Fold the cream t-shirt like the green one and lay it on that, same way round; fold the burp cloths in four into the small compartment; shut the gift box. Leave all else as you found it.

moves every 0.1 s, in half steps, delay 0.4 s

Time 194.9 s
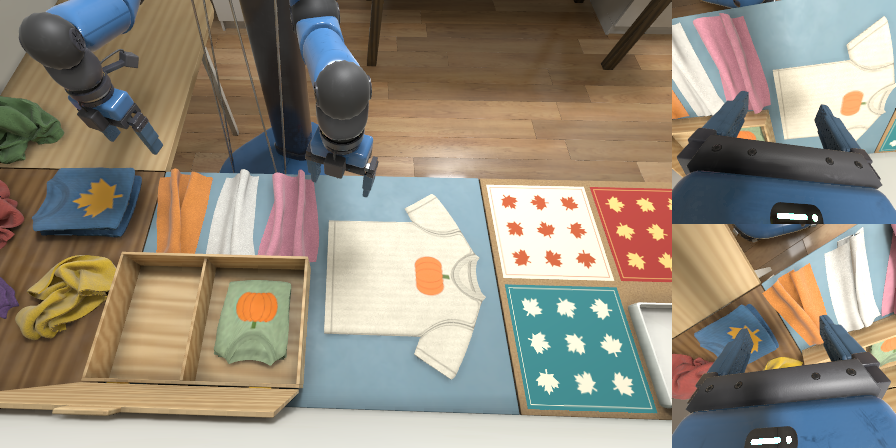C565 R394646367500600500594500467094e386609443 L501646341500600500594500467094e488612416

hold
B500502501
B501509504
B502518508
B504526512
B505533515
B505541519
B505548522
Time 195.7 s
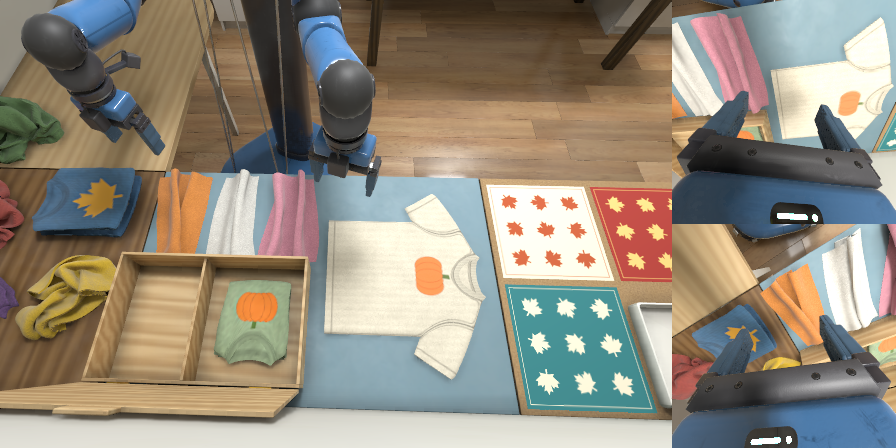C565 R397646365500600500595500468094e390609441 L505646341501600500595499468094e492612415

B506552524
B506555525
B506558526
B507560527
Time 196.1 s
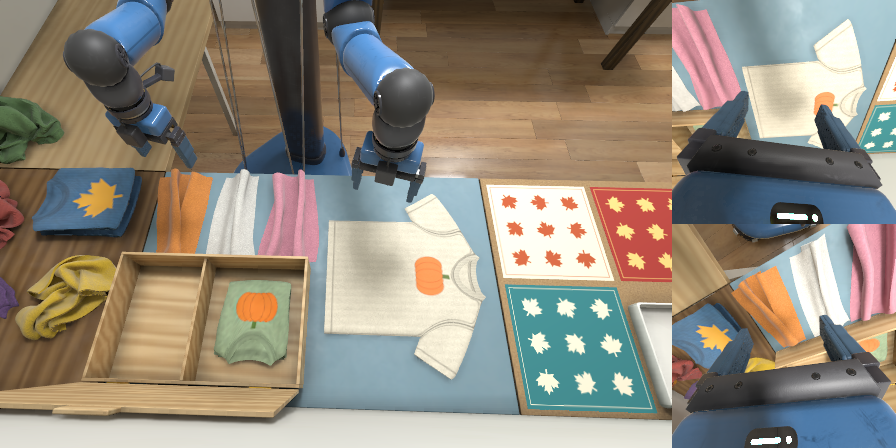C565 R420646354500600500596500474094e407609431 L529646336500600500596500473094e511612411

B507560528
B507559528
B506557526
B506553524
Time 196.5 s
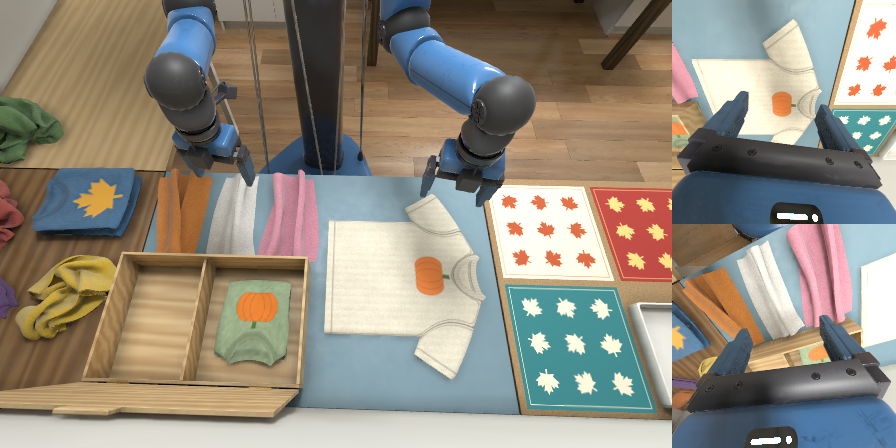C565 R448646344500600500598500480094e427609421 L558646334500600500598500480094e532612407

B505548522
B505542519
B504535516
B504527513
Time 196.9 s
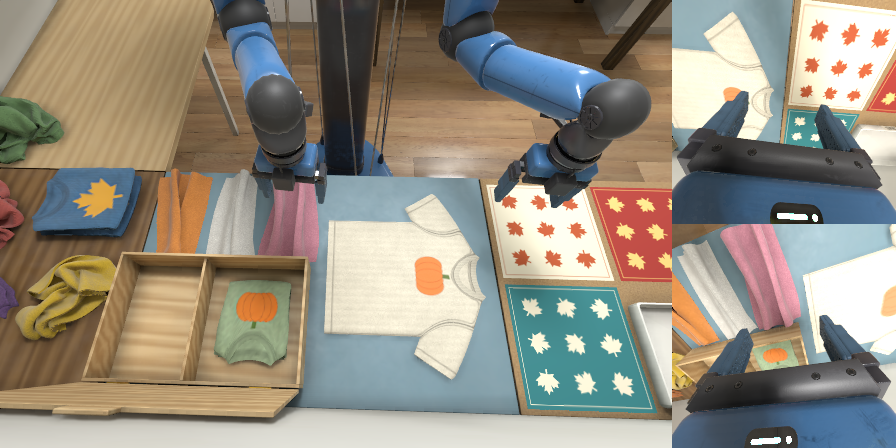C565 R486646333500600500599500489094e461609406 L597647333500600500599500489094e567612403

B503519509
B502510505
hold
hold
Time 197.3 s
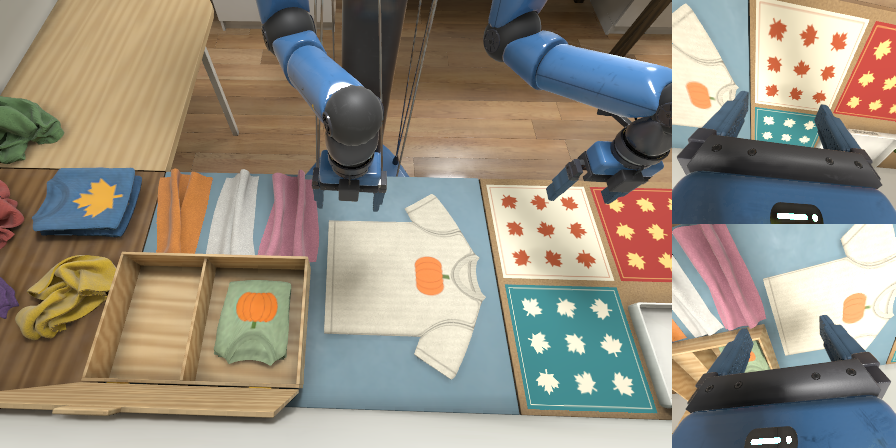C565 R508646329499600500600501494094e479609401 L618647334500600500600500494094e585612403

hold
hold
hold
hold
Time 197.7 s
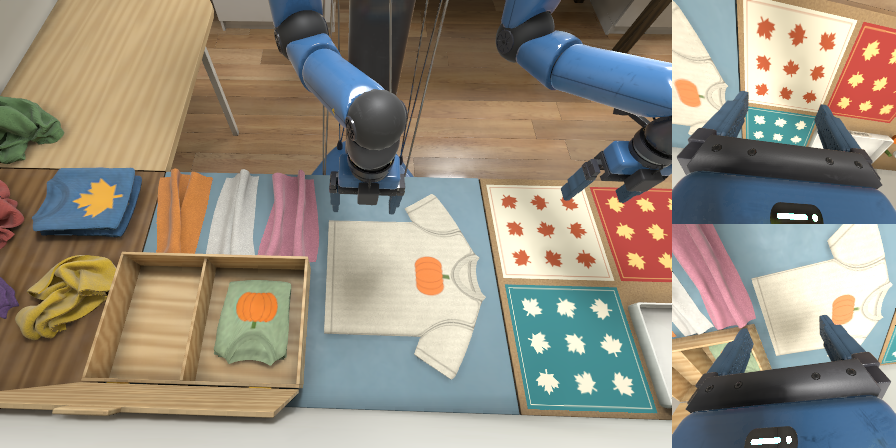C565 R511646328500600500600500495094e482609400 L621646334500600500600500495094e588612403

hold
hold
hold
hold
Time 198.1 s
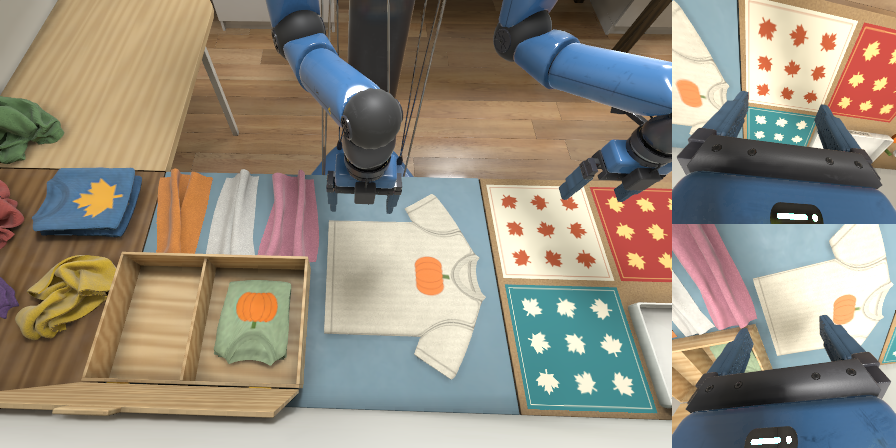C565 R511646328500600500600500495094e482609400 L621646334500600500600500495094e587612403

R500502500 L500502500
R502514500e500514500 L502514500e500514500
R502530500e500532500 L502532500e500532500
R500544500e500542502 L500544500e500542502
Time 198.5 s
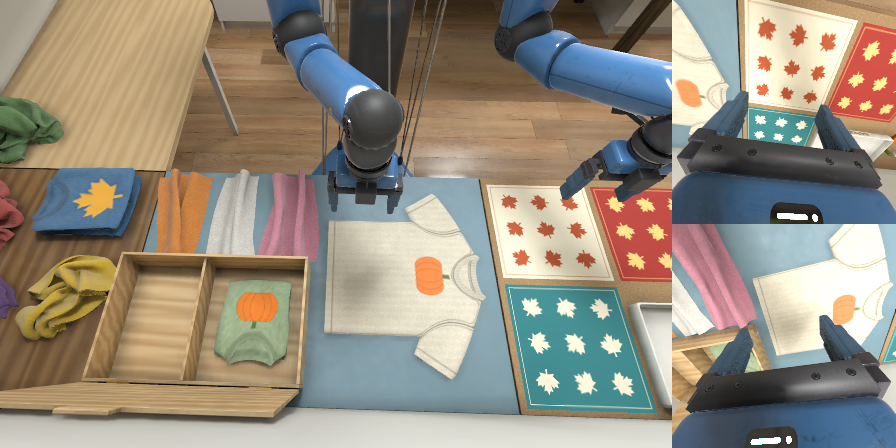C565 R511646328500600500600500495094e482609400 L621646334500600500600500495094e587612403

R498552500e498542502 L498550500e498542502
R498548500e498542502 L498548500e498542502
R500540500e500542500 L500540500e500542500
R500538500e500542500 L500538500e500542500
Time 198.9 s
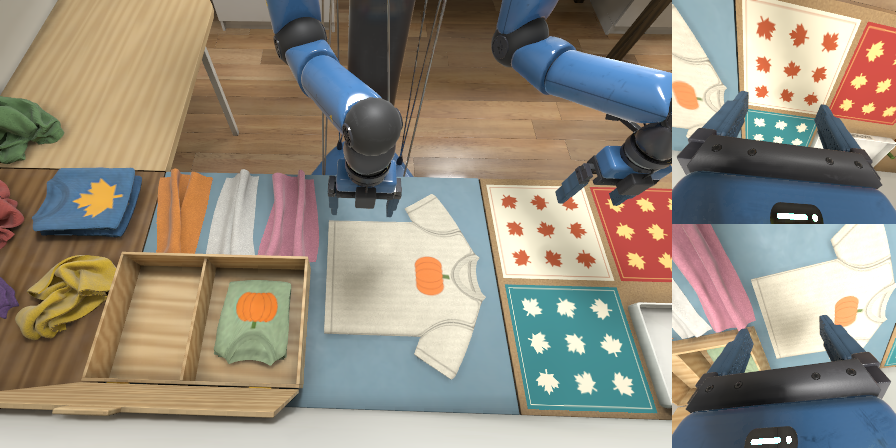C565 R511653328500600500600500495094e482615400 L621653334500600500600500495094e587617403

R500536502e500542500 L500538500e500542500
R500528500e502540498 L500528500e502540498
hold
R500502500
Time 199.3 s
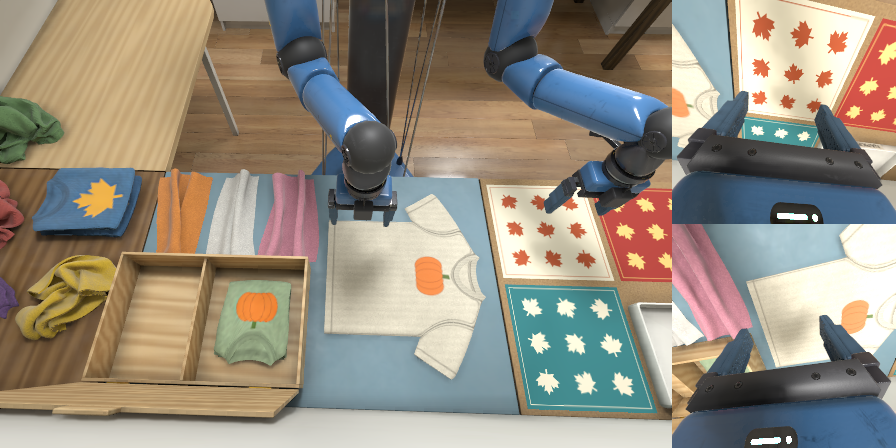C565 R511662328500600500600500495094e482622400 L621662334500600500600500495094e587624403

L500500502
hold
hold
R500500496500494500500 L493500495500506500500
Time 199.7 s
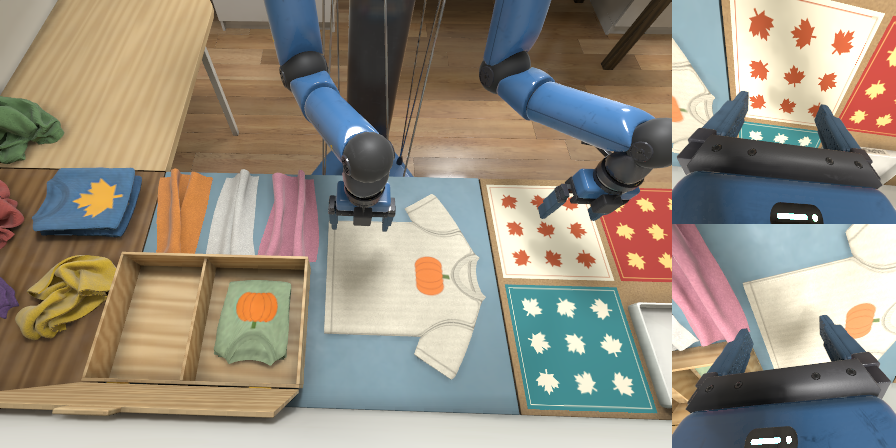C565 R511666328500600500600500495094e482630400 L621666334500600500600500495094e587632403

R497500490500488500497 L487500487500512500497
R494500484500482500500 L478500480500518500500
R492500483500474500500 L471500475500524500494
R490500477500468500496 L465500469500532500500
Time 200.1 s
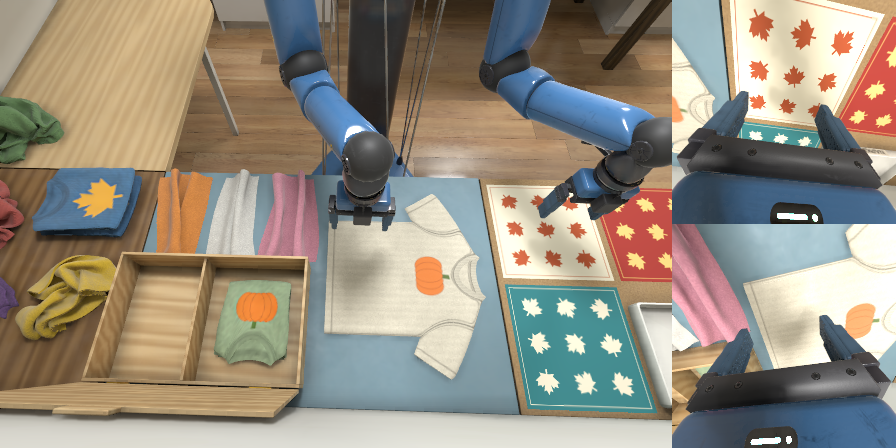C565 R511666328500600500600500497094e482629399 L620666334500600500600500493094e587631403

R489502473500464500493 L460502466500536500496
R489502473500464500500 L460504464500536500500
R490504475500464500497 L460502464500536500497
R490502475498464500500 L460504466500534500500
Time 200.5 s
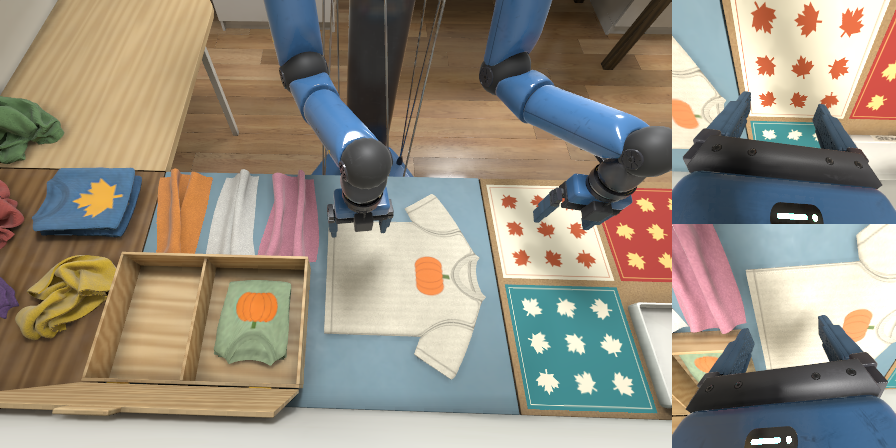C565 R509666324500600500599500516087e482628396 L615666329500600500597500475088e587631400

R490504475498466500497 L463504467498534502497
R490504475500468500500 L465504469498534502500
R490504477500468500497 L465504469500532500497
R490506479500470500500 L467504469500530500500
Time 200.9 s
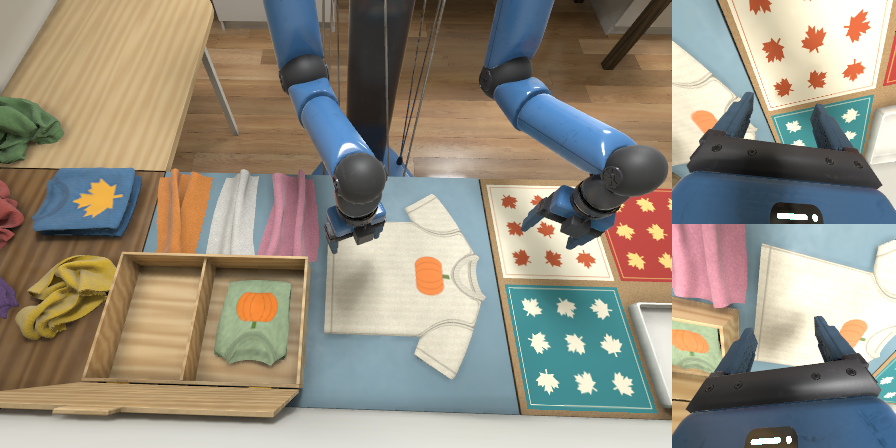C565 R507667318500600500591500542081e482627392 L606667321501600501587500450081e586630395

R492506477500470500497 L467506471500530500497
R492506479500470500500 L467508473500528500500
R492508481500472500496 L469508473498526500496
R492508479498474500500 L471508475498526500500
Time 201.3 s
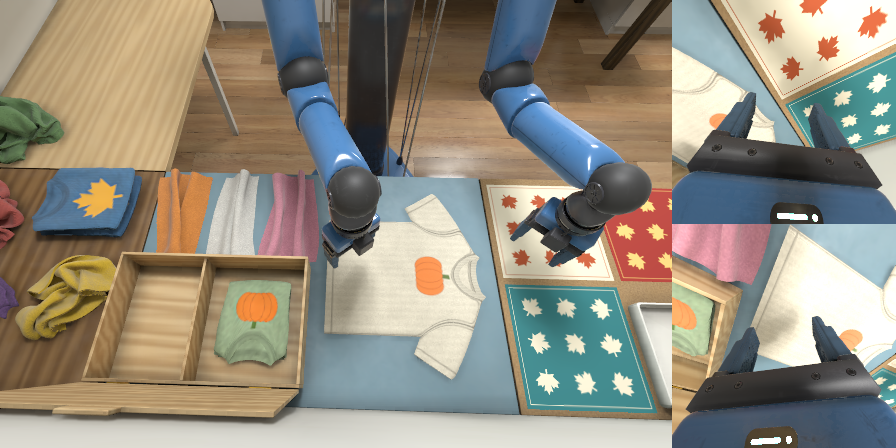C565 R505668313500600500578500563075e482625388 L598668314500600500572500430075e584628390

R492508481498474500497 L471508475500526500497
R492510483500476500500 L472508477500526500500
R492510481500476500497 L474508476500524500497
R494510482500478500500 L476510478500522502500
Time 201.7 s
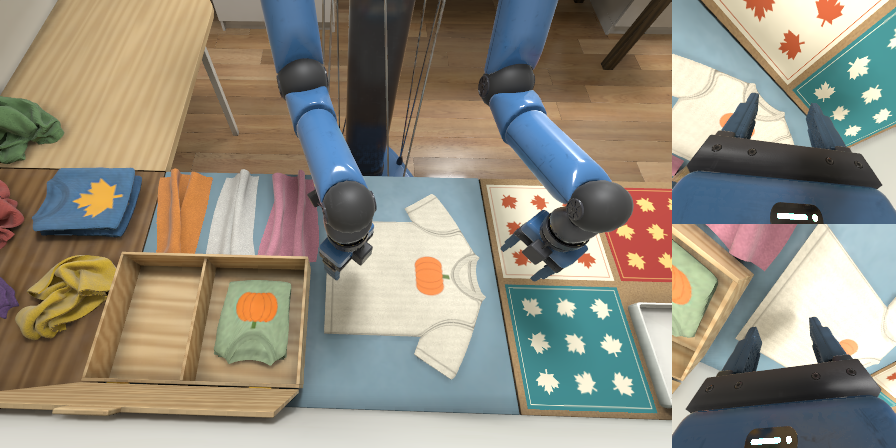C565 R503670309500600500564500577068e482624385 L592670308500600500558500418068e583627387

R494510484500478500497 L478510478500520502497
R494510484500480500500 L478510480498520500500
R492510485498480500497 L478512482498520500497
R492512485498482500500 L478512482500520500500
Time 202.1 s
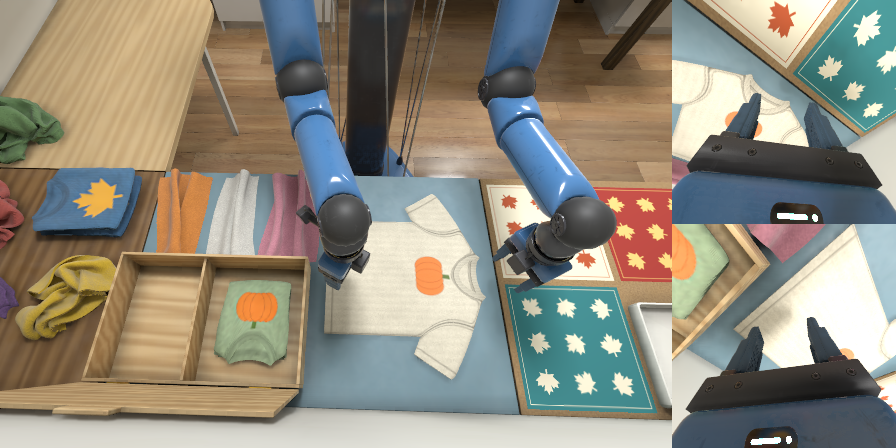C565 R501673304500600500547500589062e482621381 L585673302500600501539501408062e581625381

R495512486500482500496 L480512482500518500496
R497512486500482500500 L483512486500516500500
R495514486500484500497 L483512486498516500497
R495514488500486500500 L485514485500514500500
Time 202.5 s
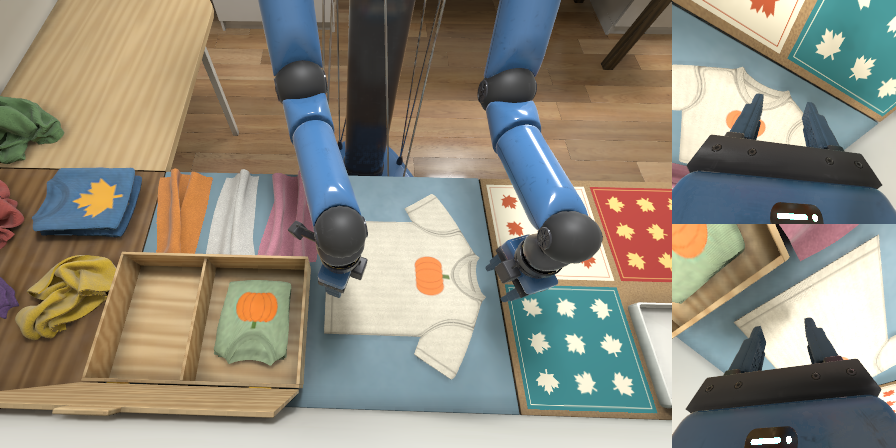C565 R500675301500600500532500595056e482620379 L581675298500600500524500403056e580623377

R495512488500488500497 L485514487500514500497
R497514488498488500500 L487514489500512500500
R497516490498488500500 L487516489498512500500
R497520492500490500500 L489520489500510500500
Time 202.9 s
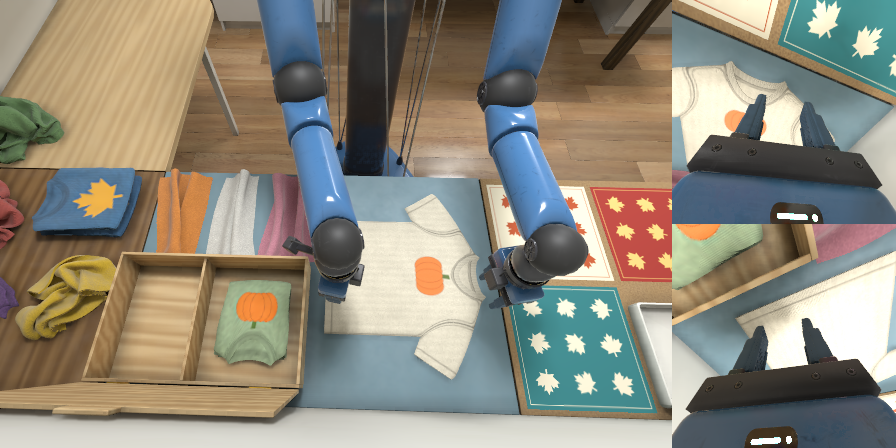C565 R499678298500600500520500598049e482618376 L577678295500600500513500401049e578621374

R495522492500490500500 L489522491500510500500
R497528490500490500500 L491528491500508500500
R497534492500492500500 L491534493500508500500
R497532494500494500500 L493532495498506500500
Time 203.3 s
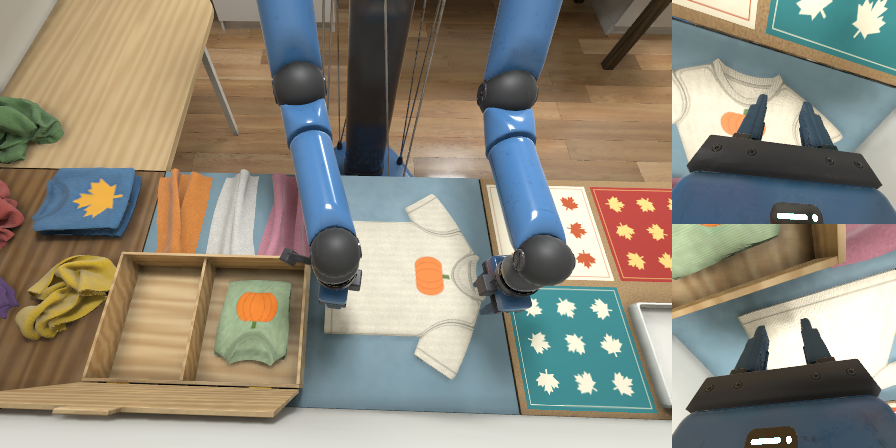C565 R498682295500600500512500599046e482617373 L574682292500600500504500400046e577620372

R500526496 L496526496498504500500
R500518498498498500500 L498518498
R500514500 L498512498500502500500
R500508500500498500500 L500508500
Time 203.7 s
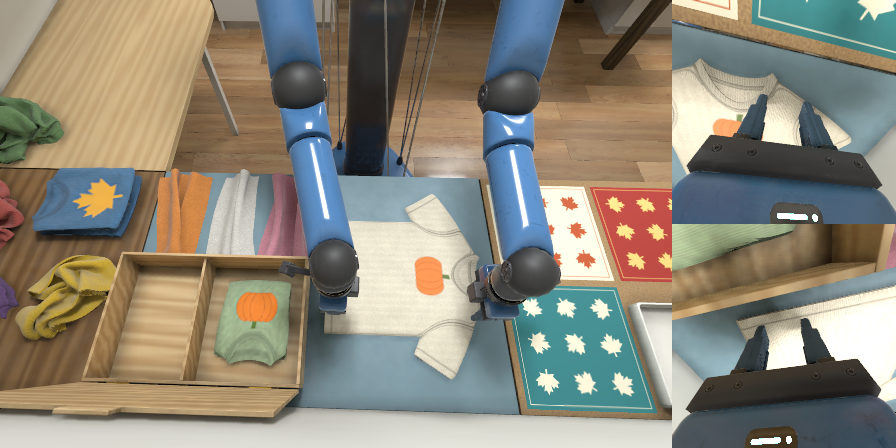C565 R497689293500600500505500600046e482614370 L572689290500600500498500400046e576618369

hold
hold
R500498500
hold
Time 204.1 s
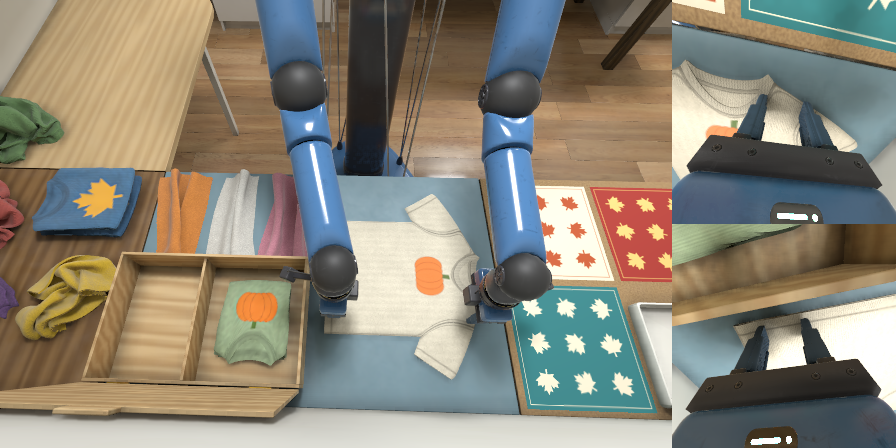C565 R497692293500600500504500600046e482614369 L572692290500600500496500400046e576617368

hold
R500502500 L500502500
R500506500 L500506500
R500510500 L500508500
R500510500 L500508500
hold
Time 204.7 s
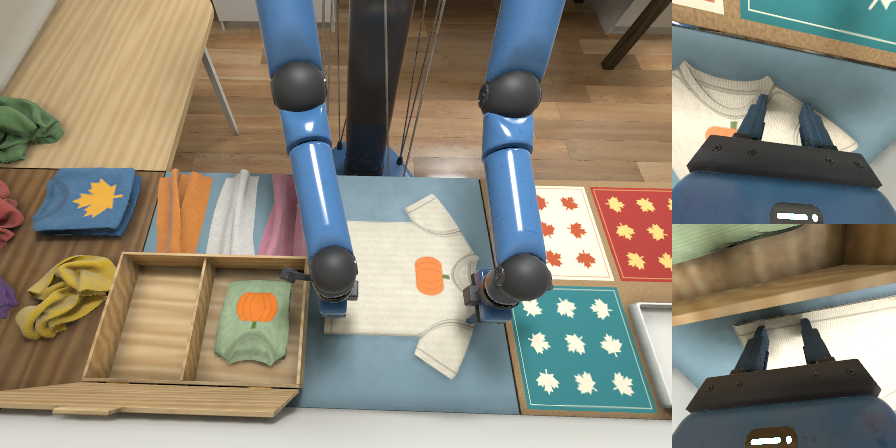C565 R497692293500600500504500600046e482613369 L572693290500600500496500400046e576617368

L500508500
hold
hold
R500508502500500500492 L500508502500500500492
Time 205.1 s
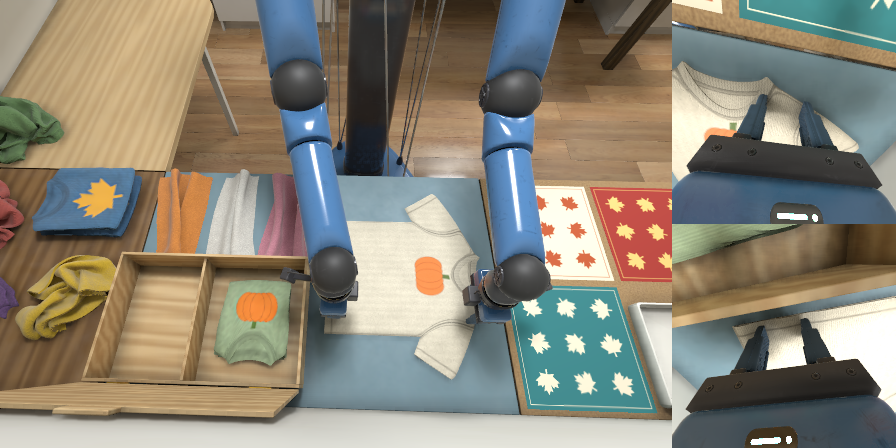C565 R497693293500600500504500600046e483612368 L572693290500600500496500400046e576616367

hold
hold
hold
L500508500
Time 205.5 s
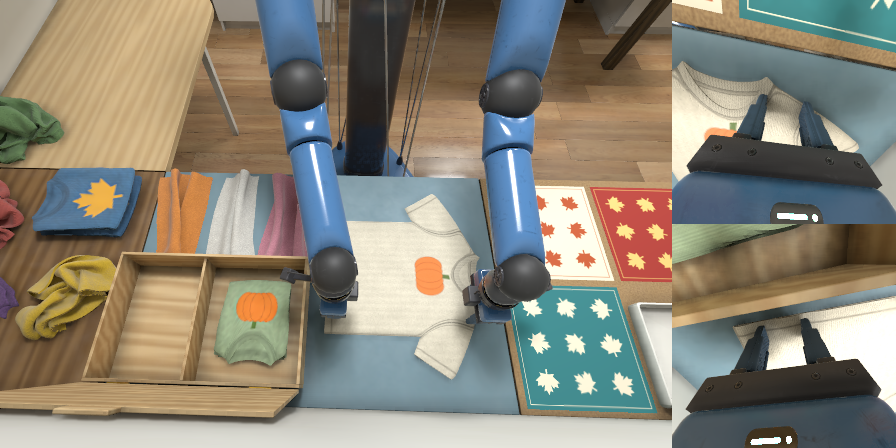C565 R497693293500600500504500600046e483612368 L572693290500600500496500400046e576617367

hold
R500508500500500500495 L500508500500500500495
hold
hold
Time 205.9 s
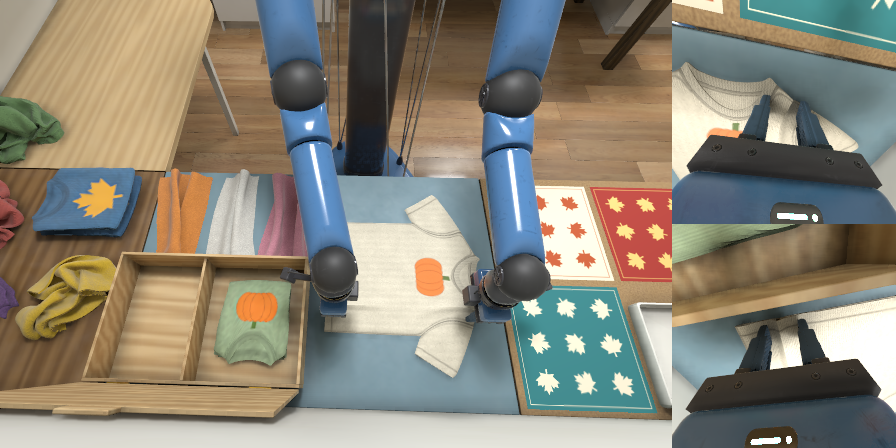C565 R497693293500600500504500600038e483613368 L572693290500600500496500400038e576617367

hold
R500508500502500500494 L500508500500500500494
hold
hold
R498508502
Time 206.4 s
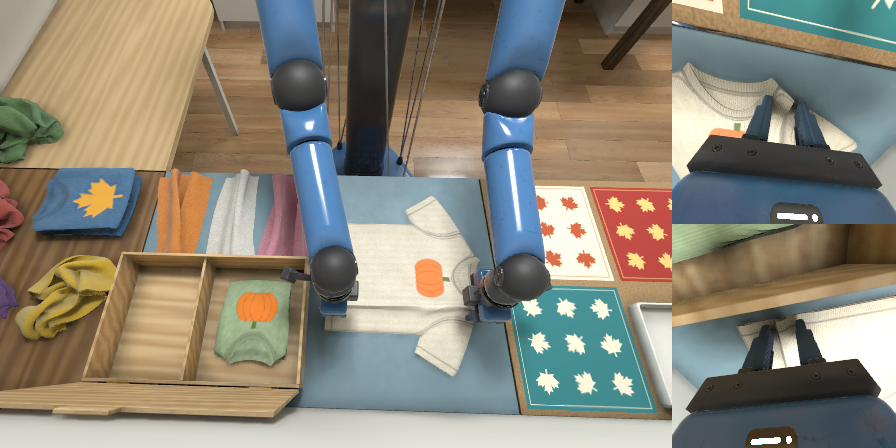C565 R497693293500600499504501600033e483613368 L572693290500600500496500400034e576617367

R498508502500500500494 L500508500500500500493
hold
hold
hold
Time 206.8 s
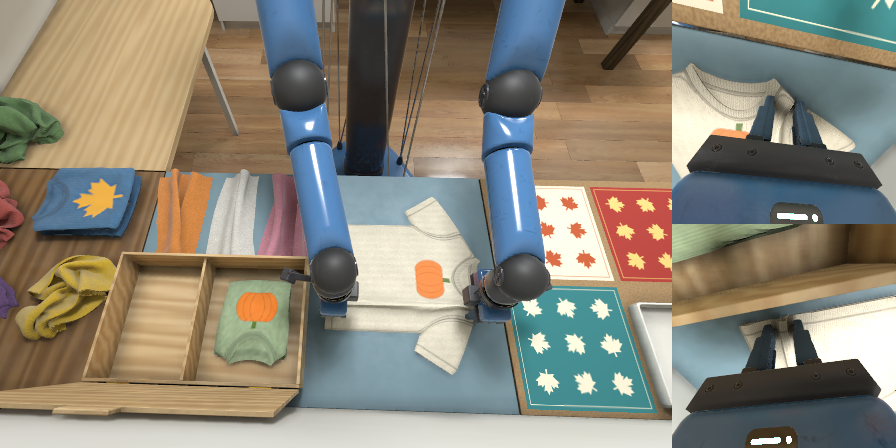C565 R497693293500600500504500600027e483612368 L572693290500600500496500400028e576617367

R500508502502500500494 L500508500500500500495
hold
hold
hold
R500508502500500500493 L500508500500500500493
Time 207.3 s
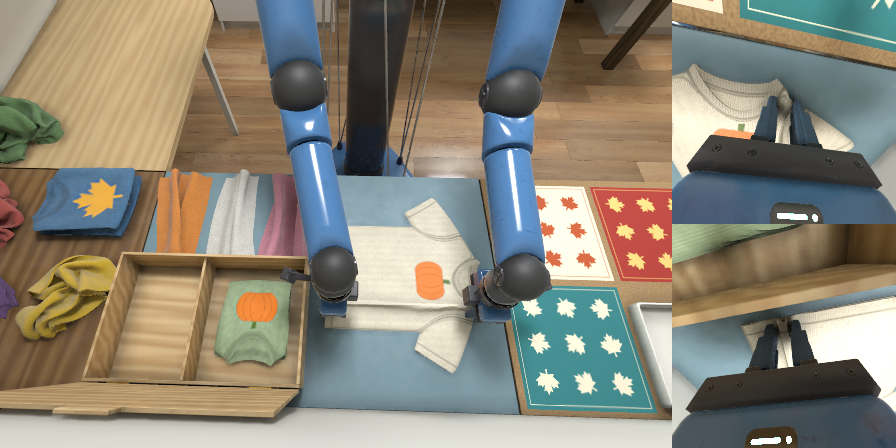C565 R497693293500600499504501600022e483613368 L572693290500600500496500400022e576617367

hold
hold
hold
R498508502502500500497 L500508500500500500497
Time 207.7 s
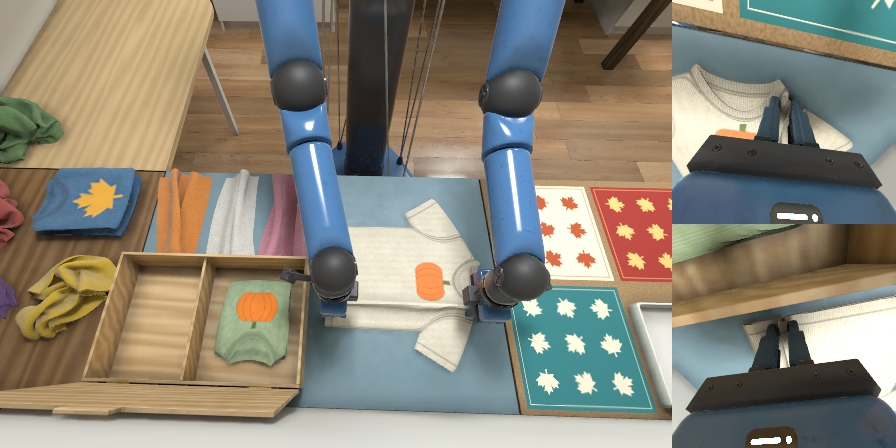C565 R497693293500600500504500600010e483613368 L572693290500600500496500400011e576617367

R498508502502500500497
hold
hold
hold
hold
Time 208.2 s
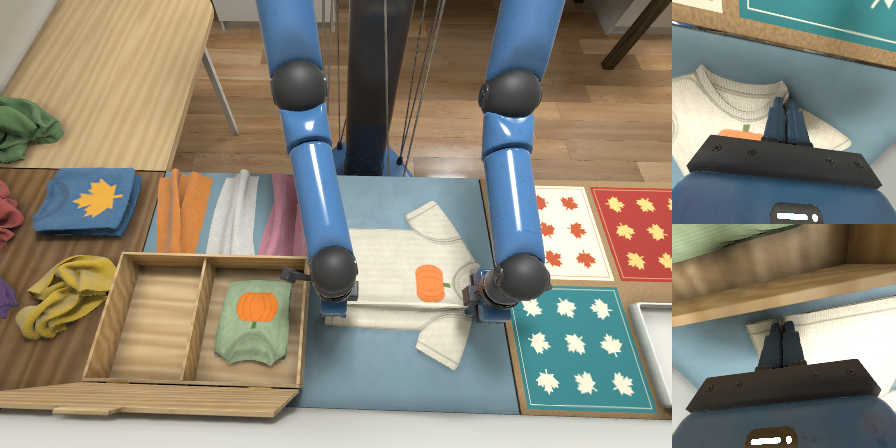C565 R497693293500600500504500600007e482613368 L572693290500600500496500400007e576617368

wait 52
R500500502500500500500 L502500502
R502490504498500500500 L504490504498500500500
R506476503494500501500 L506476503494500501495
R507462507492500501495 L507462505492500501500
R507450509490500501500 L507448507490500501500
R505442508488500501500 L505442508488500501500
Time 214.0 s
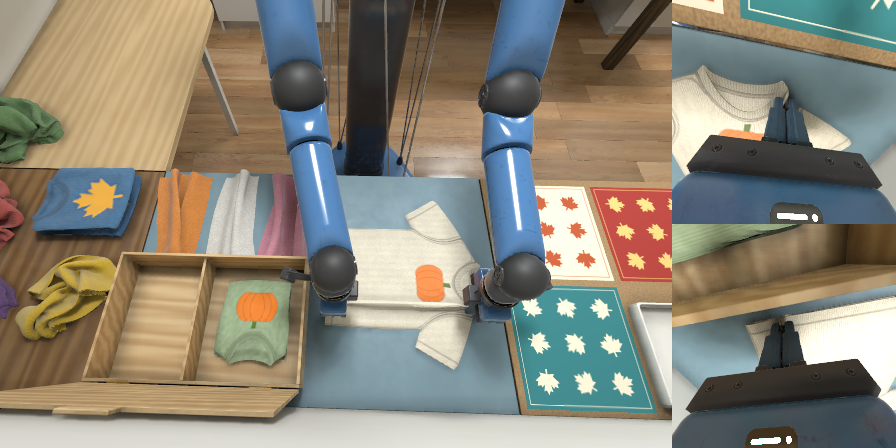C565 R498692293500600499504501600006e482614370 L572692290500600499496499400006e576618369

R503440506488500499500 L503440506488500499500
R500442504488500499500 L500440504486500499500
R498442502486500501500 L498442502486500501500
R500440502484500502500 L500442502486500501500
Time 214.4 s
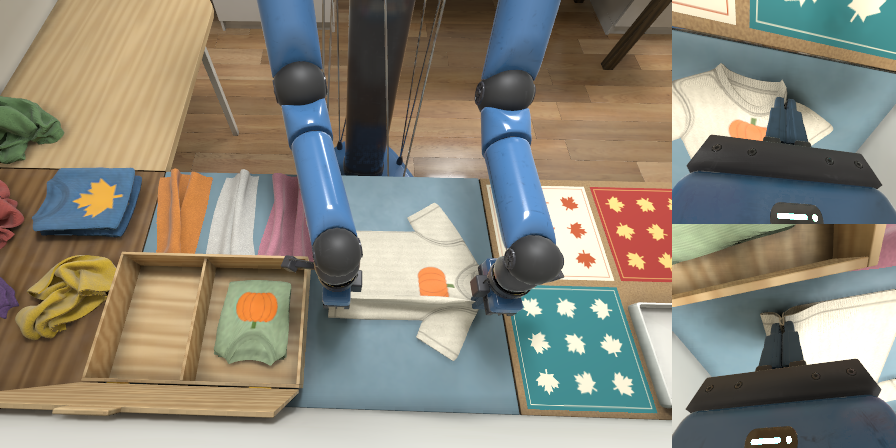C565 R499682294499600491504509600006e482619378 L574682291499600491496491400004e577622376

R500440504484500502500 L500440504484500502500
R500440504484500502500 L500438504484500500500
R500440504484500502500 L500440504484500500500
R500440500484500500500 L500440500484500502500
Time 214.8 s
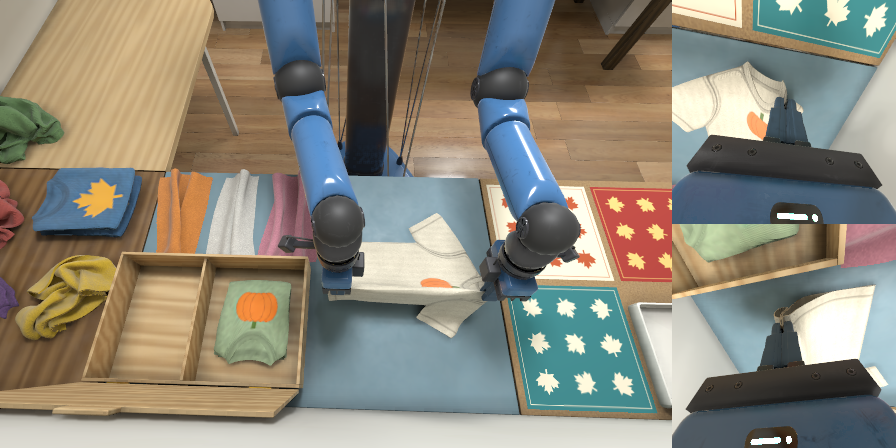C565 R499670295499598482504518598003e481622382 L574670292499598482496482402004e577625381

R498440500486500499500 L500440500486500501500
R500440498486500501500 L500440500486500499500
R500440498486500501500 L500440498486500499500
R500440498486500501500 L500440498486500501500
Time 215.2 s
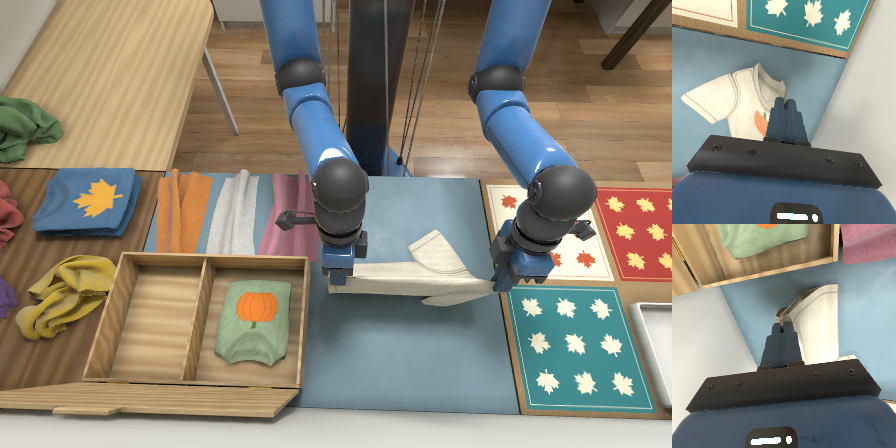C565 R499655296499595469504531595003e481625388 L574655293499595469497469405004e578627386

R500440498488500501500 L500440496486500501500
R500440496488500501500 L499440494488500501500
R499440492486500499500 L499440494488500501500
R499442492488500499500 L499442494488500499500
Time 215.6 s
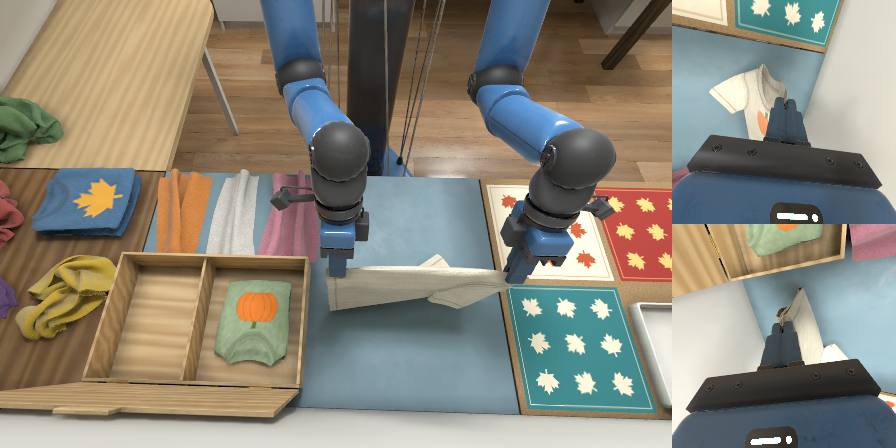C565 R499644296499592460504540592003e481625388 L574644293499592460497460408004e577627387

R499448494490500501500 L499448494488500499500
R500456496490500501500 L499456494490500501500
R500468496492500501500 L500468496494500501500
R500478498 L500478498496500500500
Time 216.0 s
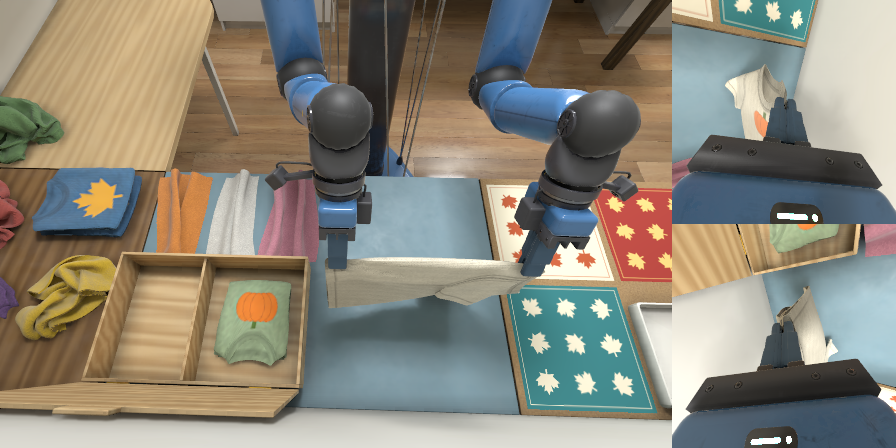C565 R499629294499587450503550587003e482624386 L574629291498587451497451413004e577626384

R500488498498500500500 L500488498
hold
hold
hold
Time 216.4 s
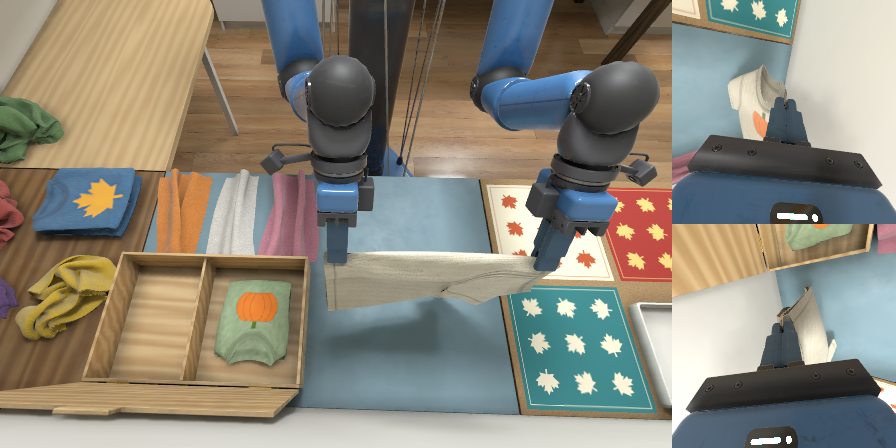C565 R499621293498584446503554584003e483623384 L573622290498584446497446416004e577625382

hold
hold
hold
hold
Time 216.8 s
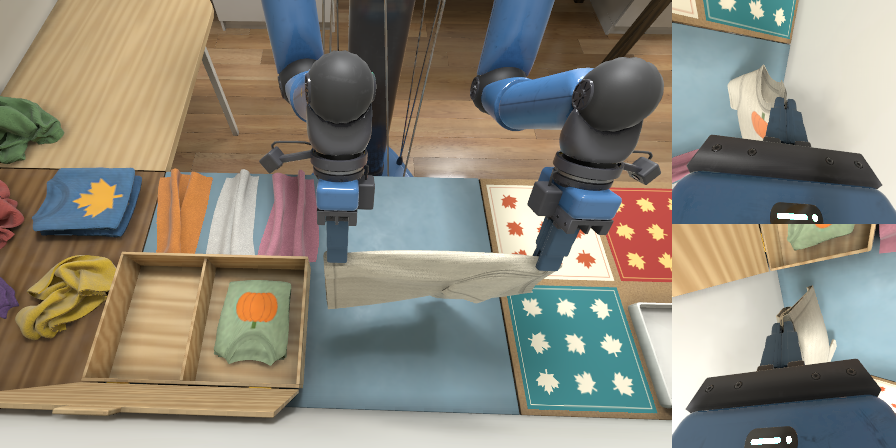C565 R499621293498584446503554584003e483623384 L573621290498584446497446416004e577625381

hold
hold
hold
hold
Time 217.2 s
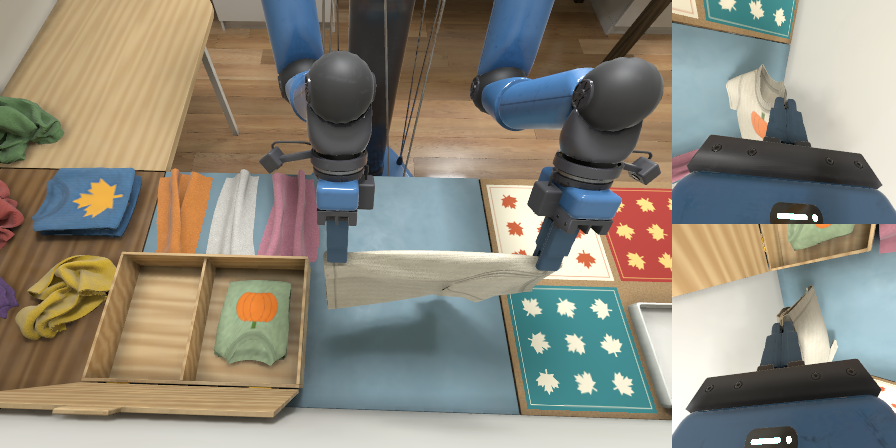C565 R499621293498584446503554584003e483623384 L574621290498584446497446416004e577625381

hold
R499500490 L501500490
R500500478 L500500478
R499502468 L499502468
R498506462 L498506462
R499506466 L499508466
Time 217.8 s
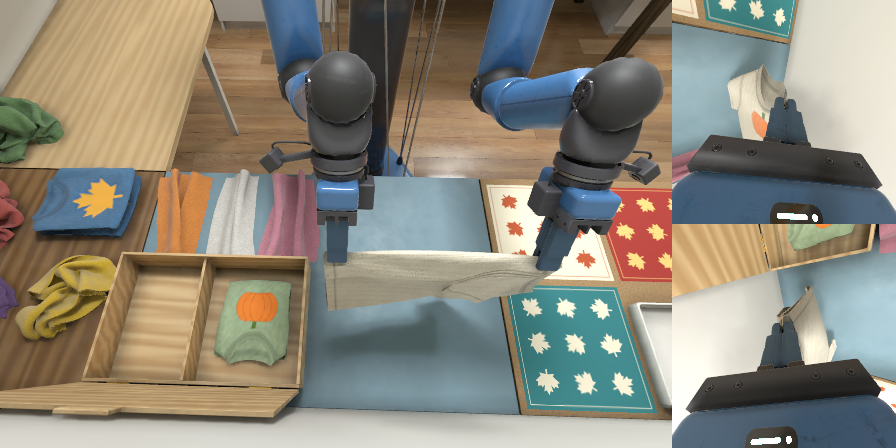C565 R499621292498584446503554584003e483623384 L574621289498584446497446416004e577625381

R500508476 L498508476
R499508486 L498508484
R499508494 L499510494
R500514502 L500514502
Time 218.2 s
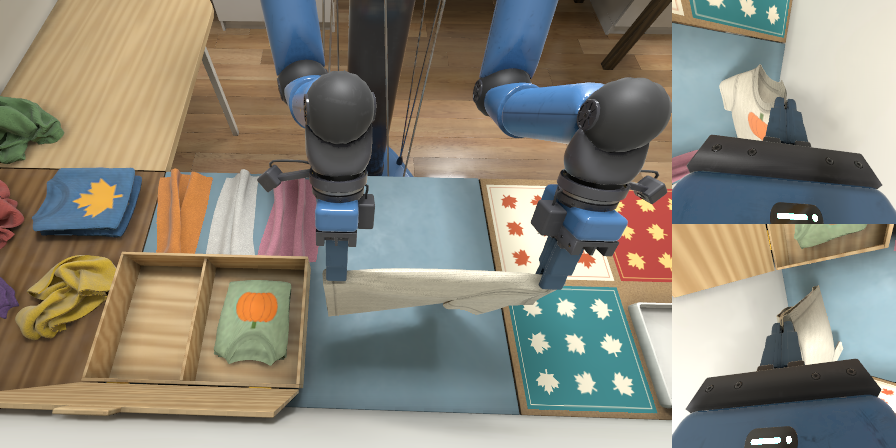C565 R499622285498584446503554584003e483620379 L573623282498584446497446416004e577622376

R501518508 L501518510
R499520514 L502518516
R500520520 L502518520
R503516526 L500516524
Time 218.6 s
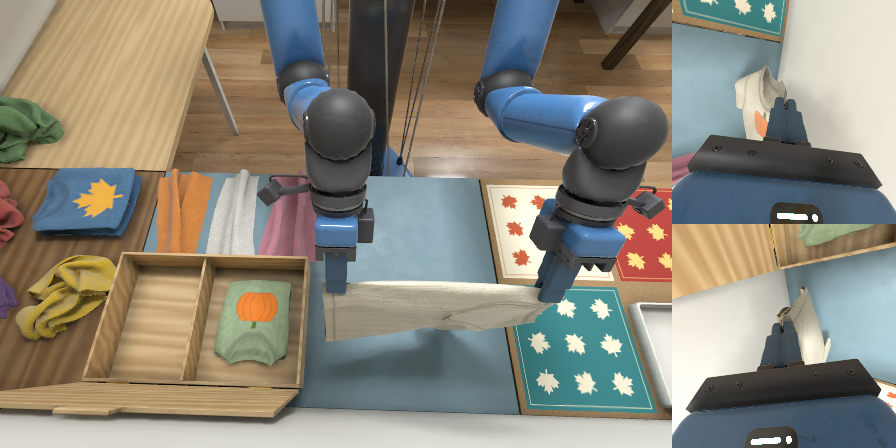C565 R499624283498584446503554584003e483620379 L573624280498584446497446416004e577622376

R503512530 L501512528
R501508534498500500500 L501508534498500500500
R500508538 L502508538
R500508540 L502508540
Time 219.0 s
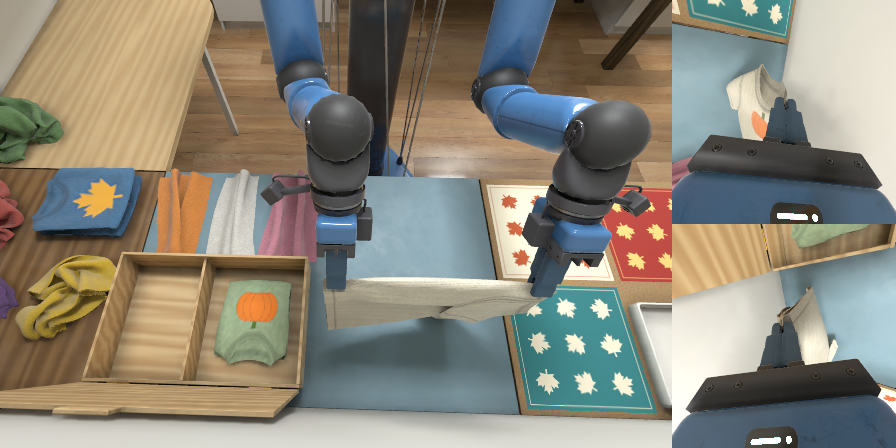C565 R499629287498584446503554584003e482623384 L573629284498584446497446416004e577625382

R502508540498502500500 L502510542498500500500
R502510540 L502512540
R502514540 L502512538
R502516538498500500500 L502514538498500500500
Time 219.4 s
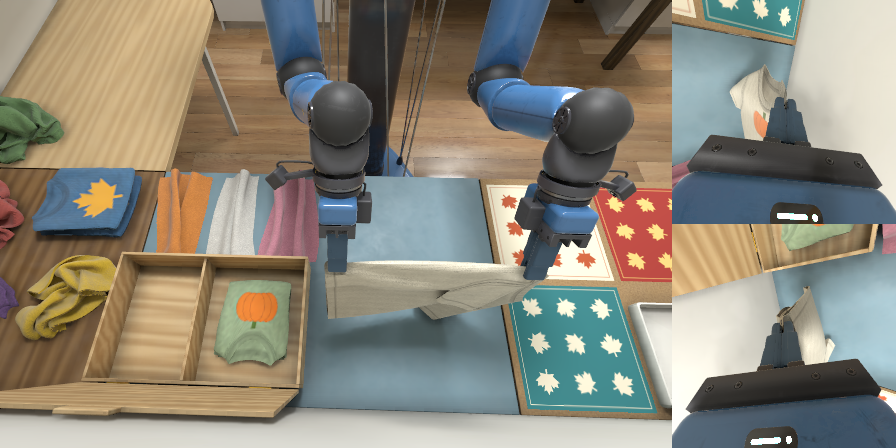C565 R499631295498583445503555583003e481626391 L574631292498584445497445417004e578628389

R502516536 L502516536
R501518534 L501518534
R501520534498500500500 L502520536498500500500
R502524536 L502524536
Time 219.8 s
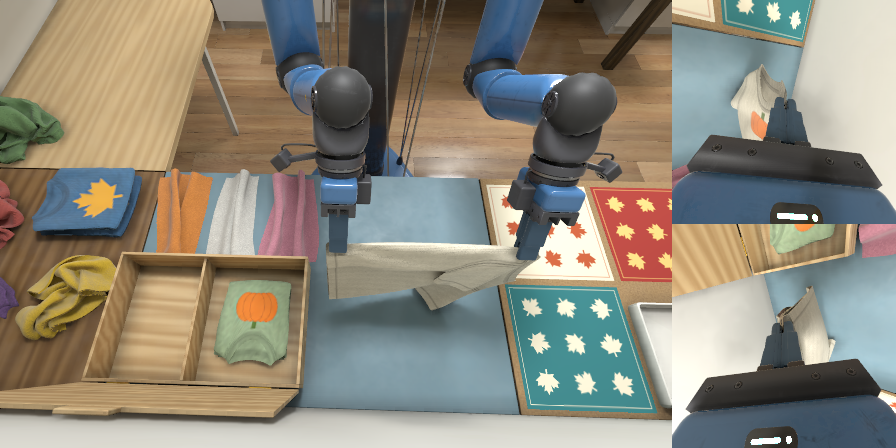C565 R499634304498583444504556583003e480630400 L574634300498583444497444417004e578631399

R502524536498500500500 L501524534498500498500
R502526536 L501526534498500498500
R501526534498500500500 L501526534496500500500
R501522526 L501522528
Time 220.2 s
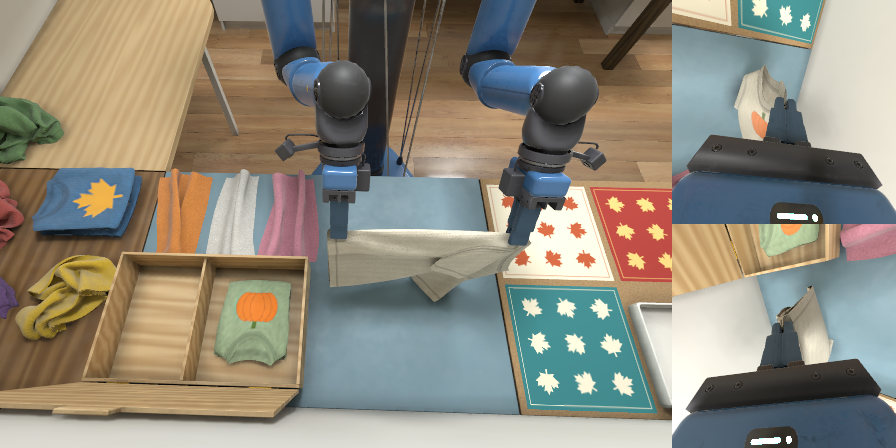C565 R500639311498582443504557582003e477632409 L574639308498582443497443418004e579633409

R500516518498498500500 L500516520
R501508510 L501508510
hold
hold
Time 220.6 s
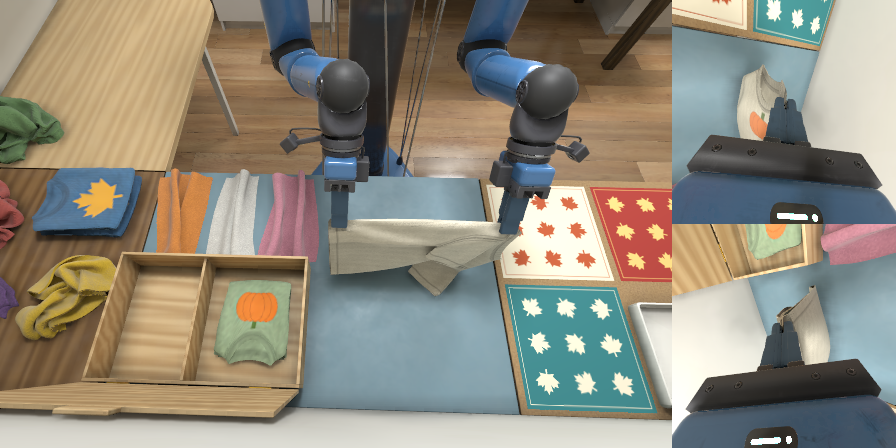C565 R500644318498581442504558581003e474633418 L575644315498581441497441419004e579634420

hold
hold
hold
hold
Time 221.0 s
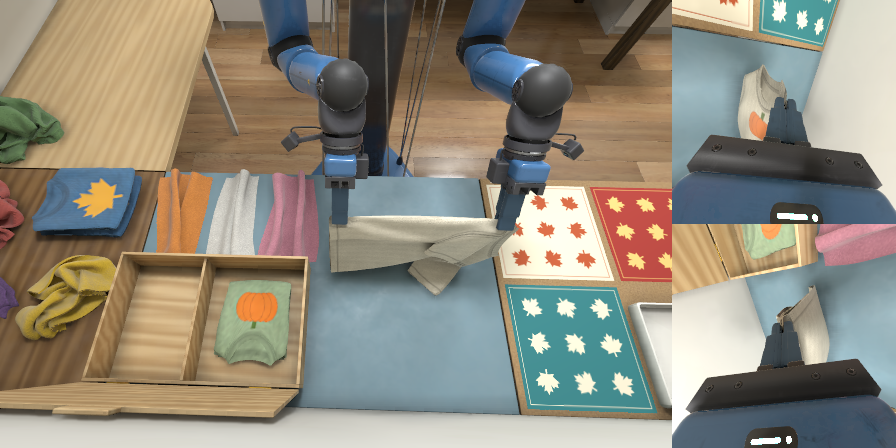C565 R500645320498581441503559581003e473633420 L575645316498581441497441419004e579633422

hold
hold
R500502502
R501504508 L501504506
R499508514498502500500 L499510514498500500500
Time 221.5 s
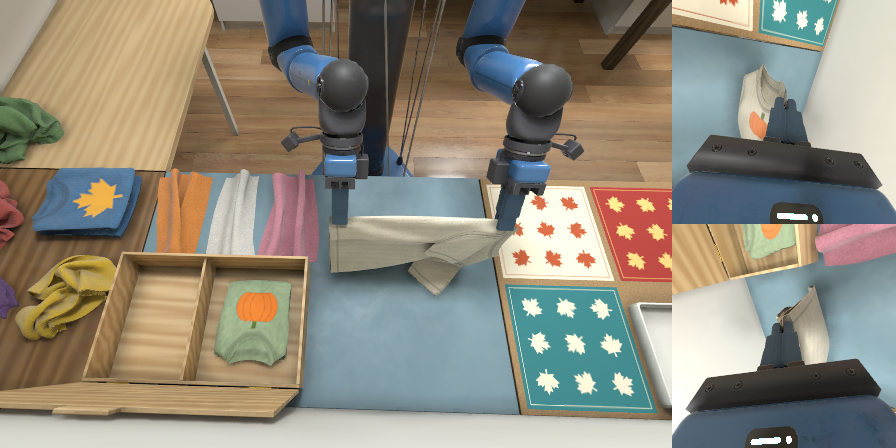C565 R500645320498581441503559581003e473633420 L575645316498581441497441419004e579633422

R500514522 L500514524
R501520530498500500500 L501518530498500500500
R501520532 L501520532498500500500
R501522532498500500500 L501522532498500500500
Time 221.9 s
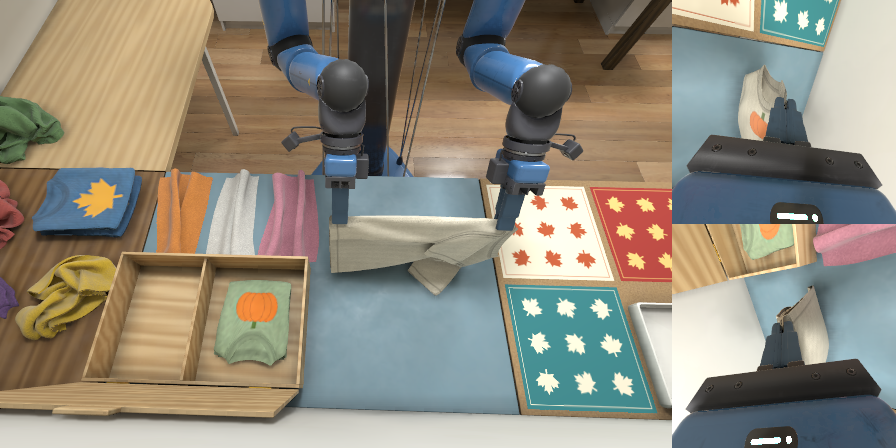C565 R500646321498581441503559581003e473633422 L575647318498581441497441419004e579633425

R501524530 L501522530498500500500
R501524530498500500500 L501524530
R501522528 L501524530498500500500
R503524530 L503524530
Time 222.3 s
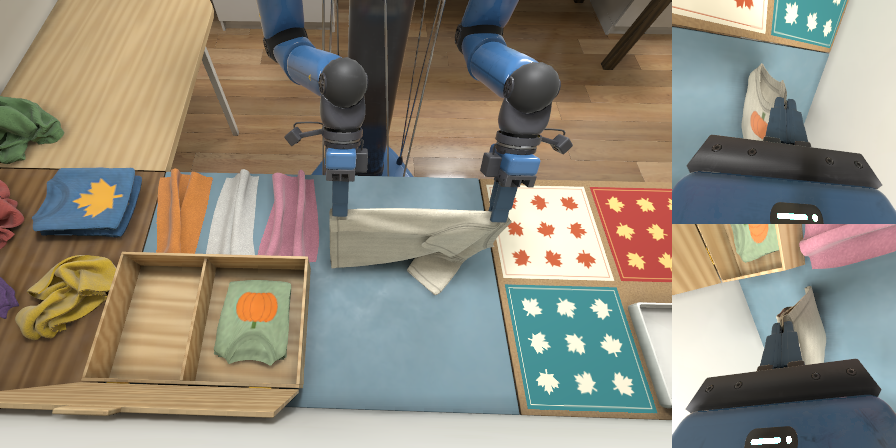C565 R500651328497580440503560580003e469633430 L575651325498580440497440420004e580632434

R501524530 L503524528
R501524528498500500500 L501524528
R501526528 L501526528498500500500
R501526528 L501526528
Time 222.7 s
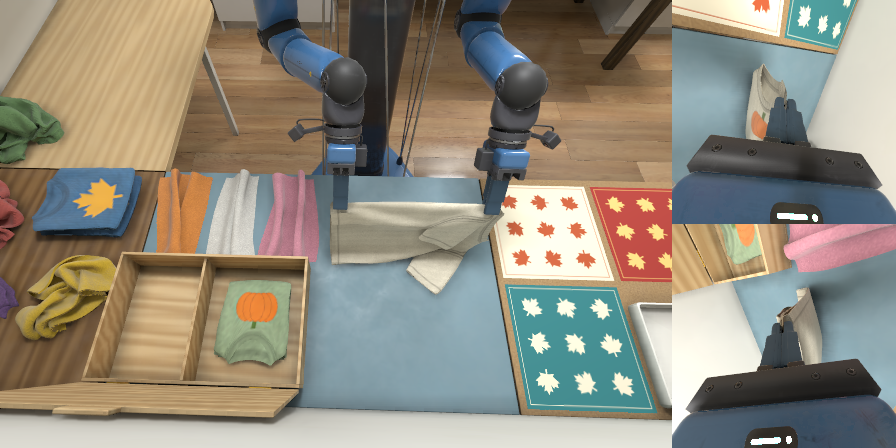C565 R501655333497580439503561579003e466633435 L575656330498579439497439421004e580631442

R501526528498498500500 L501526528
R501526528 L501526528
R503526526498500498500 L503526528498500500500
R500526524 L503526526496500500500
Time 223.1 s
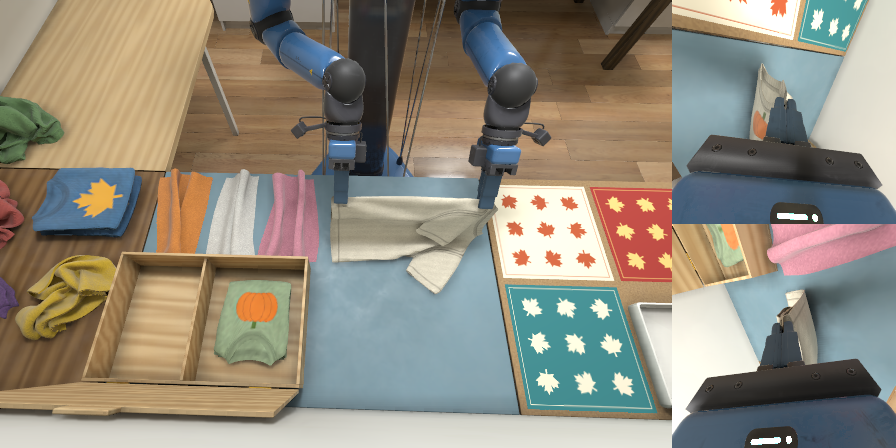C565 R501662340497579439503561579003e460631442 L575662337497579439497439421004e580628452

R501528526498500500500 L501528526
R501528526 L501528526498500498500
R501528526498500500500 L501528526498500498500
R503528526498500500500 L500528524498500500500
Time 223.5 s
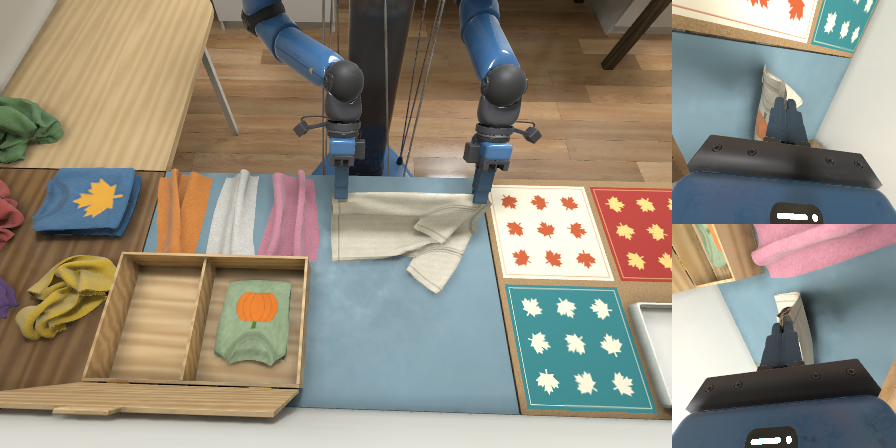C565 R501668346498578438503562578003e455629447 L576668343497578438497438422004e581624460

R502530524498500500500 L502528524498500500500
R500528524498500500500 L502528524498500500500
R500530524 L502528524
R500528524 L500530524
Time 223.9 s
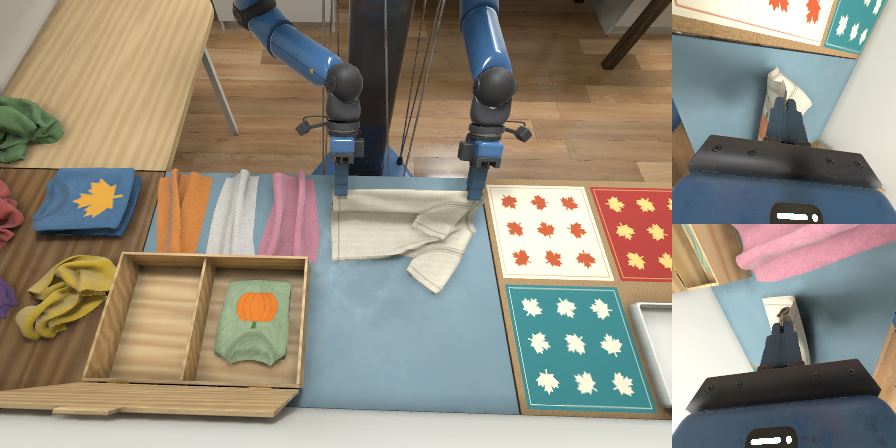C565 R501673351498577437503563577003e451628449 L576673348498577437497437423004e581622464

R500528524 L500530524
R500530524 L500530524
R500530524 L502528524
R502528522 L502528522
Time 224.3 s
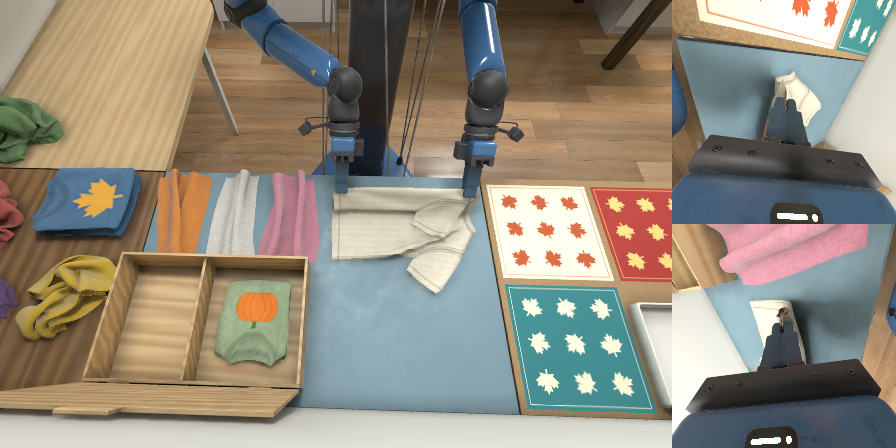C565 R502680356497577436503564577003e447627450 L576680353498577436497436423004e581619469

R502524518 L500522518
R501516512 L499516514
R501508506 L501510508
hold
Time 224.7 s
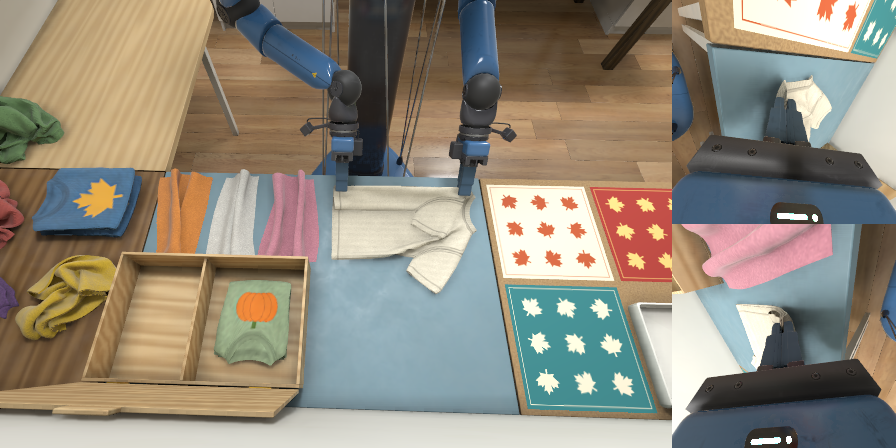C565 R502687362497577436503564577003e442625448 L576687359498577436497436423004e582617472

hold
hold
hold
R500498502500500500510 L500498500500500500510
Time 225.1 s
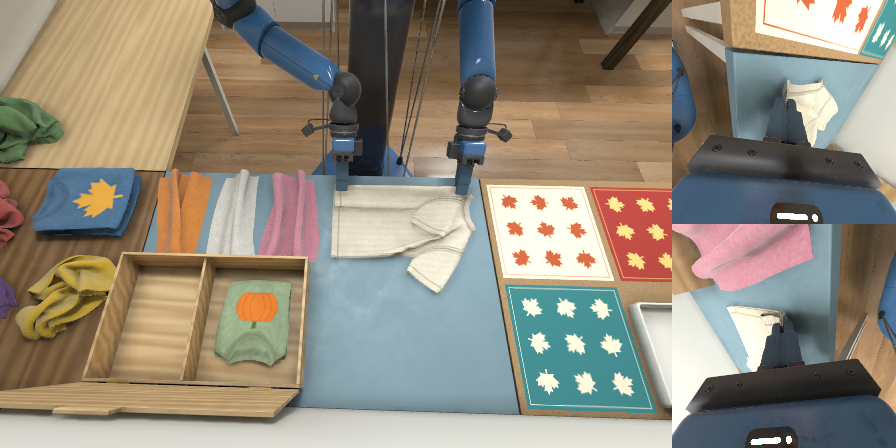C565 R502689364498577436503564577003e441625448 L576690361498577436497436423004e582616473

R500498502500500500518 L500496500500500500518
R500496502 L500496500
R500496502500500500520 L500496502500500500512
R500496502 L500496504
R500496502 L500496504
R500496502 L500496502
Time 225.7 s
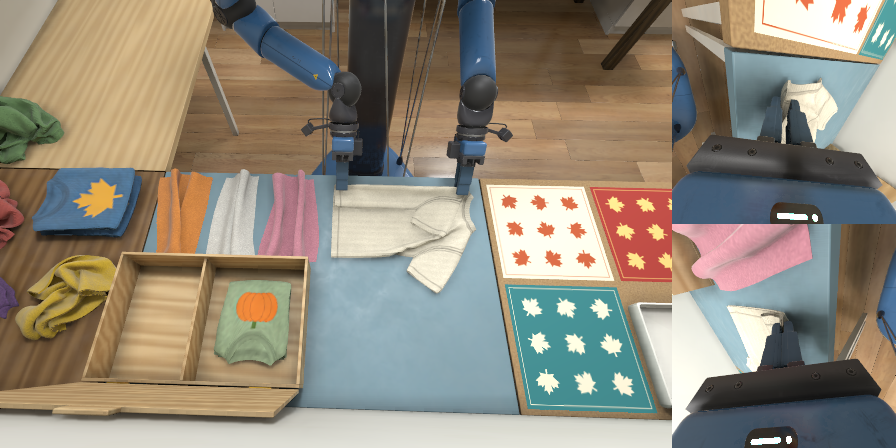C565 R502689364498577436503564577005e440625448 L576689361498577436497436423022e582616473

hold
hold
hold
R499496508 L501496508
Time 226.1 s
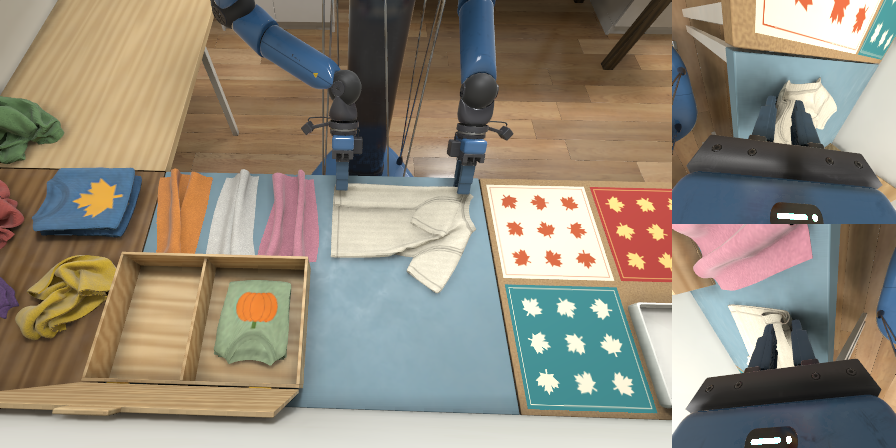C565 R502688365498577436503564577023e440625448 L576688362498577436497436423024e582616474

R499492514 L501492514
R500488516 L500486516
R502482516502500500500 L500482516502500500500
R501476512504500500500 L501478512504500500500
R500472504506500499504 L501474506506500499504
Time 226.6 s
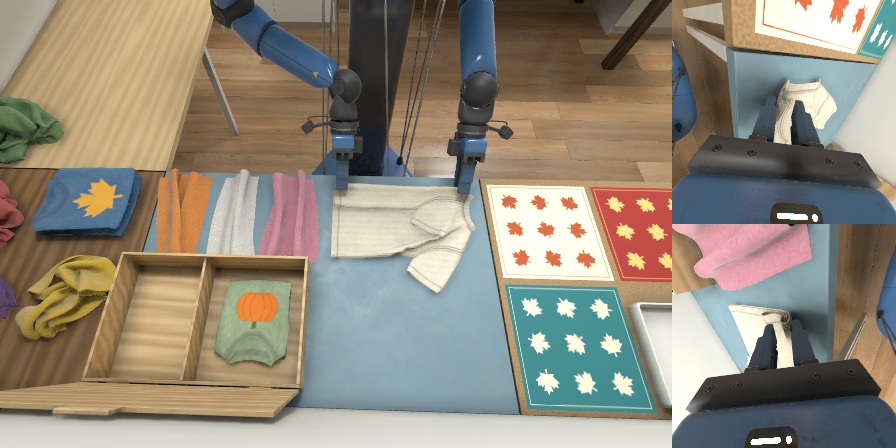C565 R502688366497577436503564577023e438624447 L576688363498577436497436423024e582615476

R499468490512500499500 L493466489512500501500
R499462474520500500508 L487462467520500500508
R499460452528500499500 L478462444528500499500
R500464436534500499503 L471464426534500499500
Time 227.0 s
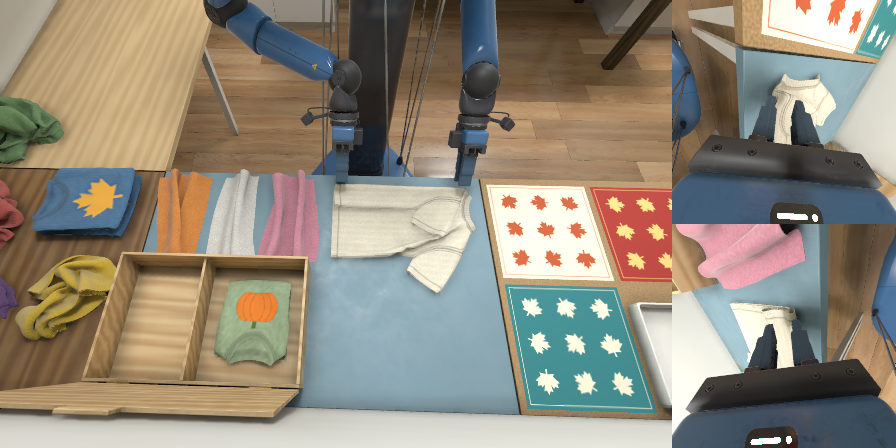C565 R502683369498578438503562578023e436624447 L577683366498578438497438422024e583612478

R499476432532500499500 L468476421534500499500
R498488436528500499500 L470488423530500499504
R496496440526500499500 L469496427528500497500
R496500440524500500503 L469498429524500498500
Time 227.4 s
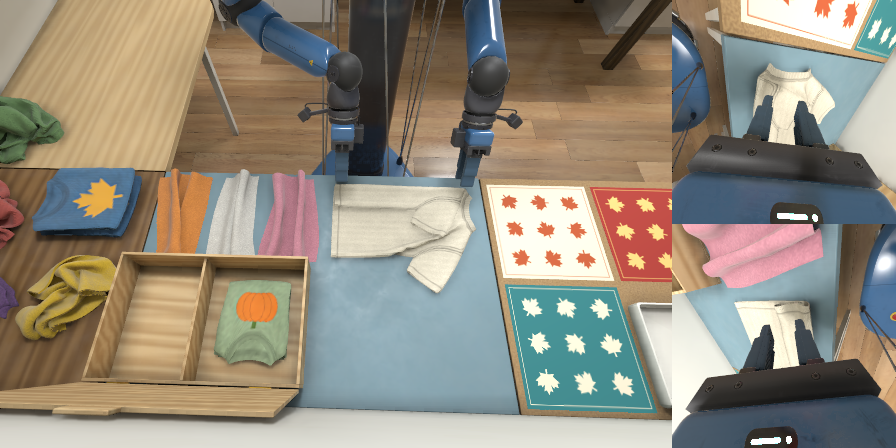C565 R502676363498586449504551586031e447627450 L574676359498586449497449414032e585619468

R496504440522500500500 L471502426522500500500
R498508440520500500500 L471508425522500500504
R500512438520500500500 L470512423520500500500
R498518436518500500500 L470516423518500500500
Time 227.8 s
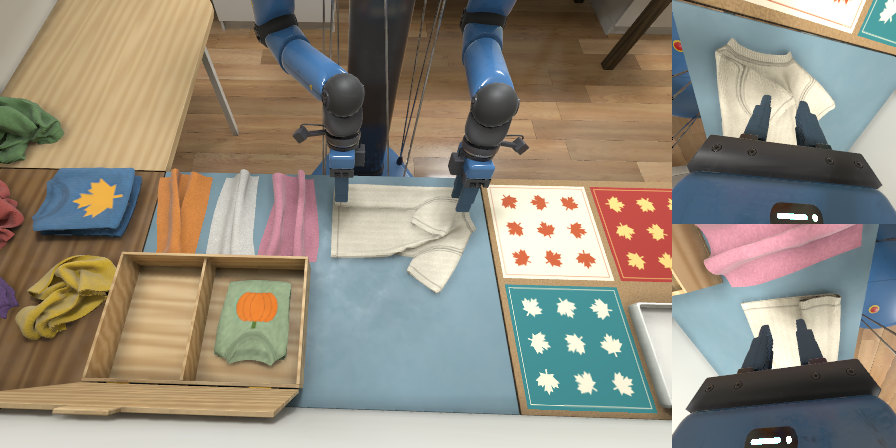C565 R501673347499596472504528596037e468633432 L566673341499596472496472404036e581633431

R499520444514500499500 L473520430516500500500
R498520454512500499503 L478520442512500499500
R499516466508500499500 L484516457508500499500
R500512478504500500500 L487512471
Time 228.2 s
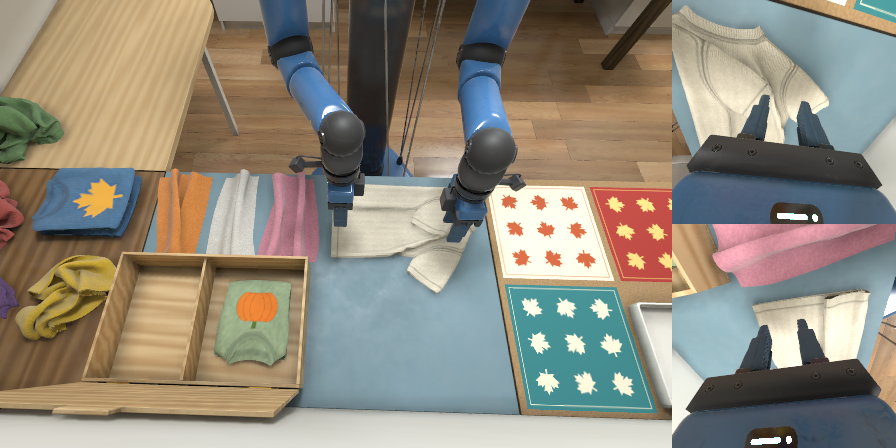C565 R501675334500599488504512599037e476633413 L560675324500599488497488401040e576632405

R501506490 L495506486
R500500496 L500502496500500500500
L500498500
hold
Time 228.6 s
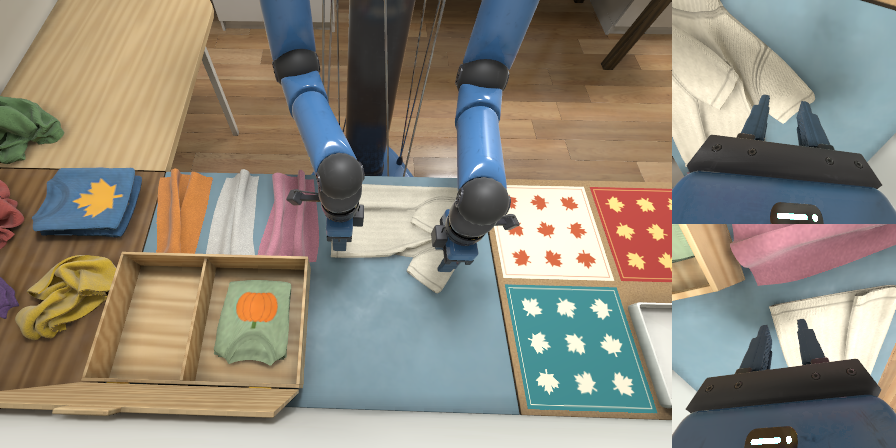C565 R500680324500600496504504600040e478630402 L555680312500600497496497400040e572629391

hold
hold
R498510504502500500497 L501510494502500500500
R497522508504500502494 L501522486
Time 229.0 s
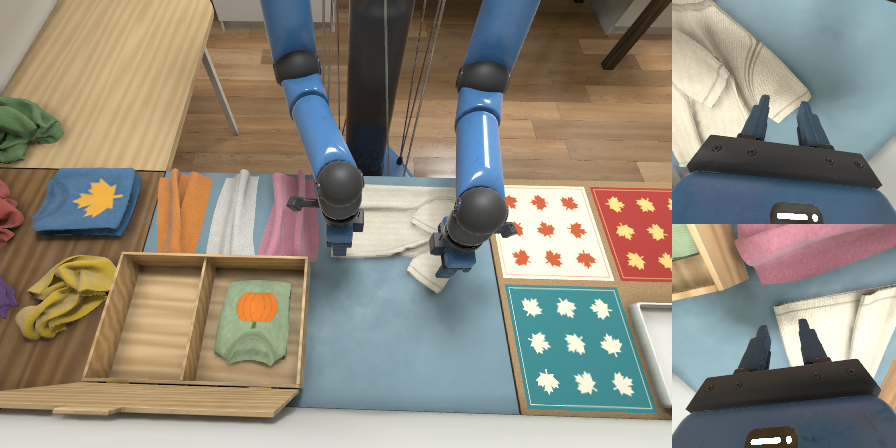C565 R500680323500600496504504600040e478630402 L555680311500600497496497400040e572628391

R497532508504500502500 L500532480504500500500
R497536508504500500491 L502536480504500500497
R497534508 L502532482502500500500
R497528506 L501528490
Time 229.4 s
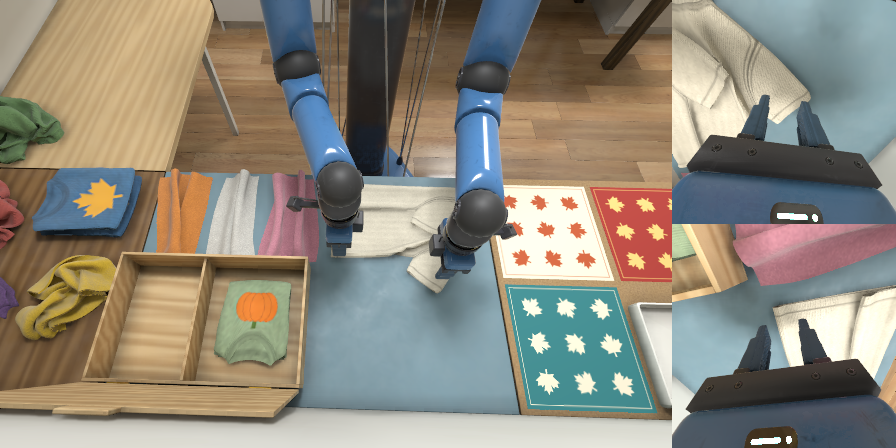C565 R500683324500600498504502600040e478630402 L555683309500600497496497400040e572628389

R498522502 L500522496
R500520502 L500520500
R500516500 L500516500
R500514500 L500512502
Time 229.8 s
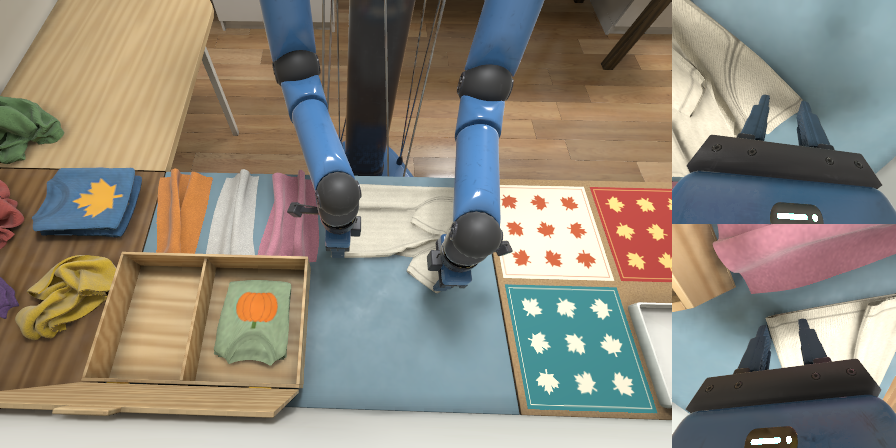C565 R499690325500600500504500600034e478630403 L555690306500600500496500400037e571626384

R500508500 L500508500
hold
R500508500502500500500
hold
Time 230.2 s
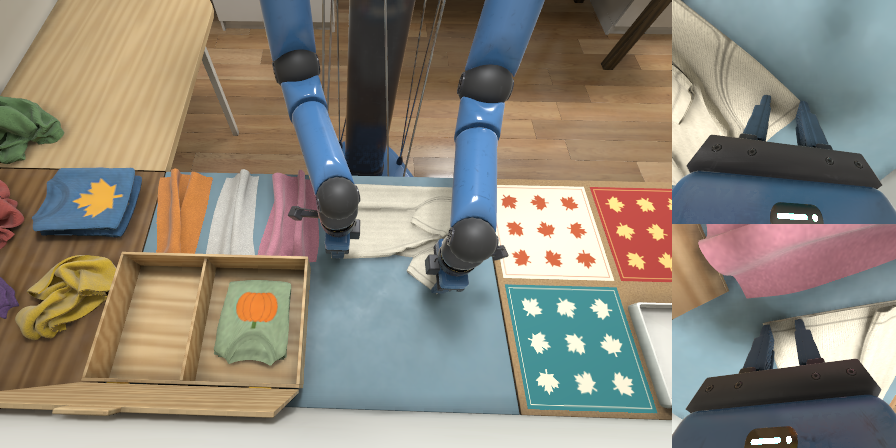C565 R499693325500600499504501600031e478630403 L555693306500600500496500400037e571625383

L500508502
hold
hold
hold
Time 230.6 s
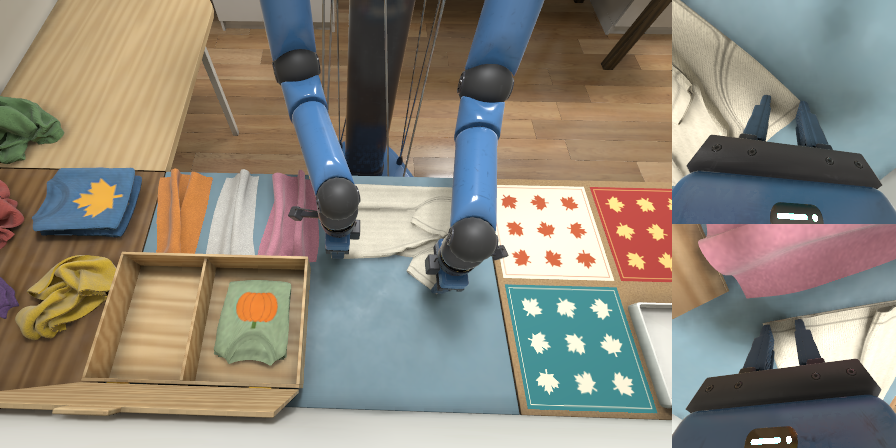C565 R499693325500600500504500600031e478630402 L555693306500600499496499400037e571625383

R500508500500500500490 L500508500502500500490
R500508500500500500490
R500508500500500500490
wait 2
L500508502
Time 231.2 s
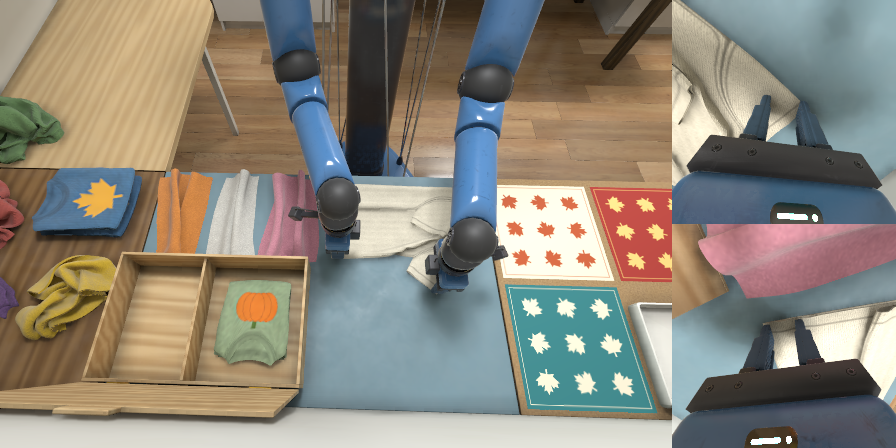C565 R499693325500600500504500600031e478630402 L555693306500600500496500400037e571625383

R500508500500500500492 L500508502500500500490
hold
hold
hold
hold
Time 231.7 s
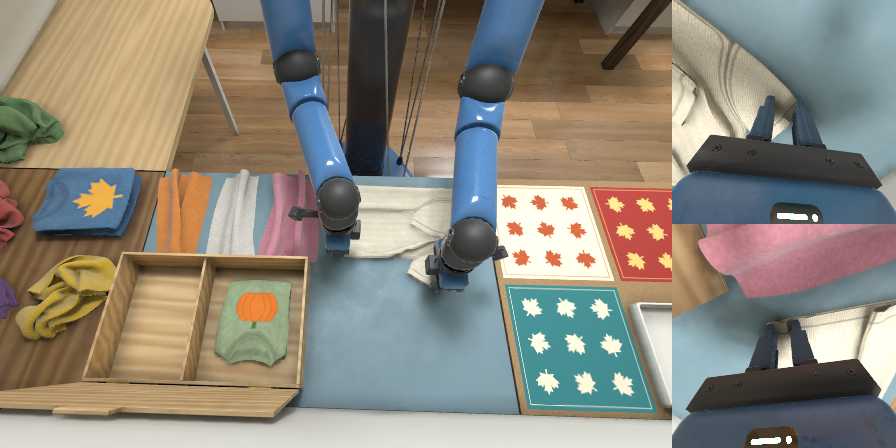C565 R499693325500600500504500600022e478630402 L555693306500600500496500400021e571625383

hold
R498508500502500500494 L500508500502500500491
hold
R500506500
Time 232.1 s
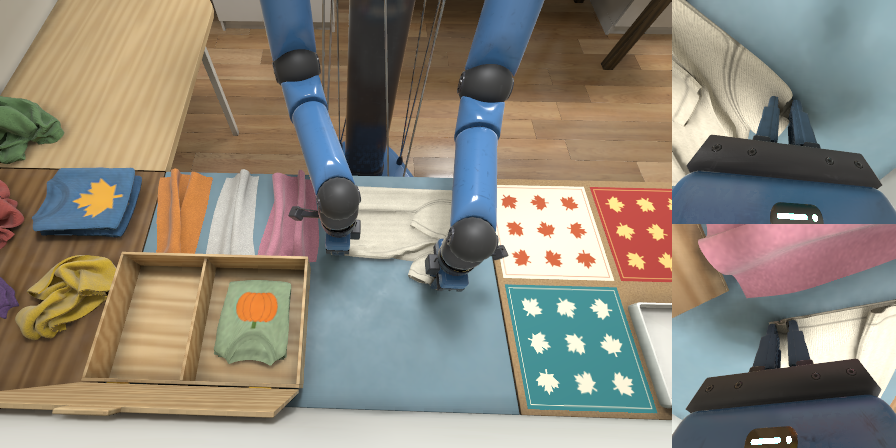C565 R499693325500600500504500600014e478630402 L555693306500600499496499400018e571625383

hold
L500506502
hold
hold
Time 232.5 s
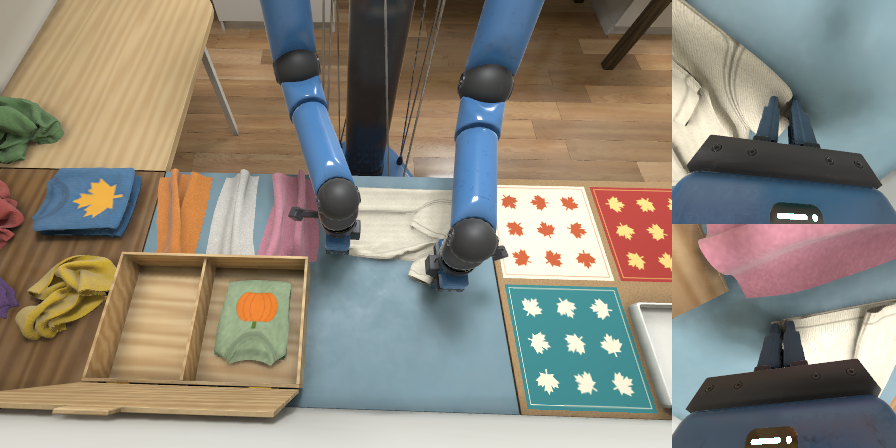C565 R499693326500600500504500600008e478630402 L555693306500600500496500400018e571625383

L500508502500500500495
hold
L500506502
hold
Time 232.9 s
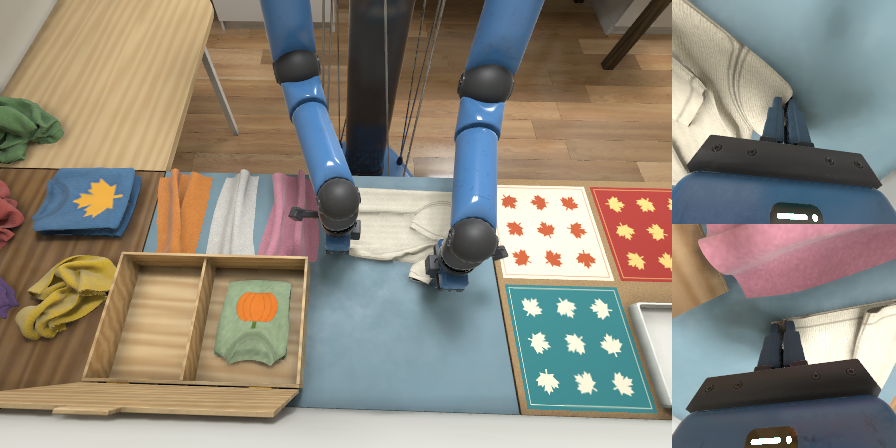C565 R499693325500600500504500600008e478630402 L555693306500600500497500400009e571625383

hold
L500506502502500500490
hold
hold
hold
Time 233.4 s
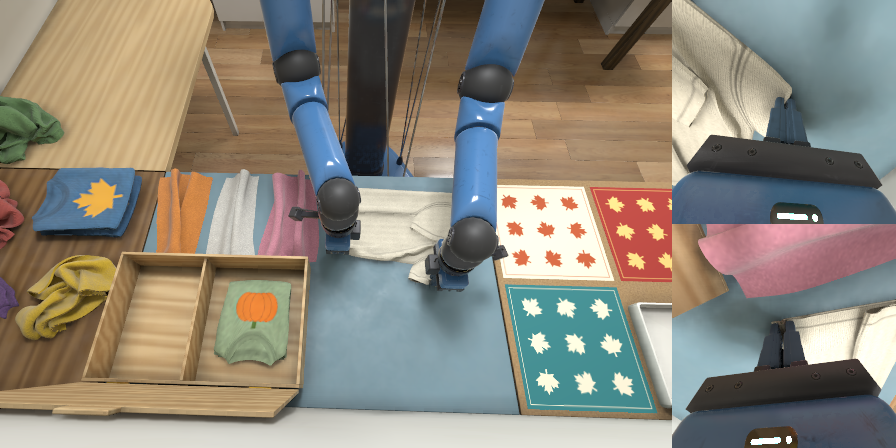C565 R499693325500600500504500600008e478630402 L555693306500600499497499400003e571625383

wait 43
R498502500 L504500500
R498500500 L506494497
R500494500500502498495 L508484495
R500488500 L510476495
R500486502498500500500 L510472497
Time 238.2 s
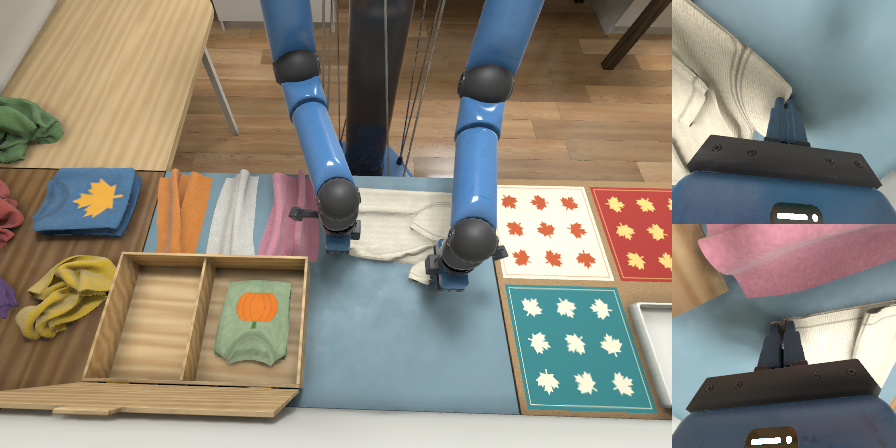C565 R499693326500600500504500600008e478630402 L555693306500600500497500400003e571625383

R500488502 L508472501
R500490502 L506472503498500500500
R500490500498500500500 L507474507496500500500
R500492502494500501500 L507474509494500501500
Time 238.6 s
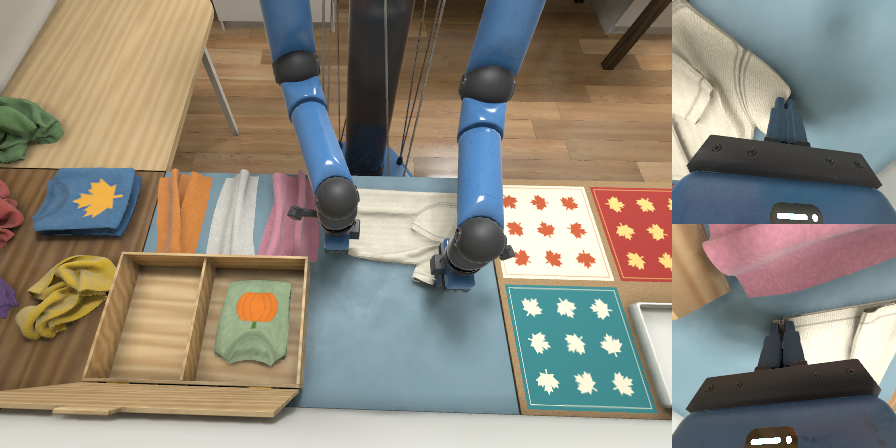C565 R499691325500600500504500600003e478631403 L557689305500600500496500400003e572625383

R500494504492500501500 L505472514494500501500
R500492504492500501500 L504472516494500499500
R500492504492500501500 L504474516492500499500
R500494504492500501500 L504478518492500501500
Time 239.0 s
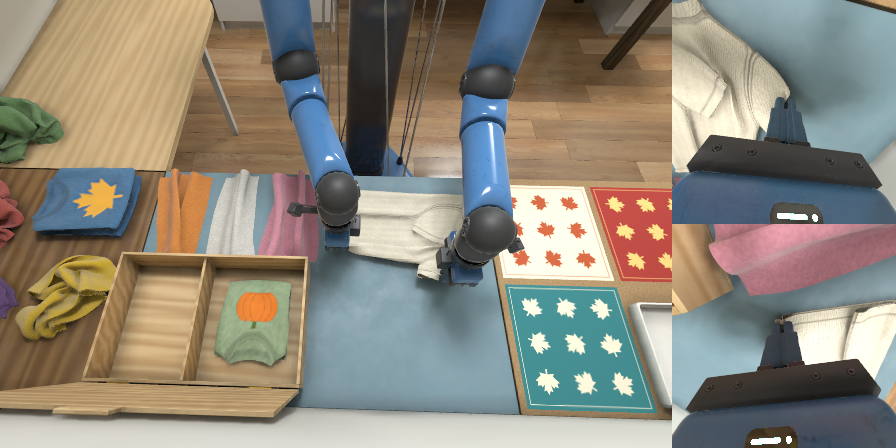C565 R499689326500600498504502600003e477631404 L559683306500600497496497400003e573627386

R500494502492500501500 L504478518492500501500
R500494504492500501500 L504480518494500501500
R500494504492500499500 L504480518494500501500
R498494504492500499500 L502482520492500501500
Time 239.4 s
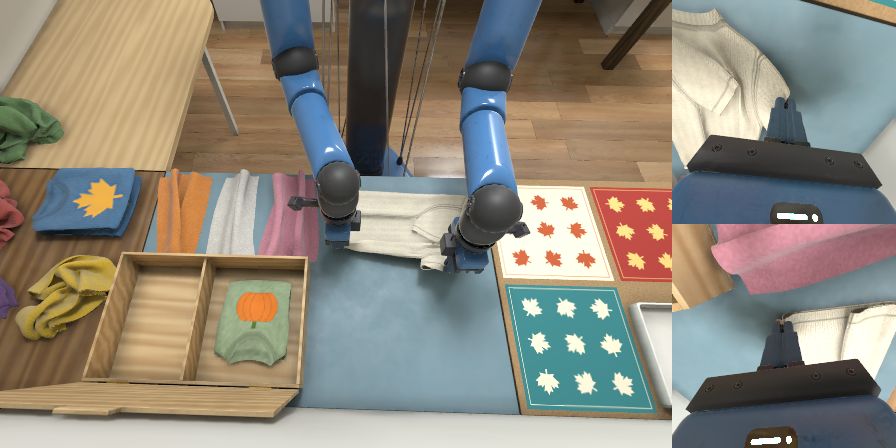C565 R499688327500600492504508600003e477632407 L559677309500600492496492400003e574629391

R499494506492500501500 L502484522492500499500
R501494506492500501500 L502484522492500499500
R501494506492500501500 L500484524492500501500
R501496508492500501500 L501484526492500501500
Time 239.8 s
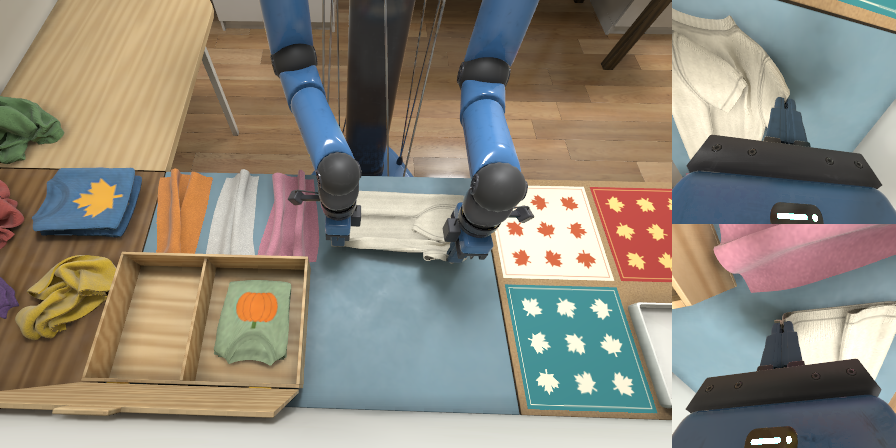C565 R499686327500599486504514599003e476632411 L560673313499599487497487401003e575630397

R501494508490500501500 L503484526492500501500
R501494508490500501500 L503486528492500501500
R499496506492500501500 L501488528492500501500
R499496506494500501500 L500492524492500499500
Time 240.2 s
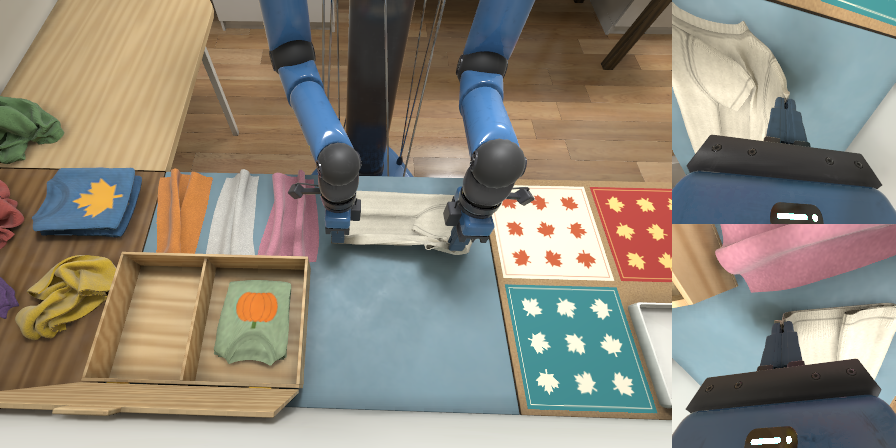C565 R499685329499598480504520598003e474633416 L560669319499598480497480402003e576632406

R501498506494500501500 L502494518494500499500
hold
R500500500
hold
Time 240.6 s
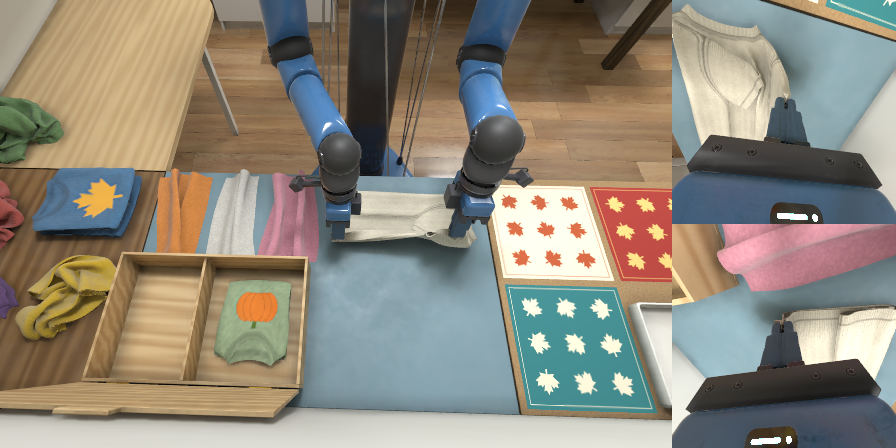C565 R499684330499597474504526597003e473633420 L561666324499597474497474403003e577633413

L500500500
L500500502
R500500502496500500500 L501500508496500500500
R500500504492500499500 L499500514492500501500
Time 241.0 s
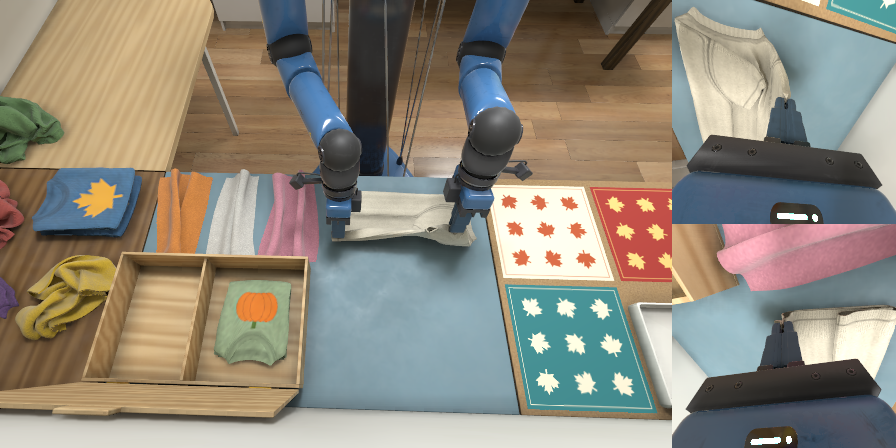C565 R500684331499596472504528596003e473633422 L561666326499596473497473404003e578633416

R501498508490500499500 L500500524488500501500
R501498510486500501500 L501502530486500501500
R499500510486500501500 L501504530486500501500
R499500508486500499500 L503506530486500499500
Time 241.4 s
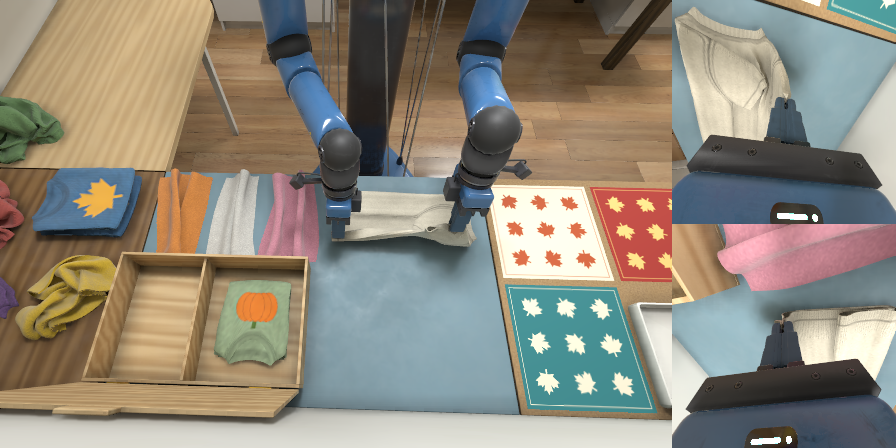C565 R500684331499595470504530595003e472633423 L561666327499595470497470405003e579634419

R501500508486500499500 L503508528486500499500
R501500508486500501500 L501508528486502501500
R501500508486500501500 L501508526486500501500
R501500510486500501500 L501510526486500501500
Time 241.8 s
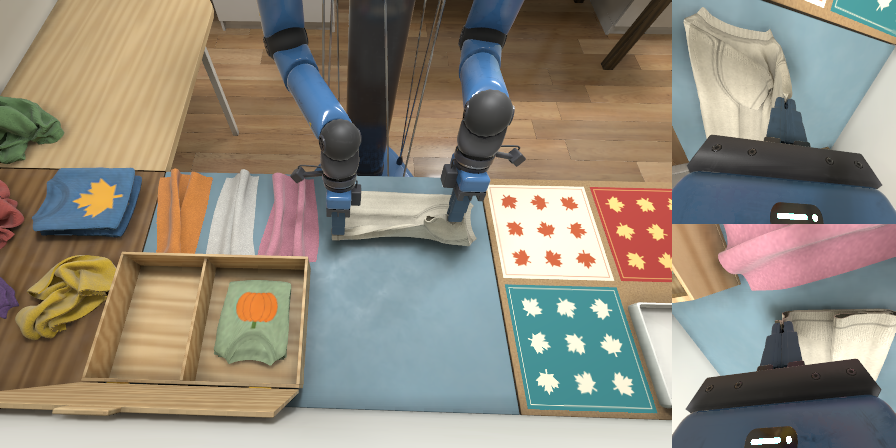C565 R500684333499592461504539592003e469633430 L561667334499592460497460408003e582633432

R501500508486500499500 L501514526488500501500
R499502508488500499500 L502516524488500499500
R499504506488500501500 L502518524488500499500
R501506506488500501500 L500520524488500501500
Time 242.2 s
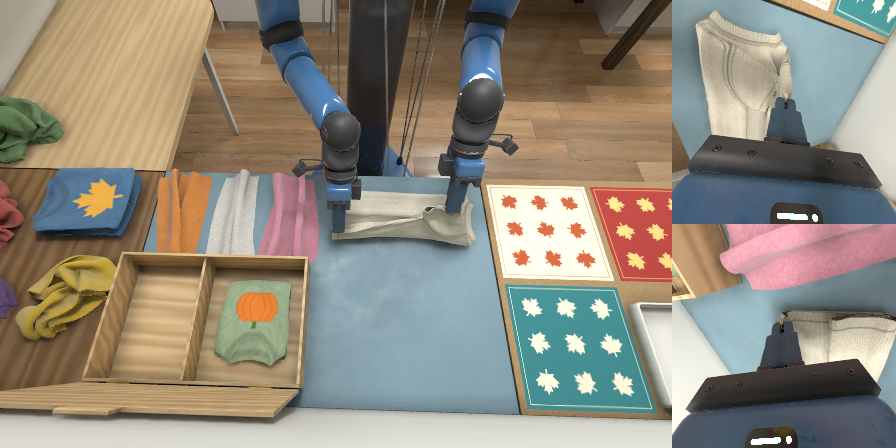C565 R500684335498587451504549587003e466633435 L561669339498587451497451413003e586630443

R501506506488500501500 L500522522488500501500
R501506508490500501500 L500522520488500501500
R501506508490500499500 L500524520490500501500
R501506506490500499500 L502524518492500501500
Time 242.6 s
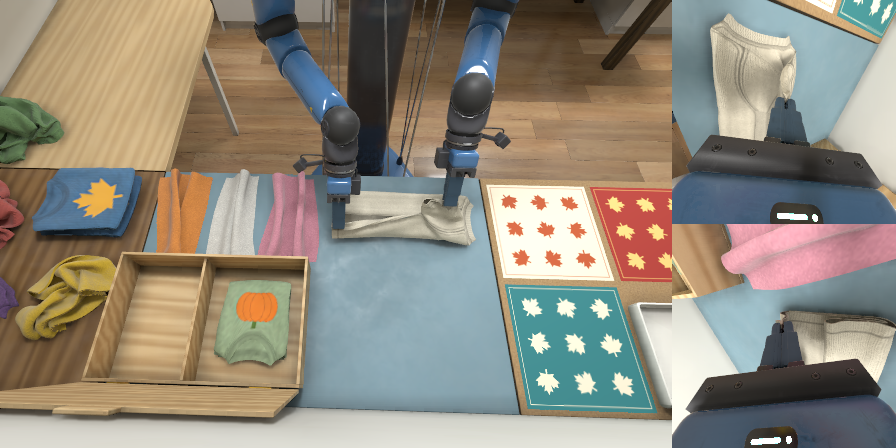C565 R500685336498582443503557582003e463632440 L562673345498583444497444417003e591627453

R499506506492500501500 L502522516492500501500
R499506506492500501500 L502524516492500499500
R501508506492500501500 L502526516492500499500
R500508504494500501500 L501526514492500501500
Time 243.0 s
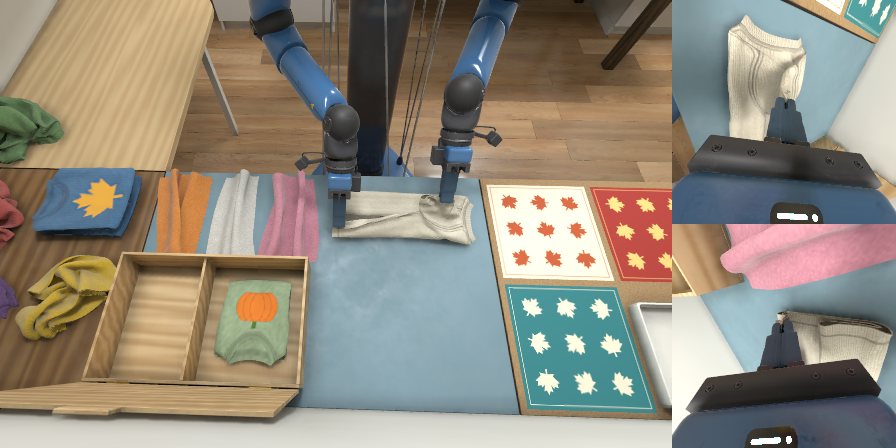C565 R500686338498578437503563578003e461631443 L562678349497578437497437422003e596623458

R500506504496500500500 L499522510
R500504504496500500500 L501516506498500500500
L500508504
hold
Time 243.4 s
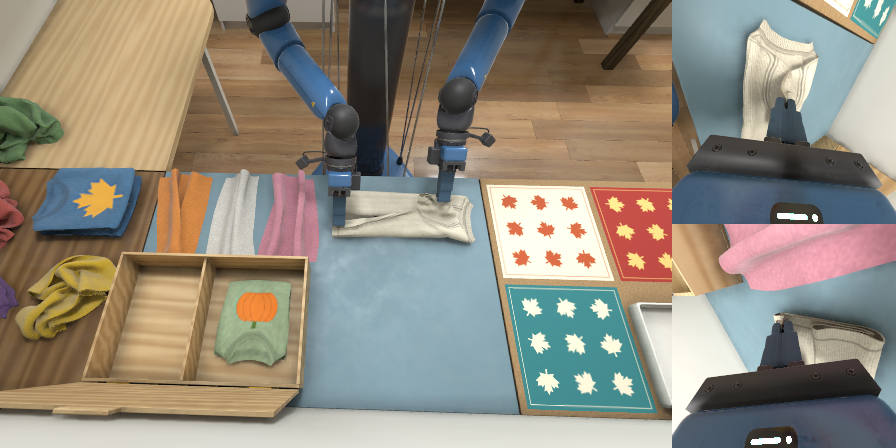C565 R500688339497574433503567574003e459631445 L562684352498574433497433426003e601621460

hold
hold
R500498498 L500492496
R500496496502500500500 L499484492502500500500
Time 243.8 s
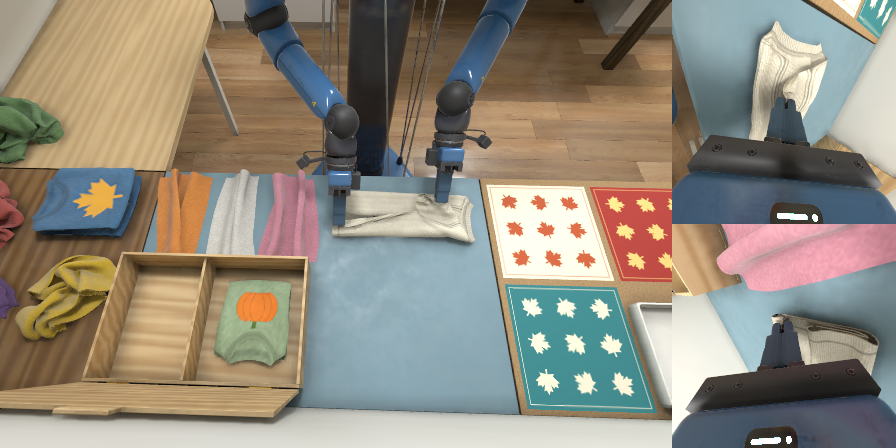C565 R500689339497573432503568573003e458630445 L562686353497573432497432427003e602621460

R499494494504500500500 L501476486506500499500
R499492494504500500500 L500470482508500499500
R499494494504500500500 L498468478510500499500
R499494492506500499500 L498472476510500499500
R499494492506500501500 L500476476508500499500
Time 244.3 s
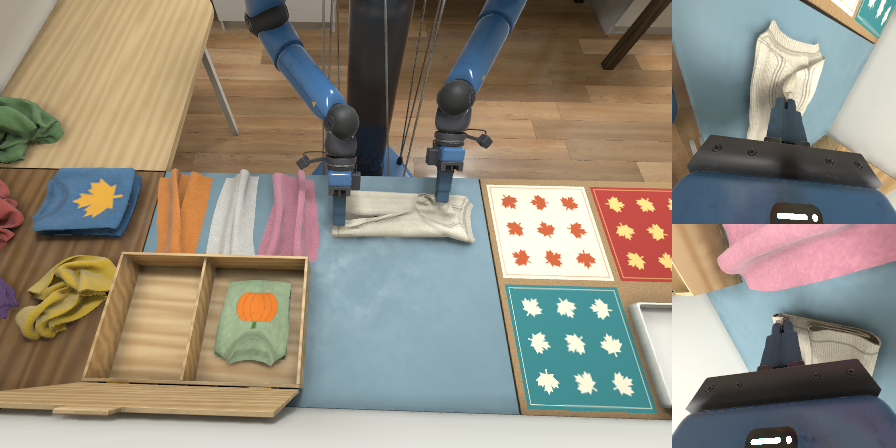C565 R500688339497574432503568574003e459630445 L562684352497574433497433426003e601621460

R499494494504500502500 L500476476508500499500
R499494492504500500500 L499480474510500499500
R499496492506500499500 L499484474510500499500
R499498492506500499500 L499486470512500501500
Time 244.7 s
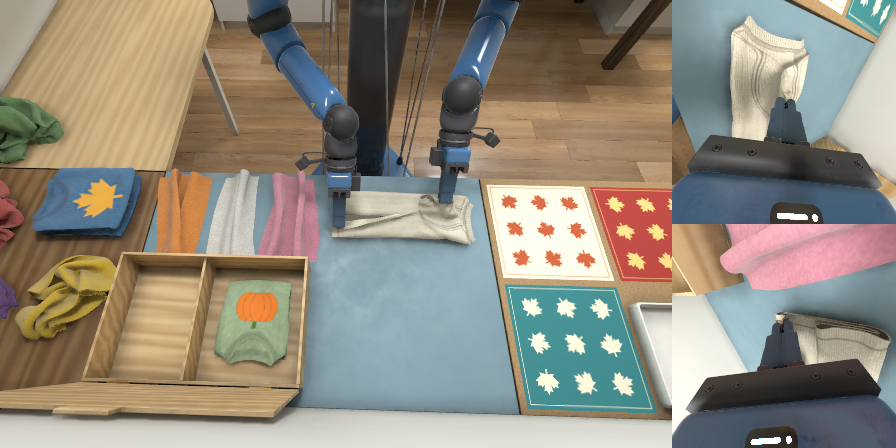C565 R500687337498577436503564576003e461631443 L562677347498579438497438421003e594625456

R499498492506500499500 L499488466512500501500
R499498490506500499500 L498490462514500499500
R499496490508500499500 L498490458514500499500
R501498490508500499500 L500492456514500499500
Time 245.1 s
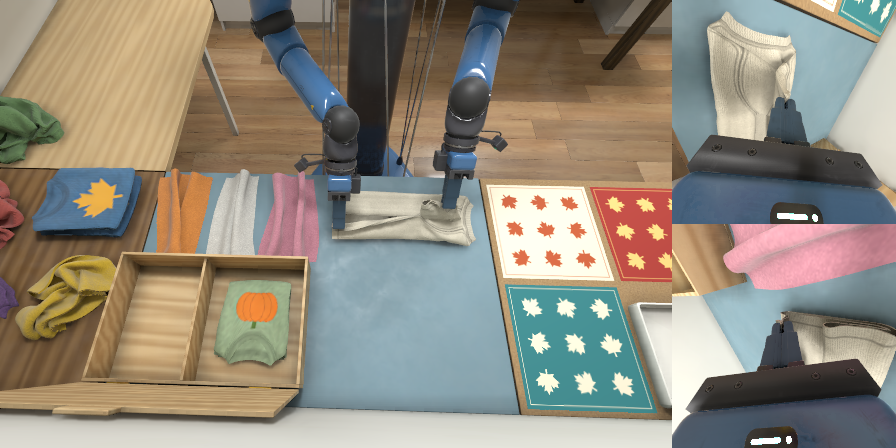C565 R500686336498579439503561579003e463632441 L562673342498583444497444417003e589629448

R501498490506500499500 L498494458514500499500
R499498492506500501500 L498494462514500499500
R497498494506500501500 L499494468512498499500
R499498494 L500496478
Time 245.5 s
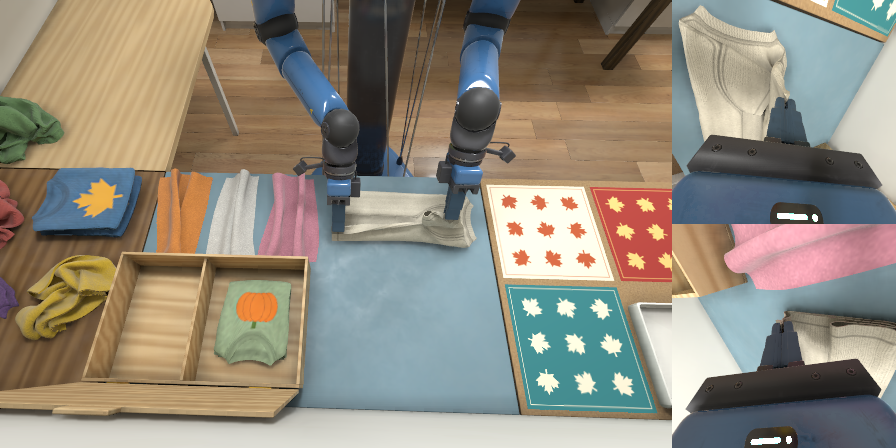C565 R500685334498582443503557582003e465632438 L561671333498588453496453412003e583632435

L499498490502500500500
R500500504 L500500504498500500500
R501502508496500500500 L502506518492500501500
R501502510490500499500 L501512530486500501500
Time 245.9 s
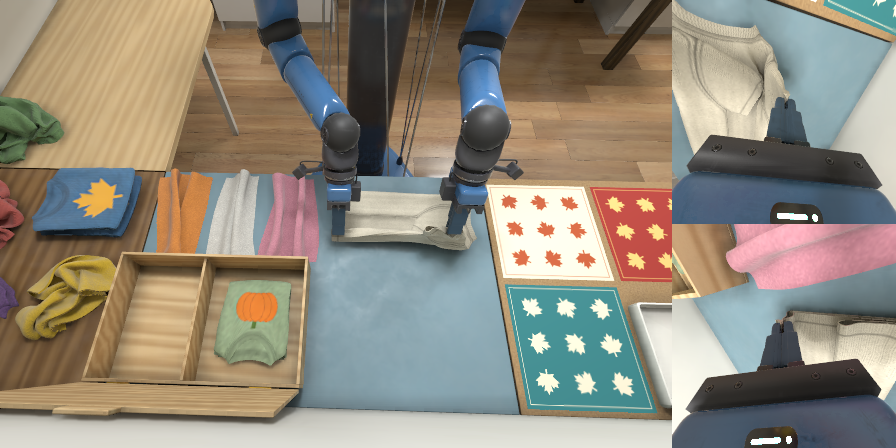C565 R499685332498584447503554584003e466633435 L561670325499592462497461408003e580633423

R501502512488500499500 L502514538482500502500
R499504512490500501500 L502514538482500502500
R501504512490500501500 L502516536482500500500
R501506510490500501500 L501518530484500500500
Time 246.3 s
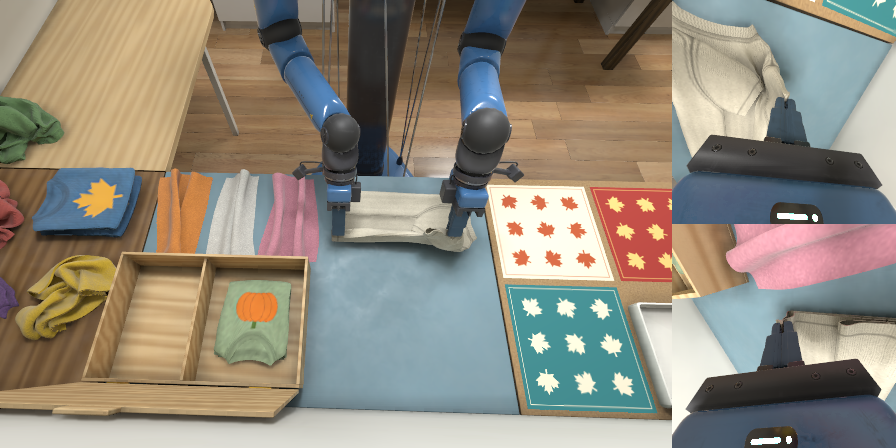C565 R500685332498584446503554584003e466633436 L561671326499591460497460409003e580633426

R499506506492500501500 L501520526486502501500
R501504506494500499500 L500522524486502501500
R501506508494500499500 L500524524486500501500
R501506508492500501500 L500526524486500501500
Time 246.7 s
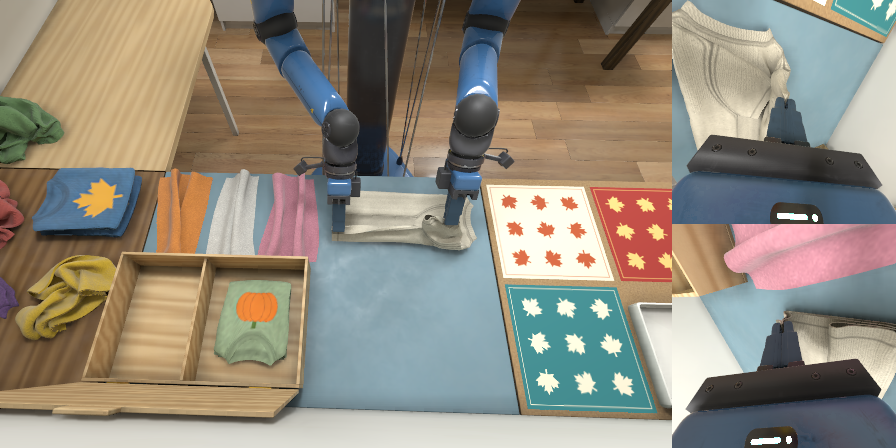C565 R500686335498579438503562579003e462632441 L561675335499585447497447415003e586630443

R501506506494500501500 L502528522488500501500
R500504504496500500500 L502524516490500499500
R498502502496500500500 L501516510494500499500
L498508504496500500500
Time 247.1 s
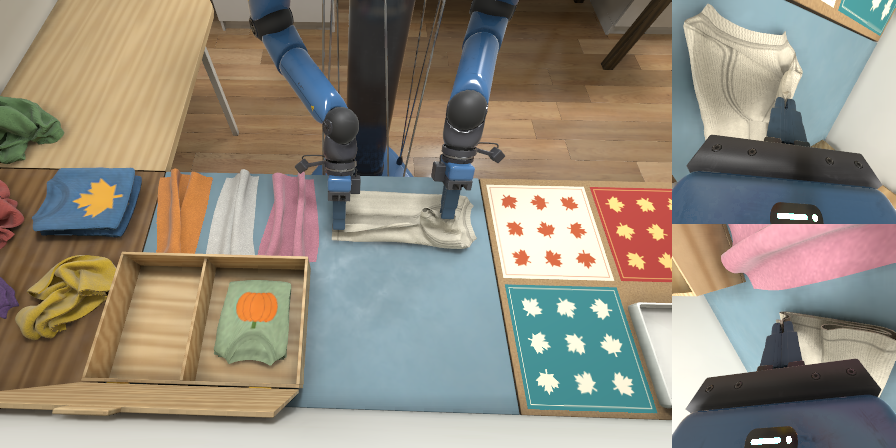C565 R500687336498576435503565576003e461631443 L561679339497579439497439421003e590628450

R500502500
hold
hold
hold
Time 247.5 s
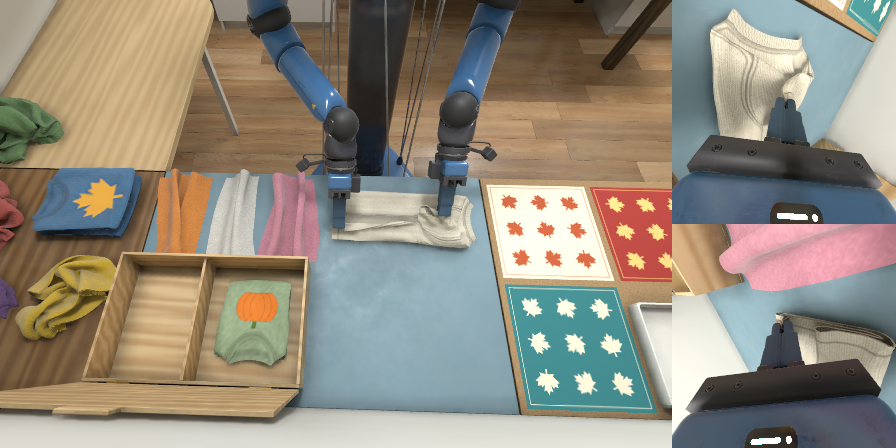C565 R500688337498573432503568573003e459631444 L562684343497575433497433426002e594625455

hold
L502500500
hold
L502500500
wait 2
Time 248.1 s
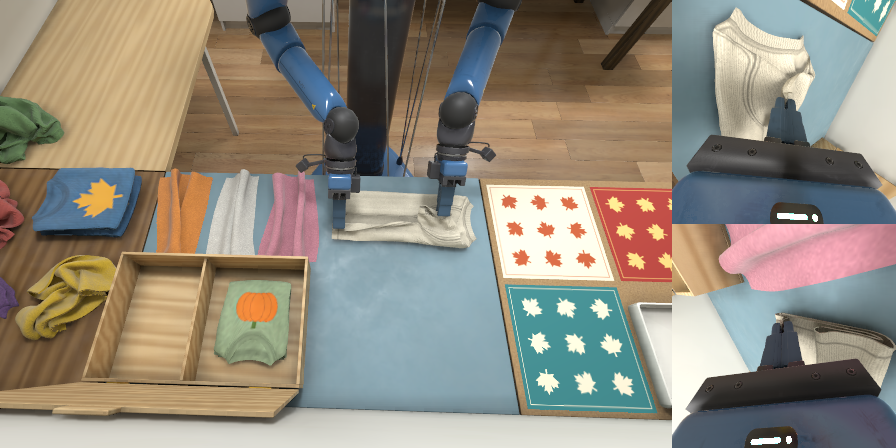C565 R500689337498573432503568573003e459631444 L562685343497574433497433426002e594625455

hold
L499498506
R500498502 L499498514
L500500518
R500500504500500500510 L498500518500500500511
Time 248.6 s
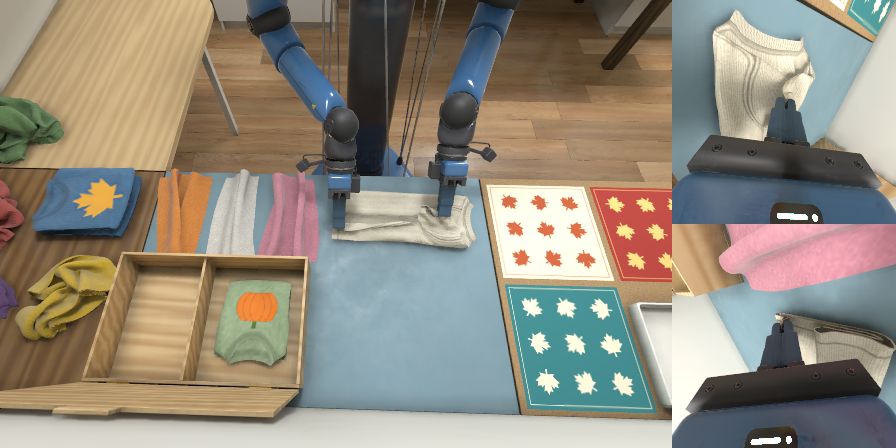C565 R500689337498573432503568573003e460631444 L562685343497574433497433426002e593625455

R500498504 L497500514
R498498504500500500514 L501502510500500500516
R500498504 L501502508
R500496504500500500516 L499500508500500500503
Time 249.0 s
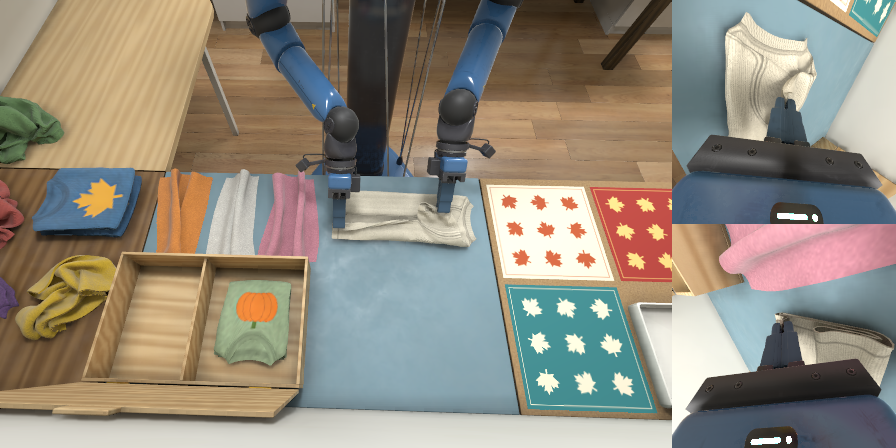C565 R500689338498573432503568573003e459631444 L561684347497574433497433426002e596624457

R501496506 L499498510
R501496510 L501496512
R502496516 L502496518
R500494520 L501494526
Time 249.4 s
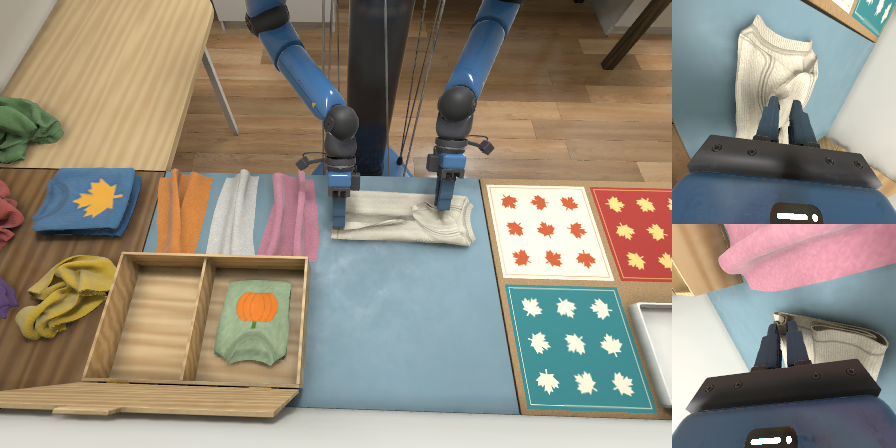C565 R500688339498573432503568573019e459630445 L561685349497574433497433426020e598623458

R500486522 L501486530
R500478524 L501480530
R500472522 L501474526
R502470516 L502470522
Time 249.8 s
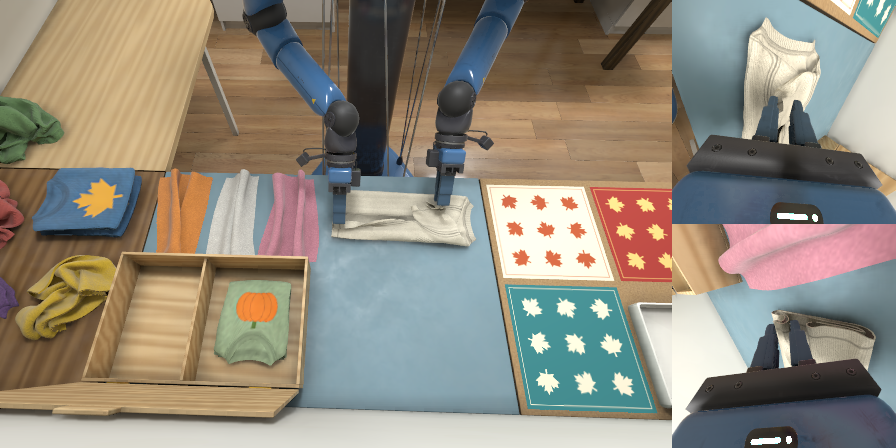C565 R500687342498573432503568573019e456630447 L562684353497574433497433426020e601621460

R501470510 L501468514
R501472506 L501472506
R500482502 L500484502
L500494500
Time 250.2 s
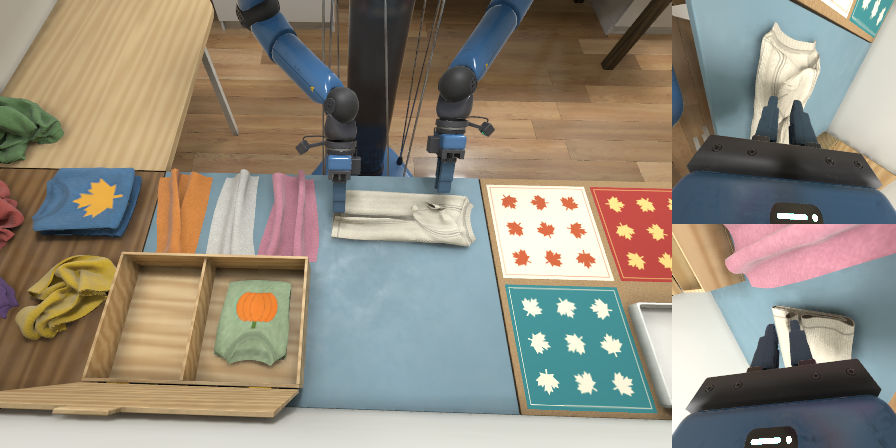C565 R500682346498573432503568573019e453629449 L562679358497574433497433426020e607619461

hold
hold
R496498502502504498500 L496498498502496502500
R490496503503506494500 L492496497505494506503
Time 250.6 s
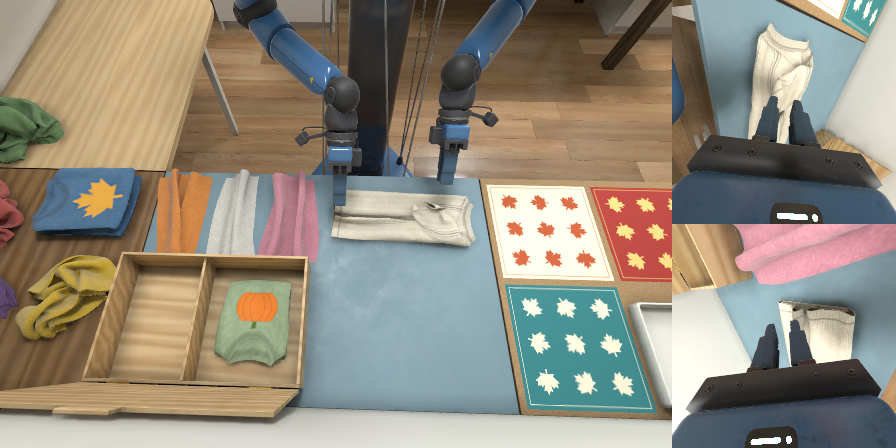C565 R500677347498573432503568573019e452628450 L562674359497574433497433426020e610617462

R482494506505510489500 L487494493509490509500
R477490506507512485500 L485494493511486511504
R473488509510516483500 L479492492513484513500
R469488509512518481500 L475492488513480515506
R467488509512520479500 L475494488515478515500
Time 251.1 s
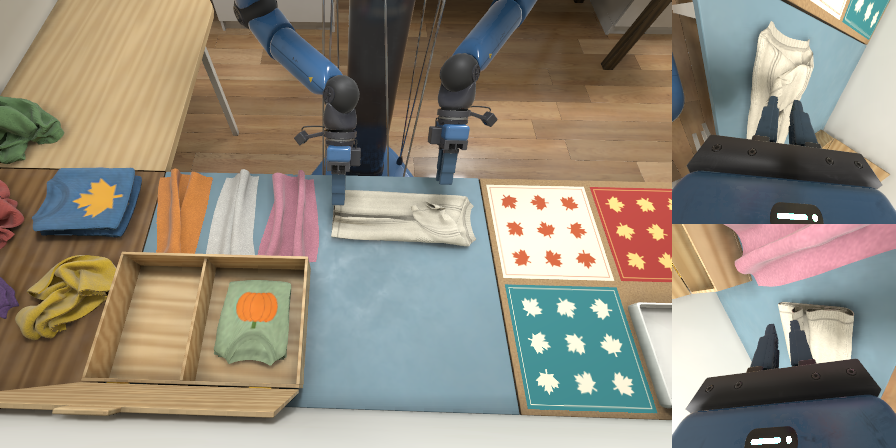C565 R499677348498575433507567574019e452628451 L561674359497576435501435424020e608618461

R467488509510522479500 L473494489515478515500
R467488509510520481500 L471494489515478515500
R467490509512520481500 L471496491515478515503
R469490507512522481500 L471496491515478513500
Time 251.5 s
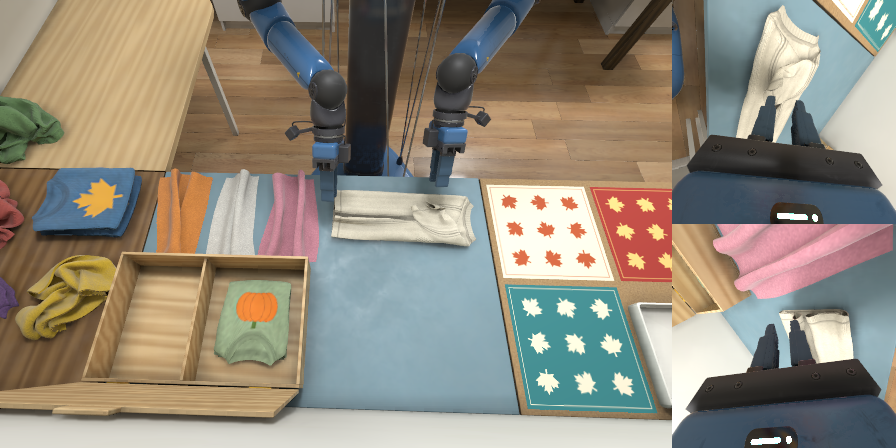C565 R492674350501580440526558577019e456626457 L556672357498582442519444420026e604623454

R469490507512522483500 L471496491513476511500
R468490505513520485500 L469498491513476511500
R468492505513520485503 L467500491513476511503
R466492505513522485500 L465500491513474509500
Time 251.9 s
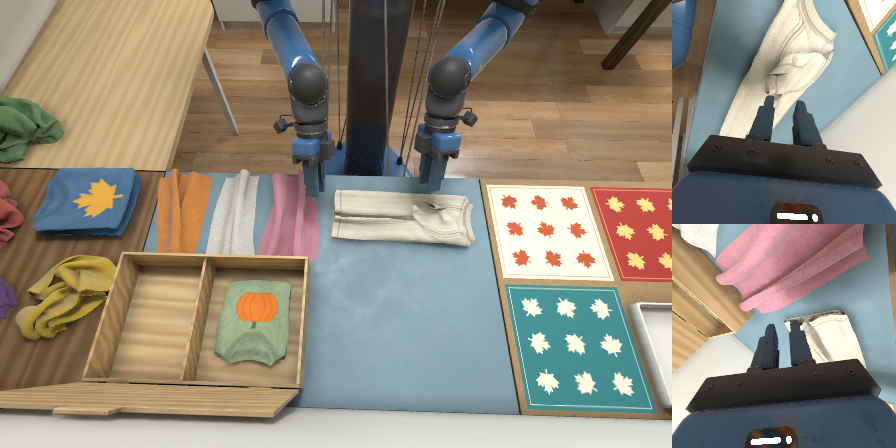C565 R486672351504584445544548576019e461626460 L551671355498587451536455418029e599627448

R466492505513522485506 L465500493513472509500
R466492505513522485500 L463500492513472509500
R466492505513522487504 L459502492515472509500
R466494505513524487500 L457504492515470509500
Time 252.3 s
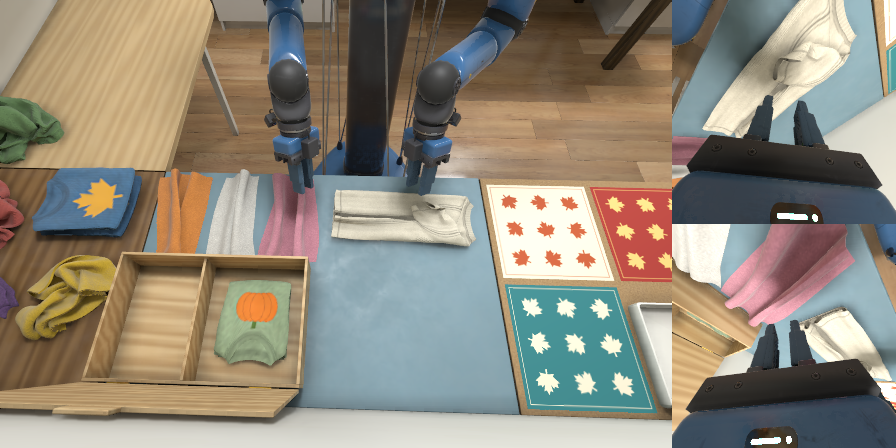C565 R478670353507588454563532571019e470627459 L543671352499592460556468424032e592631436

R466494505515524487503 L457504492515468509503
R466494505515522488500 L457506494515468507500
R466494505515522488500 L455506494515470507505
R468494505515524488500 L455506494515470507500
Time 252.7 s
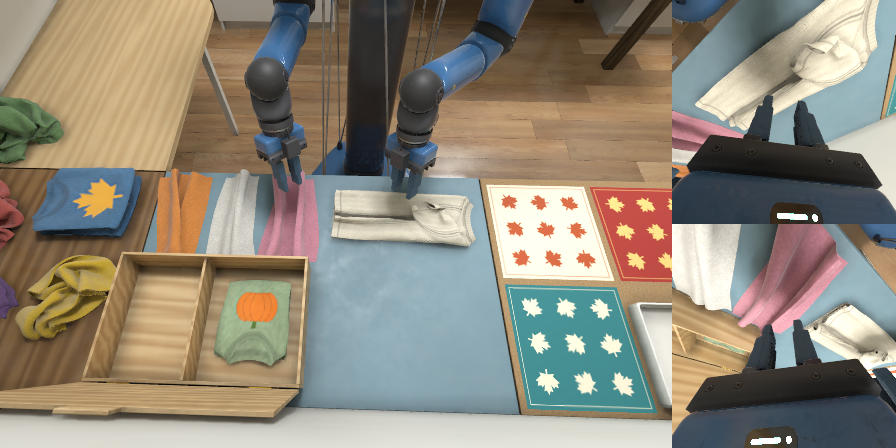C565 R471668354510591461577518561027e476628455 L534671351500595470573479435032e584633426

R468494503515524488505 L455508494513470507500
R470494503513522489500 L457508494513470507500
R472496505513522489500 L459510494513472505500
R474496505515522488500 L461510494512474503500
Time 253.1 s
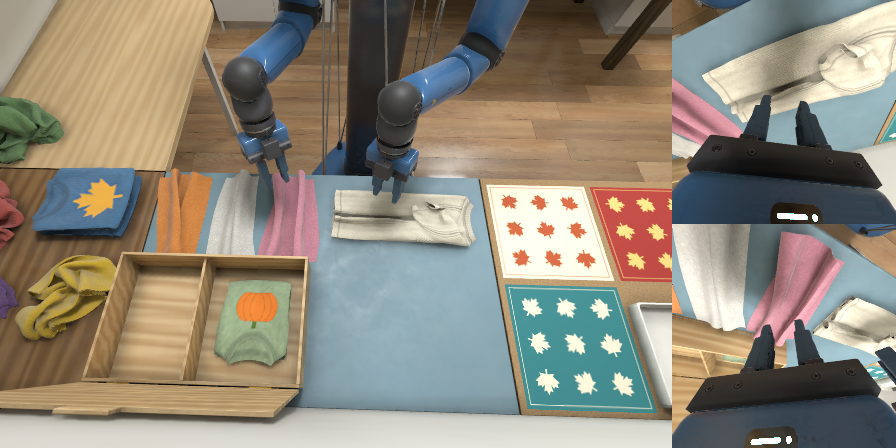C565 R463667355513594469588504548030e478631447 L525673349501598480588489453037e576633417

R476496502513522491505 L461510496511478505503
R478496502513522491500 L465512495508480503500
R482496502511522491505 L470514497508482501500
R484496502511520491500 L474520499506484501500
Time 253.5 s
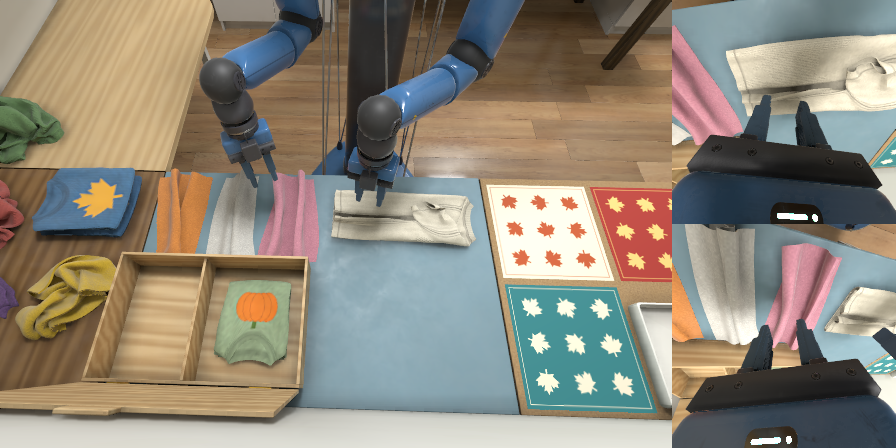C565 R457666356517596476595491531035e478632439 L515675348501600490596496473037e568632409

R488496501509520491503 L478526498504488502500
R490496499507518493500 L482528498504490502500
R492498501508514495500 L486528497502492500500
R496500500506510495500 L490522499502496500500
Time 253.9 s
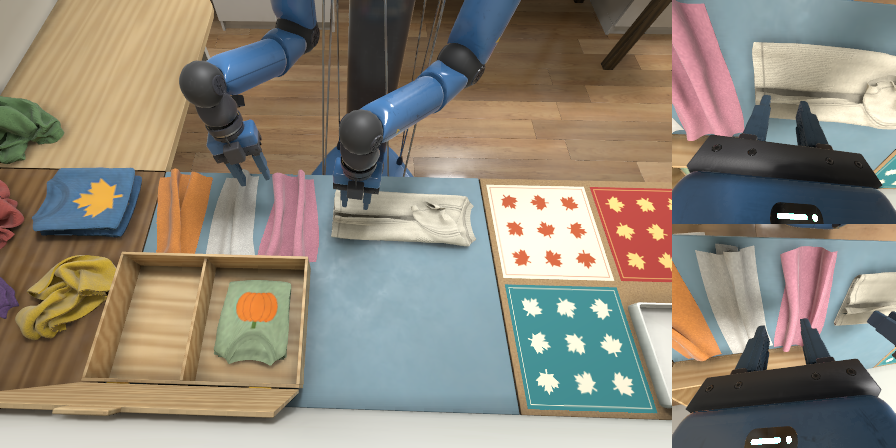C565 R452665356520596482597482514045e476633434 L508678347500600497599499488040e563631404

R498500500504508498500 L494514501502498502500
L498508500
hold
hold
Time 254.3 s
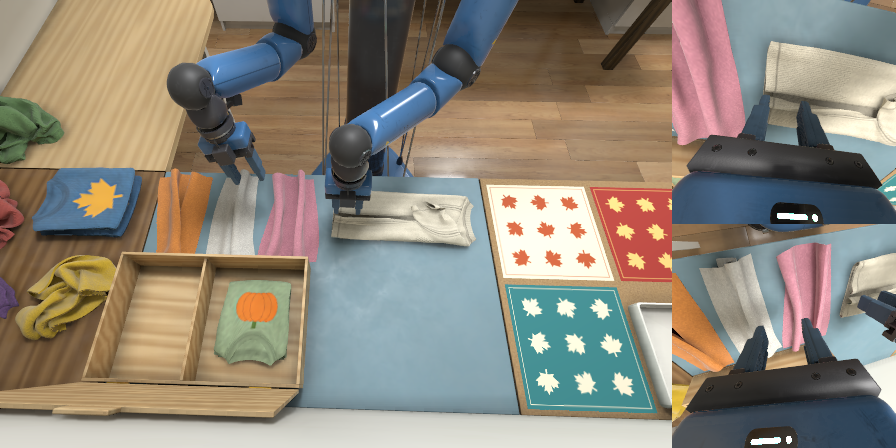C565 R450665356523596485597477502048e475633431 L505684346500600500600500495040e561630403

hold
L500504502
L502510504
L505516506
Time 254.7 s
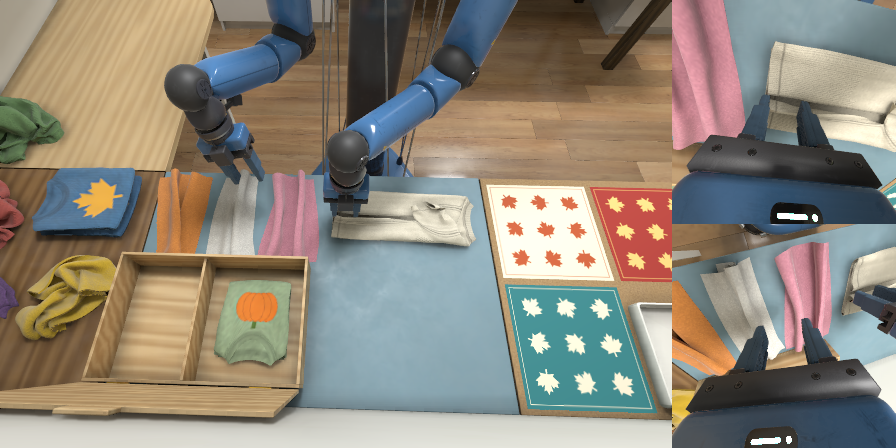C565 R450665356523596486597476498048e474633431 L504686346500600501600500496040e561630402

L504518504
L502518502
L500516500
L500516500
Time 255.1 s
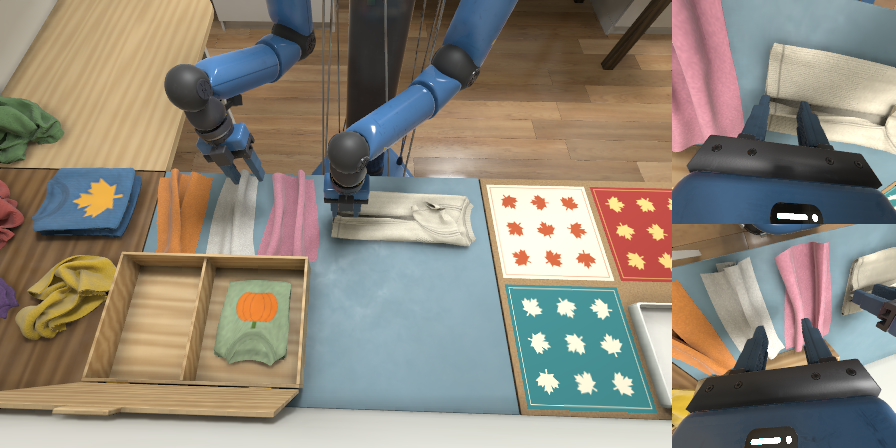C565 R450665356523596486597476498048e474633431 L504688347500600501600500496040e561630402

L500514500
L500510500
L500508500
hold
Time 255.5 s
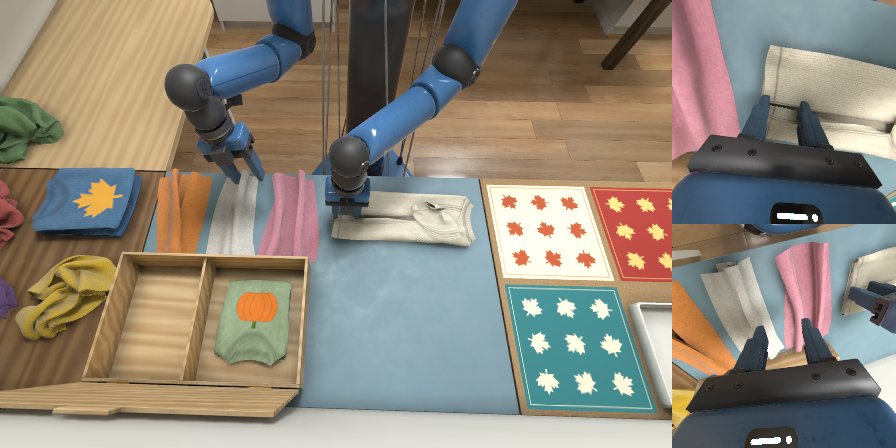C565 R450665356523596486597476498048e474633431 L504692347500600501600500496040e562630403

L500508500
hold
hold
L502508502500500498492
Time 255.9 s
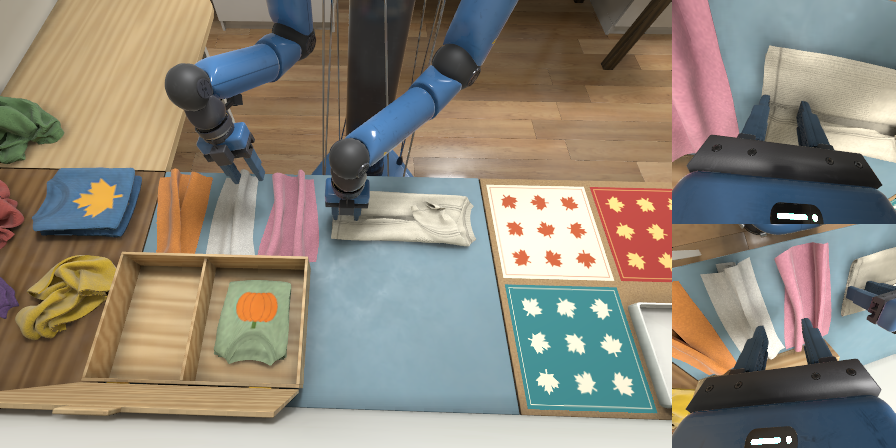C565 R450665357523596485597476498048e474633431 L504693347499600500600501496040e561630403

L504508502500500498490
L504508500500500500490
L506508499
L506508501500498498490
L506508501500498498490
L506508501502500498490
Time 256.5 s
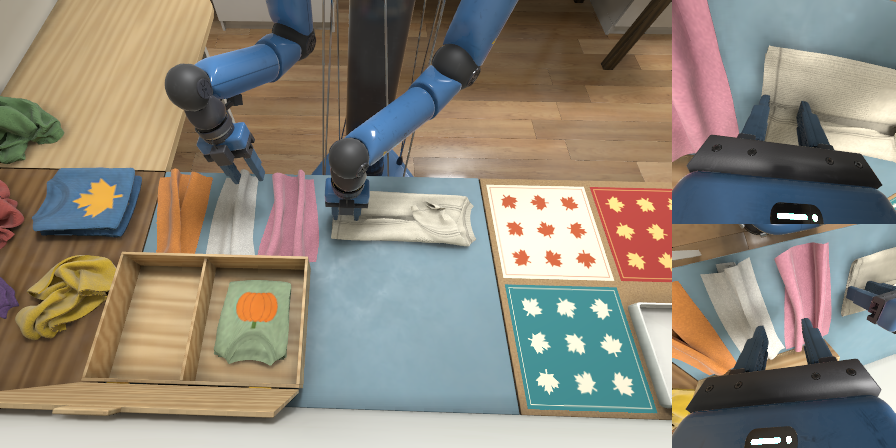C565 R450665357523596486597476498048e474633431 L504693347499600500600501496036e562630403

L508506501502500498490
hold
L506506501500500500490
L506506501500500500490
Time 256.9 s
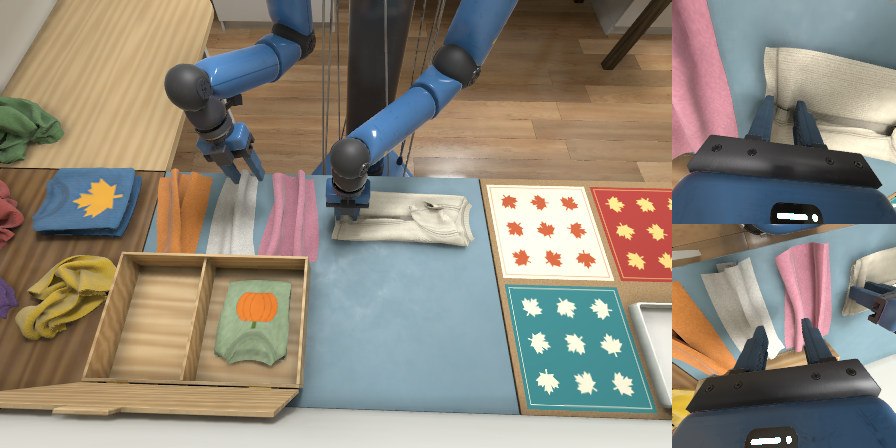C565 R450665357523596486597476498048e474633431 L505693347500600500600500496029e562630403

L506506501500500500494
L506506501500500498494
hold
hold
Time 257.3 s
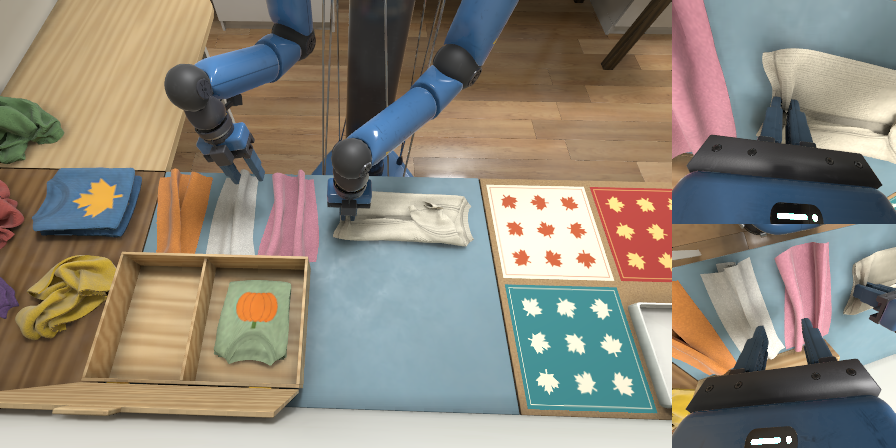C565 R450665357523596486597476498048e474633431 L506693347499600500600501496012e562630403

L504500502502500500500
L504494502
L504486502500500502500
L504476500
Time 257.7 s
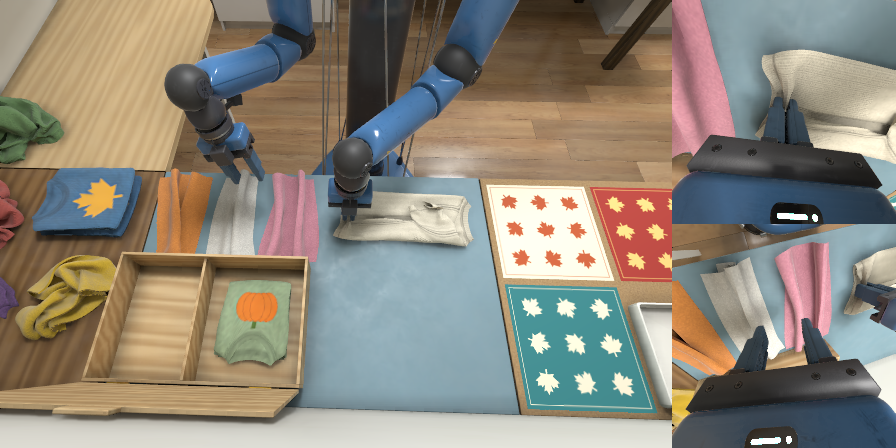C565 R450665357523596486597476498048e474633431 L506693347500600499600500496007e563631404

L506468499500500504500
L508464499501500506500
L512464499
L516464498500500504500
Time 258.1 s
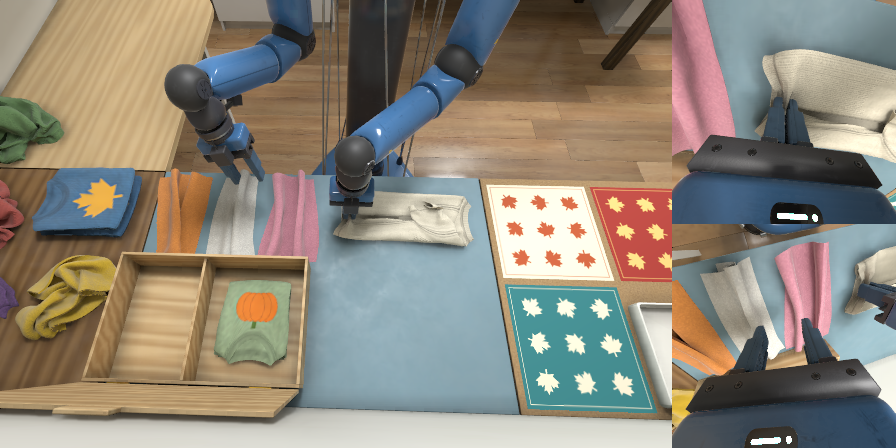C565 R450665356523596486597476498048e474633431 L507690347499600500600501496007e564631404

L518464500501500506500
L520466500501500506500
L524466500501500506500
L526468499501500508500
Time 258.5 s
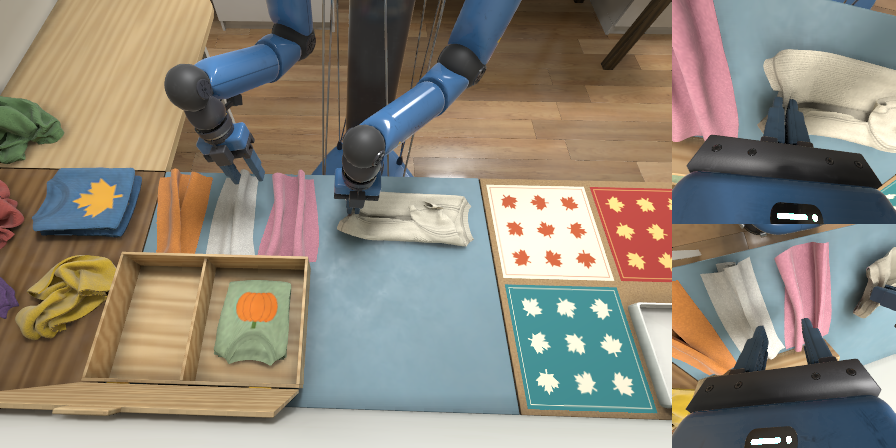C565 R450665356523596486597476498048e474633431 L509682347495600500600505496007e566631406

L526472499501500508500
L528474497501500508500
L530476499501500508500
L530478499501500508500
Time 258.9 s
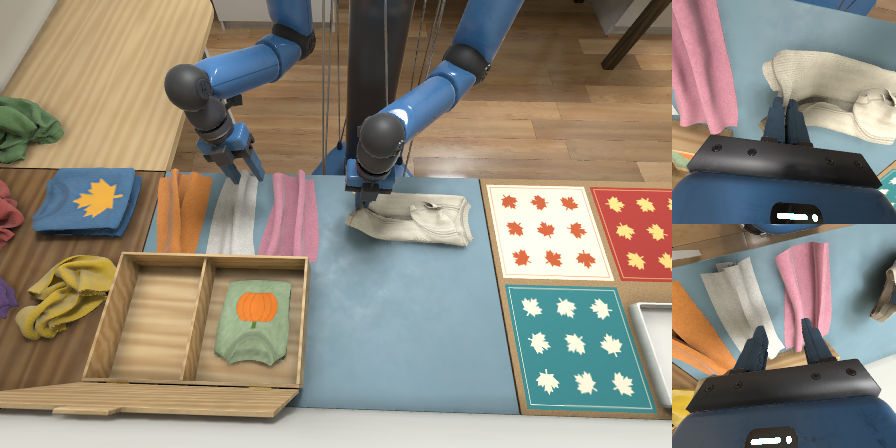C565 R450665356523596486597476498048e474633431 L514674347489599500599511496007e569632408

L532480499501500510500
L534480499501500510500
L536482498499500512500
L538486498499500512500
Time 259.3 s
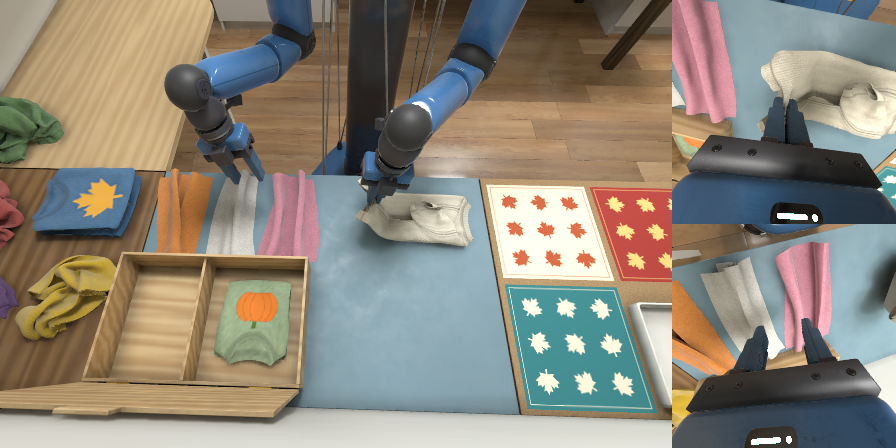C565 R450665356523596486597476498048e474633431 L520669347484599501599516496007e572633410

L538490498501500512500
L538494498501500512500
L538498498501500512500
L538502498501500514500
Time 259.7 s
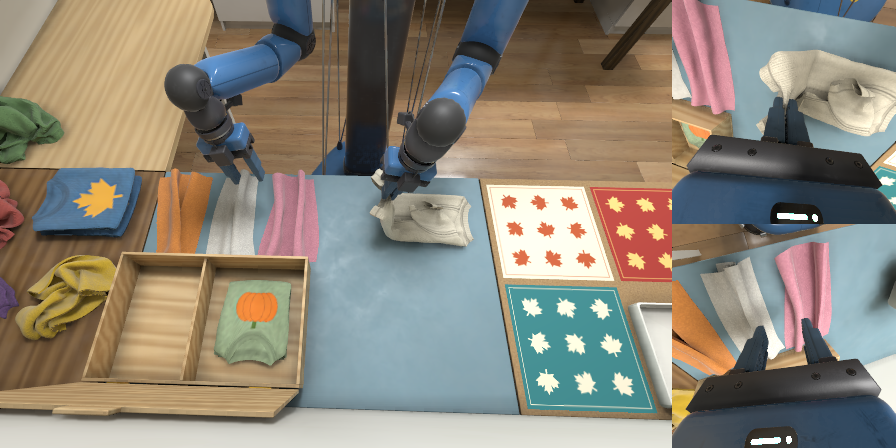C565 R450665356523596486597476498048e474633431 L529665346474597501596526496007e576633414

L538504498499500514500
L540506498499500514500
L540508500501500514500
L538508498501500514500
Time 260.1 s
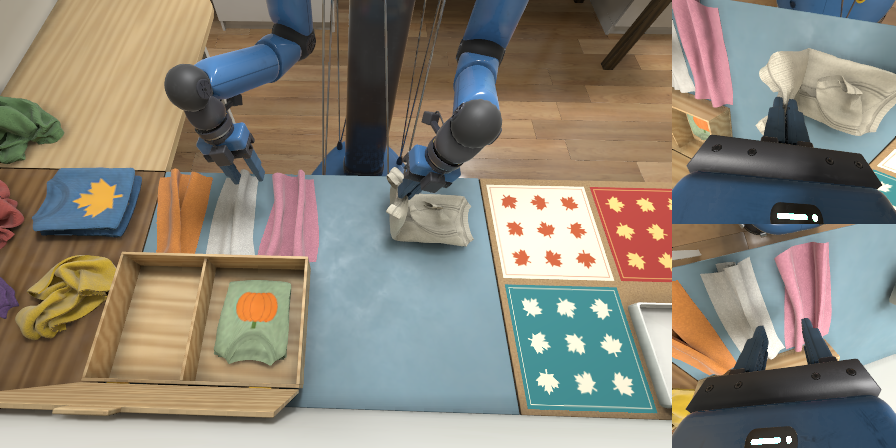C565 R450665356523596486597476498048e474633431 L537664346464593502593536496007e578633418

L536510498501500512500
L536512498501500512500
L536514498499500512500
L536518498499500512500
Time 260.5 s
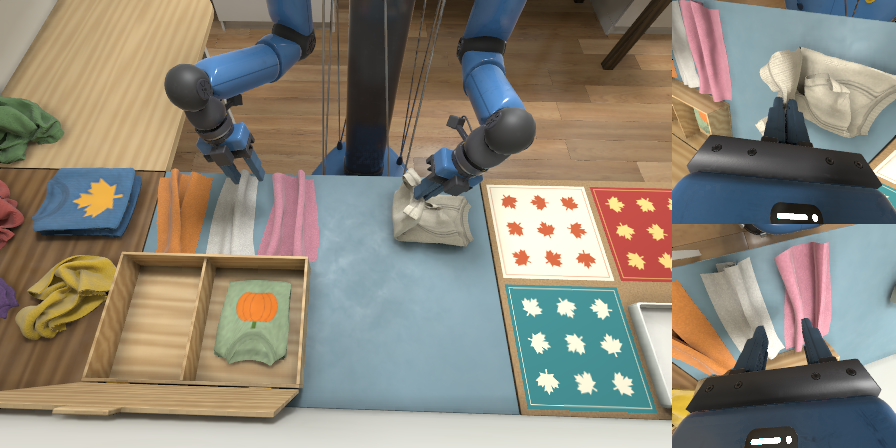C565 R450665356523596486597476498048e474633431 L545666346455589502589545496007e579634421

L534520499501500512500
L532522499501498512500
L530526499501498512500
L528526499501500510500
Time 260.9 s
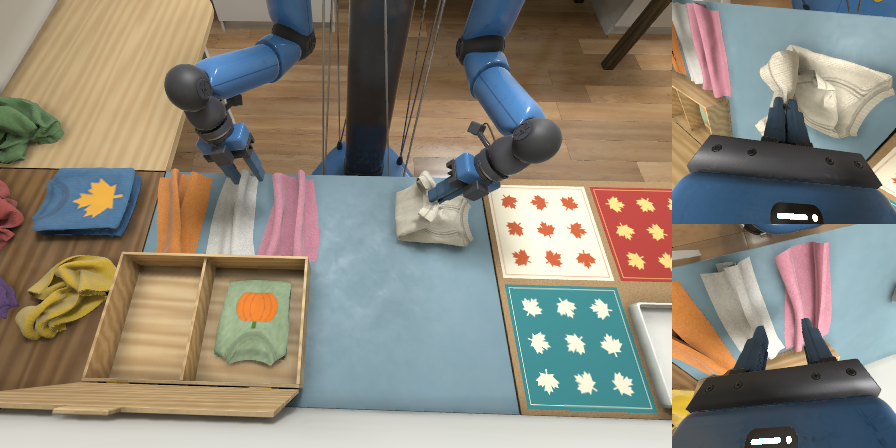C565 R450665356523596486597476498048e474633431 L553668345447585502584553496007e579633422

L526526499501500508500
L524528500501500508500
L520526498499500506500
L516522498498500504500
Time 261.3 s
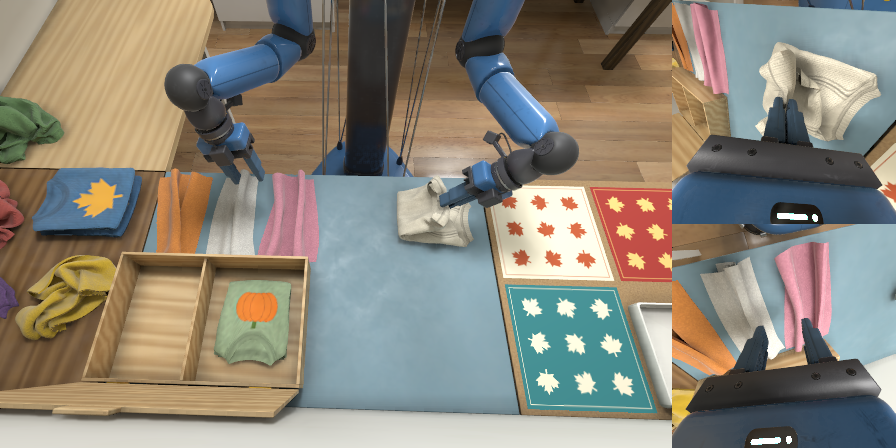C565 R450665356523596486597476498048e474633431 L560675345438579503578562497007e579634421

L512518501500500504500
L506514501
L504508500
L502502500
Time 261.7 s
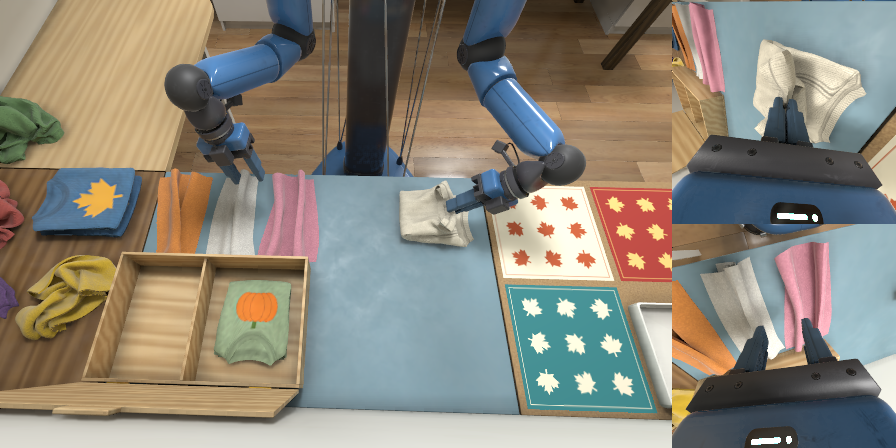C565 R450665356523596486597476498048e474633431 L565680345434575502575566497007e579634419

hold
hold
L504502500500500504500
L508504499501500508500
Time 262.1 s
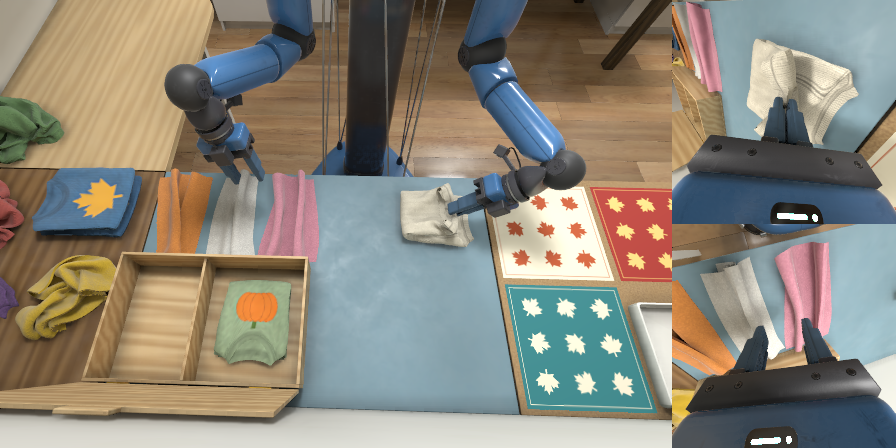C565 R450665356523596486597476498048e474633431 L566682345433574503574567497007e579633419

L508504499501500510500
L508504499499500510509
L508504501499500506500
L508502501500500504519
L506500499
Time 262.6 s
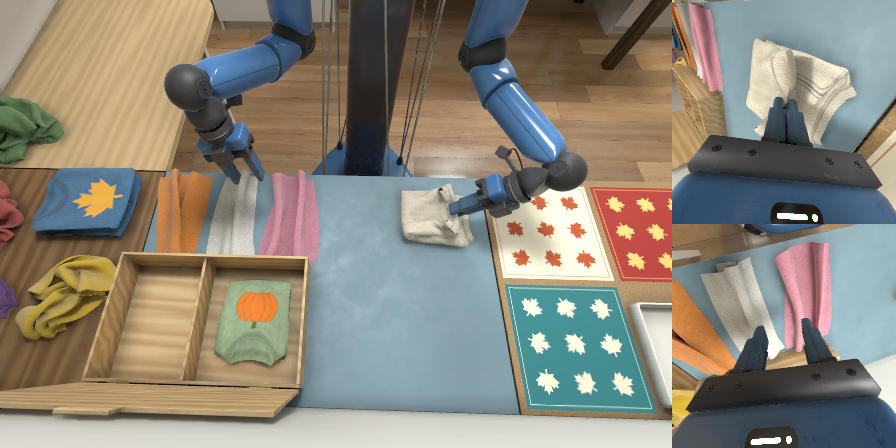C565 R450665356523596486597476498048e474633431 L567683345431572503572570498007e580633417

L506500499500500502504
L510500501
L514500501
L520498498
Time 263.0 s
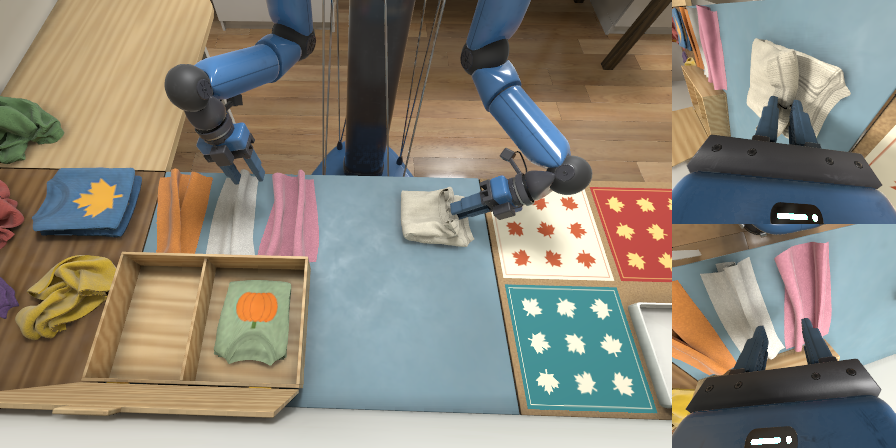C565 R450665356523596486597476498048e474633431 L569684345427568503568573497026e581633416

L526496497
L530492499
L532488499502500498500
L530484499501500492500
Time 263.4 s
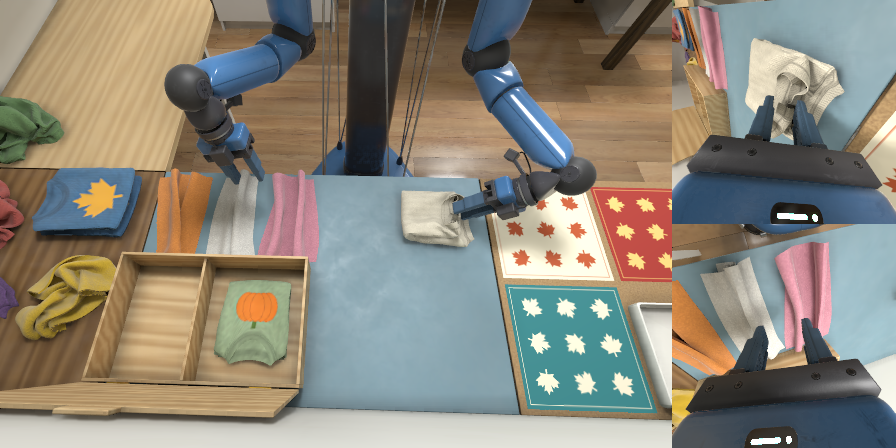C565 R450665356523596486597476498048e474633431 L571684345427568503568573497030e581633415

L528478499498500484500
L522472500498500478500
L514472499500500476500
L506482499500502484500
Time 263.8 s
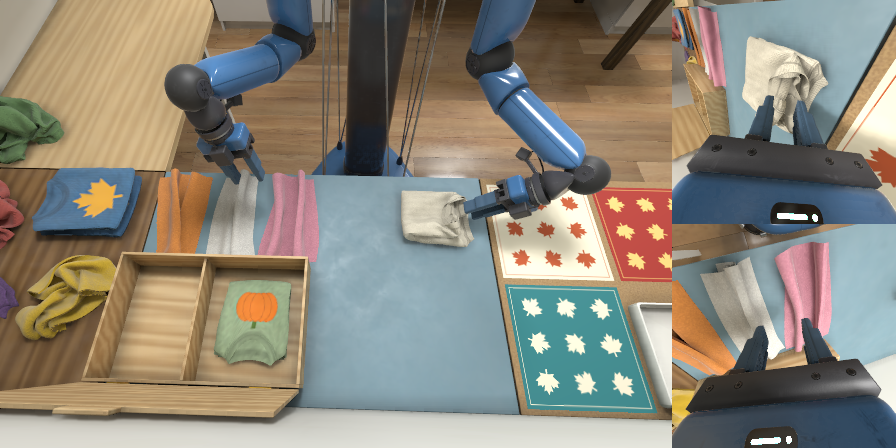C565 R450665356523596486597476498048e474633431 L577682344427568503568573498030e583633413

hold
L500500500500500500500
hold
hold
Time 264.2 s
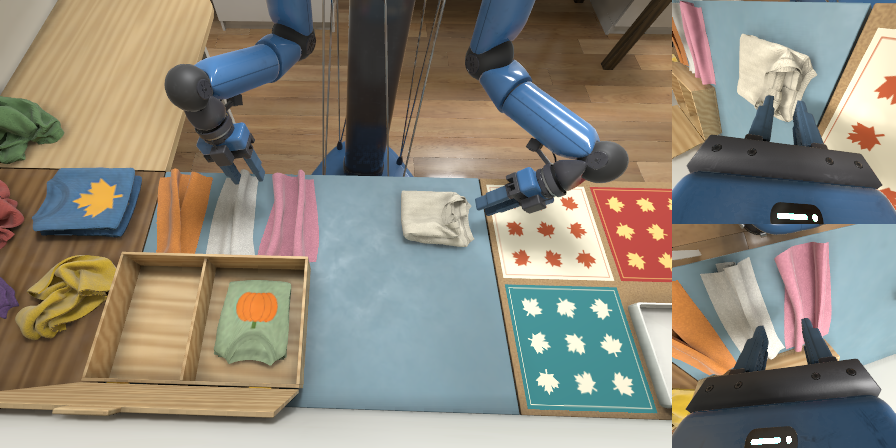C565 R450665356523596486597476498048e474633431 L582676344439579502579561497030e582633414

hold
L498500502
hold
hold
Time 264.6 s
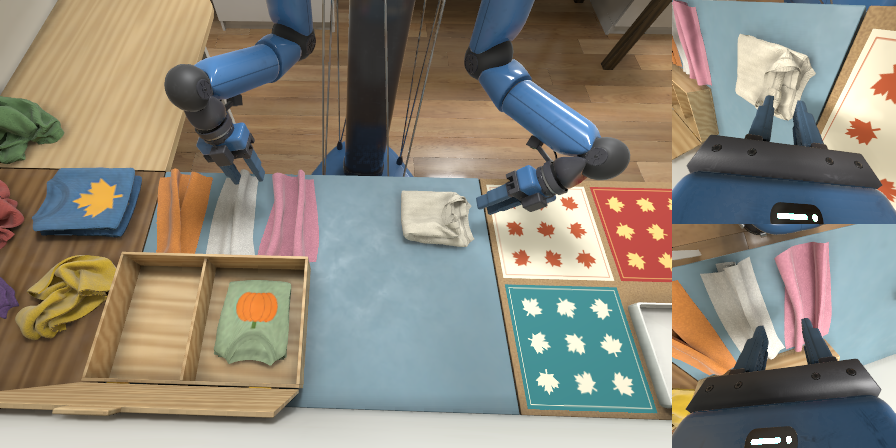C565 R450665356523596486597476498048e474633431 L582676344440580502580560497030e582633414

hold
R512500499500500498500 L500498500500500498500
R528500495 L500498500500500496504
R544500494502500496500 L498498500499500494500
R558502492503500494500 L496496500499500494508
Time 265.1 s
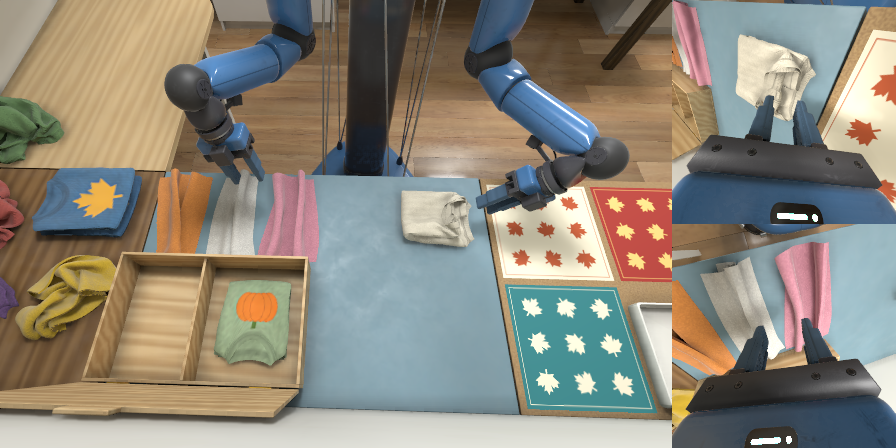C565 R450665356523596486597476498048e474633431 L582676344440580502580560497030e582633414

R571504491503498494500 L496494500499500492500
R583504488503498492497 L496494500499500490503
R587506487503500492500 L494496501501500488500
R587508487503500492500 L492496499501500488503
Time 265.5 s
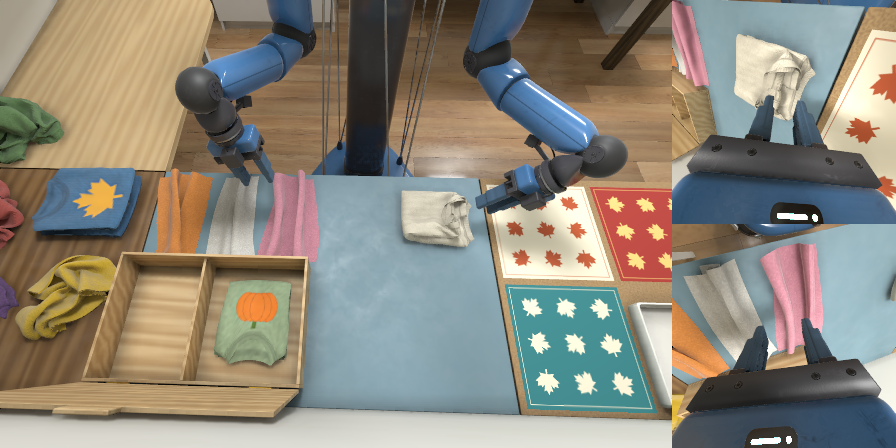C565 R459665355526596487596473497048e475633433 L581675344443582502582557497038e581633415

R585508488503498492495 L490496499499500488500
R585508488503498492496 L490498501499500488504
R583510490503500492500 L490498499499500488500
R581512490501500494500 L490498499499500488505
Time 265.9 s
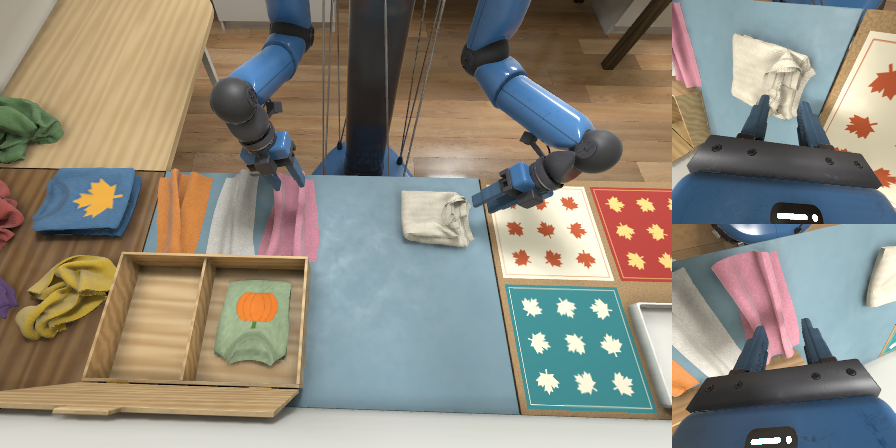C565 R478667352531595490595469497045e473633434 L580674344450587502587550497044e580633417

R581512490503498494500 L490498499499500488500
R581512490503498494500 L488498501501500488506
R585514490503500494500 L486500499501500486500
R587516489503500494497 L484500500499500486506
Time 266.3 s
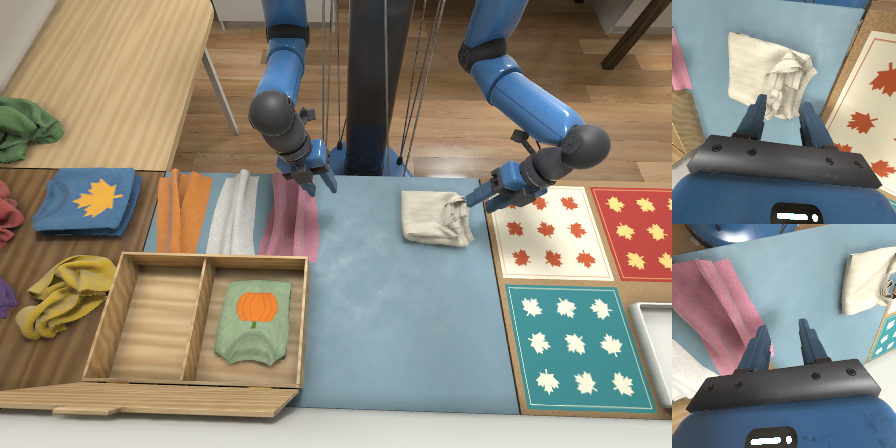C565 R494669351535593492594465497041e471633433 L578674344458591501591542496053e580633418

R589518489503500494500 L482502500499500486500
R588520491503498494500 L482502500498500484507
R578522492503498494500 L480500500499500486500
R566522494 L482502500499500488505
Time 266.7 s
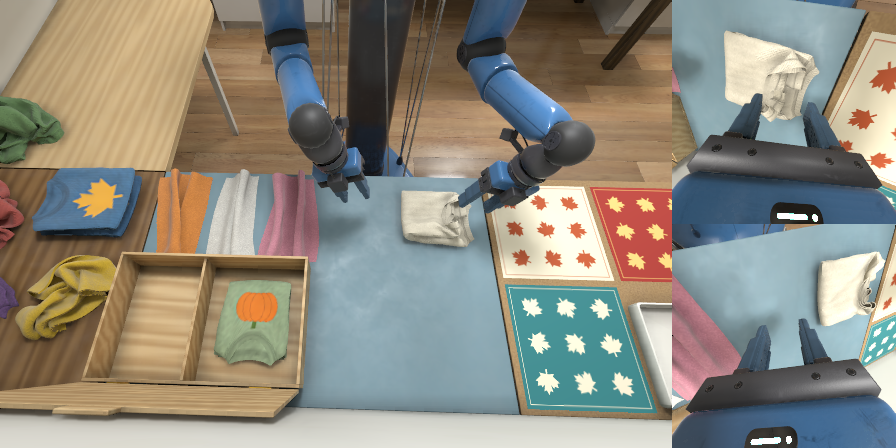C565 R515672348539592495592461497041e471633427 L575674344469595501595531496065e579634420

R550524495 L484504500501500488500
R536526497500500498500 L484504502501500488500
R522524498 L488506501499500490500
R514520499 L492506501499500494503
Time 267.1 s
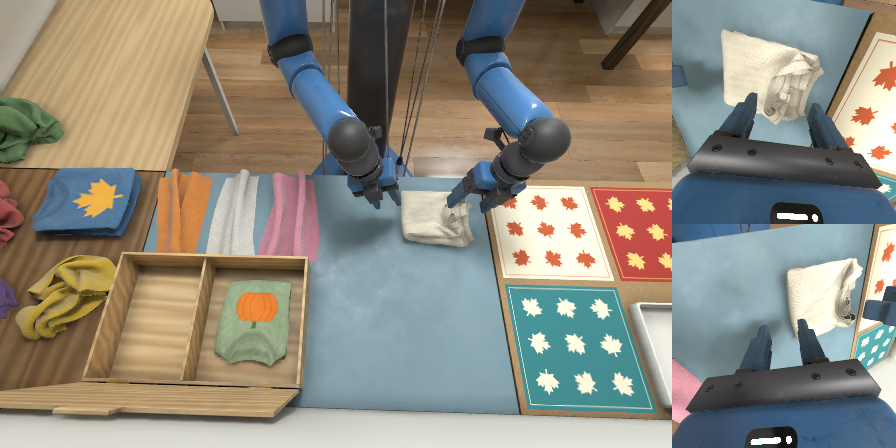C565 R532677347541591498591458497038e474633420 L571674344479598500598521496077e579633422

R506516499 L494506501500500496500
R502512500 L496504500
hold
L500502500
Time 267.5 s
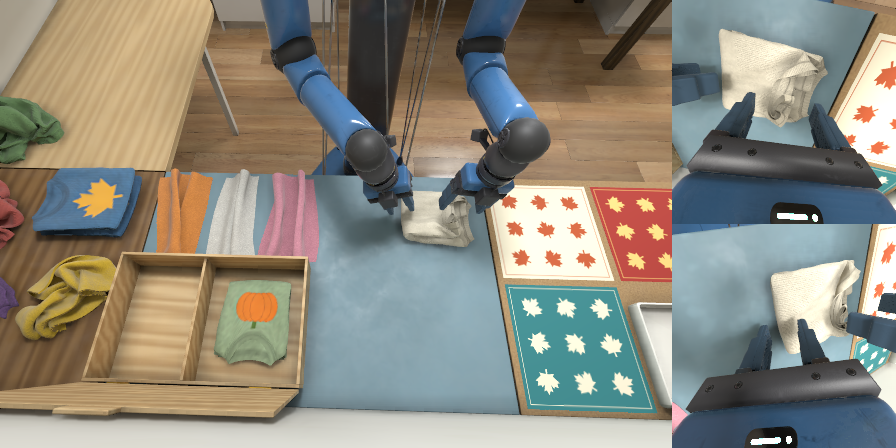C565 R538683346542591498591458497038e475633418 L568676344487599501599513496080e579633422

R500500500
hold
L500498500
R502502500
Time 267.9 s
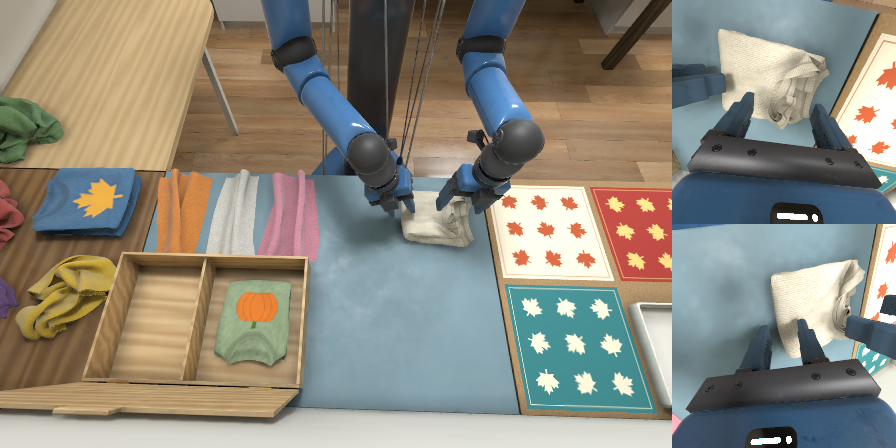C565 R538684346542591498591458497038e475633418 L568676344488599500599512496080e579633422

R504506500
R508510501
R510514501500500500503
R510514501
R510514501
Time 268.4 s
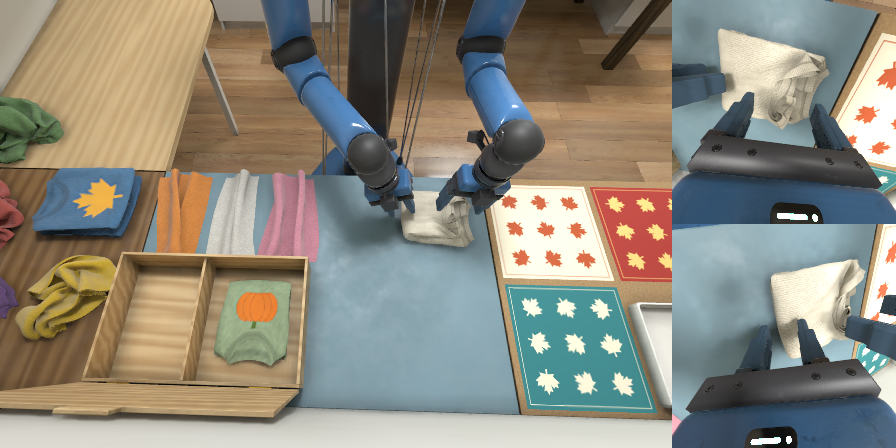C565 R538685346542591498591458497038e475633418 L568676344488599500599512496080e579633422

R510514499
R510514499
R508510499
R506508499
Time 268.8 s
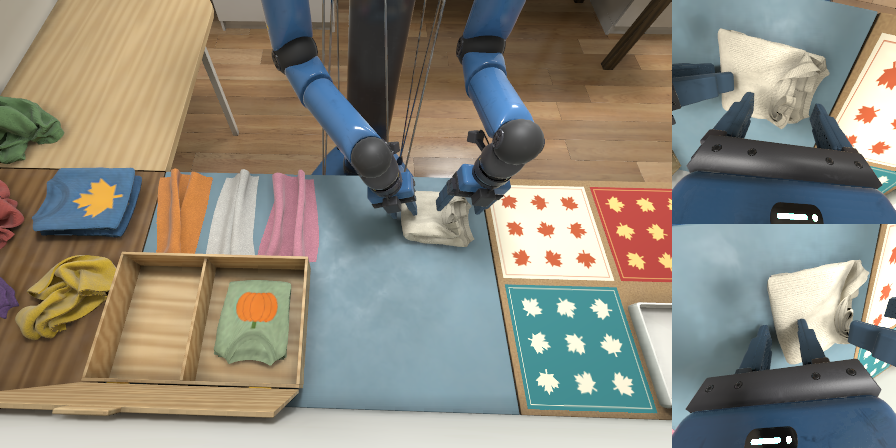C565 R540688346542591498591458497040e476633417 L568676344488599500599512496080e579633422

hold
hold
hold
R504504500500500500493
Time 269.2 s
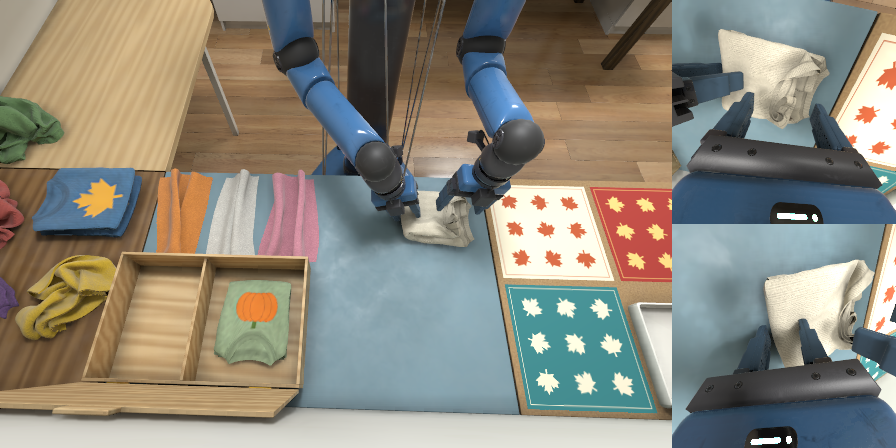C565 R542690346542591498591458497041e477633416 L568676344488599500599512496080e579633422

R506506499500500498487
R506508499
R506508499500500498487
R506506499
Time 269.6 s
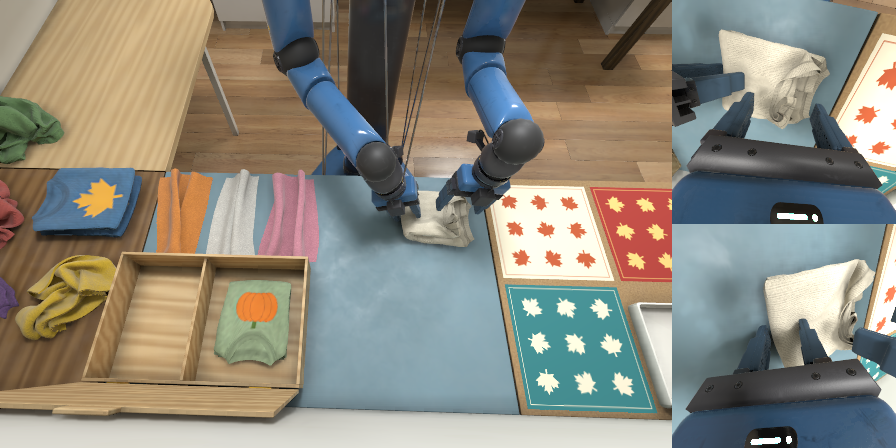C565 R542691346542591498591458497041e477633416 L568676344488599500599512496080e579633422

R504504500500500500492
R506506499
R504504500500500500495
R504504502
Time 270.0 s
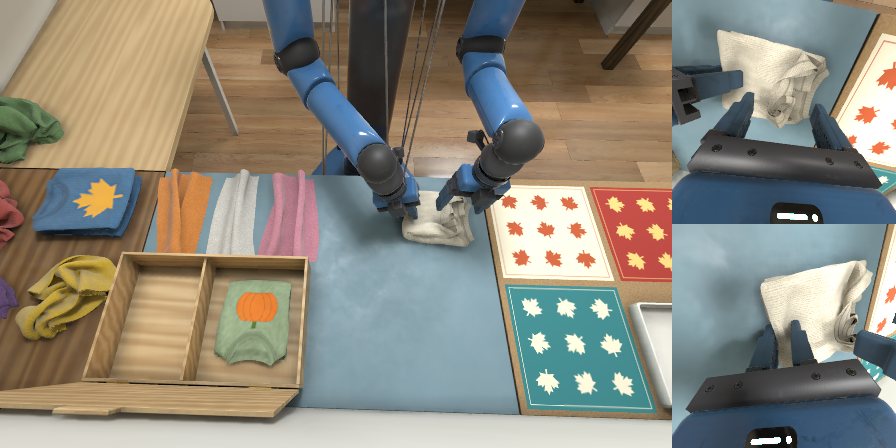C565 R543692346542591498591458497022e477633416 L568676344488599500599512496080e579633422

R504504502500500500494
R504506502500500500494
R502506500
hold
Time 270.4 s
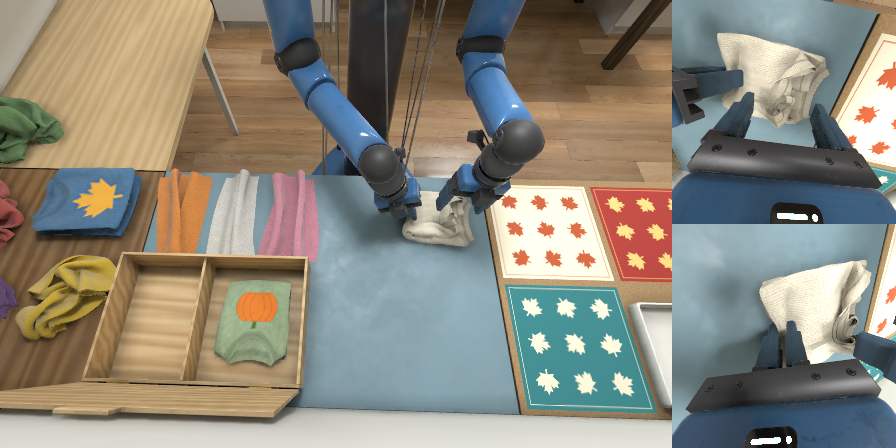C565 R544692346542591498591458497011e477633415 L568676344488599500599512496080e579633422

hold
L506508499499500494504
L510516499501500488512
L512522497500500484500
L512526497498500484514
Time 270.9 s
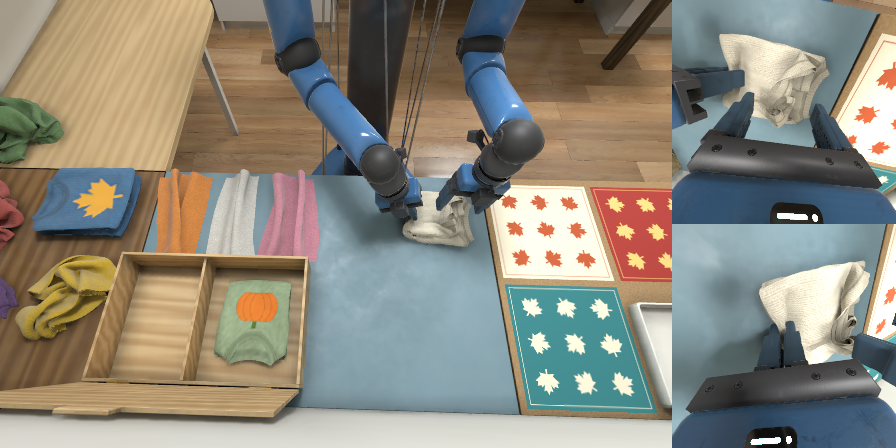C565 R545692346543590498590457497009e478633415 L568676344488599500599512496080e579633422

L510530499499500490500
L506530499500500496500
L502530500
L502528498
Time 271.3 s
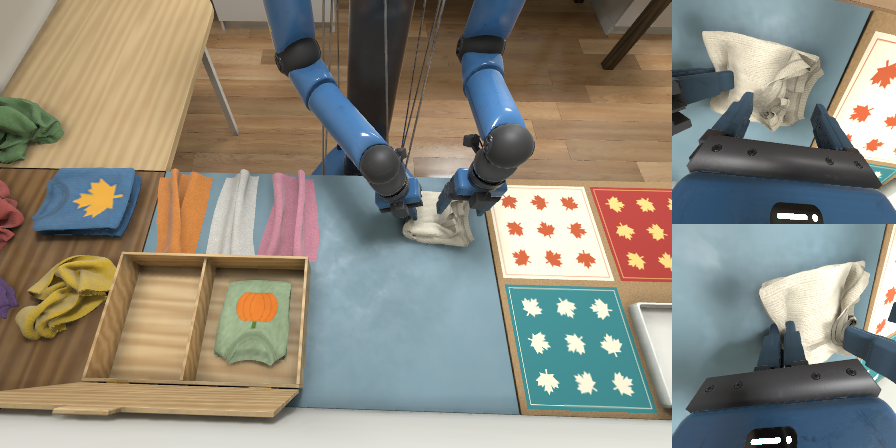C565 R545692346543590498590457497009e478633415 L570681344498600500600502496094e579633422

L504520498
L506512499
L512508499
L518504498
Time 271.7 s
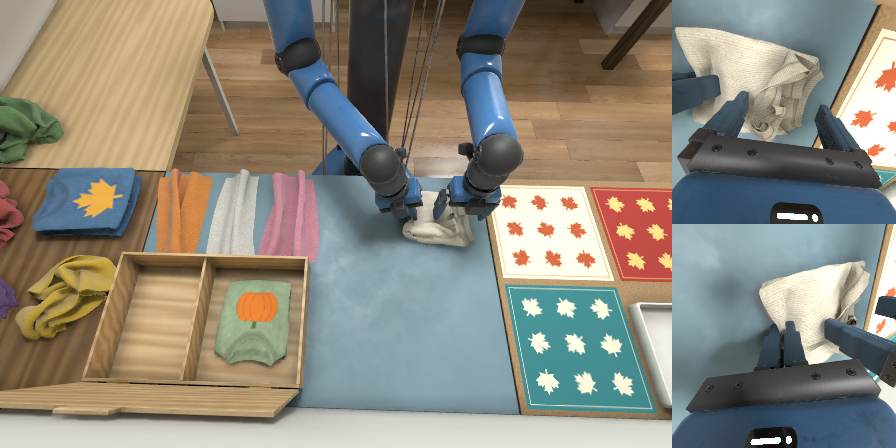C565 R545692346543590498590457497009e478633415 L571688344500600500600500496094e579633423

L520502498
L520500498
L520500498
L522500498
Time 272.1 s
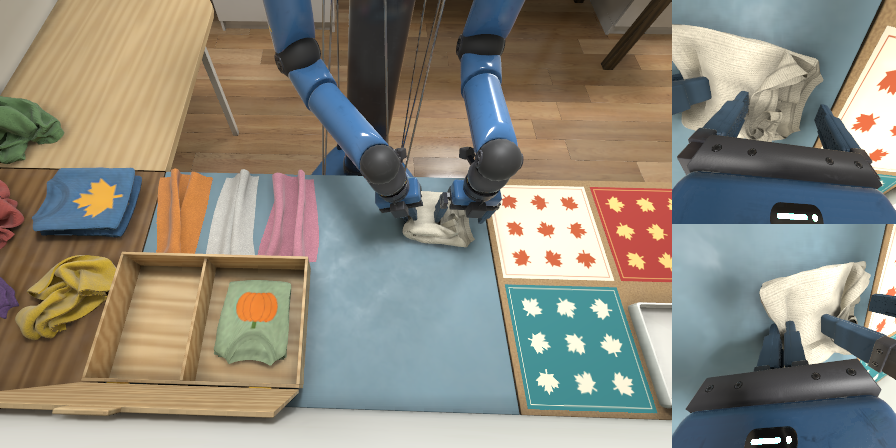C565 R545692346543590498590457497009e478633415 L573690343500600500600500496094e579633423

L522500500
L522500500
L524500498
L524500498
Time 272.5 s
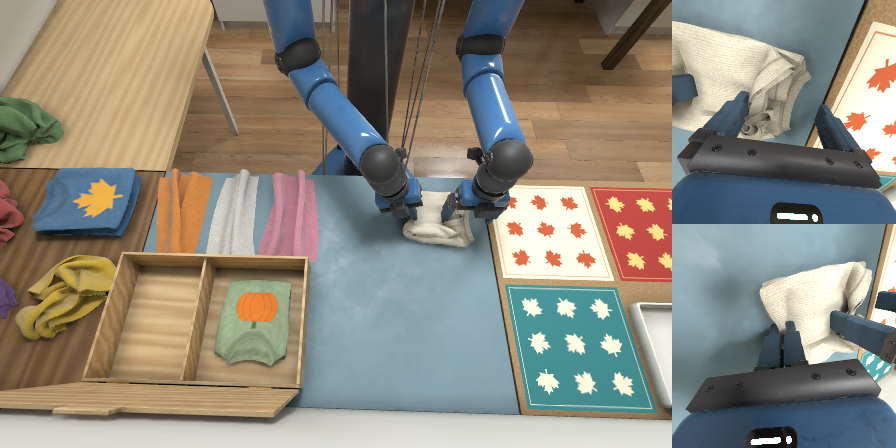C565 R545692346543590498590457497009e478633415 L577690343500600500600500496094e579633423

L522500498
L522500498
L522498498
L522498500
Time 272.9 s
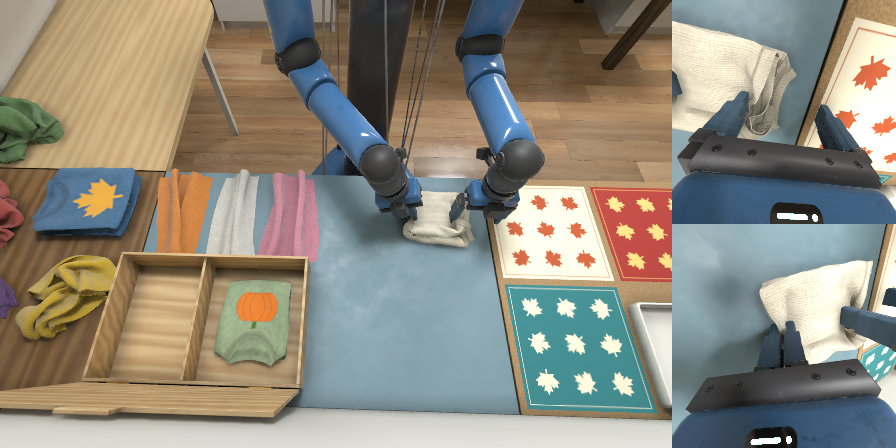C565 R545692346543590498590457497009e478633415 L582690343500600500600500496094e579633423

L522498500
L522498498
L516500498
L512500499
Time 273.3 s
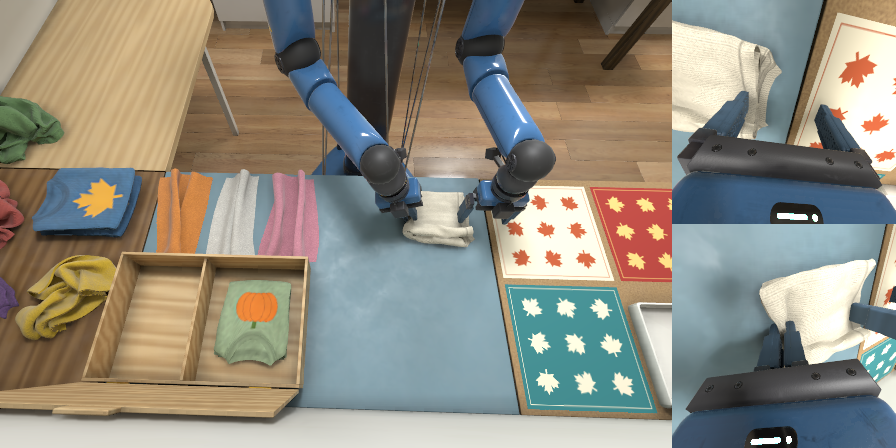C565 R545692346543590498590457497009e478633415 L587689343500600500600500496094e579633422

hold
hold
hold
hold
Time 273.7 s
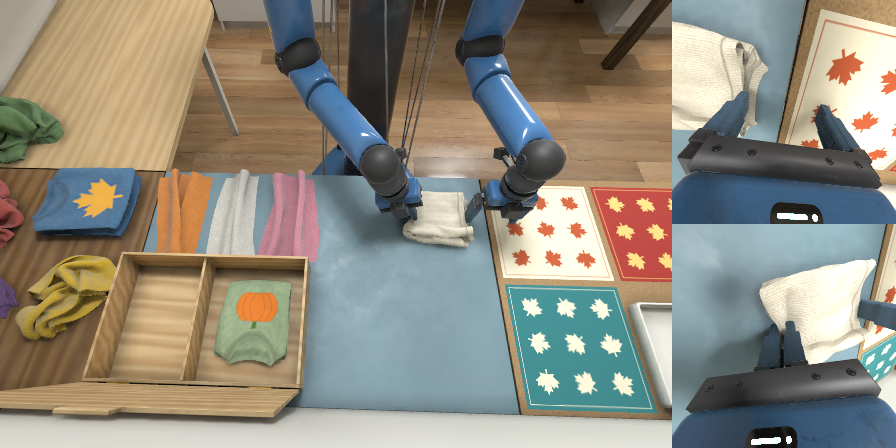C565 R545692346543590498590457497009e478633415 L591689343500600500600500496094e579633422

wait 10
R502504502 L502494500
R502500502 L504488500
R504494500 L504482498498500500500
R504486500 L504476500
R506478499 L506472501498500500500
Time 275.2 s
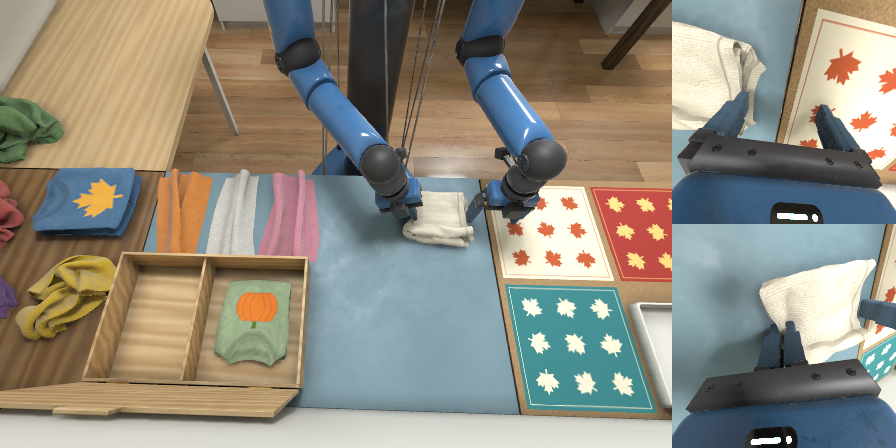C565 R545692346543590498590457497009e478633415 L591689343500600500600500496094e579633422

R506472499500500502500 L508468499496500500500
R506466497 L508468499496500500500
R508464497500500502500 L510470499496500500500
R508462497500500502500 L512472499496500498500
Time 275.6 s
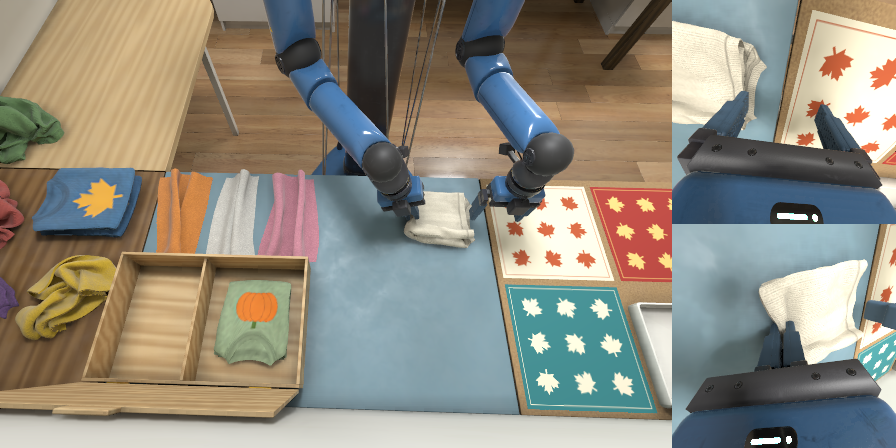C565 R546690346542591498591458497008e478633415 L592684343500600499600500496094e579634422

R508460497500500502500 L512472499494500499500
R506454495500500504500 L514474501494500501500
R505450491501500506500 L516474498494500501500
R507446489501500506500 L518476498494500501500
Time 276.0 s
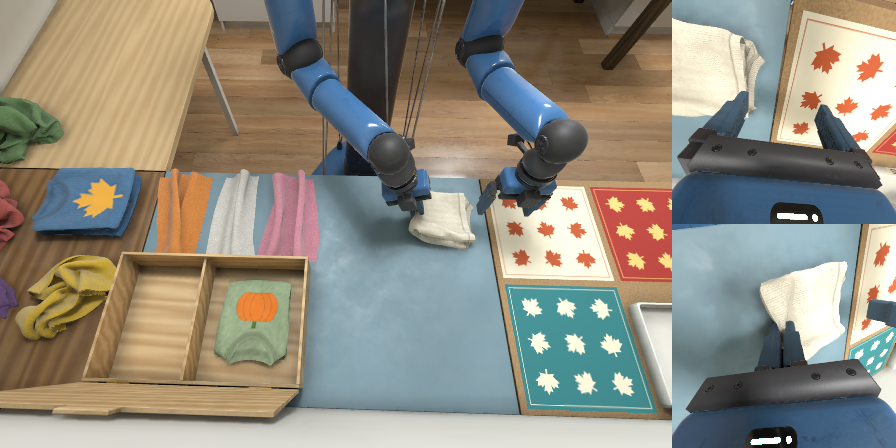C565 R547682346541591498591459497008e479632413 L594677342500600495600500496094e579633422

R507444487501500506500 L518478496494500501500
R507446485501500508500 L516482496494500501500
R504452483501500508500 L512486499494500499500
R502456480501498508500 L508490501
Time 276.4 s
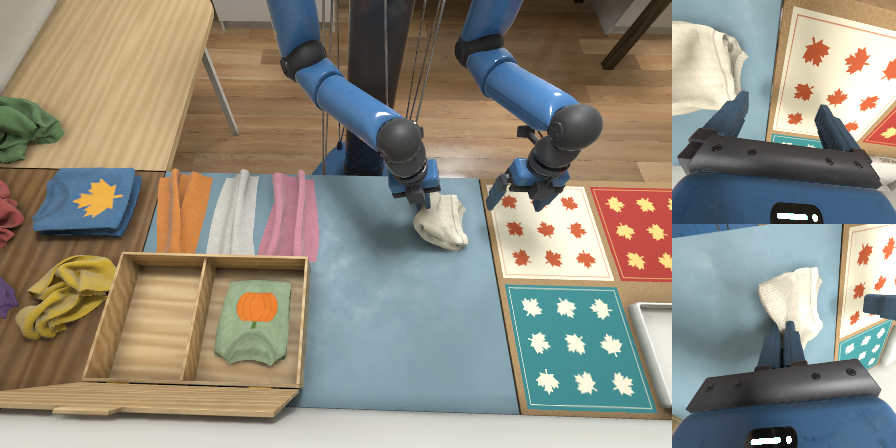C565 R548672344538593498592462496008e481632411 L597672342500600491600500496094e578633423

R498460476499496510500 L504494500498500500500
R493466469495490513500
R490468459491484513500
R485470447487478515500
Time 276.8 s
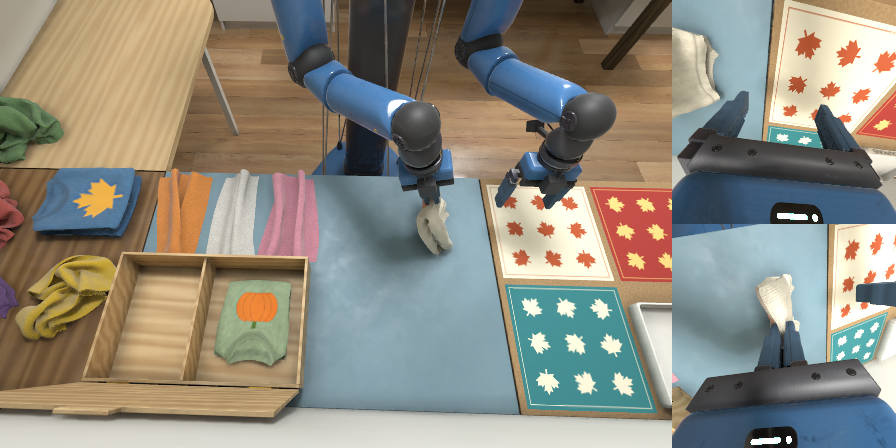C565 R550660340532595499595468497008e487629403 L601668342500599486600500496094e578633423

R482472441485472515500
R480476440483468516500
R478478442485468515500
R477480446487470515500
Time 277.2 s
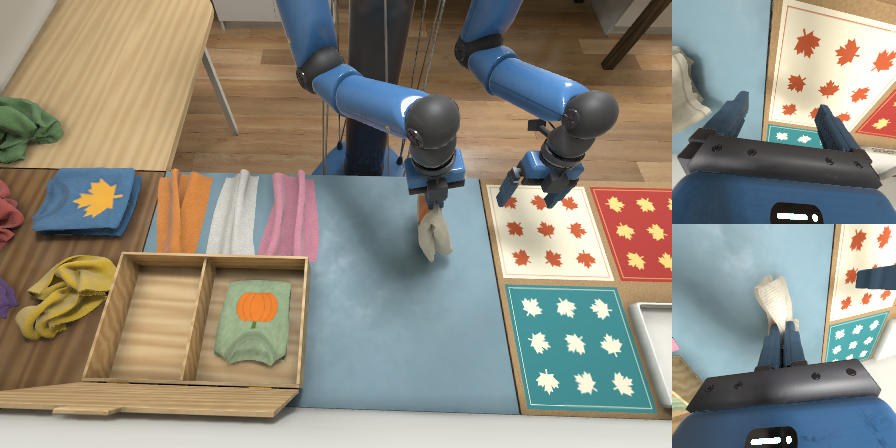C565 R548653333524597497597476506007e491627397 L601668342499599486600500496094e578633423

R477484450491472513500
R477488454493474513500
R476488456493474515500
R476490458493472515500
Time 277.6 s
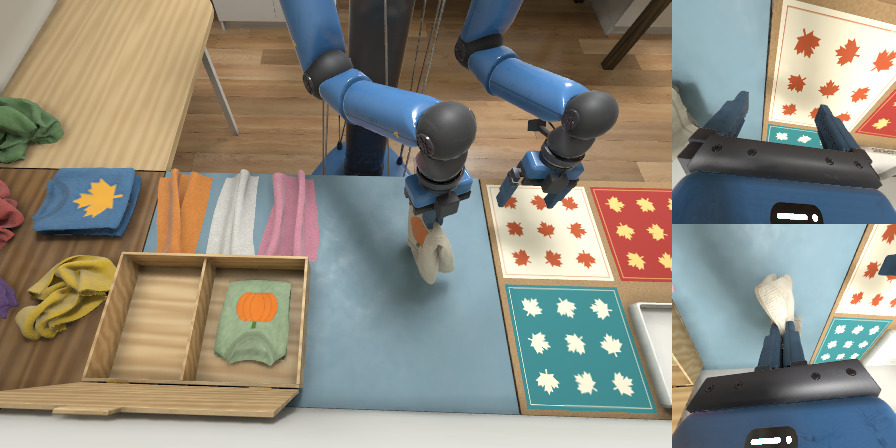C565 R543648320514599491594489531007e495622389 L601668342499599486600500496094e578633423

R474492458495472515500
R470492459496472517500
R470490459496472517500
R468492461495472515500
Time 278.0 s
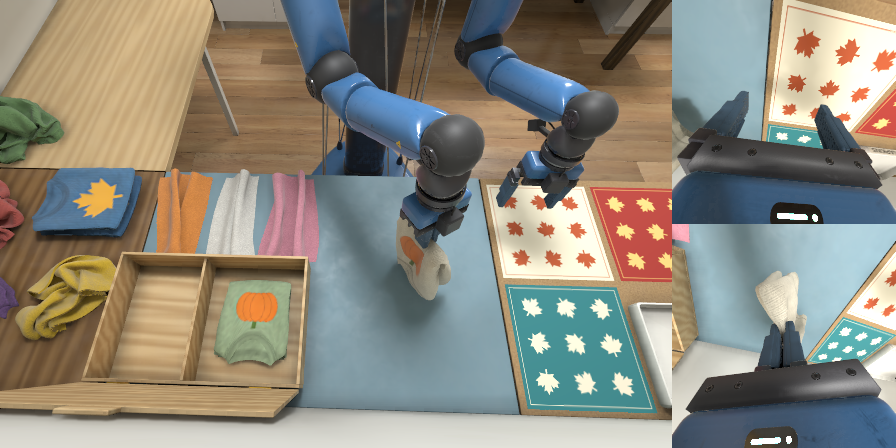C565 R538646308505599487585502553007e497617380 L601668342499599486600500496094e578633423

R466492461495472513500
R464492463495472513500
R464488463495472513500
R462488465493474511500
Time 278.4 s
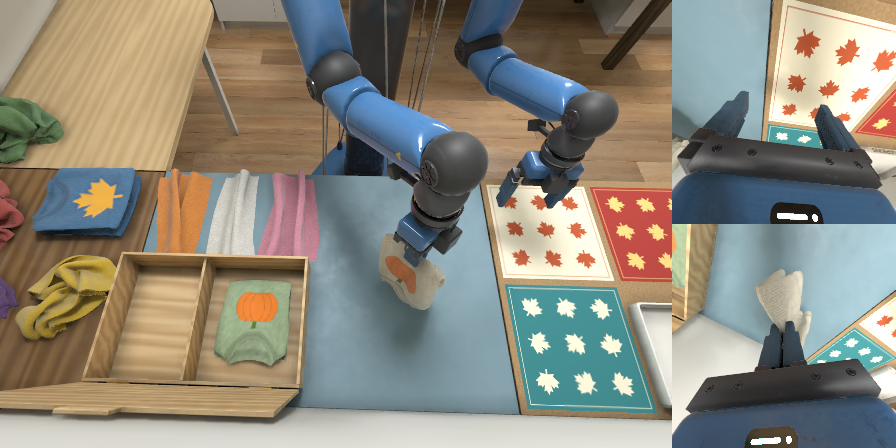C565 R532644300497599485573512568007e498614376 L601668342499599486600500496094e578633423

R461486468491474509500
R455480468491470509500
R451474467491468509500
R447468467489468507500
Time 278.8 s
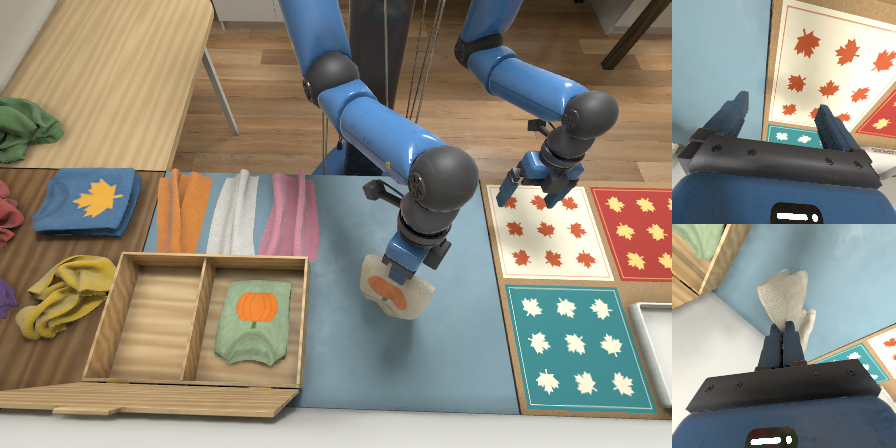C565 R523642291492598480553522582007e496612372 L601668342499599486600500496094e578633423

R443466471486468505500
R439468474486472505500
R437472474488476505500
R437480476490480505500
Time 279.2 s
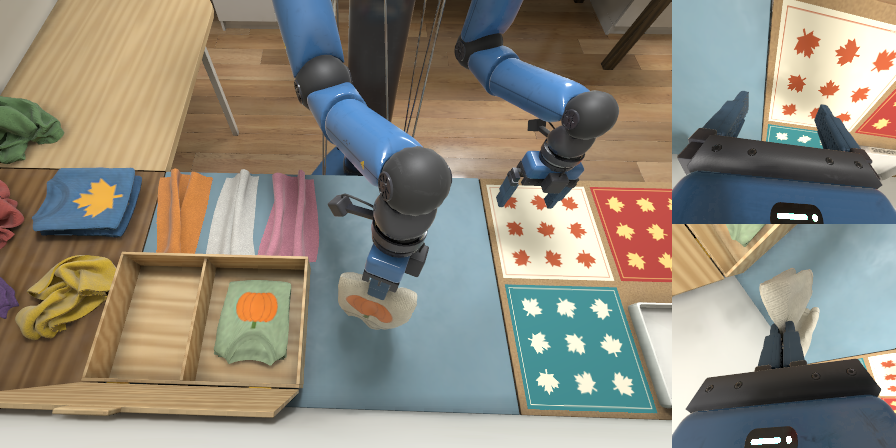C565 R514638285491596472534529589007e493612370 L601668342499599486600500496094e578633423

R438490480492484503500
R432496483492490501500
R428498483492494501500
R424498485494494501500
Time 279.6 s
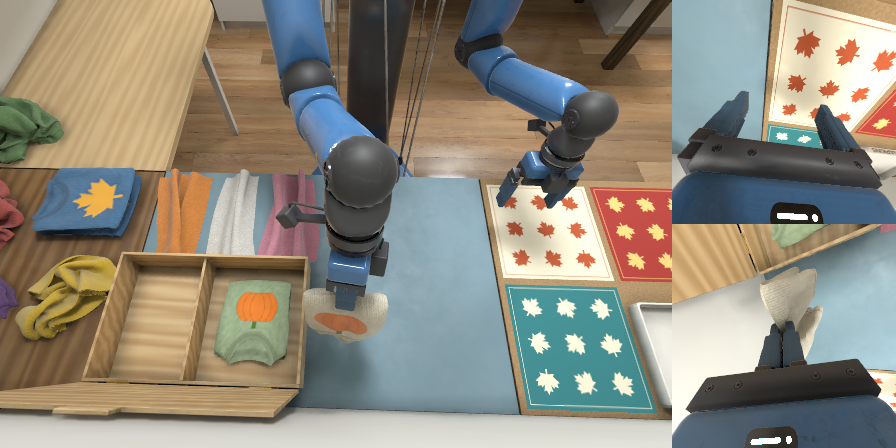C565 R499631278495592461513539591007e485614370 L601668342499599486600500496094e578633423

R422498485494494501500
R424500487494496501500
R429500489496498500500
R437500490498498502500
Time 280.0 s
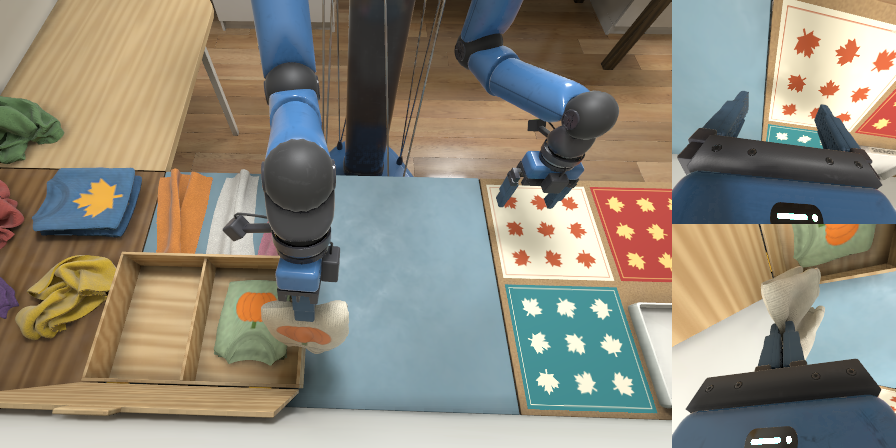C565 R483630274497590456506544590007e477615370 L601668342499599486600500496094e578633423

R447500491498498502500
R457502494
R463510496
R472522497
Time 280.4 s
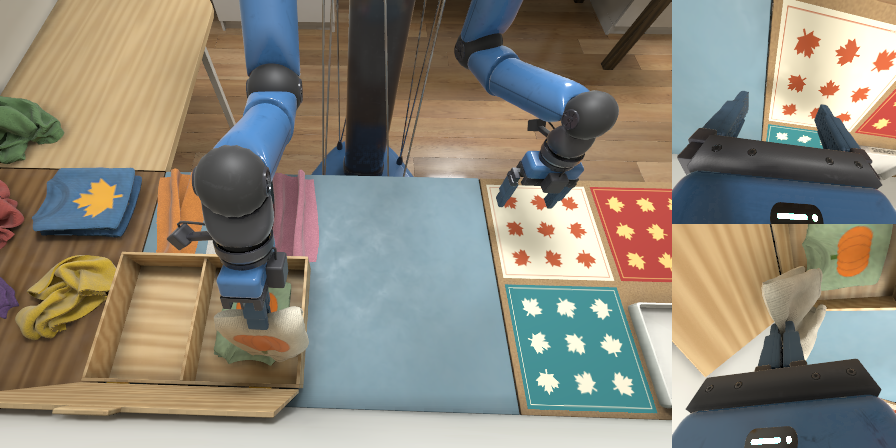C565 R467631272498589454504546589007e470615370 L601668342499599486600500496094e578633423

R476534498
R482536498
R486532499
R492524501
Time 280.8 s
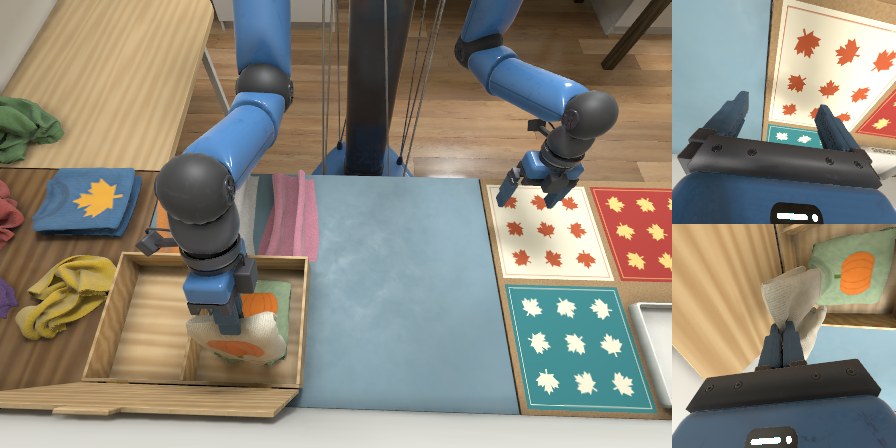C565 R459633270498588453503547588007e467615370 L601668342499599486600500496094e578633423

R498518500
R500510500
hold
hold
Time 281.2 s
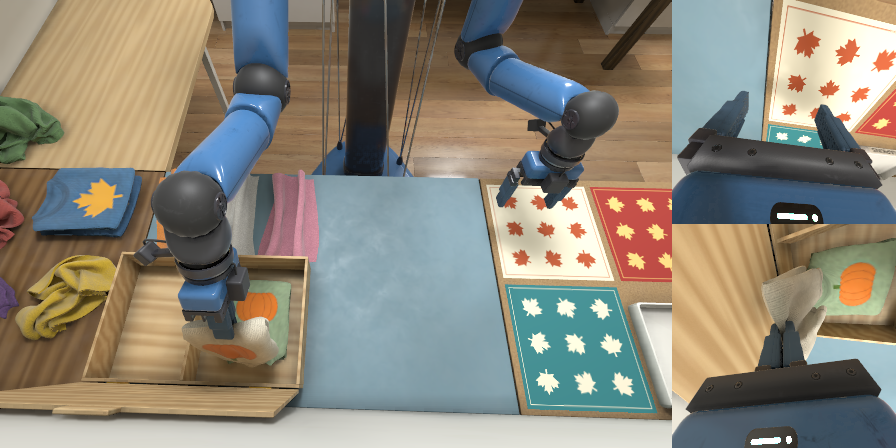C565 R456640270498588453503547588007e465616372 L601668342499599486600500496094e578633423

hold
hold
hold
hold
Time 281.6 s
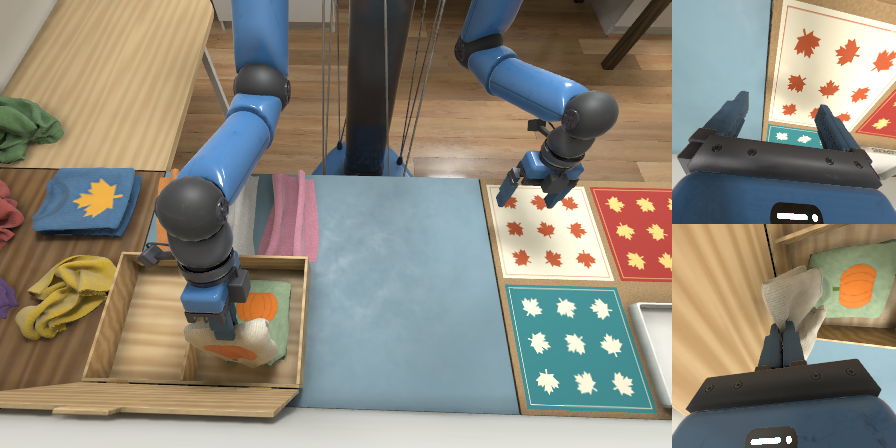C565 R456642270498588453503547588007e465616372 L601668342499599486600500496094e578633423

hold
hold
hold
hold
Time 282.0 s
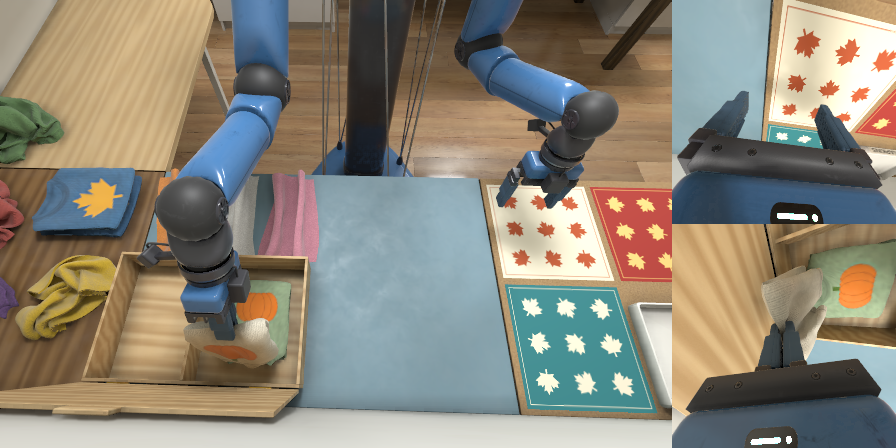C565 R456642270498588453503547588007e465616372 L601668342499599486600500496094e578633423

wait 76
R506502495
R511506491
R519512486
R523516484
R521518486
R517516488
R511516493
R506518497
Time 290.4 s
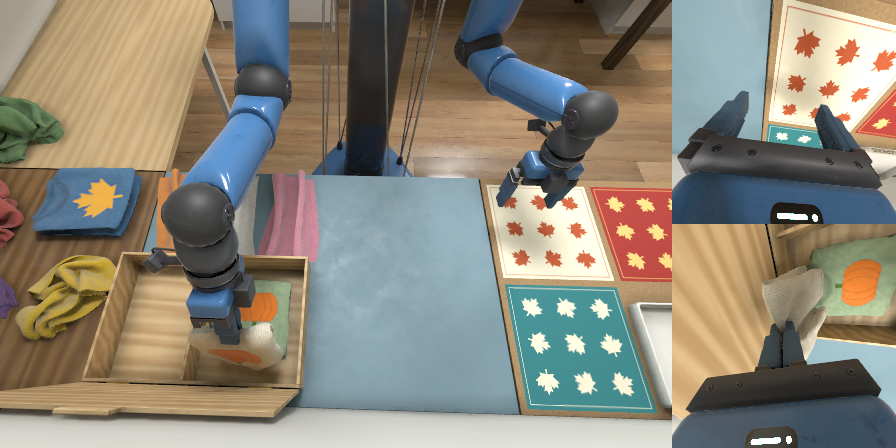C565 R459644267498588453503547588007e467615371 L601668342499599486600500496094e578633423

R504520502
R502520504
R502520504
R502518504
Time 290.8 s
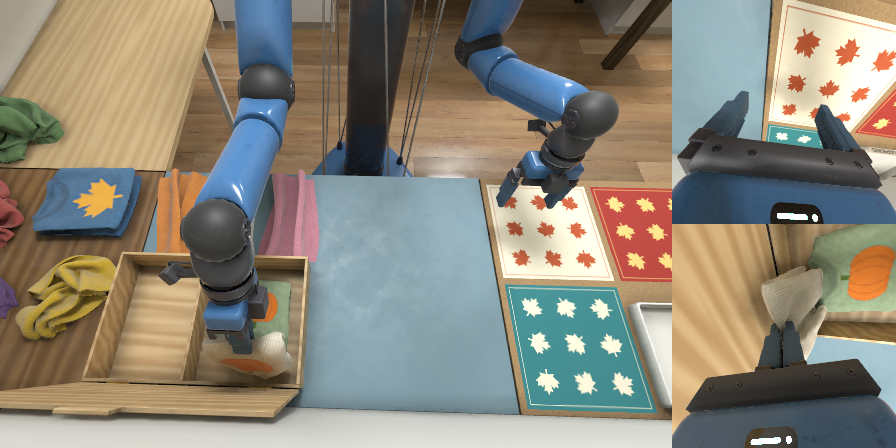C565 R462647265498588453503547588007e468615370 L601668342499599486600500496094e578633423

R501516508
R499514510
R497512512
R497510512
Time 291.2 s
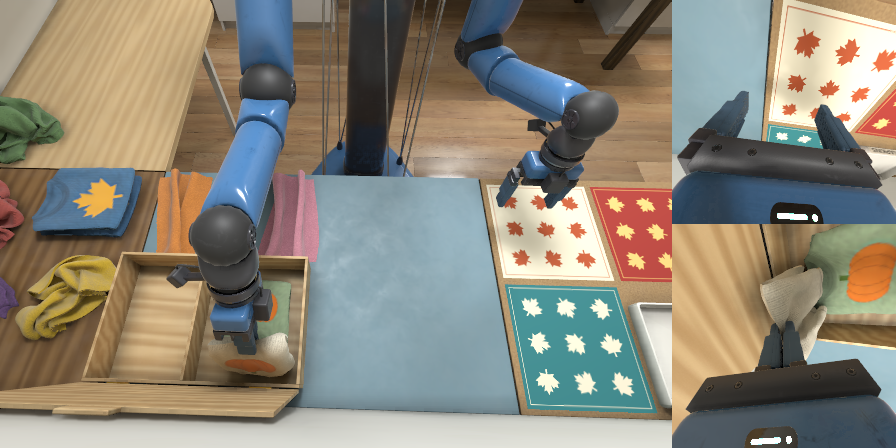C565 R463652266498588453503547588007e468616372 L601668342499599486600500496094e578633423

R495510515
R495510515
R495508511
R493506509
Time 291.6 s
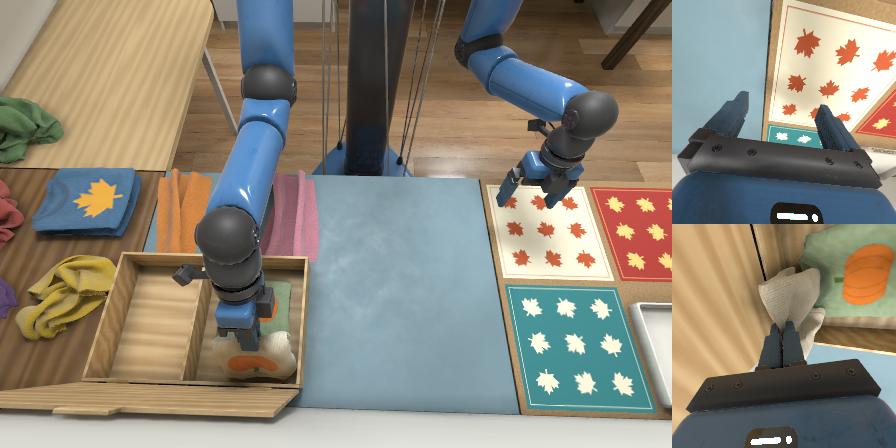C565 R463655267498588453503547588007e468617374 L601668342499599486600500496094e578633423

R491506509
R489506509
R487506509
R485506510
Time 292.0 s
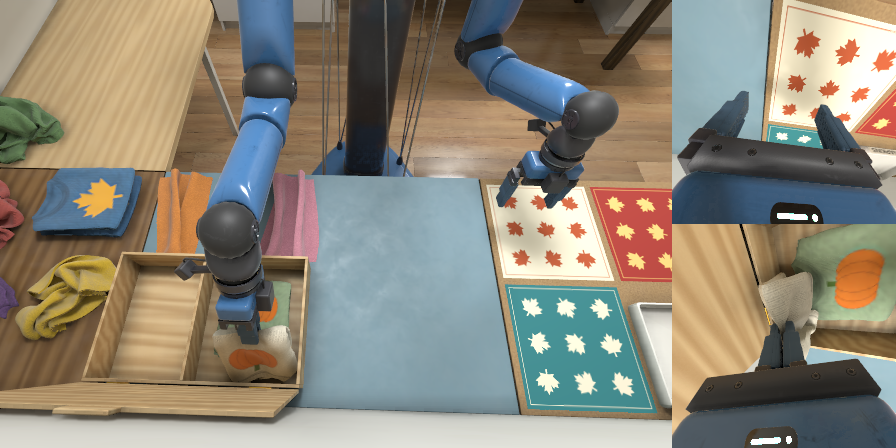C565 R462657270498588453503547588007e468619376 L601668342499599486600500496094e578633423

R485504508
R484502506
R484502506
R488502503
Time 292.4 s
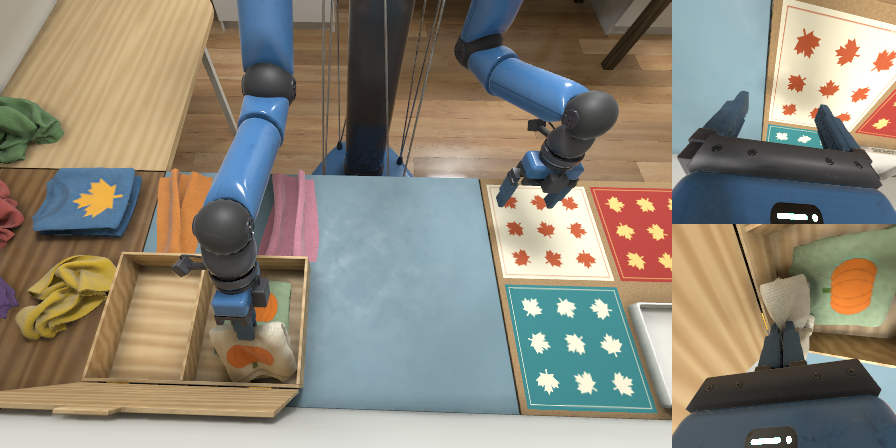C565 R459659272498588453503547588007e467620378 L601668342499599486600500496094e578633423

hold
R498498500
hold
hold
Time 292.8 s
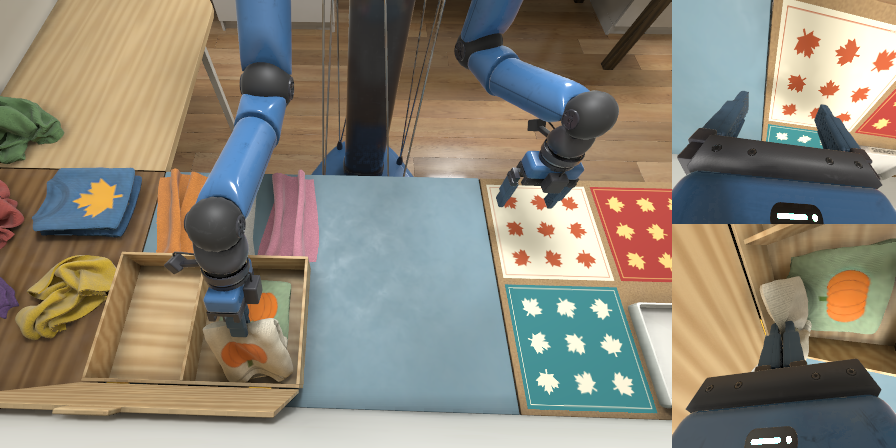C565 R456660273498588453503547588007e466621379 L601668342499599486600500496094e578633423

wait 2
R501500506
R501500512
R500500516
R498500520
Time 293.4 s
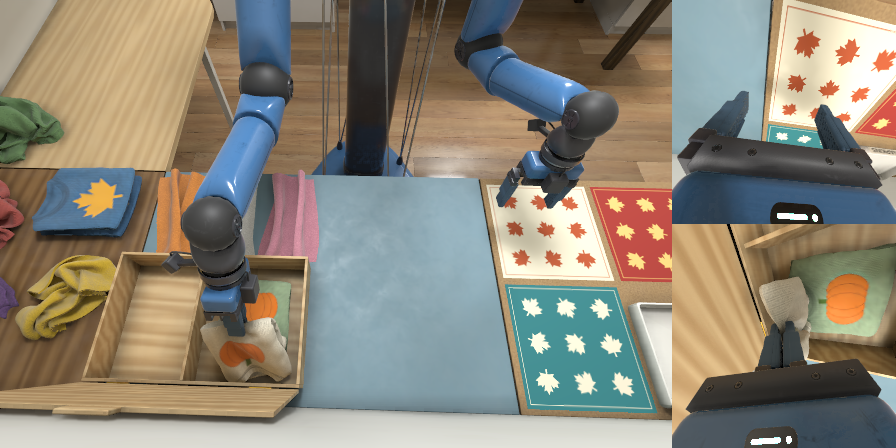C565 R455660274498588453503547588007e466621379 L601668342499599486600500496094e578633423

R498502522502500500500
R500504522
R500504520
R500504520502500500500
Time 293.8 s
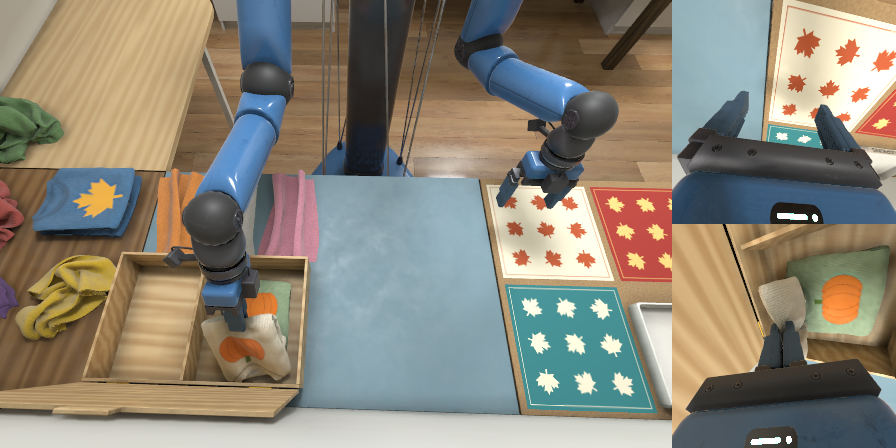C565 R455660276498588453503547588007e466622381 L601668342499599486600500496094e578633423

R500504520
R502506520
R502508518
R502508518
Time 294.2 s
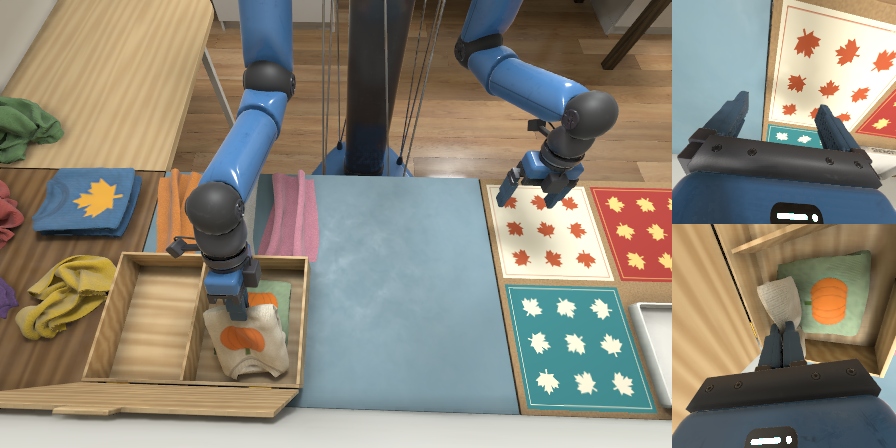C565 R455661281498589454504546589007e466624386 L601668342499599486600500496094e578633423

R502510518502500500500
R502512518
R502514518
R502516516
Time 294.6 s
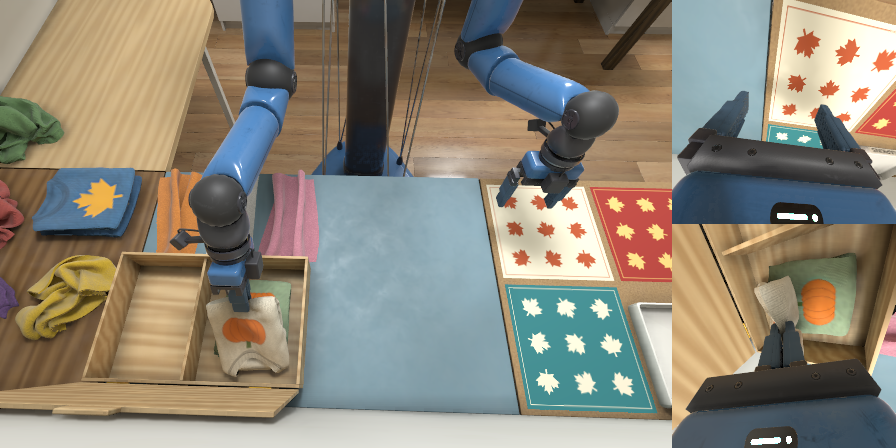C565 R455663286498589455504545589007e467626390 L601668342499599486600500496094e578633423

R501514514502498500500
R501514514
R502516516502500500500
R501516514
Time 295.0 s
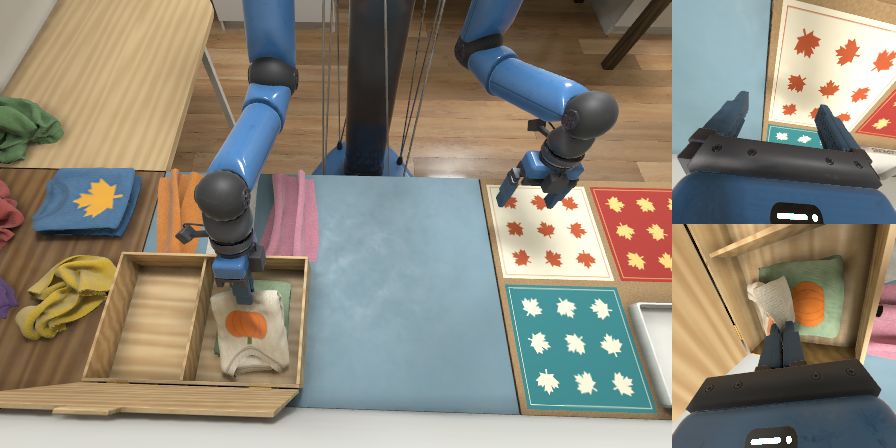C565 R456666289498590456504545589007e467628393 L601668342499599486600500496094e578633423

R503514512502500500500
R503516512
R501518512502500500500
R501518510504500500500
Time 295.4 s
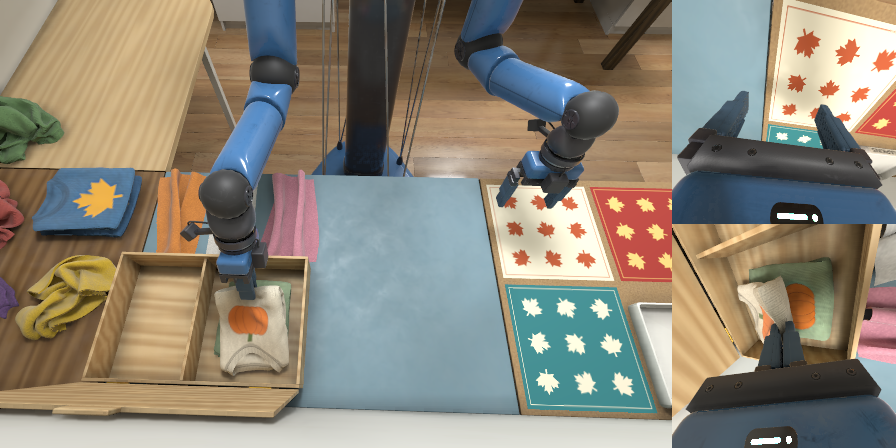C565 R456669292498590457504543590007e467629396 L601668342499599486600500496094e578633423

R501514508
R501510506
R500506504
hold
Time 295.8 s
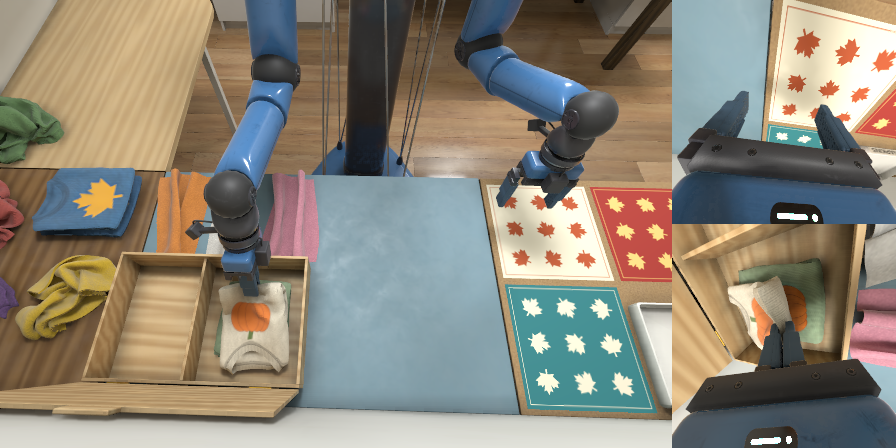C565 R456673295499591459504541591007e468629398 L601668342499599486600500496094e578633423

hold
hold
hold
hold
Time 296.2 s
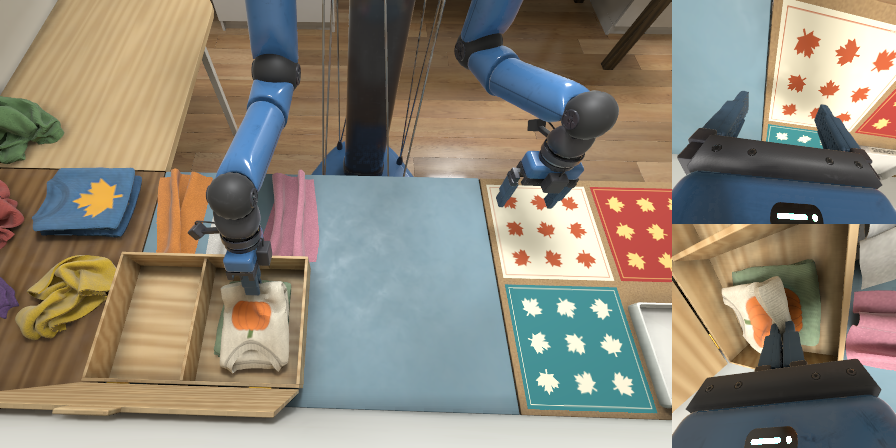C565 R456675295499591459504541591007e468629398 L601668342499599486600500496094e578633423

R498500502
R494502505
R493506509502500500500
R493508513
R493508513502500500500
R495508513502500502500
R497510512504500502500
R501510512
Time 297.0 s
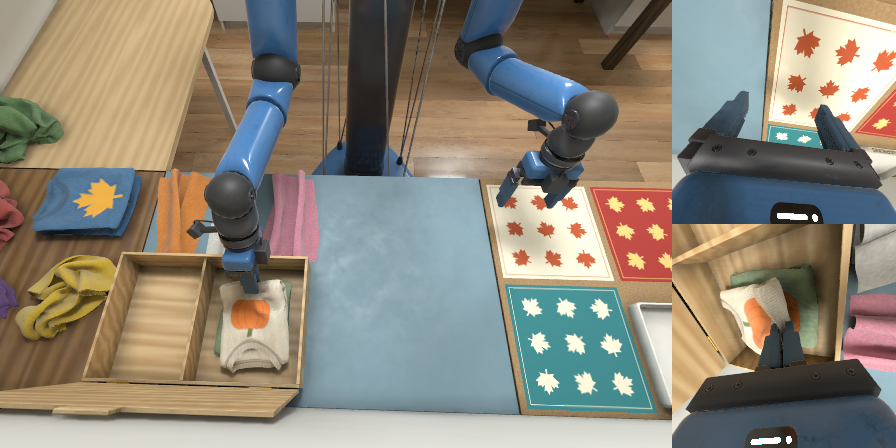C565 R455676297499592460504540591007e467630400 L601668342499599486600500496094e578633423

R501510512502500500500
R501512512504500500500
R501514508
R503514506504500500500
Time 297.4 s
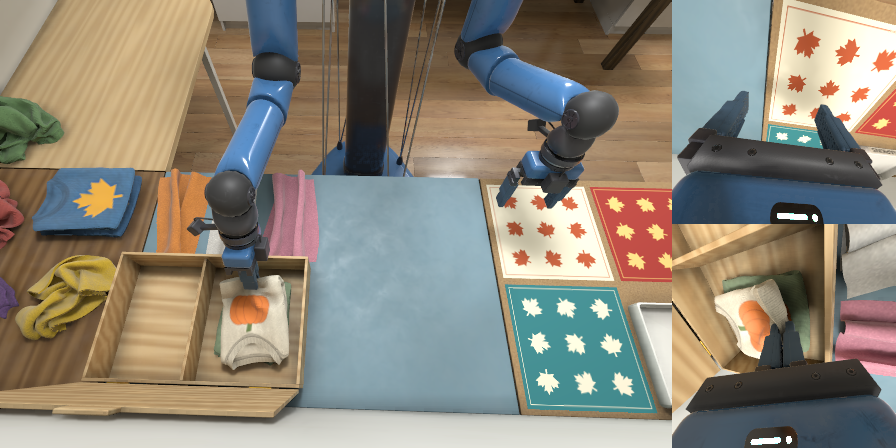C565 R454678300498592462504538592007e468630401 L601668342499599486600500496094e578633423

R502514504
R502514500502498500500
R502512500502498500500
R502508500502500500500
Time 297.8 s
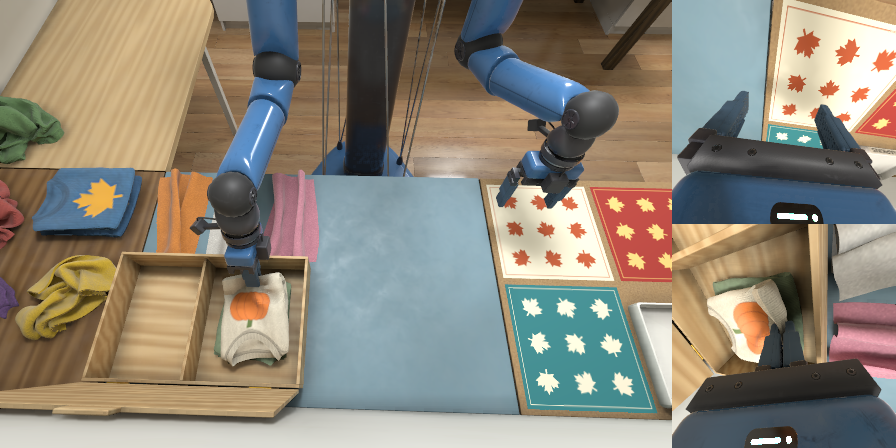C565 R455681302498593464504536593007e468630402 L601668342499599486600500496094e578633423

R502504500
hold
hold
hold
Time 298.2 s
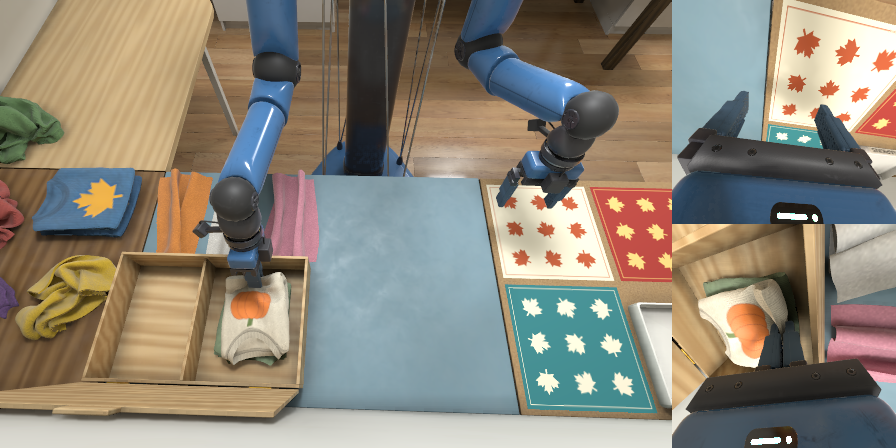C565 R455684302499594466504534594007e468630401 L601668342499599486600500496094e578633423

hold
R502502498500506500500
R502502498500512500500
R504502496500512500500 L500500500
R504504496502514500500
R504504496502514500500
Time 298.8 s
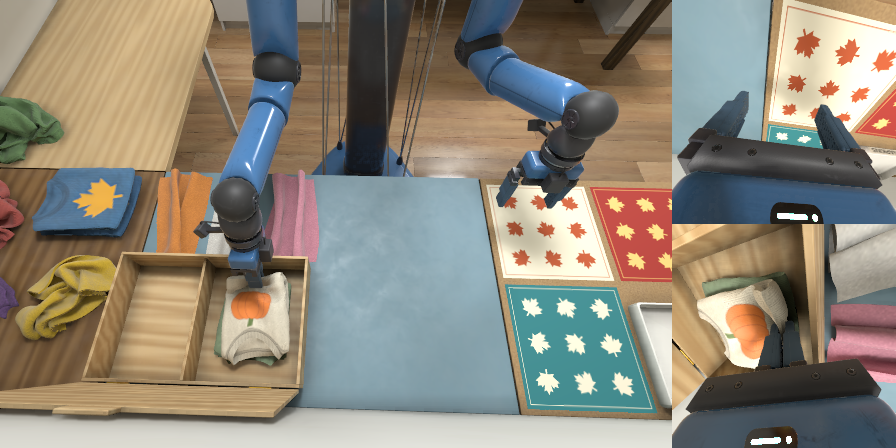C565 R455684302498594466505535594007e468630401 L601668342499599486600500496094e578633423

R504504498500512500500
R502502498500508500500
hold
hold
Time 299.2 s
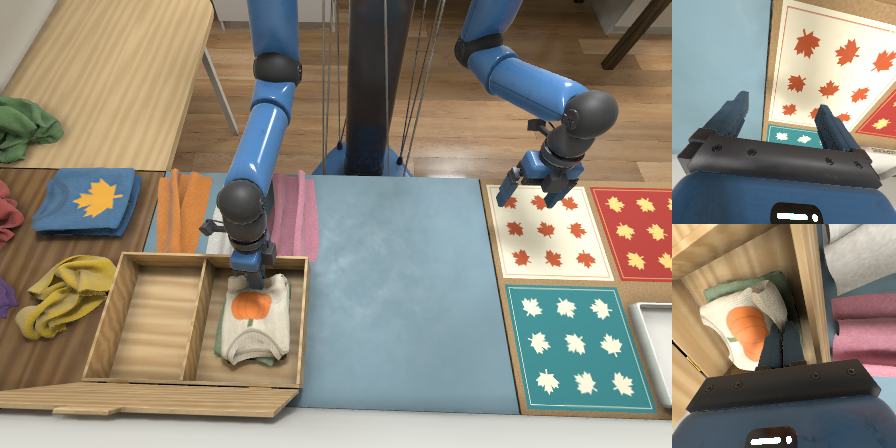C565 R456684301494594466515534593007e468630400 L601668342499599486600500496094e578633423

hold
R500502498500500500511
R500500498500500500519
R500498498
R500496498500500500521
R500492498
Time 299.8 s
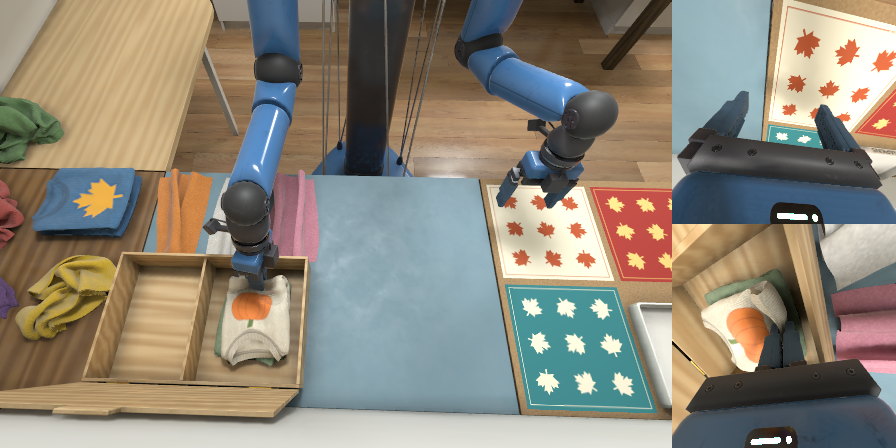C565 R456684301493594466518534592007e469630400 L601668342499599486600500496094e578633423

R500486502
R501480508
R499476512
R499470512
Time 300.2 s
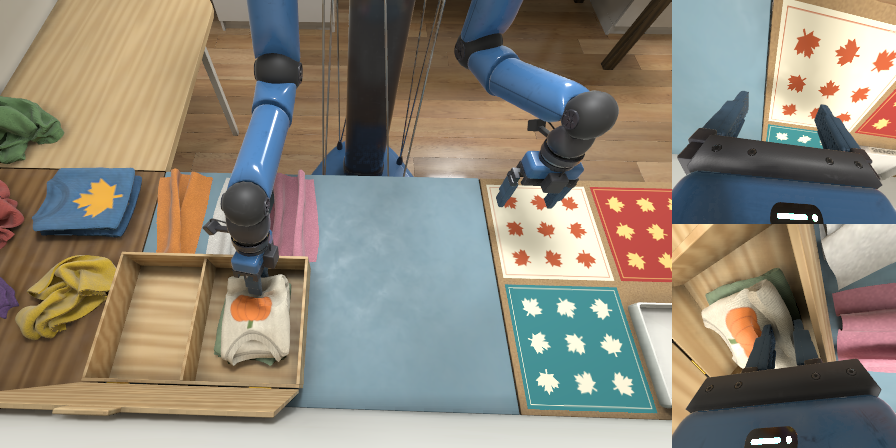C565 R457683300493594466518534592028e469630400 L601668342499599486600500496094e578633423

R499466514
R502464518
R502462520
R500462524
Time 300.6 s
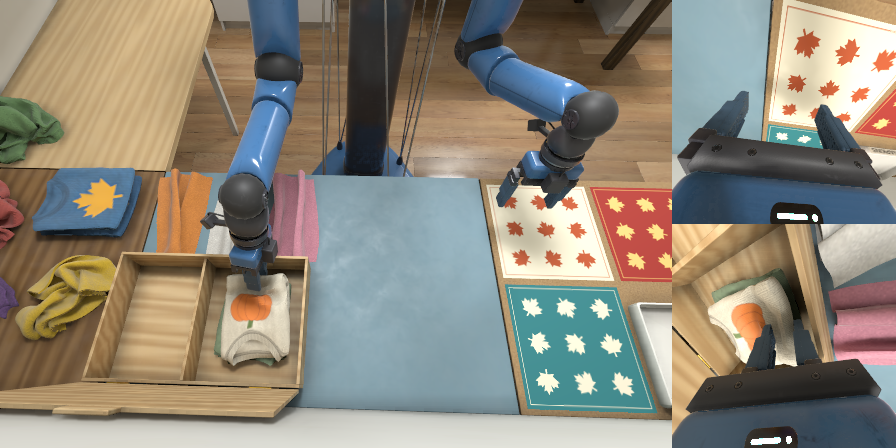C565 R456679302493594466518534592028e469630401 L601668342499599486600500496094e578633423

R500466524
R502480516
hold
hold
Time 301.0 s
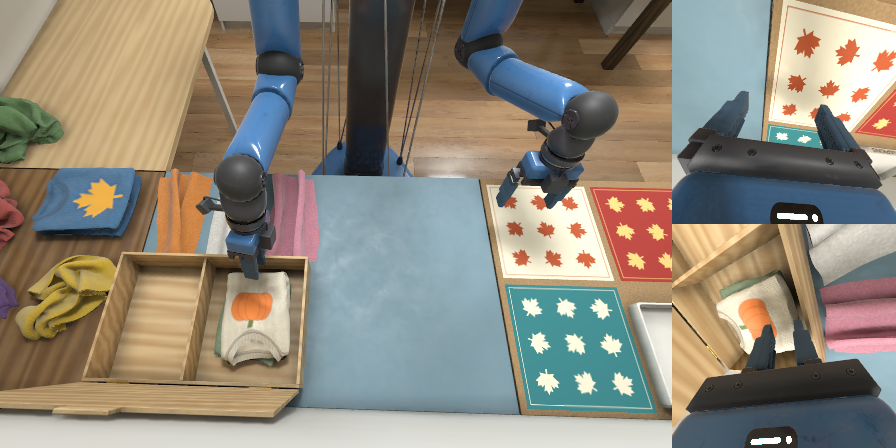C565 R457670307493594466518534592028e469631404 L601668342499599486600500496094e578633423

hold
hold
hold
B500497500
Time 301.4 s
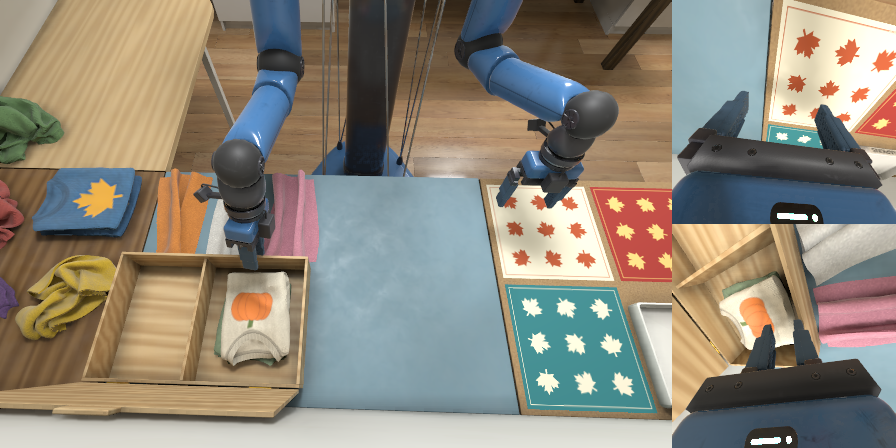C565 R457667309493594466518534592028e469631406 L601668342499599486600500496094e578633423

B500489500
B500477501
R494502501500500498500 B500465501
R490502501 B500456501
B500450501
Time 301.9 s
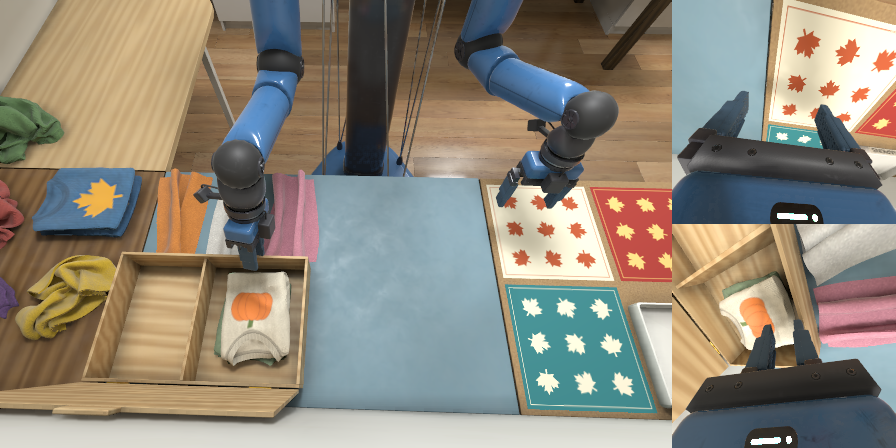C565 R456667309493594466518534592028e467631406 L600668342499599486600500496094e576633423

B500447501
B500448501
B500452501
B500458501
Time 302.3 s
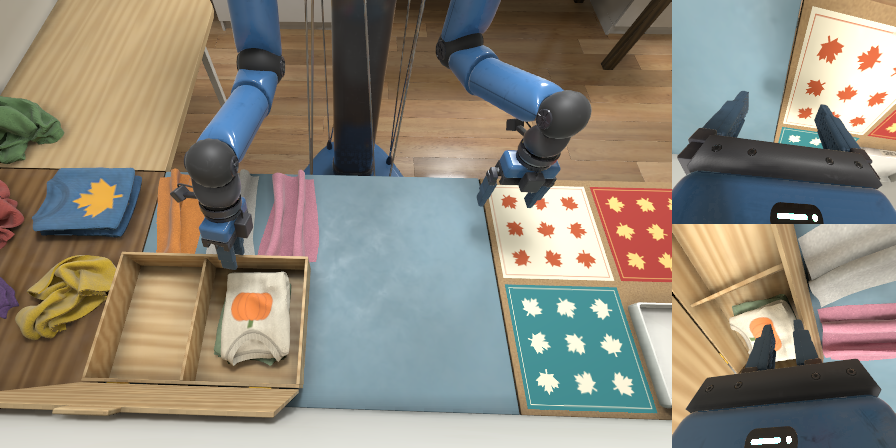C565 R443667309493594466518534592028e455631406 L587668343499599486600500496094e564633424

B500466501
B500477501
B500490500
hold
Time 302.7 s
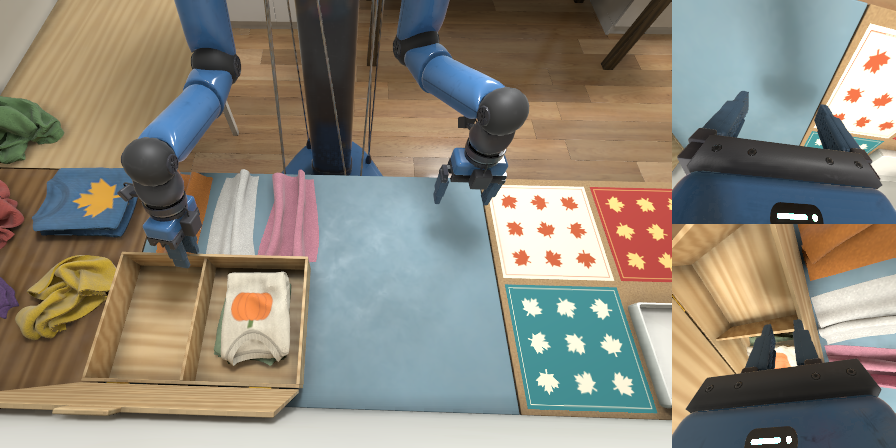C565 R418667310494594466518534592028e428631407 L562668344500599486600500497094e537633425

hold
hold
hold
hold
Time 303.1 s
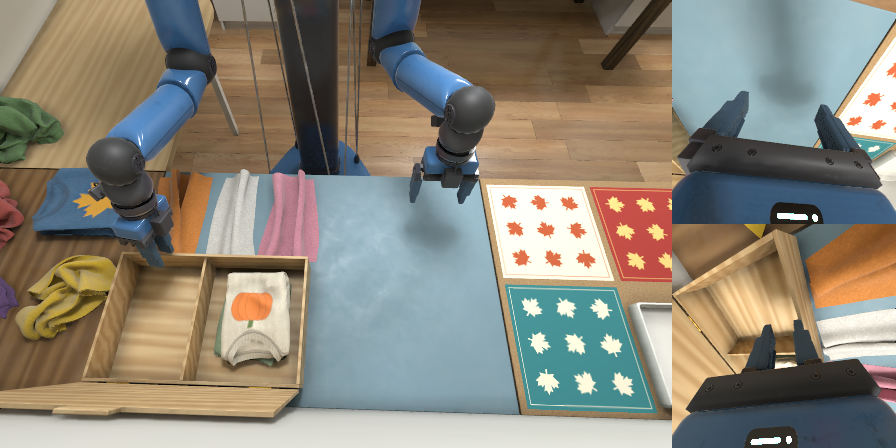C565 R409667310494594466518534592028e422631407 L553667345500599486600499497094e531633425

hold
hold
hold
R504498504 L498500498500504500500
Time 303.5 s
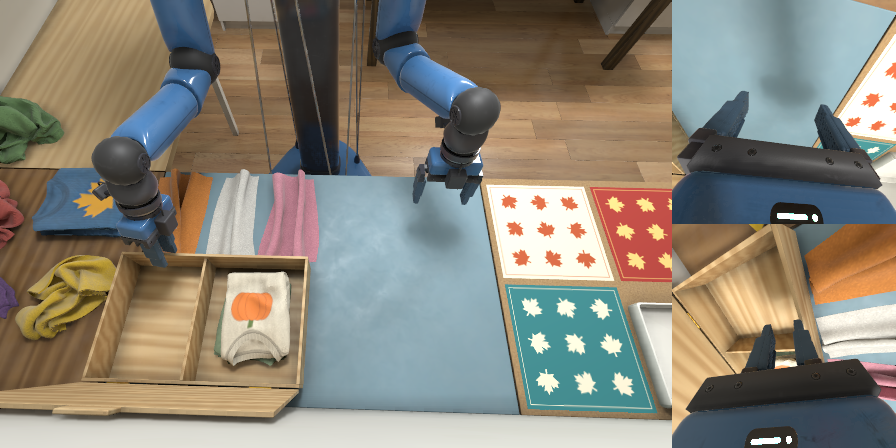C565 R411667310494594466518534592028e422631407 L555668344499599486600500497094e531633425

R507500505 L490500497502508500496
R507500507502498500500 L480500496502514498500
R509500511504498498500 L473500495502518498491
R513500515504498498500 L469500491502524498500
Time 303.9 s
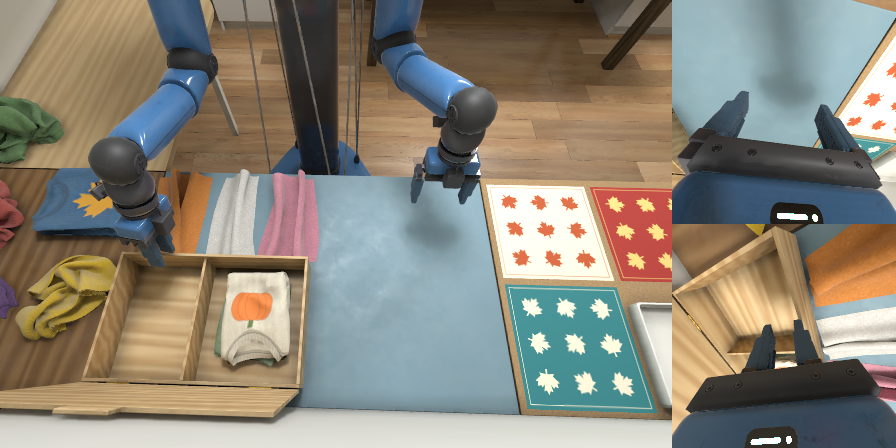C565 R410667310494594466518534592028e422631407 L554668344500599486600500497094e531633425

R520500516504498500500 L465500489504528498496
R522498516506498499500 L461500490504528498500
R522500516506496499500 L461500488502528498495
R521500514504496500500 L461500488502530498500
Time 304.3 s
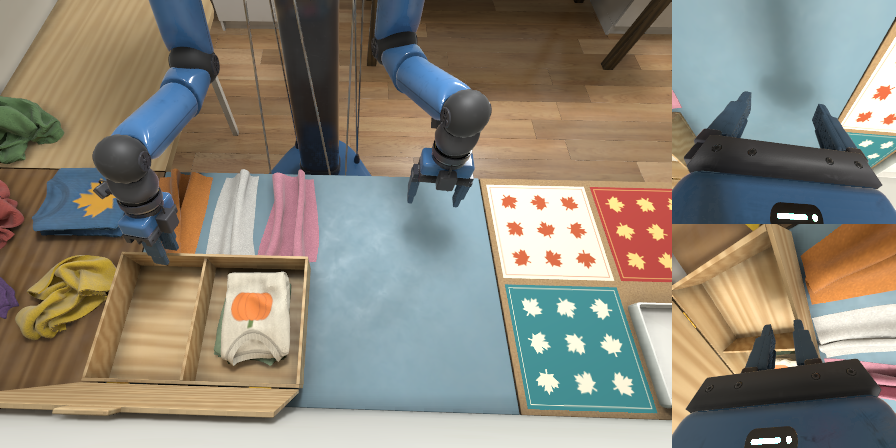C565 R413667313495595468517532593028e423632409 L549668343499599487599499485085e531633424

R521500514506498497500 L459500488504530498495
R523500514506498497500 L459502488504528498500
R523500512506498499500 L459502488502528498496
R525500512506496499500 L459502488502530498500
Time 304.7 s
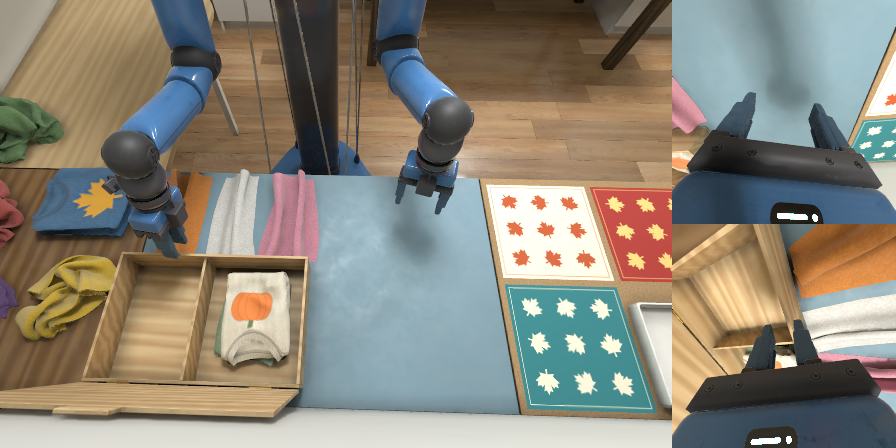C565 R417667315496596471515529594028e423632410 L542668341499599490594497466076e532634423

R525498512506496499500 L457502488502530498495
R525500512506498499500 L457502488502528498500
R525500510506498497500 L457502488502528500495
R527500509508496497500 L457502488502528500500
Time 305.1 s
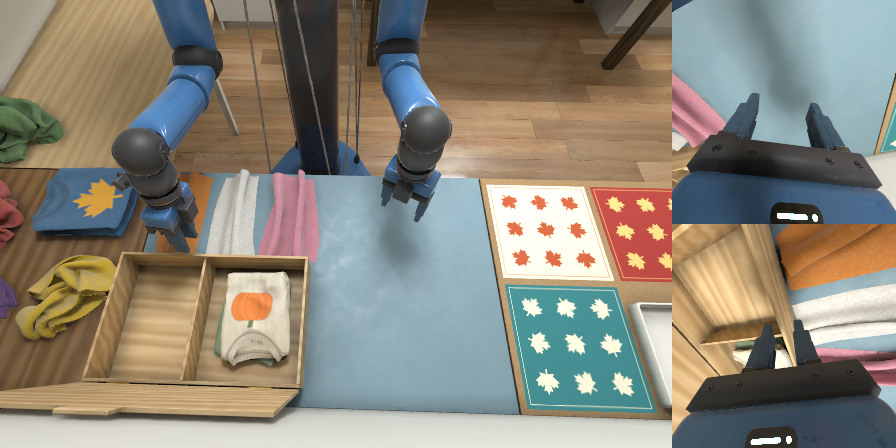C565 R422667319497597475514525596028e424632410 L533668338500600492584496446067e532633419

R527500509508496499500 L457504488504528498496
R527500509506498499500 L456502486502530498500
R529502507506498499503 L454504486502530500495
R531502507508496499500 L452504487502530500500
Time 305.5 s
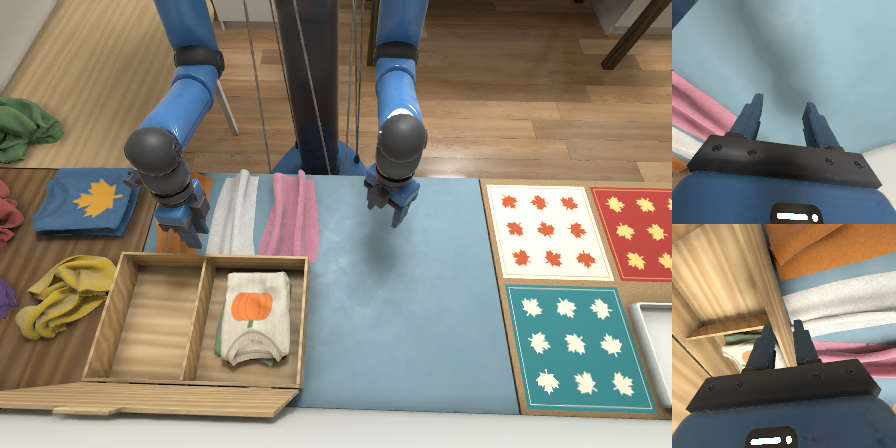C565 R427667321498598479512521597028e425632410 L524669335500600494570496429057e531633415

R531502507508496499500 L452504487502530500496
R535506507508496499500 L446506485502532500500
R539510506510496499500 L442510484502534500496
R543516506512496499500 L440512482502536500500
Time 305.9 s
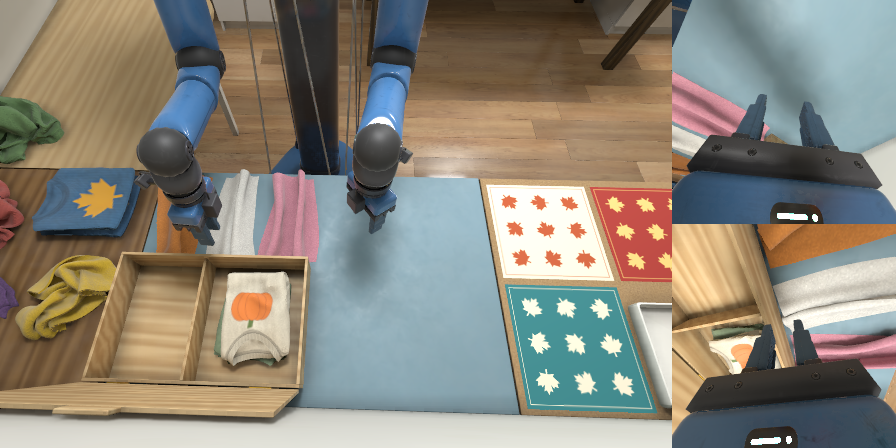C565 R434668323499599485510515598029e426631408 L512670332500600496550497413048e529632409

R543518506512496501500 L440516484502536500496
R539520504510496501500 L444518485502532500500
R534522503508498499500 L452518487502528502496
R526524501 L465518489502520502500
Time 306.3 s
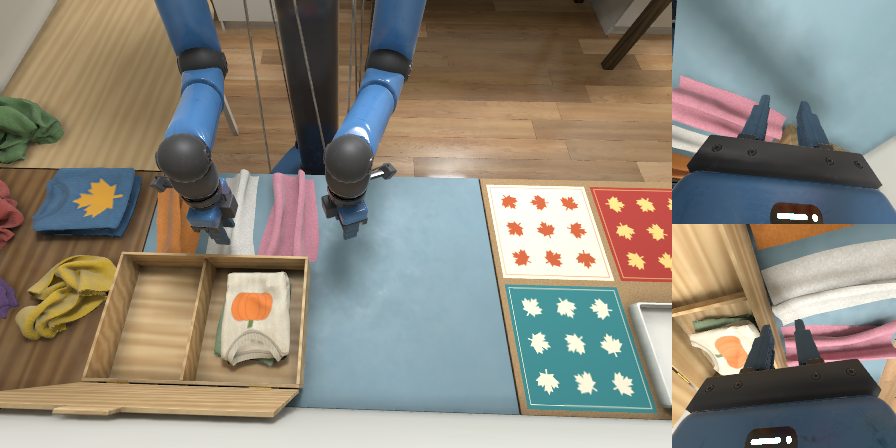C565 R442669324500600492507508599031e429631405 L500672329500600498527498404040e525631403

R516524502502498500500 L477518494500514500500
R508524503502498500500 L488520497500508500500
R504526502 L494522499500504500500
R504530498 L496526498500504500500
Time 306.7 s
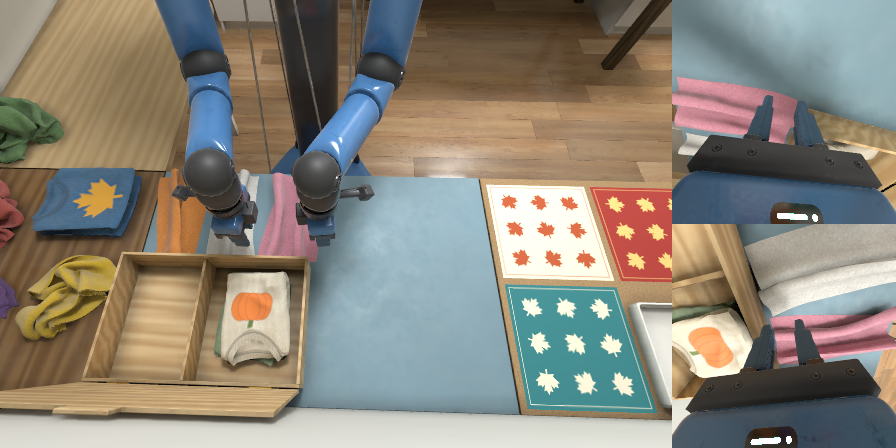C565 R451674325499600499504501600031e431630402 L489676325500600500504500400032e521629397

R502532498 L498528498
R502528498 L498526498498502502500
R500524498 L500522500
R500518498 L500516502500500500500
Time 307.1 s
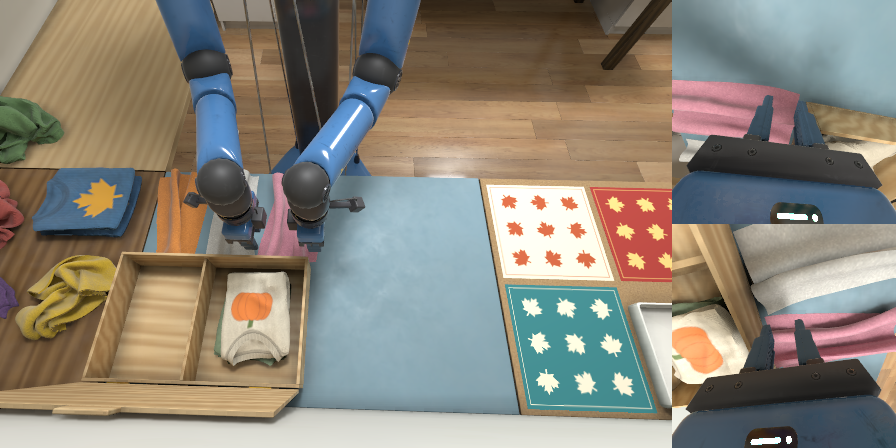C565 R452680325499600500504500600031e431630402 L486681325500600500498500400032e520629397

R500512498 L500512502
R500506500
hold
hold
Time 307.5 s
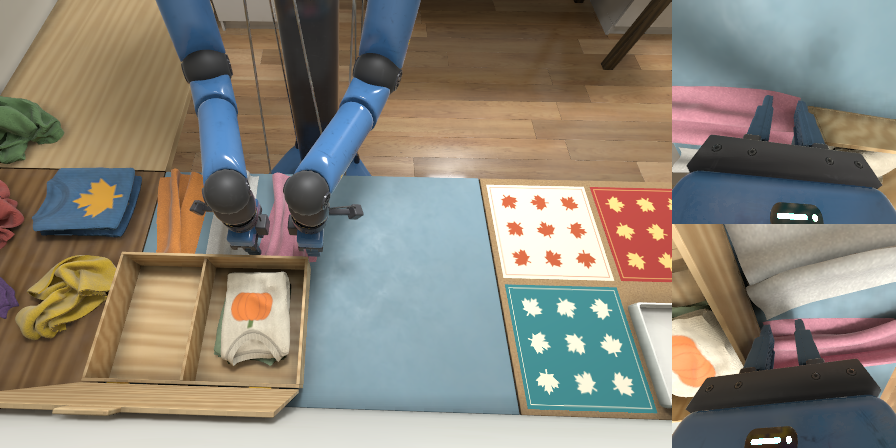C565 R452686325499600500504500600031e431630402 L486687324500600500496500400032e520629397

hold
R500504500 L498506500
R500510500 L498512500
R502514498 L498514500
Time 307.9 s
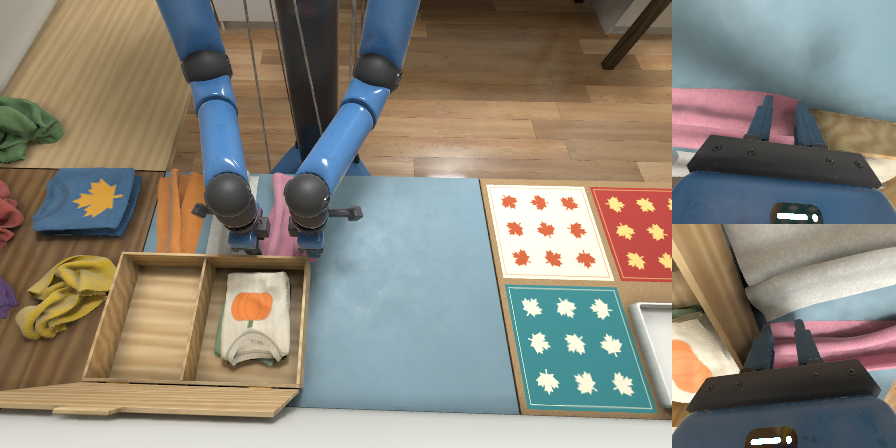C565 R452688325499600500504500600031e431630402 L486688324500600500496500400032e520629397

R502516498 L496516500
R506512495 L496512500
R508506497 L496508500
R510502497 L496504500
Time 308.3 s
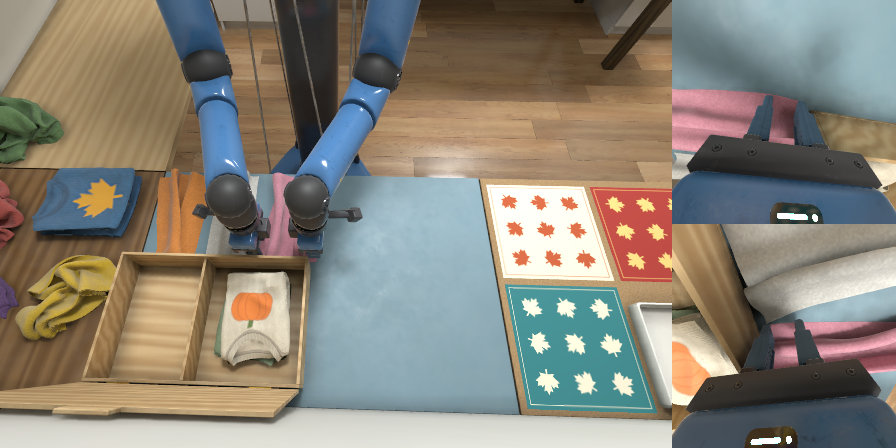C565 R452689325499600500504500600031e431630402 L486689324500600500496500400032e520629397

R508504497 L498504500
R504508498 L500506500
R502510500 L500508500
R500508500 L500508500
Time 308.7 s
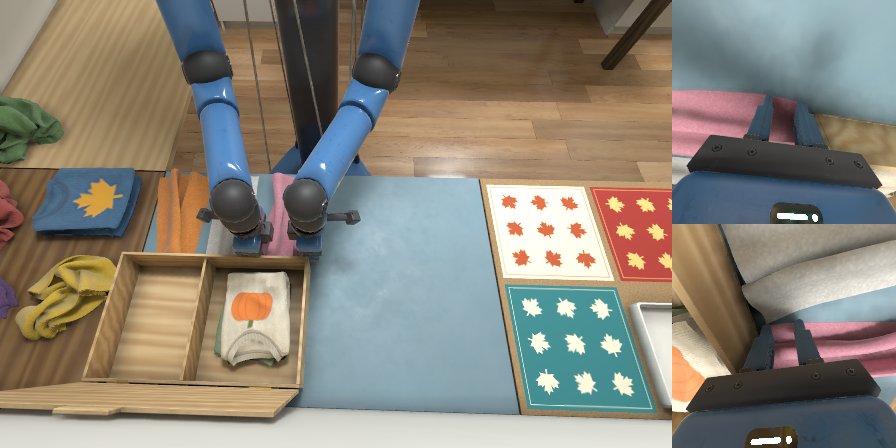C565 R454691324499600500504500600031e432629401 L485692324500600500496500400032e519629396

R500506502 L500506500
R500504502
hold
hold
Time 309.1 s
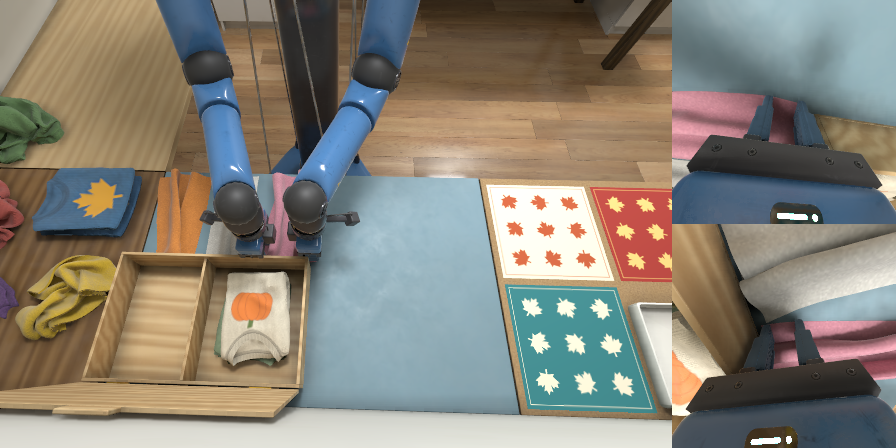C565 R455693323499600500504500600031e432629400 L485694324500600500496500400032e519629396

R500504502500500500495 L500504502500500500494
R500504502500500500490 L500504504500500500490
R498504504
R498504504502500500490 L500504504500500500490
R500504504 L500504504500500500492
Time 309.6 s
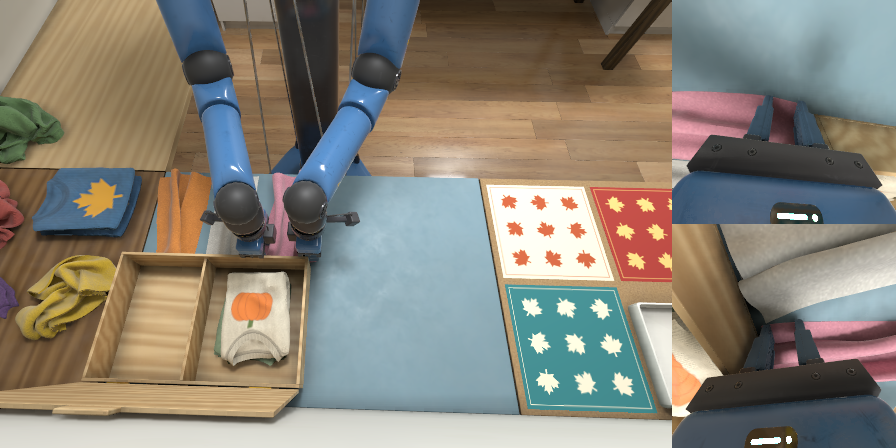C565 R455693323500600500504500600031e432629400 L485694324500600500496500400032e519629396

R500504504500500500490 L500504504500502500490
L500504504
R498504504500500500495 L500504504500500500496
L502504504
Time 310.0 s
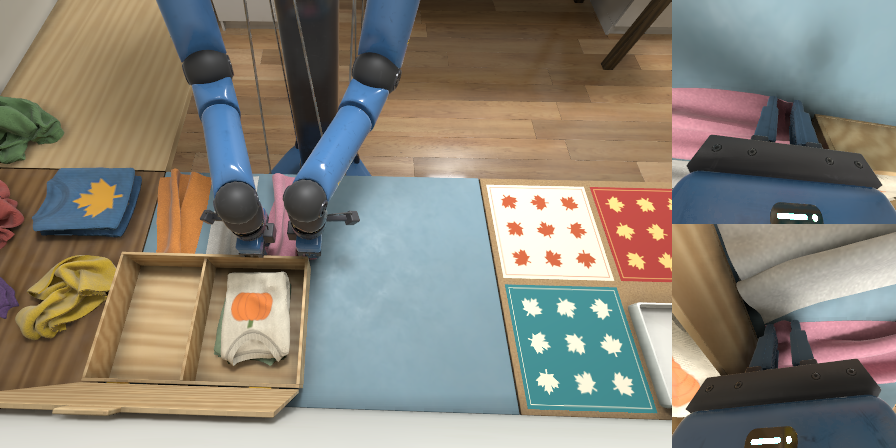C565 R455693324500600500504500600021e432629400 L485694325500600500496500400014e519629397

R500504504500500500495 L502504504502500500495
R500504504 L500504504
R500504504 L500504504
hold
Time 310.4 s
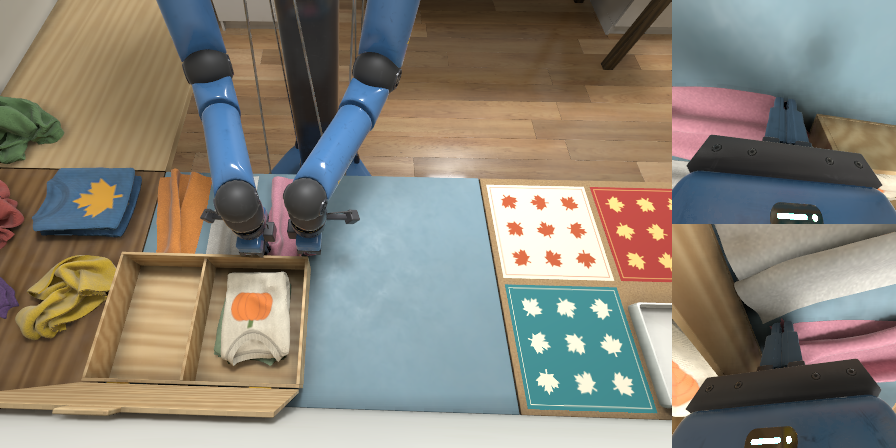C565 R455693325500600500504500600004e432629401 L485694325500600499496499400005e520629397

hold
hold
hold
R501498506 L502500504500500500500
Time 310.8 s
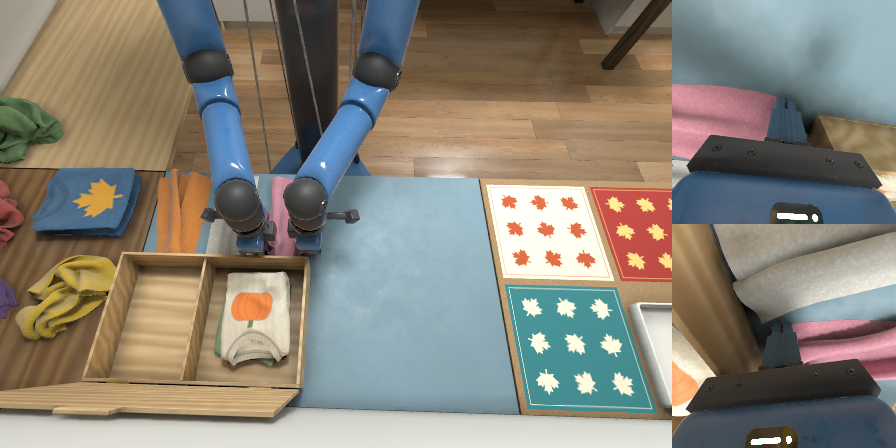C565 R455693325500600499504501600002e432630402 L485694326500600500496500400002e520629398

R501492508 L505494506
R501484510 L509484505498500500500
R503476512498500500500 L511476505
R505470514494500501500 L513470509496500500500
R506464516494500501500 L515462511494500499500
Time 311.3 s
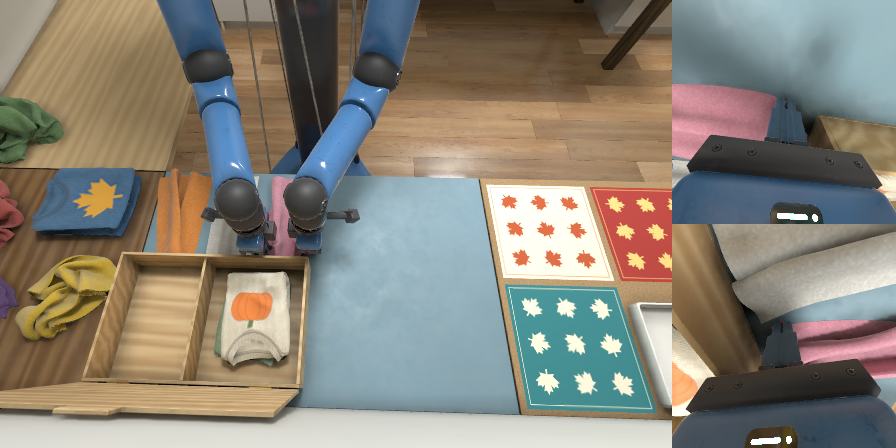C565 R455693326500600500504500600002e432630403 L485693326500600500496500400002e520630399

R506460516494500501500 L519458510492500499500
R505456514492500501500 L521456510490500501500
R506454516488500501500 L523454512490500501500
R508450515486500499500 L527452511488500499500
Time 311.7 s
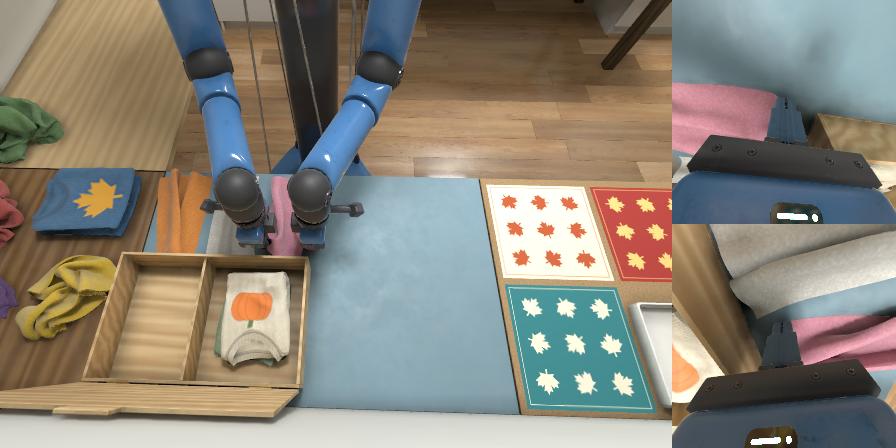C565 R456688328500600497504503600002e431631407 L488688328499600497496497400002e522631403

R508448515486500499500 L529448511484500500500
R507446513484500502500 L529446511482500500500
R507446511482502502500 L529446511482500500500
R507446509482500502500 L527446509484500502500
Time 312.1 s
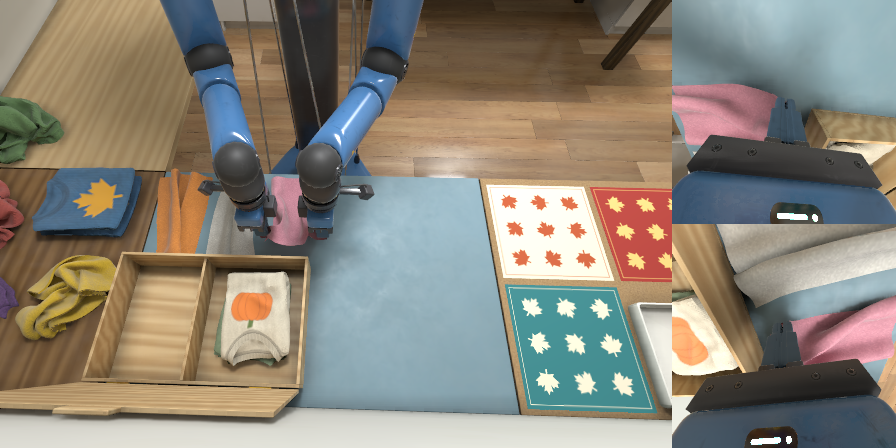C565 R457679331499600490503510599002e430632411 L492679330499600491496491401002e525632408

R507448505484500500500 L525448506484500502500
R506448503484500500500 L524450502484500500500
R506450501484500502500 L522450500484500500500
R506452499484500502500 L518452500484500500500
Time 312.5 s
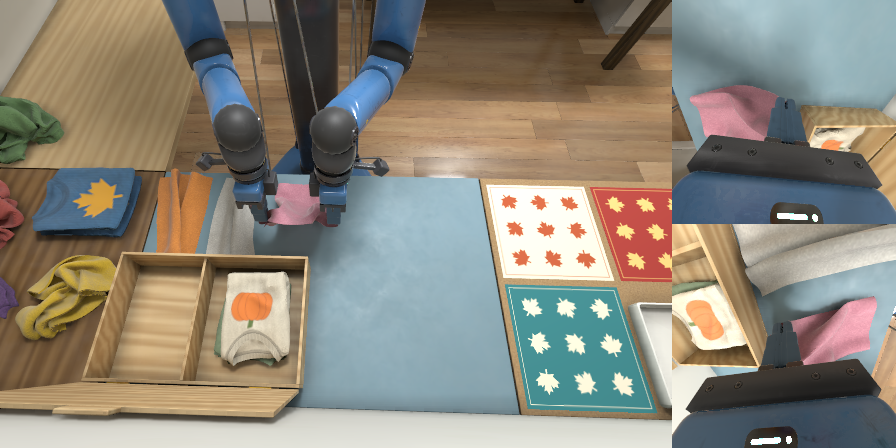C565 R459666334499597476504524597002e428633418 L499666333499597476496476403002e530633417

R504452500484500502500 L518452498484500500500
R504452500486500501500 L518452498486500501500
R504452500486500499500 L516452500486498501500
R504452498486500499500 L514454499484498500500
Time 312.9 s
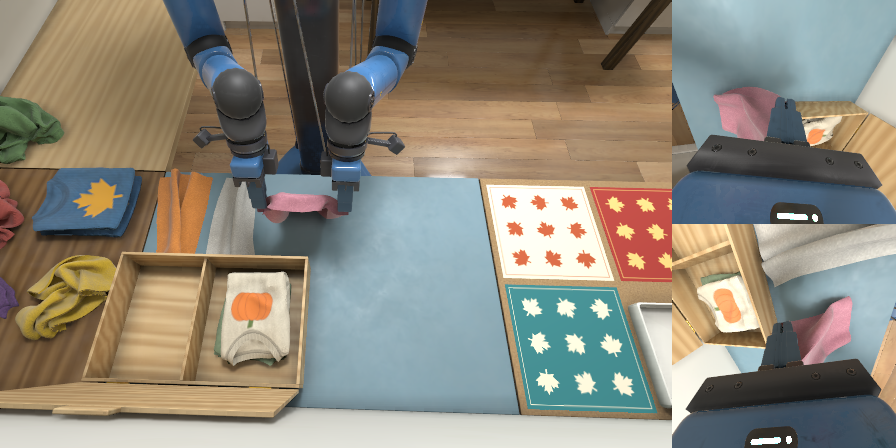C565 R460654335498594465504535593002e428633420 L504654333498594465496465407002e532634422

R504460500486500501500 L512460499486500499500
R502466500488500501500 L510466499490500501500
R500476500492500501500 L508476499492500501500
R500482500494500501500 L506484499494500499500
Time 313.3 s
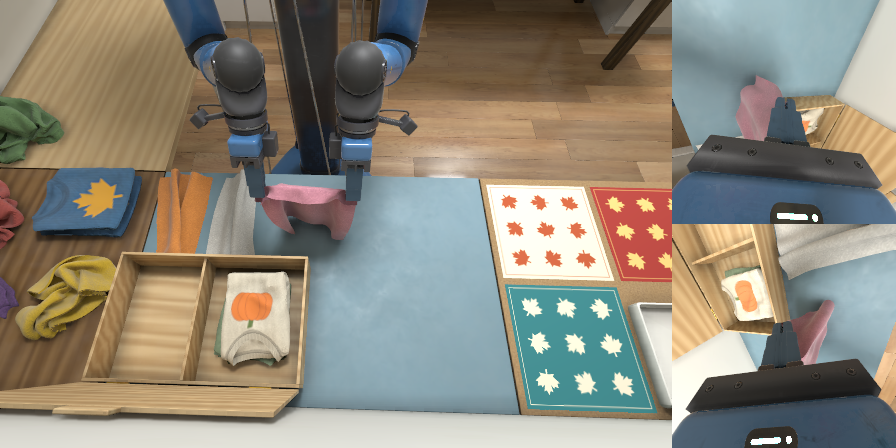C565 R461644335498589454504546589002e428633421 L507644333498589454497454411002e532633424

L504490500
hold
L500500500500500500500
hold
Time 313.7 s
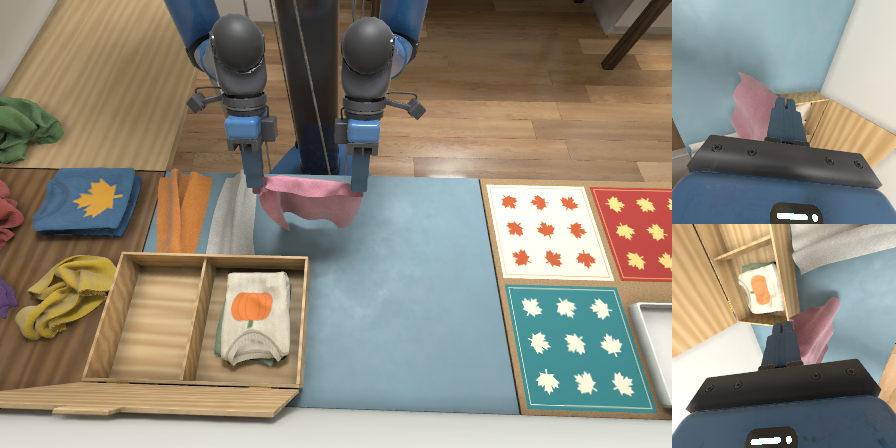C565 R462637335498585448503552585002e428633421 L509637333498585448497448415002e533633425

hold
hold
hold
hold
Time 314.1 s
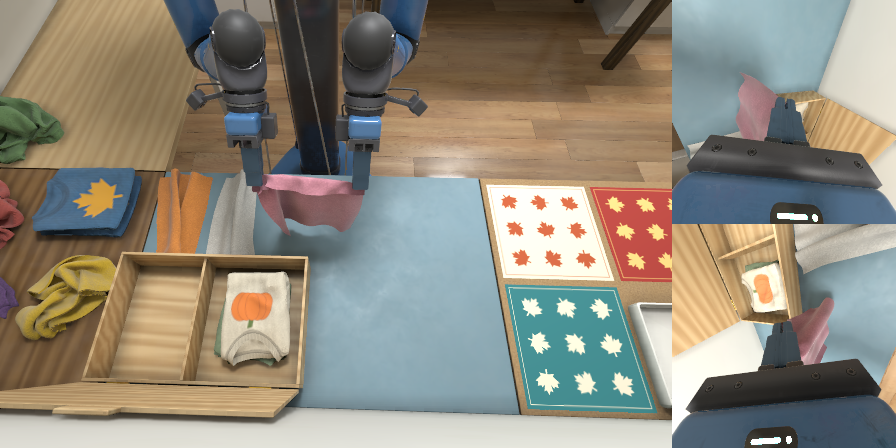C565 R462636335498585447503553585002e428633421 L509636333498585447497447415002e533633425

hold
hold
hold
hold
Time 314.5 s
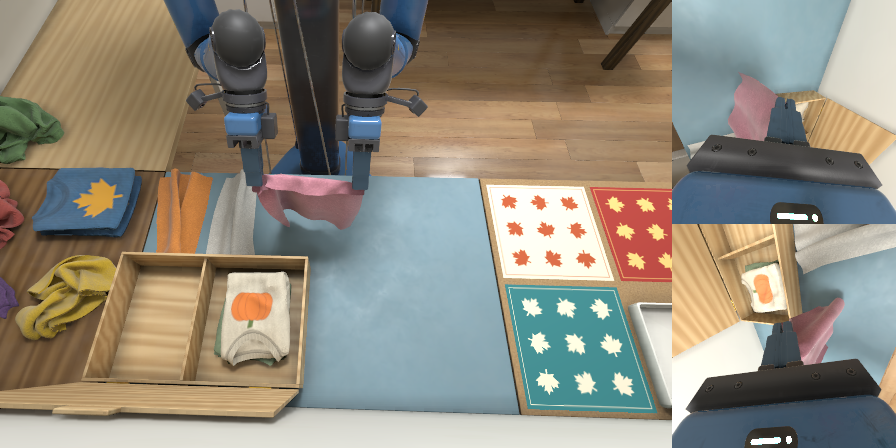C565 R462636335498585447503553585002e428633421 L509636333498585447497447415002e533633425

hold
hold
hold
hold
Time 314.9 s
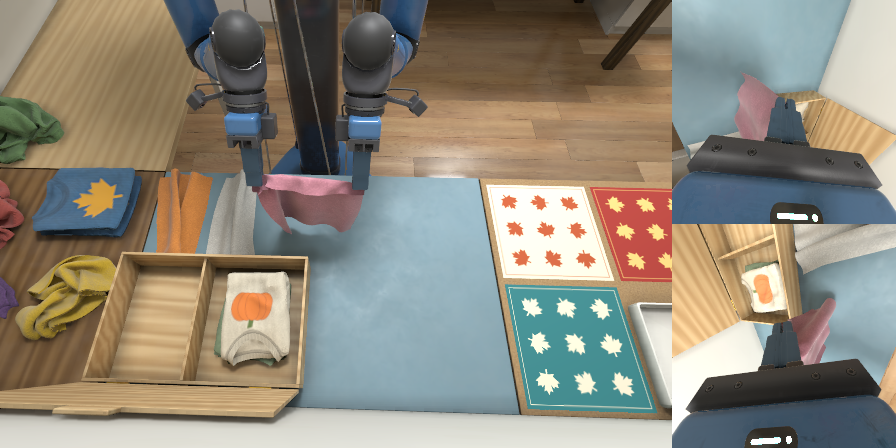C565 R462636335498585447503553585002e428633421 L509636333498585447497447415002e533633425

hold
hold
hold
hold
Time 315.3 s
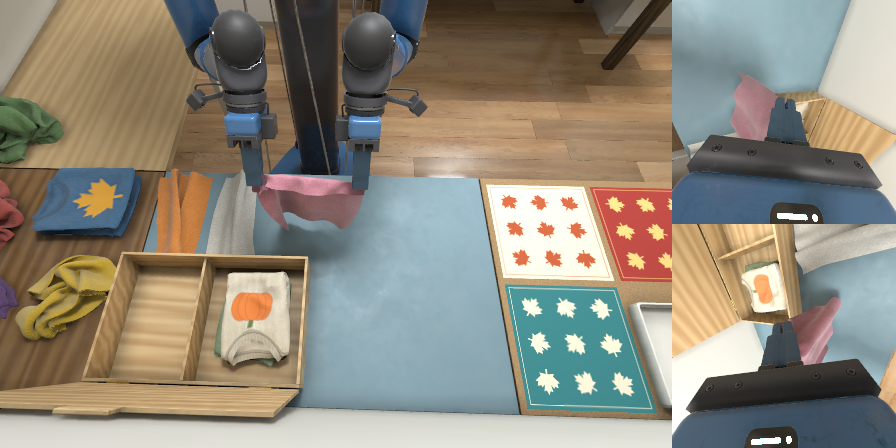C565 R462636335498585447503553585002e428633421 L509636333498585447497447415002e533633425

hold
hold
hold
hold
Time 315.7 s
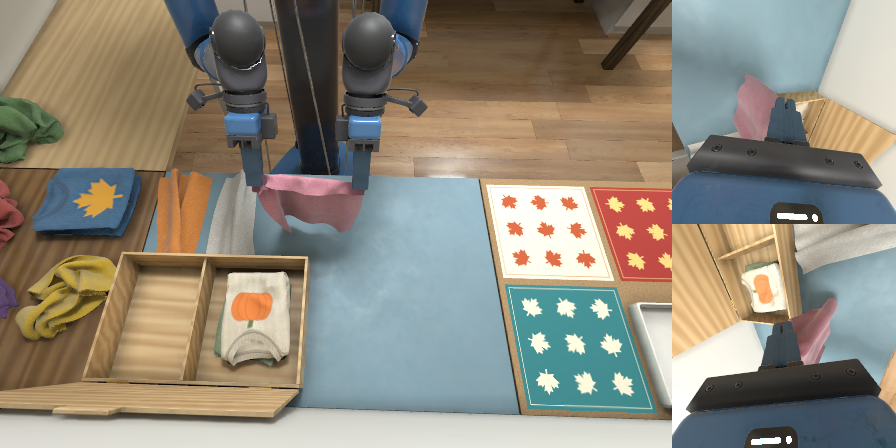C565 R462636335498585447503553585002e428633421 L509636333498585447497447415002e533633425

hold
hold
hold
hold
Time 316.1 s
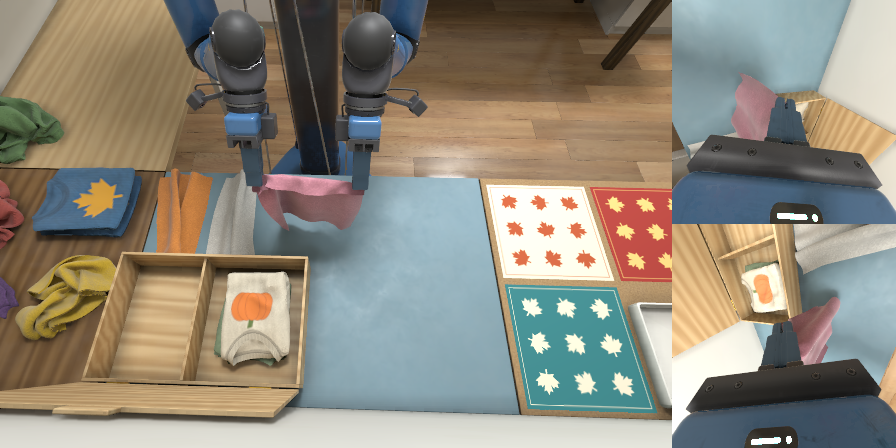C565 R462636335498585447503553585002e428633421 L509636333498585447497447415002e533633425

hold
hold
hold
hold
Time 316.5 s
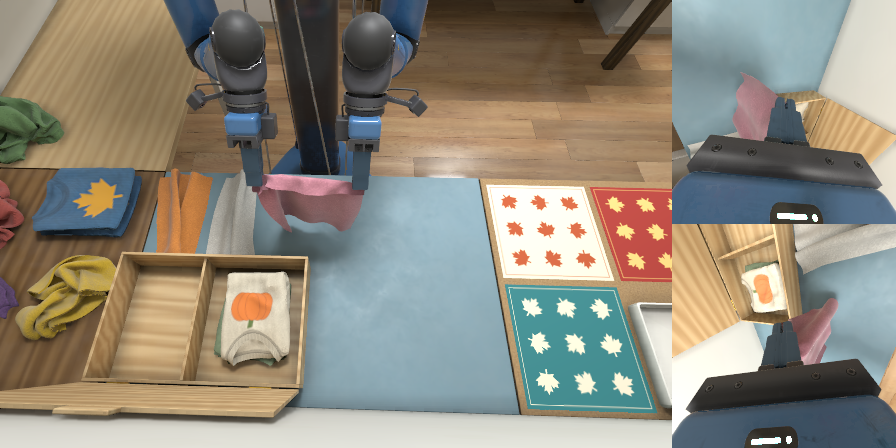C565 R462636335498585447503553585002e428633421 L509636333498585447497447415002e533633425

hold
hold
hold
hold
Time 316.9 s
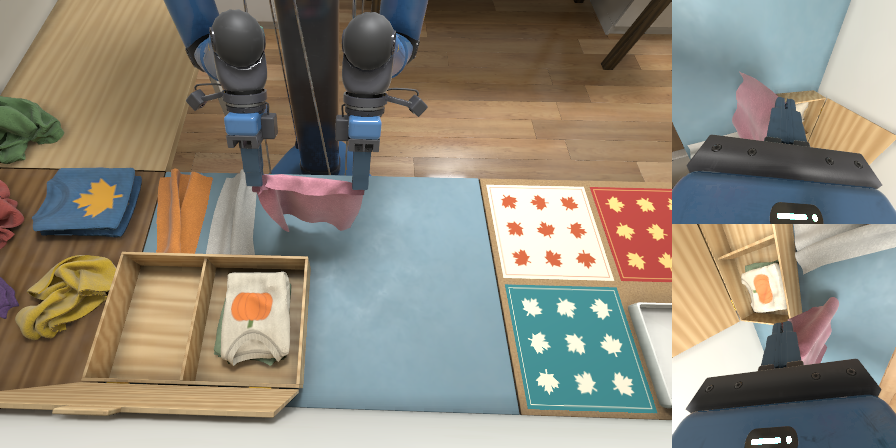C565 R462636335498585447503553585002e428633421 L509636333498585447497447415002e533633425

hold
hold
hold
hold
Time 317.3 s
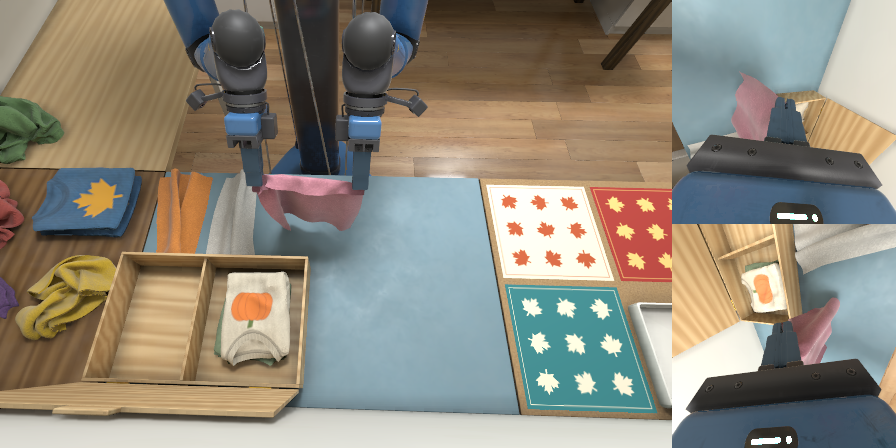C565 R462636335498585447503553585002e428633421 L509636333498585447497447415002e533633425

hold
R498498500 L504500500
R496498500 L506500499
R494500499 L508500499
R492500501 L508500501
R492500501 L508500501
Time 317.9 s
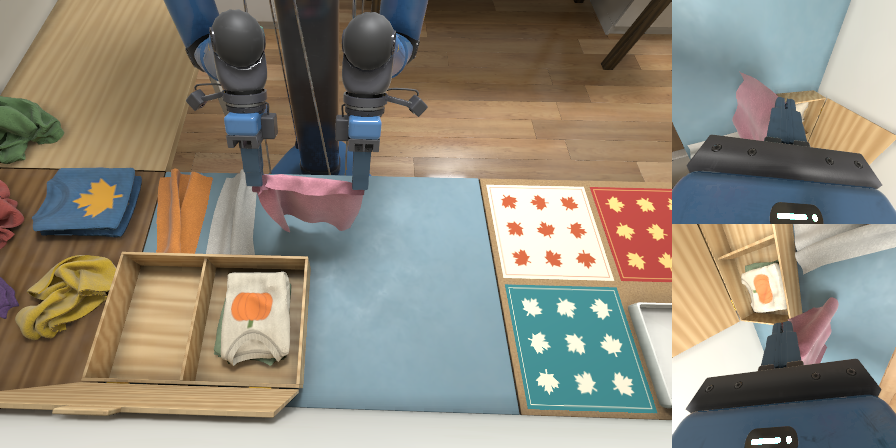C565 R462636335498585447503553585002e428633421 L509636333498585447497447415002e533633425

R492500501 L508500499
hold
hold
hold
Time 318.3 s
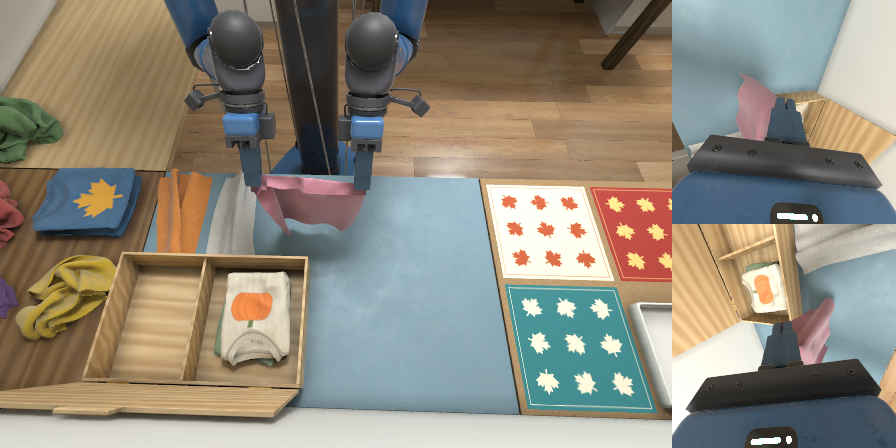C565 R461636335498585447503553585002e428633421 L511636333497585447496447415002e533633426

hold
hold
hold
hold
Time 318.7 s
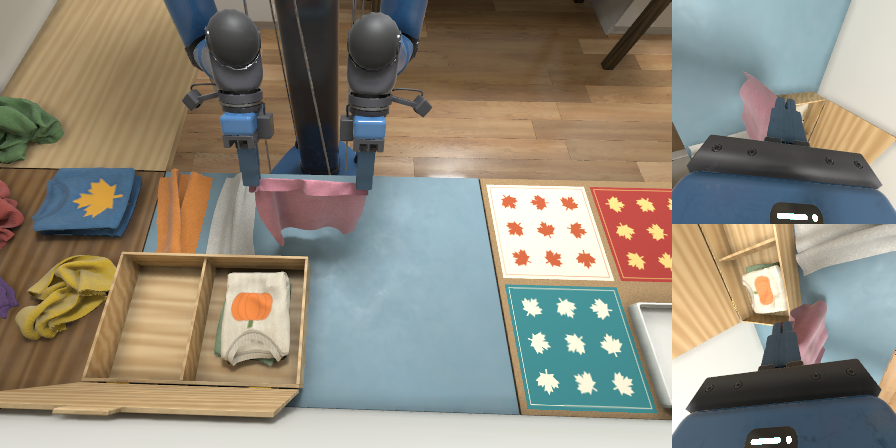C565 R460636335498585447503553585002e428633421 L511637333497585447496447415002e533633426

hold
hold
hold
hold
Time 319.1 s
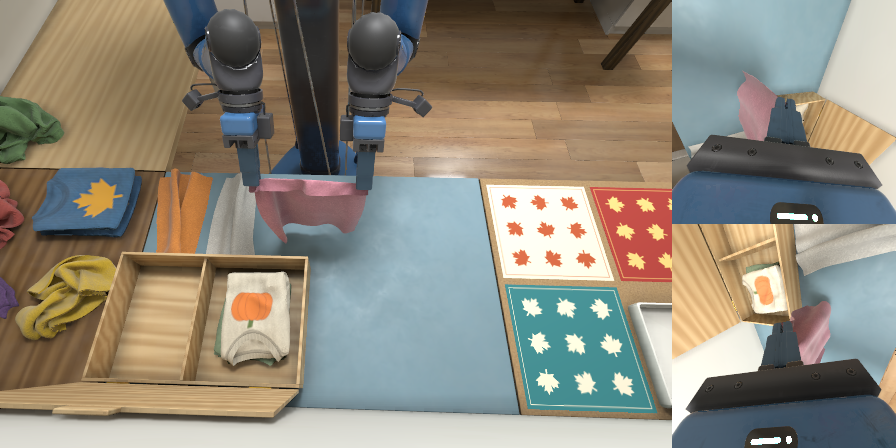C565 R460636335498585447503553585002e428633421 L511637333497585447496447415002e533633426

hold
hold
hold
hold
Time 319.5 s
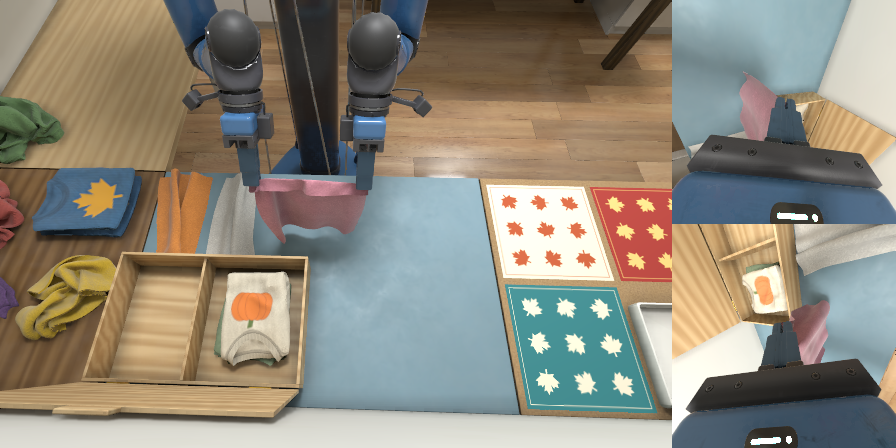C565 R460636335498585447503553585002e428633421 L511637333497585447496447415002e533633426

hold
hold
hold
hold
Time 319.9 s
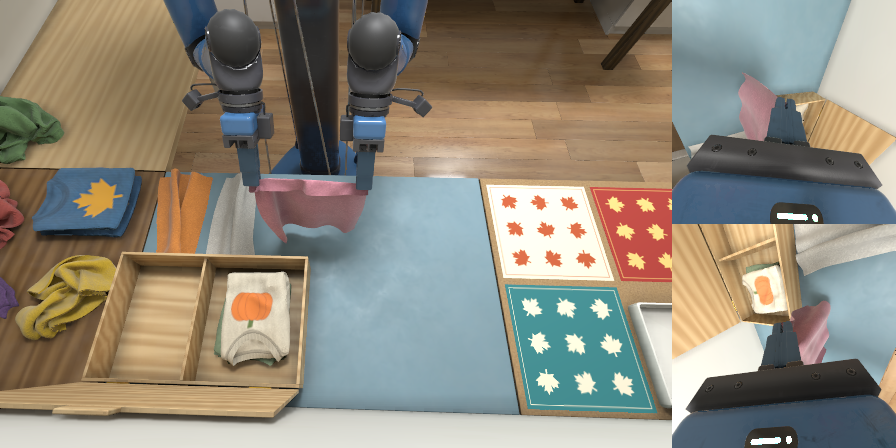C565 R460636335498585447503553585002e428633421 L511637333497585447496447415002e533633426

hold
hold
hold
hold
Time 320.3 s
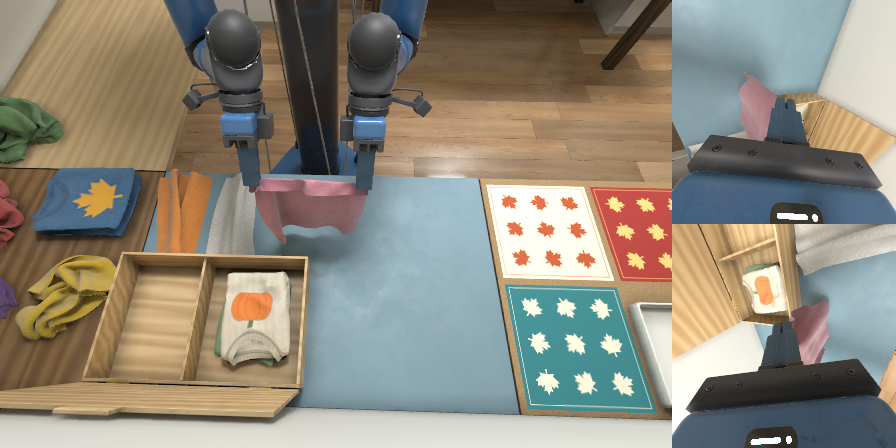C565 R460636335498585447503553585002e428633421 L511637333497585447496447415002e533633426

hold
hold
hold
hold
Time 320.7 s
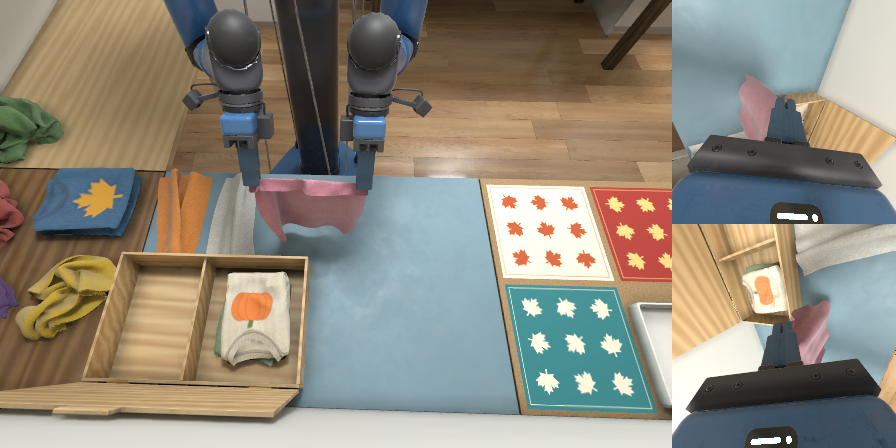C565 R460636335498585447503553585002e428633421 L511637333497585447496447415002e533633426

R497504494 L501502494
R497508488 L499508488
R498512482502502500500 L498512482502500500500
R498516480504502500500 L498516478
R500518480 L498518480504498500500
R503520486502500500500 L498518484
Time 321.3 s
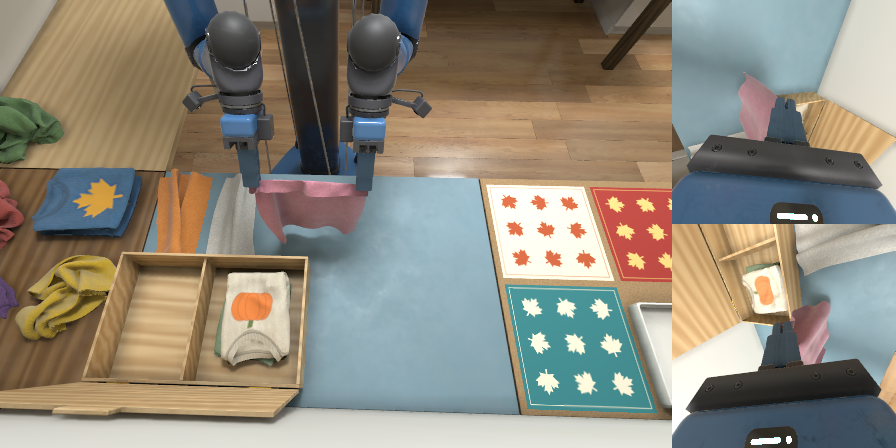C565 R460637334498585447503553585002e428633421 L511637332497585447496447415002e533633425

R505522491504500500500 L501520492504500500500
R506522497506500499500 L502522498504500500500
R508522501 L506522499504500500500
R510522503504500502500 L510524503504500500500
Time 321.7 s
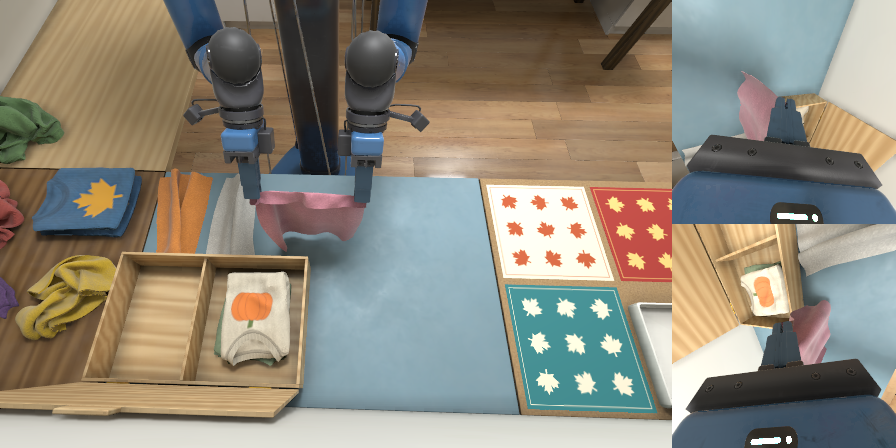C565 R460641329498586449504551586002e429633419 L510641328498586449497449414002e532634422

R512520503504500502500 L513520505504500500500
R513514505 L513514505
R517510508 L517510506
R519508512 L519508510
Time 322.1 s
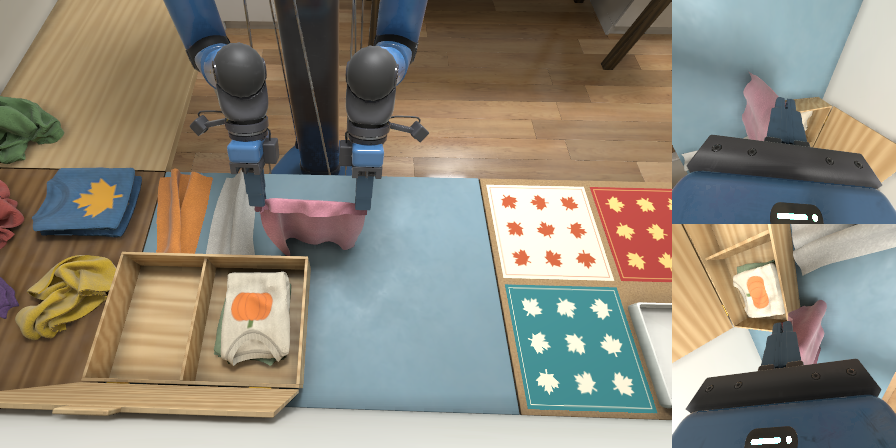C565 R462646329498588452503548588002e429633418 L512646327498588452497452412002e532634423

R521506514 L522506516
R522506516 L522504518
R522506518 L522504518
R520506518 L522506518
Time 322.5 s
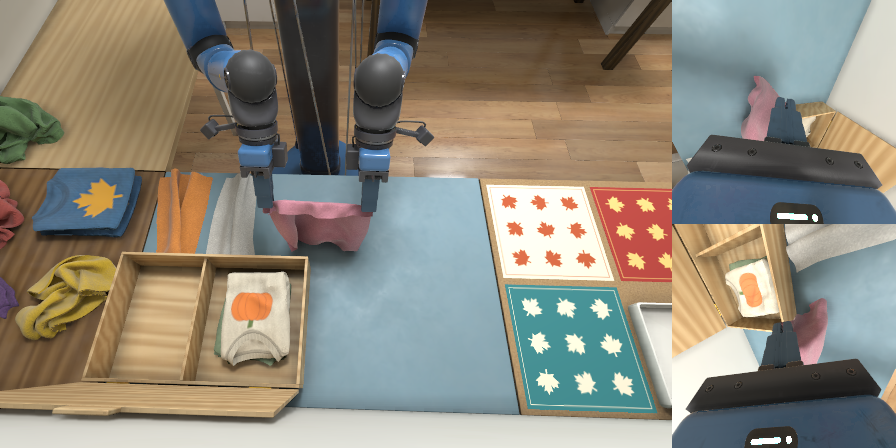C565 R466649331497588453503547588002e429633419 L515649329498588453497453412002e533633426

R518506518 L518506518
R516506519 L516506519
R514508519502498498500 L514508517
R510510519 L512510517
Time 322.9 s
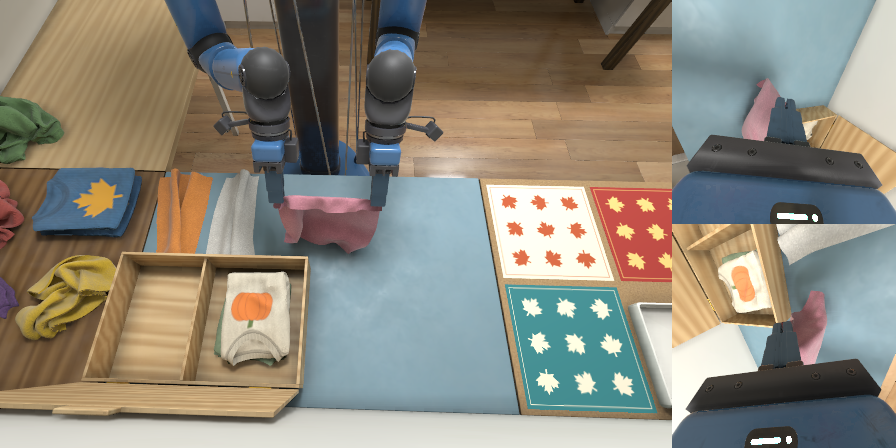C565 R470650335497588453503547588002e429633420 L520650333498588453497453412002e533633432

R510510519 L510512519
R510510519 L510512519502500500500
R510512519502500500500 L510512519
R508514519 L510512519502500500500
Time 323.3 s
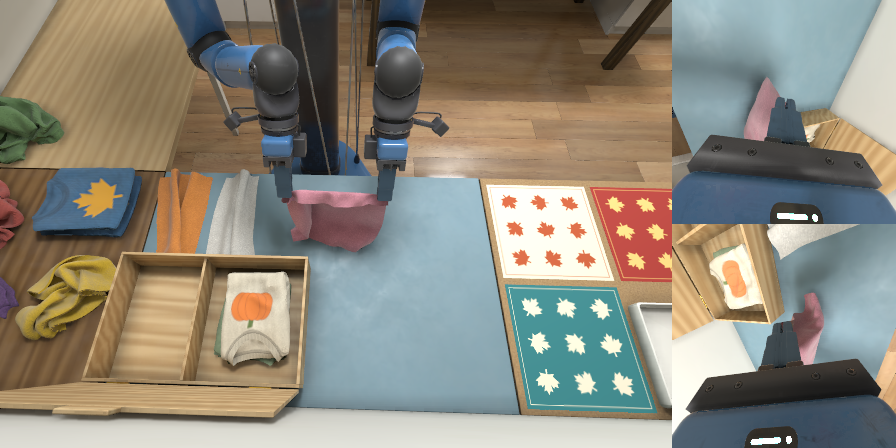C565 R473652339498588453503547588002e428633422 L523652337498588453497453412002e534632437

R508514519502502500500 L508514519
R506514520 L506514522502500500500
R504516522502500500500 L506514522
R504516522504498500500 L504516522502500500500
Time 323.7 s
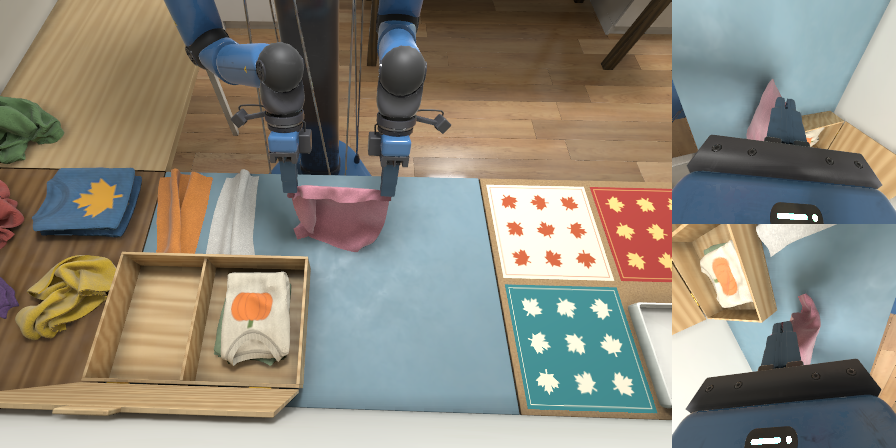C565 R476655343498589454503546589002e427633424 L525655341498589454497454411002e534631442

R504512518 L504514518502500500500
R501508512 L503510512
R501504506 L501504506
hold
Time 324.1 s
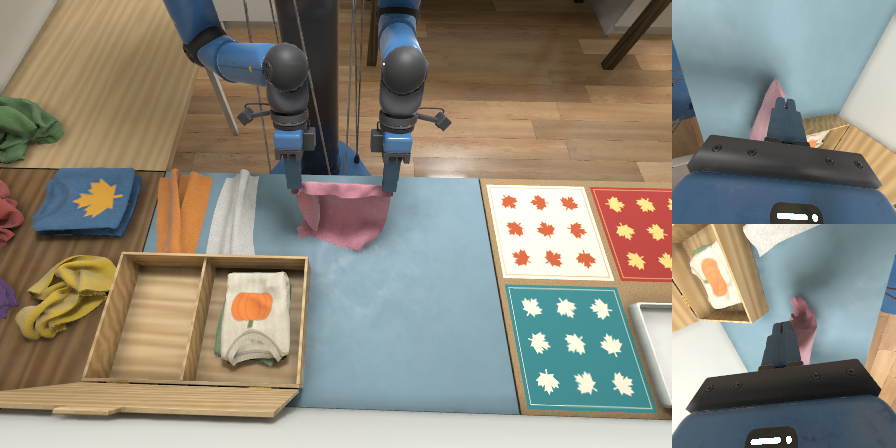C565 R477658347498589455503545589002e425633426 L526658345498589455497455411002e534630446

R500500500
hold
hold
R502490496 L502490496
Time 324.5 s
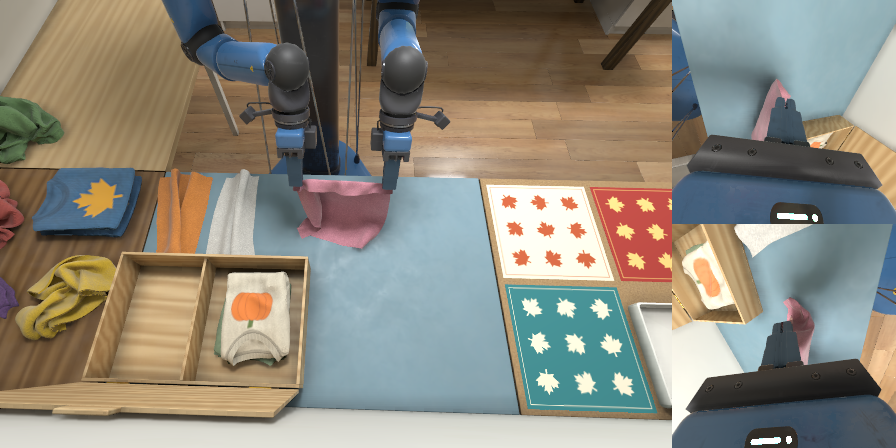C565 R477659349499590456503544590002e424634427 L526660347498590456497456410002e534629450

R501480490 L503480490
R502470484498502502500 L504472483498500500500
R504466478496502502500 L506464477
R508464475 L506462475498500500500
R507466473498500500500 L505466473498500500500
R505468471 L507470471498500498500
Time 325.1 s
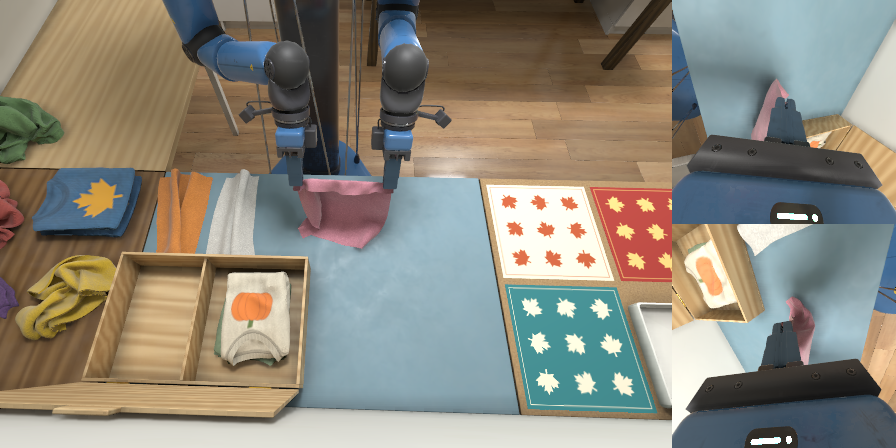C565 R477657348498590456503544590002e426633425 L527657346498590455497455411002e534630447

R507472471498500500500 L507472471498500498500
R509476471498500500500 L509474469498500500500
R509478469 L509478469
R511478465 L511480467
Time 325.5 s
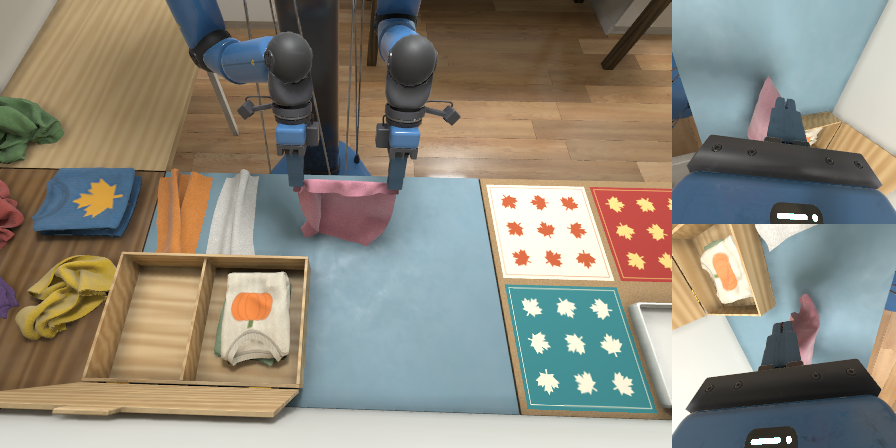C565 R479649342498589454503546589002e431633420 L528649340498589454497454411002e532632438

R512480463 L512480463
R512484463 L514482460
R514484460 L514484460
R514486460 L514488460
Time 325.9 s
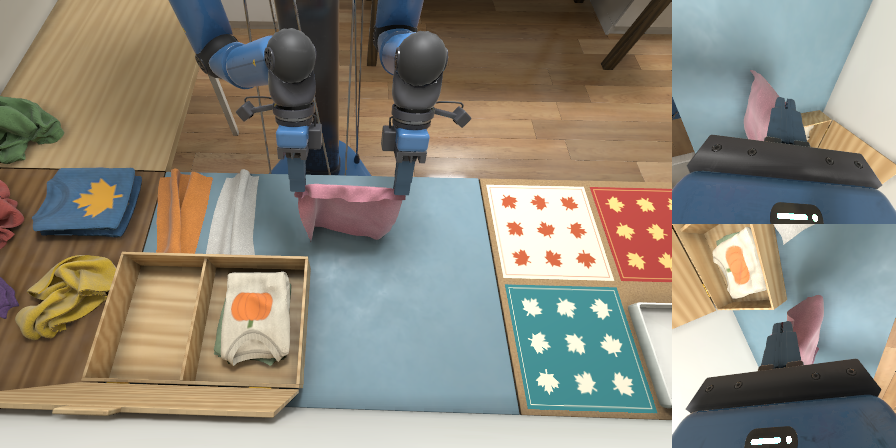C565 R481644335498588453503547588002e436632413 L530644333498588453496453412002e532633428

R512490461 L512490459
R508494459 L510494459
R506498459 L508498461
R506504459502500500500 L504504461502500500500
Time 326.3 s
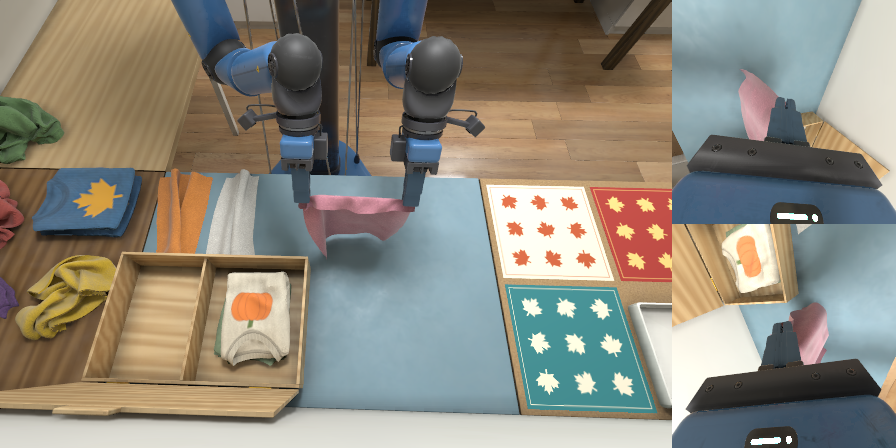C565 R484640327498588453503547588002e442629406 L533640325498588453497453412002e532633417

R504508461504500500500 L504508461504500500500
R503510470504500500500 L503508468504500500500
R502508478 L502508478
R499504488502500498500 L501504490502500500500
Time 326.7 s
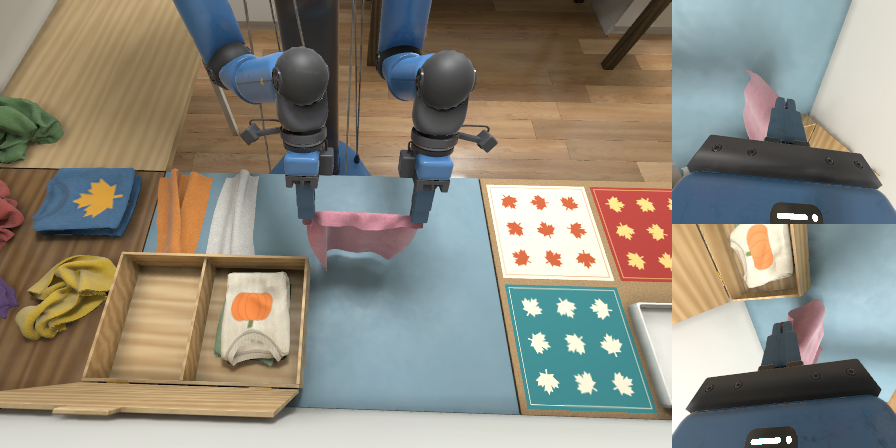C565 R486639318497589454503546588002e445627399 L535640316498588453496453412002e533632408

L500500498
R500498502500500500500
hold
hold
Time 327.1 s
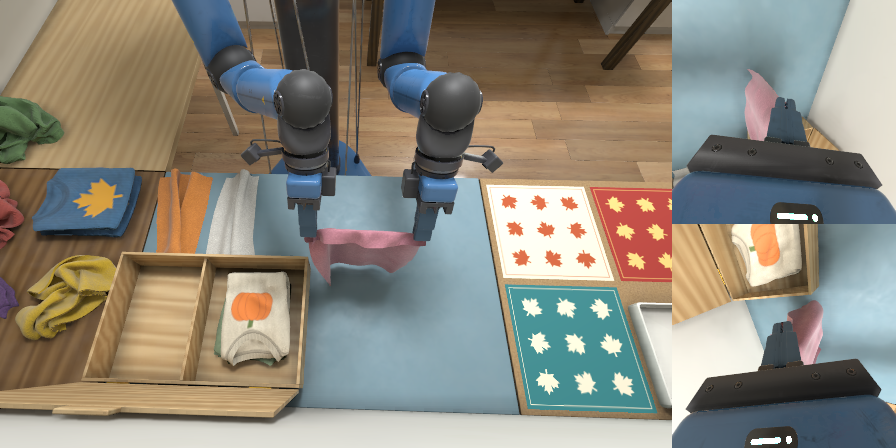C565 R486642311498590456504544590002e446625395 L536642309498590456496456410002e533631403

hold
hold
L500498500
hold
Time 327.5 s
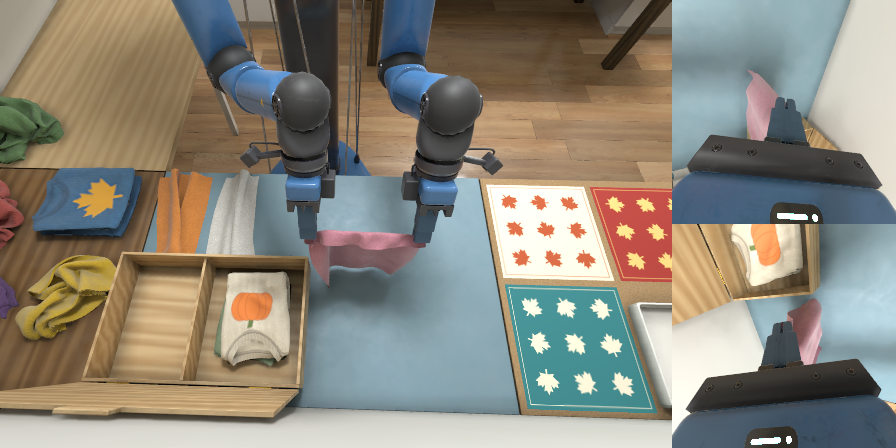C565 R486641311498590456504544590002e446625395 L536642310498590456496456410002e533631403

hold
hold
hold
hold
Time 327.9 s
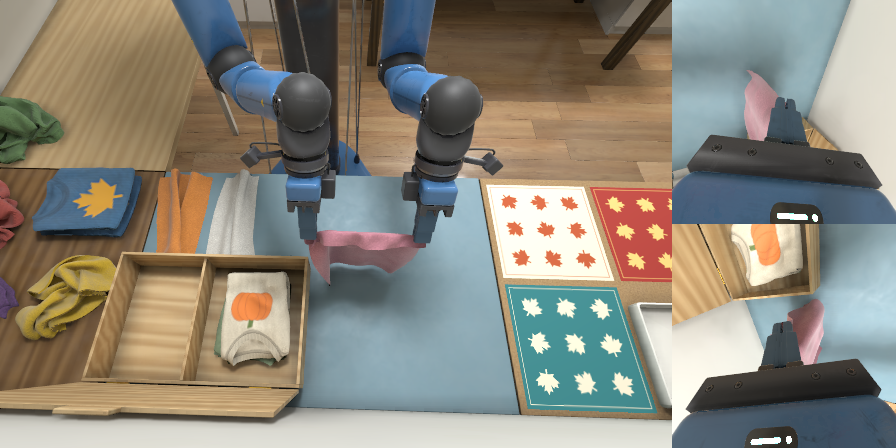C565 R486641311498590456504544590002e446625395 L536642309498590456496456410002e533631403

hold
hold
hold
hold
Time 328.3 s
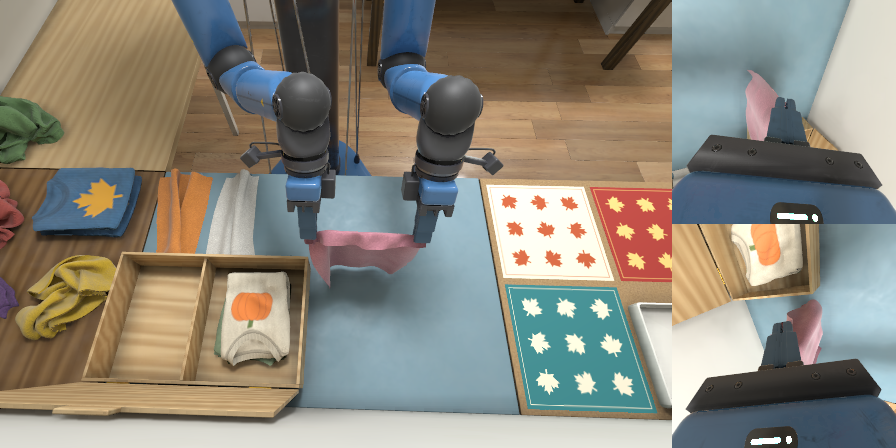C565 R486641311498590456504544590002e446625395 L536641309498590456496456410002e533631403

hold
hold
hold
hold
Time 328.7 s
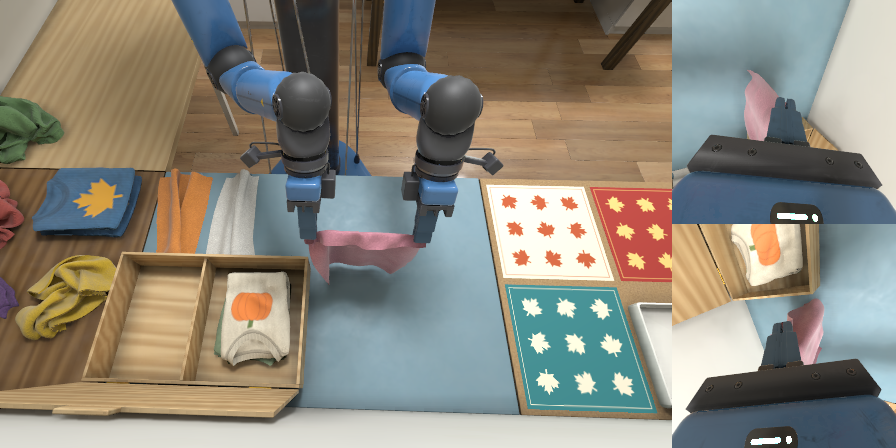C565 R486641311498590456504544590002e446625395 L536641309498590456496456410002e533631403

hold
hold
hold
hold
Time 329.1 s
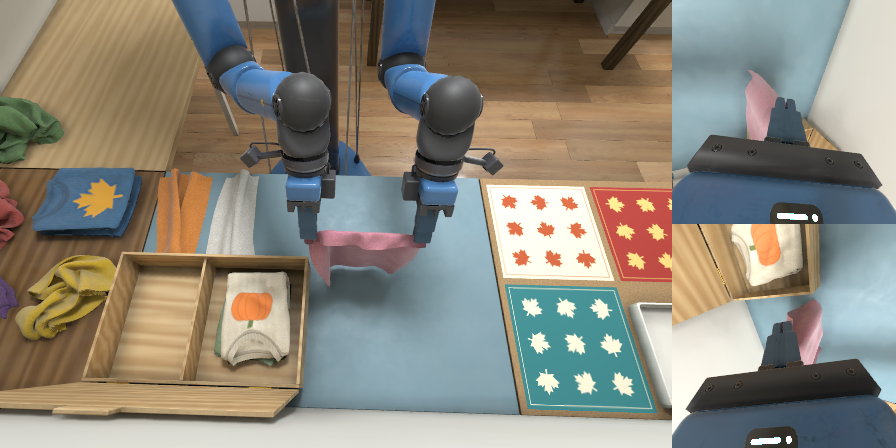C565 R486641311498590456504544590002e446625395 L536641309498590456496456410002e533631403

hold
hold
hold
R500506502 L500506500
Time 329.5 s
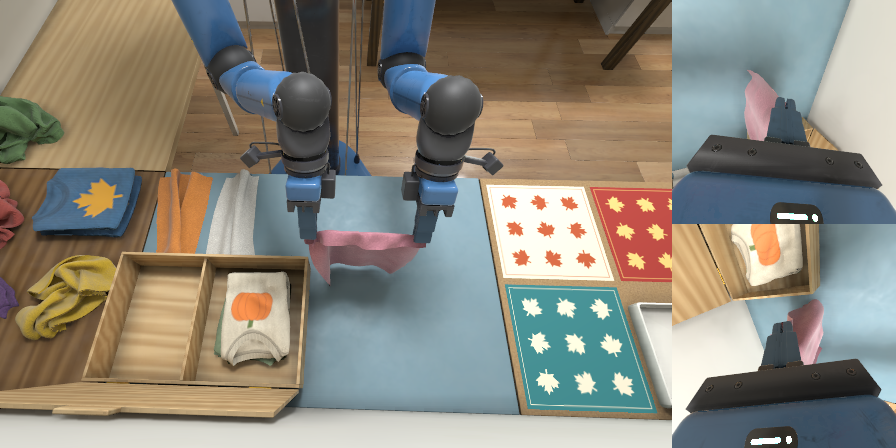C565 R486641311498590456504544590002e446625395 L536641309498590456496456410002e533631403

R500514502 L500514500
R500520502 L500520502
R500522504 L501522506
R499522508 L501522508
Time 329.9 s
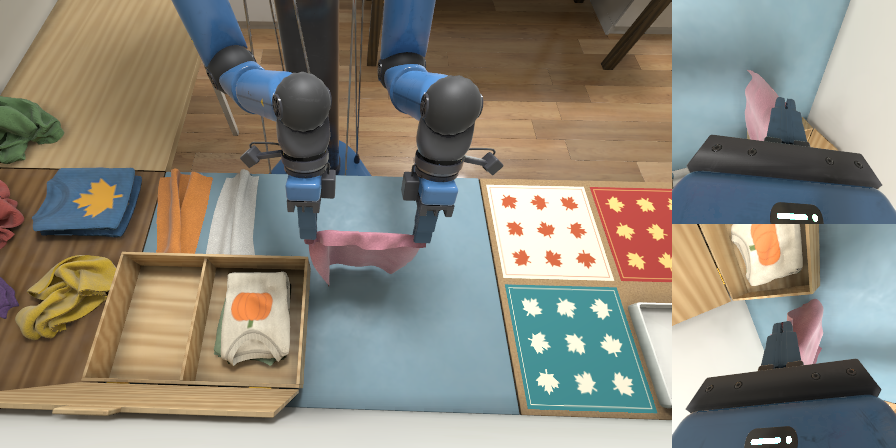C565 R486642311498590456504544590002e446625395 L536642309498590456496456410002e533631403

R499518512 L499520512
R500514518 L500514520
R501512526 L501512526
R501512532 L501512532
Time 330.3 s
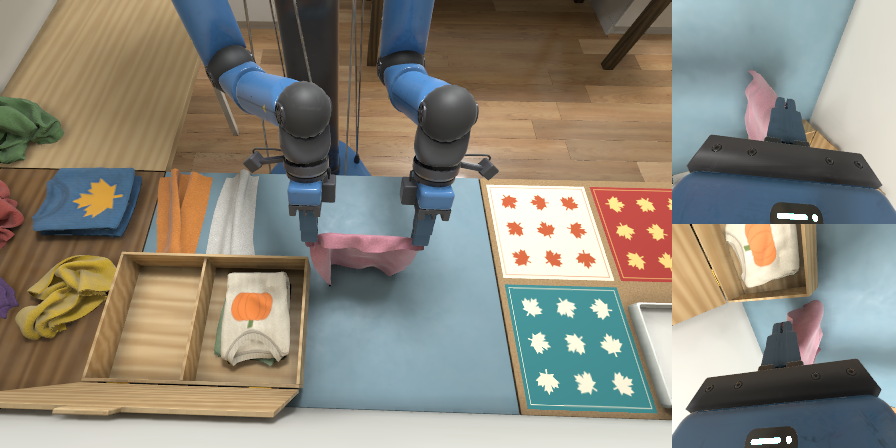C565 R486647312498590456504544590002e445626398 L536647310498590456496456410002e533632406

R502512536 L502512536
R502514536 L503514534
R501518534 L501518534
R501522534502500500500 L502520536
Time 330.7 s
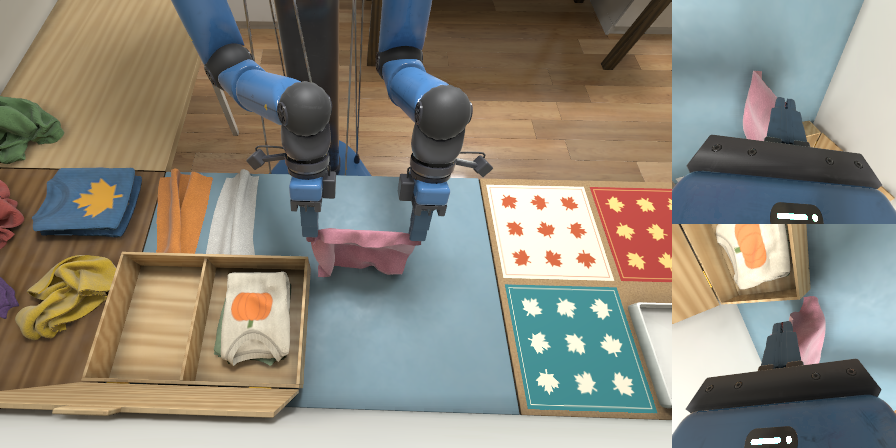C565 R487650317498590456504544590002e443628402 L536650316498590456496456410002e532633413

R502524536 L502522536502500500500
R500524538502500500500 L502526538
R502526538504500500500 L502526538502500500500
R502528538 L502526538504500500500
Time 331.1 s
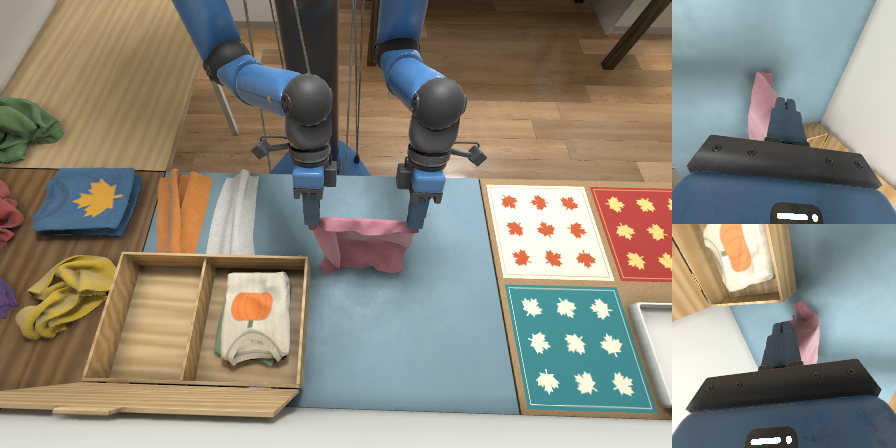C565 R487654325498590457504544590002e440630408 L536654323498590456496456410002e532634422

R502528538504500500500 L502528538
R502528536 L502530536504500500500
R500528536504500500500 L502528536504500500500
R501528534504500500500 L501528534504500500500
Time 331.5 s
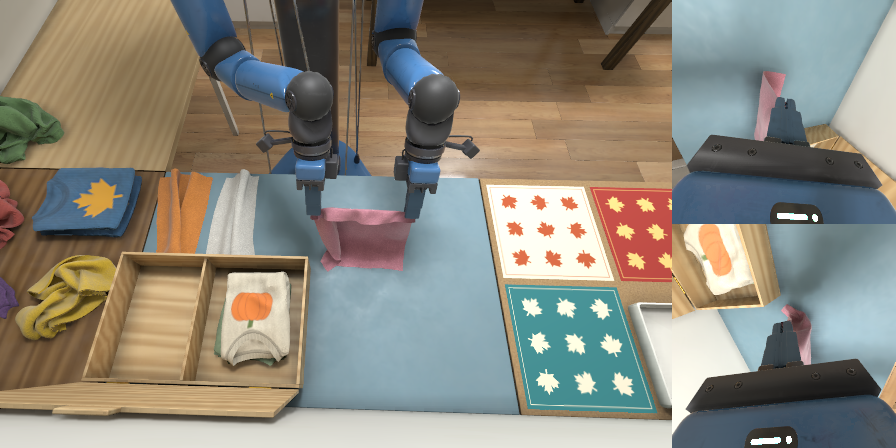C565 R487659332498591458504542591002e438631412 L537659331498591458496458409002e531633429

R501528534506500499500 L501530534504500500500
R501530534506500499500 L501532532506500499500
R501532532506500499500 L501530532506500499500
R501532532506500501500 L503530532506500499500
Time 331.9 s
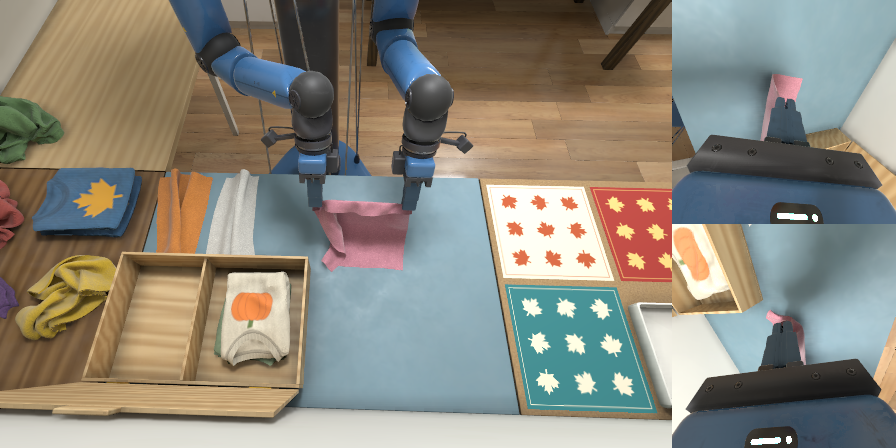C565 R487666341498592461504539592002e433633418 L537666339498592461496461408002e530632440

R501532532508500501500 L503532534506500499500
R501530532508500499500 L501530534506500499500
R501528534506500499500 L501530534508500499500
R500530536506500499500 L501530534508500499500
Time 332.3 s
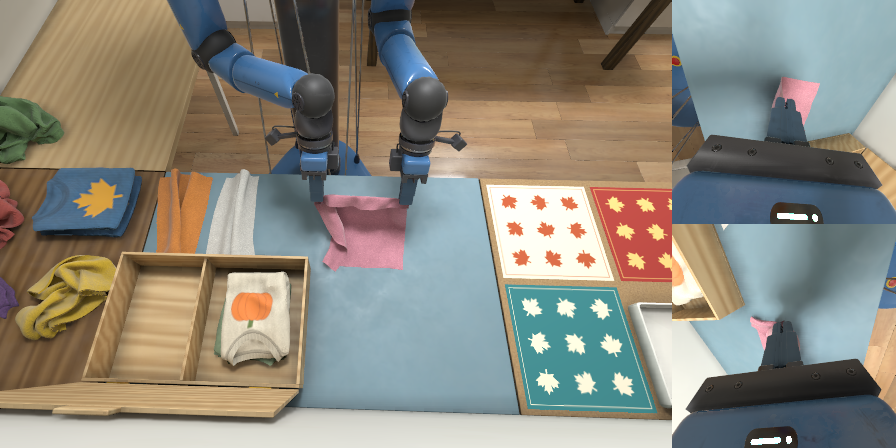C565 R488673349498594465504535593002e430633422 L537673347498594465496465407002e529630446

R500530536508500499500 L502530536508500499500
R502528538510500499500 L502528538508500499500
R502528540510500499500 L502528538508500499500
R502528536510500499500 L502528536510500499500
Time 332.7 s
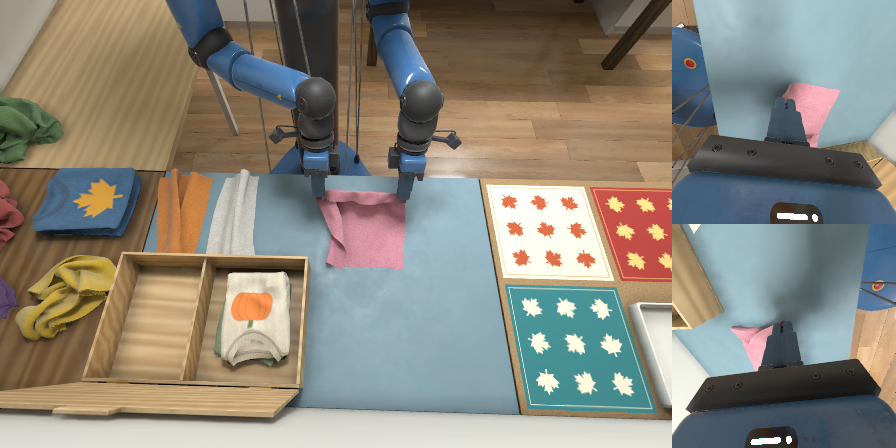C565 R488680356498595469504531595002e427633424 L537680354499595470496470405002e528629451

R501526532508500499500 L501526534510500499500
R501524528508498499500 L503524528508500499500
R500524522508500499500 L502522522508500499500
R499518514508500499500 L499518514508498499500
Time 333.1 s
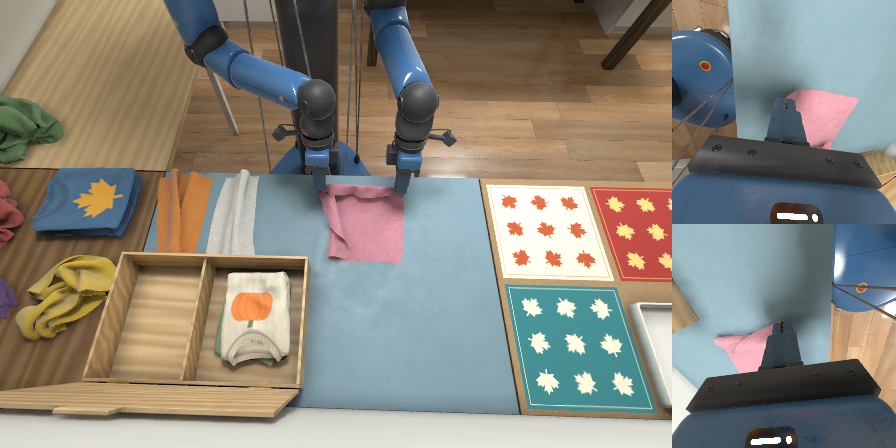C565 R488686364499597476504524597002e425633426 L538686362499597476496476403002e527627455

R501512508506500499500 L499512508
R500506504 L500506504502500500500
hold
hold
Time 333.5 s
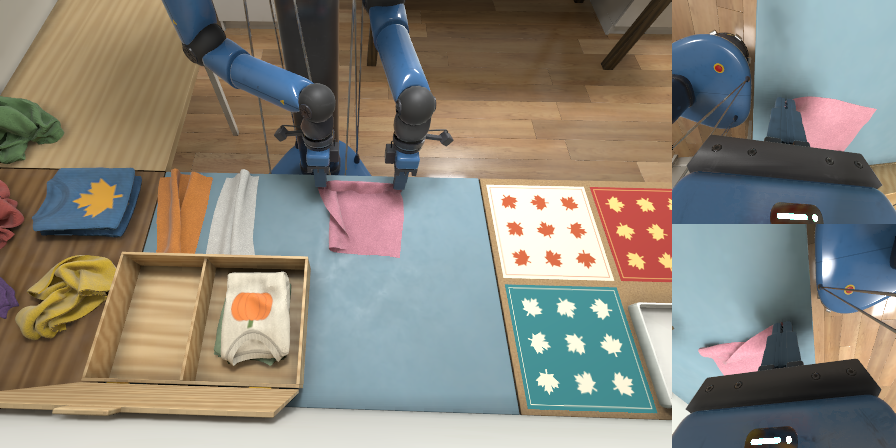C565 R488691369499598482504518598002e424634427 L538691367500598482496482402002e527627457

hold
R500498502500500502510 L500498502500500500510
R500498504500500502520 L500500504500500502520
R501500506500500500500 L501500506
R499498508500500500528 L501498506500500500528
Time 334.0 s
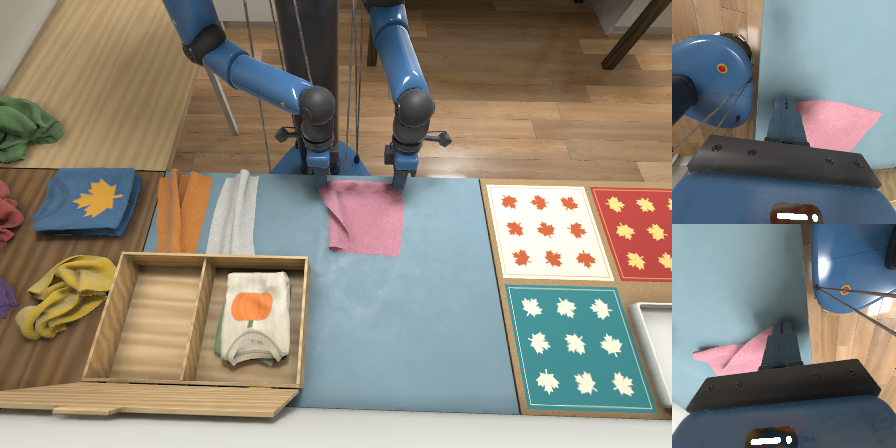C565 R489692370499598483504517598002e424634427 L538692368500598483496483402002e527627457

R499496510502500500500 L501496510502500498500
R501494514504500500515 L500494516504500500519
R502492518504500500500 L500492518504500500500
R502488518504500500500 L502488518504500500500
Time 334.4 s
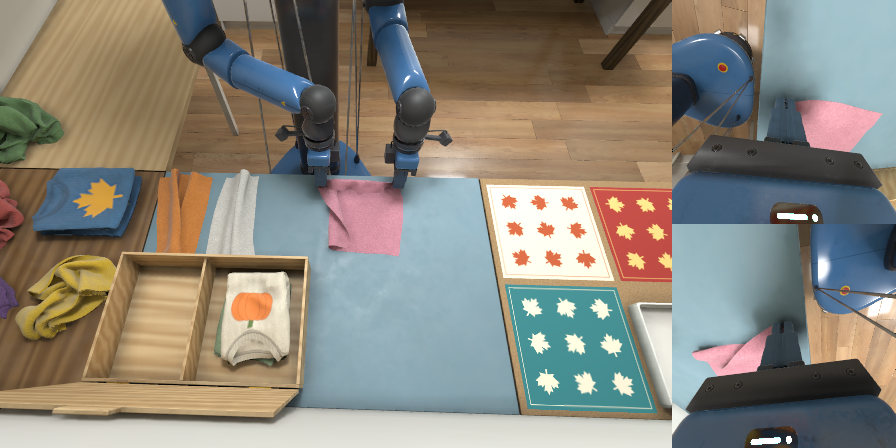C565 R489691371499598483504517598017e424634427 L538692369499598482496482402013e526626458

R500480516508500499500 L502478516508500499500
R501470512510500499500 L499470514510500501500
R500462504510500499500 L500464504508500501500
R500462498508500499500 L500464498508500499500
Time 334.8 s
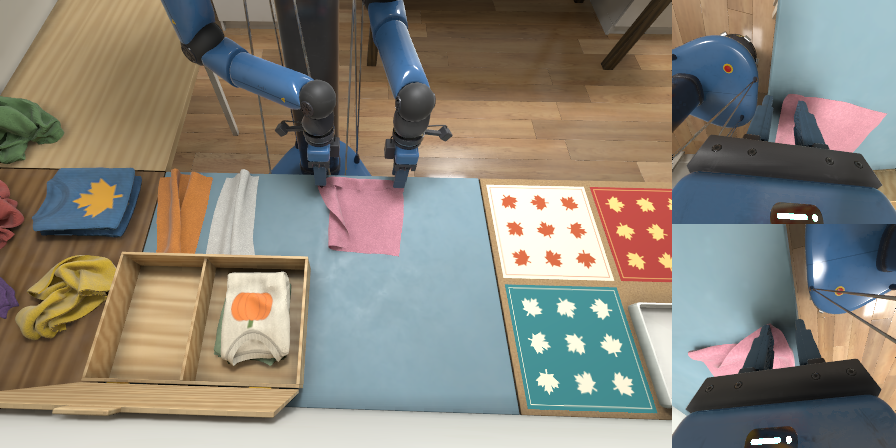C565 R489690374499599485504515599032e423633428 L538690372500599485496485401032e526625460

R500478498 L500478496
R500494500 L500492498
L500498502502500500500
hold
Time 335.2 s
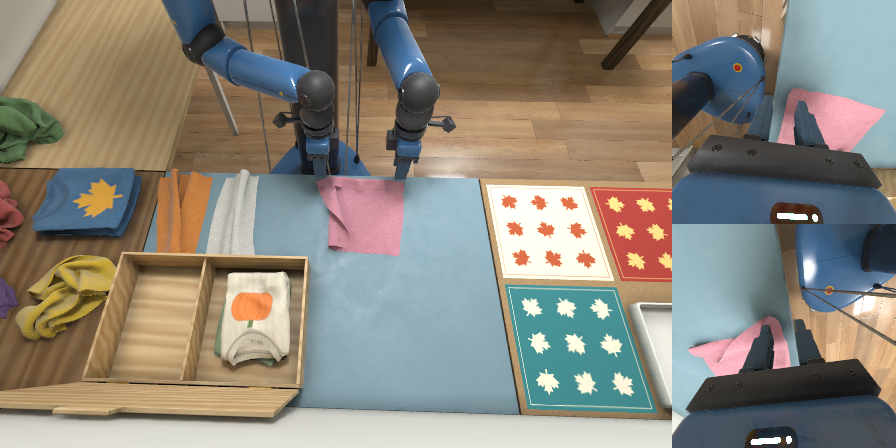C565 R489682376500600492504508600032e424634427 L538683374499600492496492400032e526626458

L500500500
hold
hold
L500500498
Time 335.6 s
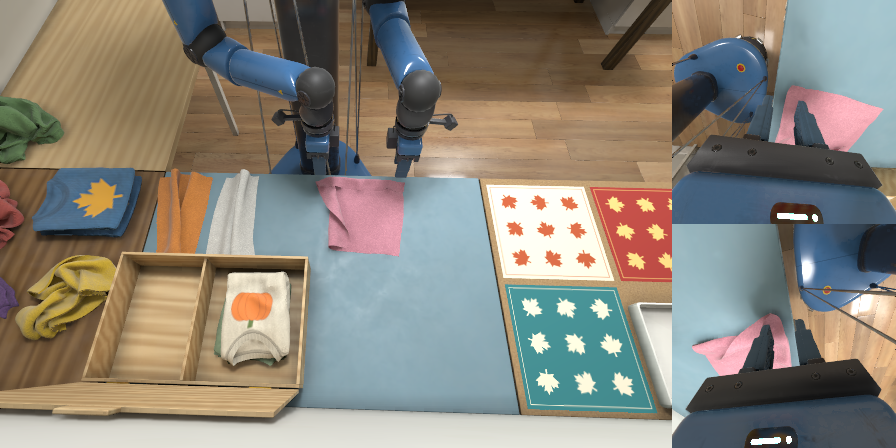C565 R489681376500600493504507600032e425634427 L538681374500600493496493400032e527627457

hold
R500498500
L500500500
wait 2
R513500491502500500497 L497500492502500500497
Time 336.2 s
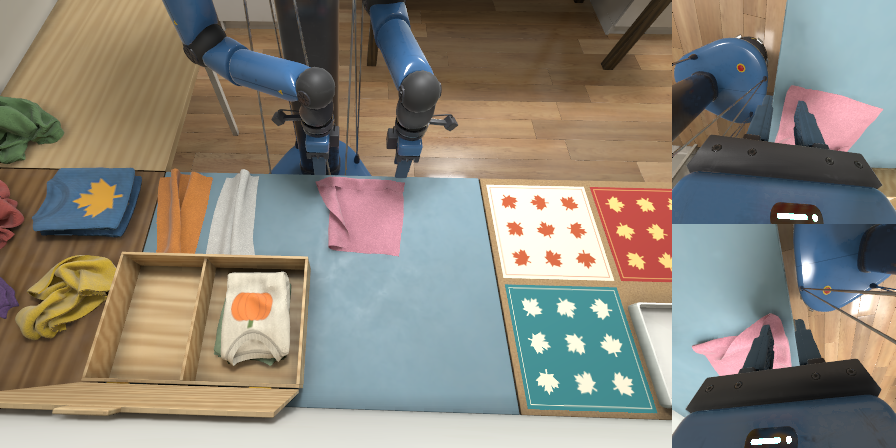C565 R489681376500600493504507600032e425634427 L538682373500600493496493400032e527627457

R528500481504500500500 L494500484502500500490
R544502474506500501500 L494502477504500500500
R551504467506500501487 L491504473506500501486
R551504467506500499500 L491506471506500501500
R543504472504500498493 L491508473506500499494
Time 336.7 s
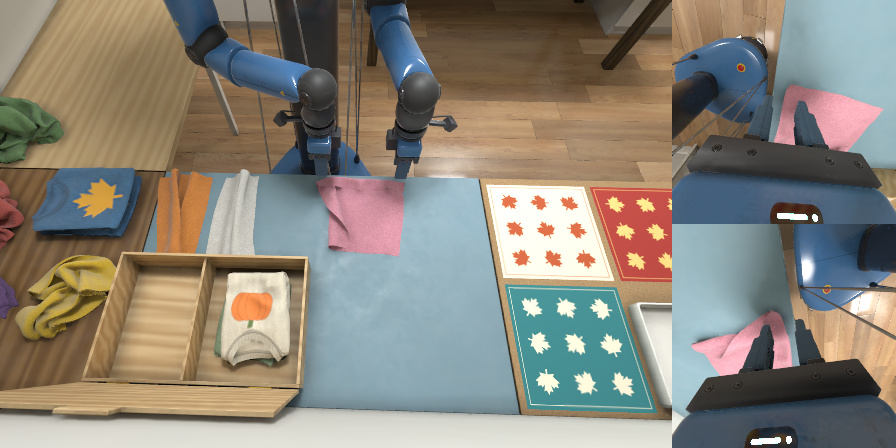C565 R492681374500600494504506600029e428633424 L538682372500600494496494400030e528628454

R534504475504500498500 L492510477
R524506480 L494510480502500500500
R514510483502500500500 L496512480
R507514485 L498514482
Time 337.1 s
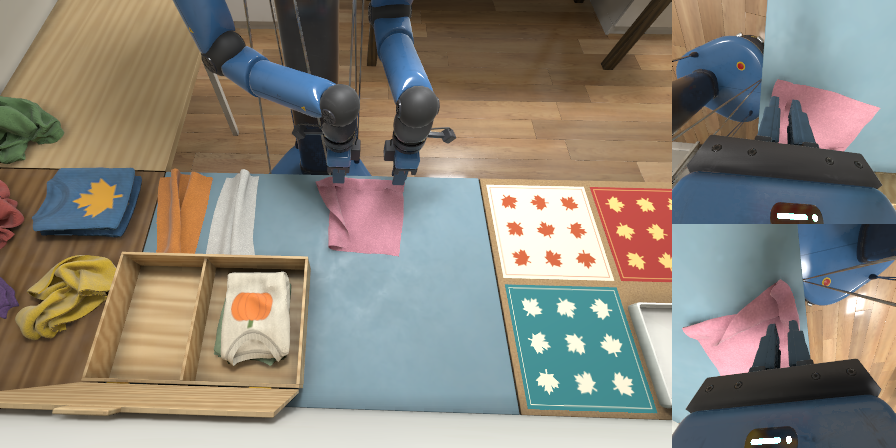C565 R502682367500600498504502600008e439632416 L536683366500600498496498400010e530630446

R503522488 L498520484
R501530490500500500503 L499524486500500500503
R499530494500500500503 L499524492
R500524498498500500503 L500520496
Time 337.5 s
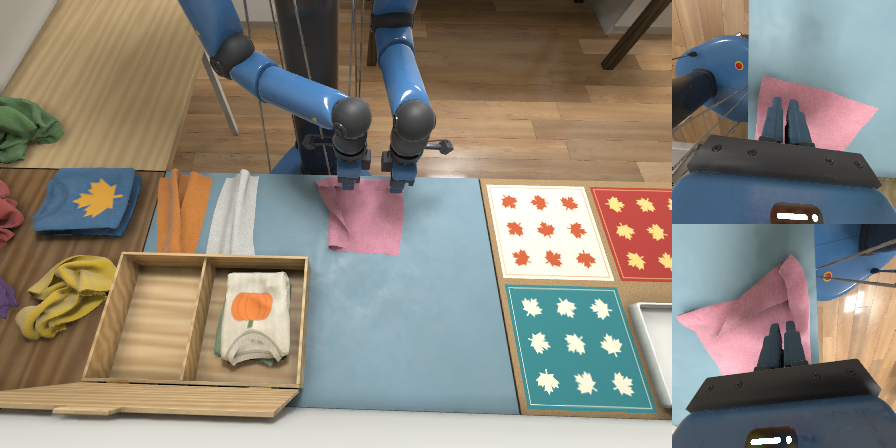C565 R506684363500600500504500600008e443630412 L535686362500600499496499400010e531631442

R498520502 L500518500500500500495
R500516502500500500496 L500514500
R500510500 L500510500
R500506498 L500508500
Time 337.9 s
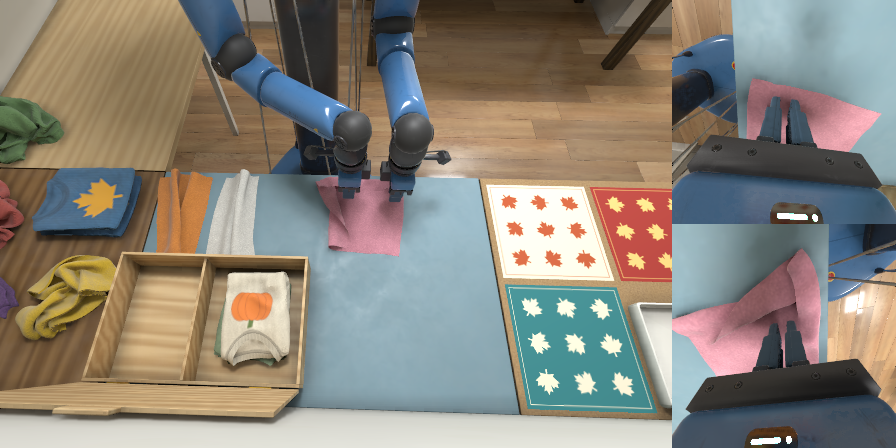C565 R506691361499600500504500600011e444630411 L535691359500600500496500400013e531632439

hold
L500504502500500500497
R500502502500500500500
L500504500500500500508
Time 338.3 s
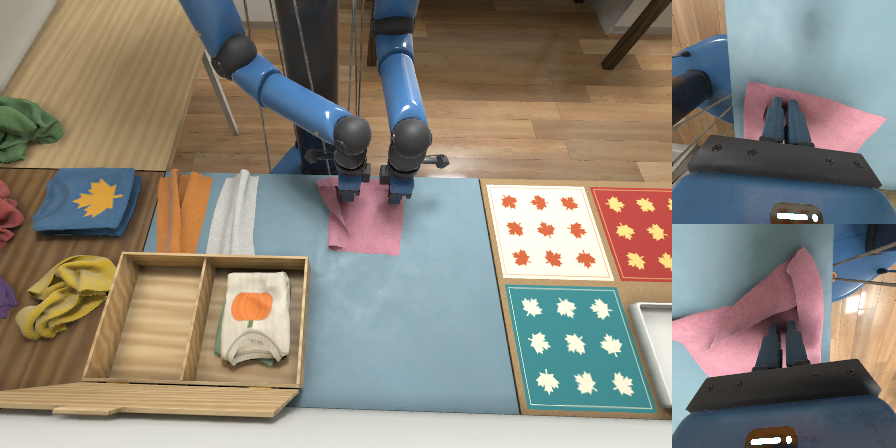C565 R506693361499600500504500600011e444630411 L535694359500600500496500400007e531632439

hold
hold
hold
hold
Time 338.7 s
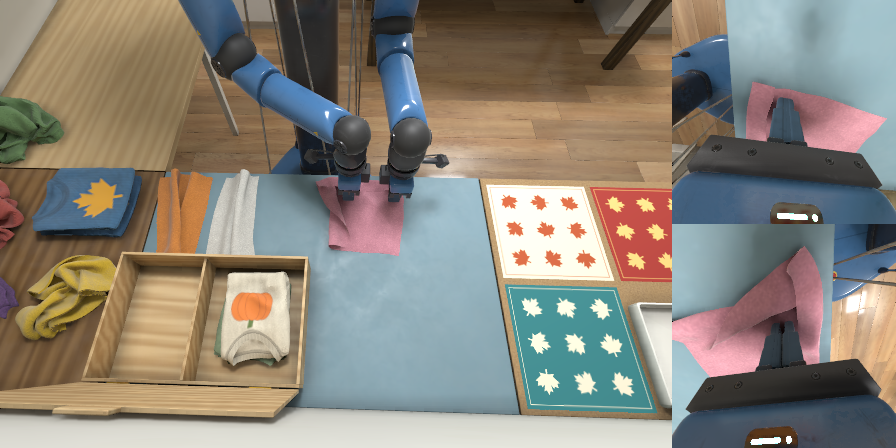C565 R506693361500600500504500600006e444630411 L535694359500600500496500400000e531632439

hold
R498502504500500500516 L501504506500500502516
R499502508500500500525 L501504510500500502525
R499502512 L501504514
R499502514500500500534 L501504514502500500509
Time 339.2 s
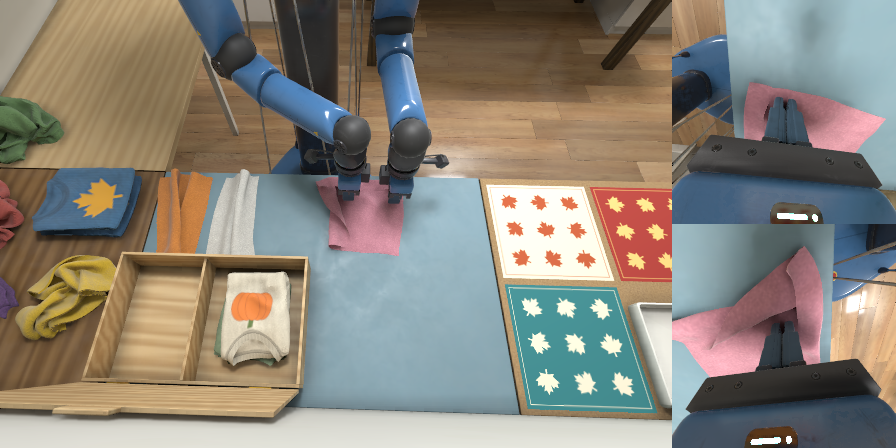C565 R506693361500600500504500600006e444630411 L535694359500600499496499400006e531632439

R501502512 L501504512
R501502512502500500522 L499504512500500500510
R499502512 L499504514
R499502512500500502510 L501504514500500500510
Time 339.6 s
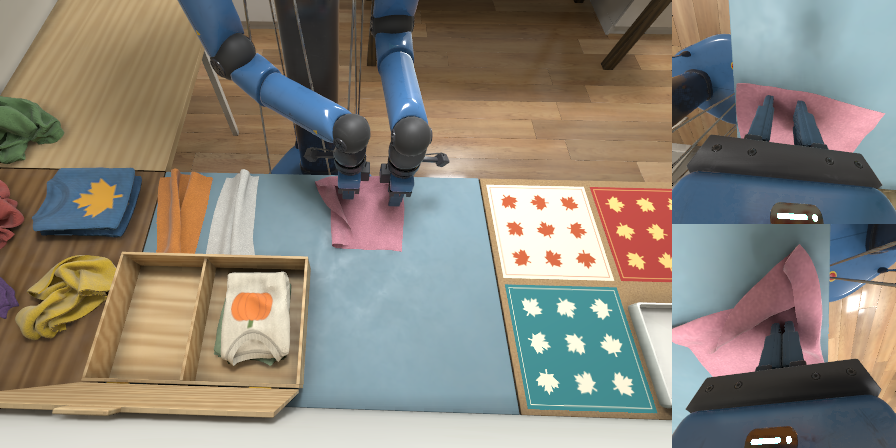C565 R506693363500600500504500600019e443630413 L535693361500600500496500400037e531632441

R499502512 L501504512
R499502510500500500509 L501504512500500500509
R499502510 L501504512
R501502512500500500510 L501504512500500502510
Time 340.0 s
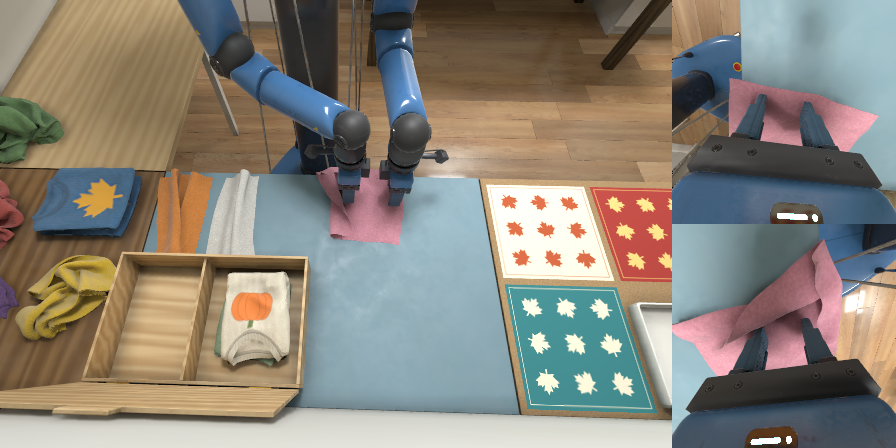C565 R506693365500600500504500600048e442631413 L535694363500600500496500400048e531631443

R501502510 L501504514
R499502506500500500509 L499504514500500500510
L499504512
L501504510
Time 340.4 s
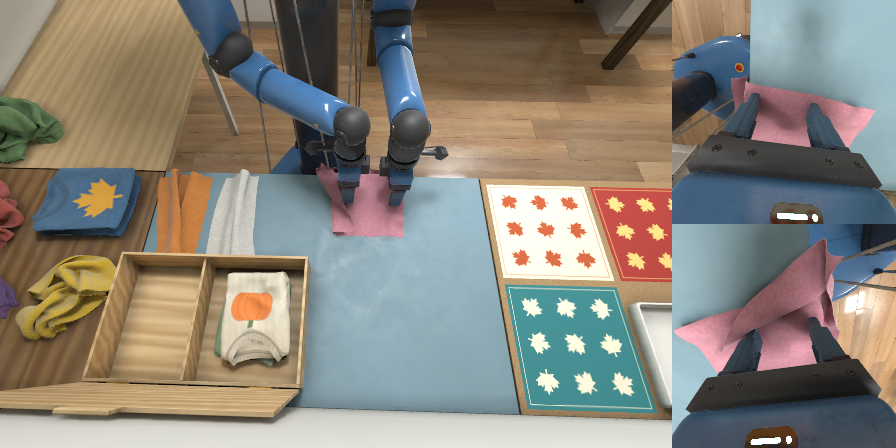C565 R506693368500600500504500600073e441631415 L535694365500600500496500400073e530631445

L501502508
hold
hold
hold
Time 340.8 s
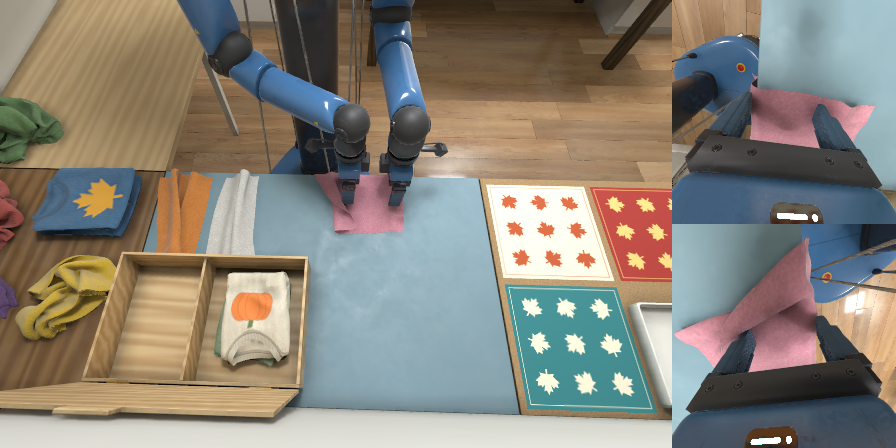C565 R506694369500600499504501600085e441631415 L535694367500600499496499400086e530630447

hold
hold
hold
hold
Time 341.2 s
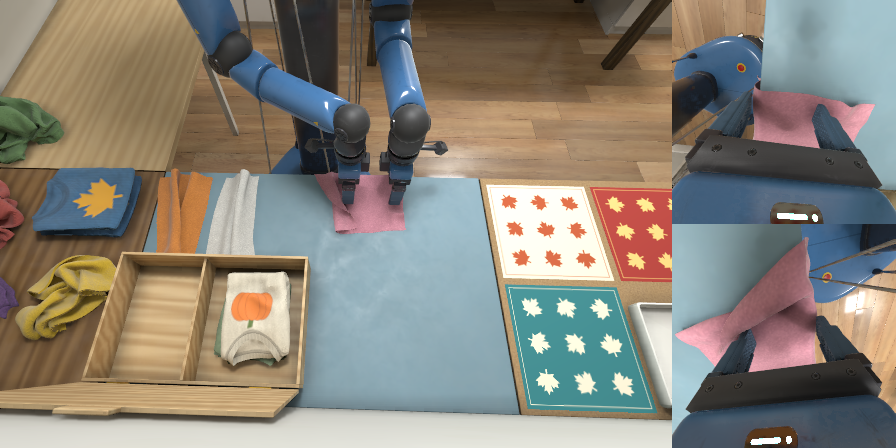C565 R506694369500600499504501600085e441631415 L535694368500600499496499400086e530630448

hold
hold
hold
hold
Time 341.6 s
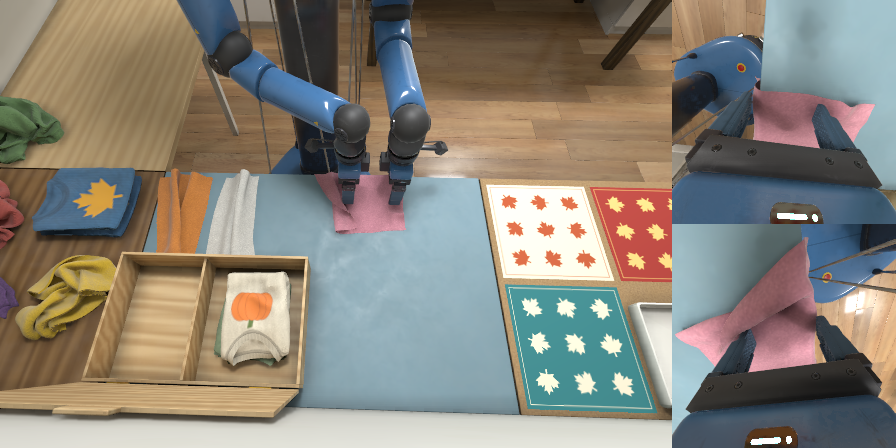C565 R506694369500600499504501600085e441631415 L535694368500600499496499400086e530630448

hold
hold
hold
hold
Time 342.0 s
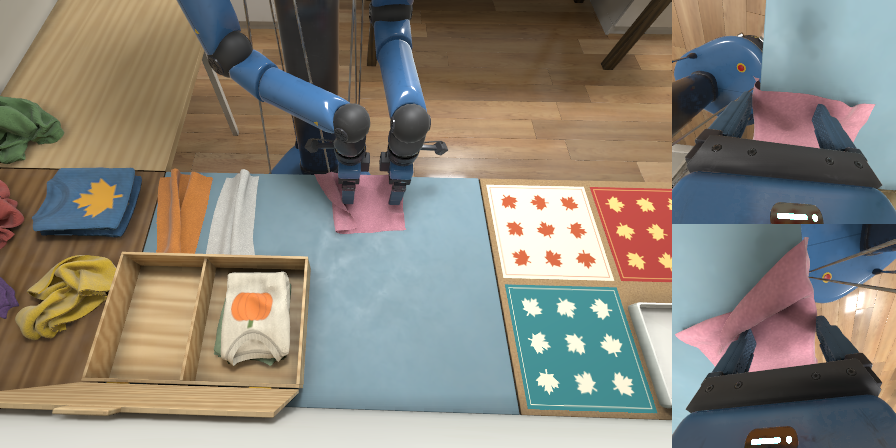C565 R506694369500600499504501600085e441631415 L535694368500600499496499400086e530630448

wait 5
R500494498 L500502500502500500503
R501486494502500498495 L500504500
R502478484502500496500 L500504498
R504476476499500494478
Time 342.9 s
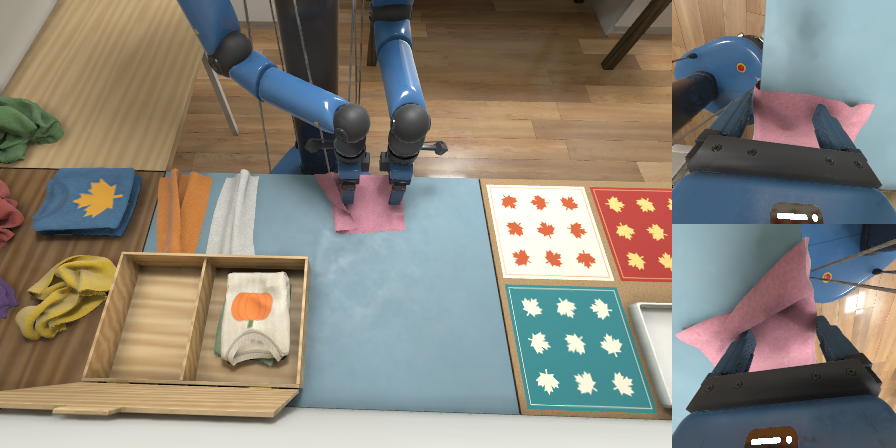C565 R506694369500600499504501600085e441631415 L535694368500600499496499400086e530630448

R507478465499500490500 L500504498
R512482455498500484480 L500504500502500502503
R517486446500500482500
R519490446500500484489 L498504500502500500500
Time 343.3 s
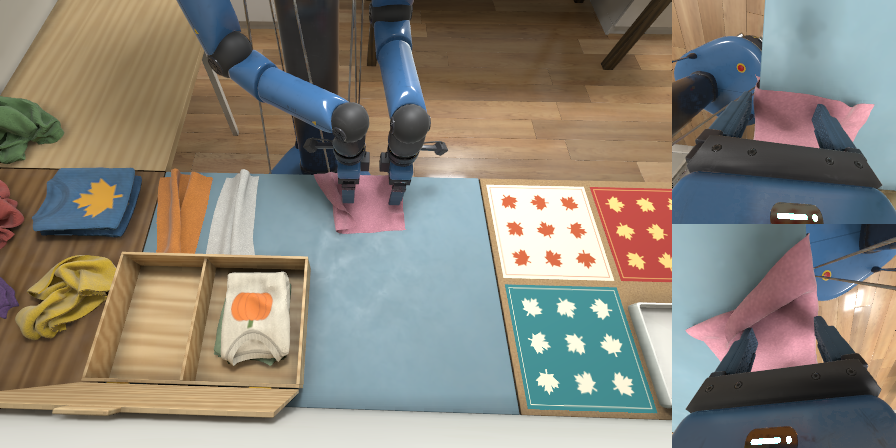C565 R506690366502600500504500600073e441631414 L535694368500600499496499400085e530630448

R518498456499500490500
R515508470
R510518483500500498500 L500504502
R505524489
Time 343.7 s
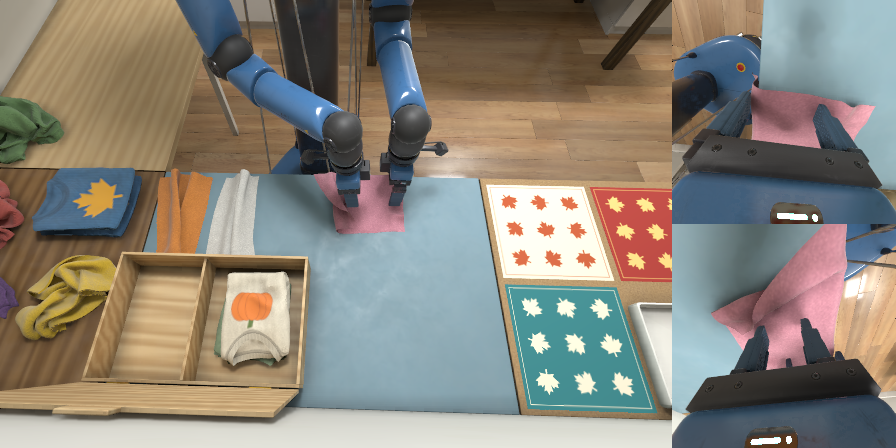C565 R510686355515599500504500600038e443630410 L535694368500600499496499400089e530630448

R500524496
R496516498500500500497
R488508497
R480504496
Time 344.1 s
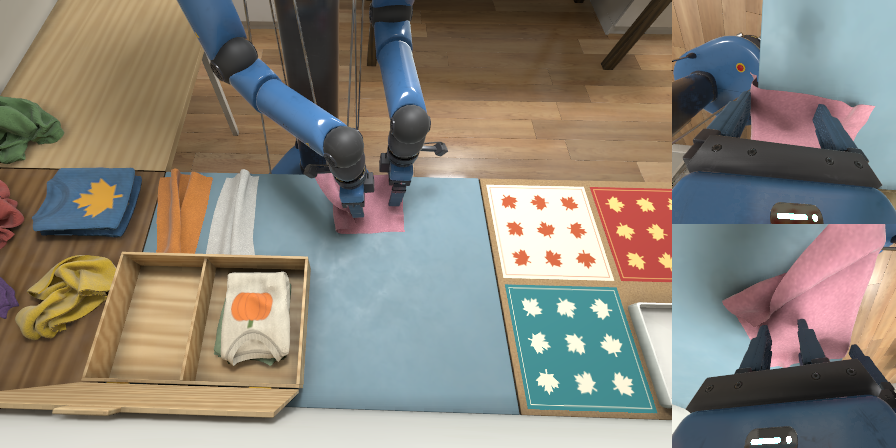C565 R512689351517599500504500600038e445629407 L535694367500600499496499400088e530630448

R476502496
R474500497
R473498495
R473500493
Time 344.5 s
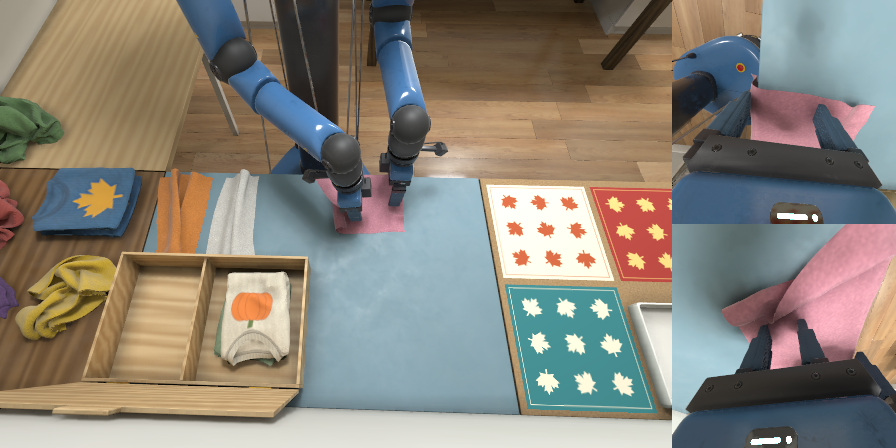C565 R510692350517599500504500600035e445629407 L535694367500600499496499400088e530630448

R471500493
R469500493
R469500495
R469500495
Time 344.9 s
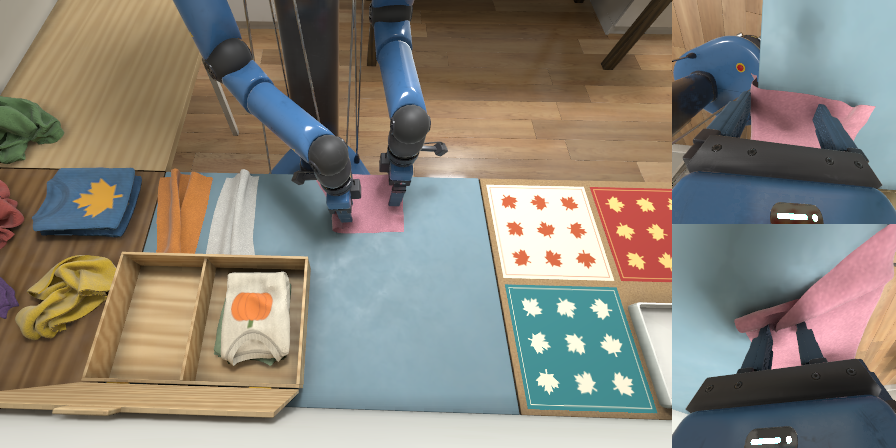C565 R504692349517599500504500600035e441630408 L535694367500600499496499400088e530630448

R467500493
R467500493
R466502497
R466500499
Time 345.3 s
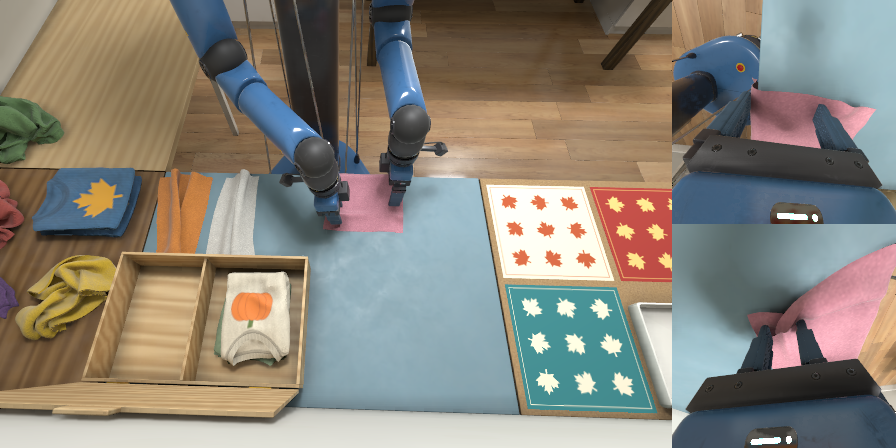C565 R497692347517599500504500600035e437631410 L535694367500600499496499400088e530630448

R464498498
R462500498
R462500498
R462500500
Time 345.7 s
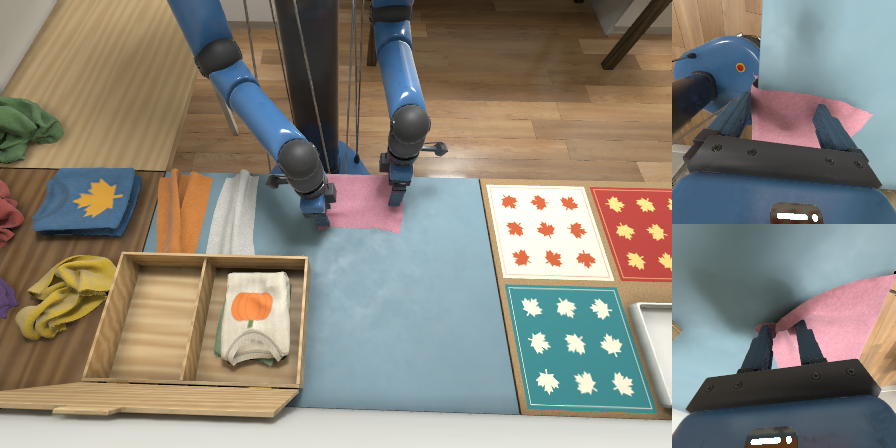C565 R489692347517598500504500600035e434632413 L535694367500600499496499400088e530630448

R466498501
R472496501
R478488502499500506500
R484478506499500512500
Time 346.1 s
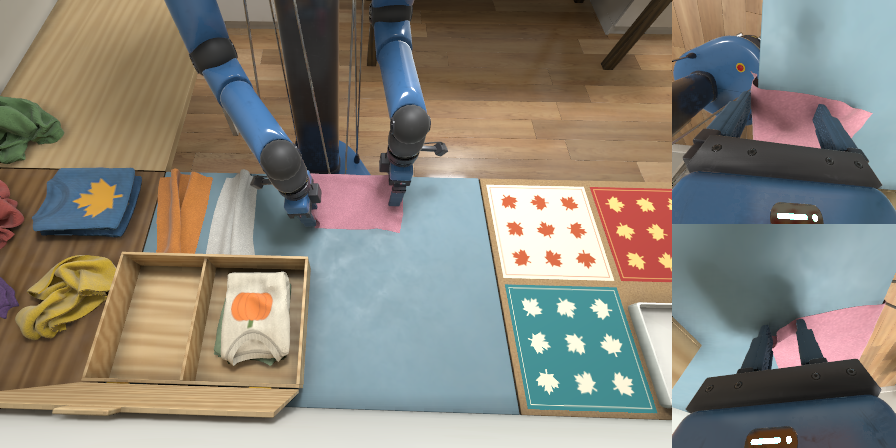C565 R481692346517599500504500600035e431633416 L535694367500600499496499400088e530630448

R490474505501500512500
R494478505501500510500
R498488502
hold
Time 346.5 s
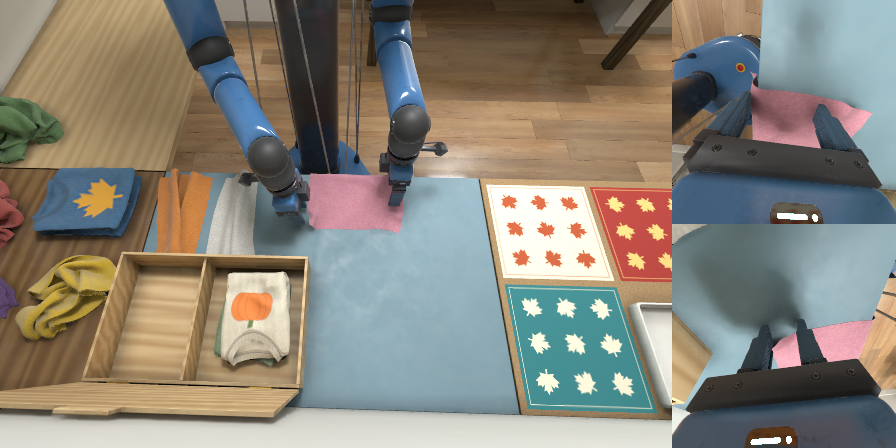C565 R476689347513599499504500600035e429633418 L535694367500600499496499400088e530630448

hold
hold
hold
hold
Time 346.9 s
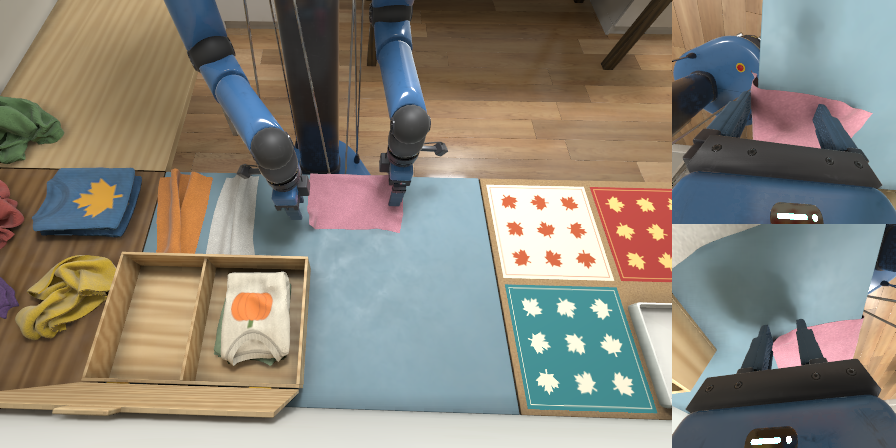C565 R475686348509600500504500600035e430633417 L535694367500600499496499400088e530630448

R505500512500500502500
R508500523501500506500
R512500537501500508500
R516500545501500508503
R516502545501500506500
R516504541501500506500
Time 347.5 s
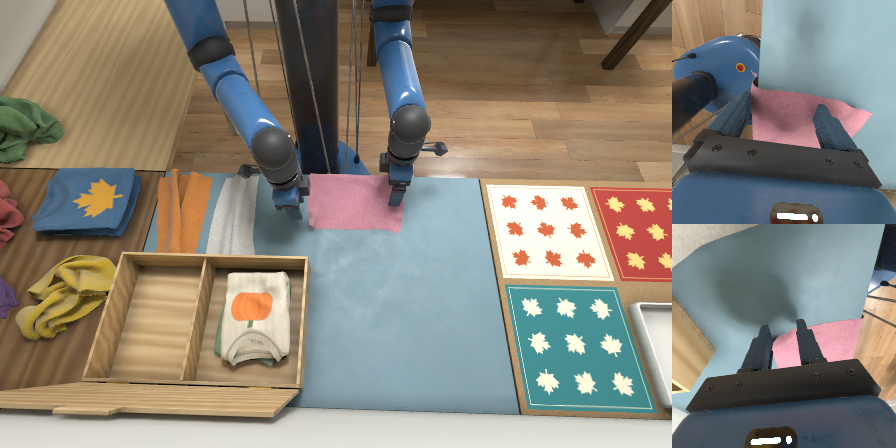C565 R475686349508600500504500600035e430633418 L535694367500600499496499400088e530630448

R513504535
R511504531500500504500
R511506527
R510510525
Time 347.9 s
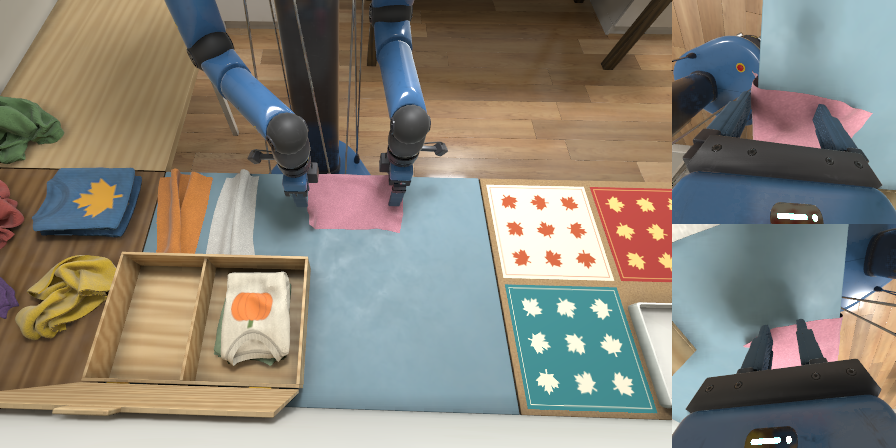C565 R479687359502600500504500600038e428633422 L535694367500600499496499400088e530630448

R508514519
R505520514
R503522508
R500520504 L500504502502500500497
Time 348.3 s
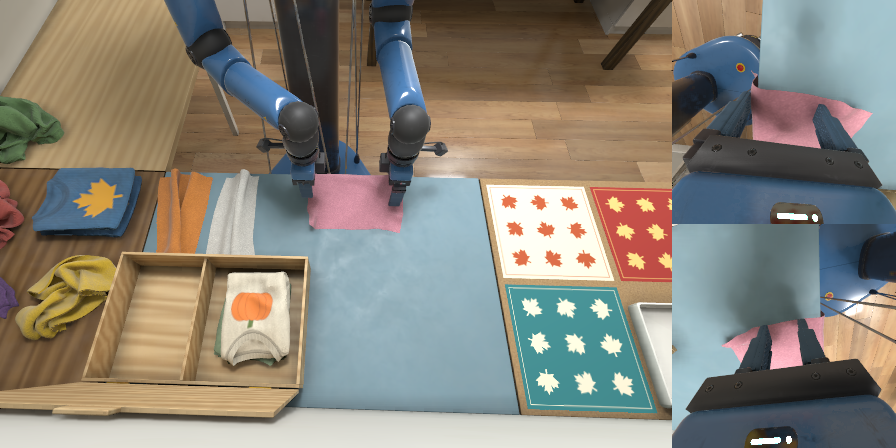C565 R481688365499600500504501600038e427633424 L535694367500600499496499400088e530630448

R500514500
R500510500 L500502502502500500486
R500506498 L502492500
L504482498502500502469
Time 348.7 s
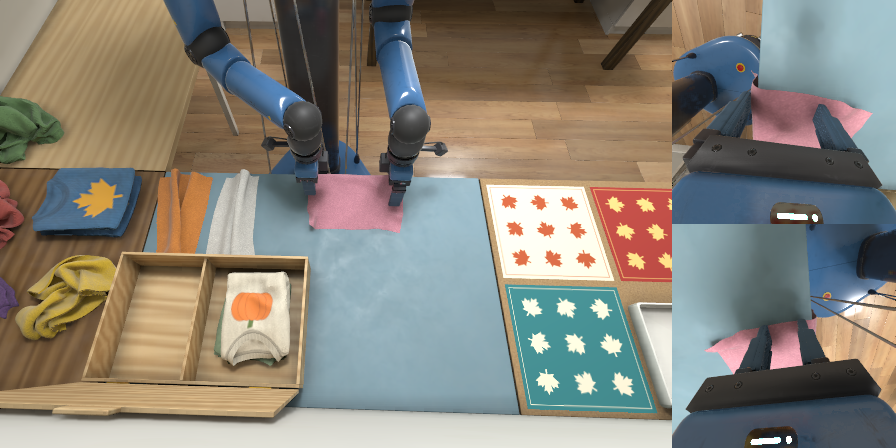C565 R482692368499600500504500600038e426633425 L535694367500600499496499400088e530630448

L507484493
R500504500 L509492491500500500477
L511498489
L511500487
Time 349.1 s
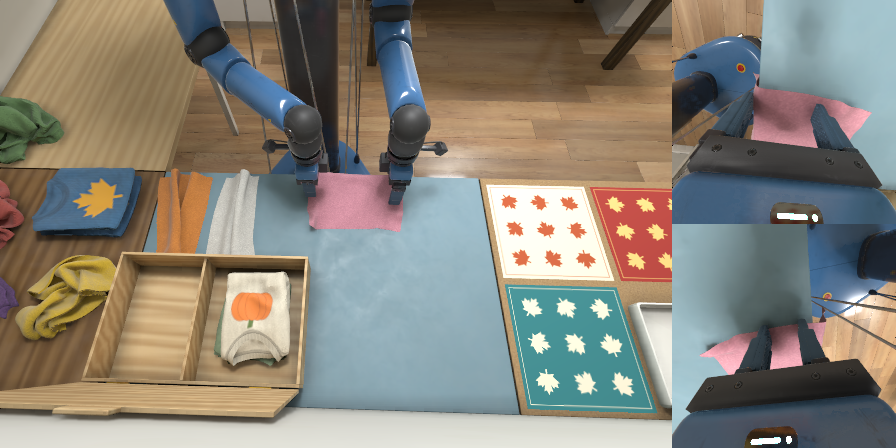C565 R482693368500600500504500600038e426633425 L535693368500600499496499400075e530630448

L507502491
L502506498
L500510500
L500514500
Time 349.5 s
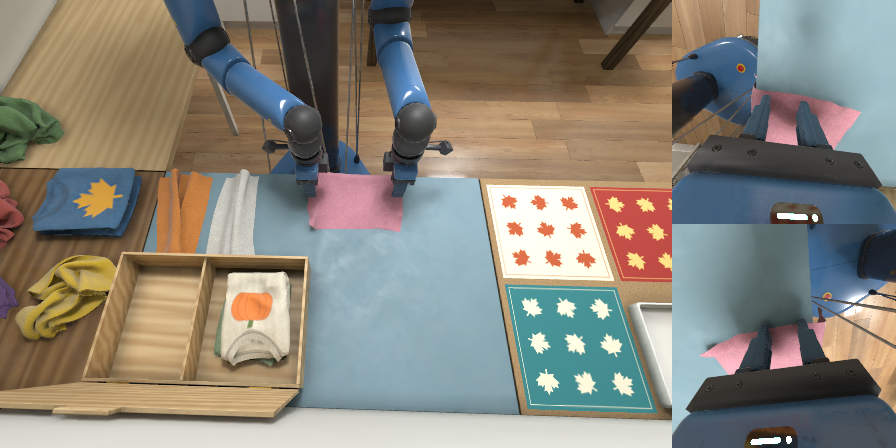C565 R482693368500600500504500600038e426633425 L538691366500600500496500400038e529631445

L500512500
L500510500
hold
hold
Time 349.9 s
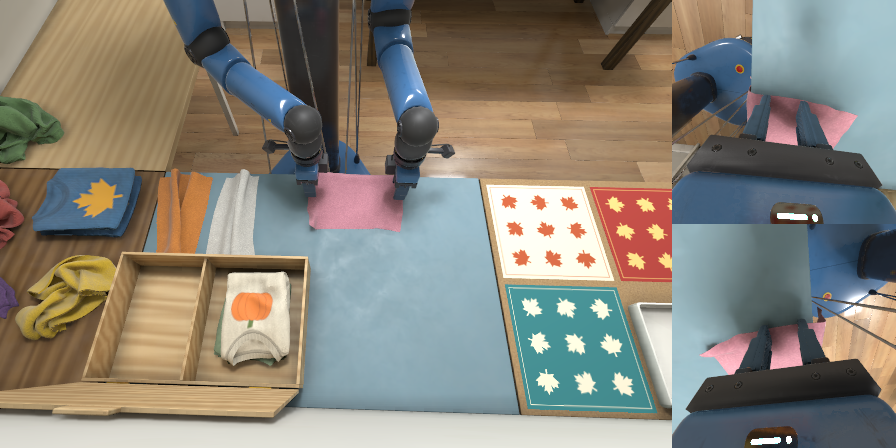C565 R482693368500600500504500600038e426633425 L538693365500600500496500400038e529631444

hold
R500504500500500500491 L500506500500500500492
hold
hold
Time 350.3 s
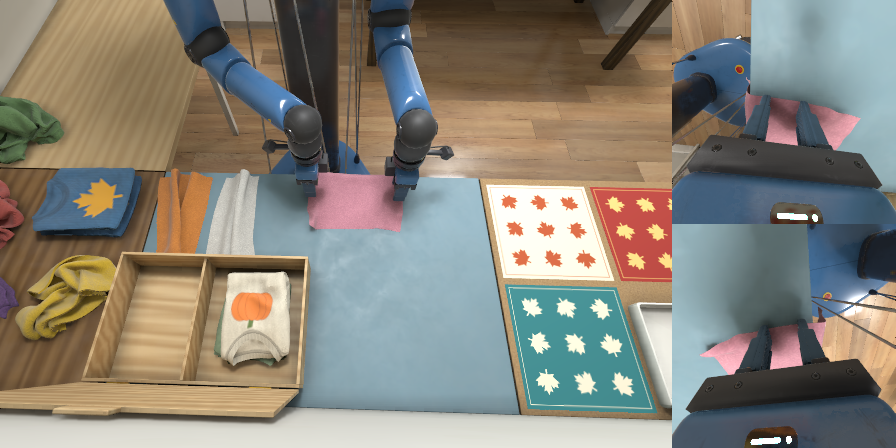C565 R482693368500600500504500600038e426633425 L538694365500600500496500400038e529631444

hold
R500504498500500500495 L500506500500500500494
hold
hold
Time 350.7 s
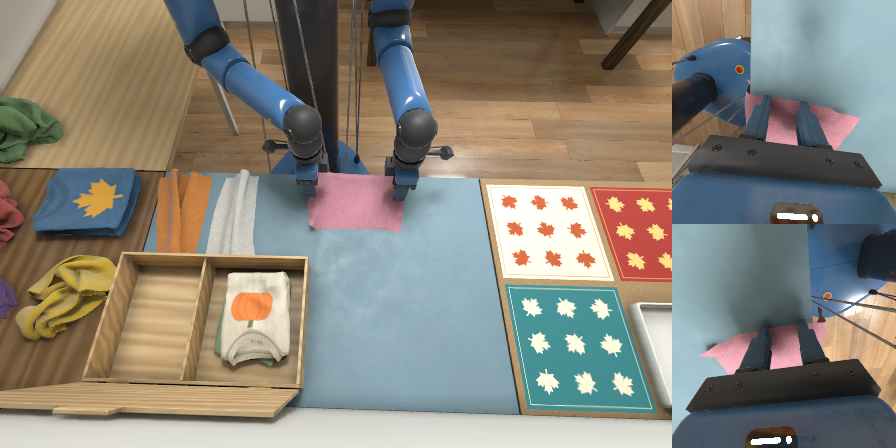C565 R482693368500600500504500600032e426633425 L538694365500600500496500400030e530631444

R500504500500500502492 L500506500500500500492
hold
hold
hold
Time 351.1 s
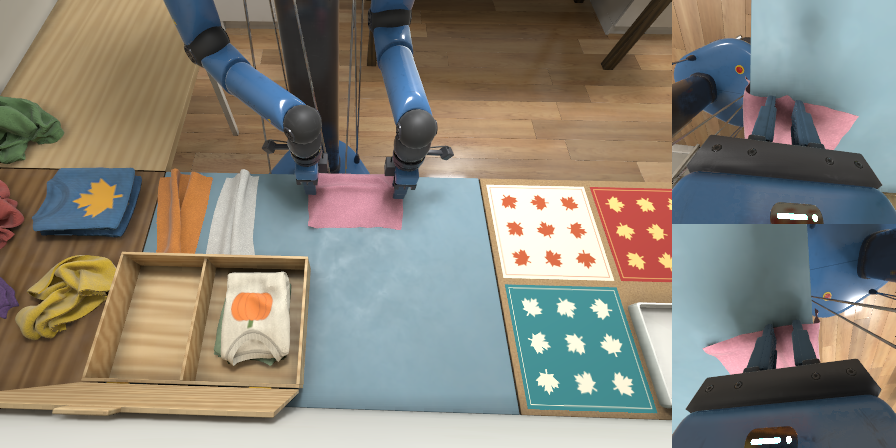C565 R482693368500600500504500600025e426633425 L538694365500600500496500400025e530631444

R502504498500500500493 L500506500500500500493
hold
R500504500
hold
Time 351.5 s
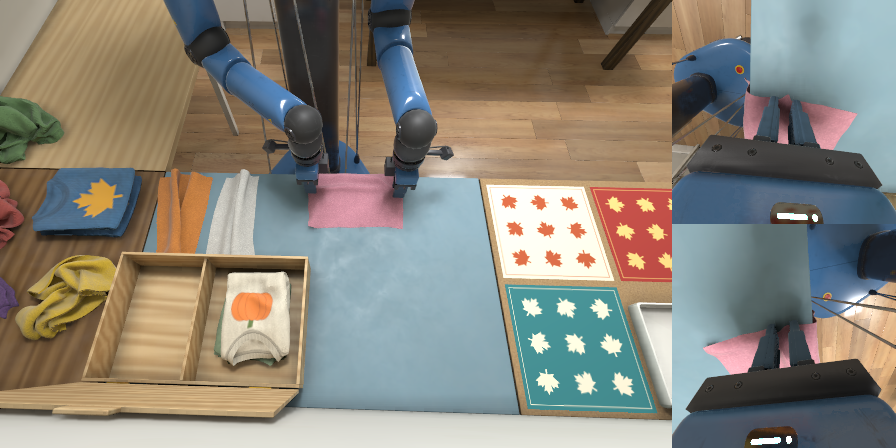C565 R482693368500600500504500600018e426633425 L538694365500600500496500400018e530631444

R500504500500500500496 L500506500500500500496
hold
R498504500502500500503
R498504500502500500495
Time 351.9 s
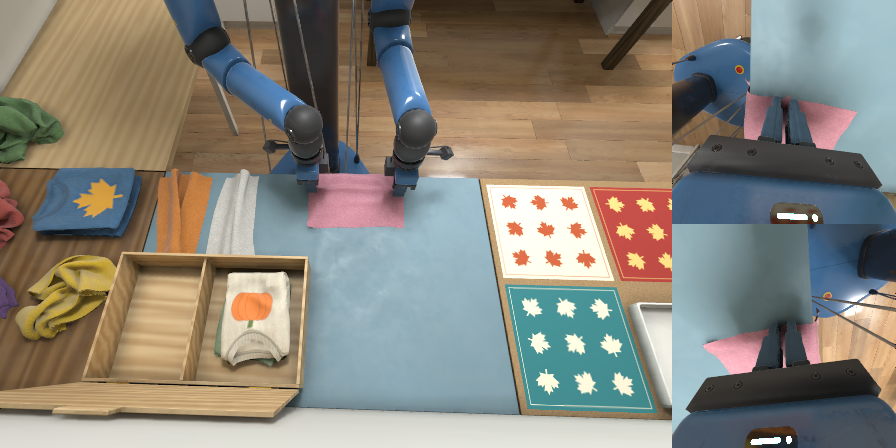C565 R482693368500600500504500600011e426633425 L538694365500600500496500400011e530631444

R500504500 L498506500
R500504500500500502500
L500506500500500500495
hold
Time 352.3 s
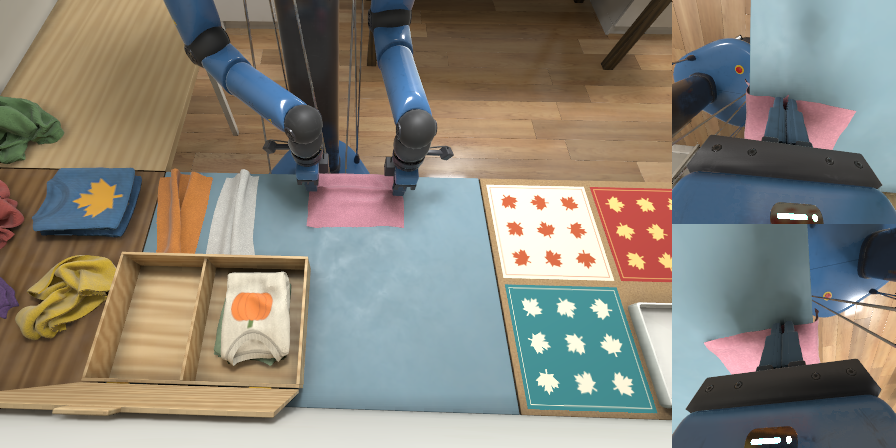C565 R483693368500600500504500600005e426633425 L538694365500600500496500400006e530631444

hold
hold
hold
hold
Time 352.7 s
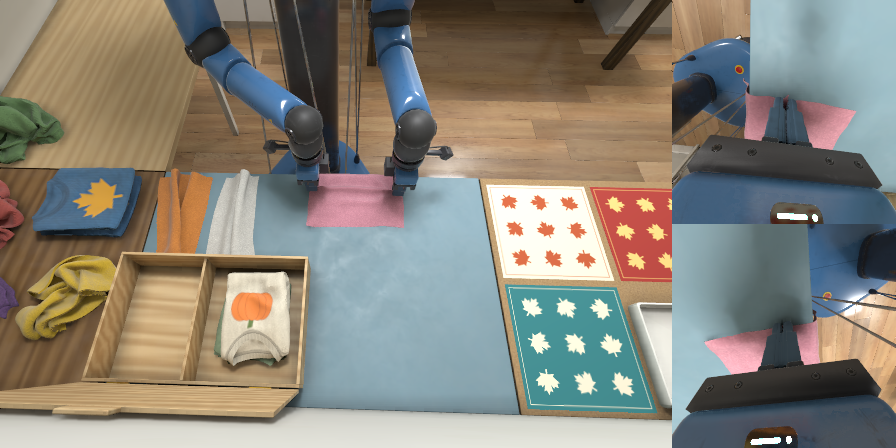C565 R483693368500600500504500600001e426633425 L538693365500600500496500400006e530631444

hold
hold
hold
hold
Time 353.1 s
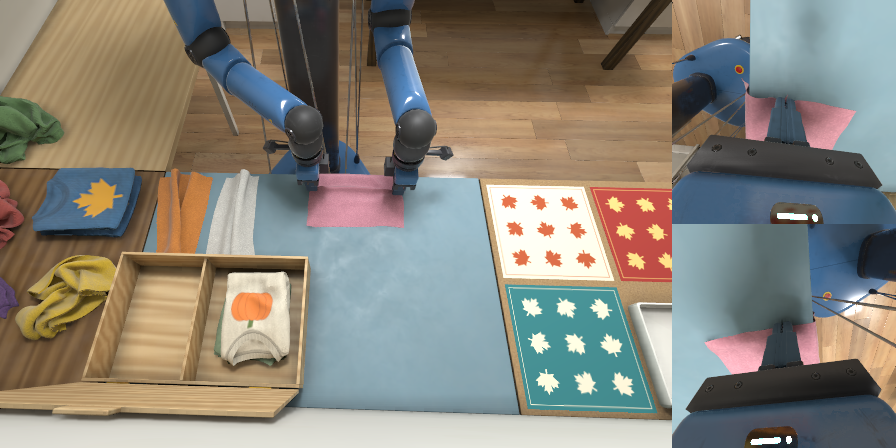C565 R483693368500600500504500600001e426633425 L538693365500600500496500400002e530631444

R498498496500500500500 L500500498
R497490492498500500500 L500492496498500500500
R499480488496500500500 L499482490496500500500
R498472484496500500500 L499472488496500500500
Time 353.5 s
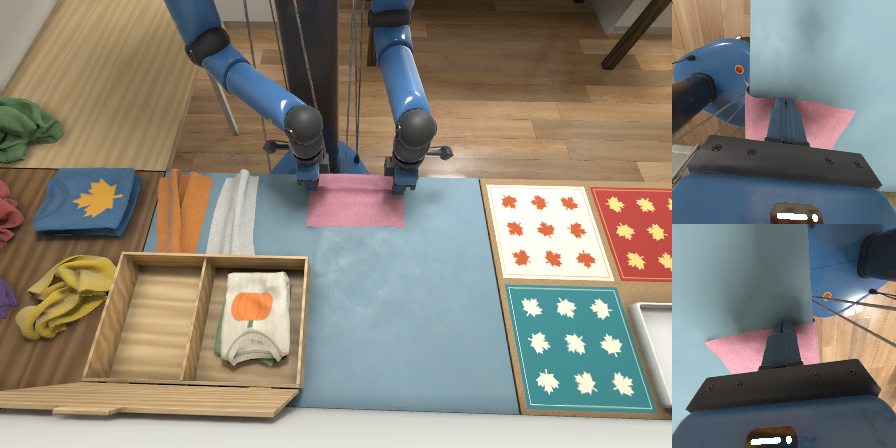C565 R483693368500600500504500600001e426633425 L538693365500600499496500400002e530631444

R498466480494500501500 L498466484494500501500
R498462476492500501500 L496460480494500501500
R495458472492500501500 L494458477492500501500
R493458471492500501500 L492460475492500501500
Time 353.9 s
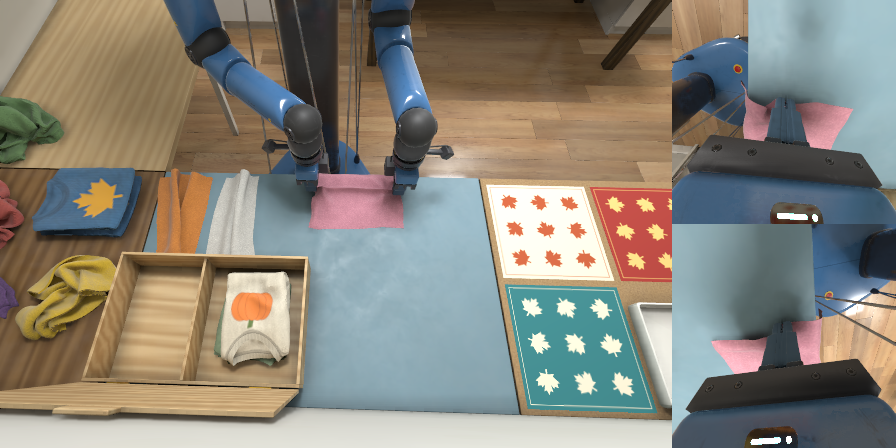C565 R482690366500600498504502600001e427633424 L538691363500600498496498400002e530631444

R487460473492500501500 L487460473492500501500
R485460473490500501500 L485460473490500501500
R481462474490500501500 L481462472490500501500
R479464472492500501500 L479462472492500501500
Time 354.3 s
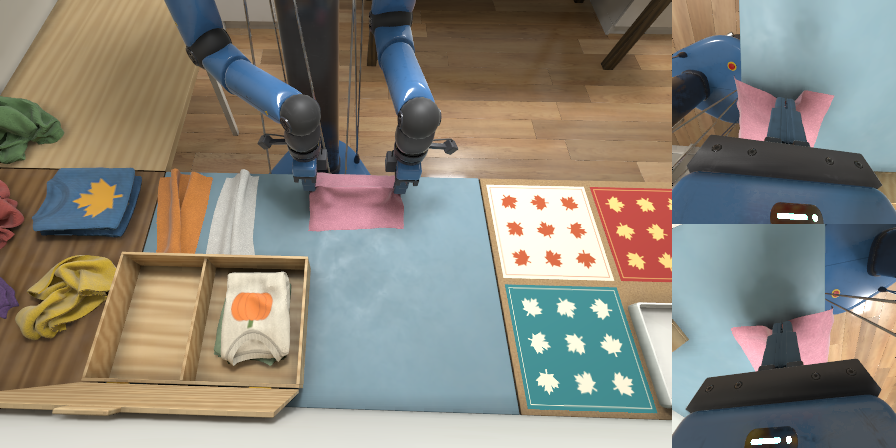C565 R482683361500600493504507600001e427633423 L537683360500600493496493400002e530631443

R479468470494500501500 L479466470494500501500
R477470470494500501500 L479472468494500501500
R477474468494500501500 L477476468494500501500
R475476466 L475478468496500500500
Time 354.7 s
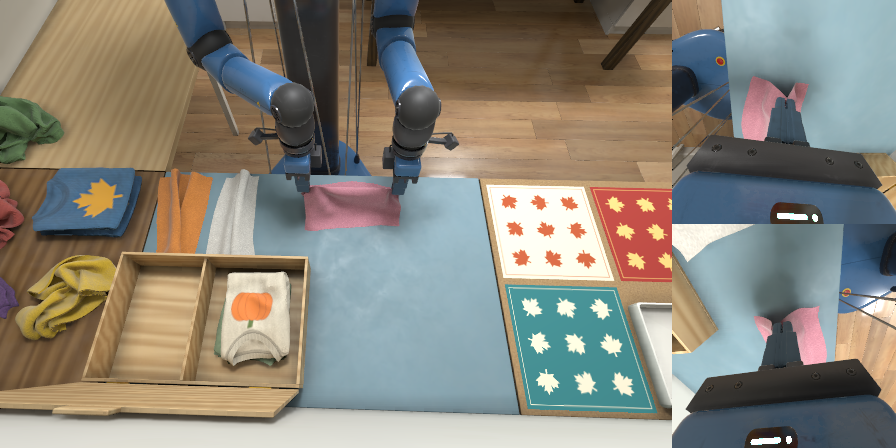C565 R478673355500599486504514599001e428633422 L533674353499599486496486401002e532632439

R471480467496500502500 L471478467496500500500
R471482467 L471480467
R473486470496500500500 L473486470498500500500
R475488474 L475490474
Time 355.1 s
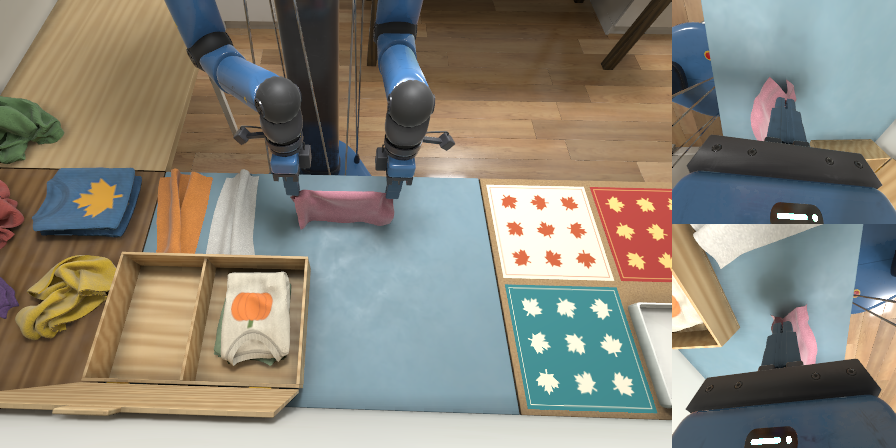C565 R473667348500598482504518598001e429633420 L528667346499598481496481402002e532633432

R482492480 L482492480
R487496487 L487494487
R493498495 L493498495
L498500498498500500500
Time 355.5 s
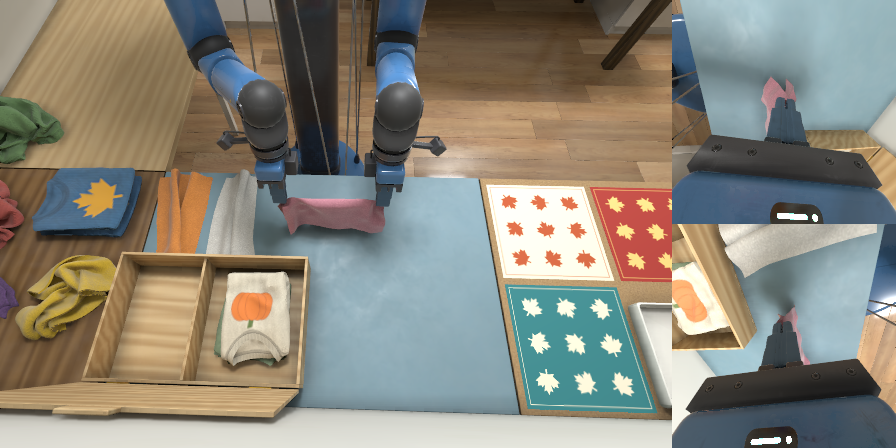C565 R467663341499598480503520598001e429633418 L522664339499598480496480402002e532633425

R500500500
hold
hold
hold
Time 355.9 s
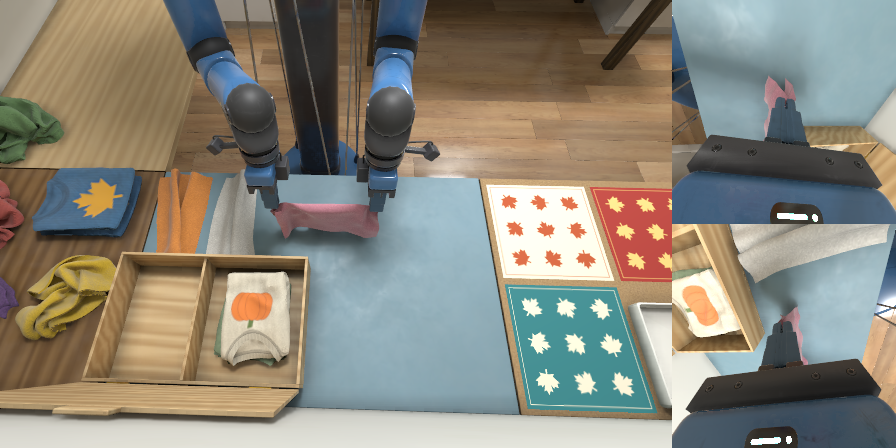C565 R464662338499598479504521598001e430633417 L519663336499598480496480402002e532634422

hold
hold
hold
hold
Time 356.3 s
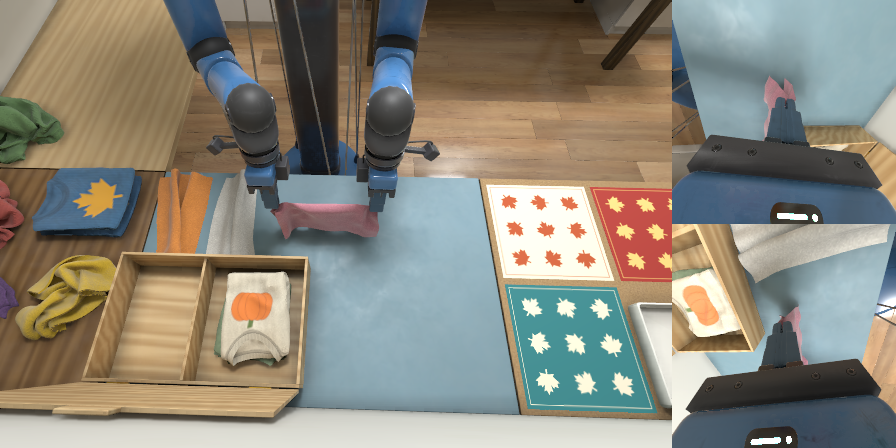C565 R464663338499598479504521598001e430633417 L519663336499598479496479402002e532634423

hold
hold
hold
hold
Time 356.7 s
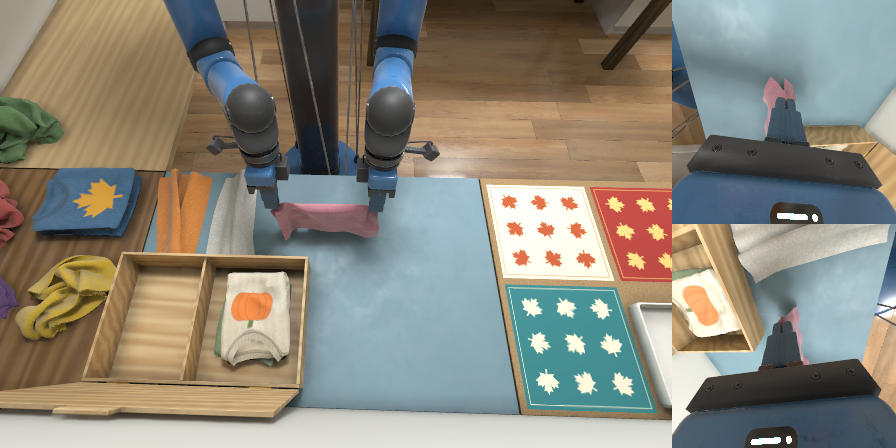C565 R464663338499598479504521598001e430633417 L519663336499598479496479402002e532634423

R499500490498500500500 L501500490
R500502478496500500500 L500502478498500500500
R499504470494500501500 L499504470494500501500
R499508468494500501500 L499508468492500501500
R499510474492500501500 L499510474492500501500
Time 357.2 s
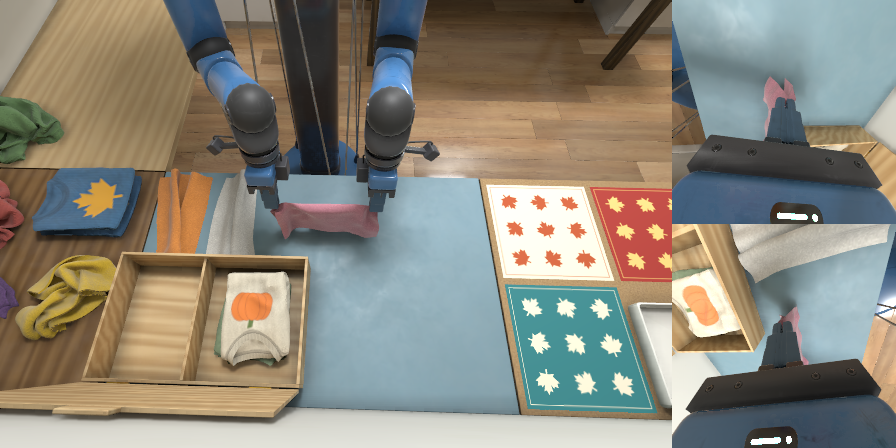C565 R464663338499598479504521598001e430633416 L519663336499598479496479402002e532634422

R498510484490500501500 L498512484492500499500
R498514498490500501500 L500514498490500499500
R499518506490500499500 L501518506488500501500
R501518512490500499500 L501518510488500501500
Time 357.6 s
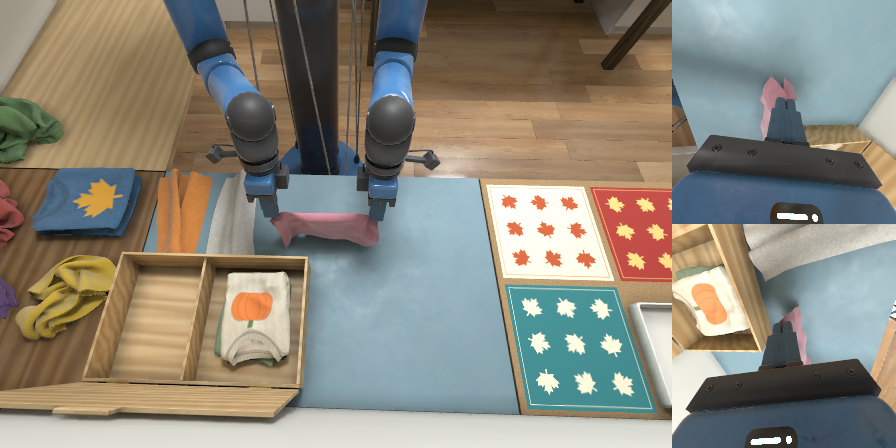C565 R464664331499597475503525597001e431632414 L519664330499597475496475403002e531633419

R501518514488500501500 L499518514488500501500
R502516518488500501500 L500516520488500501500
R500514524488500499500 L502512524488500499500
R501512530488500499500 L503512528488500499500
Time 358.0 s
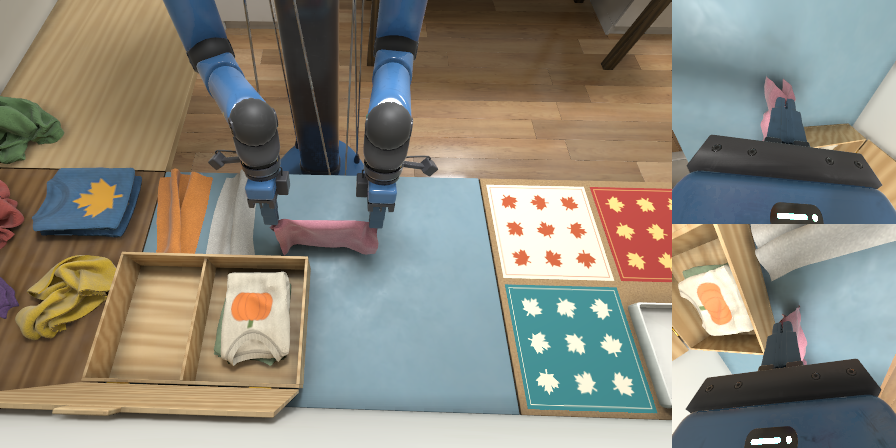C565 R464668331499595468504532595001e429633419 L519668329499595468496468405002e532633425

R501512532488500501500 L501512532488500501500
R501512532488500501500 L501512532488500501500
R501514530490500501500 L501514532490500501500
R501516530490500501500 L501516530490500501500
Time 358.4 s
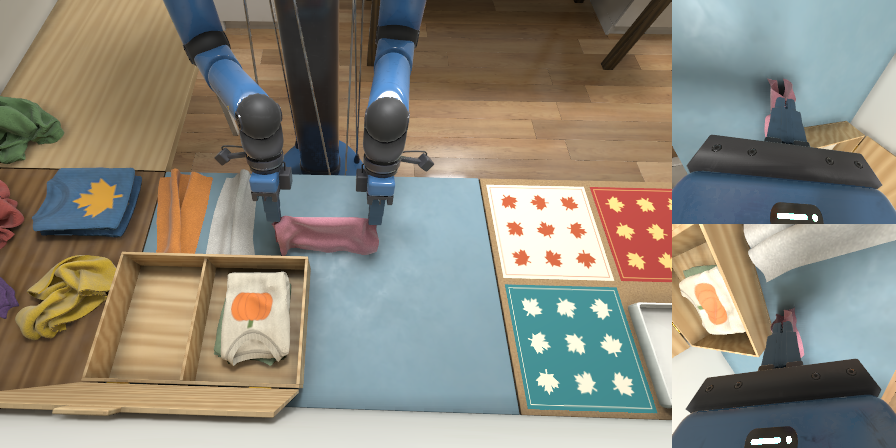C565 R464671335498592461504539592001e425633425 L519671333498592461496461408002e534633433

R501520528490500499500 L501518528490500501500
R501522528490500499500 L501522530490500499500
R501522528490500501500 L501524530490500499500
R501524530490500501500 L503524528490500501500
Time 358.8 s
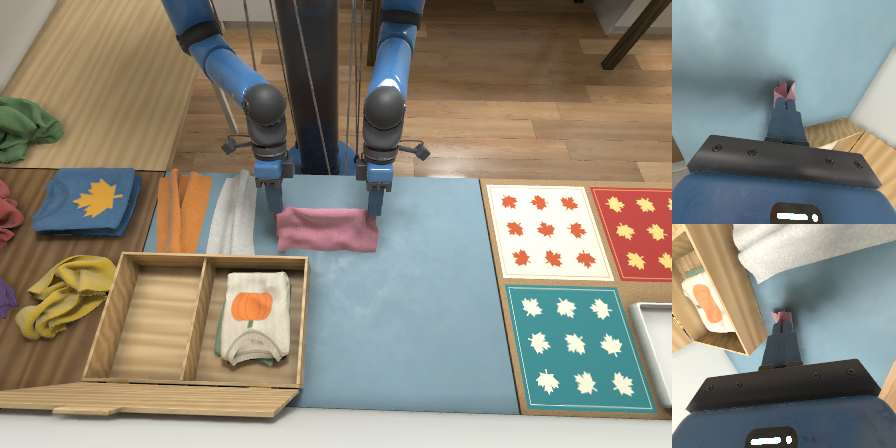C565 R465674342498588453503548588001e418633435 L520674341498588453497452412002e537630448

R501524528490500499500 L503524528490500501500
R501524526492500501500 L501524528490500501500
R501522526492500501500 L501522526492500501500
R500522524492500501500 L502520524492500501500
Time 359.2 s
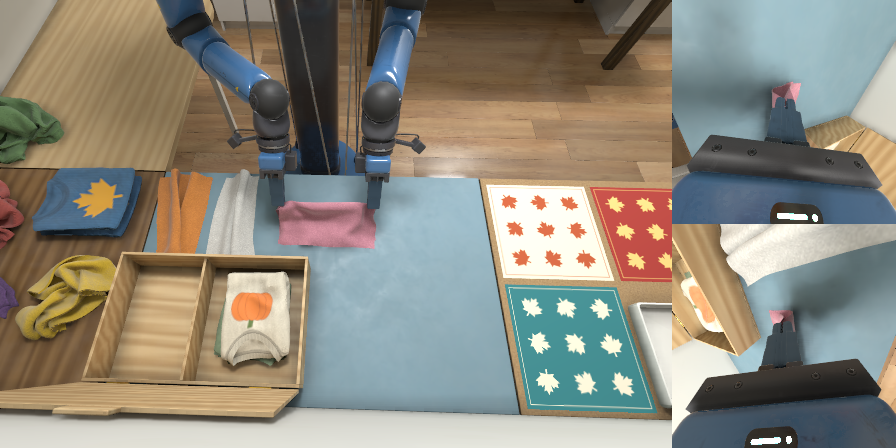C565 R465679349497584446503554584001e412632440 L520679347498584446497446416002e540626457

R500522524494498501500 L502522524492500501500
R500522524494500499500 L500522524494500501500
R500520522494500499500 L500520522494500501500
R500516518496500500500 L502516518
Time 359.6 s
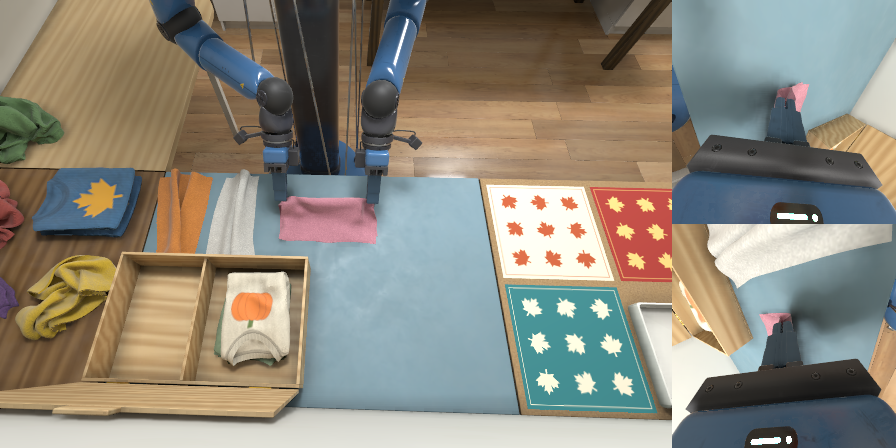C565 R465683354497581441503559581001e407631442 L520684352497581441497441419002e543623462

R501510512496500500500 L501510512496500500500
R501506506 L501506506
hold
L500500500
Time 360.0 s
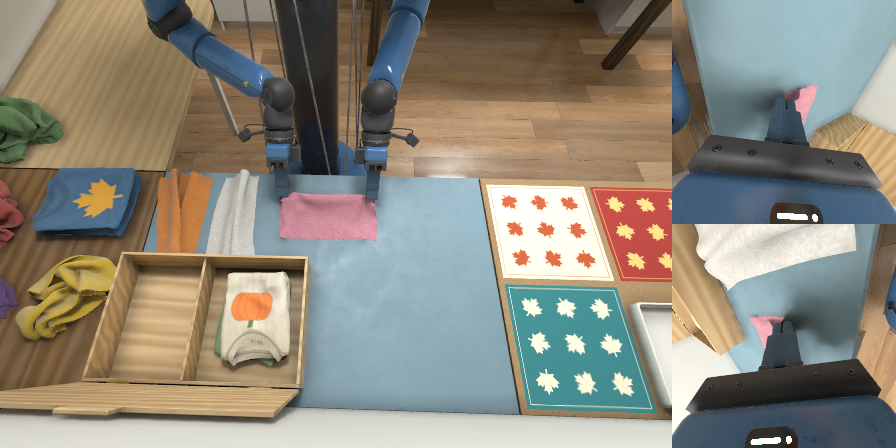C565 R465689360498577437503563577001e402629442 L520689358497577437497437423002e548620467

hold
R500500500500500500512 L500500500500500498512
R500498502 L500498502
R500498504500500500520 L500498504500500500520
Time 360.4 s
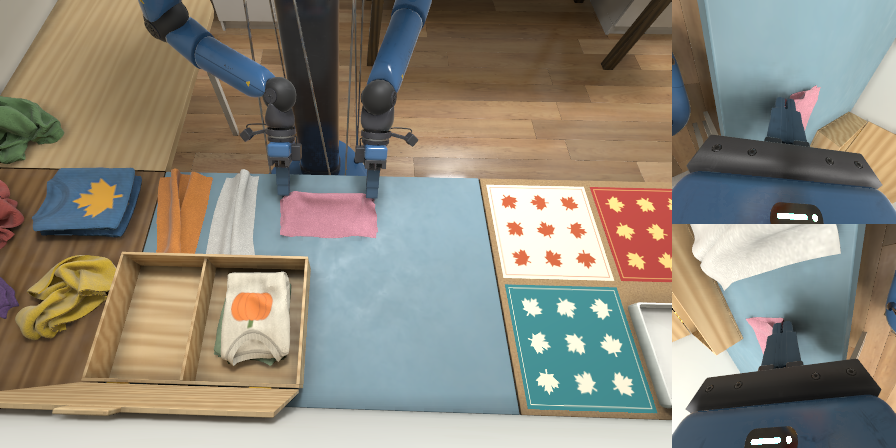C565 R465690361498576436503564576001e401629442 L520690359497576436497436424002e549620468

R501496506 L501496506
R501494506500500500506 L501494506500500500518
R499492508 L501492508
R499490510 L501490510
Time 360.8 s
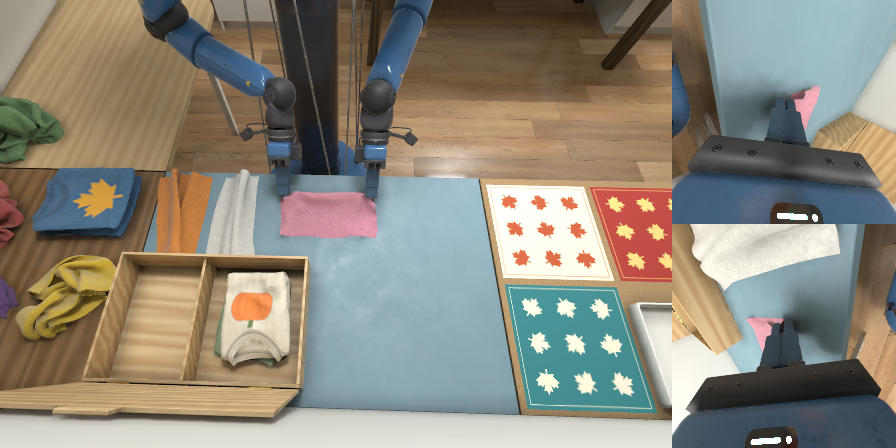C565 R465690361498577436503564576018e401629442 L520690359497577436497436424006e549620468

R501484512502500502500 L501484512502500500500
R503480514506500501500 L501480514504500500500
R504474516508500499500 L504474518508500501500
R502470518510500499500 L508470517510500501500
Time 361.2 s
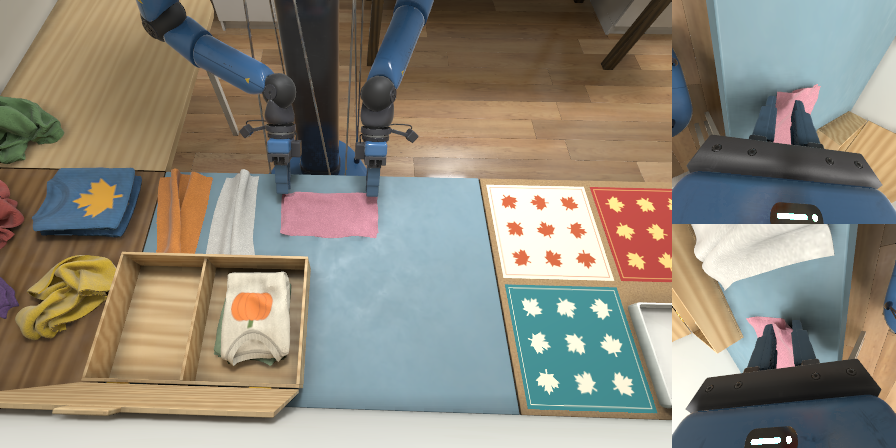C565 R465688363498577436503564576024e400629442 L521689361497577436497436423024e550619469

R503474512510502499500 L509472509510500499500
R504482502512504497504 L508480503510500499500
R508486495512508495500 L510484497510500499500
R511488493511512493506 L512484495510500499500
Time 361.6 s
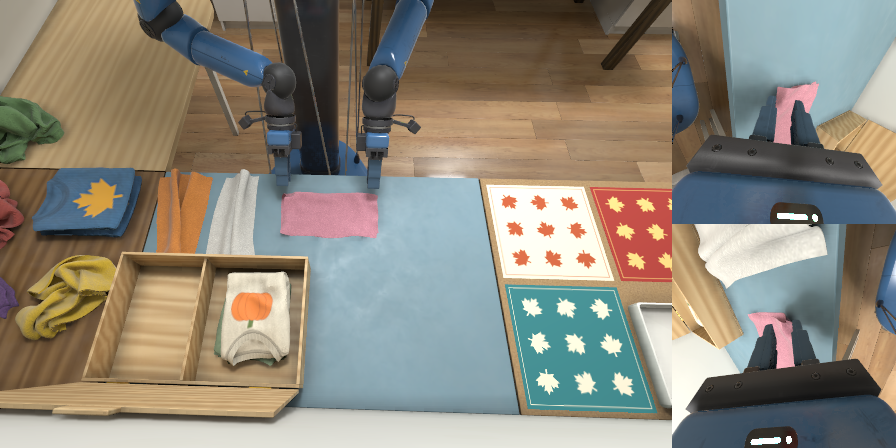C565 R466682366498580440503560580024e398629442 L522683364497580440497440420024e551616472

R513490493511516491500 L512484495510500499500
R513490491511520489503 L513486493508500499500
R515490490513522487500 L513488493508500499500
R519492488513524487500 L513488493510500499500
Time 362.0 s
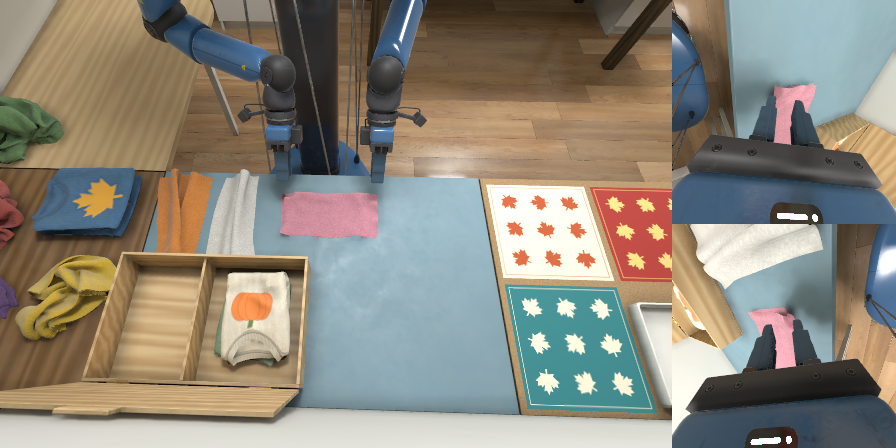C565 R467679366497585447510553584030e402630441 L524679365498584446497446416024e545617473

R519494486511528487500 L515488492510500499500
R519494486511530487505 L517490492508500501500
R521492486511530487500 L515490490508500501500
R521494486513530485500 L515490488508500499500
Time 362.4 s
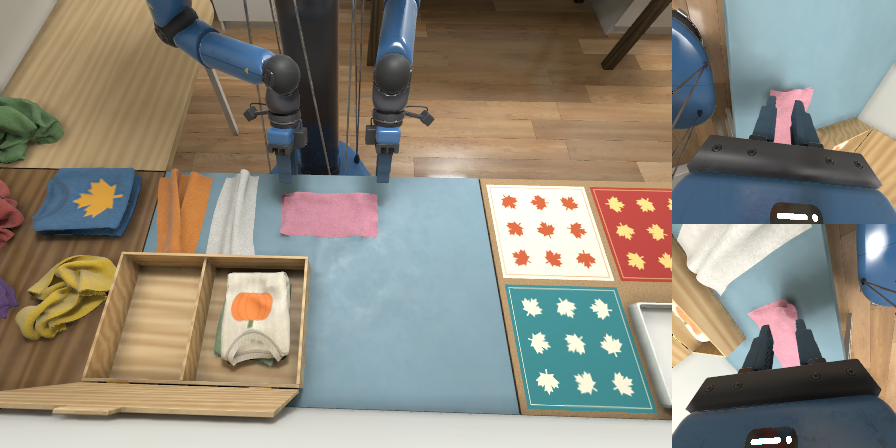C565 R470677364498589455526544586033e407631440 L526676363498587451496451413024e540619471

R521496486513532487500 L515492490508500499500
R521496484511532487504 L515492490508500499500
R519496484509532489500 L513492491508500499500
R519496486509530491503 L511494491508500499500
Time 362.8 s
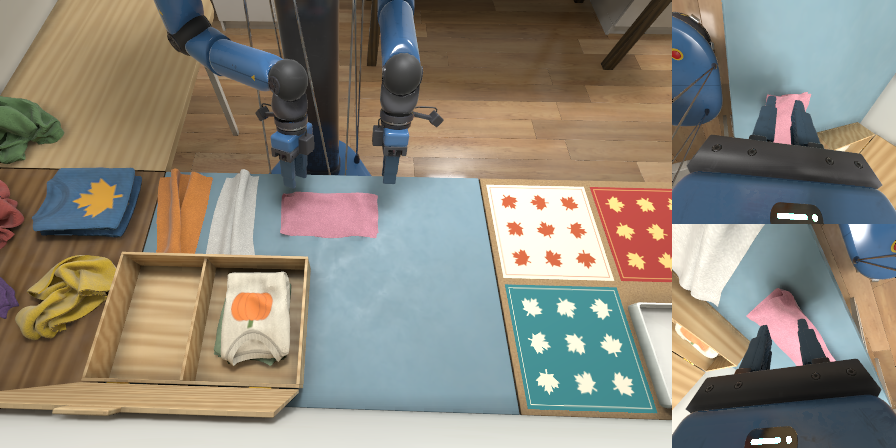C565 R475676361498593464552532580038e416633434 L530674361498591458496457410024e533623466

R519498488509528491500 L511494493508500499500
R517500488511528491500 L509494493508500499503
R515500488509526493500 L509494493506500499500
R517500488510526495503 L509496493506500499504
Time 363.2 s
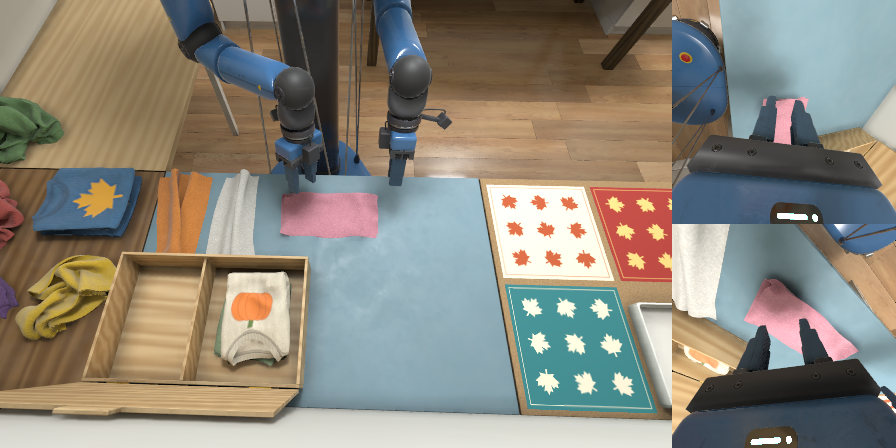C565 R480675357498596472572521567045e423633428 L533672359498593463496463407024e530625460

R515504488510526495500 L507496493506498499500
R515504488510526495500 L507494493508498499506
R515506488510526495500 L507494493506500499500
R515508488510526495503 L507496491506500499500
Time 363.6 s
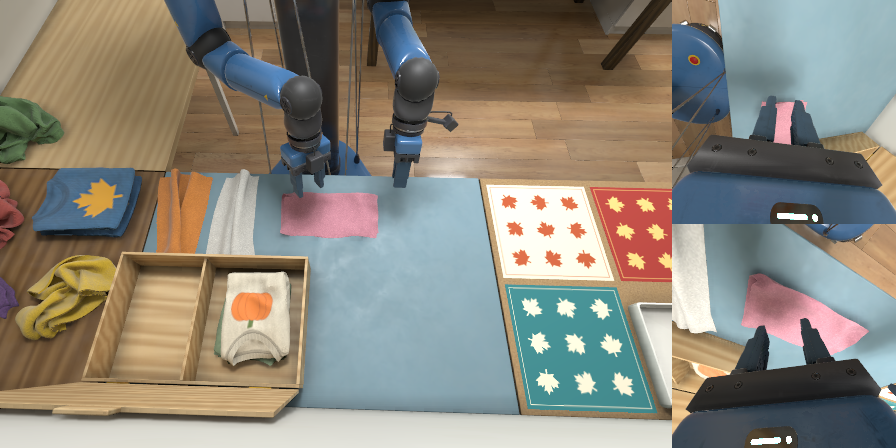C565 R483675355498598480585512551048e429633422 L535671357498595468496468405024e529627455

R515510488510526495500 L507496493506500499500
R515510488508528497500 L507496493506500499504
R515512488508528497500 L505496493506500499500
R515514488510526497504 L505496491504500500500
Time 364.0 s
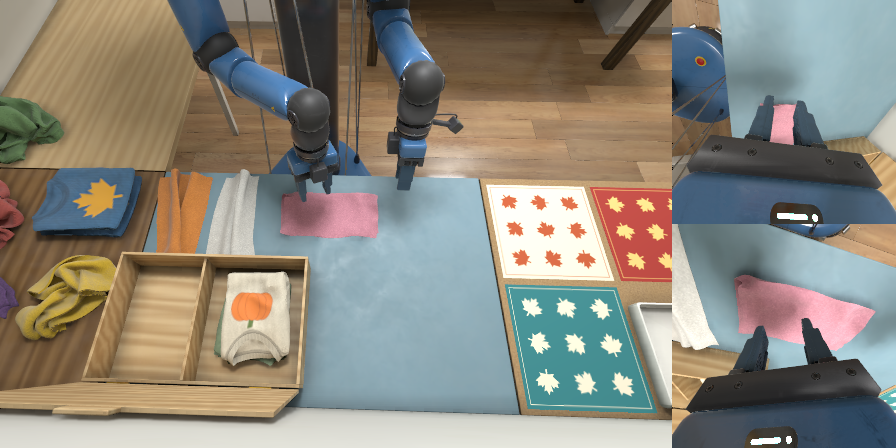C565 R487677352499599487594506534051e433633417 L537670356499596472496472404030e529629450

R515514490510526497500 L505498493504500502500
R515512490508526497500 L503498494504500502500
R511512491506522499500 L503498494504500500500
R507508493506516499500 L502500496504500498503
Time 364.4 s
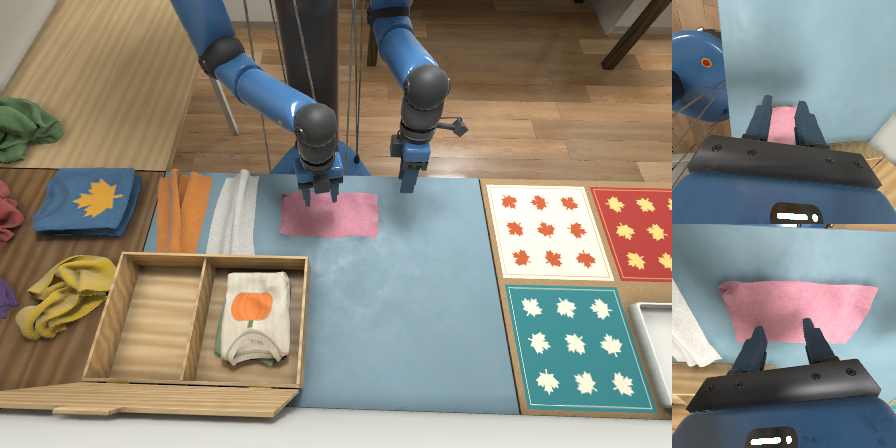C565 R490680350499600494599502514055e437631412 L538669354499597476496476403034e529631446

R504504498
R502500498500502500500
R500500500 L500498502
hold
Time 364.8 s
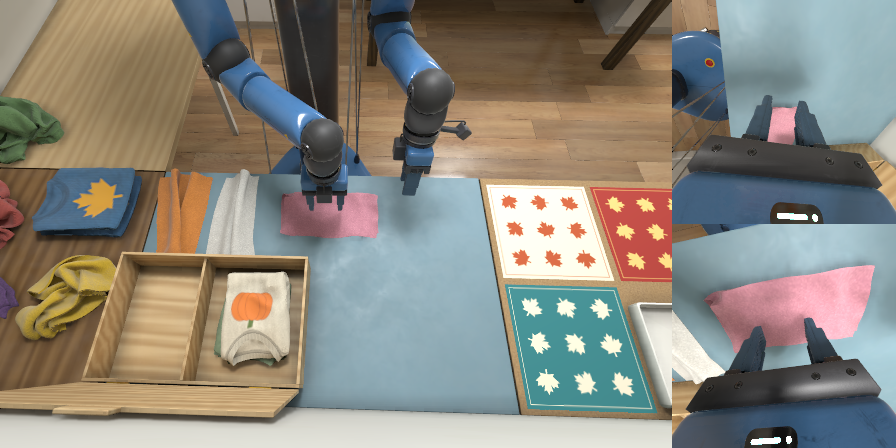C565 R493682348499600500600501497055e440630408 L539669353499598479496479402034e529631442

hold
hold
R500504500
R500510500
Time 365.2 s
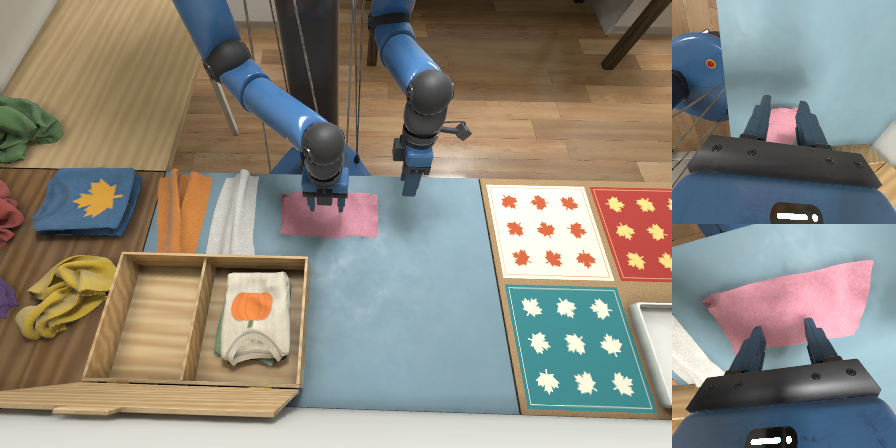C565 R493682348499600500600501496055e441630408 L539669353500598479496479402037e529631442

R500516502 L500500500
R502520502
R502528502
R502530500
R502528500
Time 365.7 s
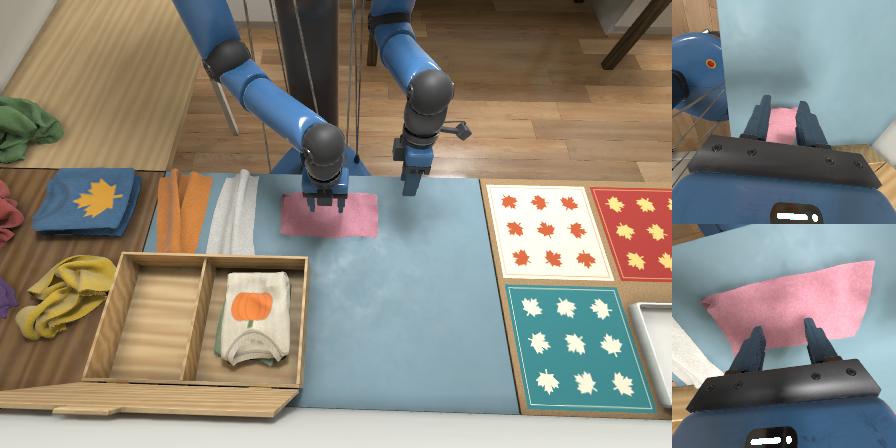C565 R493684348499600500600501496055e441630408 L539669353500598479496479402037e529631442

R502524500
R500518500
R500512502
hold
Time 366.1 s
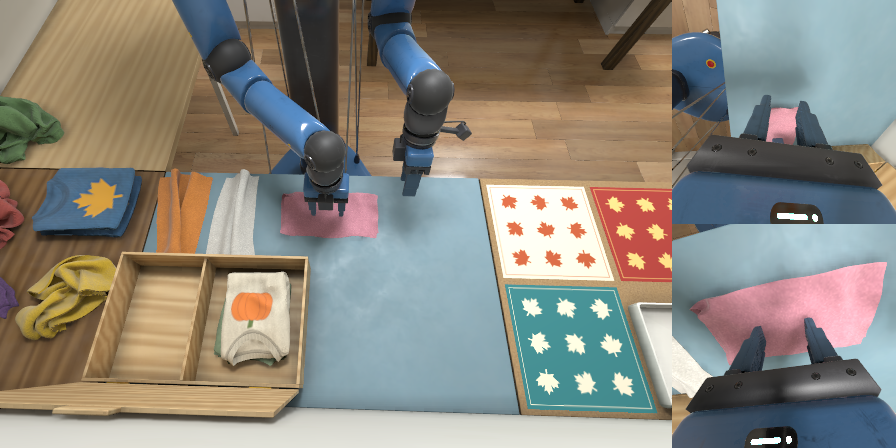C565 R493690348499600500600501496055e441630408 L539669353500598479496479402037e529631442

hold
R500504500
hold
R498504500500500500490
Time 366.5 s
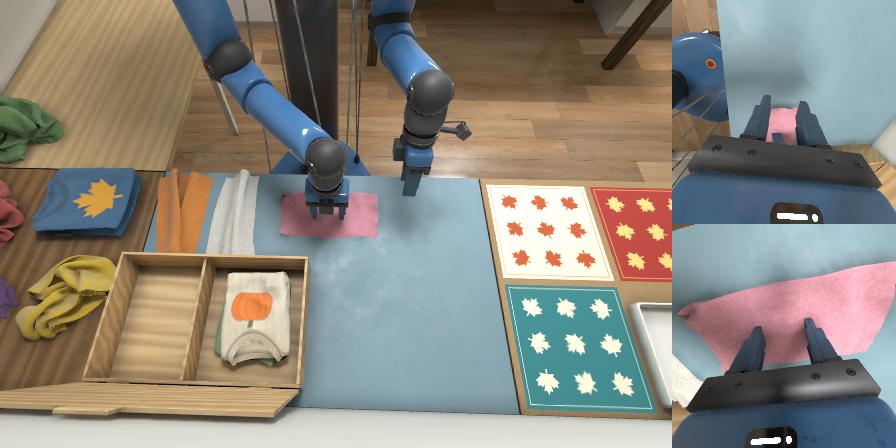C565 R494693348499600500600501496055e441630408 L539669353500598479496479402037e529631442

R498504500500500500490
R498504502500500500490
hold
hold
R500504500502500500493
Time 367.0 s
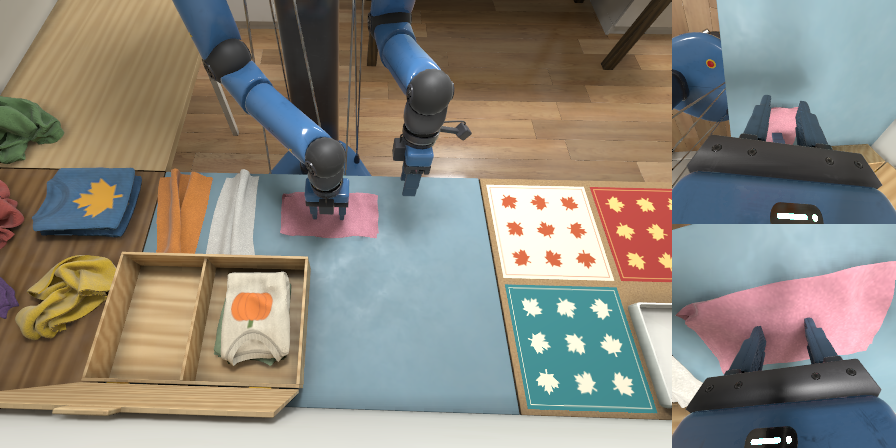C565 R494693348500600500600500496050e441630408 L539669353500598479496479402037e529631442

hold
hold
R498504502500500500504
hold
hold
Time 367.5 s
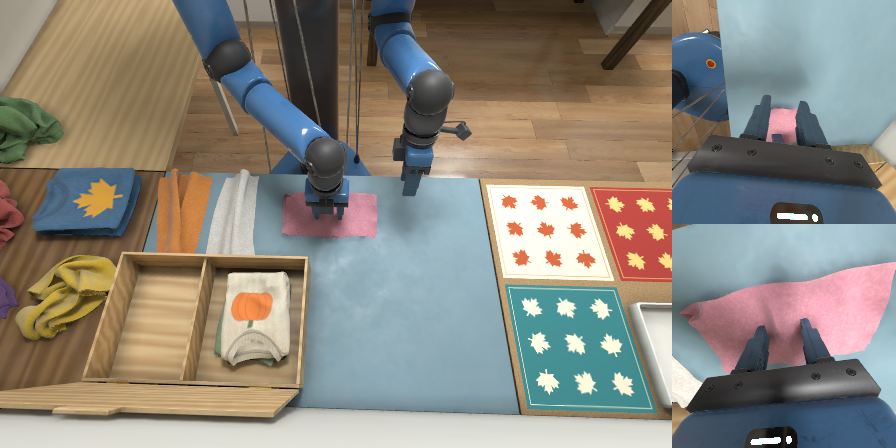C565 R494693348500600500600500497045e441630408 L539669353500598479496479402037e529631442

R500504502500500500490
R500504502500500500490
R498504502500500500490
hold
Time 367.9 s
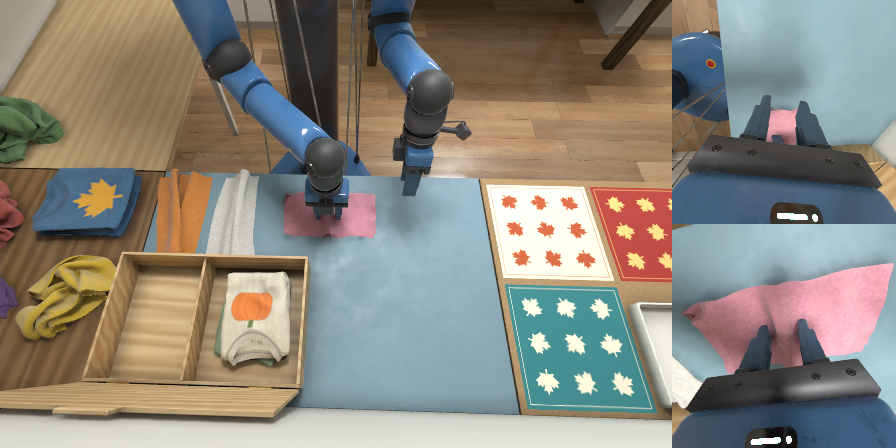C565 R494693348500600500600500496039e441630408 L539669353500598479496479402037e529631442

hold
R498504500502500502493
hold
hold
hold
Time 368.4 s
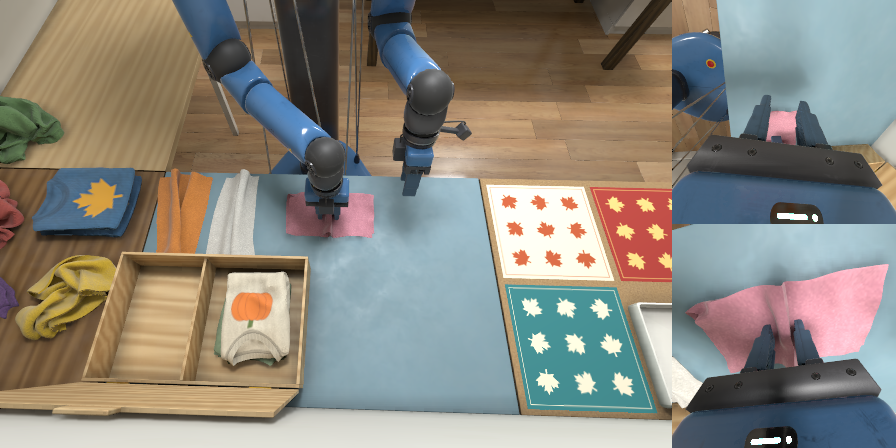C565 R494693348500600499600500496029e441630408 L539669353500598479496479402037e529631442

R498502502500502500490
R498502502500502500490
R498502500500500500500
hold
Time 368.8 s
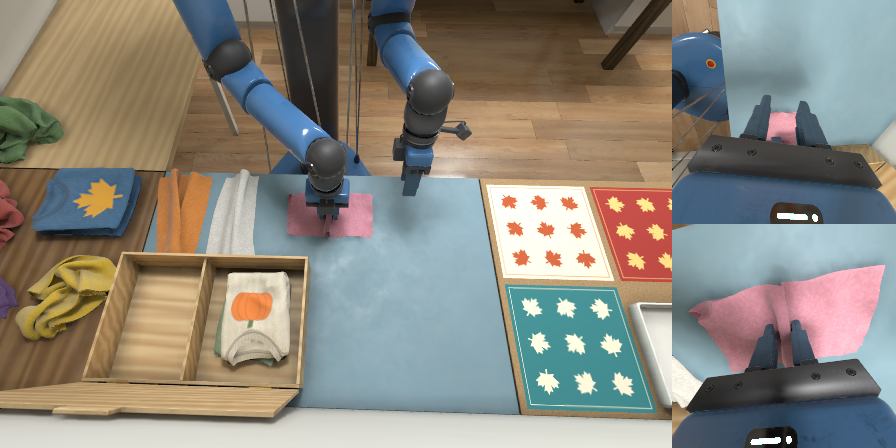C565 R494693348500600500600500497023e441630408 L539669353500598479496479402037e529631442

hold
R500502502500500500494
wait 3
R498502500500500500504
R498502500500500500504
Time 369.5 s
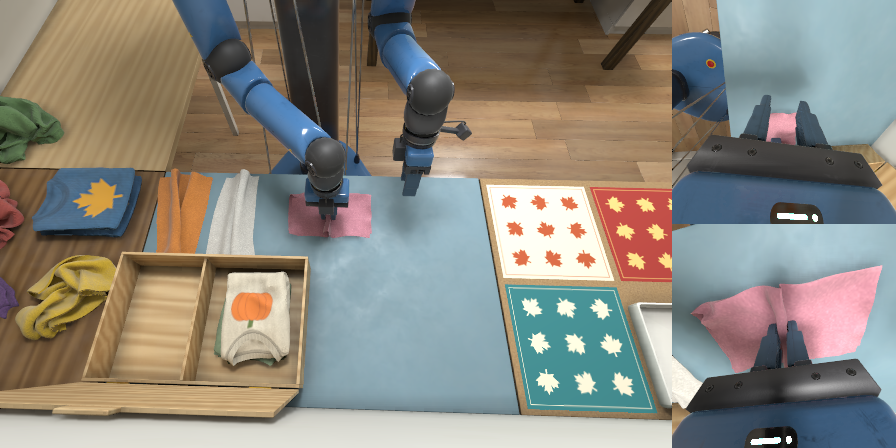C565 R494693348500600500600500496014e441630408 L539669353500598479496479402037e529631442

hold
R500502500500500500490
hold
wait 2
R498494502
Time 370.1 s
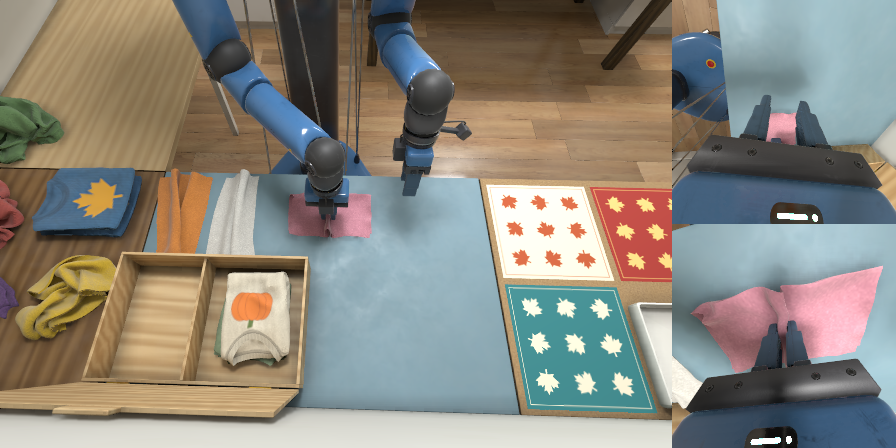C565 R493693348500600500600500496012e441630408 L539669353500598479496479402037e529631442

R498486502
R500474500
R502464498
R500454500
R500448500
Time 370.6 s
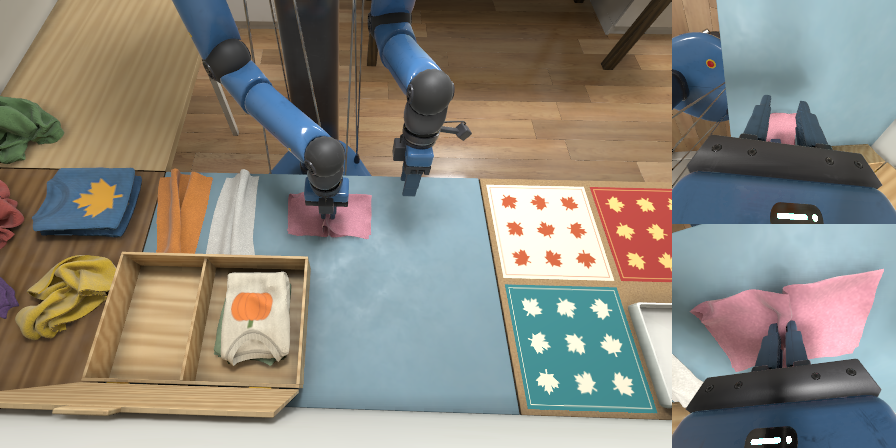C565 R493692348500600500600500496012e440630408 L539669353499598479496479402037e529631442

R500446500
R500446498
R500446498500500502500
R498446498498500502500
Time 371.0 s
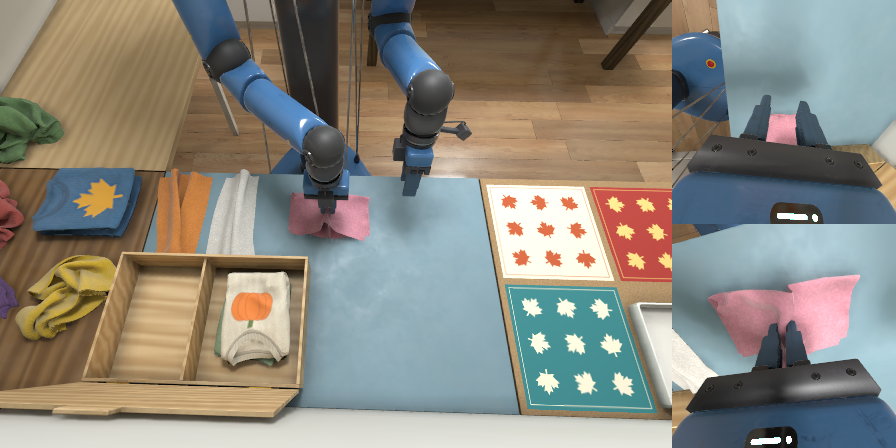C565 R493683348500600499600500496012e441630408 L539669353499598479496479402037e529631442

R496446496492500501500
R495448494488500501500
R495454494488500501500
R493462495488500501500
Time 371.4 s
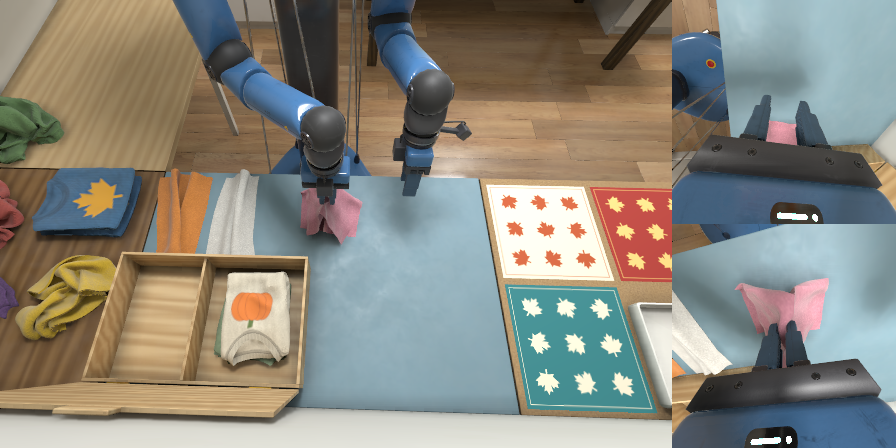C565 R493671348500600499600500496012e442629407 L539669353499598479496479402037e529631442

R495472494490500501500
R498480496492500501500
R498490498
R498498500
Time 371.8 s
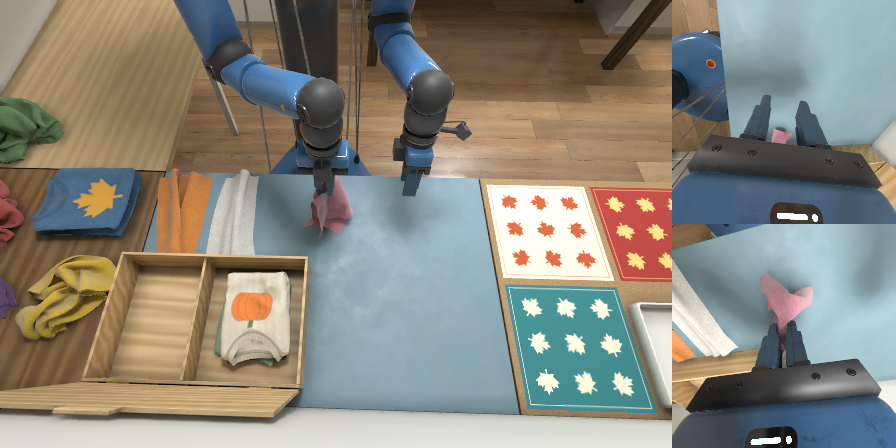C565 R492660346499599490600500496012e442630408 L539669353499598479496479402037e529631442

hold
hold
hold
hold
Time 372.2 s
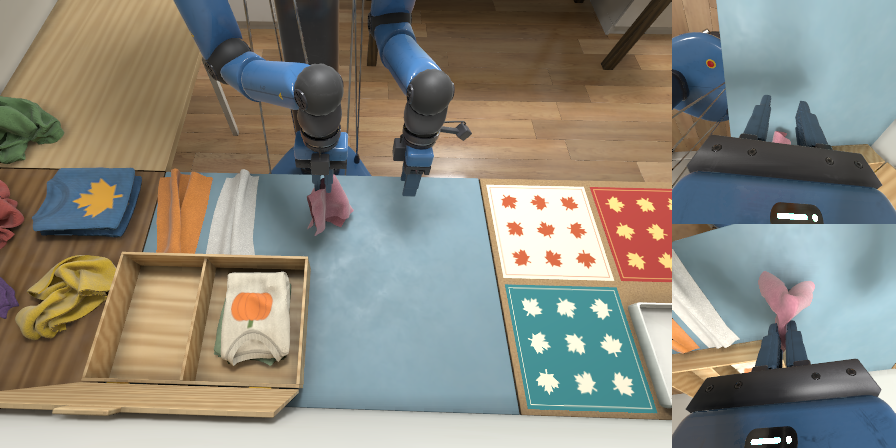C565 R492658346499599486600500496012e442630408 L539669353499598479496479402037e529631442

hold
hold
hold
hold
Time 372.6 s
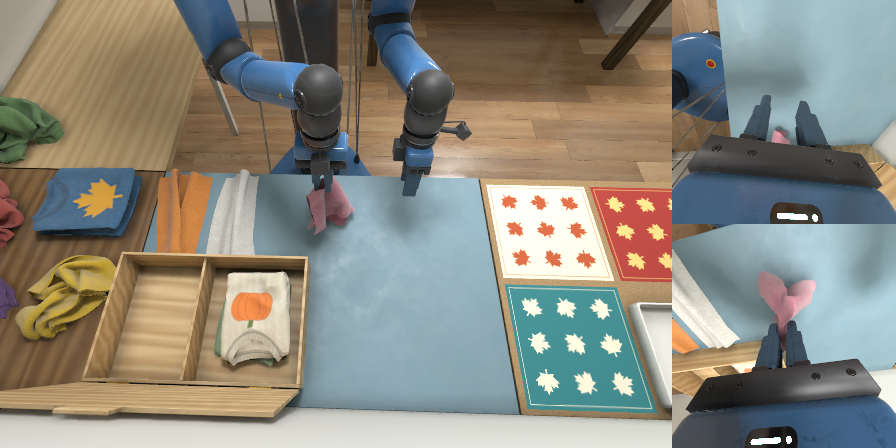C565 R492658346499599486600500496012e442630408 L539669353500598479496479402037e529631442

hold
R510500501
R522500500500500498500
R530498501502500496500
R534498501503500494500
R530500501505498489500
R520504504507498487500
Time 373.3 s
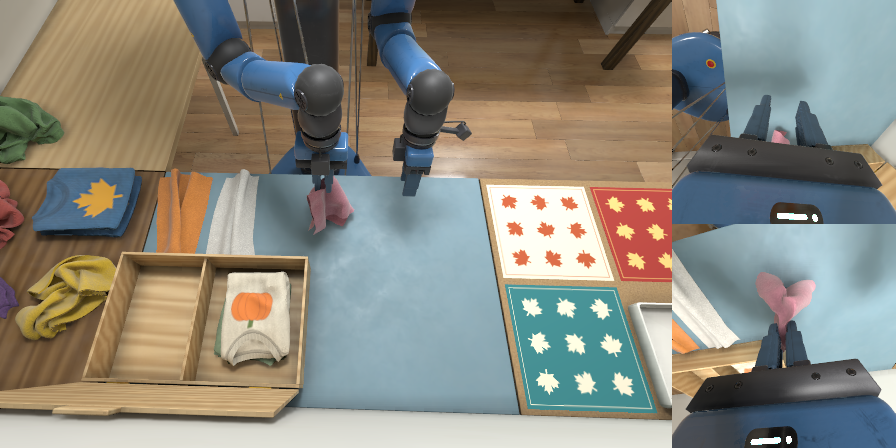C565 R493658346499599486600500496012e443629408 L539669353500598479496479402037e529631442

R507520505506500483500
R494538505508500479500
R484544504508498477500
R478540502508498477500
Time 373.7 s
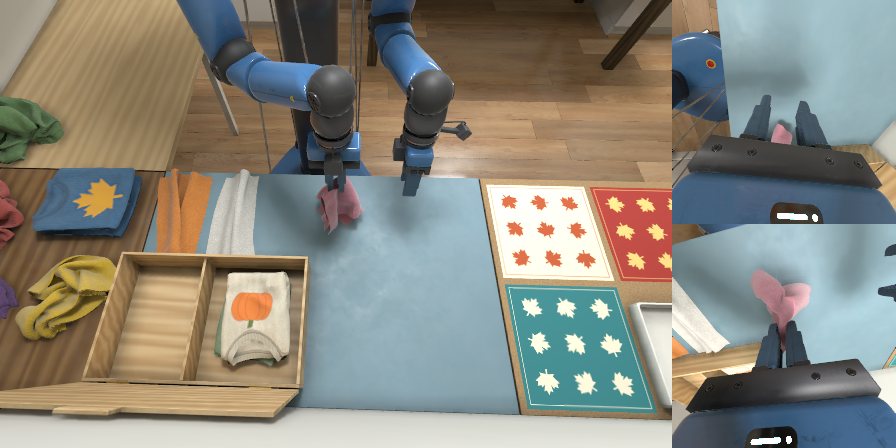C565 R500658346505599489600495497012e444629406 L539669353499598479496479402037e529631442

R474534501506498477500
R472532501504500480500
R470532501502500480500
R468532503500500482500
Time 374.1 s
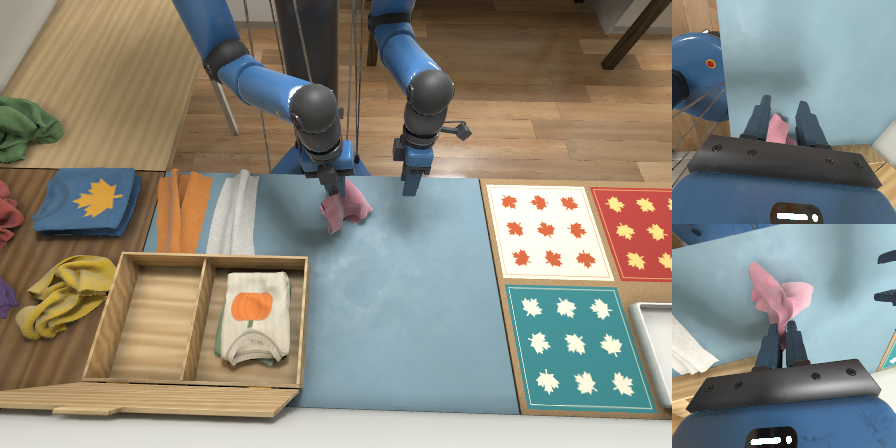C565 R498666347520598495598480497012e437631410 L539669353499598479496479402037e529631442

R466530503500500482500
R466530501498500482500
R466530501498500484500
R466528501500500484500
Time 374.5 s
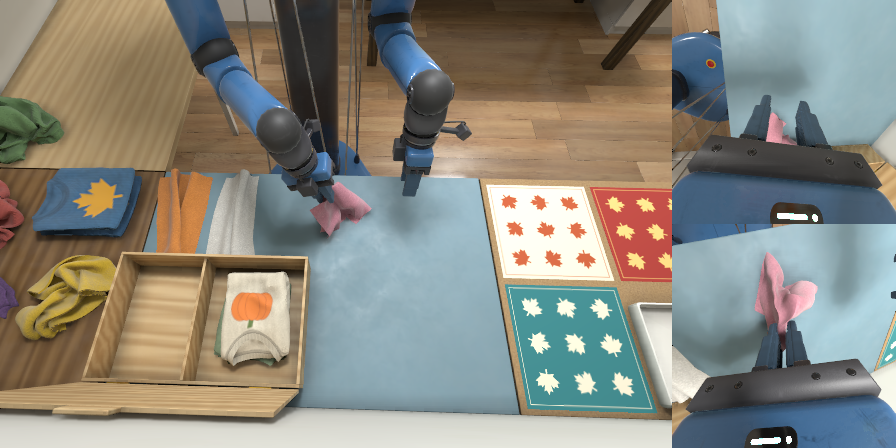C565 R492673347536593498593464496012e430633417 L539669353499598479496479402037e529631442

R466528501500500484500
R466526501498500484500
R464526503499500486500
R464524502499500486500
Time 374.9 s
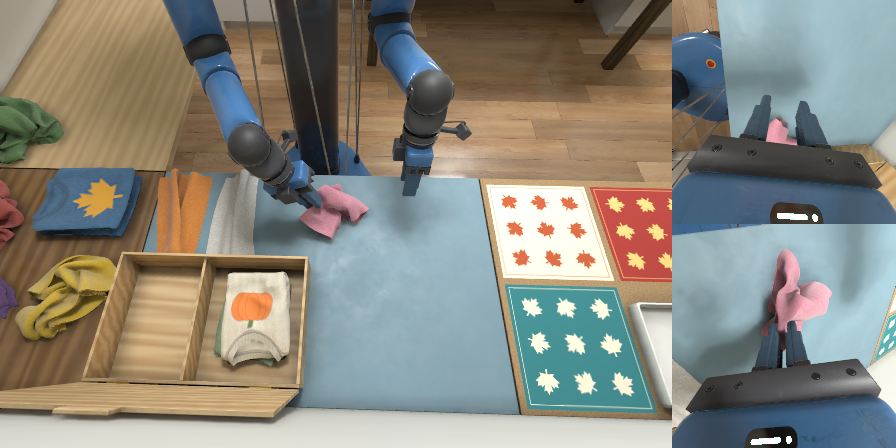C565 R484680347548588498588452497012e426633423 L539669353499598479496479402037e529631442

R468522501499500488500
R474516501499500492500
R480512502499500494500
R486508501500500496500
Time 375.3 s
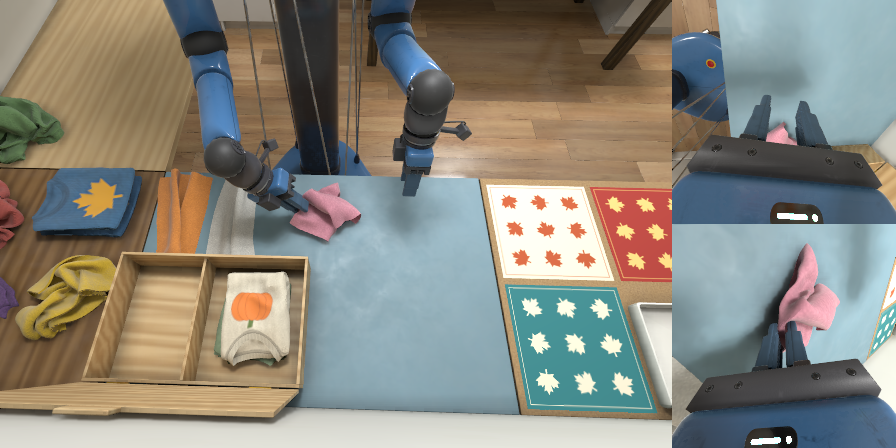C565 R476686348558582498581442497012e424634427 L539669353499598479496479402037e529631442

R492504501500500498500
hold
R500500500
hold
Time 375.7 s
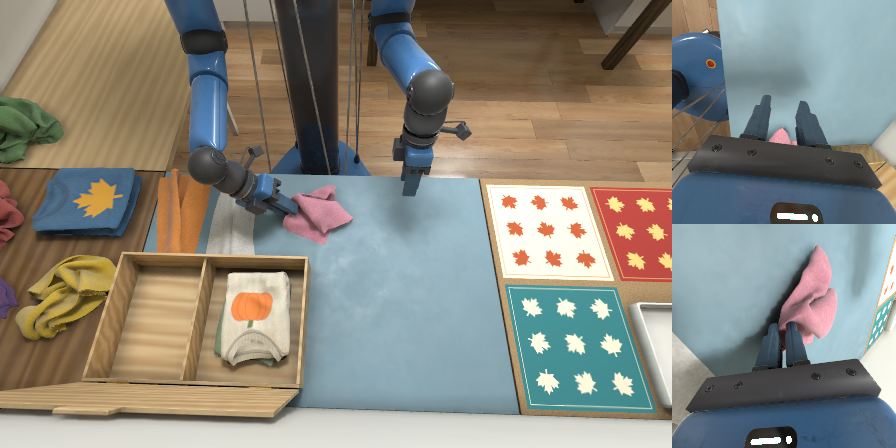C565 R471689348563577498577437497012e424633428 L539669353499598479496479402037e529631442

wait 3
R502500500500500500510
R502498500500500500516
R498494500
R492490501500500500518
R488484501
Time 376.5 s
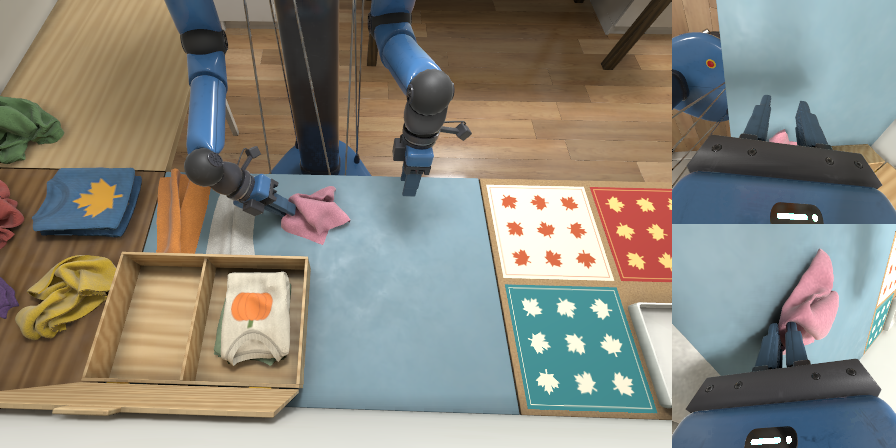C565 R471689348564577497577436497012e424633428 L539669353500598479496479402037e529631442

R484480502 L498500500
R486480501 L489500495504502502500
R488482501498496502500 L481502490510504503500
R486476499495494507500 L468502485517506504500
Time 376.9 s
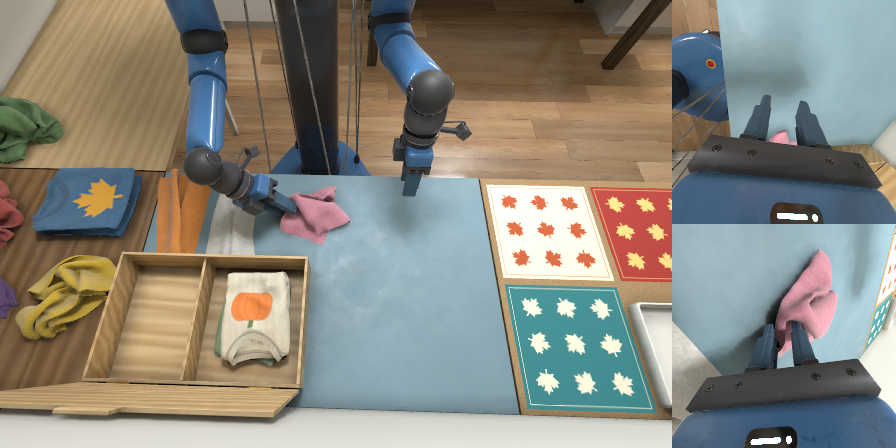C565 R470688348564577498577436497030e424633429 L539669353500598479496479402037e529631442

R482470500495492509504 L460502480521508506500
R482468502493488511500 L451502475523510506500
R482472500491486513500 L447504473521510506500
R488482499489484515500 L451504477513510505500
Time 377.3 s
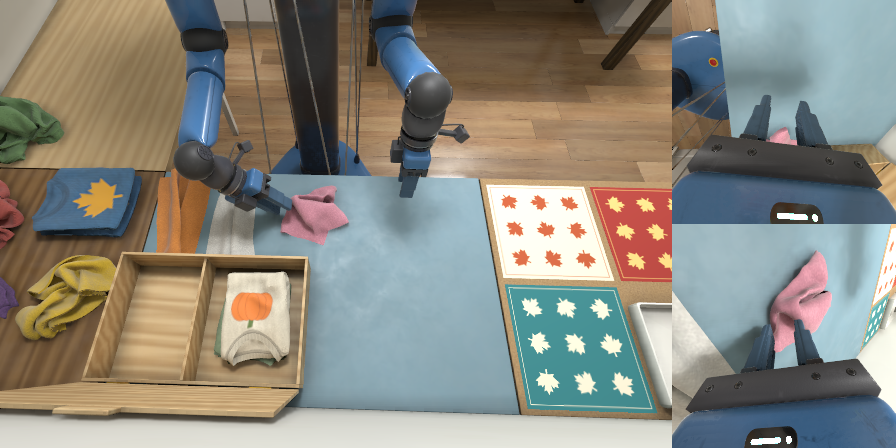C565 R467683348563578498578437500030e424633429 L536669352498599484494484401037e531633436

R494492499487482515503 L456504480504508504500
R498498498488482517500 L462504482502506504500
R497498494488482517500 L464504481500506504500
R497500492486480517500 L466504481500506504500
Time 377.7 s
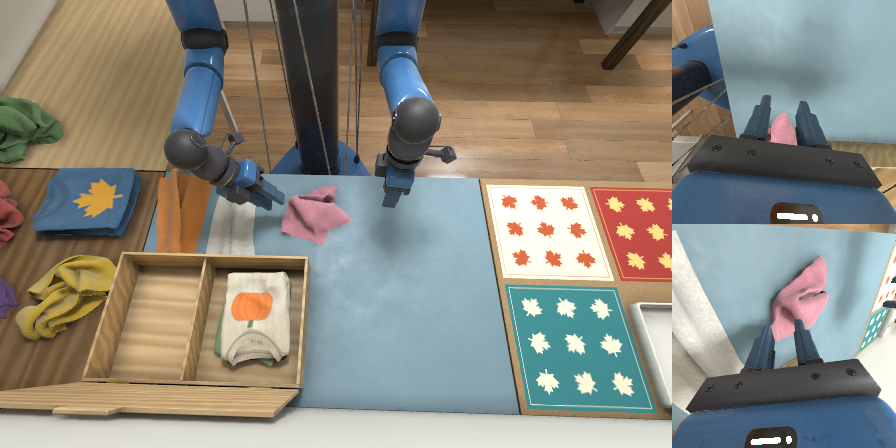C565 R463677348556583498583445510034e424633429 L525670346493600500488499401037e532634422

R497500490486478519500 L468506483500506504500
R497498488486476519500 L470504483500506504500
R497498488486476519500 L472506485500504504500
R497500490484476520500 L473504487498504504500
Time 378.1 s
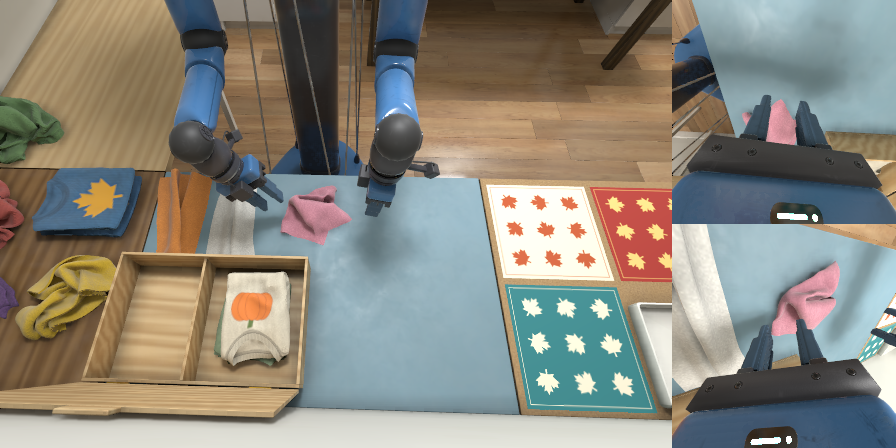C565 R462676347546588497586456525035e424633428 L518671342491600502483500401037e531633418

R499500488486476519503 L473504489500504502500
R499498488488476517500 L475506488500504502500
R499498488487476515500 L475508486500504502500
R499500488487474515500 L475508486500504502500
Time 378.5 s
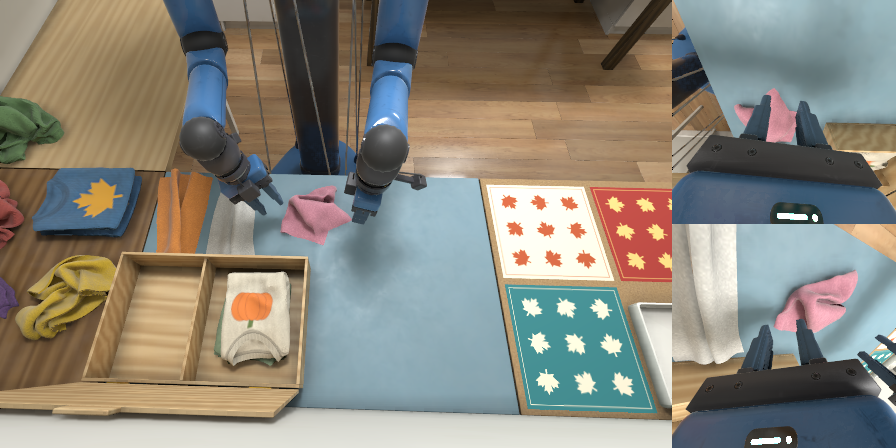C565 R461676345532594493585474547035e424634426 L510673338488599503479500402037e530633413

R499500488491474513500 L475506488500504502500
R499500490493474511500 L473508489500504502500
R499500490495474509500 L473510489498504500500
R501500492497472506500 L473512491498506500500
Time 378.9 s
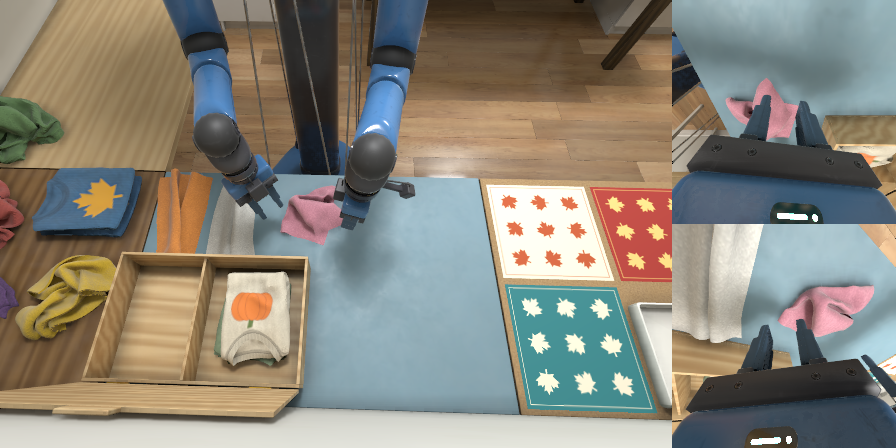C565 R461676342522597488577491564038e425633424 L504674335487599504476500403037e529632409

R501504492498472504500 L473512491500506500500
R503510494500472504500 L473516489500504500500
R505516493502472504500 L475522490500504500500
R508516495502474504500 L477522492500504502500
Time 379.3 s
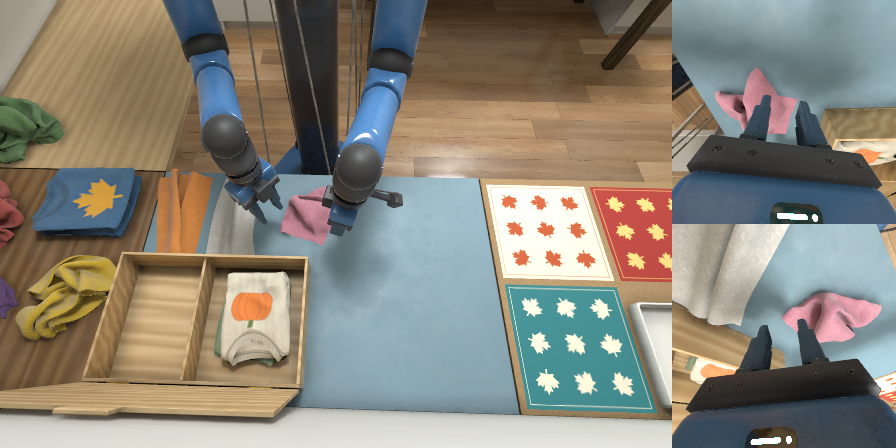C565 R461676340517598487564499577038e426633422 L499676333487599504473500404037e528632407

R506514497500478502500 L482518496500504502500
R504510498500482500500 L486512497
R504506498502488500500 L490508499500502500500
R502504500 L496504498
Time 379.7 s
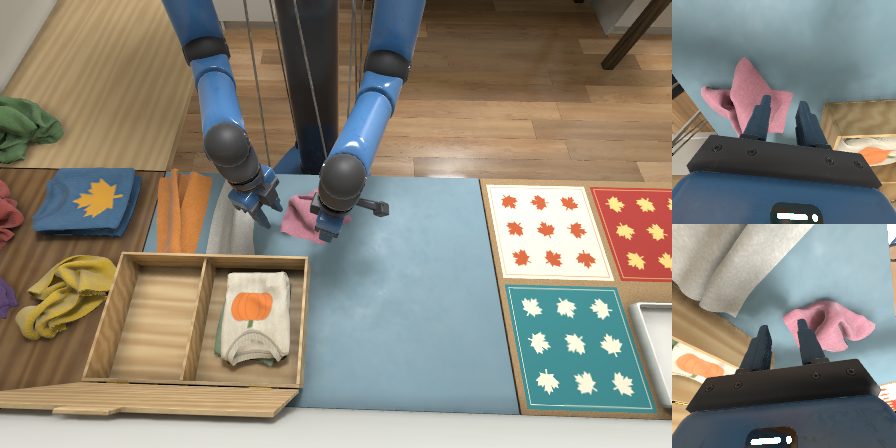C565 R462679338516598491546501589038e427633419 L493680331487599504469500405037e526631404

R500502500500498500500
R500500500 L500500500
hold
hold
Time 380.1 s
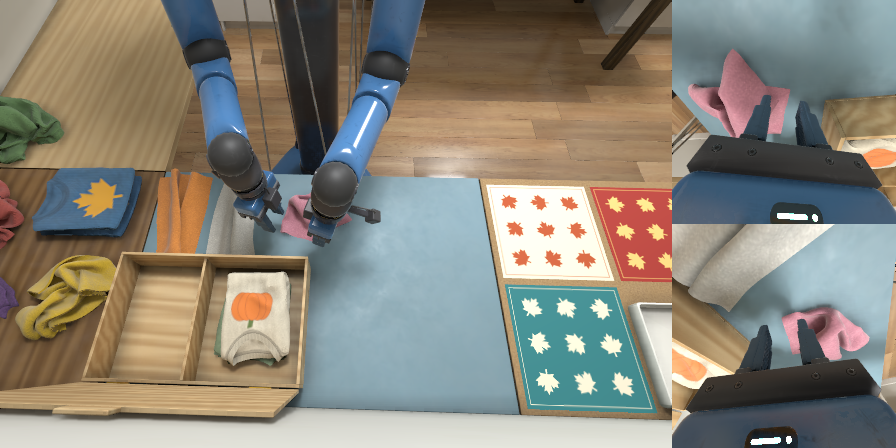C565 R463681338516599494534500594038e428633416 L490683330487599505467500406037e525631402

hold
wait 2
L500498502
hold
hold
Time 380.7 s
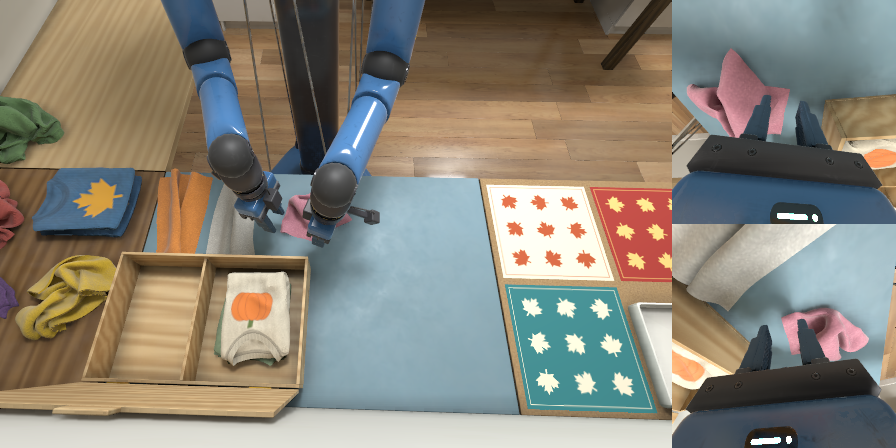C565 R463681338516599494533500594038e428633416 L490684330487599505467500406037e525631402

hold
R500498500500506500500 L504498500
R500496500500512502500 L510496501500498500500
R502494502500516502500 L518492500500494500500
R504494502502520502500 L524490502500494500500
R504492500502528502500 L528488501500494500500
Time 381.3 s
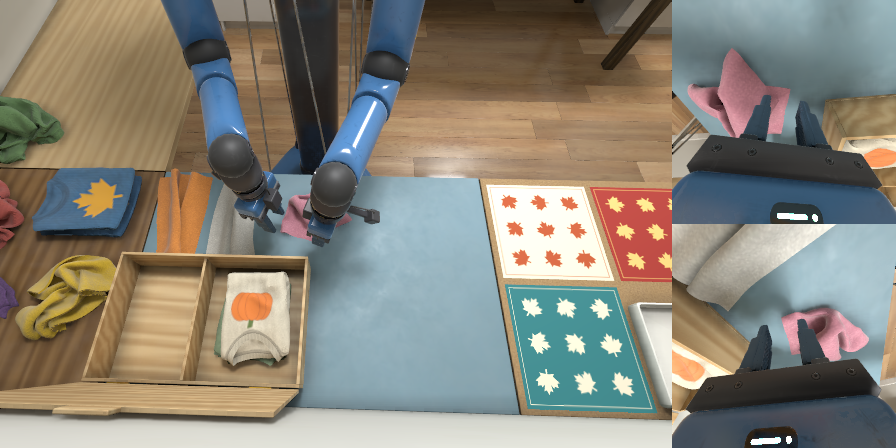C565 R463681338516599494533500594038e428633416 L490683330487599505467500406037e525631402

R504490498500534504497 L532488503500492500500
R506492499500534504500 L534486501498490500500
R508492499502534502500 L534486501500490500497
R508494499502536502500 L532488501500490498500
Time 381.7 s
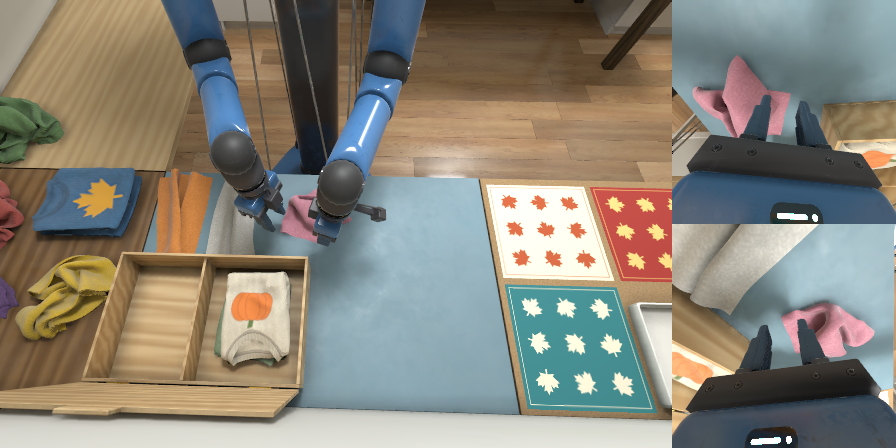C565 R463680338514599493546500589038e428633416 L494682330486599504470500405037e526631404

R508494499502536502500 L532490501500490498500
R508496497502534502500 L532490501500490500500
R508496497502534502500 L532490499500490500500
R510498497502534502500 L530494499500490500500
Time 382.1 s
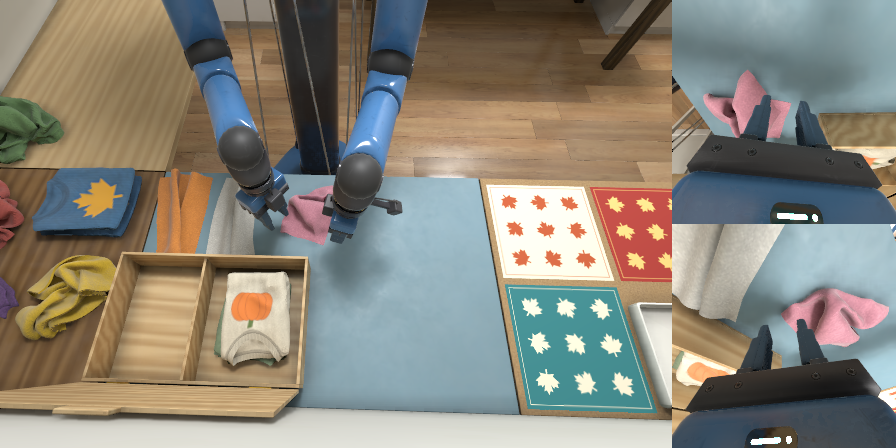C565 R464679337510599491566500576035e429633416 L501679331486599503476500403037e528632406

R512498497504534502500 L530496499502488500500
R512500497504534500500 L530494499502488500500
R512500497502536500497 L530494499500488498500
R514500495502536500500 L530496501500488498500
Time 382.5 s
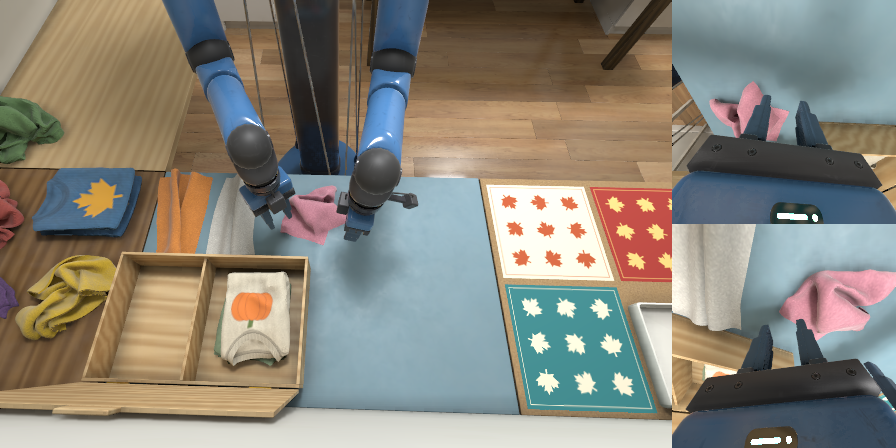C565 R466678337505599490585500552035e430632414 L509677330486599502485499401036e530632408

R516500494502534500500 L530496499500488498500
R516502494504534500500 L530494499500488498500
R515502492504534500500 L530494499500488498497
R517502492502534500500 L530496499500488498500
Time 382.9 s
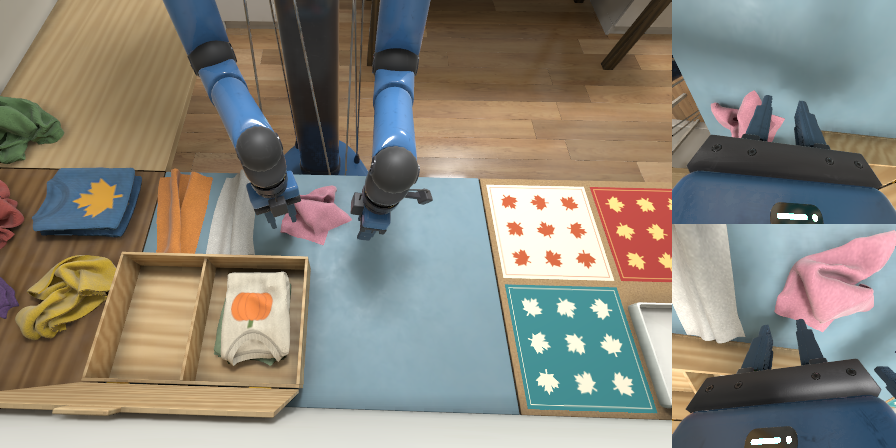C565 R469678336503600492596500528035e432632411 L515676330486599501494500400034e531632408

R519504492502536500500 L528496497500486498500
R519504492502536500500 L526496499500486498500
R519504492502534500500 L526498499500488498500
R521504492502534500500 L524498500500488498500
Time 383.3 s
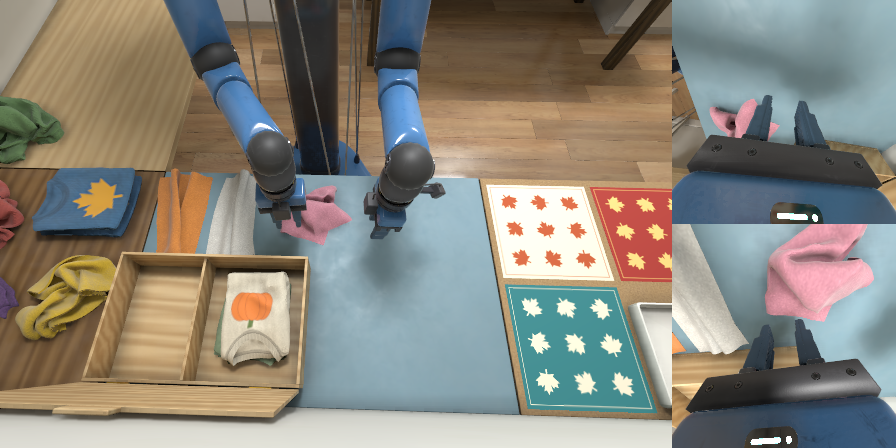C565 R472678335501600493600499505032e434631408 L521675330487599500502500400034e531632409

R521504492502534500500 L522498498500486498500
R519504492502534500500 L520498498500486498500
R519504492502536500500 L520500500500486500500
R519508492502536500500 L518500500500486500500
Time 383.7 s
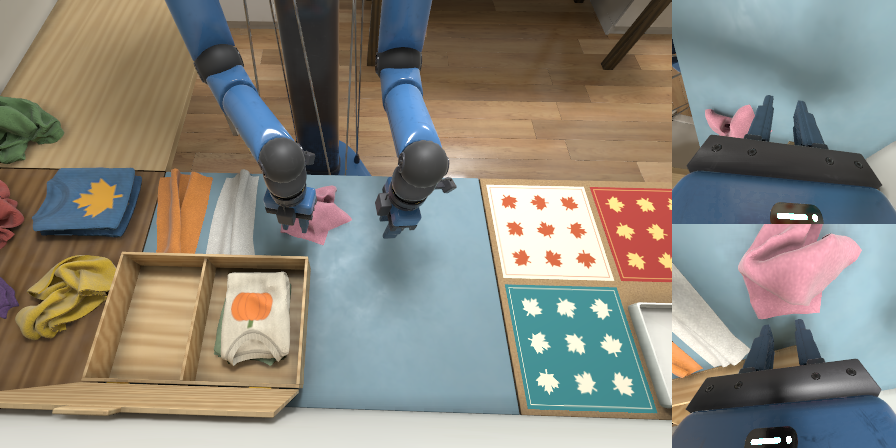C565 R477679333499600495597500475032e438629404 L528674330489599498513500401031e532633409

R521510492502534498500 L516500500500488500500
R522512494502534498500 L514498499500486500500
R521514492502534498500 L514498499502486500500
R521518492502534498500 L514500499500486498500
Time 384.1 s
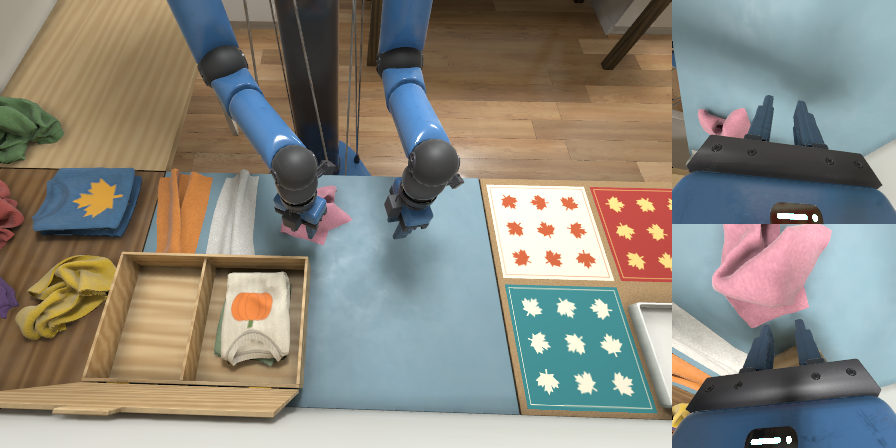C565 R481680331498600497588501453032e440628401 L532674330489599497523500403031e533633409

R521518492500534498500 L512500501500486498500
R520516494500530498500 L510500501500488500500
R516514496500524498500 L506500499500490500500
R512510495500518500500 L504500500500494500500
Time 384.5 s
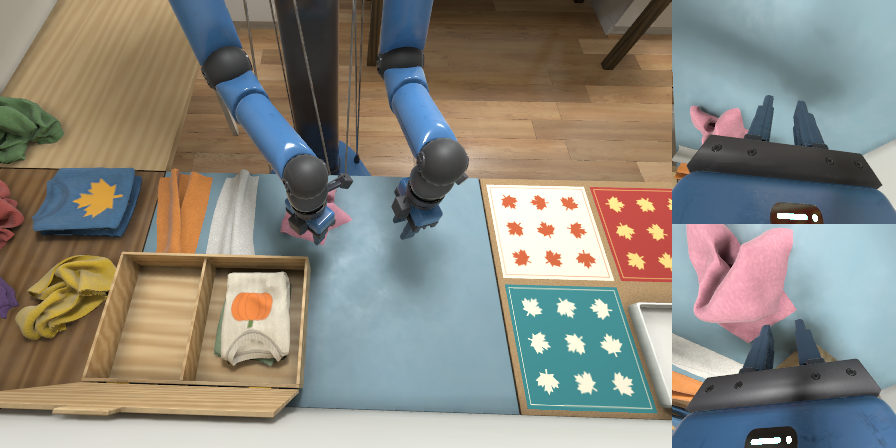C565 R485683329498600499573501431032e443626397 L535674330490599497533500405031e533633409

R508508497500514500500 L502498500500496500500
R506504499
hold
L500500502
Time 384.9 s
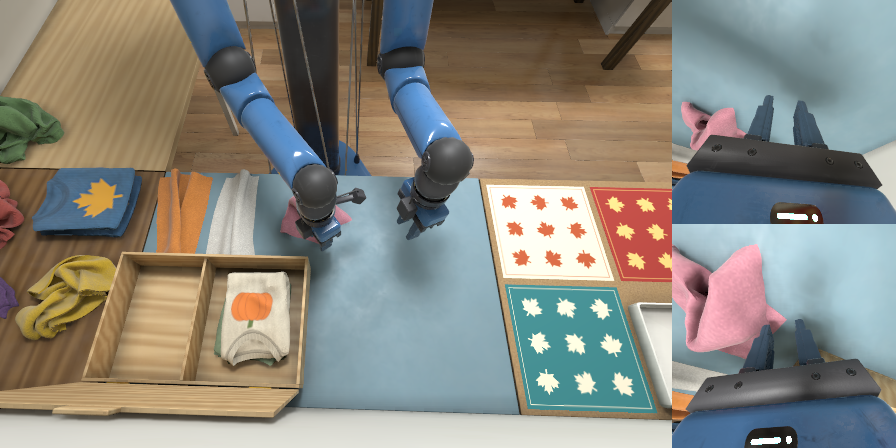C565 R490687328499600500555500416032e446625395 L537674329491599495541500409031e533633410

hold
hold
hold
R498504500500500500497
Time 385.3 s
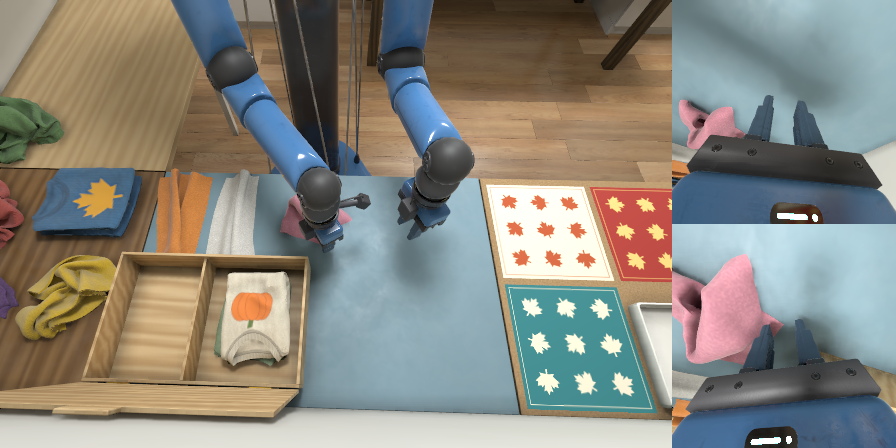C565 R491688328499600500550500413032e447624394 L538674329491599495543500410031e533633410

R498508500500500500495
R498510500
R500512502
R498514504
R497516506
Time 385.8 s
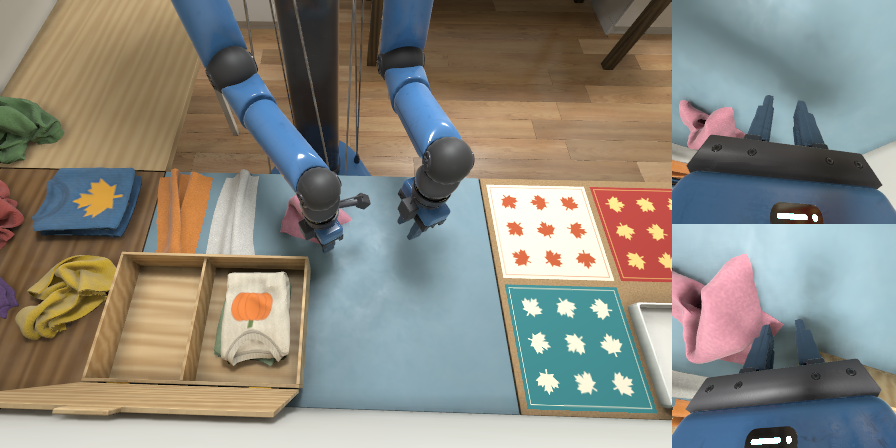C565 R491689328499600500550500413032e446624394 L538674330491599495543500410031e533633410

R495512509
R495508509
R497506506
R498506502500500500497
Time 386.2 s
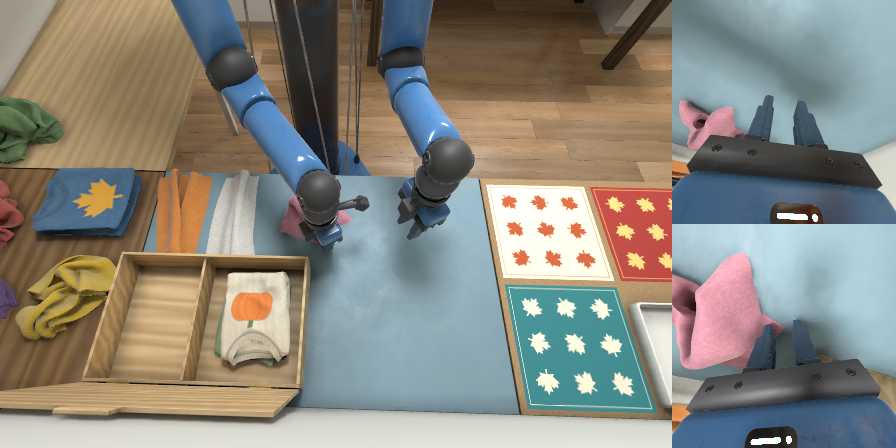C565 R490692328499600500550500413027e446625394 L538674330491599495543500410031e533633410

hold
R498506502
hold
hold
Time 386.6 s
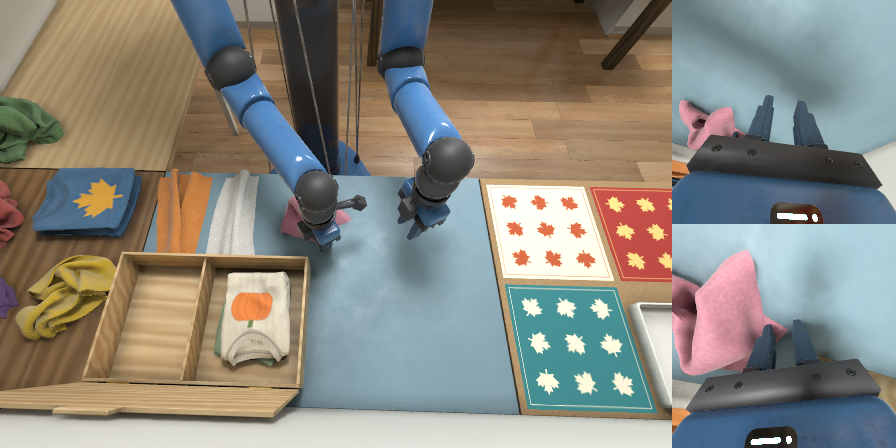C565 R490693329500600500550500413026e445625395 L538674330491599495543500410031e533633410

hold
hold
R500506500500500500496
R500506498500500500491
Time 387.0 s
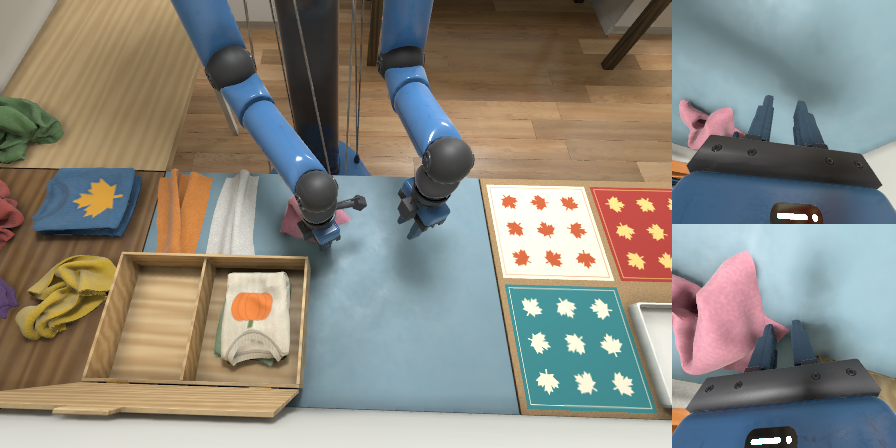C565 R490693330499600500550500413024e445625395 L538674330491599495543500410031e533633410

R502504498
R502504498500500498494
R502504496
R502504496498500500497
hold
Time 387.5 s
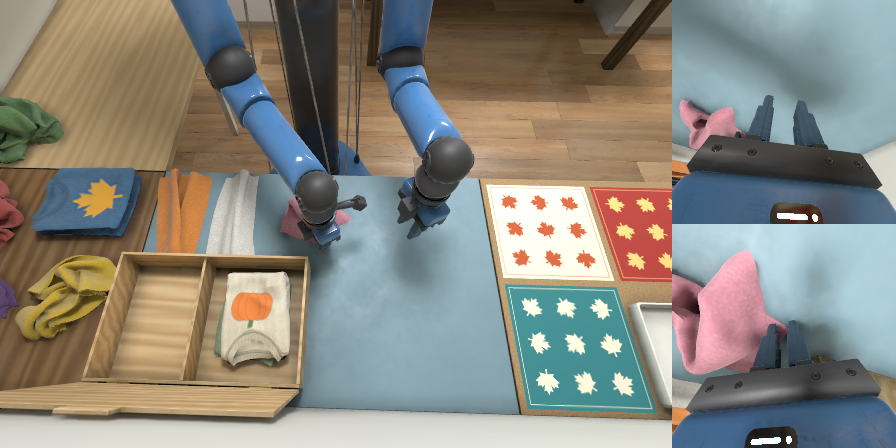C565 R490693330499600500550501413015e446625395 L538674330491599495543500410031e533633410

R502504498500500500495
hold
hold
hold
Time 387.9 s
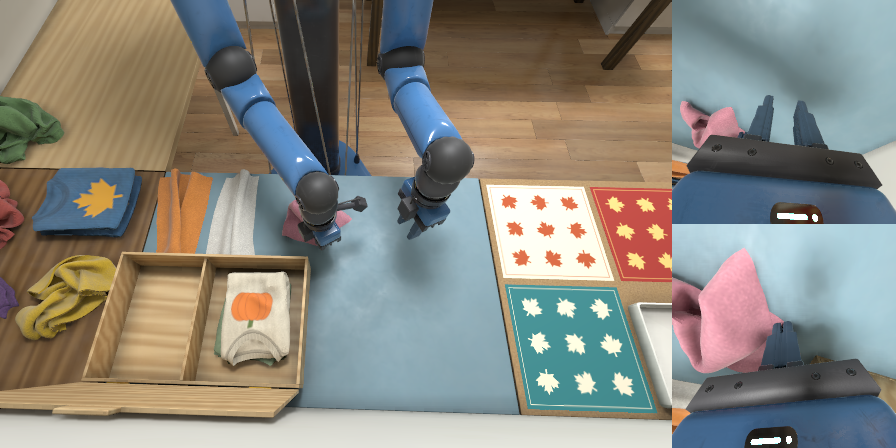C565 R490693329499600500550500413002e446625395 L538674330491599495543500410031e533633410

R498494500500498500506
R498484500500496500508 L500500500500500500505
R498474500500494500500 L500500502
R496466502500490500510 L500500504500500500507
R490464505500484500500 L499500506500502500500
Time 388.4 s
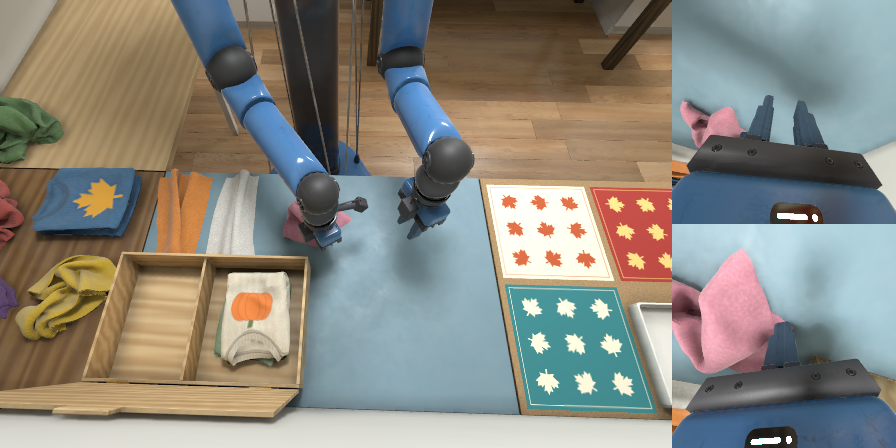C565 R490693329499600500550501413000e446625394 L538674330491599495543500410031e533633410

R487466507500480500503 L495500507500504500503
R481468508500474500500 L491500507500508500500
R477470510500470500503 L489502507500512498500
R473472511500468500500 L485504508502516498500
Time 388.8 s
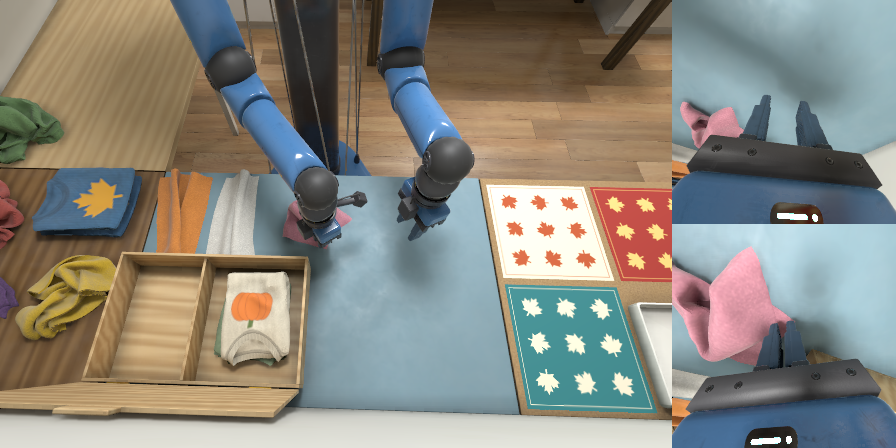C565 R489687329499600500555500417010e445625396 L538674330491599495543500410038e533633410

R469476511500466500504 L483504508502518498504
R467478511502464500500 L481504508500520498500
R467480511502462500503 L479504510500520498500
R467484513500462502500 L479506510500518498500
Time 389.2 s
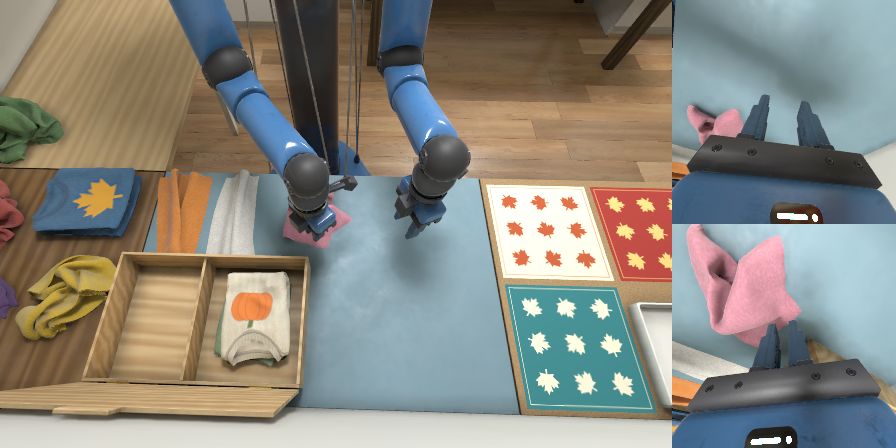C565 R486681331500600500569500428016e443627398 L536674331491599496537500407041e533633411

R469486513500462502503 L479506510502518498504
R471490515500464500500 L479504510502516498500
R473492513500466500500 L479504510500512498500
R473494515500468500500 L477506510500512498500
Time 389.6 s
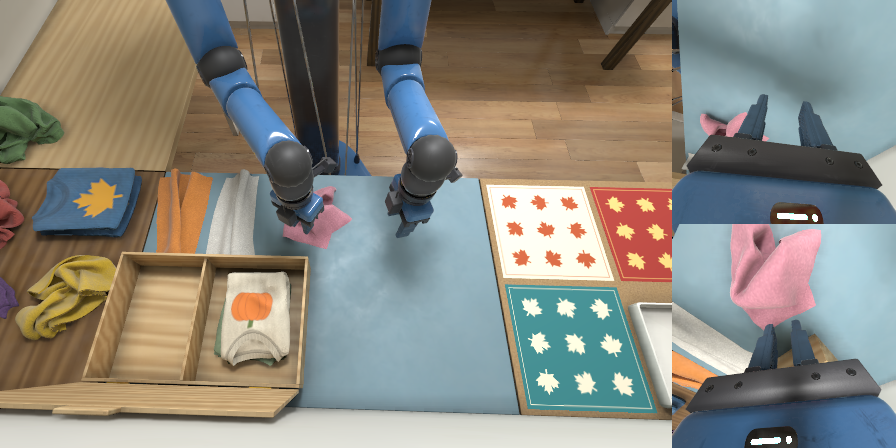C565 R478676333500600500588500452023e438629402 L531676333492600498522500402045e532633413

R475492514500468500503 L475506510500512498500
R475494516500468500500 L475508510500510498500
R475494516500468502500 L475508510500510498500
R476496518500466502500 L473508511500510498500
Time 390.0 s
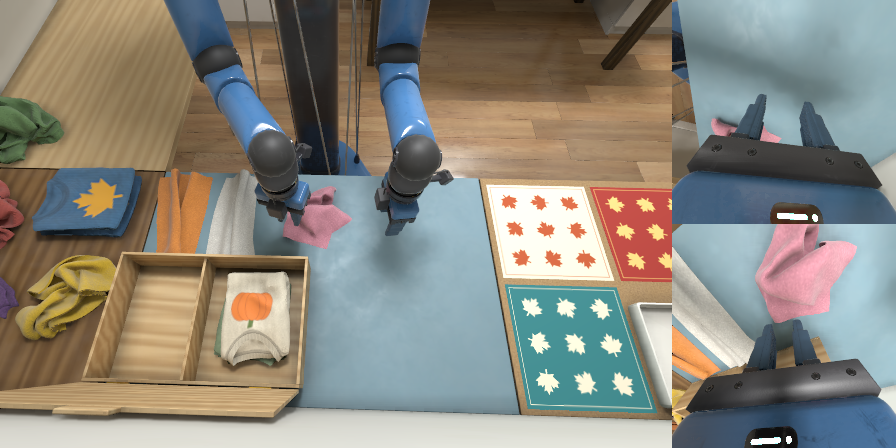C565 R471673336500600500598500478026e435631406 L527677336494600499511500401049e532633415

R478496518500466500503 L471510511500510498500
R478496518502468500500 L469510511500510496500
R478496518502468500500 L469508511500510496500
R479498516500472500500 L473508509500508498500
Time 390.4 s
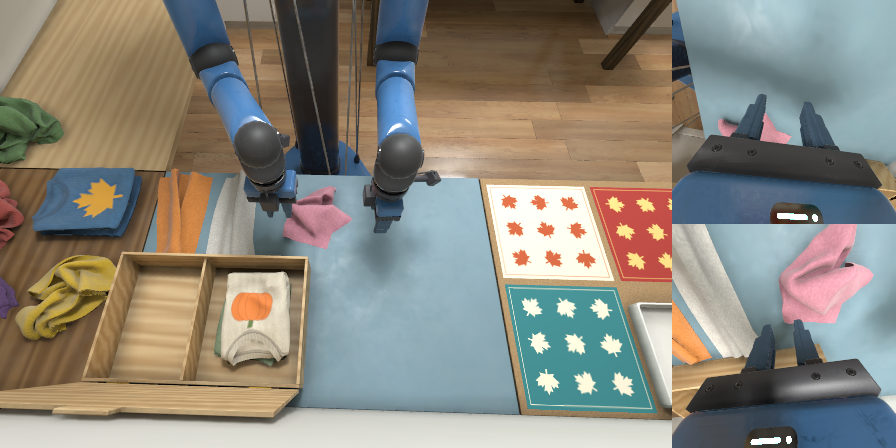C565 R466672340500600500600500503029e432632411 L521679338496600500503500400049e531633417

R483500516500478500500 L477508508500504498500
R489498511500484500500 L483506508500504498500
R491500509500488502503 L486504505
hold
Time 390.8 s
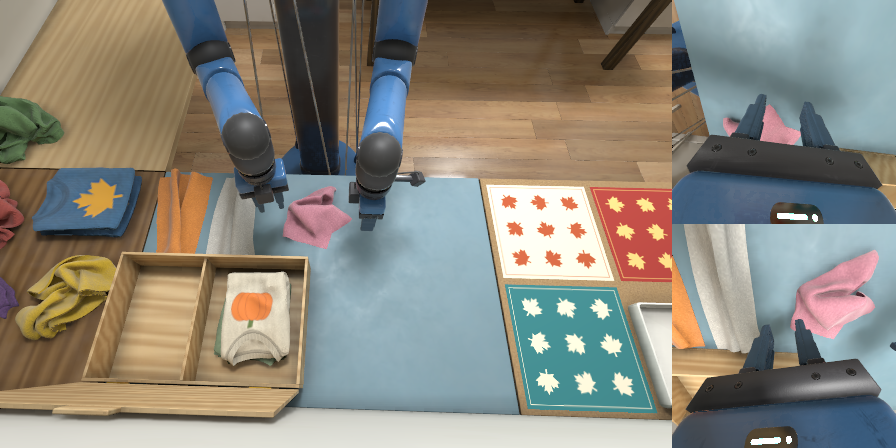C565 R461671344500600500596500527032e429633415 L514681340499600500495500400049e531633418

R500500500500498500500
hold
hold
hold
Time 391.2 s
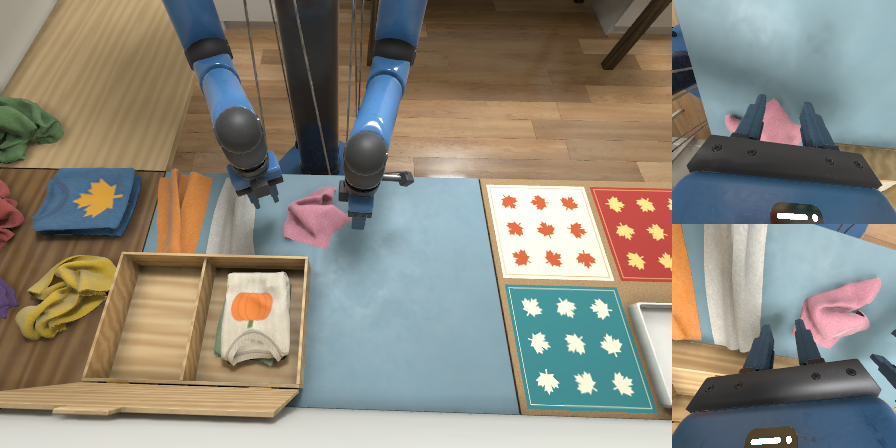C565 R458671346499600500592500538032e428633417 L511682341500600499493499400049e531633418

hold
L498500500500496500500
L498500502500492500500
L498500502500486500500
L498500502500482500496
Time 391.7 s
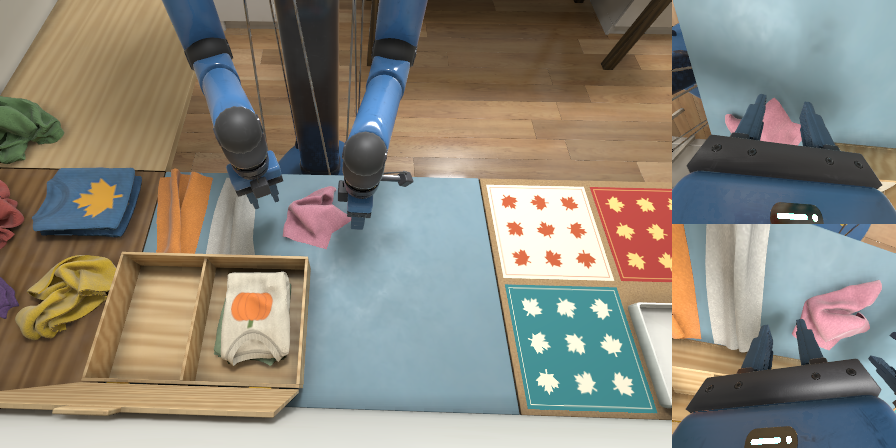C565 R459671346500600500592500539035e428633417 L511682341499600500493499400049e531633418

L496502502502476500500
L496502502502472500494
L496502502500472500500
L496502504500472500500
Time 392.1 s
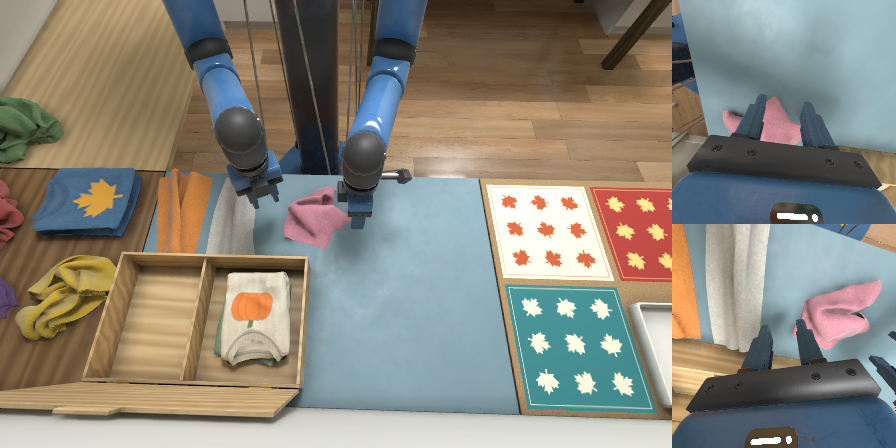C565 R459671346500600500592500539035e428633417 L510682342500600499502499400049e531633419

L494502505500470500500
L494502503500470500495
L496504502500472500500
L496504502500472500500
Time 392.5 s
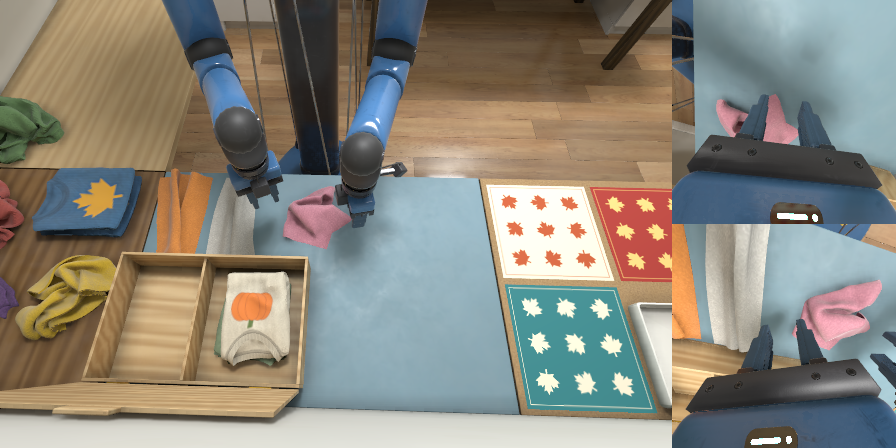C565 R459671346500600500592500539035e428633417 L510683342500600500521500402043e531633418

L494502505500470500500
L494502505500470500495
L496504502500472500500
L496504502500472500500
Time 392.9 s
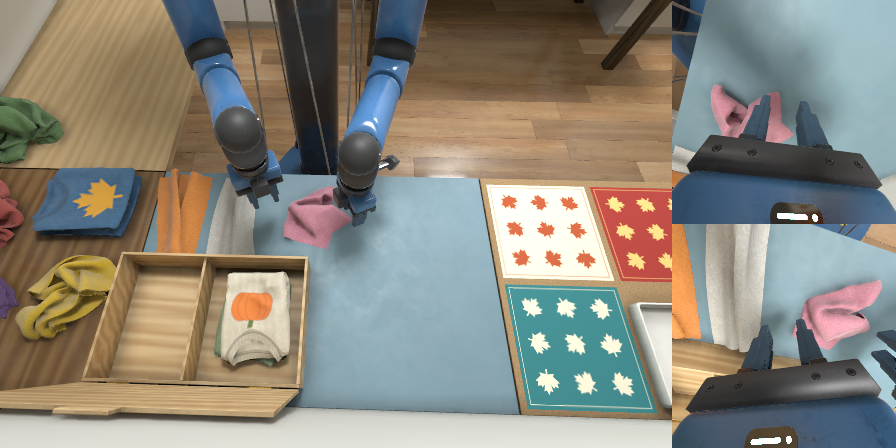C565 R459671346500600500592500539035e428633417 L508684343500600500545500411038e531633419

L494504503500470500500
L494504505500470500497
L494504505500468500500
L494502503500464500500
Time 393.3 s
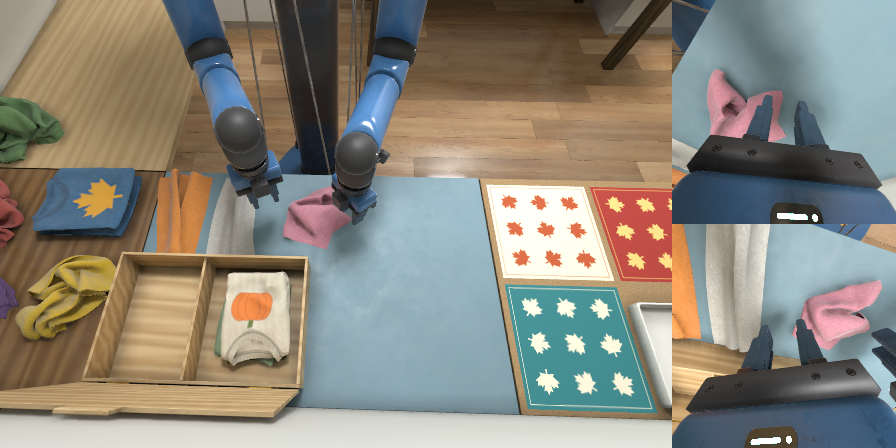C565 R459671346500600500592500539035e428633417 L507684343500600500564500423033e531633419

L494502503500462500500
L494504503500462500500
L494506505500464500500
L494504505500464500496
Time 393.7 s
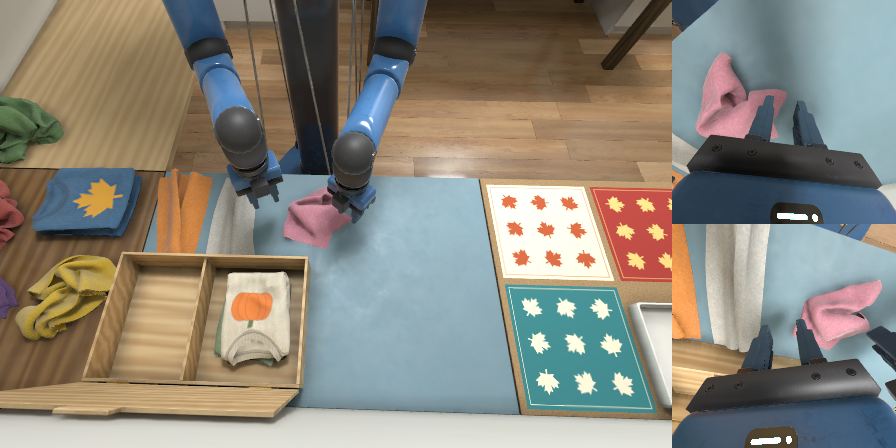C565 R459671346500600500592500539035e428633417 L506685344500600500581500441030e531633420

L494504503500464500500
L494506503500466502495
L494506503500472502500
L496506502500476500500
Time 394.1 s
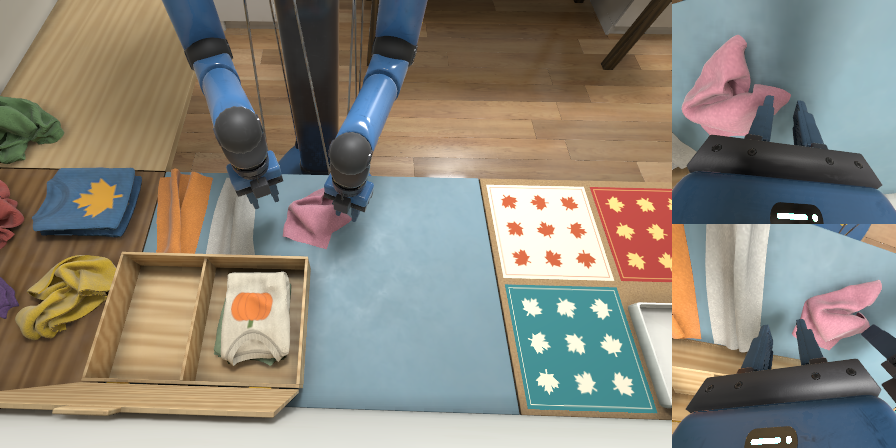C565 R459671346500600500592500539035e428633417 L505686345500600500593500463030e531633420

L496506502500480500500
L496508502500486500500
L498508502500492500500
L500510500
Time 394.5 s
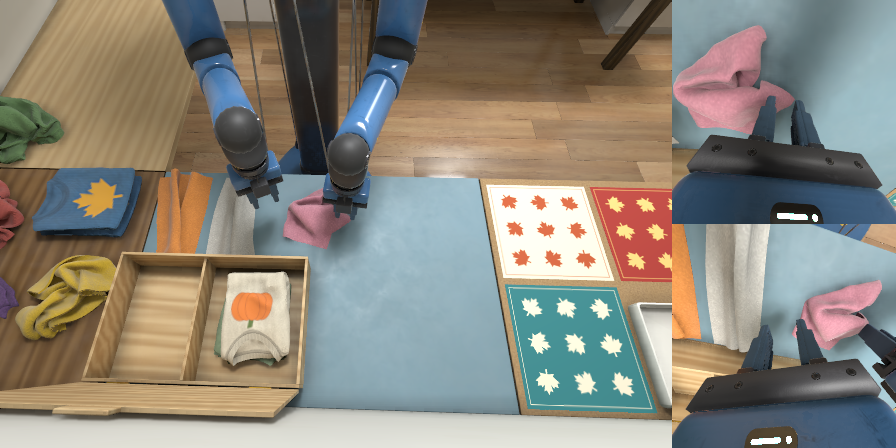C565 R459671346500600500592500539035e428633417 L504687345500600500599500486025e531633420

L500514500
L500516500
L500516500
L500514500
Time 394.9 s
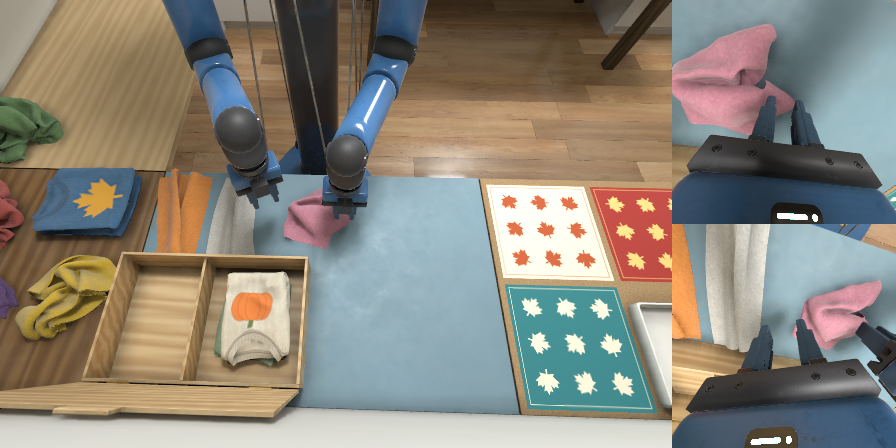C565 R459671346500600500592500539035e428633417 L503690346500600500600500496025e531633421

L500510500
L500508500500500500497
hold
hold
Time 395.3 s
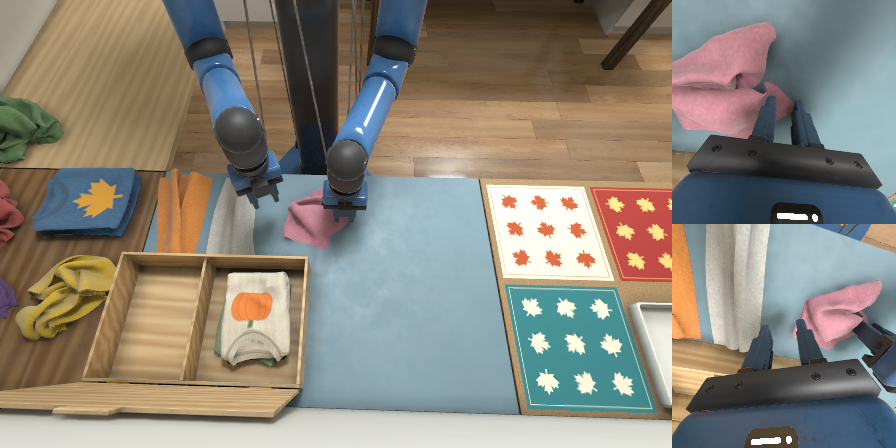C565 R459671346500600500592500539035e428633417 L503693346500600500600500496025e531633421

hold
hold
hold
L502504500500500500496
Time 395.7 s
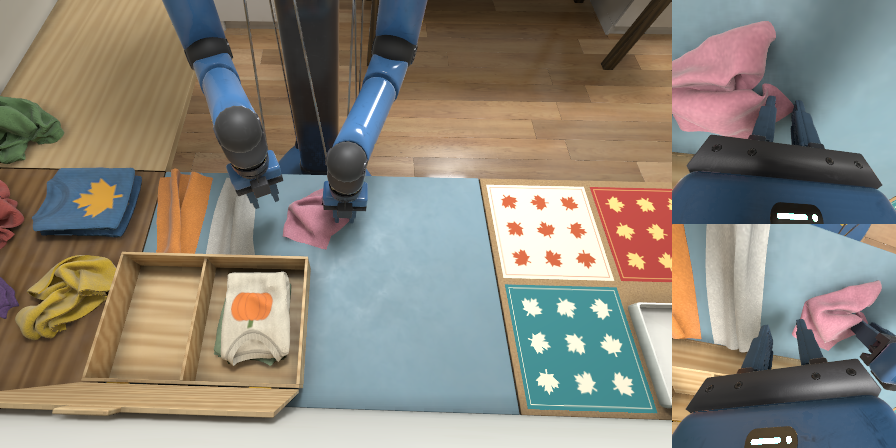C565 R459671346500600500592500539035e428633417 L503694346500600500600500496022e531633421

L502504500500500500490
L502504502
L504504502500500498497
hold
L504504502500500500497
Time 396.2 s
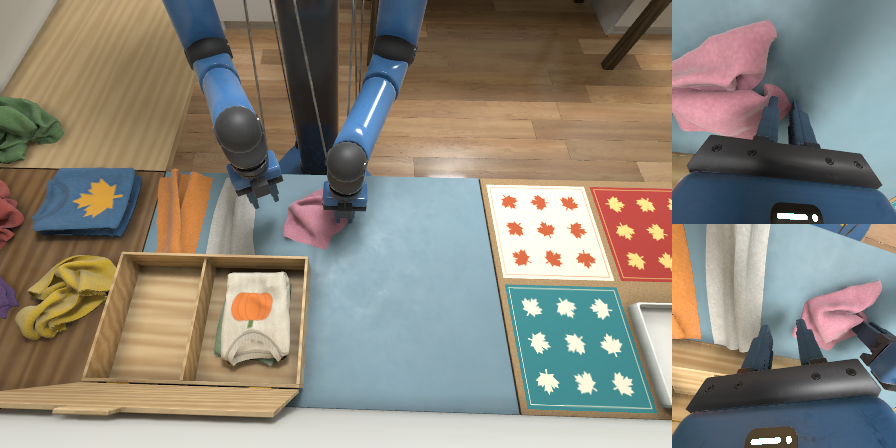C565 R459671346500600500592500539035e428633417 L503694346499600500600501496013e531633421

hold
L504504502500500500495
hold
hold
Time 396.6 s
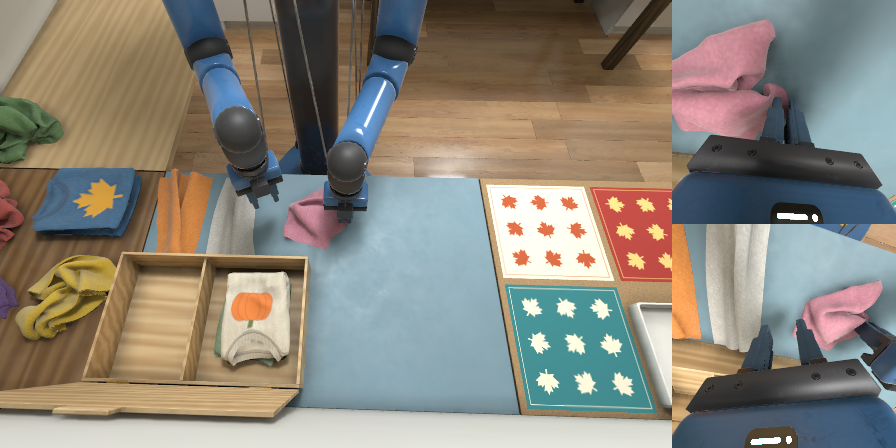C565 R458671346500600500592500539035e428633417 L504694346500600500600500496004e531633421

hold
L504498500
L504494500
L504486500
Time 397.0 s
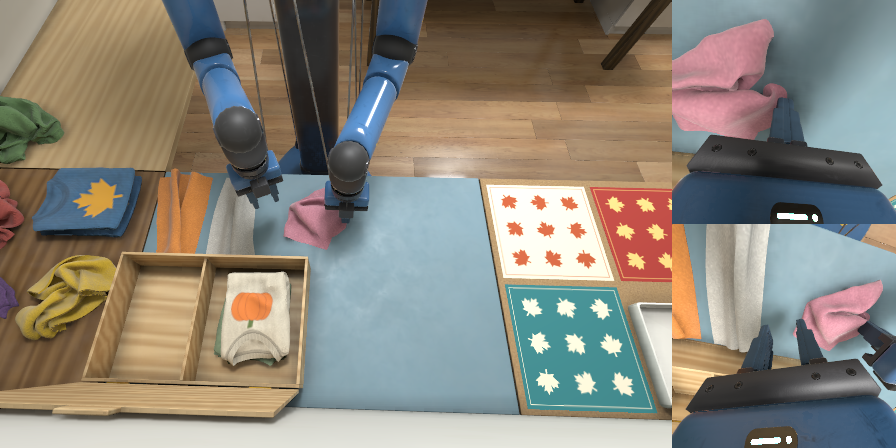C565 R459671346500600500592500539035e428633417 L504693346499600499600501496000e531633421

L504480500
L506476497
L508472495500500498500
L510470495501500494500
L514472495501500490500
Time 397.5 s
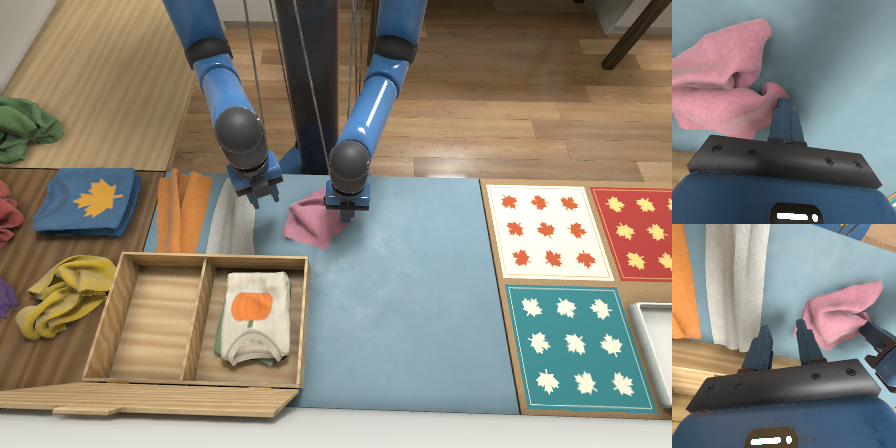C565 R459671346500600500592500539035e428633417 L505691345500600500600500496000e531634421

L513476493499500490500
L511482493499500490500
L510486495499500492500
L508492497499500494500
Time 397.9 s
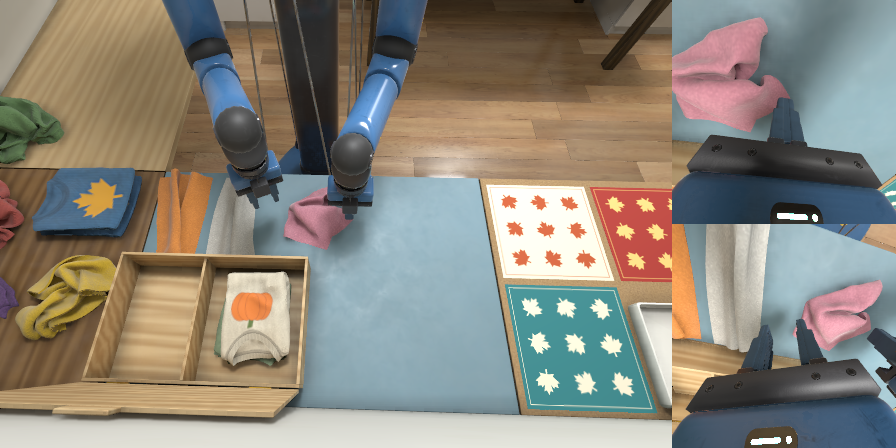C565 R459671346500600500592500539035e428633417 L507685345503600500600497496000e531633420

L504496498
hold
hold
hold
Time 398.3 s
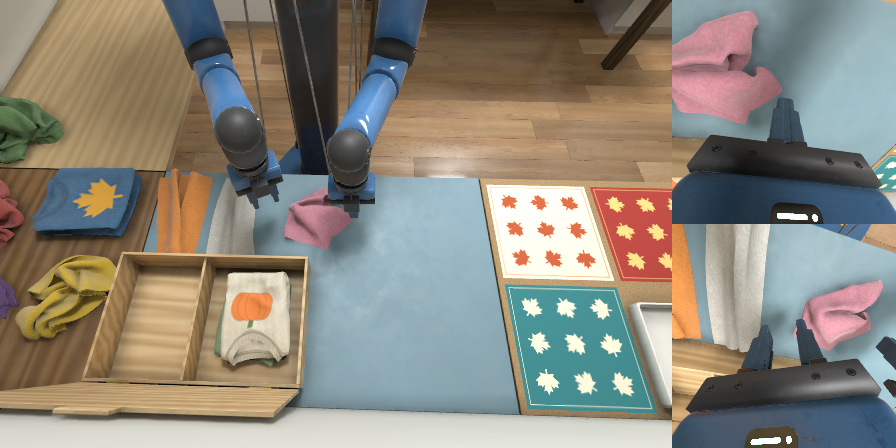C565 R459671346500600500592500539035e428633417 L509682343509600499600491496000e530633418

L498500500500496500510
L498502500500490502500
L496502498501486506500
L494504499499482508516
L492506499499476508500
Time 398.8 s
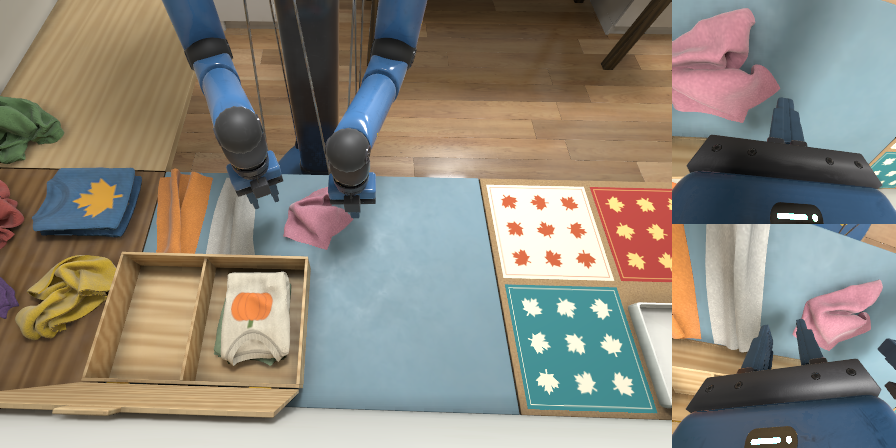C565 R459671346500600500592500539035e428633417 L510682343510600499599490496000e530633418

L492508499499472508509
L492508497499472506500
L492508497499472506509
L490510497499470506500
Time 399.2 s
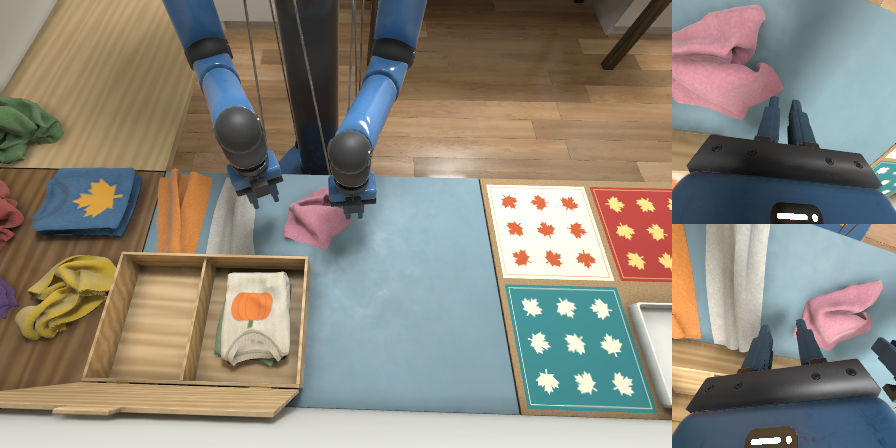C565 R459671346500600500592500539035e428633417 L509682343506600500600494506019e530633418

L492510499500470502500
L492510499500468500500
L492510497500464500500
L492512497500464502500
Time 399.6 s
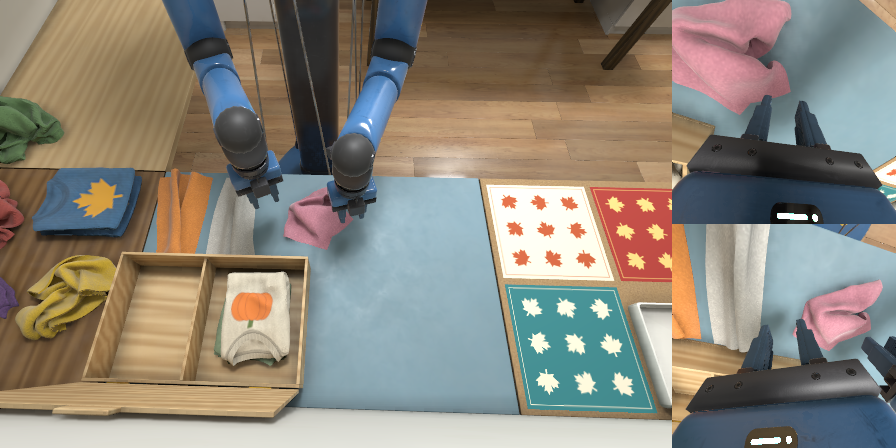C565 R459671346500600500592500539035e428633417 L506684342501600500595500530037e530633418

L492514497500466502500
L494514499500474500500
L496514500500484500500
L498516500
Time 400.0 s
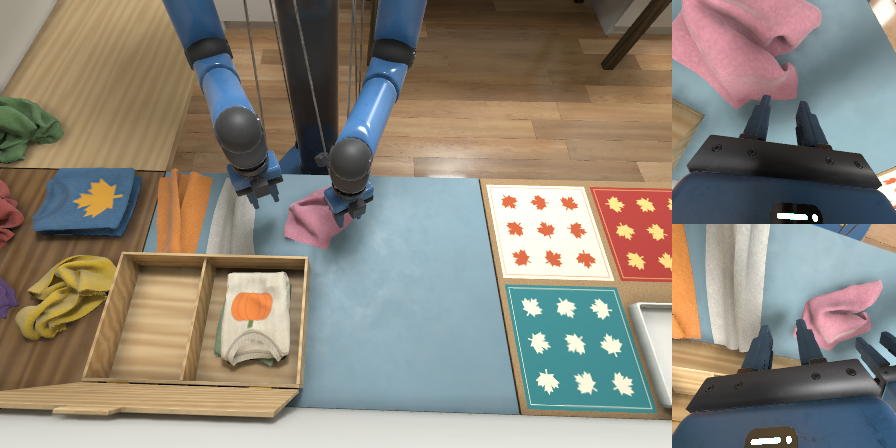C565 R459671346500600500592500539035e428633417 L505687342500600500584500554037e530633417

L500518502500498500500
L500516500
L500512500
L500510500
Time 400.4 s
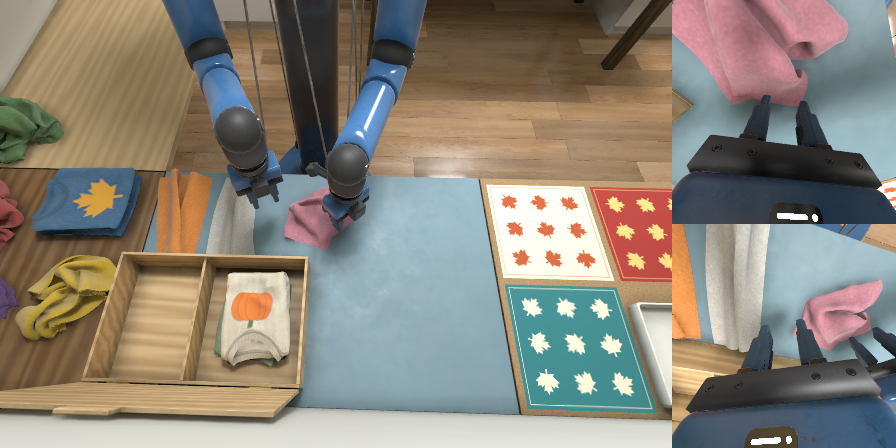C565 R459671346500600500592500539035e428633417 L503690341500600500574500567037e530633417

L500508500
hold
hold
hold
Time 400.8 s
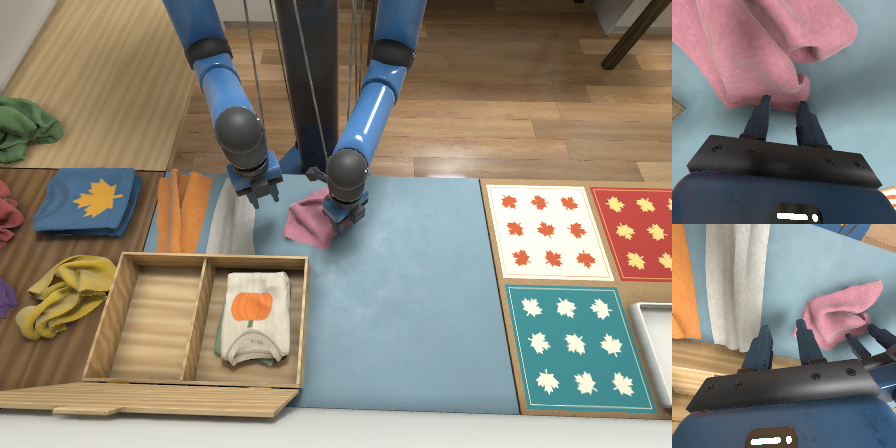C565 R459671346500600500592500539035e428633417 L503693341500600500574500567037e530633417

L500506502500500498492
L502506502
hold
hold
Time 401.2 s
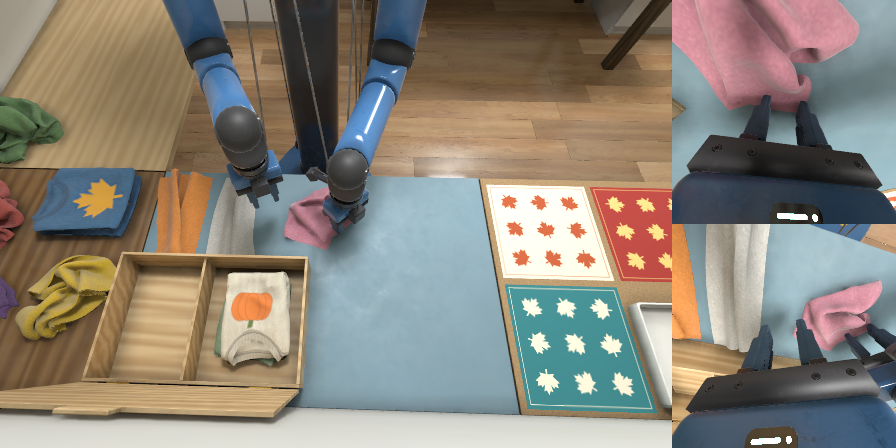C565 R459671346500600500592500539035e428633417 L503693341499600500574501567037e530633417

hold
hold
L502506502502500498494
L502506504
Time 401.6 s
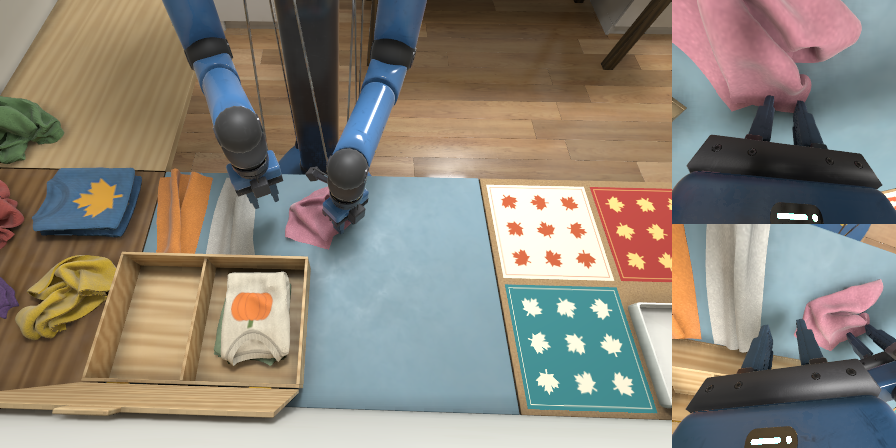C565 R458671346500600500592500539035e428633417 L503693341499600499574501567029e530633417

hold
hold
L502506502502500500494
L502506504
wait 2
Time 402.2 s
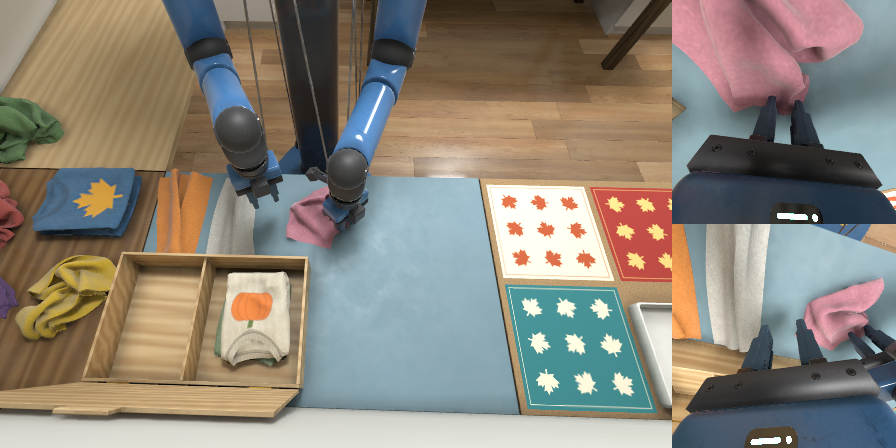C565 R458671346500600500592500539035e428633417 L503693341499600499574501567024e530633417

L502504502500502498493
hold
L504504504502500498500
hold
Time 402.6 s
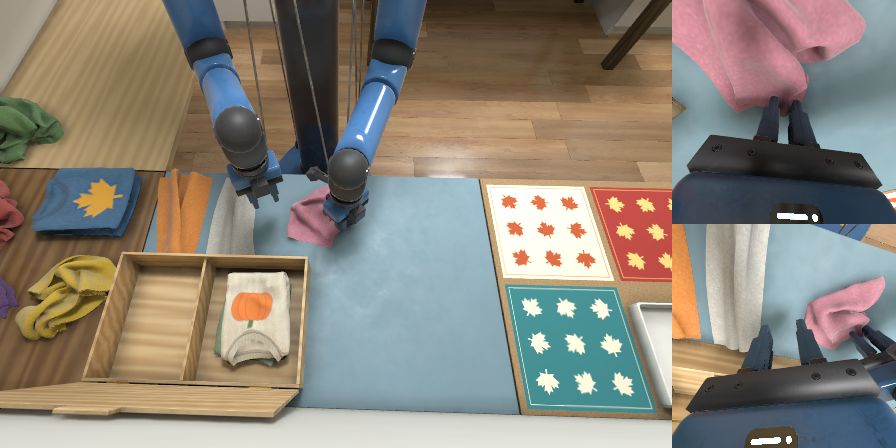C565 R459671346500600500592500539035e428633417 L503693341499600500574501568018e530633417

hold
L502504500500500498496
hold
L502504502500500498503
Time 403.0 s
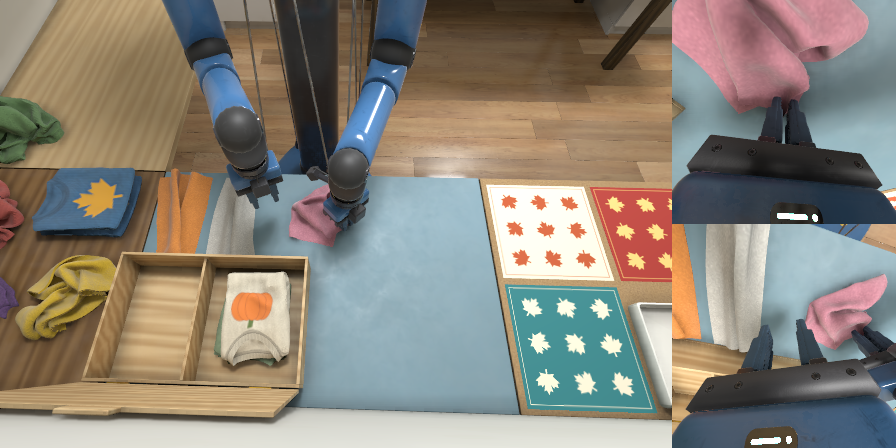C565 R459671346500600500592500539035e428633417 L504693342499600500574501567011e530633417

hold
hold
L502504502502500500495
hold
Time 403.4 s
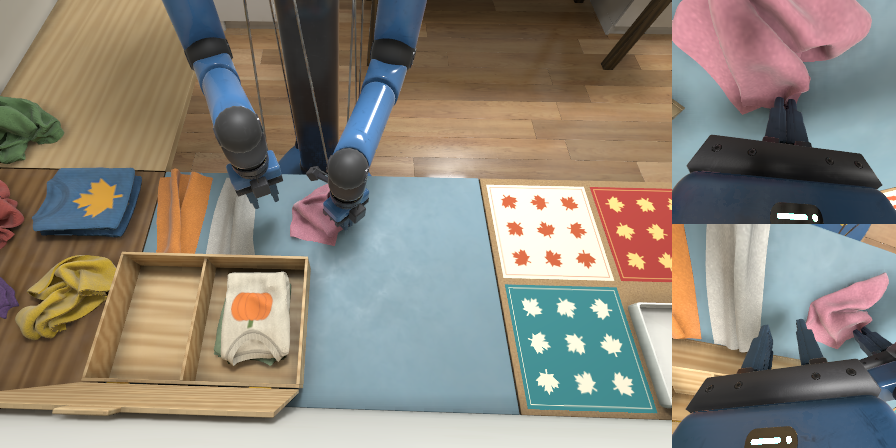C565 R459671346500600500592500539035e428633417 L504693342500600499574501567005e530633417

hold
hold
hold
hold
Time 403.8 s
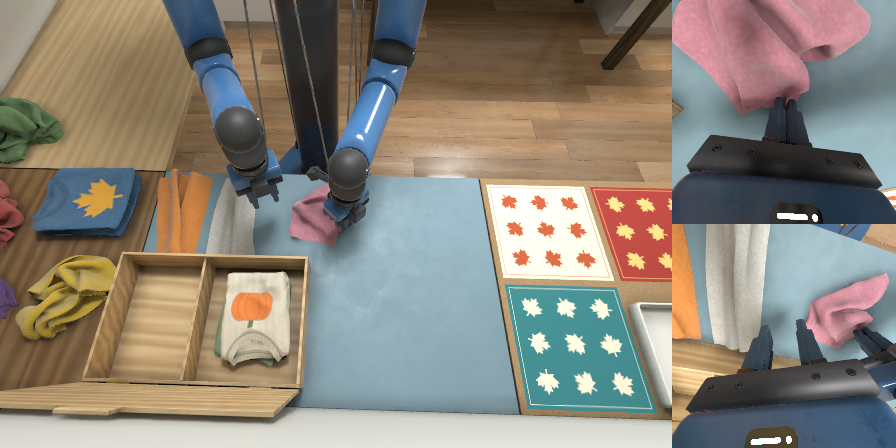C565 R459671346500600500592500539035e428633417 L504693342499600500574501567004e530633417

L502498502
L504490502
L504480500
L506472497500498500500
L510464495498494500500
L514462495498492500500
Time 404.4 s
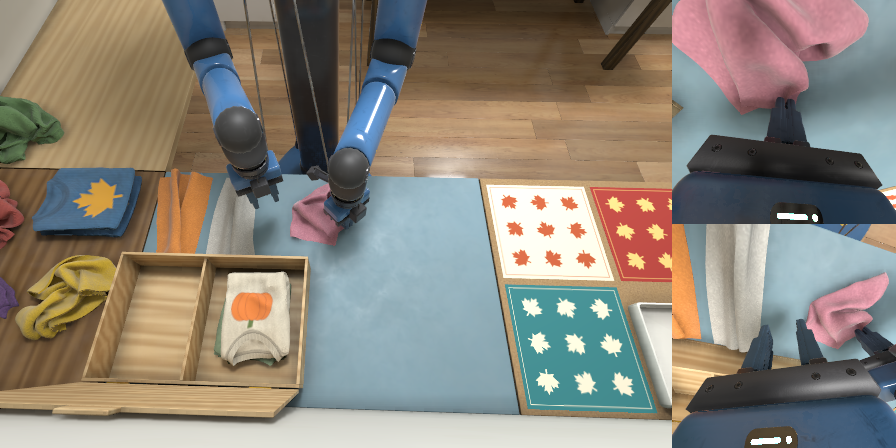C565 R459671346500600500592500539035e428633417 L504692342500600500574500567002e530633418

L517462492498492502500
L521462490498490504500
L527462487497488506500
L529466485495486507500
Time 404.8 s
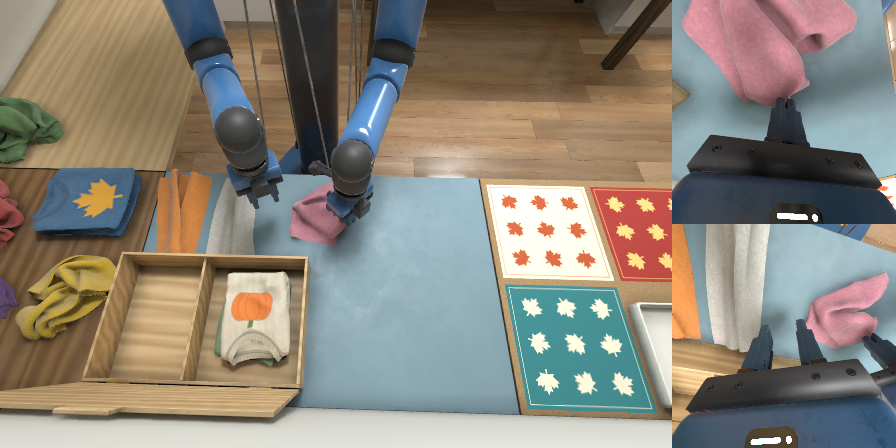C565 R459671346500600500592500539035e428633417 L506685341499600499571501570002e530633418

L531470485495486507500
L533474487495488507500
L533476487495488507500
L535480487495488507500
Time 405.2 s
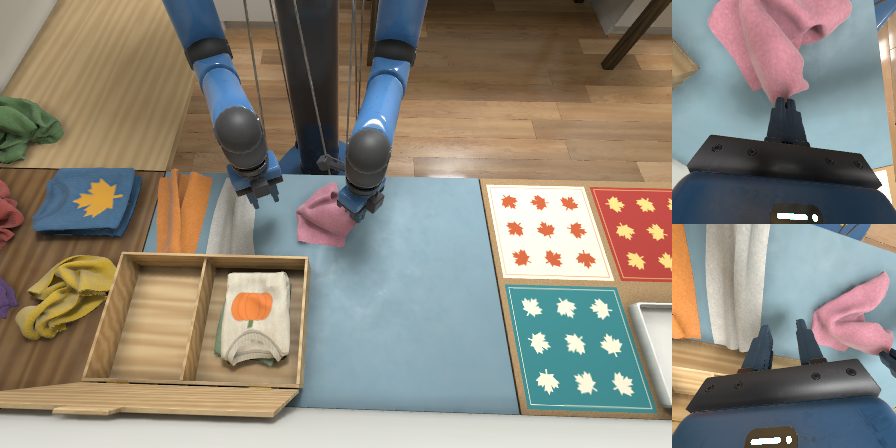C565 R459671346500600500592500539035e428633417 L511678339496600497566505575002e531633417

L537482486495490507500
L539484488495490507500
L535488491497490506500
L529494491496492504500
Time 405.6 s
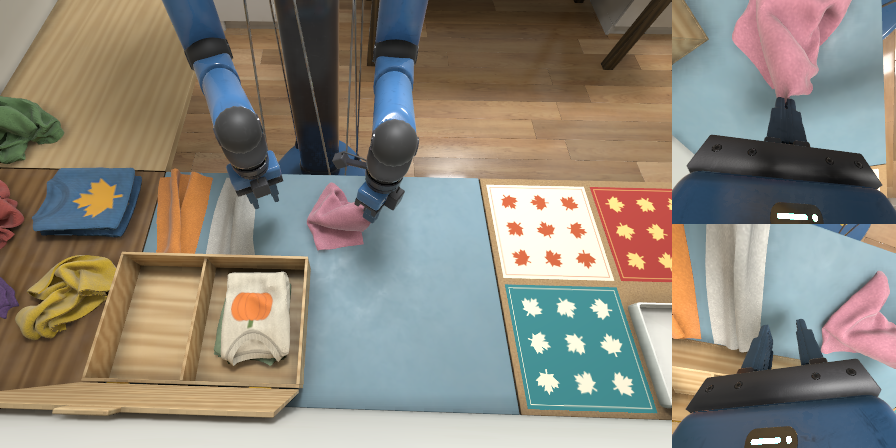C565 R459671346500600500592500539035e428633417 L519672335490599491557513581002e531633418

L523496494498496502500
L518496496498496502500
L510498497
hold
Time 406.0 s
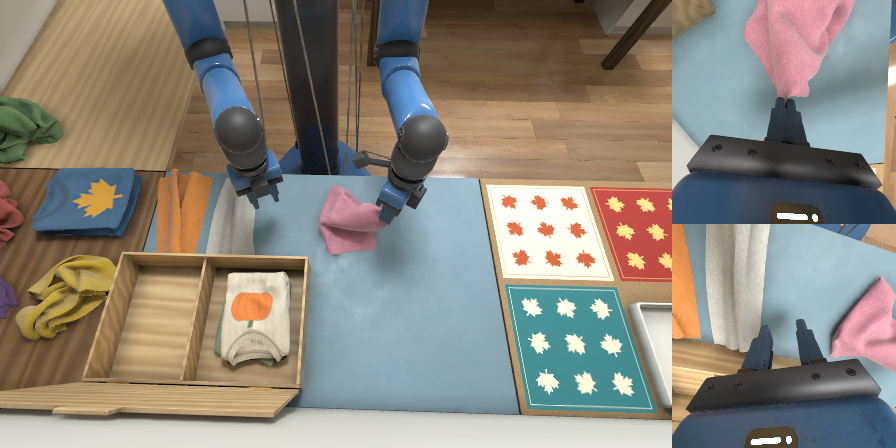C565 R459671346500600500592500539035e428633417 L527669333486598487551518584002e532633417

hold
hold
L496492498498500500500
L492482497494500501500
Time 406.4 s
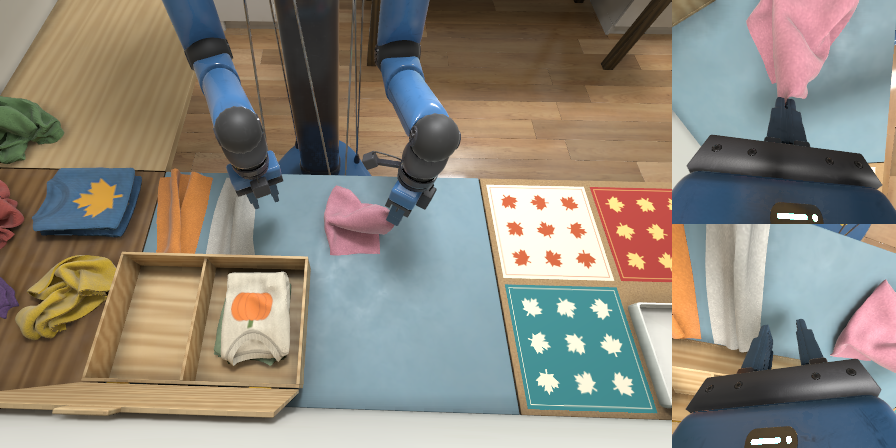C565 R459671346500600500592500539035e428633417 L529669332485598486549519585002e532633417

L485472495490500501500
L482464496488500501500
L479454492484498502500
L477446490482498502500
L477442488480498502500
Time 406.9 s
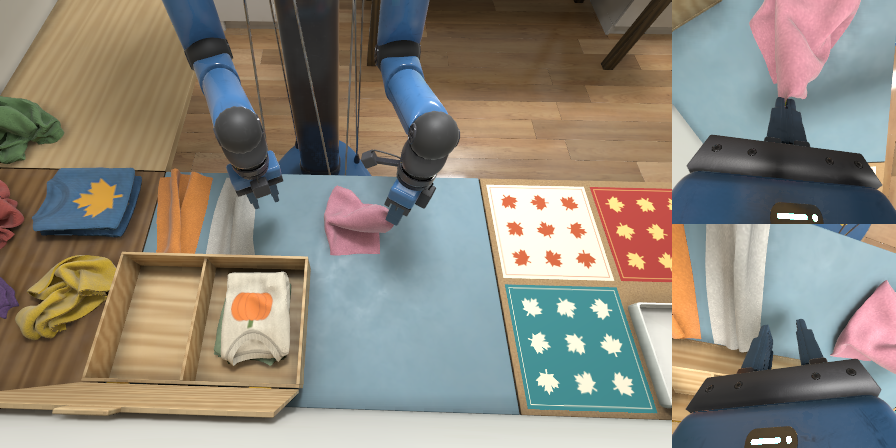C565 R459671346500600500592500539035e428633417 L528667332485598484549521585002e532633417

L477442488480498502500
L479444488482500500500
L479442486482500500500
L479442486482498502500
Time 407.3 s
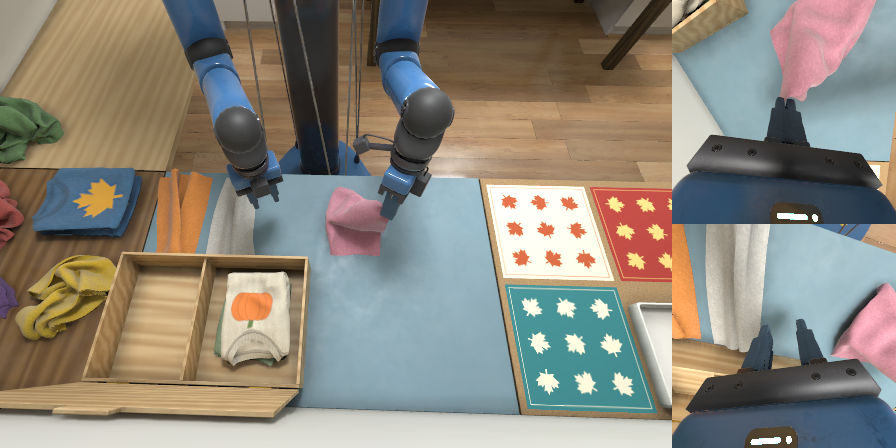C565 R459671346500600500592500539035e428633417 L523656330485595472548532582002e532633419

L481442486482498502500
L483440486482500502500
L487440485482500502500
L489440487482498502500
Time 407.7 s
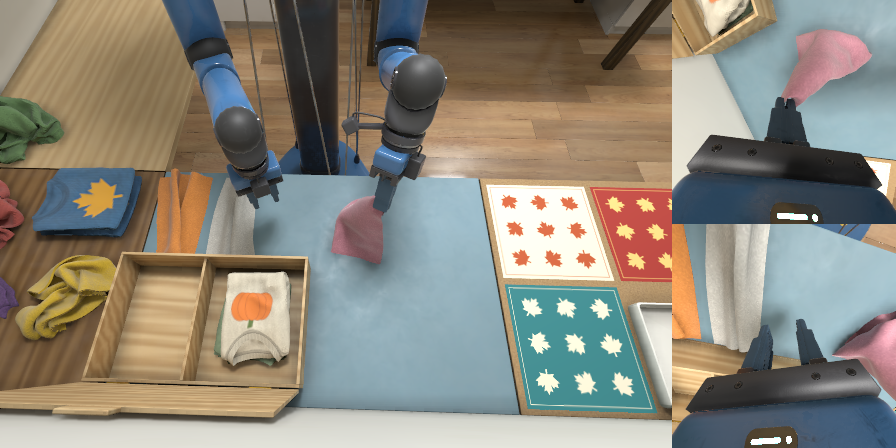C565 R459671346500600500592500539035e428633417 L519643327485590458547544577002e532633419

L489440489482498502500
L491438489484500502500
L491440489484500502500
L493448491484498502500
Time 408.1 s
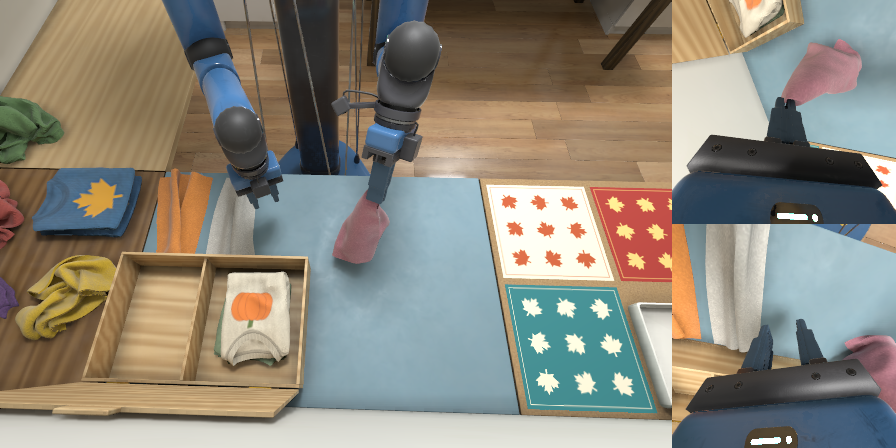C565 R459671346500600500592500539035e428633417 L515630324484583446546554570002e531633415

L495456494486498499500
L498466496490500499500
L500476496494500501500
L500486498
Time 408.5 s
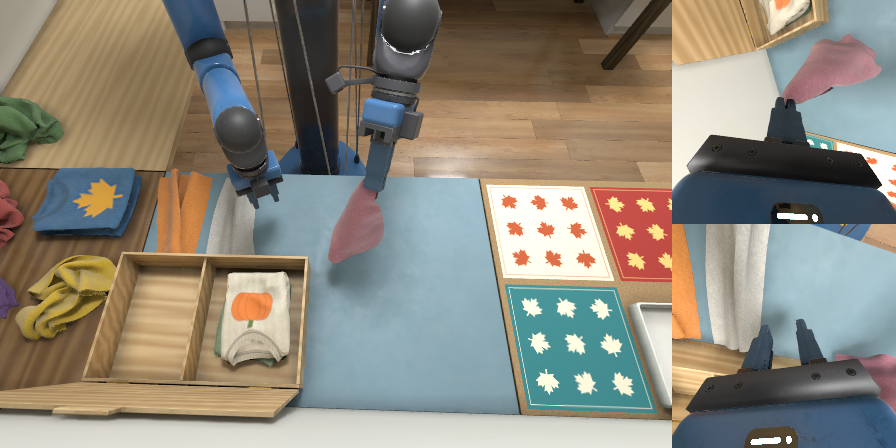C565 R459671346500600500592500539035e428633417 L513617322484575436545563564002e530633411

hold
hold
hold
hold
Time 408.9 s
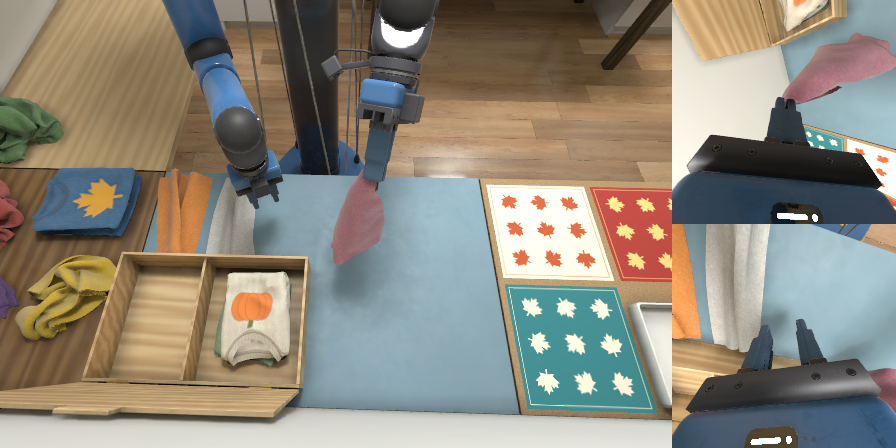C565 R459671346500600500592500539035e428633417 L513611321485571432544567560002e530632408

hold
hold
hold
hold
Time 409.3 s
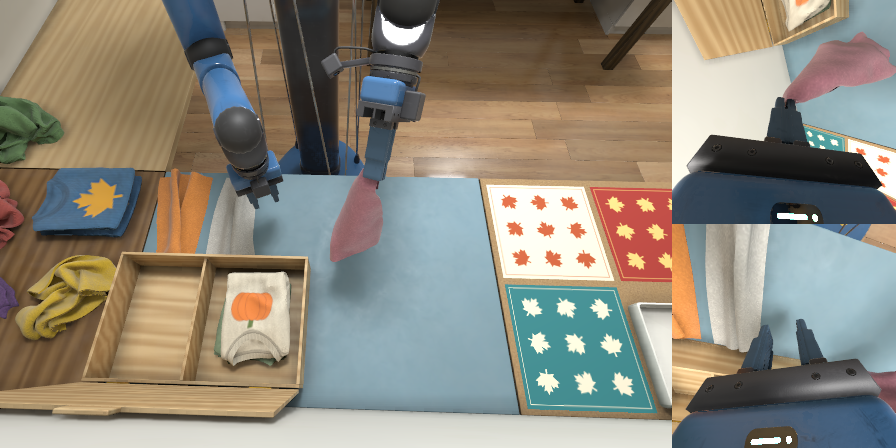C565 R459671346500600500592500539035e428633417 L513610321485571431544567560002e529632408

hold
hold
hold
hold
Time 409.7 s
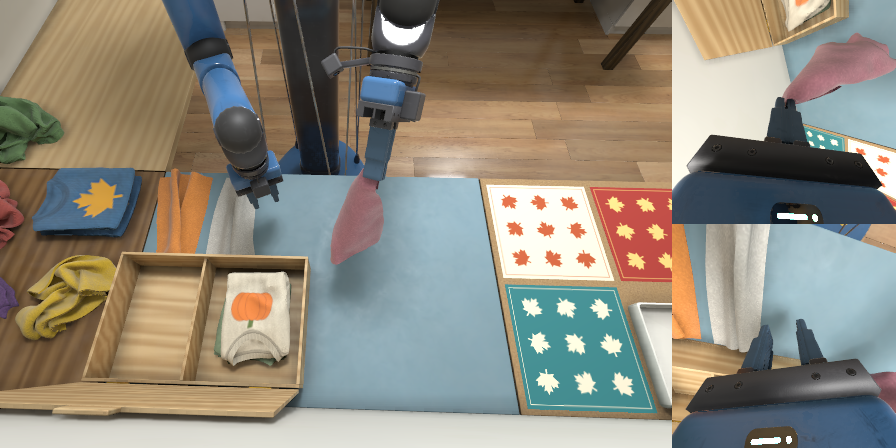C565 R459671346500600500592500539035e428633417 L513610321485571432544567560002e529632408

hold
hold
hold
hold
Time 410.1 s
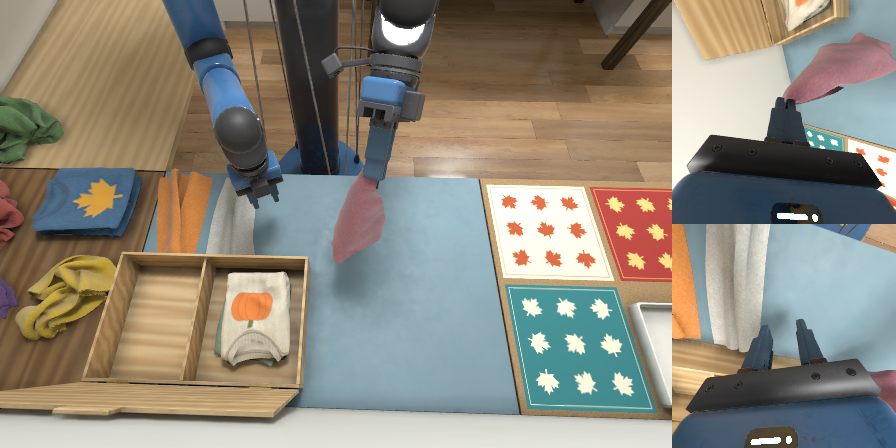C565 R459671346500600500592500539035e428633417 L513610321485571432544567560002e529632408

hold
hold
hold
hold
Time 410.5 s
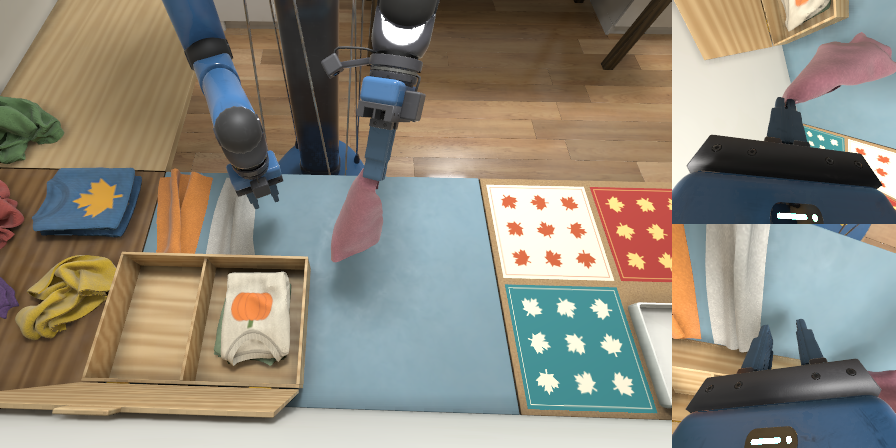C565 R459671346500600500592500539035e428633417 L513610321485571432544567560002e529632408

hold
hold
hold
hold
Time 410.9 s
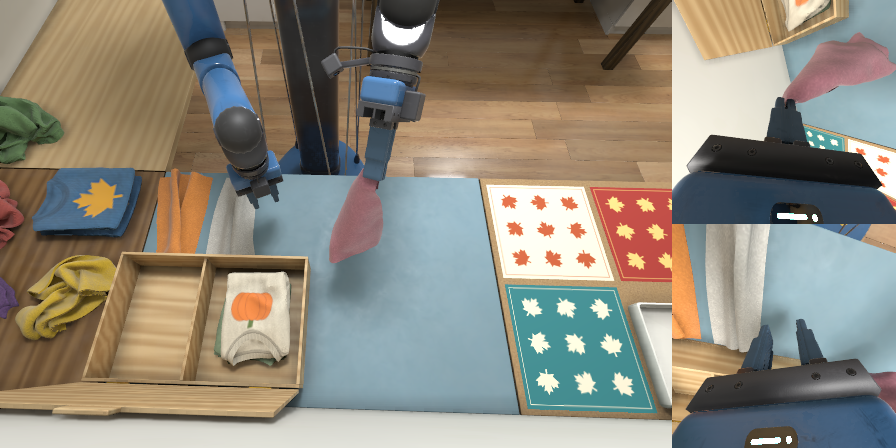C565 R459671346500600500592500539035e428633417 L513610321485571432544567560002e529632408

hold
hold
hold
hold
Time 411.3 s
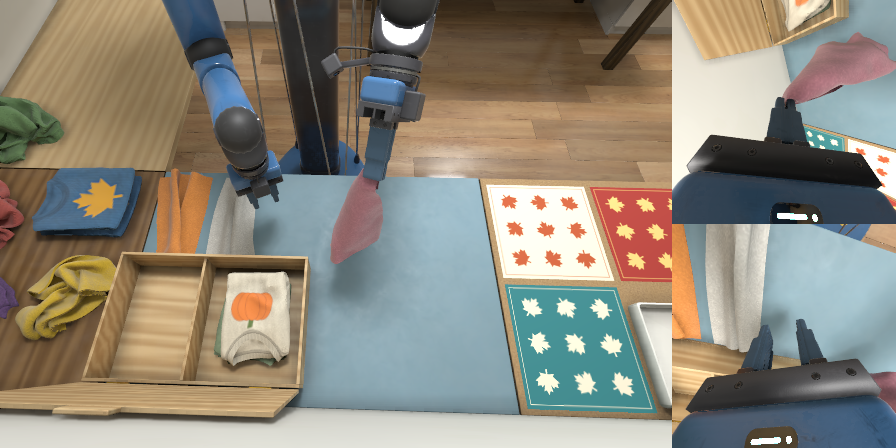C565 R459671346500600500592500539035e428633417 L513610321485571432544567560002e529632408

hold
hold
hold
hold
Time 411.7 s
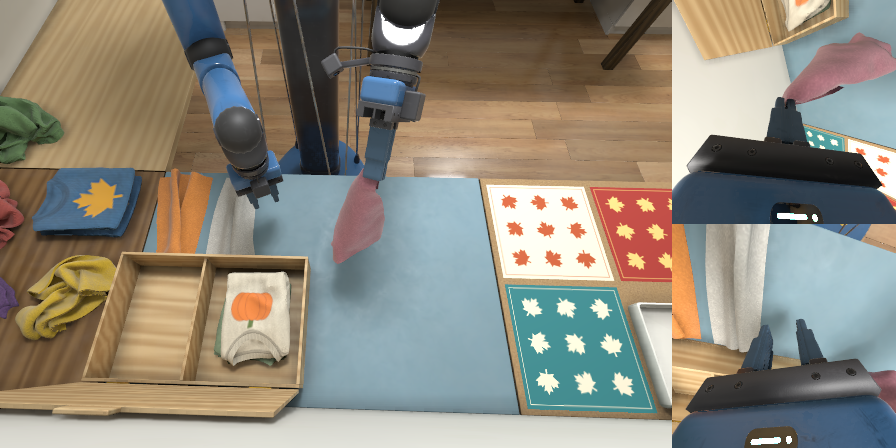C565 R459671346500600500592500539035e428633417 L513610321485571432544567560002e529632408

hold
hold
hold
hold
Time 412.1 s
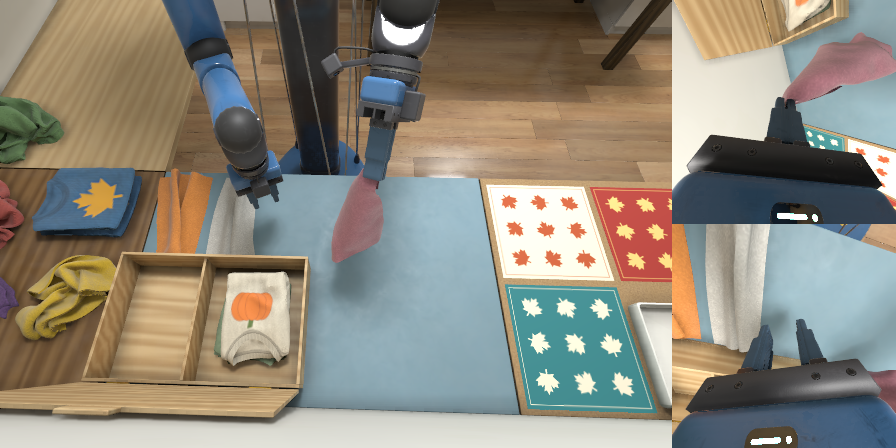C565 R459671346500600500592500539035e428633417 L513610321485571432544567560002e529632408

hold
hold
hold
hold
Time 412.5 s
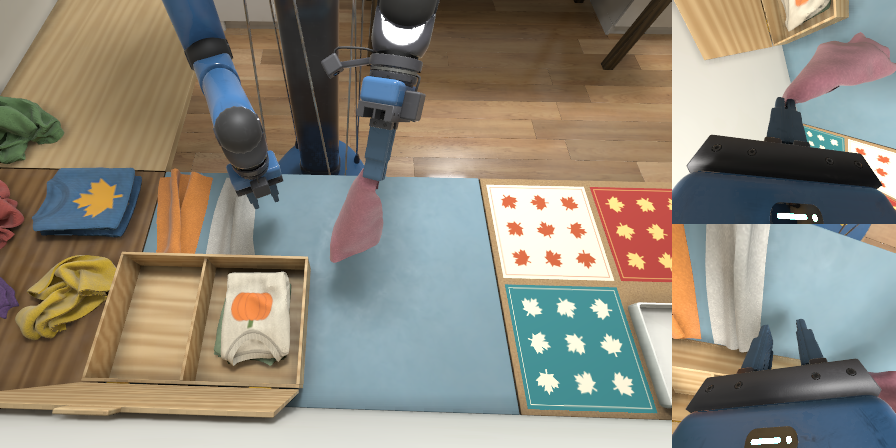C565 R459671346500600500592500539035e428633417 L513610321485571432544567560002e529632408

hold
hold
hold
hold
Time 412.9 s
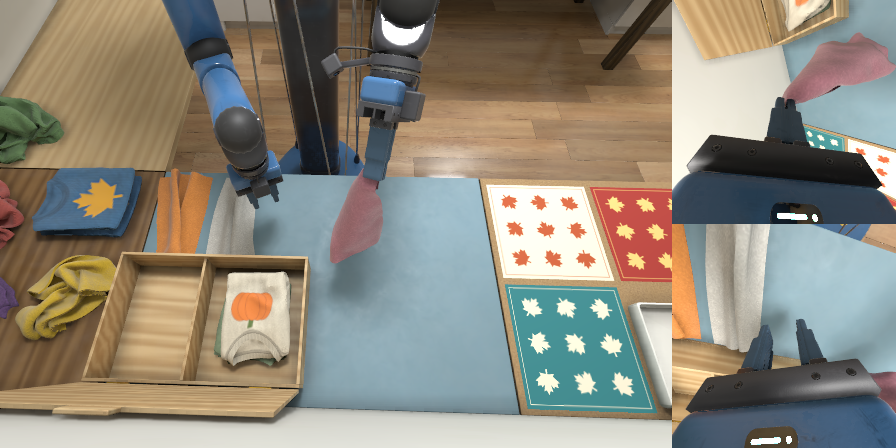C565 R459671346500600500592500539035e428633417 L513610321485571432544567560002e529632408

hold
hold
hold
hold
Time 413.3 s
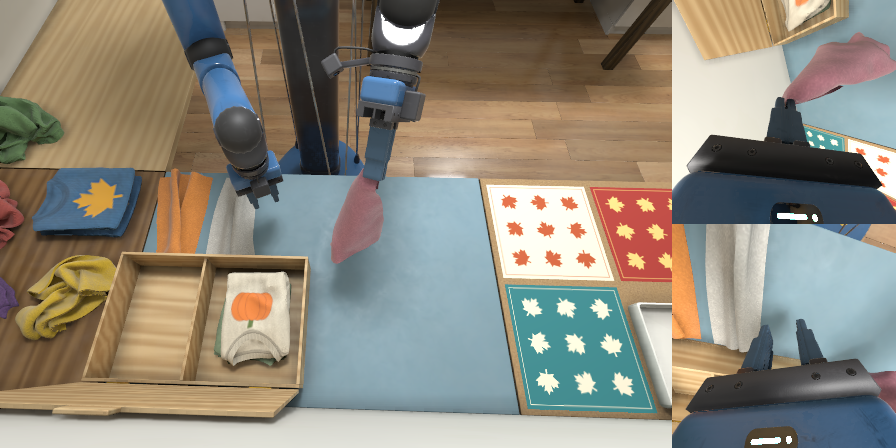C565 R459671346500600500592500539035e428633417 L513610321485571432544567560002e529632408

R500498500498498500500 L500500500498504496500
R500498498498496498500 L500500500497508492500
R500498498496494498500 L500500500497512488500
R502498496496492498500 L502500500496516484500
R502498496494488497500 L502500500496520480500
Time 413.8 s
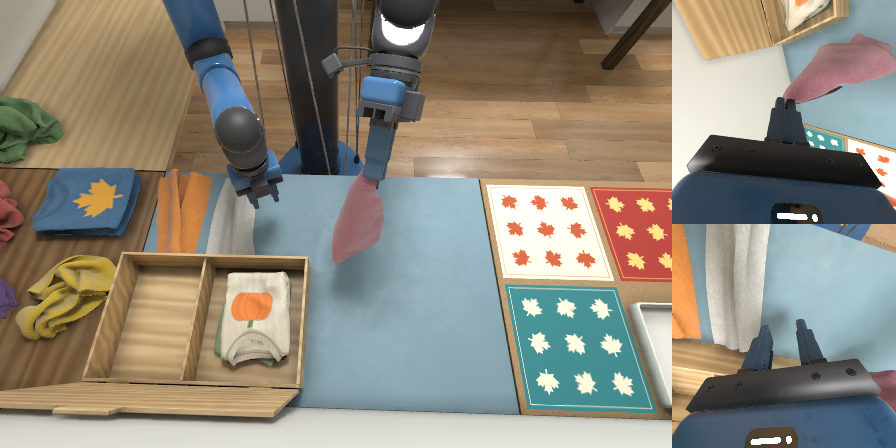C565 R459671346500600500592500539035e428633417 L513610321485571432544567560002e529632408

R501496494494488497500 L502500498494524477500
R502496496494488497500 L502500498493526475500
R504496496491486495500 L502502500493526475500
R503498494491486495500 L500500500496526476500
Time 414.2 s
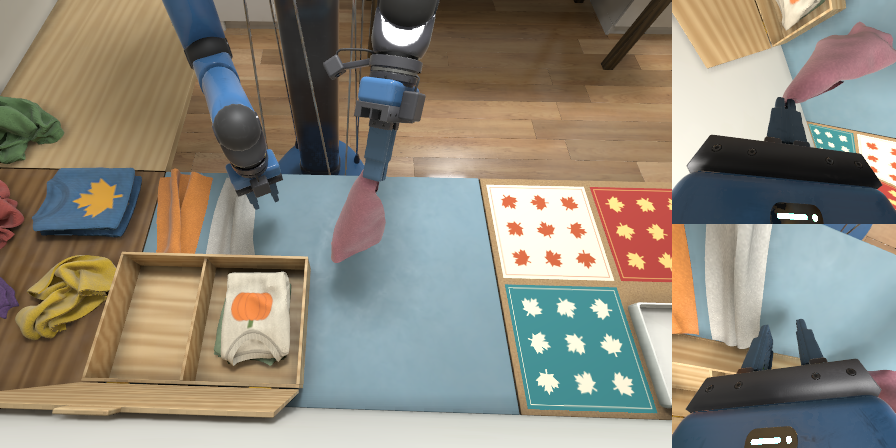C565 R459671345501600497590500544035e428633418 L513610321485571431557563552002e530632408

R501496494494488497500 L500500500496526476500
R501496494494488497500 L502500498493526475500
R503496494493486495500 L502502498493526475500
R504498496493486495500 L502502500493524475500
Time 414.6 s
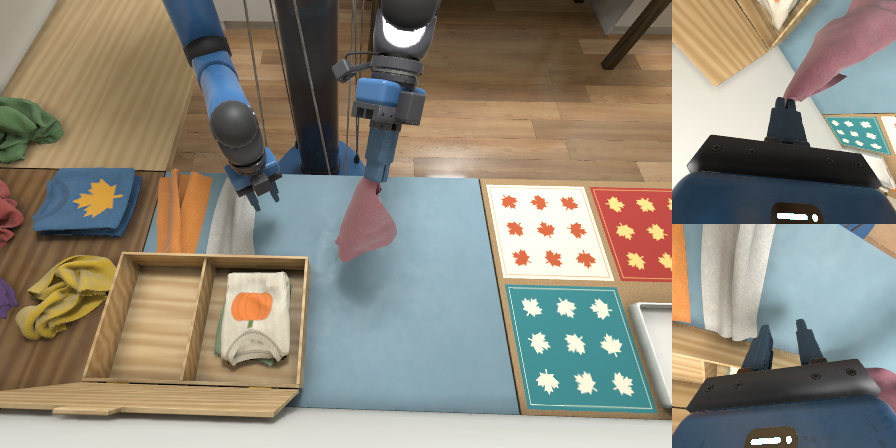C565 R459670344505600492585500553035e427633420 L513611320485571431577552536002e530632409

R502498496493488495500 L502500500493524475500
R502496496493488495500 L502500500496526476500
R503496494493488495500 L502500500496526476500
R503496494493488495500 L502502500493526475500
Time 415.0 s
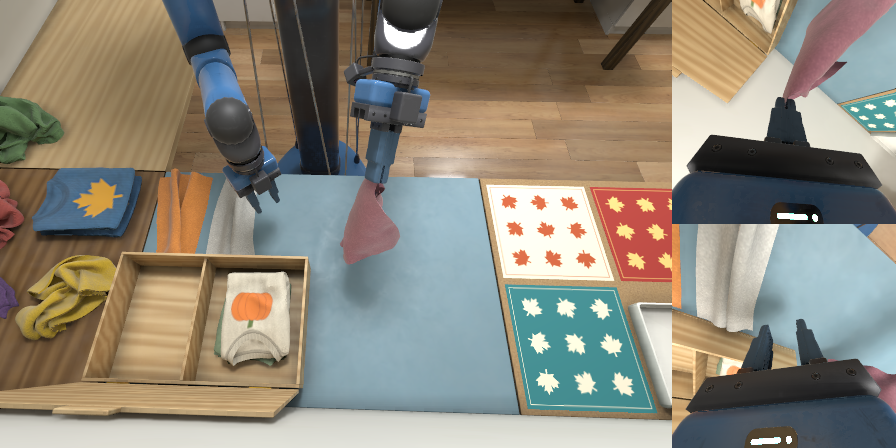C565 R460669343509599488580500560035e426633421 L513611320484571431590539520002e530632409

R503496494493488495500 L500502500493526475500
R503496494495488494500 L500500500493526475500
R504498496495488494500 L502500500495526474500
R504498496493488493500 L502502500495526474500
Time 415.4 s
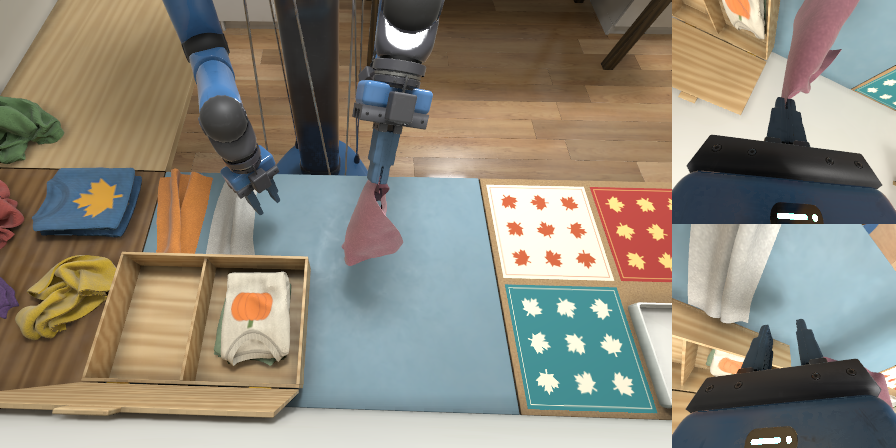C565 R460669341515598484573500568035e425633423 L514611320484571431598519498002e530632409

R503498494493488493500 L502502500494524477500
R503496494495488494500 L500500500494524477500
R503496494495488494500 L500500500493526475500
R503496494493486493500 L502500500495526474500
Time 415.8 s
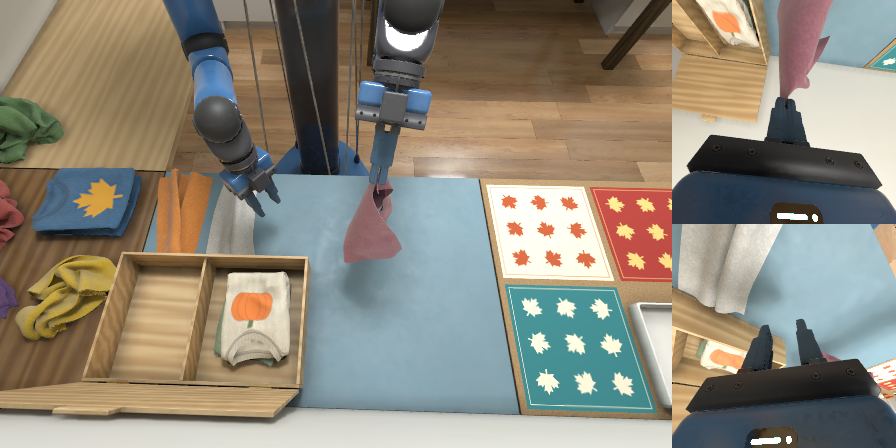C565 R461668340521596482566500575035e425633424 L514612320485571431597499477002e530632409

R504496496493488493500 L502502500495526474500
R504496496495488492500 L500502500493526475500
R504498496495488492500 L500500500494526477500
R503498494495488492500 L502500500494526477500
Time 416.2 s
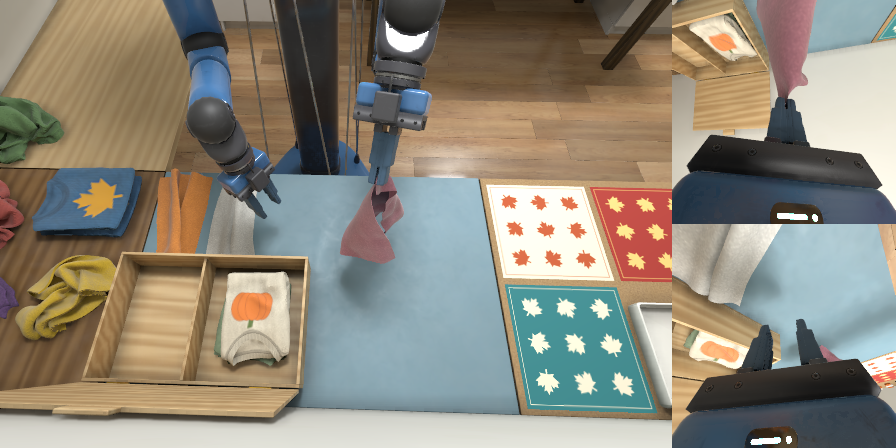C565 R462668339527594480559500581035e425633425 L514612320485571431589480460002e530633409

R503496494495488492500 L502500500493526475500
R503496494495488492500 L502500500493524475500
R504496496495488492500 L500500500495524474500
R506496495497488492500 L500502500495526474500
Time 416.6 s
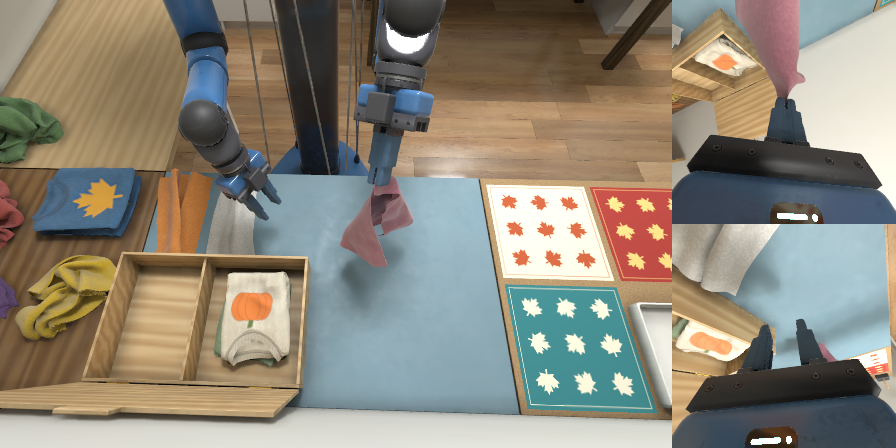C565 R463667338535591479551500586035e425633425 L514612319484571431574463444002e530633410

R504498496497490494500 L500502500494526477500
R504498498497490494500 L502500500494526477500
R504498498497490492500 L502500500493526475500
R504498496497490494500 L502500500493526475500
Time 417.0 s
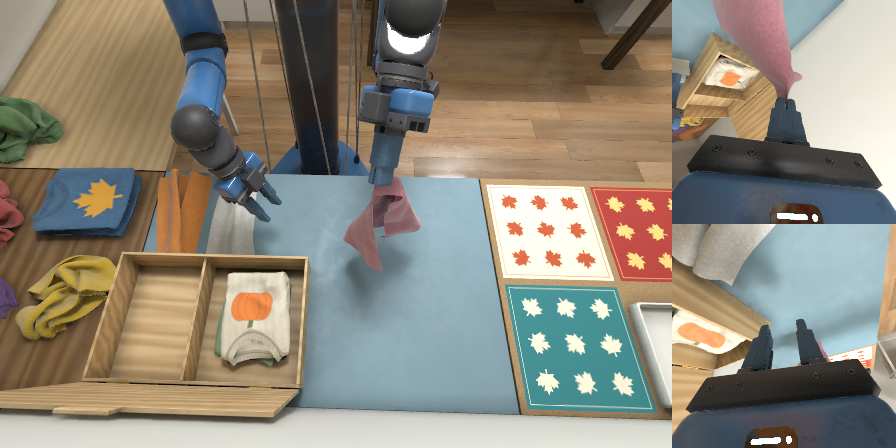C565 R464666336542589480543500590035e425633424 L515612319485571431553447434002e530633410

R504498498497490494500 L502502500495526474500
R504498498499490492500 L502502500495526474500
R504498498499490494500 L500500500494524477500
R504498496497490494500 L500500502494524477500
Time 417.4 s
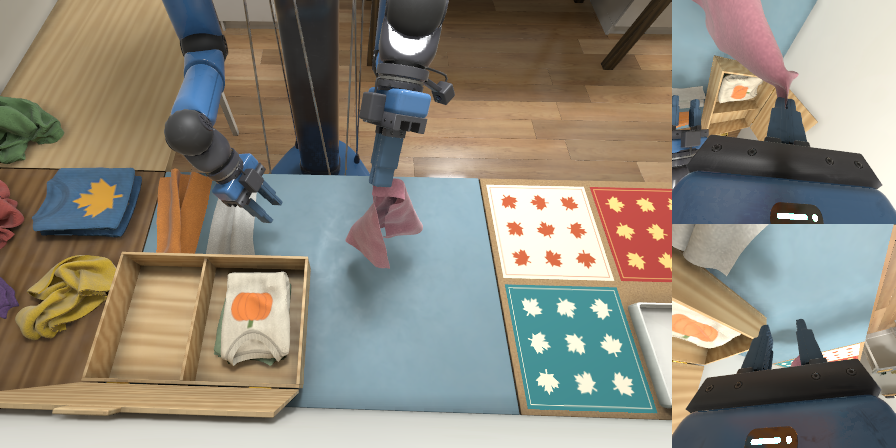C565 R464666335547586481537500593035e425633424 L515613319484571431532437429002e530633410

R504498496497490494500 L502500502493526475500
R504498498497490494500 L502500502493526475500
R504498498497490494500 L502500500495526474500
R504498498499490492500 L502502500495526474500
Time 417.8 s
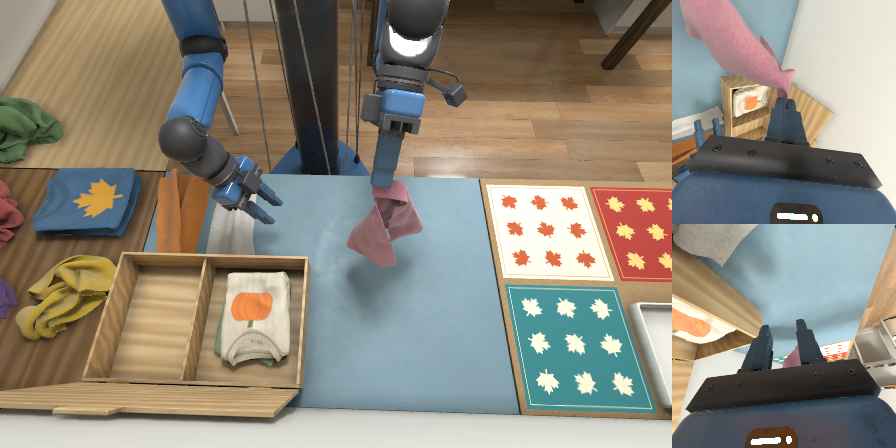C565 R465666335553583485528500596035e425633421 L515613319484571431502430428002e530633411

R504498498499490492500 L502502500494526477500
R504498498499490494500 L502500500494524477500
R504498498499492494500 L500500500493524475500
R504498498499492494500 L500500500493526475500
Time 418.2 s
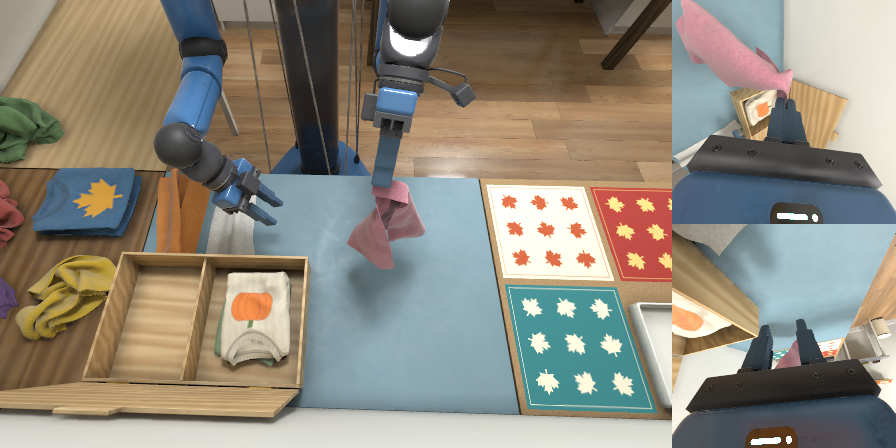C565 R466665334558580487521500598035e425633419 L516613319484571431474430434002e531633411

R504498500497490494500 L502500502496526476500
R504500500500492496500 L502500502496522478500
R502500498500494496500 L500500500496518482500
R502498498 L500500500497514486500
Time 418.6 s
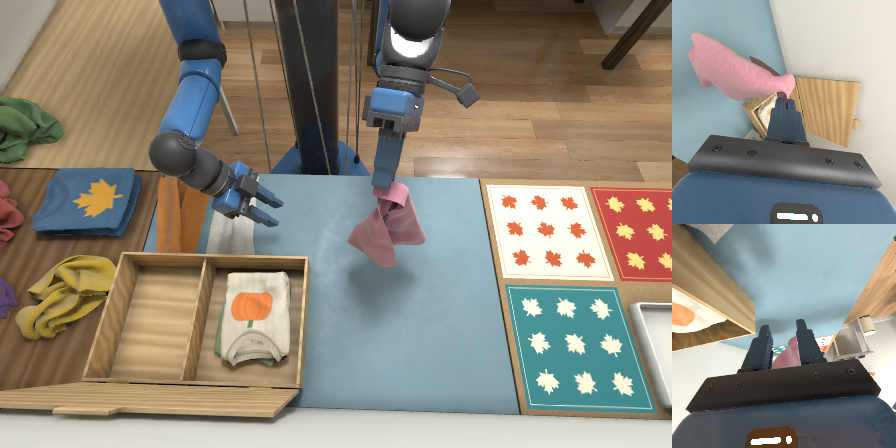C565 R467665333563577491514500599035e425633417 L516614319485571431449435444002e531633411

R502500500500498498500 L500500500497510490500
hold
hold
hold
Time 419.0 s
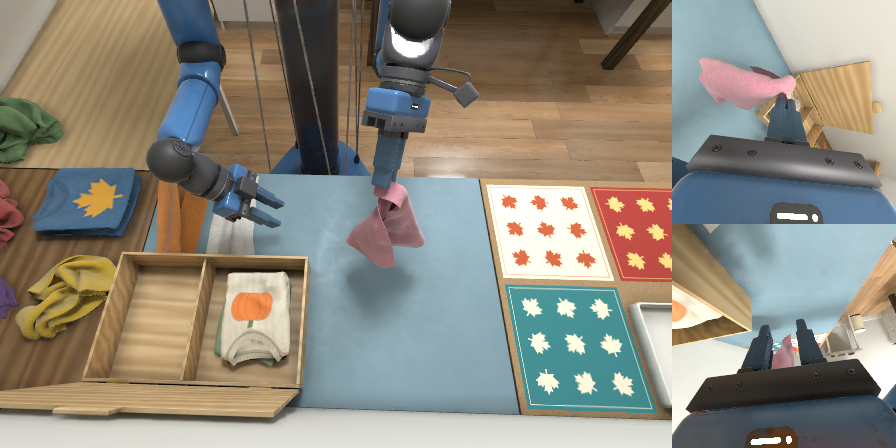C565 R468665333566575494509500600035e425633415 L516614319484571431431442456002e531633411

hold
hold
hold
R500496500 L500500500
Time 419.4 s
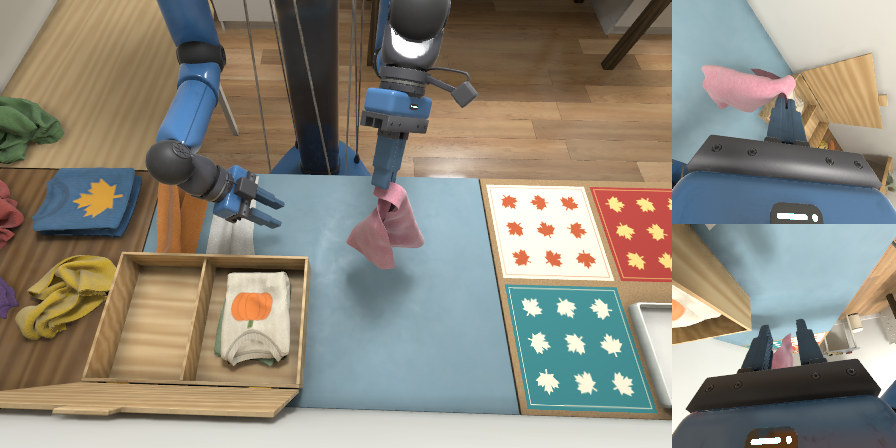C565 R468665333566575495508500600035e425633415 L516614319485571431428444458002e531633411

R500490500e500492498 Le501492510
R500484500e500482498 Le502486518
R500478502e500476500 Le502480524
R500474502e500474500 L500502502e503476528
R500468500e500468498 Le503470532
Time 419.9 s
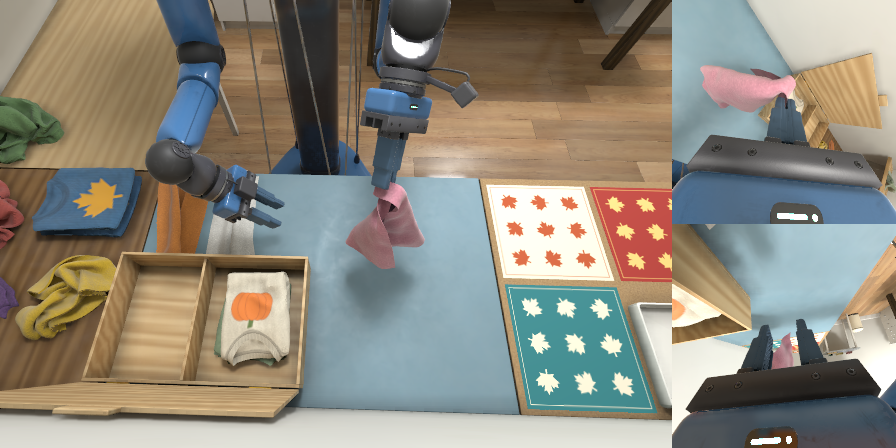C565 R468664333566575495508500600035e425632415 L516614319484571431428444458002e531632412

R500466500e500464498 Le503466534
R500462500e500460500 Le503462534
R500460502e500460500 Le503460534
R500458500e500460498 Le503460532
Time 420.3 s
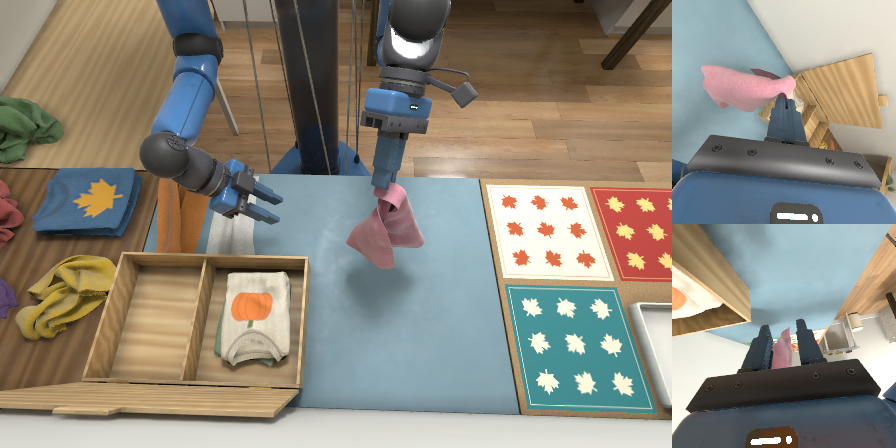C565 R468658333566575495508500600035e425626415 L516614319484571431428444458002e531627418

R500458500e500460498 Le503460530
R500460500e500460498 Le503458528
R500462502e500460500 Le503458526
R500466502e500462500 Le502460522
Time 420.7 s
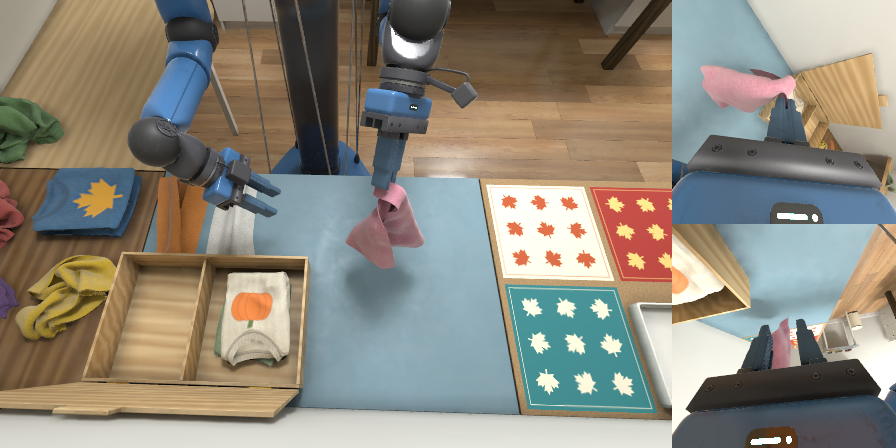C565 R468650333566575495508500600035e425618415 L516614319484571431428444458002e532618424

R500470500e500468498 Le502466518
R500474500e500474498 Le501472514
R500478500e500480498 L500498500e501478510
R500484500e500486498 Le501486506
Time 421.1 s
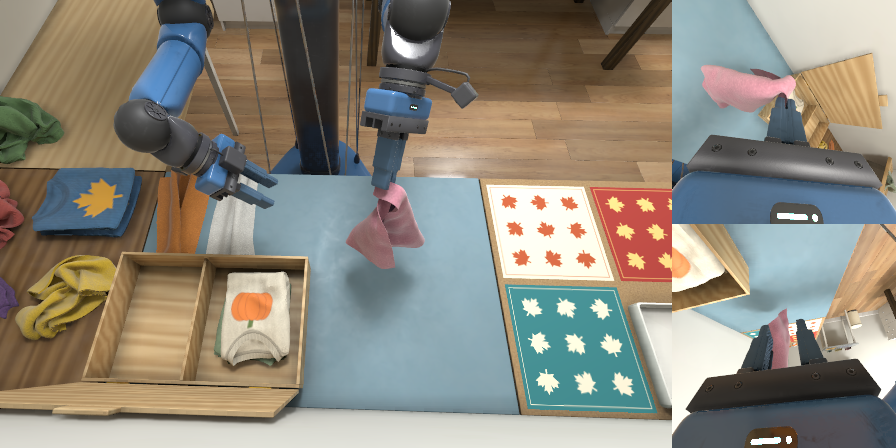C565 R468641333566575495508500600035e425609415 L516614319484571431428444458002e533609430

R500492500e500492498
hold
hold
hold
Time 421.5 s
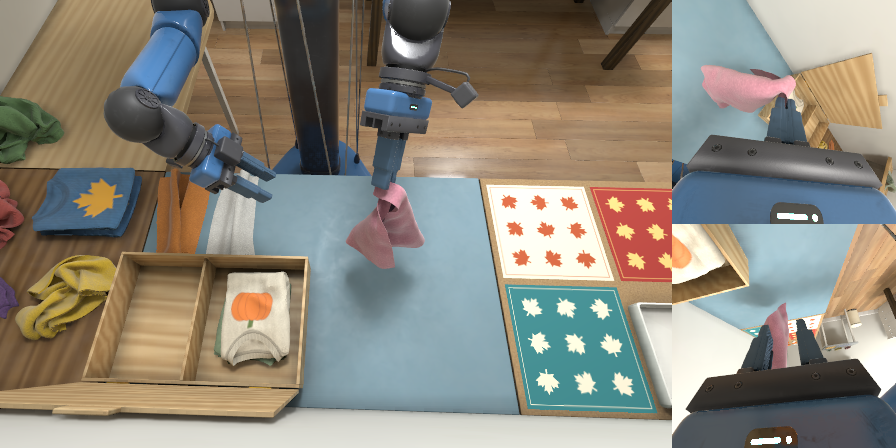C565 R468637333566575495508500600035e425605415 L516614319484571431428444458002e533605432

R500502500 L502498498502500498500
R502506498500502500500 L504500496506500497500
R504512496500506500500 L503502492510500497500
R505516493500508500500 L505504485514500497500
R507520491500510500500 L506504483518500494500
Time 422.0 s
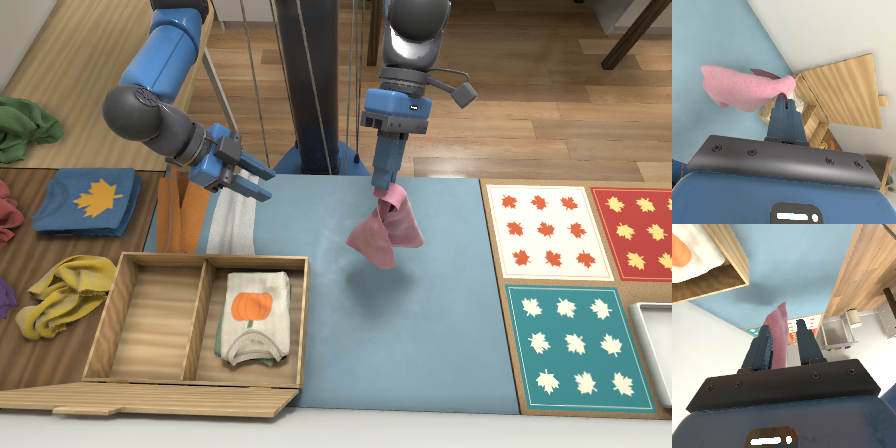C565 R468636333566575495508500600035e425604415 L516614319485571431428444458002e533604432

R509524491500510500500 L506504481520500494500
R509524491500510500500 L506506481522500494500
R509524489500512500500 L508506481522500494500
R509524489500512500500 L508504481522500494500
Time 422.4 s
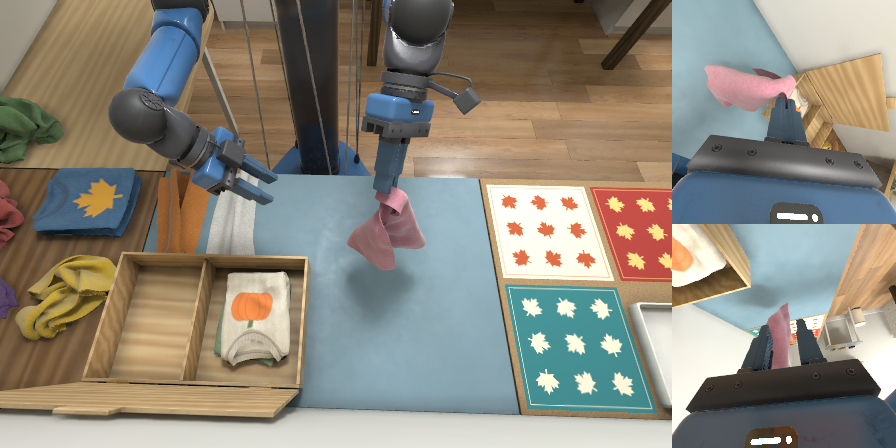C565 R469639332566575492511500599035e425604416 L517615317486576436427448455002e532605426

R509524491498512500500 L506504481522500494500
R507526491498512500500 L506506481522498494500
R507526491500512498500 L508506481520498494500
R509524491500512498500 L508506479520500494500
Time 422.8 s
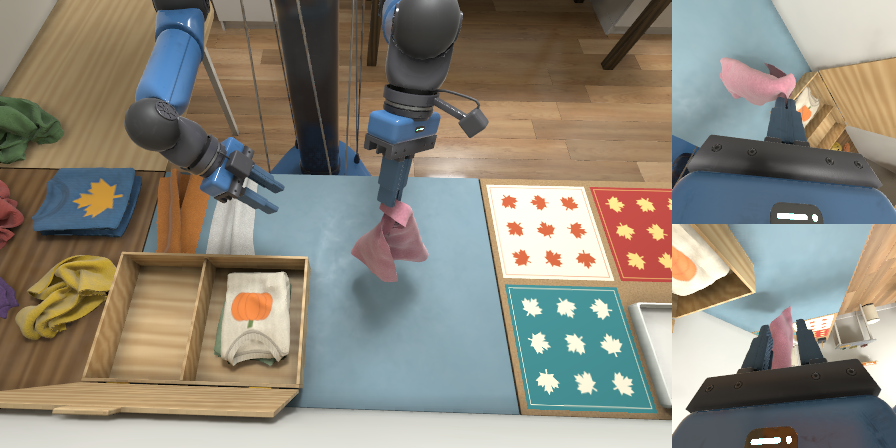C565 R471645330565575487521500598035e425604417 L519616312490586450425461447002e531604410

R509524491500512500500 L506504481520500494500
R507522493500510500500 L506504483518500494500
R505516493500508500500 L505504485516500494500
R504512496500506500500 L503502490512500495500
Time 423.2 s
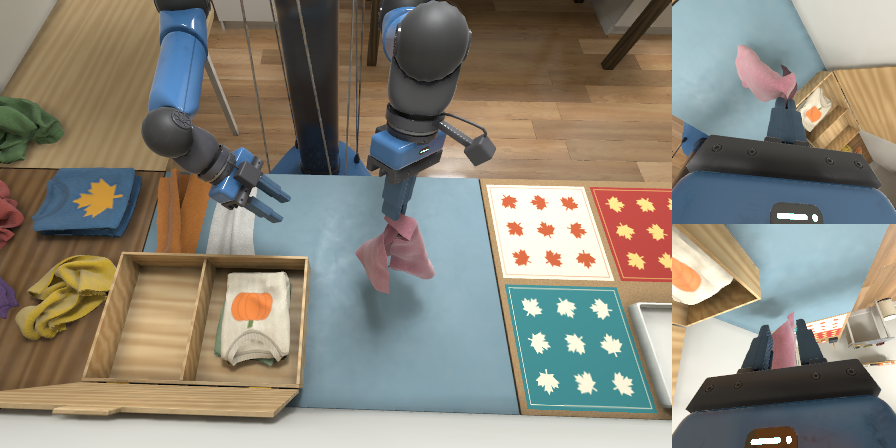C565 R473651328564574481529500596035e425604418 L520618308494593464424473441002e530601397

R504508496500504500500 L501500494508500497500
L502500498
hold
hold
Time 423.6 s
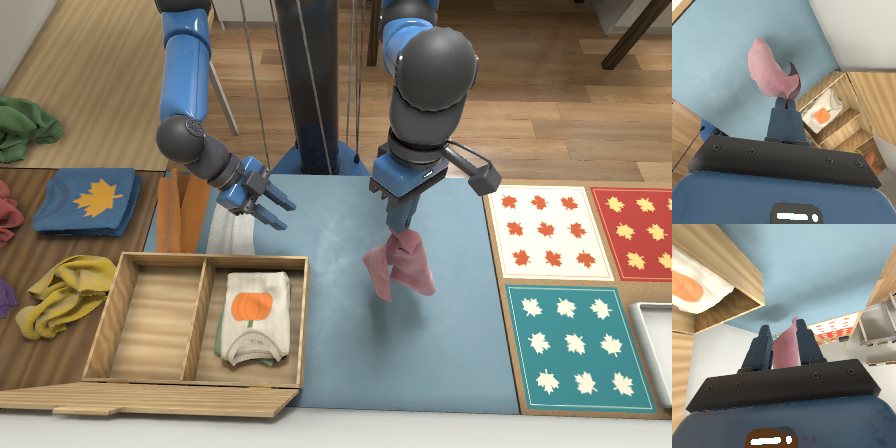C565 R475655326563574476536500593035e425604419 L522619304498597477423484438002e529598388

hold
hold
hold
hold
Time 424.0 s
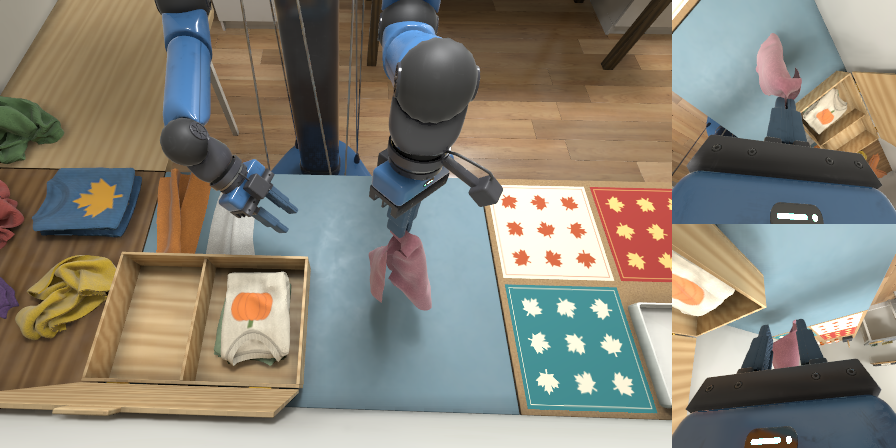C565 R475656325562574476537499593035e426604418 L522619304499598479423486438002e529597387

hold
hold
hold
hold
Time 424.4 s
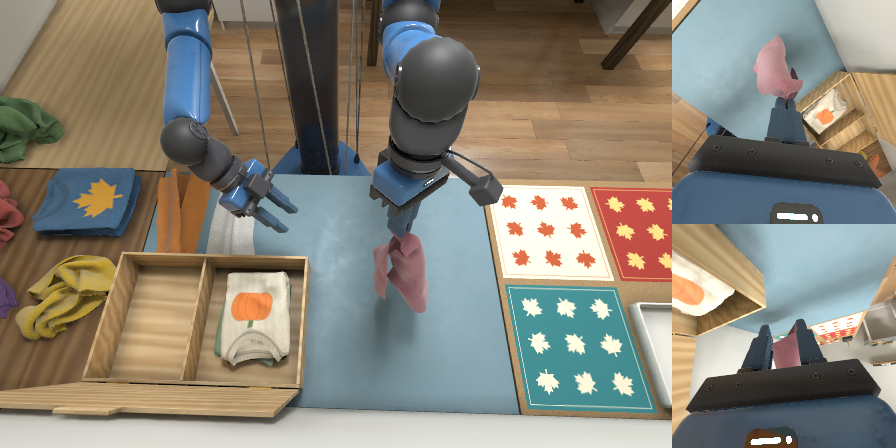C565 R475656325562574476537500593035e425604419 L522619304499598479423486438002e529597387

hold
hold
hold
hold
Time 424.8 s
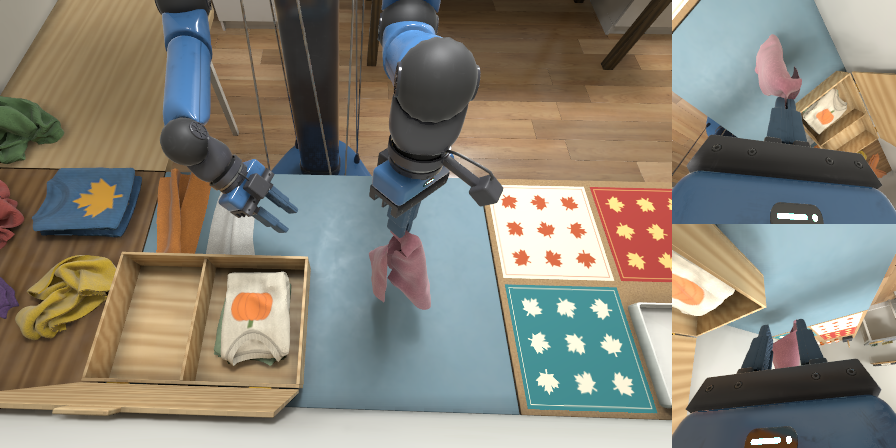C565 R475656325562574476537500593035e425604419 L522619304499598479423486438002e529597387

hold
hold
hold
hold
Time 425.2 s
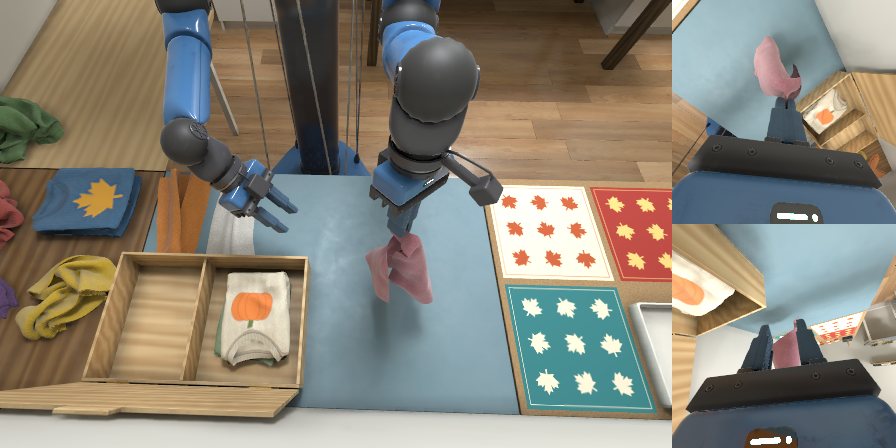C565 R475656325562574476537499593035e425604419 L522619304499598479423486438002e529597387

hold
hold
hold
hold
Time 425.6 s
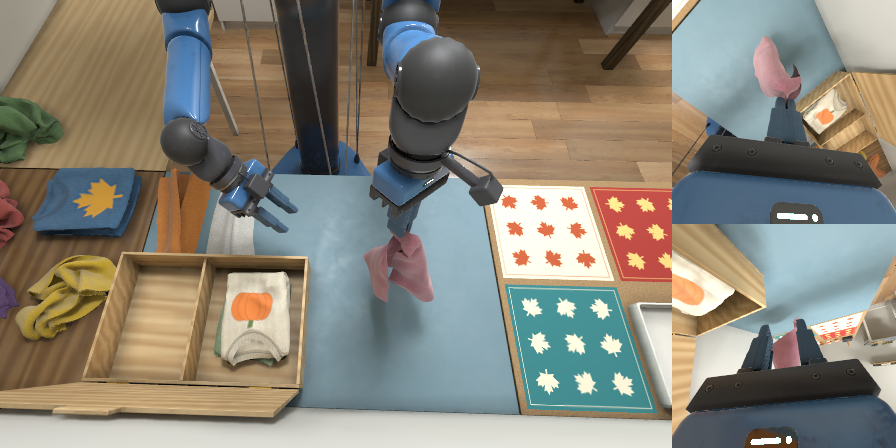C565 R475656325562574476537500593035e425604419 L522619304499598479423486438002e529597387

hold
hold
hold
hold
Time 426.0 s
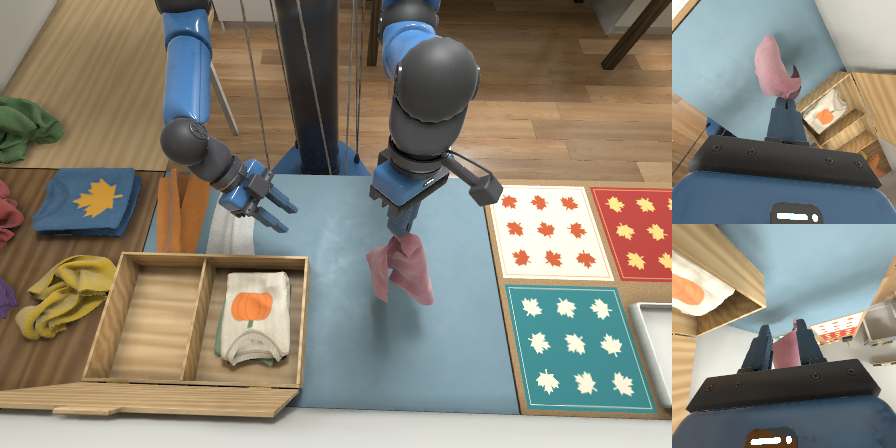C565 R475656325562574476537500593035e425604419 L522619304499598479423486438002e529597387

hold
hold
hold
hold
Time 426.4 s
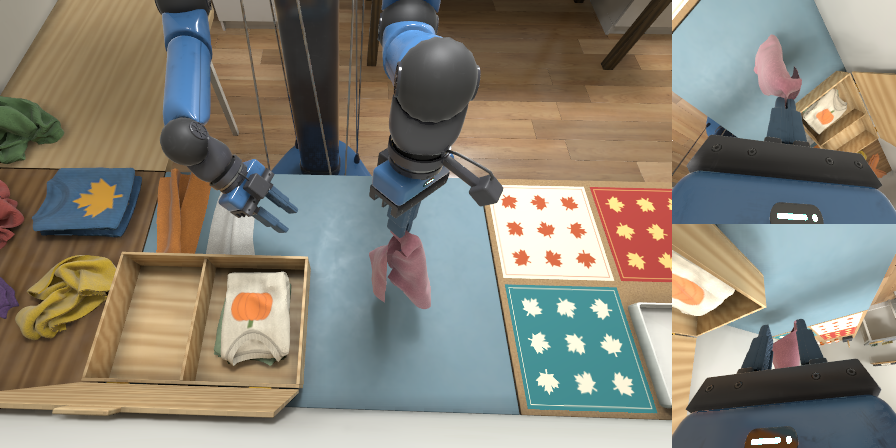C565 R475656325562574476537500593035e425604419 L522619304499598479423486438002e529597387

R498500502 L513500493
R496500504500500502500 L528500483
R495500507500500504500 L542500476498500500500
R493502507503500506500 L551500471
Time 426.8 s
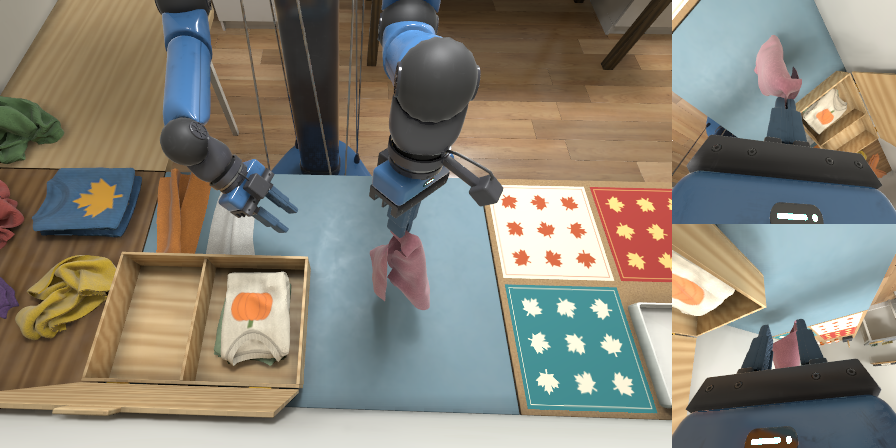C565 R475656325562574476537500593035e425604419 L522619304499598479423486438002e529597387

R489504509503500508500 L559500468
R485504512503500510500 L563500470
R481506514505500512500 L556502476
R479508514505500514500 L543504484
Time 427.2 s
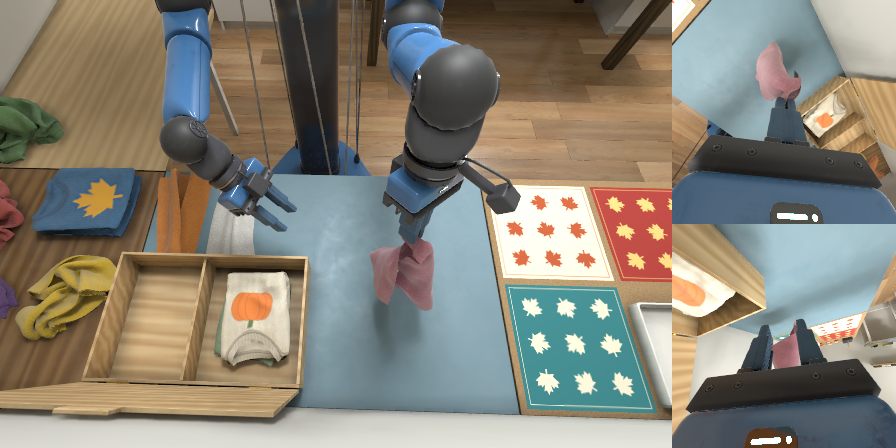C565 R474656326561575476537500593035e425604419 L527619301499598479423485438002e531597385

R477510516506502516500 L525508493
R476510518508502517500 L512512501
R472512517508504519500 L505534514504500500500
R469514515508506521500 L502554524508500499500
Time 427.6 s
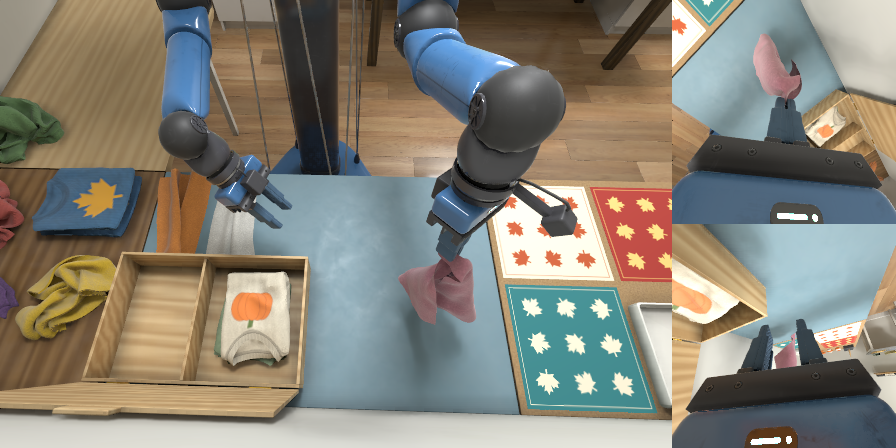C565 R470658329555581478537500593035e425604421 L541620294499598478423485438002e536594379

R477514512508504517500 L499558530508500499500
R487510507505504512500 L495552533506500499500
R492506505505504510500 L489546535504500500500
R494504505505502508500 L483544536
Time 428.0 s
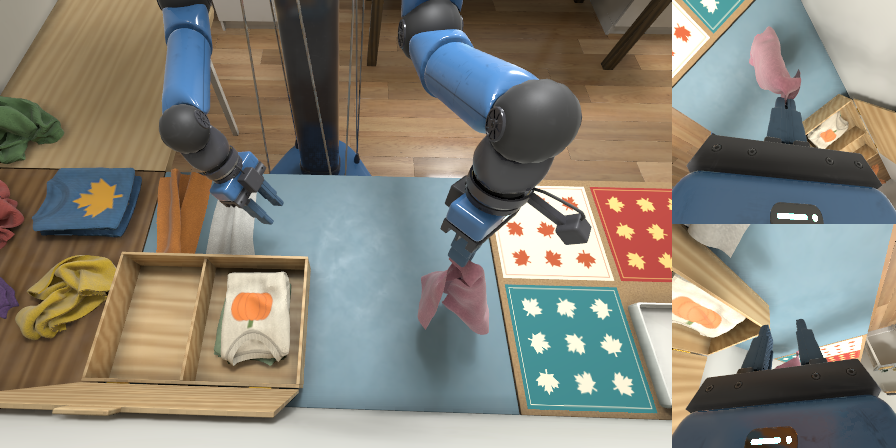C565 R464660332543588481540500592035e425605422 L544625295499598480423486438002e536595382

R494504503503502508500 L478544538502500500500
R496504502503502506500 L476542541
R496504502503502506500 L476542541502500500500
R496504502503502506500 L478542540
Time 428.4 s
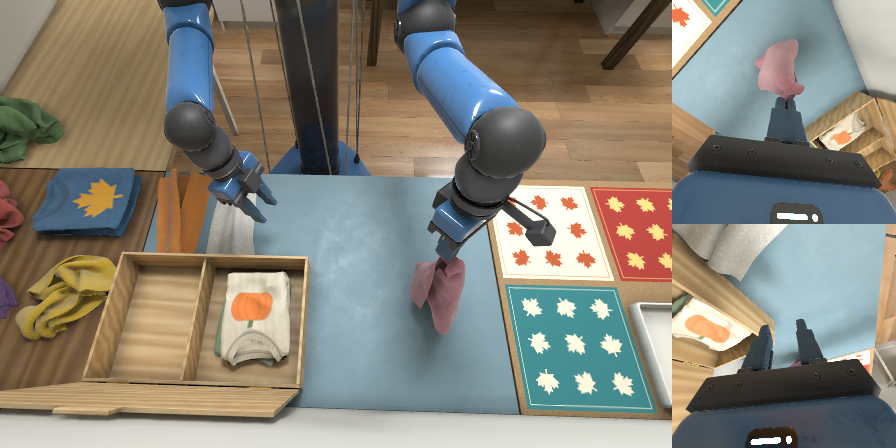C565 R462662334534593484542500591035e425604422 L542637302499599484423489437002e535599390

R494506505503502506500 L480542540
R494506505505502506500 L480542540
R494504505505502506500 L480540540
R496504502503502506500 L480540540
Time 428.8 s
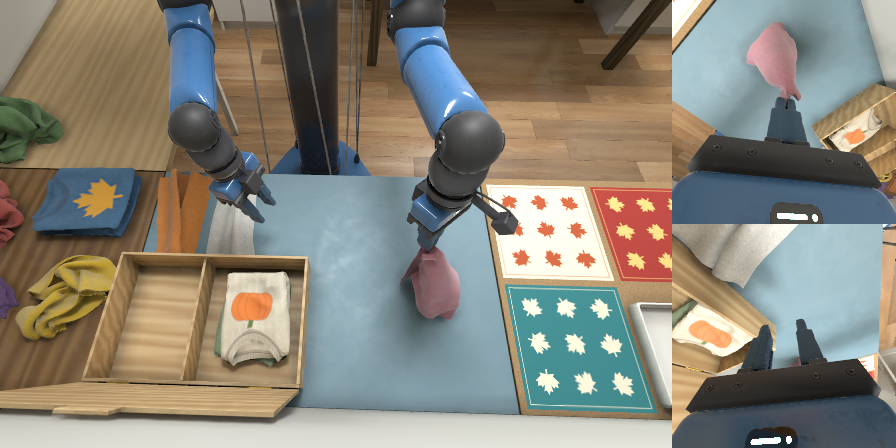C565 R461663334530594485543500590035e425604421 L538645310499599485423490437002e533601397

R496506504503500506500 L482540540
R496504504503500506500 L482540542
R494504503503502506500 L480538542
R494504503503502506500 L478538542
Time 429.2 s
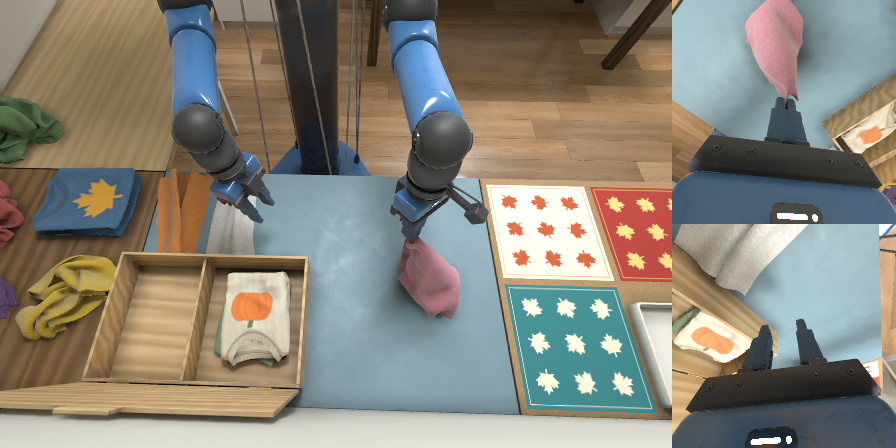C565 R459665335525596488545500589035e426604420 L533655320499599486423490437002e532604409

R494504501503502506500 L478538542
R496504500502504504500 L480536544500498500500
R496502500502504504500 L480536544500496500500
R494502501503502506500 L478536544498494498500
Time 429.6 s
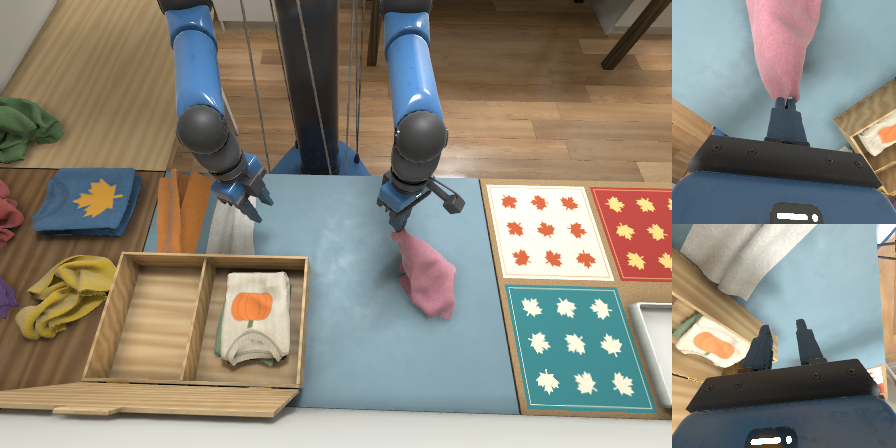C565 R458666336521597490546500589035e426604419 L529664329499599486423490437002e532605418

R494502501503504506500 L478534544494490499500
R496502500505504506500 L478534544492488497500
R496502502505504506500 L478532546492484497500
R494502501503504506500 L478532546492482497500
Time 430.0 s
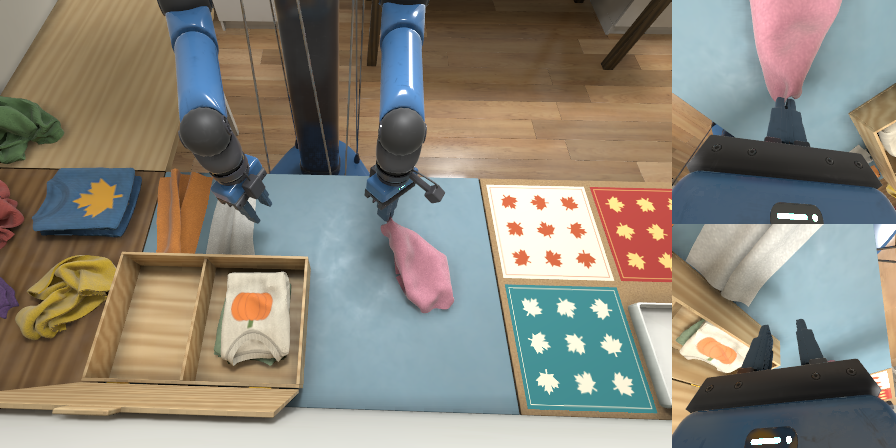C565 R457667336517598491548500588035e426604418 L524673338500599485424490435002e532605427

R494502501503504506500 L482528540492484497500
R496500500502504504500 L483522534494488497500
R498500500 L488516525496490498500
R498500498500502502500 L492512517496492498500
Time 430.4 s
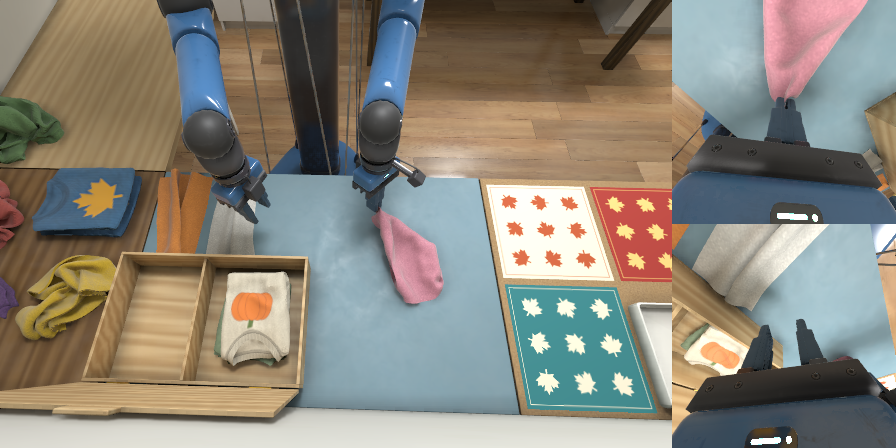C565 R456667336512599493551500586035e427604417 L519680348504598480431488428002e536604436

L495506509
R500500500
hold
hold
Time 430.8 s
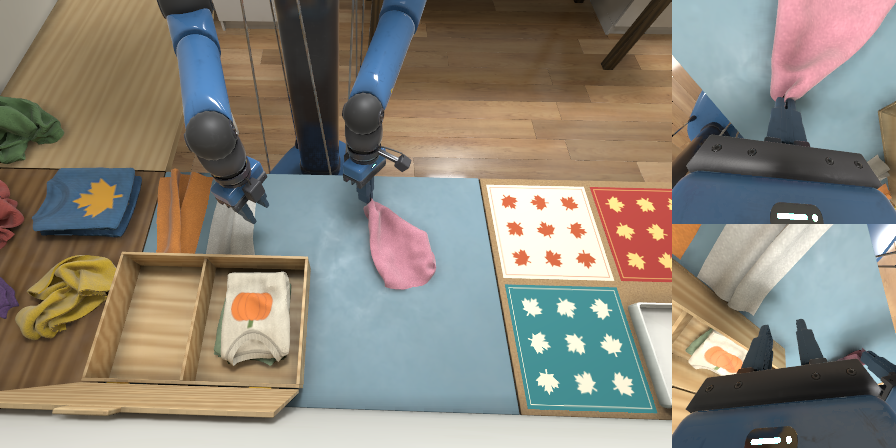C565 R455667336510599494552500585035e427604416 L516685355509597476438486423002e539603440

L500498500
R500498500
Re500508500 Le500506502
Re500514500 Le502514504
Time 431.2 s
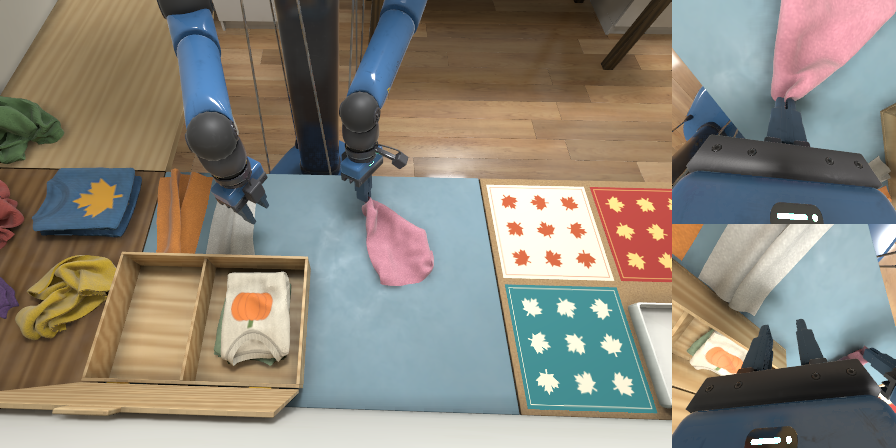C565 R455668336509599494553500585035e427604416 L515685355509596475438486423002e539603440

Re500520500 L500498500e503520506
Re500524500 Le503522506
R500498500e500528498 L500498500e503528506
Re500534498 Le503532508
Re502538496 Le503536506
Re502538496 Le503538506
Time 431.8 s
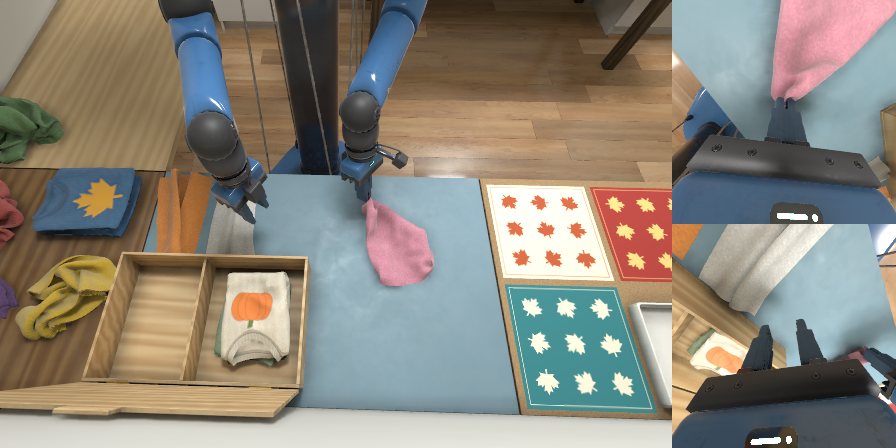C565 R455667336509599494553500585035e427607416 L515685355509596475438486423002e539605441

Re501538494 Le503538506
Re501540494 Le502538504
Re501540492 Le502540504
Re503540492 Le500540502
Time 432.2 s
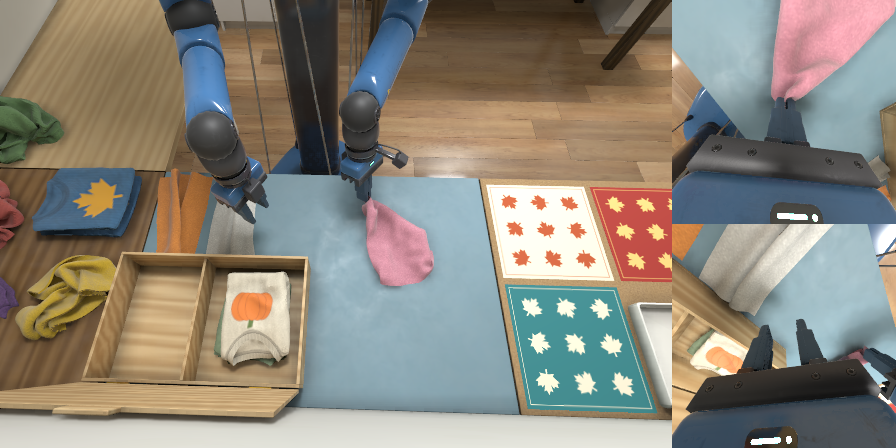C565 R455667336509599494553500585035e427616416 L515685355509596475438486423002e540614443

Re503540490 Le500540500
Re503540490 Le500540500
R500500500e503536490 L500500500e500538500
Re503530490 Le500532498
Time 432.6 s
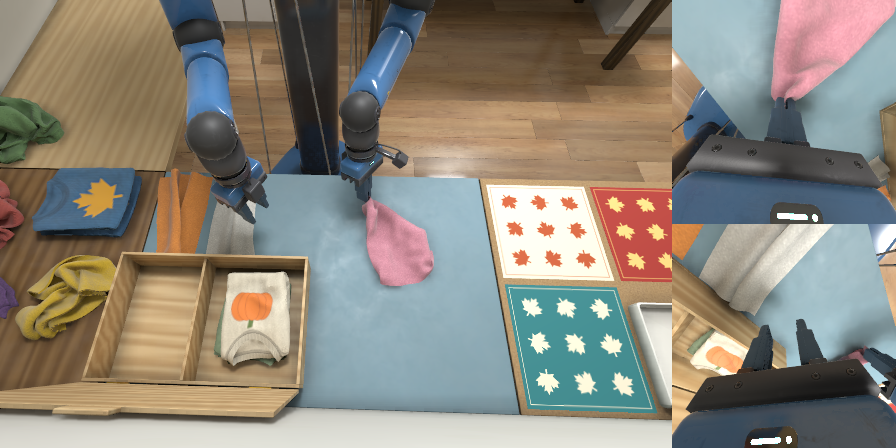C565 R455667336509599494553500585035e428625415 L515685356509596475438486423002e541623444

Re503524492 Le500526498
R500502500e501518494 Le500520498
Re501514494 L500502500
hold
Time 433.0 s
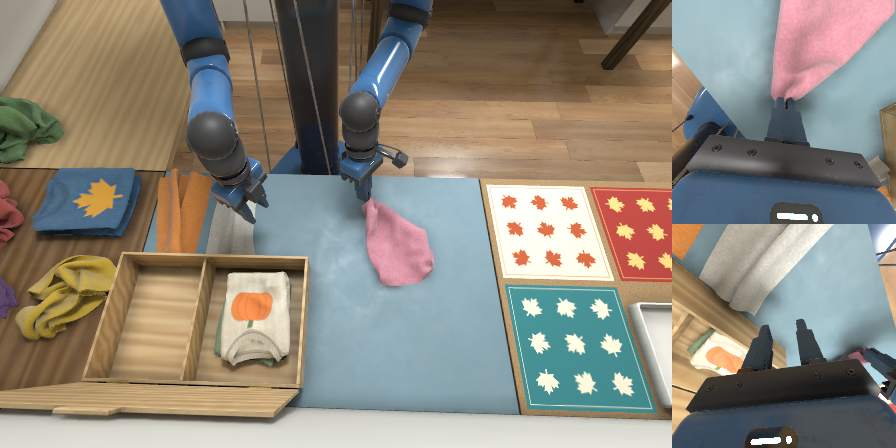C565 R455667336509599494553500585035e428633413 L515685356509596475438486423002e541631444

hold
hold
hold
R506500497498496500500
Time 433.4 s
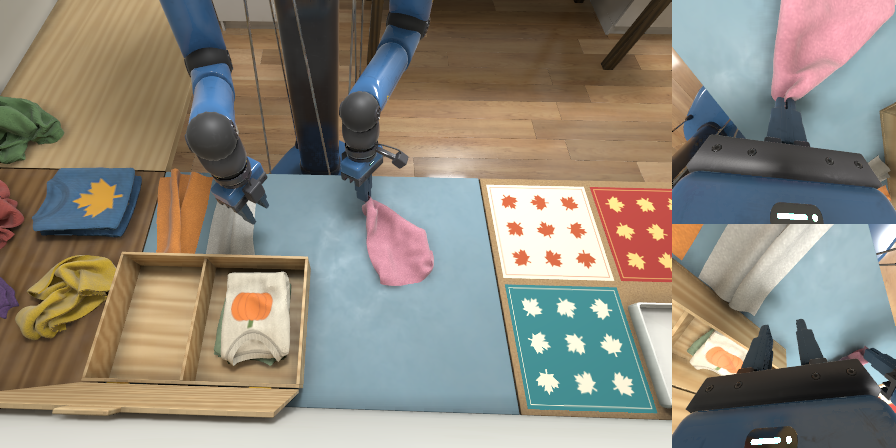C565 R455667336509599494553500585035e429636412 L515685356509596475438486423002e541634444

R514498495498490502503
R521498492496482502500
R529496489492478503500
R537496484490472503500
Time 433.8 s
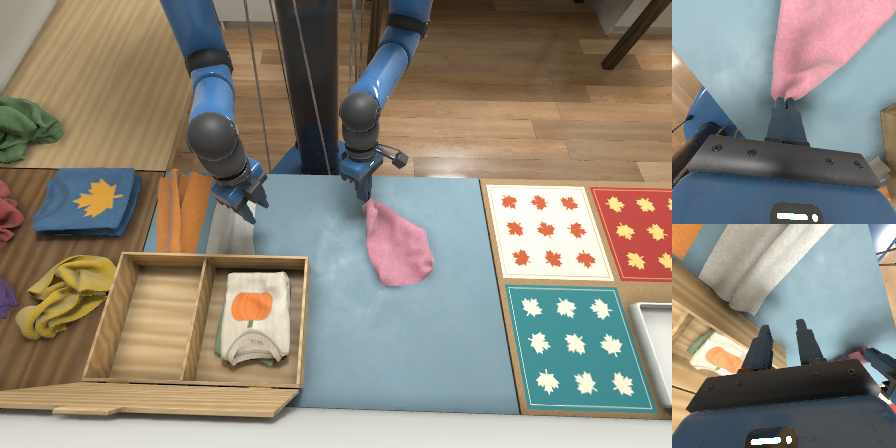C565 R456667336509599494552501585035e429636412 L515685356509596475438486423002e541634444

R542496482490468503500
R544498482490466503500
R546498481488464503500
R544498482490464503500
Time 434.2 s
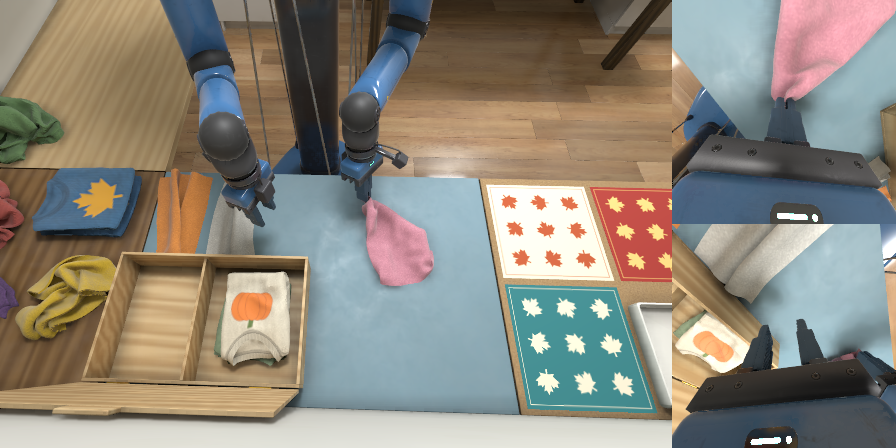C565 R462667333508599490537506593038e431635410 L515685356509596475438486423002e541634444

R544498480490466503500
R544498480490466503503
R544500482490466503500
R544500480492466503500
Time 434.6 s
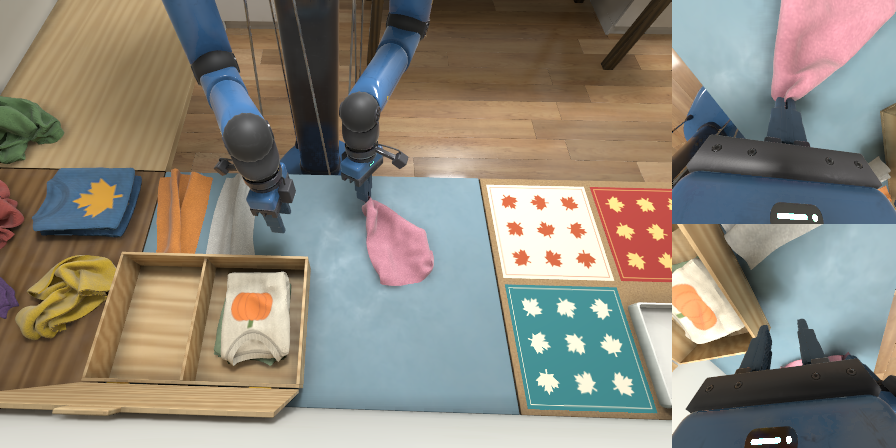C565 R472666329509599485511514598038e434634406 L515685356509596475438486423002e541634444

R544502480494464505504
R544502480495464507500
R544504480493466507500
R544504478495466509500
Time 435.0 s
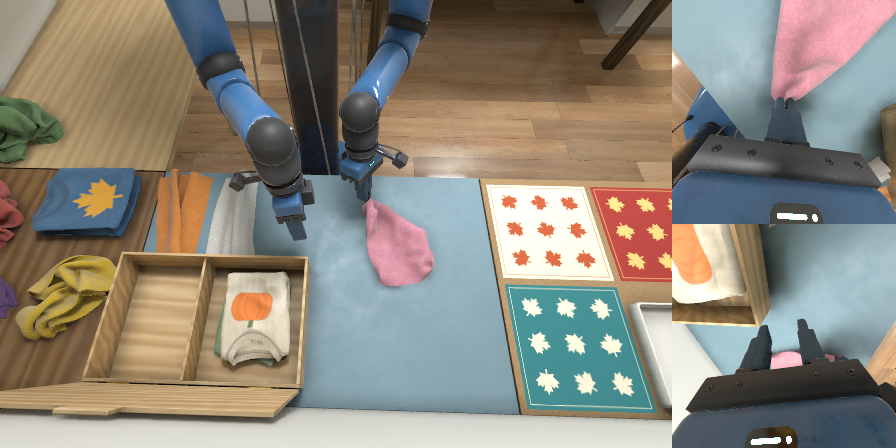C565 R482666325511598481485520597041e438633402 L515685356509596475438486423002e541634444

R544504478495464509500
R544504480495466509500
R542506482495466511503
R540506482497466510500
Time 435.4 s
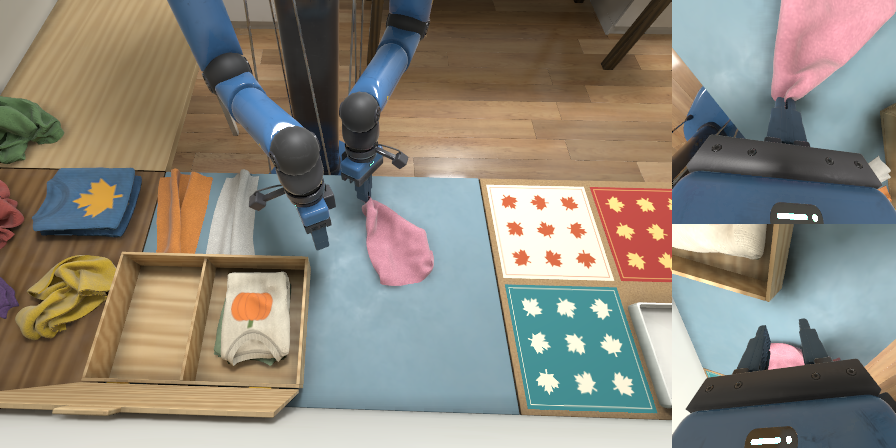C565 R492667320510598480458522588042e444630397 L515685356509596475438486423002e541634444

R540506482497464510500
R539506484495464511500
R535508487495466509500
R533510489497466508500
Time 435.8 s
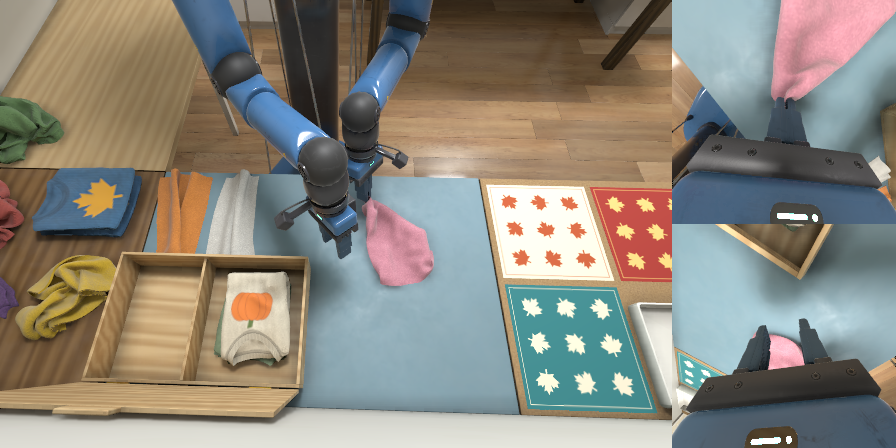C565 R501669316508598480435520573045e450626391 L515685356509596475438486423002e541634444

R533512487497466510500
R531514487497466510500
R531516489497466510500
R529520491497466510500
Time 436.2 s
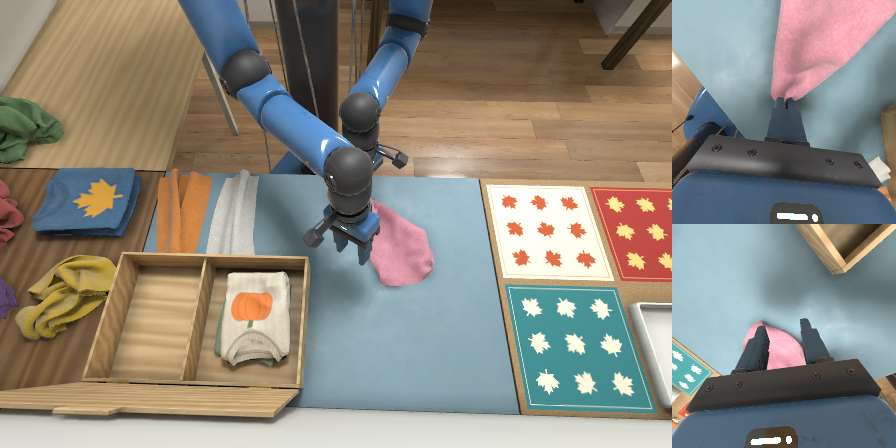C565 R509671313506598479416516552045e456622387 L515685356509596475438486423002e541634444

R529522491497466510500
R527524491497466510500
R525524492497466512500
R522522494497470510500
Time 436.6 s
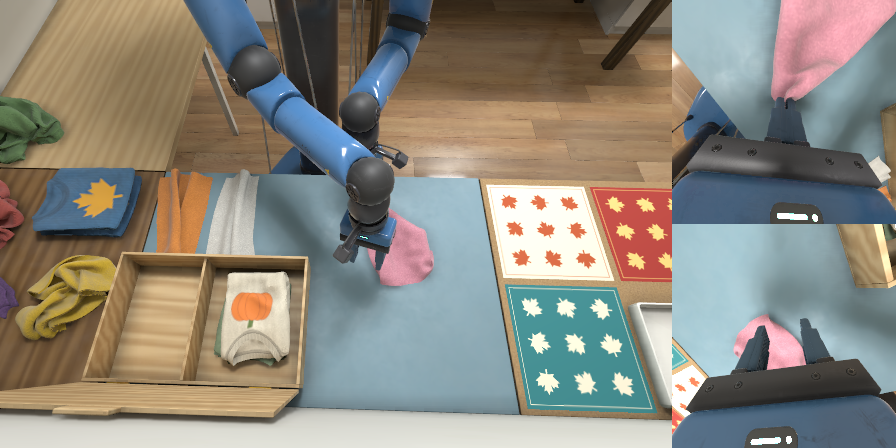C565 R516675310503598478405510528045e462617383 L515685355509596475438486423002e541634444

R518516496497476508500
R512514497499482506500
R508510497498488504500
hold
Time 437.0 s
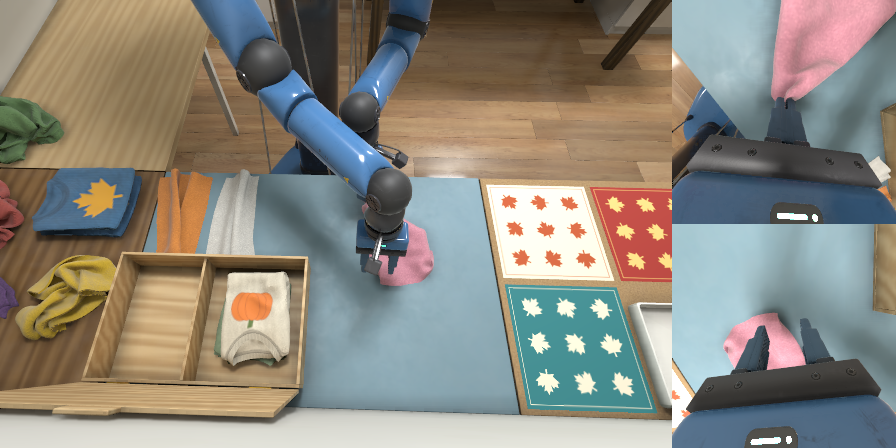C565 R522680308500597477400501503045e468611380 L515685356509596475438486423002e541634444

R500500500500498500500
hold
hold
hold
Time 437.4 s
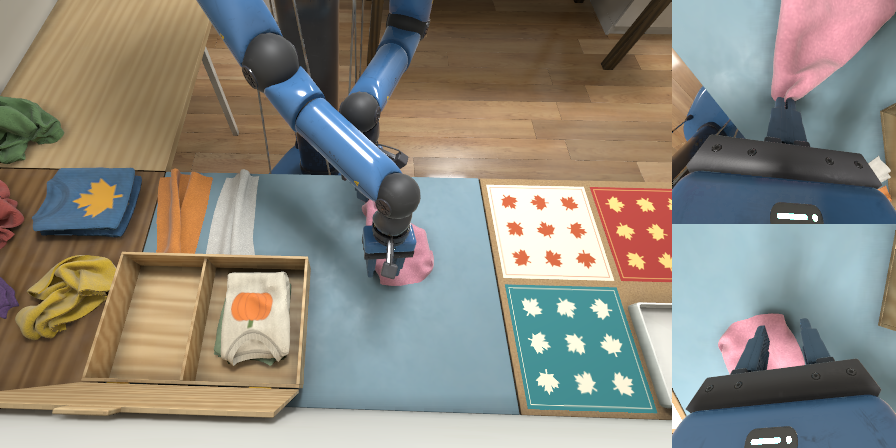C565 R524682308499597476400498494045e470608379 L515685356509596475438486423002e541634444

L500498500
R500498500e498516502 Le500512498
Re496528504 Le498522496
Re496534504 L500498500e498528496
Re496536504 Le497532494
Re496540504 Le497536492
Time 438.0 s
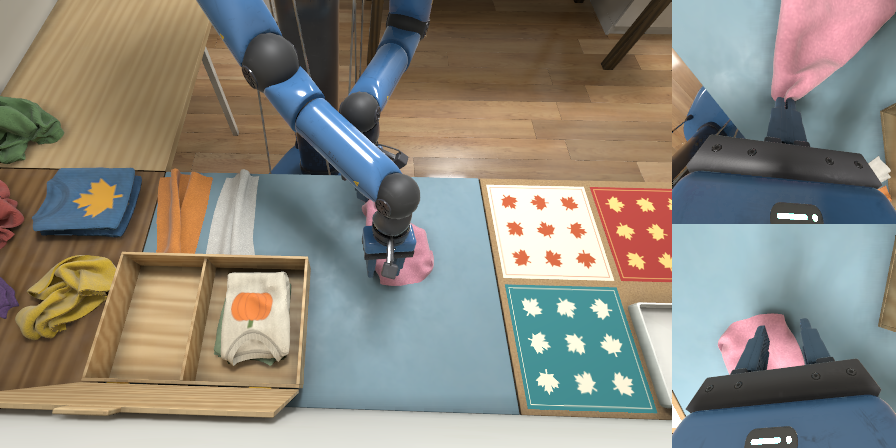C565 R523682308499597476400498493045e470609379 L515685356509596475438486423002e541635444

Re498542502 Le497540492
Re498542502 Le495542490
Re500542502 Le495542488
Re500538500 Le495540488
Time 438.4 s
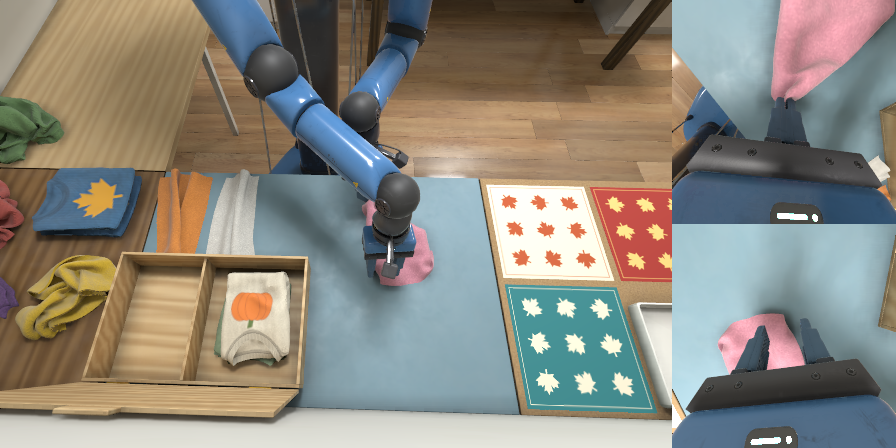C565 R523682308500597476400498493045e469615379 L515685355509596475438486423002e540640443

Re502534500 Le495538486
R500500500e502530500 L500500500e495534488
Re502524500 L500502500e495528490
Le497520492
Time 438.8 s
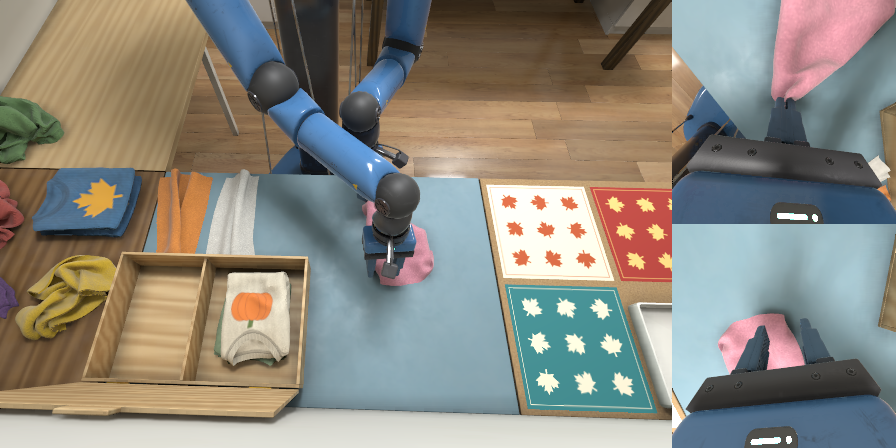C565 R523682308500597476400498493045e469626380 L515685356509596475438486423002e539651441

R500502500
hold
R500500500
hold
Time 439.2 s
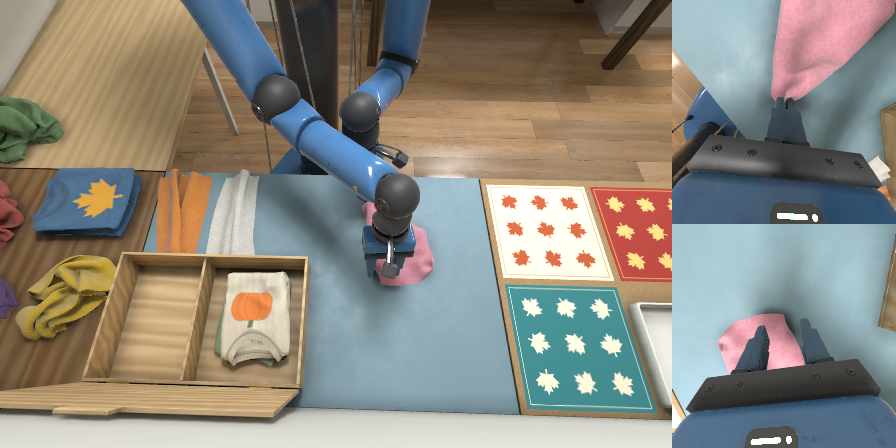C565 R523682308500597476400498493045e469631380 L515685355509596475438486423002e539656439

hold
hold
R502504500502500500500
R504510500504498500500
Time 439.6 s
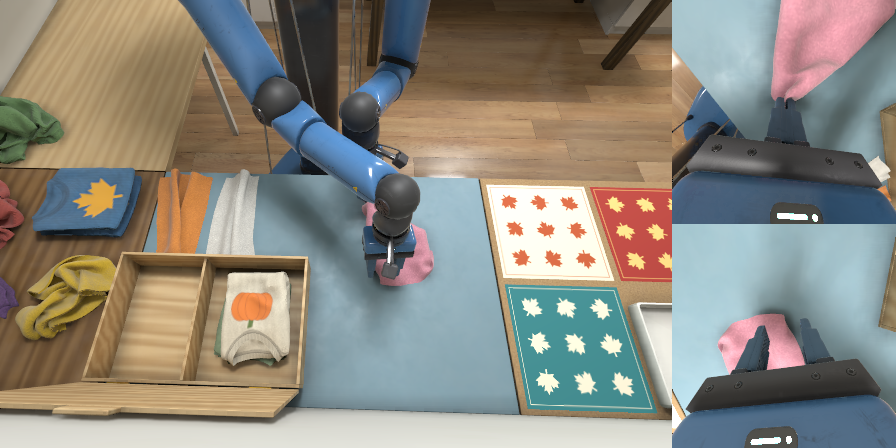C565 R523682308499597476400498493045e469632380 L515685355509596475438486423002e539658439

R508516499506496497500
R510520499508496497500
R510522497510496499500
R508524497510496499500
R504524500508498499500
R500522502506500499500
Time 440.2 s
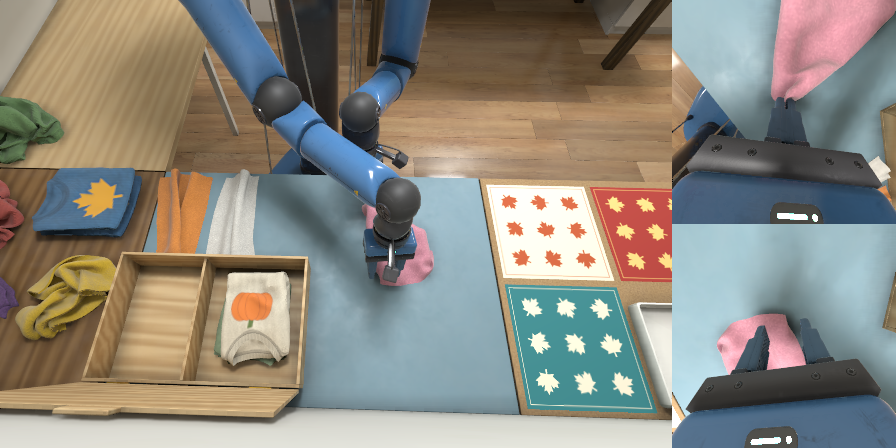C565 R525685307501598479400499491045e470629378 L515685355509596475438486423002e539658439

R498516502
R500512500502500500500
R500508500
R500506500
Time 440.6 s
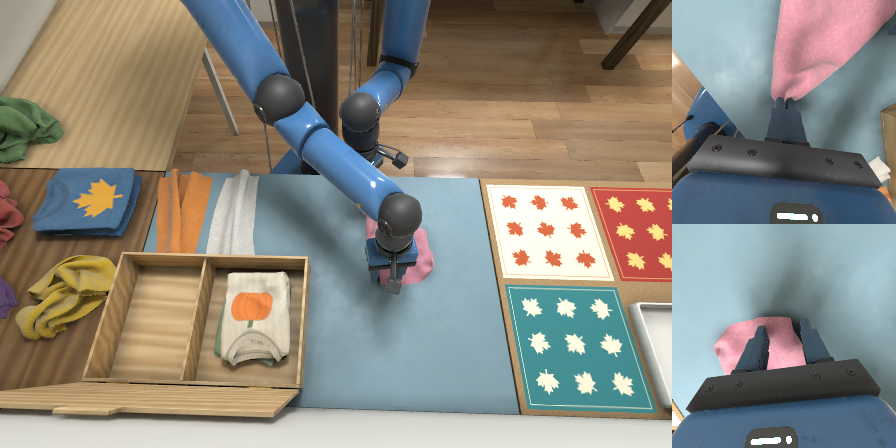C565 R526690307501599486401500489045e472625374 L515685355509596475438486423002e539658439

hold
hold
R500502500500500500492
R502502500500500500484
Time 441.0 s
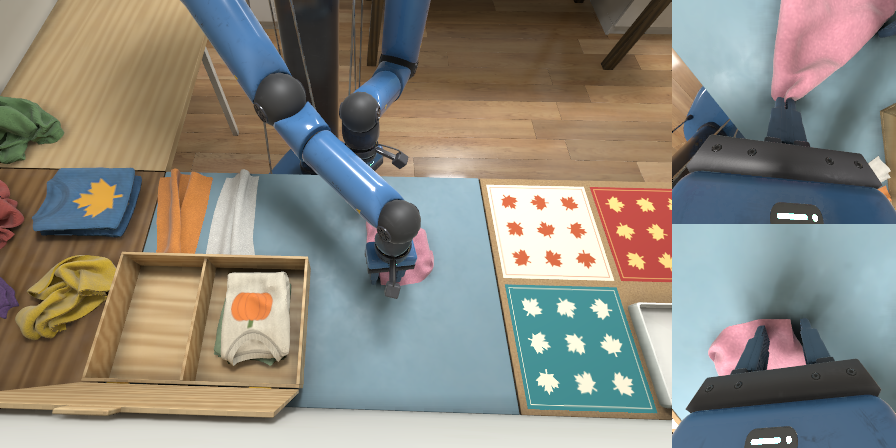C565 R526693307501599488401500489045e472624373 L515685355509596475438486423002e539658439

hold
R502502502500500500477
R502500502
R502500502500500500479
hold
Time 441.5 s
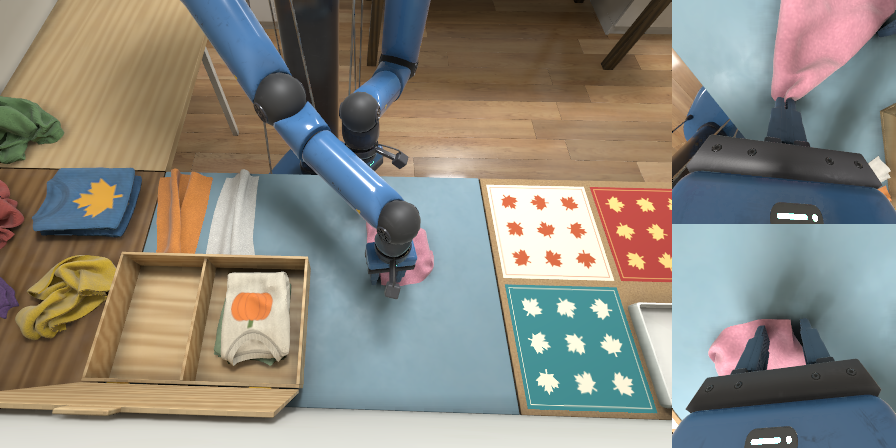C565 R526693307502599488401500489045e472624373 L515685355509596475438486423002e539658439

R502500500500500500493
R502500500
R502500500500500500494
R504500502500500500494
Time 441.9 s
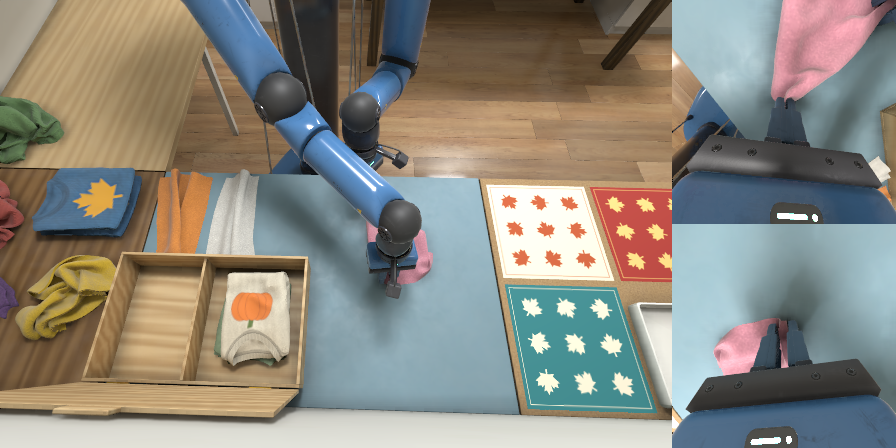C565 R527693307502599488401501489014e472624373 L515685355509596475438486423002e539658439

R504500502500500500495
R502500500500500500495
R500500500500500500495
hold
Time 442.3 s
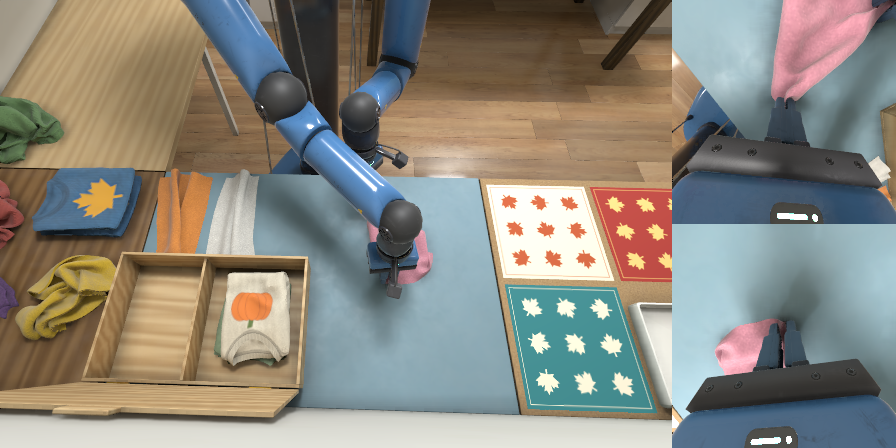C565 R527693307502599488401501489010e473623373 L515685355509596475438486423002e539658439

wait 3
R502494496 L504498498
R503486492498502498500 L508496495498502502500
R507476487493502495500 L513492493494504503500
R511470485491502493500 L517490492494506501500
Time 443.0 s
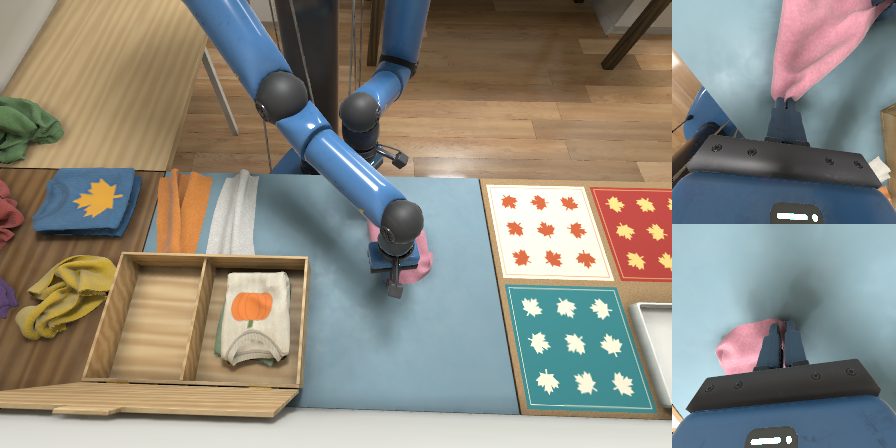C565 R527693307502599488401501489010e473623373 L515685355509596475438486423002e539658439

R512462481491504491500 L523486490492508501500
R512458477493506489500 L529484485492508501500
R508460475493508489500 L530482483492508501500
R506462475495508490500 L530480479490506501500
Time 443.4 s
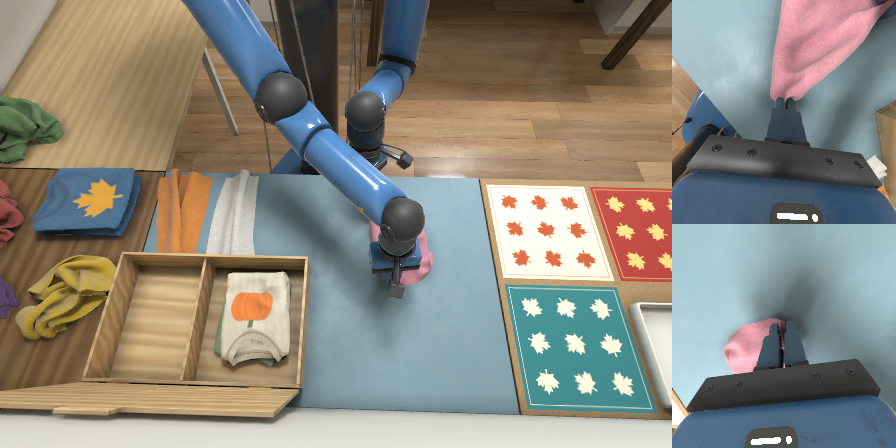C565 R529689305504599485401503490009e473623373 L518684354507596473437483424002e538657440

R504466476497510490500 L532480479492506499500
R504468476499510490500 L534478481492506497500
R502472476499512490500 L536476478491506495500
R502472476497514488500 L538474478491506493500
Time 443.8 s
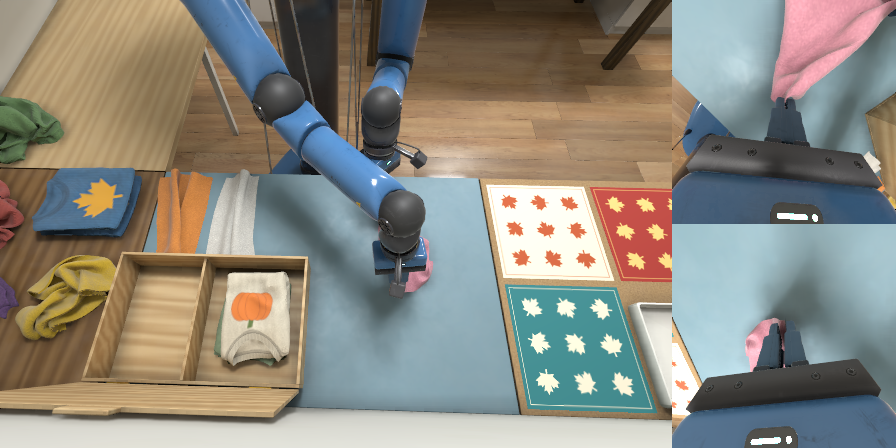C565 R531680300512597479401511496009e472624373 L524680350504594466432477430002e535657442

R502472476497514488500 L538474478491504493500
R500474476499514490500 L538472476491504493500
R502474476499516490500 L538472476493504491500
R502476478499516490500 L538472476493504491500
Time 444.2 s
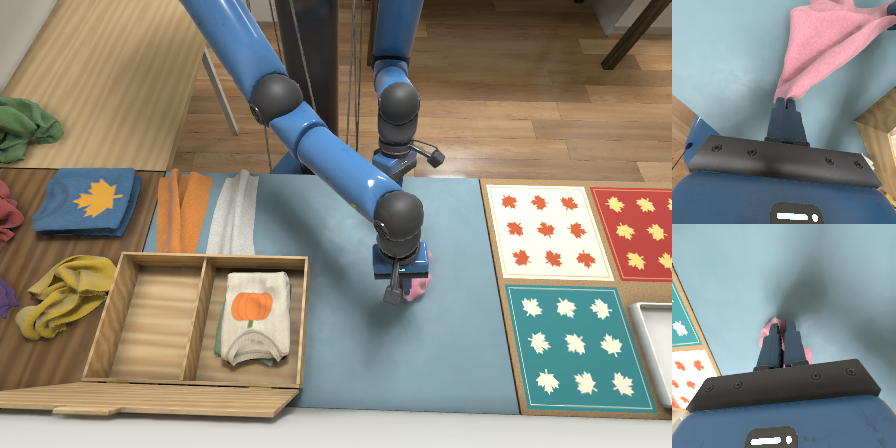C565 R532673294517595476402519505009e471622370 L532675345505591460428476435002e533658440

R500474480499516490500 L538470474493504491500
R498472482499516488500 L538470476493504491500
R498474484499516488500 L536470476493502491500
R501474486499516490500 L534470475493502493500
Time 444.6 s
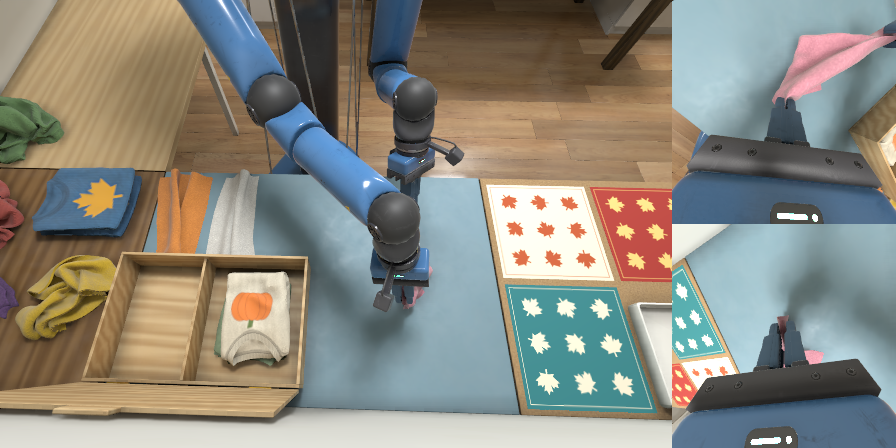C565 R532668289522594473405527516009e470620368 L541669340509589454425476439002e531658435

R501470486499516490500 L534470475493502493500
R499470488499516490500 L534470475493502493500
R499470490501516490500 L532468477493502493500
R499470490501516490500 L532468477493502495500
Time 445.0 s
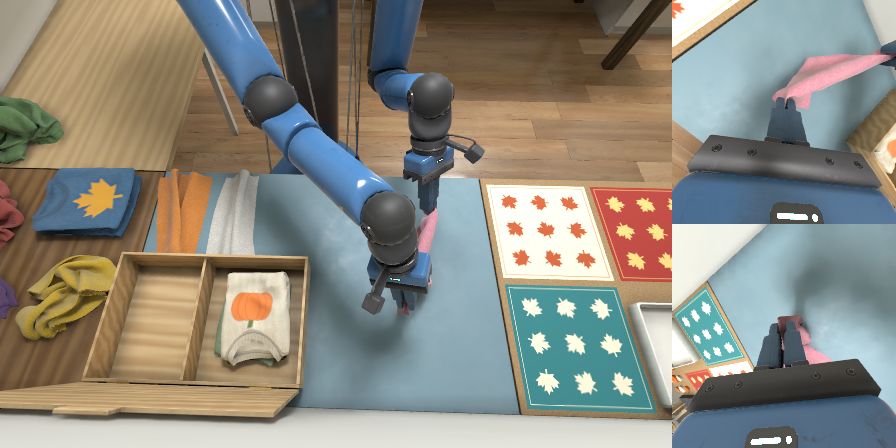C565 R532662285526592469410535527009e469620367 L549662335514585450422478442002e531659428

R499468490501516490500 L532468475493502495500
R497468490501518490500 L530468475495500492500
R497466490501518490500 L530468475495500492500
R497468490501516490500 L530466475495500494500
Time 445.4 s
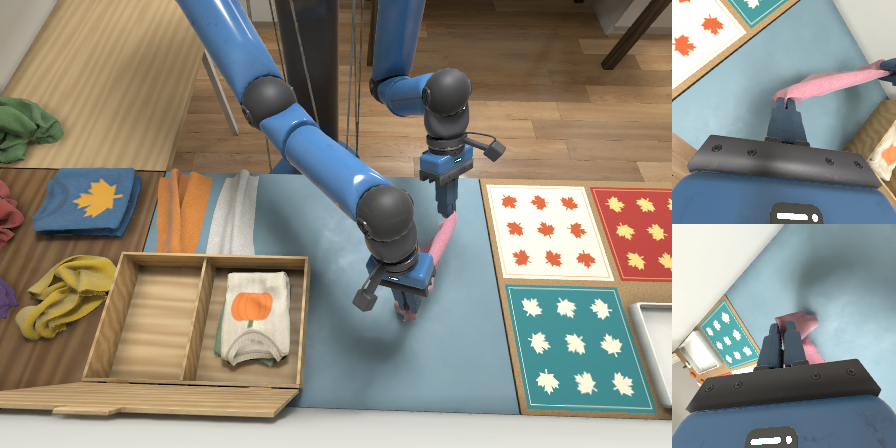C565 R532655283529589466417541538009e468619366 L556655329517582445420479444002e532659420

R497468492501516490500 L530466475495500494500
R497466492503518490500 L530466473495500494500
R497466494503518490500 L530466473495500494500
R497466494503518492500 L528464475495500494500
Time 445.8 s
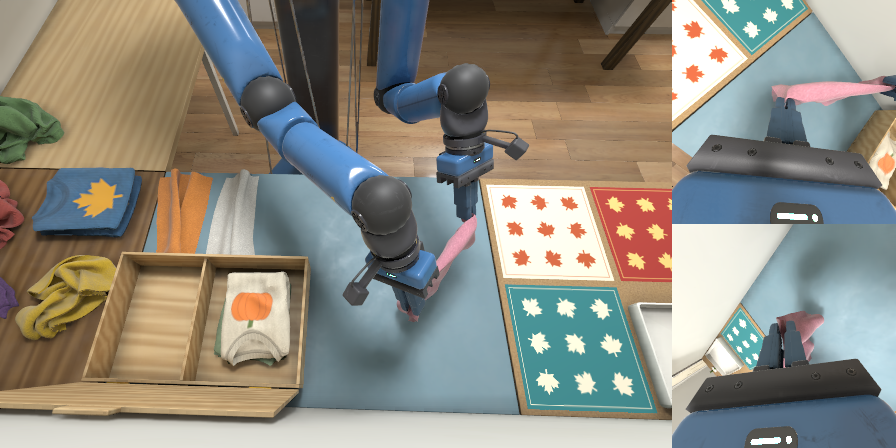C565 R532648281532587463427547549009e468619365 L563648323520579442418481446002e535659411

R495470494503516492500 L524468480495498494500
R496474496501514494500 L523474484497498494500
R494480499502510496500 L517482488498498496500
R496486498502506498500 L513486493
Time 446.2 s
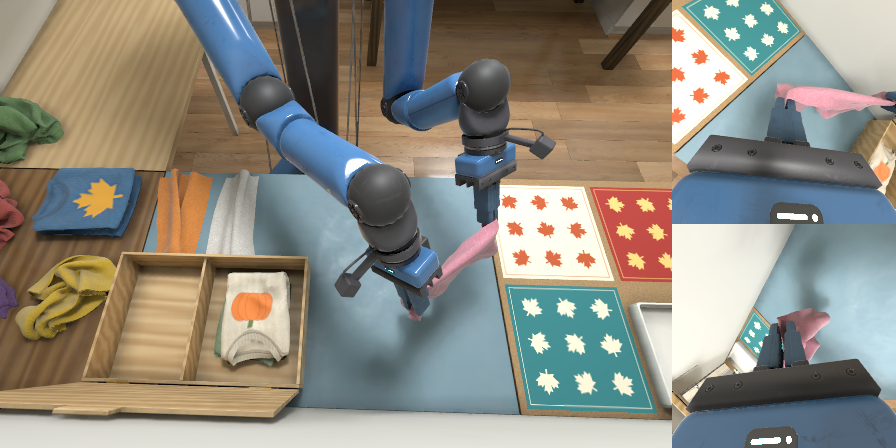C565 R532641280534586461438551559009e468618364 L568641317522576439417482448002e539657402

R496492496500504498500 L510492497
hold
hold
hold
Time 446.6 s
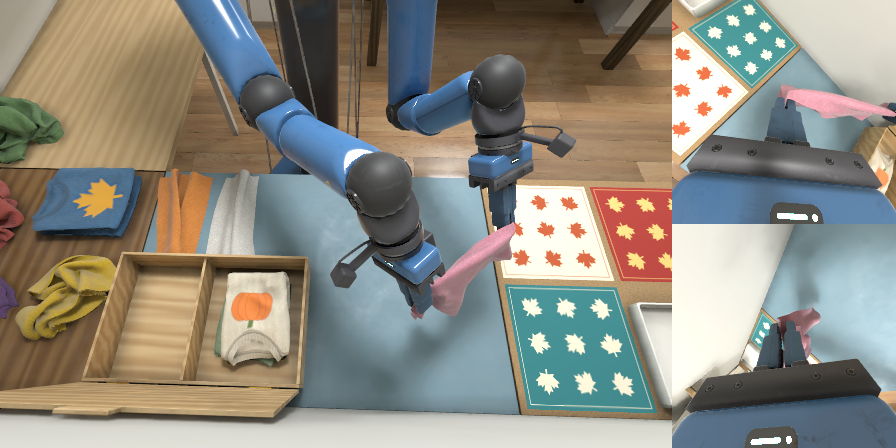C565 R532636280535585460445553565009e469617364 L571637314524574438416483448002e541655397

hold
hold
hold
hold
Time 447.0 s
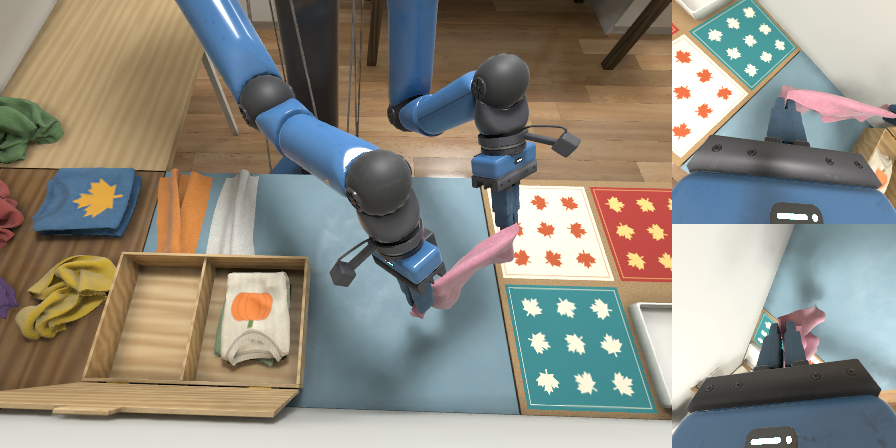C565 R532636280535585460446553565009e468617364 L572636313523574438416483448002e541655397

hold
hold
hold
hold
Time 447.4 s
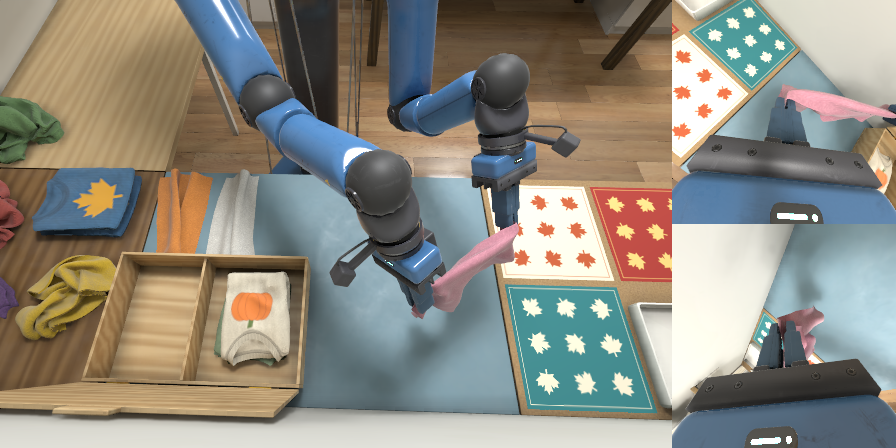C565 R532636280535585460446553565009e468617364 L572636313523574437416483448002e541655397

hold
hold
hold
hold
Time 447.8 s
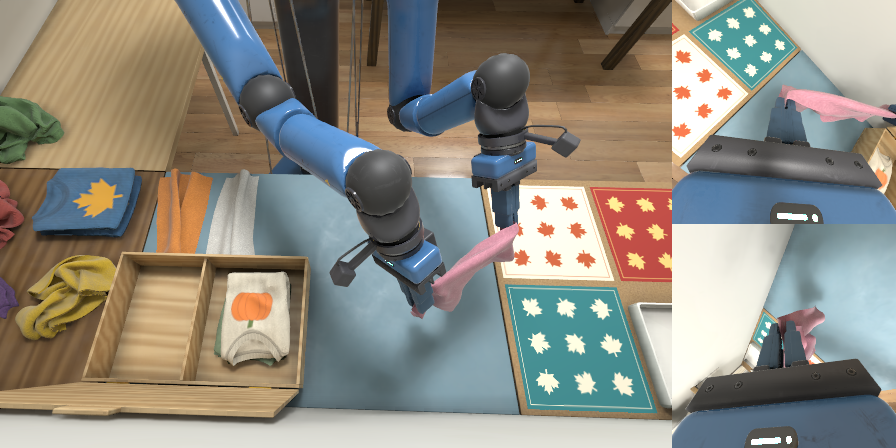C565 R532636280535585460446553565009e468617364 L572636313523574437416483448002e541655397

hold
hold
hold
hold
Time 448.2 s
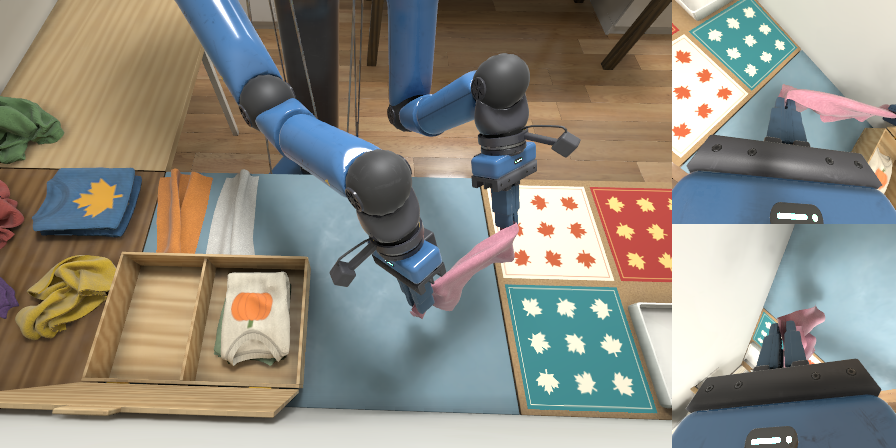C565 R532636280535585460446553565009e468617364 L572636313523574437416483448002e541655397

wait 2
R496502498
R498502500
R500500502
R500500504
R500500504
R500502502
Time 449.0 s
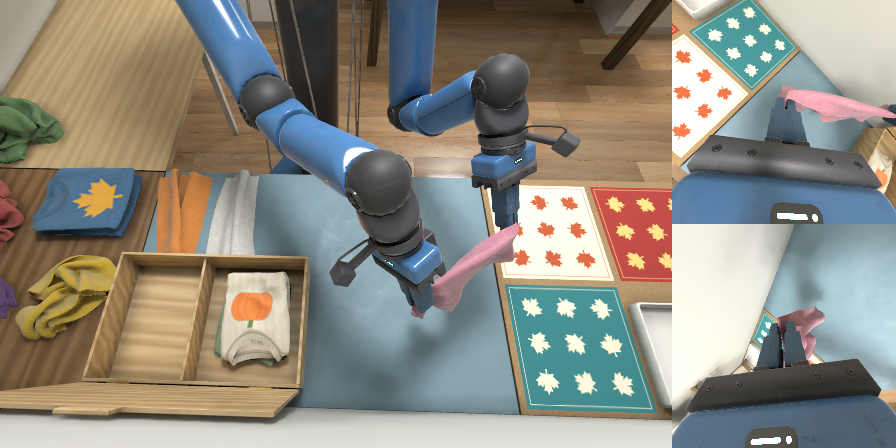C565 R532636280535585460446553565009e469617364 L572636313524574438416483448002e541655397

hold
hold
R498500500 L500500502
hold
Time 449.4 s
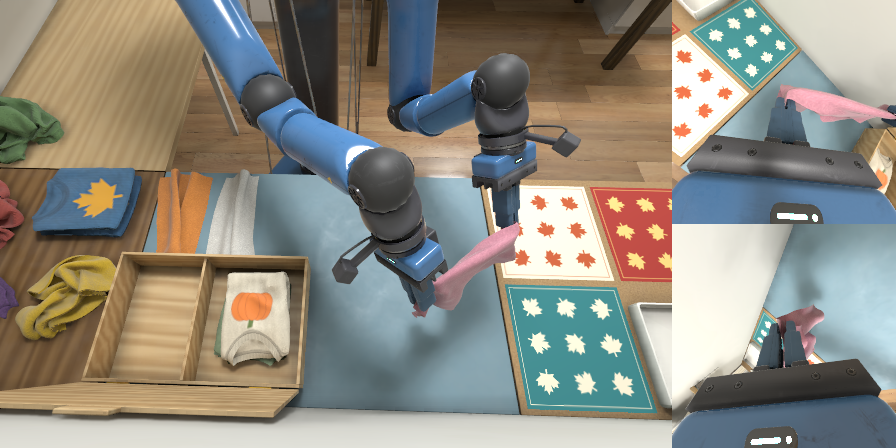C565 R532636281535585459446553565009e469617365 L572636313524574438416483448002e541655397

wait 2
R500510496 L504508498502498500500
R503520494500500502500 L506518495504498500500
R505528493 L505528493506498501500
R505536493502500504500 L505536493508498501500
R503544494 L506544495510498501500
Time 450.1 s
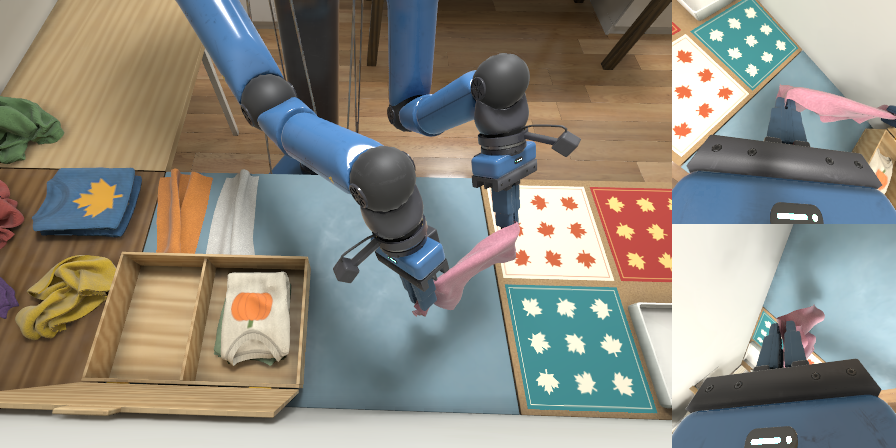C565 R533636281535585459446553565009e469617365 L572636313524575438416483448002e541655397

R502548496502498504500 L502548498510500501500
R498548502 L498548502508500501500
R495544507502500502500 L495544509508498501500
R486540517502500502500 L486538519508498501500
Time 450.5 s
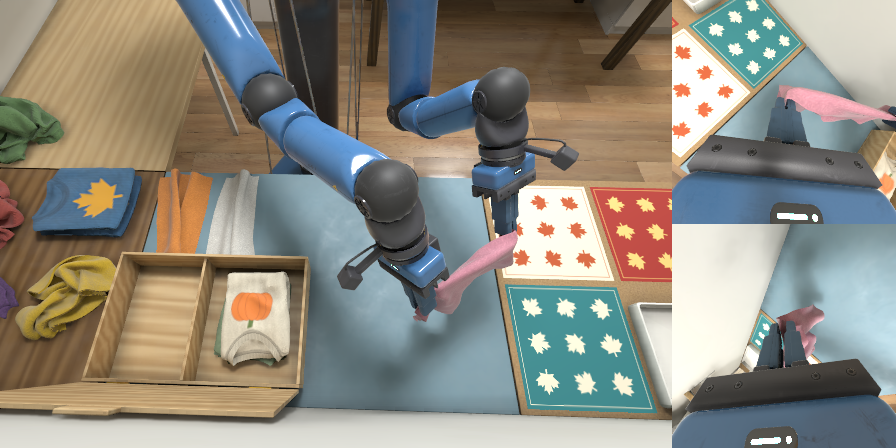C565 R534643279533586460445552566009e470616364 L573643312524578442417486446002e541655398

R476534526502500504500 L477536530508498501500
R469534535 L471534537506498501500
R466532540502500502500 L468532539504500502500
R466532540 L470530541504500500500
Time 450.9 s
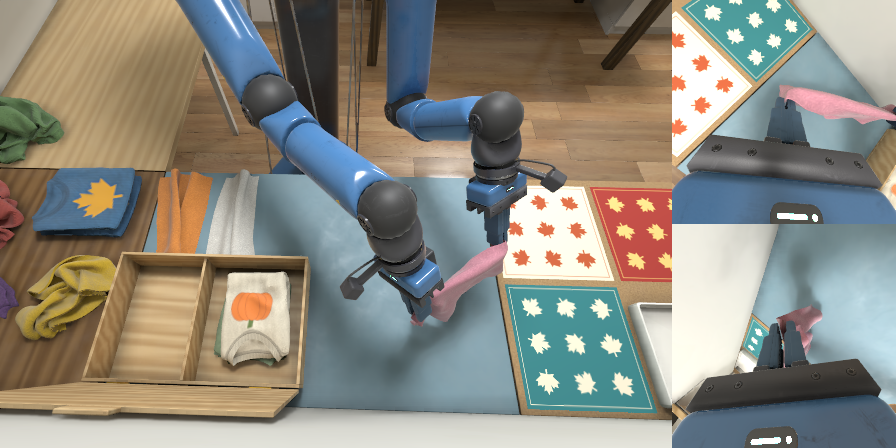C565 R534653280532587462444550567009e468620366 L573653312523582447417488445002e539657402

R469532537 L472532539504498500500
R471532535 L471532537504498500500
R471534535502500502500 L473532535504500500500
R473534535 L475532535504500500500
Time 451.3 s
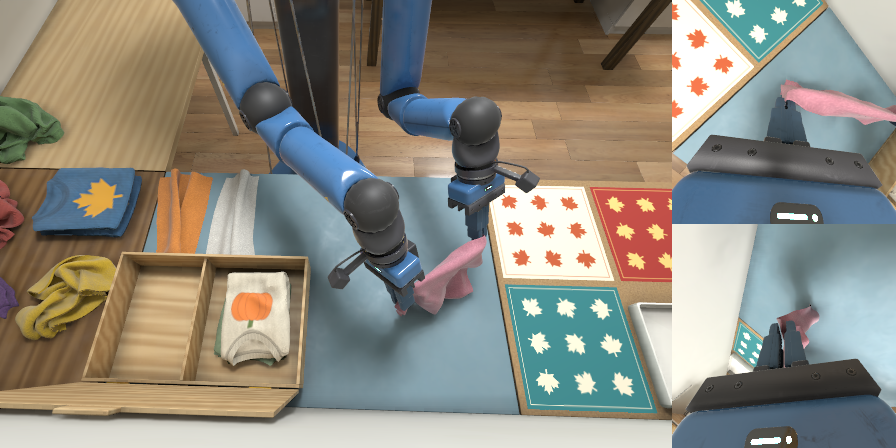C565 R528659287531588463444548567009e465628371 L567659319523584451417490445002e536658409

R473532533 L473532535504498500500
R471530535 L473530537504498500500
R471530535 L473530537
R473530535 L473530537502498500500
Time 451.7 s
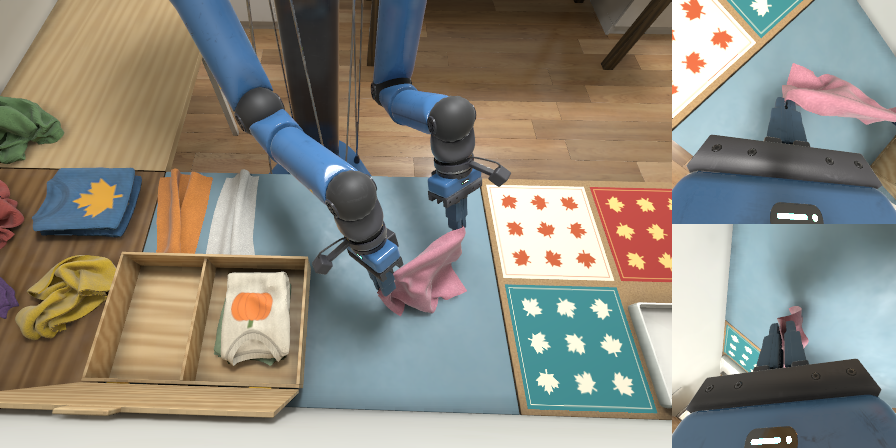C565 R522666295530588464444547568009e459637378 L561666327523585453418492444002e532659420

R473530535 L473530537502498498500
R471528535 L473528537502500498500
R471528535 L473528537502500498500
R471528537 L473526537502498498500
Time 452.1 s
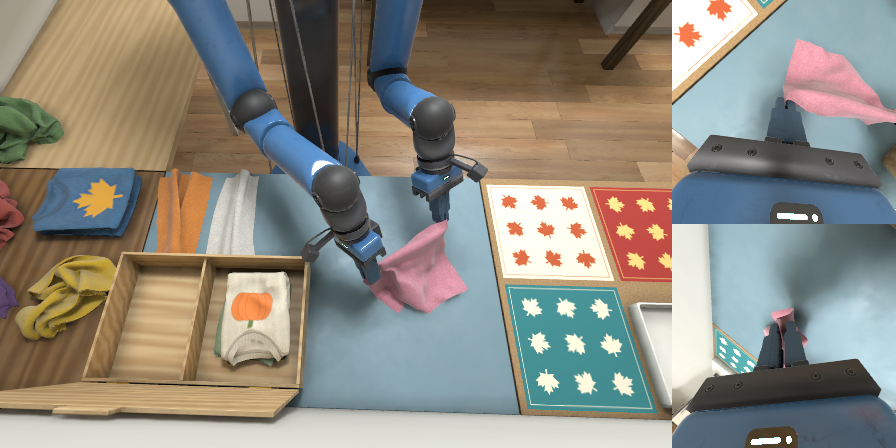C565 R515674303530588464444547568009e452645388 L554674335524586455418493443002e530659434

R471526537 L472526539
R471526537 L472526539502498500500
R471524535 L474524539502500498500
R475522531 L475522535502500498500
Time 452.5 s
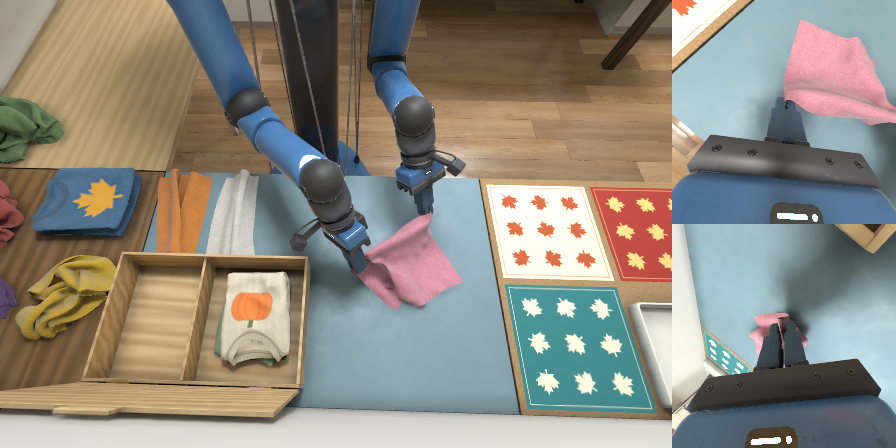C565 R510679310530588464444547568009e448650394 L549679342525586456418495443002e531657443

R478518526 L479518528502498498500
R484514520 L486514521
R489510513 L489510515
R495504507 L495506509
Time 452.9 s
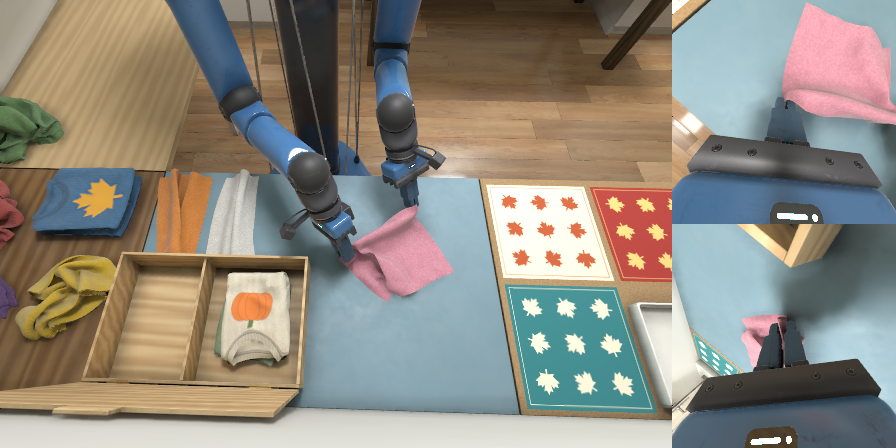C565 R503685319530588464444547568009e440655404 L542685351527586457418497443002e536653454

R498500502
hold
hold
R500502500500500500510 L500502500502500500510
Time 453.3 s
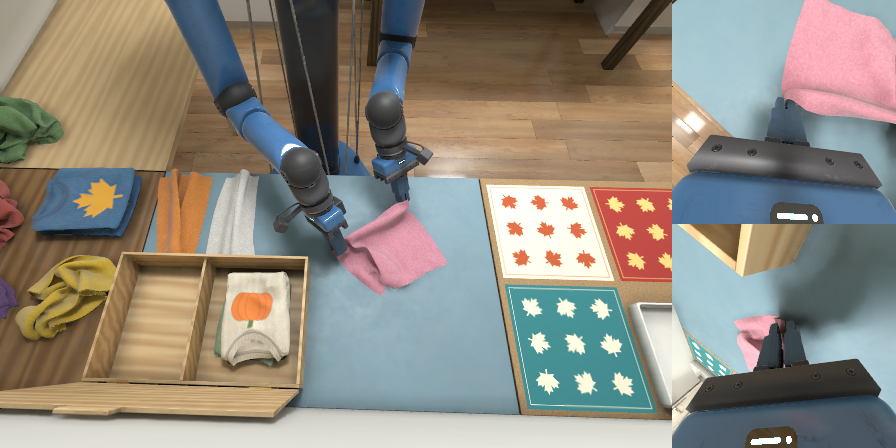C565 R500688323530588464444547568009e438656407 L539688355528586458418498442002e539652457

R500504500500500500516 L500502502500500500514
R498500500 L500498502
R498492500500498500518 L500492502500500500518
R496484504 L496486504
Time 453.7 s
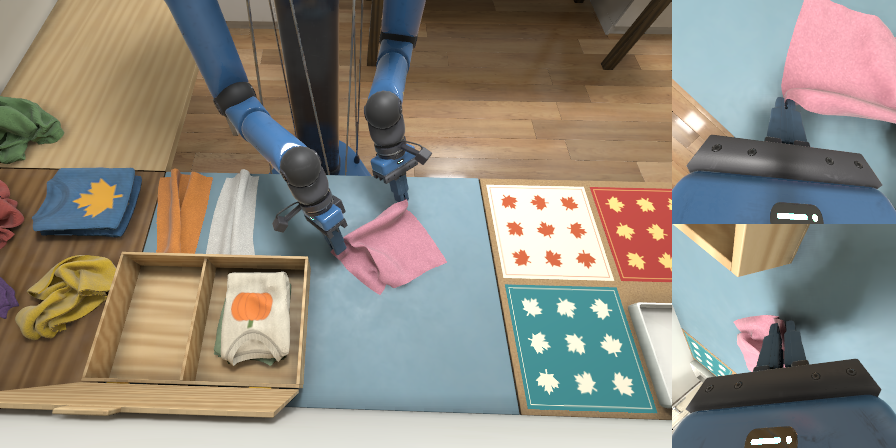C565 R500688323530588464444547568009e438656407 L539688355527587458418498442002e539652457

R495478509500500500500 L495480509500498500500
R495474509 L495476507498496504500
R495474509502500502500 L496476504499494508507
R495468509502500504500 L498472502497490512500
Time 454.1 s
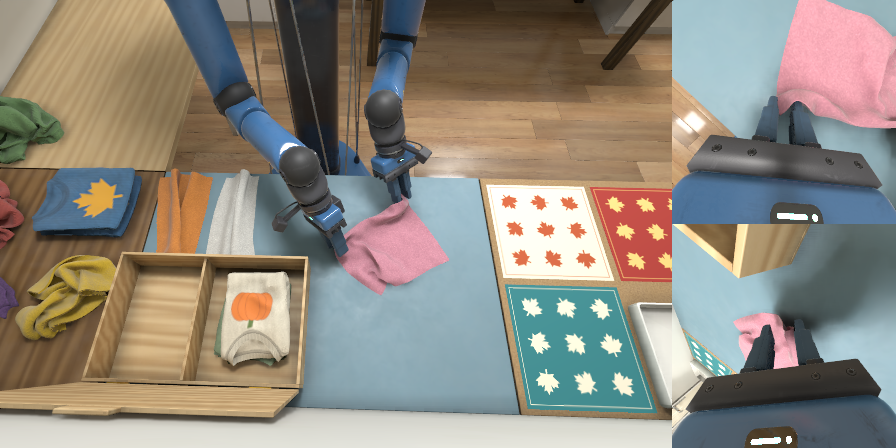C565 R499687323531588464443547568030e438656407 L539687356527587458418498442020e539652457

R495466507504500504503 L498472500498486516500
R500476502507500505500 L502480496498480518500
R506490495507500505500 L505492491500474520503
R511500489509498507500 L510498481502472522500
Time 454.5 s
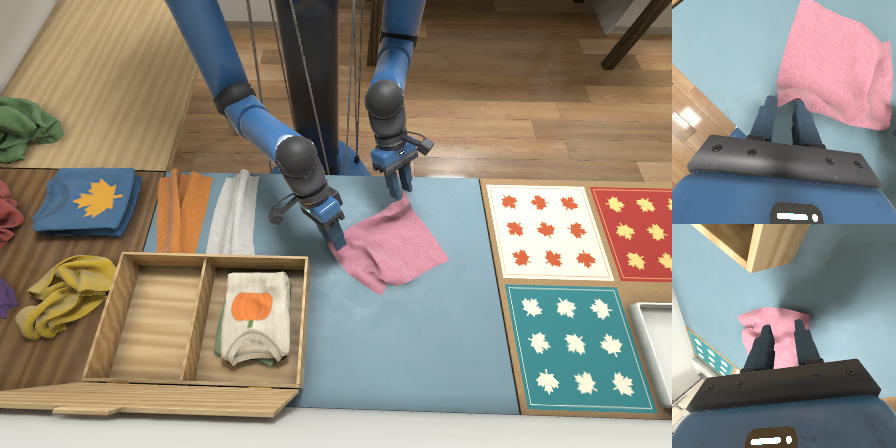C565 R498681325530589465443546568030e438656408 L538682357525587458421494439027e539652457

R516500482509498509500 L516500474504470520500
R522500478509498509500 L519500466502470520500
R524500476509496509500 L522502462502468520503
R526498475509496509500 L526500459502468518500
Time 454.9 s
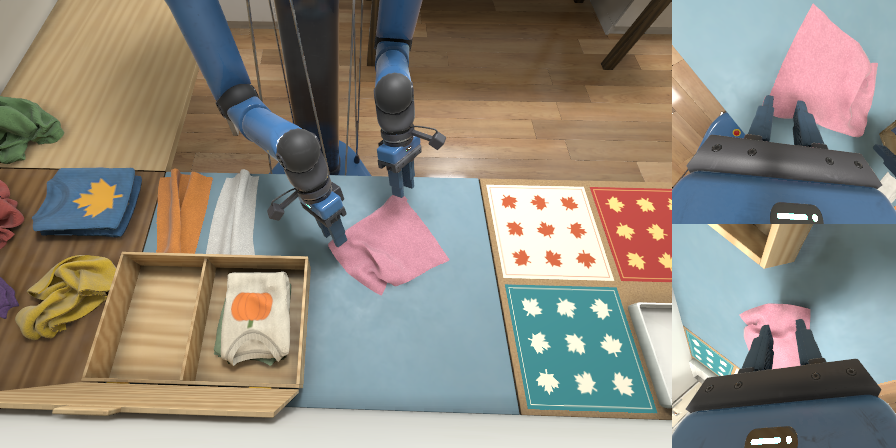C565 R499677324526592470441539570033e441654402 L539679355518591462436481426030e534654452

R526498473509498509500 L526498457502468518500
R526500473509498507500 L526498459502468516500
R526500473509496507500 L524500459502468516500
R524500476509496509500 L523500464501466514500
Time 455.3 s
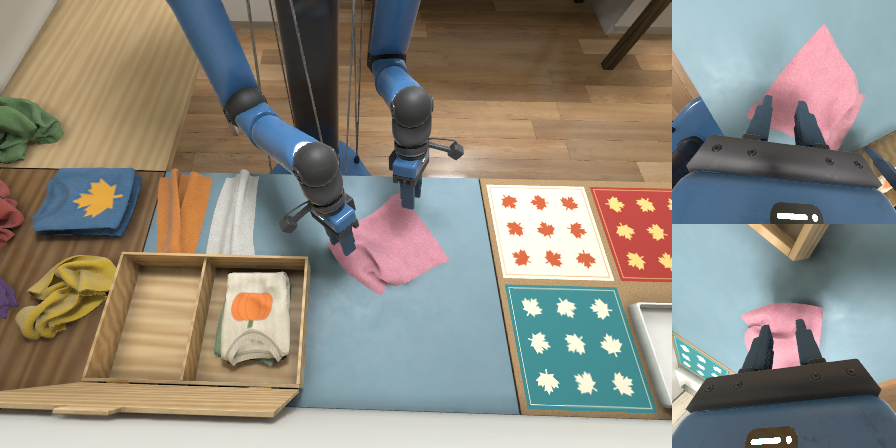C565 R504677319519595477436530571033e448649393 L544679347513593467459475412033e531658439

R520500478509498509503 L521502466501466512503
R520504480509498507500 L519504468503468512500
R520508482509498507500 L517508468507468513500
R520512482509498507500 L517512470509468513500
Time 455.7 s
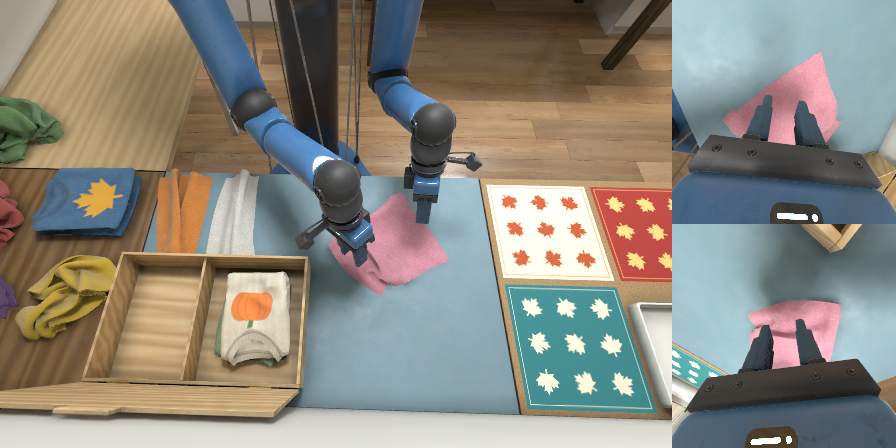C565 R509678313514598484433521571033e456642384 L549679338509595471485472405033e531659426

R520514480507498507500 L519514470511468511500
R520518480507498507500 L519518470513468509500
R518518482509498507500 L517518470513468509500
R517516484509498505500 L514516475513472509500
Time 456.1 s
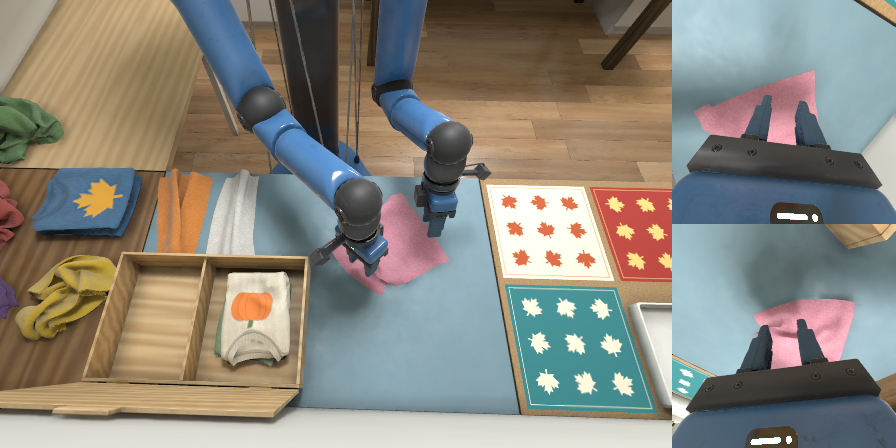C565 R513679310508599490431513571036e460637379 L553680332507597476509476403036e533659417

R513514489507500505500 L512514479511478507500
R509512491 L509512485508482503500
R507506493502500502500 L505506491506488503500
R504502498 L504502496502494502500
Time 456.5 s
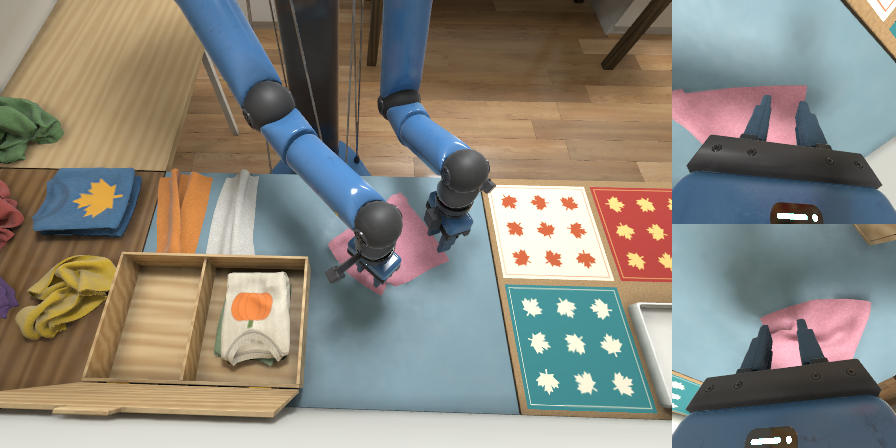C565 R518684305502600498429503571036e468624370 L557685325503599488536488407036e537657403

hold
hold
hold
hold
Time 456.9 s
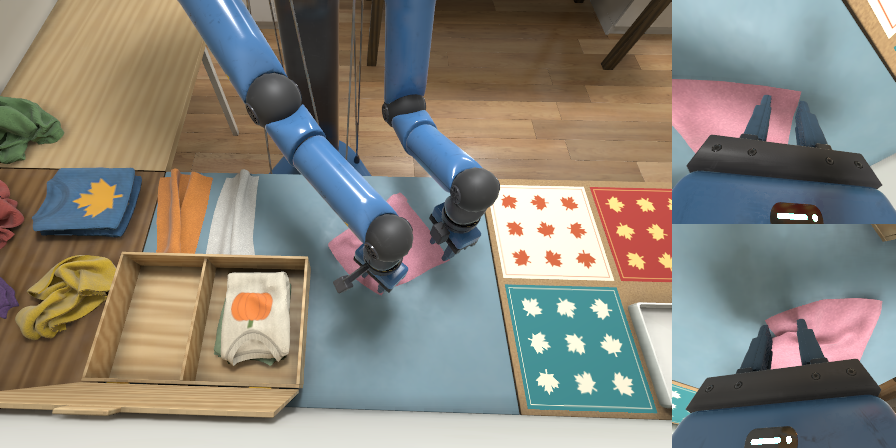C565 R520685304500600500430500571036e471617366 L559687322502600494545494411036e538656399

L500498500
R500490500e500494500 L500488500e500492500
R498474500e500478500 L498474500e500478500
R498462500e500464500 L498464500e500464500
R500462502e500462500 L500464502e500462500
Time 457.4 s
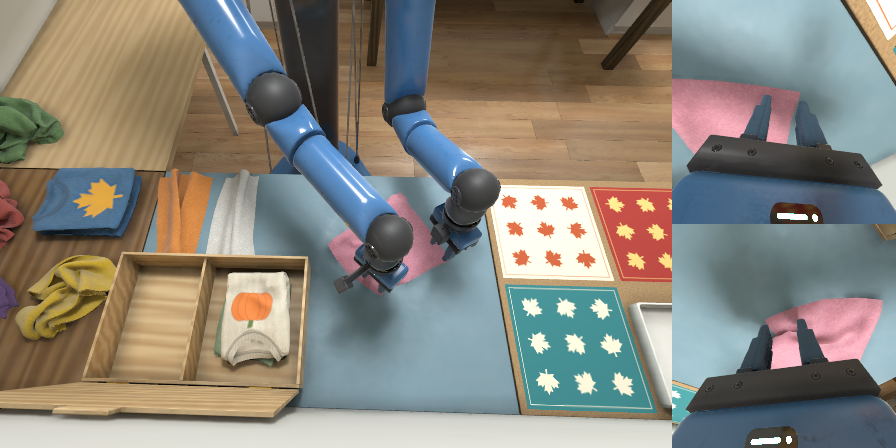C565 R520685304500600500430500571036e471618367 L559687322502600493545493411036e538656399

R500474502e500472500 L500474502e500472500
hold
hold
hold
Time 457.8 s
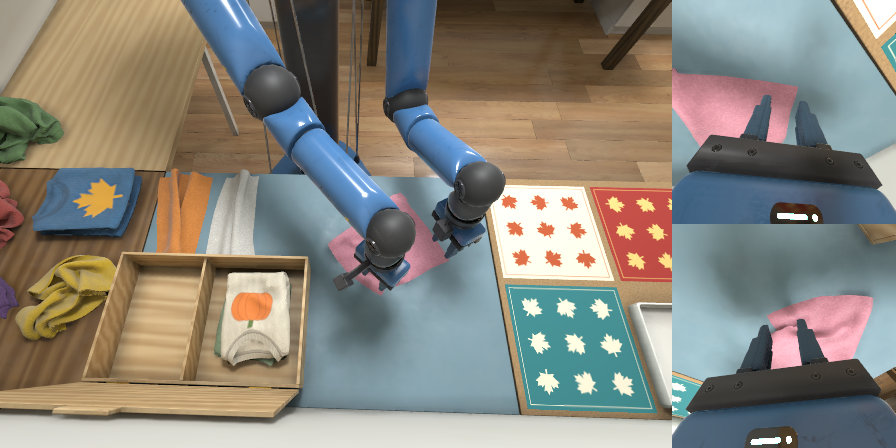C565 R520679304500600500430500571036e471611367 L559680322502600493545493411036e538649399

hold
hold
R494498505 L497498506498500500500
R489500509500504500500 L493500513496498498500
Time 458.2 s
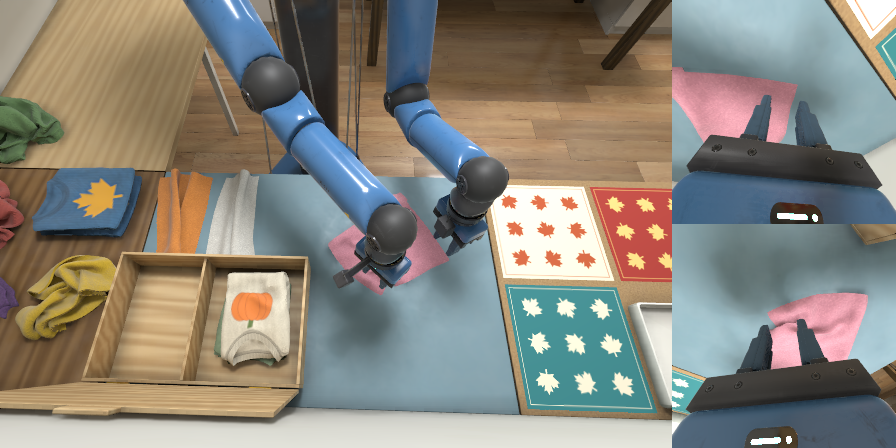C565 R520678304500600500430500571036e471610367 L559679322502600493545493411036e538648399

R483504514502508498500 L490504519496498498500
R479506516504510496500 L486508525496498498500
R474512521504510498500 L483510532496498500500
R472516523504512498500 L481514536496498500503
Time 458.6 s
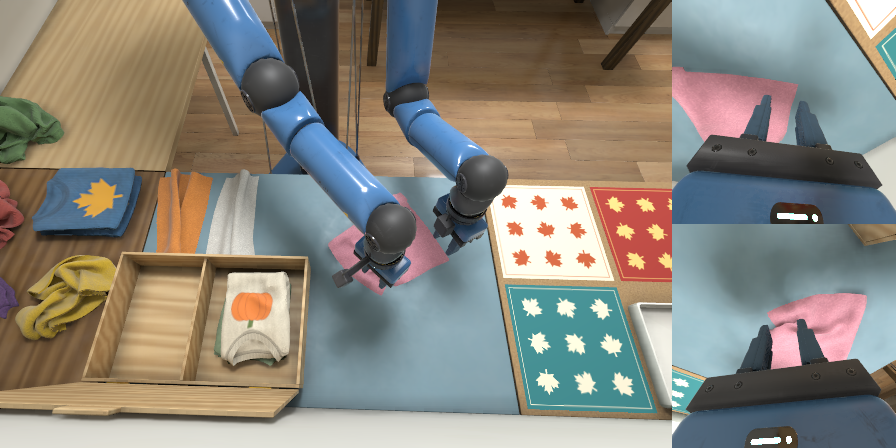C565 R518677305500600500430500572036e470613368 L558679323502600492545492411036e538649401

R470518523504514496500 L482516538498496500500
R470518523503514494500 L484518538
R472520523504512496500 L483520536502498500500
R476524520504510496500 L483522534504498502503
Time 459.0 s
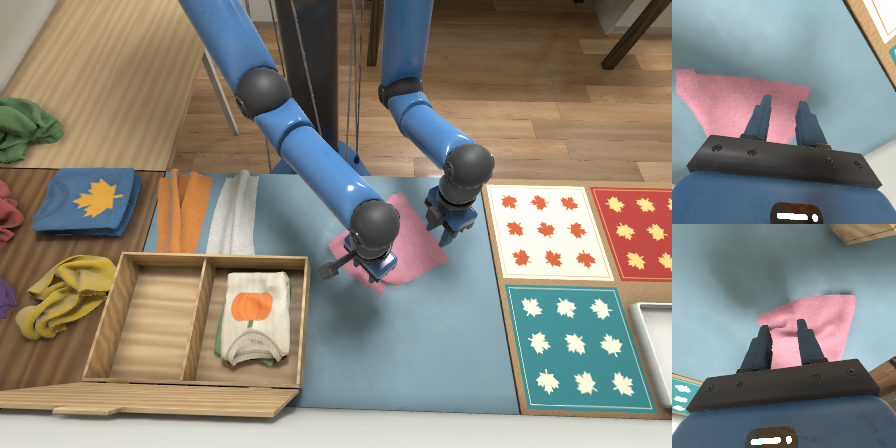C565 R513680309503600502437500577036e464621372 L555681330503599489547489412036e535650409

R478524518504510496500 L487522529508498503500
R481522516504508496500 L490518523508498503500
R489516511504506496500 L492514517508498503500
R493512507502504498500 L493512513506500501500
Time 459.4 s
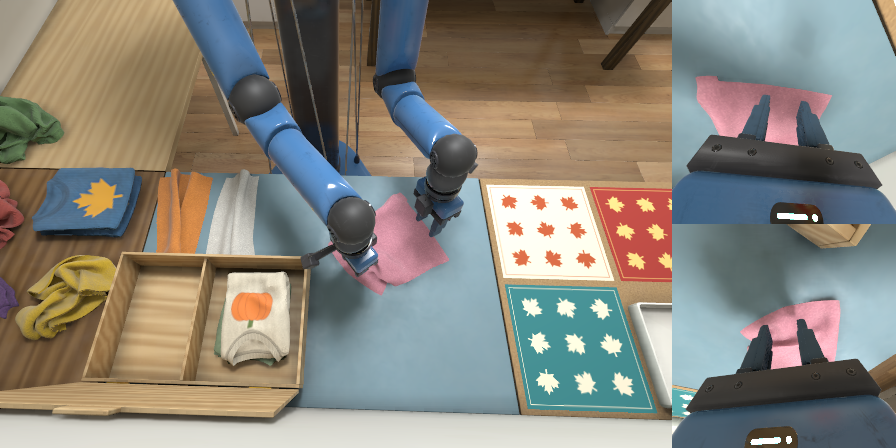C565 R508684313507600504443500582036e459627376 L551685337503599490548489413039e533651416

R496506502 L496506504504500500500
hold
hold
hold
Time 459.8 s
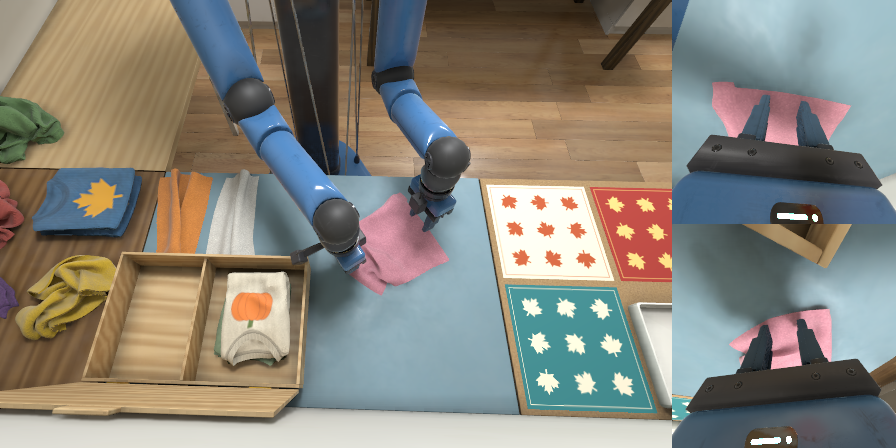C565 R504688316510599506448500586036e455632380 L549689342501600496550496413039e532651420

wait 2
R500502500 L500502502
R498506500500498500503 L500506502500500502500
R498510500 L500510502502500502500
R498512500500496500500 L502512502
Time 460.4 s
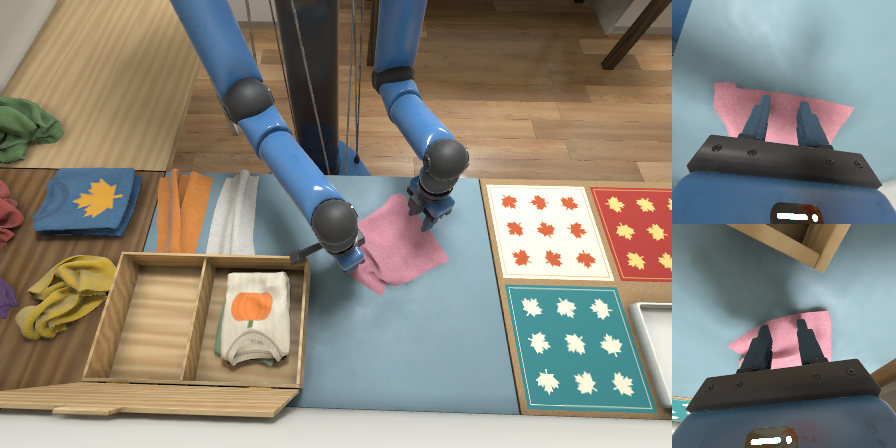C565 R504689316510599506448500586036e455632380 L549689342501600497550496413039e532651419

R498514500500494500500 L500512502504500500500
R500514500 L500512502504498502500
R500512500500496500500 L500510500
R500508502 L500508500502500500500
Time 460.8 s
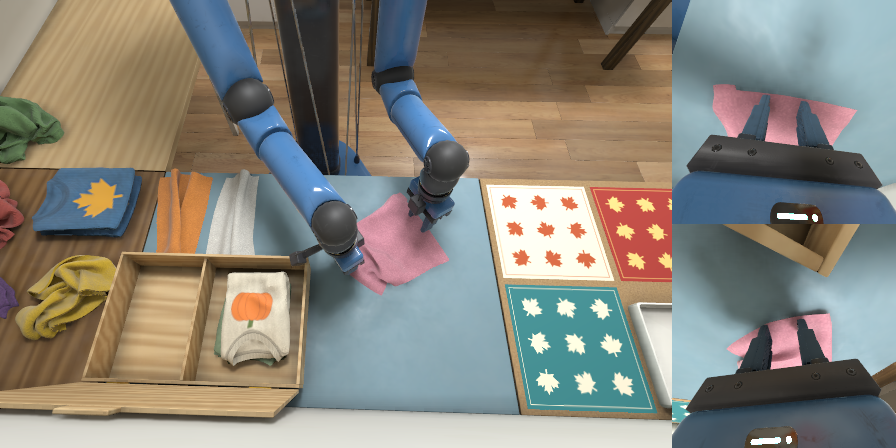C565 R504691316510599506447500585039e455632380 L549691342500600497550498413039e532651420

L500502500502500500497
L500502500500500500496
L500502500500500500508
hold
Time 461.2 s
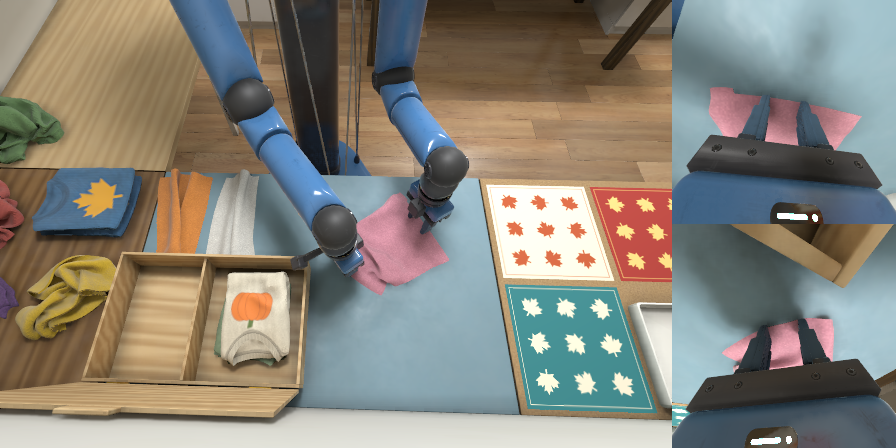C565 R504693316510599507444500583039e455632379 L549693342500600500550500414039e533651419

L500502500500500500503
hold
hold
hold
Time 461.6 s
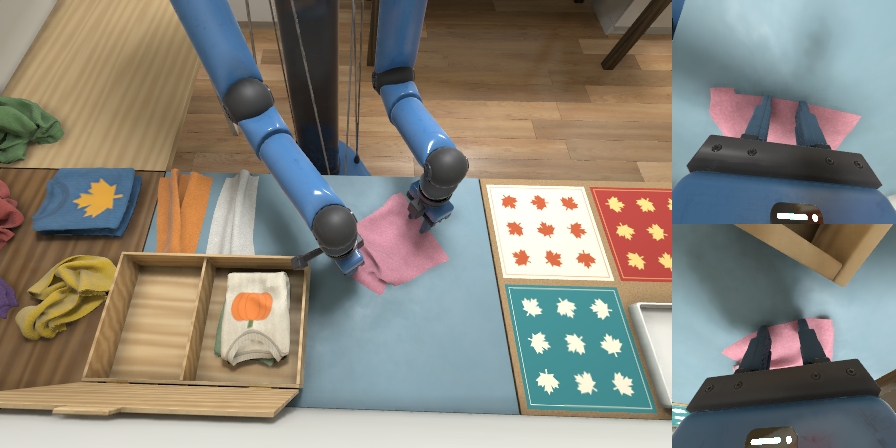C565 R504693316510599507444500583039e455632379 L549693342500600500551500414035e533651419

hold
R500504500500500500492 L500502500500500500492
hold
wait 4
R500502500500500498494 L498502500500500500494
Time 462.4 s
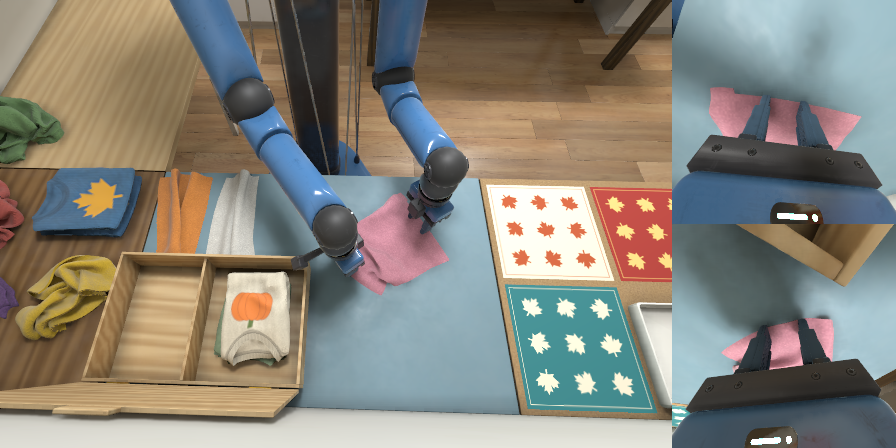C565 R504693316510599507444500583039e455631379 L549693342500600500551500414038e533651419

hold
hold
hold
R502502502500500500493 L500500498500500500493
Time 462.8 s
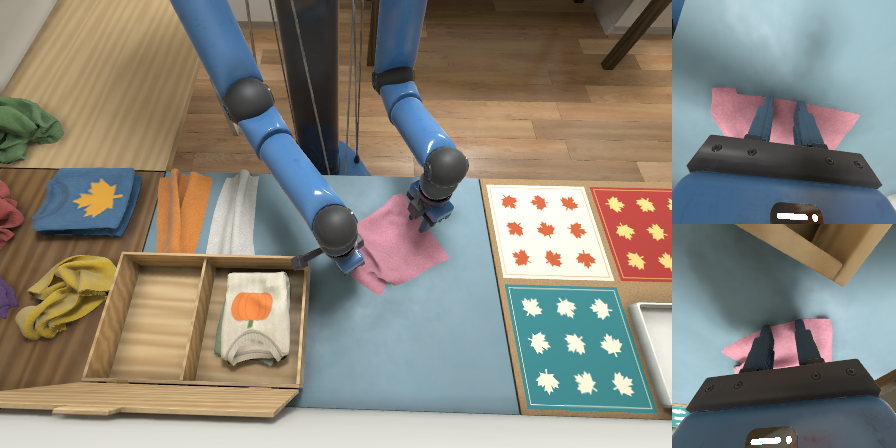C565 R504693316510599507444500583026e455632379 L549693342500600500551500414025e533651419

hold
hold
L498500500
R500502500500500500493 L498500500500500500493
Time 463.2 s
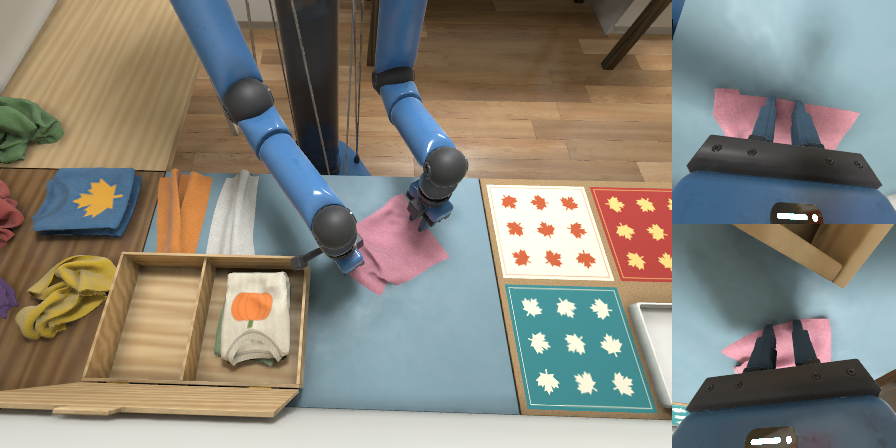C565 R504693316510599507444500583019e455632379 L549693342500600500551500414018e533651419

R500502502
hold
hold
R500502500500500500496 L500500500500500500497
R502502502 L500500500500500500497
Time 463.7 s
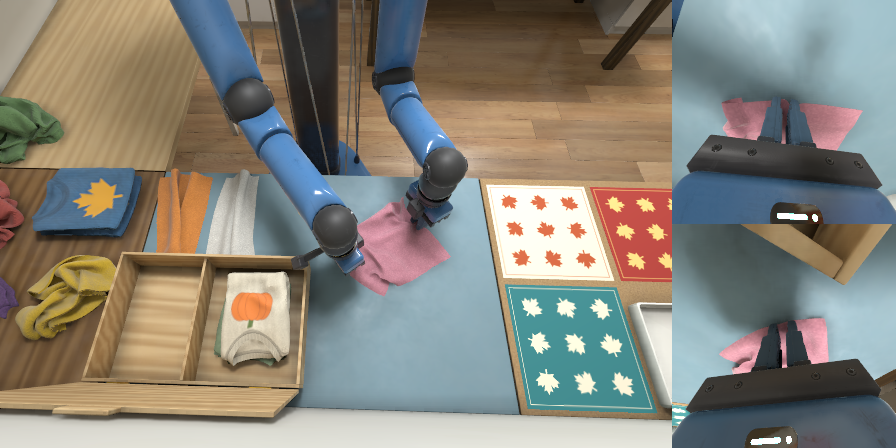C565 R504693316510599507444500583012e455632379 L549693342500600500551500414011e533651419

hold
L498500498
R500502500500502500495 L498500498500500500495
hold
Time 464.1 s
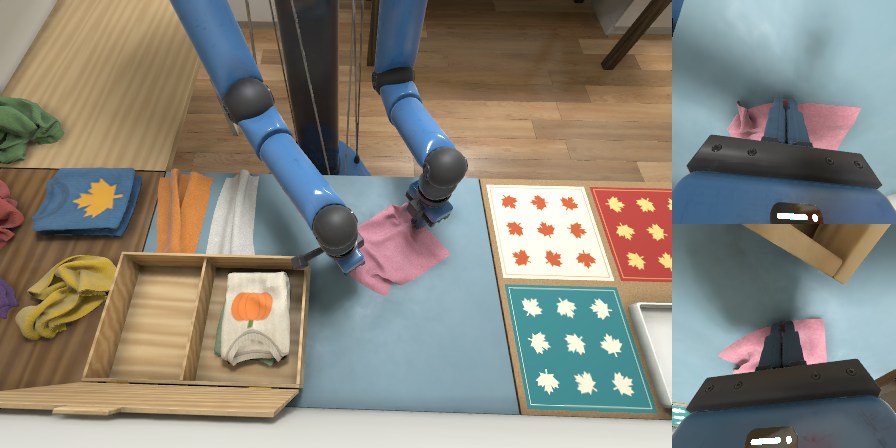C565 R504693316510599507444500583006e455632379 L549693342500600500551500414007e533651419

R500502502
hold
hold
hold
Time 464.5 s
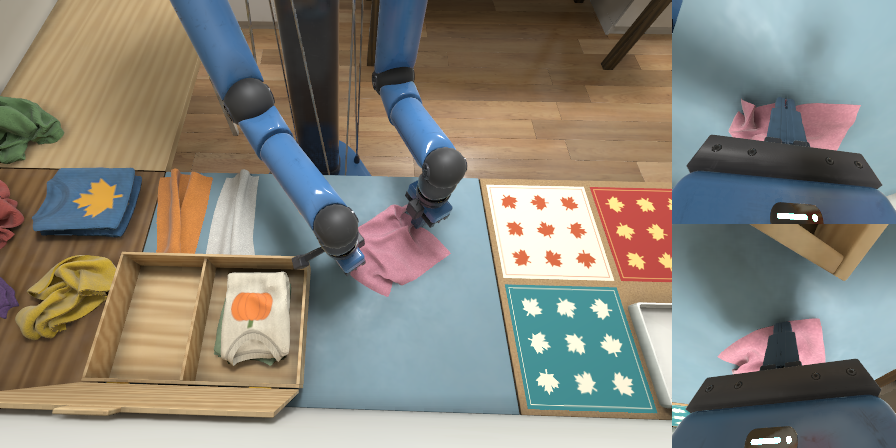C565 R504693316510599507444500583000e455632379 L548693342500600500551500414002e533651419

R500498500500500498510
R500496498500500498511
R500492496502500498500
R499490494502500498524
R501490492502498498500
R505490489504498496515
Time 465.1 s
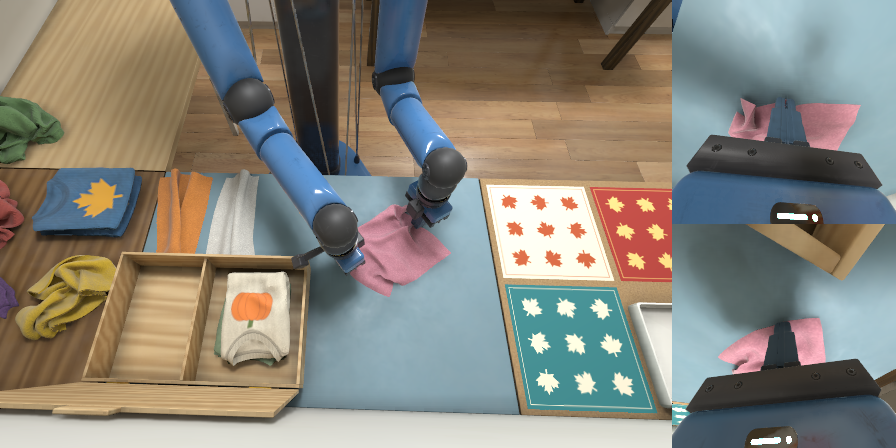C565 R504693316511599506444501583000e455632380 L548693342500600500551500414002e533651419

R507490489504496496500
R507494491504496496504
R507498493502496496500
R507498493
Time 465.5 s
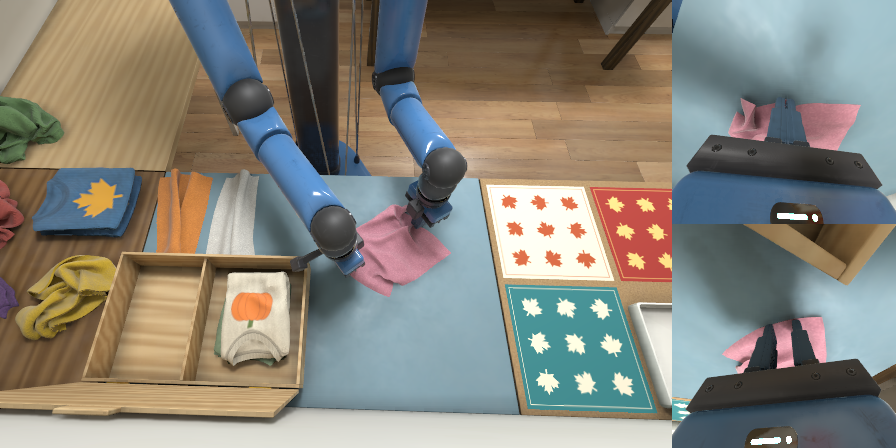C565 R505691315513599508444500583034e455630377 L548693342500600500551500414002e533651419

R504498498502500498500
hold
R500500500500500500500
hold
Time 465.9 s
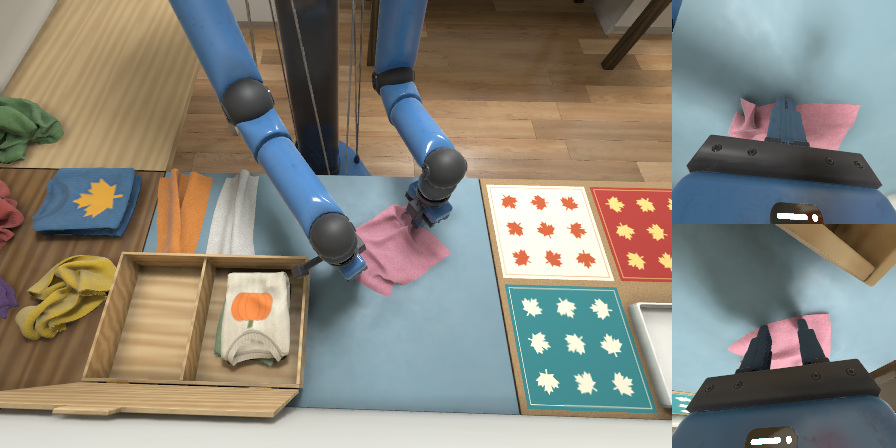C565 R506690313515598510441500581038e456628375 L548693342500600500551500414002e533651419

R500500500
R502502500498498502500
R504504498496498504500
R506506495495498507500
R506508495493498509500
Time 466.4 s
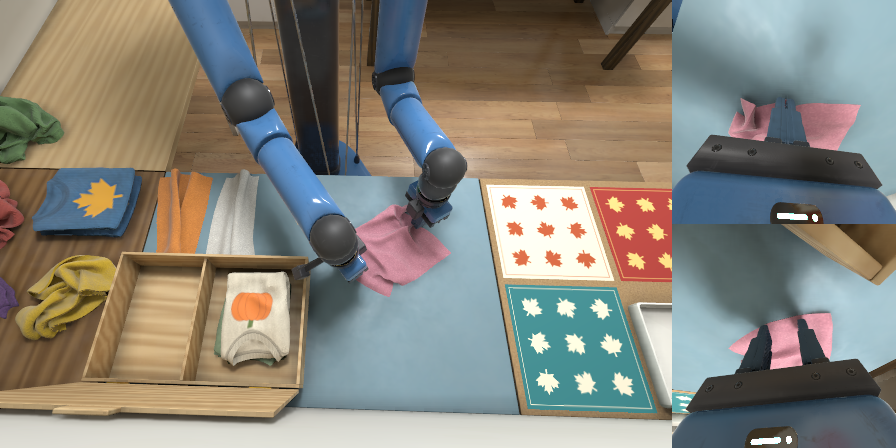C565 R506690313515598511442500581038e456628375 L548693342500600500551500414002e533651419

R508510495493498511500
R508510495493496509500
R506508497495496507500
R504506498497498506500
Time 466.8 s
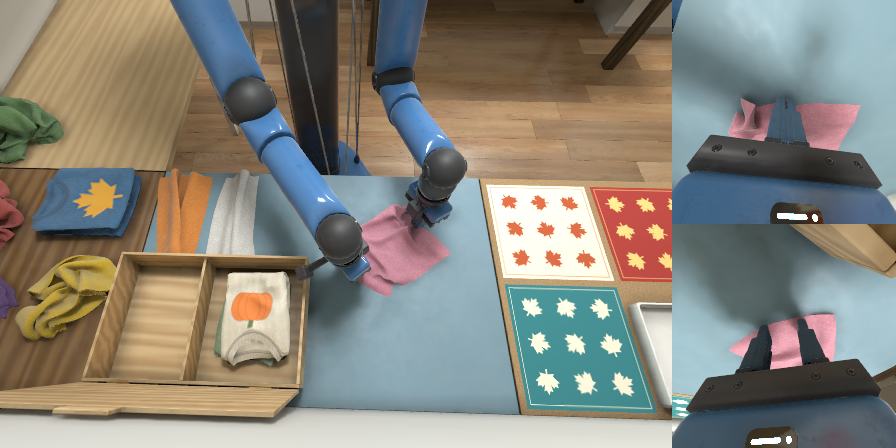C565 R507691312511599507440500580038e458627375 L548693342500600500551500414002e533651419

R502502498496500504500
hold
hold
hold
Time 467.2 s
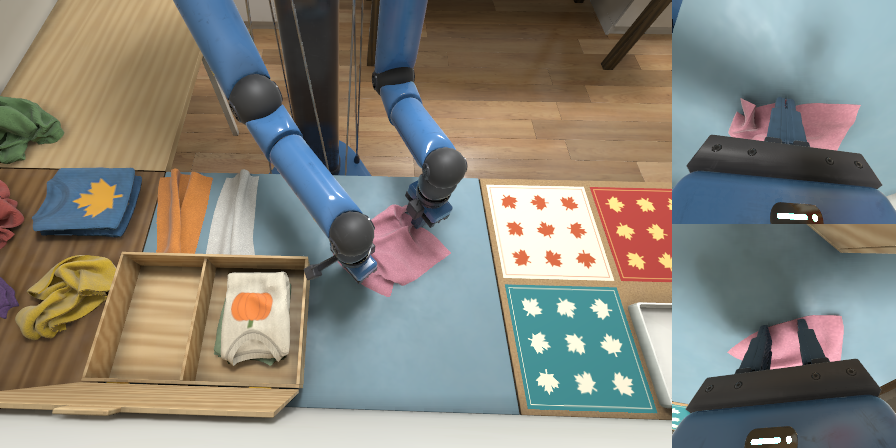C565 R509693311504600504438500579038e461625374 L548693342500600500551500414002e533651419

R496502502 L496500502
R492502505 L492500505
R489502507 L489500507
R485502512 L487498509
R481502514 L483498512
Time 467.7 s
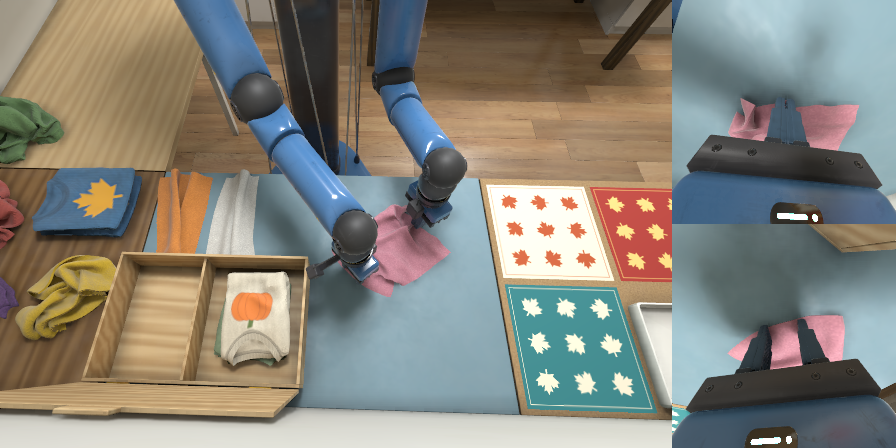C565 R509693311504600503438500579038e461625375 L548693342500600500551500414002e533651419

R477502514 L479498514
R475502514 L477498516
R477500516 L477498516
R479500514 L481498512
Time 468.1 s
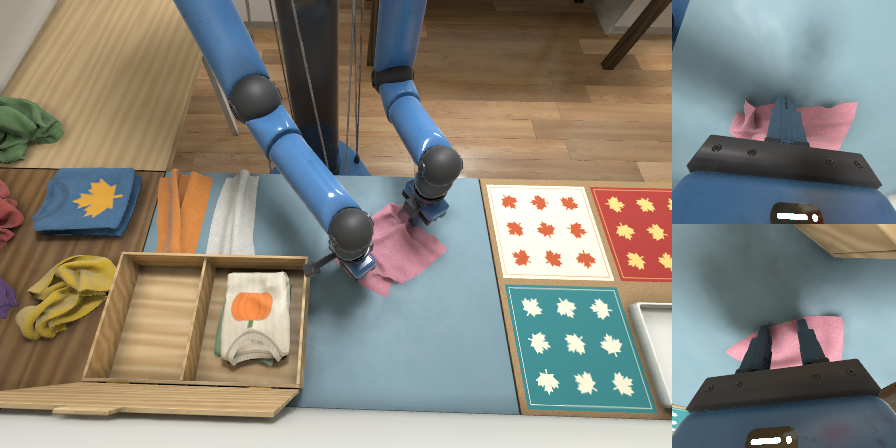C565 R506693313504600503438500579038e458629377 L546693344500600500551500414002e532651421

R483502512 L485498510
R489502507 L487500509
R493502507 L491500507
hold
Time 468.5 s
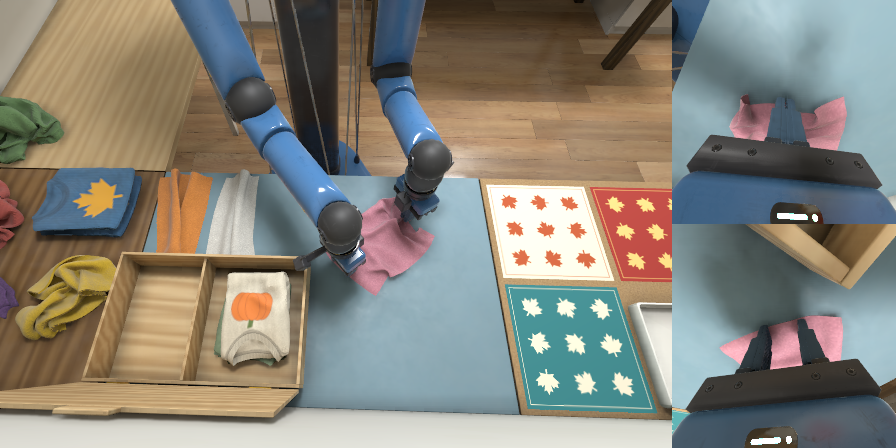C565 R502693316504600503438500579038e454633381 L541693347500600500551500414002e532651425

hold
hold
hold
R498500500 L500498500500500500512
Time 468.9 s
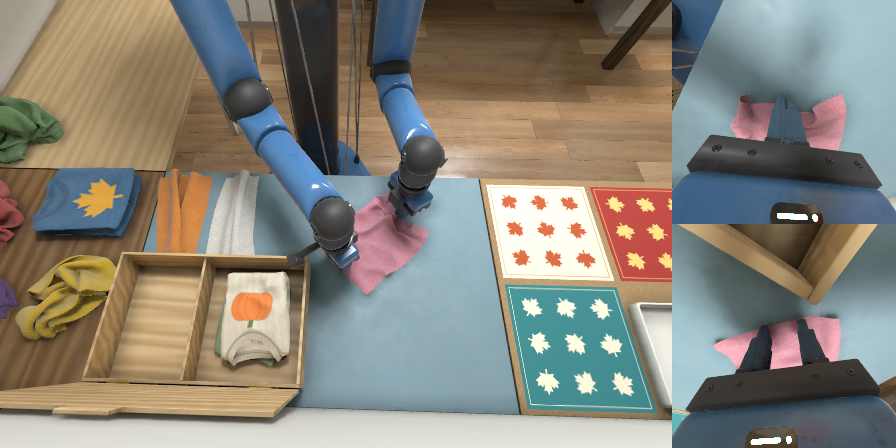C565 R499693318504600503438500579038e453635383 L539693349500600500551500414002e531651426

R498496500 L500498500500500500524
R500494500 L500496500
R502492500 L500494500500500500532
R502488500 L500490500
R500486500 L500488498
R502486496500498500500 L502488496498502500500
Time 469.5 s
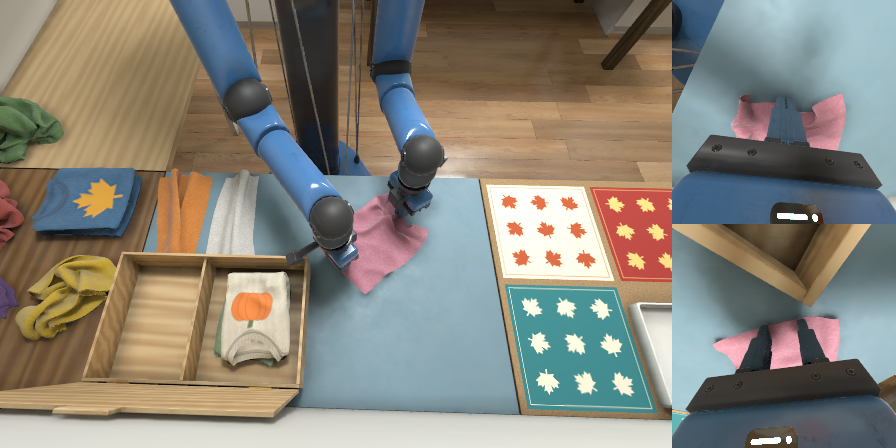C565 R499693318504600503438500579038e453635383 L539692349500600500551500414002e531651426

R505488493498494502500 L505490491496502498500
R511488489498488502500 L509488485494500499500
R517486486498486502500 L510484481492500499500
R520486482496482504500 L514484477492500499500
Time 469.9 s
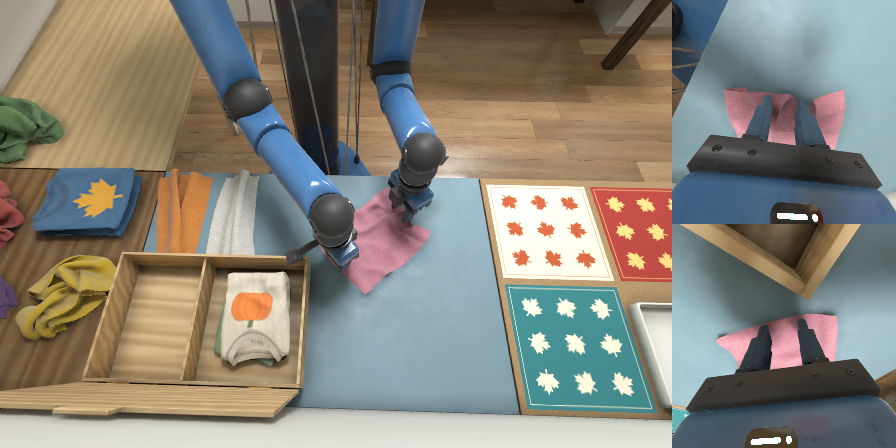C565 R499690317504600503438500578038e453634383 L539690348500600499550499413034e532651426

R524486480496478504500 L515488472492500499503
R524490480498478502500 L515492468
R526496479498478500500 L513496469
R528502481498478500500 L513502469502502500500
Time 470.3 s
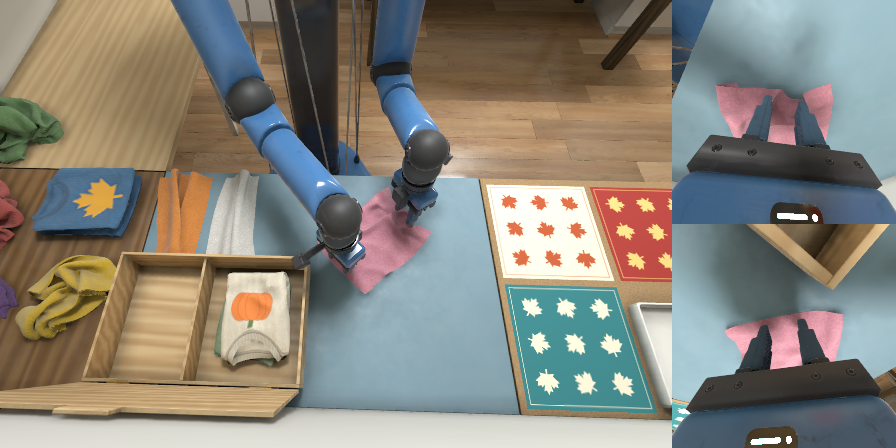C565 R503687314501600501430500571038e457631380 L541687344501600494550494414034e532651424

R528504483500478500500 L513504469506500501500
R525506486500480500500 L509506473508500501500
R521508488500484500500 L508508479508500501500
R515508492500488500500 L505508485508500501500
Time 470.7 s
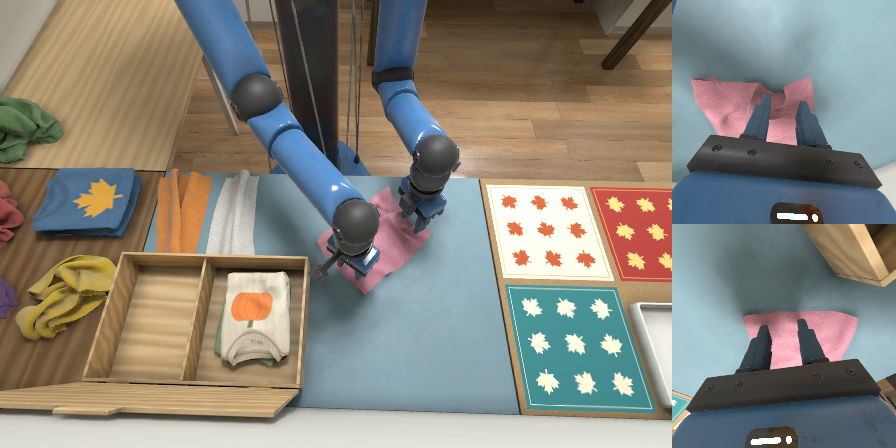C565 R508686310500600500420500560038e460627376 L544686338501600492550493414037e532651419

R512504495498492498500 L503504490
R506502497498496498500 L501502494502500500500
R502500500500498500500
hold
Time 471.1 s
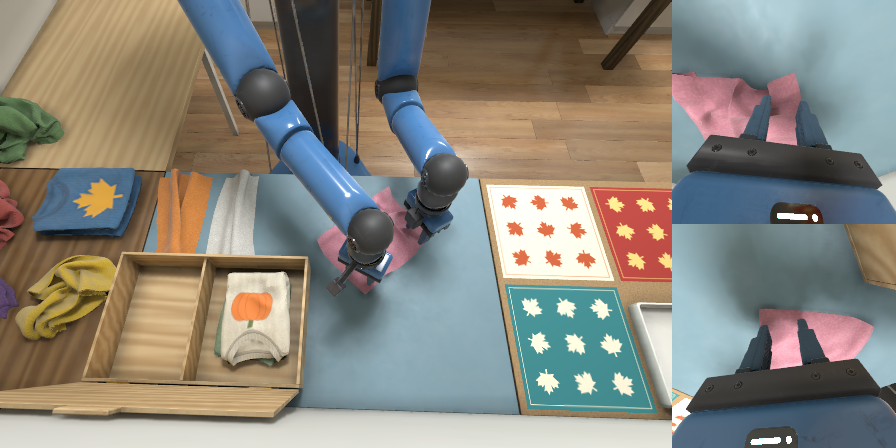C565 R513688307499600500412499547038e466618371 L546688332500600499550499413037e534650409

hold
R500500502500506500500 L500498500500504500500
R500498500500512498500 L500498500498506500500
R500496500498516498500 L502496500498510498500
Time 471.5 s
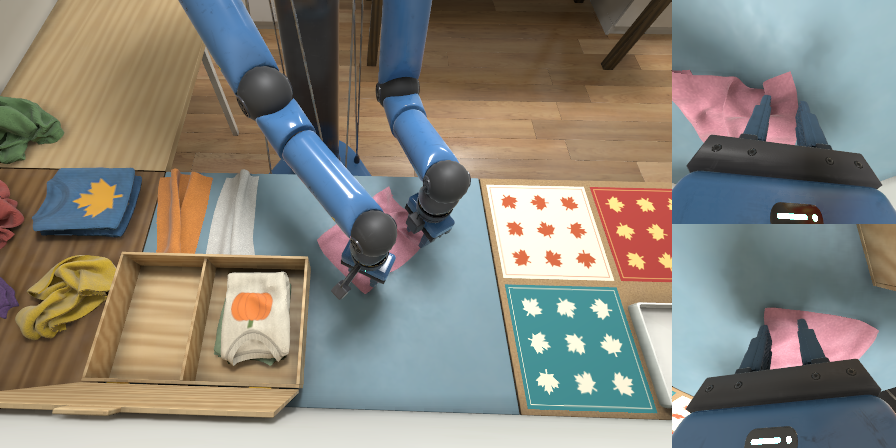C565 R514688307500600500411500545038e467617370 L546688331500600500550500413037e534650408

R502494500498522498500 L502494500498514498500
R502494498498528498500 L502494500496516498500
R502492498498532496500 L504494500496518498500
R504494498498536496500 L504494500498520498500
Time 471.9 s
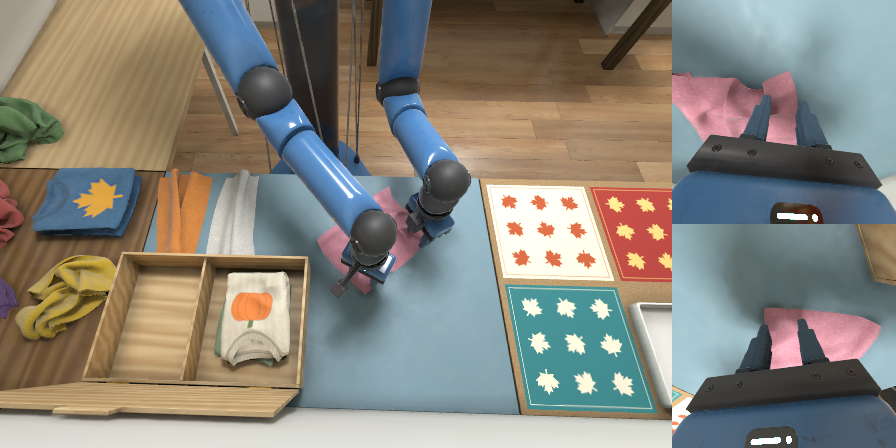C565 R514688307501600499415501552038e466618371 L547688331500600499546499411037e534650408

R504494498500536496500 L502494500498522498500
R502494498500534496500 L502494500498522498500
R502496498498534496500 L504496500498520498500
R502498498498536498500 L504496500498520498500
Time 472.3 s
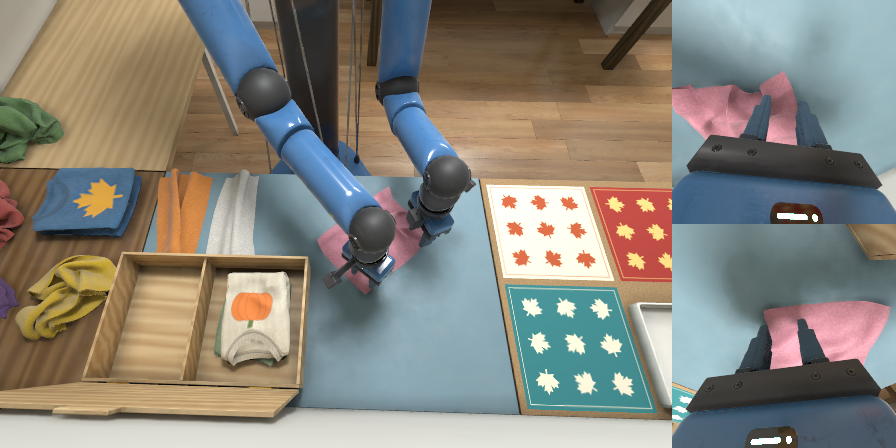C565 R514687306502600497427503568038e466620372 L547687331501600497535496406037e534650409

R504496498500536498500 L504496502498520498500
R504496498500534496500 L504498502498520498500
R504498498500534496500 L502498500498520498500
R502500498500536496500 L502498500500520500500
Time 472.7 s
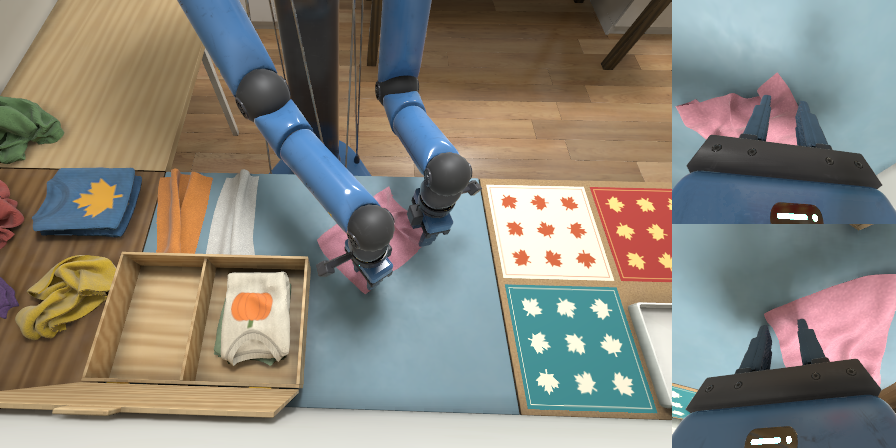C565 R515686306504600495451506587038e465621372 L548686331502600495517494402037e534650409

R502498498500536496500 L502500500500520500500
R502500498500534498500 L504500500500520500500
R504500498500534498500 L504500502500520500500
R504500498500534496500 L502500502500520500500
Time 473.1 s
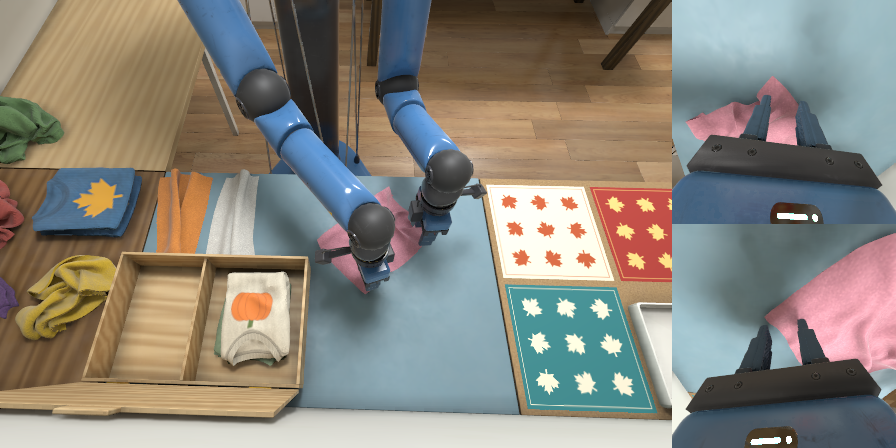C565 R516686305505600494477507597038e465621373 L549685331502600493502493400037e534650410

R504500498500536496500 L502502500500520500500
R504502498502536496500 L502502500502520500500
R504502498502534496500 L504502502502520500500
R502504498502534496500 L504504502502518500500
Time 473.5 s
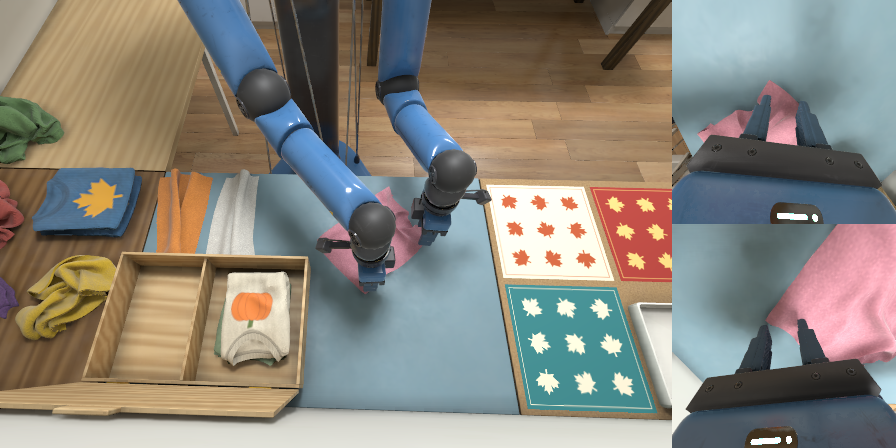C565 R517686305506600492503508600038e465621373 L549686331501600493486493401037e534650410

R504504498502536496500 L504504502502518500500
R504504498502536496500 L502504504502520500500
R504506498502534496500 L502506504504520498500
R504508498502534496500 L504506502504520498500
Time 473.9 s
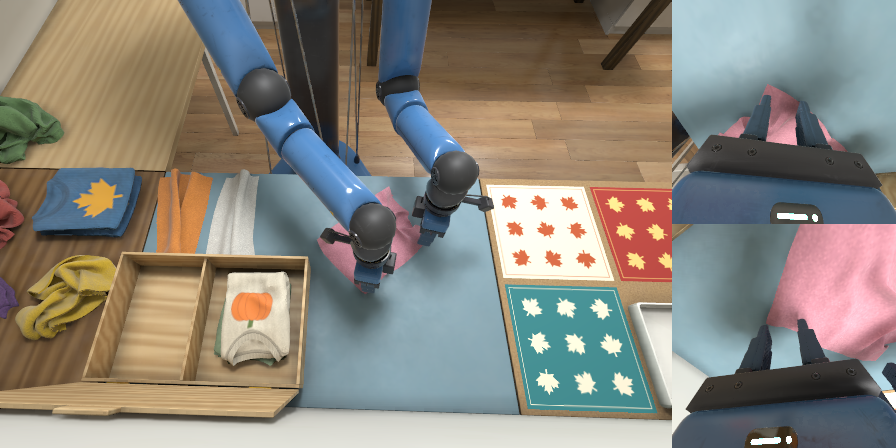C565 R517686304507599491530506595038e465621373 L550687331500600495472495404037e535650410

R504506496502534496500 L504506502504518500500
R504506498504530496500 L502506504504516500500
R502504498502524496500 L500506502504514500500
R502502498502518498500 L500504502502510500500
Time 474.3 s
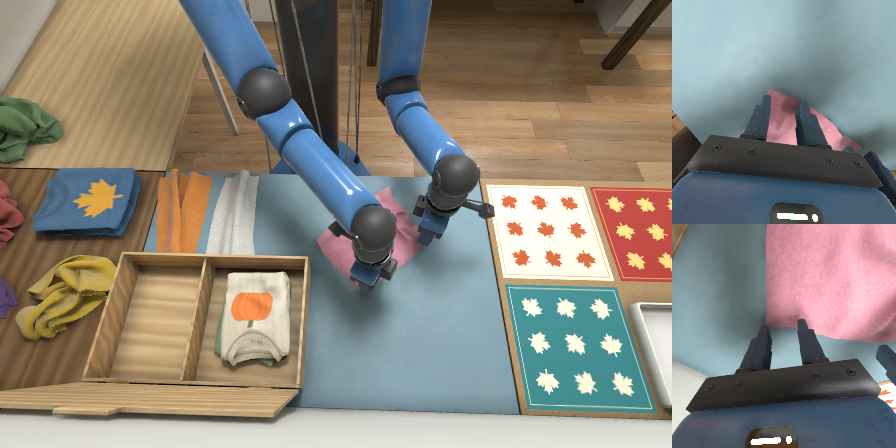C565 R518688303507599491555504584038e466620372 L551688332500600497457497410037e535650409

R502504500502514498500 L500502502502506500500
L500500502500504500500
R498500500 L500500500500502500500
hold
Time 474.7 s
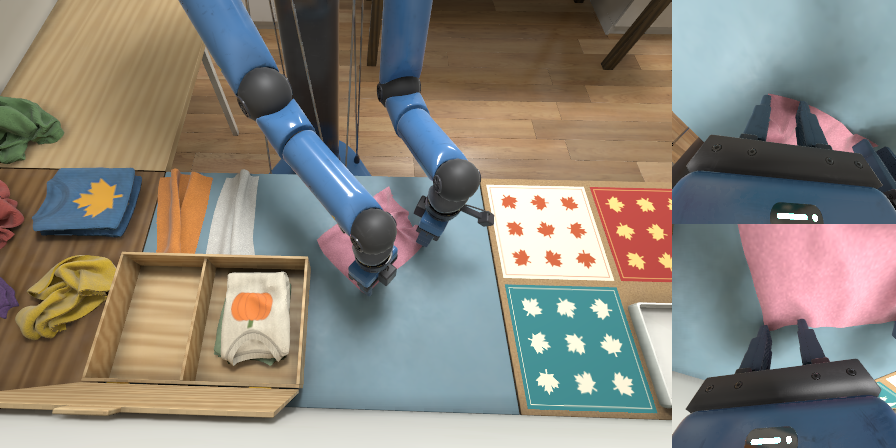C565 R519689303508599491570501572038e466619371 L551689332500600500448500415037e535650408

hold
R500502500 L500502500
R500506502 L500506500
R498510502500498502500 L500510500
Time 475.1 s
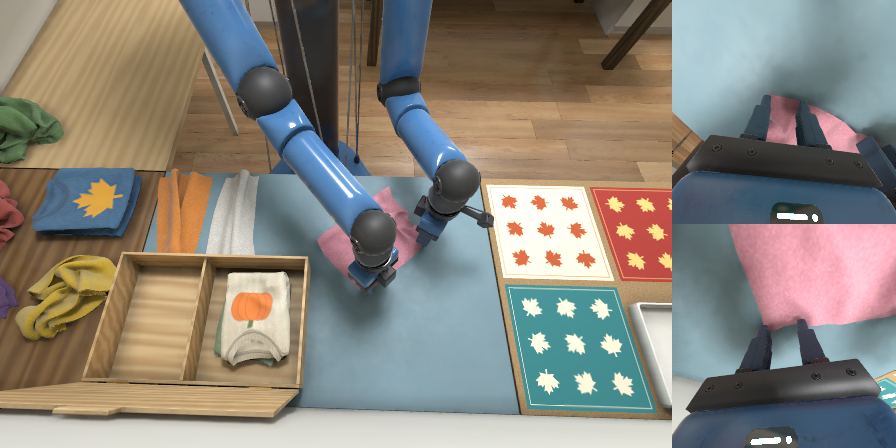C565 R519689303509599491572500569038e466619371 L551689332500600500447500415037e535650408

R498512502 L498512500
R498512502 L498514500
R498514502502498500500 L498514500
R498512502 L500510500
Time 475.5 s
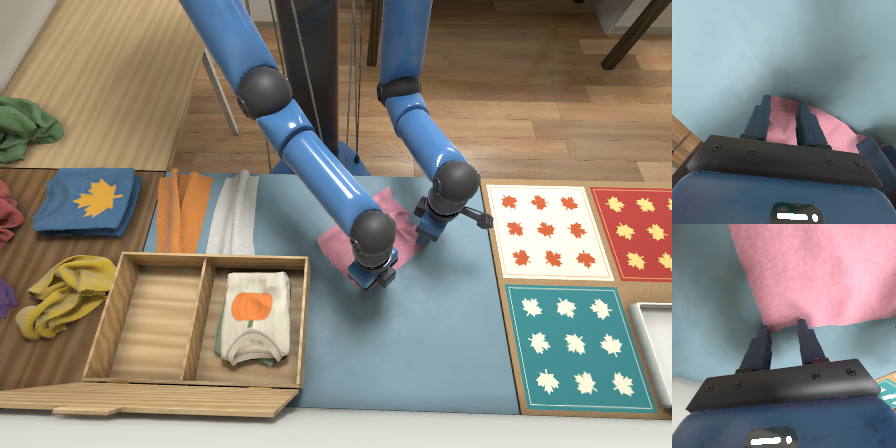C565 R519691303508599491572500570038e466618371 L551691332500600500447500415037e535650408

R498506500 L500508498
R498506500500500502500
hold
hold
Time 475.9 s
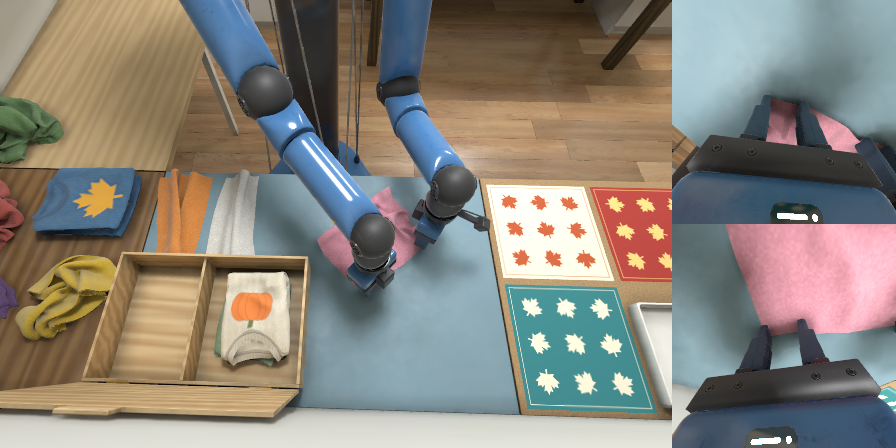C565 R518693303508599492571500571038e467617370 L551693332500600500447500415037e535650409

hold
R500506500500500500493 L500504498500500500495
hold
R500506502
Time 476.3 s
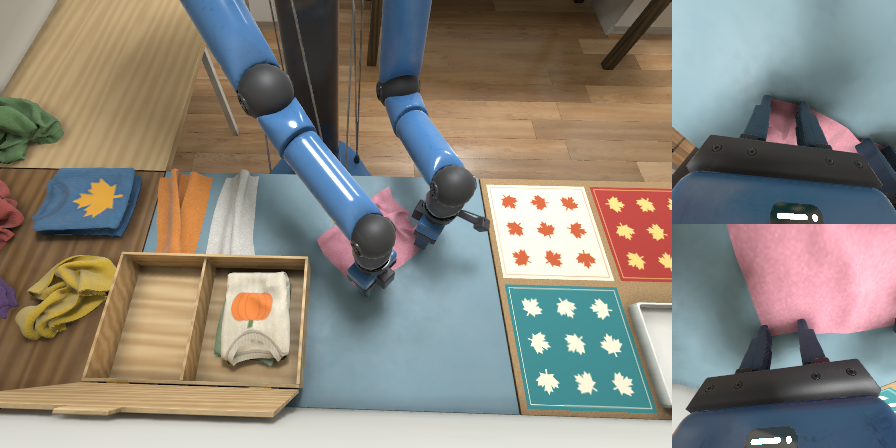C565 R518693303507599492571500571038e467616370 L551694332500600500447500415037e535650409

R500506502500500500504
hold
hold
R498504500500500500495 L500504498500500500494
R500504500
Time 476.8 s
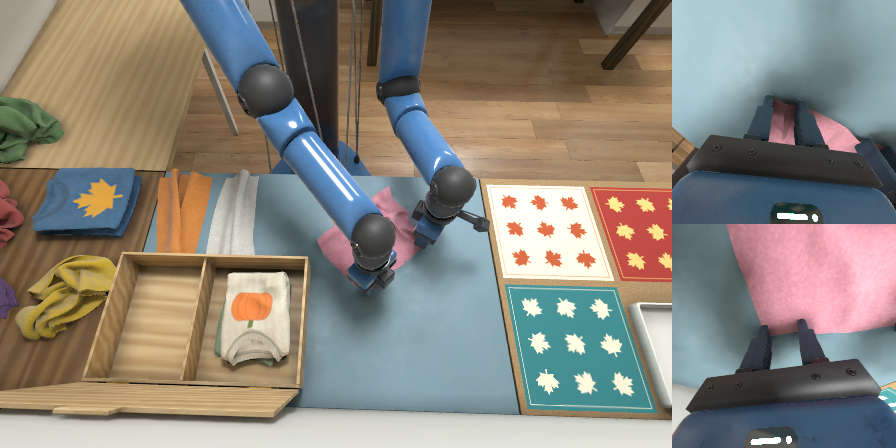C565 R518693303507599492571500571031e467617370 L551694332500600500447500415032e535650409

R500504500500500500494
L500502500
hold
hold
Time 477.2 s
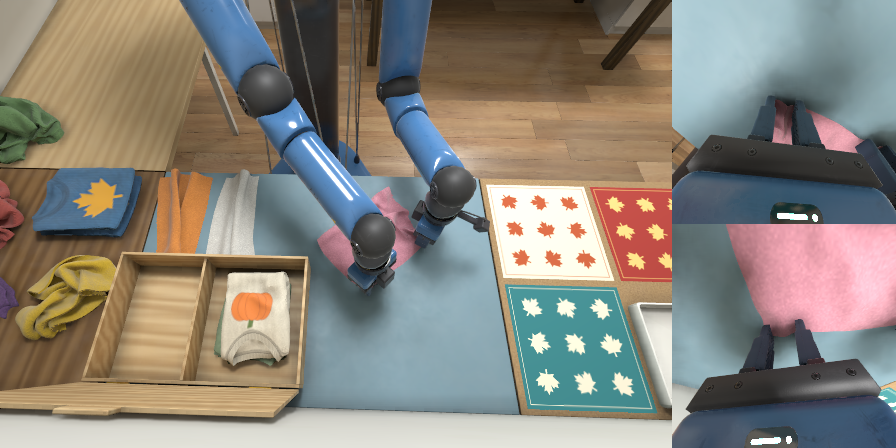C565 R518693303507599492571500571032e467617370 L551694332500600500447500415026e535650408

R500504502500500500494 L500502498500500500495
hold
L500502498500500500495
hold
L500502500
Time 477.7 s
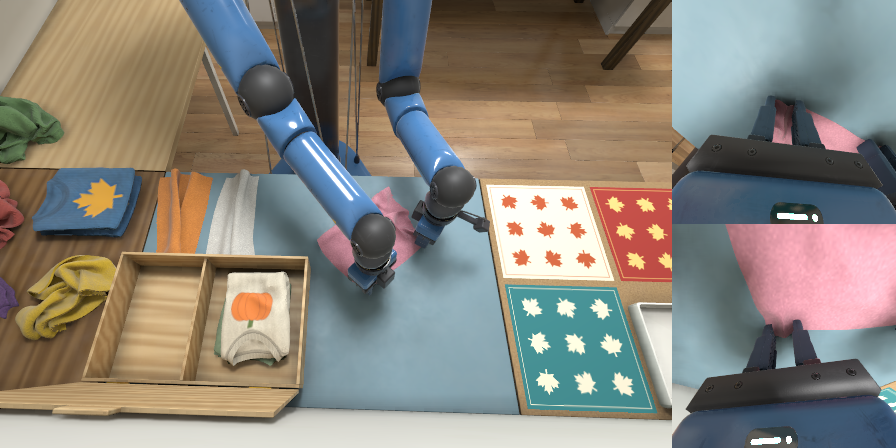C565 R518693303507599492571500571026e467617370 L551693332500600500447500416026e535650409

hold
R500504502500500500495 L500502500500500500494
hold
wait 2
L500502500
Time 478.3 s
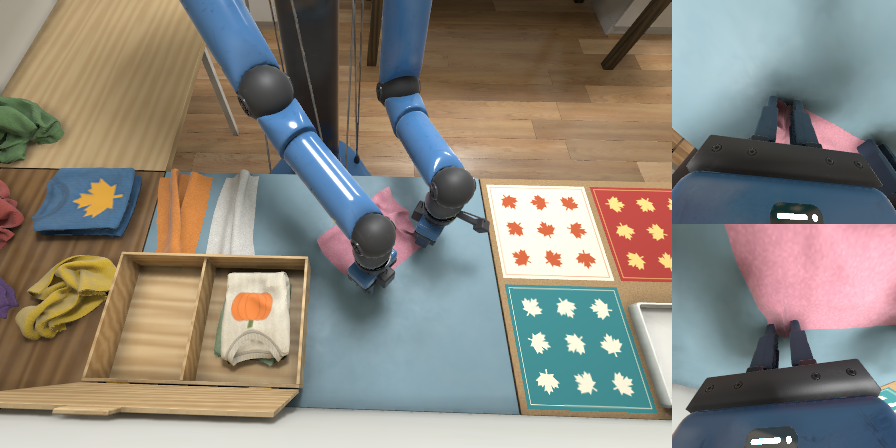C565 R519693304507599492571500571020e467617370 L551693331500600500446500416021e535650408

R500502500
R500502500500500500494 L500500500500500500495
hold
R498502500 L500502500
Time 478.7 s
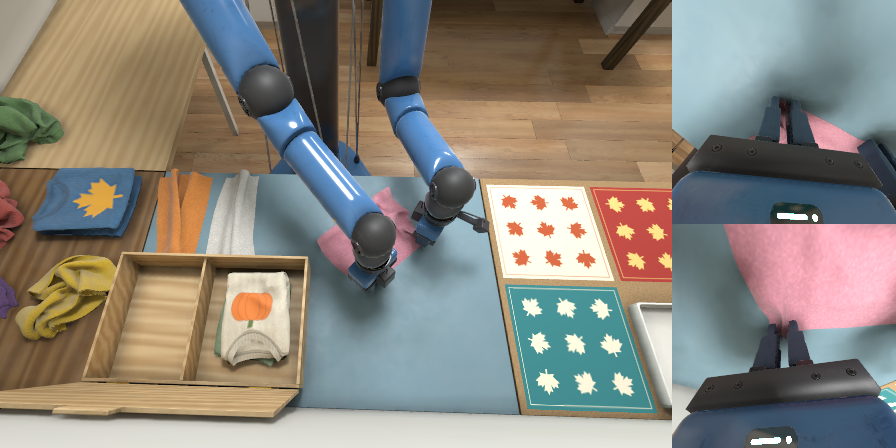C565 R519693304507599492571500571015e467617370 L551693331500600500446500416016e535650408

hold
R498502500500502500497 L500500500502498500496
hold
hold
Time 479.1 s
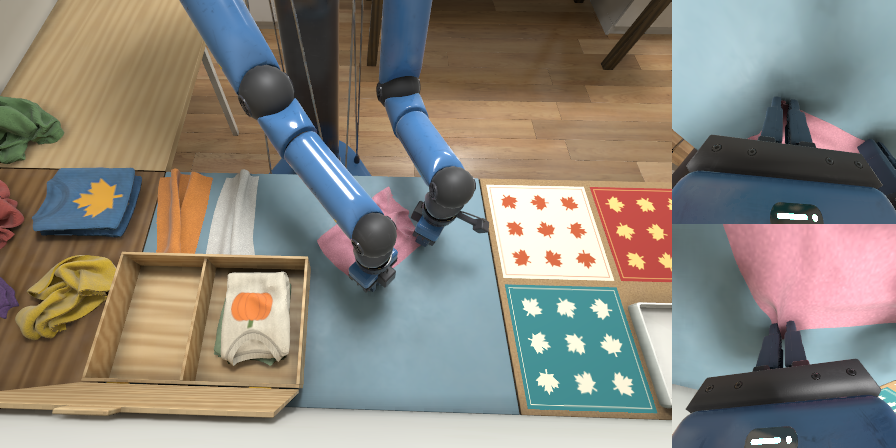C565 R519693304508599492571500571010e467617370 L550693331500600499446499416011e535650408

hold
R498502498
R498500498 L502500502
hold
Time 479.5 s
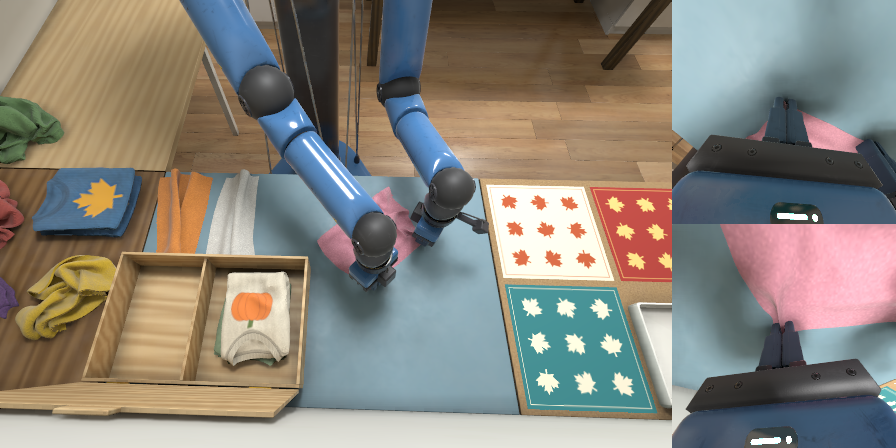C565 R519693304508599493571499570005e467618371 L550693331499600500447499415005e535650408

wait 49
R496494500 L500492504498502496500
R496484502498504500500 L500482504495504494500
R498472504496506498500 L498472504491506493500
R499464506494506499500 L496464504489508491495
R499456506494508497495 L496456504487510489500
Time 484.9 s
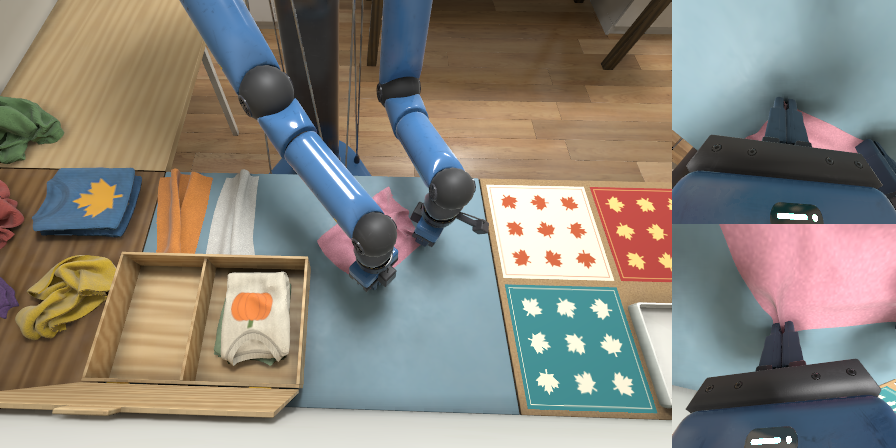C565 R519693304508599493571499570005e467617371 L550693331499600500447500415005e535650408

R498450504493506493500 L498448504485508487500
R502448502491502491500 L502446500485506485500
R504448498489500491500 L504448498484504483500
R511448493487498489500 L508448497484500483500
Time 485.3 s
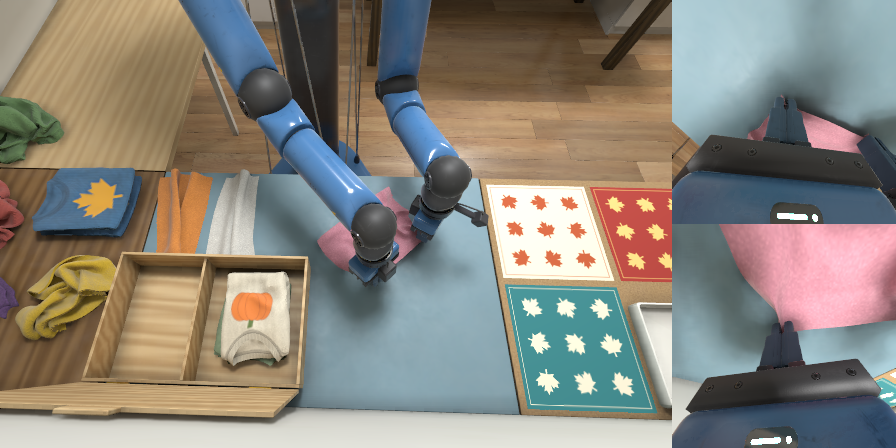C565 R519687306509599489574501567004e464624375 L549687331505600492442497419004e533651412

R515448490487496487500 L512450495485500485500
R521450488485494485500 L518450494485500485500
R523452486483494486500 L519450492487500485500
R525452484483494486500 L519452492487500485500
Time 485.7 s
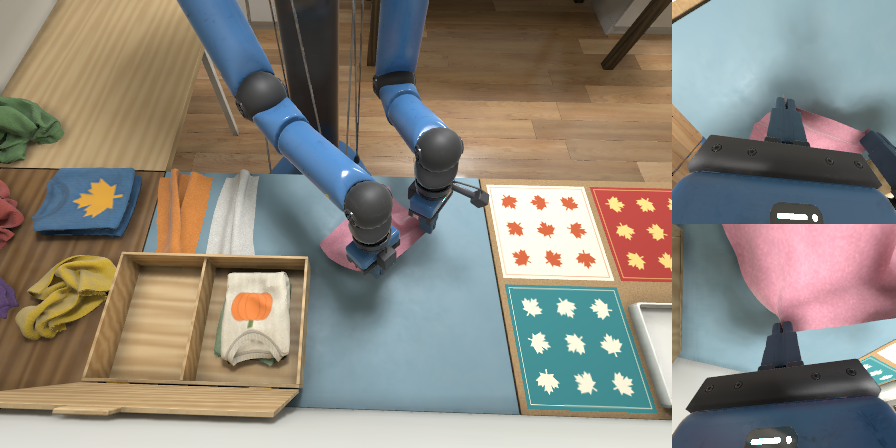C565 R520677306515597483575500566002e462627378 L550676331514597481438494421002e533651415

R527452483485494485500 L521452490487500487500
R527452483487494485500 L521454490487500487500
R527452483487494487500 L521454490489500487500
R525454484489494489500 L521454490489500489500
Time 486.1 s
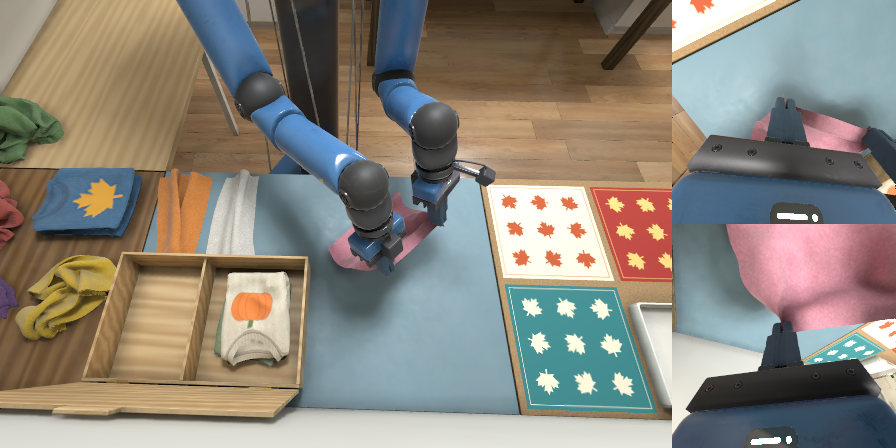C565 R525664303527592472572500569002e461630381 L553664330526591469437491422002e532651416

R527454483489494489500 L521456490489498491500
R527456483489496489500 L523456490491498491500
R527458483491496491500 L523456488491496489500
R528456483491496491500 L523456488491496489500
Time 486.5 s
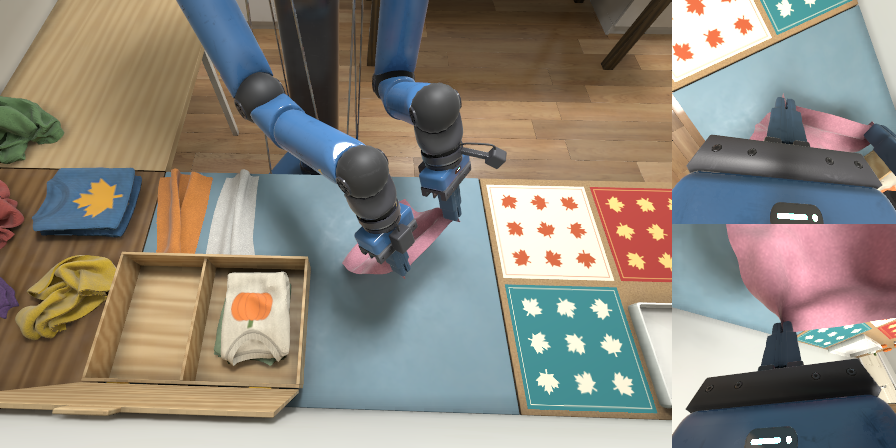C565 R531654299538585464569500572002e461629380 L558654327534585461436490424002e533651414

R530456481491494491500 L525458486491496491500
R530460481491494491500 L527460485491494493500
R532458479493496491500 L527458485491492493500
R532460479493496493500 L529460485493492493500
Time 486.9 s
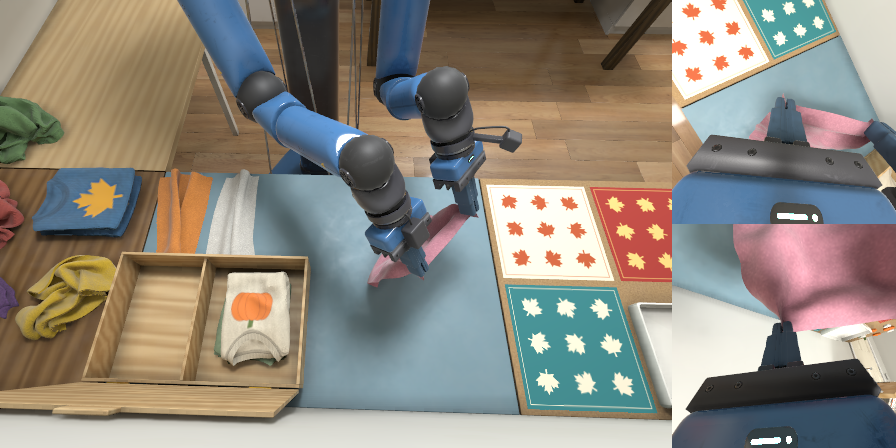C565 R537644296545579460566500575002e464626377 L563644325541579455437489423002e533650410

R532460479493494493500 L527462483493494493500
R528466481495494494500 L525466484493494495500
R523472486496496496500 L521472488496494496500
R517480488496498496500 L515480490496496496500
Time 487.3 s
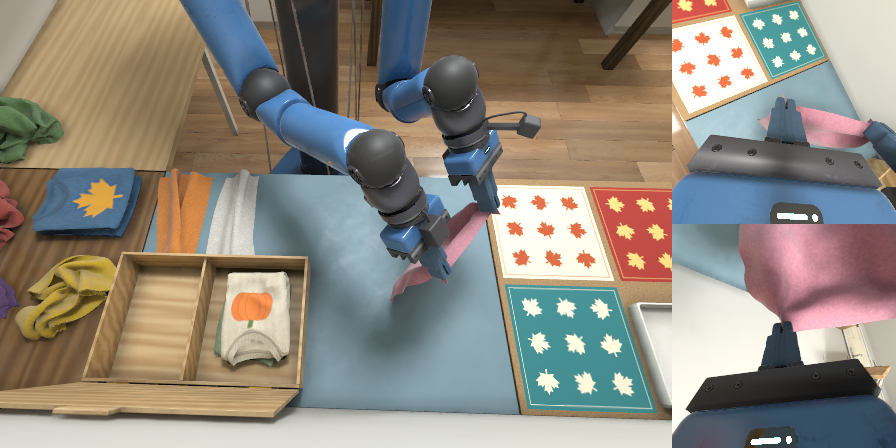C565 R544635291552574457564500577002e467621374 L569635322548574452440487421002e534649403

R513486493 L512486495
R506492497 L506492497500498498500
L502496500500498500500
hold
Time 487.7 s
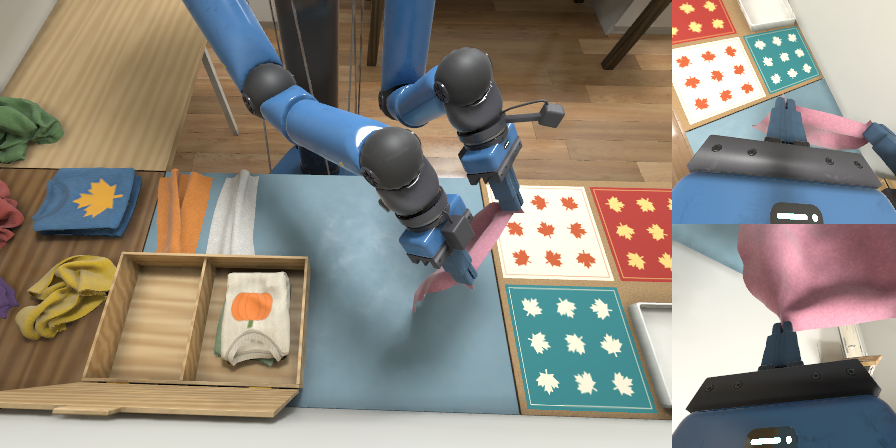C565 R550629287556570456561501580002e470616371 L574628318552570452443486419002e535648398

hold
hold
hold
hold
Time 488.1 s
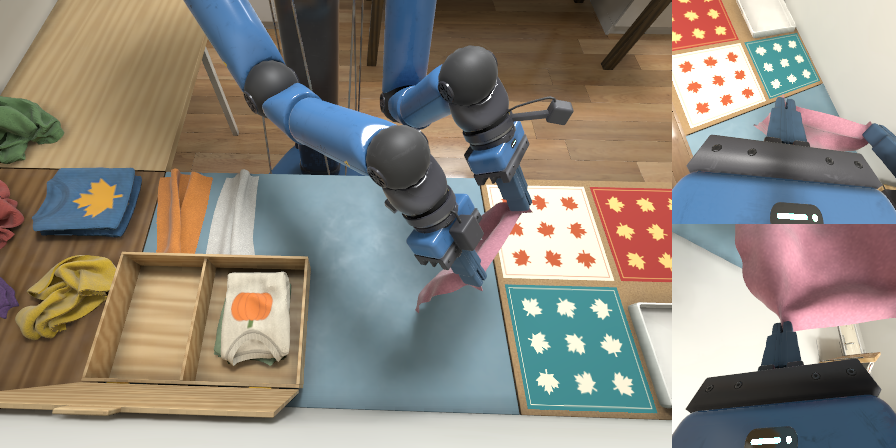C565 R551627287557570456561501580002e470615371 L575627318553569452444486418002e536648397

hold
hold
hold
hold
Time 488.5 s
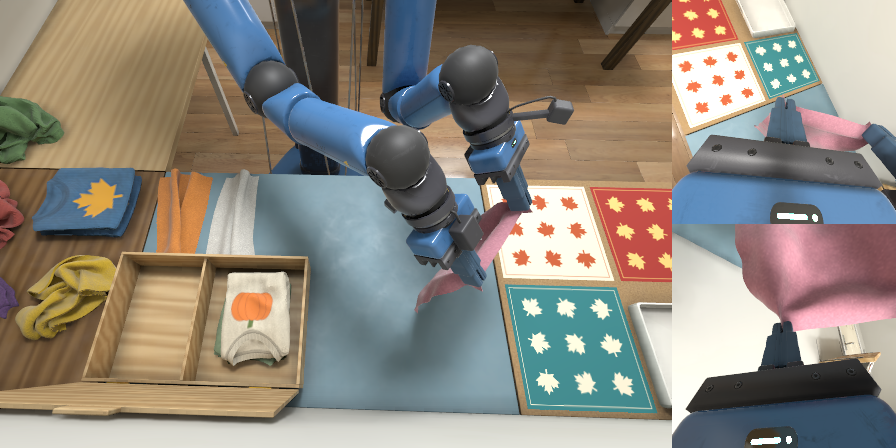C565 R551627287557570456561501580002e470615371 L575627318553569452444486418002e536648397

hold
hold
hold
hold
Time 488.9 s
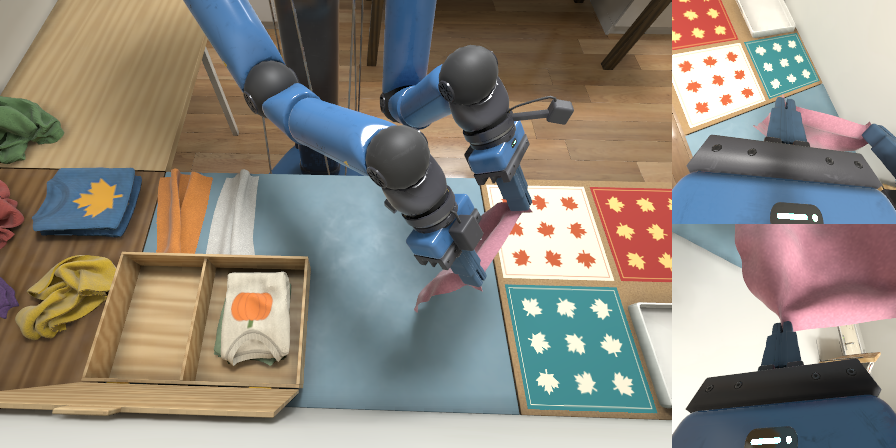C565 R551627287557570456561501580002e470615371 L575627318553569452444486418002e536648397

hold
hold
hold
hold
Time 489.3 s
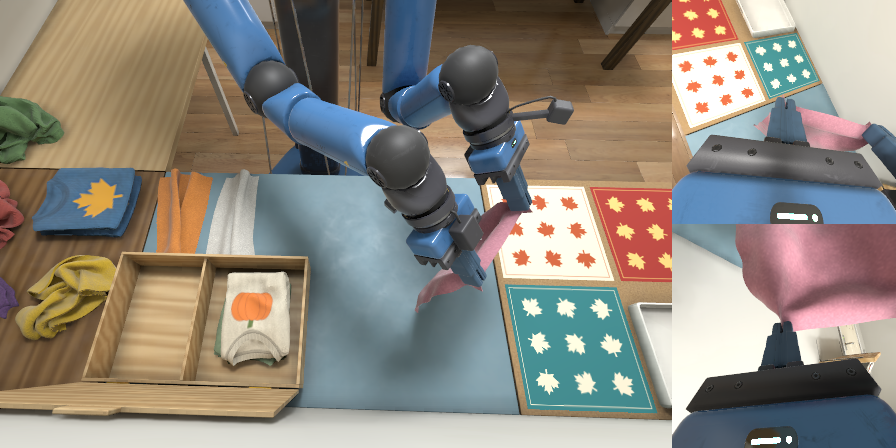C565 R551627287557570456561501580002e470615371 L575627318553570452444486418002e536648397

hold
hold
hold
hold
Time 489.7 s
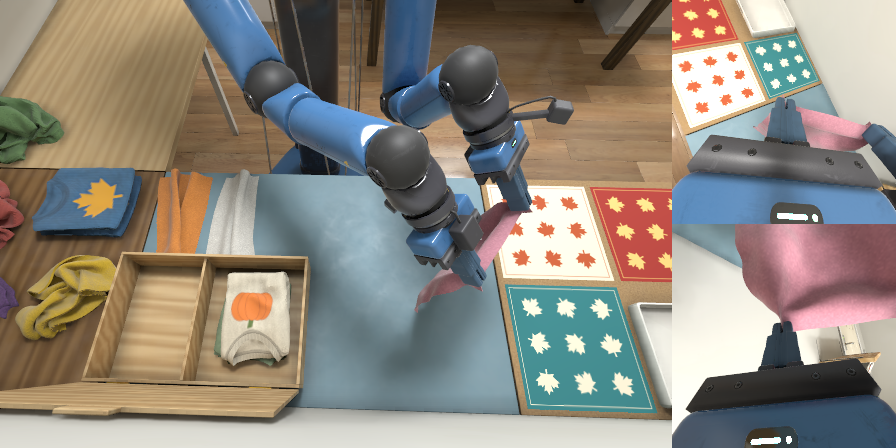C565 R551627287557570456561501580002e470615371 L575627318553569452444486418002e536648397

hold
hold
hold
hold
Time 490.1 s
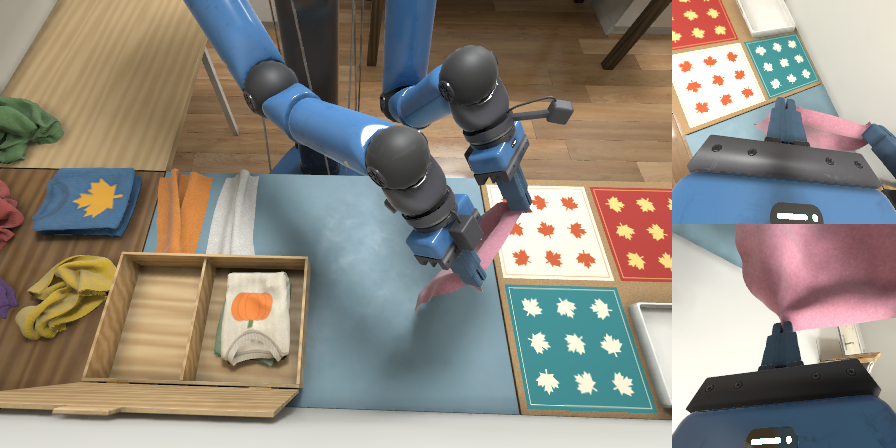C565 R551627287557570456561501580002e470615371 L575627318553569452444486418002e536648397

R498506502 L498506504502500500500
R497514506502500502500 L497514508504500502500
R495522511504500504500 L497522512506500501500
R493528515505500506500 L495528515506500501500
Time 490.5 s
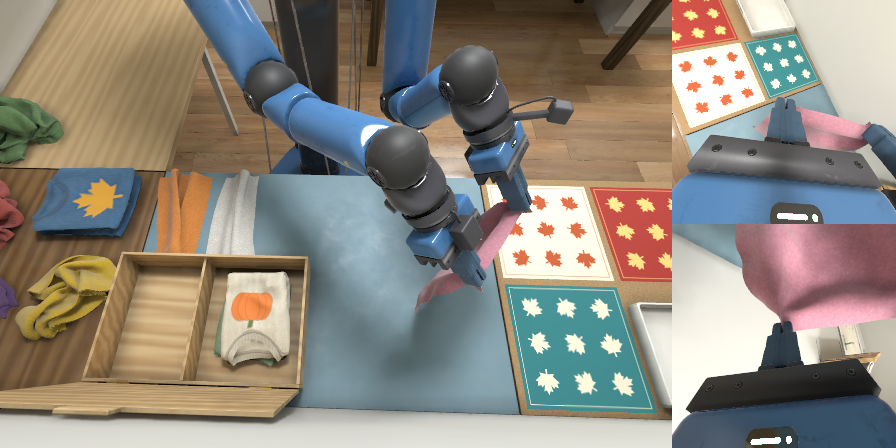C565 R551627287557570456561501580002e470615371 L575627318553569452444486418002e536648397

R490534519505500508500 L490534519506500503500
R486536521505500508500 L486538523508500503500
R480538524 L482538526506500503500
R474536525502500504500 L476536524504500504500
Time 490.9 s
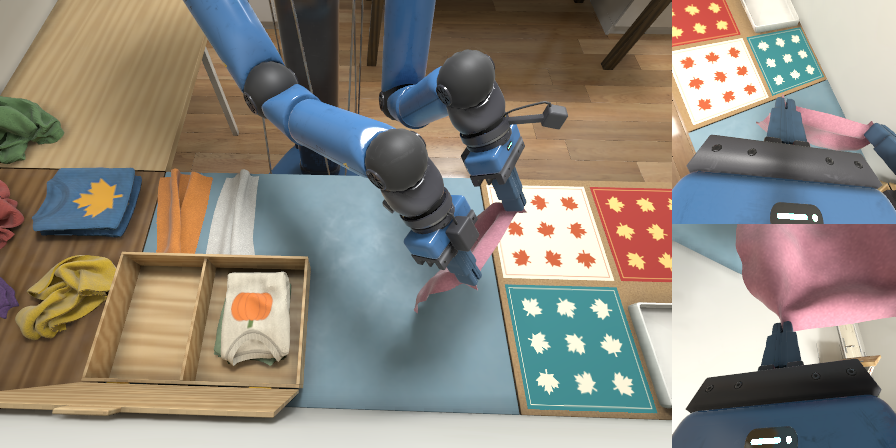C565 R550632289555572458561500580002e469617372 L574632320552572454444489418002e535648400

R470532525503500506500 L470532525504500504500
R466530523503500506500 L466530525504500504500
R464530524504500504500 L466530525503500506500
R464530524504500504500 L464530526503500506500
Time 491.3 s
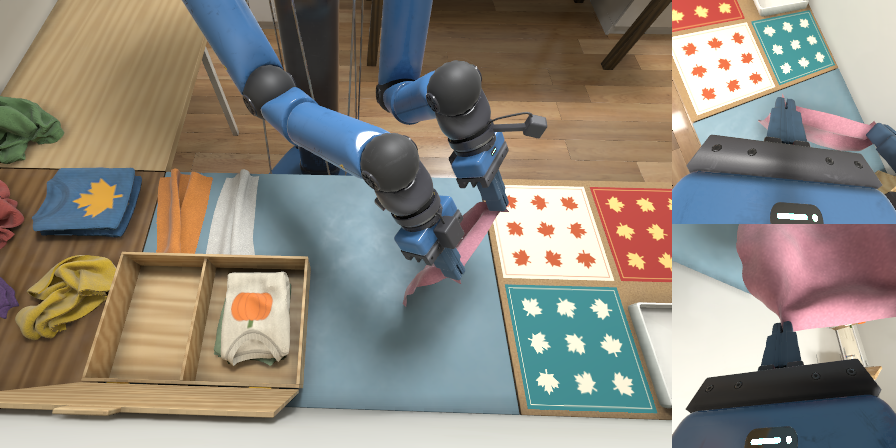C565 R546640294552575460561500580002e467622376 L570640325550575457444491418002e534650408

R464530524502500504500 L464528526504500504500
R464528526502500504500 L466528525504500504500
R466528525503500506500 L466528527505500506500
R466528525505500506500 L466528527505500506500
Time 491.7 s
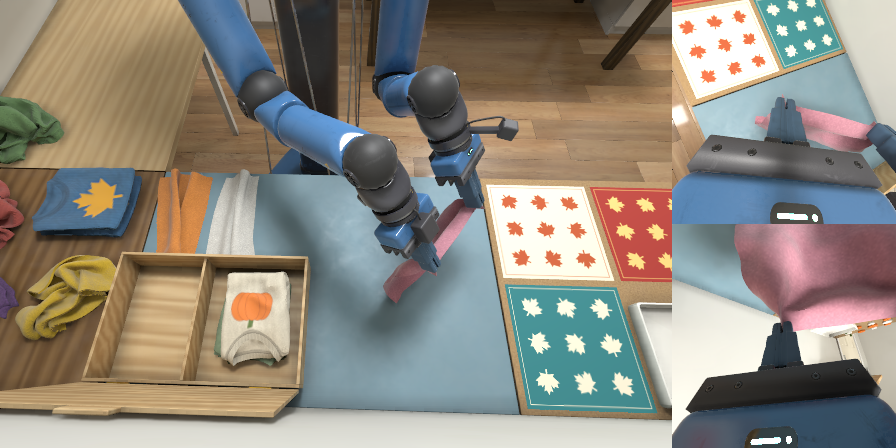C565 R538647299550578462561500580002e462629380 L562647330548578459444491418002e532651417

R464528526505500506500 L465528528504498504500
R464528526505500506500 L465528528504498504500
R464526526503500506500 L466526527505500506500
R464524526502500504500 L466526527505500506500
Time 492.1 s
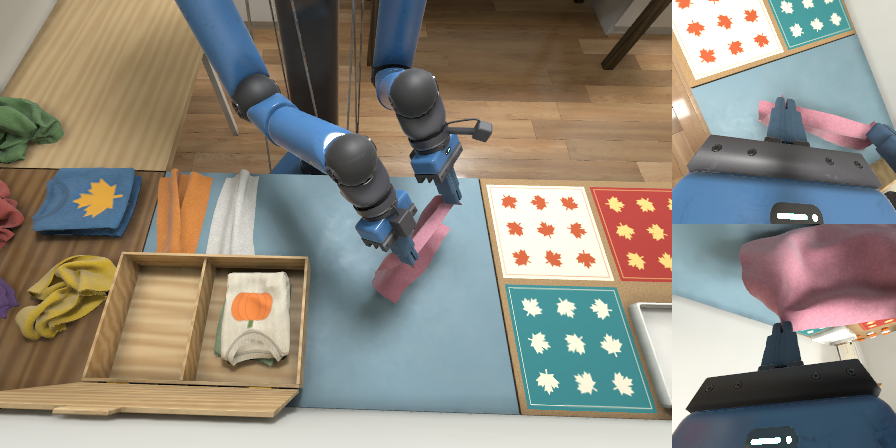C565 R531653305547580464561500580002e457634385 L555653336545581461444492417002e532651424

R465524528502500504500 L465526528505500506500
R465524528505500506500 L465524530505500506500
R464524526 L465522528504500504500
R464522526502500504500 L465522528504500504500
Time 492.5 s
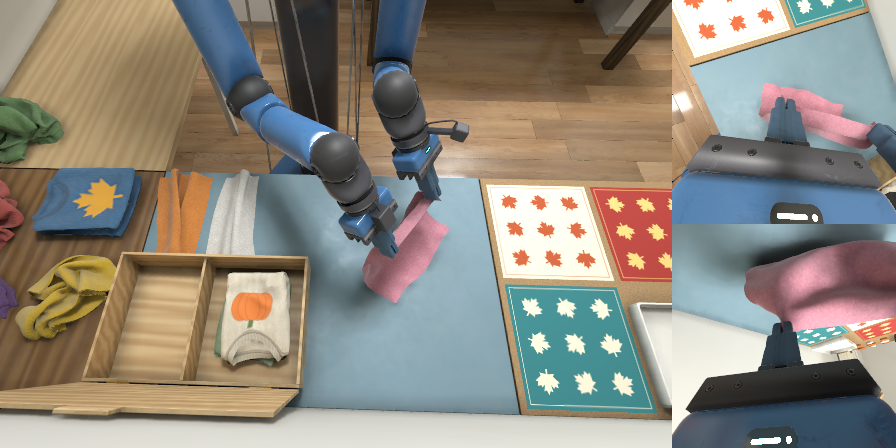C565 R523659311544583466561500580002e452639390 L547659342543583464445492417002e533651431

R463522528502500504500 L463522530
R463520528503500506500 L463522530502500504500
R463520528 L463520530505500506500
R463520528502500504500 L463520530
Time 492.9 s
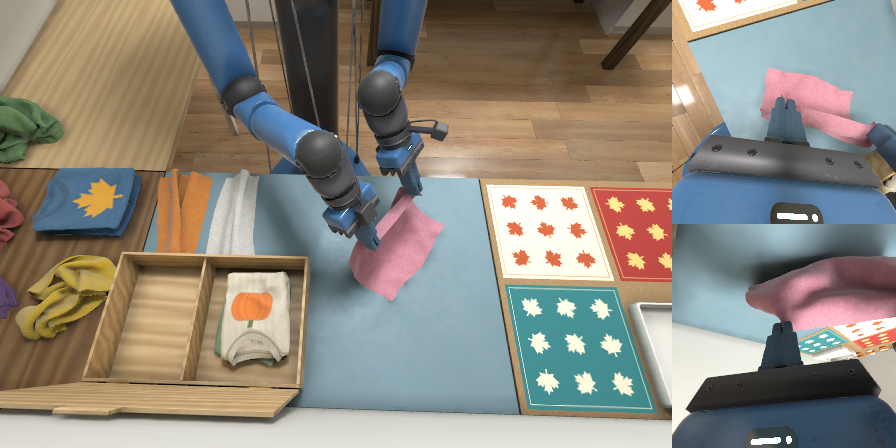C565 R516664316542585468561500580002e448642394 L540663347541585466445493417002e535650435

R461520528502500504500 L463520530502500504500
R463518528502500504500 L463520530502500504500
R466514525 L466516527504500504500
R472512519 L472512523
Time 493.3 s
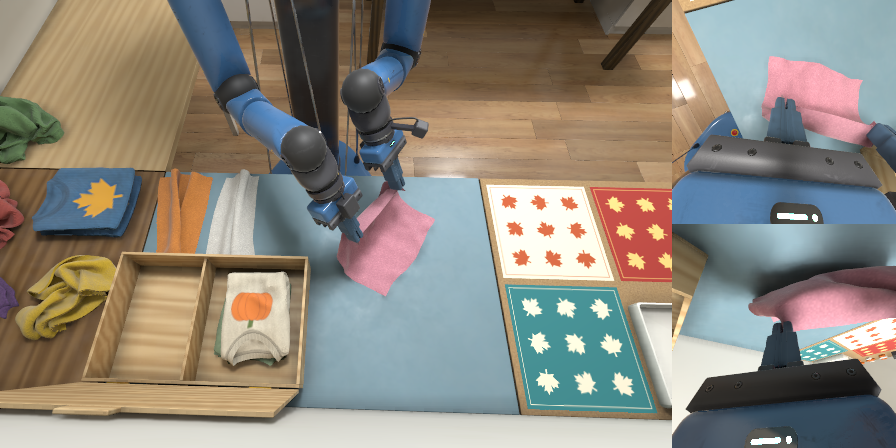C565 R507669323539587470561500580002e441646402 L531669354538587468445493417002e540649439

R479510514500500502500 L479508516
R485506510 L485506512
L493504507
R498500500
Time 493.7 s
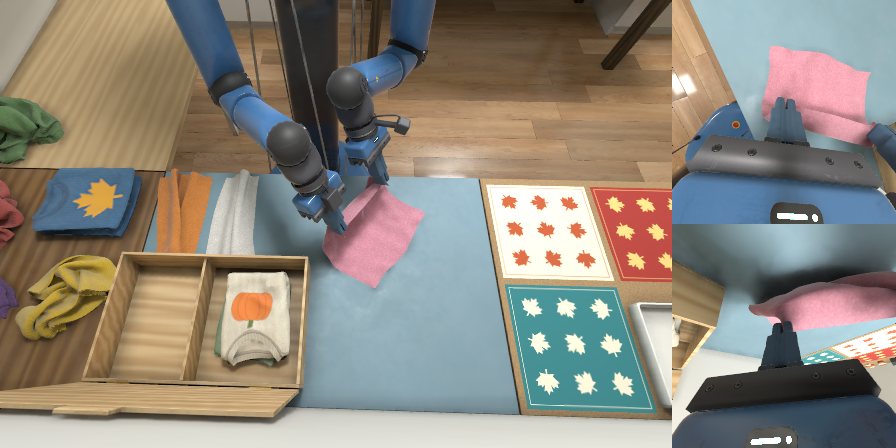C565 R500672328538588471561500580002e437648407 L524672359536588469445493417002e543649440

hold
hold
R506500495502500502500 L506500497502500502500
R509500491502500504500 L509500493504500504500
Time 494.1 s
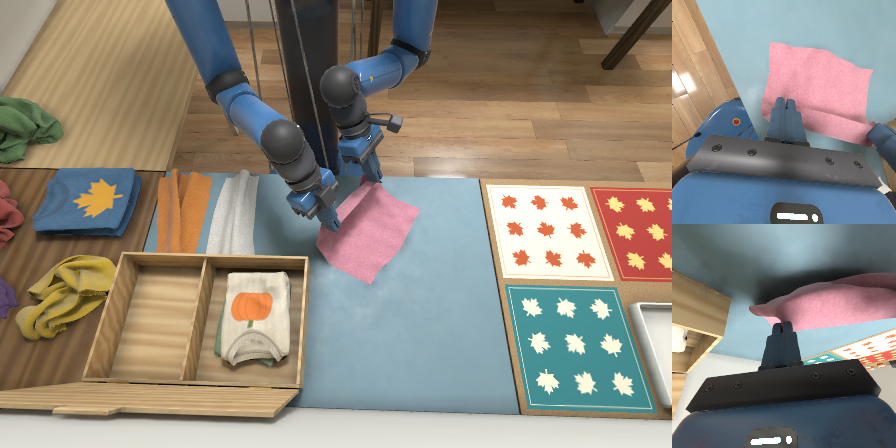C565 R497673330537588471561500580002e435649410 L522673361536588469445493417002e544649440

R515502487503500506500 L515502490504500504500
R521504484505500506500 L521504488505500506500
R526504481507500507500 L527506483507500507500
R530506479507500511500 L530506479509500509500
R530508477507500511500 L530508479509500509500
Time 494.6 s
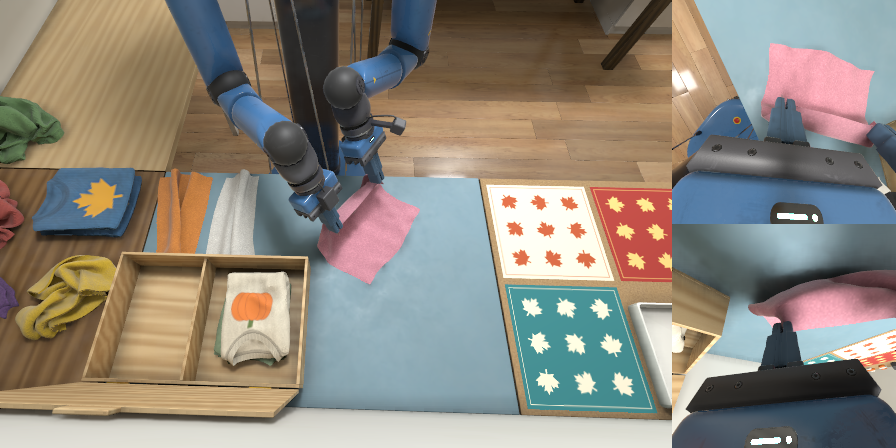C565 R499673329536589472561500580002e436649409 L523673360534589470445493417002e543649440

R528510477507500511500 L530512479509500509500
R528512479507500513500 L528514479511500511500
R526516479507500513500 L528516481511500511500
R526520479509500513500 L528520481511500511500
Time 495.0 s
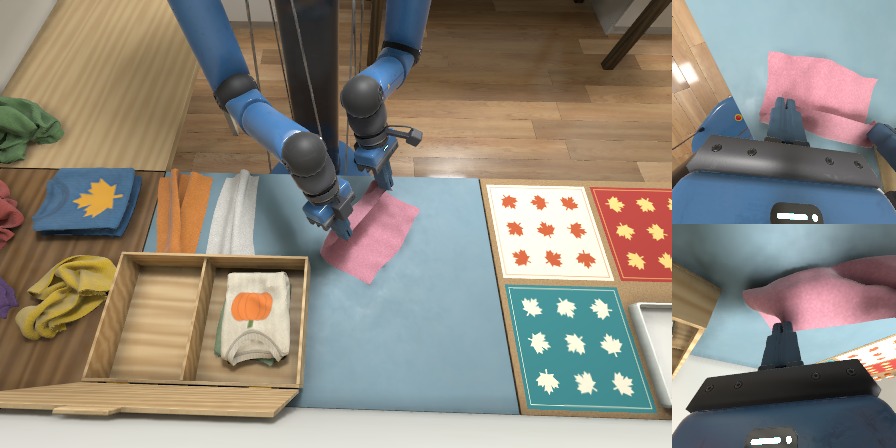C565 R505675325529593478561500580002e444645399 L529675356528593476446494416002e538649440

R524522480509500513500 L526524481511500513500
R522524480509500513500 L524524482509500511500
R522524482509500511500 L523524484509500511500
R521522484507500511500 L523524486509500509500
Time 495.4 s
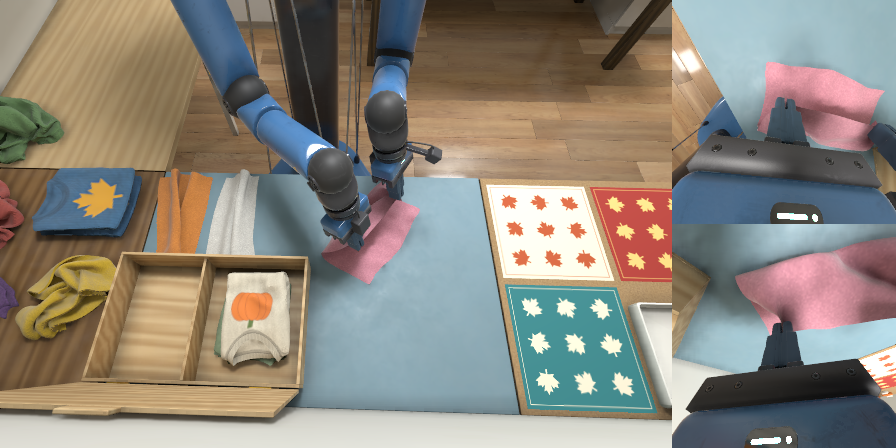C565 R510678321521596484561500580002e450641393 L534678352521596482446496416002e534650437

R519522484505500510500 L521522486509500509500
R519522484505500510500 L519522486509500509500
R517522486507500509500 L519522488509500509500
R513520489507500509500 L515520490507500507500
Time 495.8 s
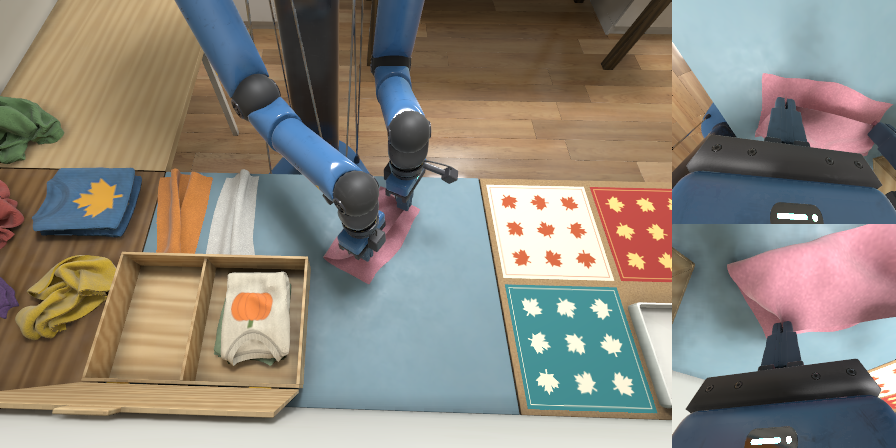C565 R516684317511599492561500580002e459632384 L540684348511599490446497416002e532651429

R507518491505500508500 L509518493507500505500
R504514496503500506500 L506516497505500506500
R502510498502498504500 L504512500504500504500
R500506498502498504500 L502508500502500502500
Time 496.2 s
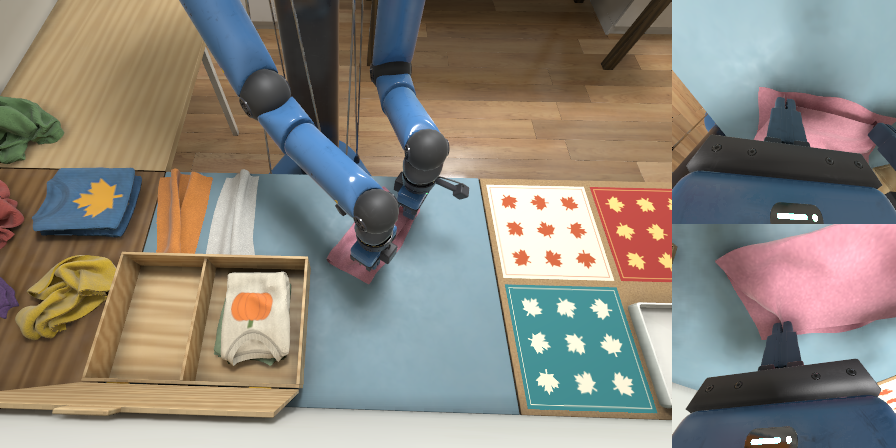C565 R519689314505600496561500580002e464626379 L543689345504600496446499416002e532651425

R500504498 L502504500502500502500
R500502498
hold
hold
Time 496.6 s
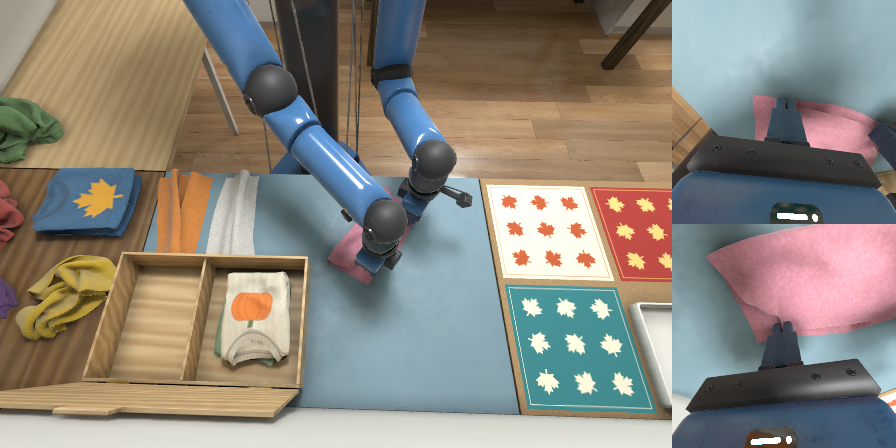C565 R520692313500600500560500580002e469619374 L544692344501600499446499416002e532651422

R500504498 L500504500
R500506498500500500510 L500508502500500500510
R498506496500500500507 L504506504500500500507
R495506494498500500514 L507504505502500500514
R493504493 L507504507
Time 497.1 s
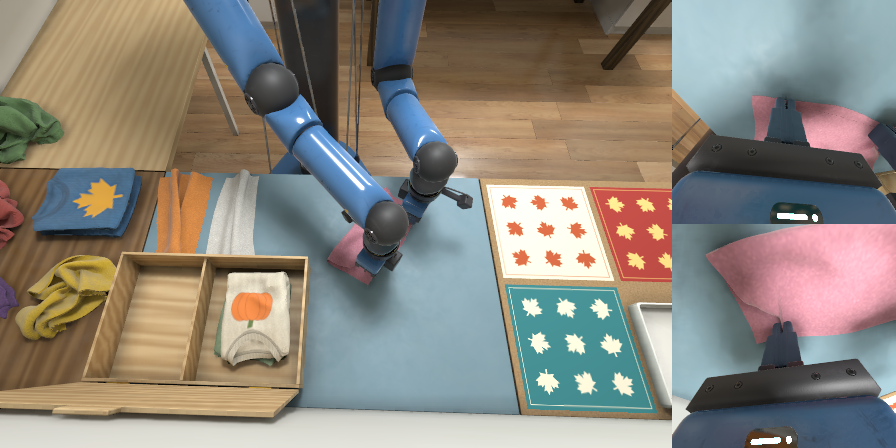C565 R520693313500600500560500580002e469618373 L544692344500600500447500415002e532651422

R495502492500500500516 L505500506500500500512
R493502491 L505500508
R493502495500500500509 L507502507500500500523
R495502494 L507500505
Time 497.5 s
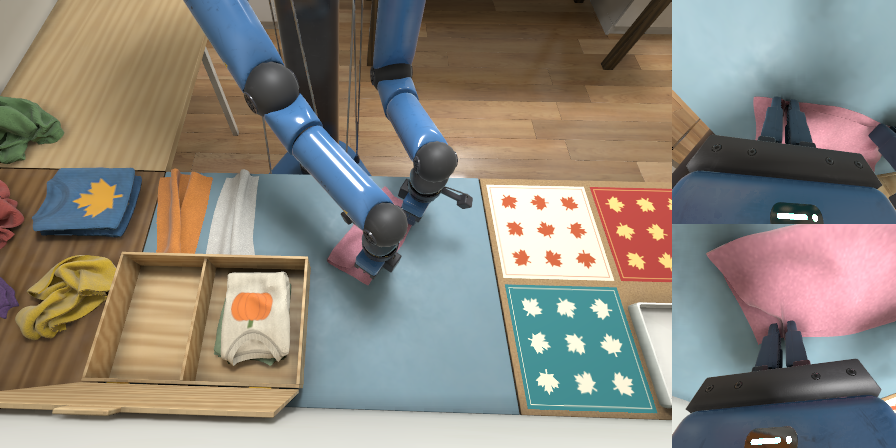C565 R519693313500600499560500580008e469618373 L545693345500600500447500415009e532651422

R495502494500500502508 L505500506500500500509
R495502492 L505502506
R495502494500500500500 L505500506
R496502496 L505500506
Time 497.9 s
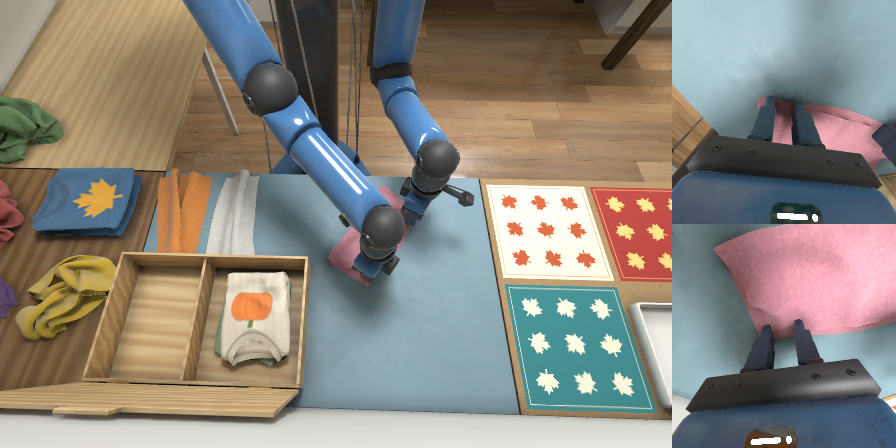C565 R518693311500600500560500580032e469617372 L546693347500600500447500415031e532651424

R498502496
R498496498 L502496502
R498490498 L502488502500500498500
R500480500 L500478500496500496500
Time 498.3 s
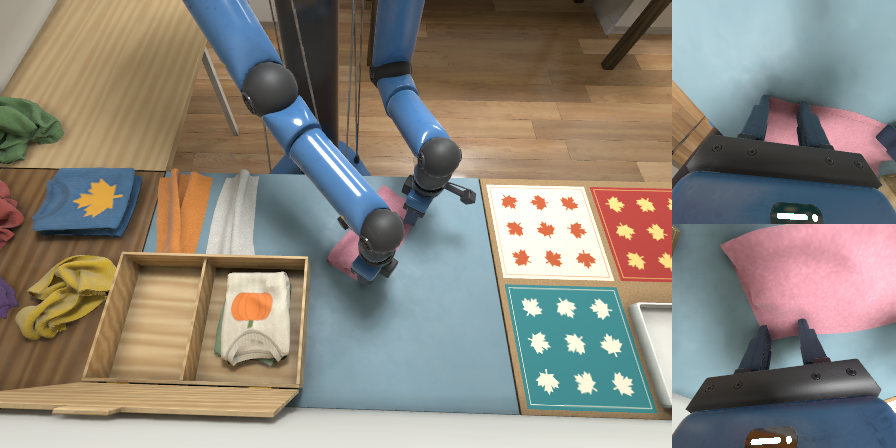C565 R517693310500600500560500580040e469616371 L547693348499600500447499415040e531651425

R502468500 L498470500489500495500
R502464502 L498466498485500493500
R502466504 L498466498485500491500
R500480504 L498478498
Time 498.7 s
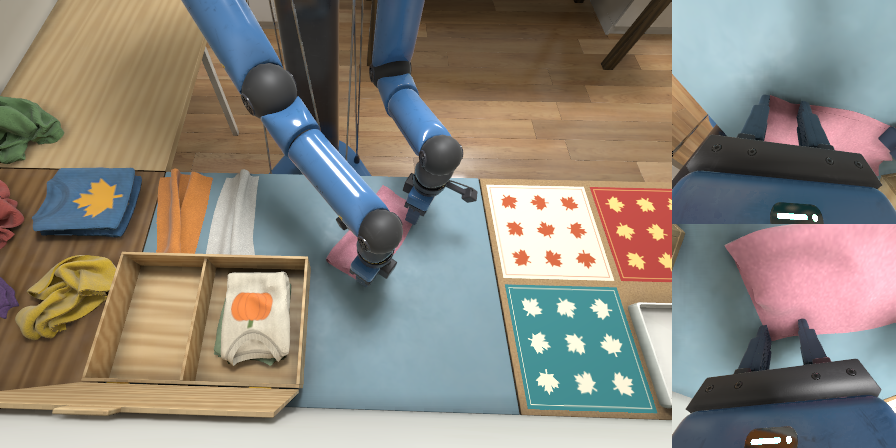C565 R517692309500600500560500580040e468617371 L547692348500600500447500415040e531651425

R500494502
hold
hold
hold
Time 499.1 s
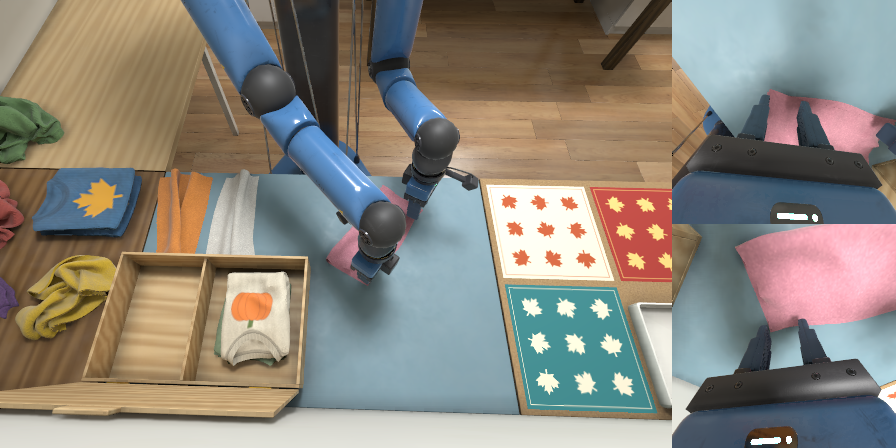C565 R517685310500600500560500580040e468618372 L547685348505599490447494416040e531651429

R500498500
hold
R500498500
hold
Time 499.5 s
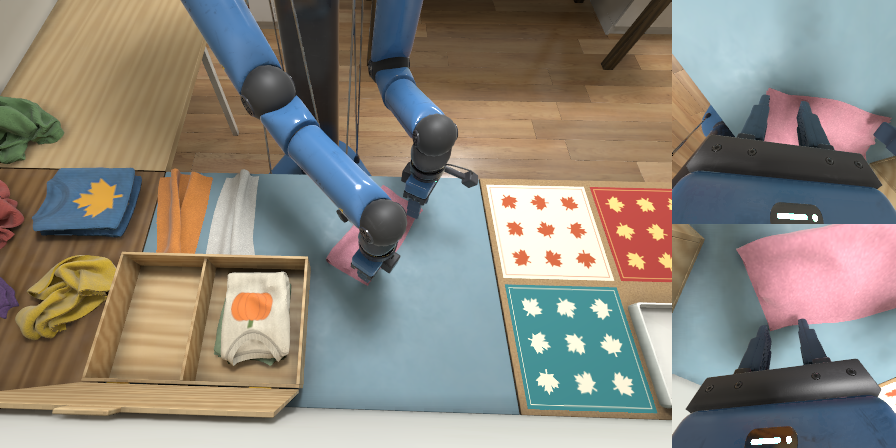C565 R517685310500600500560500580040e468619372 L547684348506599490447494416040e531651429

hold
R492498505
R483498510498500498500 L500500500500502502500
R471498515498500496500 L500500498502504504500
R464498522498500496503 L500498496503504506503
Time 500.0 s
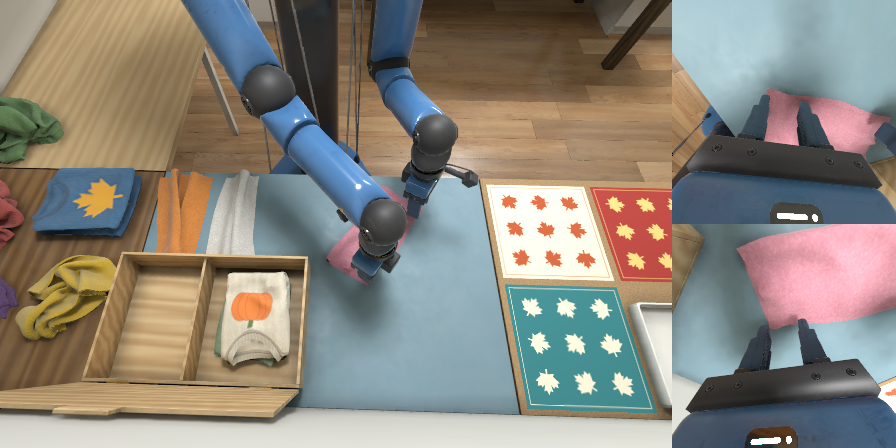C565 R517684310500600500560500580040e468619372 L547684348506599490447494416040e531651429

R463498528498500496500 L499498492503504506500
R463498536495500494504 L499500490505504506504
R472498541495500494500 L499502486507504505500
R484498544495500494500 L496500482506504503500
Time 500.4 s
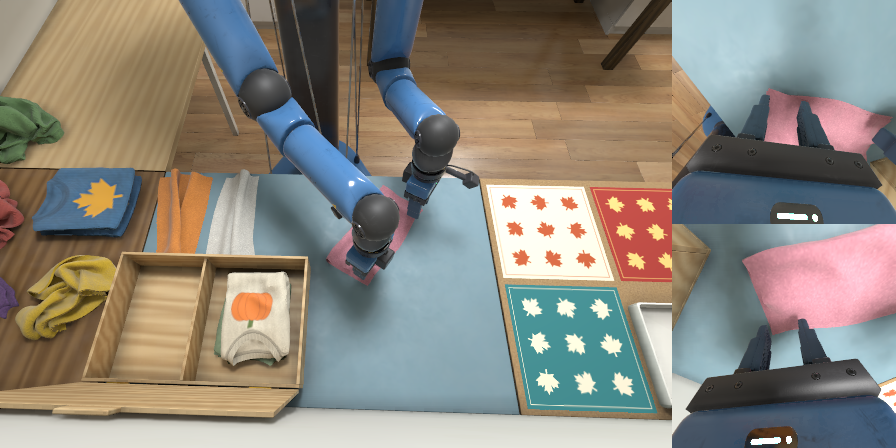C565 R513684312502600498560500580040e462627378 L547684348503599490445494417040e531651427

R497498547495500492500 L490502475506504501500
R503500550493500491500 L483502468504506502500
R507502552493500491500 L474504462504506502500
R511502551495500492500 L470506459506504501500
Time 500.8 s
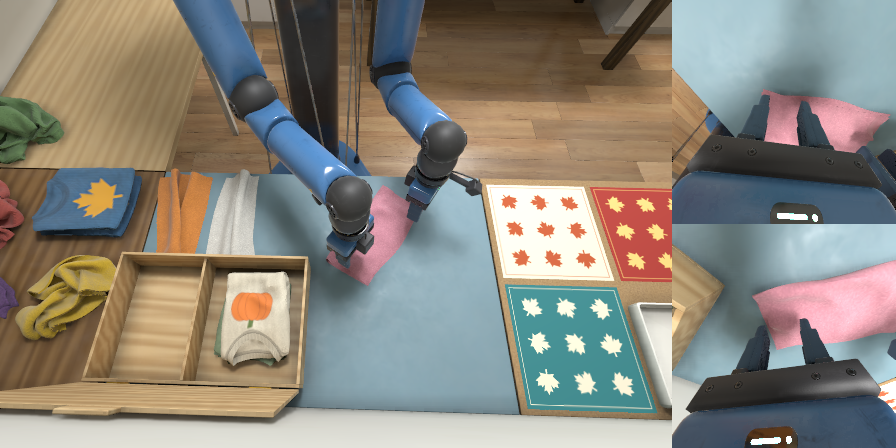C565 R506683320506600495560501580044e454637388 L547685345499600494443495418044e532651422

R517504549498500496500 L468508459506502501500
R522508542 L468510463506500503500
R523510534 L473512468504500504500
R523510526502500502500 L477514474502500504500
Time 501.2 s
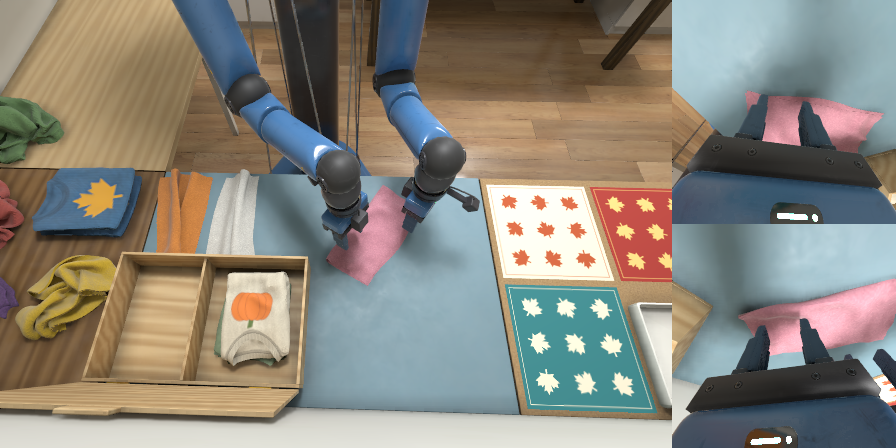C565 R507683331513599490560501580044e449643398 L542686337498600498440497420044e533651412

R520510518 L482512482502500504500
R515506513 L487508489
R507504507 L491502495
L496500498500500500500
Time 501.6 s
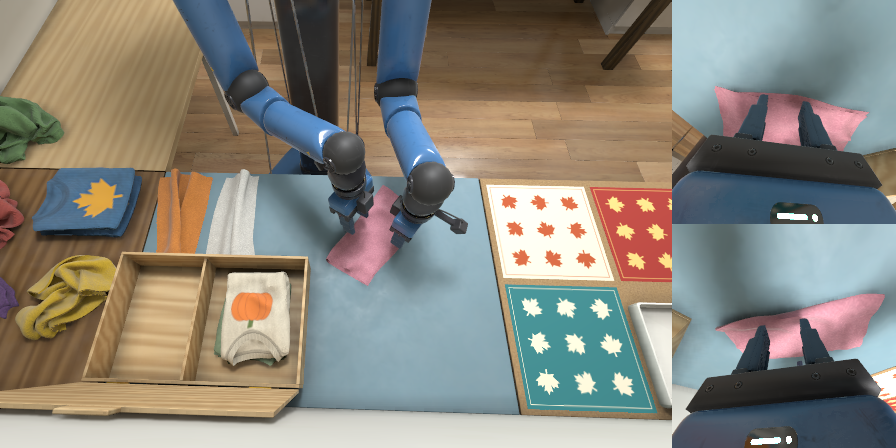C565 R511685340513599489560501580044e449644402 L536688330496600503439500421044e533650405

hold
hold
R500502500 L502500500
R500506500502500502500 L502502500
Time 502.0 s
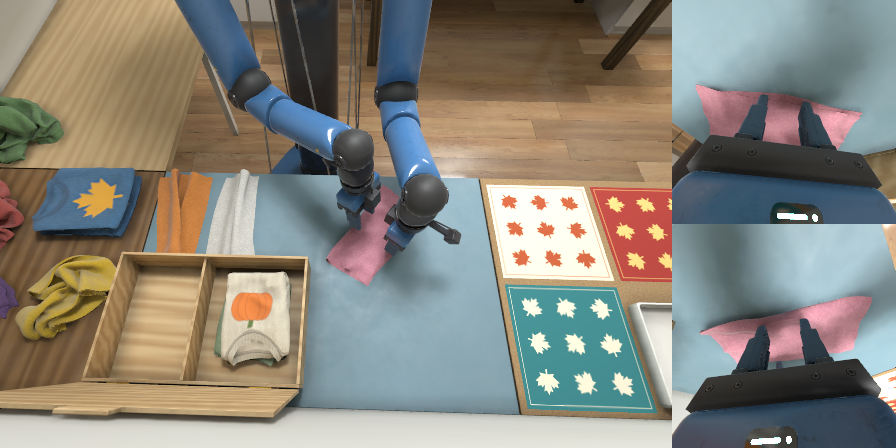C565 R514686342513599490560500580044e450644402 L533690328495600504439500420044e533649403

R500510500 L500506500500500502500
R500512498 L498508502
R500518500500500502500 L498510502502500502500
R500520500502500504503 L498510502
R502516498 L500510502
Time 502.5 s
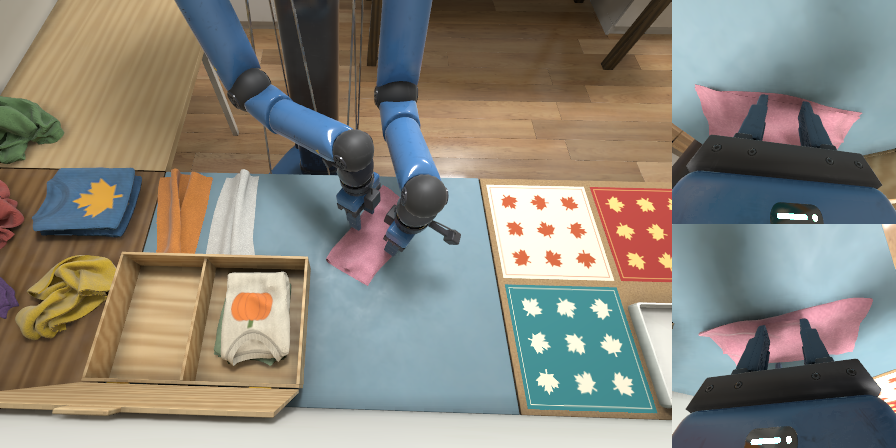C565 R514687342512599491560500580044e450644402 L533690327495600504439500420044e533649403

R500514498 L500508502
R500512500 L498506500
R500508500500500502497 L498504500
hold
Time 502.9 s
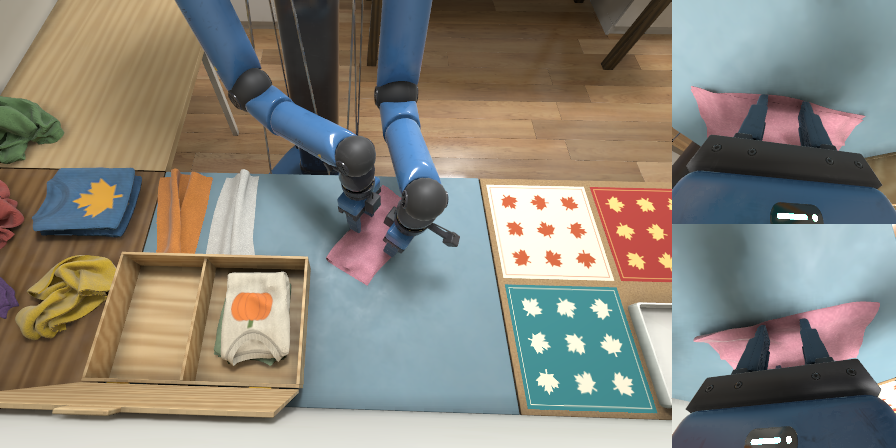C565 R514691342510599492560500580044e451643401 L533692328493600505439500420044e533649403

R500504500500500500496
R500504500500500500509
hold
hold
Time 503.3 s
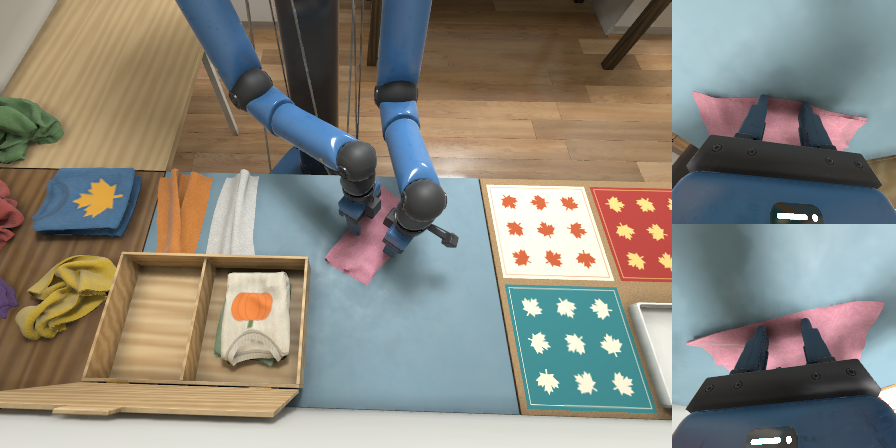C565 R514693341509599492560501580047e451643401 L533693328493600505439500420044e533649403

hold
hold
R498504502500500500492 L500502502500500502494
R498504502500500500490 L498502502500500502490
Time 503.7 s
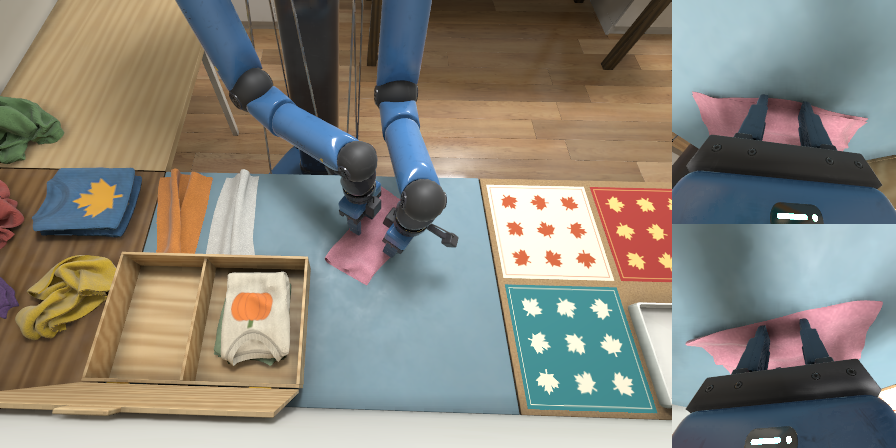C565 R514693341510599492560500580045e451643401 L533693328493600505439500420044e533649403

R496504502500500500490
L496502502500500500490
R496502502500500500490
R496502502500500500490 L498502502500500500490
R496502502500500500490 L498500502502500500490
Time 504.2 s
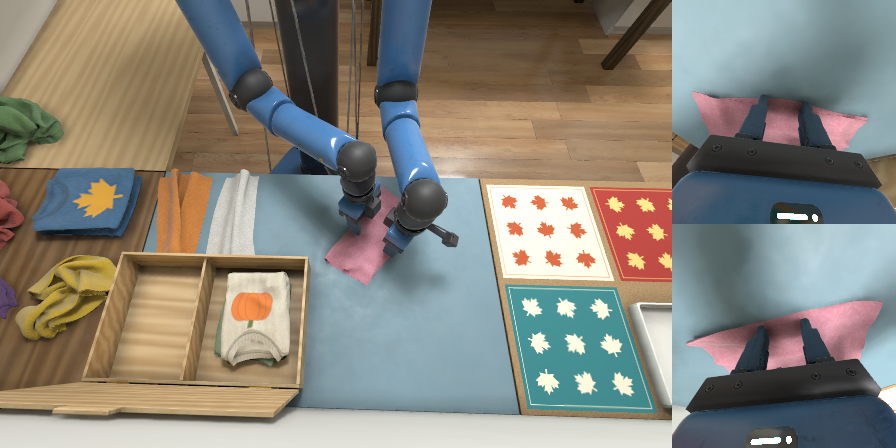C565 R514693342510599492560500580042e451643401 L533693328493600505439499420034e533649404

L498500502502500500494
R498502502500500502490 L498500502
R498502502500500500490 L498500502500500500496
R496502502500500500490 L496500502
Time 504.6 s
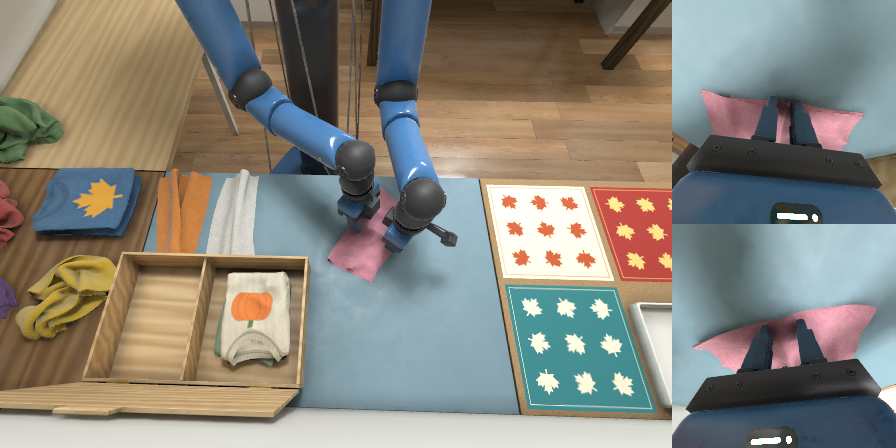C565 R514693342510599492560500580035e450644402 L532693328493600505439499420018e533649404

R496502502500500500492 L496500502500500500495
R496502504500500500493
R496502504500500500494
R498502502502500502495 L500500500
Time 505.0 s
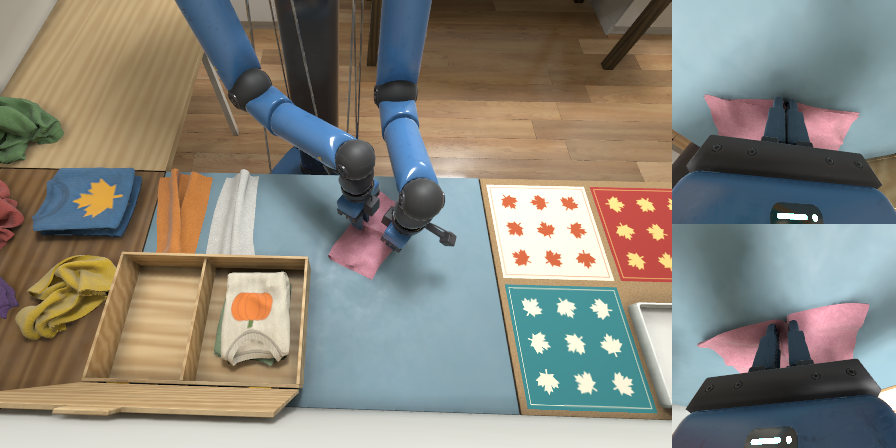C565 R513693342510599492560500580013e450644402 L532693329493600505439500421007e533649404

R498504502502500502495
hold
R498502500500500500500
L500498500
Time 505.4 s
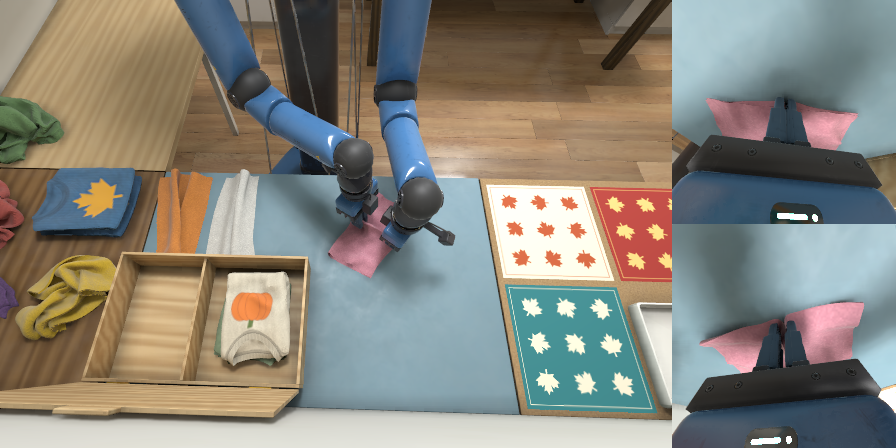C565 R513693343510599492560501580010e449644403 L531693329493600505439500421004e533650404

R498496500498500500500 L500492500498500500500
R498486500496498500500 L500484498496498500500
R498476500494498503500 L500474498494498501500
R496468498492496503500 L498466498490496501500
R494458497490494501500 L496460498488494501500
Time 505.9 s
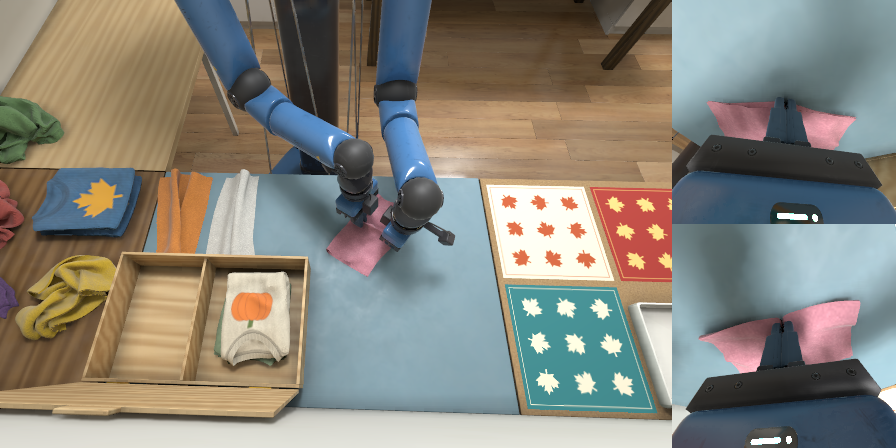C565 R513693343510599492560500580004e449644403 L531693329493600505439500421004e533650405

R491454495488494503500 L496454496488494501500
R489454493486492503500 L496452496486492503500
R489456491484488504500 L494454497484488504500
R487456489484484506500 L492456497484484504500
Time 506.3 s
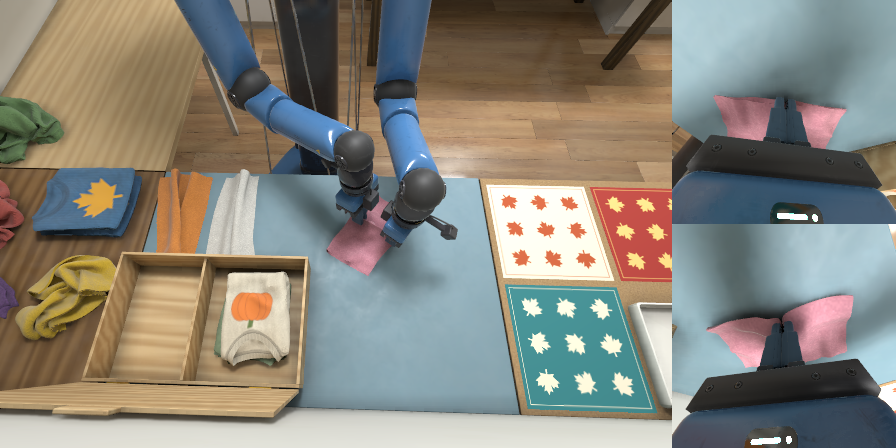C565 R512688342509599488559505581004e449645403 L531688329492600501441496419004e533650406

R485456487482482506500 L492458497484482506500
R482458484482482506500 L490460497482480506500
R482460482483480508500 L488460497482480506500
R480462480483480508500 L485462495483480508500
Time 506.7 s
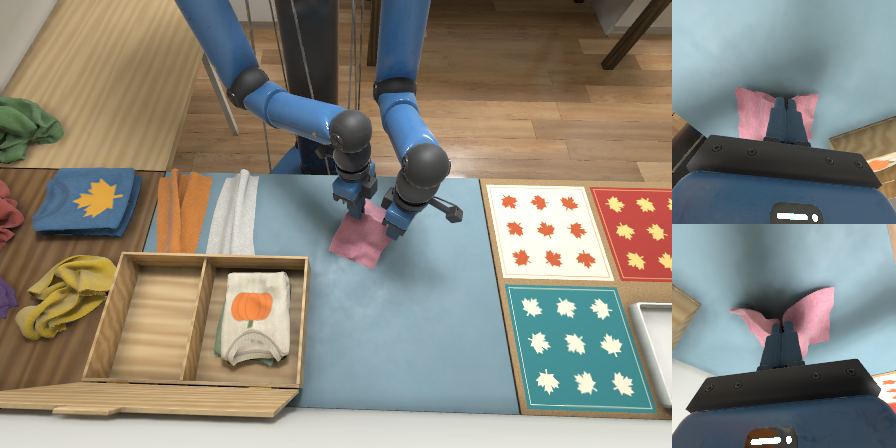C565 R510677340509597477552516584004e448645405 L530677328490599488448484416004e532650409

R478464482485480508500 L485464495483480508500
R476464480485480508500 L485464495484480506500
R474464480484482506500 L483464496484482506500
R472466481484486506500 L479466494484484506500
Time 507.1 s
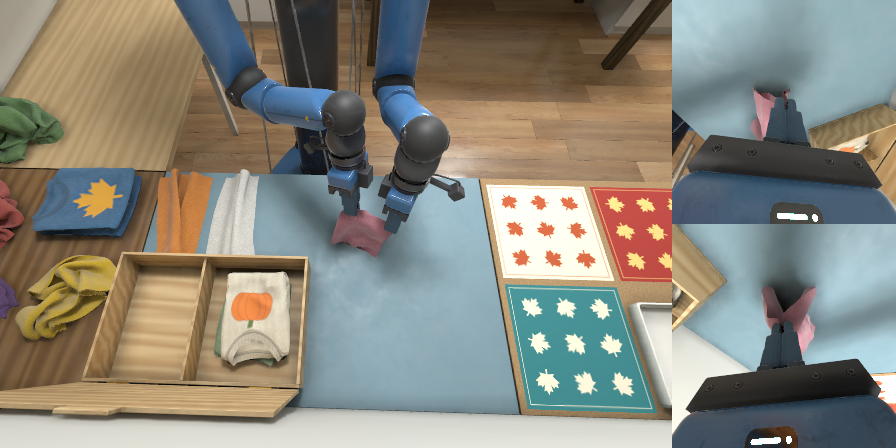C565 R506668337508593466538529588004e447646406 L527667327489596474462471412004e532651413

R472466481484486506500 L475468492484484504500
R470468479484486506500 L471470491486486503500
R466470477486486503500 L469470489486486505500
R464470477486486503500 L467470489486486505500
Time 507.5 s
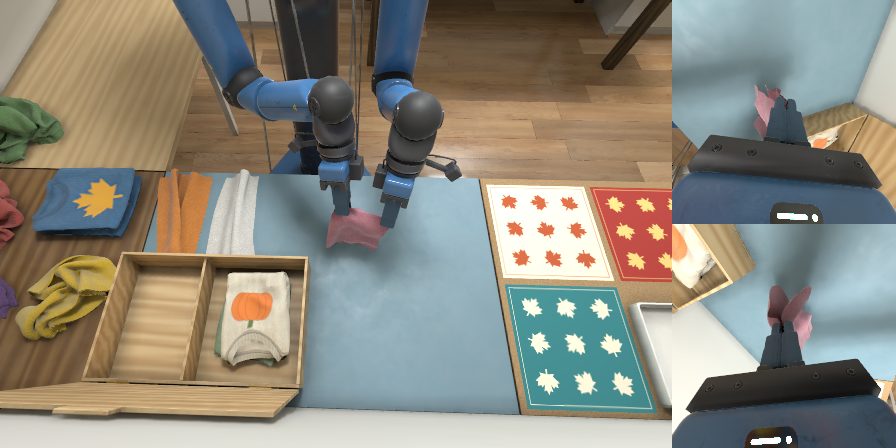C565 R501660332510589456523541588004e445647407 L523660326489591461476459412004e532651416

R462470478486488505500 L465470489486486503500
R466476481488490505500 L469476491488488503500
R472480483490492503500 L473480491490492503500
R479486486494494501500 L479486492494494503500
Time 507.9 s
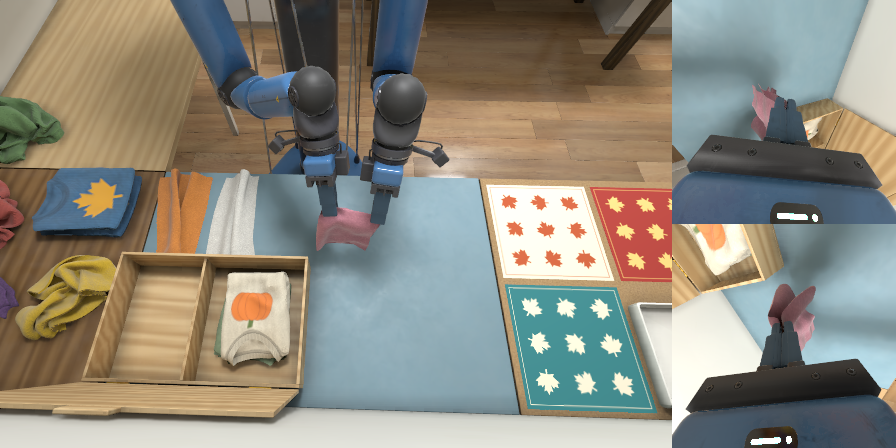C565 R494653328513584448512551585004e441648408 L517653324491586450488449415004e531651416

R485490491496496500500 L485490495496496500500
R492494497496498502500 L492496499498498500500
R498498500 L498498500
R500500500500500500500
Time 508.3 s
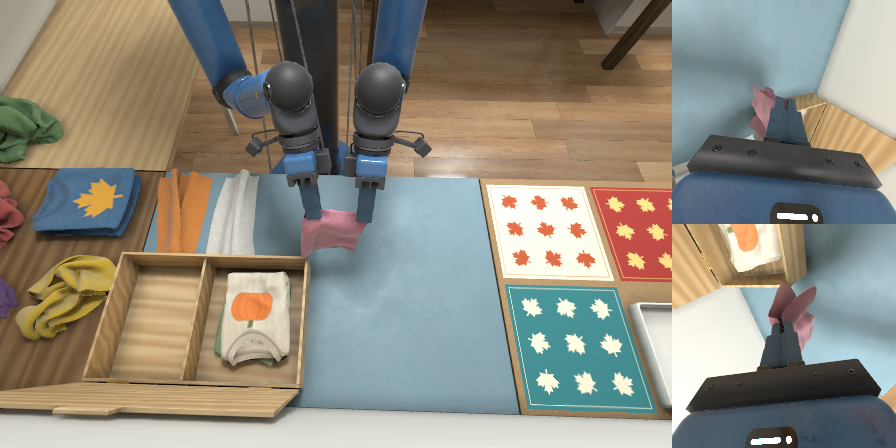C565 R488648324514581443505557582004e439648408 L511648322493582443495443418004e530651415

hold
hold
hold
hold
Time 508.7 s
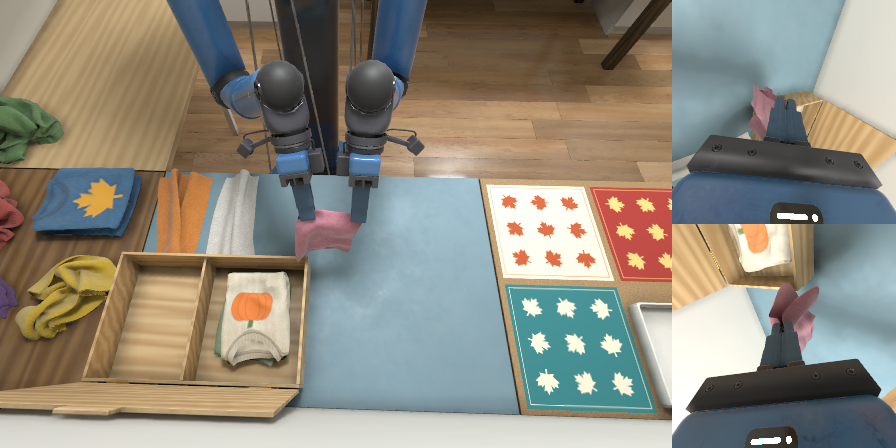C565 R486647323515579441503559580004e438648408 L509647322494581442497441419004e530651415

hold
hold
hold
hold
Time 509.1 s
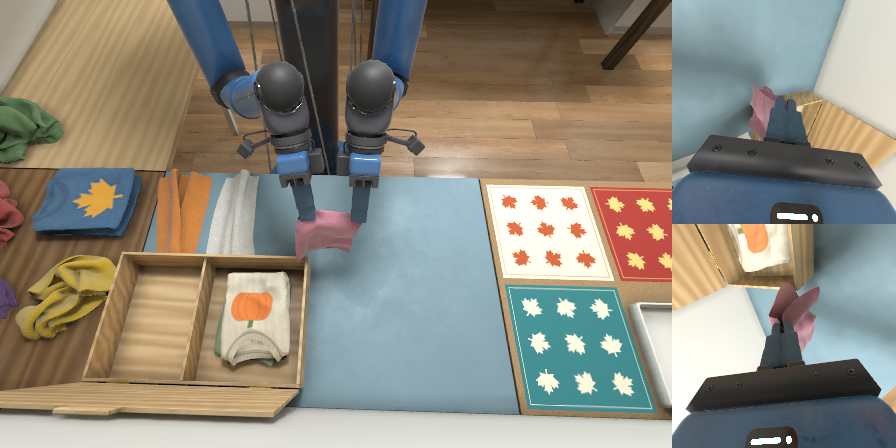C565 R486647322515580441503559581004e438648408 L509647322494581442497441419004e530651415

R490496497 L490496497498500500500
R479490494498500500500 L479490494
R467486489496500502500 L467486489496498500500
R456484484496500502500 L458484486
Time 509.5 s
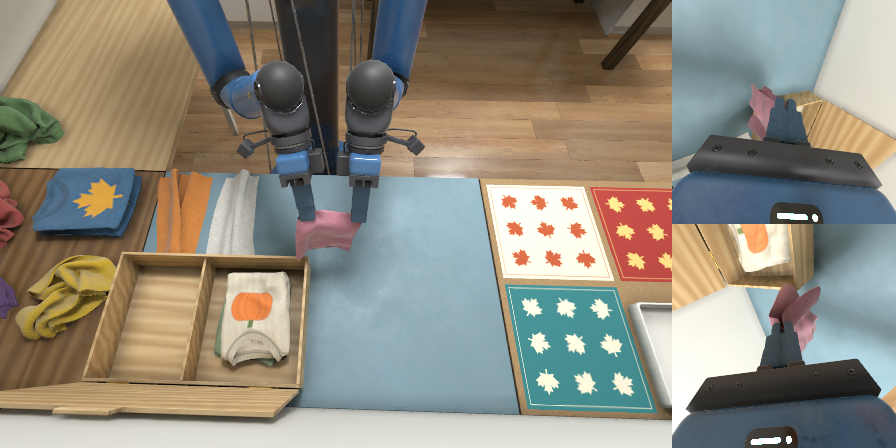C565 R486647323515579441503559581004e438648408 L509647322494581442497441419004e530651415

R446482479 L446482481496500502500
R437482476496498502500 L437482476
R433486472 L433486472498500502500
R433492470 L433492472
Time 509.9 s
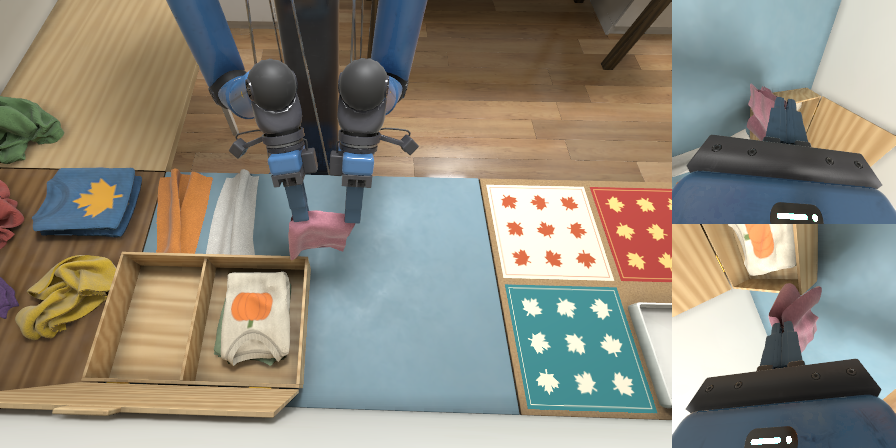C565 R480645321514579440502560580004e436649408 L503645320494580440497440420004e527650411

R433494468500502502500 L433496470500500502500
R432496466 L433496468
R432496466500502502500 L435496468498500502500
R432496466 L435496468498500504500
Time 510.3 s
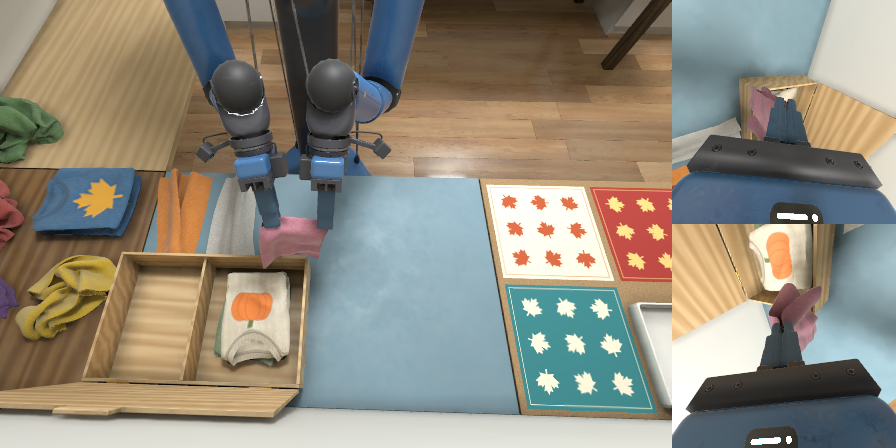C565 R467642315515578439501562579004e433649406 L490642314493579439498438421004e521648402

R432496466498500502500 L432496466
R432498466498500504500 L434496466
R432500466500502504500 L434498466500502502500
R432500464 L432500466500502504500
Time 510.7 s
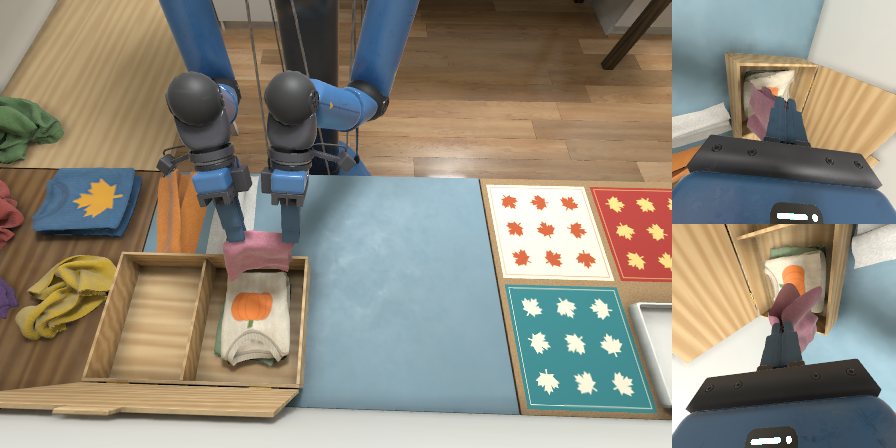C565 R452641308513578439501562579004e430648402 L475641307493579439499438421004e513645394

R430500465500504502500 L430500465500502504500
R428498465502504504500 L428500463500504502500
R428500465502504504500 L428500463502504502500
R428500465502506502500 L430500463502504504500
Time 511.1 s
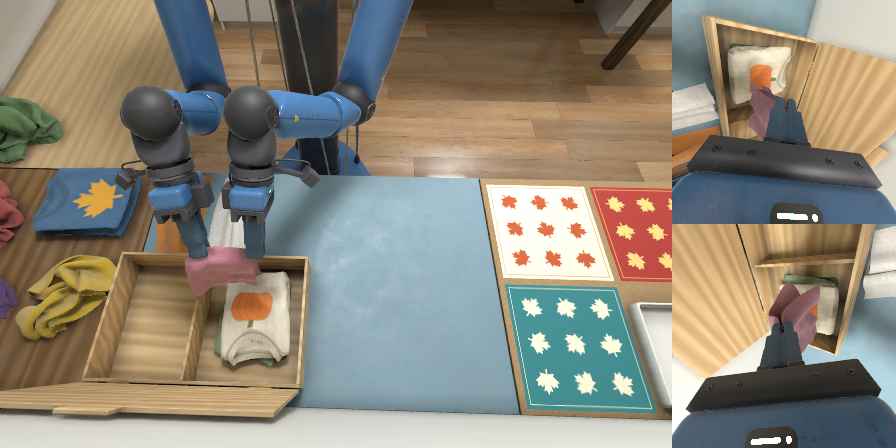C565 R437641300512578439500562579004e425646396 L460641300491579439499439421004e504639387

R432502464502506502500 L432502462502506504500
R434502464502504504500 L436502462502506504500
R440502466500504504500 L442502463
R447502467500504502500 L446504465500504504500
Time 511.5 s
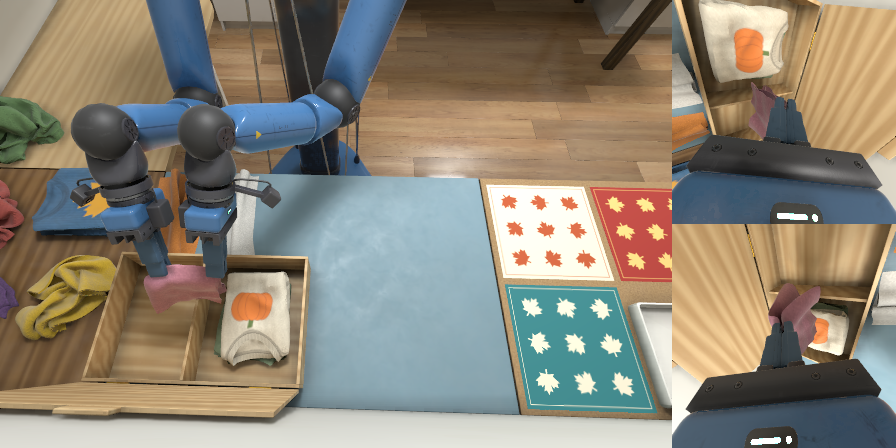C565 R421641292509579440501560580004e421643389 L444641292489579440499440420004e495632379

R451506467500504502500 L452508464
R454512464 L456514464500502502500
R460524464 L460524464500502502500
R462534463500502502500 L462534463
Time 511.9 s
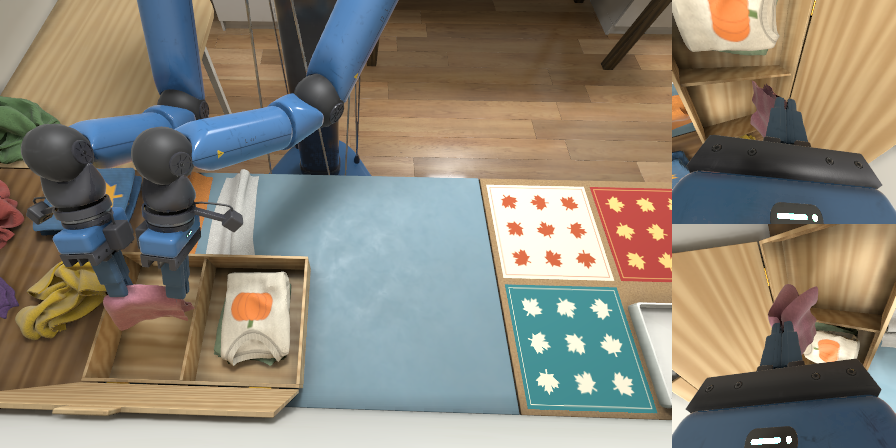C565 R407642284505580441503559581004e416640383 L431642283485580442497441419004e488623373

R469540469 L469542467
R474544476 L475544474
R483544488 L487544485500500502500
R494542497500500502500 L495544494
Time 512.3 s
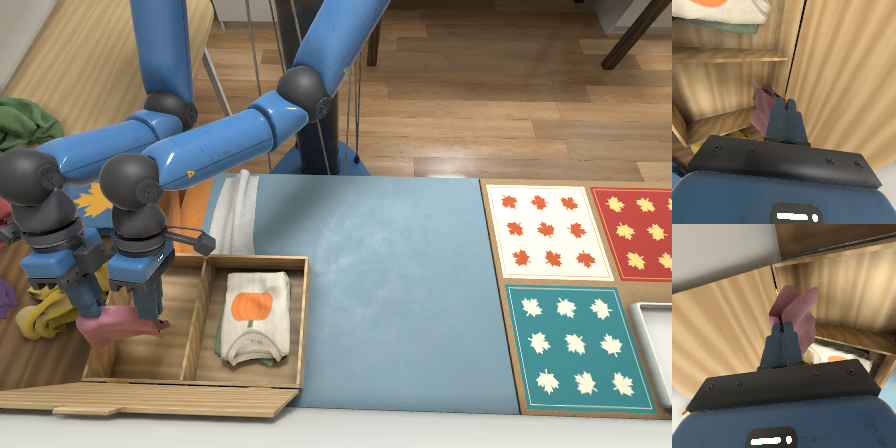C565 R398646276504581441503559581004e412636379 L421646275483580443497441419004e482613367

R498542500502500502500 L500544500502500502500
R500544500 L500544502504500502500
R500542502504500500500 L500542500504500500500
R498538504506500499500 L500540502504500500500
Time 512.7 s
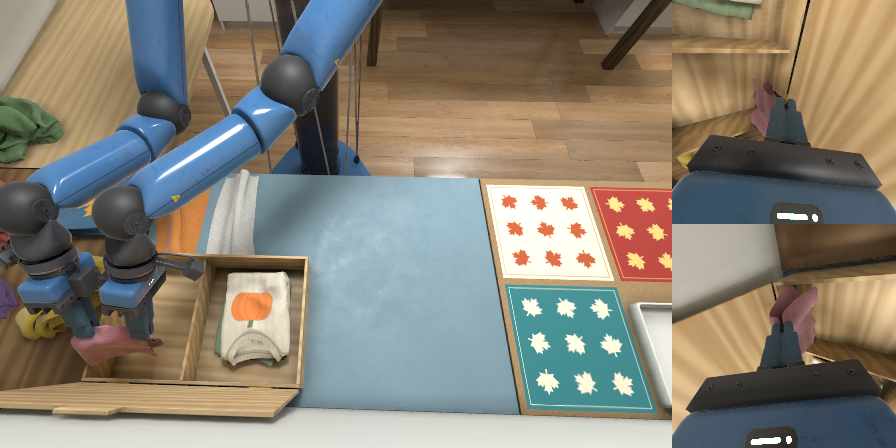C565 R393655271503581441503559581004e411636378 L416655271483580443497442419004e480607364

R499534512 L501536512506500499500
R500532522504500500500 L502532522
R501528530504500498500 L501528530504500498500
R501524532506500497500 L501526534506498497500
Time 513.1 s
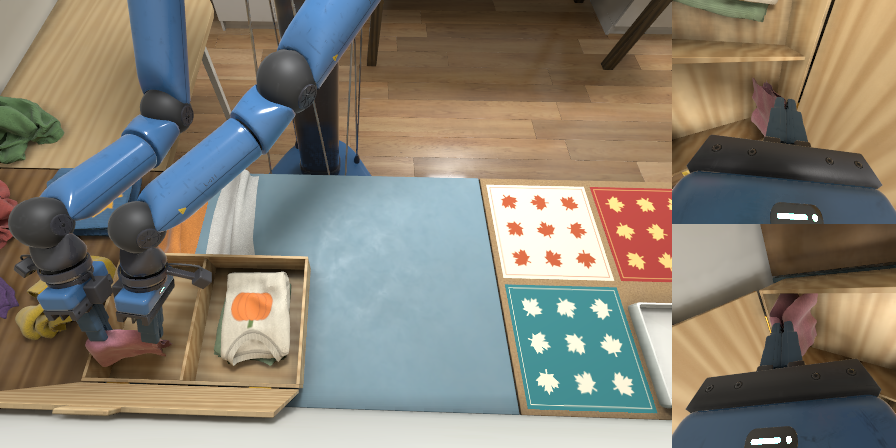C565 R393665272503582444503556583004e411637379 L416665271482582445497444417004e478601362

R501526534506498499500 L503526532506498497500
R501526532506498499500 L503526532506500499500
R501526532508500497500 L501526532508500499500
R501524532510500499500 L501524532508498499500
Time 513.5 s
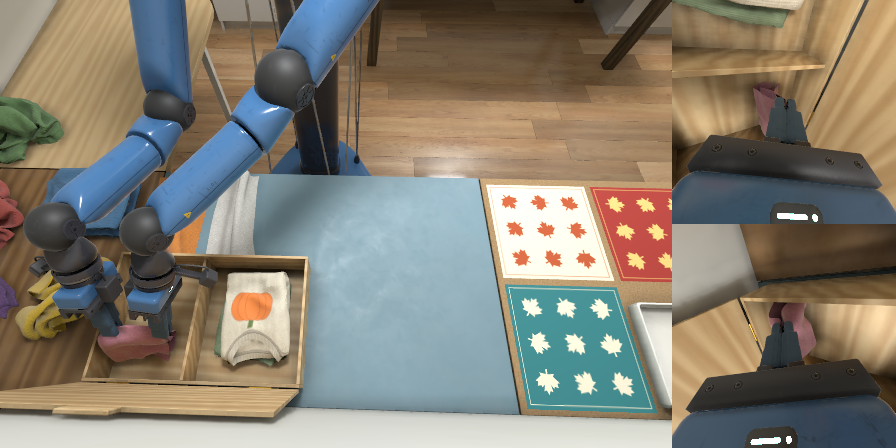C565 R393672277504584446503554584004e412640384 L416672276483584448496447415004e478605364

R501524532510500499500 L501522534510498497500
R501520532510500499500 L501522534510500497500
R501518532510500497500 L503520532510500497500
R501518532510498497500 L503518530510498499500
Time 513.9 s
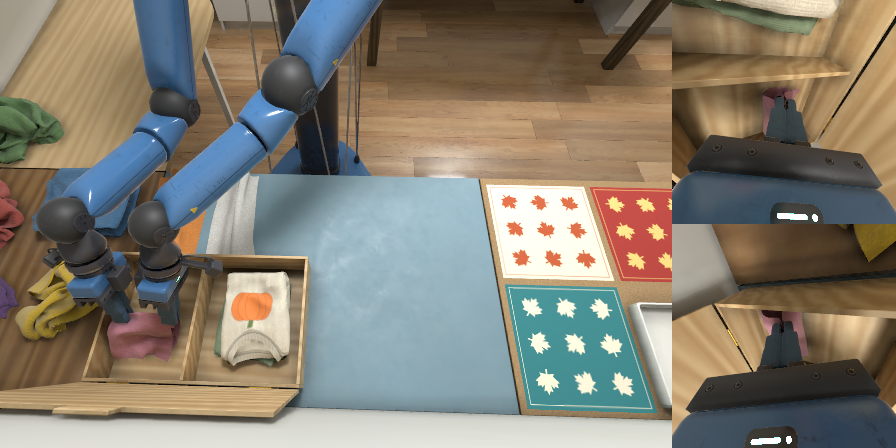C565 R393678284506587451503549587004e412642388 L416678283484586452497451413004e479610368

R501516528508498497500 L501516528510498497500
R501514526508498497500 L501516528510498497500
R500512524508500497500 L502512524508500497500
R502510520508500497500 L502508520506500497500
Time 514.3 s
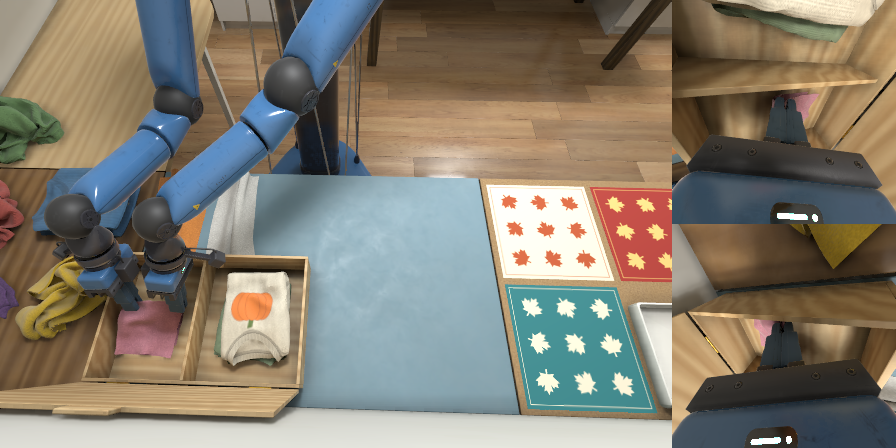C565 R393683291507590458504542591004e413643391 L416683290486590459496458409004e480613370

R501506514506498497500 L502506516506498497500
R501504510 L501502510504498498500
R501502506502500500500 L500500504
hold
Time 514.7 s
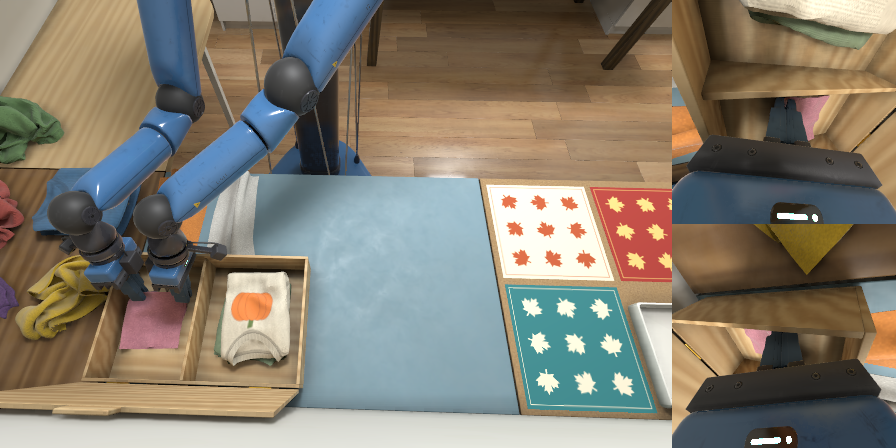C565 R393686296509592463504537593004e413644393 L417686295488593464496463407004e479614371

hold
hold
R500498502500500500508 L500500502500500500510
R500498504500500500516 L500498504500500500517
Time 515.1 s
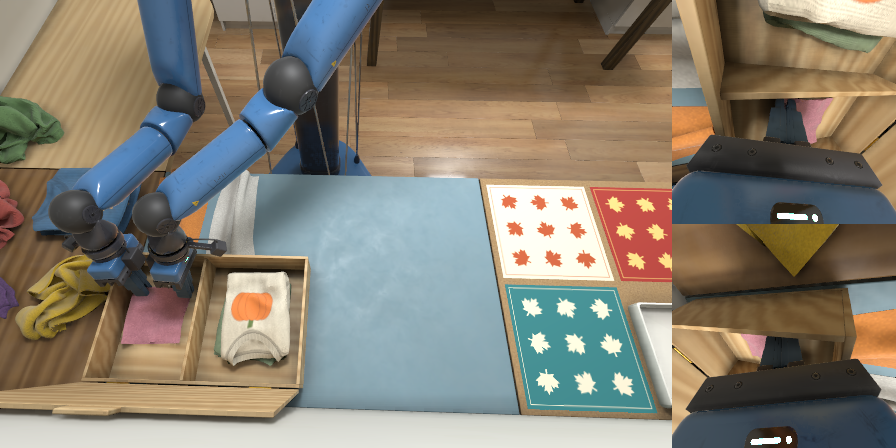C565 R393687298510593465503535594004e413644393 L417687297490594466497466406004e479613371

R499496506 L501496506
R499494506500500500518 L501494508500500500519
R501490508 L501490510
R501486512 L501486512
R501478514 L501478512
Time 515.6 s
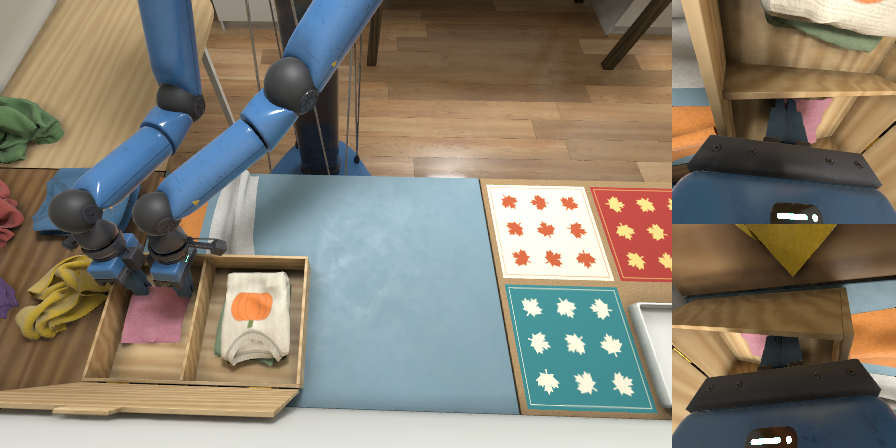C565 R394687298511593465503534594004e413644394 L417687298490594466497466406004e479614372

R501470514 L501470514
R501468510 L501470512
R501470508498500500506 L499470508498500500505
R501466510496500500500 L501466510496500500500
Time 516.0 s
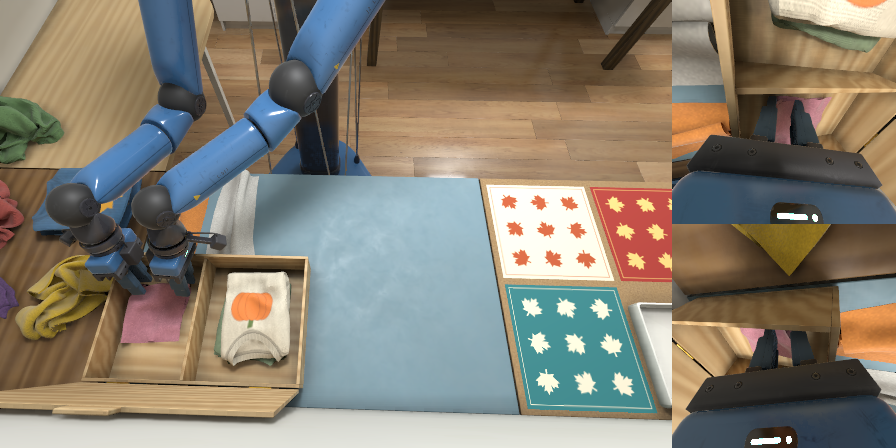C565 R393684300511593465503535594022e413645395 L417684300490593466497466406023e480617374

R501460514496500498510 L503458514496500498509
R502456522496500498500 L508458521496500498500
R507460533496500500504 L515460533498500500511
R516466545496500500500 L526466544
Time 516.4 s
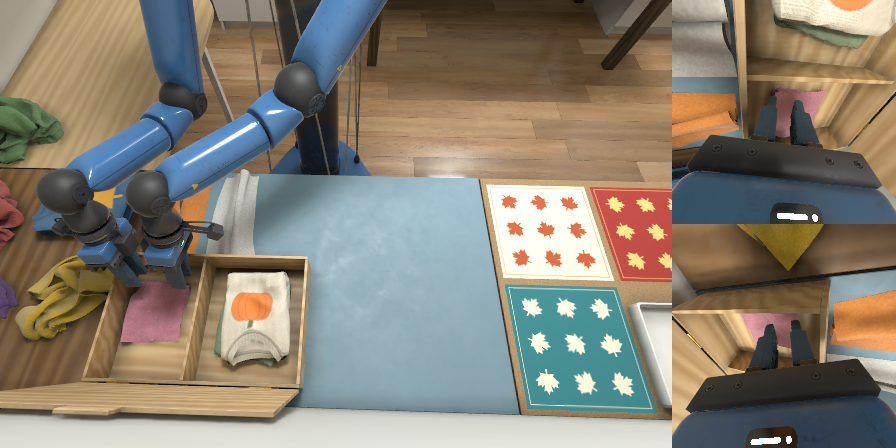C565 R394676303510593464503536593022e413645396 L417676302489593465497464407023e482622377

R525472550496500500500 L537472551
R529480553496500500500 L545482554
R531488553 L547488554500500500503
R531496551 L547496550502500498500
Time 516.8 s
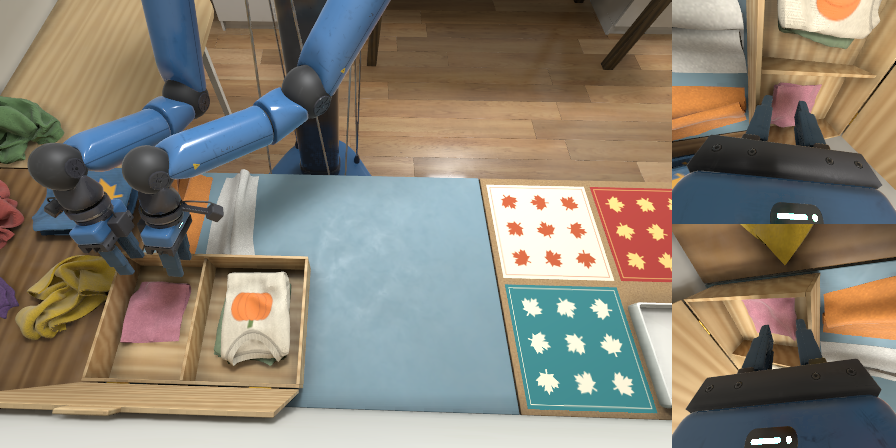C565 R395668309510591461504539592034e414646399 L419668308489592463496462407034e484626381

R531504549504500502503 L545504548504500498500
R531510547506500501500 L543510546508498497500
R533512545508500503500 L545514546510498497500
R537518545510502503500 L547518546512500497500
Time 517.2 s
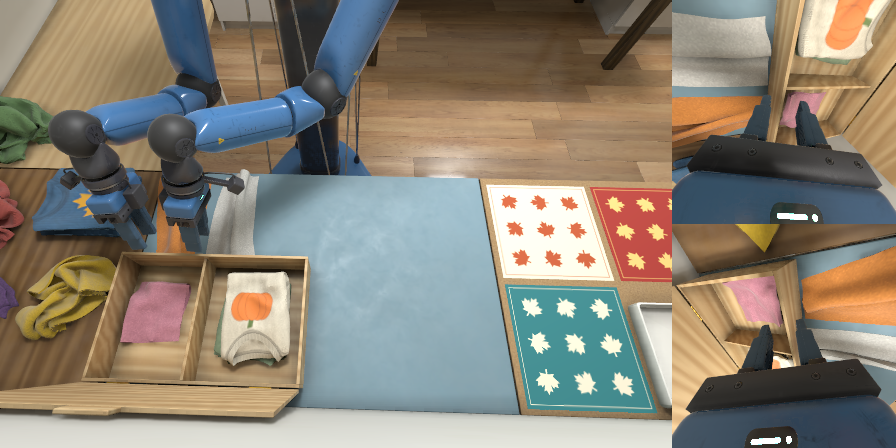C565 R401664320510590459504541591034e418649409 L429664319489592463496462407037e492635389

R537522545513502505500 L546524544514500497500
R532524539513502505500 L542524536514498497500
R527522532512500503500 L535522529512498497500
R520520522510500501500 L526520524510500497500
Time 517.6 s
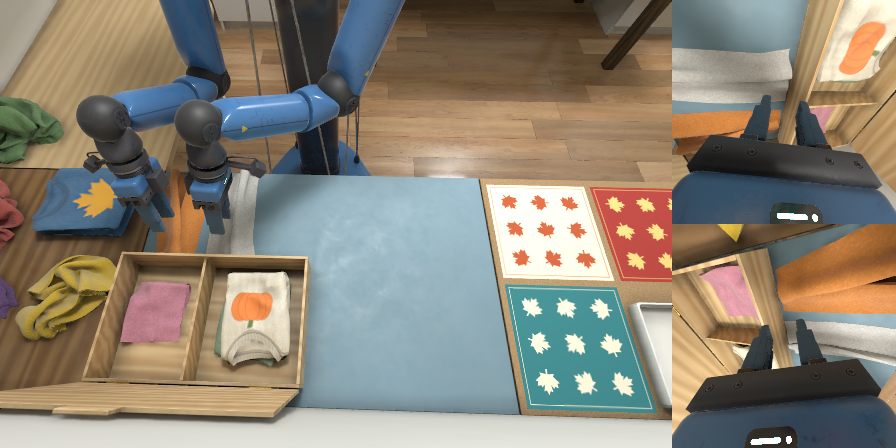C565 R409667332508593464503536593037e423651421 L440667331491595469496469405037e502642397

R513516515506502501500 L518516516508500497500
R509508509504500502500 L509508509
hold
L500500500
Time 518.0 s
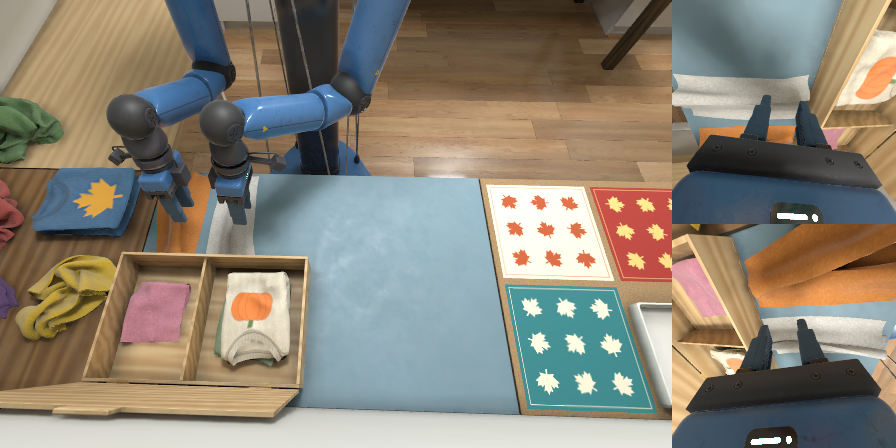C565 R415672339505596472503528596037e424651426 L448672338493597477496477403037e507645401

R500500500
hold
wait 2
R500502500
hold
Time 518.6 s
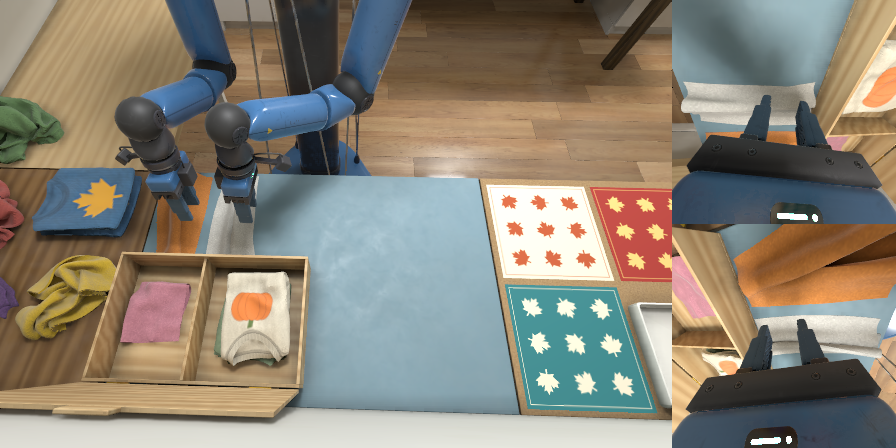C565 R416673340504596474503526596037e424651427 L449673339494598479496479402037e508645401

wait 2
R504506504502502498500 L498508504502500502500
R509516505504502498500 L497516510504498502503
R511526507506502497500 L495526515506496503500
R513532507508502495503 L492532517509496505500
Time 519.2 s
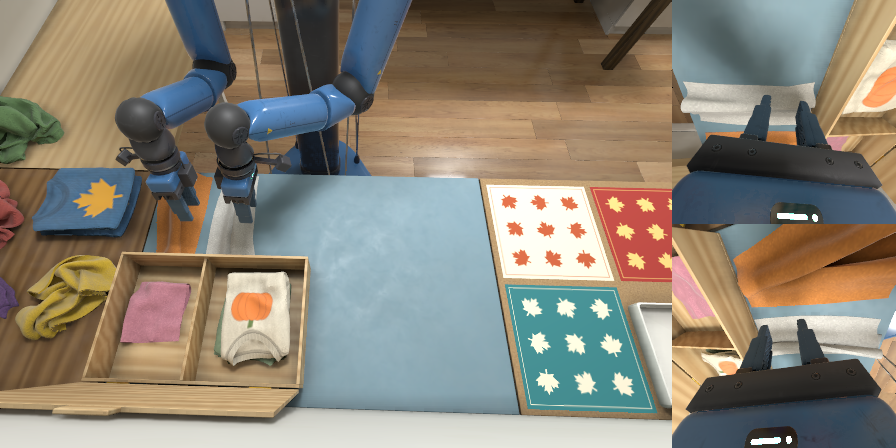C565 R416674340504596474503526596037e424651427 L449673339494598479496479402037e508645401

R517536508510502495500 L490538519511496505500
R517540508514502495500 L490540521512496503500
R513540509516500494500 L492540519512498503500
R511534507516500496500 L493534515512500503500
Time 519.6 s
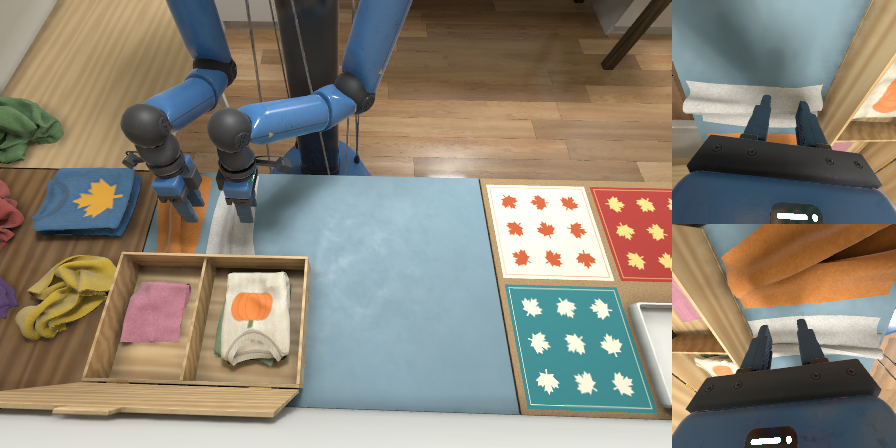C565 R418679341506597478505522597037e424651428 L448679342492598484499484401037e509646402

R509530505518500498500 L495530511512498503500
R507526505518500498500 L495524509514498501500
R502520504514500499500 L496520504510500501500
R500516502 L498516500
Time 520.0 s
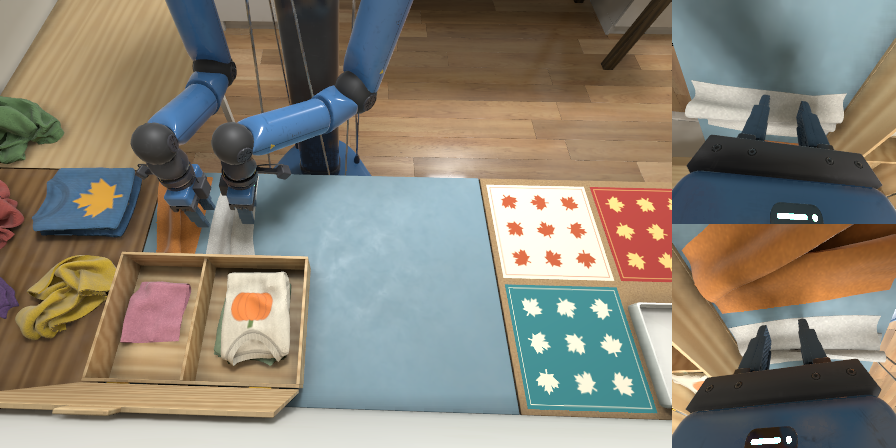C565 R421687343509599487507512599040e424651427 L446686345490599491501491400040e510646403

R500512502502500500500 L500514502
R500508502 L500508502
R500504500 L500504502
R500504500 L500504500
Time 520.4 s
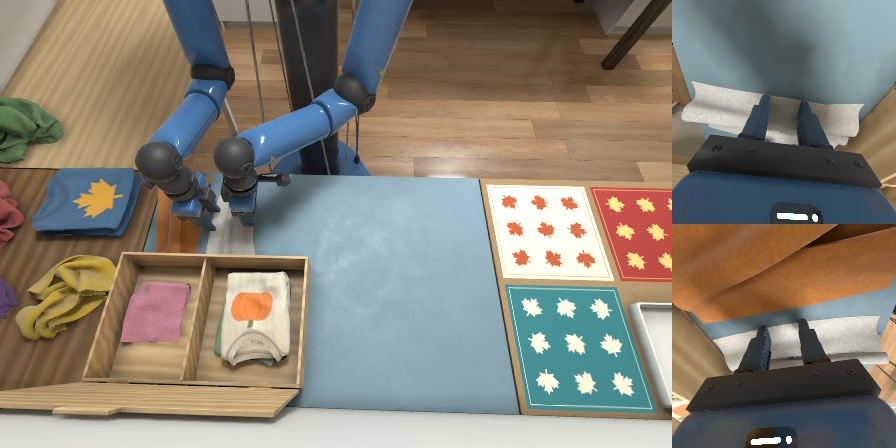C565 R422692344510599499507501600040e424651423 L445692347489599499502500400040e509646401

hold
hold
R502504500500500500491 L502502500500500500492
R502504500500500500490 L502502500500500500490
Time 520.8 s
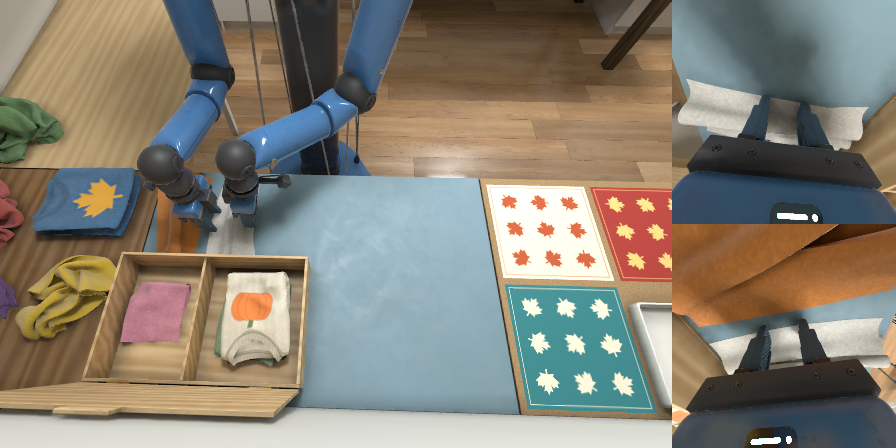C565 R422693344510599499507500600040e424651423 L445693347489599499502499400040e509646401

R502502500500500500490 L502502500500500500490
R504502500500502500490 L504502500
R504502498500502500490 L504502500500500498490
R504502498500500500490 L504500500500500498490
R504502500500500500490 L504500500500500500490
R502502500500500500490 L504500498500500500490
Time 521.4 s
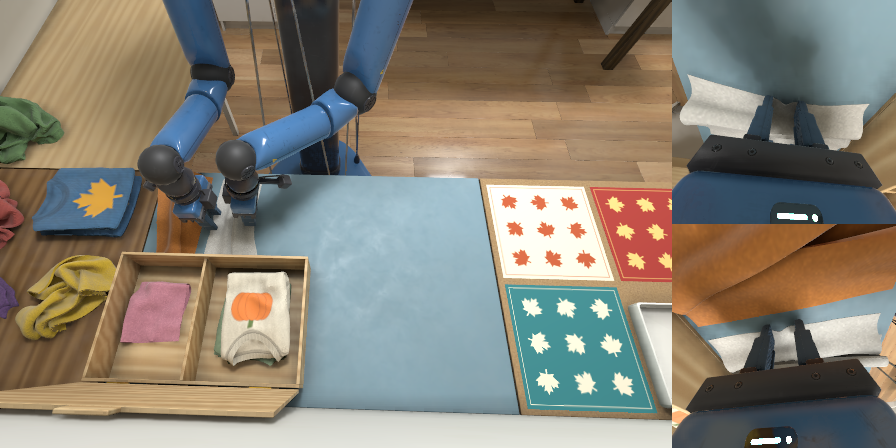C565 R423693344510599499507500600030e424651422 L445693347489599500501500400030e509646401

R502502500498500498490 L502500498500500500490
R504500500498500498495 L502500500500500500494
R504500500500500500495 L502498500500500500495
L504498500
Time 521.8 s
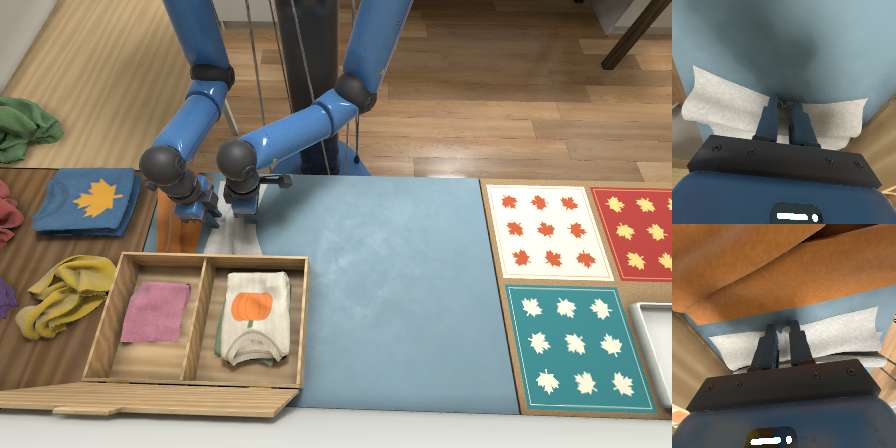C565 R423693344510600499508500600013e424651422 L446693347490599500501500400014e510646401

R502502500
hold
R502502500500500500490
hold
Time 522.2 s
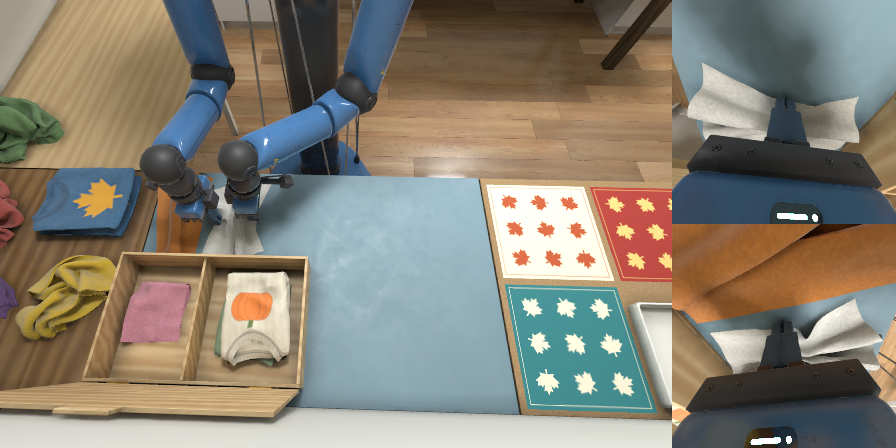C565 R424693344510599499508500600003e424651422 L447693347490599500501500400002e510646402

hold
R500500500498496500500 L502498498498498500500
R500496502498492500500 L506494497
R500492502496488500500 L512490499498496500500
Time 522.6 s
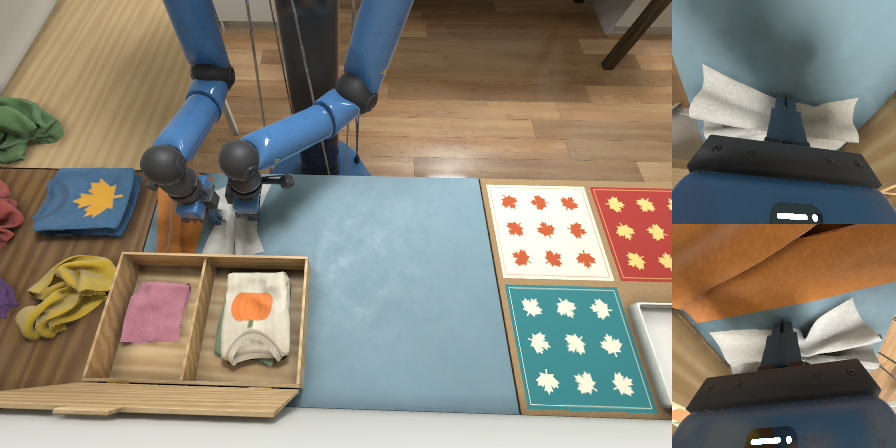C565 R424693344510599499508500600002e424651422 L447693347490599500501500400002e510646402

R498490500496484500500 L516486498496494500500
R498488500494486501500 L524486498494494499500
R500484500494488501500 L530484497494496499500
R502482502492492501500 L538484498492498499500
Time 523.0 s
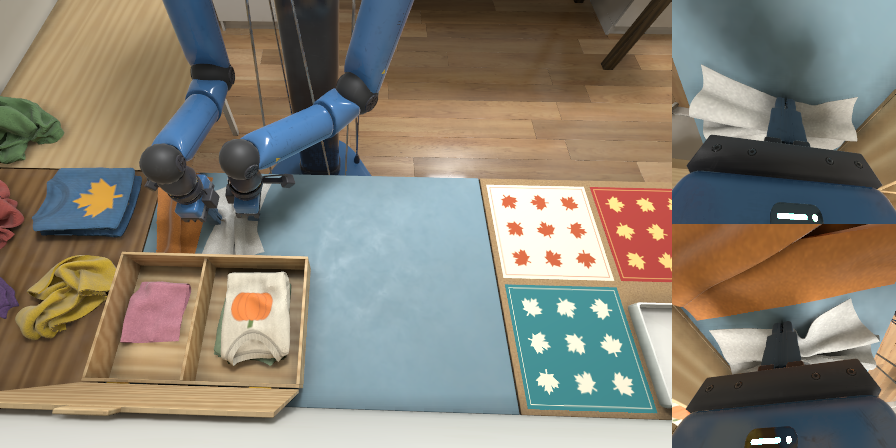C565 R424692344511599498504501600002e424651423 L448692346490599499503499400002e511647402

R504484500492498501500 L544486500492500499500
R504486500492500501500 L550486501492500499500
R506486497492500501500 L556486501492500499500
R508486497492500501500 L558488500492500499500
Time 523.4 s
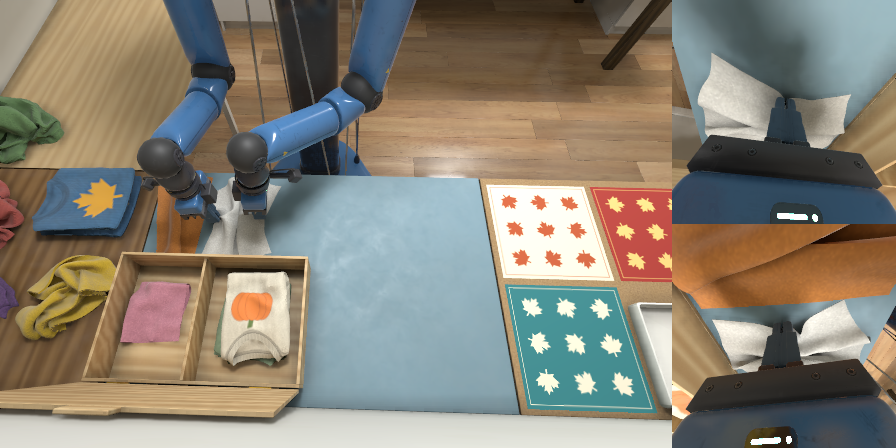C565 R424689344510599495493506600002e424651424 L454689346490599494506494400002e515648406

R510486497490500501500 L558488500492500497500
R510484495490500499500 L554484501490498497500
R512480495488500499500 L548478501490498497500
R514472495486498501500 L544472502487498495500
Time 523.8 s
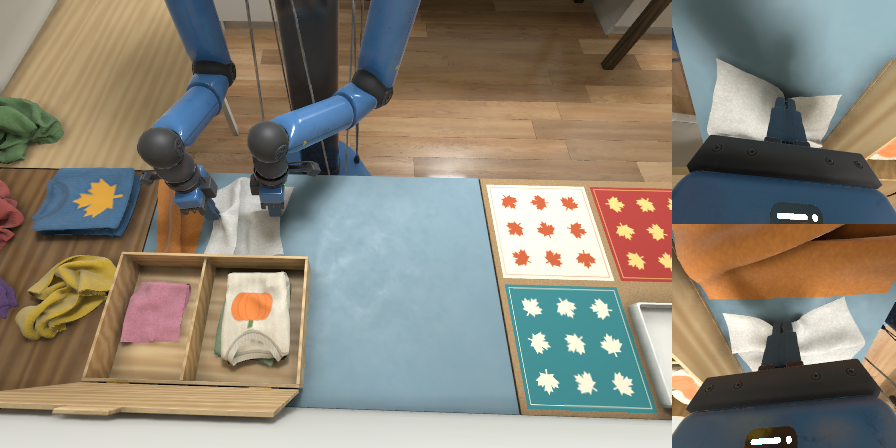C565 R425686343510599489493512599002e424651427 L465686346491599488506488401002e522650412

R517468492484496502500 L544468500485496493500
R523464490482496502500 L542464500483494494500
R527460487482496502500 L540462500483492496500
R527460487484494502500 L538462500483492496500
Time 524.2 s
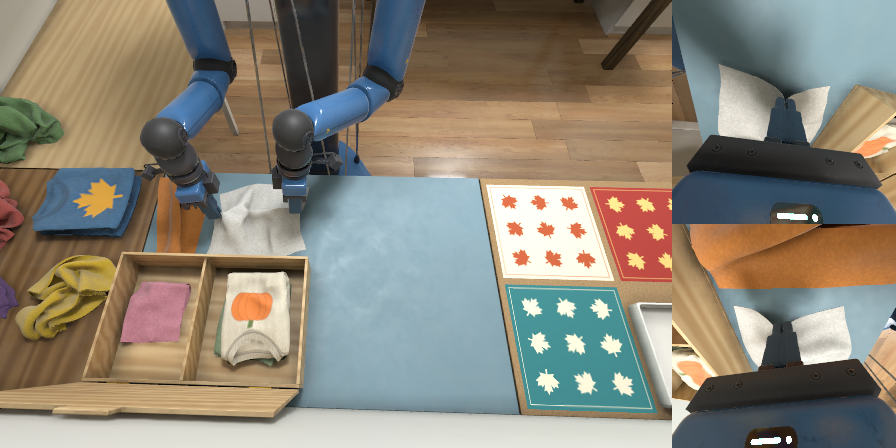C565 R427682343510598481493520598002e424651430 L477682346493598480507480402002e528651418

R529462487484494502500 L538462500483492496500
R531462485484494500500 L536462500485492495500
R533462485486492499500 L534464499487490495500
R531466485488492499500 L530468499487492495500
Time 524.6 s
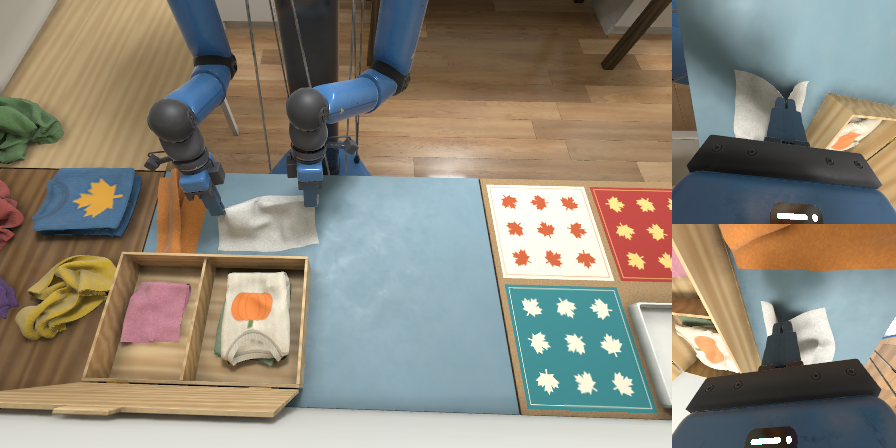C565 R433674340509594468490532594002e424651432 L486673346497595468511468406002e532651423

R527474487490494499500 L524472500490492497500
R521480490492494499500 L516480500492494497500
R515486492494496499500 L512486499
R508492495 L506492499498498498500
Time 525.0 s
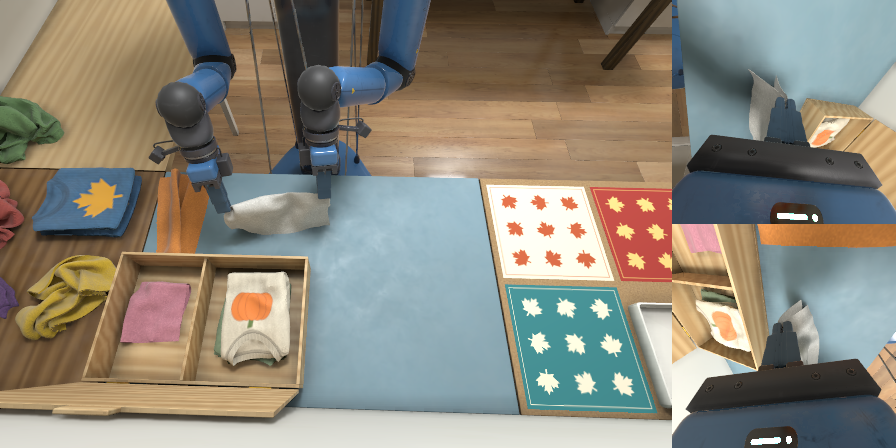C565 R439666337511590459484542589002e424651430 L494665346503591458515458411002e535651426

hold
hold
hold
hold
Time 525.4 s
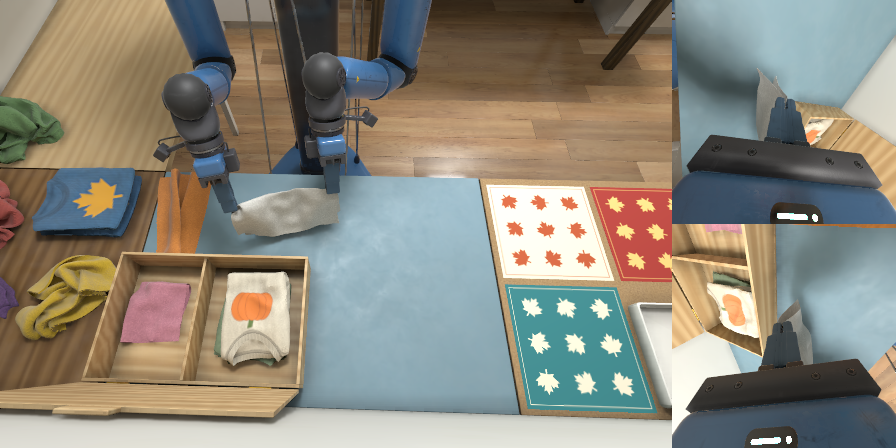C565 R443662335513588455482547586002e424651429 L497662346506588454517453413002e536651427

hold
hold
hold
hold
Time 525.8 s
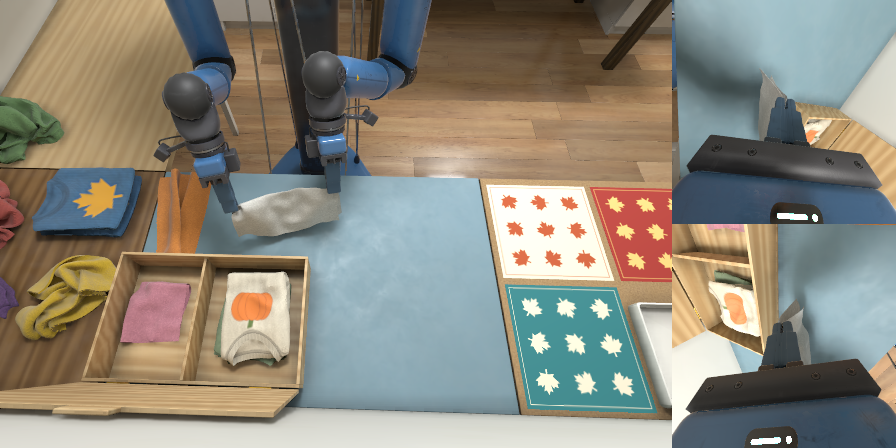C565 R444662335513588454482547586002e424651429 L497661346506588453518453414002e535651427

hold
hold
hold
hold
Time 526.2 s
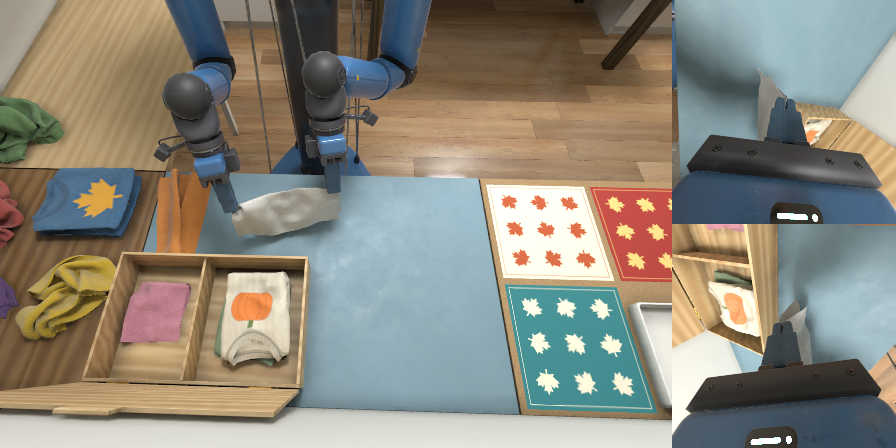C565 R444662335513588454482547586002e424651429 L497661346506588453518453414002e535651427

hold
hold
hold
hold
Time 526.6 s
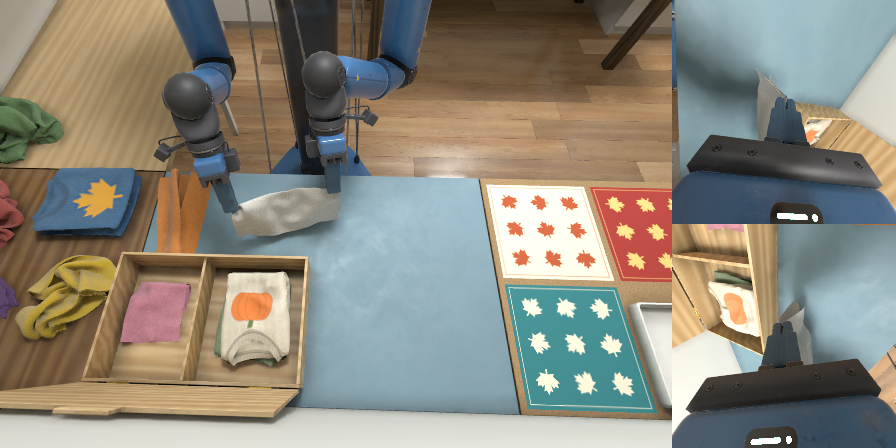C565 R444662335513588454482547586002e424651429 L497661346506588453518453414002e535651427

R512498499498498500500 L510498503498498500500
R524498496498494498500 L522498504496496500500
R535498493496492498500 L535498505496492498500
R547496487494490499500 L543498508494490499500
R559496484492488497500 L553496509492488499500
R569496481492486497500 L563496510492486497500
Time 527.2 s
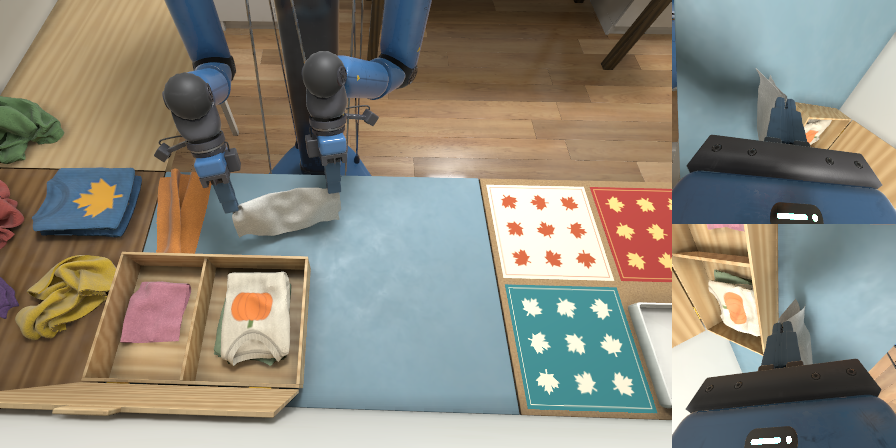C565 R445662335513588454481548586002e424651429 L499661346507588453519452414002e537651429

R570498479494484497500 L565498510494484497500
R570498477494482497500 L563498508494484497500
R570498475496482498500 L561498504496482498500
R570498475496482498500 L558500500498482498500
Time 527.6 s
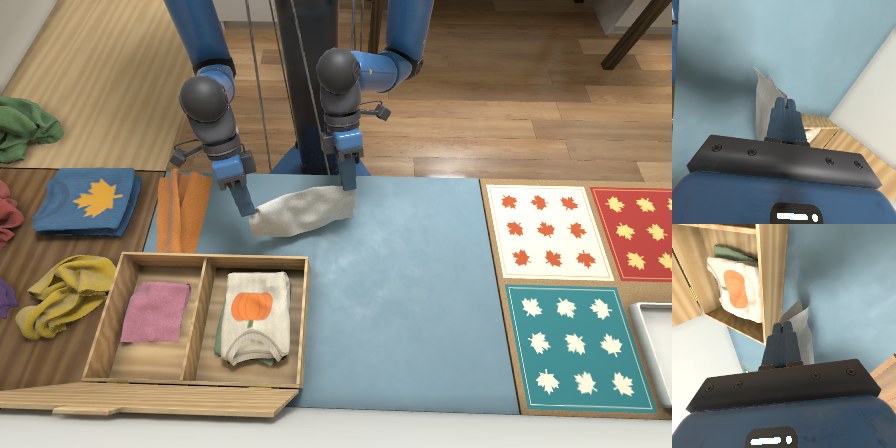C565 R456661332518585451475552582002e425651425 L509661348512585449525448418002e541650437

R572498473498482500500 L554500499498482500500
R572500473500482500500 L552500499500482500500
R572500471500480500500 L552500499500480500500
R569500467500480500500 L552502497500478500500
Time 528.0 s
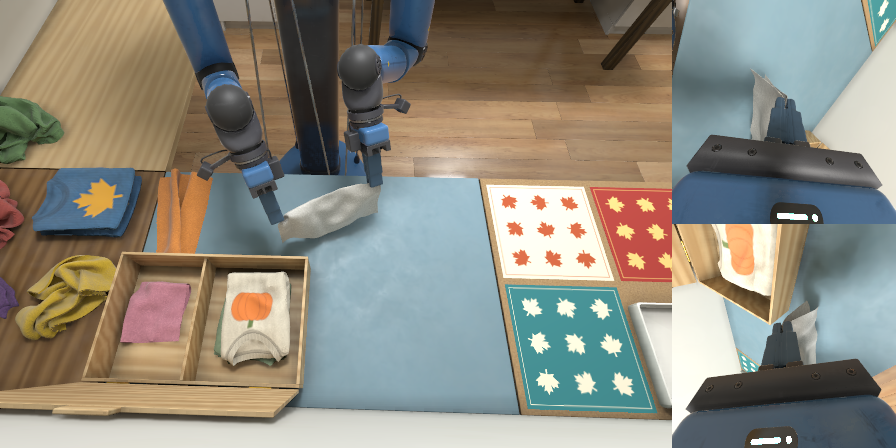C565 R472661327526583451466556576002e428651418 L523660350519583448534445424002e542648444

R569500465502480502500 L550502497502478500500
R569502465502478502500 L546502498502480500500
R567502467502480500500 L544502498502480502500
R563502468502482500500 L542502498502482502500
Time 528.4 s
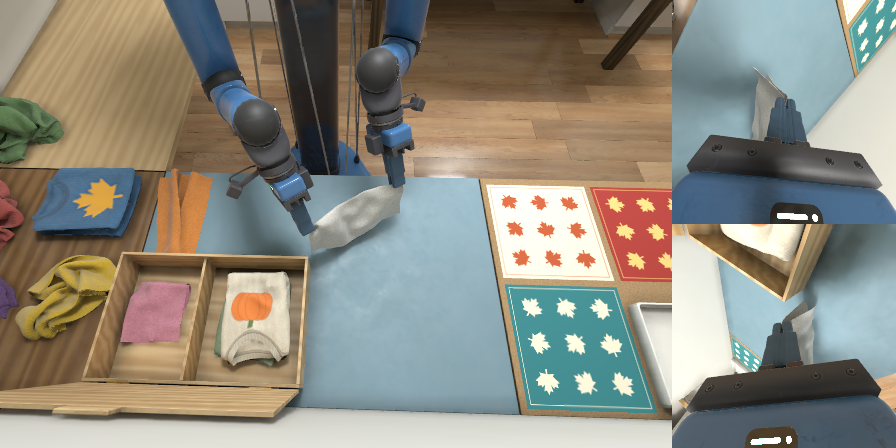C565 R488661320532583455455556570002e435649407 L534660349526583451545445430002e538648446

R559502468502482502500 L540502496502482502500
R557502470502484502500 L538502496502484502500
R557502468502484504500 L537502492504484502500
R557504466504484504500 L537504488504484504500
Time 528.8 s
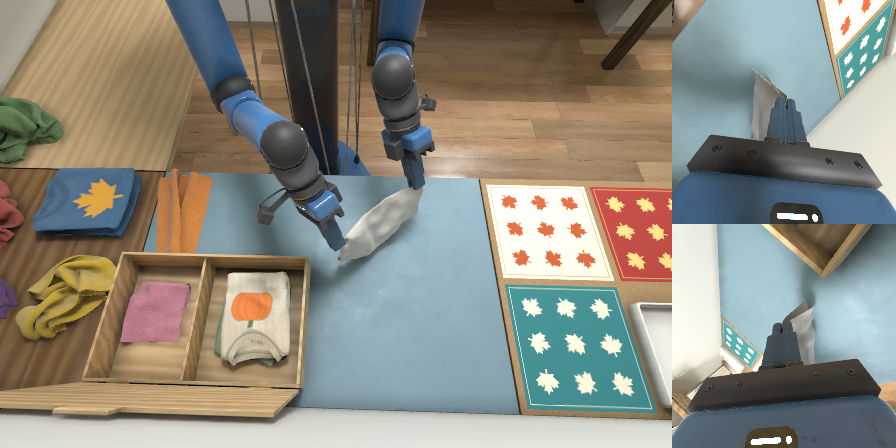C565 R503662313538584462444554563002e443644396 L545661348532584457556446437002e534649444

R553504471504486504500 L533506485504486504500
R544506476503490506500 L527508487504488504500
R527510485502494504500 L517510492504492504500
R510512495502496504500 L506512497502496504500
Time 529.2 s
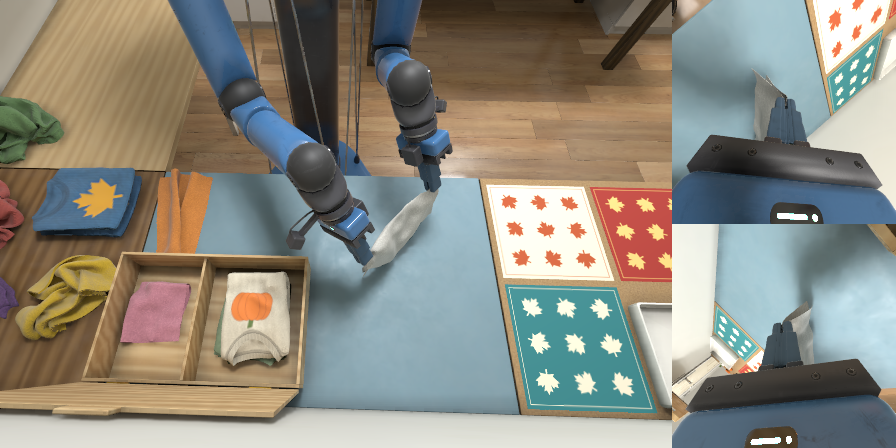C565 R516662306540586469435551557002e452637386 L553662347536586463564449443002e532650438

R494518505 L493518507502500504500
R485522512502500502500 L483522514
R479524516 L479522516500500500500
R478520518498500498500 L477520516498500498500
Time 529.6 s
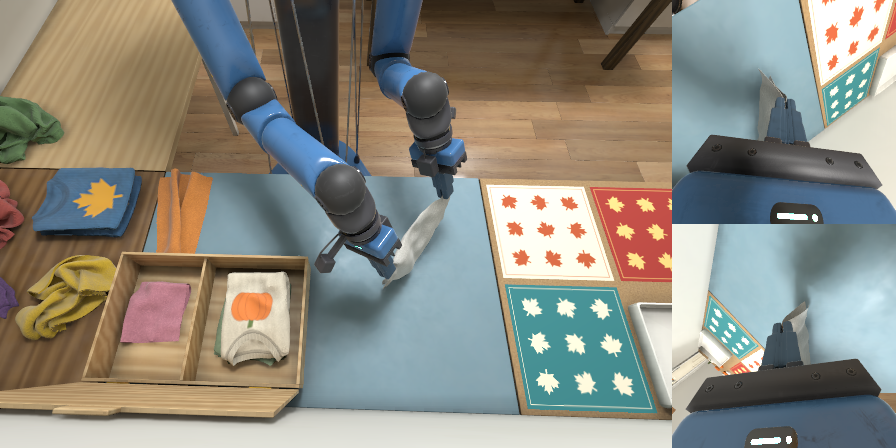C565 R524664301540588474430548553002e456632381 L558664345536588469570453446002e531651433

R474518519496500496500 L474518521496500496500
R470518521495500494500 L472518523495500494500
R470518523495500492500 L470518523495500492500
R472520523495500492500 L470518523495500492500
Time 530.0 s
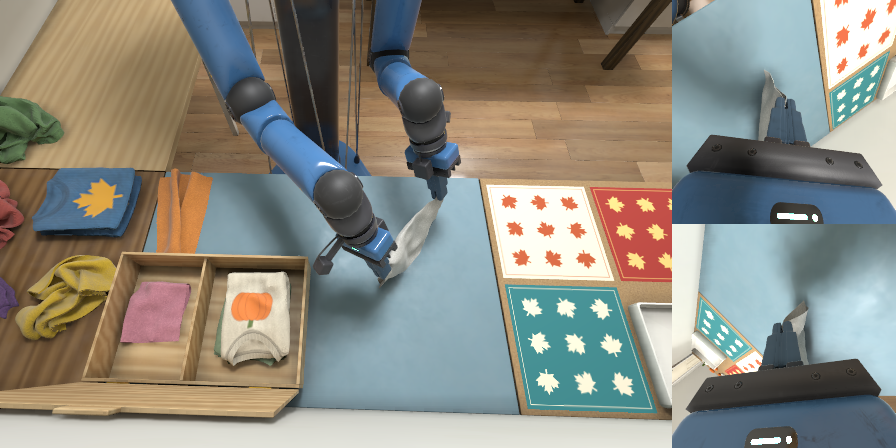C565 R521669303539589475429546554002e453635384 L555669347535589469571454446002e531650439

R472520521495500494500 L472520521493500495500
R474522521495500494500 L476524520495500494500
R476524518495500492500 L476526520495500494500
R476526518493500493500 L474526519495500494500
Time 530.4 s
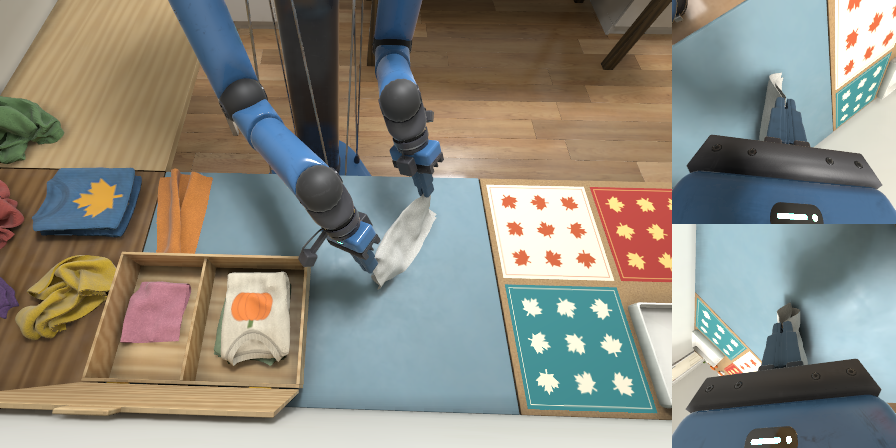C565 R515673308543586472432551552002e447641392 L548673352539586466568449448002e536648448

R476526518493500493500 L476526518495500494500
R475524516495500494500 L478524518495500494500
R477524516495500494500 L477524516495500494500
R481524516 L479524514496500496500
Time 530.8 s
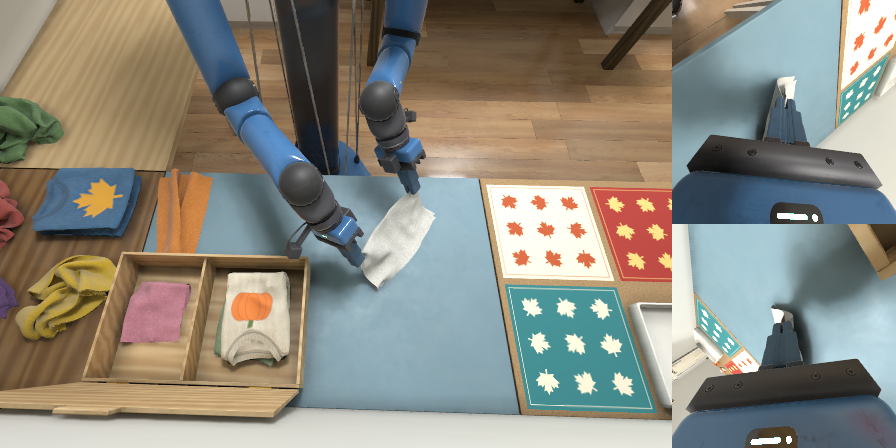C565 R509678312547583469434556550002e440646400 L543678357543582463566444450002e543645453

R481522516498500496500 L481522516498500496500
R481520514498500496500 L481520514498500496500
R483518512498500496500 L485518512
R489514509498498496500 L489514509498500498500
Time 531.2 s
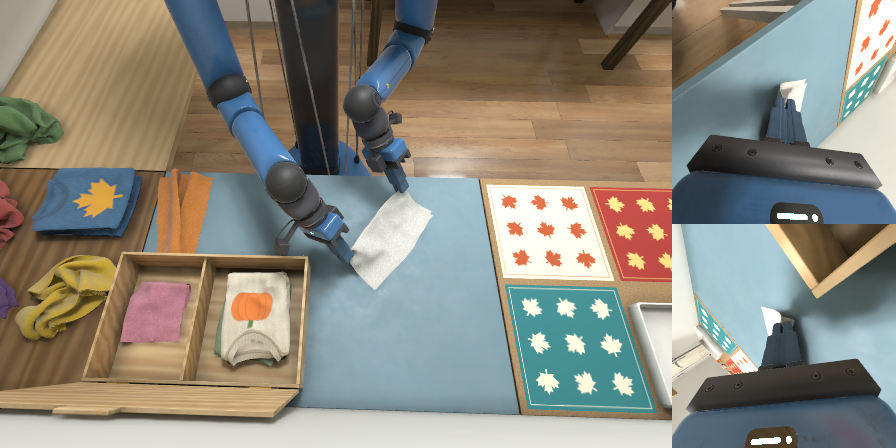C565 R504683316550579466437561548002e436648405 L538683360546579460563439452002e548644453

R493510507 L491510507
R494508505 L492506505
hold
R498500500
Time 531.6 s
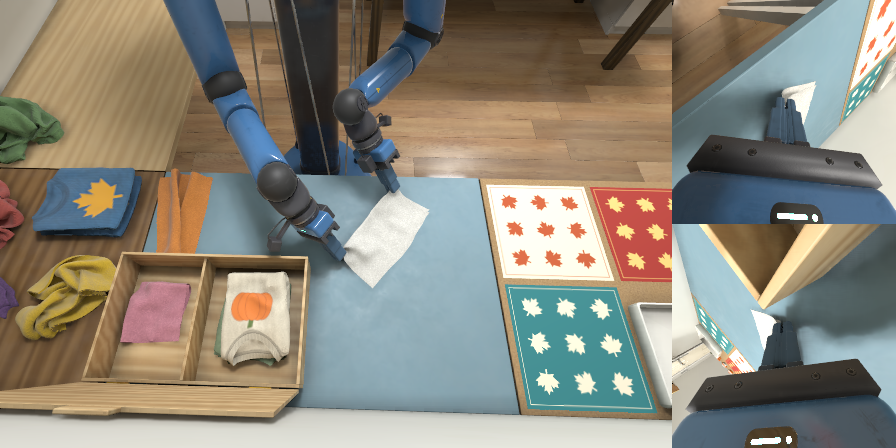C565 R500688319553577464438563547002e432650411 L534688363548577459562436454002e554644451

L500500500
hold
R500500500498500500510 L500500500500500498510
R500498502
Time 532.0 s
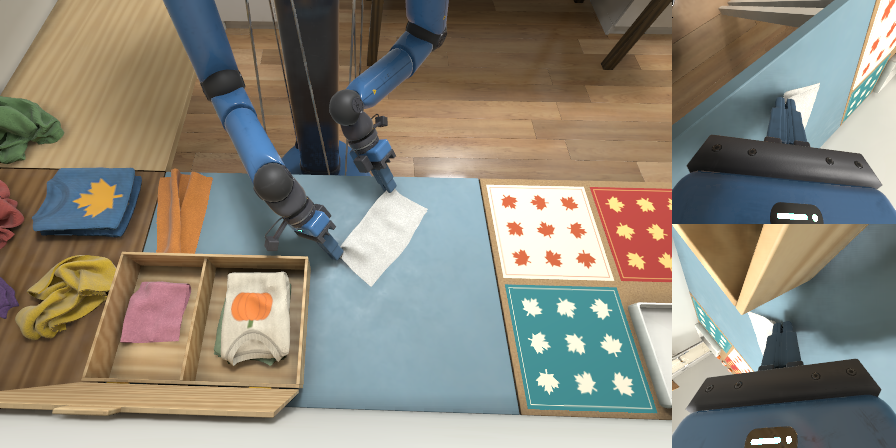C565 R499690320553577464439564546002e432650412 L533689364549577458561436454002e554644450

R498498502500500500518 L498498502500500500518
R496496502 L494496505
R492494505500500500520 L493494507500500500504
R491490507 L493488507
R491484507500500500504 L493484507500500500504
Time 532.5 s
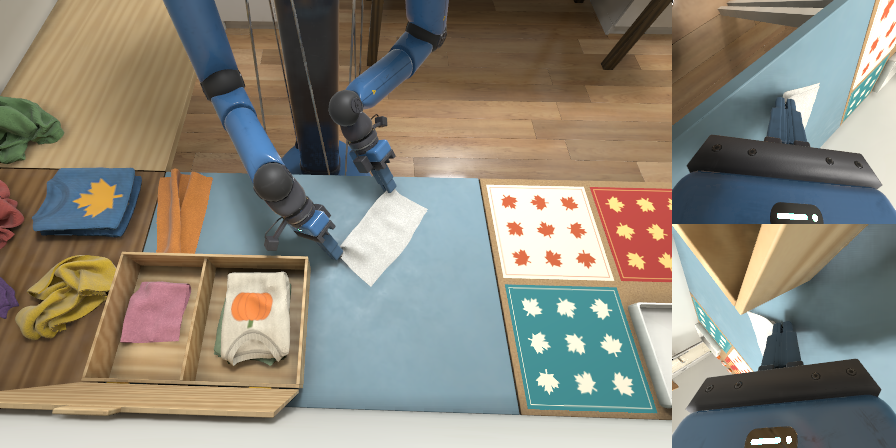C565 R499690320553577464438564546002e432650412 L533689364549576458561435454007e554644450

R495476507 L494476505
R496470504 L496470502
R500472502502504500500 L498474498502502500500
R500482502506508499504 L501482494502506500504
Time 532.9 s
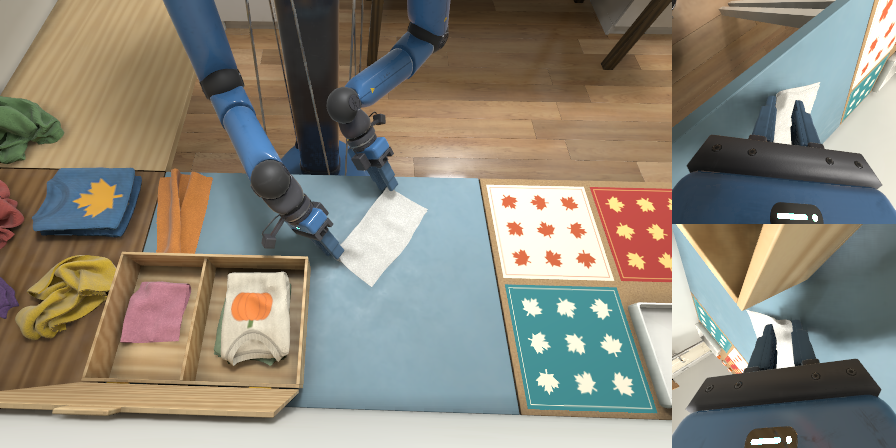C565 R497688321553577464438564546028e431650414 L531687365549576458561436454028e556644449

R501486506508512499500 L505484491502512498500
R501484508512516499504 L507484487504518498504
R501480510516520498500 L508480483504522498500
R501478512518524498504 L510478479506526495504
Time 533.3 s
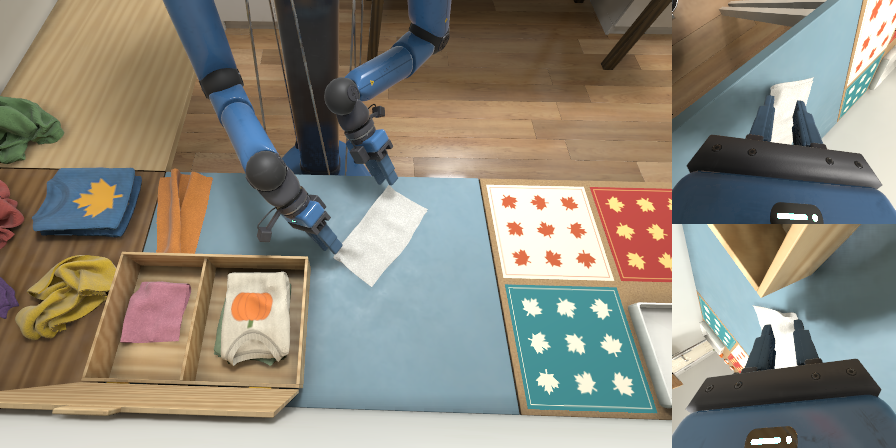C565 R497683322553577464439564547028e431650414 L530682365549577458561436453028e556644448

R503482514518528498500 L510480475508528497500
R503488514518528498500 L512488475508528497500
R504494516520526496500 L512494475510528497500
R506498516520526496500 L511498473512530497500
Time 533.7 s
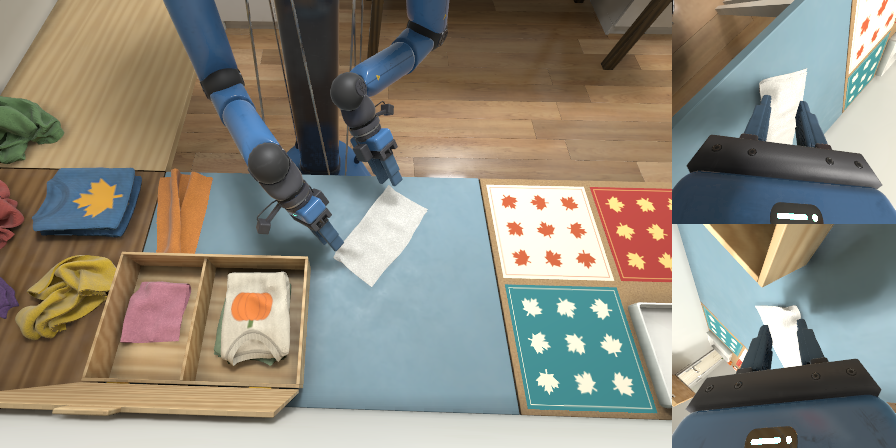C565 R497678324548580465448559562040e432650413 L532678362544577454552436443040e554643453

R506498516518526498500 L511498471514530497500
R508498519516526498503 L513498469514530499503
R510500521516526496500 L513500469514530499500
R510502519518526496504 L513500469516532498504
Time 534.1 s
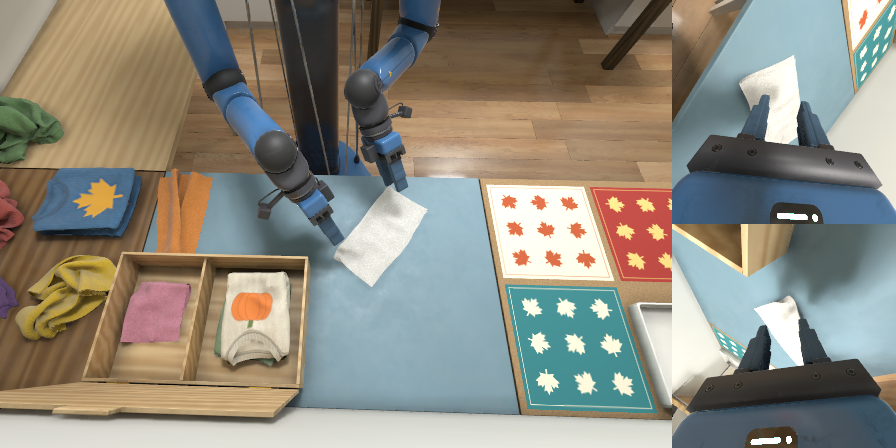C565 R498676327543584467464550579040e433650412 L535676356535580451536441428040e546644456

R512500519518524496500 L513500469518532498500
R514500519516524498504 L513498469518530498503
R514500519516526498500 L511498469516530498500
R514500517516526498500 L507498469516530498500
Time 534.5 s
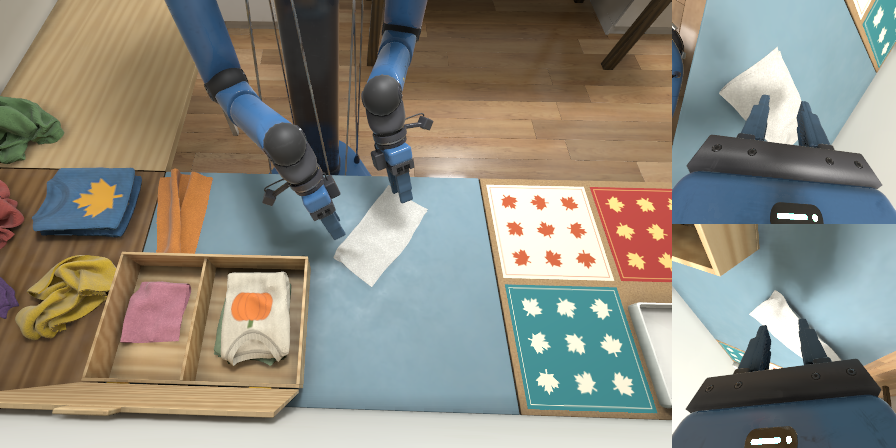C565 R499676331538587469482540590040e434650412 L537676350525585453517449416040e537646452

R515500515516528498500 L505500469516530498500
R515500515516528498500 L505500467516530498500
R515502515514528499500 L503504468514530499500
R515504515514530501500 L501506470514530499500
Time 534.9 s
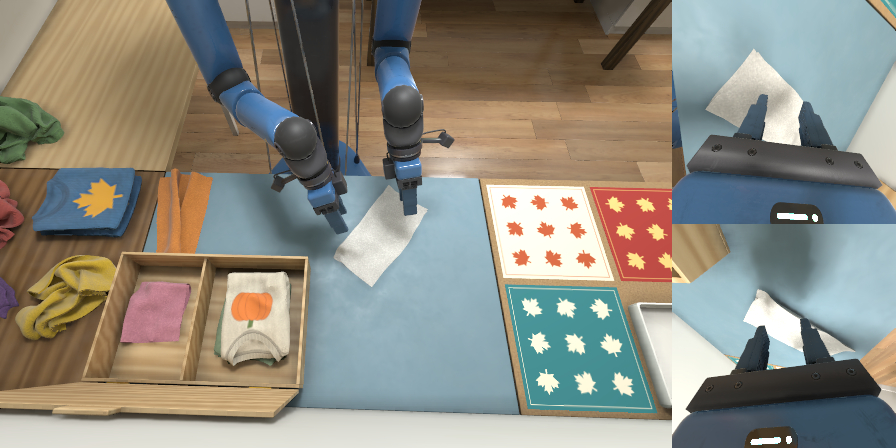C565 R502676335535590473498529596045e436649411 L540676343516590459499459409045e532649443

R515508513514530501500 L501508472514528499500
R517510512514530501500 L503510470514528499500
R519510512514530501500 L503512470514528497500
R521510510514530501500 L501514470512528497500
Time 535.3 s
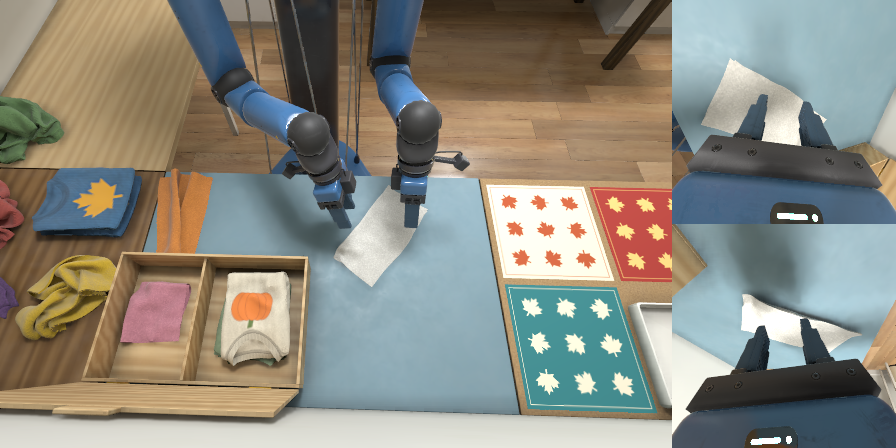C565 R506677338530593477522517596045e440648409 L541676335508594468474471408045e532651426

R517512508514528503500 L499514472510526499500
R517510508512524503500 L500512476510522499500
R513508507508518501500 L498510482508516499500
R509504505506514499500 L499506488504512500500
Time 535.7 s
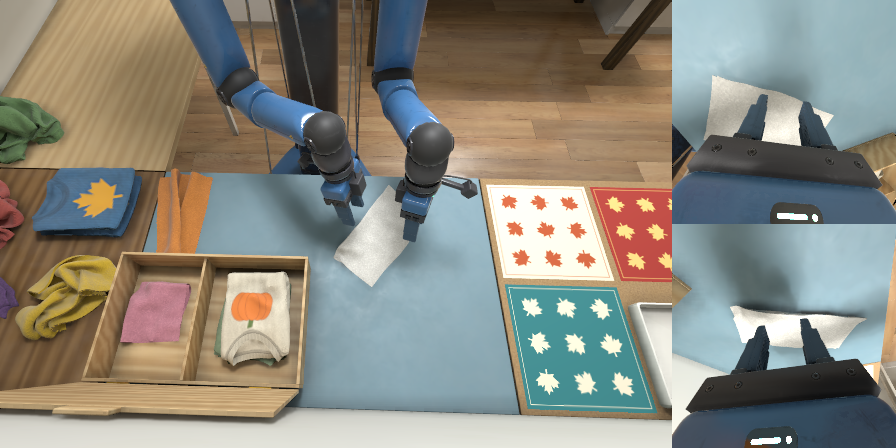C565 R509678341525595480542508591045e442647408 L541678330504597476457480412045e532651417

R504502504 L499502494502508500500
L500500498
R500500500500500500500
hold
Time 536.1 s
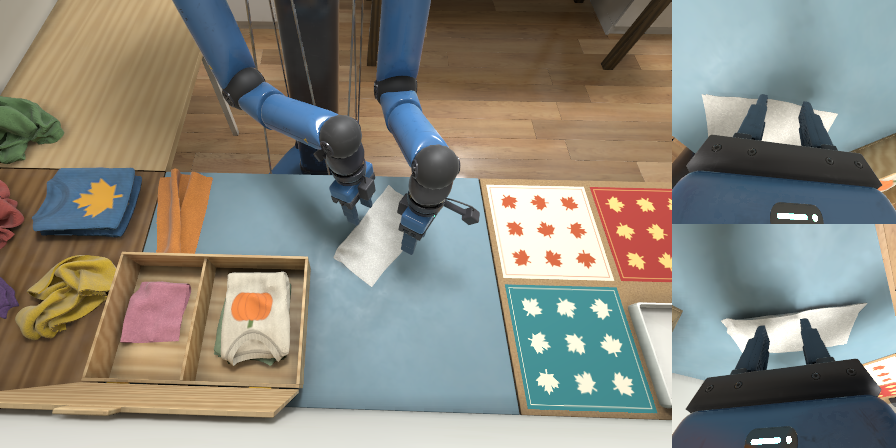C565 R513681342520597485559501581045e446646405 L541682324501599484441487420045e533650408

L500500500
R500502500500500502500 L496502502502500500500
R502506500 L492506505506500499500
R504510498502500502500 L487512509510500501500
R506512495502500504500 L483516514512500503500
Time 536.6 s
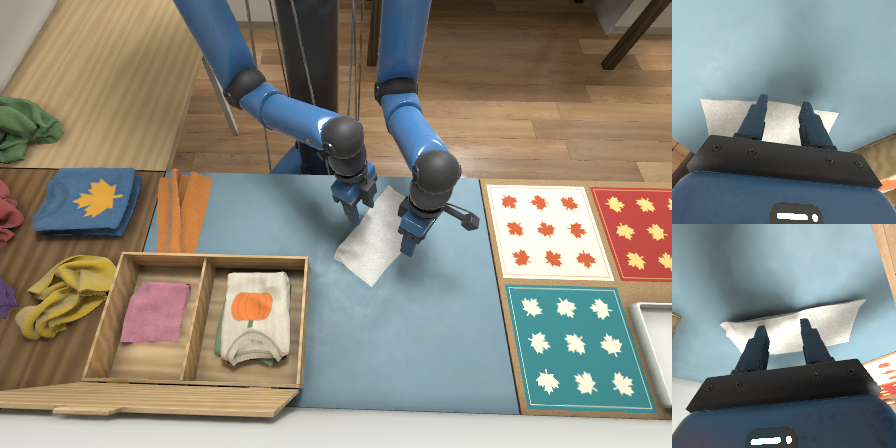C565 R513681343519597485560500580045e447646405 L541682323501599484439488421045e533650408

R506516495502500504500 L481518514514500503500
R508518495504500504500 L479520514516500502500
R506520495505500506500 L481520514515500505500
R504522498503500506500 L485518512513500505500
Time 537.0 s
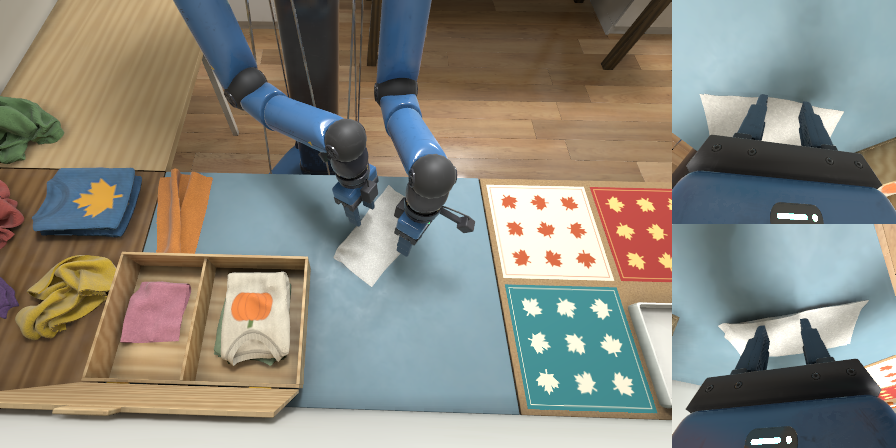C565 R514683342517598486560500580045e448645404 L539684325500600491439493421045e533650407

R504520498503500506500 L491516507509500505500
R504520498505500506500 L492514505507500507500
R502518500504500504500 L496512504
R500516500502500502500 L498512502502500504500
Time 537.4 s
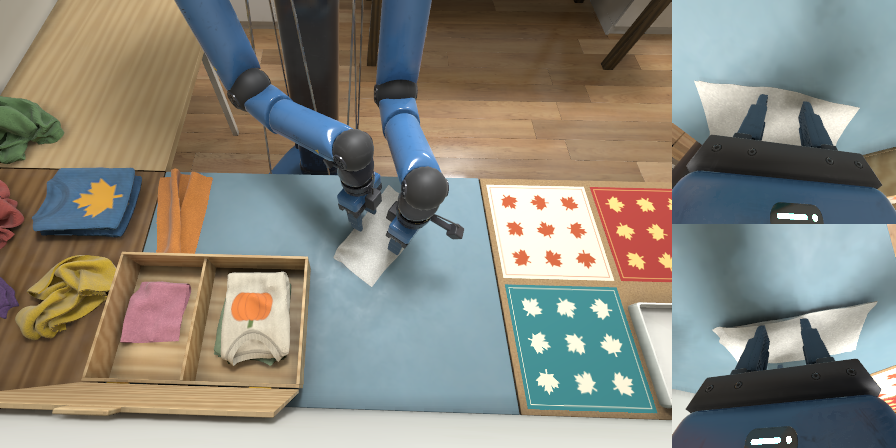C565 R515688341514598489560501580045e450644402 L535689328497600502439500420045e533650404

R500512498 L498510502500500502500
R500508500 L498508500
R500506500 L500506500
R500506500 L500504500
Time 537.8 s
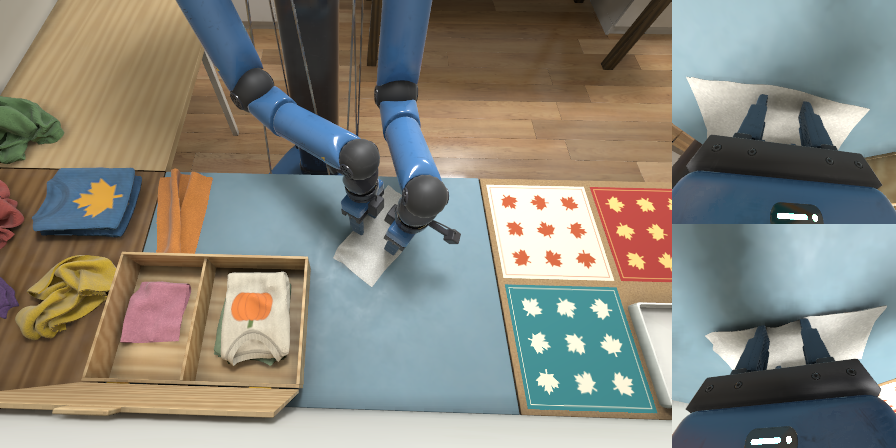C565 R516692341510599492560500580045e452643401 L534692329493600505439500420045e533649404

L500504500
hold
hold
R498506502500500502493 L500504502500500500492
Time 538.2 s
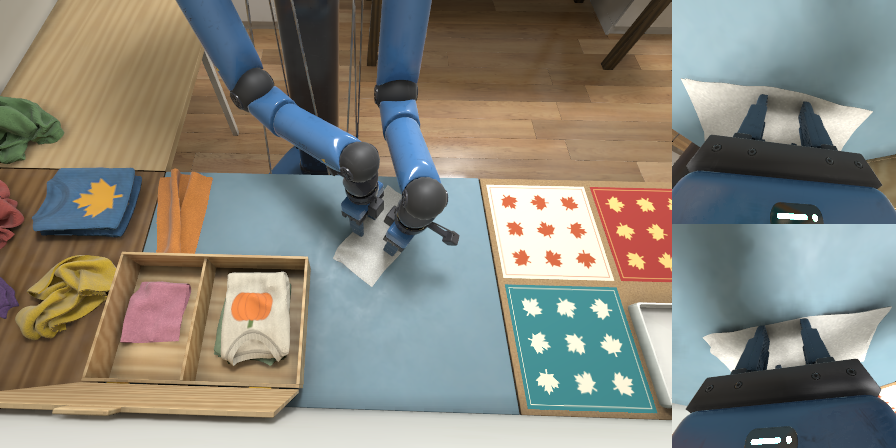C565 R516693341511599492560500580045e452643400 L533693329493600505440500420045e533649404

R498506502500500502490 L498504502500500500490
R496506502500500500490 L498502502500500502490
L496502502
R496506502500500500490 L496502502502500500490
R496504502500500502490 L496502502502500500490
R494504503500500502492 L498502502500500500490
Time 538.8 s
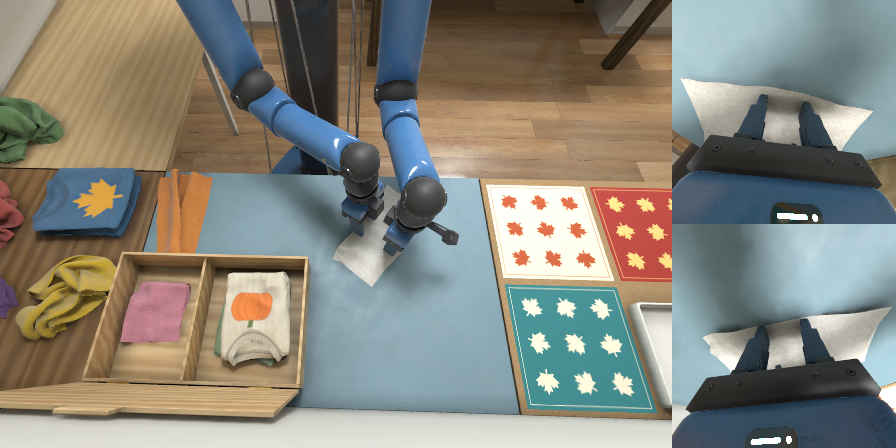C565 R516693341511599492560500580035e452643401 L533693329493600505440500420040e533650405

R496504502500500500490 L498502502500500500490
R496504502500500500494 L498502502500500500490
R496504502500500500492 L498500502500500502492
R496504502 L498500502
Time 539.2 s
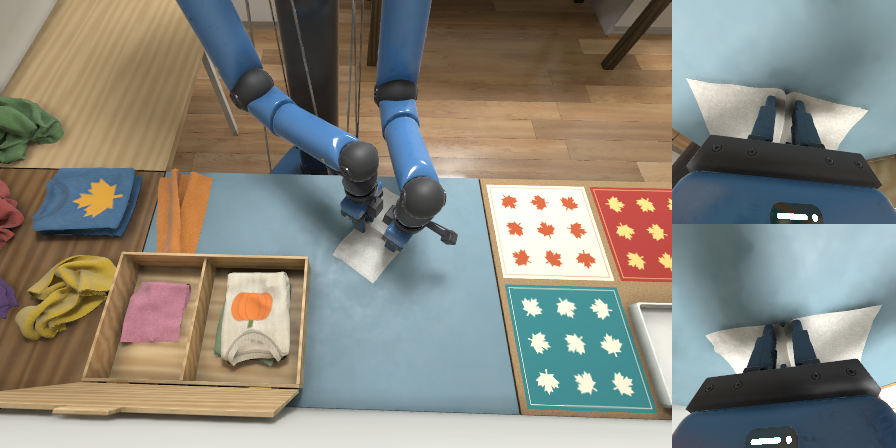C565 R515693341510599492560500580017e452643401 L533693329493600505440500420021e533650405

R496504502500500502495 L498500502500500500495
L498500502
R496502504 L498500502
R496502502500500500500 L498500500
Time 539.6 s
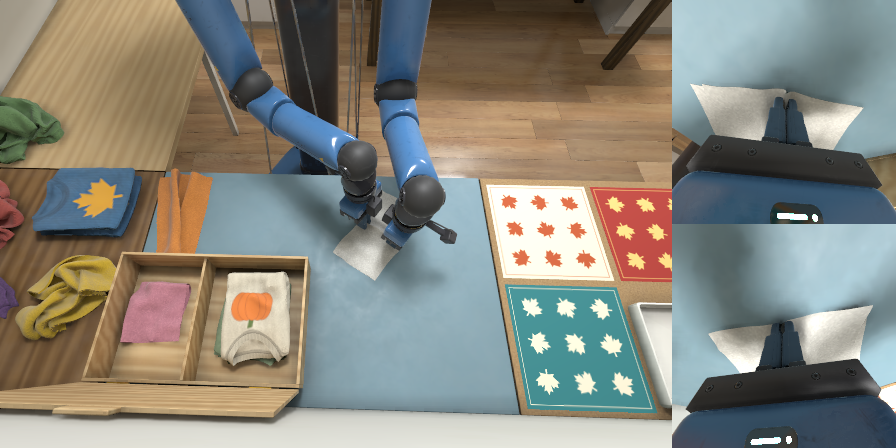C565 R515693342511599492560500580005e451643401 L532693330493600505439500420006e533650405

hold
hold
hold
hold
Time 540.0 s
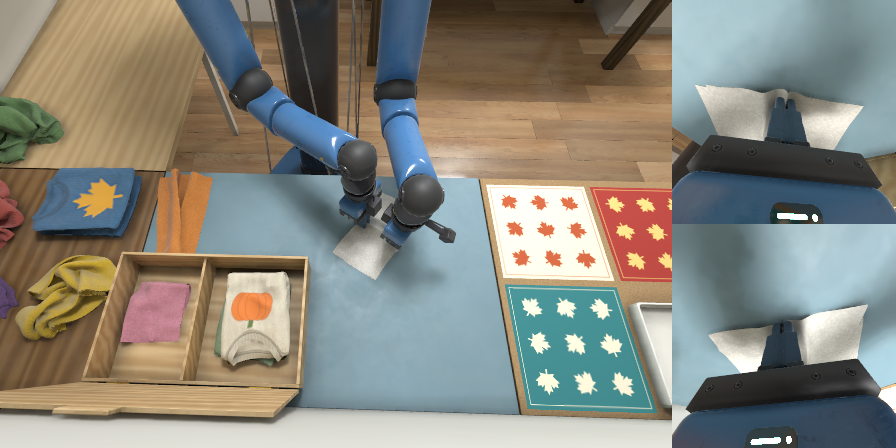C565 R515693342510599492560500580002e451644402 L532693330493600505439500420002e533650406

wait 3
R498500502 L500498498
R498498502500500500500 L500496498
R498492500498500498500 L500492500498500498500
R498488500 L502486500496500496500
R498484502498500496500 L500484502496500496500
R500482502498500496500 L500482500496500496500
R500480500498500496500 L500480500494500497500
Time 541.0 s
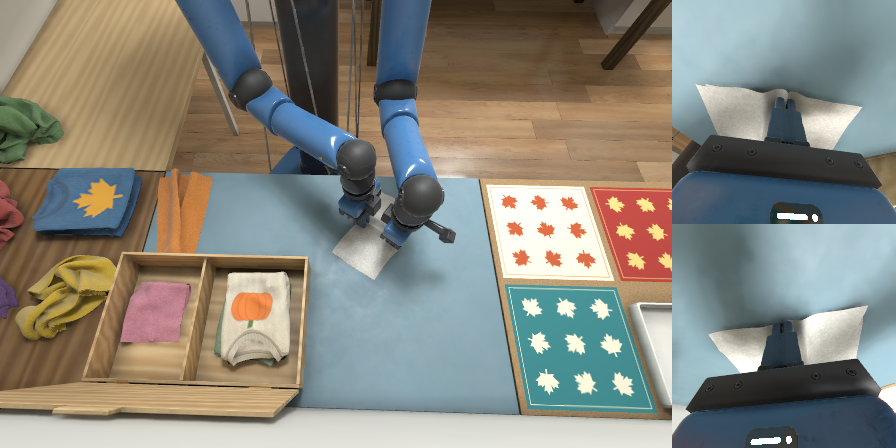C565 R514693342511599492560500580002e450644402 L532692330493600505439500420002e533650406

R500480500498500496500 L500480500494500497500
R498484500498500496500 L500484500
R498488502498500496500 L500486500498500498500
R500490502498500498500 L500490500498500498500
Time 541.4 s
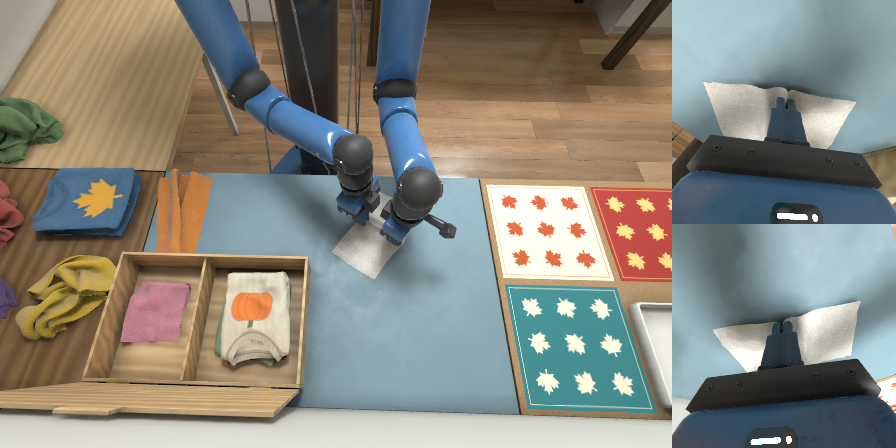C565 R514689342513599490560500580002e449645403 L532689330496600501440498420002e532650407

R500492500 L500494500498500498500
R500496500 L502496500
hold
hold
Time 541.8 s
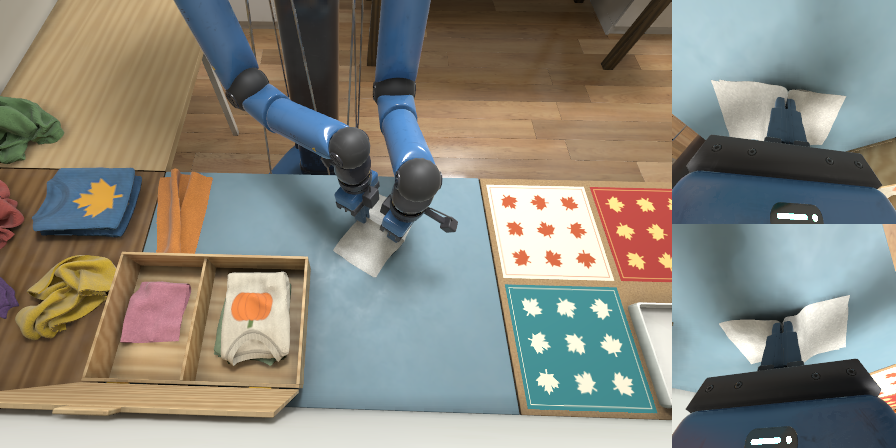C565 R514686342516598488560500580002e448645404 L532685330497600498440497420002e532650407

hold
L500500500500500500516
L502502502500500500532
hold
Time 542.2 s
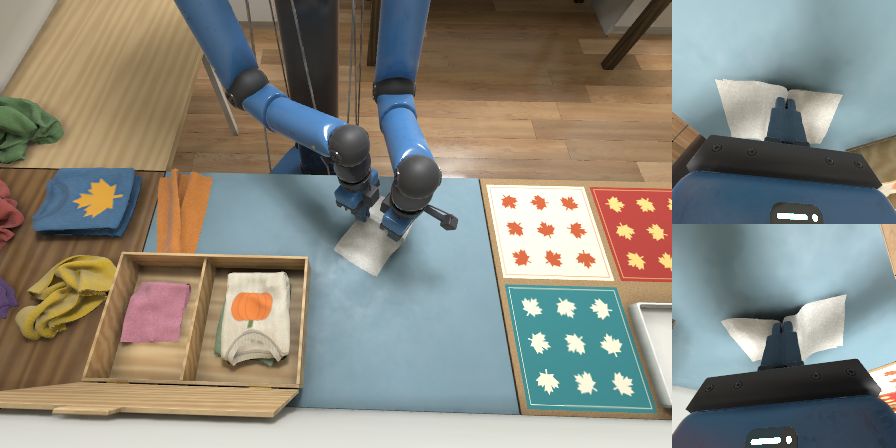C565 R514685342516598487560500580002e448645404 L532685330498600498440497420002e532650408

L502504502
L500506502504500500500
L500508502508500499500
L500510502506500499500
L500512500504500502500
L500512500502500504500
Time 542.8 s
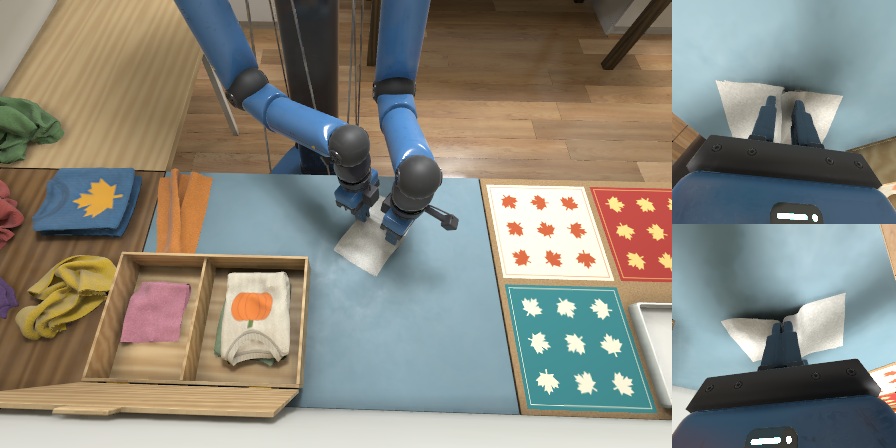C565 R514685342516598487560500580002e448645404 L532685330498600498440497420032e532650408

L500510500502500504500
hold
L500502500
L500500500
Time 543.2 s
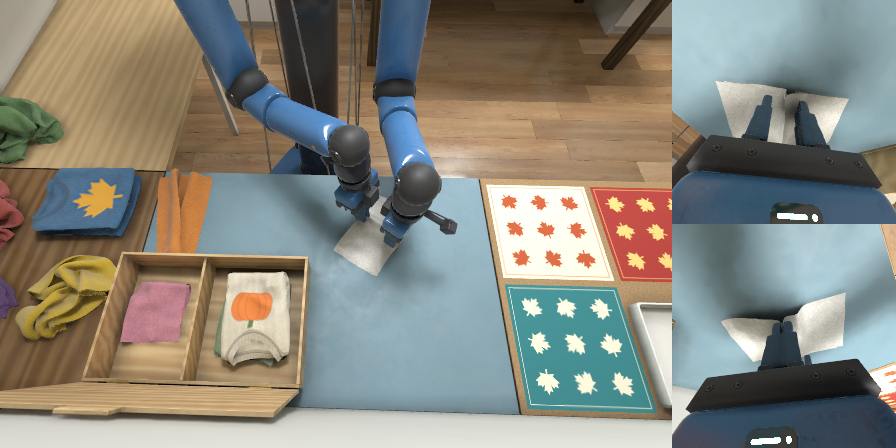C565 R514685342516598487560500580002e448645404 L532688330497600502440500420034e532650406

hold
hold
hold
L498506500
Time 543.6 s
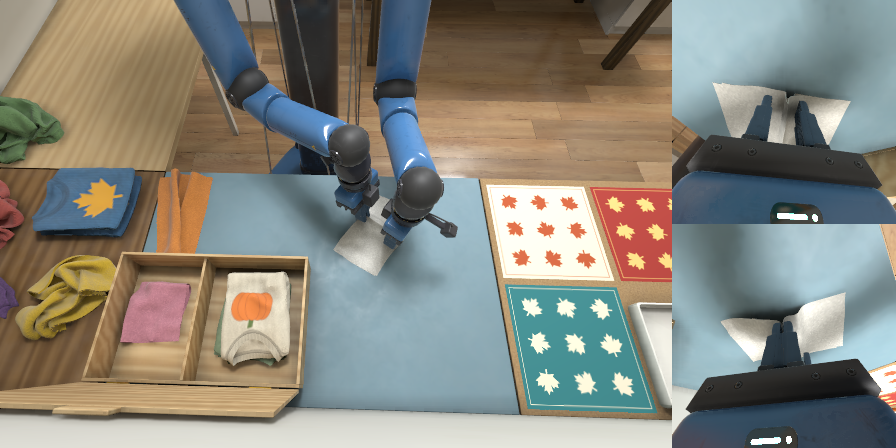C565 R514685342516598487560500580002e448645404 L532689330496600503440500420034e532650406

L498512500
L500512502
L500510502500500500491
L500506500
L498502498500500500490
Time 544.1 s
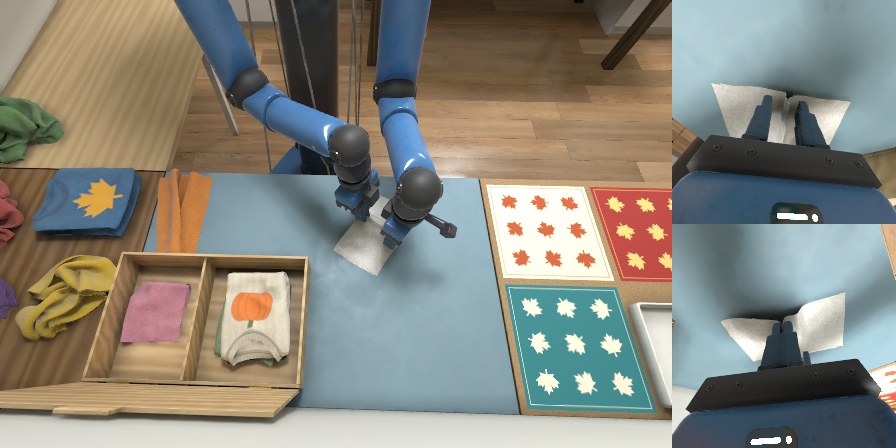C565 R514685342516598487560500580002e448645404 L532690330496600503440500420034e532650406

L498500498500500500490
L498498498500500500490
L498498498500500500490
L498500498500500500493
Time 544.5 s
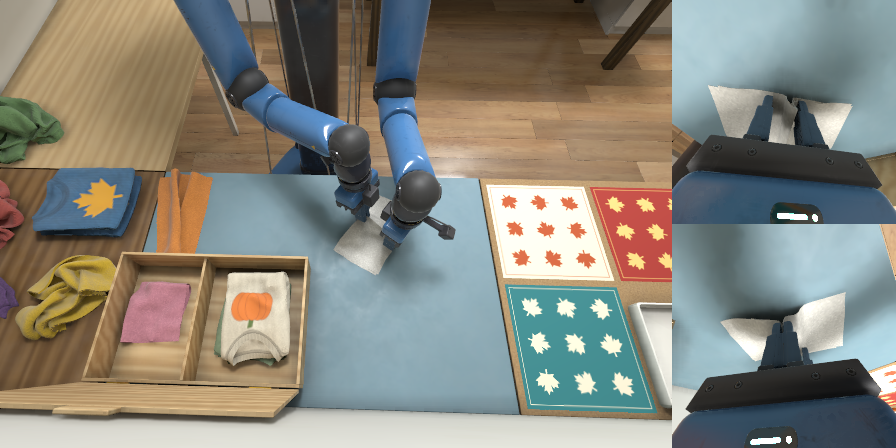C565 R514685342516598487560500580002e448645404 L532692330496600503440500420024e532650407

L500500498500500500494
L500500498
hold
hold
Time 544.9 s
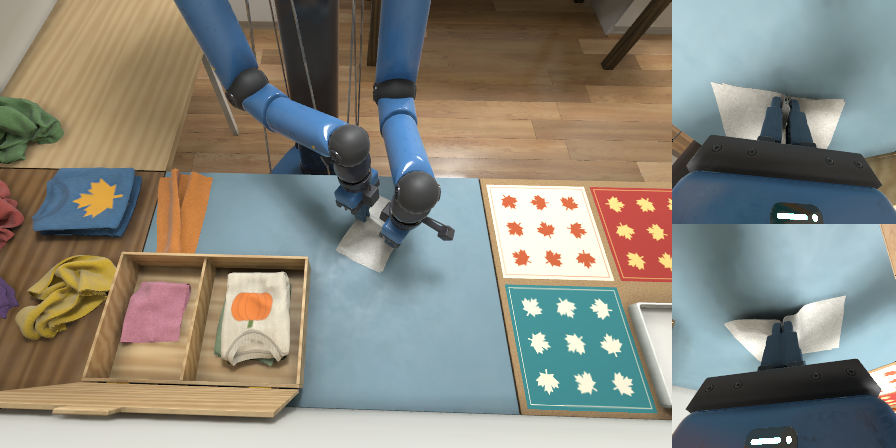C565 R514685342516598487560500580002e448645404 L532692330496600503440500420007e532650406

hold
R500496500498500500500 L498494500498500500500
R498492500 L498490498496500500500
R498488500496498502500 L498484498494498503500
R496484498494498505500 L496478498492498503500
R494478497493496507500 L494472497490496503500
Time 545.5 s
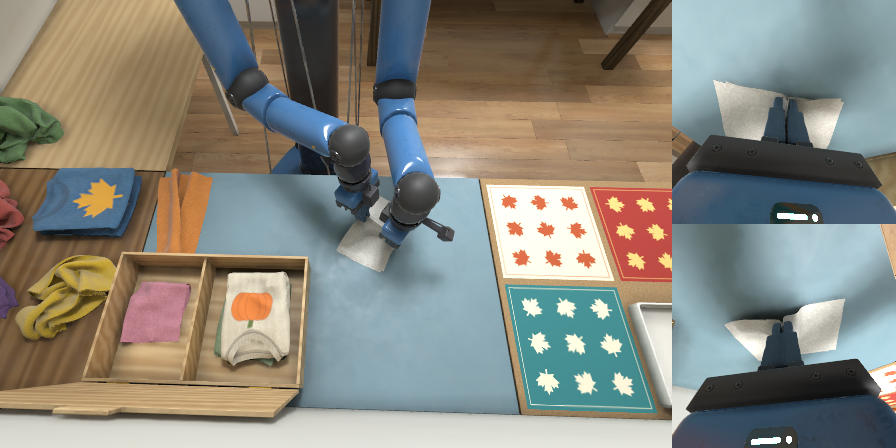C565 R514685342516598487560500580002e448645404 L532692330496600503440500420007e532650406

R491474495489494507500 L491468495488494505500
R489468493487492507500 L489464495486492505500
R487466491487490509500 L489460493486490505500
R485460487485484510500 L487458493485484508500
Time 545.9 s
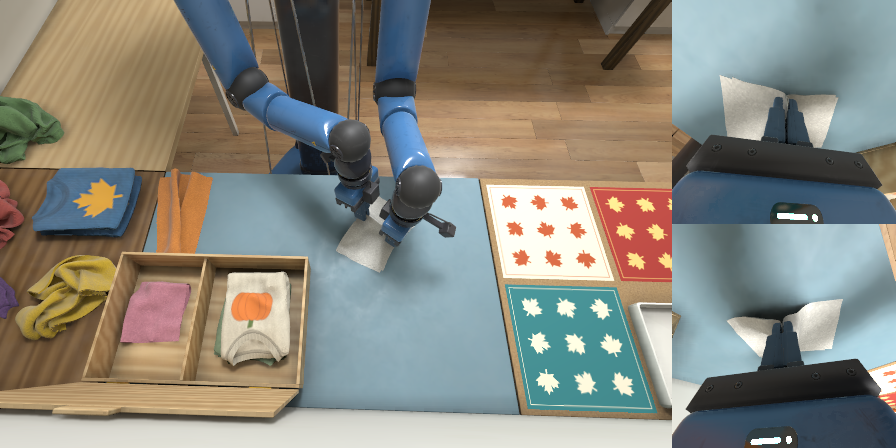C565 R514683342515598485560504580002e448645404 L531689329495600499440496420007e532650407

R480456484483478510500 L487456491481478508500
R478454480481474508500 L485454491479474508500
R476452476479474508500 L483452492479472510500
R471452475479474508500 L481452490481474510500
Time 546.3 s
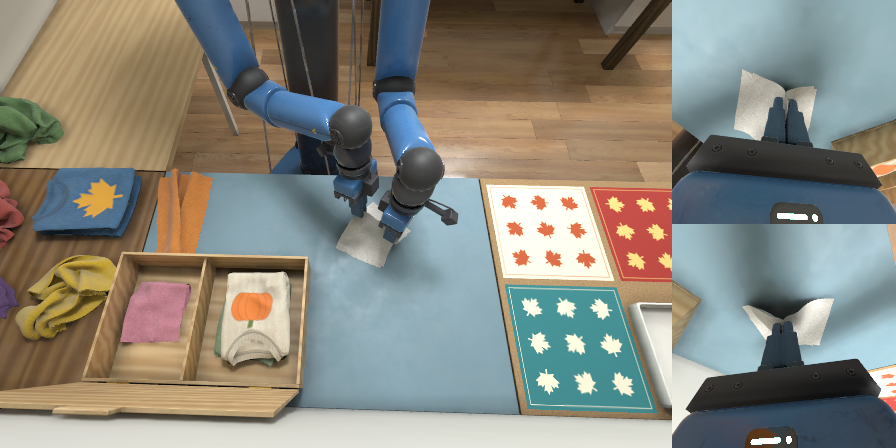C565 R511676340510597477554514583002e449645405 L529681328491599489446486417007e532650409

R469454475479474508500 L477454490481476508500
R467456475479476508500 L473454487480476506500
R463458475480480506500 L469456487480478506500
R459458474480480506500 L462456486481480508500
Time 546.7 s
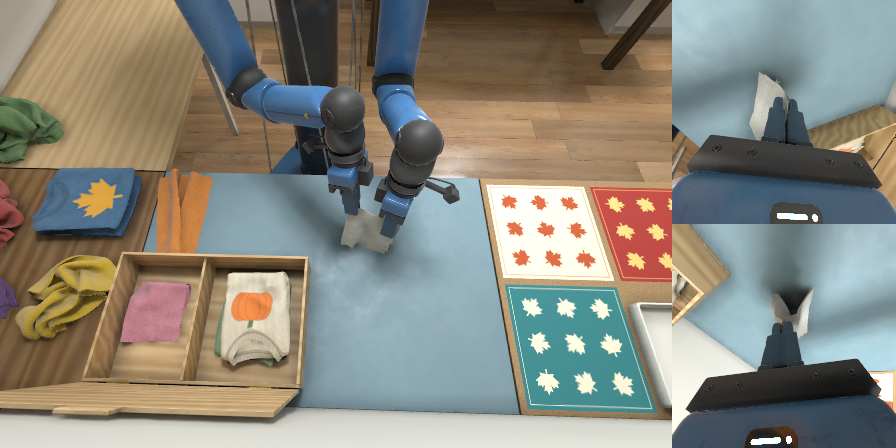C565 R506665335510592463534532588002e447646406 L525669326489595470466468412007e532651414

R455460474480480506500 L460458486480482506500
R459464476482484506500 L462464486482484506500
R464472479486488505500 L465472489486486505500
R472480485490492503500 L473478491490490503500
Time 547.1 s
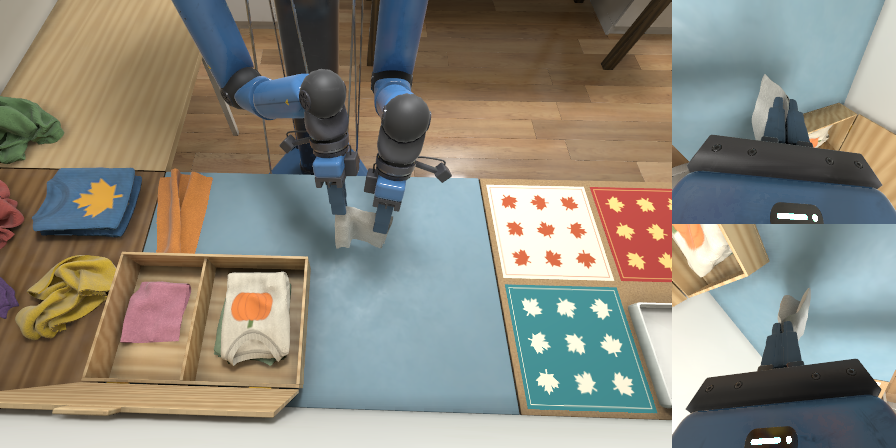C565 R499656331512587453519545587002e444647407 L520661323490589456481455413007e531651416

R481486490492494501500 L481484494492494501500
R491492495 L490492497
R498496498498498500500
hold
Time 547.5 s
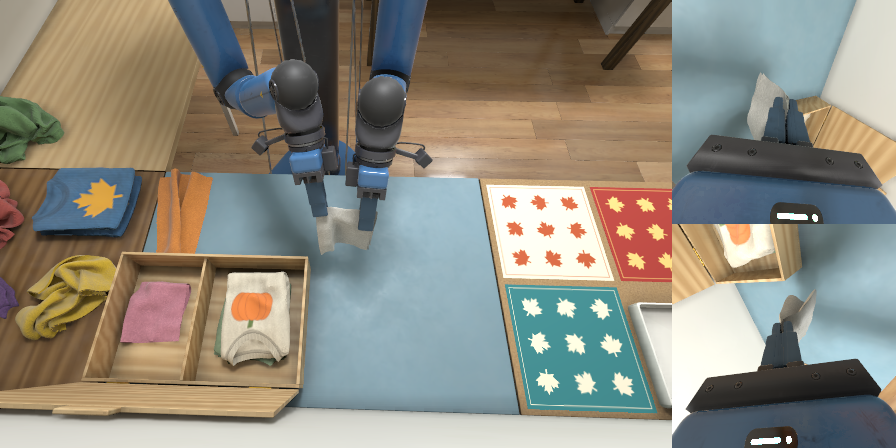C565 R490648325516581443505557582002e439648408 L511652320493582443495443418007e530651416

hold
hold
hold
hold
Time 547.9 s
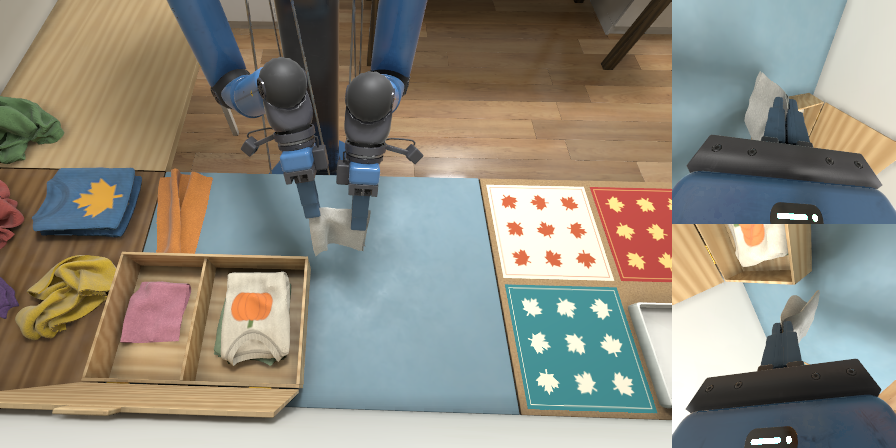C565 R488647324517579441503559581002e438648409 L509651320494581441497441419007e530651415

hold
L500498500
hold
hold
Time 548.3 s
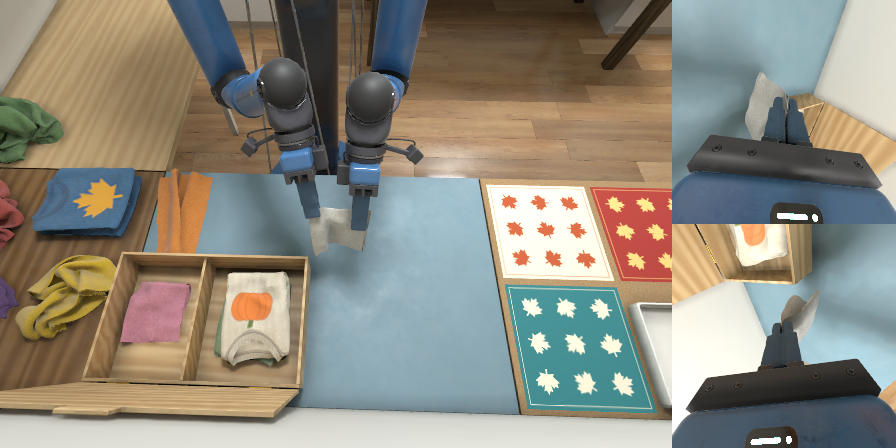C565 R488647324517579441503559581002e438648409 L509651319494581441497441419007e530651416

hold
hold
hold
hold
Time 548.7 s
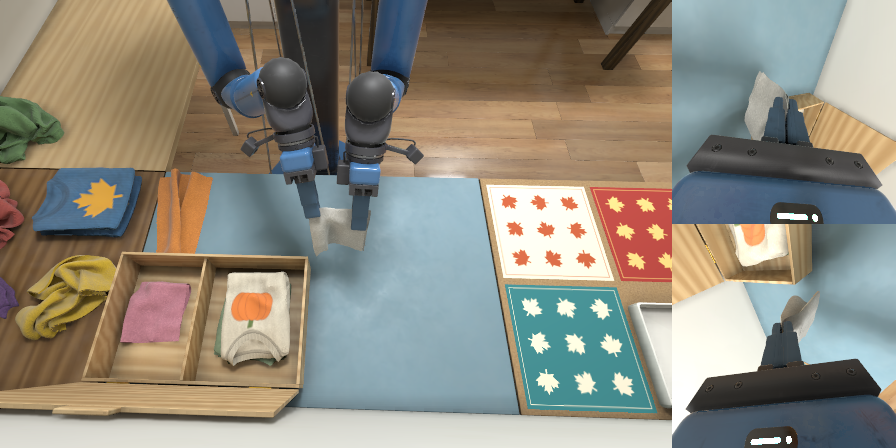C565 R488647324517579441503559581002e438648409 L509651319494581441497441419007e530651415

hold
R492496497 L494496499
R483492494498500502500 L485492495498500502500
R473490491 L473486493
R465486487498500502500 L465482489496500502500
R454484482496500502500 L454480484496500502500
R446484477496500502500 L446480479496500502500
R439486472496502504500 L439484476
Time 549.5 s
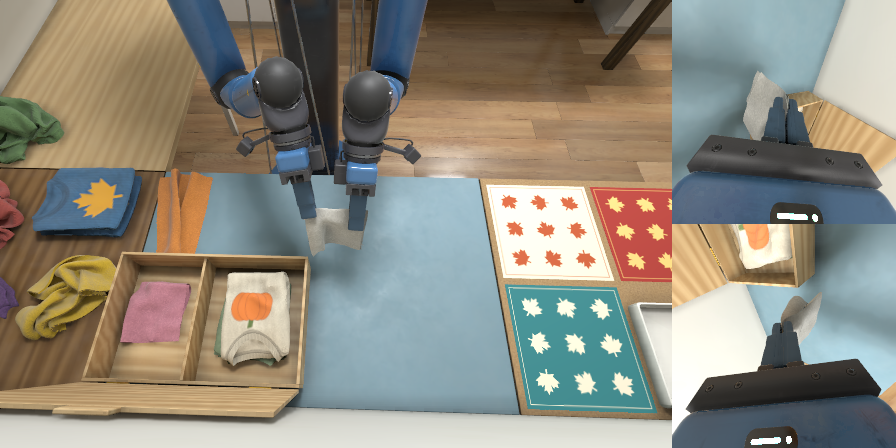C565 R485645322516579441502560580002e438648408 L506649318494580441497440420007e529651413

R435490470 L437488474498500504500
R433494468 L433490472
R428496467500500502500 L431490471500502502500
R426496465 L426492467500502502500
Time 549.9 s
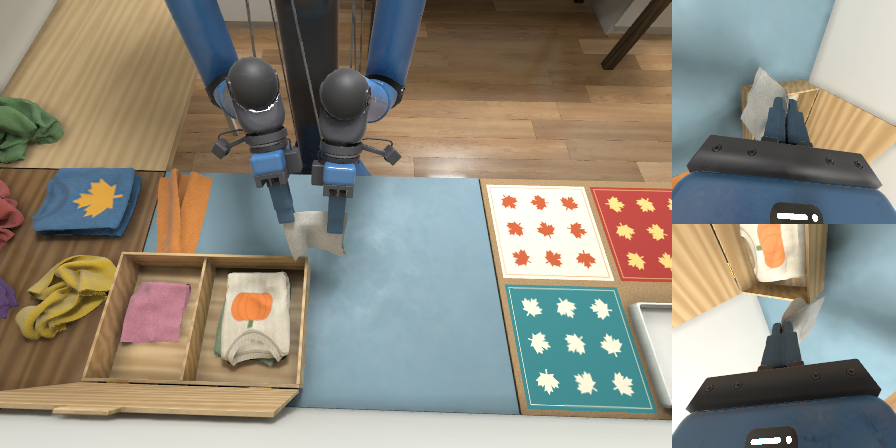C565 R473642318515578439501562579002e435648407 L495645314493579439498438421007e524650406

R424496463500500504500 L424494465
R424496461 L422494465500500502500
R424498461 L422496465500500504500
R424498461498502502500 L424498463
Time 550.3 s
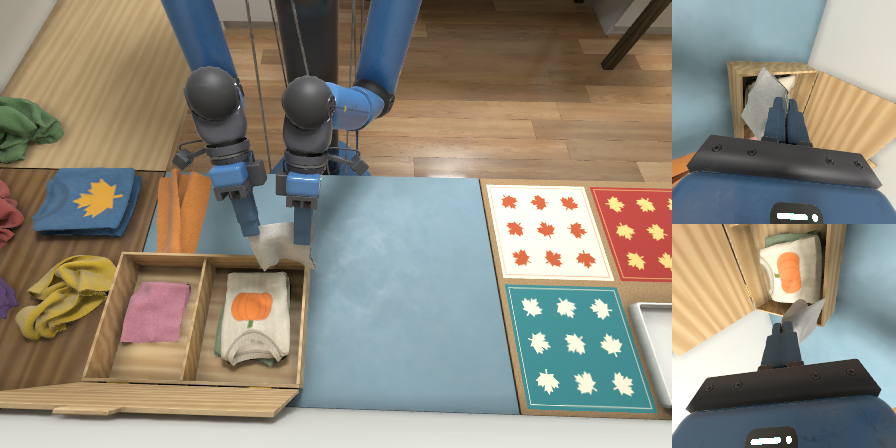C565 R457641310514578439501562579002e431648404 L479643307491579439499438421007e517646397

R424498461 L426498463500502502500
R424500461500502502500 L424498461
R422500459500504502500 L422498459500504502500
R420500458500504502500 L421500457500504502500
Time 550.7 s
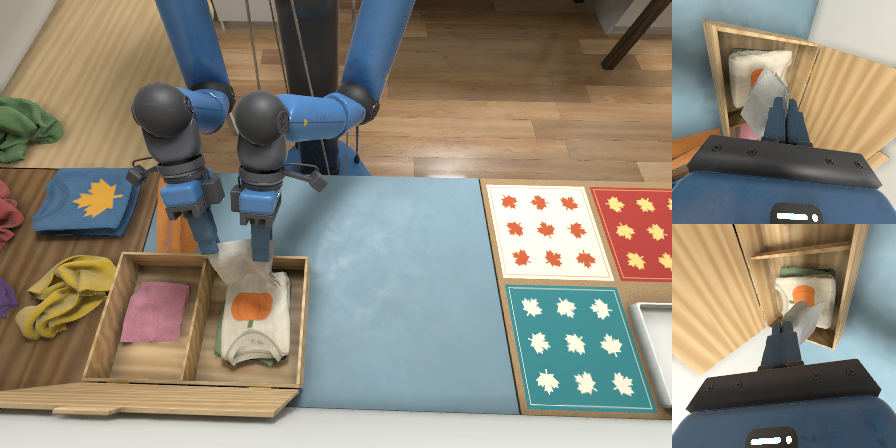C565 R441641301512578439500562579002e427647398 L462643299490579439500439421007e507641389

R421500457502504502500 L421500457500504504500
R426500459502504504500 L426500459500506504500
R430502461500504504500 L432500458
R438502464500504502500 L440500460500504502500
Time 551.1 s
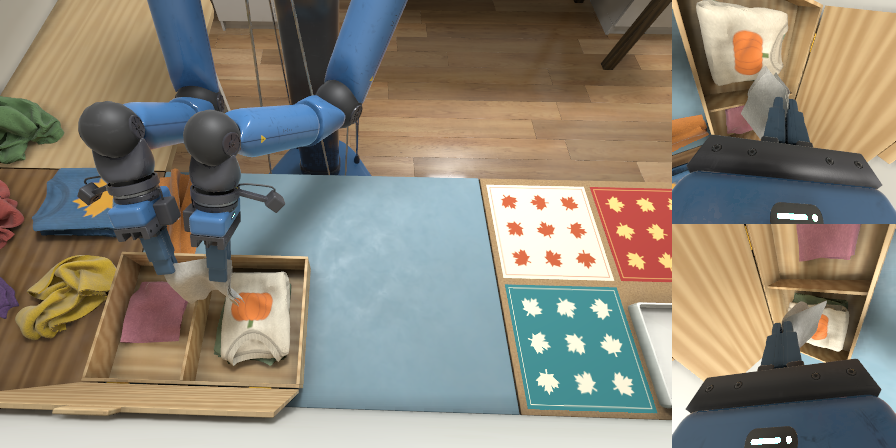C565 R423641292510578439501561579002e422644391 L445643290488579440499439421007e497633380

R444502463500504502500 L446500461500504502500
R452508464498504502500 L452508464500504504500
R458516466498504504500 L458516466
R461526468 L464524465
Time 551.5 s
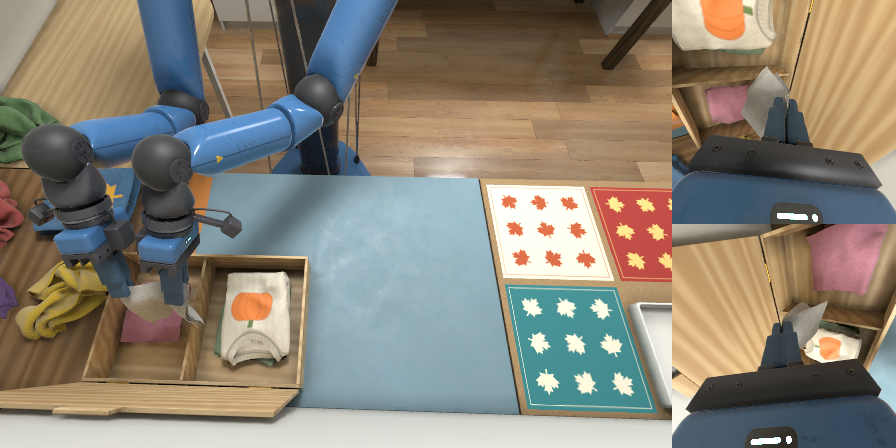C565 R408641283508579440502560580002e416640384 L430643281485579441497440420007e488623373

R465530467500502502500 L469530467500502504500
R473530472500502502500 L475532472
R480528478 L482528478498502502500
R487520485498502504500 L490522483498502502500
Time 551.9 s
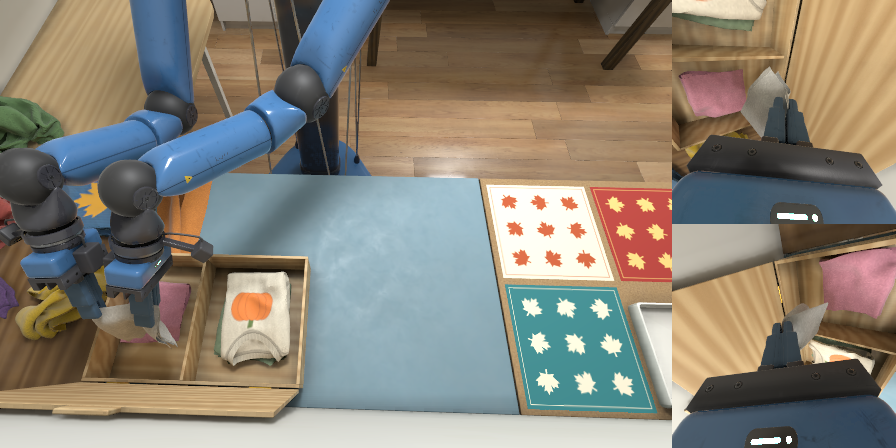C565 R399644276505579439503561580002e413638380 L421646274483579441497440420007e484615368

R493514491 L495516488
R498508496
R498502498500500500500
hold
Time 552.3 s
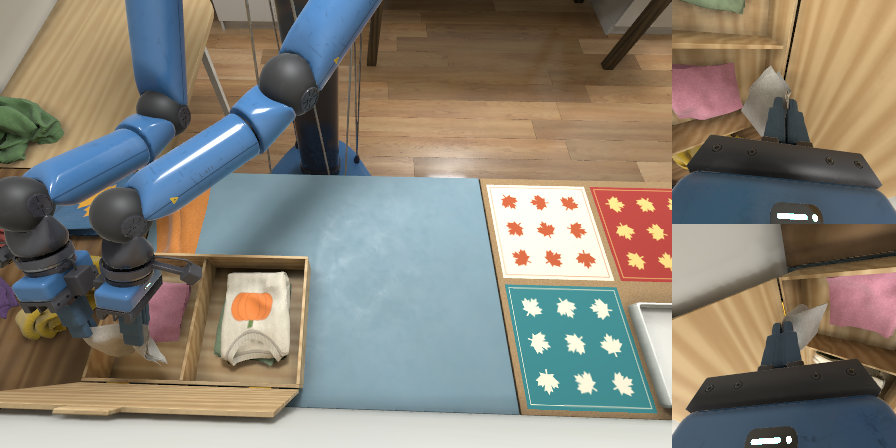C565 R394651270503579439503561580002e411635377 L415653268481579441497440420007e479604363

L502500500
hold
hold
hold
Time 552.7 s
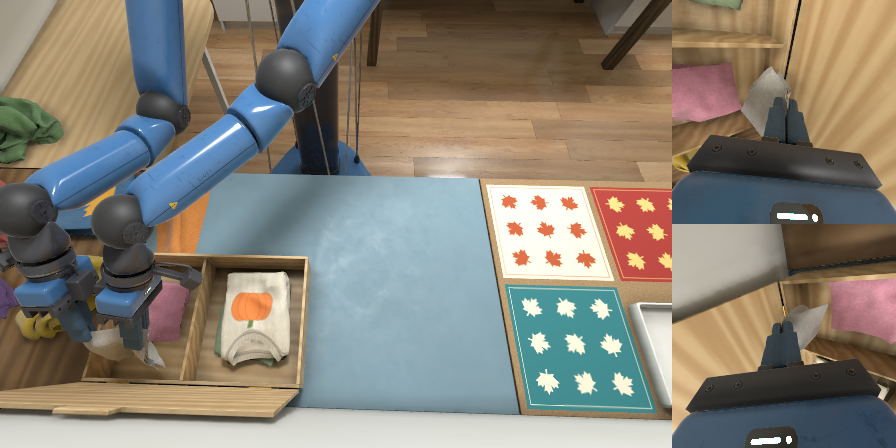C565 R393652270503579439503561580002e411635377 L415654267480578441497440420007e479603362

hold
hold
hold
hold
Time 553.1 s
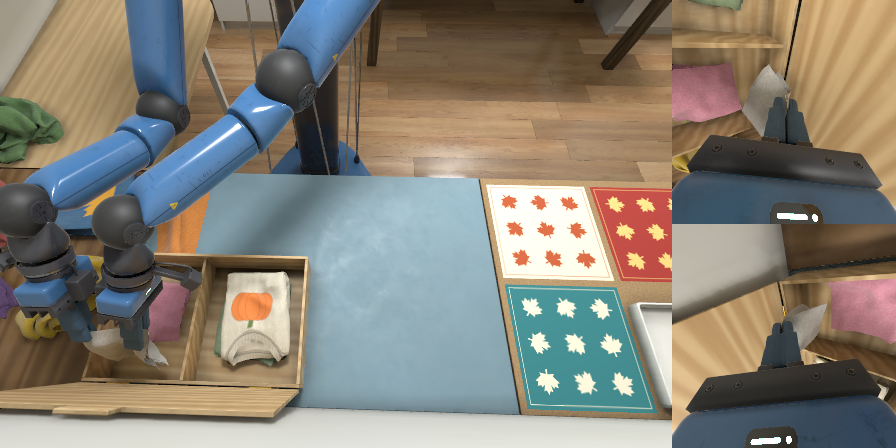C565 R393652270503579439503561580002e411635377 L415654267480578441497440420007e479603362

hold
R500504498498498502500 L500504500498498502500
R500510496494496503500 L500510498494496503500
R499518494490496505500 L500518498490494503500
R499524492488494505500 L498524498490494505500
R499528492488494505500 L498530500488494505500
R499532494488494505500 L498532500488494505500
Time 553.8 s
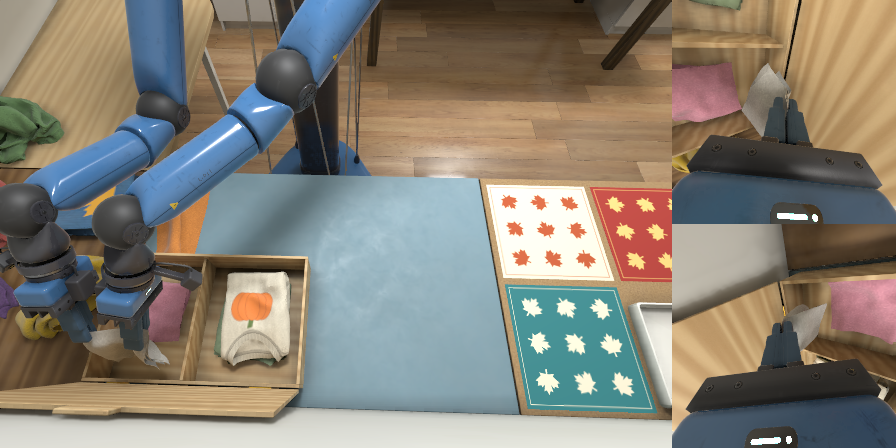C565 R393653269503579439502561579002e411636378 L415655267480578440498439421007e479603362

R499532494490494505500 L498532500490496505500
R500528498492496503500 L498530502492496505500
R498520504496498502500 L499524508
R499512512502498500500 L499516514502498500500
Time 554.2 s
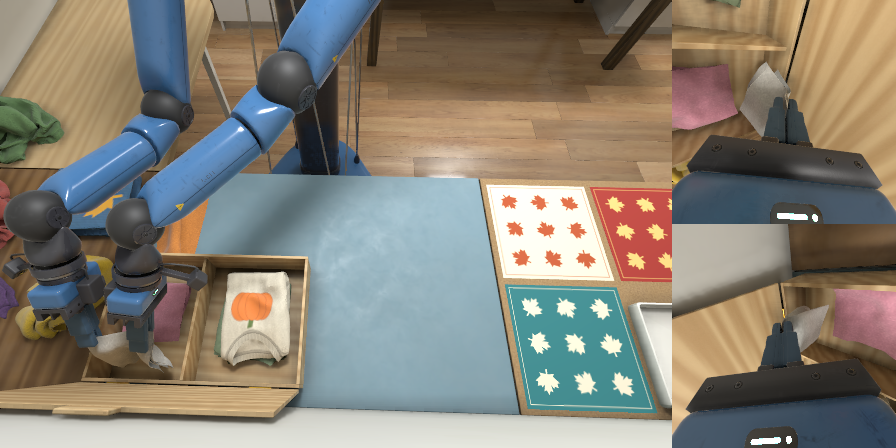C565 R393658268503575433497567575002e411638381 L414659267481573434503433425007e479605364

R501508526508498499500 L500508524508498497500
R500506538514500499500 L499506534514500497500
R500506540516500496500 L500510536516500496500
R500508536516500496500 L501514532516500496500
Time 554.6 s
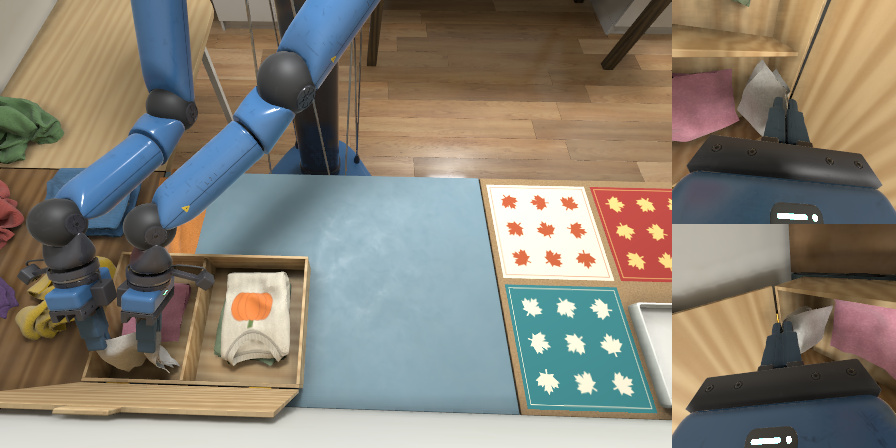C565 R393664268504571430493570571002e412640384 L414666268481569430507430429007e478607365

R501514532516502496500 L501516528516502496500
R501518530516502496500 L501520528516502496500
R501520528516502496500 L501520526516502496500
R501518526514504497500 L500520524514504497500
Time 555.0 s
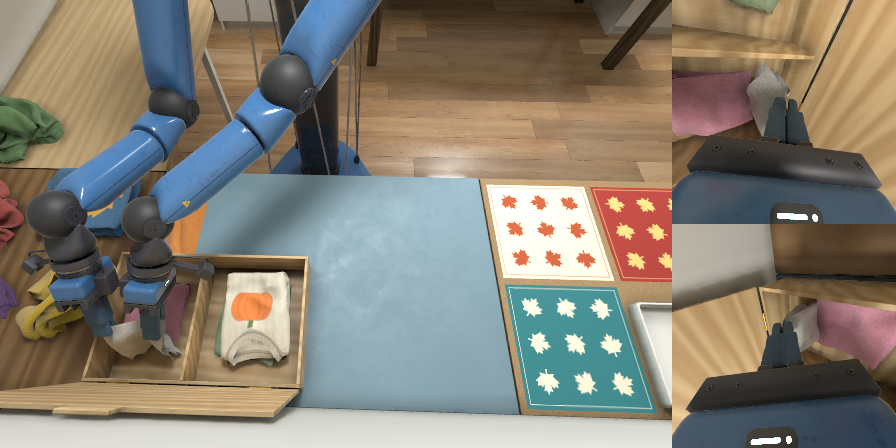C565 R393665274505577436493564576002e412641386 L414668274483575436506436423007e479610368

R500510518508502497500 L499510514
L501504506
L500498500502500500500
hold
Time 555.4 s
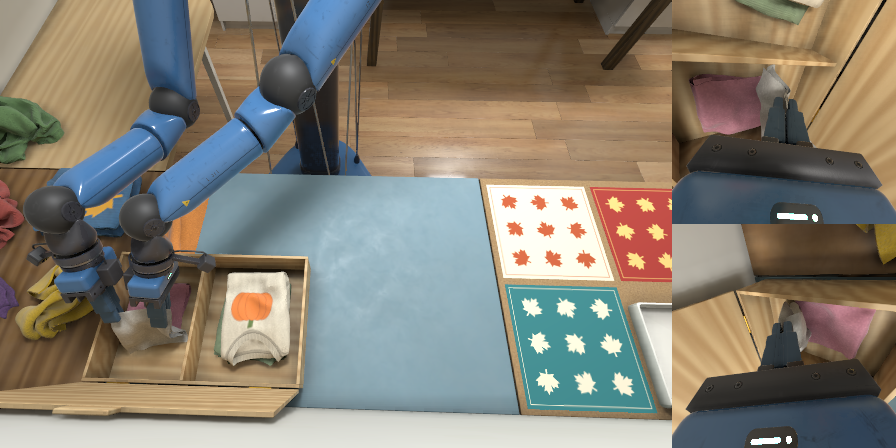C565 R393670282507584446497554584002e412641387 L414673280484583447503446416007e478609368

hold
L502502502
hold
hold
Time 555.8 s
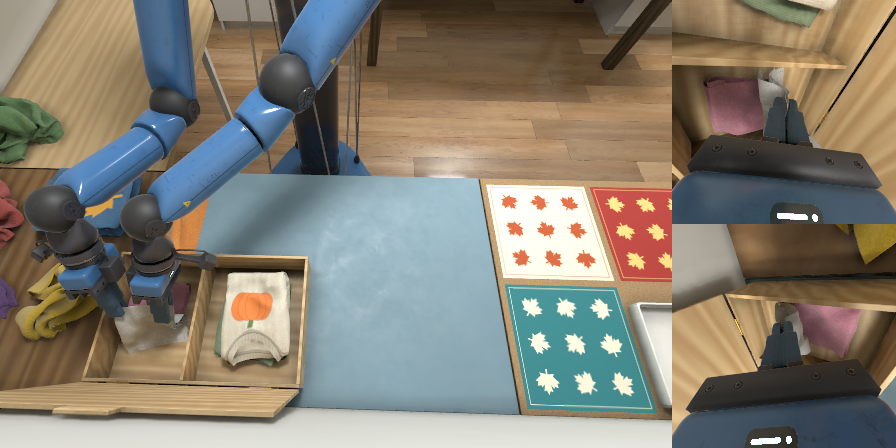C565 R393671283507585448498552585002e412641388 L414674281484584449502448414007e478609367

hold
hold
R502496498 L500494498498500500500
R501492494498500500500 L499490494496500500500
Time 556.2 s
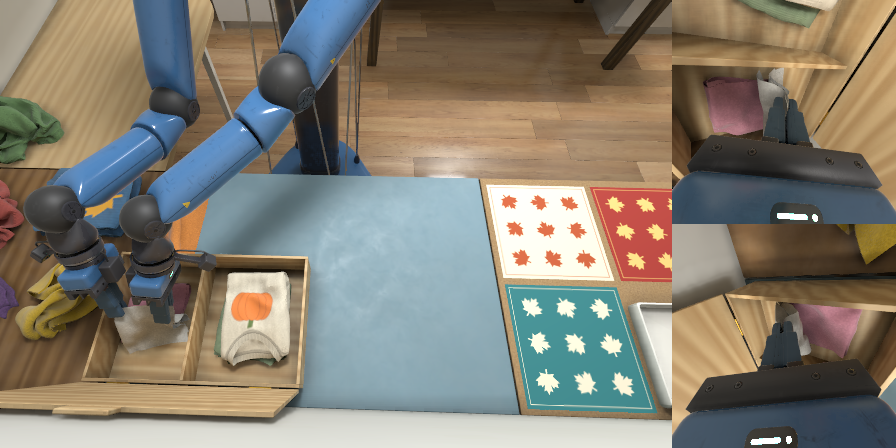C565 R393671283507585448498552585002e412641387 L414674282484585449502449414007e478609368

R499488490494500503500 L499486492494498501500
R499486486492498503500 L499480488492498503500
R500484482490498503500 L501478486490498503500
R500482478490498501500 L502478484490498503500
R502482476488498501500 L500484482488498503500
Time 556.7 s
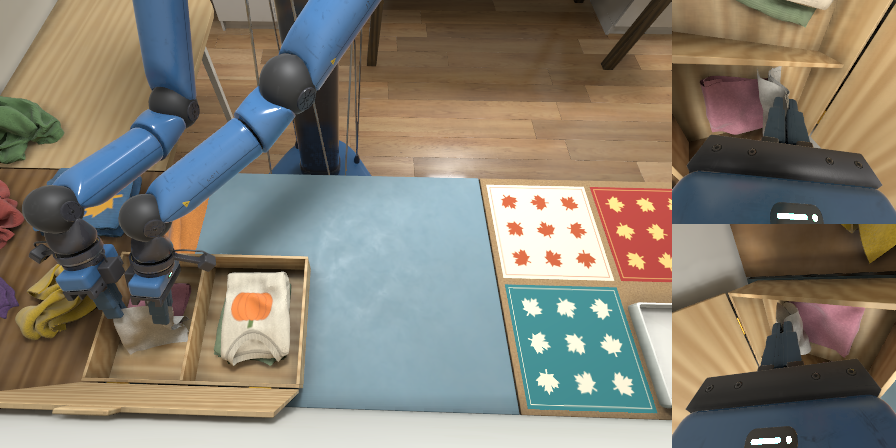C565 R393669282506584446497554584002e412641387 L414672280485583447503446416007e478610368

R500484476488498503500 L500488480488498503500
R499486474488498503500 L500490480488500501500
R499488472486500503500 L500490480486498501500
R500492476488500503500 L500494482488498503500
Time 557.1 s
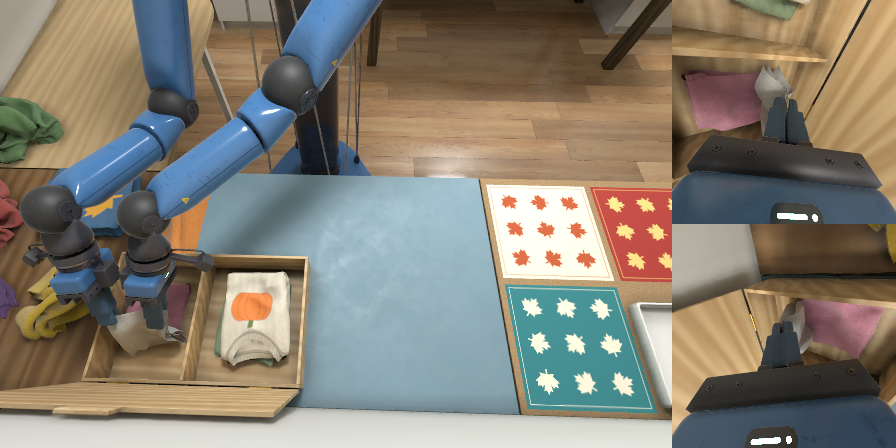C565 R393666277506580440495560580002e412641386 L414668277483578440505440420007e479611368

R500494480490498501500 L501496486492500501500
R500496484492498501500 L501496488492500501500
R499498490494500501500 L499498492
hold
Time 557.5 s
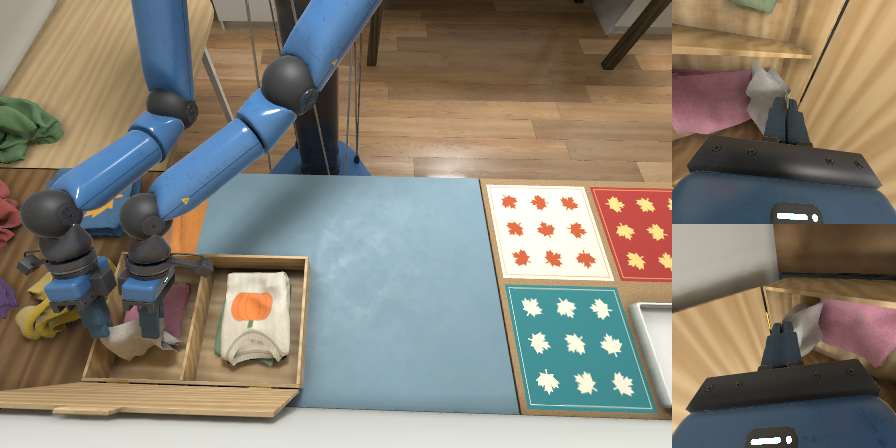C565 R393663271505575434493567574002e412640385 L414666272483572433507433426007e479611368

L502498500498500500500
hold
hold
L500498500
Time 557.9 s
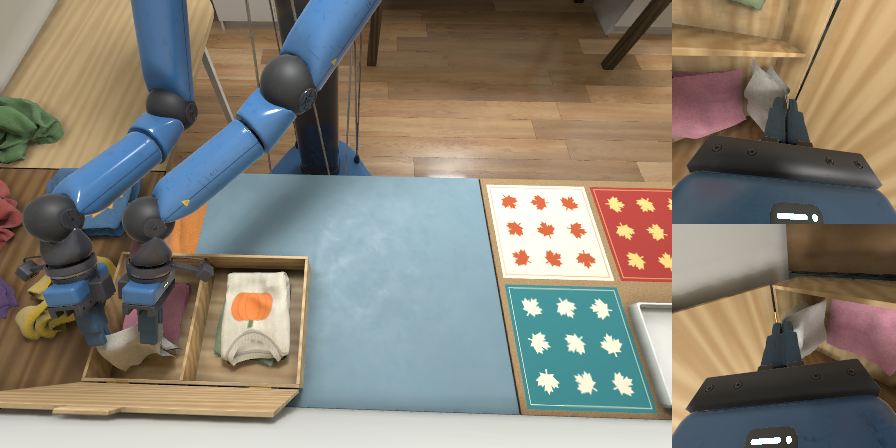C565 R393663269506572430493570571002e412640384 L414666270483570431507431428007e479609367

hold
hold
hold
hold
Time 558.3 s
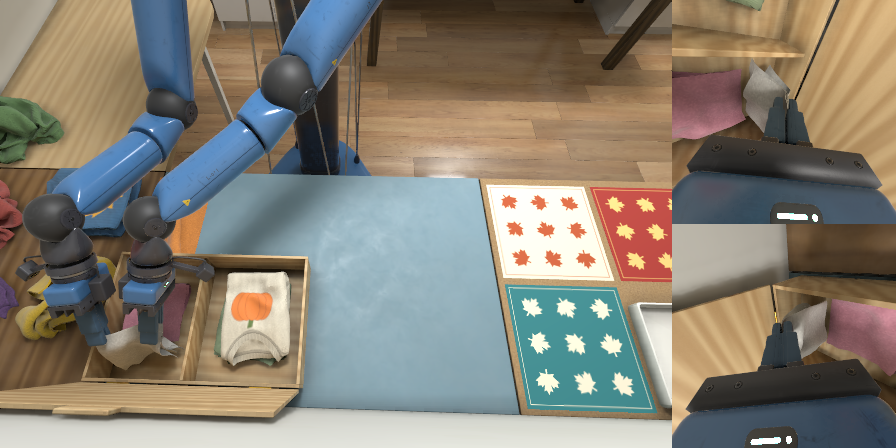C565 R393663269506572430493570571002e412640384 L414666270483570430507430429007e479610368

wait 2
L500504500
R500502500 L500510500
R500504500500502502500 L500514502
R500506502 L500518502500502500500
R500506504500502500500 L500522504
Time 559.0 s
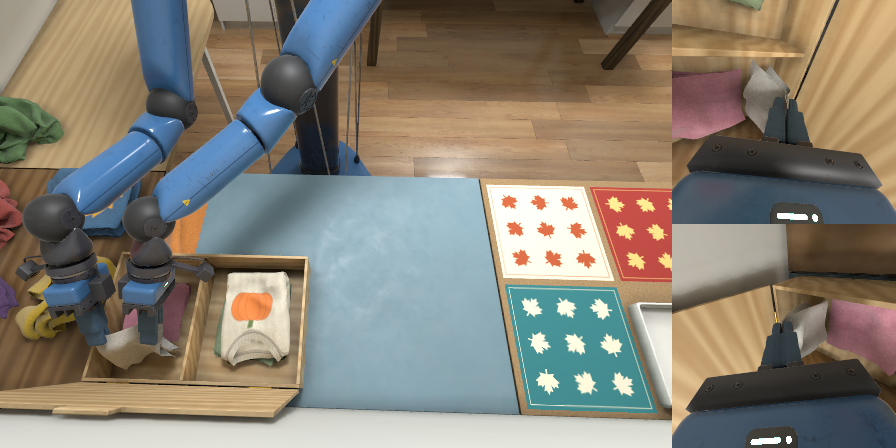C565 R393663269506572430493570571002e412640384 L414666270483570430507430429007e479610368

R501508508 L501520506500502500500
R499508514502502500500 L499516510502502500500
R500508520504502498500 L500512516506502499500
R501510528510502497500 L500508524512502497500
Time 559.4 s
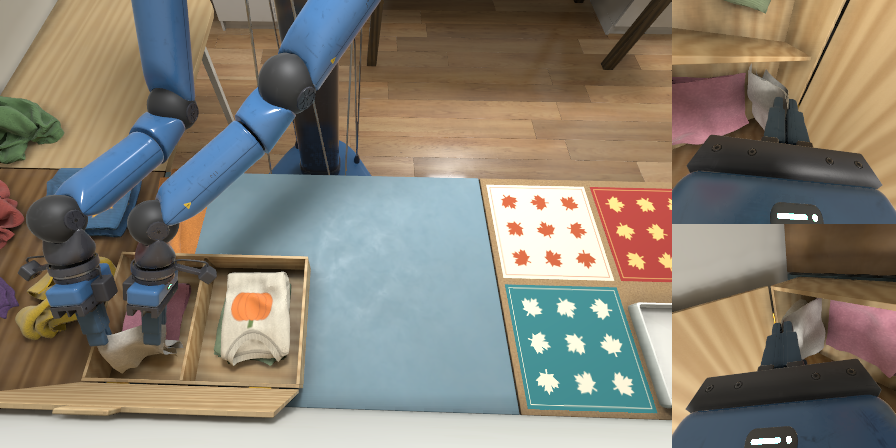C565 R393664269504572431493570572002e412640385 L414670271482570430506430429007e478608367

R500512536514502497500 L501506530514502495500
R500512538516502494500 L501506530514502495500
R502514536516502494500 L503510528514502495500
R503516532514502497500 L501510526514504497500
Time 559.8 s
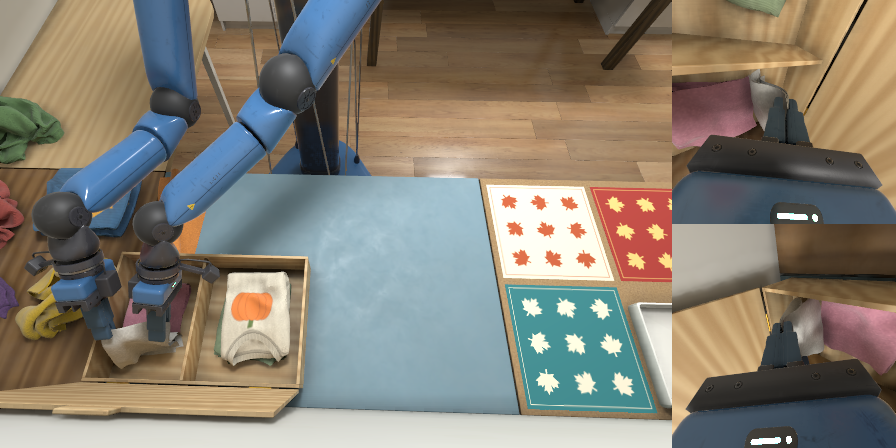C565 R393666274504574433495567574002e412642388 L414674274482573434505434425007e478610368

R503518530514502497500 L501512528514504497500
R501518530514502495500 L503514528514502495500
R501520530512502495500 L501514526514502495500
R501522530512502495500 L500514524514502497500
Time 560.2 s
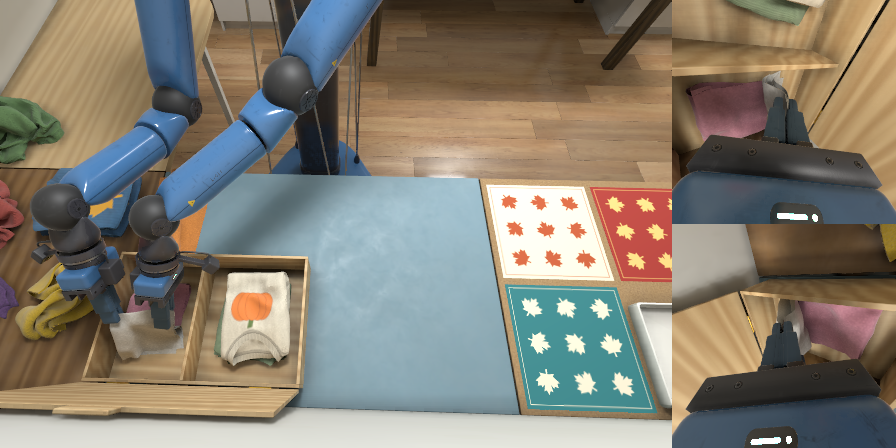C565 R393670281506581442499558581002e413643390 L414675280483580442501442419007e479612370

R501522530514502495500 L502514524514502497500
R501522528514502497500 L502516524512502495500
R503522526514502497500 L502516524512502495500
R503520526512502497500 L502516522512502497500
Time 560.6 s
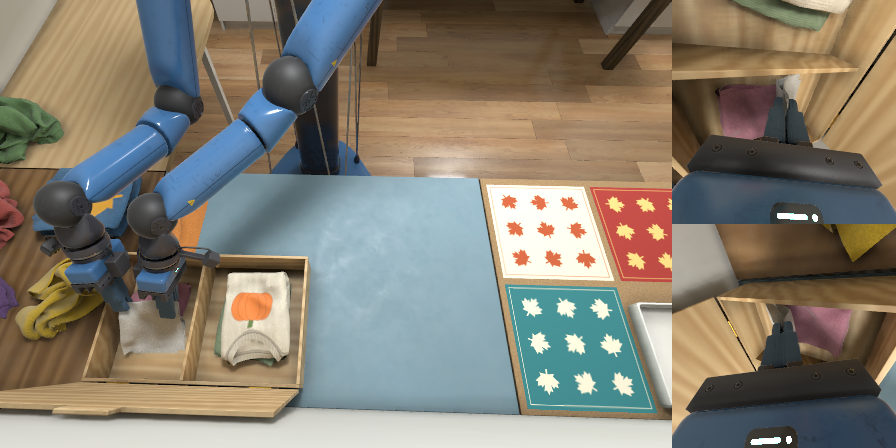C565 R393674288508586449502551586002e413643392 L414679286485586451498450413007e479612370

R500518524512502497500 L502516520512502497500
R500514520510502497500 L502514516510502497500
R501510514506500497500 L501510514
R501508510504500500500 L501508510504500500500
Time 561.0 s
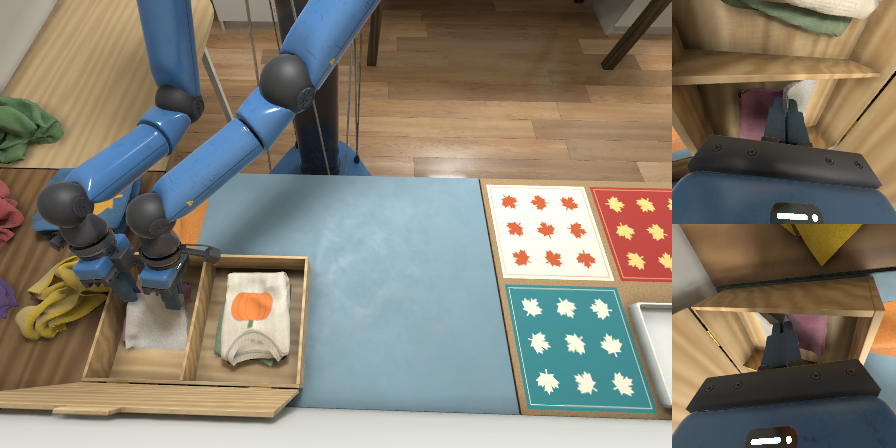C565 R393679294510590458505542591002e413644393 L415682291487590459495458409007e478611369

R501504508504500500500 L501506508504500500500
hold
hold
L500500500
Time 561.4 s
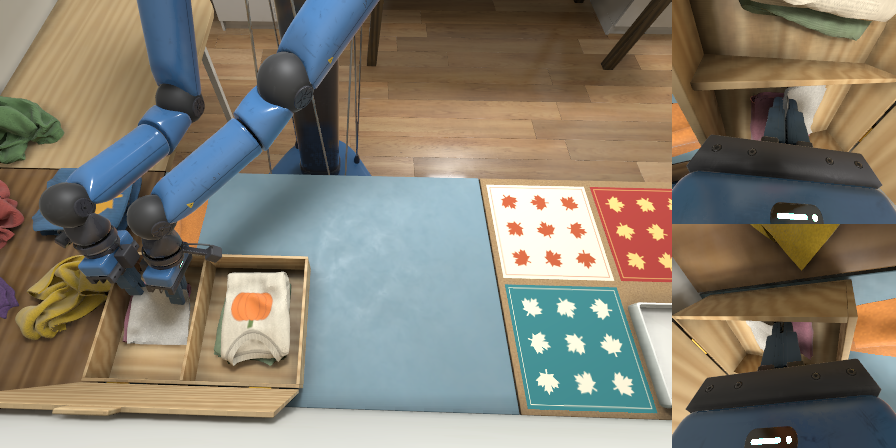C565 R393682297511592463506537593002e413644393 L415685294488593464493463407007e477610369

hold
hold
hold
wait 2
L500498502
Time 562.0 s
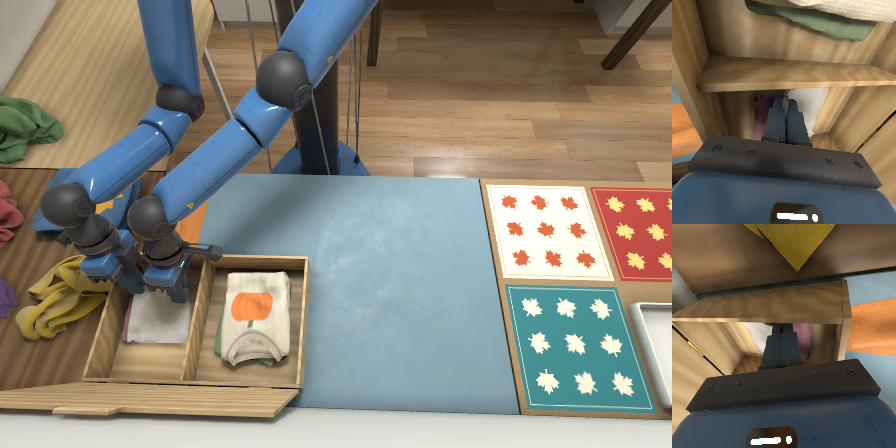C565 R394682298511592464506536593002e412644393 L415686294488593465493464407007e477609369

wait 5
R500500502500500500513 L500498502500500498509
R500498504500500500519 L500498504500500500515
R501496506 L501498508500500500500
R501496506 L501498510
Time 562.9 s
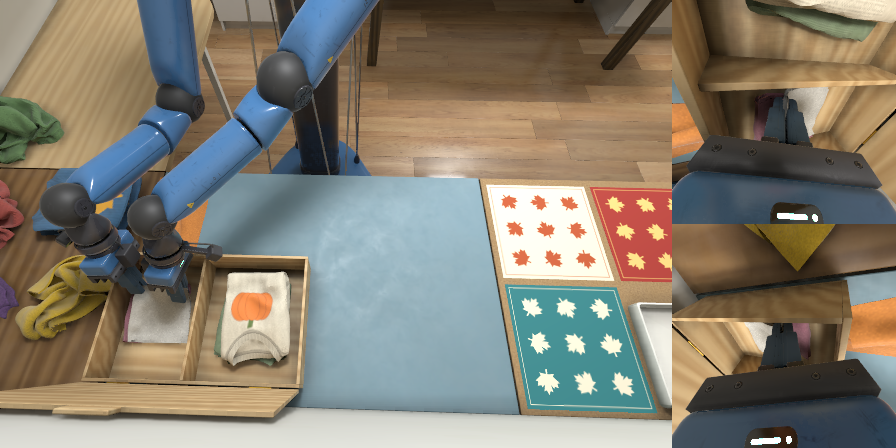C565 R394682298511592464506536593002e412644393 L415685295488593465493464407007e477609369

R501494508 L499494514
R501490512 L502490516
R502484516 L502484520
R500478516 L500478522
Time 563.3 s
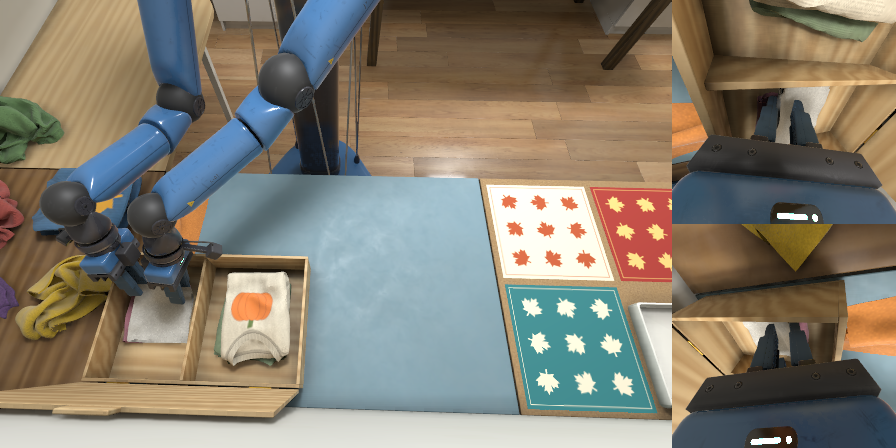C565 R394681299511592464506536593021e413644394 L415685296489593465493464407022e478612370

R499470514 L500470522
R501462512 L502462518
R499464508 L503460512500498500500
R497466508500496500504 L505460508500496500504
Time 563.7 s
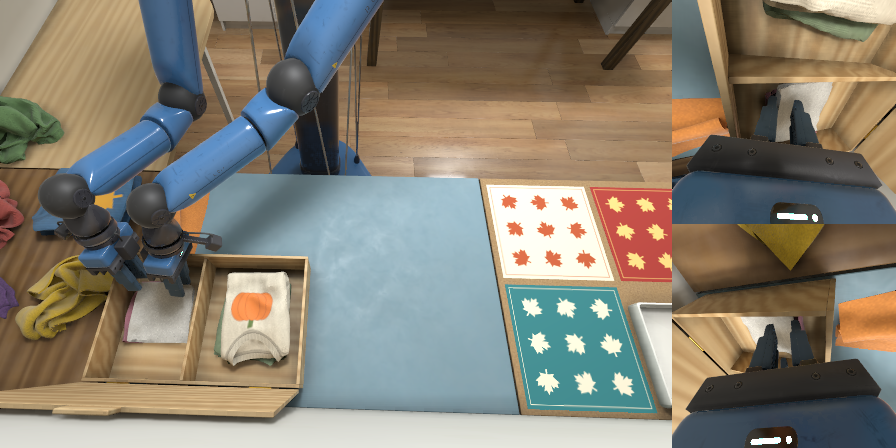C565 R394678302511592463506536593021e413645396 L415682300489593465493464407022e480618375

R496466517500494500500 L506456516500496500500
R495468529500492500510 L507454529502496500510
R493474549502492500500 L509462549
R490480567502492502513 L508472565502498500513
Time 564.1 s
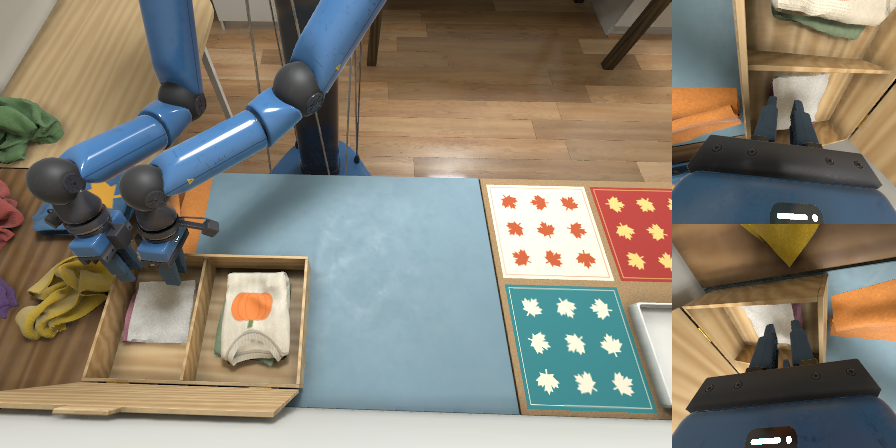C565 R393671304512592463505536593021e412645395 L416673303489593464495464407022e481621377

R487490574502490504500 L507486574504500500500
R485498572504490504500 L505496572506500497500
R484508566506490501500 L503506568510500497500
R484520562508490503504 L500514566514500497504
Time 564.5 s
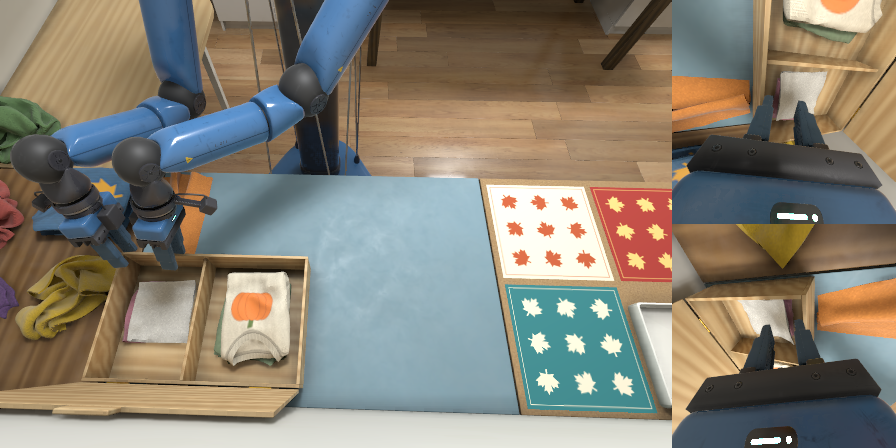C565 R392665314513593465500536593034e412647400 L417665313490593465497465406035e484627383

R480530562508492503500 L500524564518498496500
R478532558508492503500 L498530562522498496500
R483530548508492503500 L499528550520500496500
R487526533506494503500 L500522536516500496500
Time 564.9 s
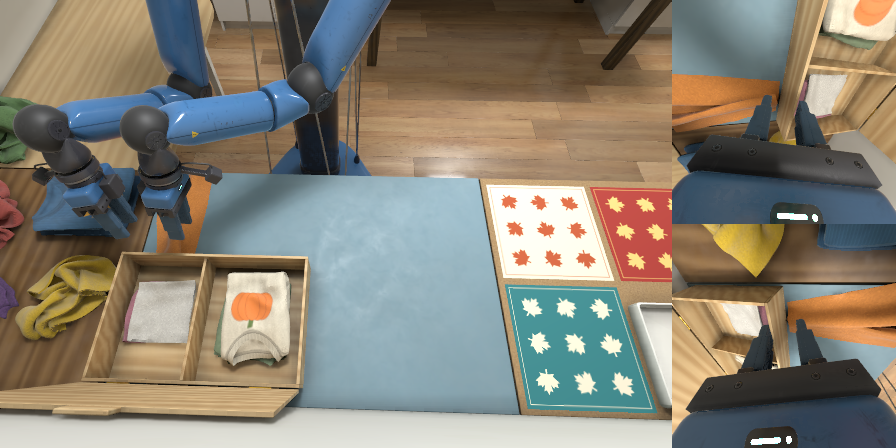C565 R388666329513594469491532594038e414649409 L418665328491595471496471404039e486632390

R494516517 L500514520
hold
hold
R500498500
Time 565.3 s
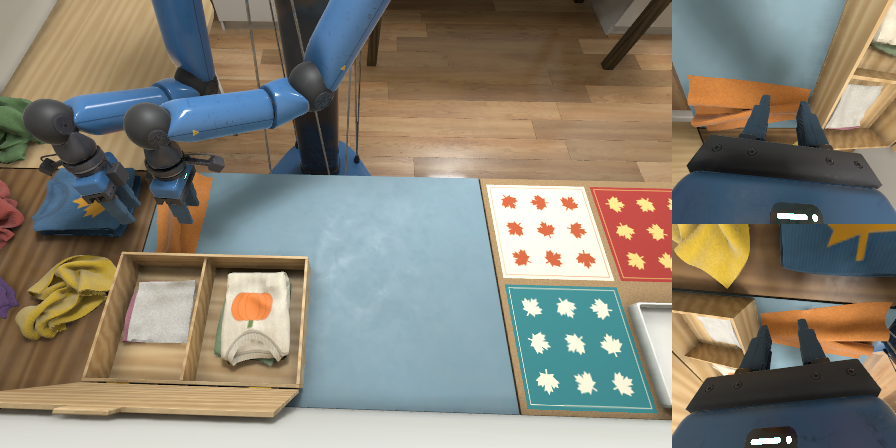C565 R384673339513596475486527595038e416650415 L418671339494599485496484401039e486632391

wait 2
R502508502502498502500 L498508502502500500500
R507516505504498502500 L497518506504500502500
R509524509506498503500 L495528511506500503500
R511530511506498503500 L493534513506500503500
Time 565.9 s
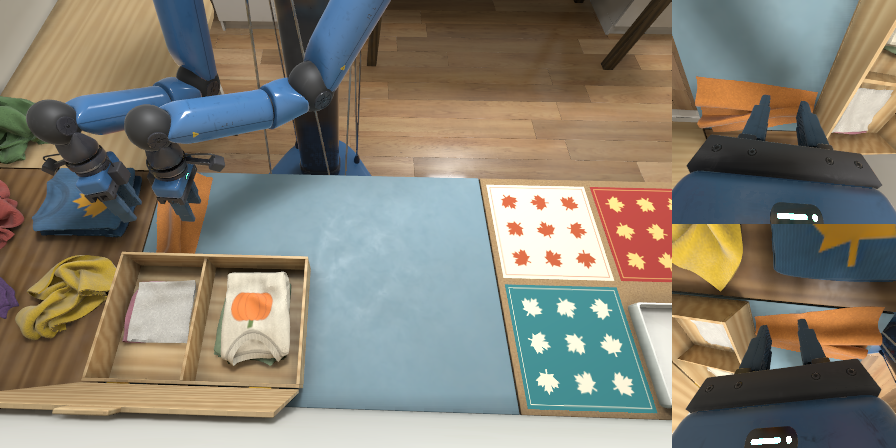C565 R384674340512596475485526595038e416650415 L418672340494599486496486401039e486633392

R513538513511498505500 L491540515509500505500
R513542513513498505500 L491544515509500505500
R511538511513498505500 L491542513508500503500
R509534511515498505500 L493538513508502503500
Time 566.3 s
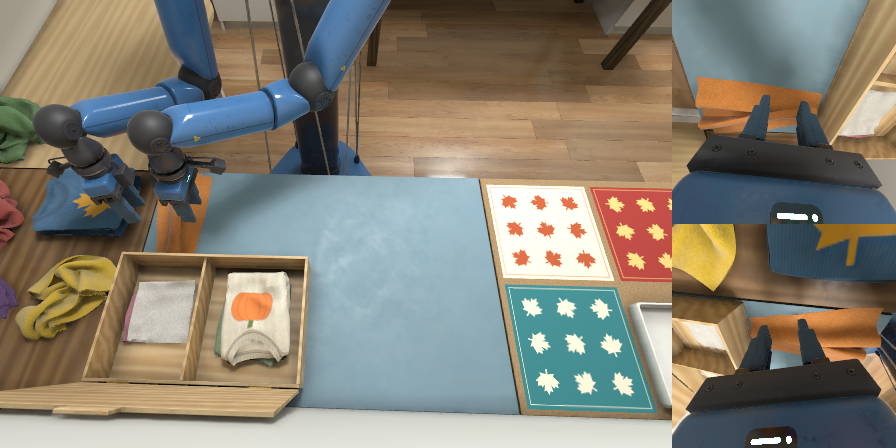C565 R385678341511597479483522596038e418651417 L417677342493599489496489401039e486633392

R507530509517500504500 L493532511508502501500
R507526507516500502500 L497526508508502499500
R504522504512500503500 L496520504
R502518502508500501500 L498516502
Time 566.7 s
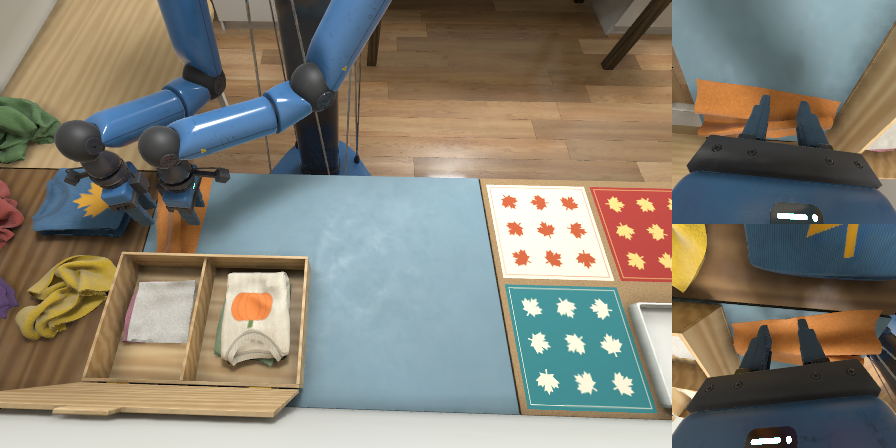C565 R388686344508599488481513597038e420651418 L415686345490599496496495400039e487633392

R500512502 L498512502
R500508502502500502500 L500508500
R500504500 L500504500
R500504500 L500502500
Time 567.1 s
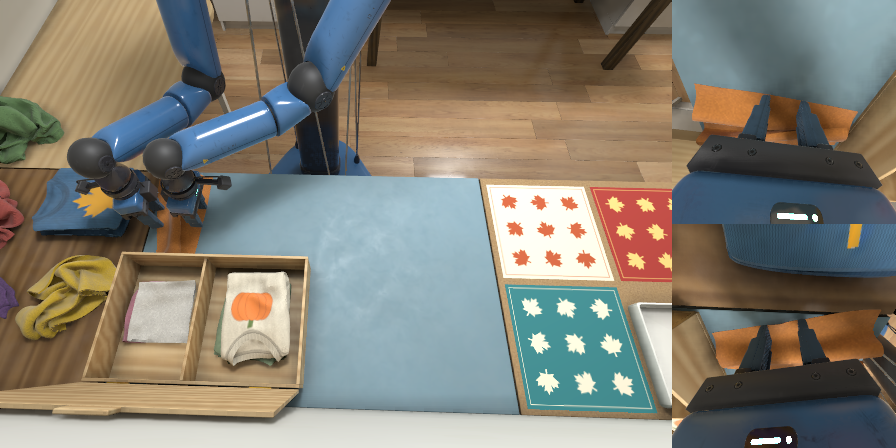C565 R389692345505600499481502598038e419651416 L414692346490599500495500400039e486632391

hold
L500502500
hold
hold
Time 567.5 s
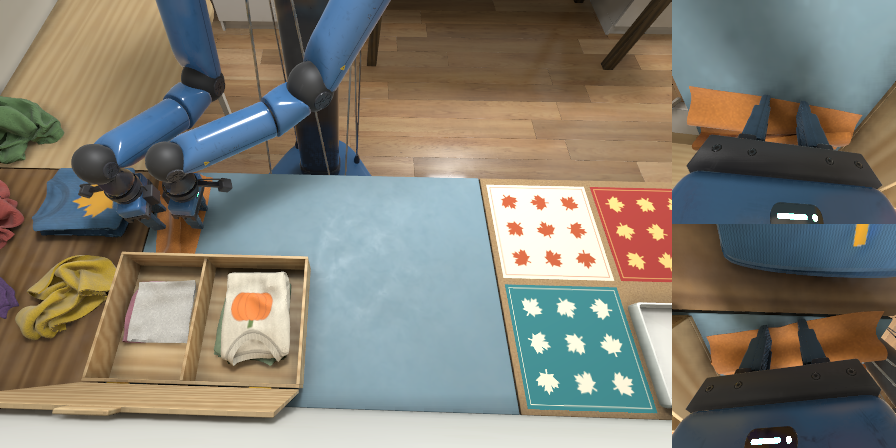C565 R389693345504600501481500598038e419651416 L414693346490599500495500400039e486632391

R502504500500500498493 L502502500500500500493
R502502500500500498490 L502502500500500500490
R502502502500500500490 L504500500500500500490
R504502502500500500490 L504500500500500500490
L502500498500500500490
R504502500500500498490 L502500498500500500490
R504502500500500500490 L502500500500500500490
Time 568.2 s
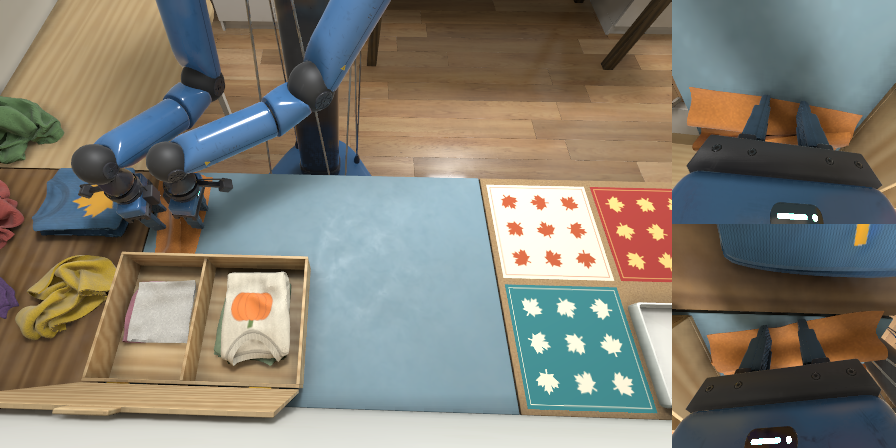C565 R389693345505600501481500598038e419651416 L414693346490599500495500400029e486633391

R504500502500500500490 L502500500500500500490
R504500502500500500491 L504498500500500500491
R502500500500500500492 L504498500500500500491
R502500500500500500495 L502498500500500500481
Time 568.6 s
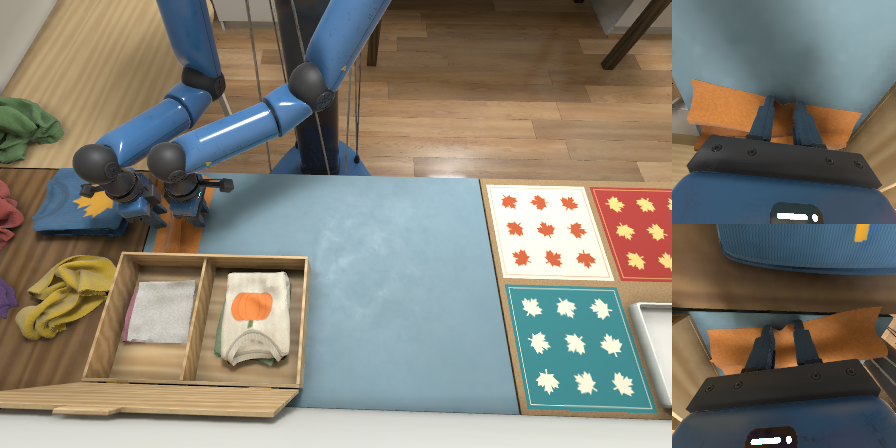C565 R390693345505600501481500598026e419651416 L414693346490599500495500400023e486633391

R504500502 L502500500
L502500500
R500500500
hold
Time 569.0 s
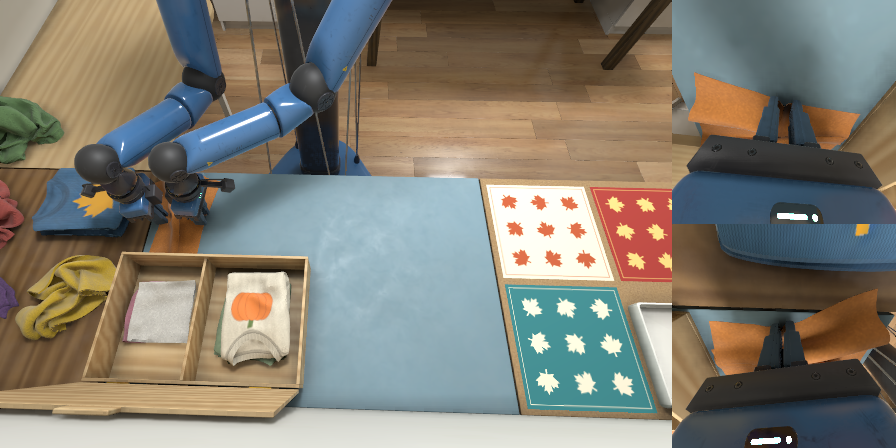C565 R390693345505600501481500598008e419651417 L415693346490599500495500400019e487633391

hold
hold
hold
hold
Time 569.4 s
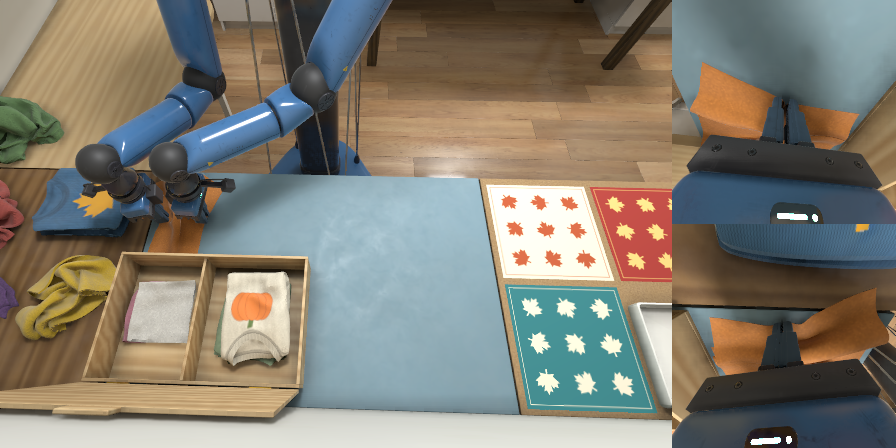C565 R391693346505600501481500598002e420651417 L415693346490599500495500400009e487633391

hold
R500496500500504498500 L504496502500498500500
R502494500498508498500 L508494501498494500500
R502490498496512496500 L512492501496492498500
R502488498496514496500 L516488502496490498500
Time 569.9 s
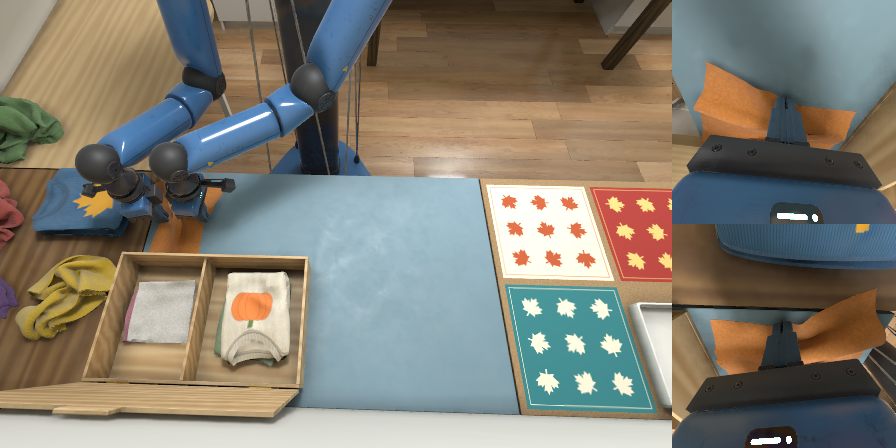C565 R391693345505600501481500598002e420651417 L415693346490599500495500400002e487633391

R502484498496514496500 L524484502496490498500
R504482498494512497500 L534484501494492499500
R504482498492506497500 L540482500492494499500
R506484497492502497500 L546484502490498499500
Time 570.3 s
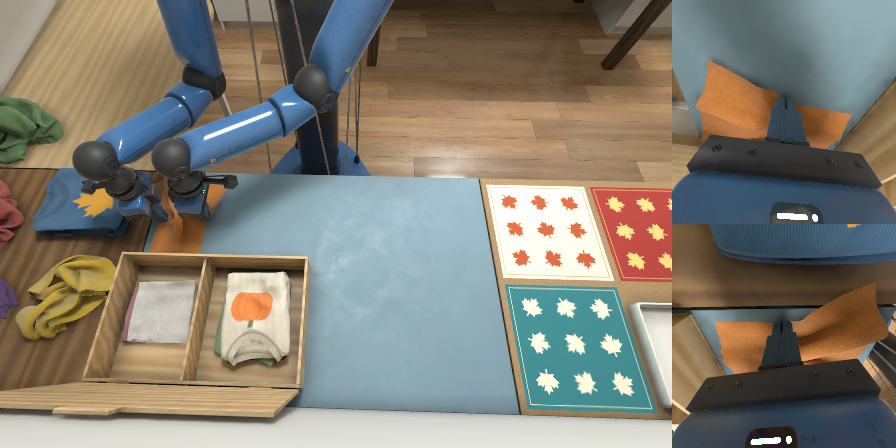C565 R391691345507600498489503599002e420651417 L418691346490599497501498400002e489635393

R506486499492500499500 L552486501490500499500
R508484499490500499500 L556486501490500499500
R508484497488500499500 L558484500488500497500
R510482497486500499500 L558484498488500497500
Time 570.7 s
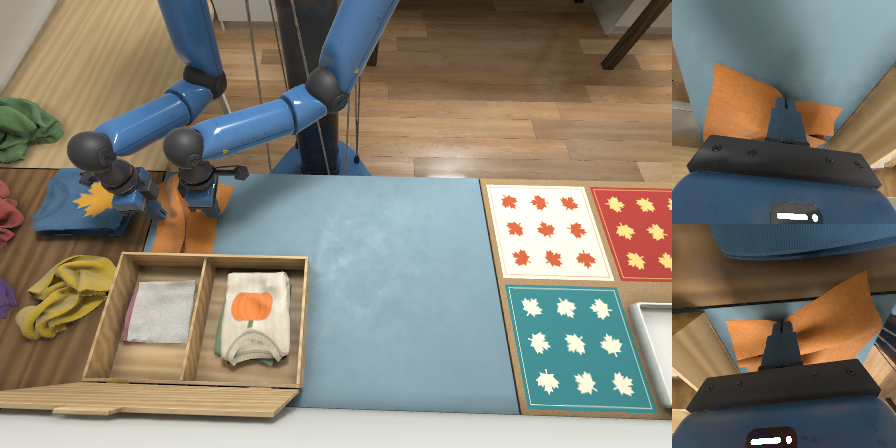C565 R392688345509599492495508600002e420651419 L426687346491599491505492400002e496640397

R514480497486500501500 L556480499488500497500
R516476496486500501500 L552476499486498497500
R520470496486498501500 L546470500486496497500
R525466493484498502500 L544466500485496495500
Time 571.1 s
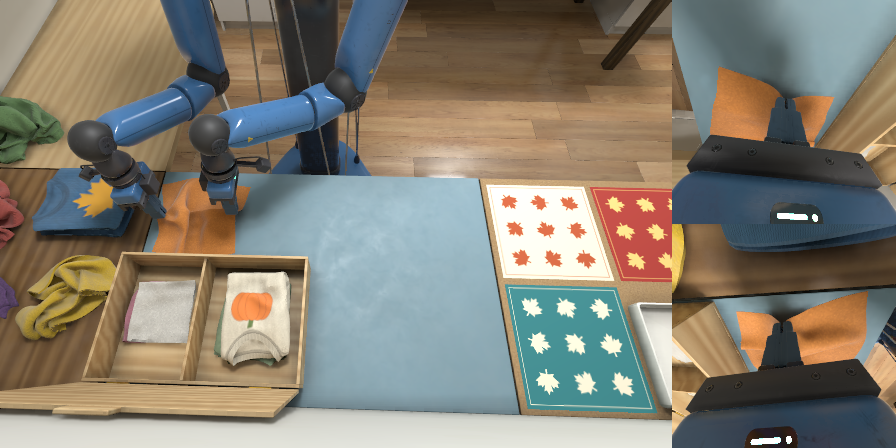C565 R393685344510598485495516599002e421651421 L437684346492598483505484401002e504644402

R529464491484498502500 L544464498483496496500
R533464493484498502500 L546464500483496496500
R539466490486496501500 L550466499487496495500
R543468490488496501500 L552468499489494495500
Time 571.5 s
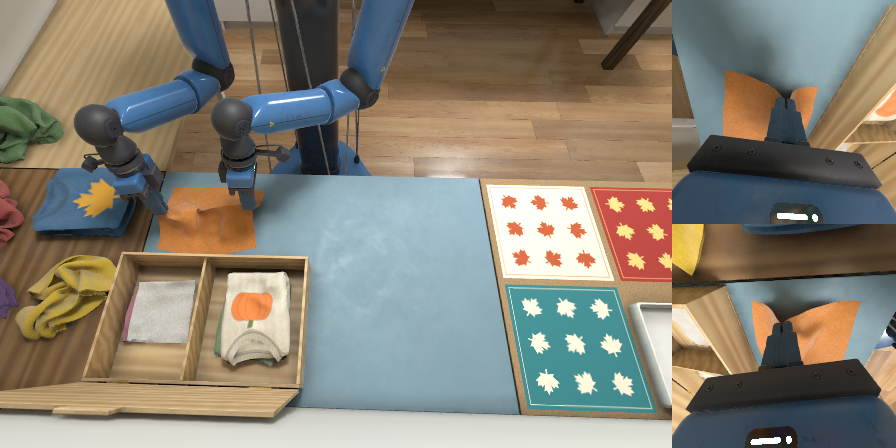C565 R398678343509596472494528596002e424651427 L450677346494596472506472404002e513648408

R549468491488498499500 L556468497489494495500
R555466491488496499500 L558468496488494497500
R561470490490496501500 L560470498490494497500
R563474490492496501500 L562474500492494497500
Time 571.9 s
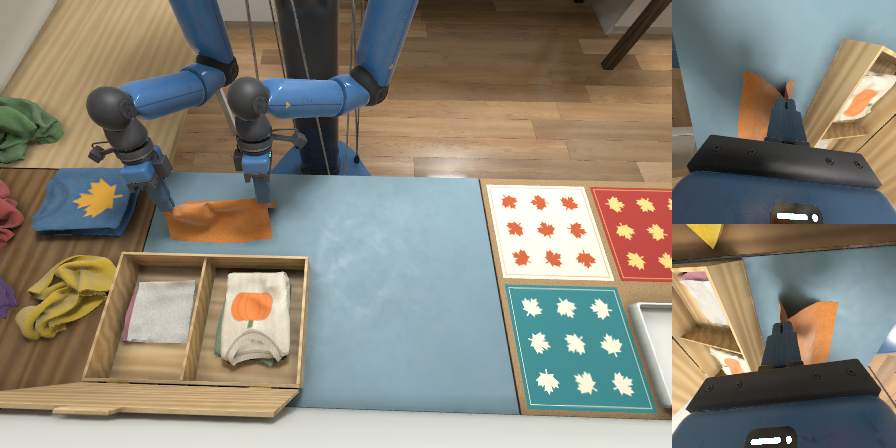C565 R406670341508592463491538592002e425651431 L461670346498593462509462408002e519650412

R565480490494494499500 L564480498494494499500
R565486488496494498500 L564488498496494498500
R567490487498494500500 L564490500498494498500
R567492489498494498500 L564492502498494498500
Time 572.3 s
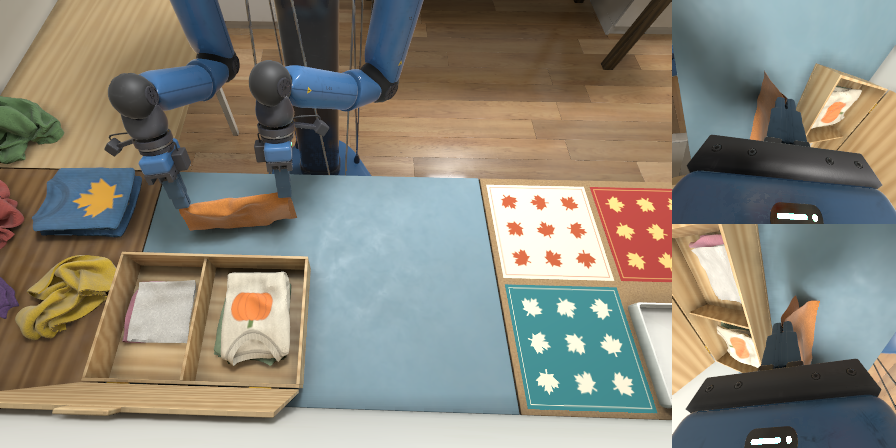C565 R418665339508590457489544589002e425651433 L472664346501590456511456411002e524651416

R560496492498494498500 L559494502498494498500
R550496493500494498500 L551496503498494500500
R538498494500494500500 L536498502500494500500
R528500495500496500500 L526500501
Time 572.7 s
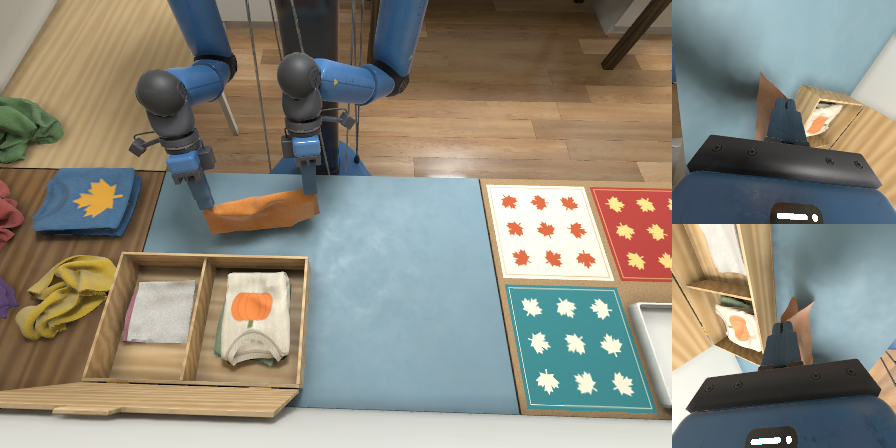C565 R432662337510588455485547587002e424651432 L486661346504589454515454413002e530651421

R514500499 L514500501
hold
hold
hold
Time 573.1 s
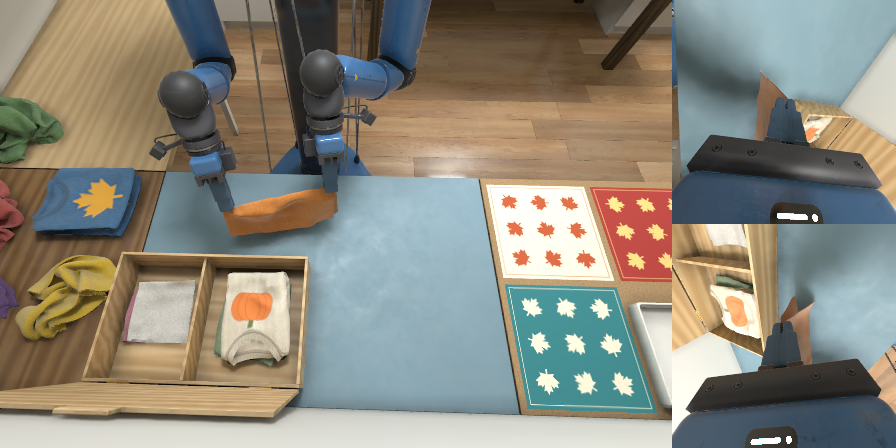C565 R442661335512588454482547586002e424651429 L496660346506588453518453413002e535651426

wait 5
R512498497498498498500 L510498501498498500500
R523498494496496498500 L522498504496496498500
R535498491496492498500 L535498507494492499500
R547498489494490499500 L543498508494490499500
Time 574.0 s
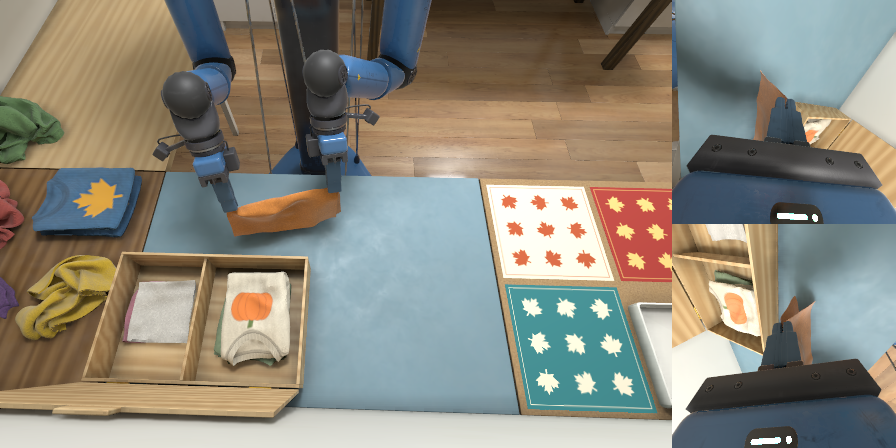C565 R443661335513588455482547586002e424651429 L497661346506588453518453413002e535651427

R559496484492488499500 L553498509494488497500
R569496481492486497500 L561496508492486497500
R572496479494484497500 L563496508492484497500
R572498477494482499500 L563498506494482499500
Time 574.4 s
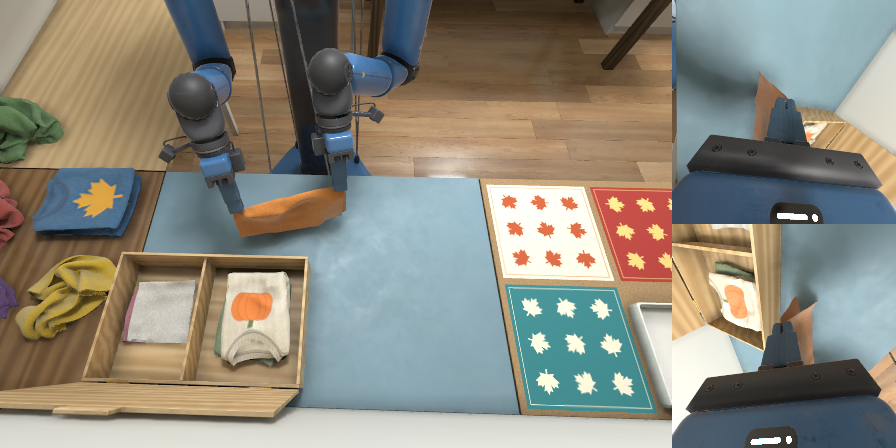C565 R448661334515587453479549585002e424651428 L502660347508587451520451415002e538651430

R570498477496482498500 L561498504496482498500
R570498475498484498500 L559498502496482498500
R570498473498482498500 L554500501498482498500
R572500473500482500500 L552500499500482500500
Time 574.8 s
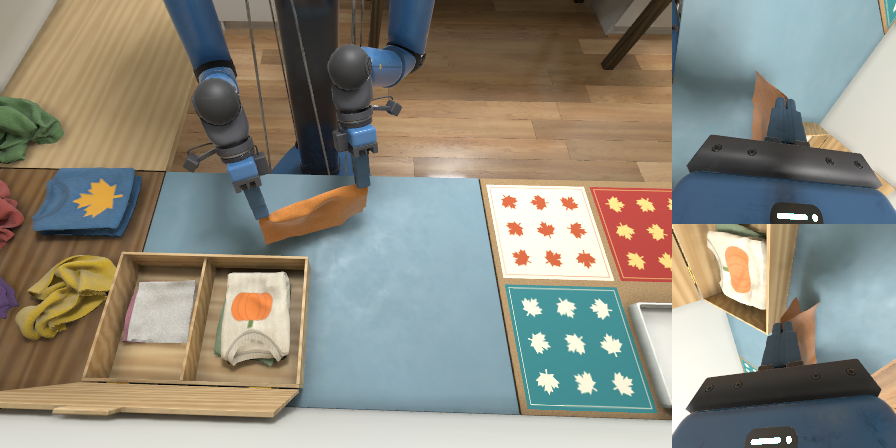C565 R464660329522584450470554578002e426651422 L516660349516584448529446421002e542649441

R572500471500480500500 L552500499502480500500
R571500467500480500500 L552500497502480500500
R571500465502480502500 L550500497502480502500
R569500467502480502500 L548500497502480502500
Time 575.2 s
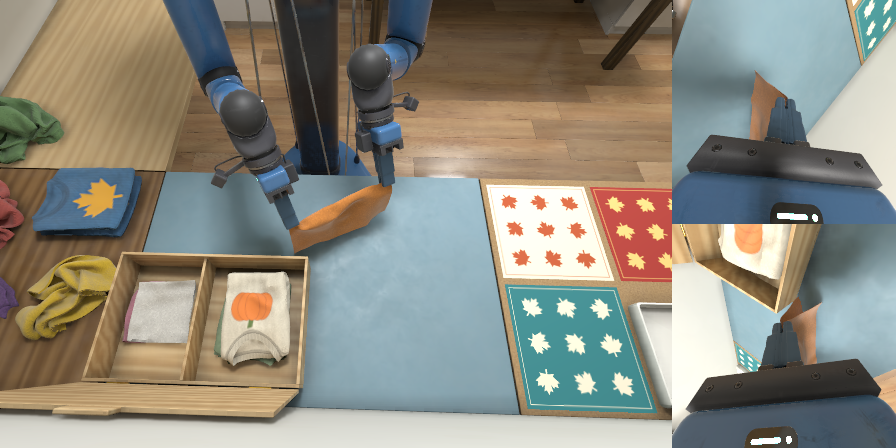C565 R480660324529583452460556573002e432650413 L529660349523583449539444427002e540648445

R565500468502480500500 L546502498502480500500
R563500468502482500500 L544502498502482500500
R561500468502482502500 L542502498502482502500
R559500470504482504500 L542502494502482504500
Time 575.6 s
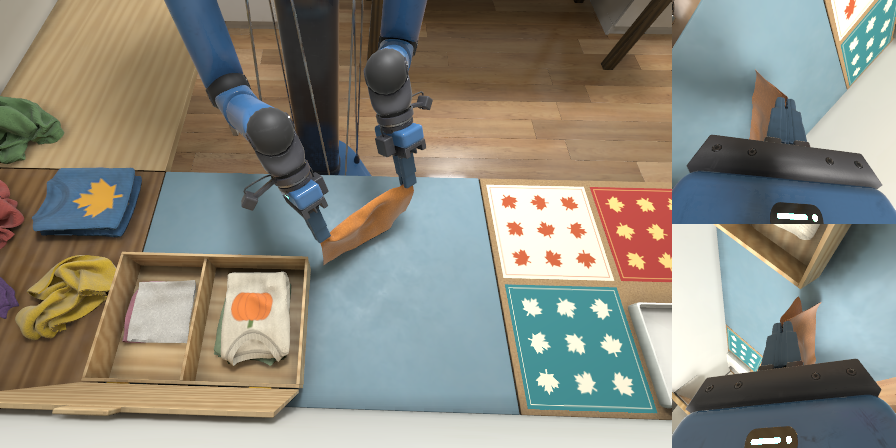C565 R496660316535584458449554567002e440646401 L540660349529584454551446433002e536649444

R557502468504484504500 L541506488504482504500
R555504468505484506500 L541510484507482505500
R548506473505484506500 L534512483505484506500
R536506478502488504500 L527512485502488504500
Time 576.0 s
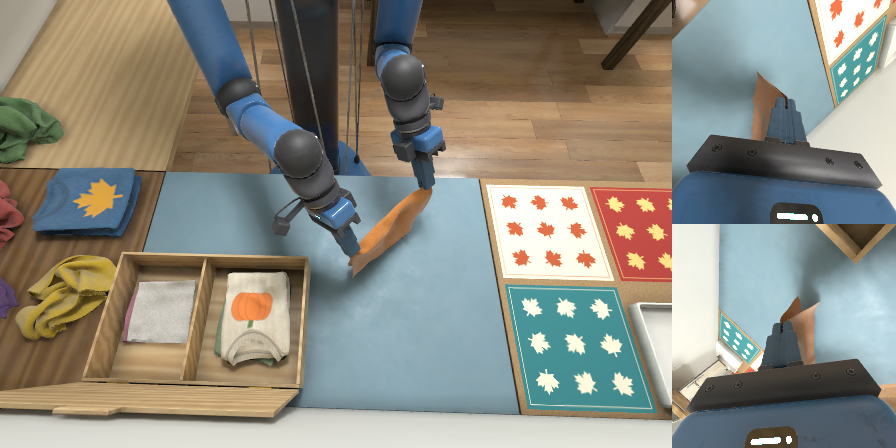C565 R510661309539585465440552560002e448640390 L550660348534585460560448440002e532650440

R517508490502494502500 L512516495502494502500
R500512502 L496516504
R487512509 L485516512
R479510514498500498500 L479514516
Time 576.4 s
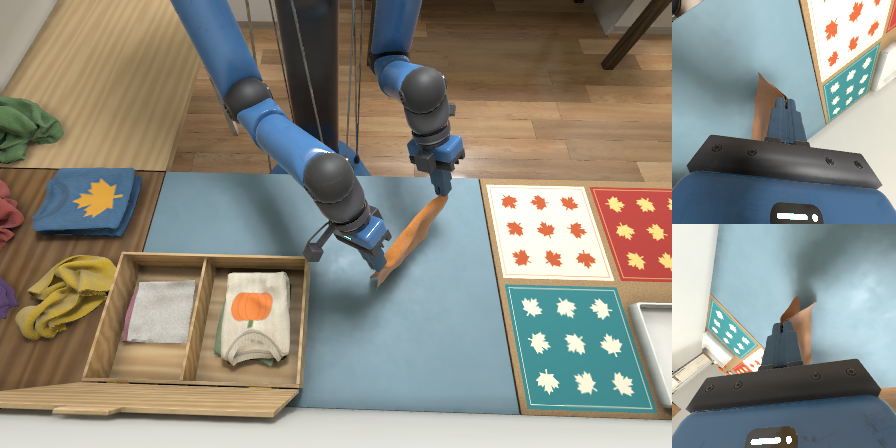C565 R521662303539588473431548554002e455633381 L558663345535588467569452446002e531651432

R476508518 L476512518498500498500
R474510521498500498500 L472512521
R476516518498500496500 L474516521498500496500
R478524518498500496500 L474522521498500496500
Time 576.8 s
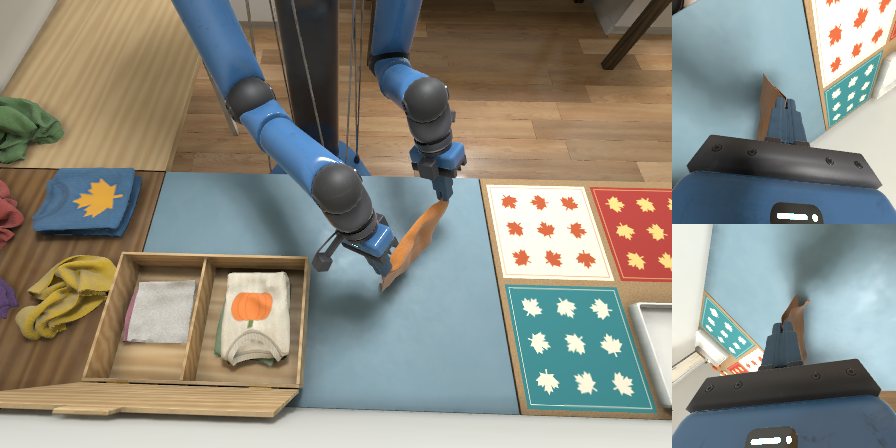C565 R522664303539588475430547553002e455633382 L557666345535588469570453447002e531651435

R479530516496500496500 L474524521496500496500
R479532514495500494500 L474524521496500496500
R477530516495500494500 L476524518495500494500
R478528518495500494500 L476524518495500492500
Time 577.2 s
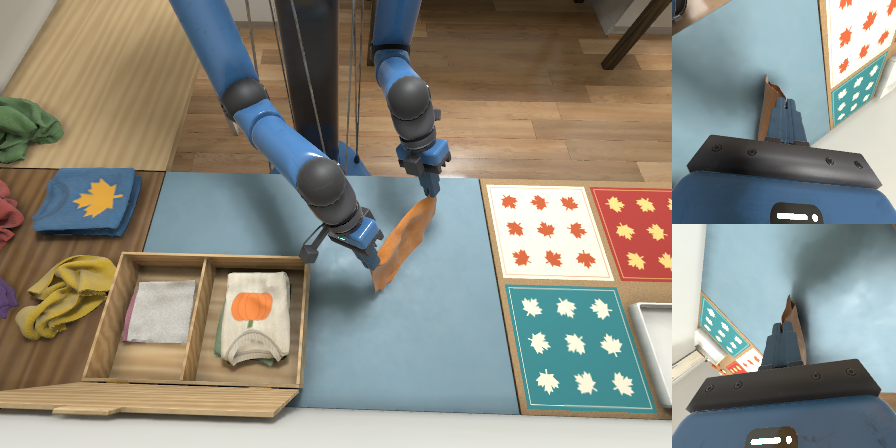C565 R516668307541587473431550552002e449639389 L551670350538587467569450447002e533649444

R478526518495500492500 L474524521495500494500
R478526518495500492500 L474524521495500494500
R477526516495500492500 L476524518495500494500
R477524516495500494500 L477524516495500494500
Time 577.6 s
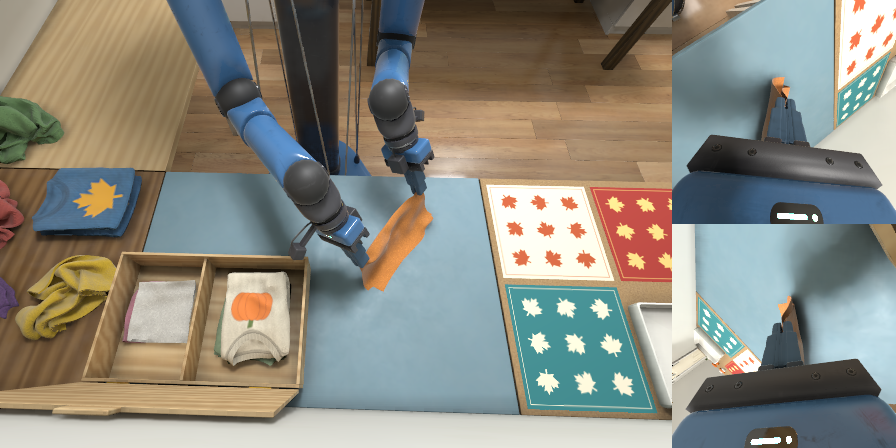C565 R511674311545584470433554551002e443644396 L546675354541584465567446449002e539647451

R479524516495500494500 L477524516495500494500
R479526516495500494500 L479522516495500494500
R479526514496500496500 L481522516498500496500
R483522514498500496500 L481522516498500498500
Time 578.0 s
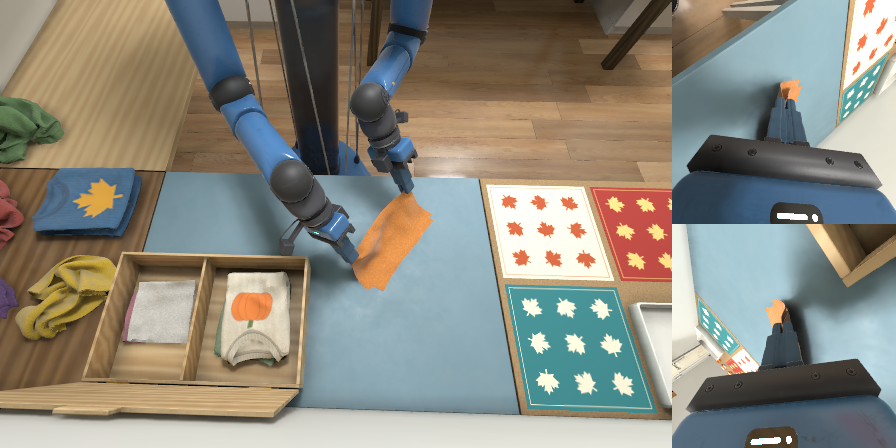C565 R507680314549581467435559549002e439647402 L541680358545581462565441451002e545645453

R487520511498500496500 L485518512498500498500
R489518509 L489514507498500498500
R490512505 L493512507
R494508505 L494508505
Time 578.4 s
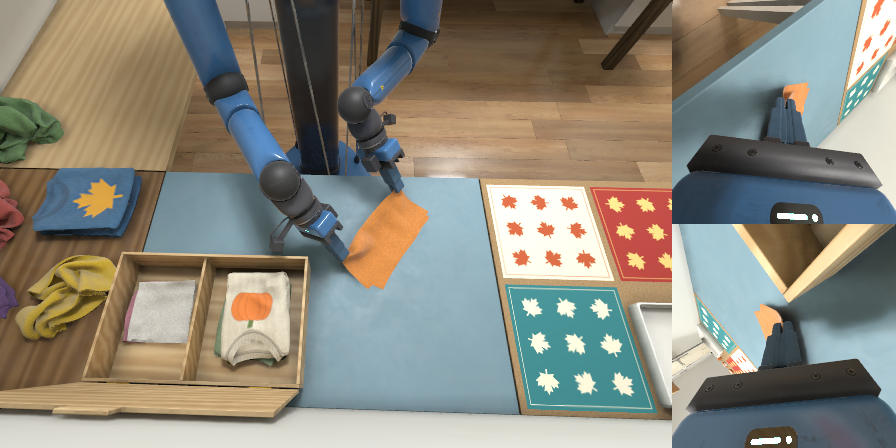C565 R501686318552578465438563547002e433649410 L535686362548578459562437453002e552644452

R496504502
hold
R500500500
hold
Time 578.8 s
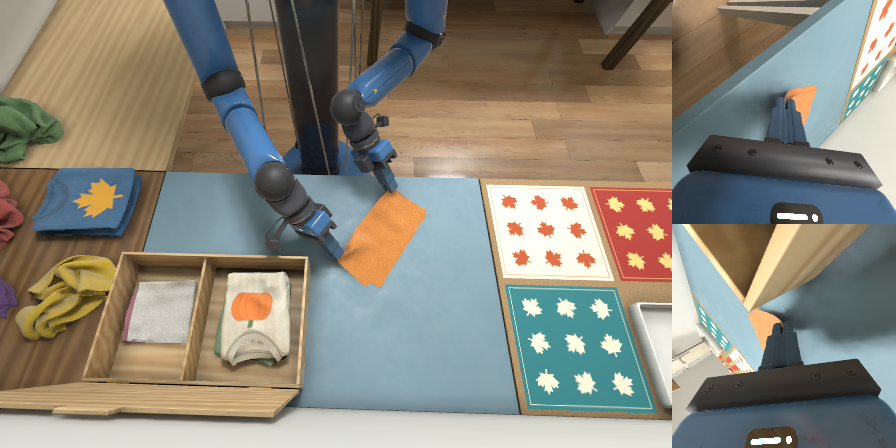C565 R499689320553577464439564546002e432650412 L533689364549577458561436454002e554644451

hold
R504496498 L502496498
R506490495 L504492498
R507486493502498502500 L508488495
R511484493502498504500 L509484493502498502500
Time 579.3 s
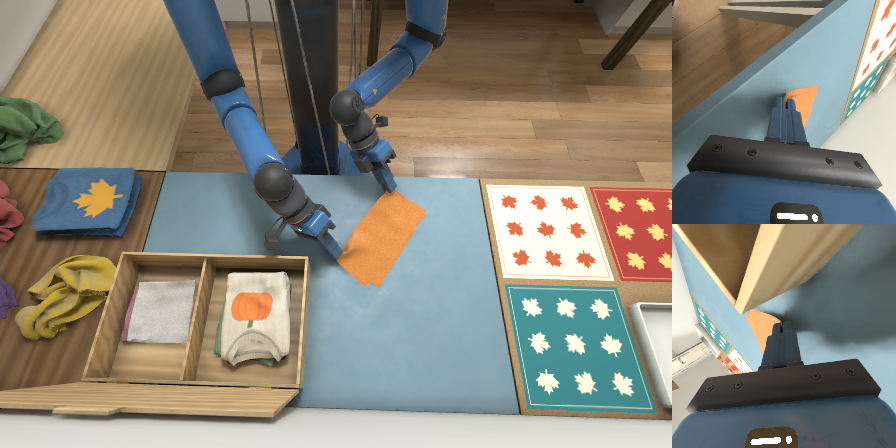C565 R499690320553577464439564546002e432650412 L533689364549577458561436454002e554644451

R515480490503498506500 L513480491
R517476486505498506500 L515478488502498502500
R519476486505500506500 L517478486502500504500
R519476486505500506500 L517478486503500506500
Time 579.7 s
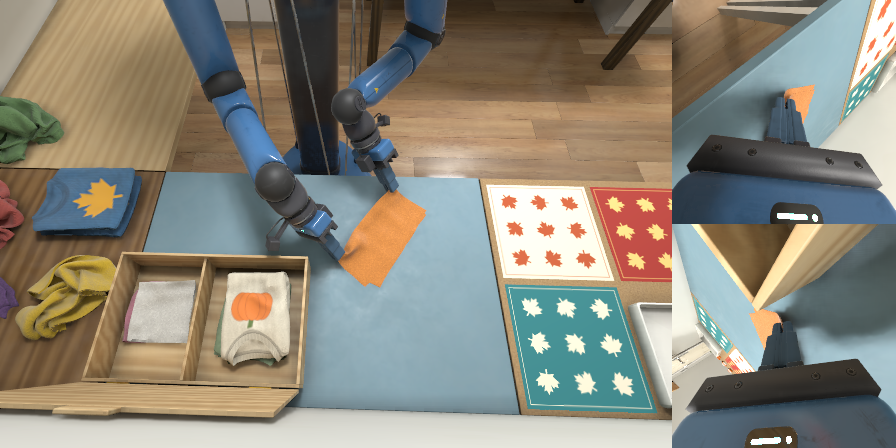C565 R501687319552578465437563546002e433649410 L534687363548577459562437454002e553644451

R519476486505498506500 L517478488503498506500
R519476488505498506500 L517480488504498504500
R521476488505498508500 L517480488504498504500
R521476486505498508500 L517480488502498504500
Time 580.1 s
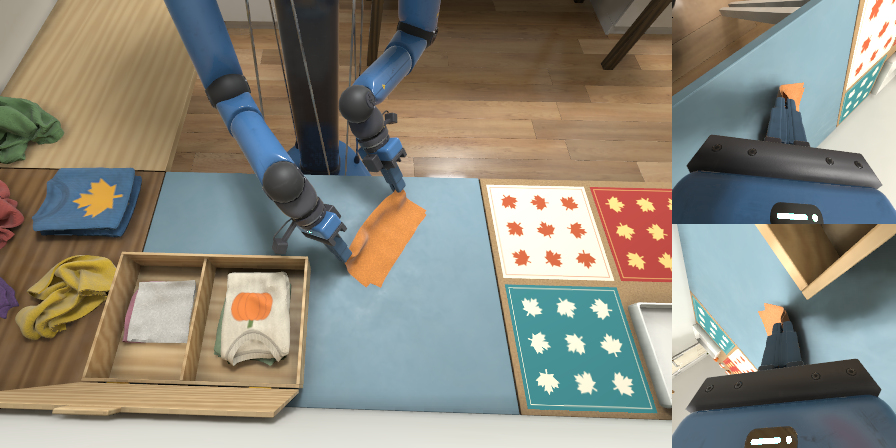C565 R505682316549581468435558548002e437647403 L538682360546580461564440453002e548645453

R521476486505498506500 L515480490502498504500
R521476486505496506500 L515482490502496504500
R519476488505496508500 L515482490502496504500
R519478488505496506500 L513482491502496504500
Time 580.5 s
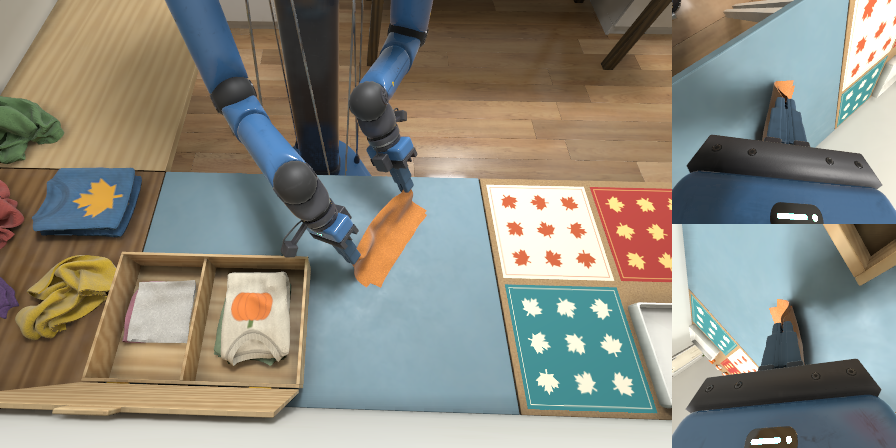C565 R509677313545585472431553549002e442644396 L542678357544582464567443452002e542646452

R517480488503496506500 L509484493502494504500
R515482490502496504500 L510488495502496504500
R511488493502496504500 L508492497502498502500
R508492495 L504492498
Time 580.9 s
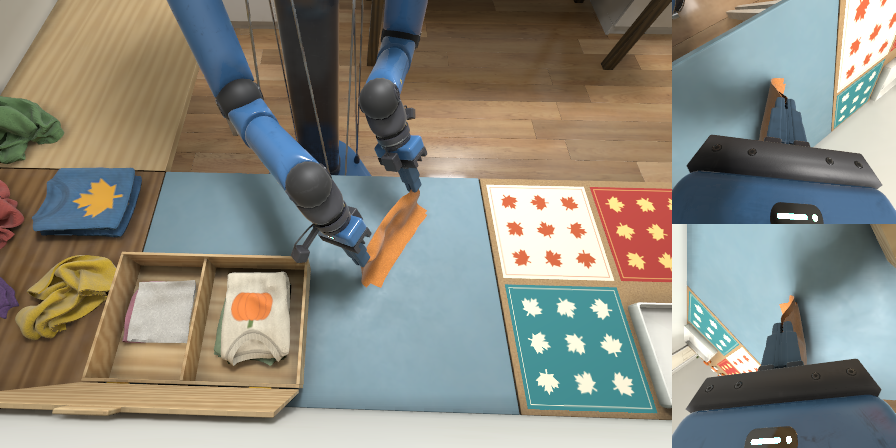C565 R513672310542587475428549549002e446641391 L545674355542584466569446453002e539647450

R504494498 L502496498500498500500
hold
hold
hold
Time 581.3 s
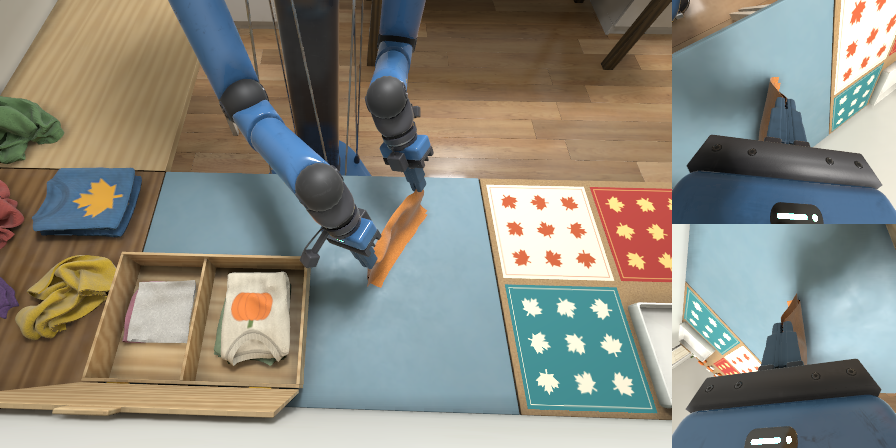C565 R516669308540589478425545548002e451637386 L546672354541585469572448453002e537648447

R506498497500498500500 L500498500500498500500
R512496495500494502500 L502496500500494500500
R517496492502492502500 L504496500500492500500
R519496490502492502500 L506496499500492500500
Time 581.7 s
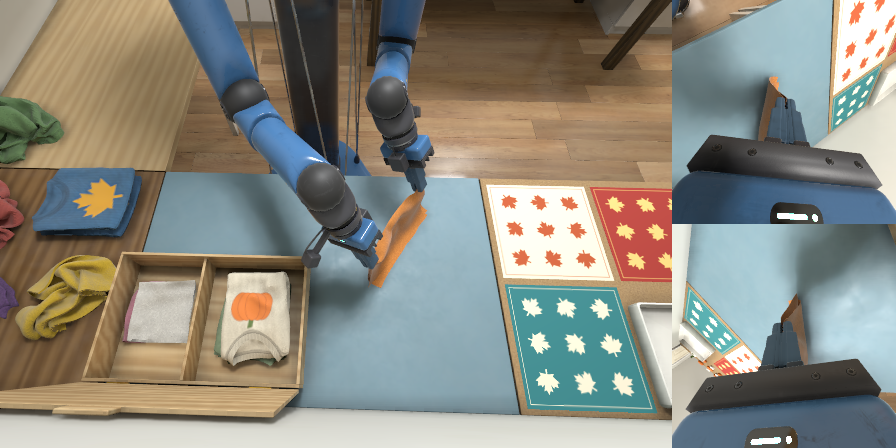C565 R516669308540589478425546548002e451637386 L547672354542585469572448454002e536648446

R517496492500492502500 L506498499500492500500
R516498494500494500500 L504500500500492500500
R508508499500496500500 L500504502
R498516502 L496510504
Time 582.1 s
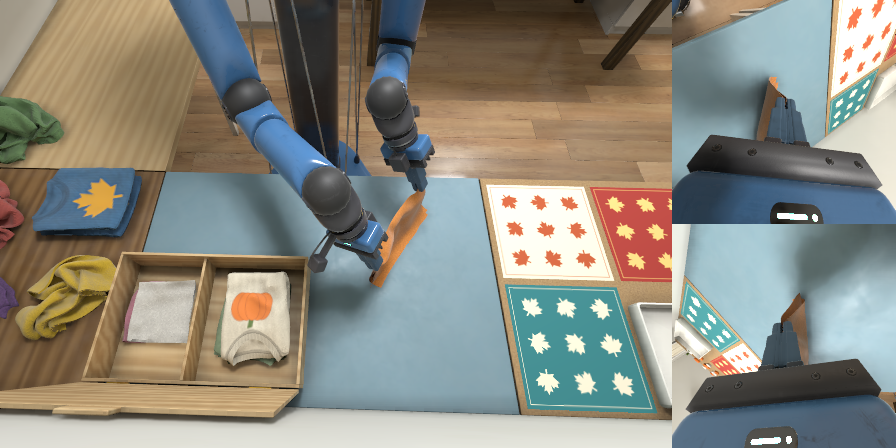C565 R519668307540590481422544545002e453635384 L547671354543585471574448457002e536648445

R489518509500502500500 L493516509500502498500
R481516514500504500500 L489518511498504496500
R479518516500504500500 L485518513495504494500
R479520516 L483518514495502494500
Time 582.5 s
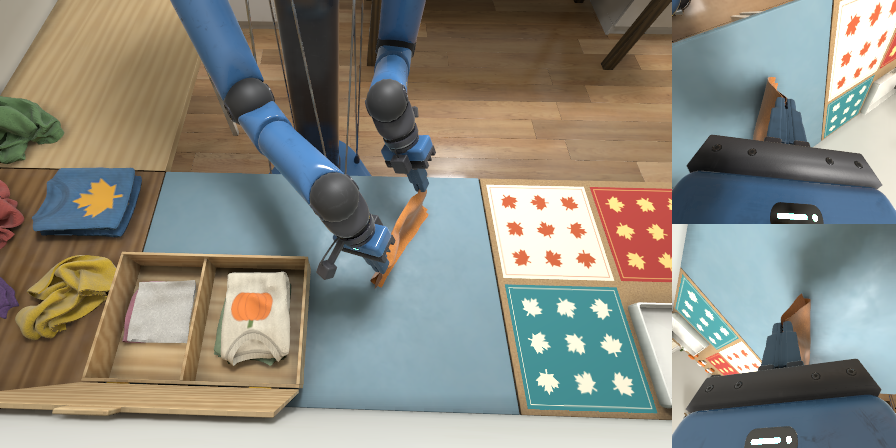C565 R521670306540590483420544541002e454633381 L548672354544585473576448460002e536649444

R477522516500502498500 L481520514497502494500
R477524516498502498500 L481522514497502494500
R479526516498502498500 L481522514495502494500
R481524516 L481522516495500494500
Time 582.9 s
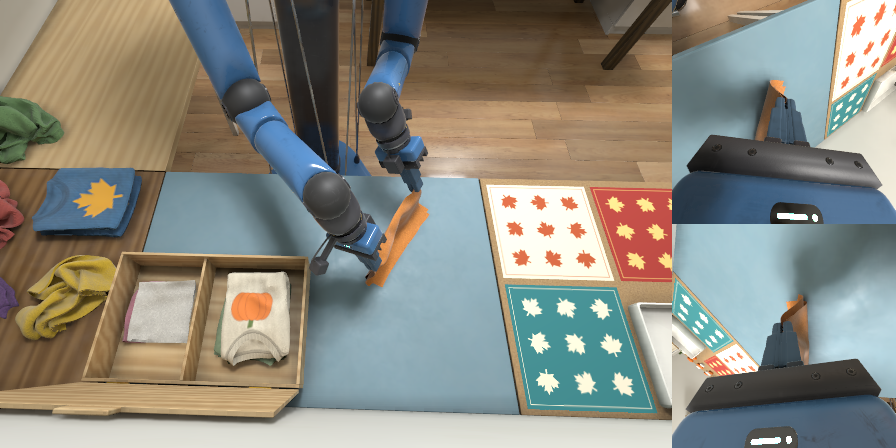C565 R518673309540590482421544543002e452636384 L545676357546583470573445460002e539648448

R479526516500500498500 L481524516497500494500
R481526514498500496500 L481524514497500494500
R481526514 L481524514498500496500
R483522514 L483522514498500496500
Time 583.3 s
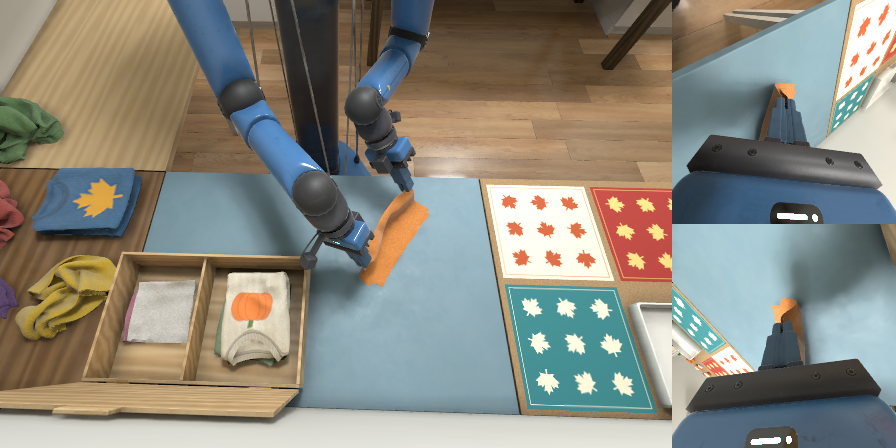C565 R513679313541589480422545544002e447641391 L540681360550580467570440461002e546646451

R487516509 L487518511
R489512507 L491512509
R490508505 L493508507500500500500
R494506505 L494506503
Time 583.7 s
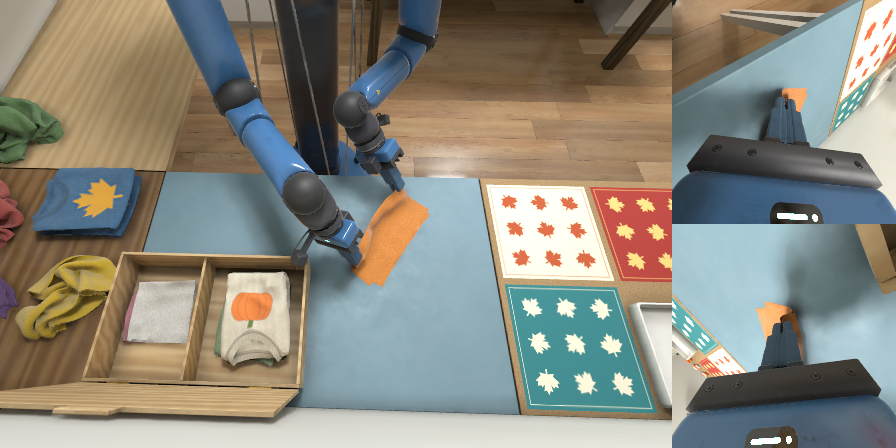C565 R509685316542588479423547543002e443644396 L536686363553577465567436462002e550645449

L496504500
hold
hold
hold
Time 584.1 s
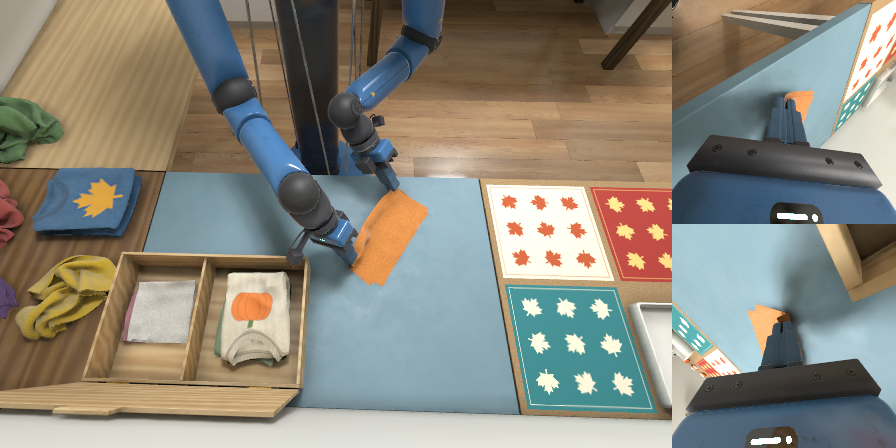C565 R507687317542588479423547543002e441645398 L535689364554577465567436462002e552645448

R494500503
R490500505
R487502509
R487502509 L498500502
R487504509
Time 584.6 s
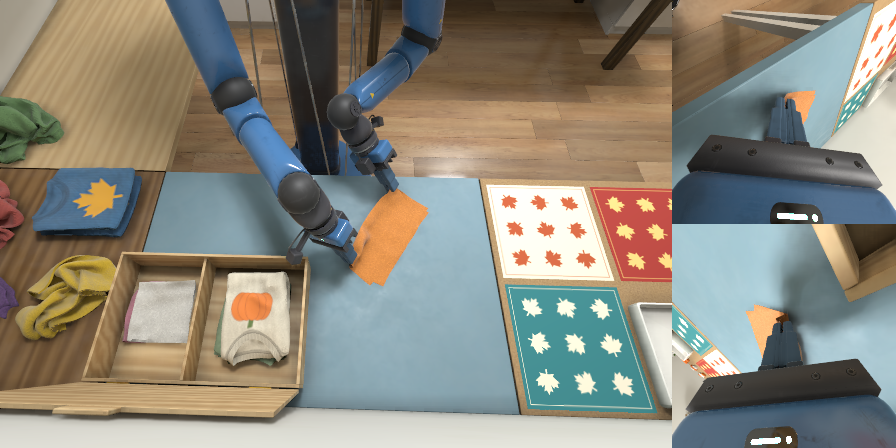C565 R506687317542588479423547543002e441645398 L534689364554577465567436462002e552645448

R489504509500500500510 L498500502500500498510
R493502507 L498498502
R494498503500500500518 L496496502500500500518
R494496503 L494496505
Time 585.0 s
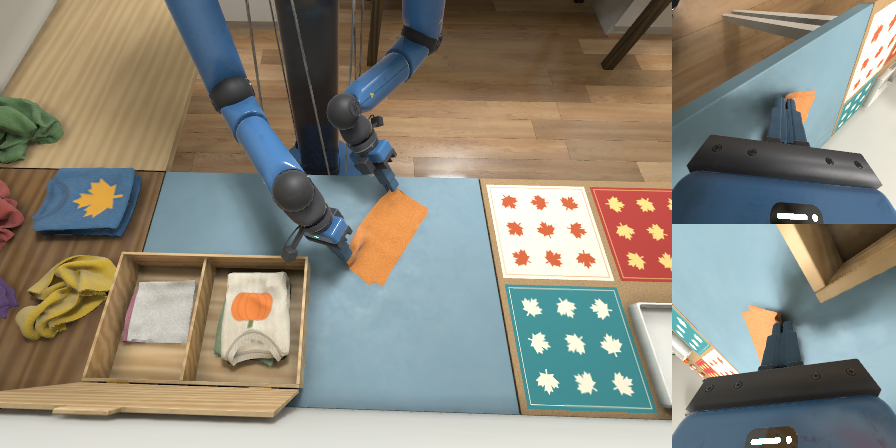C565 R503688319542588479423547543002e439646400 L534689365554577465567436462002e552645448

R492492505500500500514 L495494507500500500504
R493488507 L493488507
R493482507 L491482507
R494474505 L494474505
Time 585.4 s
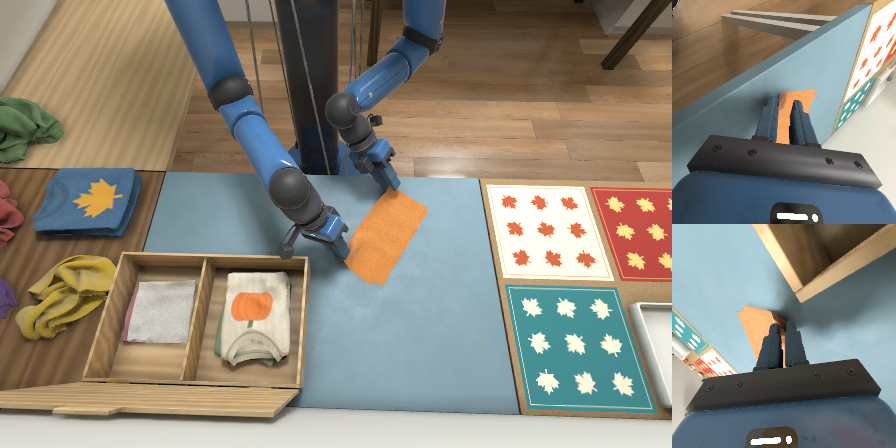C565 R502688320542588479423547543020e438647402 L533688365554576465566436462020e552645448

R496468502 L498468500500500500503
R500476500502506500500 L500476498500504500500
R504488498504512500500 L503486494500510500504
R506490495504516500500 L507486487502516500500
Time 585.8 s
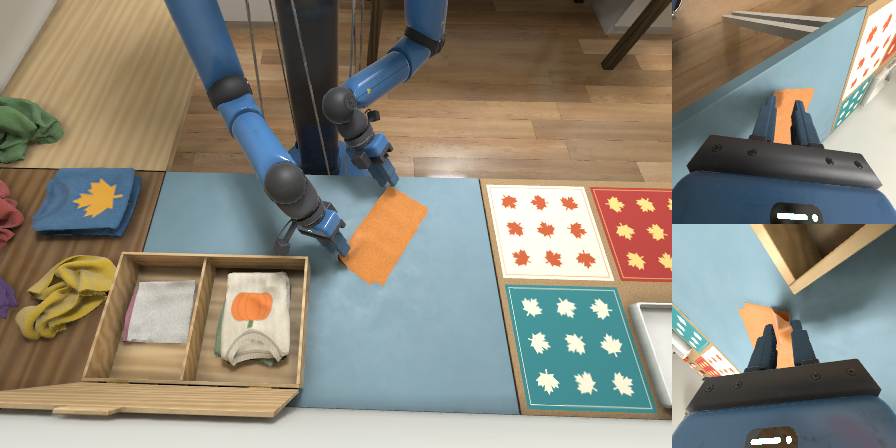C565 R500684321542588479423547543024e438647403 L532684367554576465566435462024e553645447

R507488493506522497497 L508484483502522500504
R509486493508528497500 L510480479504528500500
R511484491508532499500 L512478477504532500505
R511486489510534499500 L516484474504534500500
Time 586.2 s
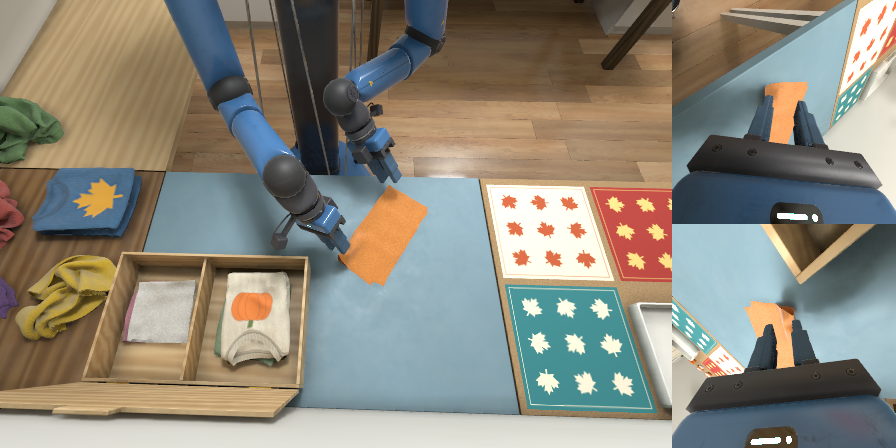C565 R501680321541589478427546550024e438647402 L533680365551577462564436457031e554645448

R511492489510534497496 L515490472506534497500
R511498489510534497500 L516494474510534497500
R511500489512534497500 L518498474510534497500
R511502487512532497500 L519498472512534499500
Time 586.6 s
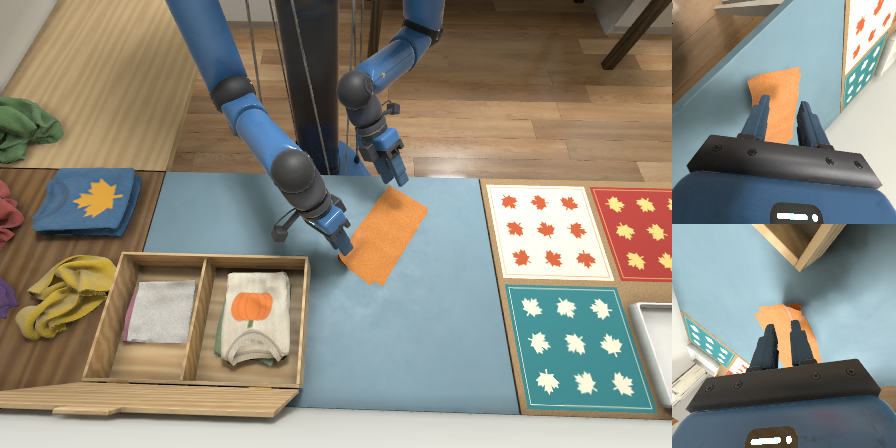C565 R503677319537589474442543569021e441645400 L535676360541578453552438441040e551643455

R511502487512530499495 L519498472514532499504
R513502487514530497500 L519498472516532496500
R513504487514530497500 L519500472518534496505
R511506487514530497500 L519500472518534496500
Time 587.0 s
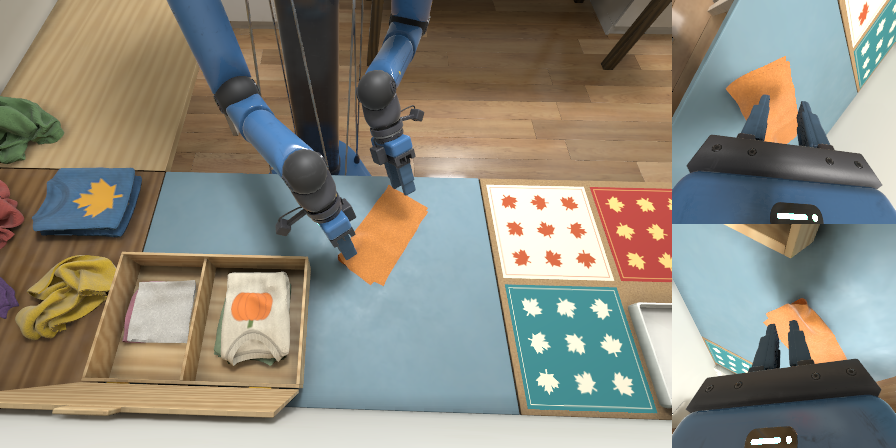C565 R505677317532591473460539583017e443644398 L539676355532581451536442427040e545643459

R511504487514530497497 L519500472518532496500
R511504487512530497500 L517500472516532496500
R513504487512532497500 L515500472516532496500
R513508487514532497500 L513500473516532496500
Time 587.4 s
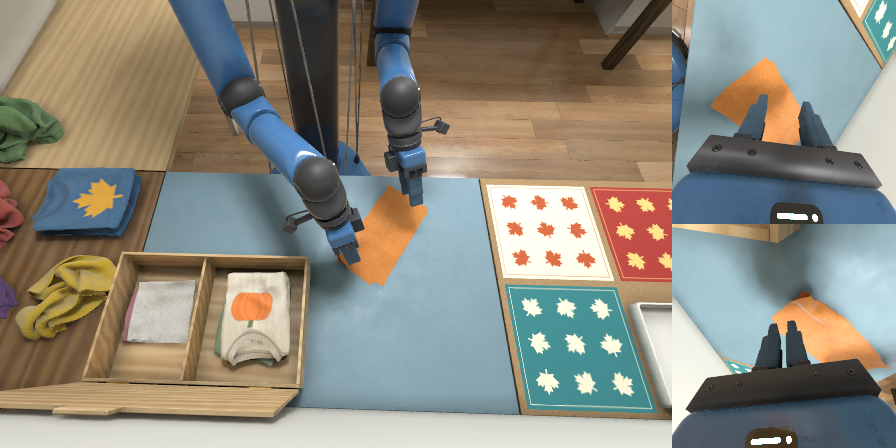C565 R508678313528593476484529594012e448641392 L543676348520587455512453413045e532647451

R513508487514532497500 L512504475514532497500
R511510487514534497500 L512508475514532497500
R513510489514534497503 L511508473514532495500
R513512489514532497503 L509510473514532495500
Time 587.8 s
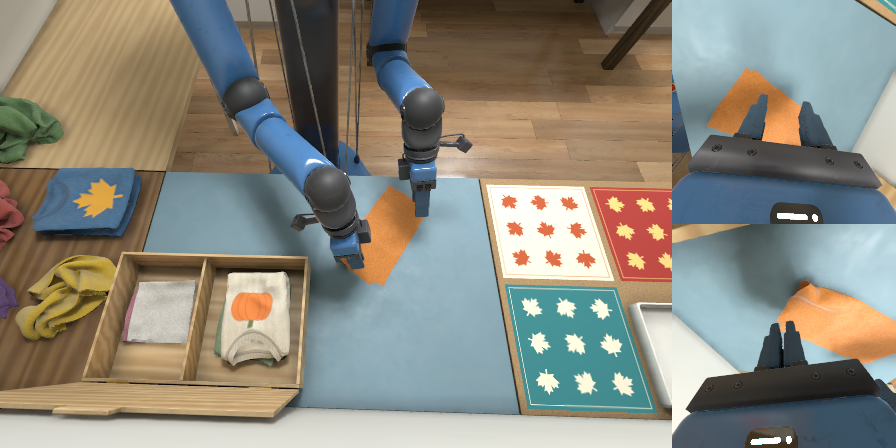C565 R511679310525595479508520598008e451638387 L547676342512592462489464408045e530650438

R513514489514532497492 L508512475512532495500
R511512489512530499500 L508512479510528495500
R509510491508524499500 L506510483508522497500
R507508493506518497500 L505506487506516497500
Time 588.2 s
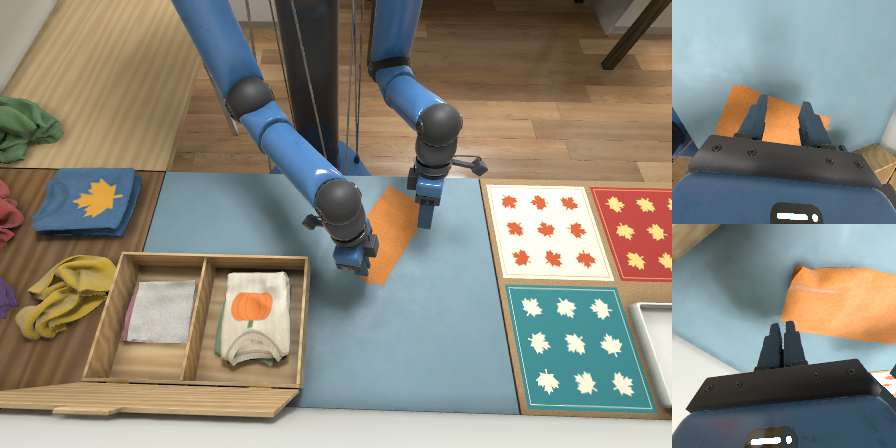C565 R514682308522596483533509594008e455634383 L549678336507595470465474410045e531651426

R506504495506512497500 L501504492504512498500
R502502498504506500500 L499502494
R500500500500502500500 L500500498
hold
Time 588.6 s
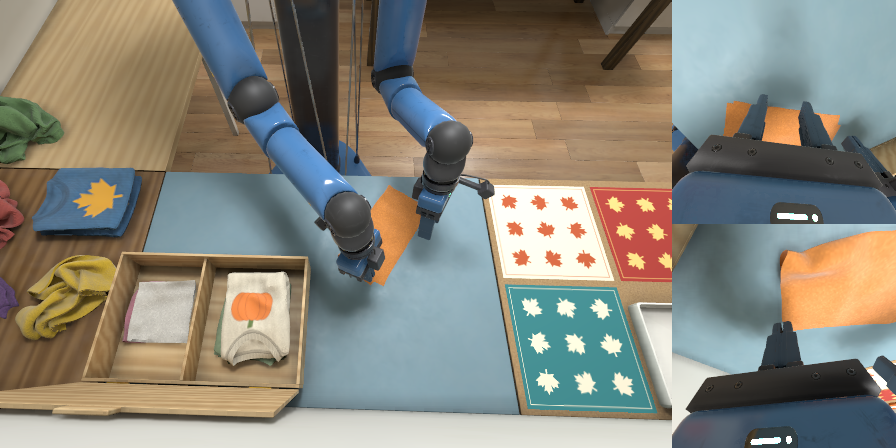C565 R516685305520597486551502586000e458630379 L551680332504597475449481416045e532651420

hold
R502504498496500504500
R503510494493500507500
R507514489491502511500
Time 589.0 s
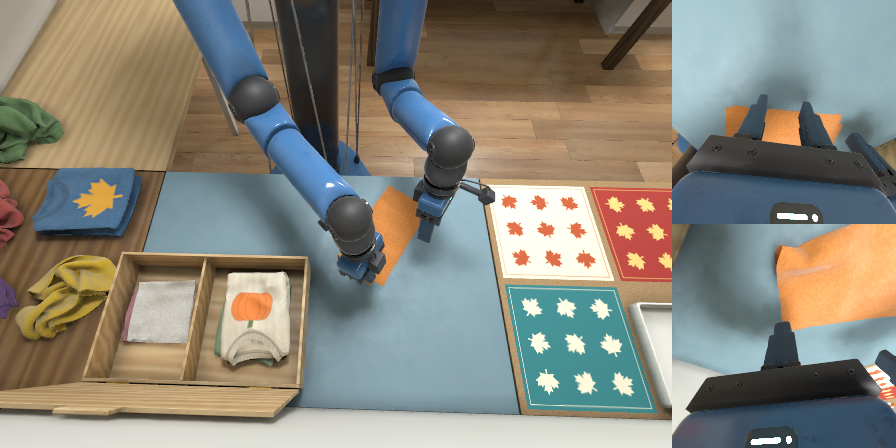C565 R516685305520597487553500585000e458629378 L551681331504597476446481418045e533651419

R507518487489502513500
R505520489489502511500
R503520494493502507500
R502516496496500504500
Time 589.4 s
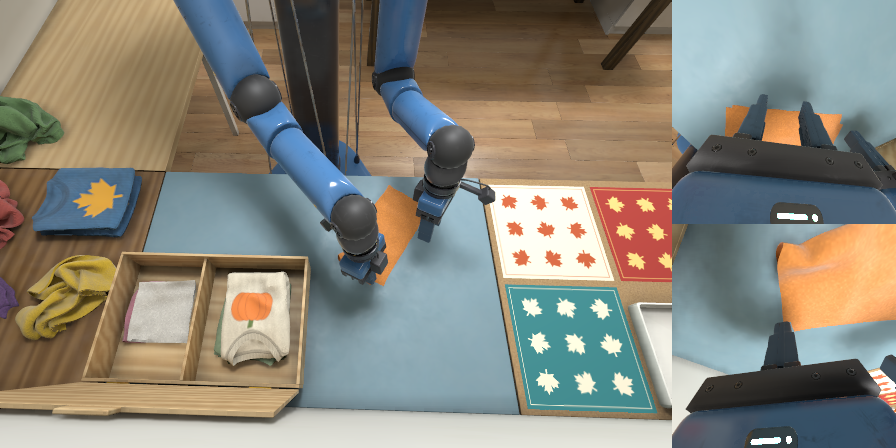C565 R517687304515597482554507584000e460628378 L551680331504597476446481418045e533651419

R500514498498500502500
R500512500
R500508500
R500506502
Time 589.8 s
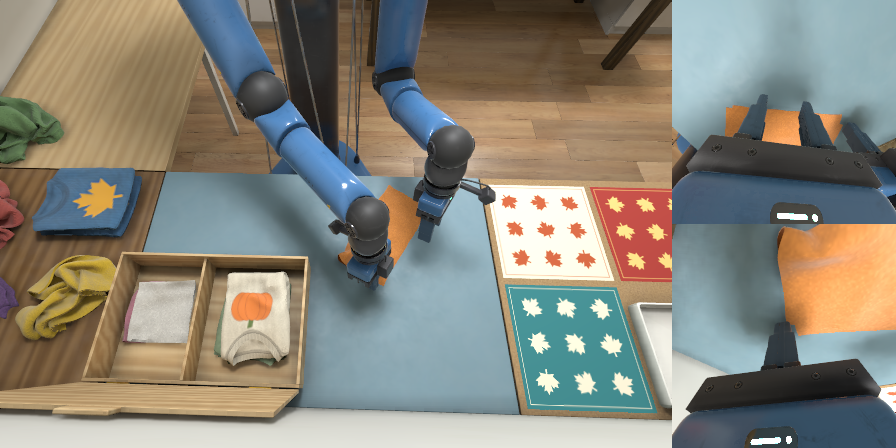C565 R518691302509597477554515583000e463626378 L551681331504597476446481418045e533651419

hold
R500506500 L500500500502500500500
R502506500
R504506500
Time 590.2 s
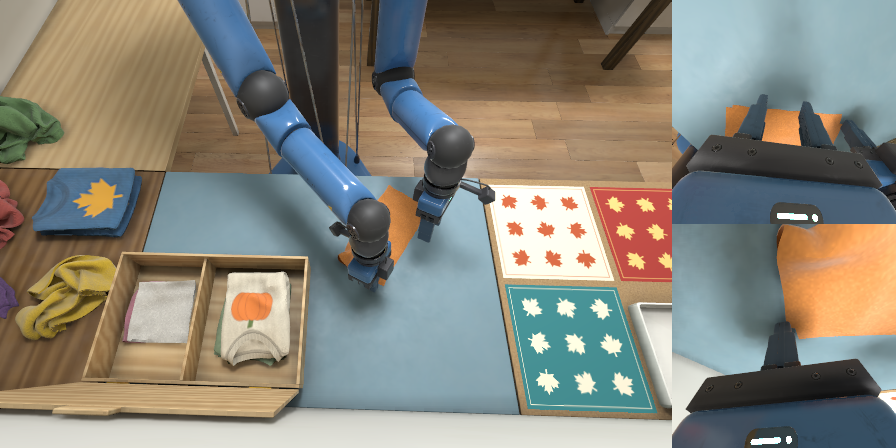C565 R518692302509597476554515583000e463626378 L551680331504597475446481418045e533651419

R508506497
R510506497
R512506497
R512506497
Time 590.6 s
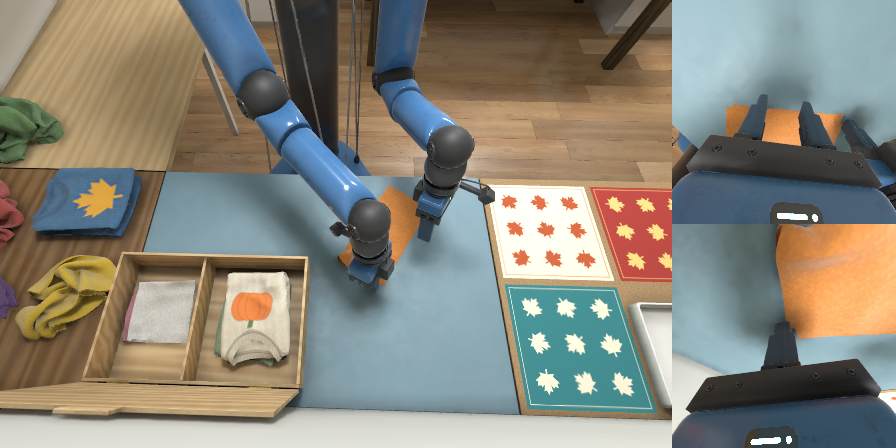C565 R518692302509597476554515583000e464626377 L551680331504597476446482417045e533651418

R512506495
R512506495
R512506497
R510506497
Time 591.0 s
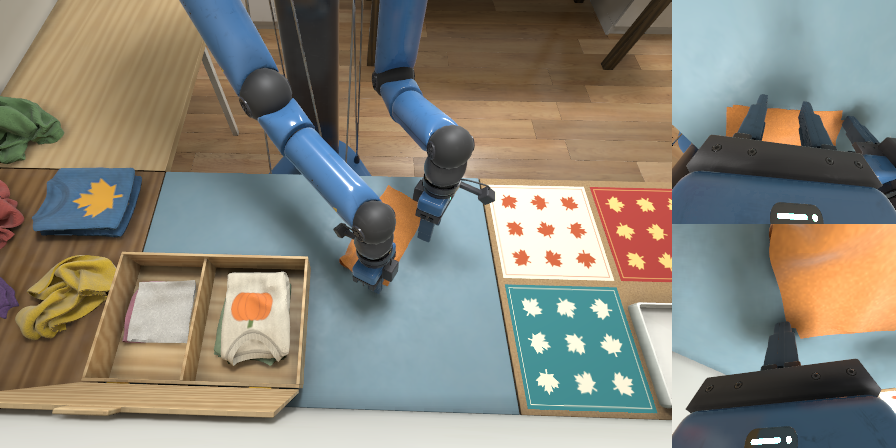C565 R521692301509597477554515583000e466623376 L551680331504597476446482417045e533651418

R506506497
R502506500
hold
R500506500
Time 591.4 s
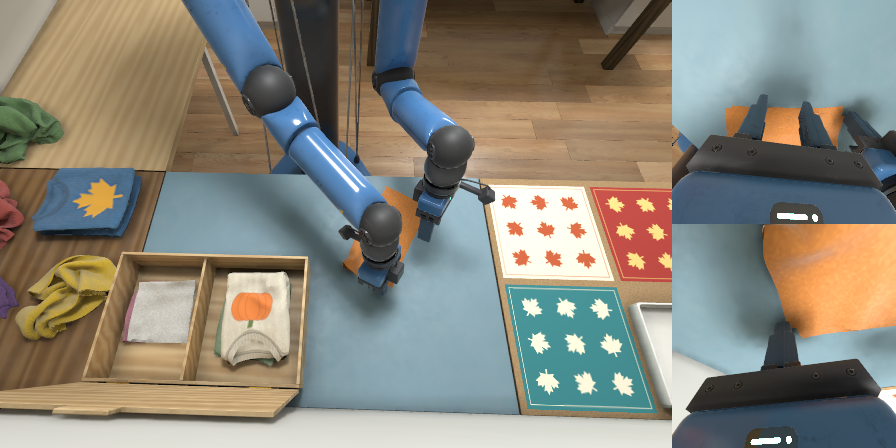C565 R523692300509597476554515583000e468620374 L551680331504597476446482417045e533651418

hold
hold
R500504500 L500504502
R500502500 L499506506
R500498500 L497508512502498502500
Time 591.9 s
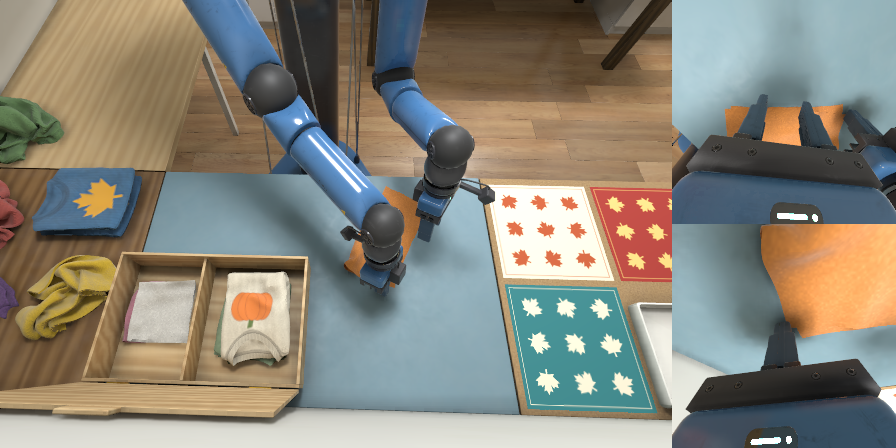C565 R524692299509597476554515583000e469619373 L551680331504597476446482417045e533651418

R498492500 L496508517504496502500
R498488500 L494510521
R500488500 L492514523504498502500
R502492502 L492516525506498501500
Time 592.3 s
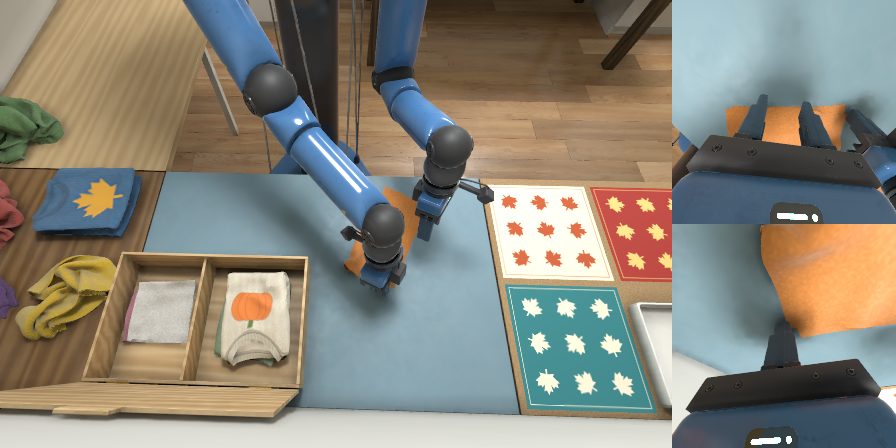C565 R524692299509597477554515583000e468619373 L550682333504597477447482417045e532651420

R506496501500500498500 L494514525506496501500
R520500504498500496500 L494514523506496501500
R535500509497500494500 L492514523506498501500
R537500508497500492500 L492514521506498501500
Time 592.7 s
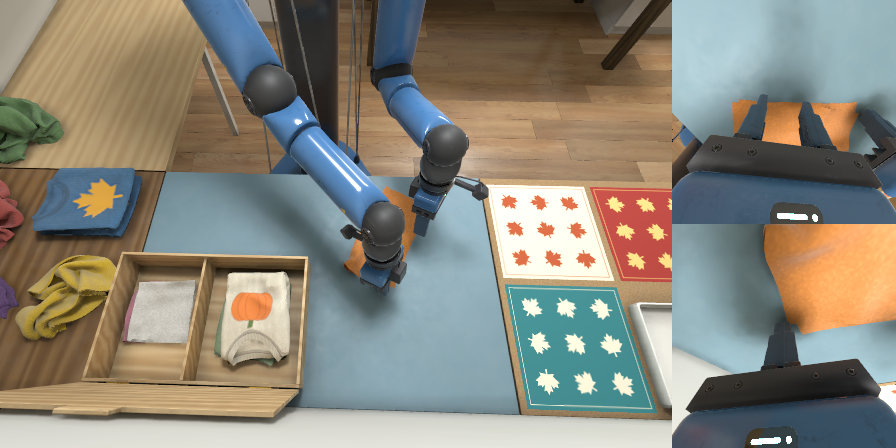C565 R524690299509597477554515583000e468620374 L549684337503598480449484416045e532651423

R531500507497498494500 L494514517
R517504504 L495516513502500500500
R506506501 L497516508
R500510500 L496514504
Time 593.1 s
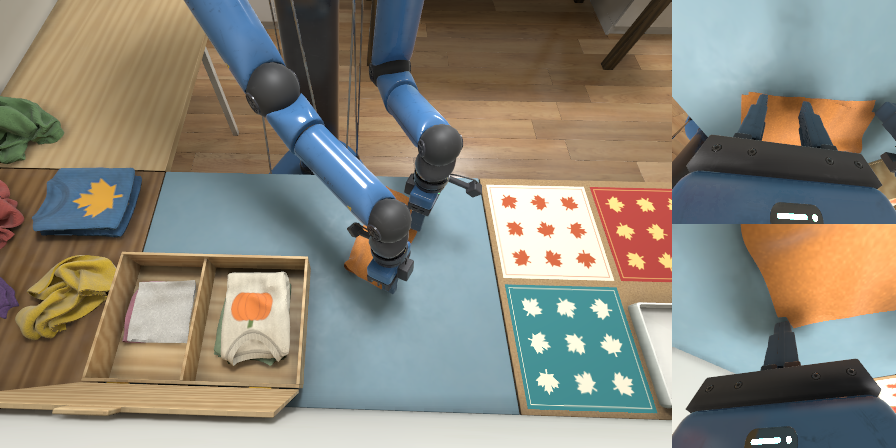C565 R529690301512596475554514583000e470619374 L548687342503599484451488414045e531651426

R500510500 L498510502
R500508500 L500508502
R500506500 L500506500
hold
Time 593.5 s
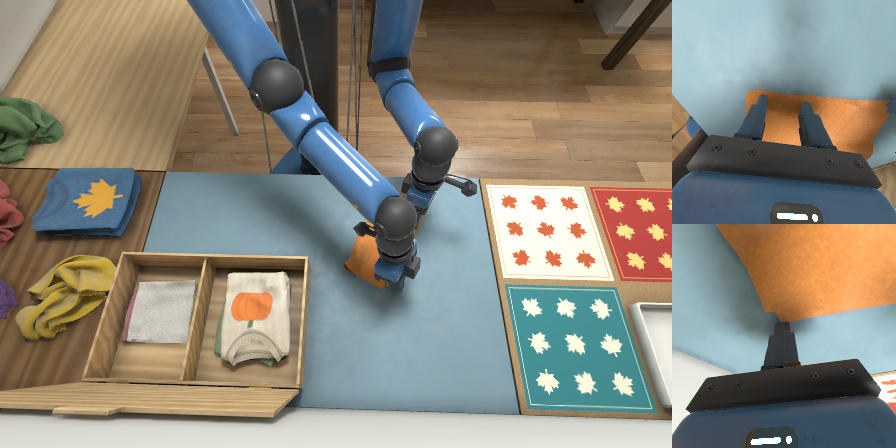C565 R532692301514596475554514583000e472617374 L547691344503599486451489414045e531651429

hold
hold
L500502500
L500502502
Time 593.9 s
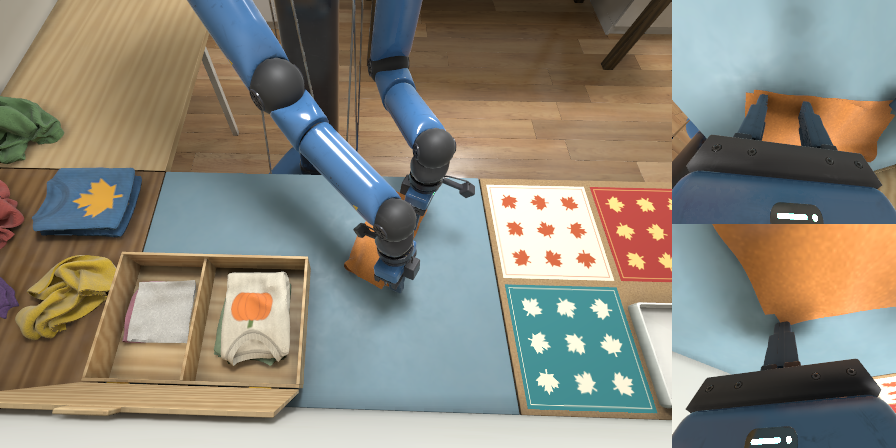C565 R532692301514596474554514583000e472616374 L547692344503599486451489414045e531651429

L502502504
L505502506
L505502508
L505502510
L505502510
L505502510
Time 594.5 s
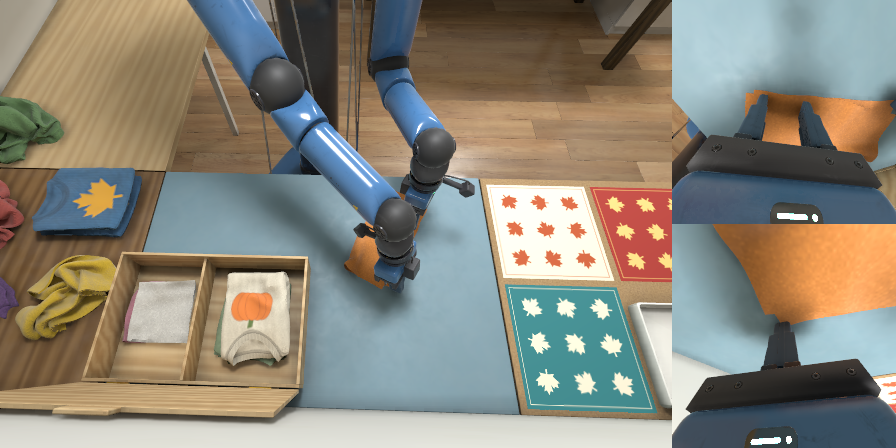C565 R532692301514596474554514583000e472616374 L547692345503599486451489414045e530651430

L505502508
L505502508
hold
R498506500 L502502502
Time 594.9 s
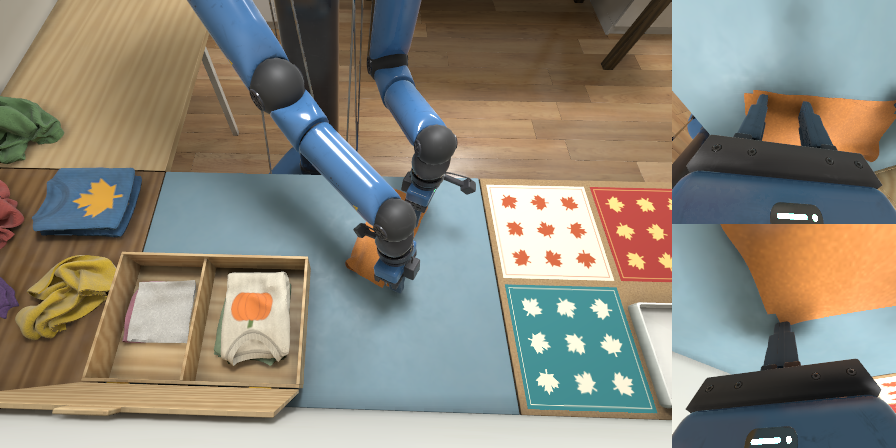C565 R532692301514596475554514583000e472616374 L548692347503599486451489414045e530651431

hold
hold
R498502500 L500496500
R498496500500500500510 L500492500
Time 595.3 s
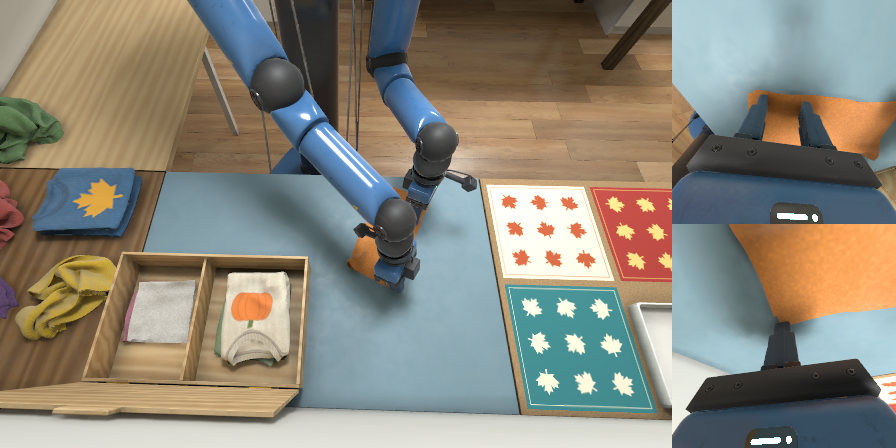C565 R532692301514596475554514583000e472616374 L548692348503599486451489414045e530651433

R498488500500500500507 L502486500
R498480502500500500510 L500482500
R493474507 L500480498
R485474513500498498512 L499480494
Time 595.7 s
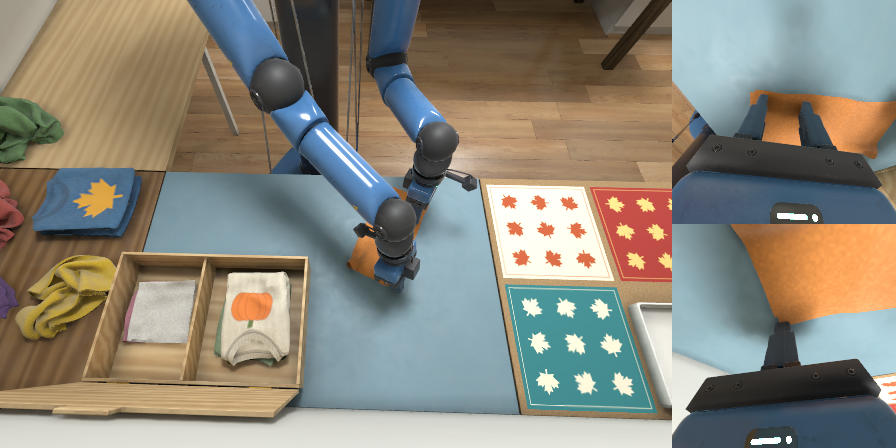C565 R532692301514596475554514583000e472617374 L548691348503599486451489414045e530651433

R468474527502496496500 L501482488496498500500
R452474545506494495520 L502486482494496501500
R445476558506492495500 L502488476494496501500
R450482563506492497507 L501490472496498500500
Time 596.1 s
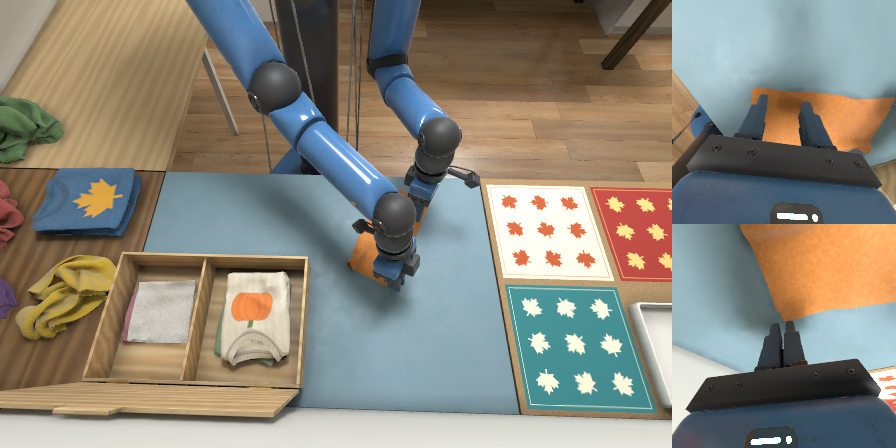C565 R531688302515596475554514583004e470620376 L549688348503599486451489414045e530651432

R462490564506492497500 L501492472496498500500
R478496560506494499505 L499496474498496502503
R490500559506494501500 L495498474
R494502559508494501506 L493500473502498500504
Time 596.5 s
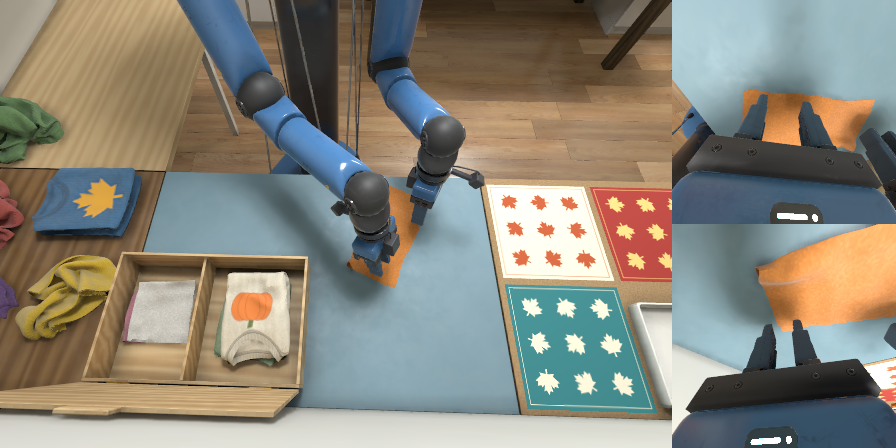C565 R520682314519596479549509586033e457635387 L549685342503598482453485413045e531651427

R496504563508496499500 L491500471504498502500
R496504563506496499504 L487500469504498502500
R497504557506496501500 L487498473502498502500
R501504548 L488498479504498502500
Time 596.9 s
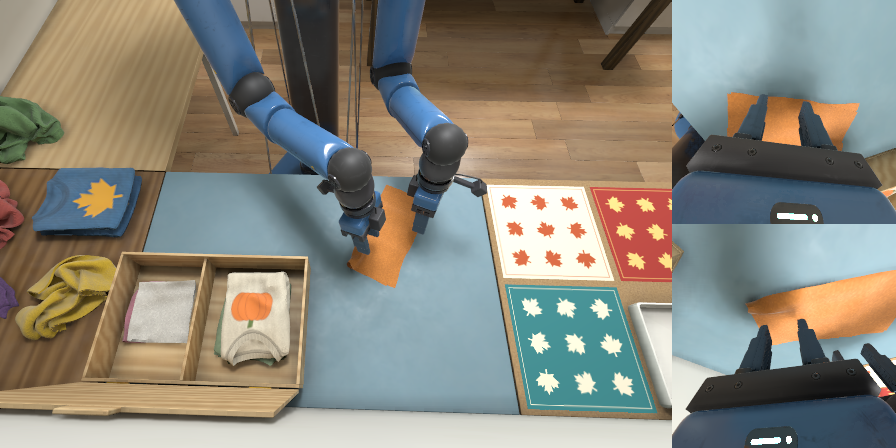C565 R516681327521597484545505589044e452641395 L548684336502598482455485412049e532651422

R502504536504498502500 L490500483504498502500
R501504526504498502500 L495500486
R501500514 L497500494
R500500504500500500503
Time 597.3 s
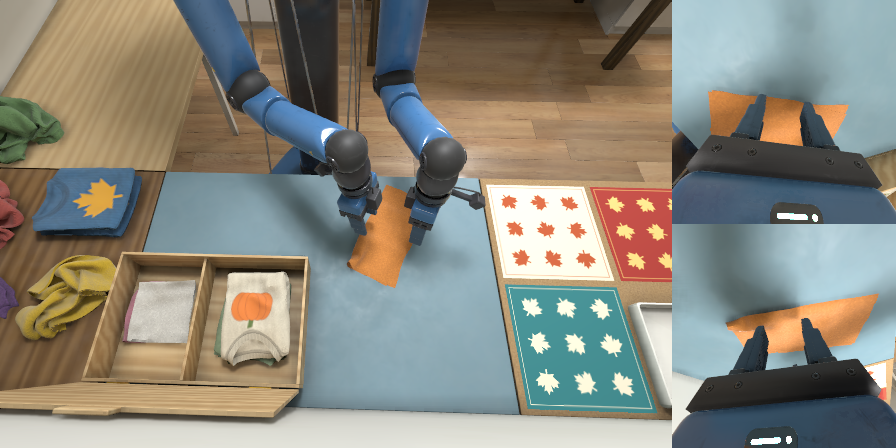C565 R516682339521597488543502590048e449644402 L546684331501599485457487411049e533651414

hold
hold
hold
hold
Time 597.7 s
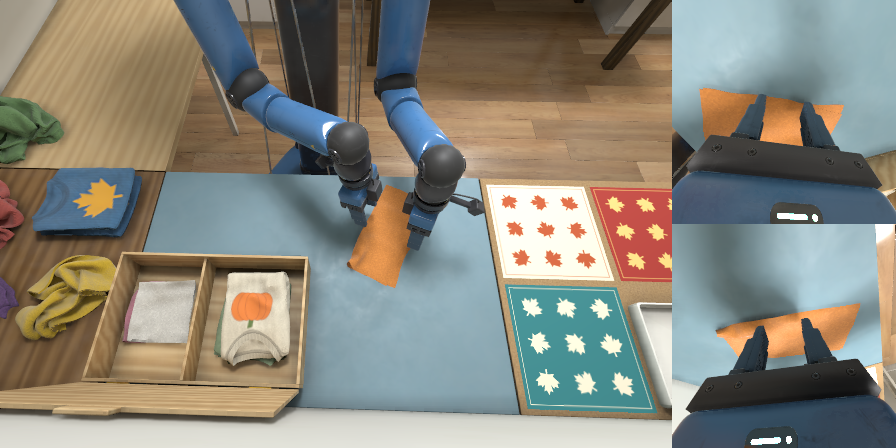C565 R516682343520597490543501590048e449645403 L545684329501599486457488410049e533651412

hold
R502504498502500502500 L496504502506500501500
R506510495502500502497 L492508505510500501500
R507516493502500504500 L488512505514500501500
R509520491 L484516506516500502497
R511522491503500506500 L485518508515500505500
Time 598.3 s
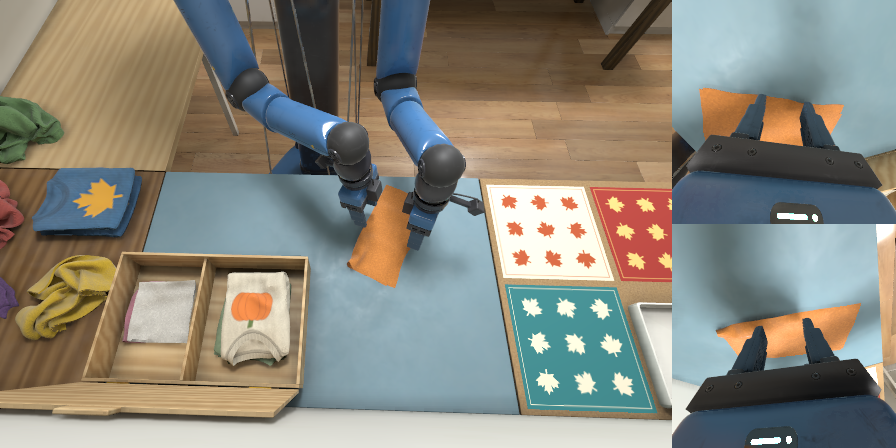C565 R516683343520597490543501590051e449645403 L545684329501599486457488410049e533651412

R509524493503500508500 L487518507513500505500
R506522495503500508500 L488516505509500507500
R504520500503500508500 L492514503505500508500
R502516500503500506500 L496512502503500506500
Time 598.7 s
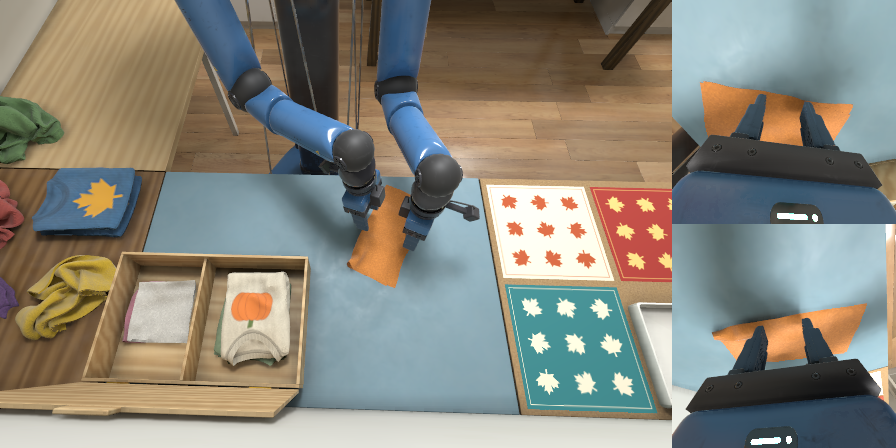C565 R518687341517598492543500590048e452643400 L542687330499600497457497410049e533650408

R500514500 L498512502
R500510500 L500510500
R500508500 L500508500
R500506500500500500497 L500506500
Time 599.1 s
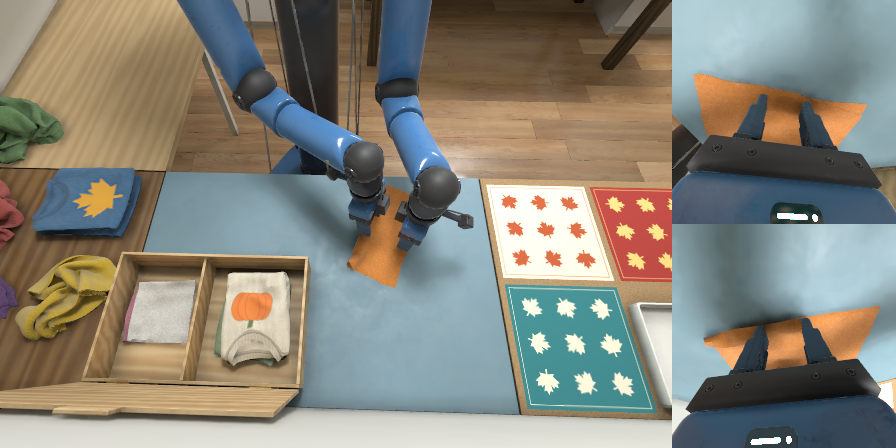C565 R519691340511599494543500590048e455641398 L540691331495600503457500410046e534650407

R498506500500500500496 L500504500
R498506500500500500509 L500504500
hold
hold
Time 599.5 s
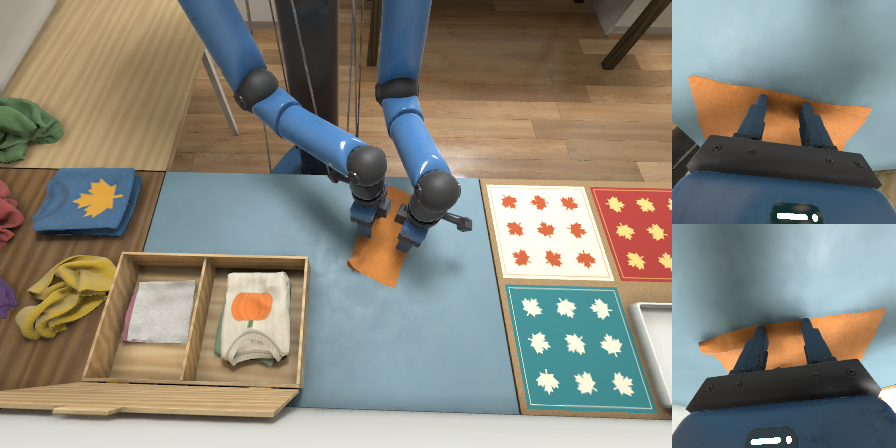C565 R519693340511599494543501590048e455641398 L540693331494600503457500410046e534650407

hold
hold
hold
hold
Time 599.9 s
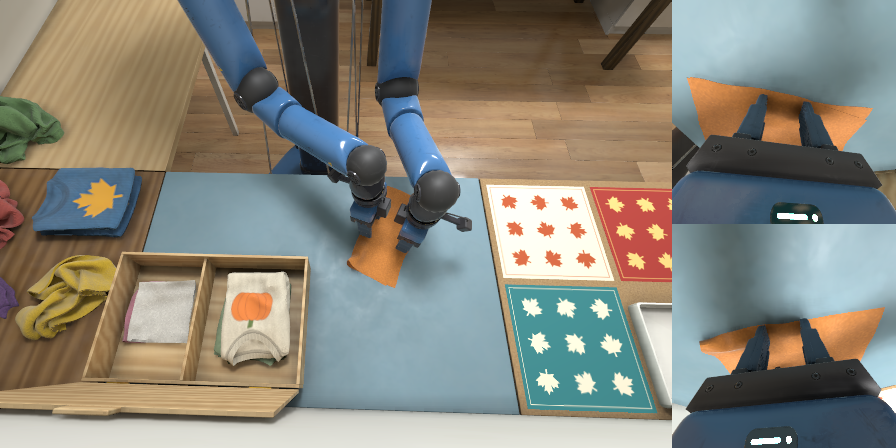C565 R519693340511599494543501590044e455641398 L540693331494600503457500410046e534650407

R498506500500500500492 L498504500500500500493
R498506502500500500490 L498504502500500500490
R496506502500500500490 L496504502500500502490
hold
R496506502502500500490 L496504502
R496506502502500500490 L496502502500500500490
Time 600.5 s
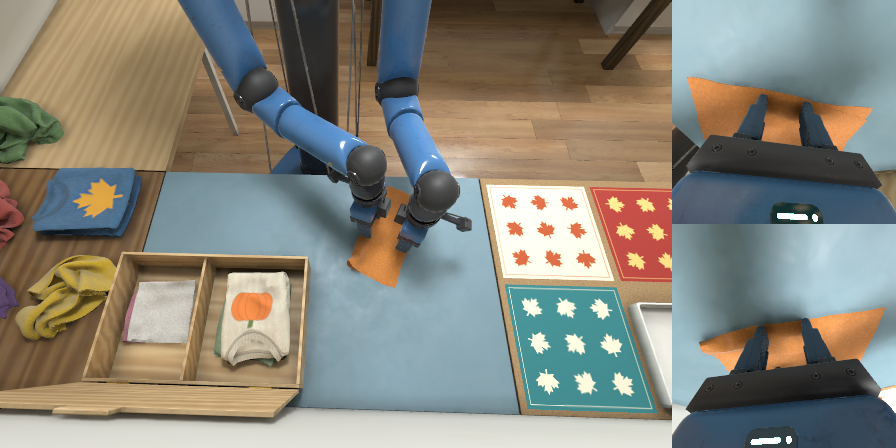C565 R519693340511599494543501590047e455641398 L540693331494600503457500410046e534650407

R494506503500500500490 L496502500500500500490
L498502500500500500490
R496506502502500502490 L498502502500500500490
R496506502502500502490 L498502502500500500492
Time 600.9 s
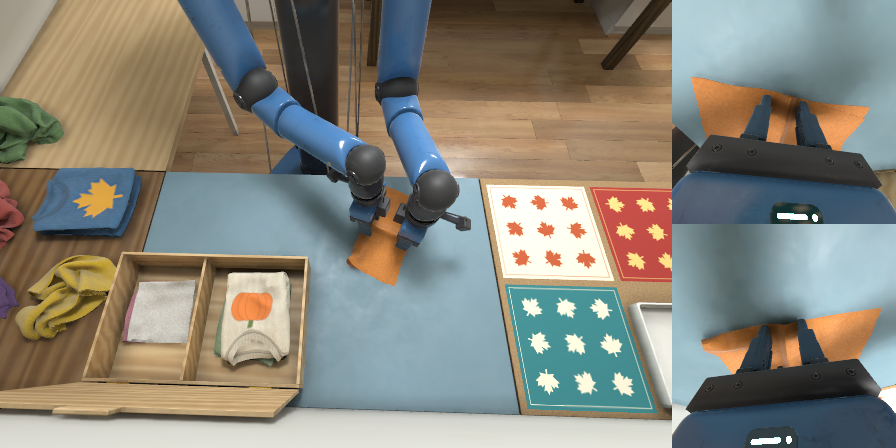C565 R519693341511599494543500590037e454641399 L539693332494600503457500410030e534650408

R496506502500500500491 L496502500
R496504502500500500491 L496502500500500502495
R496504504
R496504502 L498502502
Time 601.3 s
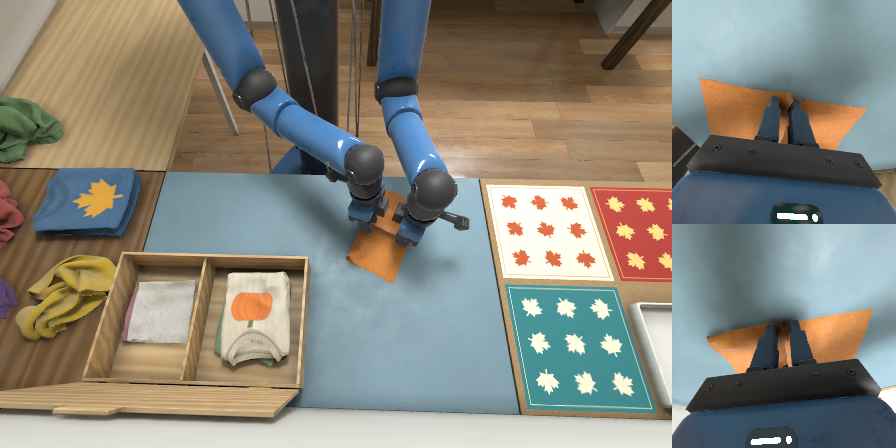C565 R518693341511599494543501590017e454642399 L539693332494600503457500410010e533650408

hold
R498504502502500500495
hold
R498504500
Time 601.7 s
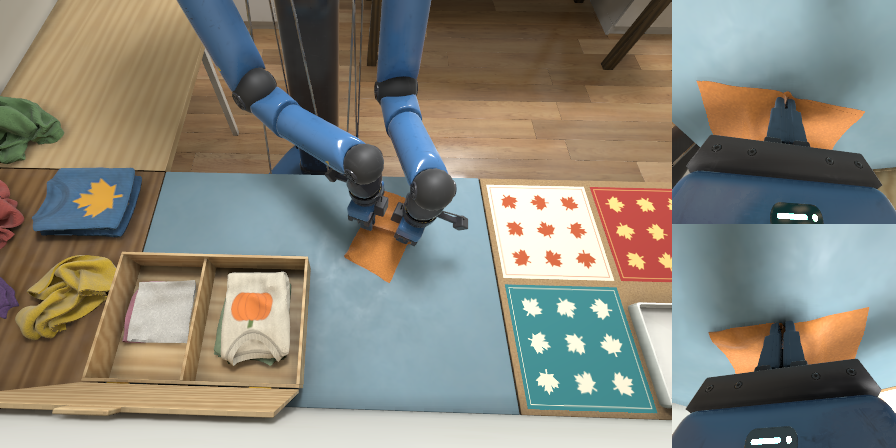C565 R518693341511599494543501590007e453642399 L538693332494600502457499410002e533650408

hold
R498502500500500500500 L500500500
R498498500 L500496500500500498500
R498494500500500498500 L500492500
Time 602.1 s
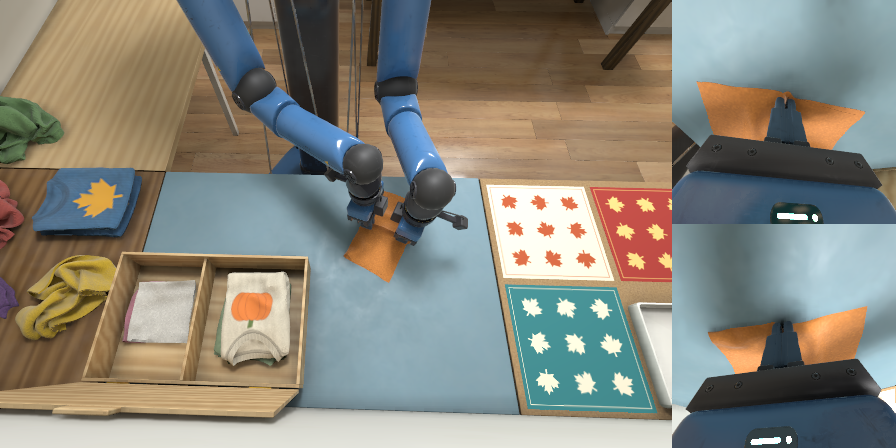C565 R518693341511599494542500591003e453642399 L538693332493600503457500410002e533650408

R498488500 L500488500498500498500
R498484502498500498500 L500482500498500496500
R500482502498500496500 L500480500498500496500
R500482502 L500480500496500496500
R500480500500500498500 L500482500496500496500
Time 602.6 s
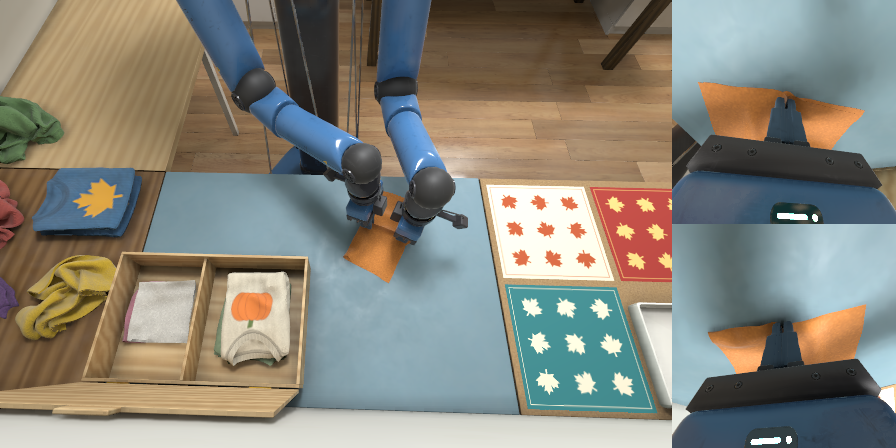C565 R517692341512599494543500591003e453642400 L538692332495600502457499410002e533650409

R500482500500500498500 L500484500
R500486500498500498500 L500486500500500498500
R500490500498500498500 L500490500498500498500
R500492500 L500494500498500498500
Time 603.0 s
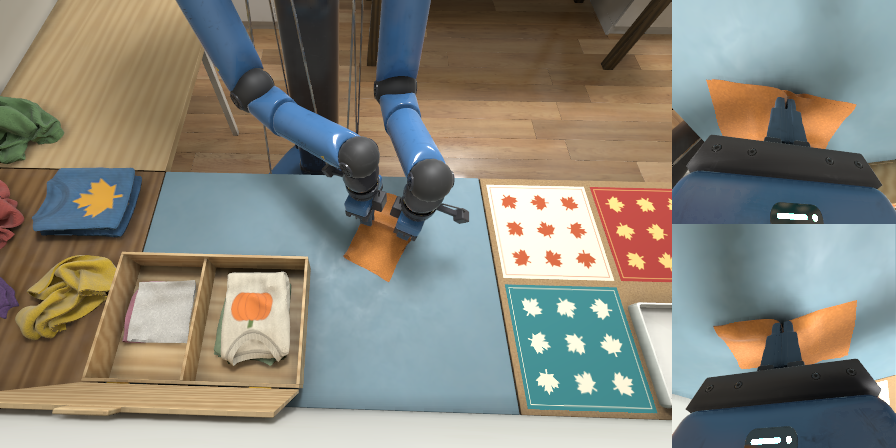C565 R517688341514599493543500591003e452643400 L538687332498600499457498410002e533650409

L500496500
hold
hold
hold
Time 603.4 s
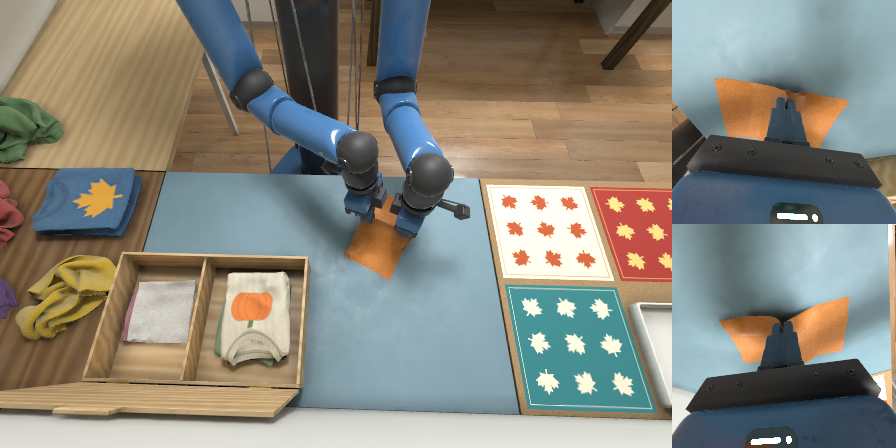C565 R517685341515599492543501590003e452643400 L538685332499600498457498410002e533650409

L500502500500500500518
L500502502500500500538
L500502502
L502502502500500500540
L502504502502500500537
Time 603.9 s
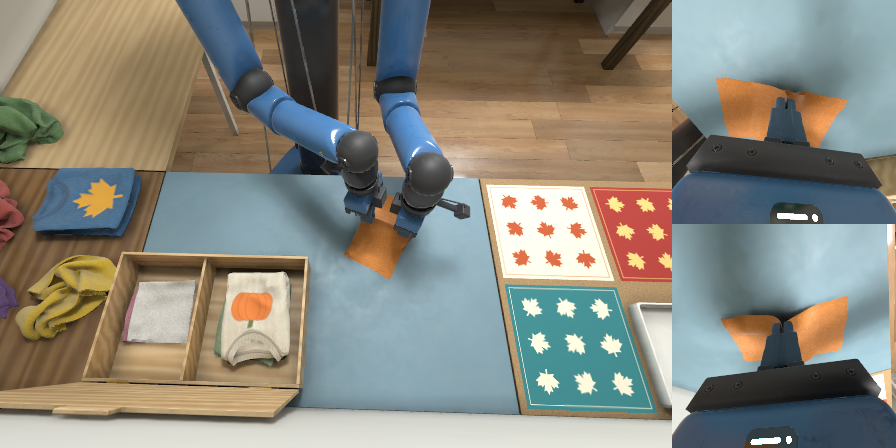C565 R517685341515599492543501590003e452643400 L538685332499600498457498410002e533650409

L500506502504500502500
L500510502504500504500
L500514500504500504500
L500514500502500504500
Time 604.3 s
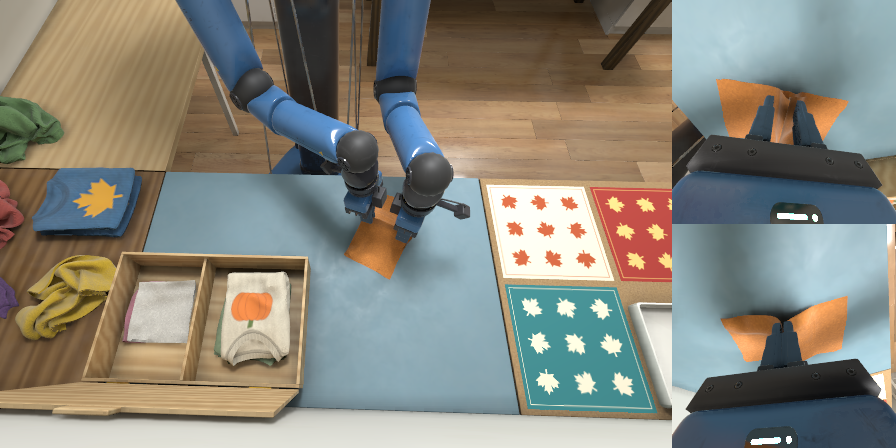C565 R517685341515599492543501590003e452643400 L538686332499600499457499410043e533650409

L500514500500500504500
hold
hold
hold
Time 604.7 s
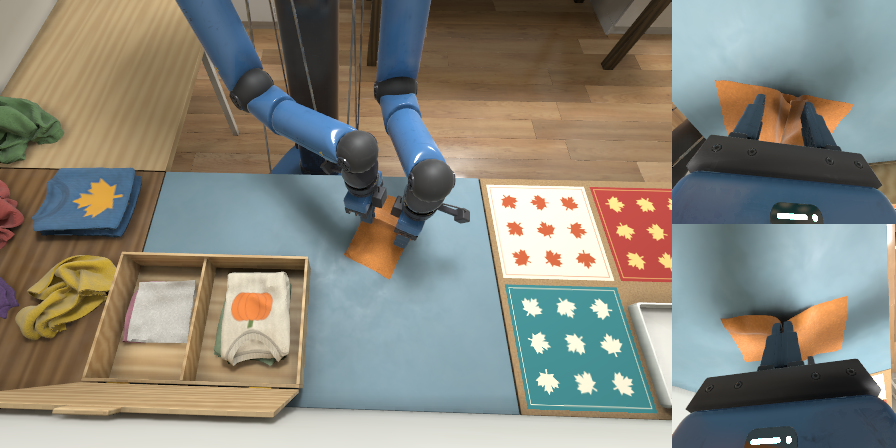C565 R517685341515599492543501590003e452643400 L538689332496600502457500410052e533650408

L500506500
L500510500
L500510500
L500508500500500500492
hold
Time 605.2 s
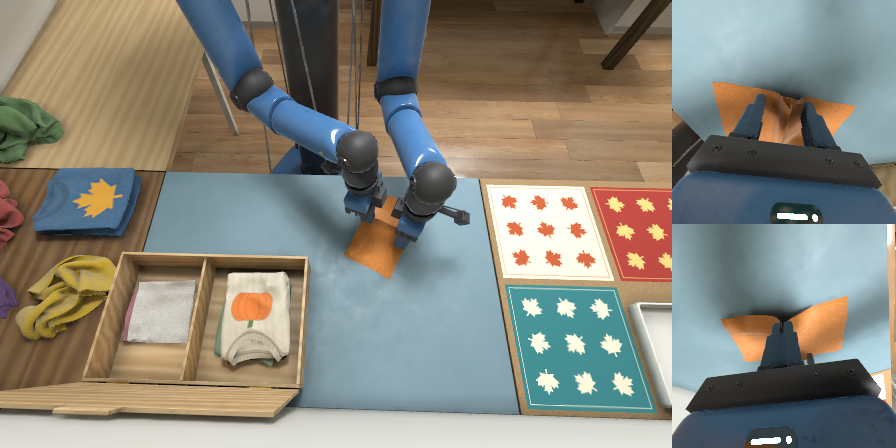C565 R517685341515599492543501590003e452643400 L538690332495600502457500410052e533650409

L500500500500500500490
L500496500500500500490
L500496500500500500490
L500496498500500500490
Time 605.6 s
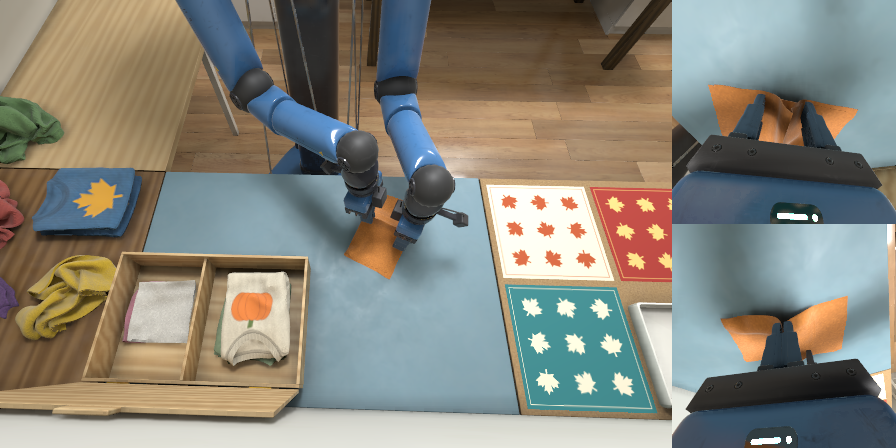C565 R517685341515599492543501590003e452643400 L538692332495600502457500410052e533650409

L498496498500500500490
L498498500500500500490
L500498500500500500490
L500496500500500500494
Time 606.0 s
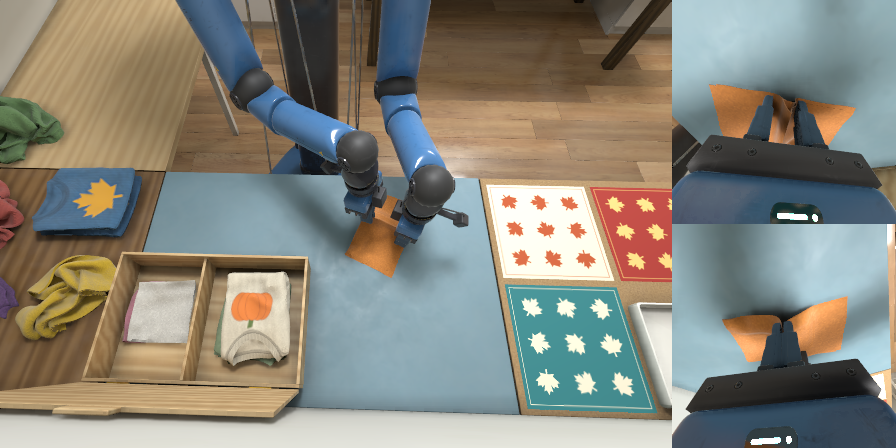C565 R517685341515599492543501590003e452643400 L538692332495600502457500410026e533650409

L500496500500500500494
hold
L500498498
hold
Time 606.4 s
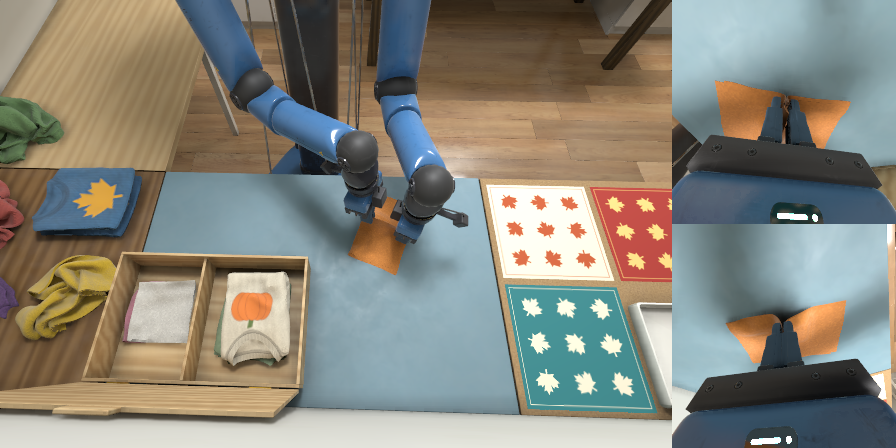C565 R517685341515599492543501590003e452643400 L538691332495600502457500410012e533650409

L498498500
hold
hold
R498496500 L500496500
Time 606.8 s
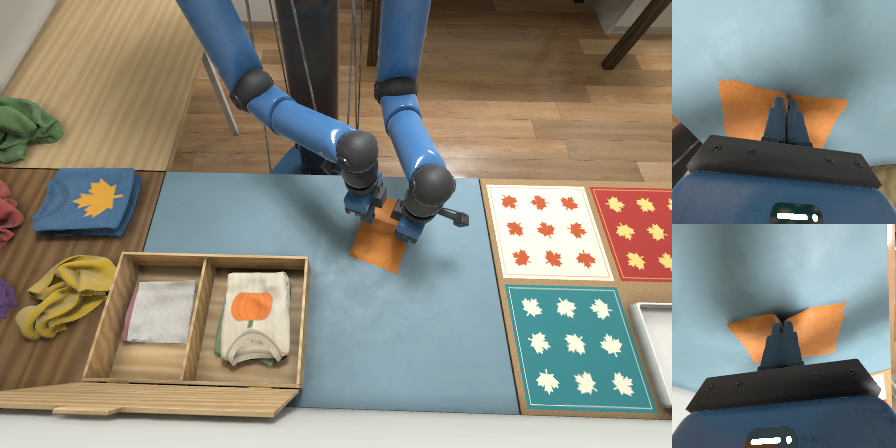C565 R517685341515599492543501590003e452643400 L538690332495600502457500410007e533650408

R498492500498500500500 L498492500496500500500
R496486500494498501500 L496484498494498501500
R496482498492498501500 L494480499492498499500
R492474497490498501500 L491472495488498499500
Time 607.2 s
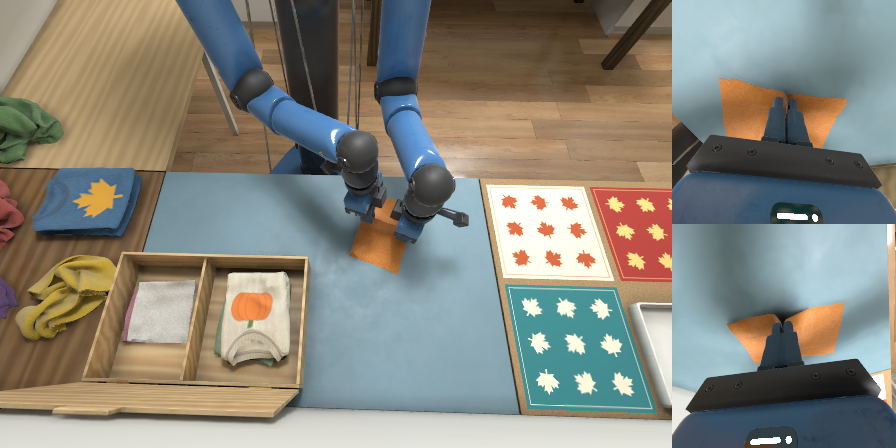C565 R517685341515599492543501590003e452643400 L538690332495600502457500410007e533650408

R487470495486496501500 L489468495486496501500
R485466493484494504500 L487464493486494501500
R485462491484492504500 L485460491484492504500
R483456488482488506500 L481456490480488506500
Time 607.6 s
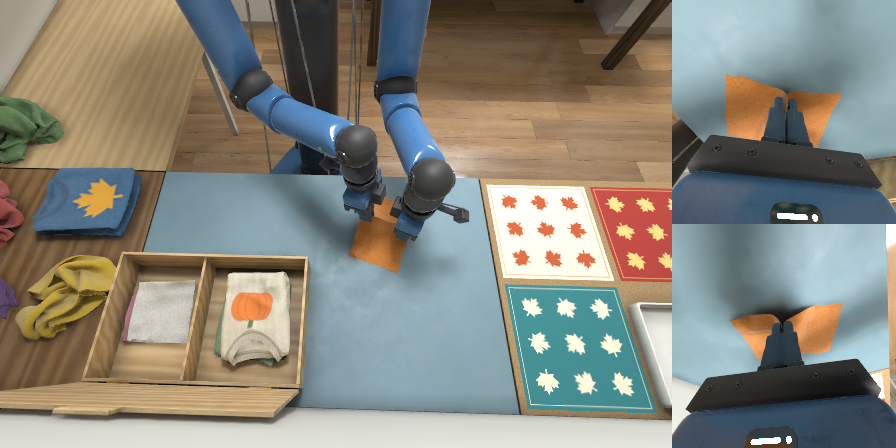C565 R516682341515598488542505591003e451644402 L537687331496600497458495409007e533651410

R478454482479486508500 L479454490478486506500
R472452479477486508500 L477450488479486508500
R470452479477484508500 L475450486479484508500
R468452477479484508500 L470452485479484508500
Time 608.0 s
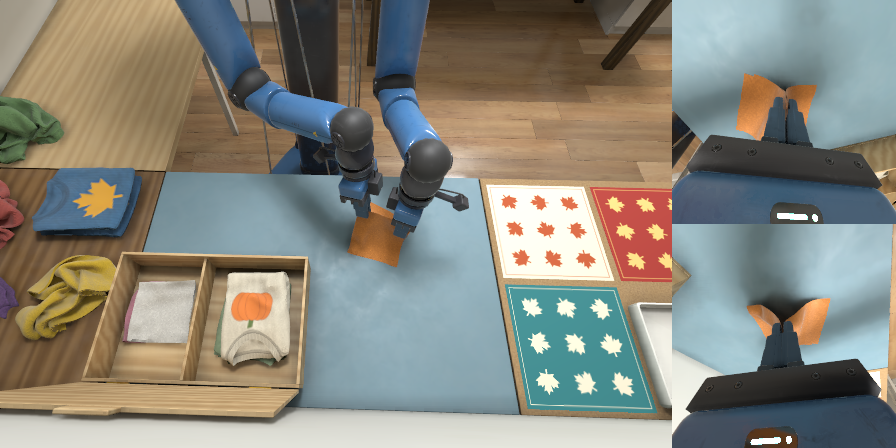C565 R513674339514596477536517592003e449645404 L534678330494599484463483408007e532651413

R466454477481486508500 L468454485479486508500
R463458475480486506500 L466456483480486506500
R459460476480486506500 L460458484482486506500
R455462476480486506500 L456460484482486506500
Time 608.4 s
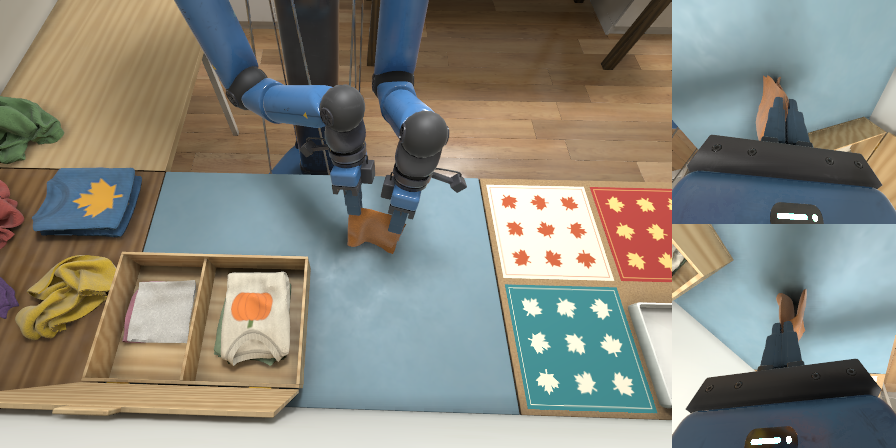C565 R507663335512592462524534591003e447646405 L528667327492594467476466409007e532651416

R451462477482488504500 L454462484482488506500
R456468478484490504500 L456466484484490504500
R462474482486492503500 L463472488486490503500
R471482487490494503500 L471480491490494503500
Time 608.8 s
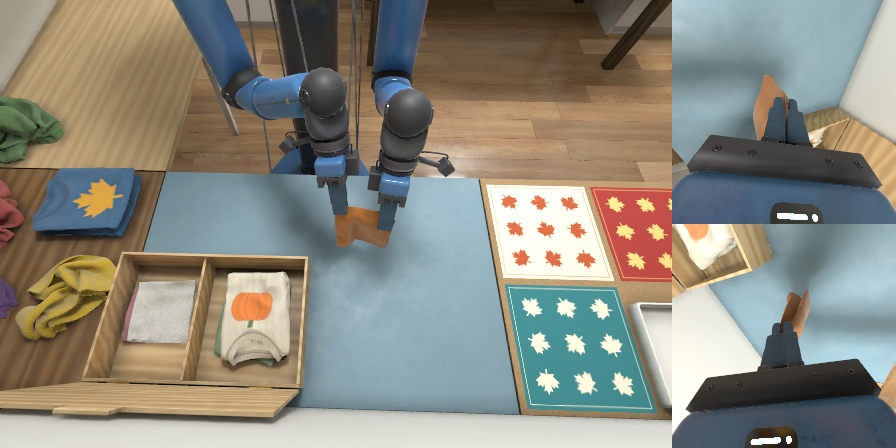C565 R499654329513586451512548587003e443647407 L520658323492588453487453413007e531651416

R479486490494494503500 L479486494494496503500
L490492497
R498498498498500500500 L496498498498500500500
hold
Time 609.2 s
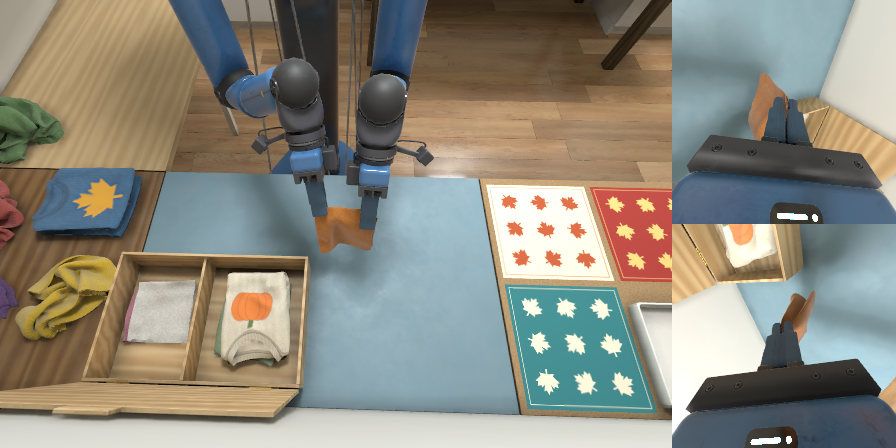C565 R490648325514581443505557582003e440648408 L512652320494583444495444418007e530651416

hold
hold
hold
hold
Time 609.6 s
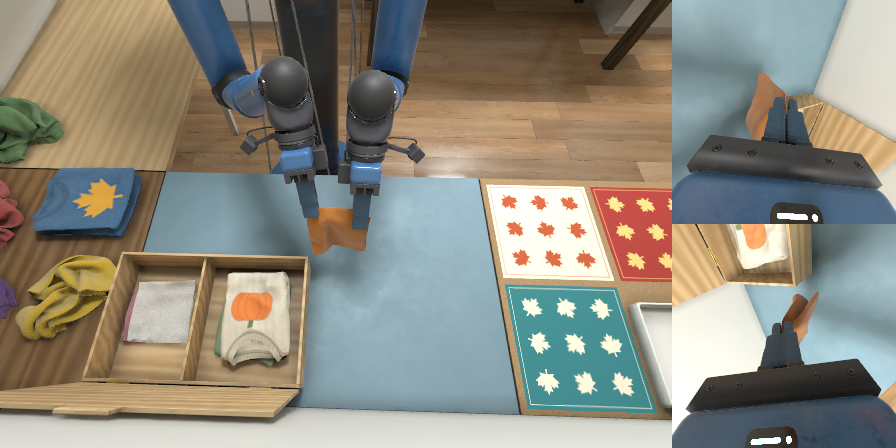C565 R487646324515579441503559581003e439648408 L509650319494581441497441419007e530651415

hold
hold
hold
hold
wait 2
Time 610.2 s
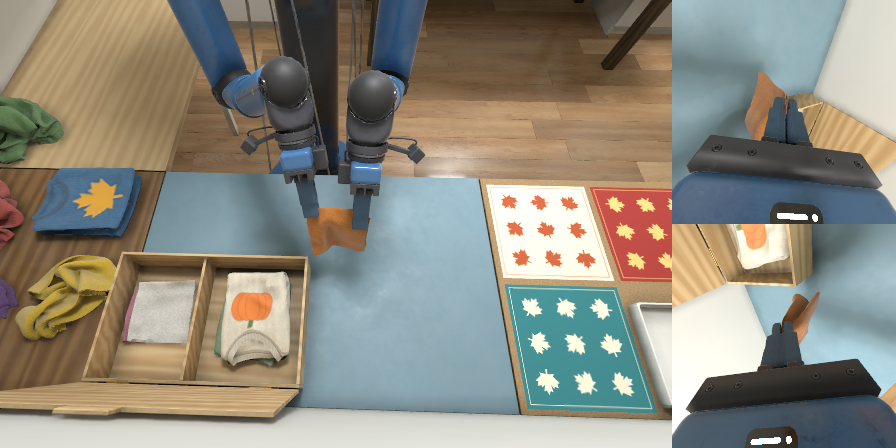C565 R487646324515579441503559581003e439648408 L509650319494581441497441419007e530651415

hold
hold
hold
hold
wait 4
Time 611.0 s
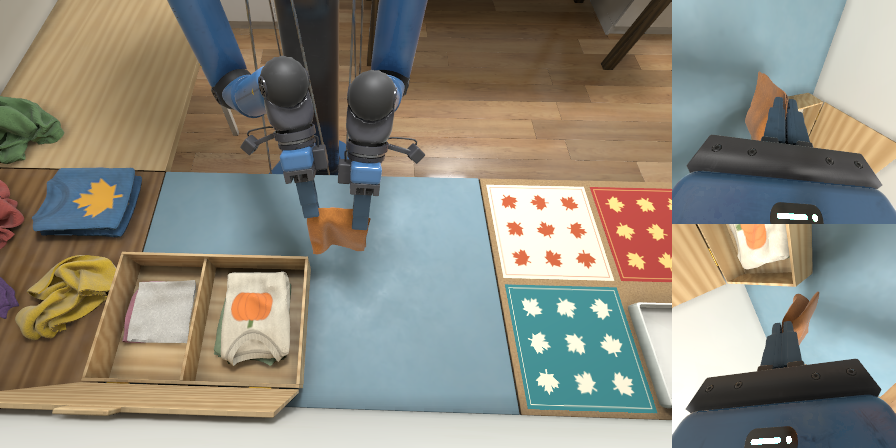C565 R487646324515579441503559581003e439648408 L509650320494581441497441419007e530651415

hold
hold
hold
hold
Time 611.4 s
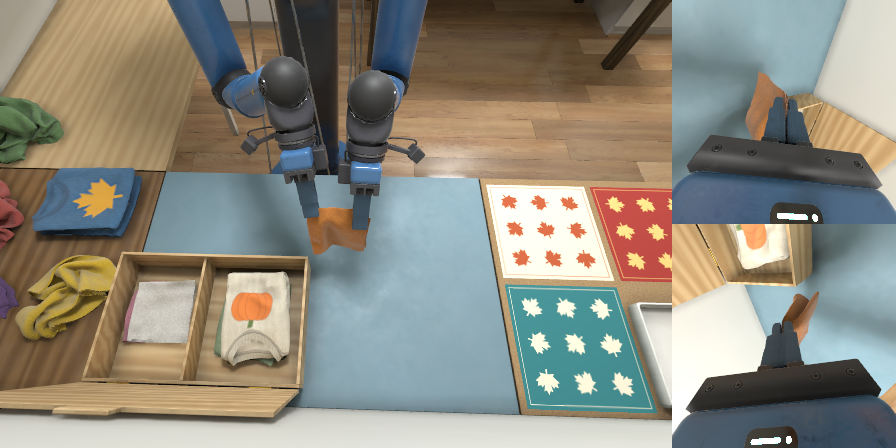C565 R487646324515579441503559581003e439648408 L509650319494581441497441419007e530651415

hold
hold
hold
hold
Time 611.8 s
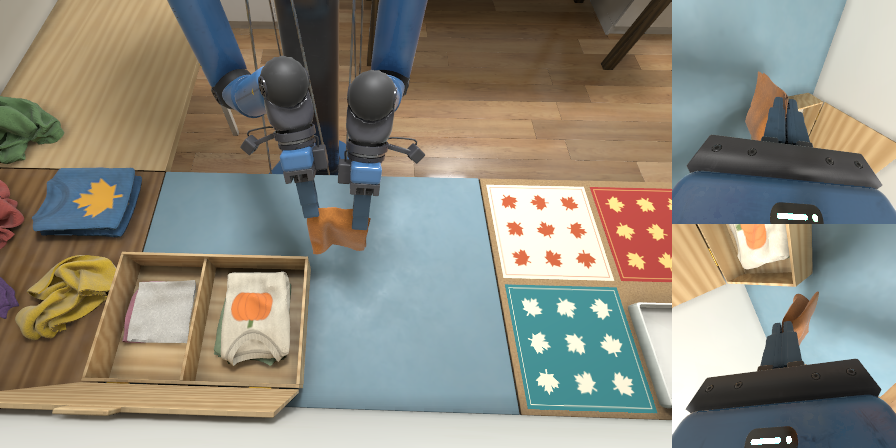C565 R487646324515579441503559581003e439648408 L509650319494581441497441419007e530651415

hold
hold
hold
hold
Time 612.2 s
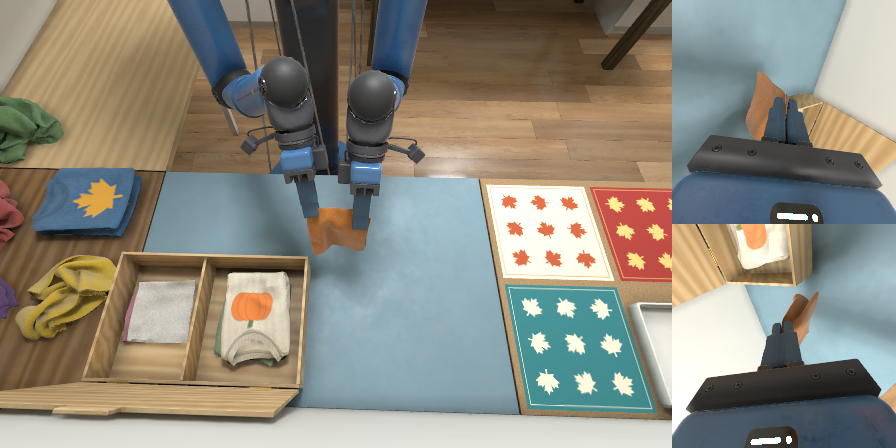C565 R487646324515579441503559581003e439648408 L509650319494581441497441419007e530651415

hold
hold
hold
hold
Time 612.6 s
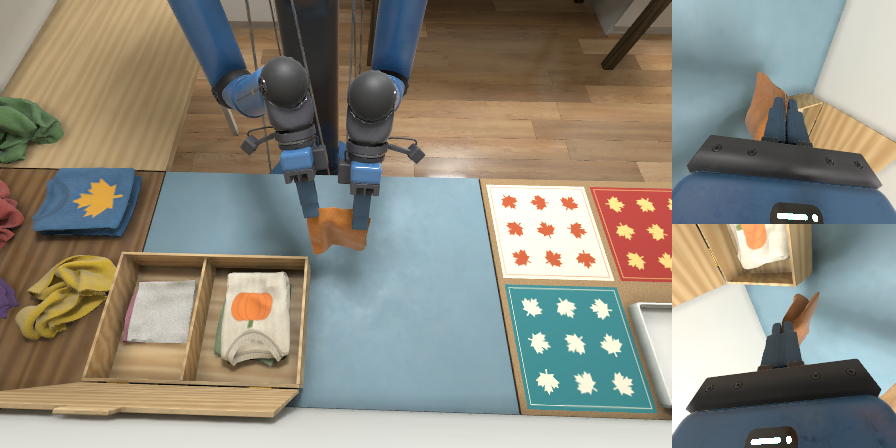C565 R487646324515579441503559581003e439648408 L509650319494581441497441419007e530651415

hold
hold
hold
hold
hold
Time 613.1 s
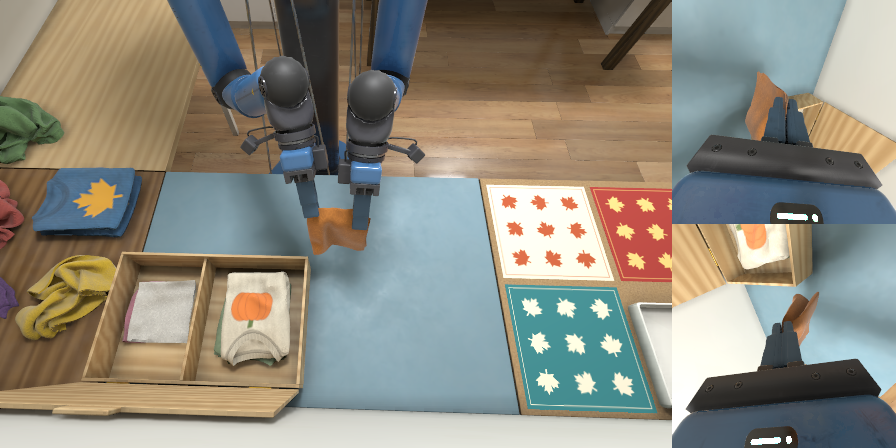C565 R487646324515579441503559581003e439648408 L509650319494581441497441419007e530651415

hold
hold
hold
hold
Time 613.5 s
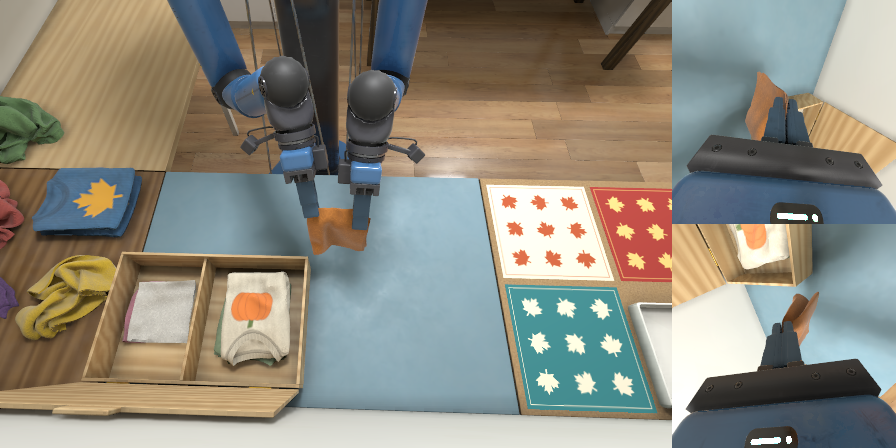C565 R487646324515579441503559581003e439648408 L509650319494581441497441419007e530651415

hold
hold
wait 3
R498498500 L500498500
R492496499 L494494499
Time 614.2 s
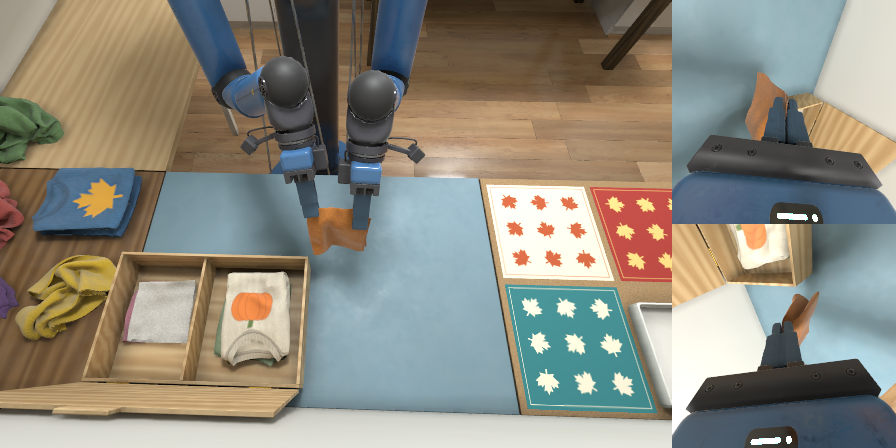C565 R487646324515579441503559581003e439648408 L509650320494581441497441419007e530651415

R485492495 L485492495498500500500
R475488488498500500500 L473488491
R464484485496498502500 L462484486496498502500
R452482481496498502500 L452482481
R443482475496500500500 L444480477496500500500
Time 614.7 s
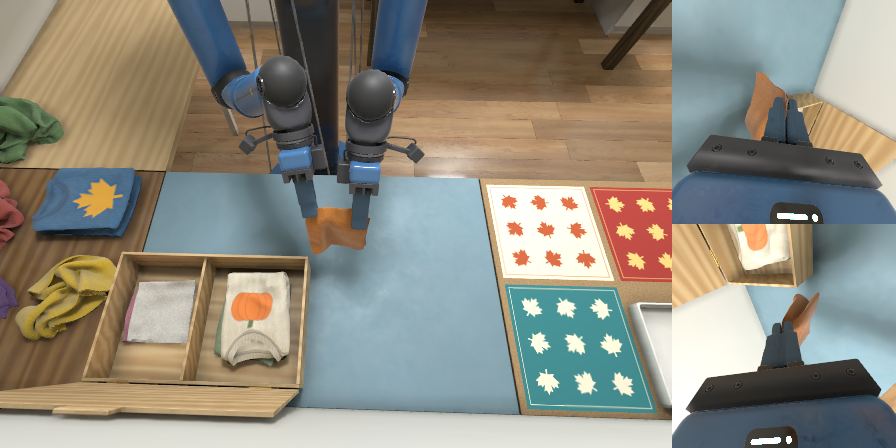C565 R486646324515579441503559581003e439648408 L509649319494581441497441419007e530651415

R437486472 L437484474498500502500
R435488472498500502500 L435490472
R431492469498500504500 L431492469
R428494465 L426494467498500502500
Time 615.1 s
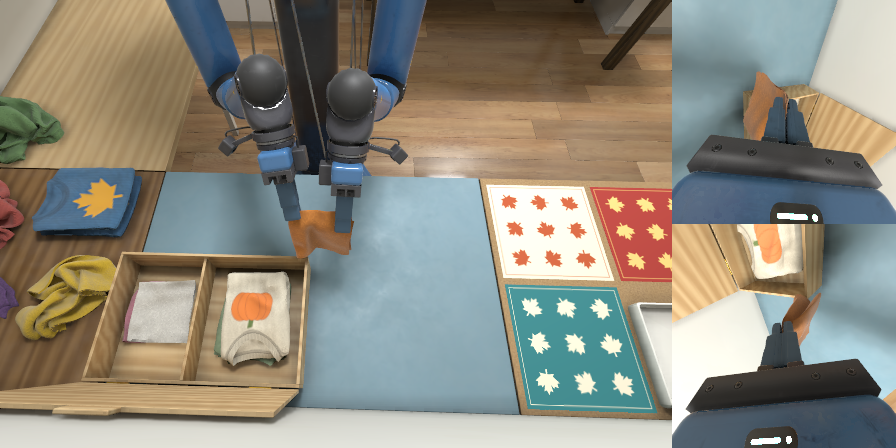C565 R478642320515578439502561579003e437648407 L500646316494579439498439421007e527650410

R424496463 L424496465
R422496461500502502500 L422496463500502502500
R422496459500502504500 L422496461500502504500
R422498459 L422496461
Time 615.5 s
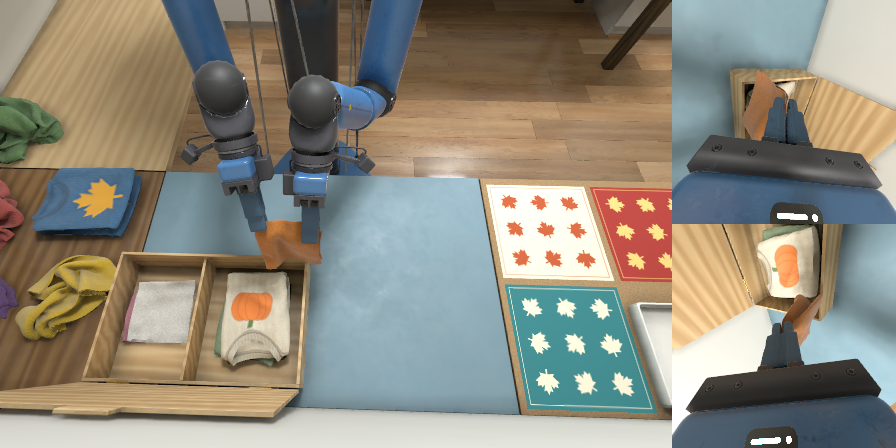C565 R463640313514578439501562579003e433648405 L485644309493579439499439421007e520648400

R424498461 L424498461
R424498461498500502500 L422498461500502502500
R422498459498502504500 L420500460498502504500
R420500458 L419500456498502504500
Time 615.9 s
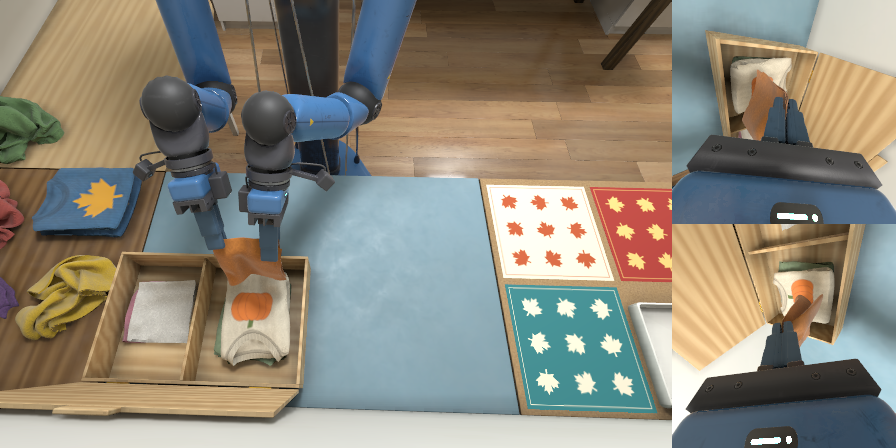C565 R443640303512578439500562579003e428647398 L466643299492579439500439421007e509642389

R420500458498504502500 L419500456498504502500
R421502457498504504500 L421500455498504502500
R426502459 L426500459498502504500
R432500462498502502500 L432500462498502504500
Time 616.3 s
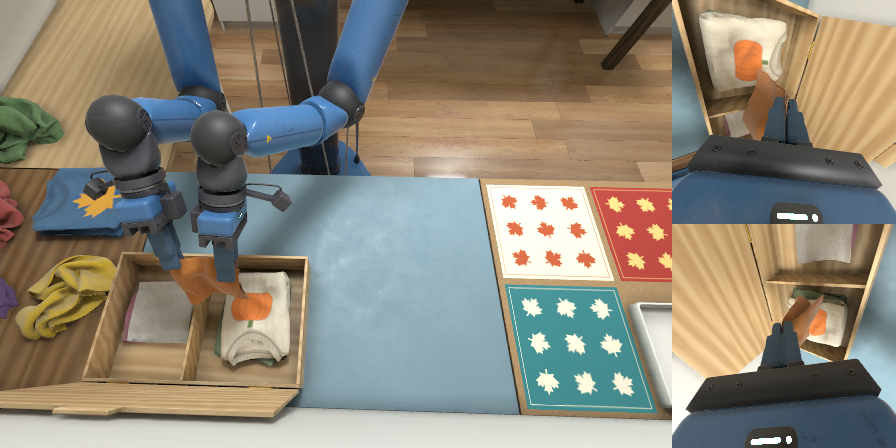C565 R426639294511578439500562579003e423644392 L448643290490578439500438421007e499634381

R438502464496502502500 L438504466498502504500
R447506467496502504500 L445506471496502504500
R449514469496500504500 L451516477496502504500
R451526469496500504500 L454530478495500507500
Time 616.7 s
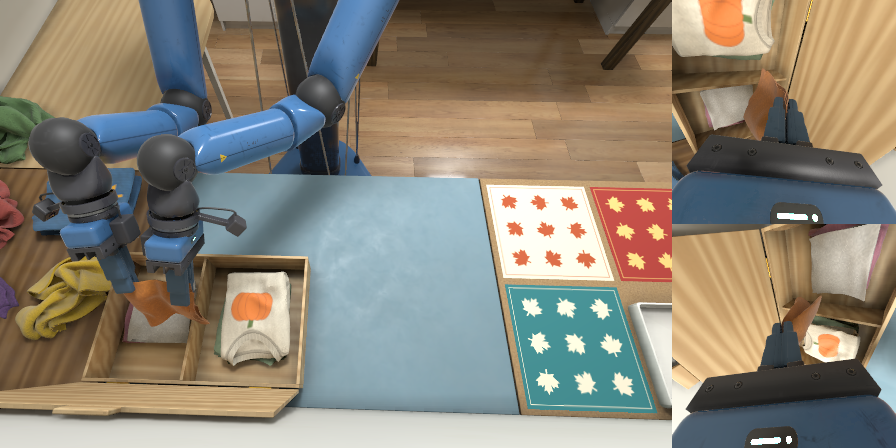C565 R410640285508578438500562578003e417641385 L431644281487578438499438422007e489624374

R457536470494498505500 L460542480495500507500
R465540475492498505500 L466548483495500507500
R478540480 L477546488494500505500
R487534487496500502500 L487540493494500505500
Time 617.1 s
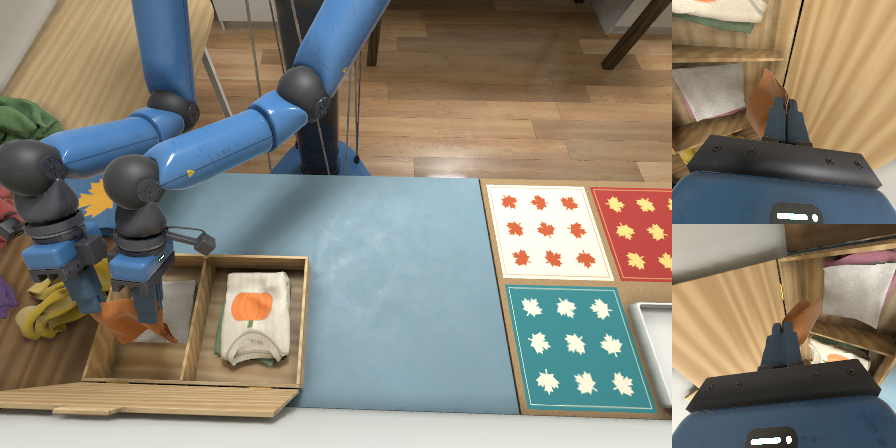C565 R398644277506577436499564577003e412639382 L420647275485576436501436423007e483616370

R495526490496498502500 L497534494
R499520494496498502500 L502526498496498502500
R500514498 L502518498
R500510500 L500512500
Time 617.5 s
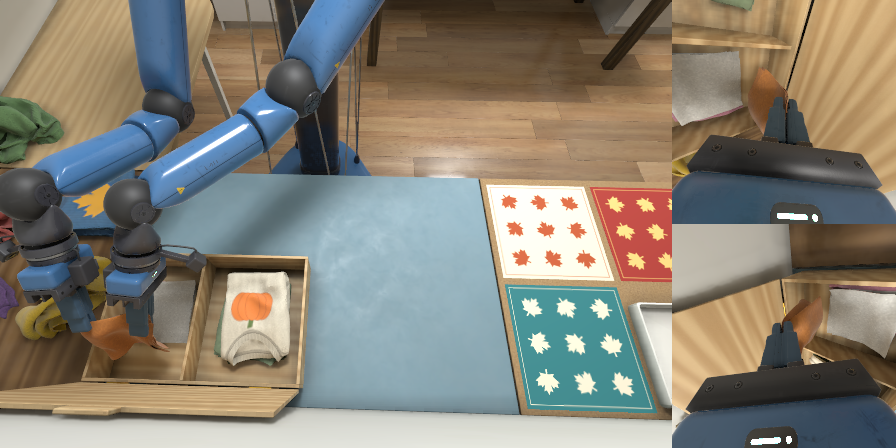C565 R393651273505575434497567574003e411639382 L414656272483573434503433426007e480613369

R500504500498500500500 L500504500
hold
hold
hold
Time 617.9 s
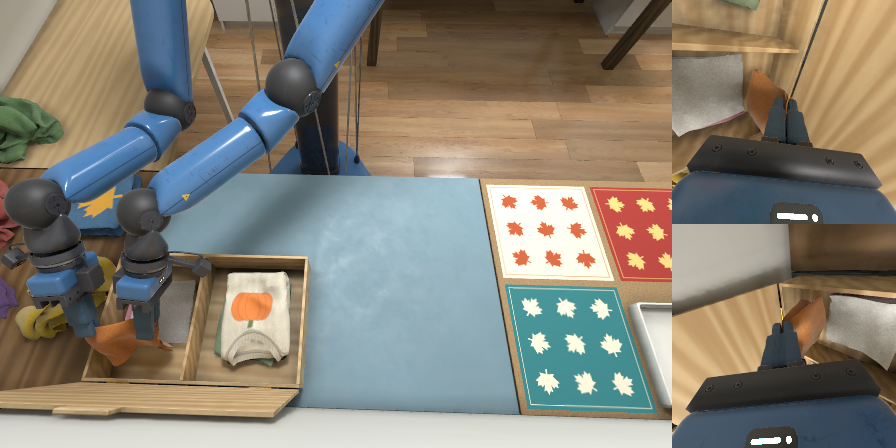C565 R392656272505573432495568573003e411639384 L414662272482571432505432427007e480613369

hold
L500500500
hold
hold
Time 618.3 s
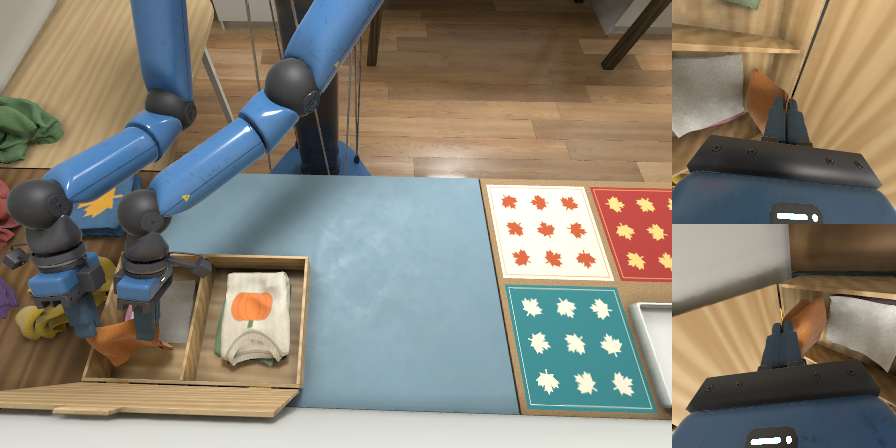C565 R392656272505573432495569573003e411640384 L414662272482571432505432427007e480612369

hold
hold
hold
hold
hold
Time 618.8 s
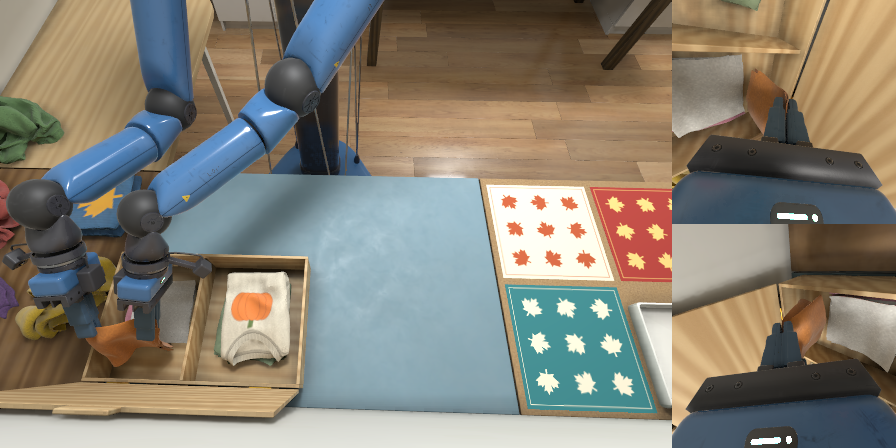C565 R392656272505573432495569573003e411640384 L414662272482571432505432427007e480612369

hold
R500502500 L500504500
R500506500 L500510500
R502510502 L500514502
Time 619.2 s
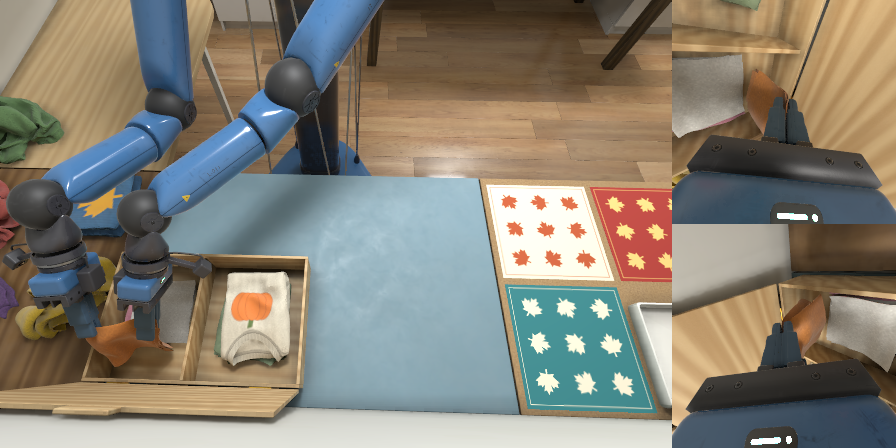C565 R392656272505573432495569573003e411640384 L414662272482571432505432427007e480612369

R502512502 L498518502
R500514502 L498522504
R500516502 L498522504
R500516504 L499520506
R501514508 L499516508
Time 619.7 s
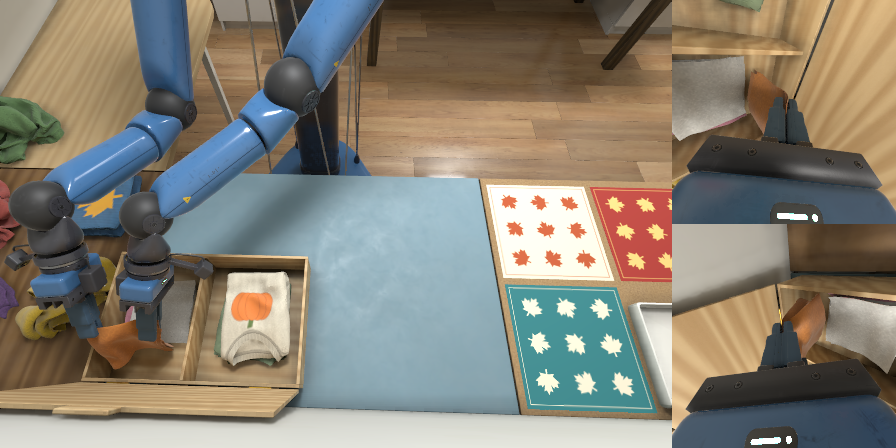C565 R392658272505573432495568573003e411640385 L414665272482571432505432427007e479612368

R500512516504500500500 L501514514504500500500
R500512524508502499500 L502510522508502499500
R501512530512502497500 L501506528512502497500
R501512534514502497500 L501508530514502497500
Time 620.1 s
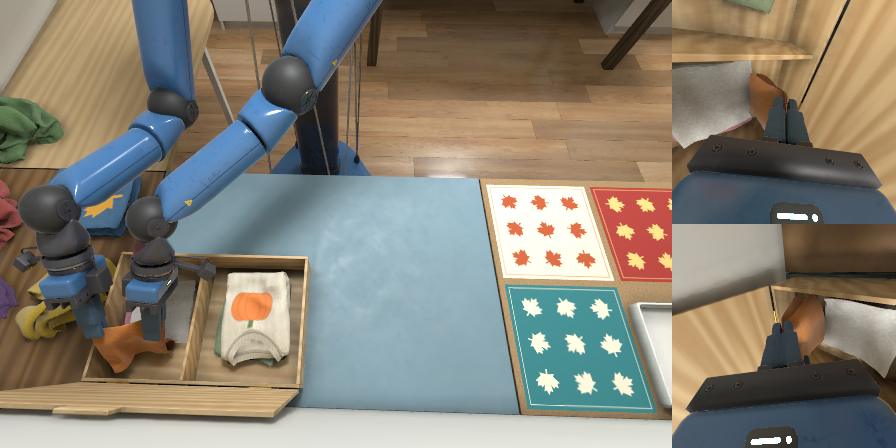C565 R392661272505573432495568573003e412641386 L413669273482571432505432427007e479611369

R501514532514502497500 L501510528514502497500
R501516528514502497500 L503510526512502495500
R500508518 L502504516508502497500
R501502506
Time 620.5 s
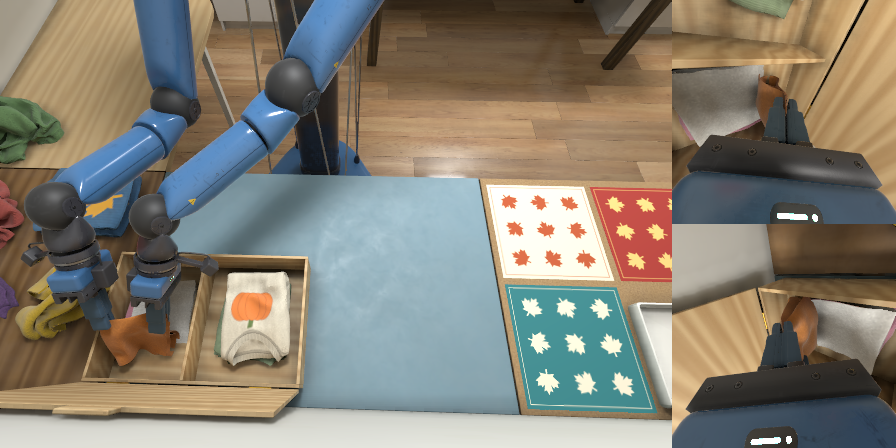C565 R392664278505577437497564577003e412642389 L414672278483576437503437423007e480614370

hold
L500500500
hold
hold
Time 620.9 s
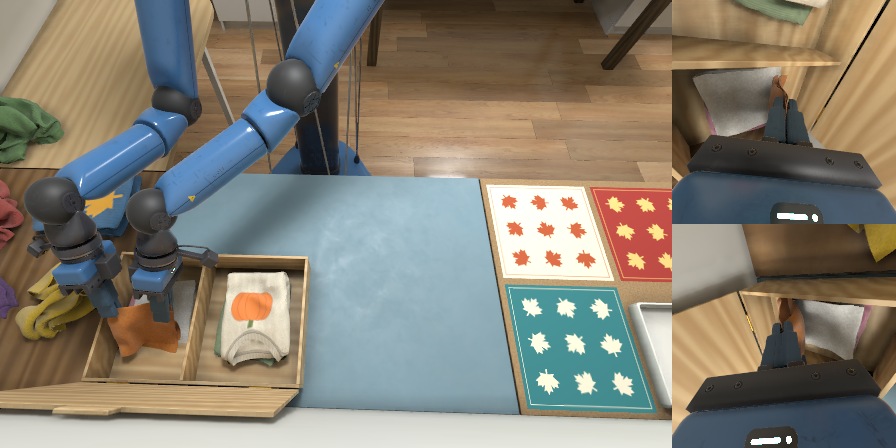C565 R392667283506581442499558582003e412642389 L414673282483580443501442418007e480615371

R499508512506500497500 L501504510506500497500
R500516524512502495500 L502510520510502495500
R501518528512502495500 L502512524512502495500
R501518528512502495500 L502514522512502497500
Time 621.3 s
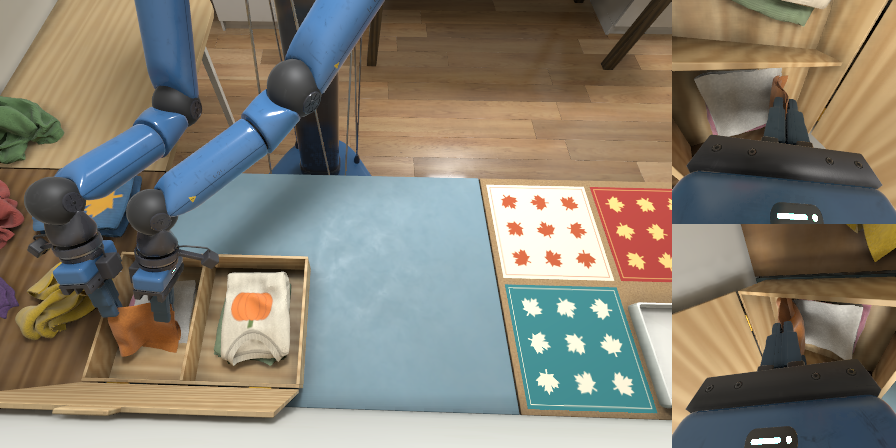C565 R393667283506581442499558582003e412642389 L414673282483581443501443418007e480615371

R503520528512502495500 L502514522512502497500
R503520526510502497500 L502514522510502495500
R503520526510502497500 L502514522510502495500
R500520524510502497500 L502514520510502497500
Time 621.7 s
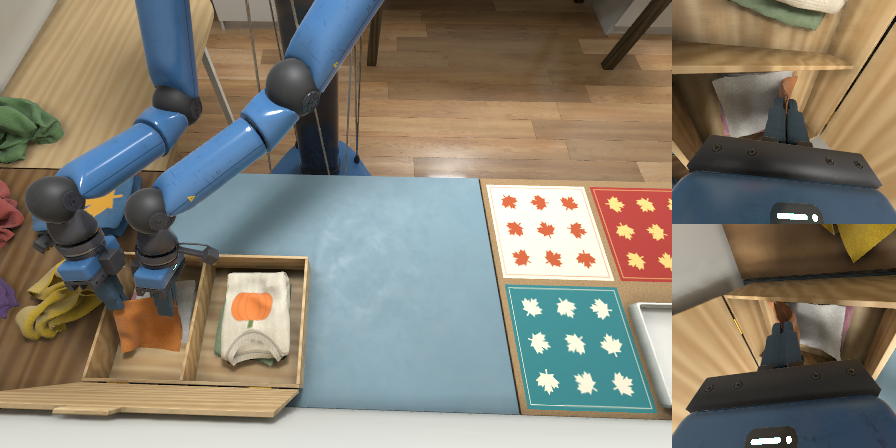C565 R393671288508586449502551586003e412643391 L414676286485586450498449414007e480614371

R500520524508502497500 L502514518508502497500
R502518520508502497500 L502516516508502497500
R502512516 L501514514
R499510512504500498500 L501508510504500500500
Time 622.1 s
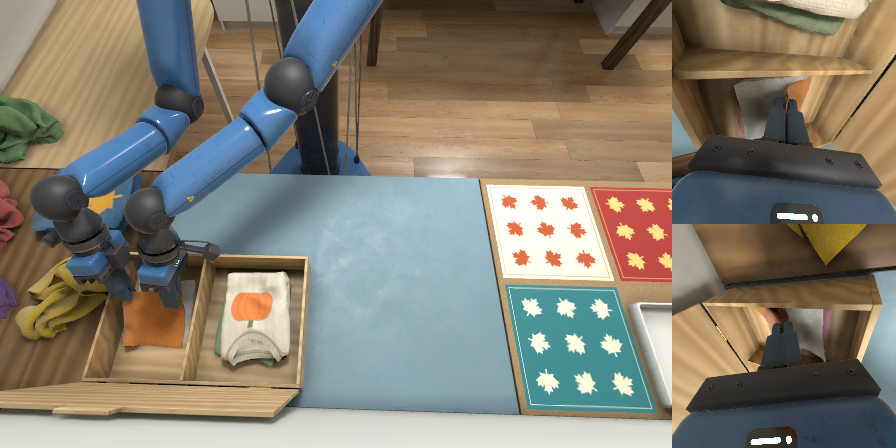C565 R393675294510589456505544590003e412644393 L415679291487589457495456410007e479614371

R501508510504500498500 L501508508504500498500
R501506508 L500502504
L500502504
hold
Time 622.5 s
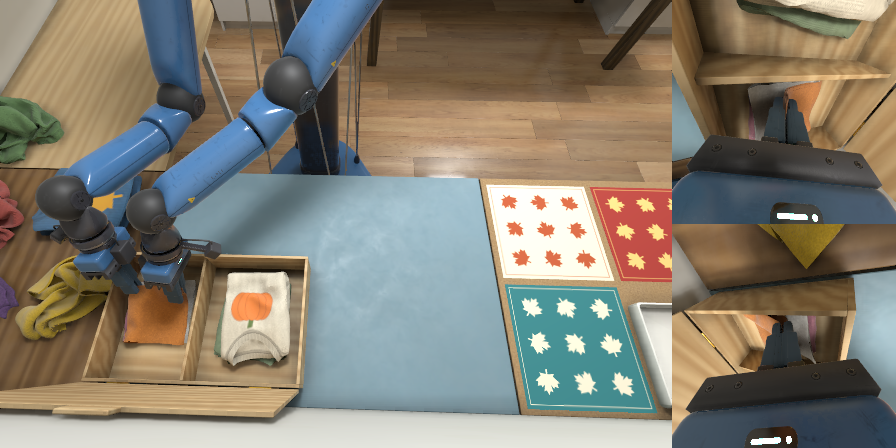C565 R393678297511591459506540591003e413645395 L415683294488591461494460409007e479614371

hold
R500498502500500500513 L500498502500500500509
R500498504500500500519 L500498504500500500515
R501498506 L501498508
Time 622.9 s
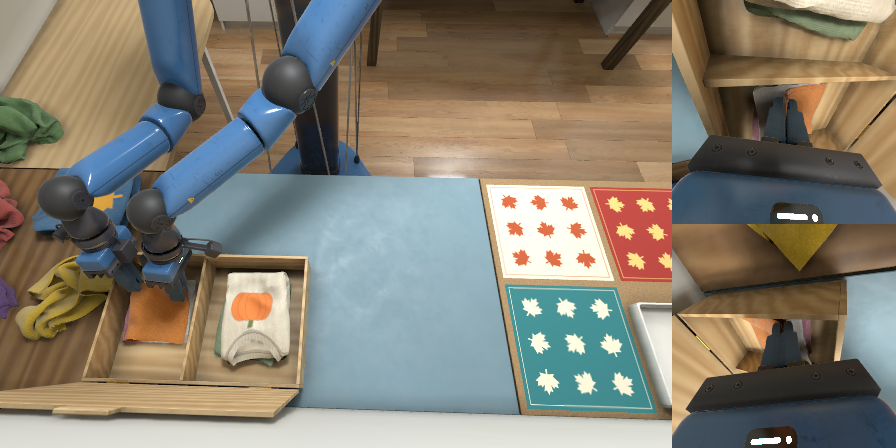C565 R393679298511591460506539592003e413645395 L415683295489592462493461408007e478613371

R501496506 L501496510
R501492508 L499492512
R501490512 L500490516
R501484514 L502486522
R502478516 L502478524
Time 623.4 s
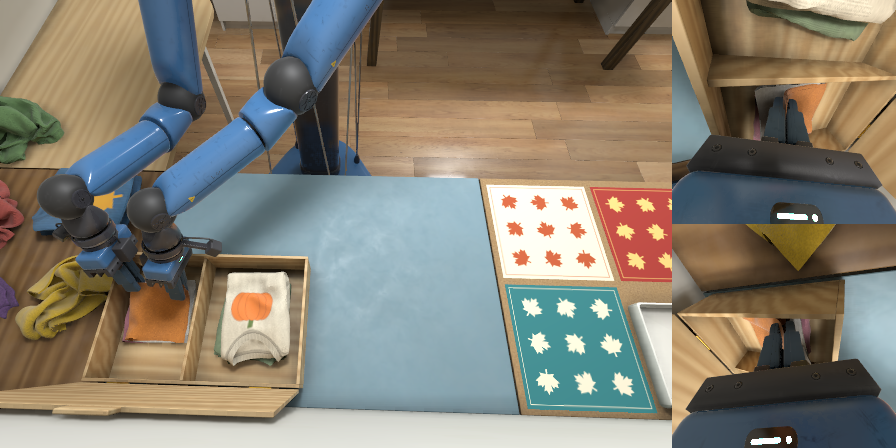C565 R393679299511591460506539592021e413645396 L415683296489592462493461408016e479615373

R501470514 L502470520
R501464512 L502464516
R499466508 L501462510500498500500
R499470506500500500503 L503464508500496500503
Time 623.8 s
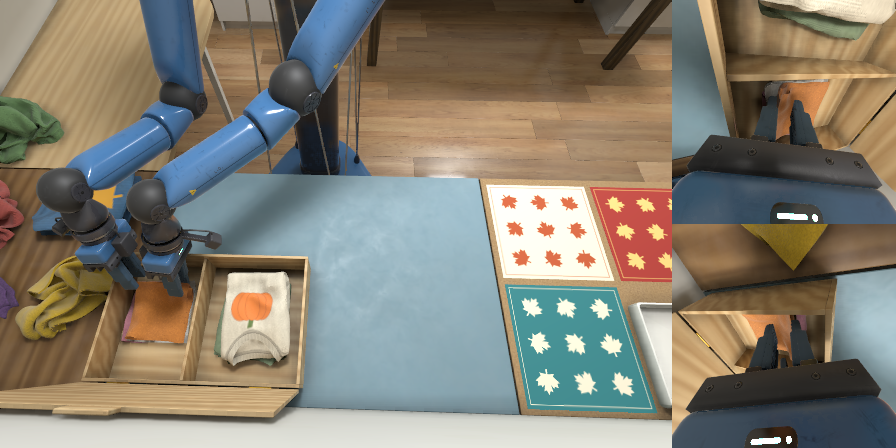C565 R393676302511591460506540592022e413646397 L415680300489592462493461408022e481620377

R499466506498500500500 L505458510500496500500
R499458510494502501508 L512452515500496500505
R500454516492504503500 L520452522498498500500
R500456522490508503504 L531458527496500500500
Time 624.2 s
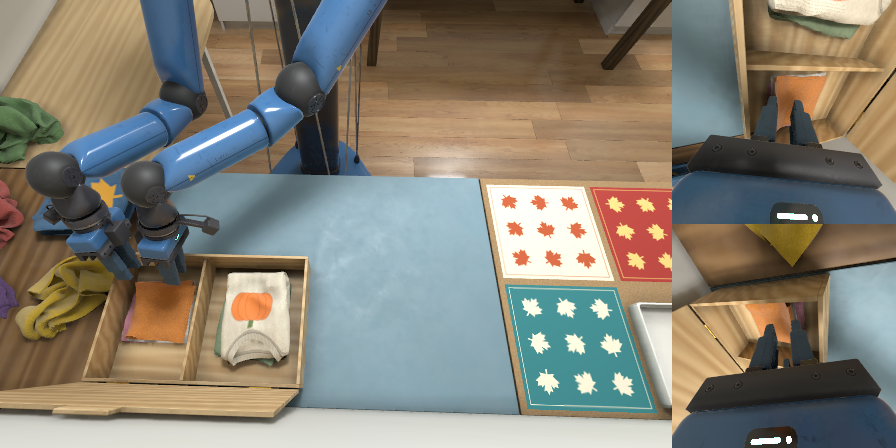C565 R393669304511591460506540592022e413646397 L416672303489592461494460408022e482622379

R500460524484514506500 L541464532494500499500
R500462524482516506500 L548472536492498499503
R500472522484516506500 L543482532490498501500
R502482516488512503500 L535490525492500501500
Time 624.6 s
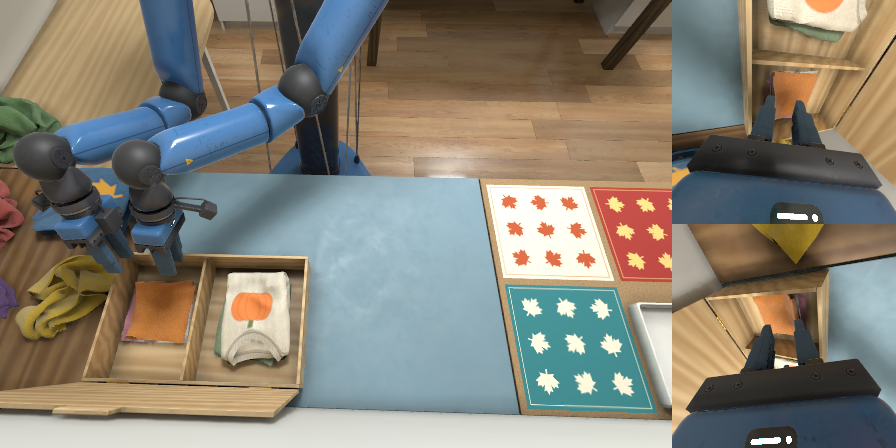C565 R393660307509589455508544589034e413646399 L419662307489591460496460409027e485627382

R501490508494506503500 L519496512
R500496502498502500503
L500500498
R498502500500500500500
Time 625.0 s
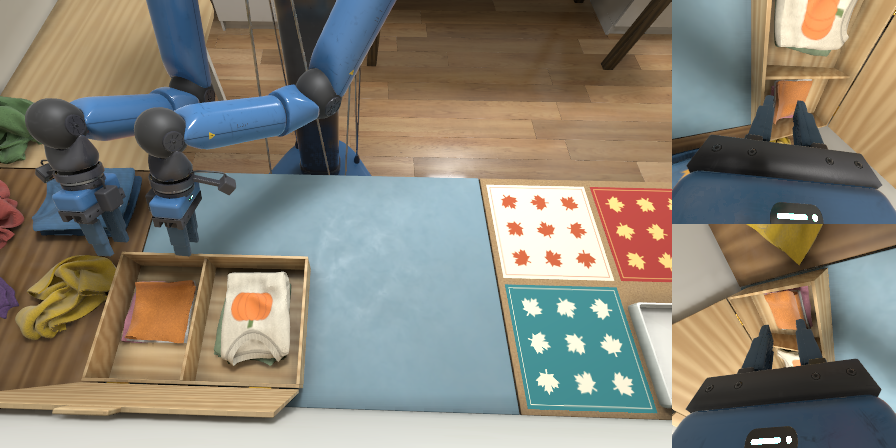C565 R393653312500583445516555582034e417649407 L428657314489588454497454411030e492635389

R500500500
hold
hold
hold
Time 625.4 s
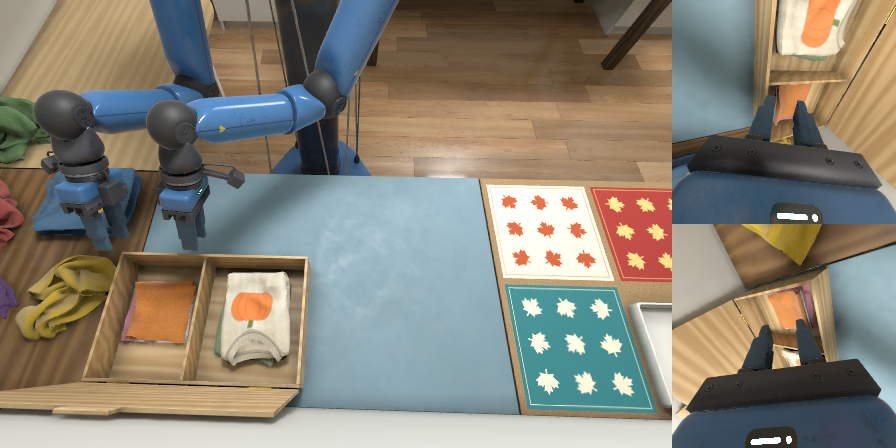C565 R393652312499582443517556581037e417649408 L430657314489588454497453412030e493635389

R500494500498502496500 L513500505498500498503
R500486498495506492503 L525498510498498498505
R502478496491510491500 L540496514498496500500
R505470493489514487506 L552494519496496500510
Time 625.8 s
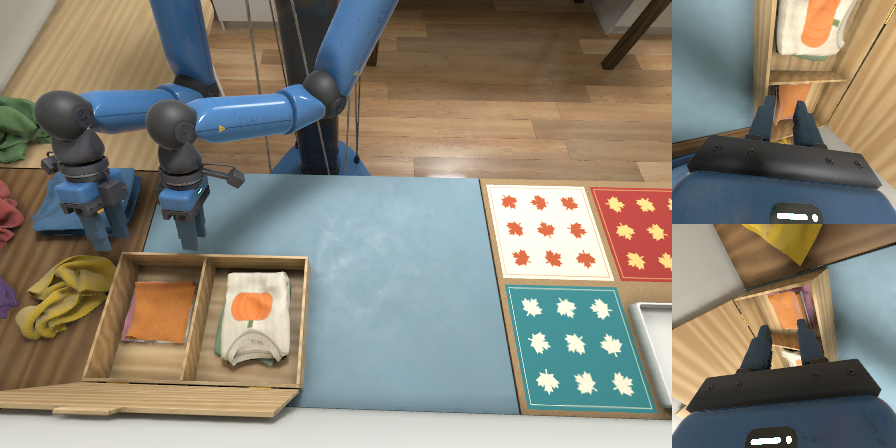C565 R393652312498582443517556581037e417649408 L430656315489588454497453412030e492635389

R509464491486518481500 L565494524494494499500
R511458485486520479503 L575494527496494496505
R512456481484520477500 L577494527496494496500
R516456478484520477503 L575494527496492498504
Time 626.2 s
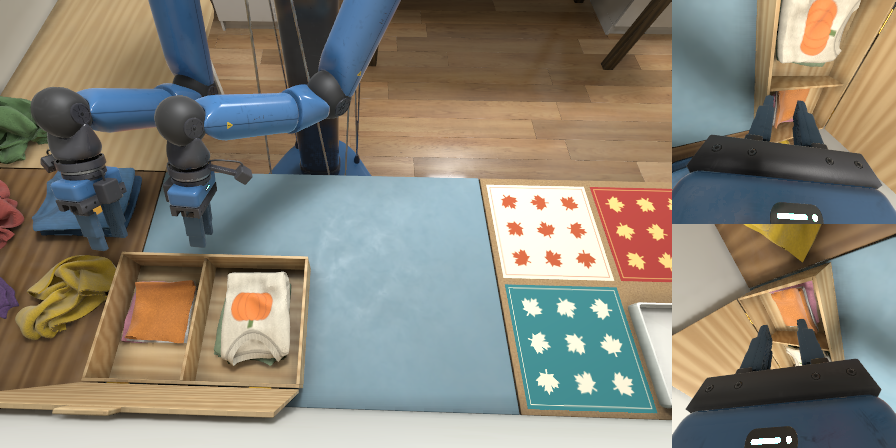C565 R393650312500580440523558578037e417649408 L435656316490587452498452412033e496638392

R516456476484520477500 L575496525496492498500
R520456474484518475504 L575498523498494496505
R521458472484518475500 L570500521500494496500
R523456468484518475505 L568500519500492496504
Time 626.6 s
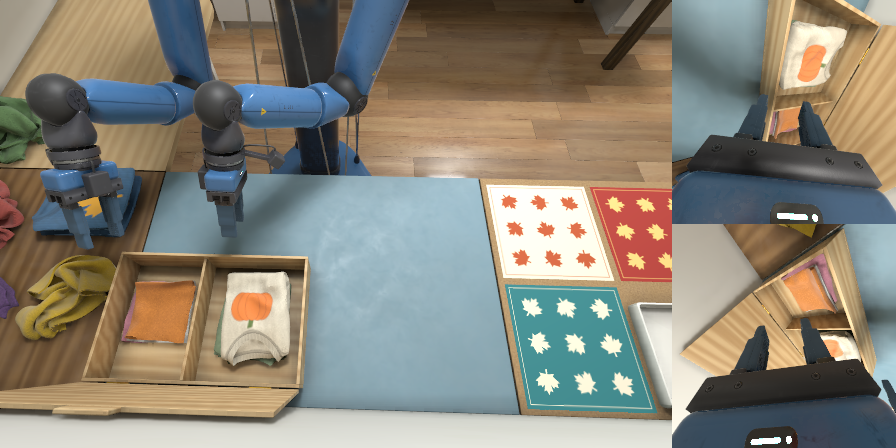C565 R396640308502572431546561565049e416649406 L452655323494585448501448414049e508645401

R530454461484518475500 L566502520500492496500
R536452454483520473504 L566502518502494496504
R541454450485518473500 L566502518502494496500
R543454446485518473504 L566502518500492496504
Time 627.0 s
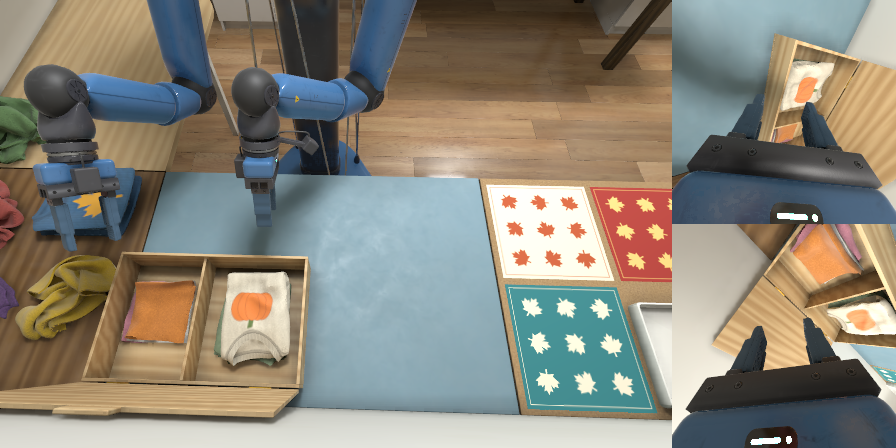C565 R400631302504562422565558549058e416648403 L468654328498585447505447415058e517649407

R545458443483518473500 L562502516500494498500
R545460443483516473504 L560502514500494498505
R543464444484514475500 L558504514500494498500
R539470444486514477500 L555504513500494498500
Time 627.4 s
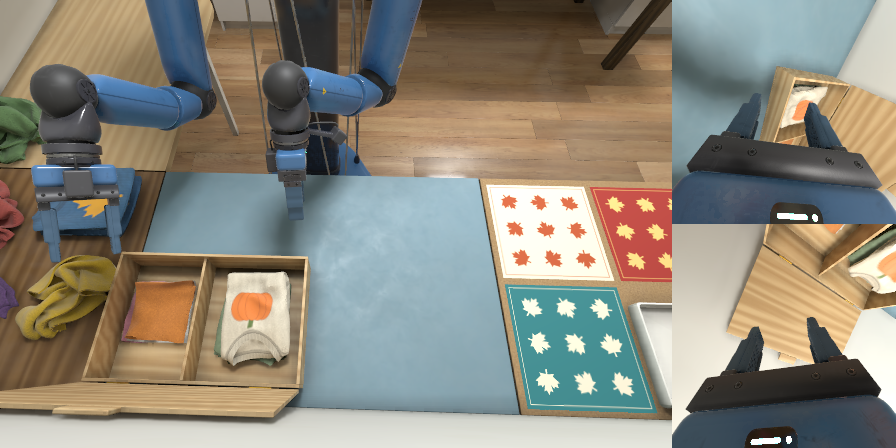C565 R408620292504552415582548533066e418646396 L483655332503585447507447416066e525651414

R535476444486514477500 L553504511500492498500
R531480447486512477505 L551504509500492500504
R529482447486510477500 L549504509502494500500
R529482445486510479500 L547504507500494498503
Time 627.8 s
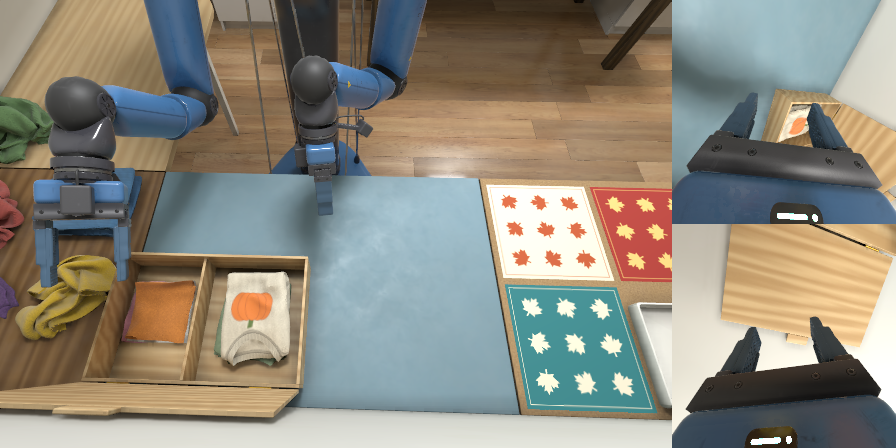C565 R418612279502541409593533517070e422643389 L496655335506585447511447416071e531651421

R529484445488510481500 L545506508500494498500
R527486445488510481504 L543506506500494500500
R521490452488508483500 L537504504
R518494460491506487500 L528504503500496500500
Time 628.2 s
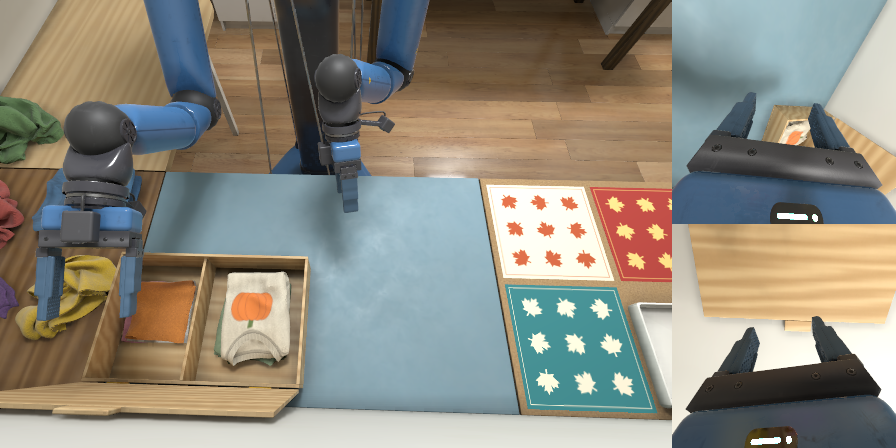C565 R425608267500531405598518505075e425640383 L507656337509585448515447416078e534651427

R511496471493504491500 L520502502
R508498481495502494500 L514502501500498500503
R503498490498500496500 L508500501
R502500498
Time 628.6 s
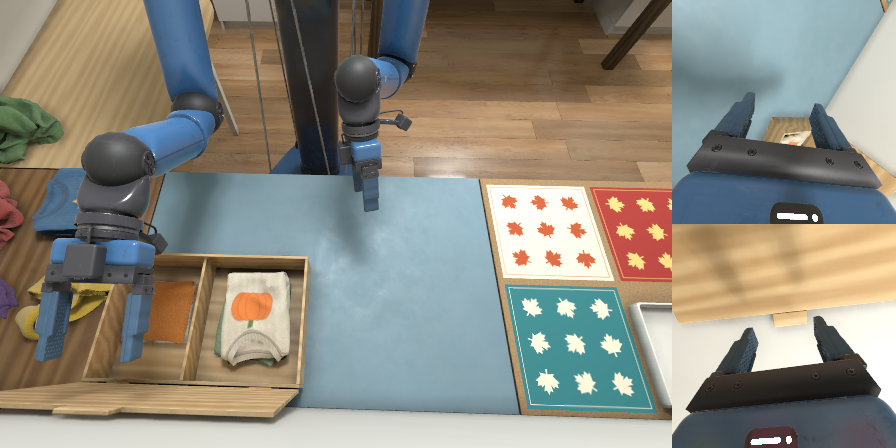C565 R430605255497523403600504498079e428637377 L516658338511585448518447417078e535651431

hold
hold
hold
hold
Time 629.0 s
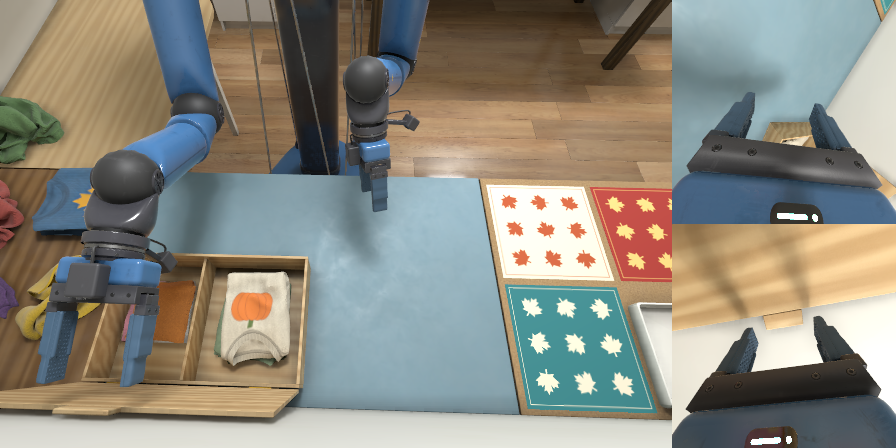C565 R432605251496521402600500496079e428636376 L518658339511585448519447417079e535651432

R500500496
R499500492
R499502488
R498504484500500500496
R498502482
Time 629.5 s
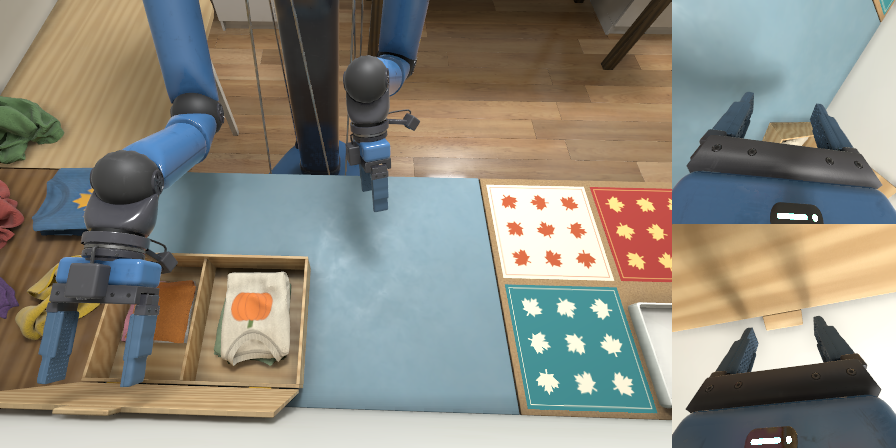C565 R432605251497521402600500497079e428636376 L518658339511585448519447417081e535651432

R498502482500500500495
R498502484
R499504486500500500495
R499502490500500500495
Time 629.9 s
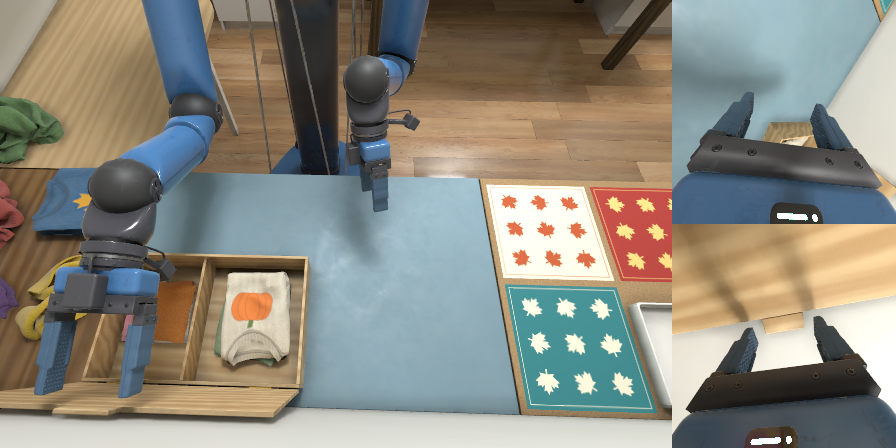C565 R432606248497521402600500497079e428634374 L518658339511585448519447417081e535651432

R499500492
R500500496
R500500498
hold
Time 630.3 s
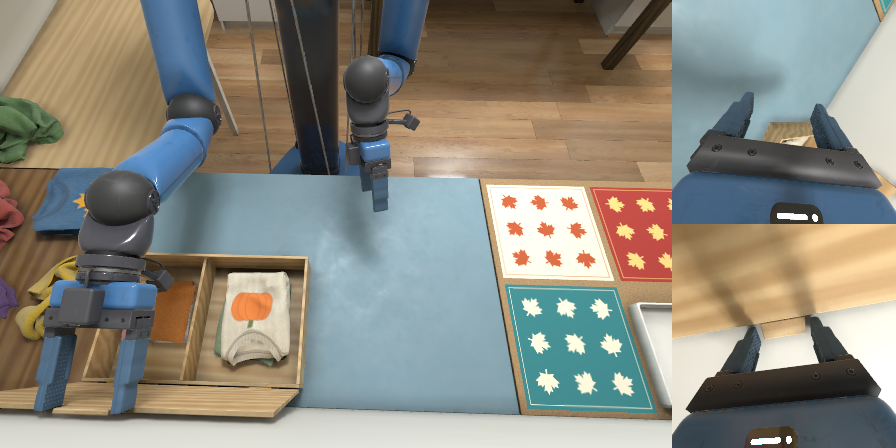C565 R431606245497521402600500497069e428633372 L518658339511585448519447417081e535651432

hold
R500500500500500500495
hold
hold
hold
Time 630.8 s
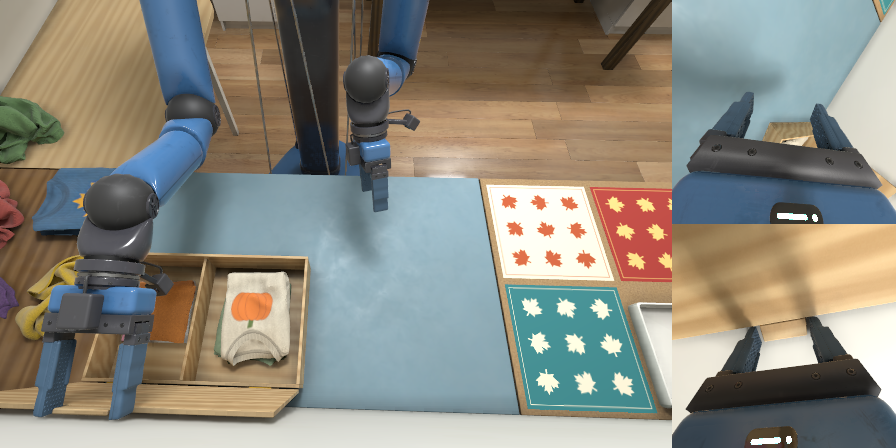C565 R431607244497521402600500497069e428632371 L518658339511585448519447417081e535651432

hold
R500498500500500500495
hold
R500498500500500500495
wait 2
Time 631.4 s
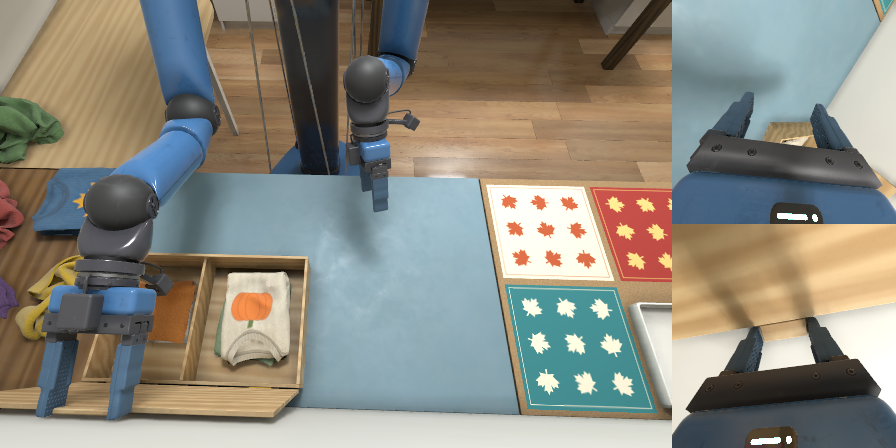C565 R431607244497521402600500497060e428632371 L518658339511585448519447417081e535651432

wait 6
R501496506
R501496512
R500496522500500502500
R501496530 L500500502
R502496540
R502498546502500500500
R501500552
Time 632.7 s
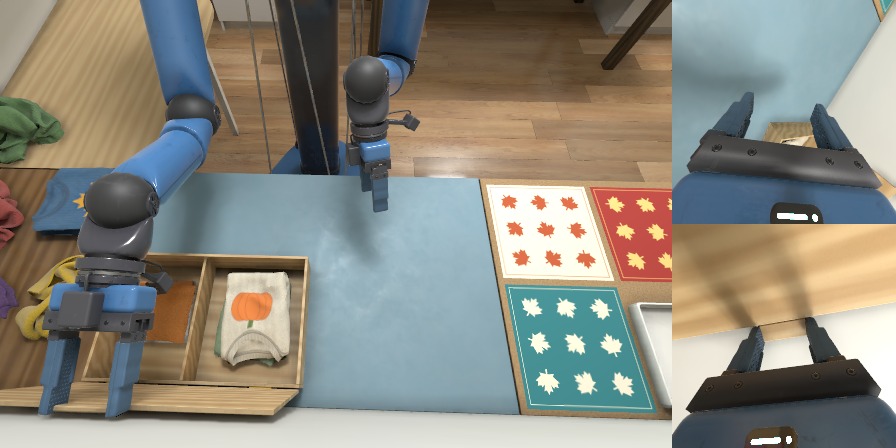C565 R431606245497521402600500497060e428634373 L518658338511585448519447417081e535651432

R502502558502500502500
R502506562
R502510562502500502500
R502512560504500502500
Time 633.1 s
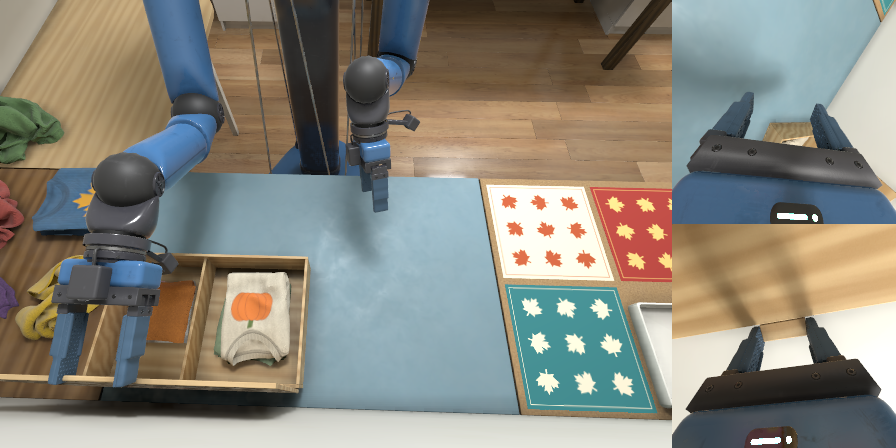C565 R432606254497522402600500497059e428638379 L518658339511585448519447417081e535651432

R503514556
R502514546
R502512536502498502500
R503508526
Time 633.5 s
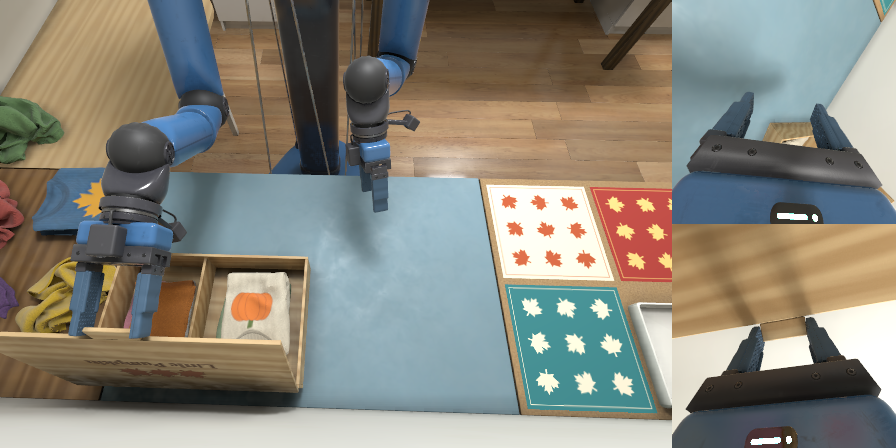C565 R432608267496523403600500496060e428643389 L518658339511585448519447417081e535651432

R502506518
R501502510
hold
hold
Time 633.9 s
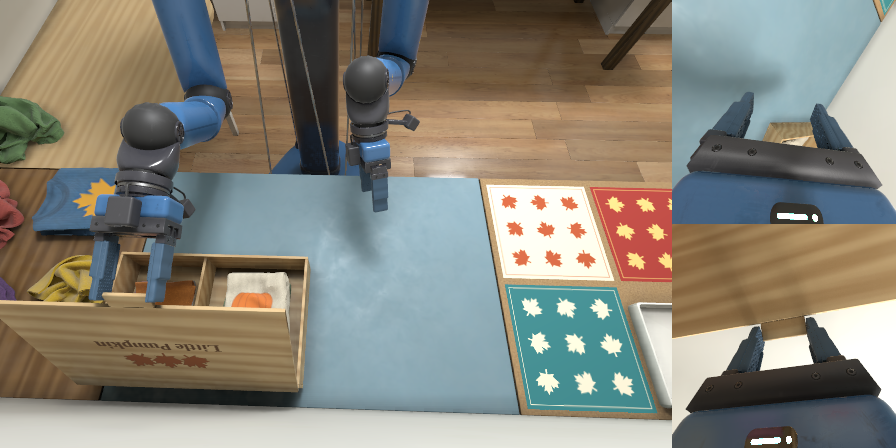C565 R432611277496525403600500496060e427646397 L518658339511585448519447417081e535651432

R501502510
R502506520
R503512528502500502500
R502518536
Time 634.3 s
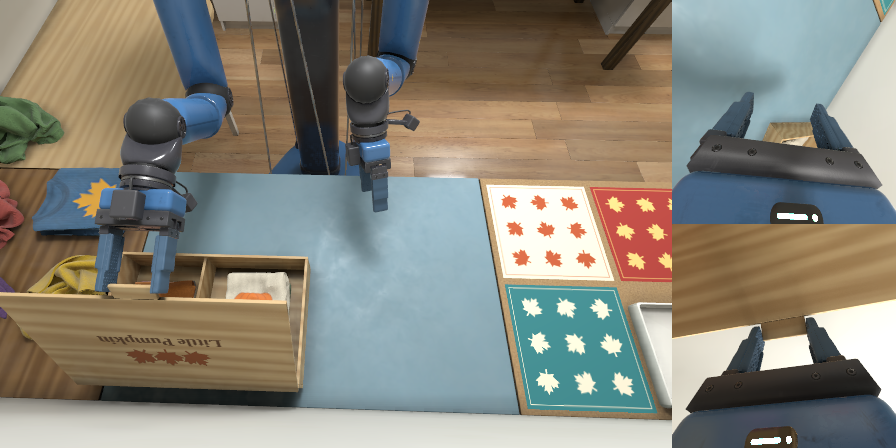C565 R432612278496525403600500496060e427647398 L518658339511585448519447417081e535651432

R502526546502500502500
R503532552
R503538552504500502500
R503542552
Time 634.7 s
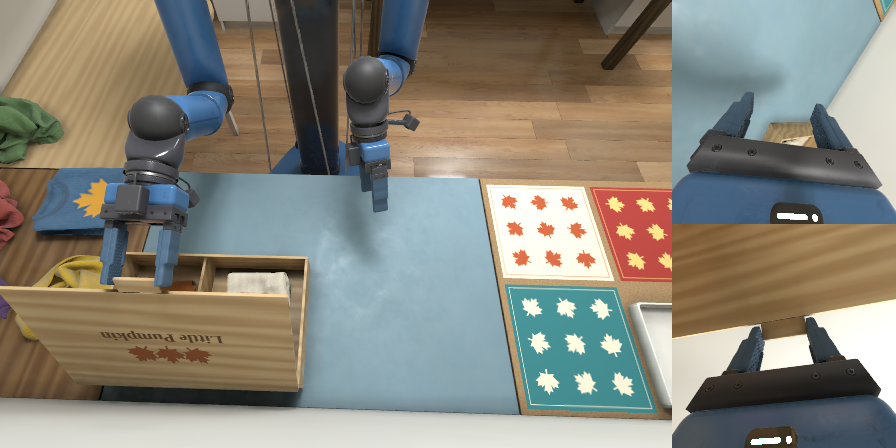C565 R432614282496525403600500496060e427648401 L518658339511585448519447417081e535651432

R503546550
R503548548504500502500
R502552544
R502554542504500502500
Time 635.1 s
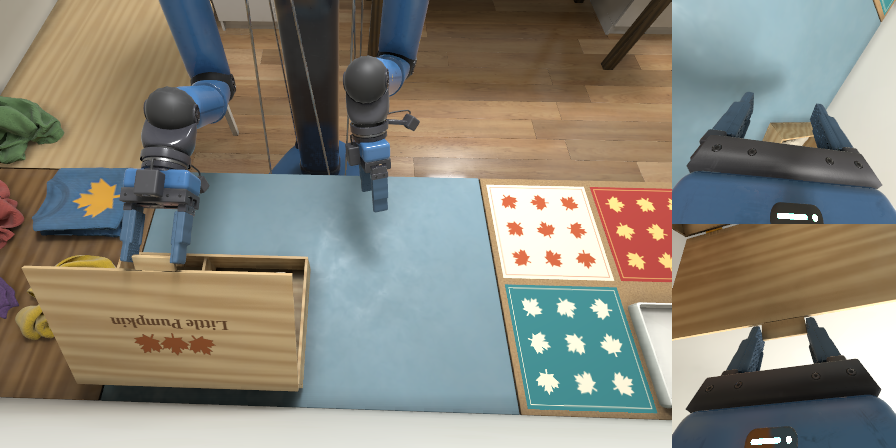C565 R433622294496527404600500496060e425651418 L518658339511585448519447417081e535651432

R502558538
R501560534504500502500
R501564532
R501564528
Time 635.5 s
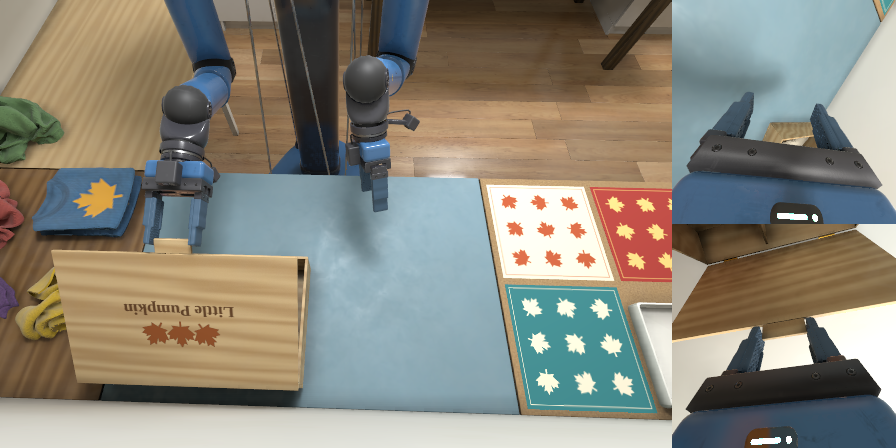C565 R433633304496528404600500496060e423651433 L518658339511585448519447417081e535651432

R500564522504500502500
R500562518
R499558514
R499552510502500502500
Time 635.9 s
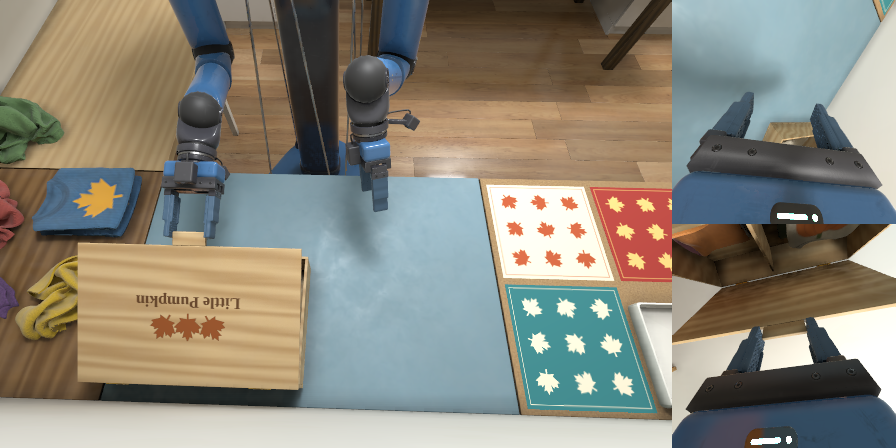C565 R433646312497530405600500496060e421650445 L518658339511585448519447417081e535651432

R499546506
R498540504
R500532504502500502500
R500528502
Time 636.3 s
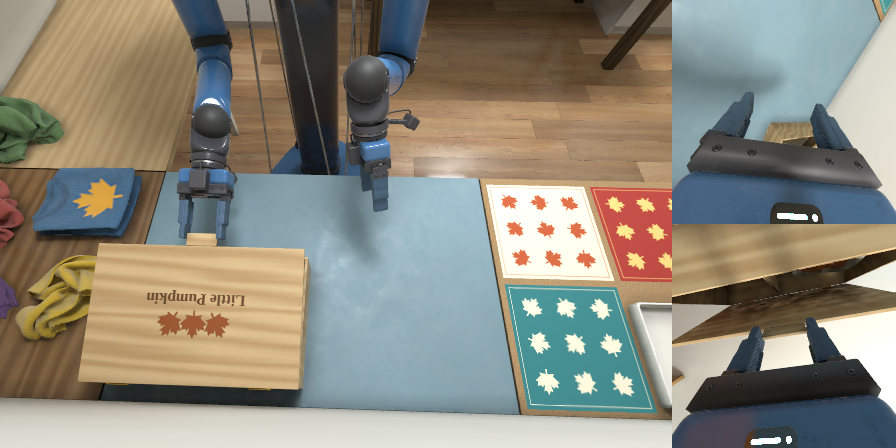C565 R434657316497532405600500497060e420648449 L518658339511585448519447417081e536651432

R500524502502500502500
R500520500
R500514500
R500512500
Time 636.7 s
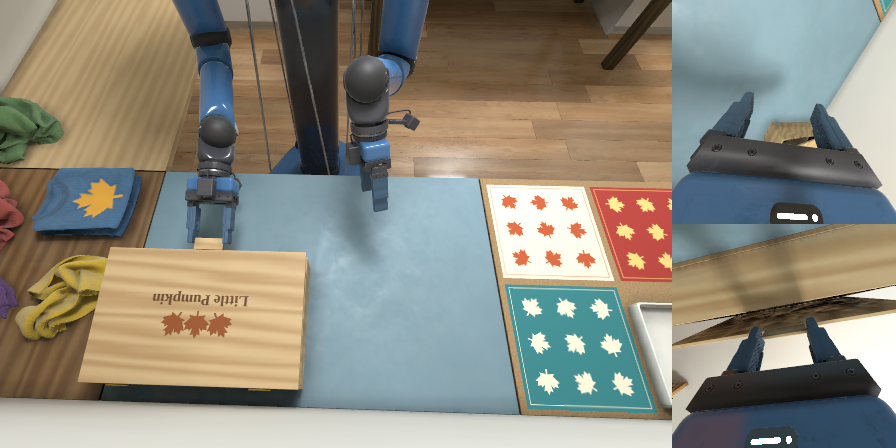C565 R433667317497533406600500497060e419648451 L518658339511585448519447417081e535651432

R500510500
R500508500
hold
hold
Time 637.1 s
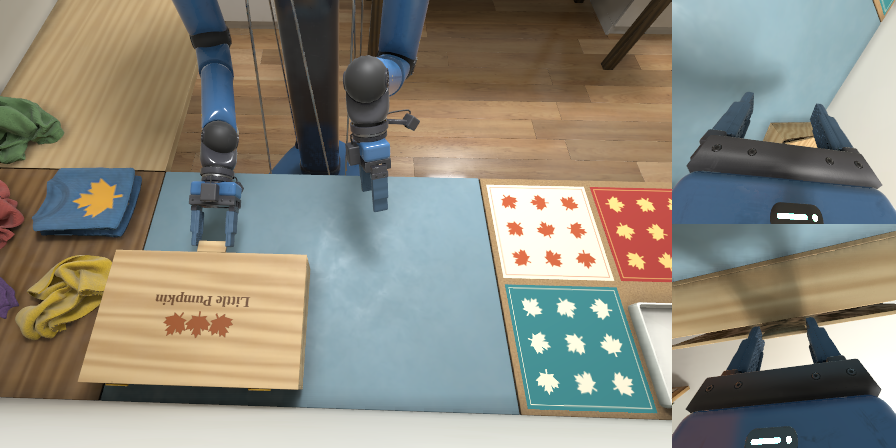C565 R433671318497533406600500497060e419648451 L518658339511585448519447417081e535651432

R500500498502500500500
hold
R500498500
hold
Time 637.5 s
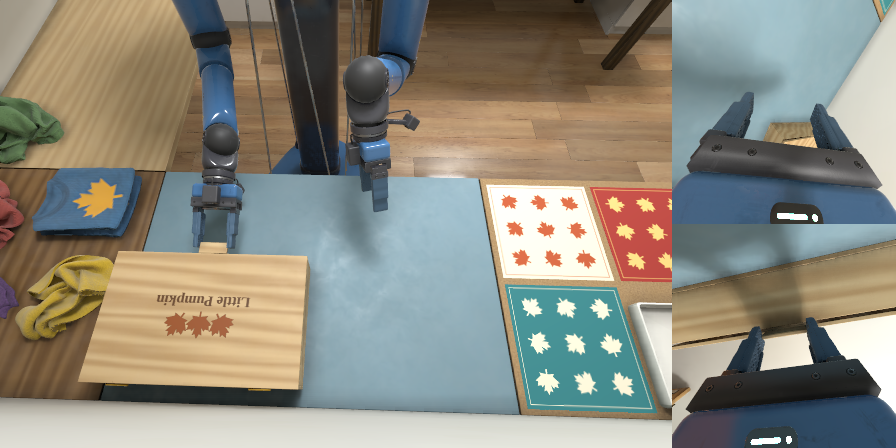C565 R433672318497533406600500497060e419648451 L518658339511585448519447417081e535651432

R500500500
R500504500
hold
R500504500
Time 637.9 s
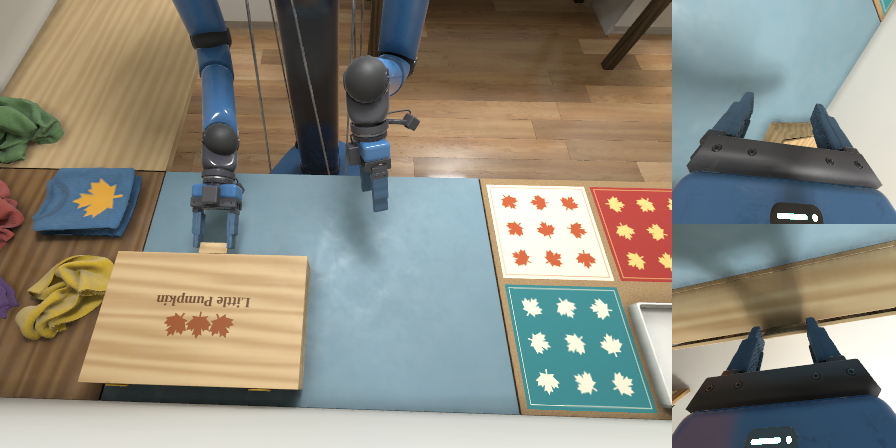C565 R433673318497534406600500497060e419648451 L518658339511585448519447417081e536651432

hold
hold
hold
R500498500500500502512
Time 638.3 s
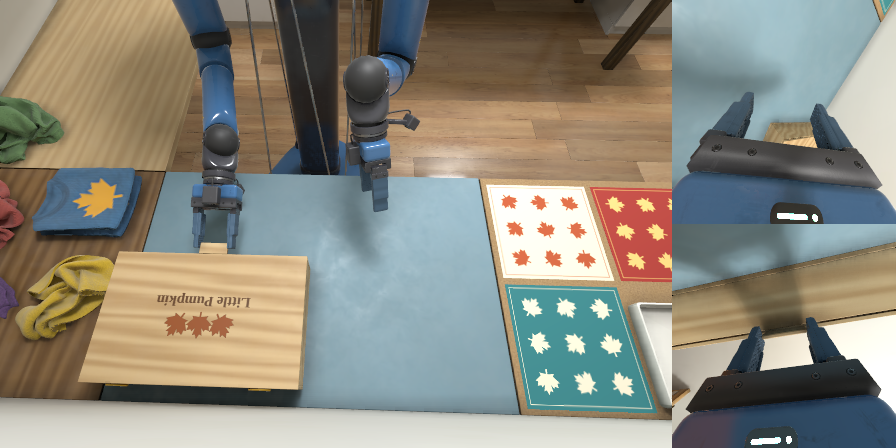C565 R433673318497534406600500497060e419648451 L518658339511585448519447417081e536651432

R500498502500500502522
hold
R498498504
R499498508
R501498514
R502496520502502498500
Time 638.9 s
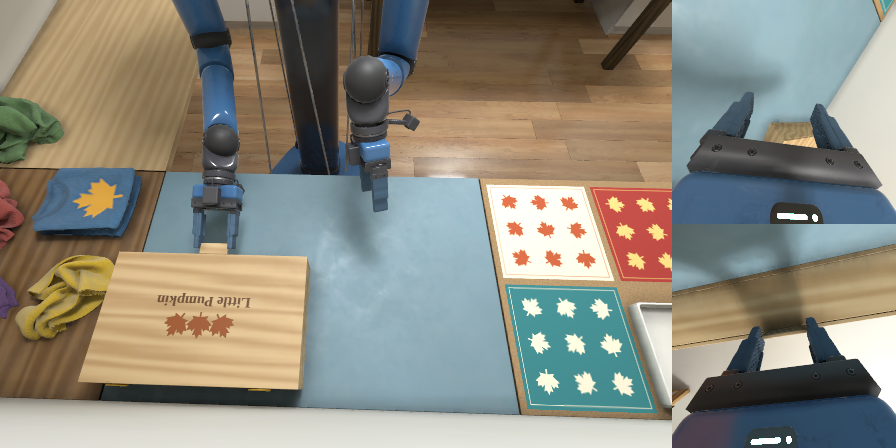C565 R433673318497534406600501497060e419648451 L518658339511585448519447417081e535651432

R501492526504502498503
R501488534508500499500
R500486540512500501500
R492484543520500500500
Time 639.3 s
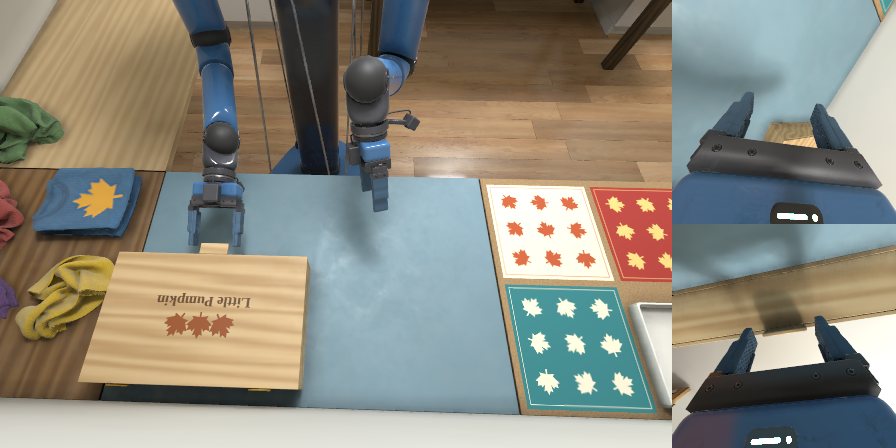C565 R433673319497534406600501497082e419647453 L518658339511585448519447417081e536651432

R484480544526500497503
R478478544532500497500
R474474543534500499500
R470472541532500499500
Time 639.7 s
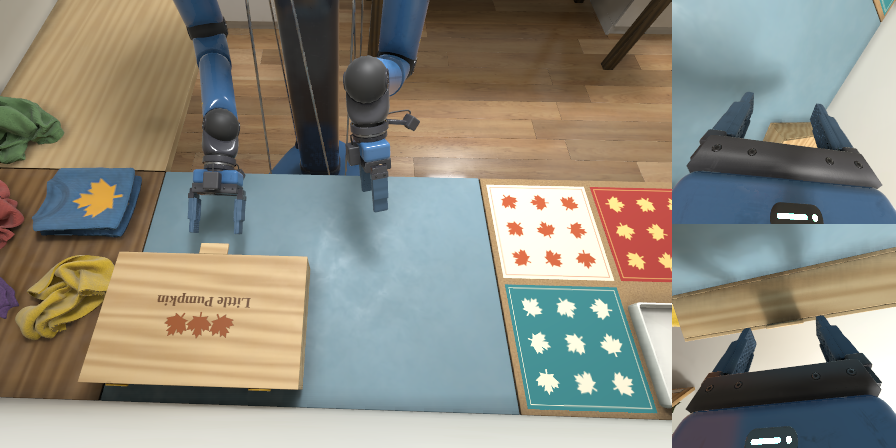C565 R433670328496542409600501496085e416645460 L518658339511585448519447417081e536651432

R469472537528500499500
R471474531520500500500
R472476523516500500500
R475482516512500501500
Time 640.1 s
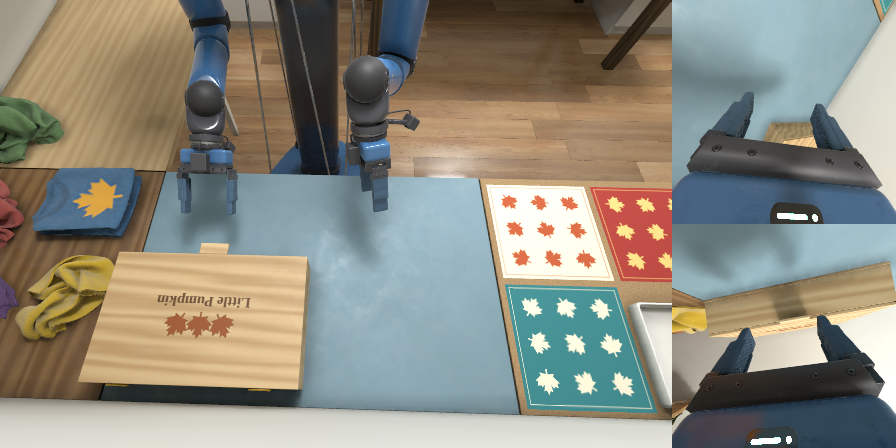C565 R429666337497559420600500496088e419644462 L518658339511585448519447417081e535651432

R483488512508500499500
R490492505
hold
hold
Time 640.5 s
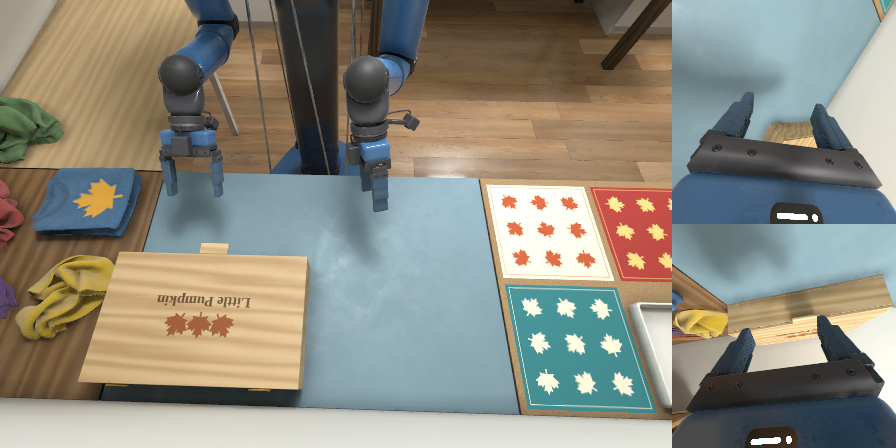C565 R422660344498573431600500497088e425646459 L518658339511585448519447417081e536651432

hold
R500500500
hold
R500502500
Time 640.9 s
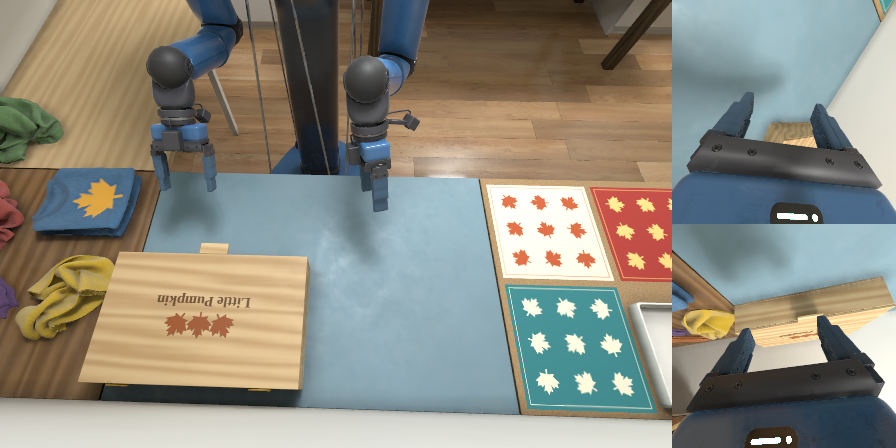C565 R420658345498574433600500497088e426646458 L518658339511585448519447417081e536651432

hold
hold
hold
hold
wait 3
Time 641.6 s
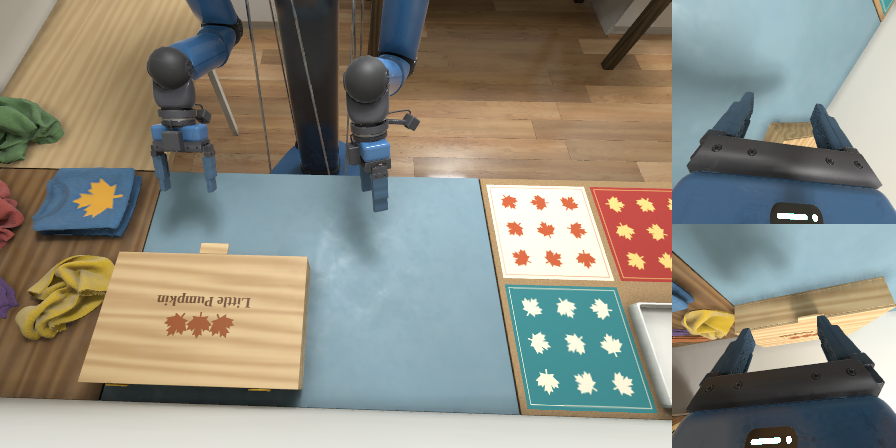C565 R420659345498574433600500497088e426646458 L518658339511585448519447417081e535651432

hold
hold
hold
hold
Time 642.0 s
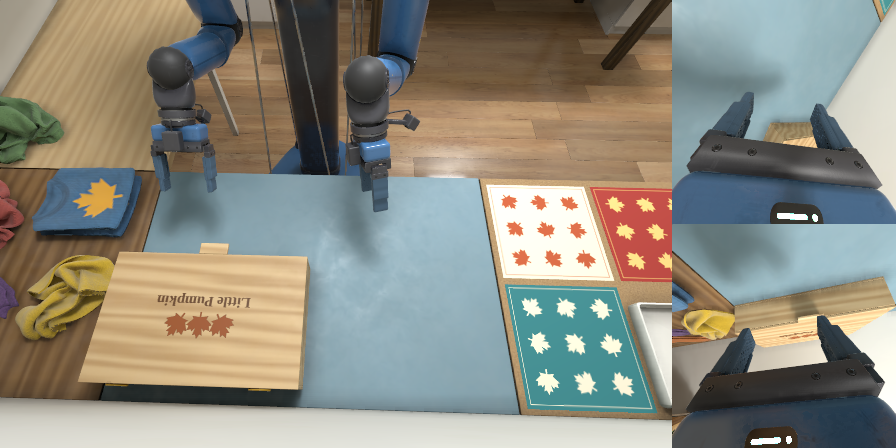C565 R420659345498574433600500497088e426646458 L518658339511585448519447417081e535651432

hold
hold
hold
hold
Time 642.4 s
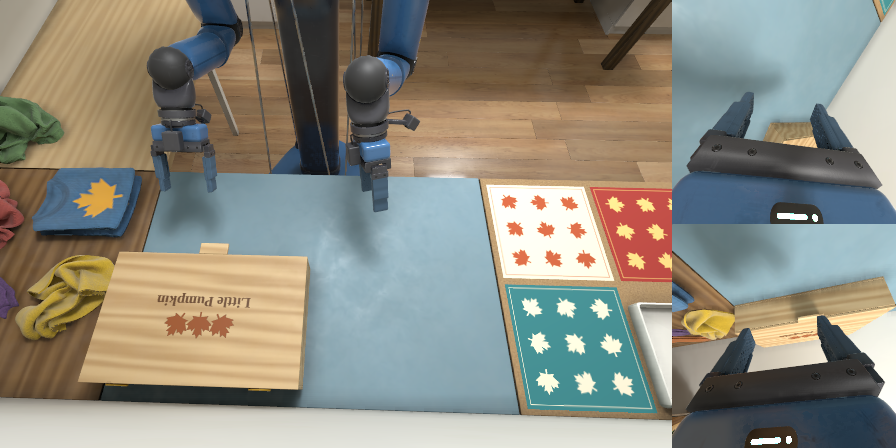C565 R420659345498574433600500497088e426646458 L518658339511585448519447417081e535651432

done
